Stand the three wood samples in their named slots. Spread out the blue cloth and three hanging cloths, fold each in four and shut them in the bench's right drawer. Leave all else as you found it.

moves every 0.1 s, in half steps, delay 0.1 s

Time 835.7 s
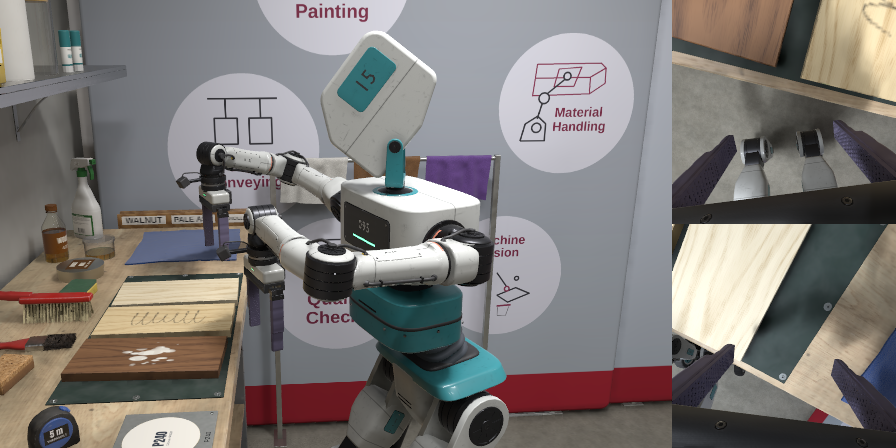C516 R417640671500600500456500590128e467594724 L459660580500600500456500590128e494597514

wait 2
Re495508498
hold
Re496512499
hold
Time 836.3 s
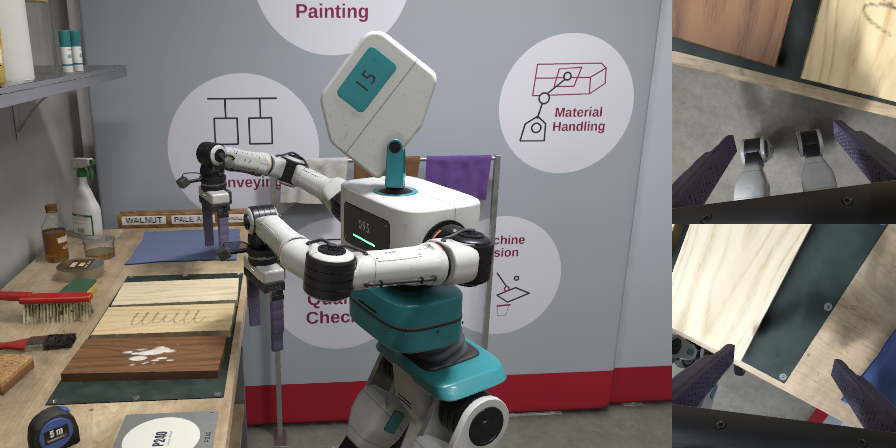C516 R418641671500600500456500590128e466595724 L459660580500600500456500590128e494598514

Re496512499
hold
Re496510499
hold
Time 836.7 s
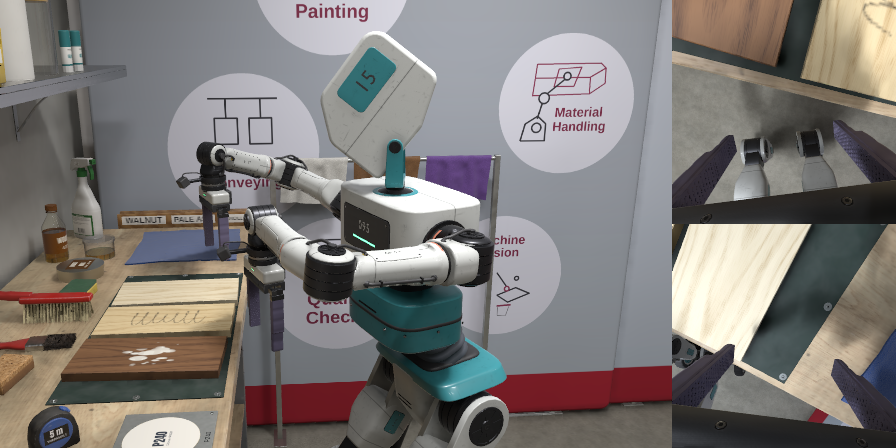C516 R418641671500600500456500590128e465597723 L459660580500600500456500590128e494598514

Re496510499
hold
hold
Re496504501
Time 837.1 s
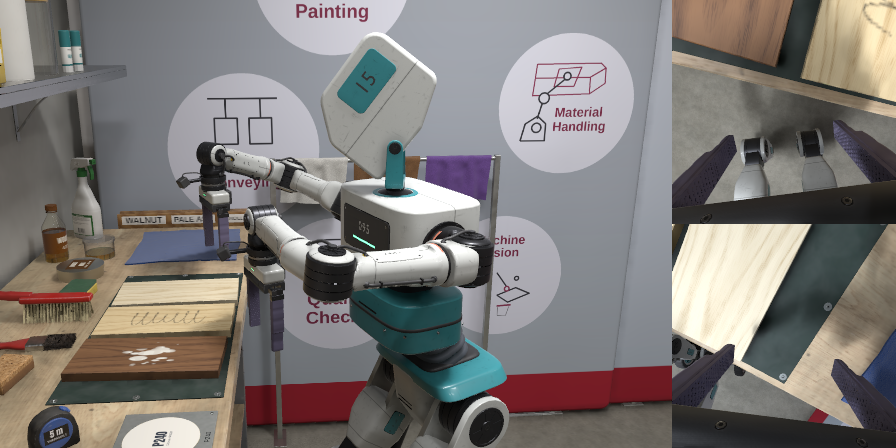C516 R417641671500600500456500590128e465599723 L459660580500600500456500590128e494598514

Re494510500
Re495514498 Le499500498
hold
Re495510498 Le499500498
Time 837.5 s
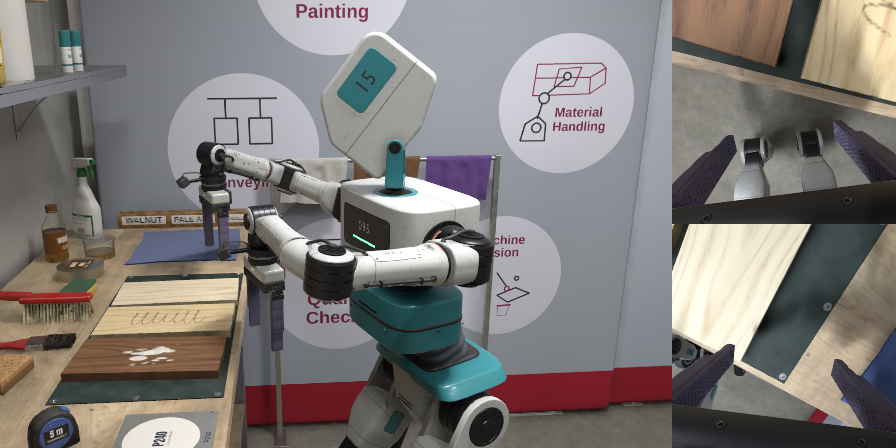C516 R417641671500600500456500590128e464601723 L459660580500600500456500590128e494598514

hold
hold
hold
hold
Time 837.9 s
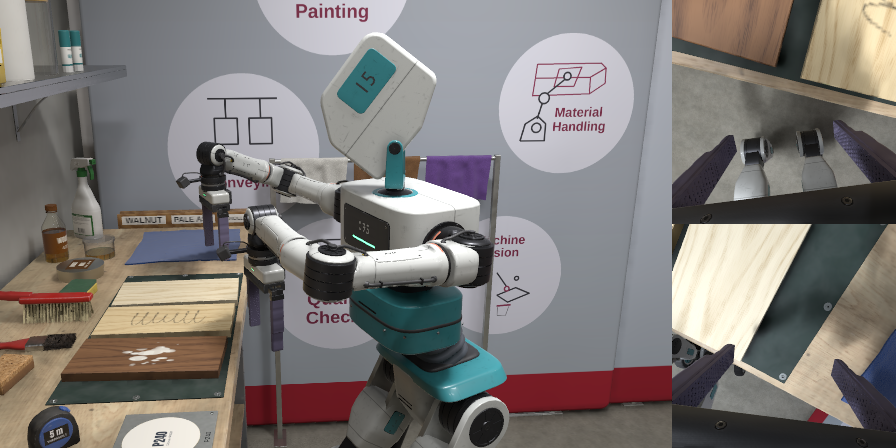C516 R417640671500600500456500590128e464602722 L459660580500600500456500590128e494598514

R503496508501506504500 L503490497
R504490518503514509500 L507478495499502503500
R505484526505520515500e522498515 L508468493499504504500
R507480532509524518500e529496517 L509460490498504505500
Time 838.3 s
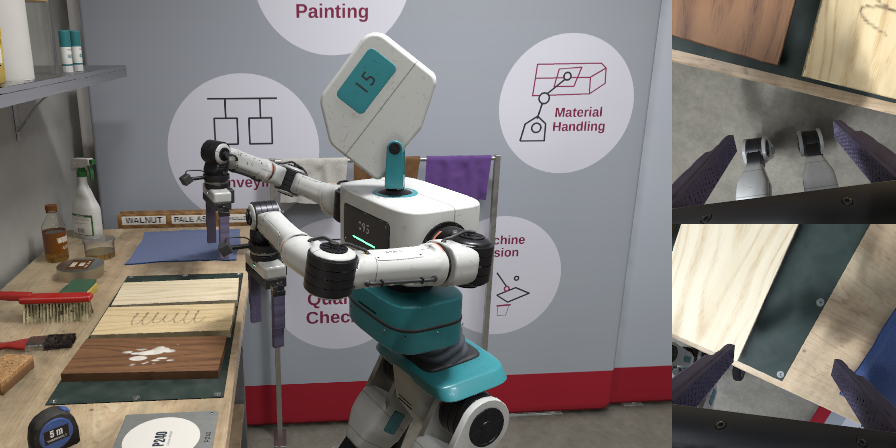C516 R418639673495600502462496593128e465602724 L460656579499600500457500590128e495596513

R508478535509526518500 L511458488497504503500
R509478537509526518500e529498515 L511456488499504503500
R509478537509526518500e526498514 L509458488499506503500
R508476535507528519500 L509456488498506505500
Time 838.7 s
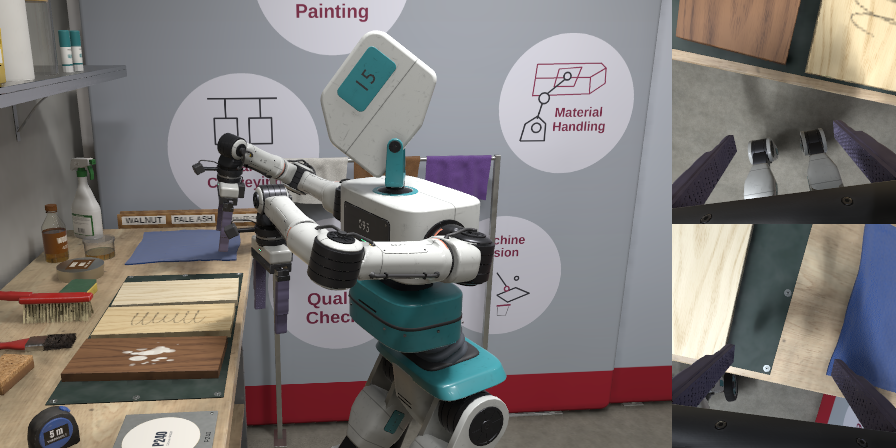C516 R420634681482598511483486598128e472601727 L462647577496600499460499592128e497591511

R508478535507526519500 L509456488498504505500
R511478537509526518500e539470516 L506456487497504503500e506486498
R511478537509526518500e543460514 L506458487497504503500e515466495
R510474541511530519500e545456514 L504458488499504504500e525448491
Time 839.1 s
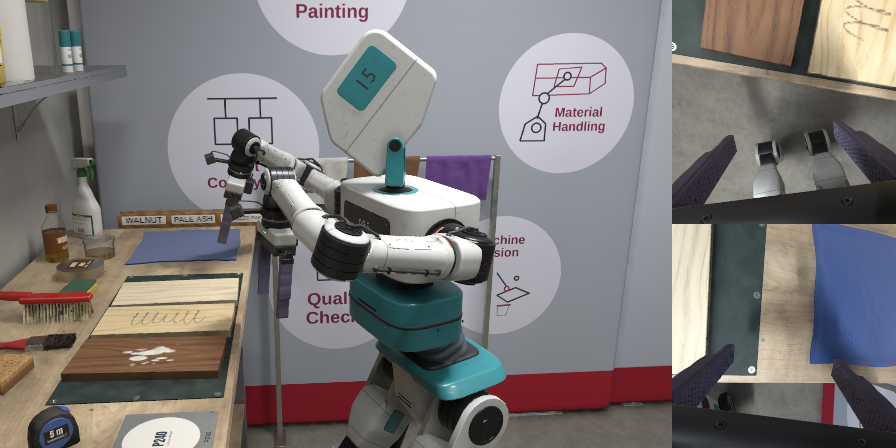C516 R421630688472594519503481598128e478601730 L463637574492600497463500593128e499586509

R512466545511534524500e544458512 L504456486498504505500e523458492
R511470538509528520500e541466509 L504456486498504505500e515470495
R509476537509526518500e538468506 L502456487499504503500e520466495
R511478537507526519500e539466503 L500456487499506504500e525458498
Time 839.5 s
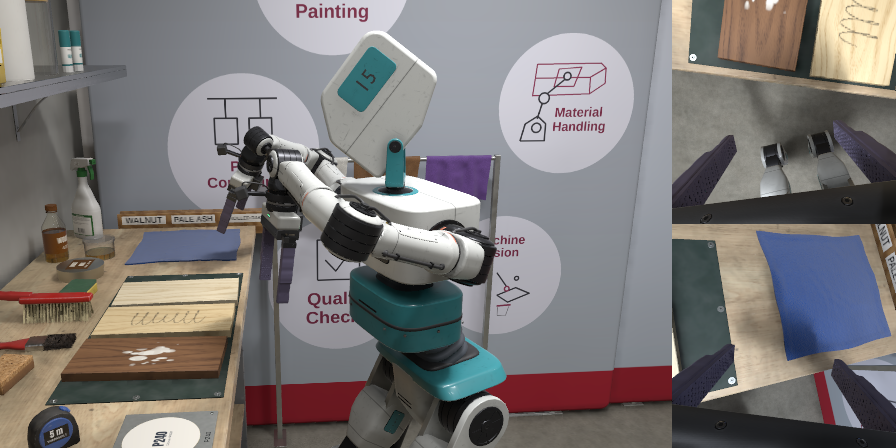C516 R424624697463587534529476593128e487592733 L464627571488599496466500594128e504577508

R513476538507526519500e541464502 L499456485498508507500e524466496
R513476538509526518500e542458498 L499456485498508507500
R511476537509526518500e540456494 L497456486498508507500
R513476536509526518500e540456492 L497456484498510507500e524472496
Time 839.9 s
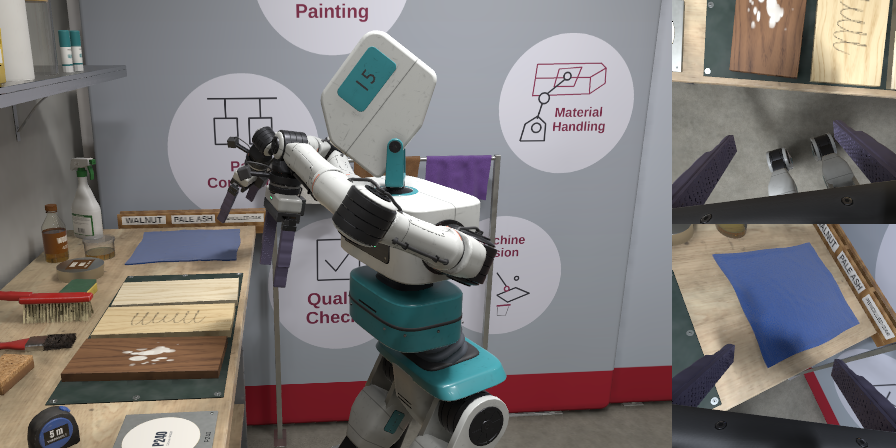C516 R427618706460579547551477583128e496584733 L464617568483598496472499596128e509570506

R513476538507526519500e538456489 L497456484498510507500e530464496
R513476538507528519500e537454485 L495456485498508507500e526472495
R513476538509528518500e534452482 L495458485498508507500
R513474536509526518500e533454480 L495458485498510507500
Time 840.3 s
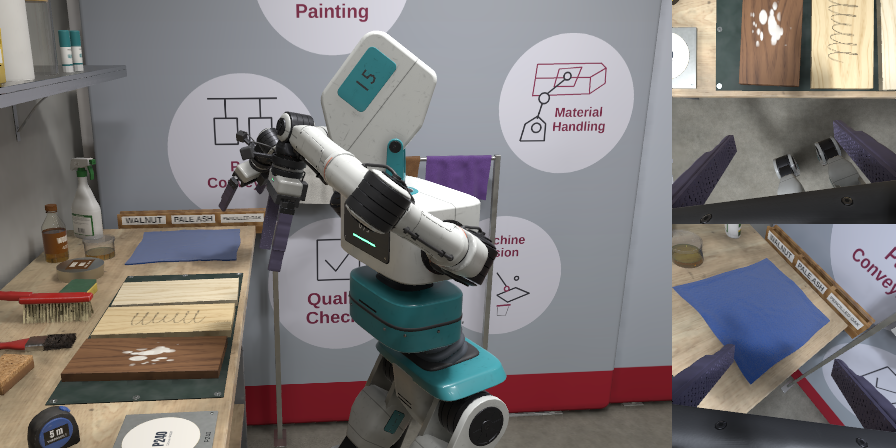C516 R429613714460570560570481569128e505574731 L463608565477597496479499598128e514564505

R515474535509526518500e531454479 L495456485498510507500
R517476536509526518500e529456475 L493456486498508507500e522480496
R515476537509526518500e521468480 L492458484498508507500e529472498
R515476535507526519500e511480488 L492458484498508507500e525478498
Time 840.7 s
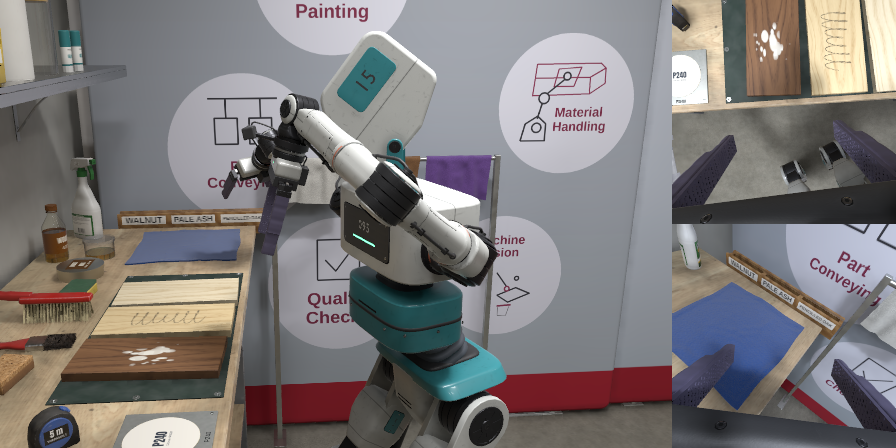C516 R433607722464560572585488552128e511564726 L462598561472596497486499599128e518560504

R514478533507524519500e506488492 L491460486498508507500
R514480529507522514500 L492466488498508507500
R512484521506516511500 L492474490499506504500
R508488516505512509500 L495482491499504504500
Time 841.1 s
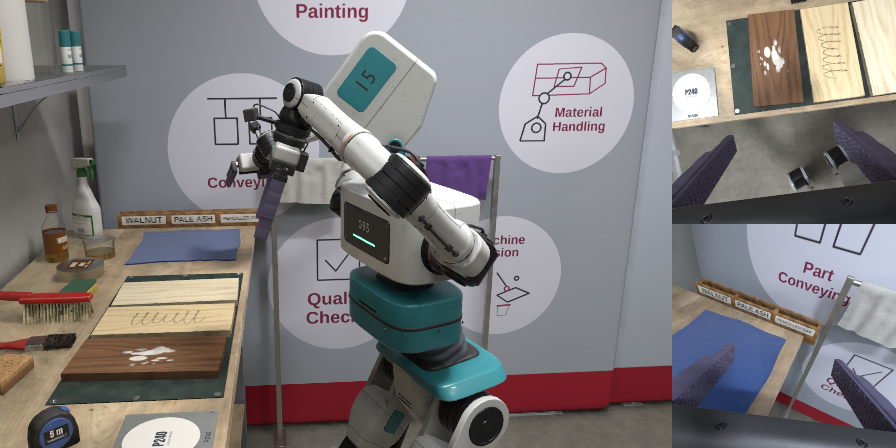C516 R436603729470552580593498536128e513560723 L460590558467594498492500600128e522557504

R503494509 L498490494
hold
hold
hold
B502500496
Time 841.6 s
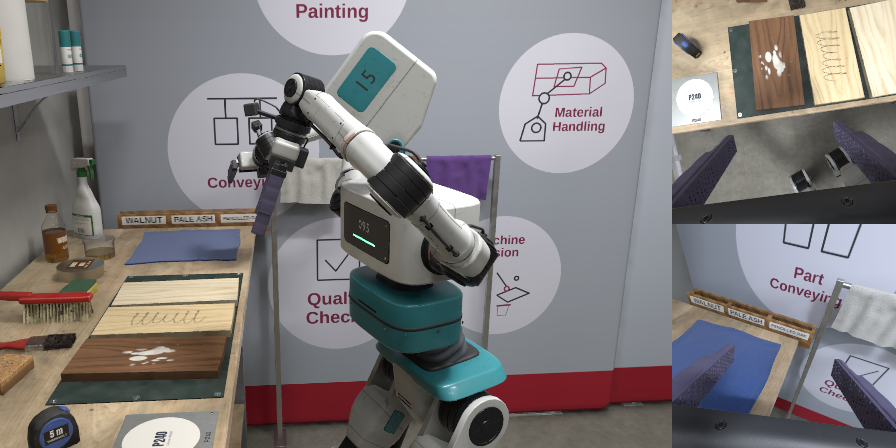C516 R436602731472550582595500533128e513560723 L460588557466594498493500600128e523557504

B508500484
B516500468
R498502501 L494502502 B523499454
R501502502 B528498443
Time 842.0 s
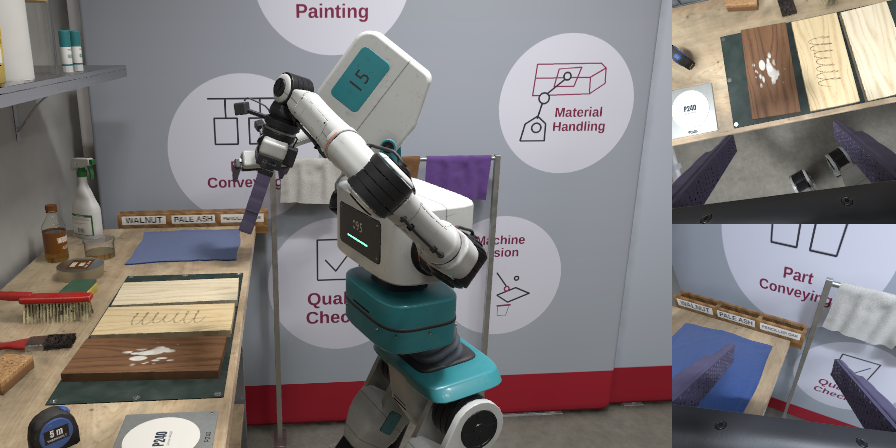C516 R441602736477550584596500526128e515560723 L452588561465594500500500600128e514557503

R501500502500502500500 B531498436
R501500502 L501500502 B533498433
B532498436
B528499443
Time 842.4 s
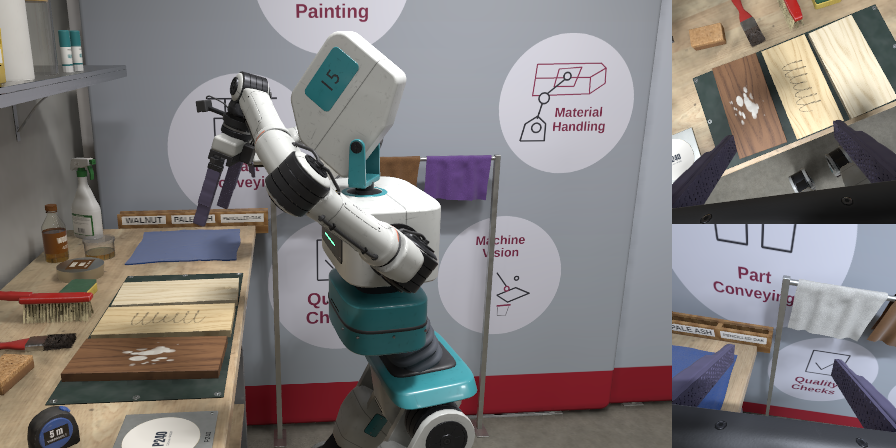C516 R456602751497550587600500504128e527560721 L428588578467594508522500598128e473557509

B522499454
B515499468
R499500498 B507500485
R497500499 L501500497
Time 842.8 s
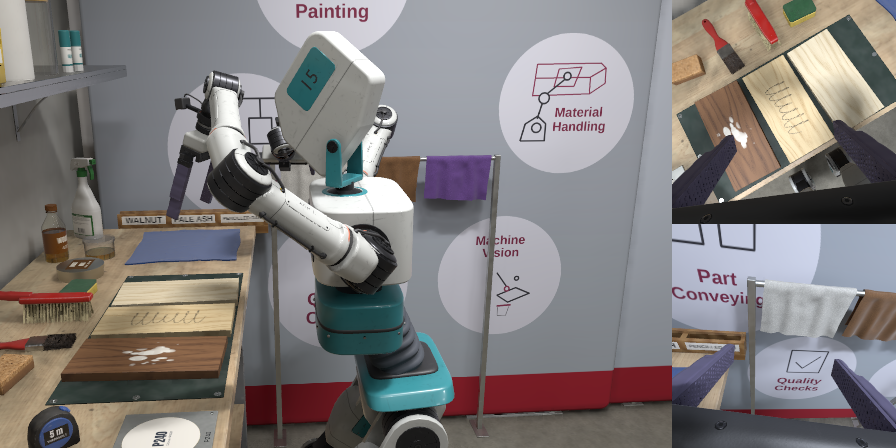C516 R464602757506550587600500493128e532560720 L419588588468594511532500595128e458557514

hold
hold
hold
hold
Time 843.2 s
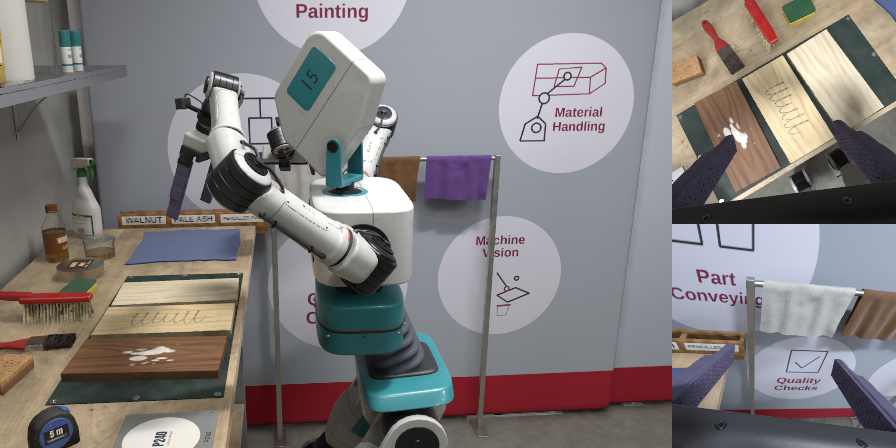C516 R464602756506550587600500493128e531559720 L419588587467594511532500595128e457557514

hold
R493514498493496498500 L496506495
R484528497487490498493 L490514489500498500494
R477540495480484497500 L482520485500496500500
R471550491475480496489 L479524482499494498491
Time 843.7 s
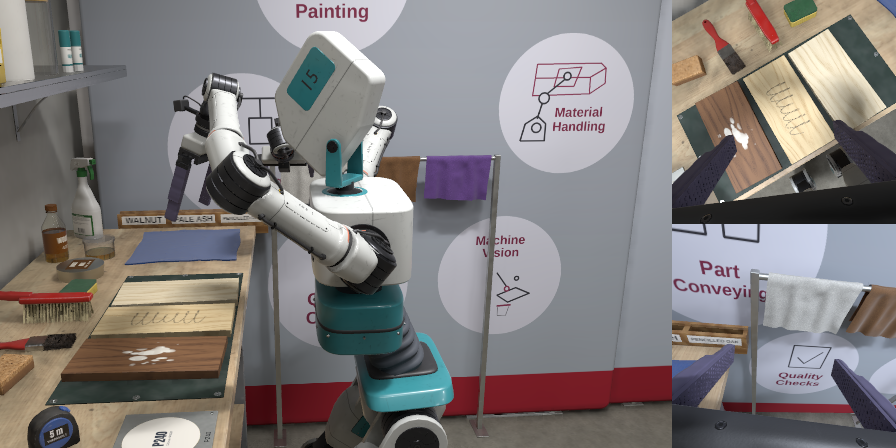C516 R462605756503554584600499497128e532561721 L418589586467594511531500595128e457558513

R466552489473478497500 L478526480499494498500
R464550489473480497484 L478528480500494500487
R464548487473480495500 L478528480500494500500
R465544485473480495496 L476526481500496500496
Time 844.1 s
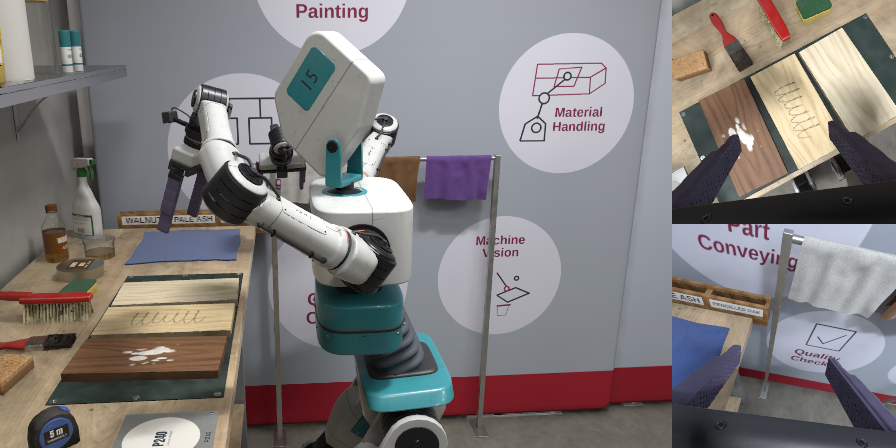C516 R455616754493569572599496513112e533567724 L414595582468594509527500596115e456561510

R464540483473478497500 L476526481500496500500
R462538482473478497496 L478526480500494500497
R462534482473480495500 L476526481499494498500
R460532482473480495495 L476526481499494498496
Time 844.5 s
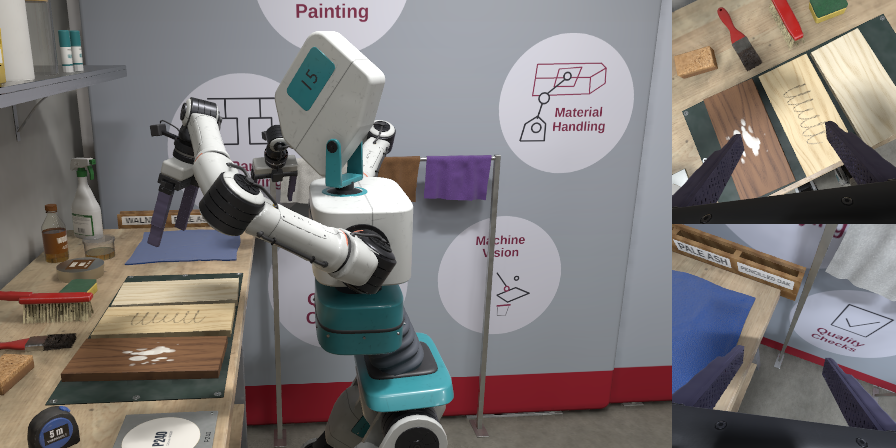C516 R447625750486583554595497530104e530572728 L408601577467594508523500597108e455565507

R459528480479476495500 L474526481500494500500
R460524476485472495496 L477526483500496500496
R458522472489470493500 L477526483500496500500
R455520467491468493496 L474526481500494500496
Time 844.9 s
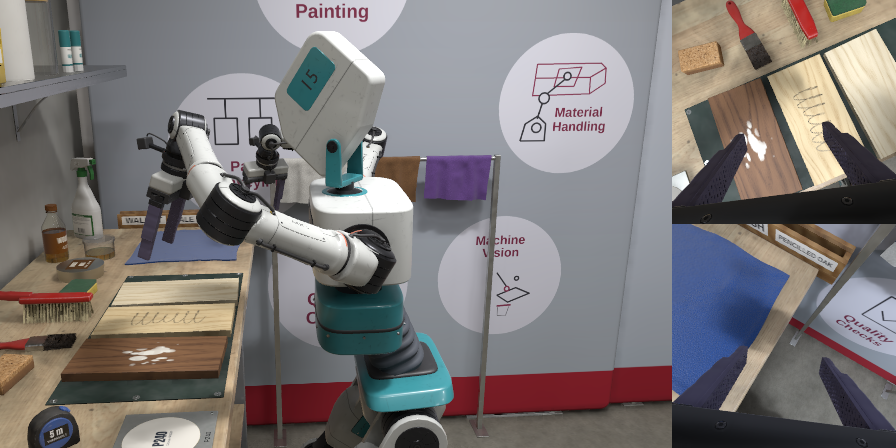C516 R438631746482591536588499547095e524576732 L403607573468595507519500598100e454569505

R454518461493468492500 L474526481500494500500
R454518455493468492496 L475524483500494500497
R452516449491468493500 L475526483500494500500
R450516443491468493496e431558520 L473526484500494500496
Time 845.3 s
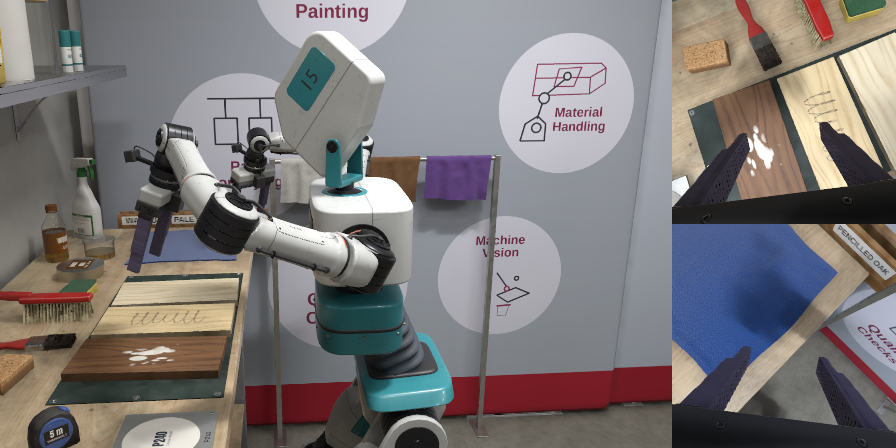C516 R428636737480595526574497567087e514582737 L398613569468595505515500599093e453572503

R449514440493466492500 L475526483499494498500e499504498
R449514440493466492496 L475526483499496498496e497506499
R449514440493470492500e385632492 L473524484500496500500
R448514438494470494495e391598475 L473526484500494500496
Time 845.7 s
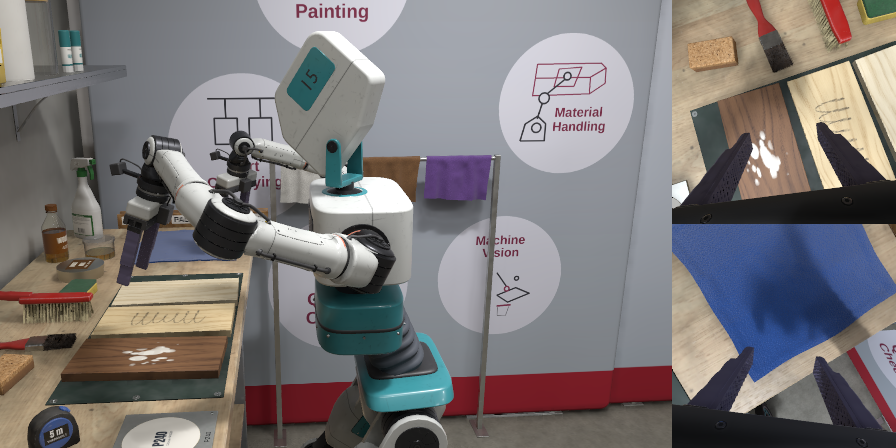C516 R417639724481597515554498584079e495601740 L392618566469595504511500599085e452574502

R444506433494468496500e409548471 L473524484500494500500
R443506429497470497496e422518470 L473526484500494500497
R440506426500474500500e427506468 L474526486500494500500
R439506422501476502497e434496468 L474524486500496500496
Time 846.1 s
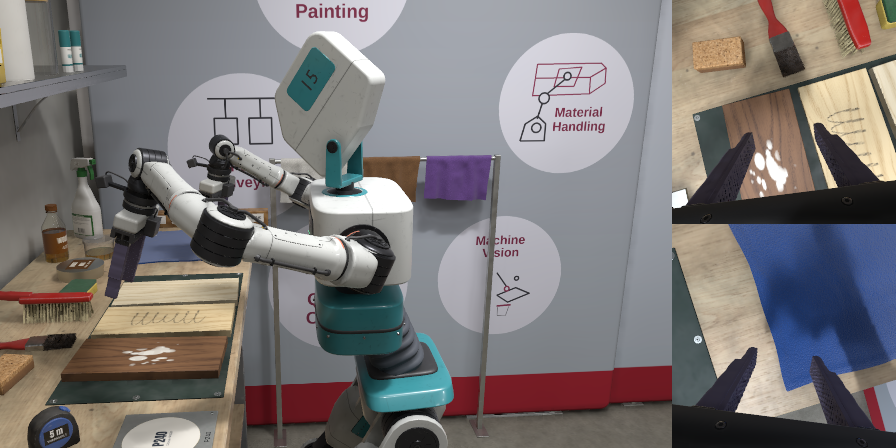C516 R405641709483598506533500594070e474615734 L386624562469595502506500600078e451578502

R440504421499478503500e443484471 L474526486500496500500
R442502421499478503496e447478470 L472526487500496500495
R442504421499478503500e448472467 L472524487498496501500
R444504418499480504497e452470466 L472524487499496503496
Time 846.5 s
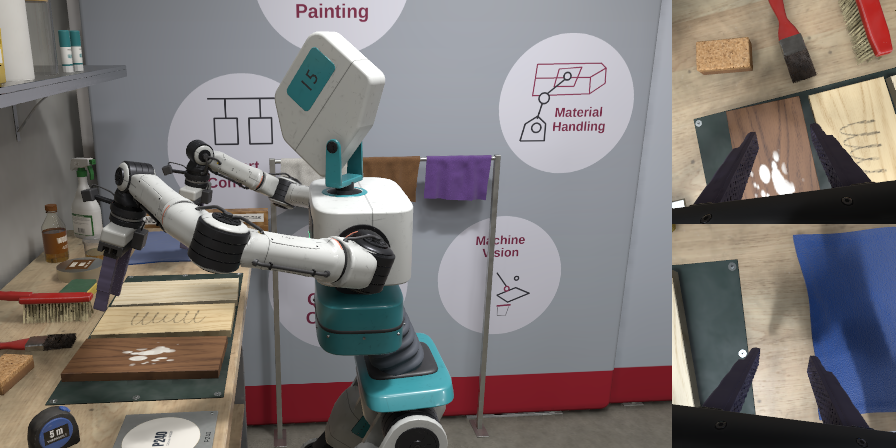C516 R392642692482598503515500599063e459612726 L380630559470595501503500600069e449580503

R444504418499480504500e450468460 L472524487501496502500
R445504417499480503496e450478454 L472524487500496500496
R446504419499482504500 L470526487500496500500
R446506419500486506500 L471524489500496500496
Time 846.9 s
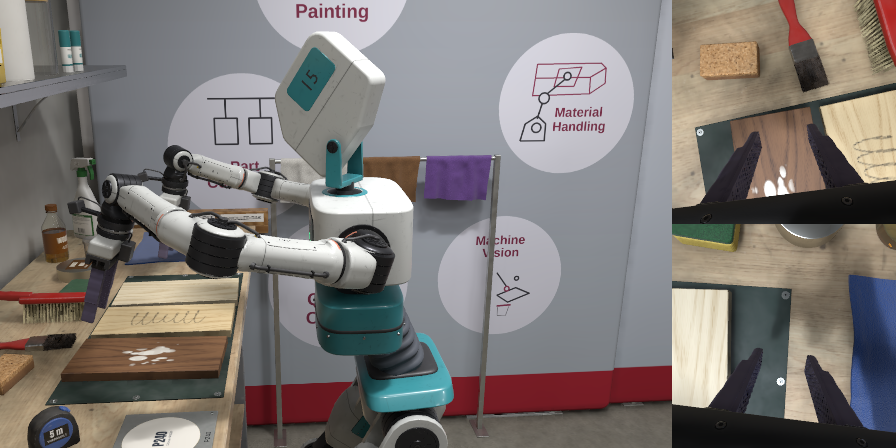C516 R380643673480598500500500600056e447605716 L374635556469595500500500600061e447583504

R445506417498494507500 L473524488500496500500
R447508417499498509495 L471522489501496502496
R447508417499500509500 L470524487501496502500
R450508418499500509500 L471524489500496500497
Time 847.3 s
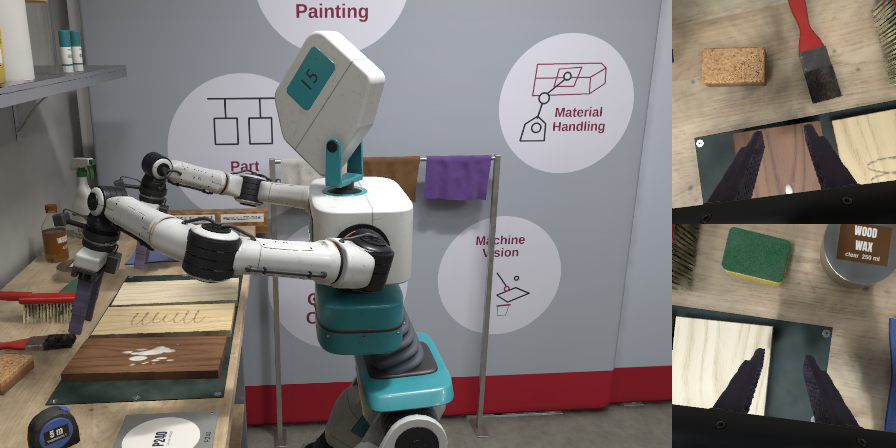C516 R368644655476597499493500600051e437605702 L367641553469595499497500600053e445586506

R454510423499500509500 L471522491500496500500
R459508432499500509500 L476518492
R469506447 L483514493499498503500
R478504463499500504497 L486510496
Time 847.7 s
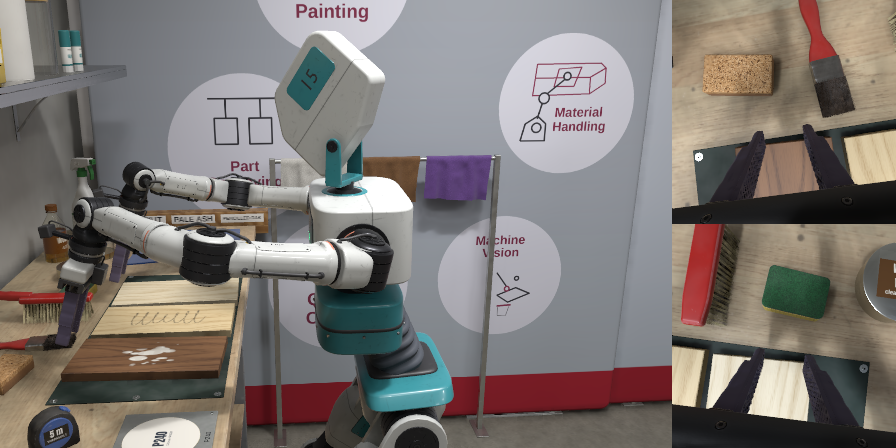C516 R357646636471596498493500600051e429604685 L361646551470595498494500600050e443589510

R490502482 L493504498500498500500
R498502494 L497500499
hold
R500500500
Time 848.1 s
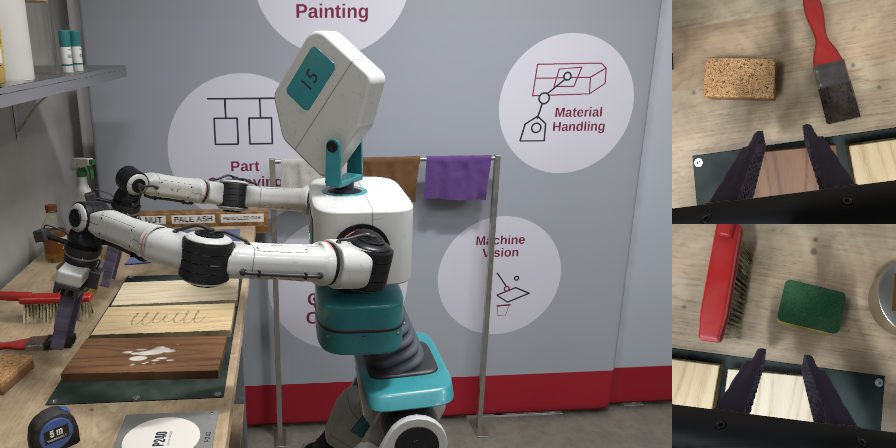C516 R355647633469595498493500600048e429604683 L359647550469595498493500600050e442589511

hold
hold
hold
R500514500 L499514498
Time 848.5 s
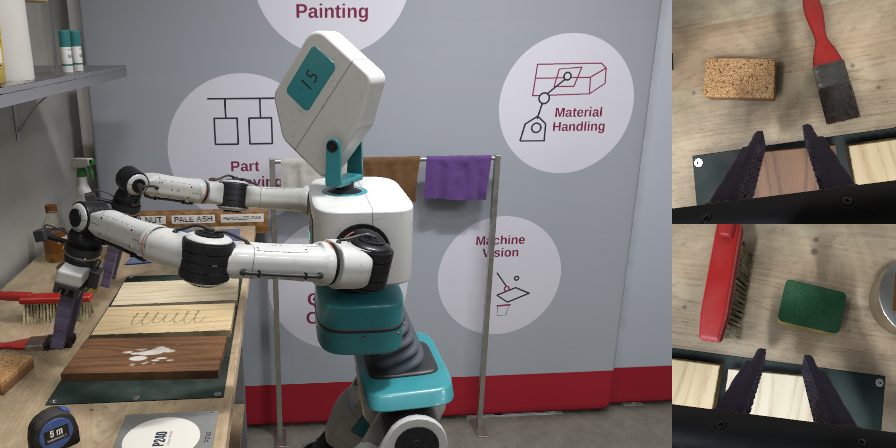C516 R355647633469595498493500600048e429604683 L359647550469595498493500600050e442589511

R500526500 L499526498
R500532500 L501532497
R499530498 L501530497
R501530497 L501530497
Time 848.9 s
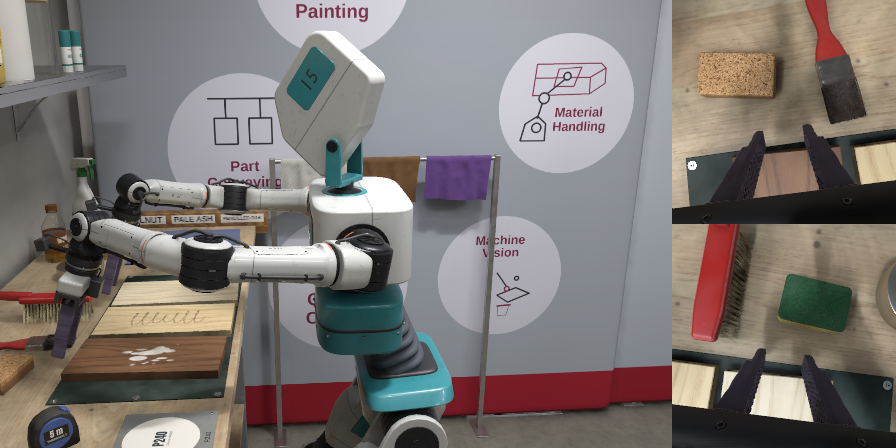C516 R355652633469595498493500600048e429606684 L359652550469595498493500600050e442592510

R502528499 L501528497
R508516499 L508518499
R519504500 L520504502
R530500502 L530498502
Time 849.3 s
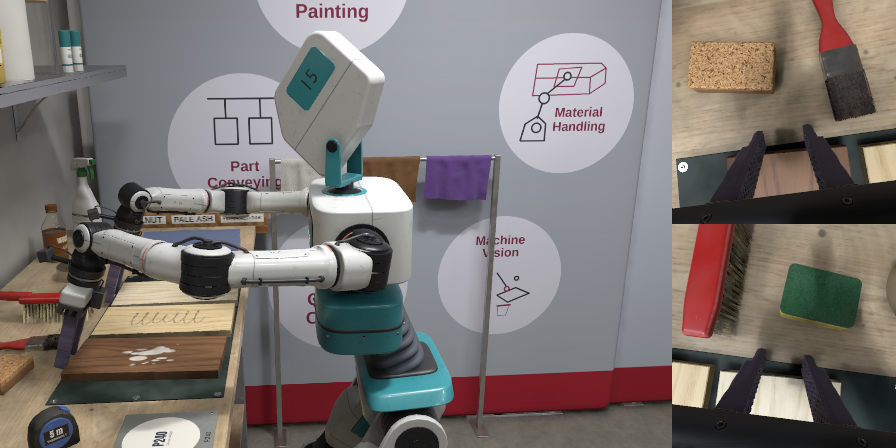C516 R356657632469595498493500600048e429609685 L361657550469595498493500600050e443594508

R539500503 L541500502
R543500502 L547500502
R541500502 L548502504
R541500502 L548502504
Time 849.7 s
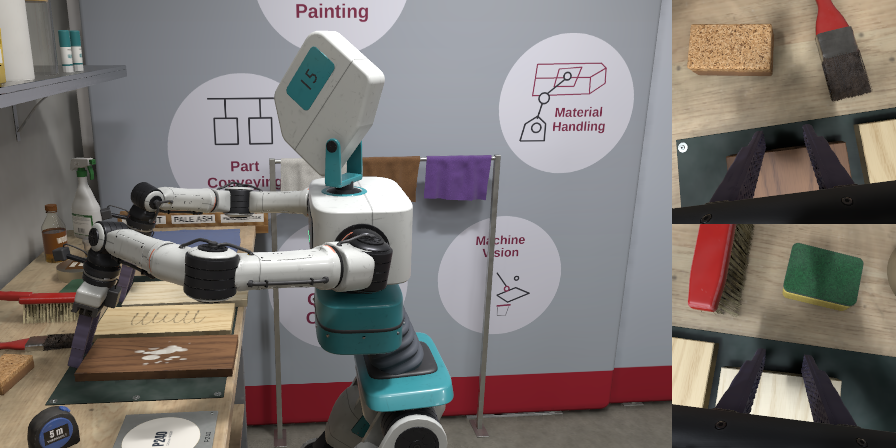C516 R364657633469595498493500600048e431610690 L368657550468595498493500600050e446593503

R541500502 L548502504
R539500503 L544502504
R539500503 L543502502
R541500502 L545502501
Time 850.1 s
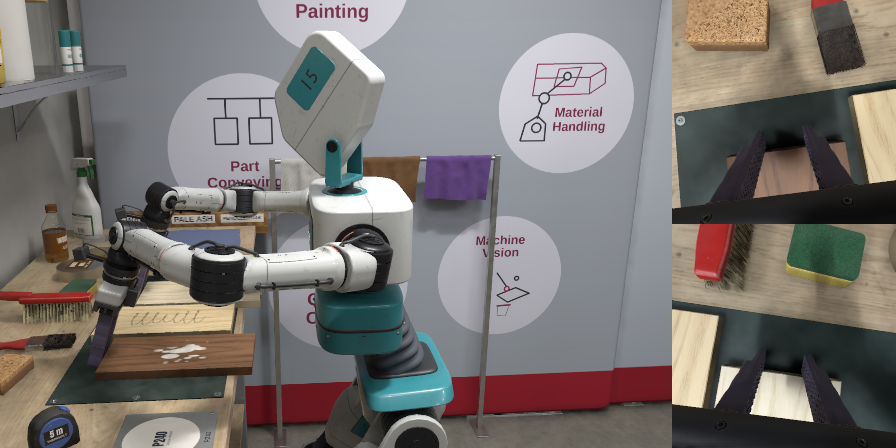C516 R372657634469595498493500600048e433611695 L377657551468595498493500600050e449593498

R540500501 L543502502
R537500502 L541502502
R532500501 L537502504
R526500501 L529502503
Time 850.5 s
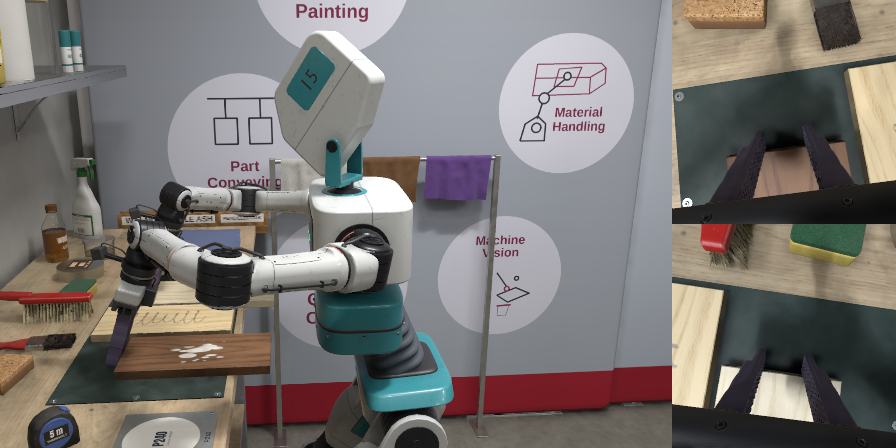C516 R381657634469595498493500600048e436612699 L386657551468595498493500600050e453592493

R517500500 L520502502
R509500501 L513502500
hold
R504502501
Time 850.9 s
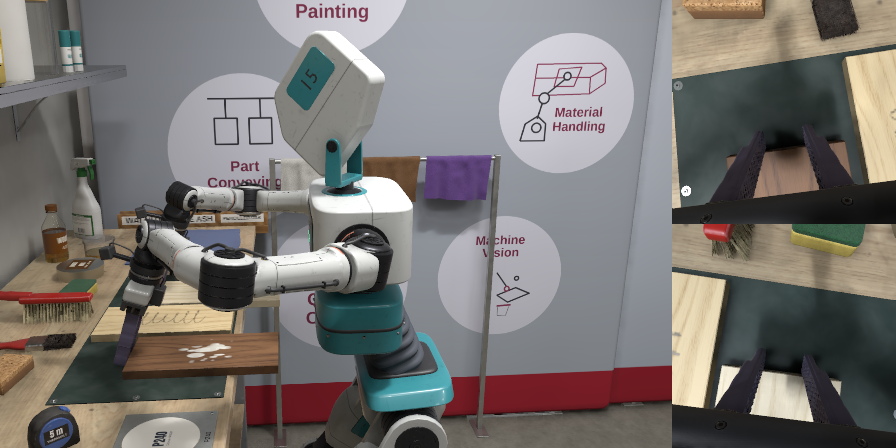C516 R383657634469595498493500600048e436612701 L389657551469595498493500600050e454592492

hold
R503500501 L504500501
R500490500 L500484500
R496474499 L494466502500500500496
R491458499e492488490 L477450512e490470520
R489450500499500503503 L461450522500500500494e477470538
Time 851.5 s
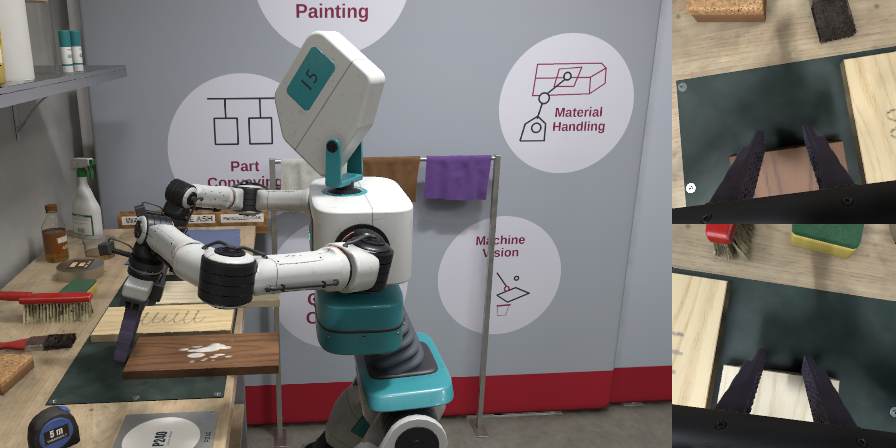C516 R383654634469595498493500600048e436611700 L389653552469595498493500600050e454591492

R490446508498498507500 L454462539
R493446515500496511505 L453476555
R496450525500494511500 L452484563
R497456533500494511500 L453490565500500500496
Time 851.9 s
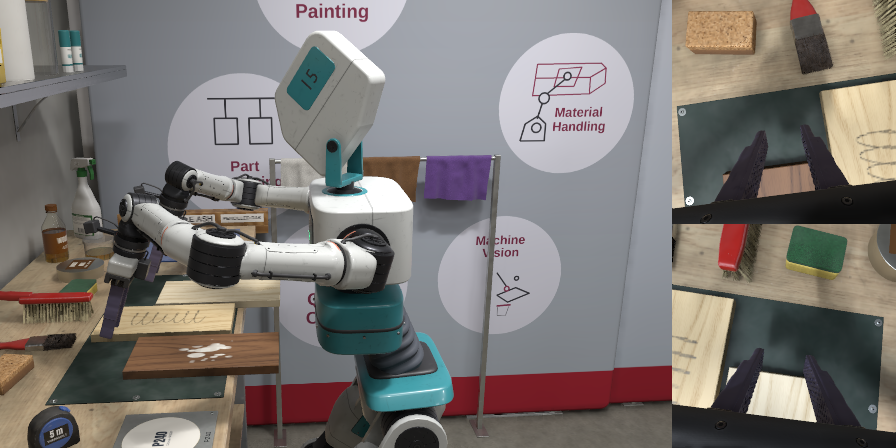C516 R381643636465594497492500600053e436606701 L379645560469595498493500600044e447586503

R497460539498496511500 L455494565
R498464541500496511503 L455498565
R499470545499496509500 L456504567
R500474547499496509500 L457510564501500502496
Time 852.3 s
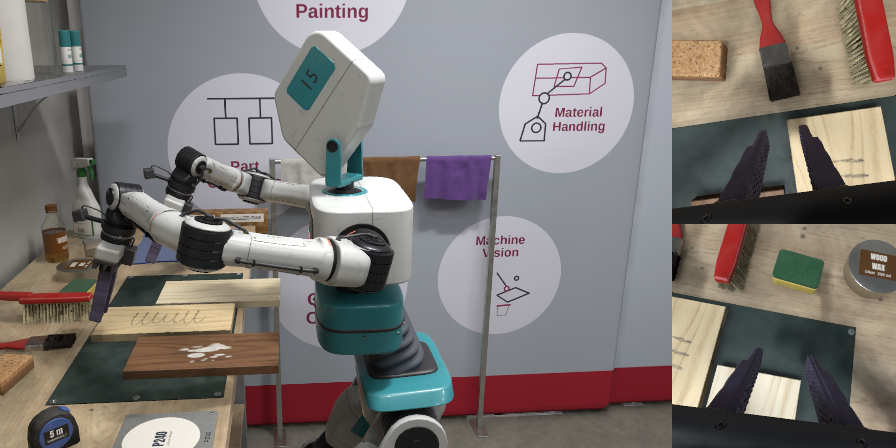C516 R381633644457590495488500599056e441604708 L369643574470595498493500600040e440586520

R501478546499496509500 L459512559
R503482539500498506500 L465514552
R502488531499498504500 L474514541
R502490523 L480512528
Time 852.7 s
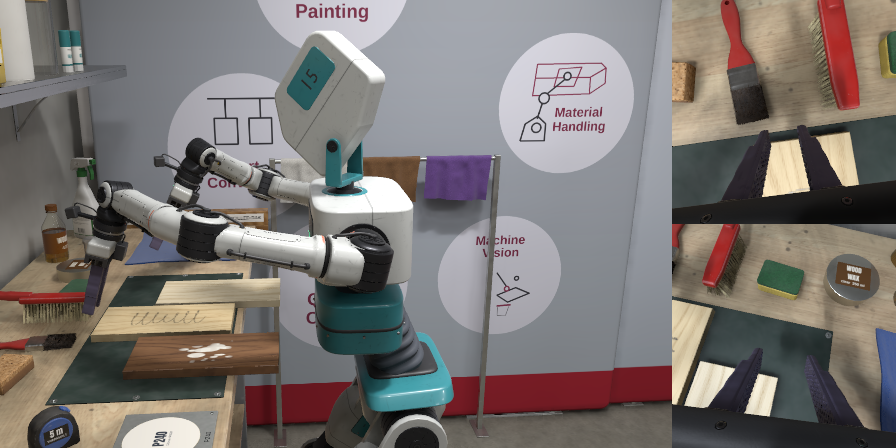C516 R381628654452587493485500599056e448603717 L361646587471596498493500600036e436588538

L490518514
L497526503
R498500501 L497530499
L498530501
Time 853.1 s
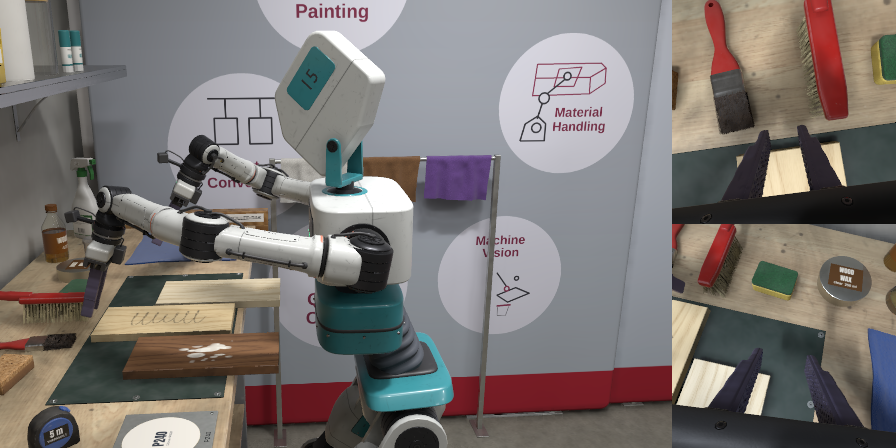C516 R381627657451587492485500599056e450603719 L358650591470595498493500600036e435591544

L500530500
L500528500
L500516500
L502506499
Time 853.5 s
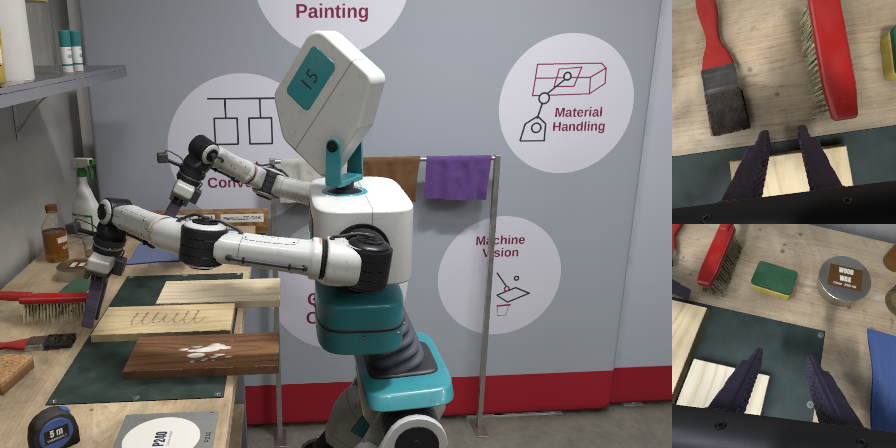C516 R381627657451587492485500599056e450603719 L358657591470595498493500600036e435594543

hold
hold
L509500501
L520500502
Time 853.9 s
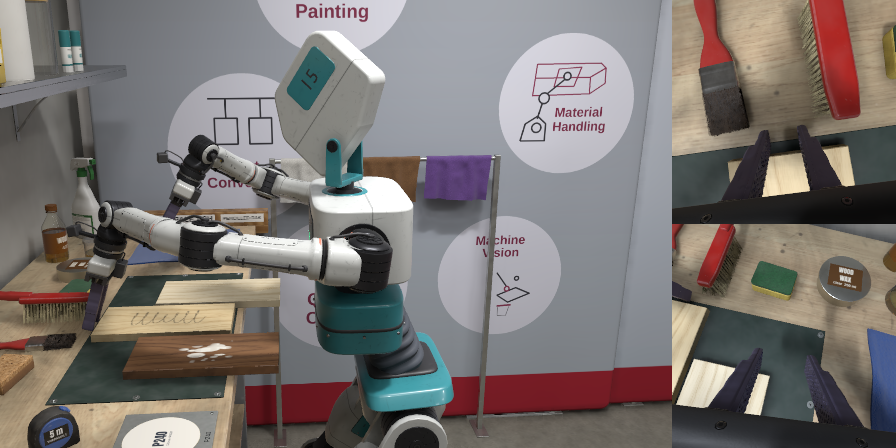C516 R381627657451587492485500599056e450603719 L358657591470595498493500600036e435594542

L528500501
L537500502
R502500499 L542500504
L541500502
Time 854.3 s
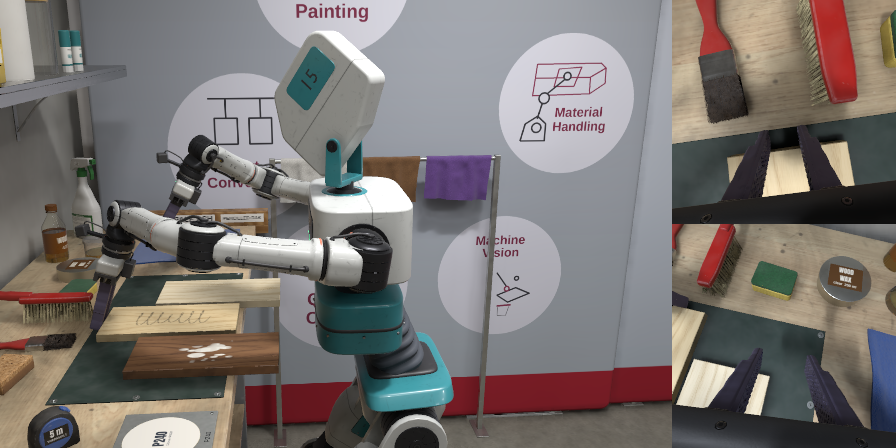C516 R381627657451587492485500599056e450603719 L364657592469595498493500600036e435593537

L541500502
L541500502
L539500503
L539500503
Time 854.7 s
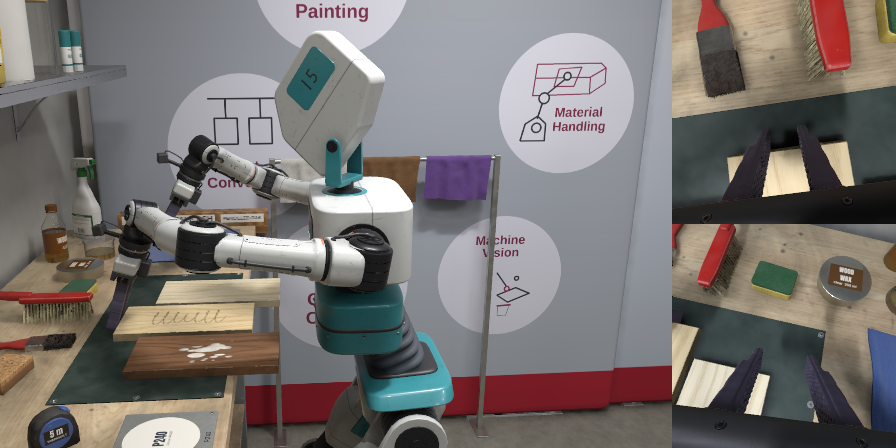C516 R381627657451587492485500599056e450603719 L372657592469595498493500600036e436591532

L541500502
L541500502
L537500502
L530500502
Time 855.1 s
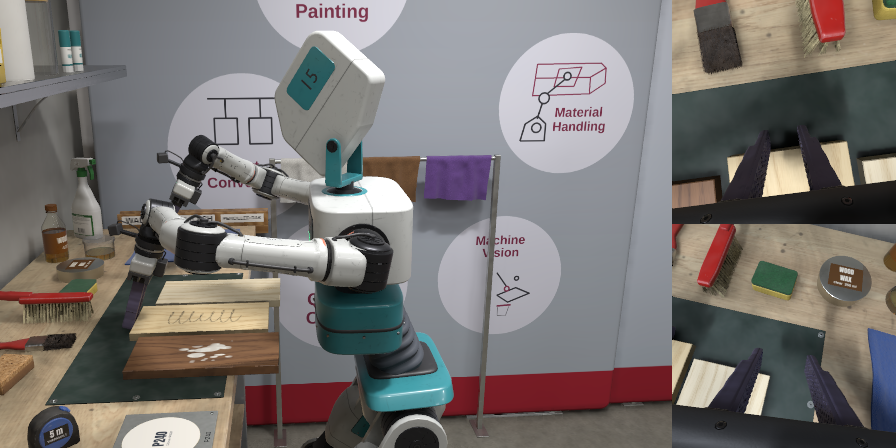C516 R381627657451587492485500599056e450603719 L381657593469595498493500600036e437590528

L524500502
L520500502
R500500500
hold
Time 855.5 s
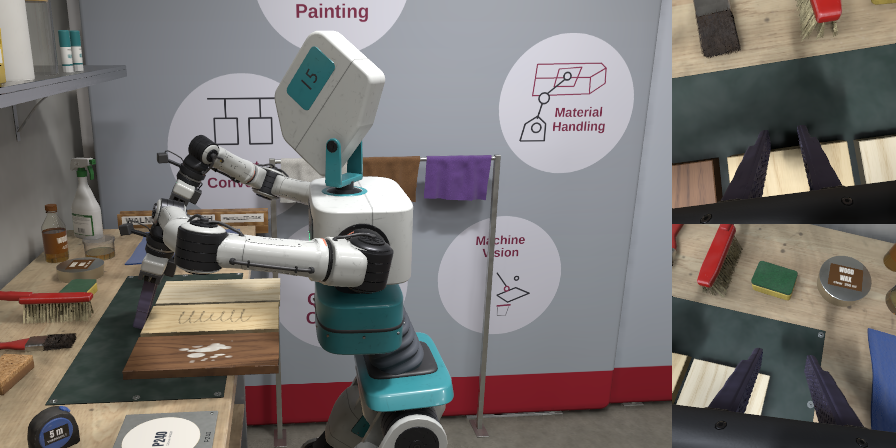C516 R381627657451587492485500599056e450603719 L386657593469595498493500600036e437589526

hold
L496480499
L490458497501502502500
L489442487503502509500
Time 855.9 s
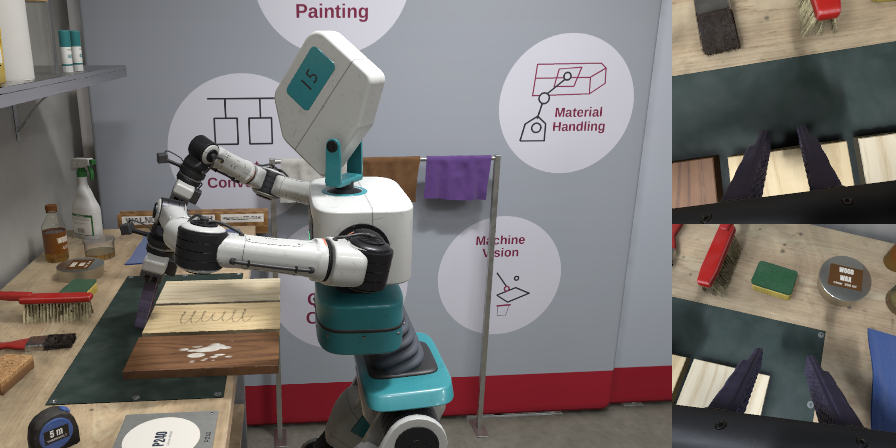C516 R381627657451587492485500599056e450603719 L386655593470595498493500600036e437589526

L494438472508504516500
L502446451509504520500
L507458430511504524500
L511466422511506524500e557496391
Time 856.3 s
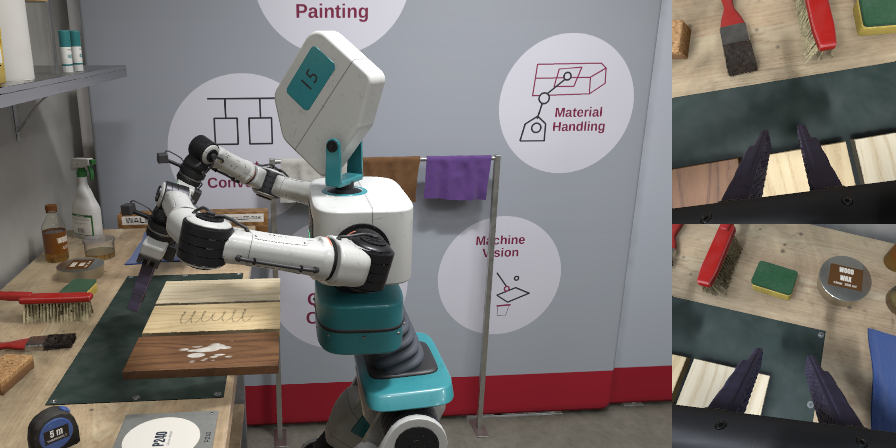C516 R381627657451587492485500599056e450603719 L386643587459591503496495600036e442584515

L513468421512506523500
L515470427512508523500
L517468433514510523500
L518468443517512519500
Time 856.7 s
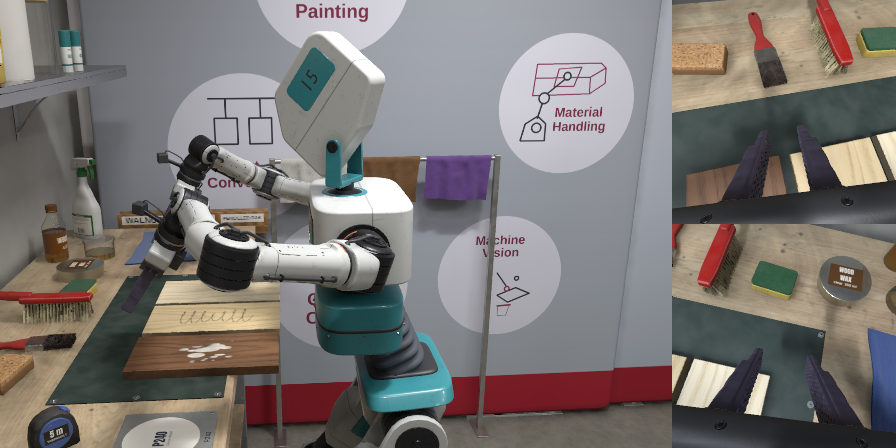C516 R381627657451587492485500599056e450603719 L388635570443581514503485599036e456585491

L519470453521516516500
L521470459520518514500
L524470460520518514500
L525470462520518514500
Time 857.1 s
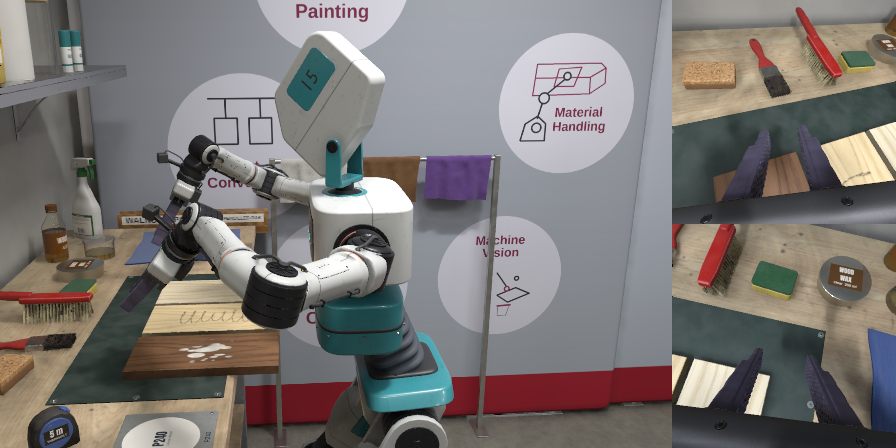C516 R381627657451587492485500599056e450603719 L393628559435569532517472594036e477593474

L526474465522518514500
L528474471522518515500
L529474475521518516500
L527476480518518515500
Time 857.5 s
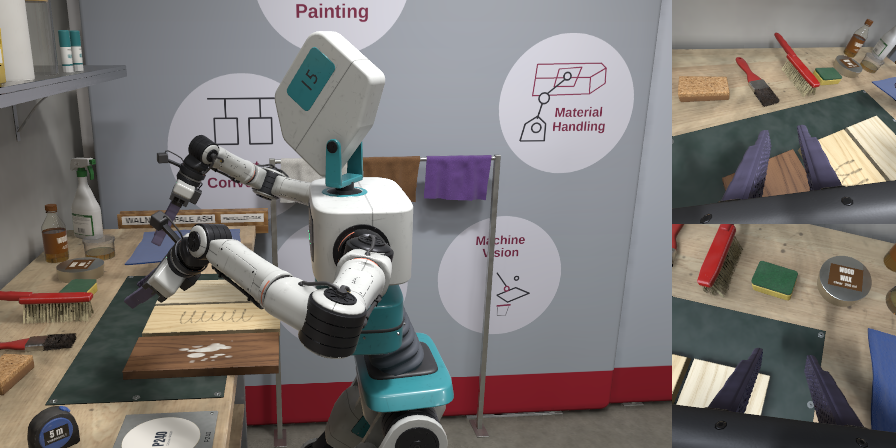C516 R381627657451587492485500599056e450603719 L400621550434552554536459584036e503601465

L524480485517516513500
L518486491514512510500
L513492495509508507500
L508496497
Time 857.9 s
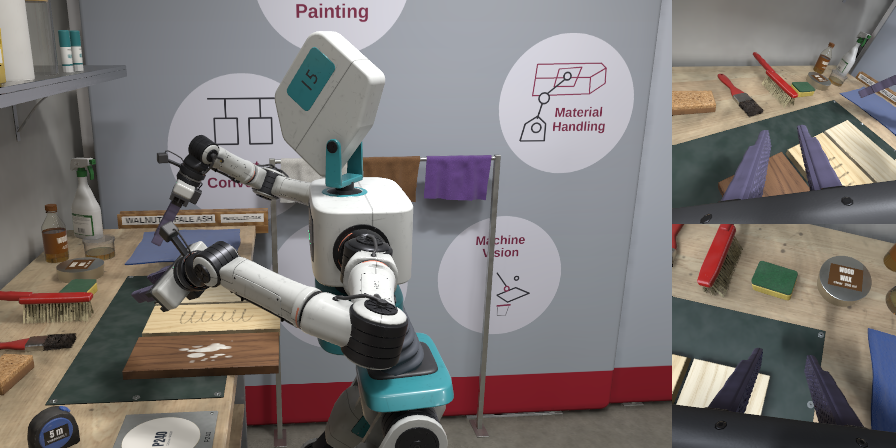C516 R381627657451587492485500599056e450603719 L404617547435540565547454575036e511603465

hold
hold
hold
B498500504
B495500514
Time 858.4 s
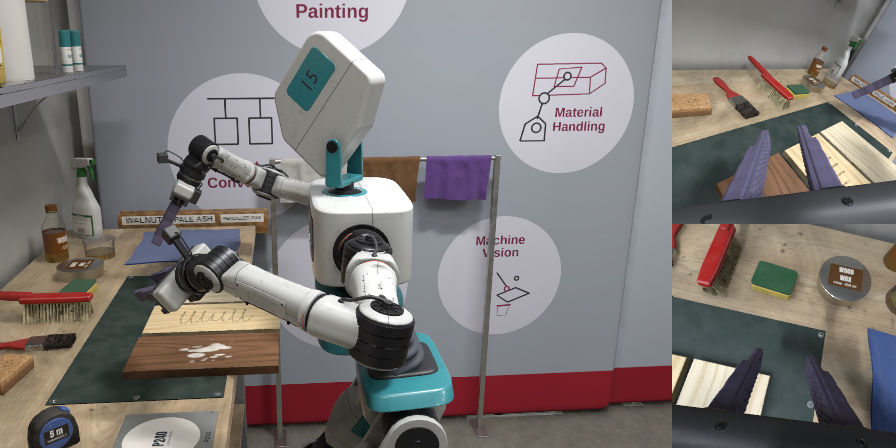C516 R381627657451587492485500599056e450603719 L405617547436538567549454574036e513603465

B490500528
R501498497 B484499543
B479499555
R501498497501500502500 L504498499 B477499563
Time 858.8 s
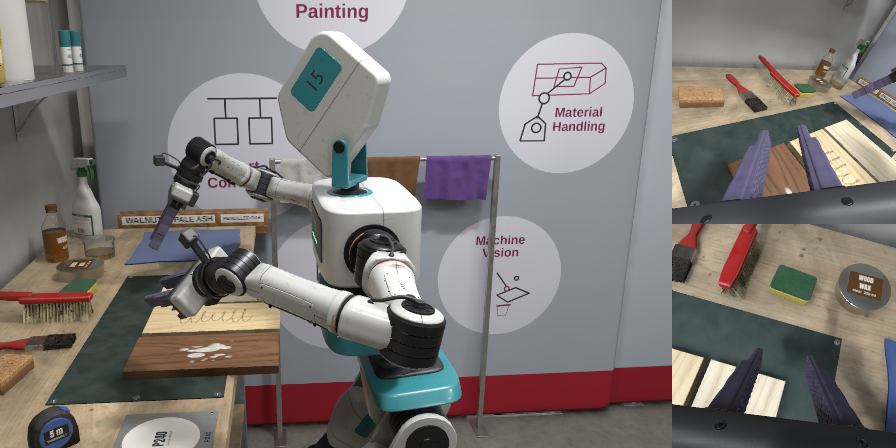C516 R381627646452587488477500597056e445603713 L414617538431538561543454578036e528603465

B475499568
B474498570
B475498568
B477498563
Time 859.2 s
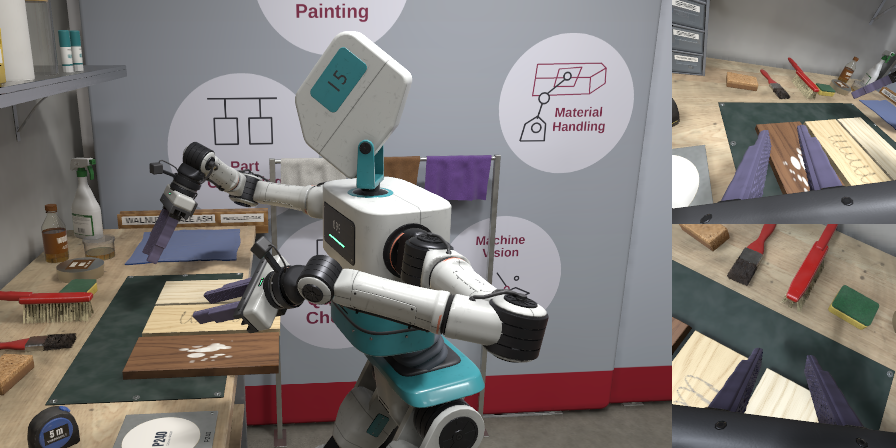C516 R387627618455587479457500590056e435603697 L441617520419538546526454585036e568603472

B480499556
B484499545
B489500531
R497502503 L496502501500500500500 B494500516
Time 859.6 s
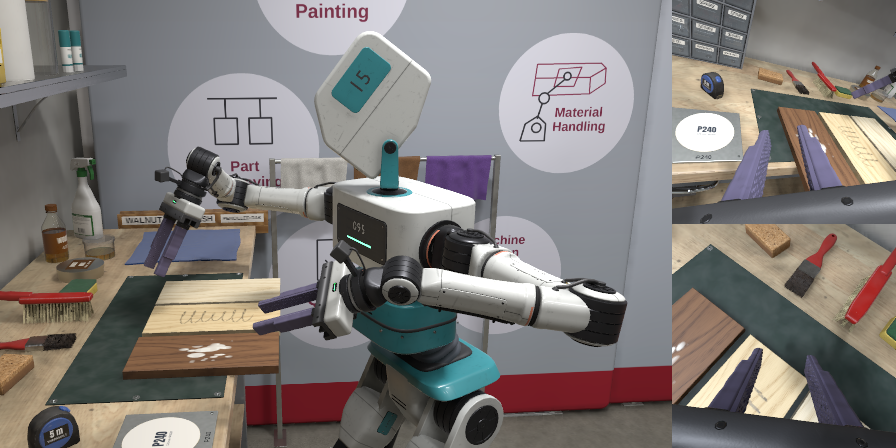C516 R395627596459587471442500582056e429603682 L466617509413538531511454588036e599603483

R497502503 L494502502 B495500504
B488500498
B475500496
B461500495
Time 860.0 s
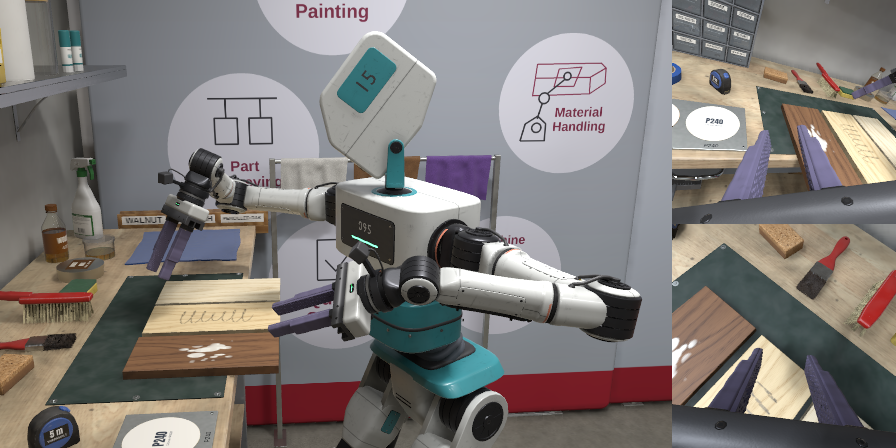C516 R398628594460587470440500580056e430603681 L471617509412538529509454588036e605603487

B451500494
B444501493
B440501493
B439500493
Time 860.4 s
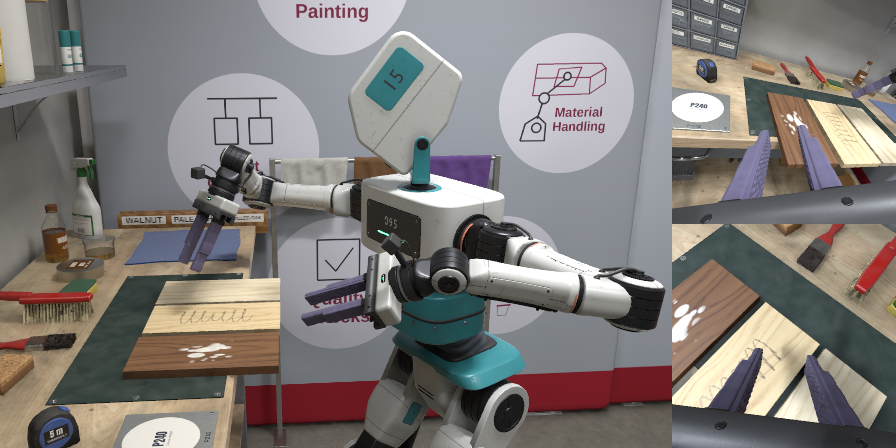C516 R418627610459587471442500581056e455603698 L489617523413538531511454588036e625603499

B441500493
L500500500 B447500493
B455500494
B466500496
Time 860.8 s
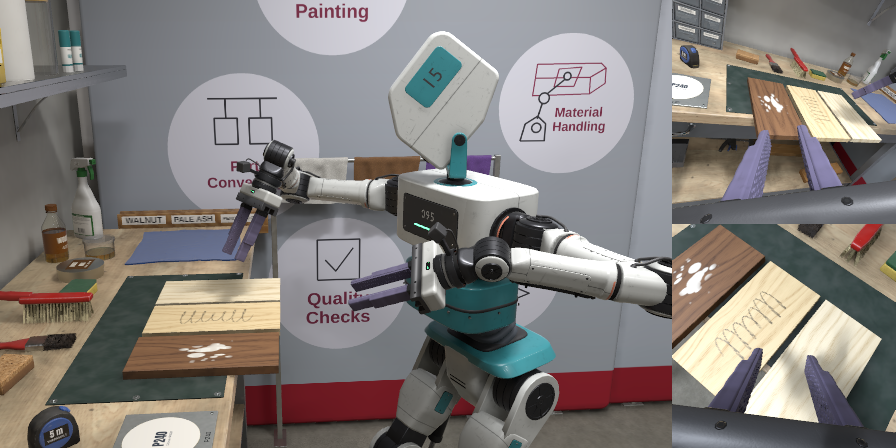C516 R438627624458586472443500582056e473603710 L507617536413538532513454588036e640603508

B479500497
B492500499
hold
hold
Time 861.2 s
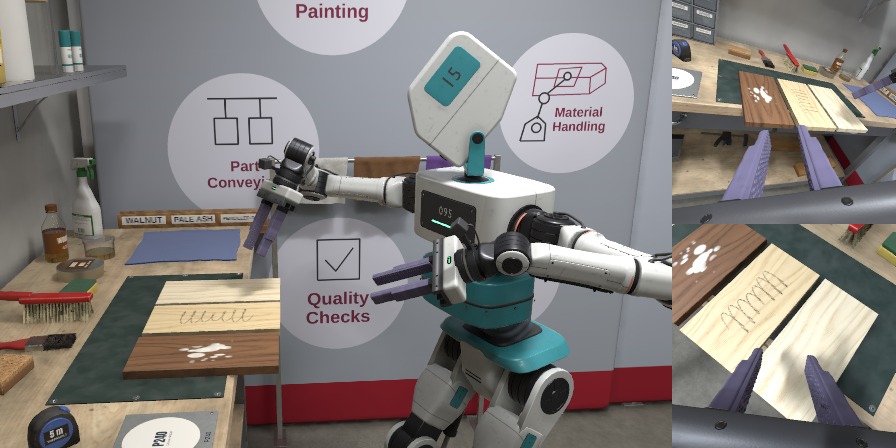C516 R447627631458586472444500583056e483603716 L516617542413538533513454588036e648603513

hold
hold
hold
R500500500
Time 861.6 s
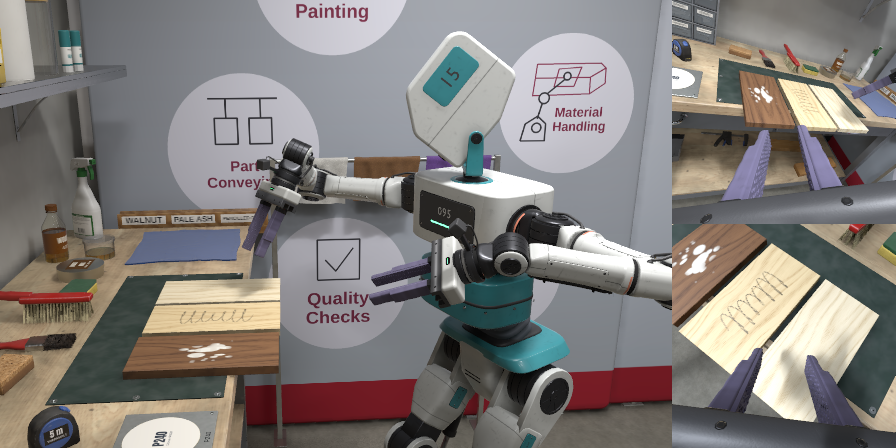C516 R447627630458587472444500583056e482603716 L515617541413538533513454588036e647603513

hold
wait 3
R502502493497500499500
R507504483495500498500
R513506472490498495500
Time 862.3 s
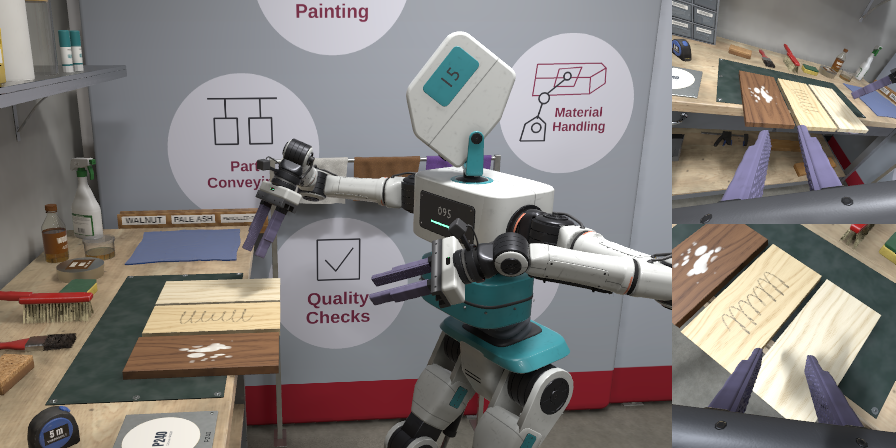C516 R447627630459586471444501583056e482604716 L515617542413538533513454588036e647603513

R518508460485498493500e498504494
R523508450481500488500e496498495
R529508439478500485500e497502491
R539508431474498481500e496508489
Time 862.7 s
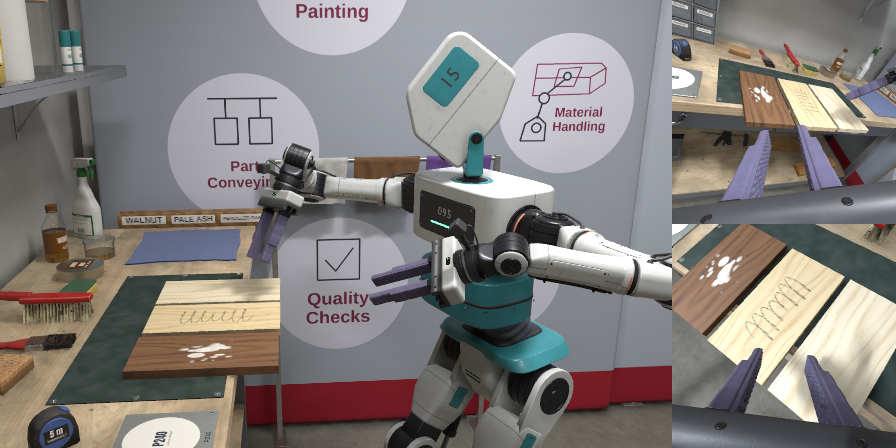C516 R451629620465585460445515582056e482604714 L515617542413538533513454588036e647603513

R547508424471498478500e497510491
R554504417467500473500e497512491
R562498410463502468500e496514489
R567492408461504463500e496514482
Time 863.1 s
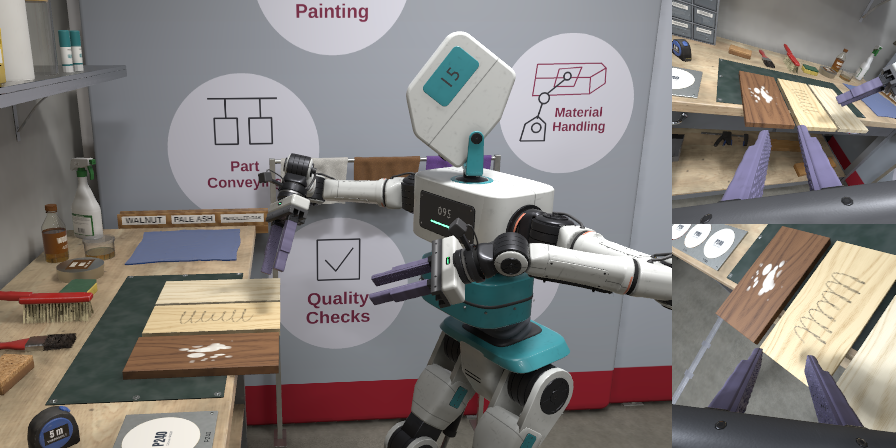C516 R462630602480579442450543575056e481606711 L515617542413538533513454588036e647603513

R574484408461504456500e496516482
R581476410459504449500e497516486
R582468414459506443500e497518486
R579456417459508438500e496516478
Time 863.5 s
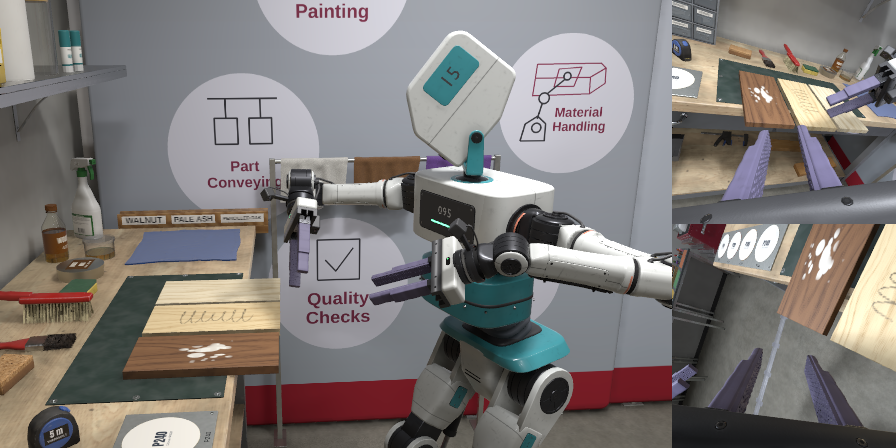C516 R479627582503561421475577559056e480609707 L515617542413538533513454588036e648603513

R575446423461508431500e496516478
R567440432461508427500e498520482
R555434440464510422500e499526479
R543428447464510417500e500526475
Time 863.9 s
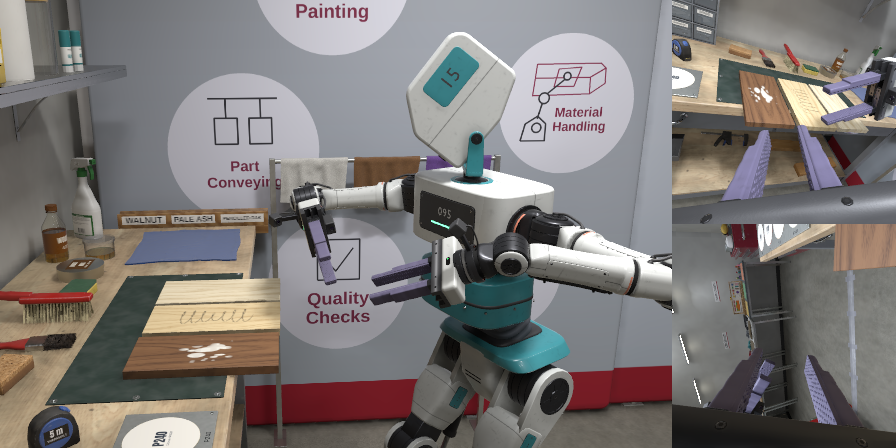C516 R495614566521529407525591534056e479613702 L515617542413538533513454588036e647603513

R525430455467510412500e500526477
R506432464468510409500e501528478
R488440472470512409500
R472448480470512409500
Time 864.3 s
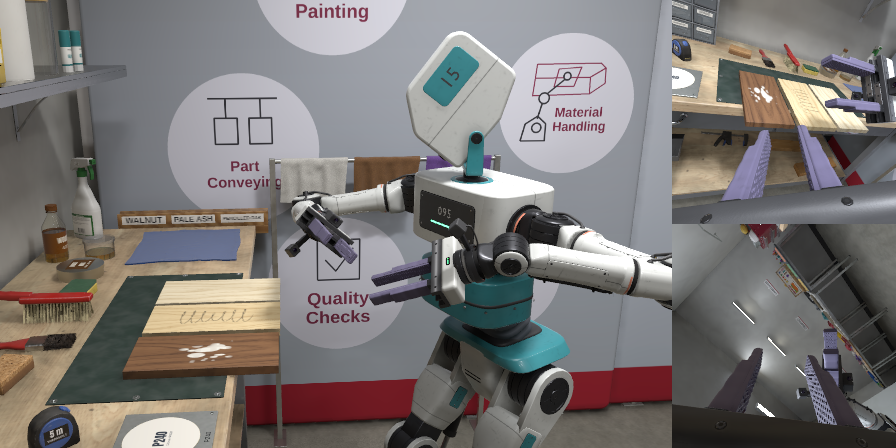C516 R499599557520491403580559511056e479618697 L515617542413538533513454588036e647603513

R459460485470512409500e505532471
R447478489473512410500e504524469
R445494494474512414500e504522469
R446512498475514418500e505522466
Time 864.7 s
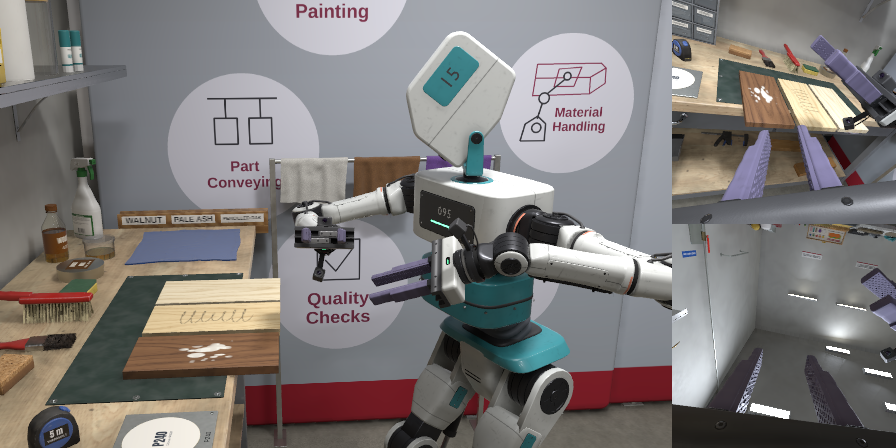C516 R489592554495465407600494497056e480623691 L515617542413538533513454588036e647603513

R449526499477514423500e506518462
R452538502477516430500e505514460
R455550505479518433500e507514459
R462560511482518436500e508512461
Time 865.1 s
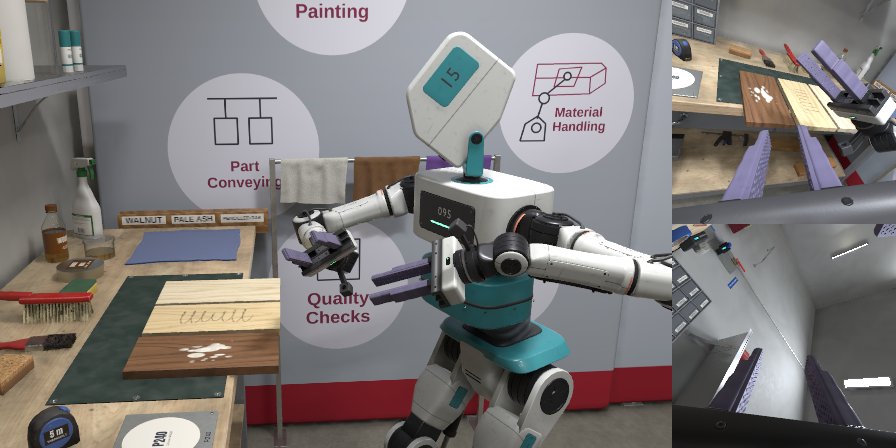C516 R479599554463461416579439493056e481627683 L515617542413538533513454588036e647603513

R467568516484520442500e508512463
R473570520486522448500e510512463
R479570524486522454500e509508465
R485570529487522458500e510508467
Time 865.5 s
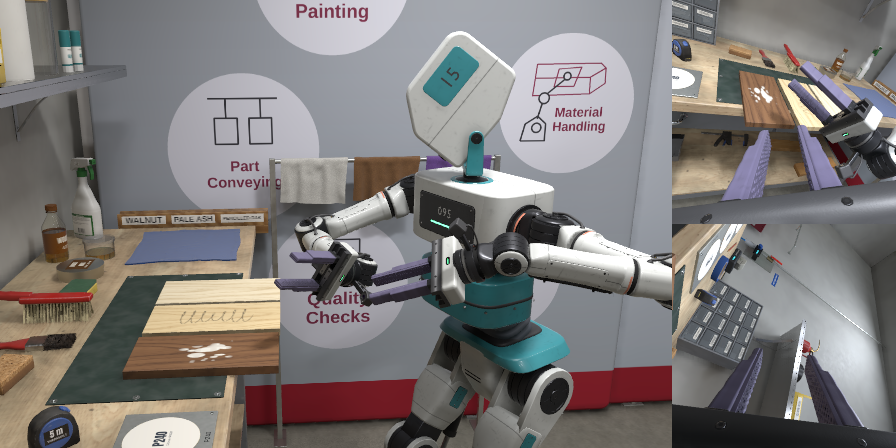C516 R472614557437473427545411494056e483630676 L515617542413538533513454588036e647603513

R488566532489524463500e510510469
R495562534491522467500e512510473
R497556533493522473500e510508475
R501550532494520477500e509508478
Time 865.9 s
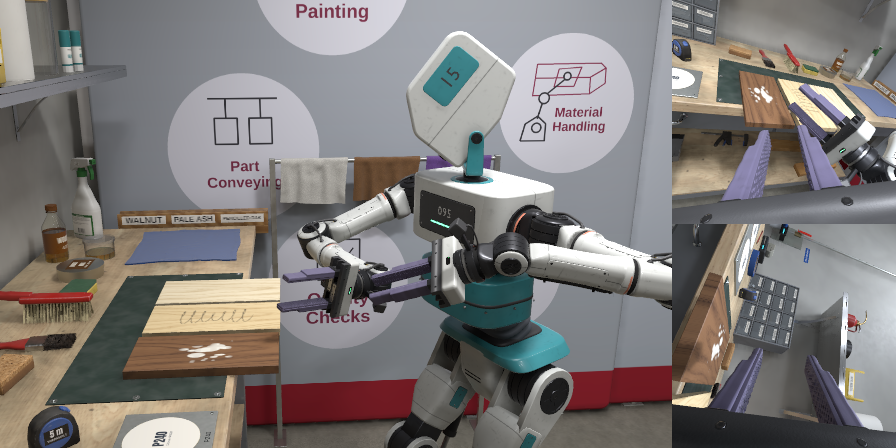C516 R470628565420487441518402496056e485632669 L515617542413538533513454588036e647603513

R502542531495518480500e508506480
R504536528497516484500e507504483
R504528524496514489500e505502485
R502522518497510491500e504500488
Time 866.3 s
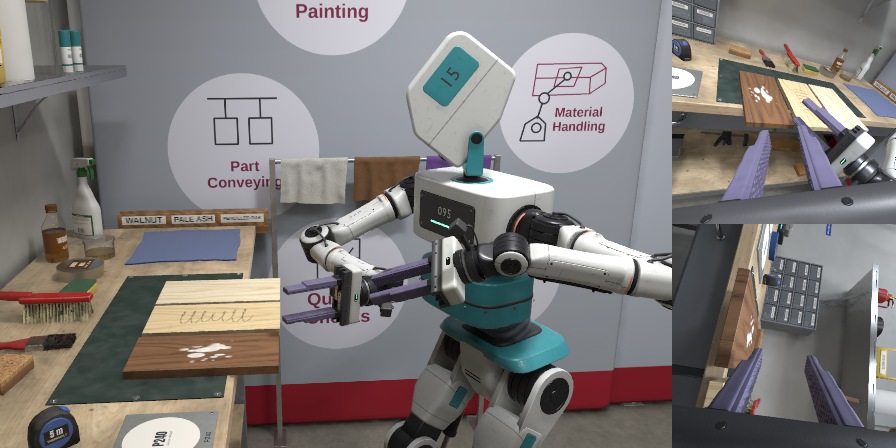C516 R470637571412497452504400499056e487633665 L515617542413538533513454588036e647603513

R503516514497508492500e504502492
R503508509e502502495
R501504504
hold
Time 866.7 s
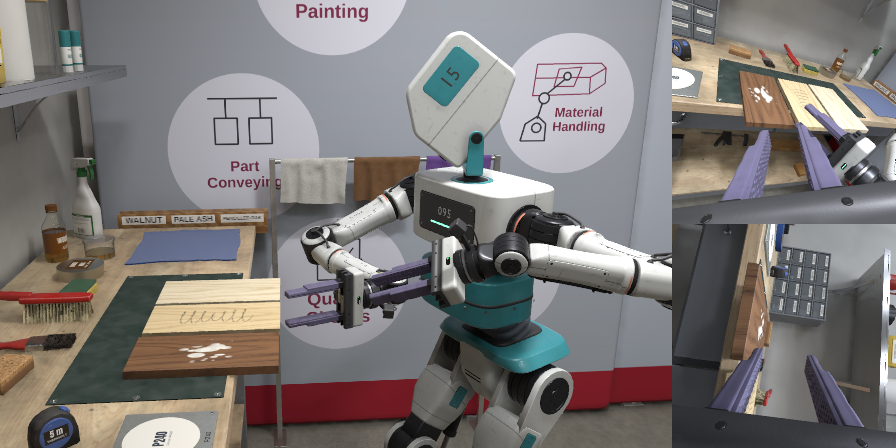C516 R471641574410500456500400500056e487633664 L515617542413538533513454588036e647603513

R498500501500502500500
hold
R500500500500500500503
R500508500
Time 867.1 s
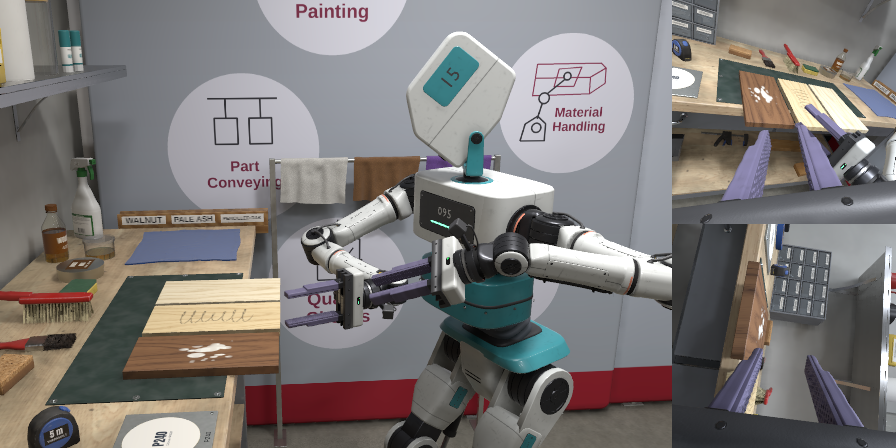C516 R471641574410500457500400500056e487634663 L515617542413538533513454588036e647603513

R500522500500500500505
R500540500
R498552501500500500503
R491554499
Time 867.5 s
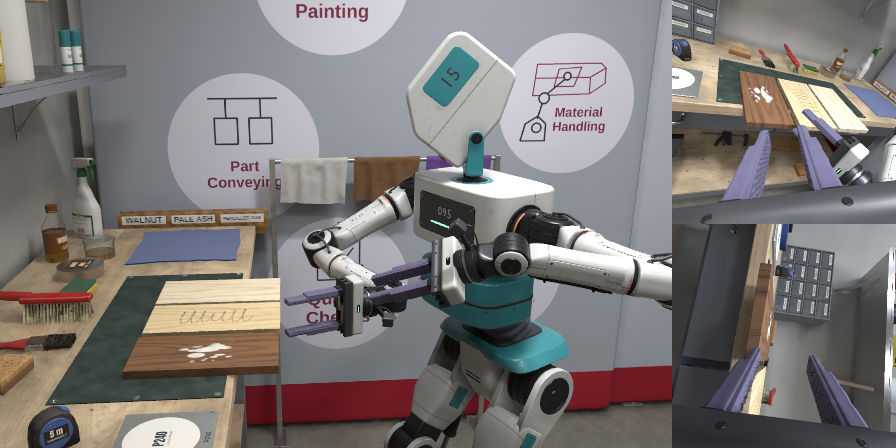C516 R471647574410500457500400500064e488636664 L515617542413538533513454588036e647603513

R481548494
R466536487e501502502
R455520480502500499497
R449506476
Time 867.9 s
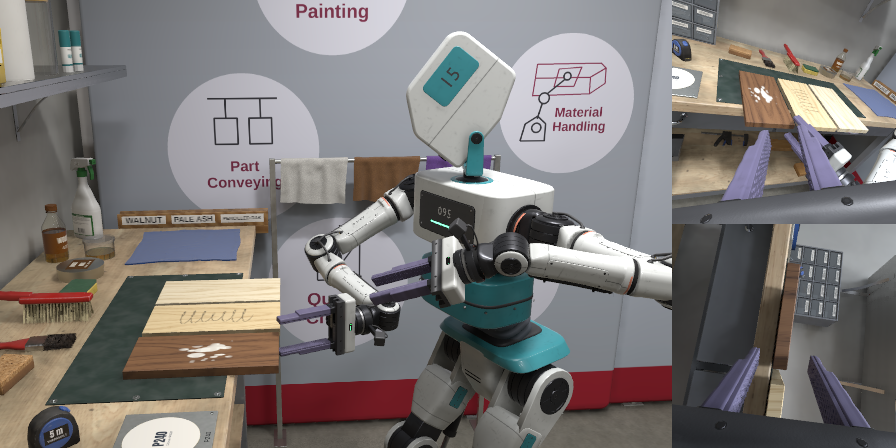C516 R465656572410499457501400500064e490639665 L515617542413538533513454588036e647603513

R446500474
R447500476499498498495
R452500479499498498496
R462500482e495486493
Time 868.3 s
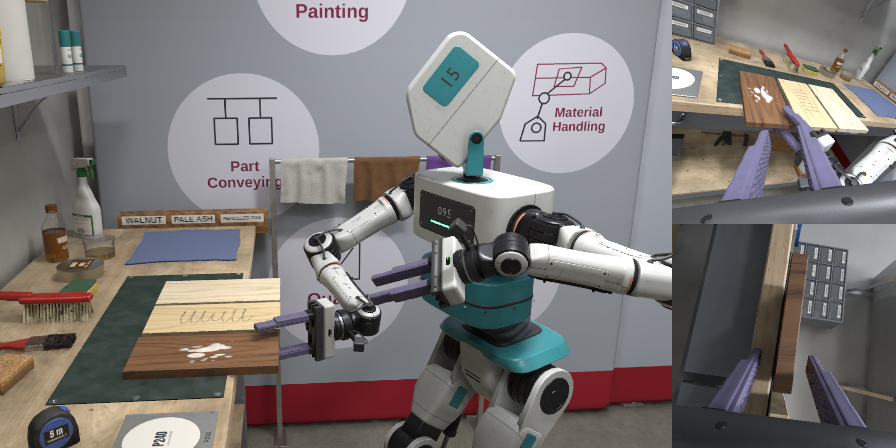C516 R453657566410500457500400500057e489638664 L515617542413538533513454588036e647603513

R474500486
R485500493
hold
hold
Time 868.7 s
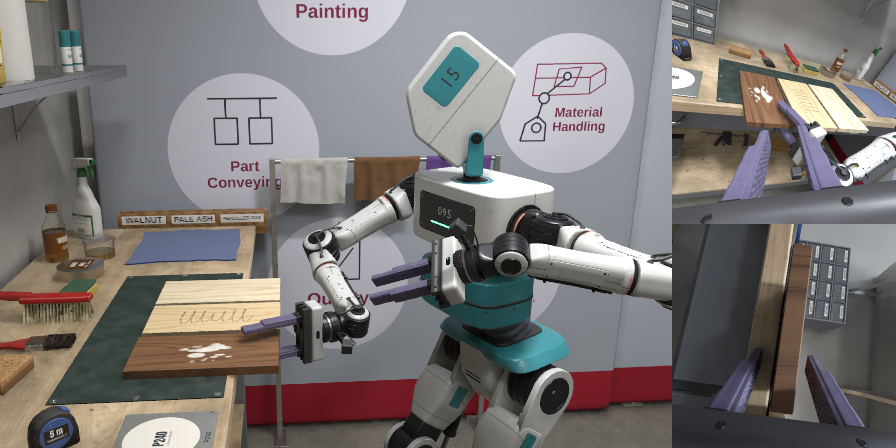C516 R448657564410500457500400500057e489636662 L515617542413538533513454588036e647603513

R500500500500500500479
hold
hold
hold
hold
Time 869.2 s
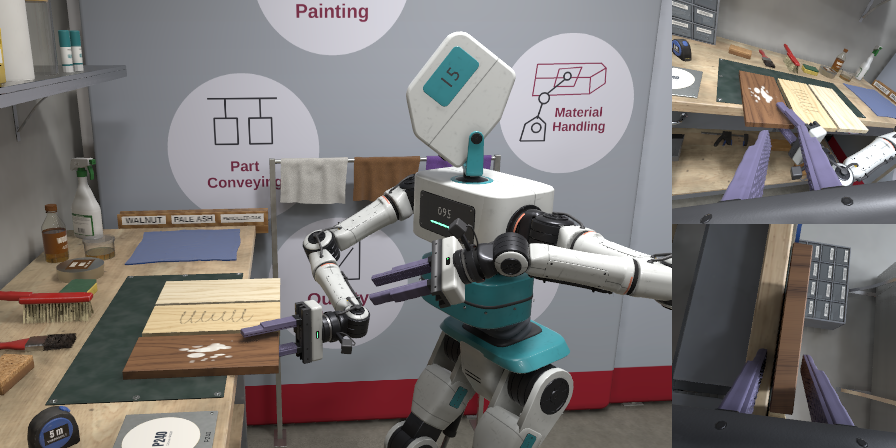C516 R448657564410500457500400500036e489636662 L515617542413538533513454588036e647603513

hold
R500500500500500500484
hold
R500498500500500500480
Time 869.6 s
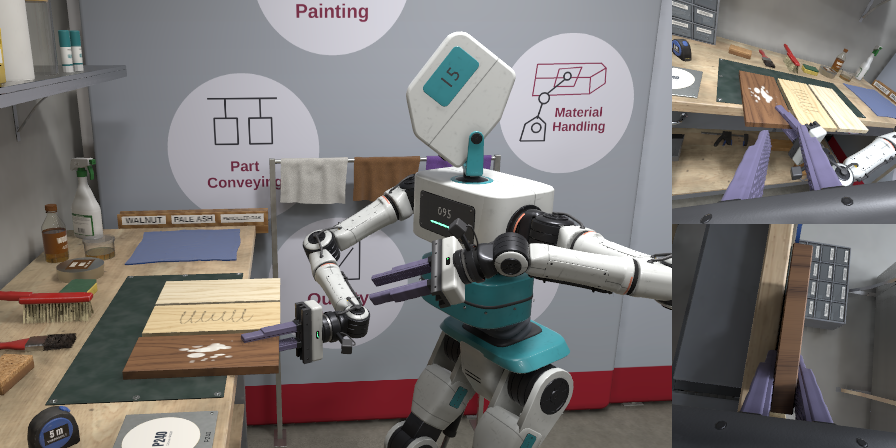C516 R448657564410500457500400500020e489636662 L515617542413538533513454588036e647603513

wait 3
R500498500500500500500
hold
R500494500 L500496500
R500482500e500484500 L500484500e500484500
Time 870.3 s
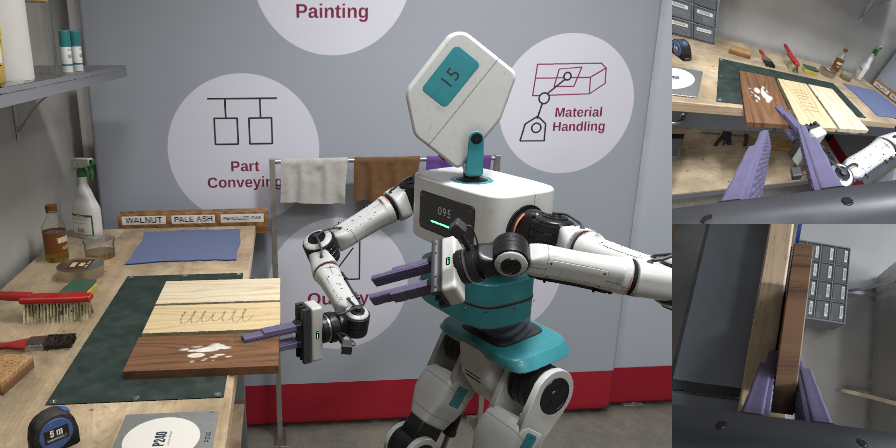C516 R448657564410500457500400500019e489636662 L515617542413538533513454588036e647603513

R500466500e499466498 L500468500e500466500
R500450500e499456498 L503456501e500458500
R500440500e500456500 L503448501e497458499
R500444500496500508500e500458500 L500452500e497458499
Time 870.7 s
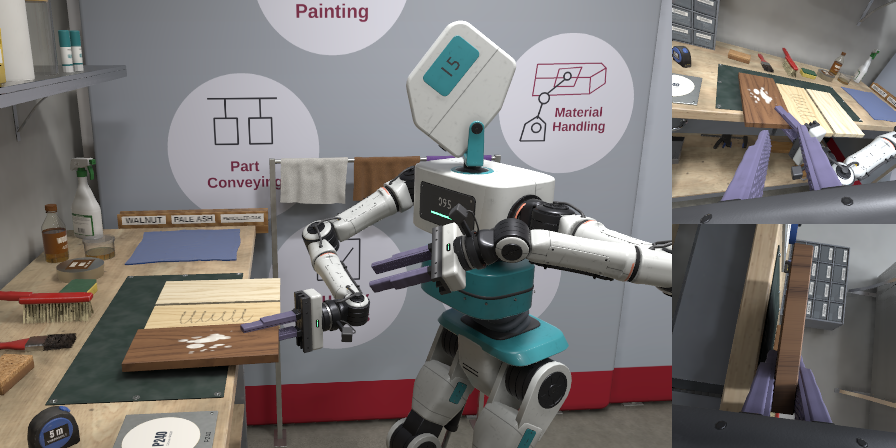C516 R448649564410503457498400499019e488629663 L515609542413538533513454588036e647597513

R500450500e502460499 L500458500e500458500
R500454500e502460499 L501460502e500458500
R501454502e502460499 L503458501e500458500
R501454502e500460500 L503458501e500458500
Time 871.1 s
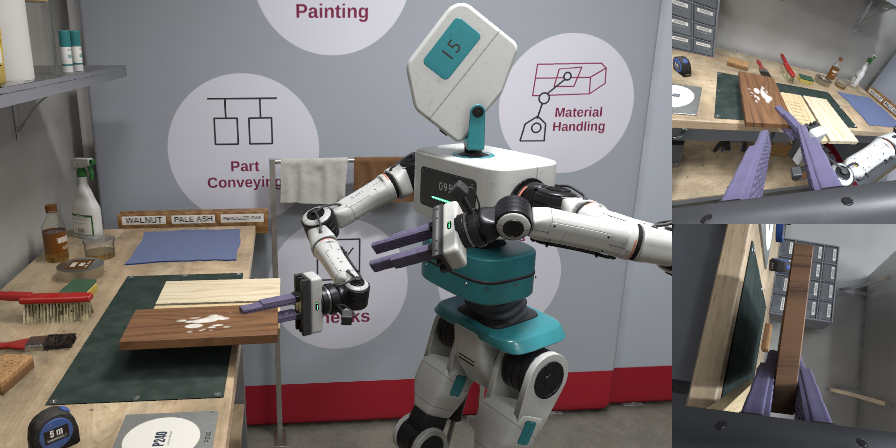C516 R448639564410501456499400500019e488620663 L515599542413538533513454588036e647588512

R500456500e502460499 L500460500e500460500
R502462499498500505500e503464497 L500468500e500460500
R502476499e503476497 L502480499e503470501
R501492502498500505500 L503494501
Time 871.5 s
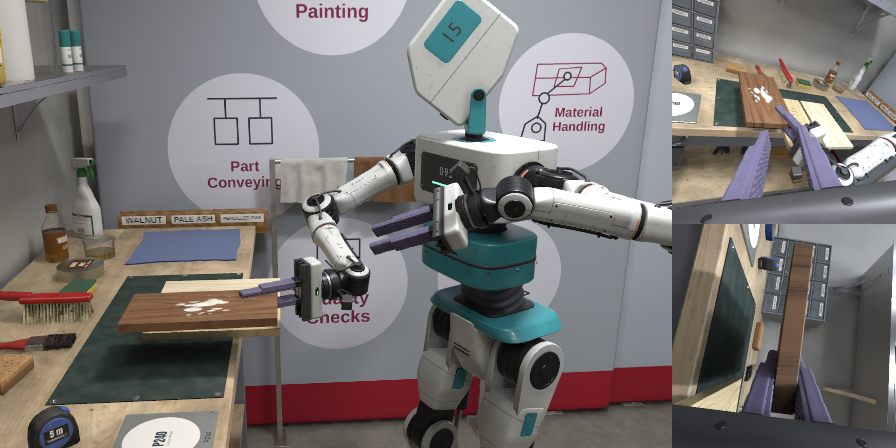C516 R448631564410501456499400500019e488611663 L515591541414538533513454588036e647579513

hold
R500494500
hold
hold
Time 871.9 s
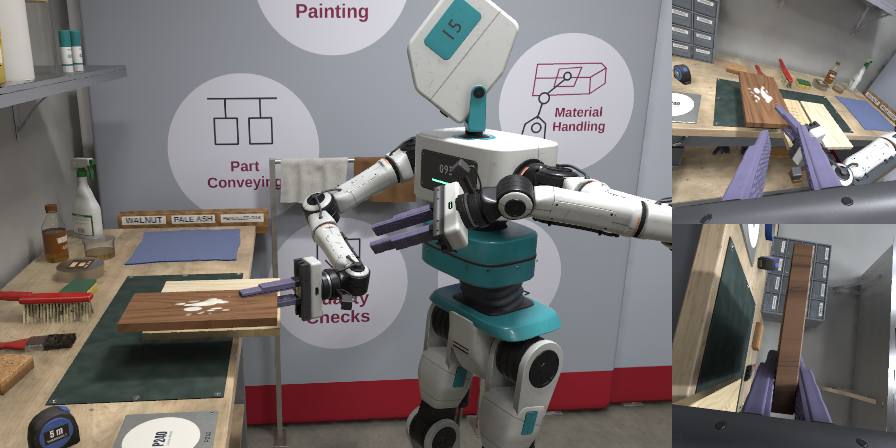C516 R448631564410501456500400500019e489610663 L515591542413538533513454588036e648577513

R502478516494504500500
R499460534492508494500
R497442552488510491500
R499432562485512488500
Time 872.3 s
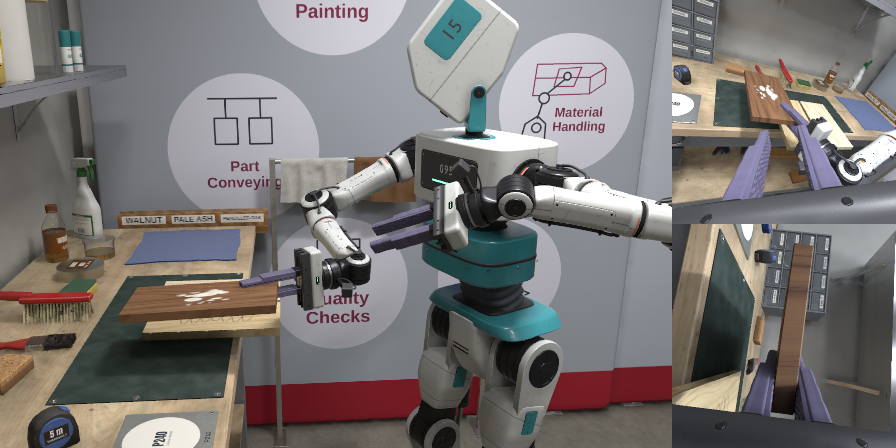C516 R448626569408505460494400503019e487608665 L515591542413538533513454588036e647577513

R499430564483514487500
R501436557483516487500e487480524
R502446548485516486500
R502454542485514486500
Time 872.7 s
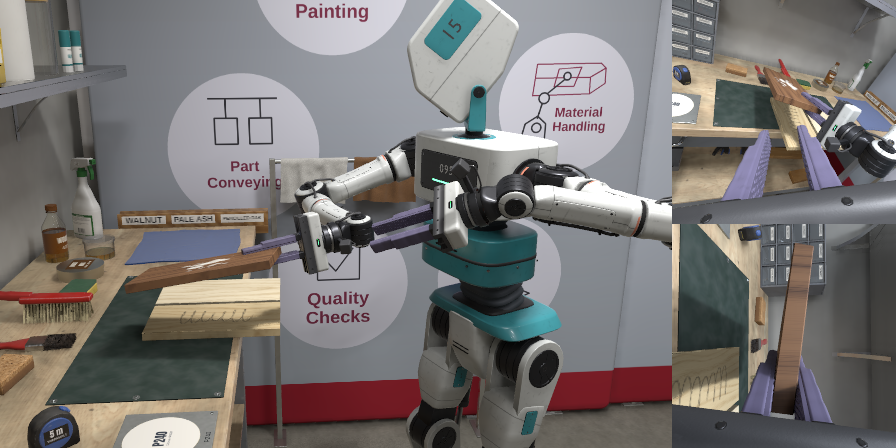C516 R448611583406517471478404516019e483603672 L515591542413538533513454588036e648577513

R503460537485514486500
R506460534485514486500
R509462531485514486500
R509466531485514486500
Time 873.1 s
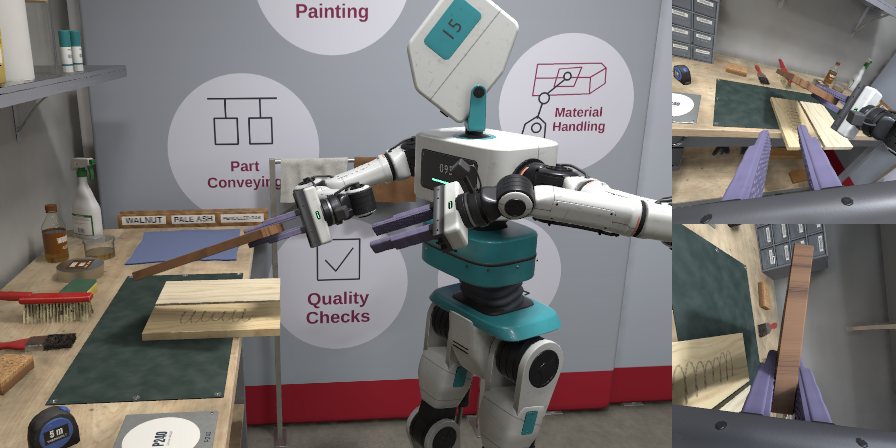C516 R449605590406527478467409527019e483602673 L515591542413538533513454588036e648577513

R508468529485514486500
R511470524485512488500e492466494
R511472513488508491500e475400509
R505476520489510493500e475370519
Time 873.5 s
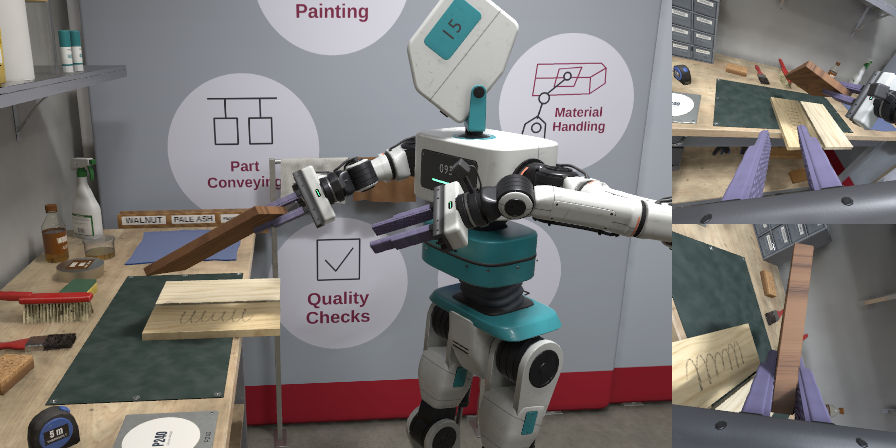C516 R451599596409539484458418539019e482598671 L515591542413538533513454588036e648577513

R501482527490512491500e488410519
R505482526490512489500e495450510
R510476522487512488500e500452506 L500500500
R511474526486514486500e500450513
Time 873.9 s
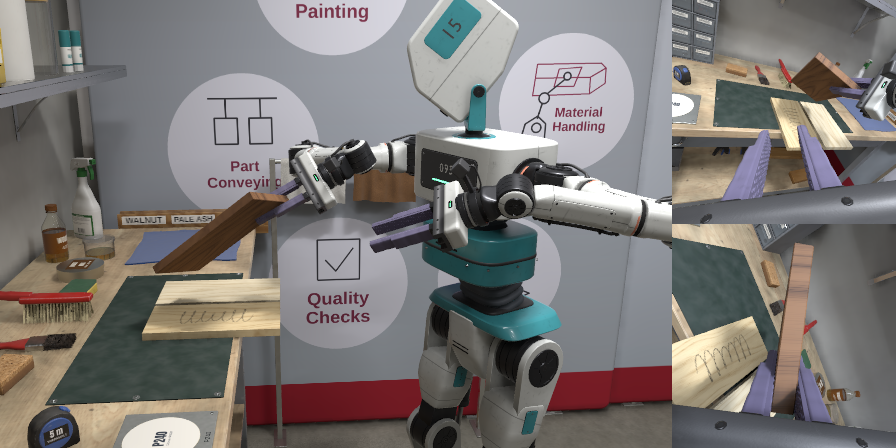C516 R452595601413549488452427549019e479578674 L515591542413538533513454588036e648577513

R511474526486514486500e502450516
R511478524486514486500e503460514
R509478525485514486500e503466516
R509478525486514486500e502472518
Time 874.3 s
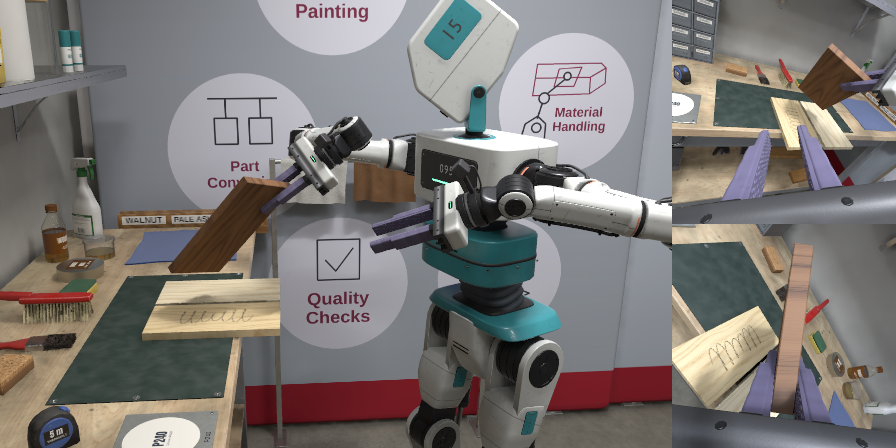C516 R455591606421561492448441561019e479568678 L515591541413538533513454588036e647577513

R511478524486514486500e503474516
R511480524486514486500e503476520
R511480524486514486500e503478520
R509480525486514486500e504476524
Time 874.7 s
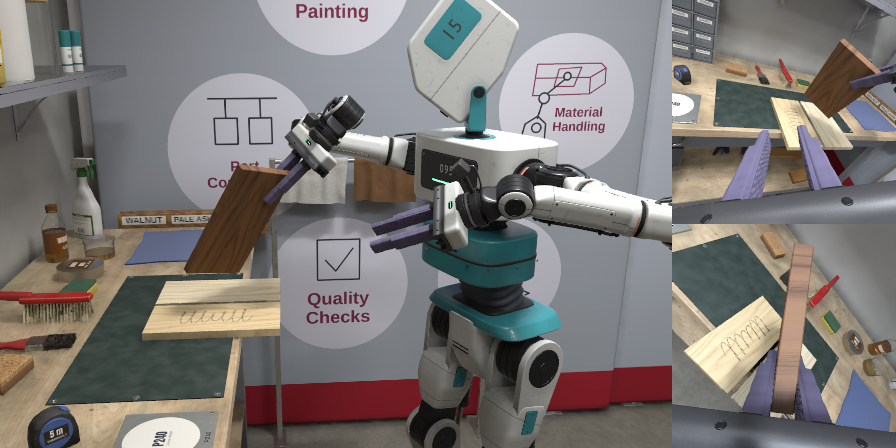C516 R457587612431572493447456572019e479563682 L515591541413538533513454588036e647577513

R508480523486514486500e507472525
R510482522486514486500e507472527
R510482522486514486500e508472529
R510482522486514486500e509474531
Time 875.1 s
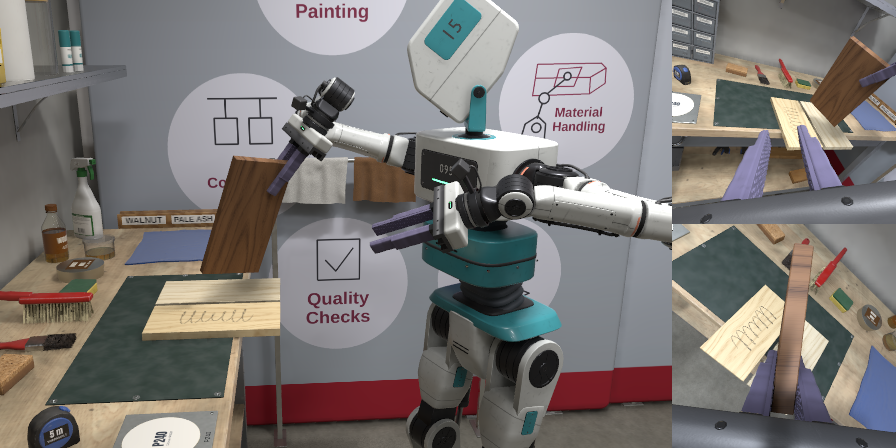C516 R459584617442581493450471582019e480558688 L515591541413538533513454588036e647577513

R510484522488514483500e510474528
R510484522488514483500e511476530
R509484520488514485500e511478530
R509486518489514487500e513478530
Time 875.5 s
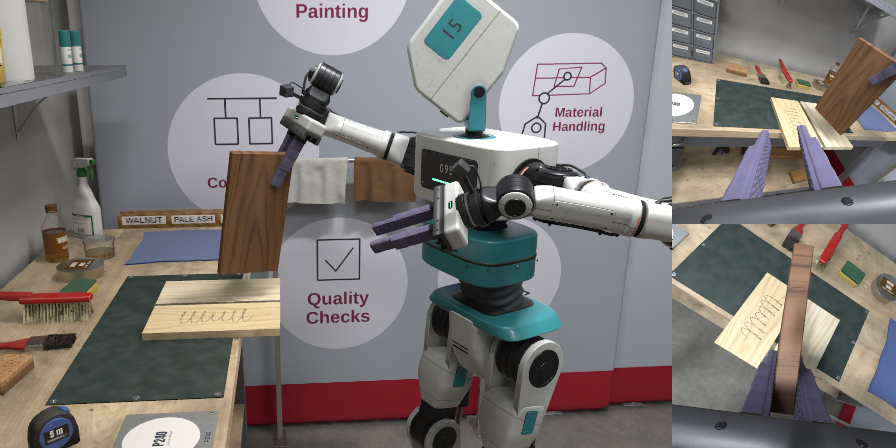C516 R461582622454588491457487589019e482553695 L515591541413538533513454588036e647577513

R508488516489512487500e513480530
R507490513490508491500e511484524
R504490511494506494500e509488518
R504492505497504497500e505492509
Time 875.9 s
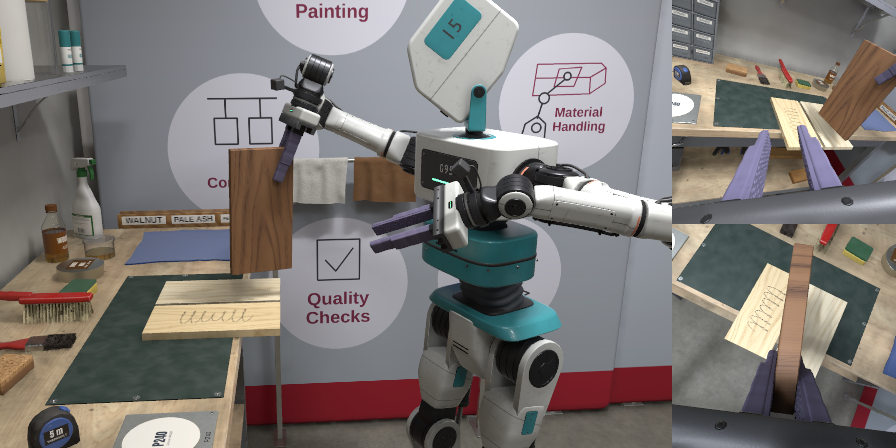C516 R463580625463592487463498593019e484549701 L515591542413538533513454588036e647577513

Re503496503
hold
R500496500498500501500
hold
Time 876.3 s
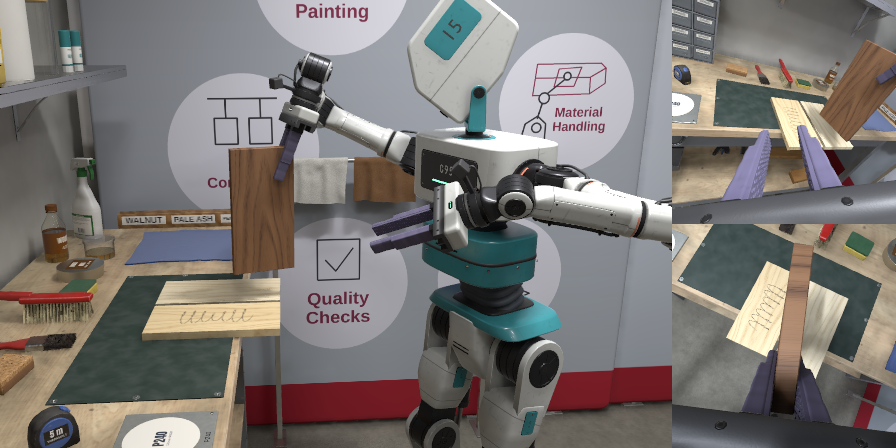C516 R463580625464593487464499593019e485548702 L515591541413538533513454588036e647577513

hold
B500500497
B500500489
B500500480
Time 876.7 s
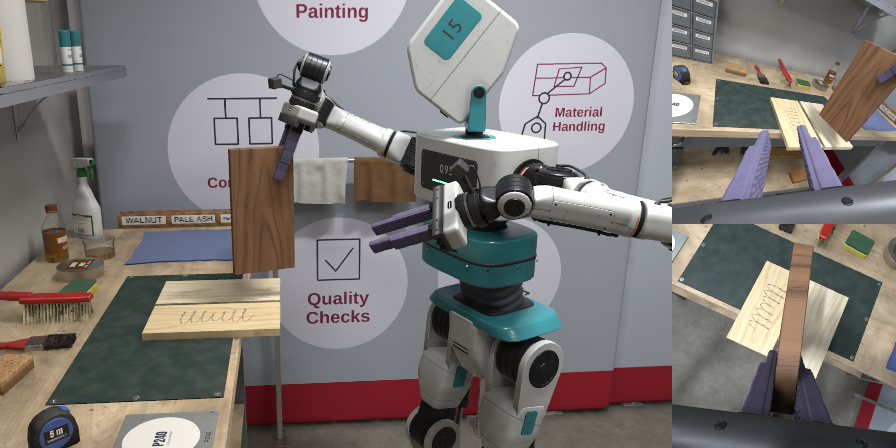C516 R463580626465593487465500594019e485548703 L514591542414538534514454588036e647577512

B500500472
R501496502 B500500464
R501496502 L501500502 B500500456
B500500448
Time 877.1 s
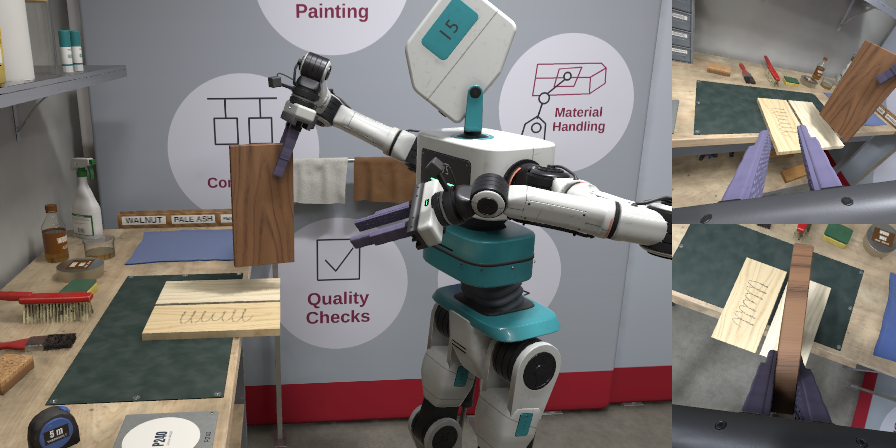C516 R462580639464593491474500597019e491548712 L505591550417538542522454586036e636577509

R501496502 L499500503 B500500442
B500500436
R503496501 B500500431
B500500427
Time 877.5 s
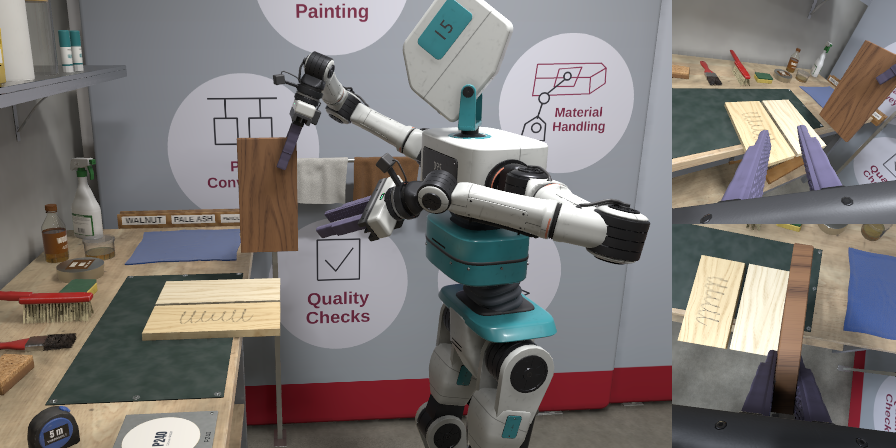C516 R464580664463593497492500600019e505548729 L489591569427538556538454580036e612577503

B500500424
B500500422
B500500421
B500500420
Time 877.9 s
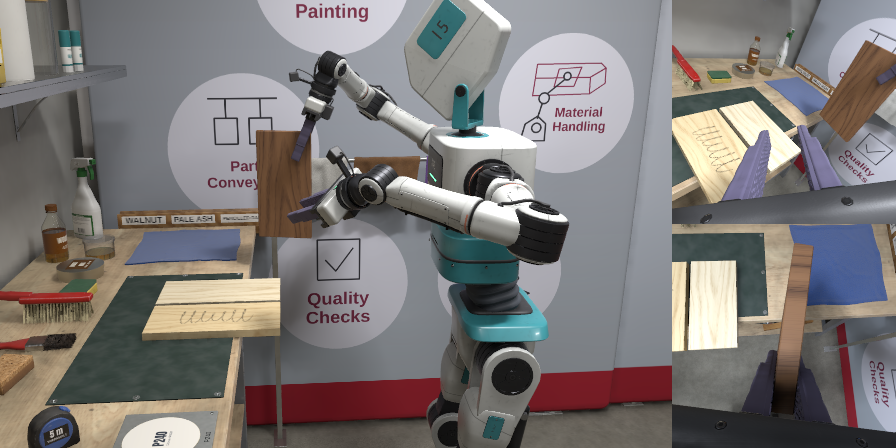C516 R473580695463593506516500599019e528548748 L475591596442538572556454569036e579577503

B500500420
B500500422
B500500425
B500500429
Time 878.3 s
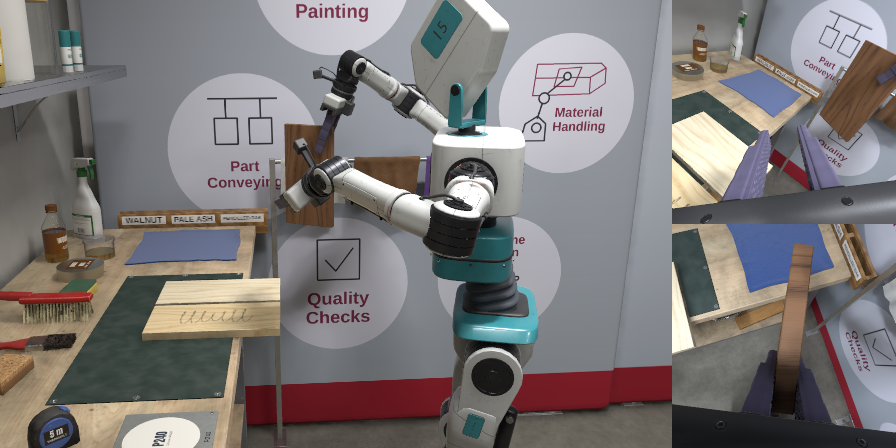C516 R489580723466593515540500592019e556548761 L468591626461538584571454553036e546577511

B500500433
B500500438
B500500444
B500500451
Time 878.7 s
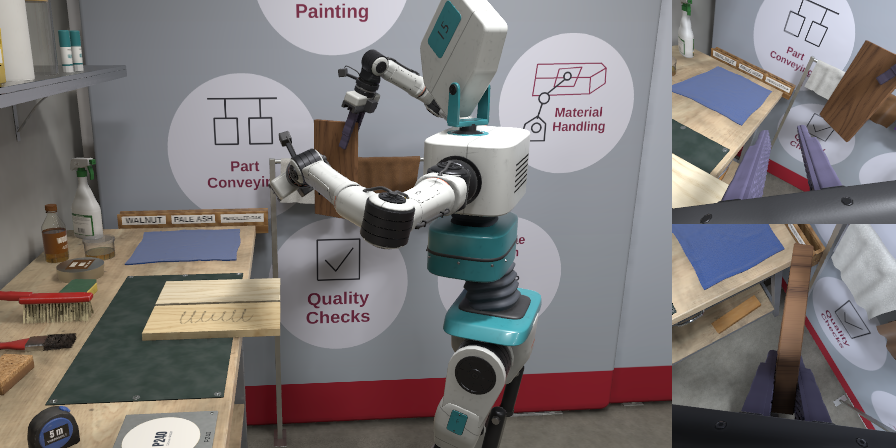C516 R508580742469593522557500582019e582548767 L468591652479538590580454538036e520577525

R499494498 B500500459
B500500467
B500500475
R499496498 L501498496 B500500483
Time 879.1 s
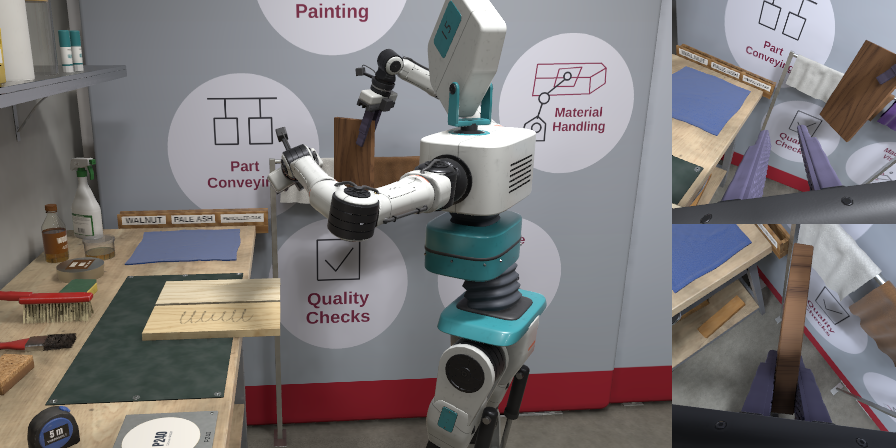C516 R521580752472593525567500575019e598548767 L470591668490538592584454528036e505577535

R497496497 B500500492
B504500498
R499496498 L499500498 B514500500
B527500500
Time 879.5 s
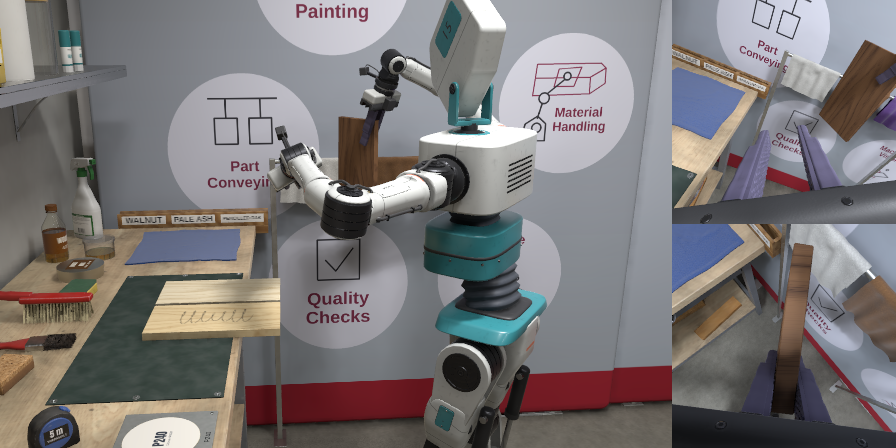C516 R522579754473593526568500573019e601548767 L470590670492538592585454526036e502577538

B539500500
B549500500
B556500500
B560500500
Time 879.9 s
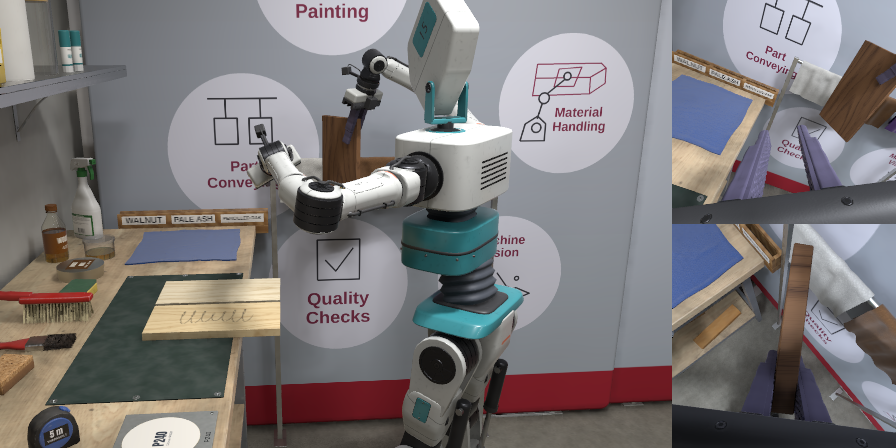C516 R507580765473593526568500573019e589548777 L455591681492538592585454526036e489577547

B562500500
B561500499
B557500499
B551500500
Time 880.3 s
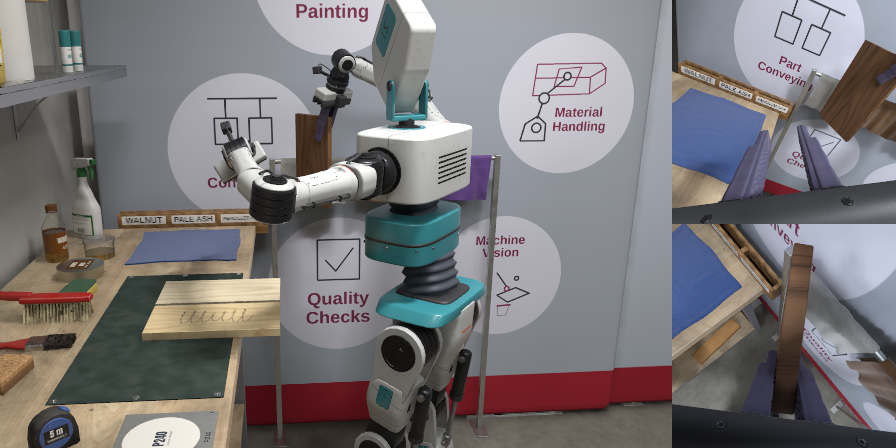C516 R484580781473593526568500573019e566548792 L432591697492538592585454526036e466577563

B543500500
B532500500
B520500500
hold
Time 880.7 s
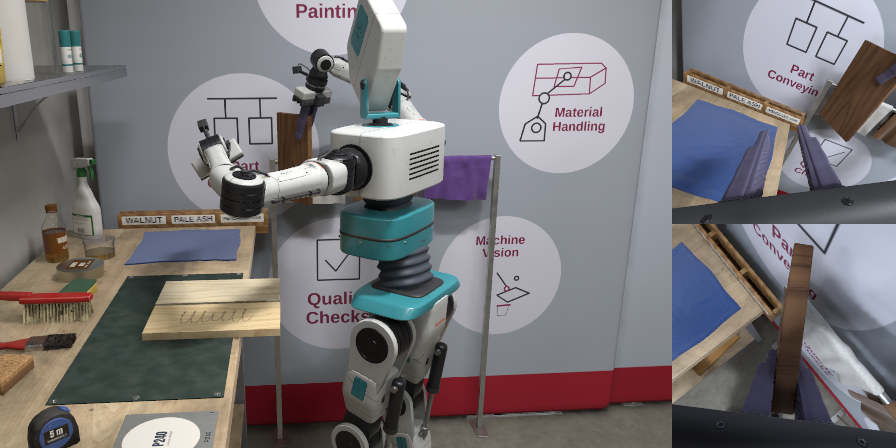C516 R470580791473593526568500573019e550548804 L417591707492538592585454526036e450577575

B502500506
B504500516
B509500527
L496502499 B513501537
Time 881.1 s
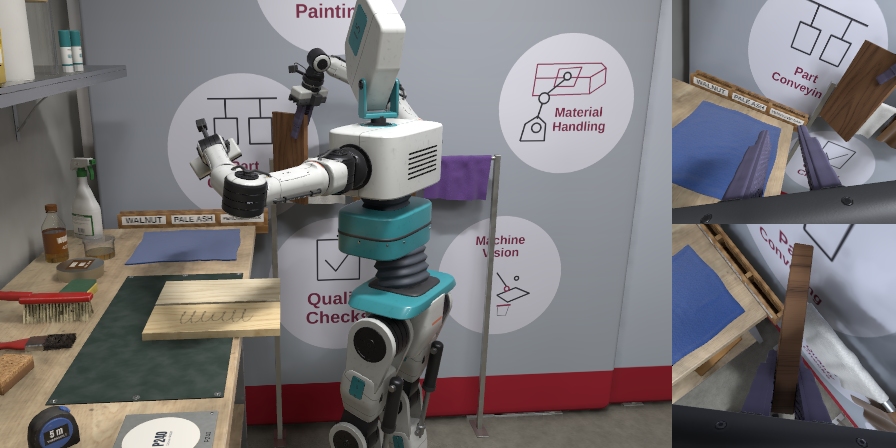C516 R463580789472593525565500576019e542548806 L415591703488538592584454530036e452577573

B516501547
R499496496 L501500496 B519501555
B521501562
R497496499 B523501568
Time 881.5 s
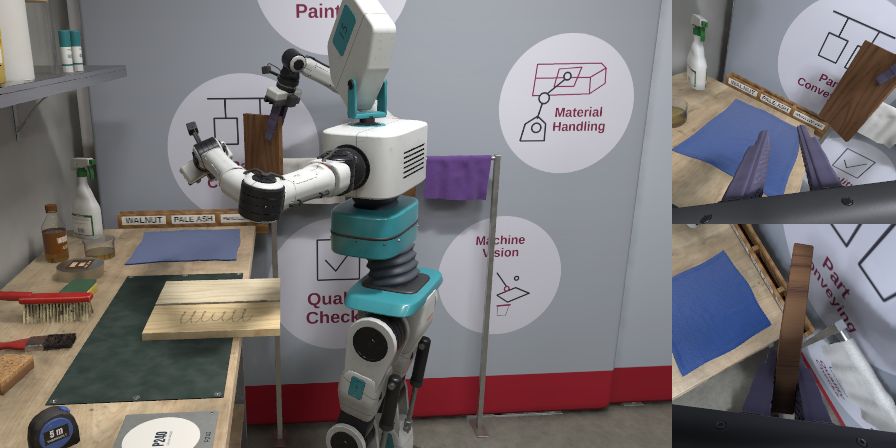C516 R439580778468593520552500586019e513548808 L405591685473538588577454544036e464577563

L499500498 B524501573
B525502576
B525502577
B525502576
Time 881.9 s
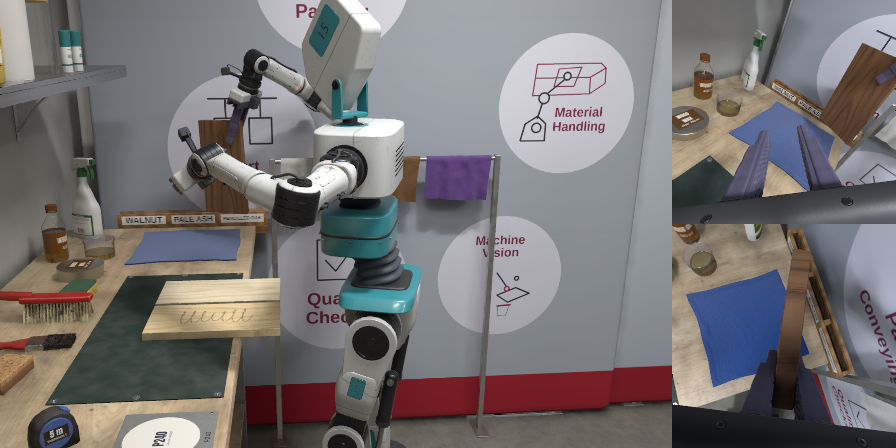C516 R412580760465593513533500594019e484548805 L398591662455538581567454558036e478577556

B524502574
B523502570
B521501565
B519501558
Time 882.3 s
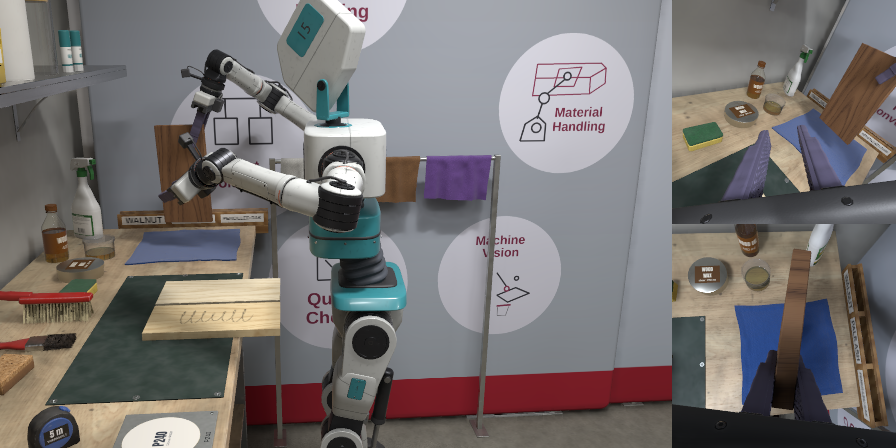C516 R388580734463593505511500599019e448548794 L396591635438538569552454572036e498577549

B516501551
B513500542
R503494501501500502500 L501500502 B510500532
R503496503 B507500521
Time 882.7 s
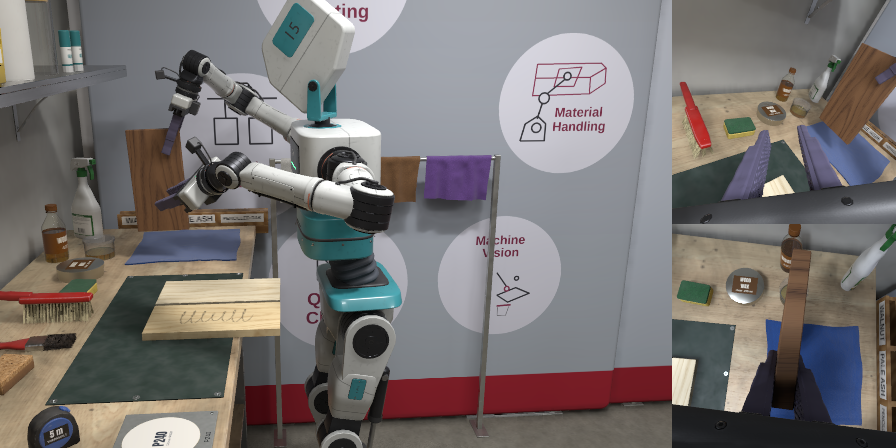C516 R375580713463593499496499600019e421548779 L399591617428538559540454579036e515577548

B504500509
R503496503 L501498502
hold
hold
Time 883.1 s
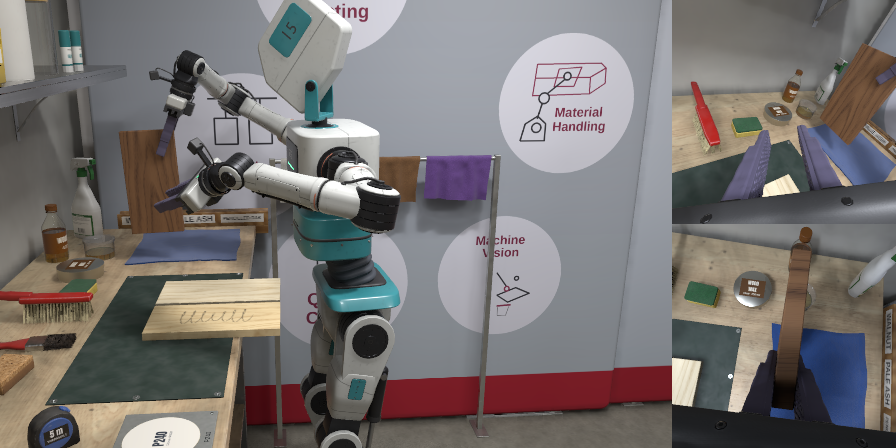C516 R374580711463593498494499600019e418548778 L399591616428538558539454580036e516577548

hold
hold
hold
R498496520e512496517
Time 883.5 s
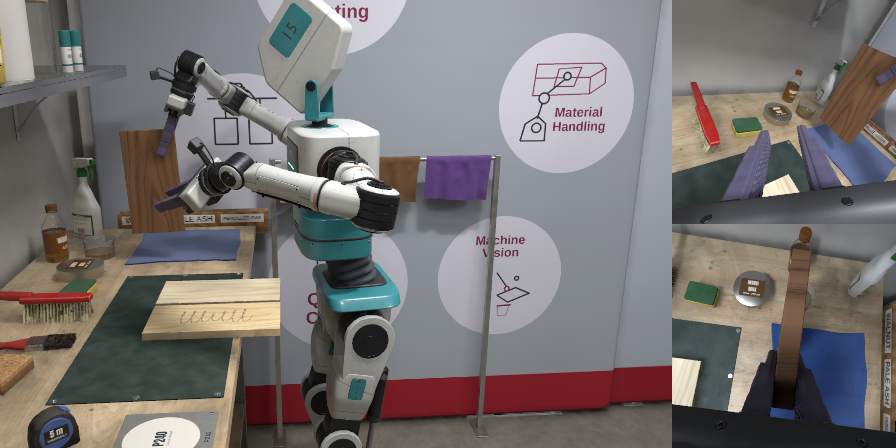C516 R374580711463593498494499600019e419548778 L399591616427538558539454580036e516577548

R493496541e522496533
R487496564e529504547
R480496577499500504500e529516551
R478498582e529524551
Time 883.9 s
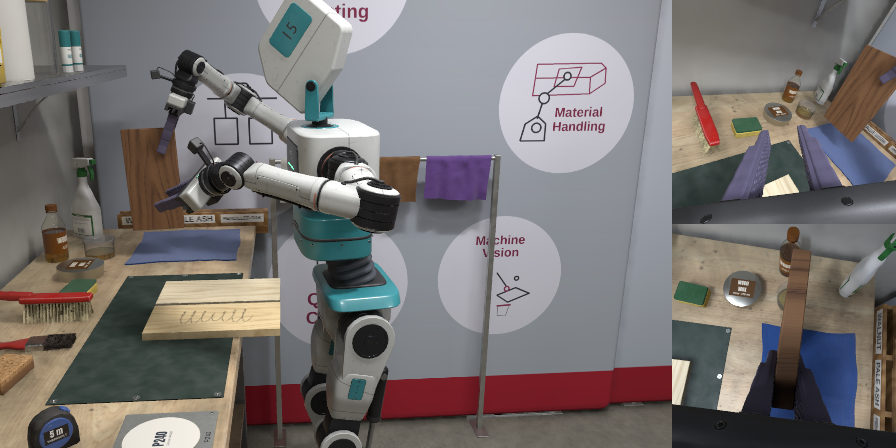C516 R372580722462593498494500600019e423548784 L399591616427538558539454580036e516577548

R478498582e529522545
R477498580e529520541
R477496578e528520537
R475498579499500504500e526520533
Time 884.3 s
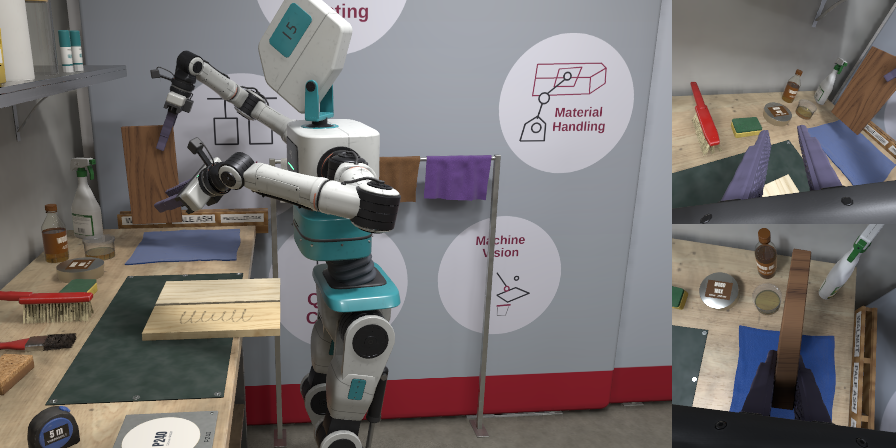C516 R366580742462592498494500600019e430555797 L399591616427538558539454580036e516577548

R473498580e526520531
R473498580e525518527
R473498580e520514521
R472500578499500504500e519514519
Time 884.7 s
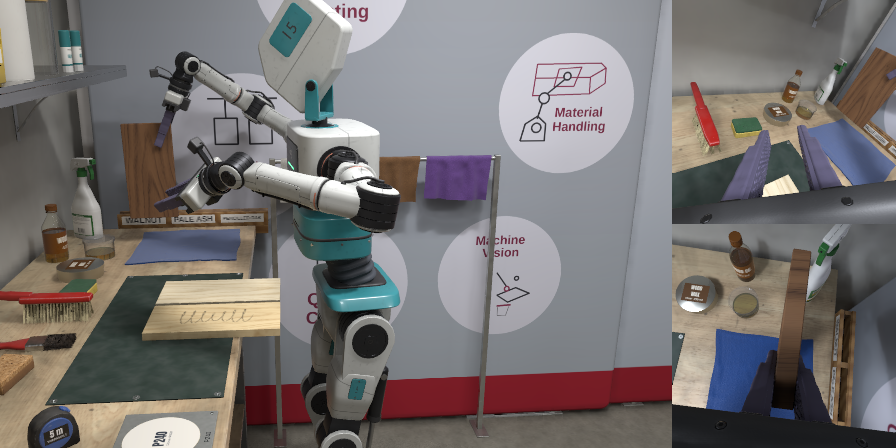C516 R359581760461592497493500600019e435559802 L399591616427538558539454580036e516577548

R472498578e516512516
R470498578e510510511
R468498577e504504505
R465500574
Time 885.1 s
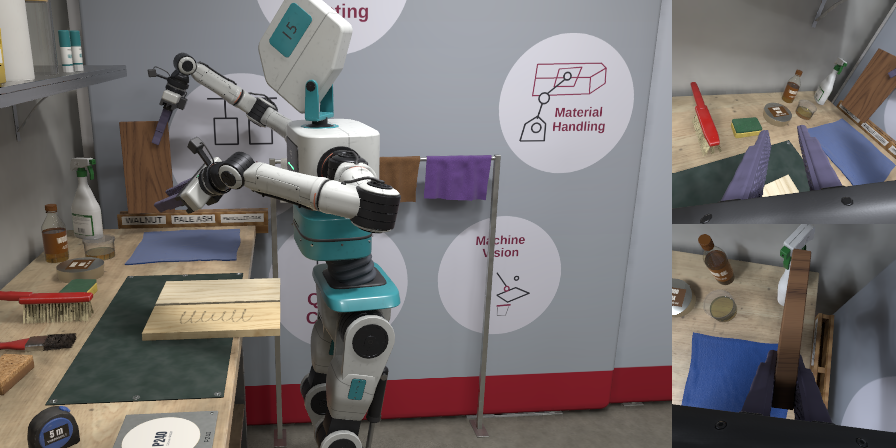C516 R353582775460592497493501600019e437561805 L399591616427538558539454580036e516577548

R464500572
R462502573
R462502573501500504500
R468506566
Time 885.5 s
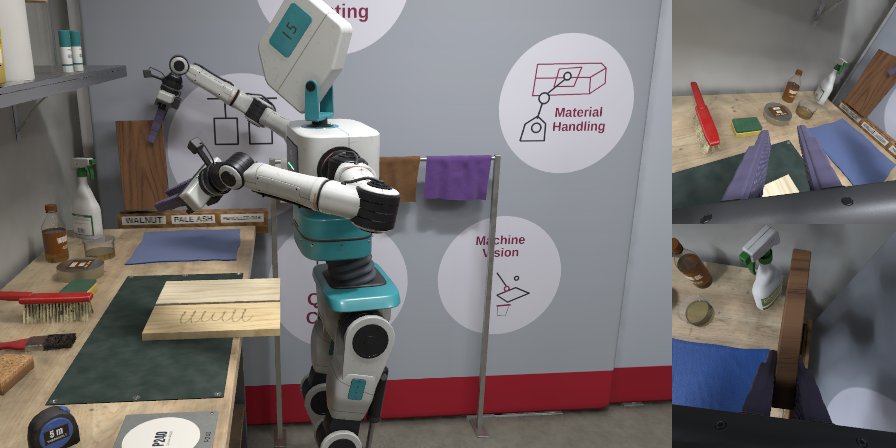C516 R345583792460592496493501600019e436561804 L399591616427538557539454580036e516577548

R476512557
R483514542
R491512529
R496506512
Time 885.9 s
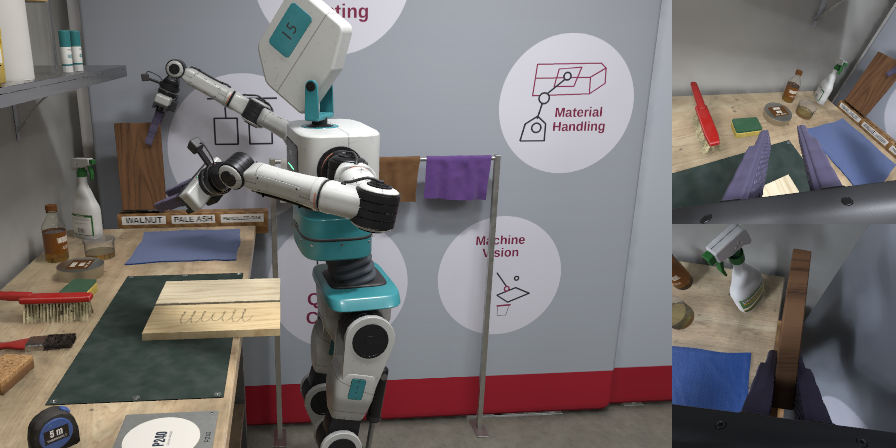C516 R340587804460591497493500600019e433561802 L399591616427538557539454580036e516577548

hold
hold
R502494499
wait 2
R502494499
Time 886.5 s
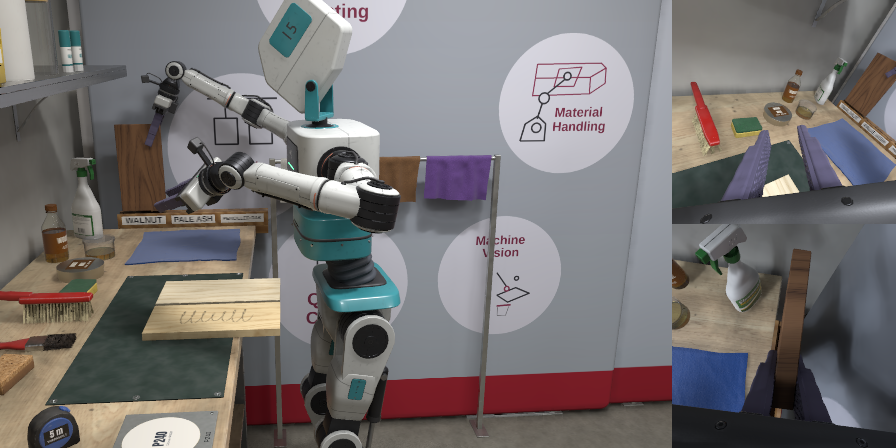C516 R340588805460591497493500600019e433562802 L399591616427538558539454580036e516577548

R502492499
hold
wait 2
R501498497
R501502496
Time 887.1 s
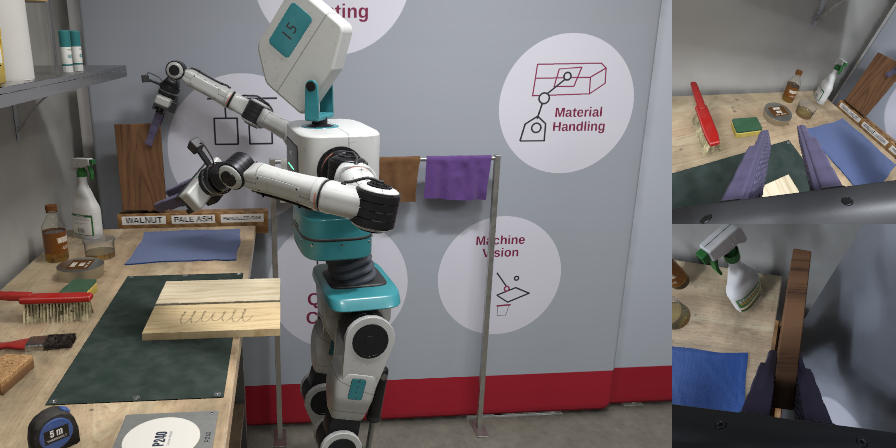C516 R340588805460591497493500600019e433561802 L399591616427538558539454580036e516577548

R501504496e504498505
R499506498e504498505
R500506500e502502506
R502508499e505504507
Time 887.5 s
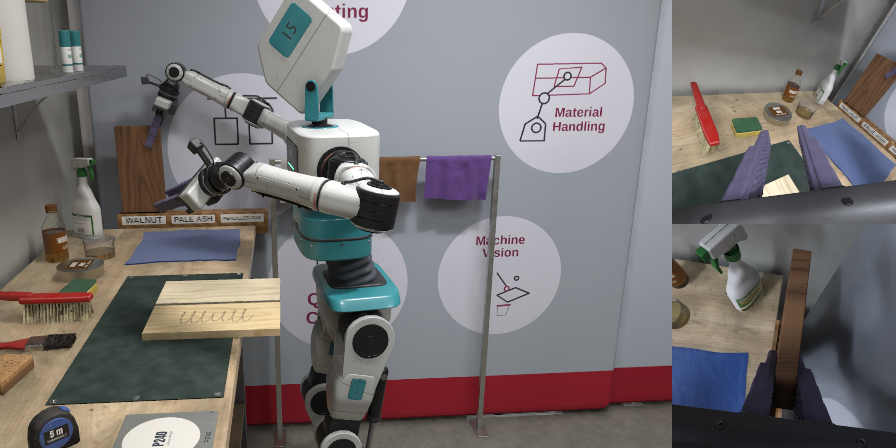C516 R340589804460591497493500600019e434562802 L399591616427538558539454580036e516577548

R502506499
R502504499
R501504497
R500506500
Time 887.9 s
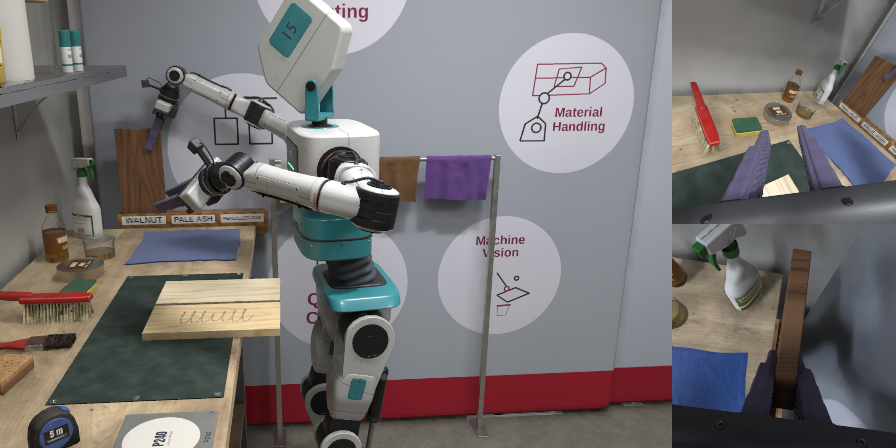C516 R340592804460591497493500600019e435563803 L399591616427538558539454580036e516577548

R500506500
R502506499
R502506499
R502506499
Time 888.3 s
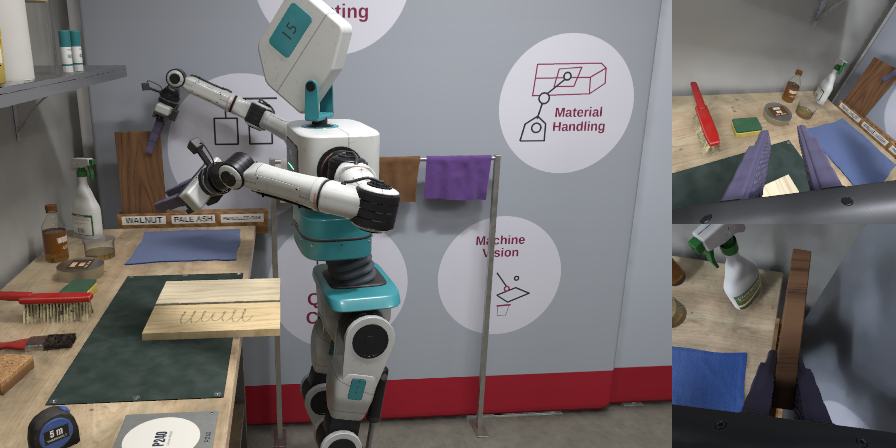C516 R340594804459591497493500600019e435564804 L399591616427538558539454580036e516577548

R501506497
R499506498
R500506500
R502506499
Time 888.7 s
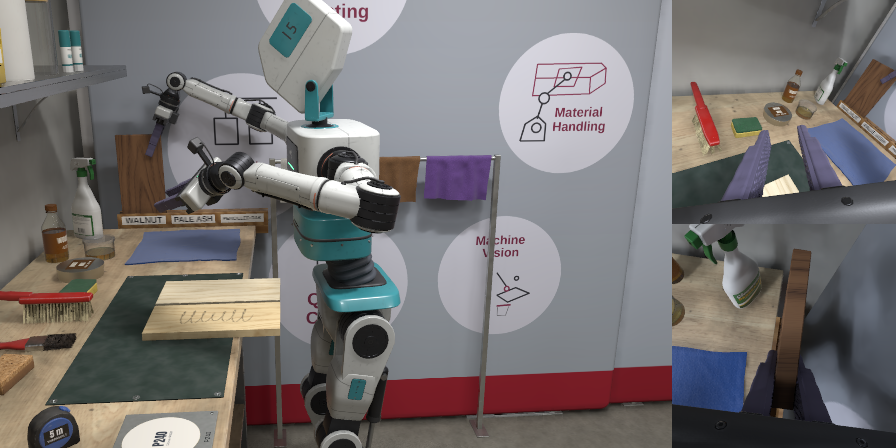C516 R340597804460591497493500600019e436565805 L399591616427538558539454580036e516577548

R502506499
R502506499
R500506500
R500504500
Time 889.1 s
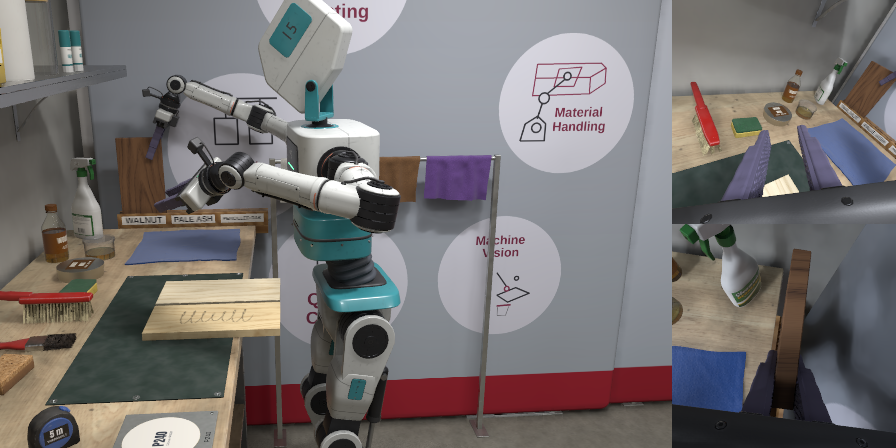C516 R340600804460591497493500600019e437566806 L399591616427538558539454580036e516577548

R502504499
R502506499
R502508499
R500506500
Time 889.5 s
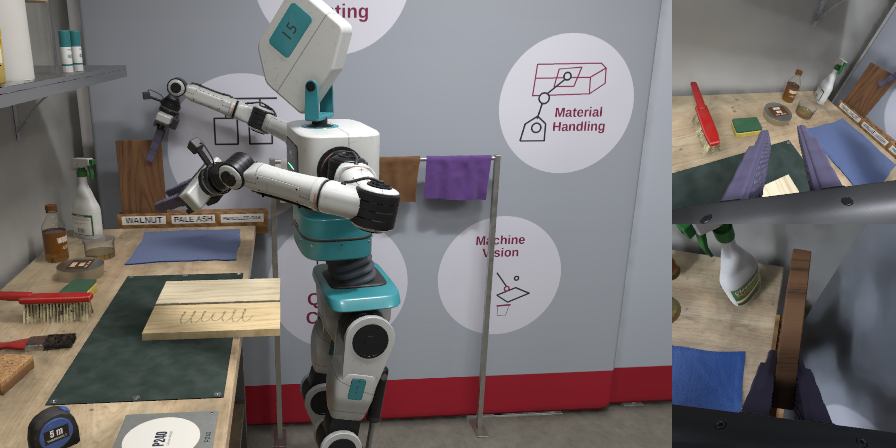C516 R340602804459591497493500600019e437567806 L399591616427538558539454580036e516577548

R500506500
R500508500
R500498500
hold
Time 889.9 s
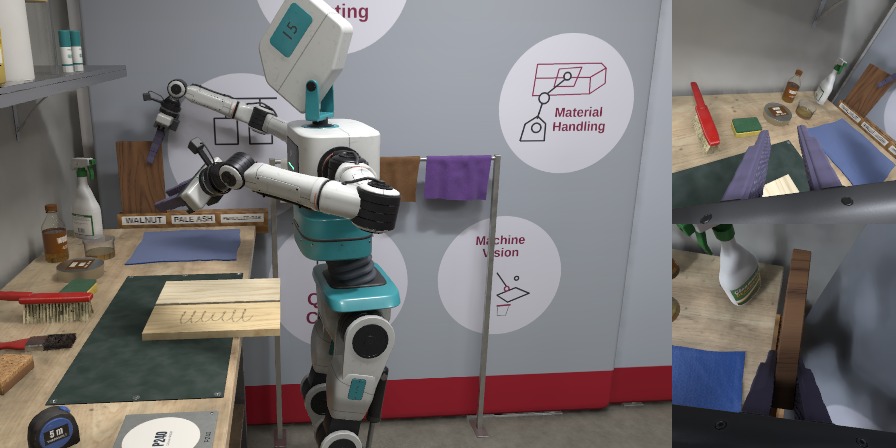C516 R340602804459591497493500600019e437568806 L399591616427538558539454580036e516577548

hold
hold
hold
hold
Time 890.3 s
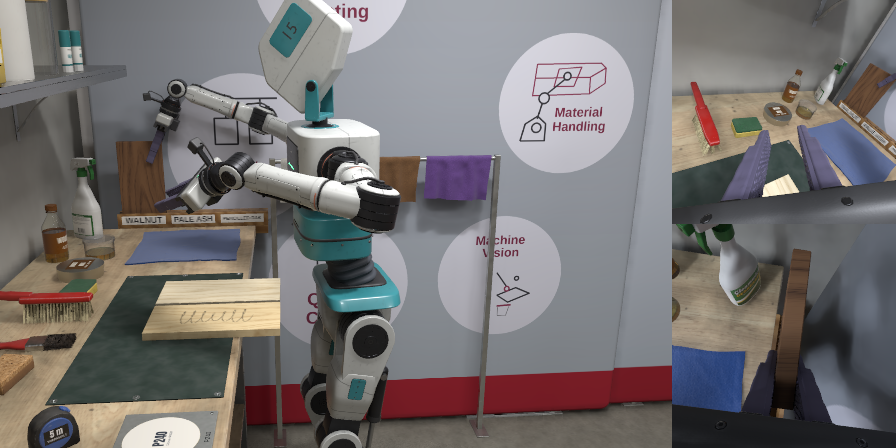C516 R340602804459591497493500600019e437568806 L399591616427538558539454580036e516577548

R500500500500500500510
hold
hold
hold
R500502500499500498529
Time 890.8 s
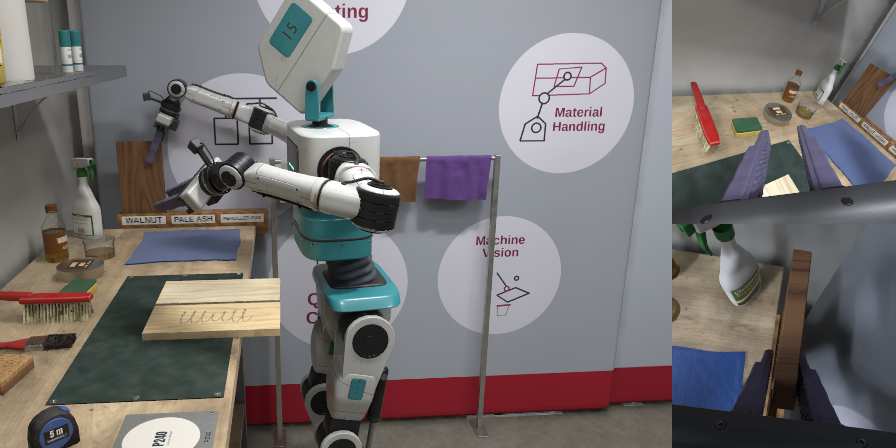C516 R340602804459591497493500600029e437568806 L399591616427538558539454580036e516577548

hold
R500500500
hold
hold
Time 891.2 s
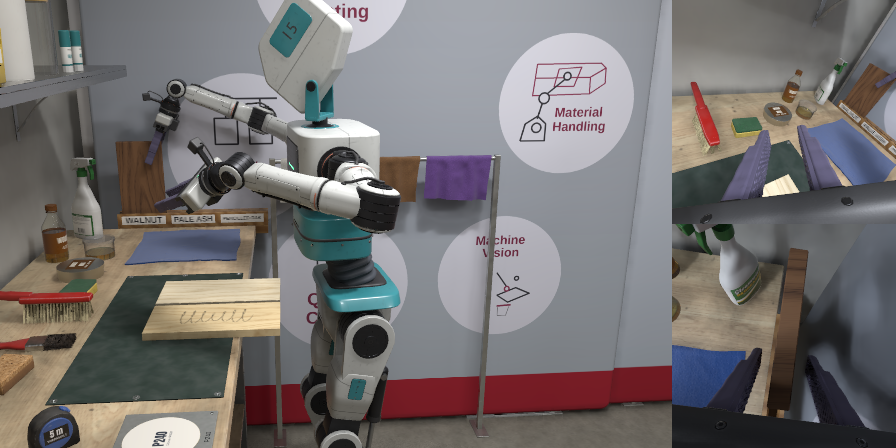C516 R340603804460592497493500600058e437567806 L399591616427538558539454580036e516577548

hold
R503494501
R509474501
R520450502
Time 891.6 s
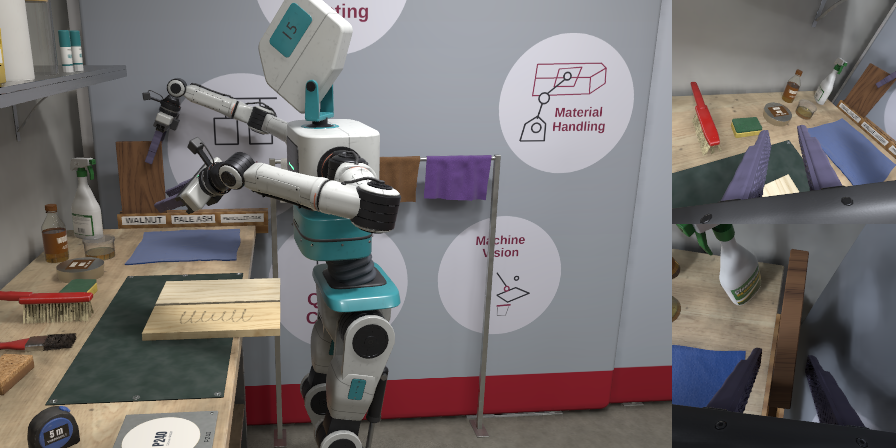C516 R340601804460592497493500600058e437567806 L399591616427538558539454580036e516577548

R530430500
R537420497501498502500
R544424480505494507500
R546438461510492509500
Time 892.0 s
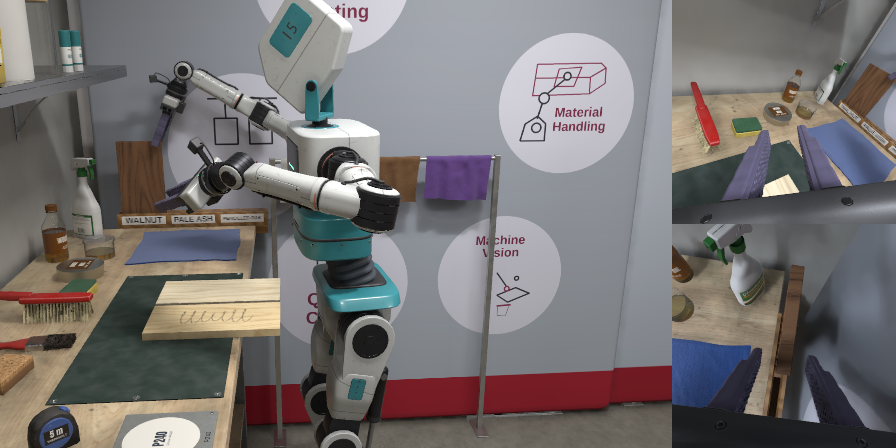C516 R347586804458591497492500600058e439564806 L399591616427538558539454580036e516577548

R542456439512490509500
R533472420510488511500
R523488414514484514500e519502510
R517500416516482516500
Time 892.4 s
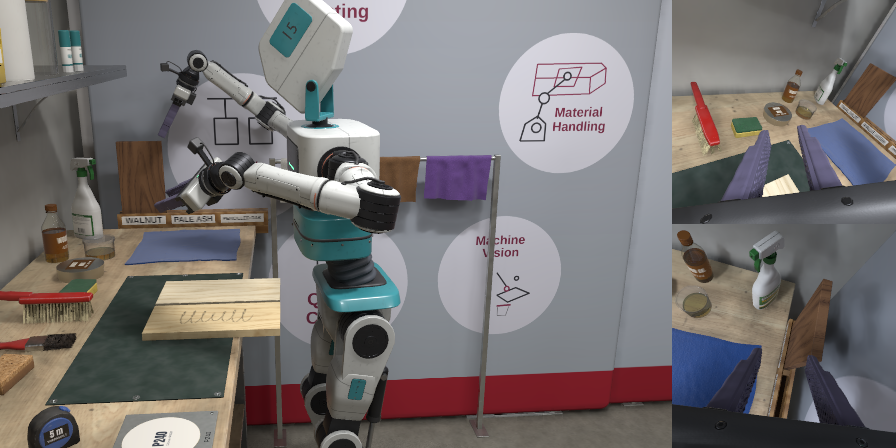C516 R356577789450586501484489598058e444565810 L399591616427538558539454580036e516577548

R514506419517480517500
R511512422517480519500
R507514423518480521500
R507516423518478521500
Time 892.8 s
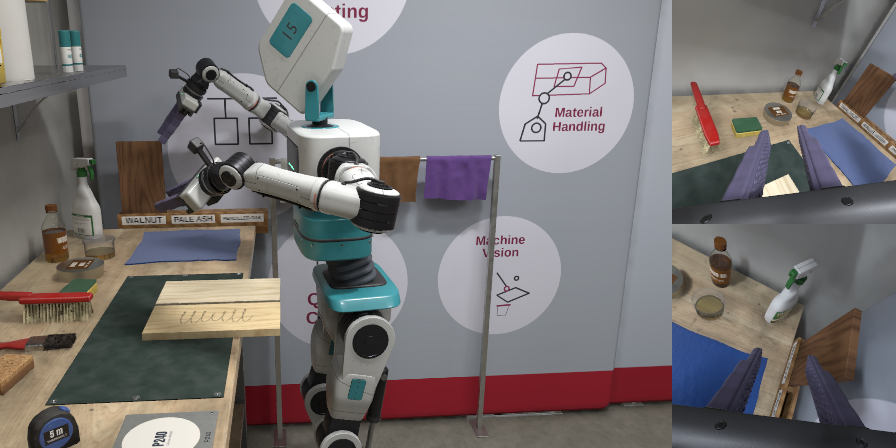C516 R359578772437577505474472592058e447566812 L399591616427538558539454580036e516578548

R508520425517478519500
R508522425517480519500
R507522423517480519500
R506524421517480519500
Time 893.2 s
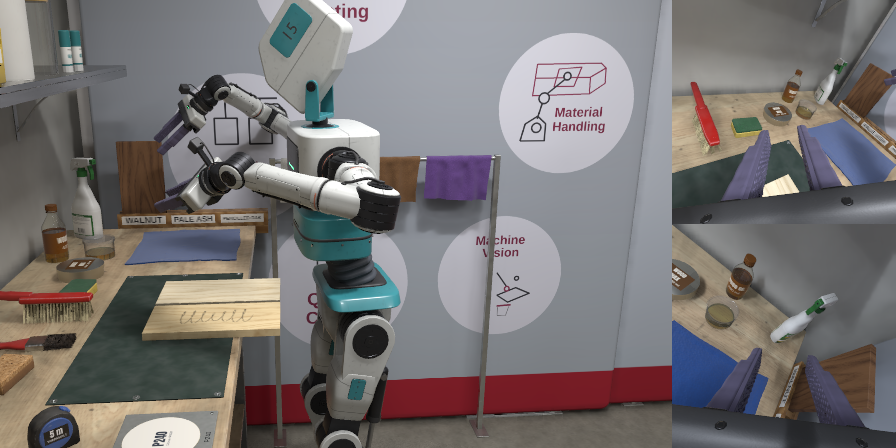C516 R360582755425566505466454582058e446568812 L399591616427538558539454580036e516577548

R506524420518478521500e478494486
R506524420518478521500e472492482
R507522417518480521500e458494472
R505524413519480519500e447496464
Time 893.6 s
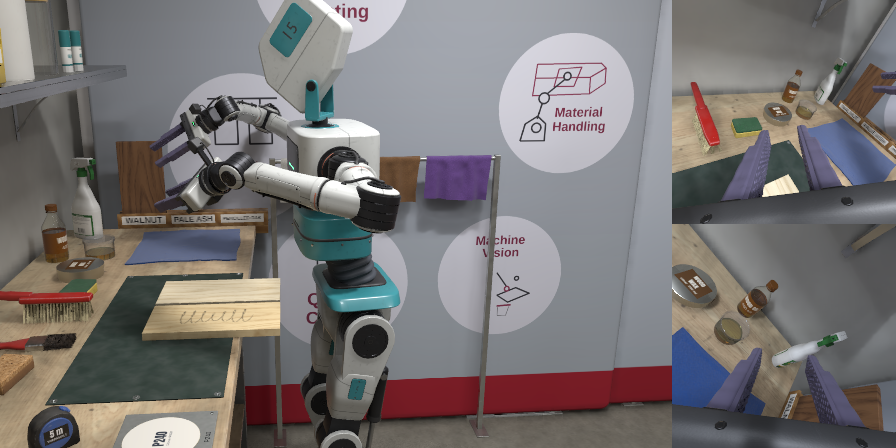C516 R362588737415552501463438569058e441567808 L399591616427538558539454580036e516577548

R507526411519480519500e442494455
R508526408518480521500e438494443
R509526406518480521500
R508528404520480521500
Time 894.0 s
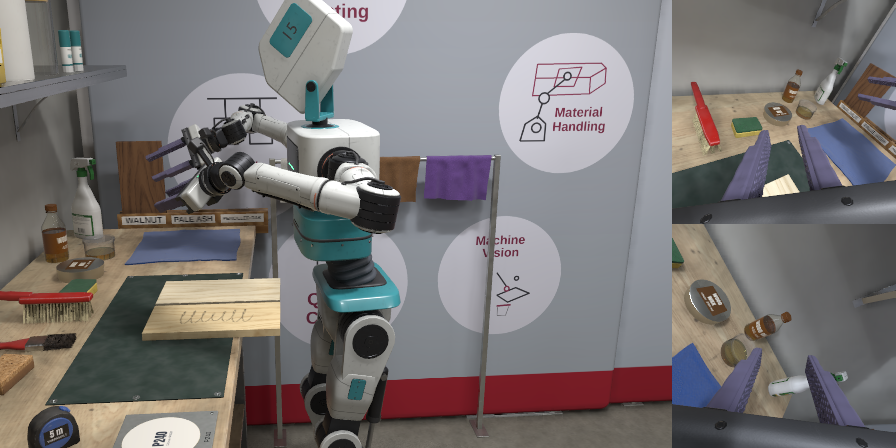C516 R364593717408538494465423553058e428565798 L399591616427538557539454580036e516578548

R507530404519480519500
R507530406517480519500e445514417
R510530407517480519500e453512415
R510532407517482519500e457514413
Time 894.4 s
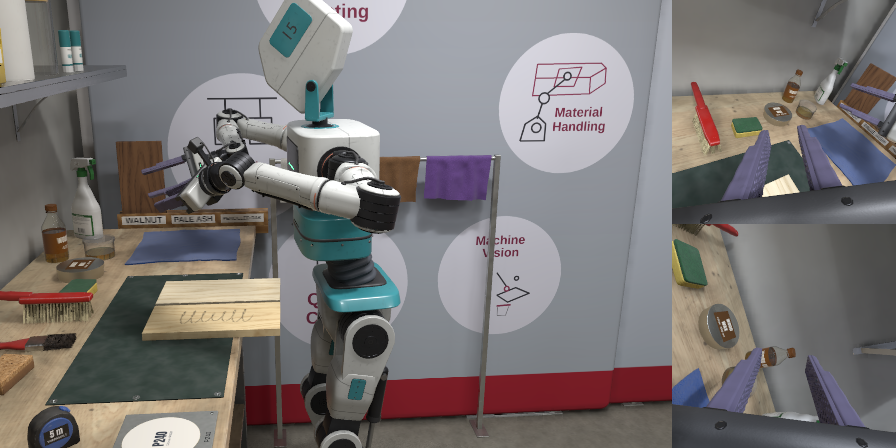C516 R365600696404525485471411536058e414568780 L399591616427538557539454580036e516577548

R509534406517482519500e463516413
R509534406517480519500e473518416
R509534406517482517500e479522416
R510534407517482517500e487522414
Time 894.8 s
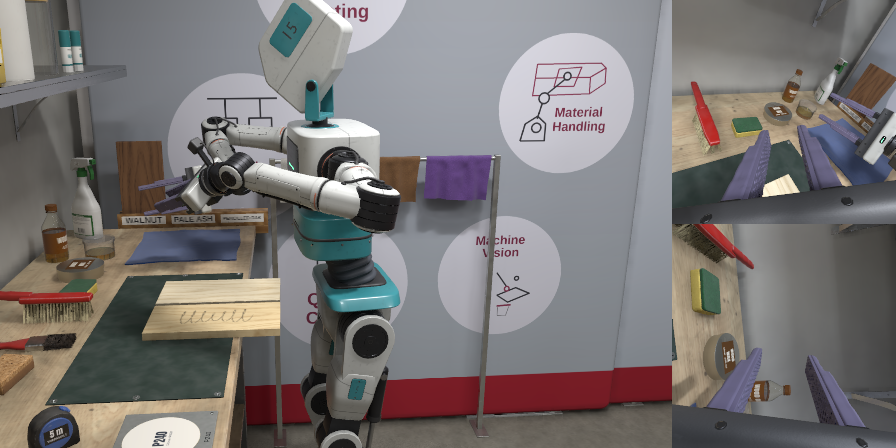C516 R368607675404513474481404520058e406571760 L399591616427538557539454580036e516577548

R510534407517482517500e491518420
R509534410516482516500e498520422
R509534416514484514500e499520432
R506530428513486512500e503518442
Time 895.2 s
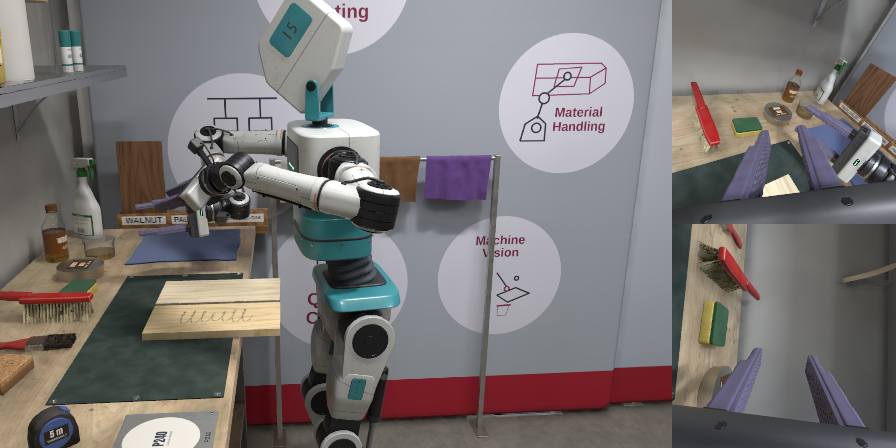C516 R370615654407504463493400507058e403576741 L399591616427538557539454580036e516577548

R504522446510488509500e504510456
R504516465506492506500e504508475
R502506482503496503500
hold
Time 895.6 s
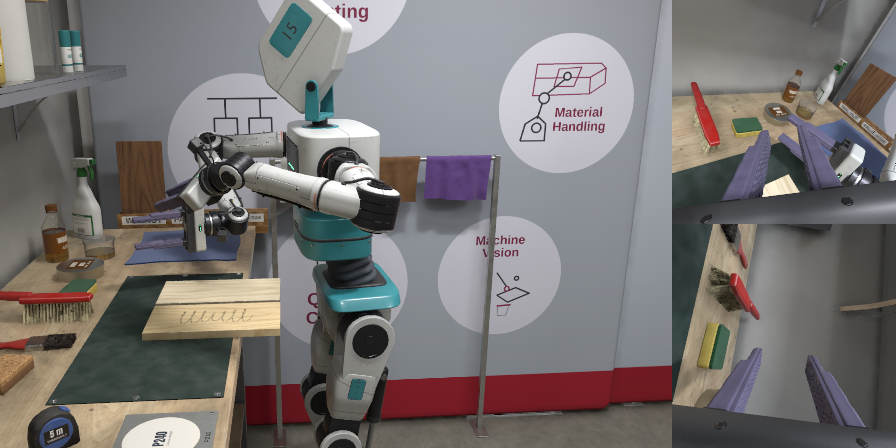C516 R371619644410500457500400500058e404579731 L399591616427538558539454580036e516577548

R500500500
hold
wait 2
R498500501
R498502501
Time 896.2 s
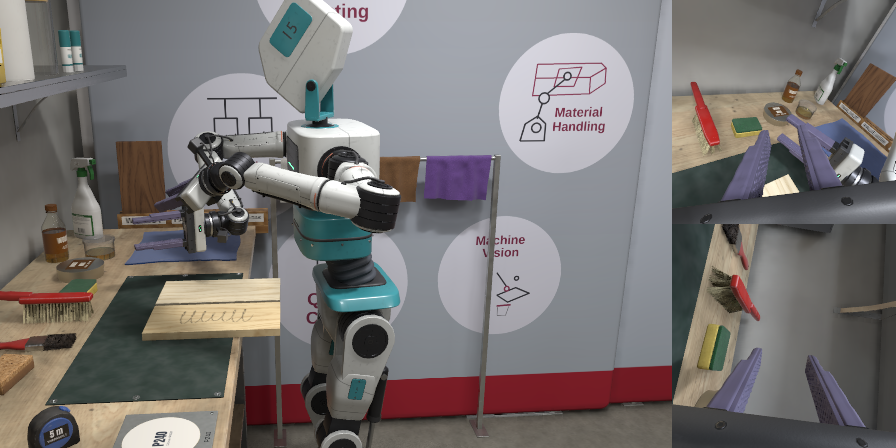C516 R371619643410501457500400500058e404580731 L399591616427538558539454580036e516577548

hold
hold
hold
B496500500
B488500500
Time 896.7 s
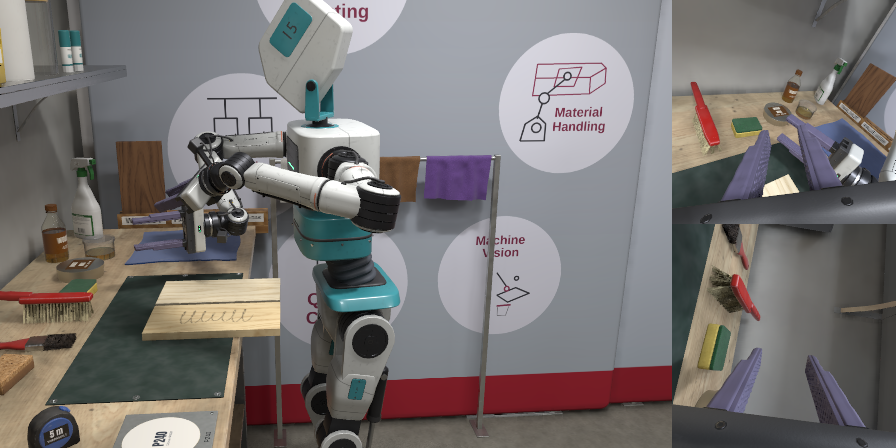C516 R370619644410501457499400500058e405580731 L399591616427538558539454580036e517577548

B477500500
B466500500
B457500500
B449500500
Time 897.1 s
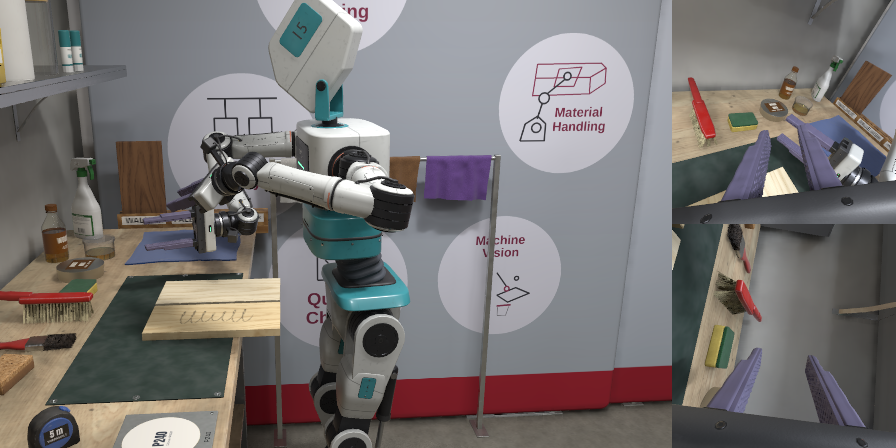C516 R379620645410501457499400500058e413580733 L408591617428538558539454580036e525577550

B443500500
B438500500
B435500500
B435500500
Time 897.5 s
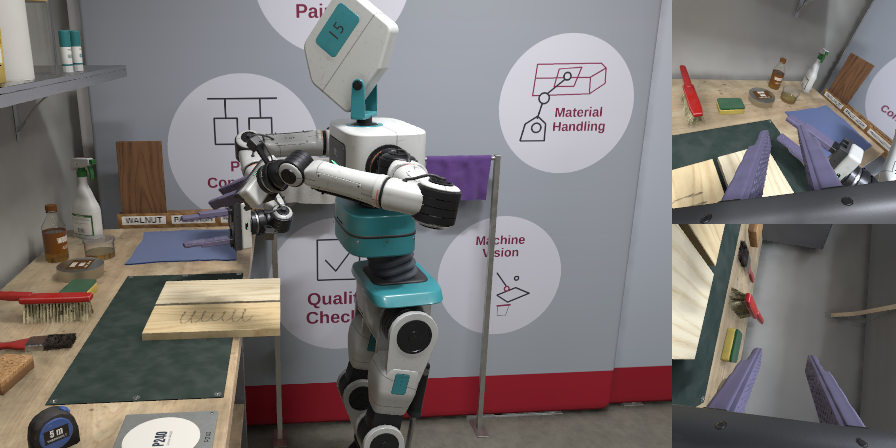C516 R404619650410501457500400500058e438580738 L432591622427538558539454580036e550577555

B436500500
B439500500
B444500500
B450500500
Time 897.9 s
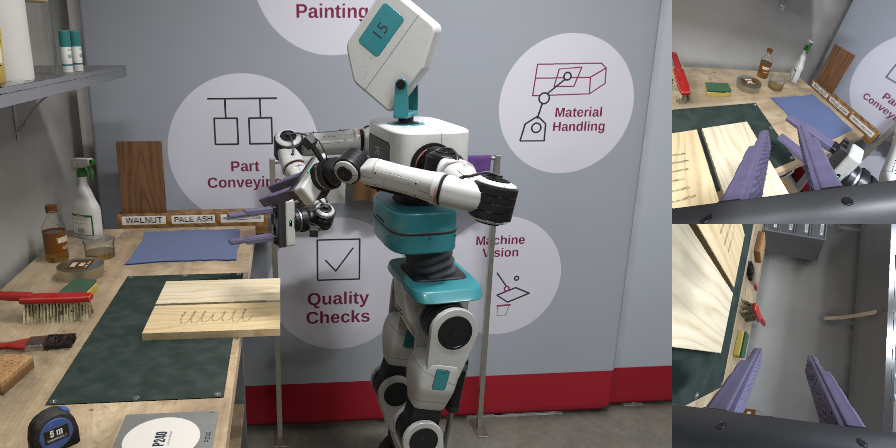C516 R432619656410500457500400500058e466580743 L460591628427538558539454580036e578577560

B458500500
B468500500
B478500500
B488500500
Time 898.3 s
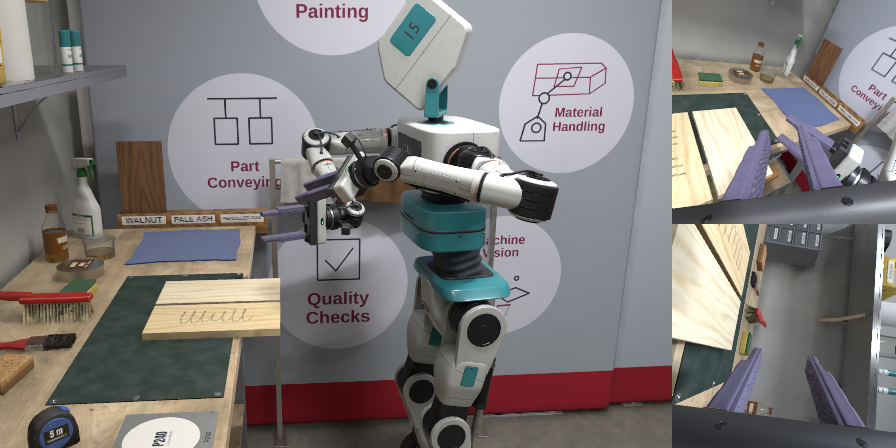C516 R451619660410500457500400500058e485580747 L480590632427538557539454580036e596577564

hold
hold
hold
hold
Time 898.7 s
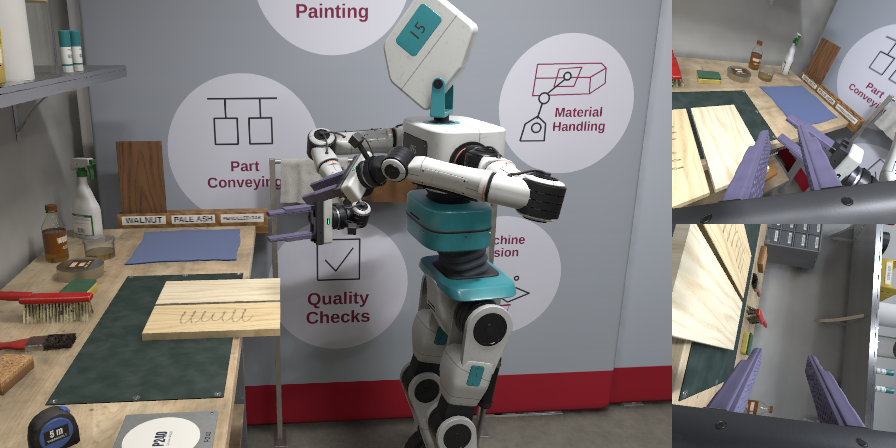C516 R454619660410501457499400500058e488580748 L482591632427538557539454580036e599577565

hold
hold
hold
R512512492
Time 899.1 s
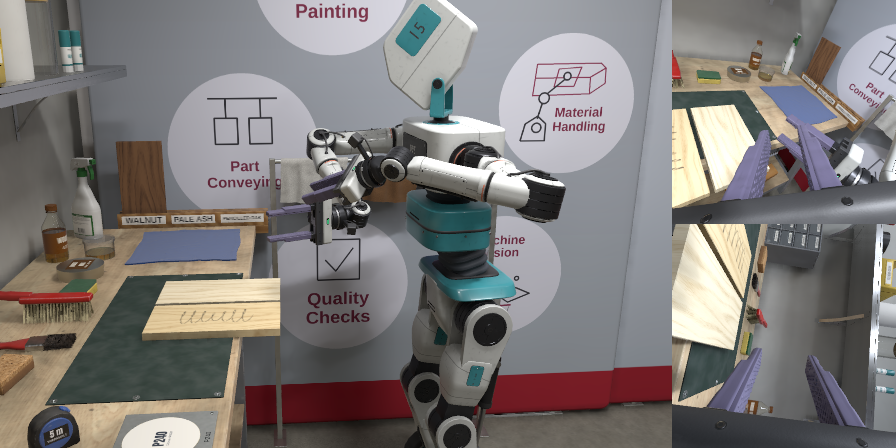C516 R454619660410501457500400500058e487580748 L482591632427538558539454580036e599577565

R524524483500500500503
R534540477
R539550473500500500505
R536560477e517548458
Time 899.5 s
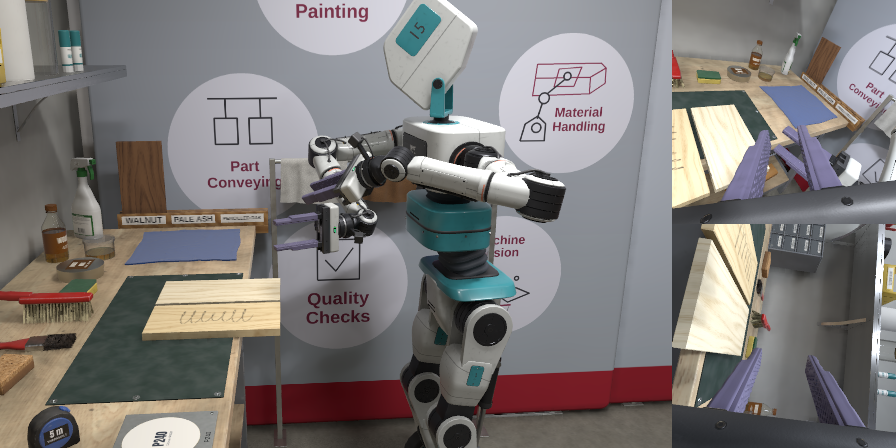C516 R459626656410501457499400500058e489585743 L482591632427538557539454580036e599577565

R528566482498500501506e518558472
R518572490e520578495
R509574497e522586514
R503574501e523578517
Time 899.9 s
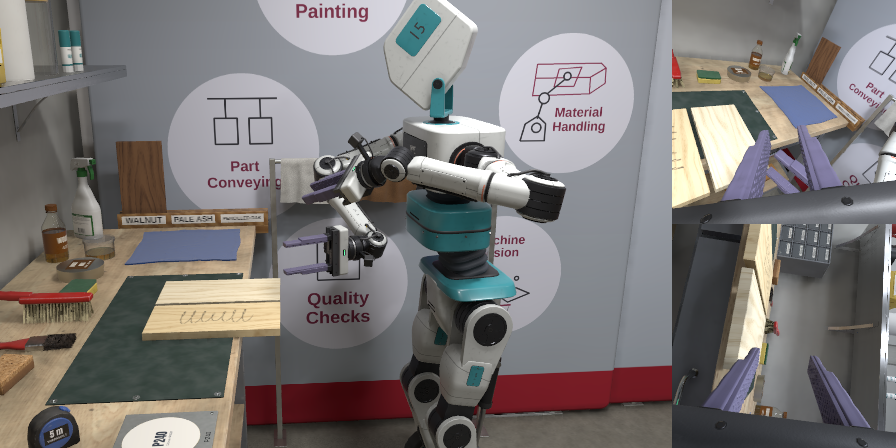C516 R465641653410500457500400501064e493599737 L482591632427538557539454580036e599577565

R498572501e525568517
R480558490e521550512
R457538479502498499497
R441520472
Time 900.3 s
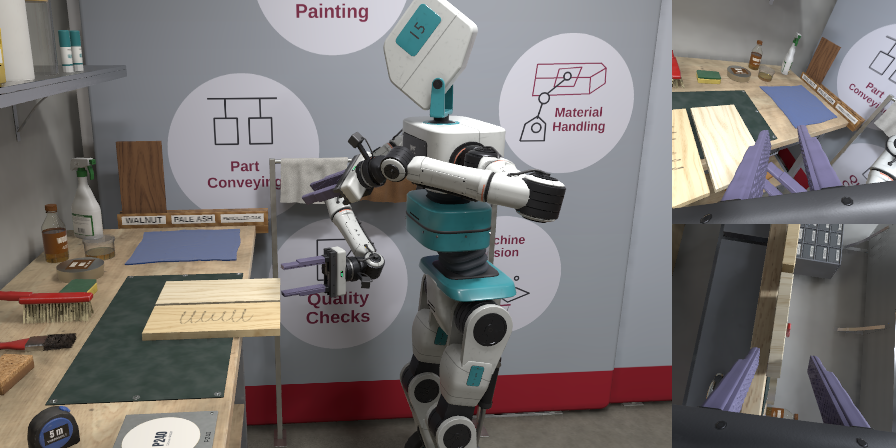C516 R462655652410500457500400500064e498614740 L482591632427538557539454580036e599577565

R436508469
R439502471500500500495
R446498472
R459498479
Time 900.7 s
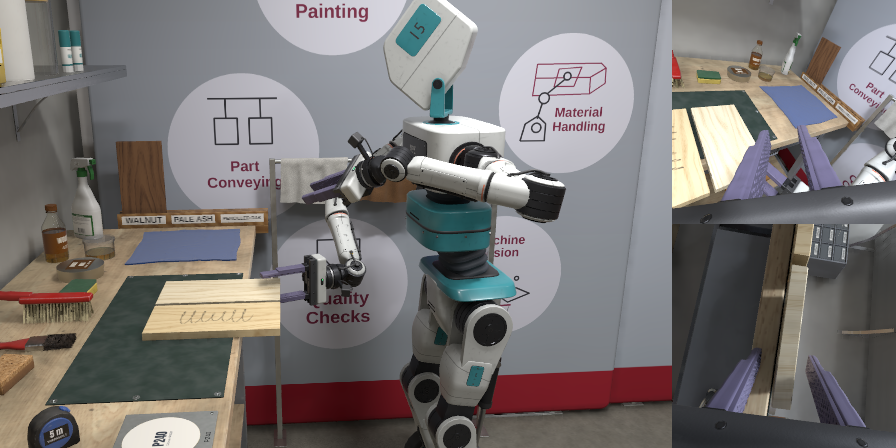C516 R448657645410499457501400500059e500615736 L482591632427538557539454580036e599577565

R469498485e500488487
R484498491
R495500498
hold
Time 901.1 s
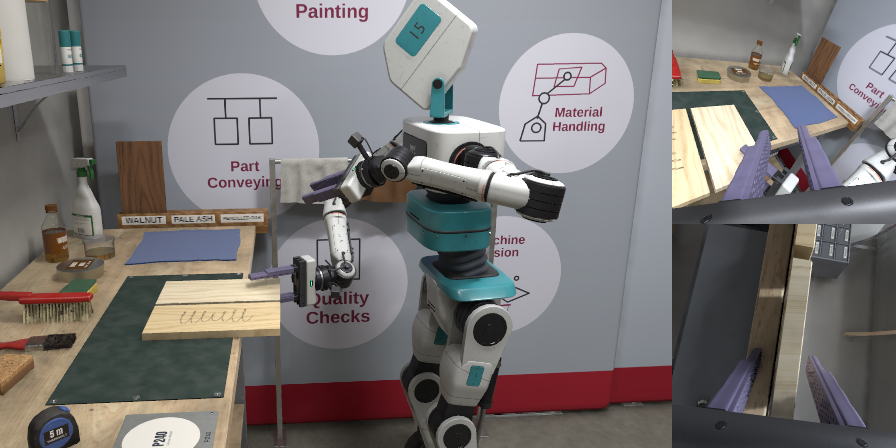C516 R443657642410499457501400500059e501614733 L482591632427538558539454580036e599577565

hold
R500498500500500500477
hold
hold
hold
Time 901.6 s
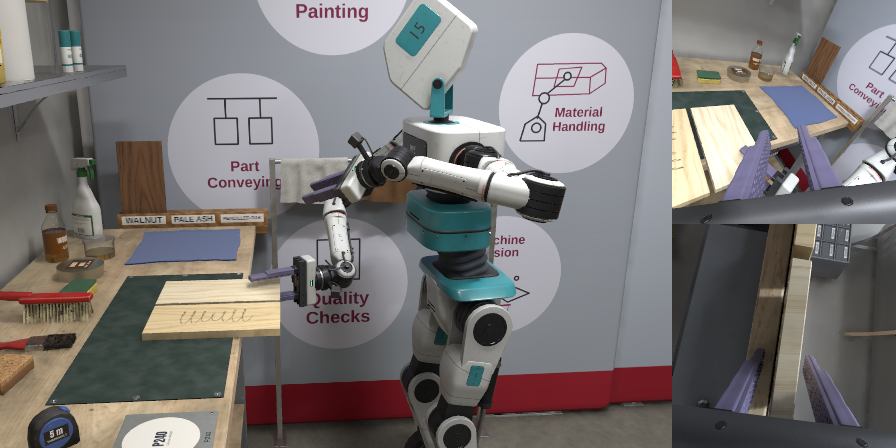C516 R443657643410500457500400500041e500614733 L482591632427538558539454580036e599577565

R500500500500500500485
hold
R500500500500500500479
hold
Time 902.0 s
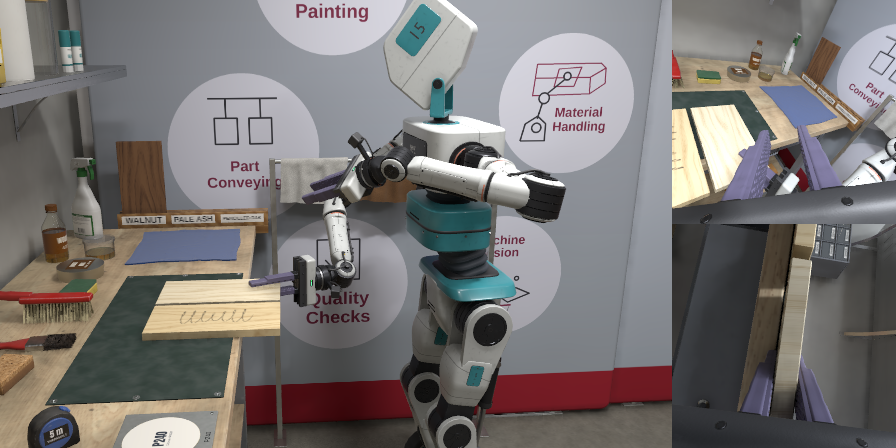C516 R443657643410500457500400500019e500614733 L482591632427538558539454580036e599577565

R500500500500500500500
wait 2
R500478500
R500456500
R499426503498502501500
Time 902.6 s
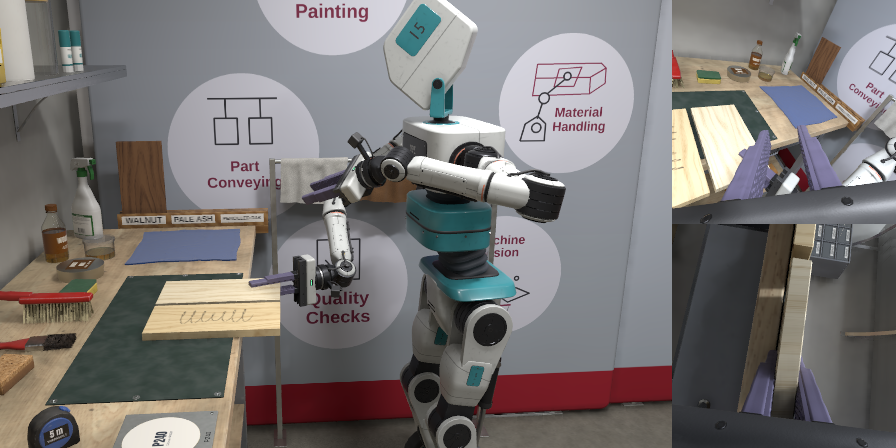C516 R443656643410501457499400500019e500613734 L482591632427538558539454580036e599577565

R498408507492504503500e476456515
R497408520489508500500e476456521
R494414536488510496500e477462531
R493422551487512494500e479466541
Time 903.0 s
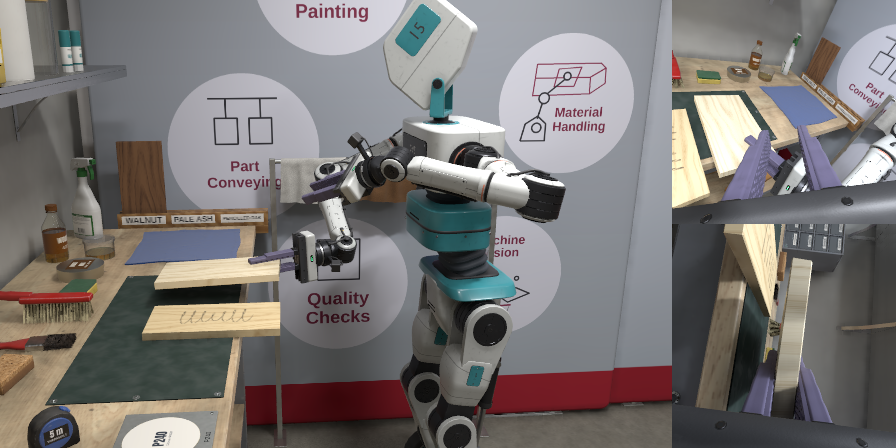C516 R443639645409505460494400502019e494603739 L482591632427538558539454580036e599577565

R493424558488512496500e482468545
R494430561488512496500e484468550
R494432566486512496500e486470551
R494438566485512495500e490474550
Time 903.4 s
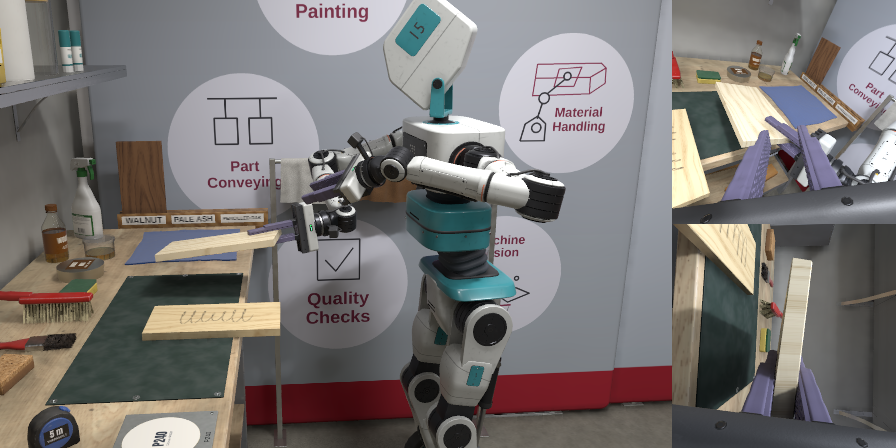C516 R442624657406511467485402511019e489595749 L482591632427538558539454580036e599577565

R494442561485514493500
R497448556484516491500
R497456552484516491500
R499460551484516491500
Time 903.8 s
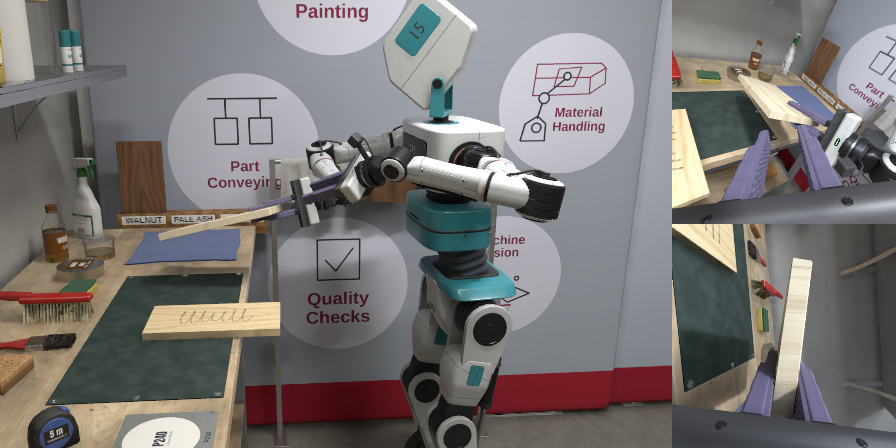C516 R441613671405518476476406522019e487590759 L482591632427538558539454580036e599577565

R503460550484518491500
R507462549483518489500e499486515
R506464547483516489500
R506466547486516490500
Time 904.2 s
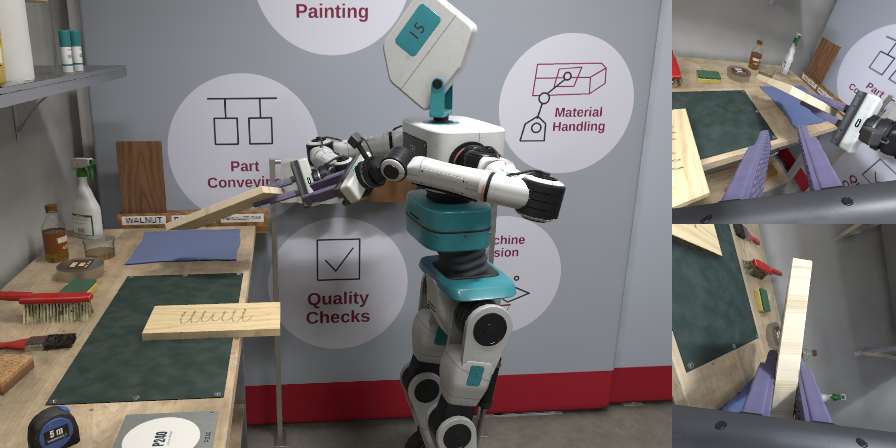C516 R442605682405529486468413537019e487588764 L482591632427538558539454580036e599577565

R508468548486516490500
R510470547484516491500
R512472547483516489500
R512474545485516488500
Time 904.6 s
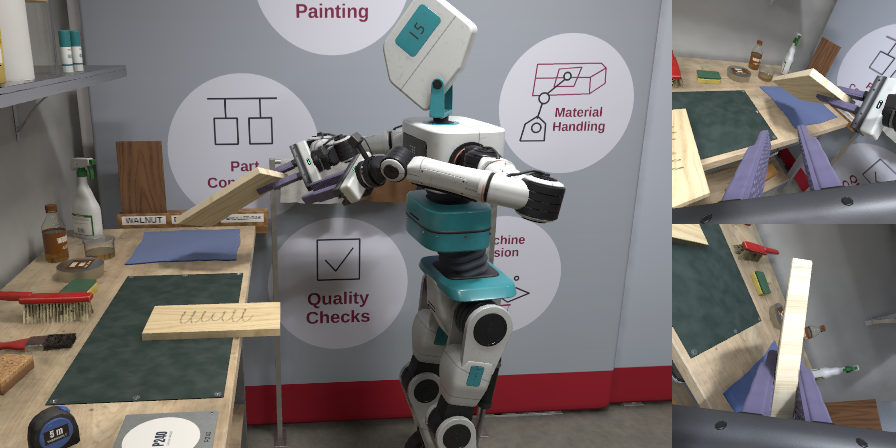C516 R443599692408539493463422551019e487586768 L482591632427538558539454580036e599577565

R511474543486516490500e501488515
R509476543486516490500e502476523
R509476543485516488500e502472525
R511476543485516488500e504468522
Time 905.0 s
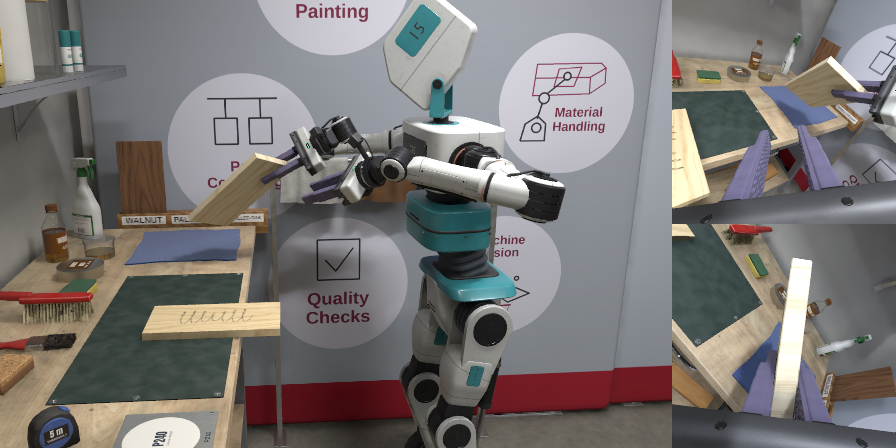C516 R446594702414551499461434564019e488583772 L482591632427538558539454580036e599577565

R510478539488516489500e505464526 Le500502500
R507478538488518489500e506458528
R507480538485518488500e507466527
R507480538485516488500e510468528
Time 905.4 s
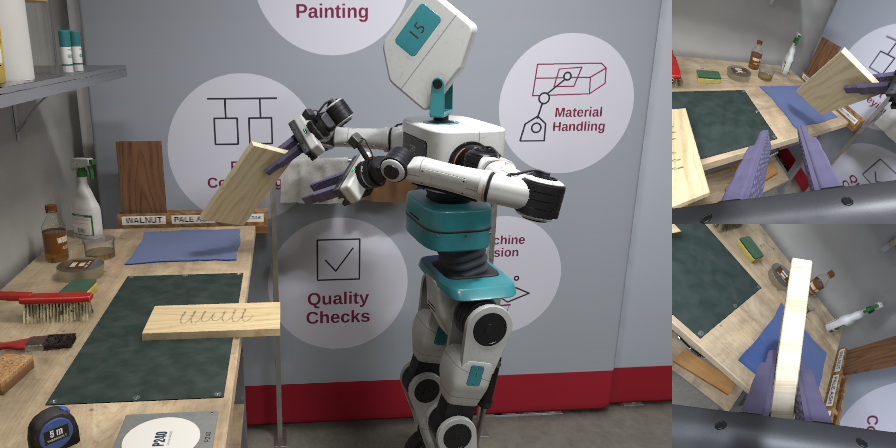C516 R448591711421562504462446575019e489576778 L482591632427538558539454580036e599577565

R509480537487516488500e510472528
R508480535487516488500e511476530
R506482534485516488500e512478528
R506482534486516490500e512482528
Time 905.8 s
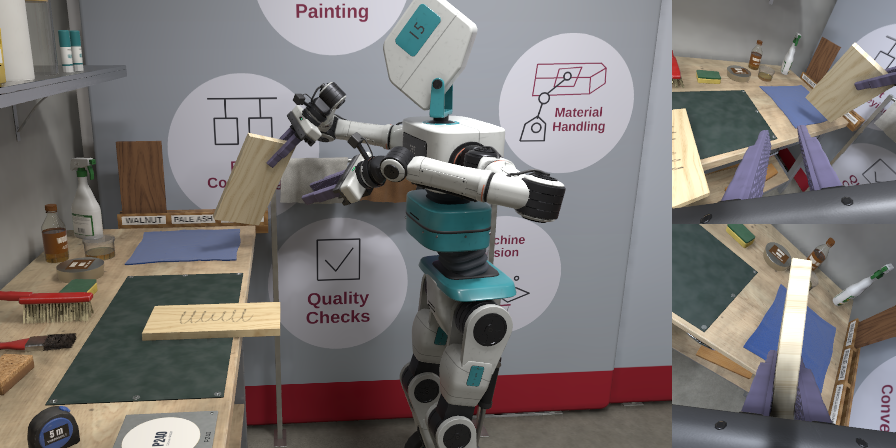C516 R449587720431572506466461585019e491570784 L482591632427538558539454580036e599577565

R508484533487516488500e512480523
R507484532487516488500e513482525
R507484532487516488500e516478526
R507484532487516488500e518474528
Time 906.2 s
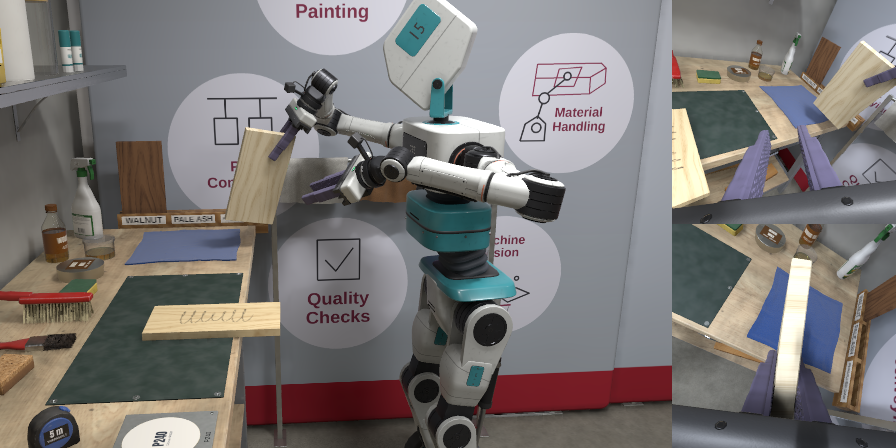C516 R451584727441581505473475593019e494566789 L482591632427538558539454580036e599577565

R508484529486516486500e518476528
R507486527485516488500e518480526
R506488528486516490500e520480527
R505490526488516489500e521476524
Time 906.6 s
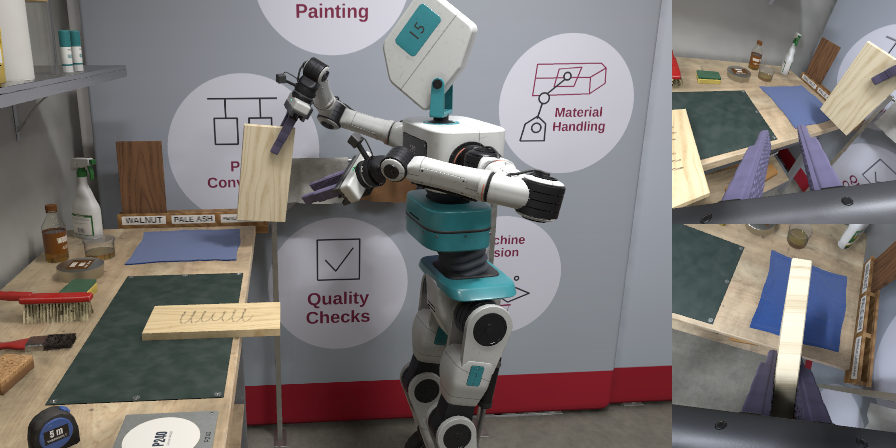C516 R452582733453588502482489598019e497561795 L482591632427538558539454580036e599577565

R505490521490514489500e518482521
R505490515491510493500e514486516
R502492512494506496500e513486512
R502494506497504499500
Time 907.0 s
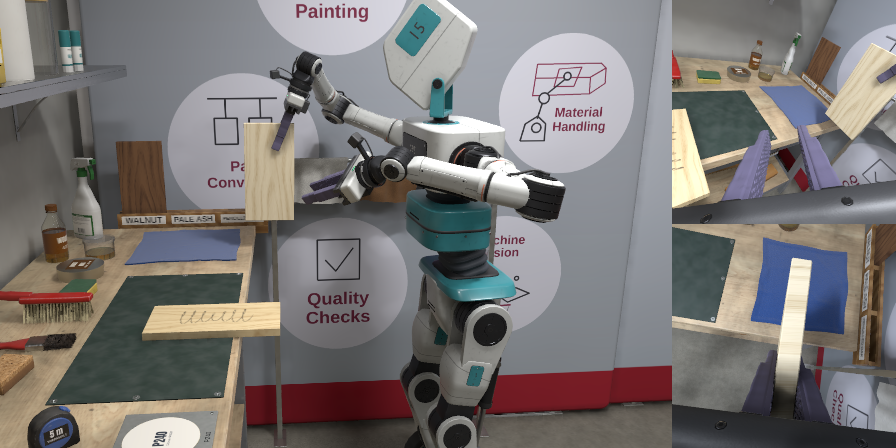C516 R453581738461592498492498600019e501557800 L482591632427538558539454580036e599577565

hold
hold
hold
B501500500
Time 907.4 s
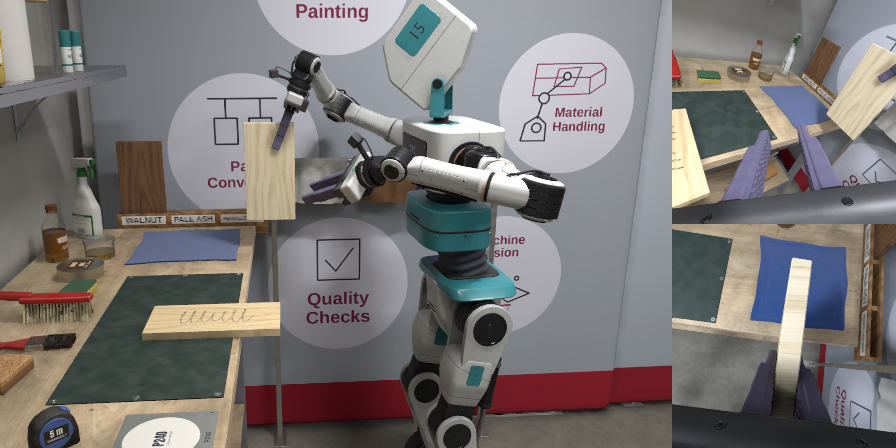C516 R453580739462593498494500600019e502556801 L482591632427538558539454580036e599577565

B509500500
B522500500
R496498499500500500500 B536500500
B548500500
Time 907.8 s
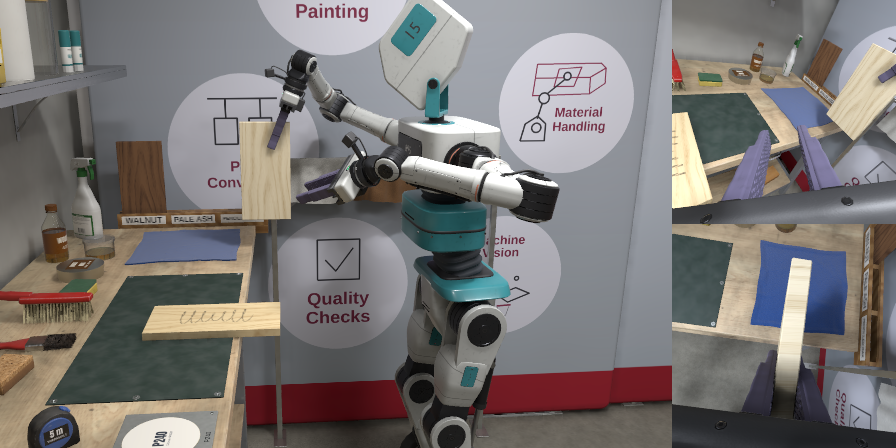C516 R448580738462592498494500600019e498556800 L476590631427538557539454580036e595577564

B555500500
B557500500
B554500501
R502496499 B546500501
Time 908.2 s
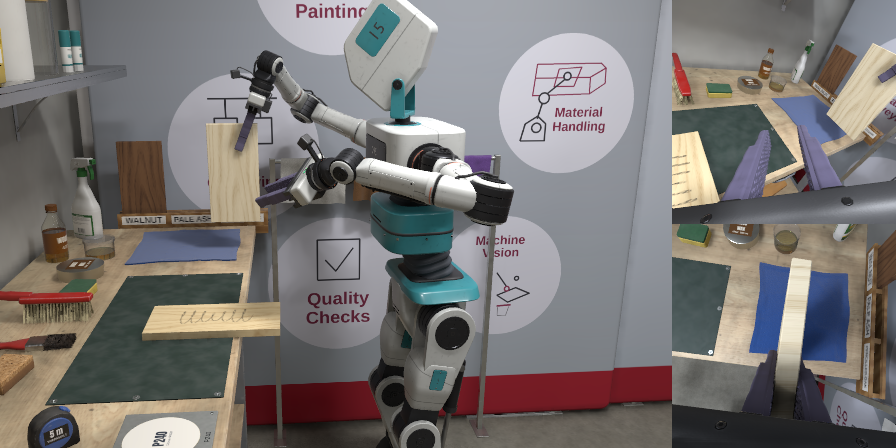C516 R423580733462593498494500600019e475556795 L452591626427538557539454580036e572577559

B535500500
B521500500
hold
hold
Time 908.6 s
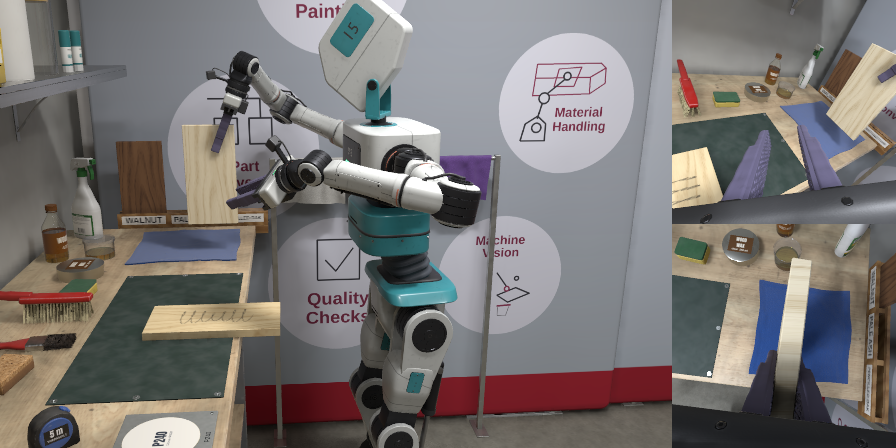C516 R409581730463593498493500600019e459556792 L438591623428538558539454580036e556577556

R498494518e511494513 B500500500
R482496534e521490524
R468500554e528490532
R466498565e529496534
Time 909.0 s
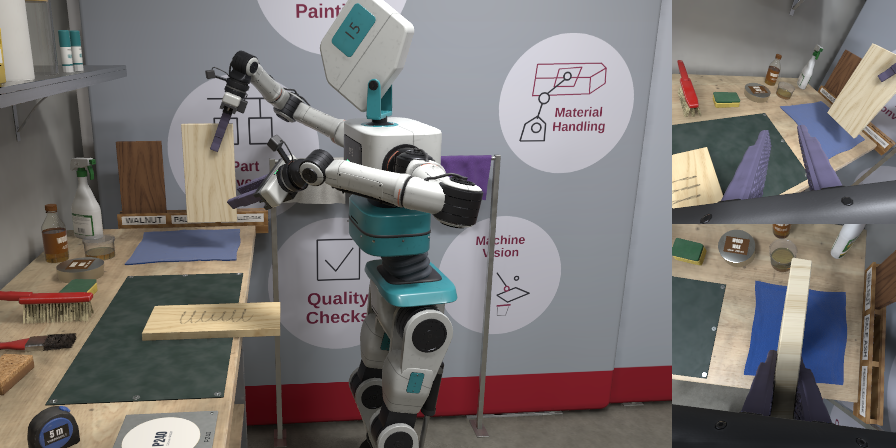C516 R407581735463593498493500600019e461555794 L439591623427538557539454580036e557577556

R470494570e524506532
R470498570e518512528
R467500569e517512524
R468500571498500501500e516512522
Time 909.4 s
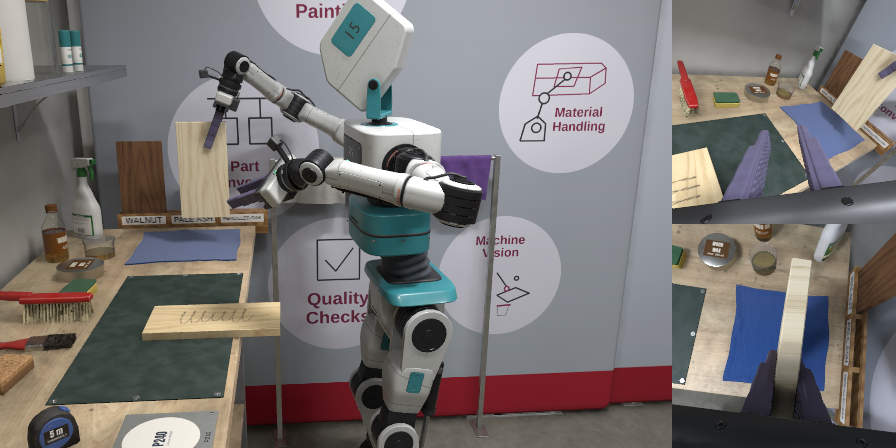C516 R399581751463593498493500600019e466556801 L439591623427538557539454580036e556577556

R470498572e516512520
R470498572e514510516
R472500571e511508513
R472500571e511508513
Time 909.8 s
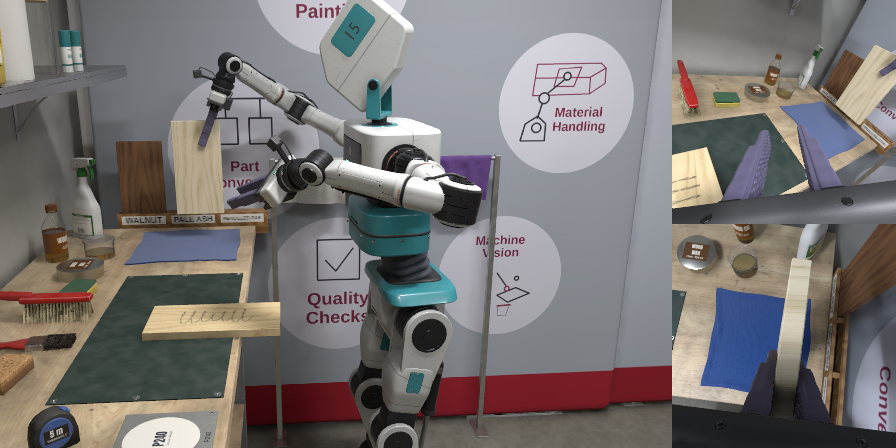C516 R392582767463593497493501600019e469559805 L439591624427538557539454580036e556577556

R474500571e510506511
R475500573501498502500e507504508
R475500573e506500504
R475502573
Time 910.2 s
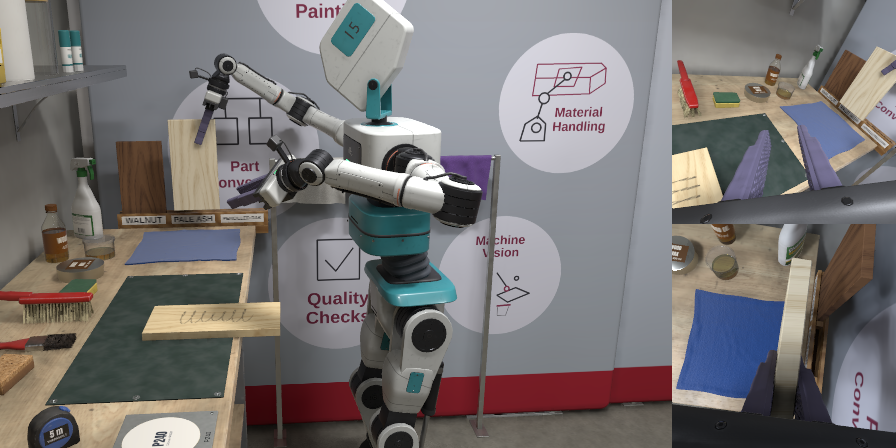C516 R386583783463593496492501600019e471560808 L439591624427538557539454580036e556577556

R477502574
R479504573
R483508565
R486512556
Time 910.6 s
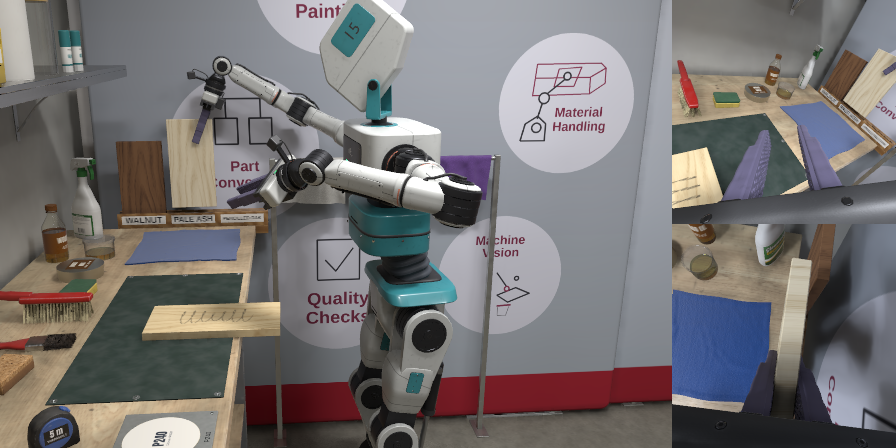C516 R380586801463593496492501600019e470561807 L439591624427538557539454580036e556577556

R491514539501502502500
R494514525
R498506511
hold
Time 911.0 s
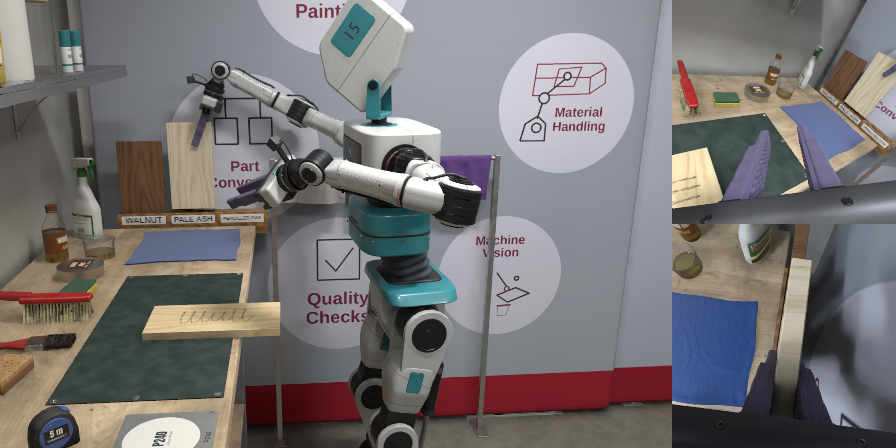C516 R378589807463593496493501600019e470562807 L439591624427538557539454580036e556577556

R501496497
hold
hold
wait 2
R503494497
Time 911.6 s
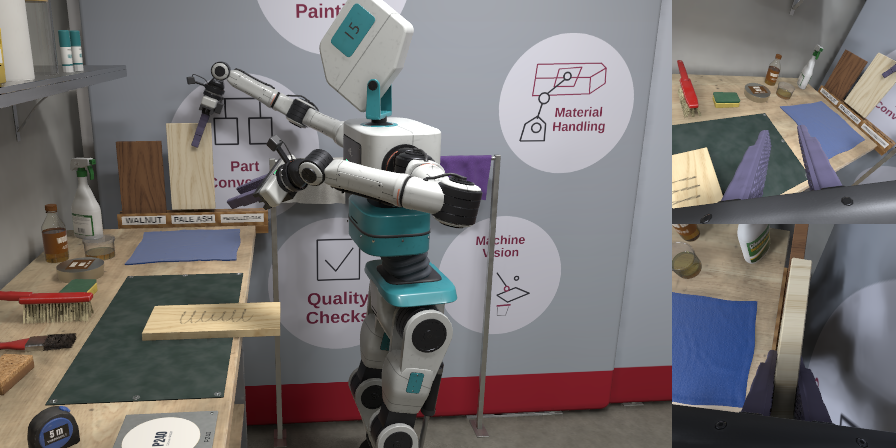C516 R378589807463593497493501600019e470562807 L439591624427538557539454580036e556577556

hold
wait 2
R500496500
R498502501
R496506499
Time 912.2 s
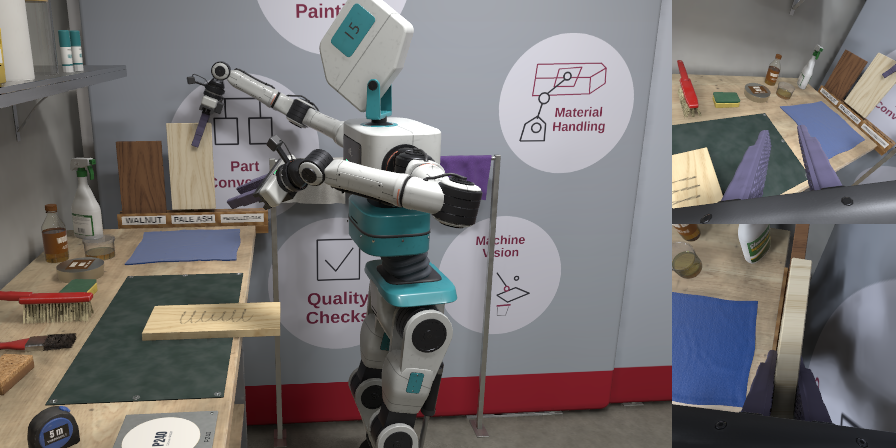C516 R379589807463593497493501600019e470562808 L439591624427538557539454580036e556577556

R498506501
R500504500
R502506499
R502506499
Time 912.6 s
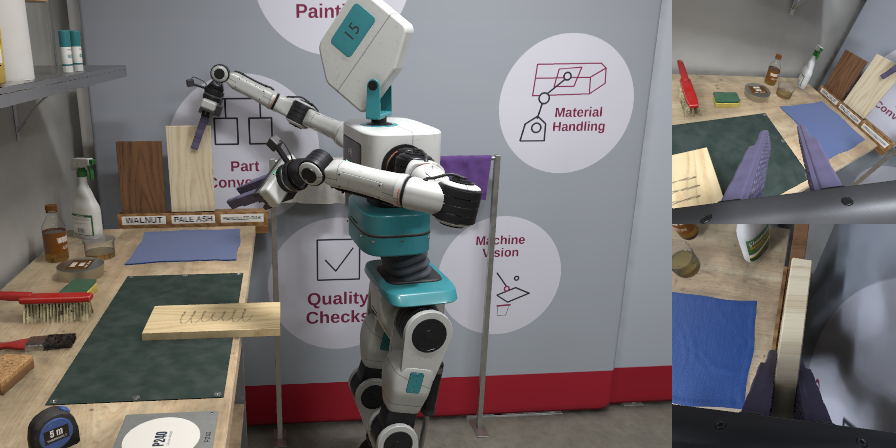C516 R378592807463593497493501600019e470563808 L439591624427538557539454580036e556577556

R502506499
R502506499
R502506499
R500506500
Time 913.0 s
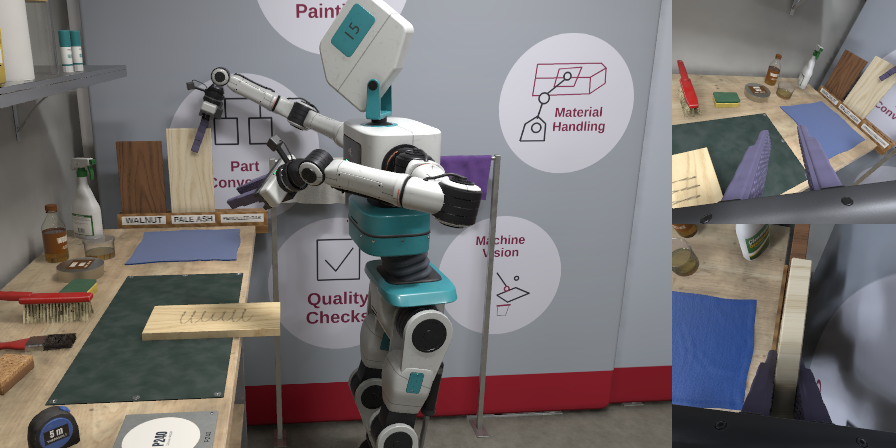C516 R378594807463593497493501600019e471564809 L439591624427538557539454580036e556577556

R499506498
R501506497
R502506499
R503506501
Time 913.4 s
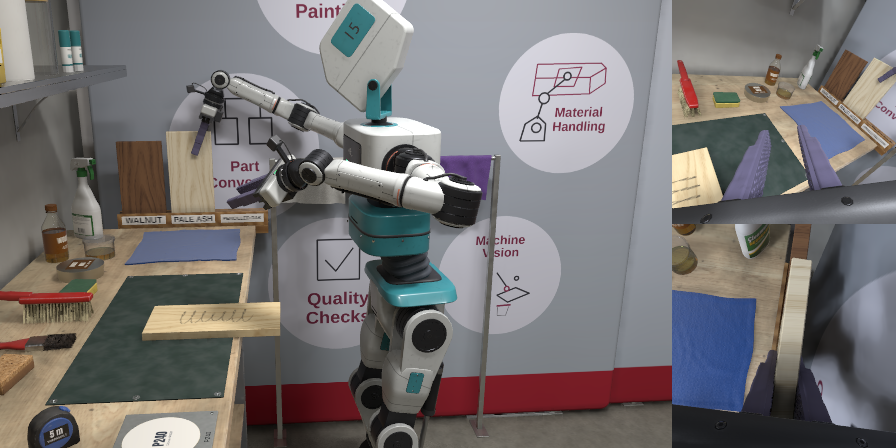C516 R378597807463593497493501600019e471566810 L439591624427538557539454580036e556577556

R502506499
R500506500
R500506500
R502506499
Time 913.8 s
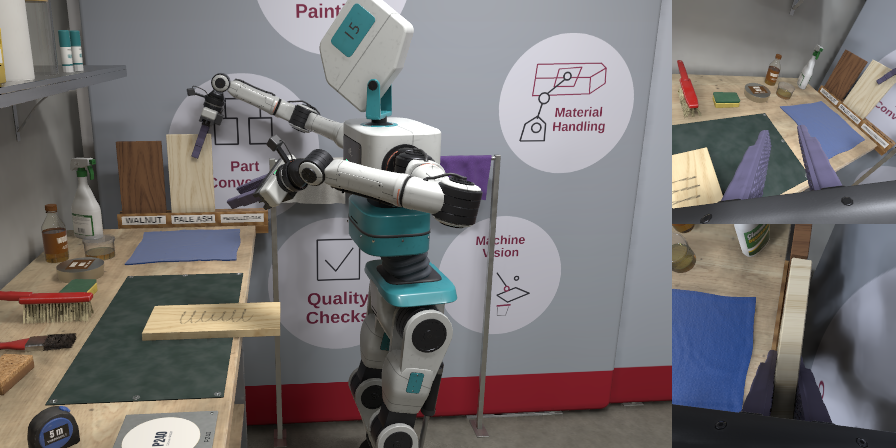C516 R378599807463593497493501600019e472567810 L439591624427538557539454580036e556577556

R502506499
R502506499
R502506499
R502506499
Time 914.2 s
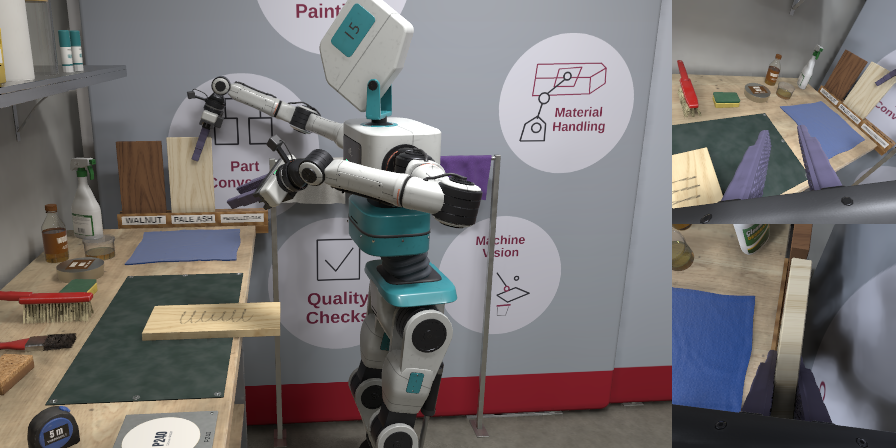C516 R378602807463593497493501600019e473568811 L439591624427538557539454580036e556577556

R500506500e503496503
R500506500
R502504499
R502506499
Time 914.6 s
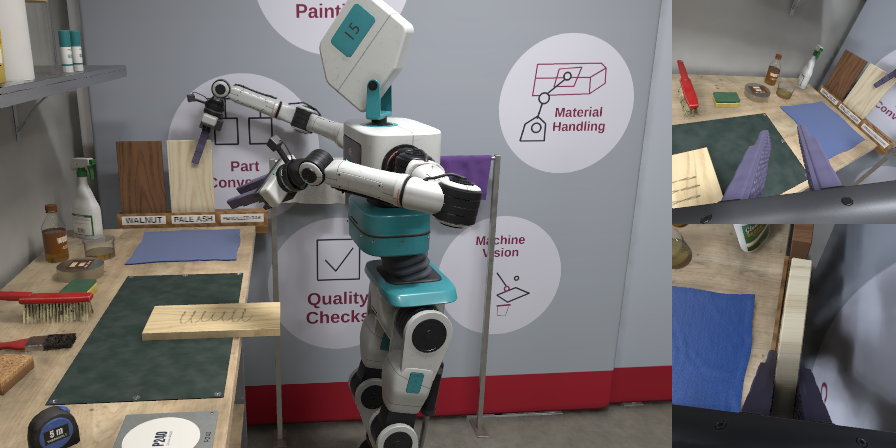C516 R378604807463593496493501600019e473568812 L439591624427538557539454580036e556577556

R500508500
R500496500
hold
hold
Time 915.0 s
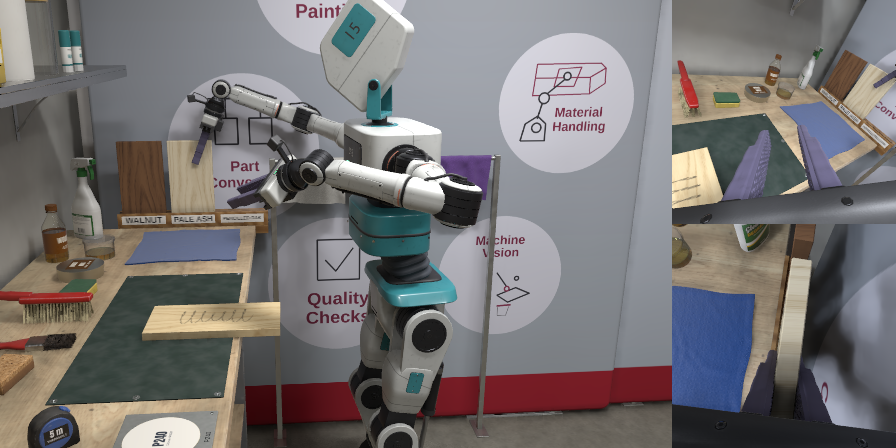C516 R378604807463593497493500600019e473568812 L439591623427538557539454580036e556577556

hold
hold
hold
R500500500500500500510
hold
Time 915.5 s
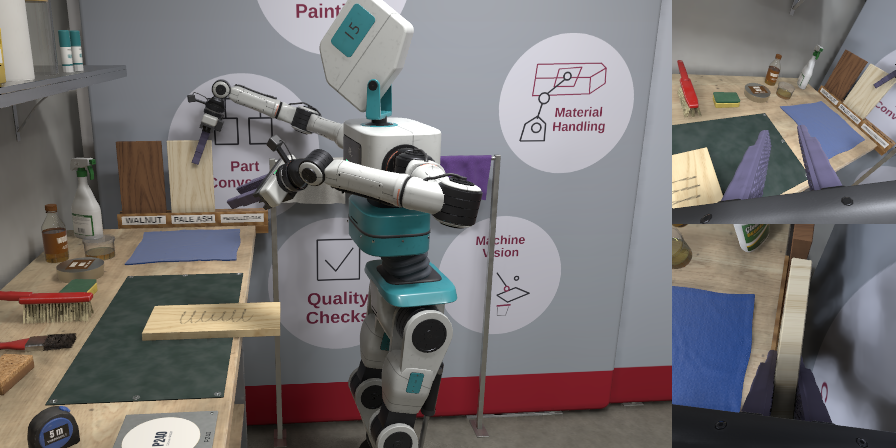C516 R378604807463593497493501600019e474568812 L439591623427538557539454580036e556577556

hold
hold
R500500500
hold
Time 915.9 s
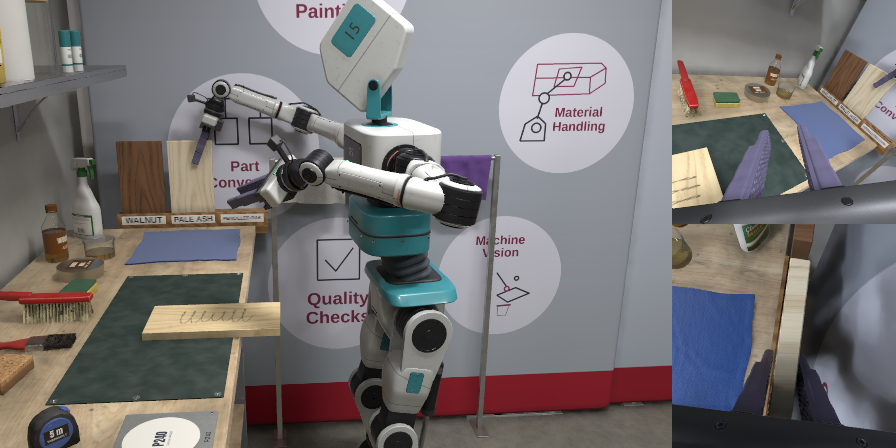C516 R378604807463593497493501600029e473568812 L439591623427538557539454580036e556577556

R500500500500500500529
hold
hold
hold
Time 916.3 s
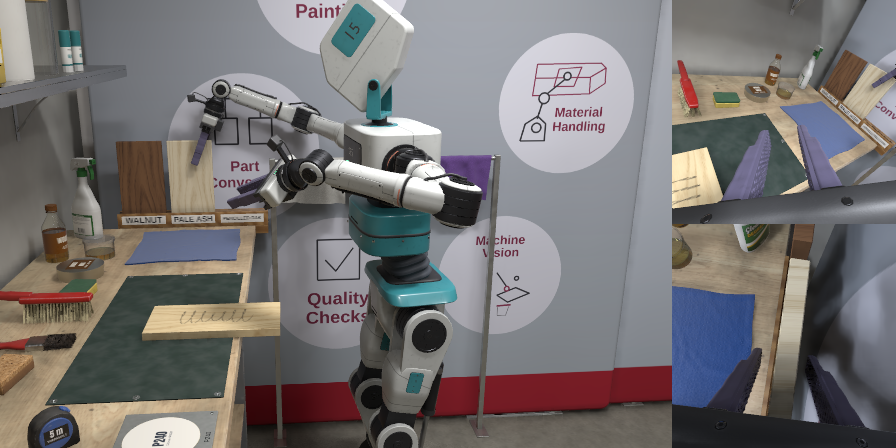C516 R378604807463593497493501600058e473568812 L439591623427538557539454580036e556577556

hold
hold
R504488501
R511468500
R520444502
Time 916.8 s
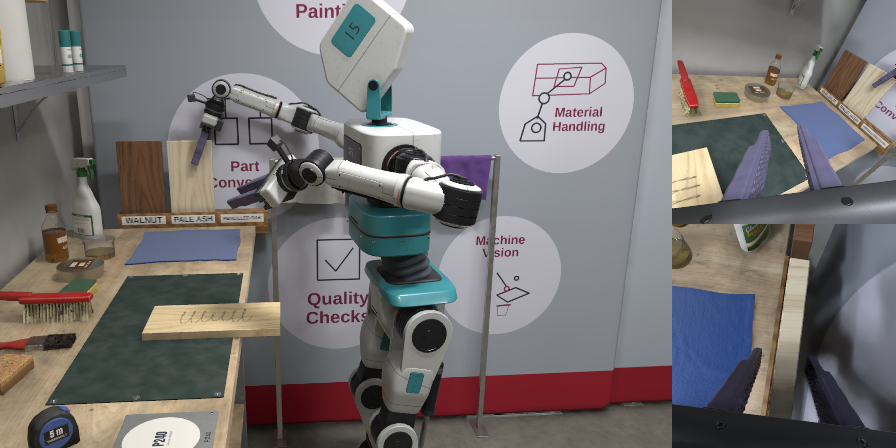C516 R378603807463593497493501600058e474568812 L439591623427538557539454580036e556577556

R530424502
R538420493503498501500
R541428477506494506500
R539442454509492507500
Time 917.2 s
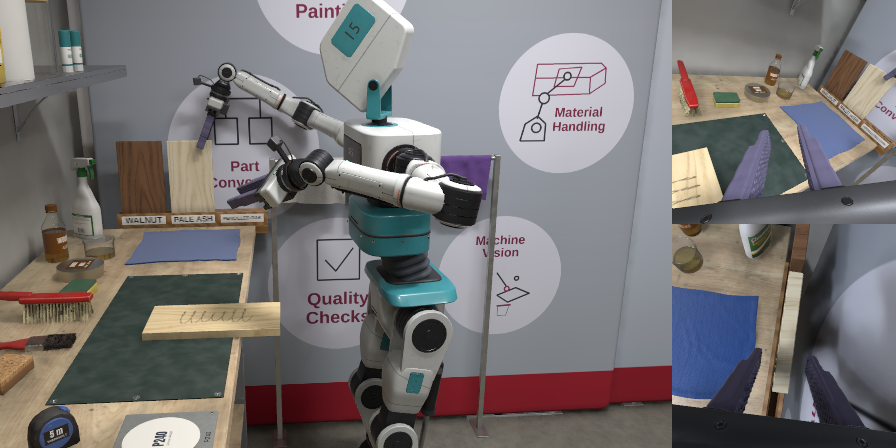C516 R384588807462592497492500600058e475564812 L439591623427538557539454580036e556577556

R534460433512492509500
R525478419514490510500e511498507
R514492414517486513500e508496504
R508500414518482515500
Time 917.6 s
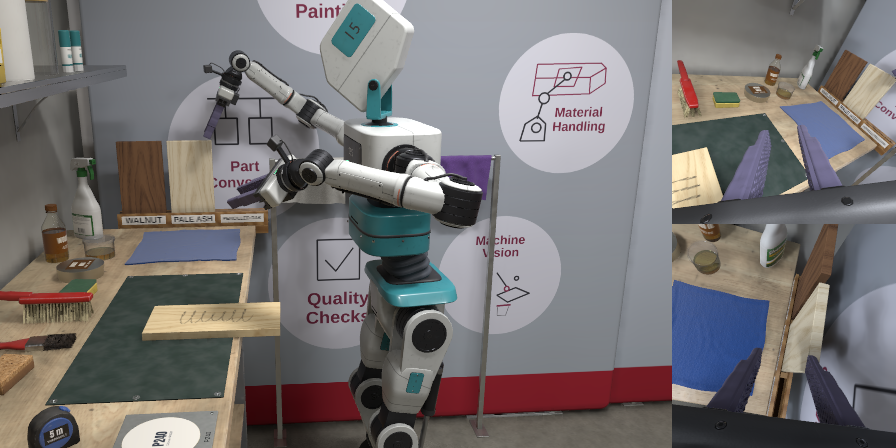C516 R392578794455589503486490598058e479563814 L439591623427538557539454580036e556577556

R505508418519482517500
R503514418521482518500
R503518418521482518500
R503520418521482518500
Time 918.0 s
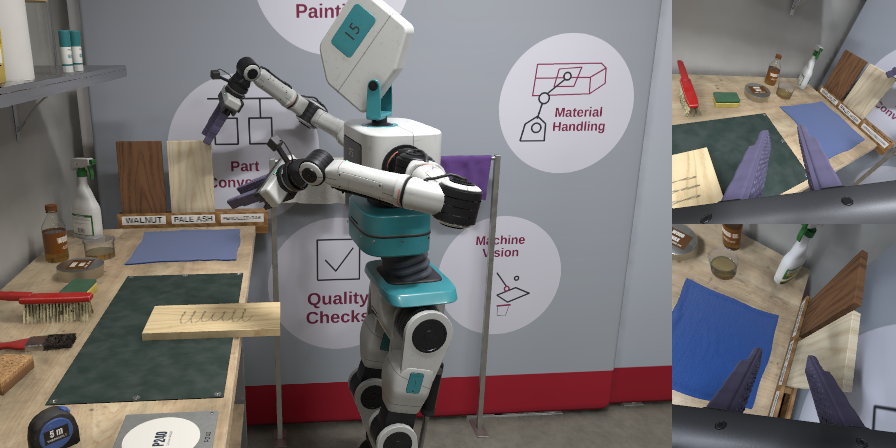C516 R393580775442581510476472593058e478564814 L439591623427538557539454580036e556578556

R501524419521480518500
R502526421519480519500e479496482
R501528419519482519500e476492481
R503526418521482518500e467494471
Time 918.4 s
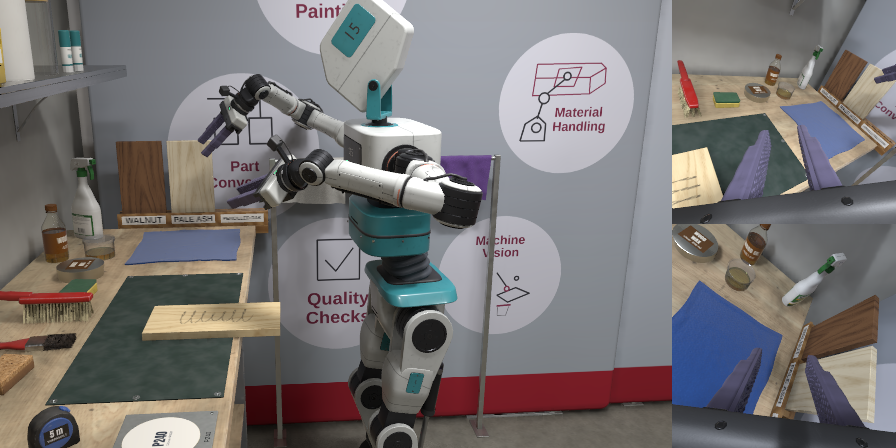C516 R394585757429570513469453583058e474564811 L439591623427538557539454580036e556577556

R503528418521482518500
R502528416521482518500
R504526416521482518500
R506526415522482520500
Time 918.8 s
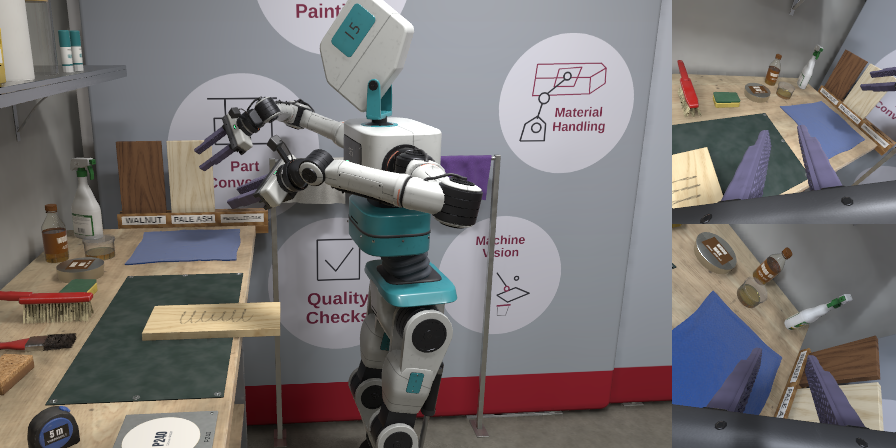C516 R395591739418556514467435569058e465563803 L439591623427538557539454580036e556577556

R505530413522482520500e451500434
R505532411521482518500e453500426
R505532411521482518500e456506422
R505532411521482518500e459514415
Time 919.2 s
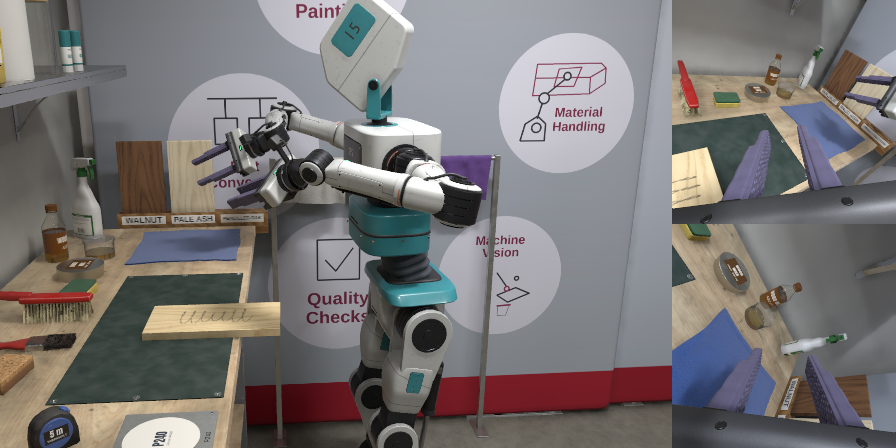C516 R396597720409541510470420552058e454563788 L439591623427538557539454580036e556577556

R507534411521482518500e464516411
R507536411521482518500e471516411
R507538413521482518500e477522411
R507540413521482518500e483522415
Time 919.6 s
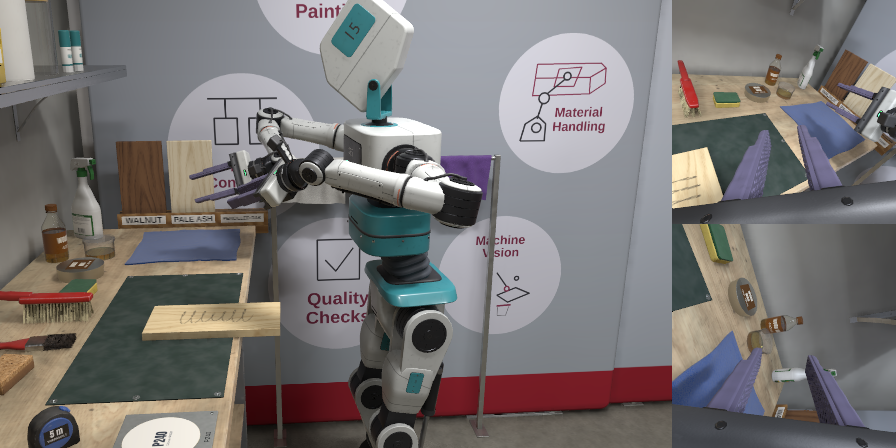C516 R398605700404526504476409535058e446566768 L439591623427538557539454580036e556578556

R507540413521482518500e489524415
R507542413521482518500e495526415
R509542412519482519500e500528417
R509542416519484517500e505528424
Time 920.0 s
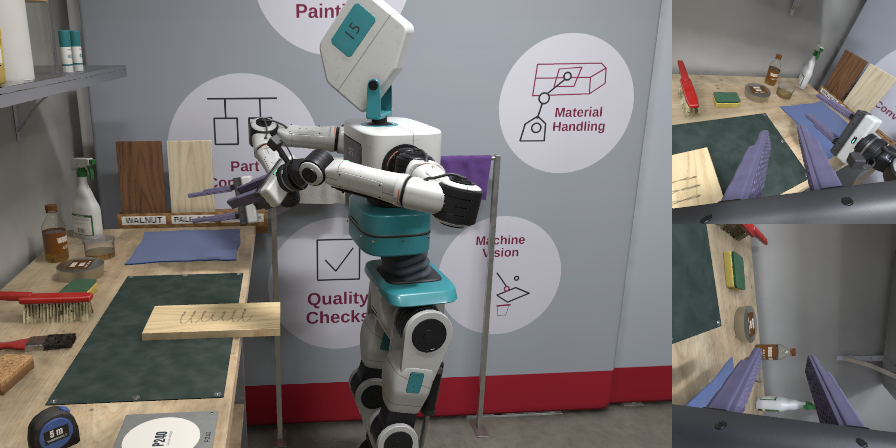C516 R399614680401512494487402516058e444572748 L439591623427538557539454580036e556577556

R508538425517486513500e510526431
R506532439514488510500e509524446
R505524454512490509500e510518463
R505516471506492506500e507512476
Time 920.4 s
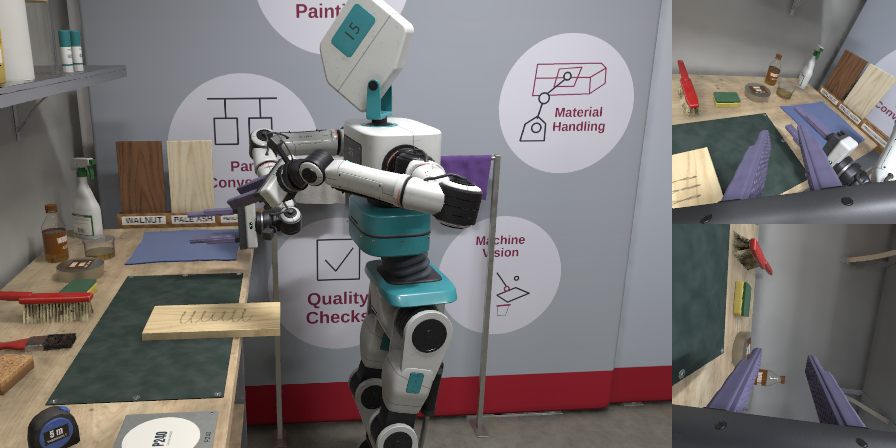C516 R401622664401502485497400503058e446578732 L439591623427538557539454580036e556578556

hold
hold
hold
hold
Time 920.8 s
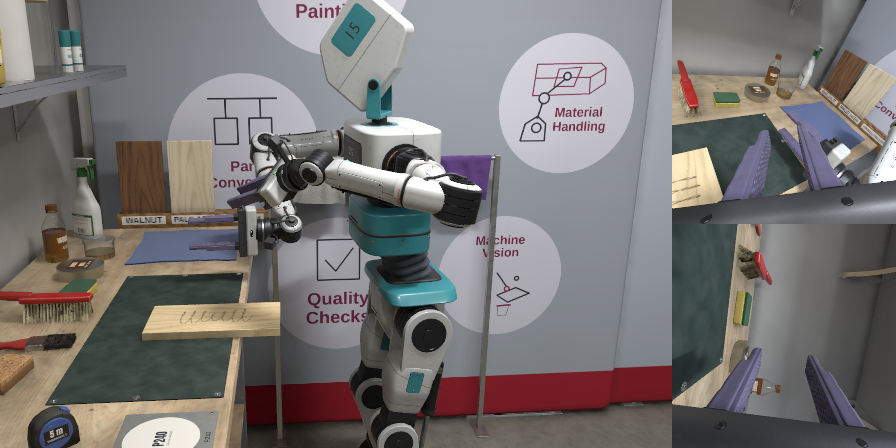C516 R402624660402500481500400500058e446580729 L439591623427538557539454580036e556577556

hold
R498500501
hold
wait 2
B499500497
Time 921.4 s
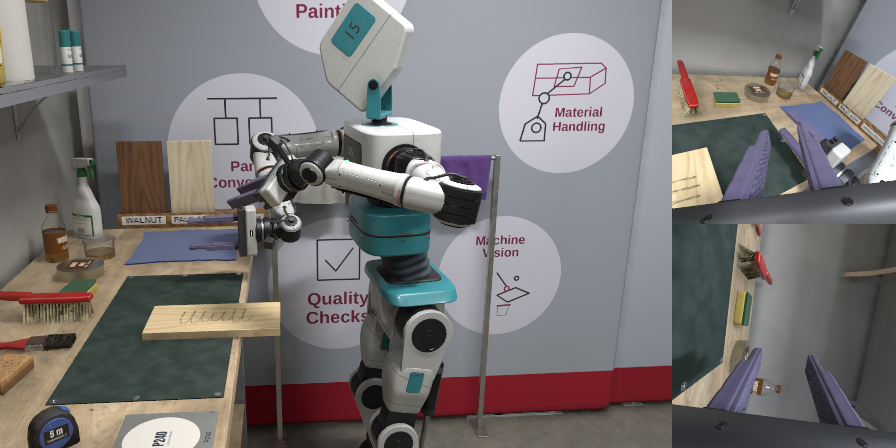C516 R401624660402500481500400500058e446580730 L439591623427538557539454580036e556577556

B497500488
R501500502 B494500476
B491500463
R499500504 L499500503 B488501452
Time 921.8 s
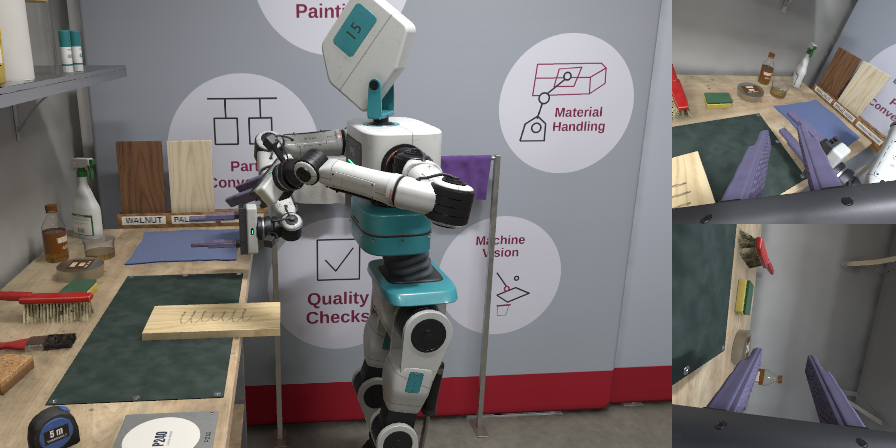C516 R401624668401500487500400500058e449580733 L437591629430538561543454578036e553577556

L499500503 B485501442
L501500502 B483501435
R501500502500502500500 B483501430
B482501427
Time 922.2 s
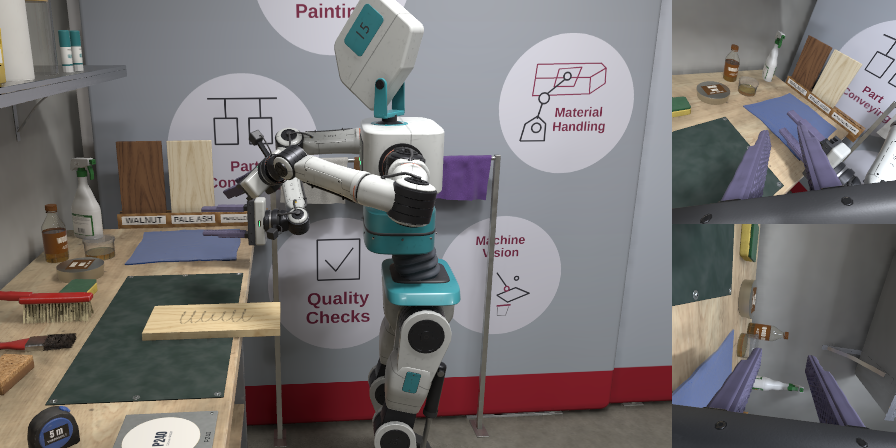C516 R406624696400500505500400500058e463580751 L434591651443538573557454568036e535577558

B481501426
B482501427
B483501431
B484501437
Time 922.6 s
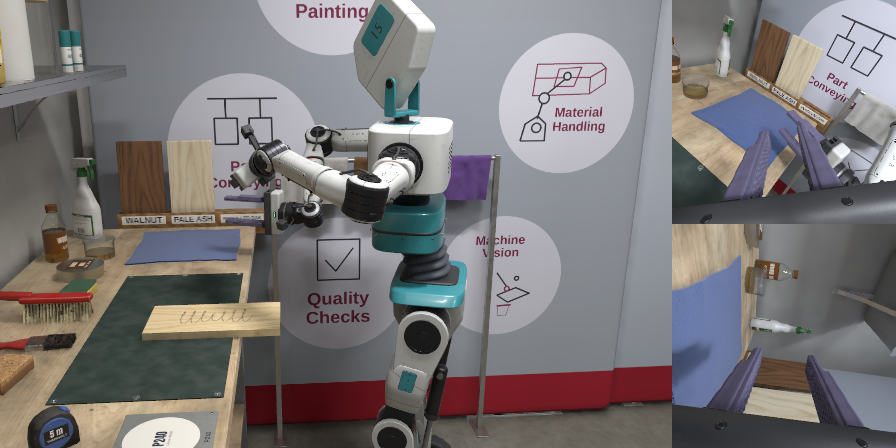C516 R420624732405500531500400500058e492580772 L435591682463538585572454552036e507577567

R499500498 B486501445
B489501455
R499500498 B492501466
B495500478
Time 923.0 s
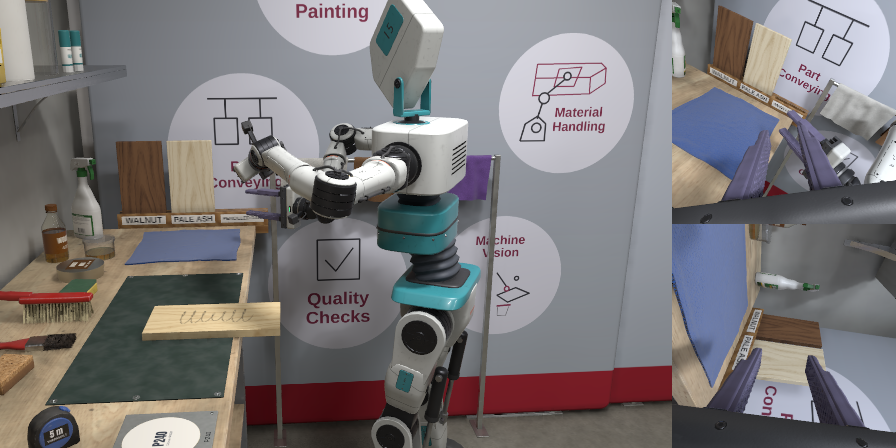C516 R431624749410500543500400500058e506580778 L440591697475538589578454542036e496577573

R499500498 L499500498
R499500498 L499500496 B499500503
B498500514
R499500498500498500500 B496500524
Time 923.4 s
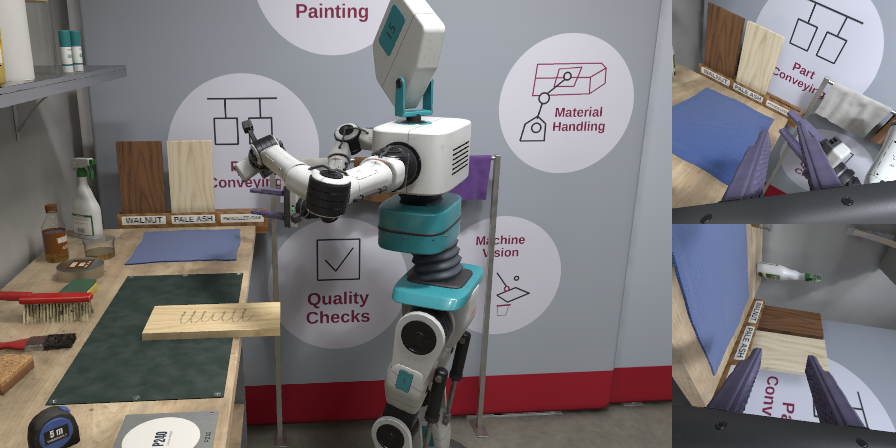C516 R432624751411500545500400500058e510580779 L440591698476538589579454541036e494577574

R499500498 B494500534
R499500498 B492500543
L501500497 B491499551
R501498497 B490499558
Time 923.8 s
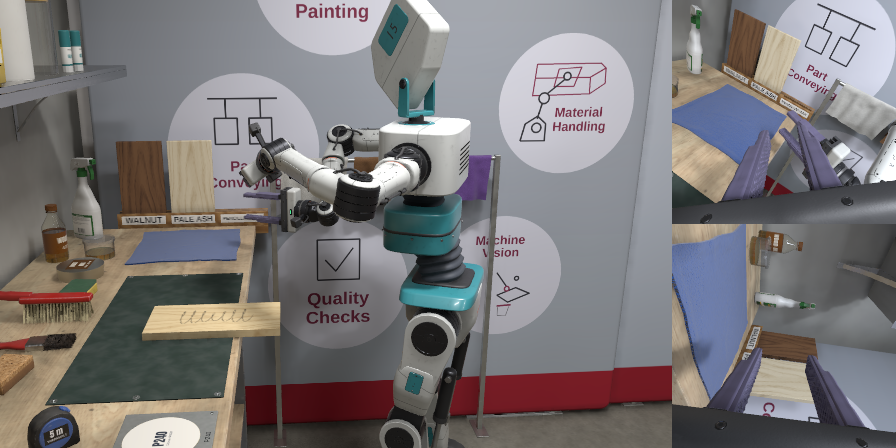C516 R429624733406500533500400500058e504580772 L443591682466538586574454549036e508577567

B489499565
B488500570
R499500498 L501500497 B487499574
B487499577
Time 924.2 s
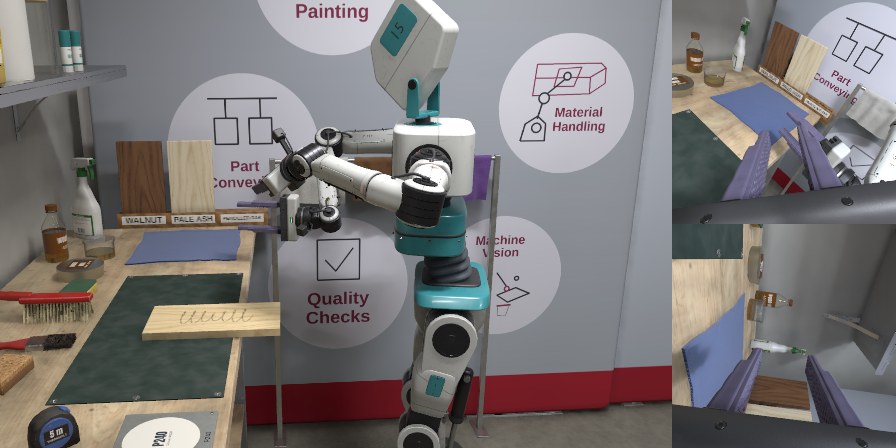C516 R428624702401500513500400500058e494580756 L452591655449538577562454563036e538577556

R502500499 B487499578
B487499578
B487499577
B487499574
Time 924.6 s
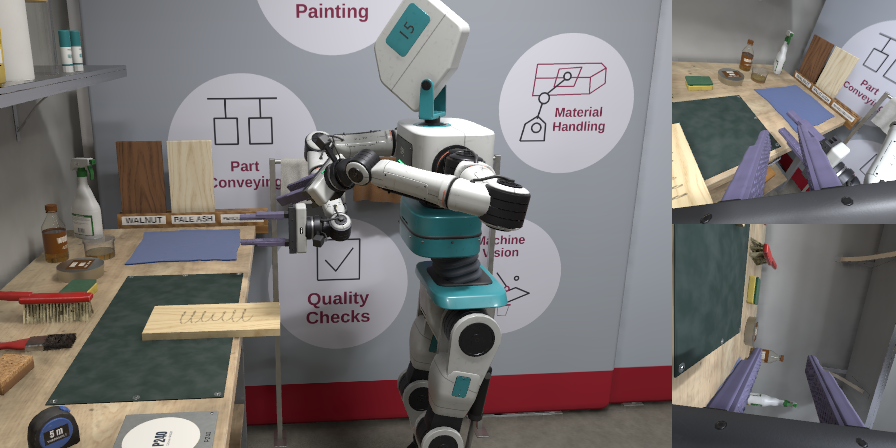C516 R435624666401500489500400500058e486580735 L470591626432538563545454576036e578577551

B488499569
B489500564
L498500501 B491500557
R498500501 B492499550
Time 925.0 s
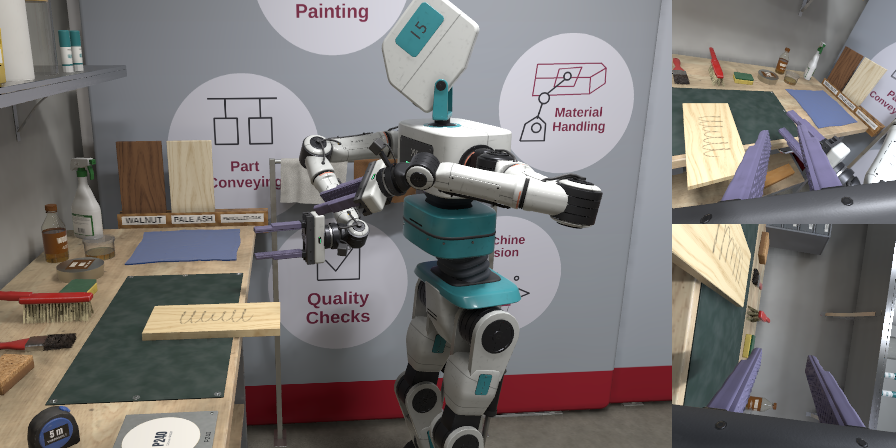C516 R449624637405500469500400500058e484580714 L491591606420538547528454584036e613577554

B493499542
R499500503 L497500503 B494500532
B496500522
R498500501 B498500512
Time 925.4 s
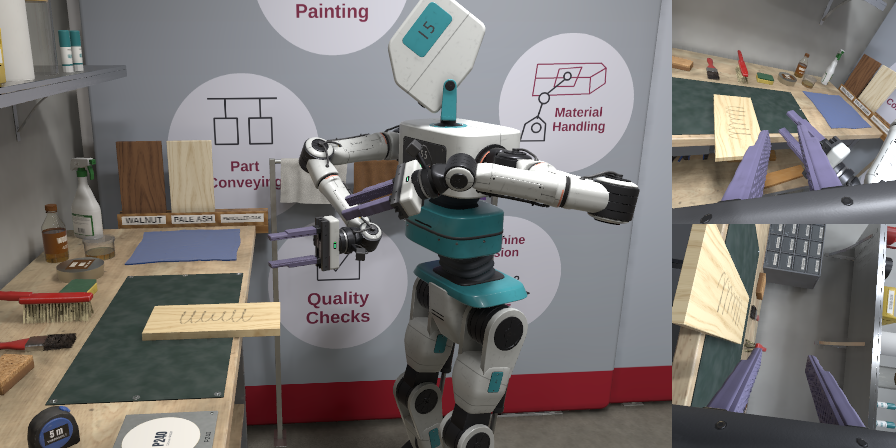C516 R459624623409500458500400500058e485580702 L504591596415538538518454587036e634577560

R497500503 L496500501
hold
hold
hold
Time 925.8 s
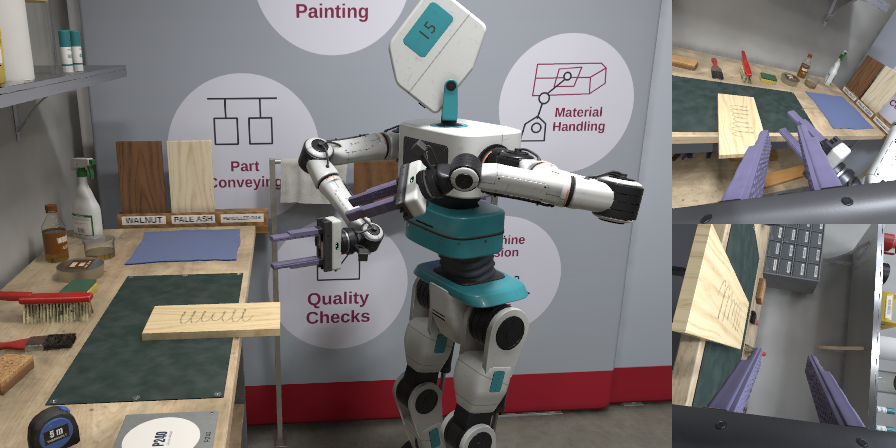C516 R459624621410500456500400500058e485580700 L505591596415538536517454587036e636577561

R509510490
R521522480500500500503
R530534470
R533544467500500500506e527550469
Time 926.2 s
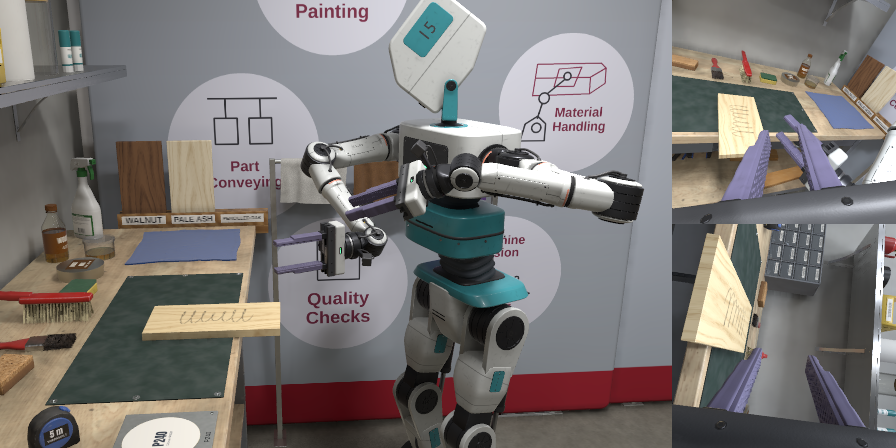C516 R462627618410500456500400500058e486582698 L505591595415538536517454587036e636577561

R529554473500498500500e523570486
R521562480e518580502
R513566489e519584510
R508568497e519580517
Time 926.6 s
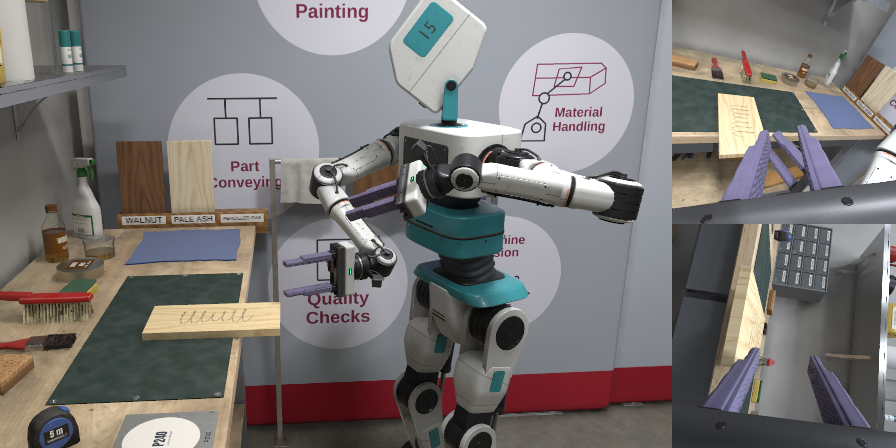C516 R468640613410500456500400500064e492597694 L505591596415538536517454587036e636577561

R503570501e522576520
R496566499e524562515
R473546488
R451526475500498500497
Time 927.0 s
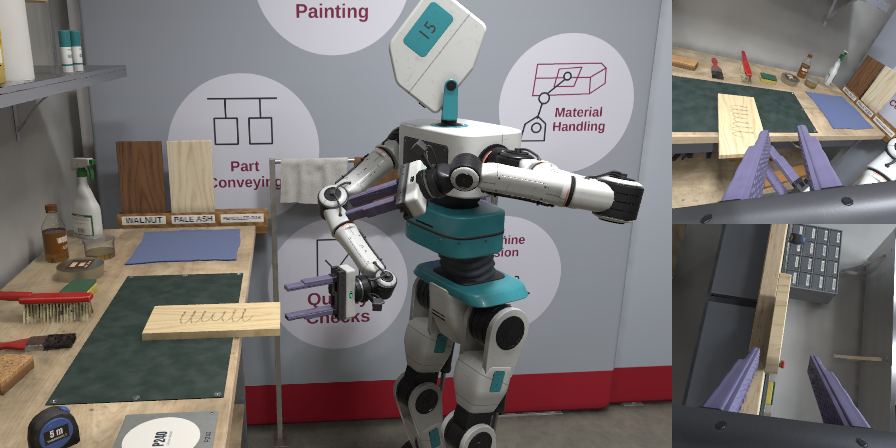C516 R467654613410500456500400500064e497613697 L505591596415538536517454587036e636577561

R441512470
R439504471499500498495
R441500472
R450500473
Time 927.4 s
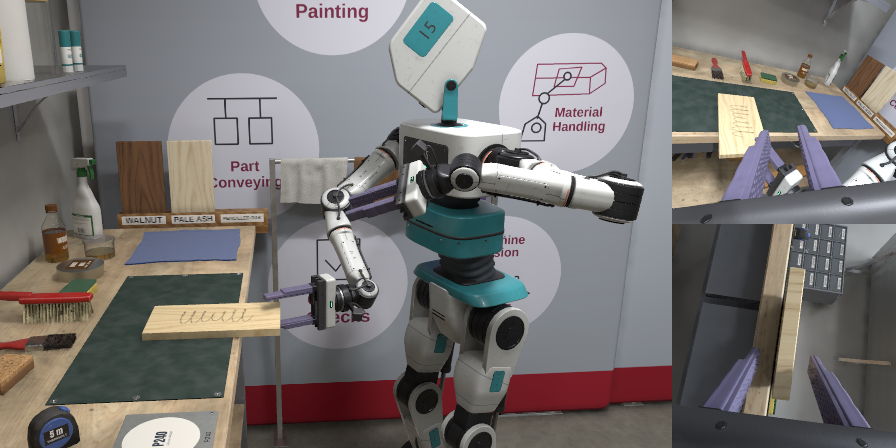C516 R452657605410499456500400501064e500615695 L505591595415538536517454587036e636577561

R461498480
R472498487e501490491
R485498493
hold
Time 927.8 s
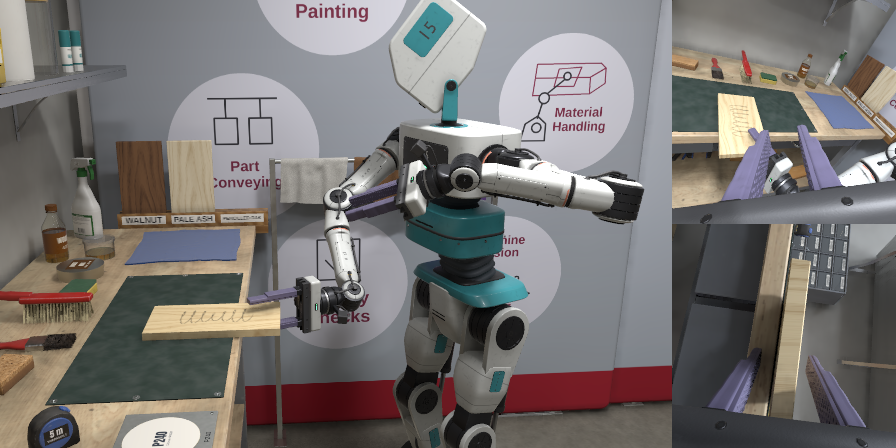C516 R446657602410500456500400501059e501614693 L505591595415538536517454587036e636577561

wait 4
R500500500500500500477
hold
hold
hold
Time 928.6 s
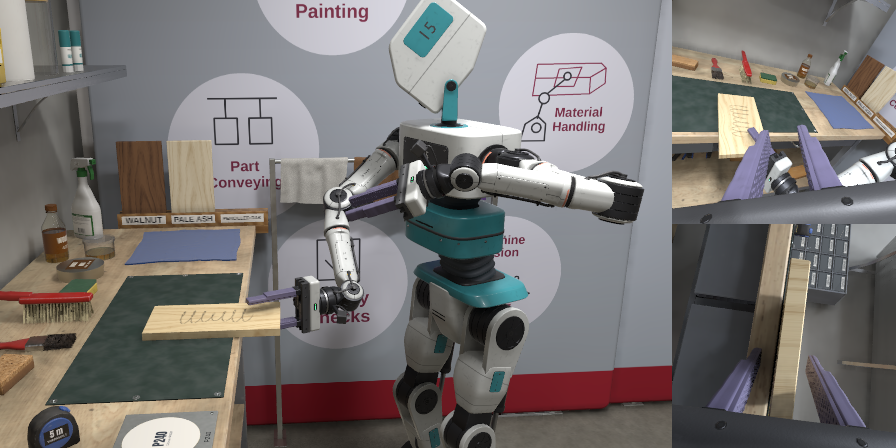C516 R446657602410500456500400501049e501614693 L505591595415538536517454587036e636577561

hold
hold
R500500500500500500485
hold
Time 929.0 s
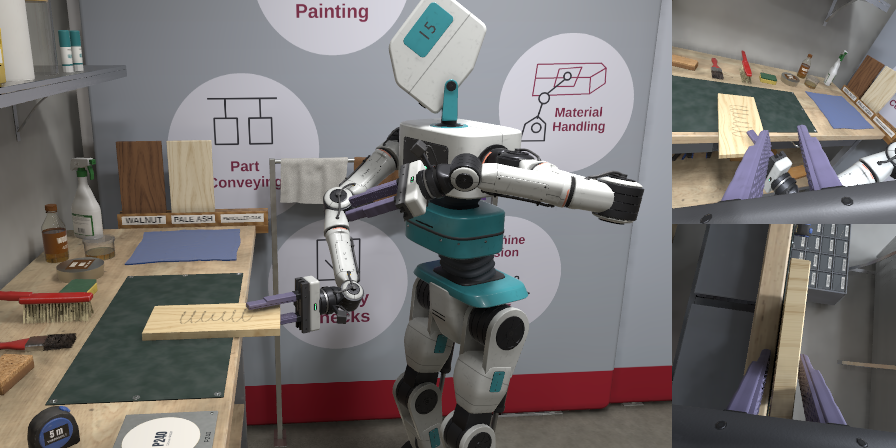C516 R446657602410500456500400501026e501614693 L505591595415538536517454587036e636577561

hold
hold
R500500500500500500479
hold
hold
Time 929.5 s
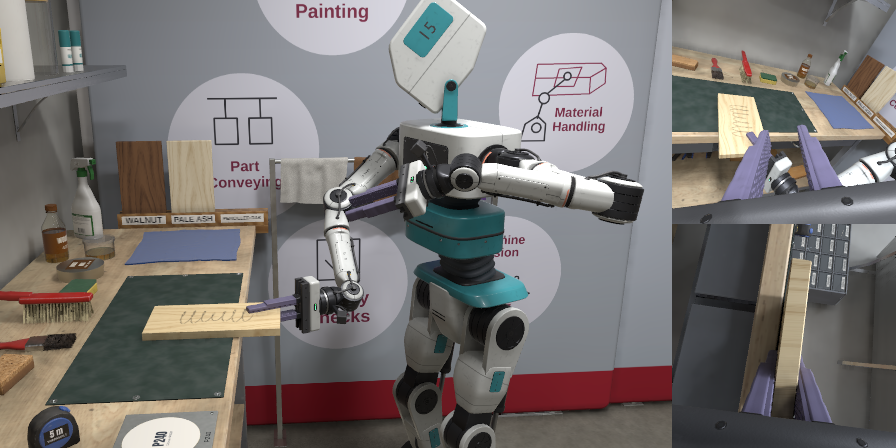C516 R446657602410500456500400500019e501614693 L505591595415538536517454587036e636577561

hold
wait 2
R500476500
R500452500
R499424503496502501500
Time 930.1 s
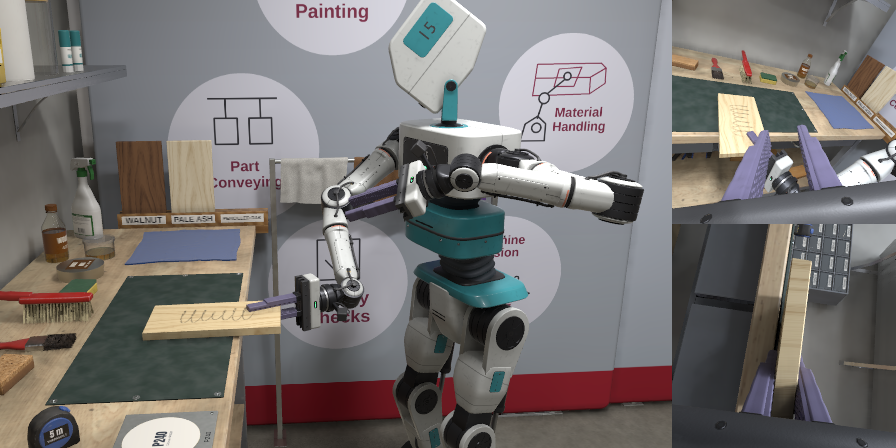C516 R446654602410502456497400499019e499613694 L505591595415538537517454587036e636577561

R497408510494506502500
R496406525491508499500e464448517
R495412540488510496500
R494420555487512494500
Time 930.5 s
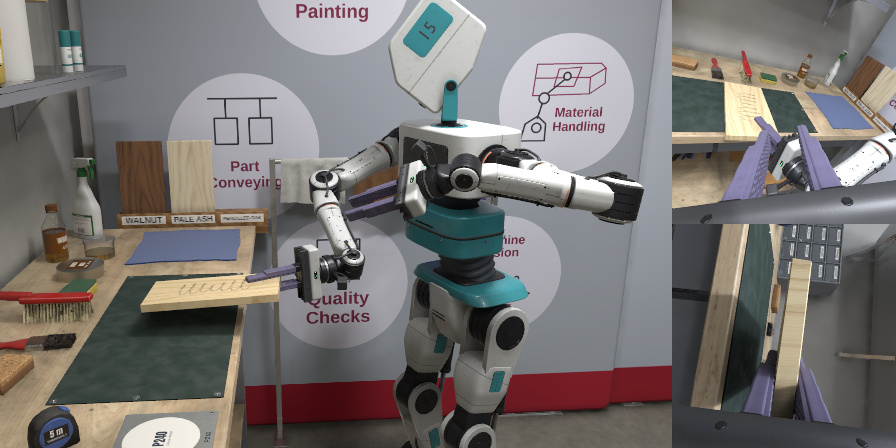C516 R446637606409506460492400503019e491602698 L505591595415538537517454587036e636577561

R492426562487512494500
R492430568488512496500
R491434571488512496500e472470546
R493440570485512495500e475472545
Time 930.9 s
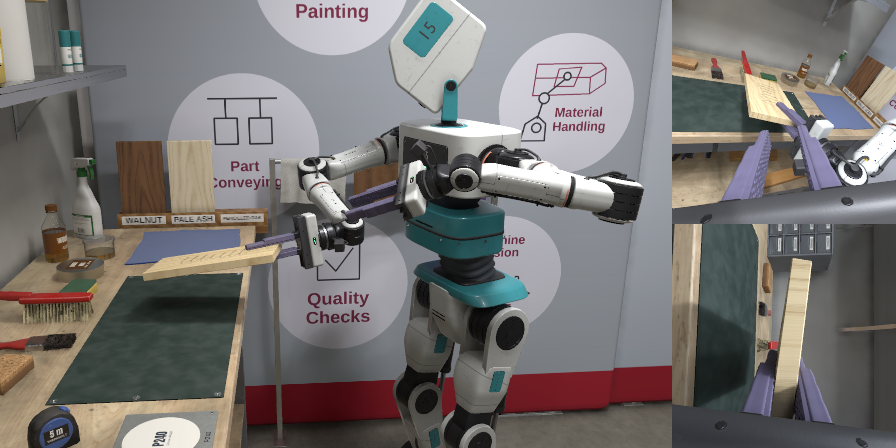C516 R445621622406512468483402513019e481592710 L505591595415538537517454587036e636577561

R492444567485514493500e480476541
R492450562484516491500
R495454557484518491500
R496460554484516491500
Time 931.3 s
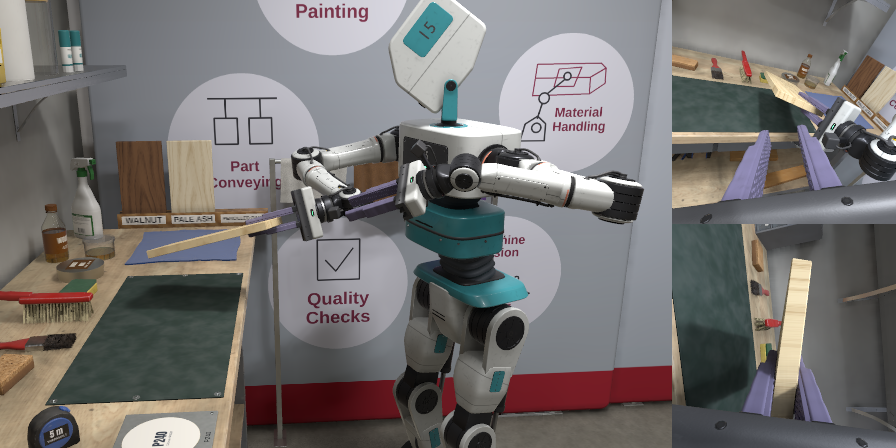C516 R443612634405519476475406524019e478589717 L505591595415538537517454587036e636577561

R495462553484516491500
R493464553483516489500
R495464553485516488500
R495466553486516490500e493488528
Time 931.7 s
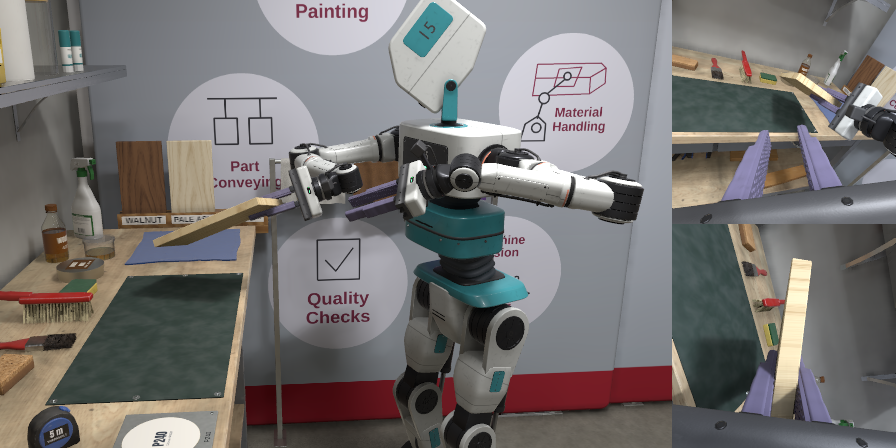C516 R442605646406530485467414538019e476587724 L505591595415538537517454587036e636577561

R495468553484518491500e494490525
R495470553486518490500e495490523
R497472552486516490500e494468530
R498472554486516490500e492444537
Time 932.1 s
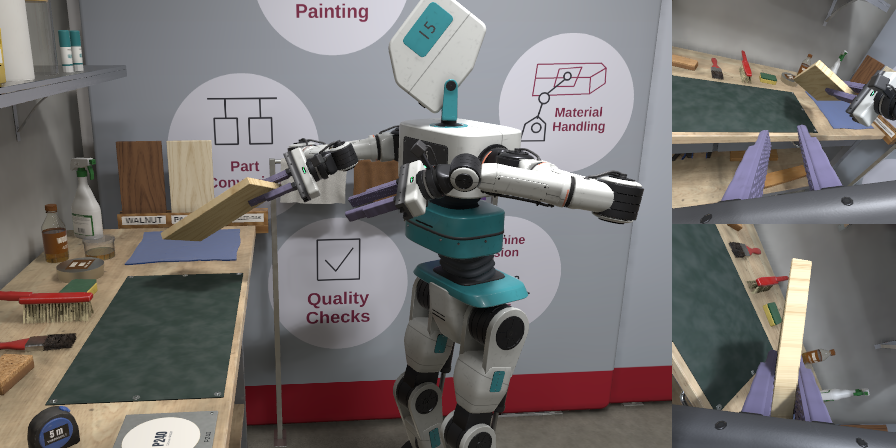C516 R441599658409541494462423551019e475585729 L505591595415538537517454587036e636577561

R497472556485516488500e497442539
R496474554485516488500e499454540
R496476554486516490500e501464544
R497478556488516489500e503468545
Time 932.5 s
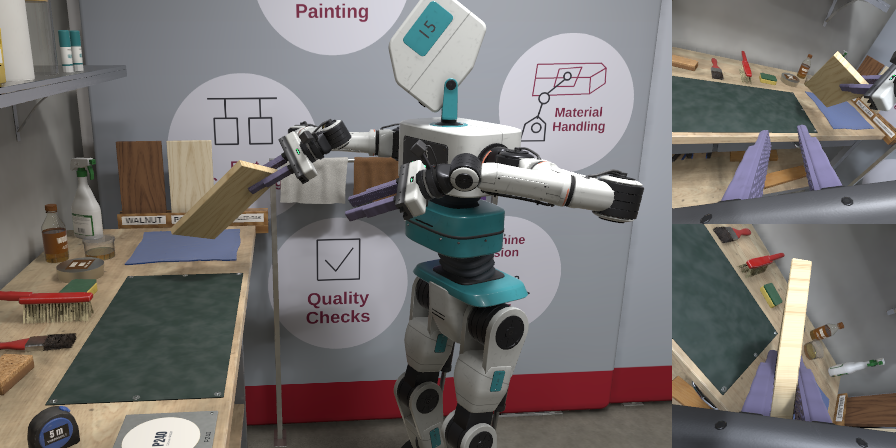C516 R441594670414552499460435565019e474574738 L505591595415538537517454587036e636577561

R497476556488516489500e505472545
R497480556485516488500e508470548
R497482558485516488500e513462555
R496482561488516489500e517460560
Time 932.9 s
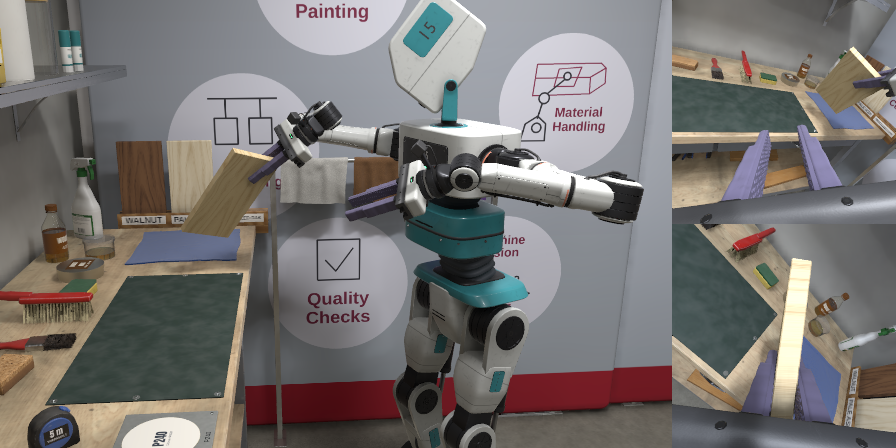C516 R440590684423564503462450577019e476566753 L505591595415538537517454587036e636577561

R496482561488516489500e521462560
R494480561488516489500e525464559
R494480561488516489500e527468558
R494482561486516490500e528476556
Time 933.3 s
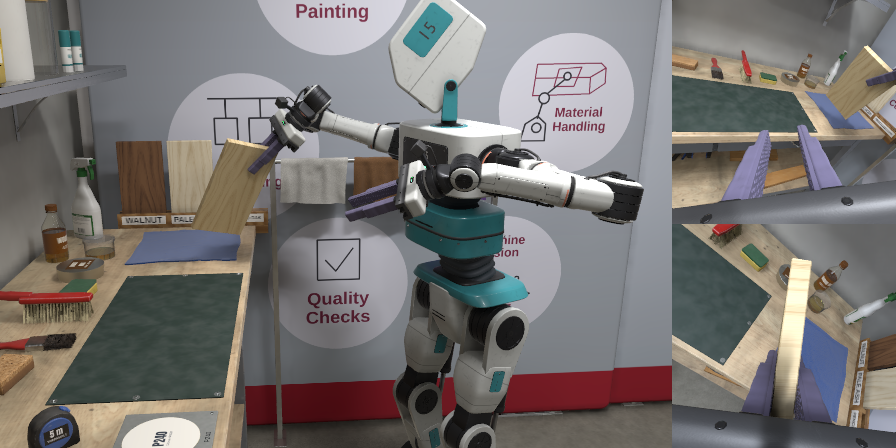C516 R438587696431572505465461585019e479560763 L505591595415538537517454587036e636577561

R494482561486516490500e524494551
R493484564487516488500e522502545
R492484562487516488500
R493484564487516488500
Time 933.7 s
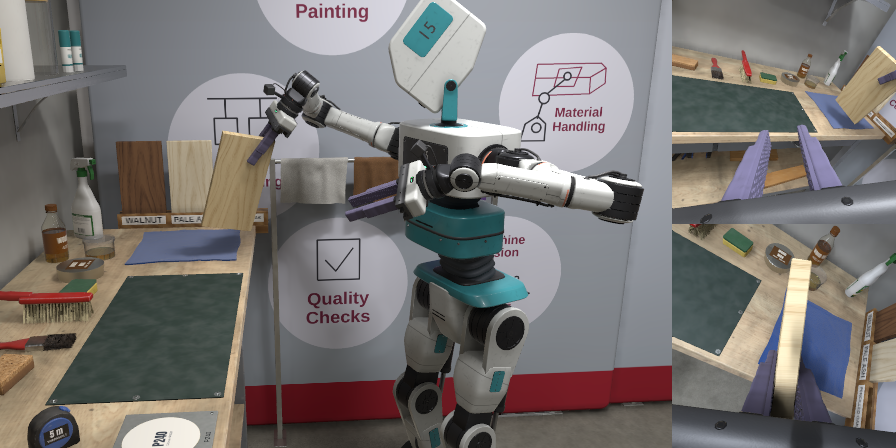C516 R437584710441580505473474593019e485558775 L505591595415538537517454587036e636577561

R494486566487516488500
R492488567487516488500
R491490565486516486500
R491490565486516486500
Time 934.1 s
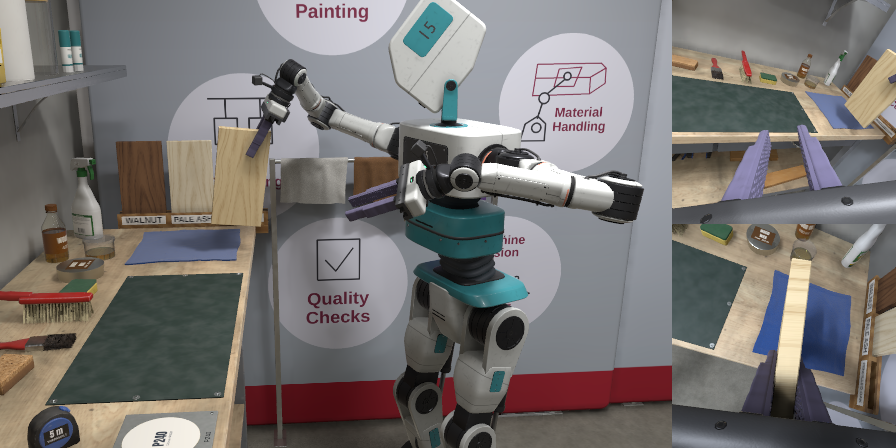C516 R435582725451587502482488598019e489560783 L505591596415538536517454587036e636577561

R492492568487516488500
R490494574488514491500
R487496579494508494500
R485498584497504499500
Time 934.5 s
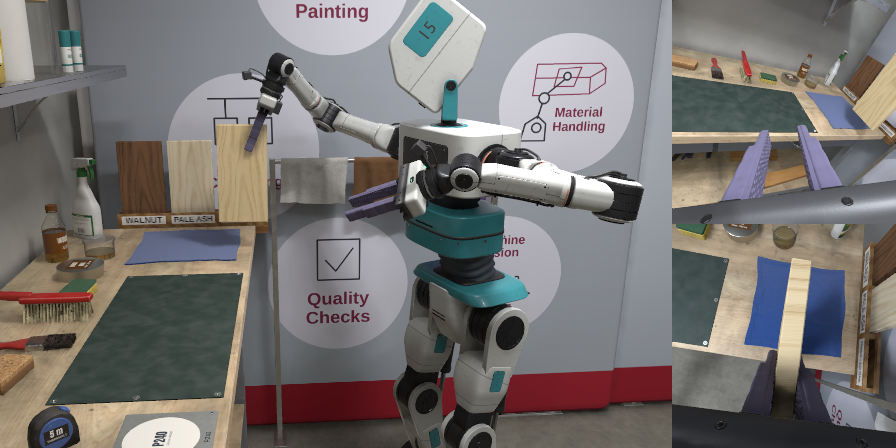C516 R432582740461592498492499600019e494563790 L505591596415538537517454587036e636577561

R484498586
R484498588
R484498586
R484500580
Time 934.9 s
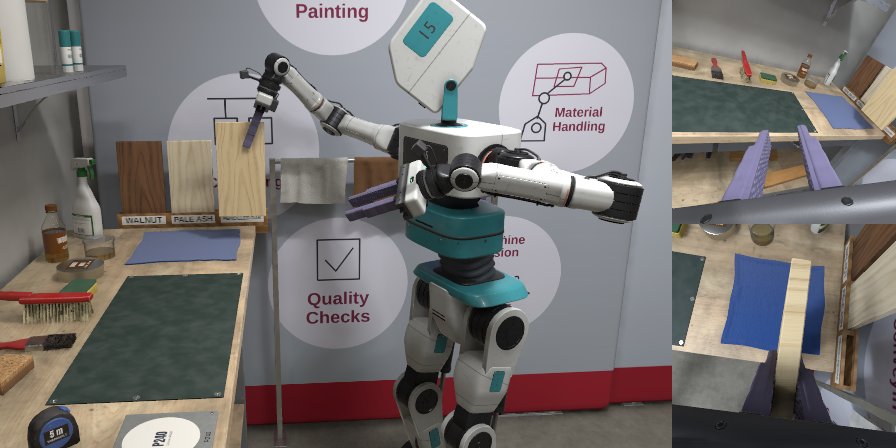C516 R428582760462592498493500600019e499567797 L505591596415538537517454587036e636577561

R487502570
R490500555
R492498537
R498498518
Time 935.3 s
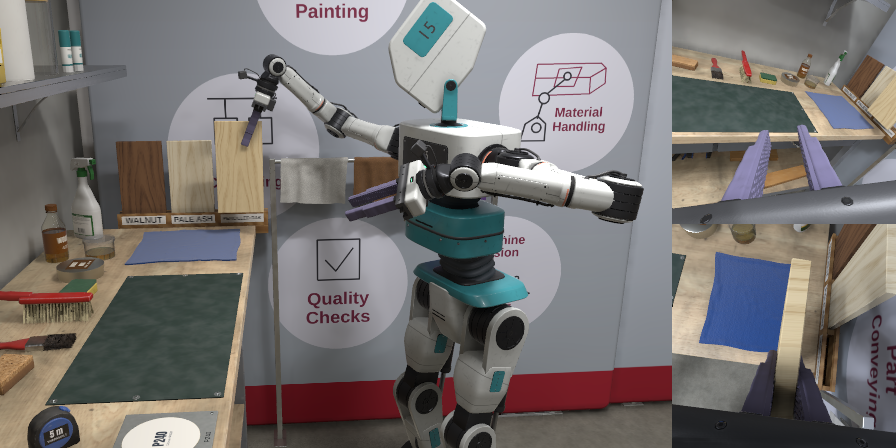C516 R425583774462592498493499600019e503569800 L505591596415538536517454587036e636577561

hold
R502494499500500500500
hold
hold
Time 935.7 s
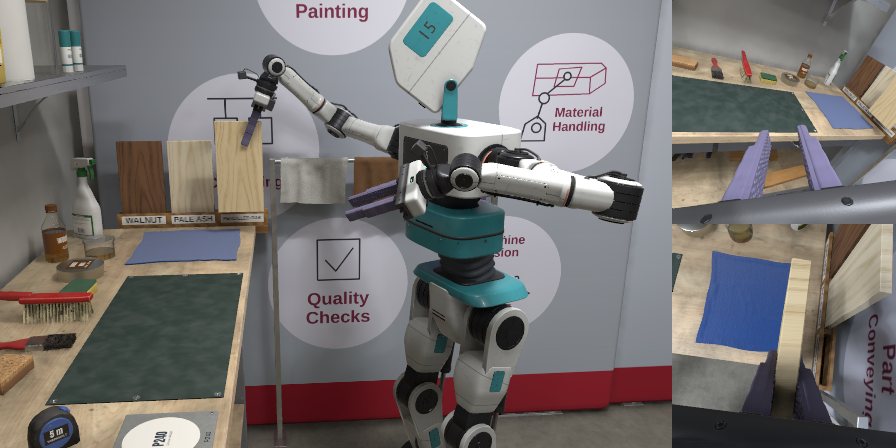C516 R425583776462593498493499600019e503569801 L505591596415538536517454587036e636577561

R499496515
R497496535
R495498553498500501500
R493498564
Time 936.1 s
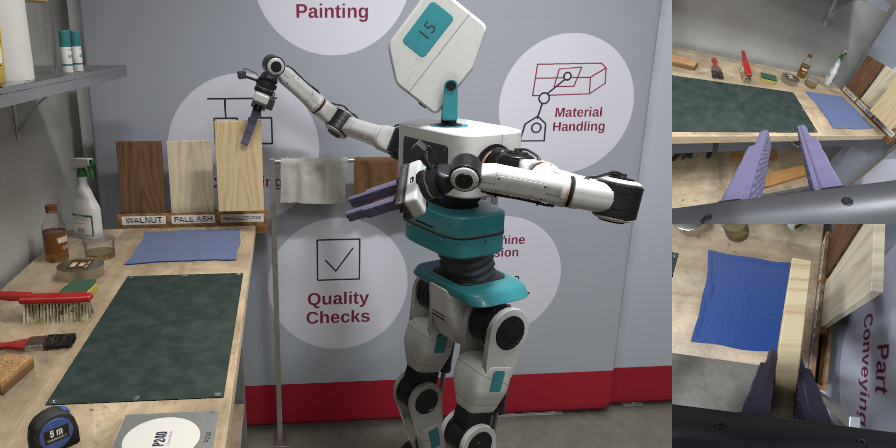C516 R424584781462593497493500600019e504570801 L505591596415538536517454587036e636577561

R492500568
R495502570
R497504569
R496504567
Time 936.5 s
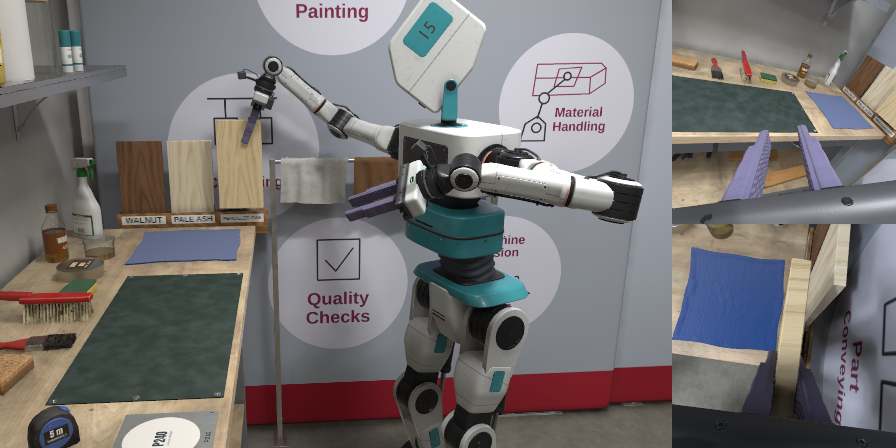C516 R423585796463593497492500600019e505570802 L505591596415538536517454587036e636577561

R496508561
R497510552
R499512539
R499510526
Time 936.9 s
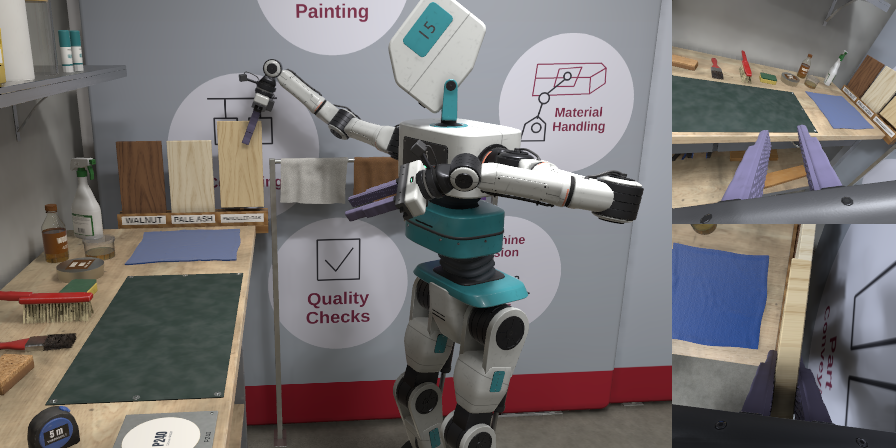C516 R422588809462593497492500600019e506571803 L505591596415538536517454587036e636577561

R500504513
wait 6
R501494497
hold
hold
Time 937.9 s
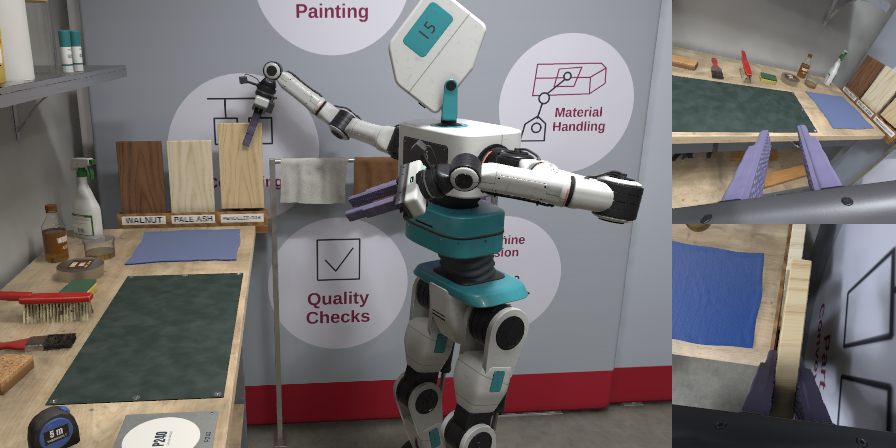C516 R421589811462593497493500600019e507571803 L505591596415538536517454587036e636577561

hold
R501498497
R498500494
R498504494
R498504494500500500500
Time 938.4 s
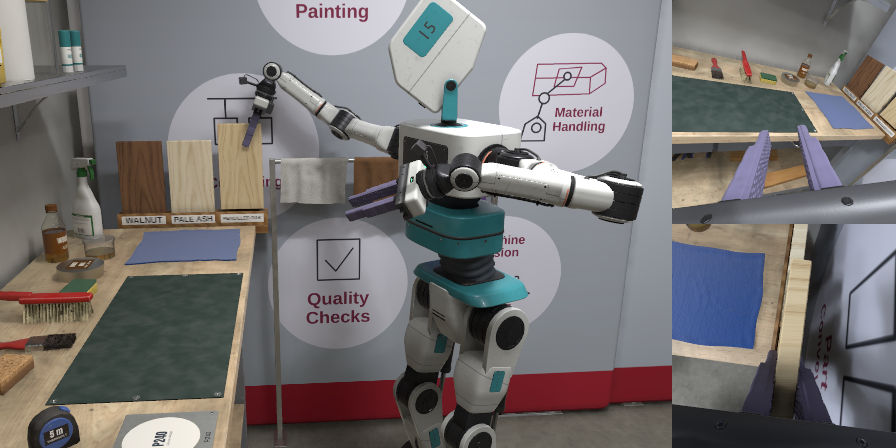C516 R421590810462593497493500600019e507572804 L505591596415538536517454587036e636577561

R501506497
R501506497
R502506499
R502506499
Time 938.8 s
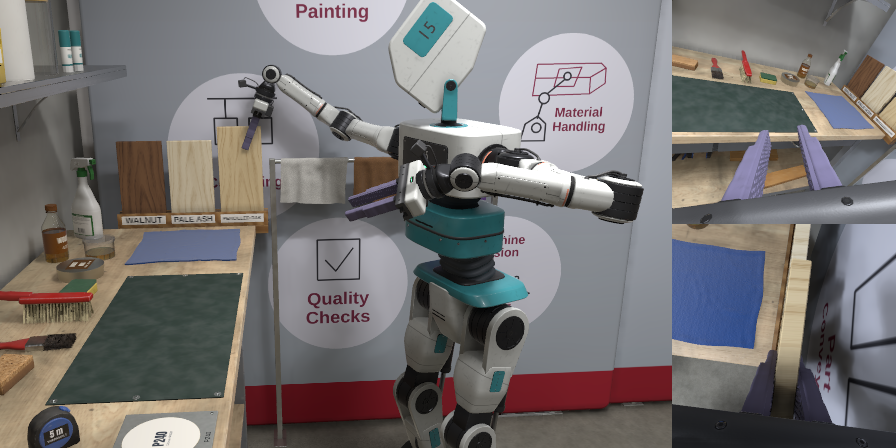C516 R421593810463593497493500600019e508572804 L505591596415538536517454587036e636577561

R502506499
R502506499
R500506500
R500506500
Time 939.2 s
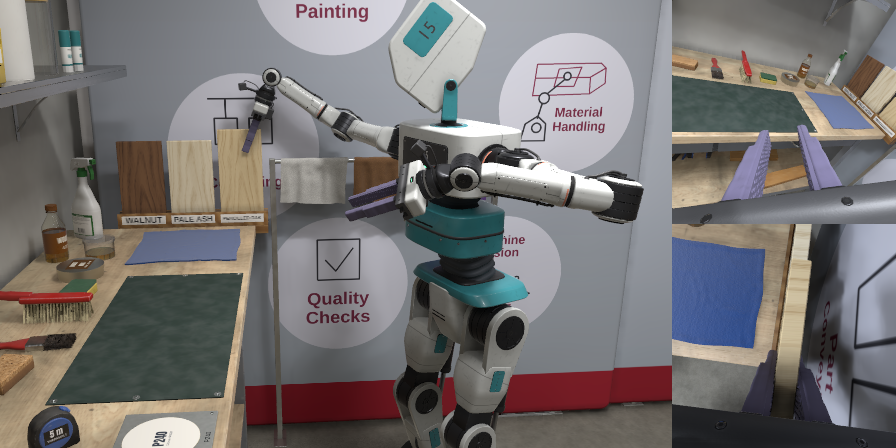C516 R421595810463593497493500600019e509573805 L505591596415538536517454587036e636577561

R502506499
R502506499
R502506499
R502506499
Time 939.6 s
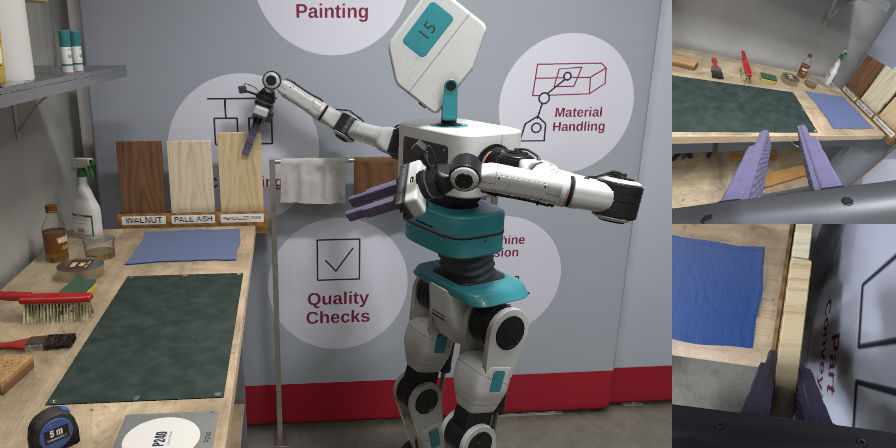C516 R421597810463593497493500600019e510574806 L505591596415538536517454587036e636577561

R502506499
R502506499
R502506499
R499506498
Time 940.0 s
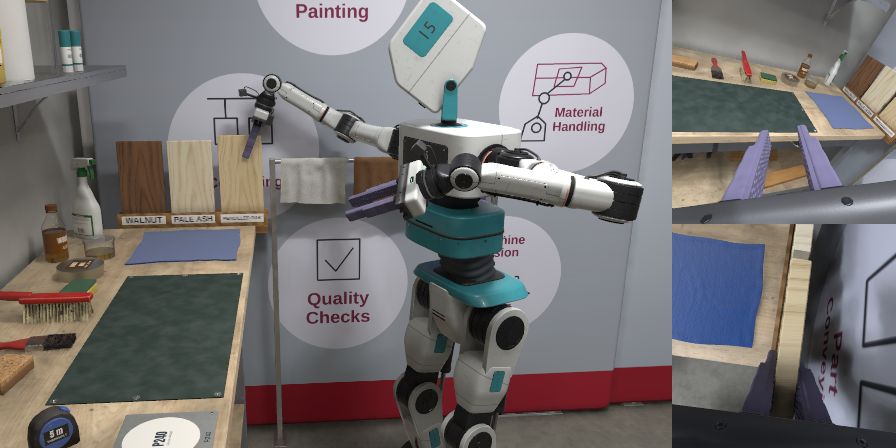C516 R421600810463593497493500600019e511575806 L505591596415538536517454587036e636577561

R499506498
R502506499
R503506501
R502506499
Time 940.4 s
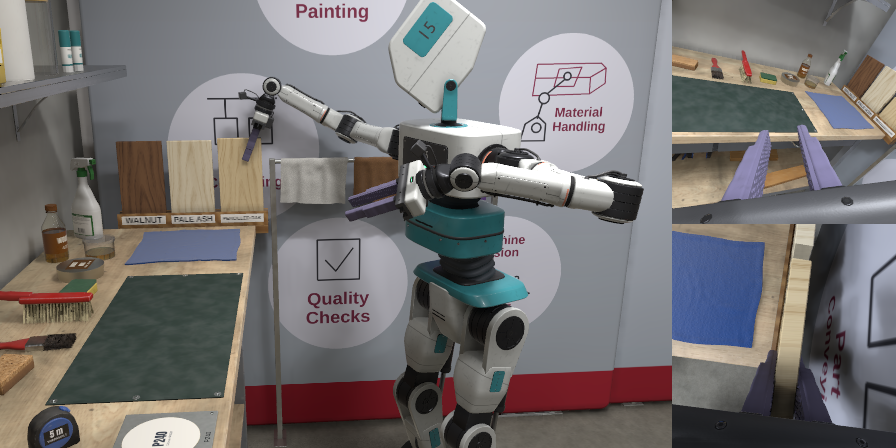C516 R421603810463593497493500600019e512575807 L505591596415538536517454587036e636577561

R502506499
R502506499
R500508500
R500496500
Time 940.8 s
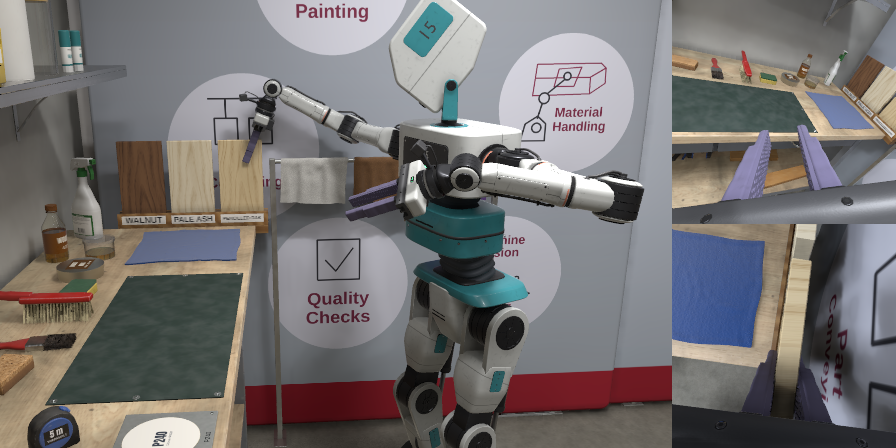C516 R421604810462593497493500600019e513576808 L505591595415538536517454587036e636577561

hold
hold
hold
hold
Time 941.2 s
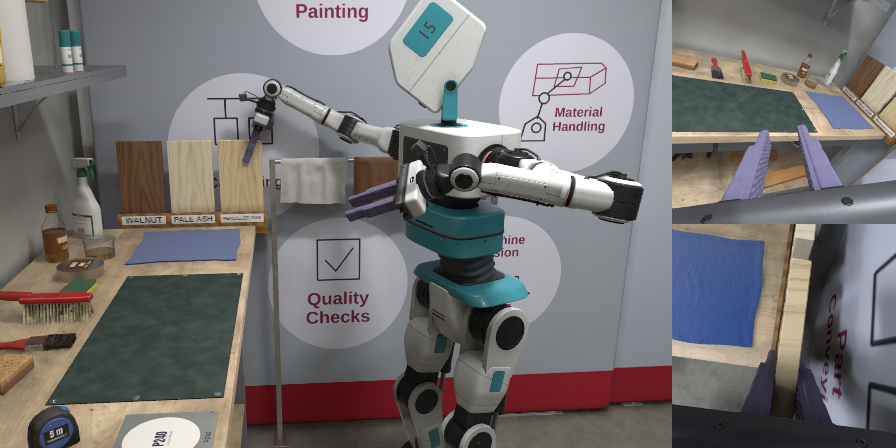C516 R421604810463593497493500600019e513576808 L505591596415538536517454587036e636577561

hold
R500500500500500500510
hold
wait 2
R500500500500500500528
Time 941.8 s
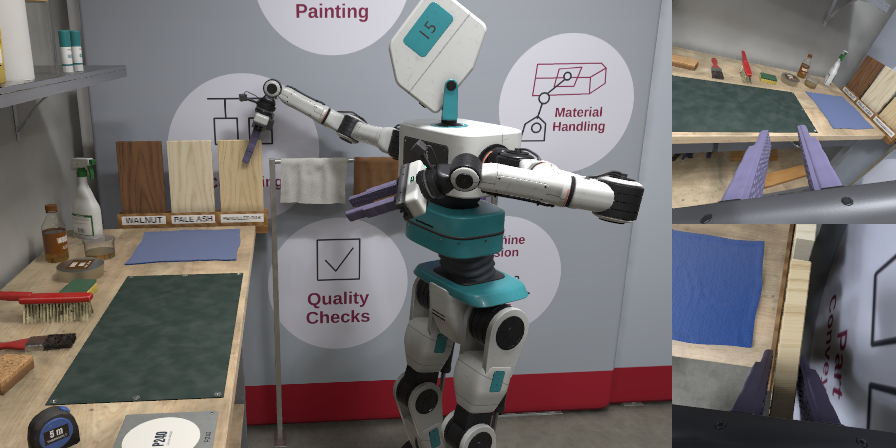C516 R421604810463593497493500600029e513576808 L505591595415538536517454587036e636577561

hold
hold
hold
hold
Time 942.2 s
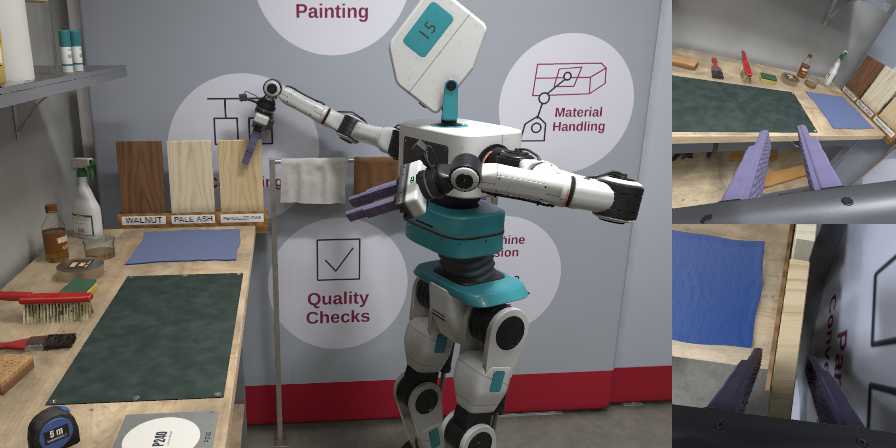C516 R421604810462593497493500600057e513576808 L505591595415538536517454587036e636577561

hold
R503498501
R509482501
R515460501
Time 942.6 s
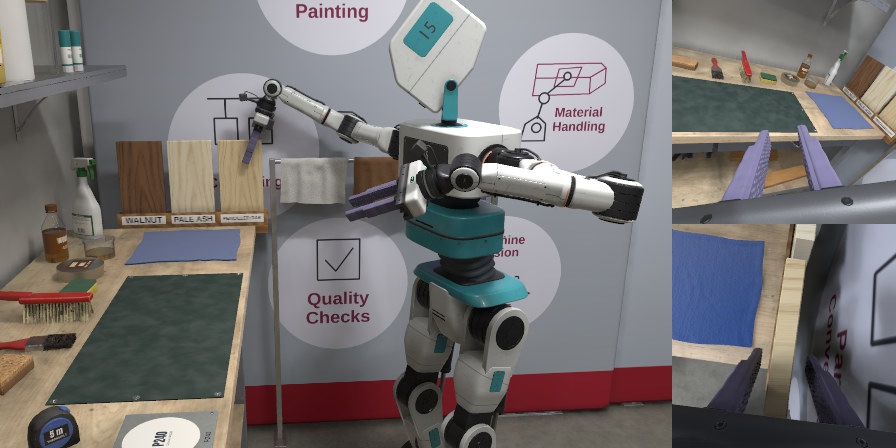C516 R422602810463593497493500600057e513575808 L505591596415538536517454587036e636577561

R523438500
R532422499
R533424484499504498500
R530436466499506496500
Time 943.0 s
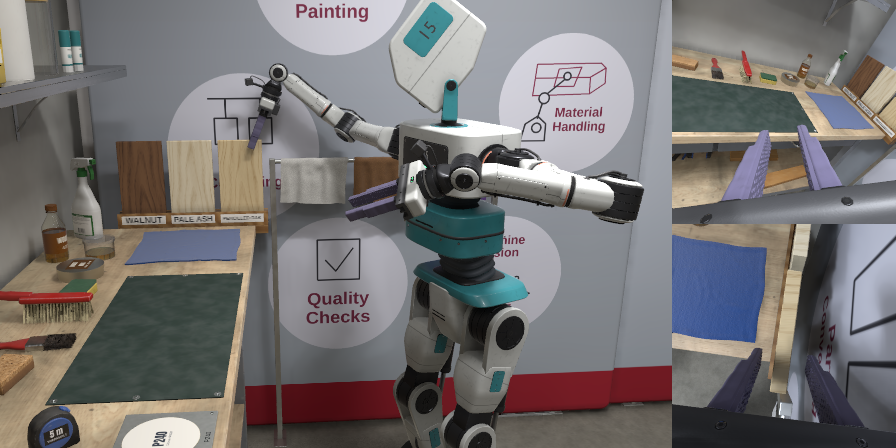C516 R427589810462593497493501600057e511574807 L505591595415538536517454587036e636577561

R522458448499506496500
R514478438499506496500e494488494
R510490431501508496500e498480494
R507498419498510494500e491482493
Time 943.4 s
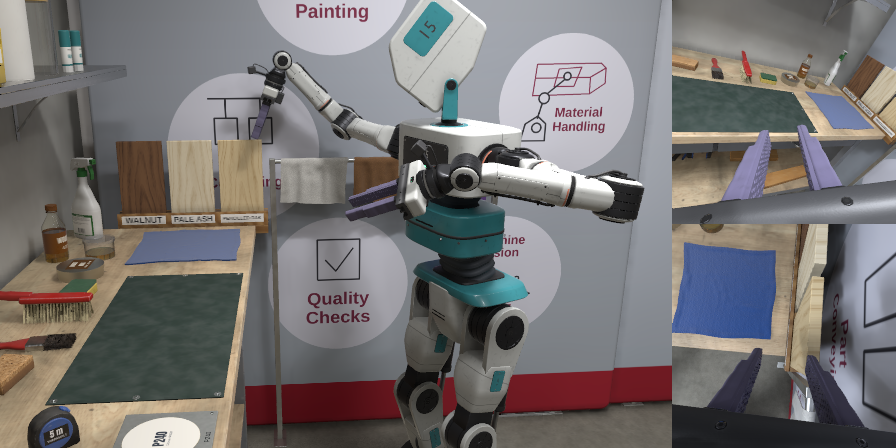C516 R432581798464593498498501600057e508571805 L505591595415538536517454587036e636577561

R506508409495514493500e488486489
R500522409497514492500
R497530412497514492500
R495538415495516491500
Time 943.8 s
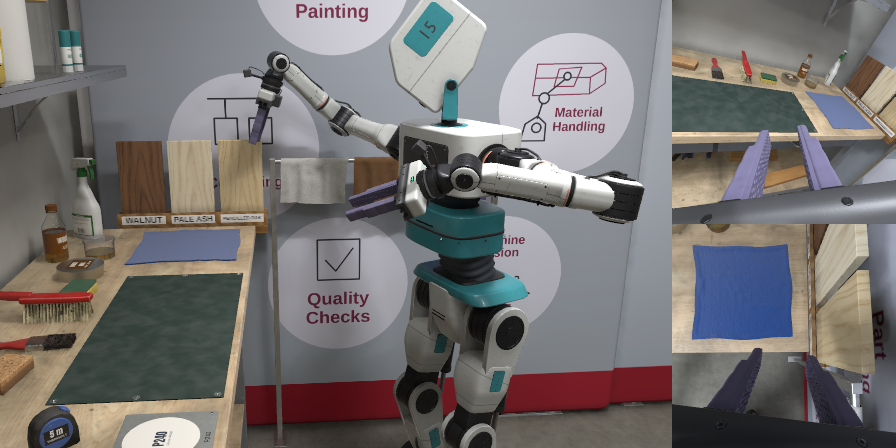C516 R432583779469595501509502600057e506568803 L505591595415538536517454587036e636577561

R494540417495516493500
R495544419495514493500
R495546419495514493500
R497546418495514493500
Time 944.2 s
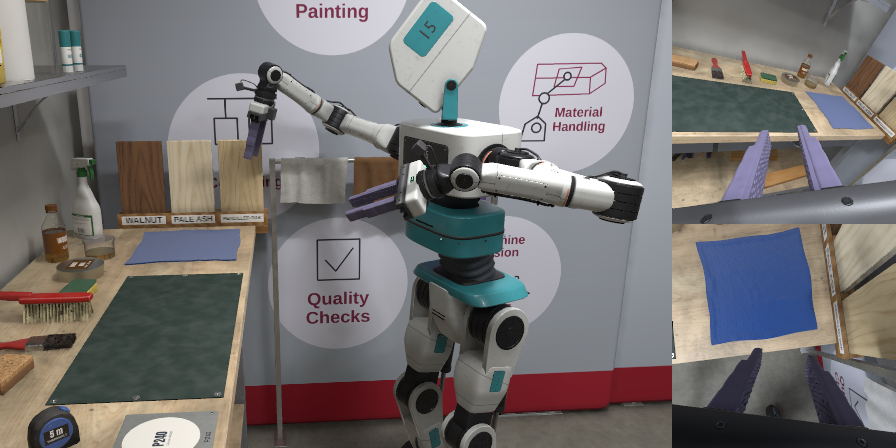C516 R431593761474597502521503598057e501567798 L505591595415538536517454587036e636577561

R499544418497514492500e472486469
R502540416497514492500
R507538417495516493500
R509540416495516493500
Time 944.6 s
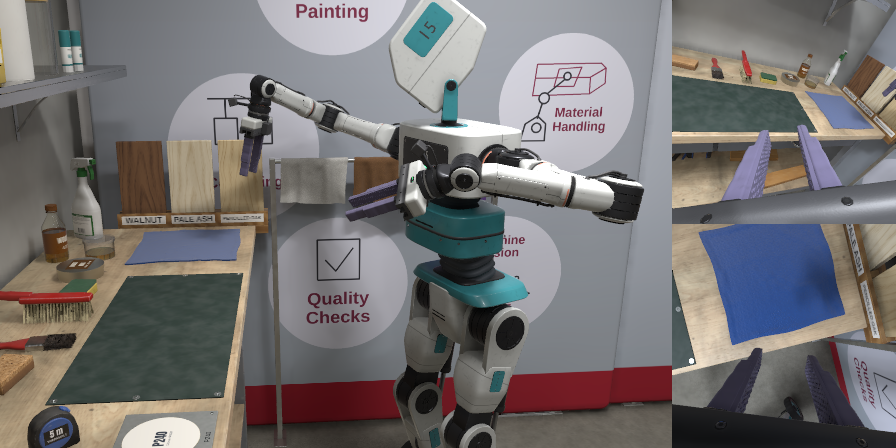C516 R432602742480598503532503595057e494564791 L505591595415538536517454587036e636577561

R507540417495516493497
R507540417495516493497
R509540416495516493500
R509540416497516492500e471496447
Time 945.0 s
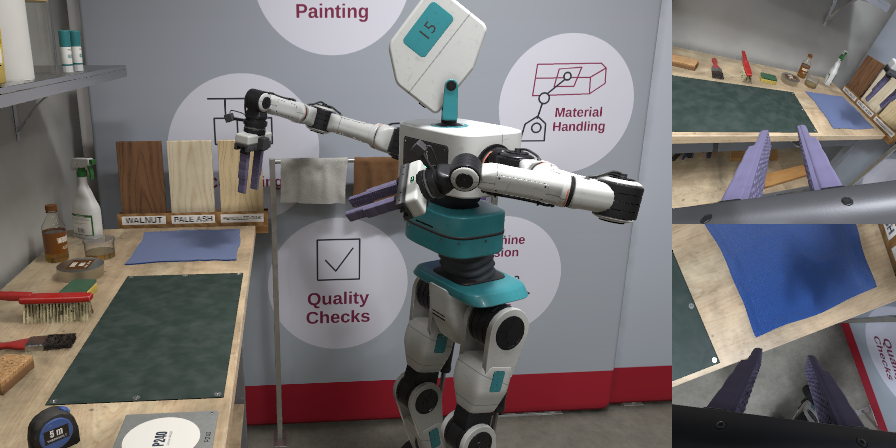C516 R433611724486599503545504589056e487564781 L505591595415538536517454587036e636577561

R509542416497516492500e472498444
R509542416495518493500e474504445
R509542418495518493500
R509544418495516493500
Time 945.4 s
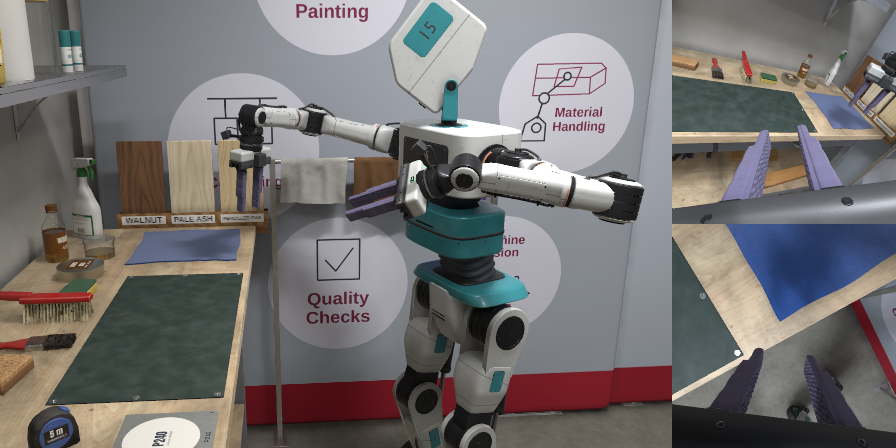C516 R436621705492600502557502582054e480564768 L505591595415538536517454587036e636577561

R512542419495516493497
R510538426495514493500
R510534437498512494500
R506528451499510496500
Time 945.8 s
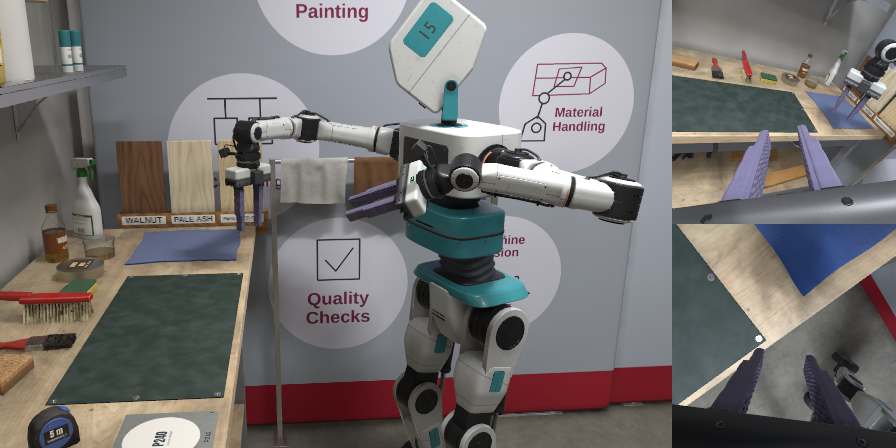C516 R438630688499600501566500575051e476567755 L505591595415538536517454587036e636577561

R505518466497506499500
R503508484
hold
hold
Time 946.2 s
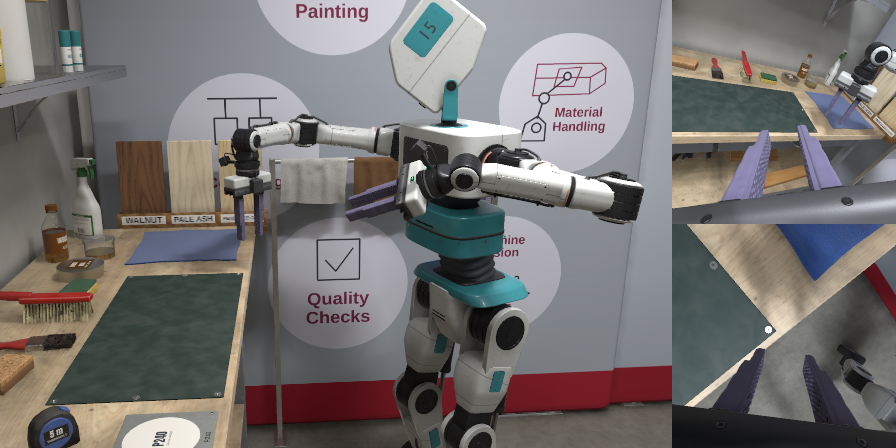C516 R439633682500600500569500573051e475569748 L505591596415538536517454587036e636577561

hold
hold
hold
R499500503
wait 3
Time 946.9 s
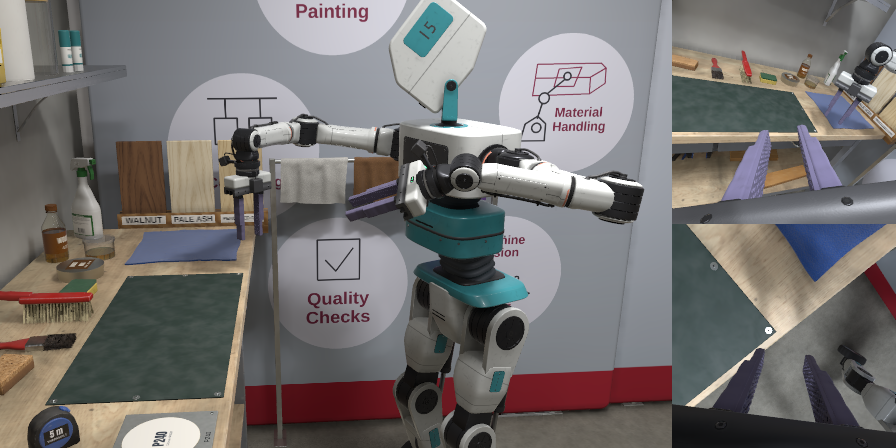C516 R439633682500600500569500573051e475569748 L505591595415538536517454587036e636577561

L498498501502500499500
L496494506506500500500
L492488513515498501500
L486480520527496499500
L480472528537496497500
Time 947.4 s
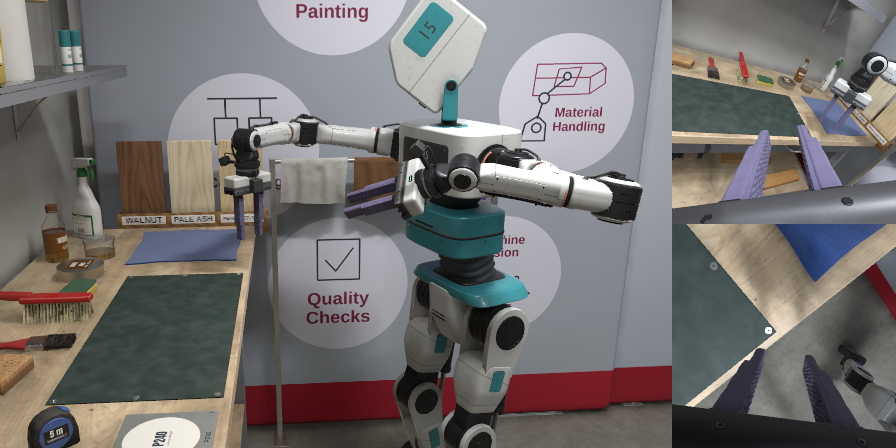C516 R439633682500600500569500573051e475569748 L504589597414534539516447583036e635577561

L475466530546496499500
L471458531556494495500
L466452531567494491500
L462448530577492490500
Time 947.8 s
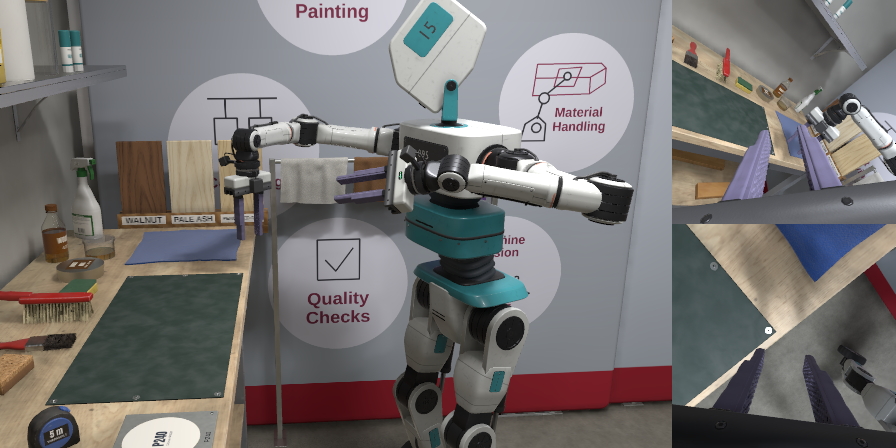C516 R439633682500600500569500573051e475569748 L498580604414521546511418557036e630577559

L457448523584490485500
L452448515591490481500
L447456506598490476500
L442468497605488472500
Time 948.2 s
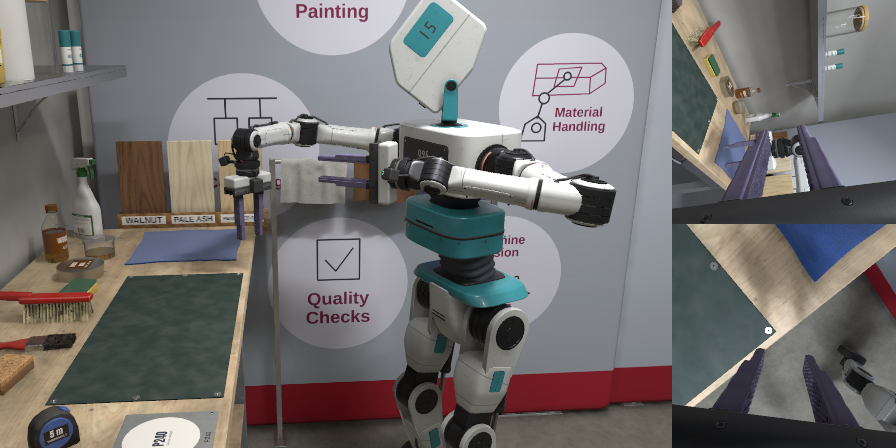C516 R439633682500600500569500573051e475569748 L486568609411498546494402484036e618577556

L436484487609486466500
L432504482611484461500e440500498
L431528478614480456500e435508497
L433558479616478451500e434508500
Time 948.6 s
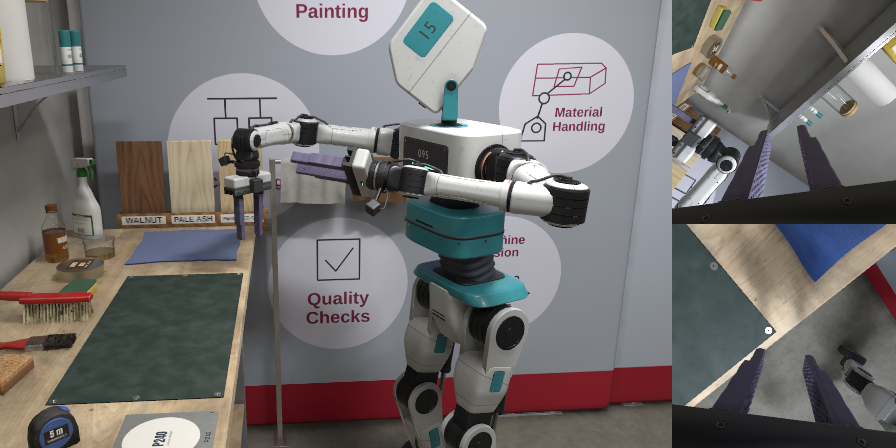C516 R439633682500600500569500573051e475569748 L473567605405492531479443421036e608577555

L440584485615474447500e434508504
L449608493611470442500
L464632506607466437500
L484646521602462434500e433508515
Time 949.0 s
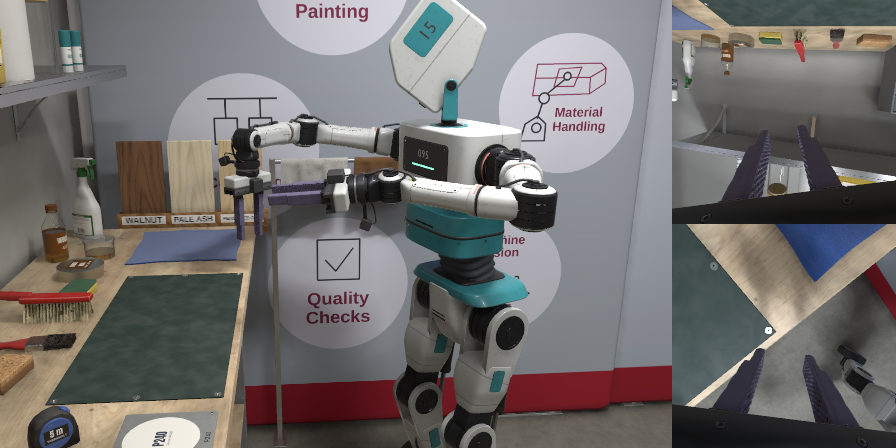C516 R439633682500600500569500573051e475569748 L461588603402515512493533406036e593579556

Re502492499 L501650534594456431500e433504521
L514642540584450430500e428504523
L523624541574444434500e422500532
L524594538565438437500e422490536
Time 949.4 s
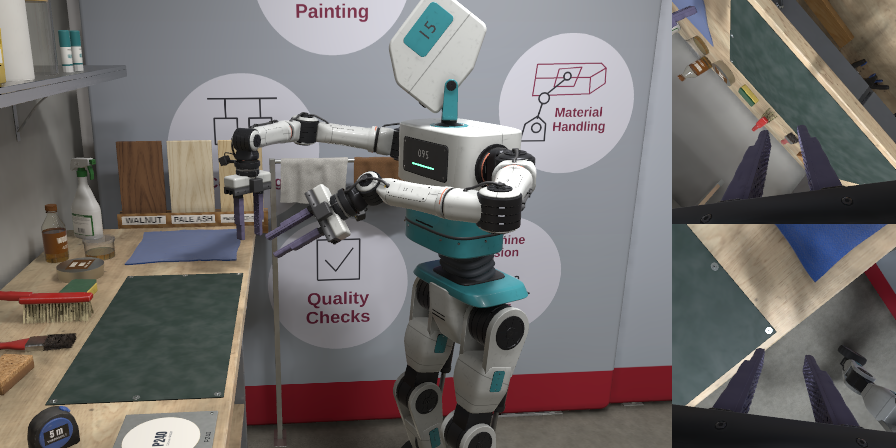C516 R439633682499600500569500573051e475568748 L461620610418557504549574455036e578581560

L522562537554436443500e420482543
R500500500 L523540541543438447500e423478546
Re500500500 L529524545534440452500e429476551
L536514549526444455500e438476552
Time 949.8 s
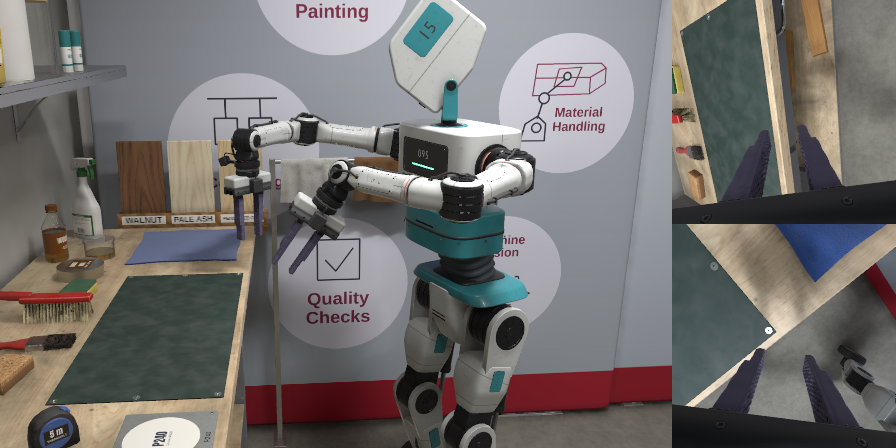C516 R439633682500600500569500573051e475568748 L467633619448585500584551515036e561579569

L541506551521448459500e444480552
L543498551516454461500e453482548
L543494549511460464500e461480546
L541492543508466469500
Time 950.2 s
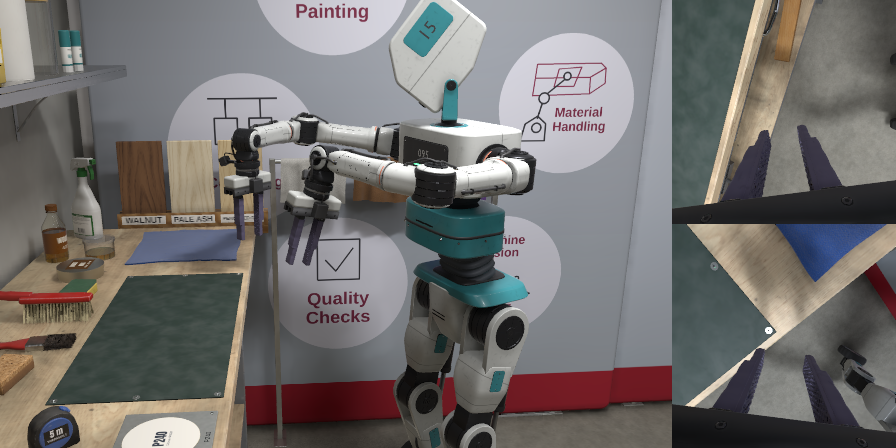C516 R439633682500600500569500573051e475568748 L477634632480598500581517557036e546573582

L537488538506472475500
L532488531503478478500
L526490525500484483500
L517492517500490489500
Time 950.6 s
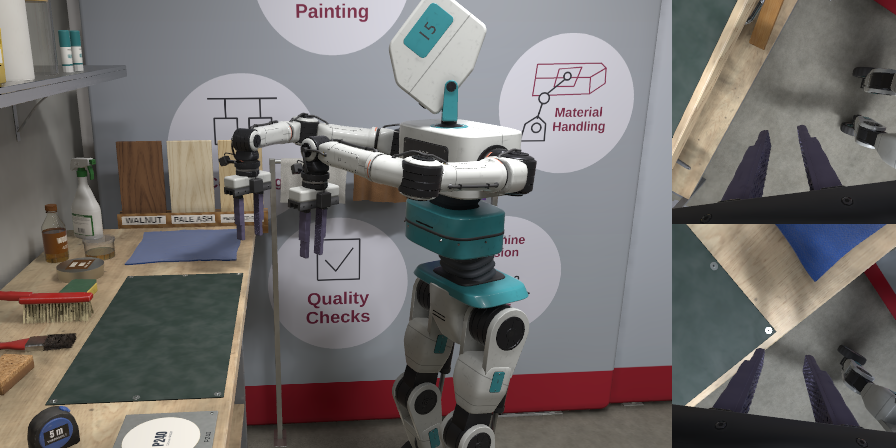C516 R439633682500600500569500573051e475568748 L483631638496600500572503570036e542572587

L510496509500494494500
hold
hold
hold
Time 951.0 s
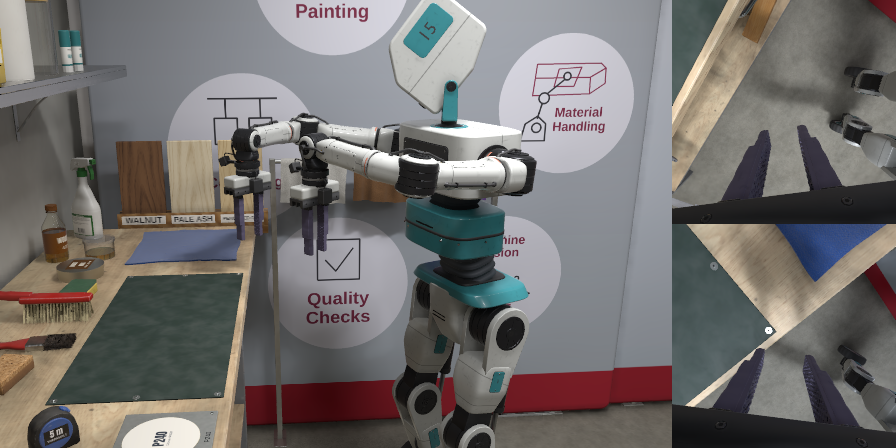C516 R439633682500600500569500573051e475568748 L485631640500600500569500573036e541571590

B504500501
B515500503
B530500507
B544500510
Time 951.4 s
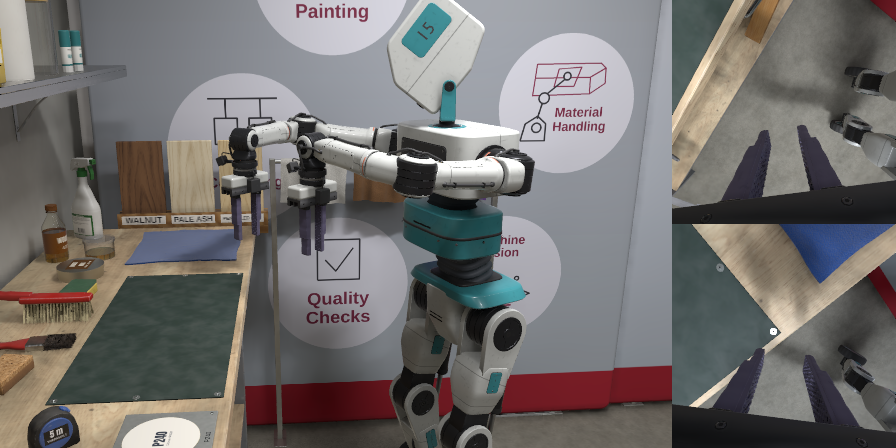C516 R436633680499600500568501573051e472568747 L482630638499600500568501573036e539571589

B552501512
B554501513
B550501512
B540500509
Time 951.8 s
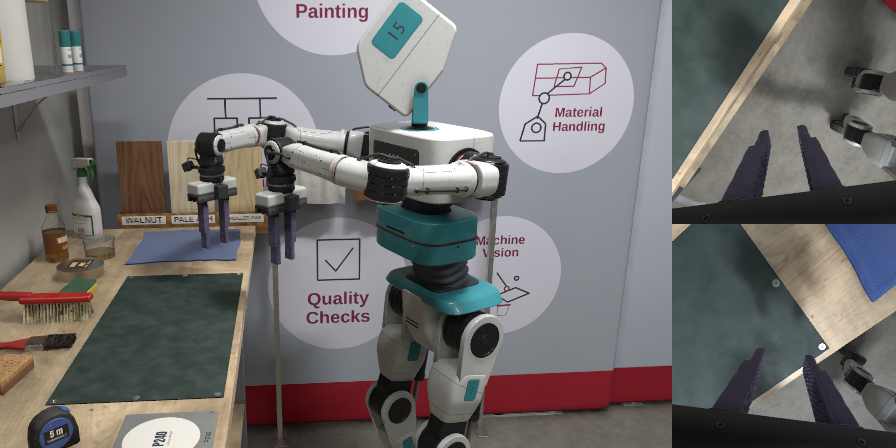C516 R415633663500600500565500576051e451568733 L464631623500600500566500576036e524571577

B527500506
B512500503
B502500496
B501500485
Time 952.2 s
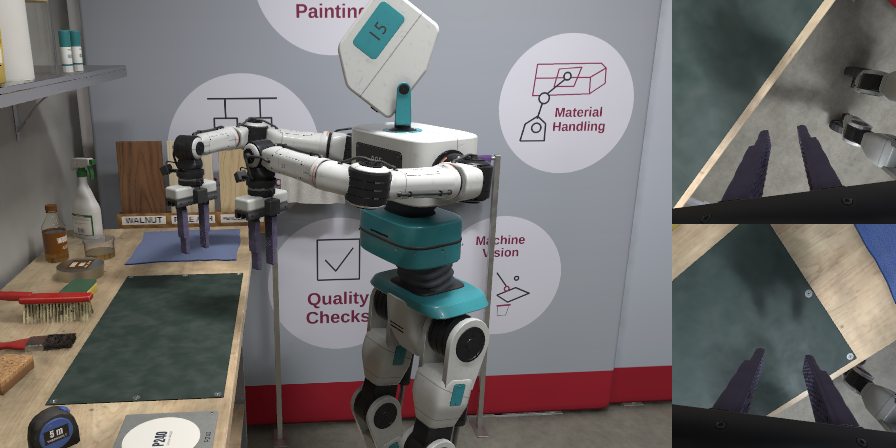C516 R407634656500600500564500577051e439568724 L455631616500600500564500576036e514571569

B505500474
R496502501 B509500463
B512499454
R499500503500502500500 L499500503 B514499445
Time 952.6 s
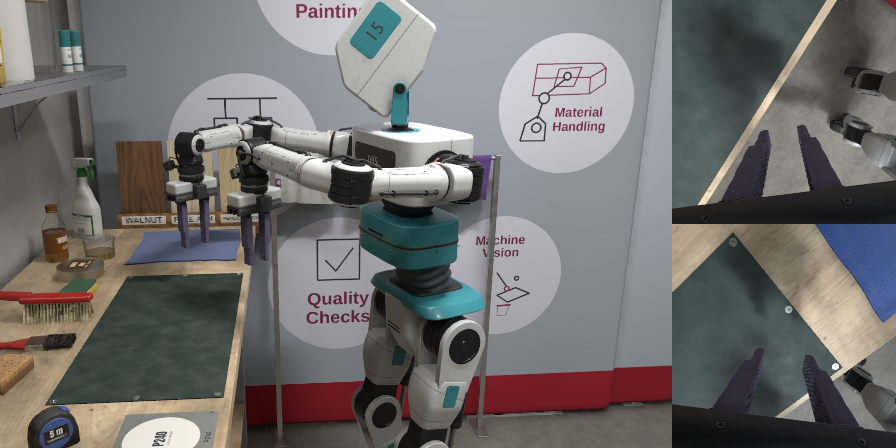C516 R404633668500600500571500570051e441568732 L449631625500600500571500570036e505571572

B516499438
R501502502 B517499432
L500500500 B518499427
R501500502 B518499424
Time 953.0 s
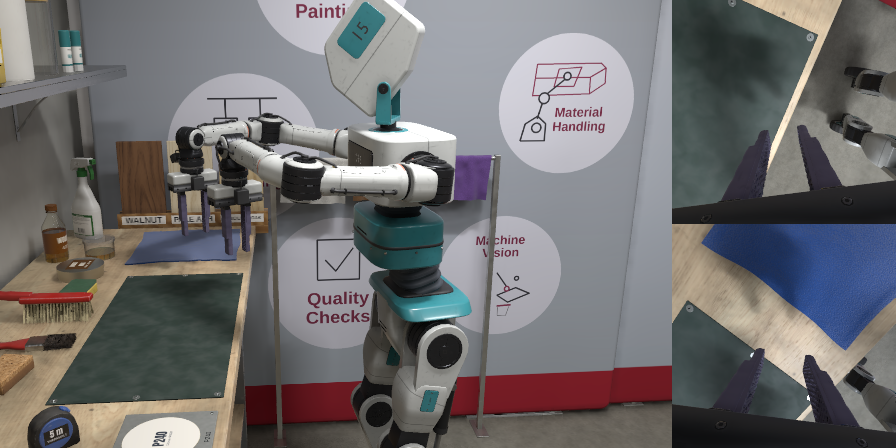C516 R399633696500600500584500554051e448568750 L434631644500600500584500555036e480571581

B518499423
B518499424
B518499427
B517499431
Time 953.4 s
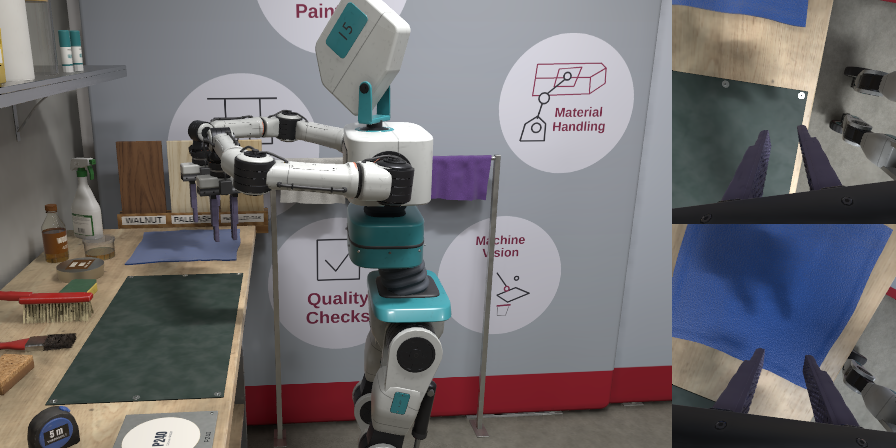C516 R401633730500600500594500533051e461568770 L423631671500600500594500534036e453571599

B516499436
B514499442
B512499450
B509499460
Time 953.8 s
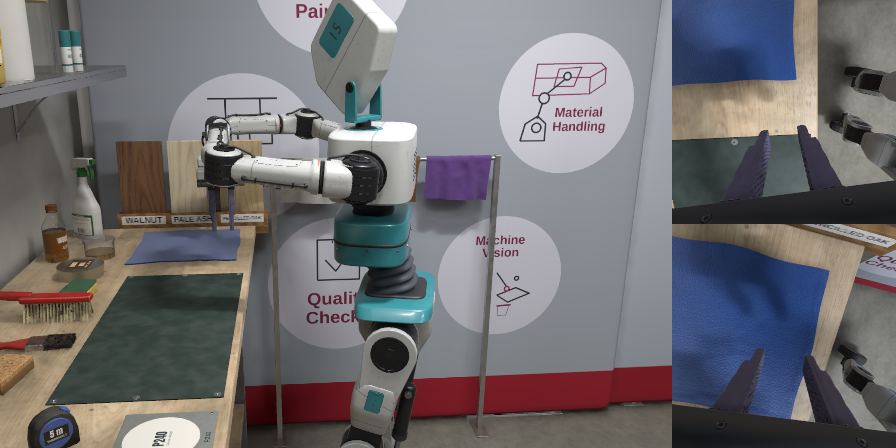C516 R408633756500600500599500514051e476568785 L419631694500600500599500515036e434571618

R499498498 B507500470
L499500498 B504500481
R499500496 B502500492
R499500496 L499500498
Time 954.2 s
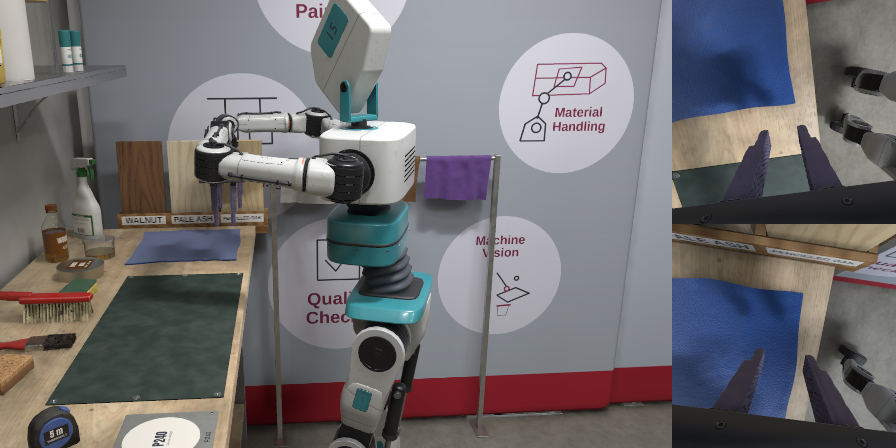C516 R413633766500600500600500506051e484568790 L419631704500600500600500507036e426571629

hold
hold
hold
R496506512 L496510508500500500503
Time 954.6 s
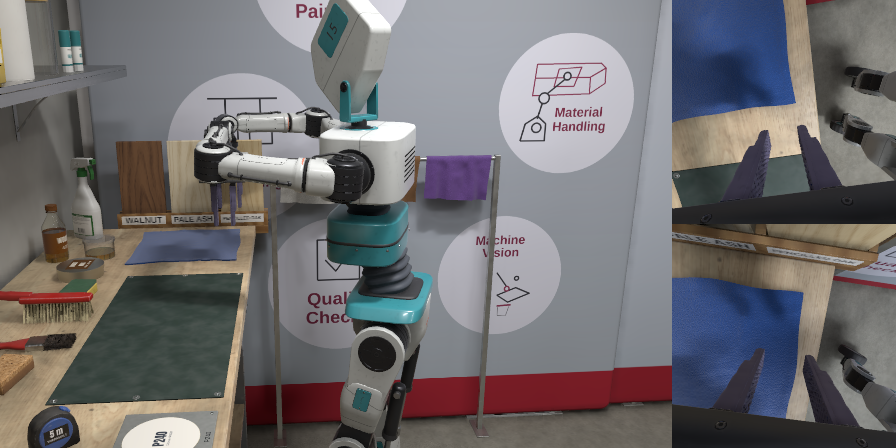C516 R413633766500600500600500506051e484568790 L418631703500600500600500507036e426571629

R490514527500500500503 L493522515500500500509
R486526539 L489536523
R484532546 L488544526500500500515
R486538545 L490548525
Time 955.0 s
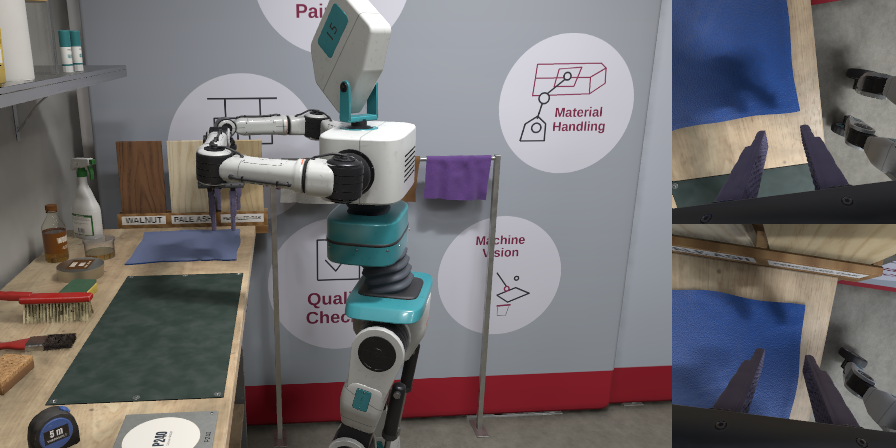C516 R411637772500600500600500506051e484570790 L417637707500600500600500507051e426573632

R487542541500498500504 L491550522500500500505
R491548535 L493552517
R494552530 L497552516
R497552522 L498550511501500502500
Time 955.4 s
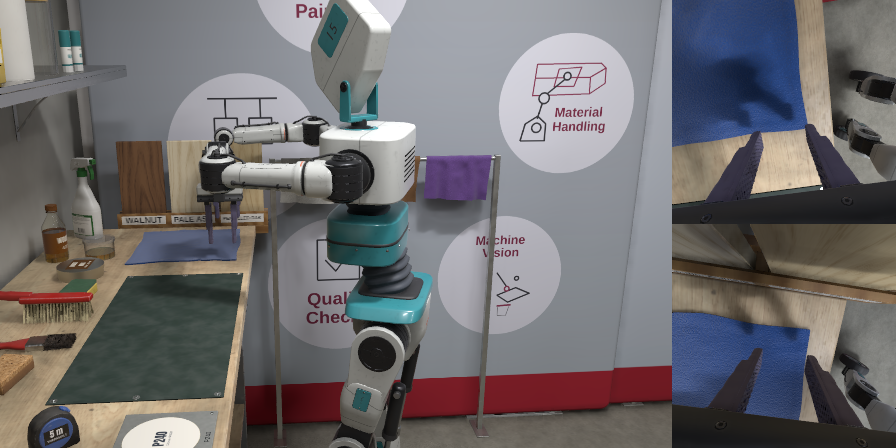C516 R408647781500600500600500507056e482575790 L415648712501600499600499507056e427579638

R496546514 L499544509
R499536509 L499534504e502510506
R499526504 L501524502
R501514502 L500512500
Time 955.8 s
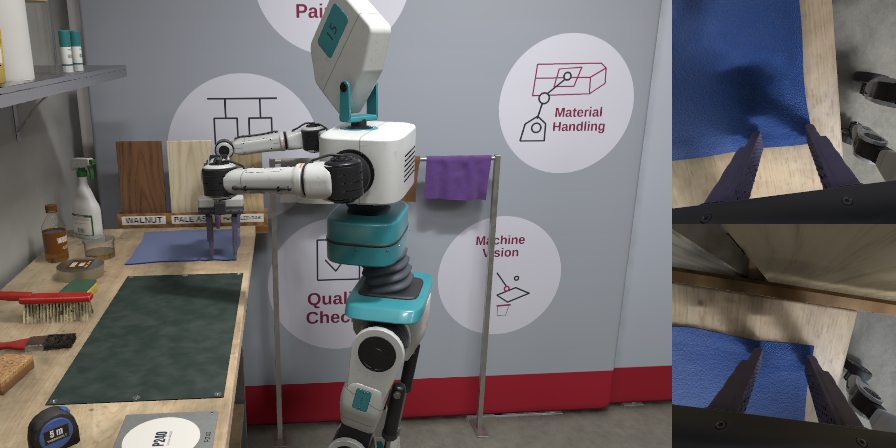C516 R408657784500600500600500507056e482581789 L415657713500600500600500507056e428584640

R500504500
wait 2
R500500500 L500500500
R500504500 L500504500
R500506500 L500506500
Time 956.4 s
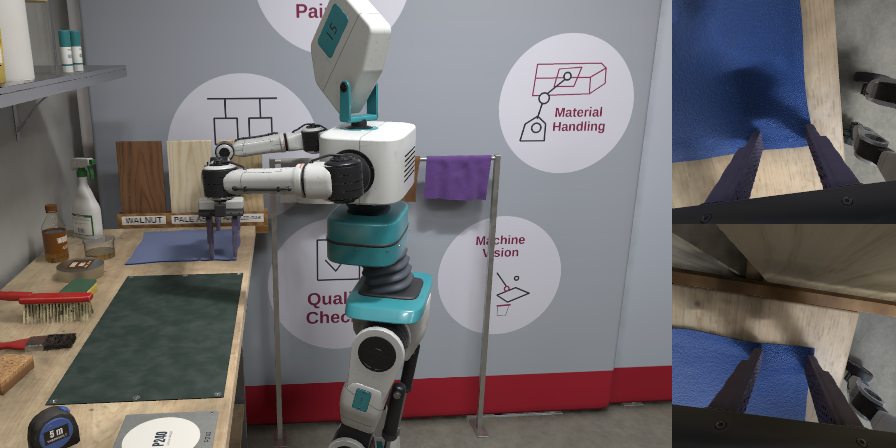C516 R408658784500600500600500507056e482581789 L415658713500600500600500507056e428585640

R500506500 L500508500
R500506500 L500506500
R500506500 L500506500
R500508500
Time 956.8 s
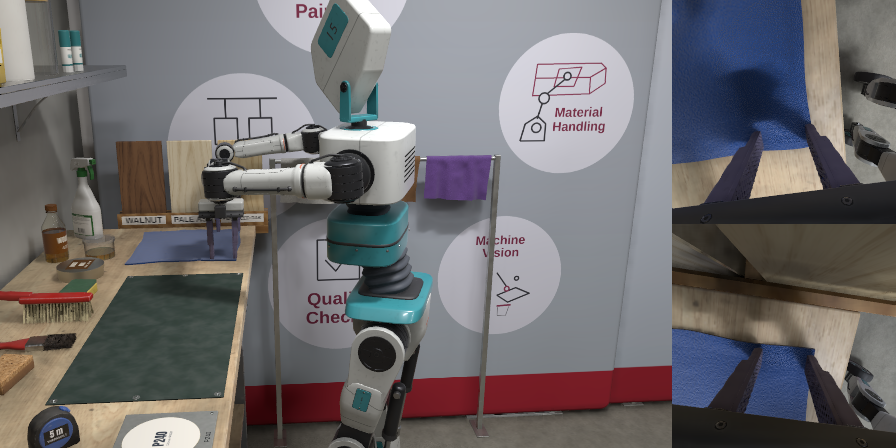C516 R408659784500600500600500507056e482582789 L415659713500600500600500507056e428585640

hold
L500506500
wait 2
R500508500500500500493 L500506500500500500493
hold
L500508500
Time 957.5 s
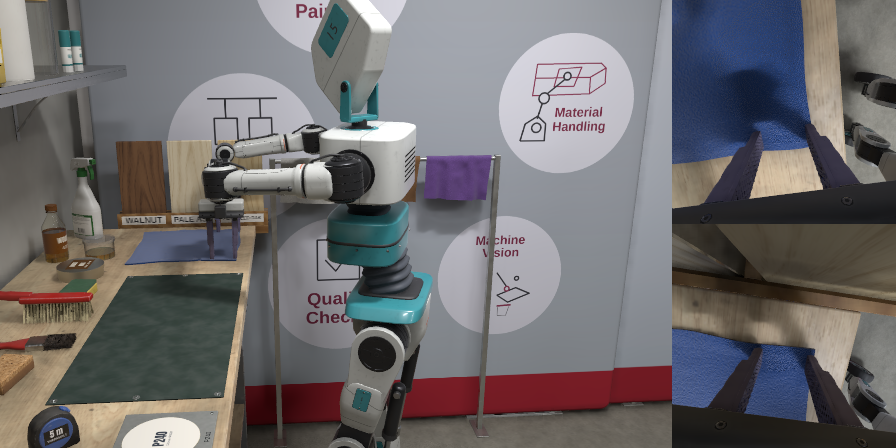C516 R408659784500600500600500507056e482582789 L415659713499600500600500507055e428585640

hold
hold
hold
R500510500500500500494 L500508500499500498494
hold
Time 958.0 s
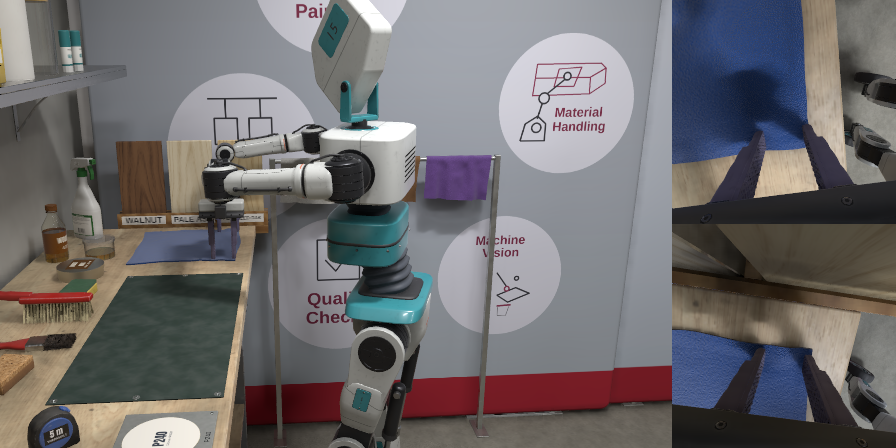C516 R408659784499600500600501507044e482582789 L415659713500600500600500507044e428585640

hold
R500510500499500498500
R500508500499500498493 L500508500500500500493
hold
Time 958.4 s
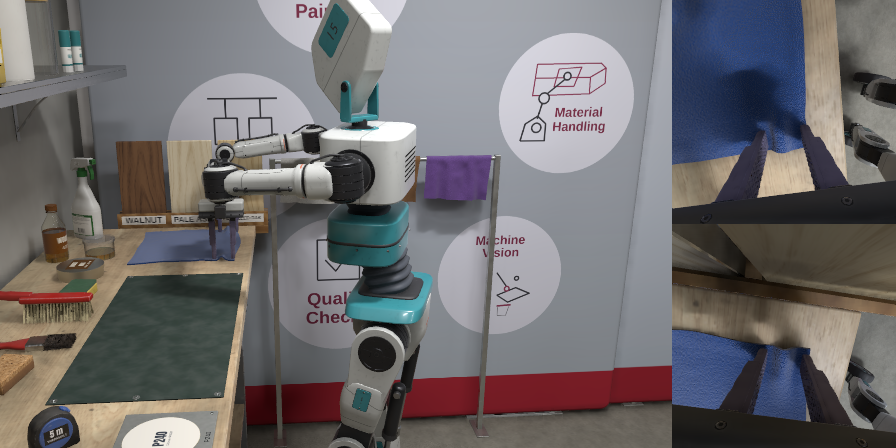C516 R408659784500600500600500507037e482582789 L415659713500600500600500507037e428586640

R501510502
hold
R501510502500500500494 L500508500498500501494
hold
R503508501
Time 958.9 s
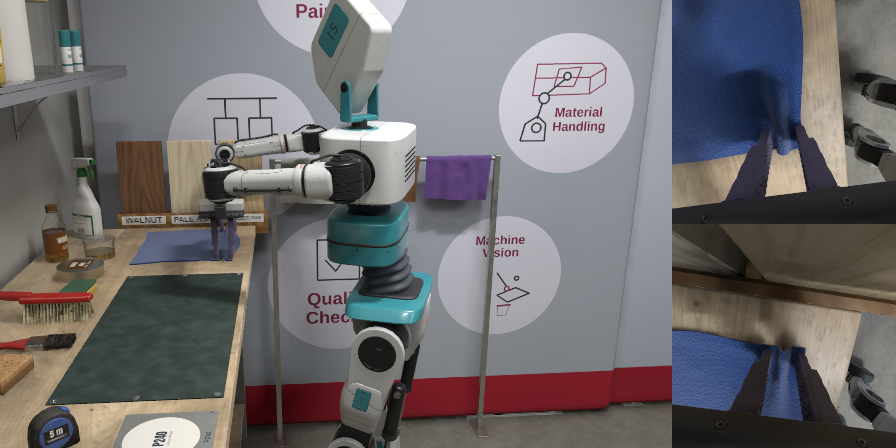C516 R407659784499600500600501507032e482582789 L415659713500600500600500507031e428585640

hold
R501510502499500498493 L500508500499500498493
hold
hold
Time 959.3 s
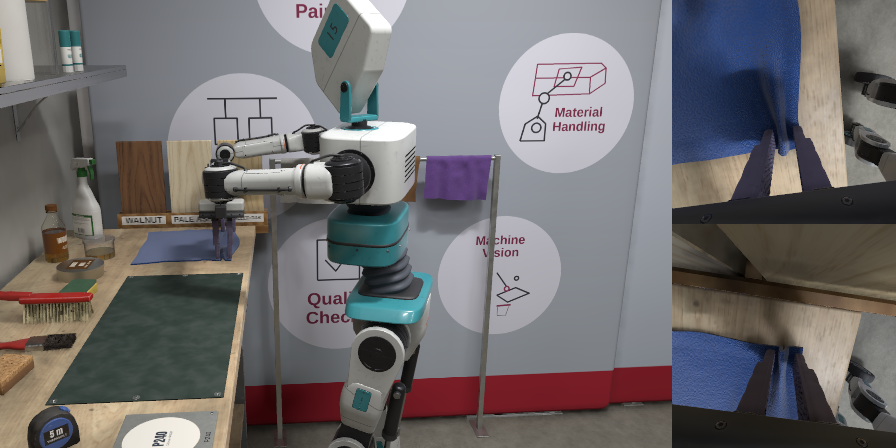C516 R408659784499600500600501507025e482582789 L415659713500600500600500507025e428585640

hold
R500508500500500500494 L499508498500500500494
hold
R501510502
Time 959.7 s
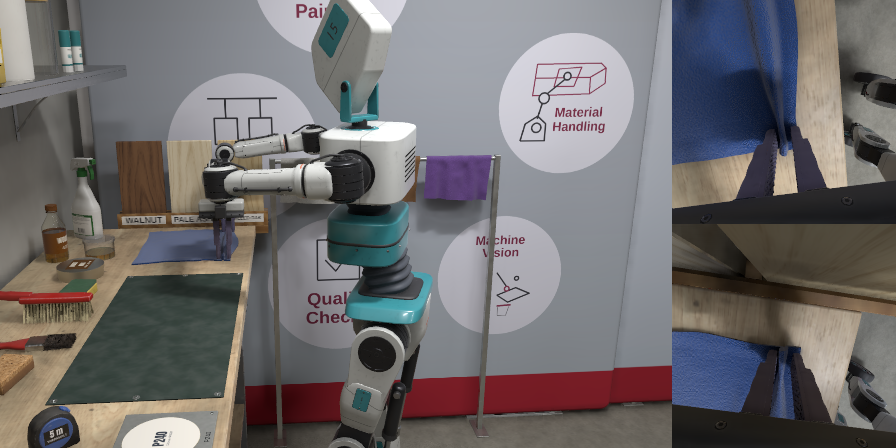C516 R407659784499600500600501507019e482582789 L415659713500600500600500507019e428586640

hold
R503508501499500498493 L497508499500500500493
hold
R500510500 L500510500
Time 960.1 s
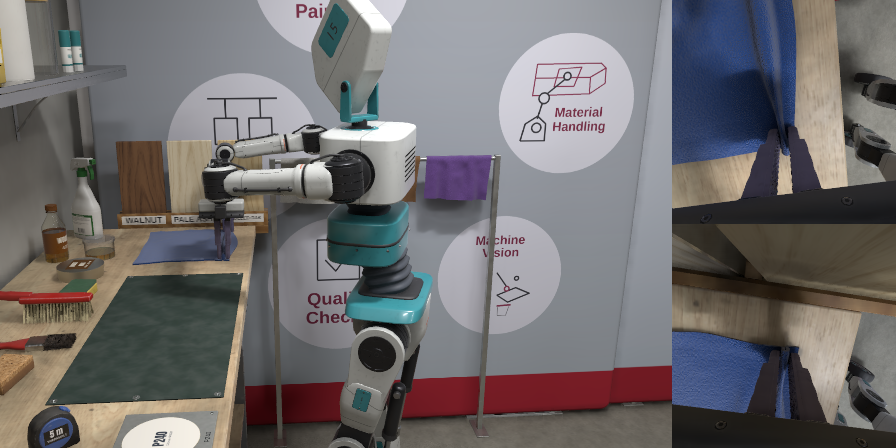C516 R408659784500600500600500507013e482582789 L415659713500600501600500507013e428586639

L500508500497500499500
R500510500500500500495 L499508498497500499495
hold
R503510501
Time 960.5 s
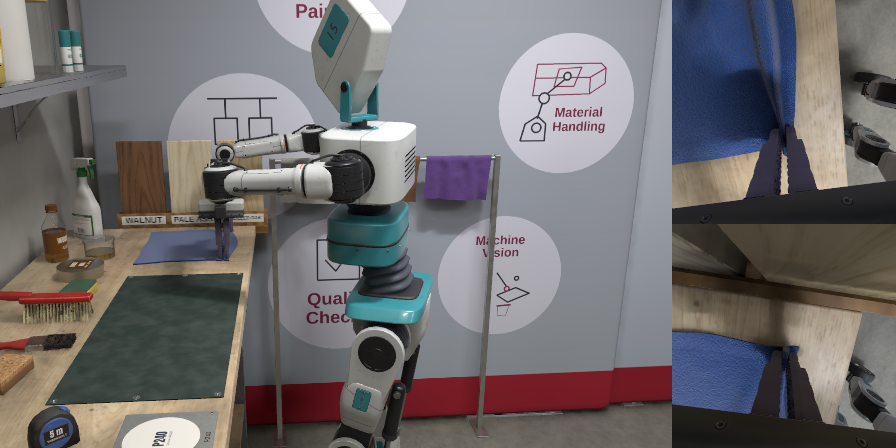C516 R407659784499600500600501507008e482582789 L415659713500600500600500507008e428586640

hold
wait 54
R504490501501500497500 L496492499
R509470501 L493470498
R506446500501500502500 L493446498499500504500
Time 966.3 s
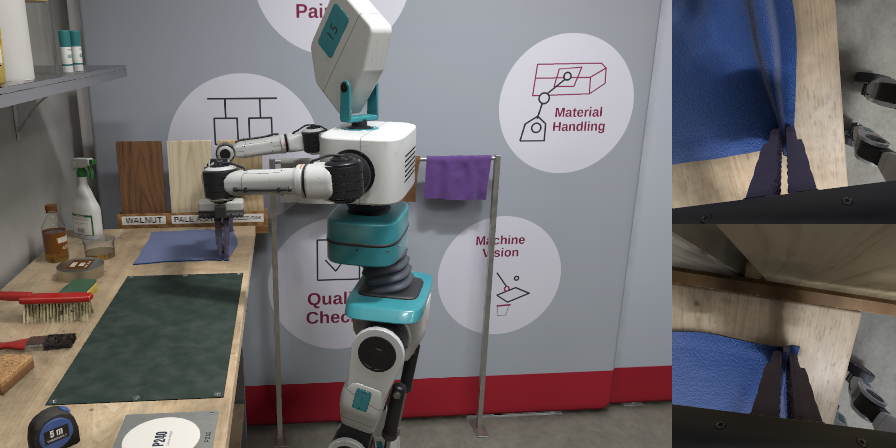C516 R408658784500600500600500507007e482582790 L414658713500600500600500507007e428585640

R505428496500500506500 L497428497499500509500
R502422493500500511500 L498422494500500511500
R499424492498500511500 L499424490498500513500e498452488
R498424488498500513500 L498424488498500513500e500448487
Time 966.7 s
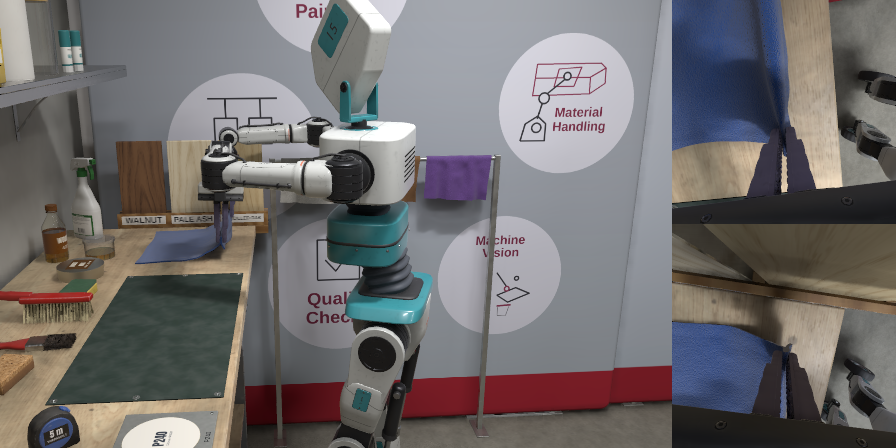C516 R409642783494600500600506507007e488574794 L413642712493600500600507507007e427575638

R499424485499500515500 L500424487498500513500
R501424485499500515500e526468514 L503424484499500515500
R502424482496500514500 L502426482499500515500
R503426480498500513500 L503426480498500513500
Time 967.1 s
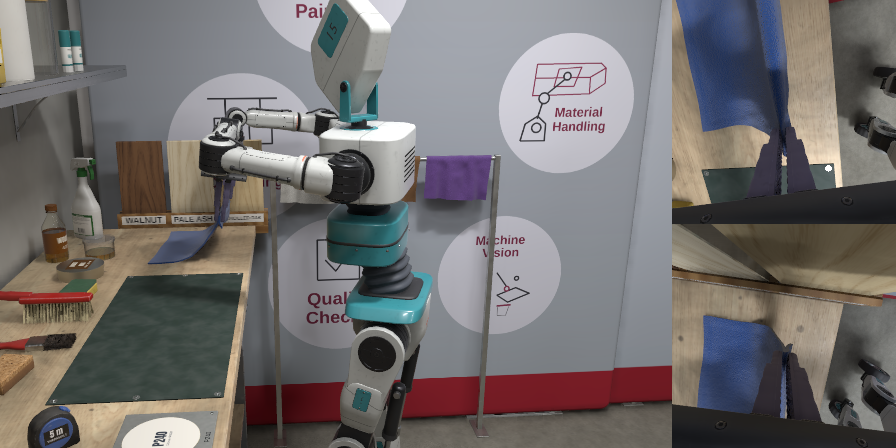C516 R409627780484599500598516507007e492569797 L413627710483599499598517507007e428567636

R505428479498500513500 L505426479496500514500
R508428476499500515500 L508428474497500516500
R511430471499500515500 L511430471499500515500e513440476
R511432466499500515500 L513432466499500515500e519430470
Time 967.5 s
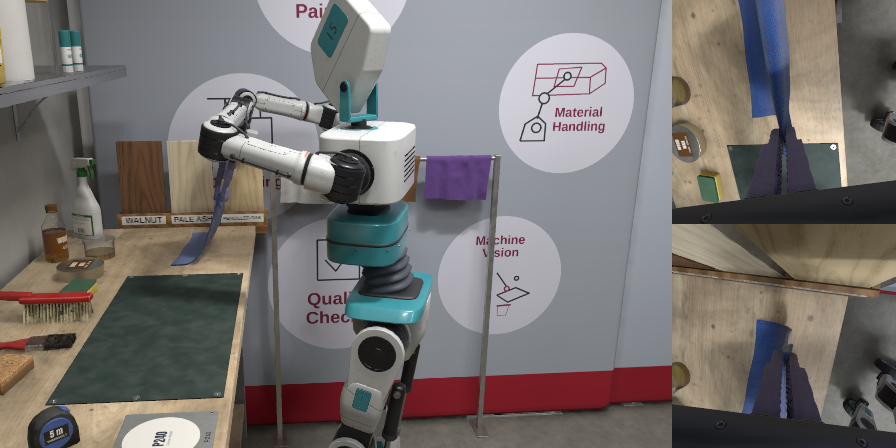C516 R410610775473596499596527507007e497564799 L414610705472596498596529507007e429557632

R516438461497500516500 L516436461499500515500e524430466
R521448452498500513500 L521448452498500513500e523438458
R527458444500500511500 L527460444498500511500e521450452
R533470437499500509500 L533470437498500507500e524454447
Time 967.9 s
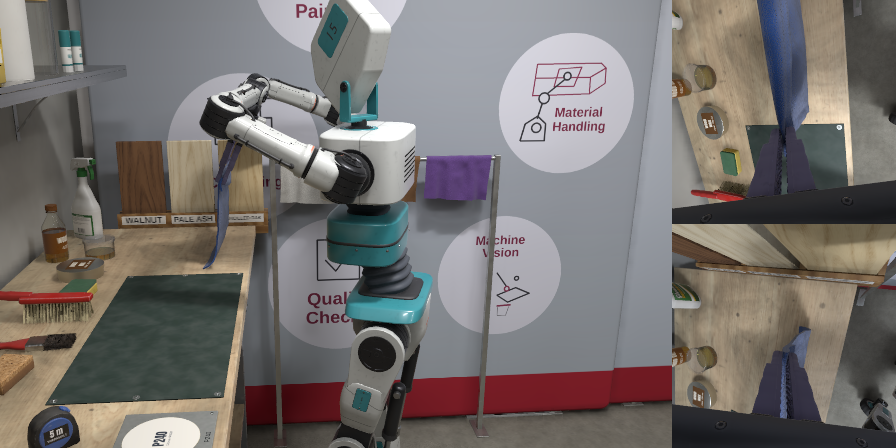C516 R414597767461592498592539506007e502561801 L418596696460592498592540506007e434542624

R537480436498500507500 L537478436498498505500e523462445
R538484438 L537484436499498504500e517476447
R539486435499500503500 L539488435499500504500
R538492434499498504500e500480494 L538492434499500503500
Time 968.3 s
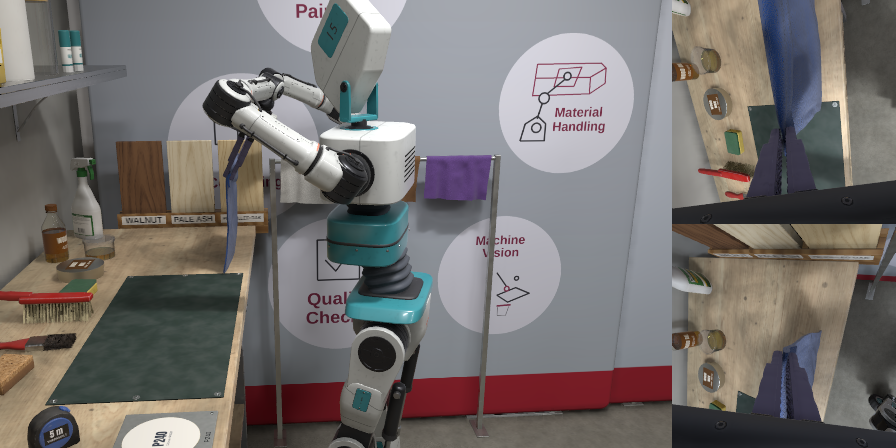C516 R422591753456590498590544506007e504558801 L426591682455589497589545507007e438534611

R537496432 L538496434499500503500e523484445
R538500434498500501500 L538498434498500501500e534478439
R536502434 L536500432e530488441
R533504437 L533502437
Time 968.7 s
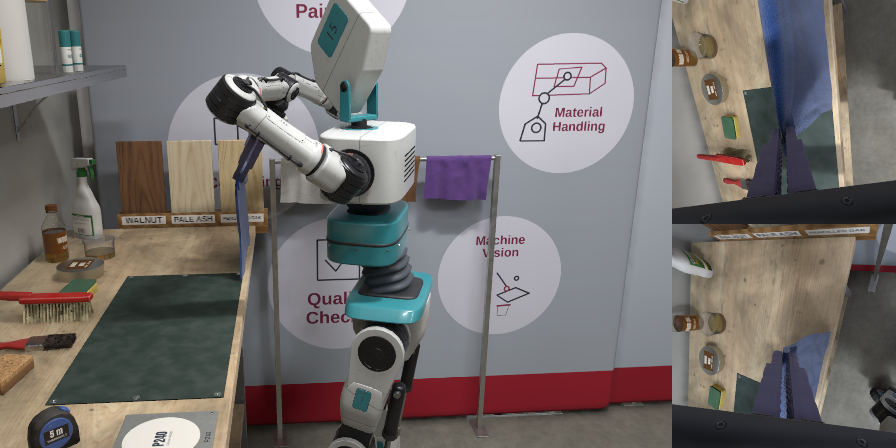C516 R430590738454589497588546506007e502553798 L435590667453588497588547506007e443531598

R528504446 L529506445
R521504459 L521506459
R517504469 L515504471
L507502485
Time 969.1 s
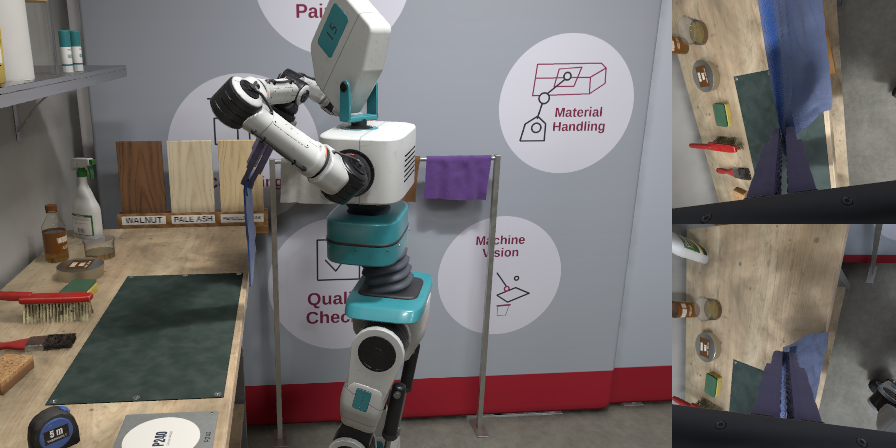C516 R437591726454589497589546506007e498550794 L441591655453588497588547506007e447532587

R502502495
R500500500
hold
hold
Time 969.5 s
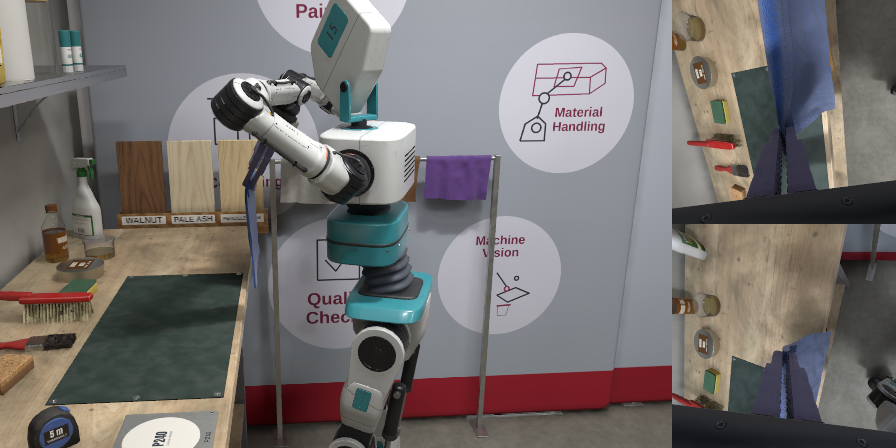C516 R438591724454589497589546506007e497549793 L442591653453588497588547506007e448533585

hold
hold
hold
hold
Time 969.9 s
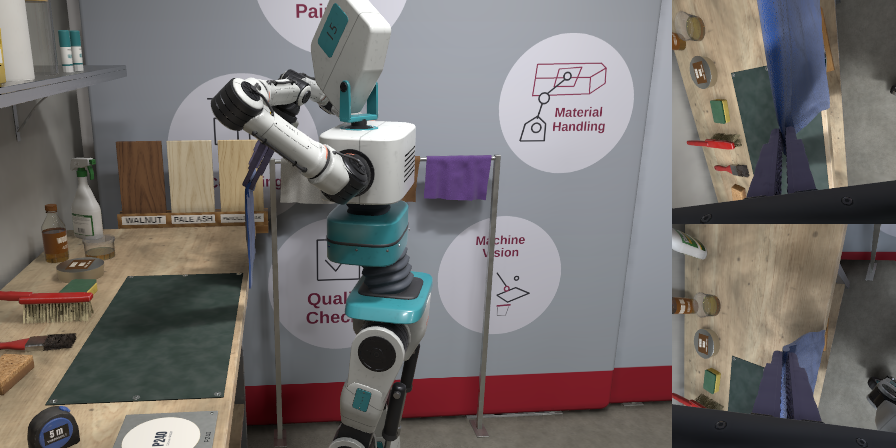C516 R438591724454589497589546506007e497549793 L442591653453588496588547506007e448533585

hold
hold
hold
hold
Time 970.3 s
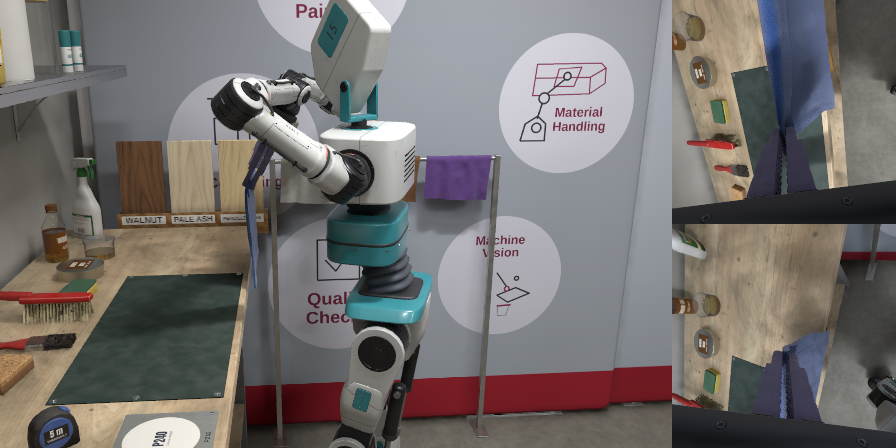C516 R438591724454589497589546506007e497549793 L442591653453588496588547506007e448533585

hold
hold
hold
hold
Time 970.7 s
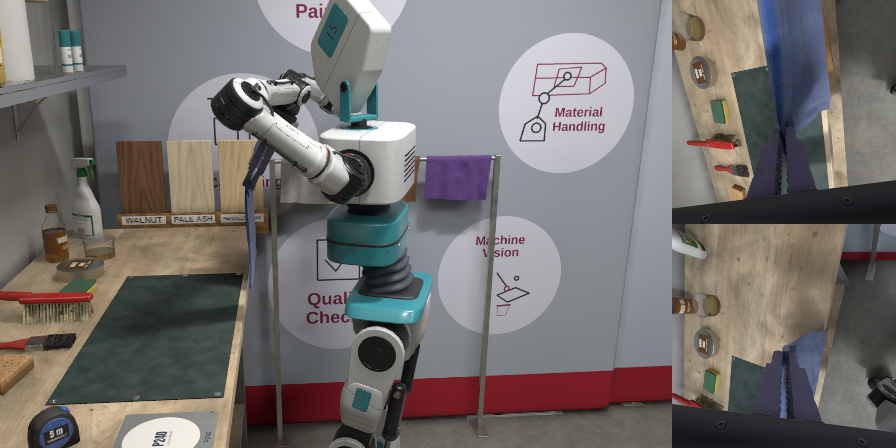C516 R438591724454589497589546506007e497549793 L442591653453588497588547506007e448533585

hold
hold
hold
hold
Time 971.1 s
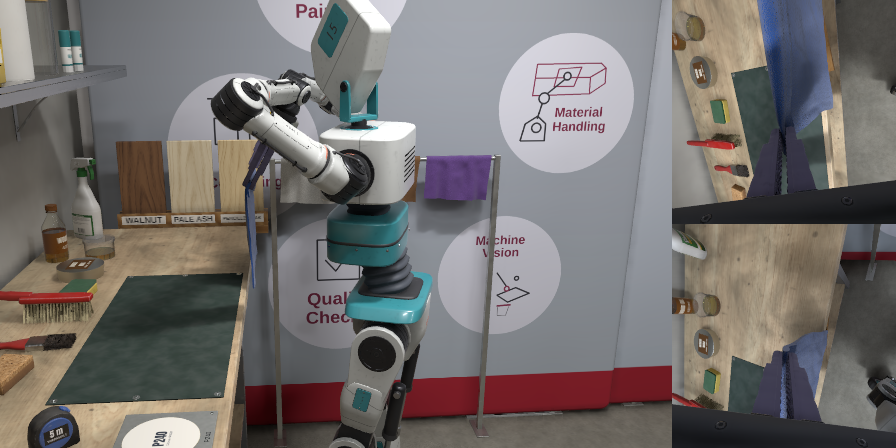C516 R438591724454589497589546506007e497549793 L442591653453588497588547506007e448533585

hold
hold
hold
hold
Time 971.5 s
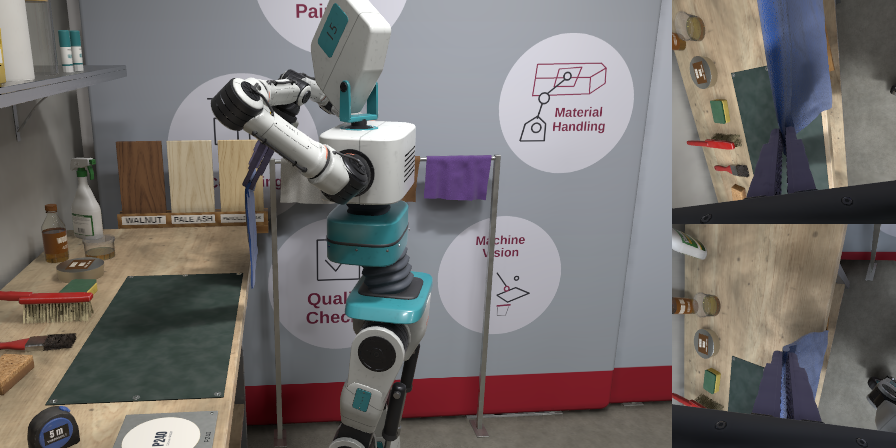C516 R438591724454589497589546506007e497549793 L442591653453588497588547506007e448533585

hold
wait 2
R500502500 L500502500
R500514500 L500514500
R498528501501500502500 L500528500
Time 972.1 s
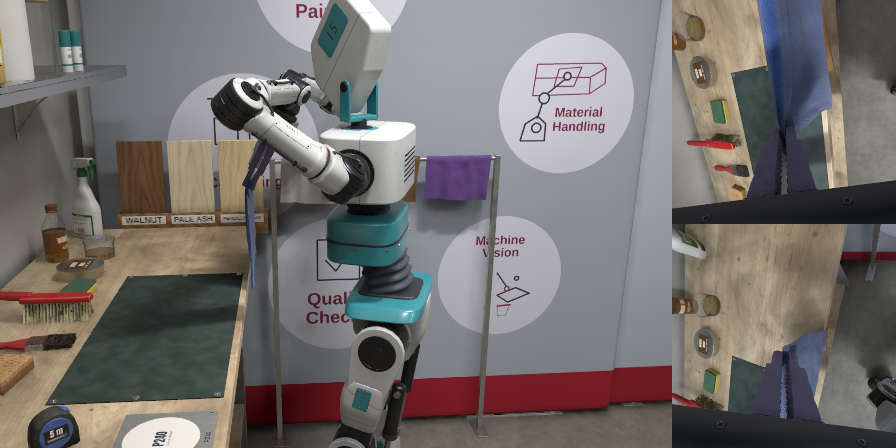C516 R438591724454589497589546506007e497549793 L442591653453588497588547506007e448533585

R494542500 L497542499
R489550500 L492550501501498502500
R474546499 L476546498
R457534498 L459534498500500500500
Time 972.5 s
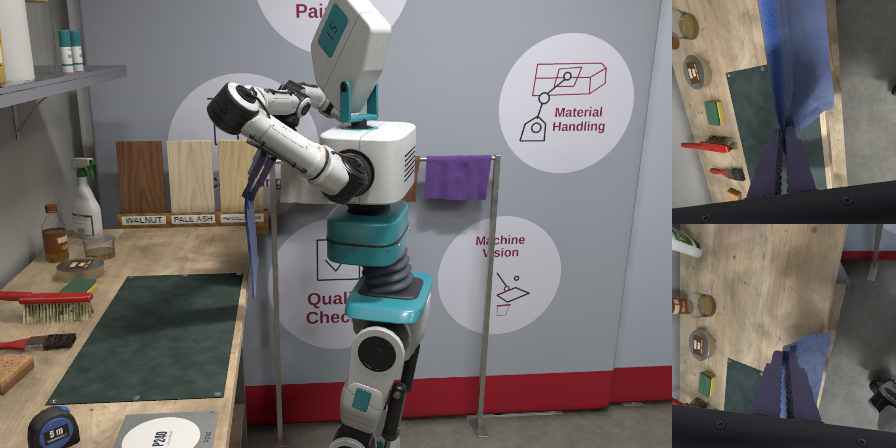C516 R436600724453588497588547506007e495553794 L441600653453588496588547507007e445535587

R447526495500500500495e479508488 L448526497e493528479
R445520494 L446520496
R446518498 L447518495
R448522497 L448522497
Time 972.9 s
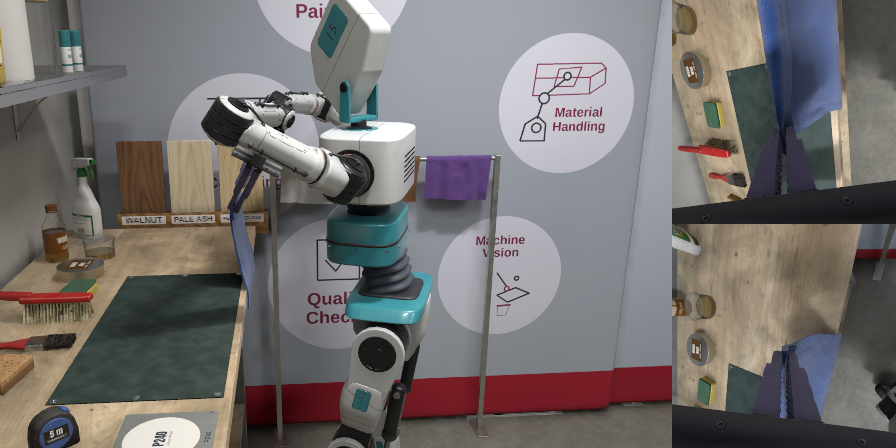C516 R426606723454589497588546506007e490555792 L431606653453588496588547507007e442542583

R448526497 L448526497
R450528496 L448526497
R450528496 L450528496
R450528496 L450530496
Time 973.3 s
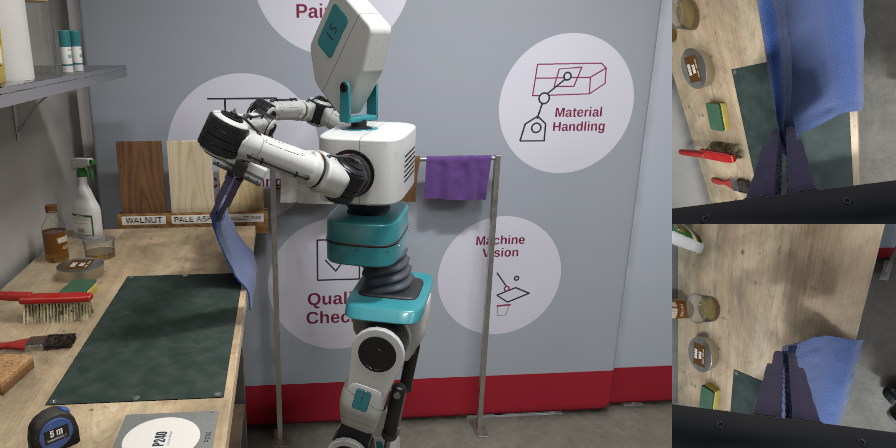C516 R414612722454589497589546506005e484559788 L419612652453588496588547507007e441548580

R450530496 L450530496
R450530496e479512484 L450528496e495516493
R450530496 L450528496e496514495
R451528498 L453530498
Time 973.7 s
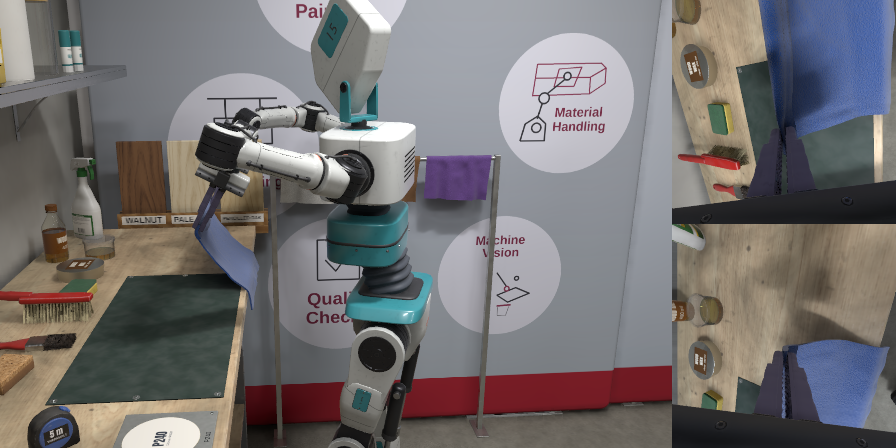C516 R403619721454589497589546506005e479563784 L408619651454588496588547507007e439553579

R453530498 L453532498
R450530496 L450530496
R450530496 L450530496
R452530496 L452530496
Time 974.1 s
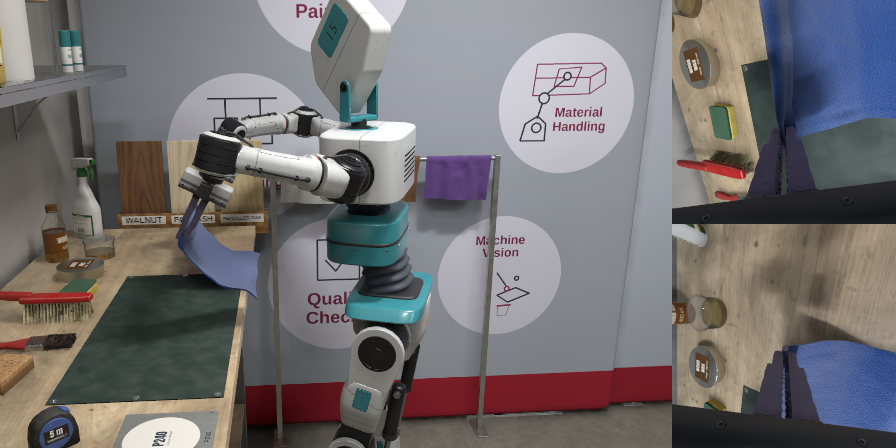C516 R392625721454589497589546506005e473567778 L397626650453588496588547507007e437558579

R457528498 L456526496
R461524499 L461524499
R470518498 L470520500
R478514499e494504489 L478514499
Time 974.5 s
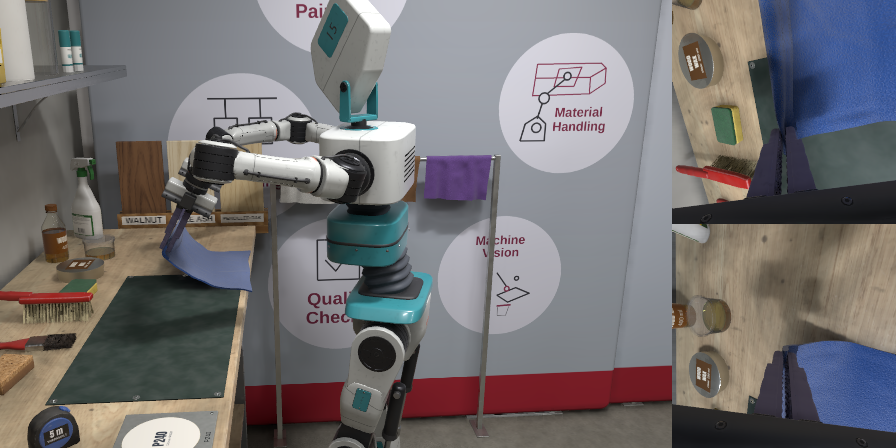C516 R382632720454589497589546506005e469571773 L387632650453588496588547507007e436562580

R489508500e499500496 L489506500
Re499496498
hold
hold
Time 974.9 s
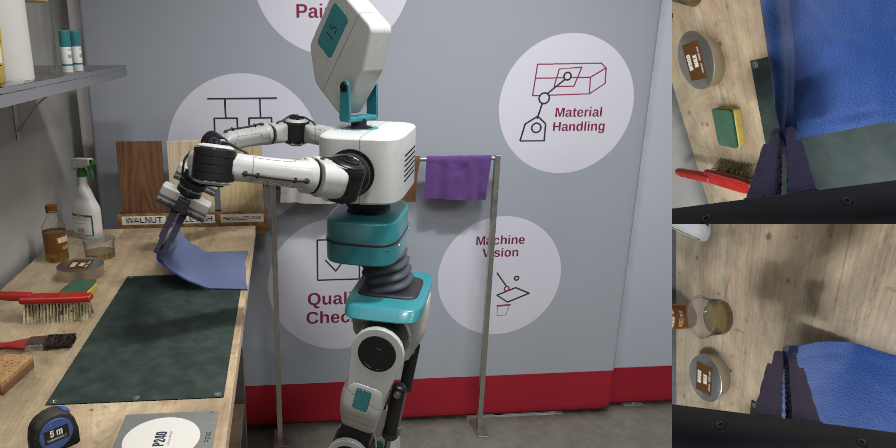C516 R379634720454589497588546506005e468572771 L384634649453588496588547507007e435563580

hold
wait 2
R493504498 L487506500
R485510499 L476510498
R482512498 L471512497e496500508
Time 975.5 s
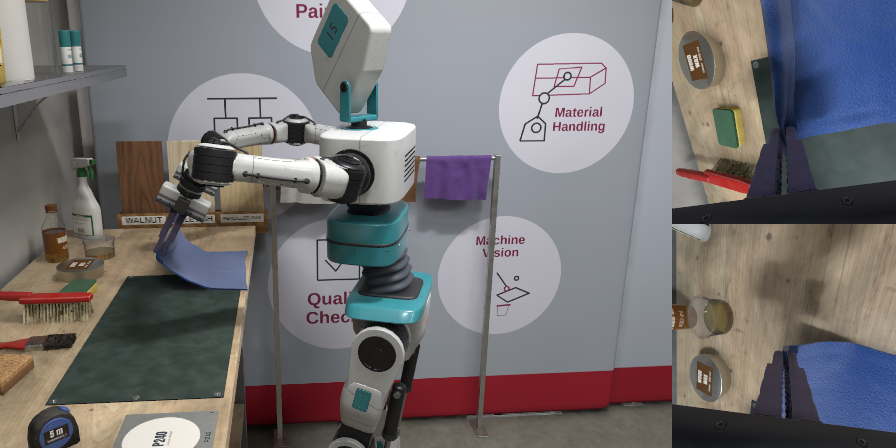C516 R379634720454589497588546506005e467572770 L383634649453588496588547507007e435563580

R484510497499498503500 L470510500
R484510497 L472510499
R485508499501500502500 L477510500
R498498501501500497500 L494500500501500497500
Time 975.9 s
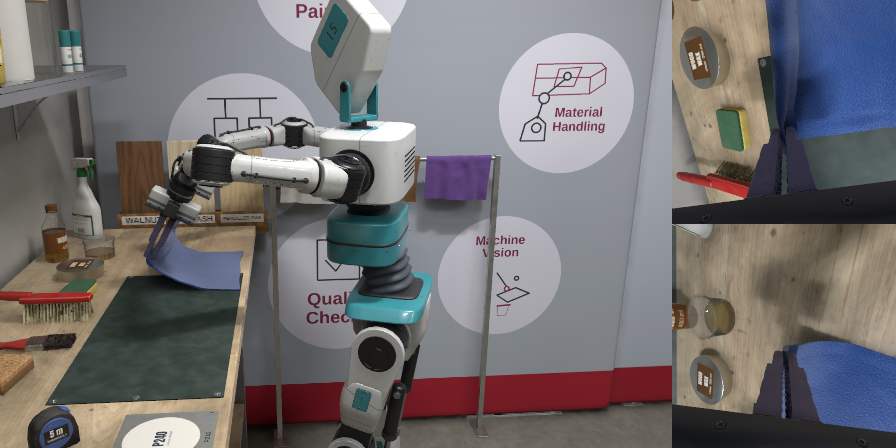C516 R375637719453588496588547507005e466574768 L377637649453588496588547507007e434564582

R515486501501500496500 L515486501501500496500
R529476503500500494500 L532476501500500494500
R537474502500500489500 L544474504501500491500
R544480504501500485500 L547478502500500489500
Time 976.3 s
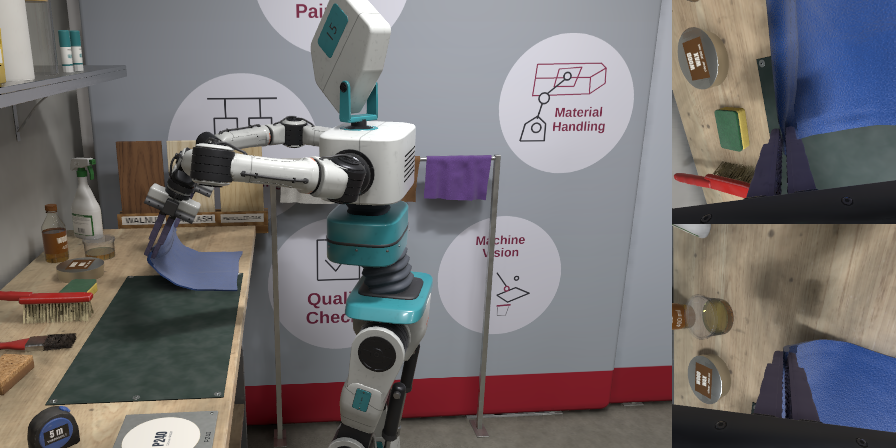C516 R378634719456590497589544507005e466572768 L379635649456590497590544507007e434563582

R550490504502500482500 L552488503501500485500
R552500503502500480500 L554498504500500483500e504488499
R552508503501500478500 L556506503502500480500
R550514504503500478500 L558512503501500478500
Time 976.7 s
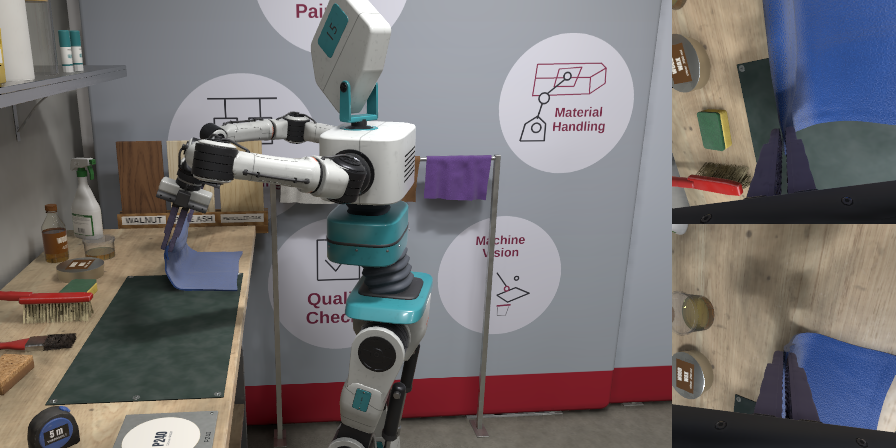C516 R388632720467594498594533507005e468570770 L391631650465594497594535507007e436560580

R552518503503500478500e499496498 L556516503501500478500
R549522502501500478500 L554520504501500478500
R546524505501502478500 L552524503501500478500
R544530504502502480500 L548530504502500480500
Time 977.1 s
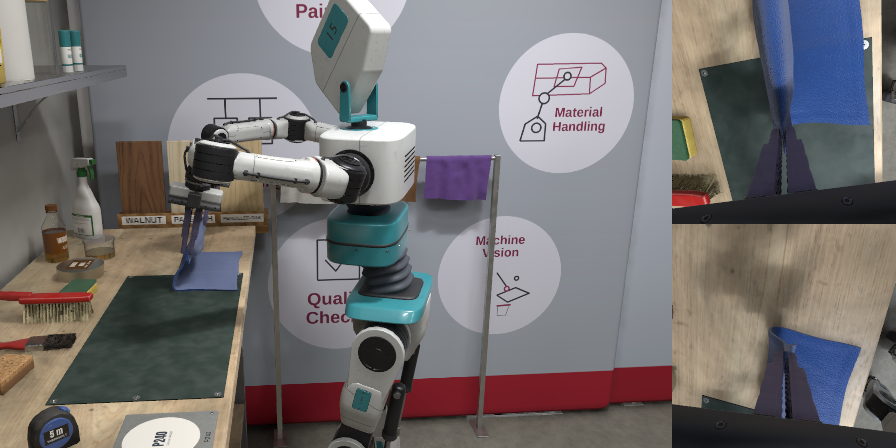C516 R399635721482598499598518508005e468569771 L403635651481598498598519507007e436562580

R539534501501500485500 L544534504502500482500
R534534501501500485500 L535534503501500485500
R529530503500500487500 L530532502500500487500
R520524502500500489500 L522526501500500489500
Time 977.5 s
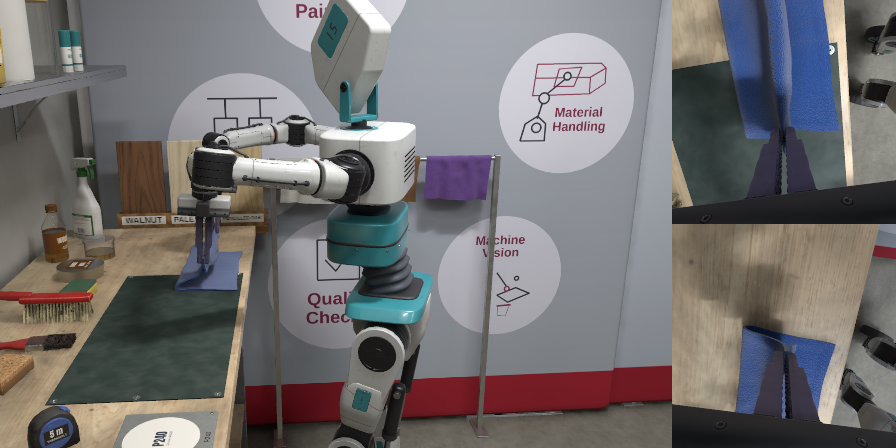C516 R408642721495600500600505507005e468573771 L413642652494600499600506507007e435565580

R513516502 L515520501501500491500
R508508499501500496500 L506510500
hold
hold
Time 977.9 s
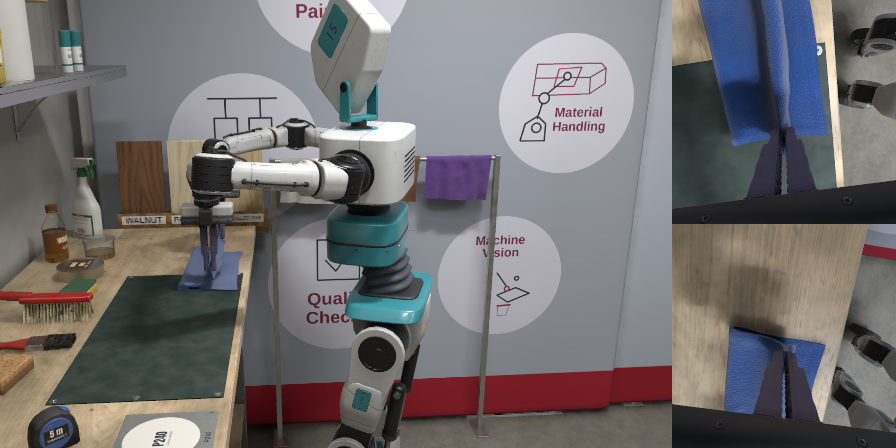C516 R411646722500600500600500507005e468575771 L416646652500600500600500507007e434567580

hold
R502504499 L506502500e501492502
R506510498 L513506500
R510516499 L518510498
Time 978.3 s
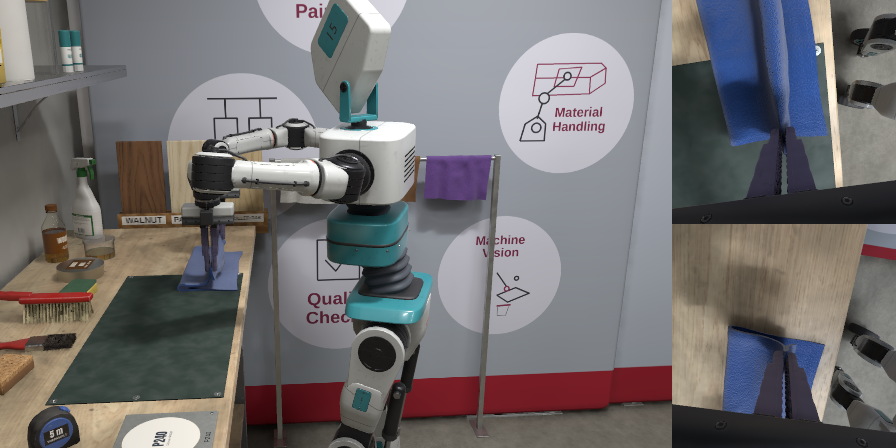C516 R412647722500600500600500507005e467575771 L417647652500600500600500507007e435567580

R511518496 L520514497
R509522497 L518520498
R506524498500500500500 L515524499
R500524500 L506526500
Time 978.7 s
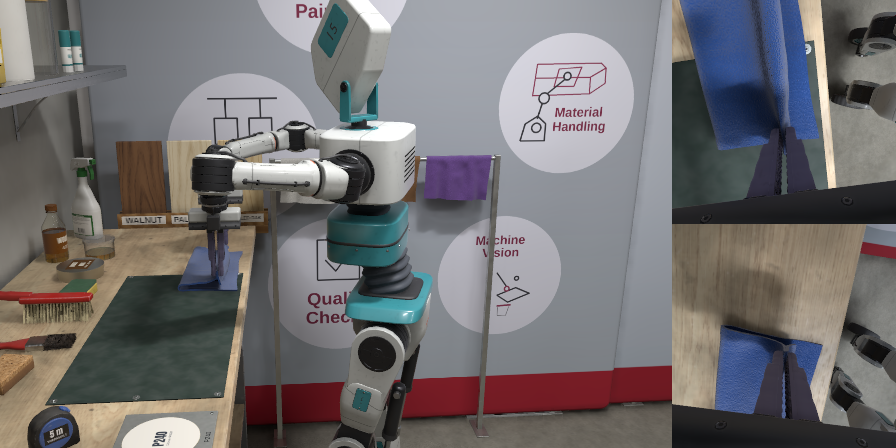C516 R414652721500600500600500507005e468578772 L422651652500600500600500507007e435568579

R496522499 L497526499
R494520500e496504495 L491522499
R494518500 L487518500
R493512498 L487514500
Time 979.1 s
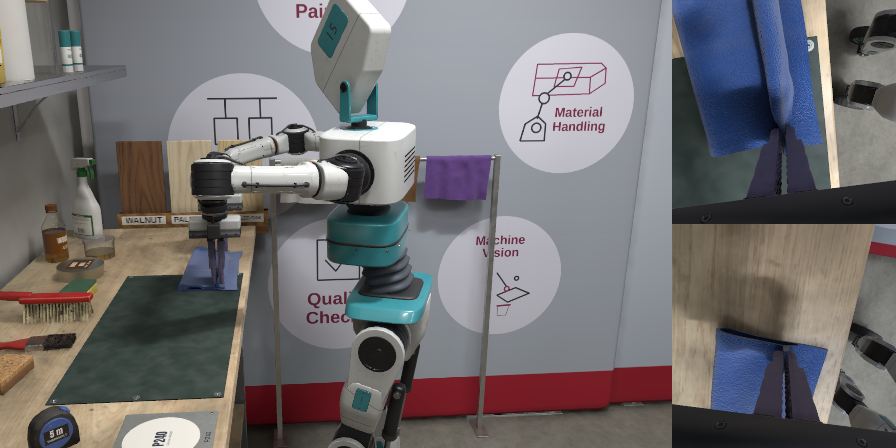C516 R413656721500600500600500507005e468579771 L420656651500600500600500507007e434570580

R496510499500500500510 L491510499500500500503
R500506500500500500505 L499504498
R506504500500500500515 L504502501500500500513
R509504501 L506502500
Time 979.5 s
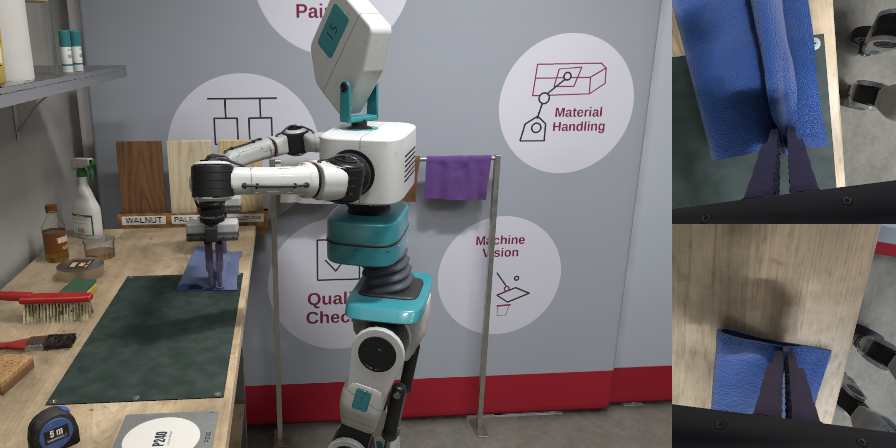C516 R412657721500600500600500507005e467580771 L419657651500600500600500507018e434571580

R511502502500500500524 L509502501500500500509
R510502503 L511500500
R509502501500500500529 L511500500500500500510
R509502501 L509502501
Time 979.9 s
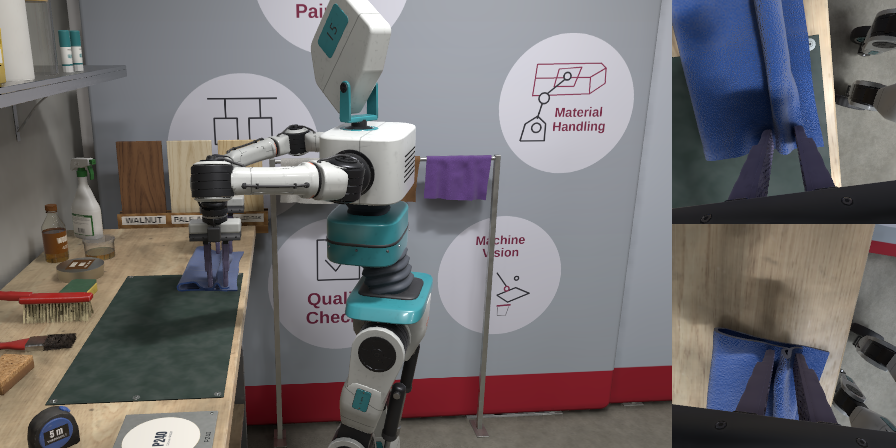C516 R414658721499600500600501507038e468580773 L421657651500600500600500507039e434571580

R509500501500500500510 L509502501500500500510
R509500501 L511502500
R509500501499500498510 L508500499500500500509
R509500501 L508500499
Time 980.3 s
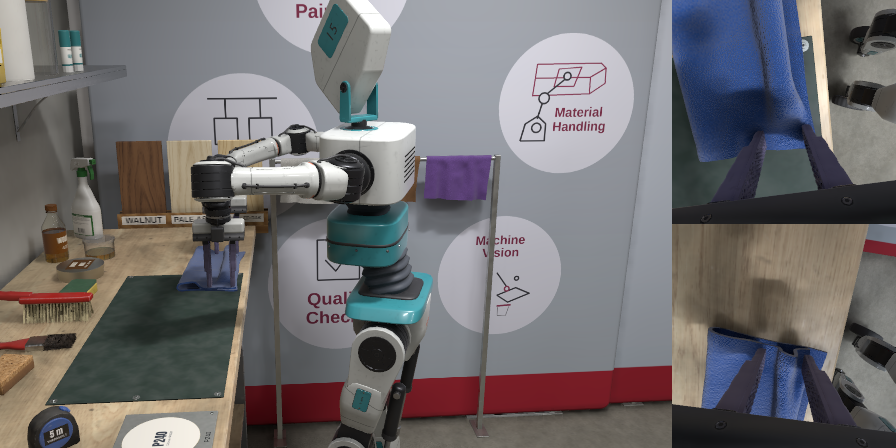C516 R416658721500600500600500507058e469580774 L423657652500600500600501507057e434572579

R508500499 L507500502
R506500500 L504502501
R503496501 L503498501
R500476500 L502476499
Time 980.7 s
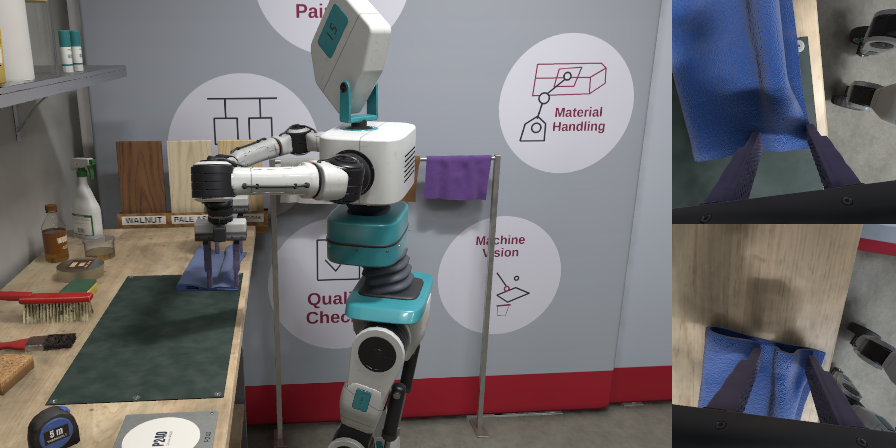C516 R418657721500600500600500507058e470580775 L424657652499600500600501508057e434572579

R500454500 L500454500e505476496
R500444500 L498444501e506470498
R500442500 L496444499e506476498
R500444500 L491446499e506478498
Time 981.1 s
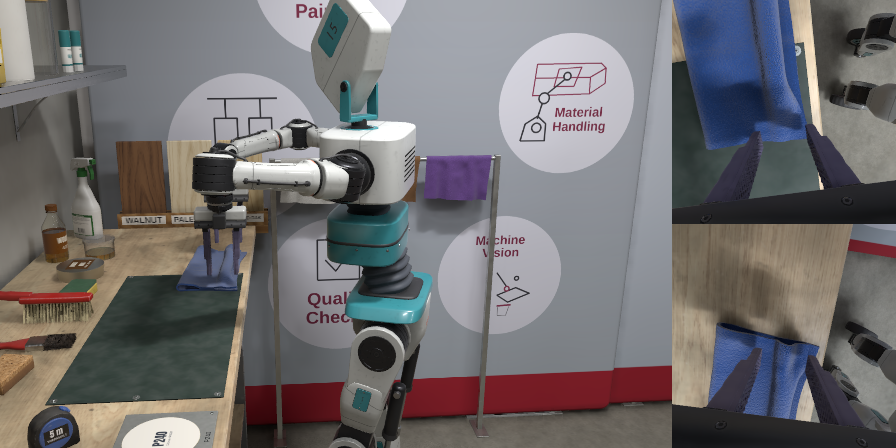C516 R418648721500600500600500507058e470576775 L424647652499600500600501507057e435567579

R499448498 L489450500e504478501
R500468500 L494470500
R500490500 L498490501
hold
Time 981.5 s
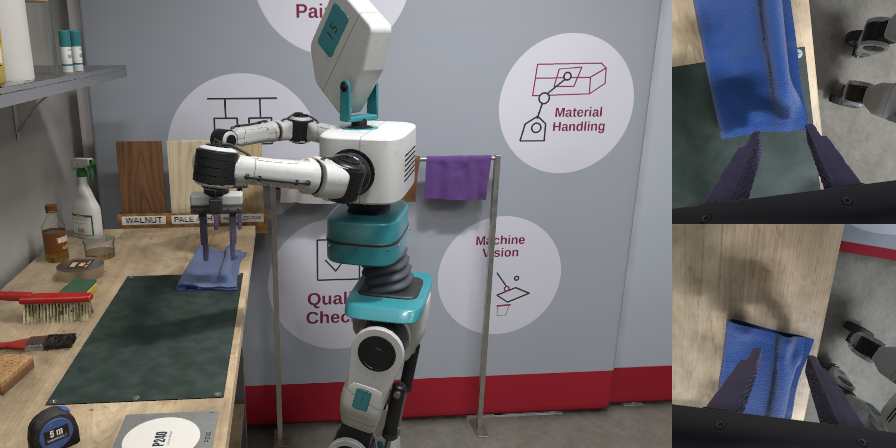C516 R418639721500600500600500507058e470571775 L423639651500600500600500507057e436563578

hold
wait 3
R499502498
hold
R500500500
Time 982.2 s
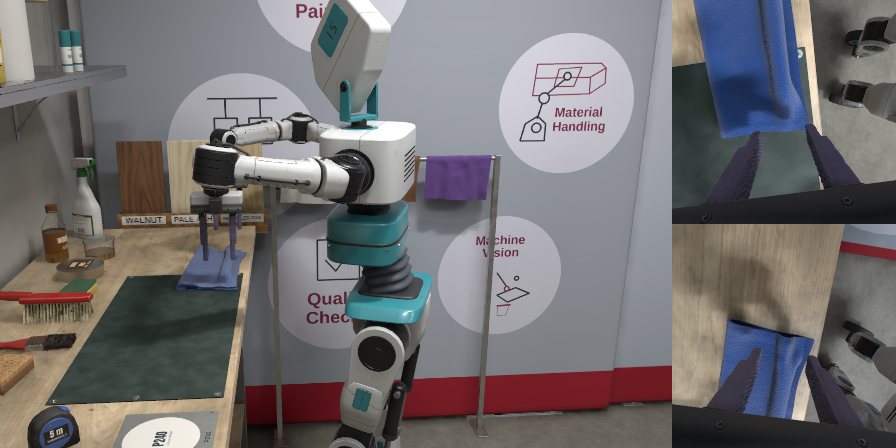C516 R417639721500600500600500507058e470571775 L423639652500600500600500507057e436563578

hold
hold
R500504500500500500497 L498502501500492500500
R502510499500500500495 L494502502500484500500
R502516499 L492504503500476500500
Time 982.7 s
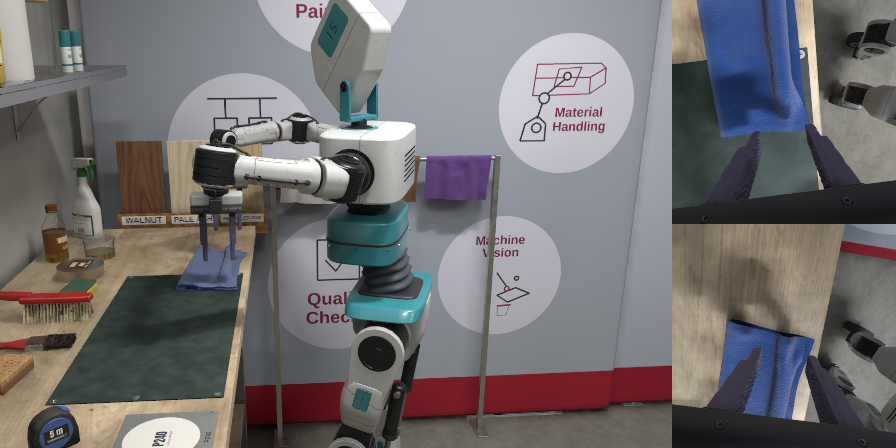C516 R417639721500600500600500507058e470571775 L422639652500600500599500512057e436563578

R501518497 L492506503500470500500
R501520497 L491506503500466500500
R499520498501500502493 L491506505500466500500
R500520500 L491506505500466500500
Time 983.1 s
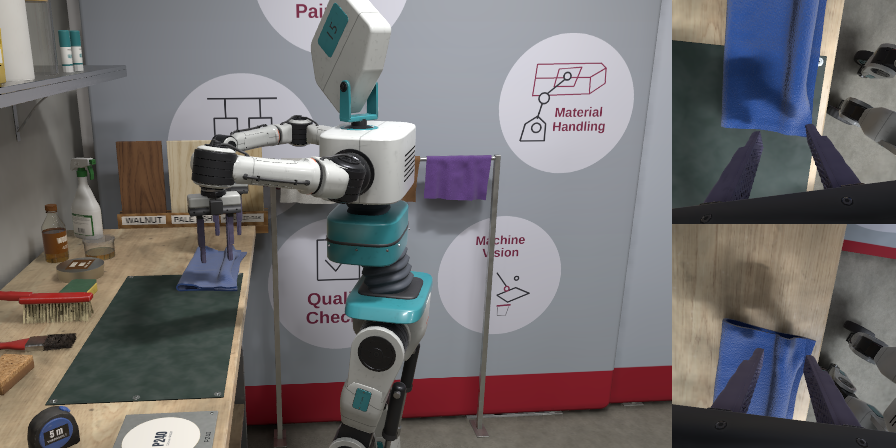C516 R418643721500600500600500507046e470573775 L420640652500600500594500535057e435564579

R502520499500500500497 L491506503500466500500
R501520497 L491506503500468500500e498494507
R499518498 L491506505500468500500
R498518501e500504500 L491506505500466500500
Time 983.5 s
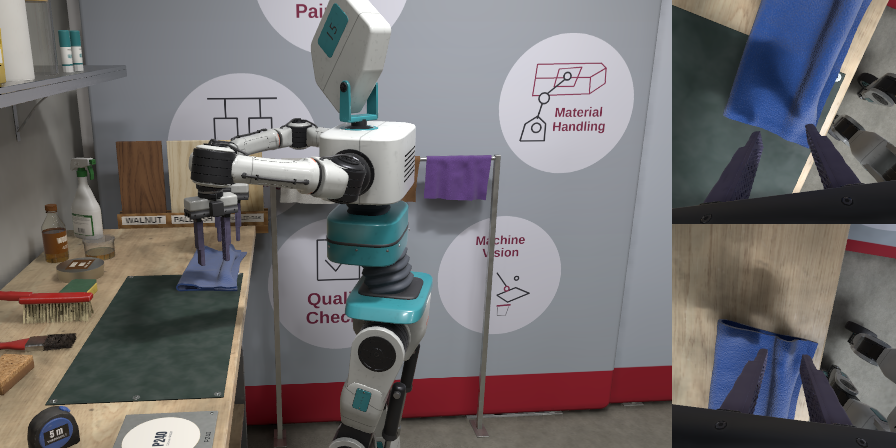C516 R418648720500600500600500507043e470575775 L418641653500600499582500557057e435564581

R500520500e500502500 L491506503500466500500
R500520500 L491506503500468500500
R500520500 L492506503500468500500
R500520500 L493506505500466500500
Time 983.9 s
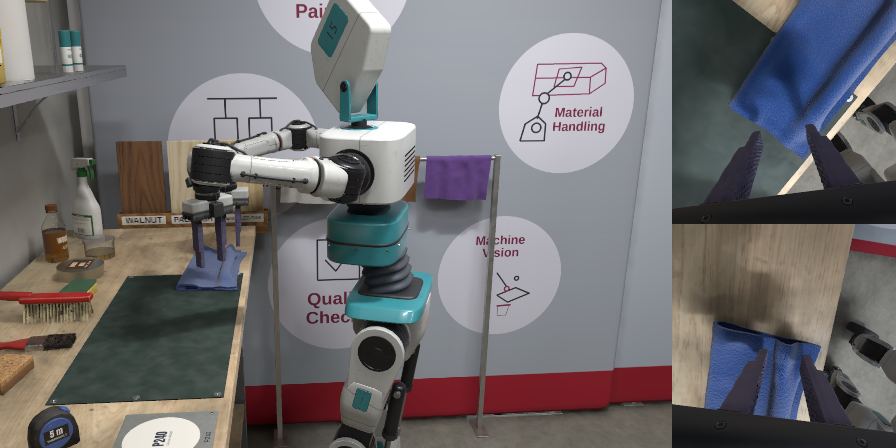C516 R418652720500600500600500507043e470576774 L416643654500600499565500576057e434563582

R500518500 L491506505500466500500
R500516500 L491504503500470500500
R500516500 L492504503501474502500
R500512500 L494504502501480502500
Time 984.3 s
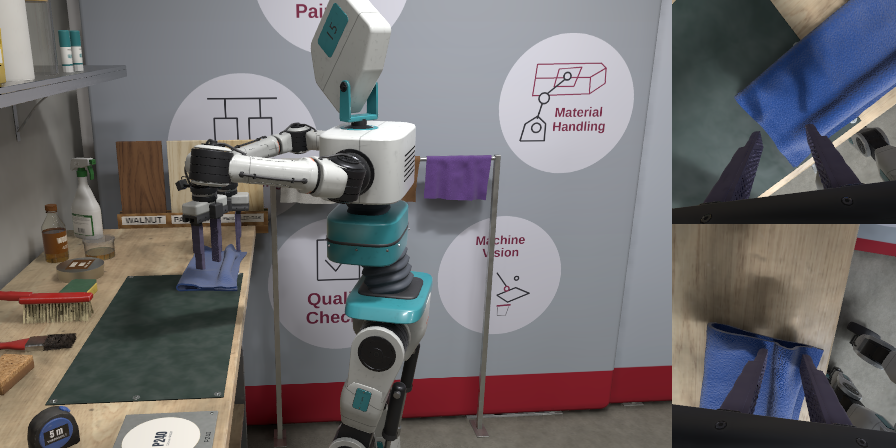C516 R418657720500600500600500507043e469579774 L414644655500600500542500591057e433564584

R500508500500500500504 L496504501500484500500
R500504500 L496506501500482500500
R500502500500500500510 L499510503500480500500
L501512502500478500500e499500503
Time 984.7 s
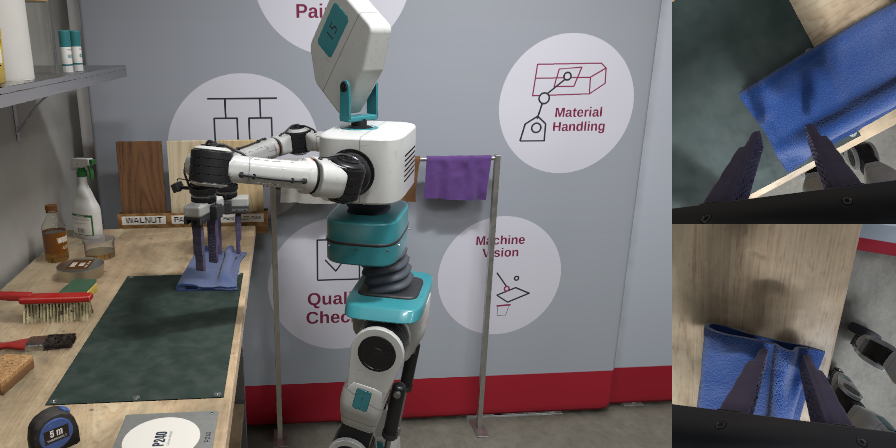C516 R418658720500600500600500507052e469580774 L414645655500600499530501595057e433564584

R502502499500500500506 L501512502500478500500e499494504
L501510504502478499500e499496504
R501500502500500500506 L499510503500478500500e498506501
L499510503500478500500e498506501
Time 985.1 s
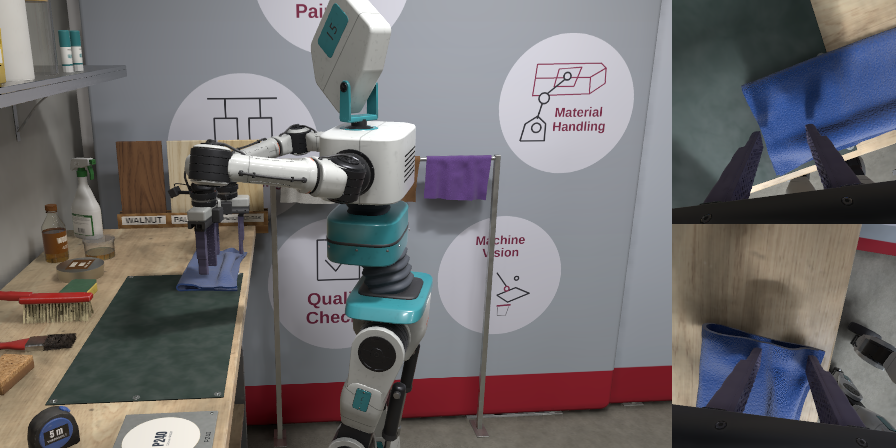C516 R418658720500600500600500507065e469580774 L414648656500600500513500599057e432564585

R500502500500500500506 L501510502500478500500
L501512502500478500500
L501512502500480500500
L499506503500488500500
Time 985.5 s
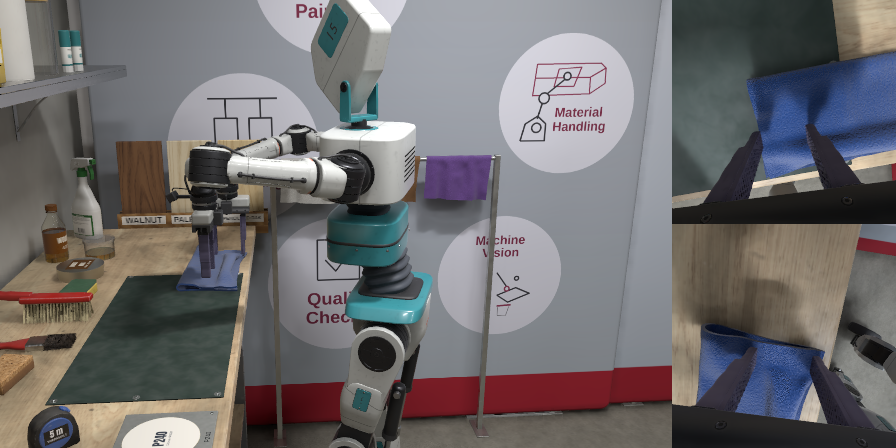C516 R418658720500600500600500507070e469580774 L414650656500600500496500600057e432565586

R500498500
R500480500 L500500500
R500458500500498500500
R501446502501490502500
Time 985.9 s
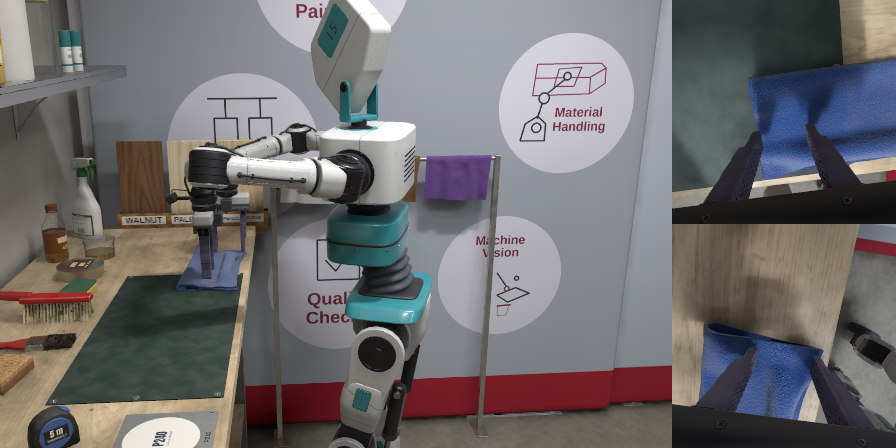C516 R418655720500600500600500507071e469579774 L414651657500600500493500600057e432566586

R500440506501482504500e507466508
R498444513502476506500e510462511
R498450520503470508500e514470516
R498456530503470508500
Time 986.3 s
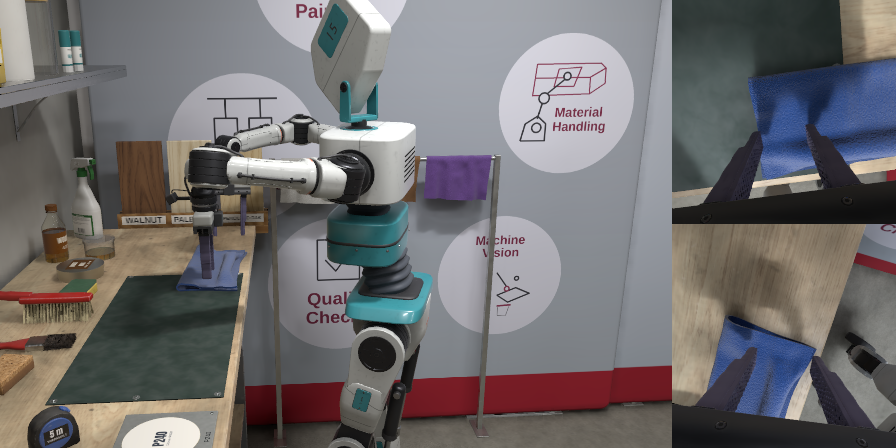C516 R418642722496600501597504522071e471572776 L414651657500600500493500600057e432566586

R499458539502470506500
R499464545502470506500
R499468551503470508500
R500472559503470508500
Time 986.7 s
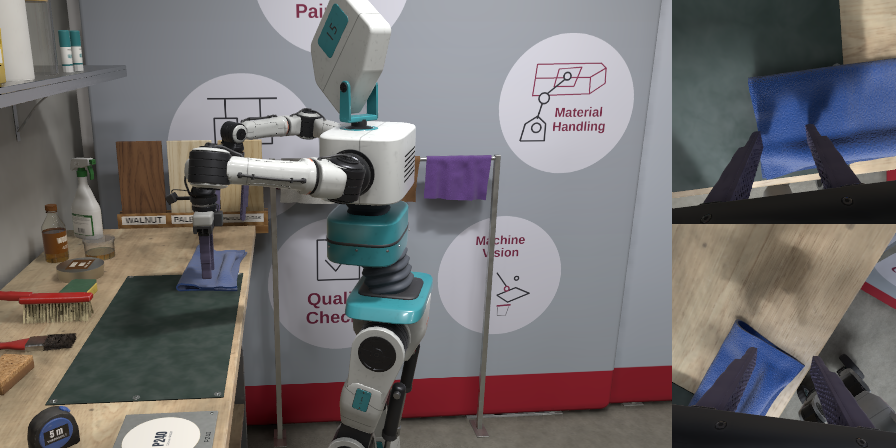C516 R417633733489599501588509547071e479568785 L414651657500600500493500600057e432566586

R502478565502470506500
R501484568502472506500
R499490564502476506500
R501494551502482506500
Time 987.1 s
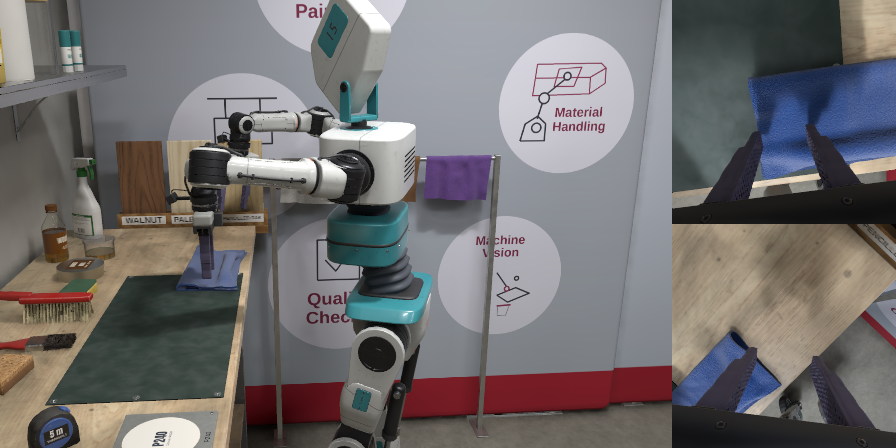C516 R418629746484599499576513563071e486568792 L414651657500600500493500600057e432566586

R501498538501488504500
R501500521
R500502506502498499500
hold
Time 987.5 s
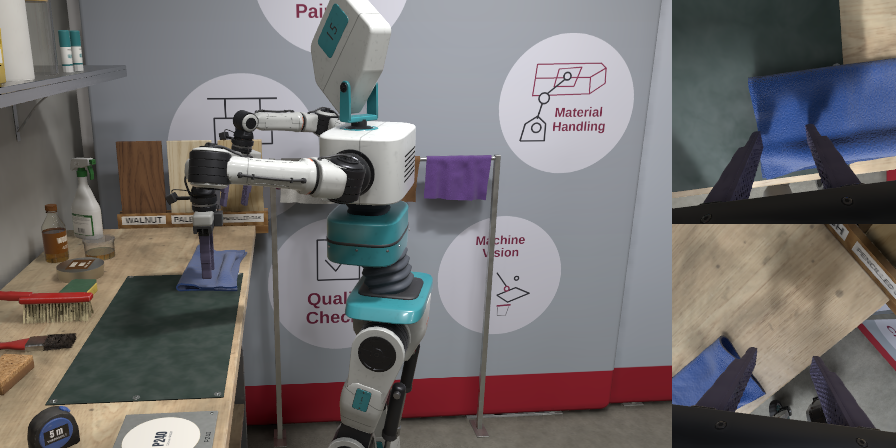C516 R418628753482598498571514569071e491569796 L414651657500600500493500600057e432566586

R499500498
Re499490498 L500502500
L500510500
L500522500
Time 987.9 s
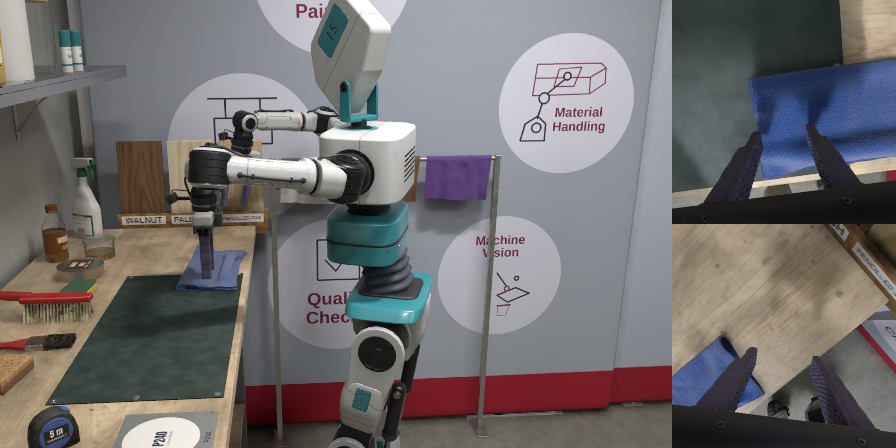C516 R418628752483598499570513570071e491568796 L414651657500600500493500600057e432566586

L500528500
L500526500
L500516500
hold
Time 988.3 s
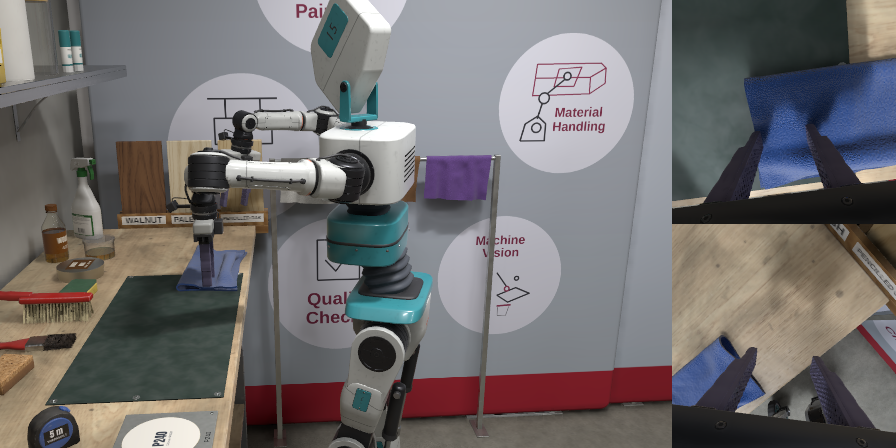C516 R418628752483598499571513570071e491568796 L414657657500600500493500600057e431568587

L500500500500498500497
hold
hold
L500500500500500500509
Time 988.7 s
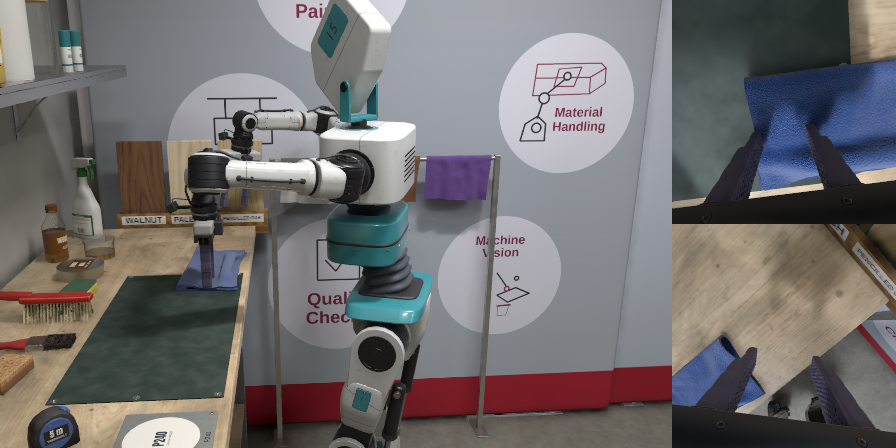C516 R418628752483598499571513570071e491568796 L414657657500600500492500600057e431569587

hold
hold
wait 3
L500502500
L500504500
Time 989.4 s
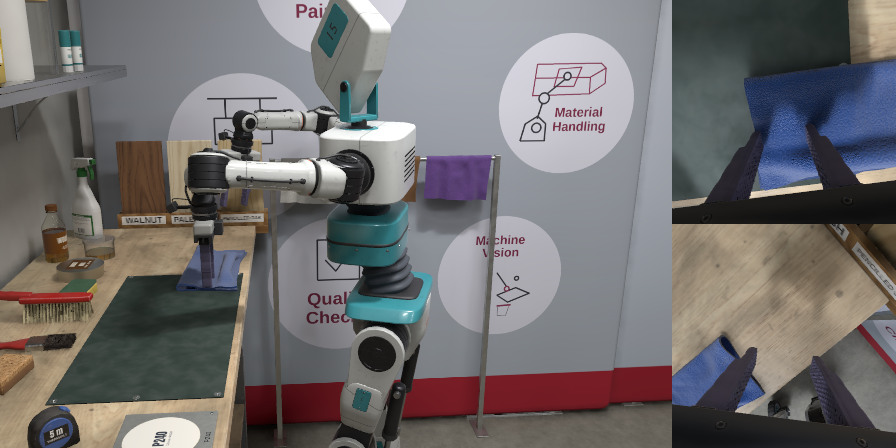C516 R418628752483598499571513570071e491568796 L414657657500600500492500600056e431569587

L500504500
L500504500
L500504500
L500506500
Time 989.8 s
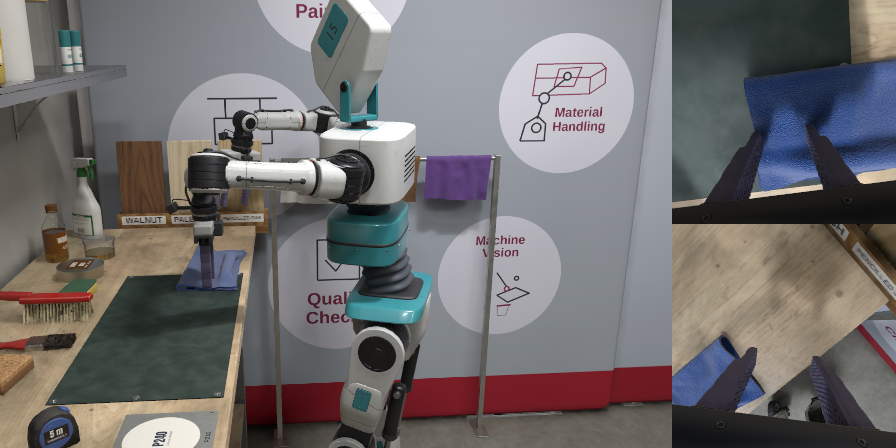C516 R418628752483598499571513570071e491568796 L414657657500600500492500600056e431569587

hold
hold
L500506500
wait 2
L500504500500500500490
L500506500
hold
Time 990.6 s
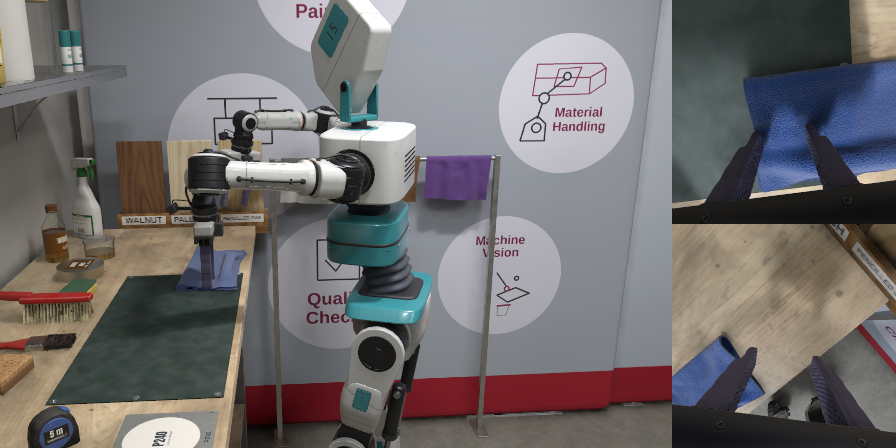C516 R418628752483598499571513570071e491568796 L414658657500600500492500600056e431569587

hold
L502508499500500500497
hold
L501506497499500498490
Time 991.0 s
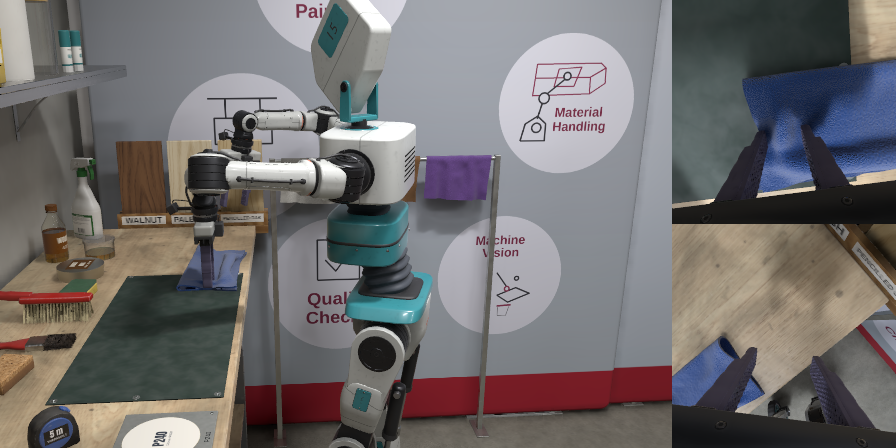C516 R418628752483598499571513570071e491568796 L414658657500600500492500600045e431569587

hold
L499506498500500500497
hold
L499506498500500500490
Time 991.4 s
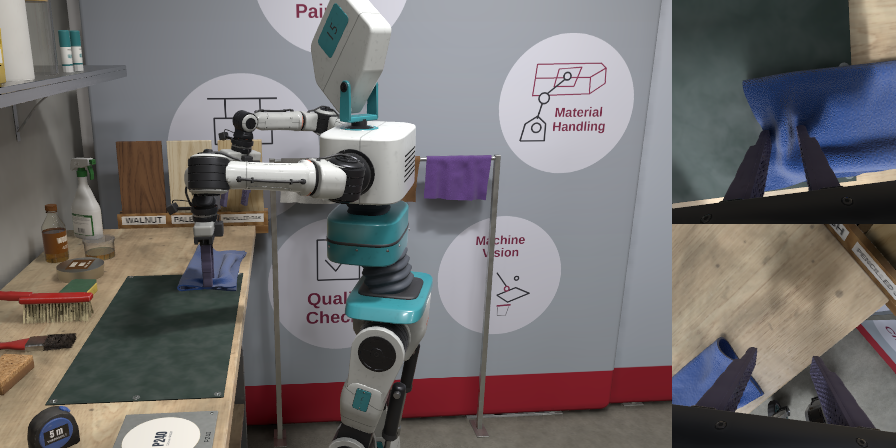C516 R418628752483598499571513570071e491568796 L414658657500600500492500600034e431569587

L500506500500500500490
L502506499500500500497
hold
L501508497499500498490
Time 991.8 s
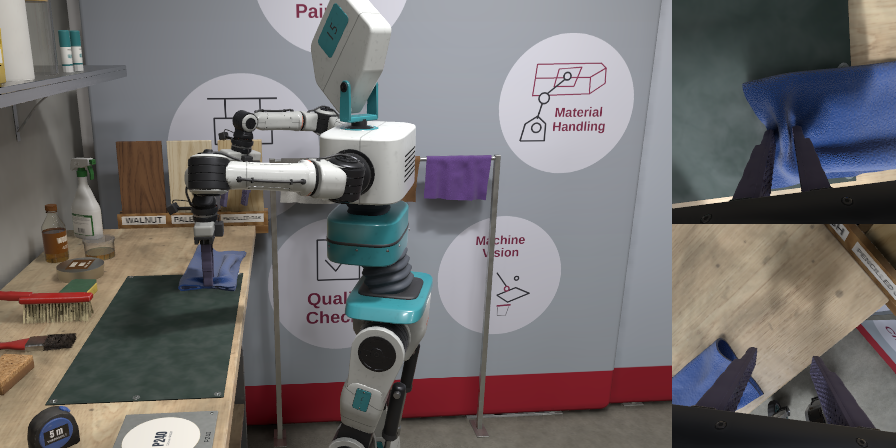C516 R418628752483598499571513570071e491568796 L414658657500600500492500600024e431569586

L501508497499500498490
L499506498498500501496
hold
hold
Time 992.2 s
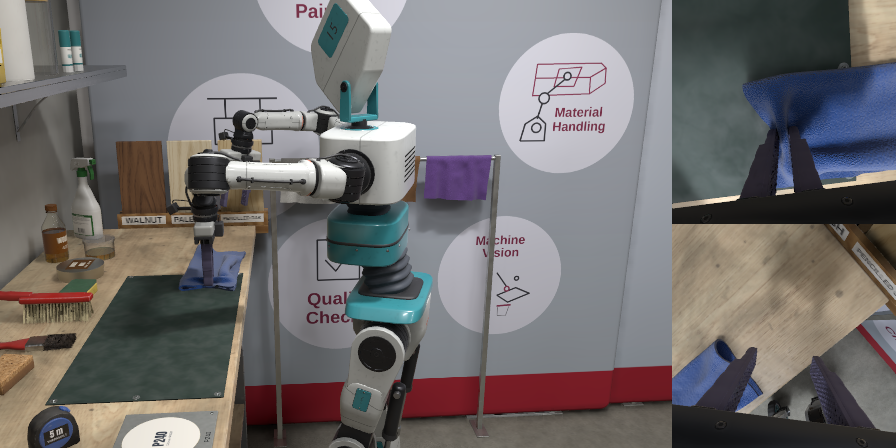C516 R418628752483598499571513570071e491568796 L414658657500600500492500600015e431569587

hold
L501508497499502498494
L501508497499502498494
L501508497500500500495
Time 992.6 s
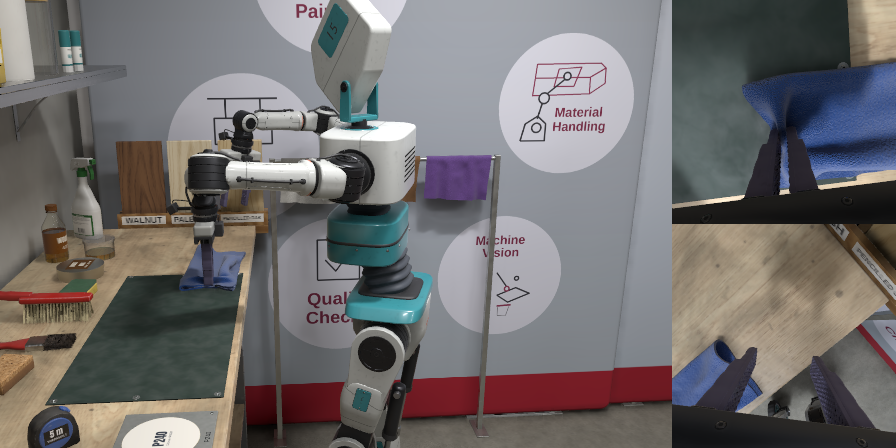C516 R418628752483598499571513570071e491568796 L414658657500600500493500600009e431569587

L501506497500500500495
L501506497500500500495
hold
hold
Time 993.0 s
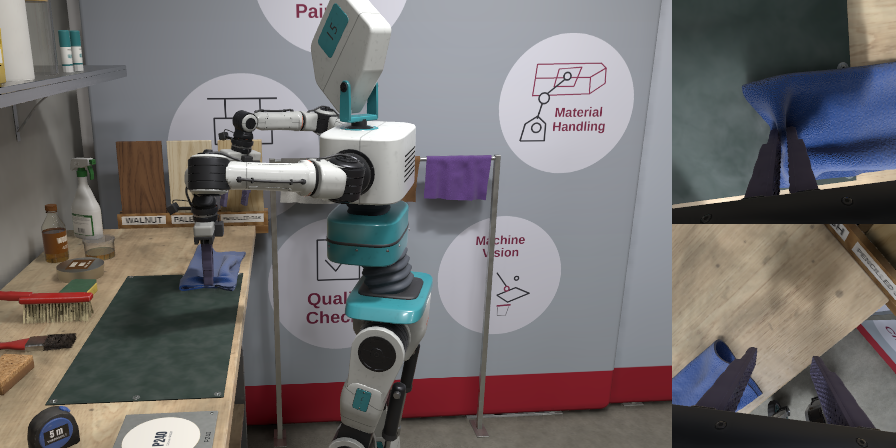C516 R418628752483598499571513570071e491568796 L414658657500600501493499600009e431569586

hold
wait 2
R501498502500496500500 L499496498497500499500
R502498506501490502500 L500484500
R505496507503486503500 L500468506
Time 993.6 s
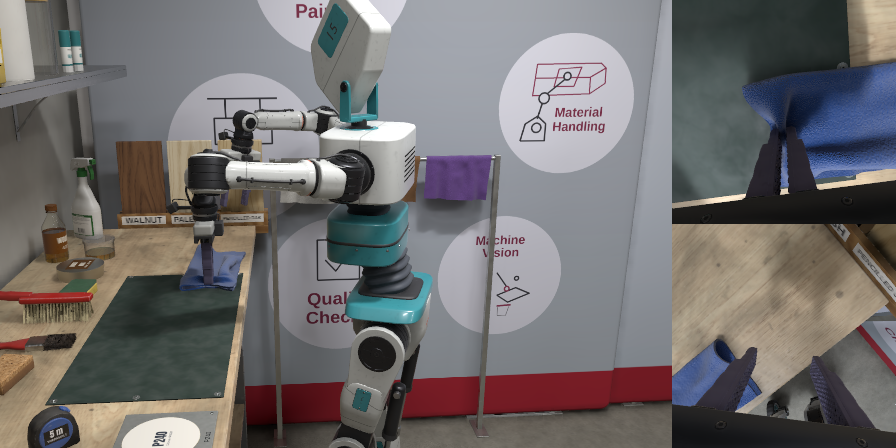C516 R418628753482598499568513572071e492568796 L414656657500600500493500600008e431569587

R507494508506484504500 L500456513
R507492508506482504500 L497454516
R507494508503482503497 L498456518499500498500
R507496508503482503500 L498458524
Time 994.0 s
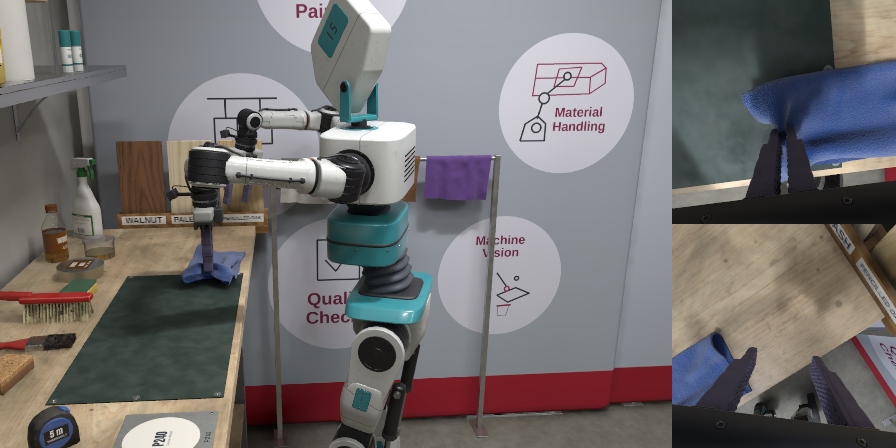C516 R419627755479598500557513581071e495568798 L413646660501600500493500600008e431565589

R507494508506482504500 L499460526
R507494508506480504500 L498462530
R507494508505480502500 L497466535e495478534
R507496508503482503500 L497472539e494478538
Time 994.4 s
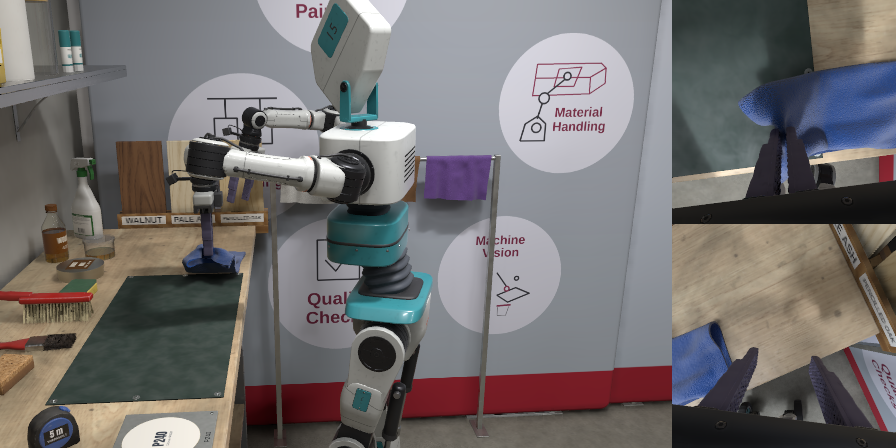C516 R421625757476597500544511589068e498568800 L413638667501600499493501600008e430561595

R507494508503482503500 L499478540
R507494508505482502500 L498482543
R507494508506482504500 L499484545
R507494508504482505500 L500490547
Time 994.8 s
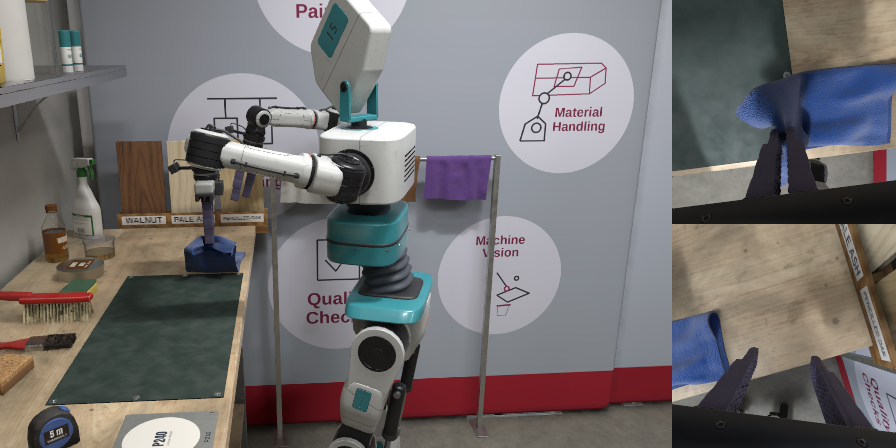C516 R422624758474597500533509594068e500568801 L413634675501600499493501600008e428559602

R505494509503482503500 L498496547
R507496508505482502500 L498504547
R507496508506482504497 L499512545
R507494508504482505500 L499518545501500502500
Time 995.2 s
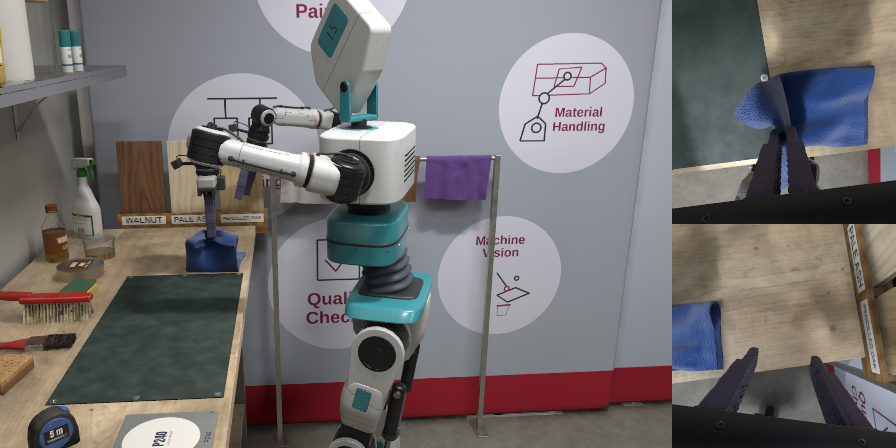C516 R424623760471596500519506598068e504569803 L412634686501600499493501600008e427559612

R507494508503482503500 L498522543
R507494508505482502500 L499526540e499508540
R507494508506482504500 L500530536
R507494508504484505500 L499528532
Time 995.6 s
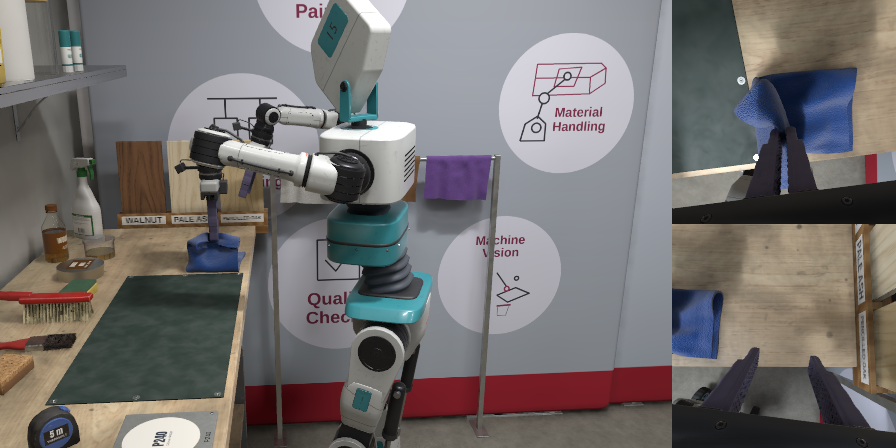C516 R425622762468595499504503600065e508569805 L412639695501600499493501600008e426561621

R506496506503484503500 L499528526
R503496503503488501500 L500524519
R501498504503492501500 L500518513
R501498502
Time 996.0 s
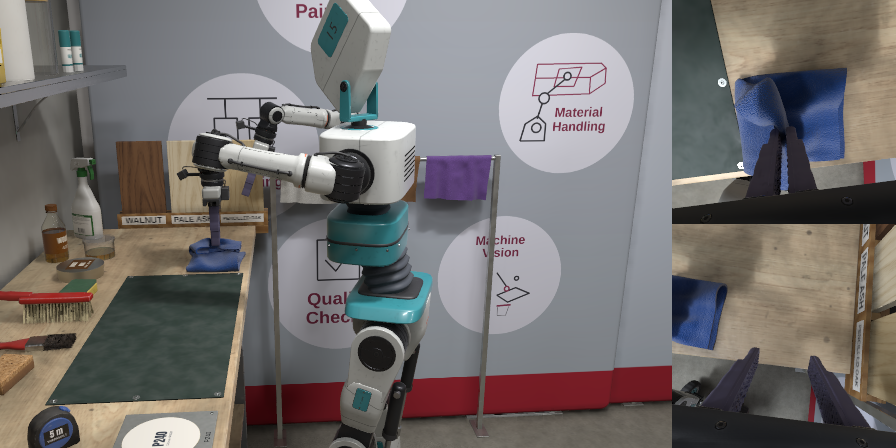C516 R426621763466594497493500600065e511570806 L412645700500600499493501600008e426565628

hold
L500500500
hold
hold
L499504504496500499500
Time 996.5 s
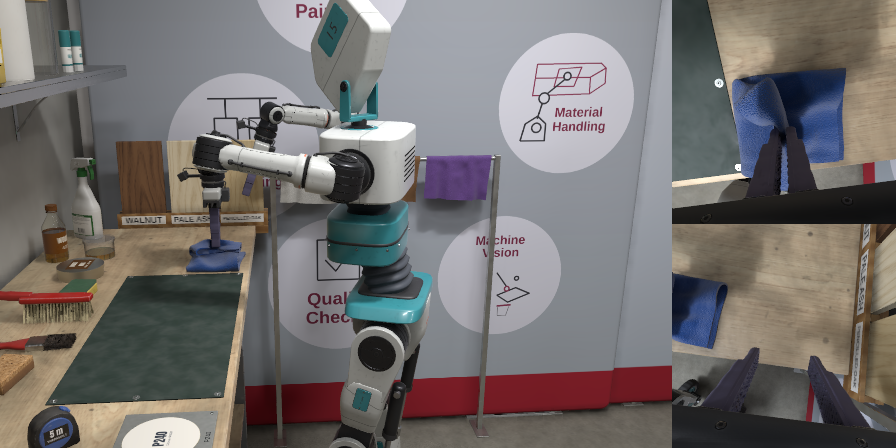C516 R427620763466594497493500600065e511570806 L412645700500600499493501600008e426565628

L499508509491500499500
L498512513487500498500
L499516515483500500500
L500518517481500500500
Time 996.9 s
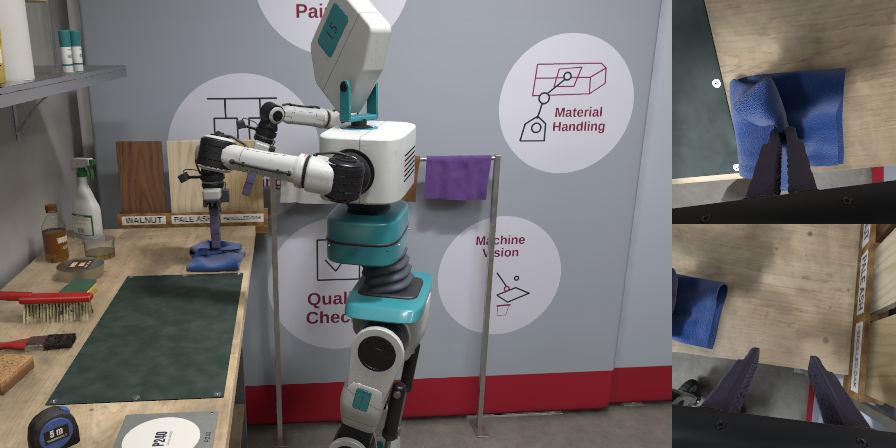C516 R426620763466594498493500600065e511570806 L412647703502600491493509599008e427567635

L500518517483500500500
L500516517485500501500
L499512515485500501500
L500508511487500500500
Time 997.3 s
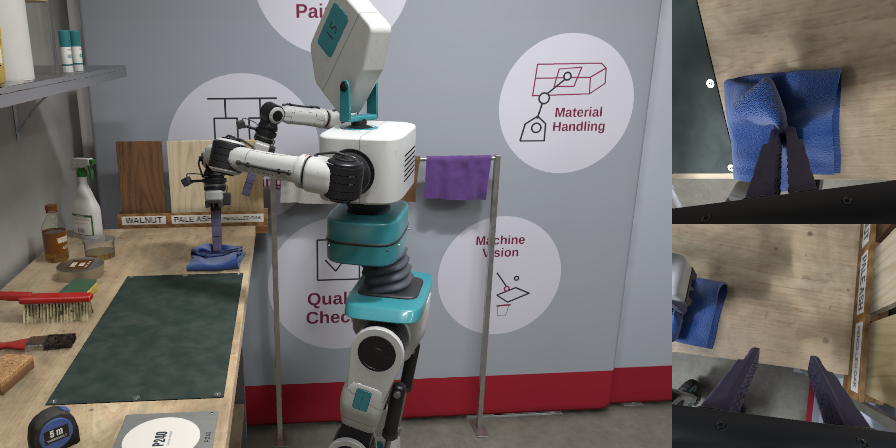C516 R426620763466594498493500600065e511570806 L412651706502598479493521597008e432571649

L501508508492500501533
hold
hold
L498498501500500500500
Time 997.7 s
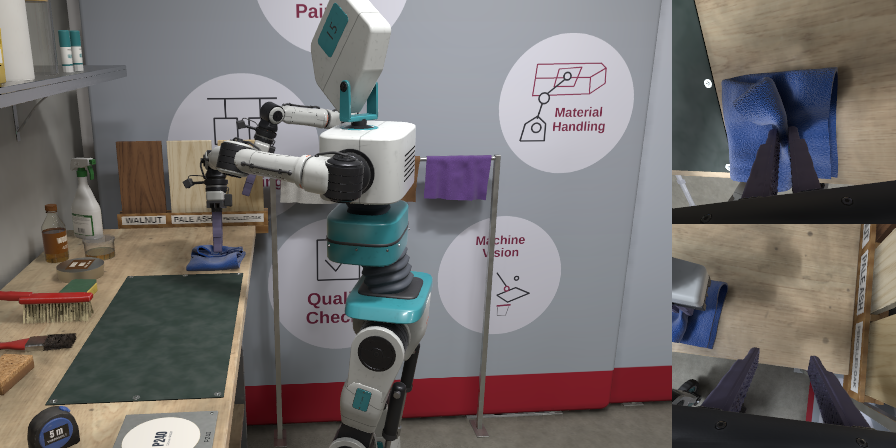C516 R426620763466594498493500600065e511570806 L412652708502596474493526596023e435574656

hold
hold
hold
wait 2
L499500509502500499500
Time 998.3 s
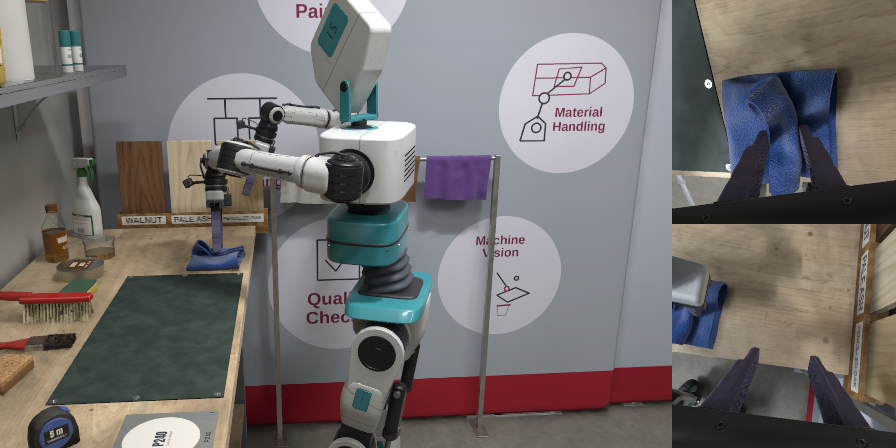C516 R427620763466594497493500600065e511570806 L412652708503596474493526596041e435574656

L498498518506500500500
L499492528509500501500
L499486532511500502500
L499482534515500501500
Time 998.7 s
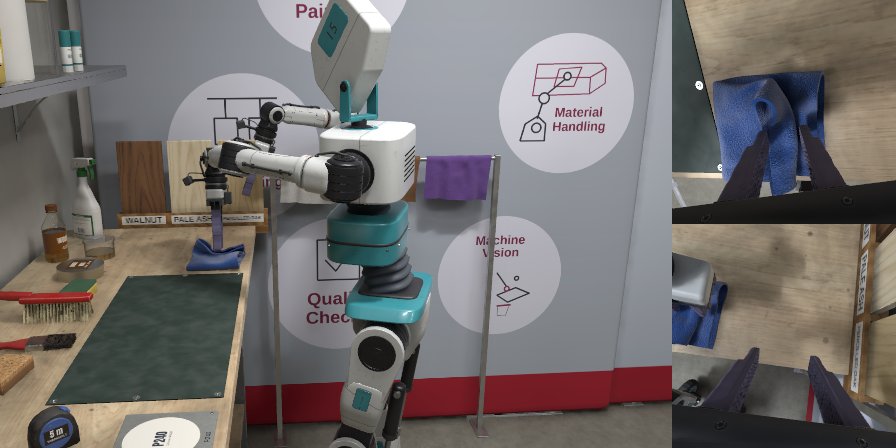C516 R427620763466594497493500600065e511570806 L411651713502598480492520598041e436573657

L499478532515500501500
L498474524515500501500e494478489
Re502494499 L497470520513500502500
L497466516511500500500
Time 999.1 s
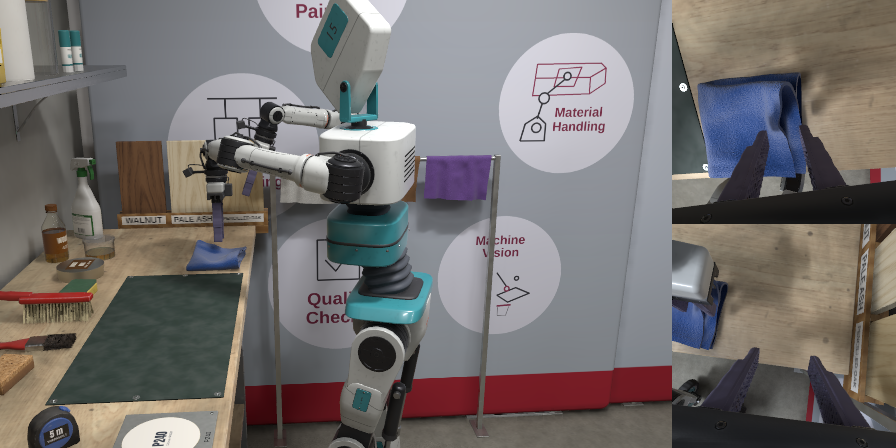C516 R427621763466594497493500600065e511570806 L411646719501599490492510599041e435571656

L500466513510500499500
L501470508508500499500
L500474506507500502500
L499478504506500500500
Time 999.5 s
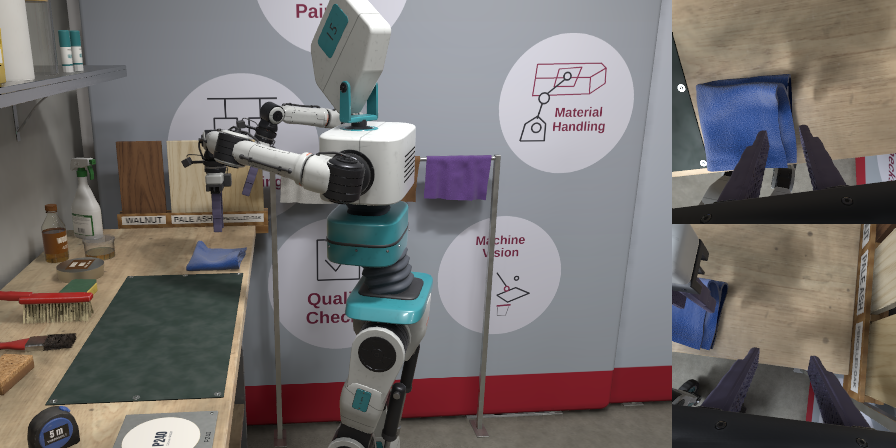C516 R426620763466594497493500600065e511569806 L411638721500600497492503600041e434566652

L499484503
L500492500502500499500
hold
hold
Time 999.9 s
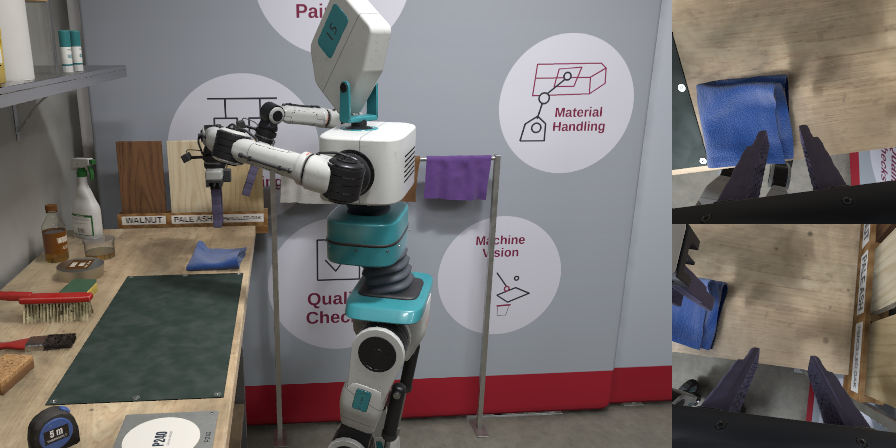C516 R426620763466594497493500600065e511569806 L411636722501600499492501600041e434565651

hold
R499500498505496502500 L497496491499506504500
R496500495508494506500 L495490479498514511500
R492498490514492510500 L491482467497520516500
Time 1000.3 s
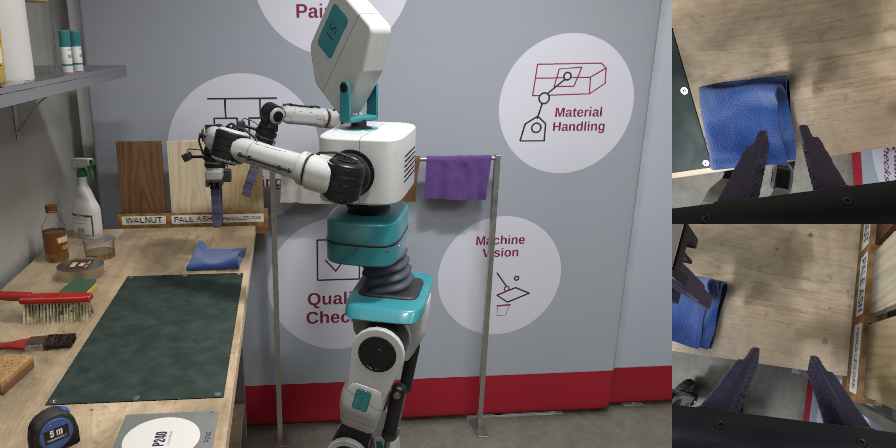C516 R426621763465594499491498600065e511569806 L410635720498600499496501600041e433564650

R492498488517490511500 L489478462495524517500
R492498488519488510500 L488478460496526518500e493464456
R492498488519488512500 L488478460496528518500
R492498488517488513500 L488478460494528519500
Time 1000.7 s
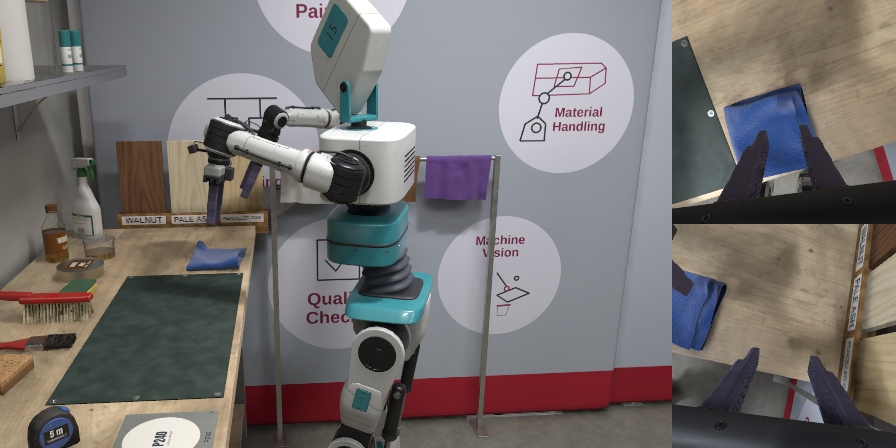C516 R424620761457590508484484597065e509568805 L408630712484599498514504599041e431558641

R492498488517488513500 L489480462494526519500
R492498488519490512500 L490480465496526518500
R492496488519490512500 L488480466496526518500
R491496486519488510500 L488482466494526519500
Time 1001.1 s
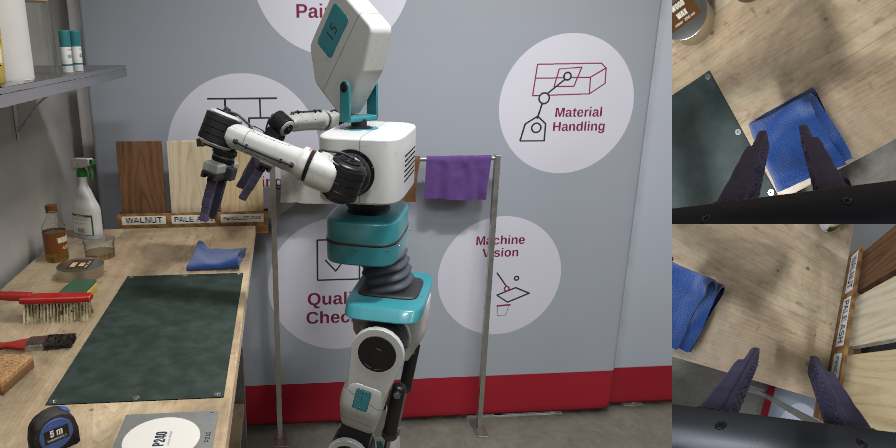C516 R423620758447583516478468592065e507568804 L405626704469595500534511594041e431552631

R492498488519488510500 L489484470494526519500
R492498488517488513500 L488484472497526520500e506476462
R491496486517488513500 L487486475496526518500
R491496486519488512500 L487488475492524520500
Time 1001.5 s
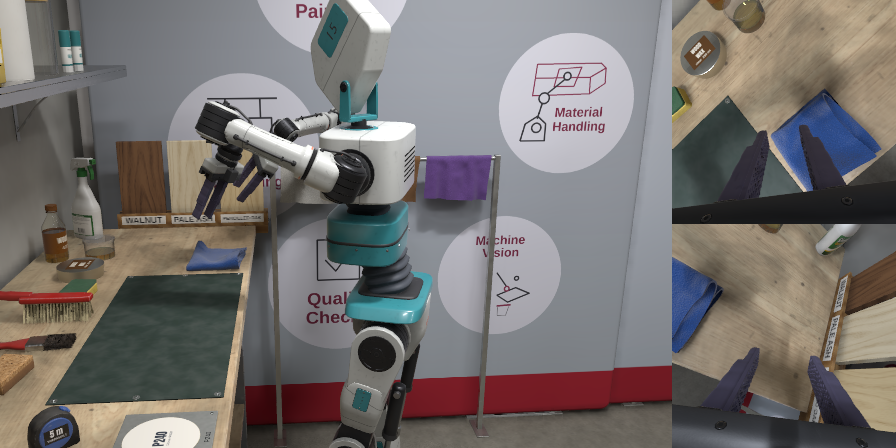C516 R421619755438575522474454585065e504568803 L403622697455589504549521585041e431547622

R491498486519490512497 L487488475491522522503
R493498486517490511500 L487488475487520524500
R493496486517488511500 L488488477485518524504
R491496486519488512500 L488490477485518524500
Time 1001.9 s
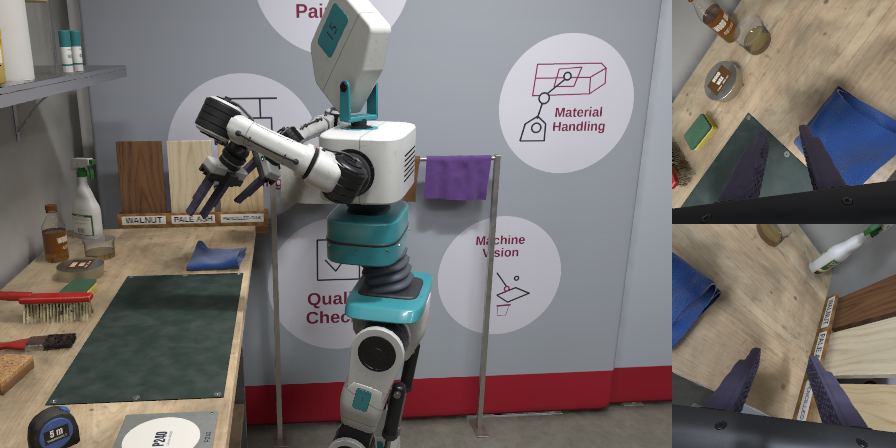C516 R419618752429566526472440575062e500568801 L400619691441581506558537573041e433544616

R491494486519488512500 L488490477487518524505
R493496486519488512500 L486488477487518524500
R493496486519488512500 L488488479485516524500
R493496486517490513500 L489488481485516524500
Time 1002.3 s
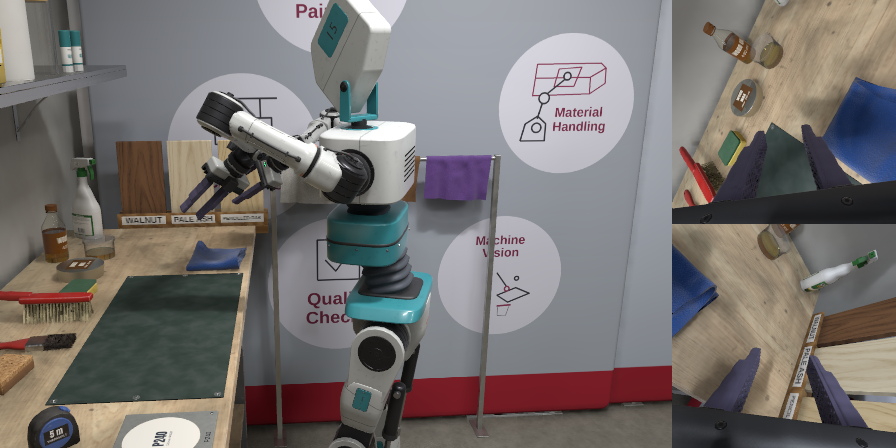C516 R417617749421555528472427562062e497569800 L397617686428569508559555560047e434541613

R491496486517490511500e481498490 L487488481485518524503e511484494
R490496484519488510500 L486490479485518524500
R492494484519488512500 L489490481485518524500
R494496483519488512500 L490490482485518524500
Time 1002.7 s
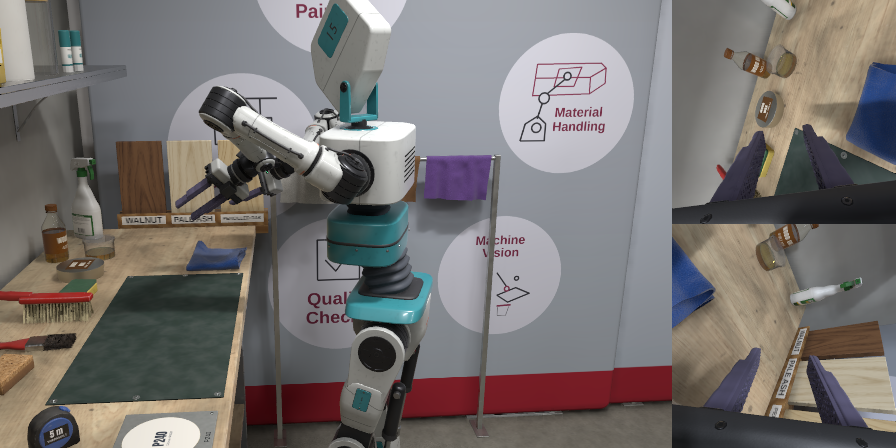C516 R415616745413541528475416547062e492570797 L394614682417554512553573543050e436538612

R492496484519488512500 L488488485485518524504
R492496484517488513500 L488488485485516524500
R493496486517490511500 L490490484487516524500e495510487
R494496483519490510500 L491492486487518524500e489524476
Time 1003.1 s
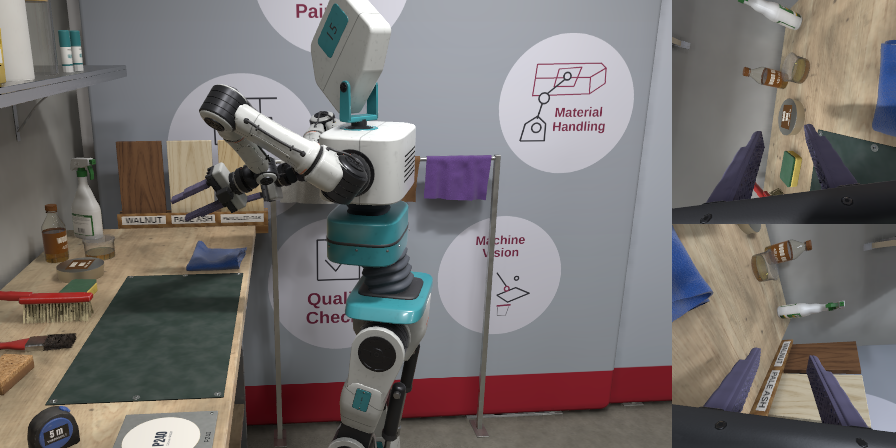C516 R414615742408531525479409535062e490571795 L392612679410541517544585529054e437537611

R491494482519488512500 L489492487485518524503e486530471
R492494484517488513500 L490492489485518524500e487532469
R494496483517488513500 L491492493485518524500e489532468
R494496483519488512500 L491492493485518524500e492532465
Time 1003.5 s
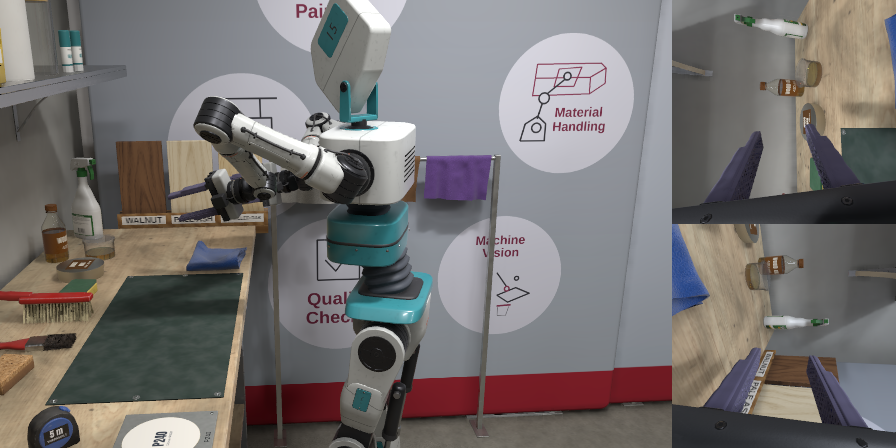C516 R412614738404519520485403520062e487572793 L390610676407527527531594514057e434543604

R494496483519488510500 L491492493487518524503e495532462
R494496483517490511500e494512496 L494496494489518523500e496532463
R495496485514492510500e501524502 L494496496490516520500e498530465
R496498489511492507500e504524505 L495496498491512516500e501524472
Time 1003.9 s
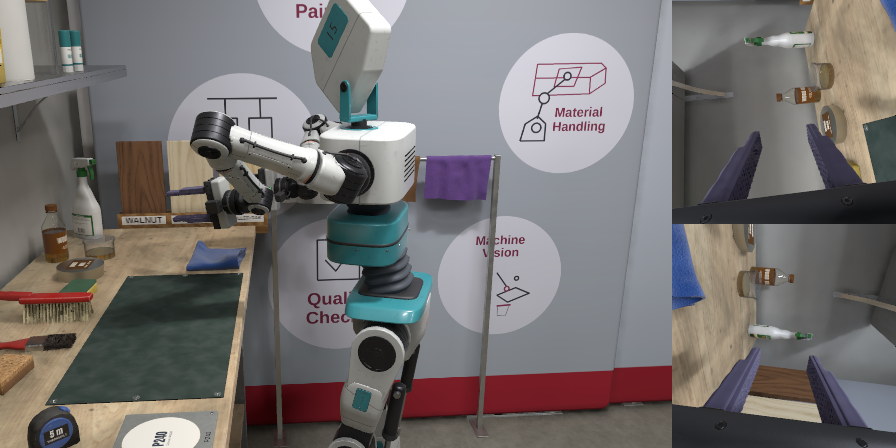C516 R411613734401508514493400505062e485574792 L388609675408513537515599501060e433550596

R497498492508494506500e506516504 L496498499493508511500e501518478
Re503508503
hold
hold
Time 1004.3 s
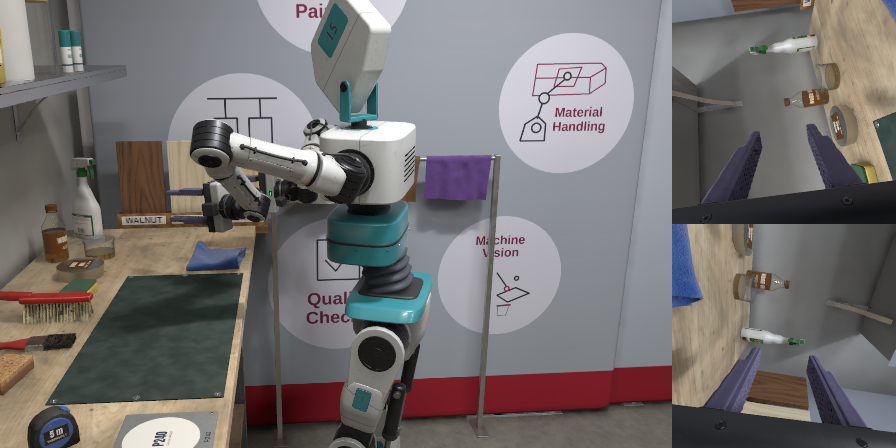C516 R410613733401504511496400500062e485578792 L387608674409509541508600496060e433554592

B499500500
B490500500
B475500500
L506496498501500502500 B461500501
R508496497501500502500 B454500501
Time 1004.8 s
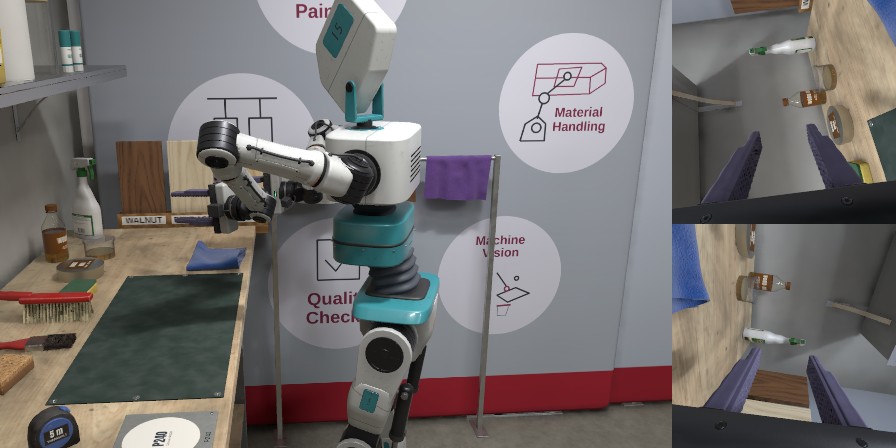C516 R416613731401504511496400501062e490578791 L394609673409509541508600496060e437554590

B457500500
B468500500
B485500500
B498500496
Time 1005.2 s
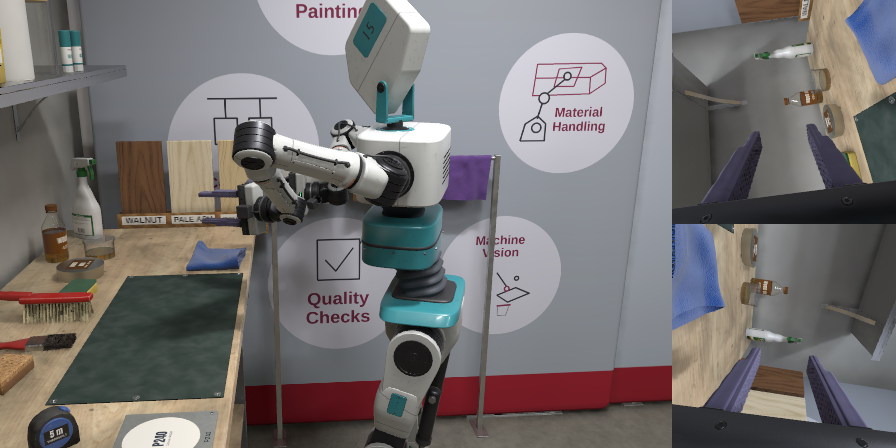C516 R434612726401503511497400500062e507578786 L411608667409508541507600497060e455554585

L494504502 B503500487
B503500477
B502500467
R503498501 L501498502 B502500458
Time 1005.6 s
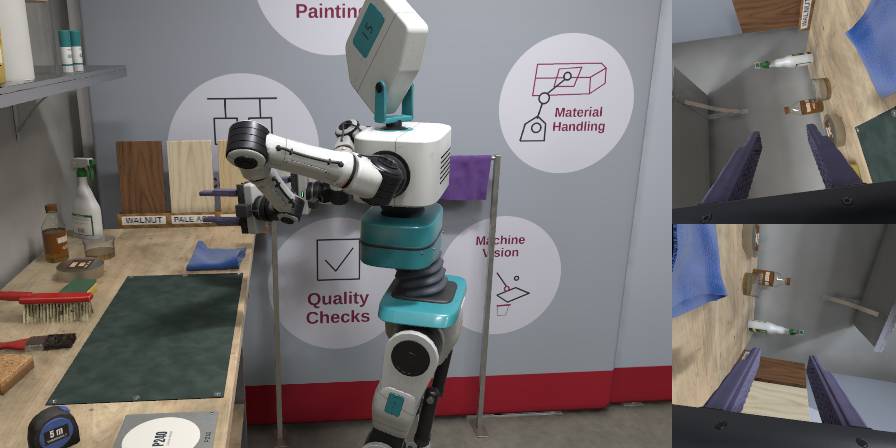C516 R436613732401504516496400500062e512578788 L410608675411508546508600496060e452554589

R501500502 L499500503 B502500449
R501500502 B503500442
L503500501 B503500435
R501500502 B503499430
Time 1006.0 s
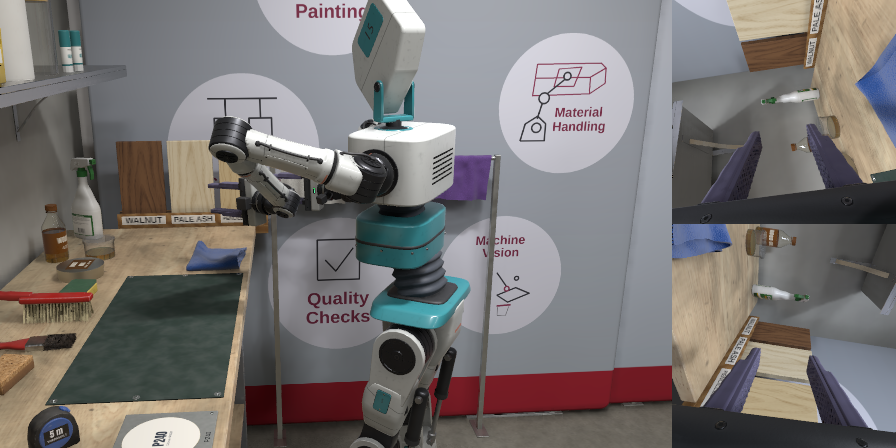C516 R447613751405504532497400501062e530578793 L412608699420508559507600495060e441554606

L501500502 B504499426
B504500423
R500500500 B504500422
B504500422
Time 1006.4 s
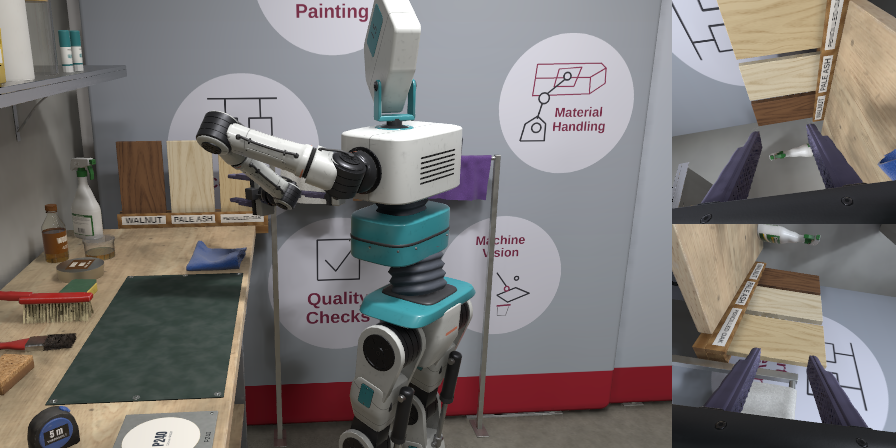C516 R469613774415504553497400502062e559578796 L423608732436509576505600493060e429554634

B504500424
B504500427
B504499431
B504499436
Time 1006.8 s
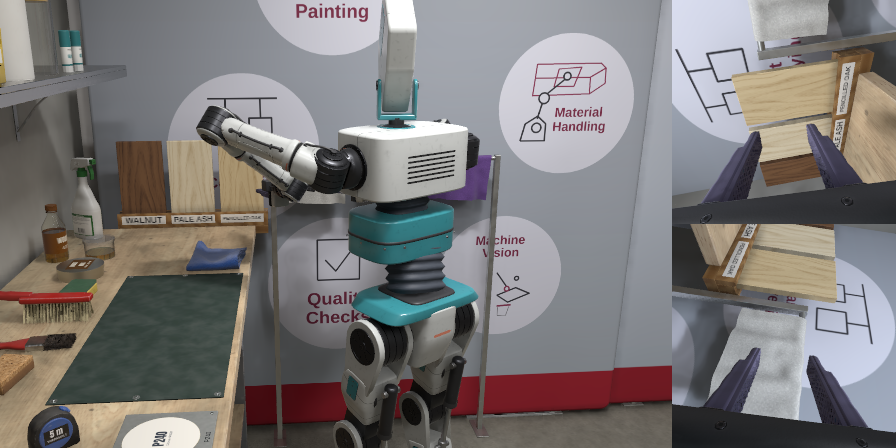C516 R495613791430504571497400502062e588578791 L440608761455509589504600492060e423554664

B503500443
B503500450
B502500459
R498500501 L499500498 B502500469
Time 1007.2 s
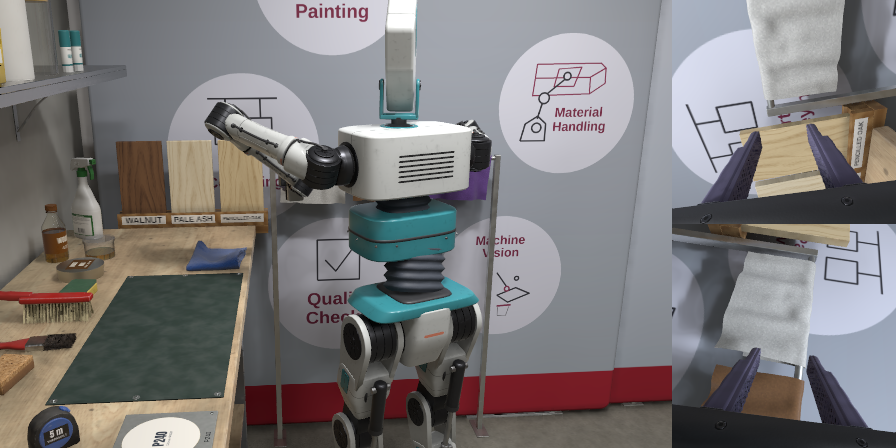C516 R516613800443504582498400503062e609578784 L457608779471508595502600492060e424554688

R497500499 B501500479
L497500499 B501500489
R497500499 L497500499
L497500499
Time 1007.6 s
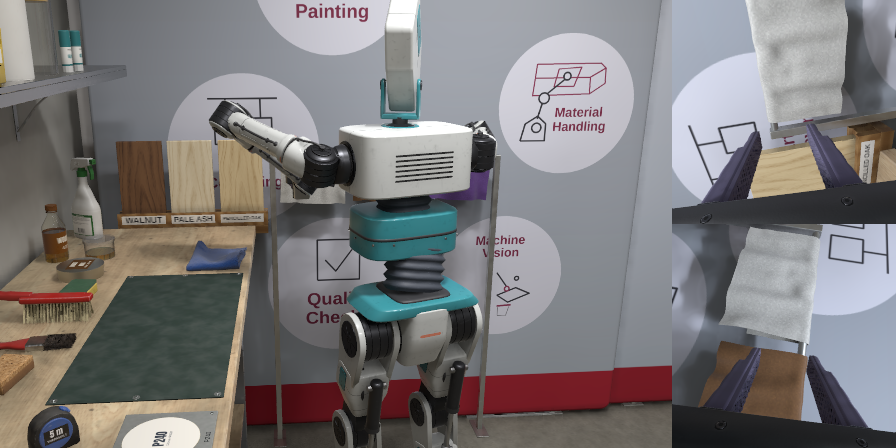C516 R522613802447504585498400503062e616578780 L462608784476508597502600492060e425554697

hold
hold
hold
R492510496504500501500e490526501 L501512502506500500500e494530508
R482520491511500500500e480554503 L499526504513500502500e486564514
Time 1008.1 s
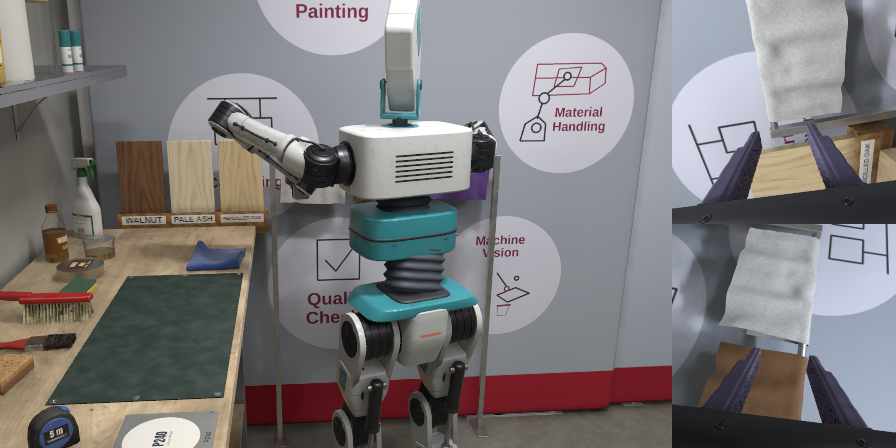C516 R522613802447504585498400503062e615578780 L462608784476508597502600492060e425554697

R473534490515502501500e470578500 L497540510520502502500e486592515
R469540490520502503500e464590494 L498548513524502502500e488608515
R469542490523502505500e465594485 L499552515527502503500e498614511
R467542490525502504500e467590480 L497550516529502505500e508610504
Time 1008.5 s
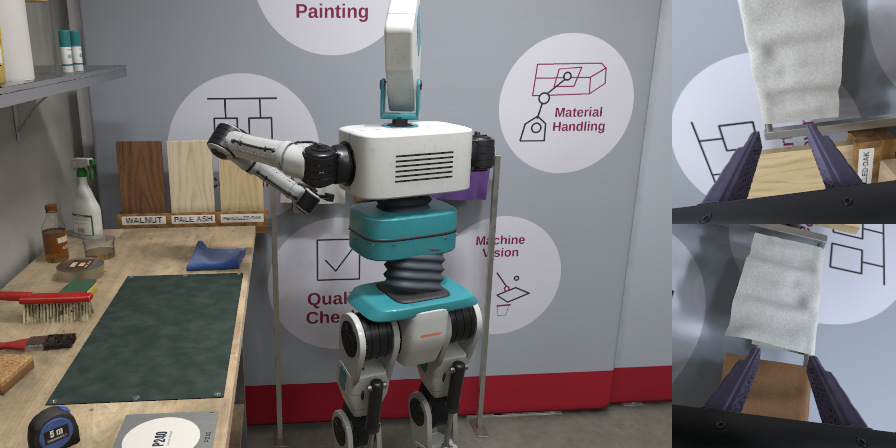C516 R517619800448493585499400492062e609593779 L462616786477495597501600506060e423573700

R469544492527502503500e466580476 L496548518529502505500e513604502
R472546493529502503500e469576471 L497546520530502502500e521600499
R477544495529502503500e474572467 L497544522530502502500e527596499
R483542500531502504500e475562466 L496542525531502504500e535592498
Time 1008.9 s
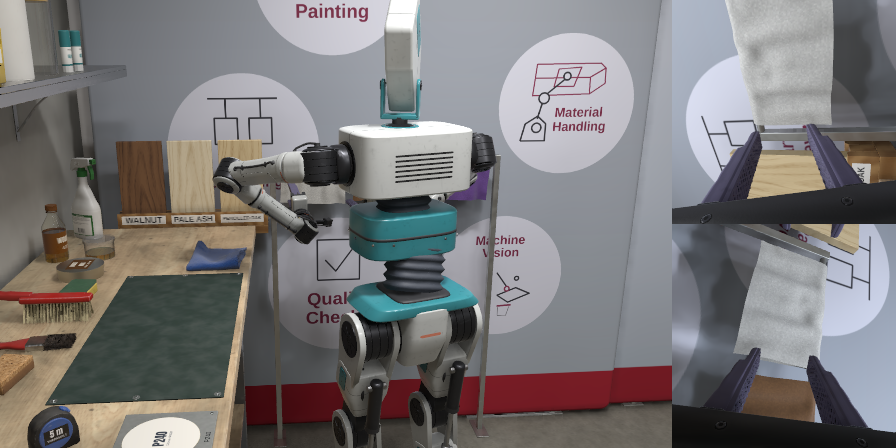C516 R510629798451474583502404471062e602612774 L461627790478472593498596528060e426596701

R486542514530500502500e474544473 L493540528530502502500e544588499
R488538527528500501500 L490540531528502501500e554576509
R489524542523500500500 L488528538522500503500
R489512553517500500500 L489512548518500502500
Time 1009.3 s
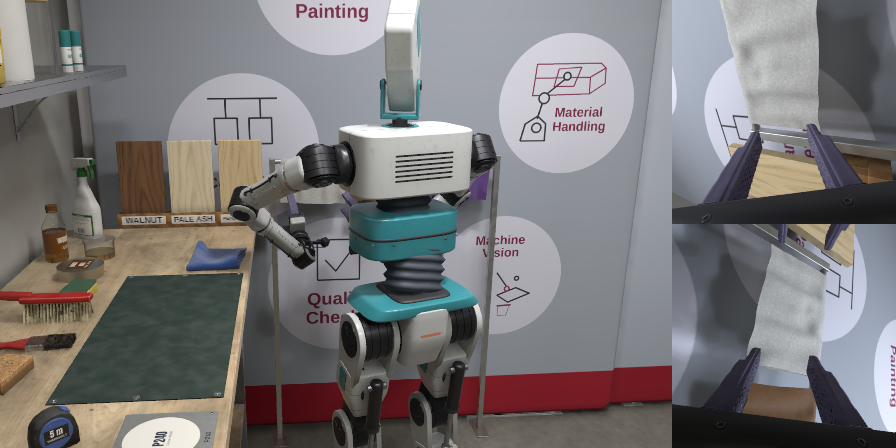C516 R506638801453454575504414450062e595623768 L459636796480450584497586550060e436616702

R491504558509500501500 L490502556
R493502558 L491500558
R495494551 L491492552499498498500
R495488540 L493486541
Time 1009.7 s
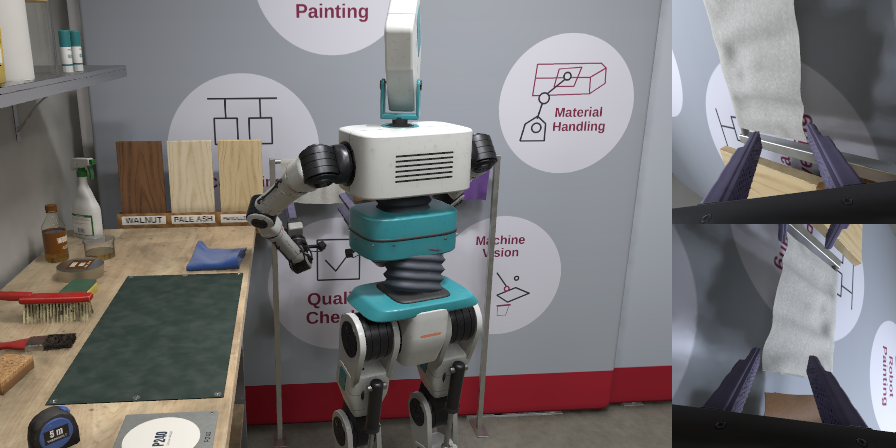C516 R504639814453447571505418442062e590623767 L457638809481443580496582558060e448622709

R498482524 L498480524
R501480508 L499478509
R500486500 L499486503
Re496490506
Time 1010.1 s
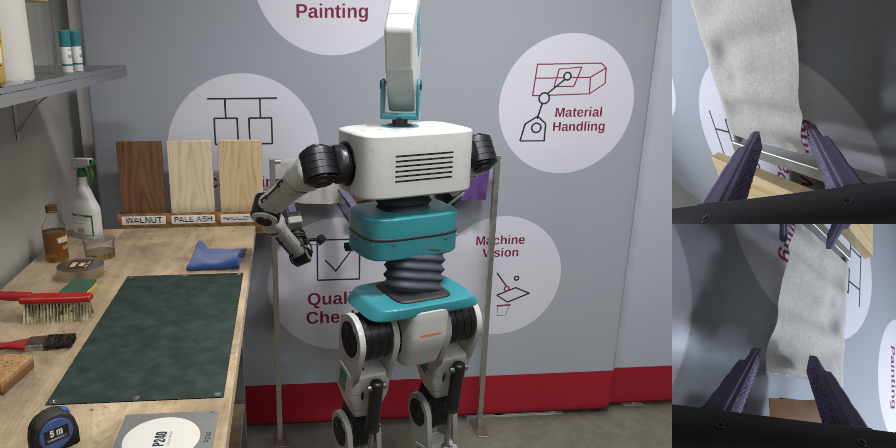C516 R504636818453448571504418443062e591621768 L456634813480443580496582557060e448620710

L500500500
hold
R500500500500500500490 L500500500500500500491
L499500504
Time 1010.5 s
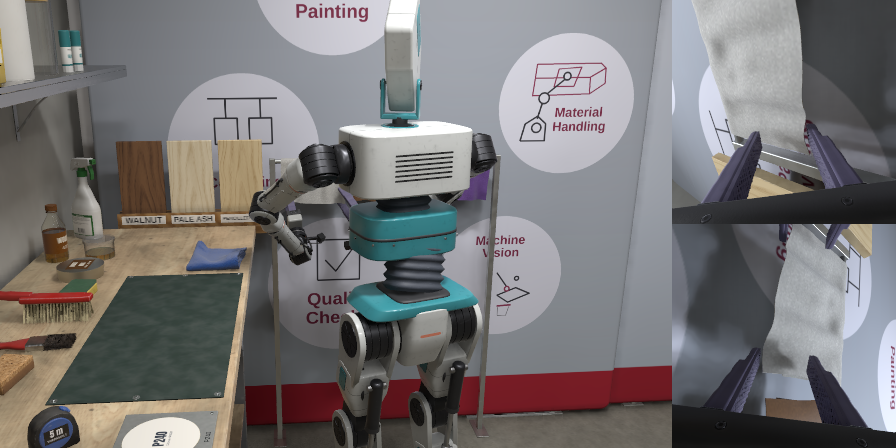C516 R504635818453448571504418443062e591620769 L456634813480443580496582557060e447620710

R500500500500500500464 L499500509500500500466
L500500506
L501500502
hold
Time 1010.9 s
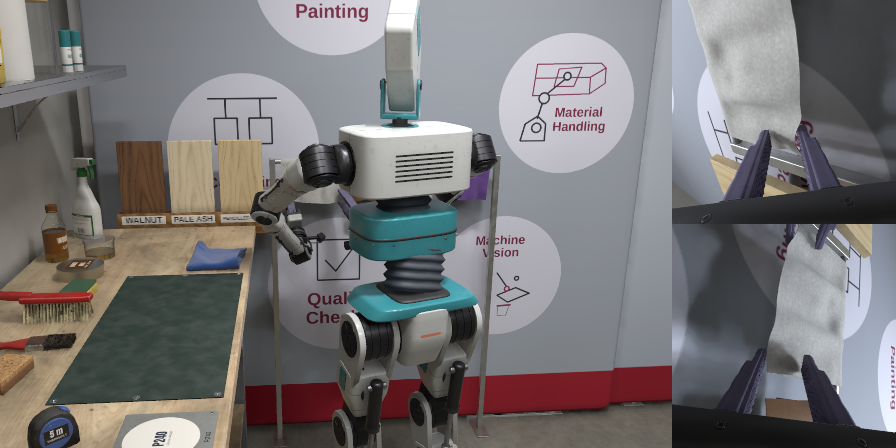C516 R504635818453448571504418443037e591620769 L456634814480443580496582557026e448620711

hold
hold
R500500500500500500490 L500500500500500500474
R500500500500500500490
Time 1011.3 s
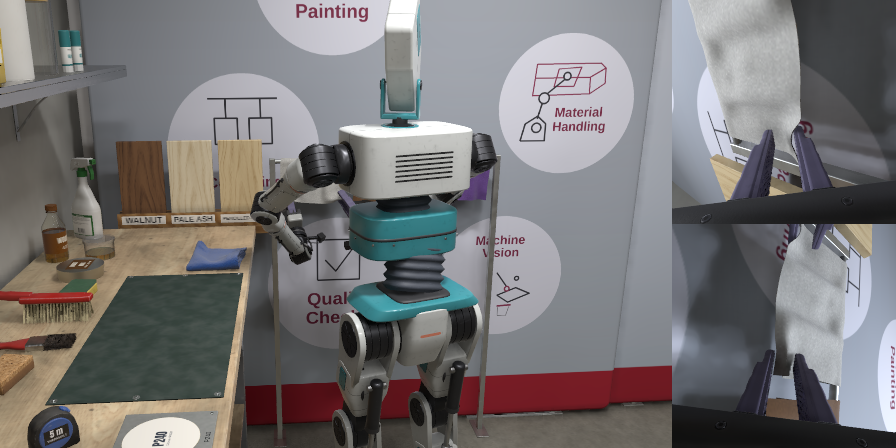C516 R504635818453448571504418443017e591620769 L456634814480443580496582557026e448620711

R500500500500500500492
R500500500500500500492
R500500500500500500492
hold
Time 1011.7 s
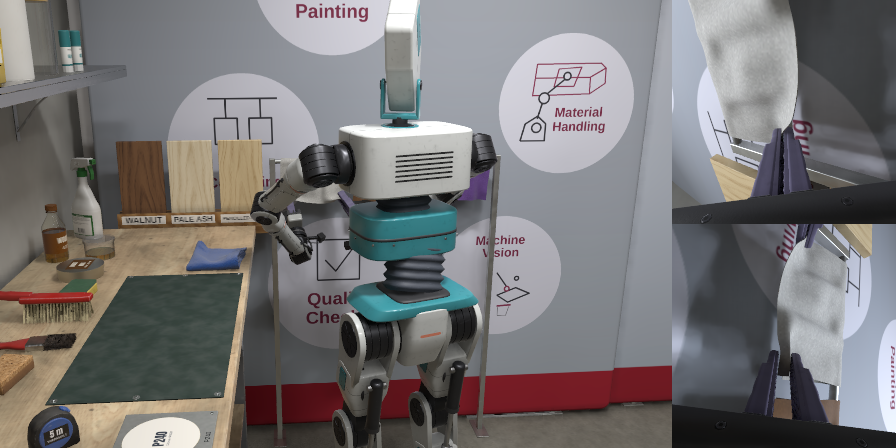C516 R504635818453448571504418443014e591620769 L456634814480443580496582557002e448620711

R500500500500500500495
R500500500500500500495
R500500500500500500495
hold
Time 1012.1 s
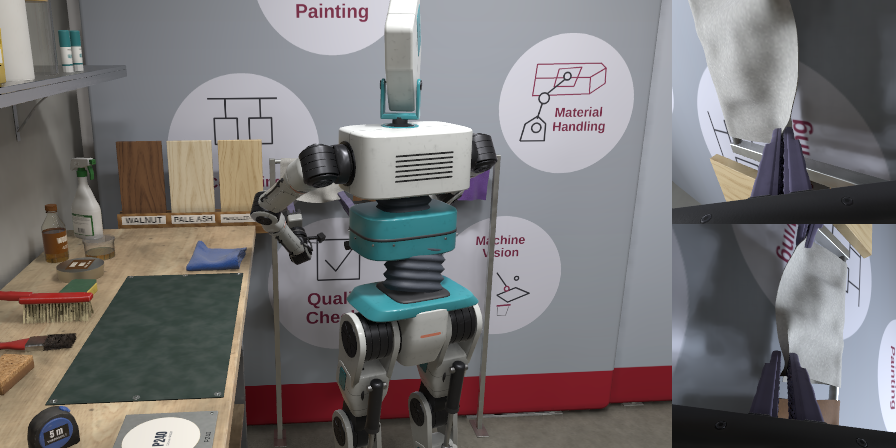C516 R504635818453448571504418443010e591620769 L456634814480443580496582557002e448620711

hold
hold
hold
hold
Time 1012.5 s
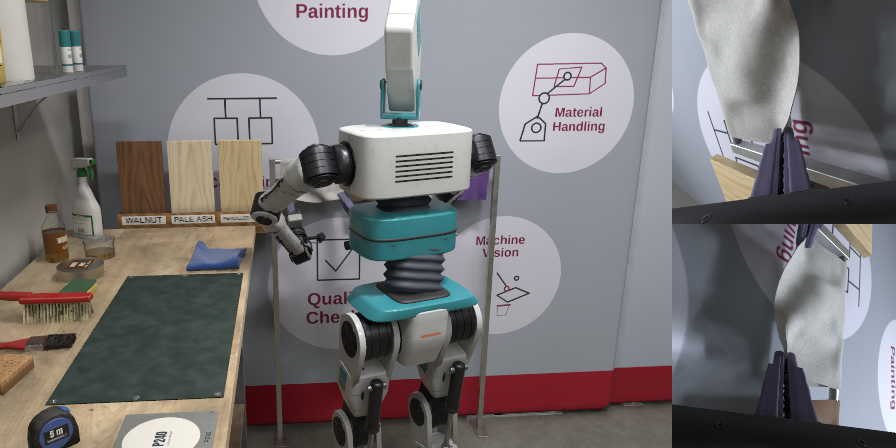C516 R504635818453448571504418443003e591620769 L456634814480443580496582557002e448620711

hold
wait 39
R500494483496500499500 L500496483496500499500
R503488465491500499500 L502492463489500500500e448470480
R504478450487500498500 L502482446485502499500
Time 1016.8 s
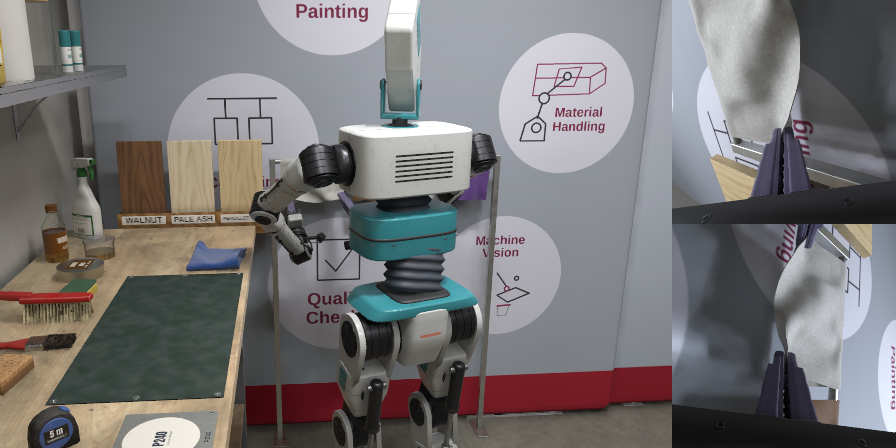C516 R504635816453450572504417445003e593619770 L456633812479446581496584555002e443617709

R505472441483500500500 L504474439481502500500
R505462441478500499500 L504464439477500500500
R504454446476500498500 L504454446474500499500
R502448453474500499500 L505446454474500499500e441434453
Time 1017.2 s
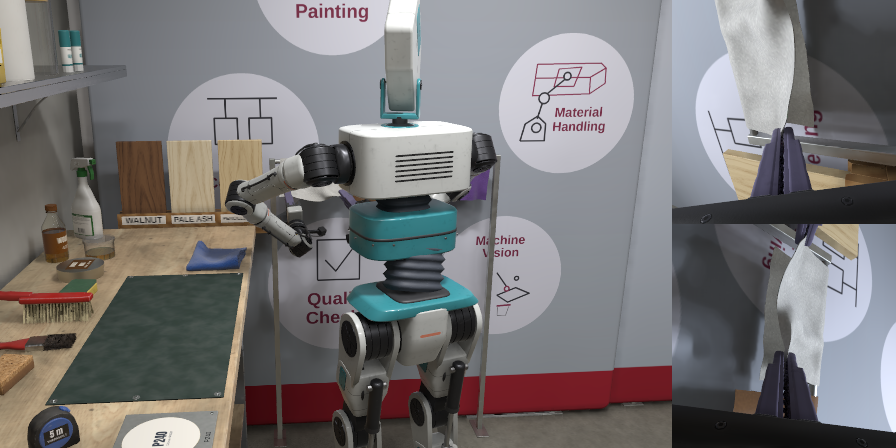C516 R504629805452460578503410456003e598617771 L457628800479458588497591542002e430608700

R503444461474500499500e509474514 L504440463474500499500e451430456
R501438468475500500500e503472514 L503434471474502499500e458432453
R501434474475500500500e500474513 L502432476474502499500e465434455
R500434481474500499500e496472514 L501430485474500499500e474434462
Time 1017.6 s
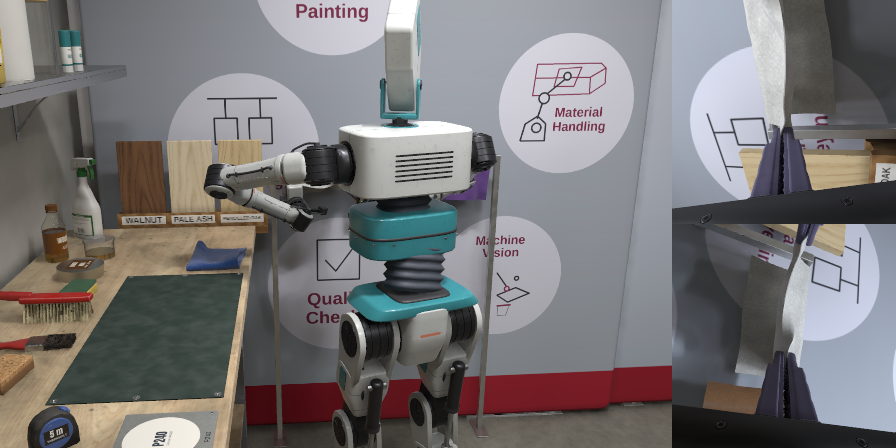C516 R505616796452478585501403475003e601611774 L458615792479478595499597522002e418593690

R500432489474500499500e492468513 L502428493477500500500e480436469
R501428496479500501500e491468512 L501426497480500498500e487438475
R499428498485500501500e489464512 L500426500485500499500e493440479
R500428500485500501500 L500426500485500499500
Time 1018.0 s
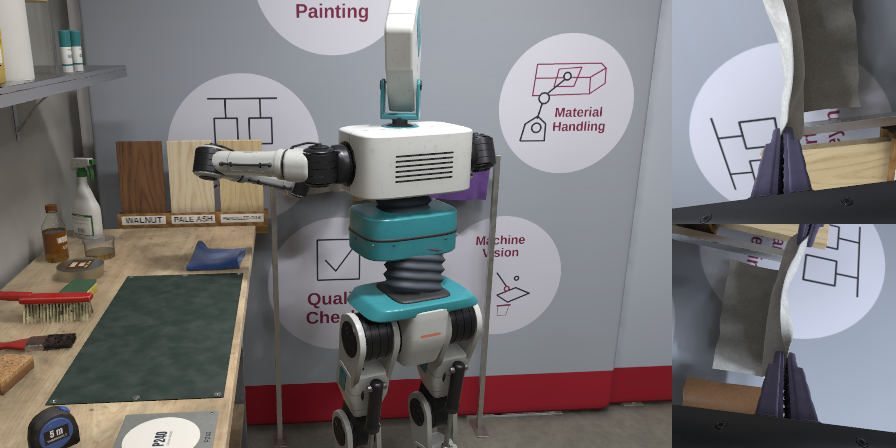C516 R505599793451496587500400496003e599602778 L458597789479497598500600503002e414576681

R500426500485500499500 L500426500485500499500
R502426499487500498500 L502426499485500499500
R503426501487502500500 L500426500485500499500
R500426500485500501500 L501426502485500499500e510440486
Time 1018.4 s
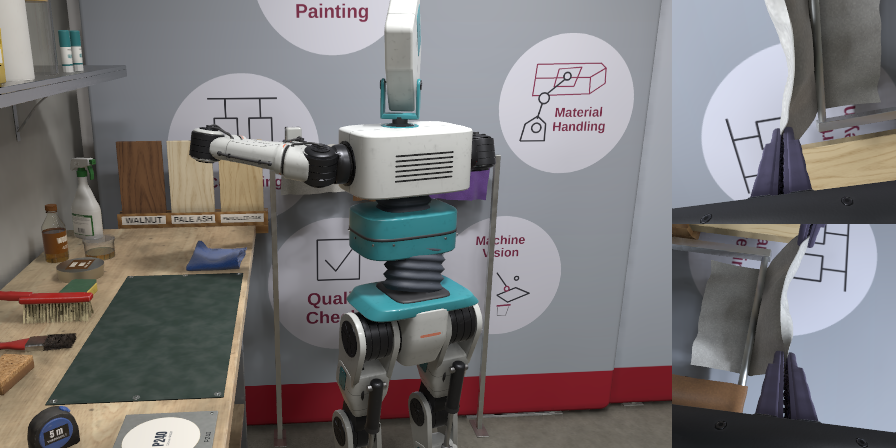C516 R506583793451506587500400507003e595594780 L458580789479508597500600492002e414564677

R500426500485500499500e477450506 L500426500487498498500e511442488
R503426501489500498500 L502426499489498498500e511448490
R503426501491500499500 L503424501491500499500e514452493
R501426504492500501500 L503424503493500498500
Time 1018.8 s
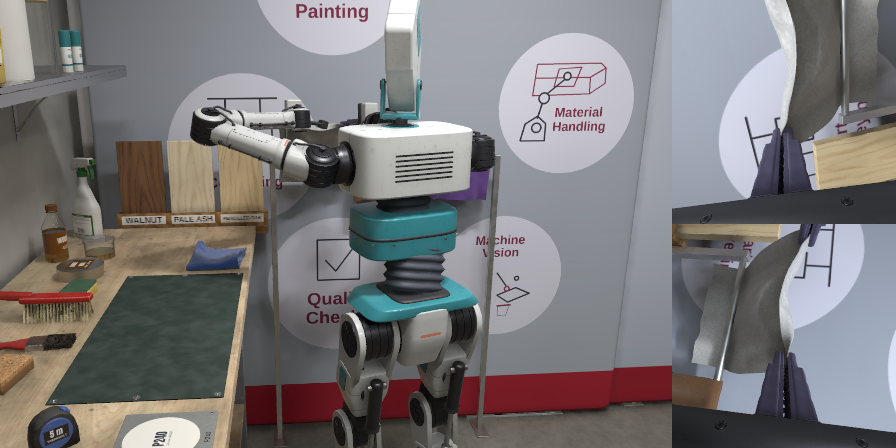C516 R506566793451515586498401517003e590583781 L459564789479517596501598482002e417552675

R499424504494500500500 L501424504493498498500
R502424506496498499500 L501424504494498500500
R503426508496498499500 L503428503494498500500
R506438506492498501500e502446495 L513454495487494498500
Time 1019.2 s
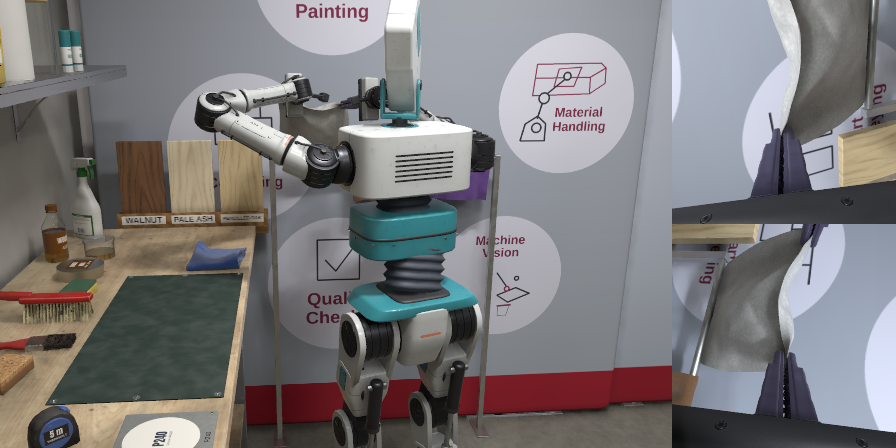C516 R506552794451520585498402522003e587575781 L459549790478522595502597478002e419545675

R511456502485494501500e522448496 L522486484478490497500
R526494491478490499500e545466501 L533518467476488498500e532456514
R540534480473486497500e565486503 L542540456478488497500e530462513
R542556475473484497500e577500502 L540554452477486495500e529470515
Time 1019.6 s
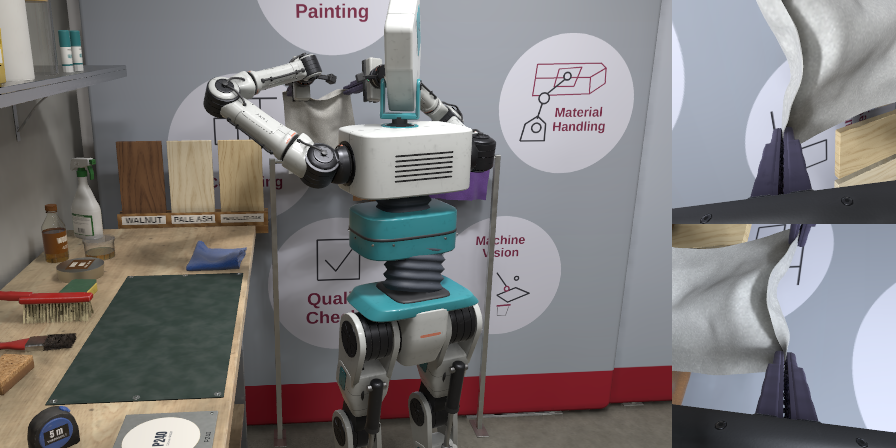C516 R509543794447530580496405532003e592565780 L464545786473536589505593465002e426536679

R538566474475486494500e578506498 L535562454475486496500e528474520
R530574477476488493500e575508495 L528568460477488495500e523484522
R522576479476488493500e562520495 L523572464481490494500e516492522
R517580483479490495500e545536497 L522576467481490494500e514496523
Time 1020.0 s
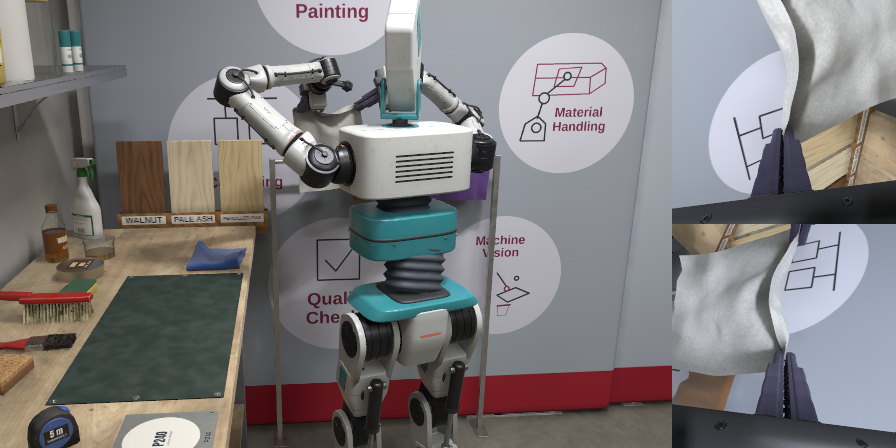C516 R517557788441545567488413548003e609566780 L472558776466550579512586451002e431531682

R516580486481490494500 L522576471481492494500e515498524
R514580486483490493500 L519576474483492493500
R511578488483492495500 L515578476483492495500
R507578489485492495500 L511580477483492495500
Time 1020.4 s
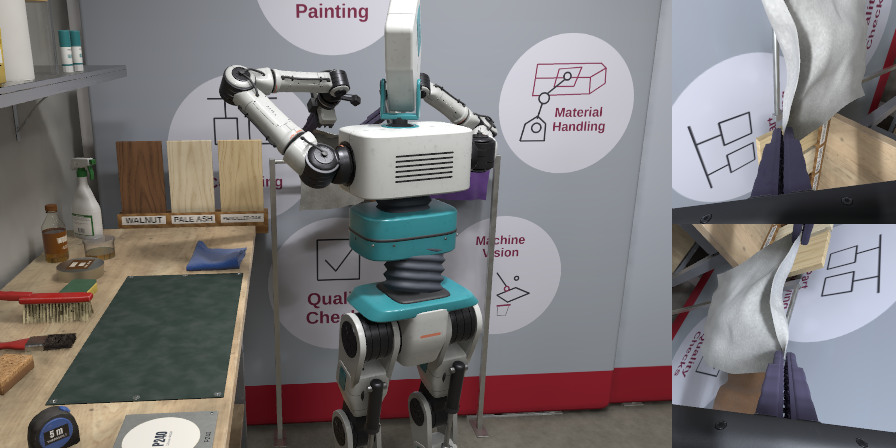C516 R521575785438557555481422559003e618576779 L476574770464562570520578441002e434531688

R507578491485492495500 L510580480485492495500
R506574494488494496500 L507574485488494496500e507510527
R504564494490494497500 L506564487489494498500
R502550495490496497500 L503550490490496497500
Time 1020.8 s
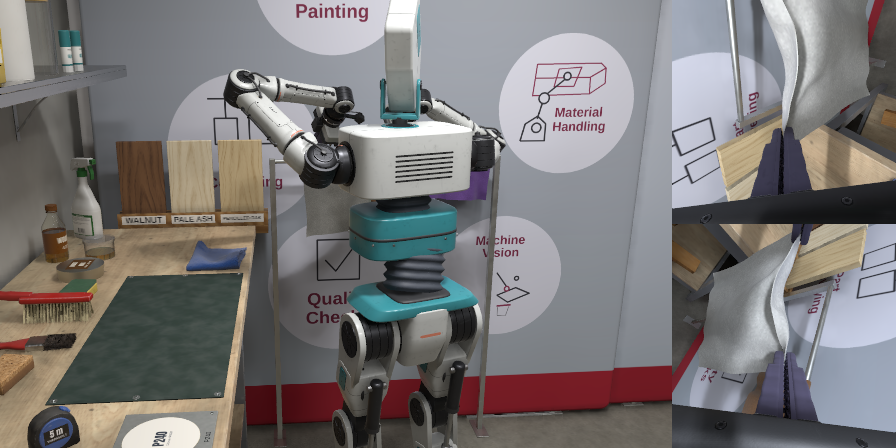C516 R523592783438564545475429566003e625586777 L479592765462570561526571434002e436533695

R501536497493498498500 L502536493493498498500
R497518499497498499500 L499518496
hold
L500500500499500498500
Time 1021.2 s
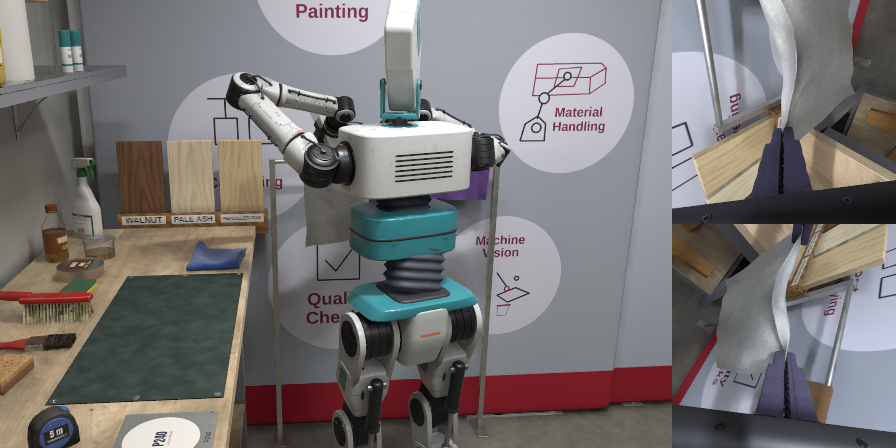C516 R523600782438567540472433568003e628590775 L479600764461573556528567432002e437535698

hold
hold
hold
hold
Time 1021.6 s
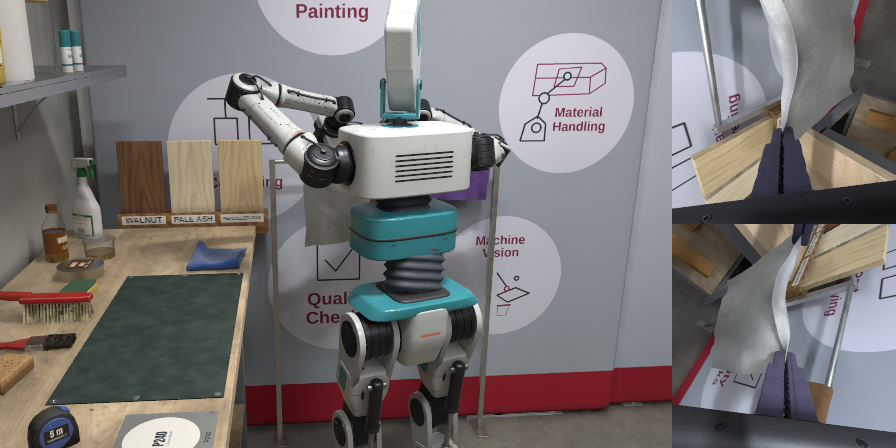C516 R523600782438567540472433568003e628590775 L479600764462574556528567431002e436535698

hold
hold
B500500501
B499500507
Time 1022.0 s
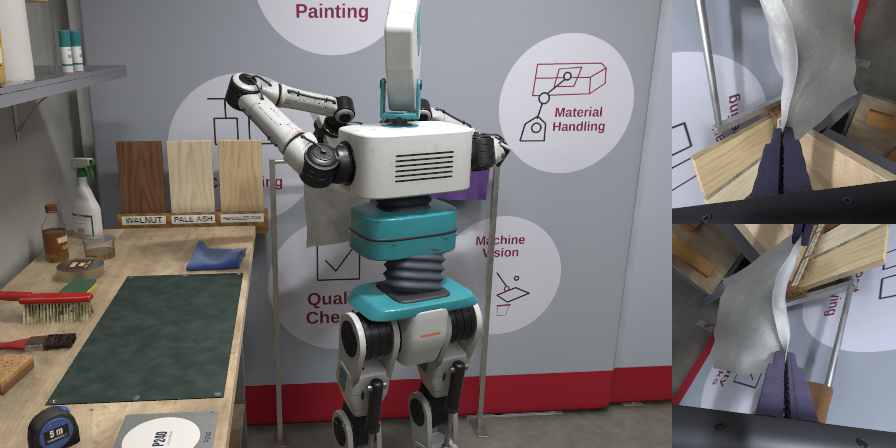C516 R523600782438567540472433568003e628590775 L479600764462574556528567431002e436535698

B496500517
B494500529
L499500496 B491500541
B489499551
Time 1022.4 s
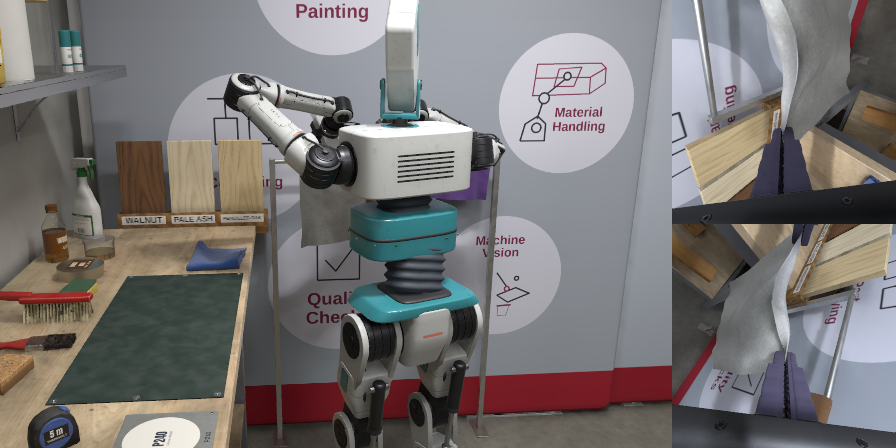C516 R518600779436567537469433567003e623590778 L475600759459574554532567433002e436535691

R497500499 B488499559
B487499566
L497500499500498500500 B485499571
B484499574
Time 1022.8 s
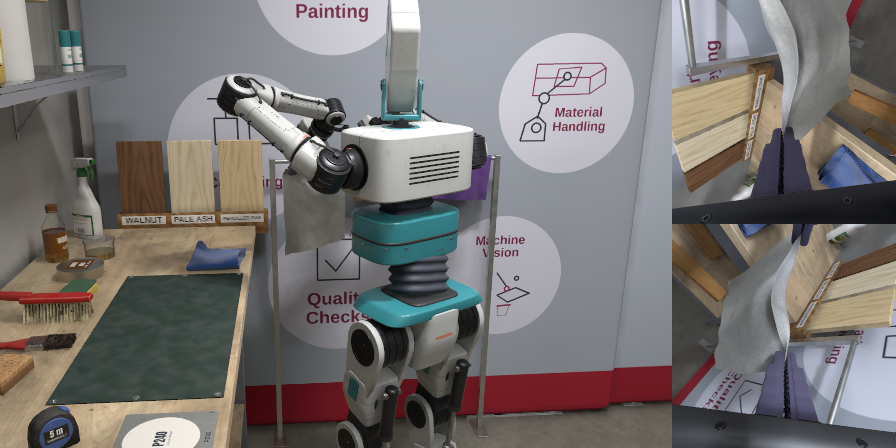C516 R501600767430567525457433560003e605590785 L463600740450574546543567440002e436536666

R501498497 B484499575
B485499575
B486499571
B487499566
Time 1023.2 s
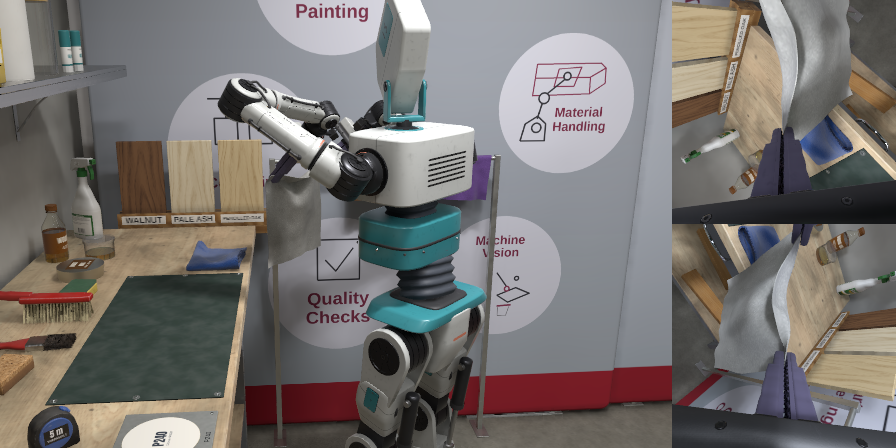C516 R483600747426567508444433549003e580590788 L452600711441574533556567452002e443536634

B488499559
L501500502 B489500550
R501500502 L501500502 B491500540
L501500502 B494500529
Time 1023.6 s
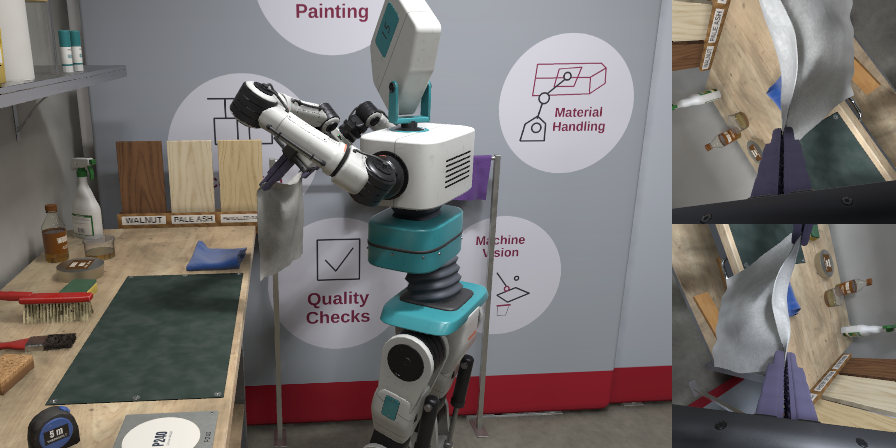C516 R472600729426567495436433538003e560590787 L448600688436574522564567463002e454536610

B497500517
R501502504 L501500504 B499500507
B500500510
B500500522
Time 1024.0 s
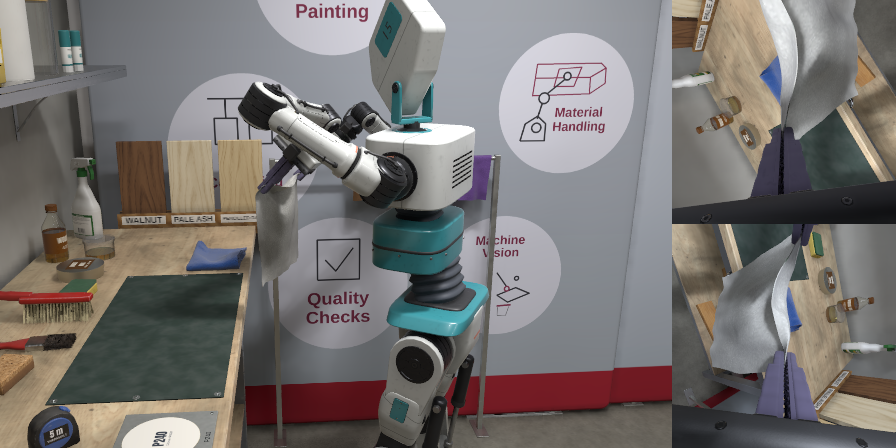C516 R470600723426567490434433534003e554590786 L448600681435574518566567467002e459535604

B500500536
R499500496 L499500496 B500500549
B500500559
R499500498 L499500498 B500500566
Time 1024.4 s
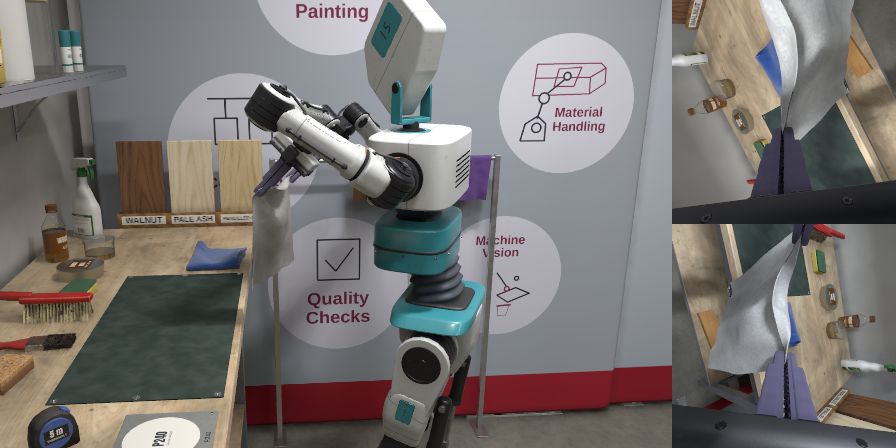C516 R462600711428567481430433525003e534590784 L446600666433574509570567475002e467535589

B500500570
B500500572
B500500571
R500498500 B500500567
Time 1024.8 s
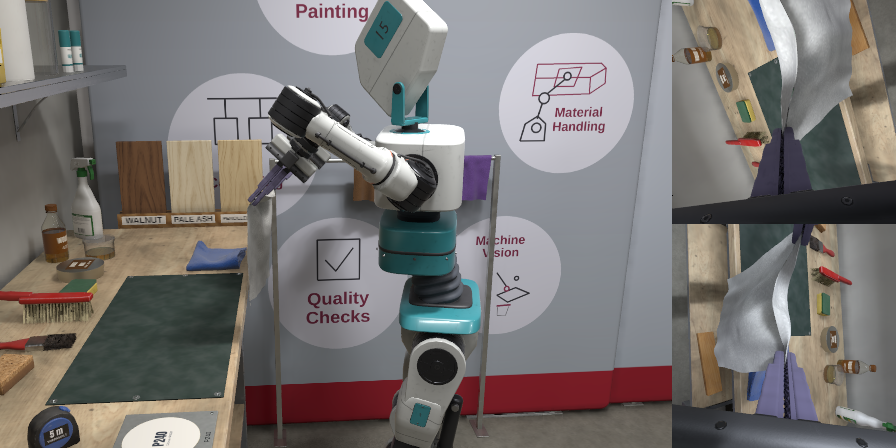C516 R452600688434567466427433510003e506590774 L446600641432574494574567491002e484535569

L500500500 B500500559
B500500550
R501500502 B500500539
B500500525
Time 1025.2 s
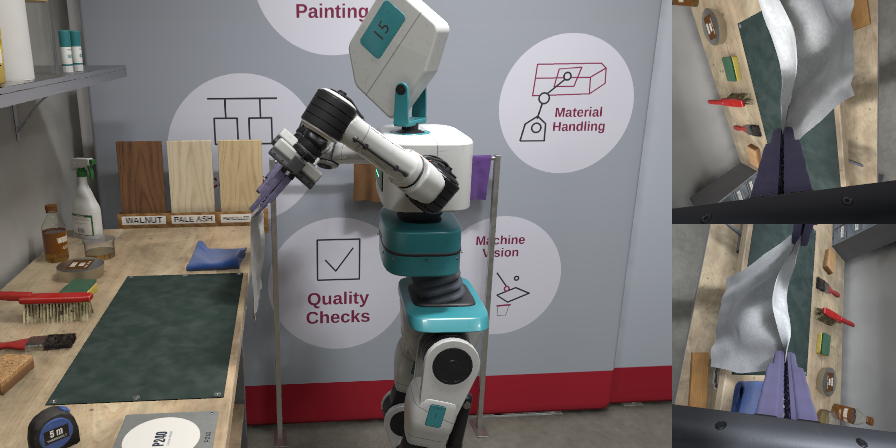C516 R448600670440567456426433498003e491590766 L449600622434574484574567503002e496536560

R501500502 L499500503 B500500511
R499500504 B506500502
B519500499
B534500500
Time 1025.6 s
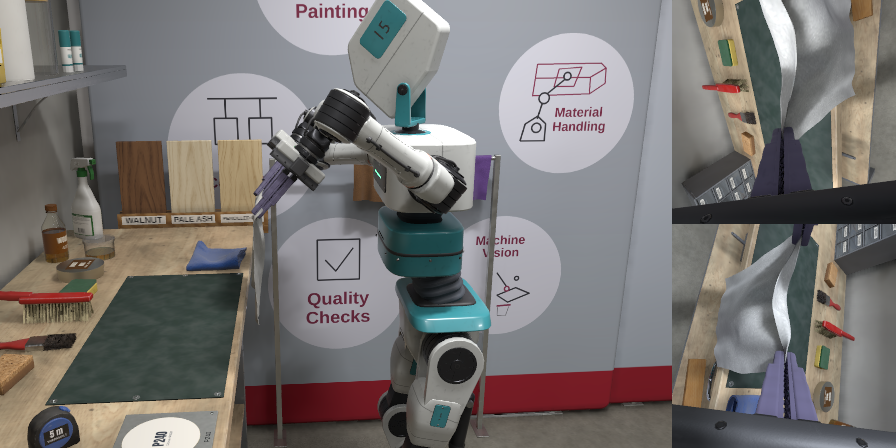C516 R447600665442567453426433494003e485590763 L451600617435573481574567506002e500535557

B546500500
B554500500
B557500500
B554500500
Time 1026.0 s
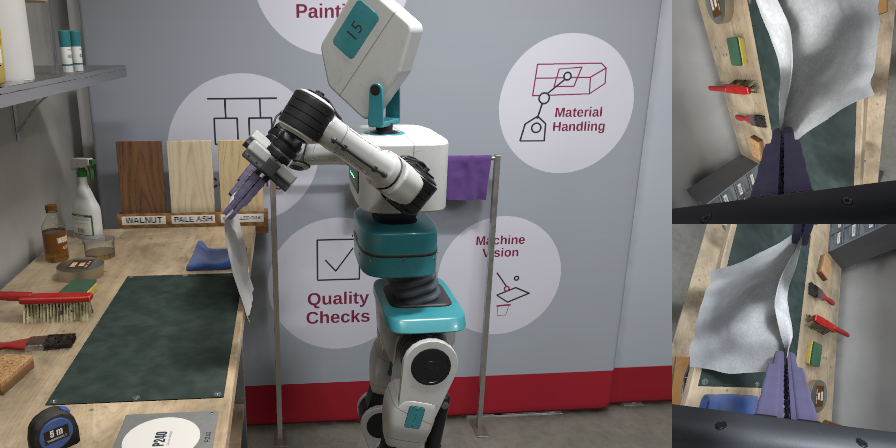C516 R428600664442567453426433495003e467590762 L431600616435573481574567506002e481535556

B546500500
B534500500
R506498500500500500500 B520500500
hold
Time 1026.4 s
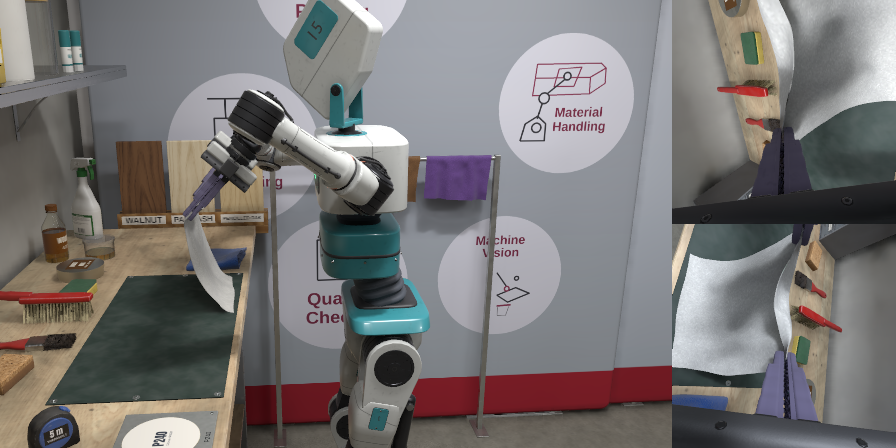C516 R406600662443567453426433494003e446590760 L410600614435574481574567506002e460535554

hold
hold
hold
L498502501
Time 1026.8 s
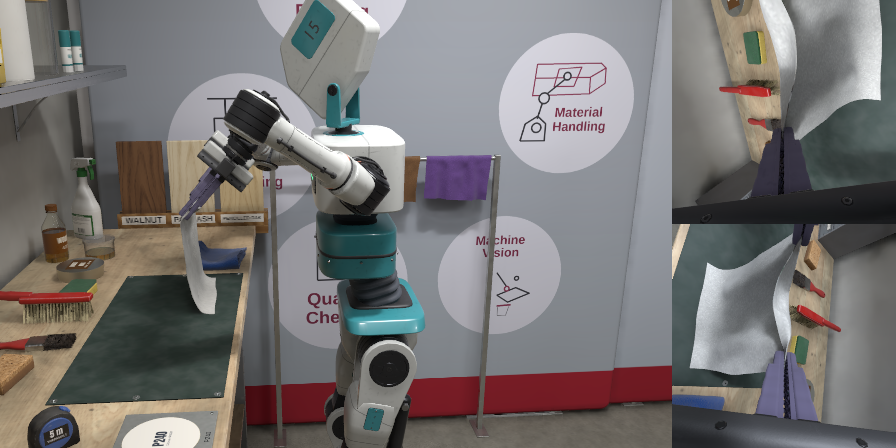C516 R406600662443567453426433494003e444590760 L410600614435573481574567506002e459535554

hold
hold
hold
hold
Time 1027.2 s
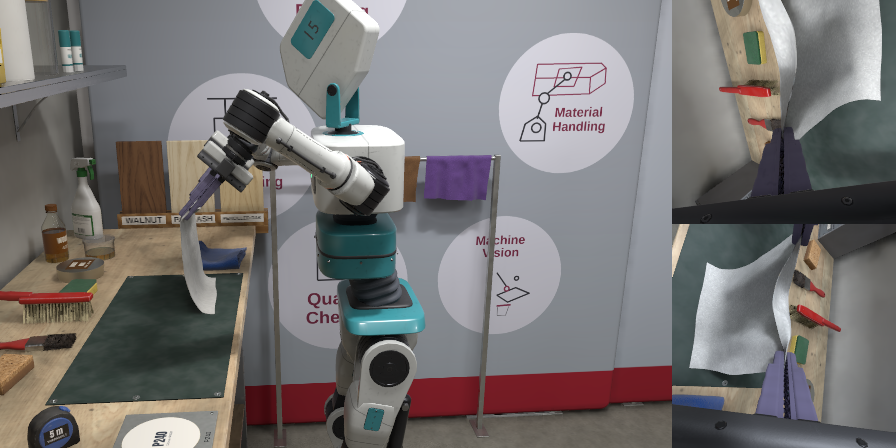C516 R406600662443567453426433495003e444590760 L409600615435574481574567506002e458535554

hold
hold
hold
hold
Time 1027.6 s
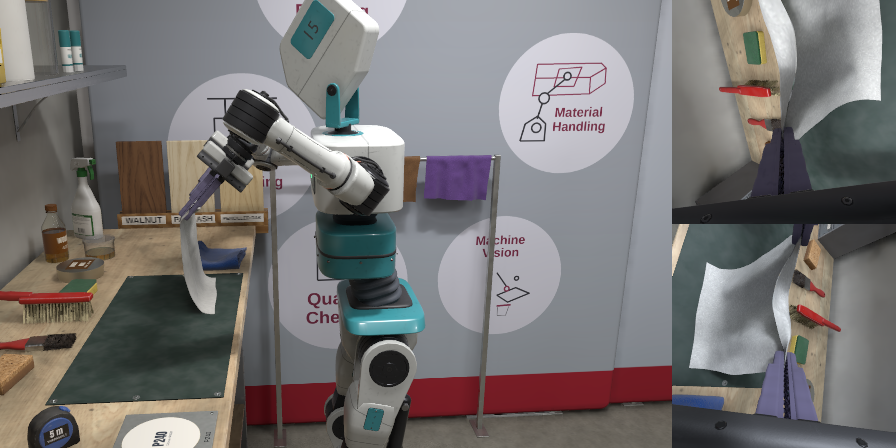C516 R405600662443567453426433495003e444590760 L409600615435574481574567506002e458535554

hold
hold
hold
R501492502501500497500 L501492502501500497500
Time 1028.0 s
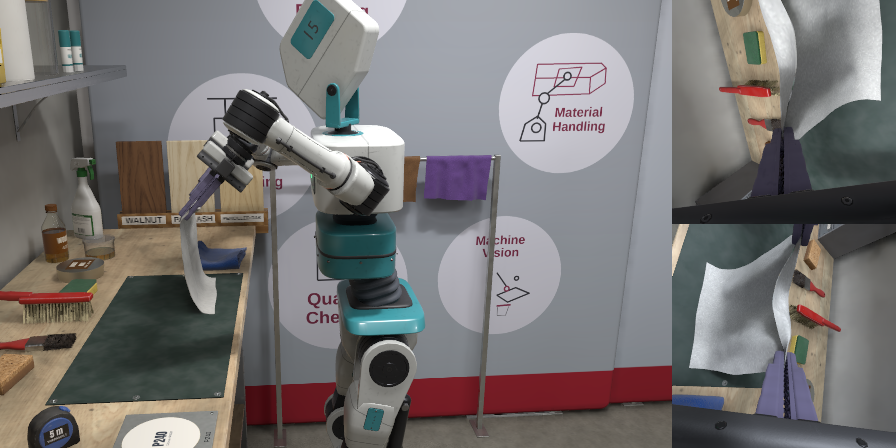C516 R405600662443567453426433495003e444590760 L409600615435574481574567506002e458535554

R503482503500500494500 L503482503500500494500
R508472504500500489500 L508472504500502489500
R512468504502500487500 L512468504502502487500
R522470503501500485500 L520470503501500485500
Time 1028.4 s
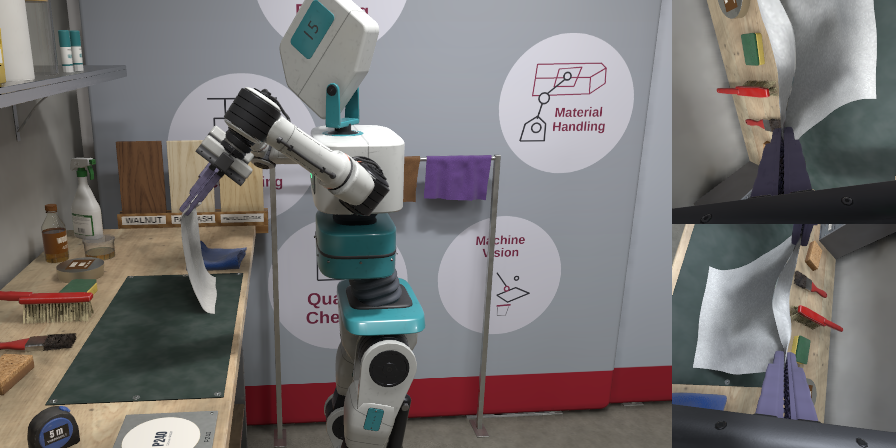C516 R406596662446570453423436494003e443587759 L410596615438577481577563506002e459534554

R531476504501500485500 L529476503501500485500
R535482504502500489500 L533482503500500489500
R537486502501500491500 L537488502501500491500
R539492501499500492500 L541492502501500491500
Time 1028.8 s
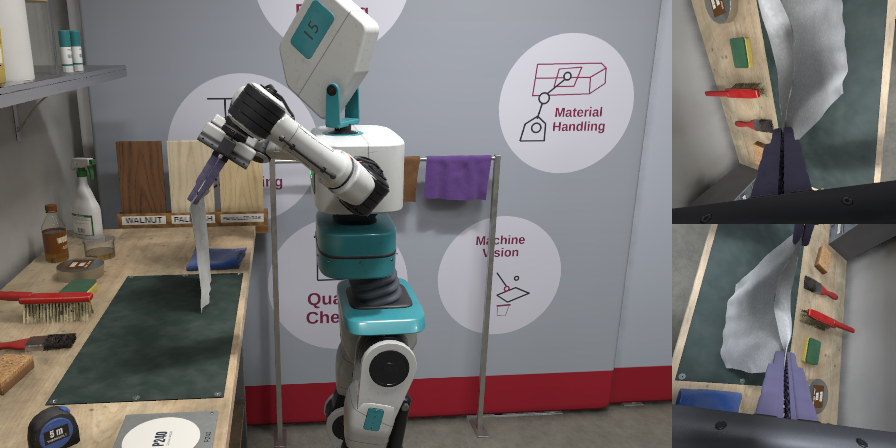C516 R412591663453576454417445494003e441582756 L416591616446583482583555506002e461533553

R539496503501500491500 L541494502499500492500
R541498502501500491500 L539498503499500492500e510488503
R541500502501500491500 L539500503501500491500e510488503
R541502502500500494500 L541502502501500491500e507492502
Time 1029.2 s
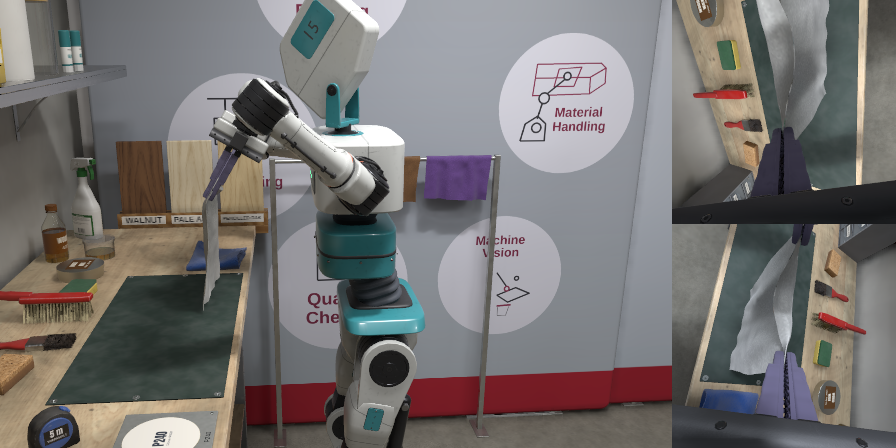C516 R421589664458579455414450494003e440579756 L425589617451586483586550506002e463530553

R539504503500500494500 L541504502500500494500
R535504503500500494500 L537506502500500494500
R532504501500500494500 L530504502
R526506501 L524504502501498496500
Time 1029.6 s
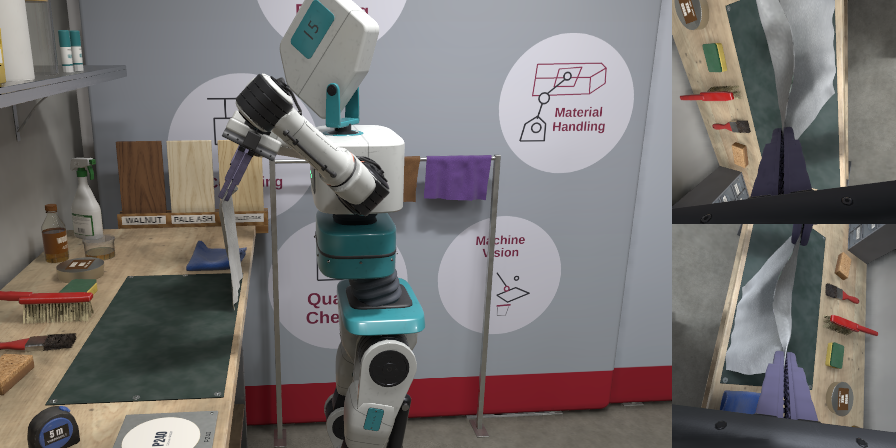C516 R430590665461580455411454494003e440577756 L433590617456588483589546506002e465529553

R517504500501500497500 L518504502
R509502501 L509504501499500498500
hold
hold
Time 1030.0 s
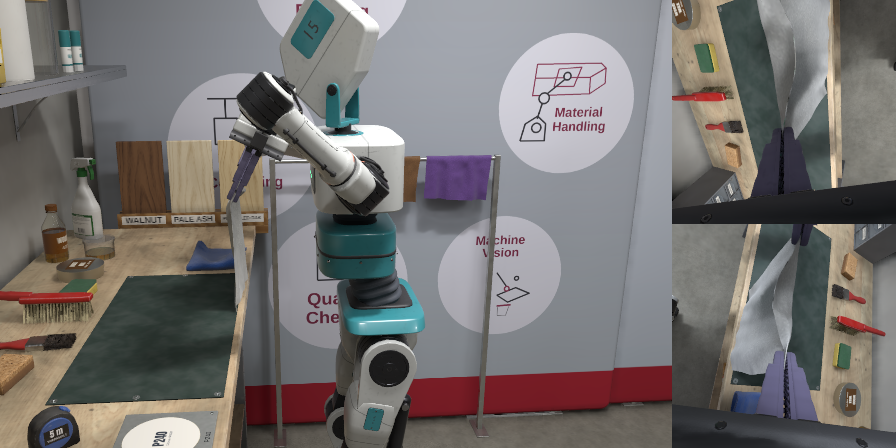C516 R434591665463581455410456494003e440576756 L437591618457589483589544507002e465528554

hold
hold
hold
hold
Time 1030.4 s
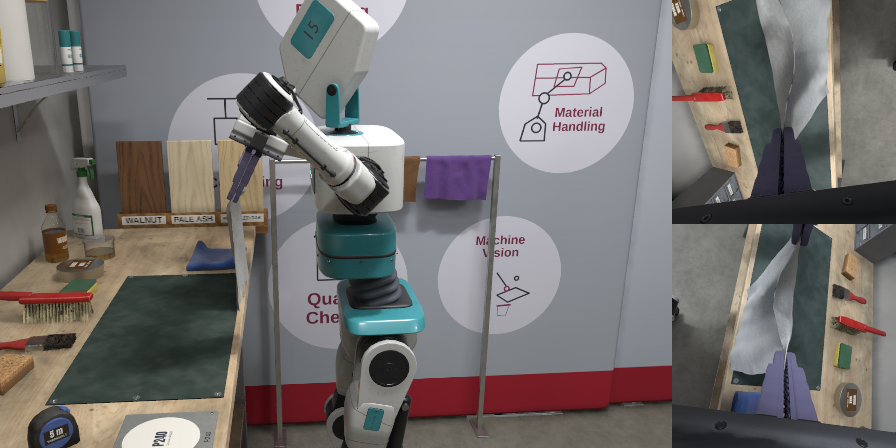C516 R434591665463581455410456494003e440576756 L437591617458589483590544507002e465528554

hold
hold
R494512500 L494510500
R487526498 L485522499
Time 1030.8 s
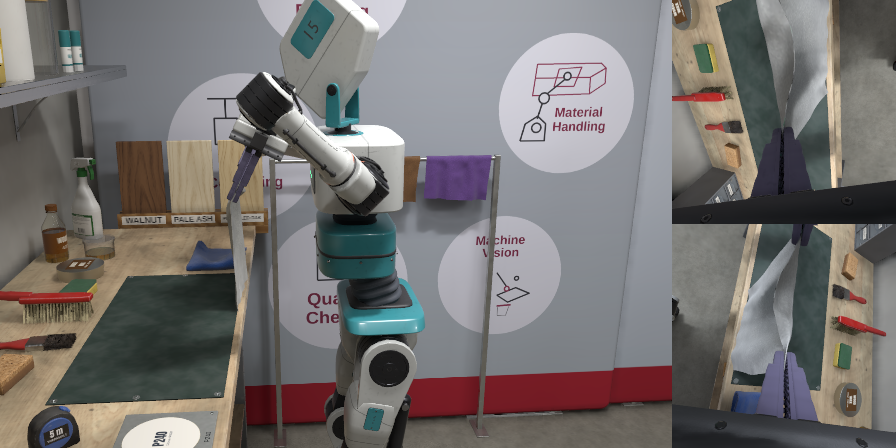C516 R434591665463581455410456494003e440576756 L437591617458589483590544507002e465528554

R478536497 L472534499
R470542498499500498500 L465540497501500497500
R463542498 L461540497
R460538499501500497500 L458538496501500497500e484522497
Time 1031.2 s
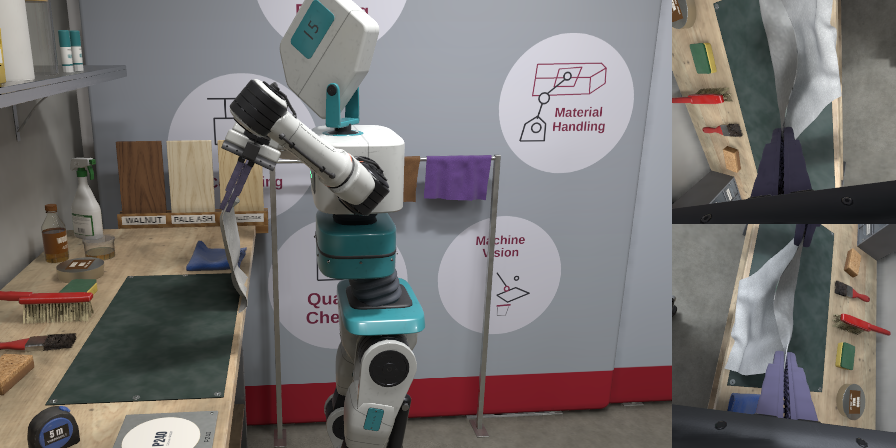C516 R429598664464582455410457494003e442583758 L432598617458589483590543507002e461532554

R457534498501500497500 L456536496
R456534496499500498500 L456536496499500498500
R456536496499500496500 L457536498499502498500
R459536498501500496500 L457536498501502497500
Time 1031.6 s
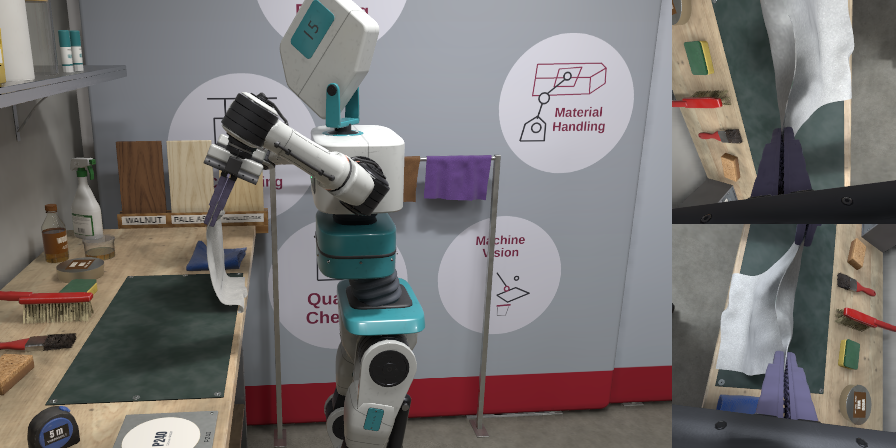C516 R420606664466583455409459493003e443589759 L422606616460590483591541507002e457537554

R460536499501500496500 L459536498501500496500
R461538497501500496500 L459538498501500496500
R459540498501502496500 L459538498501500496500
R461538497501500496500 L459538498502500493500
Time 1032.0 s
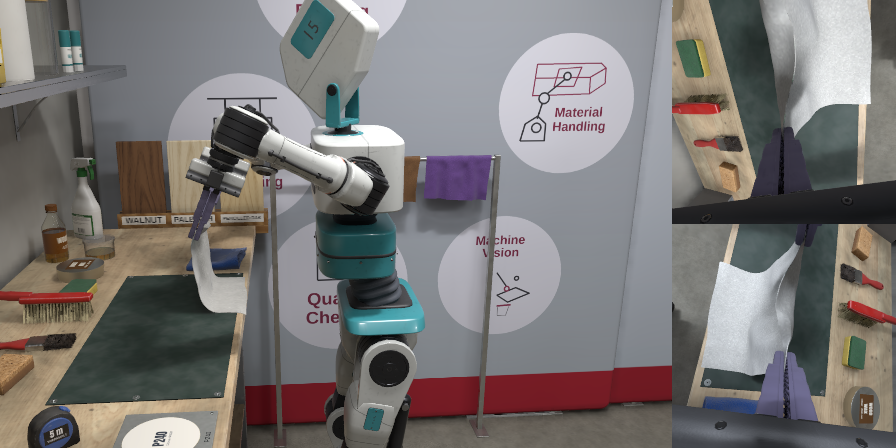C516 R411615663469584455408463493003e444594758 L413615616463592483592538506002e453543554

R463538496500500494500 L461540497502500493500e486520507
R461538497500500494500 L461540497501500496500
R460538499500500494500 L461538499501500496500
R461538499501502496500 L461538499500500494500
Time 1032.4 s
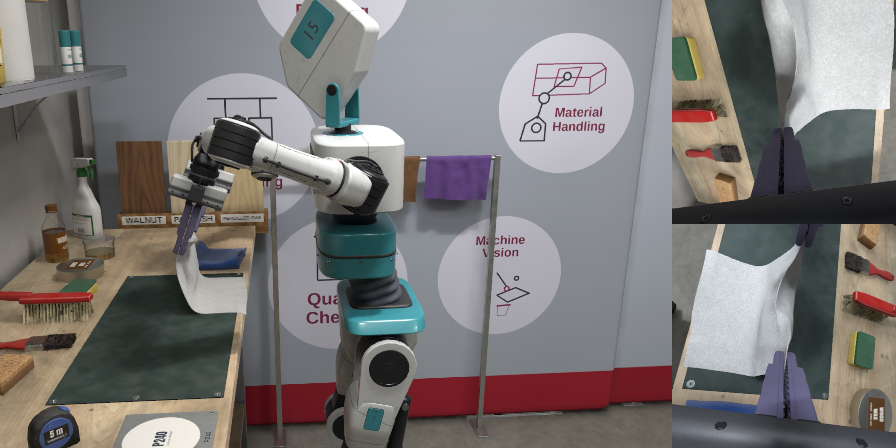C516 R402624662474586456406467493003e443598756 L404623615468593484594533507002e449549556

R461540497501502496500 L459538498500500494500
R461540497500500494500 L459540498502500495500
R461538497500500494500 L461540497502500495500
R461538499500500494500 L461538497500500494500
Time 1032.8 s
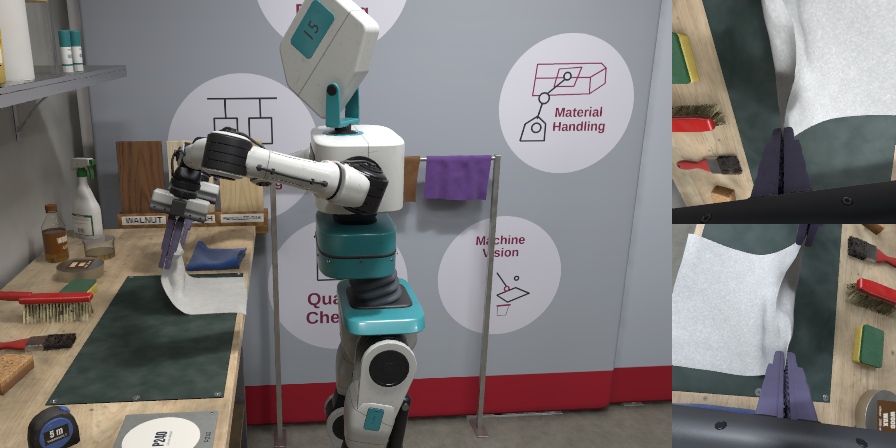C516 R393632662478587456404472493003e442601753 L395632614473595484596528507002e445555558

R461538499501500491500 L461538499501500491500
R459538498501502491500 L461538499501500491500
R460536495499502492500 L461538497501500491500
R463536496499500492500 L461538497502500493500
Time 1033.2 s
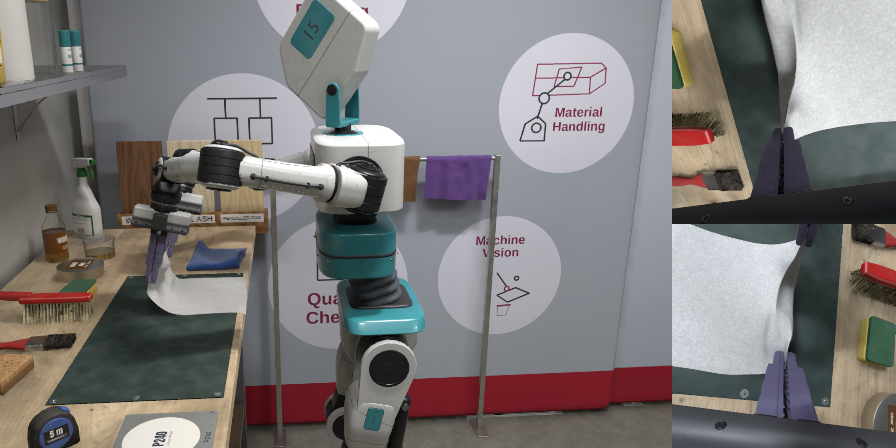C516 R384641661484589456403479493003e439603747 L386641614480597485597522507002e441562563

R466534499502500493500 L463534498500500494500
R468530499502500495500 L468530499500502494500e488516532
R474524499501502496500 L476524498501500496500e492512524
R483516500 L482516498501500497500
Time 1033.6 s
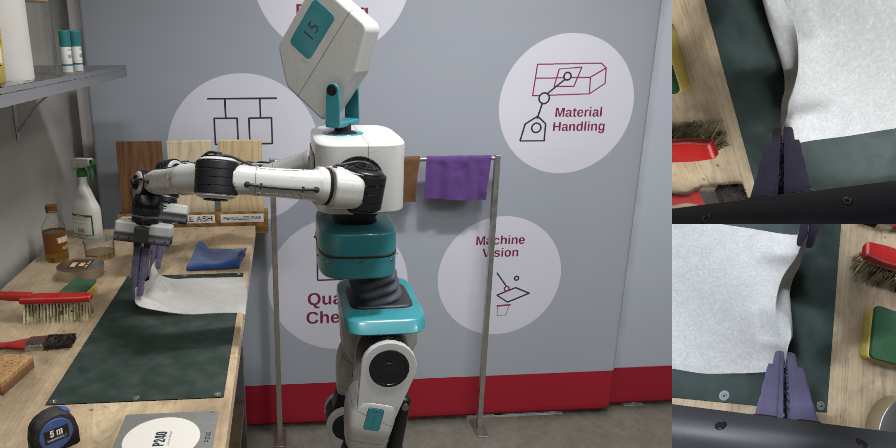C516 R376649661490590457401485492003e436604741 L378649613486598485599515507002e438567570

R492506501500500500500 L491508499
R498502501
hold
hold
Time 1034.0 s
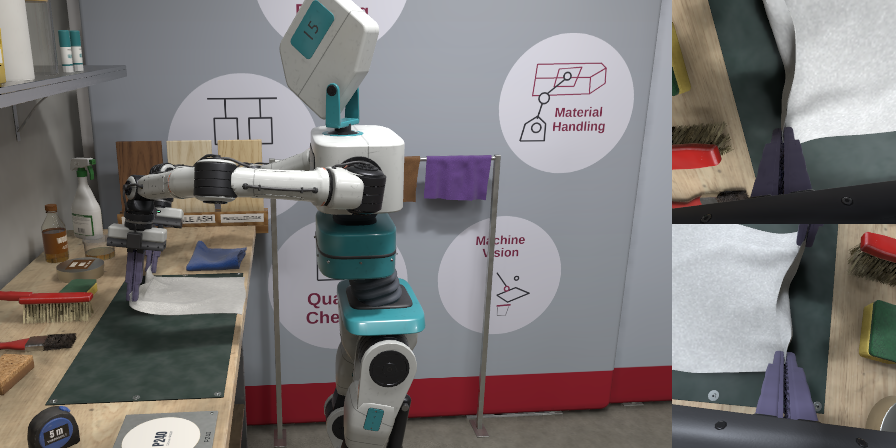C516 R374651661491590457401486493003e436605739 L376651613487598486599514507002e437569571

hold
hold
R489506500500500494500 L492506501500500494500
R480512498500500489500 L485512499500500489500
R478514497502500489500 L481516500500500487500
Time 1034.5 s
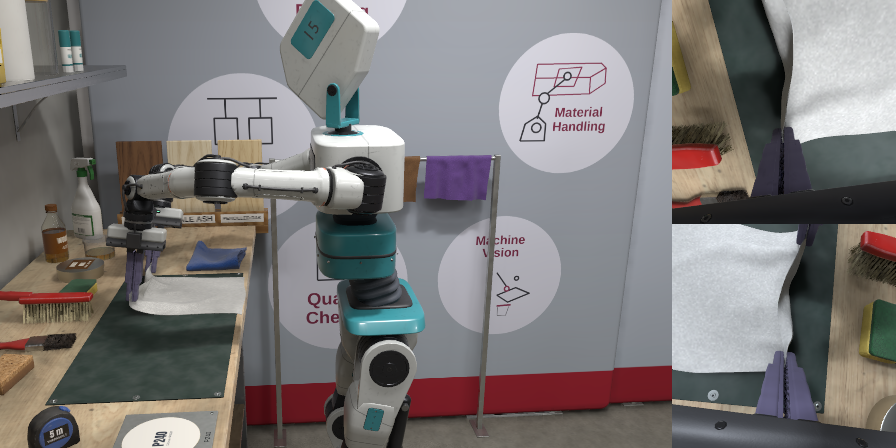C516 R373651661492590457401488493003e435605737 L375651613489598486599512507002e437570573

R480516498502500489500 L483514500500500489500
R483514500500502489500 L485514499500500489500
R483512500500502489522 L485512499500500489522
R487508500 L489508500
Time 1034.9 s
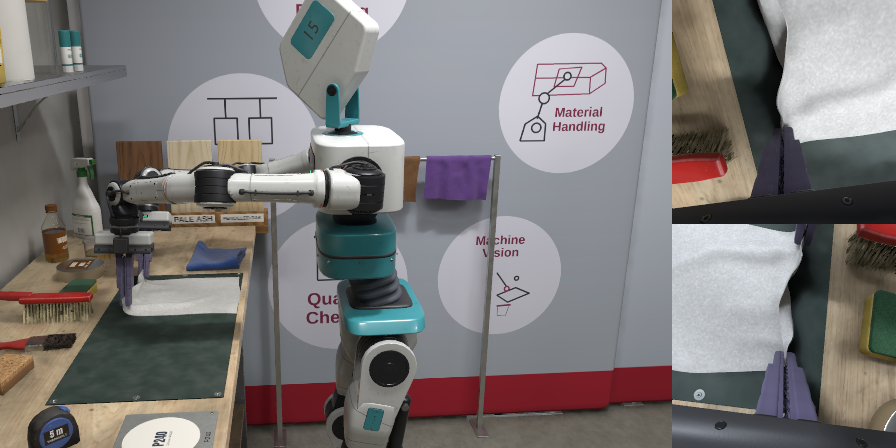C516 R368655660501590457400498493003e431602727 L371655612500599486600501507002e435577585

R493502498501500497540 L496502499500500500540
R497498499500500500540 L497498499498500501540
R499498498500500500540 L498498501500500500524
R498500501500500500525 L499500503
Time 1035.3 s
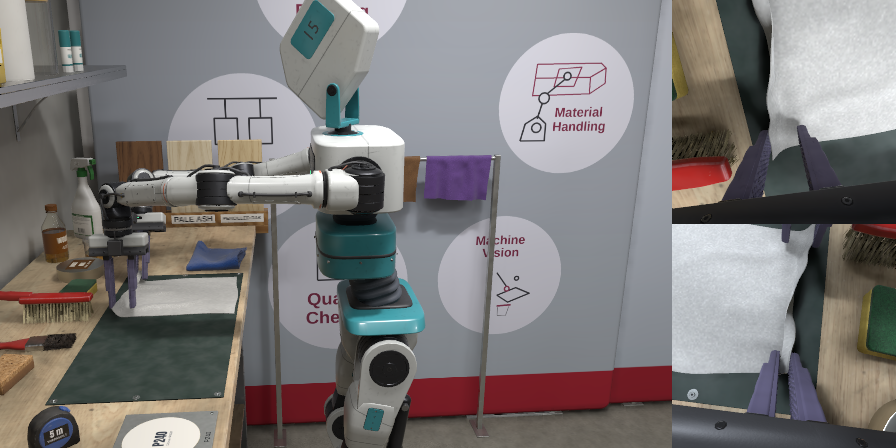C516 R367655660503591458400500493024e430601725 L370655612501599486600500507044e435578587

R498498501
R497490499 L497494499
R494480500 L496488499
R492470501504500501500 L496482499
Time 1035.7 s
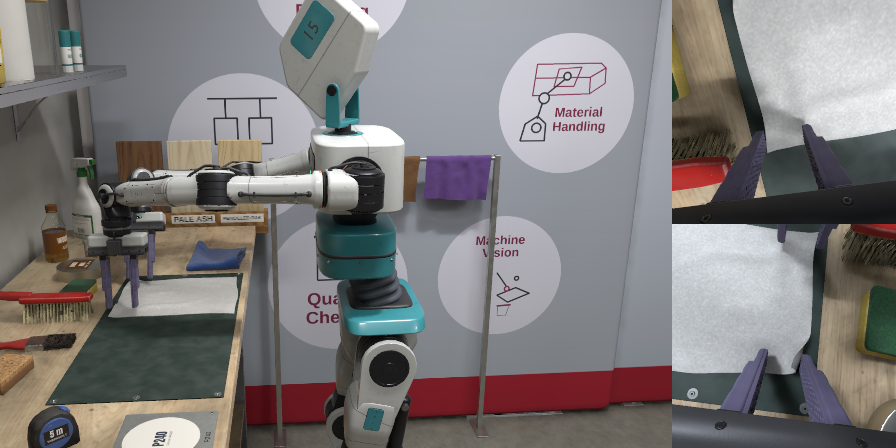C516 R367655660503591458400500493043e430600724 L370655613501599487600500507049e435578587

R492466503511500502500 L496478499
R497472503522500501500 L496476499503500501500
R502478506528500501500 L498476501504500501500
R504482505532500501500 L504478499509500501500
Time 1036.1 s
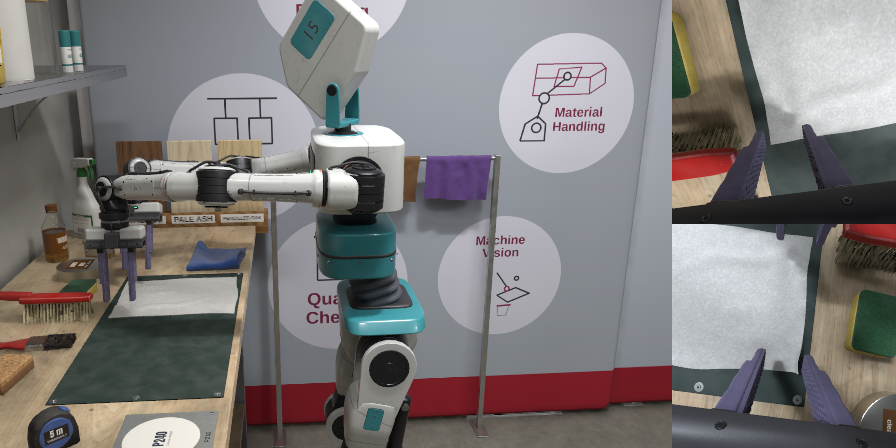C516 R365648660503595468400501493049e427593719 L369650613501599488600500507049e435575587

R506486506533500503500 L508478499513500502500
R510490503529500503500 L511482496513500500500
R511494502526500501500 L512488498511500500500
R510498503522500501500 L511492500509500501500
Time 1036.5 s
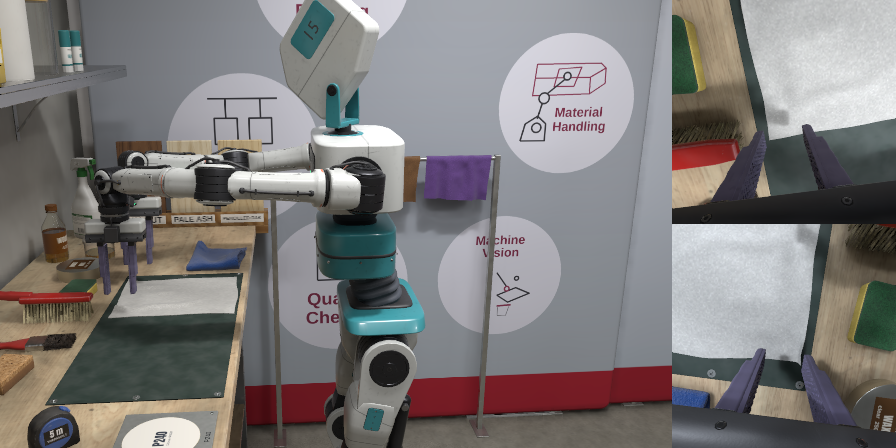C516 R367645661501599488400500493049e426589713 L370646612500600495600500507049e436573579

R509500501515500501500 L510496499506500500500
R505500502
hold
L500500500
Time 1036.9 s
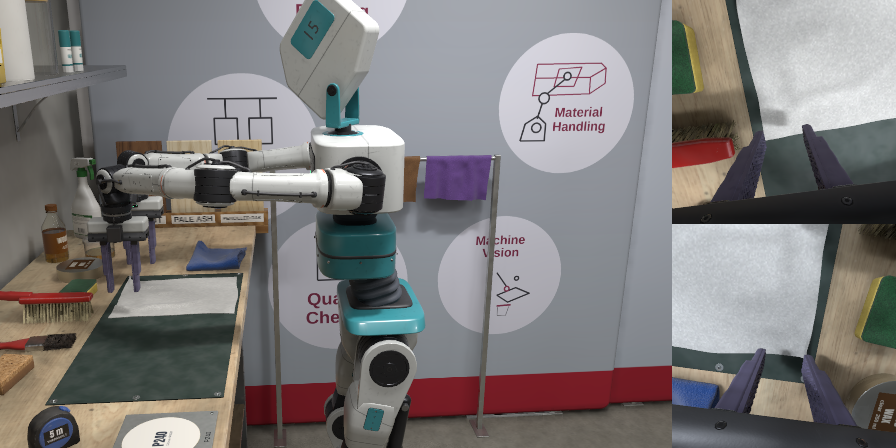C516 R369645662500600500400500493049e426587709 L372645612500600500600500507049e437572573

hold
hold
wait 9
R497516492 L499518498
R493532486e502504480 L499534496e499512503
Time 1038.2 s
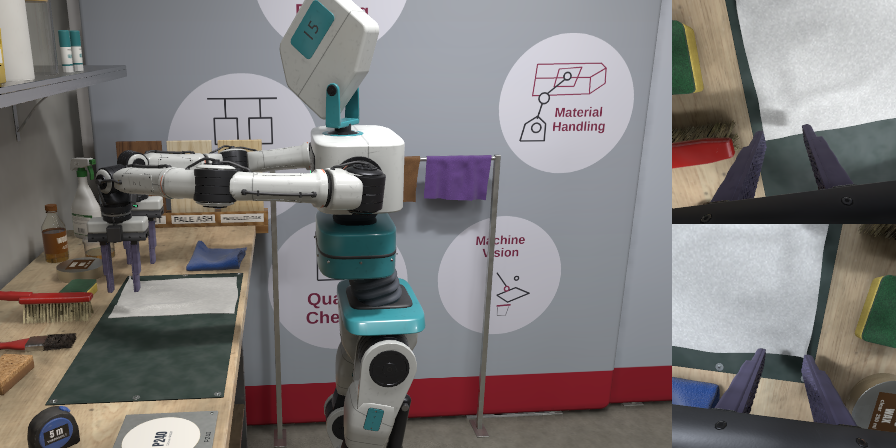C516 R368645662500600500400500493049e426588709 L372645612500600500600500507049e436573574

R493540487 L496540495e499514503
R495538491 L497538497e499516503
R499542496 L500540500
R500538500 L500536500
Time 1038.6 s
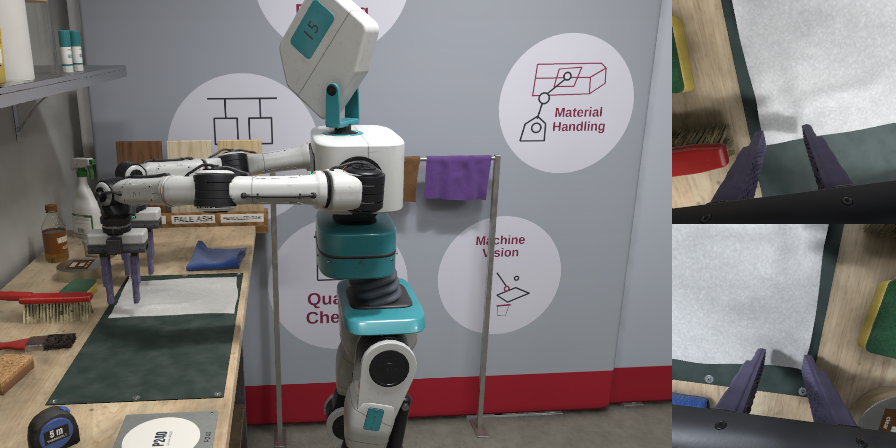C516 R367652659500600500400500493049e426589705 L372653611500600500600500507049e436575574

R500522500 L500522500
R502510499 L500508500
hold
hold
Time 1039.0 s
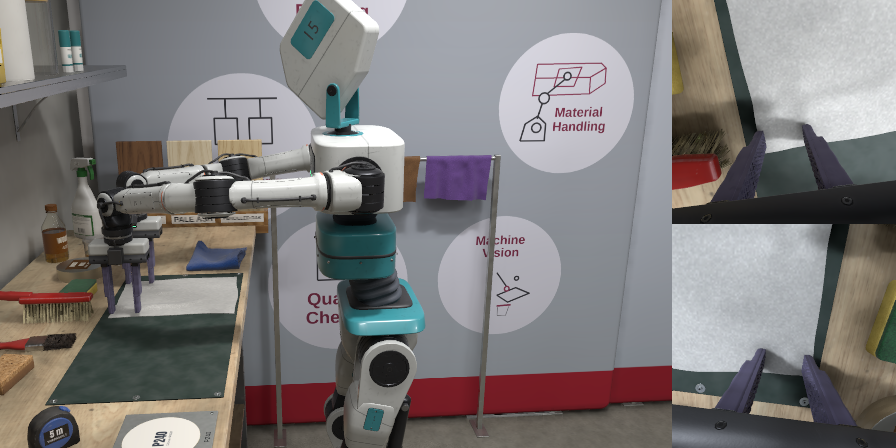C516 R367658659500600500400500493049e427592705 L372658611500600500600500507049e436578574

hold
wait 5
R500504500 L500502500
R500508500 L500504500
R500508500 L500504500
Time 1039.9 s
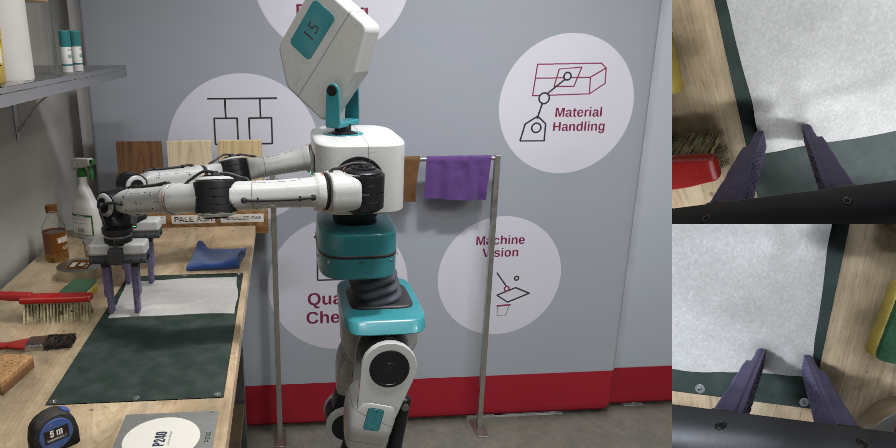C516 R367658659500600500400500493049e427592705 L372658611500600500600500507049e436578574

R500508500
R500508500 L500504500
hold
R500508500 L498506501
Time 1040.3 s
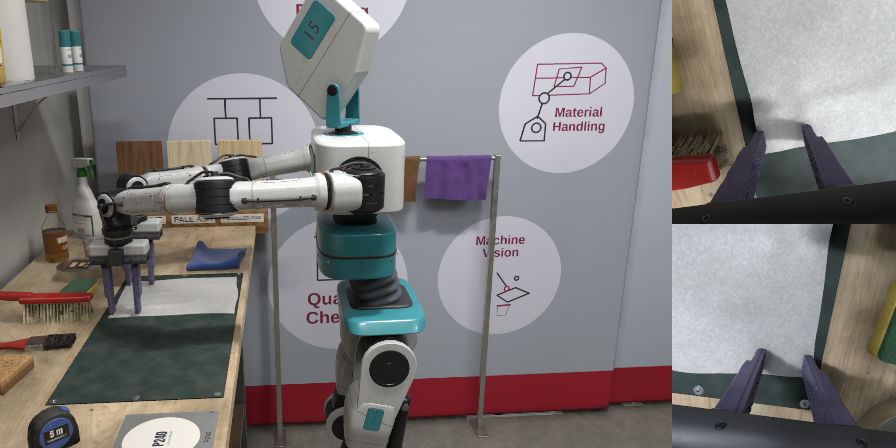C516 R367659659500600500400500493049e427592705 L372659611500600500600500507049e436579574

R503508501500500500491 L500506500500500500490
R504508501 L503506501500500500490
R507510502499500498490 L506506500502500499490
R507508502500500500491 L509508501
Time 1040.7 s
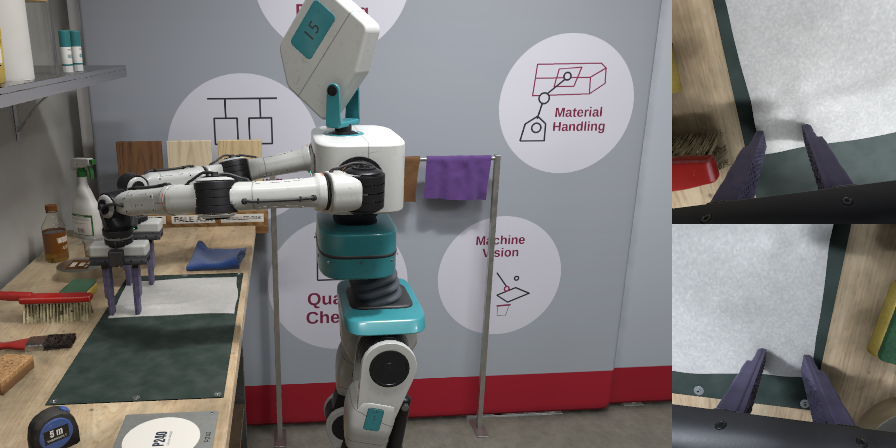C516 R368659659500600500400500493040e427593706 L372659611500600500600500507049e436579574

R507508502502500499490 L509508501
R507510502499500498492 L507508502500500500490
R509510501499500498490 L509508501499500498490
R509510501499500498492 L508508499499500498490
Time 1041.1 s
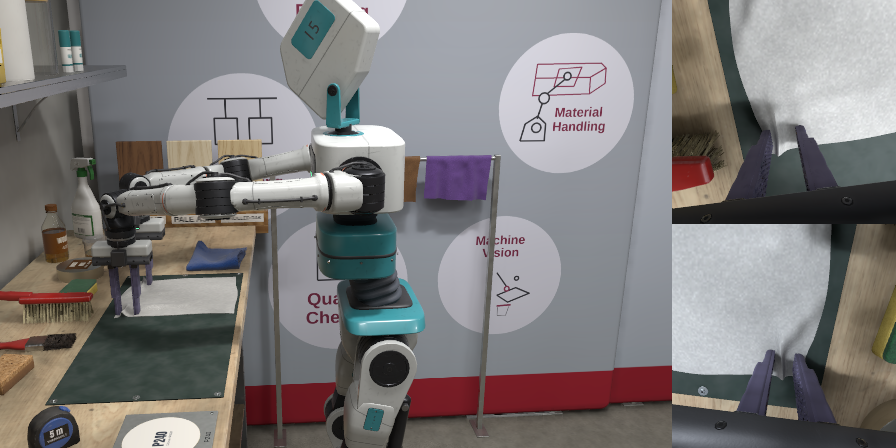C516 R369659659499600500400499493024e427593707 L374659611499600500600501507030e437578572

R509512501501500497490 L509508501499500498490
R509512501 L509508501500500500490
R509510501500500500495 L509508501502500499491
R511510502499500498495 L510508499501500497494
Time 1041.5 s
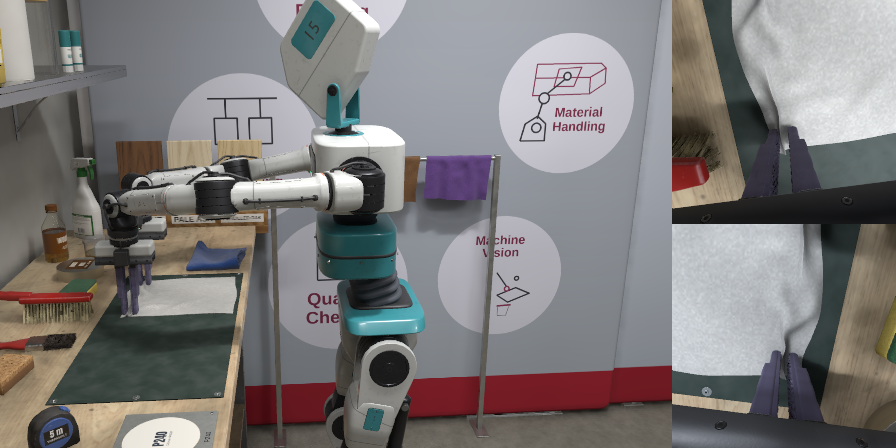C516 R370659659499600500400499493010e427594709 L375659612499600500600501507012e437578571

R509510501 L508508499499500498494
L508508499
hold
hold
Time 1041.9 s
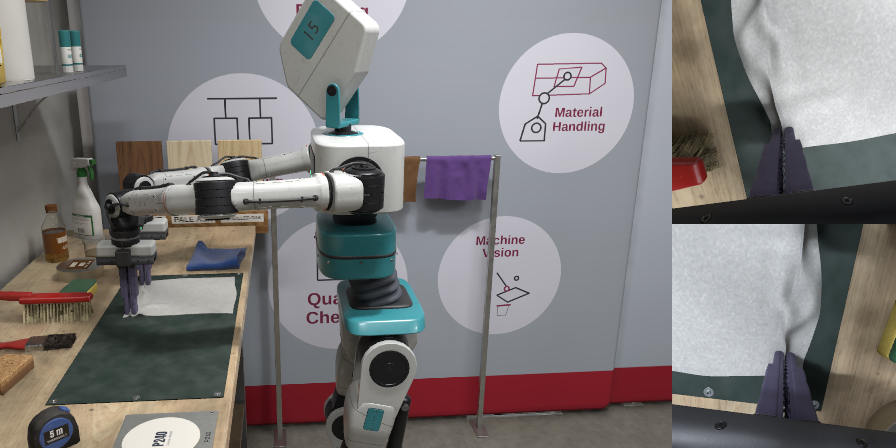C516 R371659659499600500400499493003e427594710 L375659612499600500600501507004e437578570

hold
hold
R510500503 L508498499
R511488502500498500500 L511486500
R511472502 L511470502501500502500
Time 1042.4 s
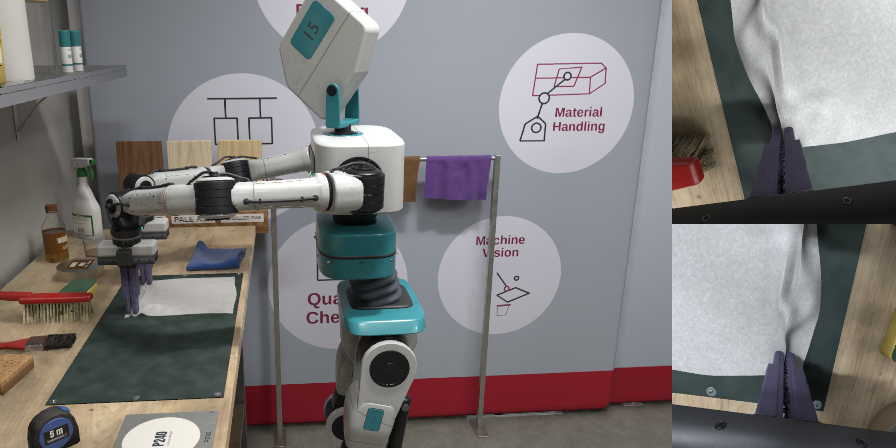C516 R372658660500600500400500493003e427595711 L377658612500600500600500507003e437578569

R514460504501500504500 L516460503499500504500
R518458502500500506500 L520458502499500504500
R520462503498500507500 L520460503500500506500
R523464505500500506500 L522462503500500506500
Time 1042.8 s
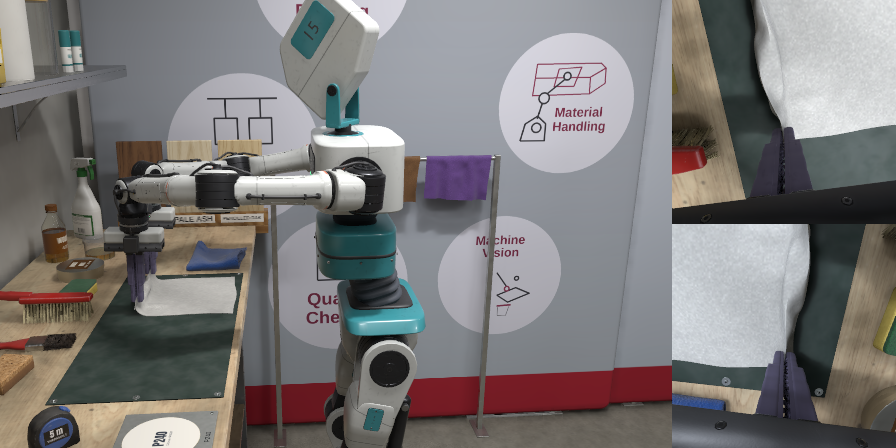C516 R375650660495600500400495492003e427593716 L380650612496600500600504507003e439573565

R524464502500500506500 L526464501498500507500e514470474
R528468501500500506500 L530468500499500509500e514470474
R531472504498500507500 L535474503501500508500e517474471
R535478503499500509500 L537480504501500508500
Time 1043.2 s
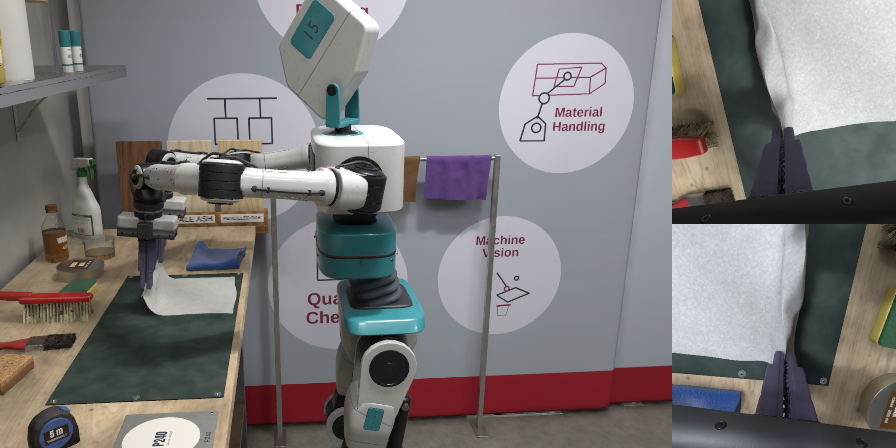C516 R381642661489599499401489493003e428592722 L386642613489599499599511507003e442567558

R537486504500500513500 L539484503500500511500
R539490503498500513500 L539490503498500513500
R540492505498500513500 L542492504499500515500
R540494505500500513500 L542494504498500513500
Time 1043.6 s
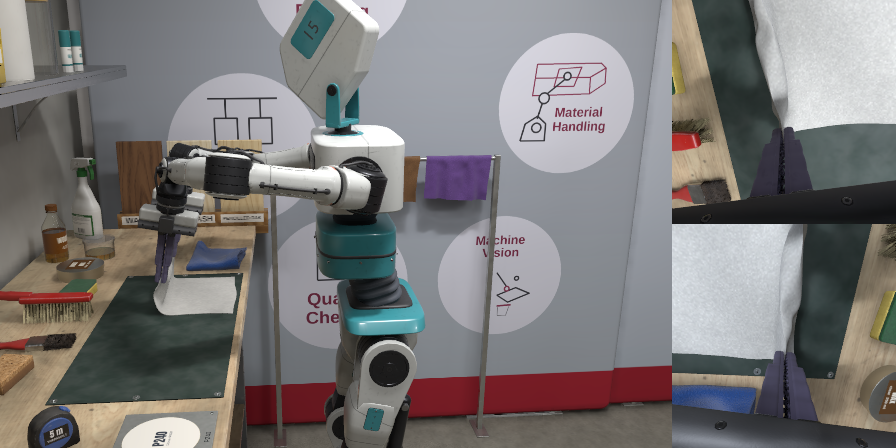C516 R389639662479598498403479493003e429593730 L395639614479598498598521507003e447563552

R541496502500500513500 L541496502498500513500
R539502503498500513500 L539502503498500513500
R539506503498500513500e509506518 L539506503500500513500
R537514504500500513500e508506516 L539512503500500513500
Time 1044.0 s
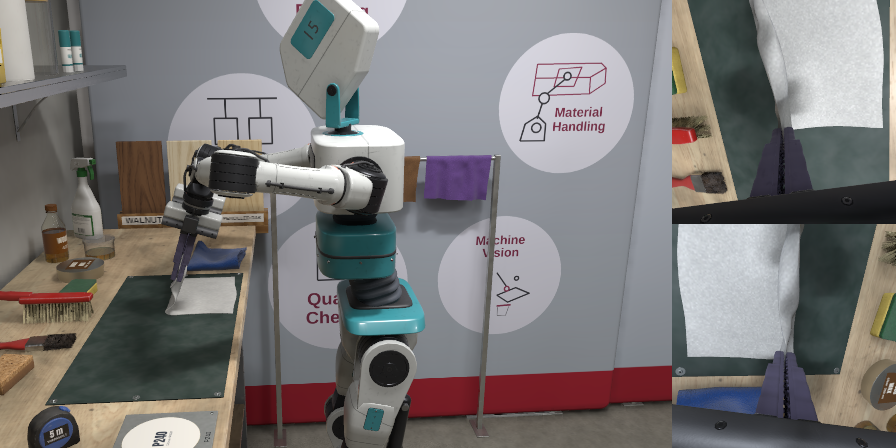C516 R398639663468595497406468493003e431595735 L404639614468595497595532507003e450561547

R535520503500500513500 L537520502498500513500
R533524503500500513500 L535526503498500511500
R533526503500500511500 L533526503498500511500
R531528504500500511500 L533526503498500513500e493510505
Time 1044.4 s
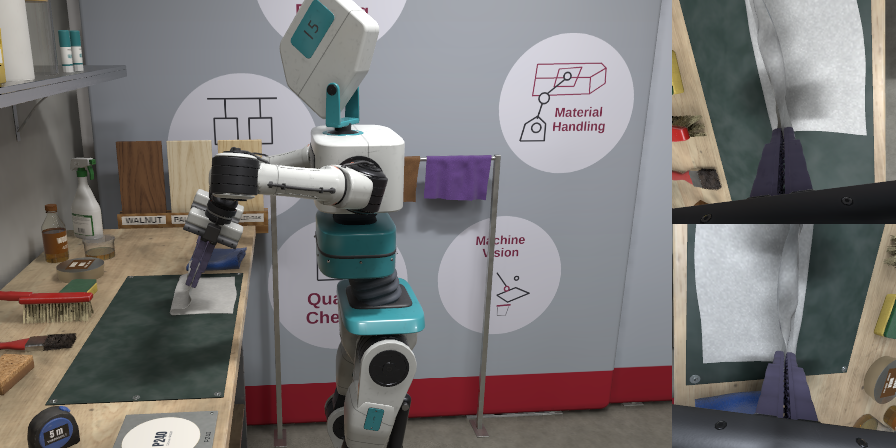C516 R406643663458591497409458493003e433597738 L412643615459591497591541507003e451562545

R529528505500500513500 L531526504500500513500e491512512
R527524503500500513500 L529526505500500511500e489514510
R524522502500500511500 L524524502499500509500
R518520502498500507500 L518520502499500509500
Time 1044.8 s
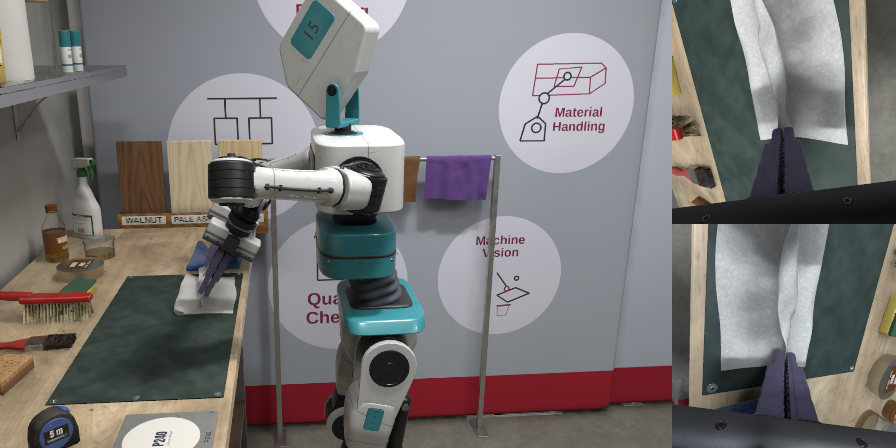C516 R412649664450586497414450494003e435602740 L419649616450587496586550506003e449564547

R511514502499500504500 L513514502
R506508500 L506506500499500503500
hold
R500500500
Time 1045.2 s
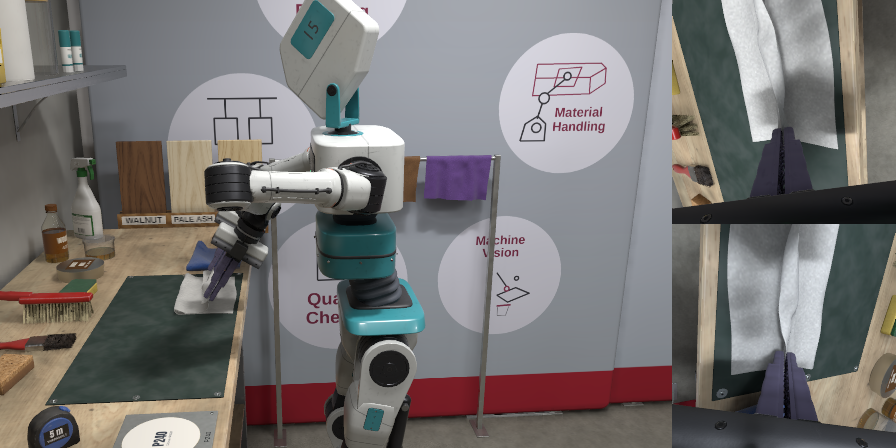C516 R415651664447585496415447494003e436604740 L421651616447585496584553506003e447567549

hold
R500500500501500502500 L501502502
R504508501499498504500 L506510500501502504500
R511514500498498507500 L511516500501502508500
R509510501 L509510501
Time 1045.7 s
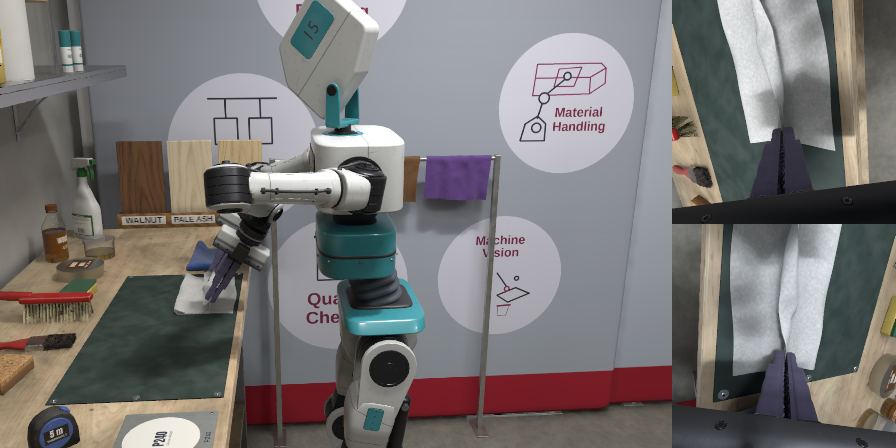C516 R416653665445583496417444493003e437606740 L422653616445583496583556506003e446569550

hold
hold
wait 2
R500500500501500502536 L500500500500500500536
hold
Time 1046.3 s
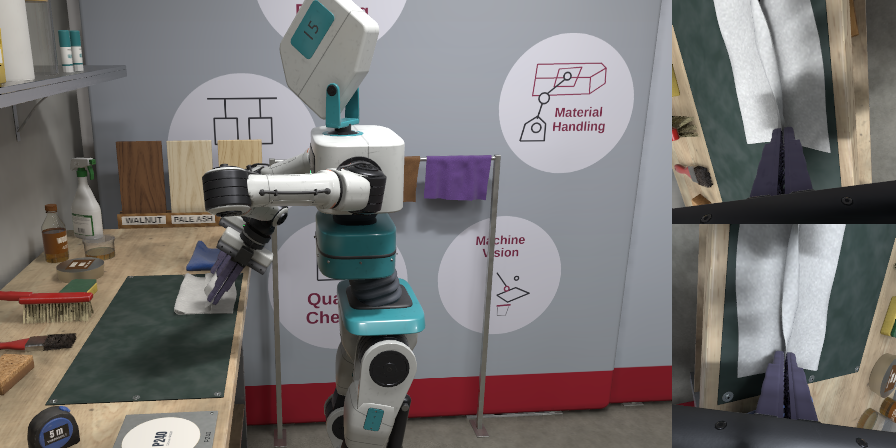C516 R416653665444583495417444494003e437606740 L423653616444583496583556505003e446570550

R500500500
hold
hold
hold
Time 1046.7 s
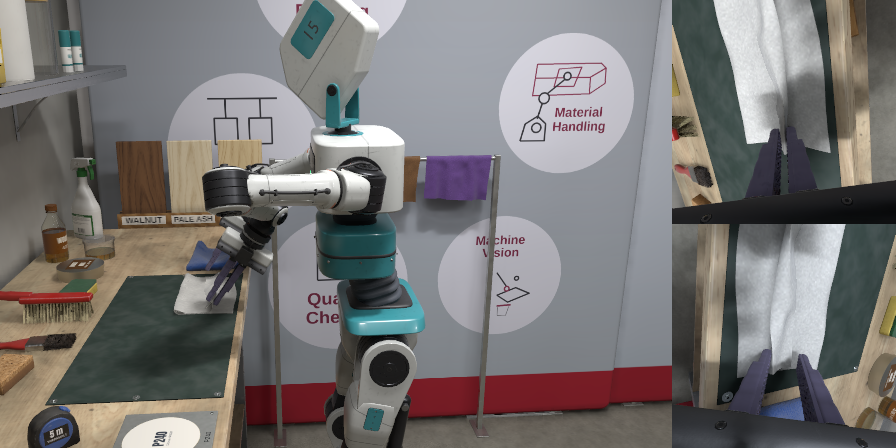C516 R416653665443582496418443493039e437606740 L423653616444583496583556505030e446570550

hold
hold
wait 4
R500500500501500491503 L499500498501500491503
R500500500500502483508 L501498497500500483508
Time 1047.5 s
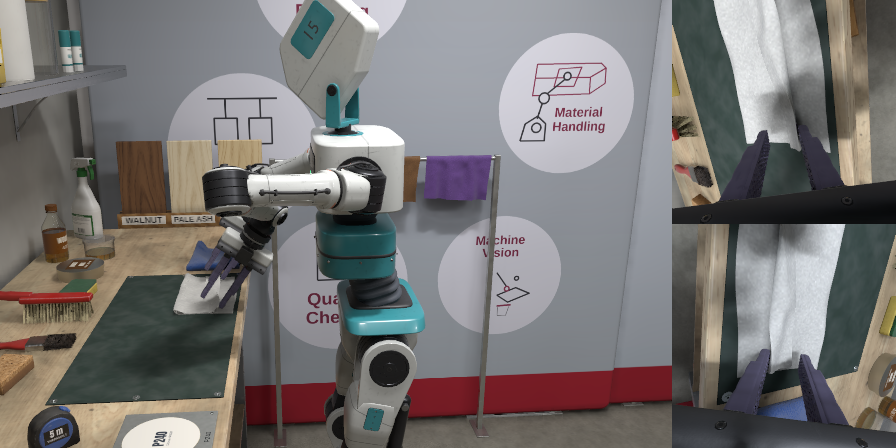C516 R416653665444583496417444493039e437606740 L423653616445583496583555505039e446570550

R500500500502502476500 L504498499502498476500
R500502500502500470503 L503500501503498471510
R497502499501500468500 L503502501502500470500
R497504499501500468500 L503506501501500468500
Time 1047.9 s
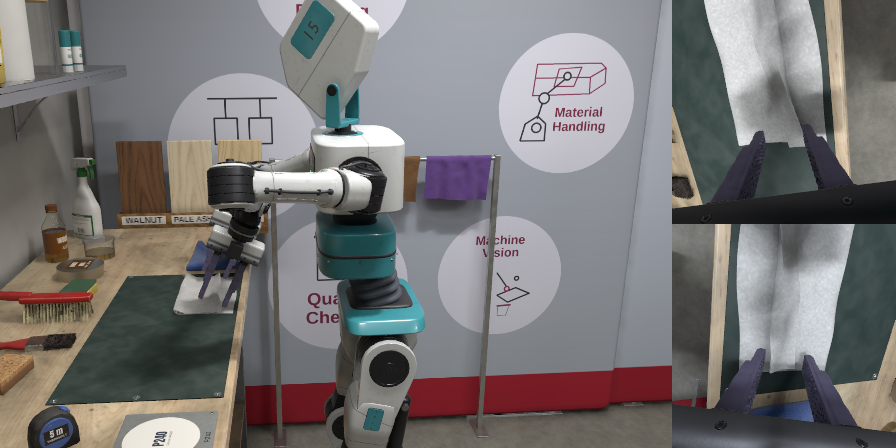C516 R416653665462592498408462493049e436604740 L423653616462592497592538507049e449567547

R497506499501500468500 L502508499503500467500e504494494
R496510499501500468500 L502510499503500467500
R497512499502500470500 L500510500503500471500
R497512499501500474500 L498512501501500474500
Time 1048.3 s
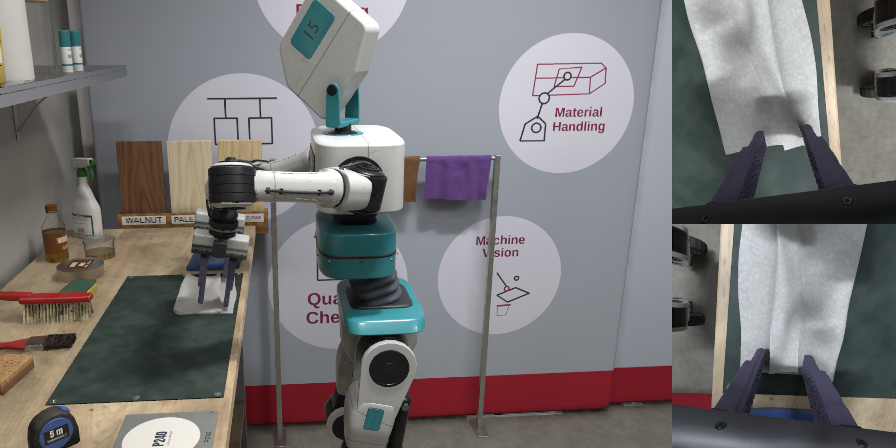C516 R415655665486599499401486493049e435603739 L424655616486599499599514507049e449566546

R496510499502500480500 L500512500502500480500
R498508501502500487500 L500508500502500487500
R500504500500500494500 L500504500502500493500
hold
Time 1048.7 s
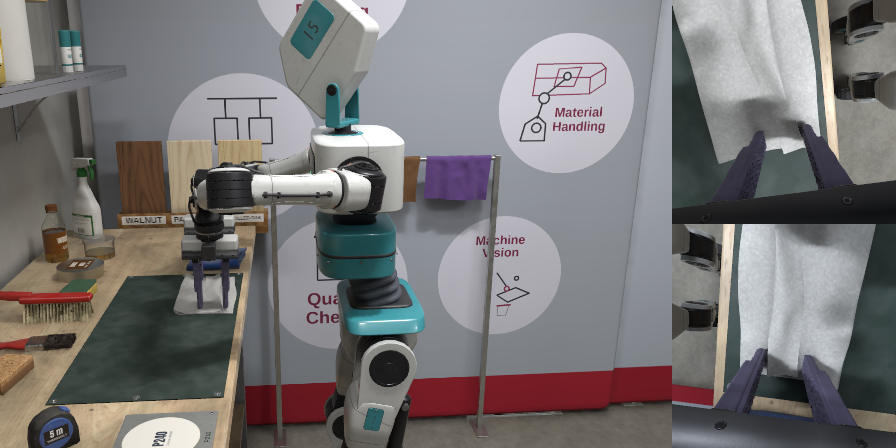C516 R415657664500600500400500493049e434603736 L424657616500600500600500507049e448569548

hold
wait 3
R498502501
hold
hold
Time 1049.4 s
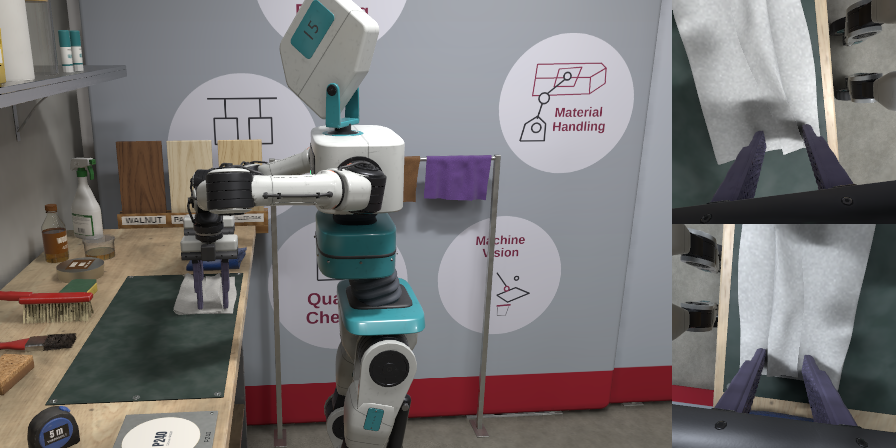C516 R415657664500600500400500493049e434603736 L424657616500600501600500507049e448569547

hold
R506500500 L504500501
R513500502 L513502500
R520502502 L520502502
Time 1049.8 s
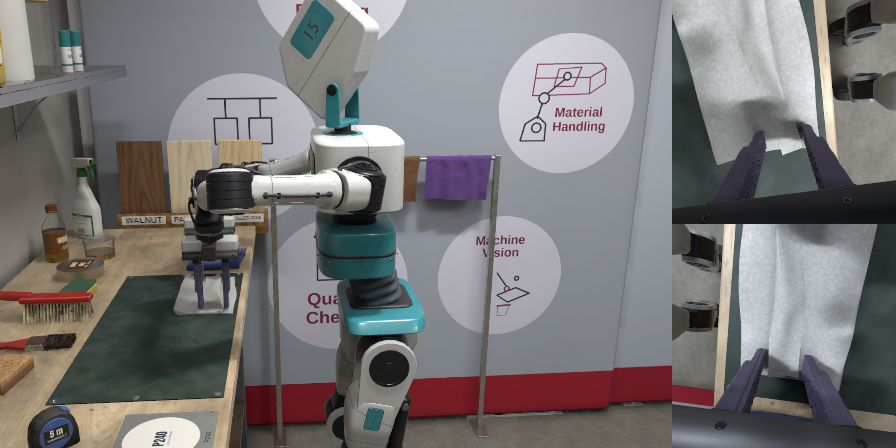C516 R416657664500600500400500493049e434604736 L424657616500600501600500507049e448569547

R524500502 L524500502
R527500503e501492508 L526500501
R528500501e499486509 L526500501
R526500501e498488507 L526500501
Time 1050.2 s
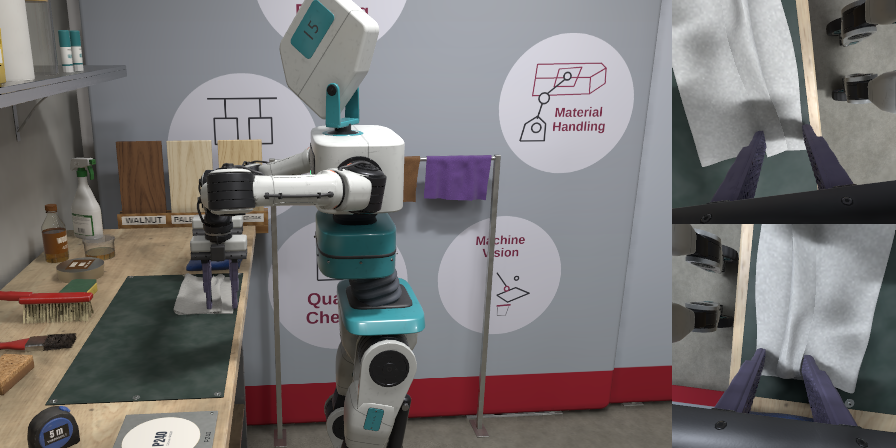C516 R421658665500600500400500493049e435604737 L430657617500600501600500507049e449569546

R526500501e499488509 L526500501
R526500501 L528500501497500499500
R526500501 L526500501
R524500502 L524500502
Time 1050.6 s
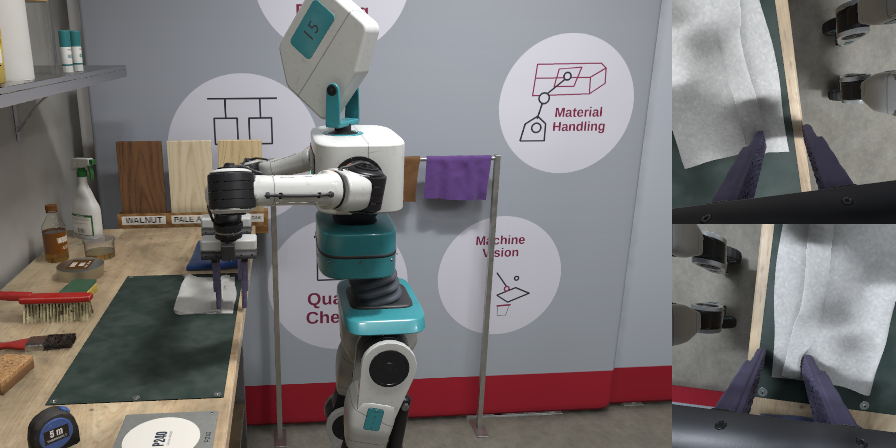C516 R427658665500600500400500493049e435601739 L436657617500600500600500507049e449569546

R520500502 L522500501e501494502
R517500500 L515500501e501494497
R513500502 L511500502e500496500
L506500500
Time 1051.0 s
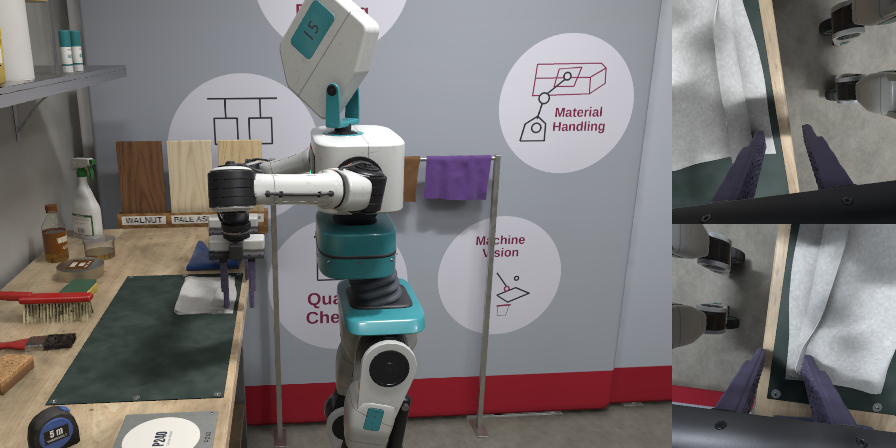C516 R431657666500600500400500493049e435602740 L440657617500600500600500507049e449568546

hold
hold
hold
hold
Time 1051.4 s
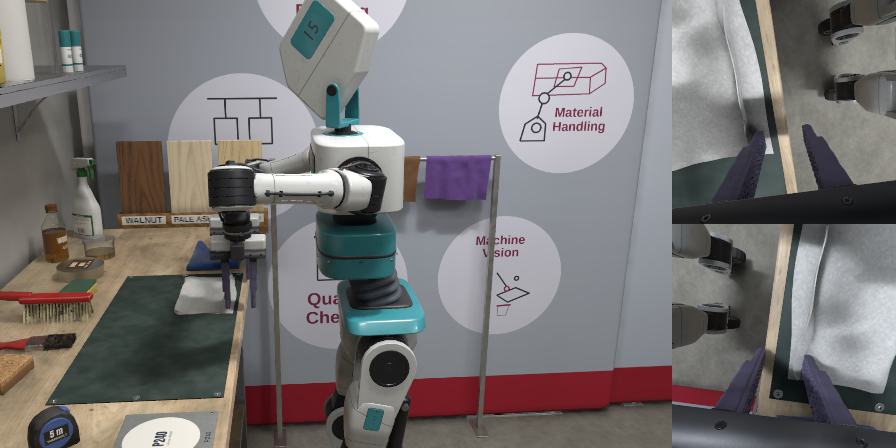C516 R431658666500600500400500493049e435602740 L440657617500600500600500507049e449568546

hold
R508500499 L506500500
R517500500 L511500502
R524500502 L516494503
R529500503 L517488500
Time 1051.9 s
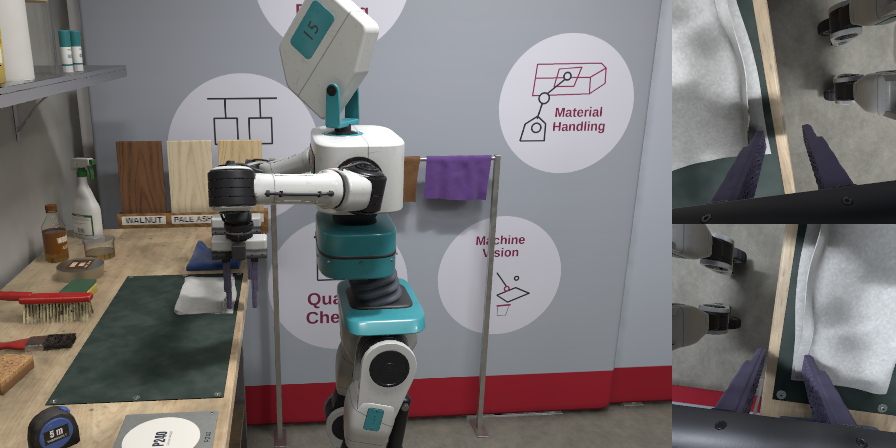C516 R434657666500600500400500493049e435603740 L442657618500600500600500508049e449568546

R527492503e498492501 L513482500
R520484502e494480500 L506480500
R513476500e490468497 L503476501
R506470500e491470499 L503476501
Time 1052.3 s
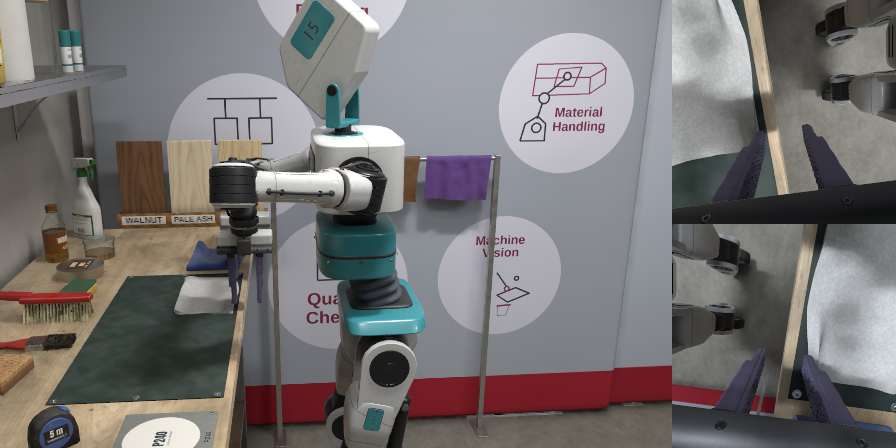C516 R439656666500600500400500493049e435601740 L444654618500600500600500508049e450566546

R504470501e492472496 L502478499
R503474501e493472498 L502480499
R500480500e494474502 L500484500
R500486500e496476499 L500490500
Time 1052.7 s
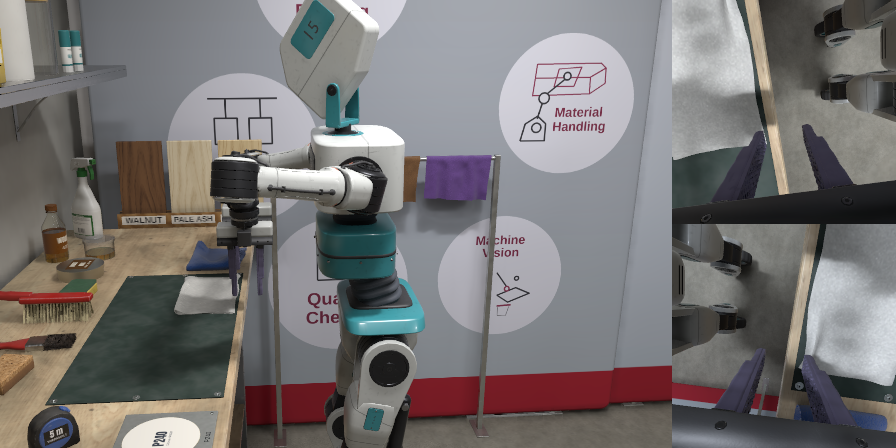C516 R440649666500600500400500493049e433594740 L445649618500600500600500507049e451563545

hold
hold
L498500501
hold
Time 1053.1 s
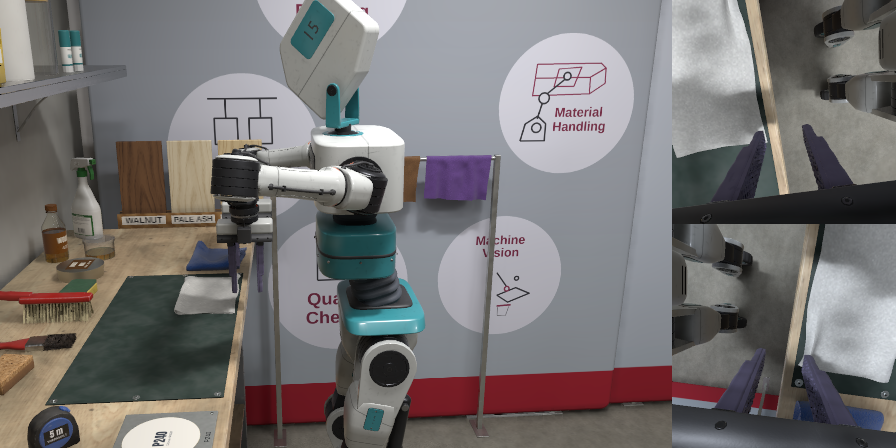C516 R440648666500600500400500493049e433591740 L445647618500600500600500507049e451562545

R498498501 L500500500500498500500
R496494508 L494498500500492500500
R495488517501500504503 L485496501500484500500
R492484524500500506500 L480496503500474500500
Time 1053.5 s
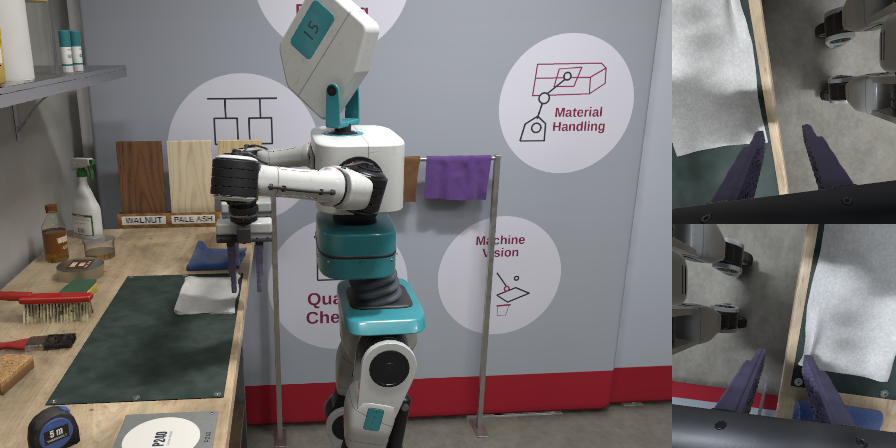C516 R439647667500600500400500493049e433591741 L444647618500600500599500510049e451562545

R489480529498502507505 L475496502500466500500
R489478534500500506500 L473496501500464500500
R489478534500500506500 L473498501501464502500
R489480534500500506500 L475498502501464502500
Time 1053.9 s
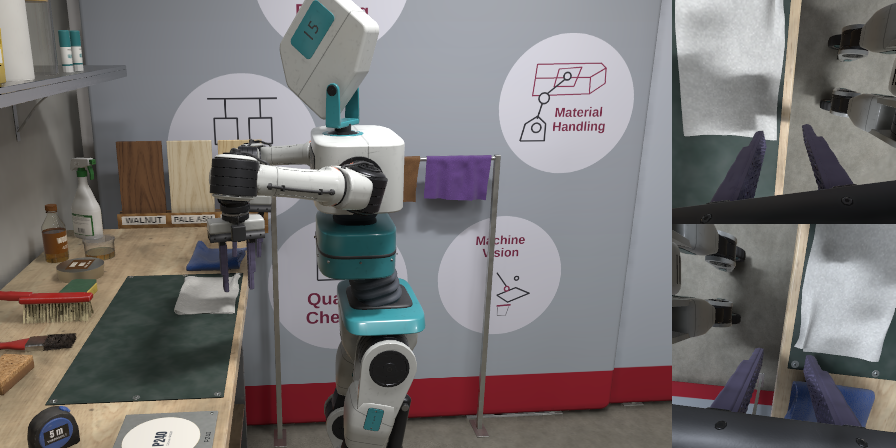C516 R437643673495600500400495493054e436588747 L439646618500600500594500533049e451562546

R489480536500500506505 L475498502500464500500e496494508
R489480536500500506500 L475498502500464500500e496492508
R489482536500500506500 L477500502500464500500
R489482534501500508500 L479500501500466500500
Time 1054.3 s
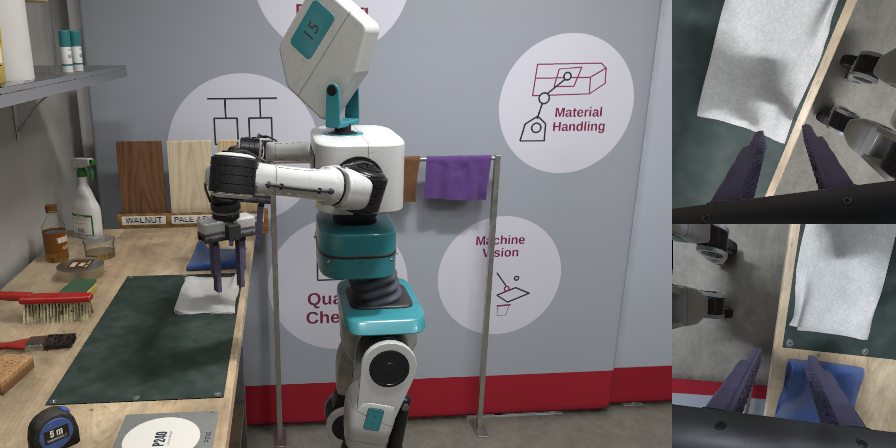C516 R435638681490599499401490493059e440585755 L433646618500600500581500558049e450561547

R489482534501500508500 L479500501500466500500
R487484536500500506500 L479500501500464500500
R487484536500500506500 L477500502501464502500
R489484536499500509500 L477502502501464502500
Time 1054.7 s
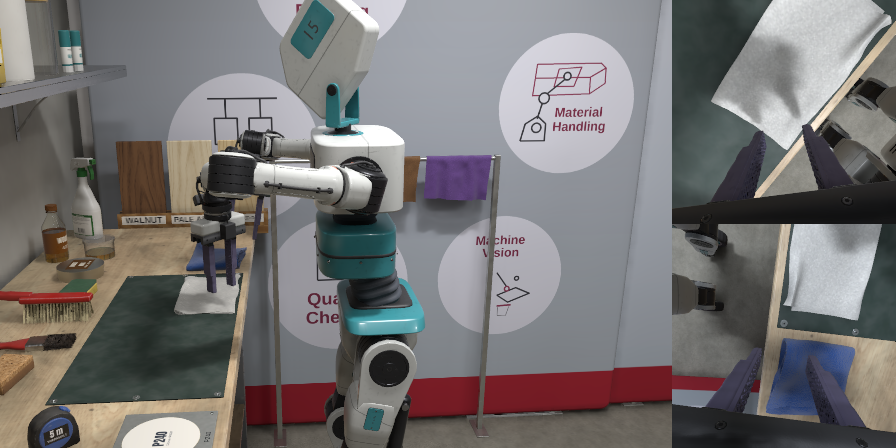C516 R432634689484599499401484493059e446583763 L428646619500600500562500578049e449562548

R489486536499500509500 L479504501500464500500
R488486538501500508500 L480506503500464500500e495494510
R488484538501500508500 L480508503500466500500
R487484536499500509500 L480510503500466500500
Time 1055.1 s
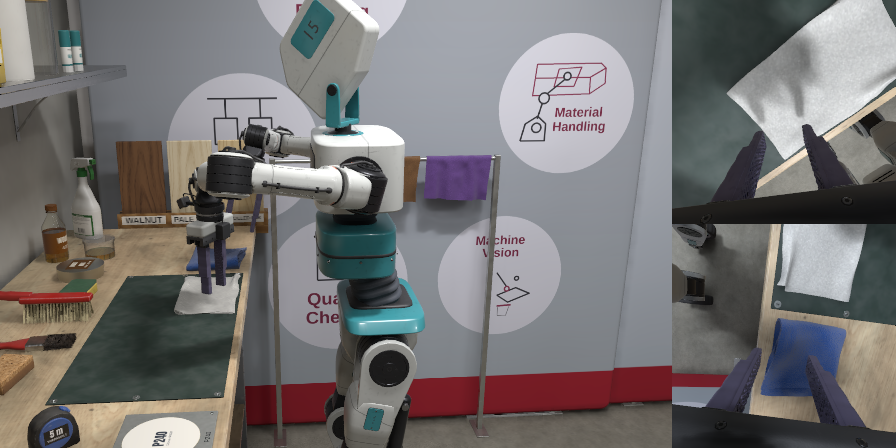C516 R429631697478598498403478493059e454581771 L424647619500600500538500592049e448562550

R487486536499500509500 L484514502500464500500
R488488538501500508500 L485516501500464500500
R488488538501502508500 L487518500501466502500
R489488534500502506500 L492520501501470502500
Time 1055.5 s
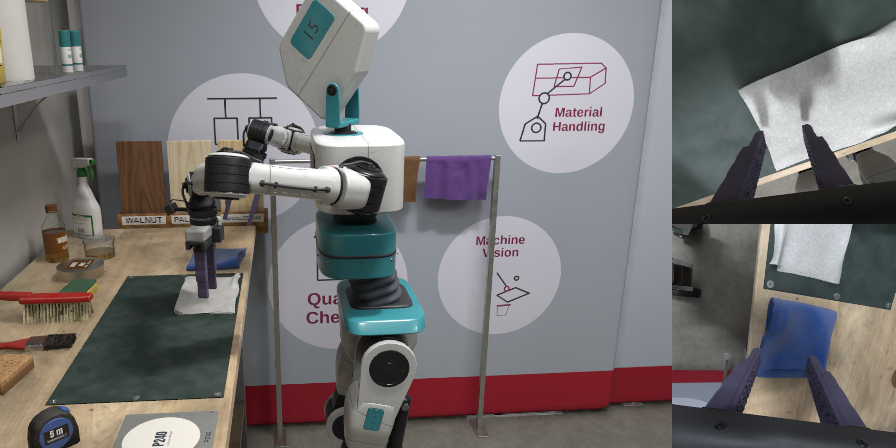C516 R427628705471596498404471493059e464580778 L420650619500600500512500599049e446563552

R492490531500500506500 L496524501500474500500
R493494524 L498528501500484500500
R495496517499500504500 L499528498
R497498510 L499518498
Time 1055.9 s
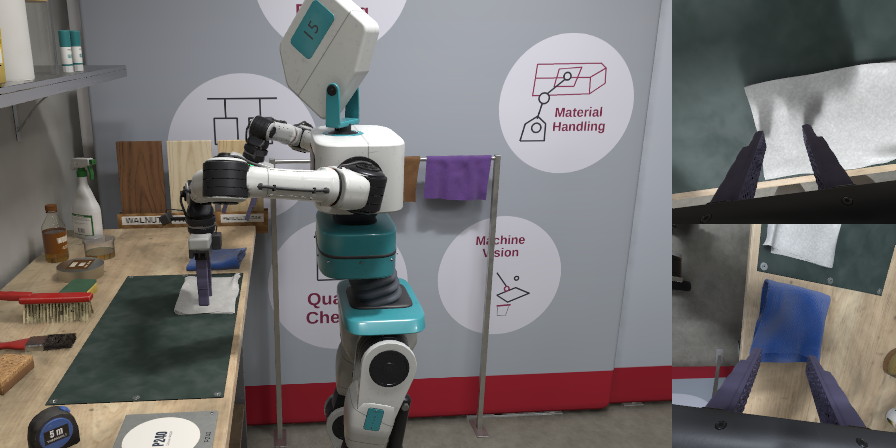C516 R425626712467594498406467494059e473579782 L419655620500600500493500600049e445566553

L500506500
R500500500
hold
hold
L500502500
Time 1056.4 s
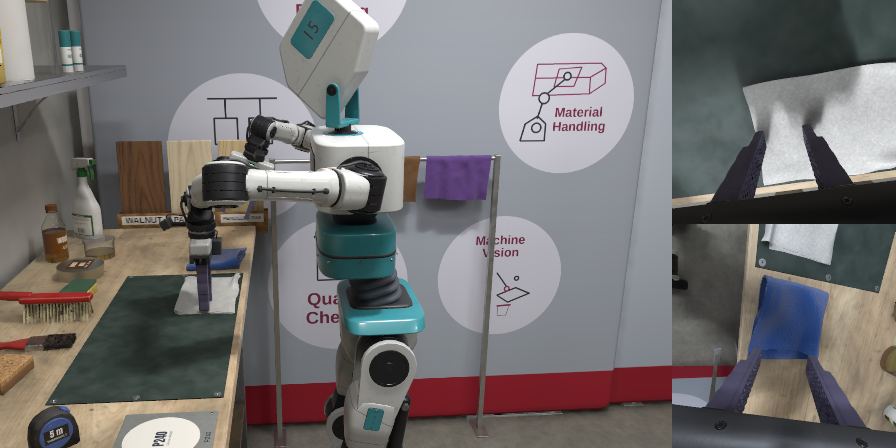C516 R424625713466594498406466494059e475579782 L419657619500600500493500600049e445567553

L500504500
L500504500
L500504500
hold
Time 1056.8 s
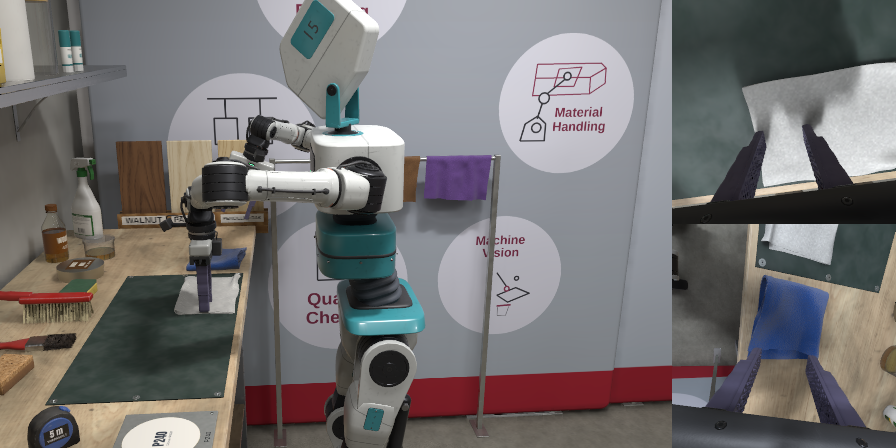C516 R424625713466594498406466494059e474579782 L418658619500600500493500600049e445567553

L500502500
L500504500
L500506500500500500490
L501508502500500500490
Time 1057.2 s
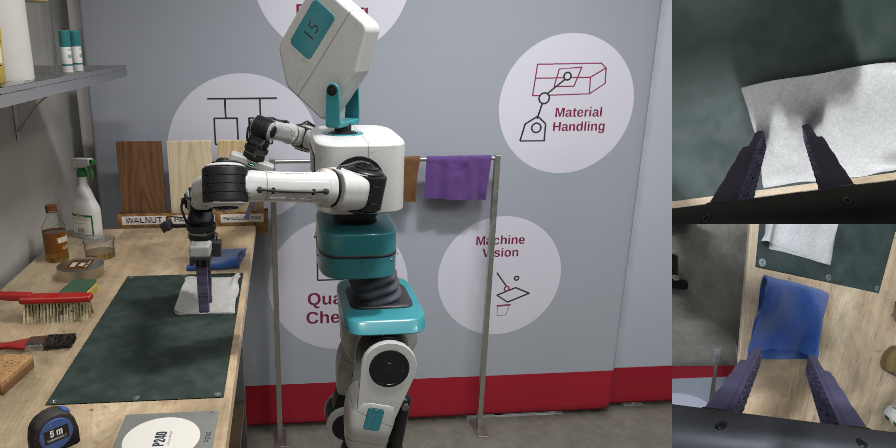C516 R424625713466594498406466494059e474579782 L418659619499600500493500600049e445568553

L500508506500500500490
L501508508
L501506508502500499490
L501506510502500499490
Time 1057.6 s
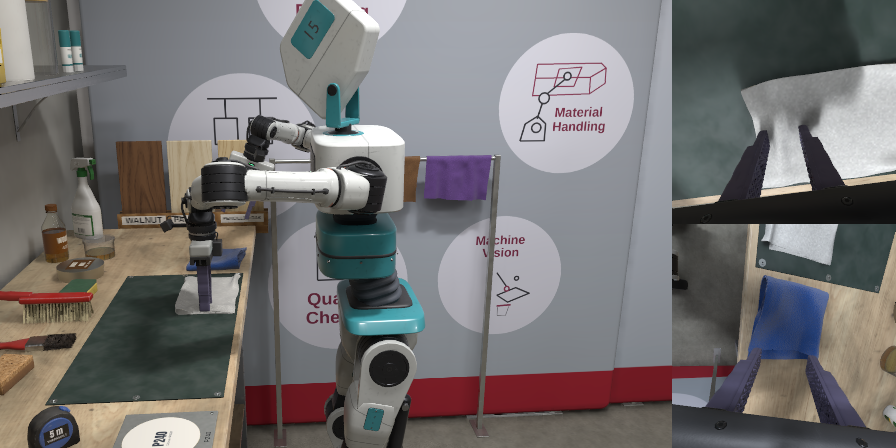C516 R424625713466594498406466494059e474579782 L418659620499600499493501600039e444568554

L500506513502500499490
L500506513
L501506510
L501506508502500499490
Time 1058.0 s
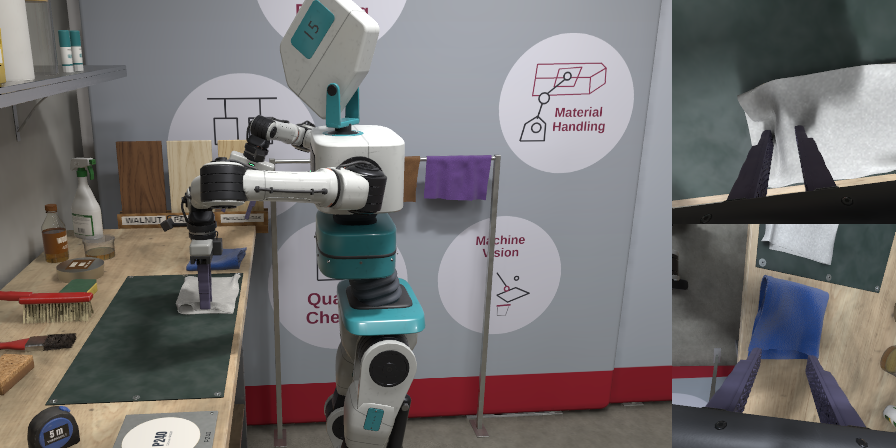C516 R424625713466594498406466494059e474579782 L418659622500600499492501600030e444568555

L501506510502502499490
L501506510502502499490
L500506511502500499490
L500504506500500500494
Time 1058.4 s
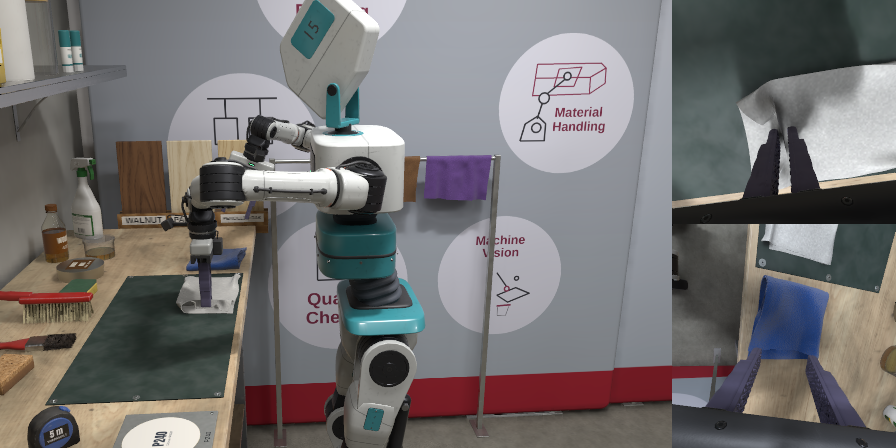C516 R424625713466594498406466494059e474579782 L418659623500600500493500600011e443568556

L499506504500500500495
L501506504502500499495
hold
hold
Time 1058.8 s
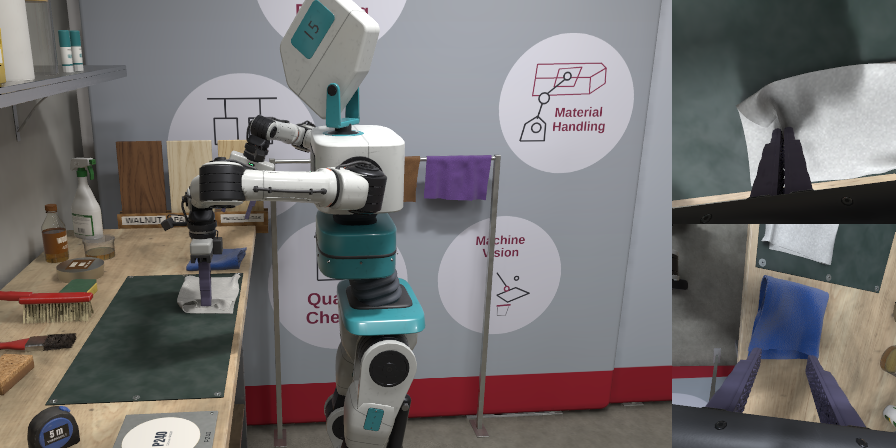C516 R424625713466594498406466494059e474579782 L418659623500600499493501600003e443568557

hold
hold
hold
hold
hold
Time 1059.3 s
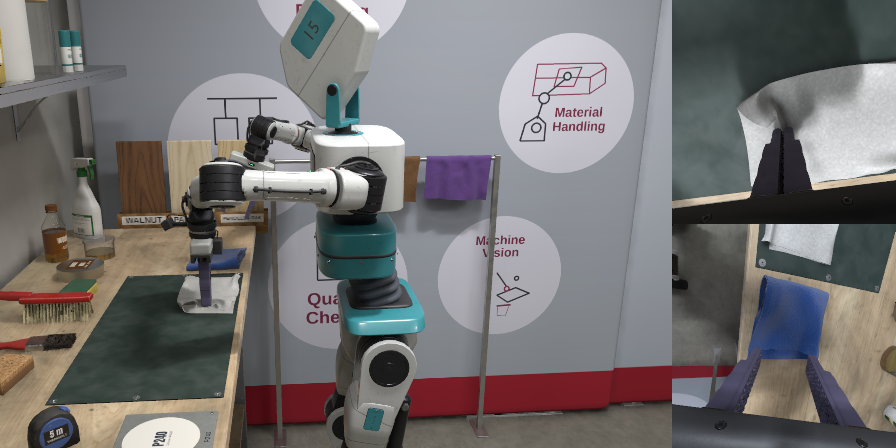C516 R424625713466594498406466494059e474579782 L418659624500600499493501600003e443568557

L502490506
L501476508502500499523
L499478504
L500488500500500500540
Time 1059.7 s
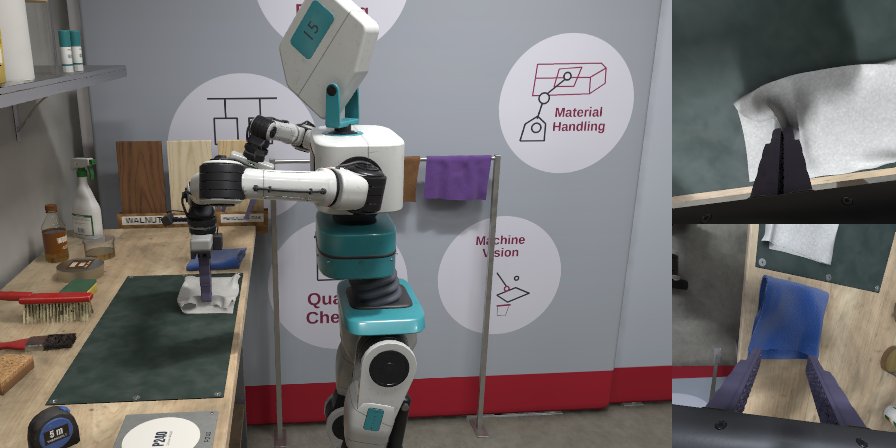C516 R424625713466594498406466494059e474579782 L418656625500600500493500600003e443567557

L501494497500500500540
L500496494500500500540
L500496489500500500528
L500498483
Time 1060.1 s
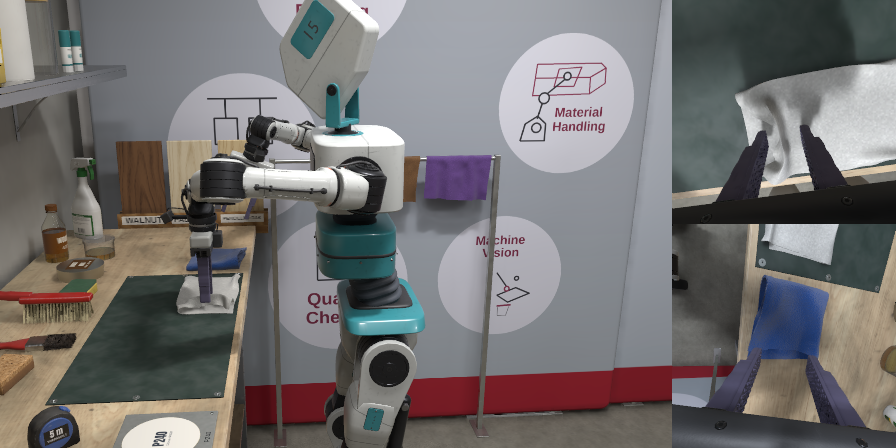C516 R424625713466594498406466494059e474579782 L418654624500600500493500600043e444566556

L502504480
L502508480
L502506489
L500504494
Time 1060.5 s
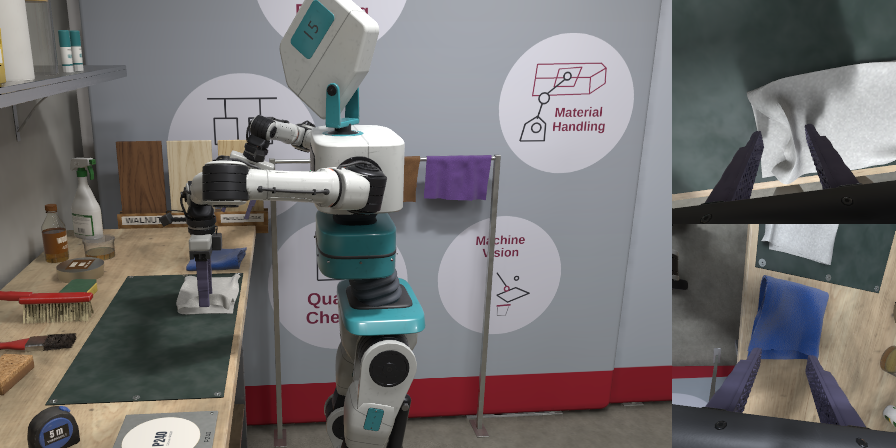C516 R424625713466594498406466494059e474579782 L419655620500600500493500600055e445567552

hold
hold
hold
L499510504502500499500
L501516508504502501500
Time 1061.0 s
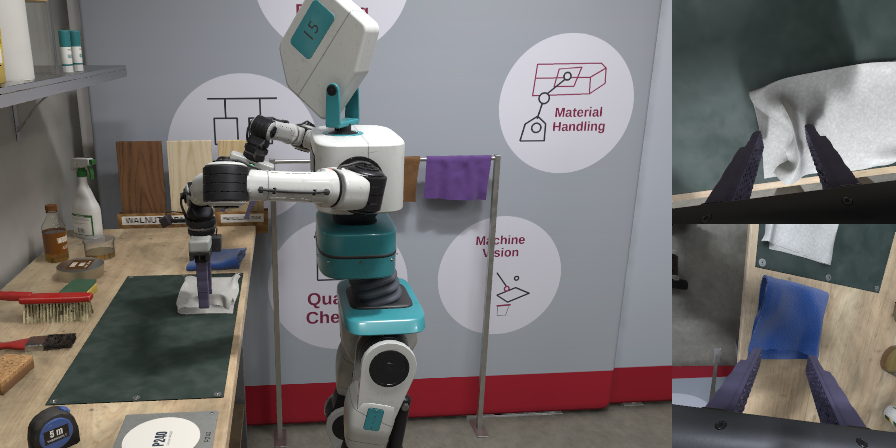C516 R424625713466594498406466494059e474579782 L419655619500600501493499600055e445567552

L500512506
L501504502502500499500
hold
hold
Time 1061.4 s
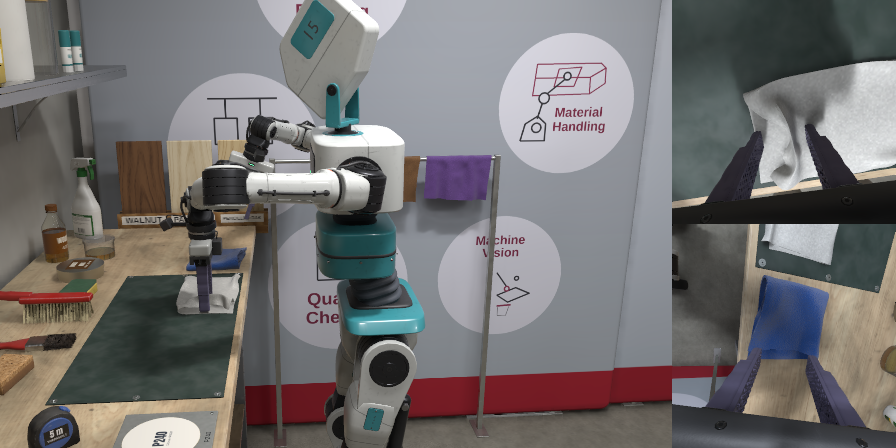C516 R424625713466594498406466494059e474579782 L419658620500600502493498600055e445569552

L500502500
L500504500
L500504500
L500504500
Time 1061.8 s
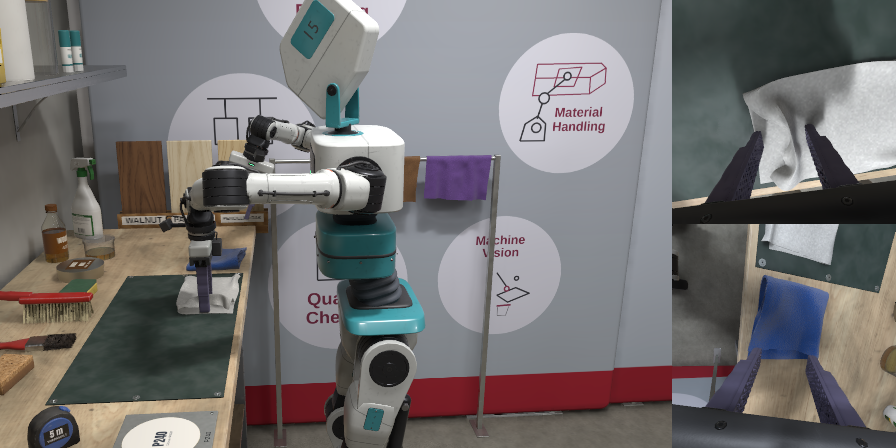C516 R424625713466594498406466494059e474579782 L419658620500600503493497600055e445569552

hold
L500502500
L500504500
L500508500
L501510502500500500490
L499510504
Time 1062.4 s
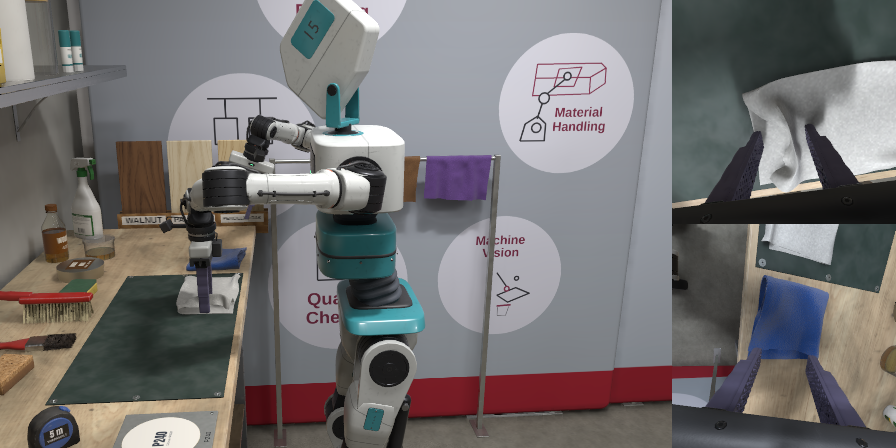C516 R424625713466594498406466494059e474579782 L419659620500600502493498600056e445569552

L499508509502500499490
L500508513502500499490
L501508515503500501490
L499506515504500501490
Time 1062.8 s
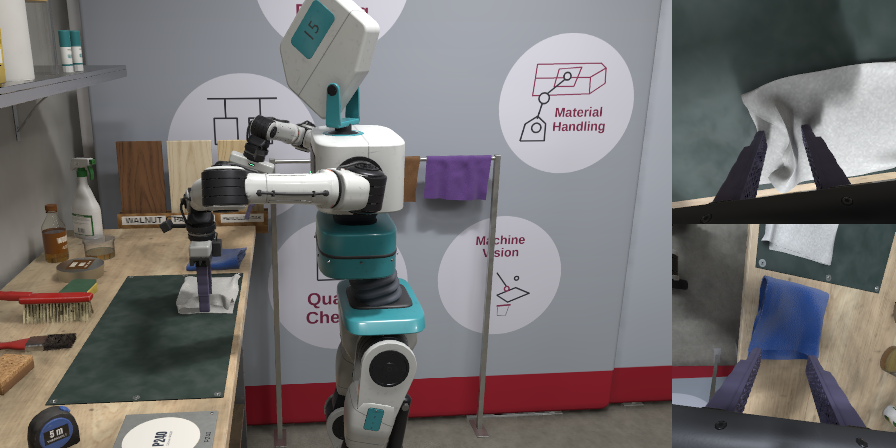C516 R424625713466594498406466494059e474579782 L418659621500600501493499600046e444569553

L501506515504500499490
L500506513
L500506513502500499490
L500506513503500501490
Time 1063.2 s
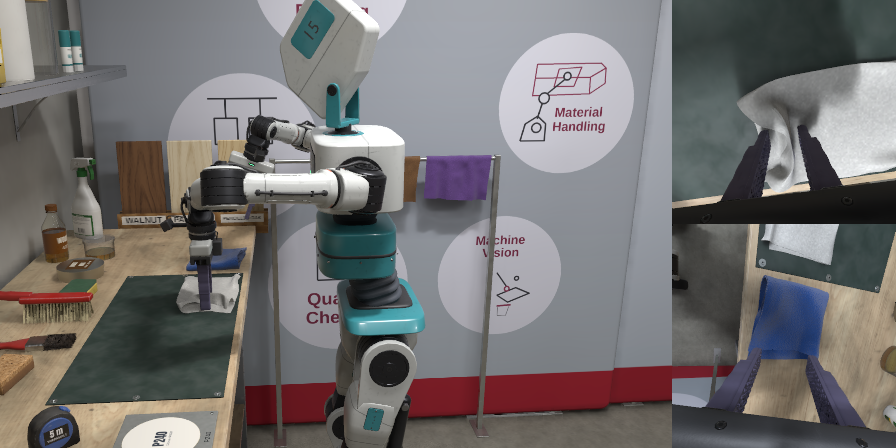C516 R424625713466594498406466494059e474579782 L418659623500600501493499600037e444569555

L500506513503500501490
L499506515
L500506511502500499490
L501506508504500499490
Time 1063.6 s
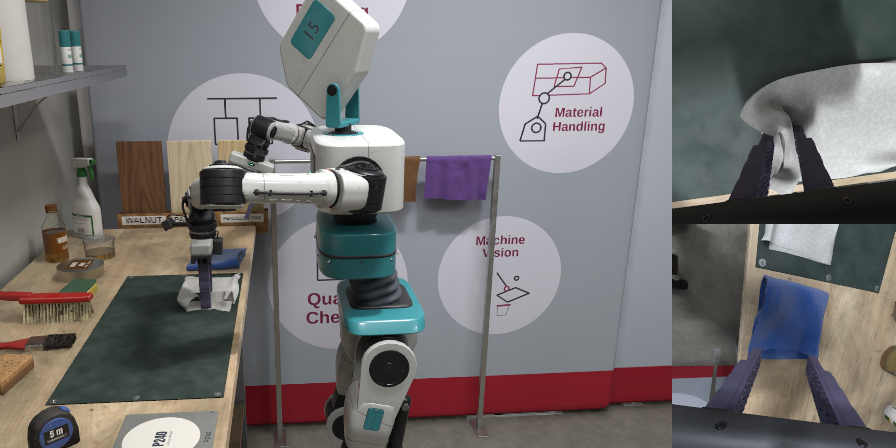C516 R424625713466594498406466494059e474579782 L418659625500600501493499600019e443569556

L501506504502500499491
L501506504502500499491
L499506504502500499491
L499506504503500501495
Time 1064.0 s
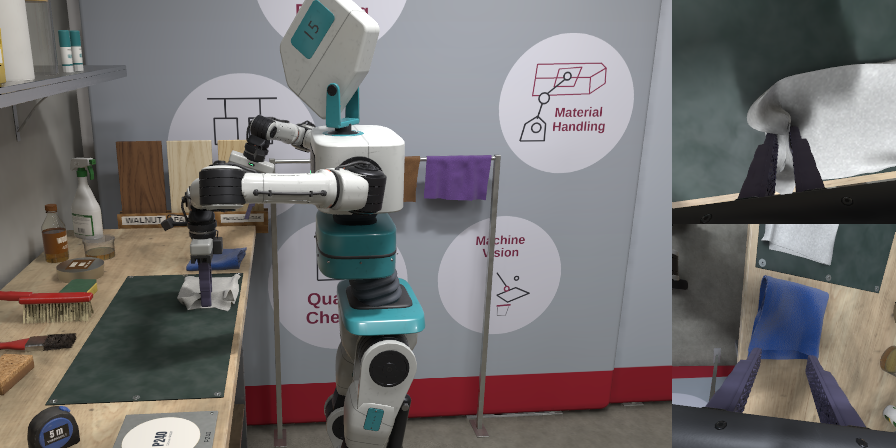C516 R424625713466594498406466494059e474579782 L418659625500600501493499600010e443570556

L499506504503500501495
L499506504502500499495
hold
hold
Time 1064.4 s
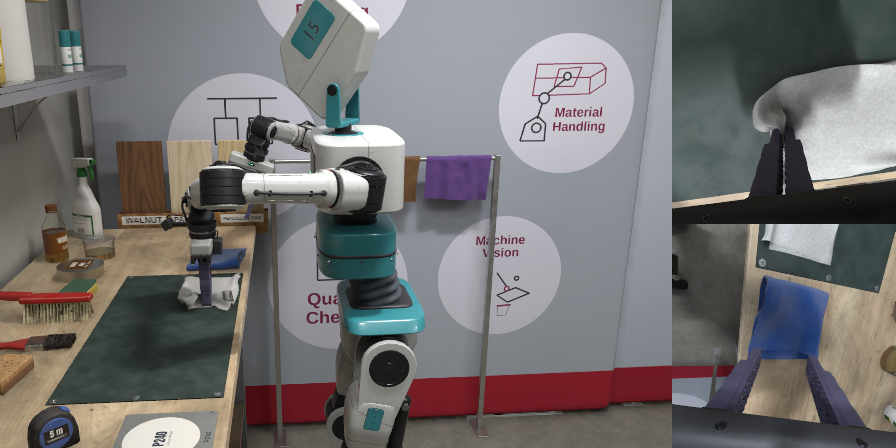C516 R424625713466594498406466494059e474579782 L418659625500600502493498600004e443570556

hold
hold
L500506506503502501490
hold
L500506506502500499500
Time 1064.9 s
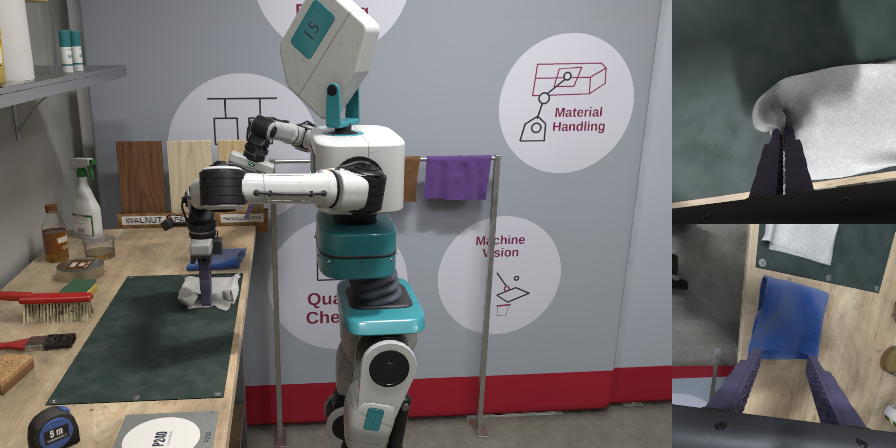C516 R424625713466594498406466494059e474579782 L418659625500600502493498600004e443570556

hold
hold
L501492508500500500500
L500476511496500501500
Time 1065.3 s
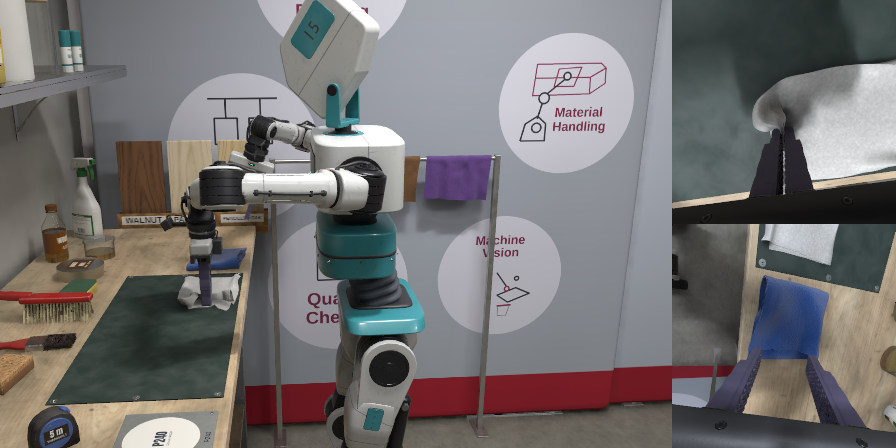C516 R424625713466594498406466494059e474579782 L418659625500600502493498600004e443570556

L500456513492500501500
L500444517489500500500
L500444523489500500500
L497446529489500500500
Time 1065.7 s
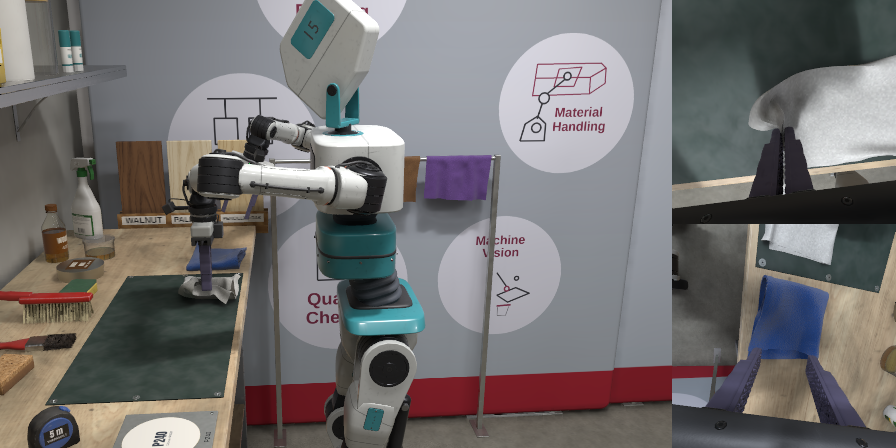C516 R424625713466594498406466494059e474579782 L418649628500600496493504600004e441565561

L497452535489500500500e490468555
L498462541489500498500e489472565
L496478548485500499500
L494494555483500500500
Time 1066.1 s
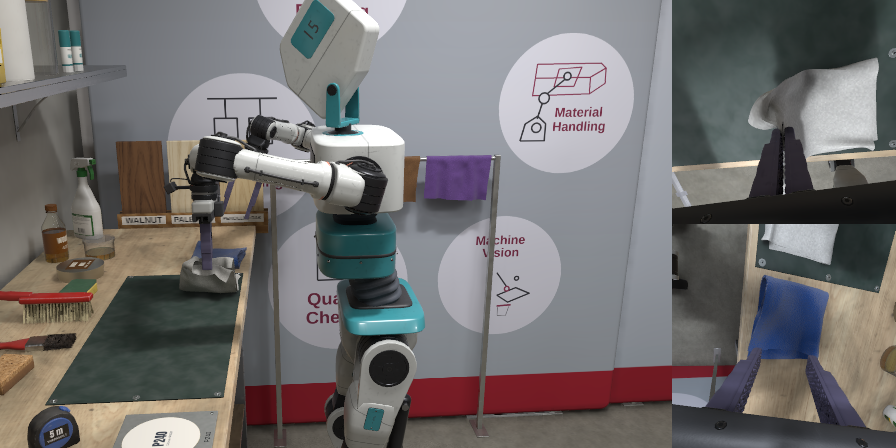C516 R424625713466594498406466494059e474579782 L418639637501599487493513599004e439558573

L495502557481500500500
L496508554481500500500
L496520550484500502500
L496534544487500500500
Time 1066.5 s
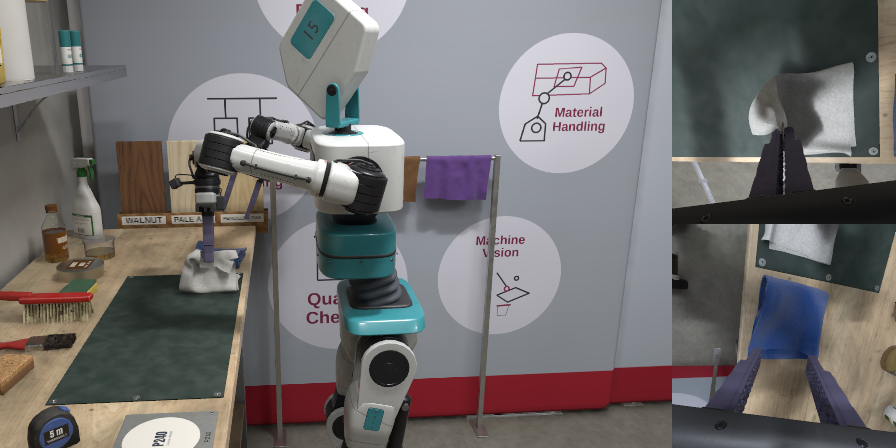C516 R424625713466594498406466494059e474579782 L416640649502596472493528596004e437559595

L496542531489500500500
L498542520492500501500
L500534513494502502500
L499526509496502501500
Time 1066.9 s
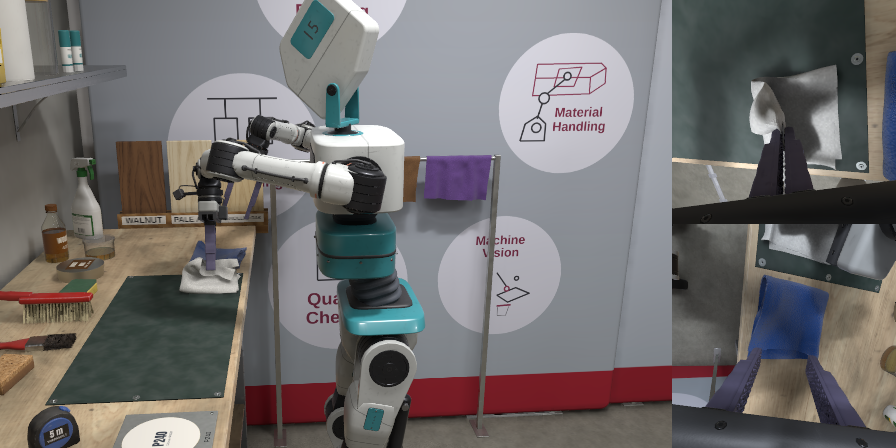C516 R424625713466594498406466494059e474579782 L416649655503594465493535593004e438566609

L499514504
hold
L500500500
hold
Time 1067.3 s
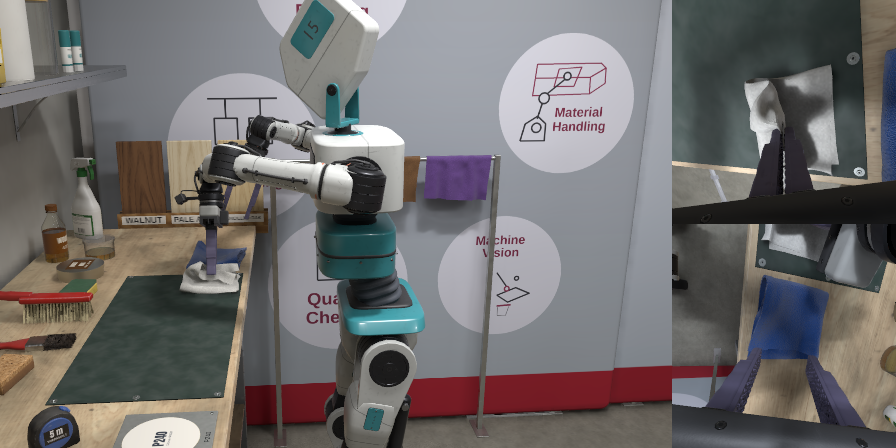C516 R424625713466594498406466494059e474579782 L416651656502593464494536593004e438569612

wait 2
L499510496497498499500
L498520494
L499516496497498499500
hold
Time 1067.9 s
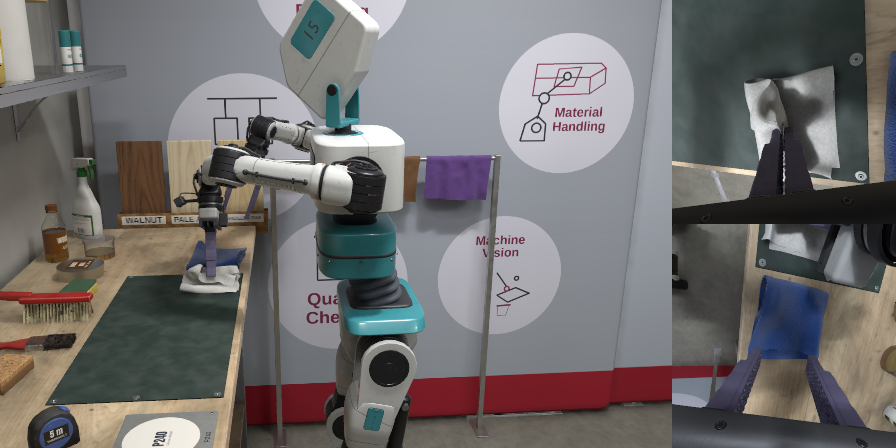C516 R424625713466594498406466494059e474579782 L416654655503593463493537592004e438571613

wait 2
L500500500500500500540
L500500500500500500540
L500500500500500500540
L500500500500500500540
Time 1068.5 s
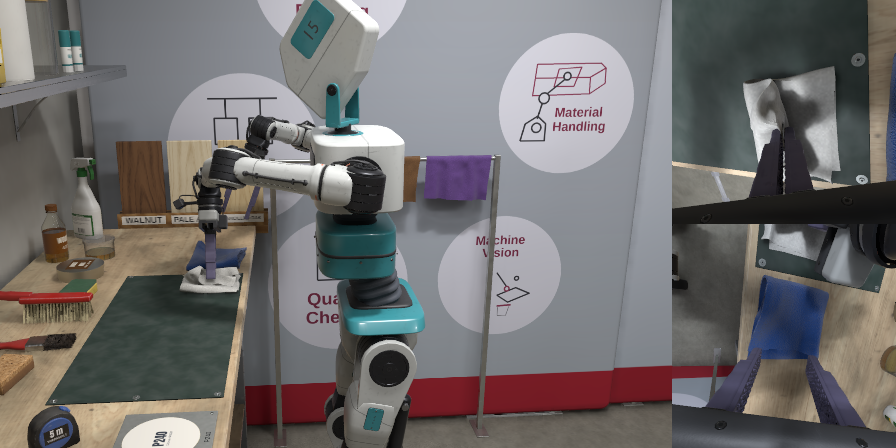C516 R424625713466594498406466494059e474579782 L416654655503593462493538592004e438571613

L500500500500500500540
L500500500500500500522
hold
hold
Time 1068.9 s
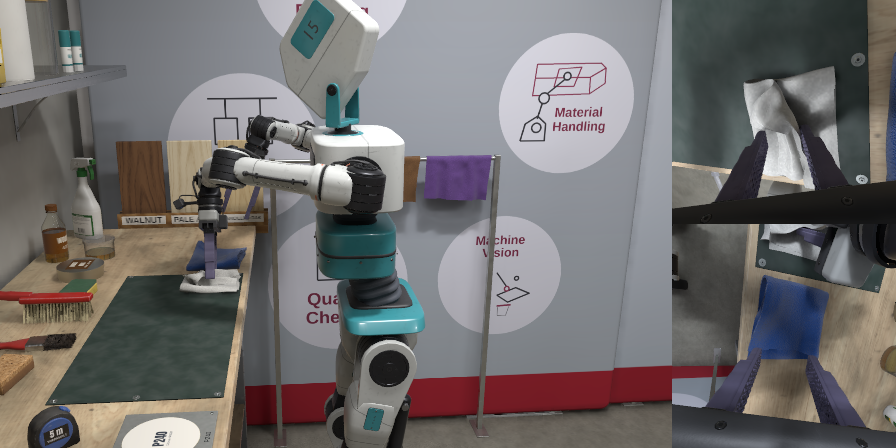C516 R424625713466594498406466494059e474579782 L416654655503593462493538592044e438571613

hold
hold
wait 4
L497502499513502502509
L496502499529502503515
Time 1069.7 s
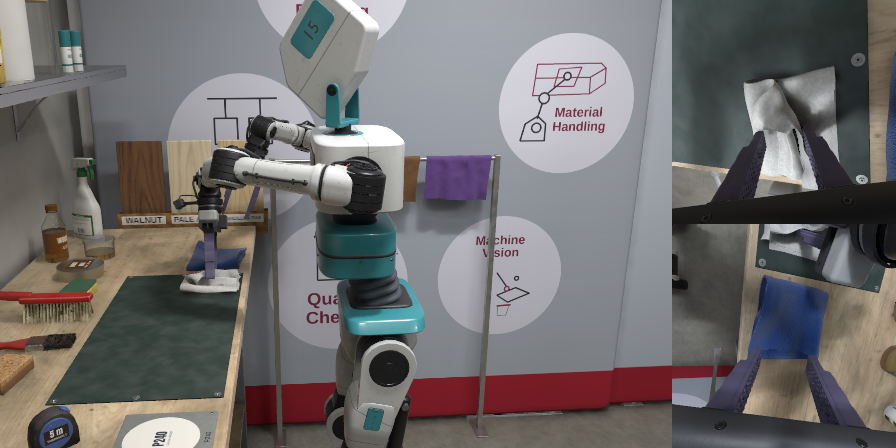C516 R424625713466594498406466494059e474579782 L416654655503593464493537593049e438571613

L495502498535500503500
L497504499534500501500
L496508499532502501500
L496510501530500502500
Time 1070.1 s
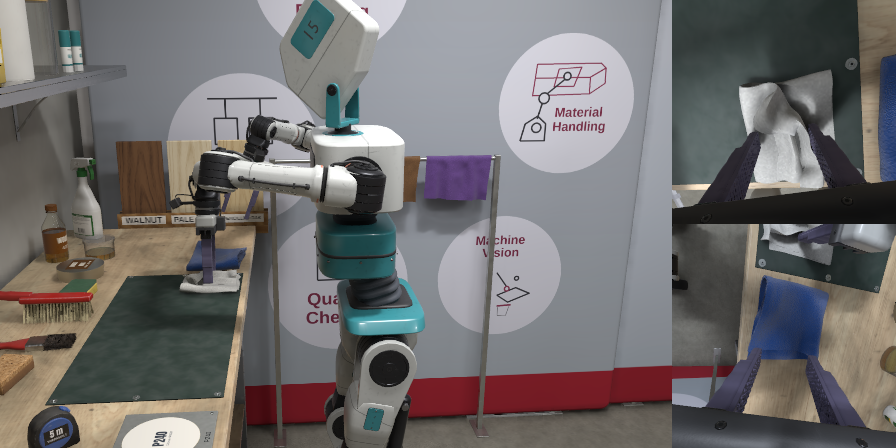C516 R424625713466594498406466494059e475579782 L415655655501599488493512599064e435570595

L498508507520500502500
L500504513
L499502522
L499502528
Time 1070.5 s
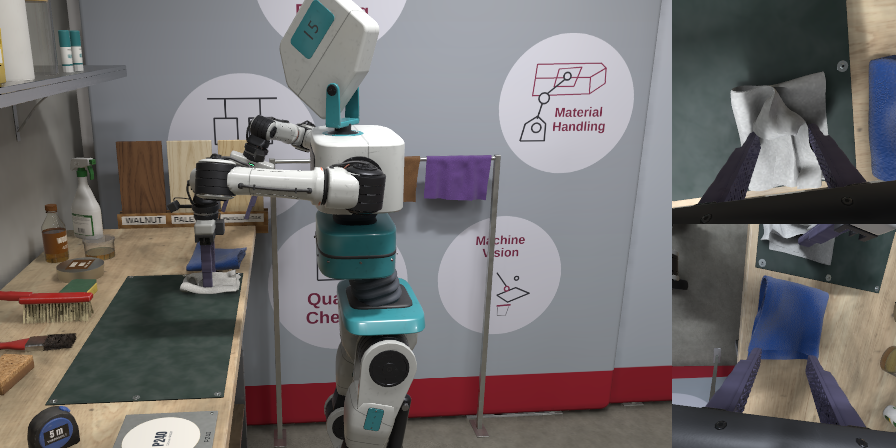C516 R424625713466594498406466494059e475579782 L414656657499600500493500600064e435572586

L499502528
L497500529500500500497
L497500529502500499497
L498500530e502496529
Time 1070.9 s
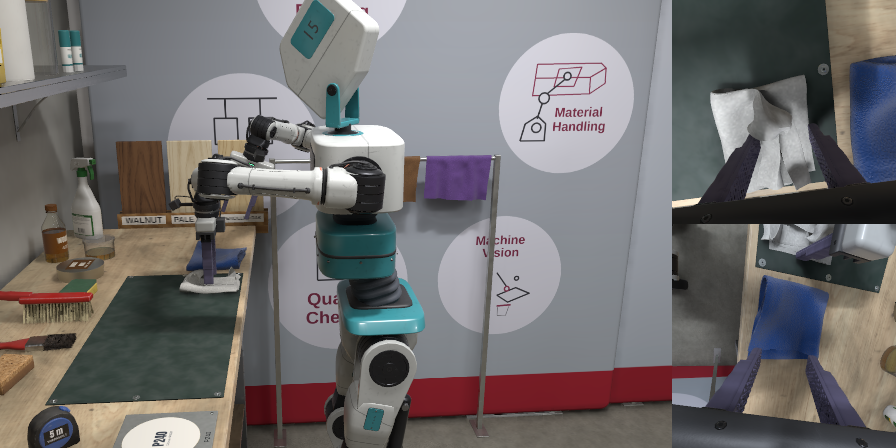C516 R424625713466594498406466494059e474579782 L414656663500600500493500600064e435573592

L498500530e502496531
L497500529
L499502526
L498500524500500500497
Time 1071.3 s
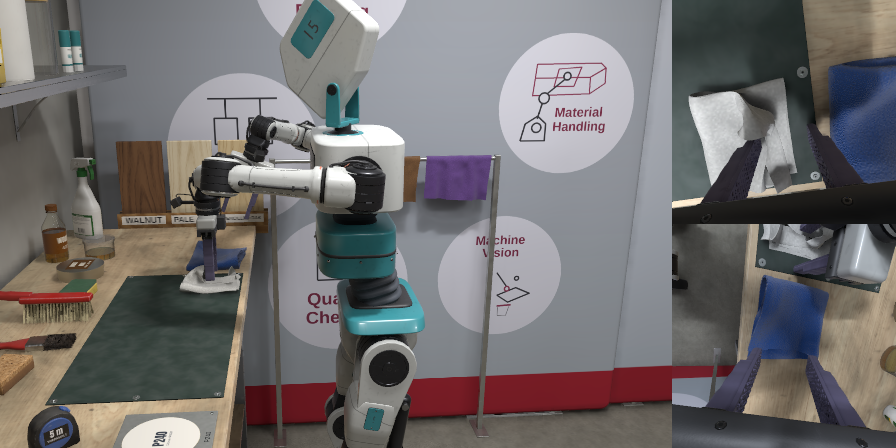C516 R424625713466594498406466494059e474579782 L413657670500600500493500600061e435573599

L498500518
L500500513
hold
L501500502
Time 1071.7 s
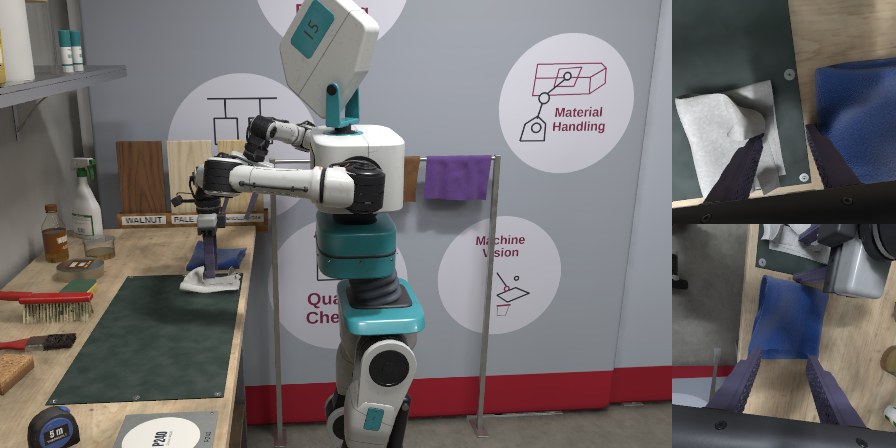C516 R424625713466594498406466494059e474579782 L413657673500600500493500600058e436574603

hold
hold
L500486500501500502493
L501470497501500502475
L504456488
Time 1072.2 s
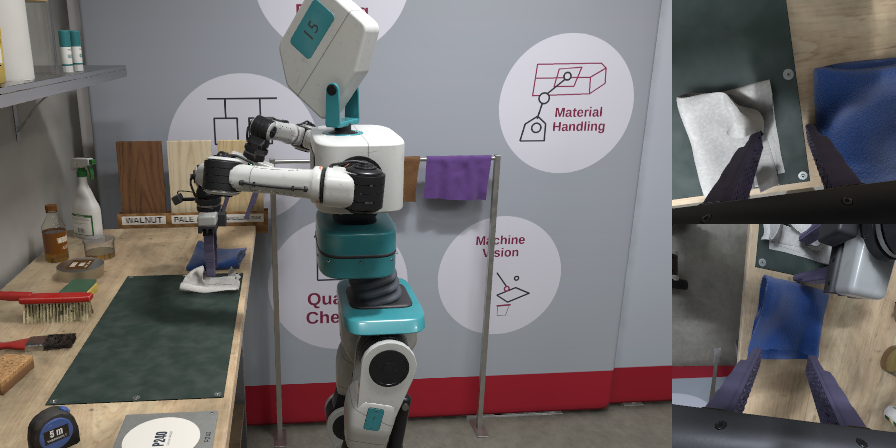C516 R424625713466594498406466494059e475579782 L413654673500600500493500600058e436573603

L509454478498498501467
L512466462
L515484446499500498491
L520494442e500486439
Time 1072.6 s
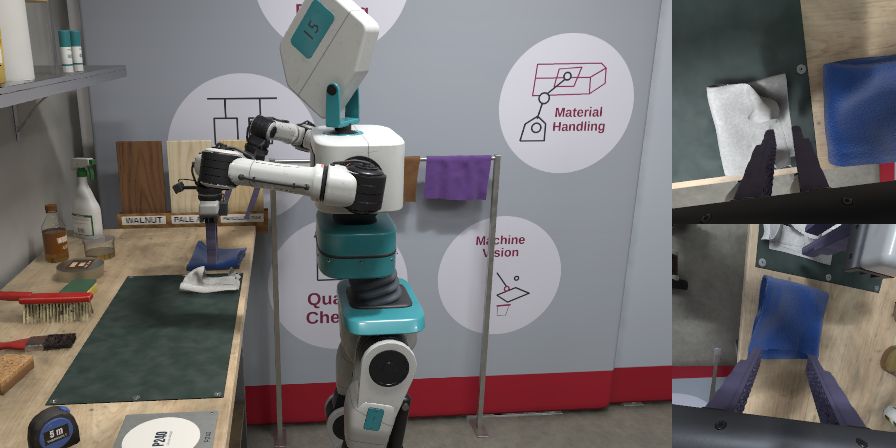C516 R424625713466594498406466494059e475579783 L415646667499600500493500600013e435568597

L527500444e503484442
L537512453500500500500
L541522465
L534532477501500497500
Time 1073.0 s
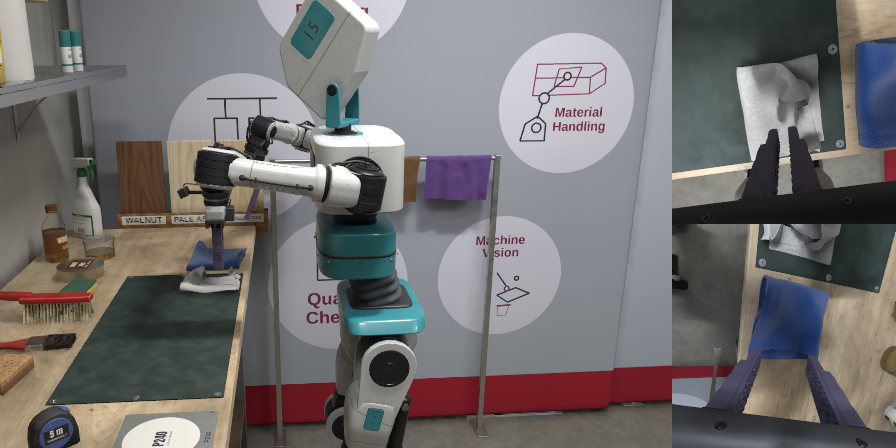C516 R424625713466594498406466494059e475579782 L422648656499600501493499600013e436566584

L521540488
L511538494
L504526499
L502514499
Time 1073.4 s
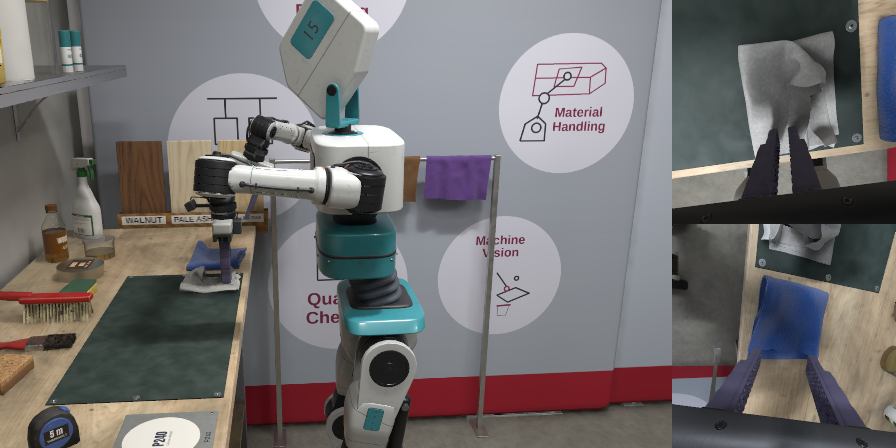C516 R424625713466594498406466494059e474579782 L426655653500600501493499600013e436569580

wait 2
L500500500
hold
L500502500
hold
L500504500
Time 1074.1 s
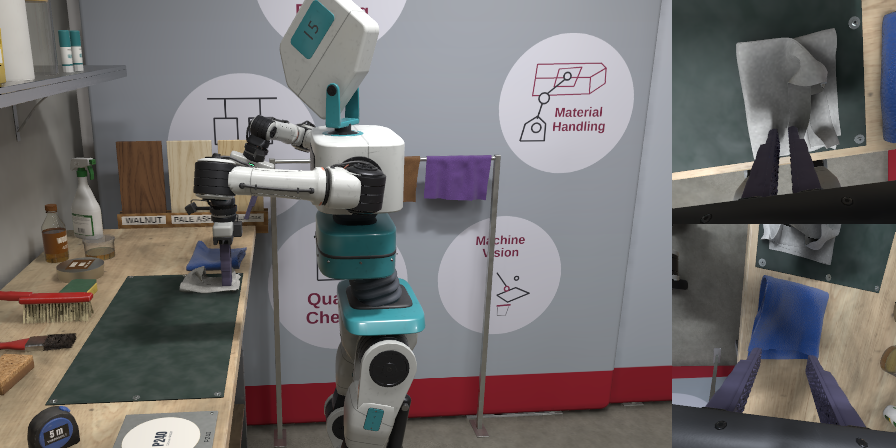C516 R424625713466594498406466494059e474579782 L426657653500600501493499600013e436570580

hold
L500504500
hold
hold
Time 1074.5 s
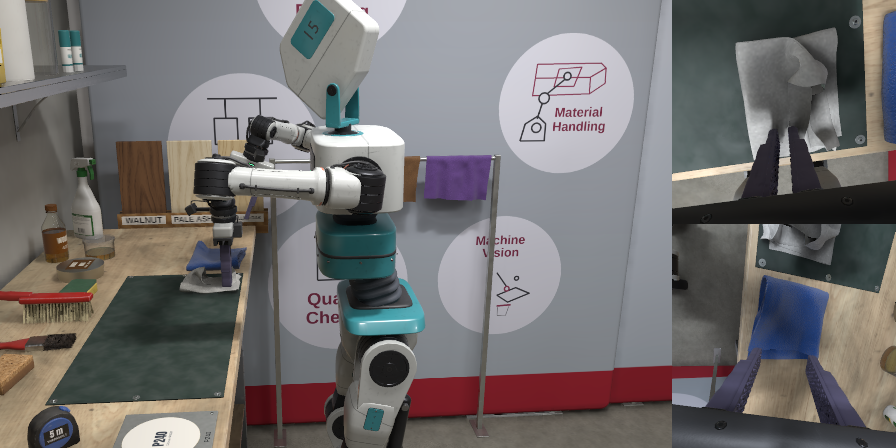C516 R424625713466594498406466494059e474579782 L426657653500600501493499600013e436571580

L501502502500500500510
L499502504
L499502509500500500519
L500502513
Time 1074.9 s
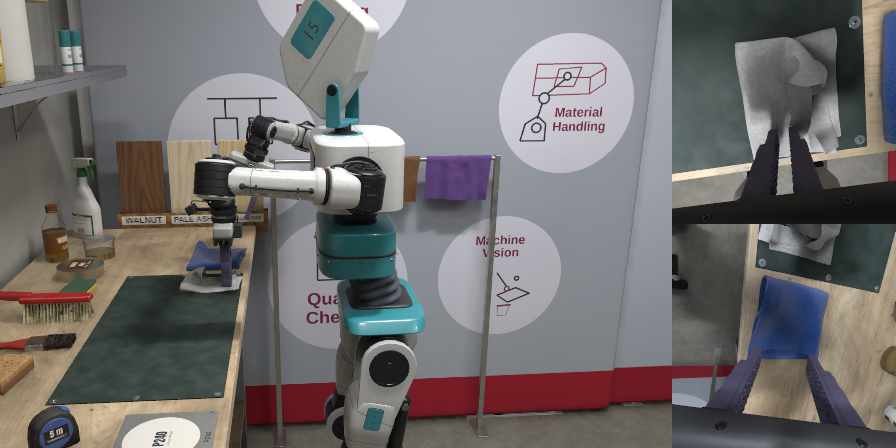C516 R424625713466594498406466494059e474579782 L426657653500600501493499600023e435571580

L500502513500500500510
L500502511
L500500511500500500509
L500502511
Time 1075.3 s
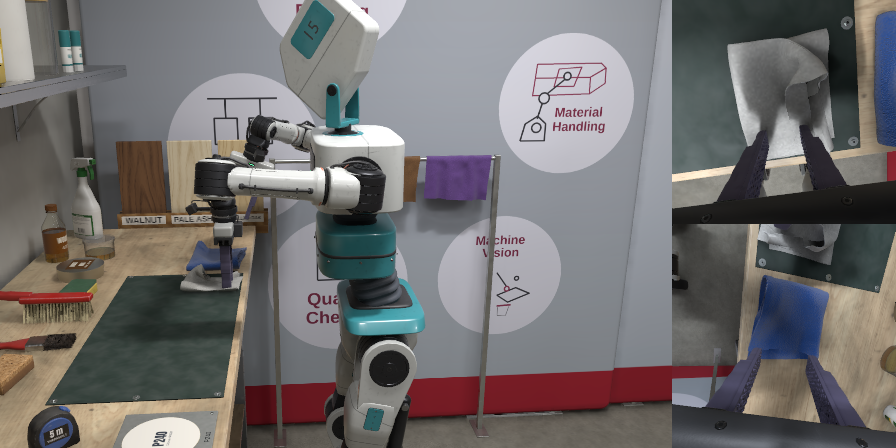C516 R424625713466594498406466494059e474579782 L426658656500600501493499600042e435571583

L500502511500500500510
L500502511
L500504511500500500510
L500504511
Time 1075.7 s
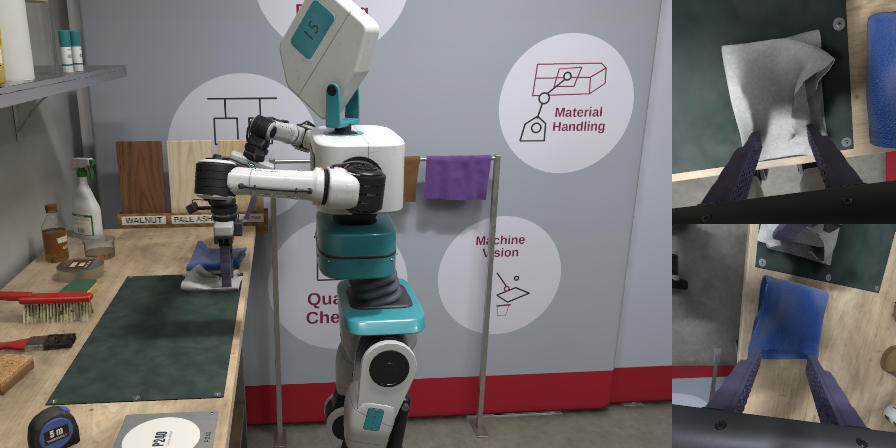C516 R424625713466594498406466494059e474579782 L426658658500600501493499600060e435572585

L499504509501500502510
L498502511
L498502511500500500509
L498502513
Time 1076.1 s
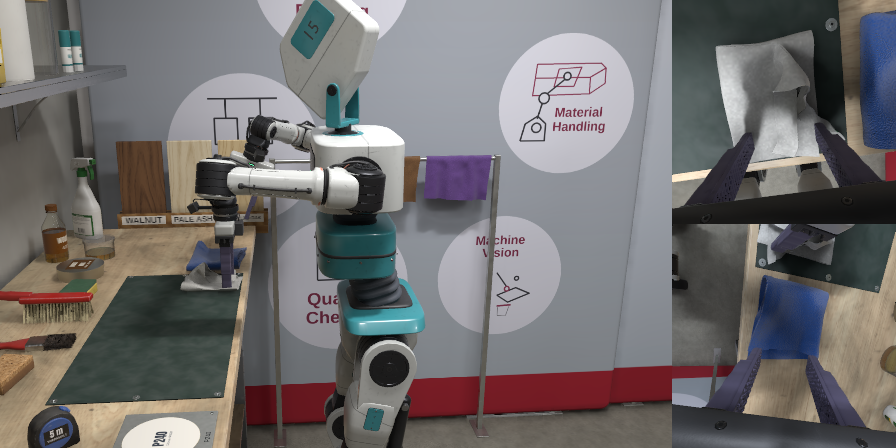C516 R424625713466594498406466494059e474579782 L426658661499600501493499600080e435572587

L500502511
hold
hold
L499502503
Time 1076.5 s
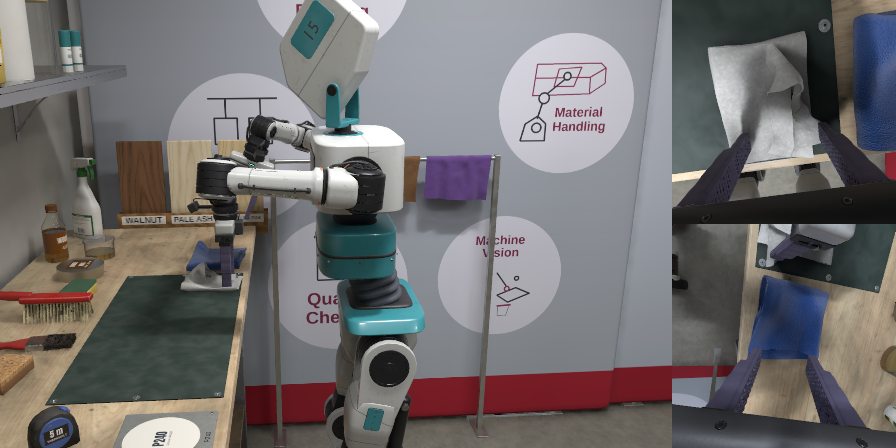C516 R424625713466594498406466494059e474579782 L426658662500600500493500600089e435573590

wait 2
L501494502509500501500
L501486504517500500500
L501486508520500502500
L500490513518500502497
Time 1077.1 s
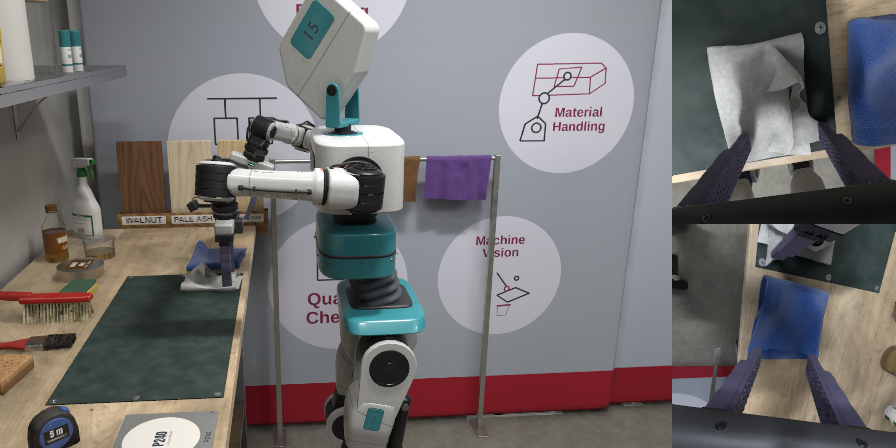C516 R424625713466594498406466494059e475579782 L426656663499600508493492599089e435573586

L500494517511500500500
L499498522504500499488
L501502521
L500502517500500500489
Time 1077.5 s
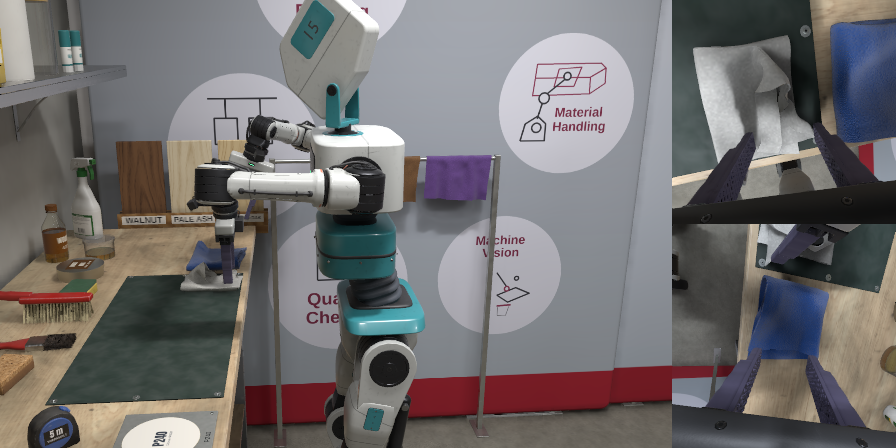C516 R424625713466594498406466494059e474579782 L426655667499599515493485599077e435574583

L498502513
L498502511500500500489
L498502513
L500502513500500500489
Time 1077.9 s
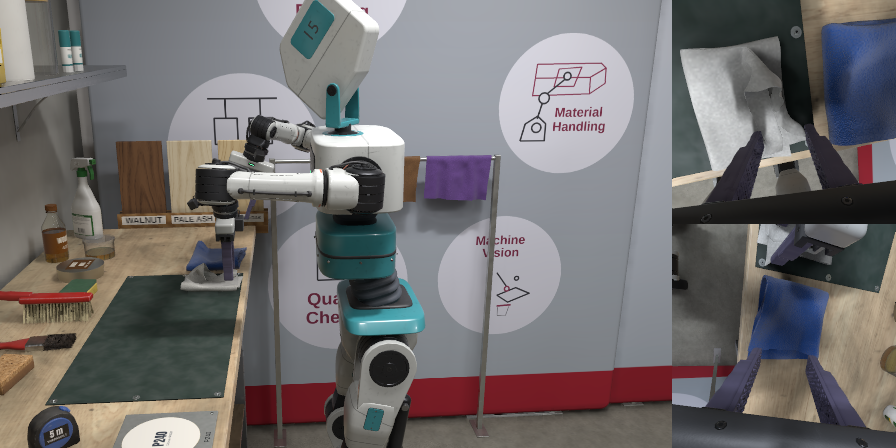C516 R424625713466594498406466494059e474579782 L426656670499599515493485599055e435574586

L500502513
L498502511501498502489
L498502513
L500502513500500500490
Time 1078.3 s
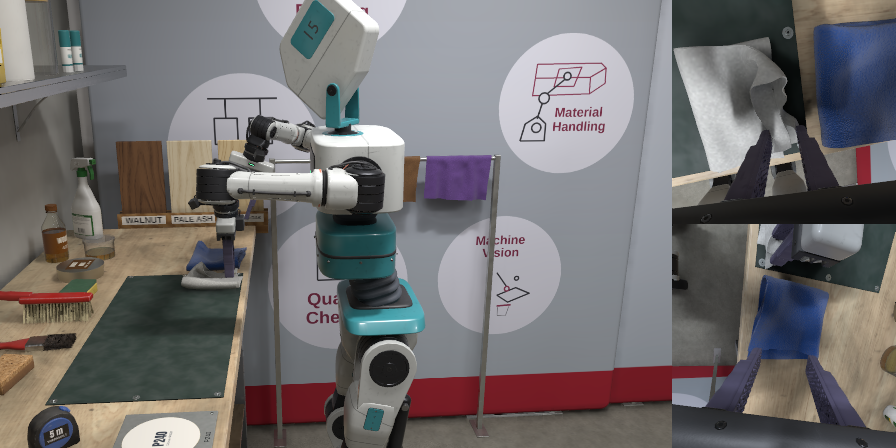C516 R424625713466594498406466494059e474579782 L425656673498599515492485599033e435575589

L500502513
L498502511500500500497
L500500506
L501500502
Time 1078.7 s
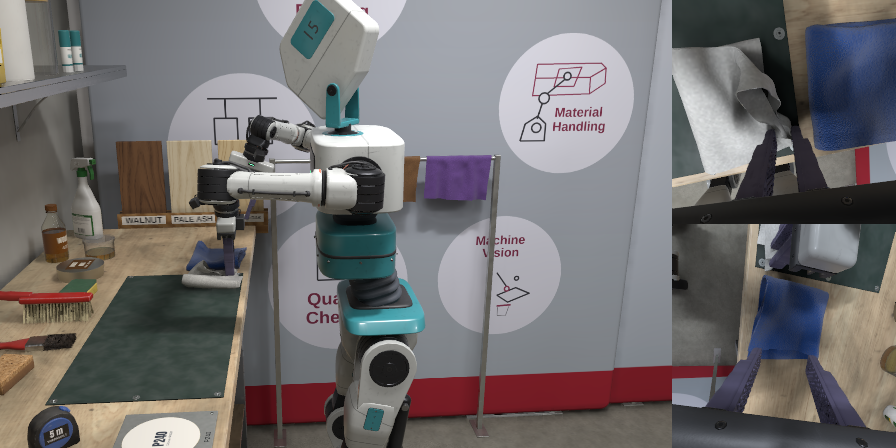C516 R424625713466594498406466494059e474579782 L425656675499599514492485599020e435576592

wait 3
L500500500500500500503
L500500500500500500504
L500492500
L500480500496502499511
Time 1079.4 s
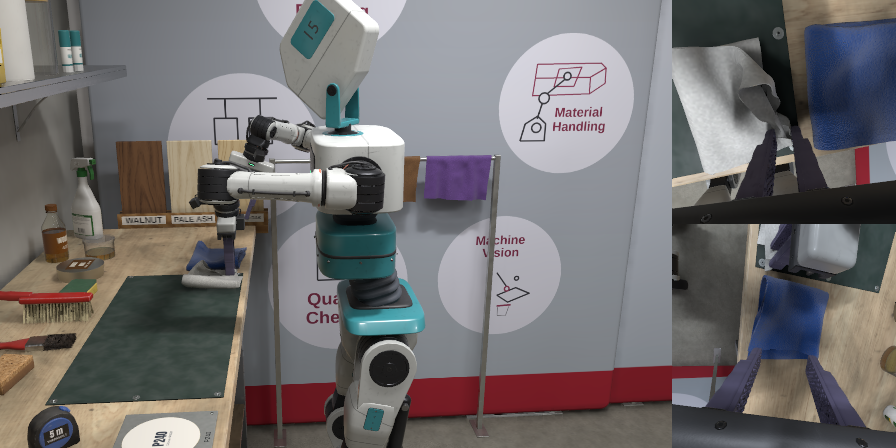C516 R424625713466594498406466494059e474579782 L425656675499599514492485599021e435576592

L499466498491502499500e503472514
L497456499489500500512e504464524
L490454497487500498500
L476458493485500499504
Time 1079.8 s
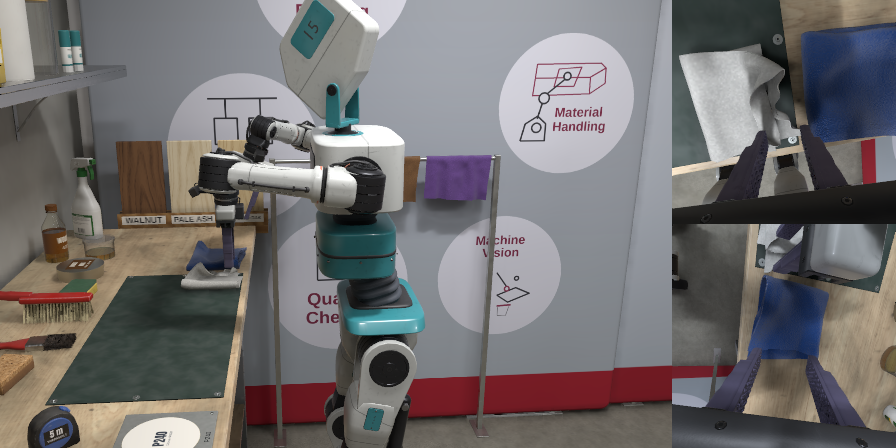C516 R424625713466594498406466494059e474579782 L425648675499600508493492599043e435570595

L467468490487500498500
L464480489
L467490490498500501500
L474498492
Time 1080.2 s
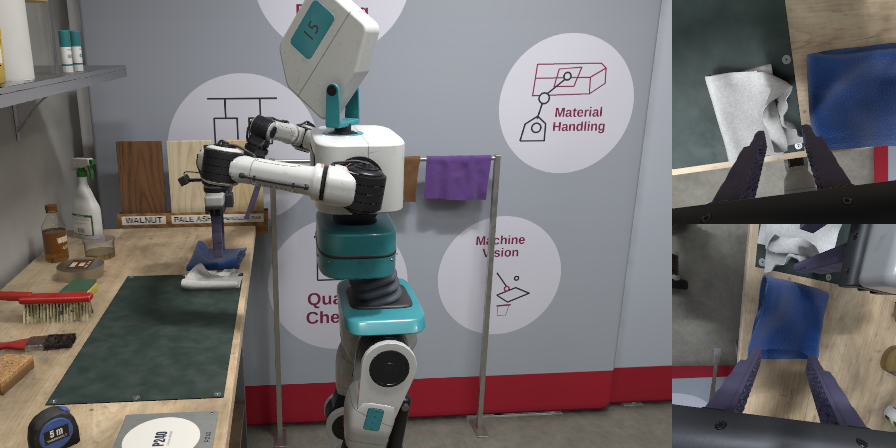C516 R424625713466594498406466494059e474579782 L418642673501600501493499600047e436567600

L483500495
hold
hold
L499500498
L500500487
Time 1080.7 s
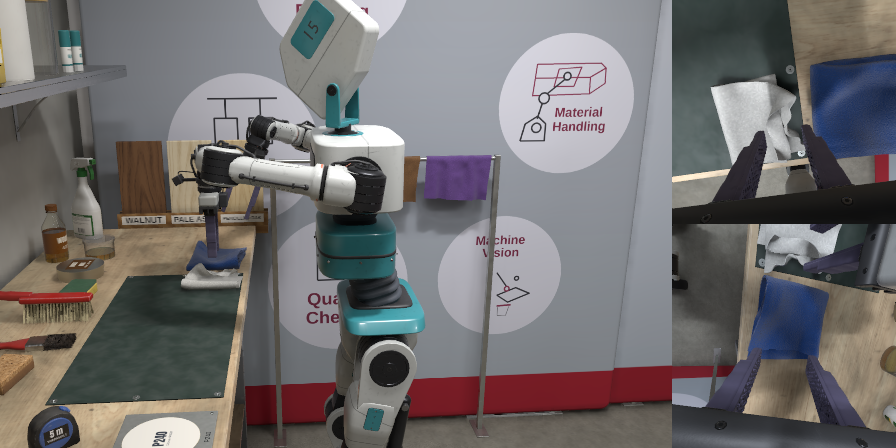C516 R424625713466594498406466494059e474579782 L415642672500600500493500600047e436567600

L501502472498500501500
L502504457
L501508449e498494452
L502512446
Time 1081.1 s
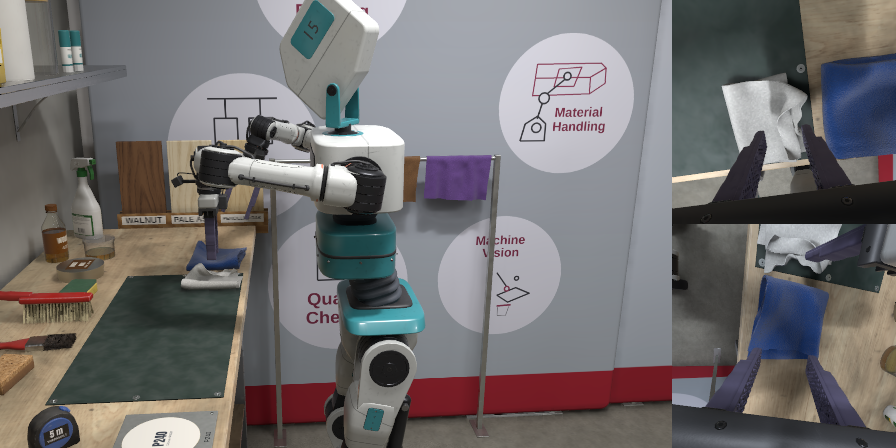C516 R424625713466594498406466494059e474579782 L415642667500600500493500600047e435567595

L503518448
L504530452
L503536461
L502540476
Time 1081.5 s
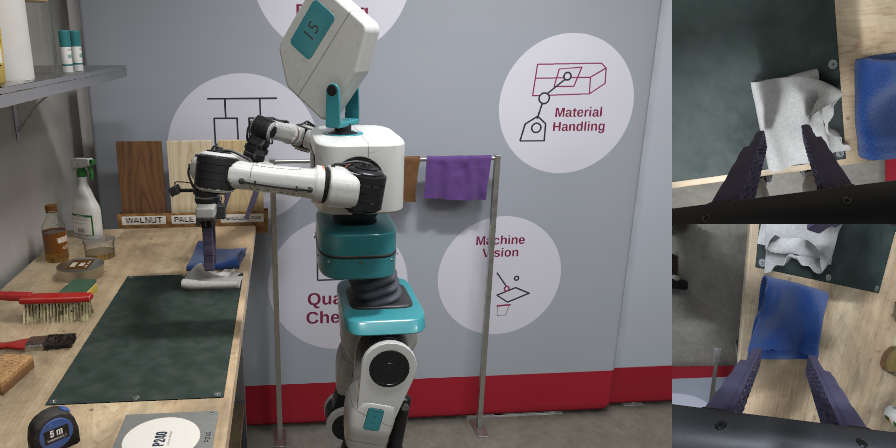C516 R424625713466594498406466494059e475579782 L416648654500600500493500600047e436569582

L502542489
L501536496
L499524498
L500512500
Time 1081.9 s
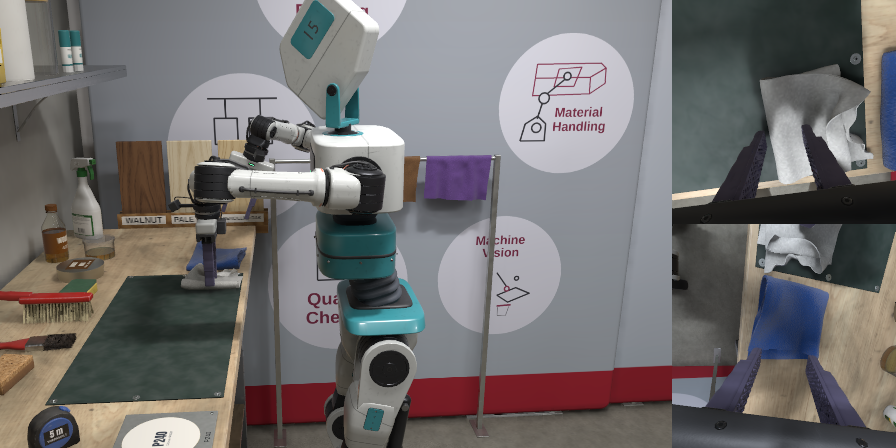C516 R424625713466594498406466494059e474579782 L416655652500600500493500600047e435573581

L500504500
hold
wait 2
L500502500
L500504500
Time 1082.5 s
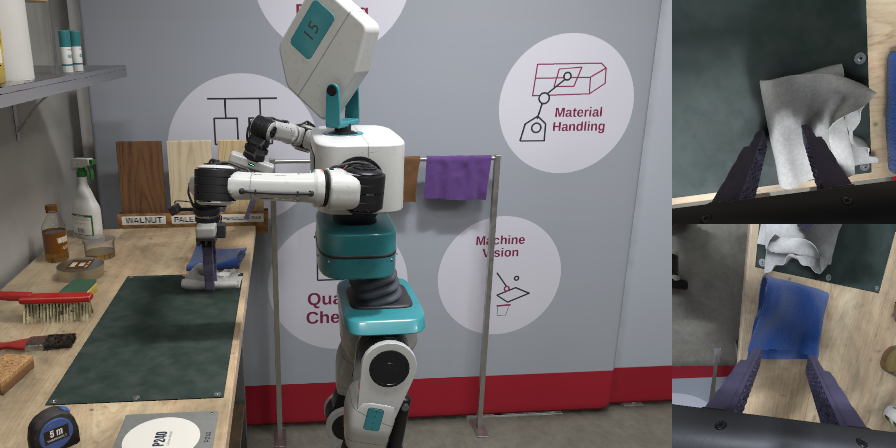C516 R424625713466594498406466494059e474579782 L416657651500600500493500600047e435574581

L500506500
hold
L500504500
L500504500500500500491
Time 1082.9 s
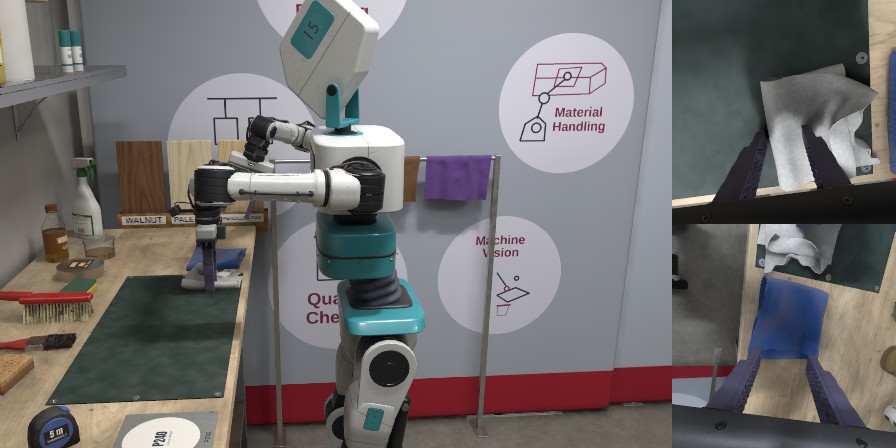C516 R424625713466594498406466494059e474579782 L416658651500600500493500600047e435574581

L501502496
L500500494500500500484
L499500492
L501502491500500500490
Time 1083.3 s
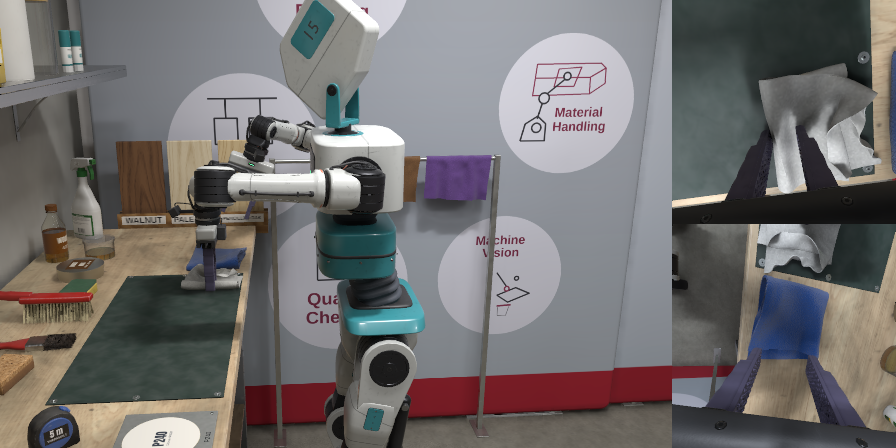C516 R424625713466594498406466494059e474579782 L416658651500600500493500600031e435574580

L501502491500500500490
L501502491498500501494
L499504492
L499504492500500500492
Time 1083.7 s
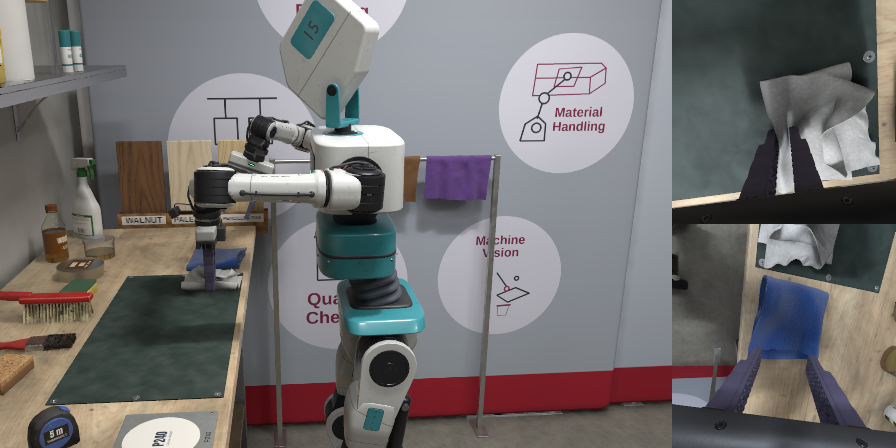C516 R424625713466594498406466494059e474579782 L416658649499600500493500600016e436574578

L500504489
L500504489
L500504489
L501504491
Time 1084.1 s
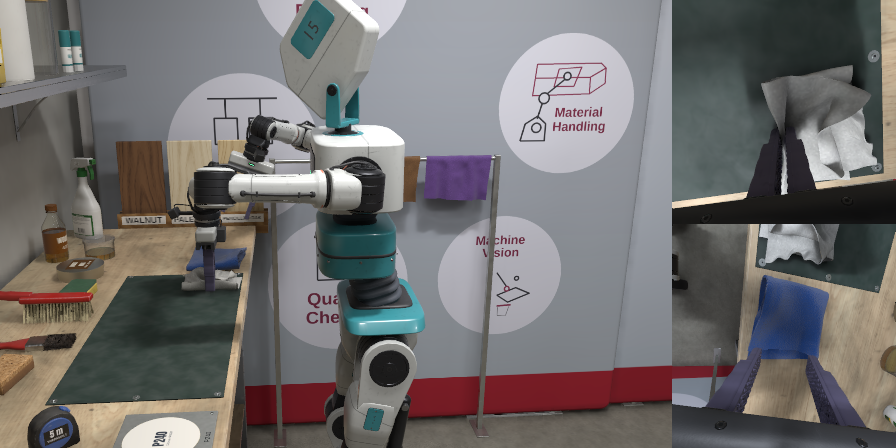C516 R424625713466594498406466494059e474579782 L416658648499600501493499600007e436574577

hold
hold
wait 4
L501502496
L501490496497500499500
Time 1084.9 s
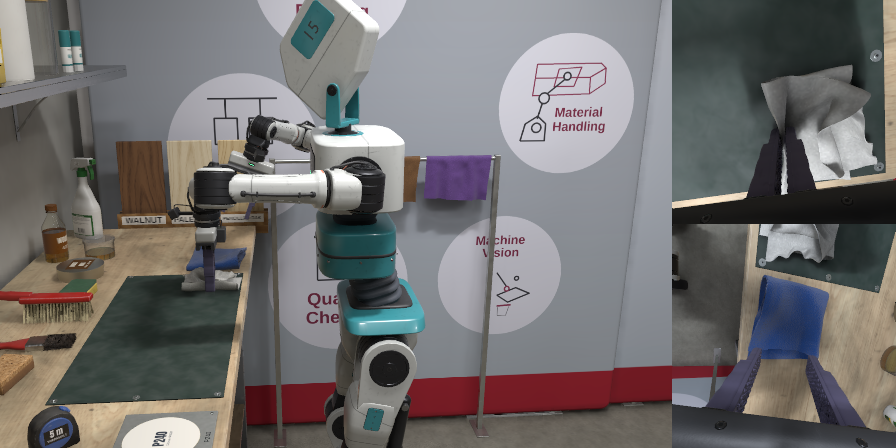C516 R424625713466594498406466494059e474579782 L416658647499600501493499600007e436574576

L499474498
L498456507
L498444513497498499500
L499440522
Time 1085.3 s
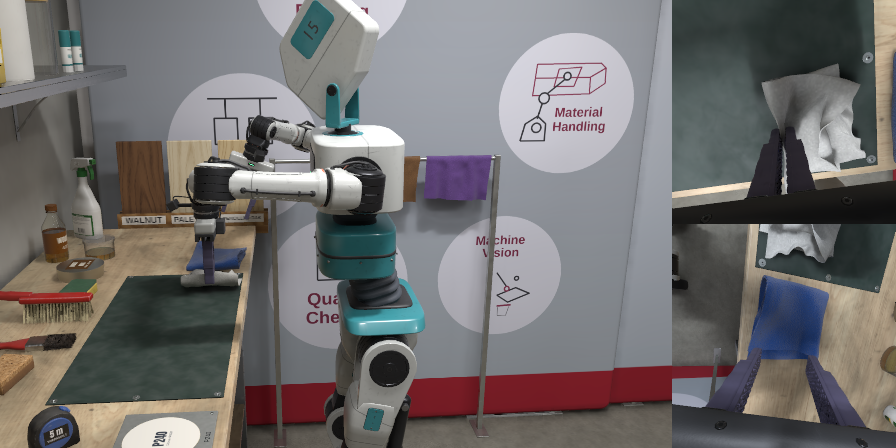C516 R424625713466594498406466494059e474579782 L416651647500600499493501600006e436572576

L499444526
L499448532
L498450537e501472538
L497454539e503472537
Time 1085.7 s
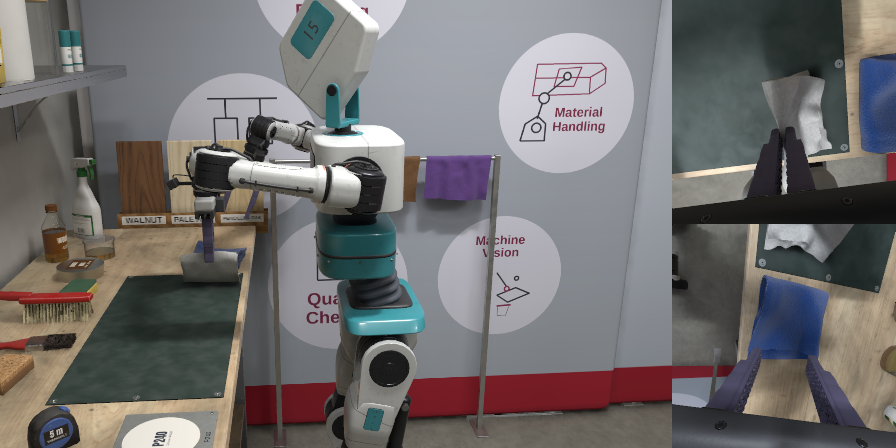C516 R424625713466594498406466494059e474579782 L416639654500600499492501600006e436566582

L497454539
L497458539
L497464535
L497474529
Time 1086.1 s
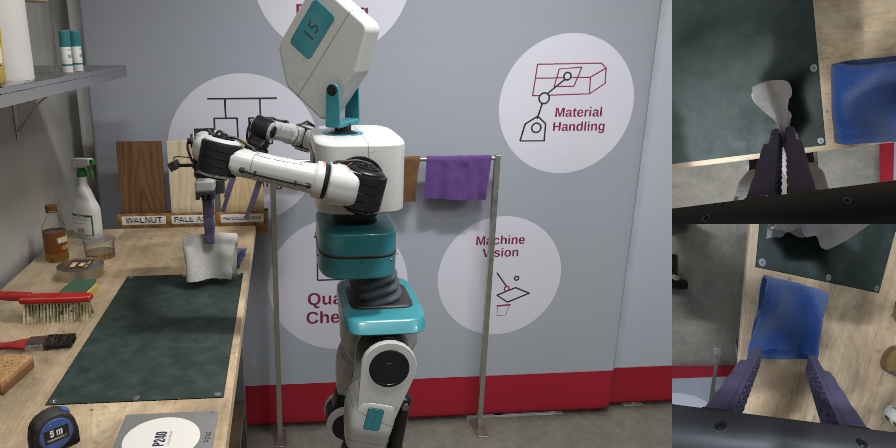C516 R424625713466594498406466494059e474579782 L415629662500600498492502600006e436561590

L498482520
L500492511
L501498504
L500500500
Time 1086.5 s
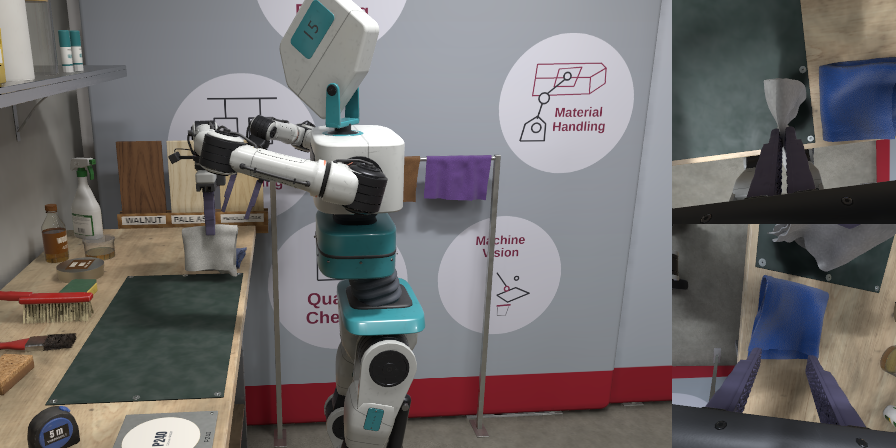C516 R424625713466594498406466494059e474579782 L415626666500600498492502600006e437559595

hold
hold
hold
hold
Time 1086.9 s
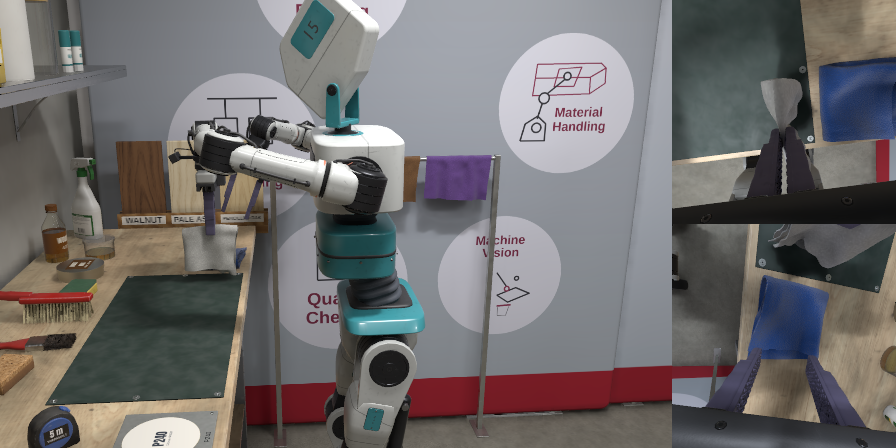C516 R424625713466594498406466494059e474579782 L415626666500600499492501600006e437559595

hold
hold
hold
hold
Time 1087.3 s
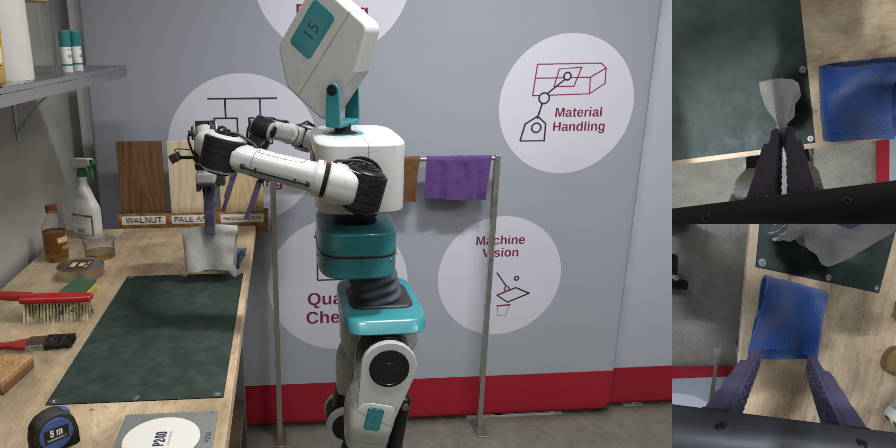C516 R424625713466594498406466494059e474579782 L415626666500600499492501600006e437559595

hold
hold
hold
hold
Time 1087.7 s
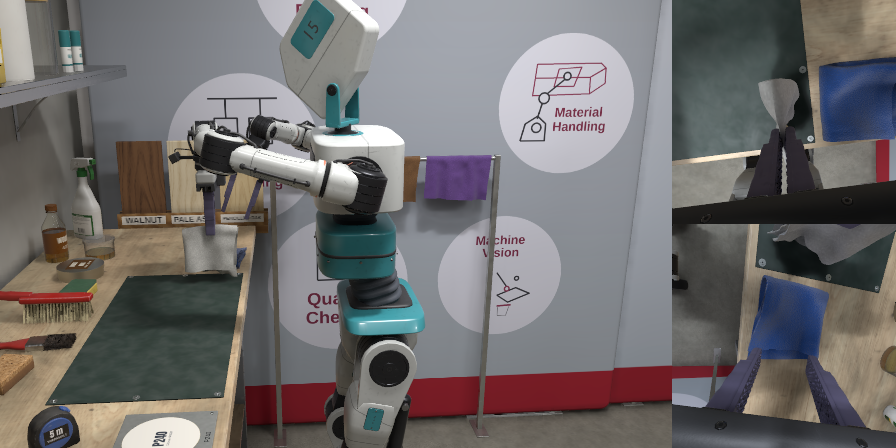C516 R424625713466594498406466494059e474579782 L415626666500600499492501600006e437559595

hold
hold
hold
hold
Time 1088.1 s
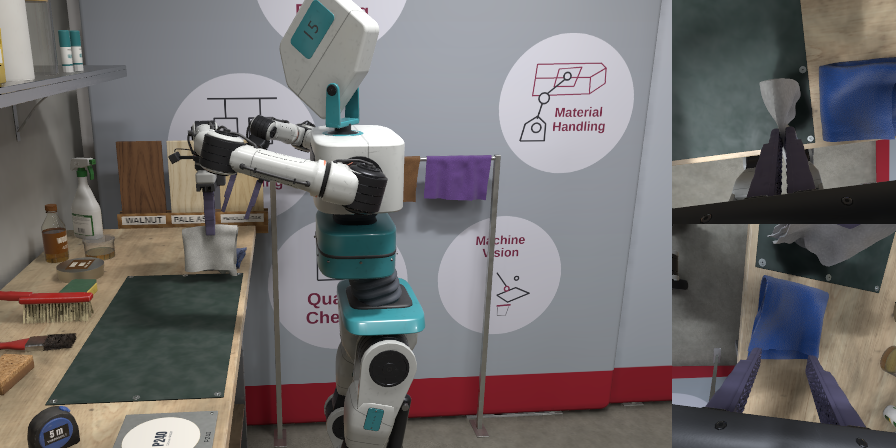C516 R424625713466594498406466494059e474579782 L415626666500600499492501600006e437559595

hold
L499510503502500499500
L499522504506500500500
L499534503509500501500
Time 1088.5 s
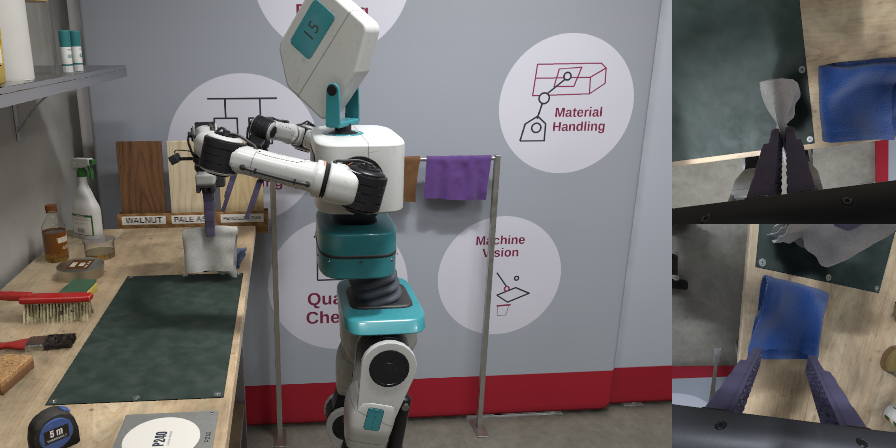C516 R424625713466594498406466494059e474579782 L415628666500600500492500600006e437560595

L497540499511500500495
L500536487513500500500
L501530474513500502500e499514443
L501526466513500502500
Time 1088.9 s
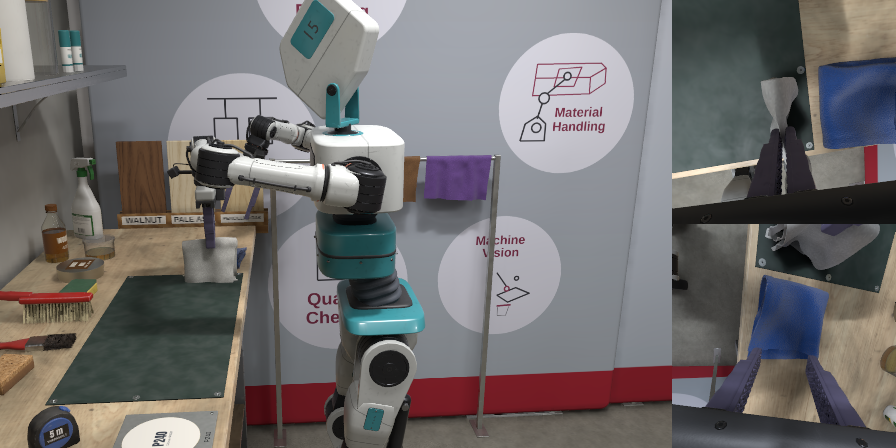C516 R424625713466594498406466494059e475579782 L415635665500600509492491599006e436565588

L501524466513500500500
L501526468513500500500
L502526470515502499500
L502526470515500501500
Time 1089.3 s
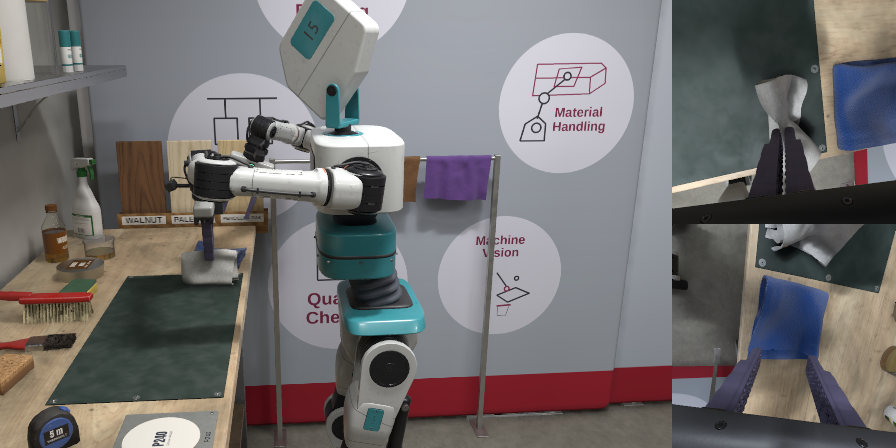C516 R424625713466594497406466494059e475579782 L415641657499598519493481598005e437569575

L502526470515500501500
L502528470517500500500
L502528470517500500500
L502526470517500500500
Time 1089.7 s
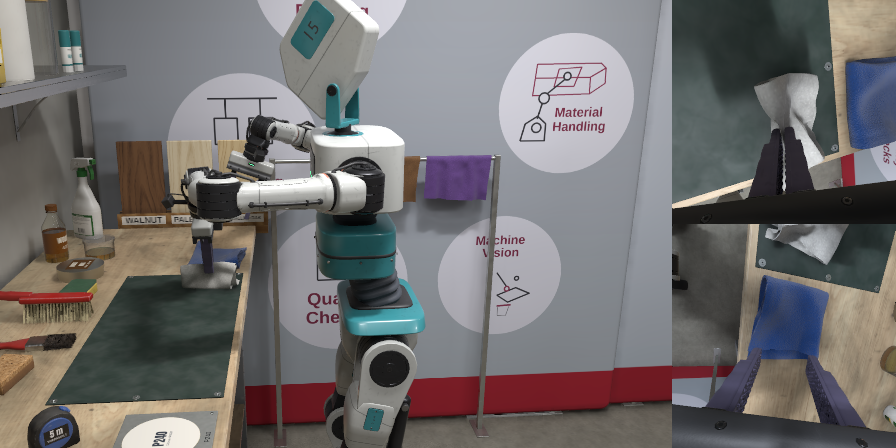C516 R424625713466594497406466494059e475579782 L416647651498595531493469595005e440576561

L503526471518500502500
L501524474518500502500
L500522477517500500500
L502518482515500499500
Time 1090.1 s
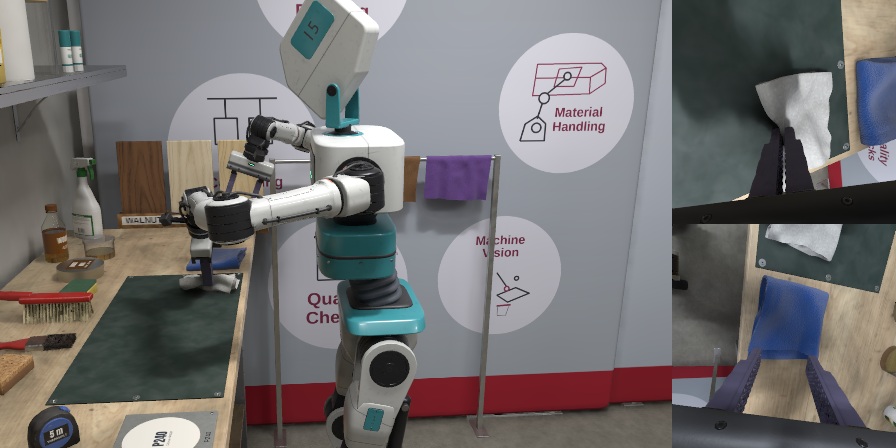C516 R424625713466594498406466494059e475579782 L416653645497590543494457590005e447583548

L500512487509500501500
L500506494504500501500
hold
hold
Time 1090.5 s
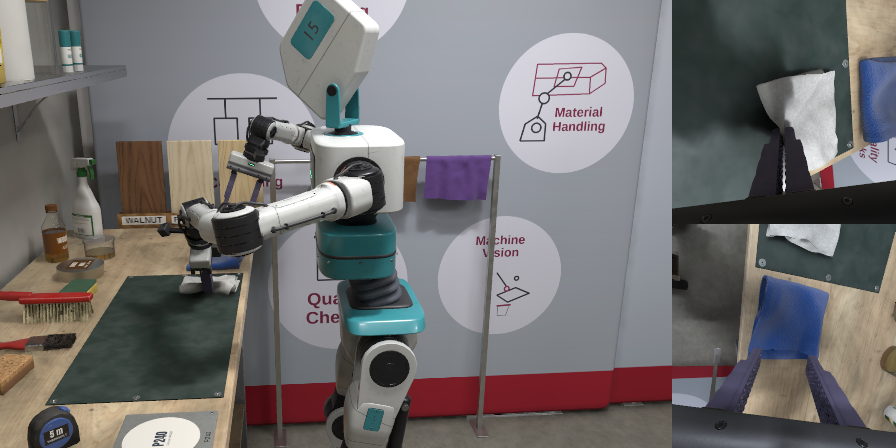C516 R424625713466594498406466494059e474579782 L416655642497587549494451587005e451587542

hold
L500496500500500500529
L500494500
hold
L499498498500500500510
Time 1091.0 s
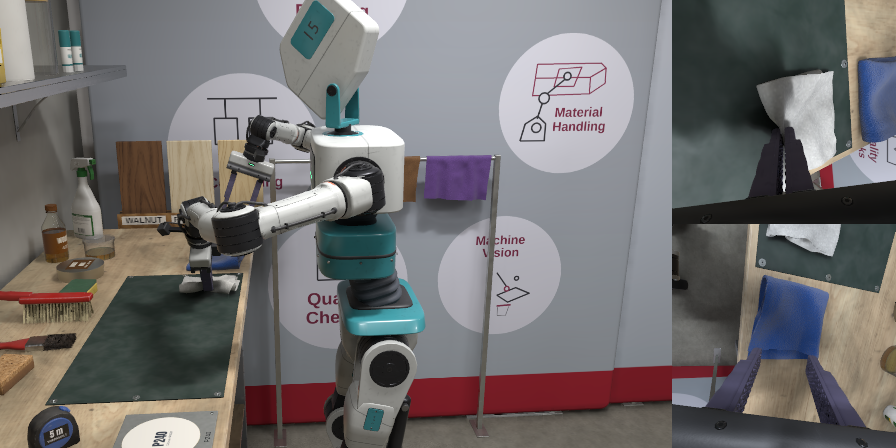C516 R424625713466594498406466494059e474579782 L416654642497587549494451587010e451587542

L500496489503500501500e509494488
L502492480504500501506e517492477
L503480471504500501500
L503468465503500501511
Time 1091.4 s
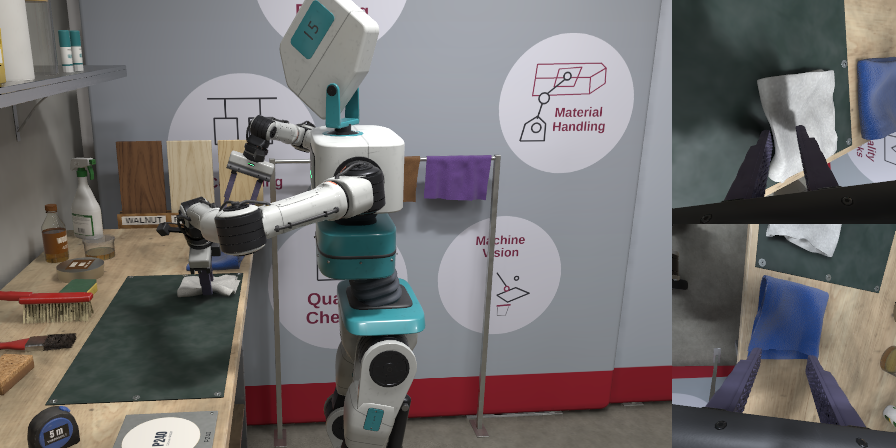C516 R424625713466594498406466494059e474579782 L417653639497586551494449586022e453586540

L503460465496500499500
L504458469487500498516
L508454474482500498500
L509454478482500498503
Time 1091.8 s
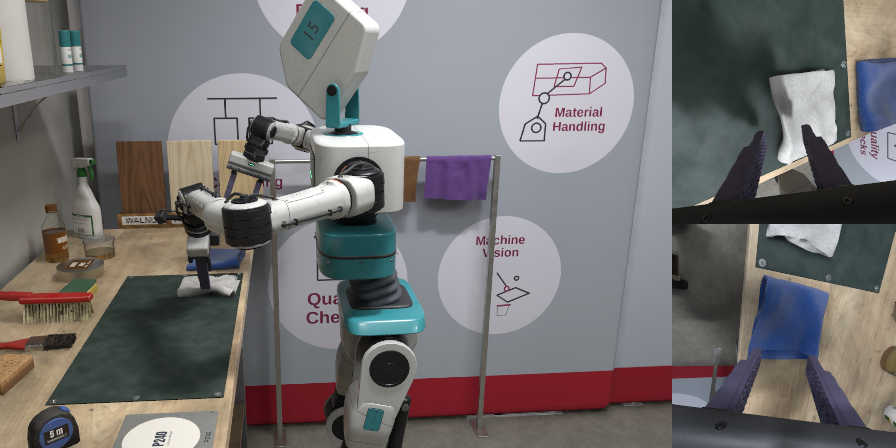C516 R424625713466594498406466494059e474579782 L417644632496589546494454589047e457581536

L509456482485500499500
L507462485487500500500
L505470490491500499500
L504478494495500498500
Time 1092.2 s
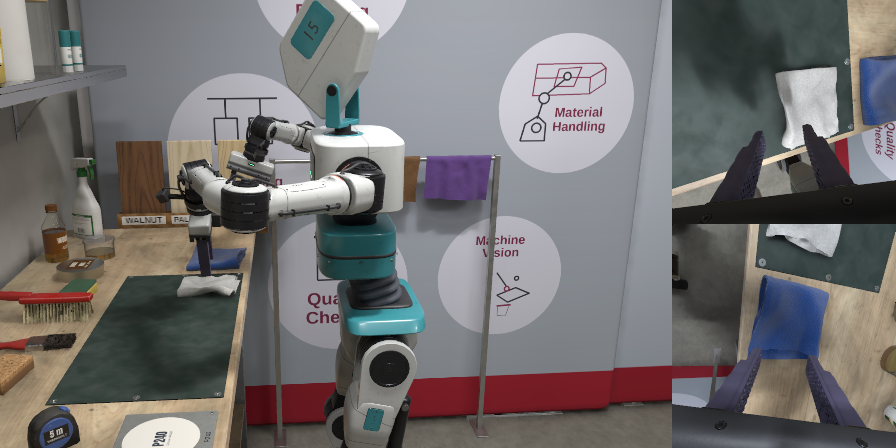C516 R424625713466594498406466494059e474579782 L419635628497593536493464593050e456574537

L501488497497500499500
hold
hold
R491500493499500504500 L497498497495506504500
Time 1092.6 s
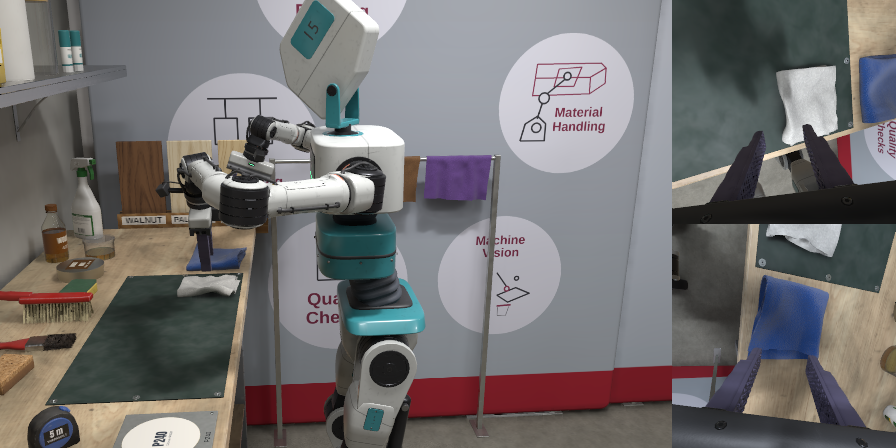C516 R424625713466594498406466494059e474579782 L419632627497594535493465594050e456572537

R480502486499498509500 L495496493489512510503
R471502478498498511500 L492494488485516518500e495476510
R465502474499498515500 L489492487482518521500
R462500471500498517500 L486490486480520522500
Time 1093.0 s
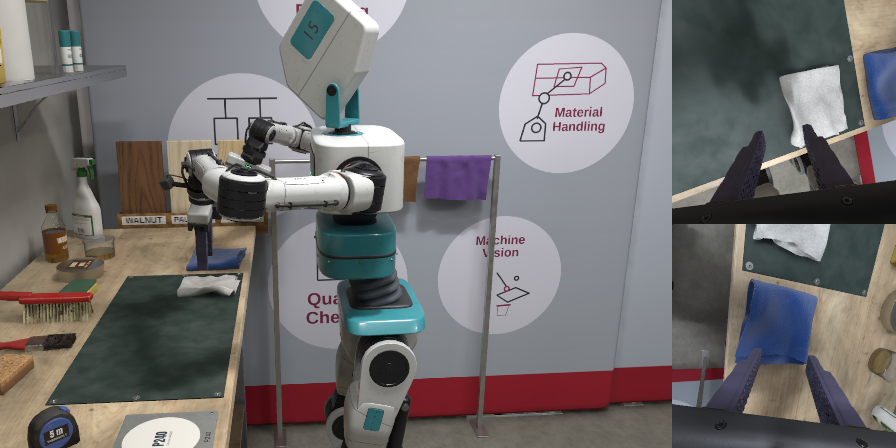C516 R419626709459591496409459493059e472580781 L418631626491596527505474596050e455569539

R462500471498498518500 L486492486480520522500
R463500473498498518500 L487490488480520522500
R465498474498498520500 L485490488480522522500
R467498473498498520500e481502490 L483490489480522522500
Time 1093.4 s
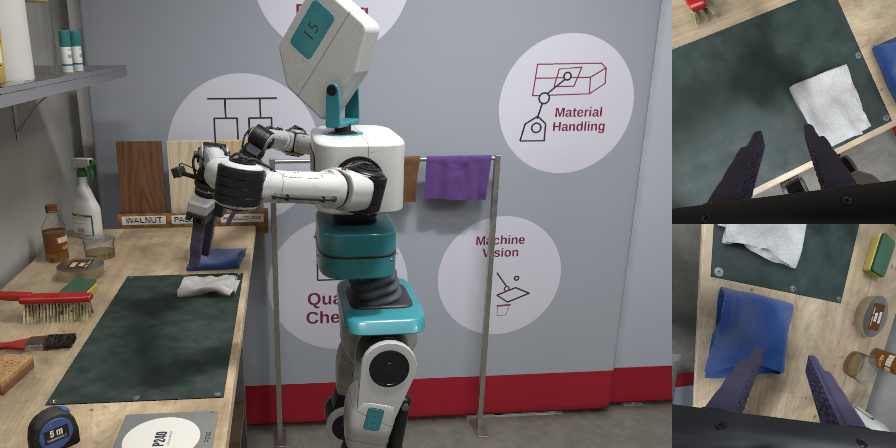C516 R411626703448585495415447492059e466582778 L415629623478596514523491597053e453565541

R469498473498498518500e481504490 L485492486480520522503
R467496473498496518500 L483490489482520521500
R469498473498496518500 L483490489482520521500
R472498476500498517500 L483490489480520522500
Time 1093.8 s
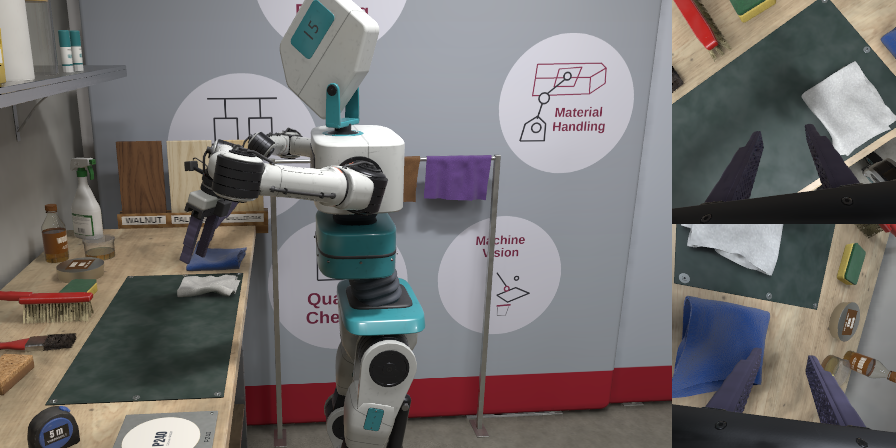C516 R404625697436577492424436491059e461584776 L411627620464593505539510592056e453561543

R474496475500498517500 L484490491480520522500
R474496475498498518500 L482490491480520522500
R477496476496500518500 L480490490480520522500
R477494476496500518500 L480490492480520522500e500484506
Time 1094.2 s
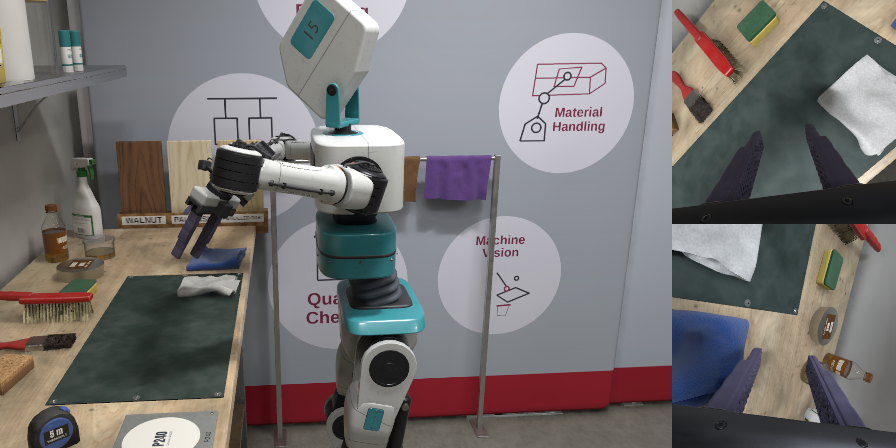C516 R398624691427568491433426491059e457587772 L407625618449586498549531581056e452558545

R477494476498498518500 L481490494480520522500
R477492478498498518500 L481488494480520522500
R479492478498498518500 L481490494480518522503
R479492476498498518500 L480490492479516524500
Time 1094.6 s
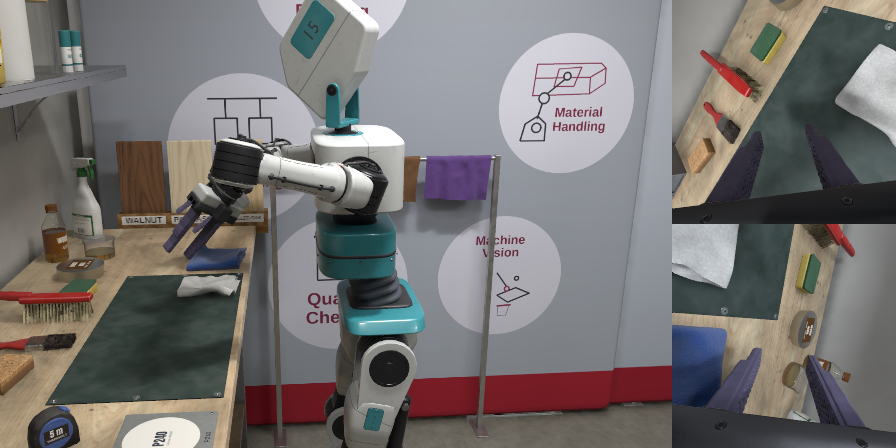C516 R393623686419557489443418493059e454591769 L403622616434575494553552567056e452556547

R479492478498498518500 L480490492477514525500
R480492479498498518500 L479488495479514524500
R480490479498500518500 L477488495479514524500
R481490477497500516500 L476488493479514524500
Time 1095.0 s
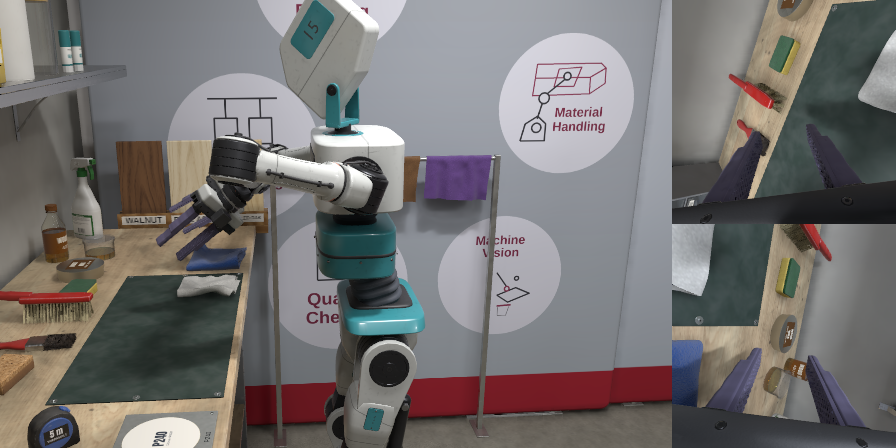C516 R388621681412545487455411493059e451594766 L398620615421560491549571551059e450555549

R481490477498498518500 L477488495479514524500e493494515
R484488480498498518500 L477488495480514526500e493496515
R486488479496498518500 L478488497480514526500
R486488479496498518500 L478490497479514524500
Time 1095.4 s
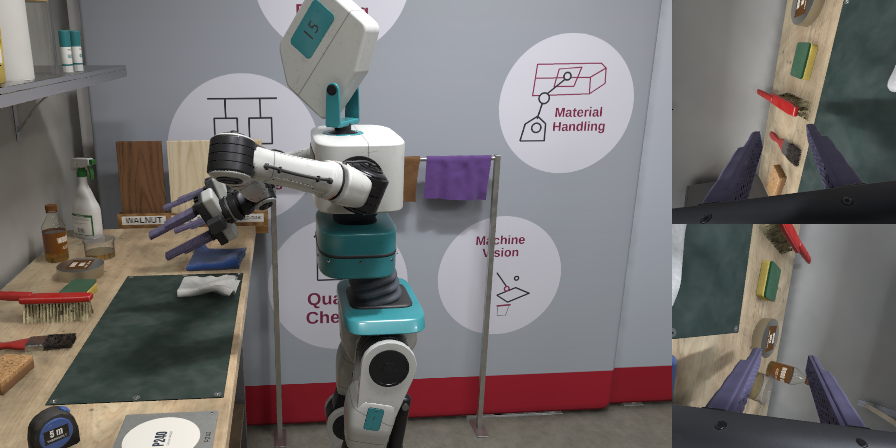C516 R385619677407533485468406495059e449598762 L393617614410542492538587533059e449554552

R486488479498498518500 L477490495479514524500
R487486481498498518500 L476488498479514524500
R489486481497498516500e490508484 L477490500479514524500e493514505
R490488482497500516500e488506485 L479490501480512522500e496526495
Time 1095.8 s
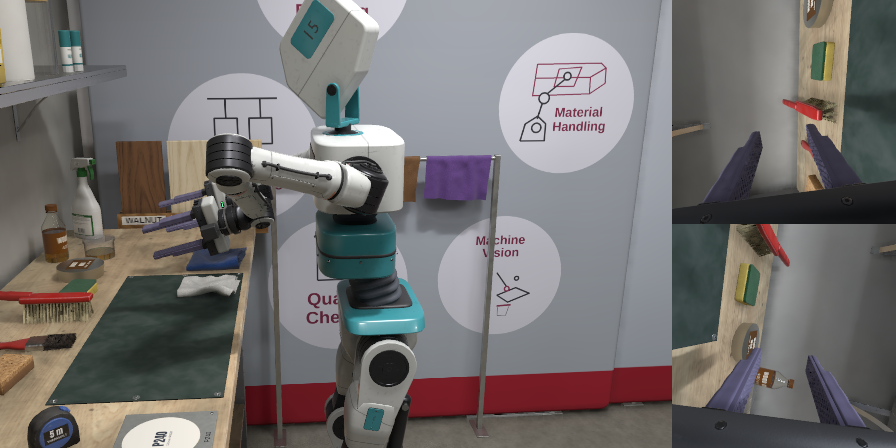C516 R382616672403520483481402497059e447602759 L388615613403524497523596514059e447555554

R492488484498500513500e493510486 L483492500482510521500e499530485
R495490487500498511500e497510491 L487494498487508517500e498526484
R497494492499498509500e498506494 L491496499491508512500e500518489
L494498500e502506495
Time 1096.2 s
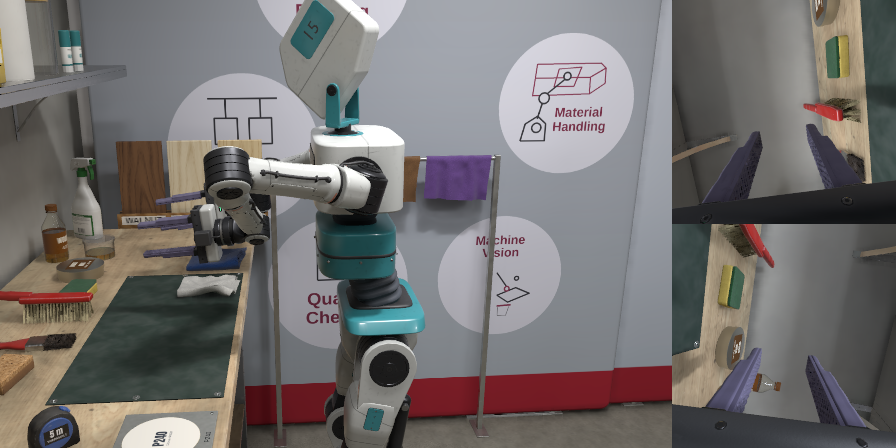C516 R380613669402510483490401498059e445604756 L385613613400510502510600501059e447561552

L498500501498500501500e501506496
R500498500 Le499502498
R500498500 L500500500500500500500
hold
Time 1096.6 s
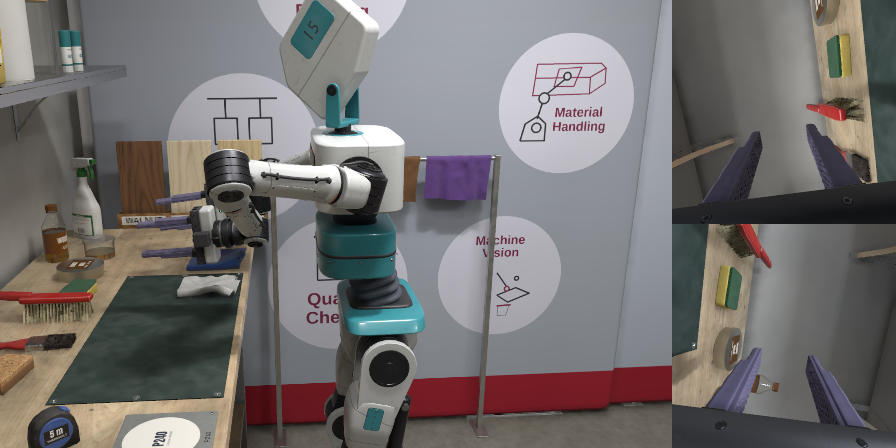C516 R380613669402509482491400498059e445604756 L384613613400509503509600499059e447563551

B499500500
B491500500
B478500500
B463500500
B452500500
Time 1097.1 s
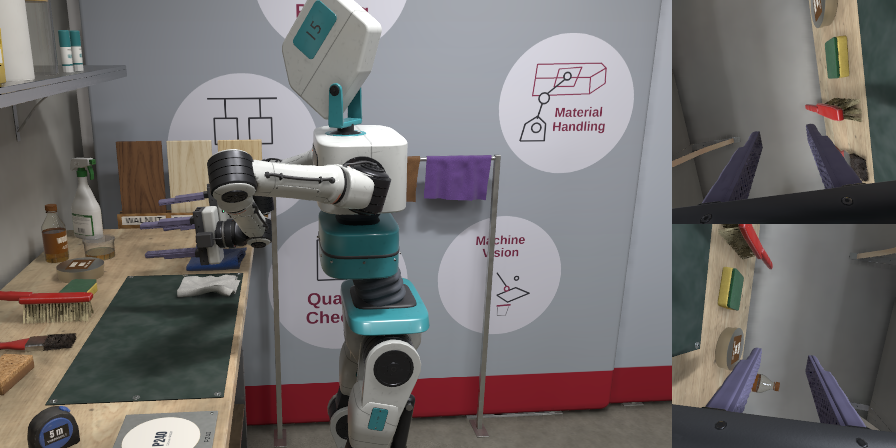C516 R386614669402509482491400498059e454604756 L390614614400509503509600499059e456562552

B446500500
B444500499
B448500499
B457500500
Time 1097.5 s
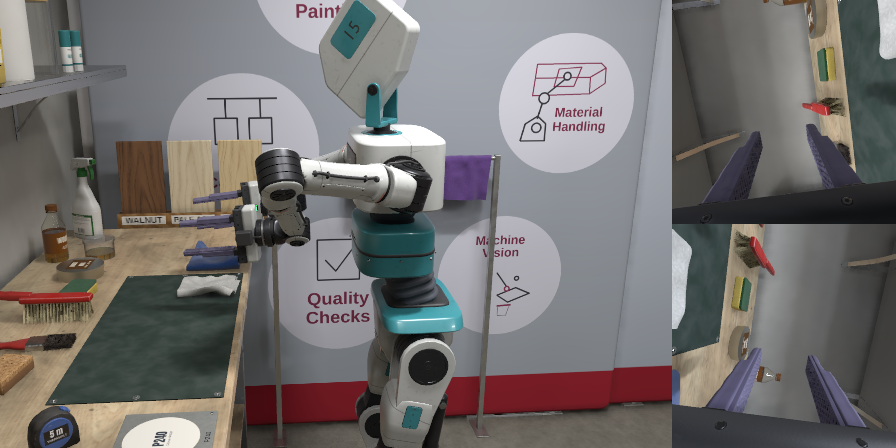C516 R407613671402509482491400498059e473604758 L411613615400508503508600499059e474562553

B470500500
B485500500
B497500498
B502500493
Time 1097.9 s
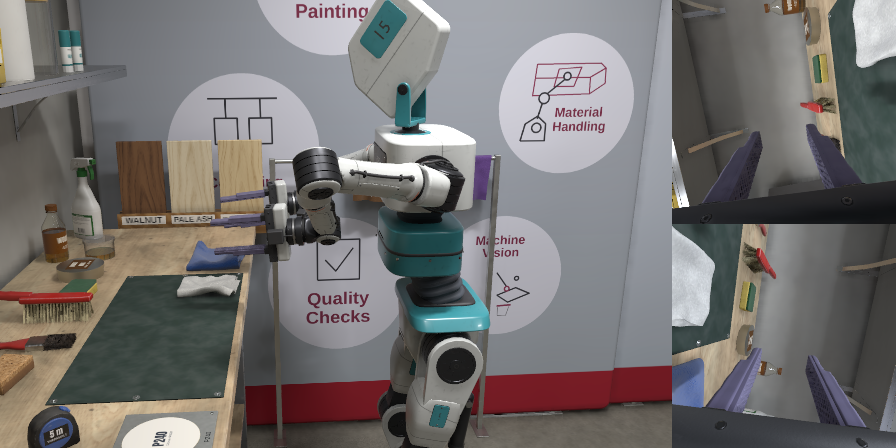C516 R422613672402509482492400498059e487604759 L426613617400508503508600499059e488562554

B502500487
B501500480
B500500473
R499500503 B501500466
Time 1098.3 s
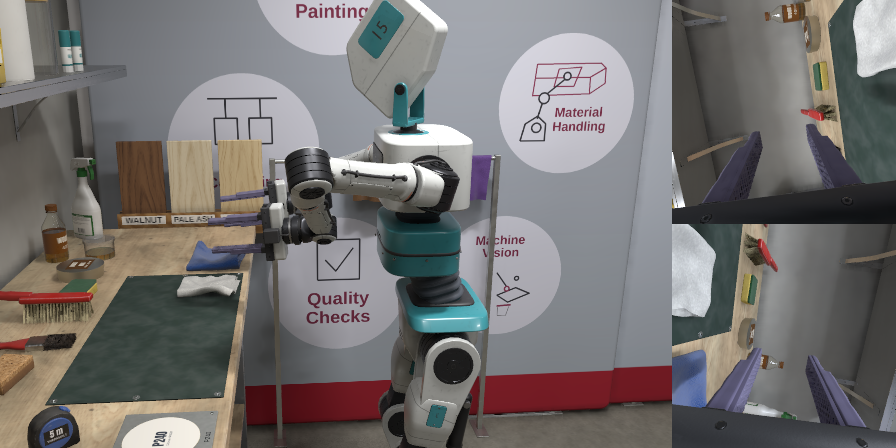C516 R422613677401509486491400499059e490604762 L423613622401508507508600499059e484562557

R499500503500502500500 L501500502 B501500461
B501500455
B502500449
R503500501 B502500444
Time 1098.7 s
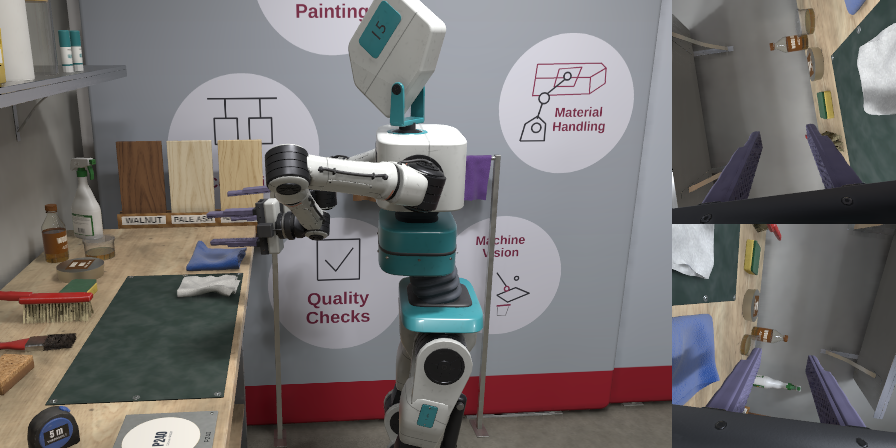C516 R425613694400509499491400500059e503604769 L420613638402508519508600498059e472562567

L499500503 B502500439
B503500435
R500500500 B503500431
B503499428
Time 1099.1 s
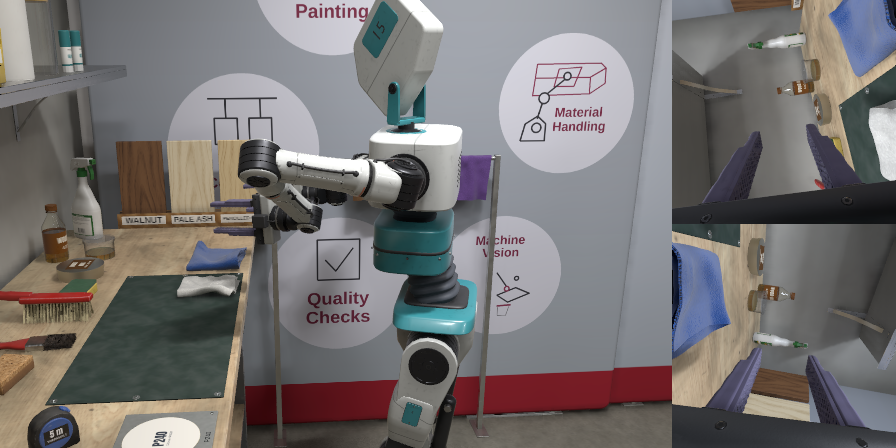C516 R434613719402509517491400501059e524604778 L419613665407508537508600497059e456562586

R501500502 B503499424
B503500422
B503500420
B503500419
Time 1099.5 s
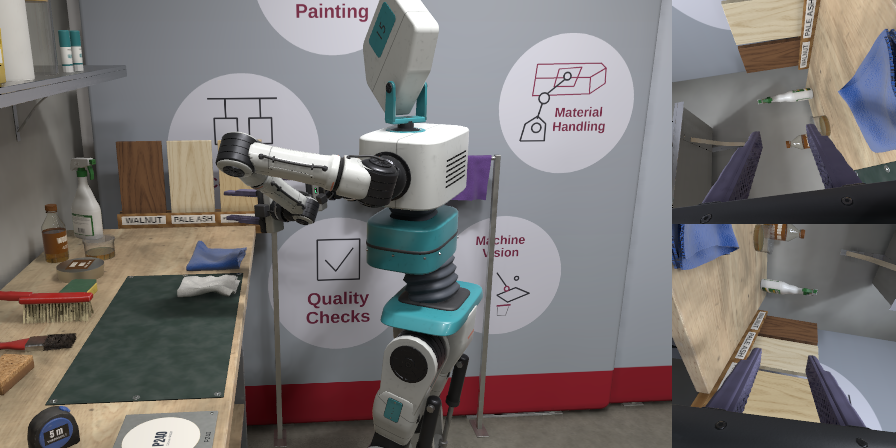C516 R451613747409509540492400503059e553604783 L424613698418508557507600495059e442562612

L501500502500502500500 B504500418
B504500417
B503500417
B503500418
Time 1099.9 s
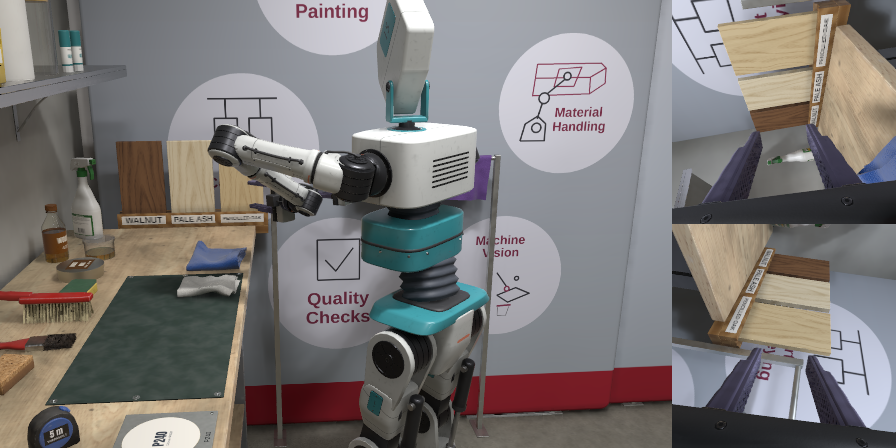C516 R476613772422509561493400505059e584604781 L438613732436508576505600493059e434562643

B503499420
B503499422
B503500424
L499500498 B503500427
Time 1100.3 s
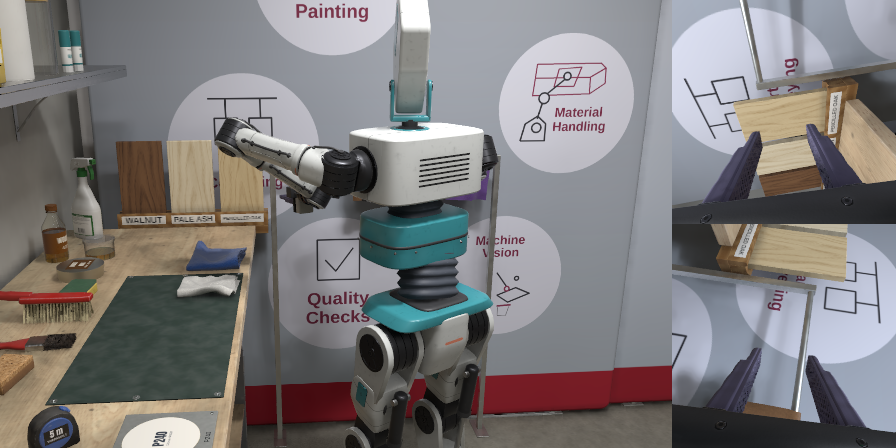C516 R511613791442509581495400507059e620604768 L463613763460508591503600492059e435562683

B503500430
B503500434
B503500439
B502500444
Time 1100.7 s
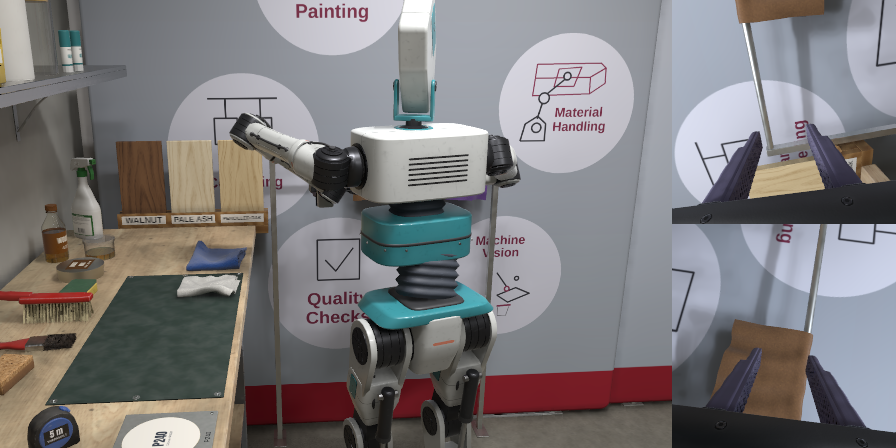C516 R536613798458509590496400508059e637604757 L483613780477508597502600492059e440562702

R497500499 L499500498 B502500448
B502500454
B502500460
B501500466
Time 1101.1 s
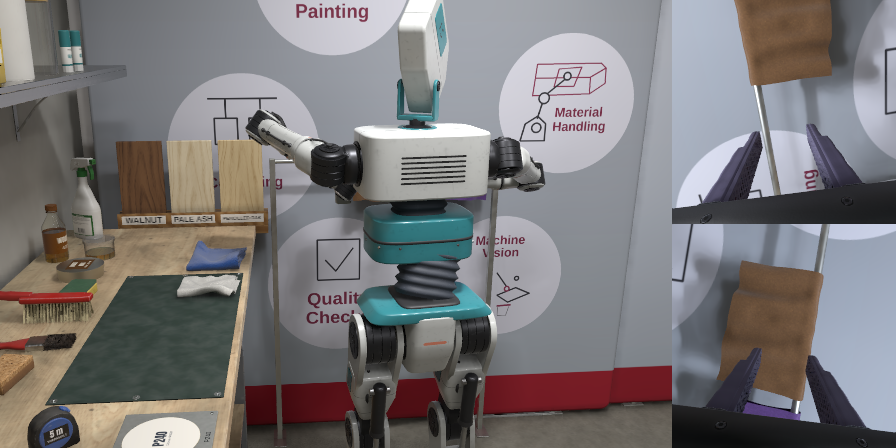C516 R558613800473509596497400509059e651604744 L504613790493508599500600492059e448562721

B501500472
B501500478
R498500501 L498500501 B501500485
R496500501 L496500499500498500500 B500500492
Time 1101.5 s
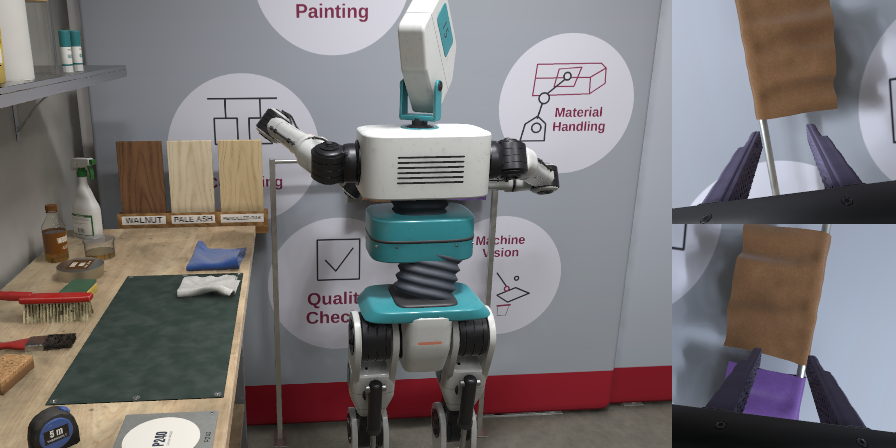C516 R571613799482509598498400509059e658604736 L516613795502508600500600492059e454562731

hold
hold
hold
hold
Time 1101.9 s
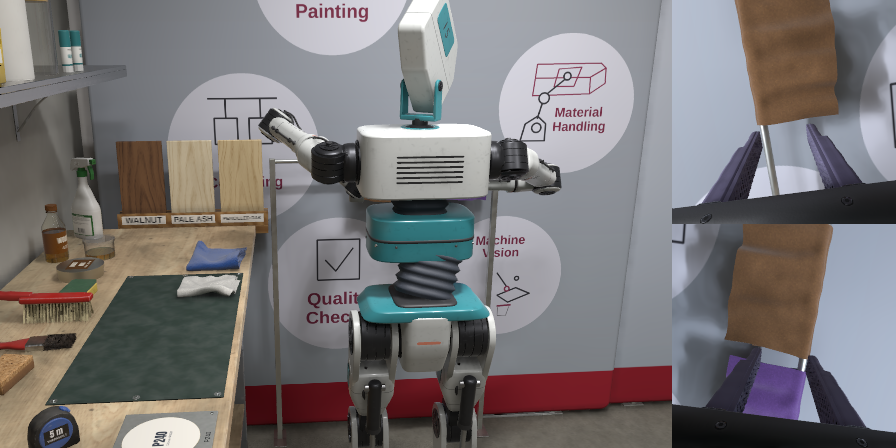C516 R572613799483509598498400509059e659604734 L517613795503508600499600492059e455563733

R498514501507500502500 L505514502506500500500e505532509
R496528501515500501500 L511528502515500501500e510568518
R497540503524500502500 L517542505523500500500e516598520
R495546504529500503500e495524493 L519548506530500500500e522612514
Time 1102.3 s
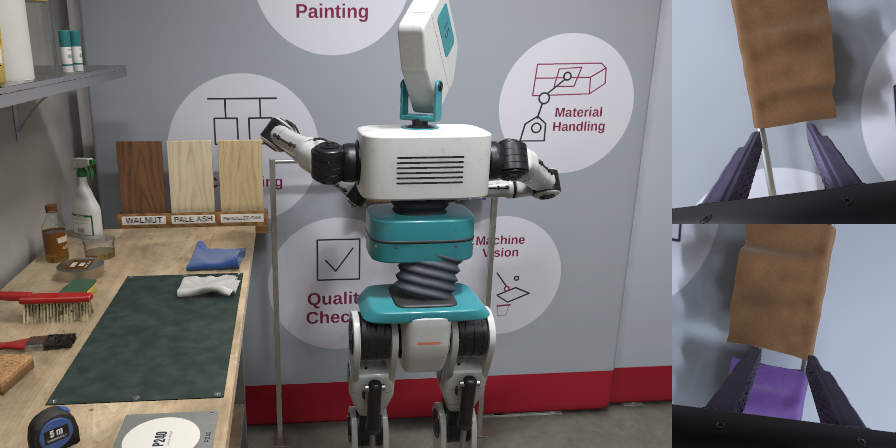C516 R572618800483498599499400498059e658609733 L519619796503498600499600502059e457576736

R495550504530498502500e481544488 L517548505532500501500e525608506
R495546504533498503500e476552485 L513544506532502501500e525596498
R495542504531498504500 L509542507530502502500e523586492
R496536508530500502500 L505538509530500502500e523580488
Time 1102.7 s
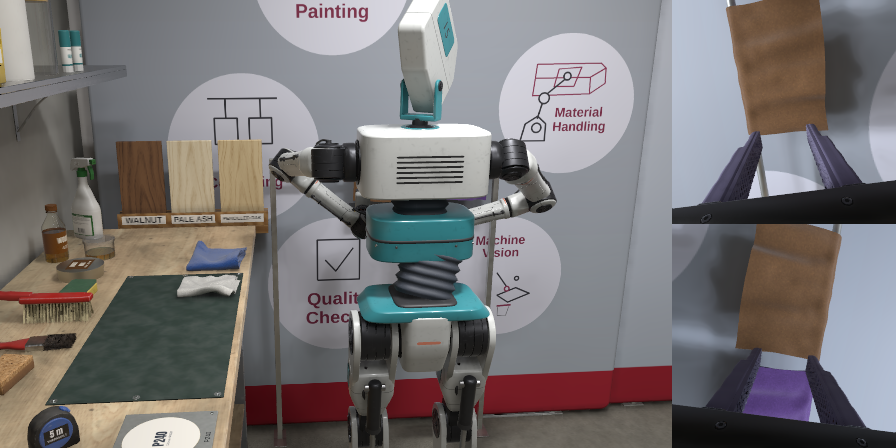C516 R571628801483477596502403477059e654617731 L522628798503477597498597523059e461593736

R498536513530500502500 L501534515530500502500e524576483
R498532520530500502500 L499532522530502502500e525570481
R500526523528500501500 L498528524529502503500e527562480
R499522526524500502500 L498522524524500502500e527554480
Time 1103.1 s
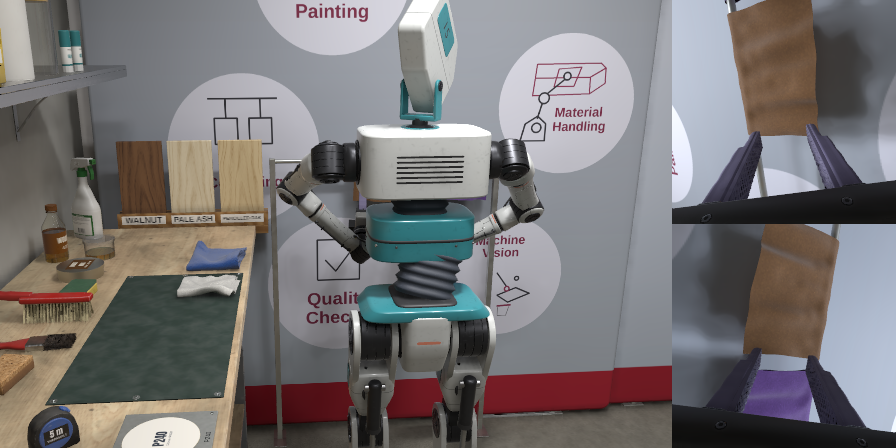C516 R570635804483454587504411454059e645624731 L522635801504454589497589546059e467610733

R500516523520500502500 L499514522518500502500e524542485
R500510517513500500500 L497512516511500502500e519528489
L499506509504500501500e511514494
R501502502500502500500
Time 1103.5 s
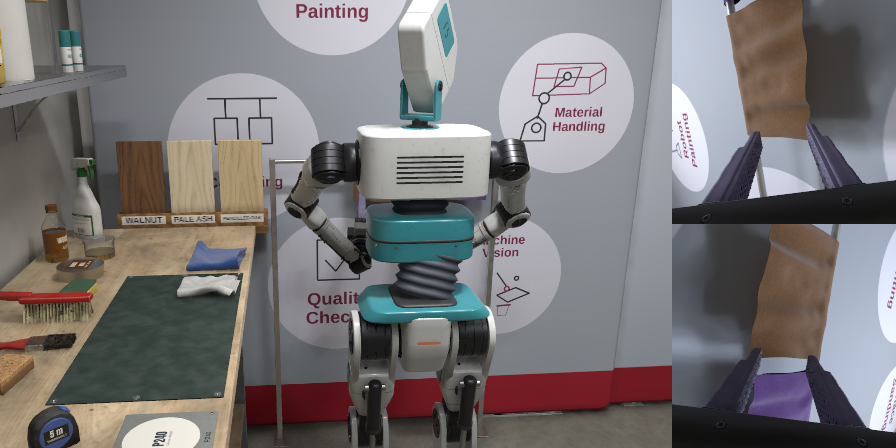C516 R570638808483443580505418443059e635629732 L522638805505443582496582557059e473620729

hold
hold
R498502511 L498500511
R497504522 L497502522e503508497
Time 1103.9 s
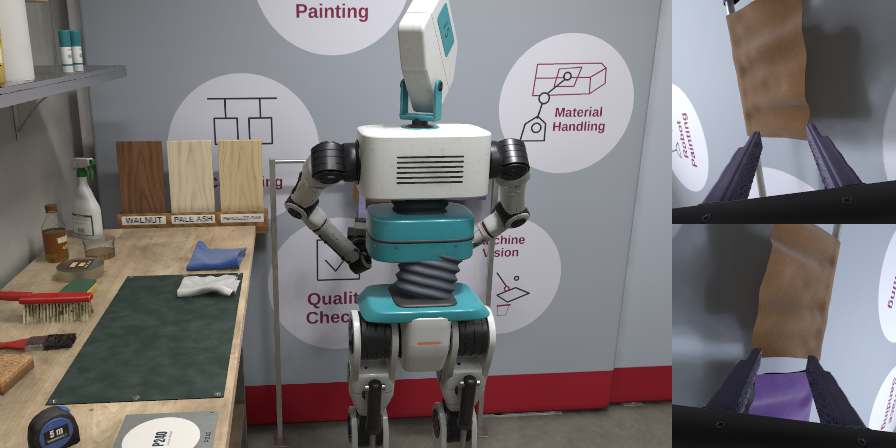C516 R570638809484443581504418443059e635629732 L522638806505443582496582557059e473621729

R494506532 L496502531e506514494
R493508541 L496502537500500500500
R492506543 L498500541
R494504542 L498502541
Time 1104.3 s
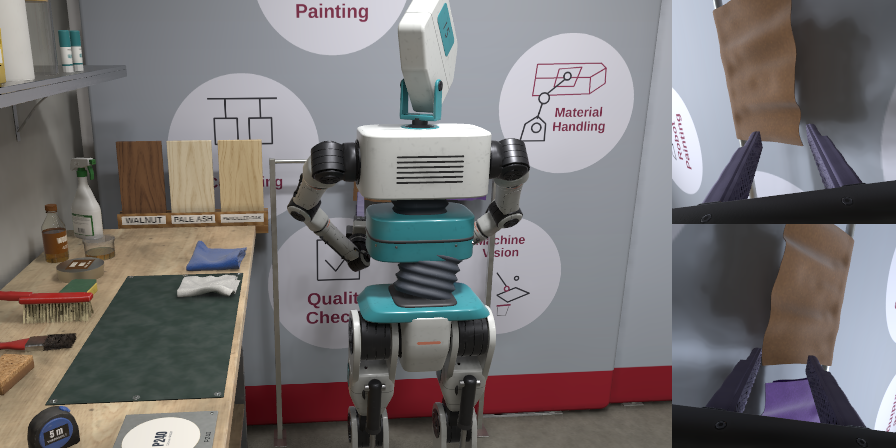C516 R569640816484443580504418443059e630629733 L521638813505443582496582557059e475622728

R495494534 L496494531
R495486521 L498484520
R497482510 L500480511
R501482504 L499482504
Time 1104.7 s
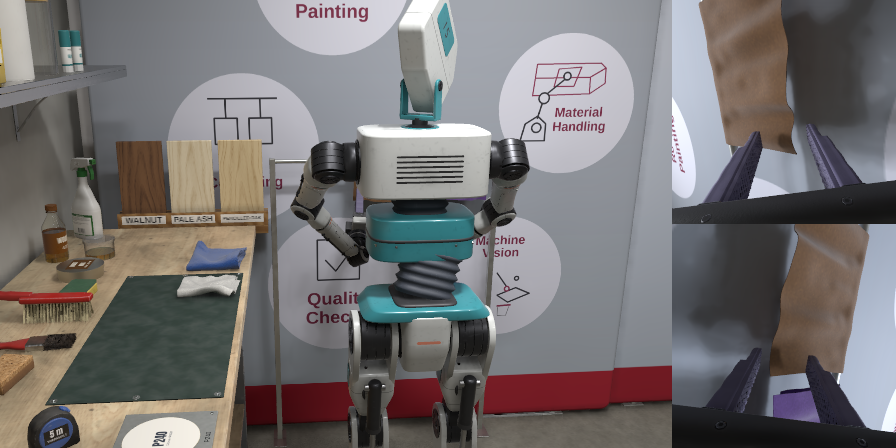C516 R567638823484443580504418443059e625628735 L521636819505443582496582557059e477622730

L500490500
R500498500
hold
R499500498500500500460 L500500500500500500460
R499500498500500500460 L500500500500500500460
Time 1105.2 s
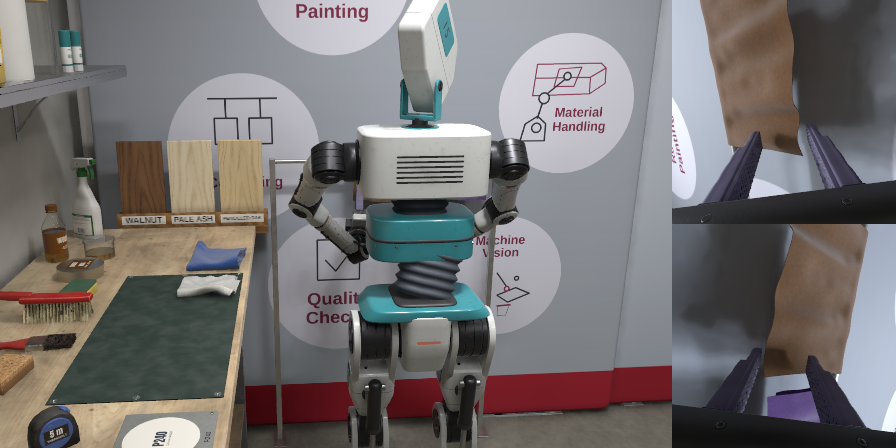C516 R568636823484443581504418443059e627627735 L521634819504443582496582557059e476620730

R500500500500500500460 L500500500500500500460
hold
L500500500500500500460
R500500500500500500460 L500500500500500500468
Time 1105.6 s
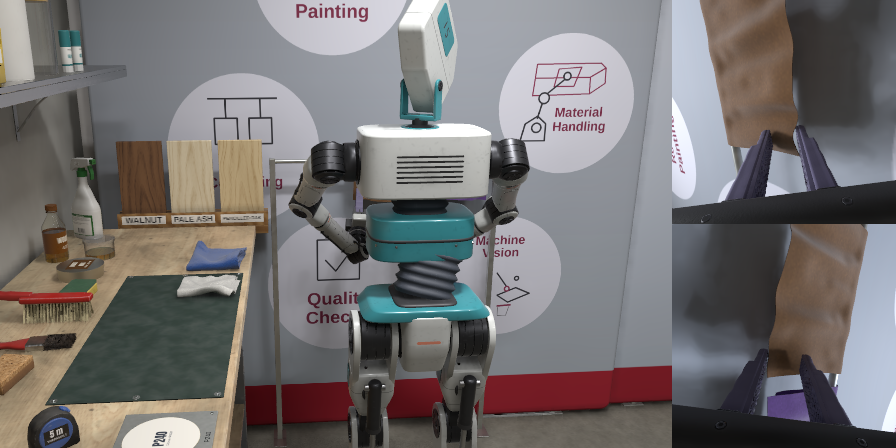C516 R568636823484443581504418443032e627627735 L521634819504443582496582557021e476620730

R500500500500500500479
hold
hold
hold
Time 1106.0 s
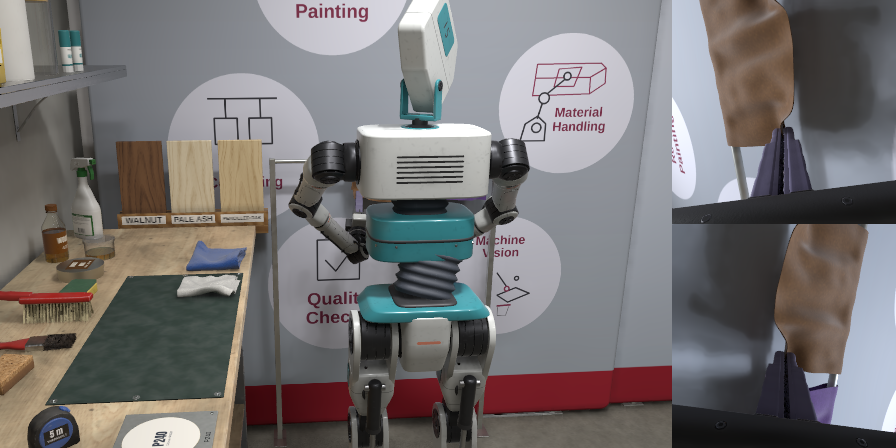C516 R568636823484443581504418443002e627627735 L520634819504443582496582557002e476620730

hold
hold
hold
hold
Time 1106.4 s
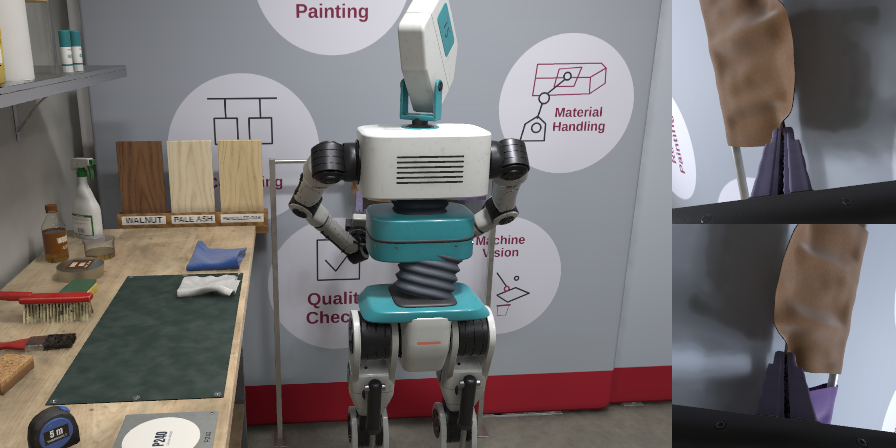C516 R568636823484443581504418443002e627627735 L520634819504443582496582557002e476620730

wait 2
R502494482496500499500 L500494481496500499500
R505484460489500500500 L500488458489500500500
R507470442483500500500 L498474439483500500500
R506460434480498498500e580470491 L499464430480500498500e430458495
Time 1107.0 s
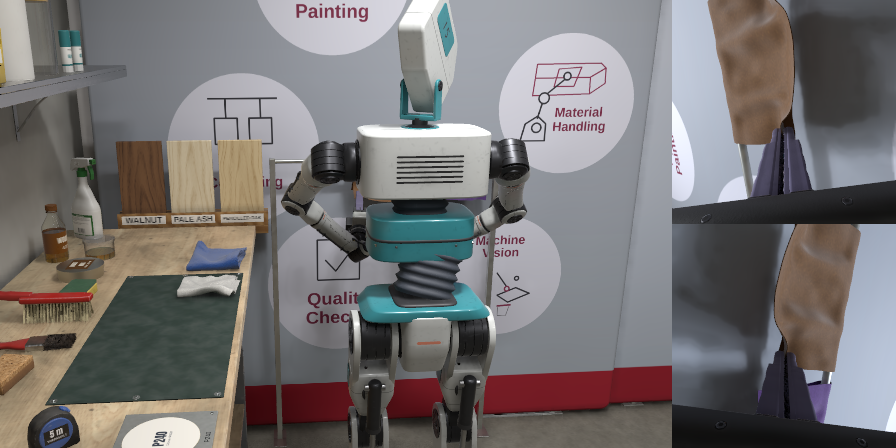C516 R568634817484449584504414449002e633626735 L521633813504449586496586551002e470618730

R508450438476498498500e574464493 L501452436476500498500e437450495
R506440445471500497500e567462491 L502444446471500497500e440448493
R503430454470500498500e553460494 L501434455470500498500e447446493
R501426461470500498500e540460499 L501426461470498498500e455446493
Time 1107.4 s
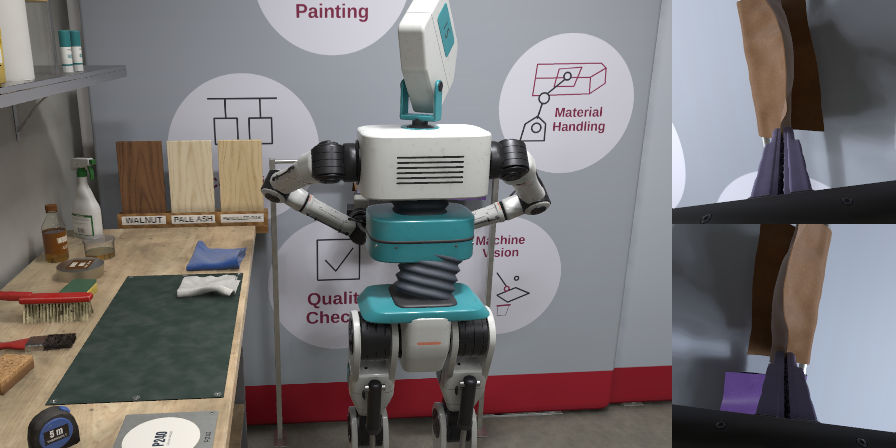C516 R570622804482468593502405468002e650619732 L521622800504468595498595532002e455607728

R503422471470500498500e528456507 L501422472469498496500e466442493
R502420480470500500500e518452515 L502420482470500498500e471436497
R499416490474500499500e507448521 L501416491474500499500e478436504
R499414496478500499500e499446526 L501414497478500499500e485436501
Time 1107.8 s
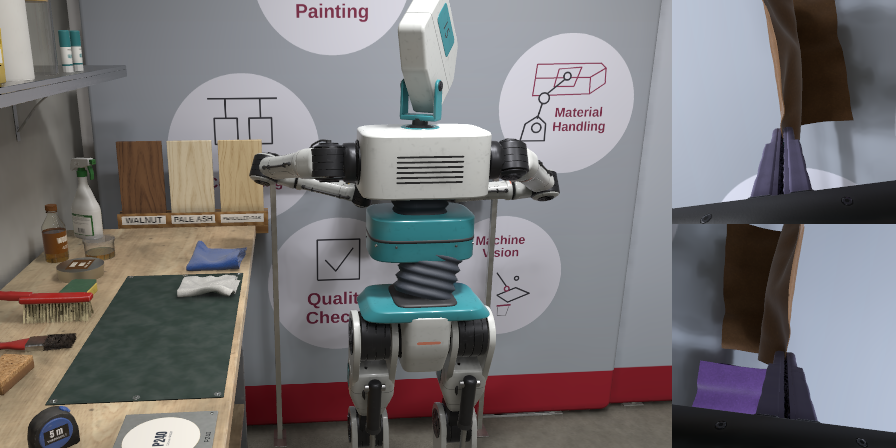C516 R570604798482491598501400491002e657609734 L521604794503491600499600509002e447594727

R500414500480500498500e495442527 L500414500482500498500e491436499
R498414501482500498500e490442527 L500412500484500497500e494436500
R498414501483500500500e486440526 L500412500483500500500e497436499
R500414500483502500500e483436525 L500414500483500500500e498432494
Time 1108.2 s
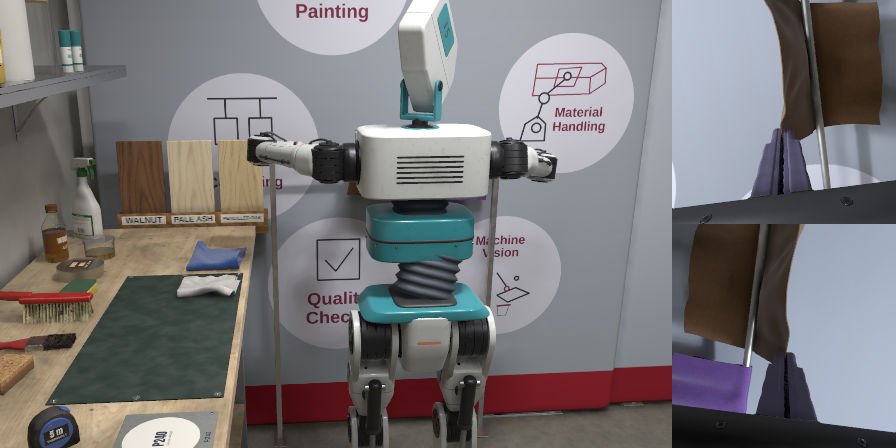C516 R570585798482505598499400505002e656596739 L521585794503505600501600495002e444580727

R500414500483500500500 L500414500482500498500e502436495
R500412500483500500500 L500412500484500497500e504442494
R501412502487500498500 L501412502487500498500e509444495
R499412503491500499500 L499412504491500499500e511446494
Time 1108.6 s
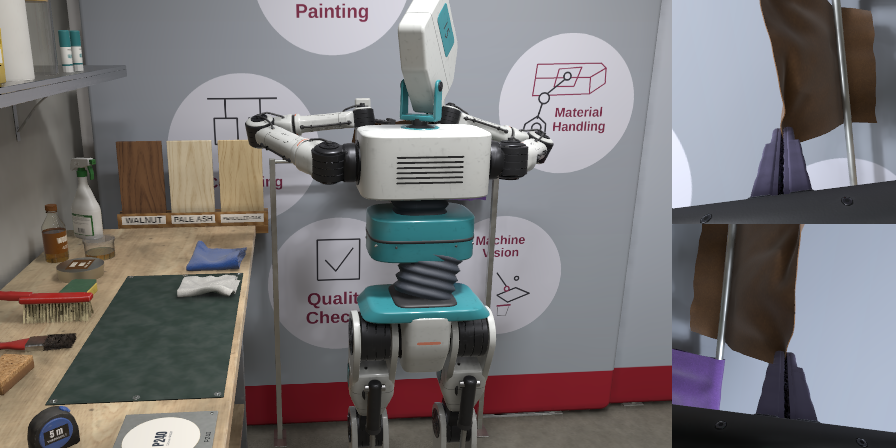C516 R570565798482517597499402517002e652581744 L521565794503517598502599483002e445566726

R499412504494500500500 L500412506494500500500
R500412506494500500500 L500414506494500500500
R501430502487500500500 L500432500487500500500
R500456489481500500500 L500456487480500498500
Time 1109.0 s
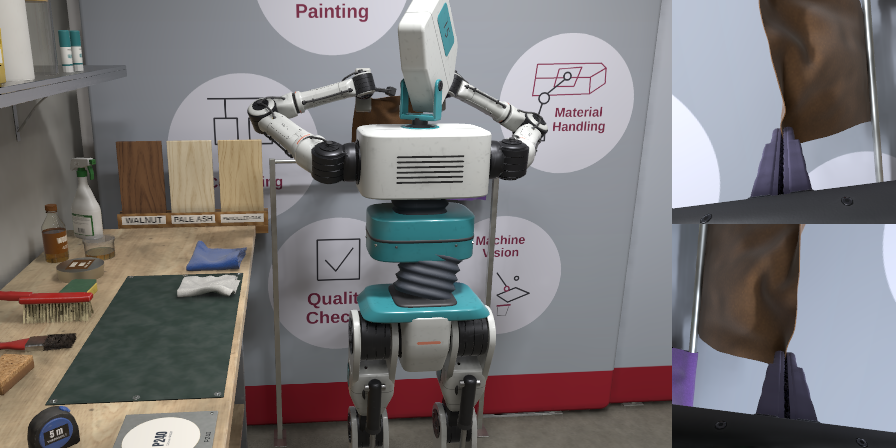C516 R570546799482524595498403524002e647568746 L521546795503524597502597476002e448555725

R501494460476500498500e492446490 L501496460476500498500
R501528432473500497500e513438476 L503530431471500497500
R503546418470500498500e521438469 L503548418470500498500e499476485
R505556418468500499500e522442467 L503556418468500499500e496468476
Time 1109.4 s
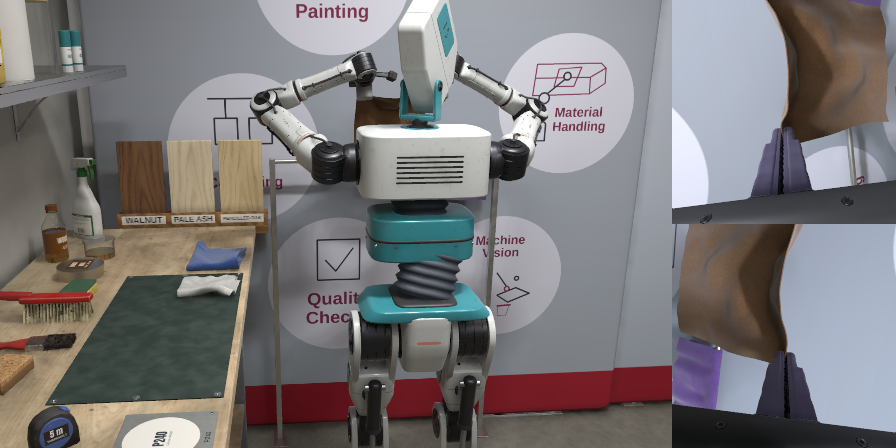C516 R570547788482541589497409541002e646556744 L522547784504542591503591458002e450549724

R505564424465500497500e522448465 L501564423466498499500e490466472
R503570429463500496500e520454466 L501570430465500497500e490470472
R501574432463500498500e518462468 L502574434463500496500e489480476
R502578434463500498500e514482480 L502578434463500496500e496494489
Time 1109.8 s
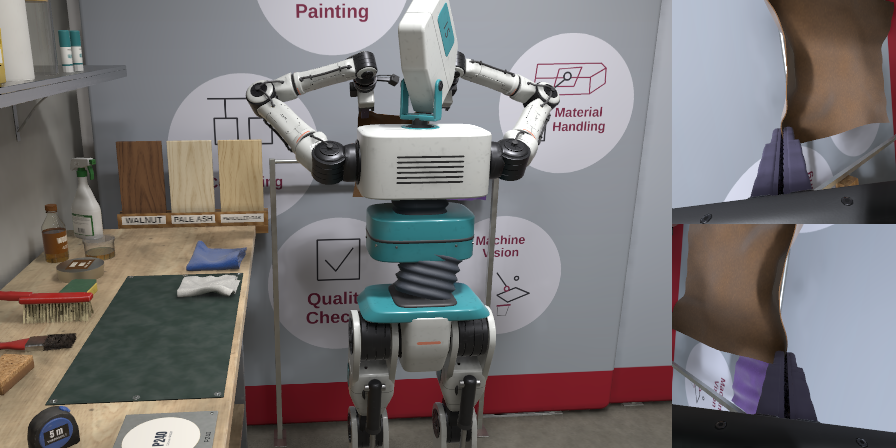C516 R571563769484565574496424565002e652543735 L522563766505565575505575434002e447541717

R505578435463500498500e512490485 L503578435463500498500
R503578437463500498500e508498493 L503578437465500497500
R505572441465500497500e505508502 L505574441468500499500
R502566446470498498500 L503566448470500500500
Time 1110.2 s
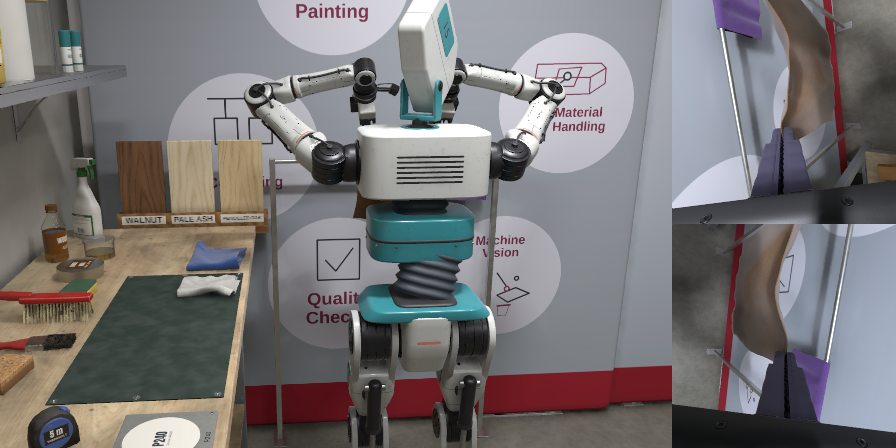C516 R572578757485581557495442581002e653542733 L523578753506581559507559419002e446543718

R502552459476498498500 L502552459476500498500
R503538471485500499500 L503536471482500498500
R501520485491500499500 L500520483
R500506494
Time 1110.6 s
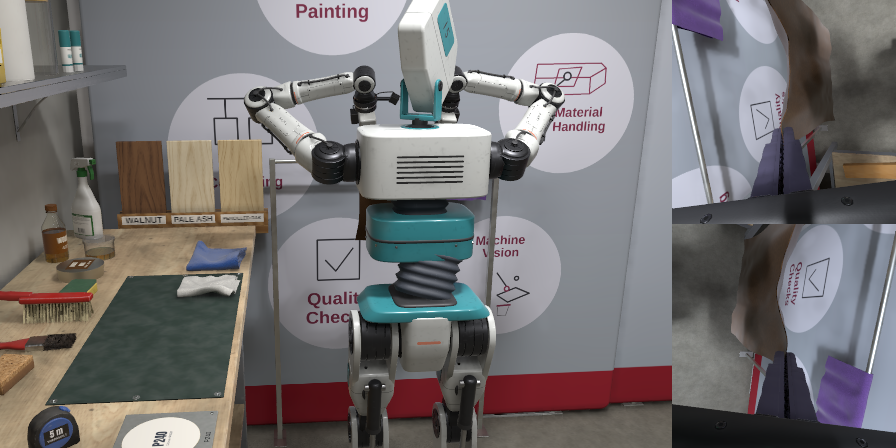C516 R573589749486589544494455589002e654545734 L524589745507589545507545411002e446546720

L502500499498500501500
hold
hold
hold
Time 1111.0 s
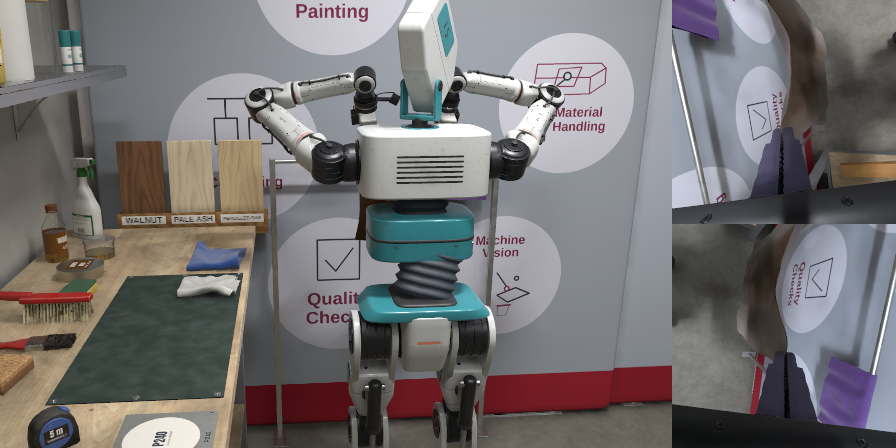C516 R573589748486589543493456589002e654545735 L524589745507589544507544410002e446546720

hold
hold
R499498503
hold
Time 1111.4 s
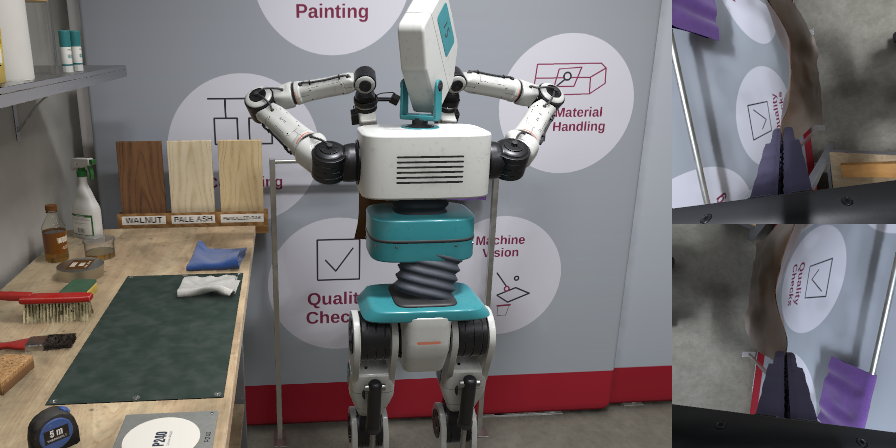C516 R573589749486589543493455589002e654545735 L524589745507589545507544411002e446546720

R500500500
hold
hold
hold
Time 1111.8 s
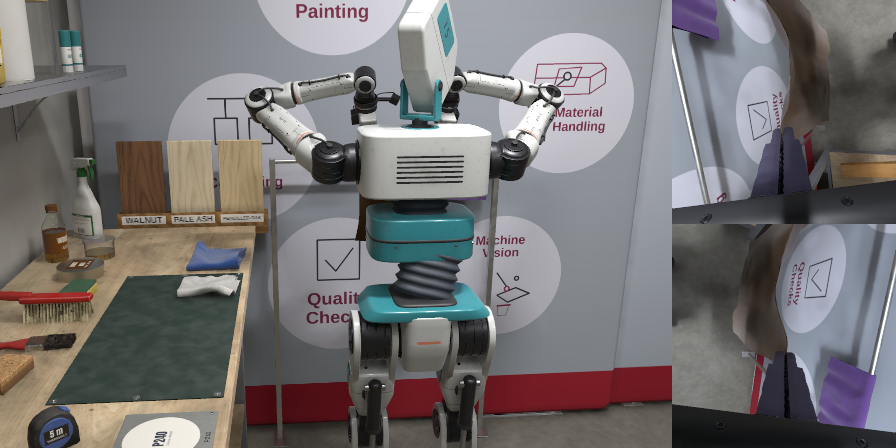C516 R573589749486589543493455589002e654545735 L524589745507589545507544411002e446546720

hold
hold
B499500500
B493500500
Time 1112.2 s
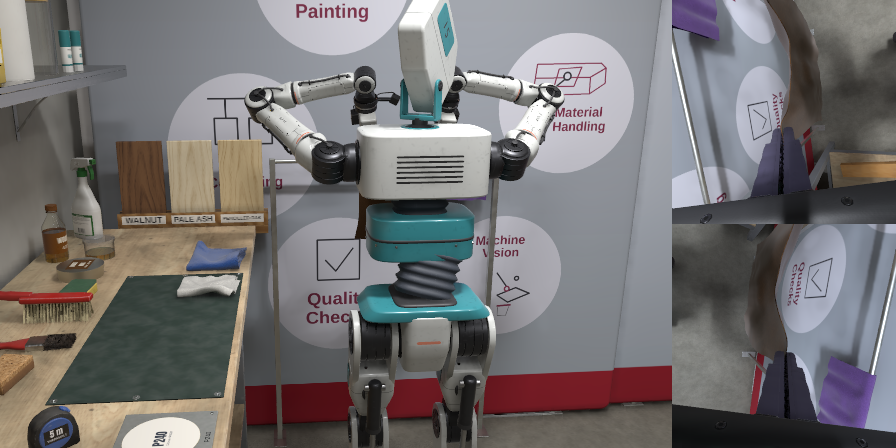C516 R573589749486589543493455589002e654545735 L524589745507589545507544411002e446546720

B482500500
B468500500
R500498494500500500500 B456500500
B448500500
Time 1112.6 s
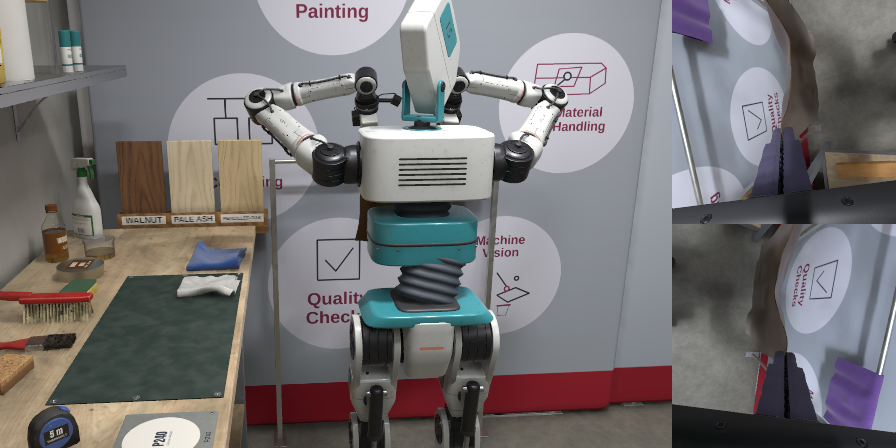C516 R573589736486589543493456590002e655545722 L525589732507589544507544410002e447546707

B442500500
B439500500
B439500500
B442500500
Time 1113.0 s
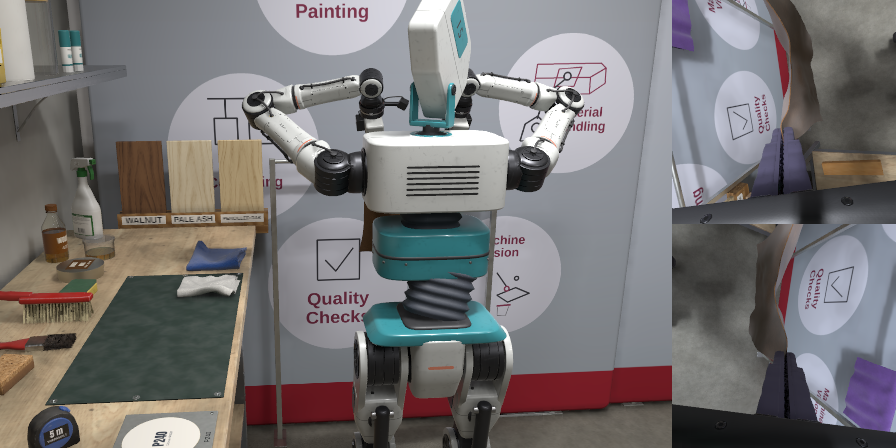C516 R575589713486589543493456590002e656545702 L527589709507589545507544411002e449546687

B448500500
B456500500
B467500500
B479500500
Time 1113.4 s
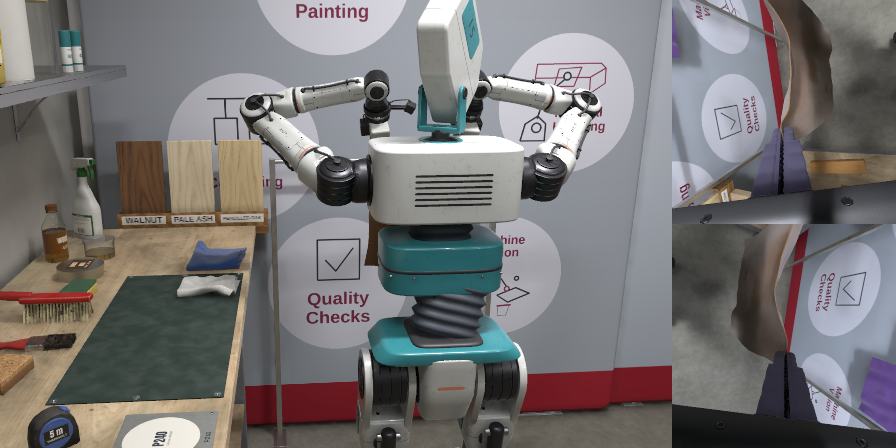C516 R577589690486589543493456589002e658545679 L528589686507589545507545411002e451546664

B492500501
B500500504
B502500509
B502500516
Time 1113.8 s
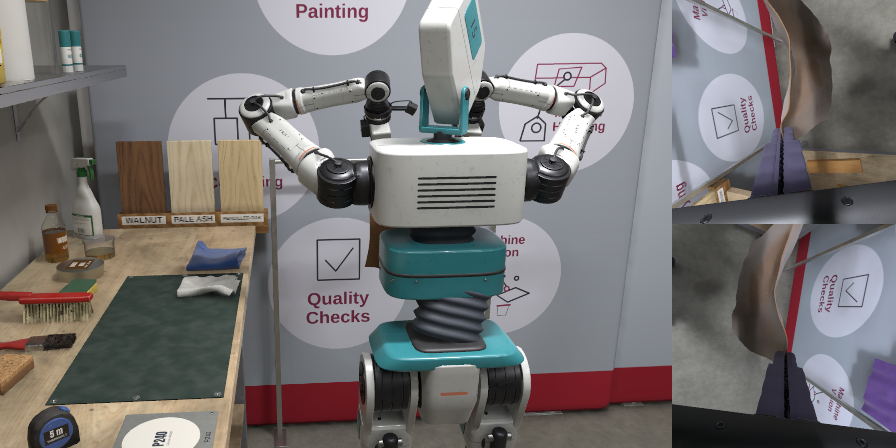C516 R576589688486589543493456589002e658545674 L528589683506589545508544411002e451546658

B501500523
L497500499 B501500530
R498500501 B502500536
B503500541
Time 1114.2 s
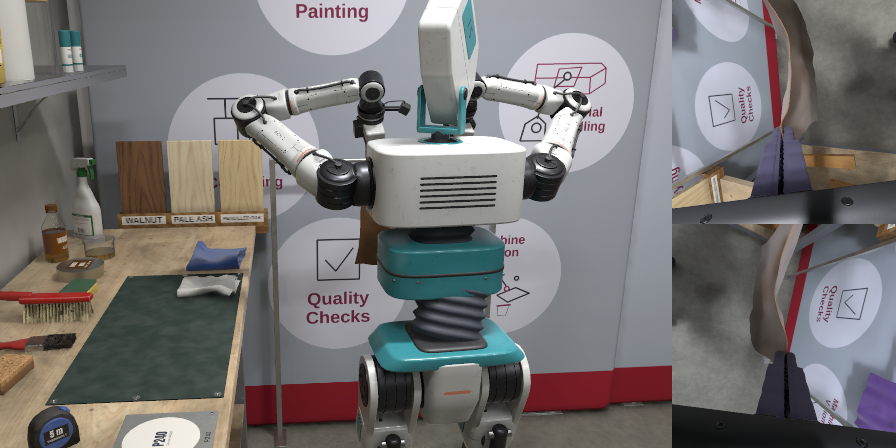C516 R569589689482589542486456589002e652545681 L521589681503589545515544412002e447546651

B503500547
B503500553
B503500558
B504501562
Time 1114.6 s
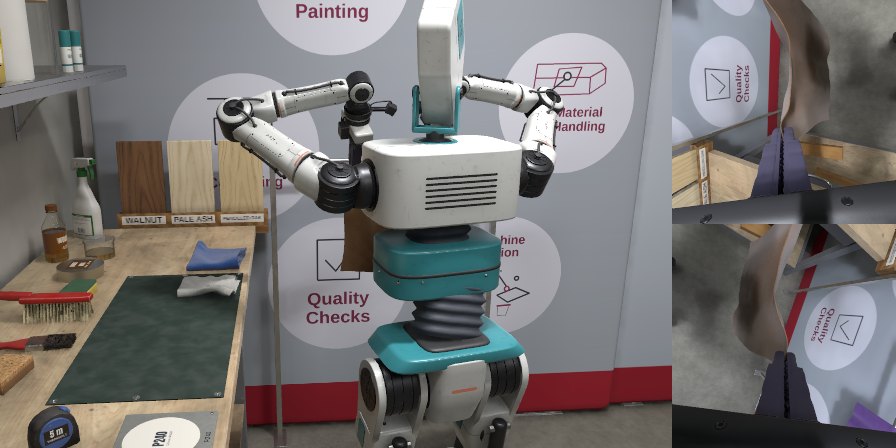C516 R555589691476589538472456585002e639545695 L509589676496589545528544415002e440546636

B505501566
B505500570
B505500574
B505500577
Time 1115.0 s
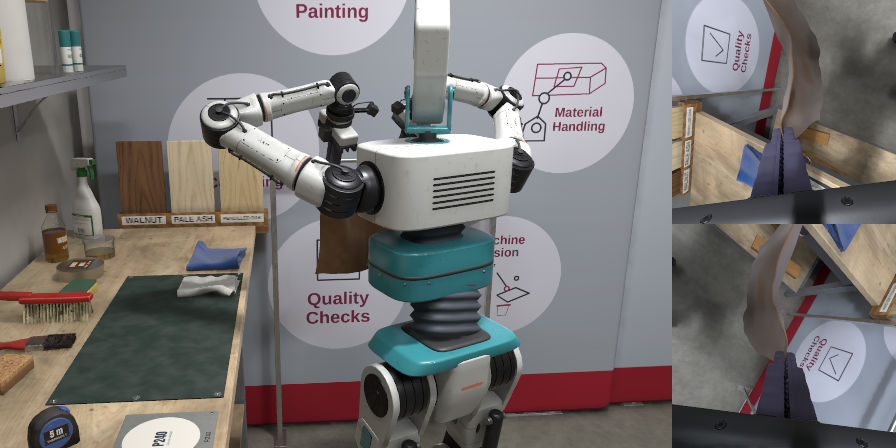C516 R535589690469589532455456578002e617545711 L493589666487589543545544422002e434546613

L499500498 B505500579
R497500499 B505501580
B505501582
B506500583
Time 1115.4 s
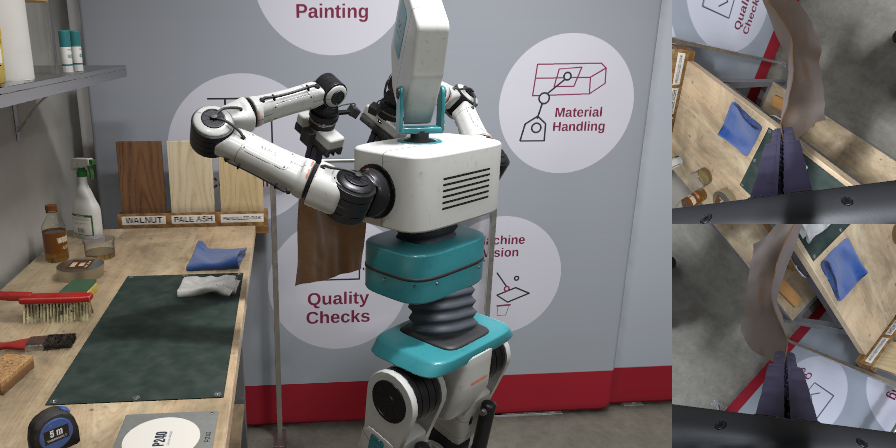C516 R510589682461589523435456562002e580545726 L477589647475589538565544438002e435547577

B506500583
B506501582
B505501581
B505500579
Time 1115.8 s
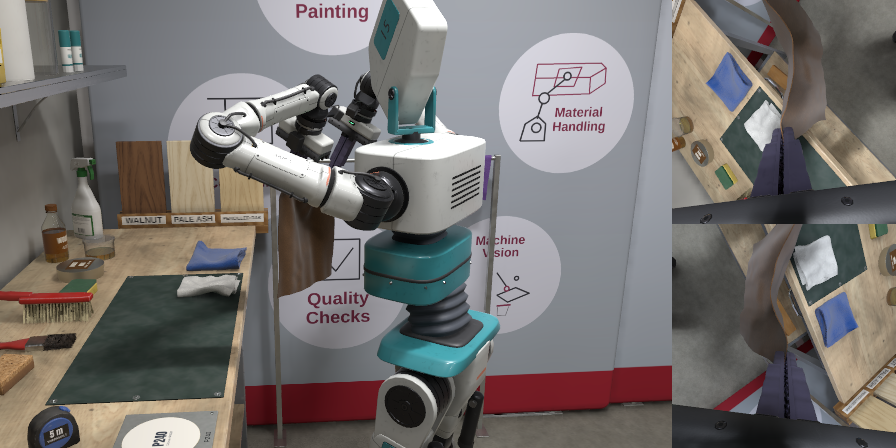C516 R492589671457589513423456546002e554545729 L467589629468589531577544454002e441547555

B505500577
B505500575
B505500572
B505500569
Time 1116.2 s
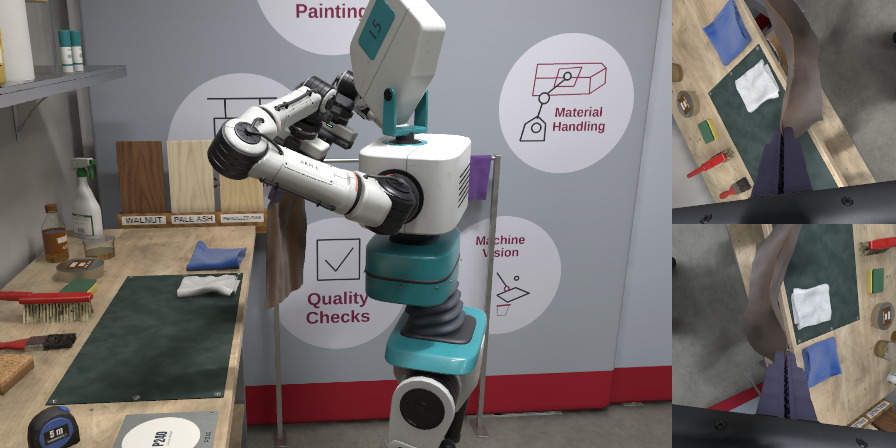C516 R476589656455589503414456527002e523545727 L462589609461589523586544473002e455547530

B504501564
B504501560
B504500555
R501500502 B503500550
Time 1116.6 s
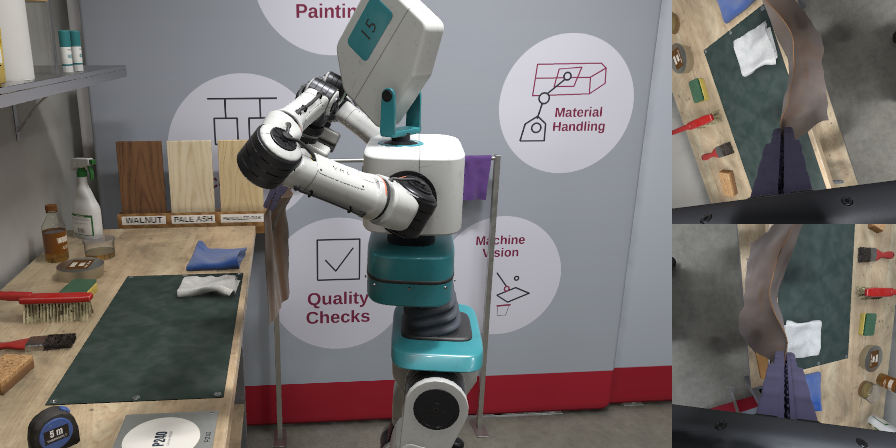C516 R466589640455589494411456510002e497545718 L462589591457589515589544490002e470547512

B503500544
B502500538
B502500532
B502500526
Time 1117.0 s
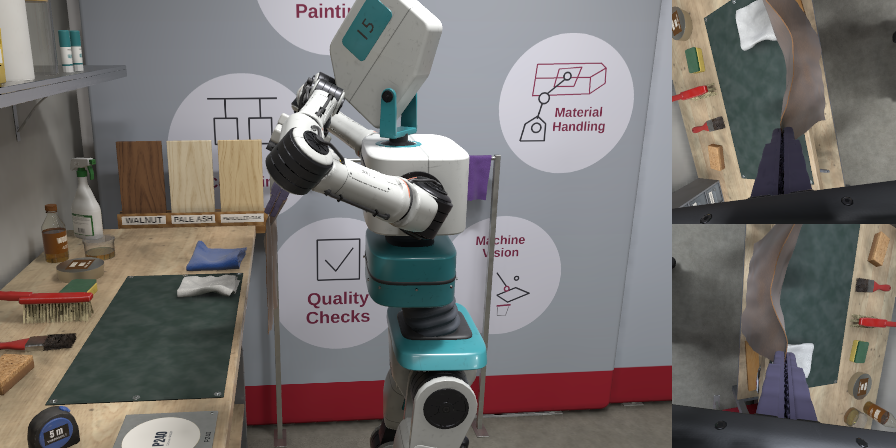C516 R462589629457589488410456498002e481545710 L463589580456589509590544502002e483547502

L499500503 B502500519
R501500502 B501500513
hold
B506500501
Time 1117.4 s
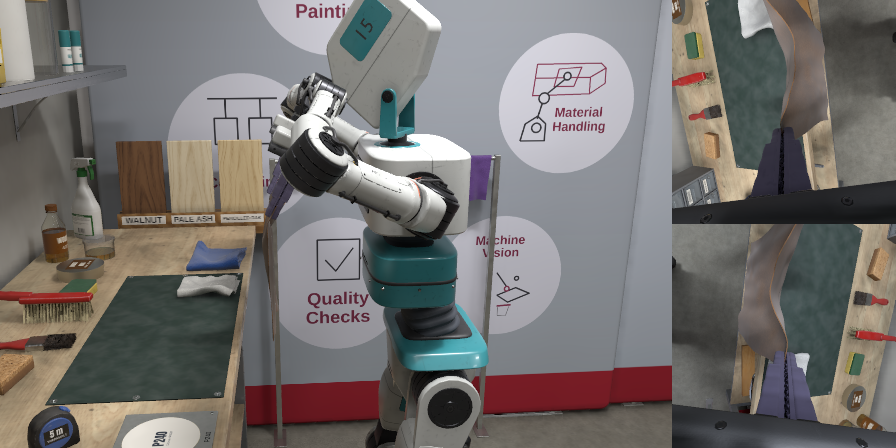C516 R460589624457589486410456493002e474545705 L464589576455589507589544507002e489546498

B519500500
B535500500
B545500500
B546500500
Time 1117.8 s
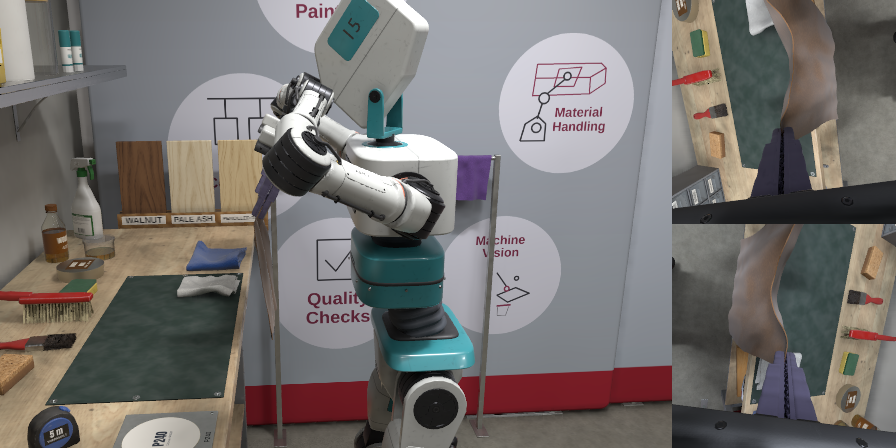C516 R450589624457589486411455493002e466545705 L454589575455589507589545507002e481546498

B539500500
B525500500
hold
hold
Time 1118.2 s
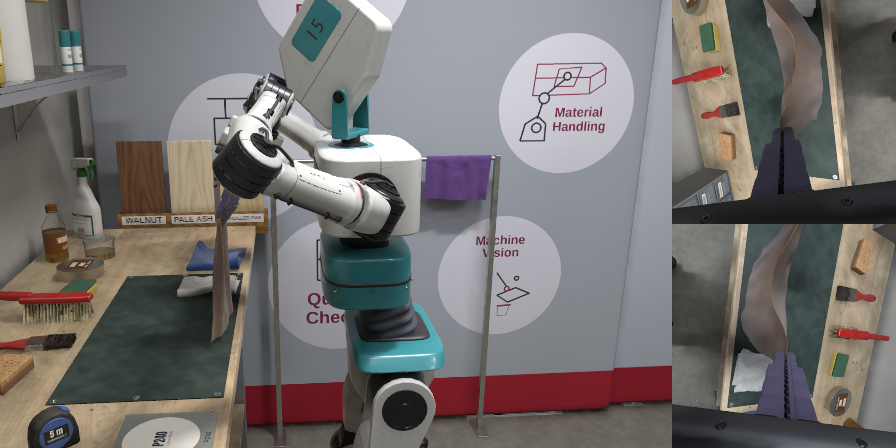C516 R434589622458590486410456493002e449545704 L438589574456590507590544507002e464546496

hold
hold
hold
hold
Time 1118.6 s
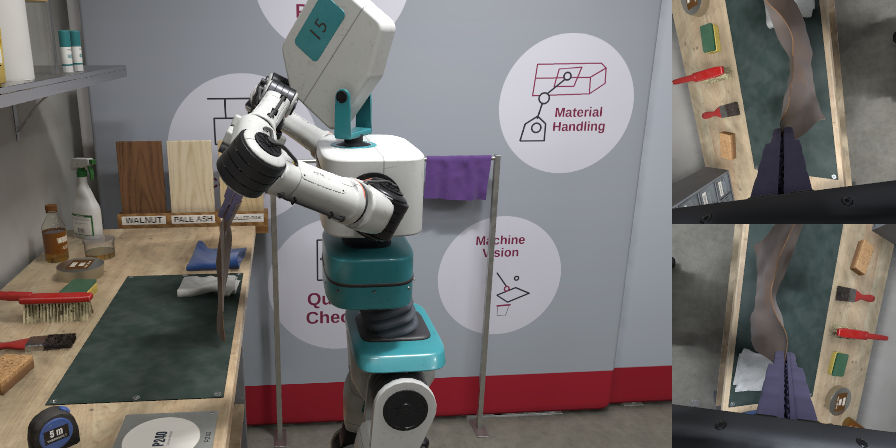C516 R435589622457589486410456493002e449545704 L439589574455589507589544507002e465546496

hold
hold
hold
hold
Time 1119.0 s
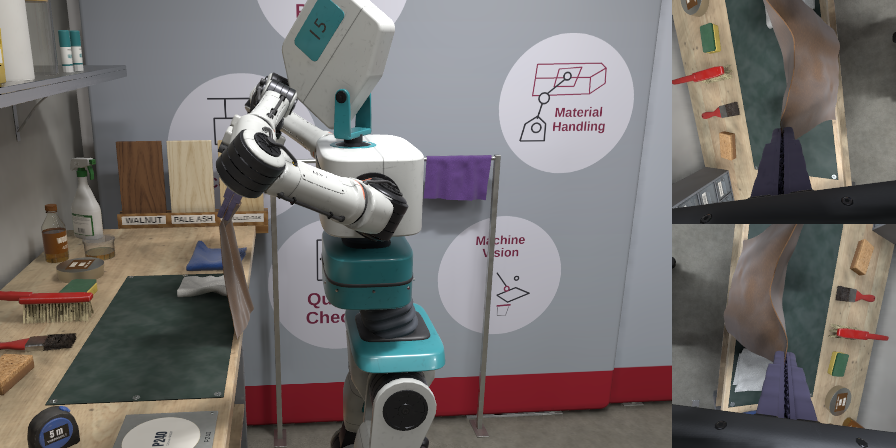C516 R436589622457589486410456493002e449545704 L439589574455589507589544507002e464546496

hold
hold
hold
hold
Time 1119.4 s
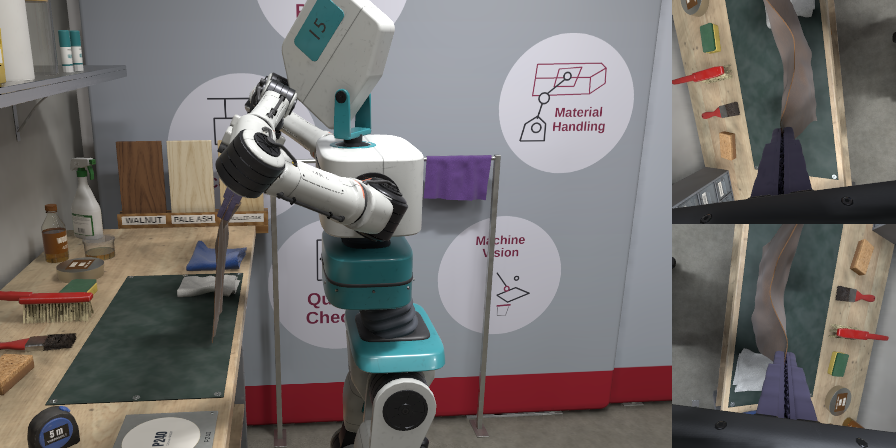C516 R436589622457589486410456493002e449545704 L439589574455589507589544507002e464546496

hold
hold
hold
hold
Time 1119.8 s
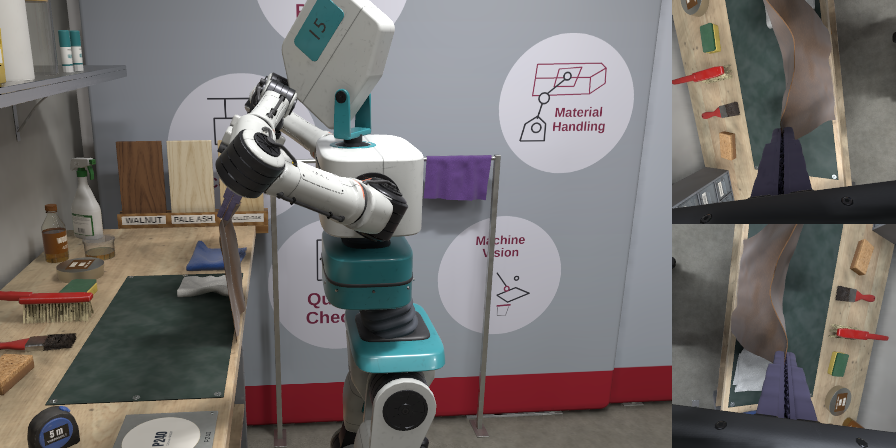C516 R436589622457589486410456493002e449545704 L439589574455589507589544507002e464546496

hold
hold
hold
hold
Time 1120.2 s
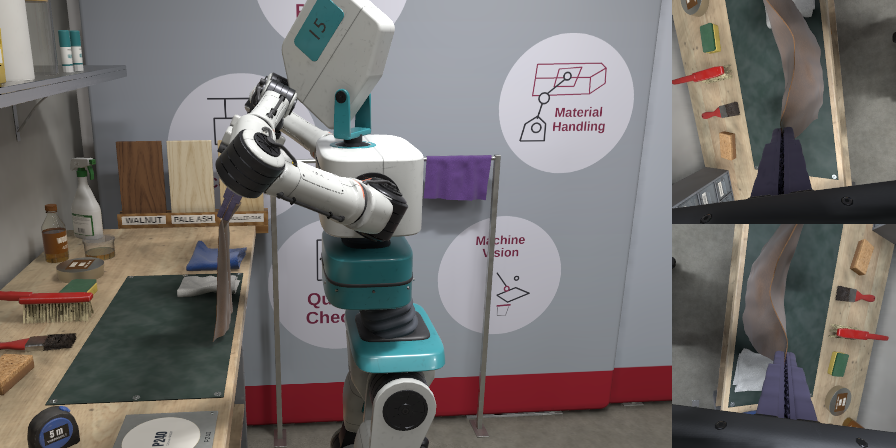C516 R436589622457589486410456493002e449545704 L439589574455589507589544507002e464546496

hold
hold
hold
hold
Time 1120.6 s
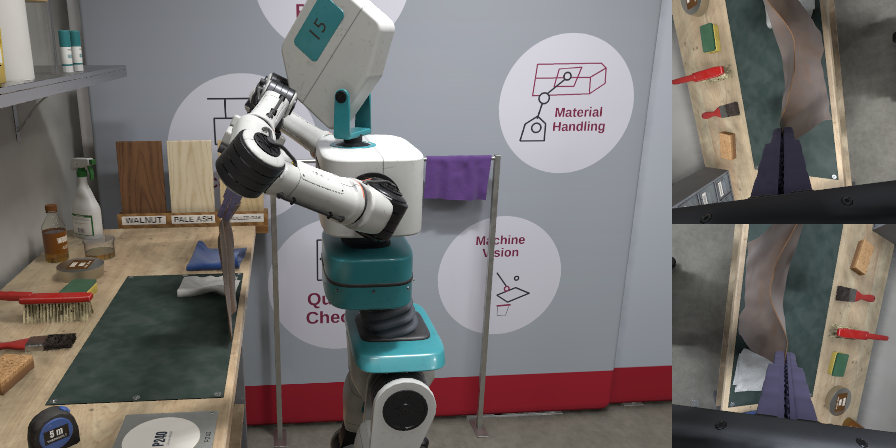C516 R436589622457589486410456493002e449545704 L439589574455589507589544507002e464546496

hold
hold
hold
hold
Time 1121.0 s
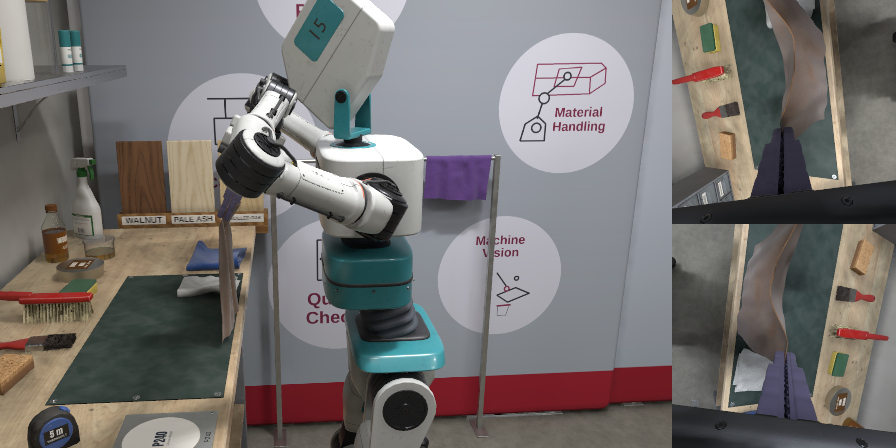C516 R436589622457589486410456493002e449545704 L439589574455589507589544507002e464546496

hold
hold
hold
hold
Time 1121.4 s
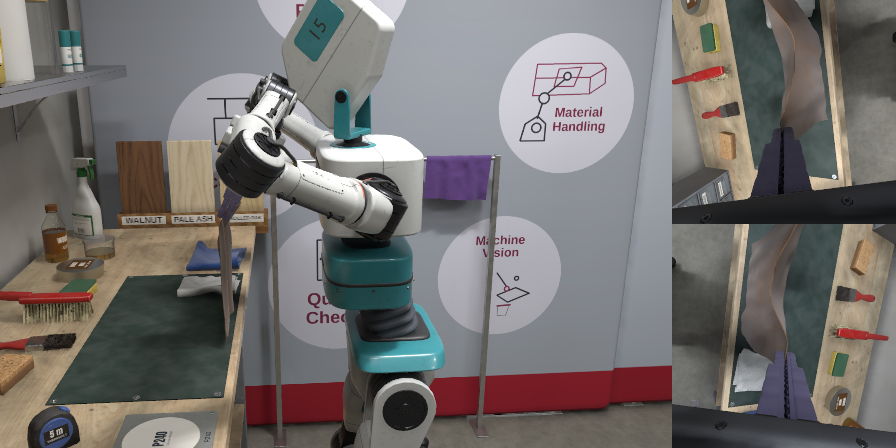C516 R436589622457589486410456493002e449545704 L439589574455589507589544507002e464546496

hold
hold
hold
hold
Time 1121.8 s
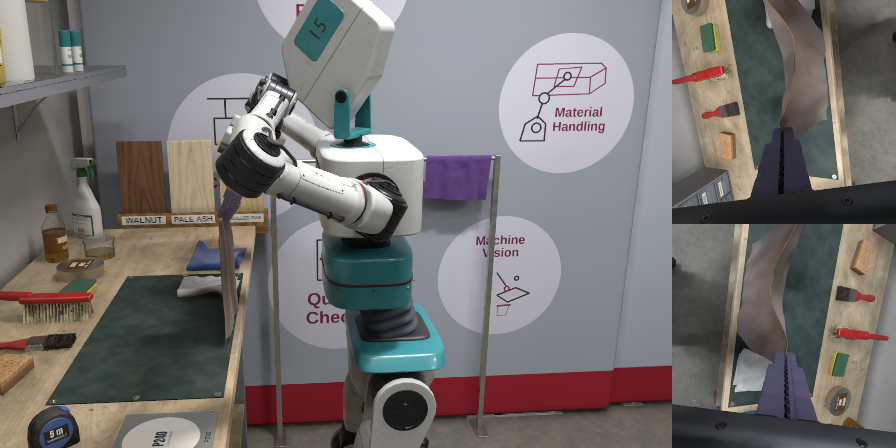C516 R436589622457589486410456493002e449545704 L439589574455589507589544507002e464546496

hold
hold
hold
hold
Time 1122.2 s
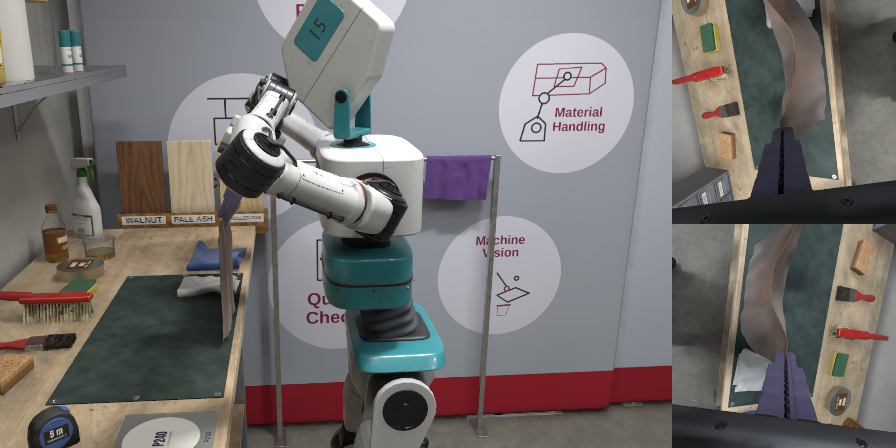C516 R436589622457589486410456493002e449545704 L439589574455589507589544507002e464546496

hold
hold
hold
hold
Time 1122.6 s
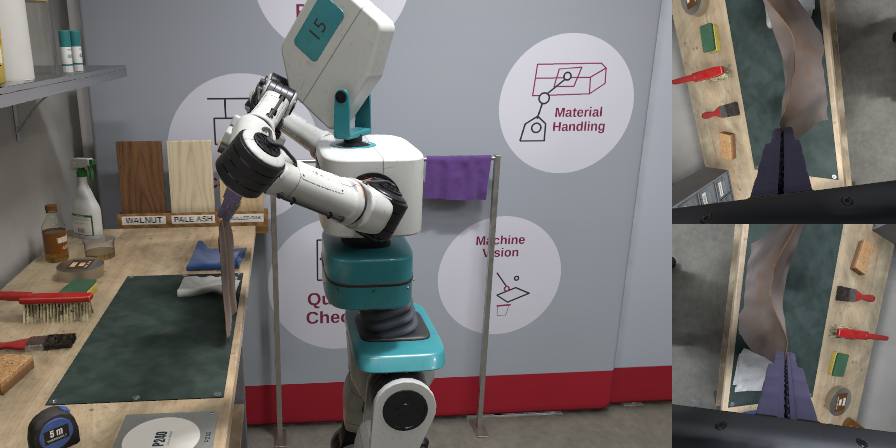C516 R436589622457589486410456493002e449545704 L439589574455589507589544507002e464546496

hold
hold
hold
hold
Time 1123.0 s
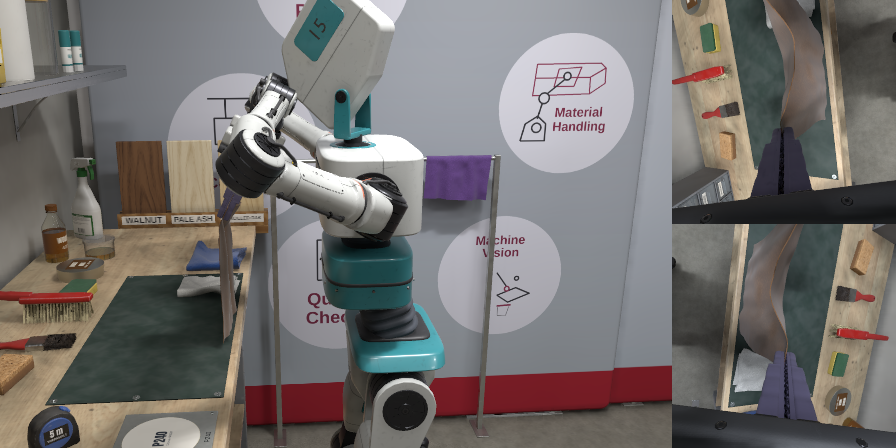C516 R436589622457589486410456493002e449545704 L439589574455589507589544507002e464546496

hold
R495516504 L492514503
R486532507 L483532506500502500500
R472546506501502497500 L470546504
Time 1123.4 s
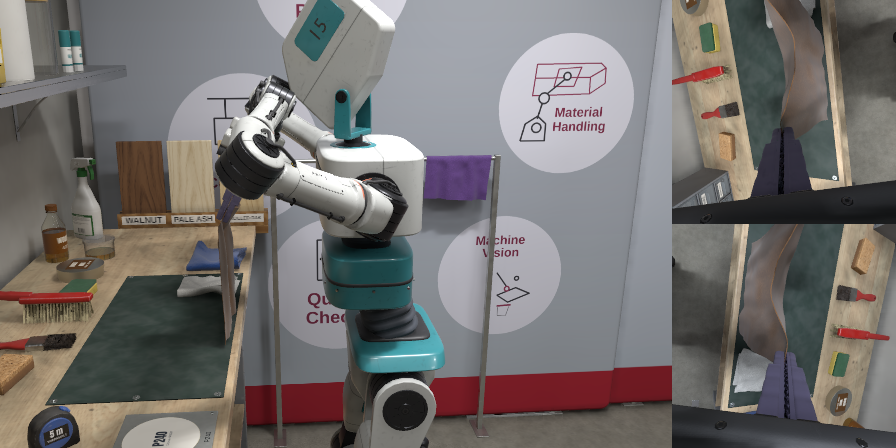C516 R435591623457589486410456493002e449546704 L438591574455589507589544507002e464547496

R463552503 L458550502501500497500
R453550500501500497500 L451550498
R448546497499500498500 L447546495501500497500
R444544497499500498500 L446544496501502497500
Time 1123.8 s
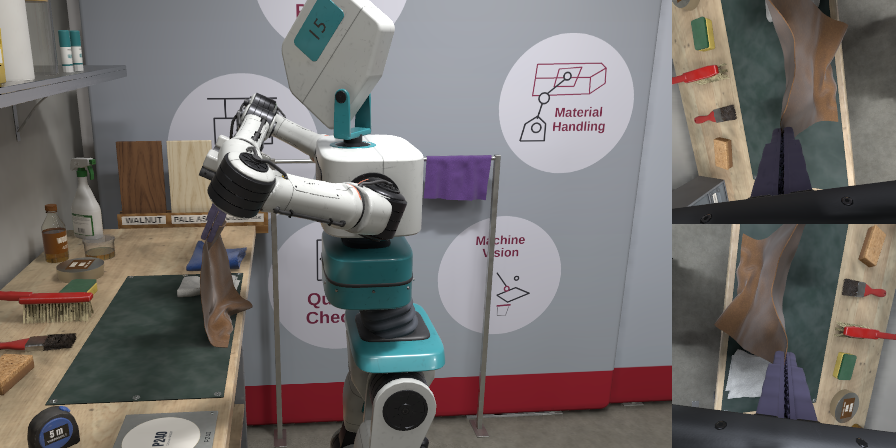C516 R426602623459590487409458494002e446554705 L429602574457590507590542506002e461554496

R444544497499500498500 L444542497501500497500
R446544498501500496500 L446546498501500496500
R450546496500500494500 L451548498500500494500
R450548496500500494500e492520494 L450548496500500494500
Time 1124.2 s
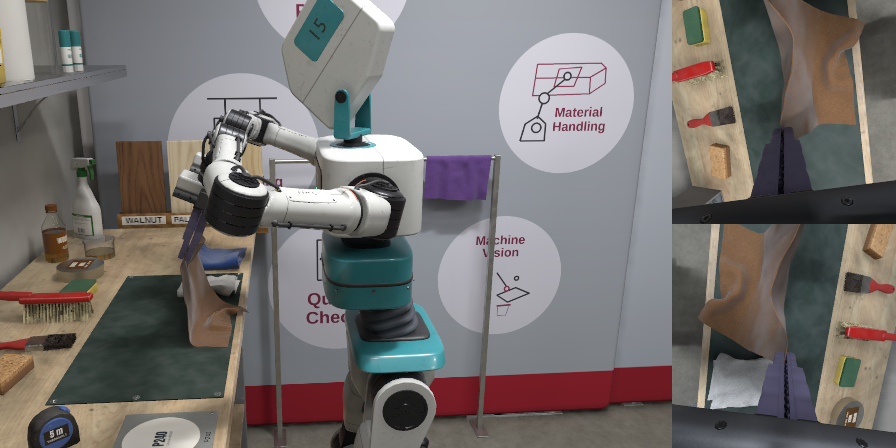C516 R414612623463592487408462494002e444561705 L417612574461592508592538506002e458562495

R450550496500500494500 L450548496500500494500e491518505
R452550496500500494500 L452550496502500493500e490522508
R453550498500500494500 L453548498502498493500e487528511
R451548498500498494500 L453550498502500493500e488524513
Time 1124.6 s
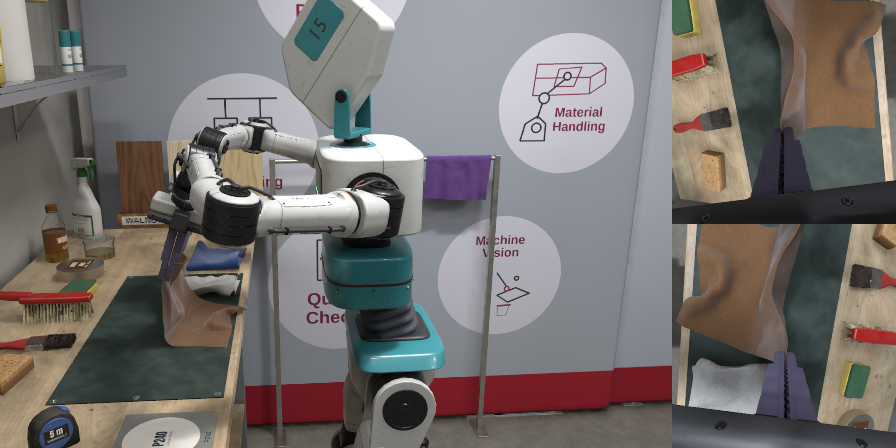C516 R403623622468594488406467494002e441566703 L406623573467594508594533506002e456568497

R451548498499500492500 L451548498500500494500e486522515
R452548496499500492500 L450548496500500494500
R452548496501500491500 L450548496501500491500
R450548496501500491500 L450548496500500489500
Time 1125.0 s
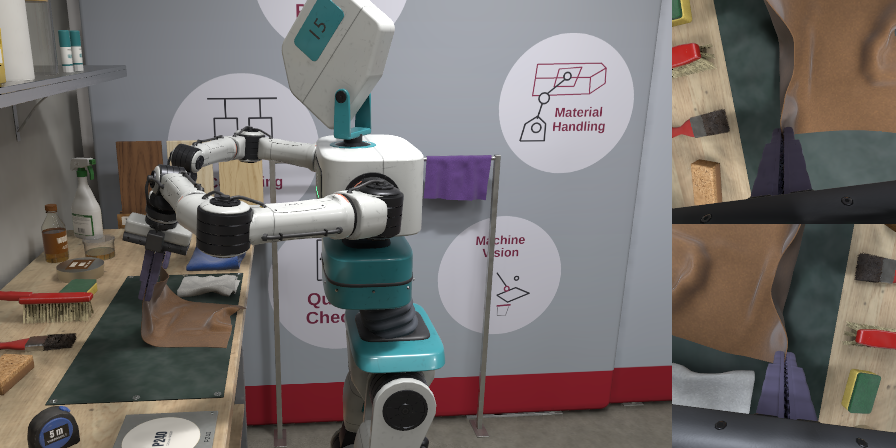C516 R390636621476596488403475493002e438573697 L394636572474596509597525506002e451575503

R450548496500500489500 L451548498500500489500
R451548498500500489500 L453550498501500491500
R451548498500500489500 L452548496502500489500
R452544496501500485500 L450544496501498485500
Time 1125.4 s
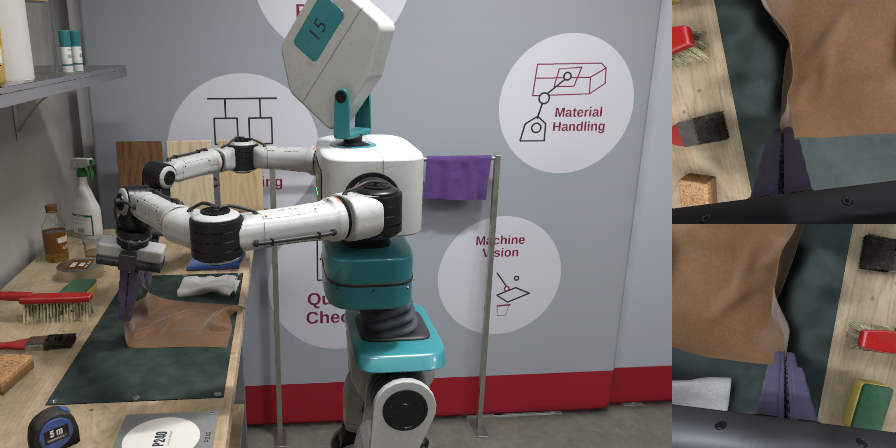C516 R380645620484598488402483493002e435578691 L384645571482598509598518506002e448579509

R452542496502500482500 L451540498500498483500
R459534498502500480500 L459534498500500481500
R468524499502502480500 L468526499502500480500
R474516499500502483500 L474516499500500483500
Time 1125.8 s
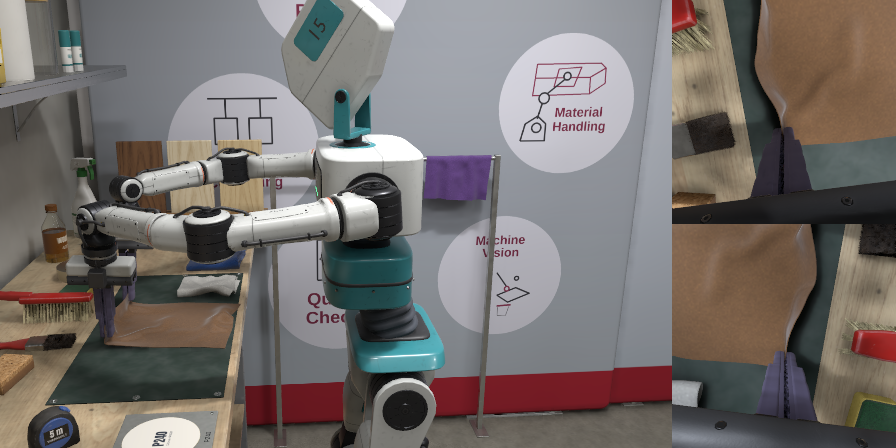C516 R370654620501599490400500493002e430584671 L373654571499599511600500507002e441584529

R483512500502500487500 L483510500499500485500
R492506501502500493500 L494506500499500492500
hold
hold
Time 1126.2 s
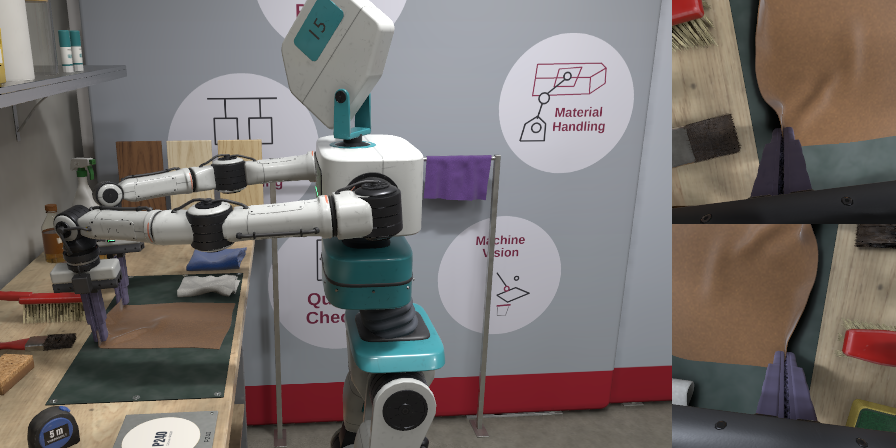C516 R368656619508599490400507493002e430584659 L371656571506599511600493506002e439584542

hold
hold
hold
R500500500499500498540 L500500500500500500540
R500500500499500498540 L500500500500500500540
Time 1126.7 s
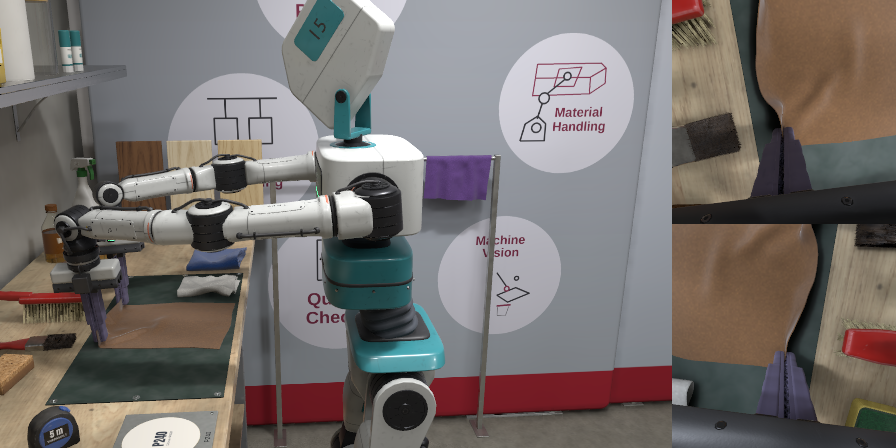C516 R368656619507599490400507493002e430584659 L371656571506599511600494506002e439584542

R500500500500500500540 L500500500499500498540
R500500500500500500540 L500500500499500498540
R500500500500500500530 L501500502500500500536
hold
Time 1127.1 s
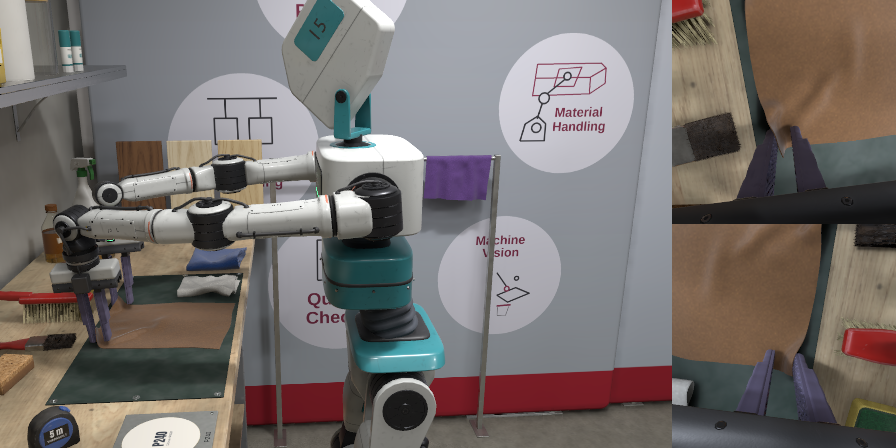C516 R368656620508599490400507493036e430584659 L371656571507599510600493506029e439584544

hold
hold
hold
hold
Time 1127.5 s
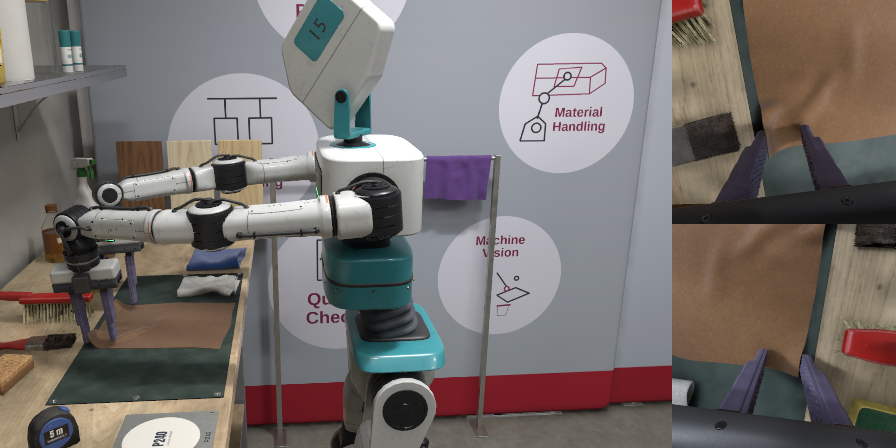C516 R368656619508599490400507493044e430584659 L371656571506599510600493506044e439584543

R500496500500500500471 L500496500500500500472
R500482500 L498482501
R502464499 L501464502
R506448500503500501510 L505448502498500501514
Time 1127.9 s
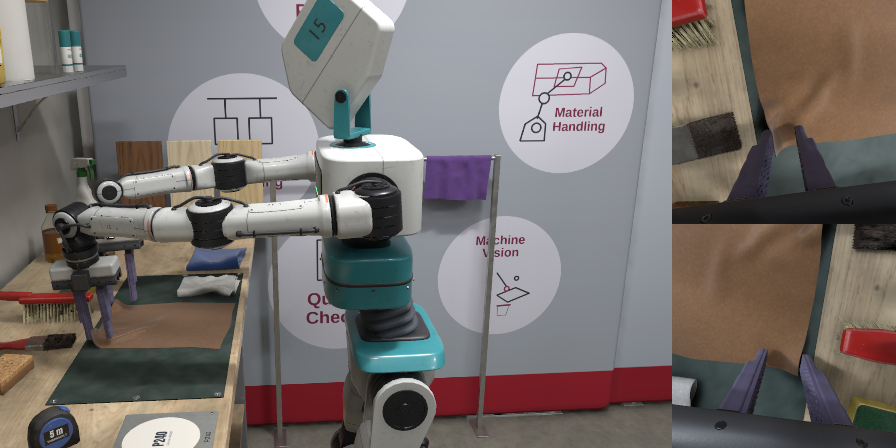C516 R368653619508599490400507493039e430584659 L371653571506599511600493506019e439584543

R513444500505500502516 L513444500497500503500
R528452501508500506500 L529454498493500505500
R544466504509500507500e503472563 L544466497489500504500e509474429
R555478506509500507500 L554478498489500504500
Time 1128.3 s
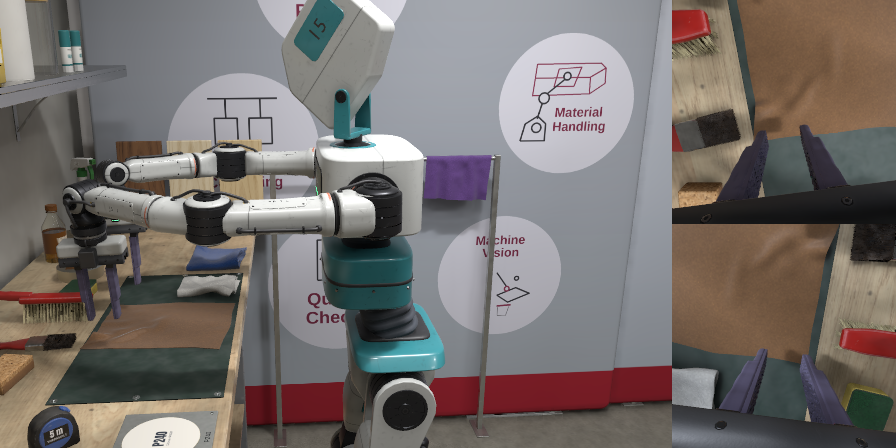C516 R374641619503600495400503493044e430576670 L377642571503600505600497507043e440577530

R562486508510500505500 L563486499491500503500
R567496504 L568494499494500502500
R566502502502500499500 L566500502
R563506503 L563506503
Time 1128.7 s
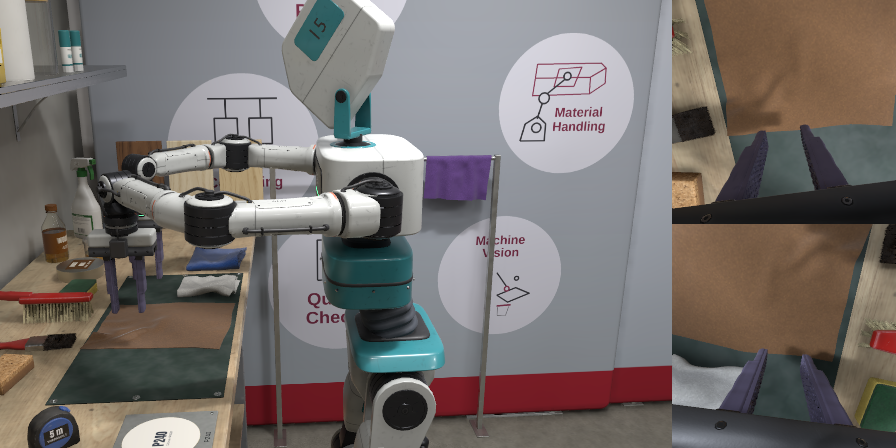C516 R388640621499600500400499493044e432575682 L391640571499600500600501507043e444576517

R556510503e509500531 L556512503e513500466
R545512501e505502520 L543512502
R532510499e505500515 L530508502
R516506498e502500506 L518506502
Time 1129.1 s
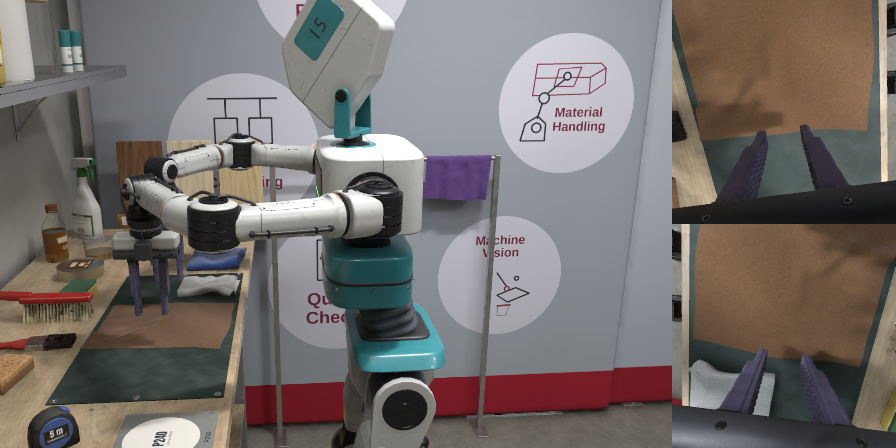C516 R397641621500600500400500493044e433575687 L401641571500600500600500507043e446575512

hold
R500500500
hold
hold
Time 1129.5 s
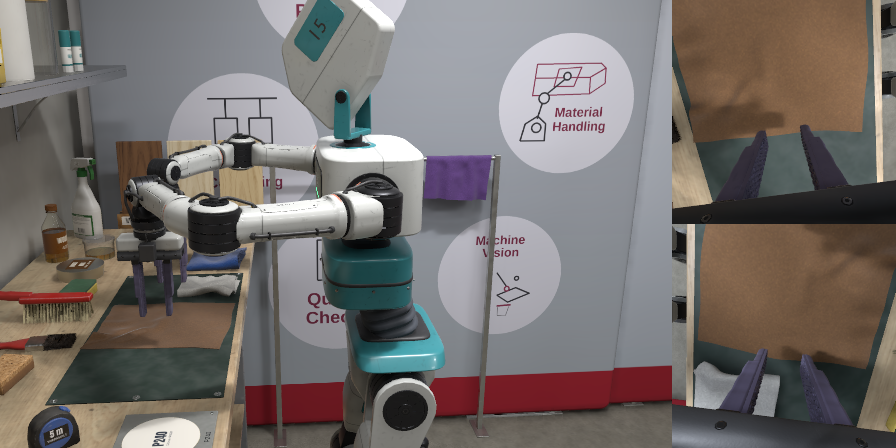C516 R399642621500600500400500493044e434575687 L402642572500600500600500507043e447576511

hold
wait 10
R499520503 L491520499
R499540504 L484540497
R499548504 L485548499
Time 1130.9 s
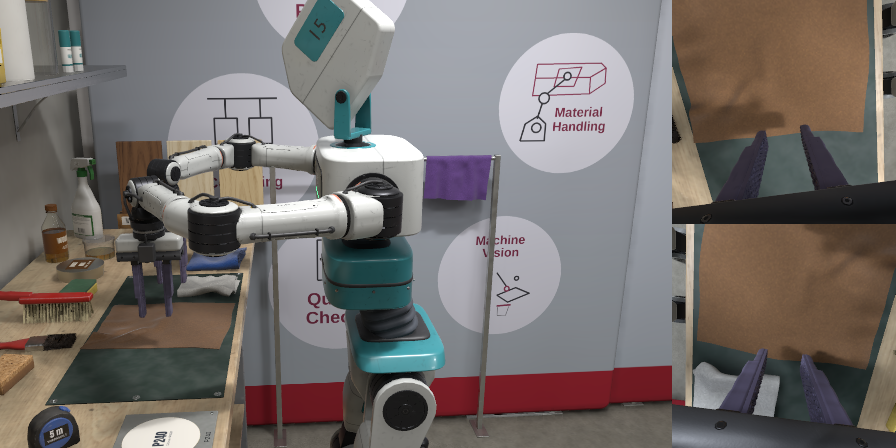C516 R399644621500600500400500493044e434576688 L401644571501600500600499507043e446577512

R501548504 L489548500501500502500
R501548504 L496548499
R500542500 L499544498
R500526500 L500528500
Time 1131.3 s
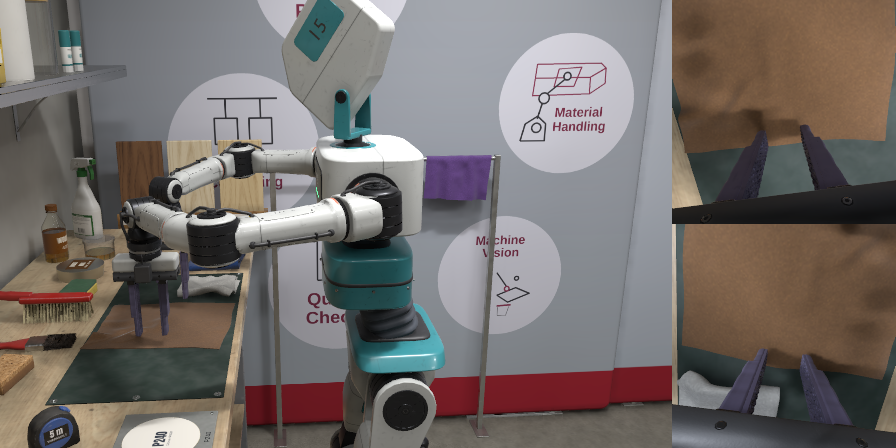C516 R399654622500600500400500493044e434581688 L399654571500600500600500507043e446582513

R500508500
hold
hold
hold
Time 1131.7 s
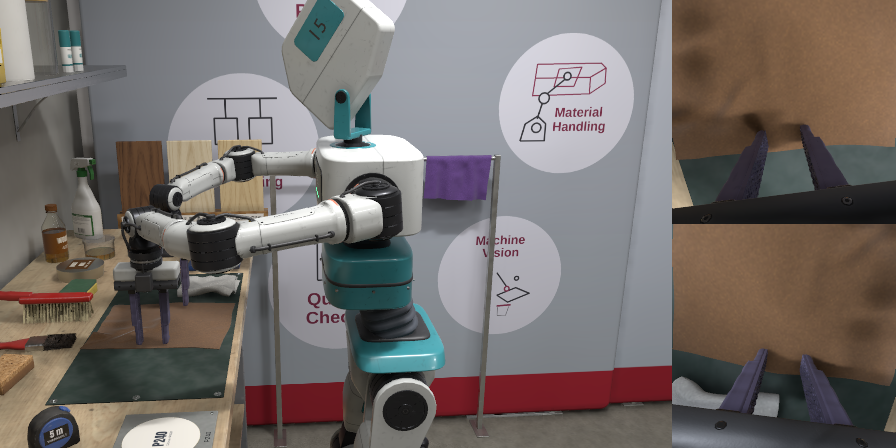C516 R399658622500600500400500493044e434583688 L399658571500600500600500507043e446584513

hold
R500504500 L500502500
R500506500 L500504500
R500508500 L500506500
R500508500 L500506500
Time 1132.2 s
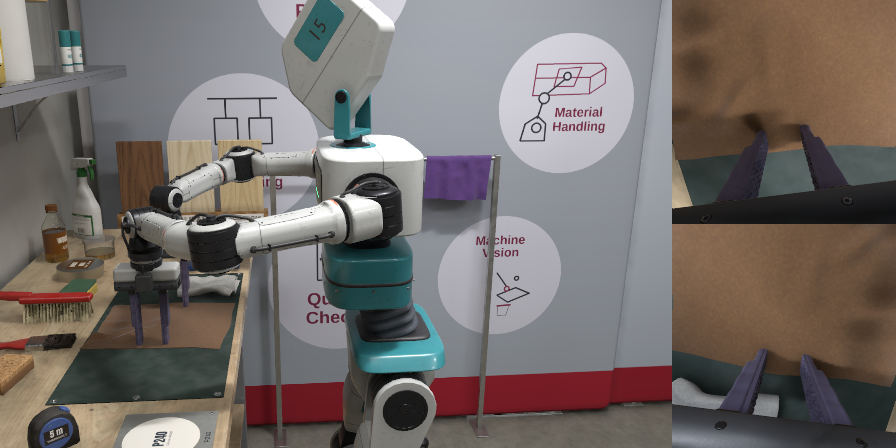C516 R399659622500600500400500493044e434583688 L399659571500600500600500507043e446584513

R500508500
R500510500 L500504500
L500506500
R500510500500500500492 L500506500500500500492
R500508500
hold
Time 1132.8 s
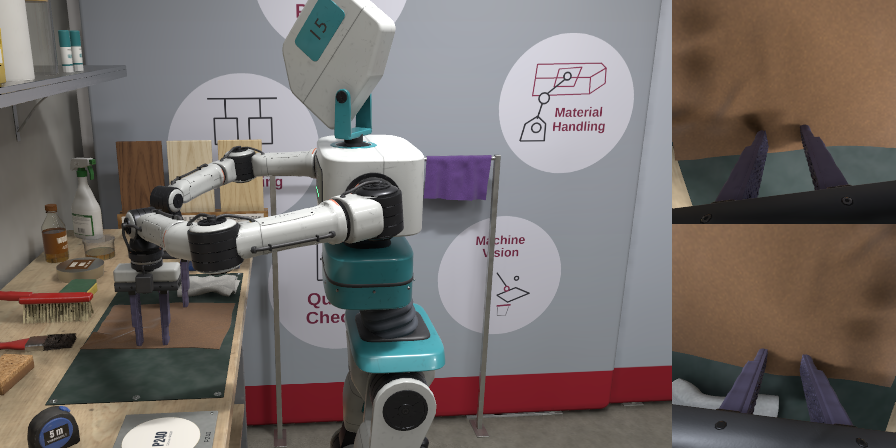C516 R399659622500600500400500494044e434584688 L399659571499600500600501507043e446585513

hold
hold
hold
R500510500500500500492 L498506501500500500492
hold
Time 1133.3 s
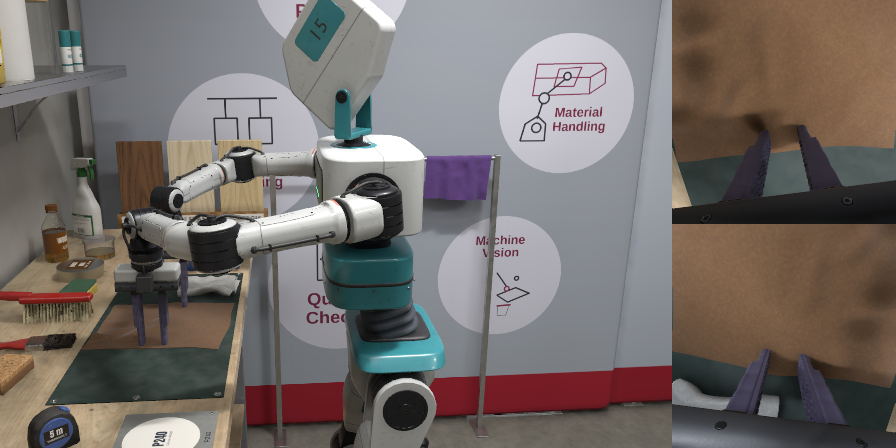C516 R399659622500600500400500494030e434584688 L399659571500600500600500507029e446585513

R500508500500500500490 L497506499500500500492
hold
R498508501500500500493 L497506499500500500492
hold
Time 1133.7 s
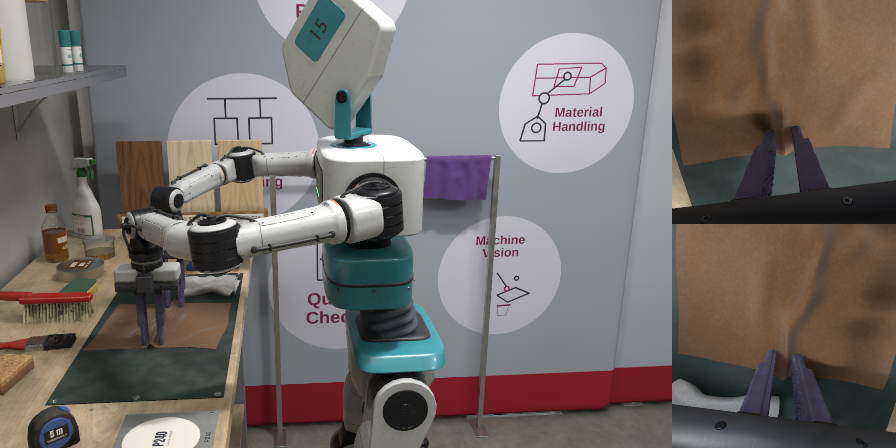C516 R399659622500600500400500494021e434584688 L399659571500600500600500507022e446585513

R498508501500500500494 L497506499500500500494
hold
L500506500500500500495
hold
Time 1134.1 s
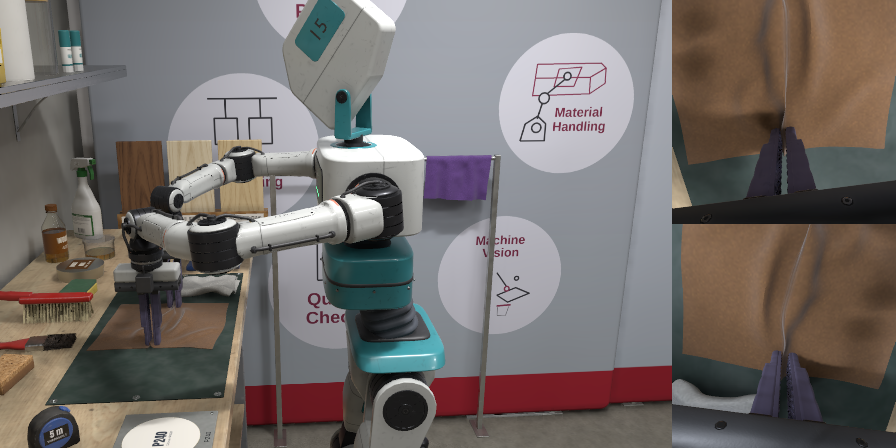C516 R399659622500600500400500493009e434584688 L399659571500600500600500507007e446585513

hold
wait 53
R498502501 L500500500
R498498501 L500496500
R500494500500500500495 L497494499
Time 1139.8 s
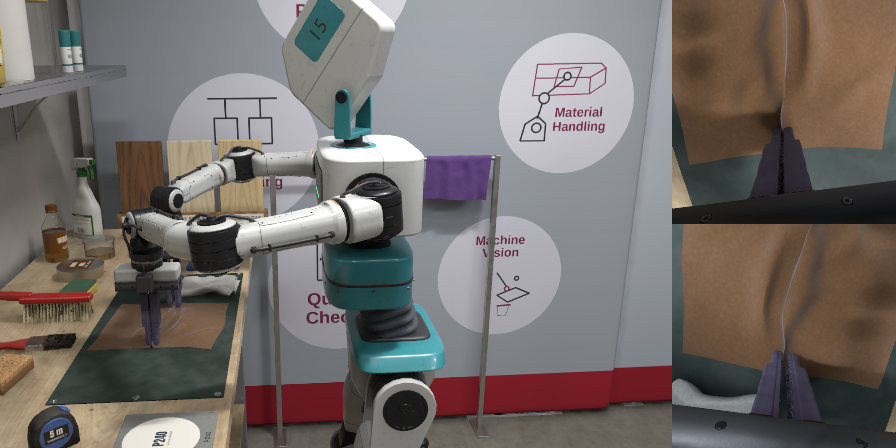C516 R399659622500600500400500493008e434584688 L399659571500600500600500507003e446585513

R500492500 L499492498
L500494500
hold
hold
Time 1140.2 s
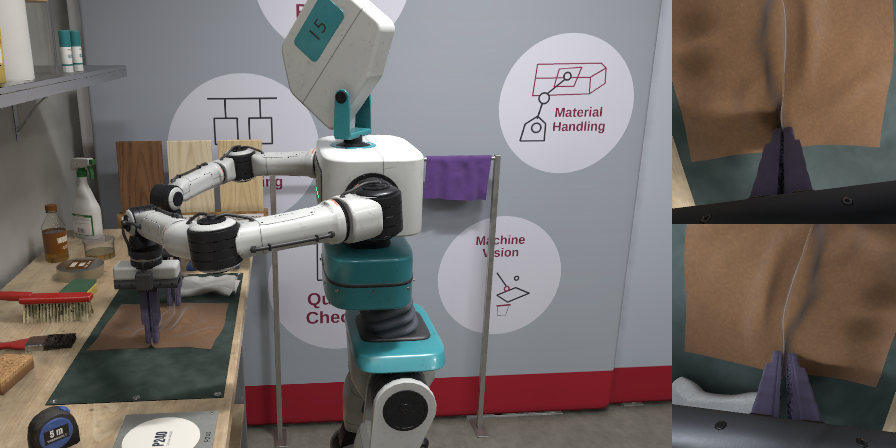C516 R399657622500600500400500493004e434583688 L399657571500600500600500507003e446584513

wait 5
R503502501
hold
hold
hold
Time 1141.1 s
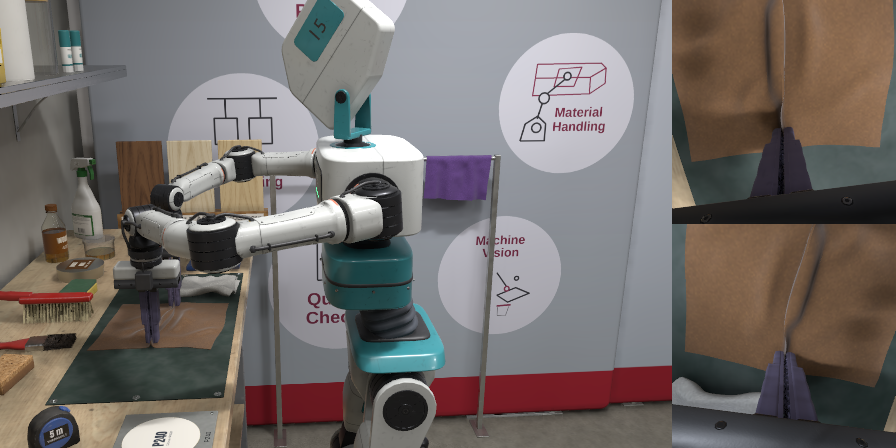C516 R399658622500600500400500493003e434583688 L399657571500600500600500507003e446584513

hold
R498484501 L500486500
R498468501 L500468500
R498452501499500498500 L502452499
R498440501 L502442499
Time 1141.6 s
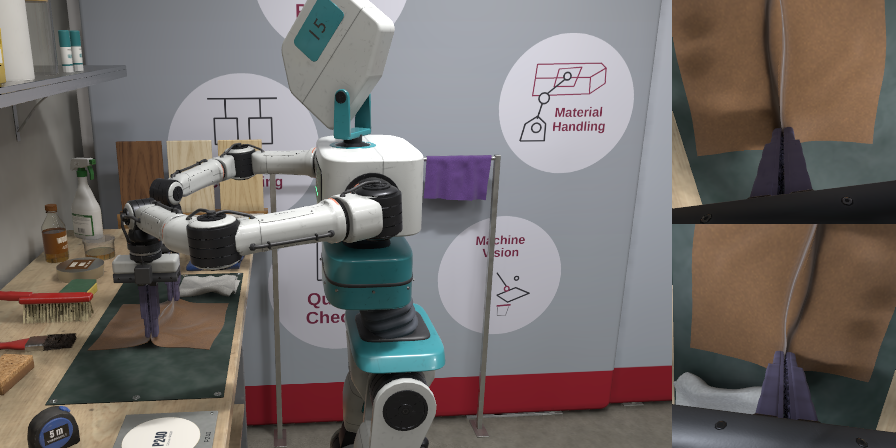C516 R399653622500600500400500493003e434582688 L399653571500600500600500507003e446583512

R496436499500500500500 L500438500
R496436499 L503438501500500500500
R496438499499500504500e503464501 L503436501499500504500e502466495
R496438499500500506500 L502438499500500506500e504462494
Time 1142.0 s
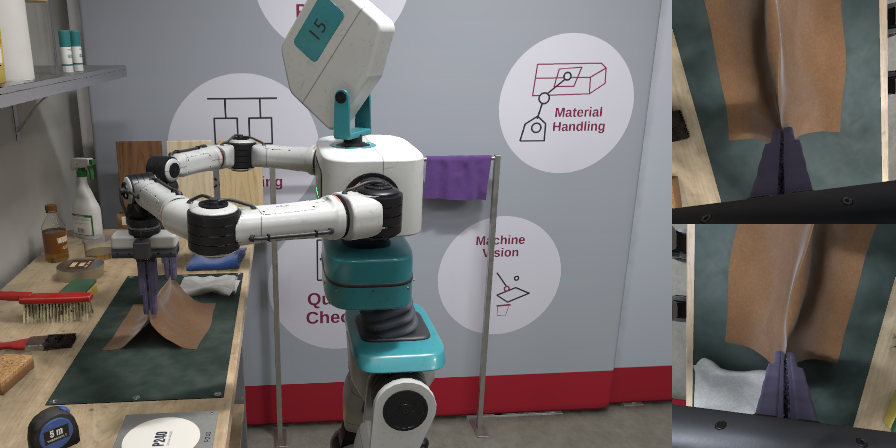C516 R398637622499600500400499493003e434574688 L399637571498600500600502507003e446575512

R496442501500500506500 L502442499500500506500
R496448499499500504500 L503450501499500504500
R496460499499500504500 L502462499499500504500
R498472501 L502474499
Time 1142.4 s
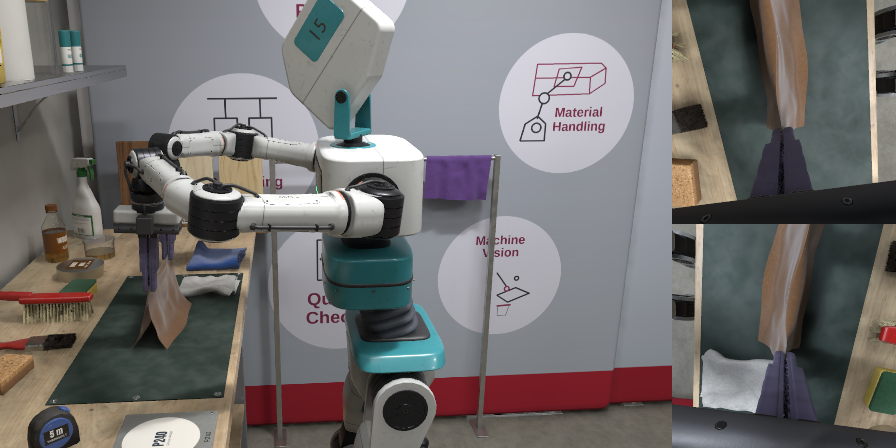C516 R397627622495600499400495493003e434569689 L400627571494600500600506507003e447570511

R500486500501500502500 L502484499
hold
hold
hold
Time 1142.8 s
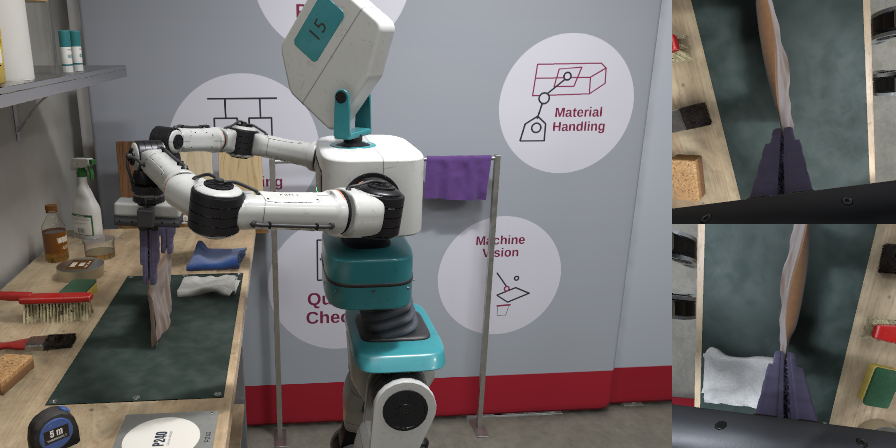C516 R397624622494600499400494493003e435567689 L400624571493600500600507507003e448568510

hold
hold
hold
hold
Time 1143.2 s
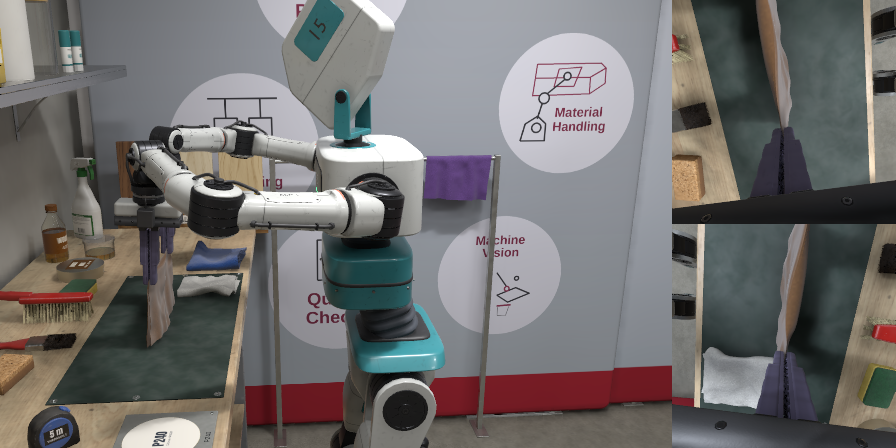C516 R397624622494600499400494493003e435567689 L400624571493600500600507507003e448568510

hold
hold
hold
hold
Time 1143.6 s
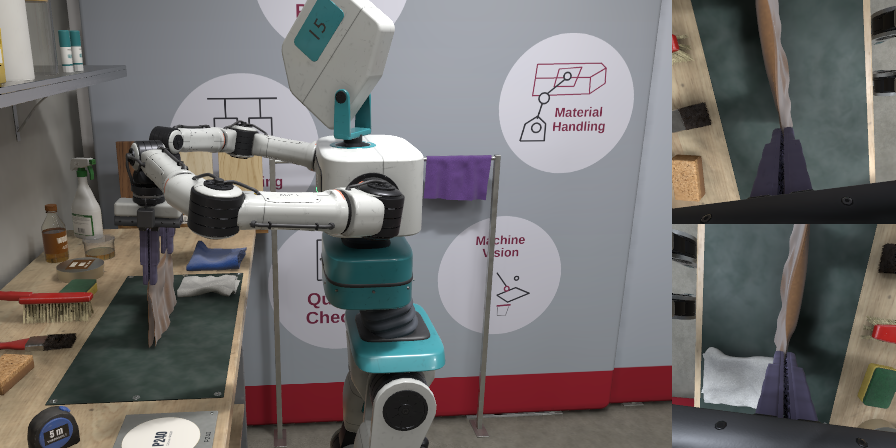C516 R397624622494600499400494493003e435567689 L400624571493600500600507507003e448568510

hold
hold
hold
hold
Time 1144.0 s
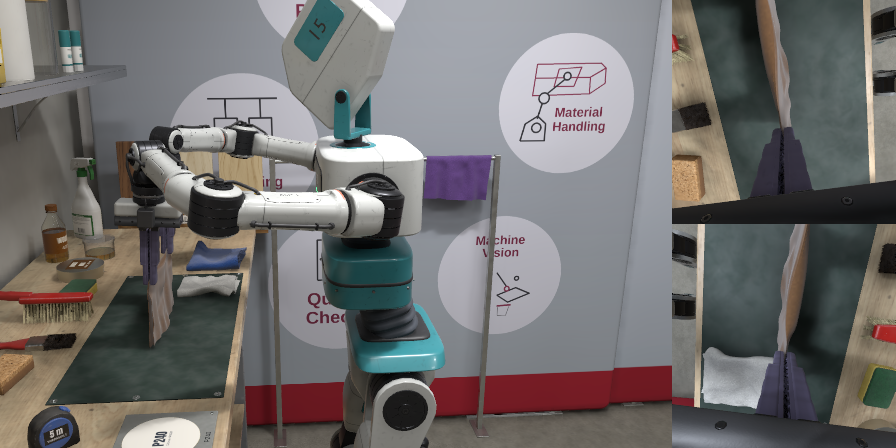C516 R397624622494600499400494493003e435567689 L400624571493600500600507507003e448568510

hold
hold
R504512501499500504500 L504512501499500504500
R509524501498500507500 L509524501499500509500
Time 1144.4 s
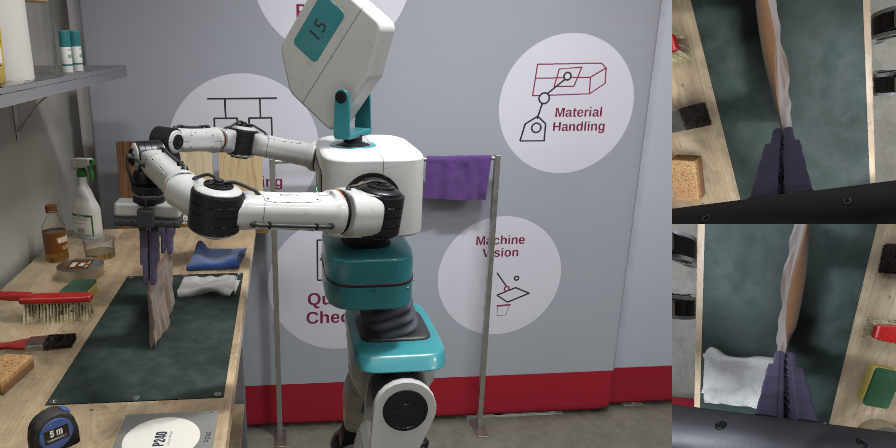C516 R397624622493600499400493493003e435567689 L400624571493600500600507507003e448568510

R520534502500500511500 L520534502500500511500
R529538503498500513500 L528538501500500513500
R535538503499500515500 L535538503499500515500
R537534502499500515500 L537536502499500515500
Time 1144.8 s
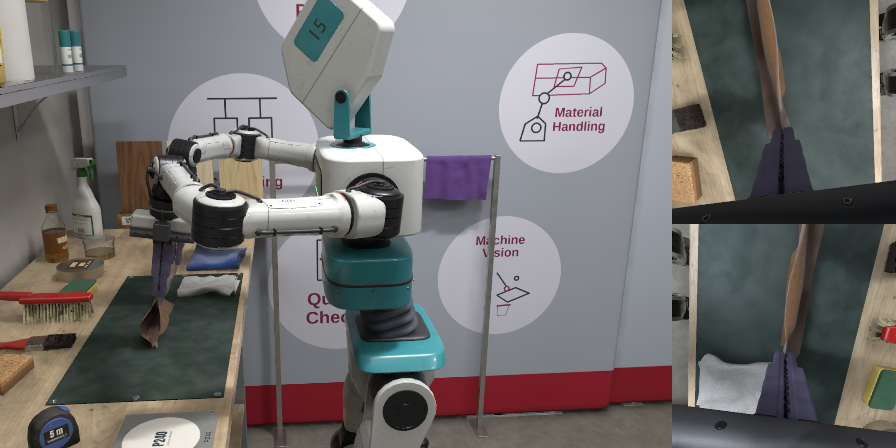C516 R403633623482598498402482494003e437571695 L406633572482598499598518507003e450572504

R537536502498500513500e509506520 L537534502498500513500
R537536502500500513500 L537536502500500513500
R537534504501500515500 L537536502499500515500e509512484
R537536502499500515500 L537534502499500515500e507506489
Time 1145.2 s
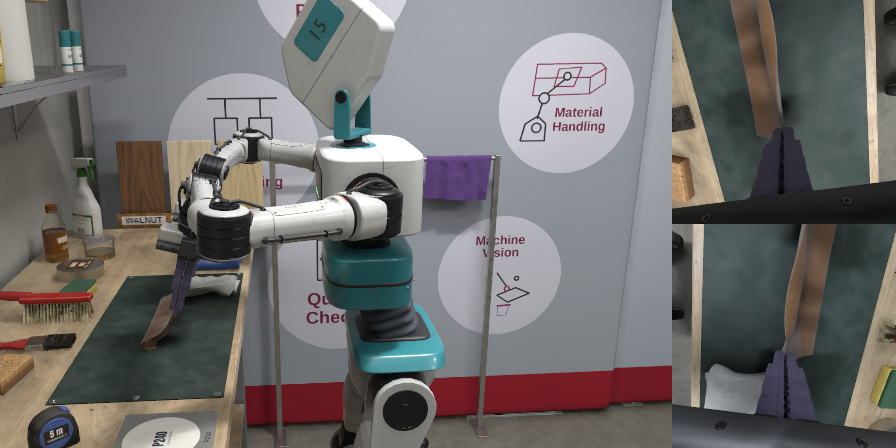C516 R410640623473596498404473494003e438573698 L413640572472596498596528507003e452575501

R537534502498500513500 L537534502498500513500e504512492
R539534503498500513500 L537534504498500513500
R539532503499500515500 L539534503499500515500
R537532504501500515500 L539532503499500515500
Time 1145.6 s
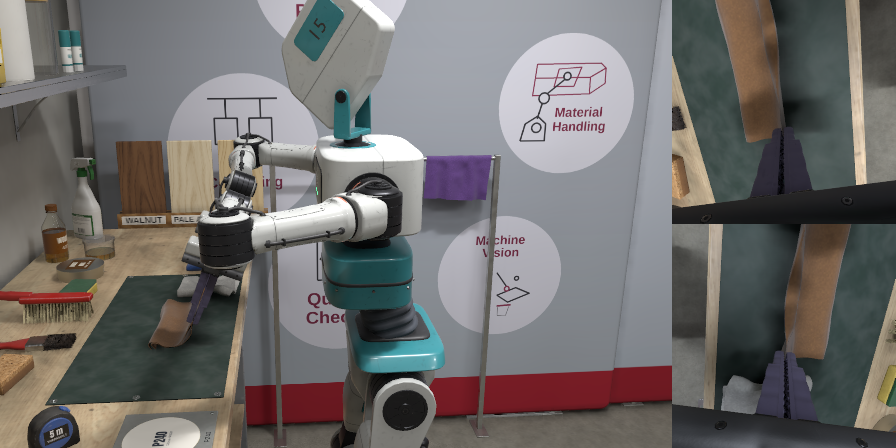C516 R418647624462592497408461494003e439576700 L422647573461592497592539506003e453578500

R535530503500500513500 L537528502498500513500
R532526501500500511500 L530524502500500511500
R526520501499500509500 L523520500499500509500
R517514500500500506500 L519514500500500506500
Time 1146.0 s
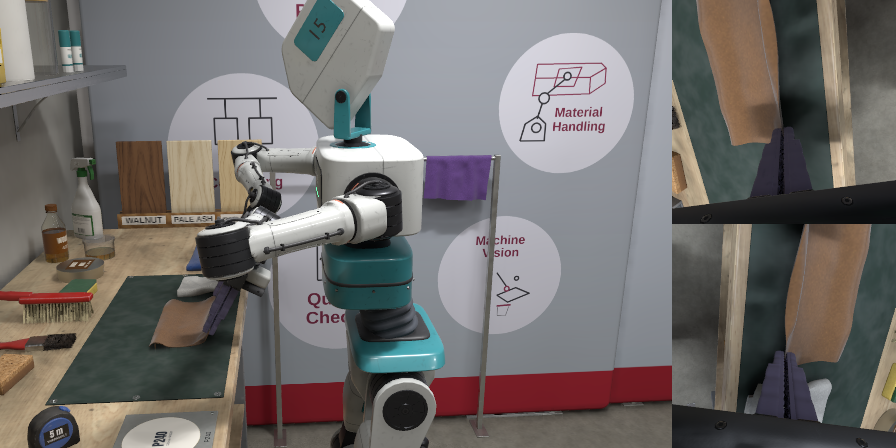C516 R426654624452588496412452495003e438583698 L430654573452588497587548506003e452584501

R508506499 L509506501
R503502501501500502500
R500500500
L500500500
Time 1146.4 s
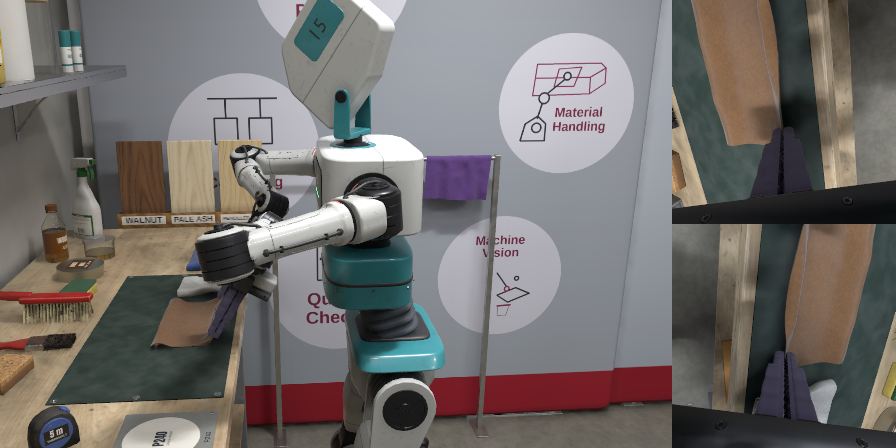C516 R427655624450587497413450494003e437584697 L431655573451587497587549506003e452585502

R502500499 L502500499
R509500501 L509500501
R518500502 L517502500
R520502502 L520502502499500503500
R519502500 L520500502
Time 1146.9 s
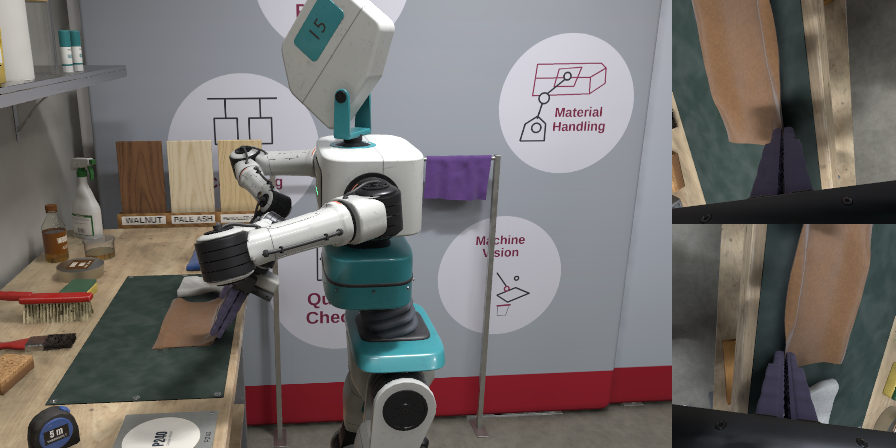C516 R429655624450587496413450494003e437584696 L433655573451587497587549506003e452586502

R511500500 L511500500500500500500
R503500501
hold
hold
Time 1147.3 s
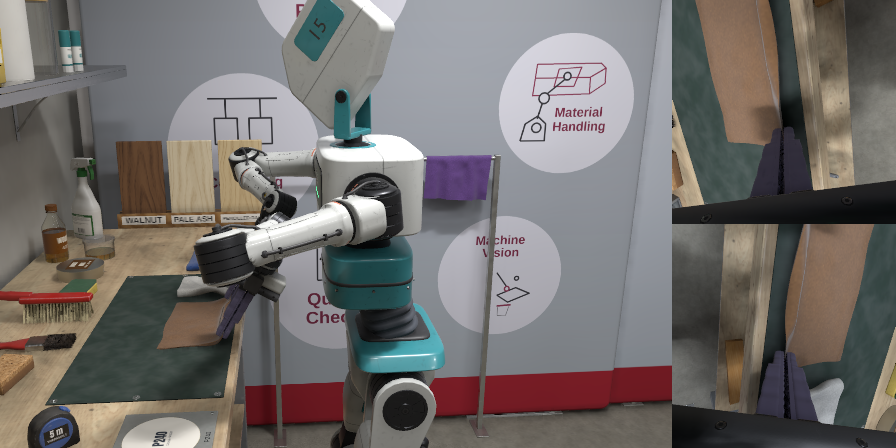C516 R432655624450587497413450494003e437585695 L435655573450587497586550506003e451587503

R500498500500500500529 L500498500500500500530
R500496500 L500496500
hold
R500498500500500500509 L500496500500500500516
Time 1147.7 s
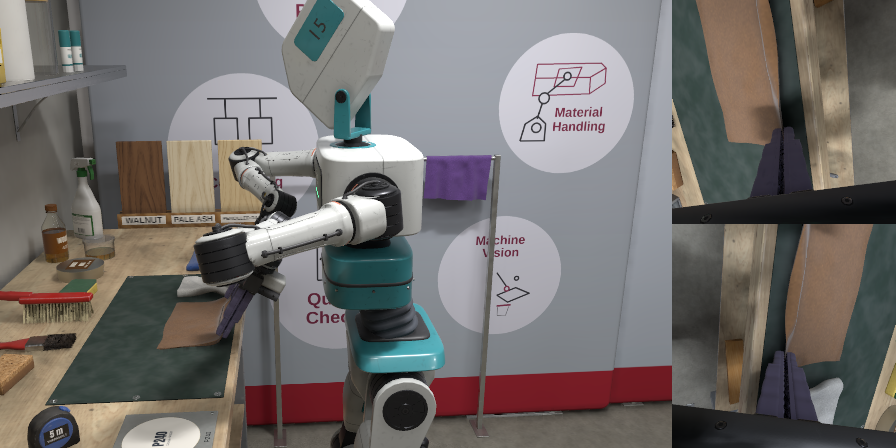C516 R432654624450587497413450494003e437585695 L435655573450587497586550506006e451586503

R503490501499500498500 L506482500499500496500
R507480502501500496503 L511466500500500494506
R509468501500500494500 L511460500502494489500
R508460504501500491510 L508462497505484485519
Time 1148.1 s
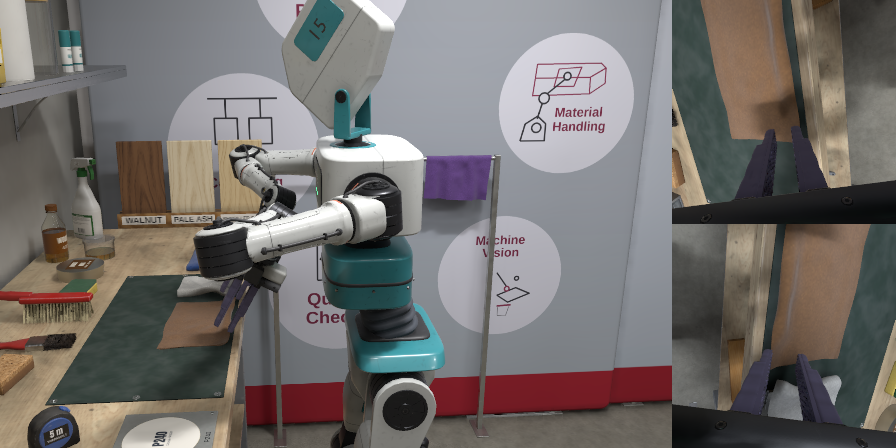C516 R433651625452588497412452494029e437583696 L437649574453588497588547507019e451584503

R502458512501500491500 L501472497510476486500e504480492
R498460520501500491514 L497484497511470488514
R495464529500500494500 L493490498511468490500
R494470536500500494500e531474546 L491492499511468490500
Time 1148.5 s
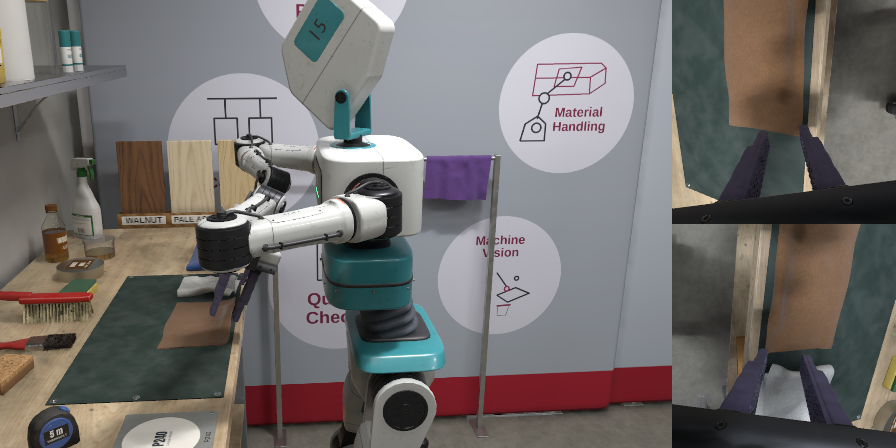C516 R433642628458591497409458494044e439577701 L437644573463593495589536527040e452580502

R492476539500500494500e535480551 L489492498511468490500
R489476542501500496504e539484550 L486494496511468490500
R490480544501500496500 L484496497511468490503
R490482544501500496500 L484498497511468490500
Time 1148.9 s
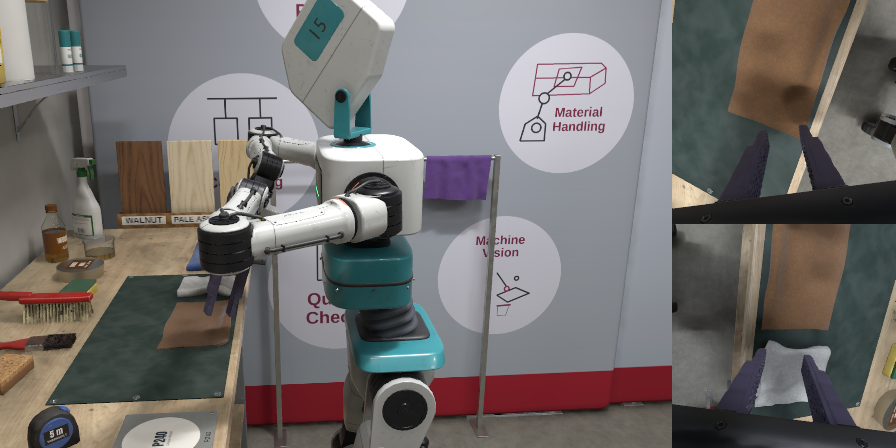C516 R431636637462592497408462494048e447573712 L434643572472596496582526551043e453580500

R490482544501500496500 L485498499511468490500
R491482546501502496504 L487498498511468490500
R493484547 L487500498509466490500
R493486547501500497500 L487502498507466491500
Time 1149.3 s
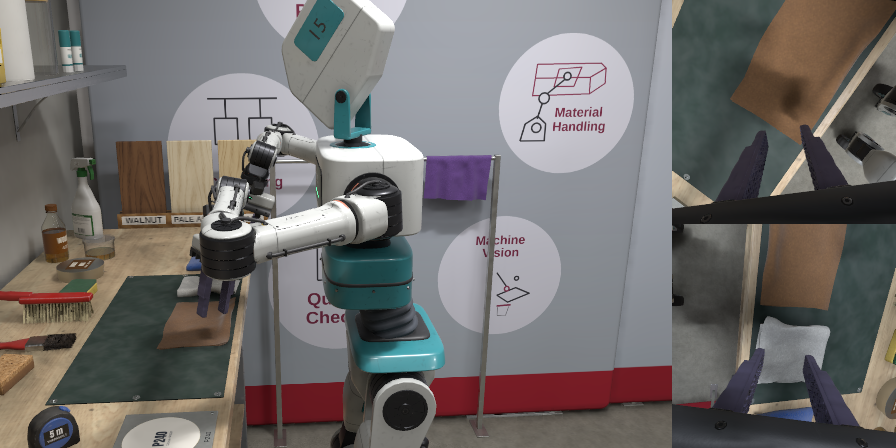C516 R429632647465594497406465494052e457572723 L431642572481598498568514572043e454582499

R491486548 L487502498506466492500
R491486546502500499504 L487502498504466492500
R493486547 L487504498502466493500
R493486547 L487506498502466493500
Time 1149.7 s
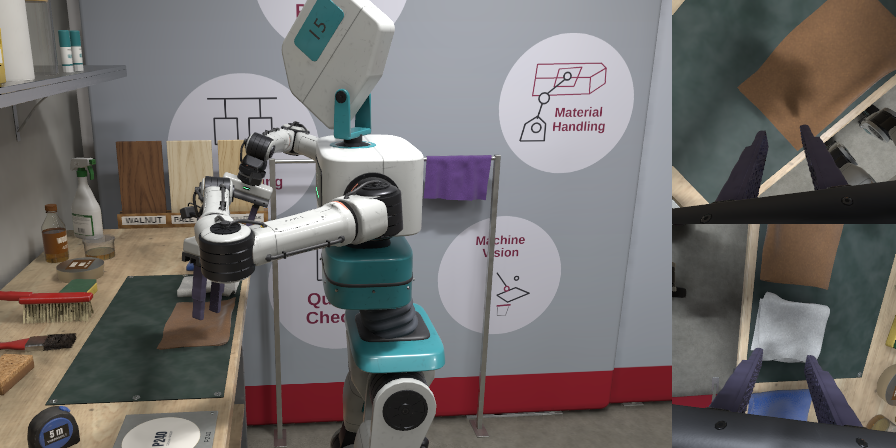C516 R428629657466594497406466494056e468573731 L428642572488599498547507588043e453583500

R493488547 L487508498504466494500
R491490548500502500503 L487508498504464494503
R491492548 L484508497504464492500
R494494549500500500500 L485510499504466492500
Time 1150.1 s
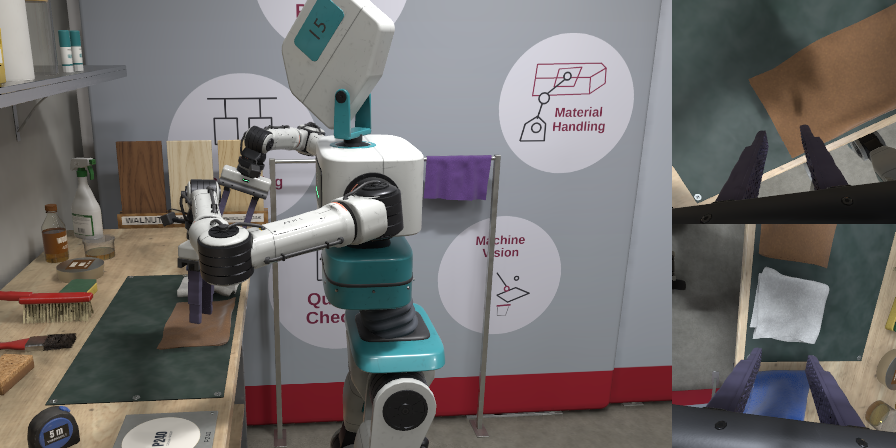C516 R426627668466594497406466494059e479574736 L425644571494600498521503598043e452585501

R494494544 L487512500502470495500e498504505
R495494540 L489510500502472495500e498502505
R496498531 L489508500503478497500e499502503
R497500522 L493506498501484497500
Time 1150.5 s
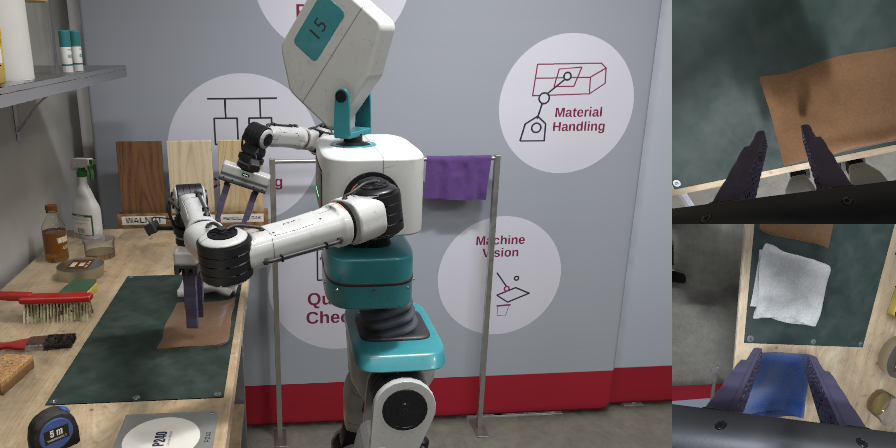C516 R425626677466594497406466494059e489575740 L422646571499600500499500600046e452586502

L496504499
hold
R500500500 L500500500
hold
hold
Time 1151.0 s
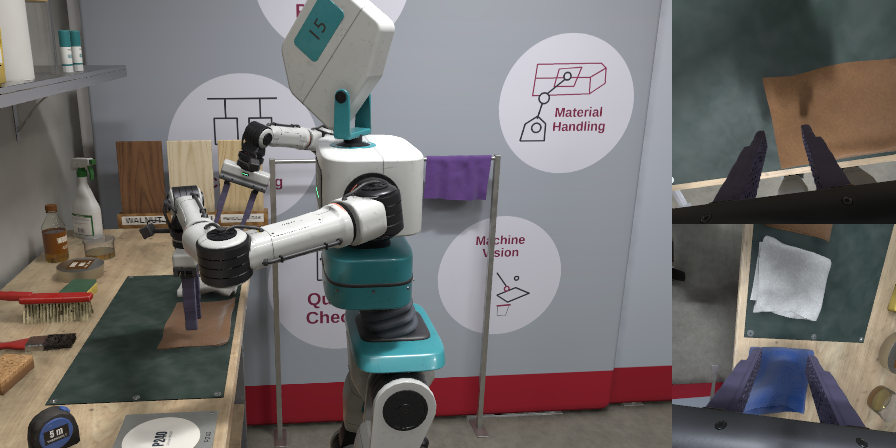C516 R424625679466594497406466494059e491576740 L422647571500600500494500600046e452587503

hold
L499520503509498501503
L498540505513498502500
L499548503509500501500
L498544501
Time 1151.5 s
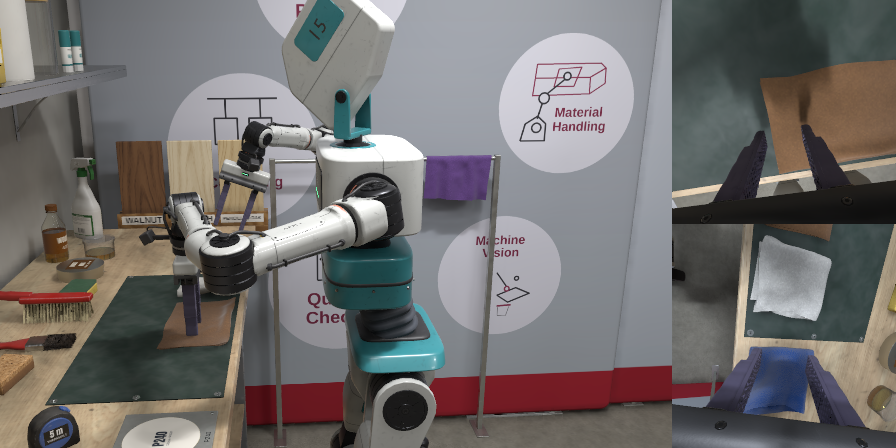C516 R424625679466594497406466494059e491576740 L421651571499600505493495600046e454590500

L498528501
hold
hold
hold
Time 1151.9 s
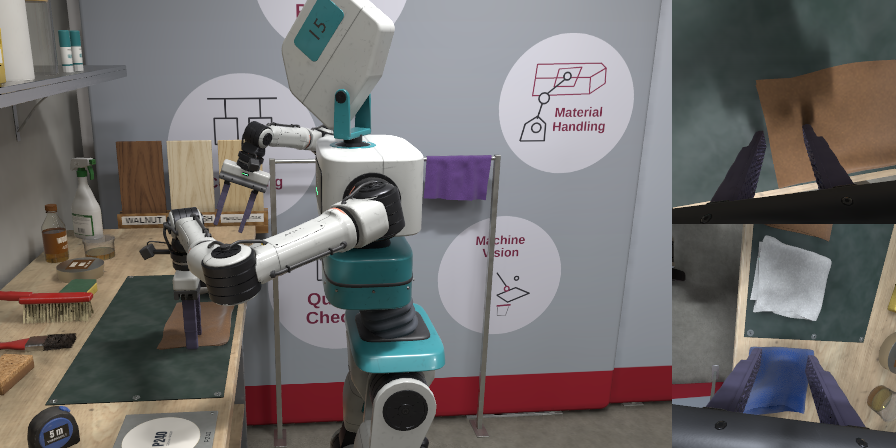C516 R424625679466594497406466494059e491576740 L421658572499600506493494600049e455593500

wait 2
L500502500
L500504500
L500508500
L500508500
L500508500
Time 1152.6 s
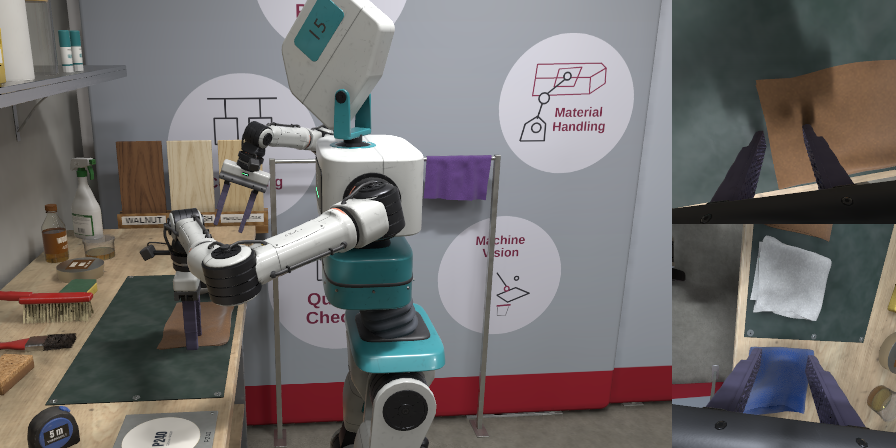C516 R424625679466594497406466494059e491576740 L421659572499600506493494600049e455593500

hold
L500508500
L500508500502500499500
R500500500 L501508502502500499489
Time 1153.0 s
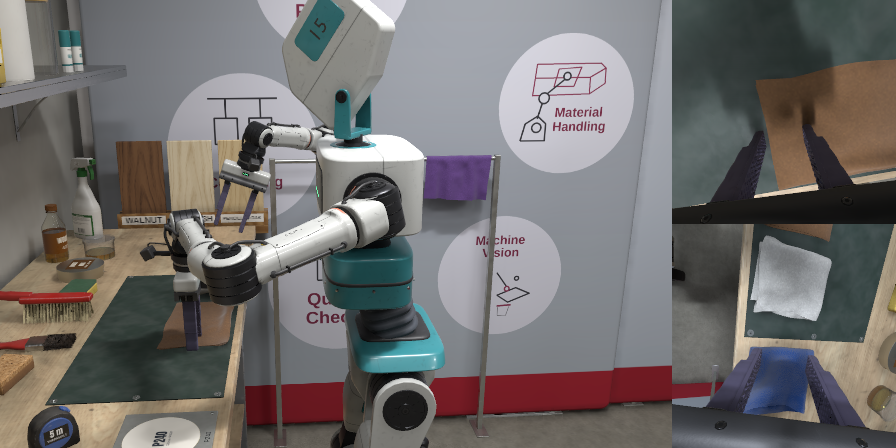C516 R424625679466594497406466494059e491576740 L421659572499600506493494600049e454593500

L500508506
L500508511502500499479
L500506513
L500506517504500501474
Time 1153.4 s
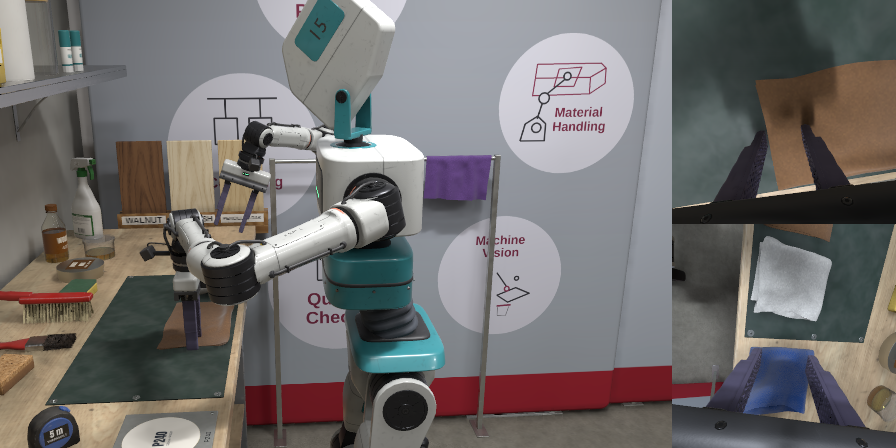C516 R425625679466594498406466494059e491576740 L421659572500600505493495600030e454593501

L500506519
L501506515502500499490
L500506513
L501506510500500500495
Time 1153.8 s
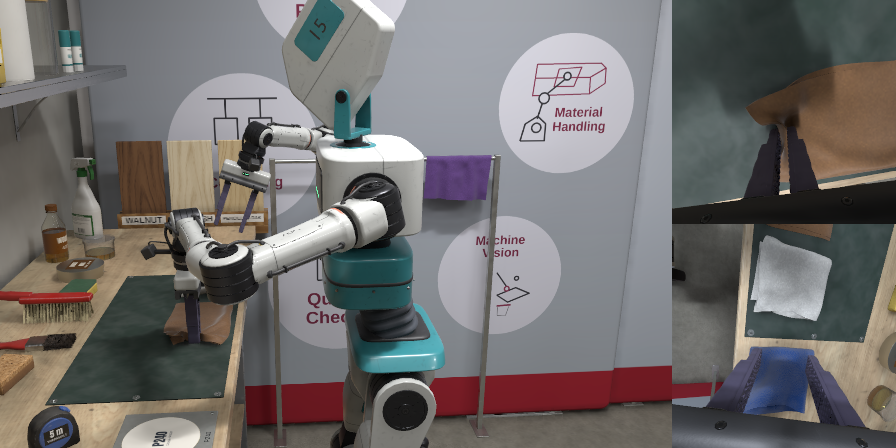C516 R425625679466594498406466494059e492576740 L421659575499600506493494600010e453594503

L500506513500500500495
L499508509
L498506505
hold
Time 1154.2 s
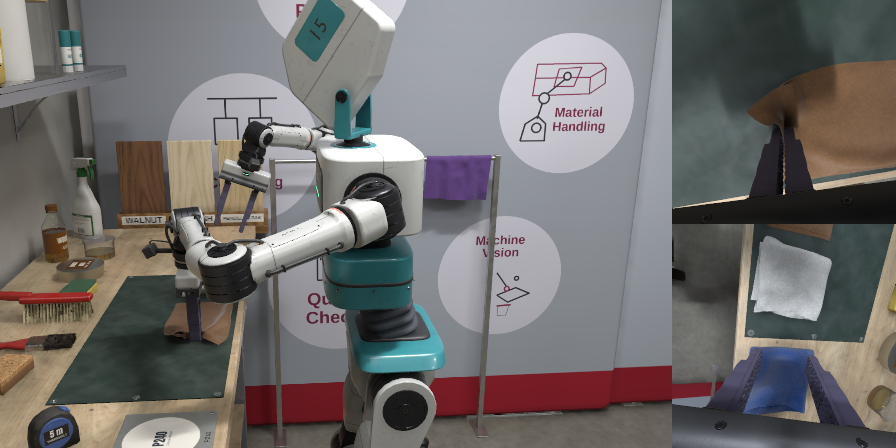C516 R425625679466594498406466494059e491576740 L421659576499600506493494600004e452594504

L498506505502500499490
hold
hold
hold
L500482506494502502500
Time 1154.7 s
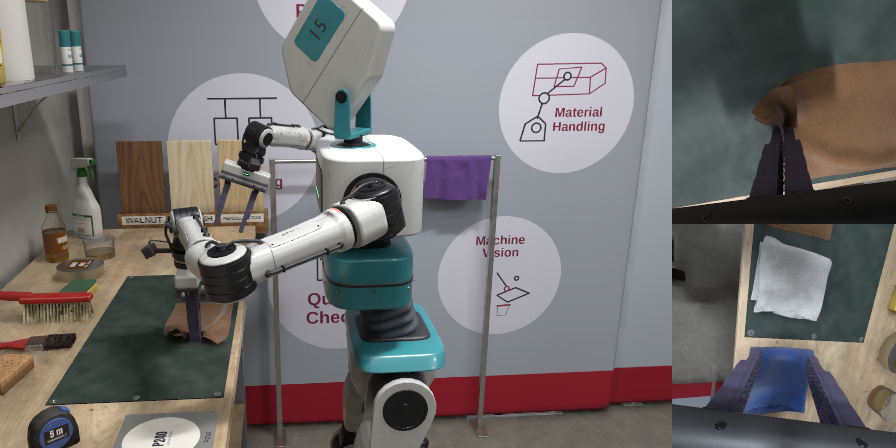C516 R425625679466594498406466494059e491576740 L421659577500600506493494600004e452594504

L500456511490502501500
L499444515487500500500
L500448517489500498500
L500468513493500498500
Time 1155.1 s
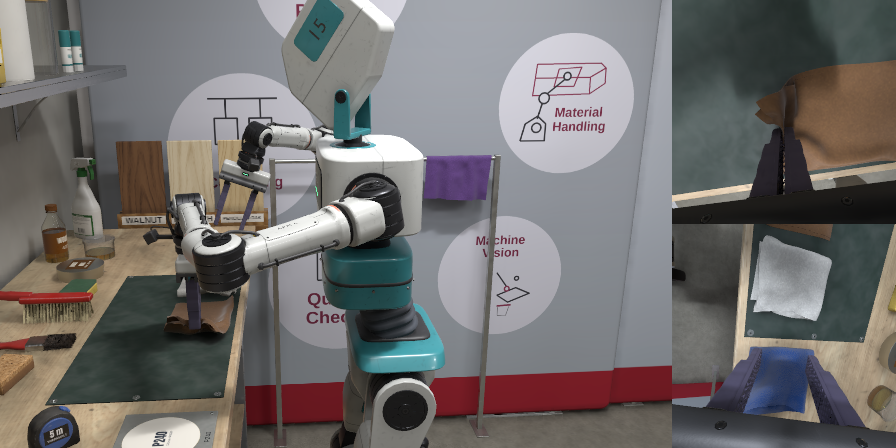C516 R424625679466594498406466494059e491576740 L421651579499600500493500600004e449590509

hold
hold
hold
hold
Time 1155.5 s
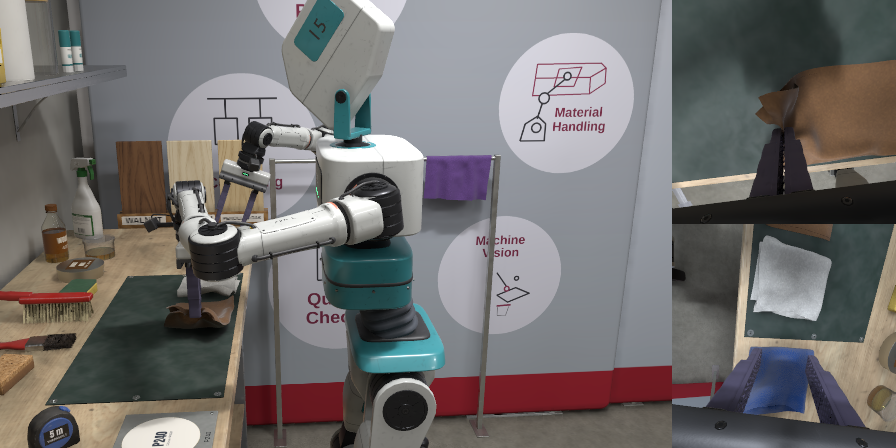C516 R424625679466594498406466494059e491576740 L421647580500600497493503600004e447587512

hold
L499500498 B500500498
R503500503 L501500496 B500500496
R504500505500502500500 L501500496 B500500494
R505500507 L502500493500498500500 B500500492
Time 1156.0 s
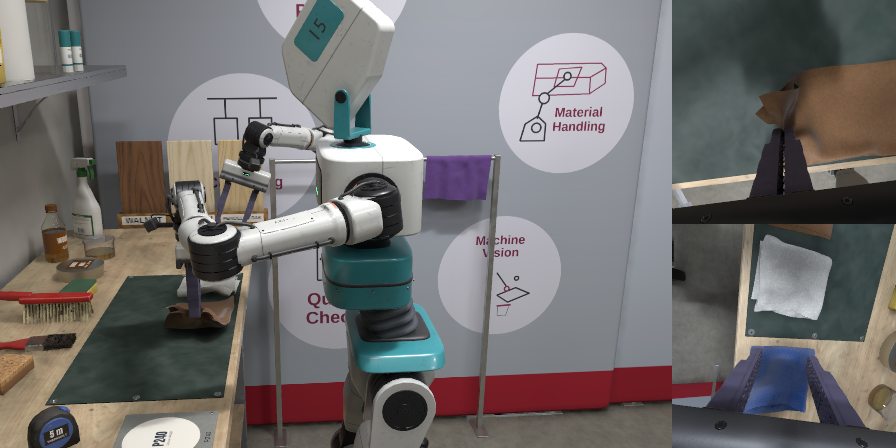C516 R425625680466594498406466495059e493576740 L420647580500600497494503600004e446587512

R505500507500502500500 L501500491 B500500489
R506500506 L502500489500496500500 B500500487
R506500506500502500500 L504500486498496501500 B500500485
R505500507 L504500482498496501500 B500500484
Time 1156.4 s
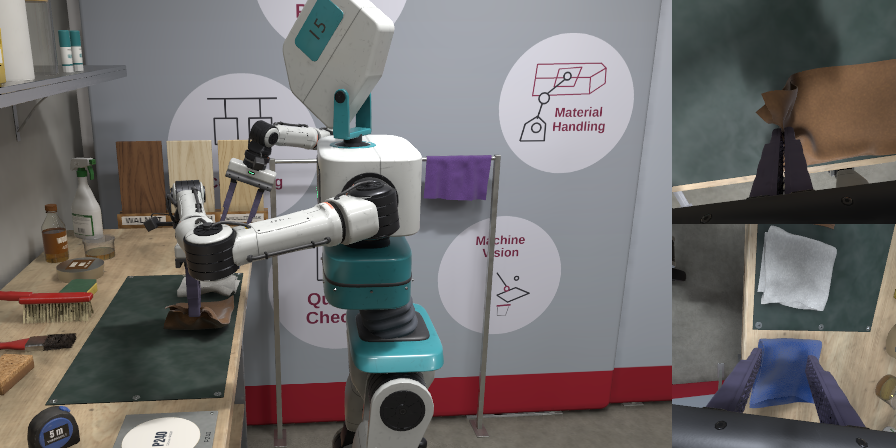C516 R429625685466594499406466499059e499576742 L420647582500600497495503600004e444587513

R504500505500502500500 L505500479500494500500 B500500482
R504500505 L507500476499492498500 B500500481
R504500505 L506500475499494498500 B500500479
R503502503500502500500 L505500473500494500500 B500500478
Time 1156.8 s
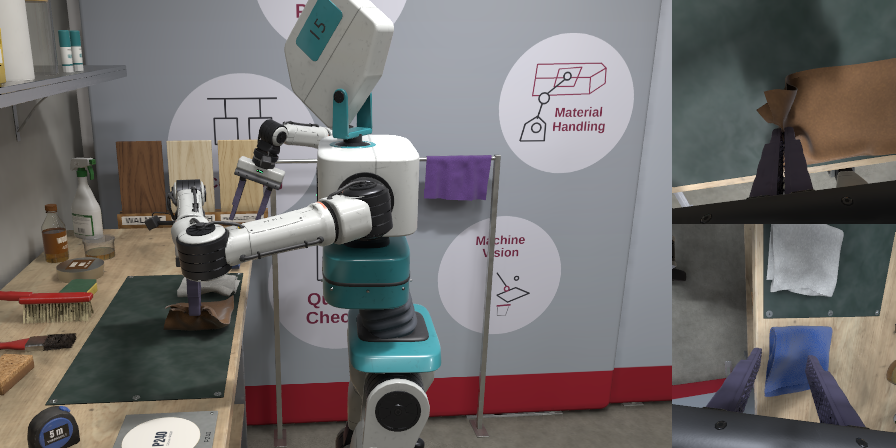C516 R434625691466594502406466505059e508577743 L420647583500600497496503600004e441588514

R503502503 L507500472500492500500 B500500478
R503500503 L508500468500490500500 B500500478
L508500468500492500500 B500500477
L506500468499492498500e512492474 B500500477
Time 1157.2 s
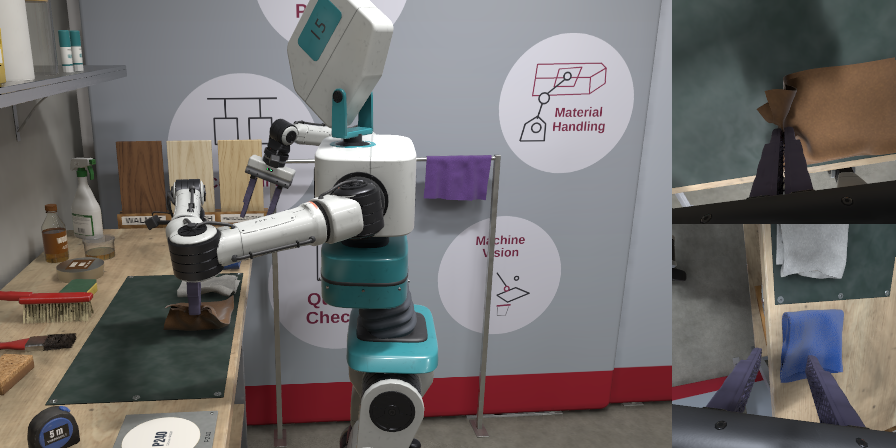C516 R441626698466594504407466513059e519577744 L420647584500600497497503600004e438588513

L506500468497490499500 B500500477
L508500468500490500500 B500500478
L510502467500492500500 B500500478
R499500498 L508500468500492500500 B500500479
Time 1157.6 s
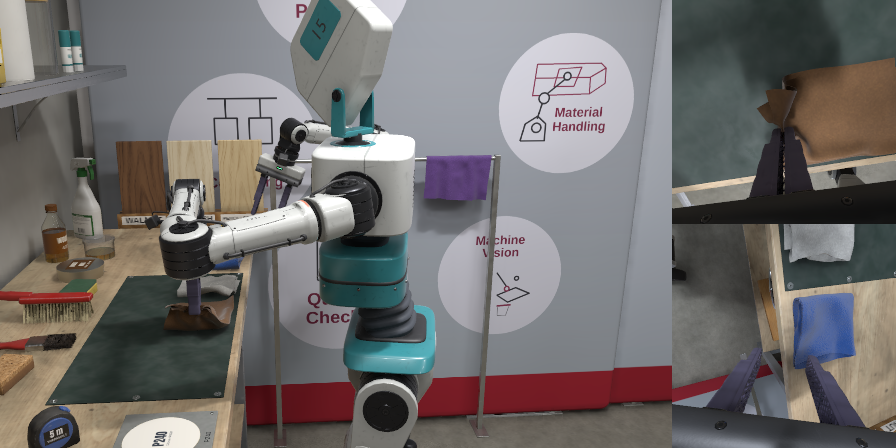C516 R448625704466594506408466519059e529577744 L420647584500600497497503600004e434587513

L506500468500492500500 B500500481
R497500497 L506500470499492498500 B500500482
R494500496500498500500 L505500473499492498500 B500500484
R495500498 L504500475498492501500 B500500486
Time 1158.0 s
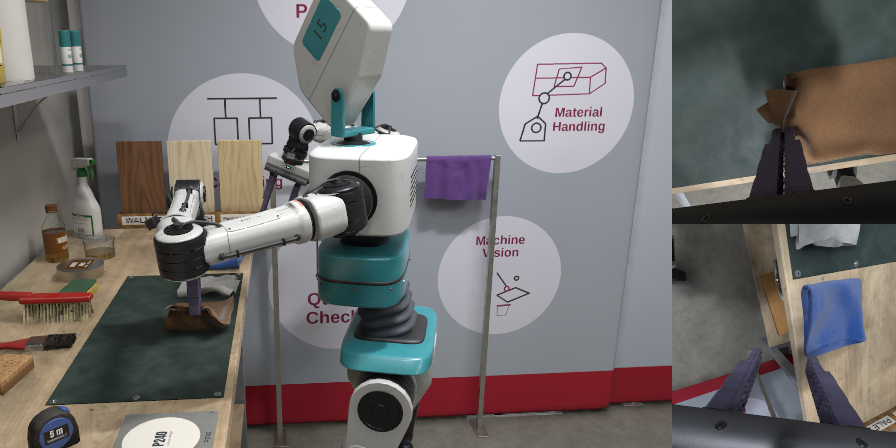C516 R454625708467594509409466525059e537577743 L420647583500600497497503600004e432587512

R495500498 L505500477498494501500 B500500487
R494500496 L505500477500494500500 B500500489
R494500496500498500500 L504500482 B500500492
R494500496 L503500484500496500500 B500500494
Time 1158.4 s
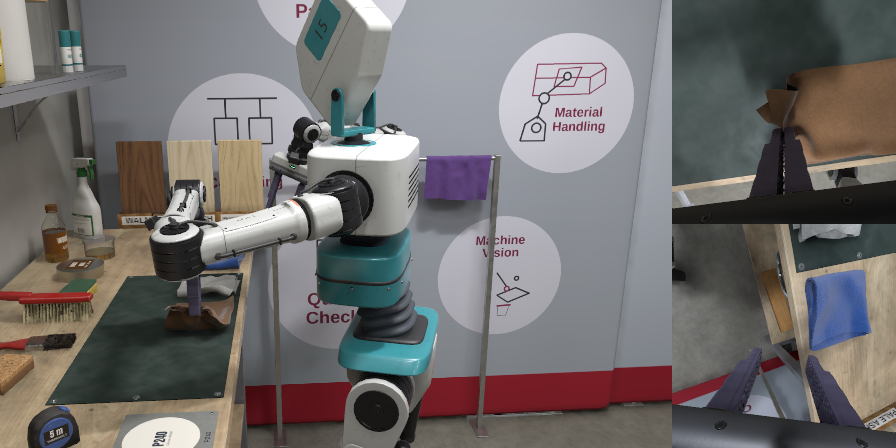C516 R457625710467594510410466528059e541576743 L420647582500600497496503600004e431587511

R492500496500498500500 L504500488 B500500496
R492500496500498500500 L503500490500498500500
R492500494500498500500 L502500493500498500500
R494500496500498500500 L500500494
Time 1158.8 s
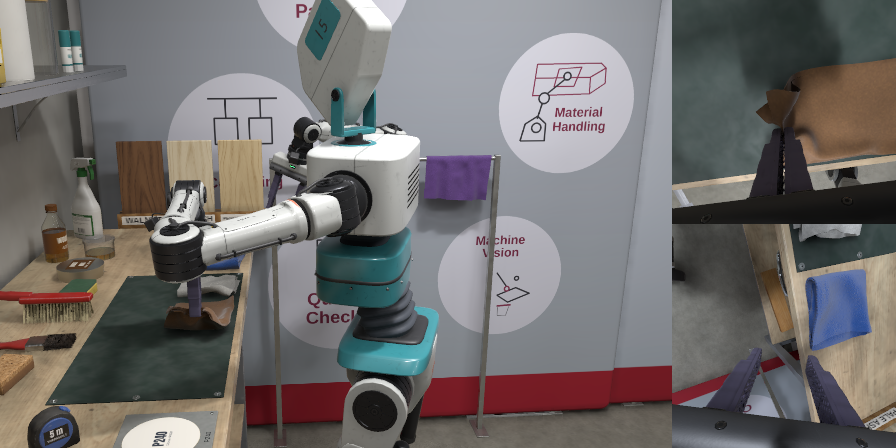C516 R456625710467594509410466527059e541576743 L421647581500600497495503600004e431587509

R497500497 L501500496500498500500
hold
hold
hold
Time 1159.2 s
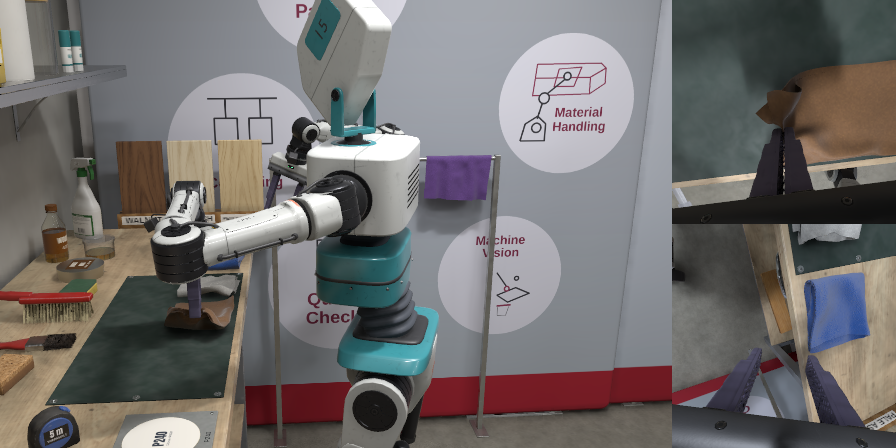C516 R456625709467594509410466526059e539576743 L421647580500600497493503600004e432587508

L499488504497500499500
L500474511496500499500
L498462520491500499500
L499456526489500500500e470468553
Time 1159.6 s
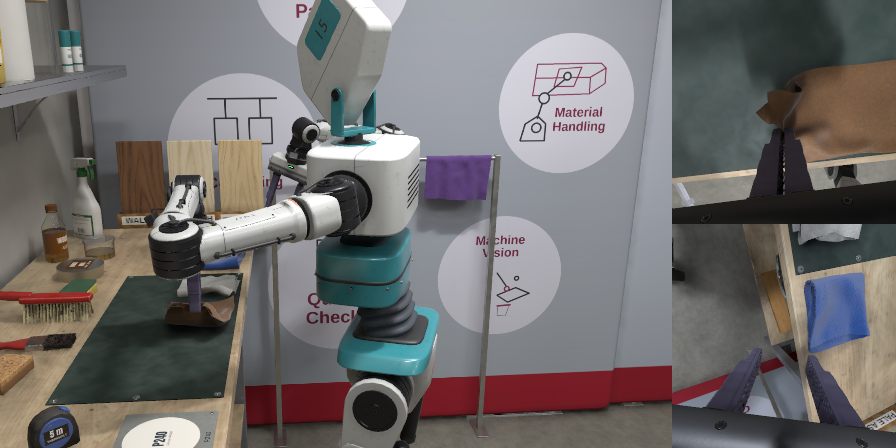C516 R456625709467594509410466526059e539576743 L421643582500600495493505600004e431586510

L499462534485500499500e467456563
L499472539483500500500e469450575
L497486546480500498500e472448588
L496496550478500499500e478450593
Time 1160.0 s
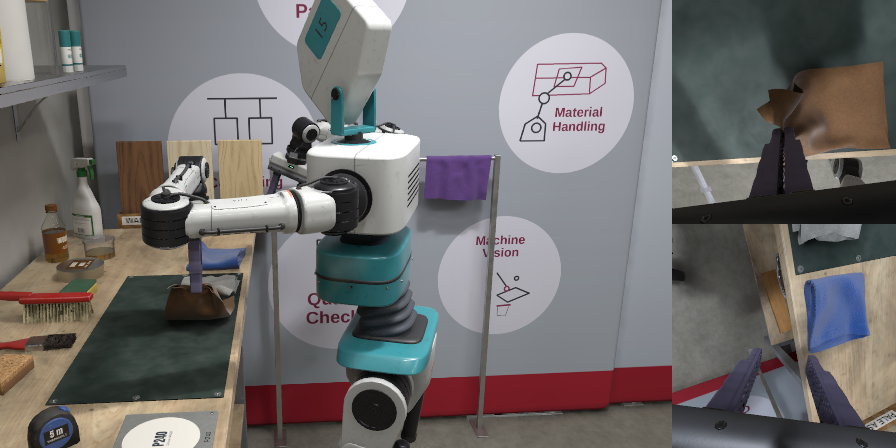C516 R456625709467594509410466526059e539575743 L420636589501598483493517598004e424577524

L497500552478500499500e486450598
L496502550478500499500e495450599
L496504550478500499500e503456605
L496508548478502499500e511462604
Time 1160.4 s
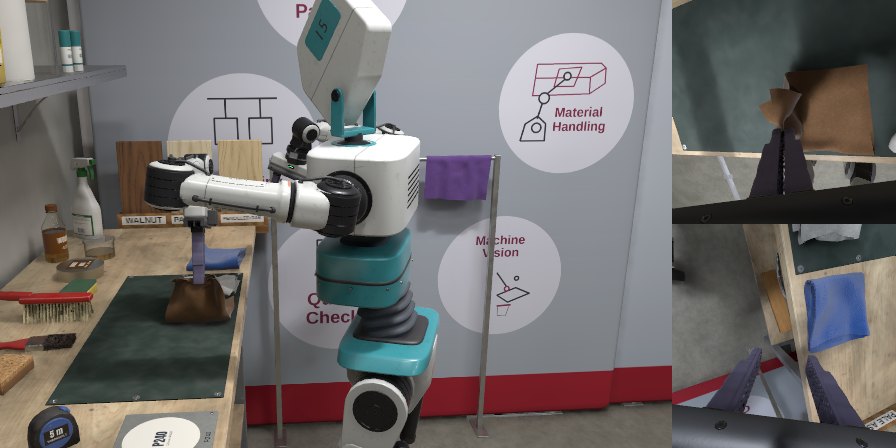C516 R456625709467594509410466526059e539576743 L419636601503594465493535594004e420566546

L498520543481502500500e517472596
L499532539483500500500e517496585
L497540533485500501500
L497546527487500500500
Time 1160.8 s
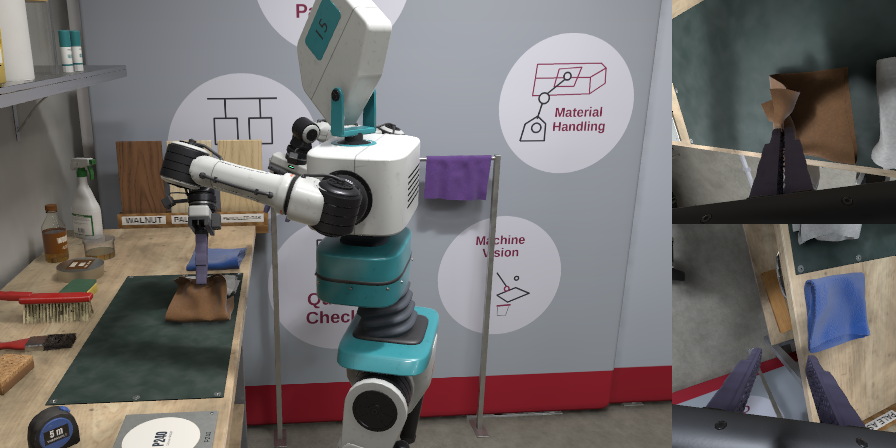C516 R456625709467594509410466526059e539576743 L419641610504587452494549587004e423561568

L499544522489500500500
L500540517489500500500
L498530513494502500500
L499522509496502501500
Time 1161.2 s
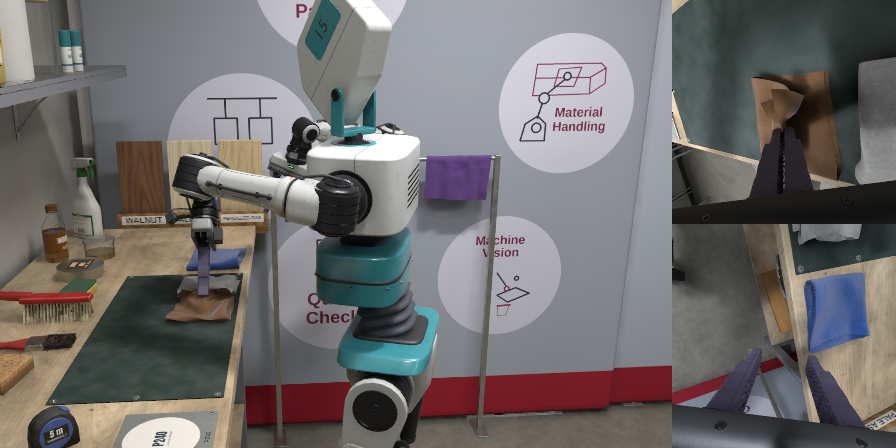C516 R456625709467594509410466526059e539576743 L418650614504583444494556582004e426570581

L499512504
hold
L500500500500500500500
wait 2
L501504504
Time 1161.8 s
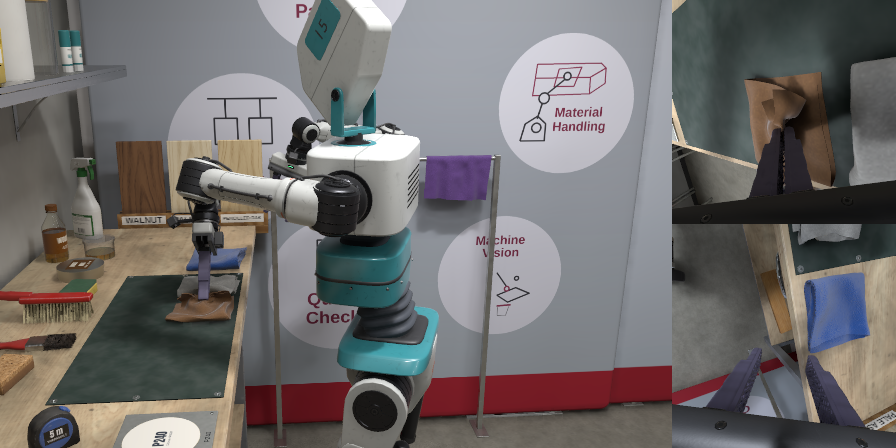C516 R456625709467594509410466526059e539576743 L418652615503582443494557582004e427572584

L501506504499498498532
L501504502
hold
hold
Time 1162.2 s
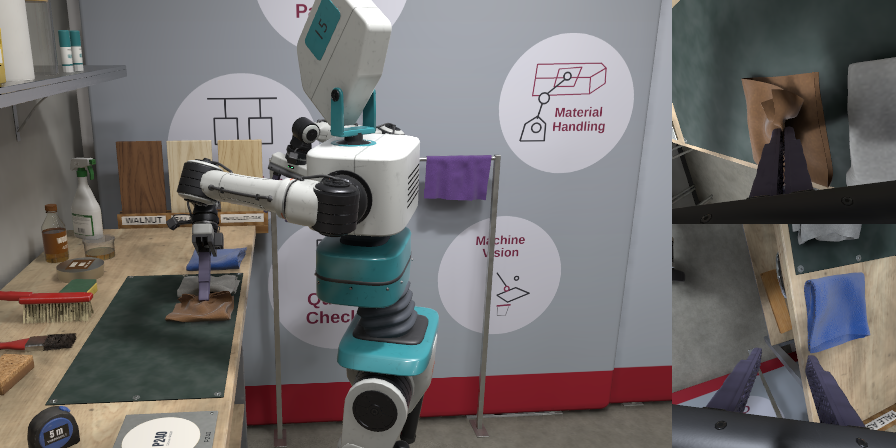C516 R456625709467594509410466526059e539576743 L418653616505582443494558582011e427573585

hold
hold
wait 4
L498500513
L497500529504500501500
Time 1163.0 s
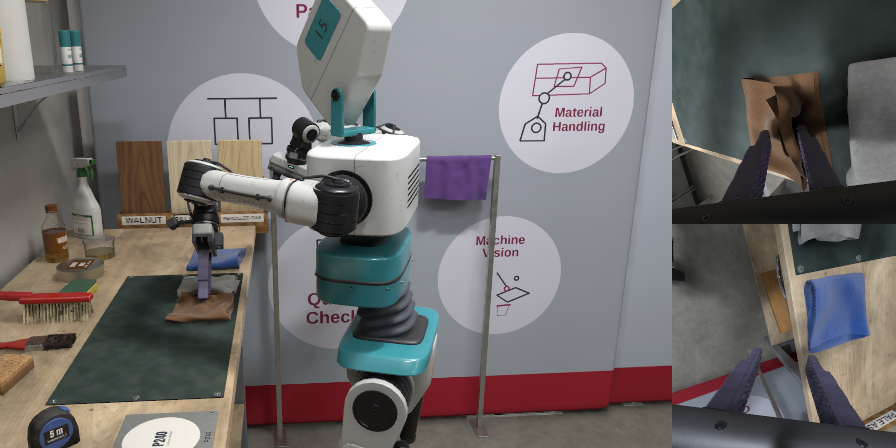C516 R456625709467594509410466526059e539576743 L418653617505582443494557582036e428573586

L498496541507500502500
L498492547509500501500
L498482547513500500500
L498472541517500500503e504470499
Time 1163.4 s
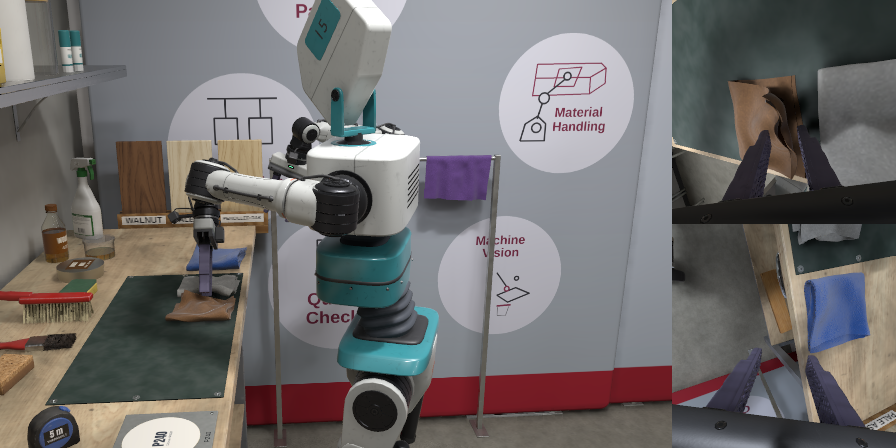C516 R456625709467594509410466526059e539576743 L418652625504585447494553585036e430574590

L499460526520500502500e493456479
L502454512520500502508e483458459
L503452501522500501500
L502454493522500501504
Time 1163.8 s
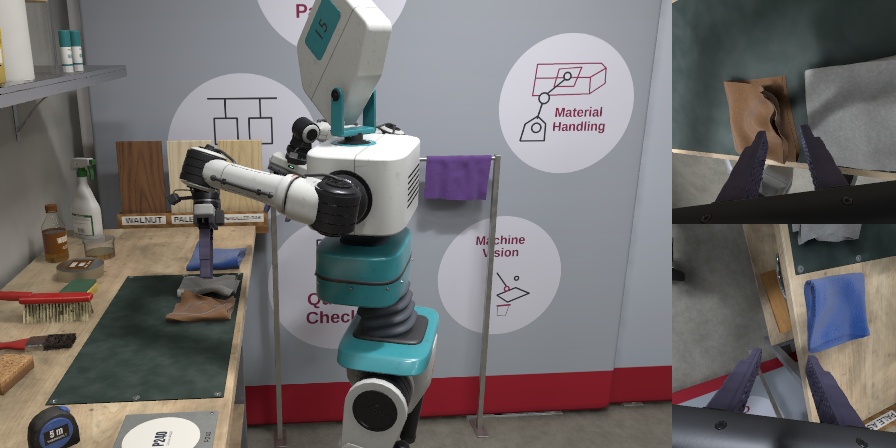C516 R456625709467594509410466526059e539576743 L418641630503593463493537592044e427564583

L504458486518500502500
L507464483515500501500
L505474485510500499500
L502484487506500498500
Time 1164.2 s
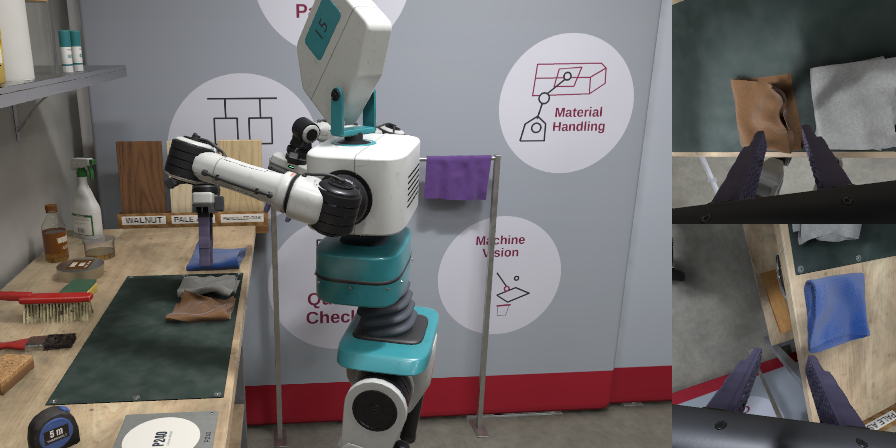C516 R456625709467594509410466526059e539576743 L419634627501596474493527596048e425559572

L502492493504500499500
hold
hold
hold
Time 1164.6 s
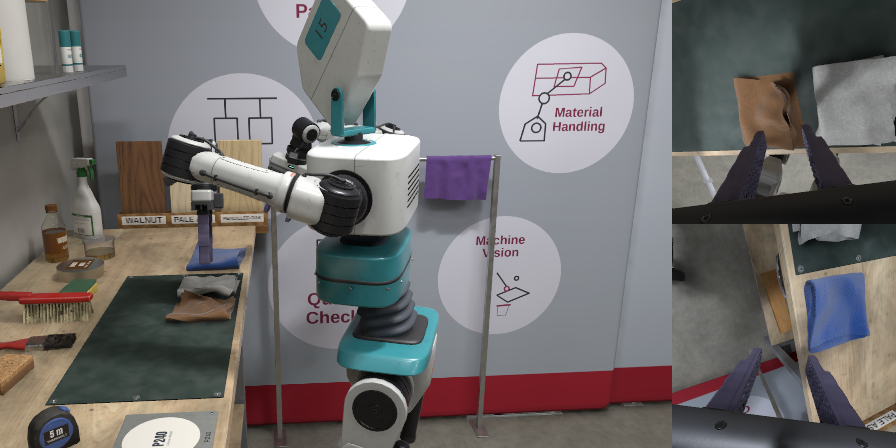C516 R456625709467594509410466526059e539576743 L419632626502597476493524597048e424558568

R489500493501500504500 L494498496499508503500
R480500486503498508500 L487496492498516507503
R471502478503498509500 L481494490498524511500
R463502473502498512500 L477492489498530513500
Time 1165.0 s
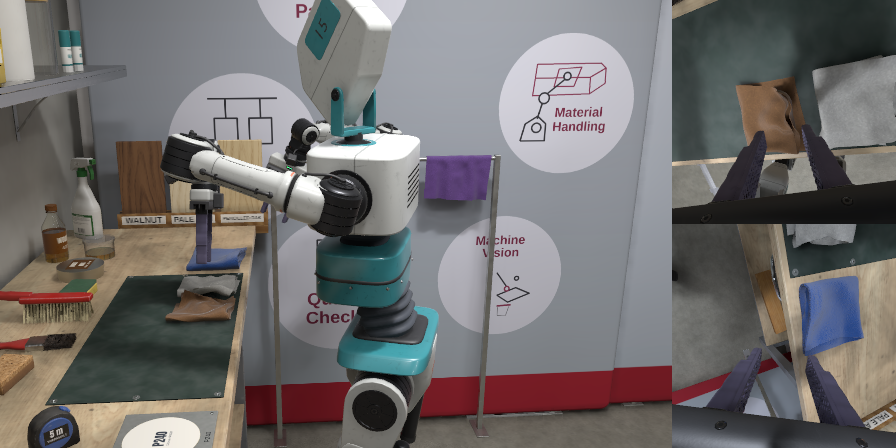C516 R452626706462592510411461525059e536576744 L417632625495597475503525597051e424556567

R460502472503498514500 L475492490498532513500
R458500472503498516500 L477492489498532513500e503482484
R458498472503498516500 L477492489499532515500e504478482
R460498472503498516500 L478490491499534515500
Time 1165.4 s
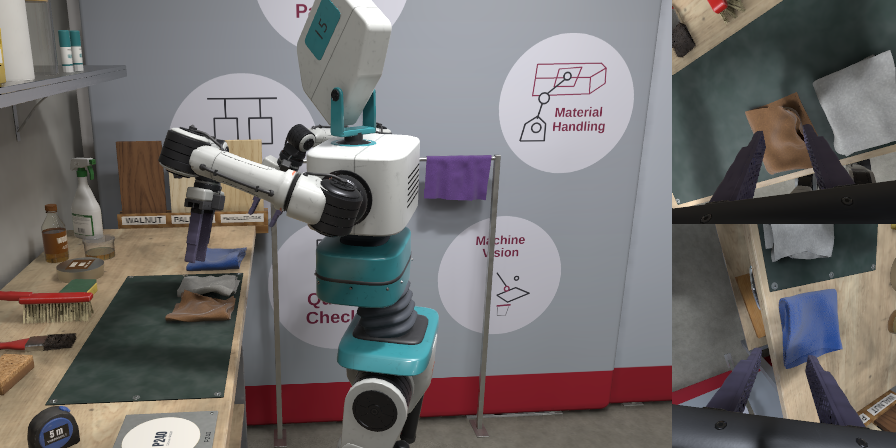C516 R444626701454588512415452523059e530575744 L412630623480595477522527594051e424554565

R460500472505498515500 L478490491498534513503
R458500472505496515500 L478492491498532513500
R460498472503496516500 L478492491498532513500
R463496473504498518500 L480492492498532513504
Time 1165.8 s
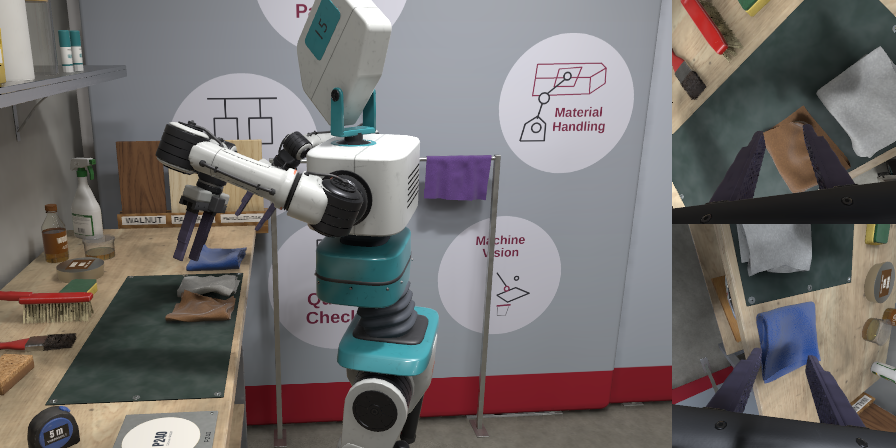C516 R434626693442581514422441519059e518576744 L406628620463592484544532584053e425550558

R464496475504498518500 L481492494498532513500
R464498477504498518500 L481490494498532513500
R467498478504498518500 L482490496498532513500
R471496478503498516500 L482492496499532515500e504488469
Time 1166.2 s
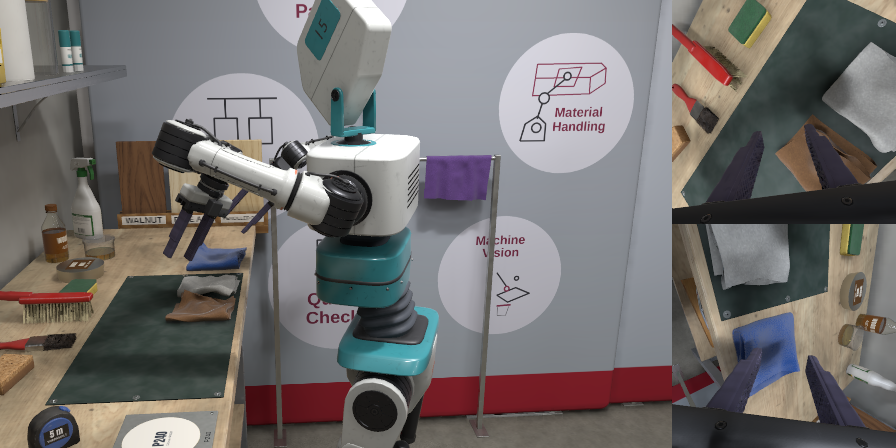C516 R426625689433573515429431516059e512578742 L403626619452588492558538572055e425549553

R472494480503498516500 L482492496499532515500
R470494481504498518500 L483492495498532513503
R470496481504498518500e475506494 L483494495498532513500
R472494480503498516500 L482492498498532513500
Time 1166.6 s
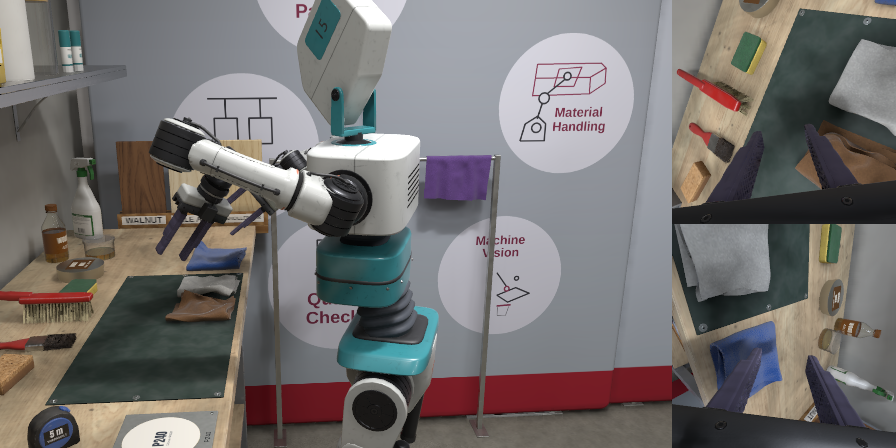C516 R420624684424563516438423513059e505580741 L399624618443582505570546555055e425547545

R474492481503498516500 L485490499497532516500
R474494481502498518500 L485490499496528518500
R474492481502498518500 L484490497493522524500
R475490483503500516500 L483490493491516529500
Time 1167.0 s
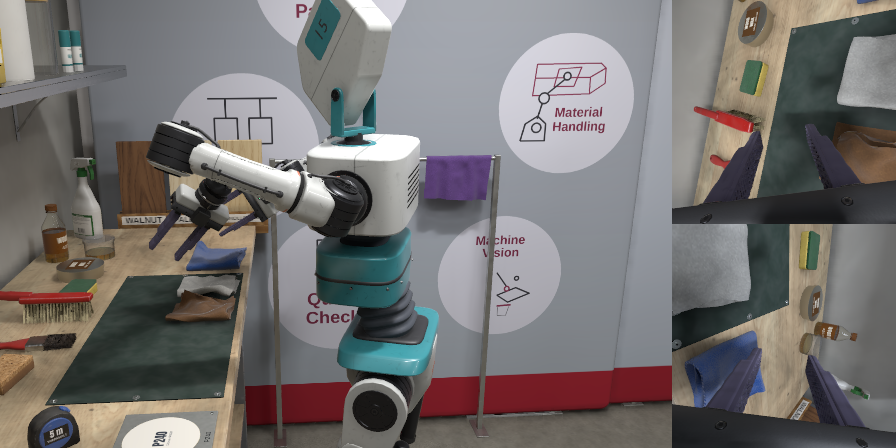C516 R413622679416551516450414511059e498583738 L395622618433572517573559536058e426548537

R476492485503500516500 L481490494490514531500e502490512
R475492483504498518500 L482490496490514531500
R478490485504498518500 L484488497490512531500
R478488485503498516500 L486488496492512531500
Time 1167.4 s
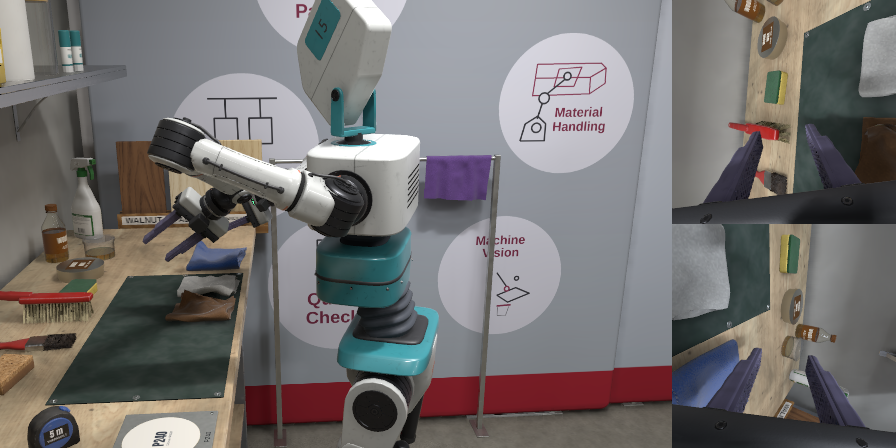C516 R408620676410539517461408508059e493587735 L391620616419556520559577523058e427546540

R478490486503500516500 L486488496492514531500
R480490486502500518500 L486488496490514531500
R482488485502498518500 L486488496490512533500
R483486489503498516500 L487488498490512533503e491518512
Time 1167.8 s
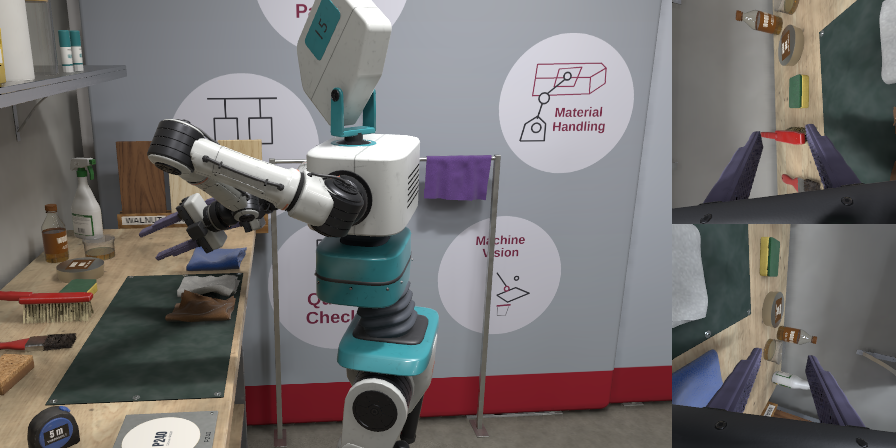C516 R404618673406529517472404506059e490590733 L388617616411539524543589513058e426547541

R485486488503498516500 L487488500490514531500e489528500
R485488488503498516500 L489488498490514531500e488536491
R488488491503498516500 L491490499491512529500e488538489
R491488493503500514500 L494492500492510526500e489536487
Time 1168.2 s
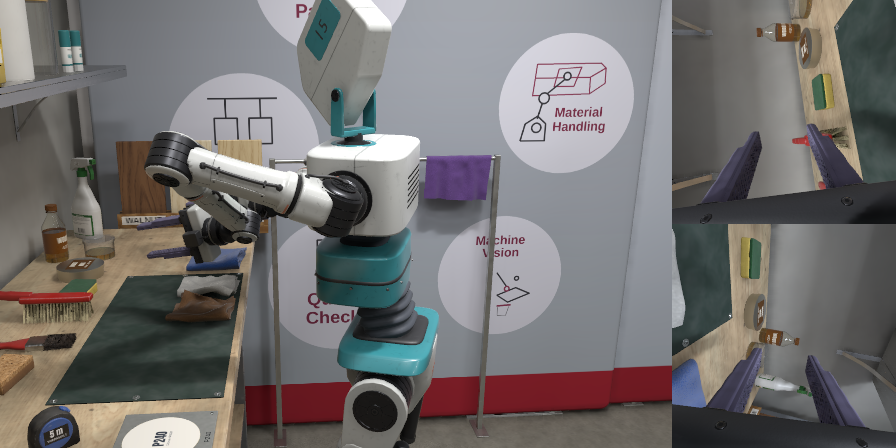C516 R401615670403517516484401503059e488593731 L386615615407520532522598502061e424553542

R494492494502500512500 L496492499495508521500e493528486
R494494496 L496496499496506514500e496520489
R497496499501498504500
R500498500
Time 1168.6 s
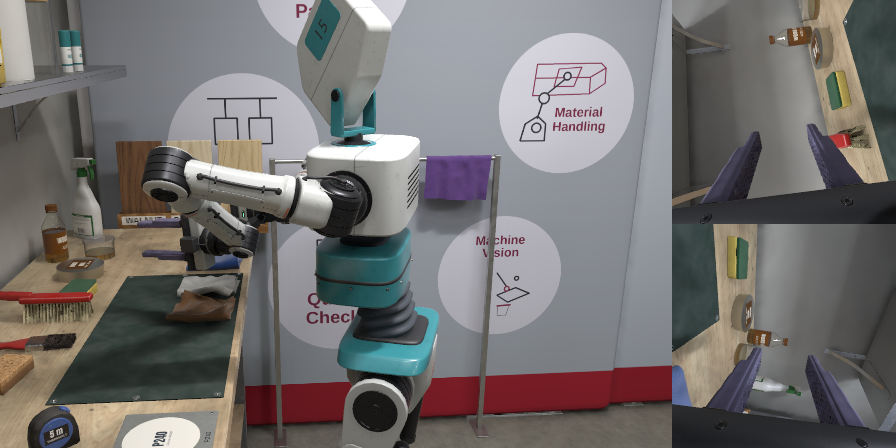C516 R399613669402509516491400502059e486595729 L385613616407508536508600497061e422559539

L500500500
hold
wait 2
B497500500
B489500500
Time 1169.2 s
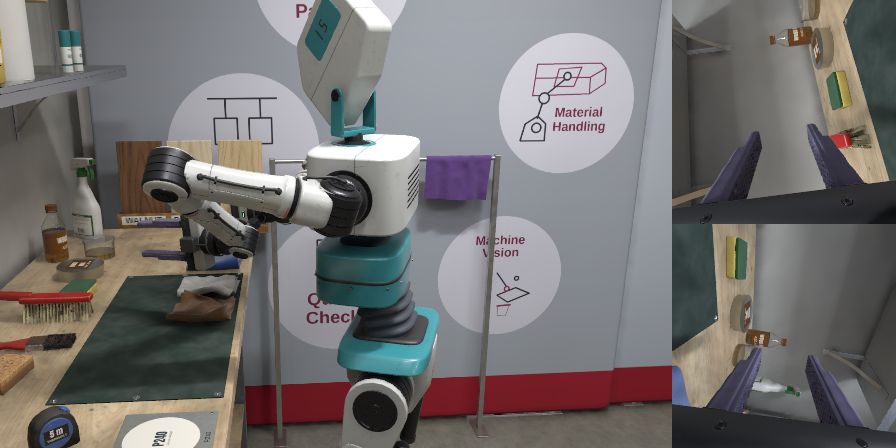C516 R399613669402509516491400501059e486595730 L385613616407509536508600498061e422559539

B478500500
B466500500
B456500500
B448500500
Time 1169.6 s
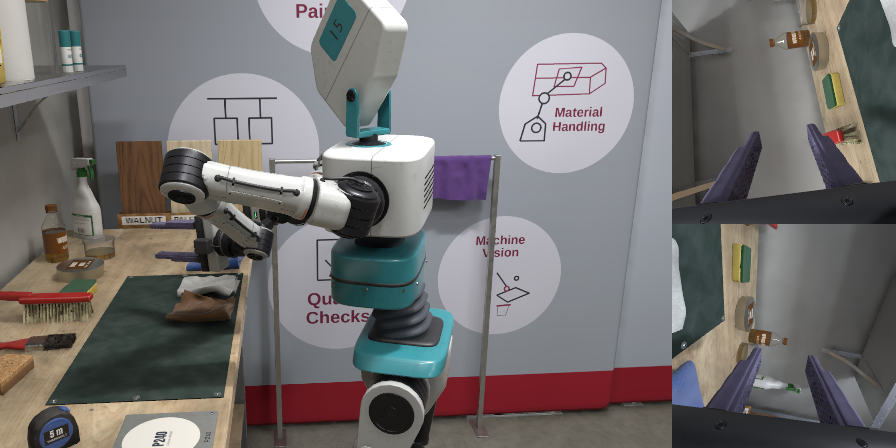C516 R410613666402509516491400501059e495595727 L395613613407509536508600498061e431559537

B442500500
B438500500
B436500500
B436500500
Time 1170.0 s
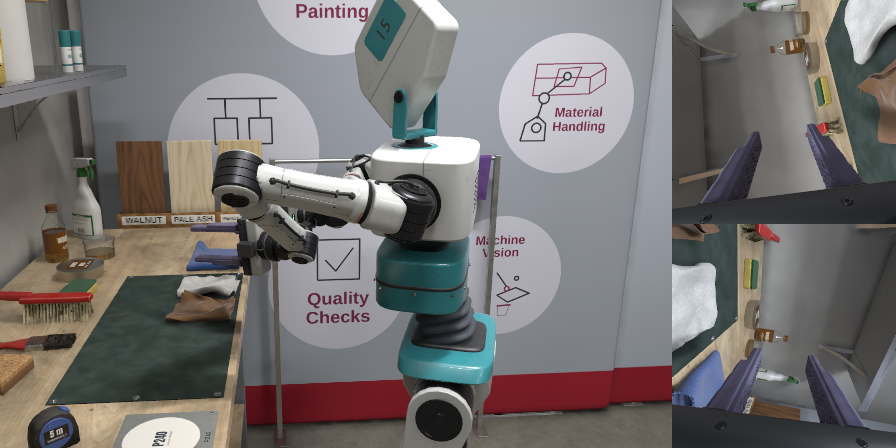C516 R436613659402509516491400501059e519595721 L421613606407508536508600498061e455559530

B439500500
B444500500
B451500500
B460500500
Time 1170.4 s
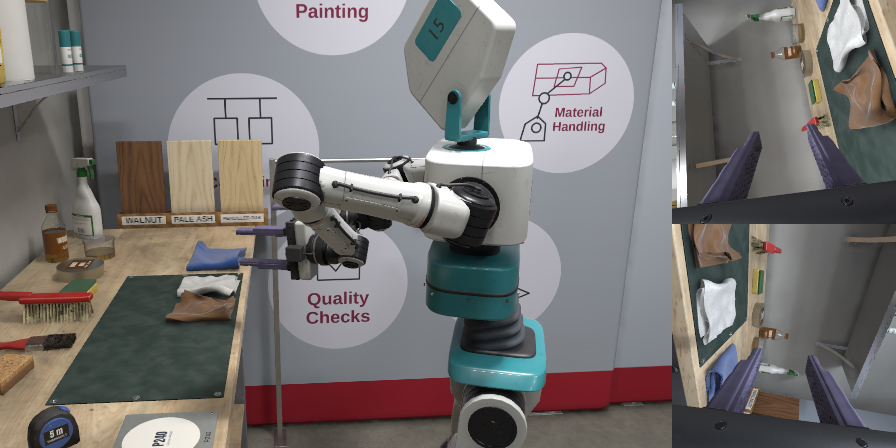C516 R461613652402508516492400501059e546595713 L447613598407508536508600498061e481559523

B470500500
B480500500
hold
B499500496
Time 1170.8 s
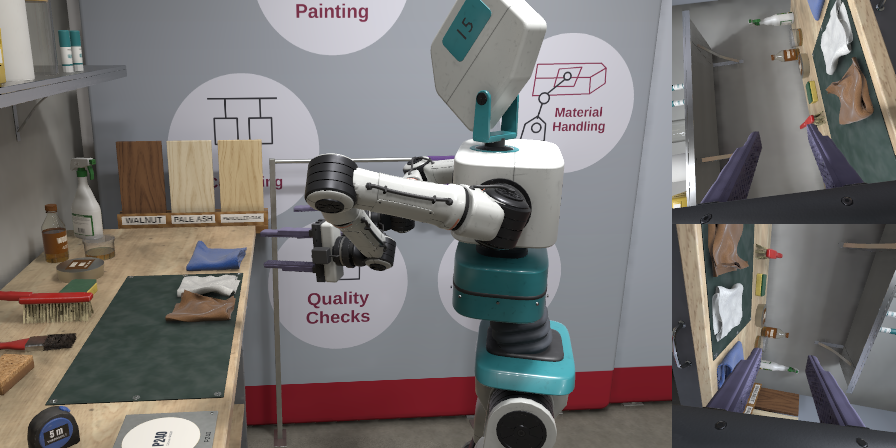C516 R473613649402508516492400501059e559595710 L458613595407508536508600498061e495559519

B501500489
B500500480
B499500472
R501500502 L501498502 B499500464
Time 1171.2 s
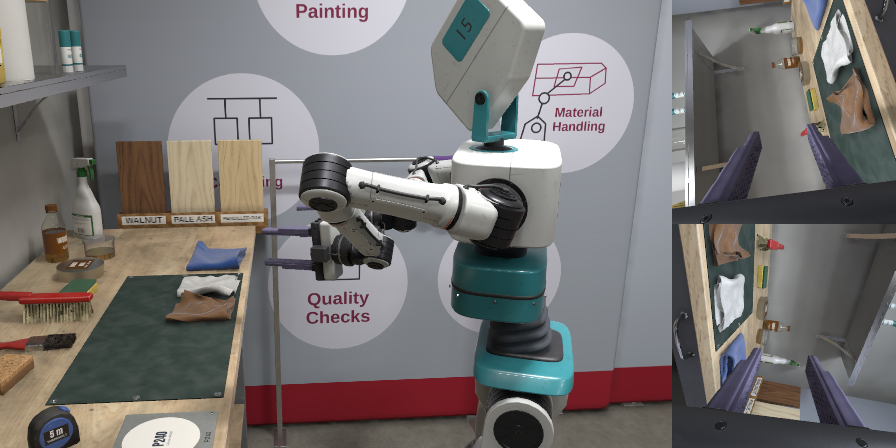C516 R475613654402509520492400502059e564595711 L458613602409508540508600497061e493559522

R501500502 B500500456
R501500502500502500500 L501500502 B500500449
B500500442
L503500501 B500500436
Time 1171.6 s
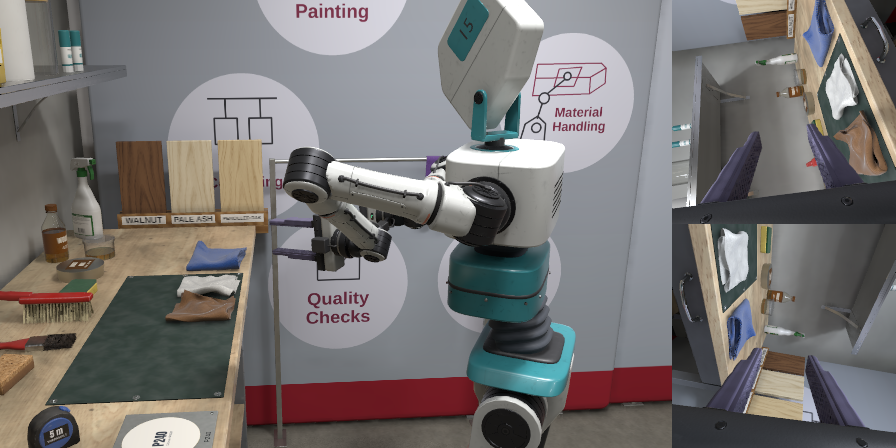C516 R487613672407509535492400503059e580595714 L462613622416509553508600496061e486559537

R501500502 L501500502 B500500432
B500500428
L500500500501502502500 B500500424
B500500422
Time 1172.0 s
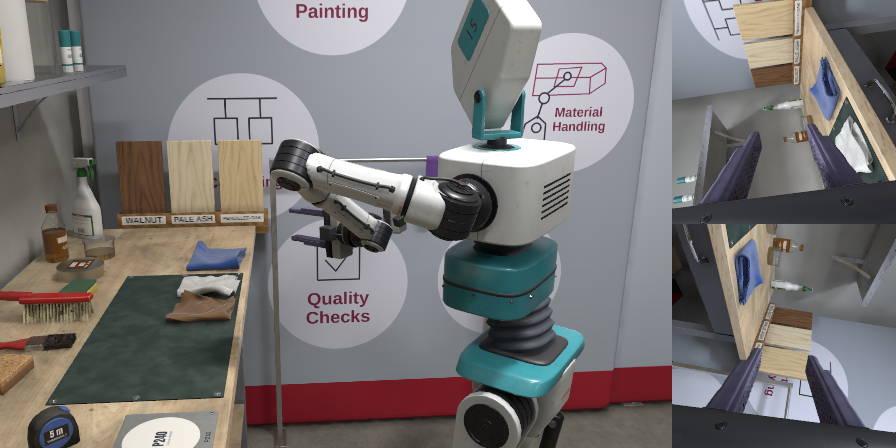C516 R511613696418509556493400505059e616595714 L475613654431508572506600495061e477560569

B500500420
R502500499 L502500499 B500500420
B500500420
B500500421
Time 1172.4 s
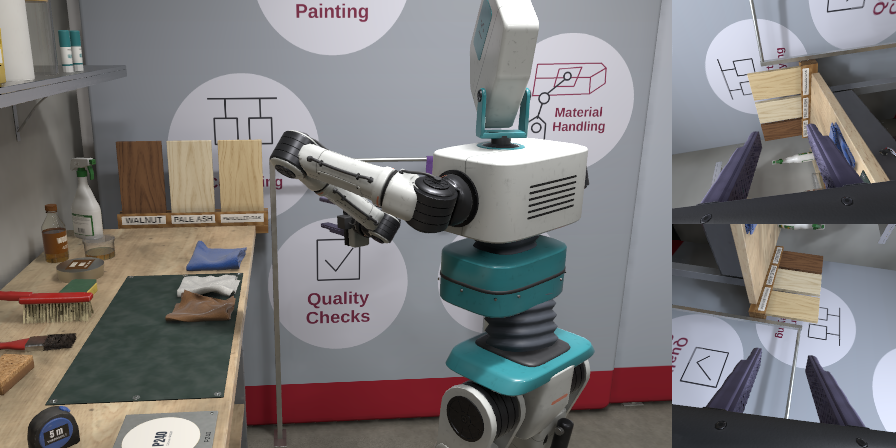C516 R538613712432509573494400506059e639595708 L493613679449508586504600494061e476560591

B500500423
B500500427
B500500431
B500500436
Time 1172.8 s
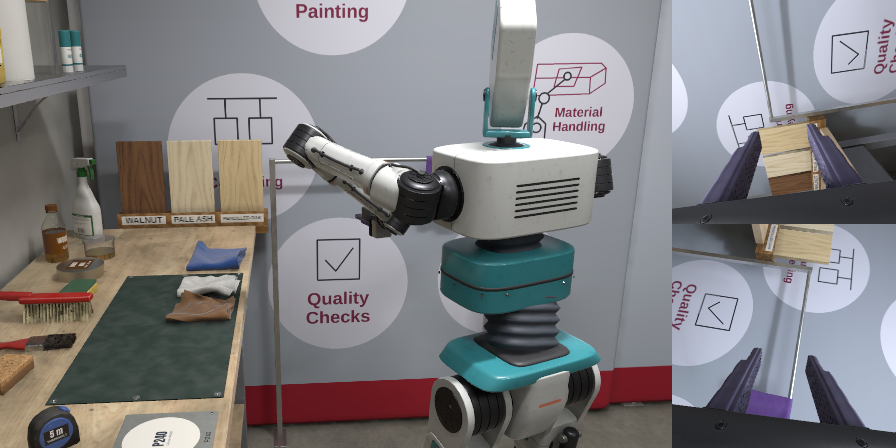C516 R569613723451509587496400507059e668595695 L518613701470508595503600493061e481560620

R498500501 B500500441
B500500447
B500500454
B500500462
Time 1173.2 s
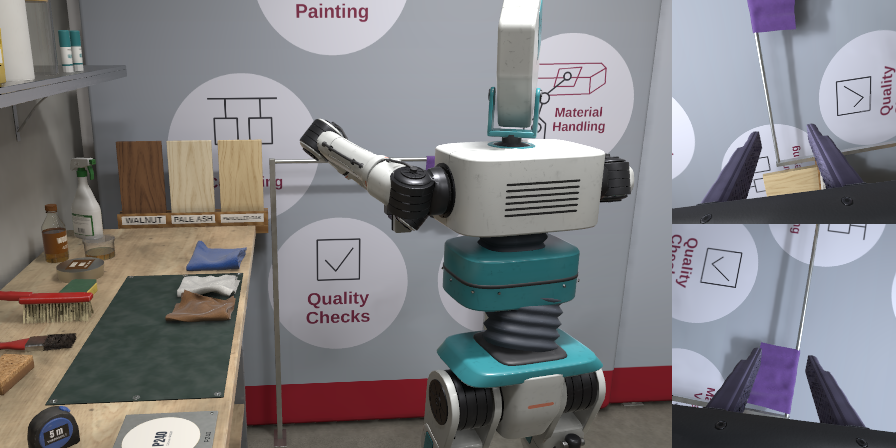C516 R594613726467509594497400508059e686595680 L540613713487508599501600492061e490560641

L497500499 B500500470
R497500499 B500500478
B500500486
R496500501 L498500501500498500500 B501500494
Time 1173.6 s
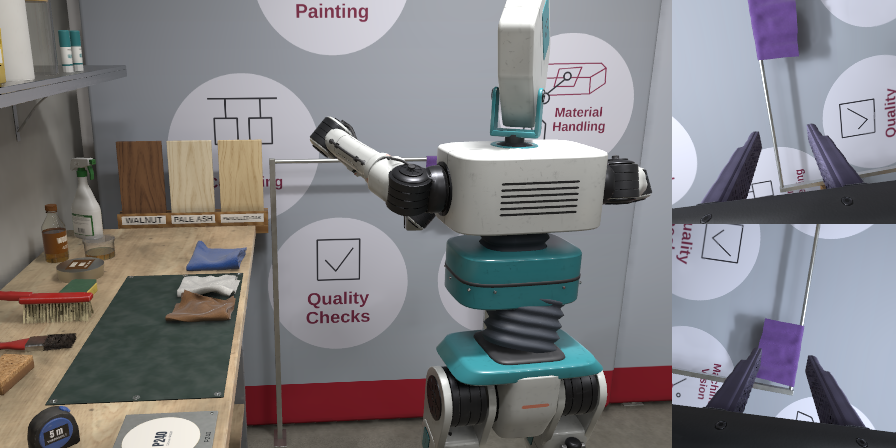C516 R605613725475509596498400508059e695595671 L550613717496508600501600492061e495560651

B506500497
B516500494
B528499489
B539499485
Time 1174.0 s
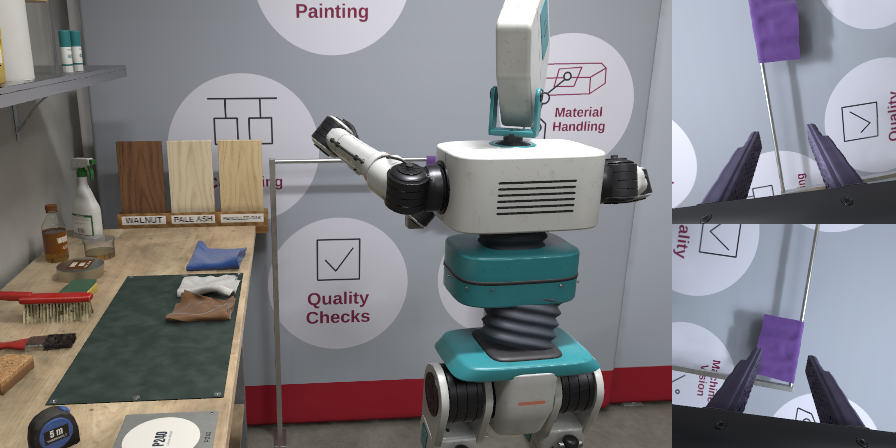C516 R607613730477508597498400508059e696595673 L552613722497507600501600493061e496560656

R501502504 B547499482
B554499479
B560499477
B564499476
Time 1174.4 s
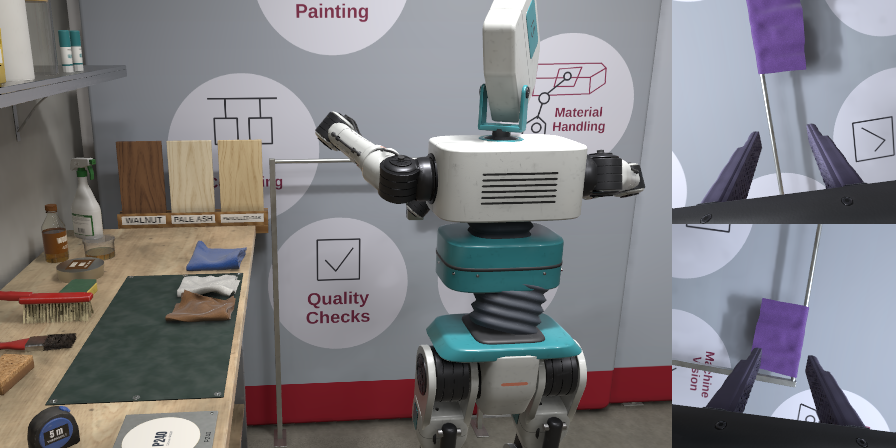C516 R613613751483509598498400508059e698595687 L558613747503508600500600492061e498560682

B565499475
R502500499 B563498475
B559498477
B554499479
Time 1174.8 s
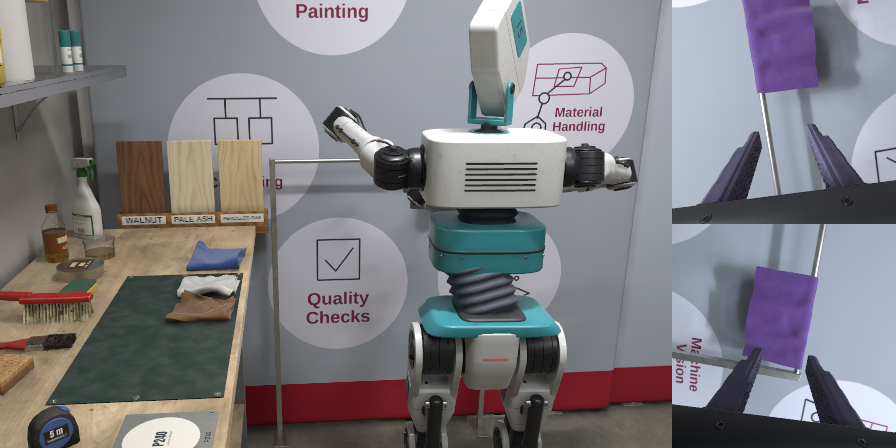C516 R623613778490509599499400509059e703595708 L567613778510508599500600492061e503560717

B548499481
R497498499 B540499485
B529500489
R499498498 B518500493
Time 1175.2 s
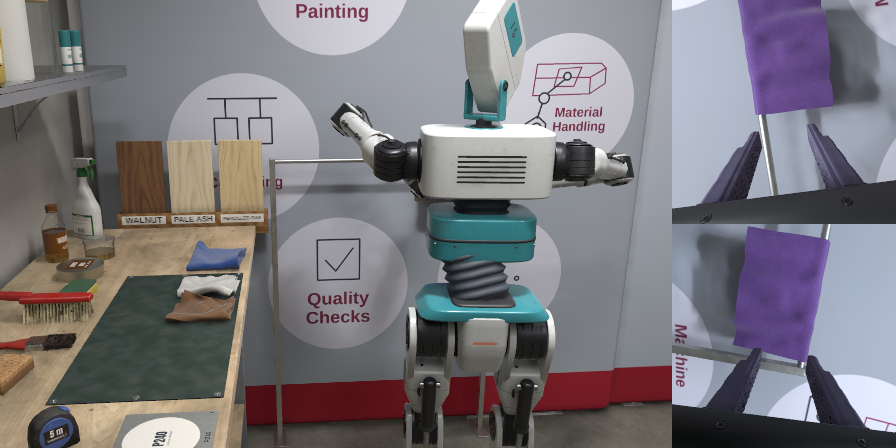C516 R631613798496509600500400509059e708595725 L576614801516508598499600492061e509560748

hold
hold
hold
hold
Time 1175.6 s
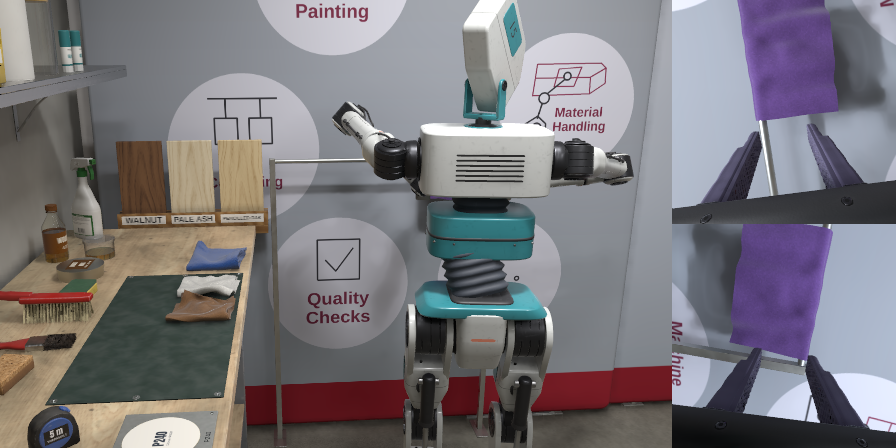C516 R632613798496508600499400508059e708595726 L576613802516508598499600492061e509560750

hold
L500500500
hold
hold
hold
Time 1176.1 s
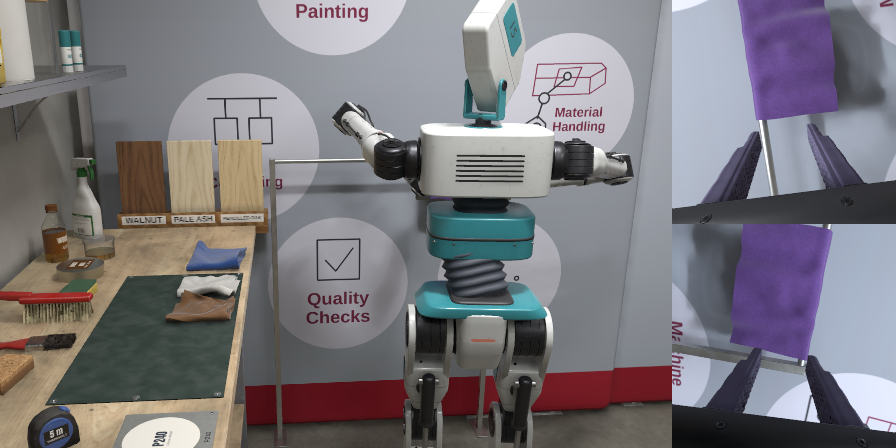C516 R632613799496509600499400509059e708595726 L576613802516508598499600492061e509560750

R503514503506498500500 L511512500506498500500e513534512
R506528506515496501500 L521526499515496501500e531574523
R512542509523492500500 L529540498523494500500e543606525
R510550511528490501500e508520487 L532546499529492498500e551622518
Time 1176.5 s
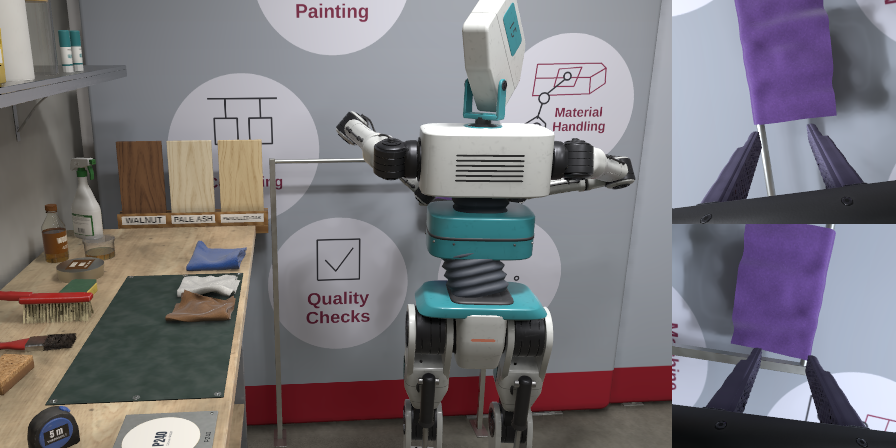C516 R633617800494501600500400501059e709597725 L579617802514500599499600500061e512567752

R509552514530490502500e497540486 L529546498531490498500e548624504
R505548515532490501500e488550489 L524544496530490500500e542616494
R503544516532490499500 L516540497530492500500e533600484
R500538517530492500500 L508536499532494499500e529586479
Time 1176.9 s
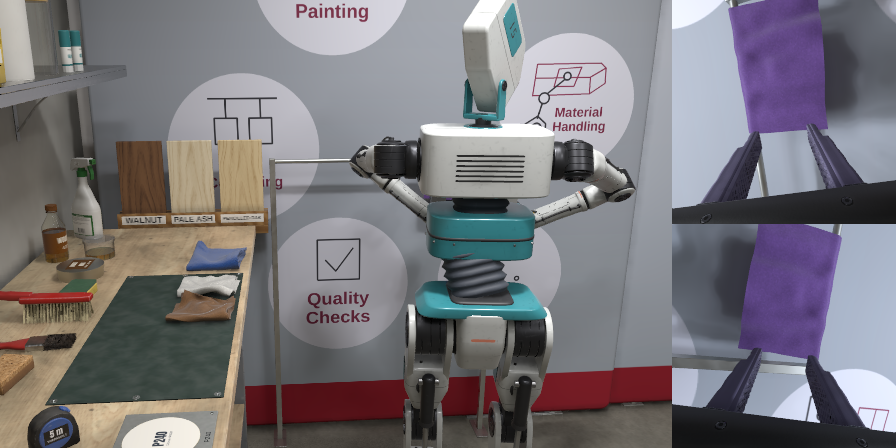C516 R635629803486474596501403474059e706608722 L585628802505474596498597526061e525599753

R498536520530496500500 L503536508532498501500e521574476
R498532524530498500500 L500534517530500502500e516566473
R499528526528500501500 L498528524526500501500e514556474
R498524524526500501500 L497522527524500502500e515550476
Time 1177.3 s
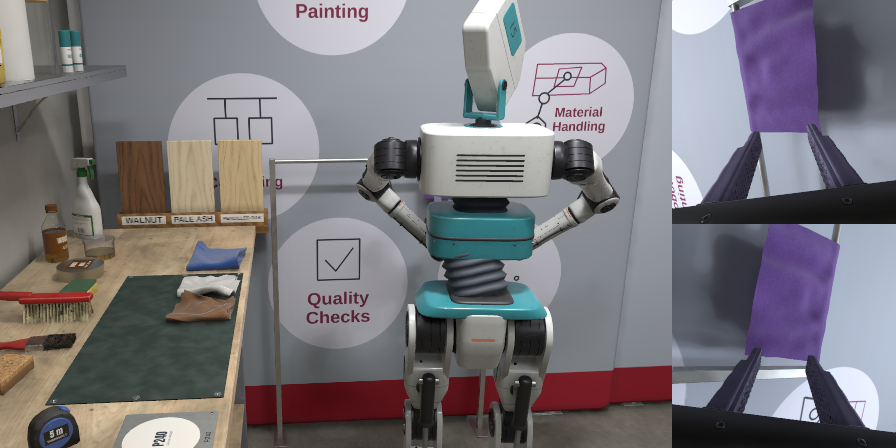C516 R634636808483455588503411455059e698615725 L586634804504454589497589546061e528612749

R498516520520500502500 L498516524520502502500e514538480
R501510515513500502500 L498512520513500502500e509526484
R501504508
hold
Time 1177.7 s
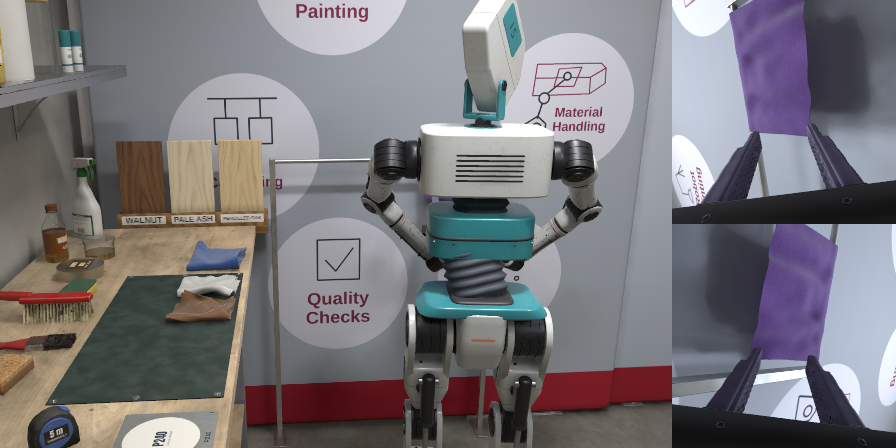C516 R634639811484443580505418443059e687623727 L585638809505443582496582558061e532621744

hold
hold
R500500513 L498500513
R500502523 L498500524e498506494
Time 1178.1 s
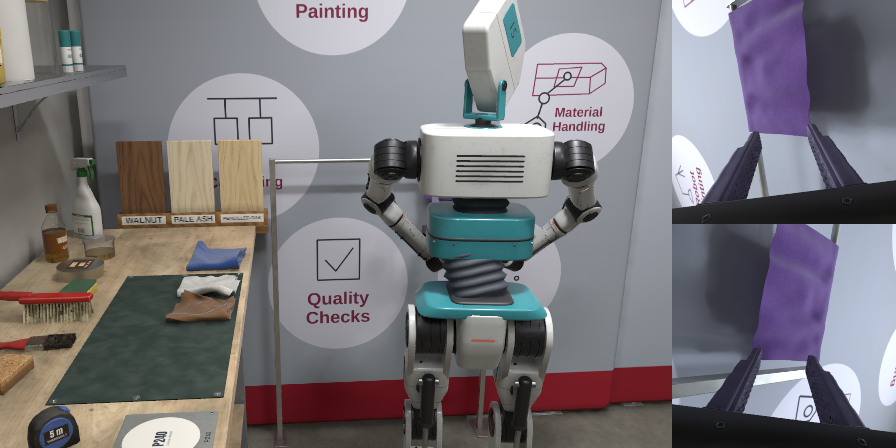C516 R634639812484443581504418443059e687623727 L585638809505443582496582557061e532621744

R497502535 L499502534e499512490
R496502544 L500502542e501514491
R496502548 L501500546e506512492
R497500546 L499500545
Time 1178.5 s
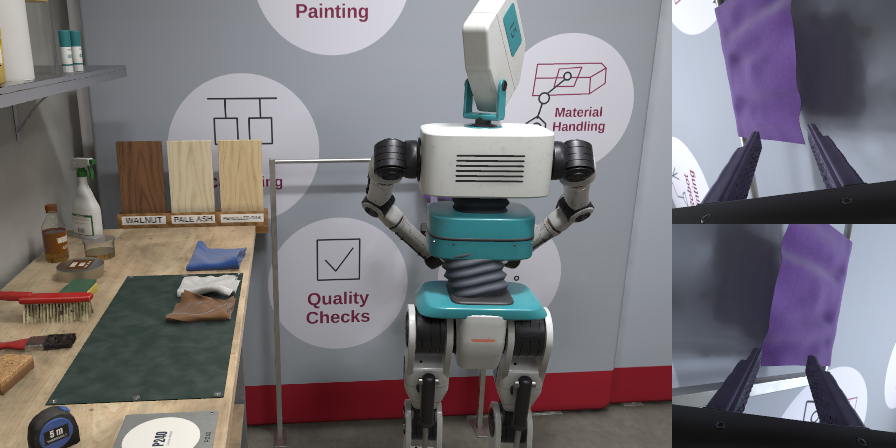C516 R633640820484443580504418443059e682624729 L585638818505443582496582557061e532623742

R498492537 L497494535
R499486526 L500486523
R498482513 L500482513
R499482503 L499482503
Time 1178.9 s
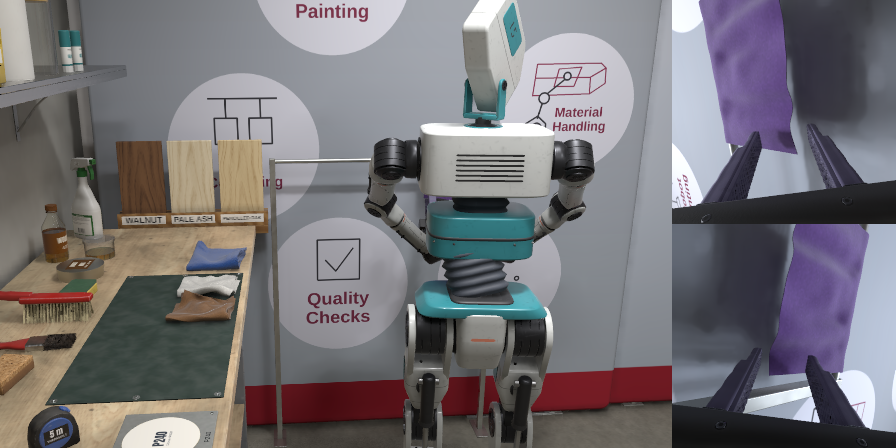C516 R633637827484443581504418443059e677623731 L585636824505443582496582557061e534623742

R500488500 L500488500
hold
L500500500
R500500500500500500460 L500500500500500500460
R500500500500500500460 L500500500500500500460
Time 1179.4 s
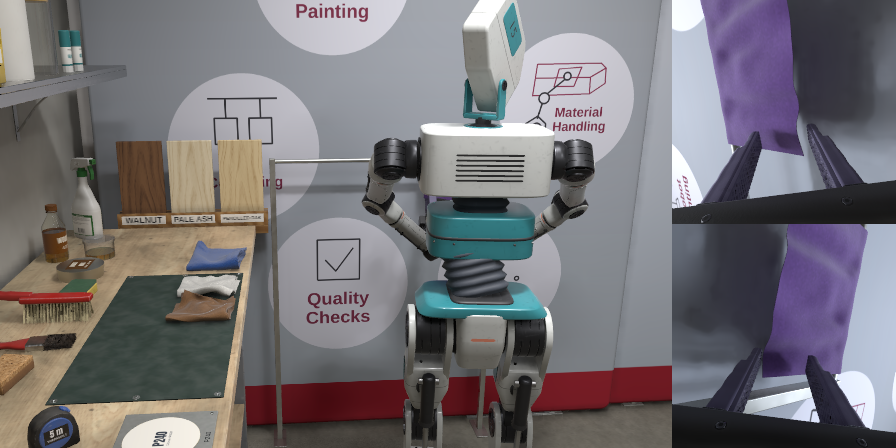C516 R632635828484443581504418443059e678622732 L585634825505443582496582557061e532621743

R500500500500500500460 L500500500500500500460
L500500500500502500460
L500500500500502500490
R500502500500500500490 L500500500500500500481
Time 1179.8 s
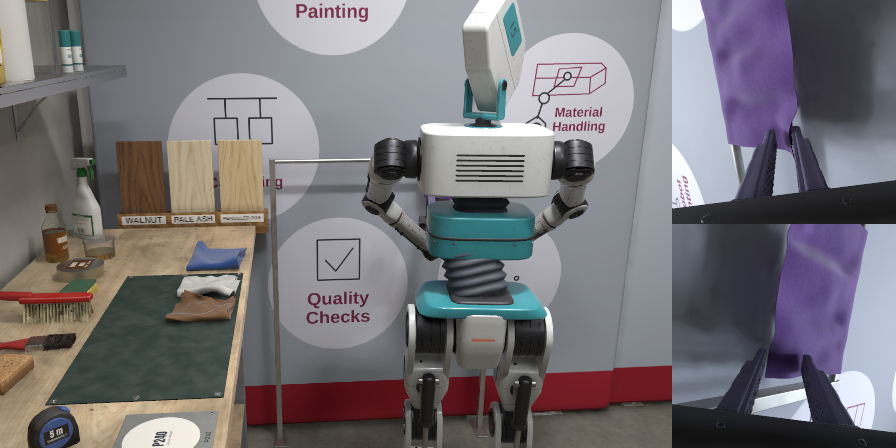C516 R633635828484443581504418443036e678622732 L585634824505443582496582557020e532621743

R500502500500500500491
R499500498500500500490
R500500500500500500490
R502500499500500500493
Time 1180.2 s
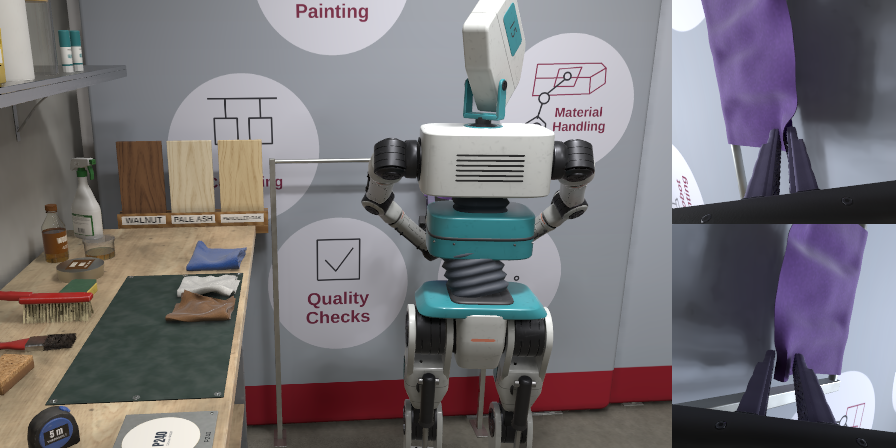C516 R632636828484443581504418443014e678622732 L585634825505443582496582557002e532621743

R500500500
R500500500500500500492
R500500500500500500492
R500500500500500500492
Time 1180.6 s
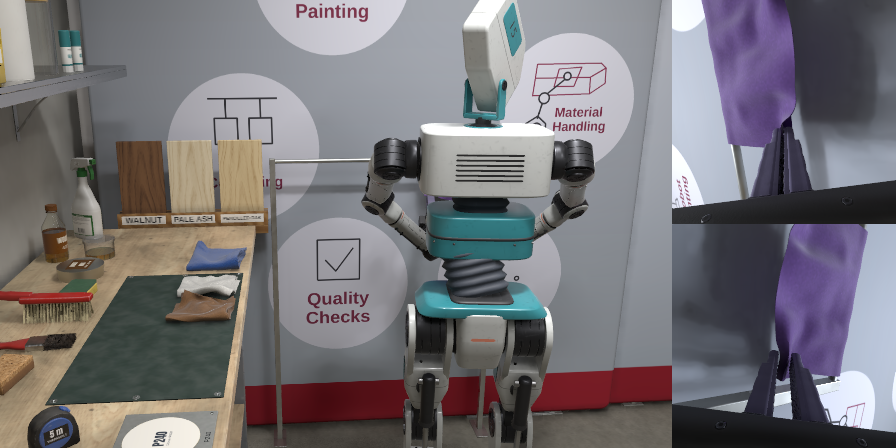C516 R633635828484443581504418443016e678622731 L585634824505443582496582557002e532621743

R500500500500500500495
hold
hold
hold
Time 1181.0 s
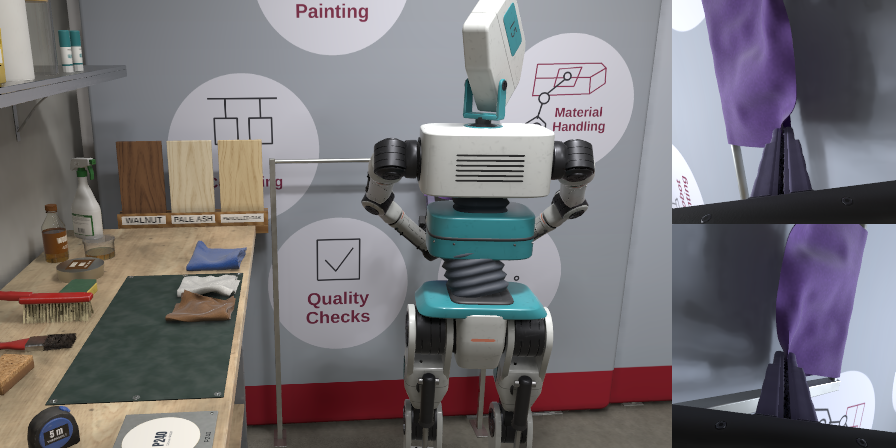C516 R633635828484443581504418443003e678622731 L585634824505443582496582557002e532621743

hold
hold
hold
hold
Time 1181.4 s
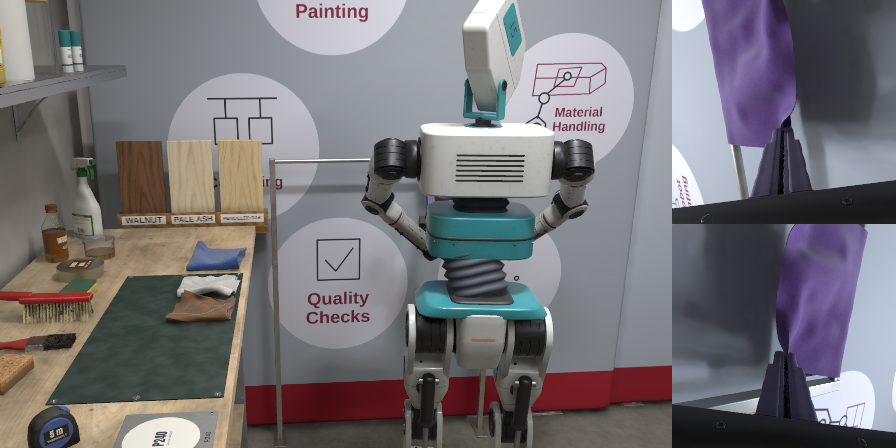C516 R633635828484443581504418443003e678622731 L585634824505443582496582557002e532621743

R502494482496502499500 L500496481496500499500
R505486460491502499500 L501492460489500500500
R508474444485500499500 L498482441485500499500
R507466436480498498500 L499472432481500500500e442488499
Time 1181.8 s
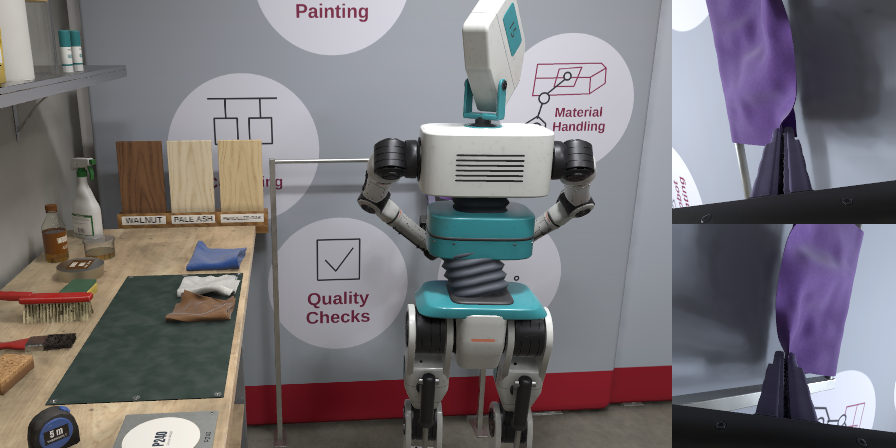C516 R633634823485447583503416447003e685620730 L585633820505447585497585553002e527620744

R508454438478500497500 L501460436477498500500e444484498
R505446443473500497500e577442473 L502450444473500497500
R504436452471500497500e569436474 L502440453473500497500
R502430459470500498500e558436473 L501432461472498499500
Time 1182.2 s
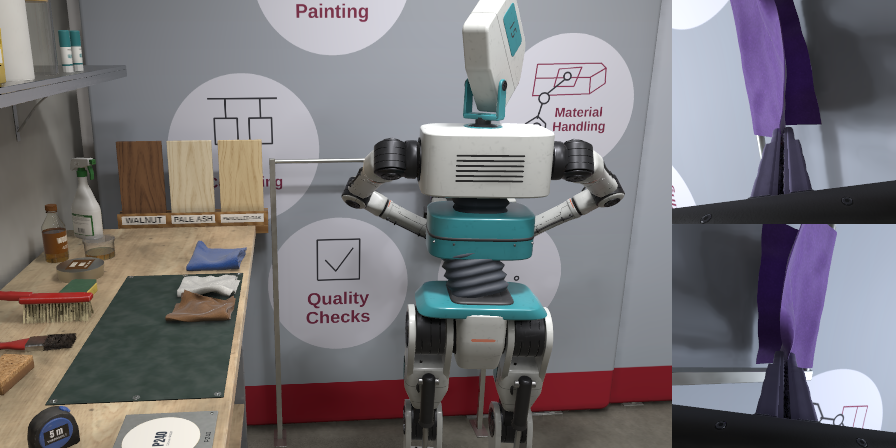C516 R635625810484463592502407463003e704609724 L585625806505464593498593536002e515615744

R502424470470500500500e548436475 L500426470472500499500
R501422478470500500500e540434480 L501424478471500497500
R500420487474498499500e529430486 L502422487473498497500
R501420496478498497500 L501420496478500497500
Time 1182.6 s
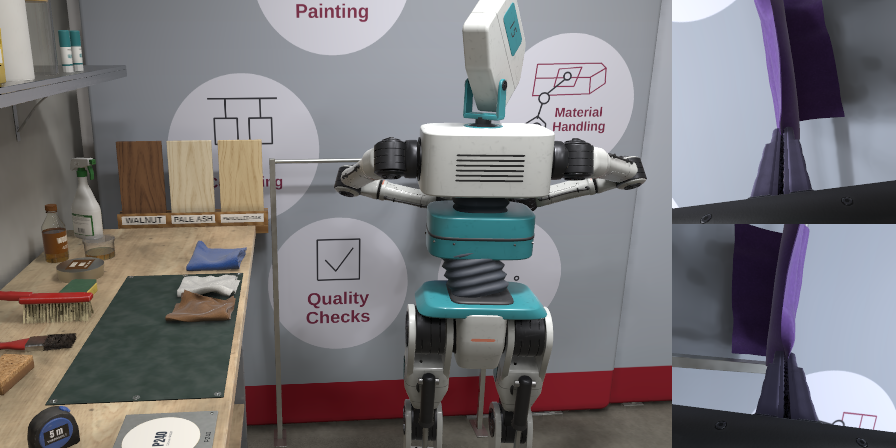C516 R635606802484489598501401488003e717590718 L585607799504488599499599512002e510604748

R500418500480500498500 L500418500482500498500
R498416501481500500500 L501418502483500500500
R500416500483500500500 L501416502485500499500
R503418501483502500500e501430496 L500416500485500499500e512444517
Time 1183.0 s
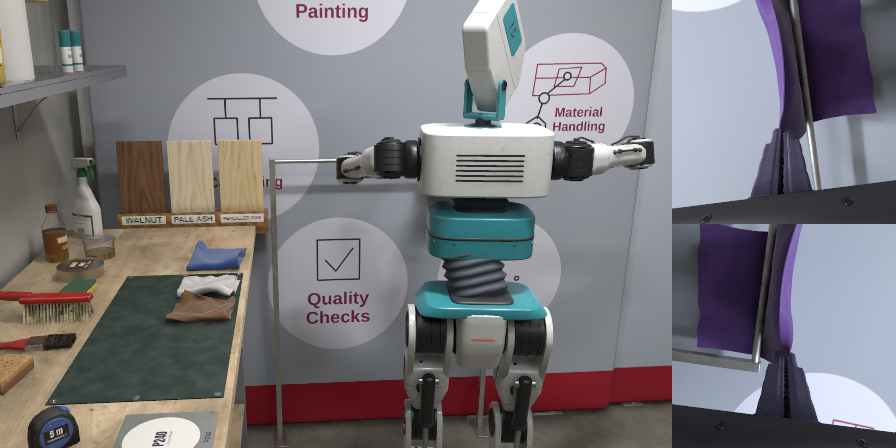C516 R635590802483501599500400501003e719580717 L586591799504502600500600498002e511598750

R500418500483502500500e498428494 L500416500485500499500e518430515
R500416500483500500500 L500416500485500499500e522436514
R500416500485500499500 L500418500487500498500e522442509
R500414500489500500500 L501416502489500500500
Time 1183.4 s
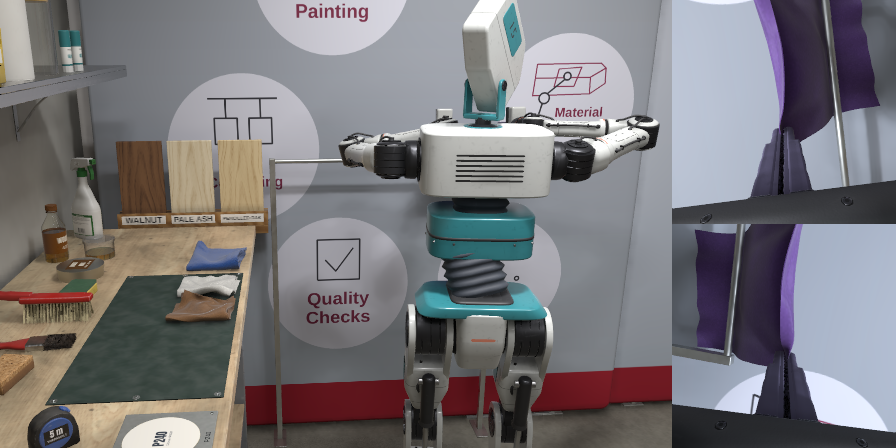C516 R635569802483515597499401515003e718562715 L586570799504515599501599485002e515581754

R499414503491502499500 L499414503491500499500
R499416503492502501500 L499416504493502498500
R499416503492502501500 L500416506494502500500e502426493
R500422500489502500500 L499420504494502500500e487404481
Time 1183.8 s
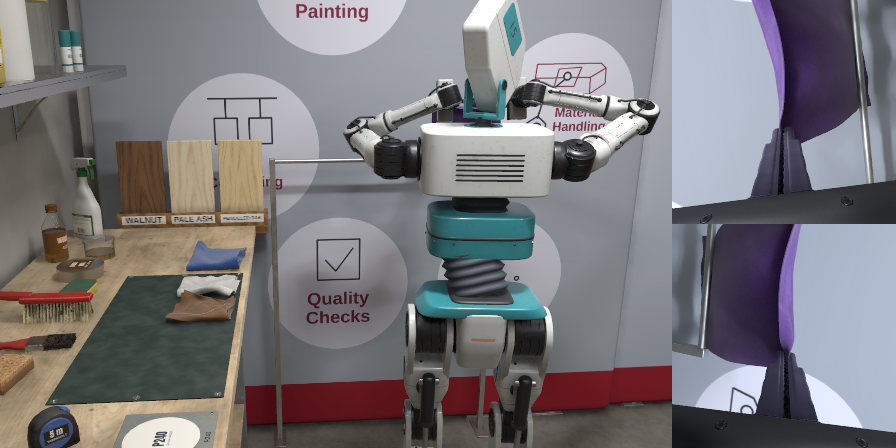C516 R635549802484522596499402522003e714551715 L586551799505522597501598478002e518567754

R493460479483504500500 L493452492485504499500e482424479
R486508454475508500500 L488492472474508499500e476452481
R480536437472508499500 L481524452472508499500e464460477
R478542425472508499500e480466497 L475542435472508499500e451462470
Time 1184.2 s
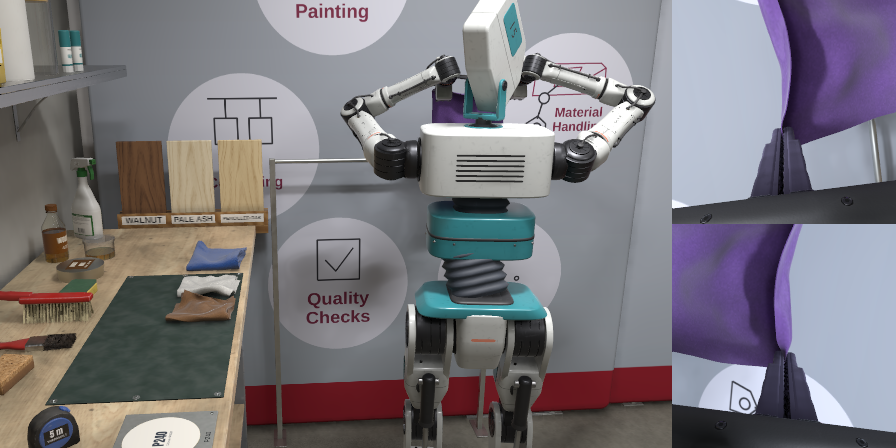C516 R633543797487534593499406534003e710545715 L584543797508533594501595467002e515556751

R480548420472506499500e482468496 L477552428468506501500e453466470
R483554421468506501500e483476500 L479558429466506501500e462468471
R487562426466506501500e484484503 L487564433465504502500e466470470
R488566430466504501500e489490504 L490568436465504502500e467468467
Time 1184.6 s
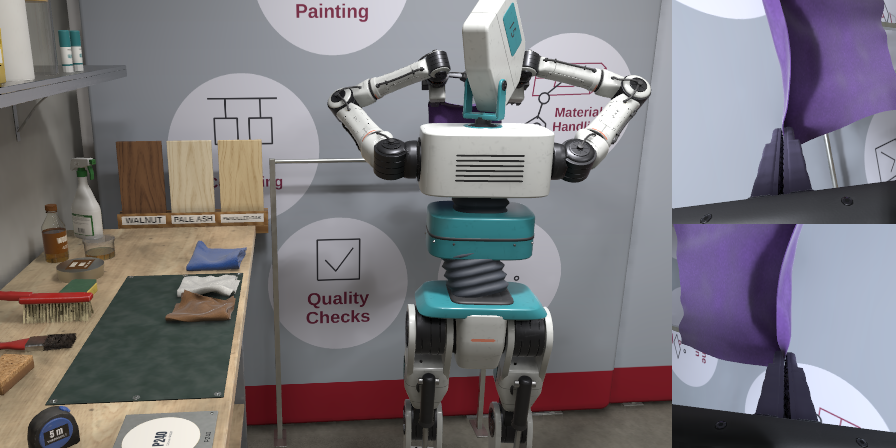C516 R629553780492553585501415553003e706538715 L579553782512552585499585448002e505548744

R488570430466502501500e491494505 L490570436466504501500e467470465
R491572431466502501500 L491574433466504501500e467474465
R494574434466504501500 L492574435465504502500e478492480
R492572435466502501500 L493572439465502502500e489510498
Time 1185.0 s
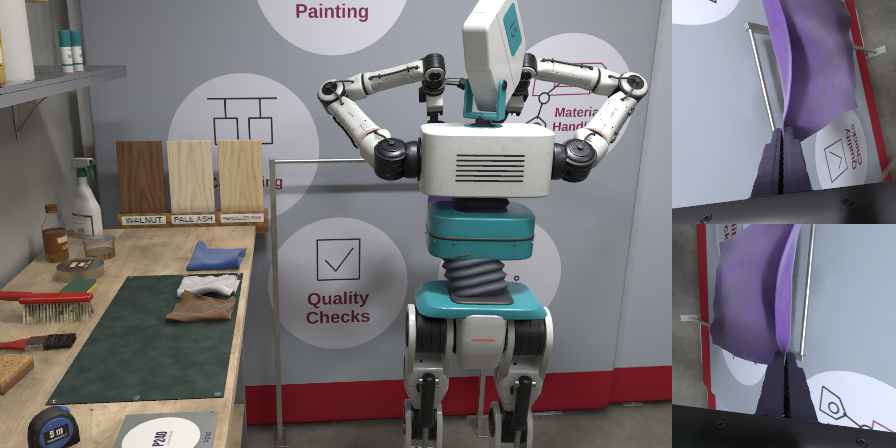C516 R627569765493571570503430572003e705537716 L577569767514571569496570428002e497542736

R494568441469500502500 L495570443469502502500e496516508
R495562449471500502500 L495562449473502503500e497518510
R497550461475500502500 L497548461477500502500e499516509
R496538472484500502500 L497536473484500502500
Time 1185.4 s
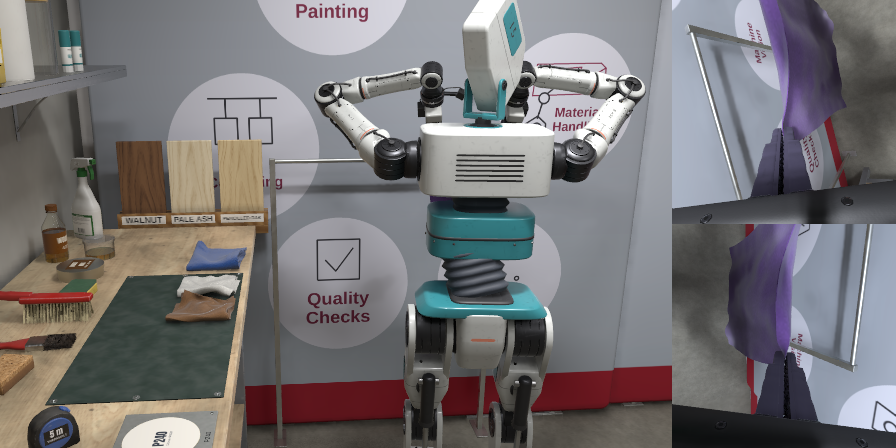C516 R626584752493585552505449586003e704539718 L576584754514585550494552415002e496545737

R499520485492500501500 L499520485490500501500
R501506496496500499500
hold
hold
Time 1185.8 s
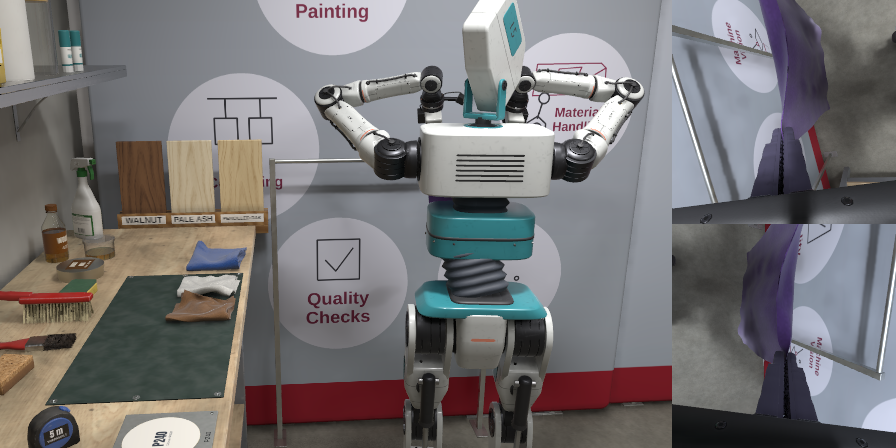C516 R625589748493589544505456590003e704541719 L576589751513589543494544410002e496546738

hold
hold
hold
hold
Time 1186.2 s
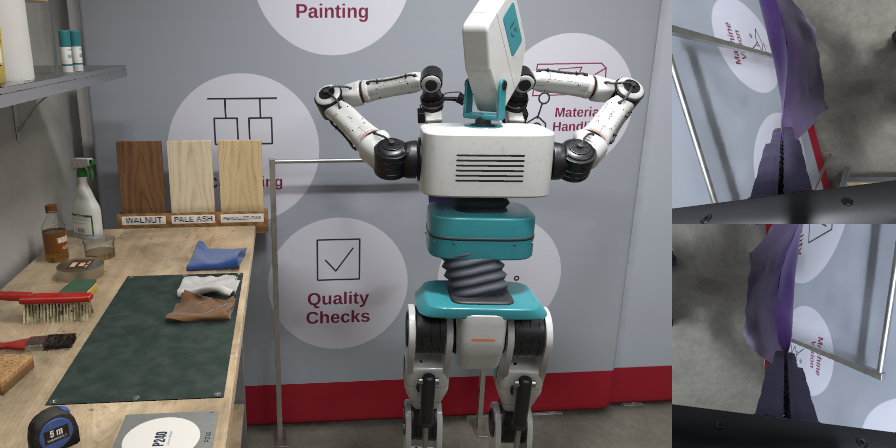C516 R625589748493589544505456590003e704541719 L576589751513589543494544411002e496546738

B498500500
B492500500
B483500500
B473500500
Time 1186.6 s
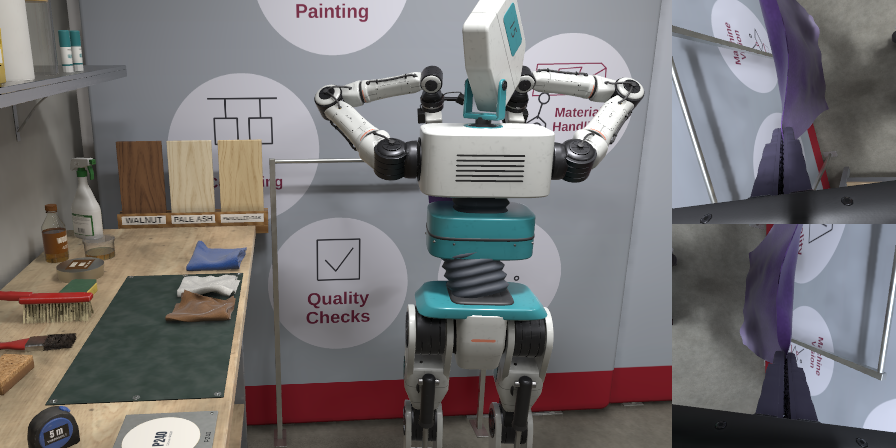C516 R625589747493589544505456590003e704541718 L576589750513589543494544410002e496546737

B464500500
B456500500
B450500500
B444500500
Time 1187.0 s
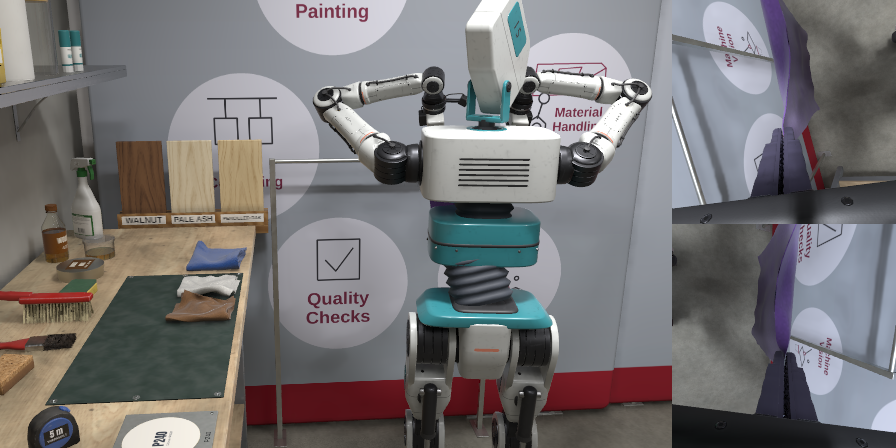C516 R624589732493589544505456590003e703541703 L575589735513589543494544410002e495546722

B439500501
B435500501
B433500500
B433500500
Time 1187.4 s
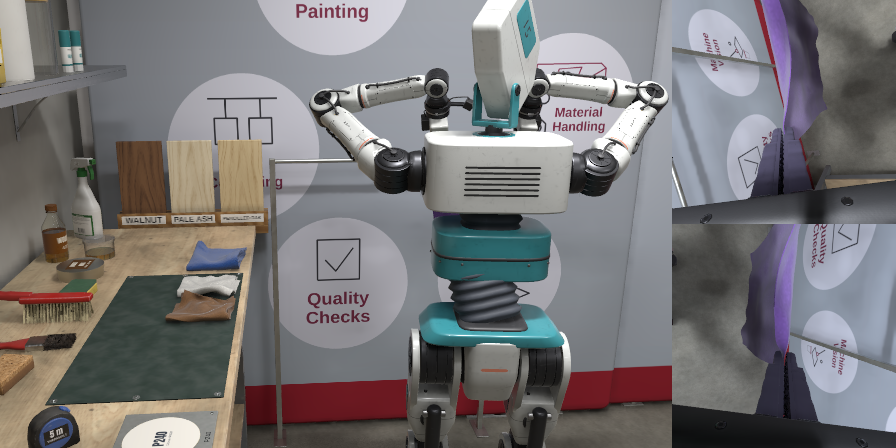C516 R622589705493589544505456590003e702541676 L573589708513589543494544411002e493546695

B434500500
B435500500
B438500500
B443500500
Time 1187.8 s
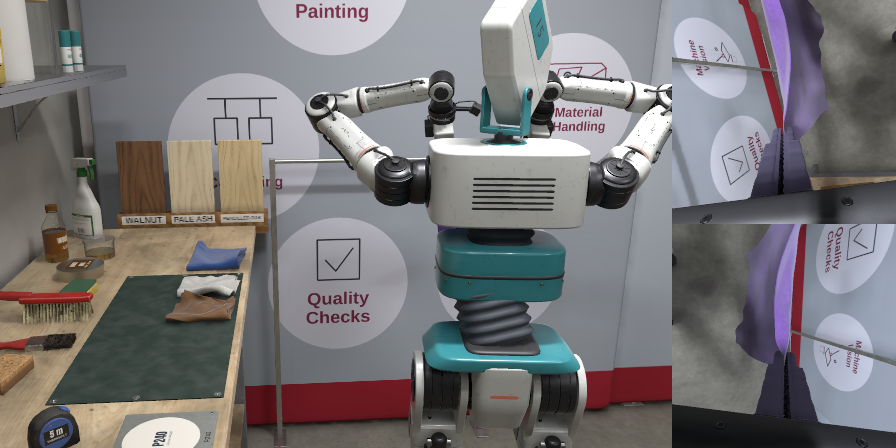C516 R621589675493589544505456590003e700541646 L571589678513589543494544411002e491546665

B449500500
B455500500
B463500500
B472500500
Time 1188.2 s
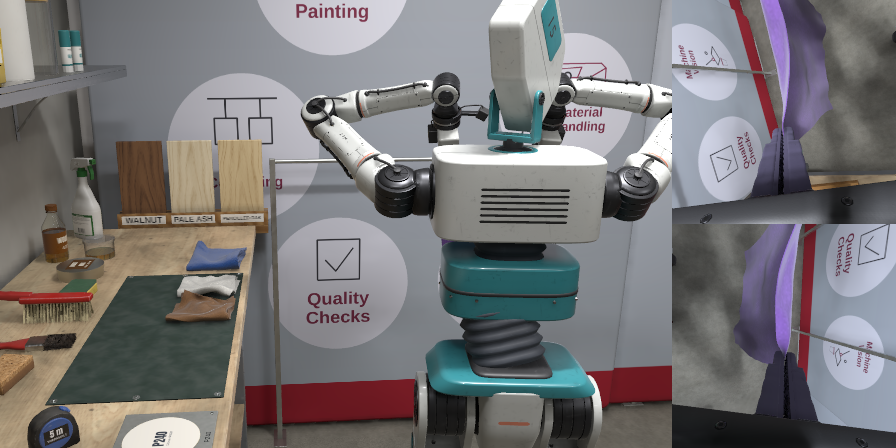C516 R619589651493589545505456590003e698541623 L570589654513589544494545411002e490546642

B481500501
B490500501
B497500501
B500500505
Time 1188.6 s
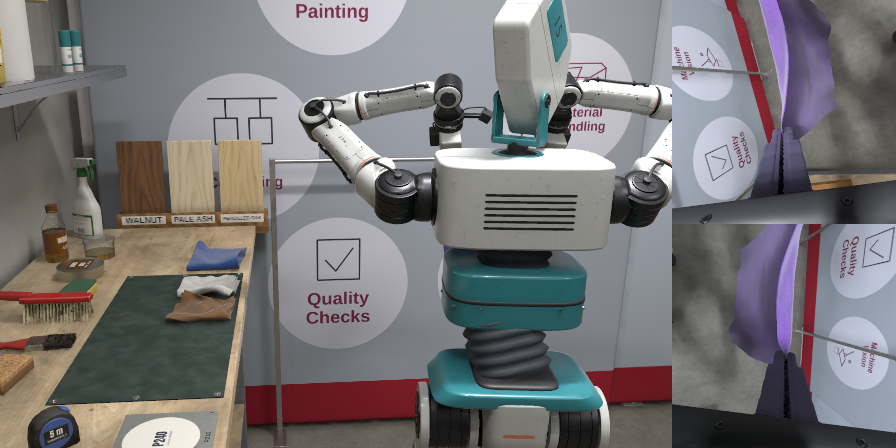C516 R619589642493589545505456590003e698541614 L569589645513589544494545411002e489546632

B501500512
B501500519
B502500525
R498500501 B502500530
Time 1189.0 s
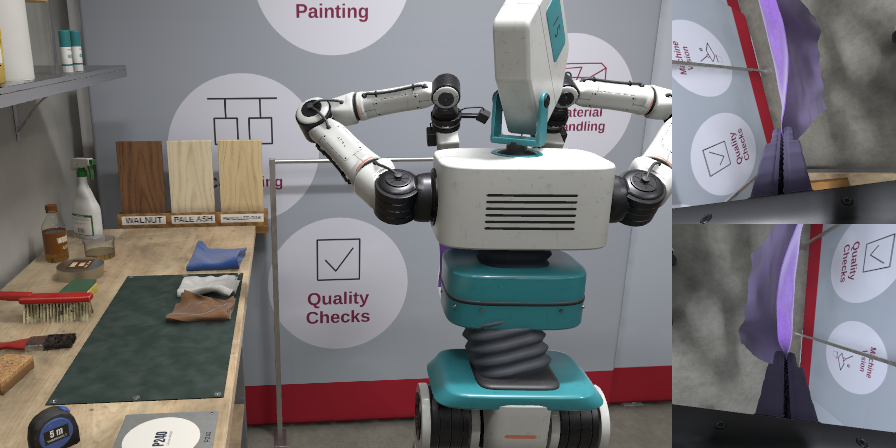C516 R616589644491589544502456590003e696541618 L566589645511589544497544410002e487546629

L498500501 B503500536
B503500542
B503500547
B504500552
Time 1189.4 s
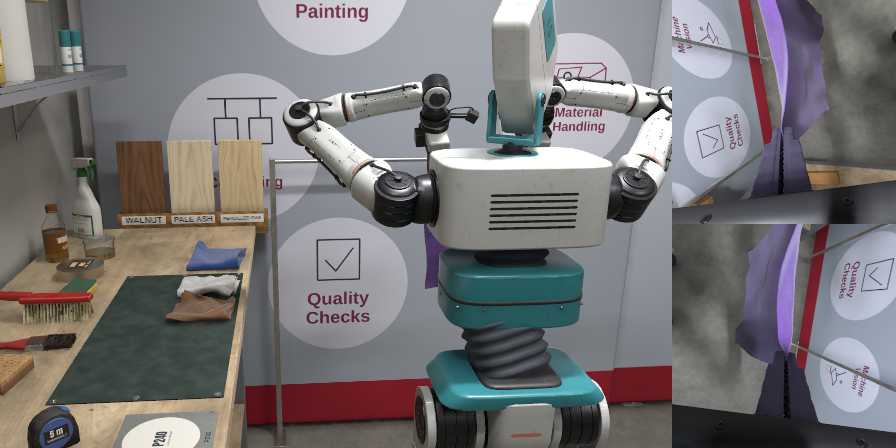C516 R606589648486589543492456589003e688541631 L557589643506589545507544411002e479546619

B505500557
B505501562
B505501566
R497500499 B505500569
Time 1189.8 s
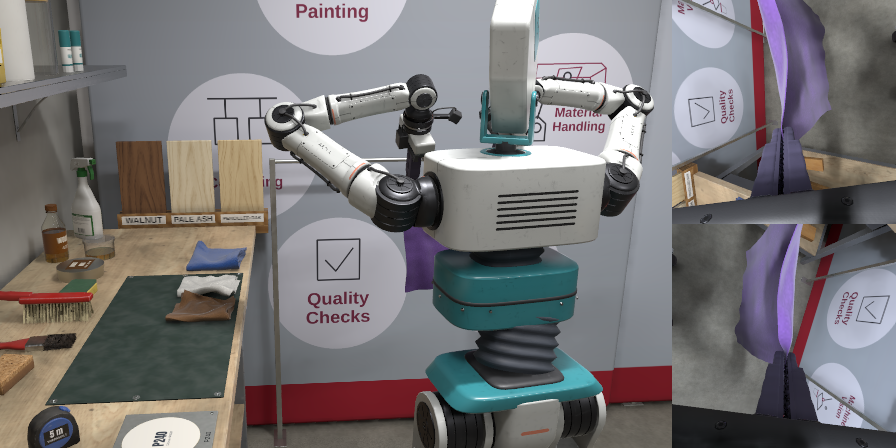C516 R590589651479589540477456587003e674541649 L542589639499589545522544413002e470546601

L499500498 B505500572
B506500575
L500500500500498500500 B506501578
L498500501 B506501580
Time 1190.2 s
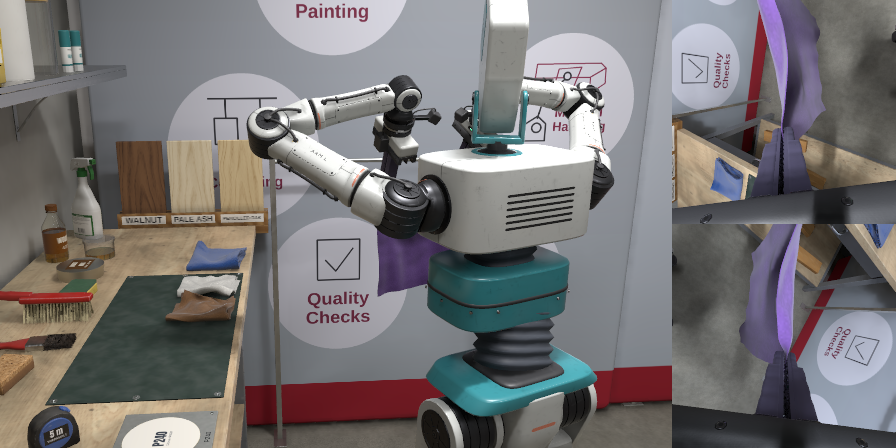C516 R569589652471589534458456579003e651540668 L525589628489589544541544420002e463547576

B507500581
B507500582
B506501583
B506501584
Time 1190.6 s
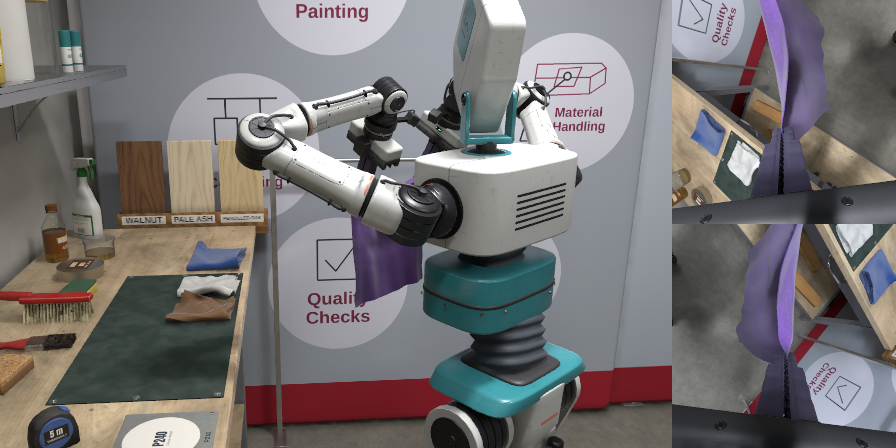C516 R546589647463589526440456567003e621540683 L509589613478589539560544434002e463546547

B506500583
B507500582
B507500580
B506501579
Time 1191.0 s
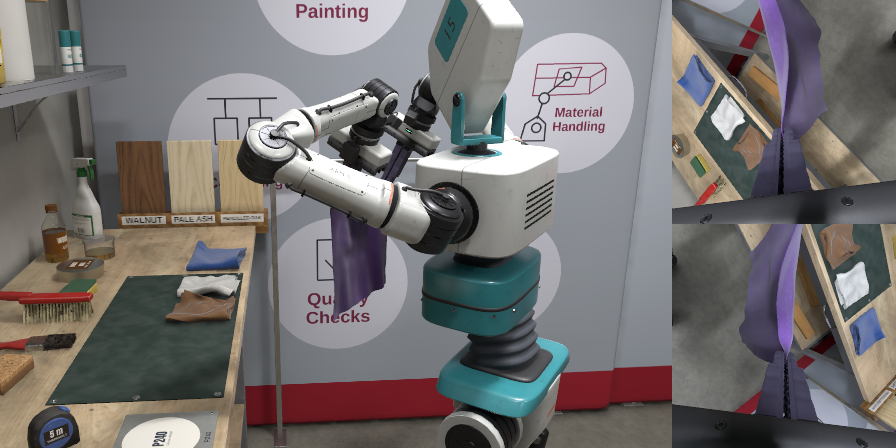C516 R522589634458589514423456546003e579540691 L496589592467589531577544454002e472546512

B506501577
B506500574
B505500570
B505500567
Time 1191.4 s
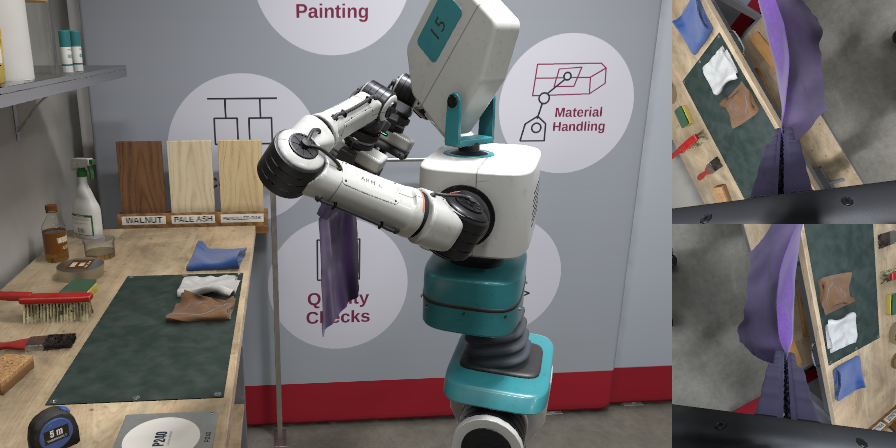C516 R507589621456589505415456529003e556540689 L491589574462589524585544471002e482546494

B505501564
B505501559
B504500554
L501500502 B504500549
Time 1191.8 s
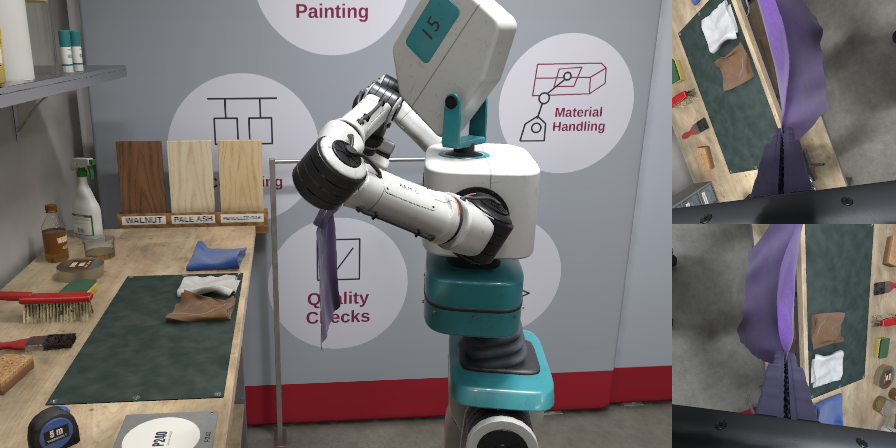C516 R495589604456589495411456510003e525540680 L489589555457589515589544490002e500546473

B503500545
B503500539
B503500533
R501500502 B502500527
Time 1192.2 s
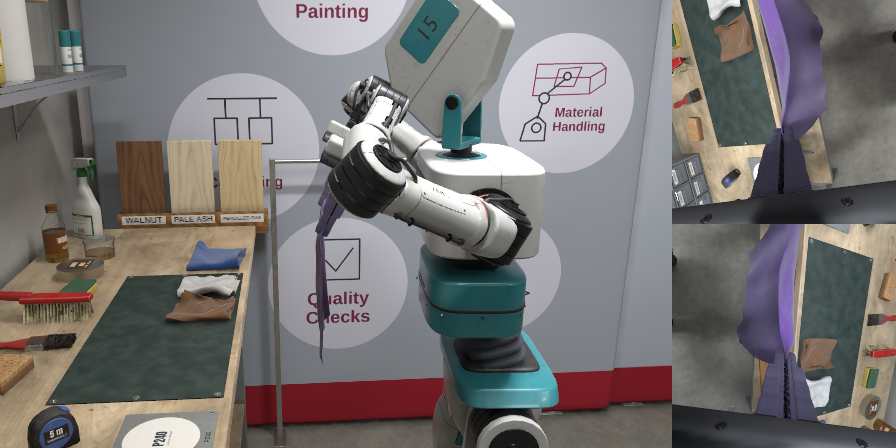C516 R490589593456589489410456498003e511540673 L491589543456589509590544501002e511546464

R501500502 B501500521
B501500515
R501500502 L501500502 B501500509
B502500503
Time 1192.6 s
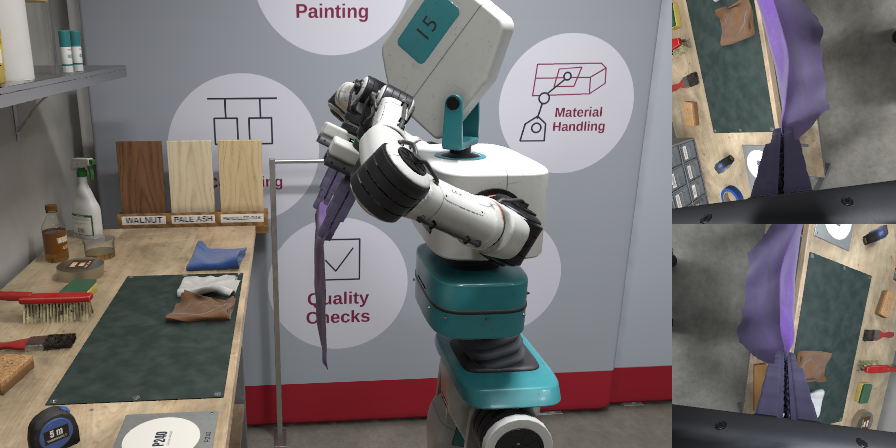C516 R488589588457589487410456493003e505541670 L492589538455589507589544507002e516546461

B510500500
B523500500
B538500500
L491504499501502497500 B549500500
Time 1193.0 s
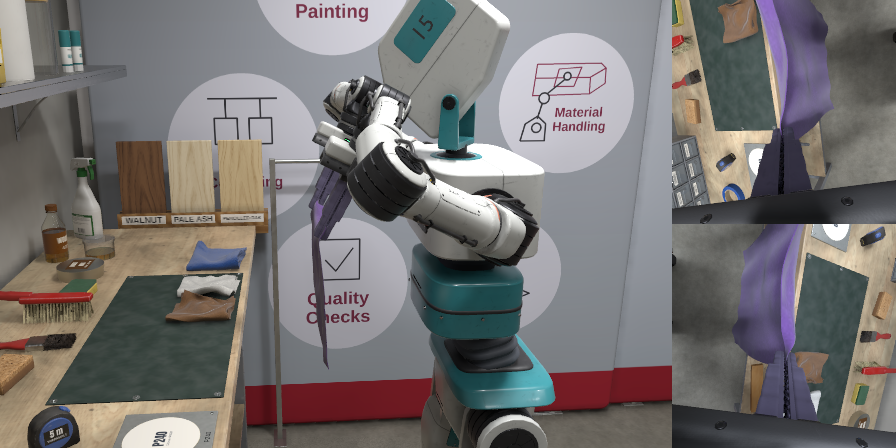C516 R484589588457589487411455493003e501541670 L488589538455589506589545507002e511546461

R496502499 B556500500
B558500500
B557500500
B553500500
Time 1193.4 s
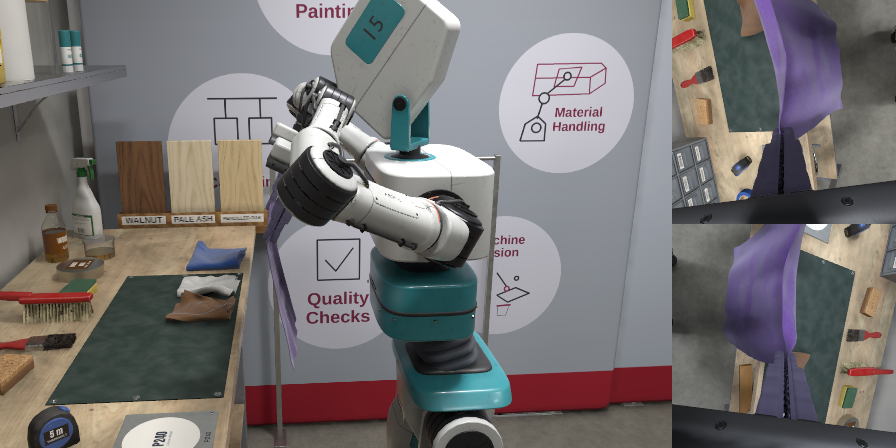C516 R460589586457589487410456493003e477541668 L463589536456589507590544506002e487547459

B544500500
B532500500
B518500500
hold
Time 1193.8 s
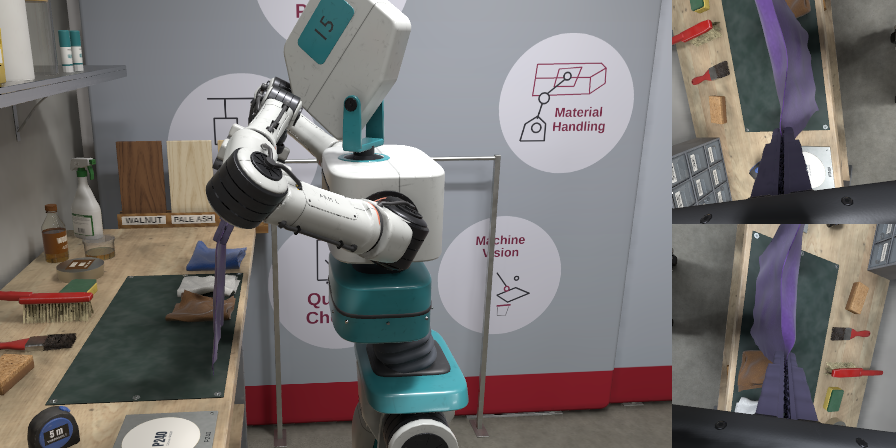C516 R438589584458590487410456493003e456541666 L442589535456590507590543506002e466547457

hold
L504498501
hold
hold
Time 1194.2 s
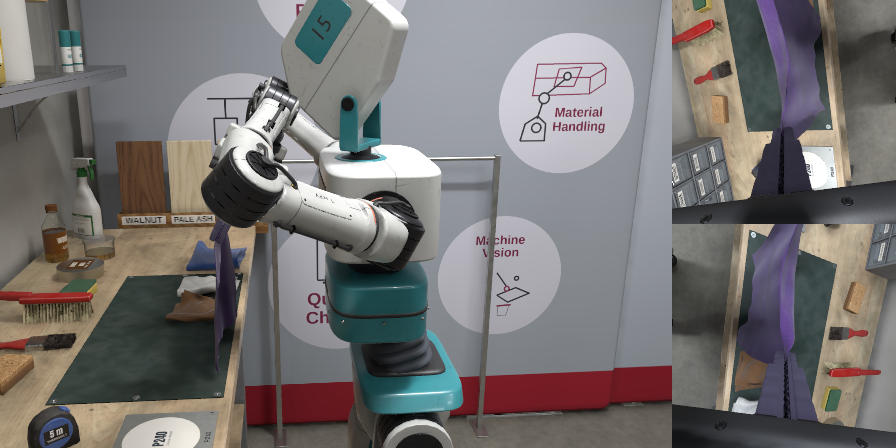C516 R439589584457589487411456493003e456541666 L443589535456589507590544506002e466547457

hold
hold
hold
hold
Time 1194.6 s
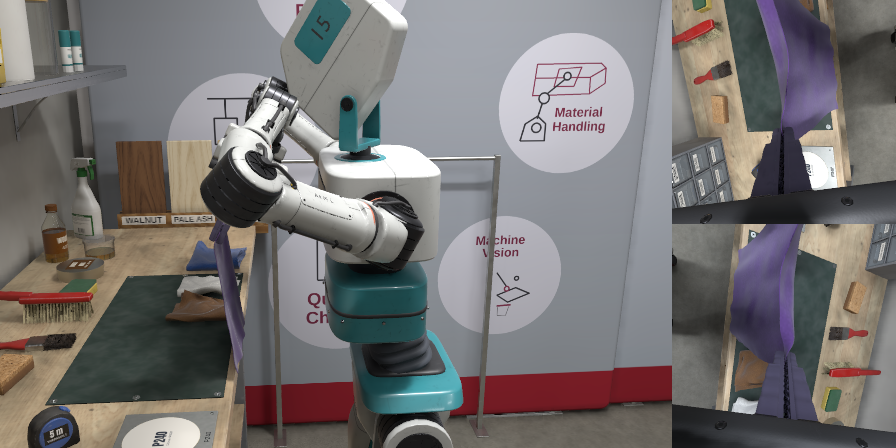C516 R439589584457589487410456493003e456541666 L442589535456589507590544506002e466547457

hold
hold
hold
hold
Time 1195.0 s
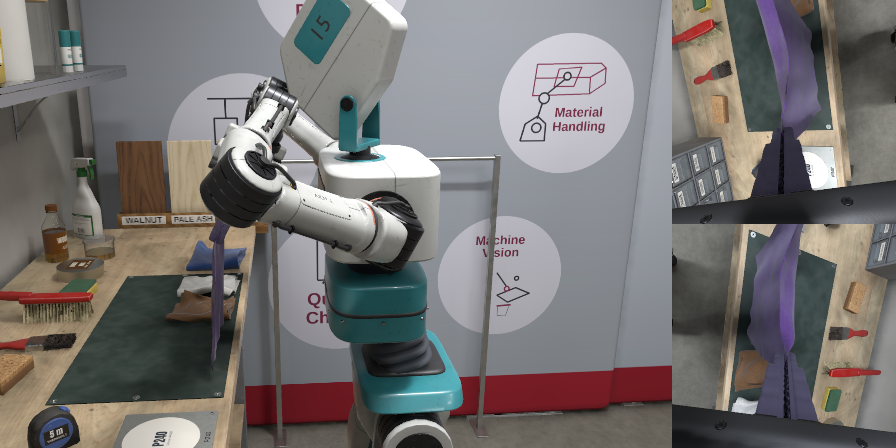C516 R439589584457589487410456493003e456541666 L442589535456589507590544506002e466547457

hold
hold
hold
hold
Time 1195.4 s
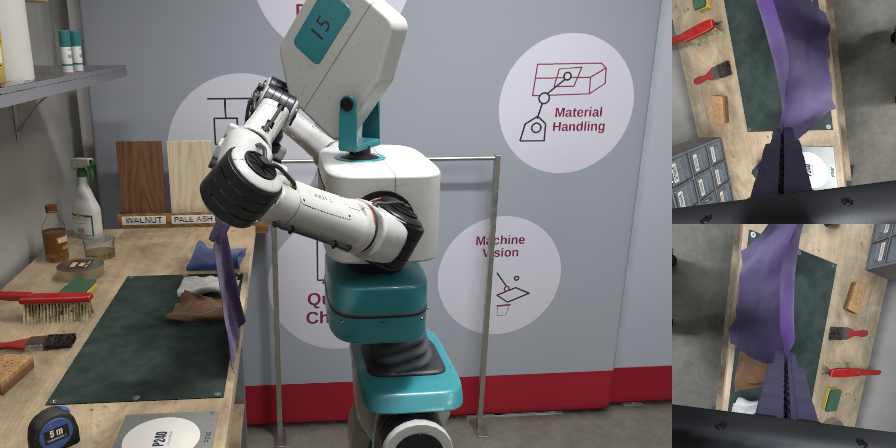C516 R439589584457589487410456493003e456541666 L442589535456589507590544506002e466547457

hold
hold
hold
hold
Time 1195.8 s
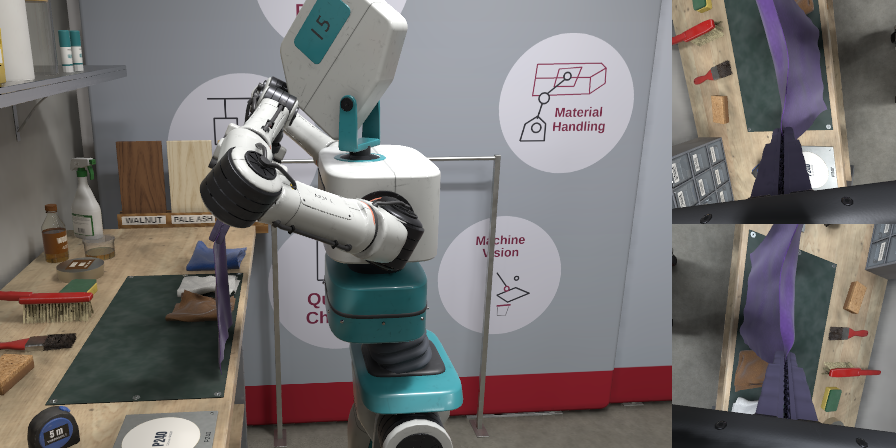C516 R439589584457589487410456493003e456541666 L442589535456589507590544506002e466547457

hold
hold
hold
hold
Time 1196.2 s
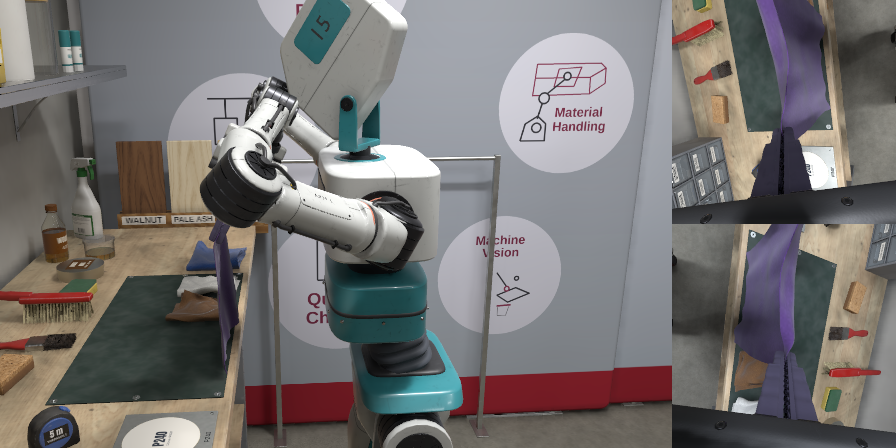C516 R439589584457589487410456493003e456541666 L442589535456589507590544506002e466547457

hold
hold
hold
hold
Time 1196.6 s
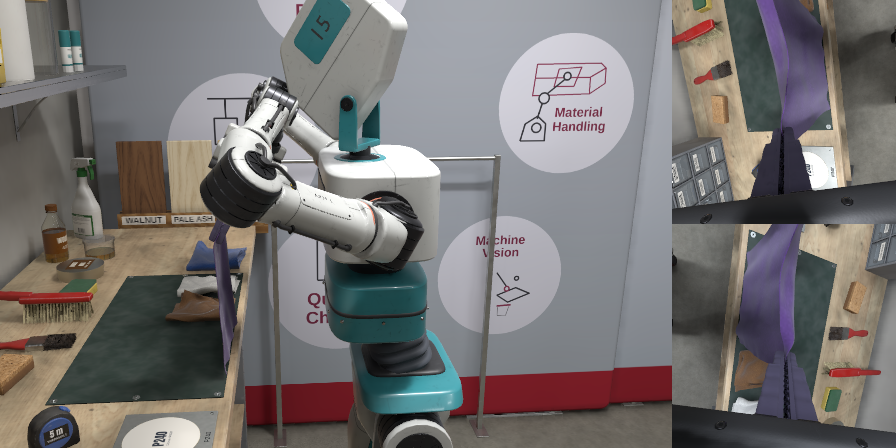C516 R439589584457589487410456493003e456541666 L442589535456589507590544506002e466547457

hold
hold
hold
hold
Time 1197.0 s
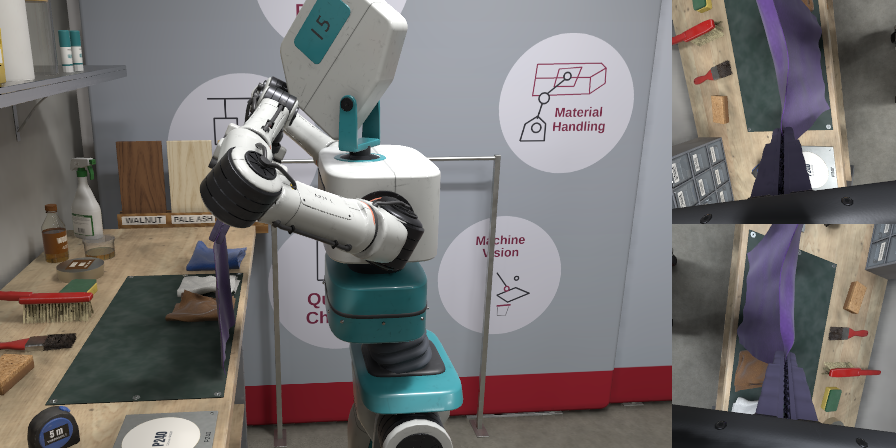C516 R439589584457589487410456493003e456541666 L442589535456589507590544506002e466547457

hold
hold
hold
hold
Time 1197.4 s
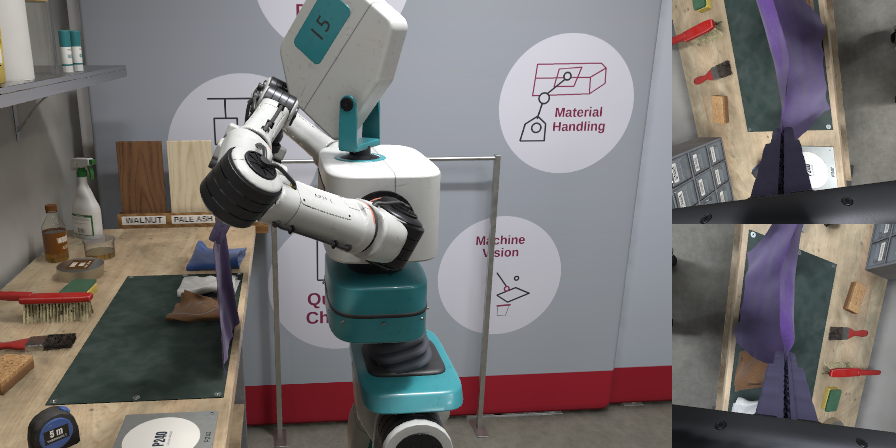C516 R439589584457589487410456493003e456541666 L442589535456589507590544506002e466547457

hold
hold
hold
hold
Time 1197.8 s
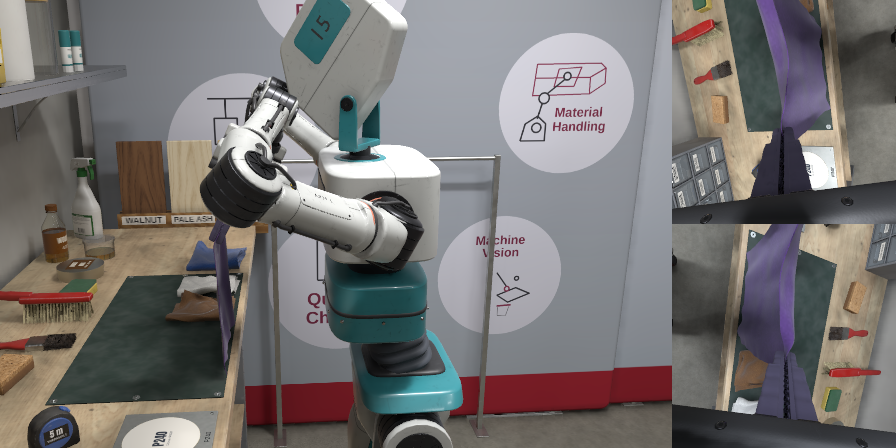C516 R439589584457589487410456493003e456541666 L442589535456589507590544506002e466547457

hold
R494516502 L492514503
R484532503 L482530504
R469544502499502498500 L469544502
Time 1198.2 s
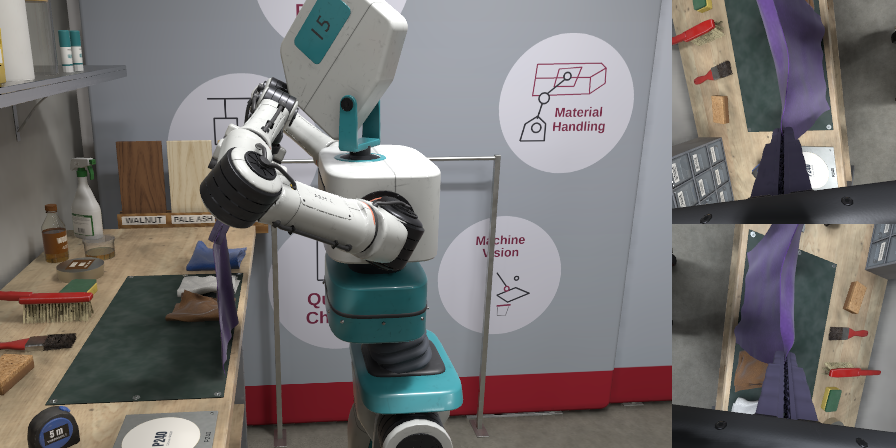C516 R438591584457589487411456493003e455543667 L441591535456589507590544506002e465549457

R460550499 L457550498499500498500
R451548498499500498500 L450548496501500497500
R446544498499500498500 L446544496501500497500
R446542496499500498500 L446542496501500497500
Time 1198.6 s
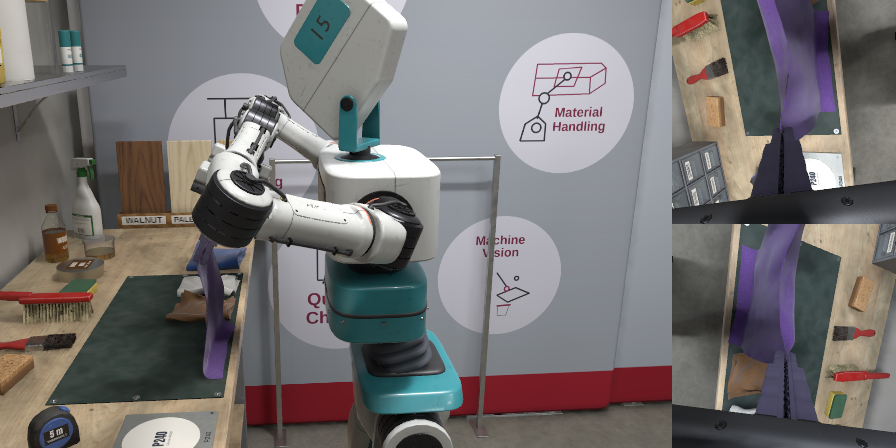C516 R430600584459590487410458494003e452548667 L433600535457590507590542506002e463555456

R446544496501500497500 L446542498501500497500
R448546497501500496500e488524496 L448546497501500496500
R450546496500500494500e488524496 L450548496501500496500
R453548498500500494500e485528495 L451548498501500496500
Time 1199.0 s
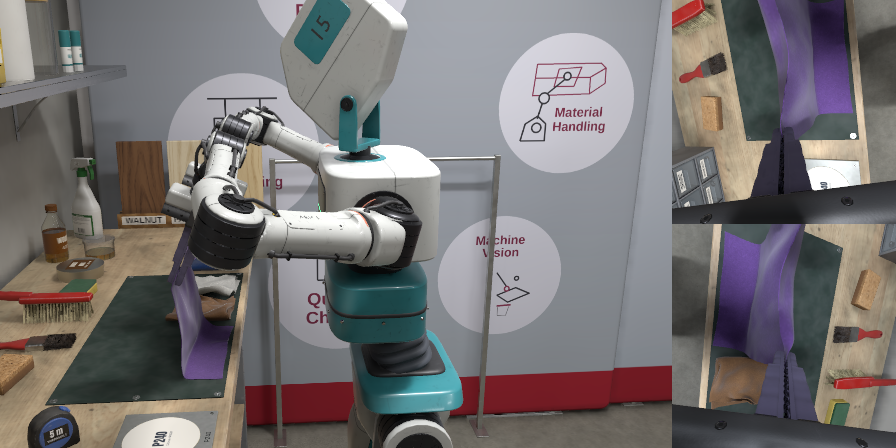C516 R416612583462592487408461494003e448556666 L420612534461592508592538506002e460564456

R453548498500500494500e487524492 L453548498500500494500
R453550498500498494500 L453550498502500493500
R452550496500498494500 L452550496502500493500
R452548496499500492500 L452548496500500494500e488520513
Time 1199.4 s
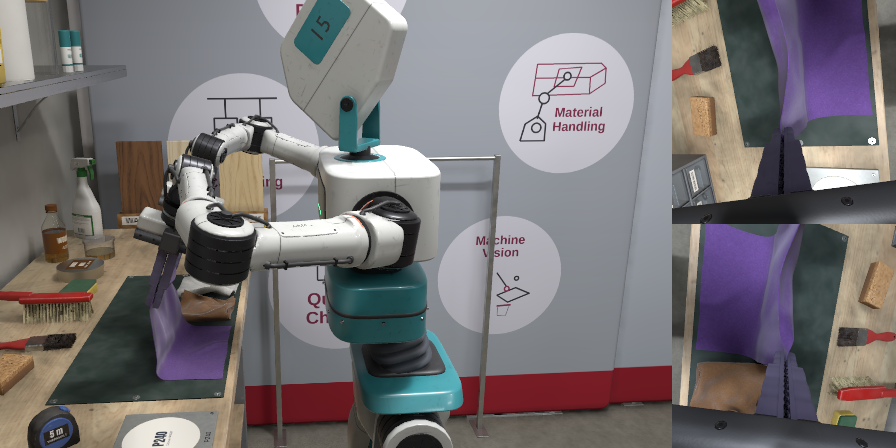C516 R407621583467594487406466493003e445561664 L410622533466594508594534506002e458569458

R453548498499500492500 L453548498500500494500e486518515
R453548498500500494500 L453548498501500491500e484520521
R452548496502500493500 L452548496501500491500
R452550496501500491500 L452548496501498491500
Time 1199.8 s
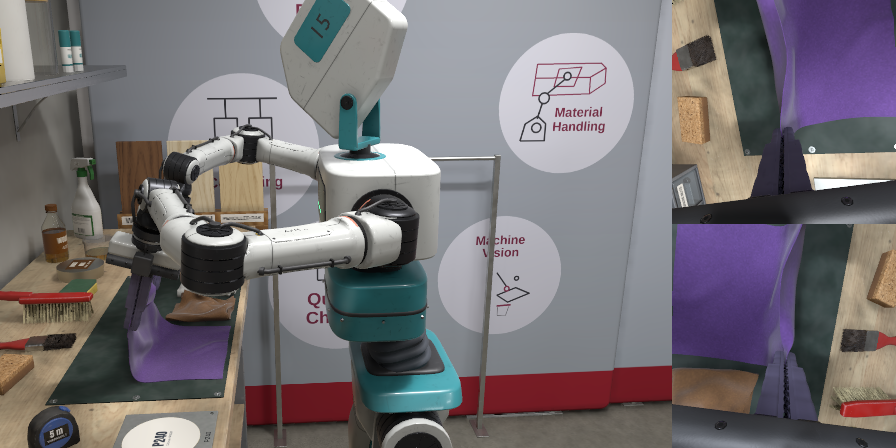C516 R396632582473596487404472493003e442566660 L399632533472596508596527506002e454573461

R452548496500500489500 L453548498501498491500
R451546498500500489500 L451548498500500489500
R451546498500500489500 L451548498500500489500
R450546496500502487500 L450544496502500487500
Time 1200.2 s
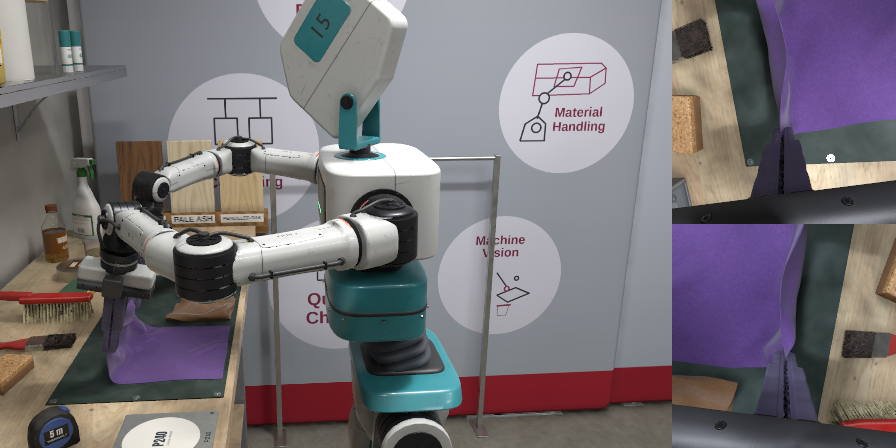C516 R385643581482598488402481493003e437572652 L389643532480598509598519507002e450579468

R450542496501502485500 L450542496501500485500
R455536499502500480500 L456536496502500480500
R463528498501500478500 L463528498501500478500
R471518497502500482500 L472518499500500483500
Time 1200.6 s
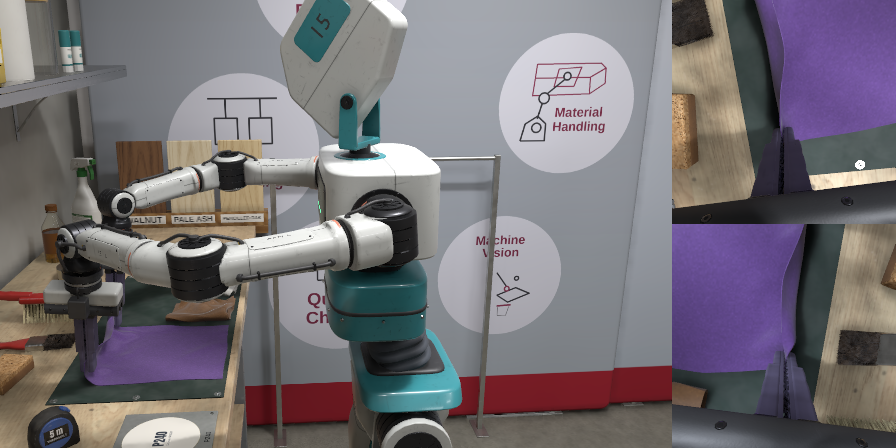C516 R375653581495599489400494493003e433579638 L378653531494599510600506507002e445583482

R481512500502500487500 L482512498500500487500
R492506501 L491506499500498494500
hold
L500498500498500501500
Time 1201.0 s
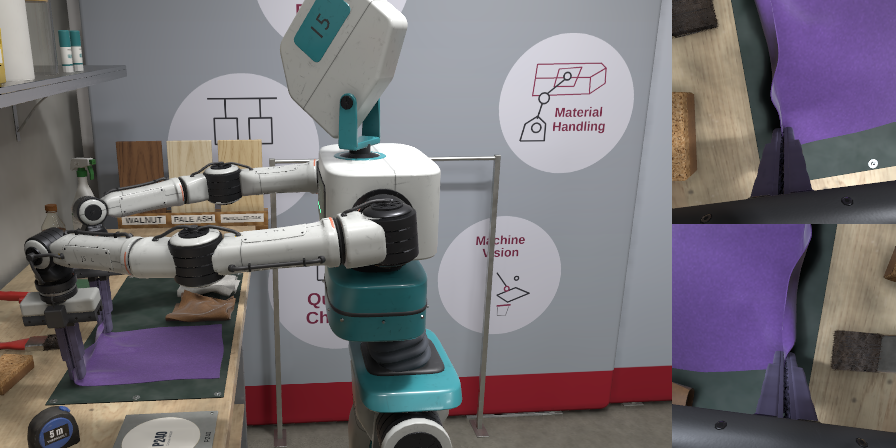C516 R371656580506599489400505493003e432582623 L374656531505599511600495507002e442584499

hold
hold
hold
hold
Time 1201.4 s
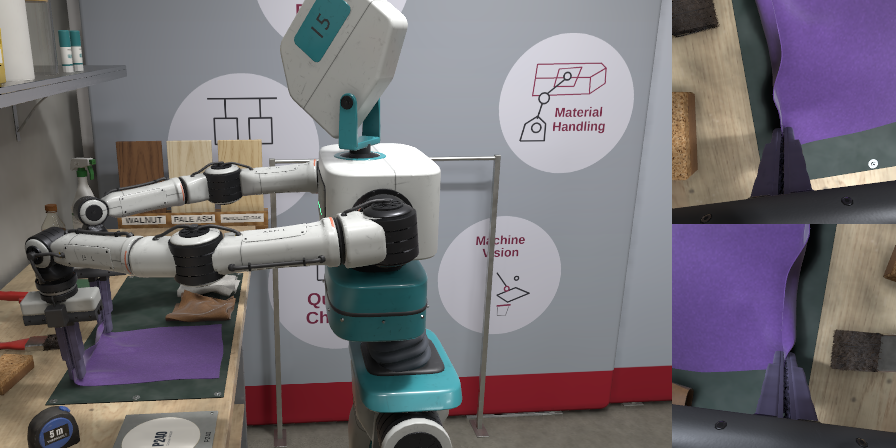C516 R370656580505599490400505493003e432582623 L374656531504599511600495507002e442584499

hold
R500500500502502499540 L500500500500500500540
R500500500502502499540 L500500500500500500540
R500500500500500500540 L500500500500500500540
R500500500499500498539 L500500500500500500540
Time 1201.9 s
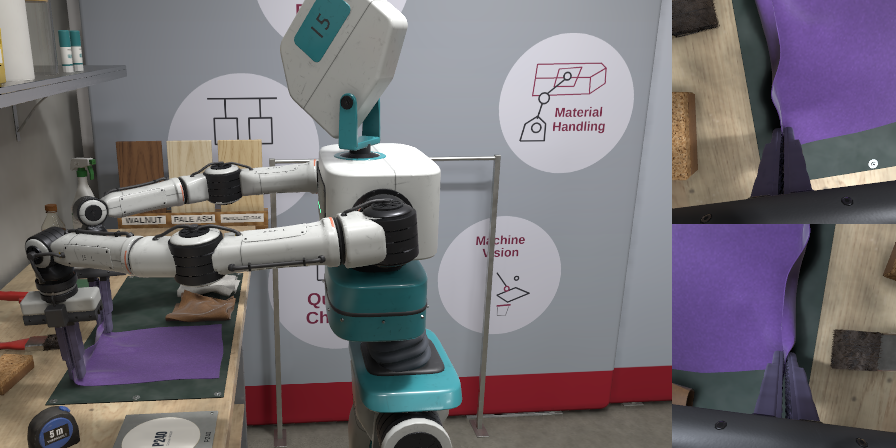C516 R370656580506599490400505494015e432582623 L374656531504599511600495507002e442584498

R500500500 L500500500500500500540
L500500500500500500540
hold
L500500500
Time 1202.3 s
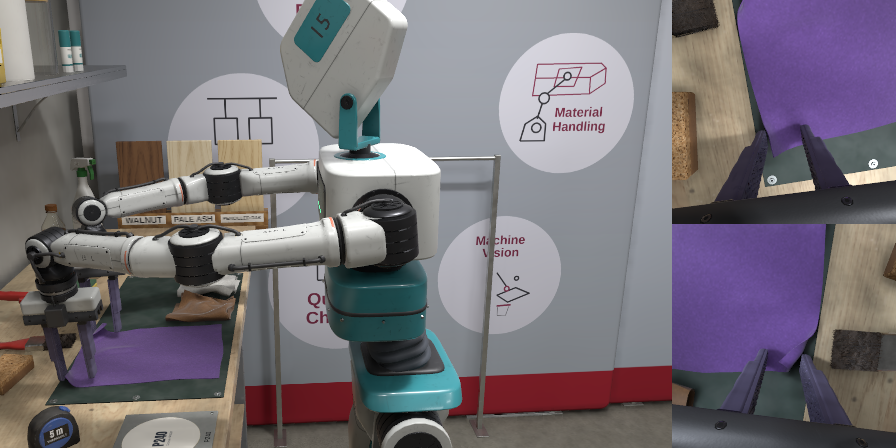C516 R370656580506599490400506494043e432582622 L374656531504599510600495507044e442584498

hold
hold
R500492500501500502474 L500494500500500500474
R500476500 L501476502
R503456501 L503456503
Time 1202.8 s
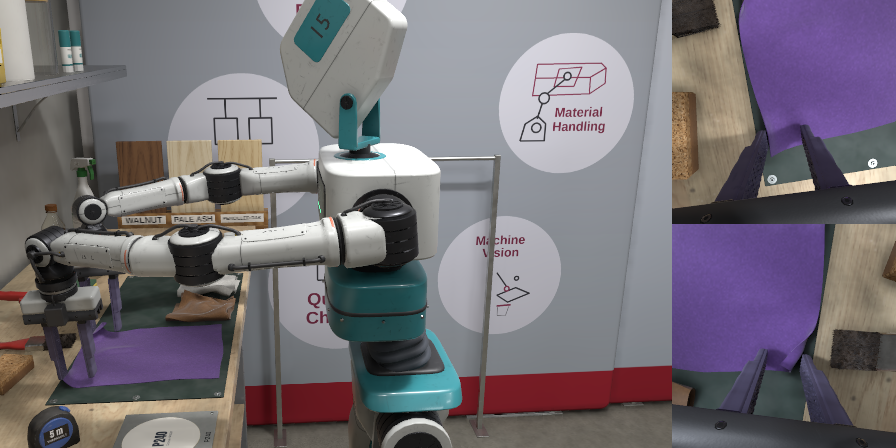C516 R370655580506599490400505494044e432582623 L374655531504599510600495507044e442584498

R511440502503500501510 L511442502496500501510
R525438506508500504500 L525440504492500503516
R547452513512500504523e506458559 L549452506489500504500e509466448
R565470517512500504500 L568468506489500504500e510474437
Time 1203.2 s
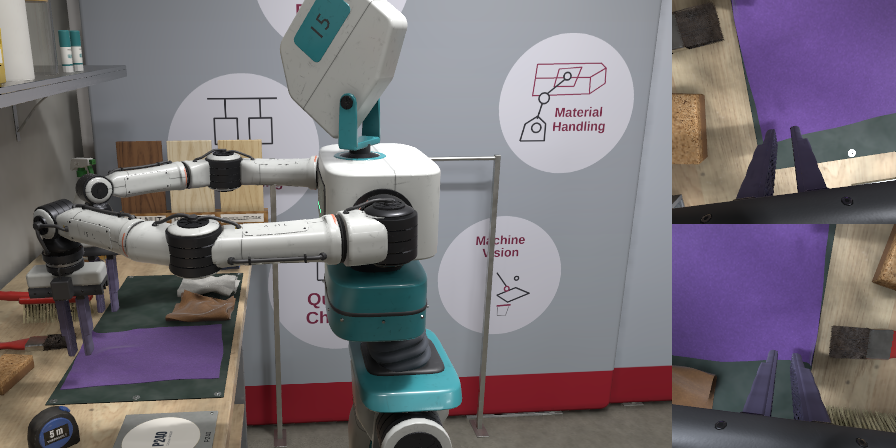C516 R374642581503600494400503494018e432576629 L378643532502600506600498507030e442579493

R576486518510500503500 L577486507490500501500e515490442
R576498516505500502500 L575498509e516496450
R570508513 L571508509497500499500
R561510510 L560510507
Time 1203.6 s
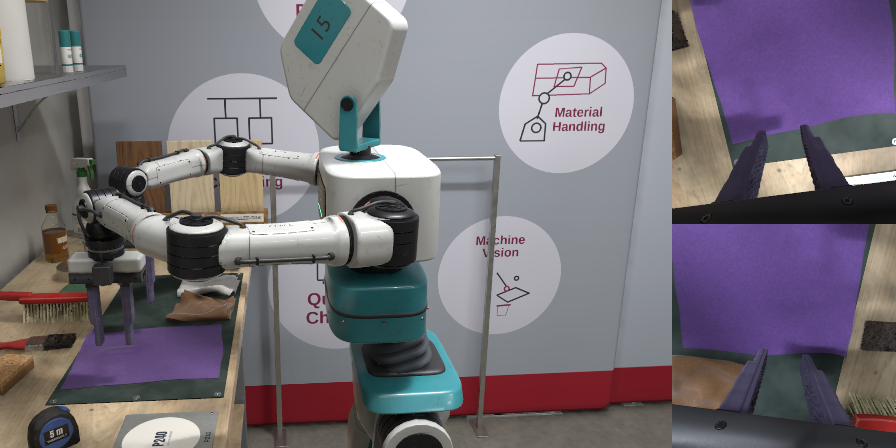C516 R390640585499600500400499494044e435570644 L394640534499600500600501507044e445575480

R544510506 L544512506
R529510503 L527510505
R513506502 L512506504
hold
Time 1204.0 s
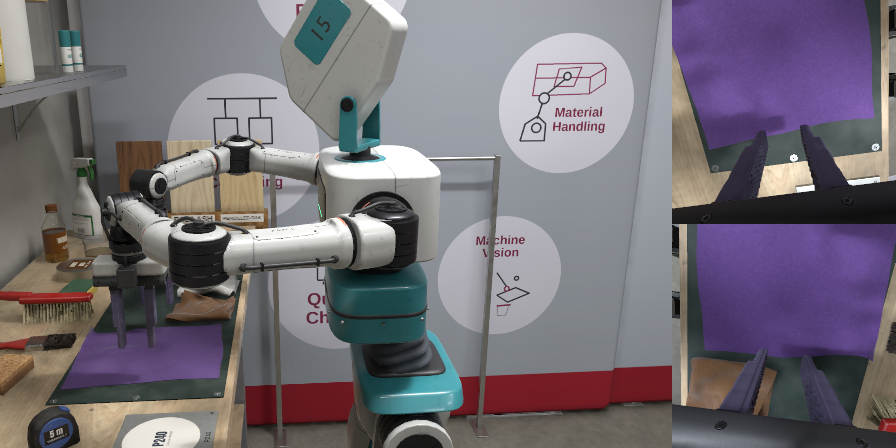C516 R399642586500600500400500494044e437570651 L402642535499600500600501507044e447576475

hold
hold
hold
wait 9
R493520498500496500500 L502520499500498500500
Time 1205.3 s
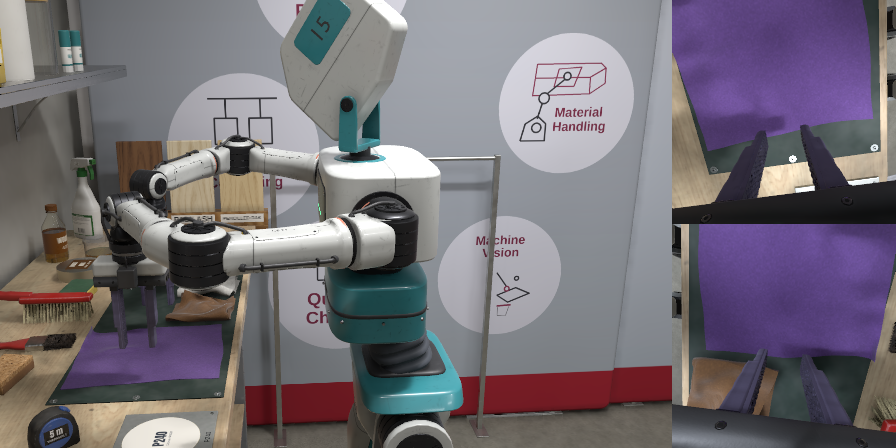C516 R399642586500600500400500494044e437571651 L403642535500600500600500507044e447576475

R487540498500492500500 L504540501500494500500
R487550500500490500500 L504550501502492499500
R490548501500490500500 L503548501502492499500
R496548499e495520493 L502548499500494500500
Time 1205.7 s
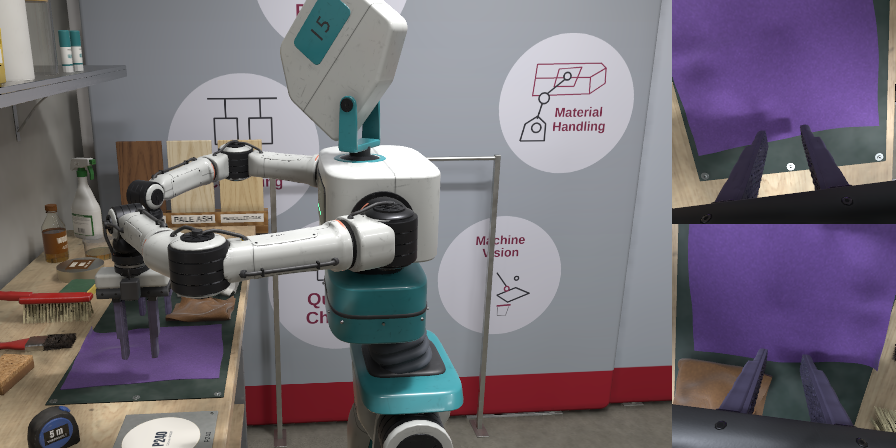C516 R397650586500600500401500488044e436576649 L403650535500600500599500511044e447582474

R497546499e496516495 L500544500
R500528500 L500526500
L500508500
R500498500
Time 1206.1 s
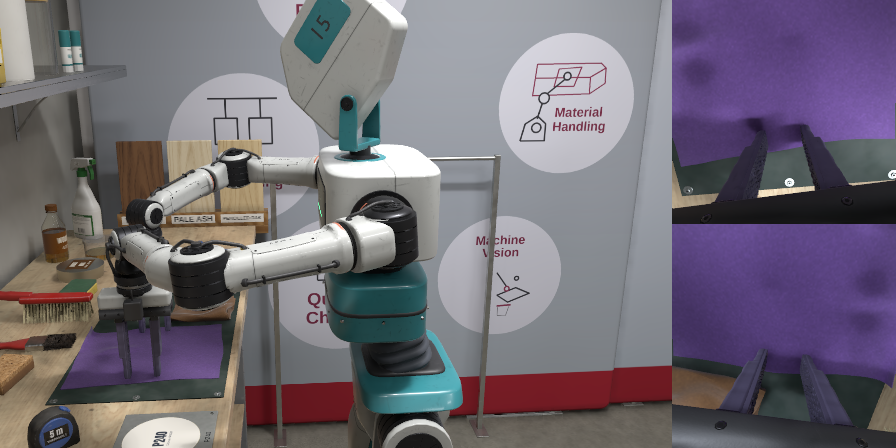C516 R396658586501600500401501487044e436578648 L403658535500600500599499513044e448584475

L500500500
hold
R500504500 L500504500
R500506500 L500506500
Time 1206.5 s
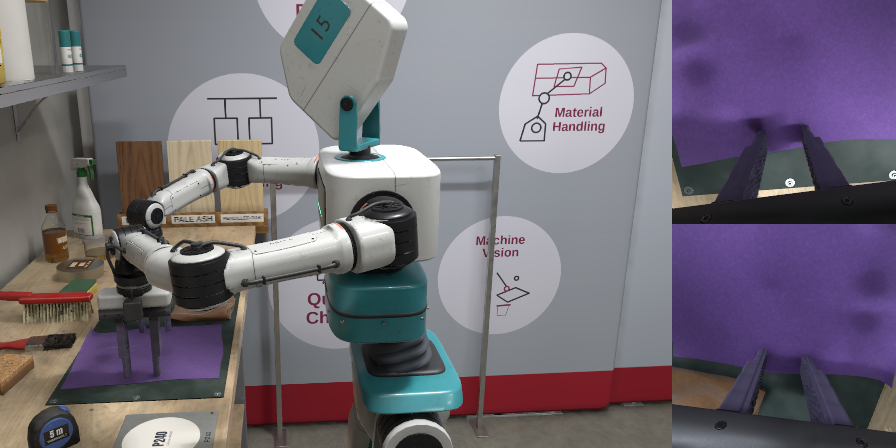C516 R396658586500600500401500487044e436578649 L403658535500600500599500513044e448584475

R500508500 L500506500
R500510500 L500506500
R500510500 L500506500
L500508500
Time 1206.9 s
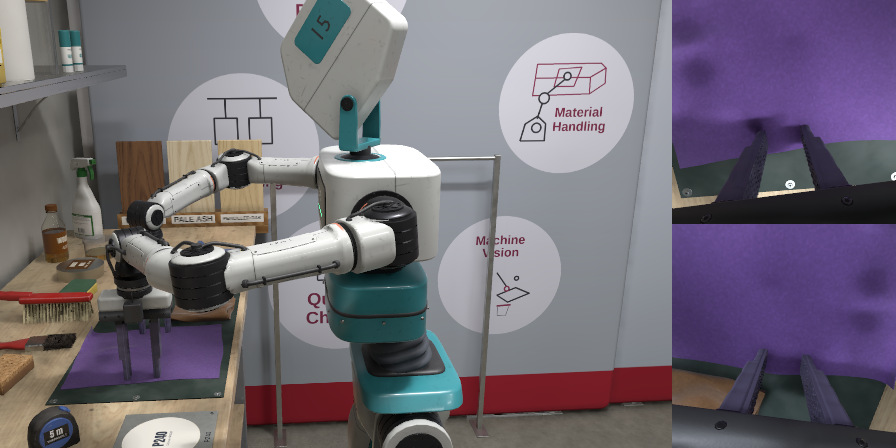C516 R396659586500600500401500487044e436579648 L403659535500600500599500513044e448585475

hold
R500510500500498500491 L500508500500500500492
hold
R500508500 L500508500500500500492
hold
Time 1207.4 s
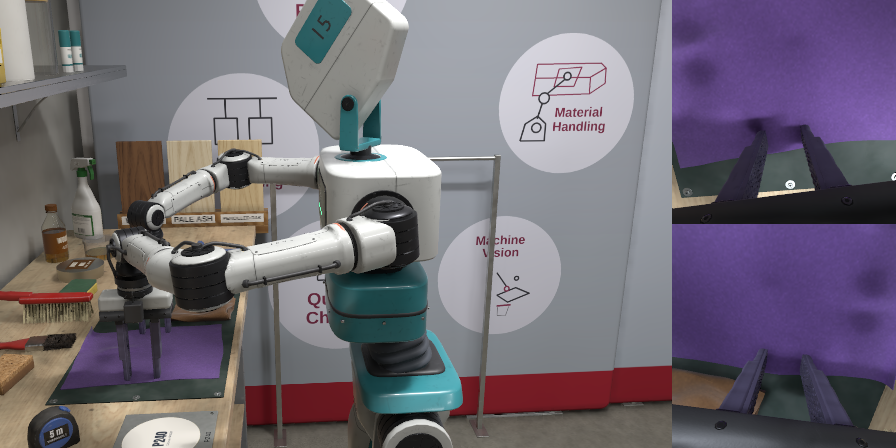C516 R396659586500600500401500486044e436579648 L403659535500600500599500513037e448585475

hold
L500506500
R500508500500500500492 L500506500500500500490
hold
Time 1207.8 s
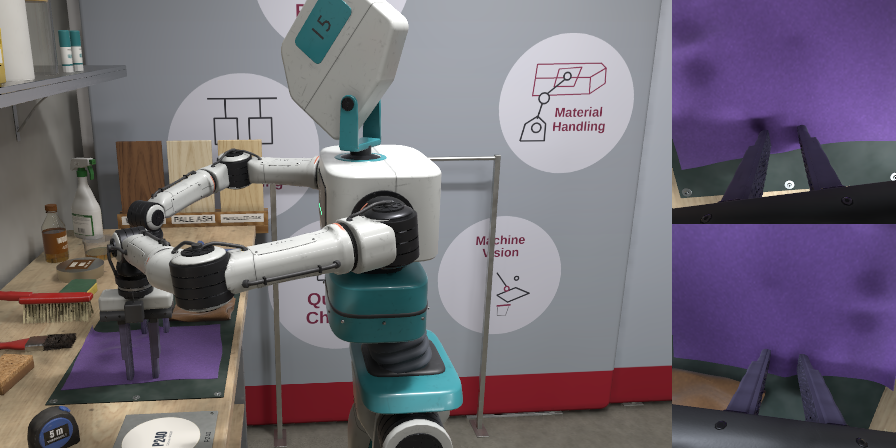C516 R396659586500600500401500486029e436579648 L404659535500600500599500513028e448585475

R498508501500500500490 L497506499500500500492
hold
R498508501500500500493 L497508499500500500492
hold
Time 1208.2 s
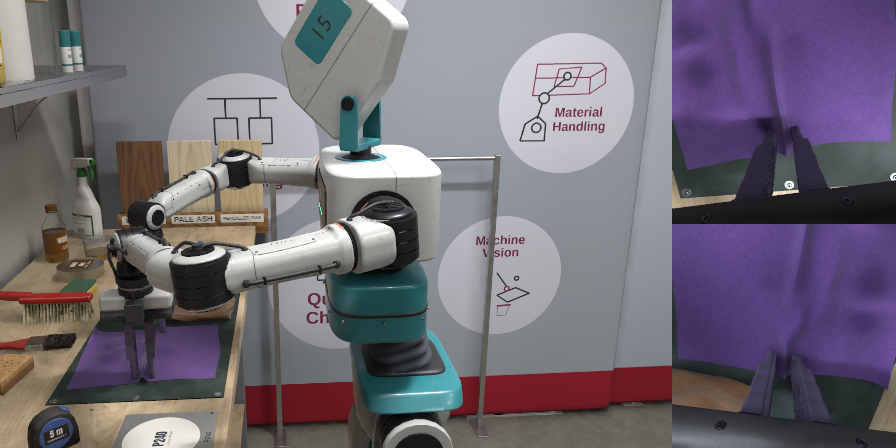C516 R396659586500600500401500486014e436579648 L404659535500600500599500513013e448585475

R501508502500500500493 L497508499500500500494
R501508502499500498493 L497506499500500500494
R501508502
L499508498
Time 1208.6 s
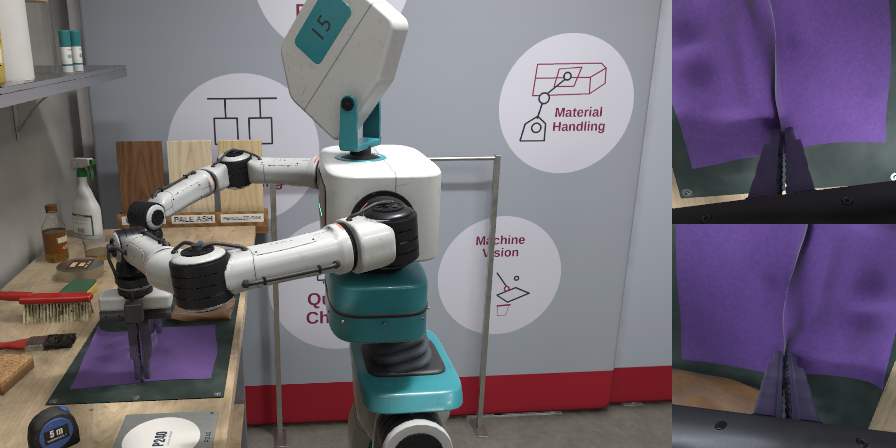C516 R396659586500600500401500486005e436579649 L404659535500600500599500513005e447585475

hold
R501510502
hold
L497506499
R501508502
hold
L499508498
hold
hold
R501510502
hold
hold
R501508502
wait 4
R501510502 L497506499
hold
R501508502 L499508498500498500495
hold
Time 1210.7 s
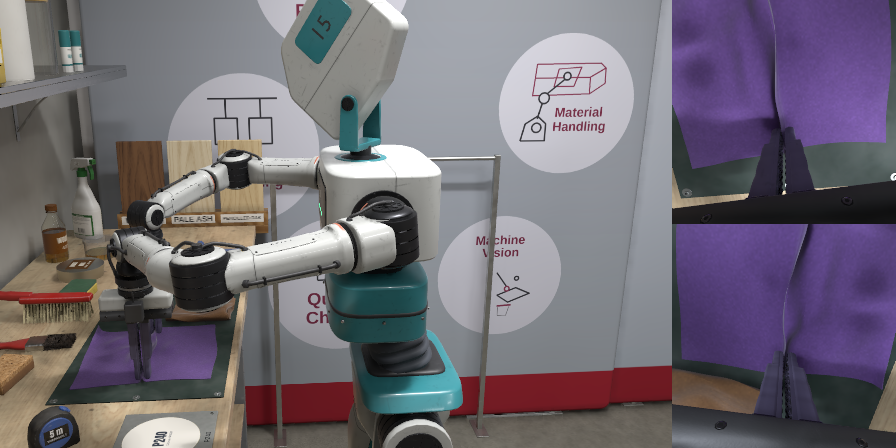C516 R396659586500600500401500486005e436579648 L404659535500600500599500513005e447585475

hold
hold
R501510502
L497508499
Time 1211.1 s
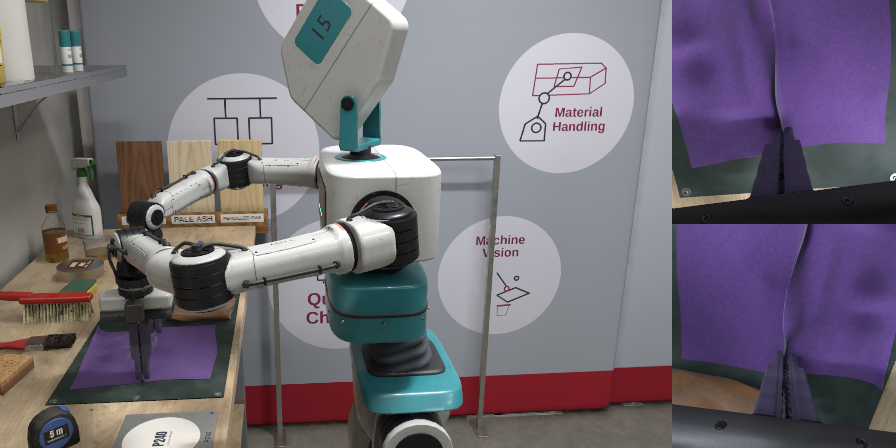C516 R396659586500600500401500486005e436579648 L404659535500600500599500514003e448585475

R501508502
hold
hold
R501510502
hold
L497506499
R501508502
L497508499
hold
hold
R501510502
L497506499
hold
L497508499
R501508502
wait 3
R501510502 L497506499
hold
hold
R501508502 L497508499
hold
hold
R501510502
hold
L497506499
hold
hold
R501504502 L497502499
R501500502 L497498499
R501494502 L497492499
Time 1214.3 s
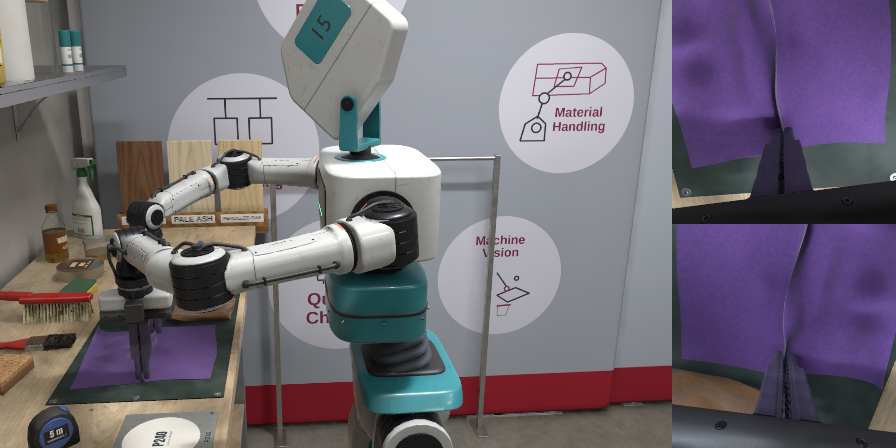C516 R396659586500600500401500486004e436579648 L404659535500600500599500514003e448585475

R501488502500500500495 L500486500
R500478500501502502500 L500478500500502500500
R499468498500504500500 L497468499500504500500
R499454498500506500500 L495454498499508498500
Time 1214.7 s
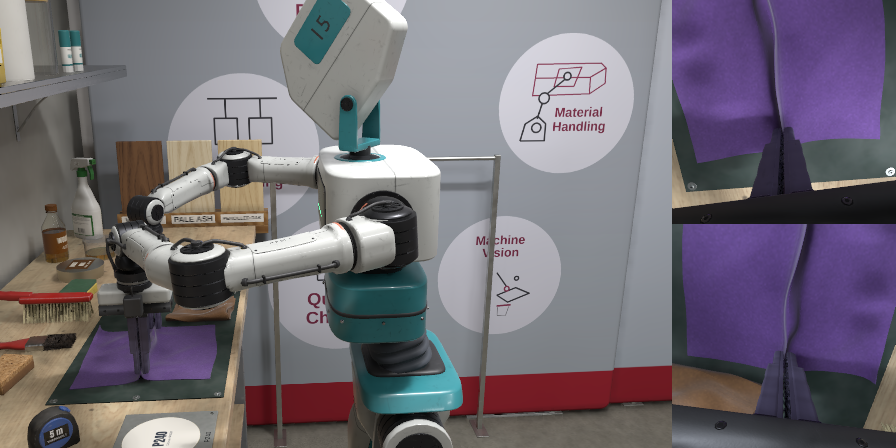C516 R396655586500600500401500487003e436578649 L403655535500600500599500513003e448584474

R497444499502508499500 L492442496499508498500
R497440499502508499500 L492438496500506500500
R499438496501506502500 L492438496501506502500
R498438494499504504500e504462501 L490440495499504504500
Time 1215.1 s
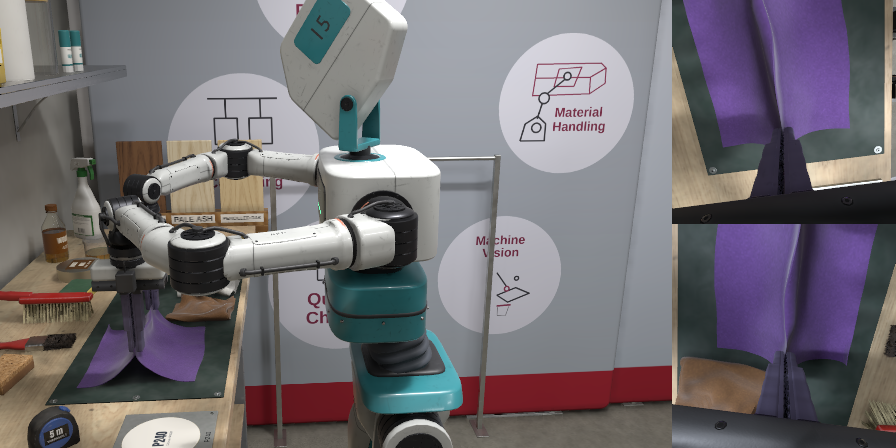C516 R396643586500600501400500492003e436573649 L402642534500600500600500508003e447578475

R496440495500502506500 L490440495500500506500
R496444495500500506500 L489444493500500506500e503468497
R498450494499500504500 L489450493499500504500e504468499
R499462496499500504500 L492462494499500504500
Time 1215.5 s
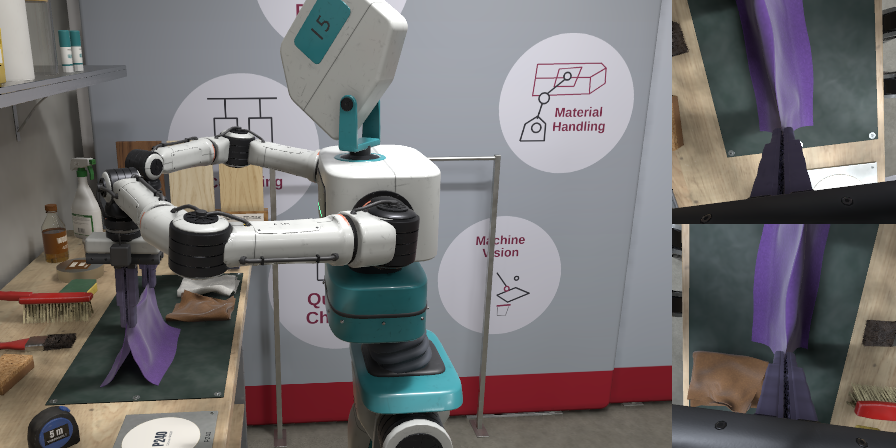C516 R395629585495600500400495494003e437565649 L399629533495600500600505507003e448572474

R499474498 L495474498
R499486498 L496486499
hold
hold
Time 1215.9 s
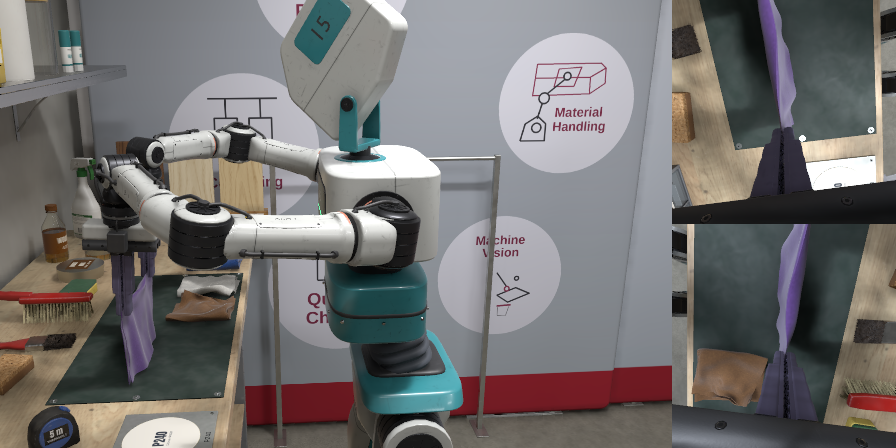C516 R395624584494600500400494494003e437562648 L398624533494600500600506507003e448568474

hold
hold
hold
hold
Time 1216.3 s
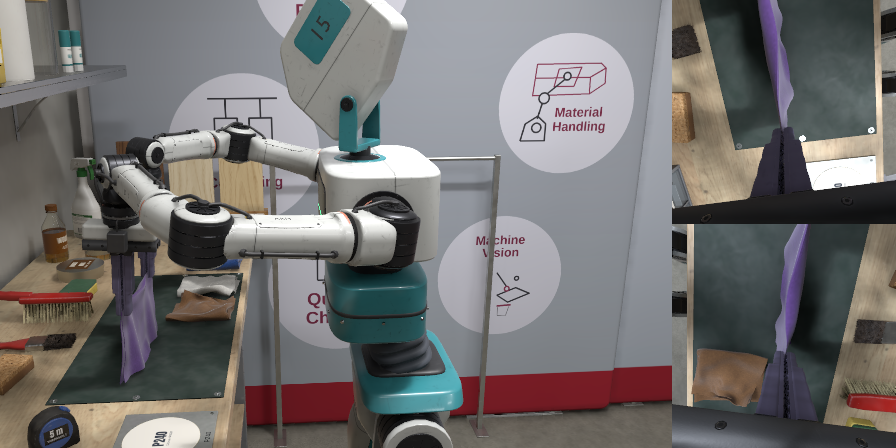C516 R395625584494600500400494494003e437563648 L398624533494600500600506507003e448568474

L502502499
hold
hold
hold
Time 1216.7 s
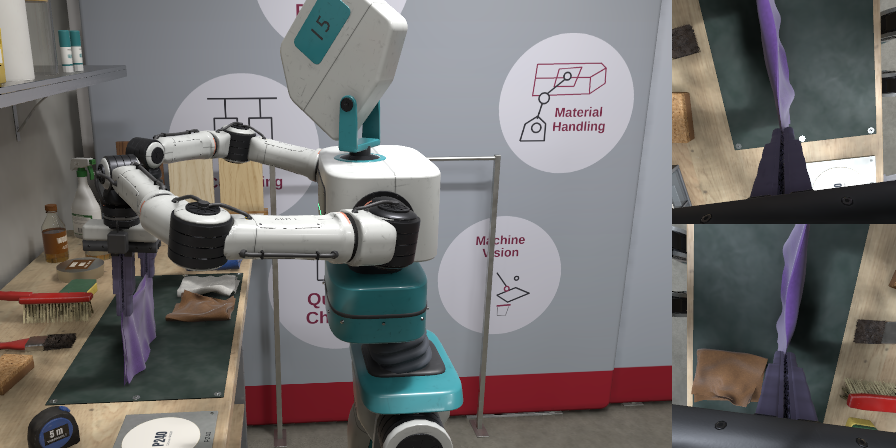C516 R395625584494600500400494494003e437563648 L398624533494600500600506507003e448568474

hold
hold
hold
hold
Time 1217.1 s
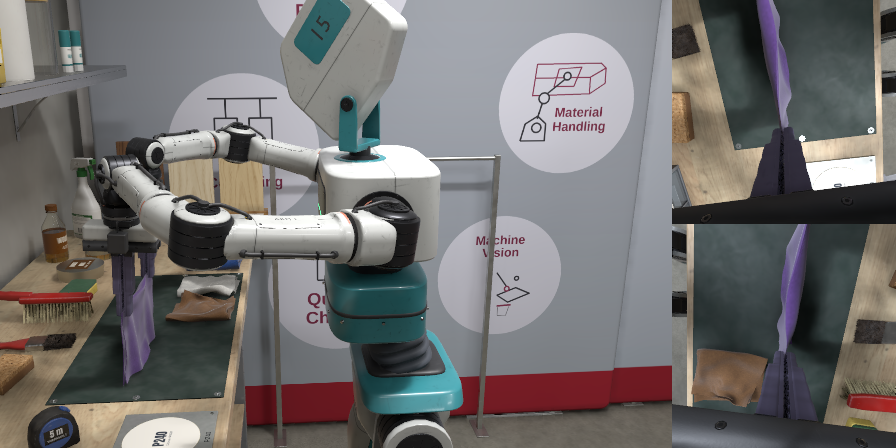C516 R395625584494600500400494494003e437563648 L398624532494600500600506507003e448569474

hold
hold
hold
hold
R507508502499500504500 L508508499499500504500
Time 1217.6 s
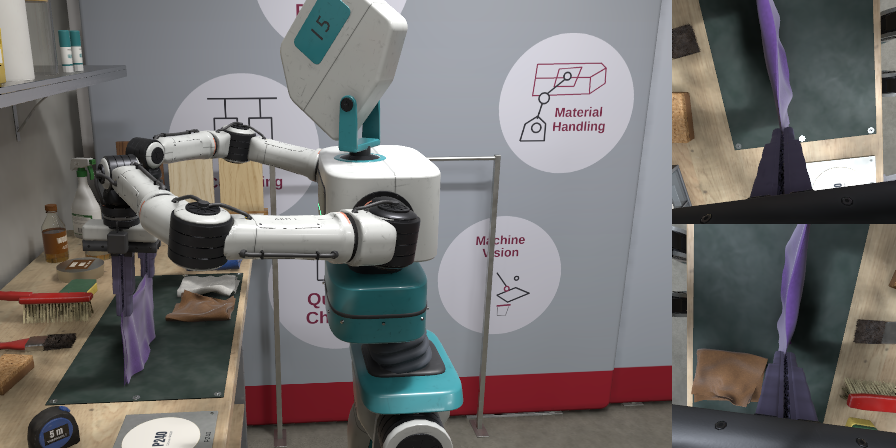C516 R395625584494600500400494494003e437563648 L398624532494600500600506507003e448568474

R515518501499500509500 L517518500499500509500
R526526501498500511500 L527526503498500511500
R535530503498498513500 L533528503498500513500
R537530504498500513500 L539530501500500513500
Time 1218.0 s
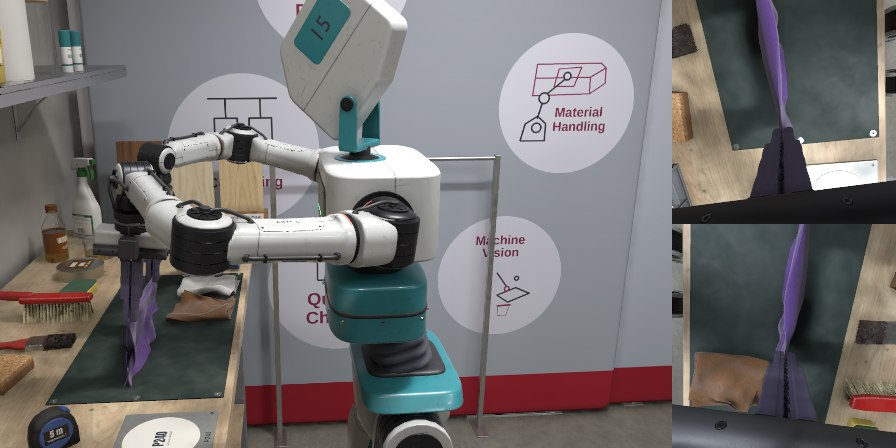C516 R398628584488599499401488493003e439564652 L402628533488599499599512507003e450570470

R539530501498500513500 L540532501500500511500
R539532501500500513500 L539532503500500511500
R537532504500500511500 L537532504498500513500
R535532504500500511500 L535534503498500513500
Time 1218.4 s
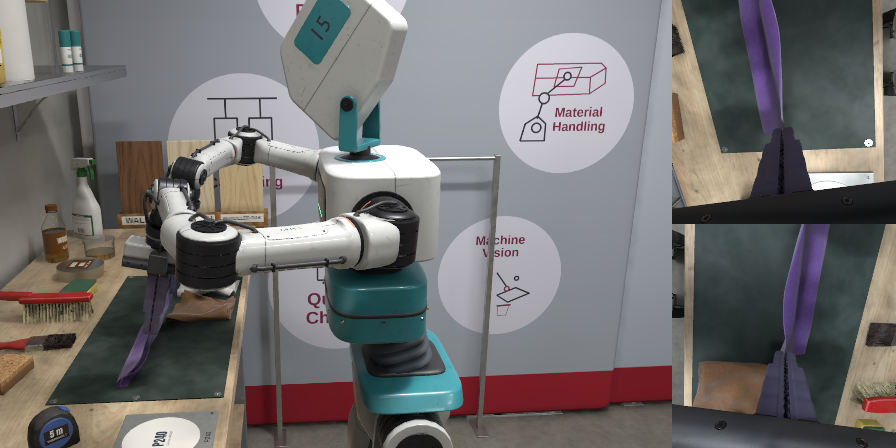C516 R407635585477597499403477493003e441566658 L410635533478598498597522507003e452573465

R534534501498500513500e505508513 L535534503500500513500
R535534503499500515500e503508509 L534534501500500513500
R535534503500500513500e500512506 L536534500498500513500
R537534502500500513500 L535532503499500515500
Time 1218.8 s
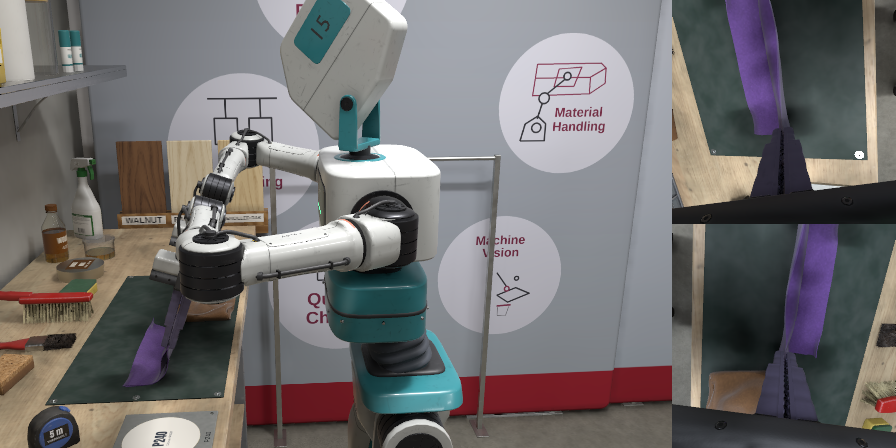C516 R415642585467594498406467494003e442568661 L418642534468595498594532507003e454577462

R537532502499500515500 L535534503499500515500
R535532503499500515500 L537534502498500513500
R535532503500500513500 L537532502498502513500e495516510
R534526501500500511500 L535526503498502513500
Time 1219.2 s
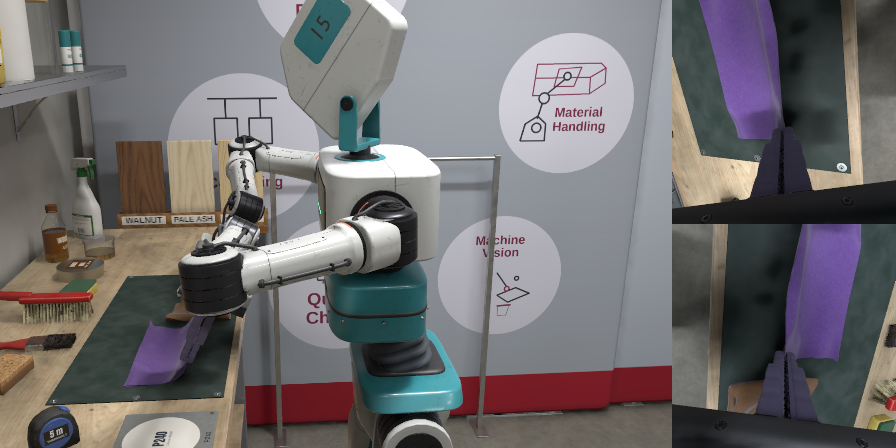C516 R423650586457590497410457494003e441573660 L426650534457590497590543506003e454582462

R534518501500500511500 L533518503500500511500
R528512501 L529512503
R520508502499500504500 L522508501501500502500
R511506502
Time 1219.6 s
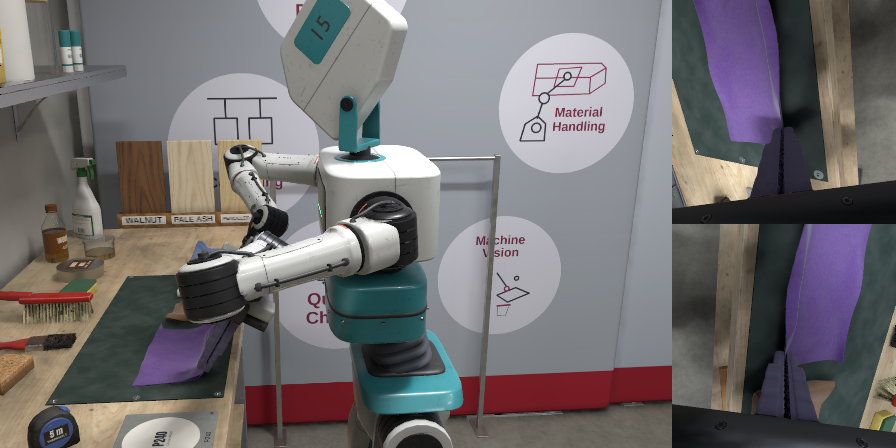C516 R430654586450587497414450494003e439578657 L434654535450587497586550506003e453585464

R504502501 L504502501
L500500500
hold
hold
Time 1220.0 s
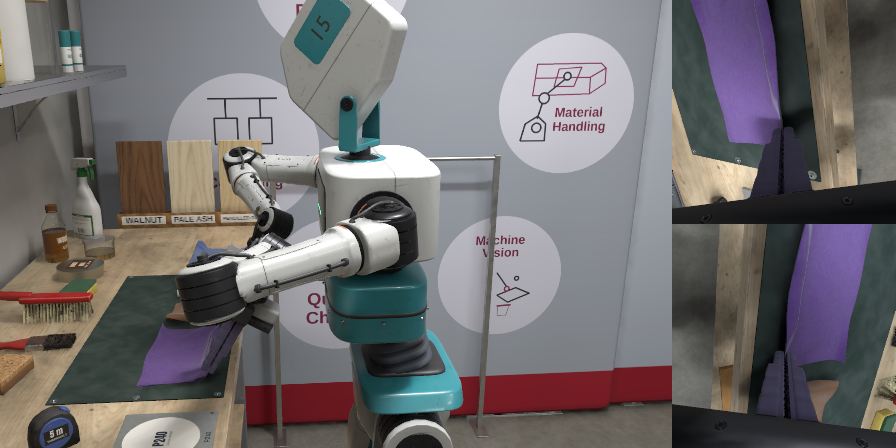C516 R431655586449586496414449494003e439578657 L435655535450587497586550506003e453586464

L500500500
R500498500500500500529 L500500500498500501530
L500498500
R500498500
L500498500
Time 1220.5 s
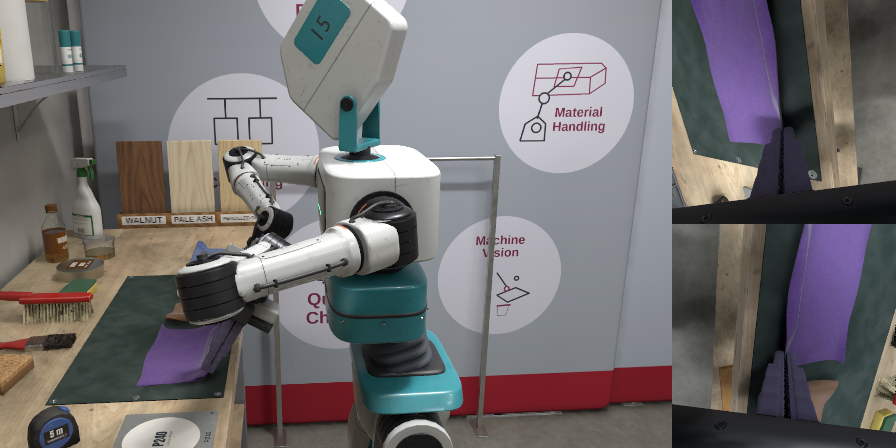C516 R431654586450586496414449494010e439578657 L435654535450586496586550505006e452586465

R503494501 L504490501501500497513
R507488502501500496479 L513474500501500496500
R510478503502500493500 L517462500501496491506
R512466504501500491500 L513460500504488488500
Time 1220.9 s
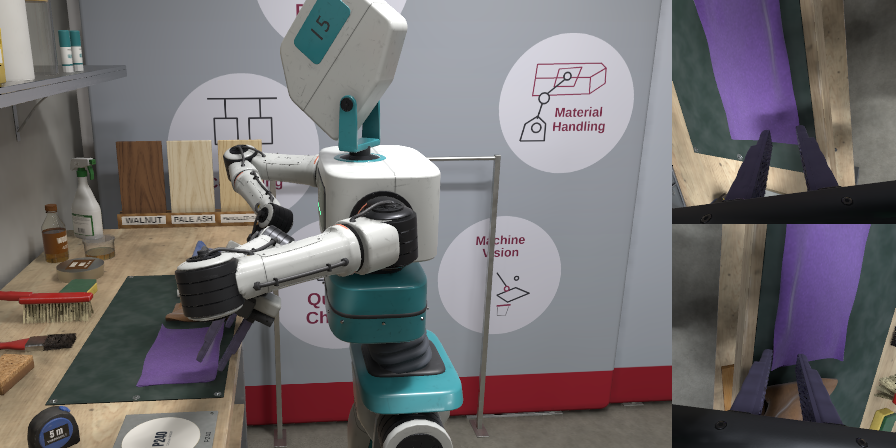C516 R432652587451587497413451494032e439577657 L437651535452588497588548506031e453584464

R509460507501500491510e509464520 L508468499508480487519
R504460511501500491521e514466521 L501480497511472488500
R500464517500500494533e520472531 L495486498511468488500
R494468525501500496500 L491490499511468488500
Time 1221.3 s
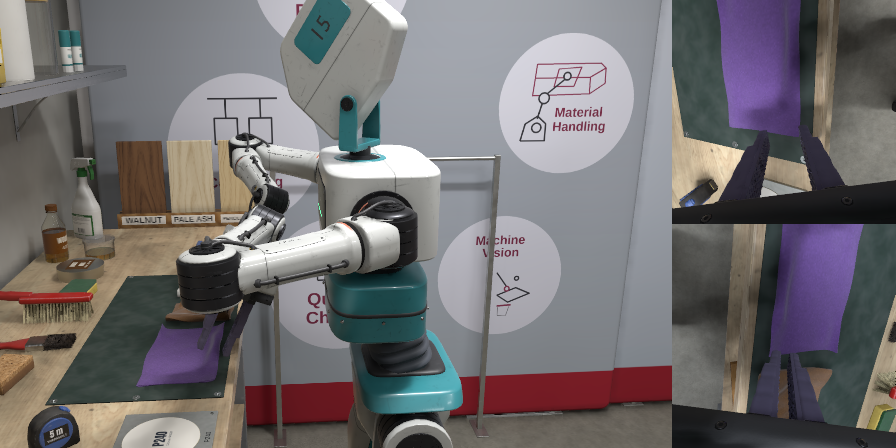C516 R434644589457590497410457494010e441571661 L438644535462592495589538524040e453581464

R489470534501500496535 L489492500511468490500
R487474536 L486494496511468490500
R488478538501500497500 L486496496511468490503
R488478538501500497500 L485498499511468490500
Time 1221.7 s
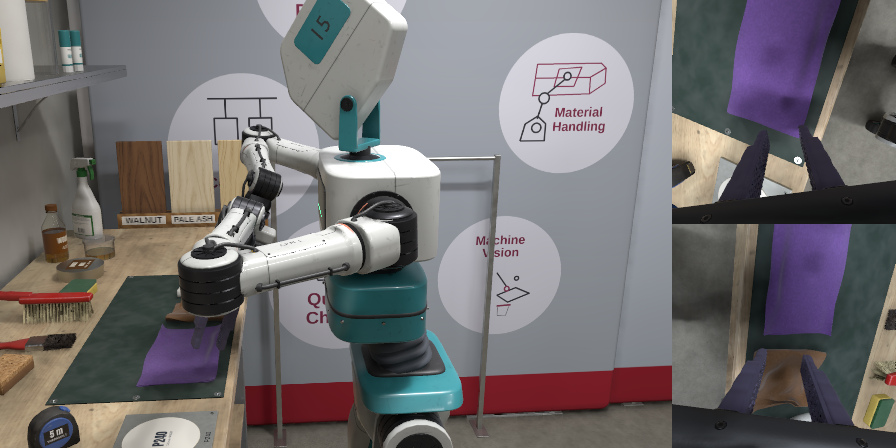C516 R432638596459591497409459494045e448567671 L435643534471596495583528549040e453581463

R486480539501500497504 L485498499511468490504
R487484541501500497500 L485498499511468490500
R487484543499500496500 L485500499509466490500
R489484542 L487500498507466491500e499498503
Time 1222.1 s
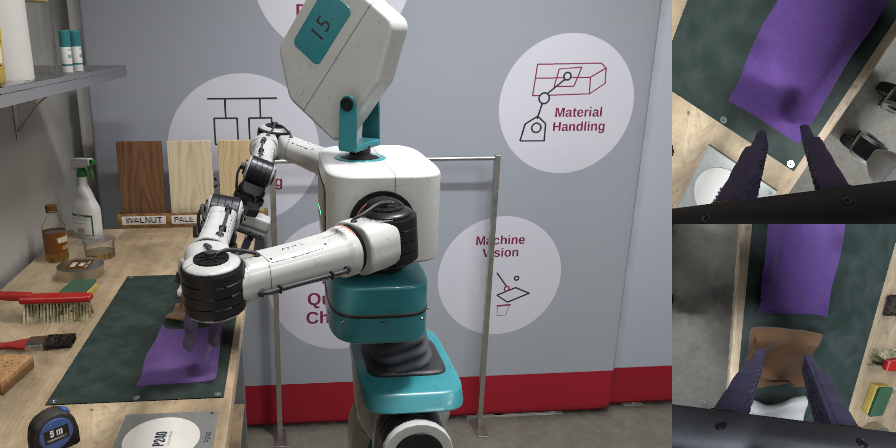C516 R429633605461592497408461493049e457566680 L432642534480598497570516570044e454583462

R489486542 L487500498506466492500
R489488542 L484502497504466492500
R490488544503502501503 L487504498504466492503
R488488544 L487506498504466494500
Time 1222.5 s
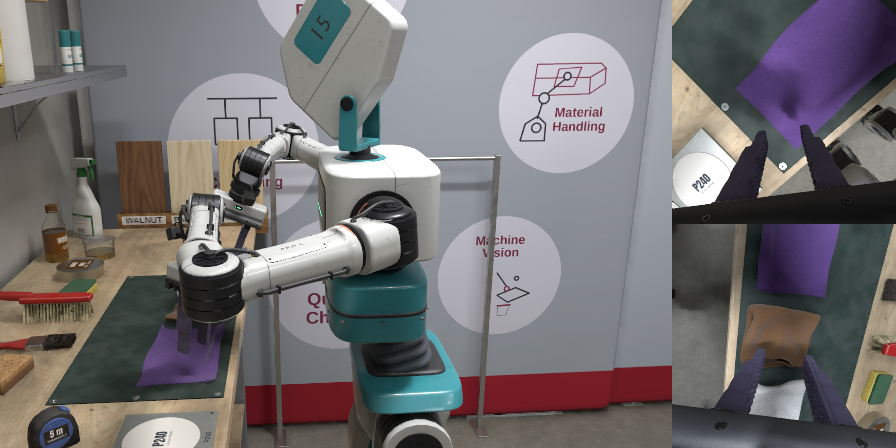C516 R426630614462593497408462493049e467568689 L429642534487599497549509586044e454583463

R488488544501500502500 L485506499504466494500
R490490544 L485508499504464492500
R492492543501500502503 L485508499504464492503
R490492544 L483510500504466494500
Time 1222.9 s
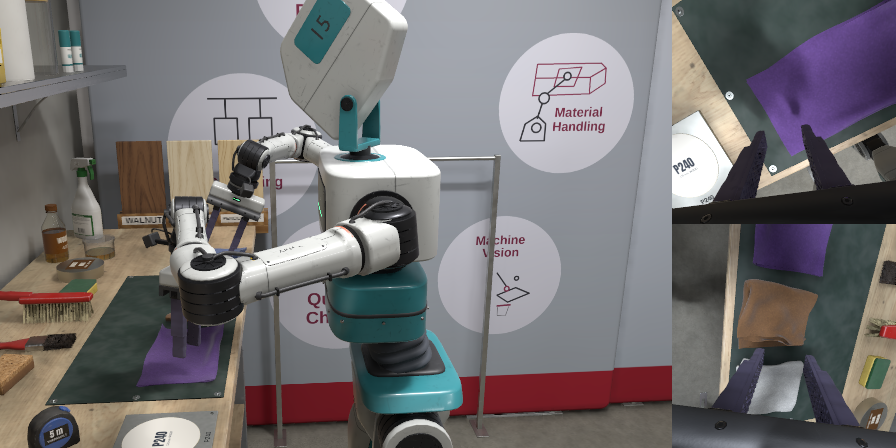C516 R424628624461592497408461493052e477570695 L426644533494600497524504597048e453585464

R490494544501500502500 L485512499502468495500
R493496541 L485512499502470495500
R495498534 L487508500502474495500
R495498523501500502500 L491506499503482497500
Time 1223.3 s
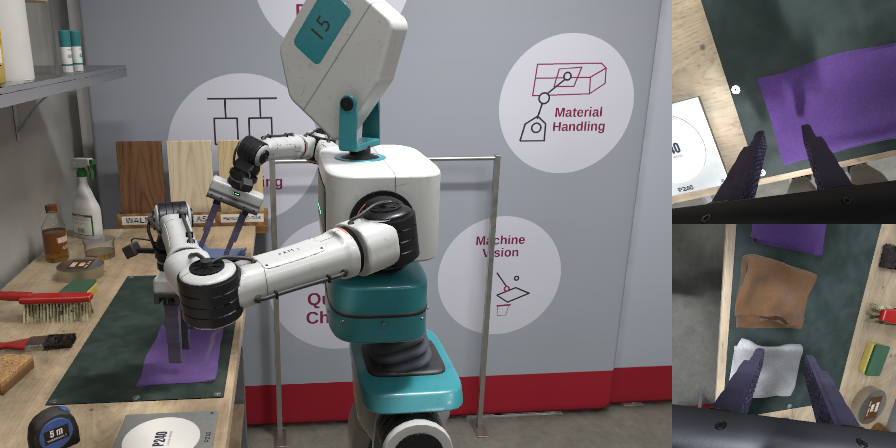C516 R422627633460592497409460493052e487573699 L422646533499600499500501600047e452587465

R496498514 L493506498501490497500
hold
L500500500500498500500
hold
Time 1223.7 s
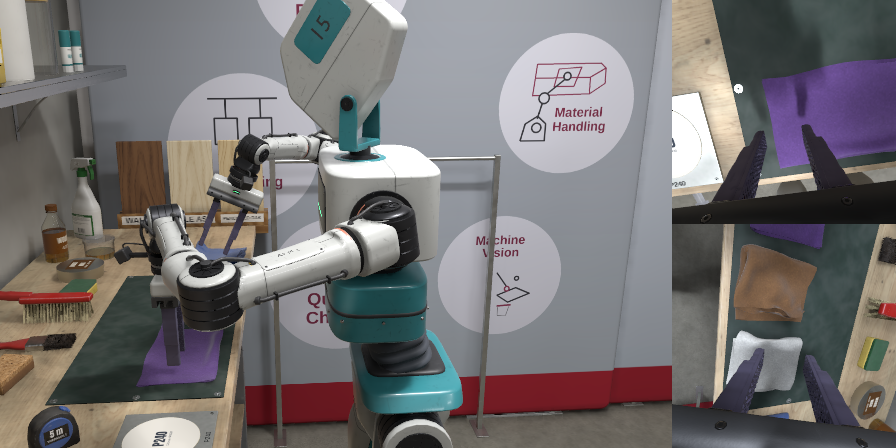C516 R421626636459591497409459493052e490574700 L421647533501600499493501600047e452588466

L500500500
L498512501503502501500
L499530503510502503500
L500542500511500502500e519518474
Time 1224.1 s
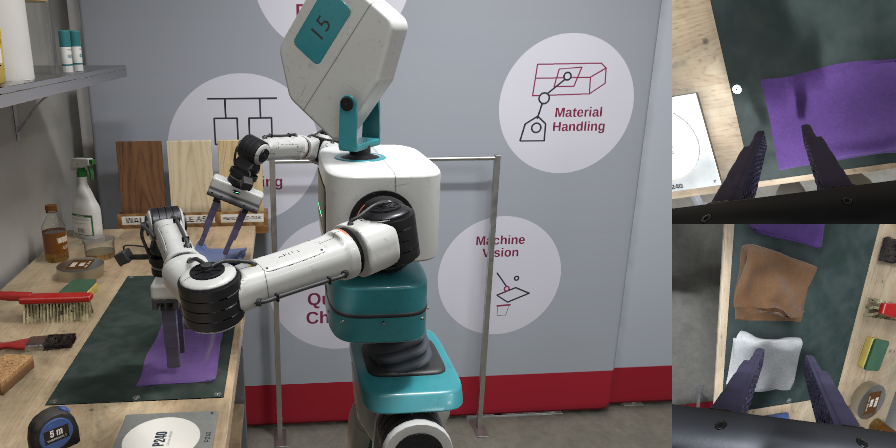C516 R422626636459591497409459493052e490574700 L421649533500600501494499600047e453588465

L500546500507500502500
L498536501
L500518500
L500504500
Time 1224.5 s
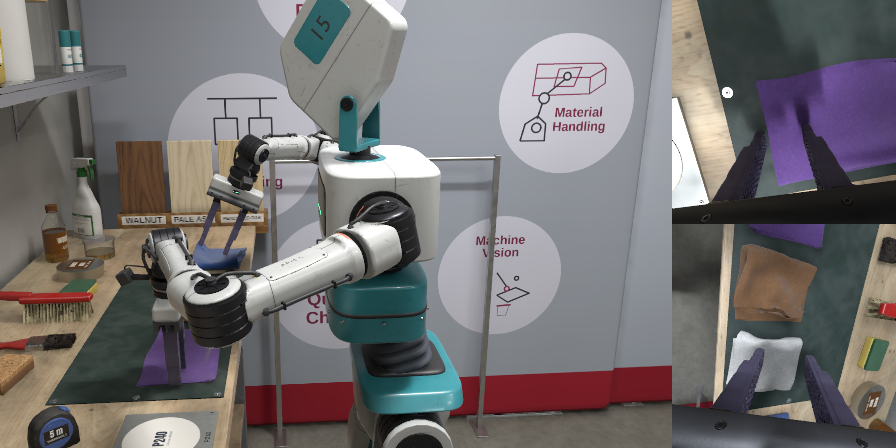C516 R421626636459591497409459493052e490574700 L421658533499600506494494600047e455593462

hold
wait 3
L500498500
hold
hold
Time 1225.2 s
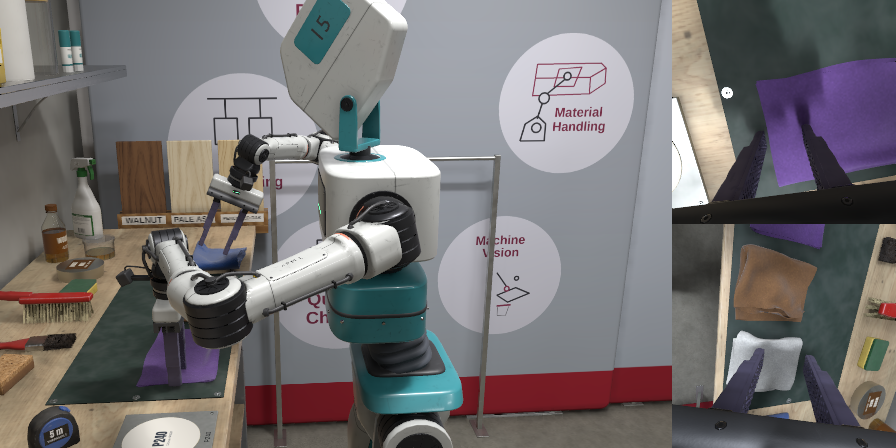C516 R422626636459591497409459493052e490574700 L421658533499600506494494600047e455593462

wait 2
L500504500
L500506500
hold
L500502500
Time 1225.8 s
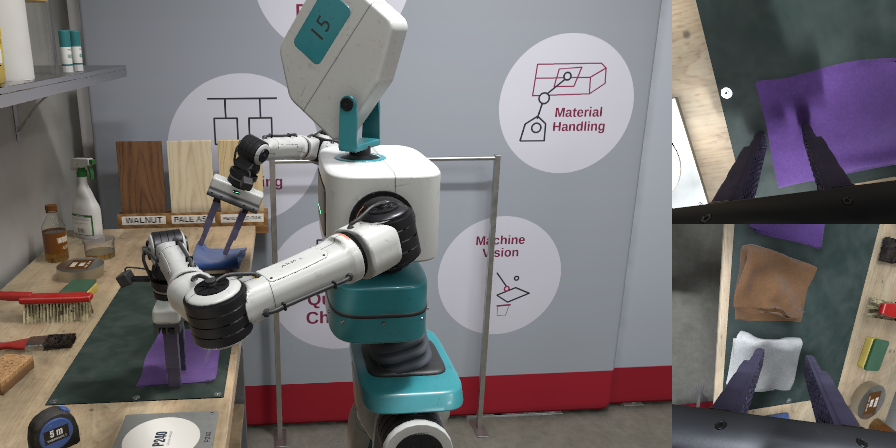C516 R422626636459591497409459493052e490574700 L421658533499600506494494600047e455593462

L500504500
L500506500
L498506501
L499508503500500500491
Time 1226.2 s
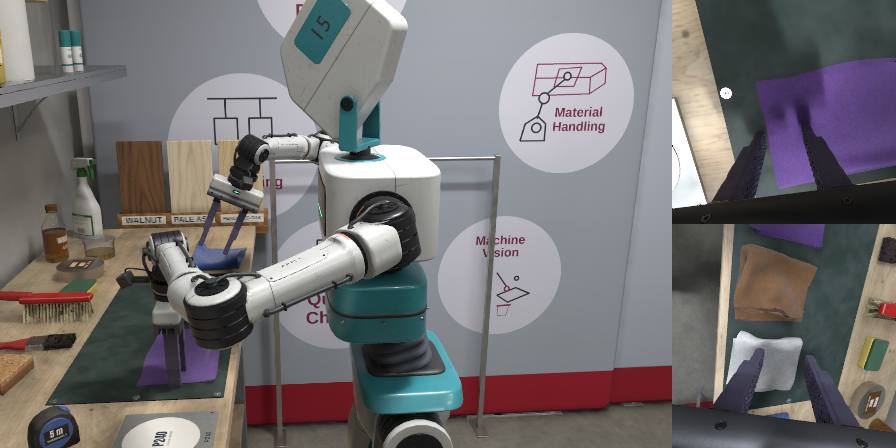C516 R422626636459591497409459493052e490574700 L421659533499600506494494600048e455593462

L498506507
L500506511502500499481
L499506515
L499506515503500501490
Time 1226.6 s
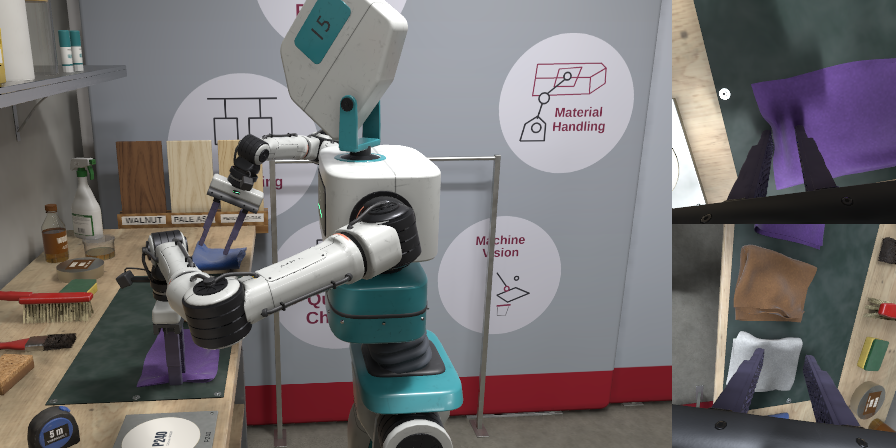C516 R422626636459591498409459493052e490574700 L420659534499600505494495600030e455593463

L500506517
L500506513502500499490
L500506513
L501506510500500500495
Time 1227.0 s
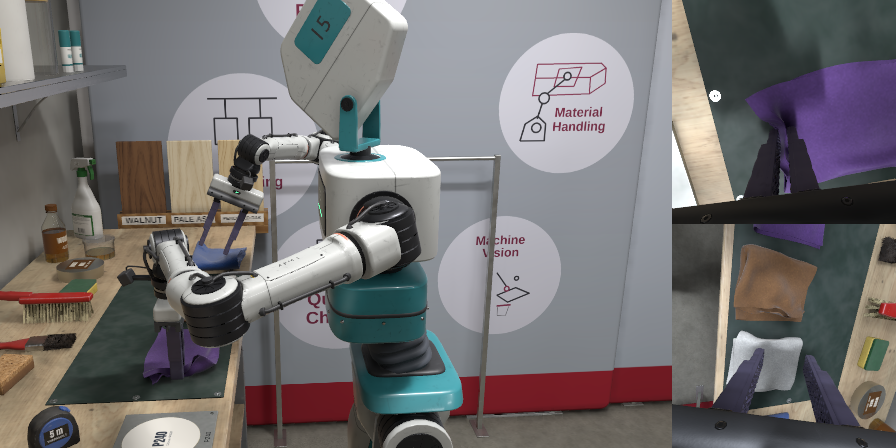C516 R422626636459591497409459493052e490574700 L420659537499600506494494600011e454594465

L500506513500500500495
L500506511
hold
hold
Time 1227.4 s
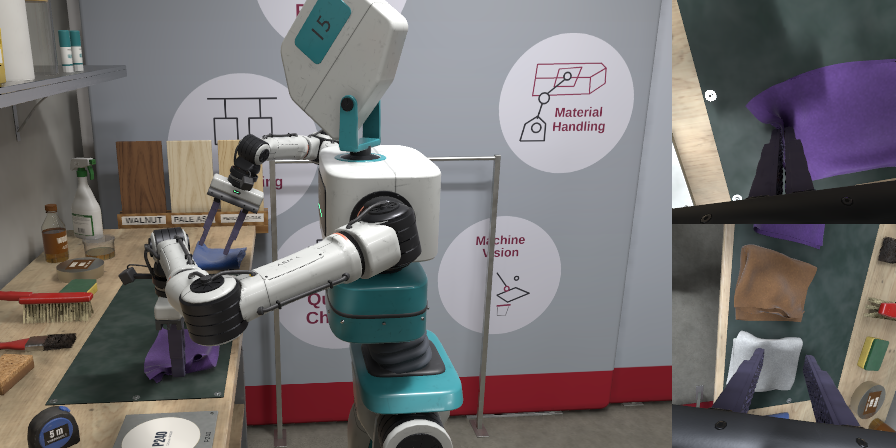C516 R422626636459591497409459493052e490574700 L420659538499600505494495600005e453594467

hold
L499506504502500499490
hold
hold
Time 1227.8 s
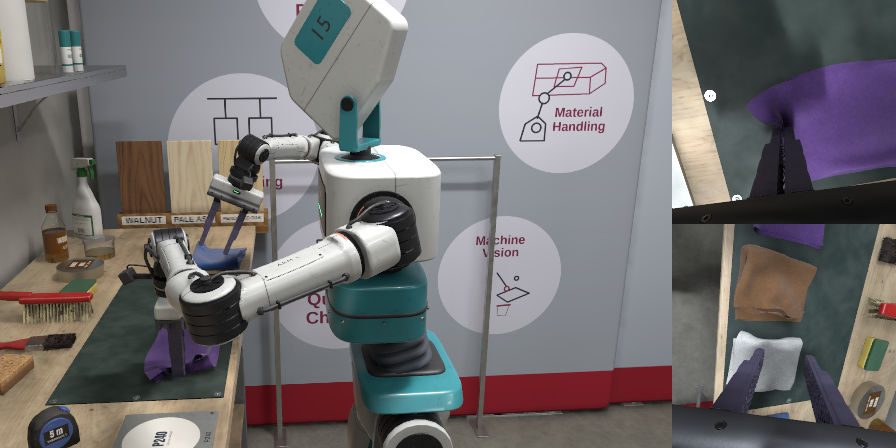C516 R422626636459591497409459493052e490574700 L420659538499600505494495600003e453594467

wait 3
L499482509496500499500
L498456513491498499500
L500444517489498500500
L500448517489500500500
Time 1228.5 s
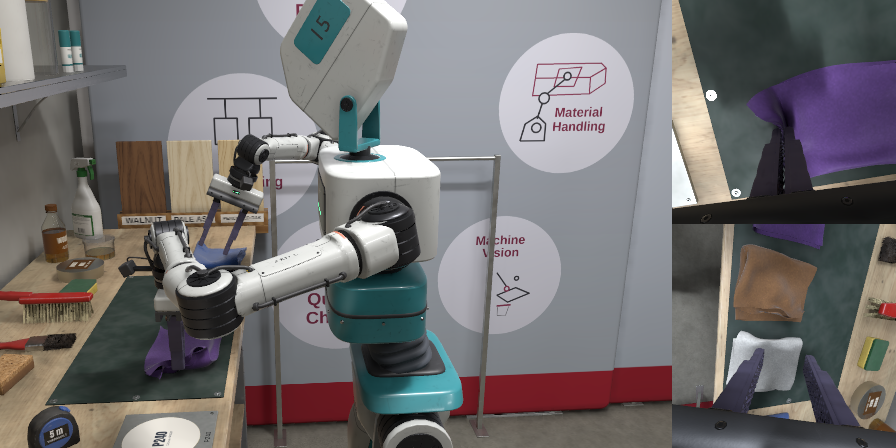C516 R421626636459591498409459493052e490574700 L420654540500600502493498600003e451591469

L500468511
hold
L500500500
hold
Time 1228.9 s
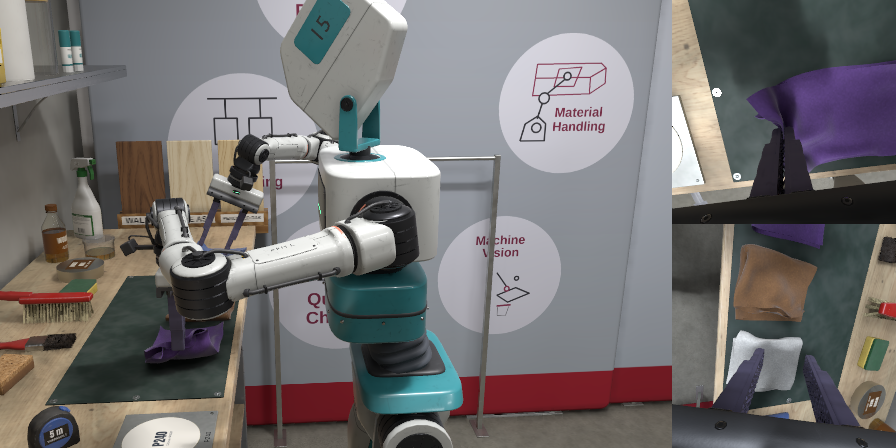C516 R421626636459591497409459493052e490574700 L420647542500600497493503600003e448587474

hold
hold
L501500497 B500500499
R503502503500502500500 L501500496 B500500497
R504502505 L501500496 B500500494
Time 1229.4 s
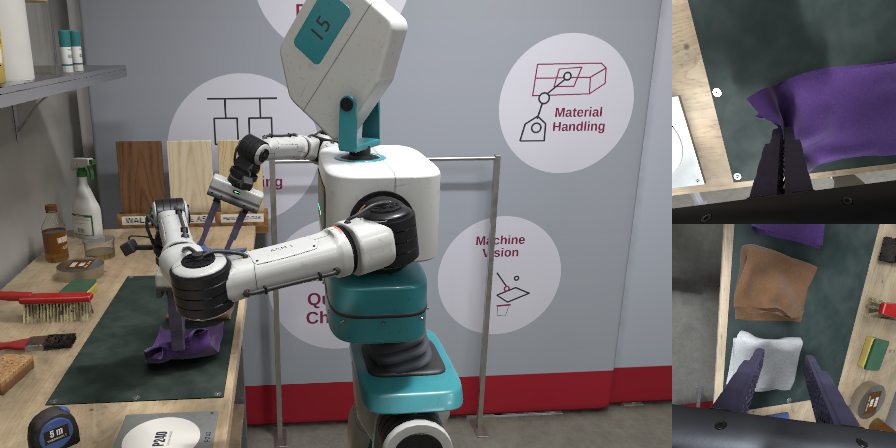C516 R422626636459591498409459493052e490574700 L420647542500600498493502600003e448587474

R505500507 L501500496498498501500 B500500492
R505500509500502500500 L502500493 B500500490
R505500507 L502500489500496500500 B500500488
R505500507500502500500 L504500486 B500500486
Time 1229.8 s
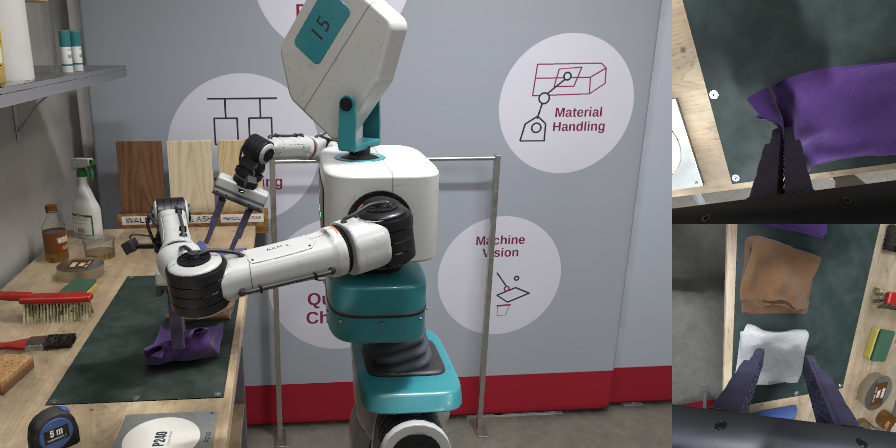C516 R425627641459591499409459497052e495575701 L420647543499600497495503600003e446587475

R505500507 L505500483499496498500 B500500484
R505500507500502500500 L504500482499494498500 B500500483
R504500505 L505500477500494500500 B500500481
R503500503500502500500 L506502475500494500500 B500500480
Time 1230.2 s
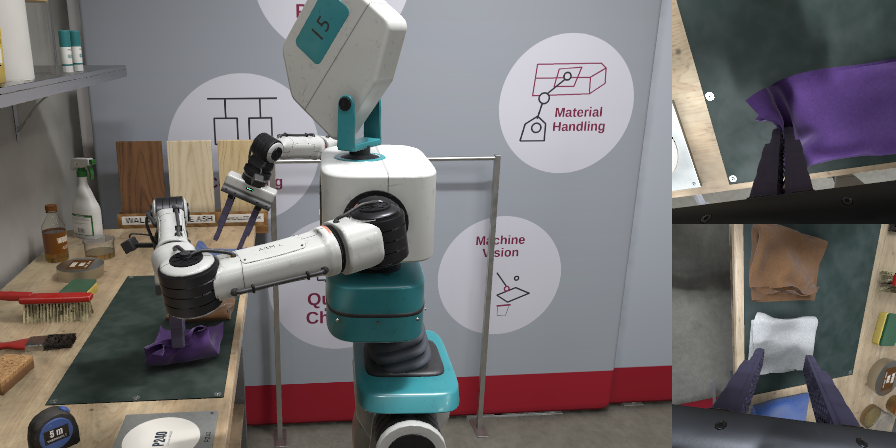C516 R430627647459591502409459503052e504575703 L420647545500600497496503600003e443588476

R505500502 L505500473500492500500 B500500479
R503500503 L505500473500492500500 B500500478
R503500503 L506500470498492501500 B500500477
R501500504 L506500468497492499500 B500500477
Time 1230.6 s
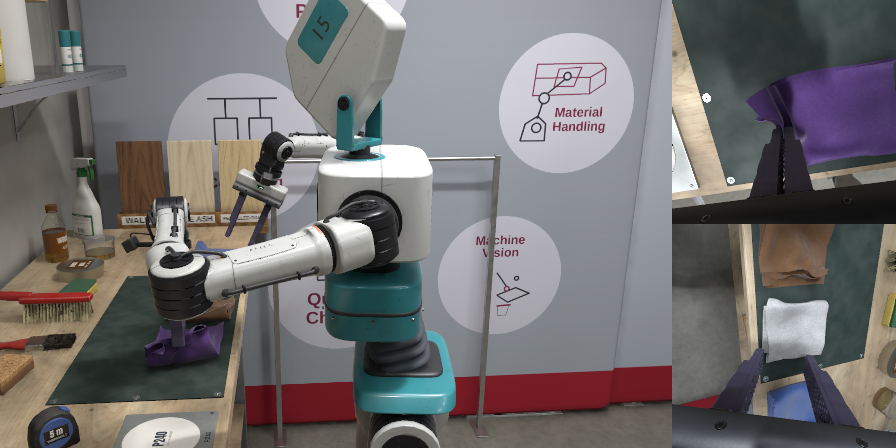C516 R436626654459591505409459510052e514576704 L419647546500600498497502600003e440588476

R501500502500502500500 L506500468499492498500 B500500477
L505500466500492500500e515496465 B500500477
L507500466500492500500e515492465 B500500477
L507500466500490500500 B500500478
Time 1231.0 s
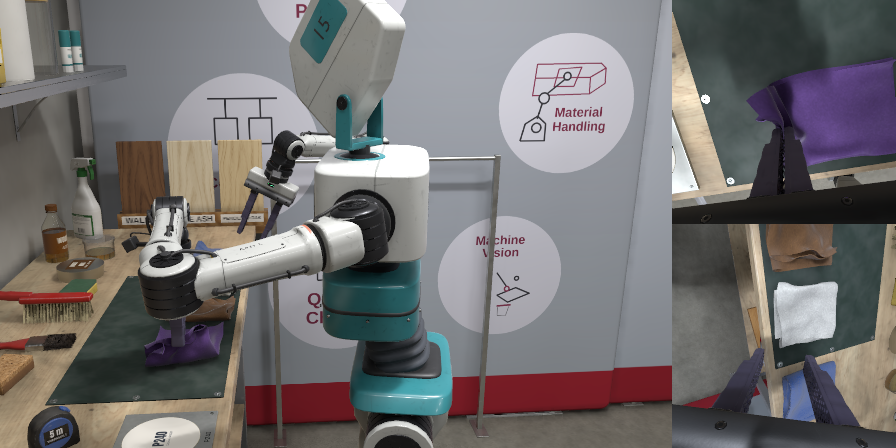C516 R443626660460591508410459517052e524576705 L419647546500600497497503600003e436588475

L506500468500490500500 B500500478
L506500468499492498500 B500500479
R499500498 L506500468499492498500 B500500480
R497500499500498500500 L506500470500492500500 B500500481
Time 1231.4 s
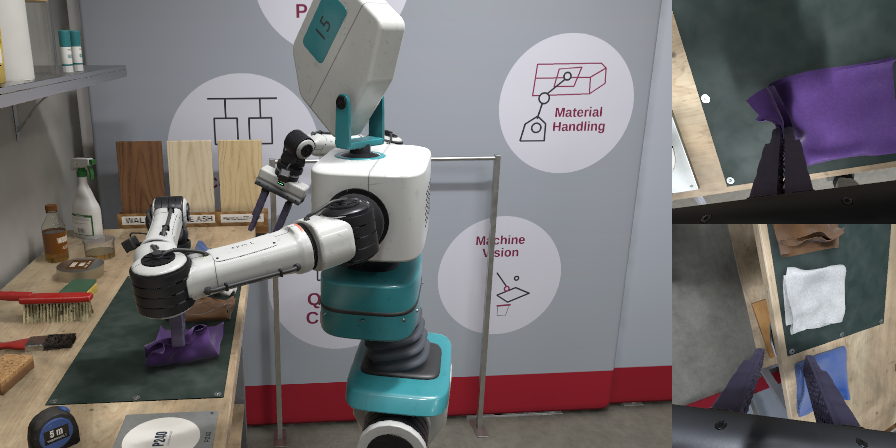C516 R449626666461591511412459523052e534576704 L419647546500600497497503600003e433587475

R497500497 L507500472498492501500 B500500483
R495500498 L505500473498494501500 B500500484
R494500496 L503500473500494500500 B500500486
R494500496500498500500 L504500475500494500500 B500500488
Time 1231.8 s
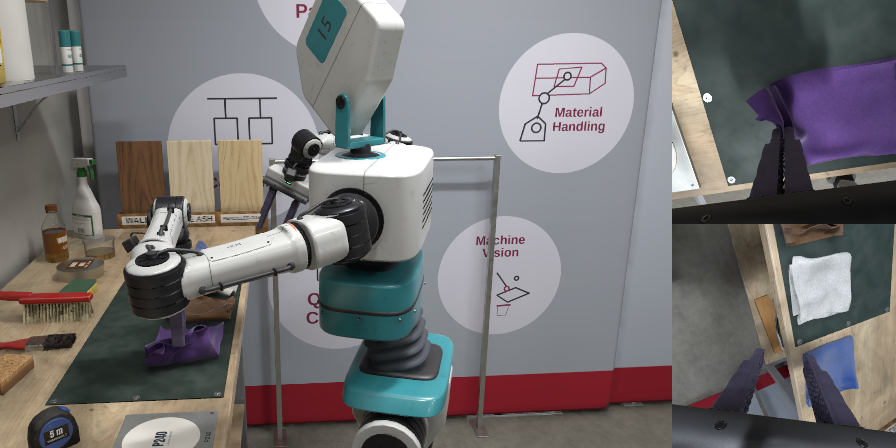C516 R454626669461591512413459527052e540576704 L419647546499600497497503600003e431587474

R494500496 L505500479499494498500 B500500490
R494500496500498500500 L505500483 B500500492
R492500496 L504502486500496500500 B500500494
R492500496500498500500 L502500487 B500500496
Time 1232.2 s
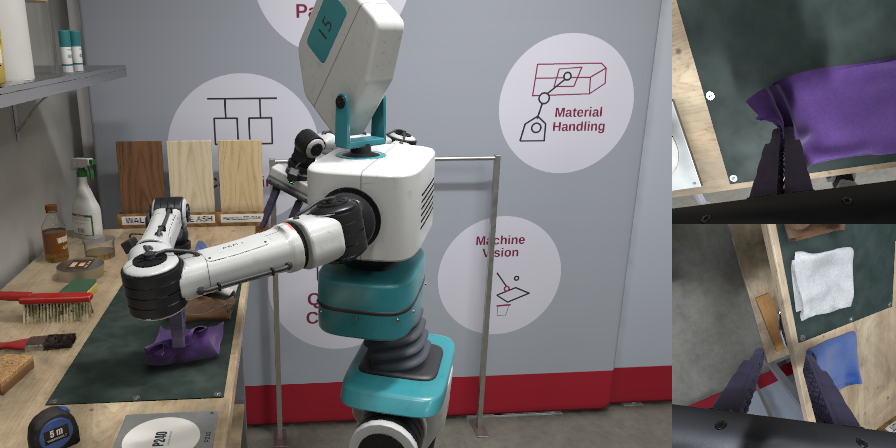C516 R456627670461591513413459528052e543575704 L420647544500600497496503600003e431587473

R494500494 L501500491500498500500
R494500494500498500500 L500500494500498500500
R492500496500498500500 L500500494500498500500
L501500496
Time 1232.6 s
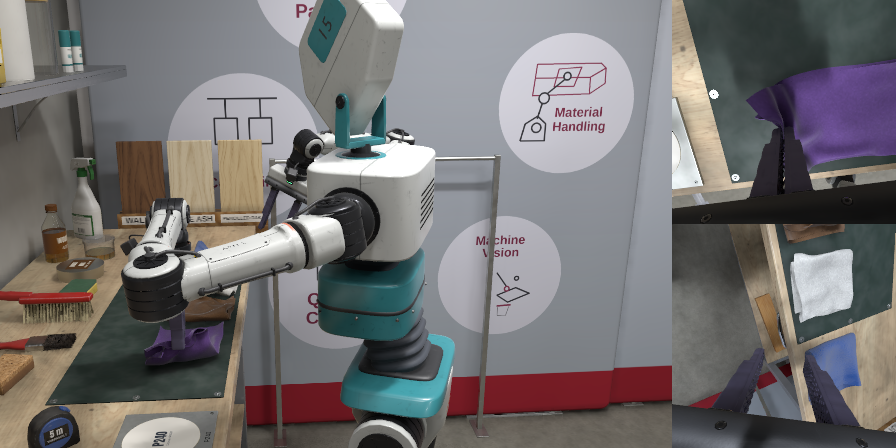C516 R455627670461591512413459527052e542575704 L420647543500600497494503600003e432587471

hold
hold
L499488504497500499500
L500474511496500499500
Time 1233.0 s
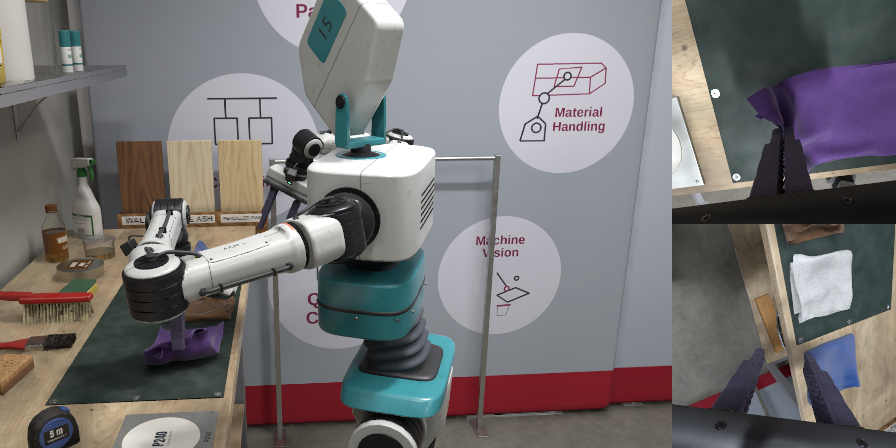C516 R454627669461591512413459527052e541574704 L420647543500600497494503600003e432587470

L500460517492500501500
L500454523487500500500e471468550
L500460530485500499500e469456562
L499472539482500498500e471452574
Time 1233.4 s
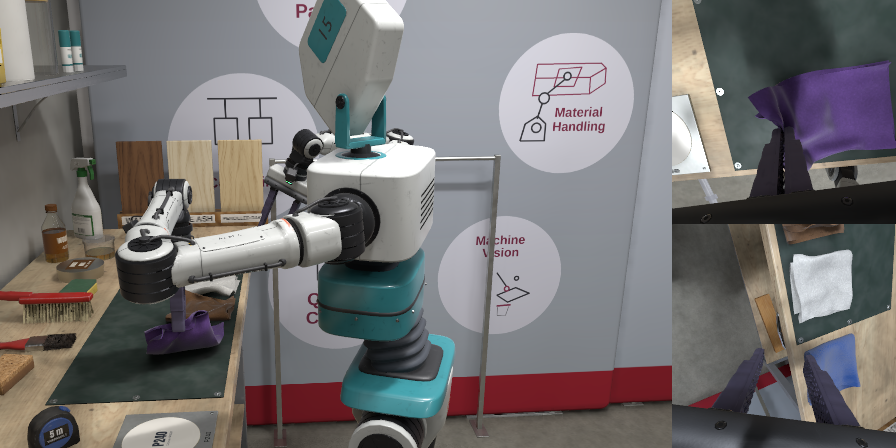C516 R454627669461591512413459527052e542575704 L420638547500599490494510599003e427583478

L497486546480500498500e472448590
L496496550478500499500e478452595
L496500550478500499500e487452600
L496504550478500499500e495452601
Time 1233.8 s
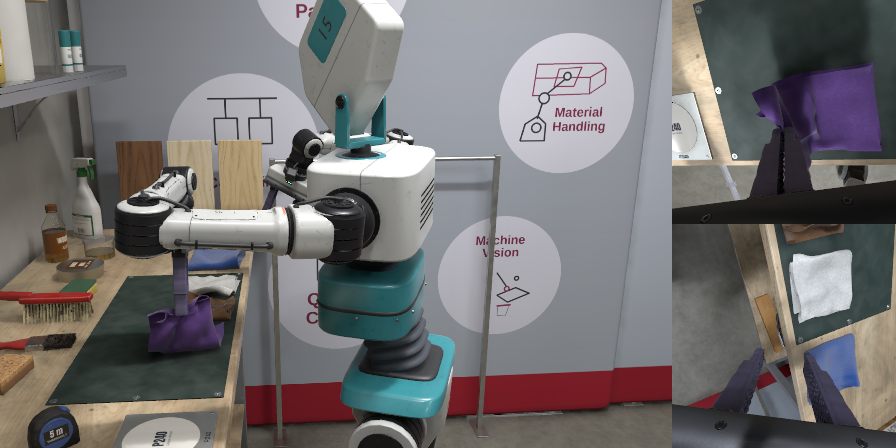C516 R454626669461591512413459527052e541574704 L419635557502597474494526596003e421572497

L496506550478500499500e504454602
L498508549478500499500e511466604
L496520544481500500500e517474598
L496532537483500500500e518496587
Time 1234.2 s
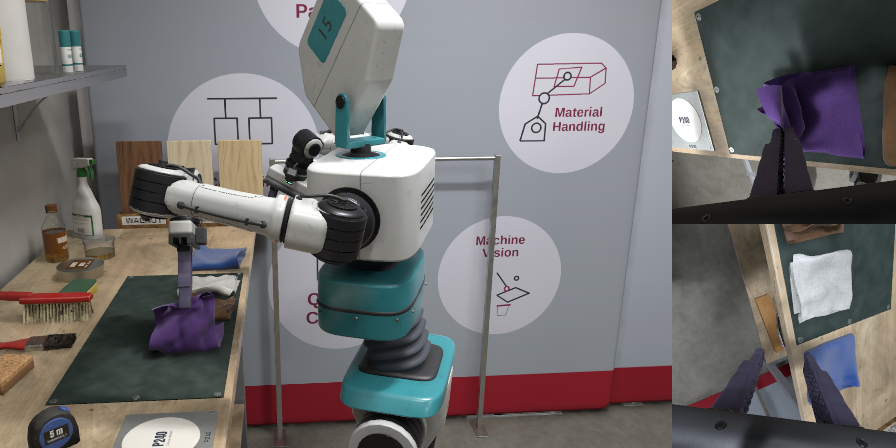C516 R454627669461591512413459527052e541574704 L419637568504590458494543590003e422563520

L497540533485500501500
L499544528487502500500
L499544522489502500500
L498540518490500501500
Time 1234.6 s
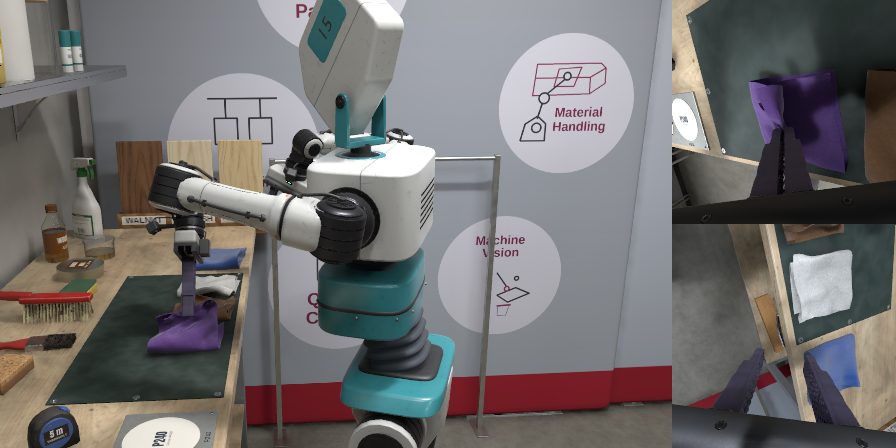C516 R454627669461591512413459527052e541574704 L418646575504585447495553585003e425566538

L499530515492500501500
L500522511
L499512504498500501500
hold
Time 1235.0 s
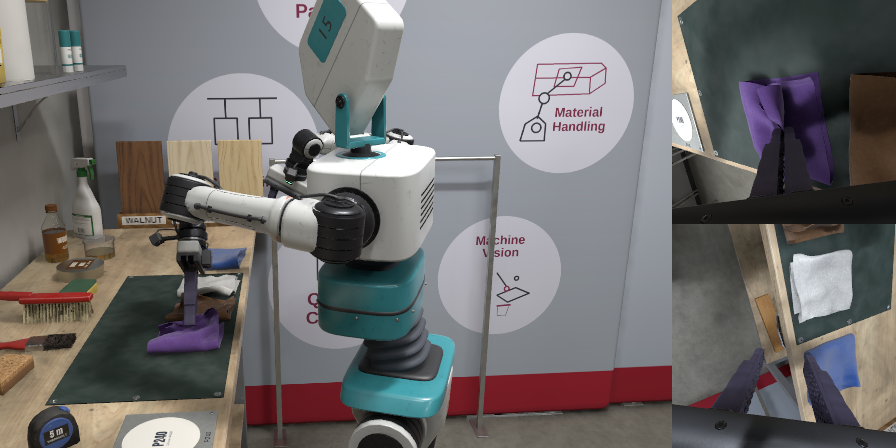C516 R454627669461591512413459527052e541574704 L418652578504582443494557582003e428573546

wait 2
L500502500
L499504503500500500530
L499504503
hold
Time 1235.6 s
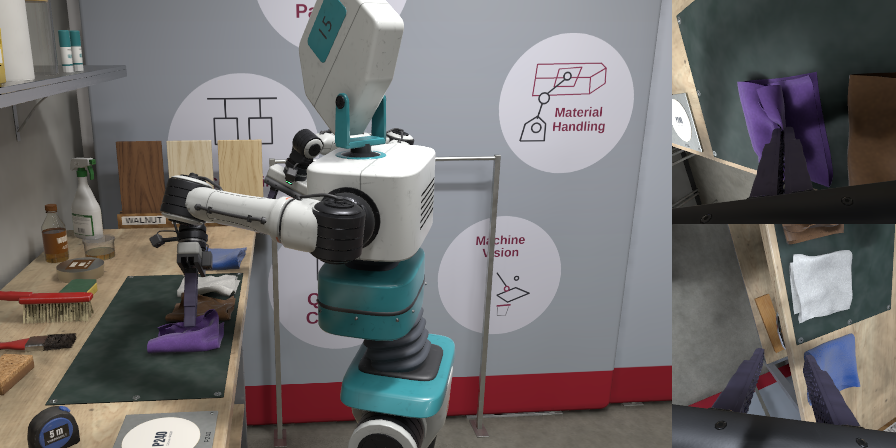C516 R454627669461591512413459527052e542574704 L418653578504582443494557582003e428573546

hold
hold
hold
hold
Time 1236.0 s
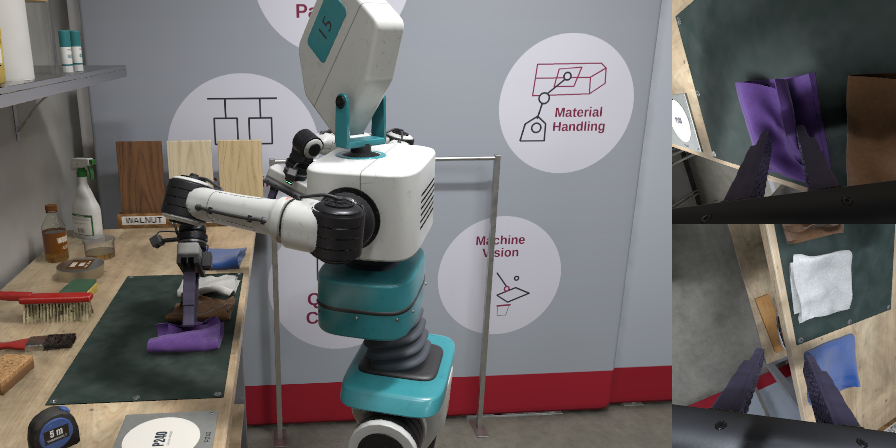C516 R454627669461591512413459527052e542574704 L418653578504582443494557582033e428574547

hold
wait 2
L500500511506500500500
L499502522515500501500
L497502533524500502500
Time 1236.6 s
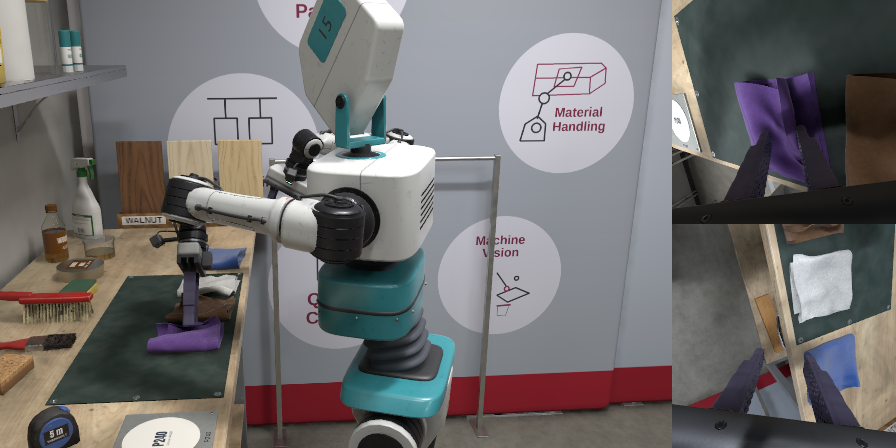C516 R454627669461591512413459527052e542574704 L418653579504583444494556583033e428573546

L497500539530500502497
L497496539530500502497e488480466
L497490535528500501500e490478472
L500474523519500500500
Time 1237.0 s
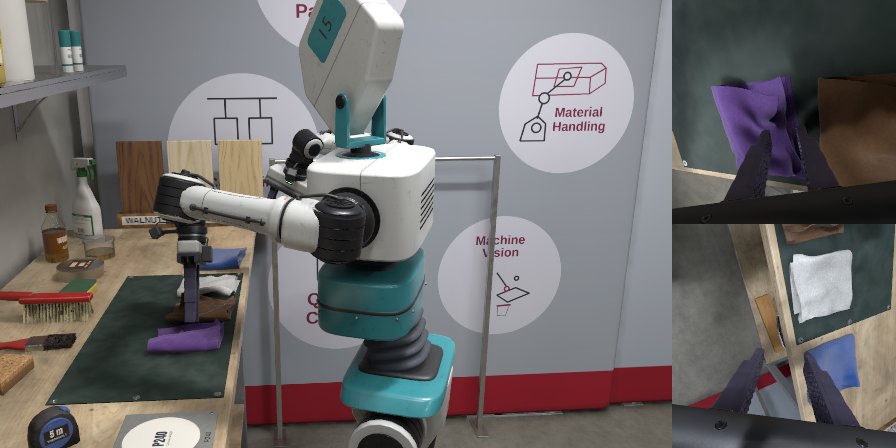C516 R454627669461591512413459527052e542574704 L417653587502593463494538592033e426570540

L500462513511500500506
L501456508506500500500
L503456503506500500512
L504458499506500500500
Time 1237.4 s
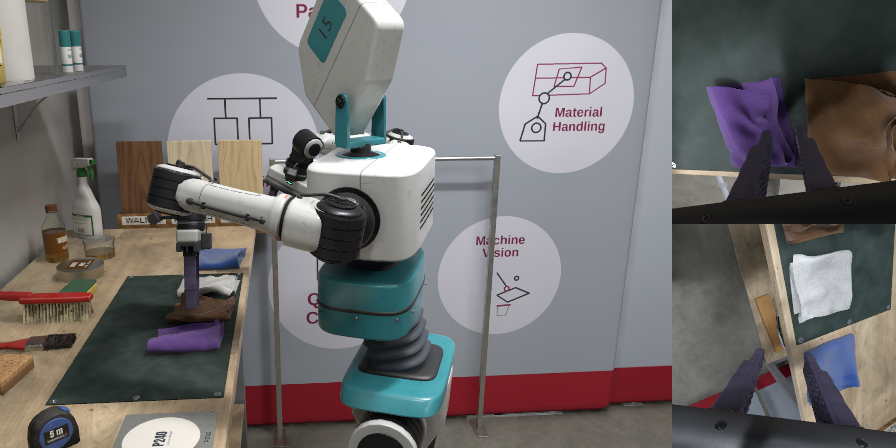C516 R454627669461591512413459527052e542574704 L417644591502596473494527596041e425564535

L502460493506500500504
L503462490504500501500
L505466490504500501503
L504474492504500499500
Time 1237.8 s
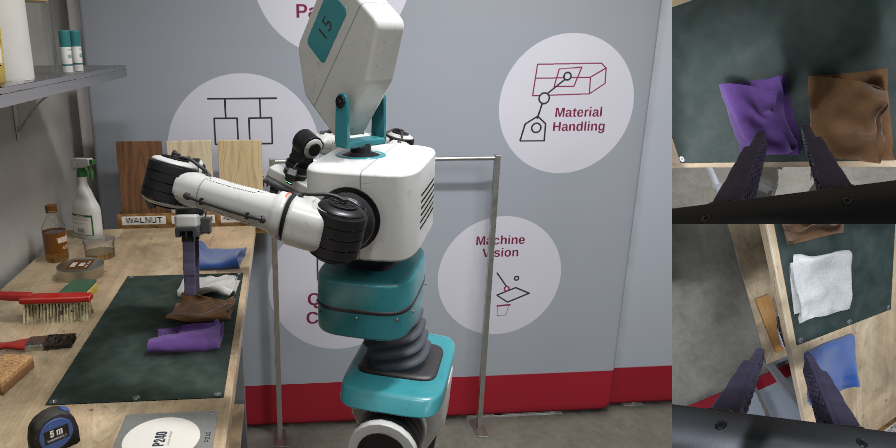C516 R454627669461591512413459527052e542574704 L418637589501597477494523597046e424560531

L502482493
L502492495500500500500
hold
hold
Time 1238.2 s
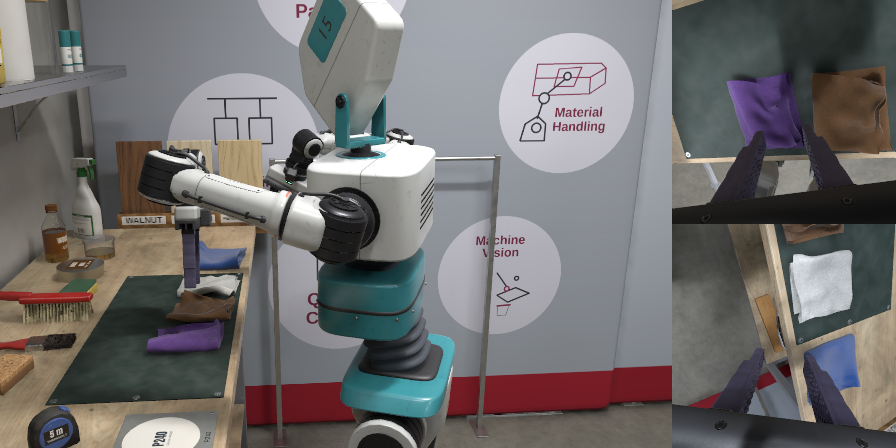C516 R454627669461591512413459527052e542574704 L418632588501598479494521598049e424558528

hold
hold
R487502481501500502497 L495500485504504499500
R471504459502500506493 L488500466506510498500e494492453
R457504437503500508500 L481498447508514499500
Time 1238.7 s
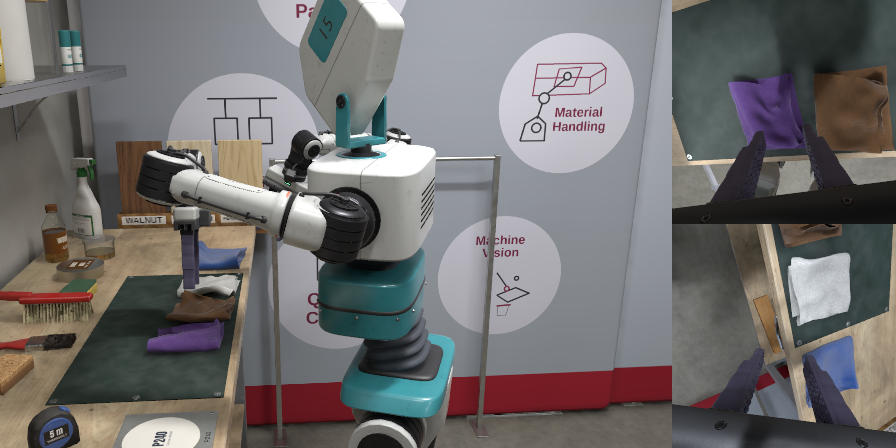C516 R452627667460591513413458527052e540574704 L418632586501598481496519598049e423558526

R448504425503500508489 L478496438510518499500
R442504421503500509500 L477498434512520498500
R442506419502498512496e387480474 L476500432512520498497
R444506418501498510500 L478498431510520499500
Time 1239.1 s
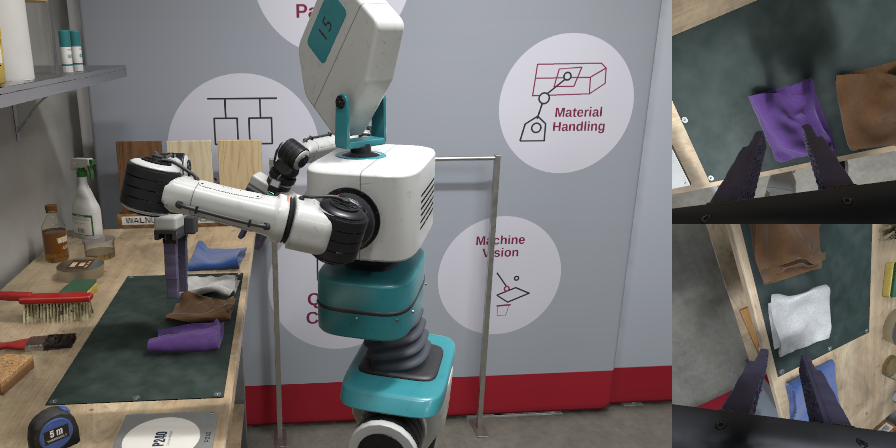C516 R441628650454588515416452526037e518570703 L413632572500599489510511599049e422558508

R444504420503500509496 L479496433510520499500
R449504427503500509500 L481498439509518497500
R454504436501498510500 L483498445508514497500
R465504449501498508500 L485498459506512500500e517502452
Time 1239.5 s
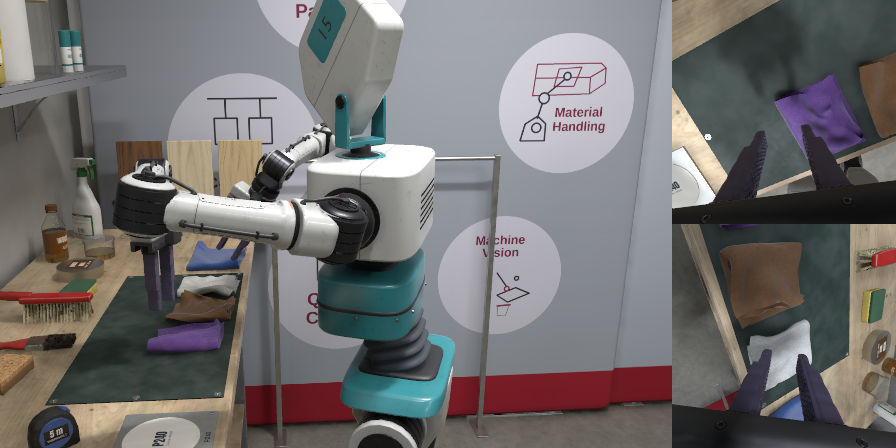C516 R429629633448584517420445524033e493568693 L408631558500600497524502597046e425561488

R475502464 L490498472504508501500
R488500483 L495498485502504499500
R496500495
hold
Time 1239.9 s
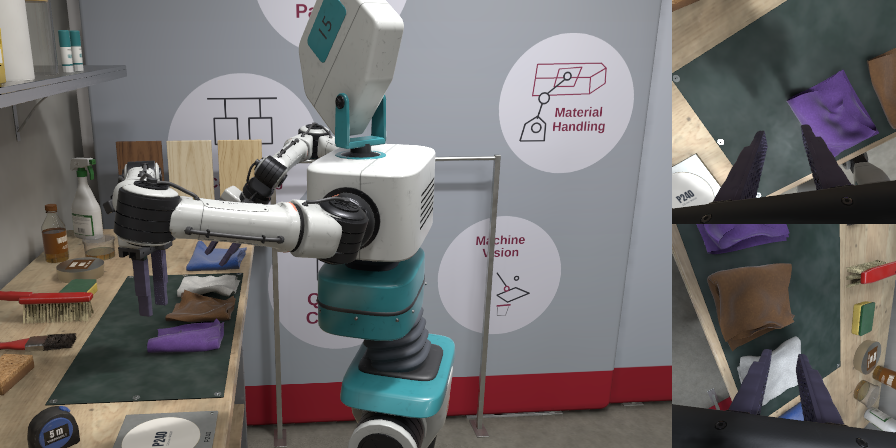C516 R424629626446582517421443524033e484568687 L406631552500600501529499596046e428562480

hold
hold
B500500503
B500500509
B499500516
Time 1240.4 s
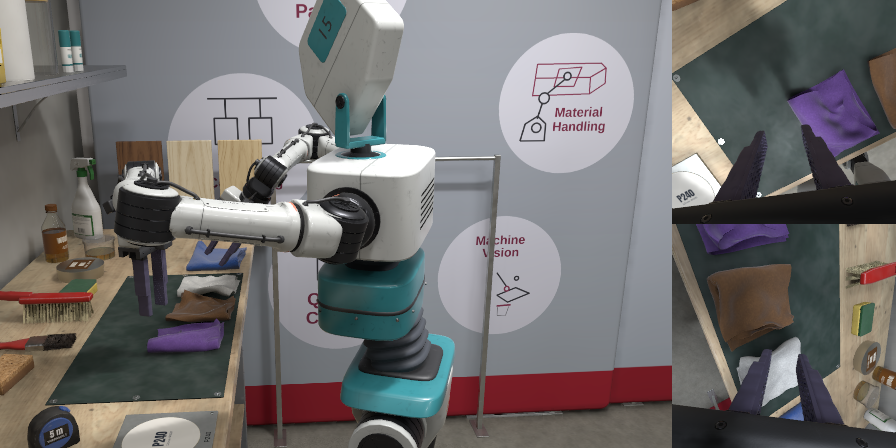C516 R424629626445582516421443524033e484568687 L406631552500600500529500596046e428562480

B499500522
L501500497 B498500528
B498500534
R499500498 B498500540
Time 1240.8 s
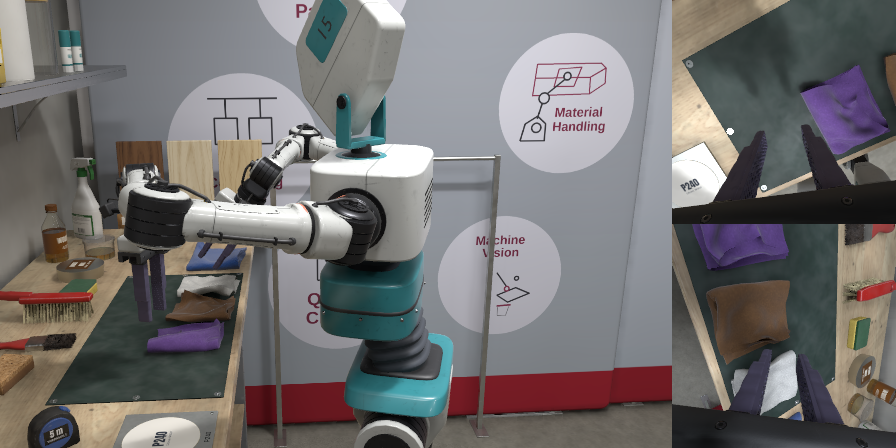C516 R421629619445582513420443518033e476568683 L408631544500600500523500597046e435562473

B498500545
B498500550
B497500555
B497500560
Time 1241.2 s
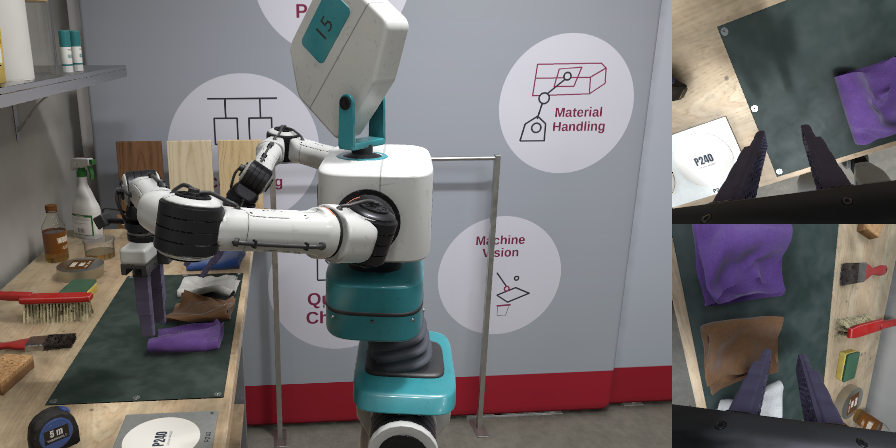C516 R415629604443582505418443507033e461568675 L413631527500600500509500600046e449562461

B497500565
B496499569
R499500498 B496499572
L502500499 B496500574
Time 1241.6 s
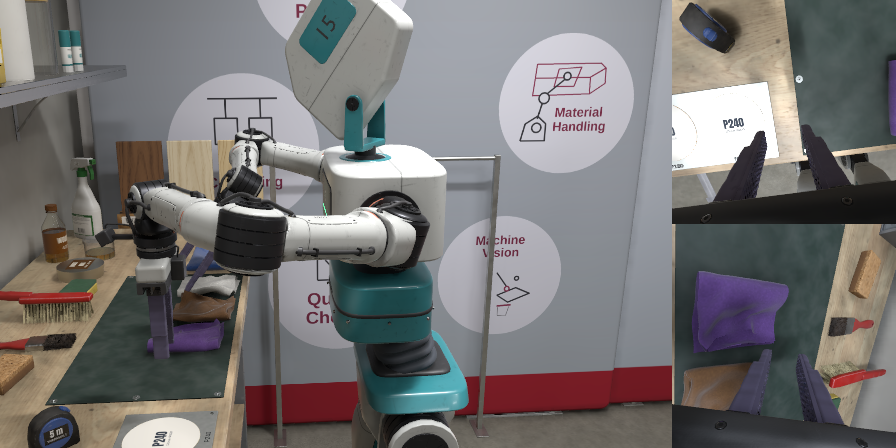C516 R411629581444582494418443491033e442568659 L424631505500600500489500599046e473562448

B496500577
B496500579
B496500581
B496500582
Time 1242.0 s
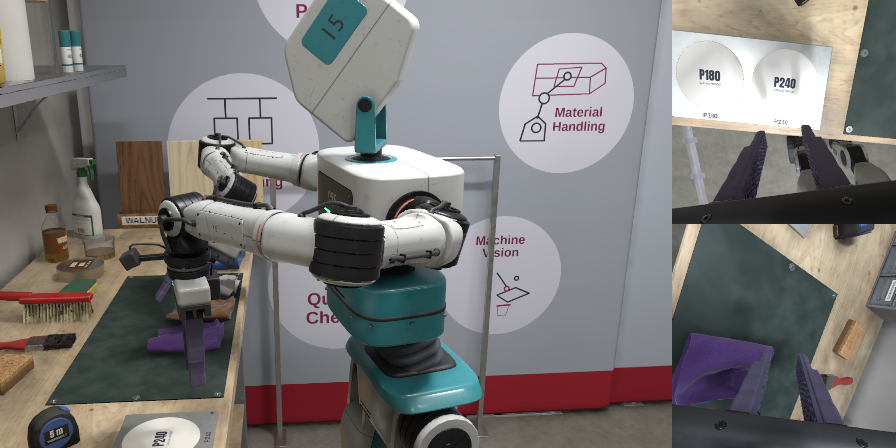C516 R413629552447582481423443472033e424568636 L443631483500600501466499594046e504562438

B496499583
B496499583
B496500583
B496500582
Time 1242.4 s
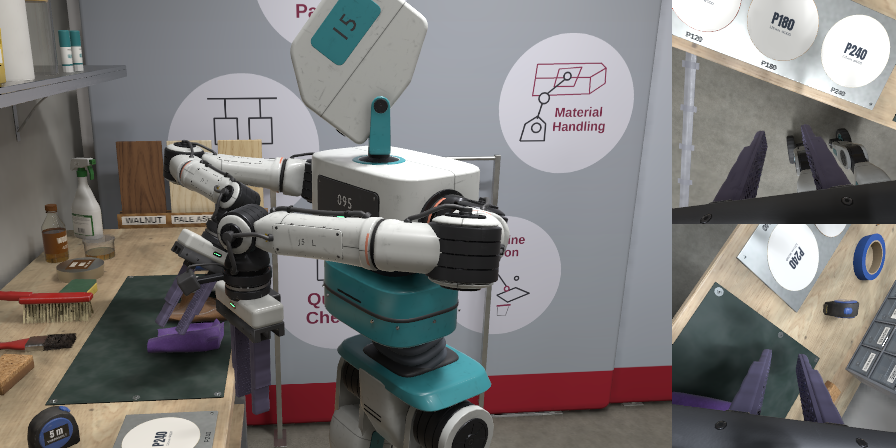C516 R422629524453582468432443453033e411568608 L469631464500600500443499582046e539562436

L502500499 B496500580
B496499578
B496499576
B496500574
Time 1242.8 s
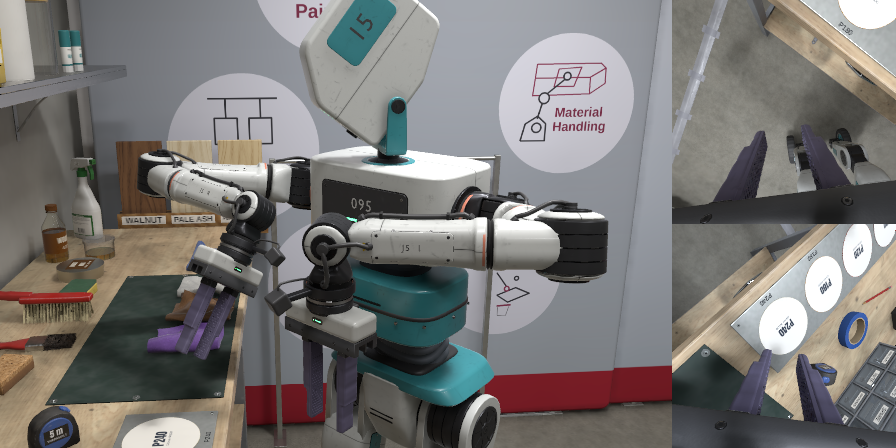C516 R437629498463582457446443438033e406568577 L498631452500600500424499566046e573562443

B497500571
B497500567
B497500563
L498500501 B497500558
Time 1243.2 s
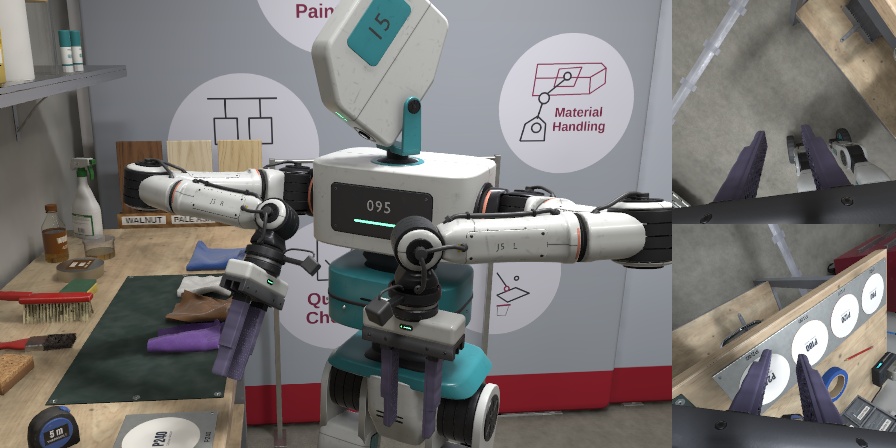C516 R456629480473582450461443427033e408568550 L525631448499600500412499547046e600562456

B497500554
B497500549
R499500503 B498500543
B498500537
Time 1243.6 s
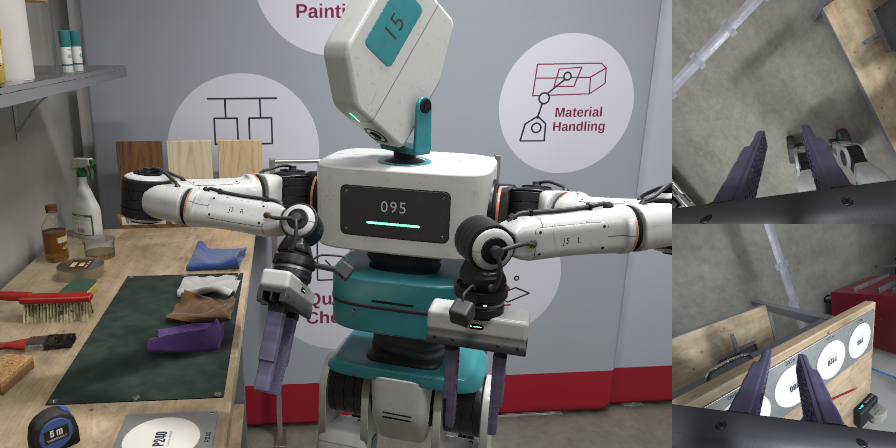C516 R472629469482582446474443422033e414568530 L546631450499600500405499532046e619562469

B499500532
L498500501 B499500526
B499500520
B499500513
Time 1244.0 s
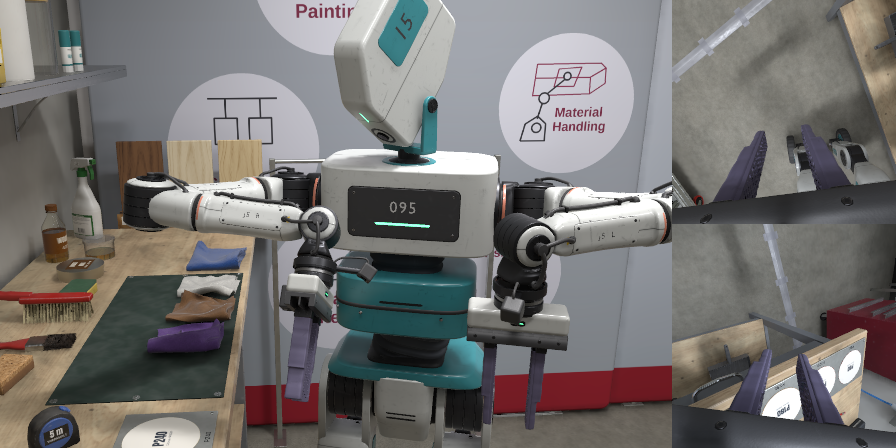C516 R483629464487582445482443420033e418568519 L558631452499600500402499522046e629562479

R498500501 L497500499 B500500507
B497500502
L500500500 B489500500
B478500500
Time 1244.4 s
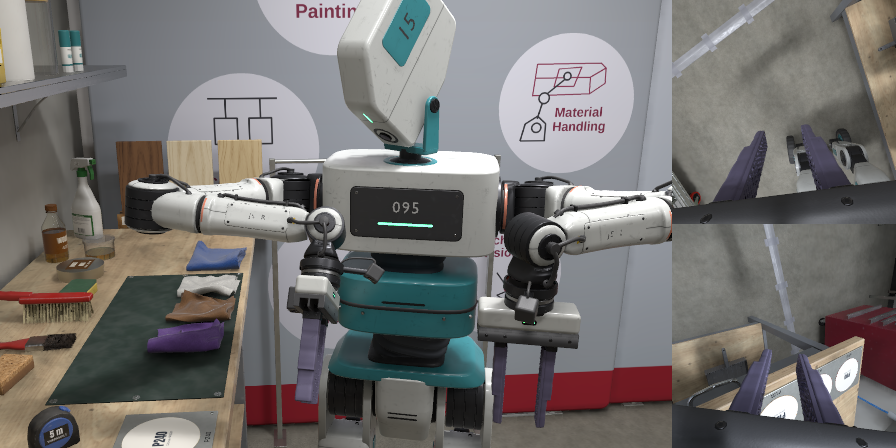C516 R486630463489582444484443419033e420568517 L561631453500600500402500519046e631562482

R501496504498500501500 B466500500
B456500500
B448500500
B443500500
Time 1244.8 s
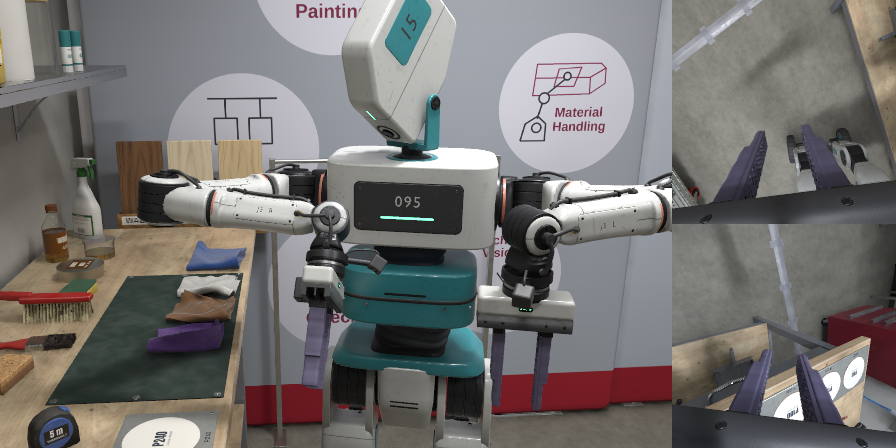C516 R488629477489582444484443419033e423568530 L564631466500600500402500519046e633562495

B438500500
B436500500
B436500500
B439500500
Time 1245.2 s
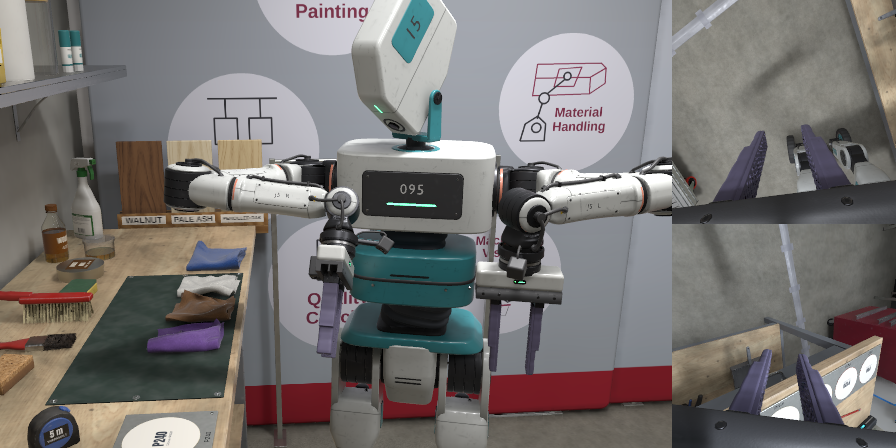C516 R494629503489582444484443420033e428568557 L569631493500600500402500519046e639562522

B444500500
B450500500
B458500500
B467500500
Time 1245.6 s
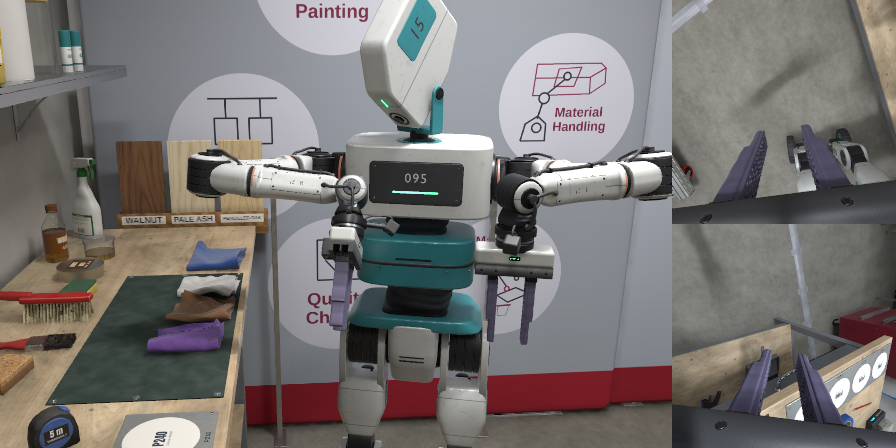C516 R499629531489582444484442420033e434568586 L575631521500600500402500519046e645562551

R499502498 B478500500
B490500499
B498500497
L499502496 B501500491
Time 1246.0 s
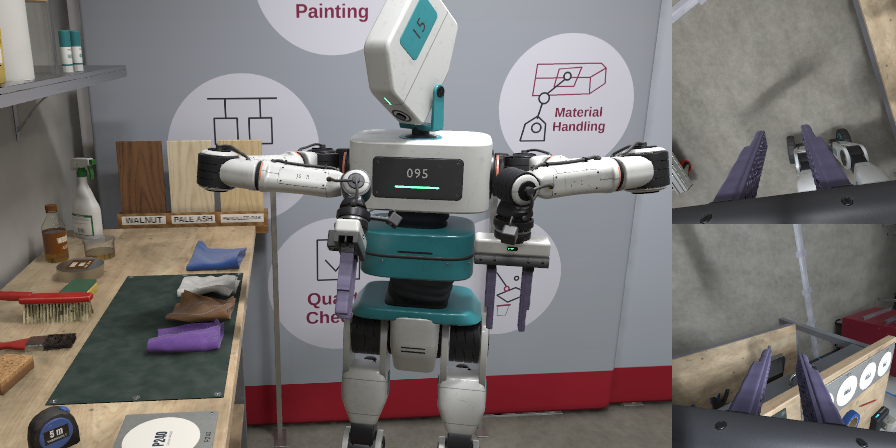C516 R501629539489582443484442420033e435568592 L576631529500600500402500520046e646562557

B500500484
B498500476
R499500503 B496500468
R498500501 L498500501 B496500460
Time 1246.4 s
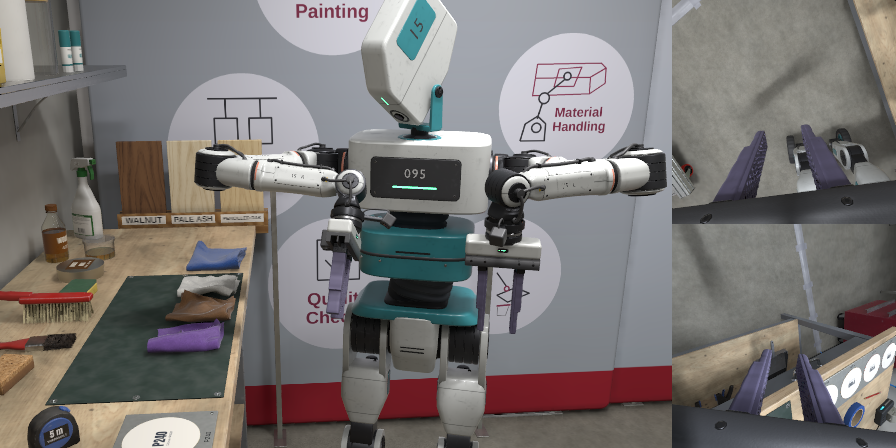C516 R496629541486582444480443420033e432568598 L571631527500600500403500524046e641562552

R498500501 B496500453
B496500447
B496500442
L498500501 B496500437
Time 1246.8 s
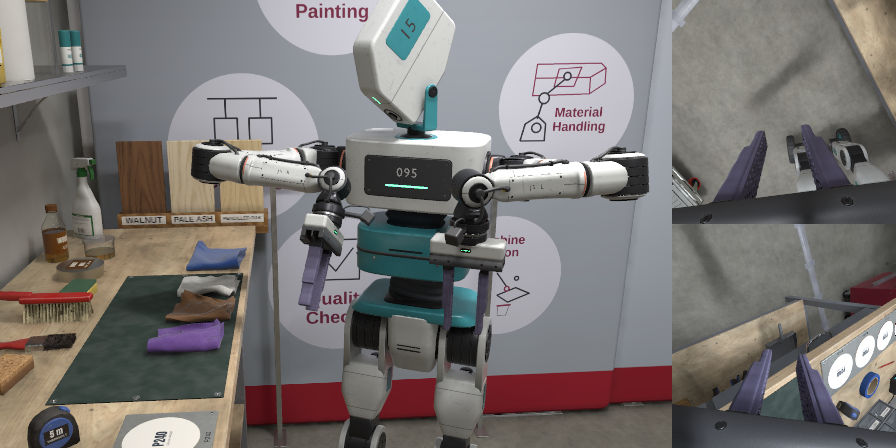C516 R481629552478582447469443424033e427568617 L554631527500600500407500538046e627562542

R498500501 B495500432
R498500501500502500500 L498500501500502500500 B495501427
B495501424
B494500422
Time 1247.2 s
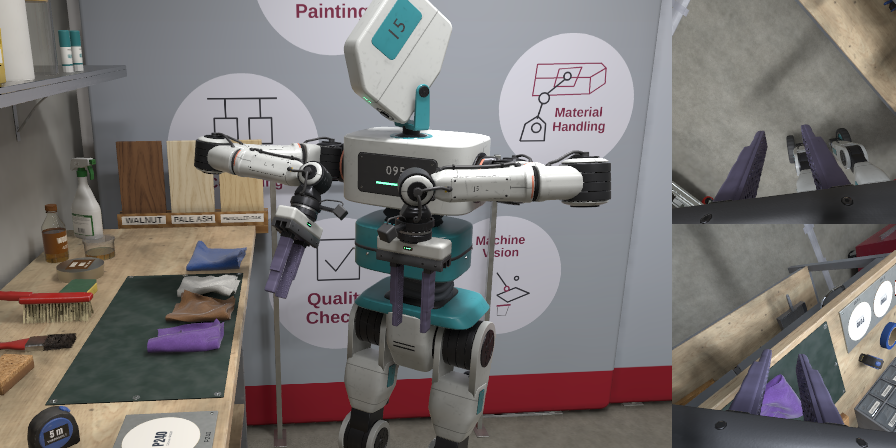C516 R463629571468582453454443432033e424568645 L529631531500600500417500557046e604562531

B494500420
B494500419
B494501419
B494501419
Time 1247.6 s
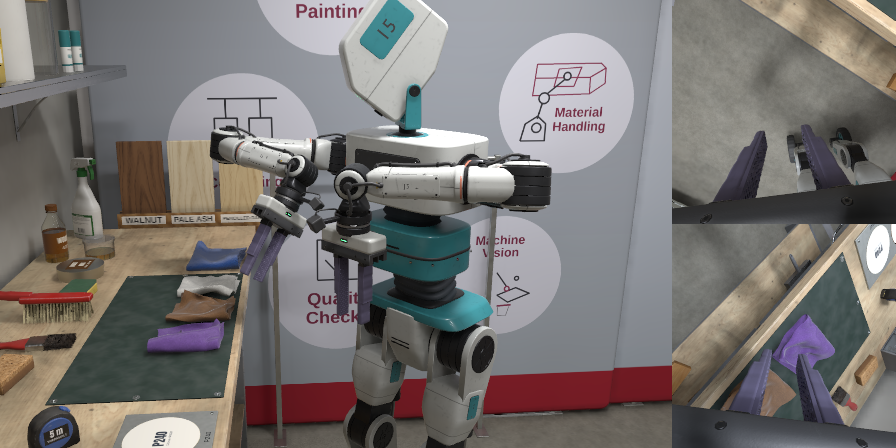C516 R448629597457582462438443446033e428568679 L502631543500600500434500575046e575562524

B495501420
B495500422
B495500426
B495500429
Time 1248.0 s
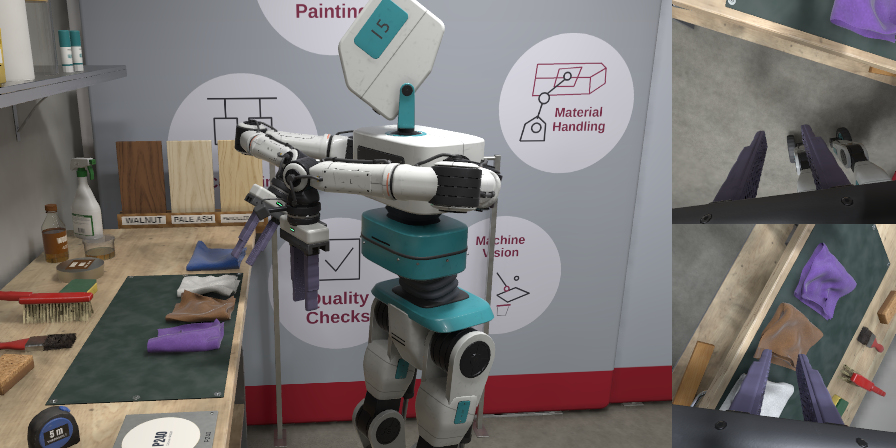C516 R440629626449582474427443463033e441568710 L479631560500600500455500589046e545562524

B495500433
B495500438
B496500444
B497501450
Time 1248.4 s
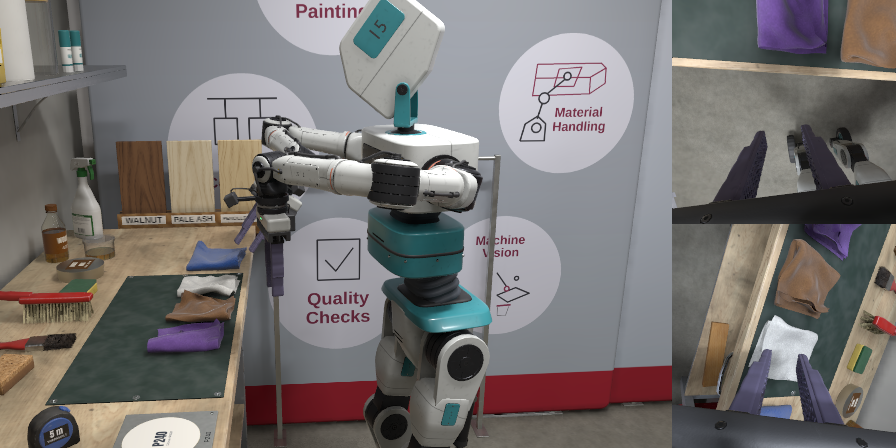C516 R439629651445582485421443479033e457568734 L463631579500600500474500597046e520562530

L499500498 B497501456
B497500463
R501500497 L501500497 B498500470
B499500478
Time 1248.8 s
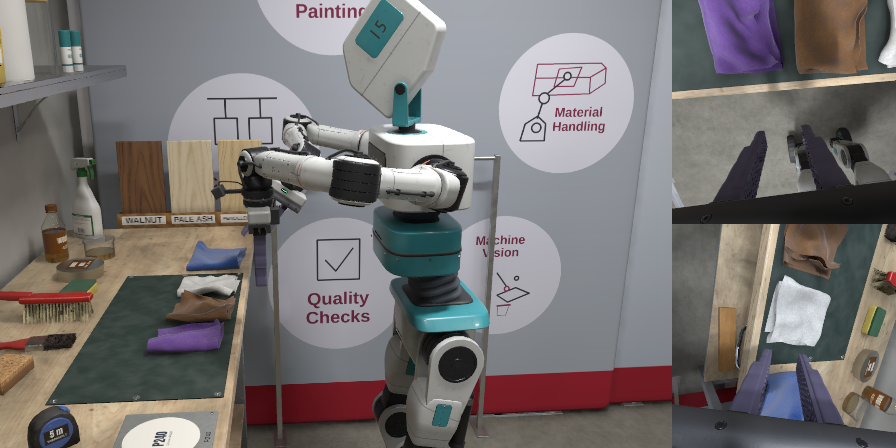C516 R441629668443582493419443490033e471568747 L455631593500600500488500599046e505562536

B499500486
R499500498500498500500 L501500497500498500500 B499500494
hold
R500500500
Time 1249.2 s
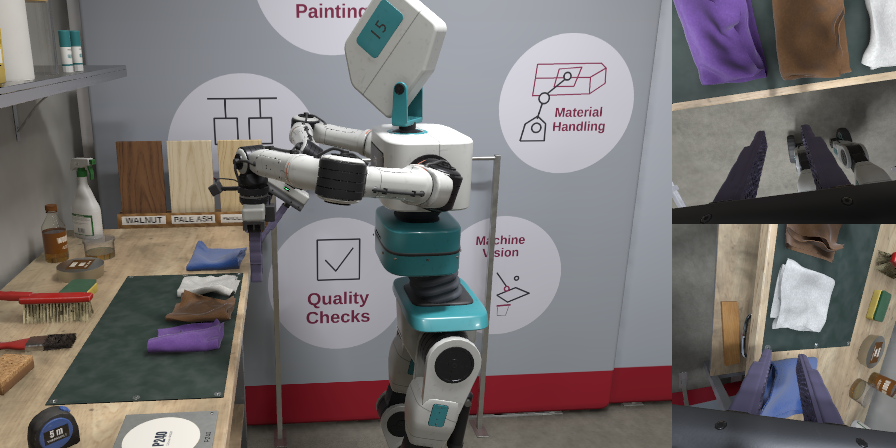C516 R442629673443582495418443493033e476568751 L453631598500600500492500600046e500562539

hold
hold
hold
R509516507500500506500
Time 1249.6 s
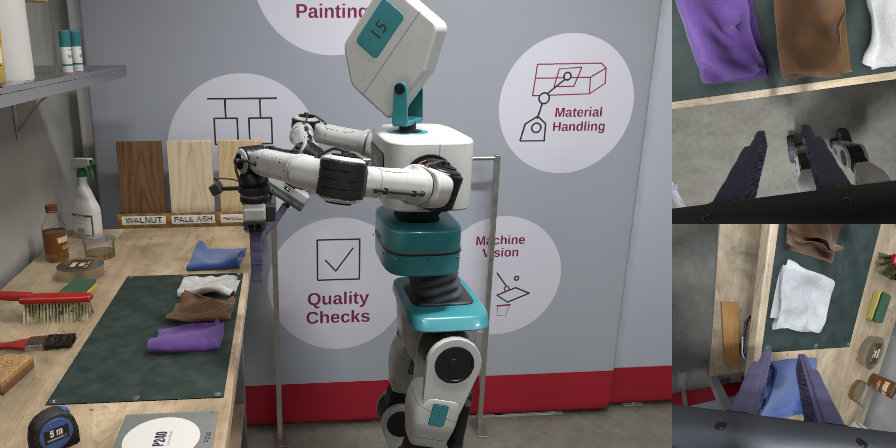C516 R442629673443582495418443493033e476568751 L453631598500600500492500600046e500562539

R517534513500500511500
R524552519500502517500
R527566522499502522503
R520574521498502524500
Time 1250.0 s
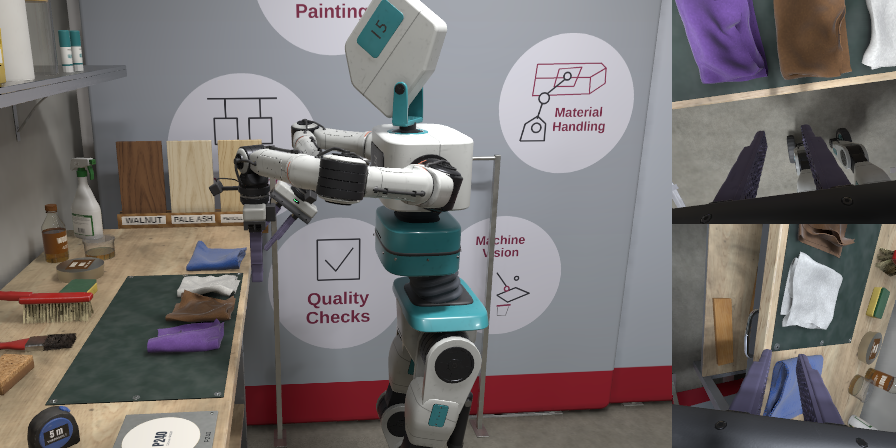C516 R446638677435576495425435494033e476573752 L453631598500600500492500600046e500562539

R510578518498502524500
R504580511497500522500e500566487
R498580507498500520500e499560485
R491580505500500517500e503560484
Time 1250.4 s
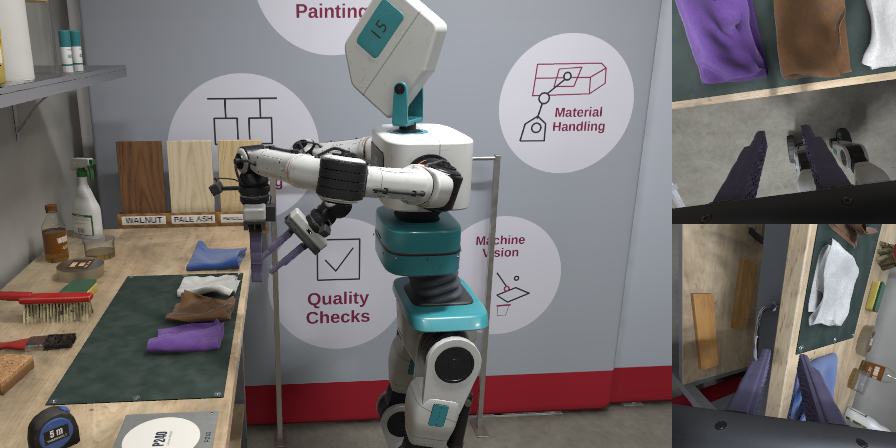C516 R449656680423563495437422496036e475588751 L453631598500600500492500600046e500562539

R487580505499500515500
R484574503498498513500e520564495
R484566502498498513500e523562500
R485550501499500509500e522550501
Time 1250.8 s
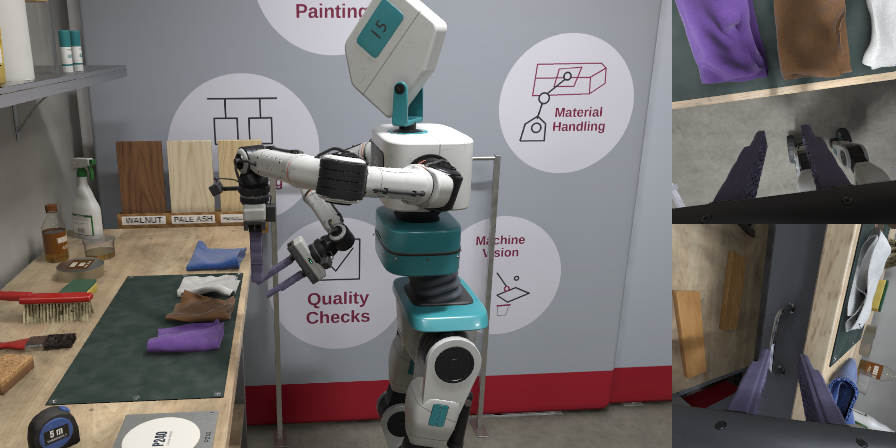C516 R445673681416554494447416496036e478602748 L453631598500600500492500600046e500562539

R489534500500500506500e520538503
R494518500e513520506
hold
hold
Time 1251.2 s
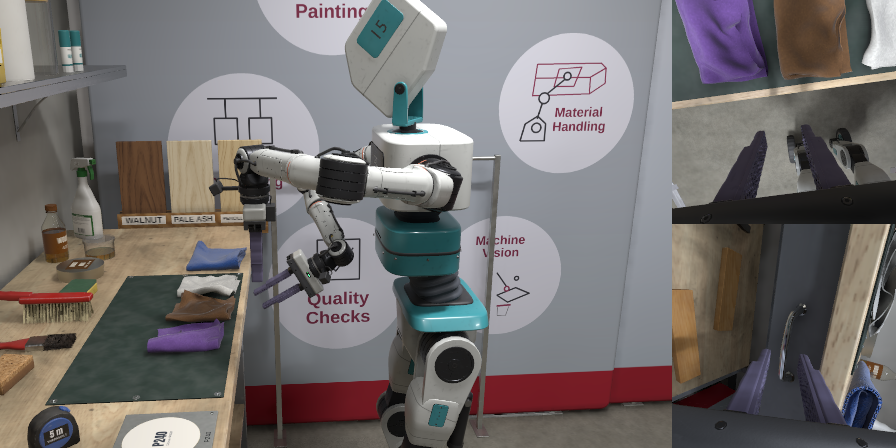C516 R443680681413550494450413496036e482611748 L453631598500600500492500600046e500562539

hold
hold
R491504499
R480510498
R471514497499500503500
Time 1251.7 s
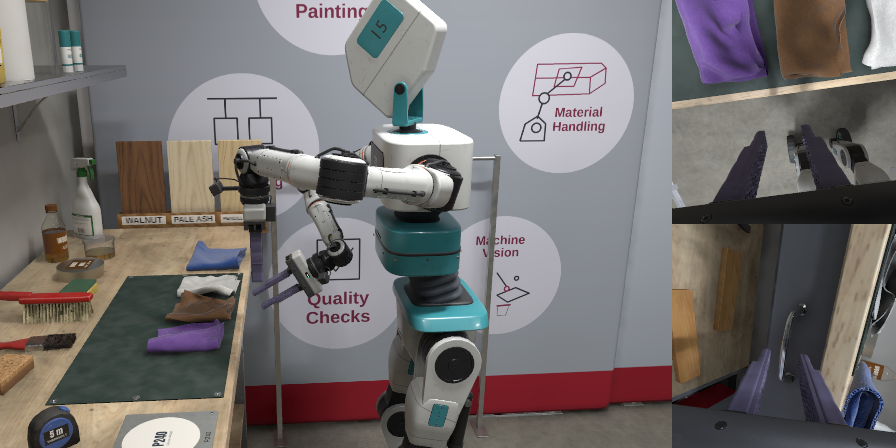C516 R442680681414550494450413496036e482611748 L453631598500600500492500600046e500562539

R468518499
R467520497501500502500
R467518497501500502500
R468516499499500503500
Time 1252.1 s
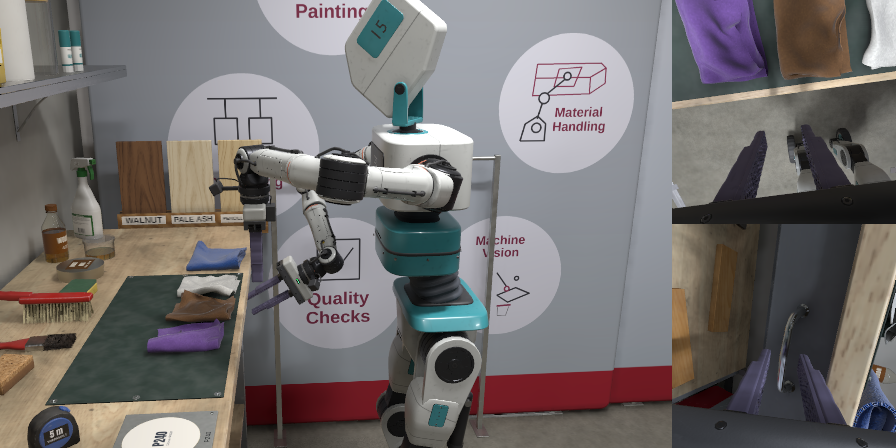C516 R435684680413548494452412496036e481612747 L453631598500600500492500600046e500562539

R472516499
R480512498
R485508499e495498491
R491504499501500502500e495498493
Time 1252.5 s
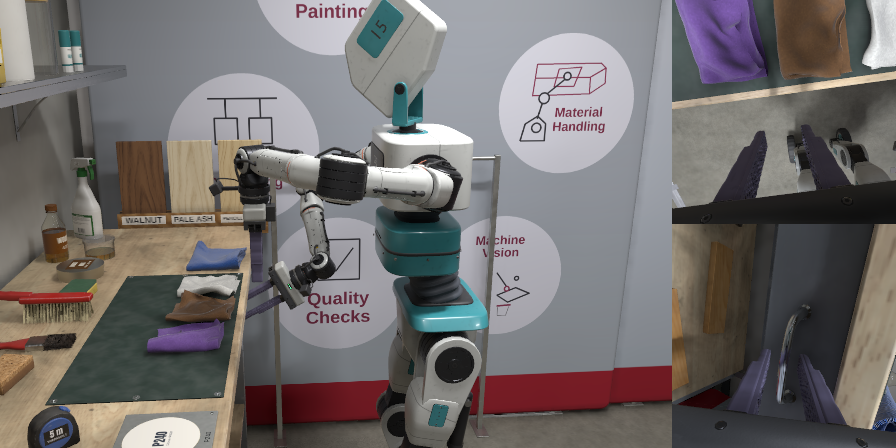C516 R429687680412547494453412497036e481613745 L453631598500600500492500600046e500562539

Re497498499
hold
R500500500500500500464
hold
hold
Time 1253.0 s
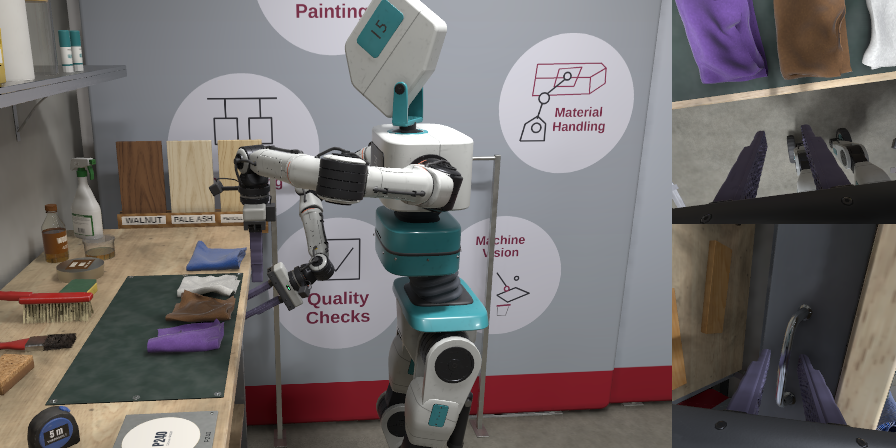C516 R429688680412547494454412497036e480612744 L453631598500600500492500600046e500562539

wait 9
R500498500
hold
hold
R513498500502498493500
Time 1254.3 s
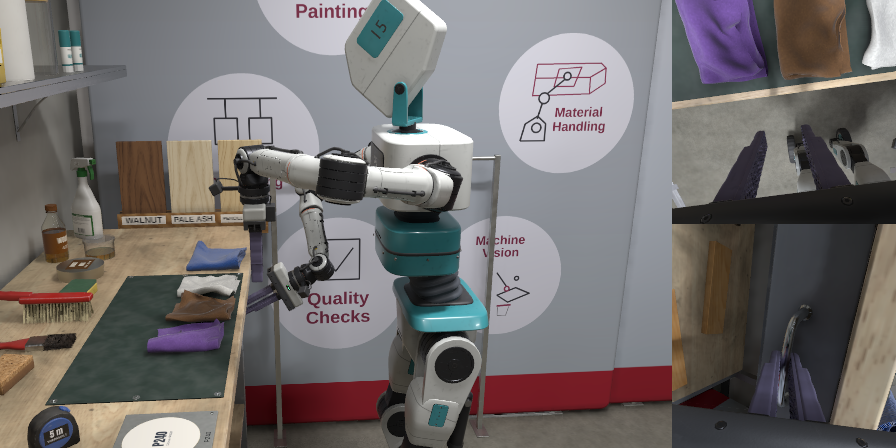C516 R429688680412547494453412497012e480612744 L453631598500600500492500600046e500562539

R526500501502498489500
R546500503502498482500
R565502503503498478500
R578502504503498473500e501484515
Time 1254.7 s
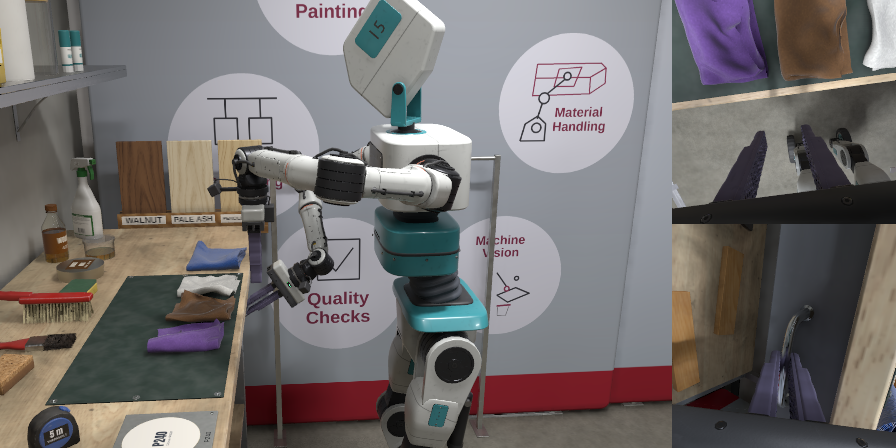C516 R432688680416555494445416497012e480611746 L453631598501600500492500600046e500562539

R576502505503498473500e498482511
R563502503503500473500
R556502503505500473500
R559500505505500473500
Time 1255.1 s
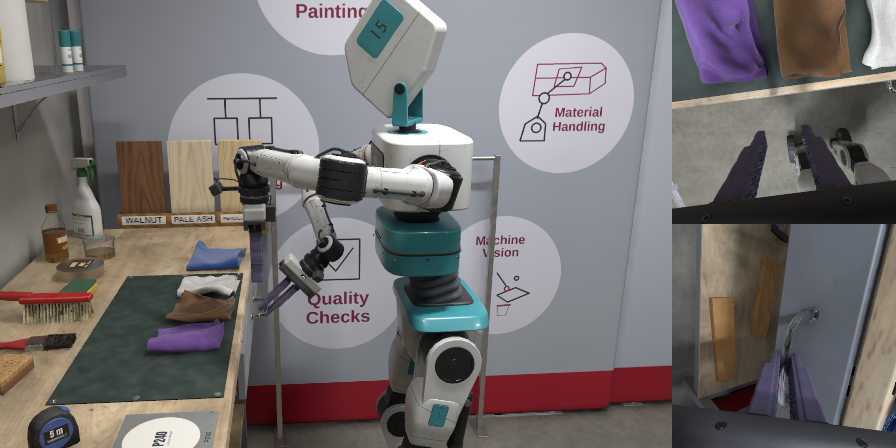C516 R448689681430572495429430496012e481607750 L453631598500600500492500600046e500562539

R563502505505498471500
R563502503503498473500
R563502503503498473500
R563502503505498473500e494486502
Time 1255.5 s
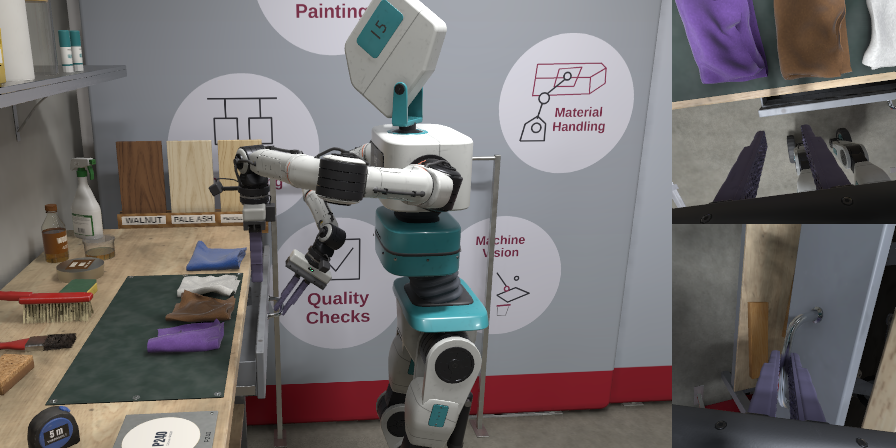C516 R460689682446584496416446495012e481604753 L453631598500600500492500600046e500562539

R565504505505498471500e494484500
R565504505505498471500e496488501
R565504505505498471500e498492501
R561504504503498471500e498490501
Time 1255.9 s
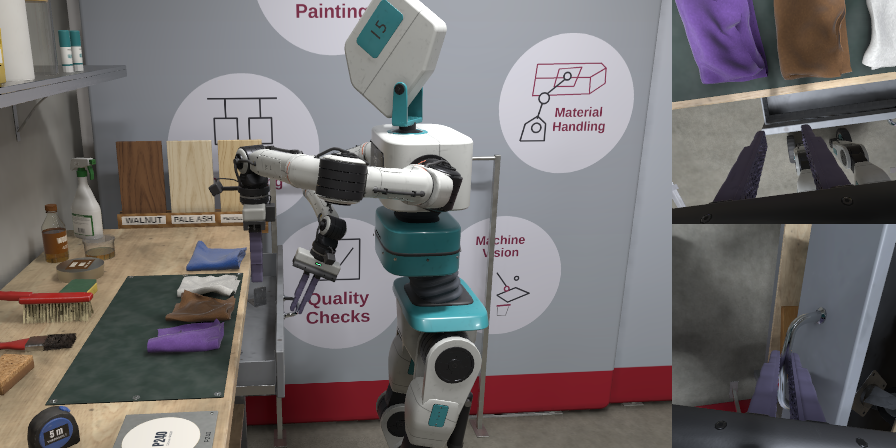C516 R471689683462592497408462494012e481602754 L453631598500600500492500600046e500562539

R554504504504498475500
R546506503503498480500
R537506502503498484500
hold
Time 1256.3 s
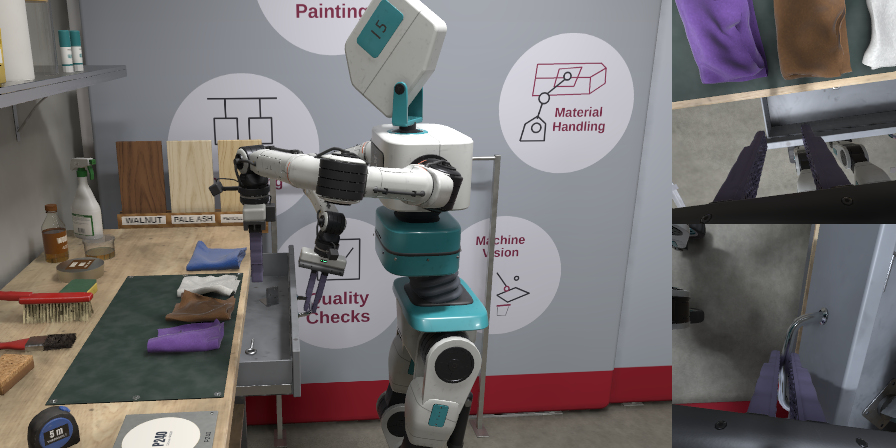C516 R480689684476597498403476494012e481600755 L453631598500600500492500600046e500562539

R513506502
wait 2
R511506500502498495500
R517506500501498491500
R522506501502498489500
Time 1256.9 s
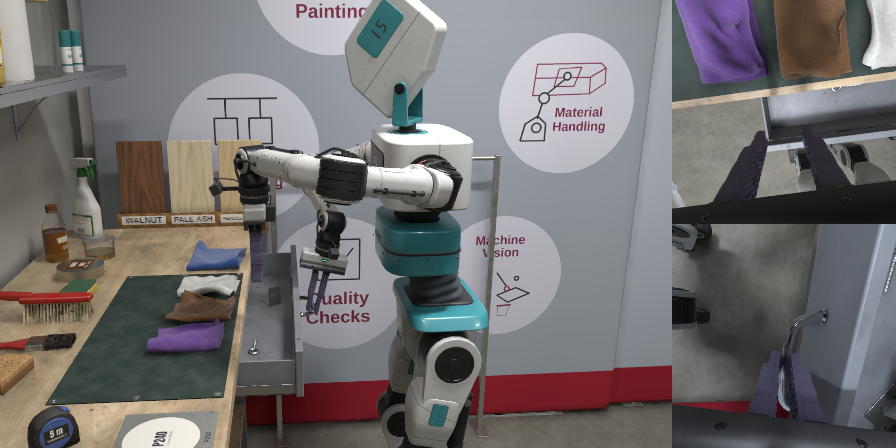C516 R481689684478597498403478494012e481600755 L453631598500600500492500600046e500562539

R524506502503498490500
R524506502503498490500
R524506502503498490500
R522506501503498490500
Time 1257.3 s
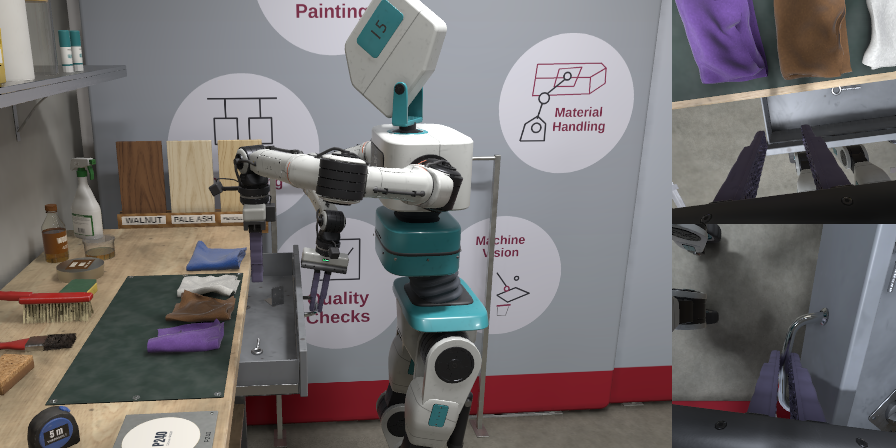C516 R484689684482598498402482494012e481600755 L453631598500600500492500600046e500562539

R522506501501498491500
R522506501500498489500
R524506502502498489500
R522506501503498490500
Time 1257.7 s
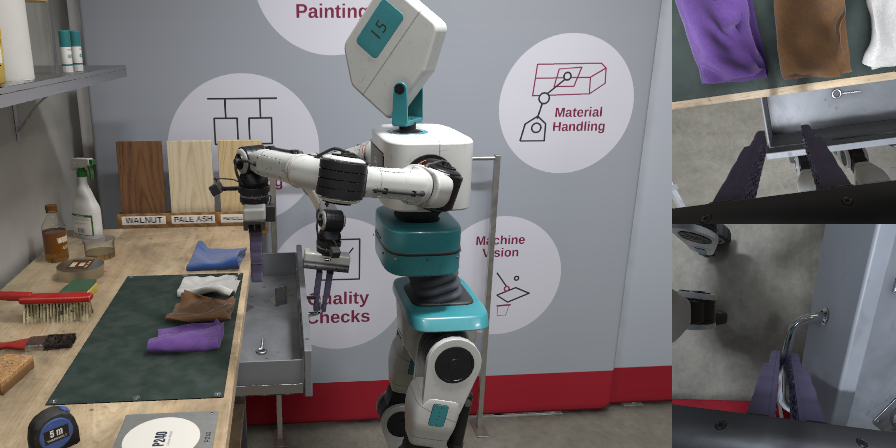C516 R487689684487599498401487494012e481600755 L453631598500600500492500600046e500562539

R522506501503498490500
R522506501501496491500
R524506502500496489500
R524506502502498489500
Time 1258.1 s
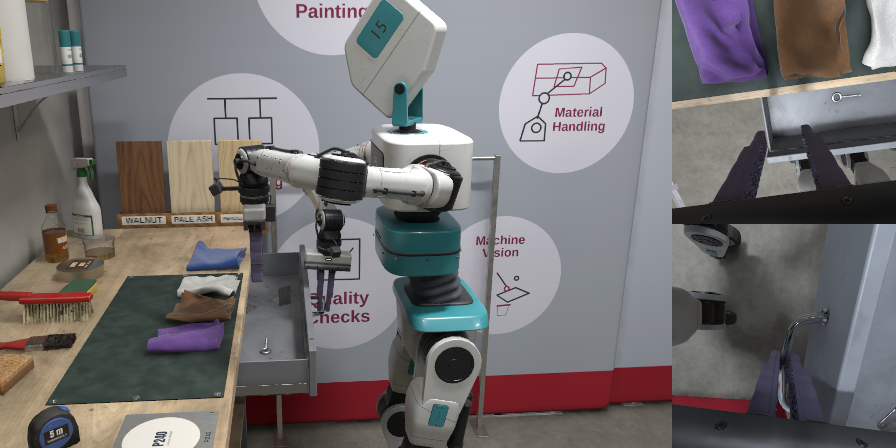C516 R490689684491600499401491494012e481600755 L453631598500600500492500600046e500562539

R522506503503498490500
R522506501503498490500
R522506501503498490500
R524506502501496491500
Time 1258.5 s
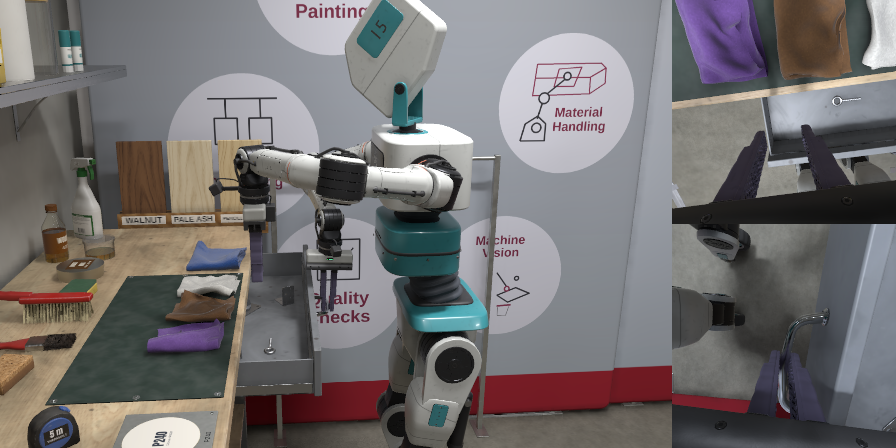C516 R493689684497600499400496494012e481600755 L453631598500600500492500600046e500562539

R522506501501496491500
R522506501501498491500
R522506501503498490500
R524506502503498490500
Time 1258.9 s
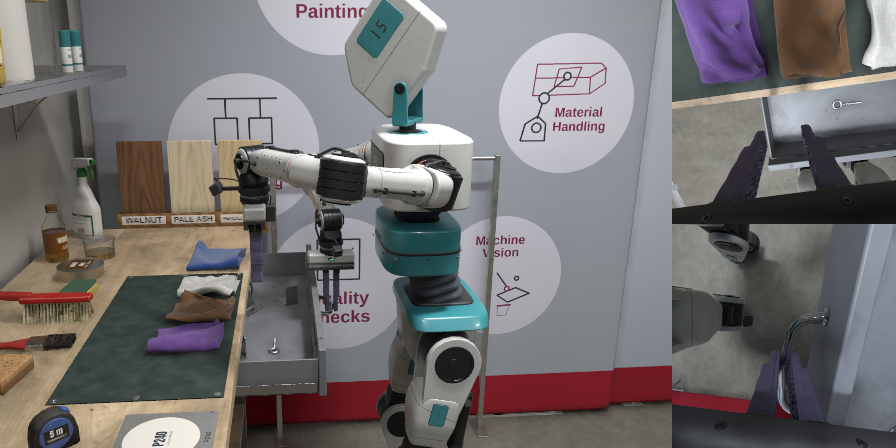C516 R495689685501600499400501494012e481600756 L453631598500600500492500600046e500562539

R524506502501496491500
R522506501501496491500
R522506501503498490500
R522506501503498490500
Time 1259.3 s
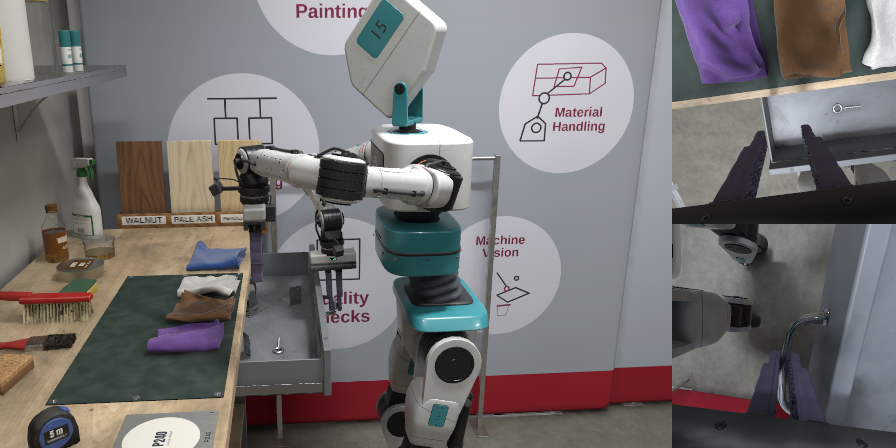C516 R498689685505600500400505494012e481600756 L453631598500600500492500600046e500562539

R524506502501496491500
R524504502501496491500e496500495
R524504502501498491500e495498493
R520504502501498491500
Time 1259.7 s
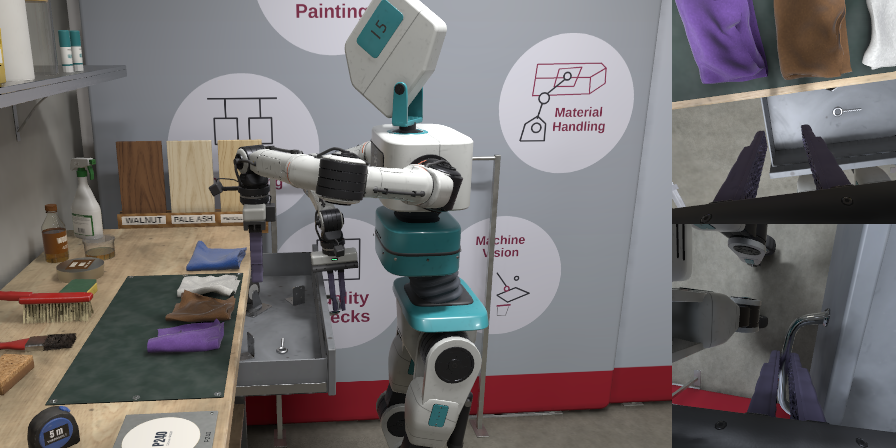C516 R501689685510600500401510494012e481600756 L453631598500600500492500600046e500562539

hold
R509504501
hold
hold
R500496500500500500500
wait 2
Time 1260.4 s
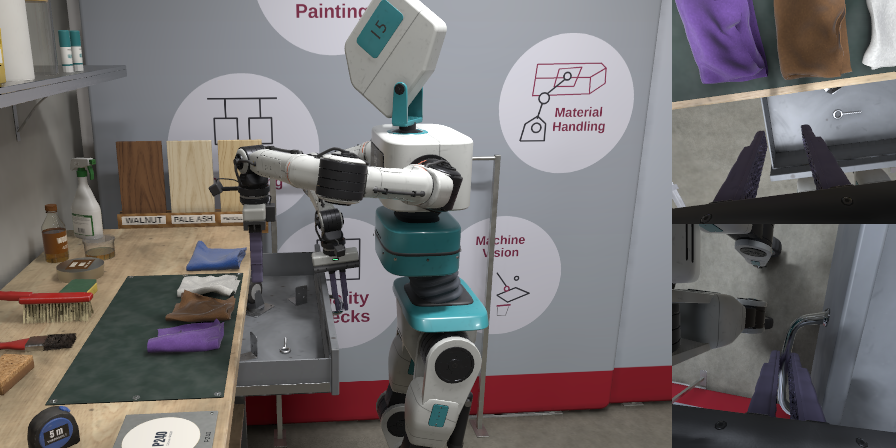C516 R503689685512599500401512494012e481600756 L453631598500600500492500600046e500562539

hold
hold
hold
hold
hold
R500500500500500500512
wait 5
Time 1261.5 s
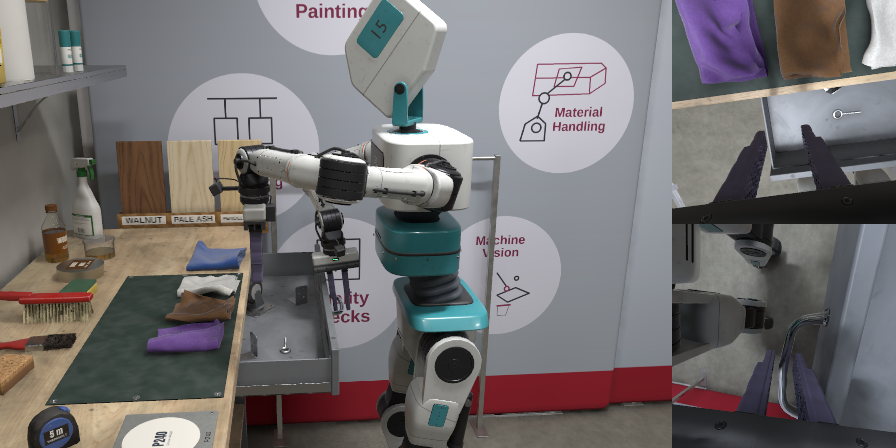C516 R503689685512599500401512494024e481600756 L453631598500600500492500600046e500562539

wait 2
R500500500500500500485
R504486501501498497500
R507470502
R502446499501498497510
R506420498501498497515
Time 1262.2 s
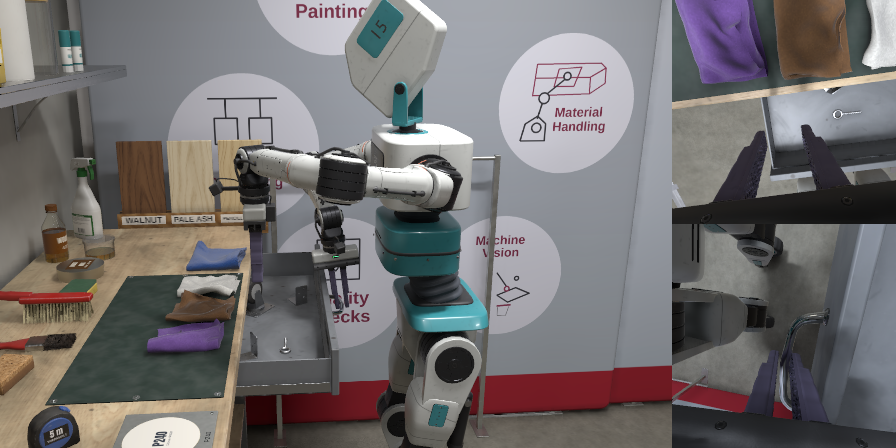C516 R503687685513599501401513494013e481598756 L453631598500600500492500600046e500562539

R496402499501502502500
R480414503502506506523
R468422505502508506500
R460426506502510506513
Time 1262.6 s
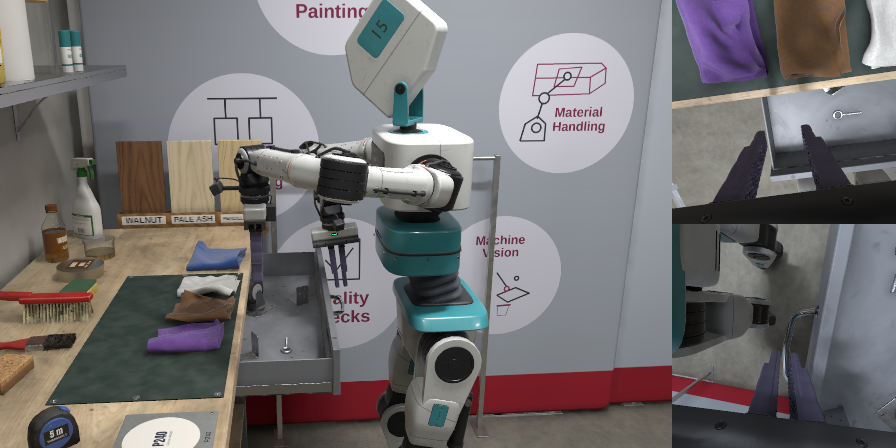C516 R502668685512599501401512495022e480589757 L453631598500600500492500600046e500562539

R456434507502518506500e506452517
R456444507501526504504e509458514
R453454506501532504500
R453460506501534504503
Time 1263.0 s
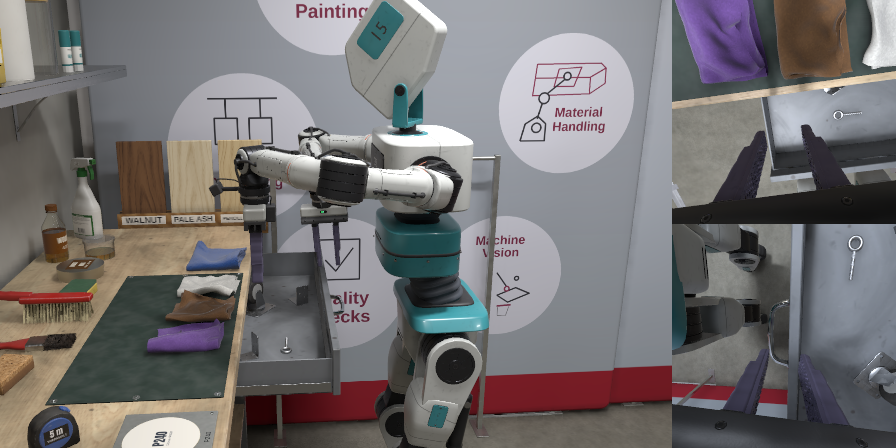C516 R493654687508600501401508509039e481579761 L453631598500600500492500600046e500562539

R455464505501534504500
R453466506501534504504
R453470506501534504500
R454474508501534504504
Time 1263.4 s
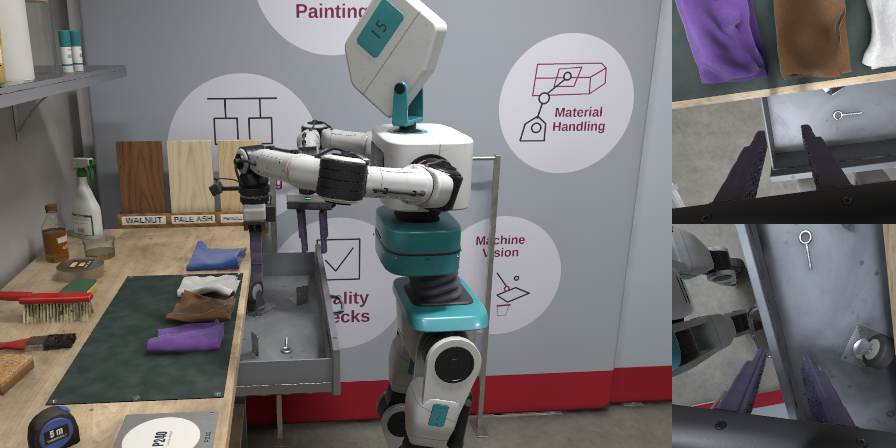C516 R482645688505600500406505535046e483575763 L453631598500600500492500600046e500562539

R455480505501534504500
R456482503501534504500
R457486505501534504500
R459490504501534502504
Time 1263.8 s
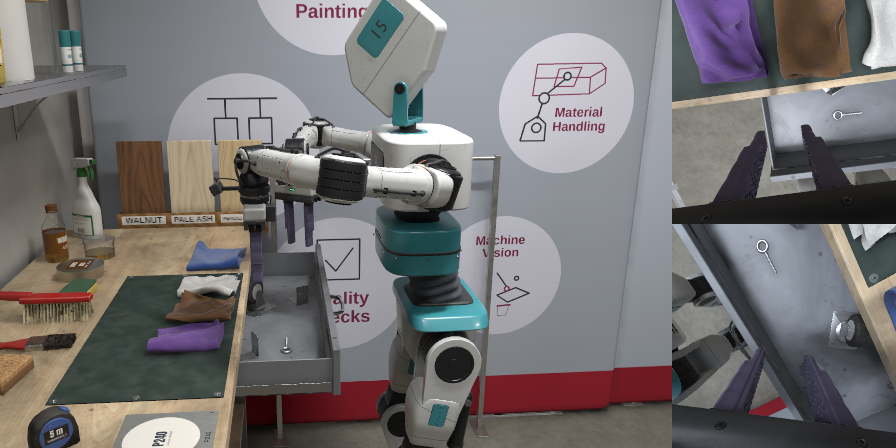C516 R472640689503600499419503558050e483572763 L453631598500600500492500600046e500562539

R461490503501534502500
R460490501500534500503e495490491
R460492501500536500500e495490493
R463494503501536502500e495492493
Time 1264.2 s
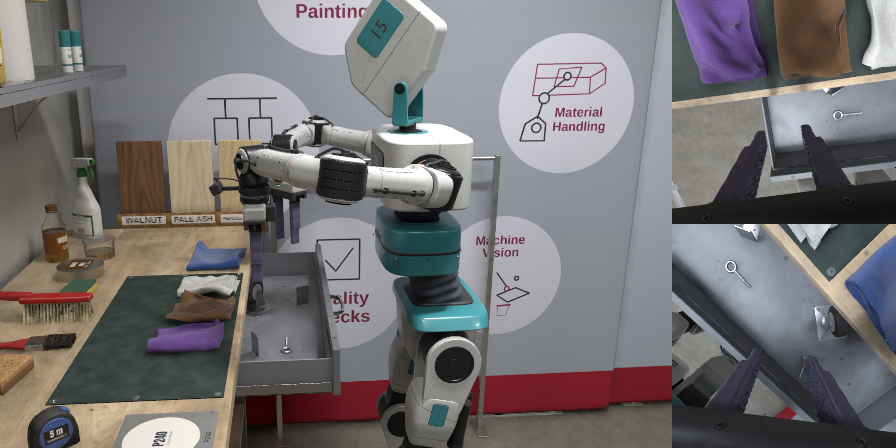C516 R463638690502600499437502577057e483571762 L453631598500600500492500600046e500562539

R465494502501534502500
R464494500500534500504
R464494500500534500500
R465496502500534500500
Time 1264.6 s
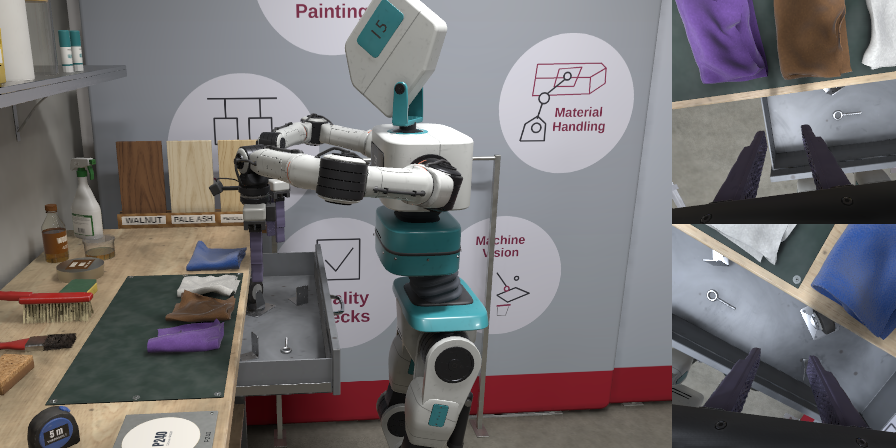C516 R454636690502600499463502593061e481570760 L453631598500600500492500600046e500562539

R466496501501532502500
R470498500501528502503
R478498499500522500500
R485500499498516501500
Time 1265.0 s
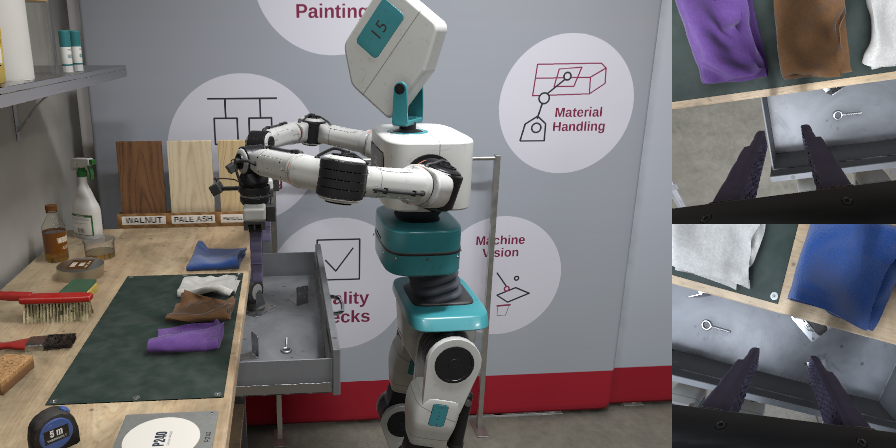C516 R447636690501600499486501599064e479570758 L453631598500600500492500600046e500562539

R491500499499510503500
R496500501
hold
R500500500
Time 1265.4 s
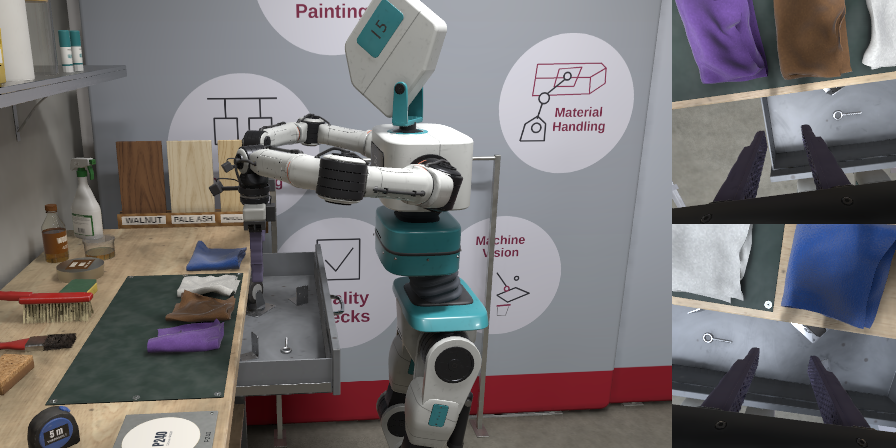C516 R445636690501600498492502600064e479570758 L453631598500600500492500600046e500562539

hold
R489500500502500499500
R472500499504500499497
R455502499506500500500
R442504499507500502500e478492463
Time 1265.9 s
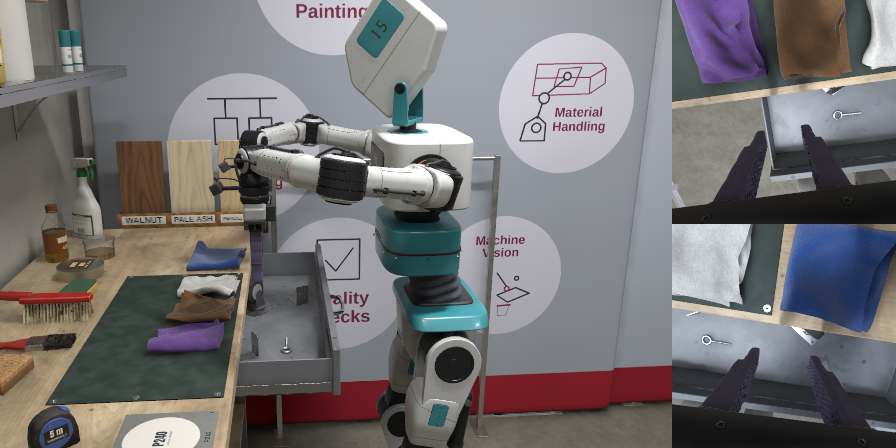C516 R442636690501600500492501600064e478570756 L453631598500600500492500600046e500562539

R438506499510500503500
R436506499510500503500
R436508499508500504500
R438512499507500502500
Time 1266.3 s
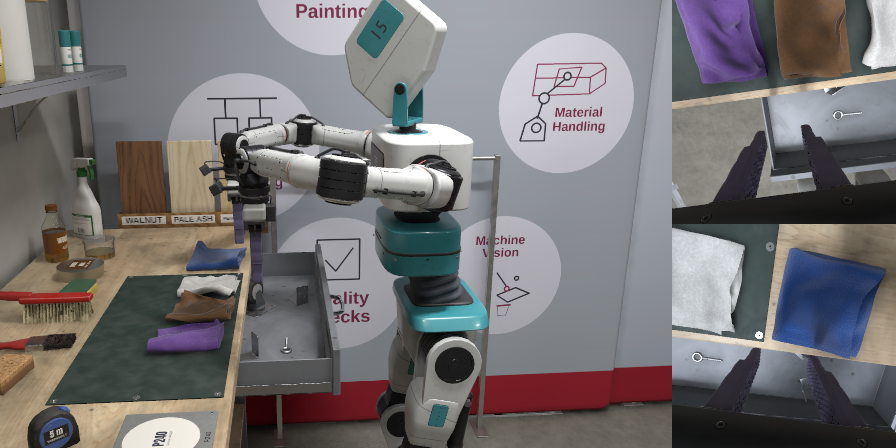C516 R429637690501600506492494599061e473569746 L453631598500600500492500600046e500562539

R441518500509500501500
R445528500507500502500
R458540500506500504500
R472552499505500502500
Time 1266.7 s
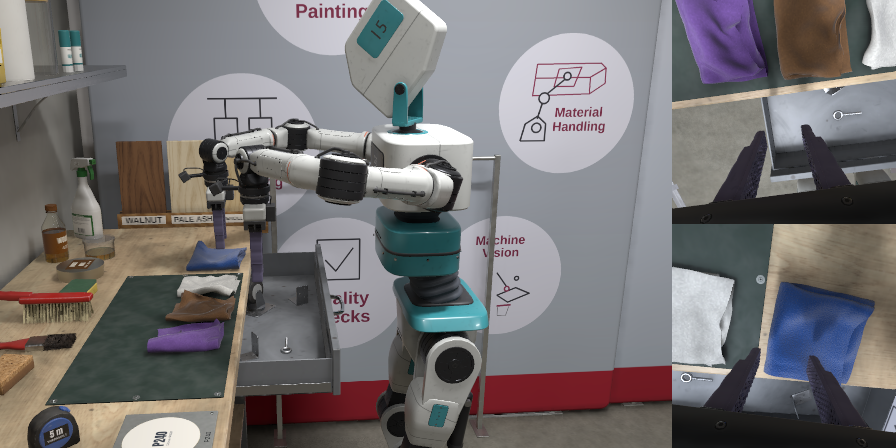C516 R416641689501599512492489599061e468572735 L453631598500600500492500600046e500562539

R487554498e493522481
R496552499501500502500e499520496
R500542500e501514502
R501532502e501510502
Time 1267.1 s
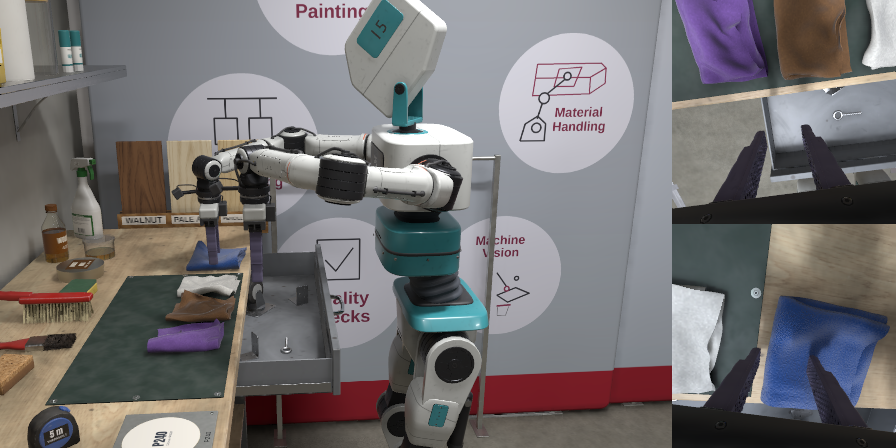C516 R412652689500599514492486599061e467577731 L453631598500600500492500600046e500562539

R500516500e498506501
Re500502500
hold
hold
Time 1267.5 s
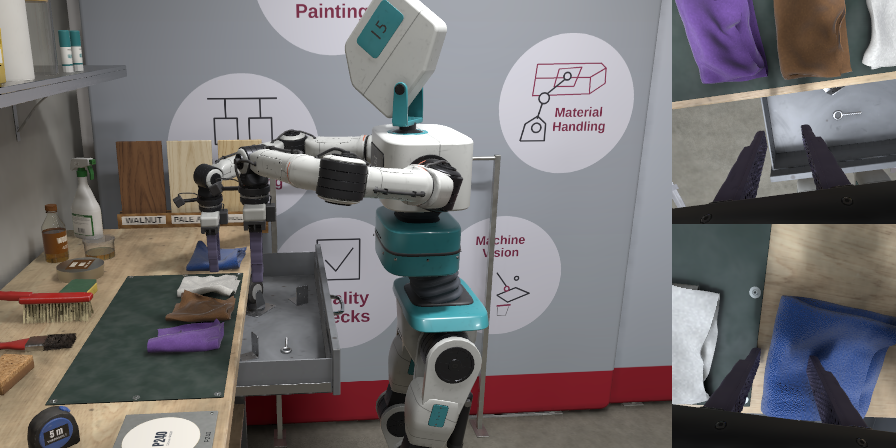C516 R412656689500599514492486599061e467578731 L453631598500600500492500600046e500562539

hold
R500502500
R500506500
R500508500
R501506502
R501506502
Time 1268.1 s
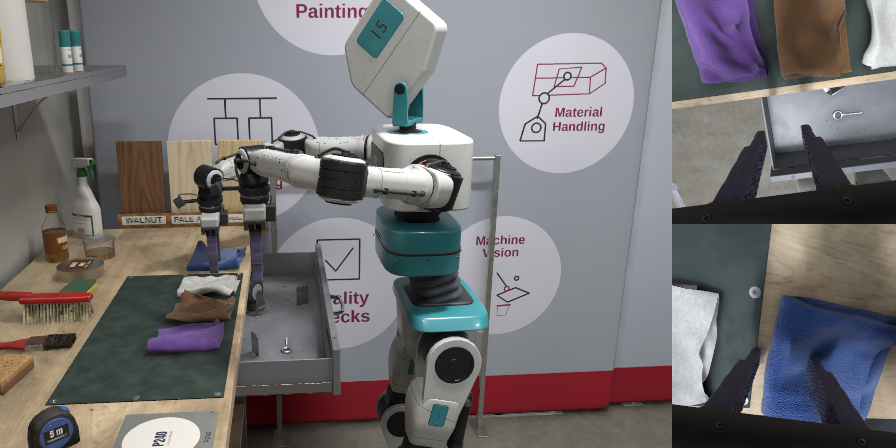C516 R412657689500599514492486599062e467578731 L453631598500600500492500600046e500562539

R499506503500500500487
R499506504
R499506509500500500475
R498506513
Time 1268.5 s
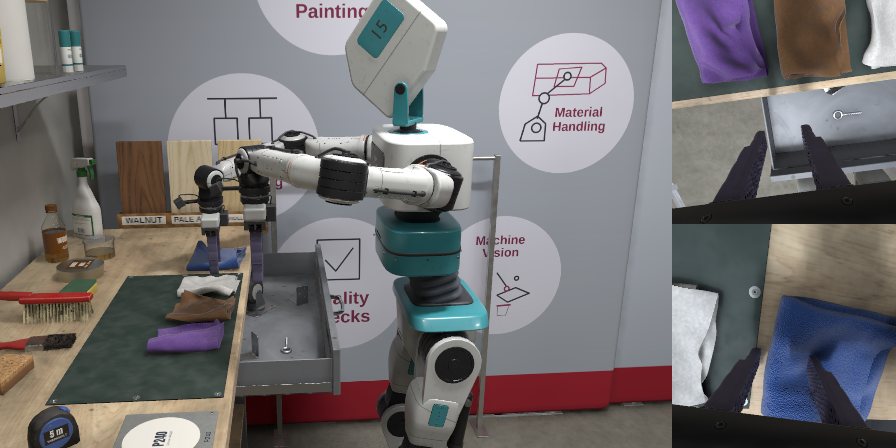C516 R412658690499599514492486599052e467579731 L454631598500600500492500600046e500562539

R500504511500500500490
R500504511500500500490
R500506511500500500490
R500506513499500498490
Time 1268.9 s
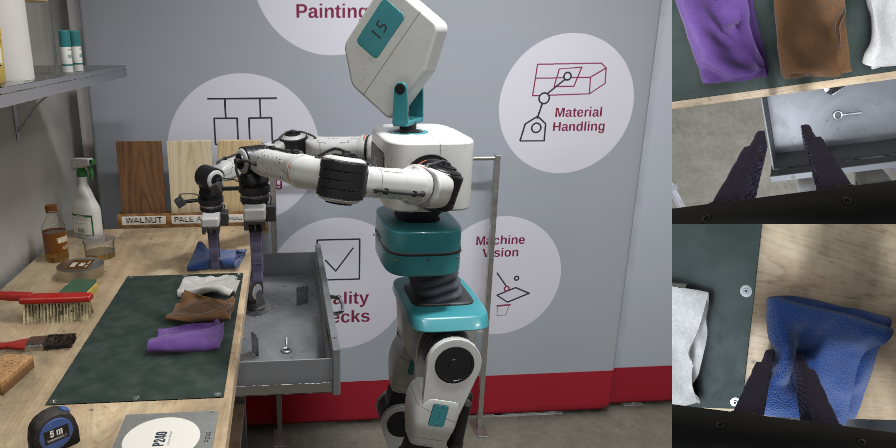C516 R412658692499599514492486599023e467579732 L454631598500600500492500600046e500562539

R500506513499500498490
R500506513500500500490
R499506515500500500491
R500508513500502500492
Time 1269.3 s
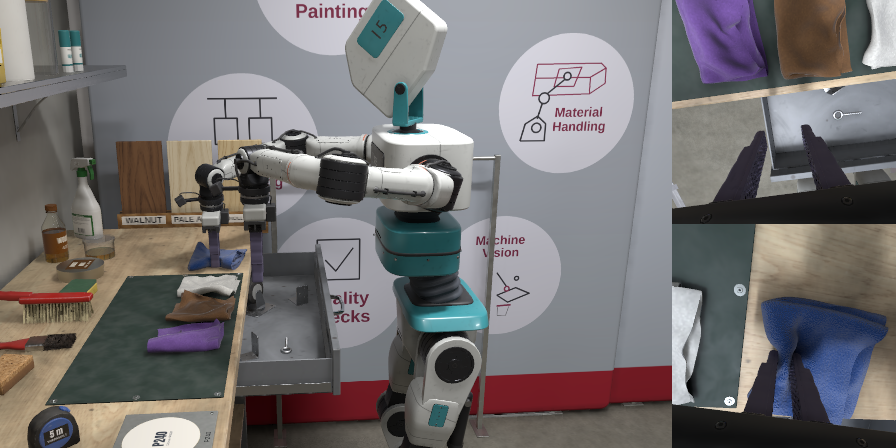C516 R412657694499599514492486599016e468579734 L454631598500600500492500600046e500562539

R500508506499502498492
R501508504501500497492
R501510504
hold
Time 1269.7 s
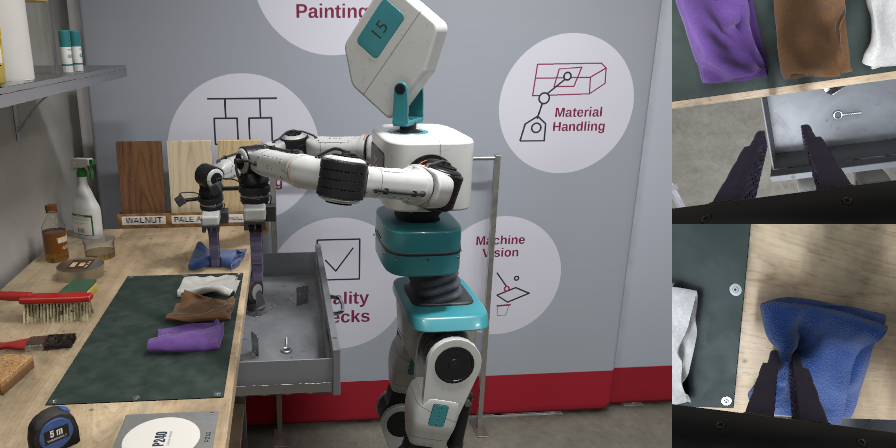C516 R412658695499599514492486599014e468579734 L454631598500600500492500600046e500562539

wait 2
R500492506
R500472513500502500500
R500450517
R499434522498500501500
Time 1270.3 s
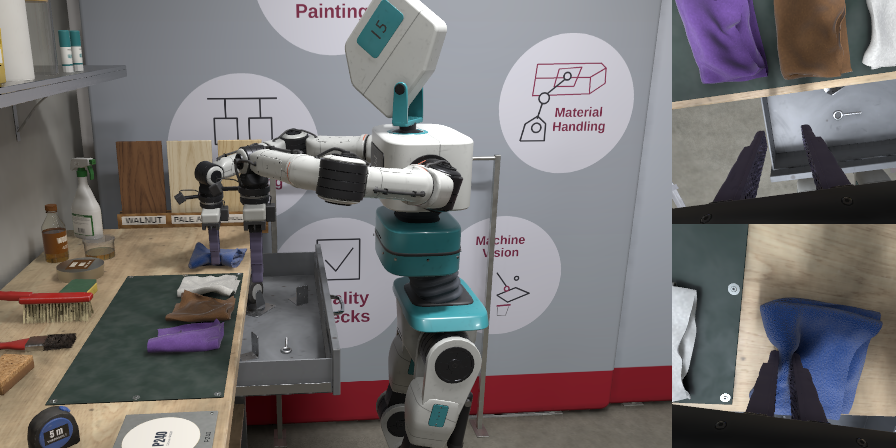C516 R412655696500599514493486599014e468577736 L453631598500600500492500600046e500562539

R500432530496500501500
R499436539496500499500
R499440545495500498500e514468529
R500444547496502499500
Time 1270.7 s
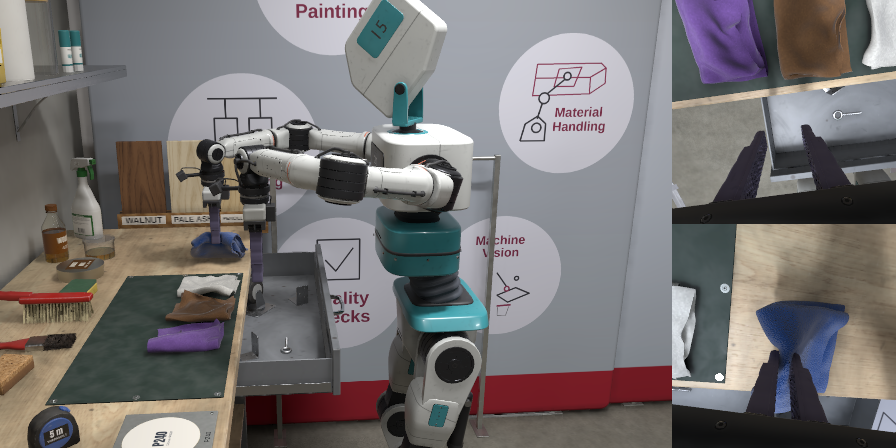C516 R412641703499599511493489599014e471572742 L453631598500600500492500600046e500562539

R504444547496502499500
R507446550494500500500
R512450551494500500500
R517454553495500498500
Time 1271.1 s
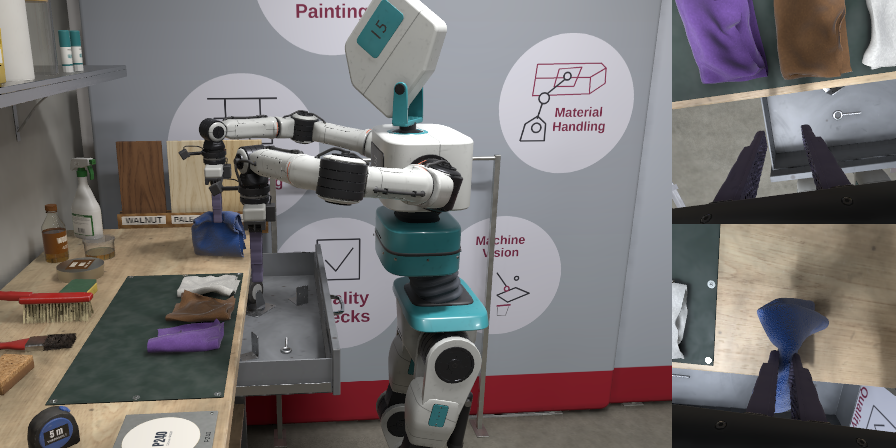C516 R412628713499600507493493599014e475566750 L453631598500600500492500600046e500562539

R524466557495500498500
R529480560496500499500
R538492561496500499500
R545496556
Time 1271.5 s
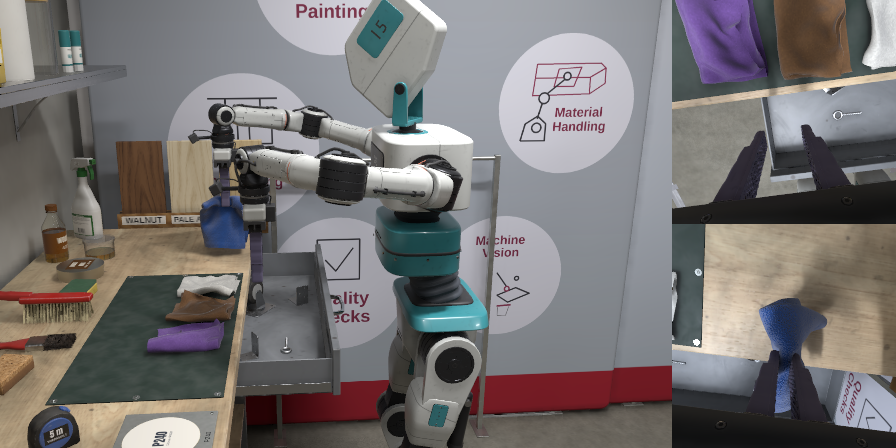C516 R417621726499600503493497600014e482565761 L453631598500600500492500600046e500562539

R550496552e550502550
R554498551497500499500e553502549
R557500552
R555500553
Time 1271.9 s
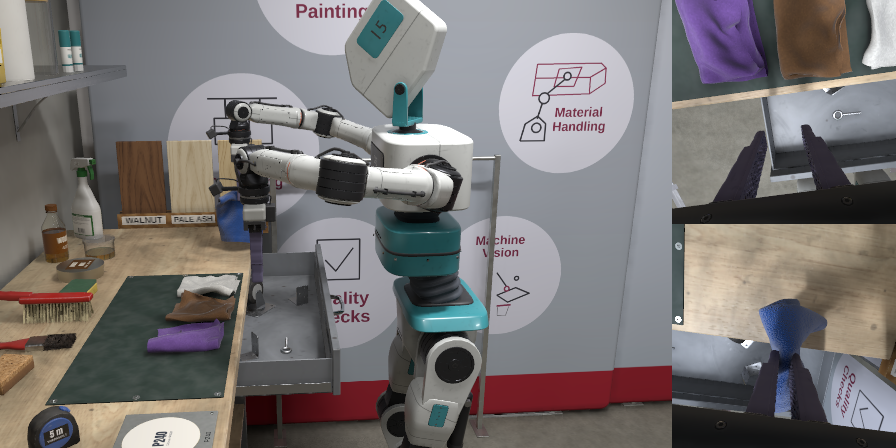C516 R428620738499600502493498600014e494566773 L453631598500600500492500600046e500562539

R552502552497500499500
R552506552
R552512552
R550520550
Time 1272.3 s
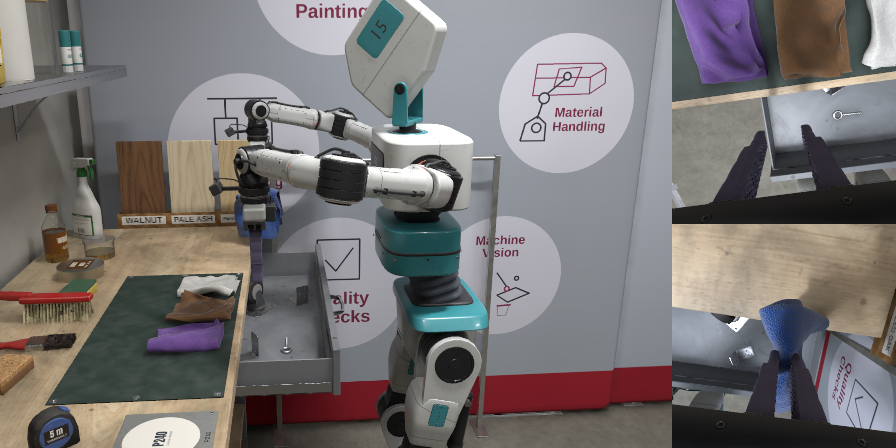C516 R440620750499600500493500600014e507569782 L453631598500600500492500600046e500562539

R549528549
R546534547
R537542544
R526552538499502498500
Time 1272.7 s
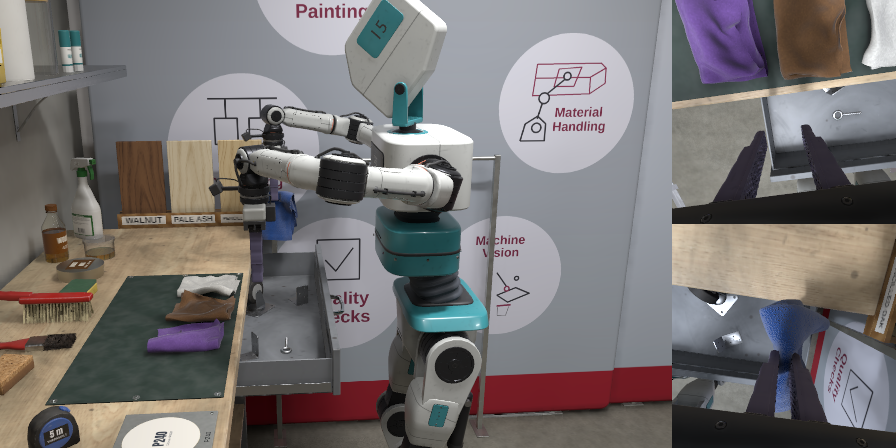C516 R451626761499600500492500600014e520574788 L453631598500600500492500600046e500562539

R516564528
R508570523
R503566516
R503558508
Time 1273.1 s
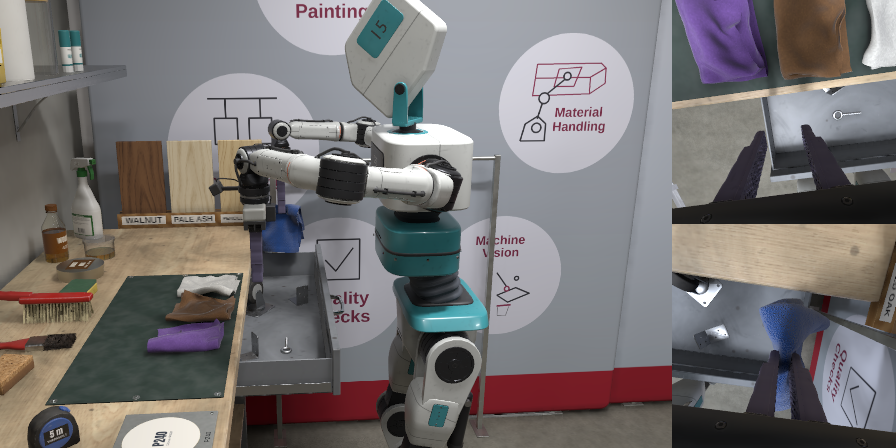C516 R455640768501600500493500600014e526577789 L453631598500600500492500600046e500562539

R501546504
R500532500
R500516500
hold
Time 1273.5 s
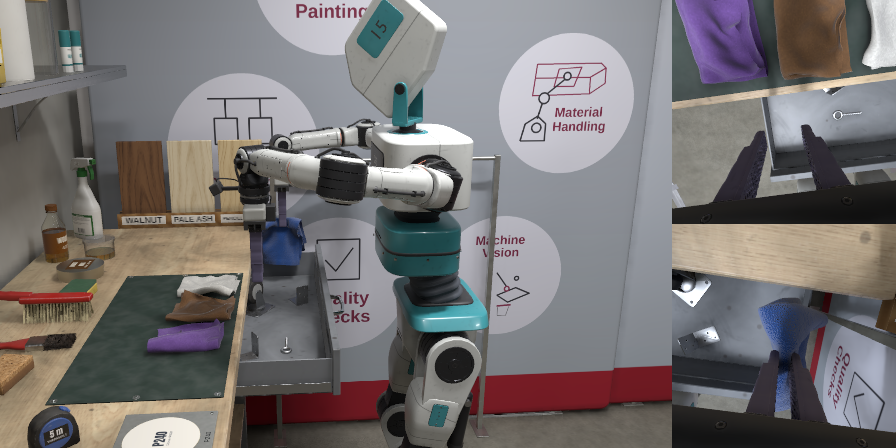C516 R455651769500600500493500600014e527578790 L453631598500600500492500600046e500562539

hold
hold
hold
hold
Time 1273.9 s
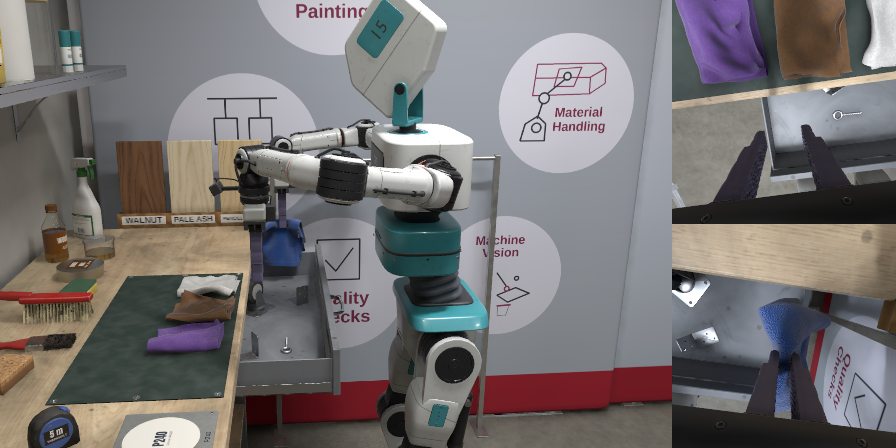C516 R455651769500600500493500600014e527578790 L453631598500600500492500600046e500562539

R500500500
hold
hold
hold
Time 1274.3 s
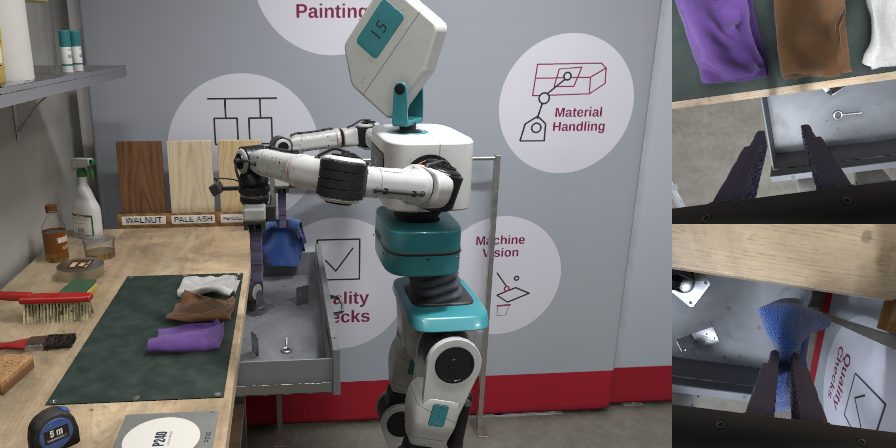C516 R455651769500600500493500600014e527578790 L453631598500600500492500600046e500562539

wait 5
R500512500503500501500
R498526501504500501500
R497540499509500501500
R497548497511500502500
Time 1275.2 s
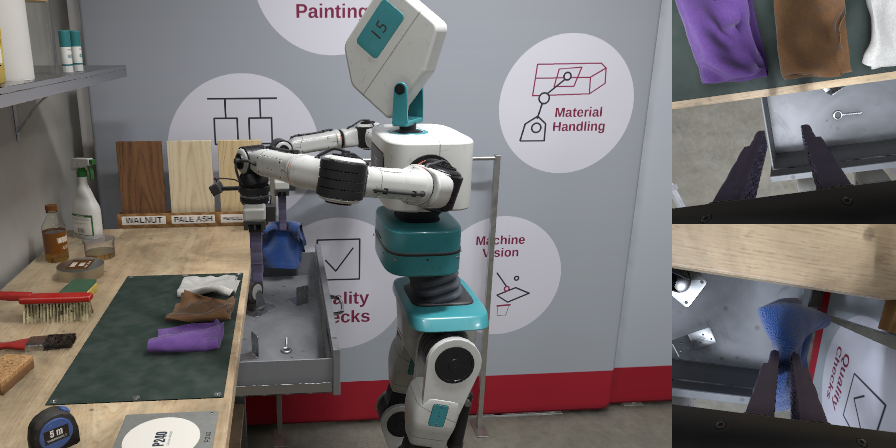C516 R455654769500600502493498600014e527578790 L453631598500600500492500600046e500562539

R498550494511498502500
R499550492513500502500
R502548487515500501500e470502494
R502544482515500501500e468500492
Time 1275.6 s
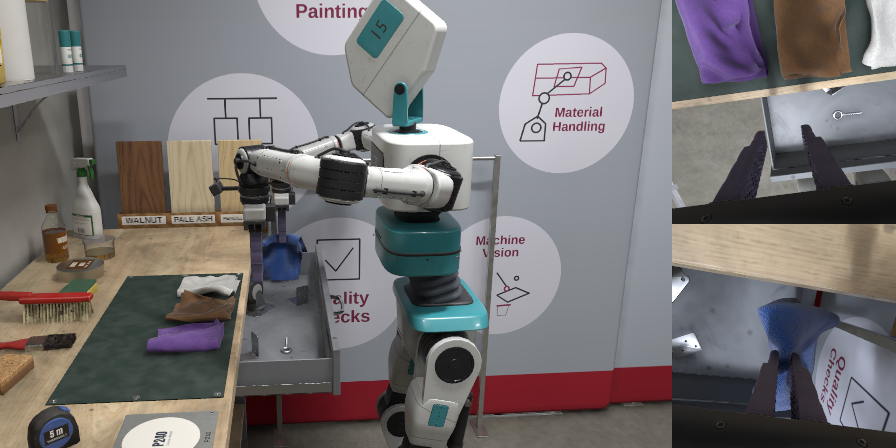C516 R455665768499599511493489599014e522580789 L453631598500600500492500600046e500562539

R500540477518500502500
R501540474518500502500
R502538470518500502500
R501536468520500502500
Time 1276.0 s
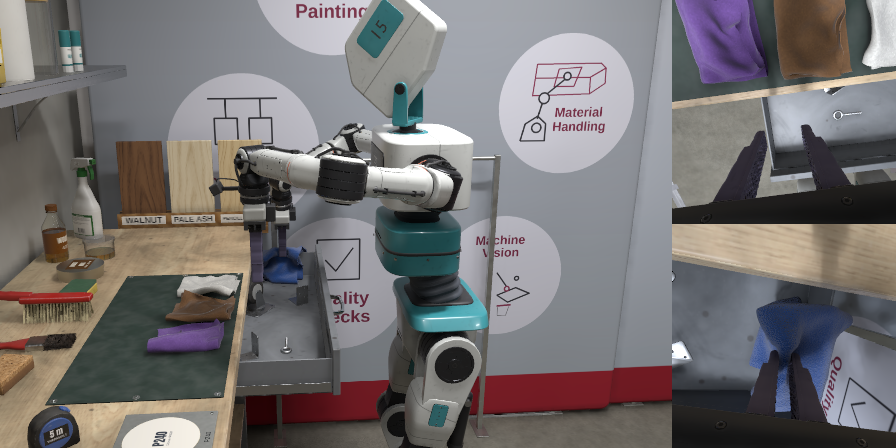C516 R455675763498597524493476597014e514581786 L453631598500600500492500600046e500562539

R503532465520500502500
R503532465520500502500
R503532465519500500500
R503532467519500500500
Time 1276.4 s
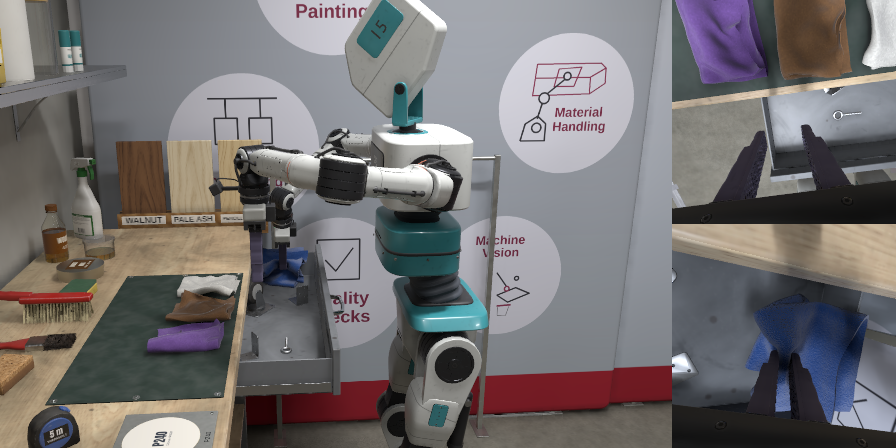C516 R455682756497593538494462592014e502585780 L453631598500600500492500600046e500562539

R502528470518498502500e446520455
R501524472515498501500
R500518477513500500500
R502512482509500501500
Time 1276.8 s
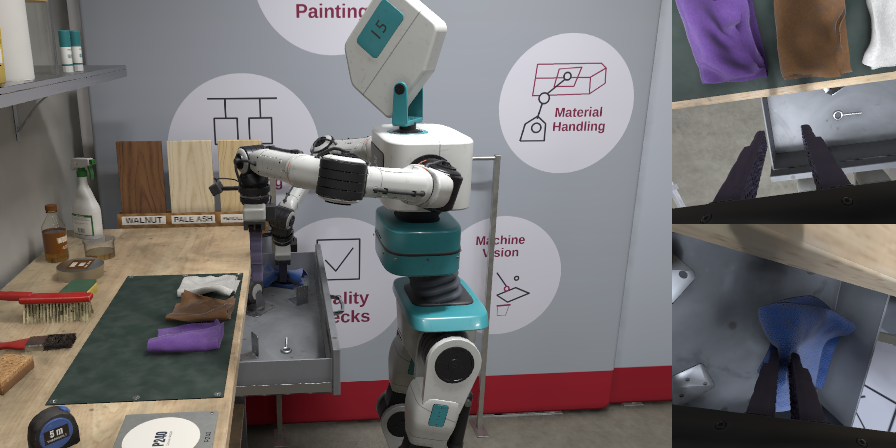C516 R456689749496587549493451587013e491589770 L453631598500600500492500600046e500562539

R501506491
R501502497502500499500
hold
hold
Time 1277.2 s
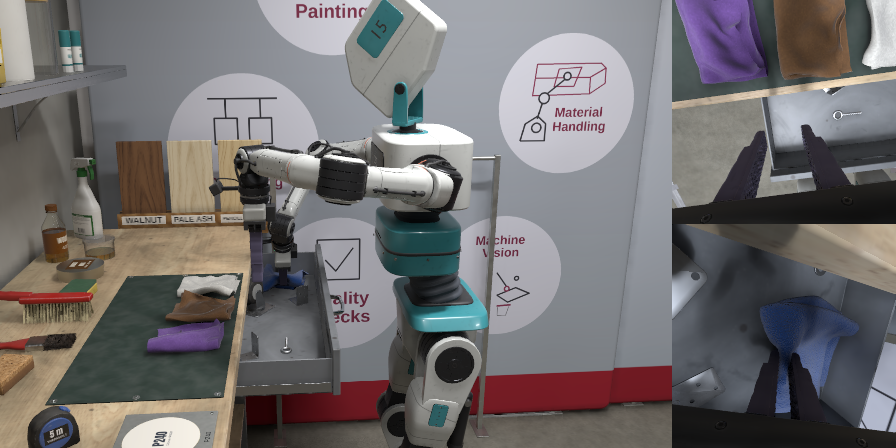C516 R456690746496585553494447585013e488591767 L453631598500600500492500600046e500562539

R501498502
R500486506500500500500
R499474509497500499500
R499460515496500499500
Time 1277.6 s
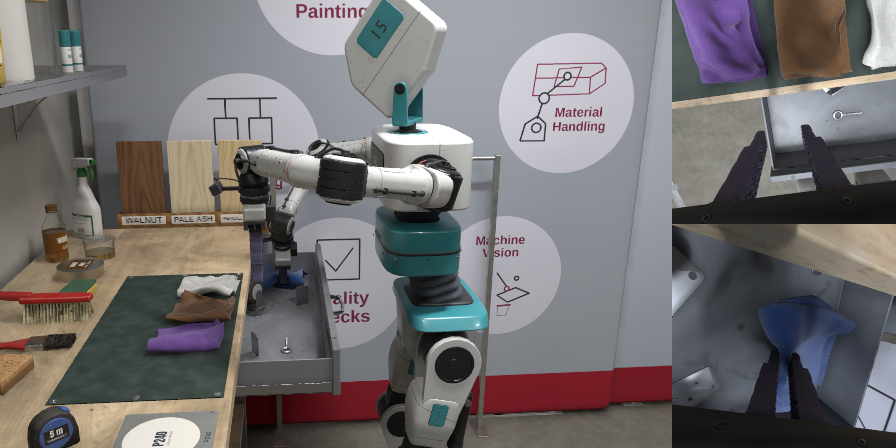C516 R456688747496586551493448585013e489590768 L453631598500600500492500600046e500562539

R498450520496500499500
R498448524496502499500
R499450528496502499500
R497450529493500498500
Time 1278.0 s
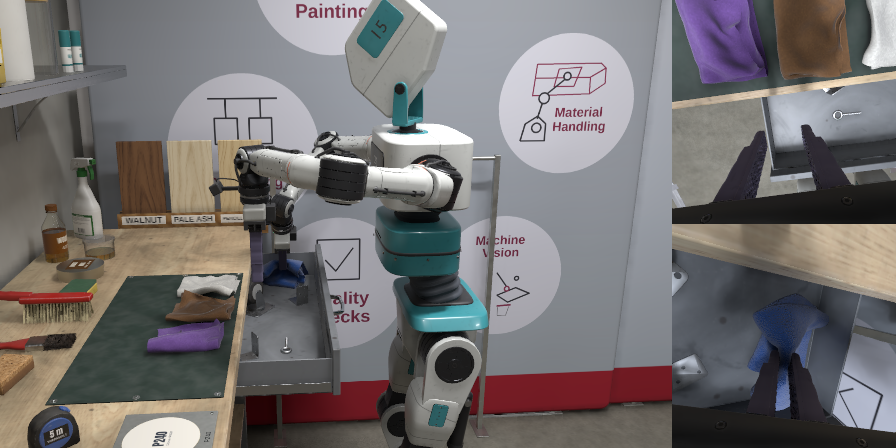C516 R456678752496588548494452587013e494585774 L453631598500600500492500600046e500562539

R498450530493500498500
R499452532496500499500
R497456535496500499500
R497462539494500500500
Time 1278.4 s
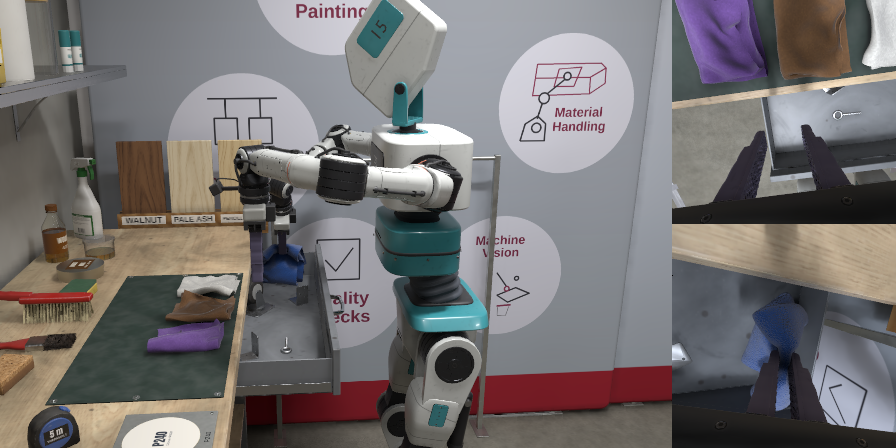C516 R455666760497590543493457590013e506580782 L453631598500600500492500600046e500562539

R497470546494500500500
R498480547496500499500
R496486544496500499500
R497492535
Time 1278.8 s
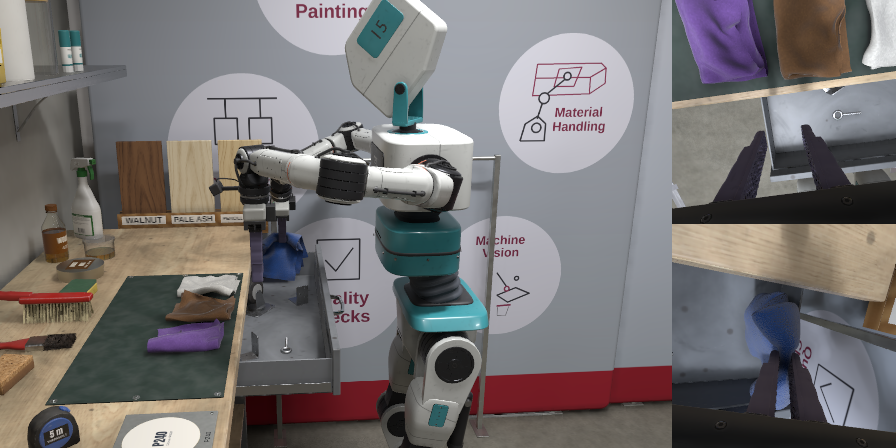C516 R455661768497592539493461592013e513579785 L453631598500600500492500600046e500562539

R499498526498500501500
R498500513
R499500504
hold
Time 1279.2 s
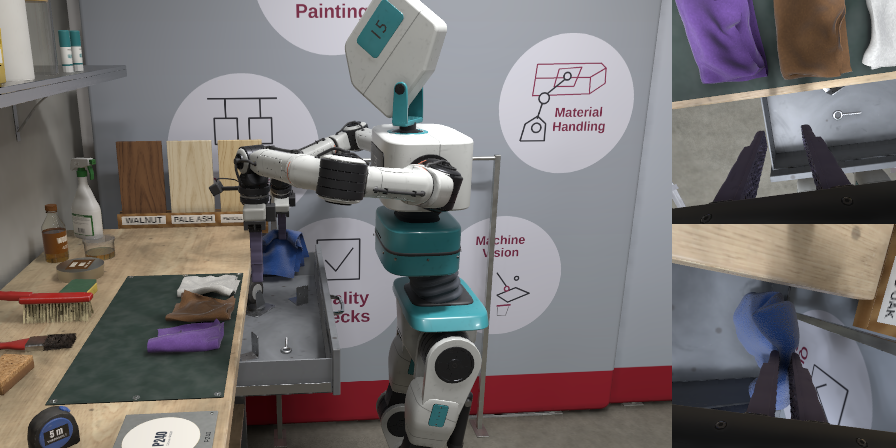C516 R454660773497592538493462592013e517579787 L453631598500600500492500600046e500562539

hold
hold
R500500500497500499500
hold
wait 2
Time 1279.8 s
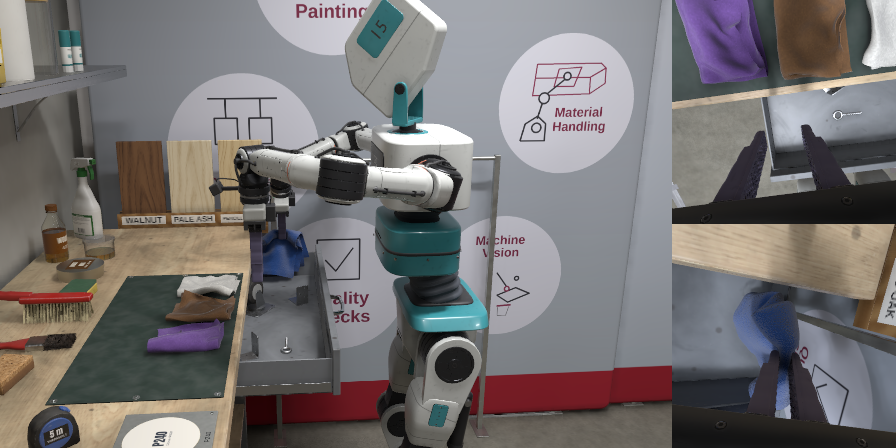C516 R454660773498593537493462592013e517579787 L453631598500600500492500600046e500562539

hold
R502484499
R502468499
R500454500
R501444504
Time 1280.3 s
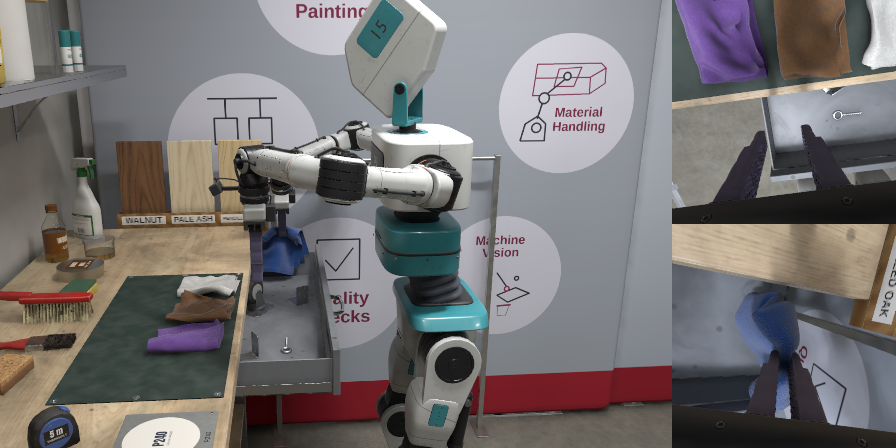C516 R454657773497593537493463592013e518578787 L453631598500600500492500600046e500562539

R504440505
R503440509500502500500
R504448522
R503458537502500499500
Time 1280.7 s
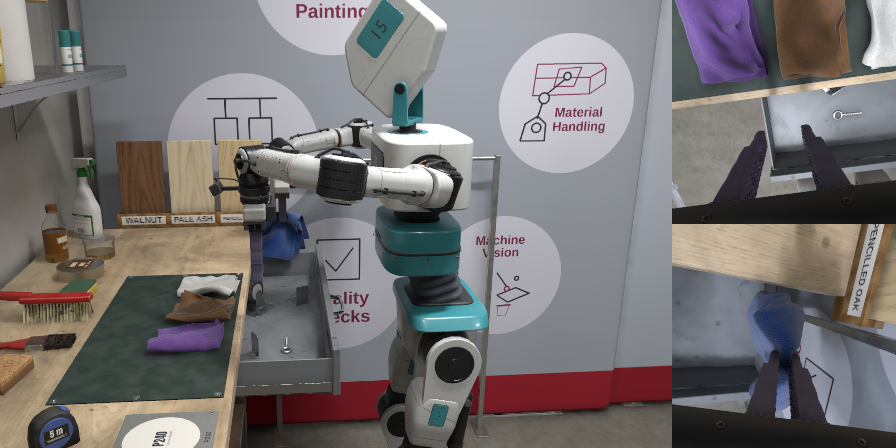C516 R455644774497593537493463593013e521577788 L453631598500600500492500600046e500562539

R501470551504500501500
R500486559506500500500
R497506558506500500500
R496524550506500500500
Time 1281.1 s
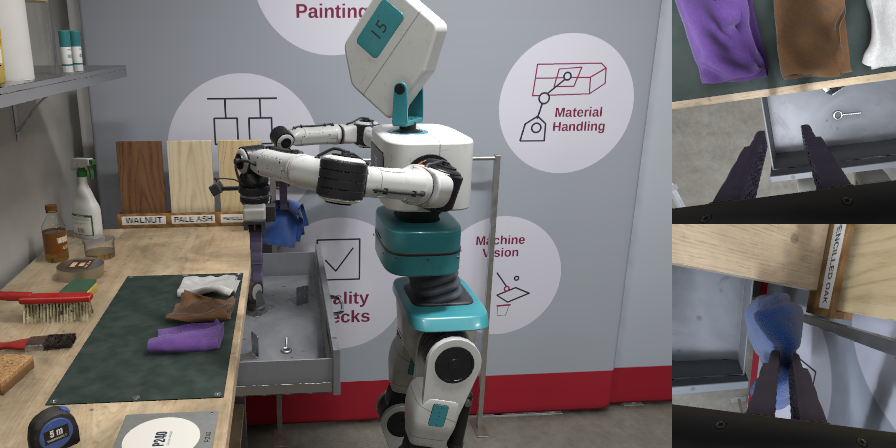C516 R455637785497592540493460592013e525577789 L453631598500600500492500600046e500562539

R498538530506500500500
R500544511
R501538502
R500526500501500502500
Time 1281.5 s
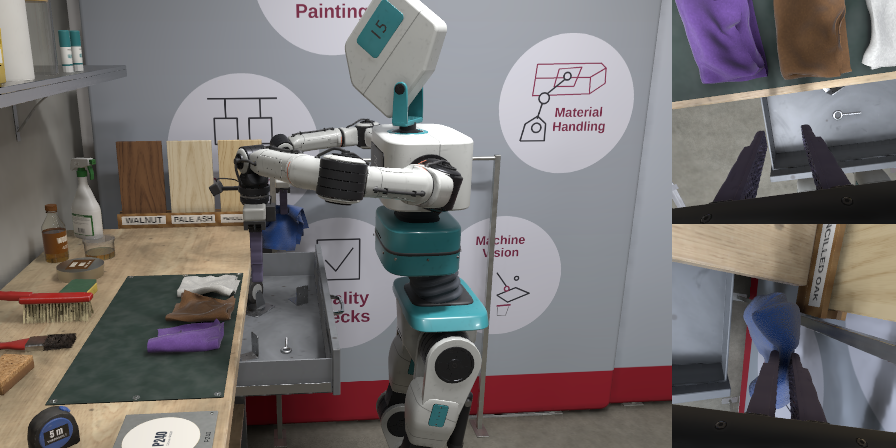C516 R455645792498590543493457590013e526578789 L453631598500600500492500600046e500562539

R500514500
hold
hold
hold
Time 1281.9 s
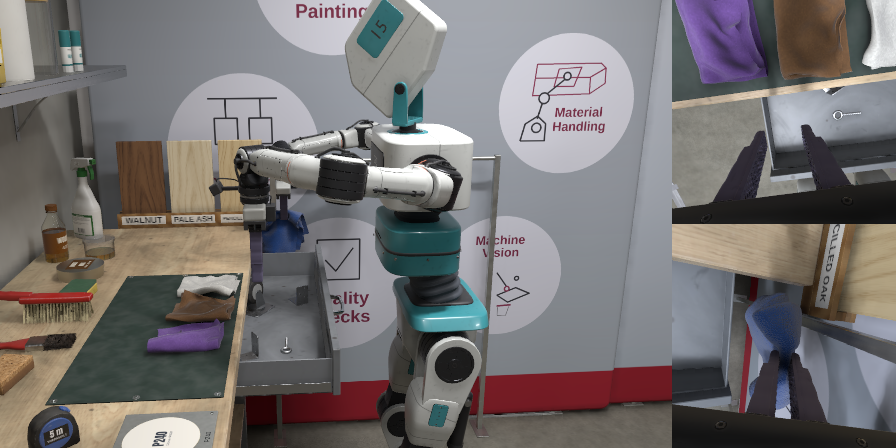C516 R455649792497590543494457590013e526578789 L453631598500600500492500600046e500562539

hold
hold
hold
hold
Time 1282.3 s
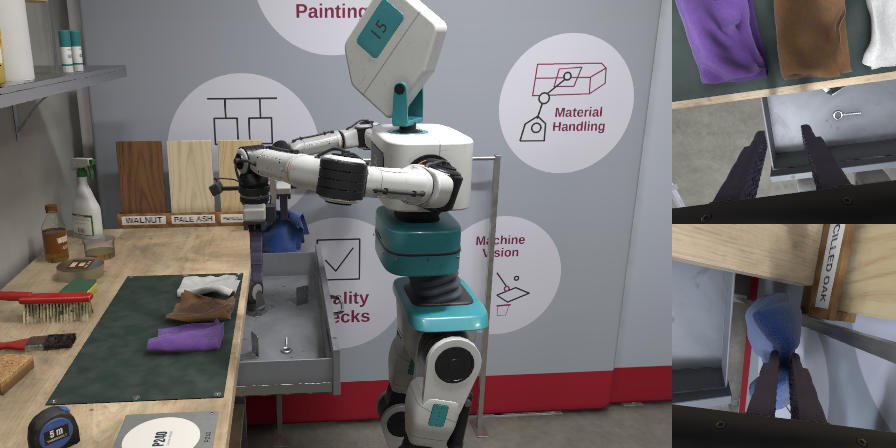C516 R455649792497590543494457590013e526578789 L453631598500600500492500600046e500562539

hold
hold
hold
hold
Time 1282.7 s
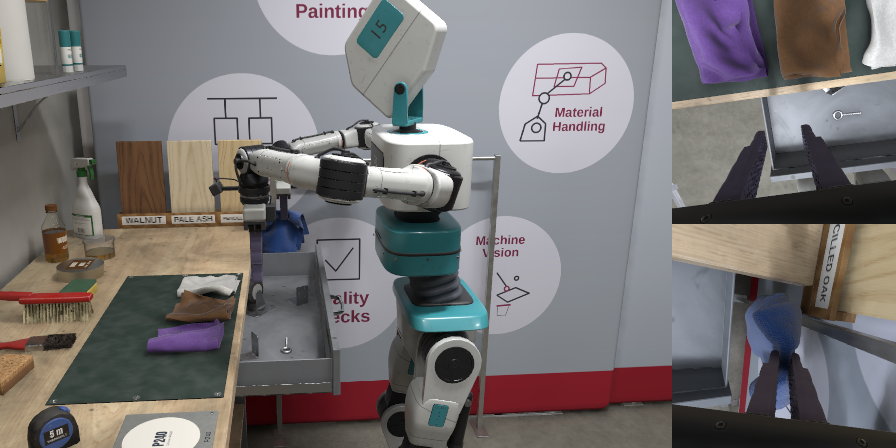C516 R455649792497590543494457590013e526578789 L453631598500600500492500600046e500562539

hold
R498510494503500501500
R498522488504500501500
R499530479506500500500
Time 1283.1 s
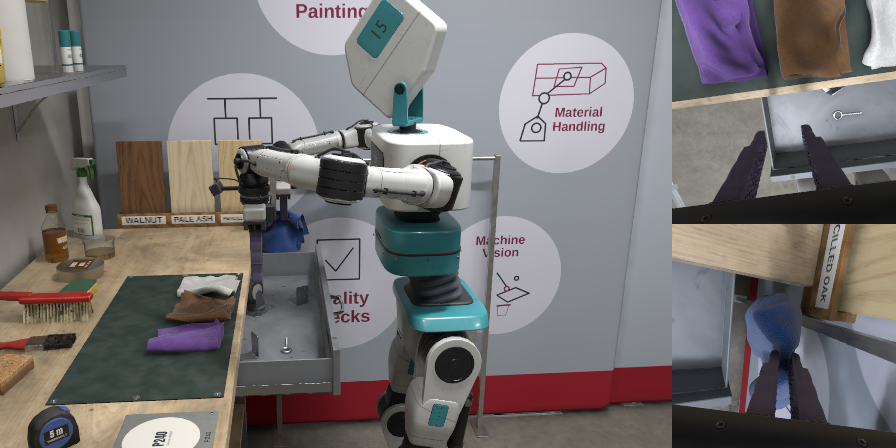C516 R455650792497590543494457590013e526578789 L453631598500600500492500600046e500562539

R501536472506500500500
R501534466507498502500
R501530461507498502500
R500524458507500502500
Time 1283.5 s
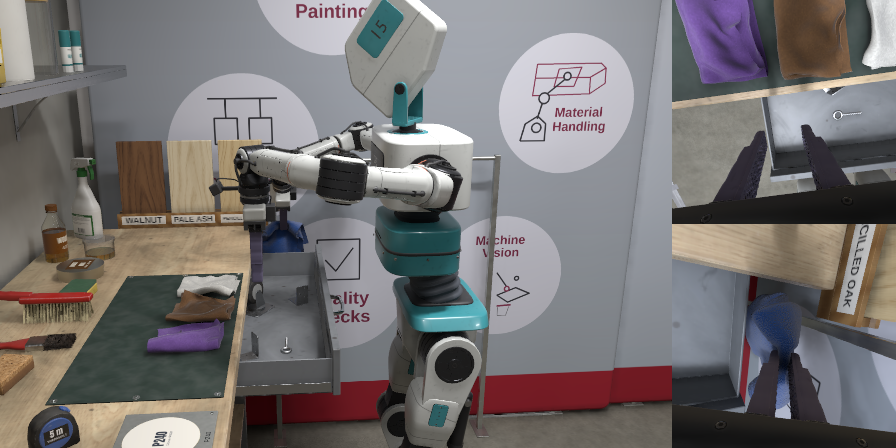C516 R455657786497588548494452588013e521579788 L453631598500600500492500600046e500562539

R502522457506500500500
R502522457506500500500
R502524457506500500500
R501526460506500500500
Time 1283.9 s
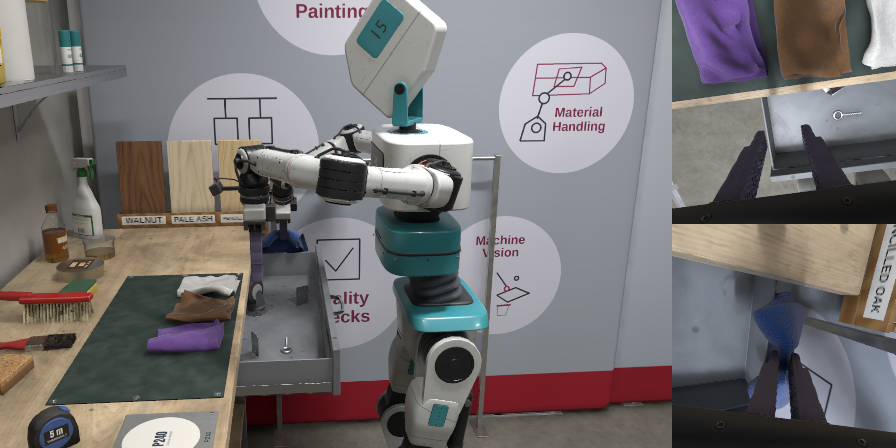C516 R455663775496585552494448585013e512582785 L453631598500600500492500600046e500562539

R501528460506500500500
R501530460506500500500
R501530461504500501500e460512476
R502532463504500501500e462508477
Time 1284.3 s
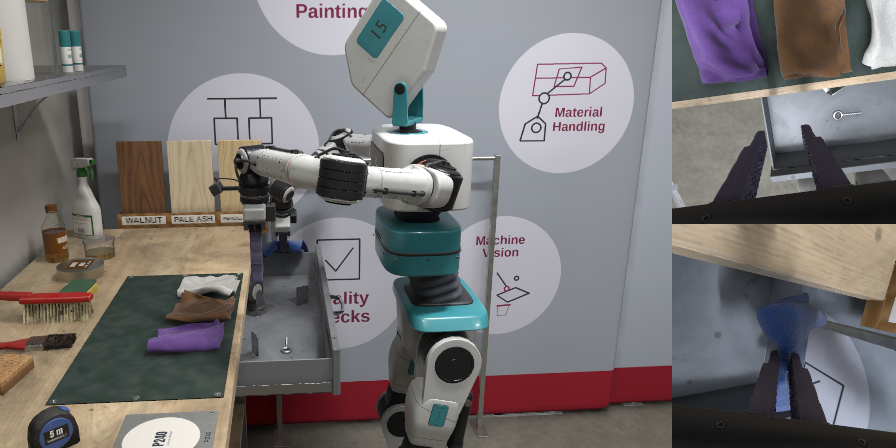C516 R455669767496583555494444583013e505584781 L453631598500600500492500600046e500562539

R502532463504500501500
R503536465
R501538466502500499500
R501538468
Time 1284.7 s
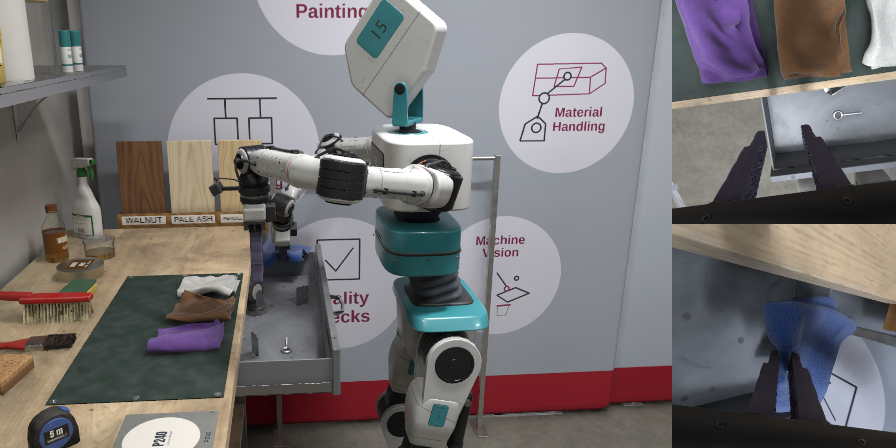C516 R456676759496582558494442581013e497588775 L453631598500600500492500600046e500562539

R503538467
R503538467503500501500
R503536465
R501532468
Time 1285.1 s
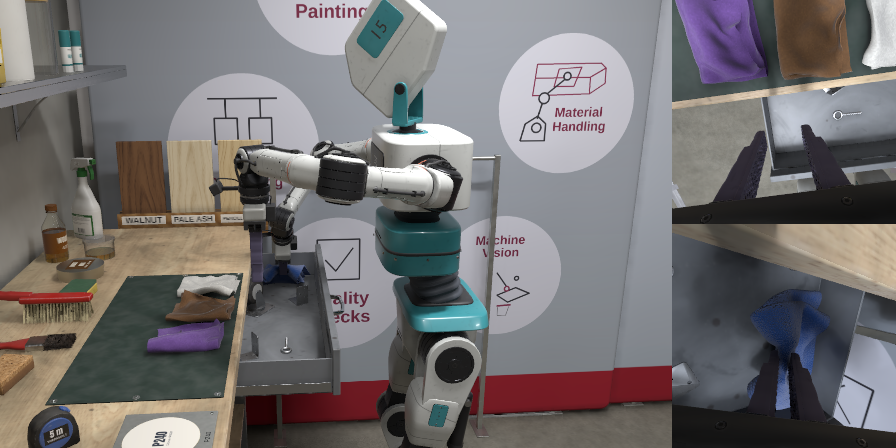C516 R456685752496581559494441581013e491593769 L453631598500600500492500600046e500562539

R502526470
R502520476
R500514483
R501508491
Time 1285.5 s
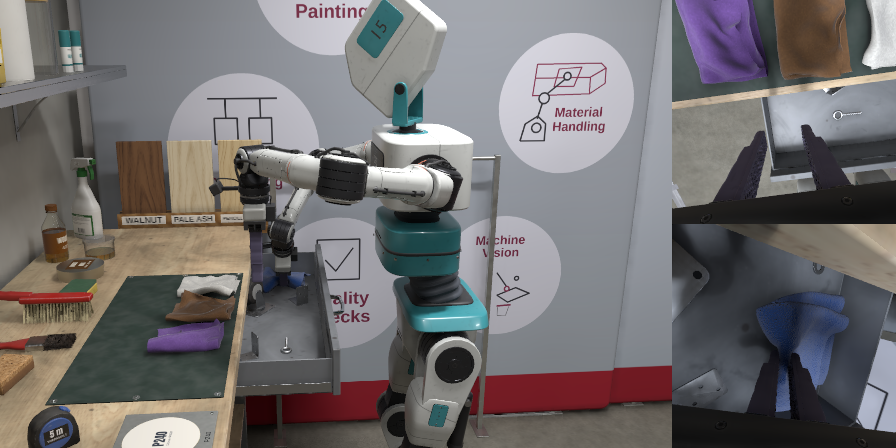C516 R457691745496581559495441580013e487598764 L453631598500600500492500600046e500562539

hold
R500500500
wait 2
R500496494
R500494489500498500531
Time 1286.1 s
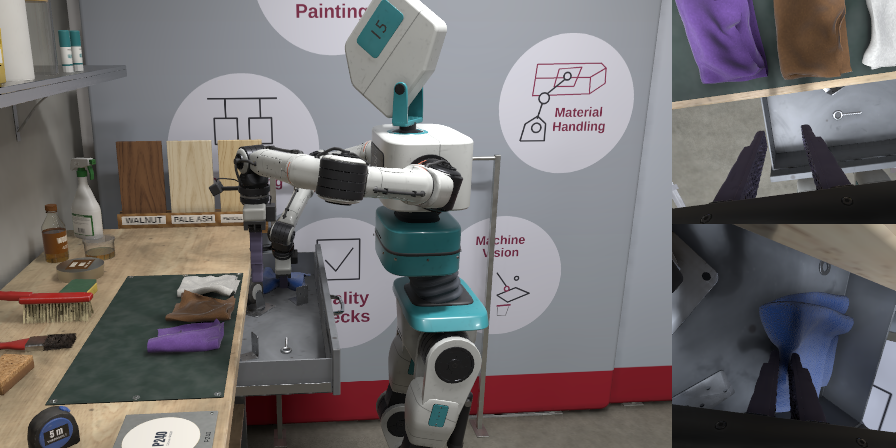C516 R457692744496581559494441581013e486599763 L453631598500600500492500600046e500562539

hold
hold
R500500500
hold
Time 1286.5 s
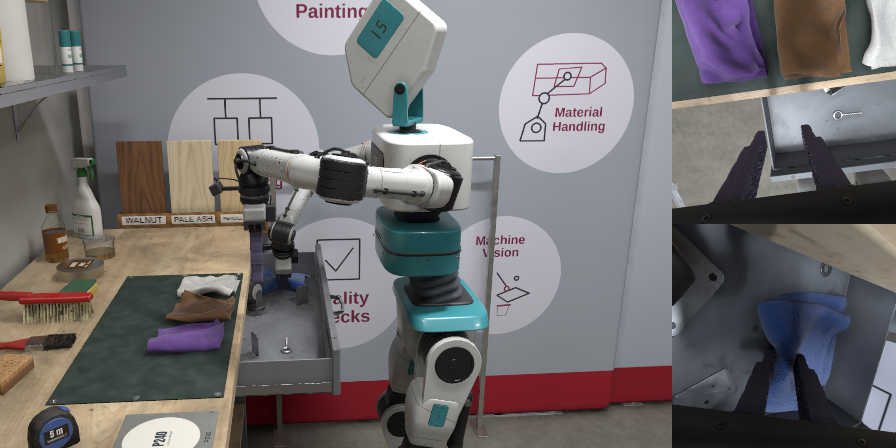C516 R457691742495581558494441581037e486599762 L453631598500600500492500600046e500562539

hold
hold
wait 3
R500490489
R501480478497500499500
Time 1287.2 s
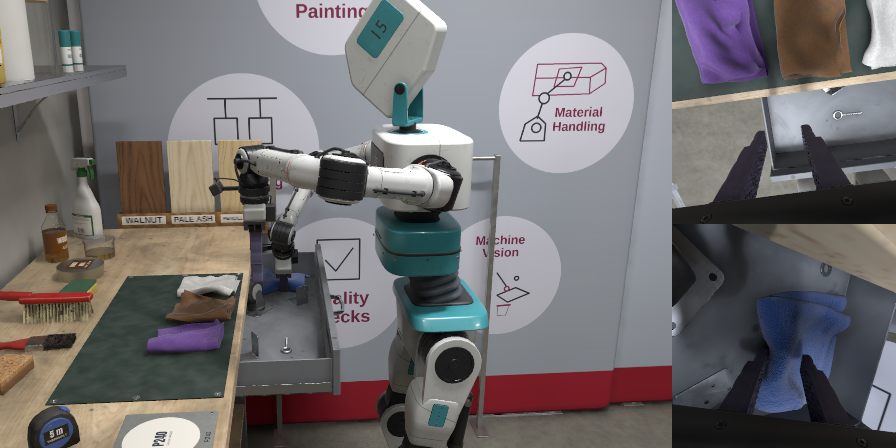C516 R457691742495581559494441581044e486599762 L453631598500600500492500600046e500562539

R502468470493500498500e493482498
R503458467489500500500e498476507
R501452472487502498500e506474517
R500450477482502498500e512470523
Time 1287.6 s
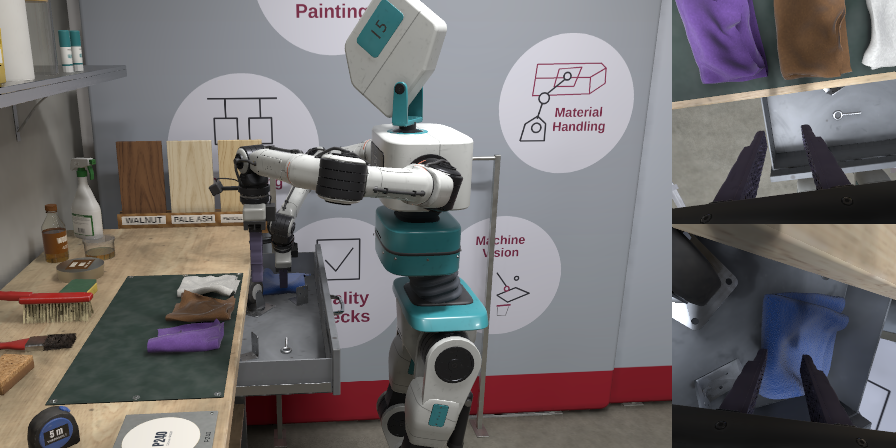C516 R457684736495584555493445583044e485596762 L453631598500600500492500600046e500562539

R499448479480500498500
R498446482482500498500
R498446482482500498500
R495446480482500498500
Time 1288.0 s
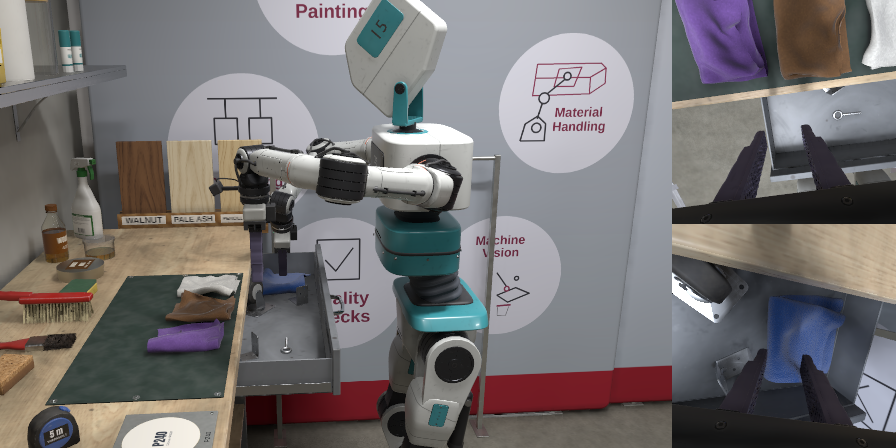C516 R457673732497590543493457590044e489589768 L453631598500600500492500600046e500562539

R493446481483500500500
R492448484483502500503
R493452486484500497500
R491456486487500498500
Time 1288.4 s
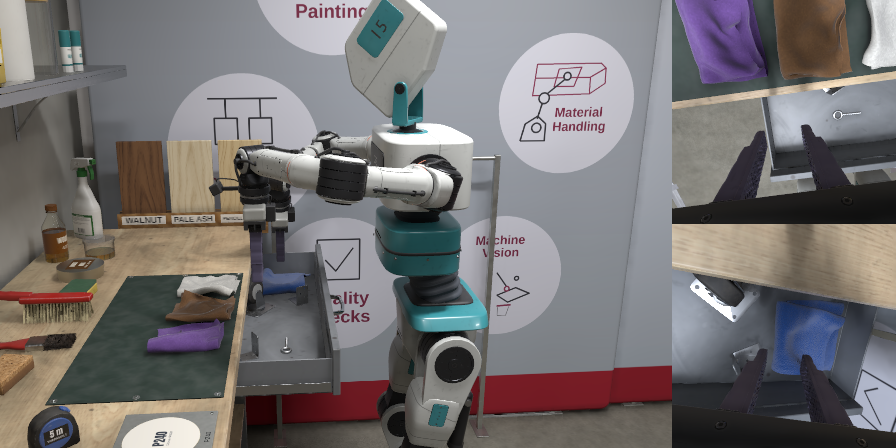C516 R456661727497595530493470595044e493584773 L453631598500600500492500600046e500562539

R492466490489500500500
R495476493491500499500
R499488496
hold
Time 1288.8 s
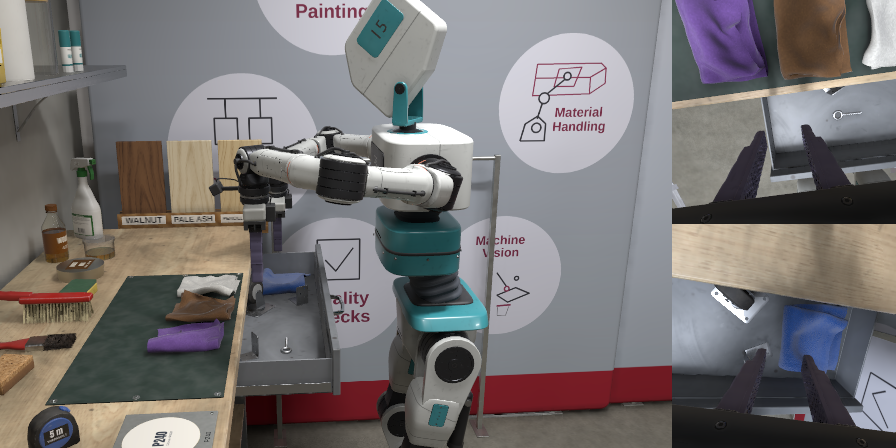C516 R454653725498598521492479597047e495581775 L453631598500600500492500600046e500562539

hold
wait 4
R501502502
hold
hold
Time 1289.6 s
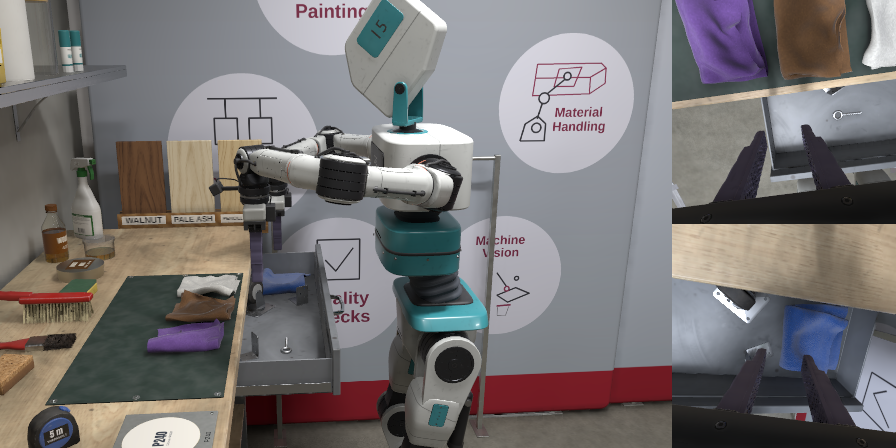C516 R454652725498598521492479598047e495581775 L453631598500600500492500600046e500562539

hold
R504506511498500501505
R511514524496500499515
R515522537491500499500
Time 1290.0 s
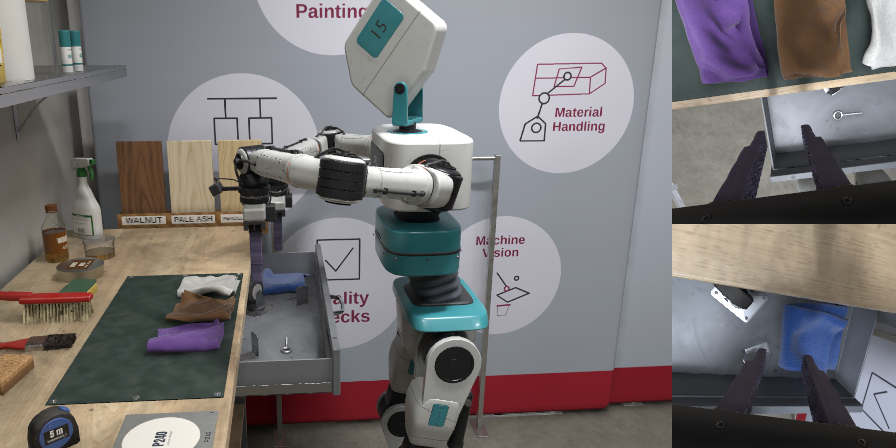C516 R455654727498598520493480598047e496581776 L453631598500600500492500600046e500562539

R518528545489500500525
R519534546489502500500
R520538544489502500511
R518542540489500500500
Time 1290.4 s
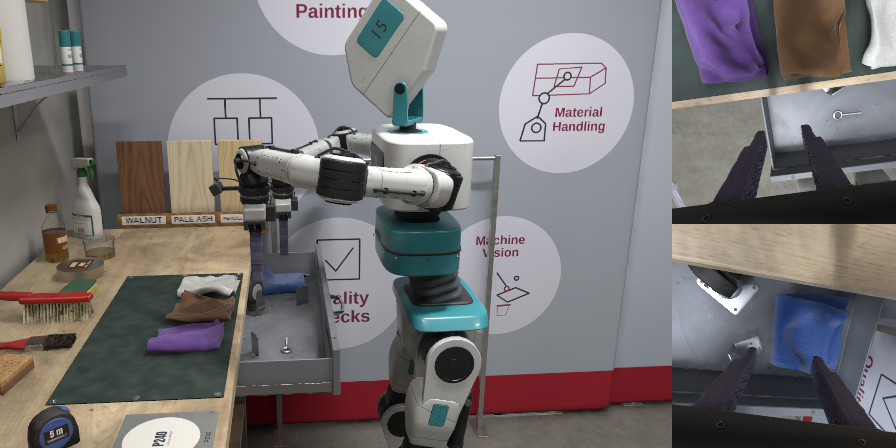C516 R459660736499599512493488599082e508582783 L453631598500600500492500600046e500562539

R518544538489500500500
R520546538491500499500
R519548536492500501500
R517550530494500500500
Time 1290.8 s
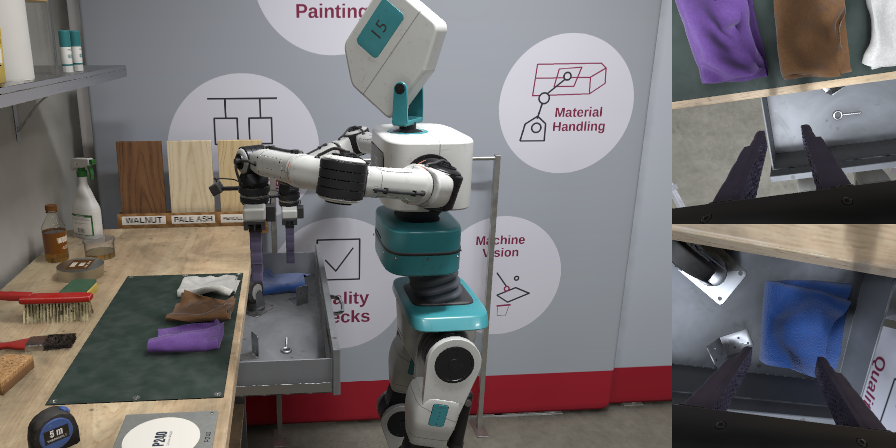C516 R463670745500600504493496600083e518583787 L453631598500600500492500600046e500562539

R515552524496500499500
R508556516496500499500
R503560508
R503558501
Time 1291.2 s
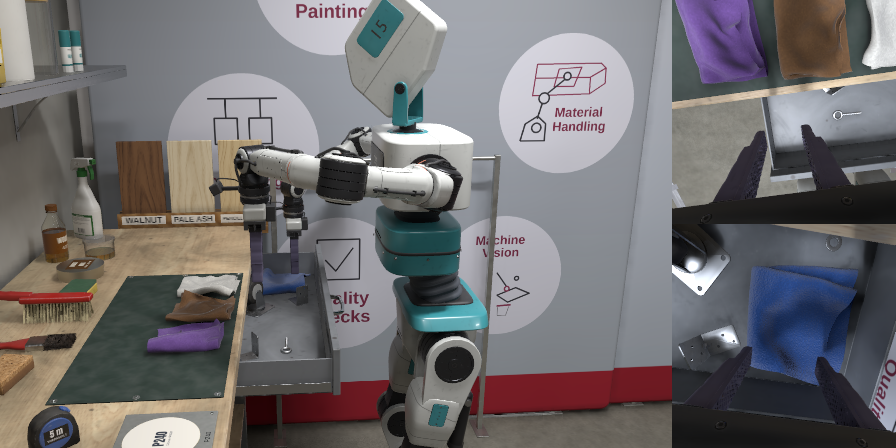C516 R466683750500600500493500600083e522584788 L453631598500600500492500600046e500562539

R502550499
R500538500
R500528500e488504496
R500514500e490498497
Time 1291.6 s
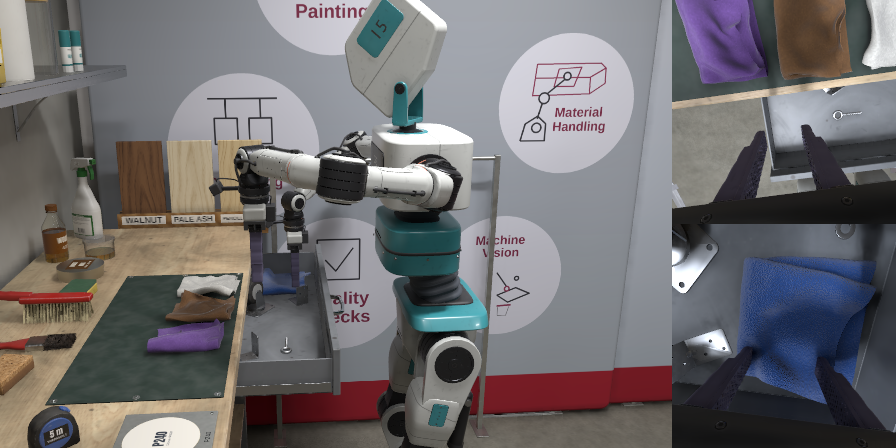C516 R466693750500600500493500600083e519587787 L453631598500600500492500600046e500562539

hold
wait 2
R500502500
R500504500
hold
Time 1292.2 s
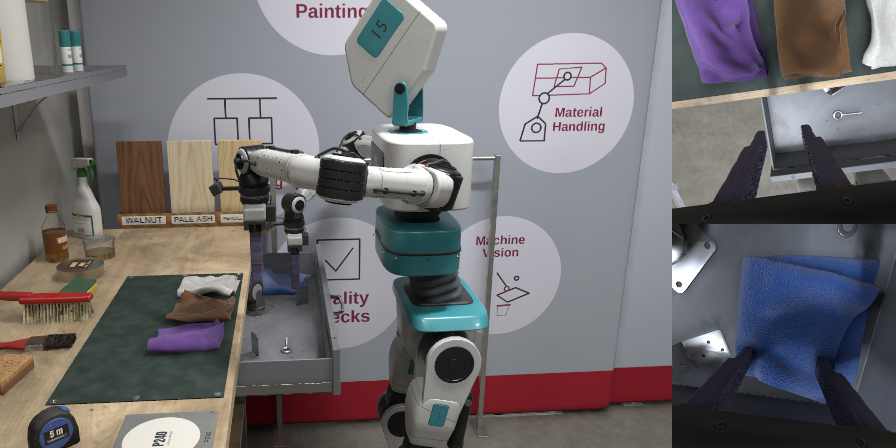C516 R466694750500600500493500600083e518587787 L453631598500600500492500600046e500562539

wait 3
R500504500
hold
R499502503500500500508
R498502505
R496504508500502500515
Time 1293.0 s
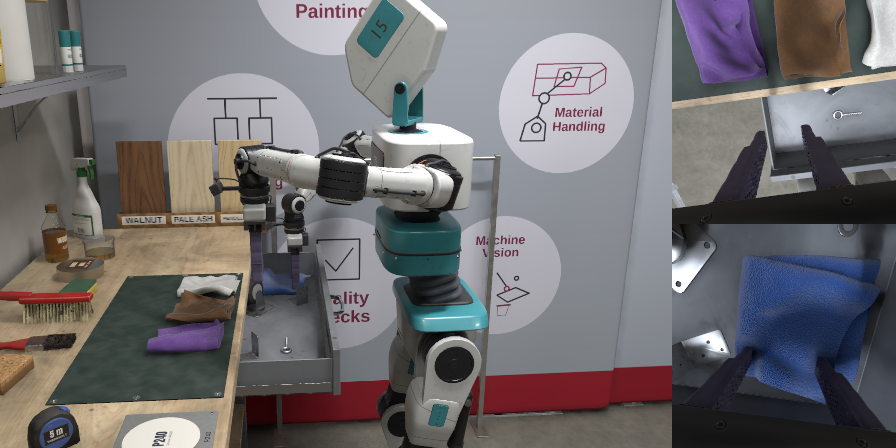C516 R466694750500600500493500600085e518587786 L453631598500600500492500600046e500562539

R497504510
R497502510502500499507
R500502511
R499502509501500502508
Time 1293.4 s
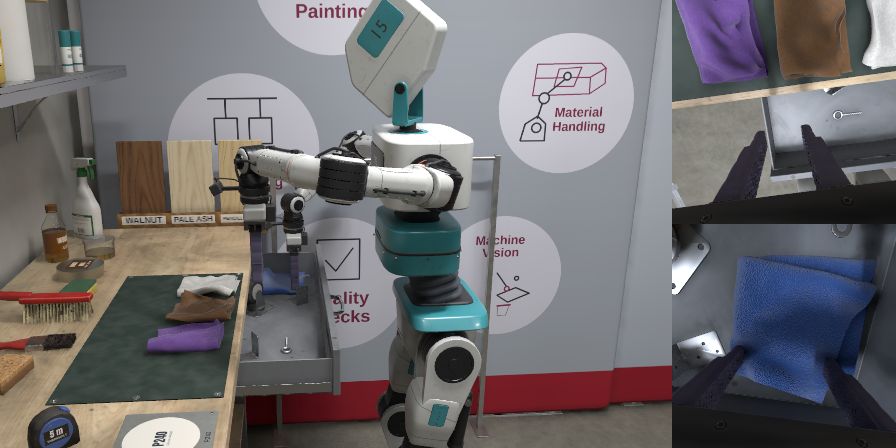C516 R465694751501600500493500600105e518587787 L453631598500600500492500600046e500562539

R498504511
R499502509
hold
hold
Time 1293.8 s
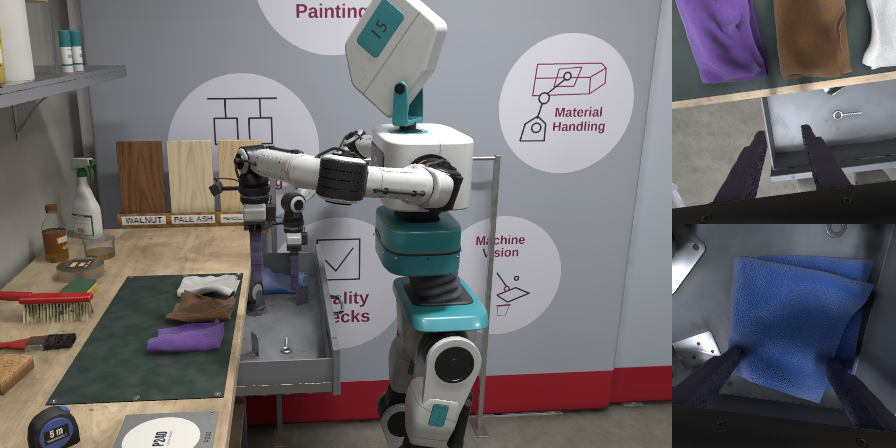C516 R465694753500600500493500600113e518586787 L453631598500600500492500600046e500562539

hold
R501488502502500499496
R501470504502500499490
R503454509501500497490
R507448514503500497462
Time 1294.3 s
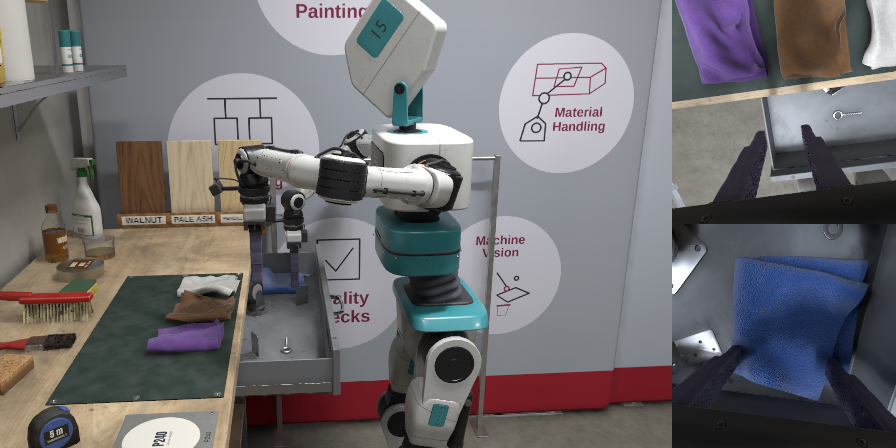C516 R465691753500600500493500600102e520585787 L453631598500600500492500600046e500562539

R518456528506500494500
R527470541510500492460
R534488541509500490500
R535504534511500490460
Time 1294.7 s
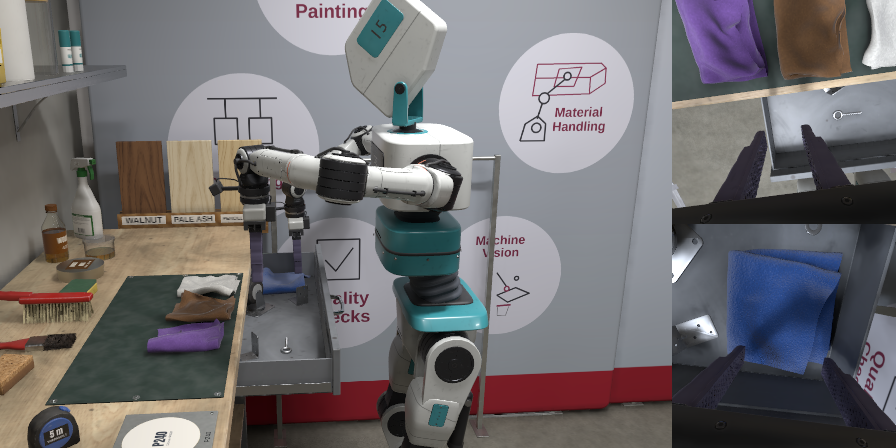C516 R469682759504600505493495600091e525582789 L453631598500600500492500600046e500562539

R530514525510500492470
R521516516506500494500
R512510509
hold
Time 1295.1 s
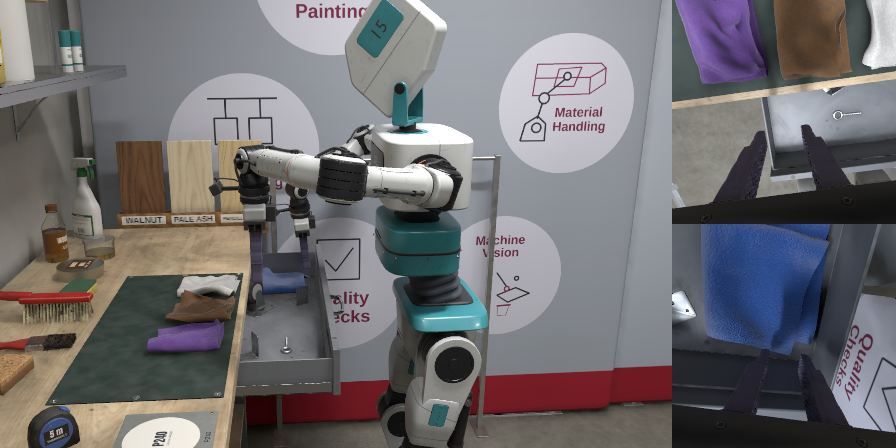C516 R475684765510599511493490599039e527582789 L453631598500600500492500600046e500562539

hold
hold
R501516502494500500500
R501534504485502501500
R501540502485502501500
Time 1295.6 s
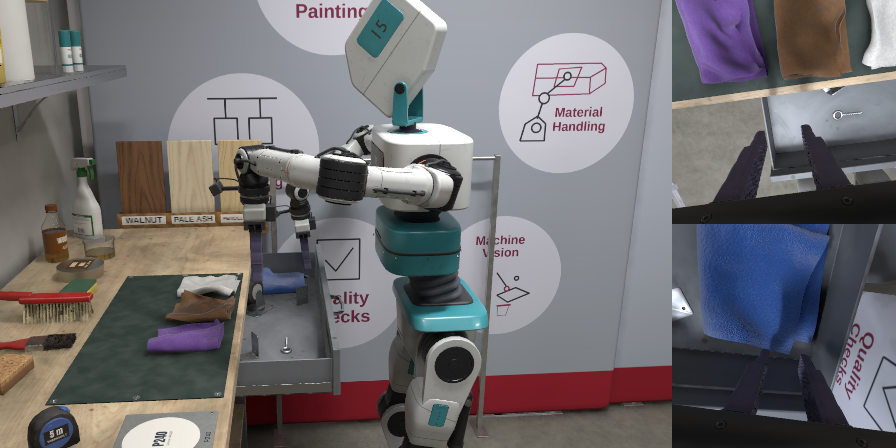C516 R475685766510599510492491599039e527582789 L453631598500600500492500600046e500562539

R500540500489500500500
R499540498
R501536497498500501487
R501522496
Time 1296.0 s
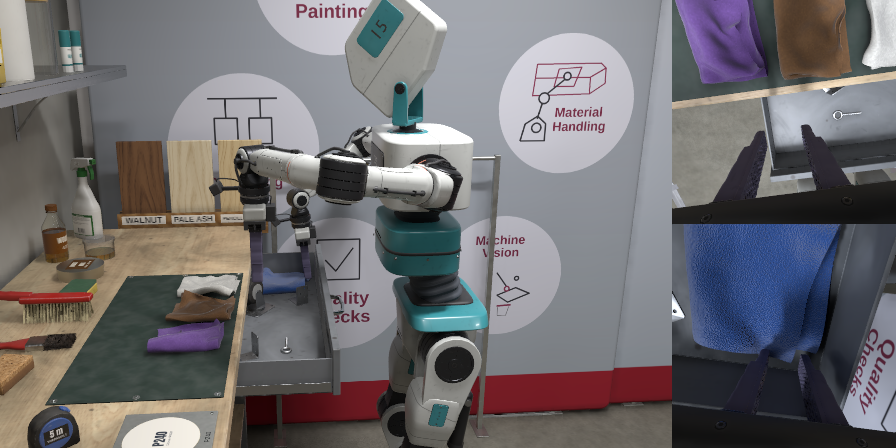C516 R476694766511599501493499600039e525584789 L453631598500600500492500600046e500562539

R501508491500500500490
R500502489500500500490
R500502487500500500490
R500502487500500500490
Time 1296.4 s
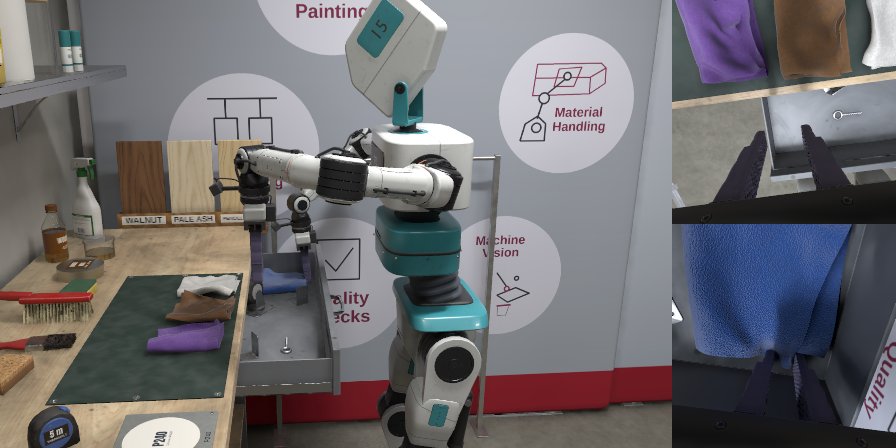C516 R476697764511599501493500600026e524585788 L453631598500600500492500600046e500562539

R500502487500500500490
R502502493500500500490
R501502497500500500492
R502502499500500500492
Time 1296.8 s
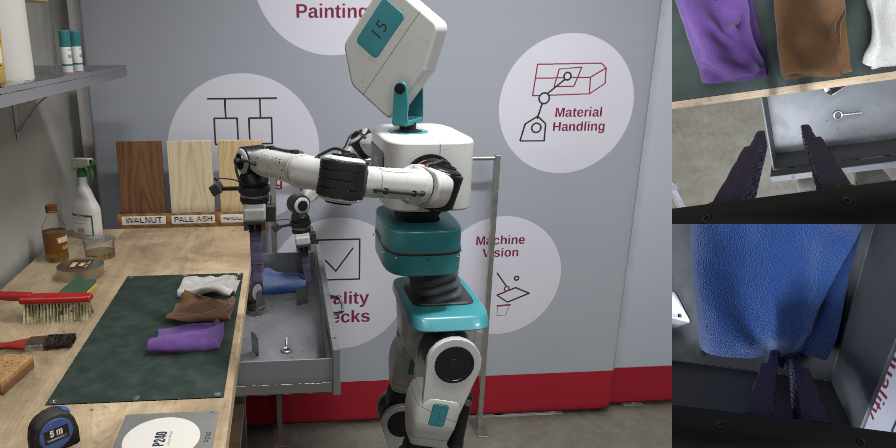C516 R476697762510599501493500600016e523585788 L453631598500600500492500600046e500562539

R501502497500500500491
R500502500500500500491
R501502502500500500495
R500502500500500500495
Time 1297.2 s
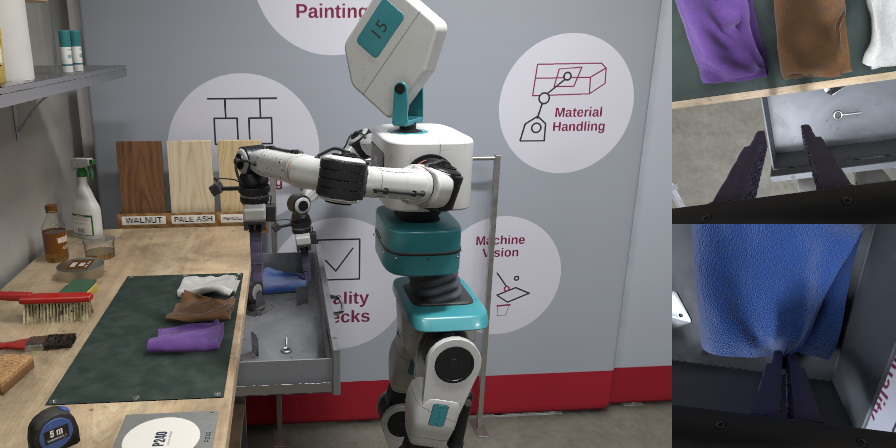C516 R476697762510599501493500600010e523585788 L453631598500600500492500600046e500562539

R500502500502500499495
hold
hold
hold
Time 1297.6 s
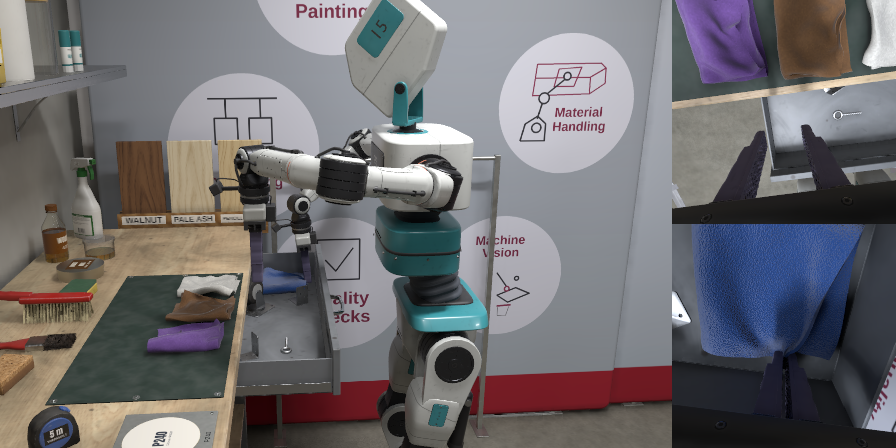C516 R476697762510599501493499600005e523585788 L453631598500600500492500600046e500562539

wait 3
R499494503
R497484503
R494476508498498501500
R490474514
R486480522499500503500
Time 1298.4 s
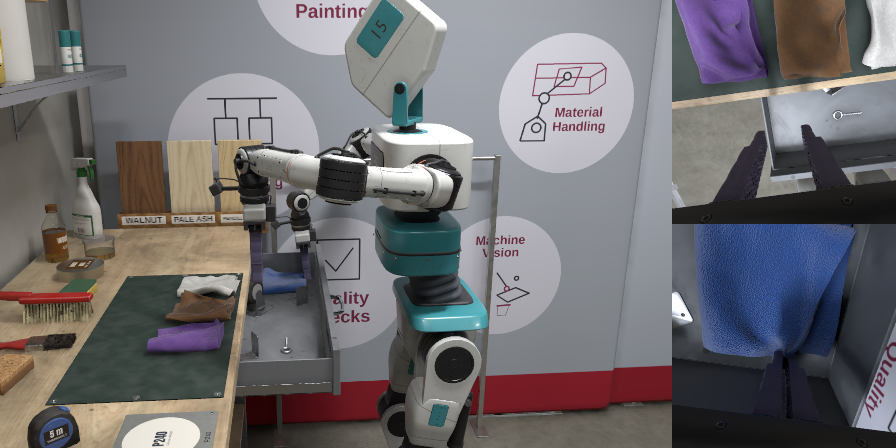C516 R475694763510599501493500600005e525584789 L453631598500600500492500600046e500562539

R484488527499500504500
R484496527499500504500
R483502525501500504500
R488508519501500504500
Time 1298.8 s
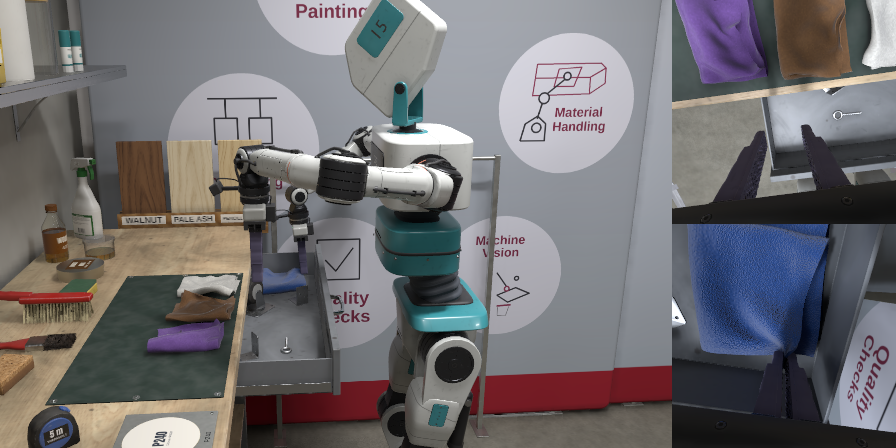C516 R472691768508600500492501600005e526583789 L453631598500600500492500600046e500562539

R493508511
R498504505501500502500
hold
hold
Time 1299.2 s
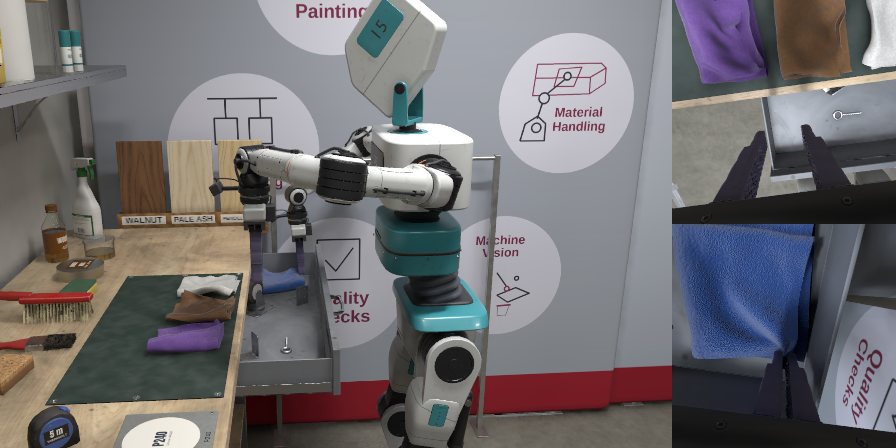C516 R470692771506600500492500600005e526583789 L453631598500600500492500600046e500562539

R500502500500500500522
R499502498
R499500498
hold
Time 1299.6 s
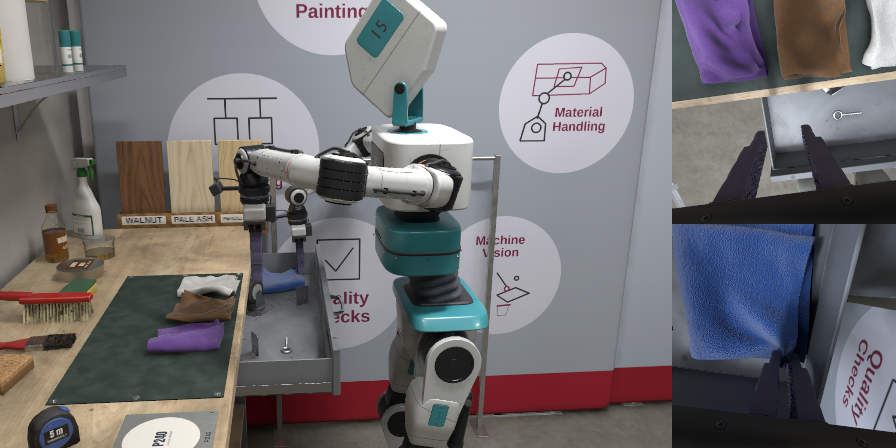C516 R470692771505600501492500600022e526584789 L453631598500600500492500600046e500562539

hold
hold
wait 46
R500492500500500500490
R500476500500500500490
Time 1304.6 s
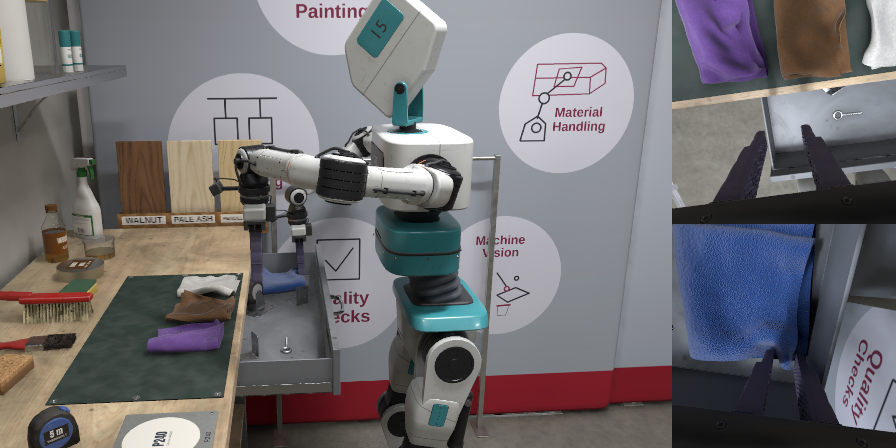C516 R470692771505600501492500600027e526583789 L453631598500600500492500600046e500562539

R500460500500500500490
R500446500
R499438492498500501513
R496438482499500503500
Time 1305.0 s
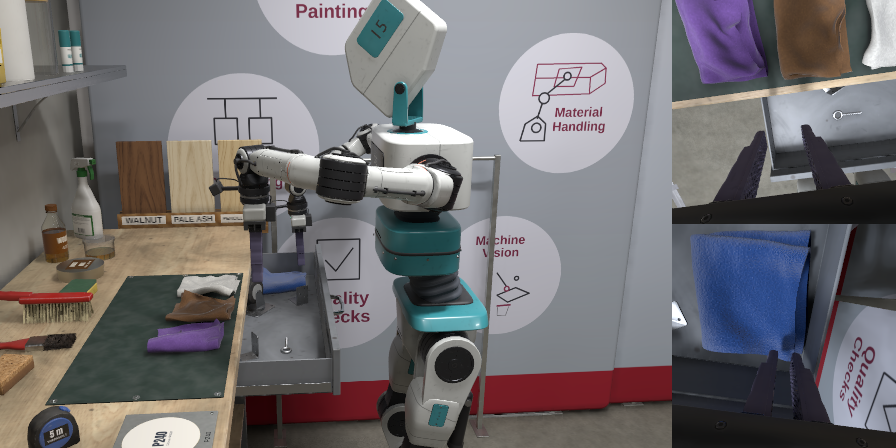C516 R470682770505600500492500600027e530581790 L453631598500600500492500600046e500562539

R491444474499500504503
R487450464499500504500
R485454459499502504503
R484456455501500504500
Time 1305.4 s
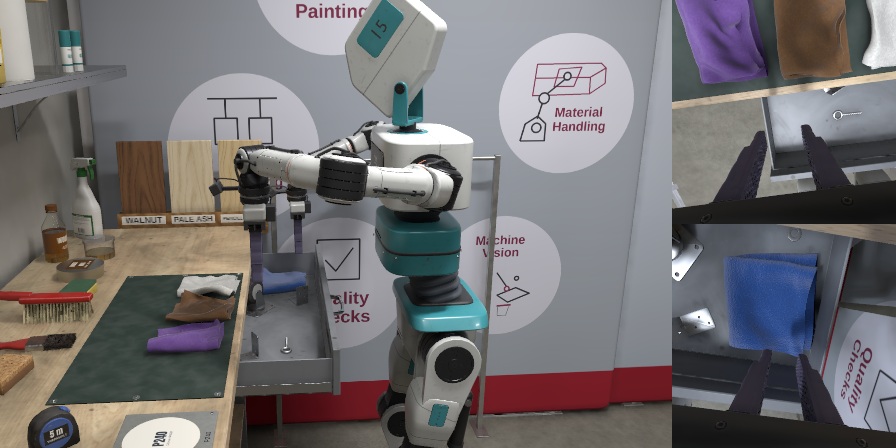C516 R468670764501600500493500600036e533579791 L453631598500600500492500600046e500562539

R481458454503500503500
R480460454507500502500
R480462454510500499505
R478464455510500499500
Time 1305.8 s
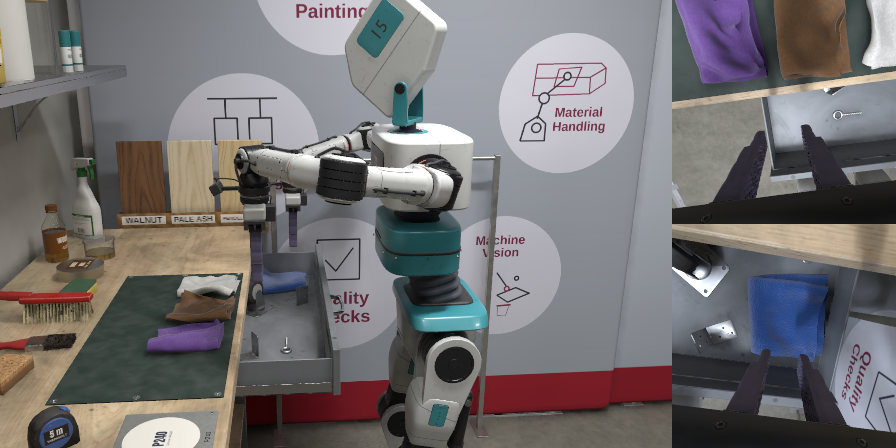C516 R464661754499600504493496600041e529580790 L453631598500600500492500600046e500562539

R476468456509500501500e445500488
R477472459509500501500
R480478467509500501500
R484486474506500500500
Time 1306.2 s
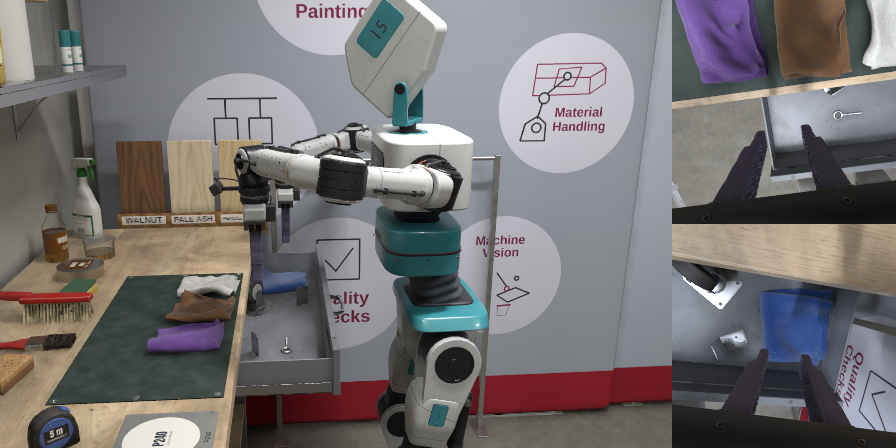C516 R459654744499599512493488599041e517580787 L453631598500600500492500600046e500562539

R490492482502500499503
R495498493500500500500
hold
hold
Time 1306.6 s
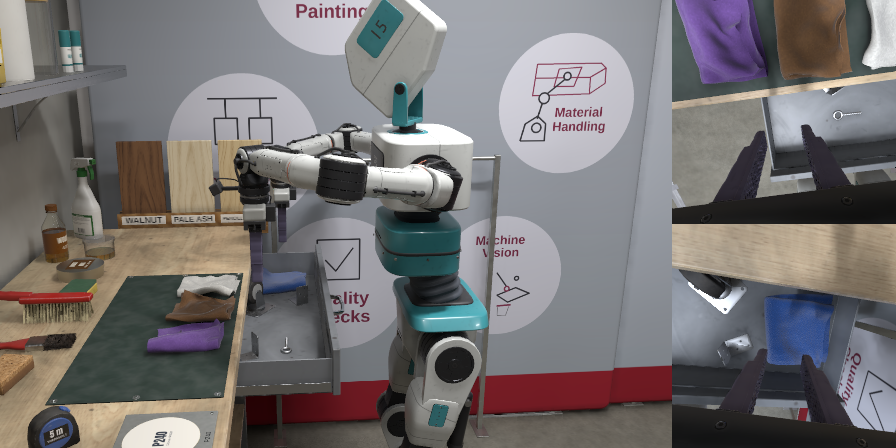C516 R457652741499599514493486599044e511581784 L453631598500600500492500600046e500562539

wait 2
R495490480 L496500495
R490480459497500499500 L492500490
R483470440 L490500482
R477464428497500499500 L486500479
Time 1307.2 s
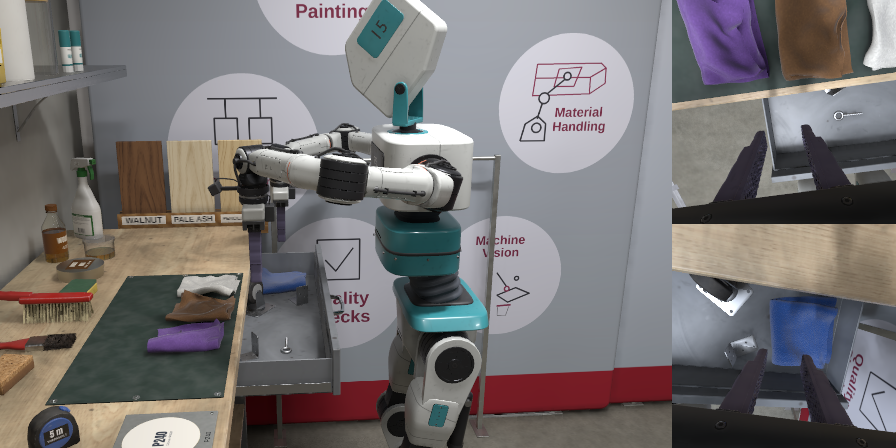C516 R456650737499599513493487599044e508581783 L453631597500600500492500600046e500562539

R476464419496500499500 L486500479
R473468418e439488458 L486502479
R473472418496500499500e438486452 L486500479
R473478416496500499500e439490447 L484500480
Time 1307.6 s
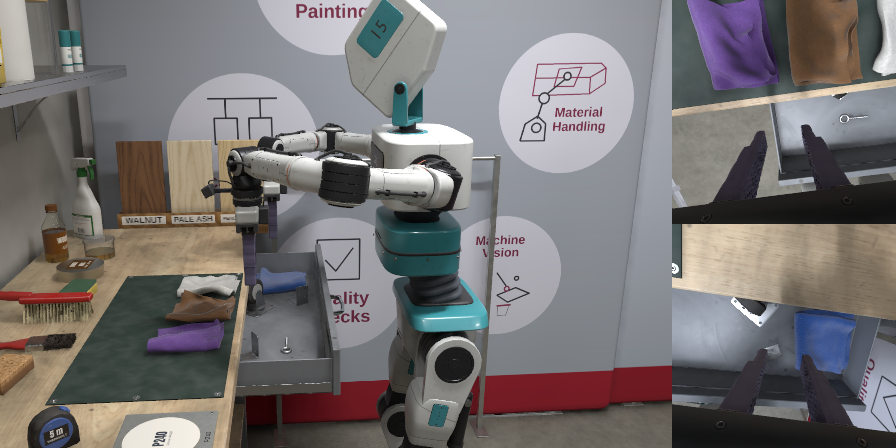C516 R451642720499599511493489599044e494579774 L450631592500600500492500600046e501562537

R471484417496500499500 L484500480
R468488416496498499500 L486500479
R468494416 L486500479
R468500416 L486500479
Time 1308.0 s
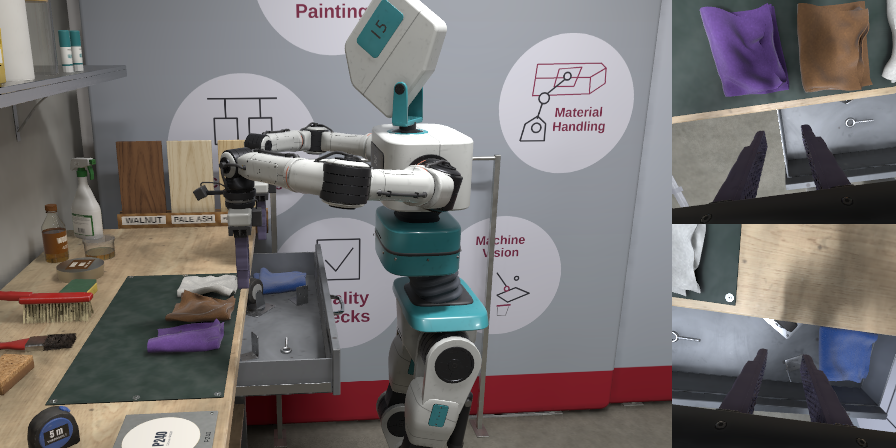C516 R444638701500600508493492599044e481578761 L446631588500600500492500600046e502563537

R466502416 L486500479
R466502416 L486500479500502500500
R466502416499500503500e466494423 L484500480
R464502417e470494420 L484500480
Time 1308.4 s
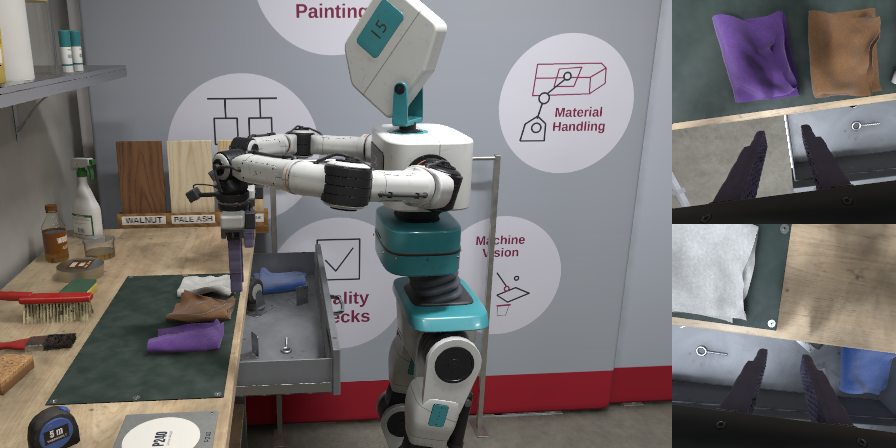C516 R437639682501600508492492599044e471578744 L443631583501600500492500600046e502564536

R463502418e476496415 L486500479e502500499
R461506418e481498409 L486502479
R459504419 L484498480
R458506422 L487498481
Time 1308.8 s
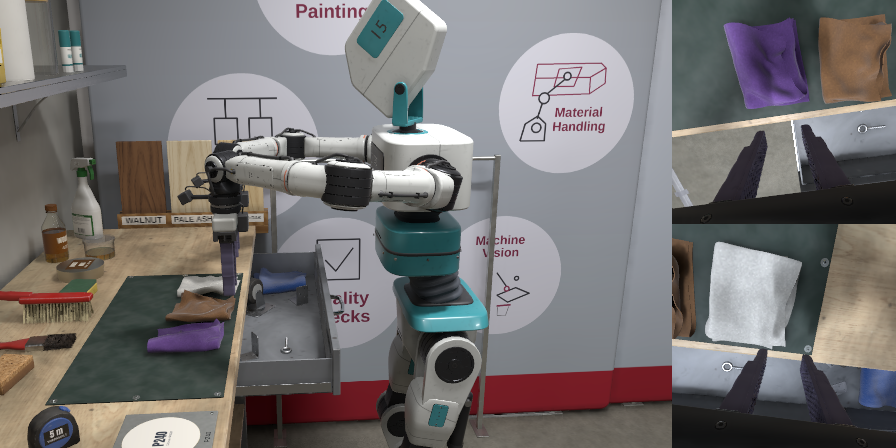C516 R429639664500600508493492599044e466577724 L440631578501600500492500600046e502564536

R460512429501500502500 L487500481
R464518441 L488500483
R470516456501500502500 L492500488
R477512470 L493500492
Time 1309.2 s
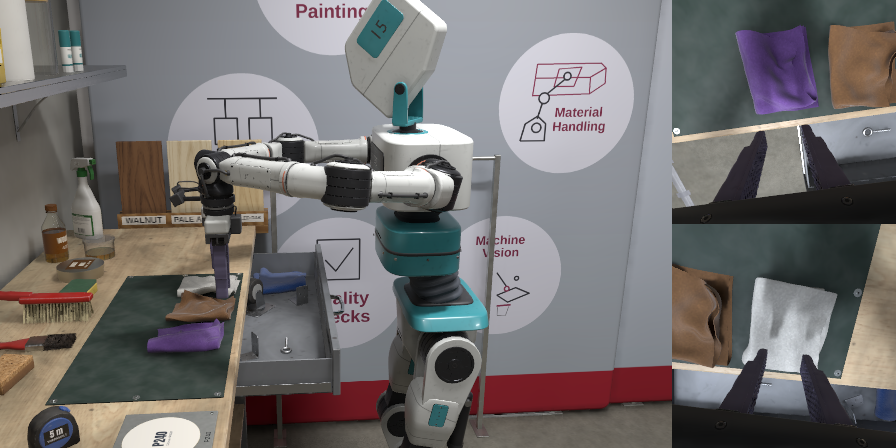C516 R421642648501600508493492599044e466578702 L437631574501600500492500600046e502564536

R486506486 L496500495499500503500
hold
R498500501501500502500
hold
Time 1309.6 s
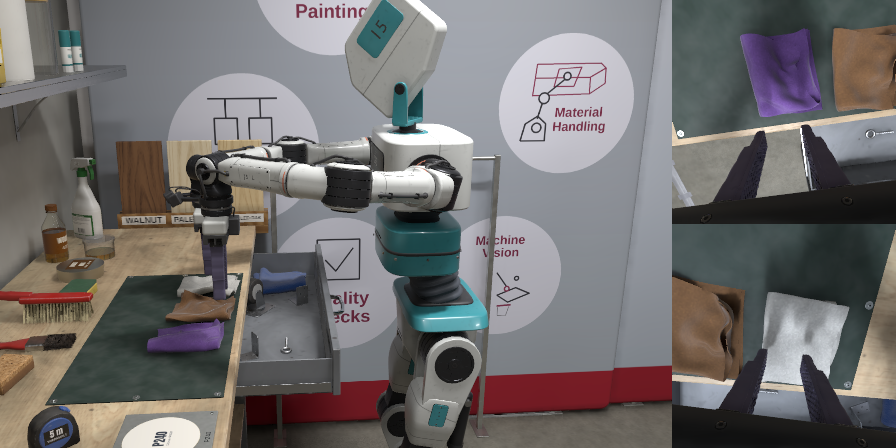C516 R418643644500600509493491599044e467578694 L437631573500600500493500600046e502564536

hold
hold
R500500500
R495508493498500501504
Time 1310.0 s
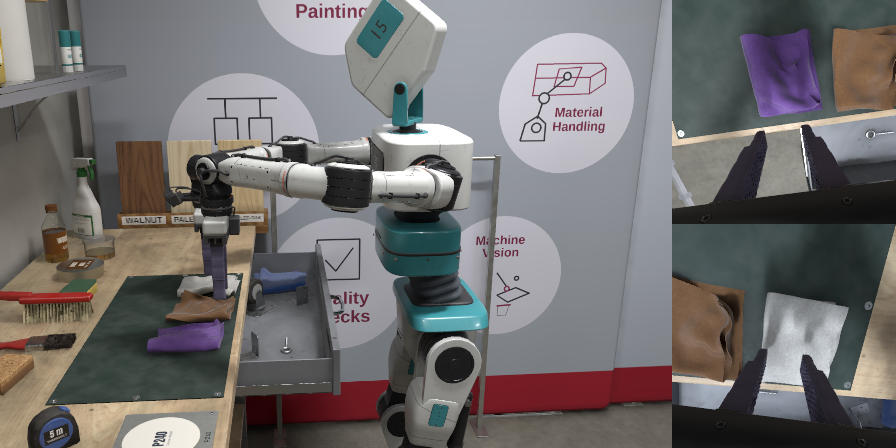C516 R418643644500600509493491599044e468578694 L437631573500600500493500600046e502564536

R486520484
R483532483497500499500
R490540491
R497546499
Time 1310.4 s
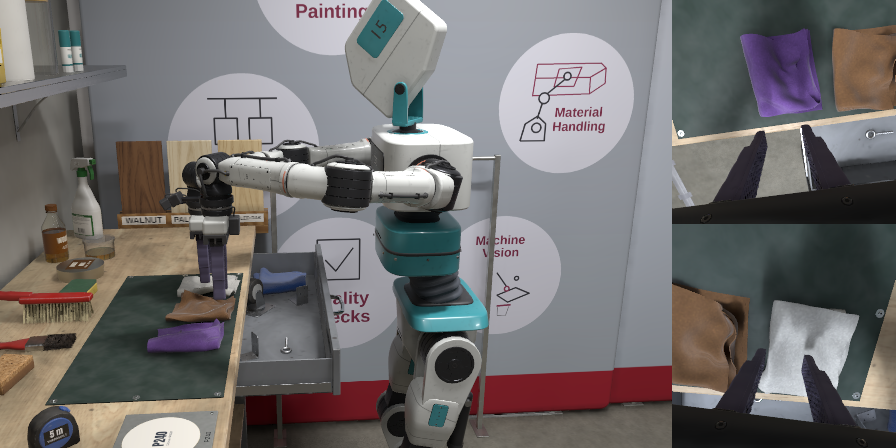C516 R415648641500600507493493599048e469580689 L437631573499600500493500600046e502564536

R500548500
R500538500
R500516500
hold
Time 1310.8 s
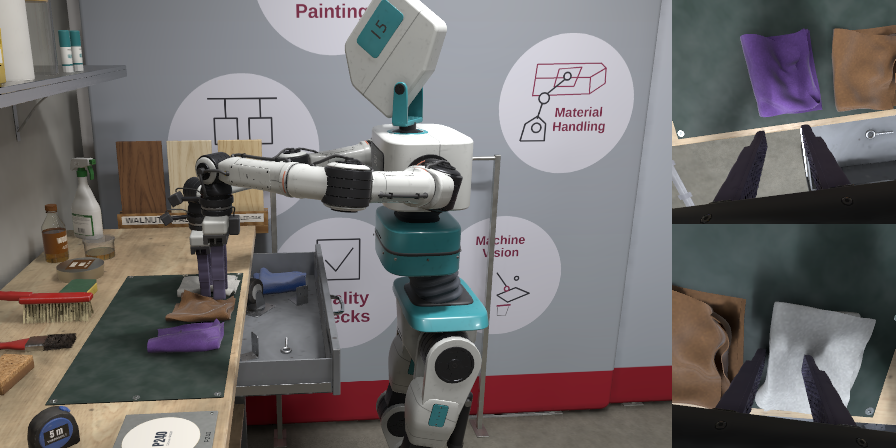C516 R415657641500600507493493599048e470585687 L436631573500600500493500600046e502564536

hold
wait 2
R500502500
R500506500
R500508500
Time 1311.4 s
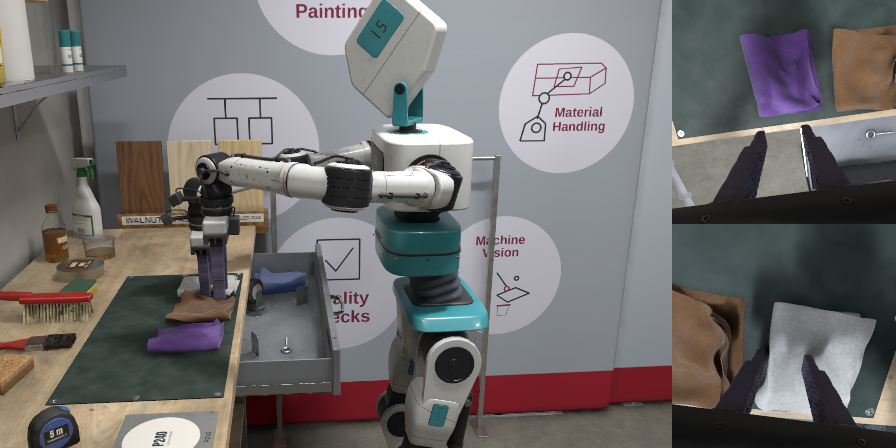C516 R415657641500600507493493599048e470585688 L437631573500600500493500600046e502564536

R500506500
R500506500
R500506500500500500490
hold
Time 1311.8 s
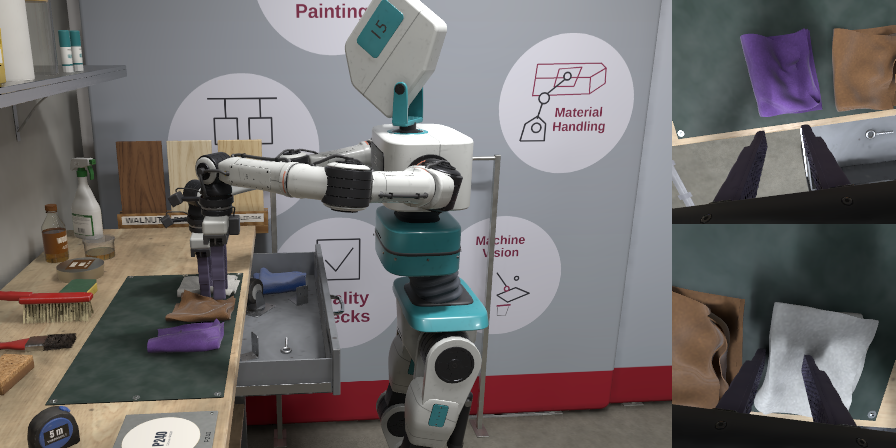C516 R415659641500600507493493599048e470586687 L437631573499600500493500600046e502564536

R501506502500500500500
hold
hold
R499506503
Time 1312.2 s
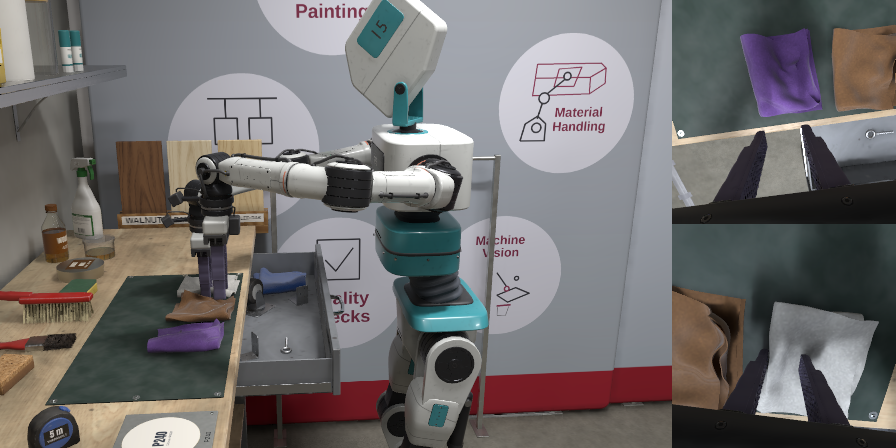C516 R415659641499600507493493599039e470586688 L437631573499600500493500600046e502564536

R499506503500500500490
hold
hold
hold
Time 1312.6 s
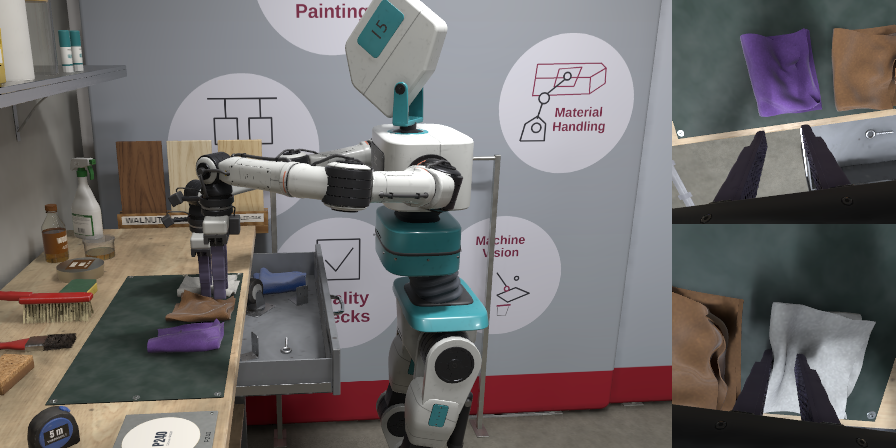C516 R415659642499600507493493599029e470586688 L437631573499600500493500600046e502564536

R500506500500500500490
hold
hold
R501506497
R501506497497500499490
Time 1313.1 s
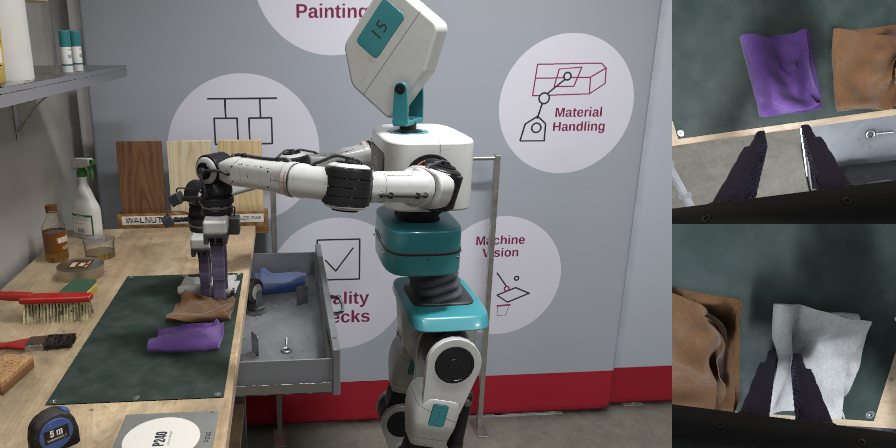C516 R415659642499600508493492599020e470586688 L437631573499600500493500600046e502564536

hold
R500506500499500498494
R501506502499500498494
R501506502500500500494
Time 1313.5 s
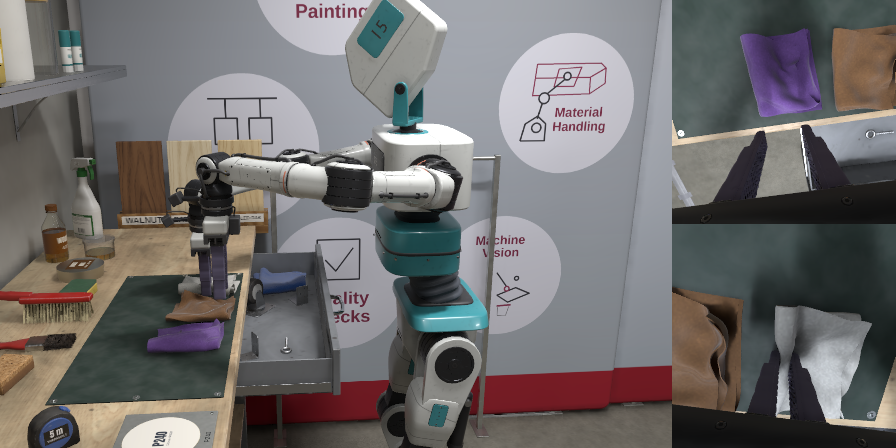C516 R415658642500600507493493599012e470586688 L437631573499600500493500600046e502564536

hold
R501508502
hold
hold
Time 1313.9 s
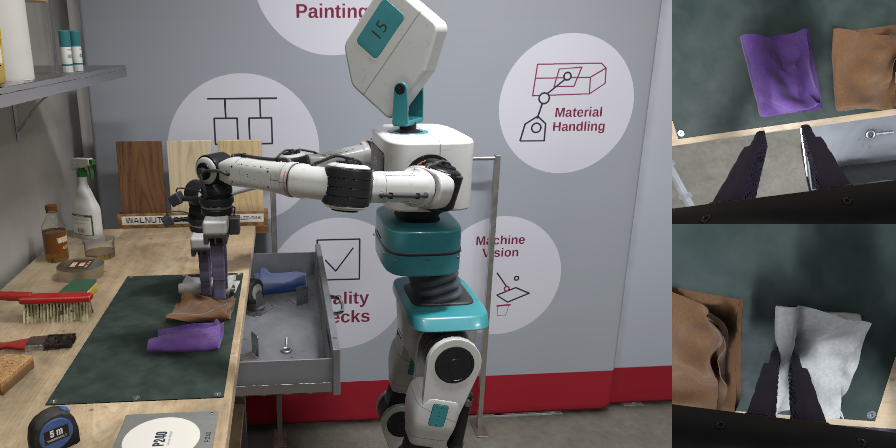C516 R415659642499600507493493599012e470586689 L437631573499600500493500600046e502564536

hold
hold
hold
R501492504
R500476506
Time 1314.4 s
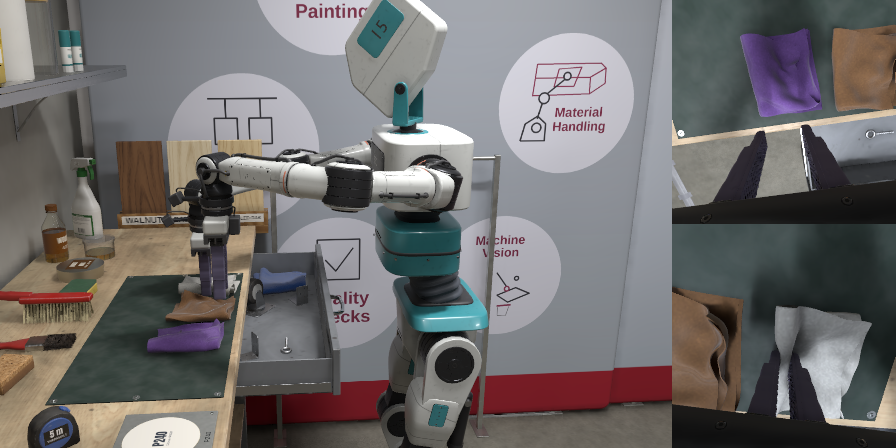C516 R415659642499600507493493600012e470586689 L437631573499600500493500600046e502564536

R498456511
R499442515499498498495
R500440523497498499495
R499442528493500498495
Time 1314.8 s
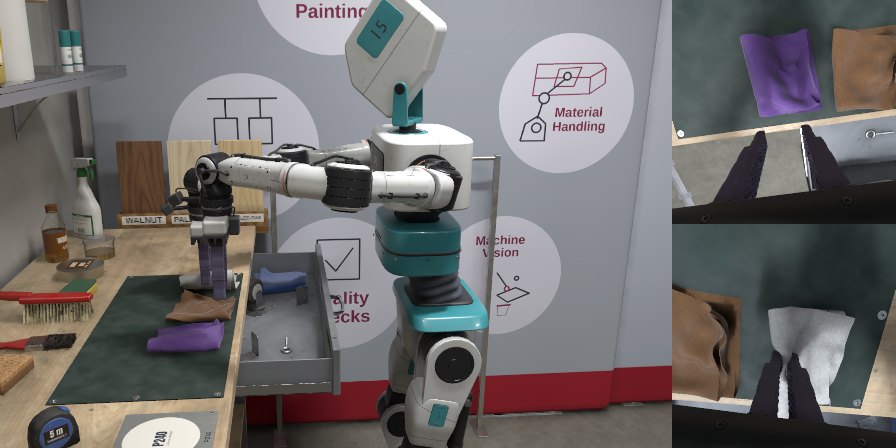C516 R415650644500600507492493599010e468582693 L437631573500600500493500600046e502564536

R499446532491502499500
R502448535493500498500
R504450537495500498500e497474552
R505450538497500499500
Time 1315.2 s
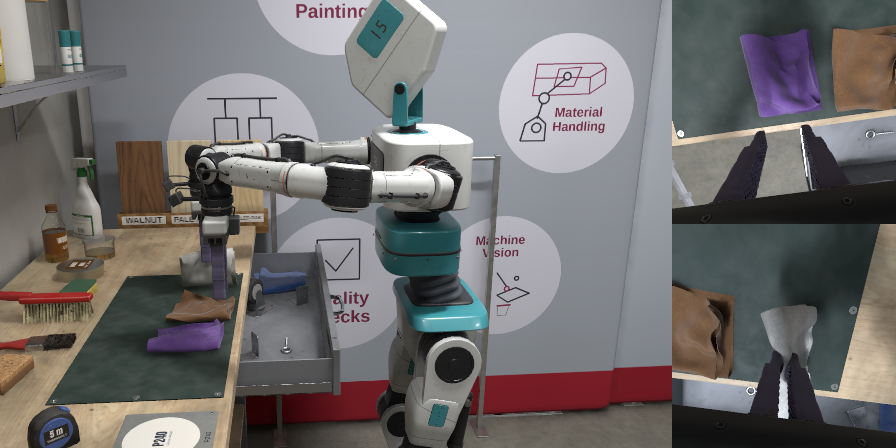C516 R415638651500600501492499600009e466578705 L436631573500600500493500600046e502564536

R512452540
R520454540
R528466543
R537480544
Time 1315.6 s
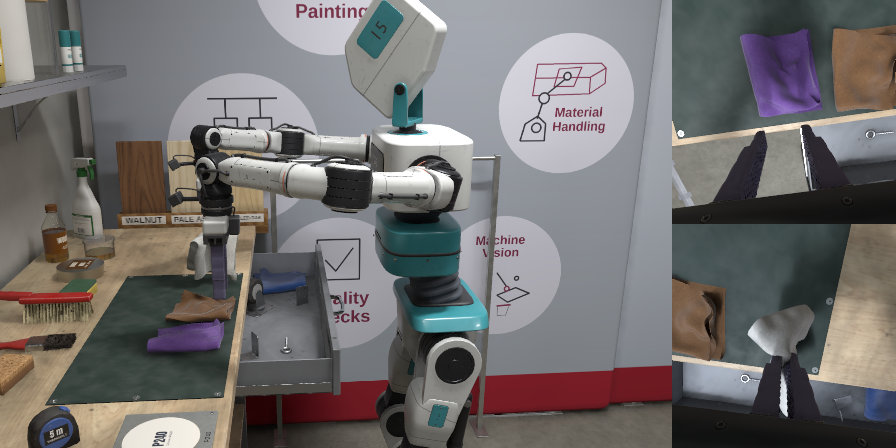C516 R417627660500600500492500600008e465572716 L436631573500600500493500600046e502565536

R546490541499500498500
R552494539
R555496536
R556498531e514492552
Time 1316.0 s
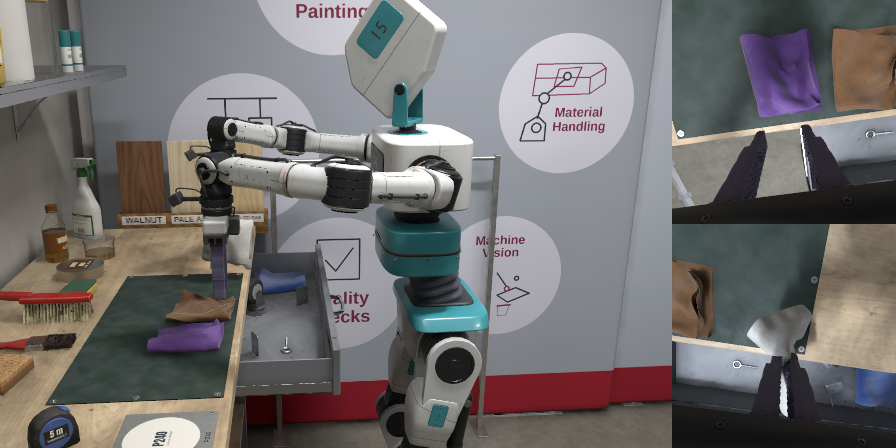C516 R427623669500600500492500600008e467573730 L436631573500600500493500600046e502565536

R556498531e519478553
R556498531e520484550
R556502533
R556504531
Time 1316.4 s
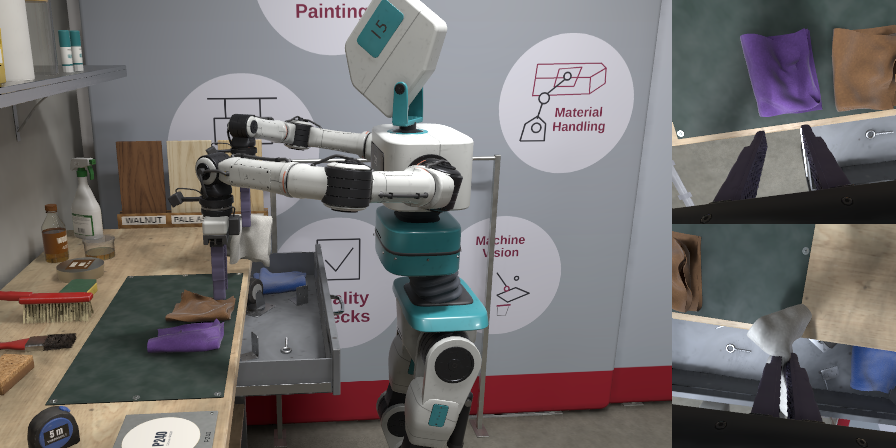C516 R439623676500600500492500600008e471571743 L437631573500600500493500600046e502564536

R555510529
R555514529
R555520529
R552526528
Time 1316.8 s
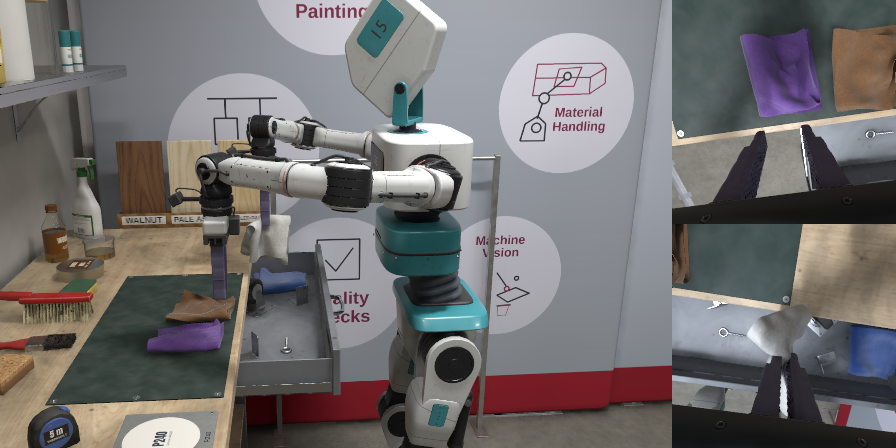C516 R451625683500600500492500600008e476573753 L437631573500600500493500600046e502564536

R546534528
R537542527
R529550524
R522556520
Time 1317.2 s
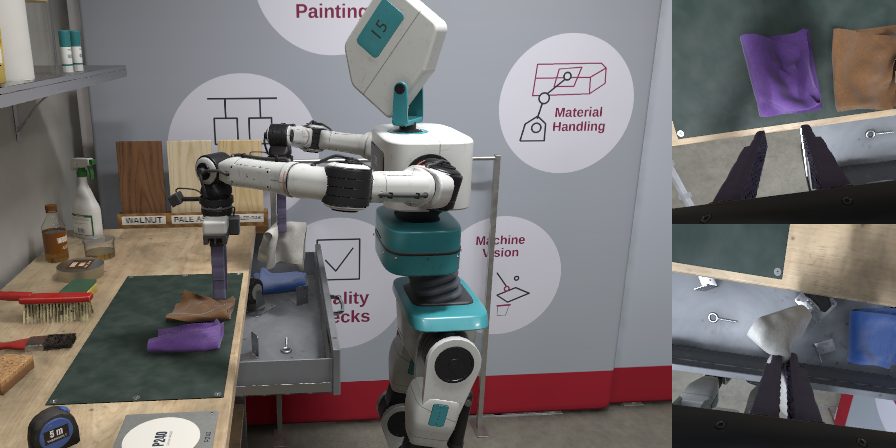C516 R462632690500600500492500600008e481577761 L437631573500600500493500600046e502564536

R514560514e517520517
R510562511
R506562511
R501562510
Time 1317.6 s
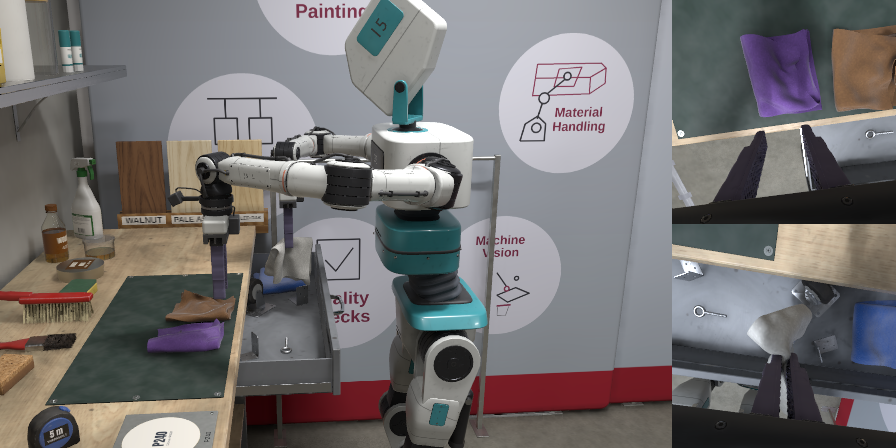C516 R465645693500600500492500600008e485582765 L436631573499600500493500600046e502564536

R500558506
R499550504
R499540504
R499528503
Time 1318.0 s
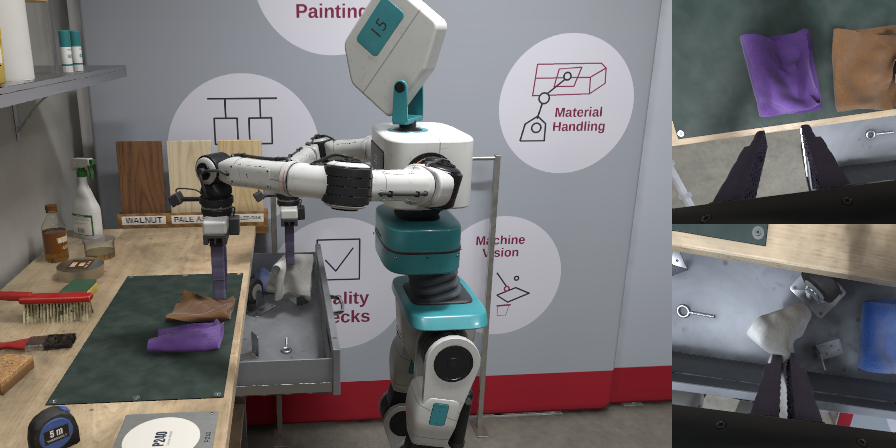C516 R466658695501600500492500600008e487588766 L437631573500600500493500600046e502564536

R500514500
hold
hold
hold
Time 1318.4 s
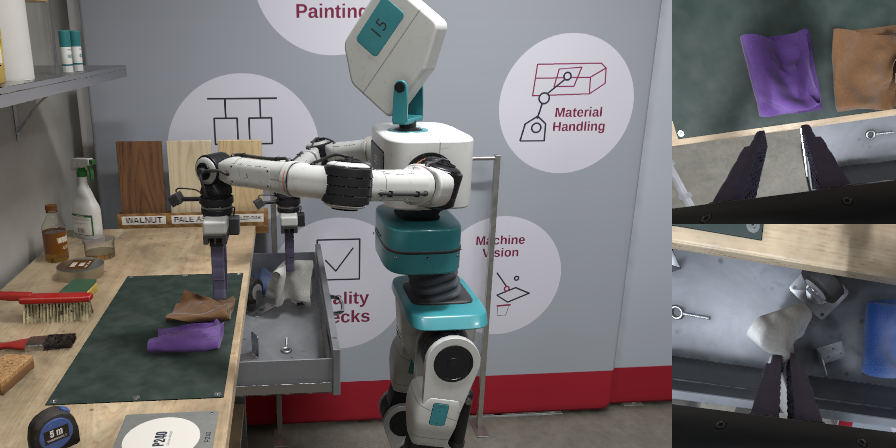C516 R465662695500600500492500600008e487589767 L437631573499600500493500600046e502564536

R500500500
hold
R500496500 L500496500
hold
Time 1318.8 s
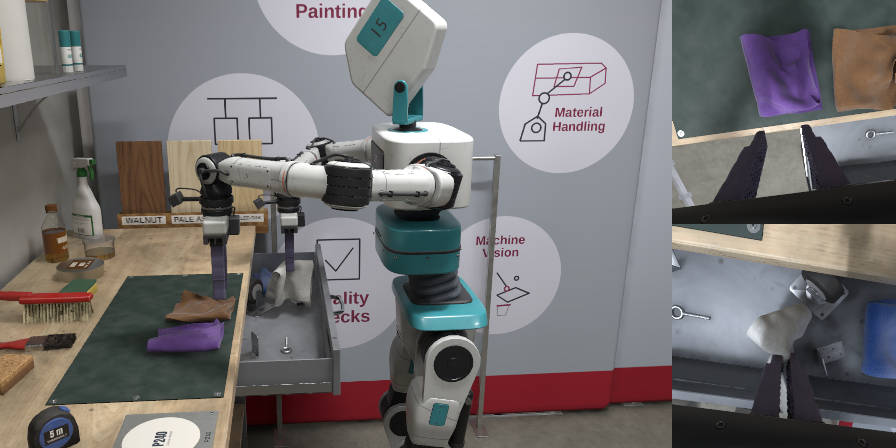C516 R465662695500600500492500600008e487589767 L437631573500600500493500600046e502564536

R500498500502500499500
R500500500509500501500
R500502500515500501500 L500500500
R501502497523500500500
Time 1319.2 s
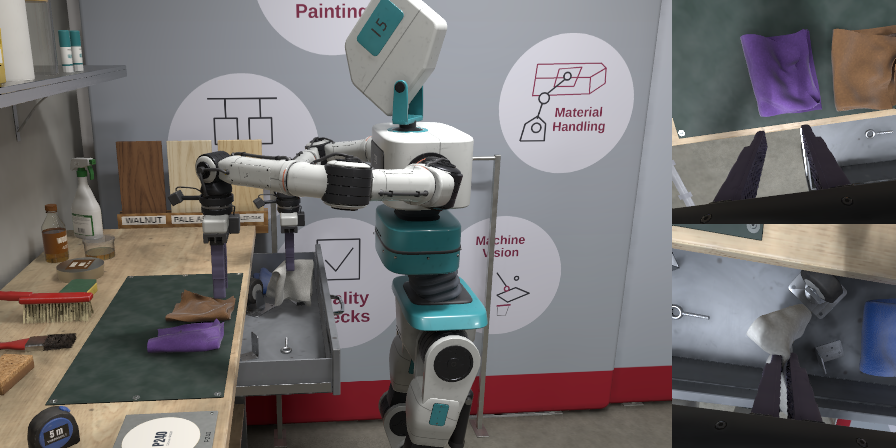C516 R465662695500600503492497600008e486589765 L437630573499600500493500600046e502564536

R499502496529500503500
R499502496529500503500
R501502497529500503500e462496439
R501504497529500503500e462486435
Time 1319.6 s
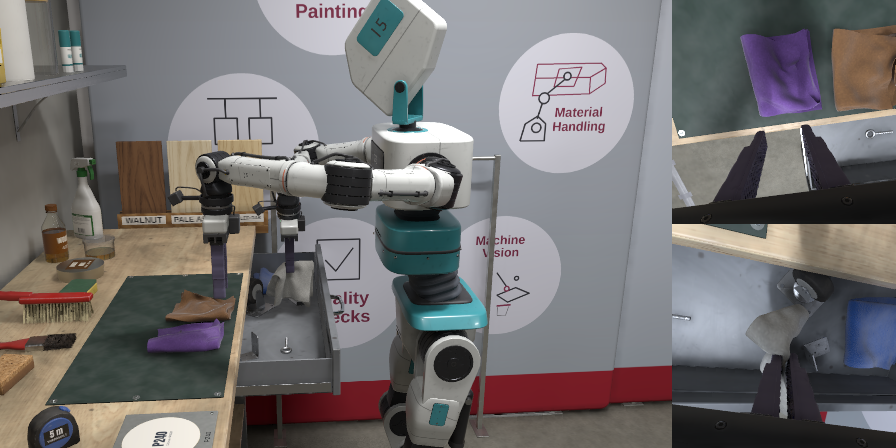C516 R465662694499597525493475597008e475589750 L437630573500600500493500600046e502564536

R499504498529500503500e465478432
R499504496528500501500e468476428
R501502496528500501500e472476427
R501502497529500503500e477478423
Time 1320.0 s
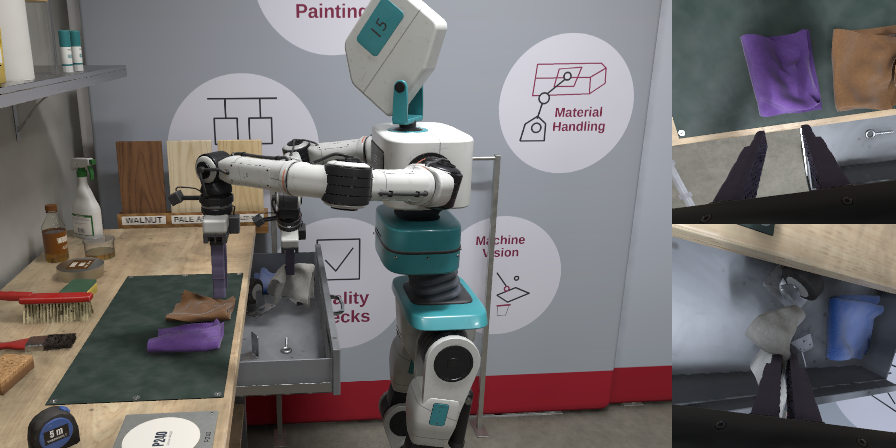C516 R465663694497589545493455589008e468584734 L437630573500600500493500600046e502564536

R501504497529500503500e482484426
R501504496528500501500e487486422
R501506496528500501500e493488420
R500506494527500503500e497490418
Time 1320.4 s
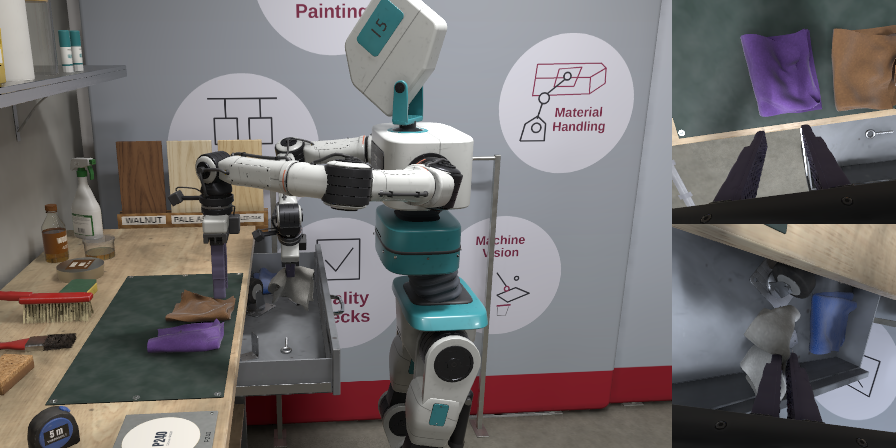C516 R466664693496577564494436577008e465581716 L437630573500600500493500600046e502563536

R500506494526500501500e502494421
R501504496524500502500e506498428
R501504496520498502500e508502440
R501502496515498501500
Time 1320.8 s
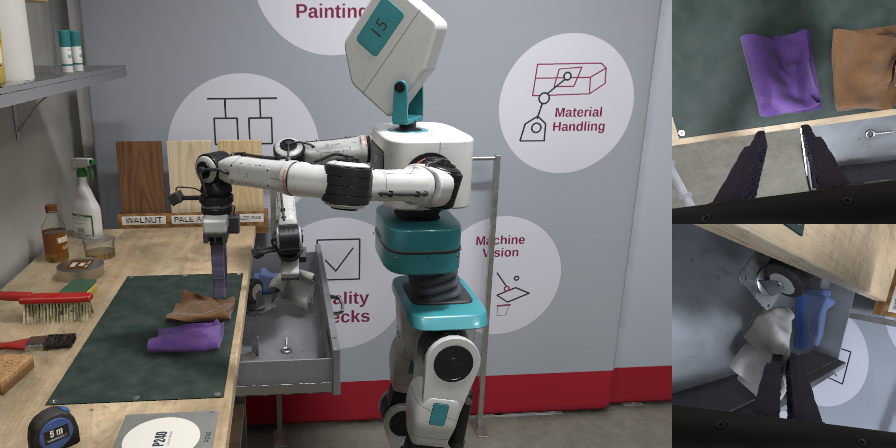C516 R466665692495563578495422562008e466581700 L437630573500600500493500600046e502564536

R499502498511500500500
hold
R500500500
hold
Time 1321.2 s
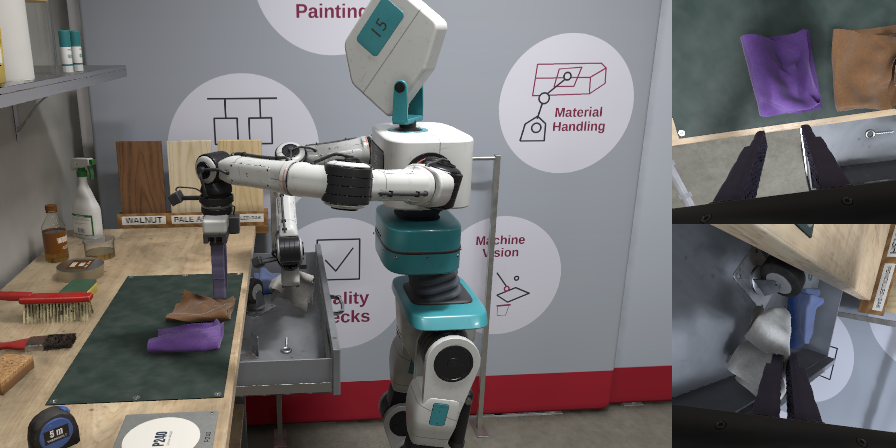C516 R466666692495557582495418557007e467583697 L437630573500600500493500600046e502564536

hold
hold
hold
R500504500
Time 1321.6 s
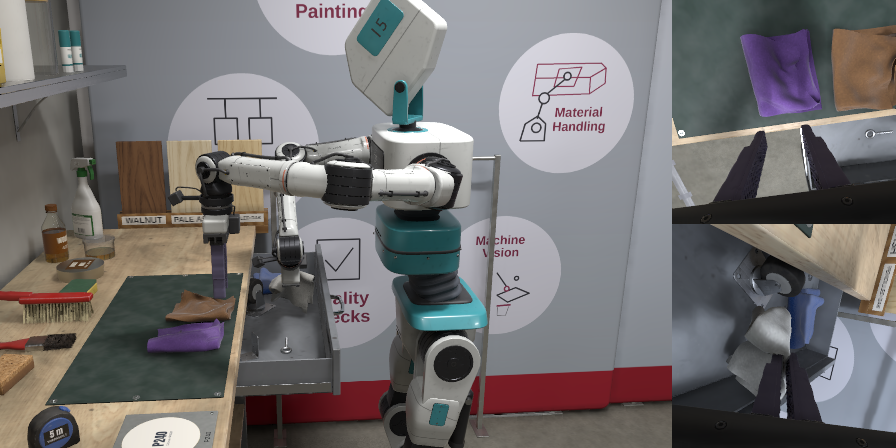C516 R466666691495558582495418557007e467582697 L437630573500600500493500600046e502564536

R500506500
hold
hold
hold
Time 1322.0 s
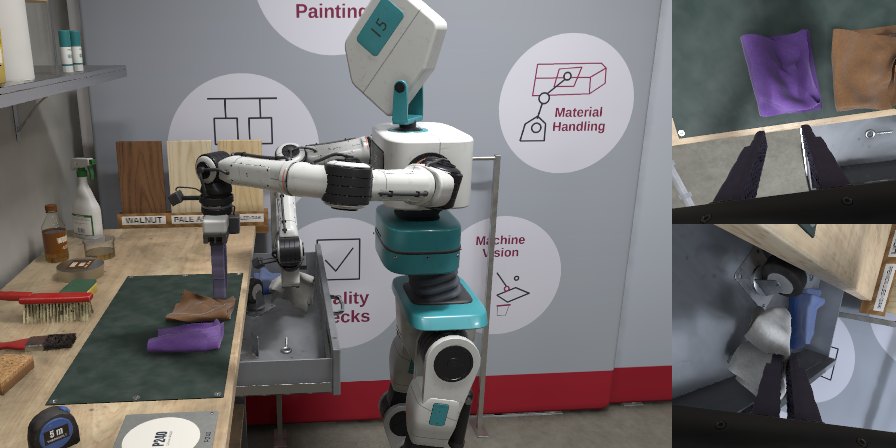C516 R466666691495558582495418557007e467583697 L437630573500600500493500600046e502564536

R500508500
R499518498
R499528492
R502534487
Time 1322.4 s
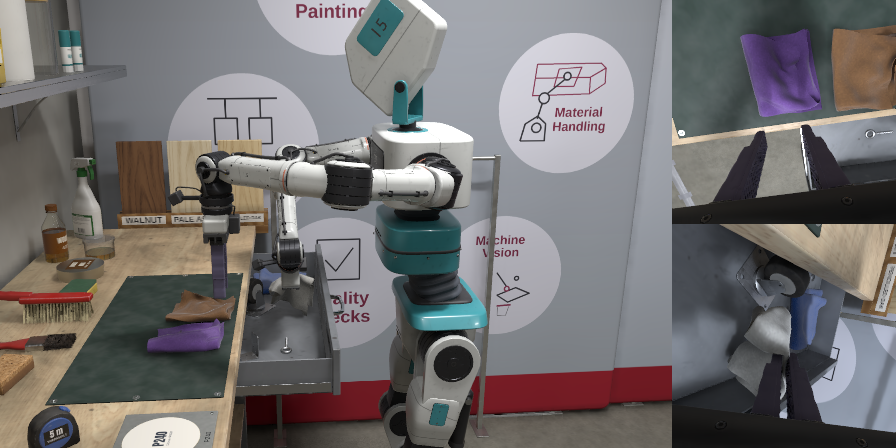C516 R465669691495557582495418557007e468586696 L437630573500600500493500600046e502564536

R502532480
R502528476
R503524471498500501500
R501518468494500500500
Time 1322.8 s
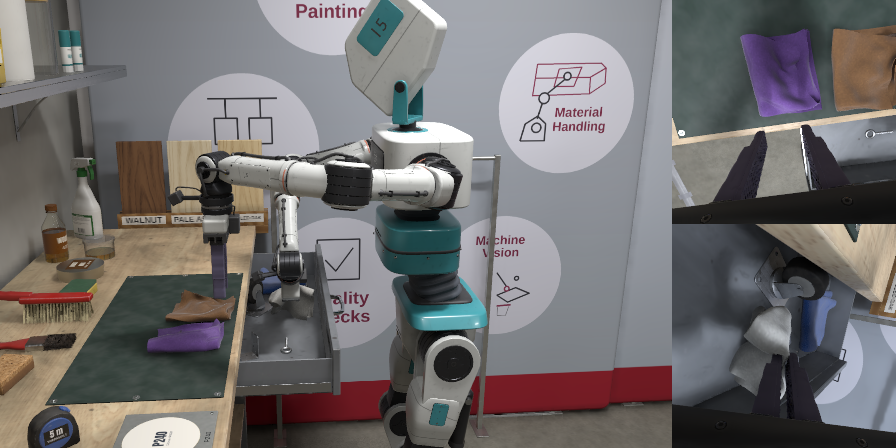C516 R466675687495557582495418557007e470591692 L437630573500600500493500600046e502564536

R502516463491500499500e507504478
R501514461491500499500
R503512461489500500500
R503512461487498500500
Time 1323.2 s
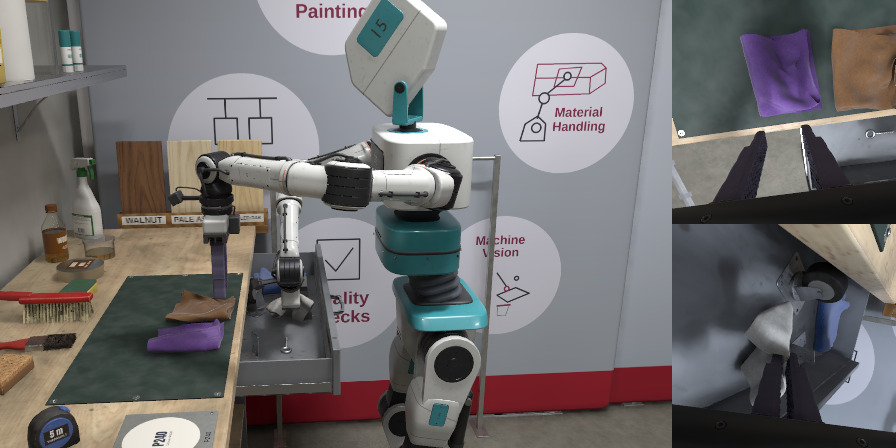C516 R466679679495561579495421561007e472593687 L437630573500600500493500600046e502564536

R501516461487498500500
R502520463485500499500
R503524465485500499500
R501528468485500499500
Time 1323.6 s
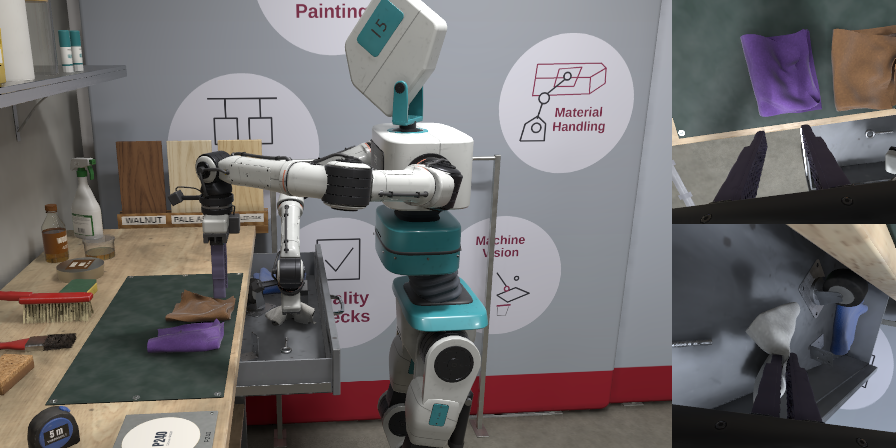C516 R467682671495569572494427569008e473594685 L437630573499600500493500600046e502564536

R503530471485500501500
R501530474487500500500
R503532478487500498500
R500530483487500498500e502522512
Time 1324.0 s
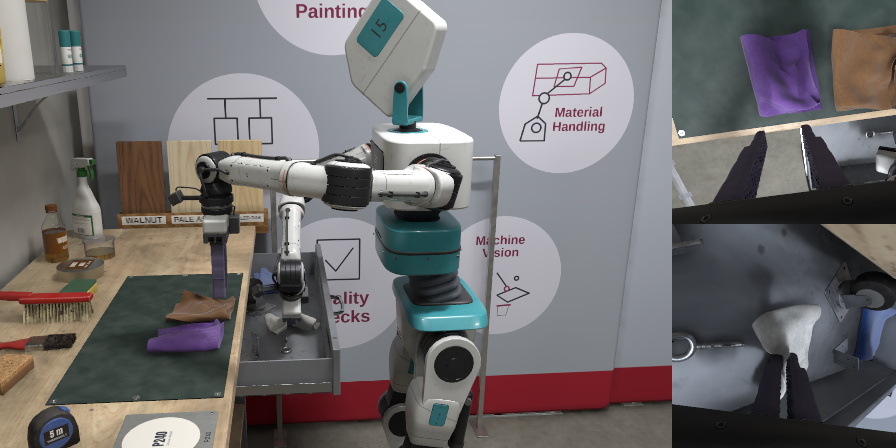C516 R468689664496576565494435576008e474597684 L437630573499600500493500600046e502564536

R500524489489500500500e503522514
R500518494494500500500
hold
R500502500498500501500
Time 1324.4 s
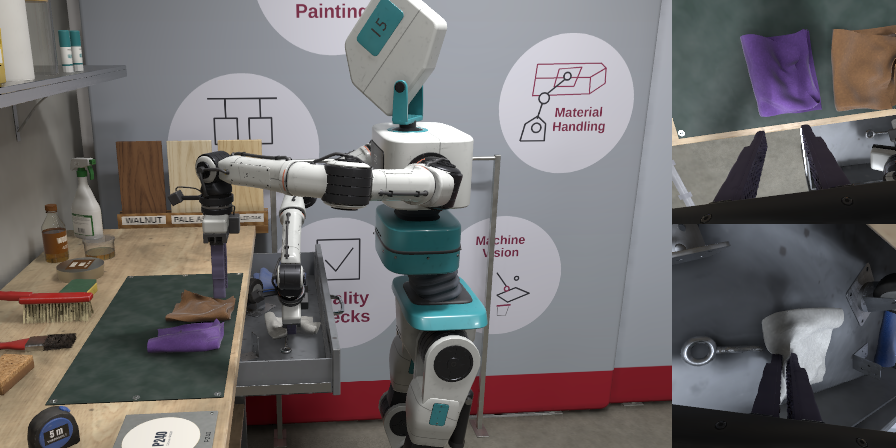C516 R468694662496581559494441580008e474601686 L437630573499600500493500600046e502564536

hold
hold
R500500500500500500504
hold
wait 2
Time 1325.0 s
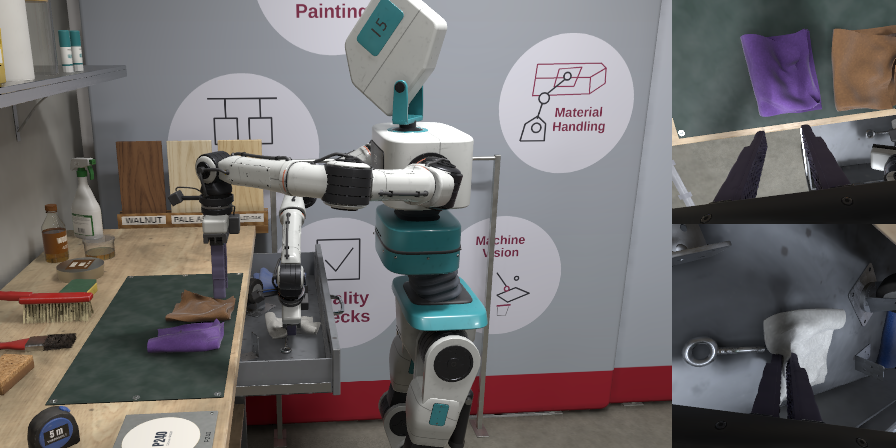C516 R468695662496581559494441581008e474601686 L437630573500600500493500600046e502564536

hold
hold
R500500500500500500512
R499498503
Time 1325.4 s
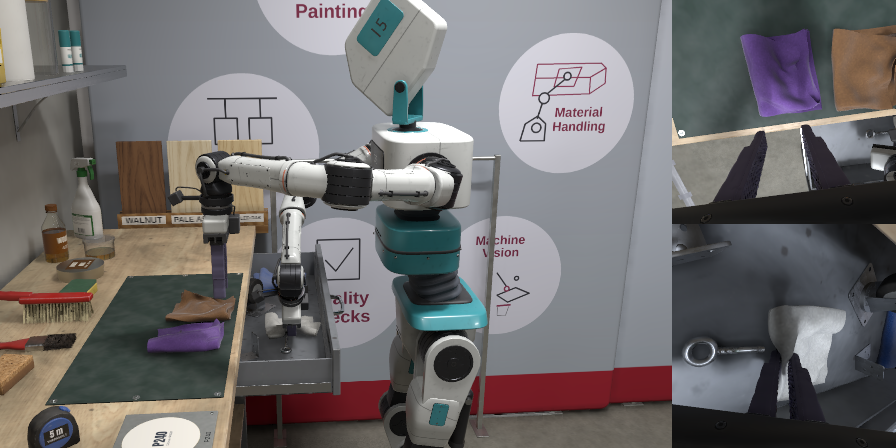C516 R468695662496581559494441581012e474601686 L437630573500600500493500600046e502564536

R500496506500500500512
R499494509
R500496506
R499494509
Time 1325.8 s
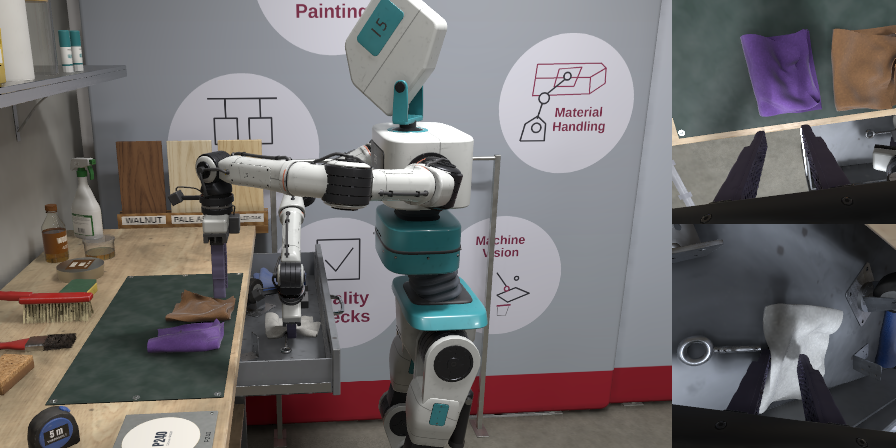C516 R468694663496581558494441581036e473600687 L437630573499600500493500600046e502564536

R499494509
hold
R502498499
R501488491
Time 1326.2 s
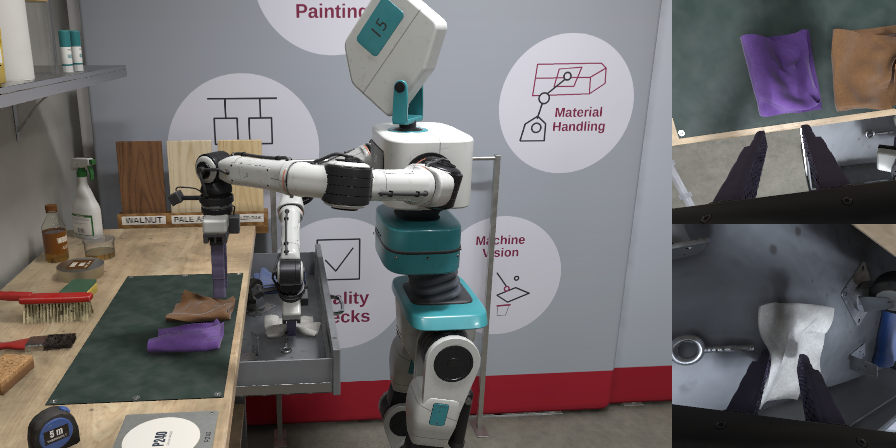C516 R467693664496581558494441581036e473599689 L437630573500600500493500600046e502564536

R502476480
R501462472496500499500
R501452468491500499500
R502450470482500498500
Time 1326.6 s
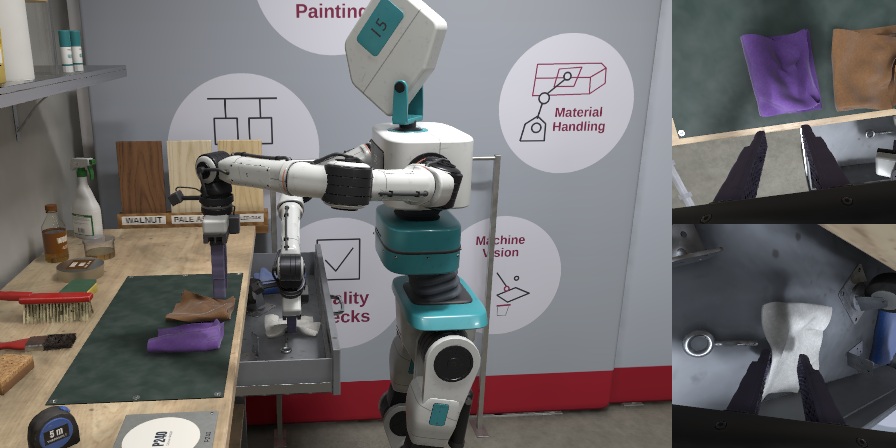C516 R468688660496582557494443582036e472597688 L437630573500600500493500600046e502564536

R503450471474500499500e479454541
R501450478470500498500
R500450489467500497500
R498450501467500497500
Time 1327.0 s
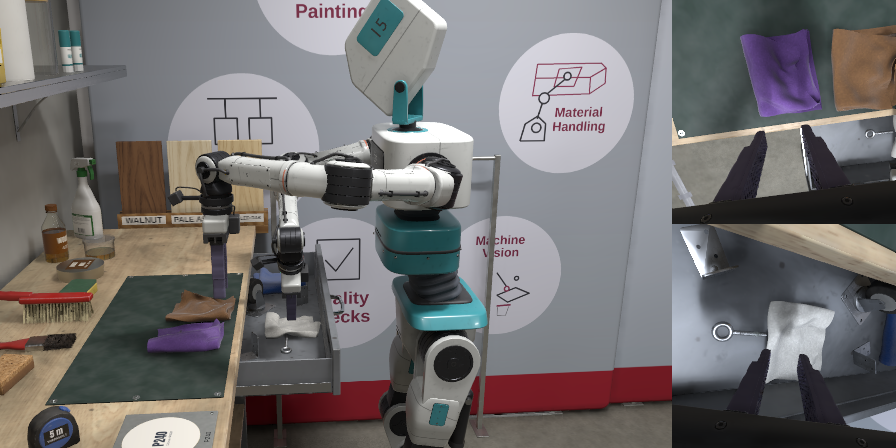C516 R468676654497591542493458591036e468587696 L437630573500600500493500600046e502564536

R495450510469500496500
R494456519473502497500
R495462523476502498500
R497472520482500498500
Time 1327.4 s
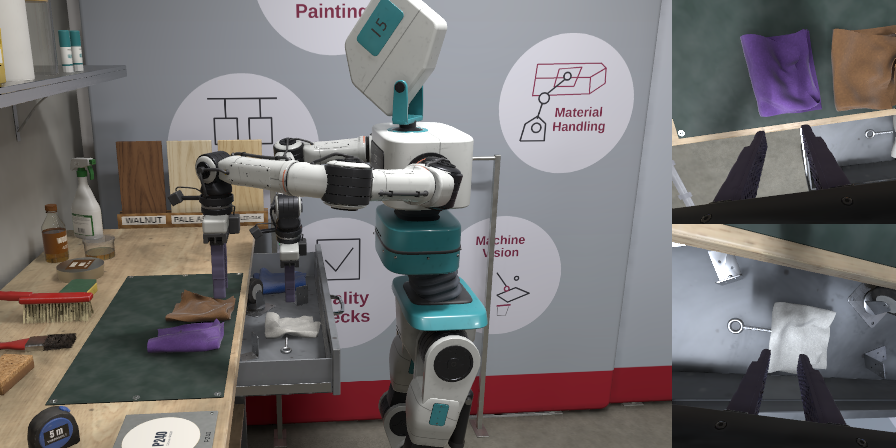C516 R467665656499598519493481598036e465581716 L437630573500600500493500600046e502564536

R497482516489500498500
R498492507
R499498503
R500500500500500500500
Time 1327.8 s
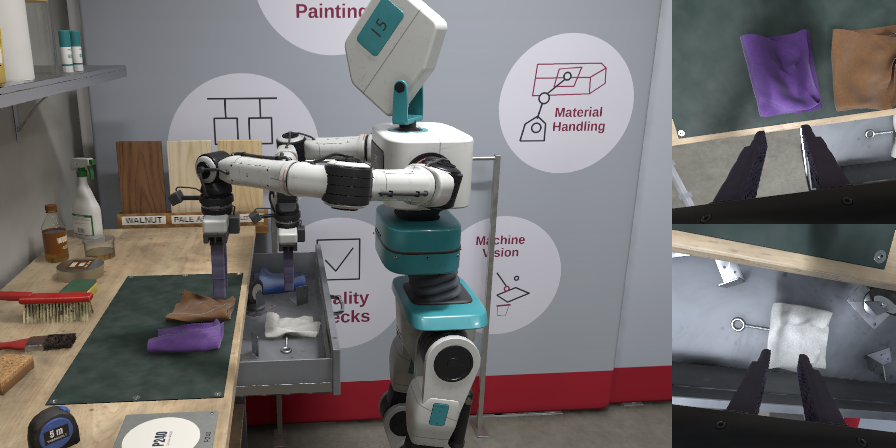C516 R467661659500600508493492599036e466579727 L437630573500600500493500600046e502564536

hold
hold
R502506516
R505512532497500499500e508498535
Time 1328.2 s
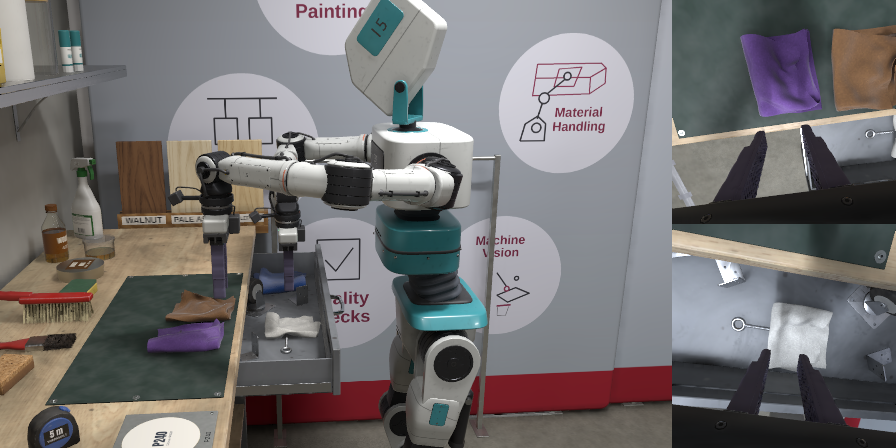C516 R467661659500600508493492599036e466579728 L437630573500600500493500600046e502564536

R508518546494500500500
R509524554492500501500
R511532555493500498500
R510538554493500498500
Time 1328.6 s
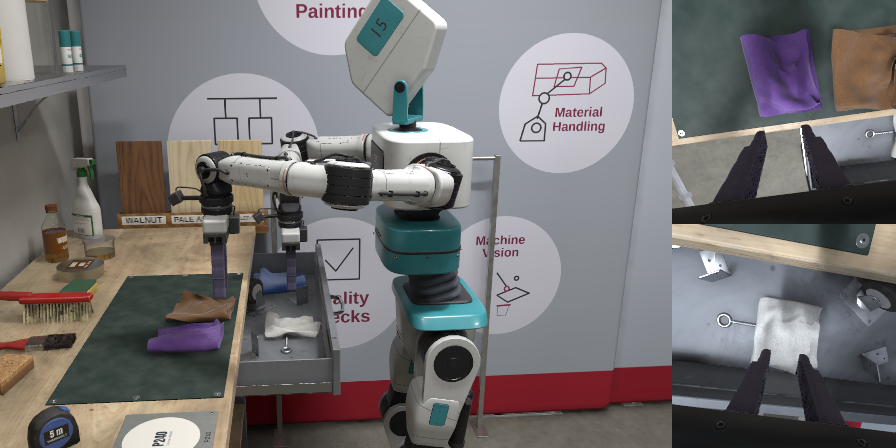C516 R468665669499600504493496600036e469580739 L437630573499600500493500600046e502564536

R509542550493500498500
R510546545493500498500
R510552539494500500500
R510556535496500499500
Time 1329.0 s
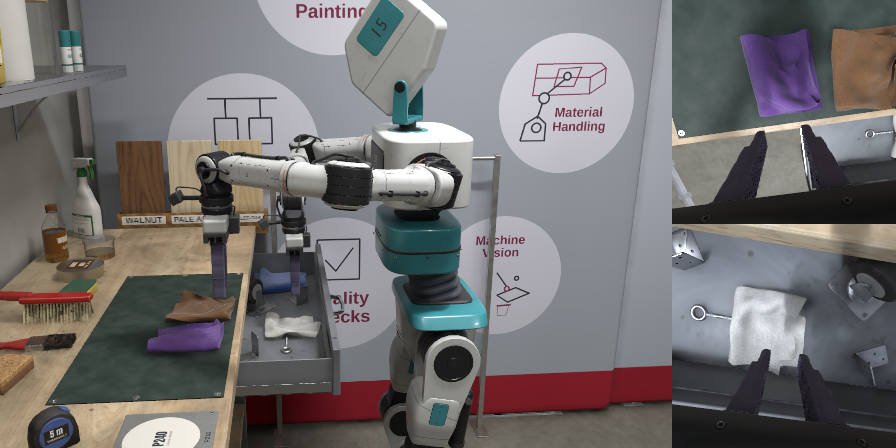C516 R470674680501600499493501600036e476585753 L437630573499600500493500600046e502564536

R507560527496500499500e518522521
R503562516e512522511
R501560508498500501500e506526500
R501554502
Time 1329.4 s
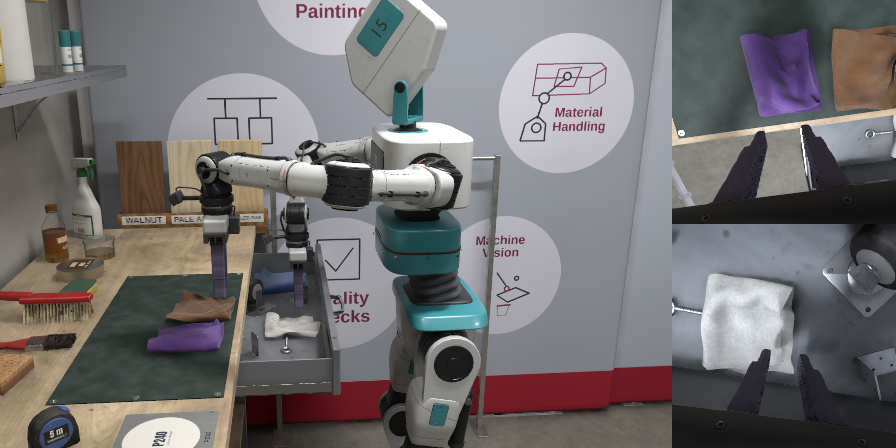C516 R472687686501600495493505600036e480591758 L437630573500600500493500600046e502564536

R500542500
R500528500
R500514500
hold
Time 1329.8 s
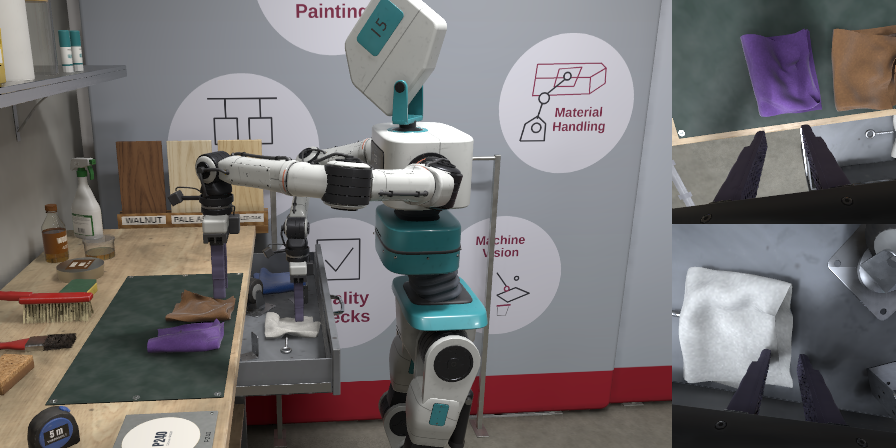C516 R472697686501600495492505600036e480596756 L437630573500600500493500600046e502564536

hold
R500502500
R500504500
R500504500
R500506500
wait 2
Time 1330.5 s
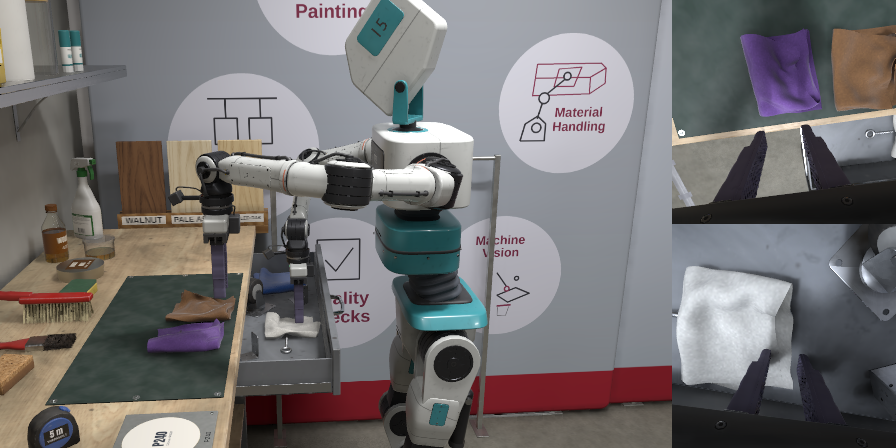C516 R472697686501600495492505600036e481596756 L437630573499600500493500600046e502564536

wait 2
R502506499500500500492
R501506497
R502506493502500499483
R501506491
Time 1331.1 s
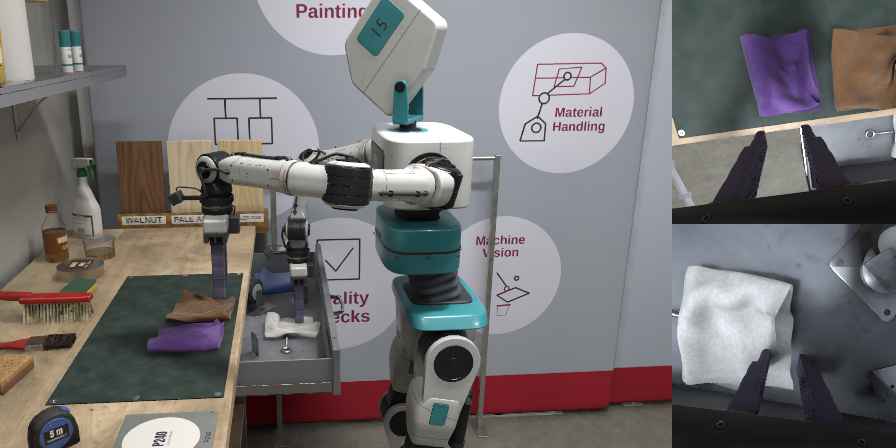C516 R472697685500600494492506600028e481596756 L437630573499600500493500600046e502564536

R501506496502500499490
R502506493
R502506495502500499495
R502506493
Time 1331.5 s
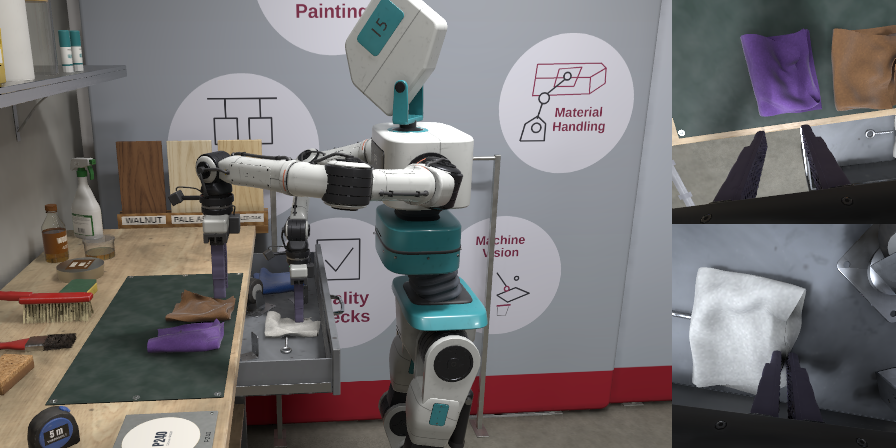C516 R472697684500600494492506600003e480597755 L437630573499600500493500600046e502564536

R501506491
hold
hold
hold
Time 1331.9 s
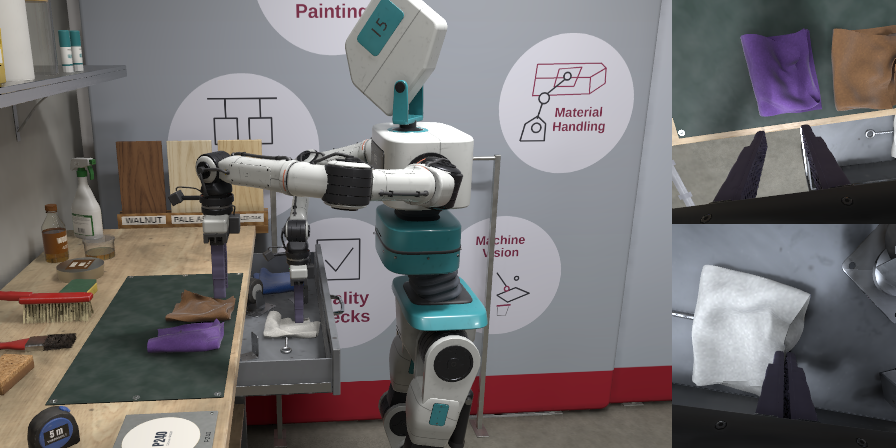C516 R472697682500600495492505600003e479597753 L437630573499600500493500600046e502564536

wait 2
R501498497499502498500
R503490497497502499500
R502478493496502499500
R503470490494502500500
R504468486491500499500
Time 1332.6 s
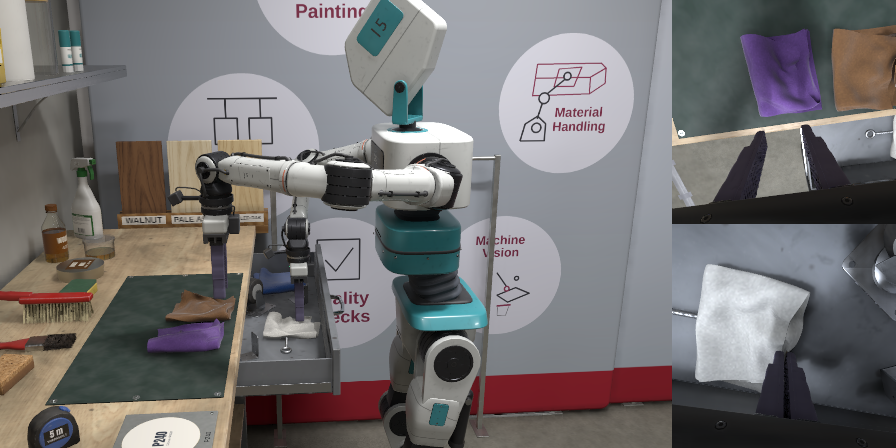C516 R472695682501600493493507600003e479596754 L437630573500600500493500600046e502564536

R505470483487500500500
R505472479485500499500
R508476476480500498500
R510484473478500497500
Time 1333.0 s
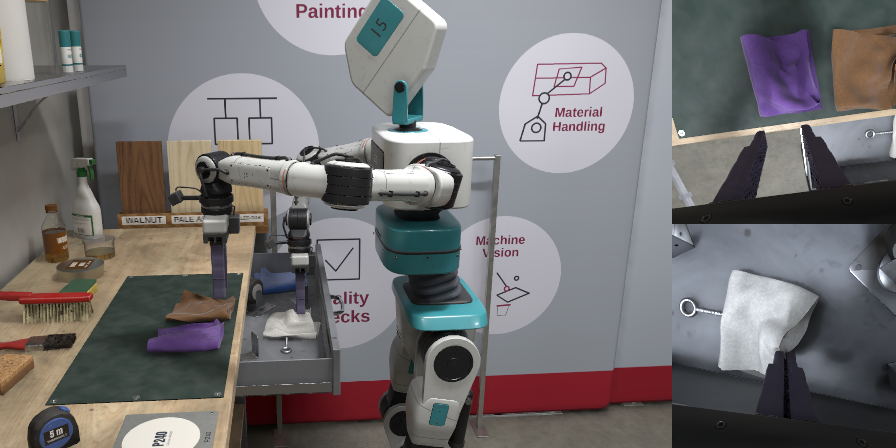C516 R474687677501598482493518598003e482594760 L437630573499600500493500600046e502564536

R510492473478500497500
R507498478483500500500
R505500485487500500500
R502500493491500499500
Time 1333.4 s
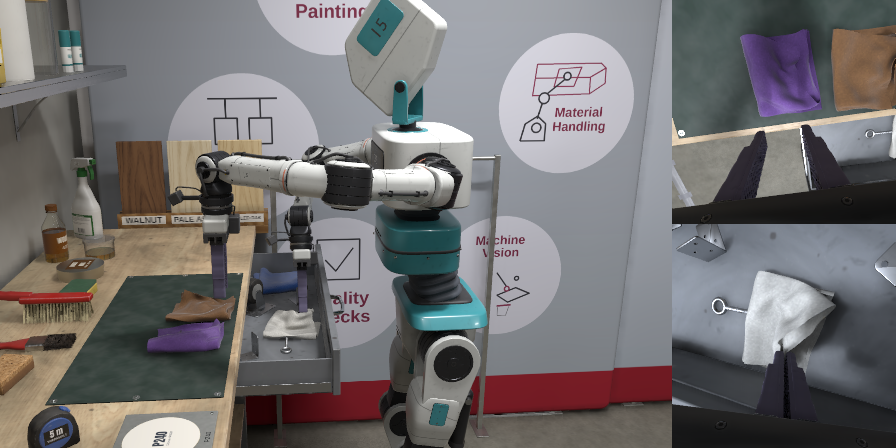C516 R475686673503595469494531595003e485595763 L437630573500600500493500600046e502564536

hold
R500500500
hold
hold
hold
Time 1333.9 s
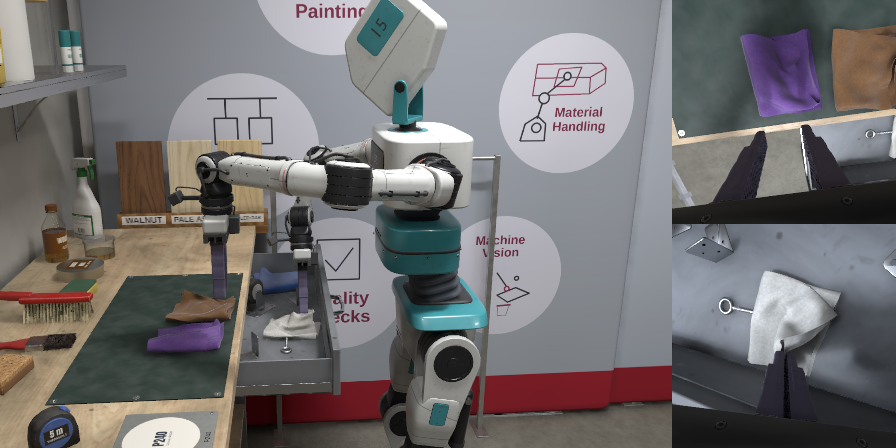C516 R476686672503594466494534594003e486595764 L437630573500600500493500600046e502564536

hold
R502500499
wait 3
R500502500
R499506503496500499500
R498512505489500500500
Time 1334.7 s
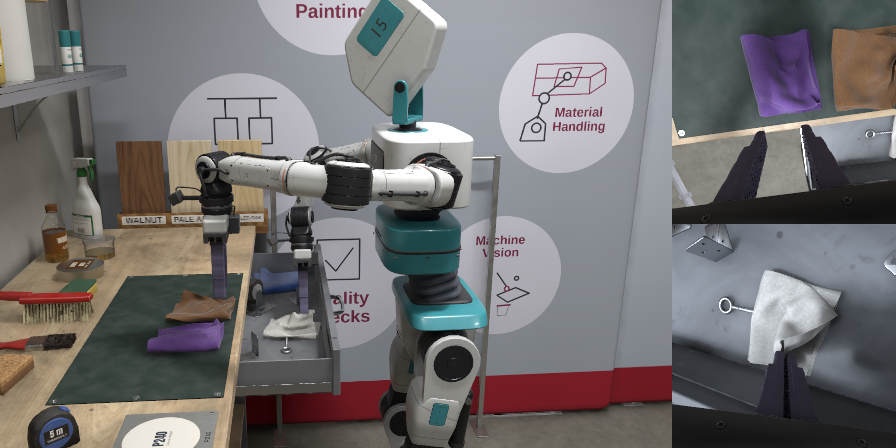C516 R476686672503594465494535594003e486595764 L437630573500600500493500600046e502564536

R499518509483500500500
R498522513480500498500
R496522514480500498500e525500523
R496522512480500498500
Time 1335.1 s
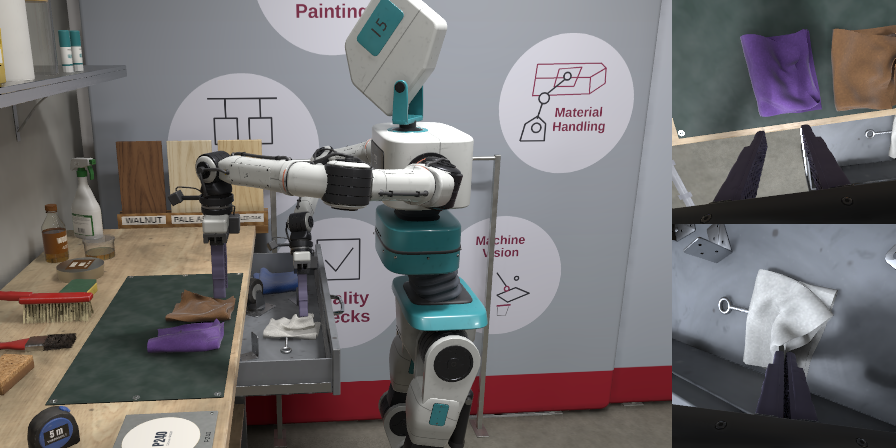C516 R475690674504589454494546588003e492597769 L437630573499600500493500600046e502564536

R495522510483500500500
R498520511487500500500
R498516507489500500500
R498510505491500499500
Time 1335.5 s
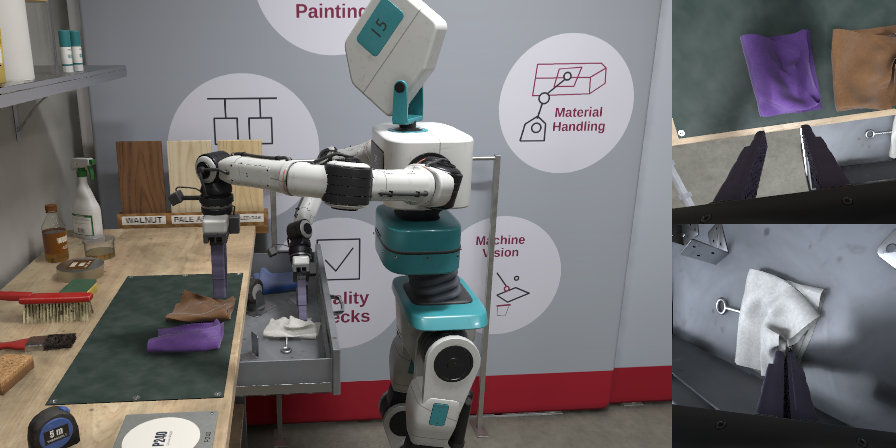C516 R475695676505582444494557582003e496598772 L437630573500600500493500600046e502564536

R497506503
R498502501
hold
hold
R500502500500502500508
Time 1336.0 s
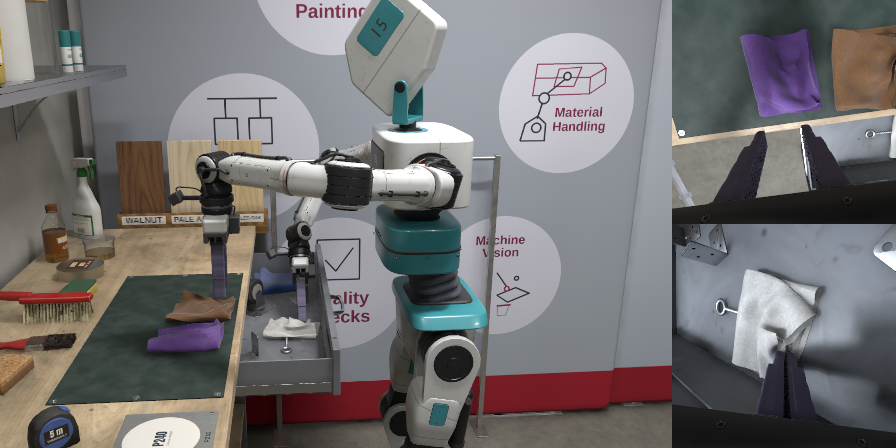C516 R474696677505581441495559581003e497599773 L437630573499600500493500600046e502564536

hold
hold
hold
hold
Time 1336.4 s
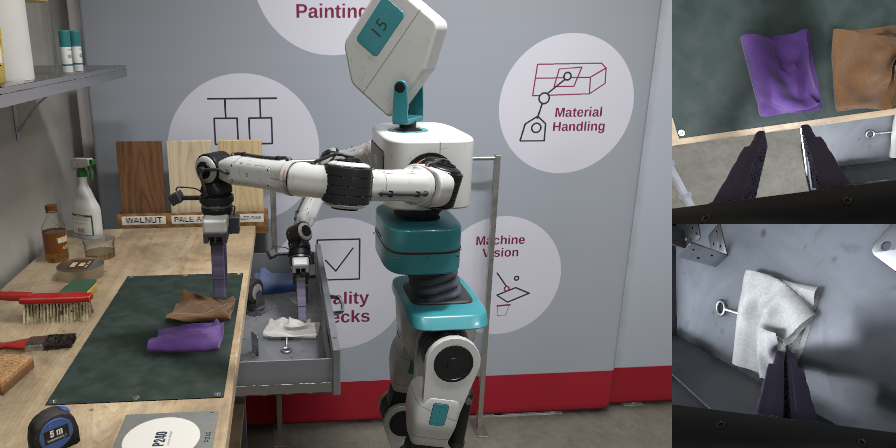C516 R474695676504581441495559580007e497599773 L437630573499600500493500600046e502564536

hold
R501504504502500499512
R500502506
R501504510502500499512
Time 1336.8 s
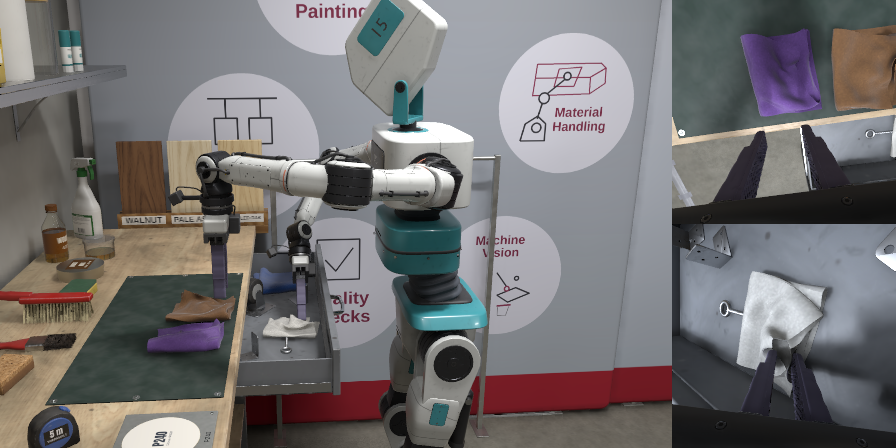C516 R474694676504580441495559580020e498599773 L437630573499600500493500600046e502564536

R501502508
R503506509
R503502509
hold
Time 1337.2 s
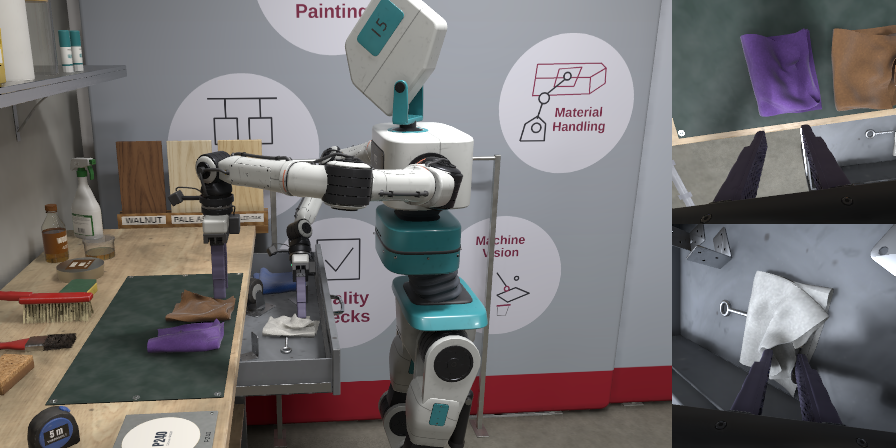C516 R474693677504580441495559580032e498598774 L437630573500600500493500600046e502564536

R499502504
R499498509
R498492520
R497480529502500499500
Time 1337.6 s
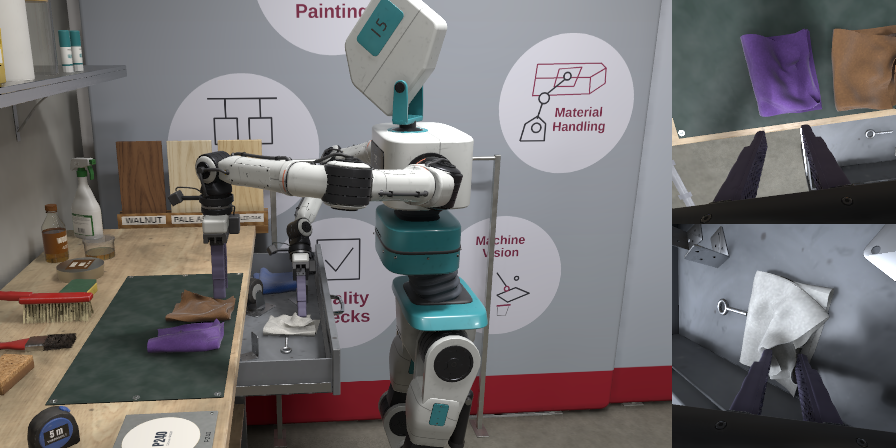C516 R474693680504581441495559581032e500597775 L437630573500600500493500600046e502564536

R497468535506498500500
R497462533513498500500
R492464526522500501500
R488466519530500502500
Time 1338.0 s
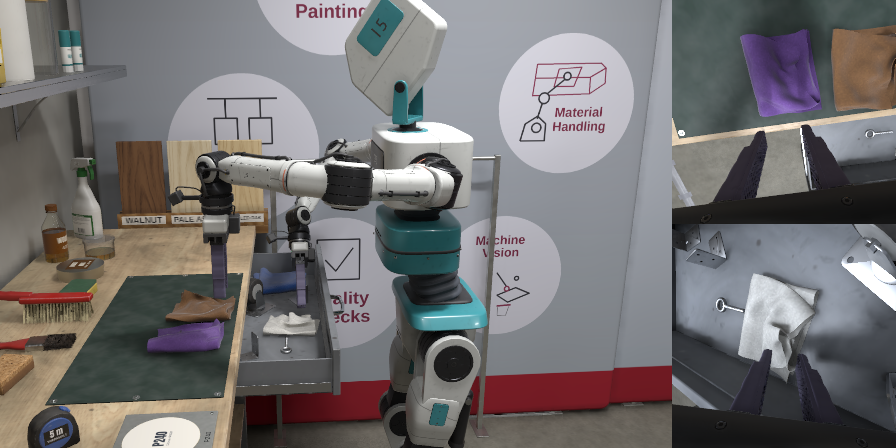C516 R473686687504585447494553585032e503592779 L437630573499600500493500600046e502564536

R484466514532500501500e464474481
R482464510532500501500
R486462507532500501500
R488462502530500502500
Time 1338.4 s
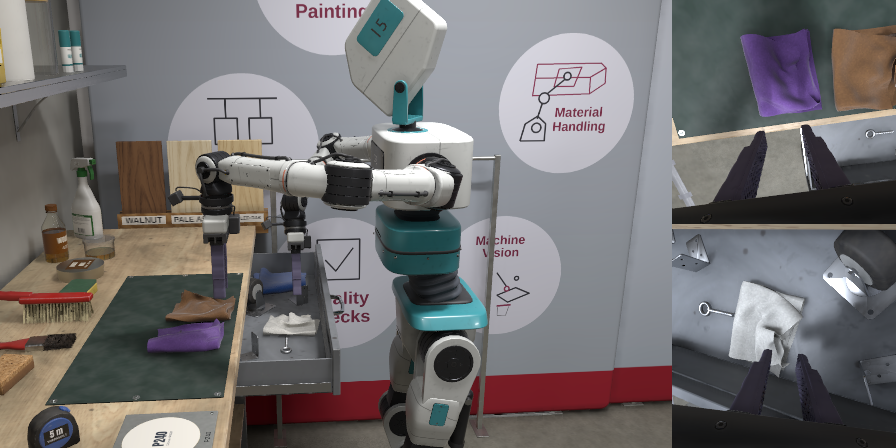C516 R470678690503595469494531595032e497587775 L437630573500600500493500600046e502564536

R489464500529500503500
R491470499522500503500
R492478496517500500500
R497486497511500500500
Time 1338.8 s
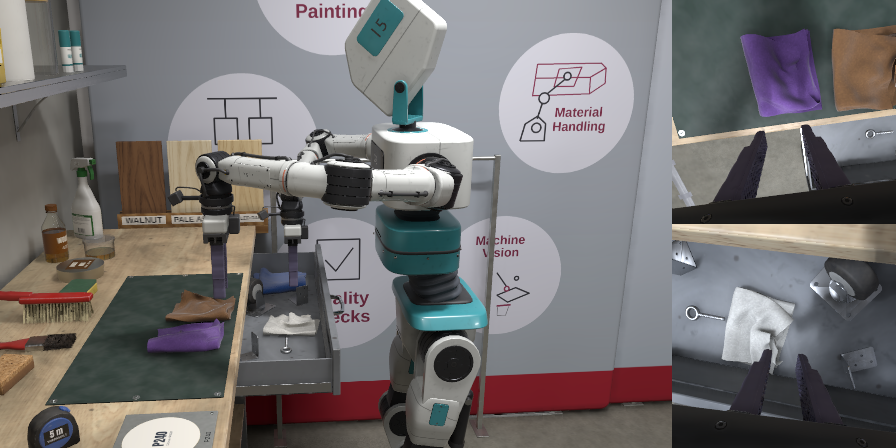C516 R468671690501599488494512599032e488583768 L437630573500600500493500600046e502564536

hold
hold
hold
R499502498500490500500
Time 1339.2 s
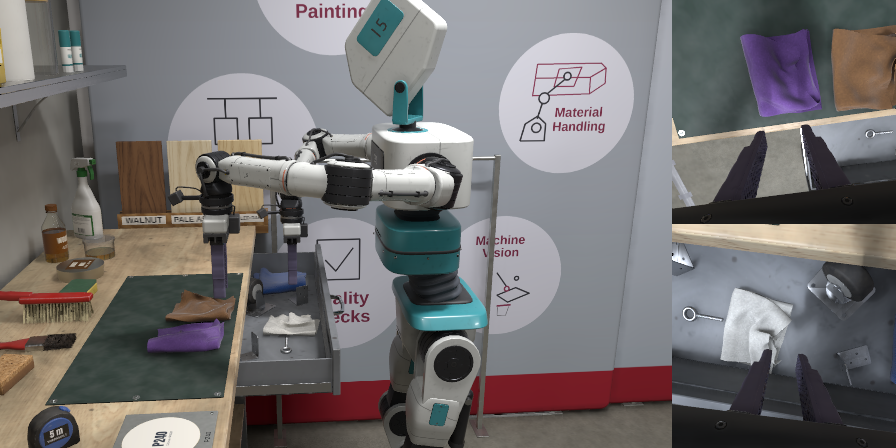C516 R467669689500600491494509599032e485582765 L437630573499600500493500600046e502564536

R501502496502482499503
R502504493502474499500
R502506493503468501506e488494485
R502508493503466501500
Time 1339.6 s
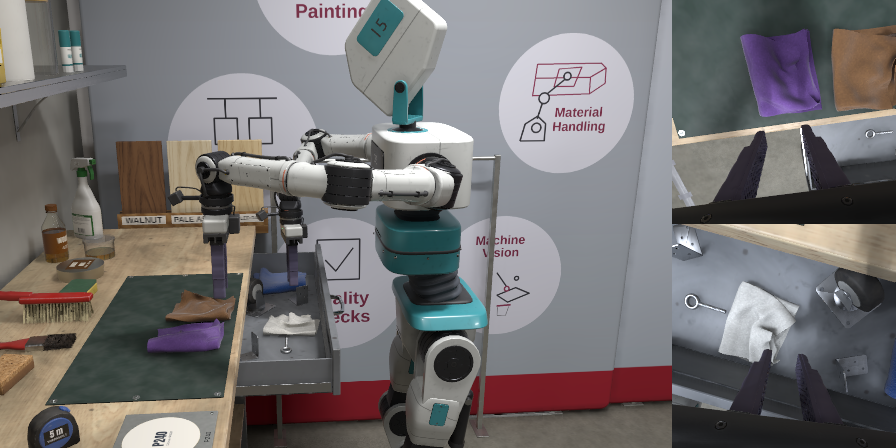C516 R468670688502600493478508597032e484582764 L437630573500600500493500600046e502564536

R499506492503466501505
R500508494503464501500
R500510494503464503500
R501510491503466503500
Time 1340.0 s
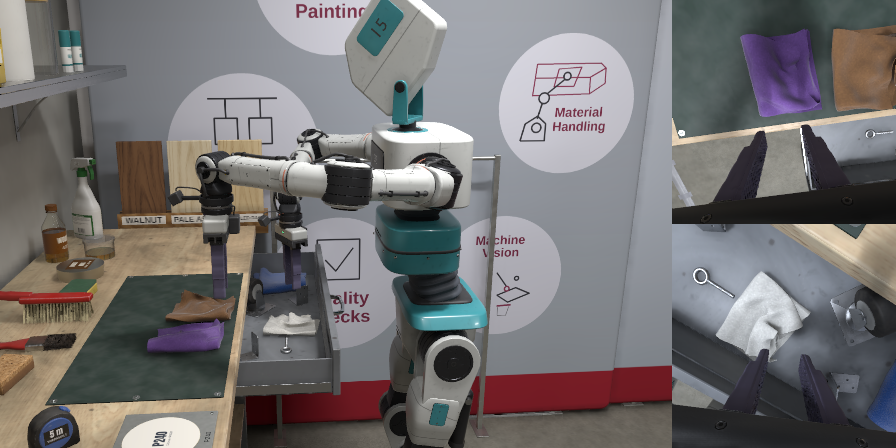C516 R468672687502600495453505588040e481581760 L437630573500600500493500600046e502564536

R501510491503466501504
R500512494503466501500
R500512494503464501503
R500512494503464503500e487494481
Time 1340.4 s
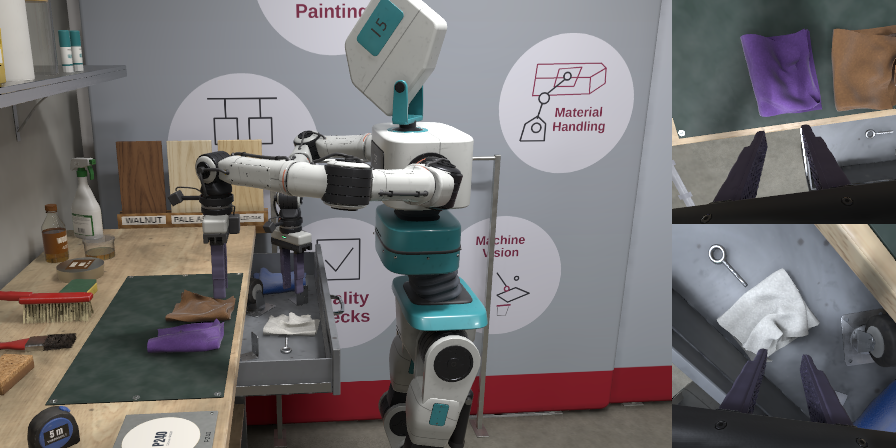C516 R468674685502600498431503572047e478582757 L437630573500600500493500600046e502564536

R500512494503466503500
R500512494503466501500
R500512494500466500500
R499512492500466500500
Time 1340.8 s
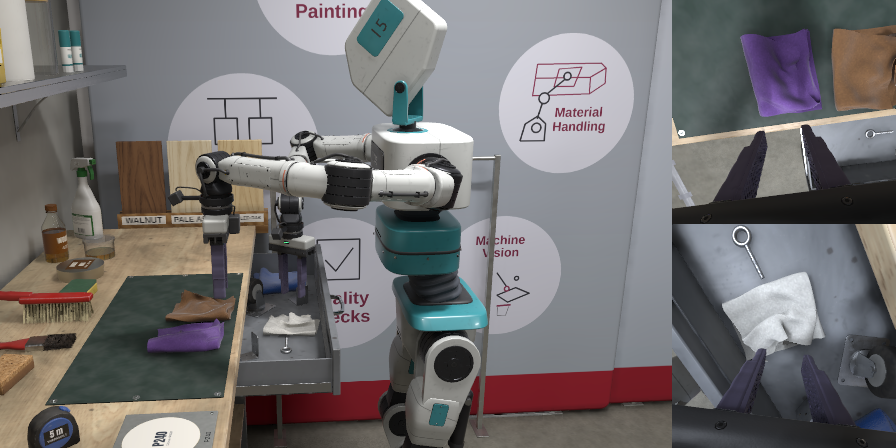C516 R468677683501600500414500551047e476582753 L437630573500600500493500600046e502564536

R501512491501466502500
R501514491500464500500
R501516491500464500500
R501520491500466500500
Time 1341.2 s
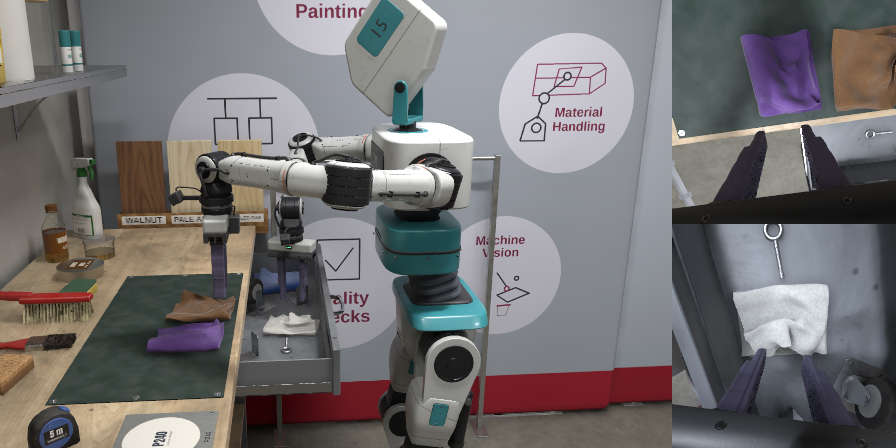C516 R468680682500600500403500526047e475583750 L437630573499600500493500600046e502564536

R501522491500466500500
R501526496500466500500
R499532498500468500500e496508489
R499540498498480501500e496512489
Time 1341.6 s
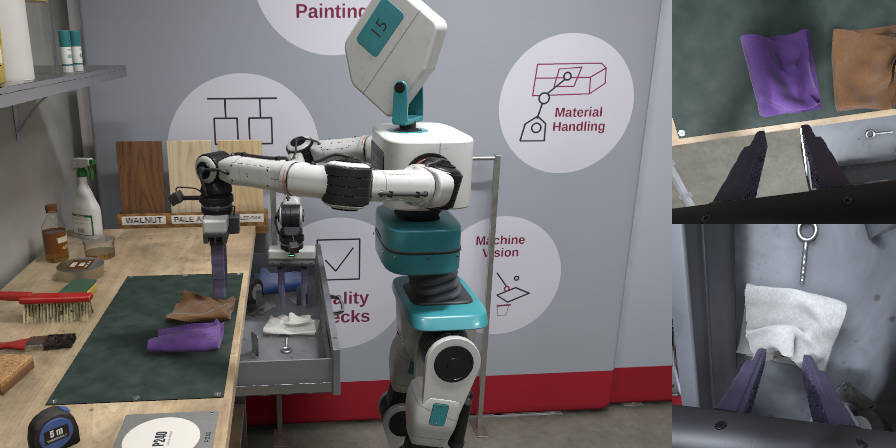C516 R468686680500600501400500499047e473585747 L437630573500600500493500600046e502564536

R499546498
R500540500500500500500
R500530500
R500516500
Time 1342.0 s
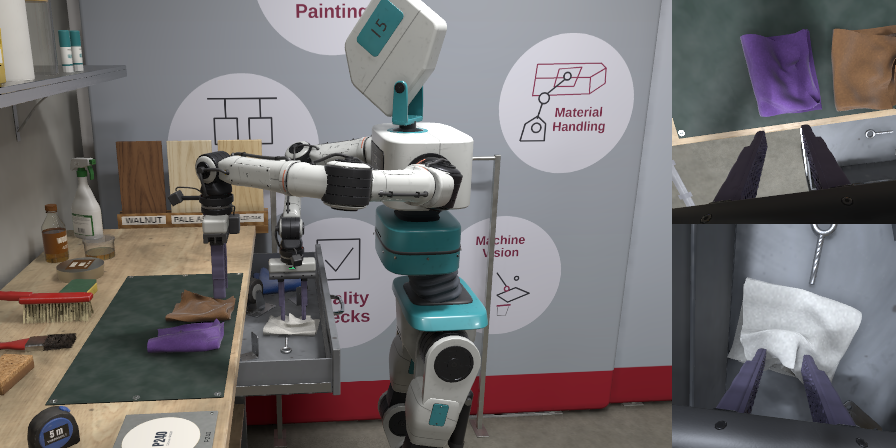C516 R468694680500600500400500493047e473589745 L437630573500600500493500600046e502564536

hold
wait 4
R498498501
hold
hold
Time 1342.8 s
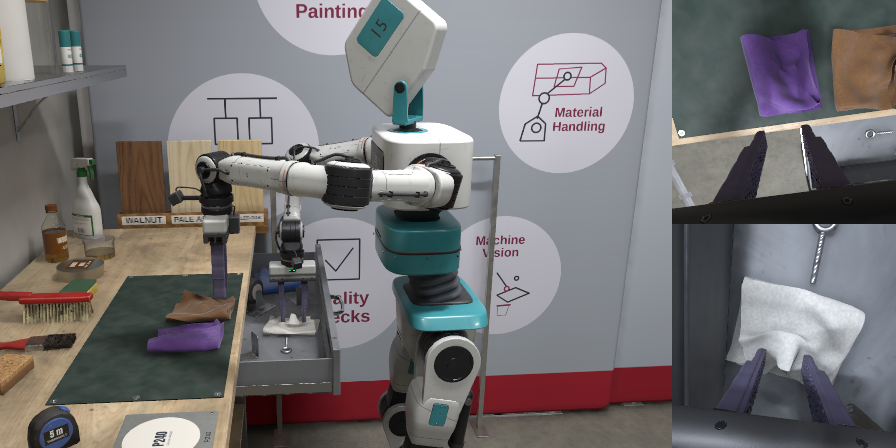C516 R468696680500600500400500494047e473590745 L437630573500600500493500600046e502564536

hold
R500502500
R500504500
R500504500
R500504500
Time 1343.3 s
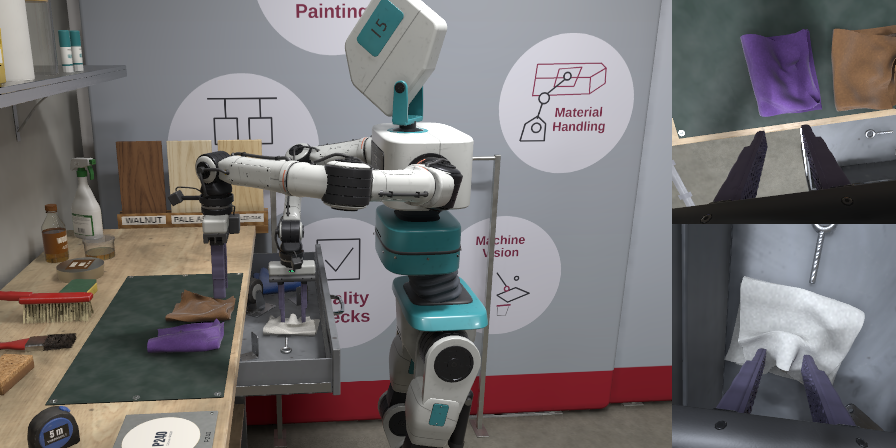C516 R468696680500600500400500494047e473591744 L437630573500600500493500600046e502564536

R500504500
R500504500
R501504502500500500510
R499504503
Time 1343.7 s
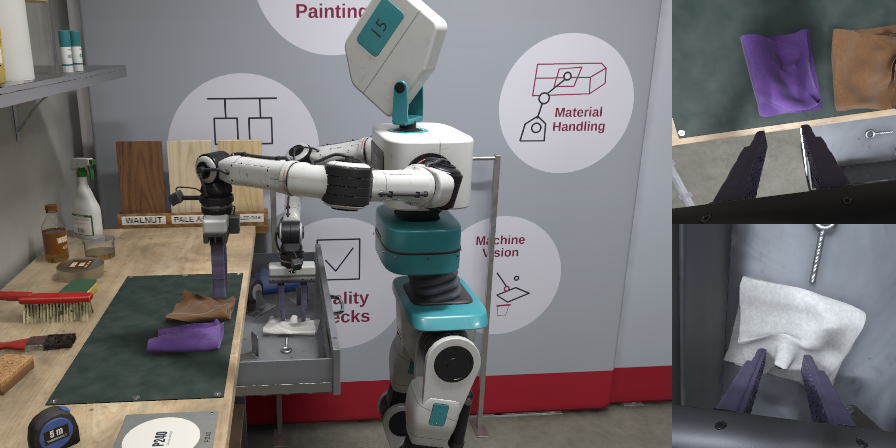C516 R468697680500600500400500494047e473591744 L437630573499600500493500600046e502564536

R497504503500500500520
R495502504
R496502506500500500509
R496504506
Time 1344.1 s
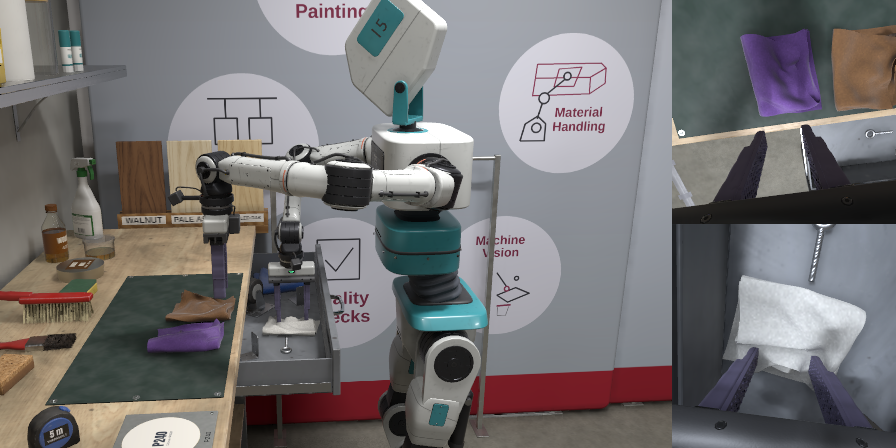C516 R467697680500600500400500494075e473591745 L437630573499600500493500600046e502564536

R496504506500500500510
R496504506
R495504504502500499510
R495504504
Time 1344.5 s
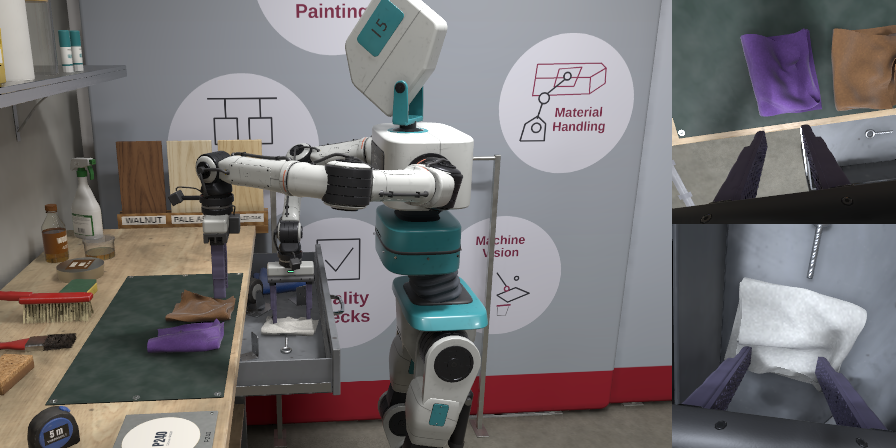C516 R467697681500600500400500494093e473591745 L437630573499600500493500600046e502564536

R493504505500500500510
R494504506
R498502505
hold
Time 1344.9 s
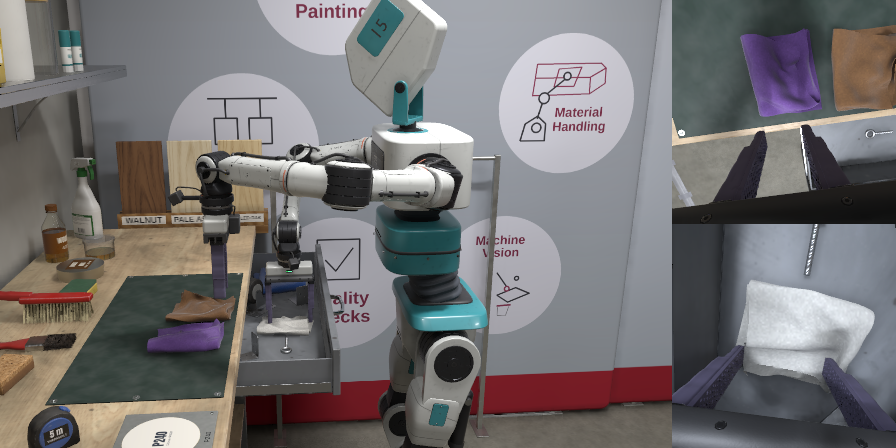C516 R465697682500600500400500493104e473591746 L437630573499600500493500600046e502564536

hold
hold
R499488503
R499470503
R500450500
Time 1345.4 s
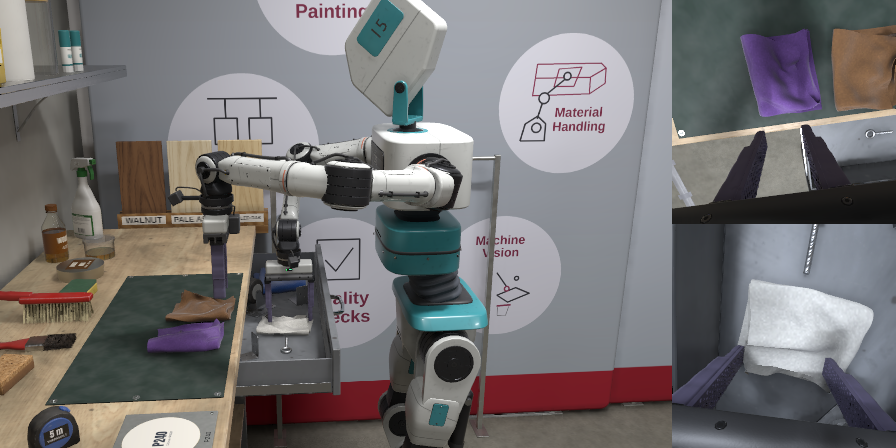C516 R465695682500600500400500493104e473590746 L437630573500600500493500600046e502564536

R501438502
R501434508
R502434516500500500497e511458524
R502436523e514454529
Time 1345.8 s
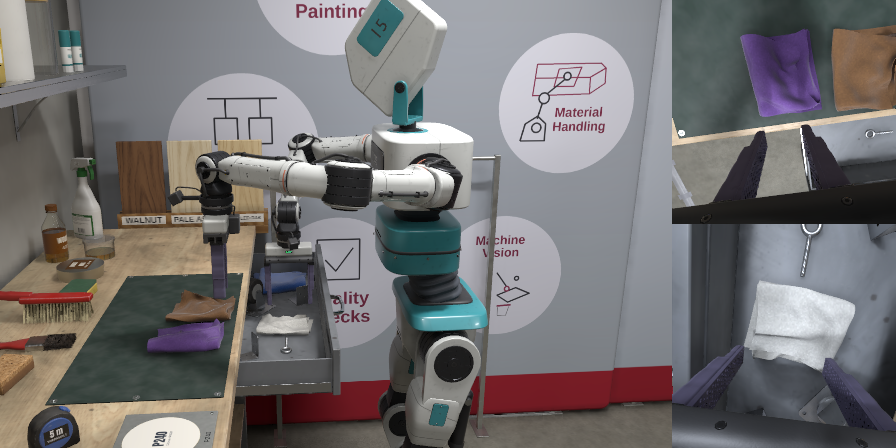C516 R465681684500600500400500493104e475583750 L437630573500600500493500600046e502564536

R504440528e520464533
R504446535502498499482
R502448542502498499469
R500456542
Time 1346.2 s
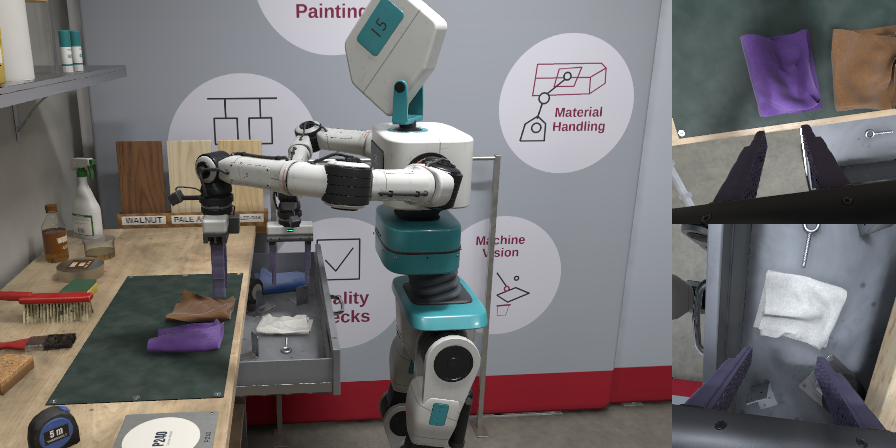C516 R466668690499600500400499493073e479575758 L437630573500600500493500600046e502563536

R501464540499500498494
R501476534
R500484525
hold
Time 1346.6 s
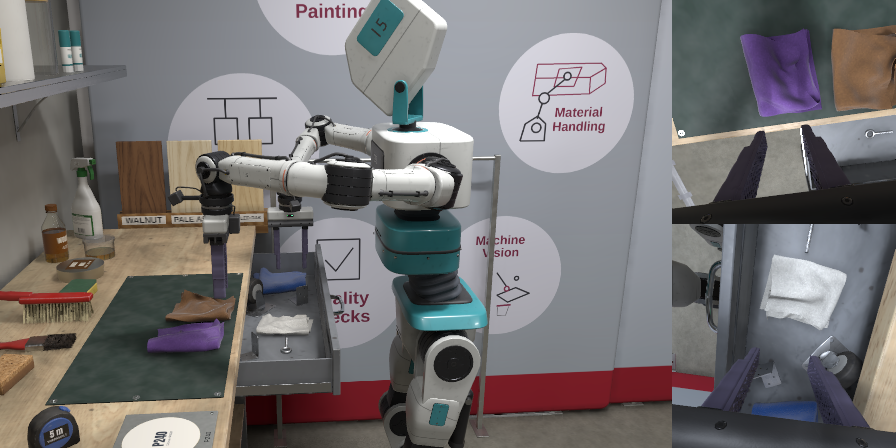C516 R466661699500600500400500493064e487571767 L437630573500600500493500600046e502564536

R501498504
hold
R500500500
L499500503
L490500514
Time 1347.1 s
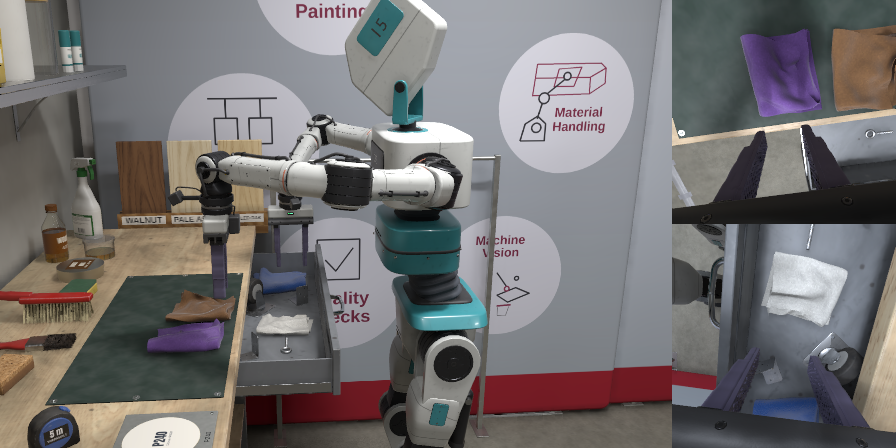C516 R466660700500600500400500493064e488571768 L437630573500600500493500600046e502564536

L482502528502500499500
L472508542
L465512551502500499497
L464516553504502499497
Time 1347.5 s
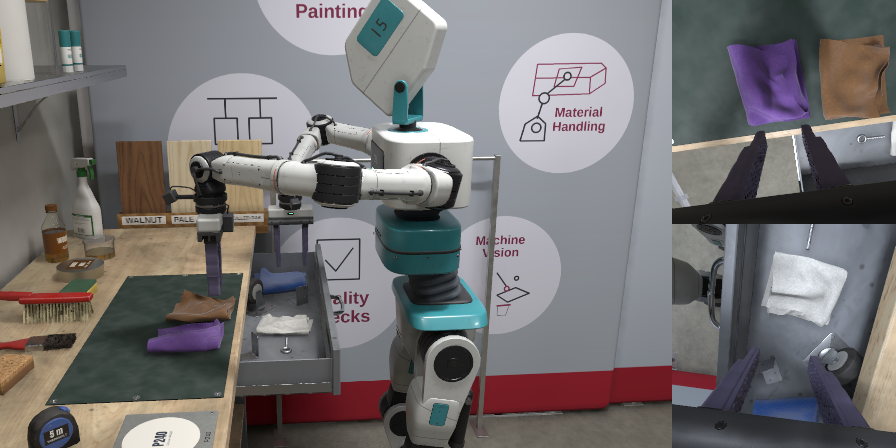C516 R466660700500600500400500493064e488571768 L432631580500600501493499600046e498564540

L465520552504502501500
L466524554505500502500
L465526552e468508543
L469532549503500501500
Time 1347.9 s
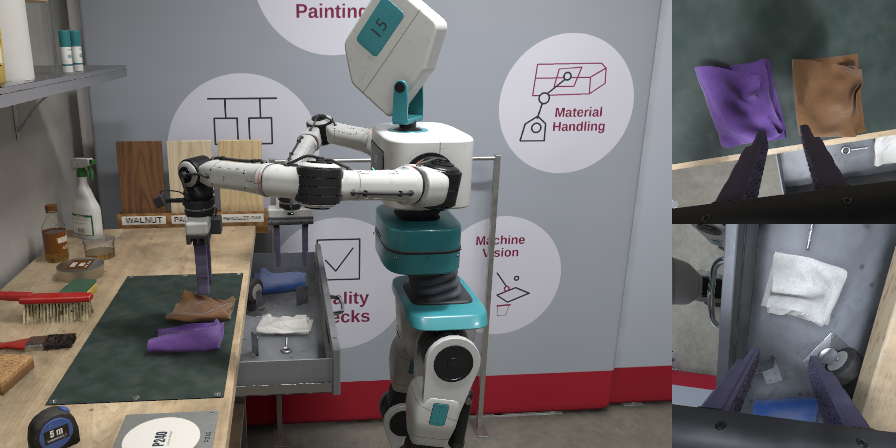C516 R466660699500600500400500493064e488571768 L423637593501600504493496600043e487567553

L472538546504500501500
L478548533
L486556520503500503500
L494556508
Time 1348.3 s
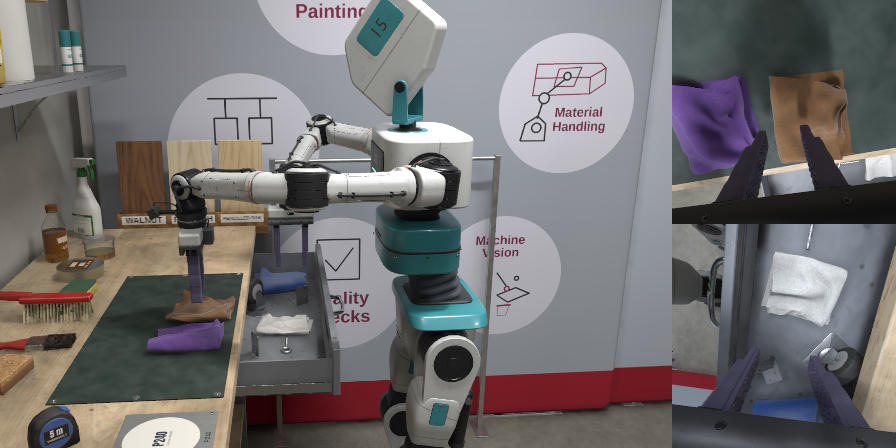C516 R466660700500600500400500493064e488571768 L418646601501600506493494600043e483571559

L499552503
L498542501
L500530500500500500500
L500514500
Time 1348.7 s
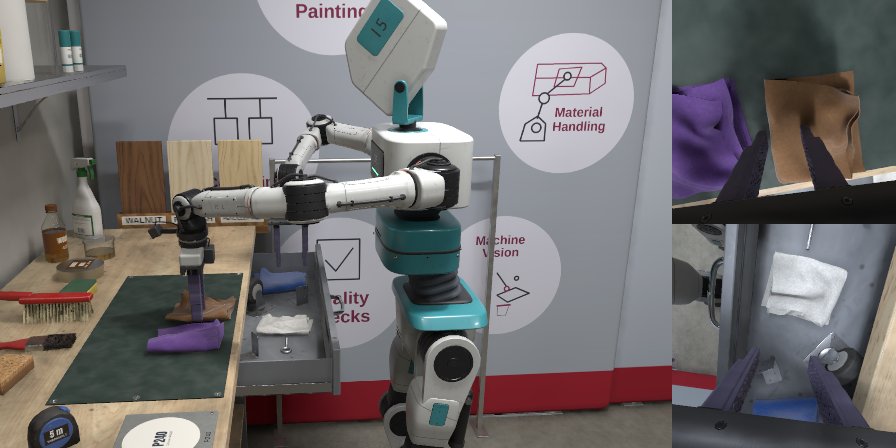C516 R466660700500600500400500493064e488571768 L418656601500600507493493600043e483577560

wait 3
L499500498
hold
hold
L500502500
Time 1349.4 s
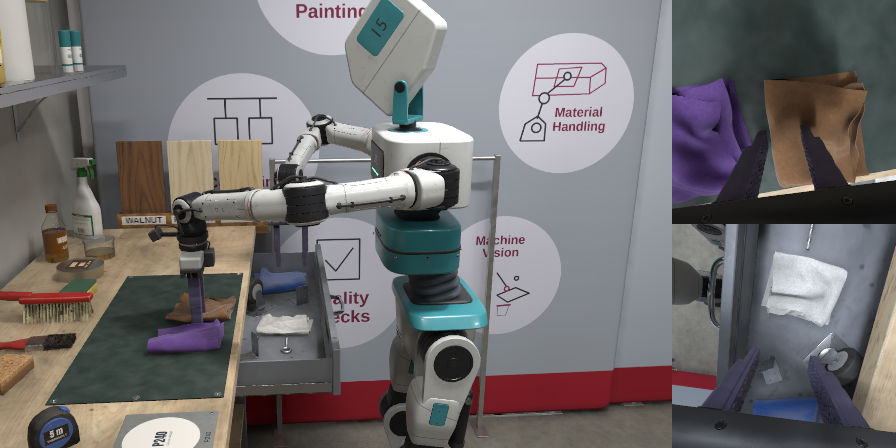C516 R466660700500600500400500493064e488571768 L418657601500600507493493600043e483578560

L500504500
hold
L501502502
L501502502500500500492
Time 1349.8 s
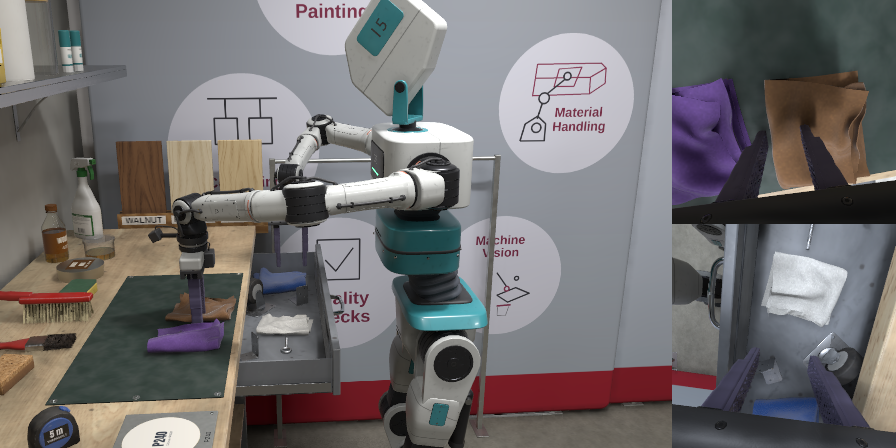C516 R466660700500600500400500493064e488571768 L418658601500600507493493600043e483578560

L501504502
L499502504500500500483
L500500506
L498500507500500500475
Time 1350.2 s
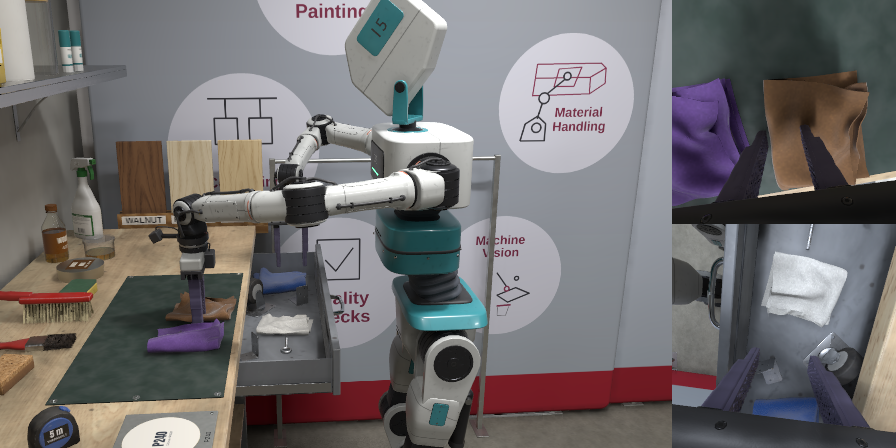C516 R466660700500600500400500493064e488571768 L418658602500600507493493600043e482579560

L498500507
L500500506500500500466
L500500506
L500504506500500500492
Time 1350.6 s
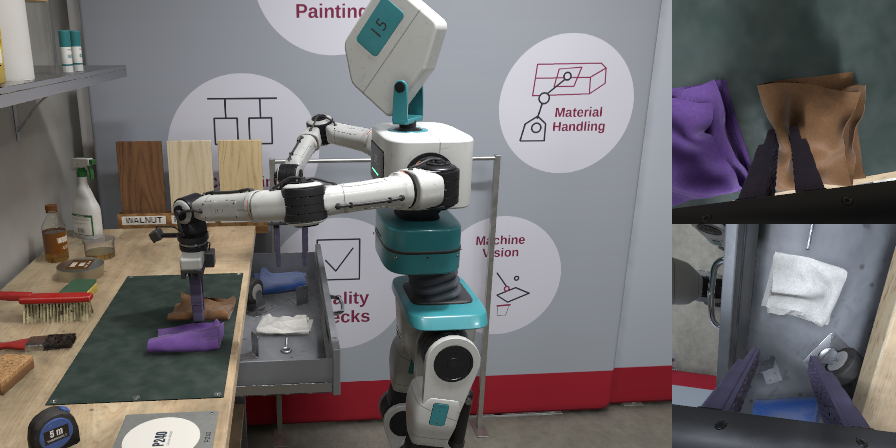C516 R466660700500600500400500493064e488571768 L418658603500600507493493600012e482579561

L501506508500500500494
L501504508500500500494
L501504508502500499495
L500504506
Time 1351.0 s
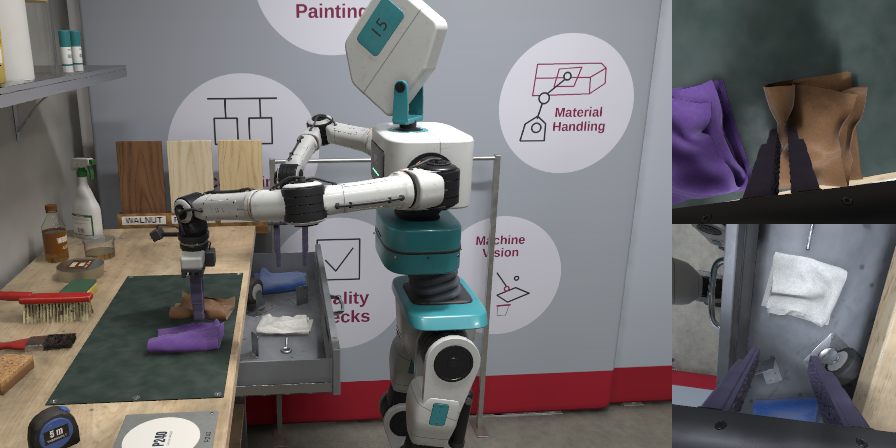C516 R466660699500600500400500493064e488571768 L418658604499600506493494600011e482579562

hold
hold
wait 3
L502488506
L501472508504500499500
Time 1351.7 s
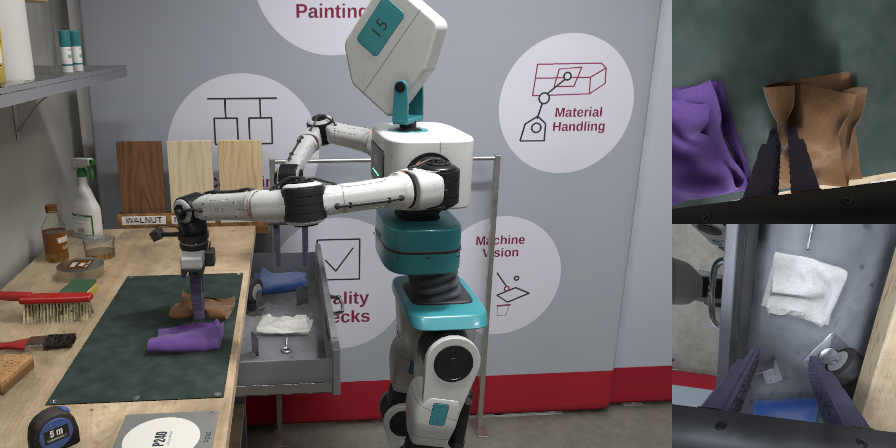C516 R466660699500600500400500493064e488571768 L418658604500600507493493600011e482579562

L499452509506500500500
L498440511507500502500
L499436522509500501500
L500438530513500500500
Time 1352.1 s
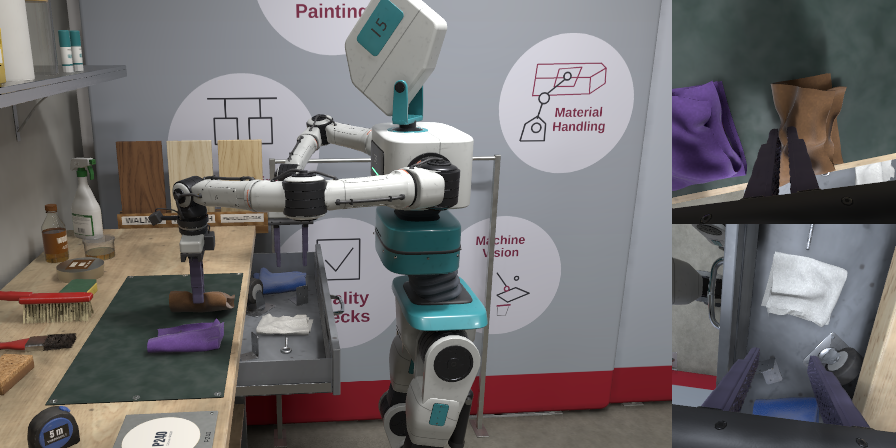C516 R466660699500600500400500493064e488571768 L417647607499599512493488599011e482575561

L501440534515502499500
L503442537515500501500e502476499
L508444540515500501500
L514446540517500500500
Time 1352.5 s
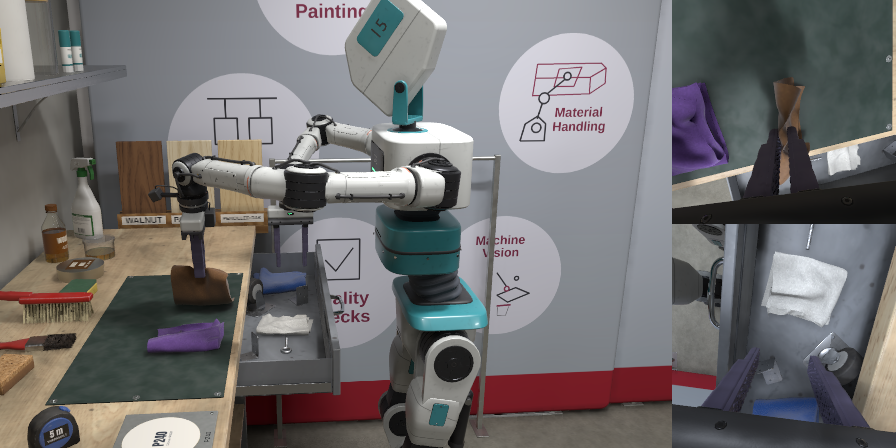C516 R466660700500600500400500493064e488571768 L418634615498598522493478597011e483571561

L523456543522500501500
L534468548522500501500
L546482545519500500500
L553492543517500500500
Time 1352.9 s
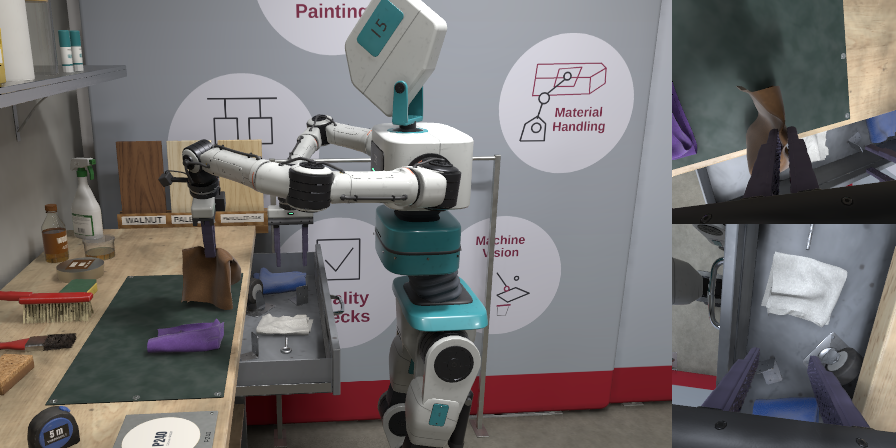C516 R466660699500600500400500493064e488571768 L424625625497593536494464593011e485569557

L558496537517500500500e521508463
L559496534515500501500
L558496533515502499500
L559498534515502499500
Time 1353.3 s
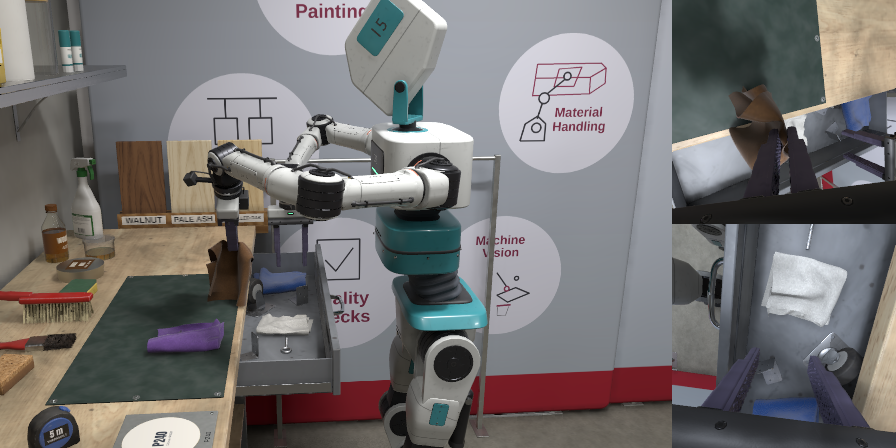C516 R466660699500600500400500493064e488571768 L437624633496588547494453588011e490571548

L559500534515500499500
R500500500 L559504534515500501500
L556510533515500501500
L556516531515500499500e520516478
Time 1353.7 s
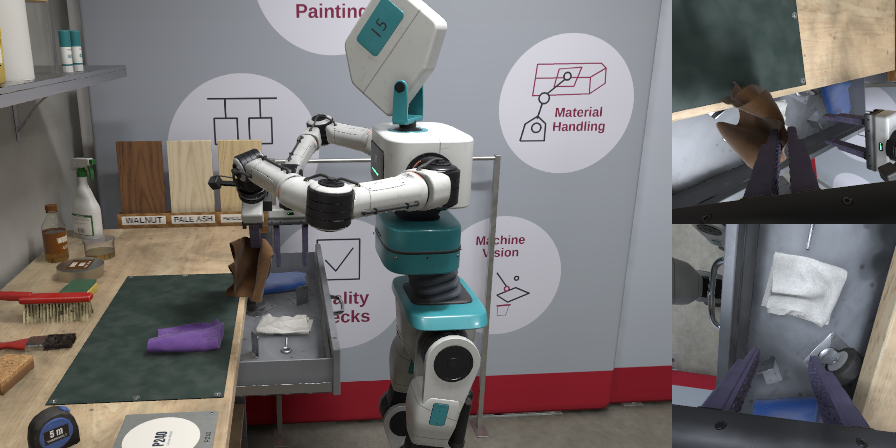C516 R466660700500600500400500493064e488571768 L450624641496583556495444582011e494575542

L553522530515502499500e519516481
L551528531515502501500
L545538531517500500500
L536544530517500500500
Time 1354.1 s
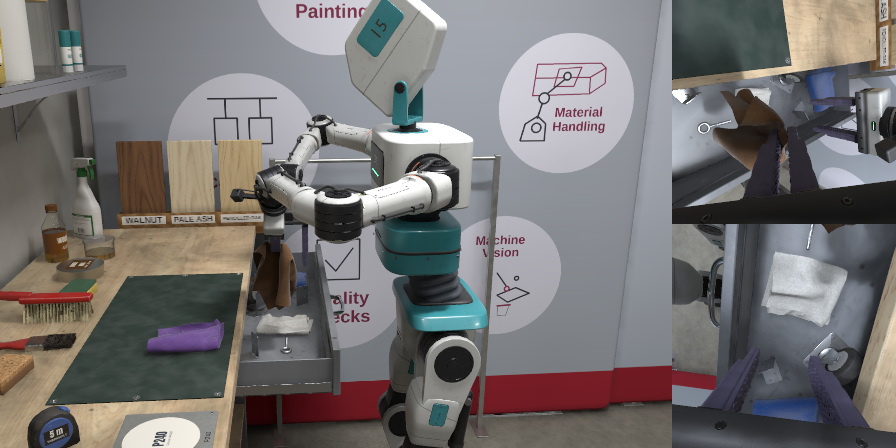C516 R466660700500600500400500493064e488571768 L461630648495576565495435576011e498579538

L526550527515500501500
L519556523513500500500
L513560519511500500500
L508562516511500500500
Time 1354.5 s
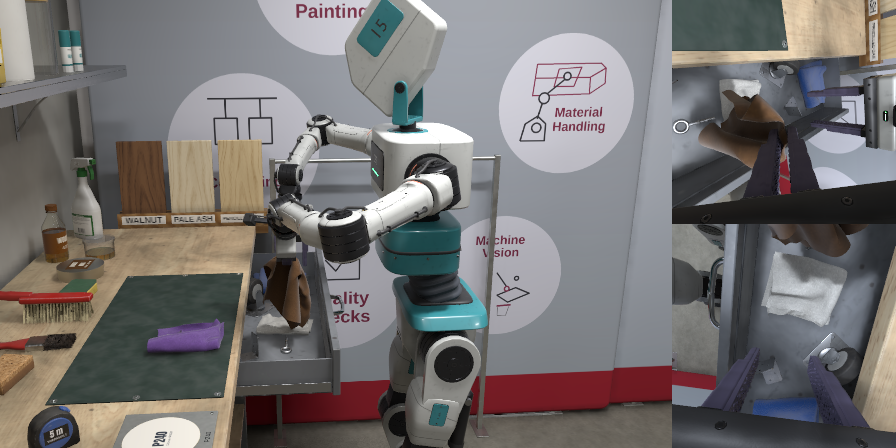C516 R466660700500600500400500493064e488571768 L466641654496568573495427568011e501588537

L505562515509500501500
L502562512507500502500e505534509
L501558510506500500500e503528509
L500552506504500501500
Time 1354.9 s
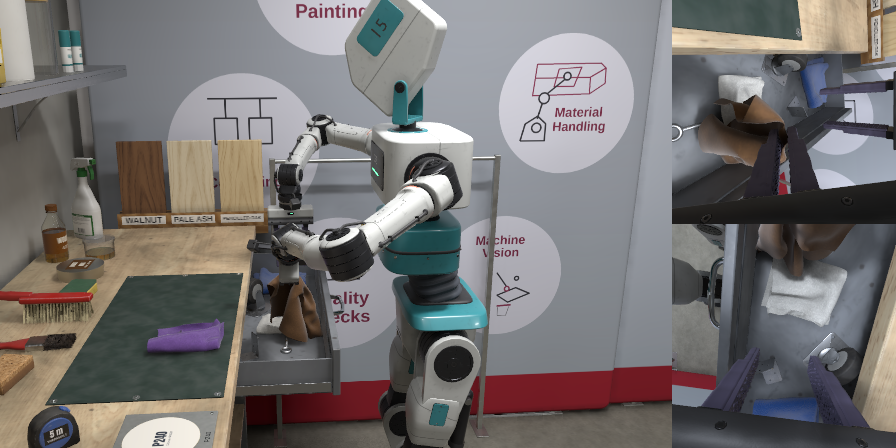C516 R466660700500600500400500493064e488571768 L467657657495562578496422562011e502599539

L499542504
L499530503
L500514500500498500500
L500504500
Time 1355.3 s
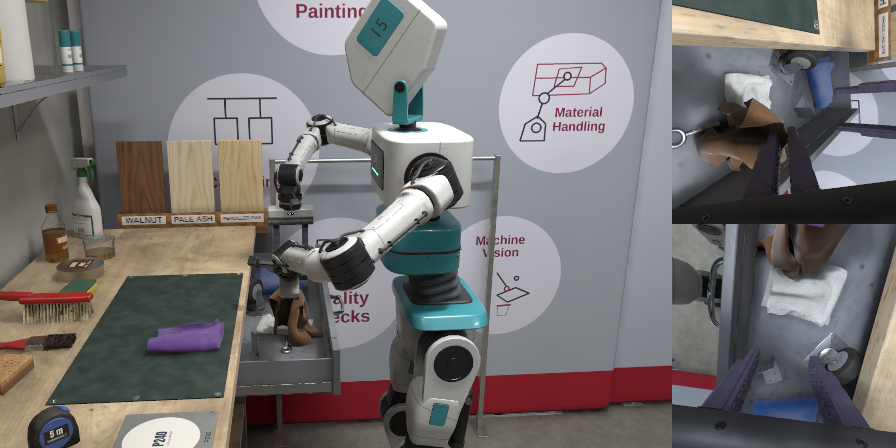C516 R466660700500600500400500493064e488571768 L467663658495562578496421562011e503602540

hold
L500500500
hold
hold
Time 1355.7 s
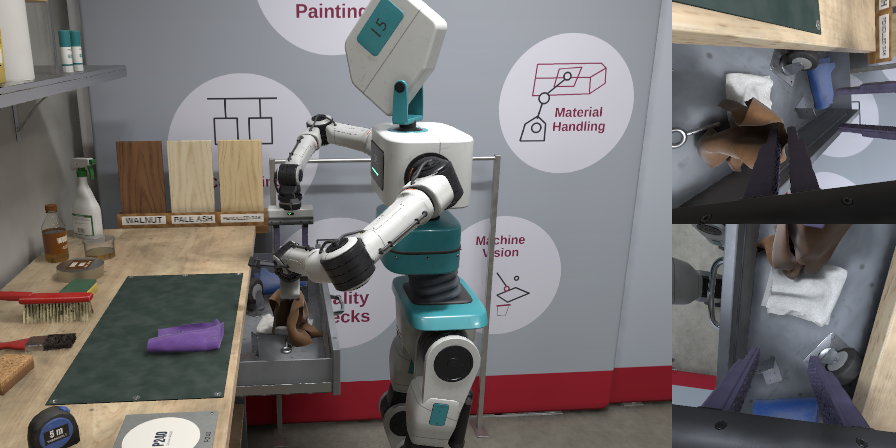C516 R466660700500600500400500493064e488571768 L467664658495562578496421562011e503603540

L500502500
L500504500
hold
hold
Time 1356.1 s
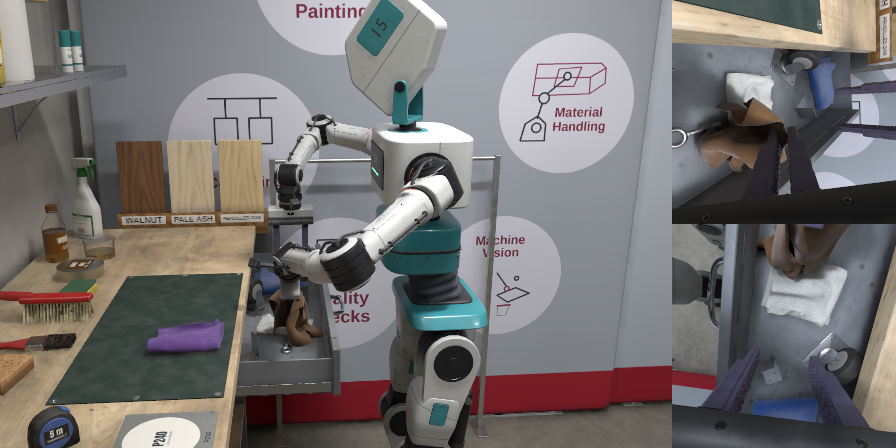C516 R466660700500600500400500493064e488571768 L467664658495562578496421562011e503603540

hold
hold
hold
hold
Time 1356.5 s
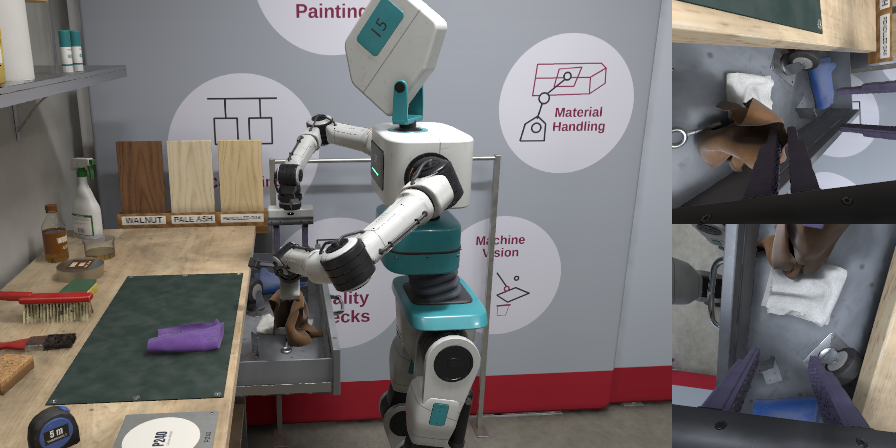C516 R466660700500600500400500493064e488571768 L467664658495562578496421562011e503603540

hold
hold
L499486498496500499500
L499468496489500500500
L499450496483500500500
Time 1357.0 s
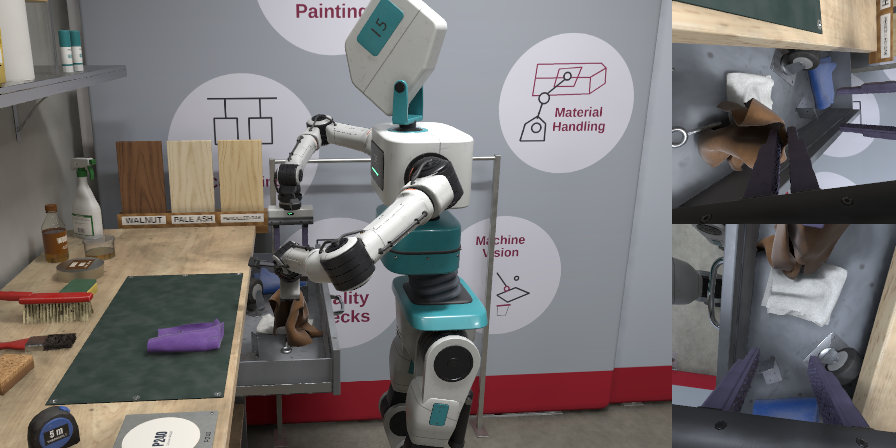C516 R466660699500600500400500493064e488571768 L467662658495564577495423564011e502600540

L501440496478500499500
L500434494476500498500
L500434494474502499500e466432523
L501434491471502497500
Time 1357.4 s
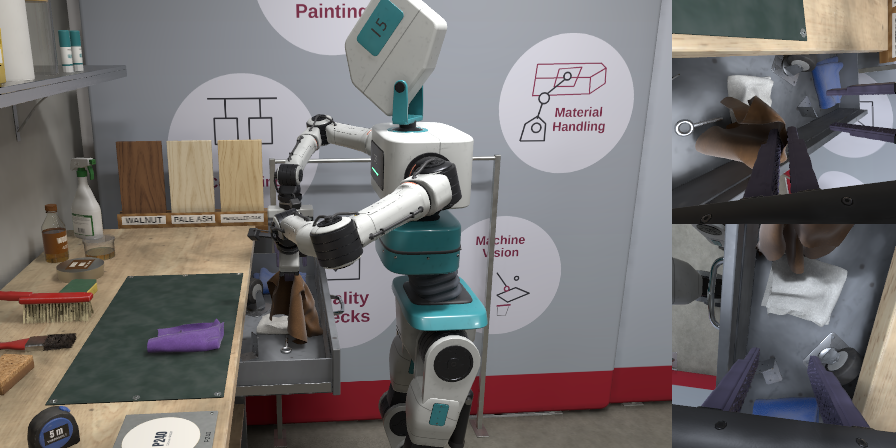C516 R466660700500600500400500493064e488571768 L467648656495576565495435575011e495587543

L500434489469500496500
L500434489470500498500
L499434490470500498500
L498434488473500501500
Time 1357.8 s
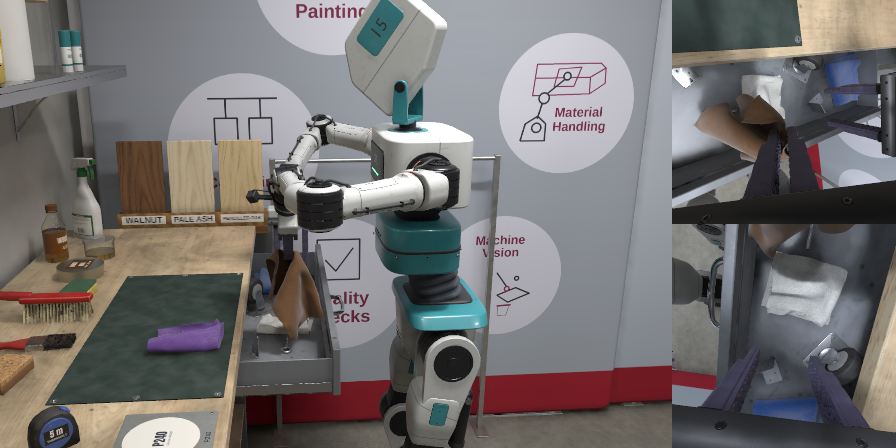C516 R466660700500600500400500493064e488571768 L467635654496587549494451587011e489575549

L493432487474498505500e488428538
L491434486477498506500e494430536
L488432485477498508500
L486432484480498509500
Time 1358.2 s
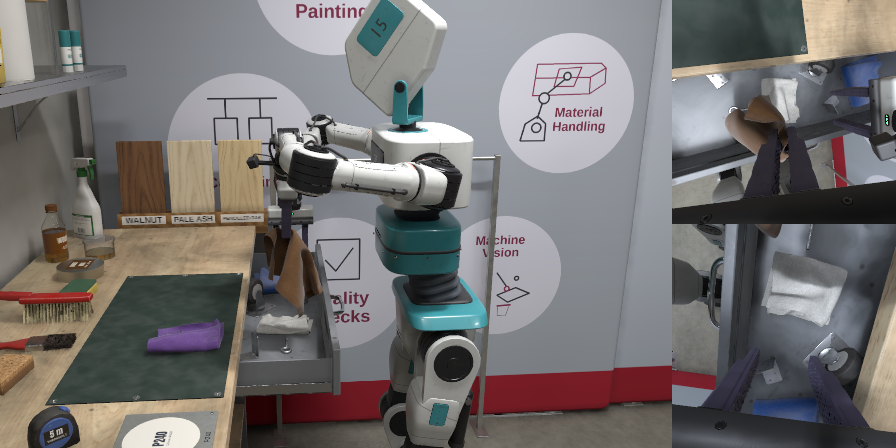C516 R466660700500600500400500493064e488571768 L466620651494595530494470595011e486560558

L483434483480496509500
L481434483479496512500
L480432486477498514500
L481438488479500514500
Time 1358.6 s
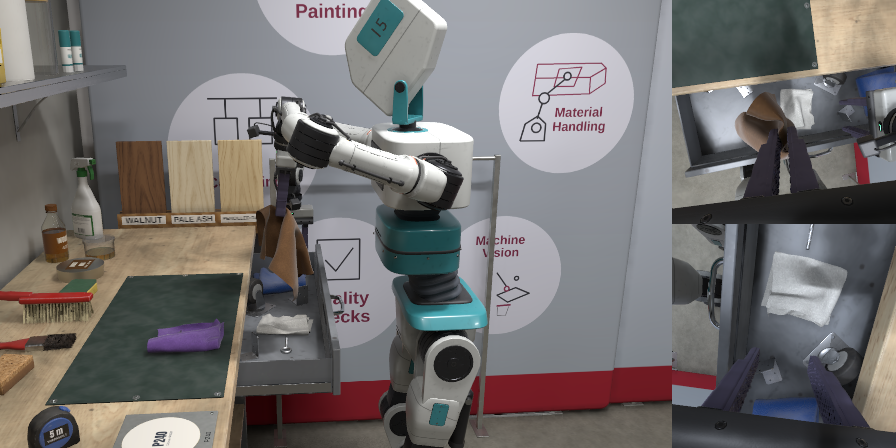C516 R466660699500600500400500493064e488571768 L462605648486598514493485599011e487548565

L481446490483500512500
L482458491487498511500e512462523
L487470494491498510500
L495484498494500506500
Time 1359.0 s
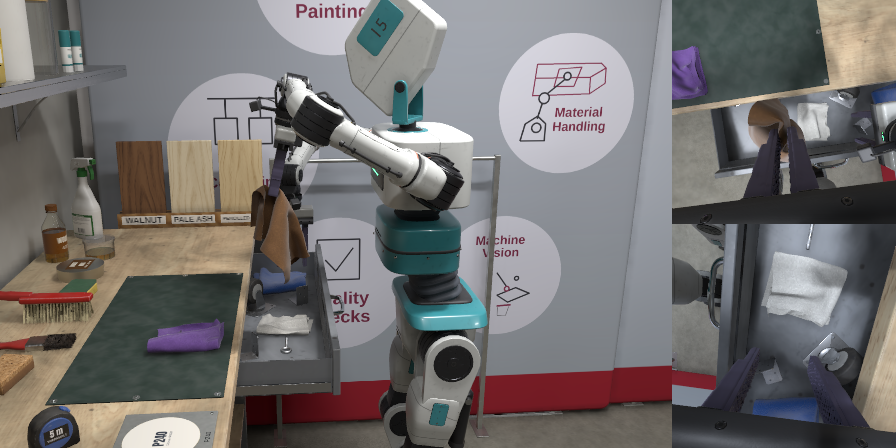C516 R466660700500600500400500493064e488571768 L458593645477597501493497600011e489538572

L497496499
hold
hold
hold
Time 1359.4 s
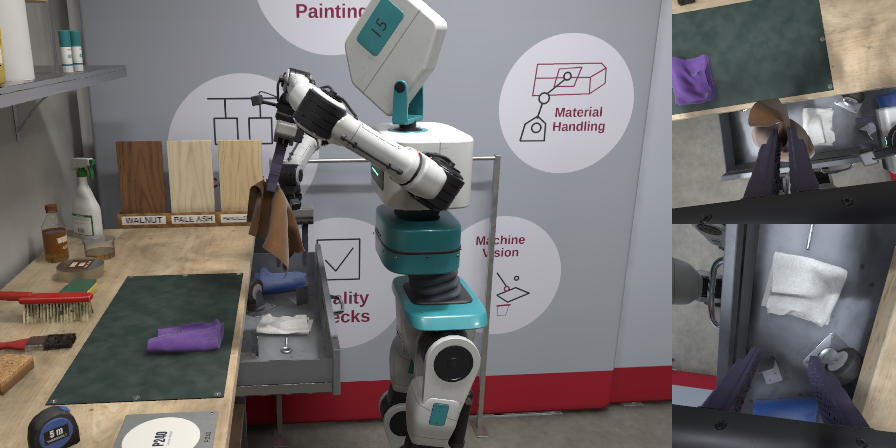C516 R466660700500600500400500493064e488571768 L458591645474597498493500600011e490536573

hold
hold
hold
hold
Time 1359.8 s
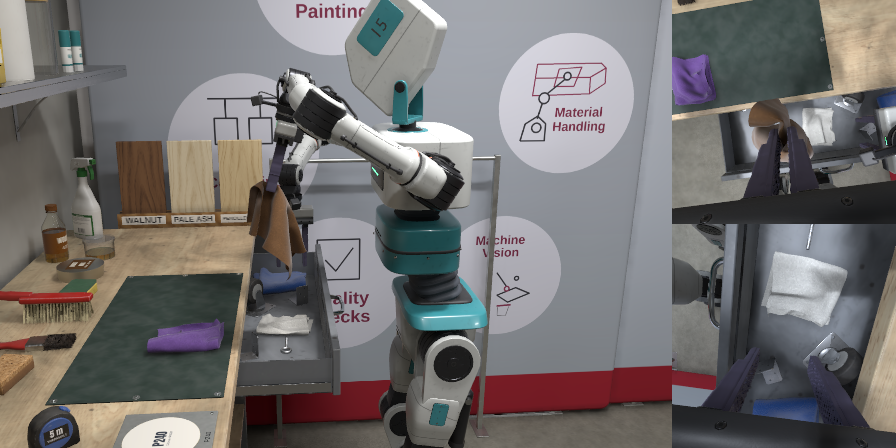C516 R466660700500600500400500493064e488571768 L458591645474597498493500600011e490536573

hold
hold
hold
hold
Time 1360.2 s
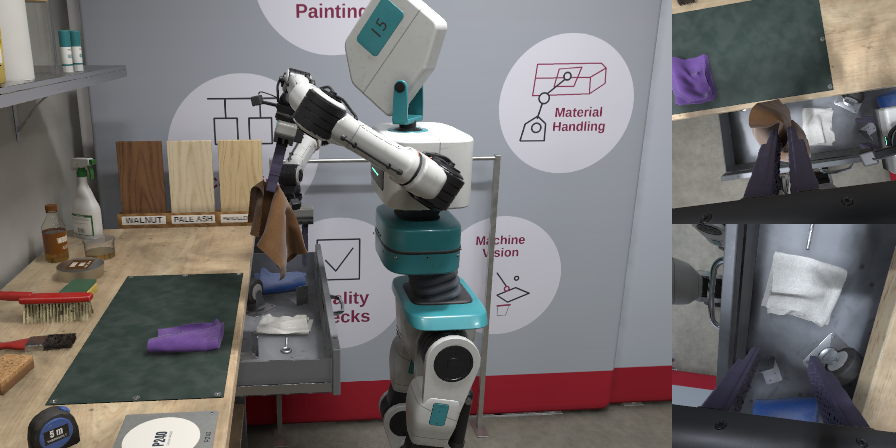C516 R466660700500600500400500493064e488571768 L458591645474597498493500600011e490536573

hold
hold
hold
hold
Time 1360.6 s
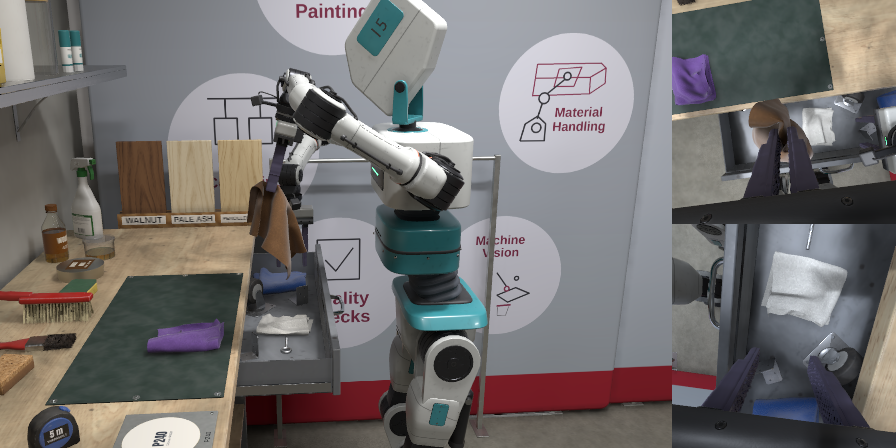C516 R466660700500600500400500493064e488571768 L458591645474597498493500600011e490536573

hold
hold
hold
hold
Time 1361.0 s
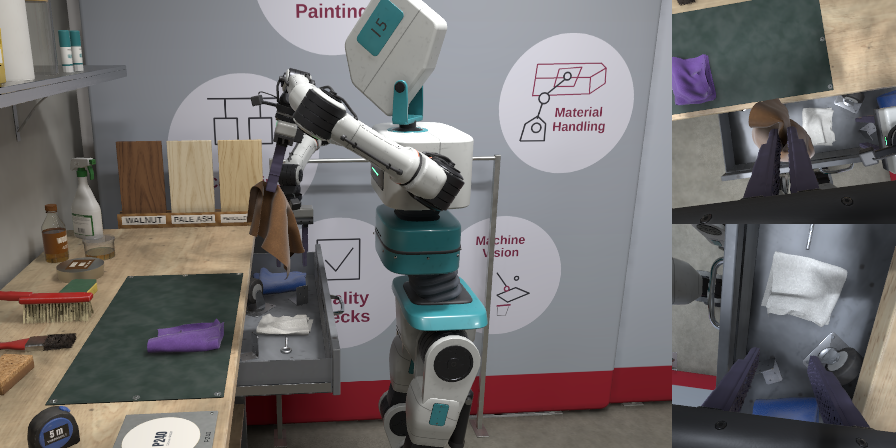C516 R466660700500600500400500493064e488571768 L458591645474597498493500600011e490536573

hold
hold
hold
hold
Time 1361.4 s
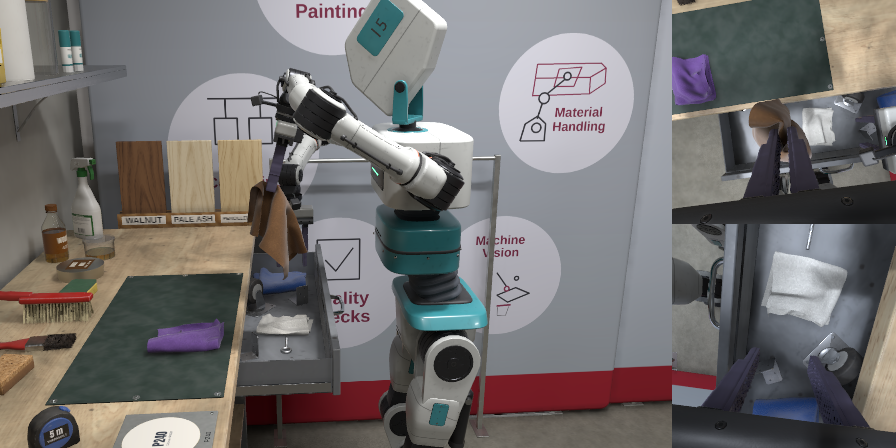C516 R466660700500600500400500493064e488571768 L458591645474597498493500600011e490536573

hold
hold
hold
hold
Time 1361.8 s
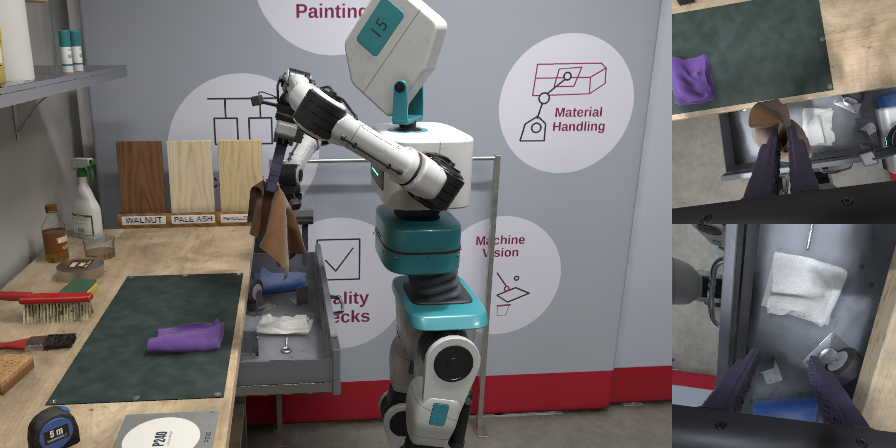C516 R466660700500600500400500493064e488571768 L458591645474597498493500600011e490536573

hold
hold
hold
hold
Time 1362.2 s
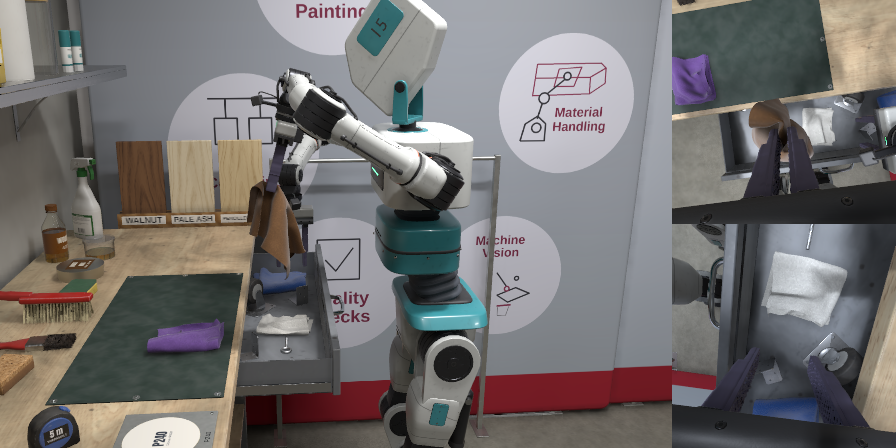C516 R466660700500600500400500493064e488571768 L458591645474597498493500600011e490536573

hold
hold
hold
hold
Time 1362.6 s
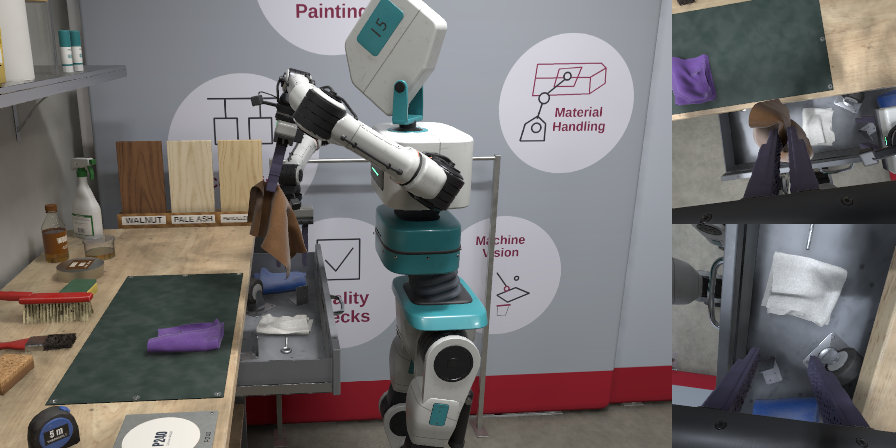C516 R466660700500600500400500493064e488571768 L458591645474597498493500600011e490536573

hold
hold
hold
L489498504500508500500
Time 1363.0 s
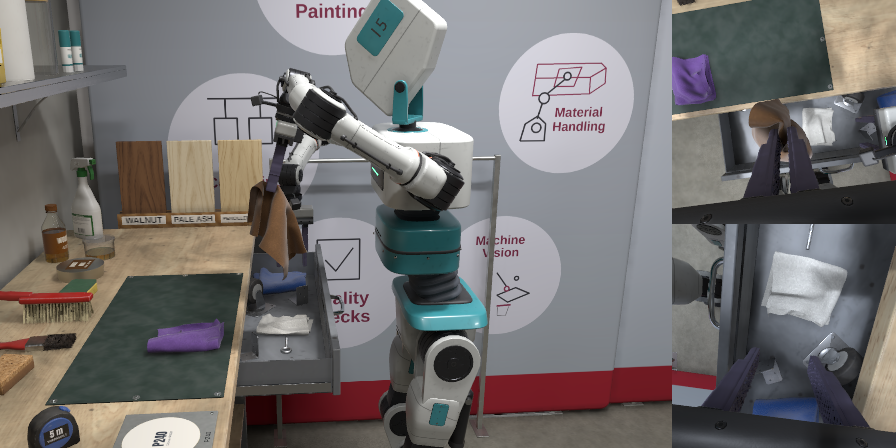C516 R466660700500600500400500493064e488571768 L458591645474597498493500600011e490536573

L478496510501516502500
L467494516499524504500
L460494520498532507500
L457494523498534507500
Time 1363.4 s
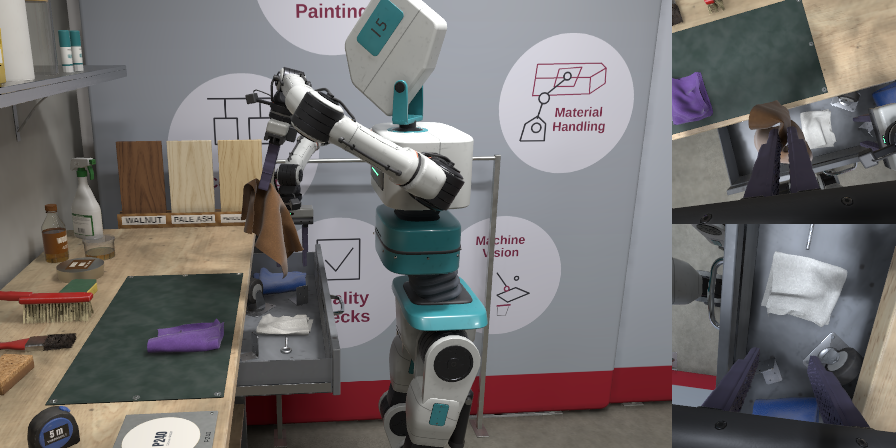C516 R466660700500600500400500493064e488571768 L452590647472596502508501600011e489538574

L457494523500534506500
L459496523500534506500
L462496524498534507500
L462496526498532507500
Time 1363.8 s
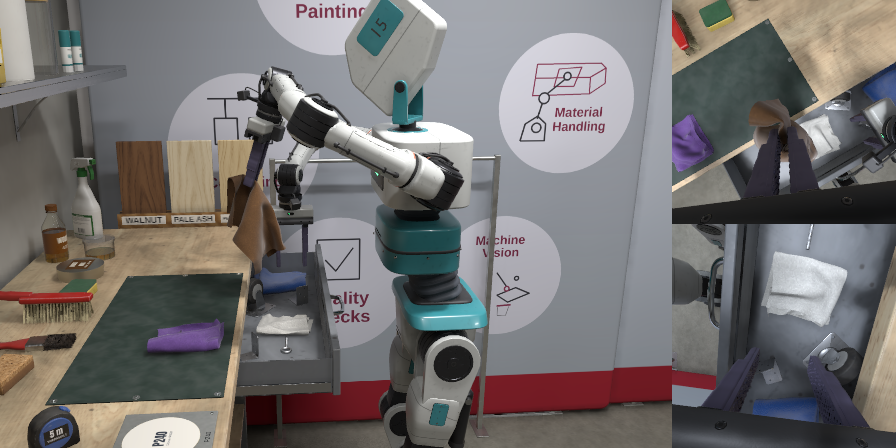C516 R466660699500600500400500493064e488571768 L443589652469595509534502594010e486541576

L462498526500532506500
L464498525500534506500
L466498525498534507500e494508513
L467498526497532510500e495506515
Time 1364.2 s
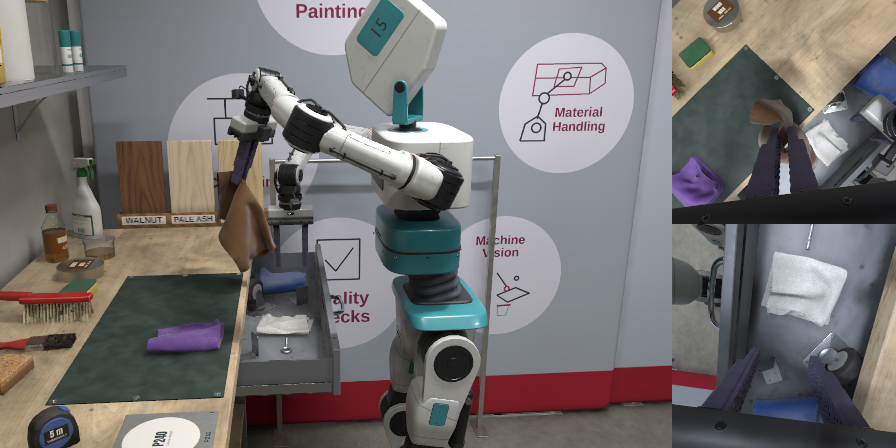C516 R466660699500600500400500493064e488571768 L434589659469593517559506580010e483544580

L466498529498532511500e493508515
L467500533498532513500
L470500534498532513500
L470500536498532513500
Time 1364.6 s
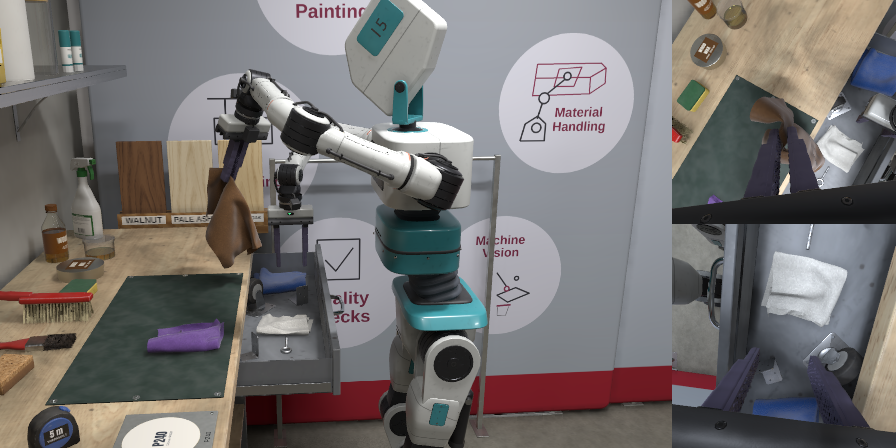C516 R466660700500600500400500493064e488571768 L427589665466591522575512565010e482546584

L470500536498530513500
L472502535498530513500
L471502533498532513500
L471502527498532513500
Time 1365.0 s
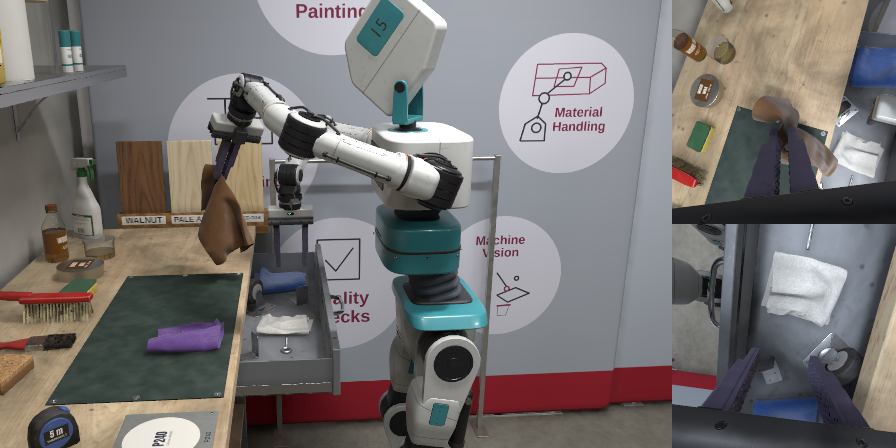C516 R466660700500600500400500493064e488571768 L421589672463588529587521545009e480549589

L471504521498530511500
L470510513500528511500
L472520504503524508500
L477538489504514501500
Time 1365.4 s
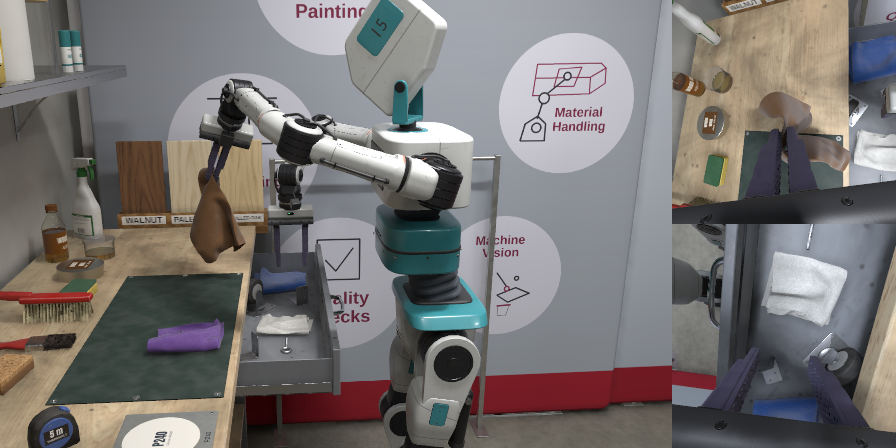C516 R466660700500600500400500493064e488571768 L414591676464586536593529524009e479553592

L484552478507506495500e493534468
L493552468509504495500e494534453
L502546459508504493500e498534446
L505544454508504493500
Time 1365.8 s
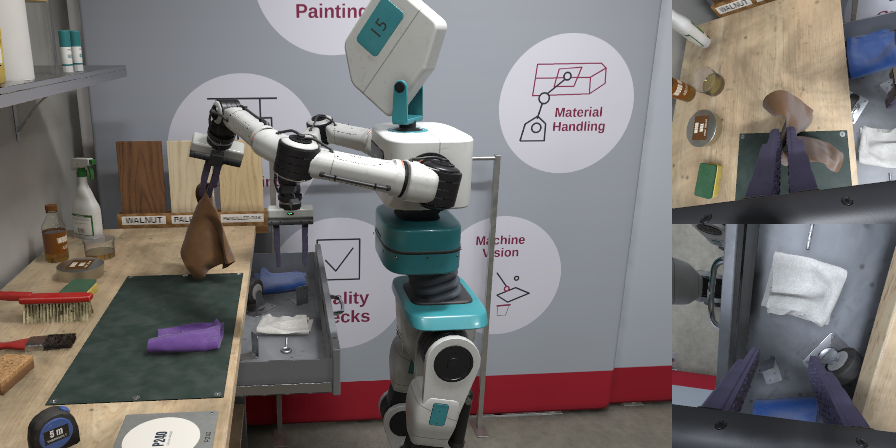C516 R466660700500600500400500493064e488571768 L412601671469585543595525520009e477561585

L502544453508504493500
L502544453507504491500
L502544453506504492500
L503544454506504494500
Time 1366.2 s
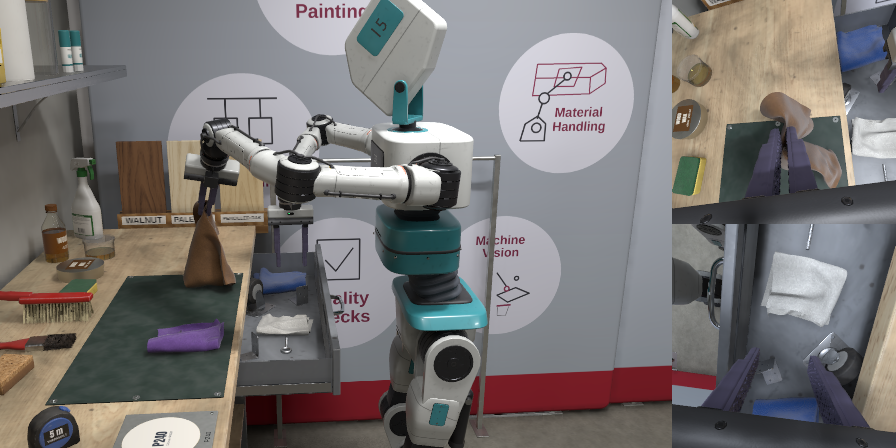C516 R466660700500600500400500493064e488571768 L412611660475584549597518519009e478569573

L503544454508506493500
L503544454507506491500
L500544453508504493500
L500542453509504495500e515528465
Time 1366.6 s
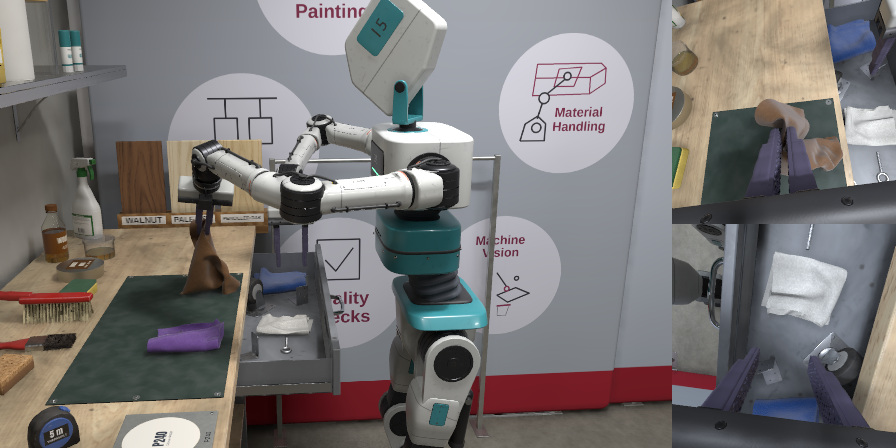C516 R466660700500600500400500493064e488571768 L413621650481582554598512516009e481577565

L500542451507504495500
L500540451507504495500
L498540452507502495500
L498542452507502495500
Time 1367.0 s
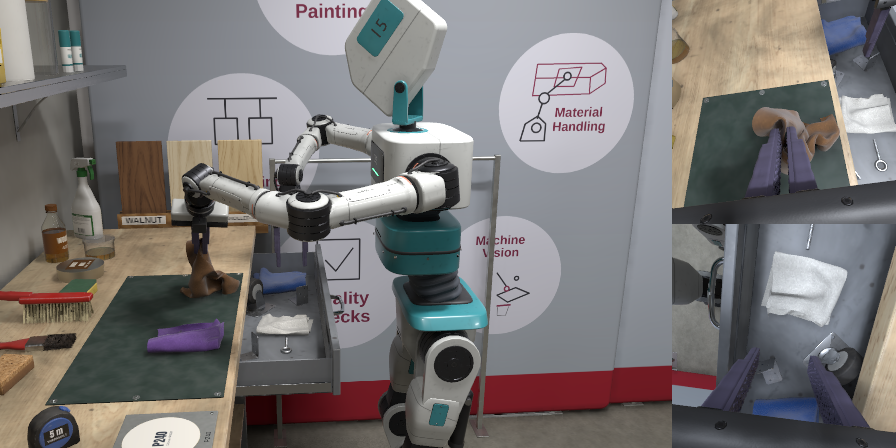C516 R466660700500600500400500493064e488571768 L413630639486579560599508513009e484584558

L498542452507504495500
L493542451507504495500
L488542453505502496500
L485538459503502497500
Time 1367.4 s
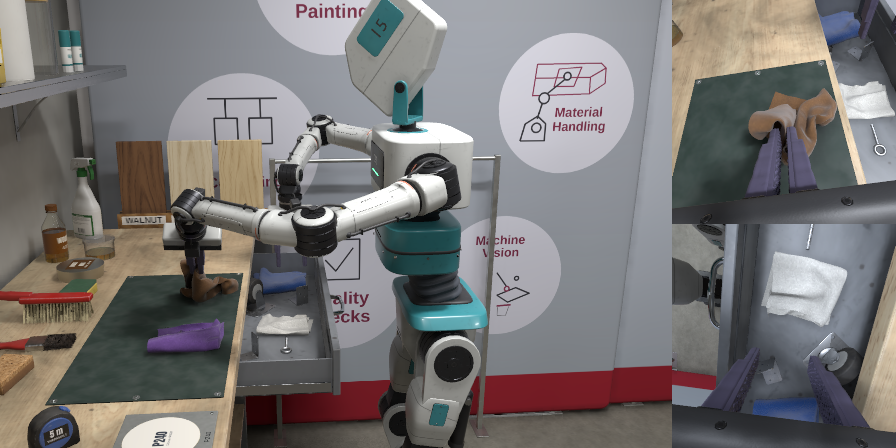C516 R466660700500600500400500493064e488571768 L412639629490576564599504511009e487591554

L485534465502502499500
L487526475502502499500
L489518481502502499500
L494510489
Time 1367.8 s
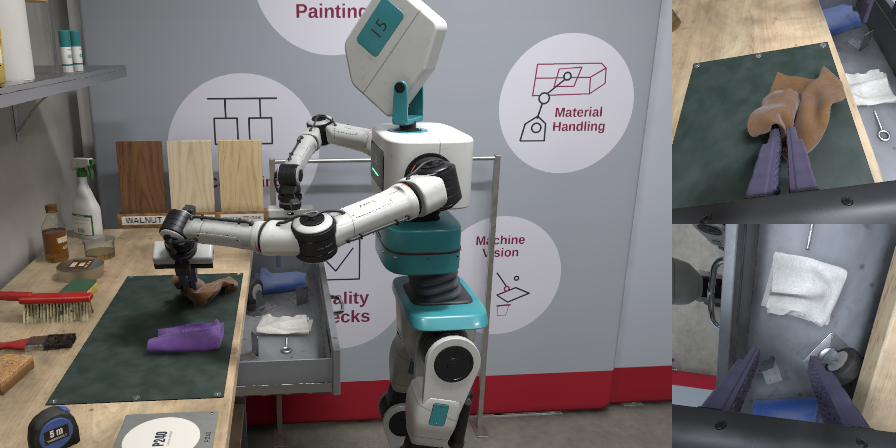C516 R466660700500600500400500493064e488571768 L409646621492574566600503509009e487595557

hold
hold
hold
hold
L498510494
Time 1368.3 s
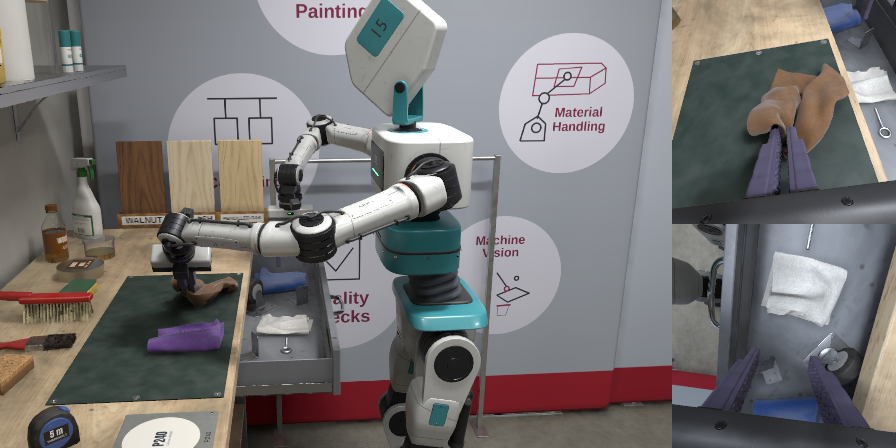C516 R466660700500600500400500493064e488571768 L409647621492574566600502509009e487595557

L498522488
L500526487
L500522487500498500535e503502497
L499514492
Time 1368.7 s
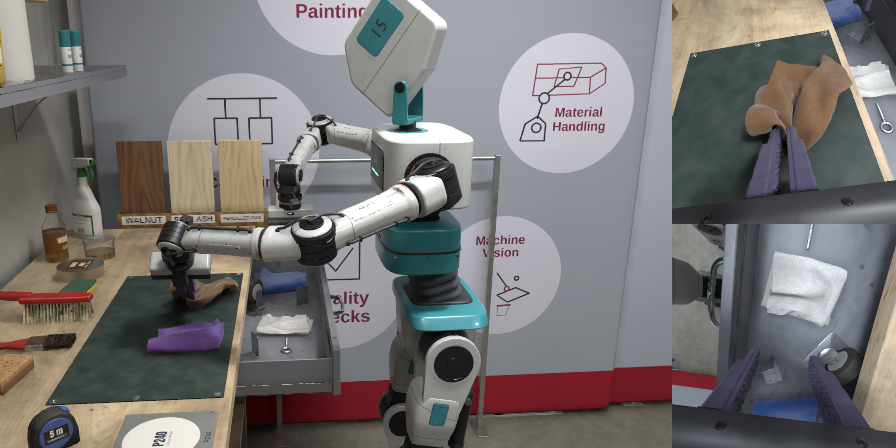C516 R466660700500600500400500493064e488571768 L408651619492574566600502509009e487597557

hold
hold
hold
hold
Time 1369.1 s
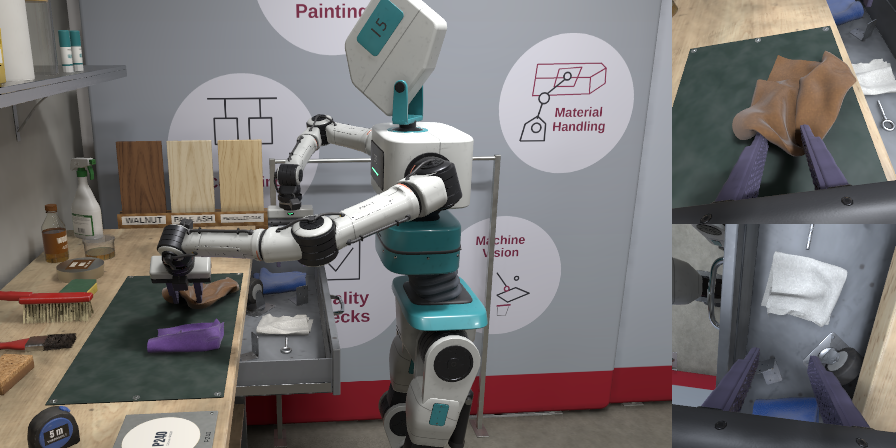C516 R466660700500600500400500493064e488571768 L408652618492574566599502510044e487596557

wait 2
R500498500500500500497 L499498498
R498482501 L501490491
R496464499 L502480480
R490448497 L503470471
R483436495501502502489e501466496 L505462466
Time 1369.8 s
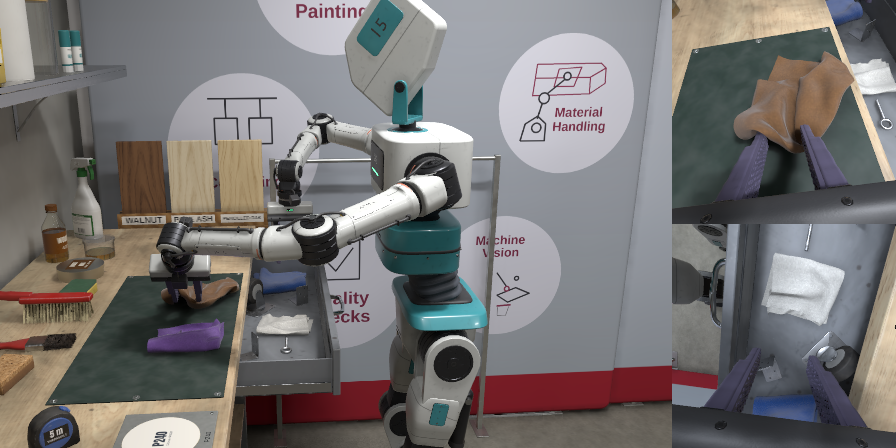C516 R466656699500600500400500492061e488569768 L408650616491575566599503510044e488595555

R473434490 L506460470492500501500
R462440488501500502500 L508464476484498502500
R450452486499500504500 L509468482479498501500
R442460480500500506496 L511472483477498502500
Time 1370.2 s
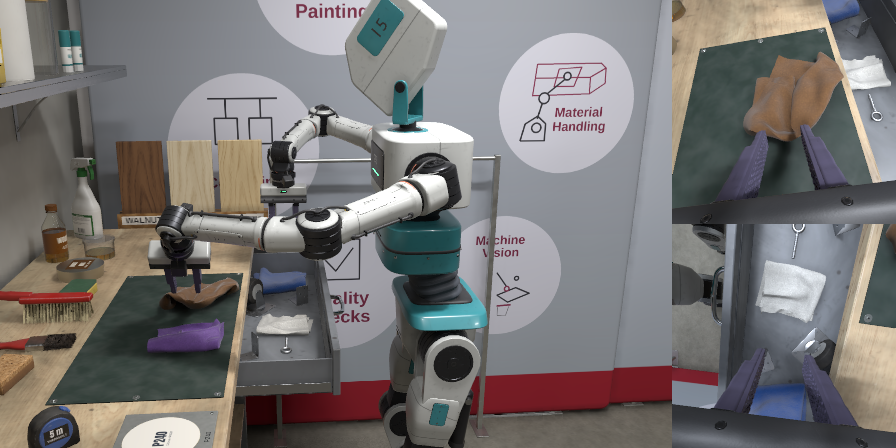C516 R460642698499600500400499493050e488563767 L410642609490578561599504511044e490590550

R437466478500500506500 L514474486477500502500
R434472476500500506500 L517474488477498500500
R434480476500500506500e474486462 L518474490475498500500
R434486475500500506500e475486460 L518474491475498502500
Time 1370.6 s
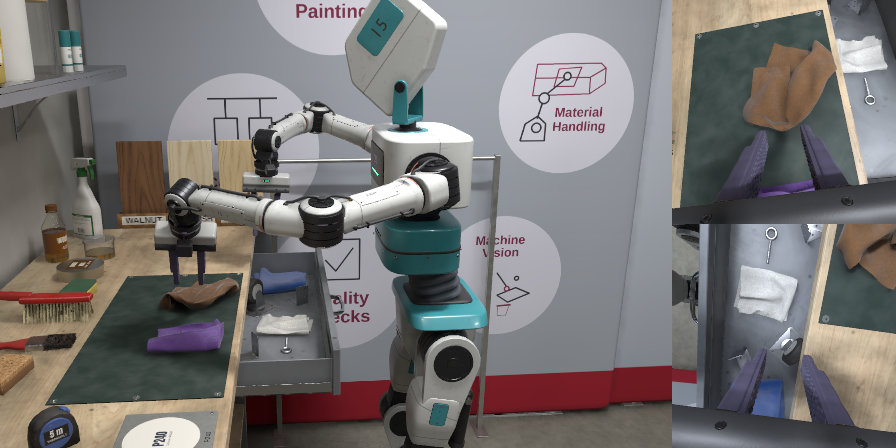C516 R446635693495600500400495493046e483560760 L413636606489588547599507511044e490584548

R432490471 L518472491475498502500
R435496466 L517470494475500500500e496460506
R438500462499500503500 L515468501477500500500
R439500460 L517466505477500500500
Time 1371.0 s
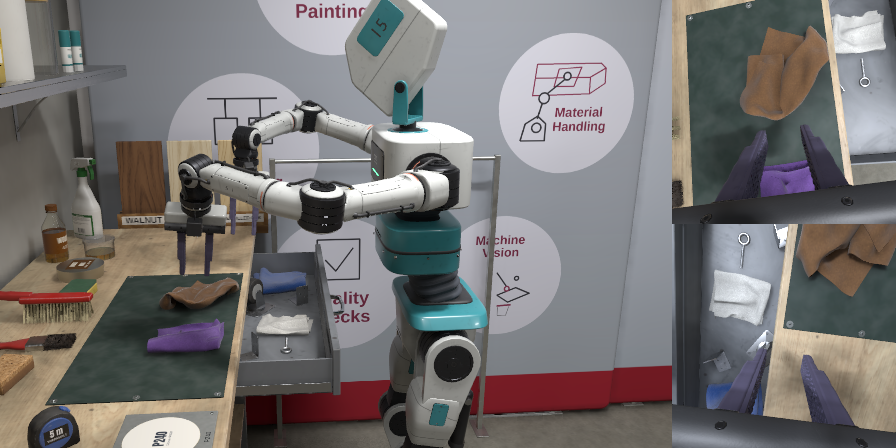C516 R432632686493600500401493493046e476559750 L417630604487595529599511511044e490576547

R446500460 L516466509477500502500
R453502463 L515468512480500503500
R464502470 L512476511485500501500
R476500479 L509484507489500500500
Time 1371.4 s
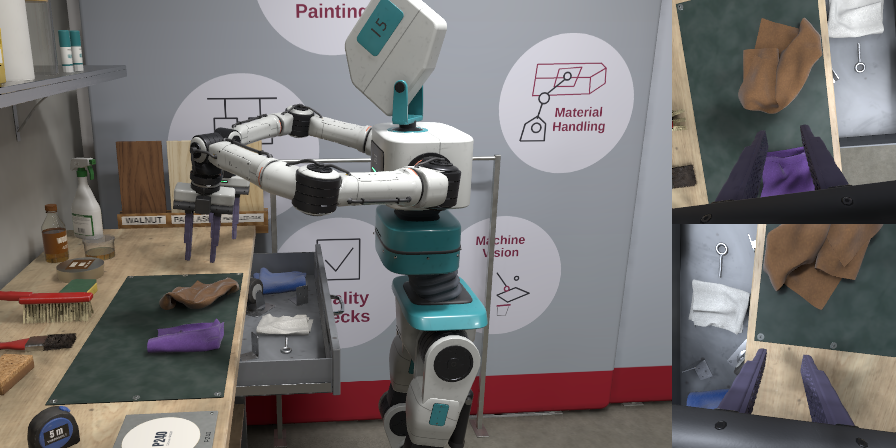C516 R420632678492600500401492493046e471560737 L420622606485598512599514509044e488569551

R487498488 L503492503
hold
hold
hold
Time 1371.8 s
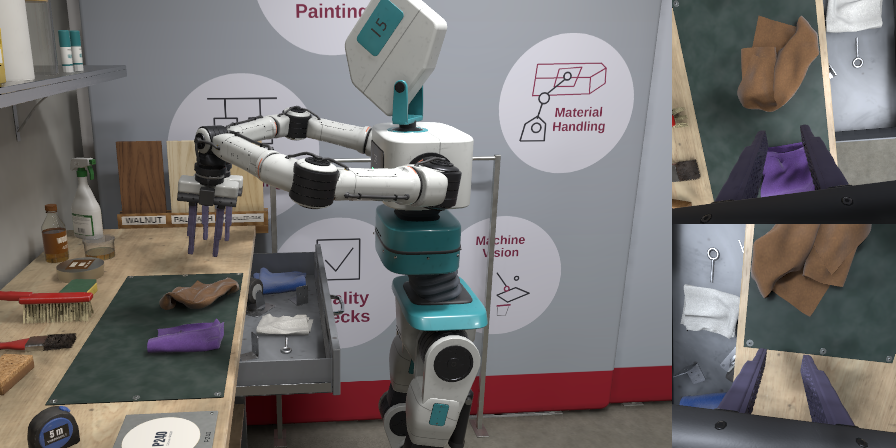C516 R417632674492600500401492493046e469561733 L421620607485599507599514509044e487567553

R495502498500508500497
R490504491499518498500
R488508485499526496500e494498472 L500500500
R487508481499530496500
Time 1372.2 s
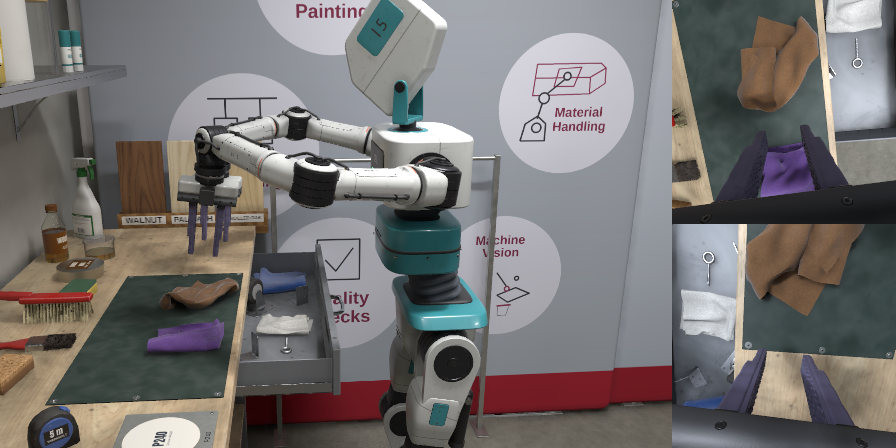C516 R416633674492600500400492500046e469561731 L421620607485599508599514509044e487567553

R487508481499532498500
R487510481499534496500
R488512483499534496500
R490512482499534496500
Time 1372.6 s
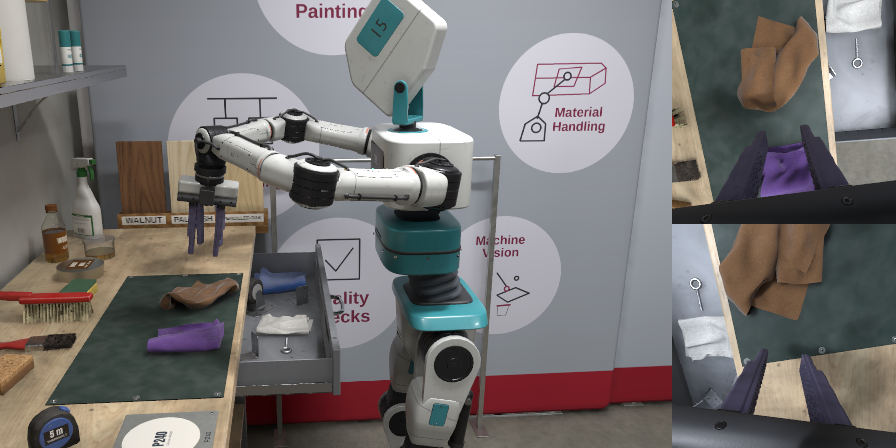C516 R413635669495600501403495524043e467563724 L421620607485599508599514509044e487567553

R490512482499534498500
R490512484499534498500
R490512484499534496500
R492514484499534496500
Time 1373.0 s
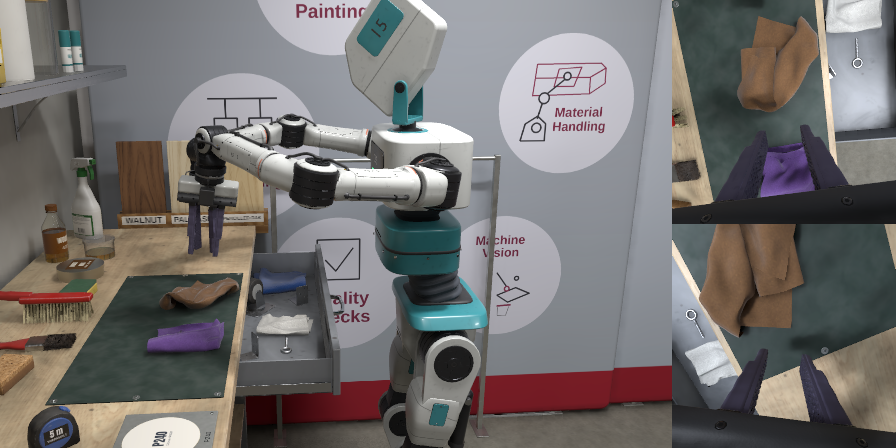C516 R411637666498600501413498549043e466565717 L421620607485599508599514509044e487567553

R492514484499534498500
R492512484498534501500
R492512484498534501500e499504479
R492516484497534499500e500504475
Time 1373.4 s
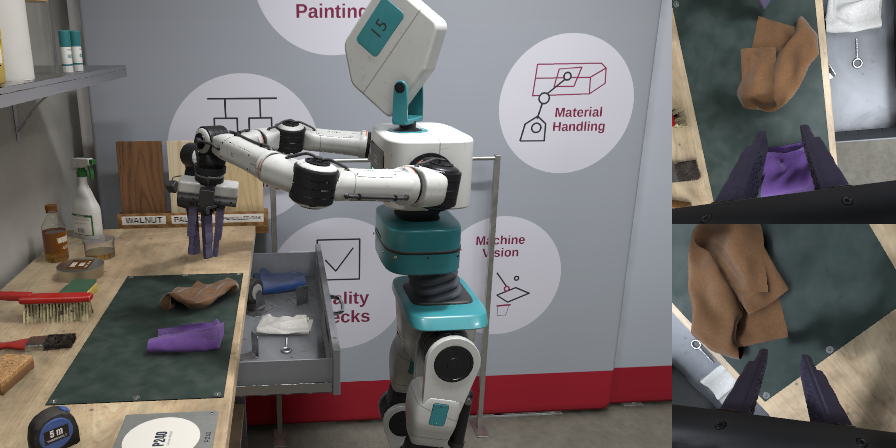C516 R409640662500600500429500570043e466568711 L421620607485599508599514509044e487567553

R493518486499534498500
R494522489500532500500
R495528493498530501500
R497536497498528501500
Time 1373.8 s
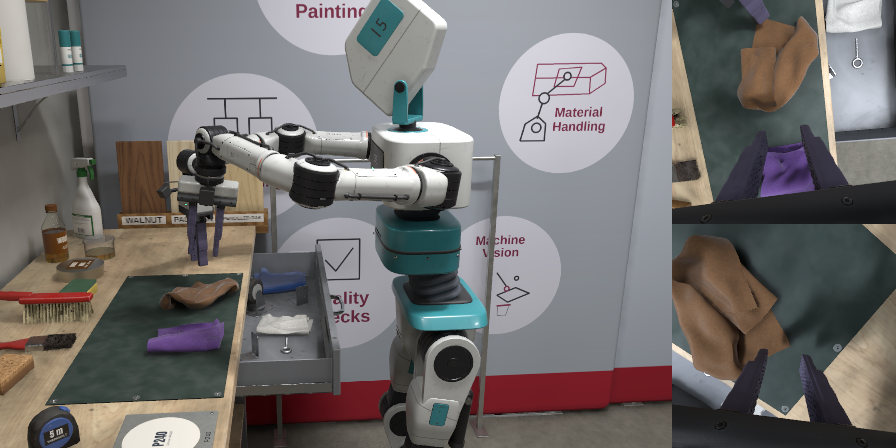C516 R407644659501600499449501586043e466570706 L421620607485599508599514509044e487567553

R499544496500518500500
R499548498
R502542499
R500530500
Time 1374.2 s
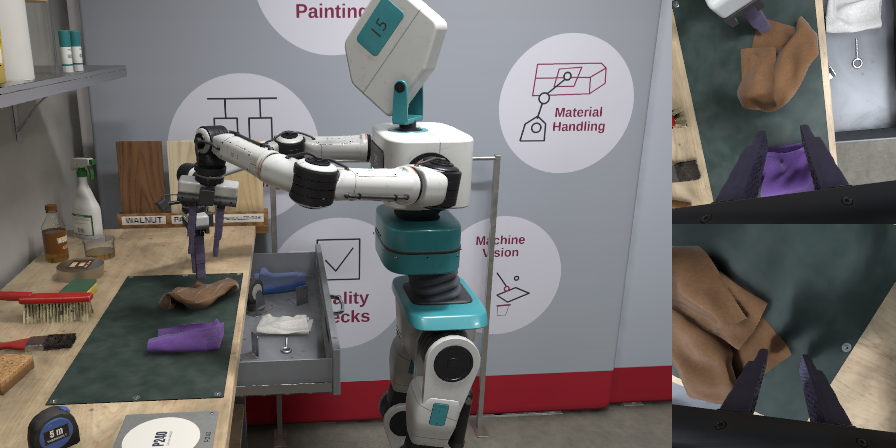C516 R407655658501600498462502592043e466577704 L421620607485599508599514509044e487567553

R500516500
hold
R500500500
hold
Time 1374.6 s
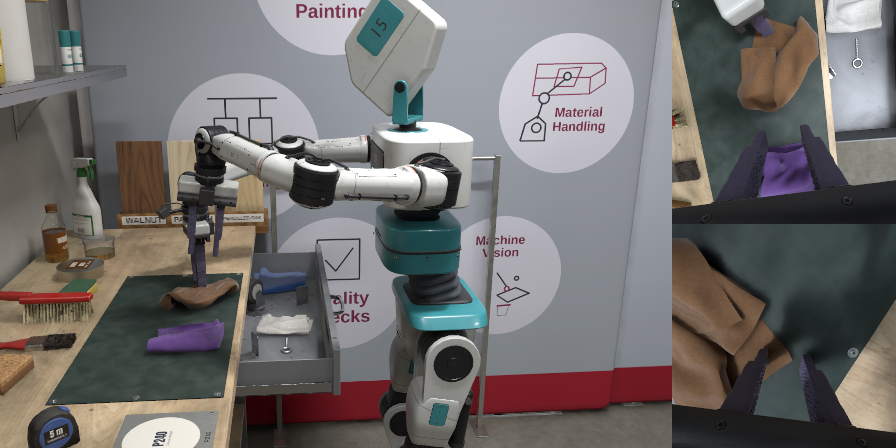C516 R407658658501600498462502592043e466578704 L421620607485599508599514509044e487567553

hold
R500502500
R500504500
R500506500
R500506500
R500506500
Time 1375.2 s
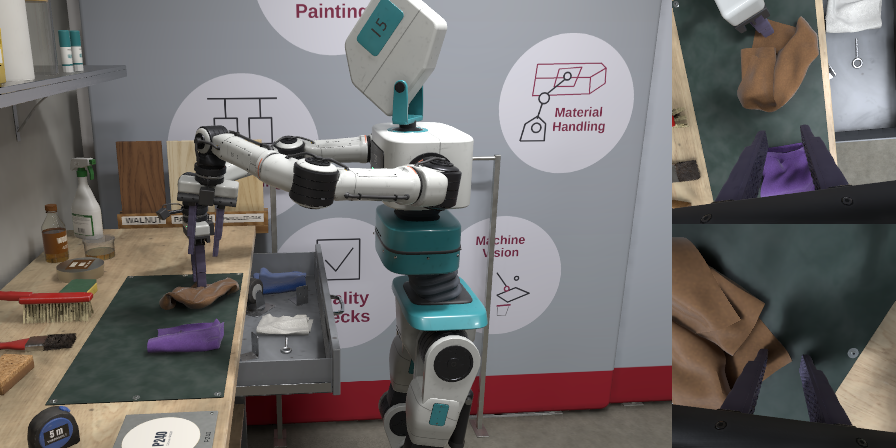C516 R407659658501600498462502592043e466579704 L421620607485599508599514509044e487567553

R500506500500500500491
R501506496 L500500500
R504506492500500500483
R505506490
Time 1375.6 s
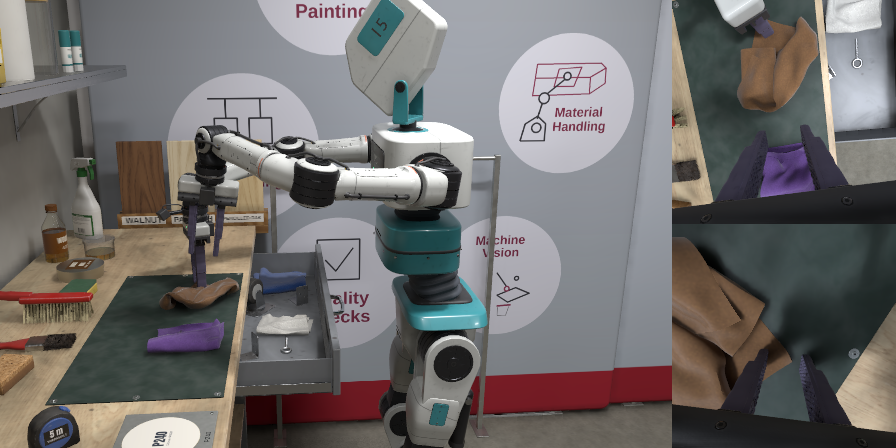C516 R407659658501600498462502592037e466579704 L421620607485599508599514509044e487567553

R501506497502500499490
R502506495
R501508496501500502491
R502508493
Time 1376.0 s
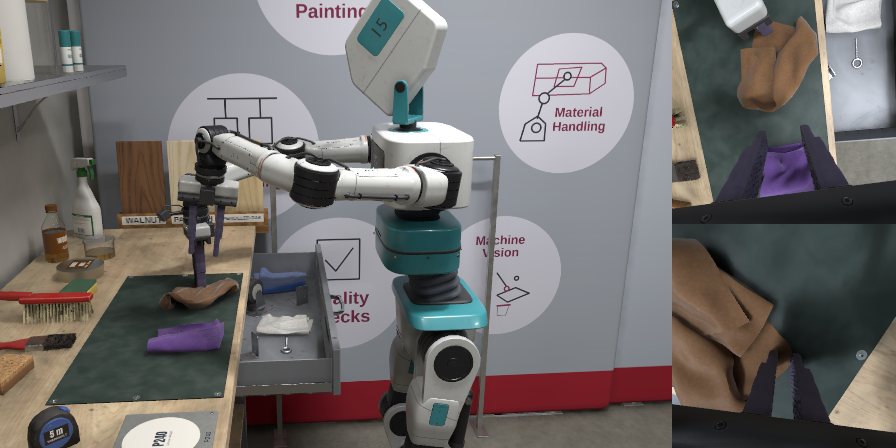C516 R408659655501600497461503592010e466579703 L421620607485599508599514509044e487567553

R501508497502500499495
R502508495
R502508495
R504508492
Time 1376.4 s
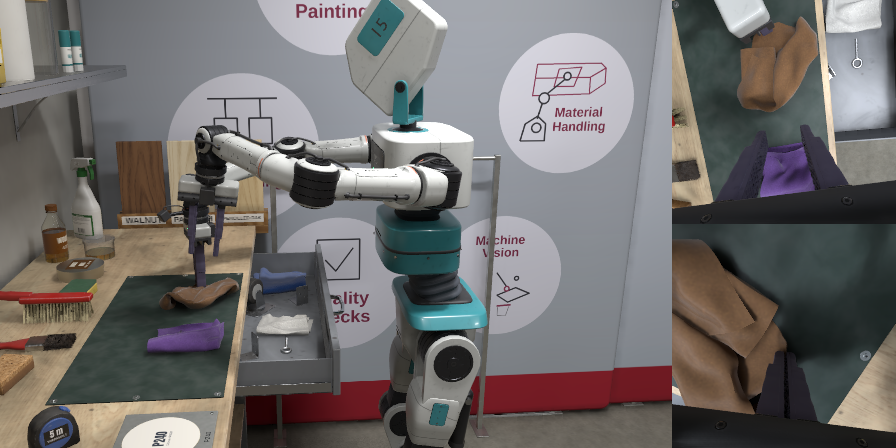C516 R409659655501600498462502592002e466579702 L421620607485599508599514509044e487567553

hold
hold
hold
hold
R502490495 L501502496
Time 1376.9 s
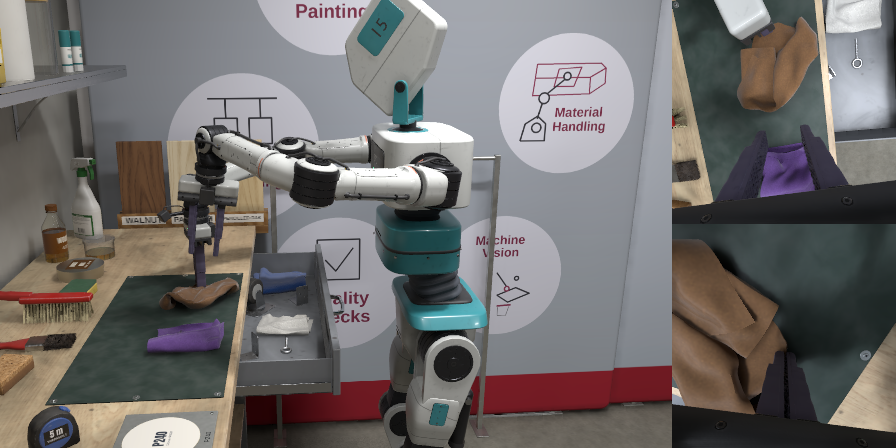C516 R409659655501600499462501592002e466579701 L421620607485599508599514509044e487567553

R504472492 L502502493504500501500
R501450497498502501500 L504500488506500500500
R501436497497502503500 L505500485506500500500
R501430496499504504500 L504500486506500500500
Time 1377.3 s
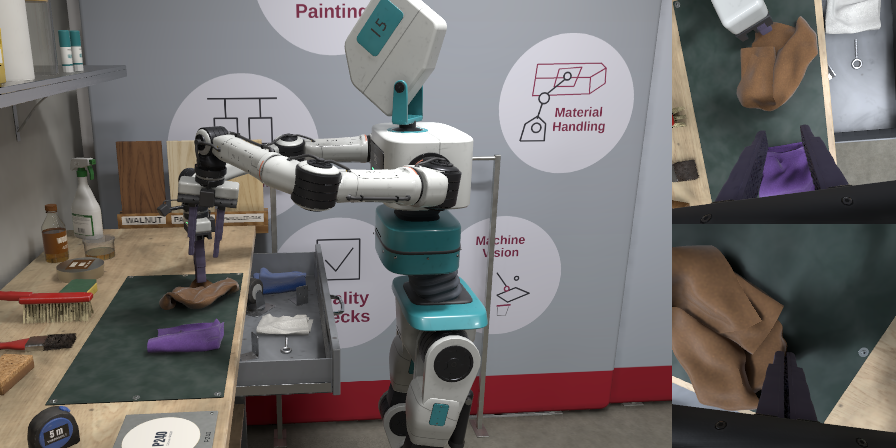C516 R409653654501600498462502592002e466576703 L422620606485598510599514509044e488567551

R502432493500508506500 L504500486509500501500
R504432488501510508500e504452511 L505500483509500501500
R506432487501510510500e507448508 L507500485508500499500
R507432485501510508500 L505500485508500499500
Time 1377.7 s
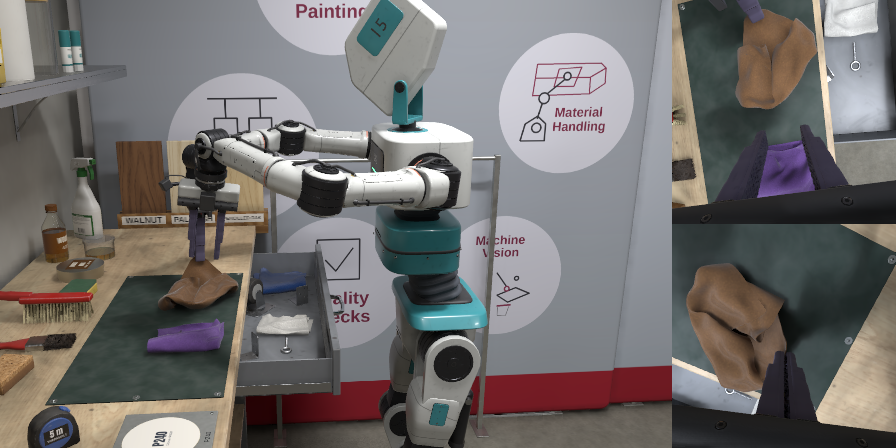C516 R410636652494600498468500595002e467563707 L423620602485597517599514510044e492570545

R507434485501510508500 L504502486507500502500
R507434485500508511500 L504502486507500502500
R507432485498508511500 L505500485508500499500
R507434485496508512500 L505500485508500499500
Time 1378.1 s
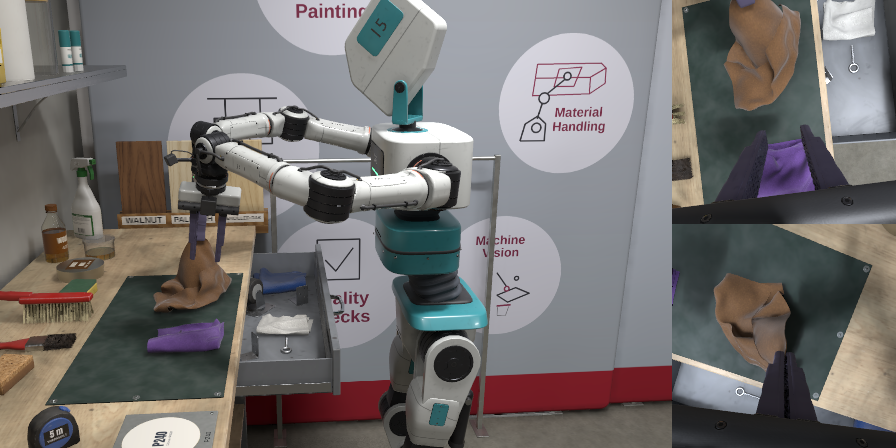C516 R411622649487599499474498596002e468557707 L424620599484596521598514511044e495571542

R507434483496510514500 L505500483506500500500
R509434482498510513500e516456497 L505500485506500500500
R509434482498508511500e517456494 L505500485509500501500
R509434484498508511500 L505500483509500501500
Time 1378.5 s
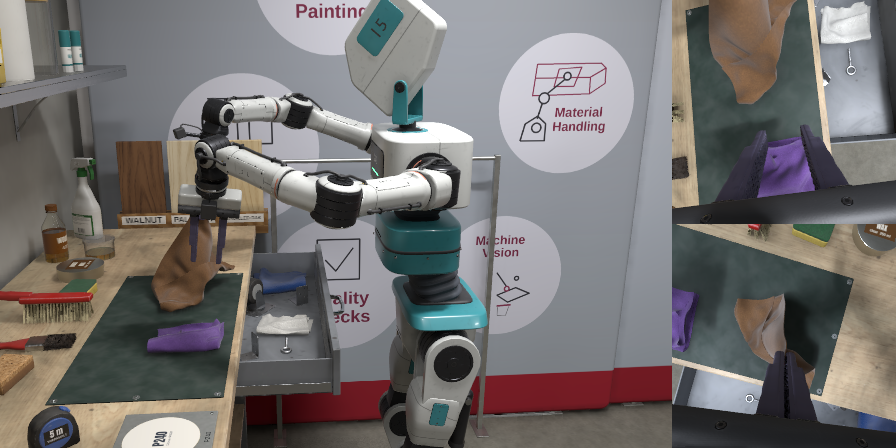C516 R413607645477597497481498598002e471548708 L425620596484595527598513511044e498573539

R507432485496508514500 L505500483506500500500
R508432487497506516500 L505500485506500500500
R507432489497506516500 L505500485509500501500
R507430489497506516500e523462498 L504500486509500501500e516500486
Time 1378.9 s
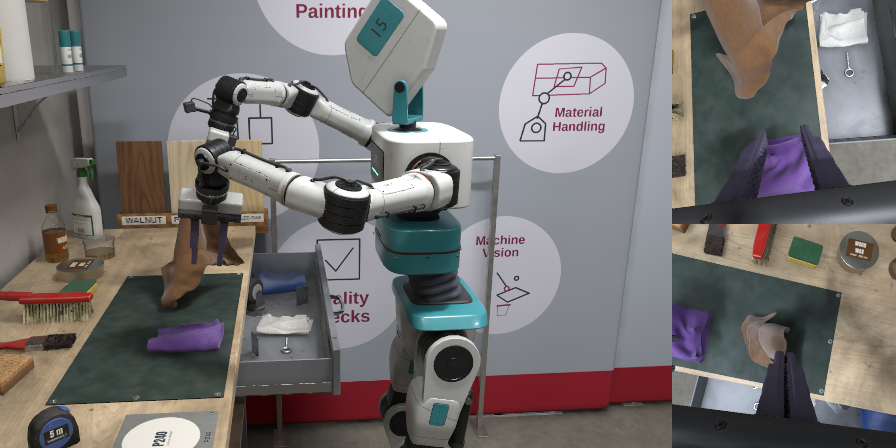C516 R415592642466594497486499599002e475540708 L426620592484593532598513512044e502574535

R507432489497504516500e525462498 L504500486506500500500
R507438491496504514500e521468499 L505500485506500500500
R506444494498504511500 L504500486506500500500
R505456496500504511500 L503500490504500501500
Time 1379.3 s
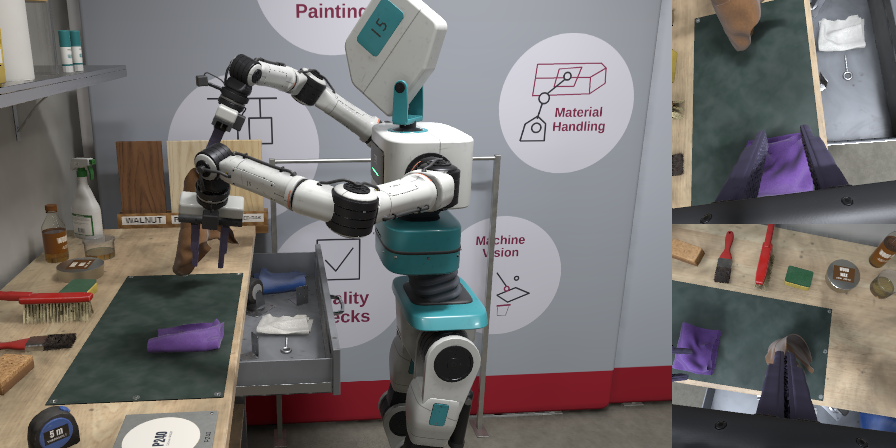C516 R416578639455589496491500600002e480532708 L427620589483591538598513513044e505575532

R503470497498502507500 L502500493504500501500
R501484497
R500494500499500503500
R500500500
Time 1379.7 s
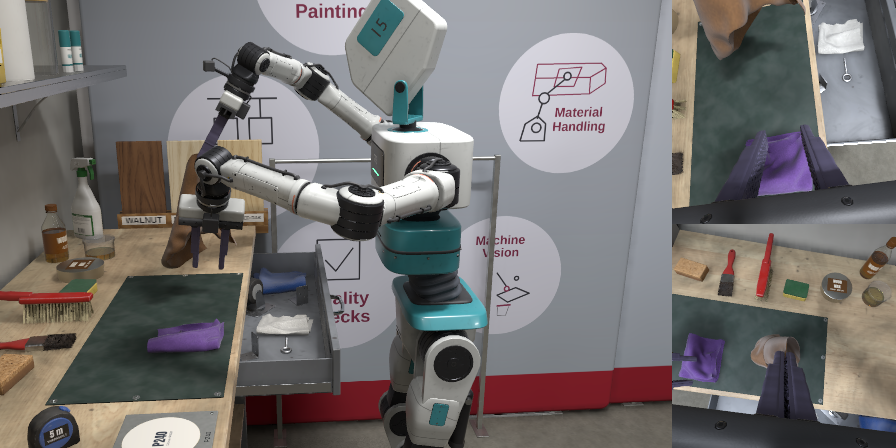C516 R417570639451587496492500600002e482529707 L428620587483590541598513513044e507576531

hold
hold
hold
hold
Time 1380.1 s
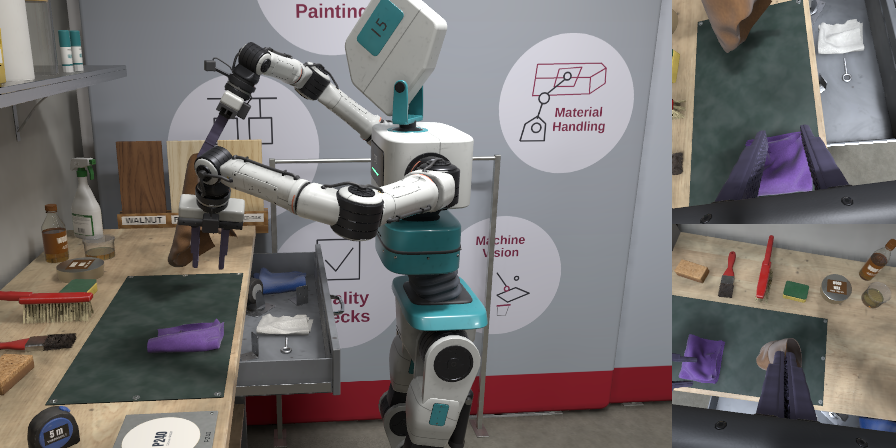C516 R417570639450586496492501600002e482529708 L428620587483590541598513513044e507576531

hold
hold
hold
hold
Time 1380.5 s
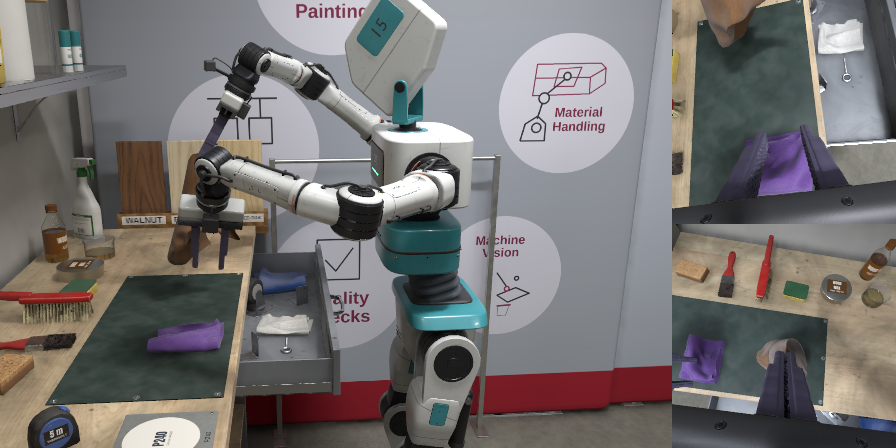C516 R417570639450586496492501600002e482529708 L428620587483590541598512513044e507576531

hold
hold
hold
hold
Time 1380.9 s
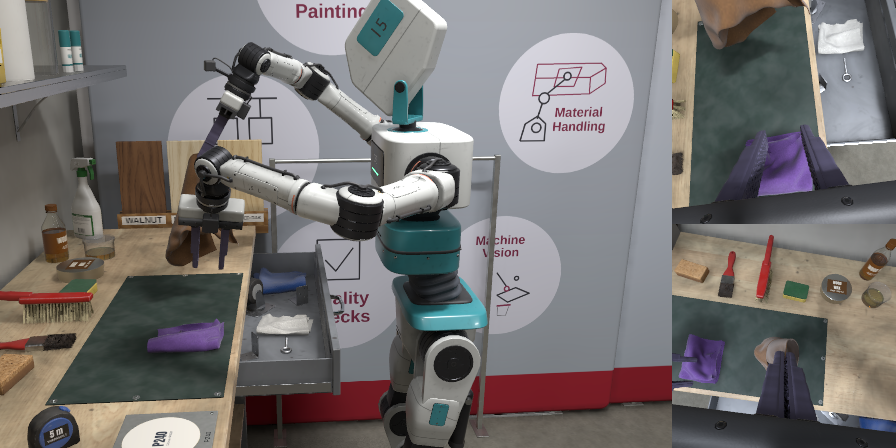C516 R417570639450586496492501600002e482529708 L428620587483590541598513513044e507576531

hold
hold
hold
hold
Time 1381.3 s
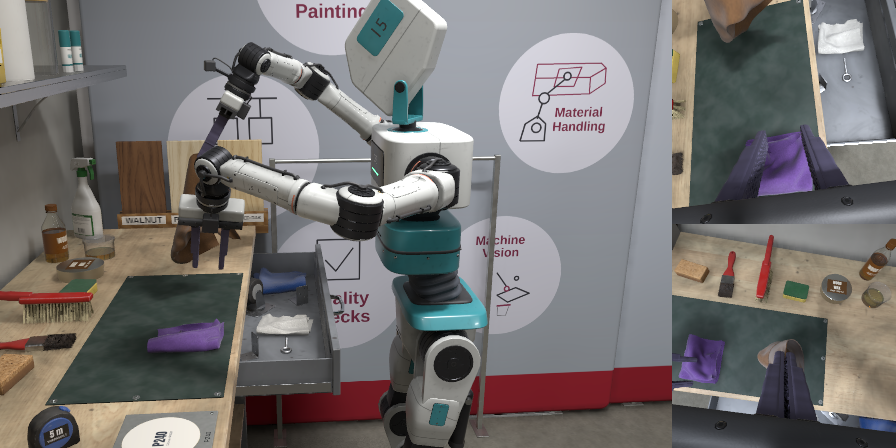C516 R417570639450586496492501600002e482529708 L428620587483590541598513513044e507576531

hold
hold
hold
hold
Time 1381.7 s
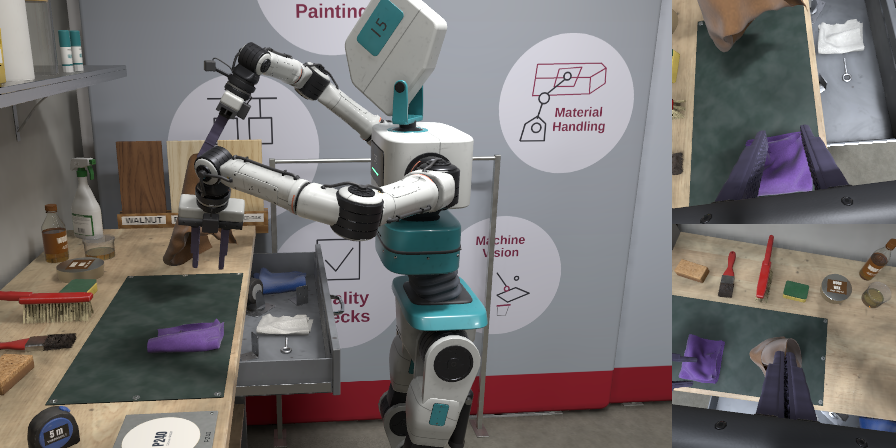C516 R417570639450586496492501600002e482529708 L428620587483590541598513513044e507576531

hold
hold
hold
hold
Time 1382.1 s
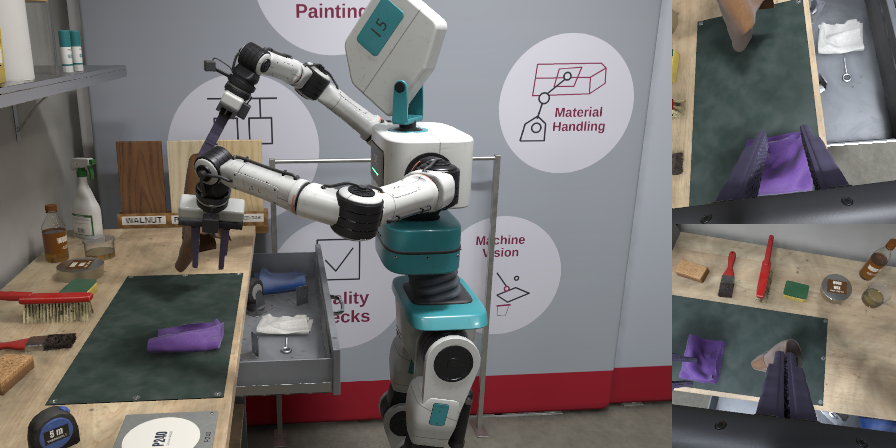C516 R417570639450586496492501600002e482529708 L428620587483590541598512513044e507576531

hold
hold
hold
hold
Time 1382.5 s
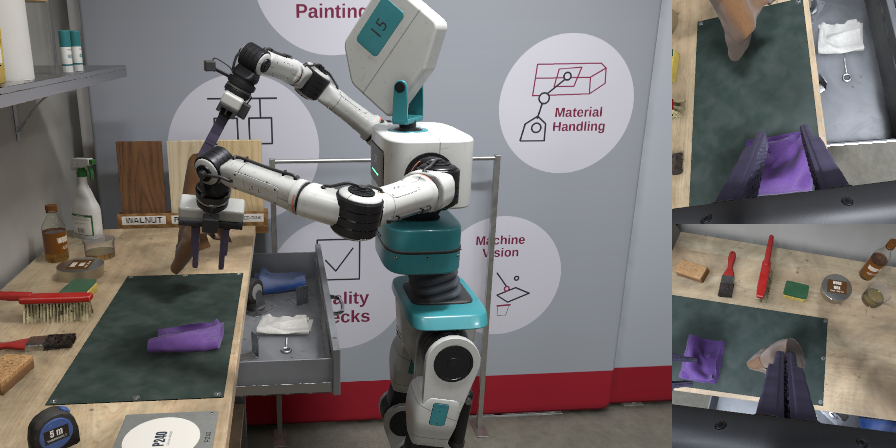C516 R417570639450586496492501600002e482529708 L428620587483590541598513513044e507576531

hold
hold
hold
hold
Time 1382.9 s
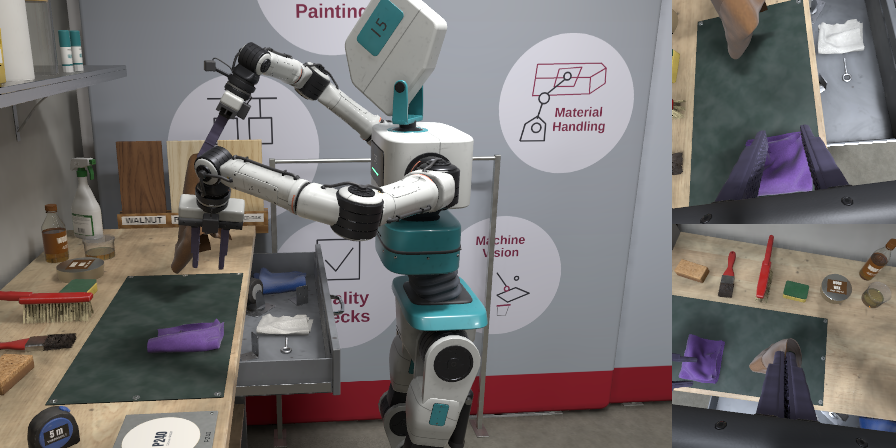C516 R417570639450586496492501600002e482529708 L428620587483590541598512513044e507576531

hold
hold
hold
hold
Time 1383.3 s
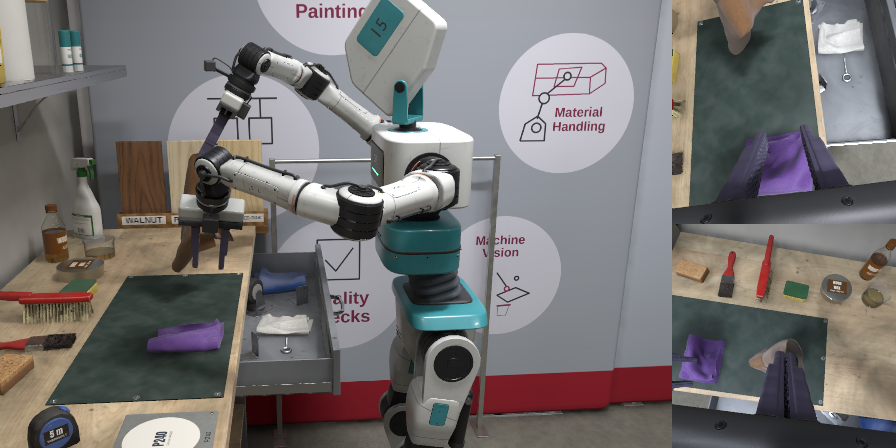C516 R417570639450586496492501600002e482529708 L428620587483590541598512513044e507576531

hold
hold
hold
hold
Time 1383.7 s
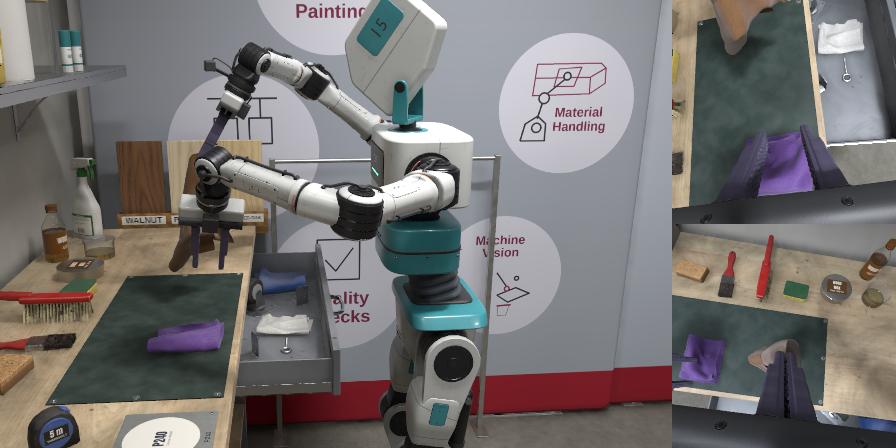C516 R417570639450586496492501600002e482529708 L428620587483590541598512513044e507576531

hold
hold
hold
hold
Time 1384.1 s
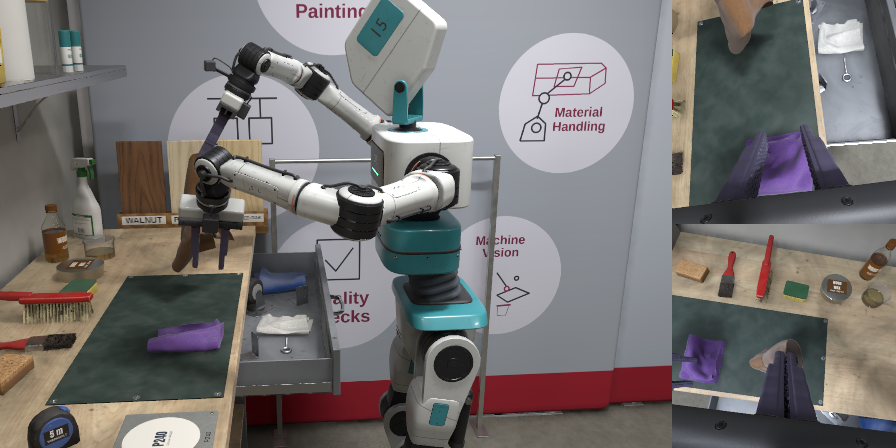C516 R417570639450586496492501600002e482529708 L428620587483590541598513513044e507576531

hold
hold
hold
hold
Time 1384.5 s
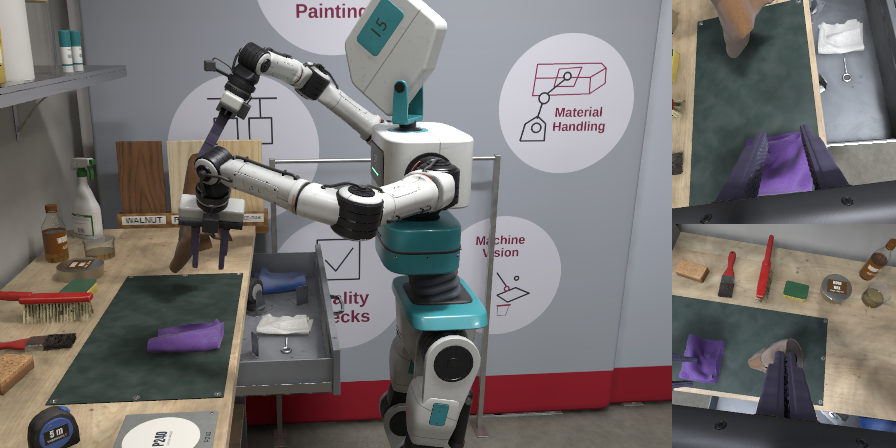C516 R417570639450586496492501600002e482529708 L428620587483590541598513513044e507576531

hold
hold
hold
hold
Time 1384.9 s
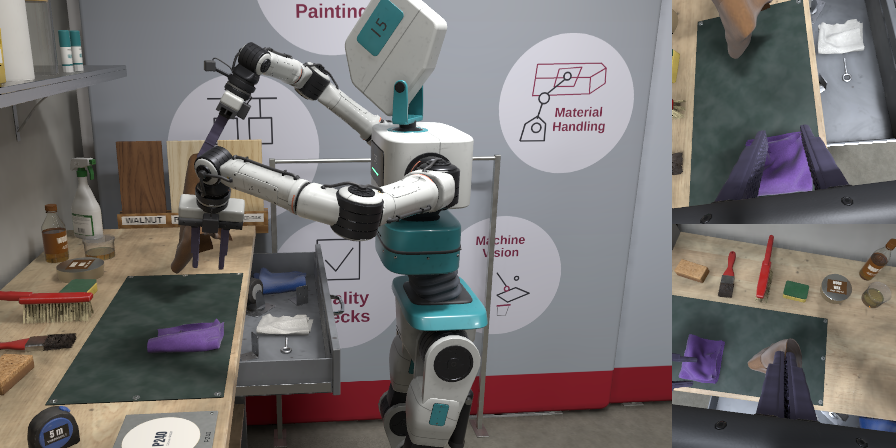C516 R417570639450586496492501600002e482529708 L428620587483590541598512513044e507576531

hold
hold
hold
hold
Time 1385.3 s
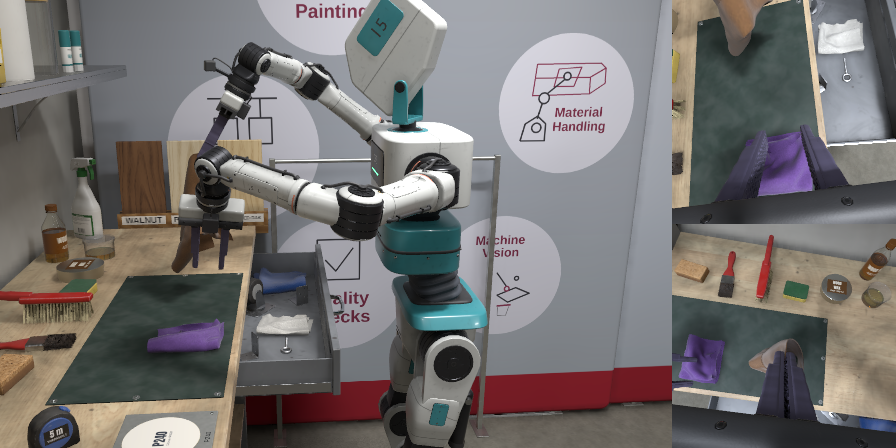C516 R417570639450586496492501600002e482529708 L428620587483590541598512513044e507576531

hold
hold
hold
hold
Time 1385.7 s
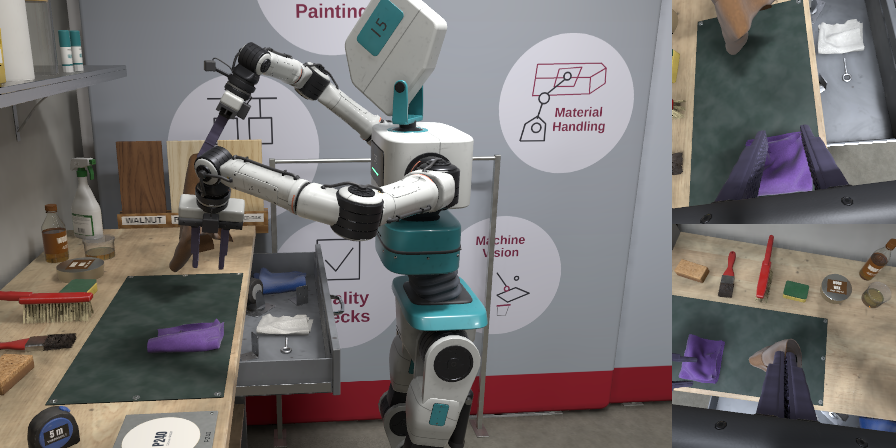C516 R417570639450586496492501600002e482529708 L428620587483590541598512513044e507576531

hold
hold
hold
hold
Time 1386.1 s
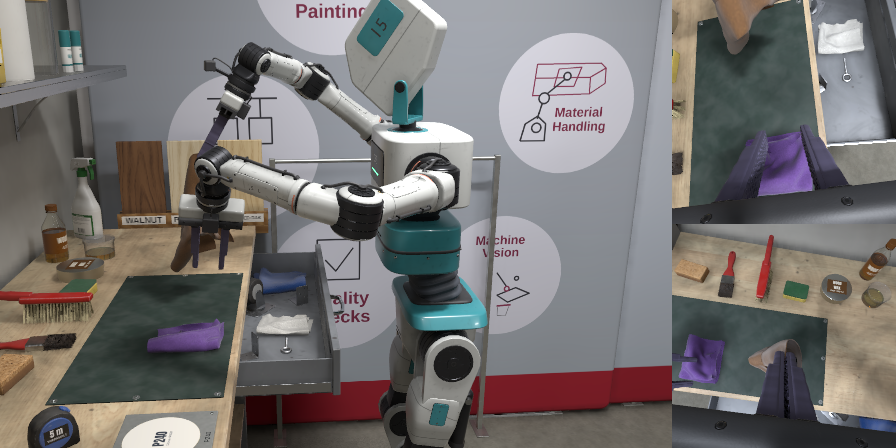C516 R417570639450586496492501600002e482529708 L428620587483590541598512513044e507576531

hold
hold
hold
hold
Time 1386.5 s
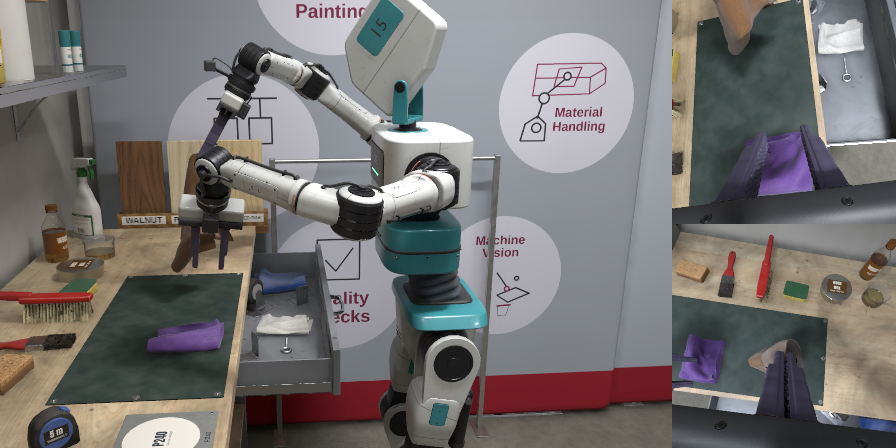C516 R417570639450586496492501600002e482529708 L428620587483590541598513513044e507576531

hold
hold
hold
hold
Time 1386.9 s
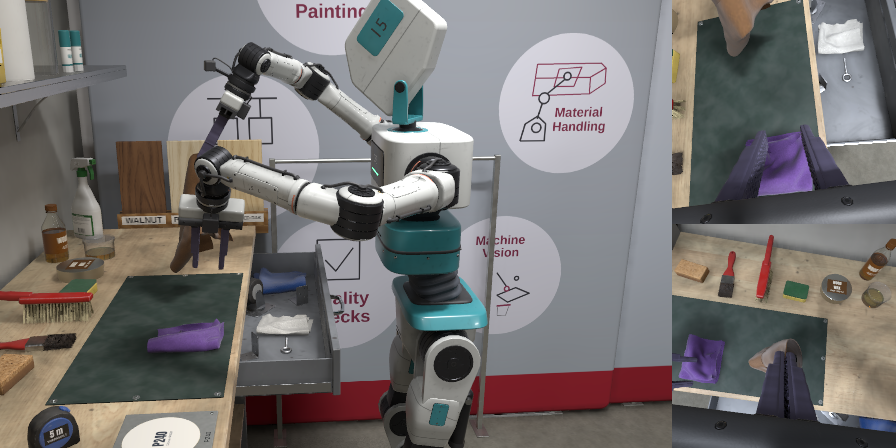C516 R417570639450586496492501600002e482529708 L428620587483590541598512513044e507576531

hold
hold
hold
L510500509504496505500
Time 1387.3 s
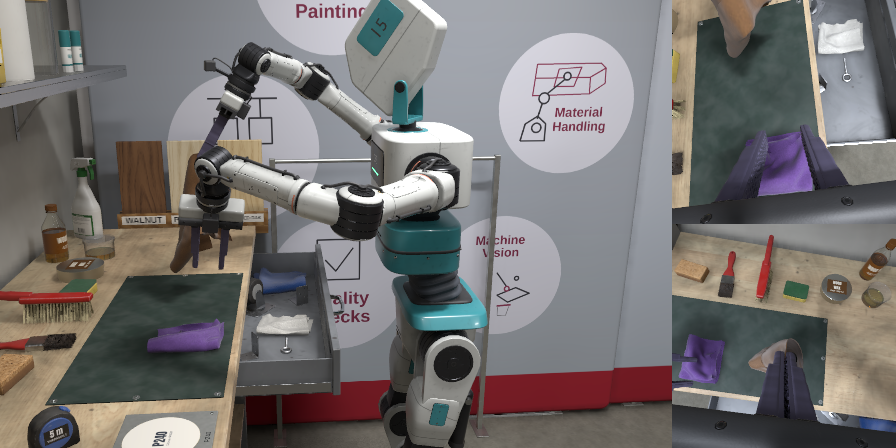C516 R417570639450586496492501600002e482529708 L428620587483590541598513513044e507576531

L520500521510490509500
L530498530514486516500
L535496539517484519503
L536496542519482519500
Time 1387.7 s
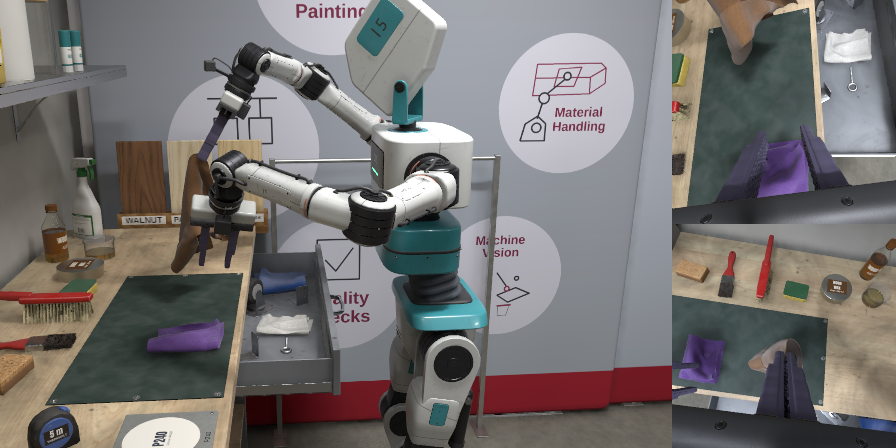C516 R417570639450586495492501600002e482529708 L433620593471584545595520523044e518578524

L532496544521482518500
L528496543522482520500
L525496542520482521505
L521498541520482521500
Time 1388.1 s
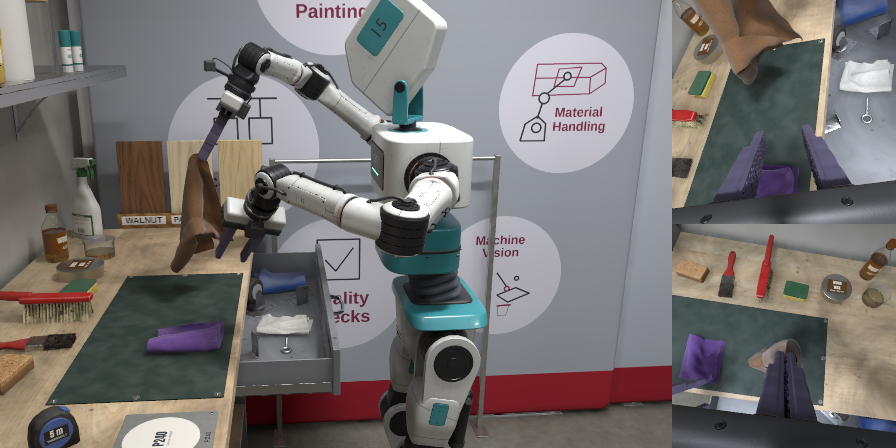C516 R417570639450586495492501600002e482529708 L439619602452571552587530540049e530580519

L517498541521482518500
L513498542522482515500
L512498545526484512500
L509498543527484510500
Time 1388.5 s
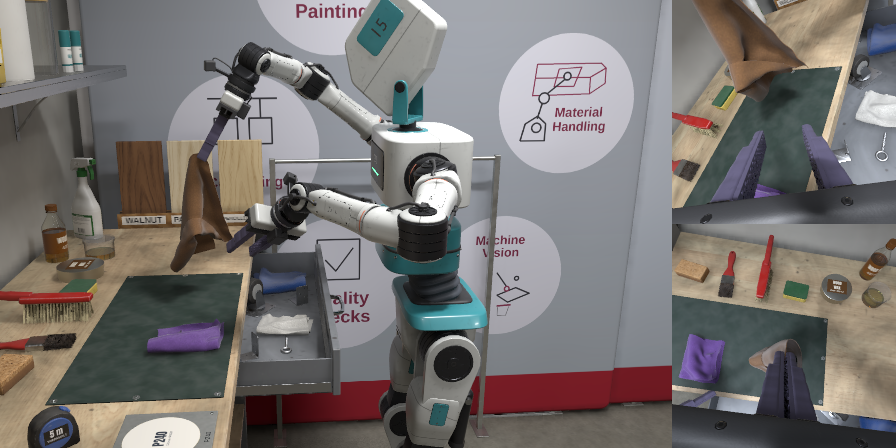C516 R417570639450586495492501600002e482529708 L442619610437557553577533554049e534582518

L507498544527482510500
L507500544527482510500
L505502545529484509500
L503500545529484509500e478562521
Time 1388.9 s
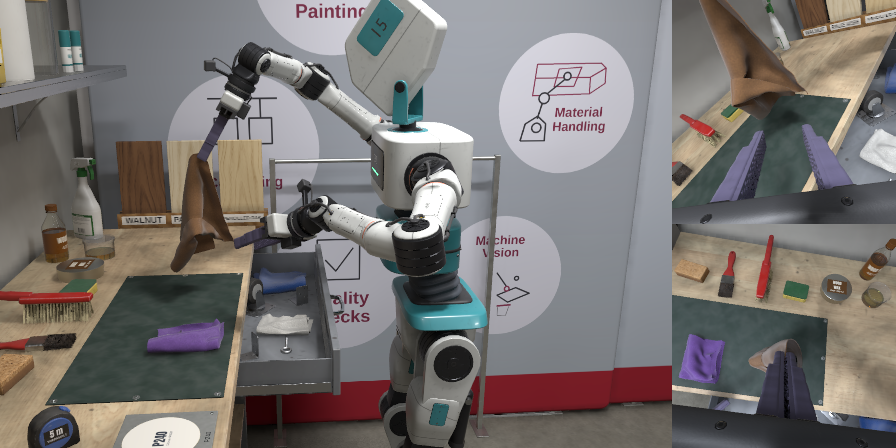C516 R417570639450586496492501600002e482529708 L445619620427541554567526570049e533589519

L503500544529482509500e475572530
L501500544529482509500
L501500544527482510500
L499502539524482508500
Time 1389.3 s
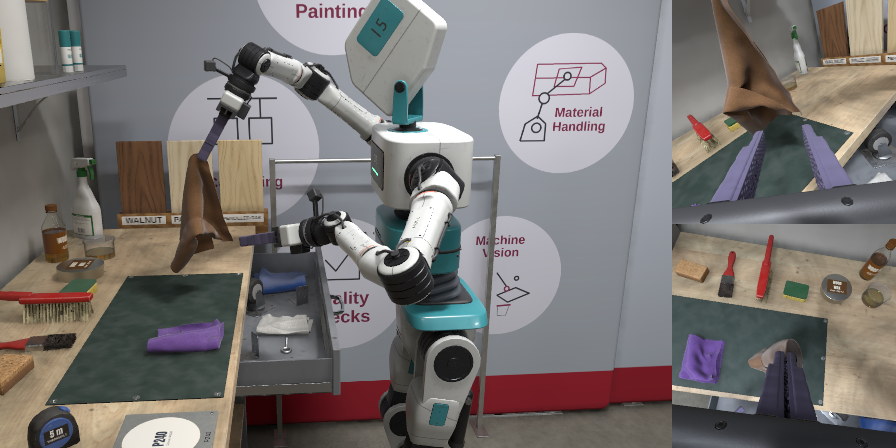C516 R417570639450586496492501600002e482529708 L445619631418524552556513582049e528606526

L497502535522486507500
L497502529517490507500
L498502520513492506500
hold
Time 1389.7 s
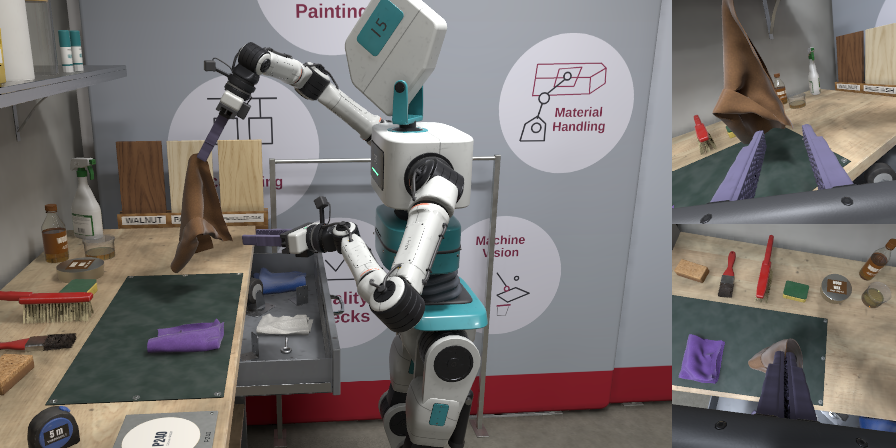C516 R417570639450586496492501600002e482529708 L445619638412511545546502589049e526623537

hold
L500500500500500500500
hold
L499500503500500500496
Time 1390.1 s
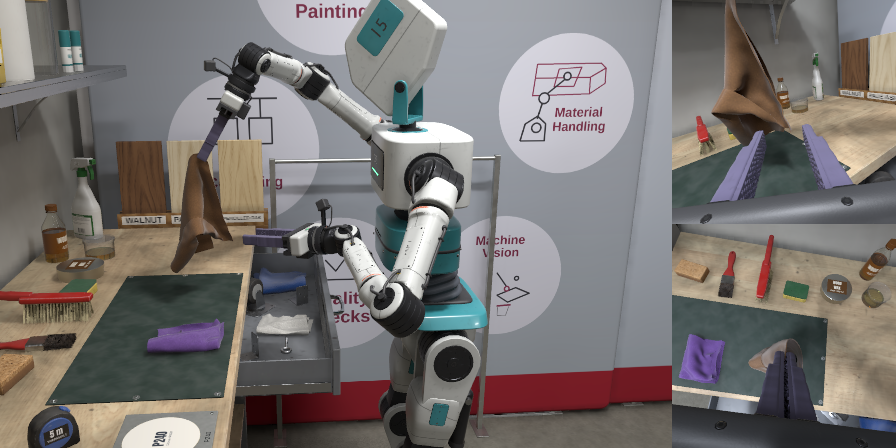C516 R417570639450586496492501600002e482529708 L445619639410509544544500590049e527626539

L494500508500496500500
L488502515500492500489
L479502520500488500500
L471502521500486500494
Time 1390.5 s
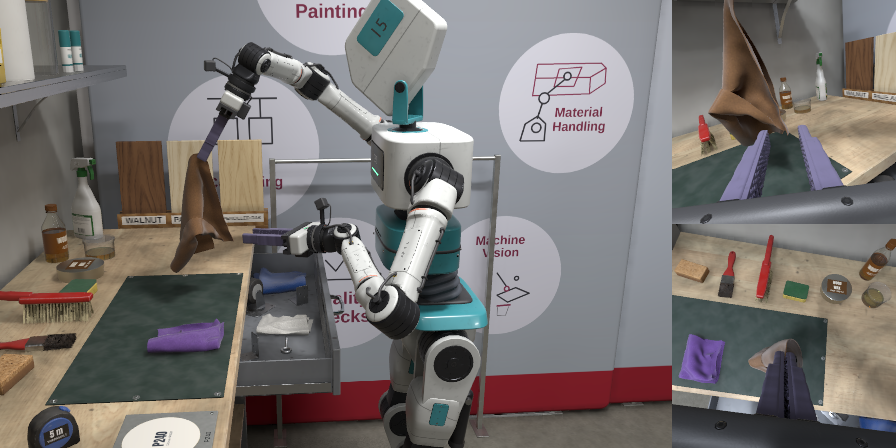C516 R417570639450586496492501600002e482529708 L443620642409509540540500592038e525629543

L467502522500486500500e466524554
L467504520500488500500
L464504517
L463504515500498500500
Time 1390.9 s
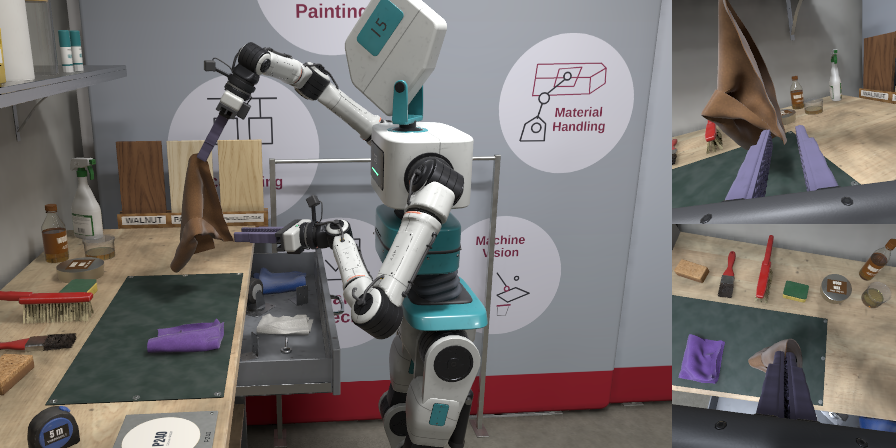C516 R417570639450586496492501600002e482529708 L435620646405509531531500595032e518634554

L466502512
L469502509
L476502504
L482502504
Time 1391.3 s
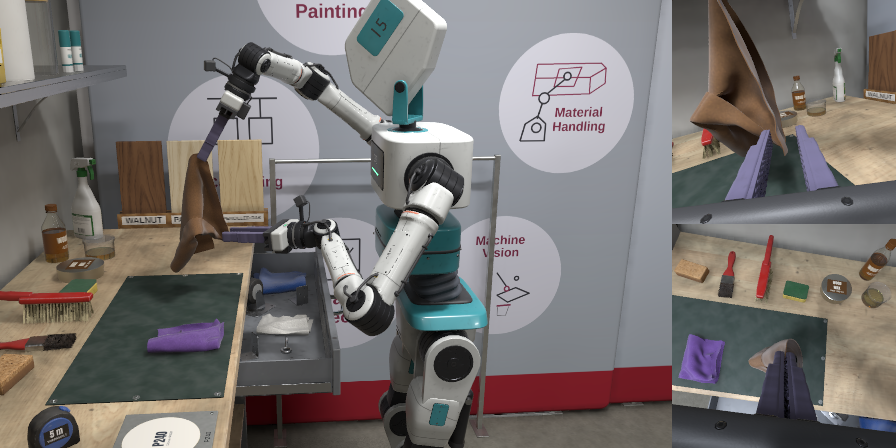C516 R417570639450586496492501600002e482529708 L428621649405509531531500595032e514635559

hold
hold
L500500500500500500468
hold
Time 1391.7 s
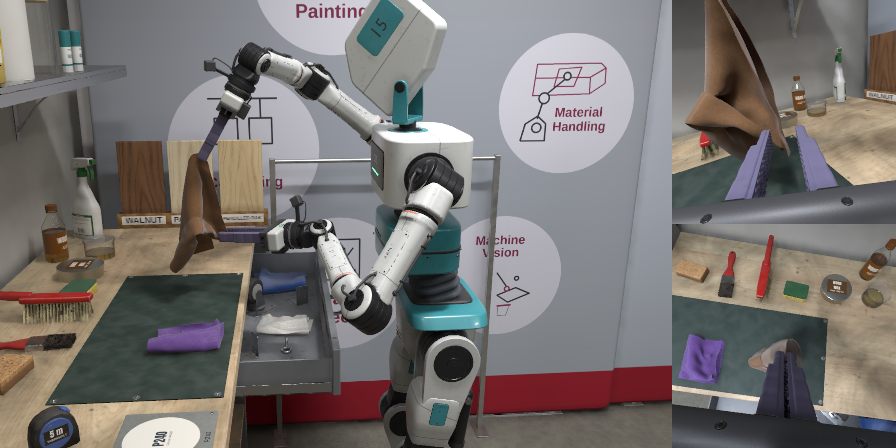C516 R417570639450586496492501600002e482529708 L426621649405508531531500595032e513634559

hold
hold
hold
hold
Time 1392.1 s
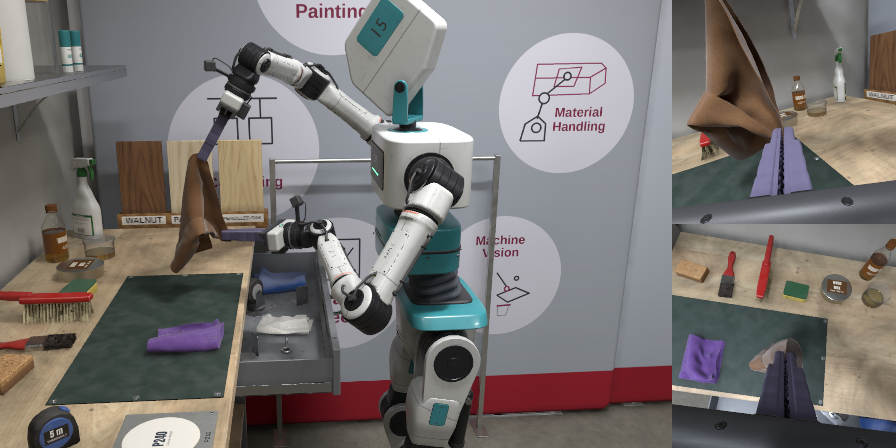C516 R417570639450586496492501600002e482529708 L426621649405509531531500595002e513634559

hold
hold
hold
hold
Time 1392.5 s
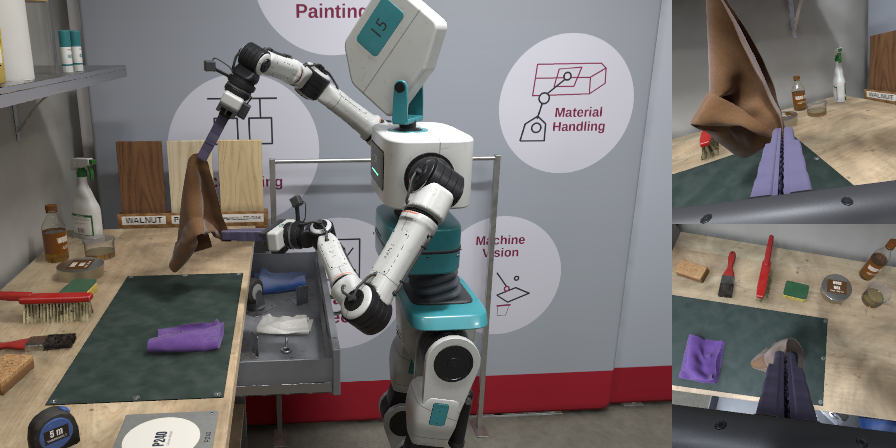C516 R417570639450586496492501600002e482529708 L426621649405509531531500595002e513634559

hold
hold
hold
hold
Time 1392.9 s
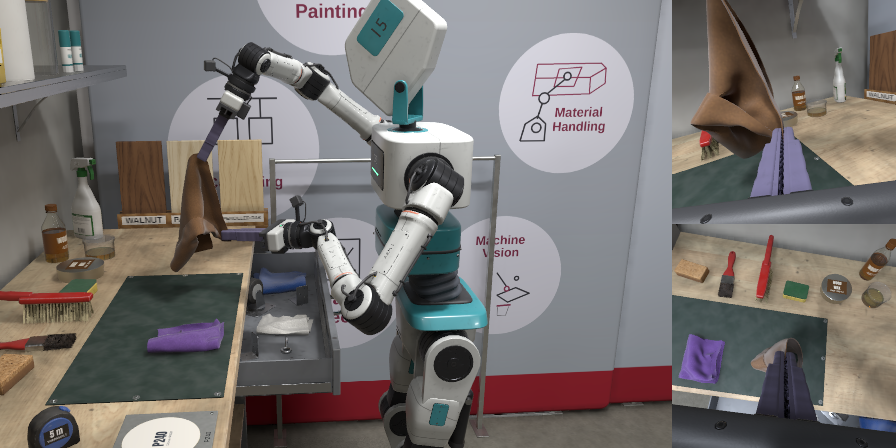C516 R417570639450586496492501600002e482529708 L426621649405509531531500595002e513634559

hold
hold
hold
hold
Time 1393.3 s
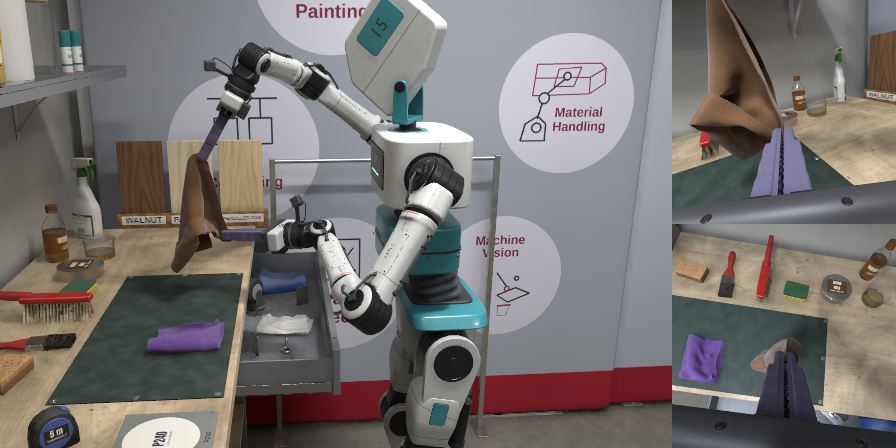C516 R417570639450586496492501600002e482529708 L426621649405509531531500595002e513634559

hold
hold
hold
hold
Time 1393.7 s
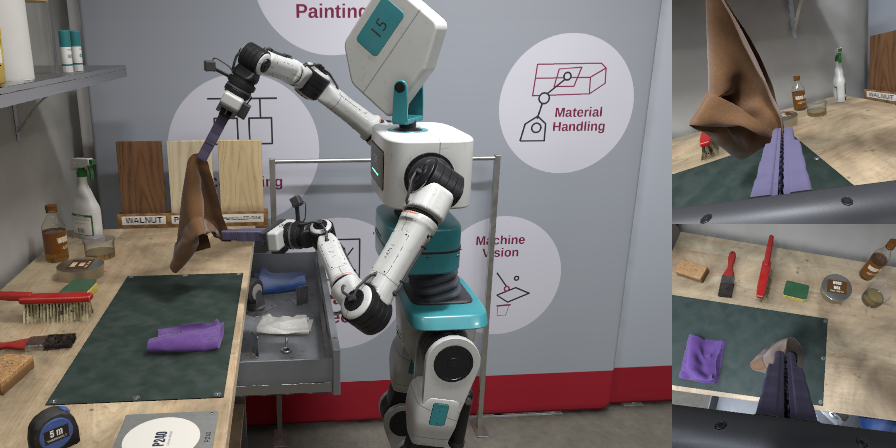C516 R417570639450586496492501600002e482529708 L426621649405509531531500595002e513634559

hold
R495500504497506497500 L504496492498502494500
R491500510494512496500 L507490485493504487500
R488502513491516493500 L511486477490508482500e476456462
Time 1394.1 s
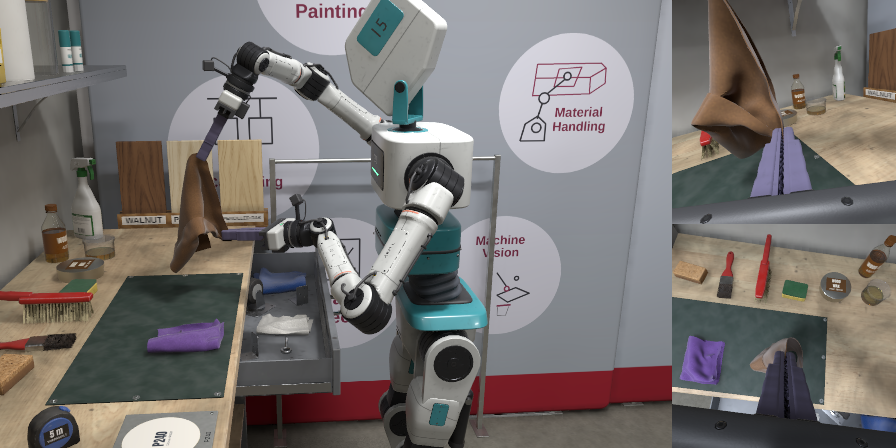C516 R416570639451587496495502600002e482529708 L427621648406512531532500595002e513634558

R484502516488518491500 L514484474487510481500e474446456
R485500518487520492500 L516482473486510479500e475442460
R487498517487520492500 L514482474486510477500
R487500517487520492500 L511482477486512477500
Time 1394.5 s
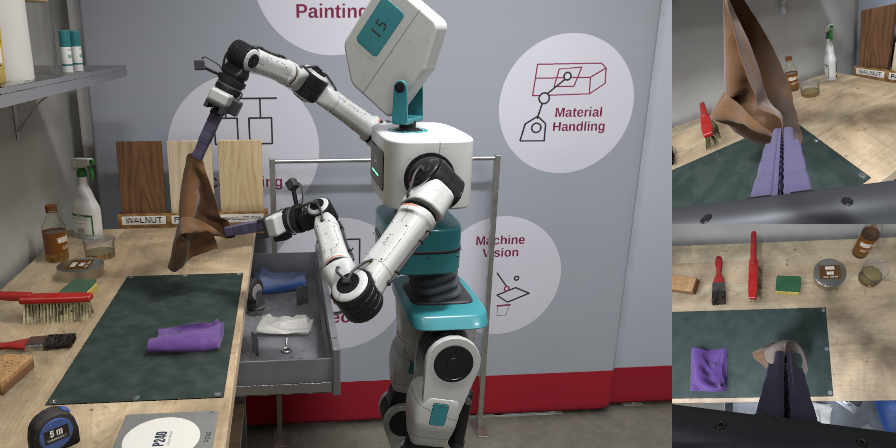C516 R413570643456590494512512599002e480531709 L430616642412531537540504592002e507620548

R487502517487520492500 L509480478485512482500
R490500519487520492500 L508478480484516484500
R492498520487522492500 L507476483483518487500
R497498520488522491500 L507476483483518489500
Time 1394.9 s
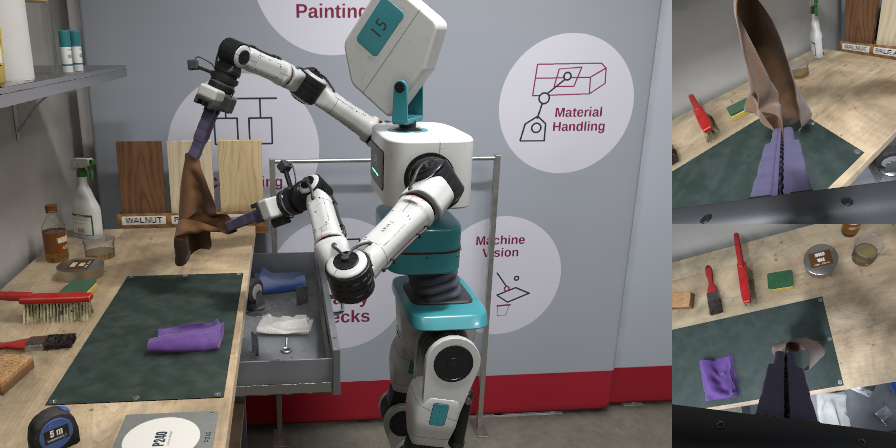C516 R411570647461591491526520594002e479532710 L432612637420544541549509587002e504610543

R498500520488520491500 L507476483483518489500
R498500520485518493500 L505476483483520489500
R498500520483518493500e502498529 L505474483481520490500
R501498521485518493500e502498529 L505474485482518491500
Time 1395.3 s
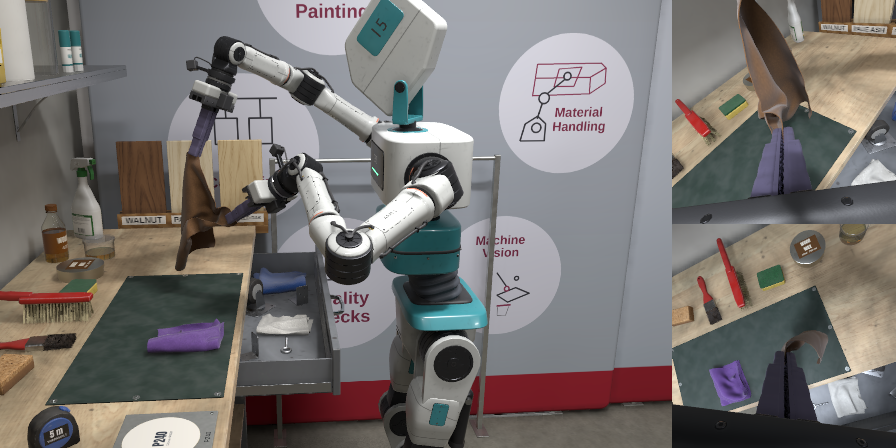C516 R410570651465593487541528587002e478533714 L433606634430556545562515577002e503598538

R501498521485518493500e500502530 L507476485484518491500
R501500521483518493500 L505476485483518489500
R499500522482518491500 L504476488481518490500
R499498522484518491500 L504476488479516495500
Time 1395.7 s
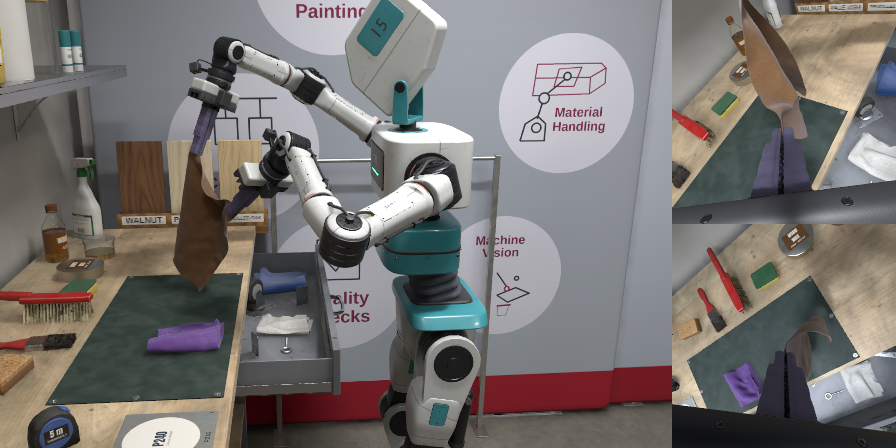C516 R410570656468592480554535576002e479534721 L435601630441567546573520565002e501589537

R501498521484518491500 L501478485476514498500
R502498518483516493500 L498478484474512499500
R500500519483516493500 L498476484476512498500
R505502520483518493500 L497476484477512500500
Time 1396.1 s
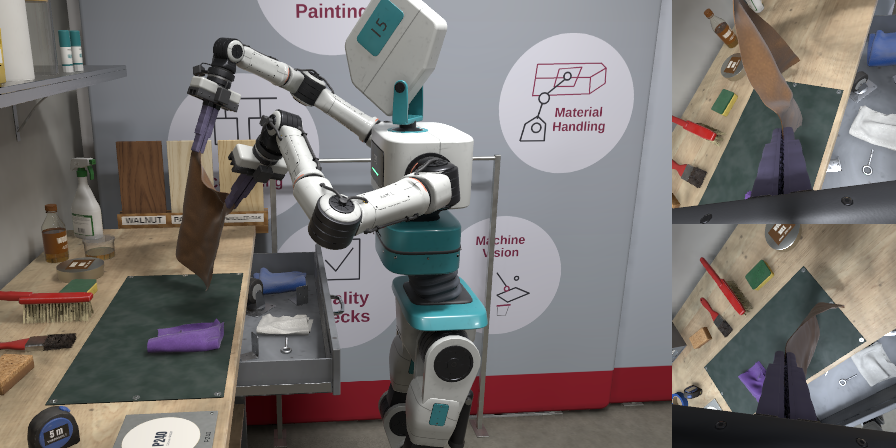C516 R410570661470591471567541561002e479536730 L435595626448577538581529551002e496580541

R511504519482518496500 L495478485475512500500
R516508520482516496500 L495478487474510499500
R520512521481516494500 L496478489476510498500
R524514519481518494500 L497480491477512500500
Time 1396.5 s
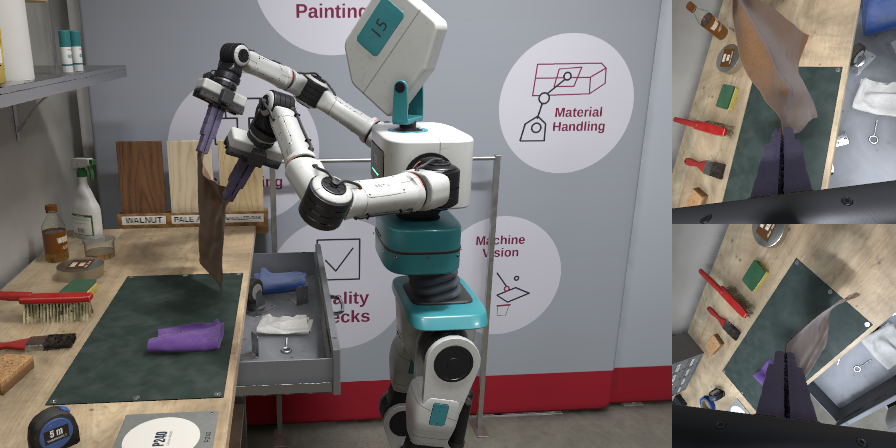C516 R413571665469588464575546548002e480538739 L434590624452583529585536539002e493574544

R527514516482518496500 L497480491475512500500
R527514516482516496500e526512555 L497478491473508503500
R526516514481516494500 L495478493474506505500
R527516512482516496500 L495480493474506505500
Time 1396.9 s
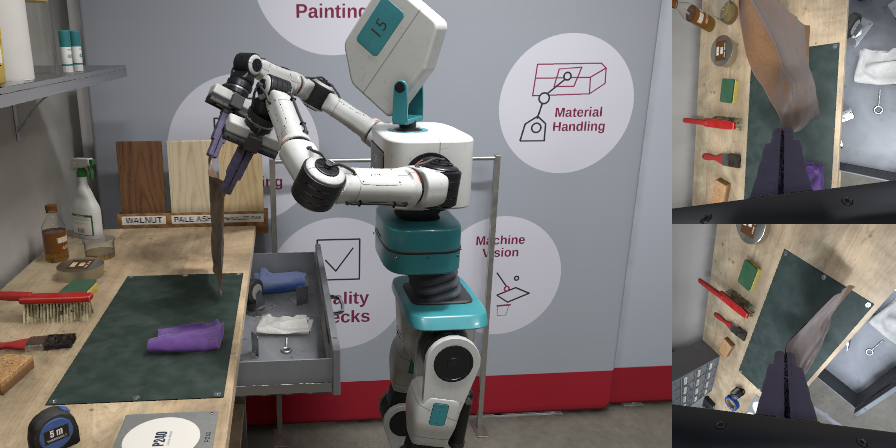C516 R419574668467583456582549530002e485542752 L433586622453587516587543525002e489566550

R531518508482516498500 L495482493473506503500e497452522
R531520508482514498500 L495482493476506504500e504444518
R530518506484512497500 L498484494478506504500e507450514
R525514504489510498500 L499488496484504503500e507462513
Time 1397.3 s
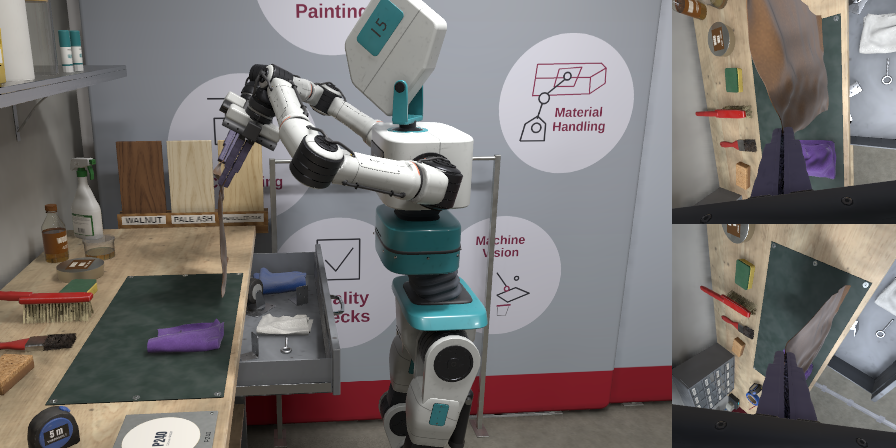C516 R425578670463577449586550513002e491546763 L432582620451587502587549512002e488557555

R517510500491508499500 L497492497490502501500e505474509
R508506499495504498500 L499496498494502500500
hold
hold
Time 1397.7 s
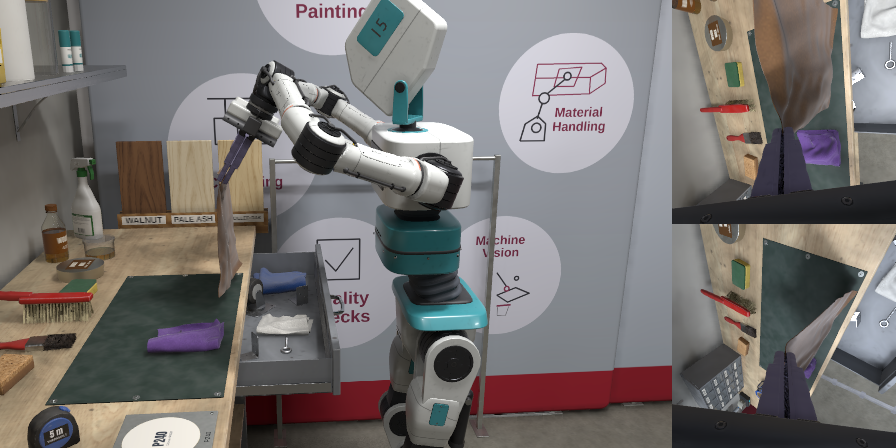C516 R428580671461575446587549506002e494549768 L432580620450587496586550506002e489550557

hold
hold
hold
hold
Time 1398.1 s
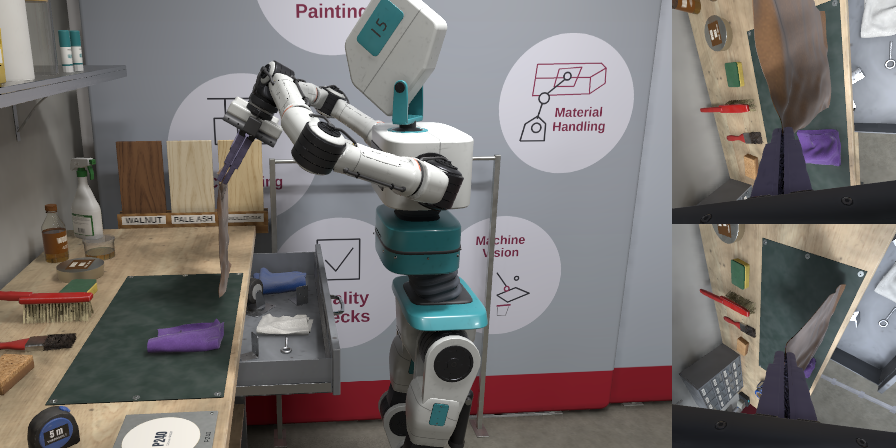C516 R428580671461575446587549506002e494549767 L432580620450587496586550506002e489550557

hold
hold
hold
hold
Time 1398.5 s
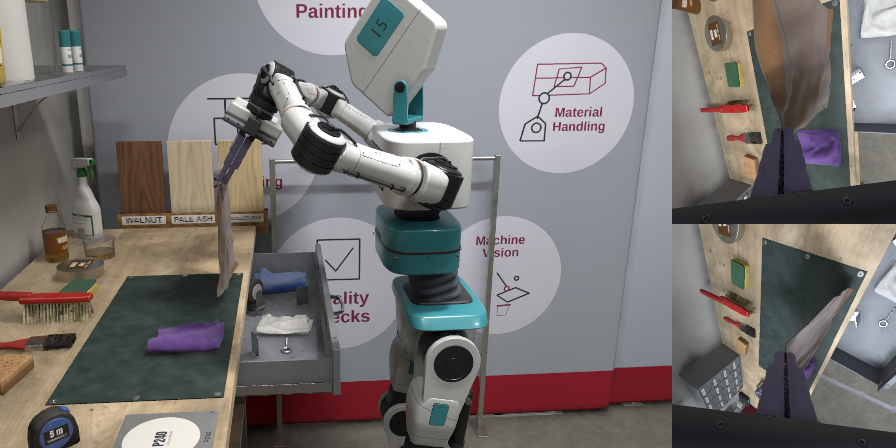C516 R428580671461575446587549506002e494549767 L432580620450587496586550506002e489550557

hold
hold
hold
hold
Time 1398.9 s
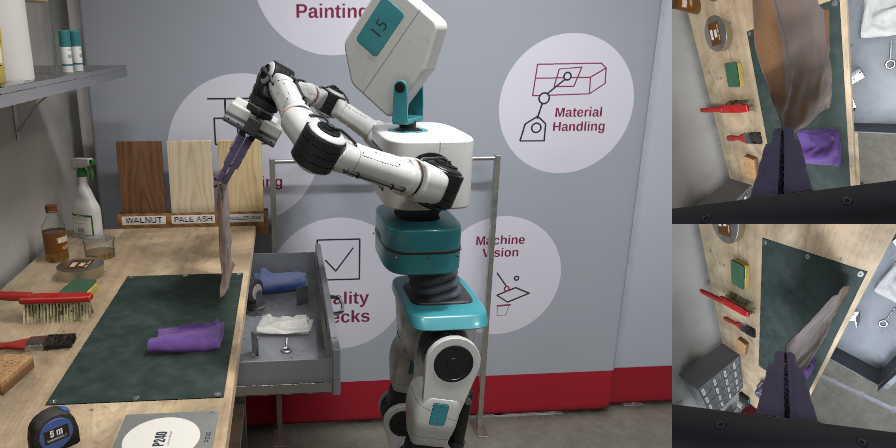C516 R428580671461575446587549506002e494549767 L432580620450587496586550506002e489550557

hold
hold
hold
hold
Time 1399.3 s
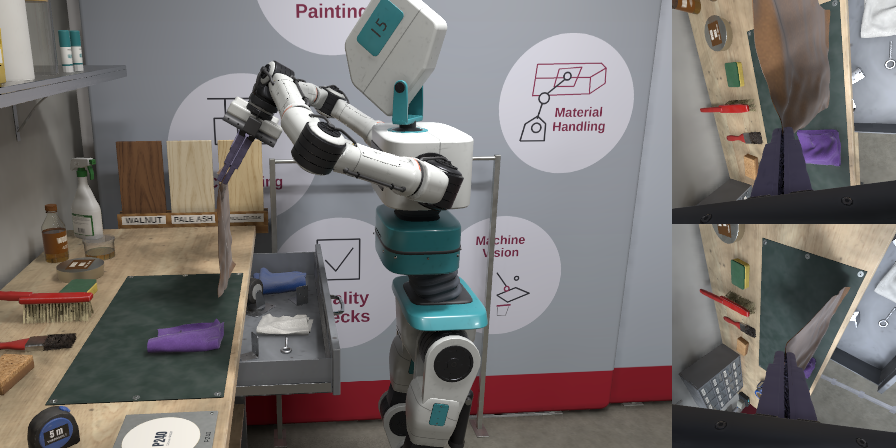C516 R428580671461575446587549506002e494549767 L432580620450587496586550506002e489550557

hold
hold
hold
hold
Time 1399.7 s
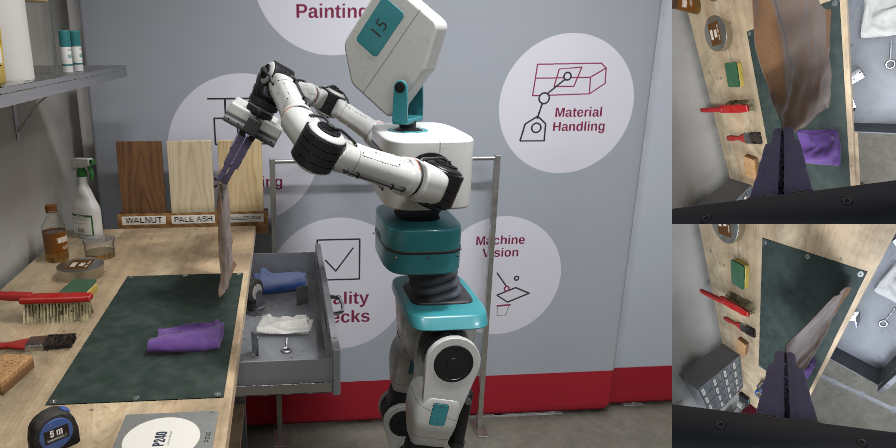C516 R428580671461575446587549506002e494549767 L432580620450587496586550506002e489550557

hold
hold
R512502509 L510502509e506488498
R524504519501500502500 L523506517e511476500
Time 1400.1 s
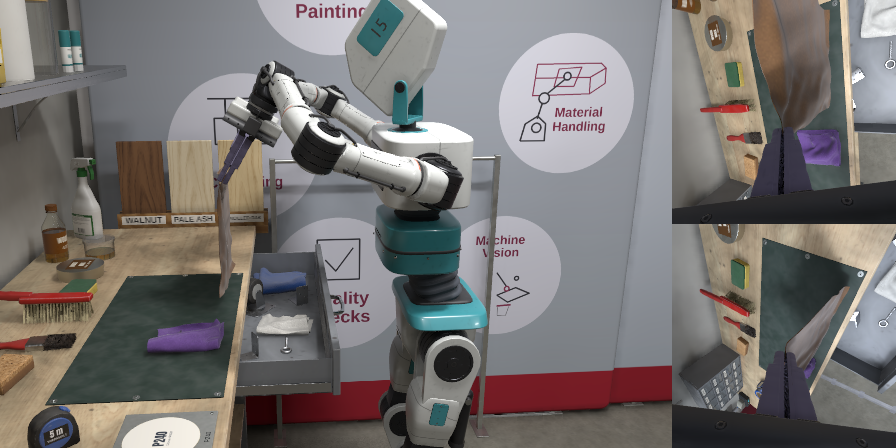C516 R428581671461575447587549506002e494549767 L432580620450587496586550506002e489550557

R534508530 L535508528e506482504
R540514535 L540514537e496494512
R537524538 L535524539501500497500e490500519
R529532541 L528534539e488504519
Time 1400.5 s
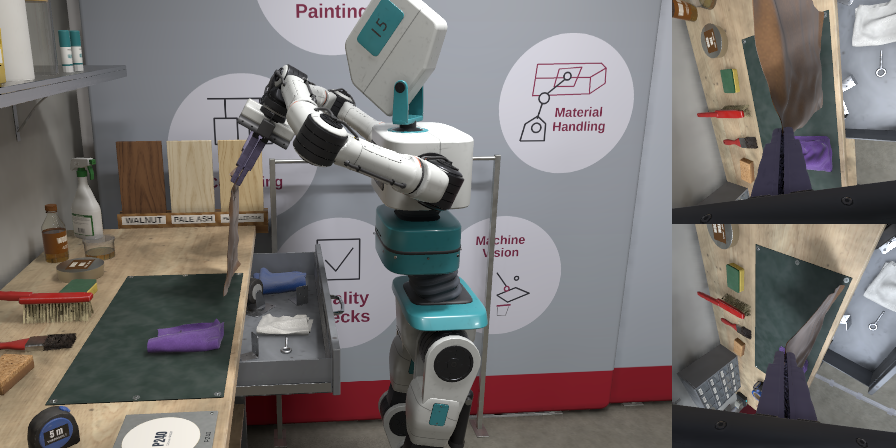C516 R437584679460575447586550506002e503553776 L441584628450587496586550507002e489547560

R520540540501500497500 L520542540501502497500
R512544534502500495500 L513544536501502496500
R499544526 L499542526501500496500
R484538516501500496500 L482536515501500496500
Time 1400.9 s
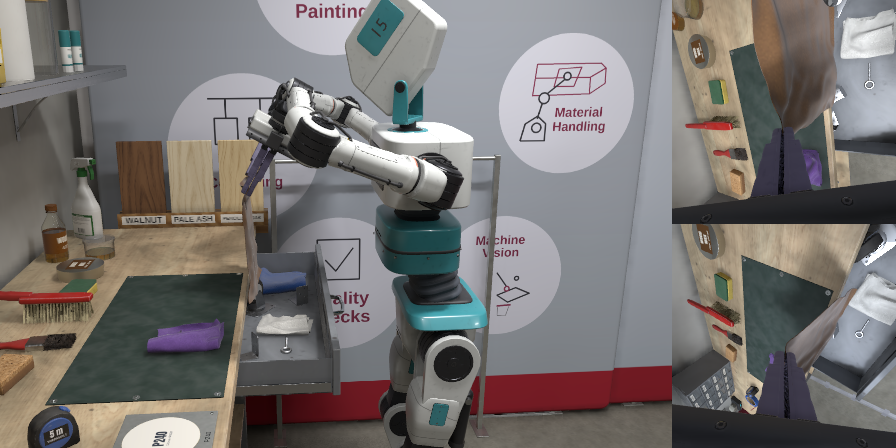C516 R440592686462576447587549507002e507558780 L444592635452588497588548506002e487549564

R464524506 L463524504
R448512497 L448512497
R441510495 L441510495
R444514497 L442514497
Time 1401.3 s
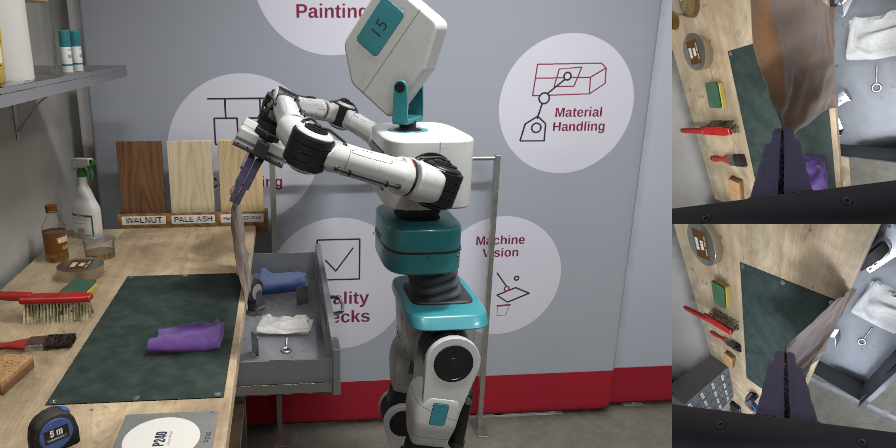C516 R429597687463577447588547507002e503560778 L433597635454589497589546506002e484553567

R446522498e472494480 L446522496
R450530496 L450528496
R454534497 L454536497
R455540499 L455538499
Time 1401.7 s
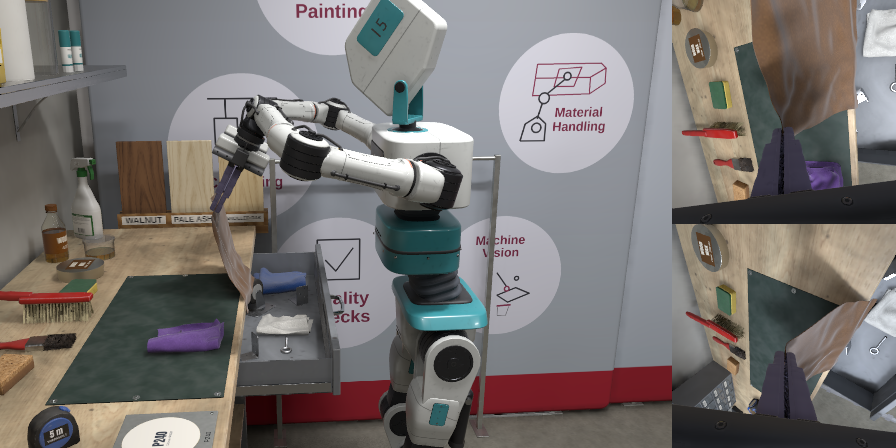C516 R419602686463577447588547507002e498560774 L423602635454589497588546506002e482556568

R454540497 L455540499501500502500
R456540496 L456540496
R456538496501502502500 L456540496
R457538498 L456538496501500504500
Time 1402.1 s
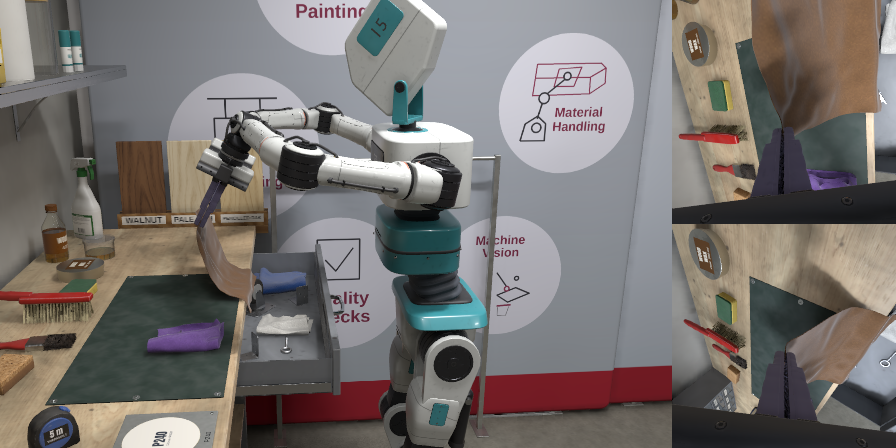C516 R410611685463577447588547507002e492562770 L413611634453588497588547507002e480562570

R455540499499500504500 L456540496499500504500
R457542498 L458542496
R457542498e477512478 L459540498
R457540498501502502500 L459542498501500504500
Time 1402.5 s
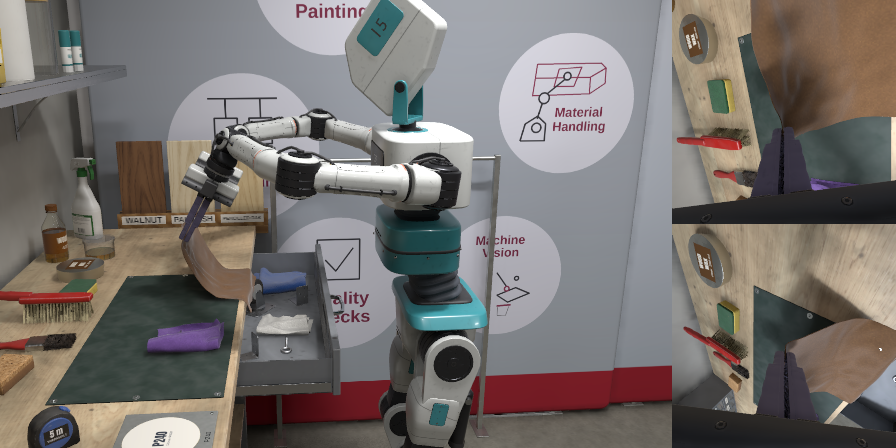C516 R400620685462576447587548507002e486567766 L403621633452588497588548506002e478567573

R458540496499502504500 L457540498
R458542496 L457540498499500504500
R457542498 L457540498
R455540499501500504500 L456540496499502504500
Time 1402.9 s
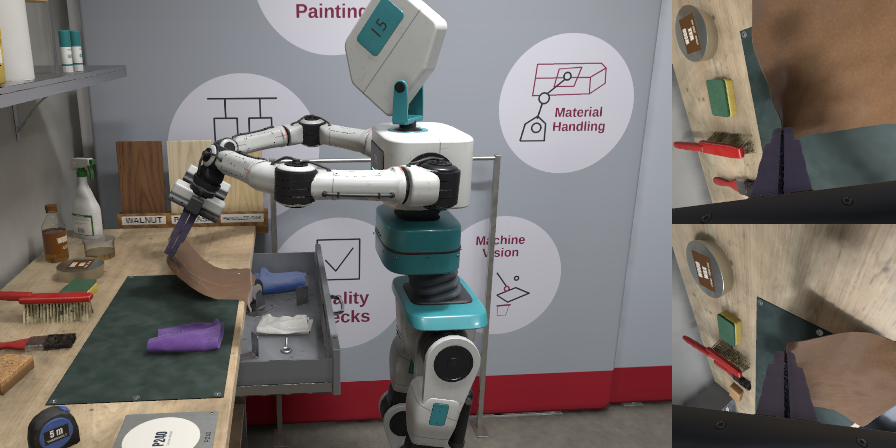C516 R390630684460575447586550506002e481571760 L394630633450587496587550507002e477573578

R454540497499500504500 L456540496
R456538496 L456538496499500504500
R461536499499502504500 L459536498
R466532499 L463532498501500504500
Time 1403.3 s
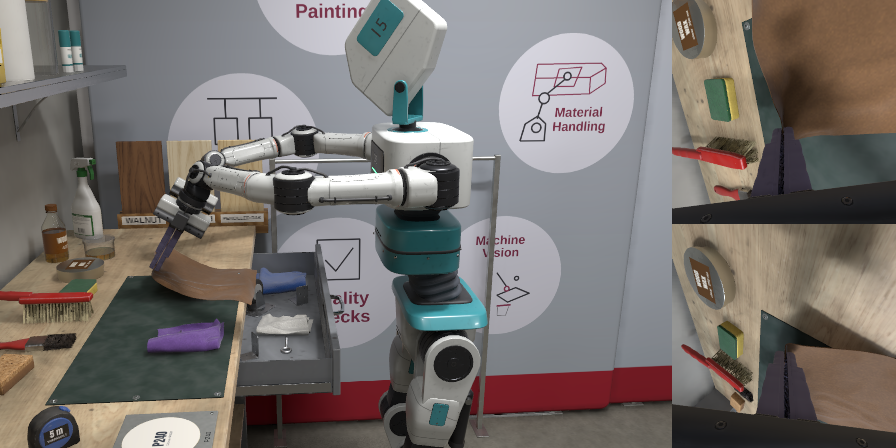C516 R381638683459574447585552506002e476578752 L384639632449586496586551506002e476578584

R471524497 L474524499501500504500
R478516497501500502500 L480516498
R489508500
hold
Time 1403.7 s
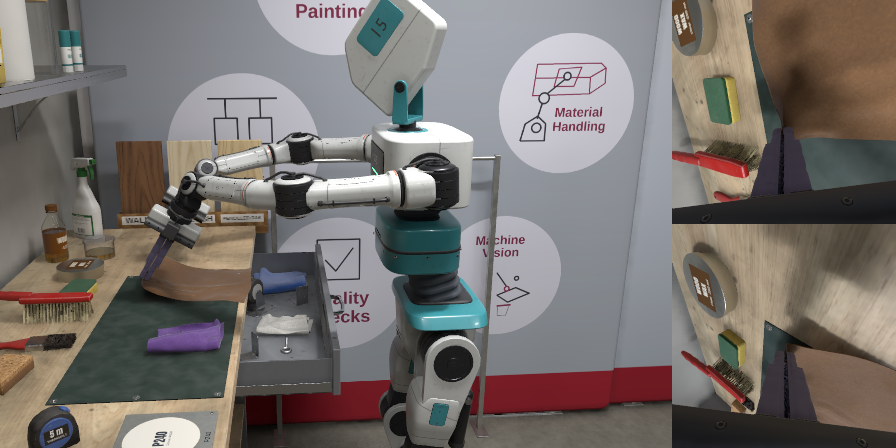C516 R375643682458574447585553506002e473582746 L379644631448585497585552507002e475582590

L500498500
hold
hold
hold
R485504501499500503500 L485504499499500503500
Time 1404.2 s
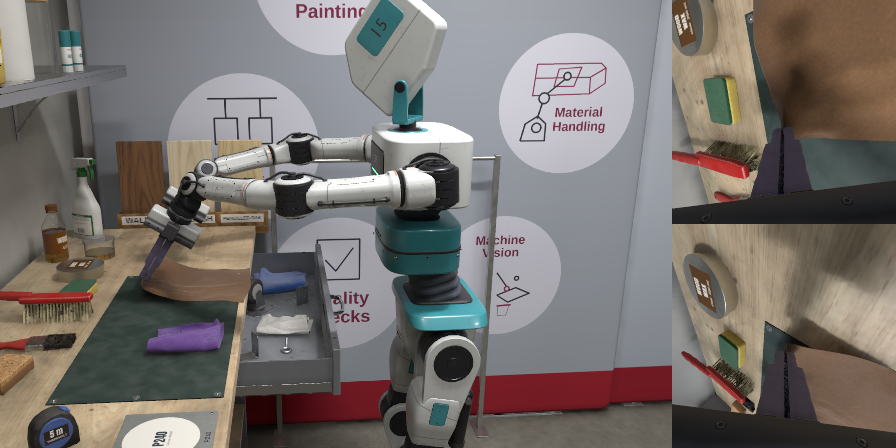C516 R375643683458574447584553506002e472583746 L379644631447585497585553506002e475582590

R470510500499500504500 L470510498498500505500
R465514497499500504500 L465512497498500507500
R469510496 L470508498
R487496498 L487496500
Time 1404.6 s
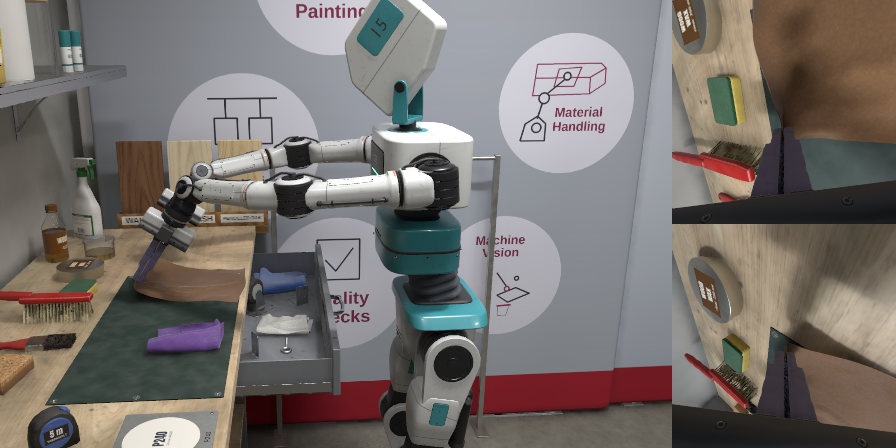C516 R370645682456572447583555506002e471585741 L373645631445583496583555506002e475583596

R509484501499502498500 L510484503499500498500
R523472505501502496500e509470531 L524472502499500496500
R533468503502500493500 L534468501500500494500
R539470501500500494500 L539470501501500491500e500474464
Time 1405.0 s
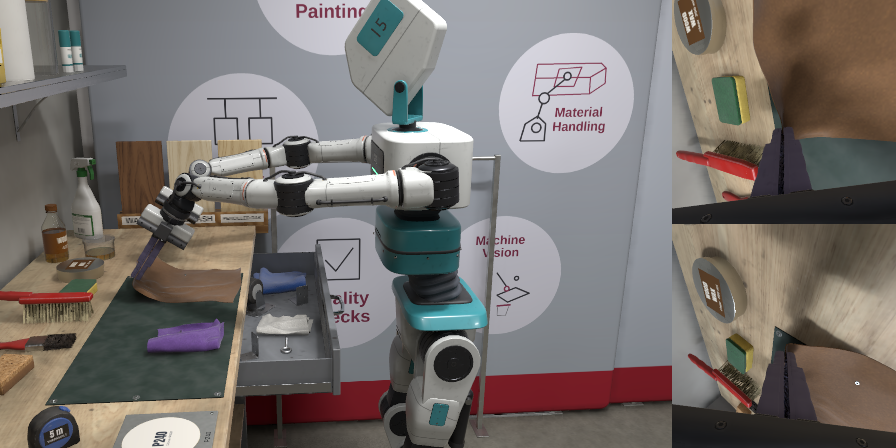C516 R371642683457573447584554506002e471583742 L374642631445584496584555506002e475582596

R543476502500500494500 L543474502501500491500
R544476504500500494500 L546478503500500494500
R546480503 L546482503501500496500
R547484502501498496500 L545484501501500496500
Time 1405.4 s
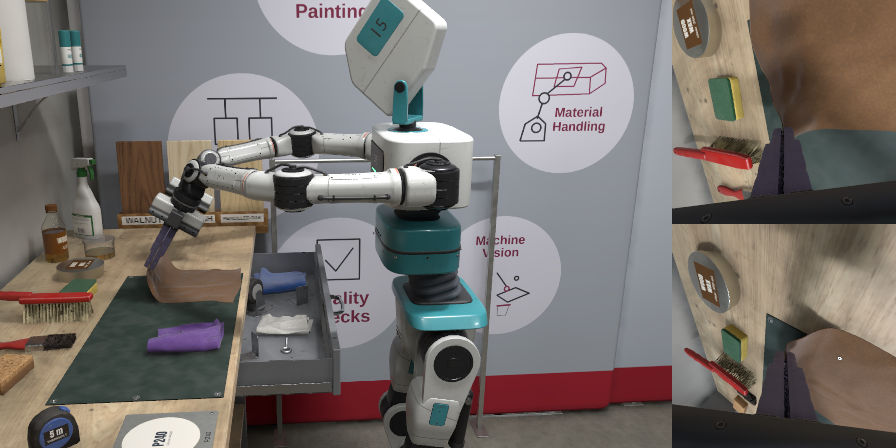C516 R380636683460575447586550506002e474577750 L383636632449586496586551506002e475577587

R547486502 L546486503501500496500
R547490502499500496500 L548492504501500496500
R547496502499500498500e524482532 L548496504
R546504503501500502500 L547502502500500500500e505492471
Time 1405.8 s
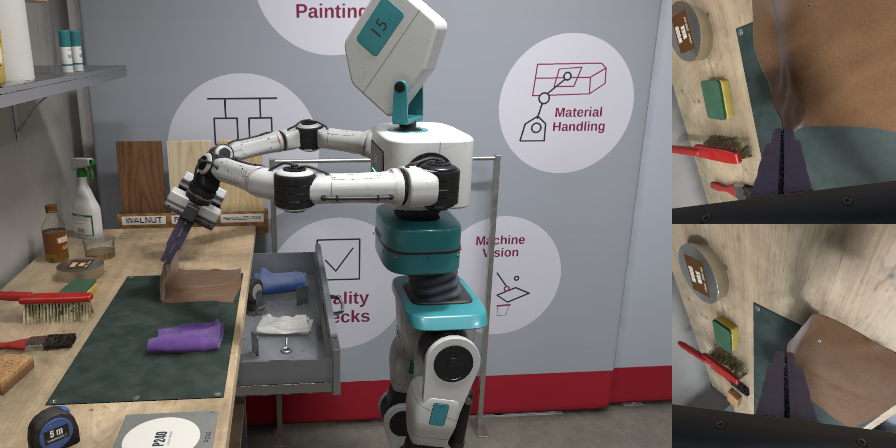C516 R390633684461576447587548506002e480574759 L394633633451587496587549506002e476576579

R546508503499500504500 L545510501499500504500
R546514503499500504500 L545516501499500504500
R544518504499498504500 L544518504499500504500
R541520502499498504500 L542520504499500504500
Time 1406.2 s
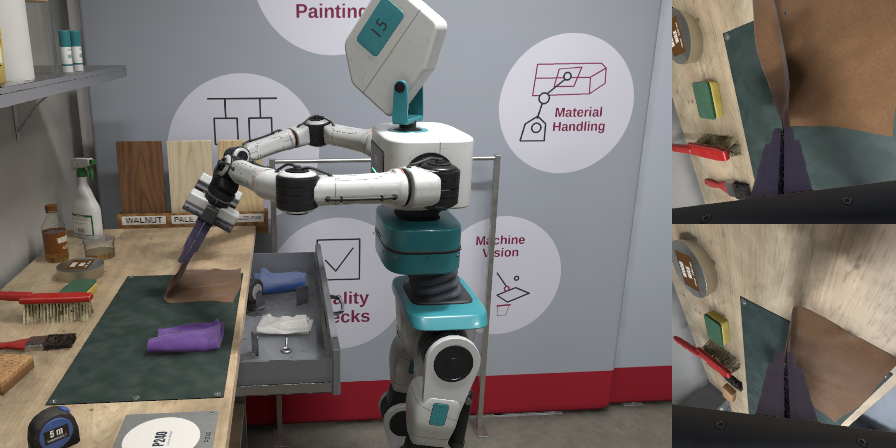C516 R400635685459575448586551505002e486571766 L404635633449586496586551506002e478575572

R542522504500500506500 L541522502500500506500
R539524503499500509500 L539526503499500509500
R537526502499500509500 L537528502499500509500
R532528501499500509500 L530528502499500509500
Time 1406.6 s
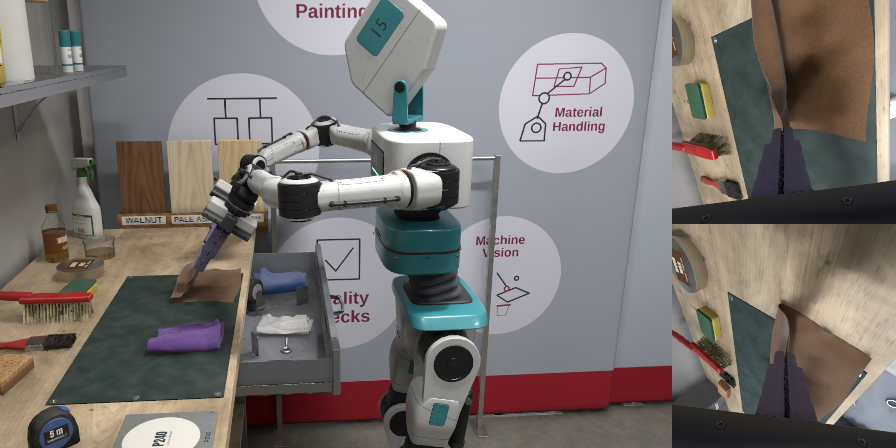C516 R409640685455572447583556506002e492573772 L413640634444583496583556506002e480578567

R528526501499498509500 L526526501499500509500
R520522502 L520522502
R513516502499500504500 L513514502499500504500e500502500
R506508500e501498502 L506508500
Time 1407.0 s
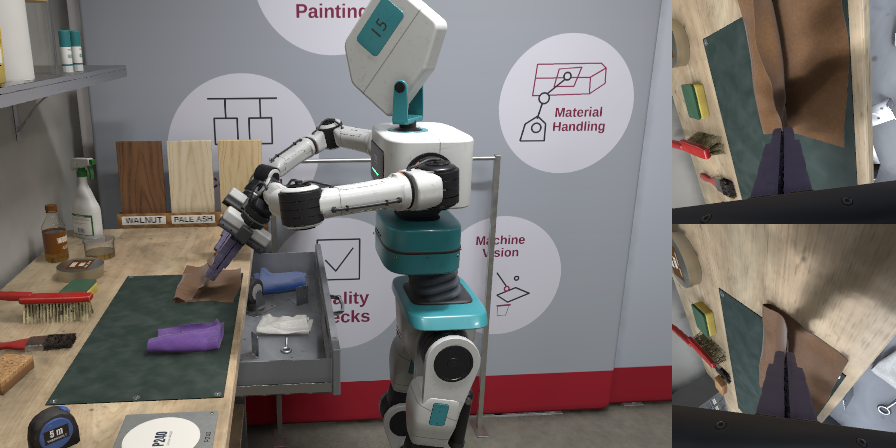C516 R415645686451569446579561506002e496575775 L419645635439579496579561506002e480582566

R502502499
hold
hold
hold
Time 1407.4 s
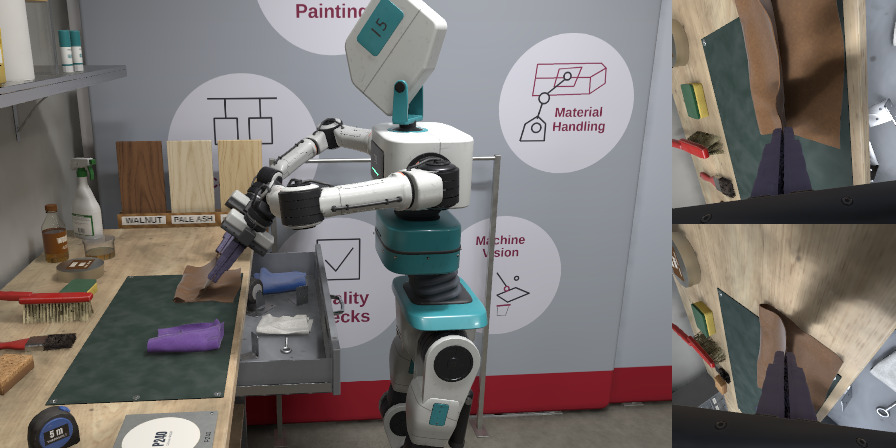C516 R416646686450568446578562506002e496575776 L420646634438579495578562506002e480581566

hold
hold
R506506498501502502500 L504506499
R512512498503502503500 L509512497499500503500
R516516497503502503500 L517516494499500504500
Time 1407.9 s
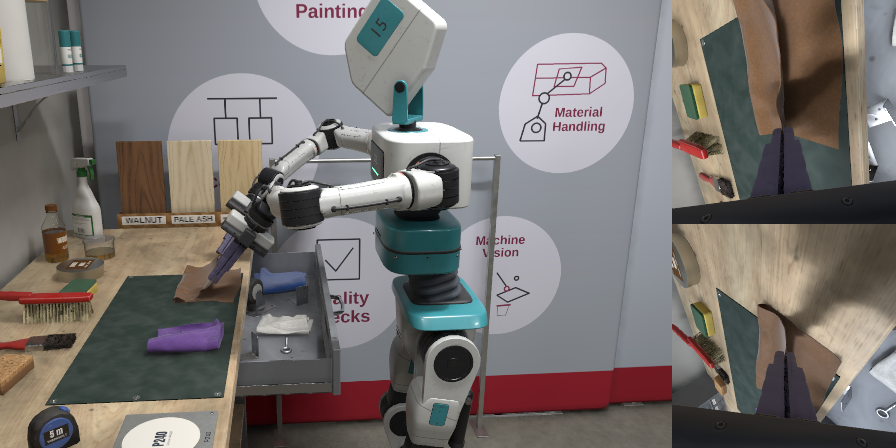C516 R418647685449568447578563506002e496576776 L421647634438578495578562505002e480582566

R520518495503504503500 L521520495499500504500
R521522495504504505500 L521520495499500504500
R521522495504504505500 L519520493499500504500
R520520495504504505500 L519520493499500504500
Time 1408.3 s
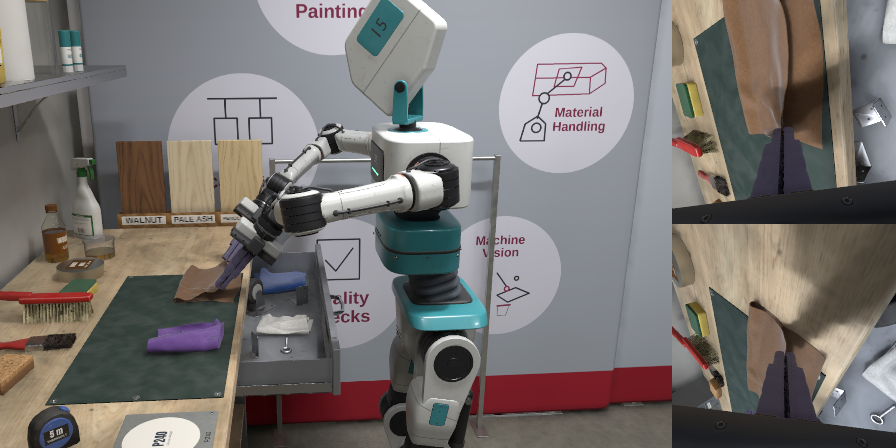C516 R421651685446568450576565505002e497579776 L425651633435576495576565505002e481584564

R518516496504504505500 L518518496
R514512497 L514514497501500502500
R508508497501502502516e504520501 L509508497501500502516
R501502497e504516501 L501502497
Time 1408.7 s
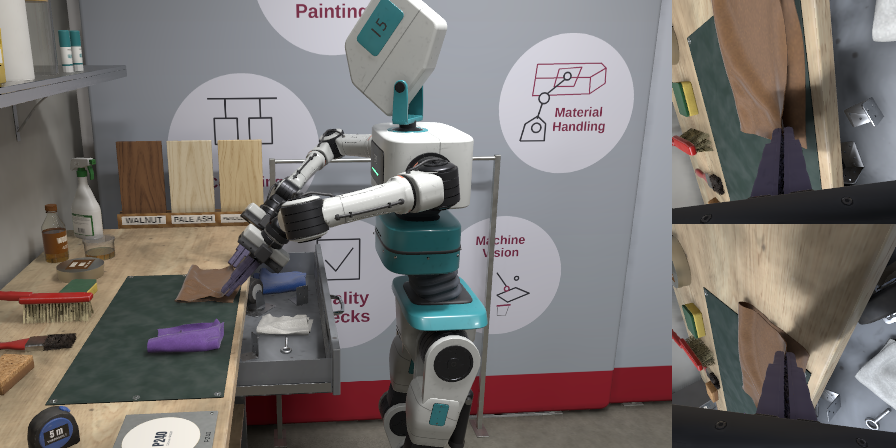C516 R425655684443567453574567505002e498584777 L429655632434575495575566505002e482587563

R496496499502500499528e502508499 L493496498500500500528
R489490500e499502498 L489490500
R489490500e497500499 L489488500
R493494498e500502500 L494492500
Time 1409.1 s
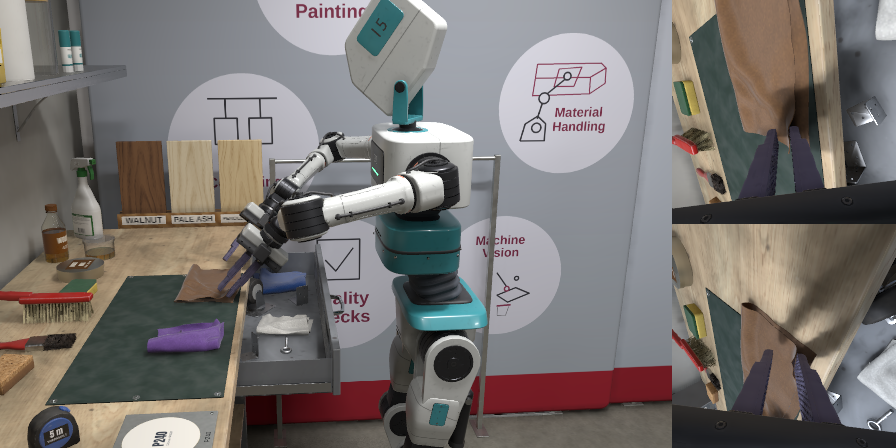C516 R424653683443568454574567505030e499586777 L427653632434575495574567505027e482587562

R498496501
R506488506 L504494501
R513478512 L509486501
R519468512508500499500 L515478501
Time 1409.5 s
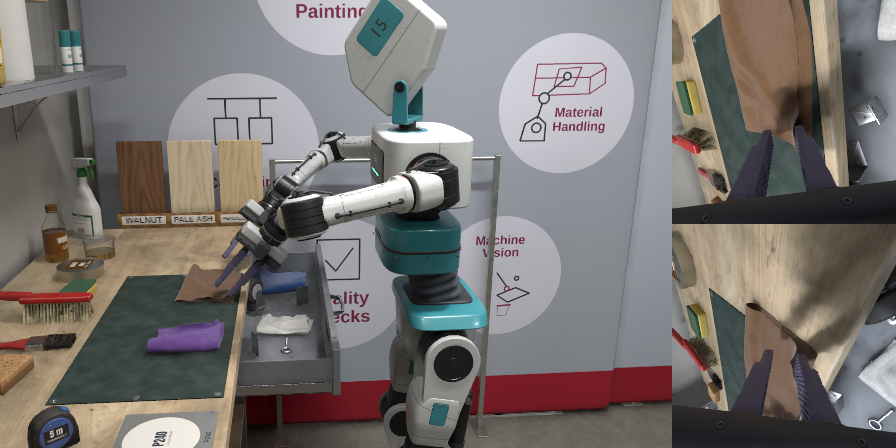C516 R424651684443568454574567505030e499586777 L427652632434575495574567505030e482586562

R519464510518498496500 L517472500
R518468504525498493500 L516470498500500494500
R515474501532498493500 L518470496500500487500
R512480498533498492500 L516472490500500483500
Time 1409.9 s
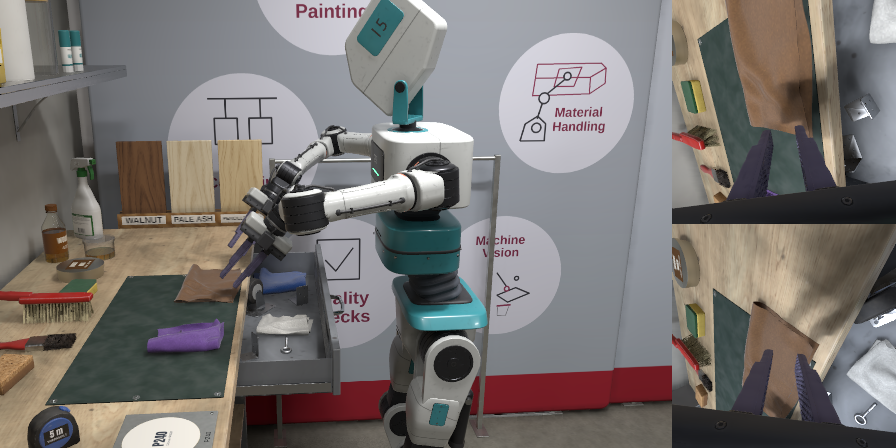C516 R428644686445575464576563516030e499581778 L431646632436577495576564505030e482583561

R511482494533498492500 L514474486502500480500
R508484493533498492500 L511474483502498480500
R506484494533498492500 L510476481502498480503
R506482494532496493500 L509478482502498482500
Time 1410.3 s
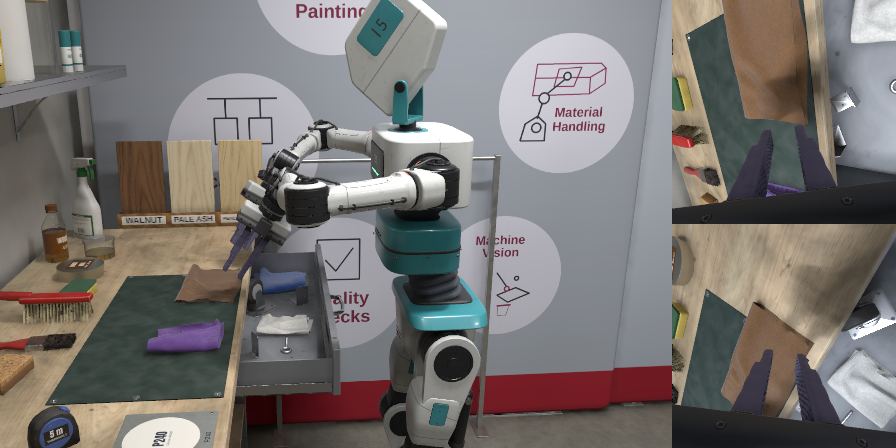C516 R430640685450585483579552532030e488576769 L434640629448585496585553506030e483578558

R504480492529494492505 L508478480503494484507
R502480489522484490500 L505478479505490485500
R502480487515476488509 L503478478506488487504
R500480489512472487500 L502478476504486488500e508482487
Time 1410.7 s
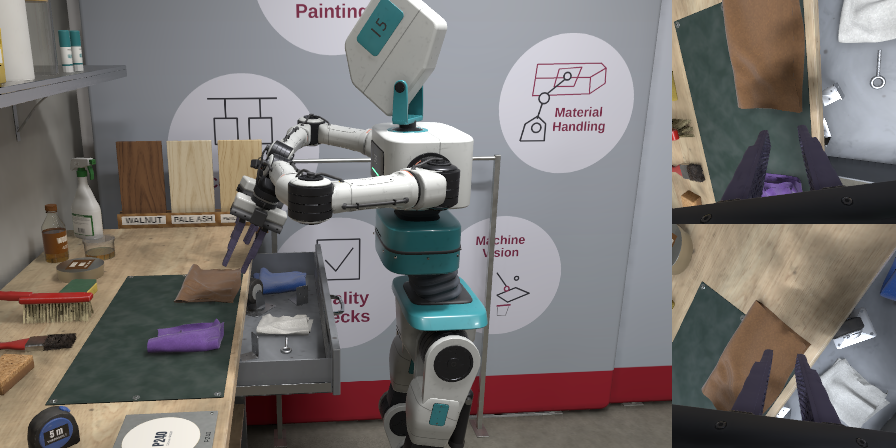C516 R431635683458591496577538551039e479569758 L436634624459591497590541514041e486574554

R498480488512470487504 L504480475504486488505
R495478487511472488500 L503482473506486487500
R495480485511472488504e488478477 L501482472507488489503
R493482487511474490500 L499484473505488490500
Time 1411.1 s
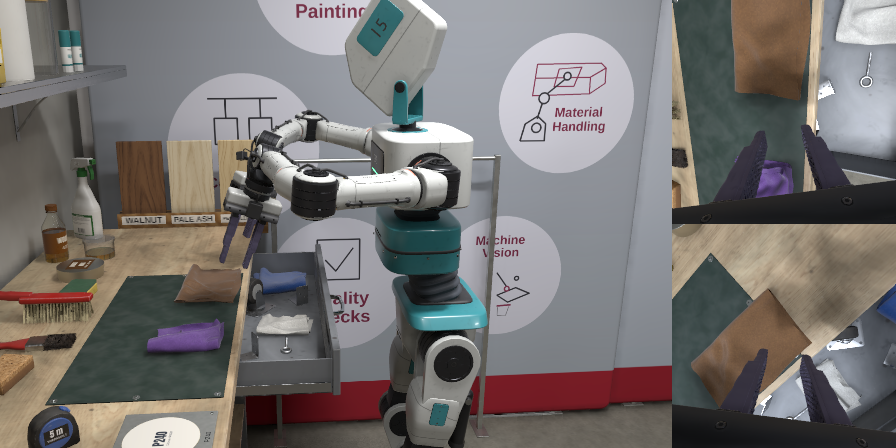C516 R431631680467594496568527568048e478566755 L436630619467594497592532524049e487572552

R492484490510476492500 L500488475505488490500
R493488492508482493500 L498492482504492492500
R494492494506488494500 L498494488502494495500
R497496497 L499496492
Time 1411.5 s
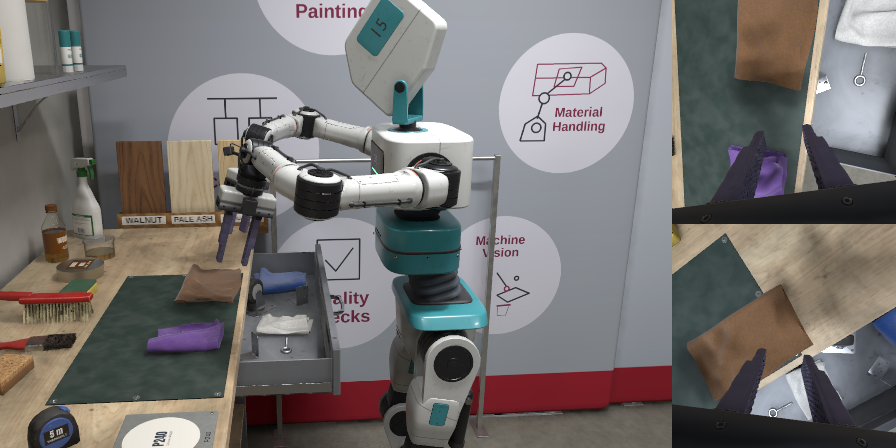C516 R429628678474596498558517580047e475563750 L436628614474596498591526531049e489571549

R500498500500498500500 L501498497500500500503
hold
hold
hold
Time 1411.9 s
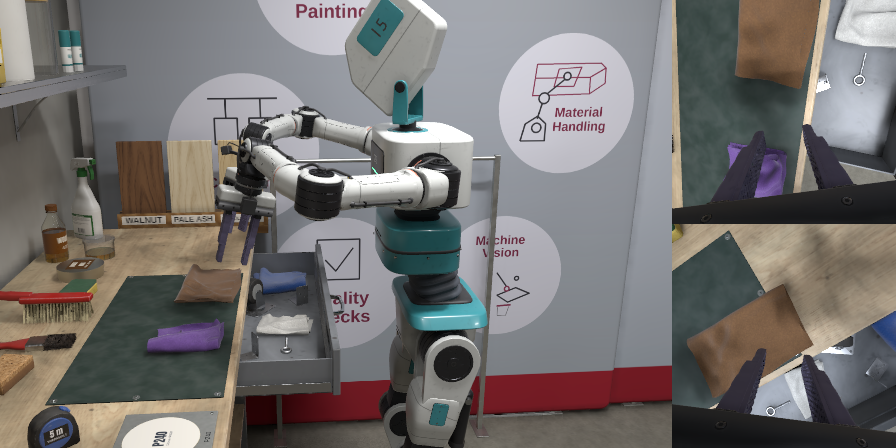C516 R429627678474597498556517581047e475563749 L436627613474597498591525532049e489571549

hold
hold
hold
R497502486501494497500 L500500487501492497500
R494502470503488497500 L499498473503482497500
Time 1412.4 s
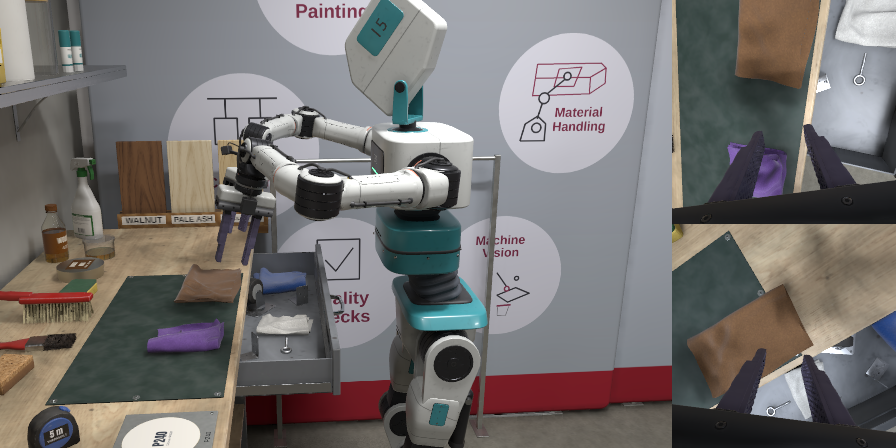C516 R429628678474597498556517581047e475563749 L436627613474597498591525533052e489571549

R491504457505482496500 L499496460505474496500
R488508447504478494500 L498496452507468495503
R486512443504476494500 L497496450509466495500
R487514445506476494500 L497498450509466495500
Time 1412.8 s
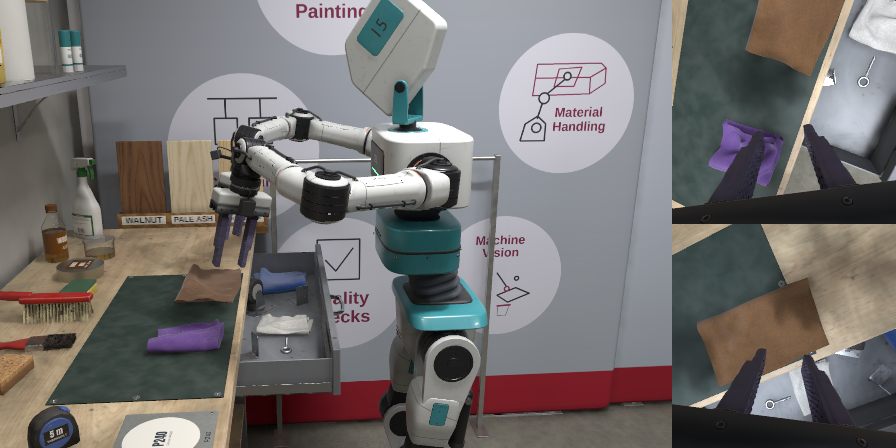C516 R427629667479598498544511589047e471563740 L436627604478597497583520552052e492572545

R485516446506476494500 L498500452506466494500
R485518446504476494497e487504439 L496500453506466494500
R486520448504476494500 L494498453507466495500e517496481
R484520448505478496500 L495498455507466495503
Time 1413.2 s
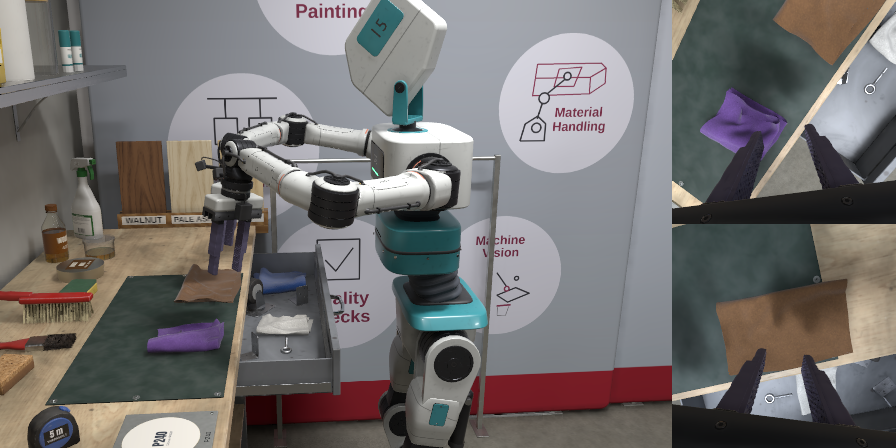C516 R424633655485599499527505596047e467565726 L435627593483599498567513573055e496573540

R484522448504480494500 L495500455506466494500
R484522448504482494500 L495502455506466494500
R485524450504482494500 L493502456504466494500
R483526453504484494500 L494504458502466493500
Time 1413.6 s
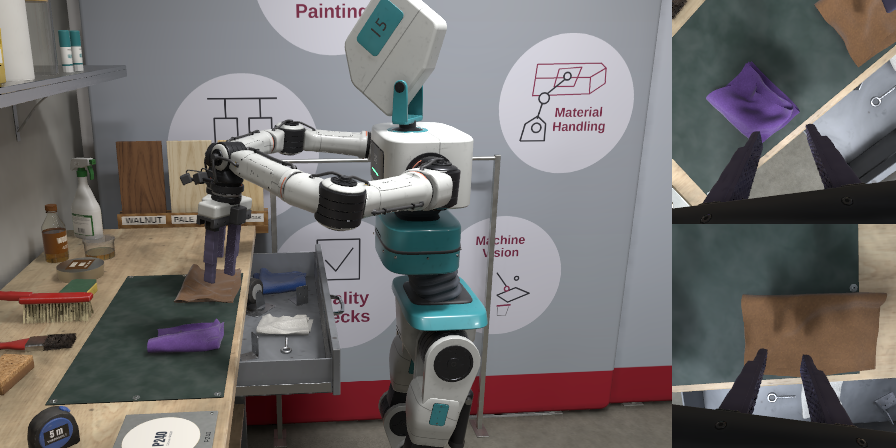C516 R420638644490599501512500599044e466568710 L434626583488599499545506589058e499573537

R481528454504484494500 L492504458502466493500
R483532457504484494500 L490506459502466493503
R489542468504484494500 L490508461502466493500
R492548477505484496500 L491510463504466492500
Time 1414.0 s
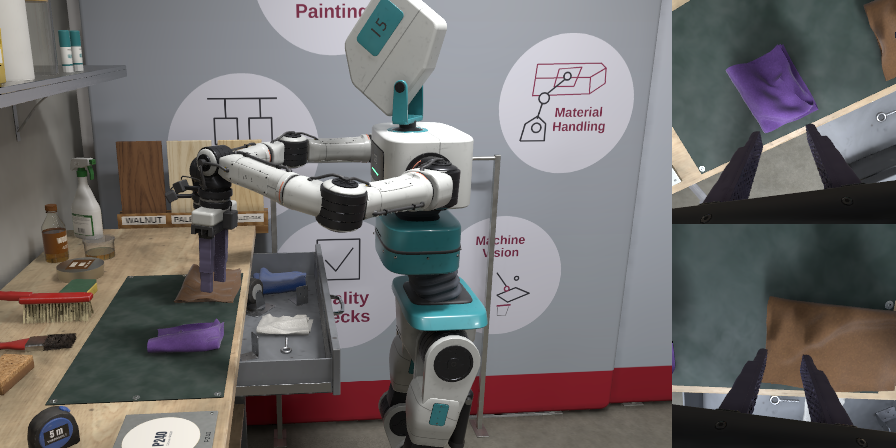C516 R417645634496600504499496600044e469574691 L432628574494600499521503598058e500573537

R494550489504490499500 L490508465502468493500
R497546497 L489508470502472493500
R498538501 L492508477501478496500
R498526501 L495506485499486498500e498494501
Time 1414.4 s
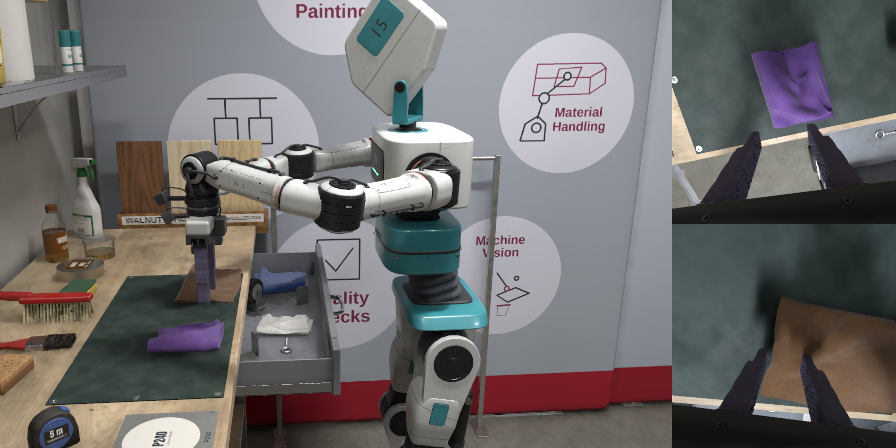C516 R417655632497600506493494600044e473581680 L430630567500600500498500600061e499574538

R500512500 L497502492500492500500
hold
hold
R500502500
R500506500
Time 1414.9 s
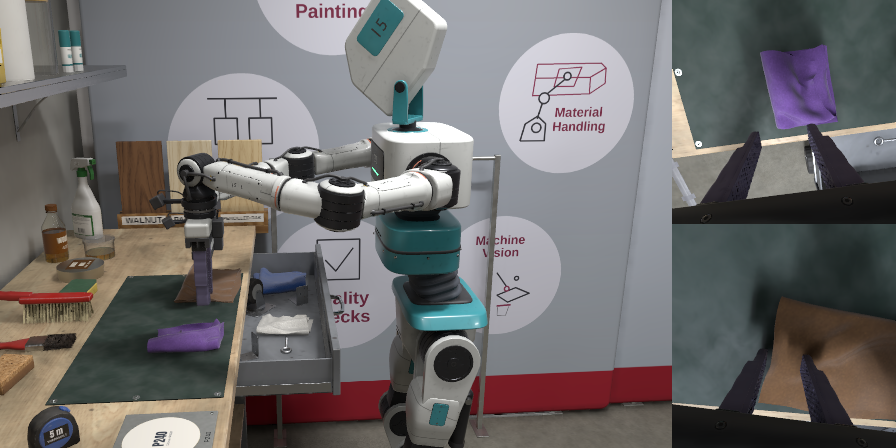C516 R417658632497600506493494600044e473583680 L430630565500600500492500600061e499573538

R500508500
R498508501
R498508501
hold
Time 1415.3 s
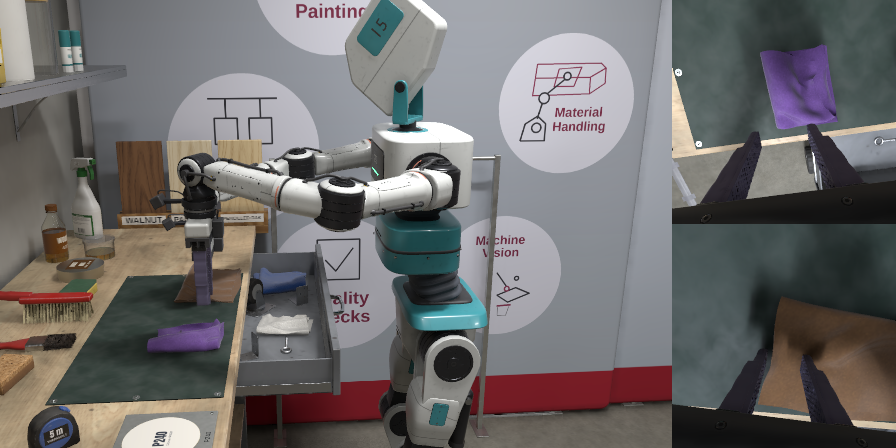C516 R416659632497600505493494600044e473583679 L430630565500600500492500600061e499573538

R499508503500500500491
R499508504
R499508509503500501482
R498506513
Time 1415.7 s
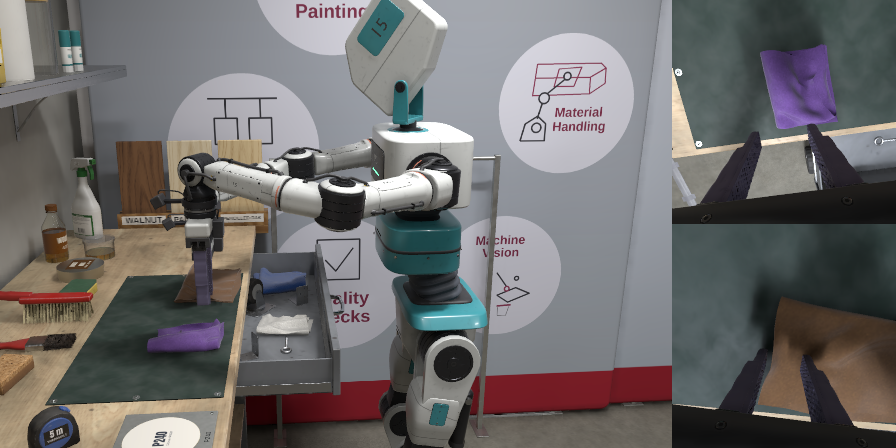C516 R416659632497600504493496600045e473583680 L430630565500600500493500600061e499573538

R497506516502500499478
R497508516
R499508515502502499490
R499508515
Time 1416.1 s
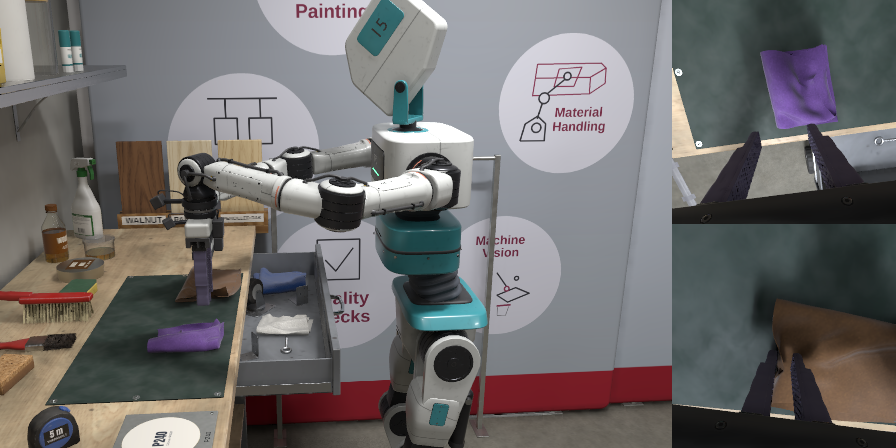C516 R416659634497600504493496600019e472583683 L430630565500600500493500600061e499573538

R498508513502500499494
R499508515502500499494
R500508511
hold
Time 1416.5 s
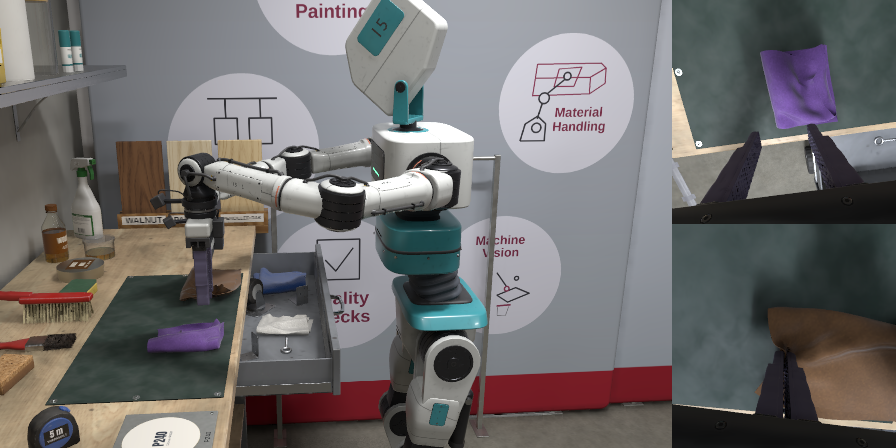C516 R416659636497600505493495600003e471583686 L430630565500600500493500600061e499573538

hold
R498510507
hold
hold
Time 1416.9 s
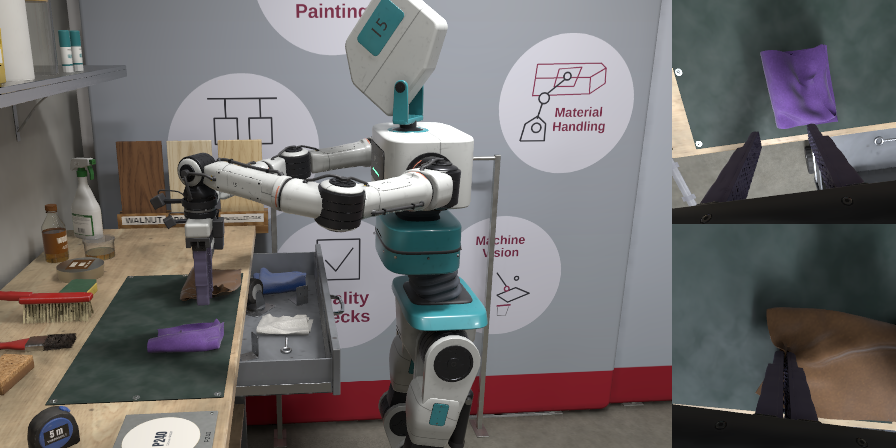C516 R416659636497600505493495600003e470583686 L430630565500600500493500600061e499573538

R498508507
hold
R498506507
R499500509500500500500
R498484511497500499500
R498466511492500496500
R502456512490500495500
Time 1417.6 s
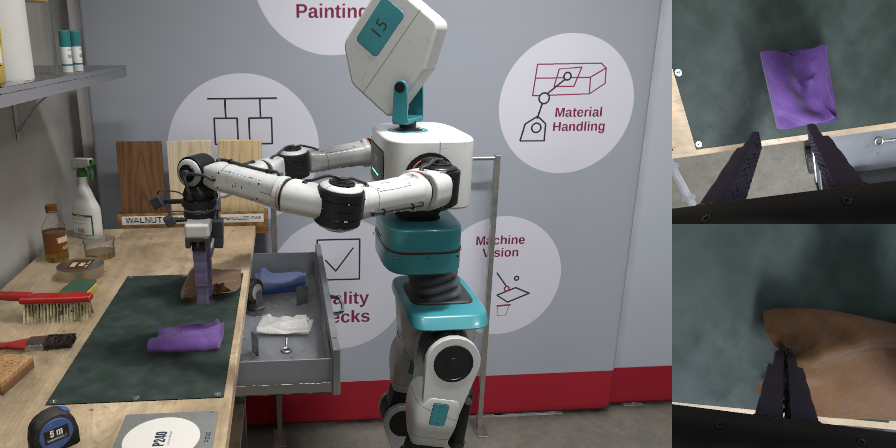C516 R416657637498600504493496600003e469582689 L430630565500600500493500600061e499573538

R502456516490500497500
R498458520491500499500
R498464520491500499500
R500478513493500498500
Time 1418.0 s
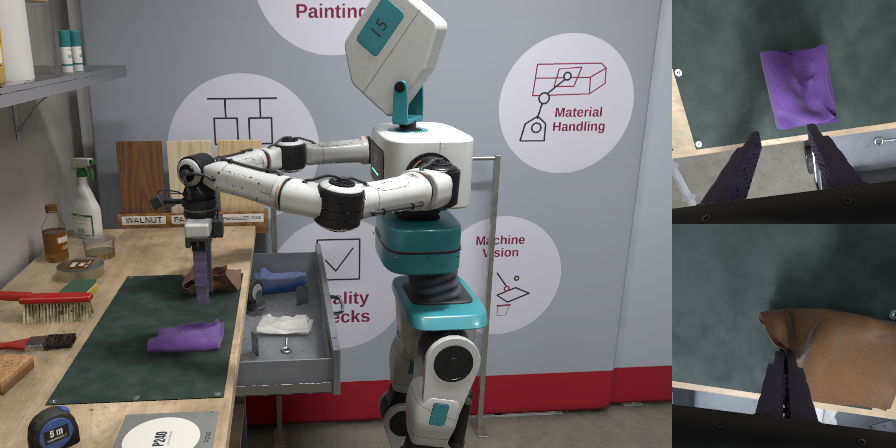C516 R416648641499600496493503600003e466578699 L430630565500600500493500600061e499573538

L499500498
hold
hold
hold
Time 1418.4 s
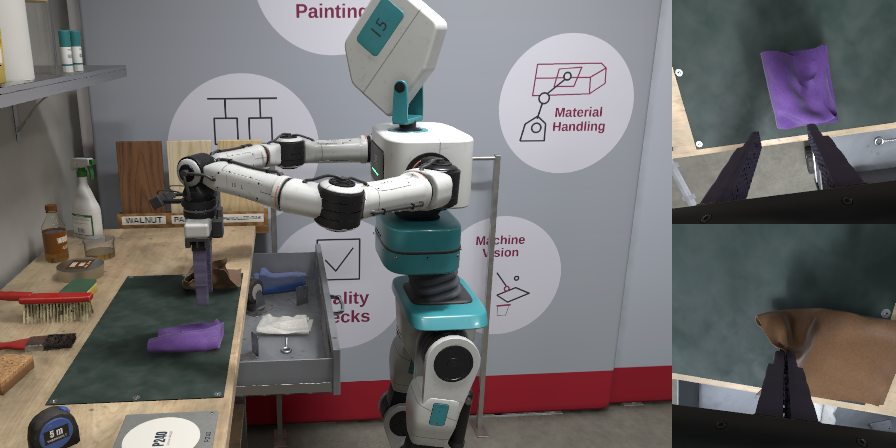C516 R416645642500600493493507600003e466577703 L429630565500600500492500600061e499573538

hold
R500502500
hold
hold
hold
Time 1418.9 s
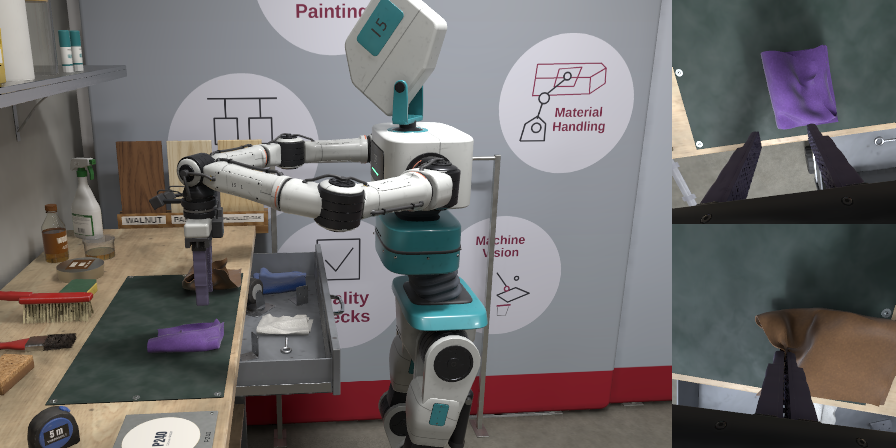C516 R416645642500600493493507600003e466577703 L429630565500600500493500600061e499573538

R499492504498500501500
R500482511494500500500
R498472520489500500500
R499468526487500498500
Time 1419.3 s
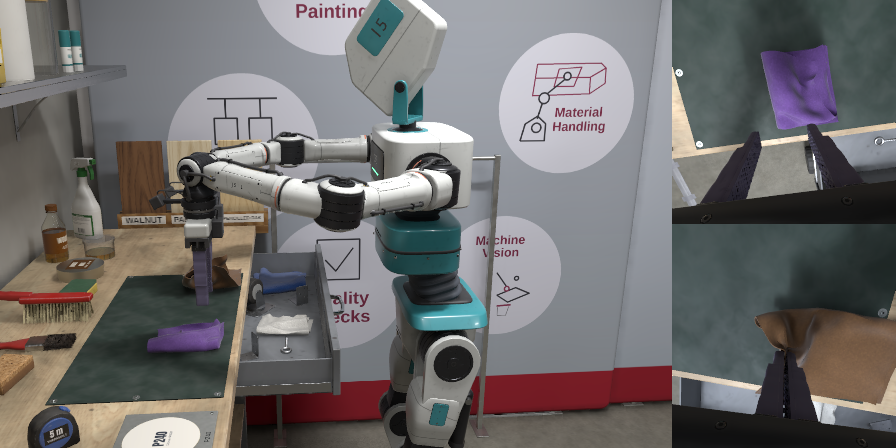C516 R416642644500600490493510599003e465577706 L429630565500600500493500600061e499573538

R498472530484500497500e499492562
R499480532482500498500e502498567
R499490539480500498500e506506572
R499494539480500497500e508514571
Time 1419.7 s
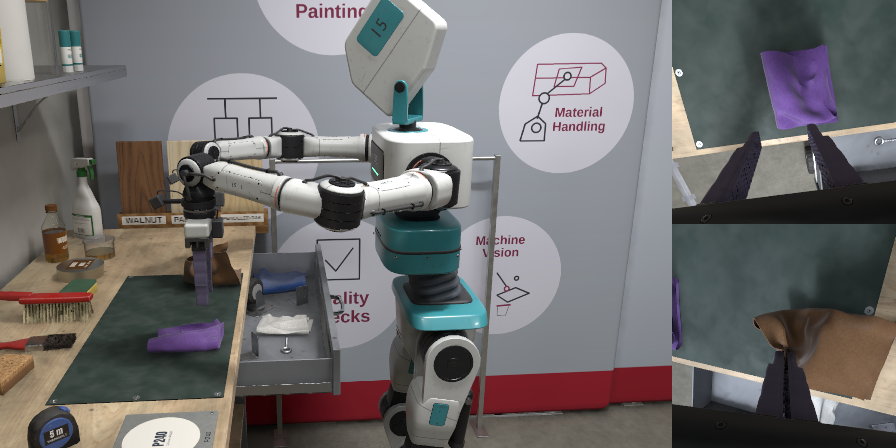C516 R415637651501597478493522597003e465576719 L429630565500600500493500600061e499573538

R499496540480500497500
R499498539480500498500
R499500539480500498500
R499502539480498497500
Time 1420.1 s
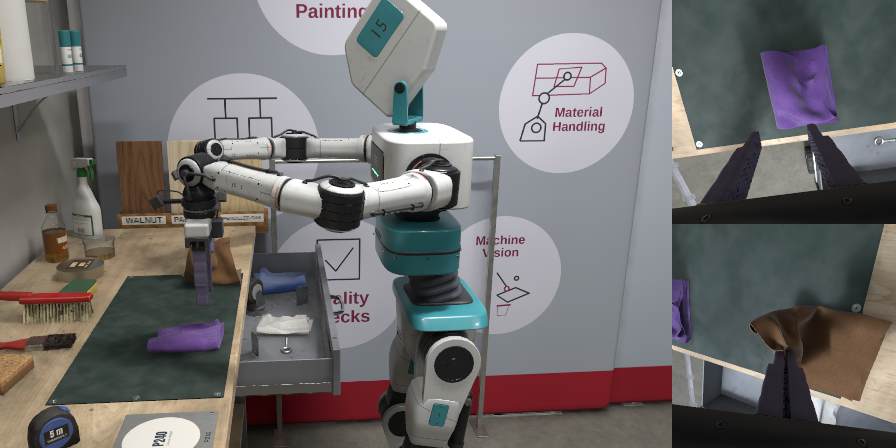C516 R415636660502593463494537593003e468579734 L429630565500600500493500600061e499574538

R499510539480500498500
R497518535480500498500
R499524532482500498500
R498526530482500498500
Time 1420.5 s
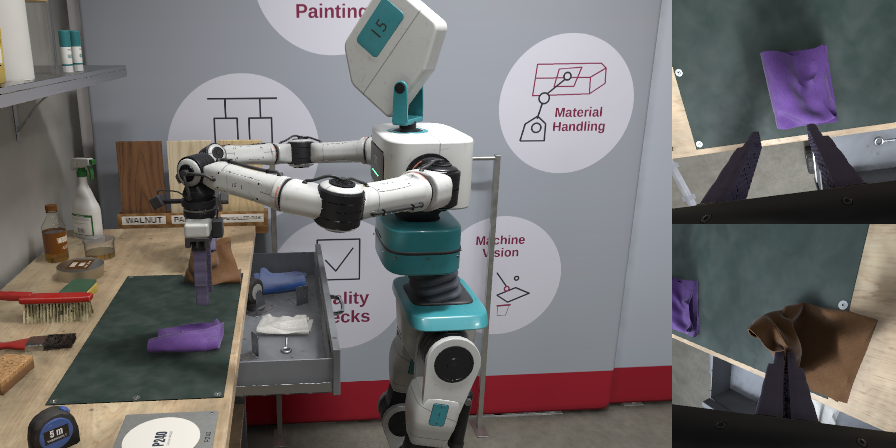C516 R415639668504586449494551586003e472585745 L429630565500600500493500600061e499574538

R499530528483500500500
R499530528483500500500
R499530526482500498500
R499530526483500500500
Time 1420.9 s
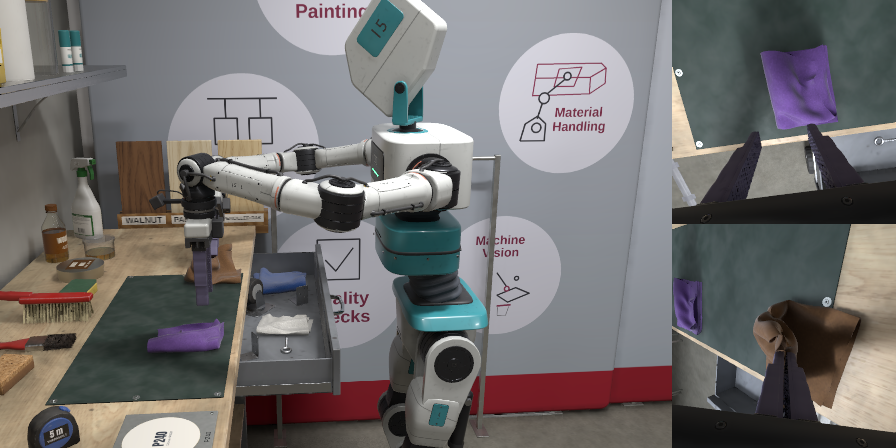C516 R414645674504579438494562578003e477592752 L429630565500600500493500600061e499574538

R499530522485500499500
R498528520487500498500
R498522513491500499500
R499516509494500500500
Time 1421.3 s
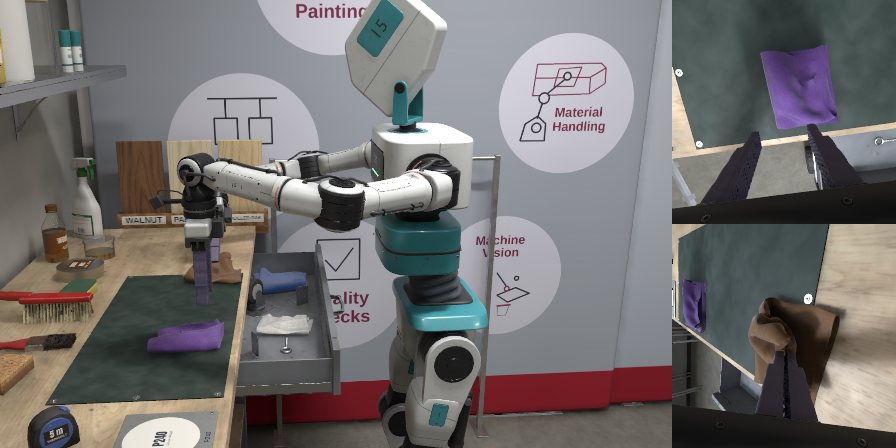C516 R414652679505571430495570571003e480598754 L429630565500600500493500600061e499574538

hold
R500502500
hold
hold
R501504504497500499500
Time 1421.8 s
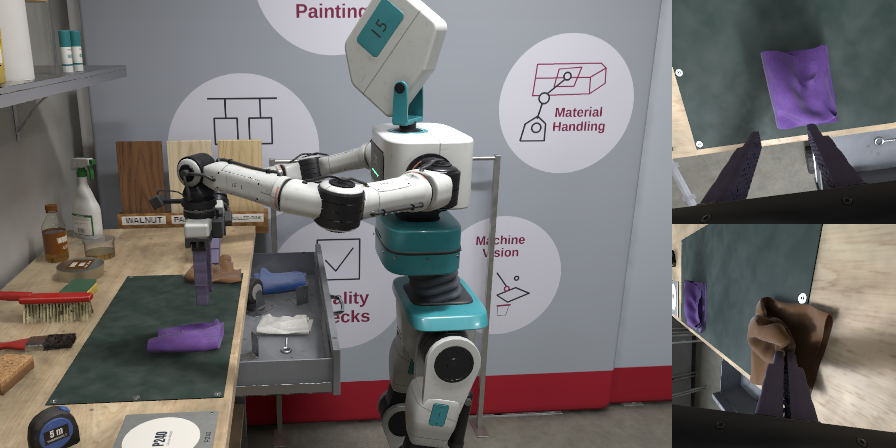C516 R414653680505570428495572569003e481600754 L429630565500600500493500600061e499574538

R501506508
R500510511
R499508509498500501515
R500500500
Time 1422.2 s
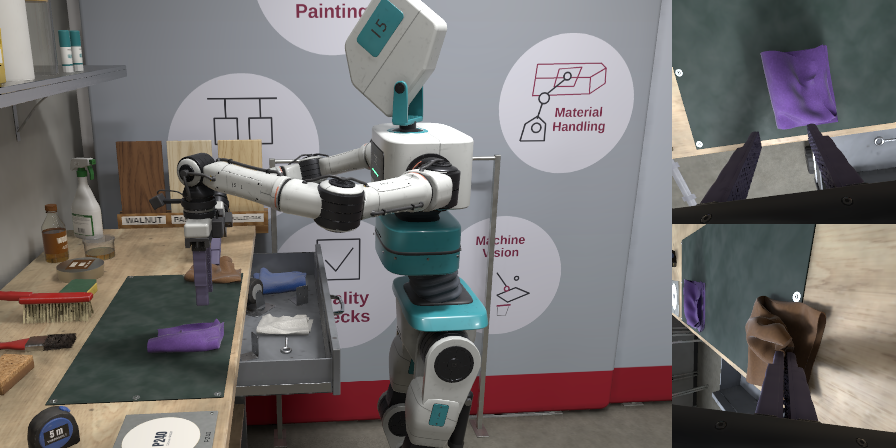C516 R414654681505569428495573568003e481601754 L429630565500600500493500600061e499574538

R500494494500500500529e498490501
R500488489
R500488489
R502494493
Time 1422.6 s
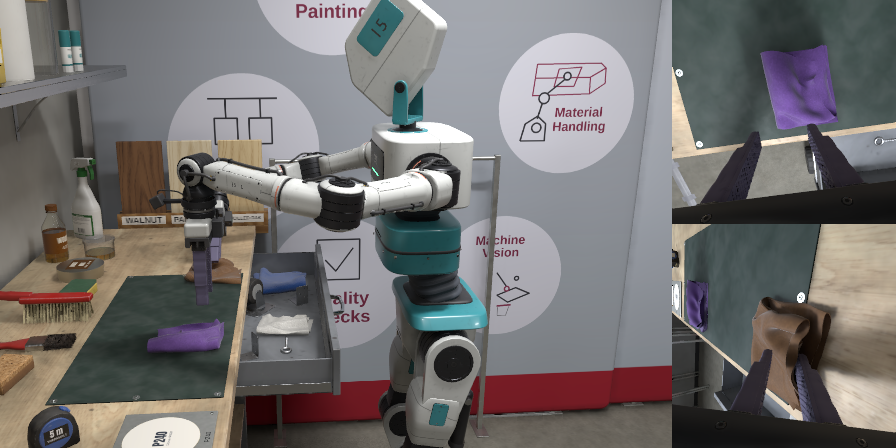C516 R414653680505568427495573568032e481600754 L429630565500600500493500600061e499573538

R500496500
R498490513
R499478526
R498468537506500500500
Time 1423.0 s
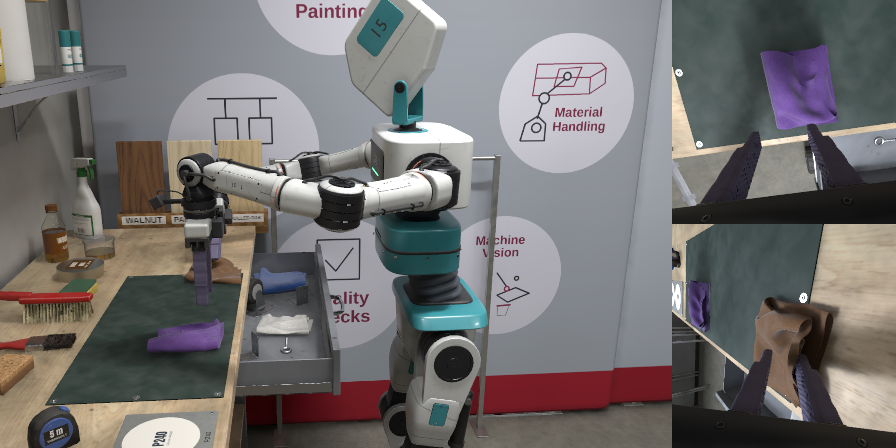C516 R414651681505568427495573568032e481599755 L429630565500600500493500600061e499573538

R499462540515500501500
R504464535526500501500
R506470530534500501500
R508472523537500502500
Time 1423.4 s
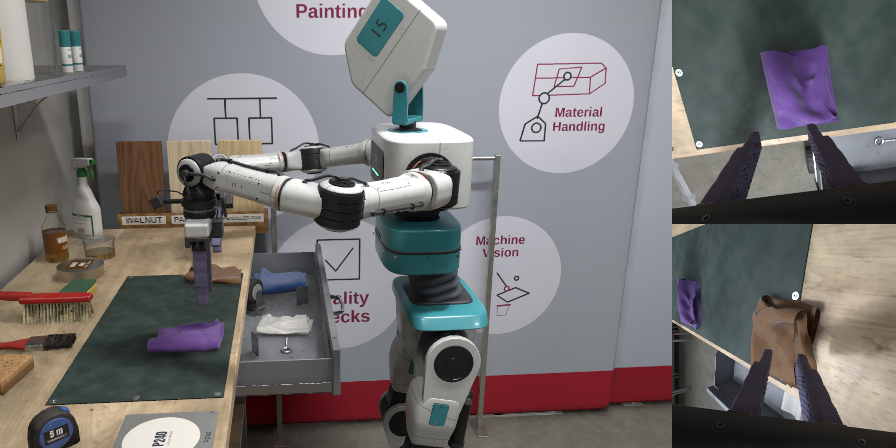C516 R414643689504578438495562578032e481593758 L429630565500600500493500600061e499573538

R510470518535500503508
R513464508535500503500
R514460497535500503514
R514462486532500501500e477452470
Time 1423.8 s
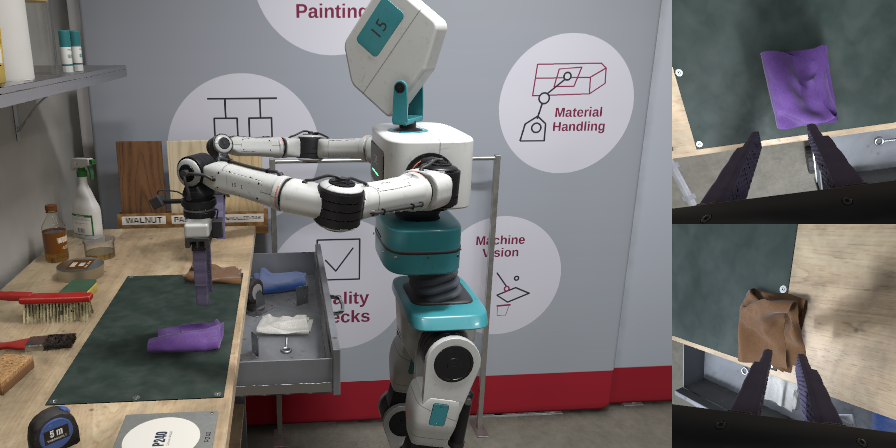C516 R417636692502592461494539592032e479584758 L429630565500600500493500600061e499573538

R514464485530500500516
R512470485523498500500
R508478487515498501500
R504488492509500501500
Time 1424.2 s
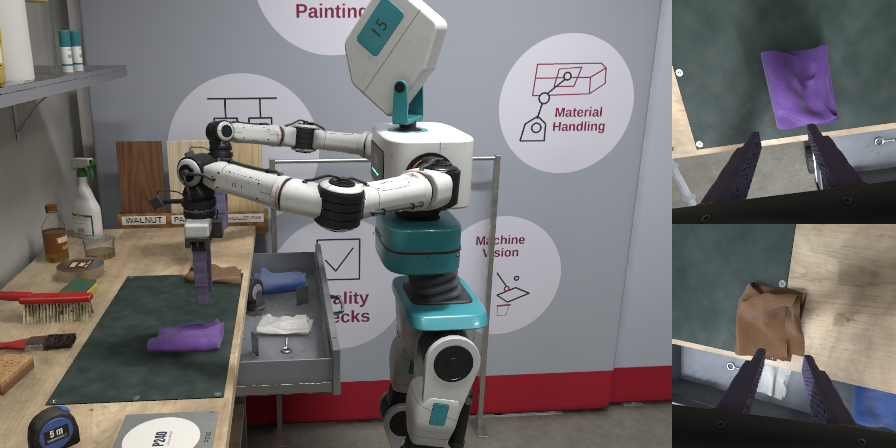C516 R419628689501598481493519598049e475575751 L429630565500600500493500600061e499573538

hold
hold
hold
R499502485502500499503
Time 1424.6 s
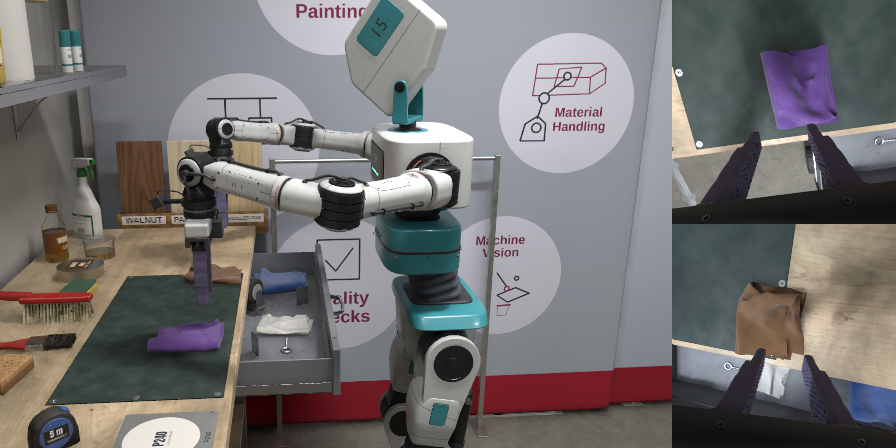C516 R420627689501599483493517598049e474573749 L429630565500600500493500600061e499573538

R496506472506500500509
R494512458511500500500
R493516450513500500516
R492522448513500502500
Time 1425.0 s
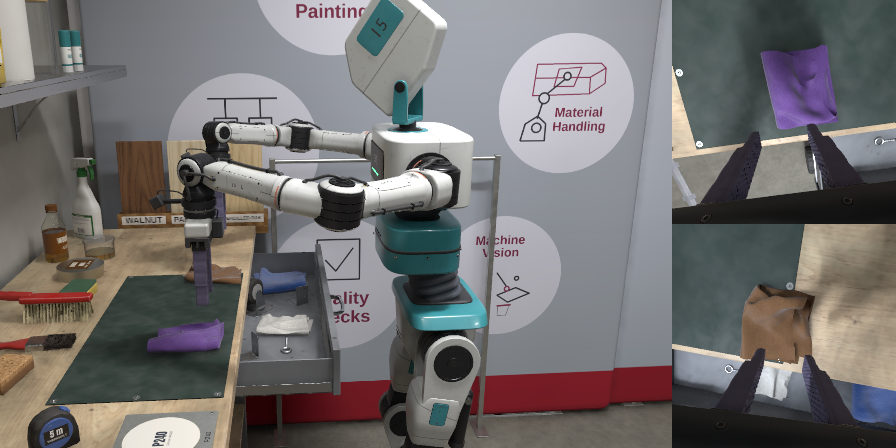C516 R419629681501599489493511599061e471573743 L429630565500600500493500600061e499573538

R491526450513500502503
R492530452513500502500
R493534456515498501500
R494540460513500502500
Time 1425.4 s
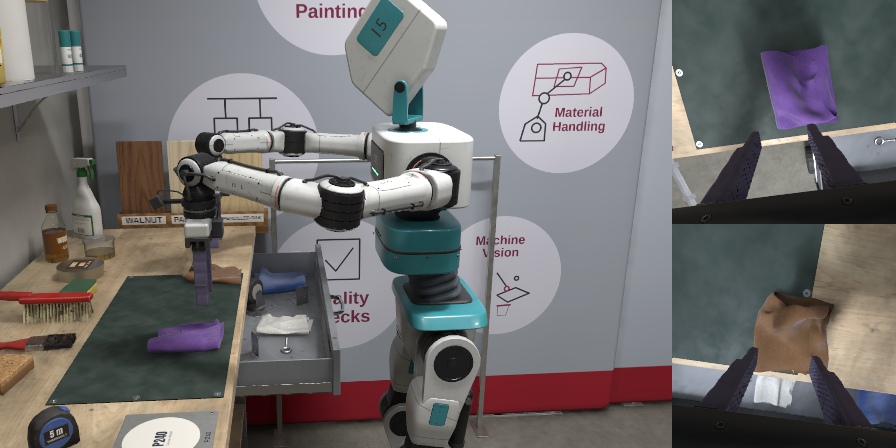C516 R417635670501600500493500600068e467573728 L429630565500600500493500600061e499573538

R494546466511500502500
R495552479511500502500e497514455
R496556489509500501500e499516466
R498554494
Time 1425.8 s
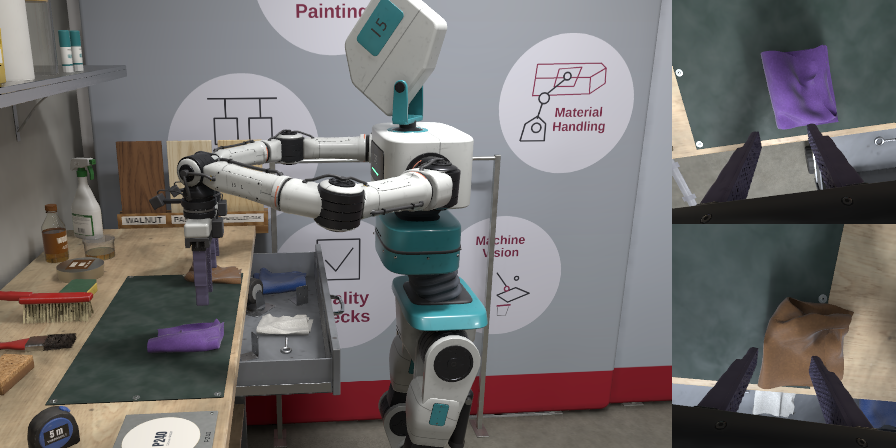C516 R416646664500600509493491599068e465577715 L429630565500600500493500600061e499573538

R499550498
R500538500
R500528500
R500514500
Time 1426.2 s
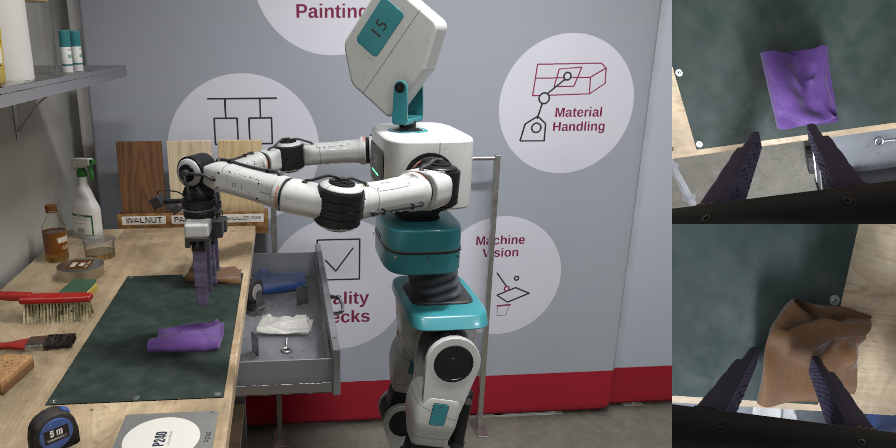C516 R416656664500599510493490599068e465582713 L429630565500600500493500600061e499573538

hold
hold
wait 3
R500498500
hold
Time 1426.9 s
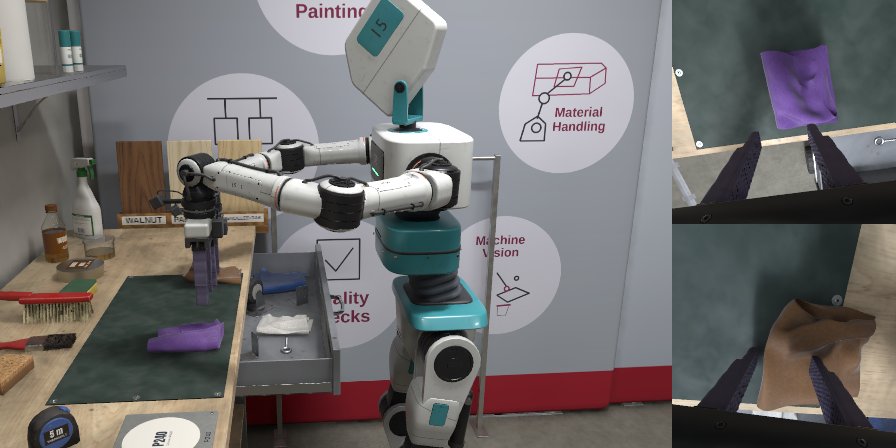C516 R416657664500600510493490599068e465583713 L429630565500600500493500600061e499573538

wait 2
R500502500
R500504500
R500508500
R499508503
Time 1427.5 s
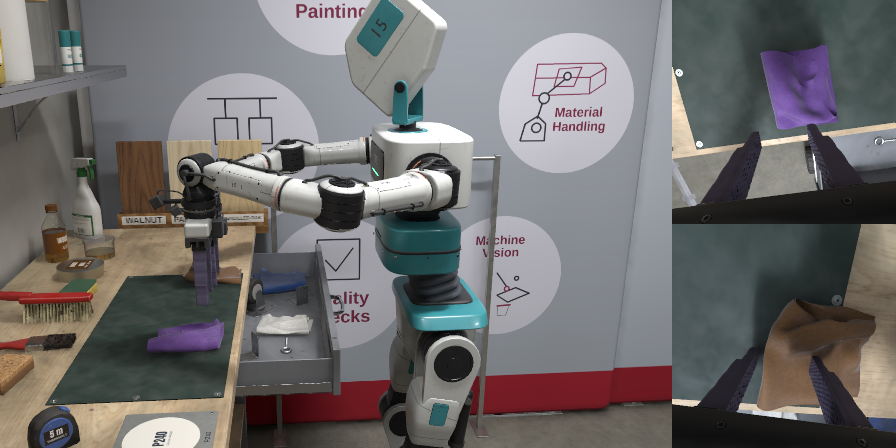C516 R416657664500600510493490599068e465583713 L429630565500600500493500600061e499573538

R499508503
R499508503
R499510504500500500487
R498508511
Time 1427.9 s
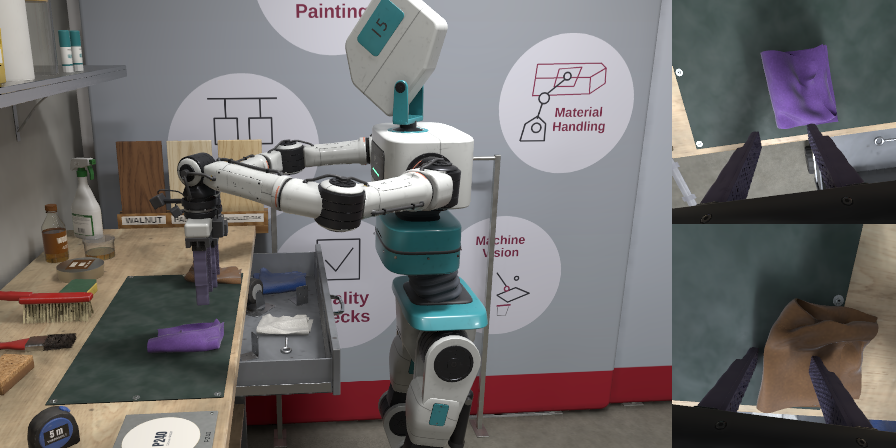C516 R416658664500600509493491599068e465583713 L430630565500600500493500600061e499573538

R498508520502500499473
R498508524
R498506524504502501490
R499506526504502501490
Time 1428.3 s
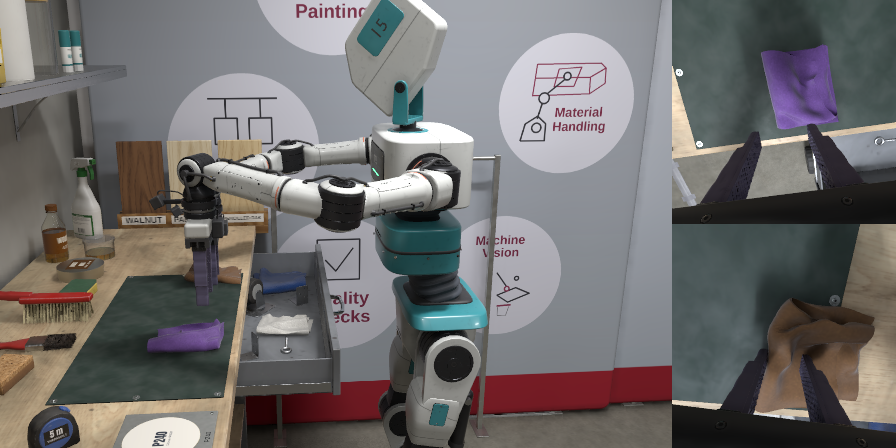C516 R416658666500600508492492599042e465584716 L430630565500600500493500600061e499573538

R499506526504500499490
R500506523504500499490
R500506523504502499490
R499506522502502499490
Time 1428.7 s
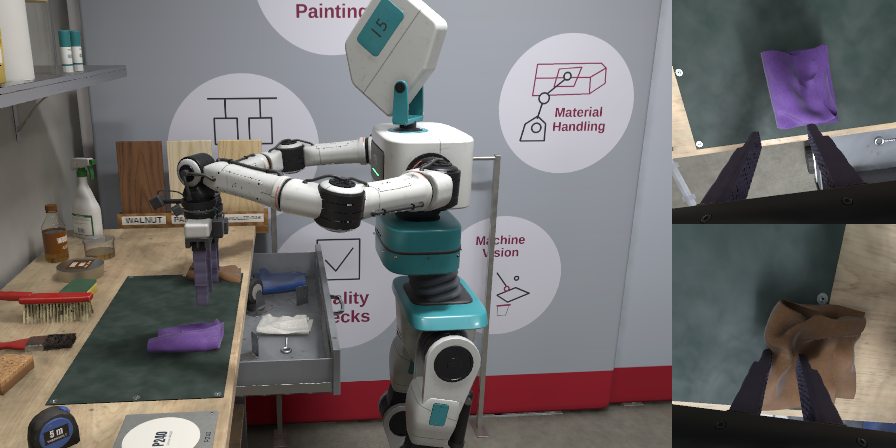C516 R415658670500600509492491599033e466584720 L430630565500600500493500600061e499573538

R498508520502500499490
R499508515502500499490
R500506506502500499490
R501508504502500499490
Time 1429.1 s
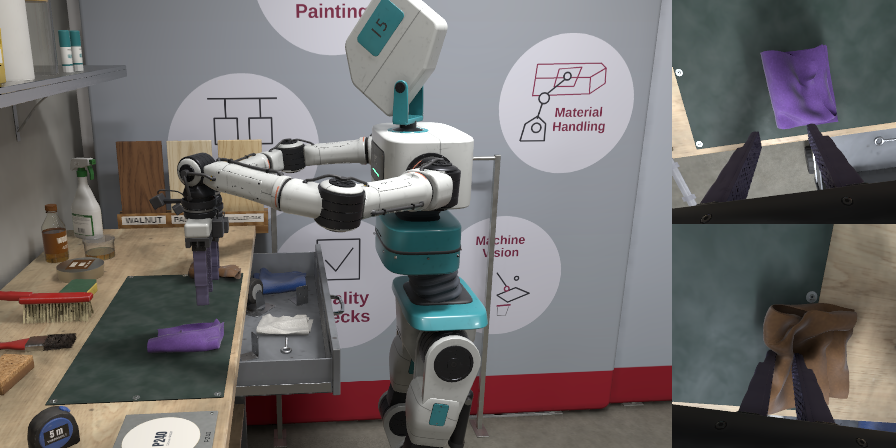C516 R415659673499600509493491599023e466584721 L430630565500600500493500600061e499573538

R501508504502500499492
R501508504502500499492
R500508506502502499495
R500508506502502499495
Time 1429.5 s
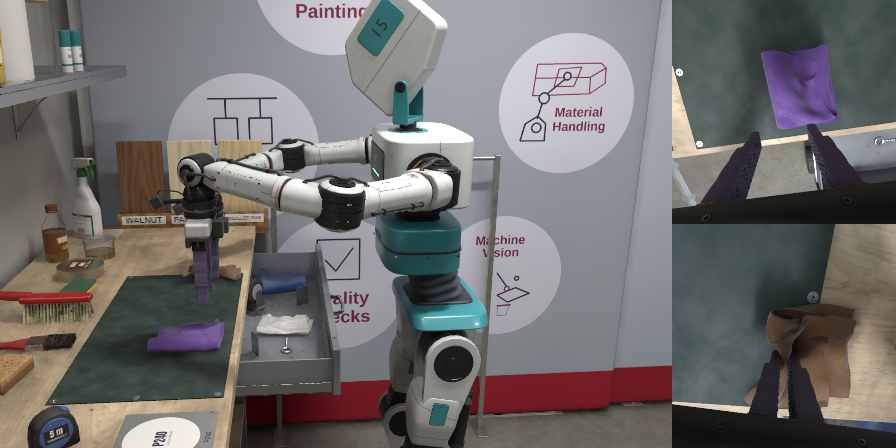C516 R415658672499600509492491599010e466584721 L430630565500600500493500600061e499573538

hold
hold
hold
R501498508
R501486508504500499500
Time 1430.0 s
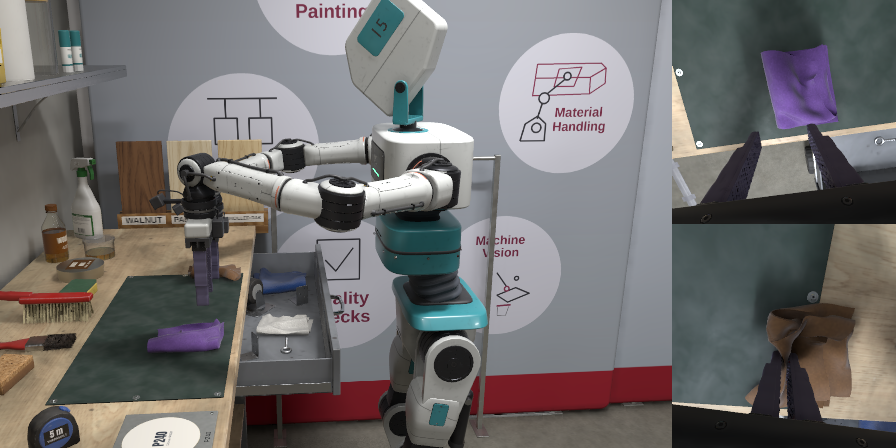C516 R415658672499600510493490599007e466584721 L430630565500600500493500600061e499573538

R500472506506500500500
R501460502506500500500
R501456502509500501500
R500458506511500500500
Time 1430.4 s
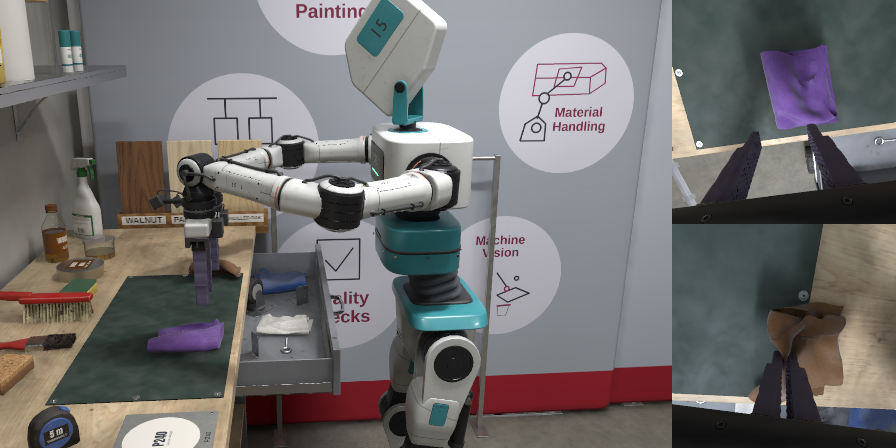C516 R415650674499599515493485599007e465579720 L429630565500600500493500600061e499573538

R500460506513500500500
R500464506513500500500
R501472504509500501500
R501482504506500500500
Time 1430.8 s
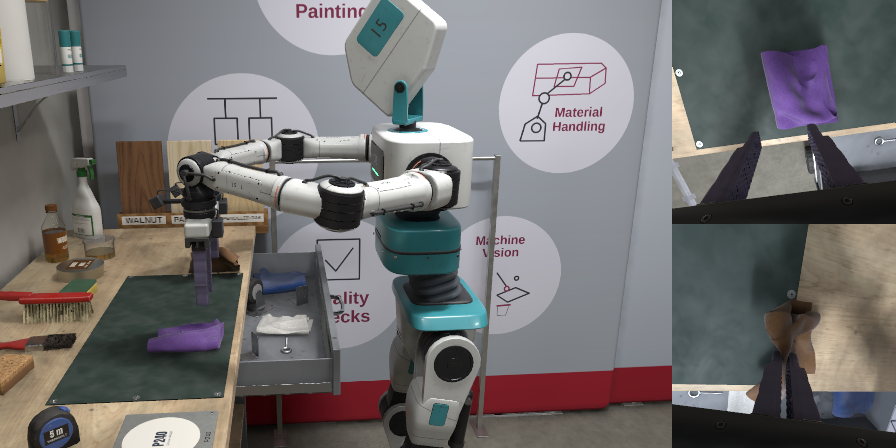C516 R415643675499597523493477597007e465576717 L429630565500600500493500600061e499573538

R501490502
hold
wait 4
R500502500
hold
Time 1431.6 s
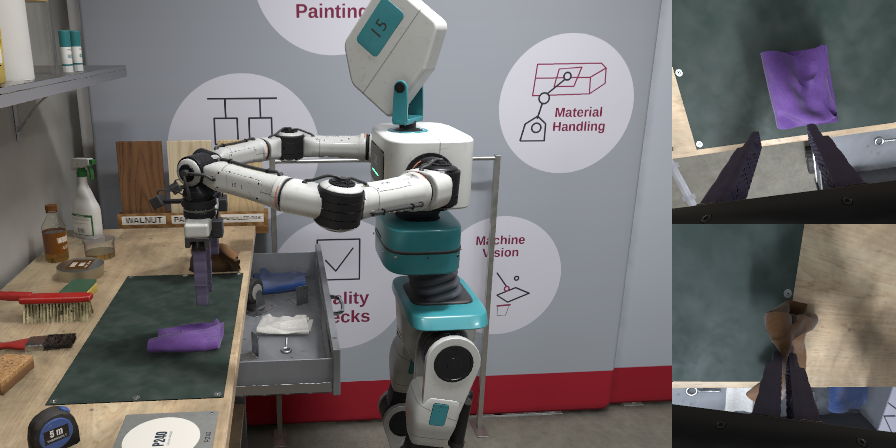C516 R415641675499597525493475597007e465575715 L429630565500600500493500600061e499573538

hold
hold
R502488499503500501500
R501474497507500502500
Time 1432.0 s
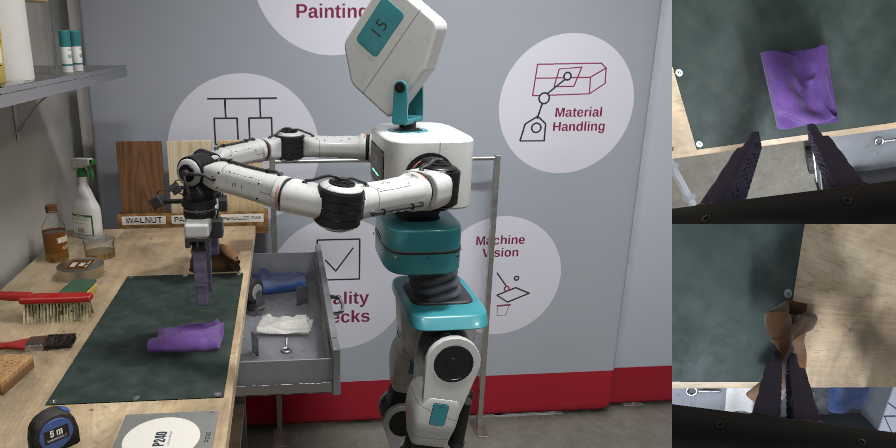C516 R415641675499597525493475597007e465575715 L429630565500600500493500600061e499573538

R505460496511500502500e500472477
R508452493513500502500e503466471
R514450493515500501500
R520454491515500501500e505468473
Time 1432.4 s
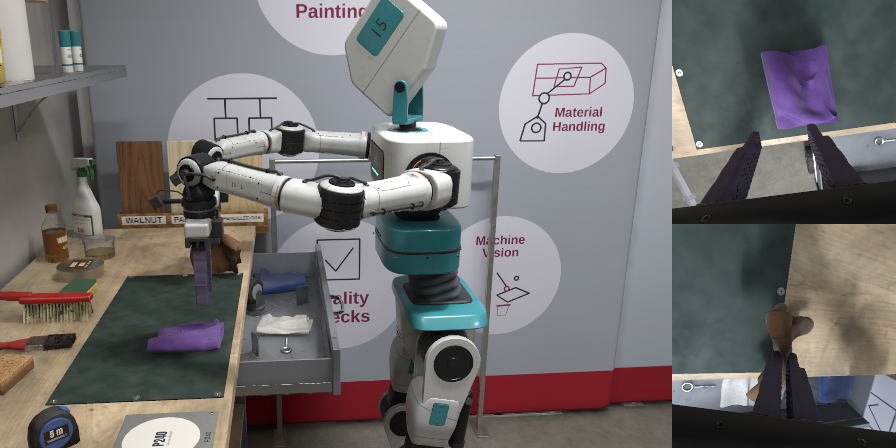C516 R417632674497594533493467594006e465570711 L429630565500600500493500600061e499573538

R525464493513500502500e505464479
R530472494513500500500e507466485
R526480495508500499500e506470487
R520488495506500500500
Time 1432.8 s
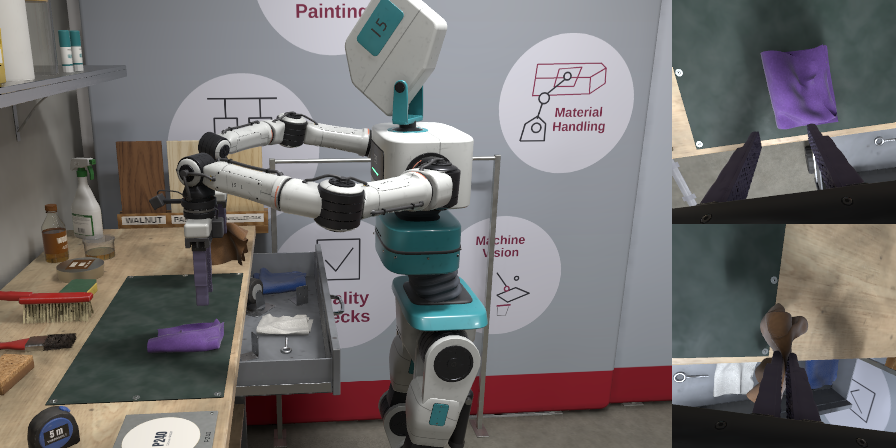C516 R423625673497591542493458590006e467562707 L429630565500600500493500600061e499573538

R510494499
hold
R500500500
hold
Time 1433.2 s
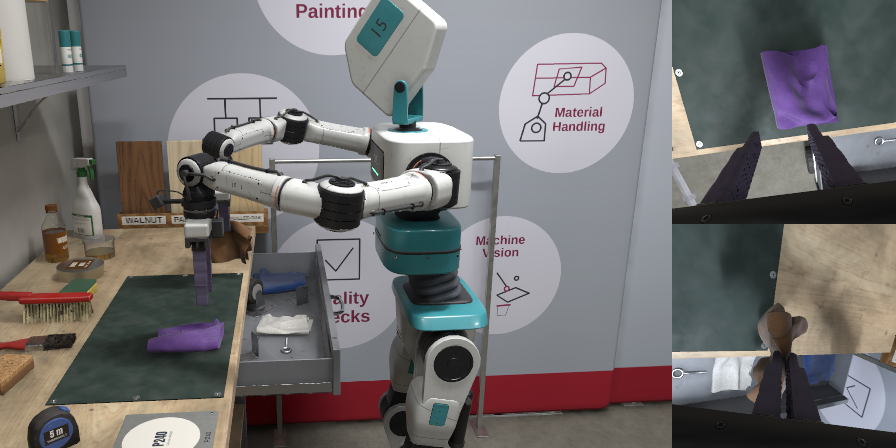C516 R424624672496590544494456590006e467560706 L429630565500600500493500600061e499573538

hold
hold
hold
hold
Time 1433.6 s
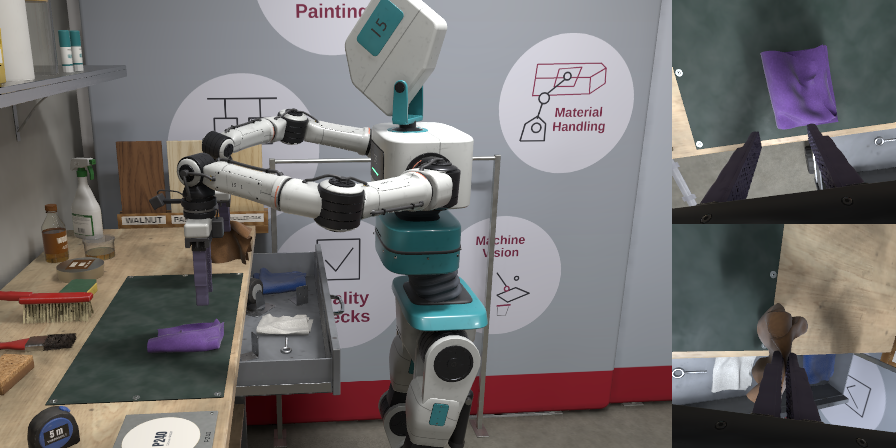C516 R424624672497590544494456590006e467560706 L429630565500600500493500600061e499573538

hold
hold
hold
hold
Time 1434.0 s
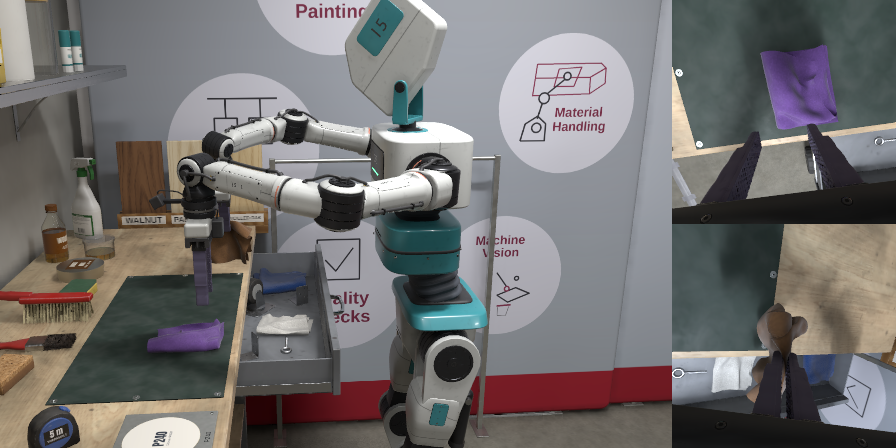C516 R424624672497590544494456590006e467560706 L429630565500600500493500600061e499573538

hold
hold
hold
hold
R504500499497492497500e502486506
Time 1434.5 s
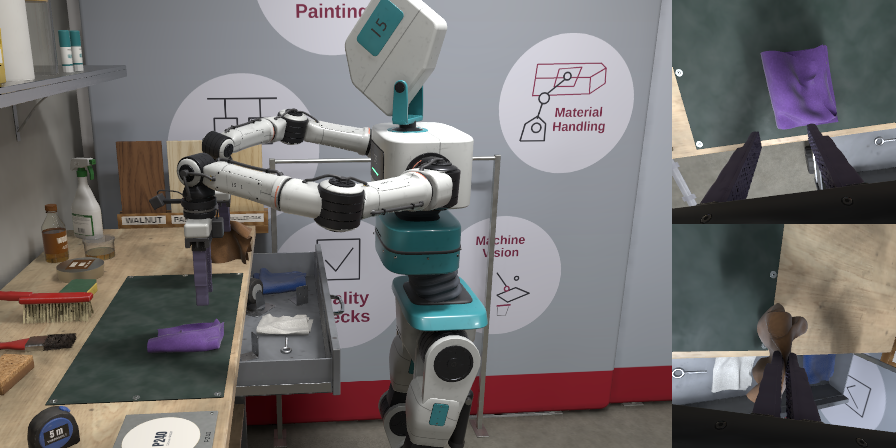C516 R424624672497590544494456590006e467560706 L429630565500600500493500600061e499573538

R508500497495484493500
R512498498493476492500e502482523
R516500497492470490500e502486529
R516498497492468488500e502492529
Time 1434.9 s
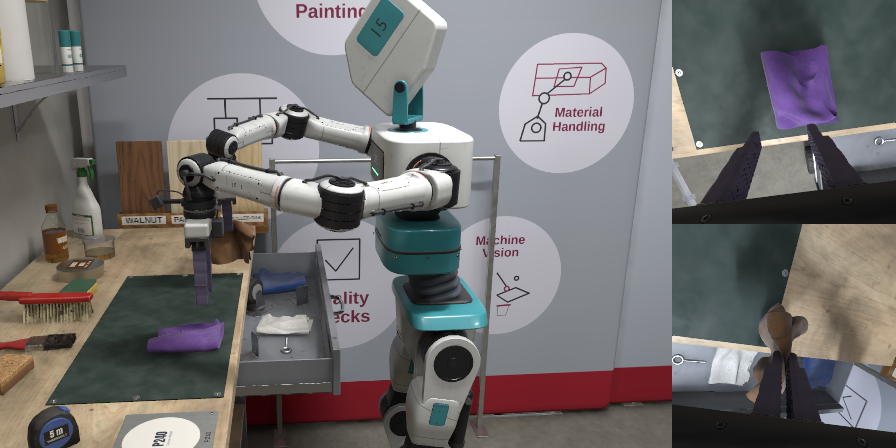C516 R426624672495592539479460589006e468557709 L429630565500600500493500600061e499573538

R517500494490468489500
R516500492490470489500
R516500492492470488500
R518500491491468486500
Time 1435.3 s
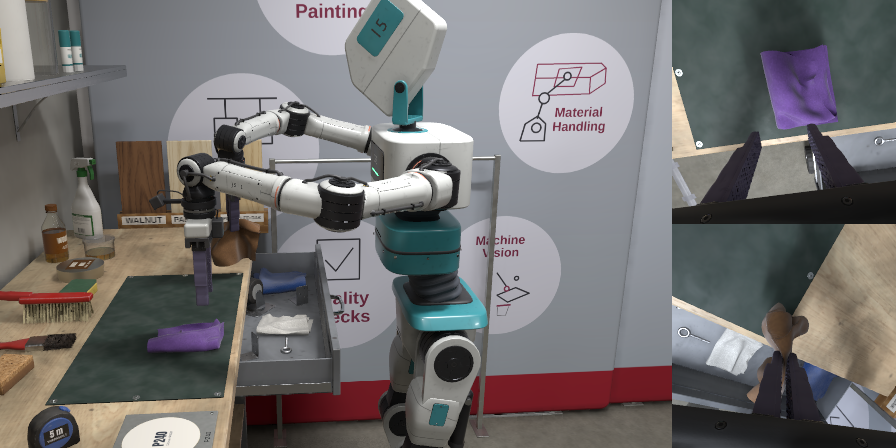C516 R430623670494595531455469584006e468556715 L429630565500600500493500600061e499574538

R518500491489468487500
R517502494490468489500
R519502493492468488500
R518500491492468488500
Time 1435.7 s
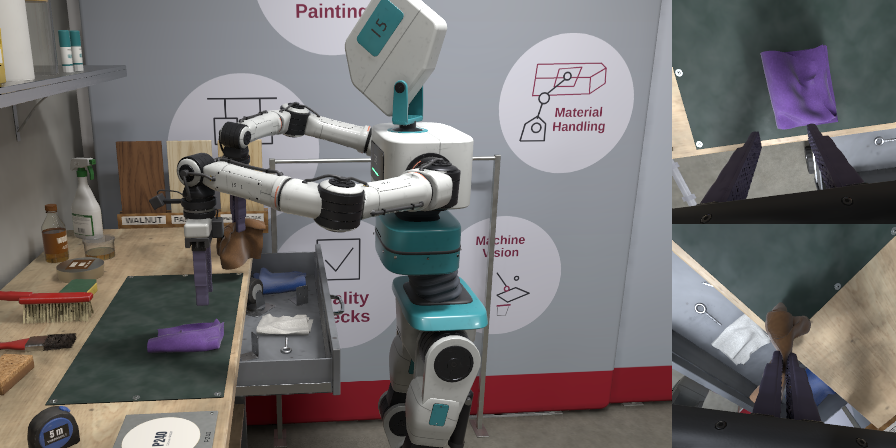C516 R434624669496597523433480571006e468557721 L429630565500600500493500600061e499573538

R518500490490468491500e502500518
R518500491491468493500e503498520
R518500491492468496500
R518502490491468499500
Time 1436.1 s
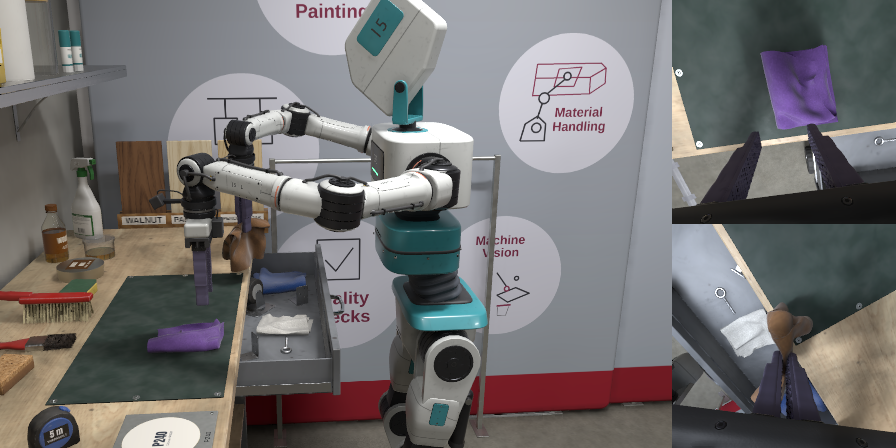C516 R438624667498599516416489553006e468558725 L429630565500600500493500600061e499573538

R517502488489466500500
R519502487489466500500
R519502487489468500500
R521504486492468501500
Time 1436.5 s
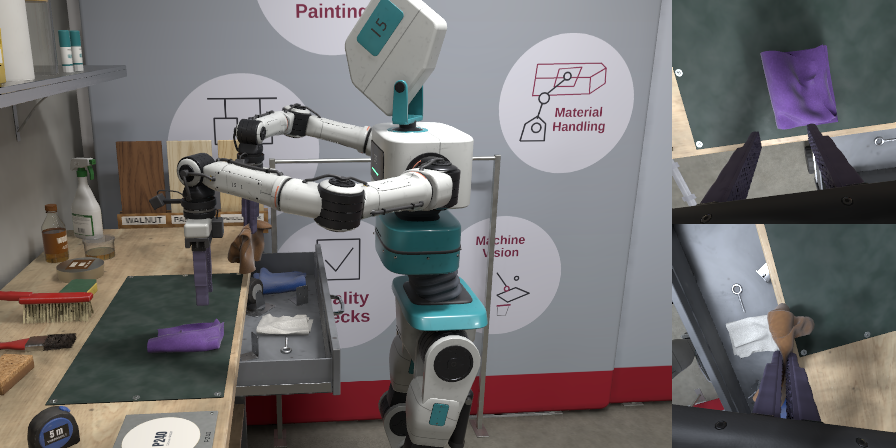C516 R442624664495600507405493531006e469559730 L429630565500600500493500600061e499573538

R520504484490466501500
R519504483489466500500
R520504484489466500500
R520504484492466501500
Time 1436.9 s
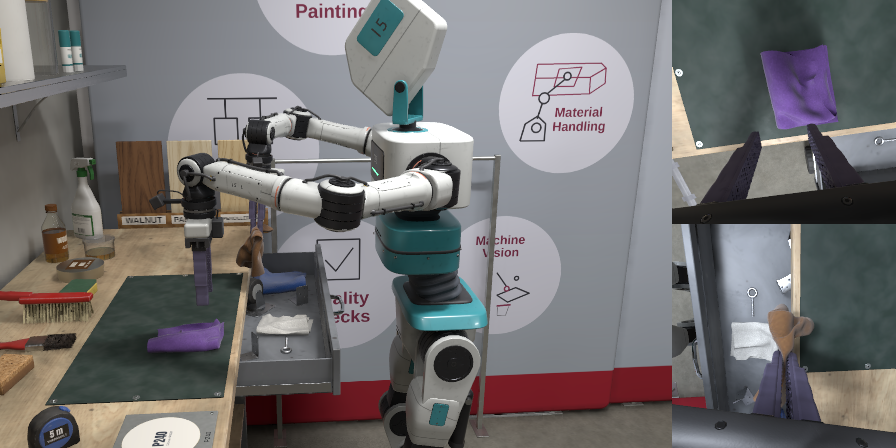C516 R446625660493600498400494506006e469562734 L429630565500600500493500600061e499573538

R519504483492466501500
R521504482489466500500
R521506482489466500500
R519506483490468501500
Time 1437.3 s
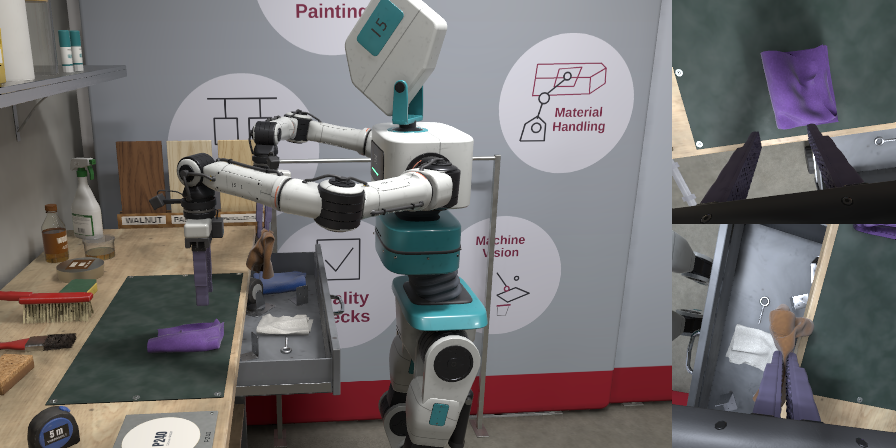C516 R452626656495599488403492477006e470566738 L429630565500600500493500600061e499573538

R519506481490468501500
R519504481490466501500
R517506483490466501500
R517508483489468506500
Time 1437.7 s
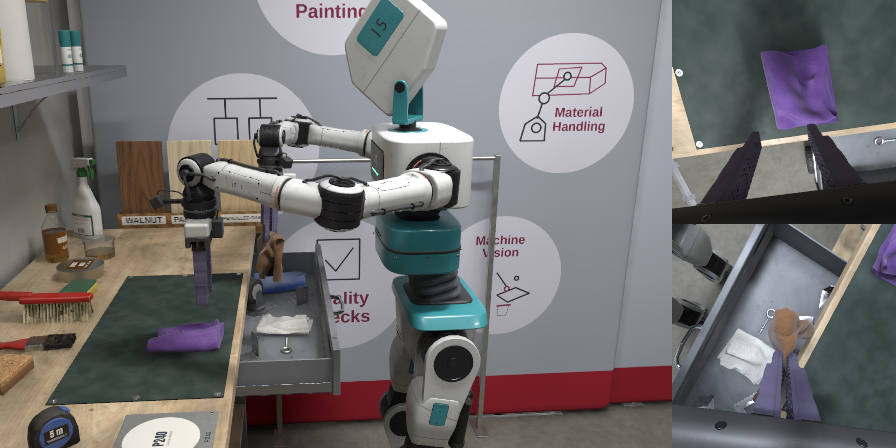C516 R455627653497598480411489457006e470568739 L429630565500600500493500600061e499573538

R515508482487470511500
R514510480486472514500
R514510480486472514500
R514514480486472514490
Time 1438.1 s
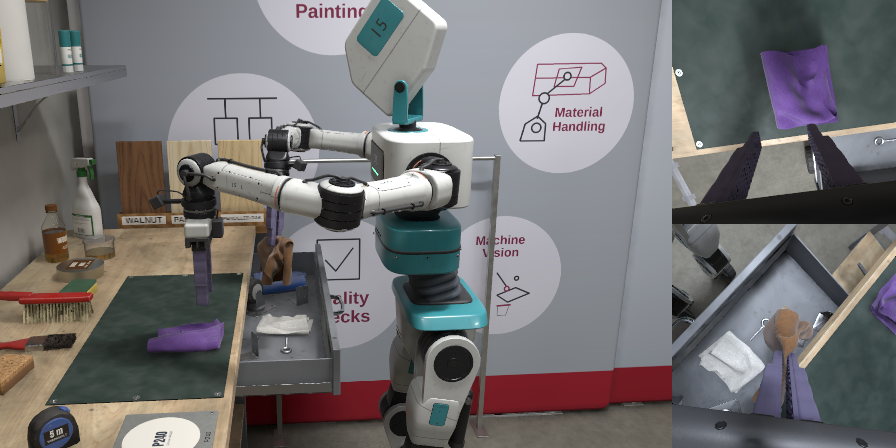C516 R459629649495595470424476439006e471572743 L429630565500600500493500600061e499573538

R514516478486470514500
R514516478486470514500
R515518478484472514500e509518520
R516520479484472514500e511520519
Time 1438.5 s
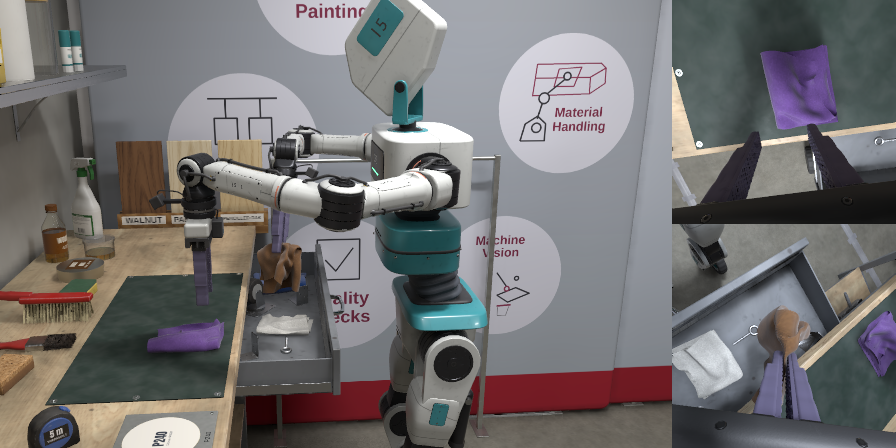C516 R462633644493591458443462427006e472578746 L429630565500600500493500600061e499573538

R514522478486470514500
R513524476486470514500
R515528478486472514500
R515528478486472514500
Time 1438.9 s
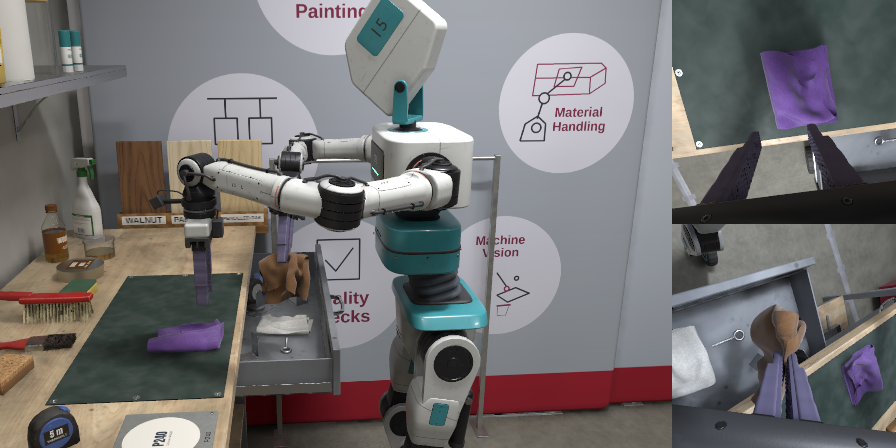C516 R465638639494585447465449422006e474583749 L429630565500600500493500600061e499573538

R515530476486472514500
R511534471482474515500
R510538469478478516500
R511546466476482515500
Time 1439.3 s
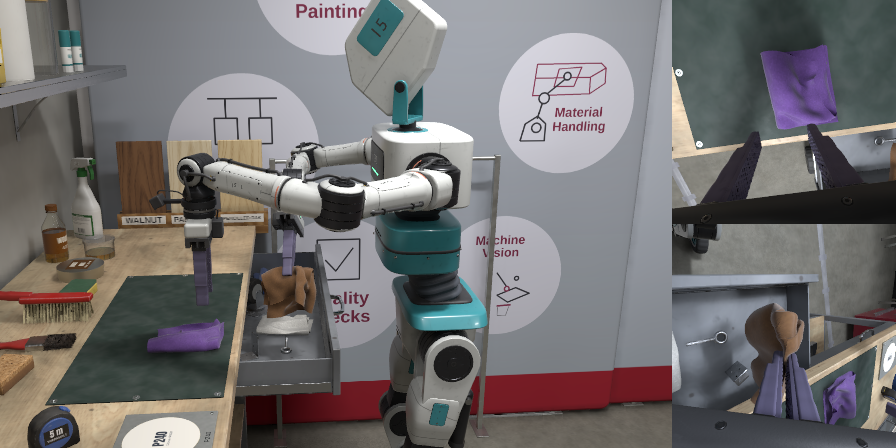C516 R468645633497577436487436424006e476591751 L429630565500600500493500600061e499573538

R511552466475484513500
R509558471477488512500
R506562481481490511500
R502560489489494506500
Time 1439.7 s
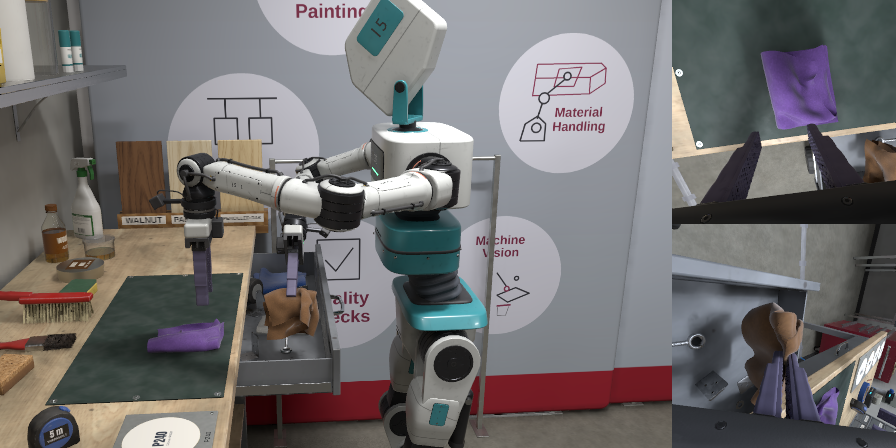C516 R470657626498564423502423436005e480603752 L429630565500600500493500600061e499573538

R501554496496498501500
R499544498
R500530500
R500516500
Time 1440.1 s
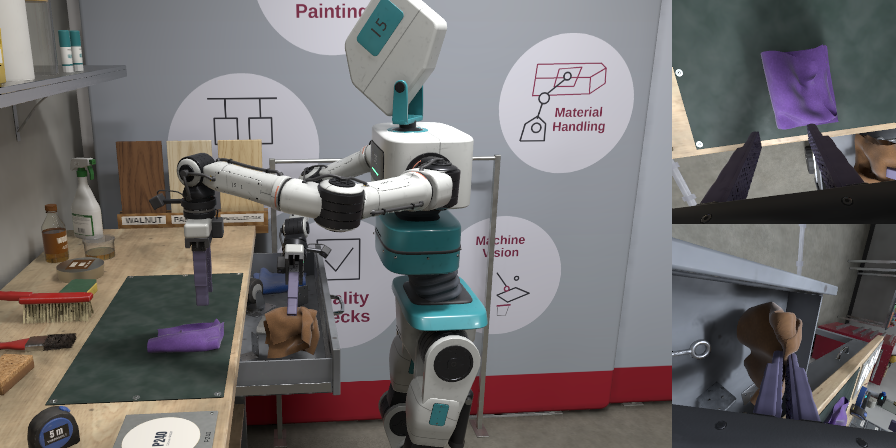C516 R470668625499561421504421439005e483609751 L429630565500600500493500600061e499573538

hold
hold
hold
hold
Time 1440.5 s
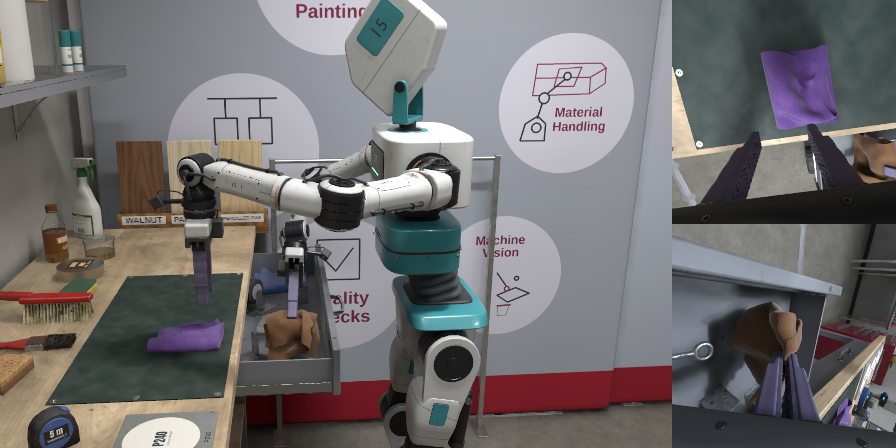C516 R470670625499561421504421439005e483610750 L429630565500600500493500600061e499573538

hold
R500498500
hold
R500498500
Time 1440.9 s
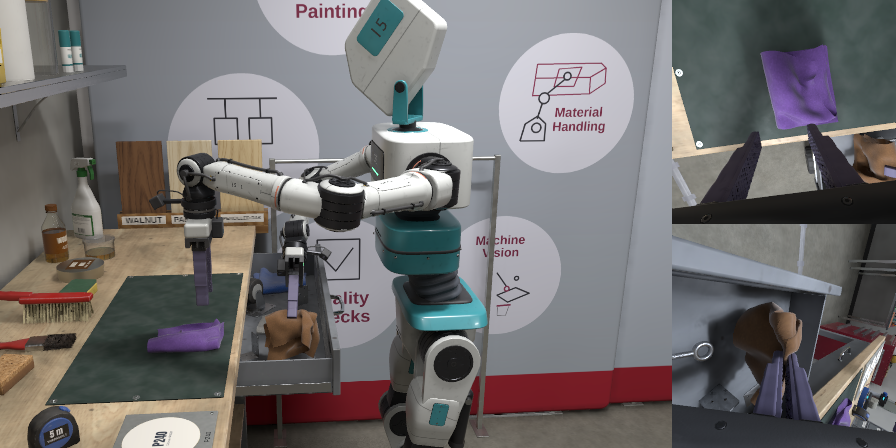C516 R470669625499561421504421439005e483610750 L429630565500600500493500600061e499573538

hold
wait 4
R500500489496500501500
R501502478492500501500
R503510471485500499500
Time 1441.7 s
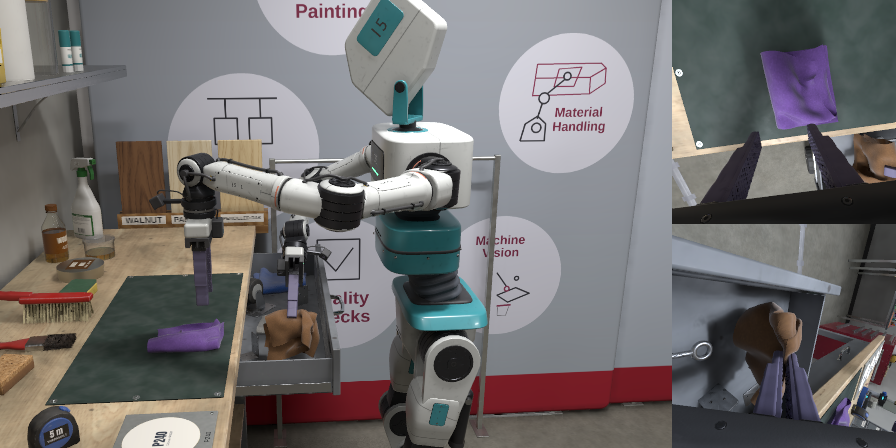C516 R470669624499561421504421439005e483610750 L429630565500600500493500600061e499573538

R504518469480500498500
R503524473481500500500
R502530482483500500500e498512484
R499534492487500500500e514526491
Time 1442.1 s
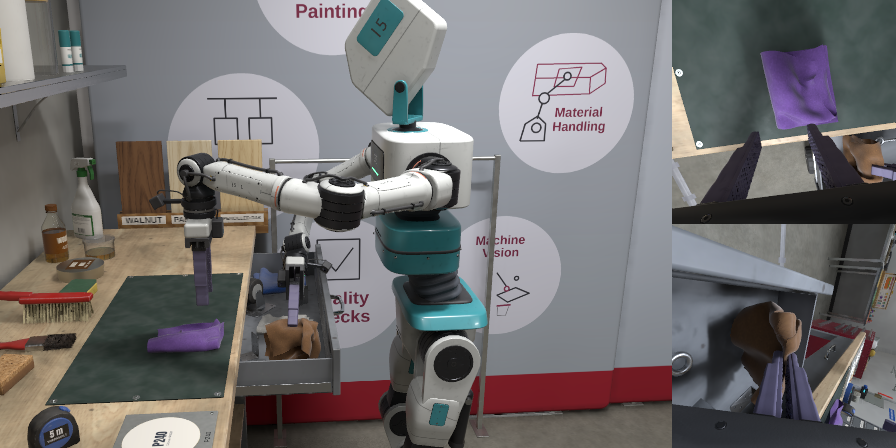C516 R471673618499550414504414450005e483614746 L429630565500600500493500600061e499573538

R496534501492502501500
R499530515
R498524530503500501500
R496514537509500501500
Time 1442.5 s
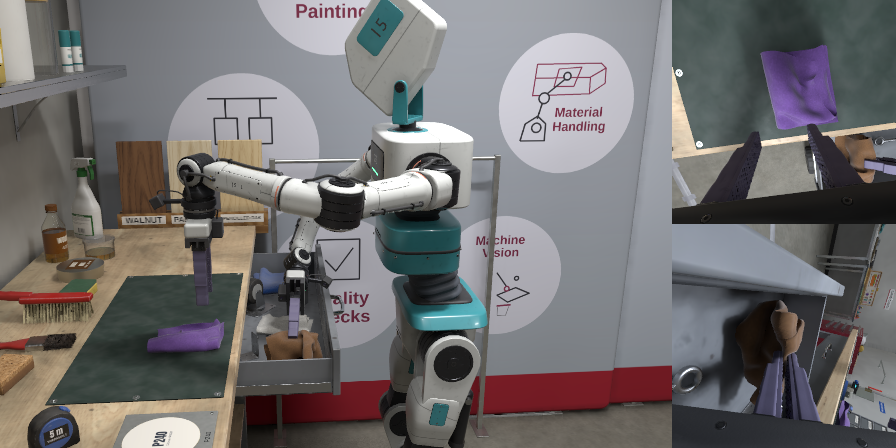C516 R471680618499545410503411455005e489622746 L429630565500600500493500600061e499573538

R498508541513500502500e479458520
R498506541515498501500e472448518
R498506541515498501500e476448515
R498508541517500500500e481456513
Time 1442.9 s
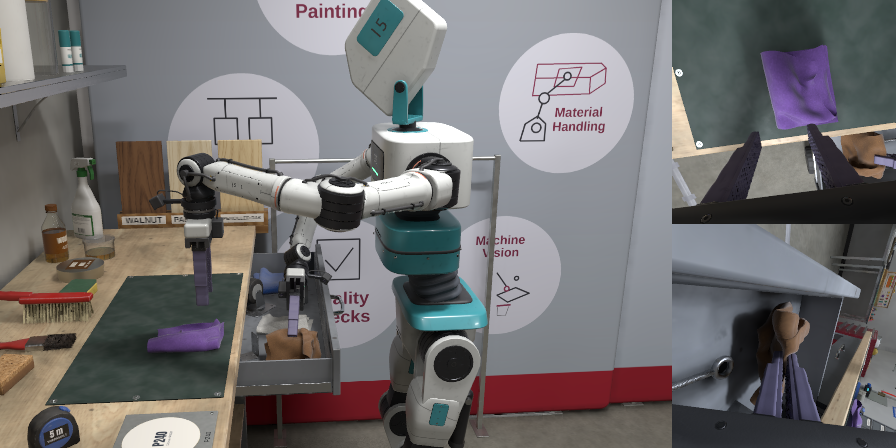C516 R470683627498552415504415448005e486615751 L429630565500600500493500600061e499573538

R500514542519500500500e489468512
R499518540522498501500
R497522539524498502500
R497526533522500503500
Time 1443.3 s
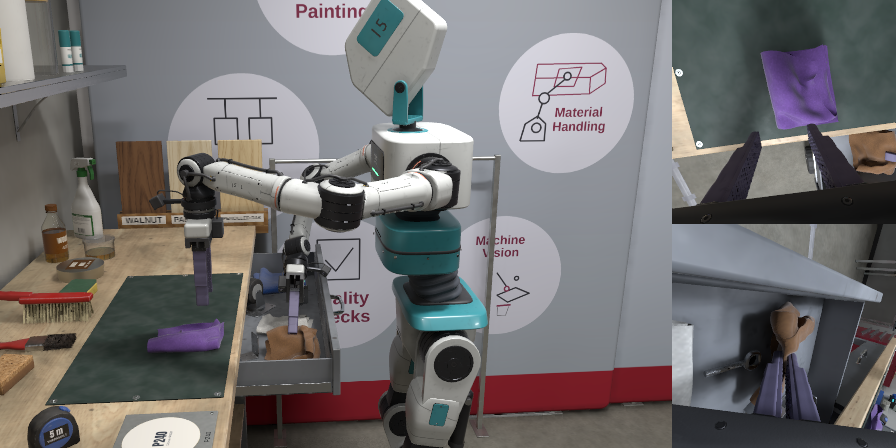C516 R470686636498564423505423436005e484608754 L429630565500600500493500600061e499574538

R497526527520500502500
R498522520517500500500
R498516513513500500500
R500510506507500502500
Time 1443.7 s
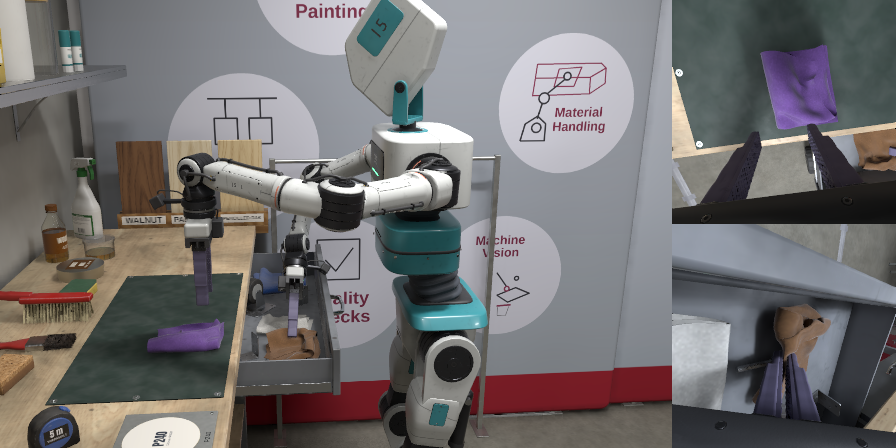C516 R469691642498575433506434425005e484608754 L429630565500600500493500600061e499573538

R499504503503500501500
R500500500
hold
hold
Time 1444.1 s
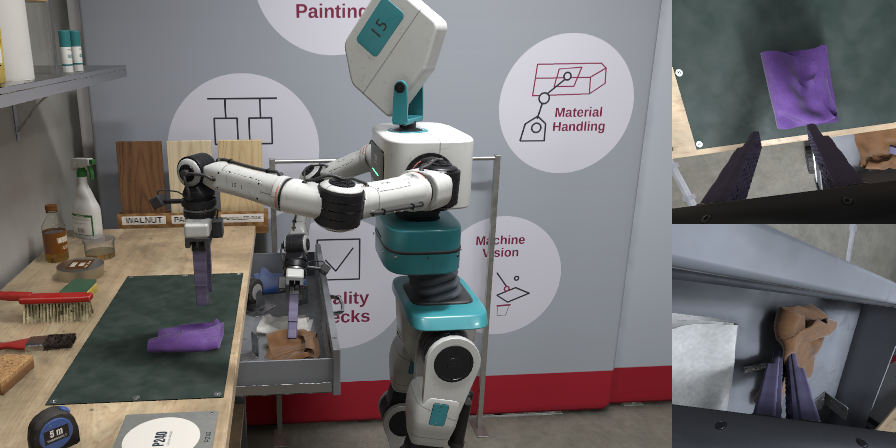C516 R469692643497577436506436423005e483608753 L429630565500600500493500600061e499573538

hold
R502500499
R502502499
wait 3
R501496496500500500515
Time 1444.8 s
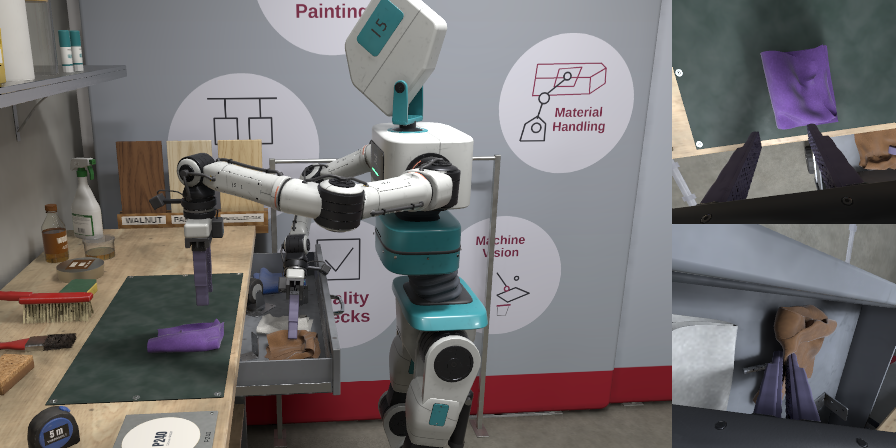C516 R469692643497577436506436423005e484608753 L429630565500600500493500600061e499573538

R501492491500500500529
R500490487
R500488487
R501492491
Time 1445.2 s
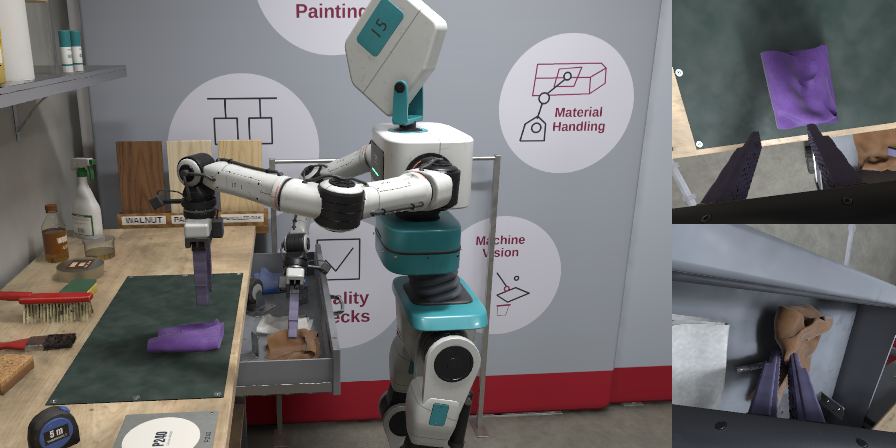C516 R469691641497577436506436423022e483608752 L429630565500600500493500600061e499573538

R500496500
R498494513497500499500
R497488529494500500500
R498476541494500500500
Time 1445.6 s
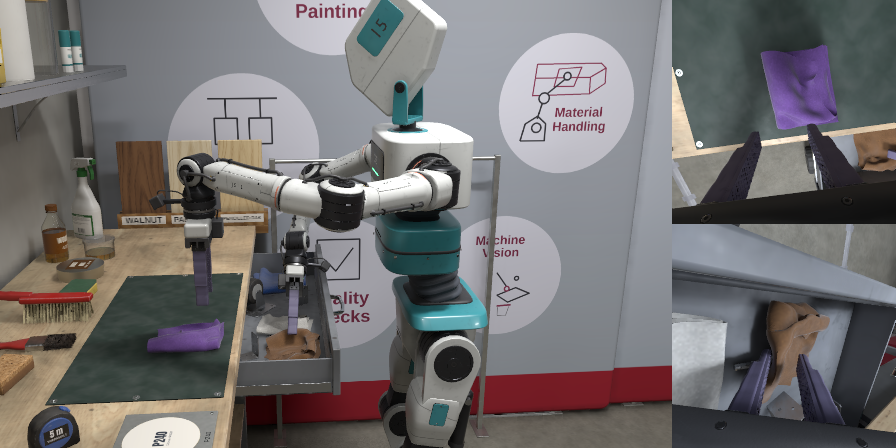C516 R469689643498576435506435424034e483607753 L429630565500600500493500600061e499573538

R498468549496500499500
R498464554506500500500
R500464553519500500500
R500460542525502500500
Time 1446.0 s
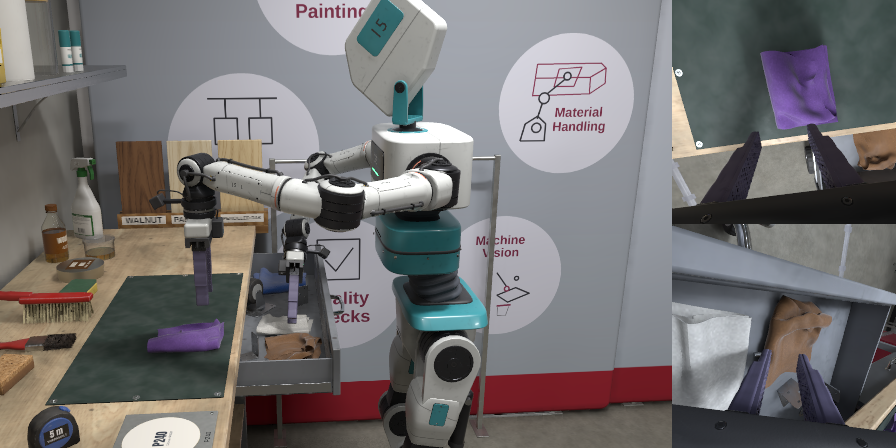C516 R469682654497577436506436423034e487600762 L429630565500600500493500600061e499573538

R501458532527506497500
R500456519525514493500
R499458509522522490500
R499460504519526487500
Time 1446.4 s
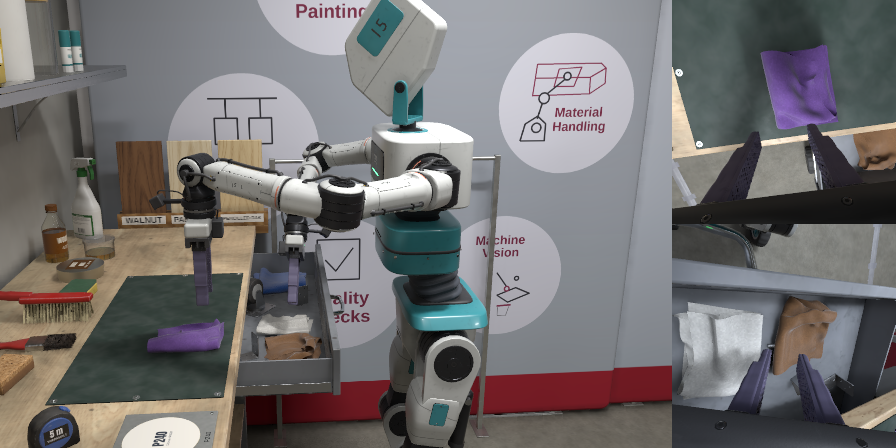C516 R469672660495587452497451413034e485592764 L429630565500600500493500600061e499573538

R501460502518528485500
R500462500517528488500
R502466499517526488500
R501472497517524488500
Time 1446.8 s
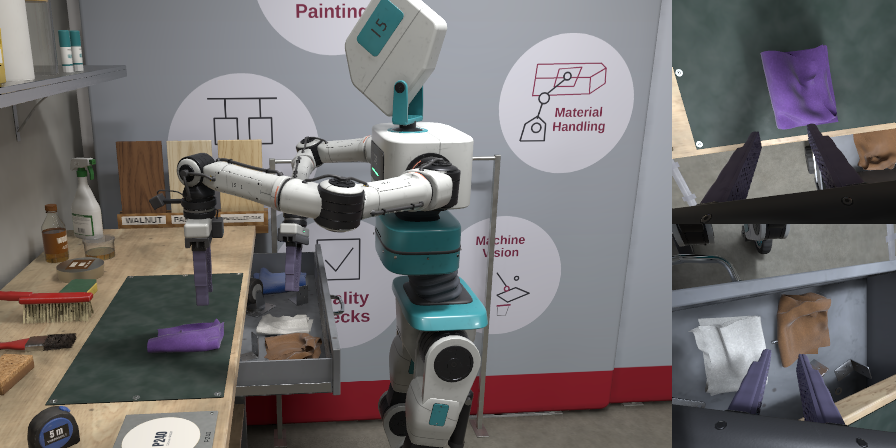C516 R469664660495593465474465410034e480587758 L429630565500600500493500600061e499573538

R501478496515522488500
R501484496512518492500
R501488497507512495500
R501494497503506497500
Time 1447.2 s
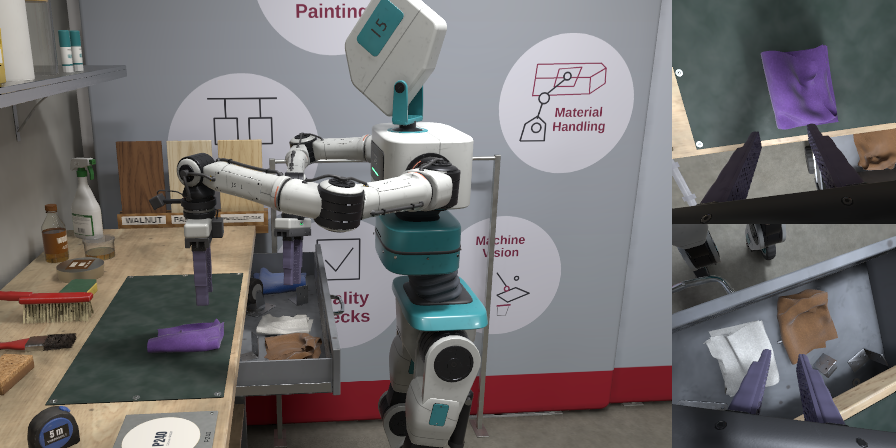C516 R469659660498597475458476412034e475583751 L429630565500600500493500600061e499573538

hold
hold
hold
L490508501502500499500
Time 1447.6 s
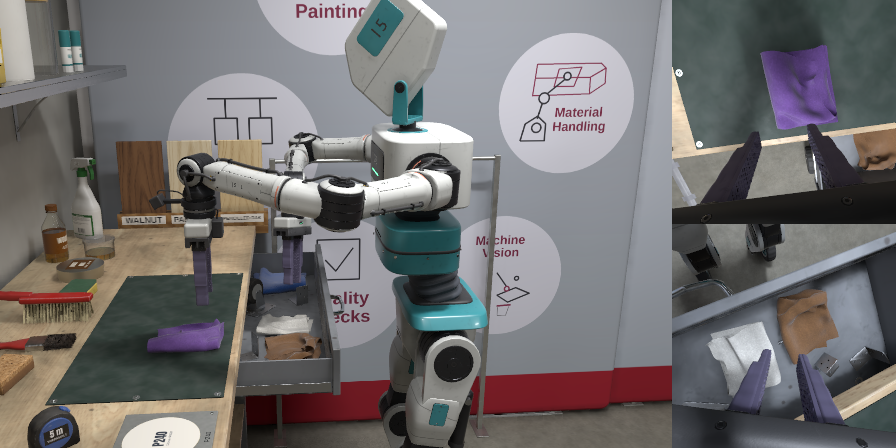C516 R469659659498597476456478413034e474583750 L429630565500600500493500600061e499573538

L477520502504500499503
L467532503506500500500
L462538505507500502504
L463544504509500501500
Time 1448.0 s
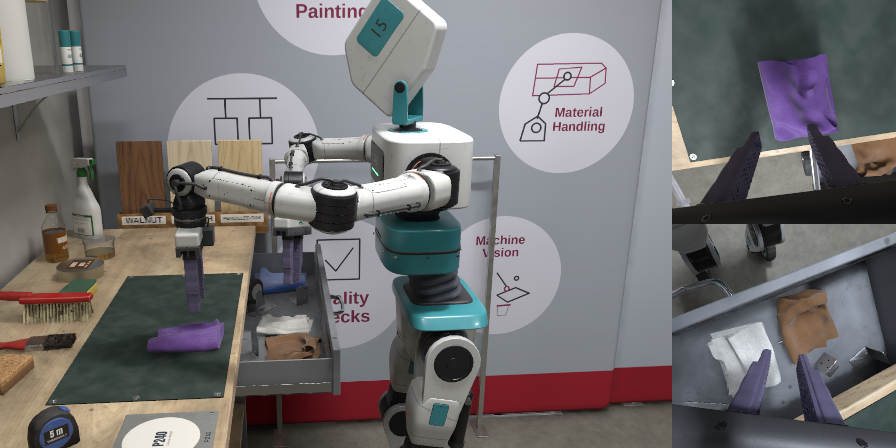C516 R469659659498597476456478413034e474583750 L424635566501600504492496600061e496575541

L472550504509500501500
L482554502507500502500
L492556501
L498554501501500502500
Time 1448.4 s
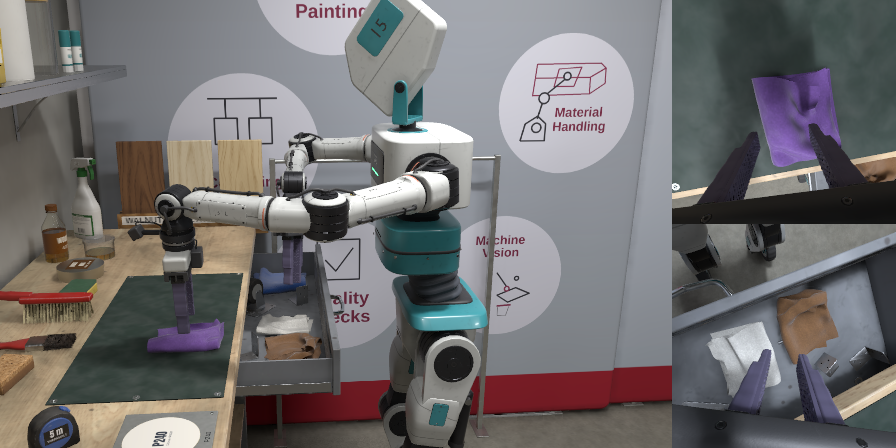C516 R469659659498597476457478413034e474583750 L419646566500600510493490599065e492581545

L498548501501500502500
L499536498
L499526498
L500512500
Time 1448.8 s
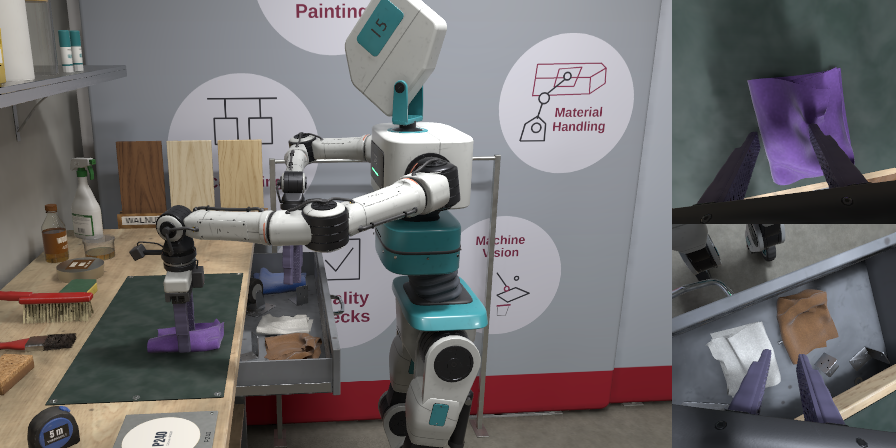C516 R469659659498597476457478413034e474583750 L418656566500599510493490599065e492586545

Le500494500
L500500500
hold
hold
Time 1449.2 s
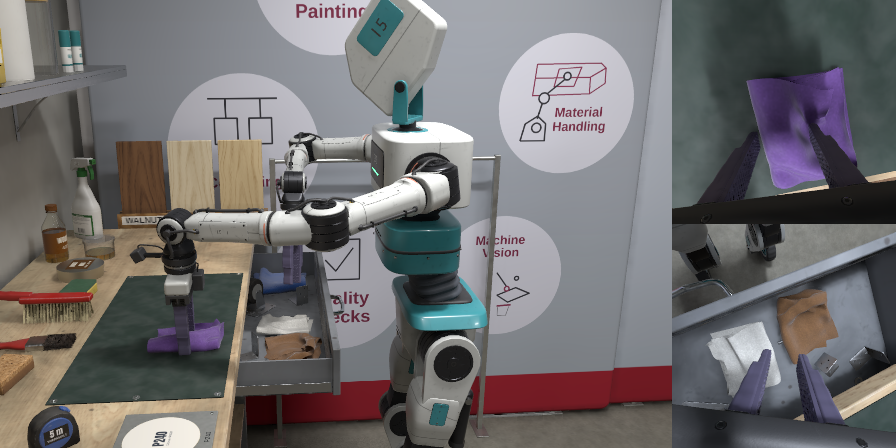C516 R469659659498597476457478413034e474583750 L418657566499599510493490599065e492585545

hold
L500502500
L500506500
L501508502
L501508502
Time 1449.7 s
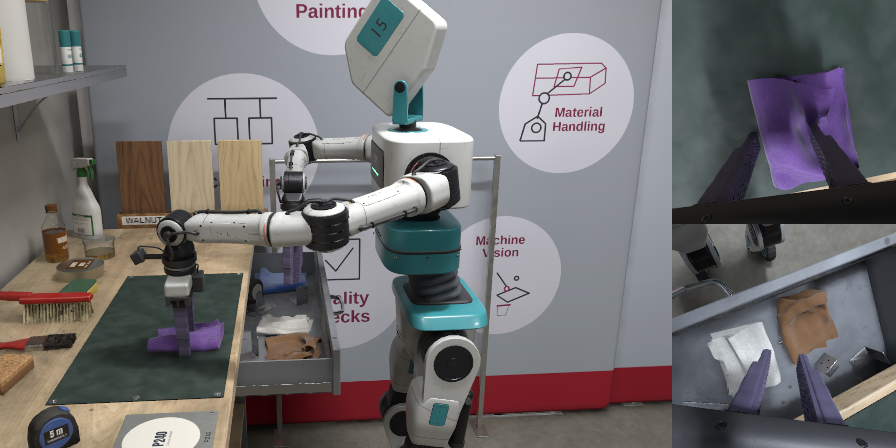C516 R469659659498597476457478413034e474583750 L418658566499599510493490599065e492586545

L500508500
L499508503500500500488
L499508509
L499508515502500499474
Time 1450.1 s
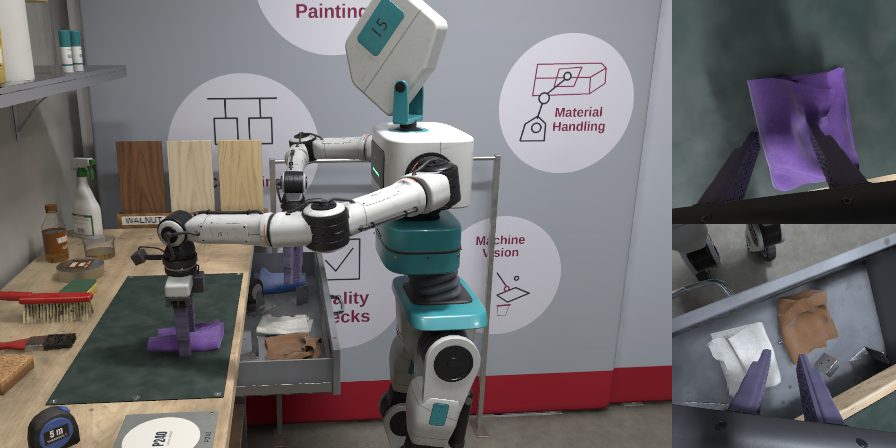C516 R469659659498597476457477413034e474583750 L418658566499600509493491599066e492586545

L499506522
L499506526504502501472
L499504526
L498504520500500500490
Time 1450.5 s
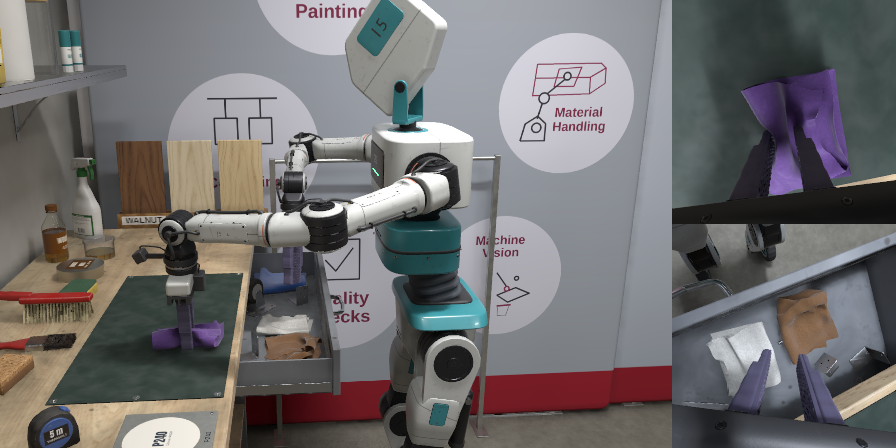C516 R469659659498597476457478413034e474583750 L418659570499599510493490599027e492586546

R500500500 L498506520500500500490
L500506517500500500492
L499506522502500499492
L498506520502500499495
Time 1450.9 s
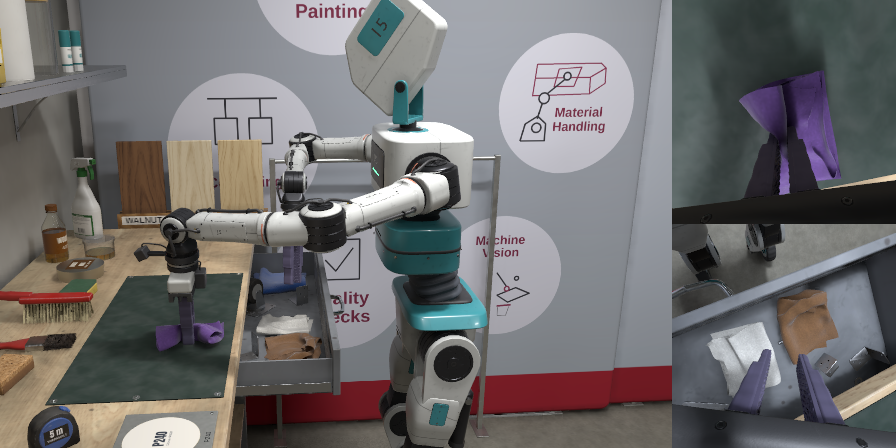C516 R469659659498597476457478413034e474583750 L418659573499600510493490599009e491587547

L499506515
hold
hold
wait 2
L499496509
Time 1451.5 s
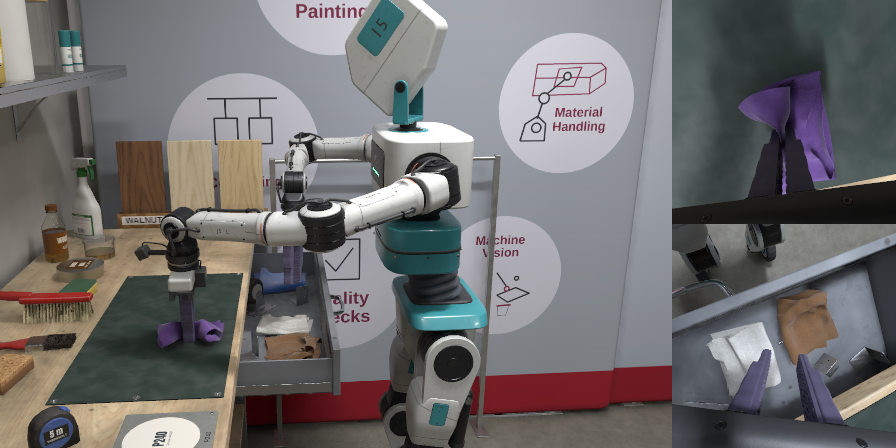C516 R469659659498597476457478413034e474583750 L418658575499599510493490599005e491587548

L499486509504502499500
L498472507504500501490
L499464504504500501500
L501460504506500500500
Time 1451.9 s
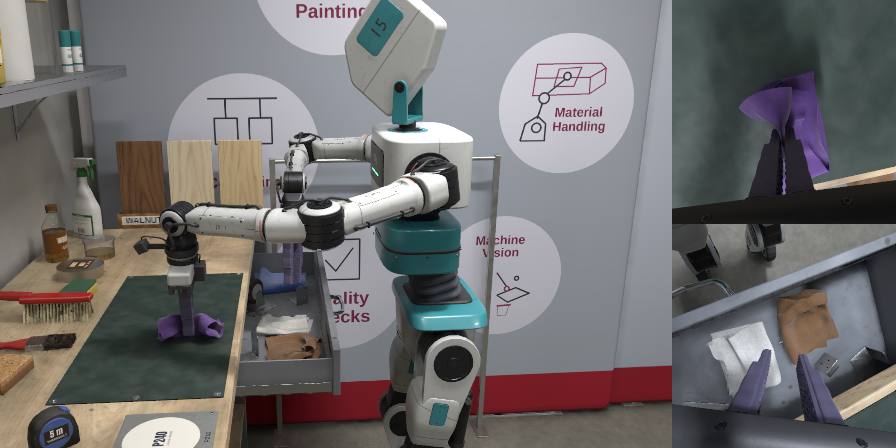C516 R469659660498597476456478413034e474583750 L418654577499599513493487599005e490586548

L500460506511500500500
L500462506513500500500
L502468506513500500500
L502476506511500500500
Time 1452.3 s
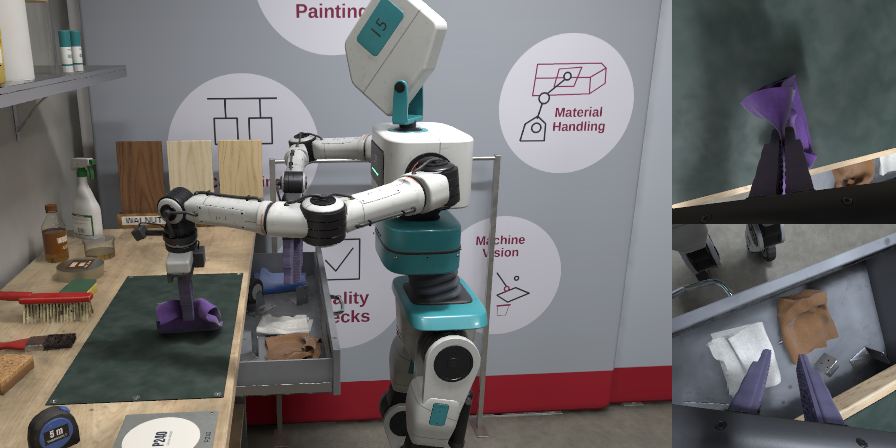C516 R469659659498597476457478413034e474583750 L418646578499598520493480598004e491583546

L501482502506500500500
hold
hold
hold
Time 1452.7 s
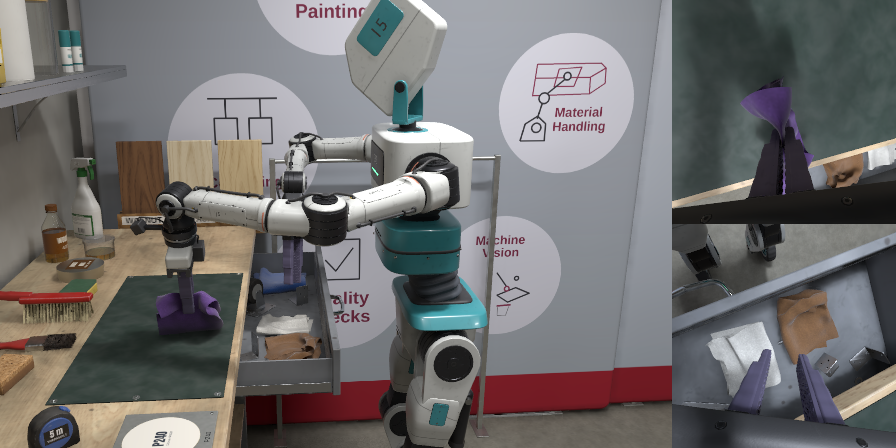C516 R469659659498597476457478413034e474583750 L418643578499597524493476597004e492583546

L500500500
hold
L501496502503500501500
L505482502504500501500
L512468504507500502500
L519454510511500502500
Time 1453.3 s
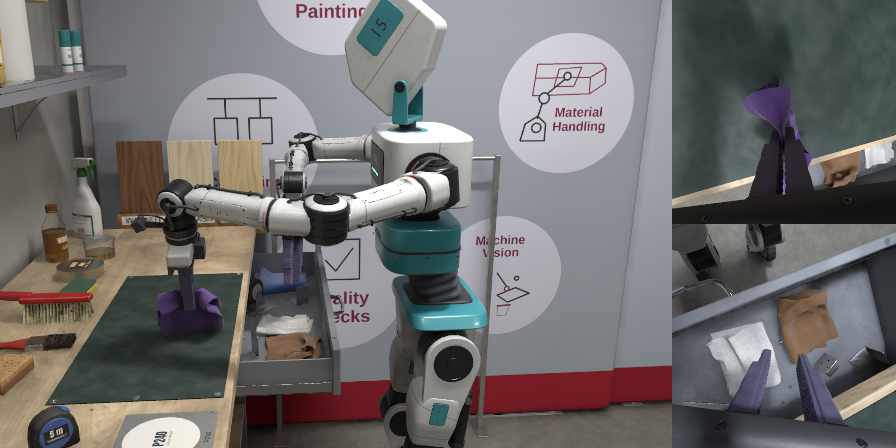C516 R469659659498597476457478413034e474583750 L419640579498597526493474596004e492582545

L529452515515500501500
L544468523517500500500e534496465
L552486528519502500500
L556496531516502498500
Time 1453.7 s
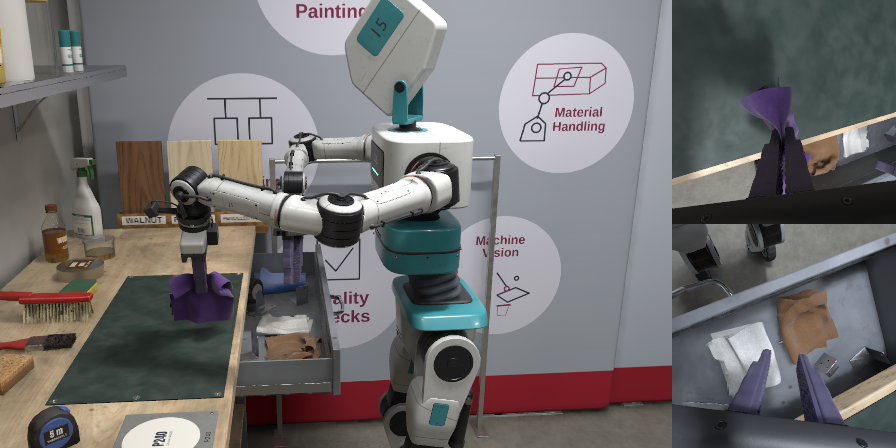C516 R469659659498597476457478413034e474583750 L426632583496593536494464593004e498581538

L557498535515500499500
L556500538513500500500
L553498536513500500500
L553498536513500500500
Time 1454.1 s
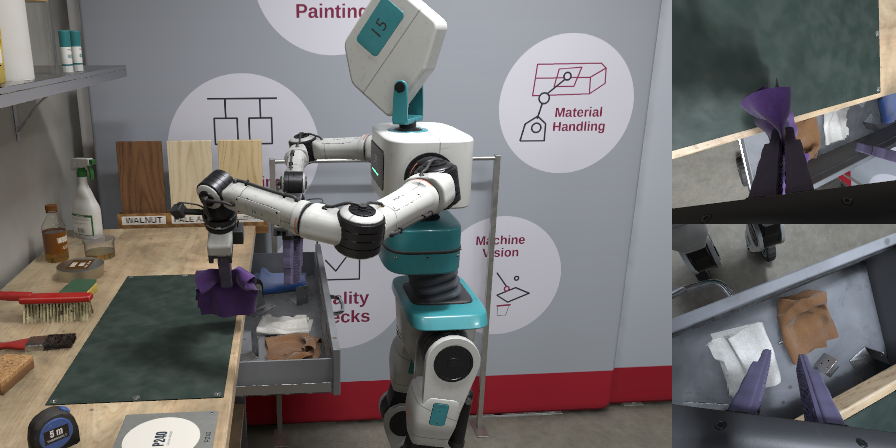C516 R469659659498597476457478413034e474583750 L439631591496589545494455589004e508584530

L552502539515500499500
L552508539515502499500
L550514540515502499500e536504481
L547522537513500502500
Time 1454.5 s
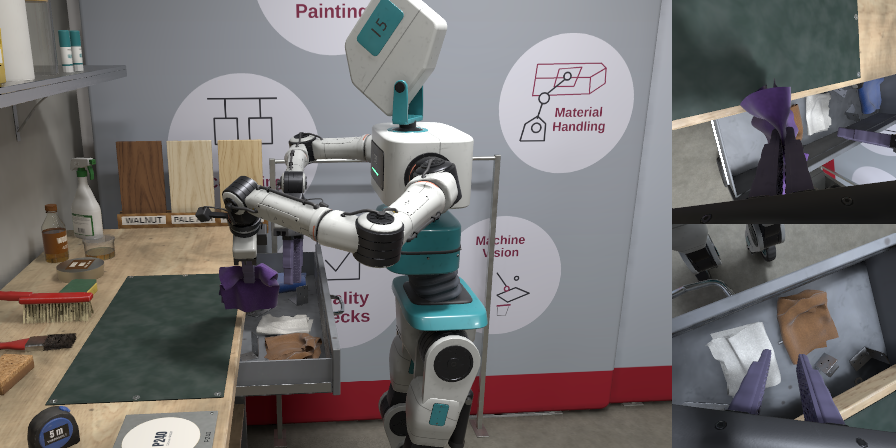C516 R469659659498597476457478413034e474583750 L450632599496584554494446584004e516586526

L542526536513500502500
L540532535513500500500
L536538536513500500500
L528542537513500500500
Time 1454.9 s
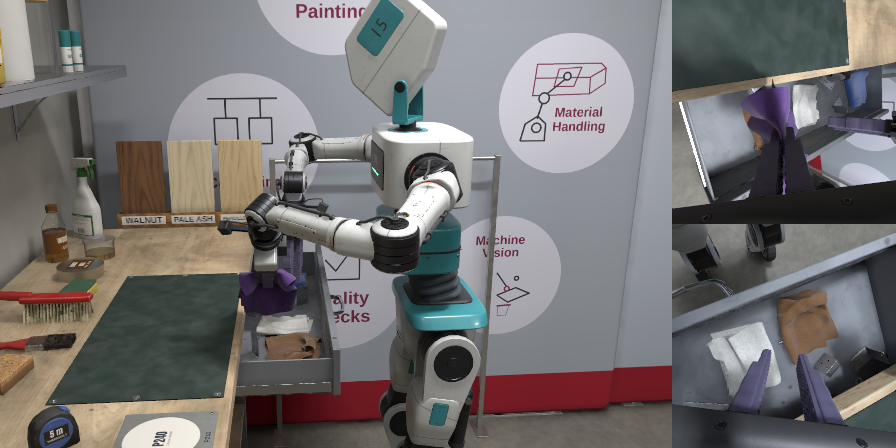C516 R469659659498597476457478413034e474583750 L459639607495579561494438579004e523588523

L521546535513500502500
L516550535513500502500
L513552530511500500500
L507554527509500501500
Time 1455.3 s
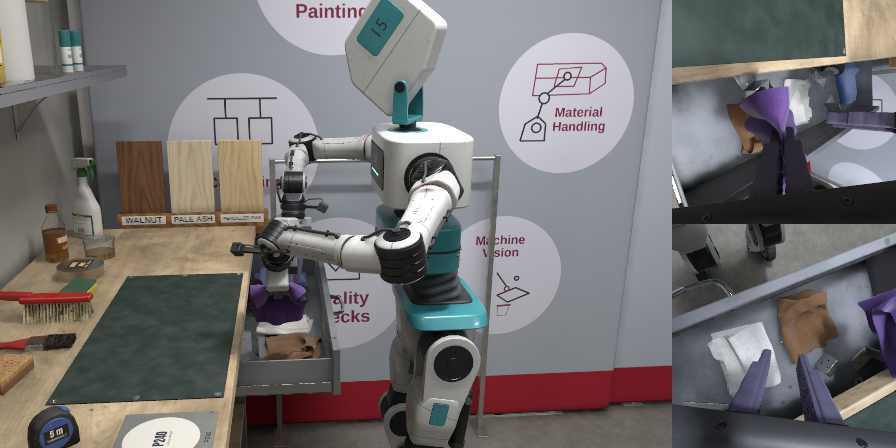C516 R469659659498597476457478413034e474583750 L464650615495572569495431572004e526593522

L504556524509500501500
L504560518506500500500
L502560512504500501500
L501556508
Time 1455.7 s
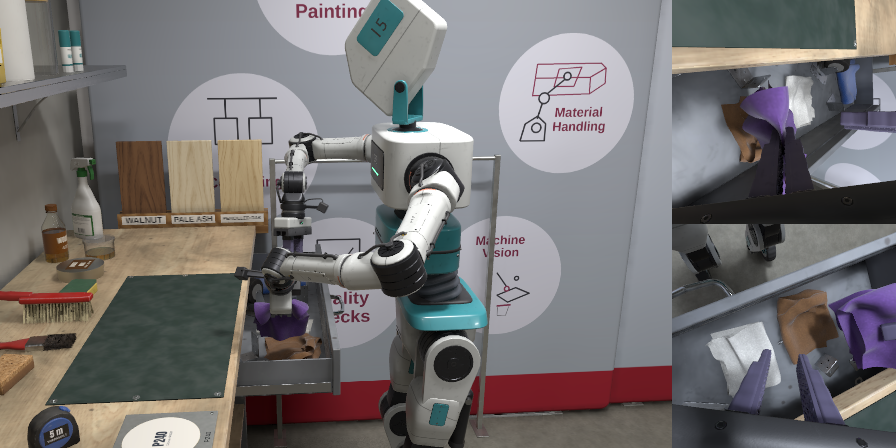C516 R469659659498597476457478413034e474583750 L465662620495568573495427568004e525599524

L501548504
L501536502e496508506
L500524500
L500512500
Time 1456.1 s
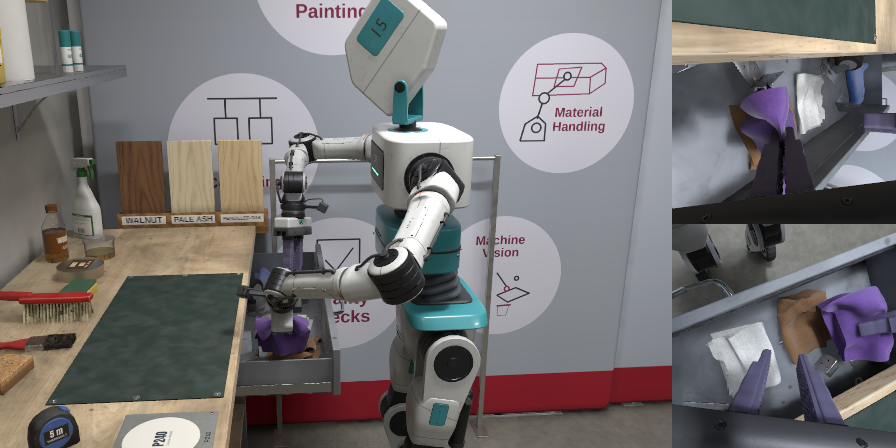C516 R469659659498597476457478413034e474583750 L465672621495568573496427568004e524604526

hold
hold
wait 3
L500508500
L502518499502500499500
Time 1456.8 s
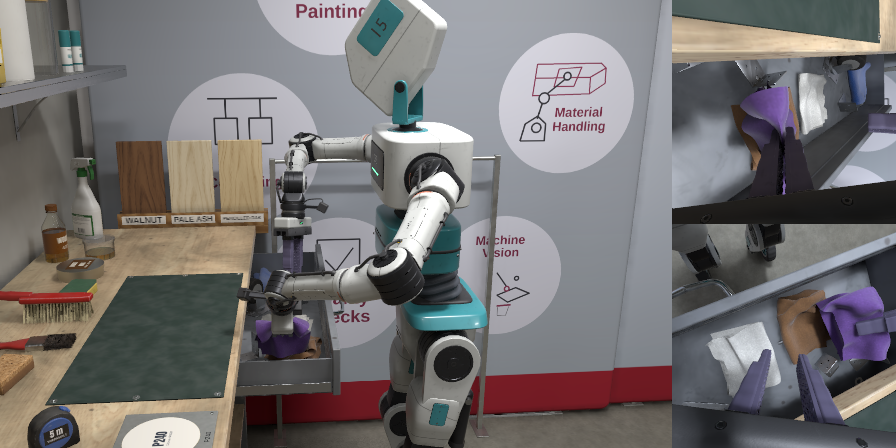C516 R469659659498597476457478413034e474583750 L465673621495568573496427568004e524604526

L504528501
L504534499502498499500
L505534490498498501500
L505530479492500501500
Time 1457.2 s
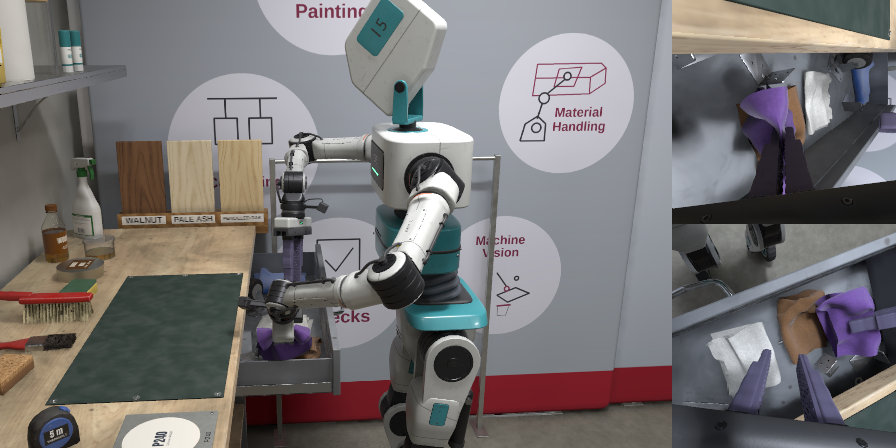C516 R469659659498597476457478413034e474583750 L466679621495567574495426567004e525607528

L504522469485500499500
L504514463478500499500
L503510461476500498500
L503508465476500498500
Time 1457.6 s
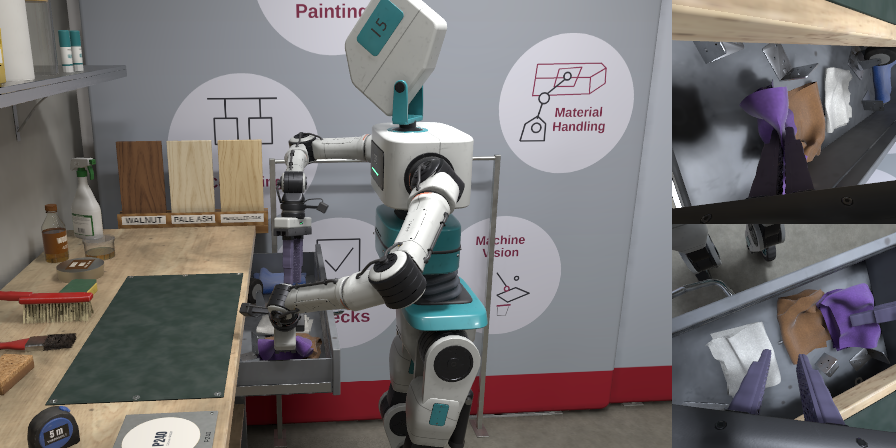C516 R469659659498597476457478413034e474583750 L467684613495576564495436576004e525604526

L504510469476500498500
L503512471478500497500
L503514471478500497500
L503516473476500498500
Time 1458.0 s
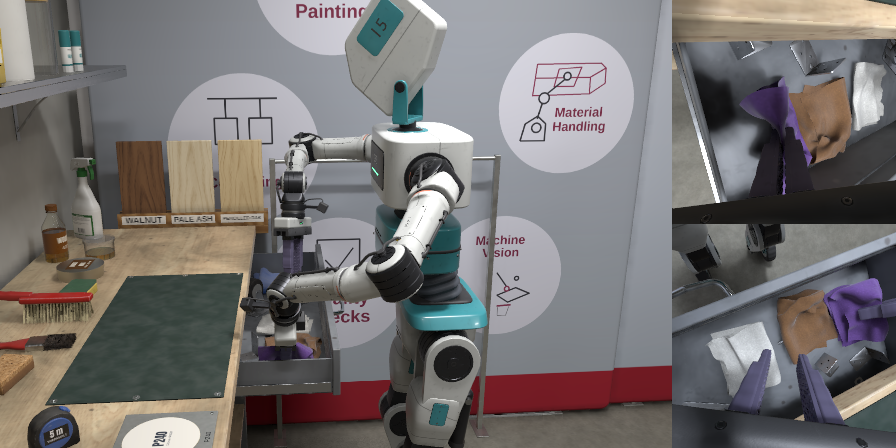C516 R469659660498597476457478413034e474583750 L467686607496585552494448585004e523602526

L500518477478500499500
L500520481481500500500
L500520483485500499500e484498508
L500514489489500500500
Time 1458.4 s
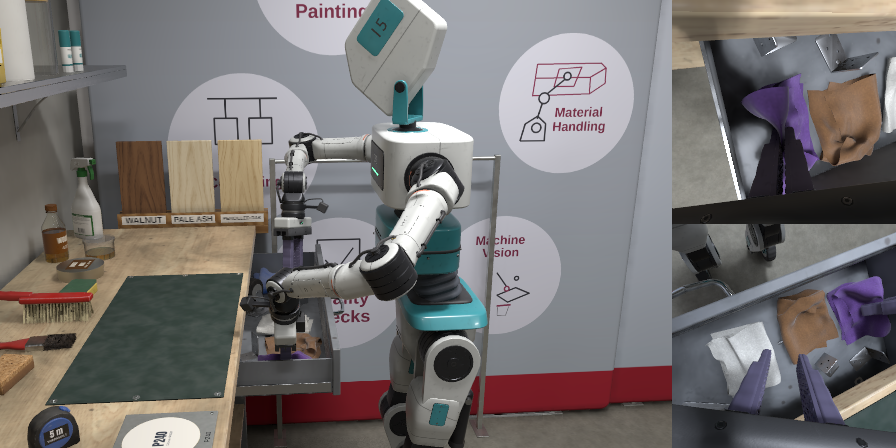C516 R469659659498597476457478413034e474583750 L468690602497593537493462592004e521602527

L501508496494500500500
hold
hold
L499498504500500500514
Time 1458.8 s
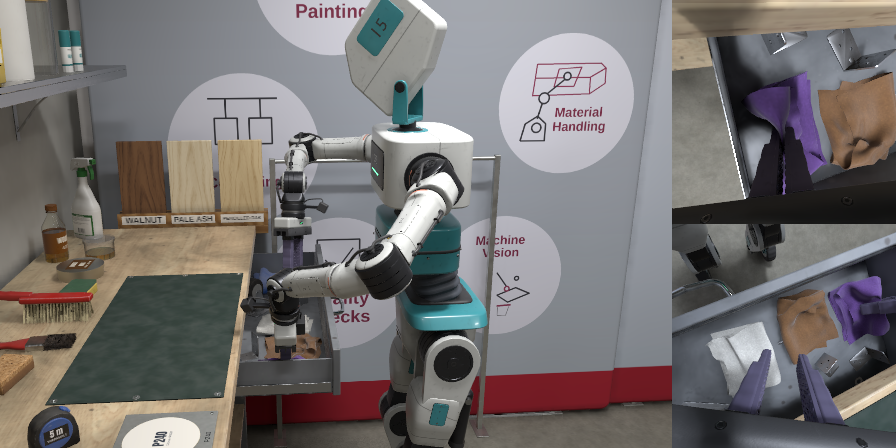C516 R469659659498597476457478413034e474583750 L468692601497595532493467594004e519602528

L499496509500500500526
L498496513
L499496515
L500496511
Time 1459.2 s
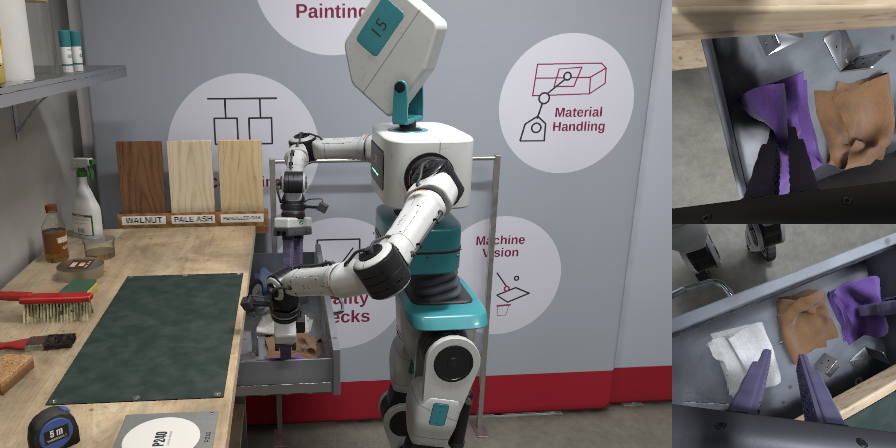C516 R469659659498597476457478413034e474583750 L468692602497595533493467594021e518602529

L501496502
L501490491497500499500
L500480483493500498500
L502468480489500500500
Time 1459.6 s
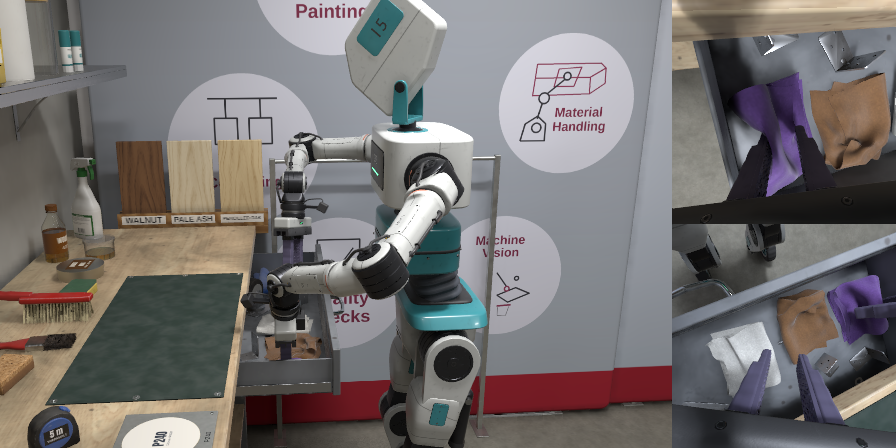C516 R469659659498597476457478413034e474583750 L468690603497595532493468595030e518602529

L503458478487500500500
L502452480489500500500
L499450485493500498500
L500450489495500498500
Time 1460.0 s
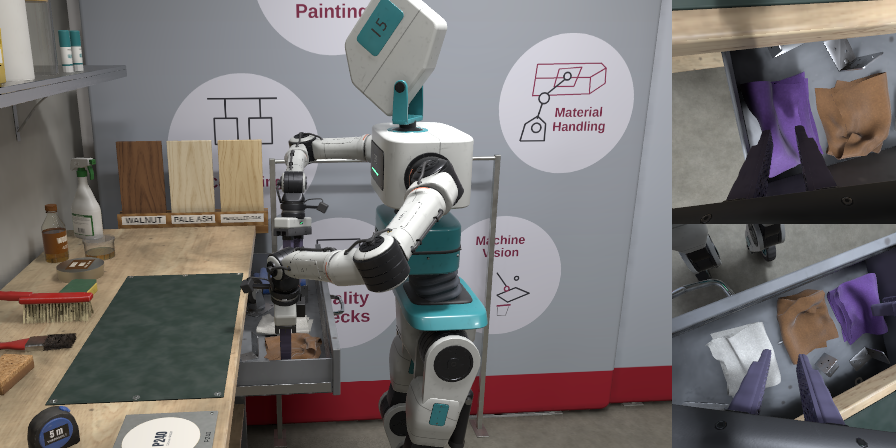C516 R469659659498597476457478413034e474583750 L468681598497597524493476597030e518598527

L501448491496500499506
L499448492
L500448494499500498512
L496448495
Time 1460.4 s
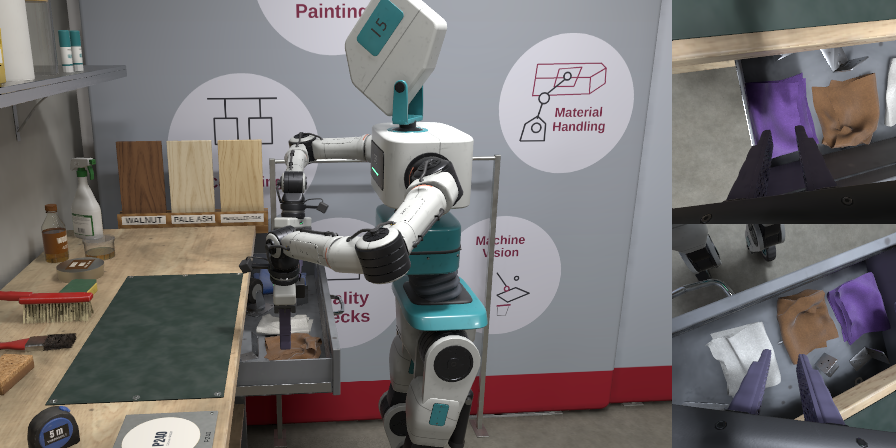C516 R469659659498597476457478413034e474583750 L468668596498598521493479598043e518592525

L494450494500502500504e499476496
L494454494
L494460494
L495468498
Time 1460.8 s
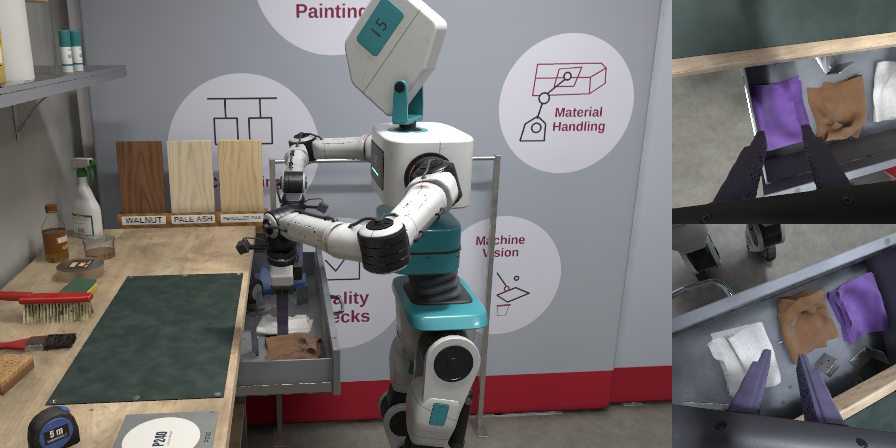C516 R469659659498597476457478413034e474583750 L467658595498598521493479598046e518588525

L495478498
L497488499
L500496500500500500503
hold
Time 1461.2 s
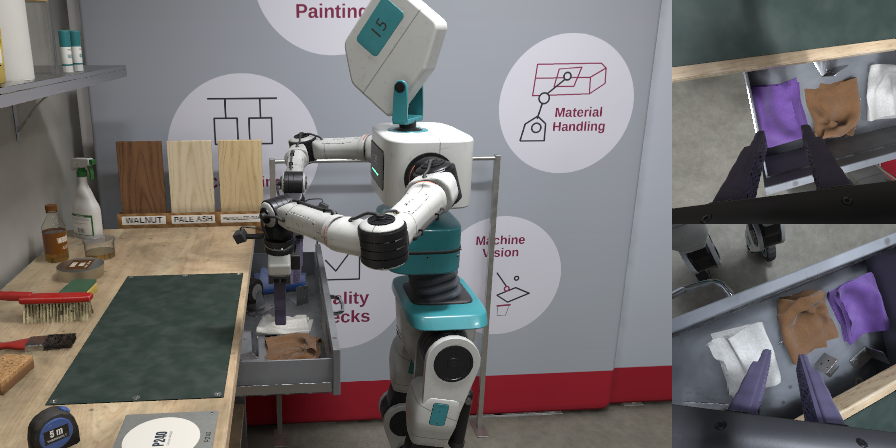C516 R469659659498597476457478413034e474583750 L466653594498598521493479598046e518587525

hold
hold
hold
hold
L498510511502500499494
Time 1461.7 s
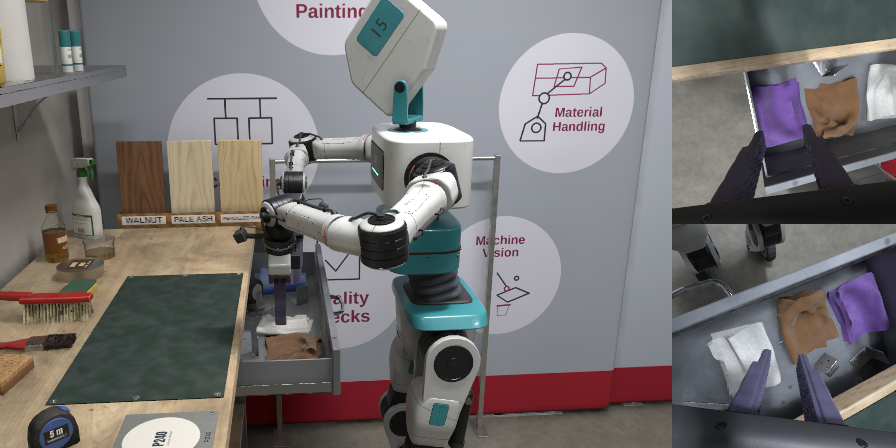C516 R469659659498597476457478413034e474583750 L466653594498598521493479598049e518587525

L493522524502500499485
L491532535502500499500
L489538542504498499476
L487542543
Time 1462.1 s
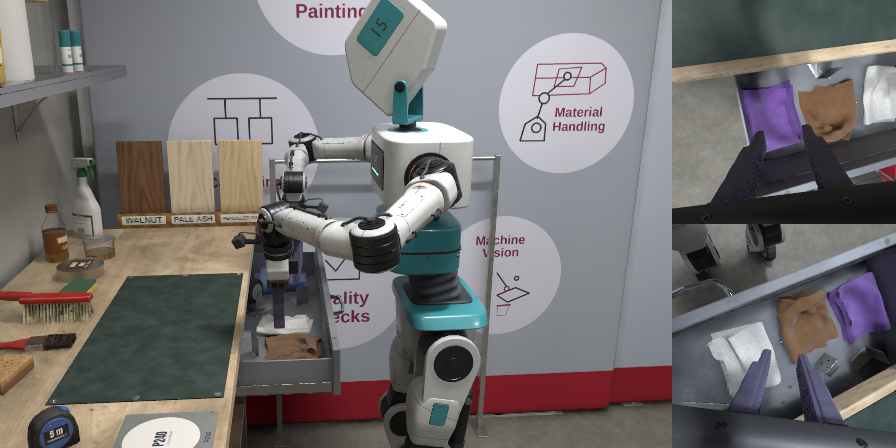C516 R469659659498597476456478413034e474583750 L465659600499597522493478597037e515589527

L487544543503500501490
L489544540504500501500
L491546539504500501493
L488548538503500501500e477520525
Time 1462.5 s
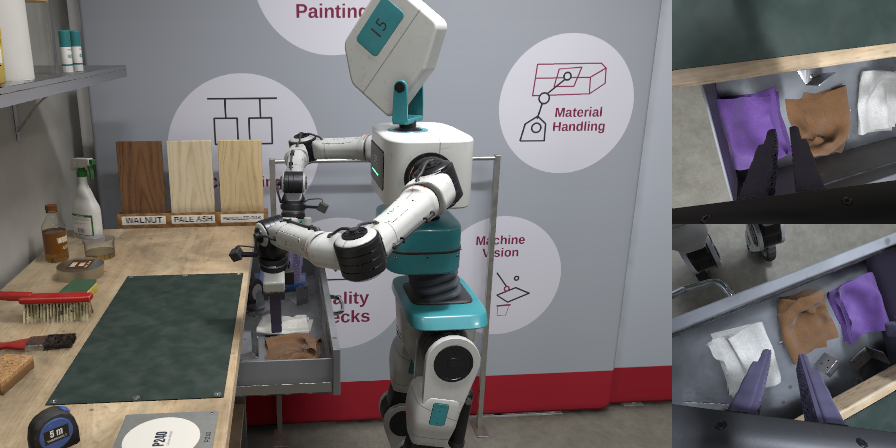C516 R469659659498597476457478413034e474583750 L462669609499597525492475597009e509595532

L488546538
L488546538
L489548536501500502491
L491552529
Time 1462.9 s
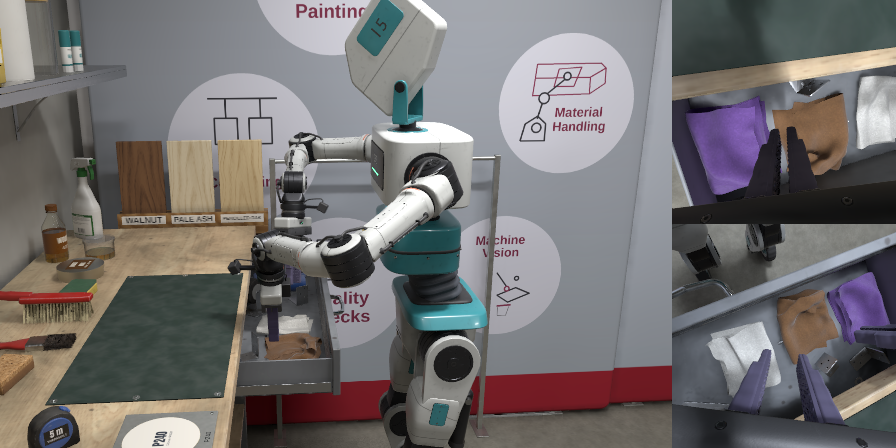C516 R469659659498597476457478413034e474583750 L460679618499597526493474596000e503601539

L493554522
L496552512
L499548504
L500540500
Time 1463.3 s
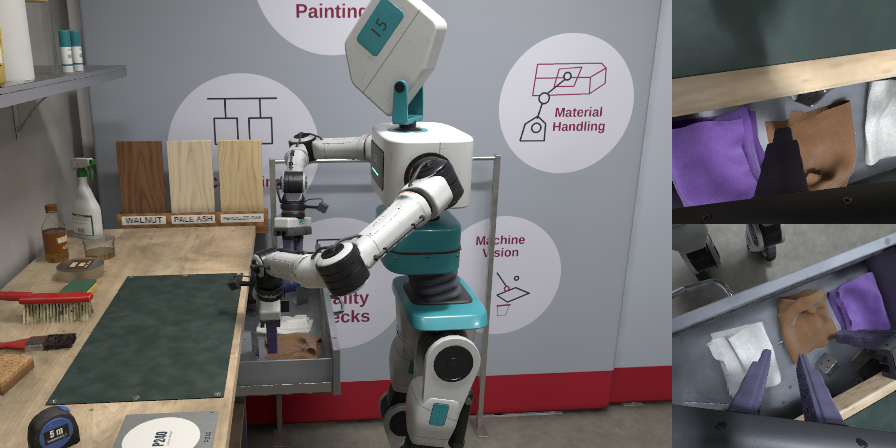C516 R469659659498597476457478413034e474583750 L458691622499597526493474596000e501607544

L500528500
L500514500
hold
hold
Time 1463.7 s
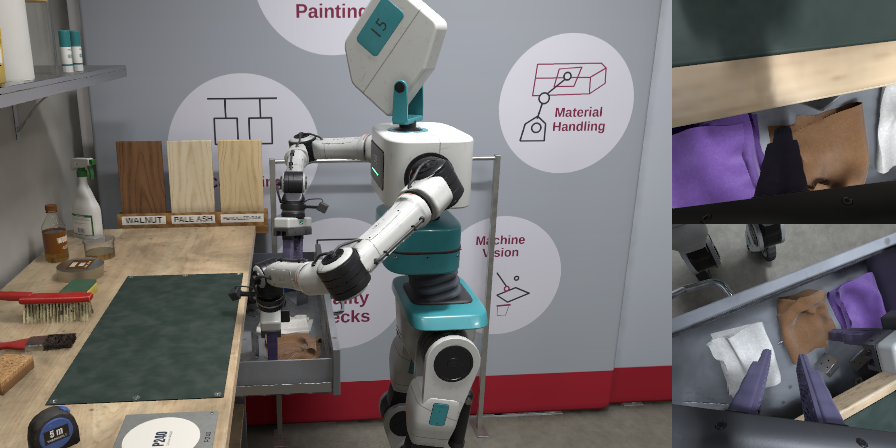C516 R469659659498597476457478413034e474583750 L458696622498597526493474596000e501610546

hold
L500500500
L500502500
L501504502
L501504502
L500504500
L501504502
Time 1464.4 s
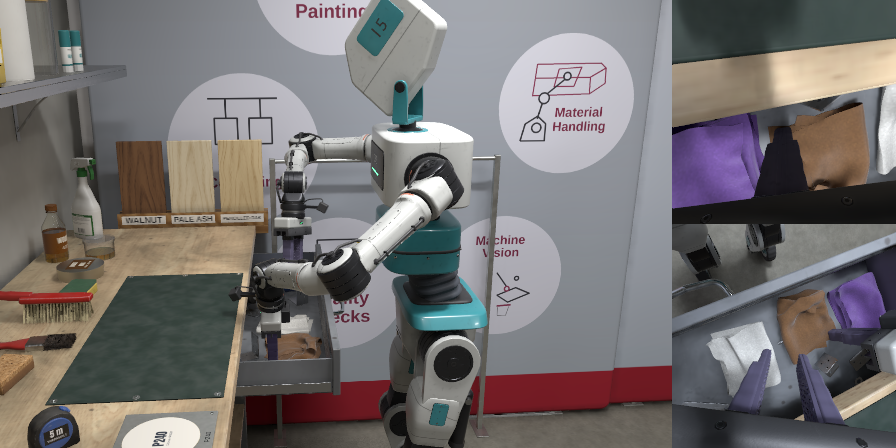C516 R469659659498597476457478413034e474583750 L458697622498597526493474596000e501610546

L500504506
L499504509
L500504511
L500502513
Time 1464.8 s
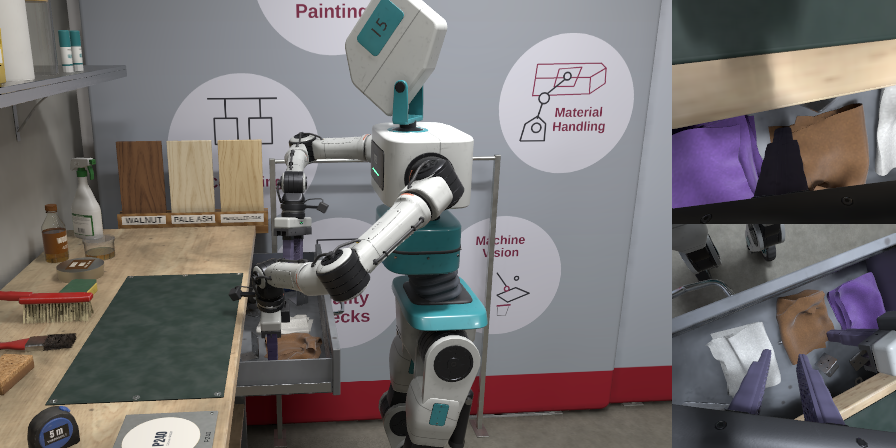C516 R469659659498597476457478413034e474583750 L458697623498597526493474596000e501611547

L500502513
L500502511
L500502511
L500500511
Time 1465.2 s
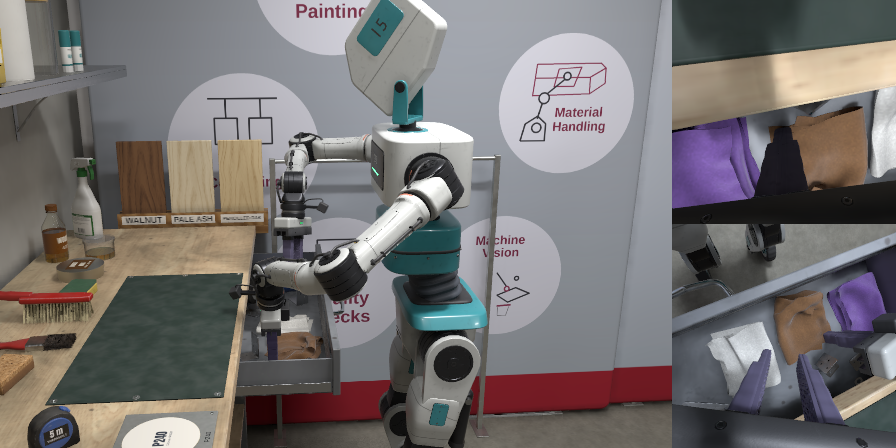C516 R469659659498597476457478413034e474583750 L458697626498597526493474596000e500611548

L501500508
hold
hold
hold
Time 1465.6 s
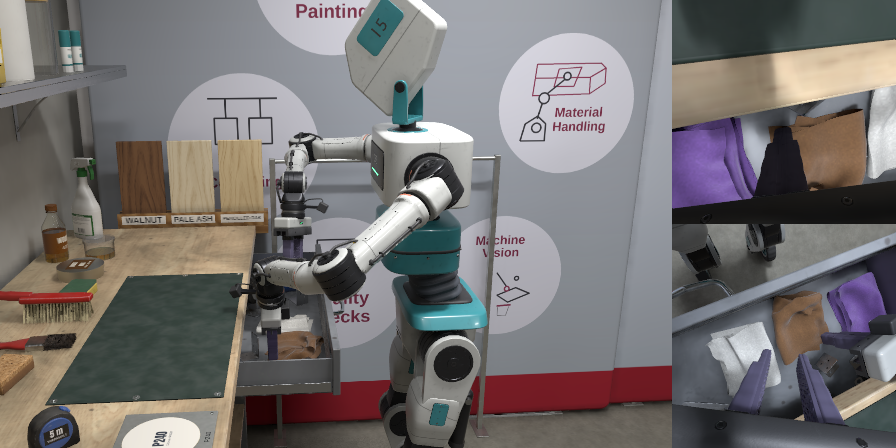C516 R469659659498597476457478413034e474583750 L458697627498597526493474596000e499612549

R502496506504508499500 L500484500
R505490513508516497500 L499464498500500500510
R509484520512522498500e495478493 L499444492500500500507
R513484525514528497497 L502434487497500499510
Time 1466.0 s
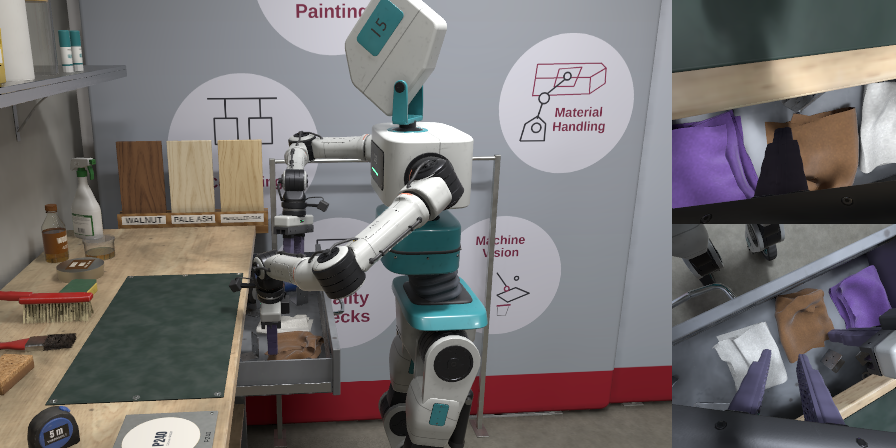C516 R470657661498598480449481416034e474582750 L458691627498597526493474596000e499610548

R518486526515530495500 L502430482496500499500
R520490527515530495500 L505430477496500499507
R523492528515530495500 L506432468495500498500
R527494529515530495497 L506434464493500498507
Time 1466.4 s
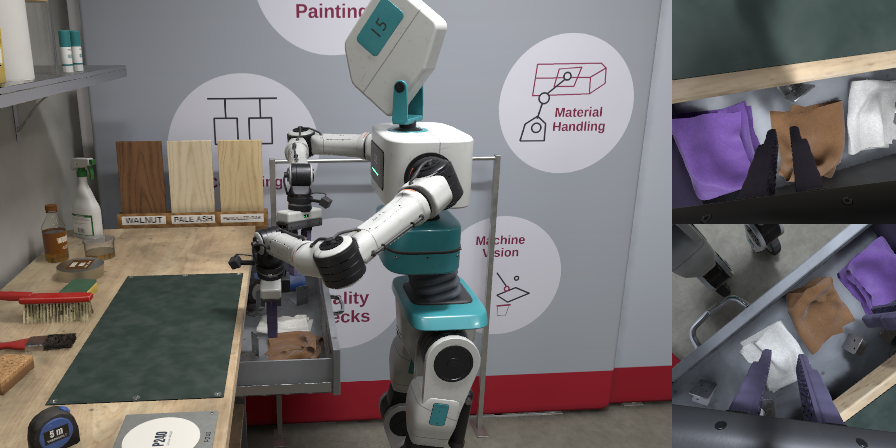C516 R474654667497600491431492428031e473578748 L459676622498597523493477597017e499603544

R529496528513532493500 L506438464494500500500e507460476
R531500527511532494500 L503438461494500500509
R533504529507532495500 L504438458493502498500
R538506529503534497497 L504440456493502498511
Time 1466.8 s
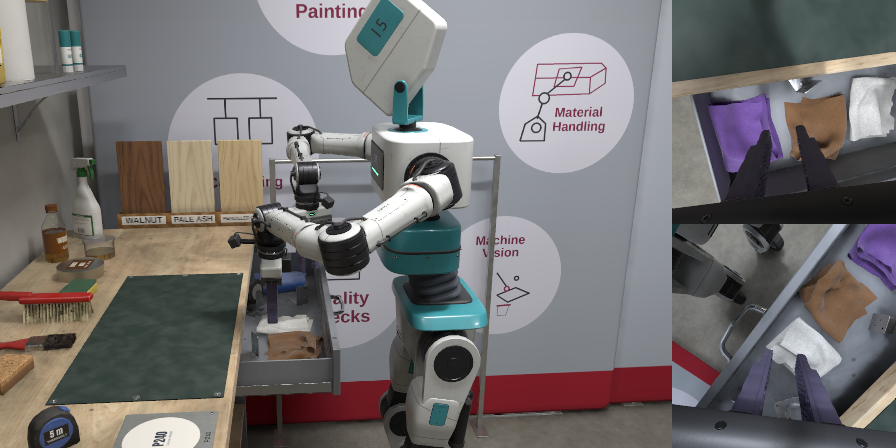C516 R480654673500600500415500447030e473577747 L460662614498598518493482598033e501595538

R542510530501534496500 L503444454493500498500
R546514528501534496500 L504444450493500498511
R545518526502534495500e511506519 L503446448493500498500
R544522523502532495500 L504448446493500498510
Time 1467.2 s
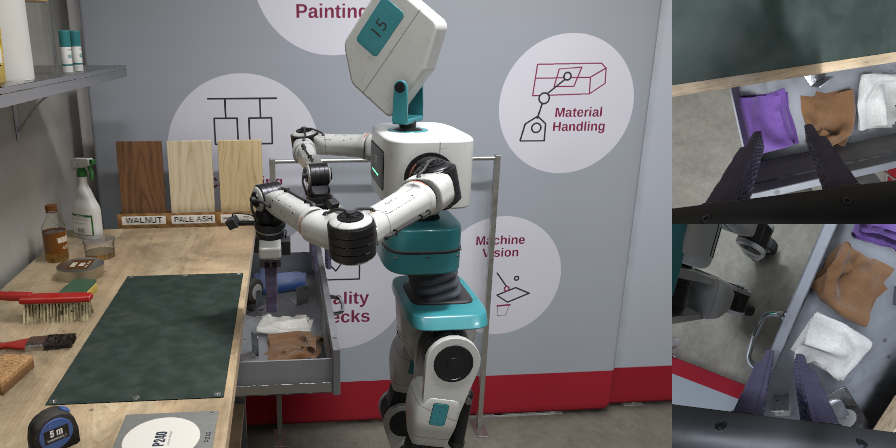C516 R490656680503600500404503471027e476579753 L461649603499599513493487599055e505588534

R543534519501526497500 L503452444493500498500
R538548516500518500500 L503454444493500498508
R530554513500512500500 L502458446494500500500
R524552507502508499500 L502464451496500499504
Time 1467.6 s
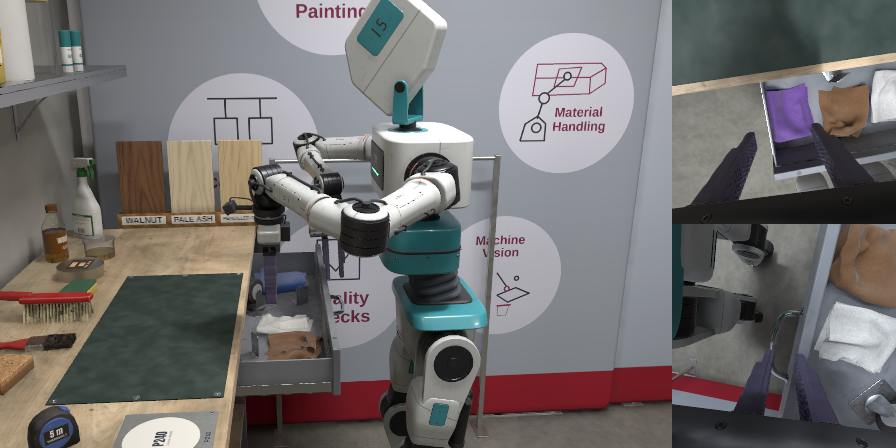C516 R499665684505600500401505489027e478584756 L462638590499600509493491599073e510583529

R517542505502506499500 L503474461496500499500
R510530503 L503484471
R505516502 L502492487497500499500
L501496496
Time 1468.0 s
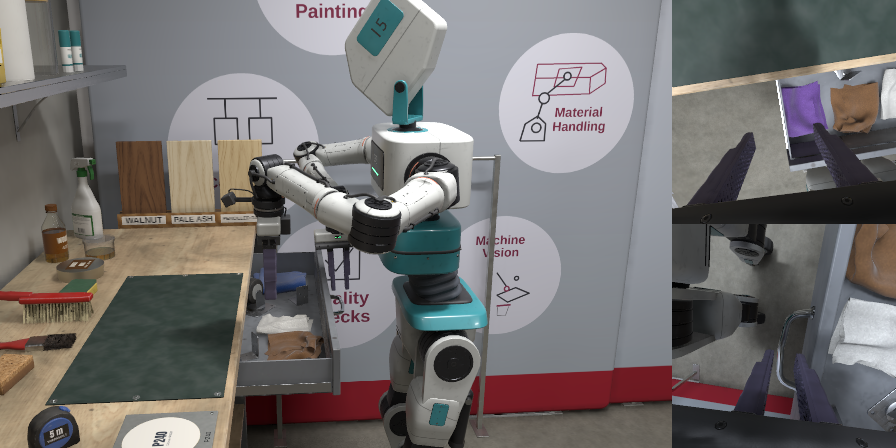C516 R502673685505600501400505493027e479590755 L462633583499600506493494600077e514580526

hold
hold
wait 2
R498500501
hold
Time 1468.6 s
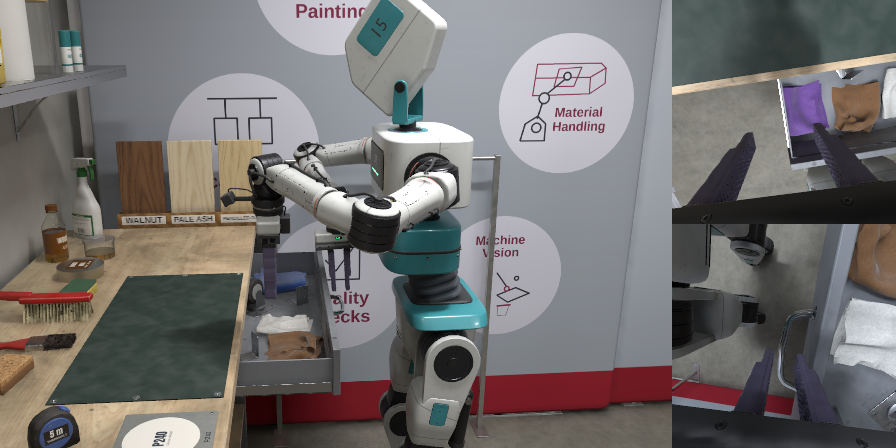C516 R502674685505600501400505492027e479591755 L462632583500600506493494600077e514580526

hold
hold
R504520501497502499497
R508542499
R508550499
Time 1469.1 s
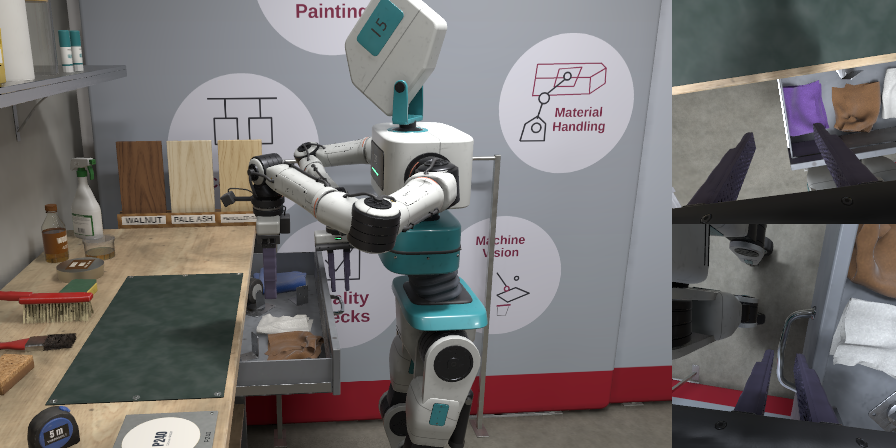C516 R502677685506600500400506493027e480594756 L462632583500600506493494600077e514580526

R506550500
R503550501
R503548501
R502530499
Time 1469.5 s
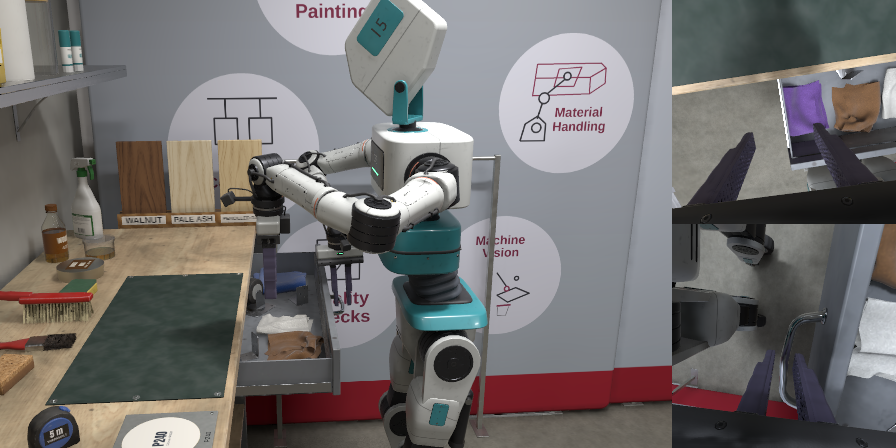C516 R503687685506600500400506493024e481599755 L462632583500600506493494600077e514580526

hold
hold
R498498501500500500476
hold
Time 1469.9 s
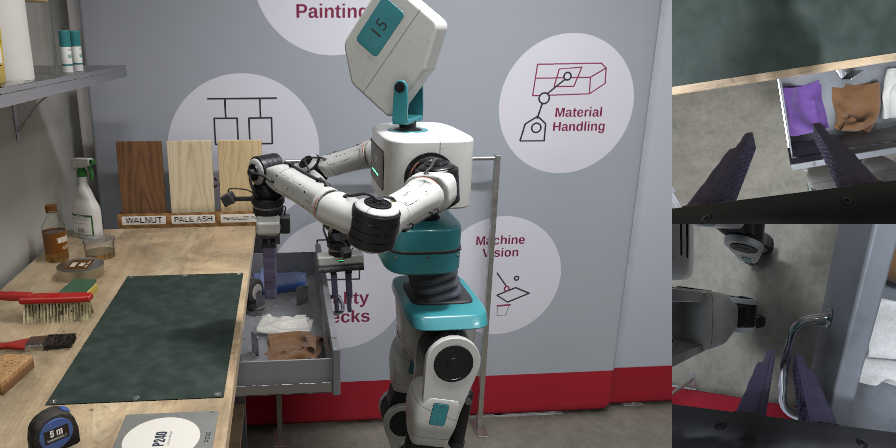C516 R504690685506600500400506493024e481601755 L462632583500600506493494600077e514580526

hold
hold
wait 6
R489500498499498504500
R473500497499498509500e494492496
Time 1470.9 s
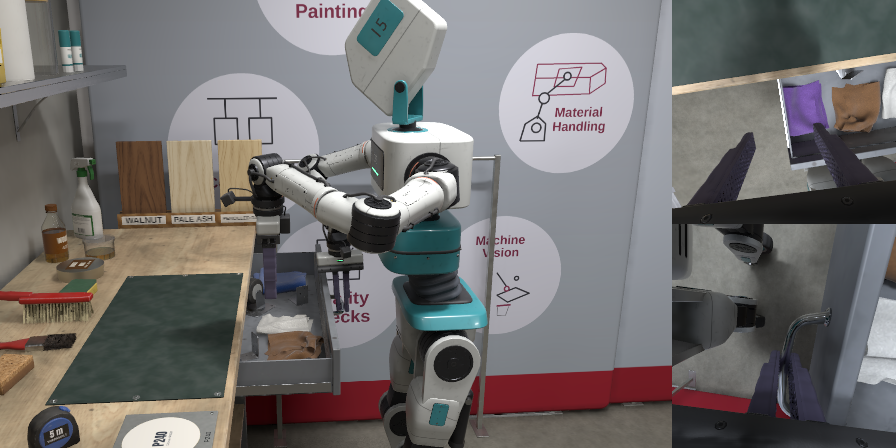C516 R503690685505600500400505494012e481601755 L462632583500600506493494600077e514580526

R454500495498498518500e494490496
R437500495497500522500
R434500494497498522500
R437500495497498522500
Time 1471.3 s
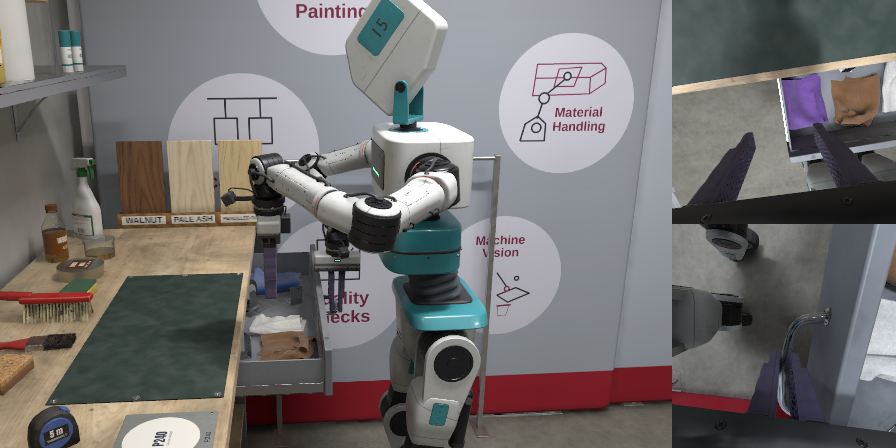C516 R497690685497600500400497494012e481599754 L462632583500600506493494600077e514580526

R437500495498498524500
R437500495498498524500
R437500495498498524500
R437500495498498524500
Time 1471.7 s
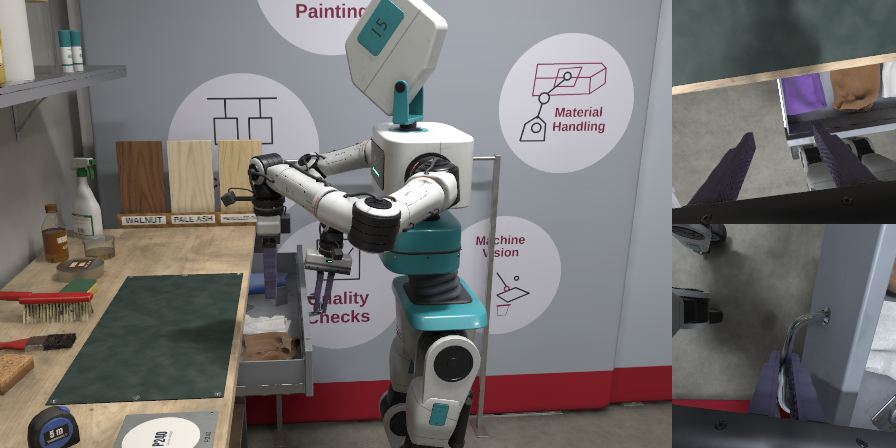C516 R485690684481598499402481494012e480599754 L462632583500600506493494600077e514580526

R437500495497498527500
R437498495497498529500e498502494
R437498495497498529500
R437498495499498526500
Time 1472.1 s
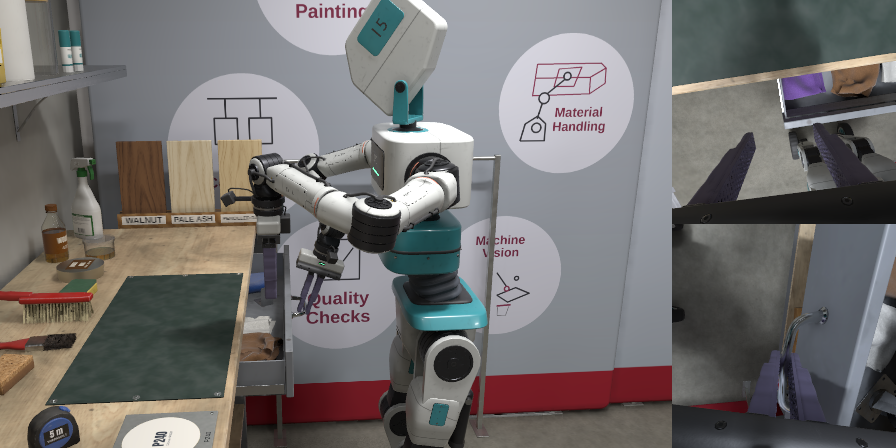C516 R473690683464593497407464494012e480600753 L462632583500600506493494600077e514580526

R439498494499498526500
R439496494497498529500
R439496494497498529500
R439496494499498528500e497508491
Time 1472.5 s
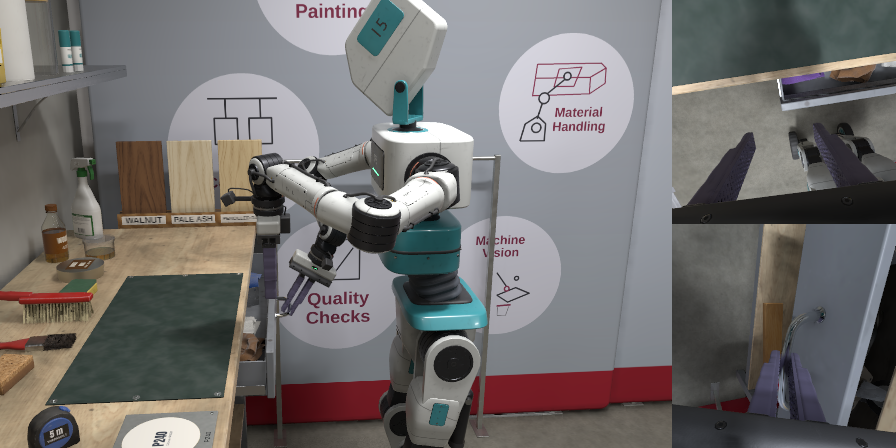C516 R461690682447585496415447495012e480603752 L462632583500600506493494600077e514580526

R439494494499498528500e496508489
R439494494497498529500e499510490
R439494494497498529500
R441494495499498526500
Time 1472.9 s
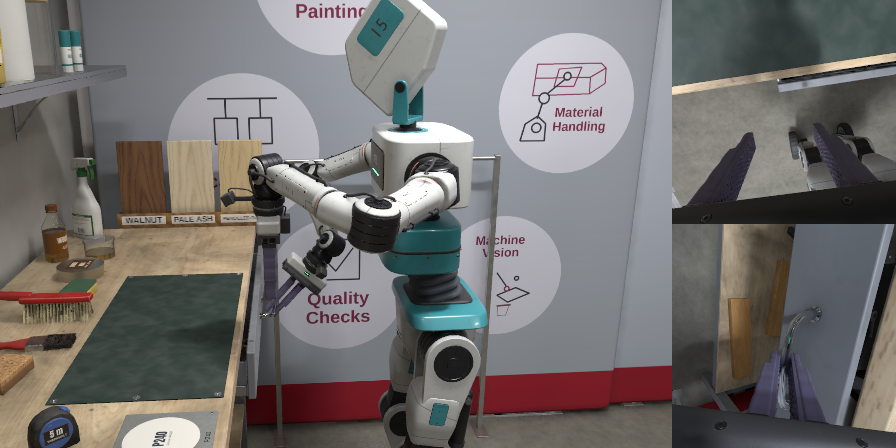C516 R449689682432573495427432496012e480605750 L462632583500600506493494600077e514580526

R447494495500498523500
R452494496499498522500
R460494495500498517500
R471494495500498513500
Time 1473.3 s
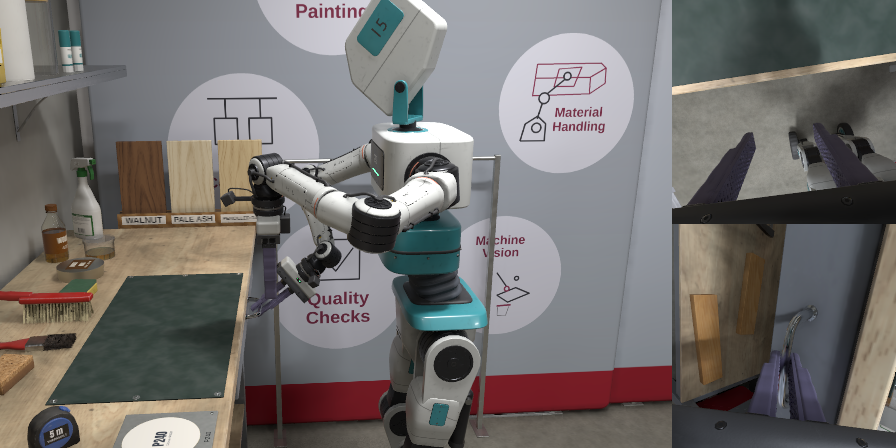C516 R438689681420560494441420497012e480609747 L462632583500600506493494600077e514580526

R482496498
hold
R495496498
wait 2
R490496497500498506500
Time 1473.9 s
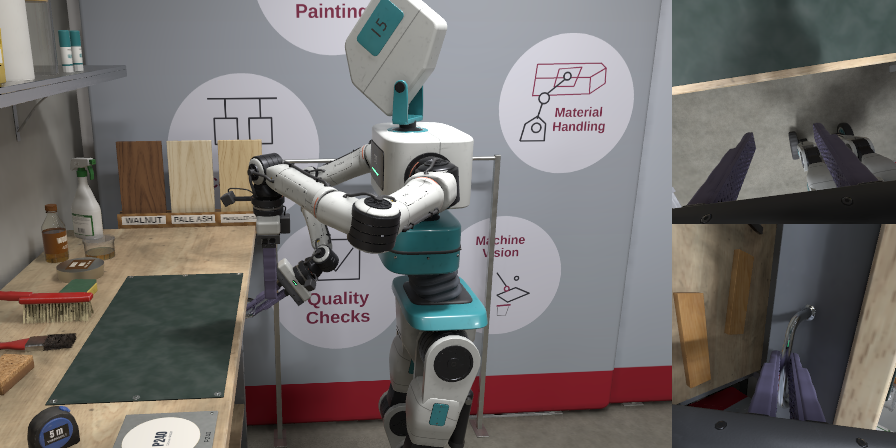C516 R436688681418557494443418497012e481609747 L462632583500600506493494600077e514580526

R484496497
R482496496501498508500
R480496497501498508500
R482496498500498506500e495498493
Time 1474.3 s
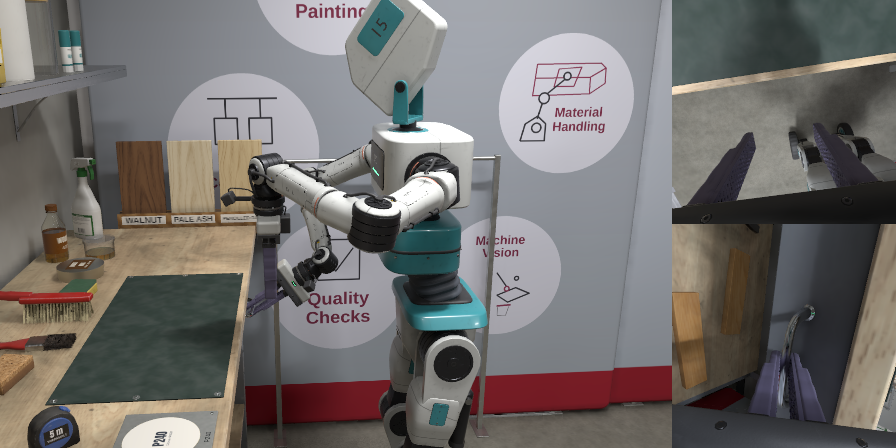C516 R434688680416554494446416497012e481610746 L462632583500600506493494600077e514580526

R484496497500498506500e495496493
R484496497500498506500
R486496496500498506500
R490496497500498506500
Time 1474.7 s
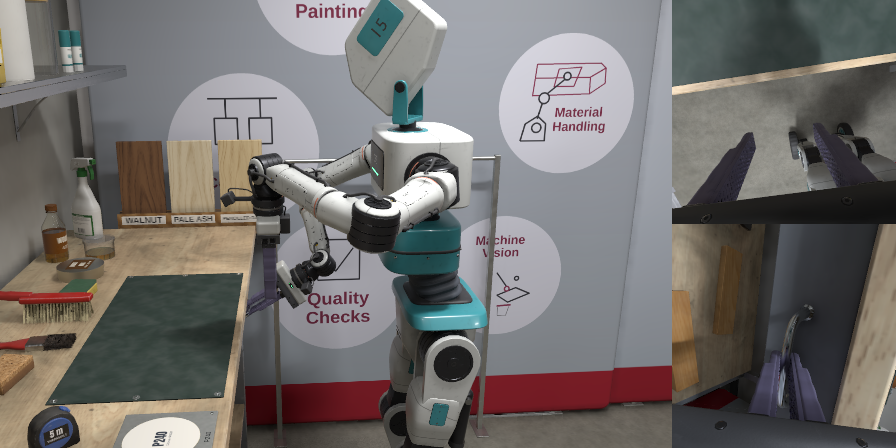C516 R431688680414551494449414497012e480610745 L462632583500600506493494600077e514580526

R495496498
R499496498501498504500
R499496498501498504500
R497496499
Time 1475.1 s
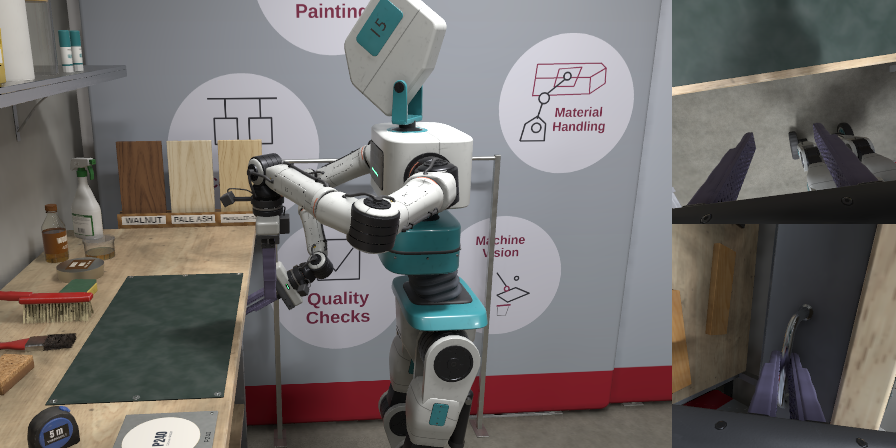C516 R429688680413549494451413498012e480611744 L462633583500600506493494600077e514580526

R495496498
R493496498
R490496497
R489496498
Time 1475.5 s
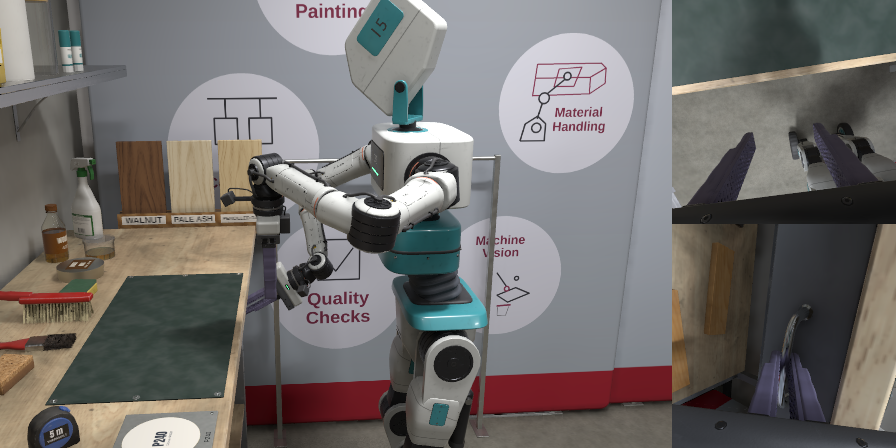C516 R428688680413548494452412497012e480611744 L462632583500600506493494600077e514580526

R487496498
R500500500500500500500
R499498498501500502500
hold
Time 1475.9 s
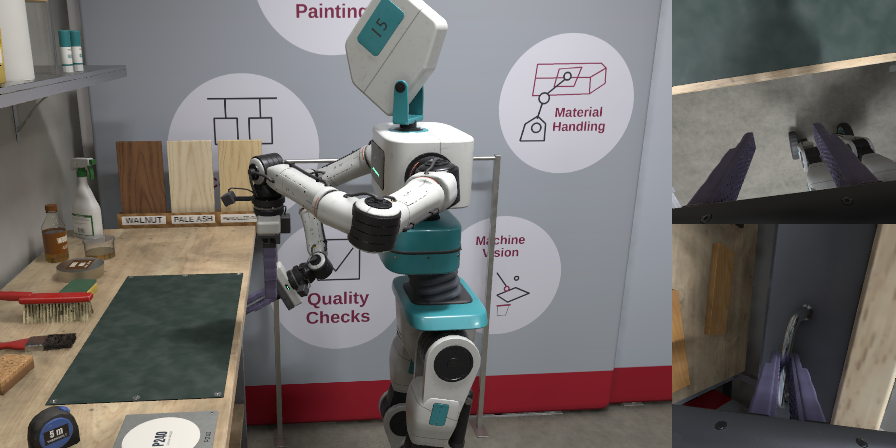C516 R428688680413548494452413498012e480611745 L462632583500600506493494600077e514580526

hold
hold
hold
R499496498501498502524
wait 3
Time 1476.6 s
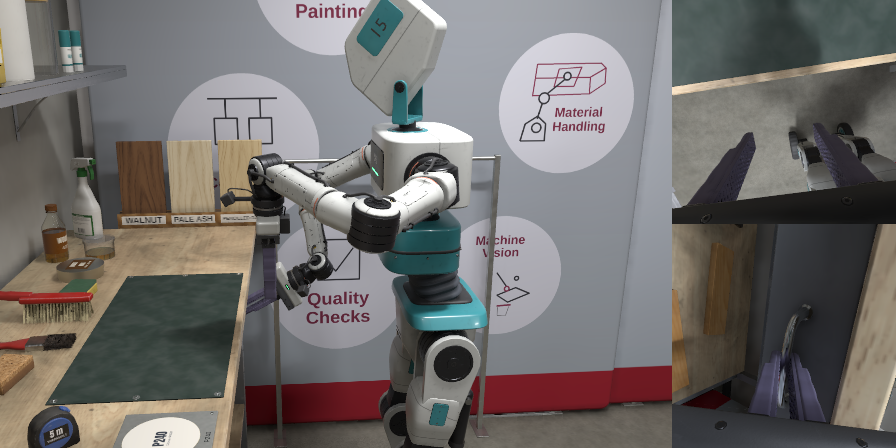C516 R428688680412548494452412497012e480611745 L462633583500600506493494600077e514580526

hold
hold
hold
R500502500
R503500501
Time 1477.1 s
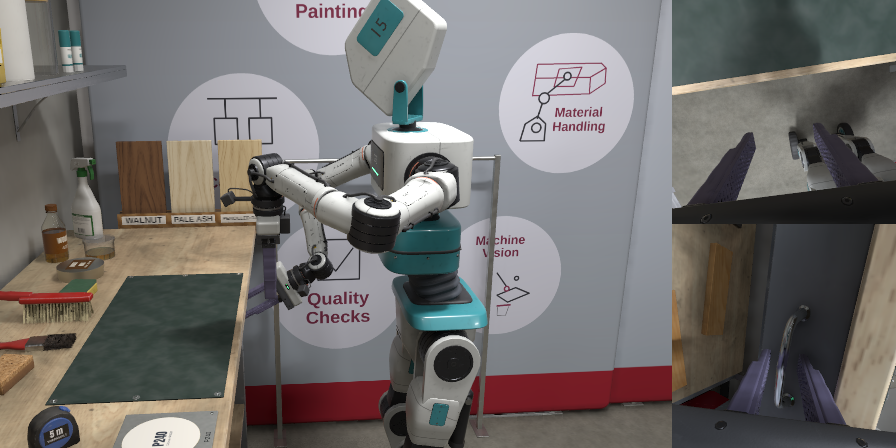C516 R428687680412547493453412497036e480611744 L462632583500600506493494600077e514580526

R517494500
R535484503
R550474504
R559466505499500498510e507498513
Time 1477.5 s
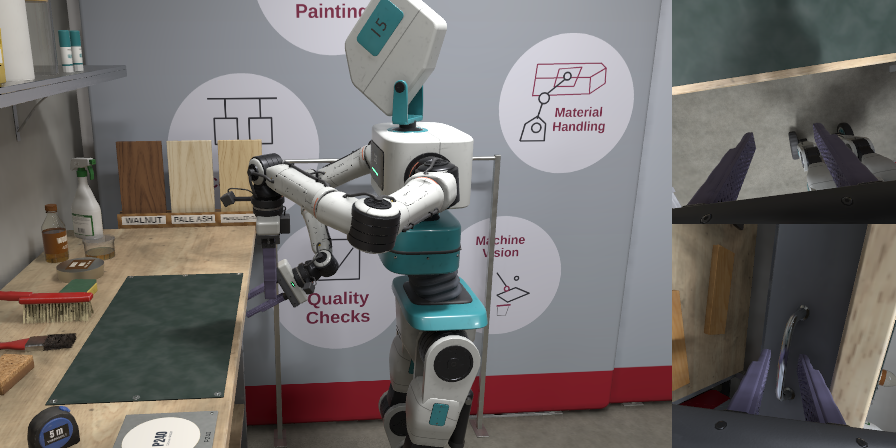C516 R433685680412548493453412497036e481611746 L462633583500600506493494600077e514580526

R559462505500500489500e500480517
R551460505503500478520
R544462506505500471500
R538460506503500467510
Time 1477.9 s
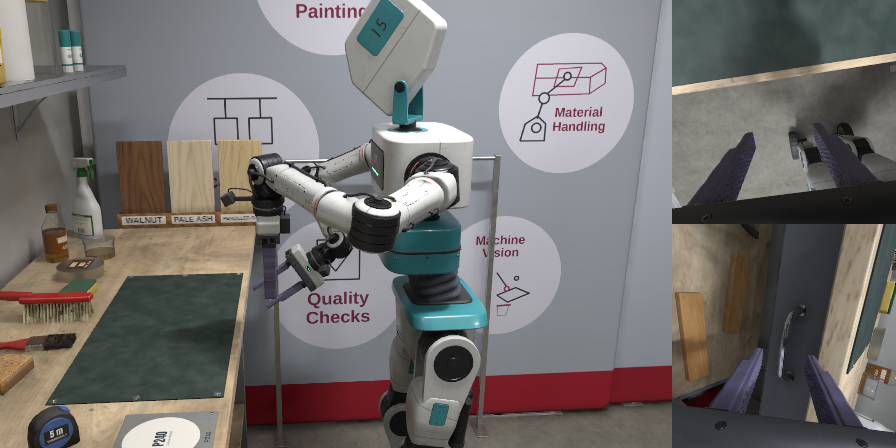C516 R446676681418558493443418496056e481607750 L462632583500600506493494600077e514580526

R529458505503500467500
R521454505504500469509
R512450504504500469500
R508446504501502468510e495432517
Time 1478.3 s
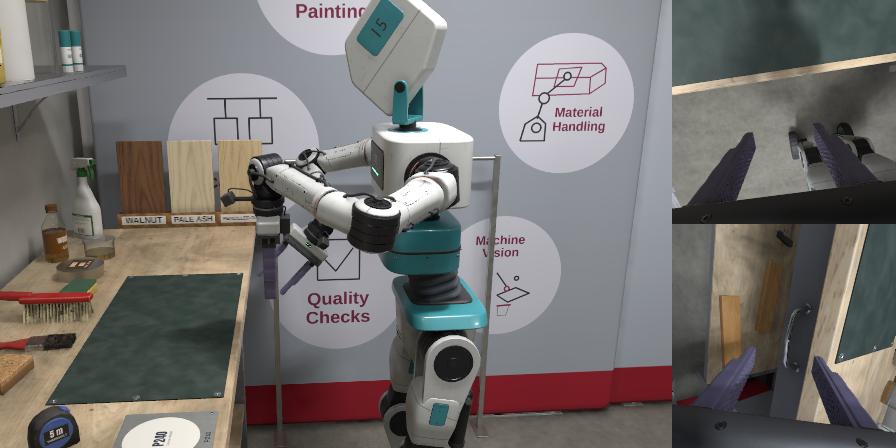C516 R452667683435576495425435493075e480596756 L462633583500600506493494600077e514580526

R506444504501502468500
R506442504501500468508
R508442504502500470500
R508446504501500474503
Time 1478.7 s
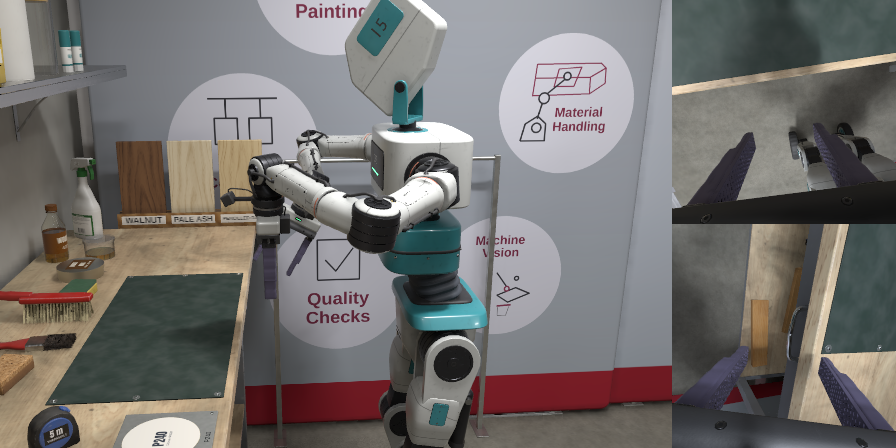C516 R453652683457590496410457493093e481579760 L462632583500600506493494600077e514580526

R508458504502500480500
R505470502501500485500
R503484501
hold
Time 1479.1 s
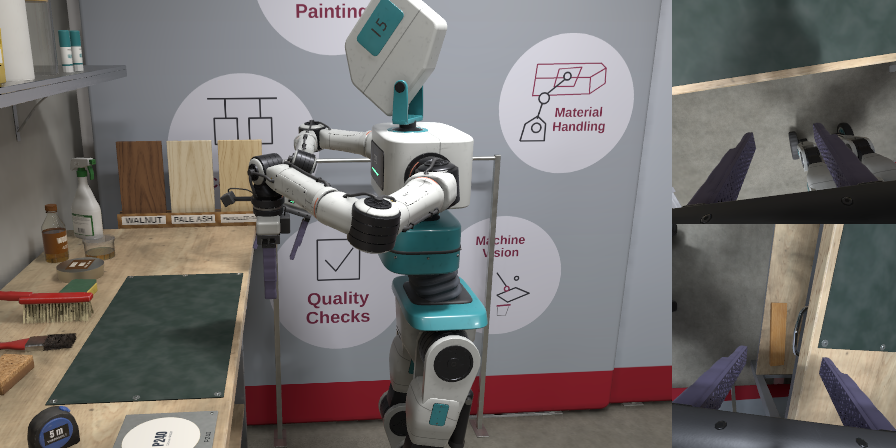C516 R454645684468595497406468492096e481575761 L462632583500600506493494600077e514580526

hold
hold
hold
hold
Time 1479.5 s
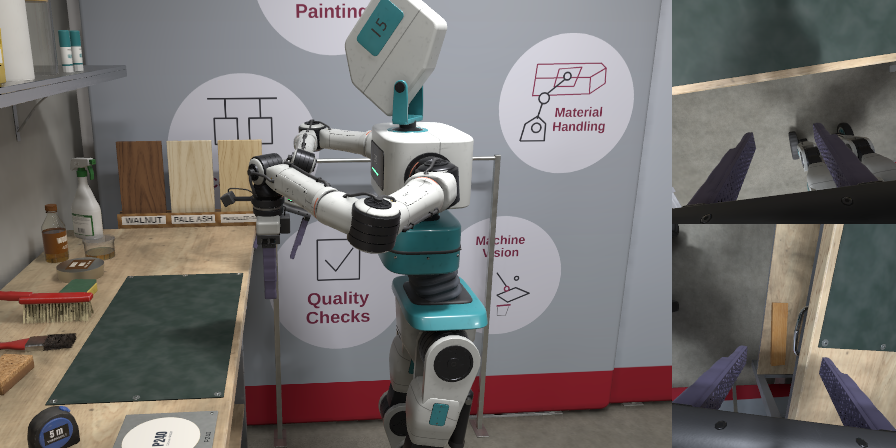C516 R455645684468595497406468492096e481575761 L462632583500600506493494600077e514580526

hold
hold
hold
hold
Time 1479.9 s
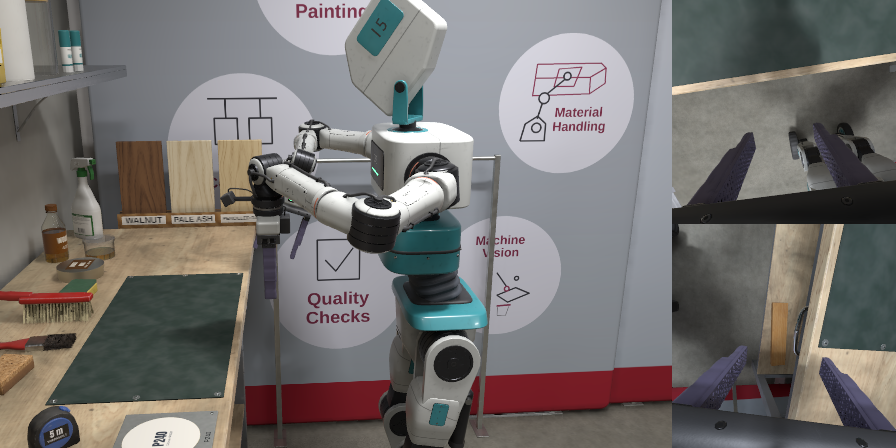C516 R455645684468595497406468492096e481575761 L462632583500600506493494600077e514580526

done
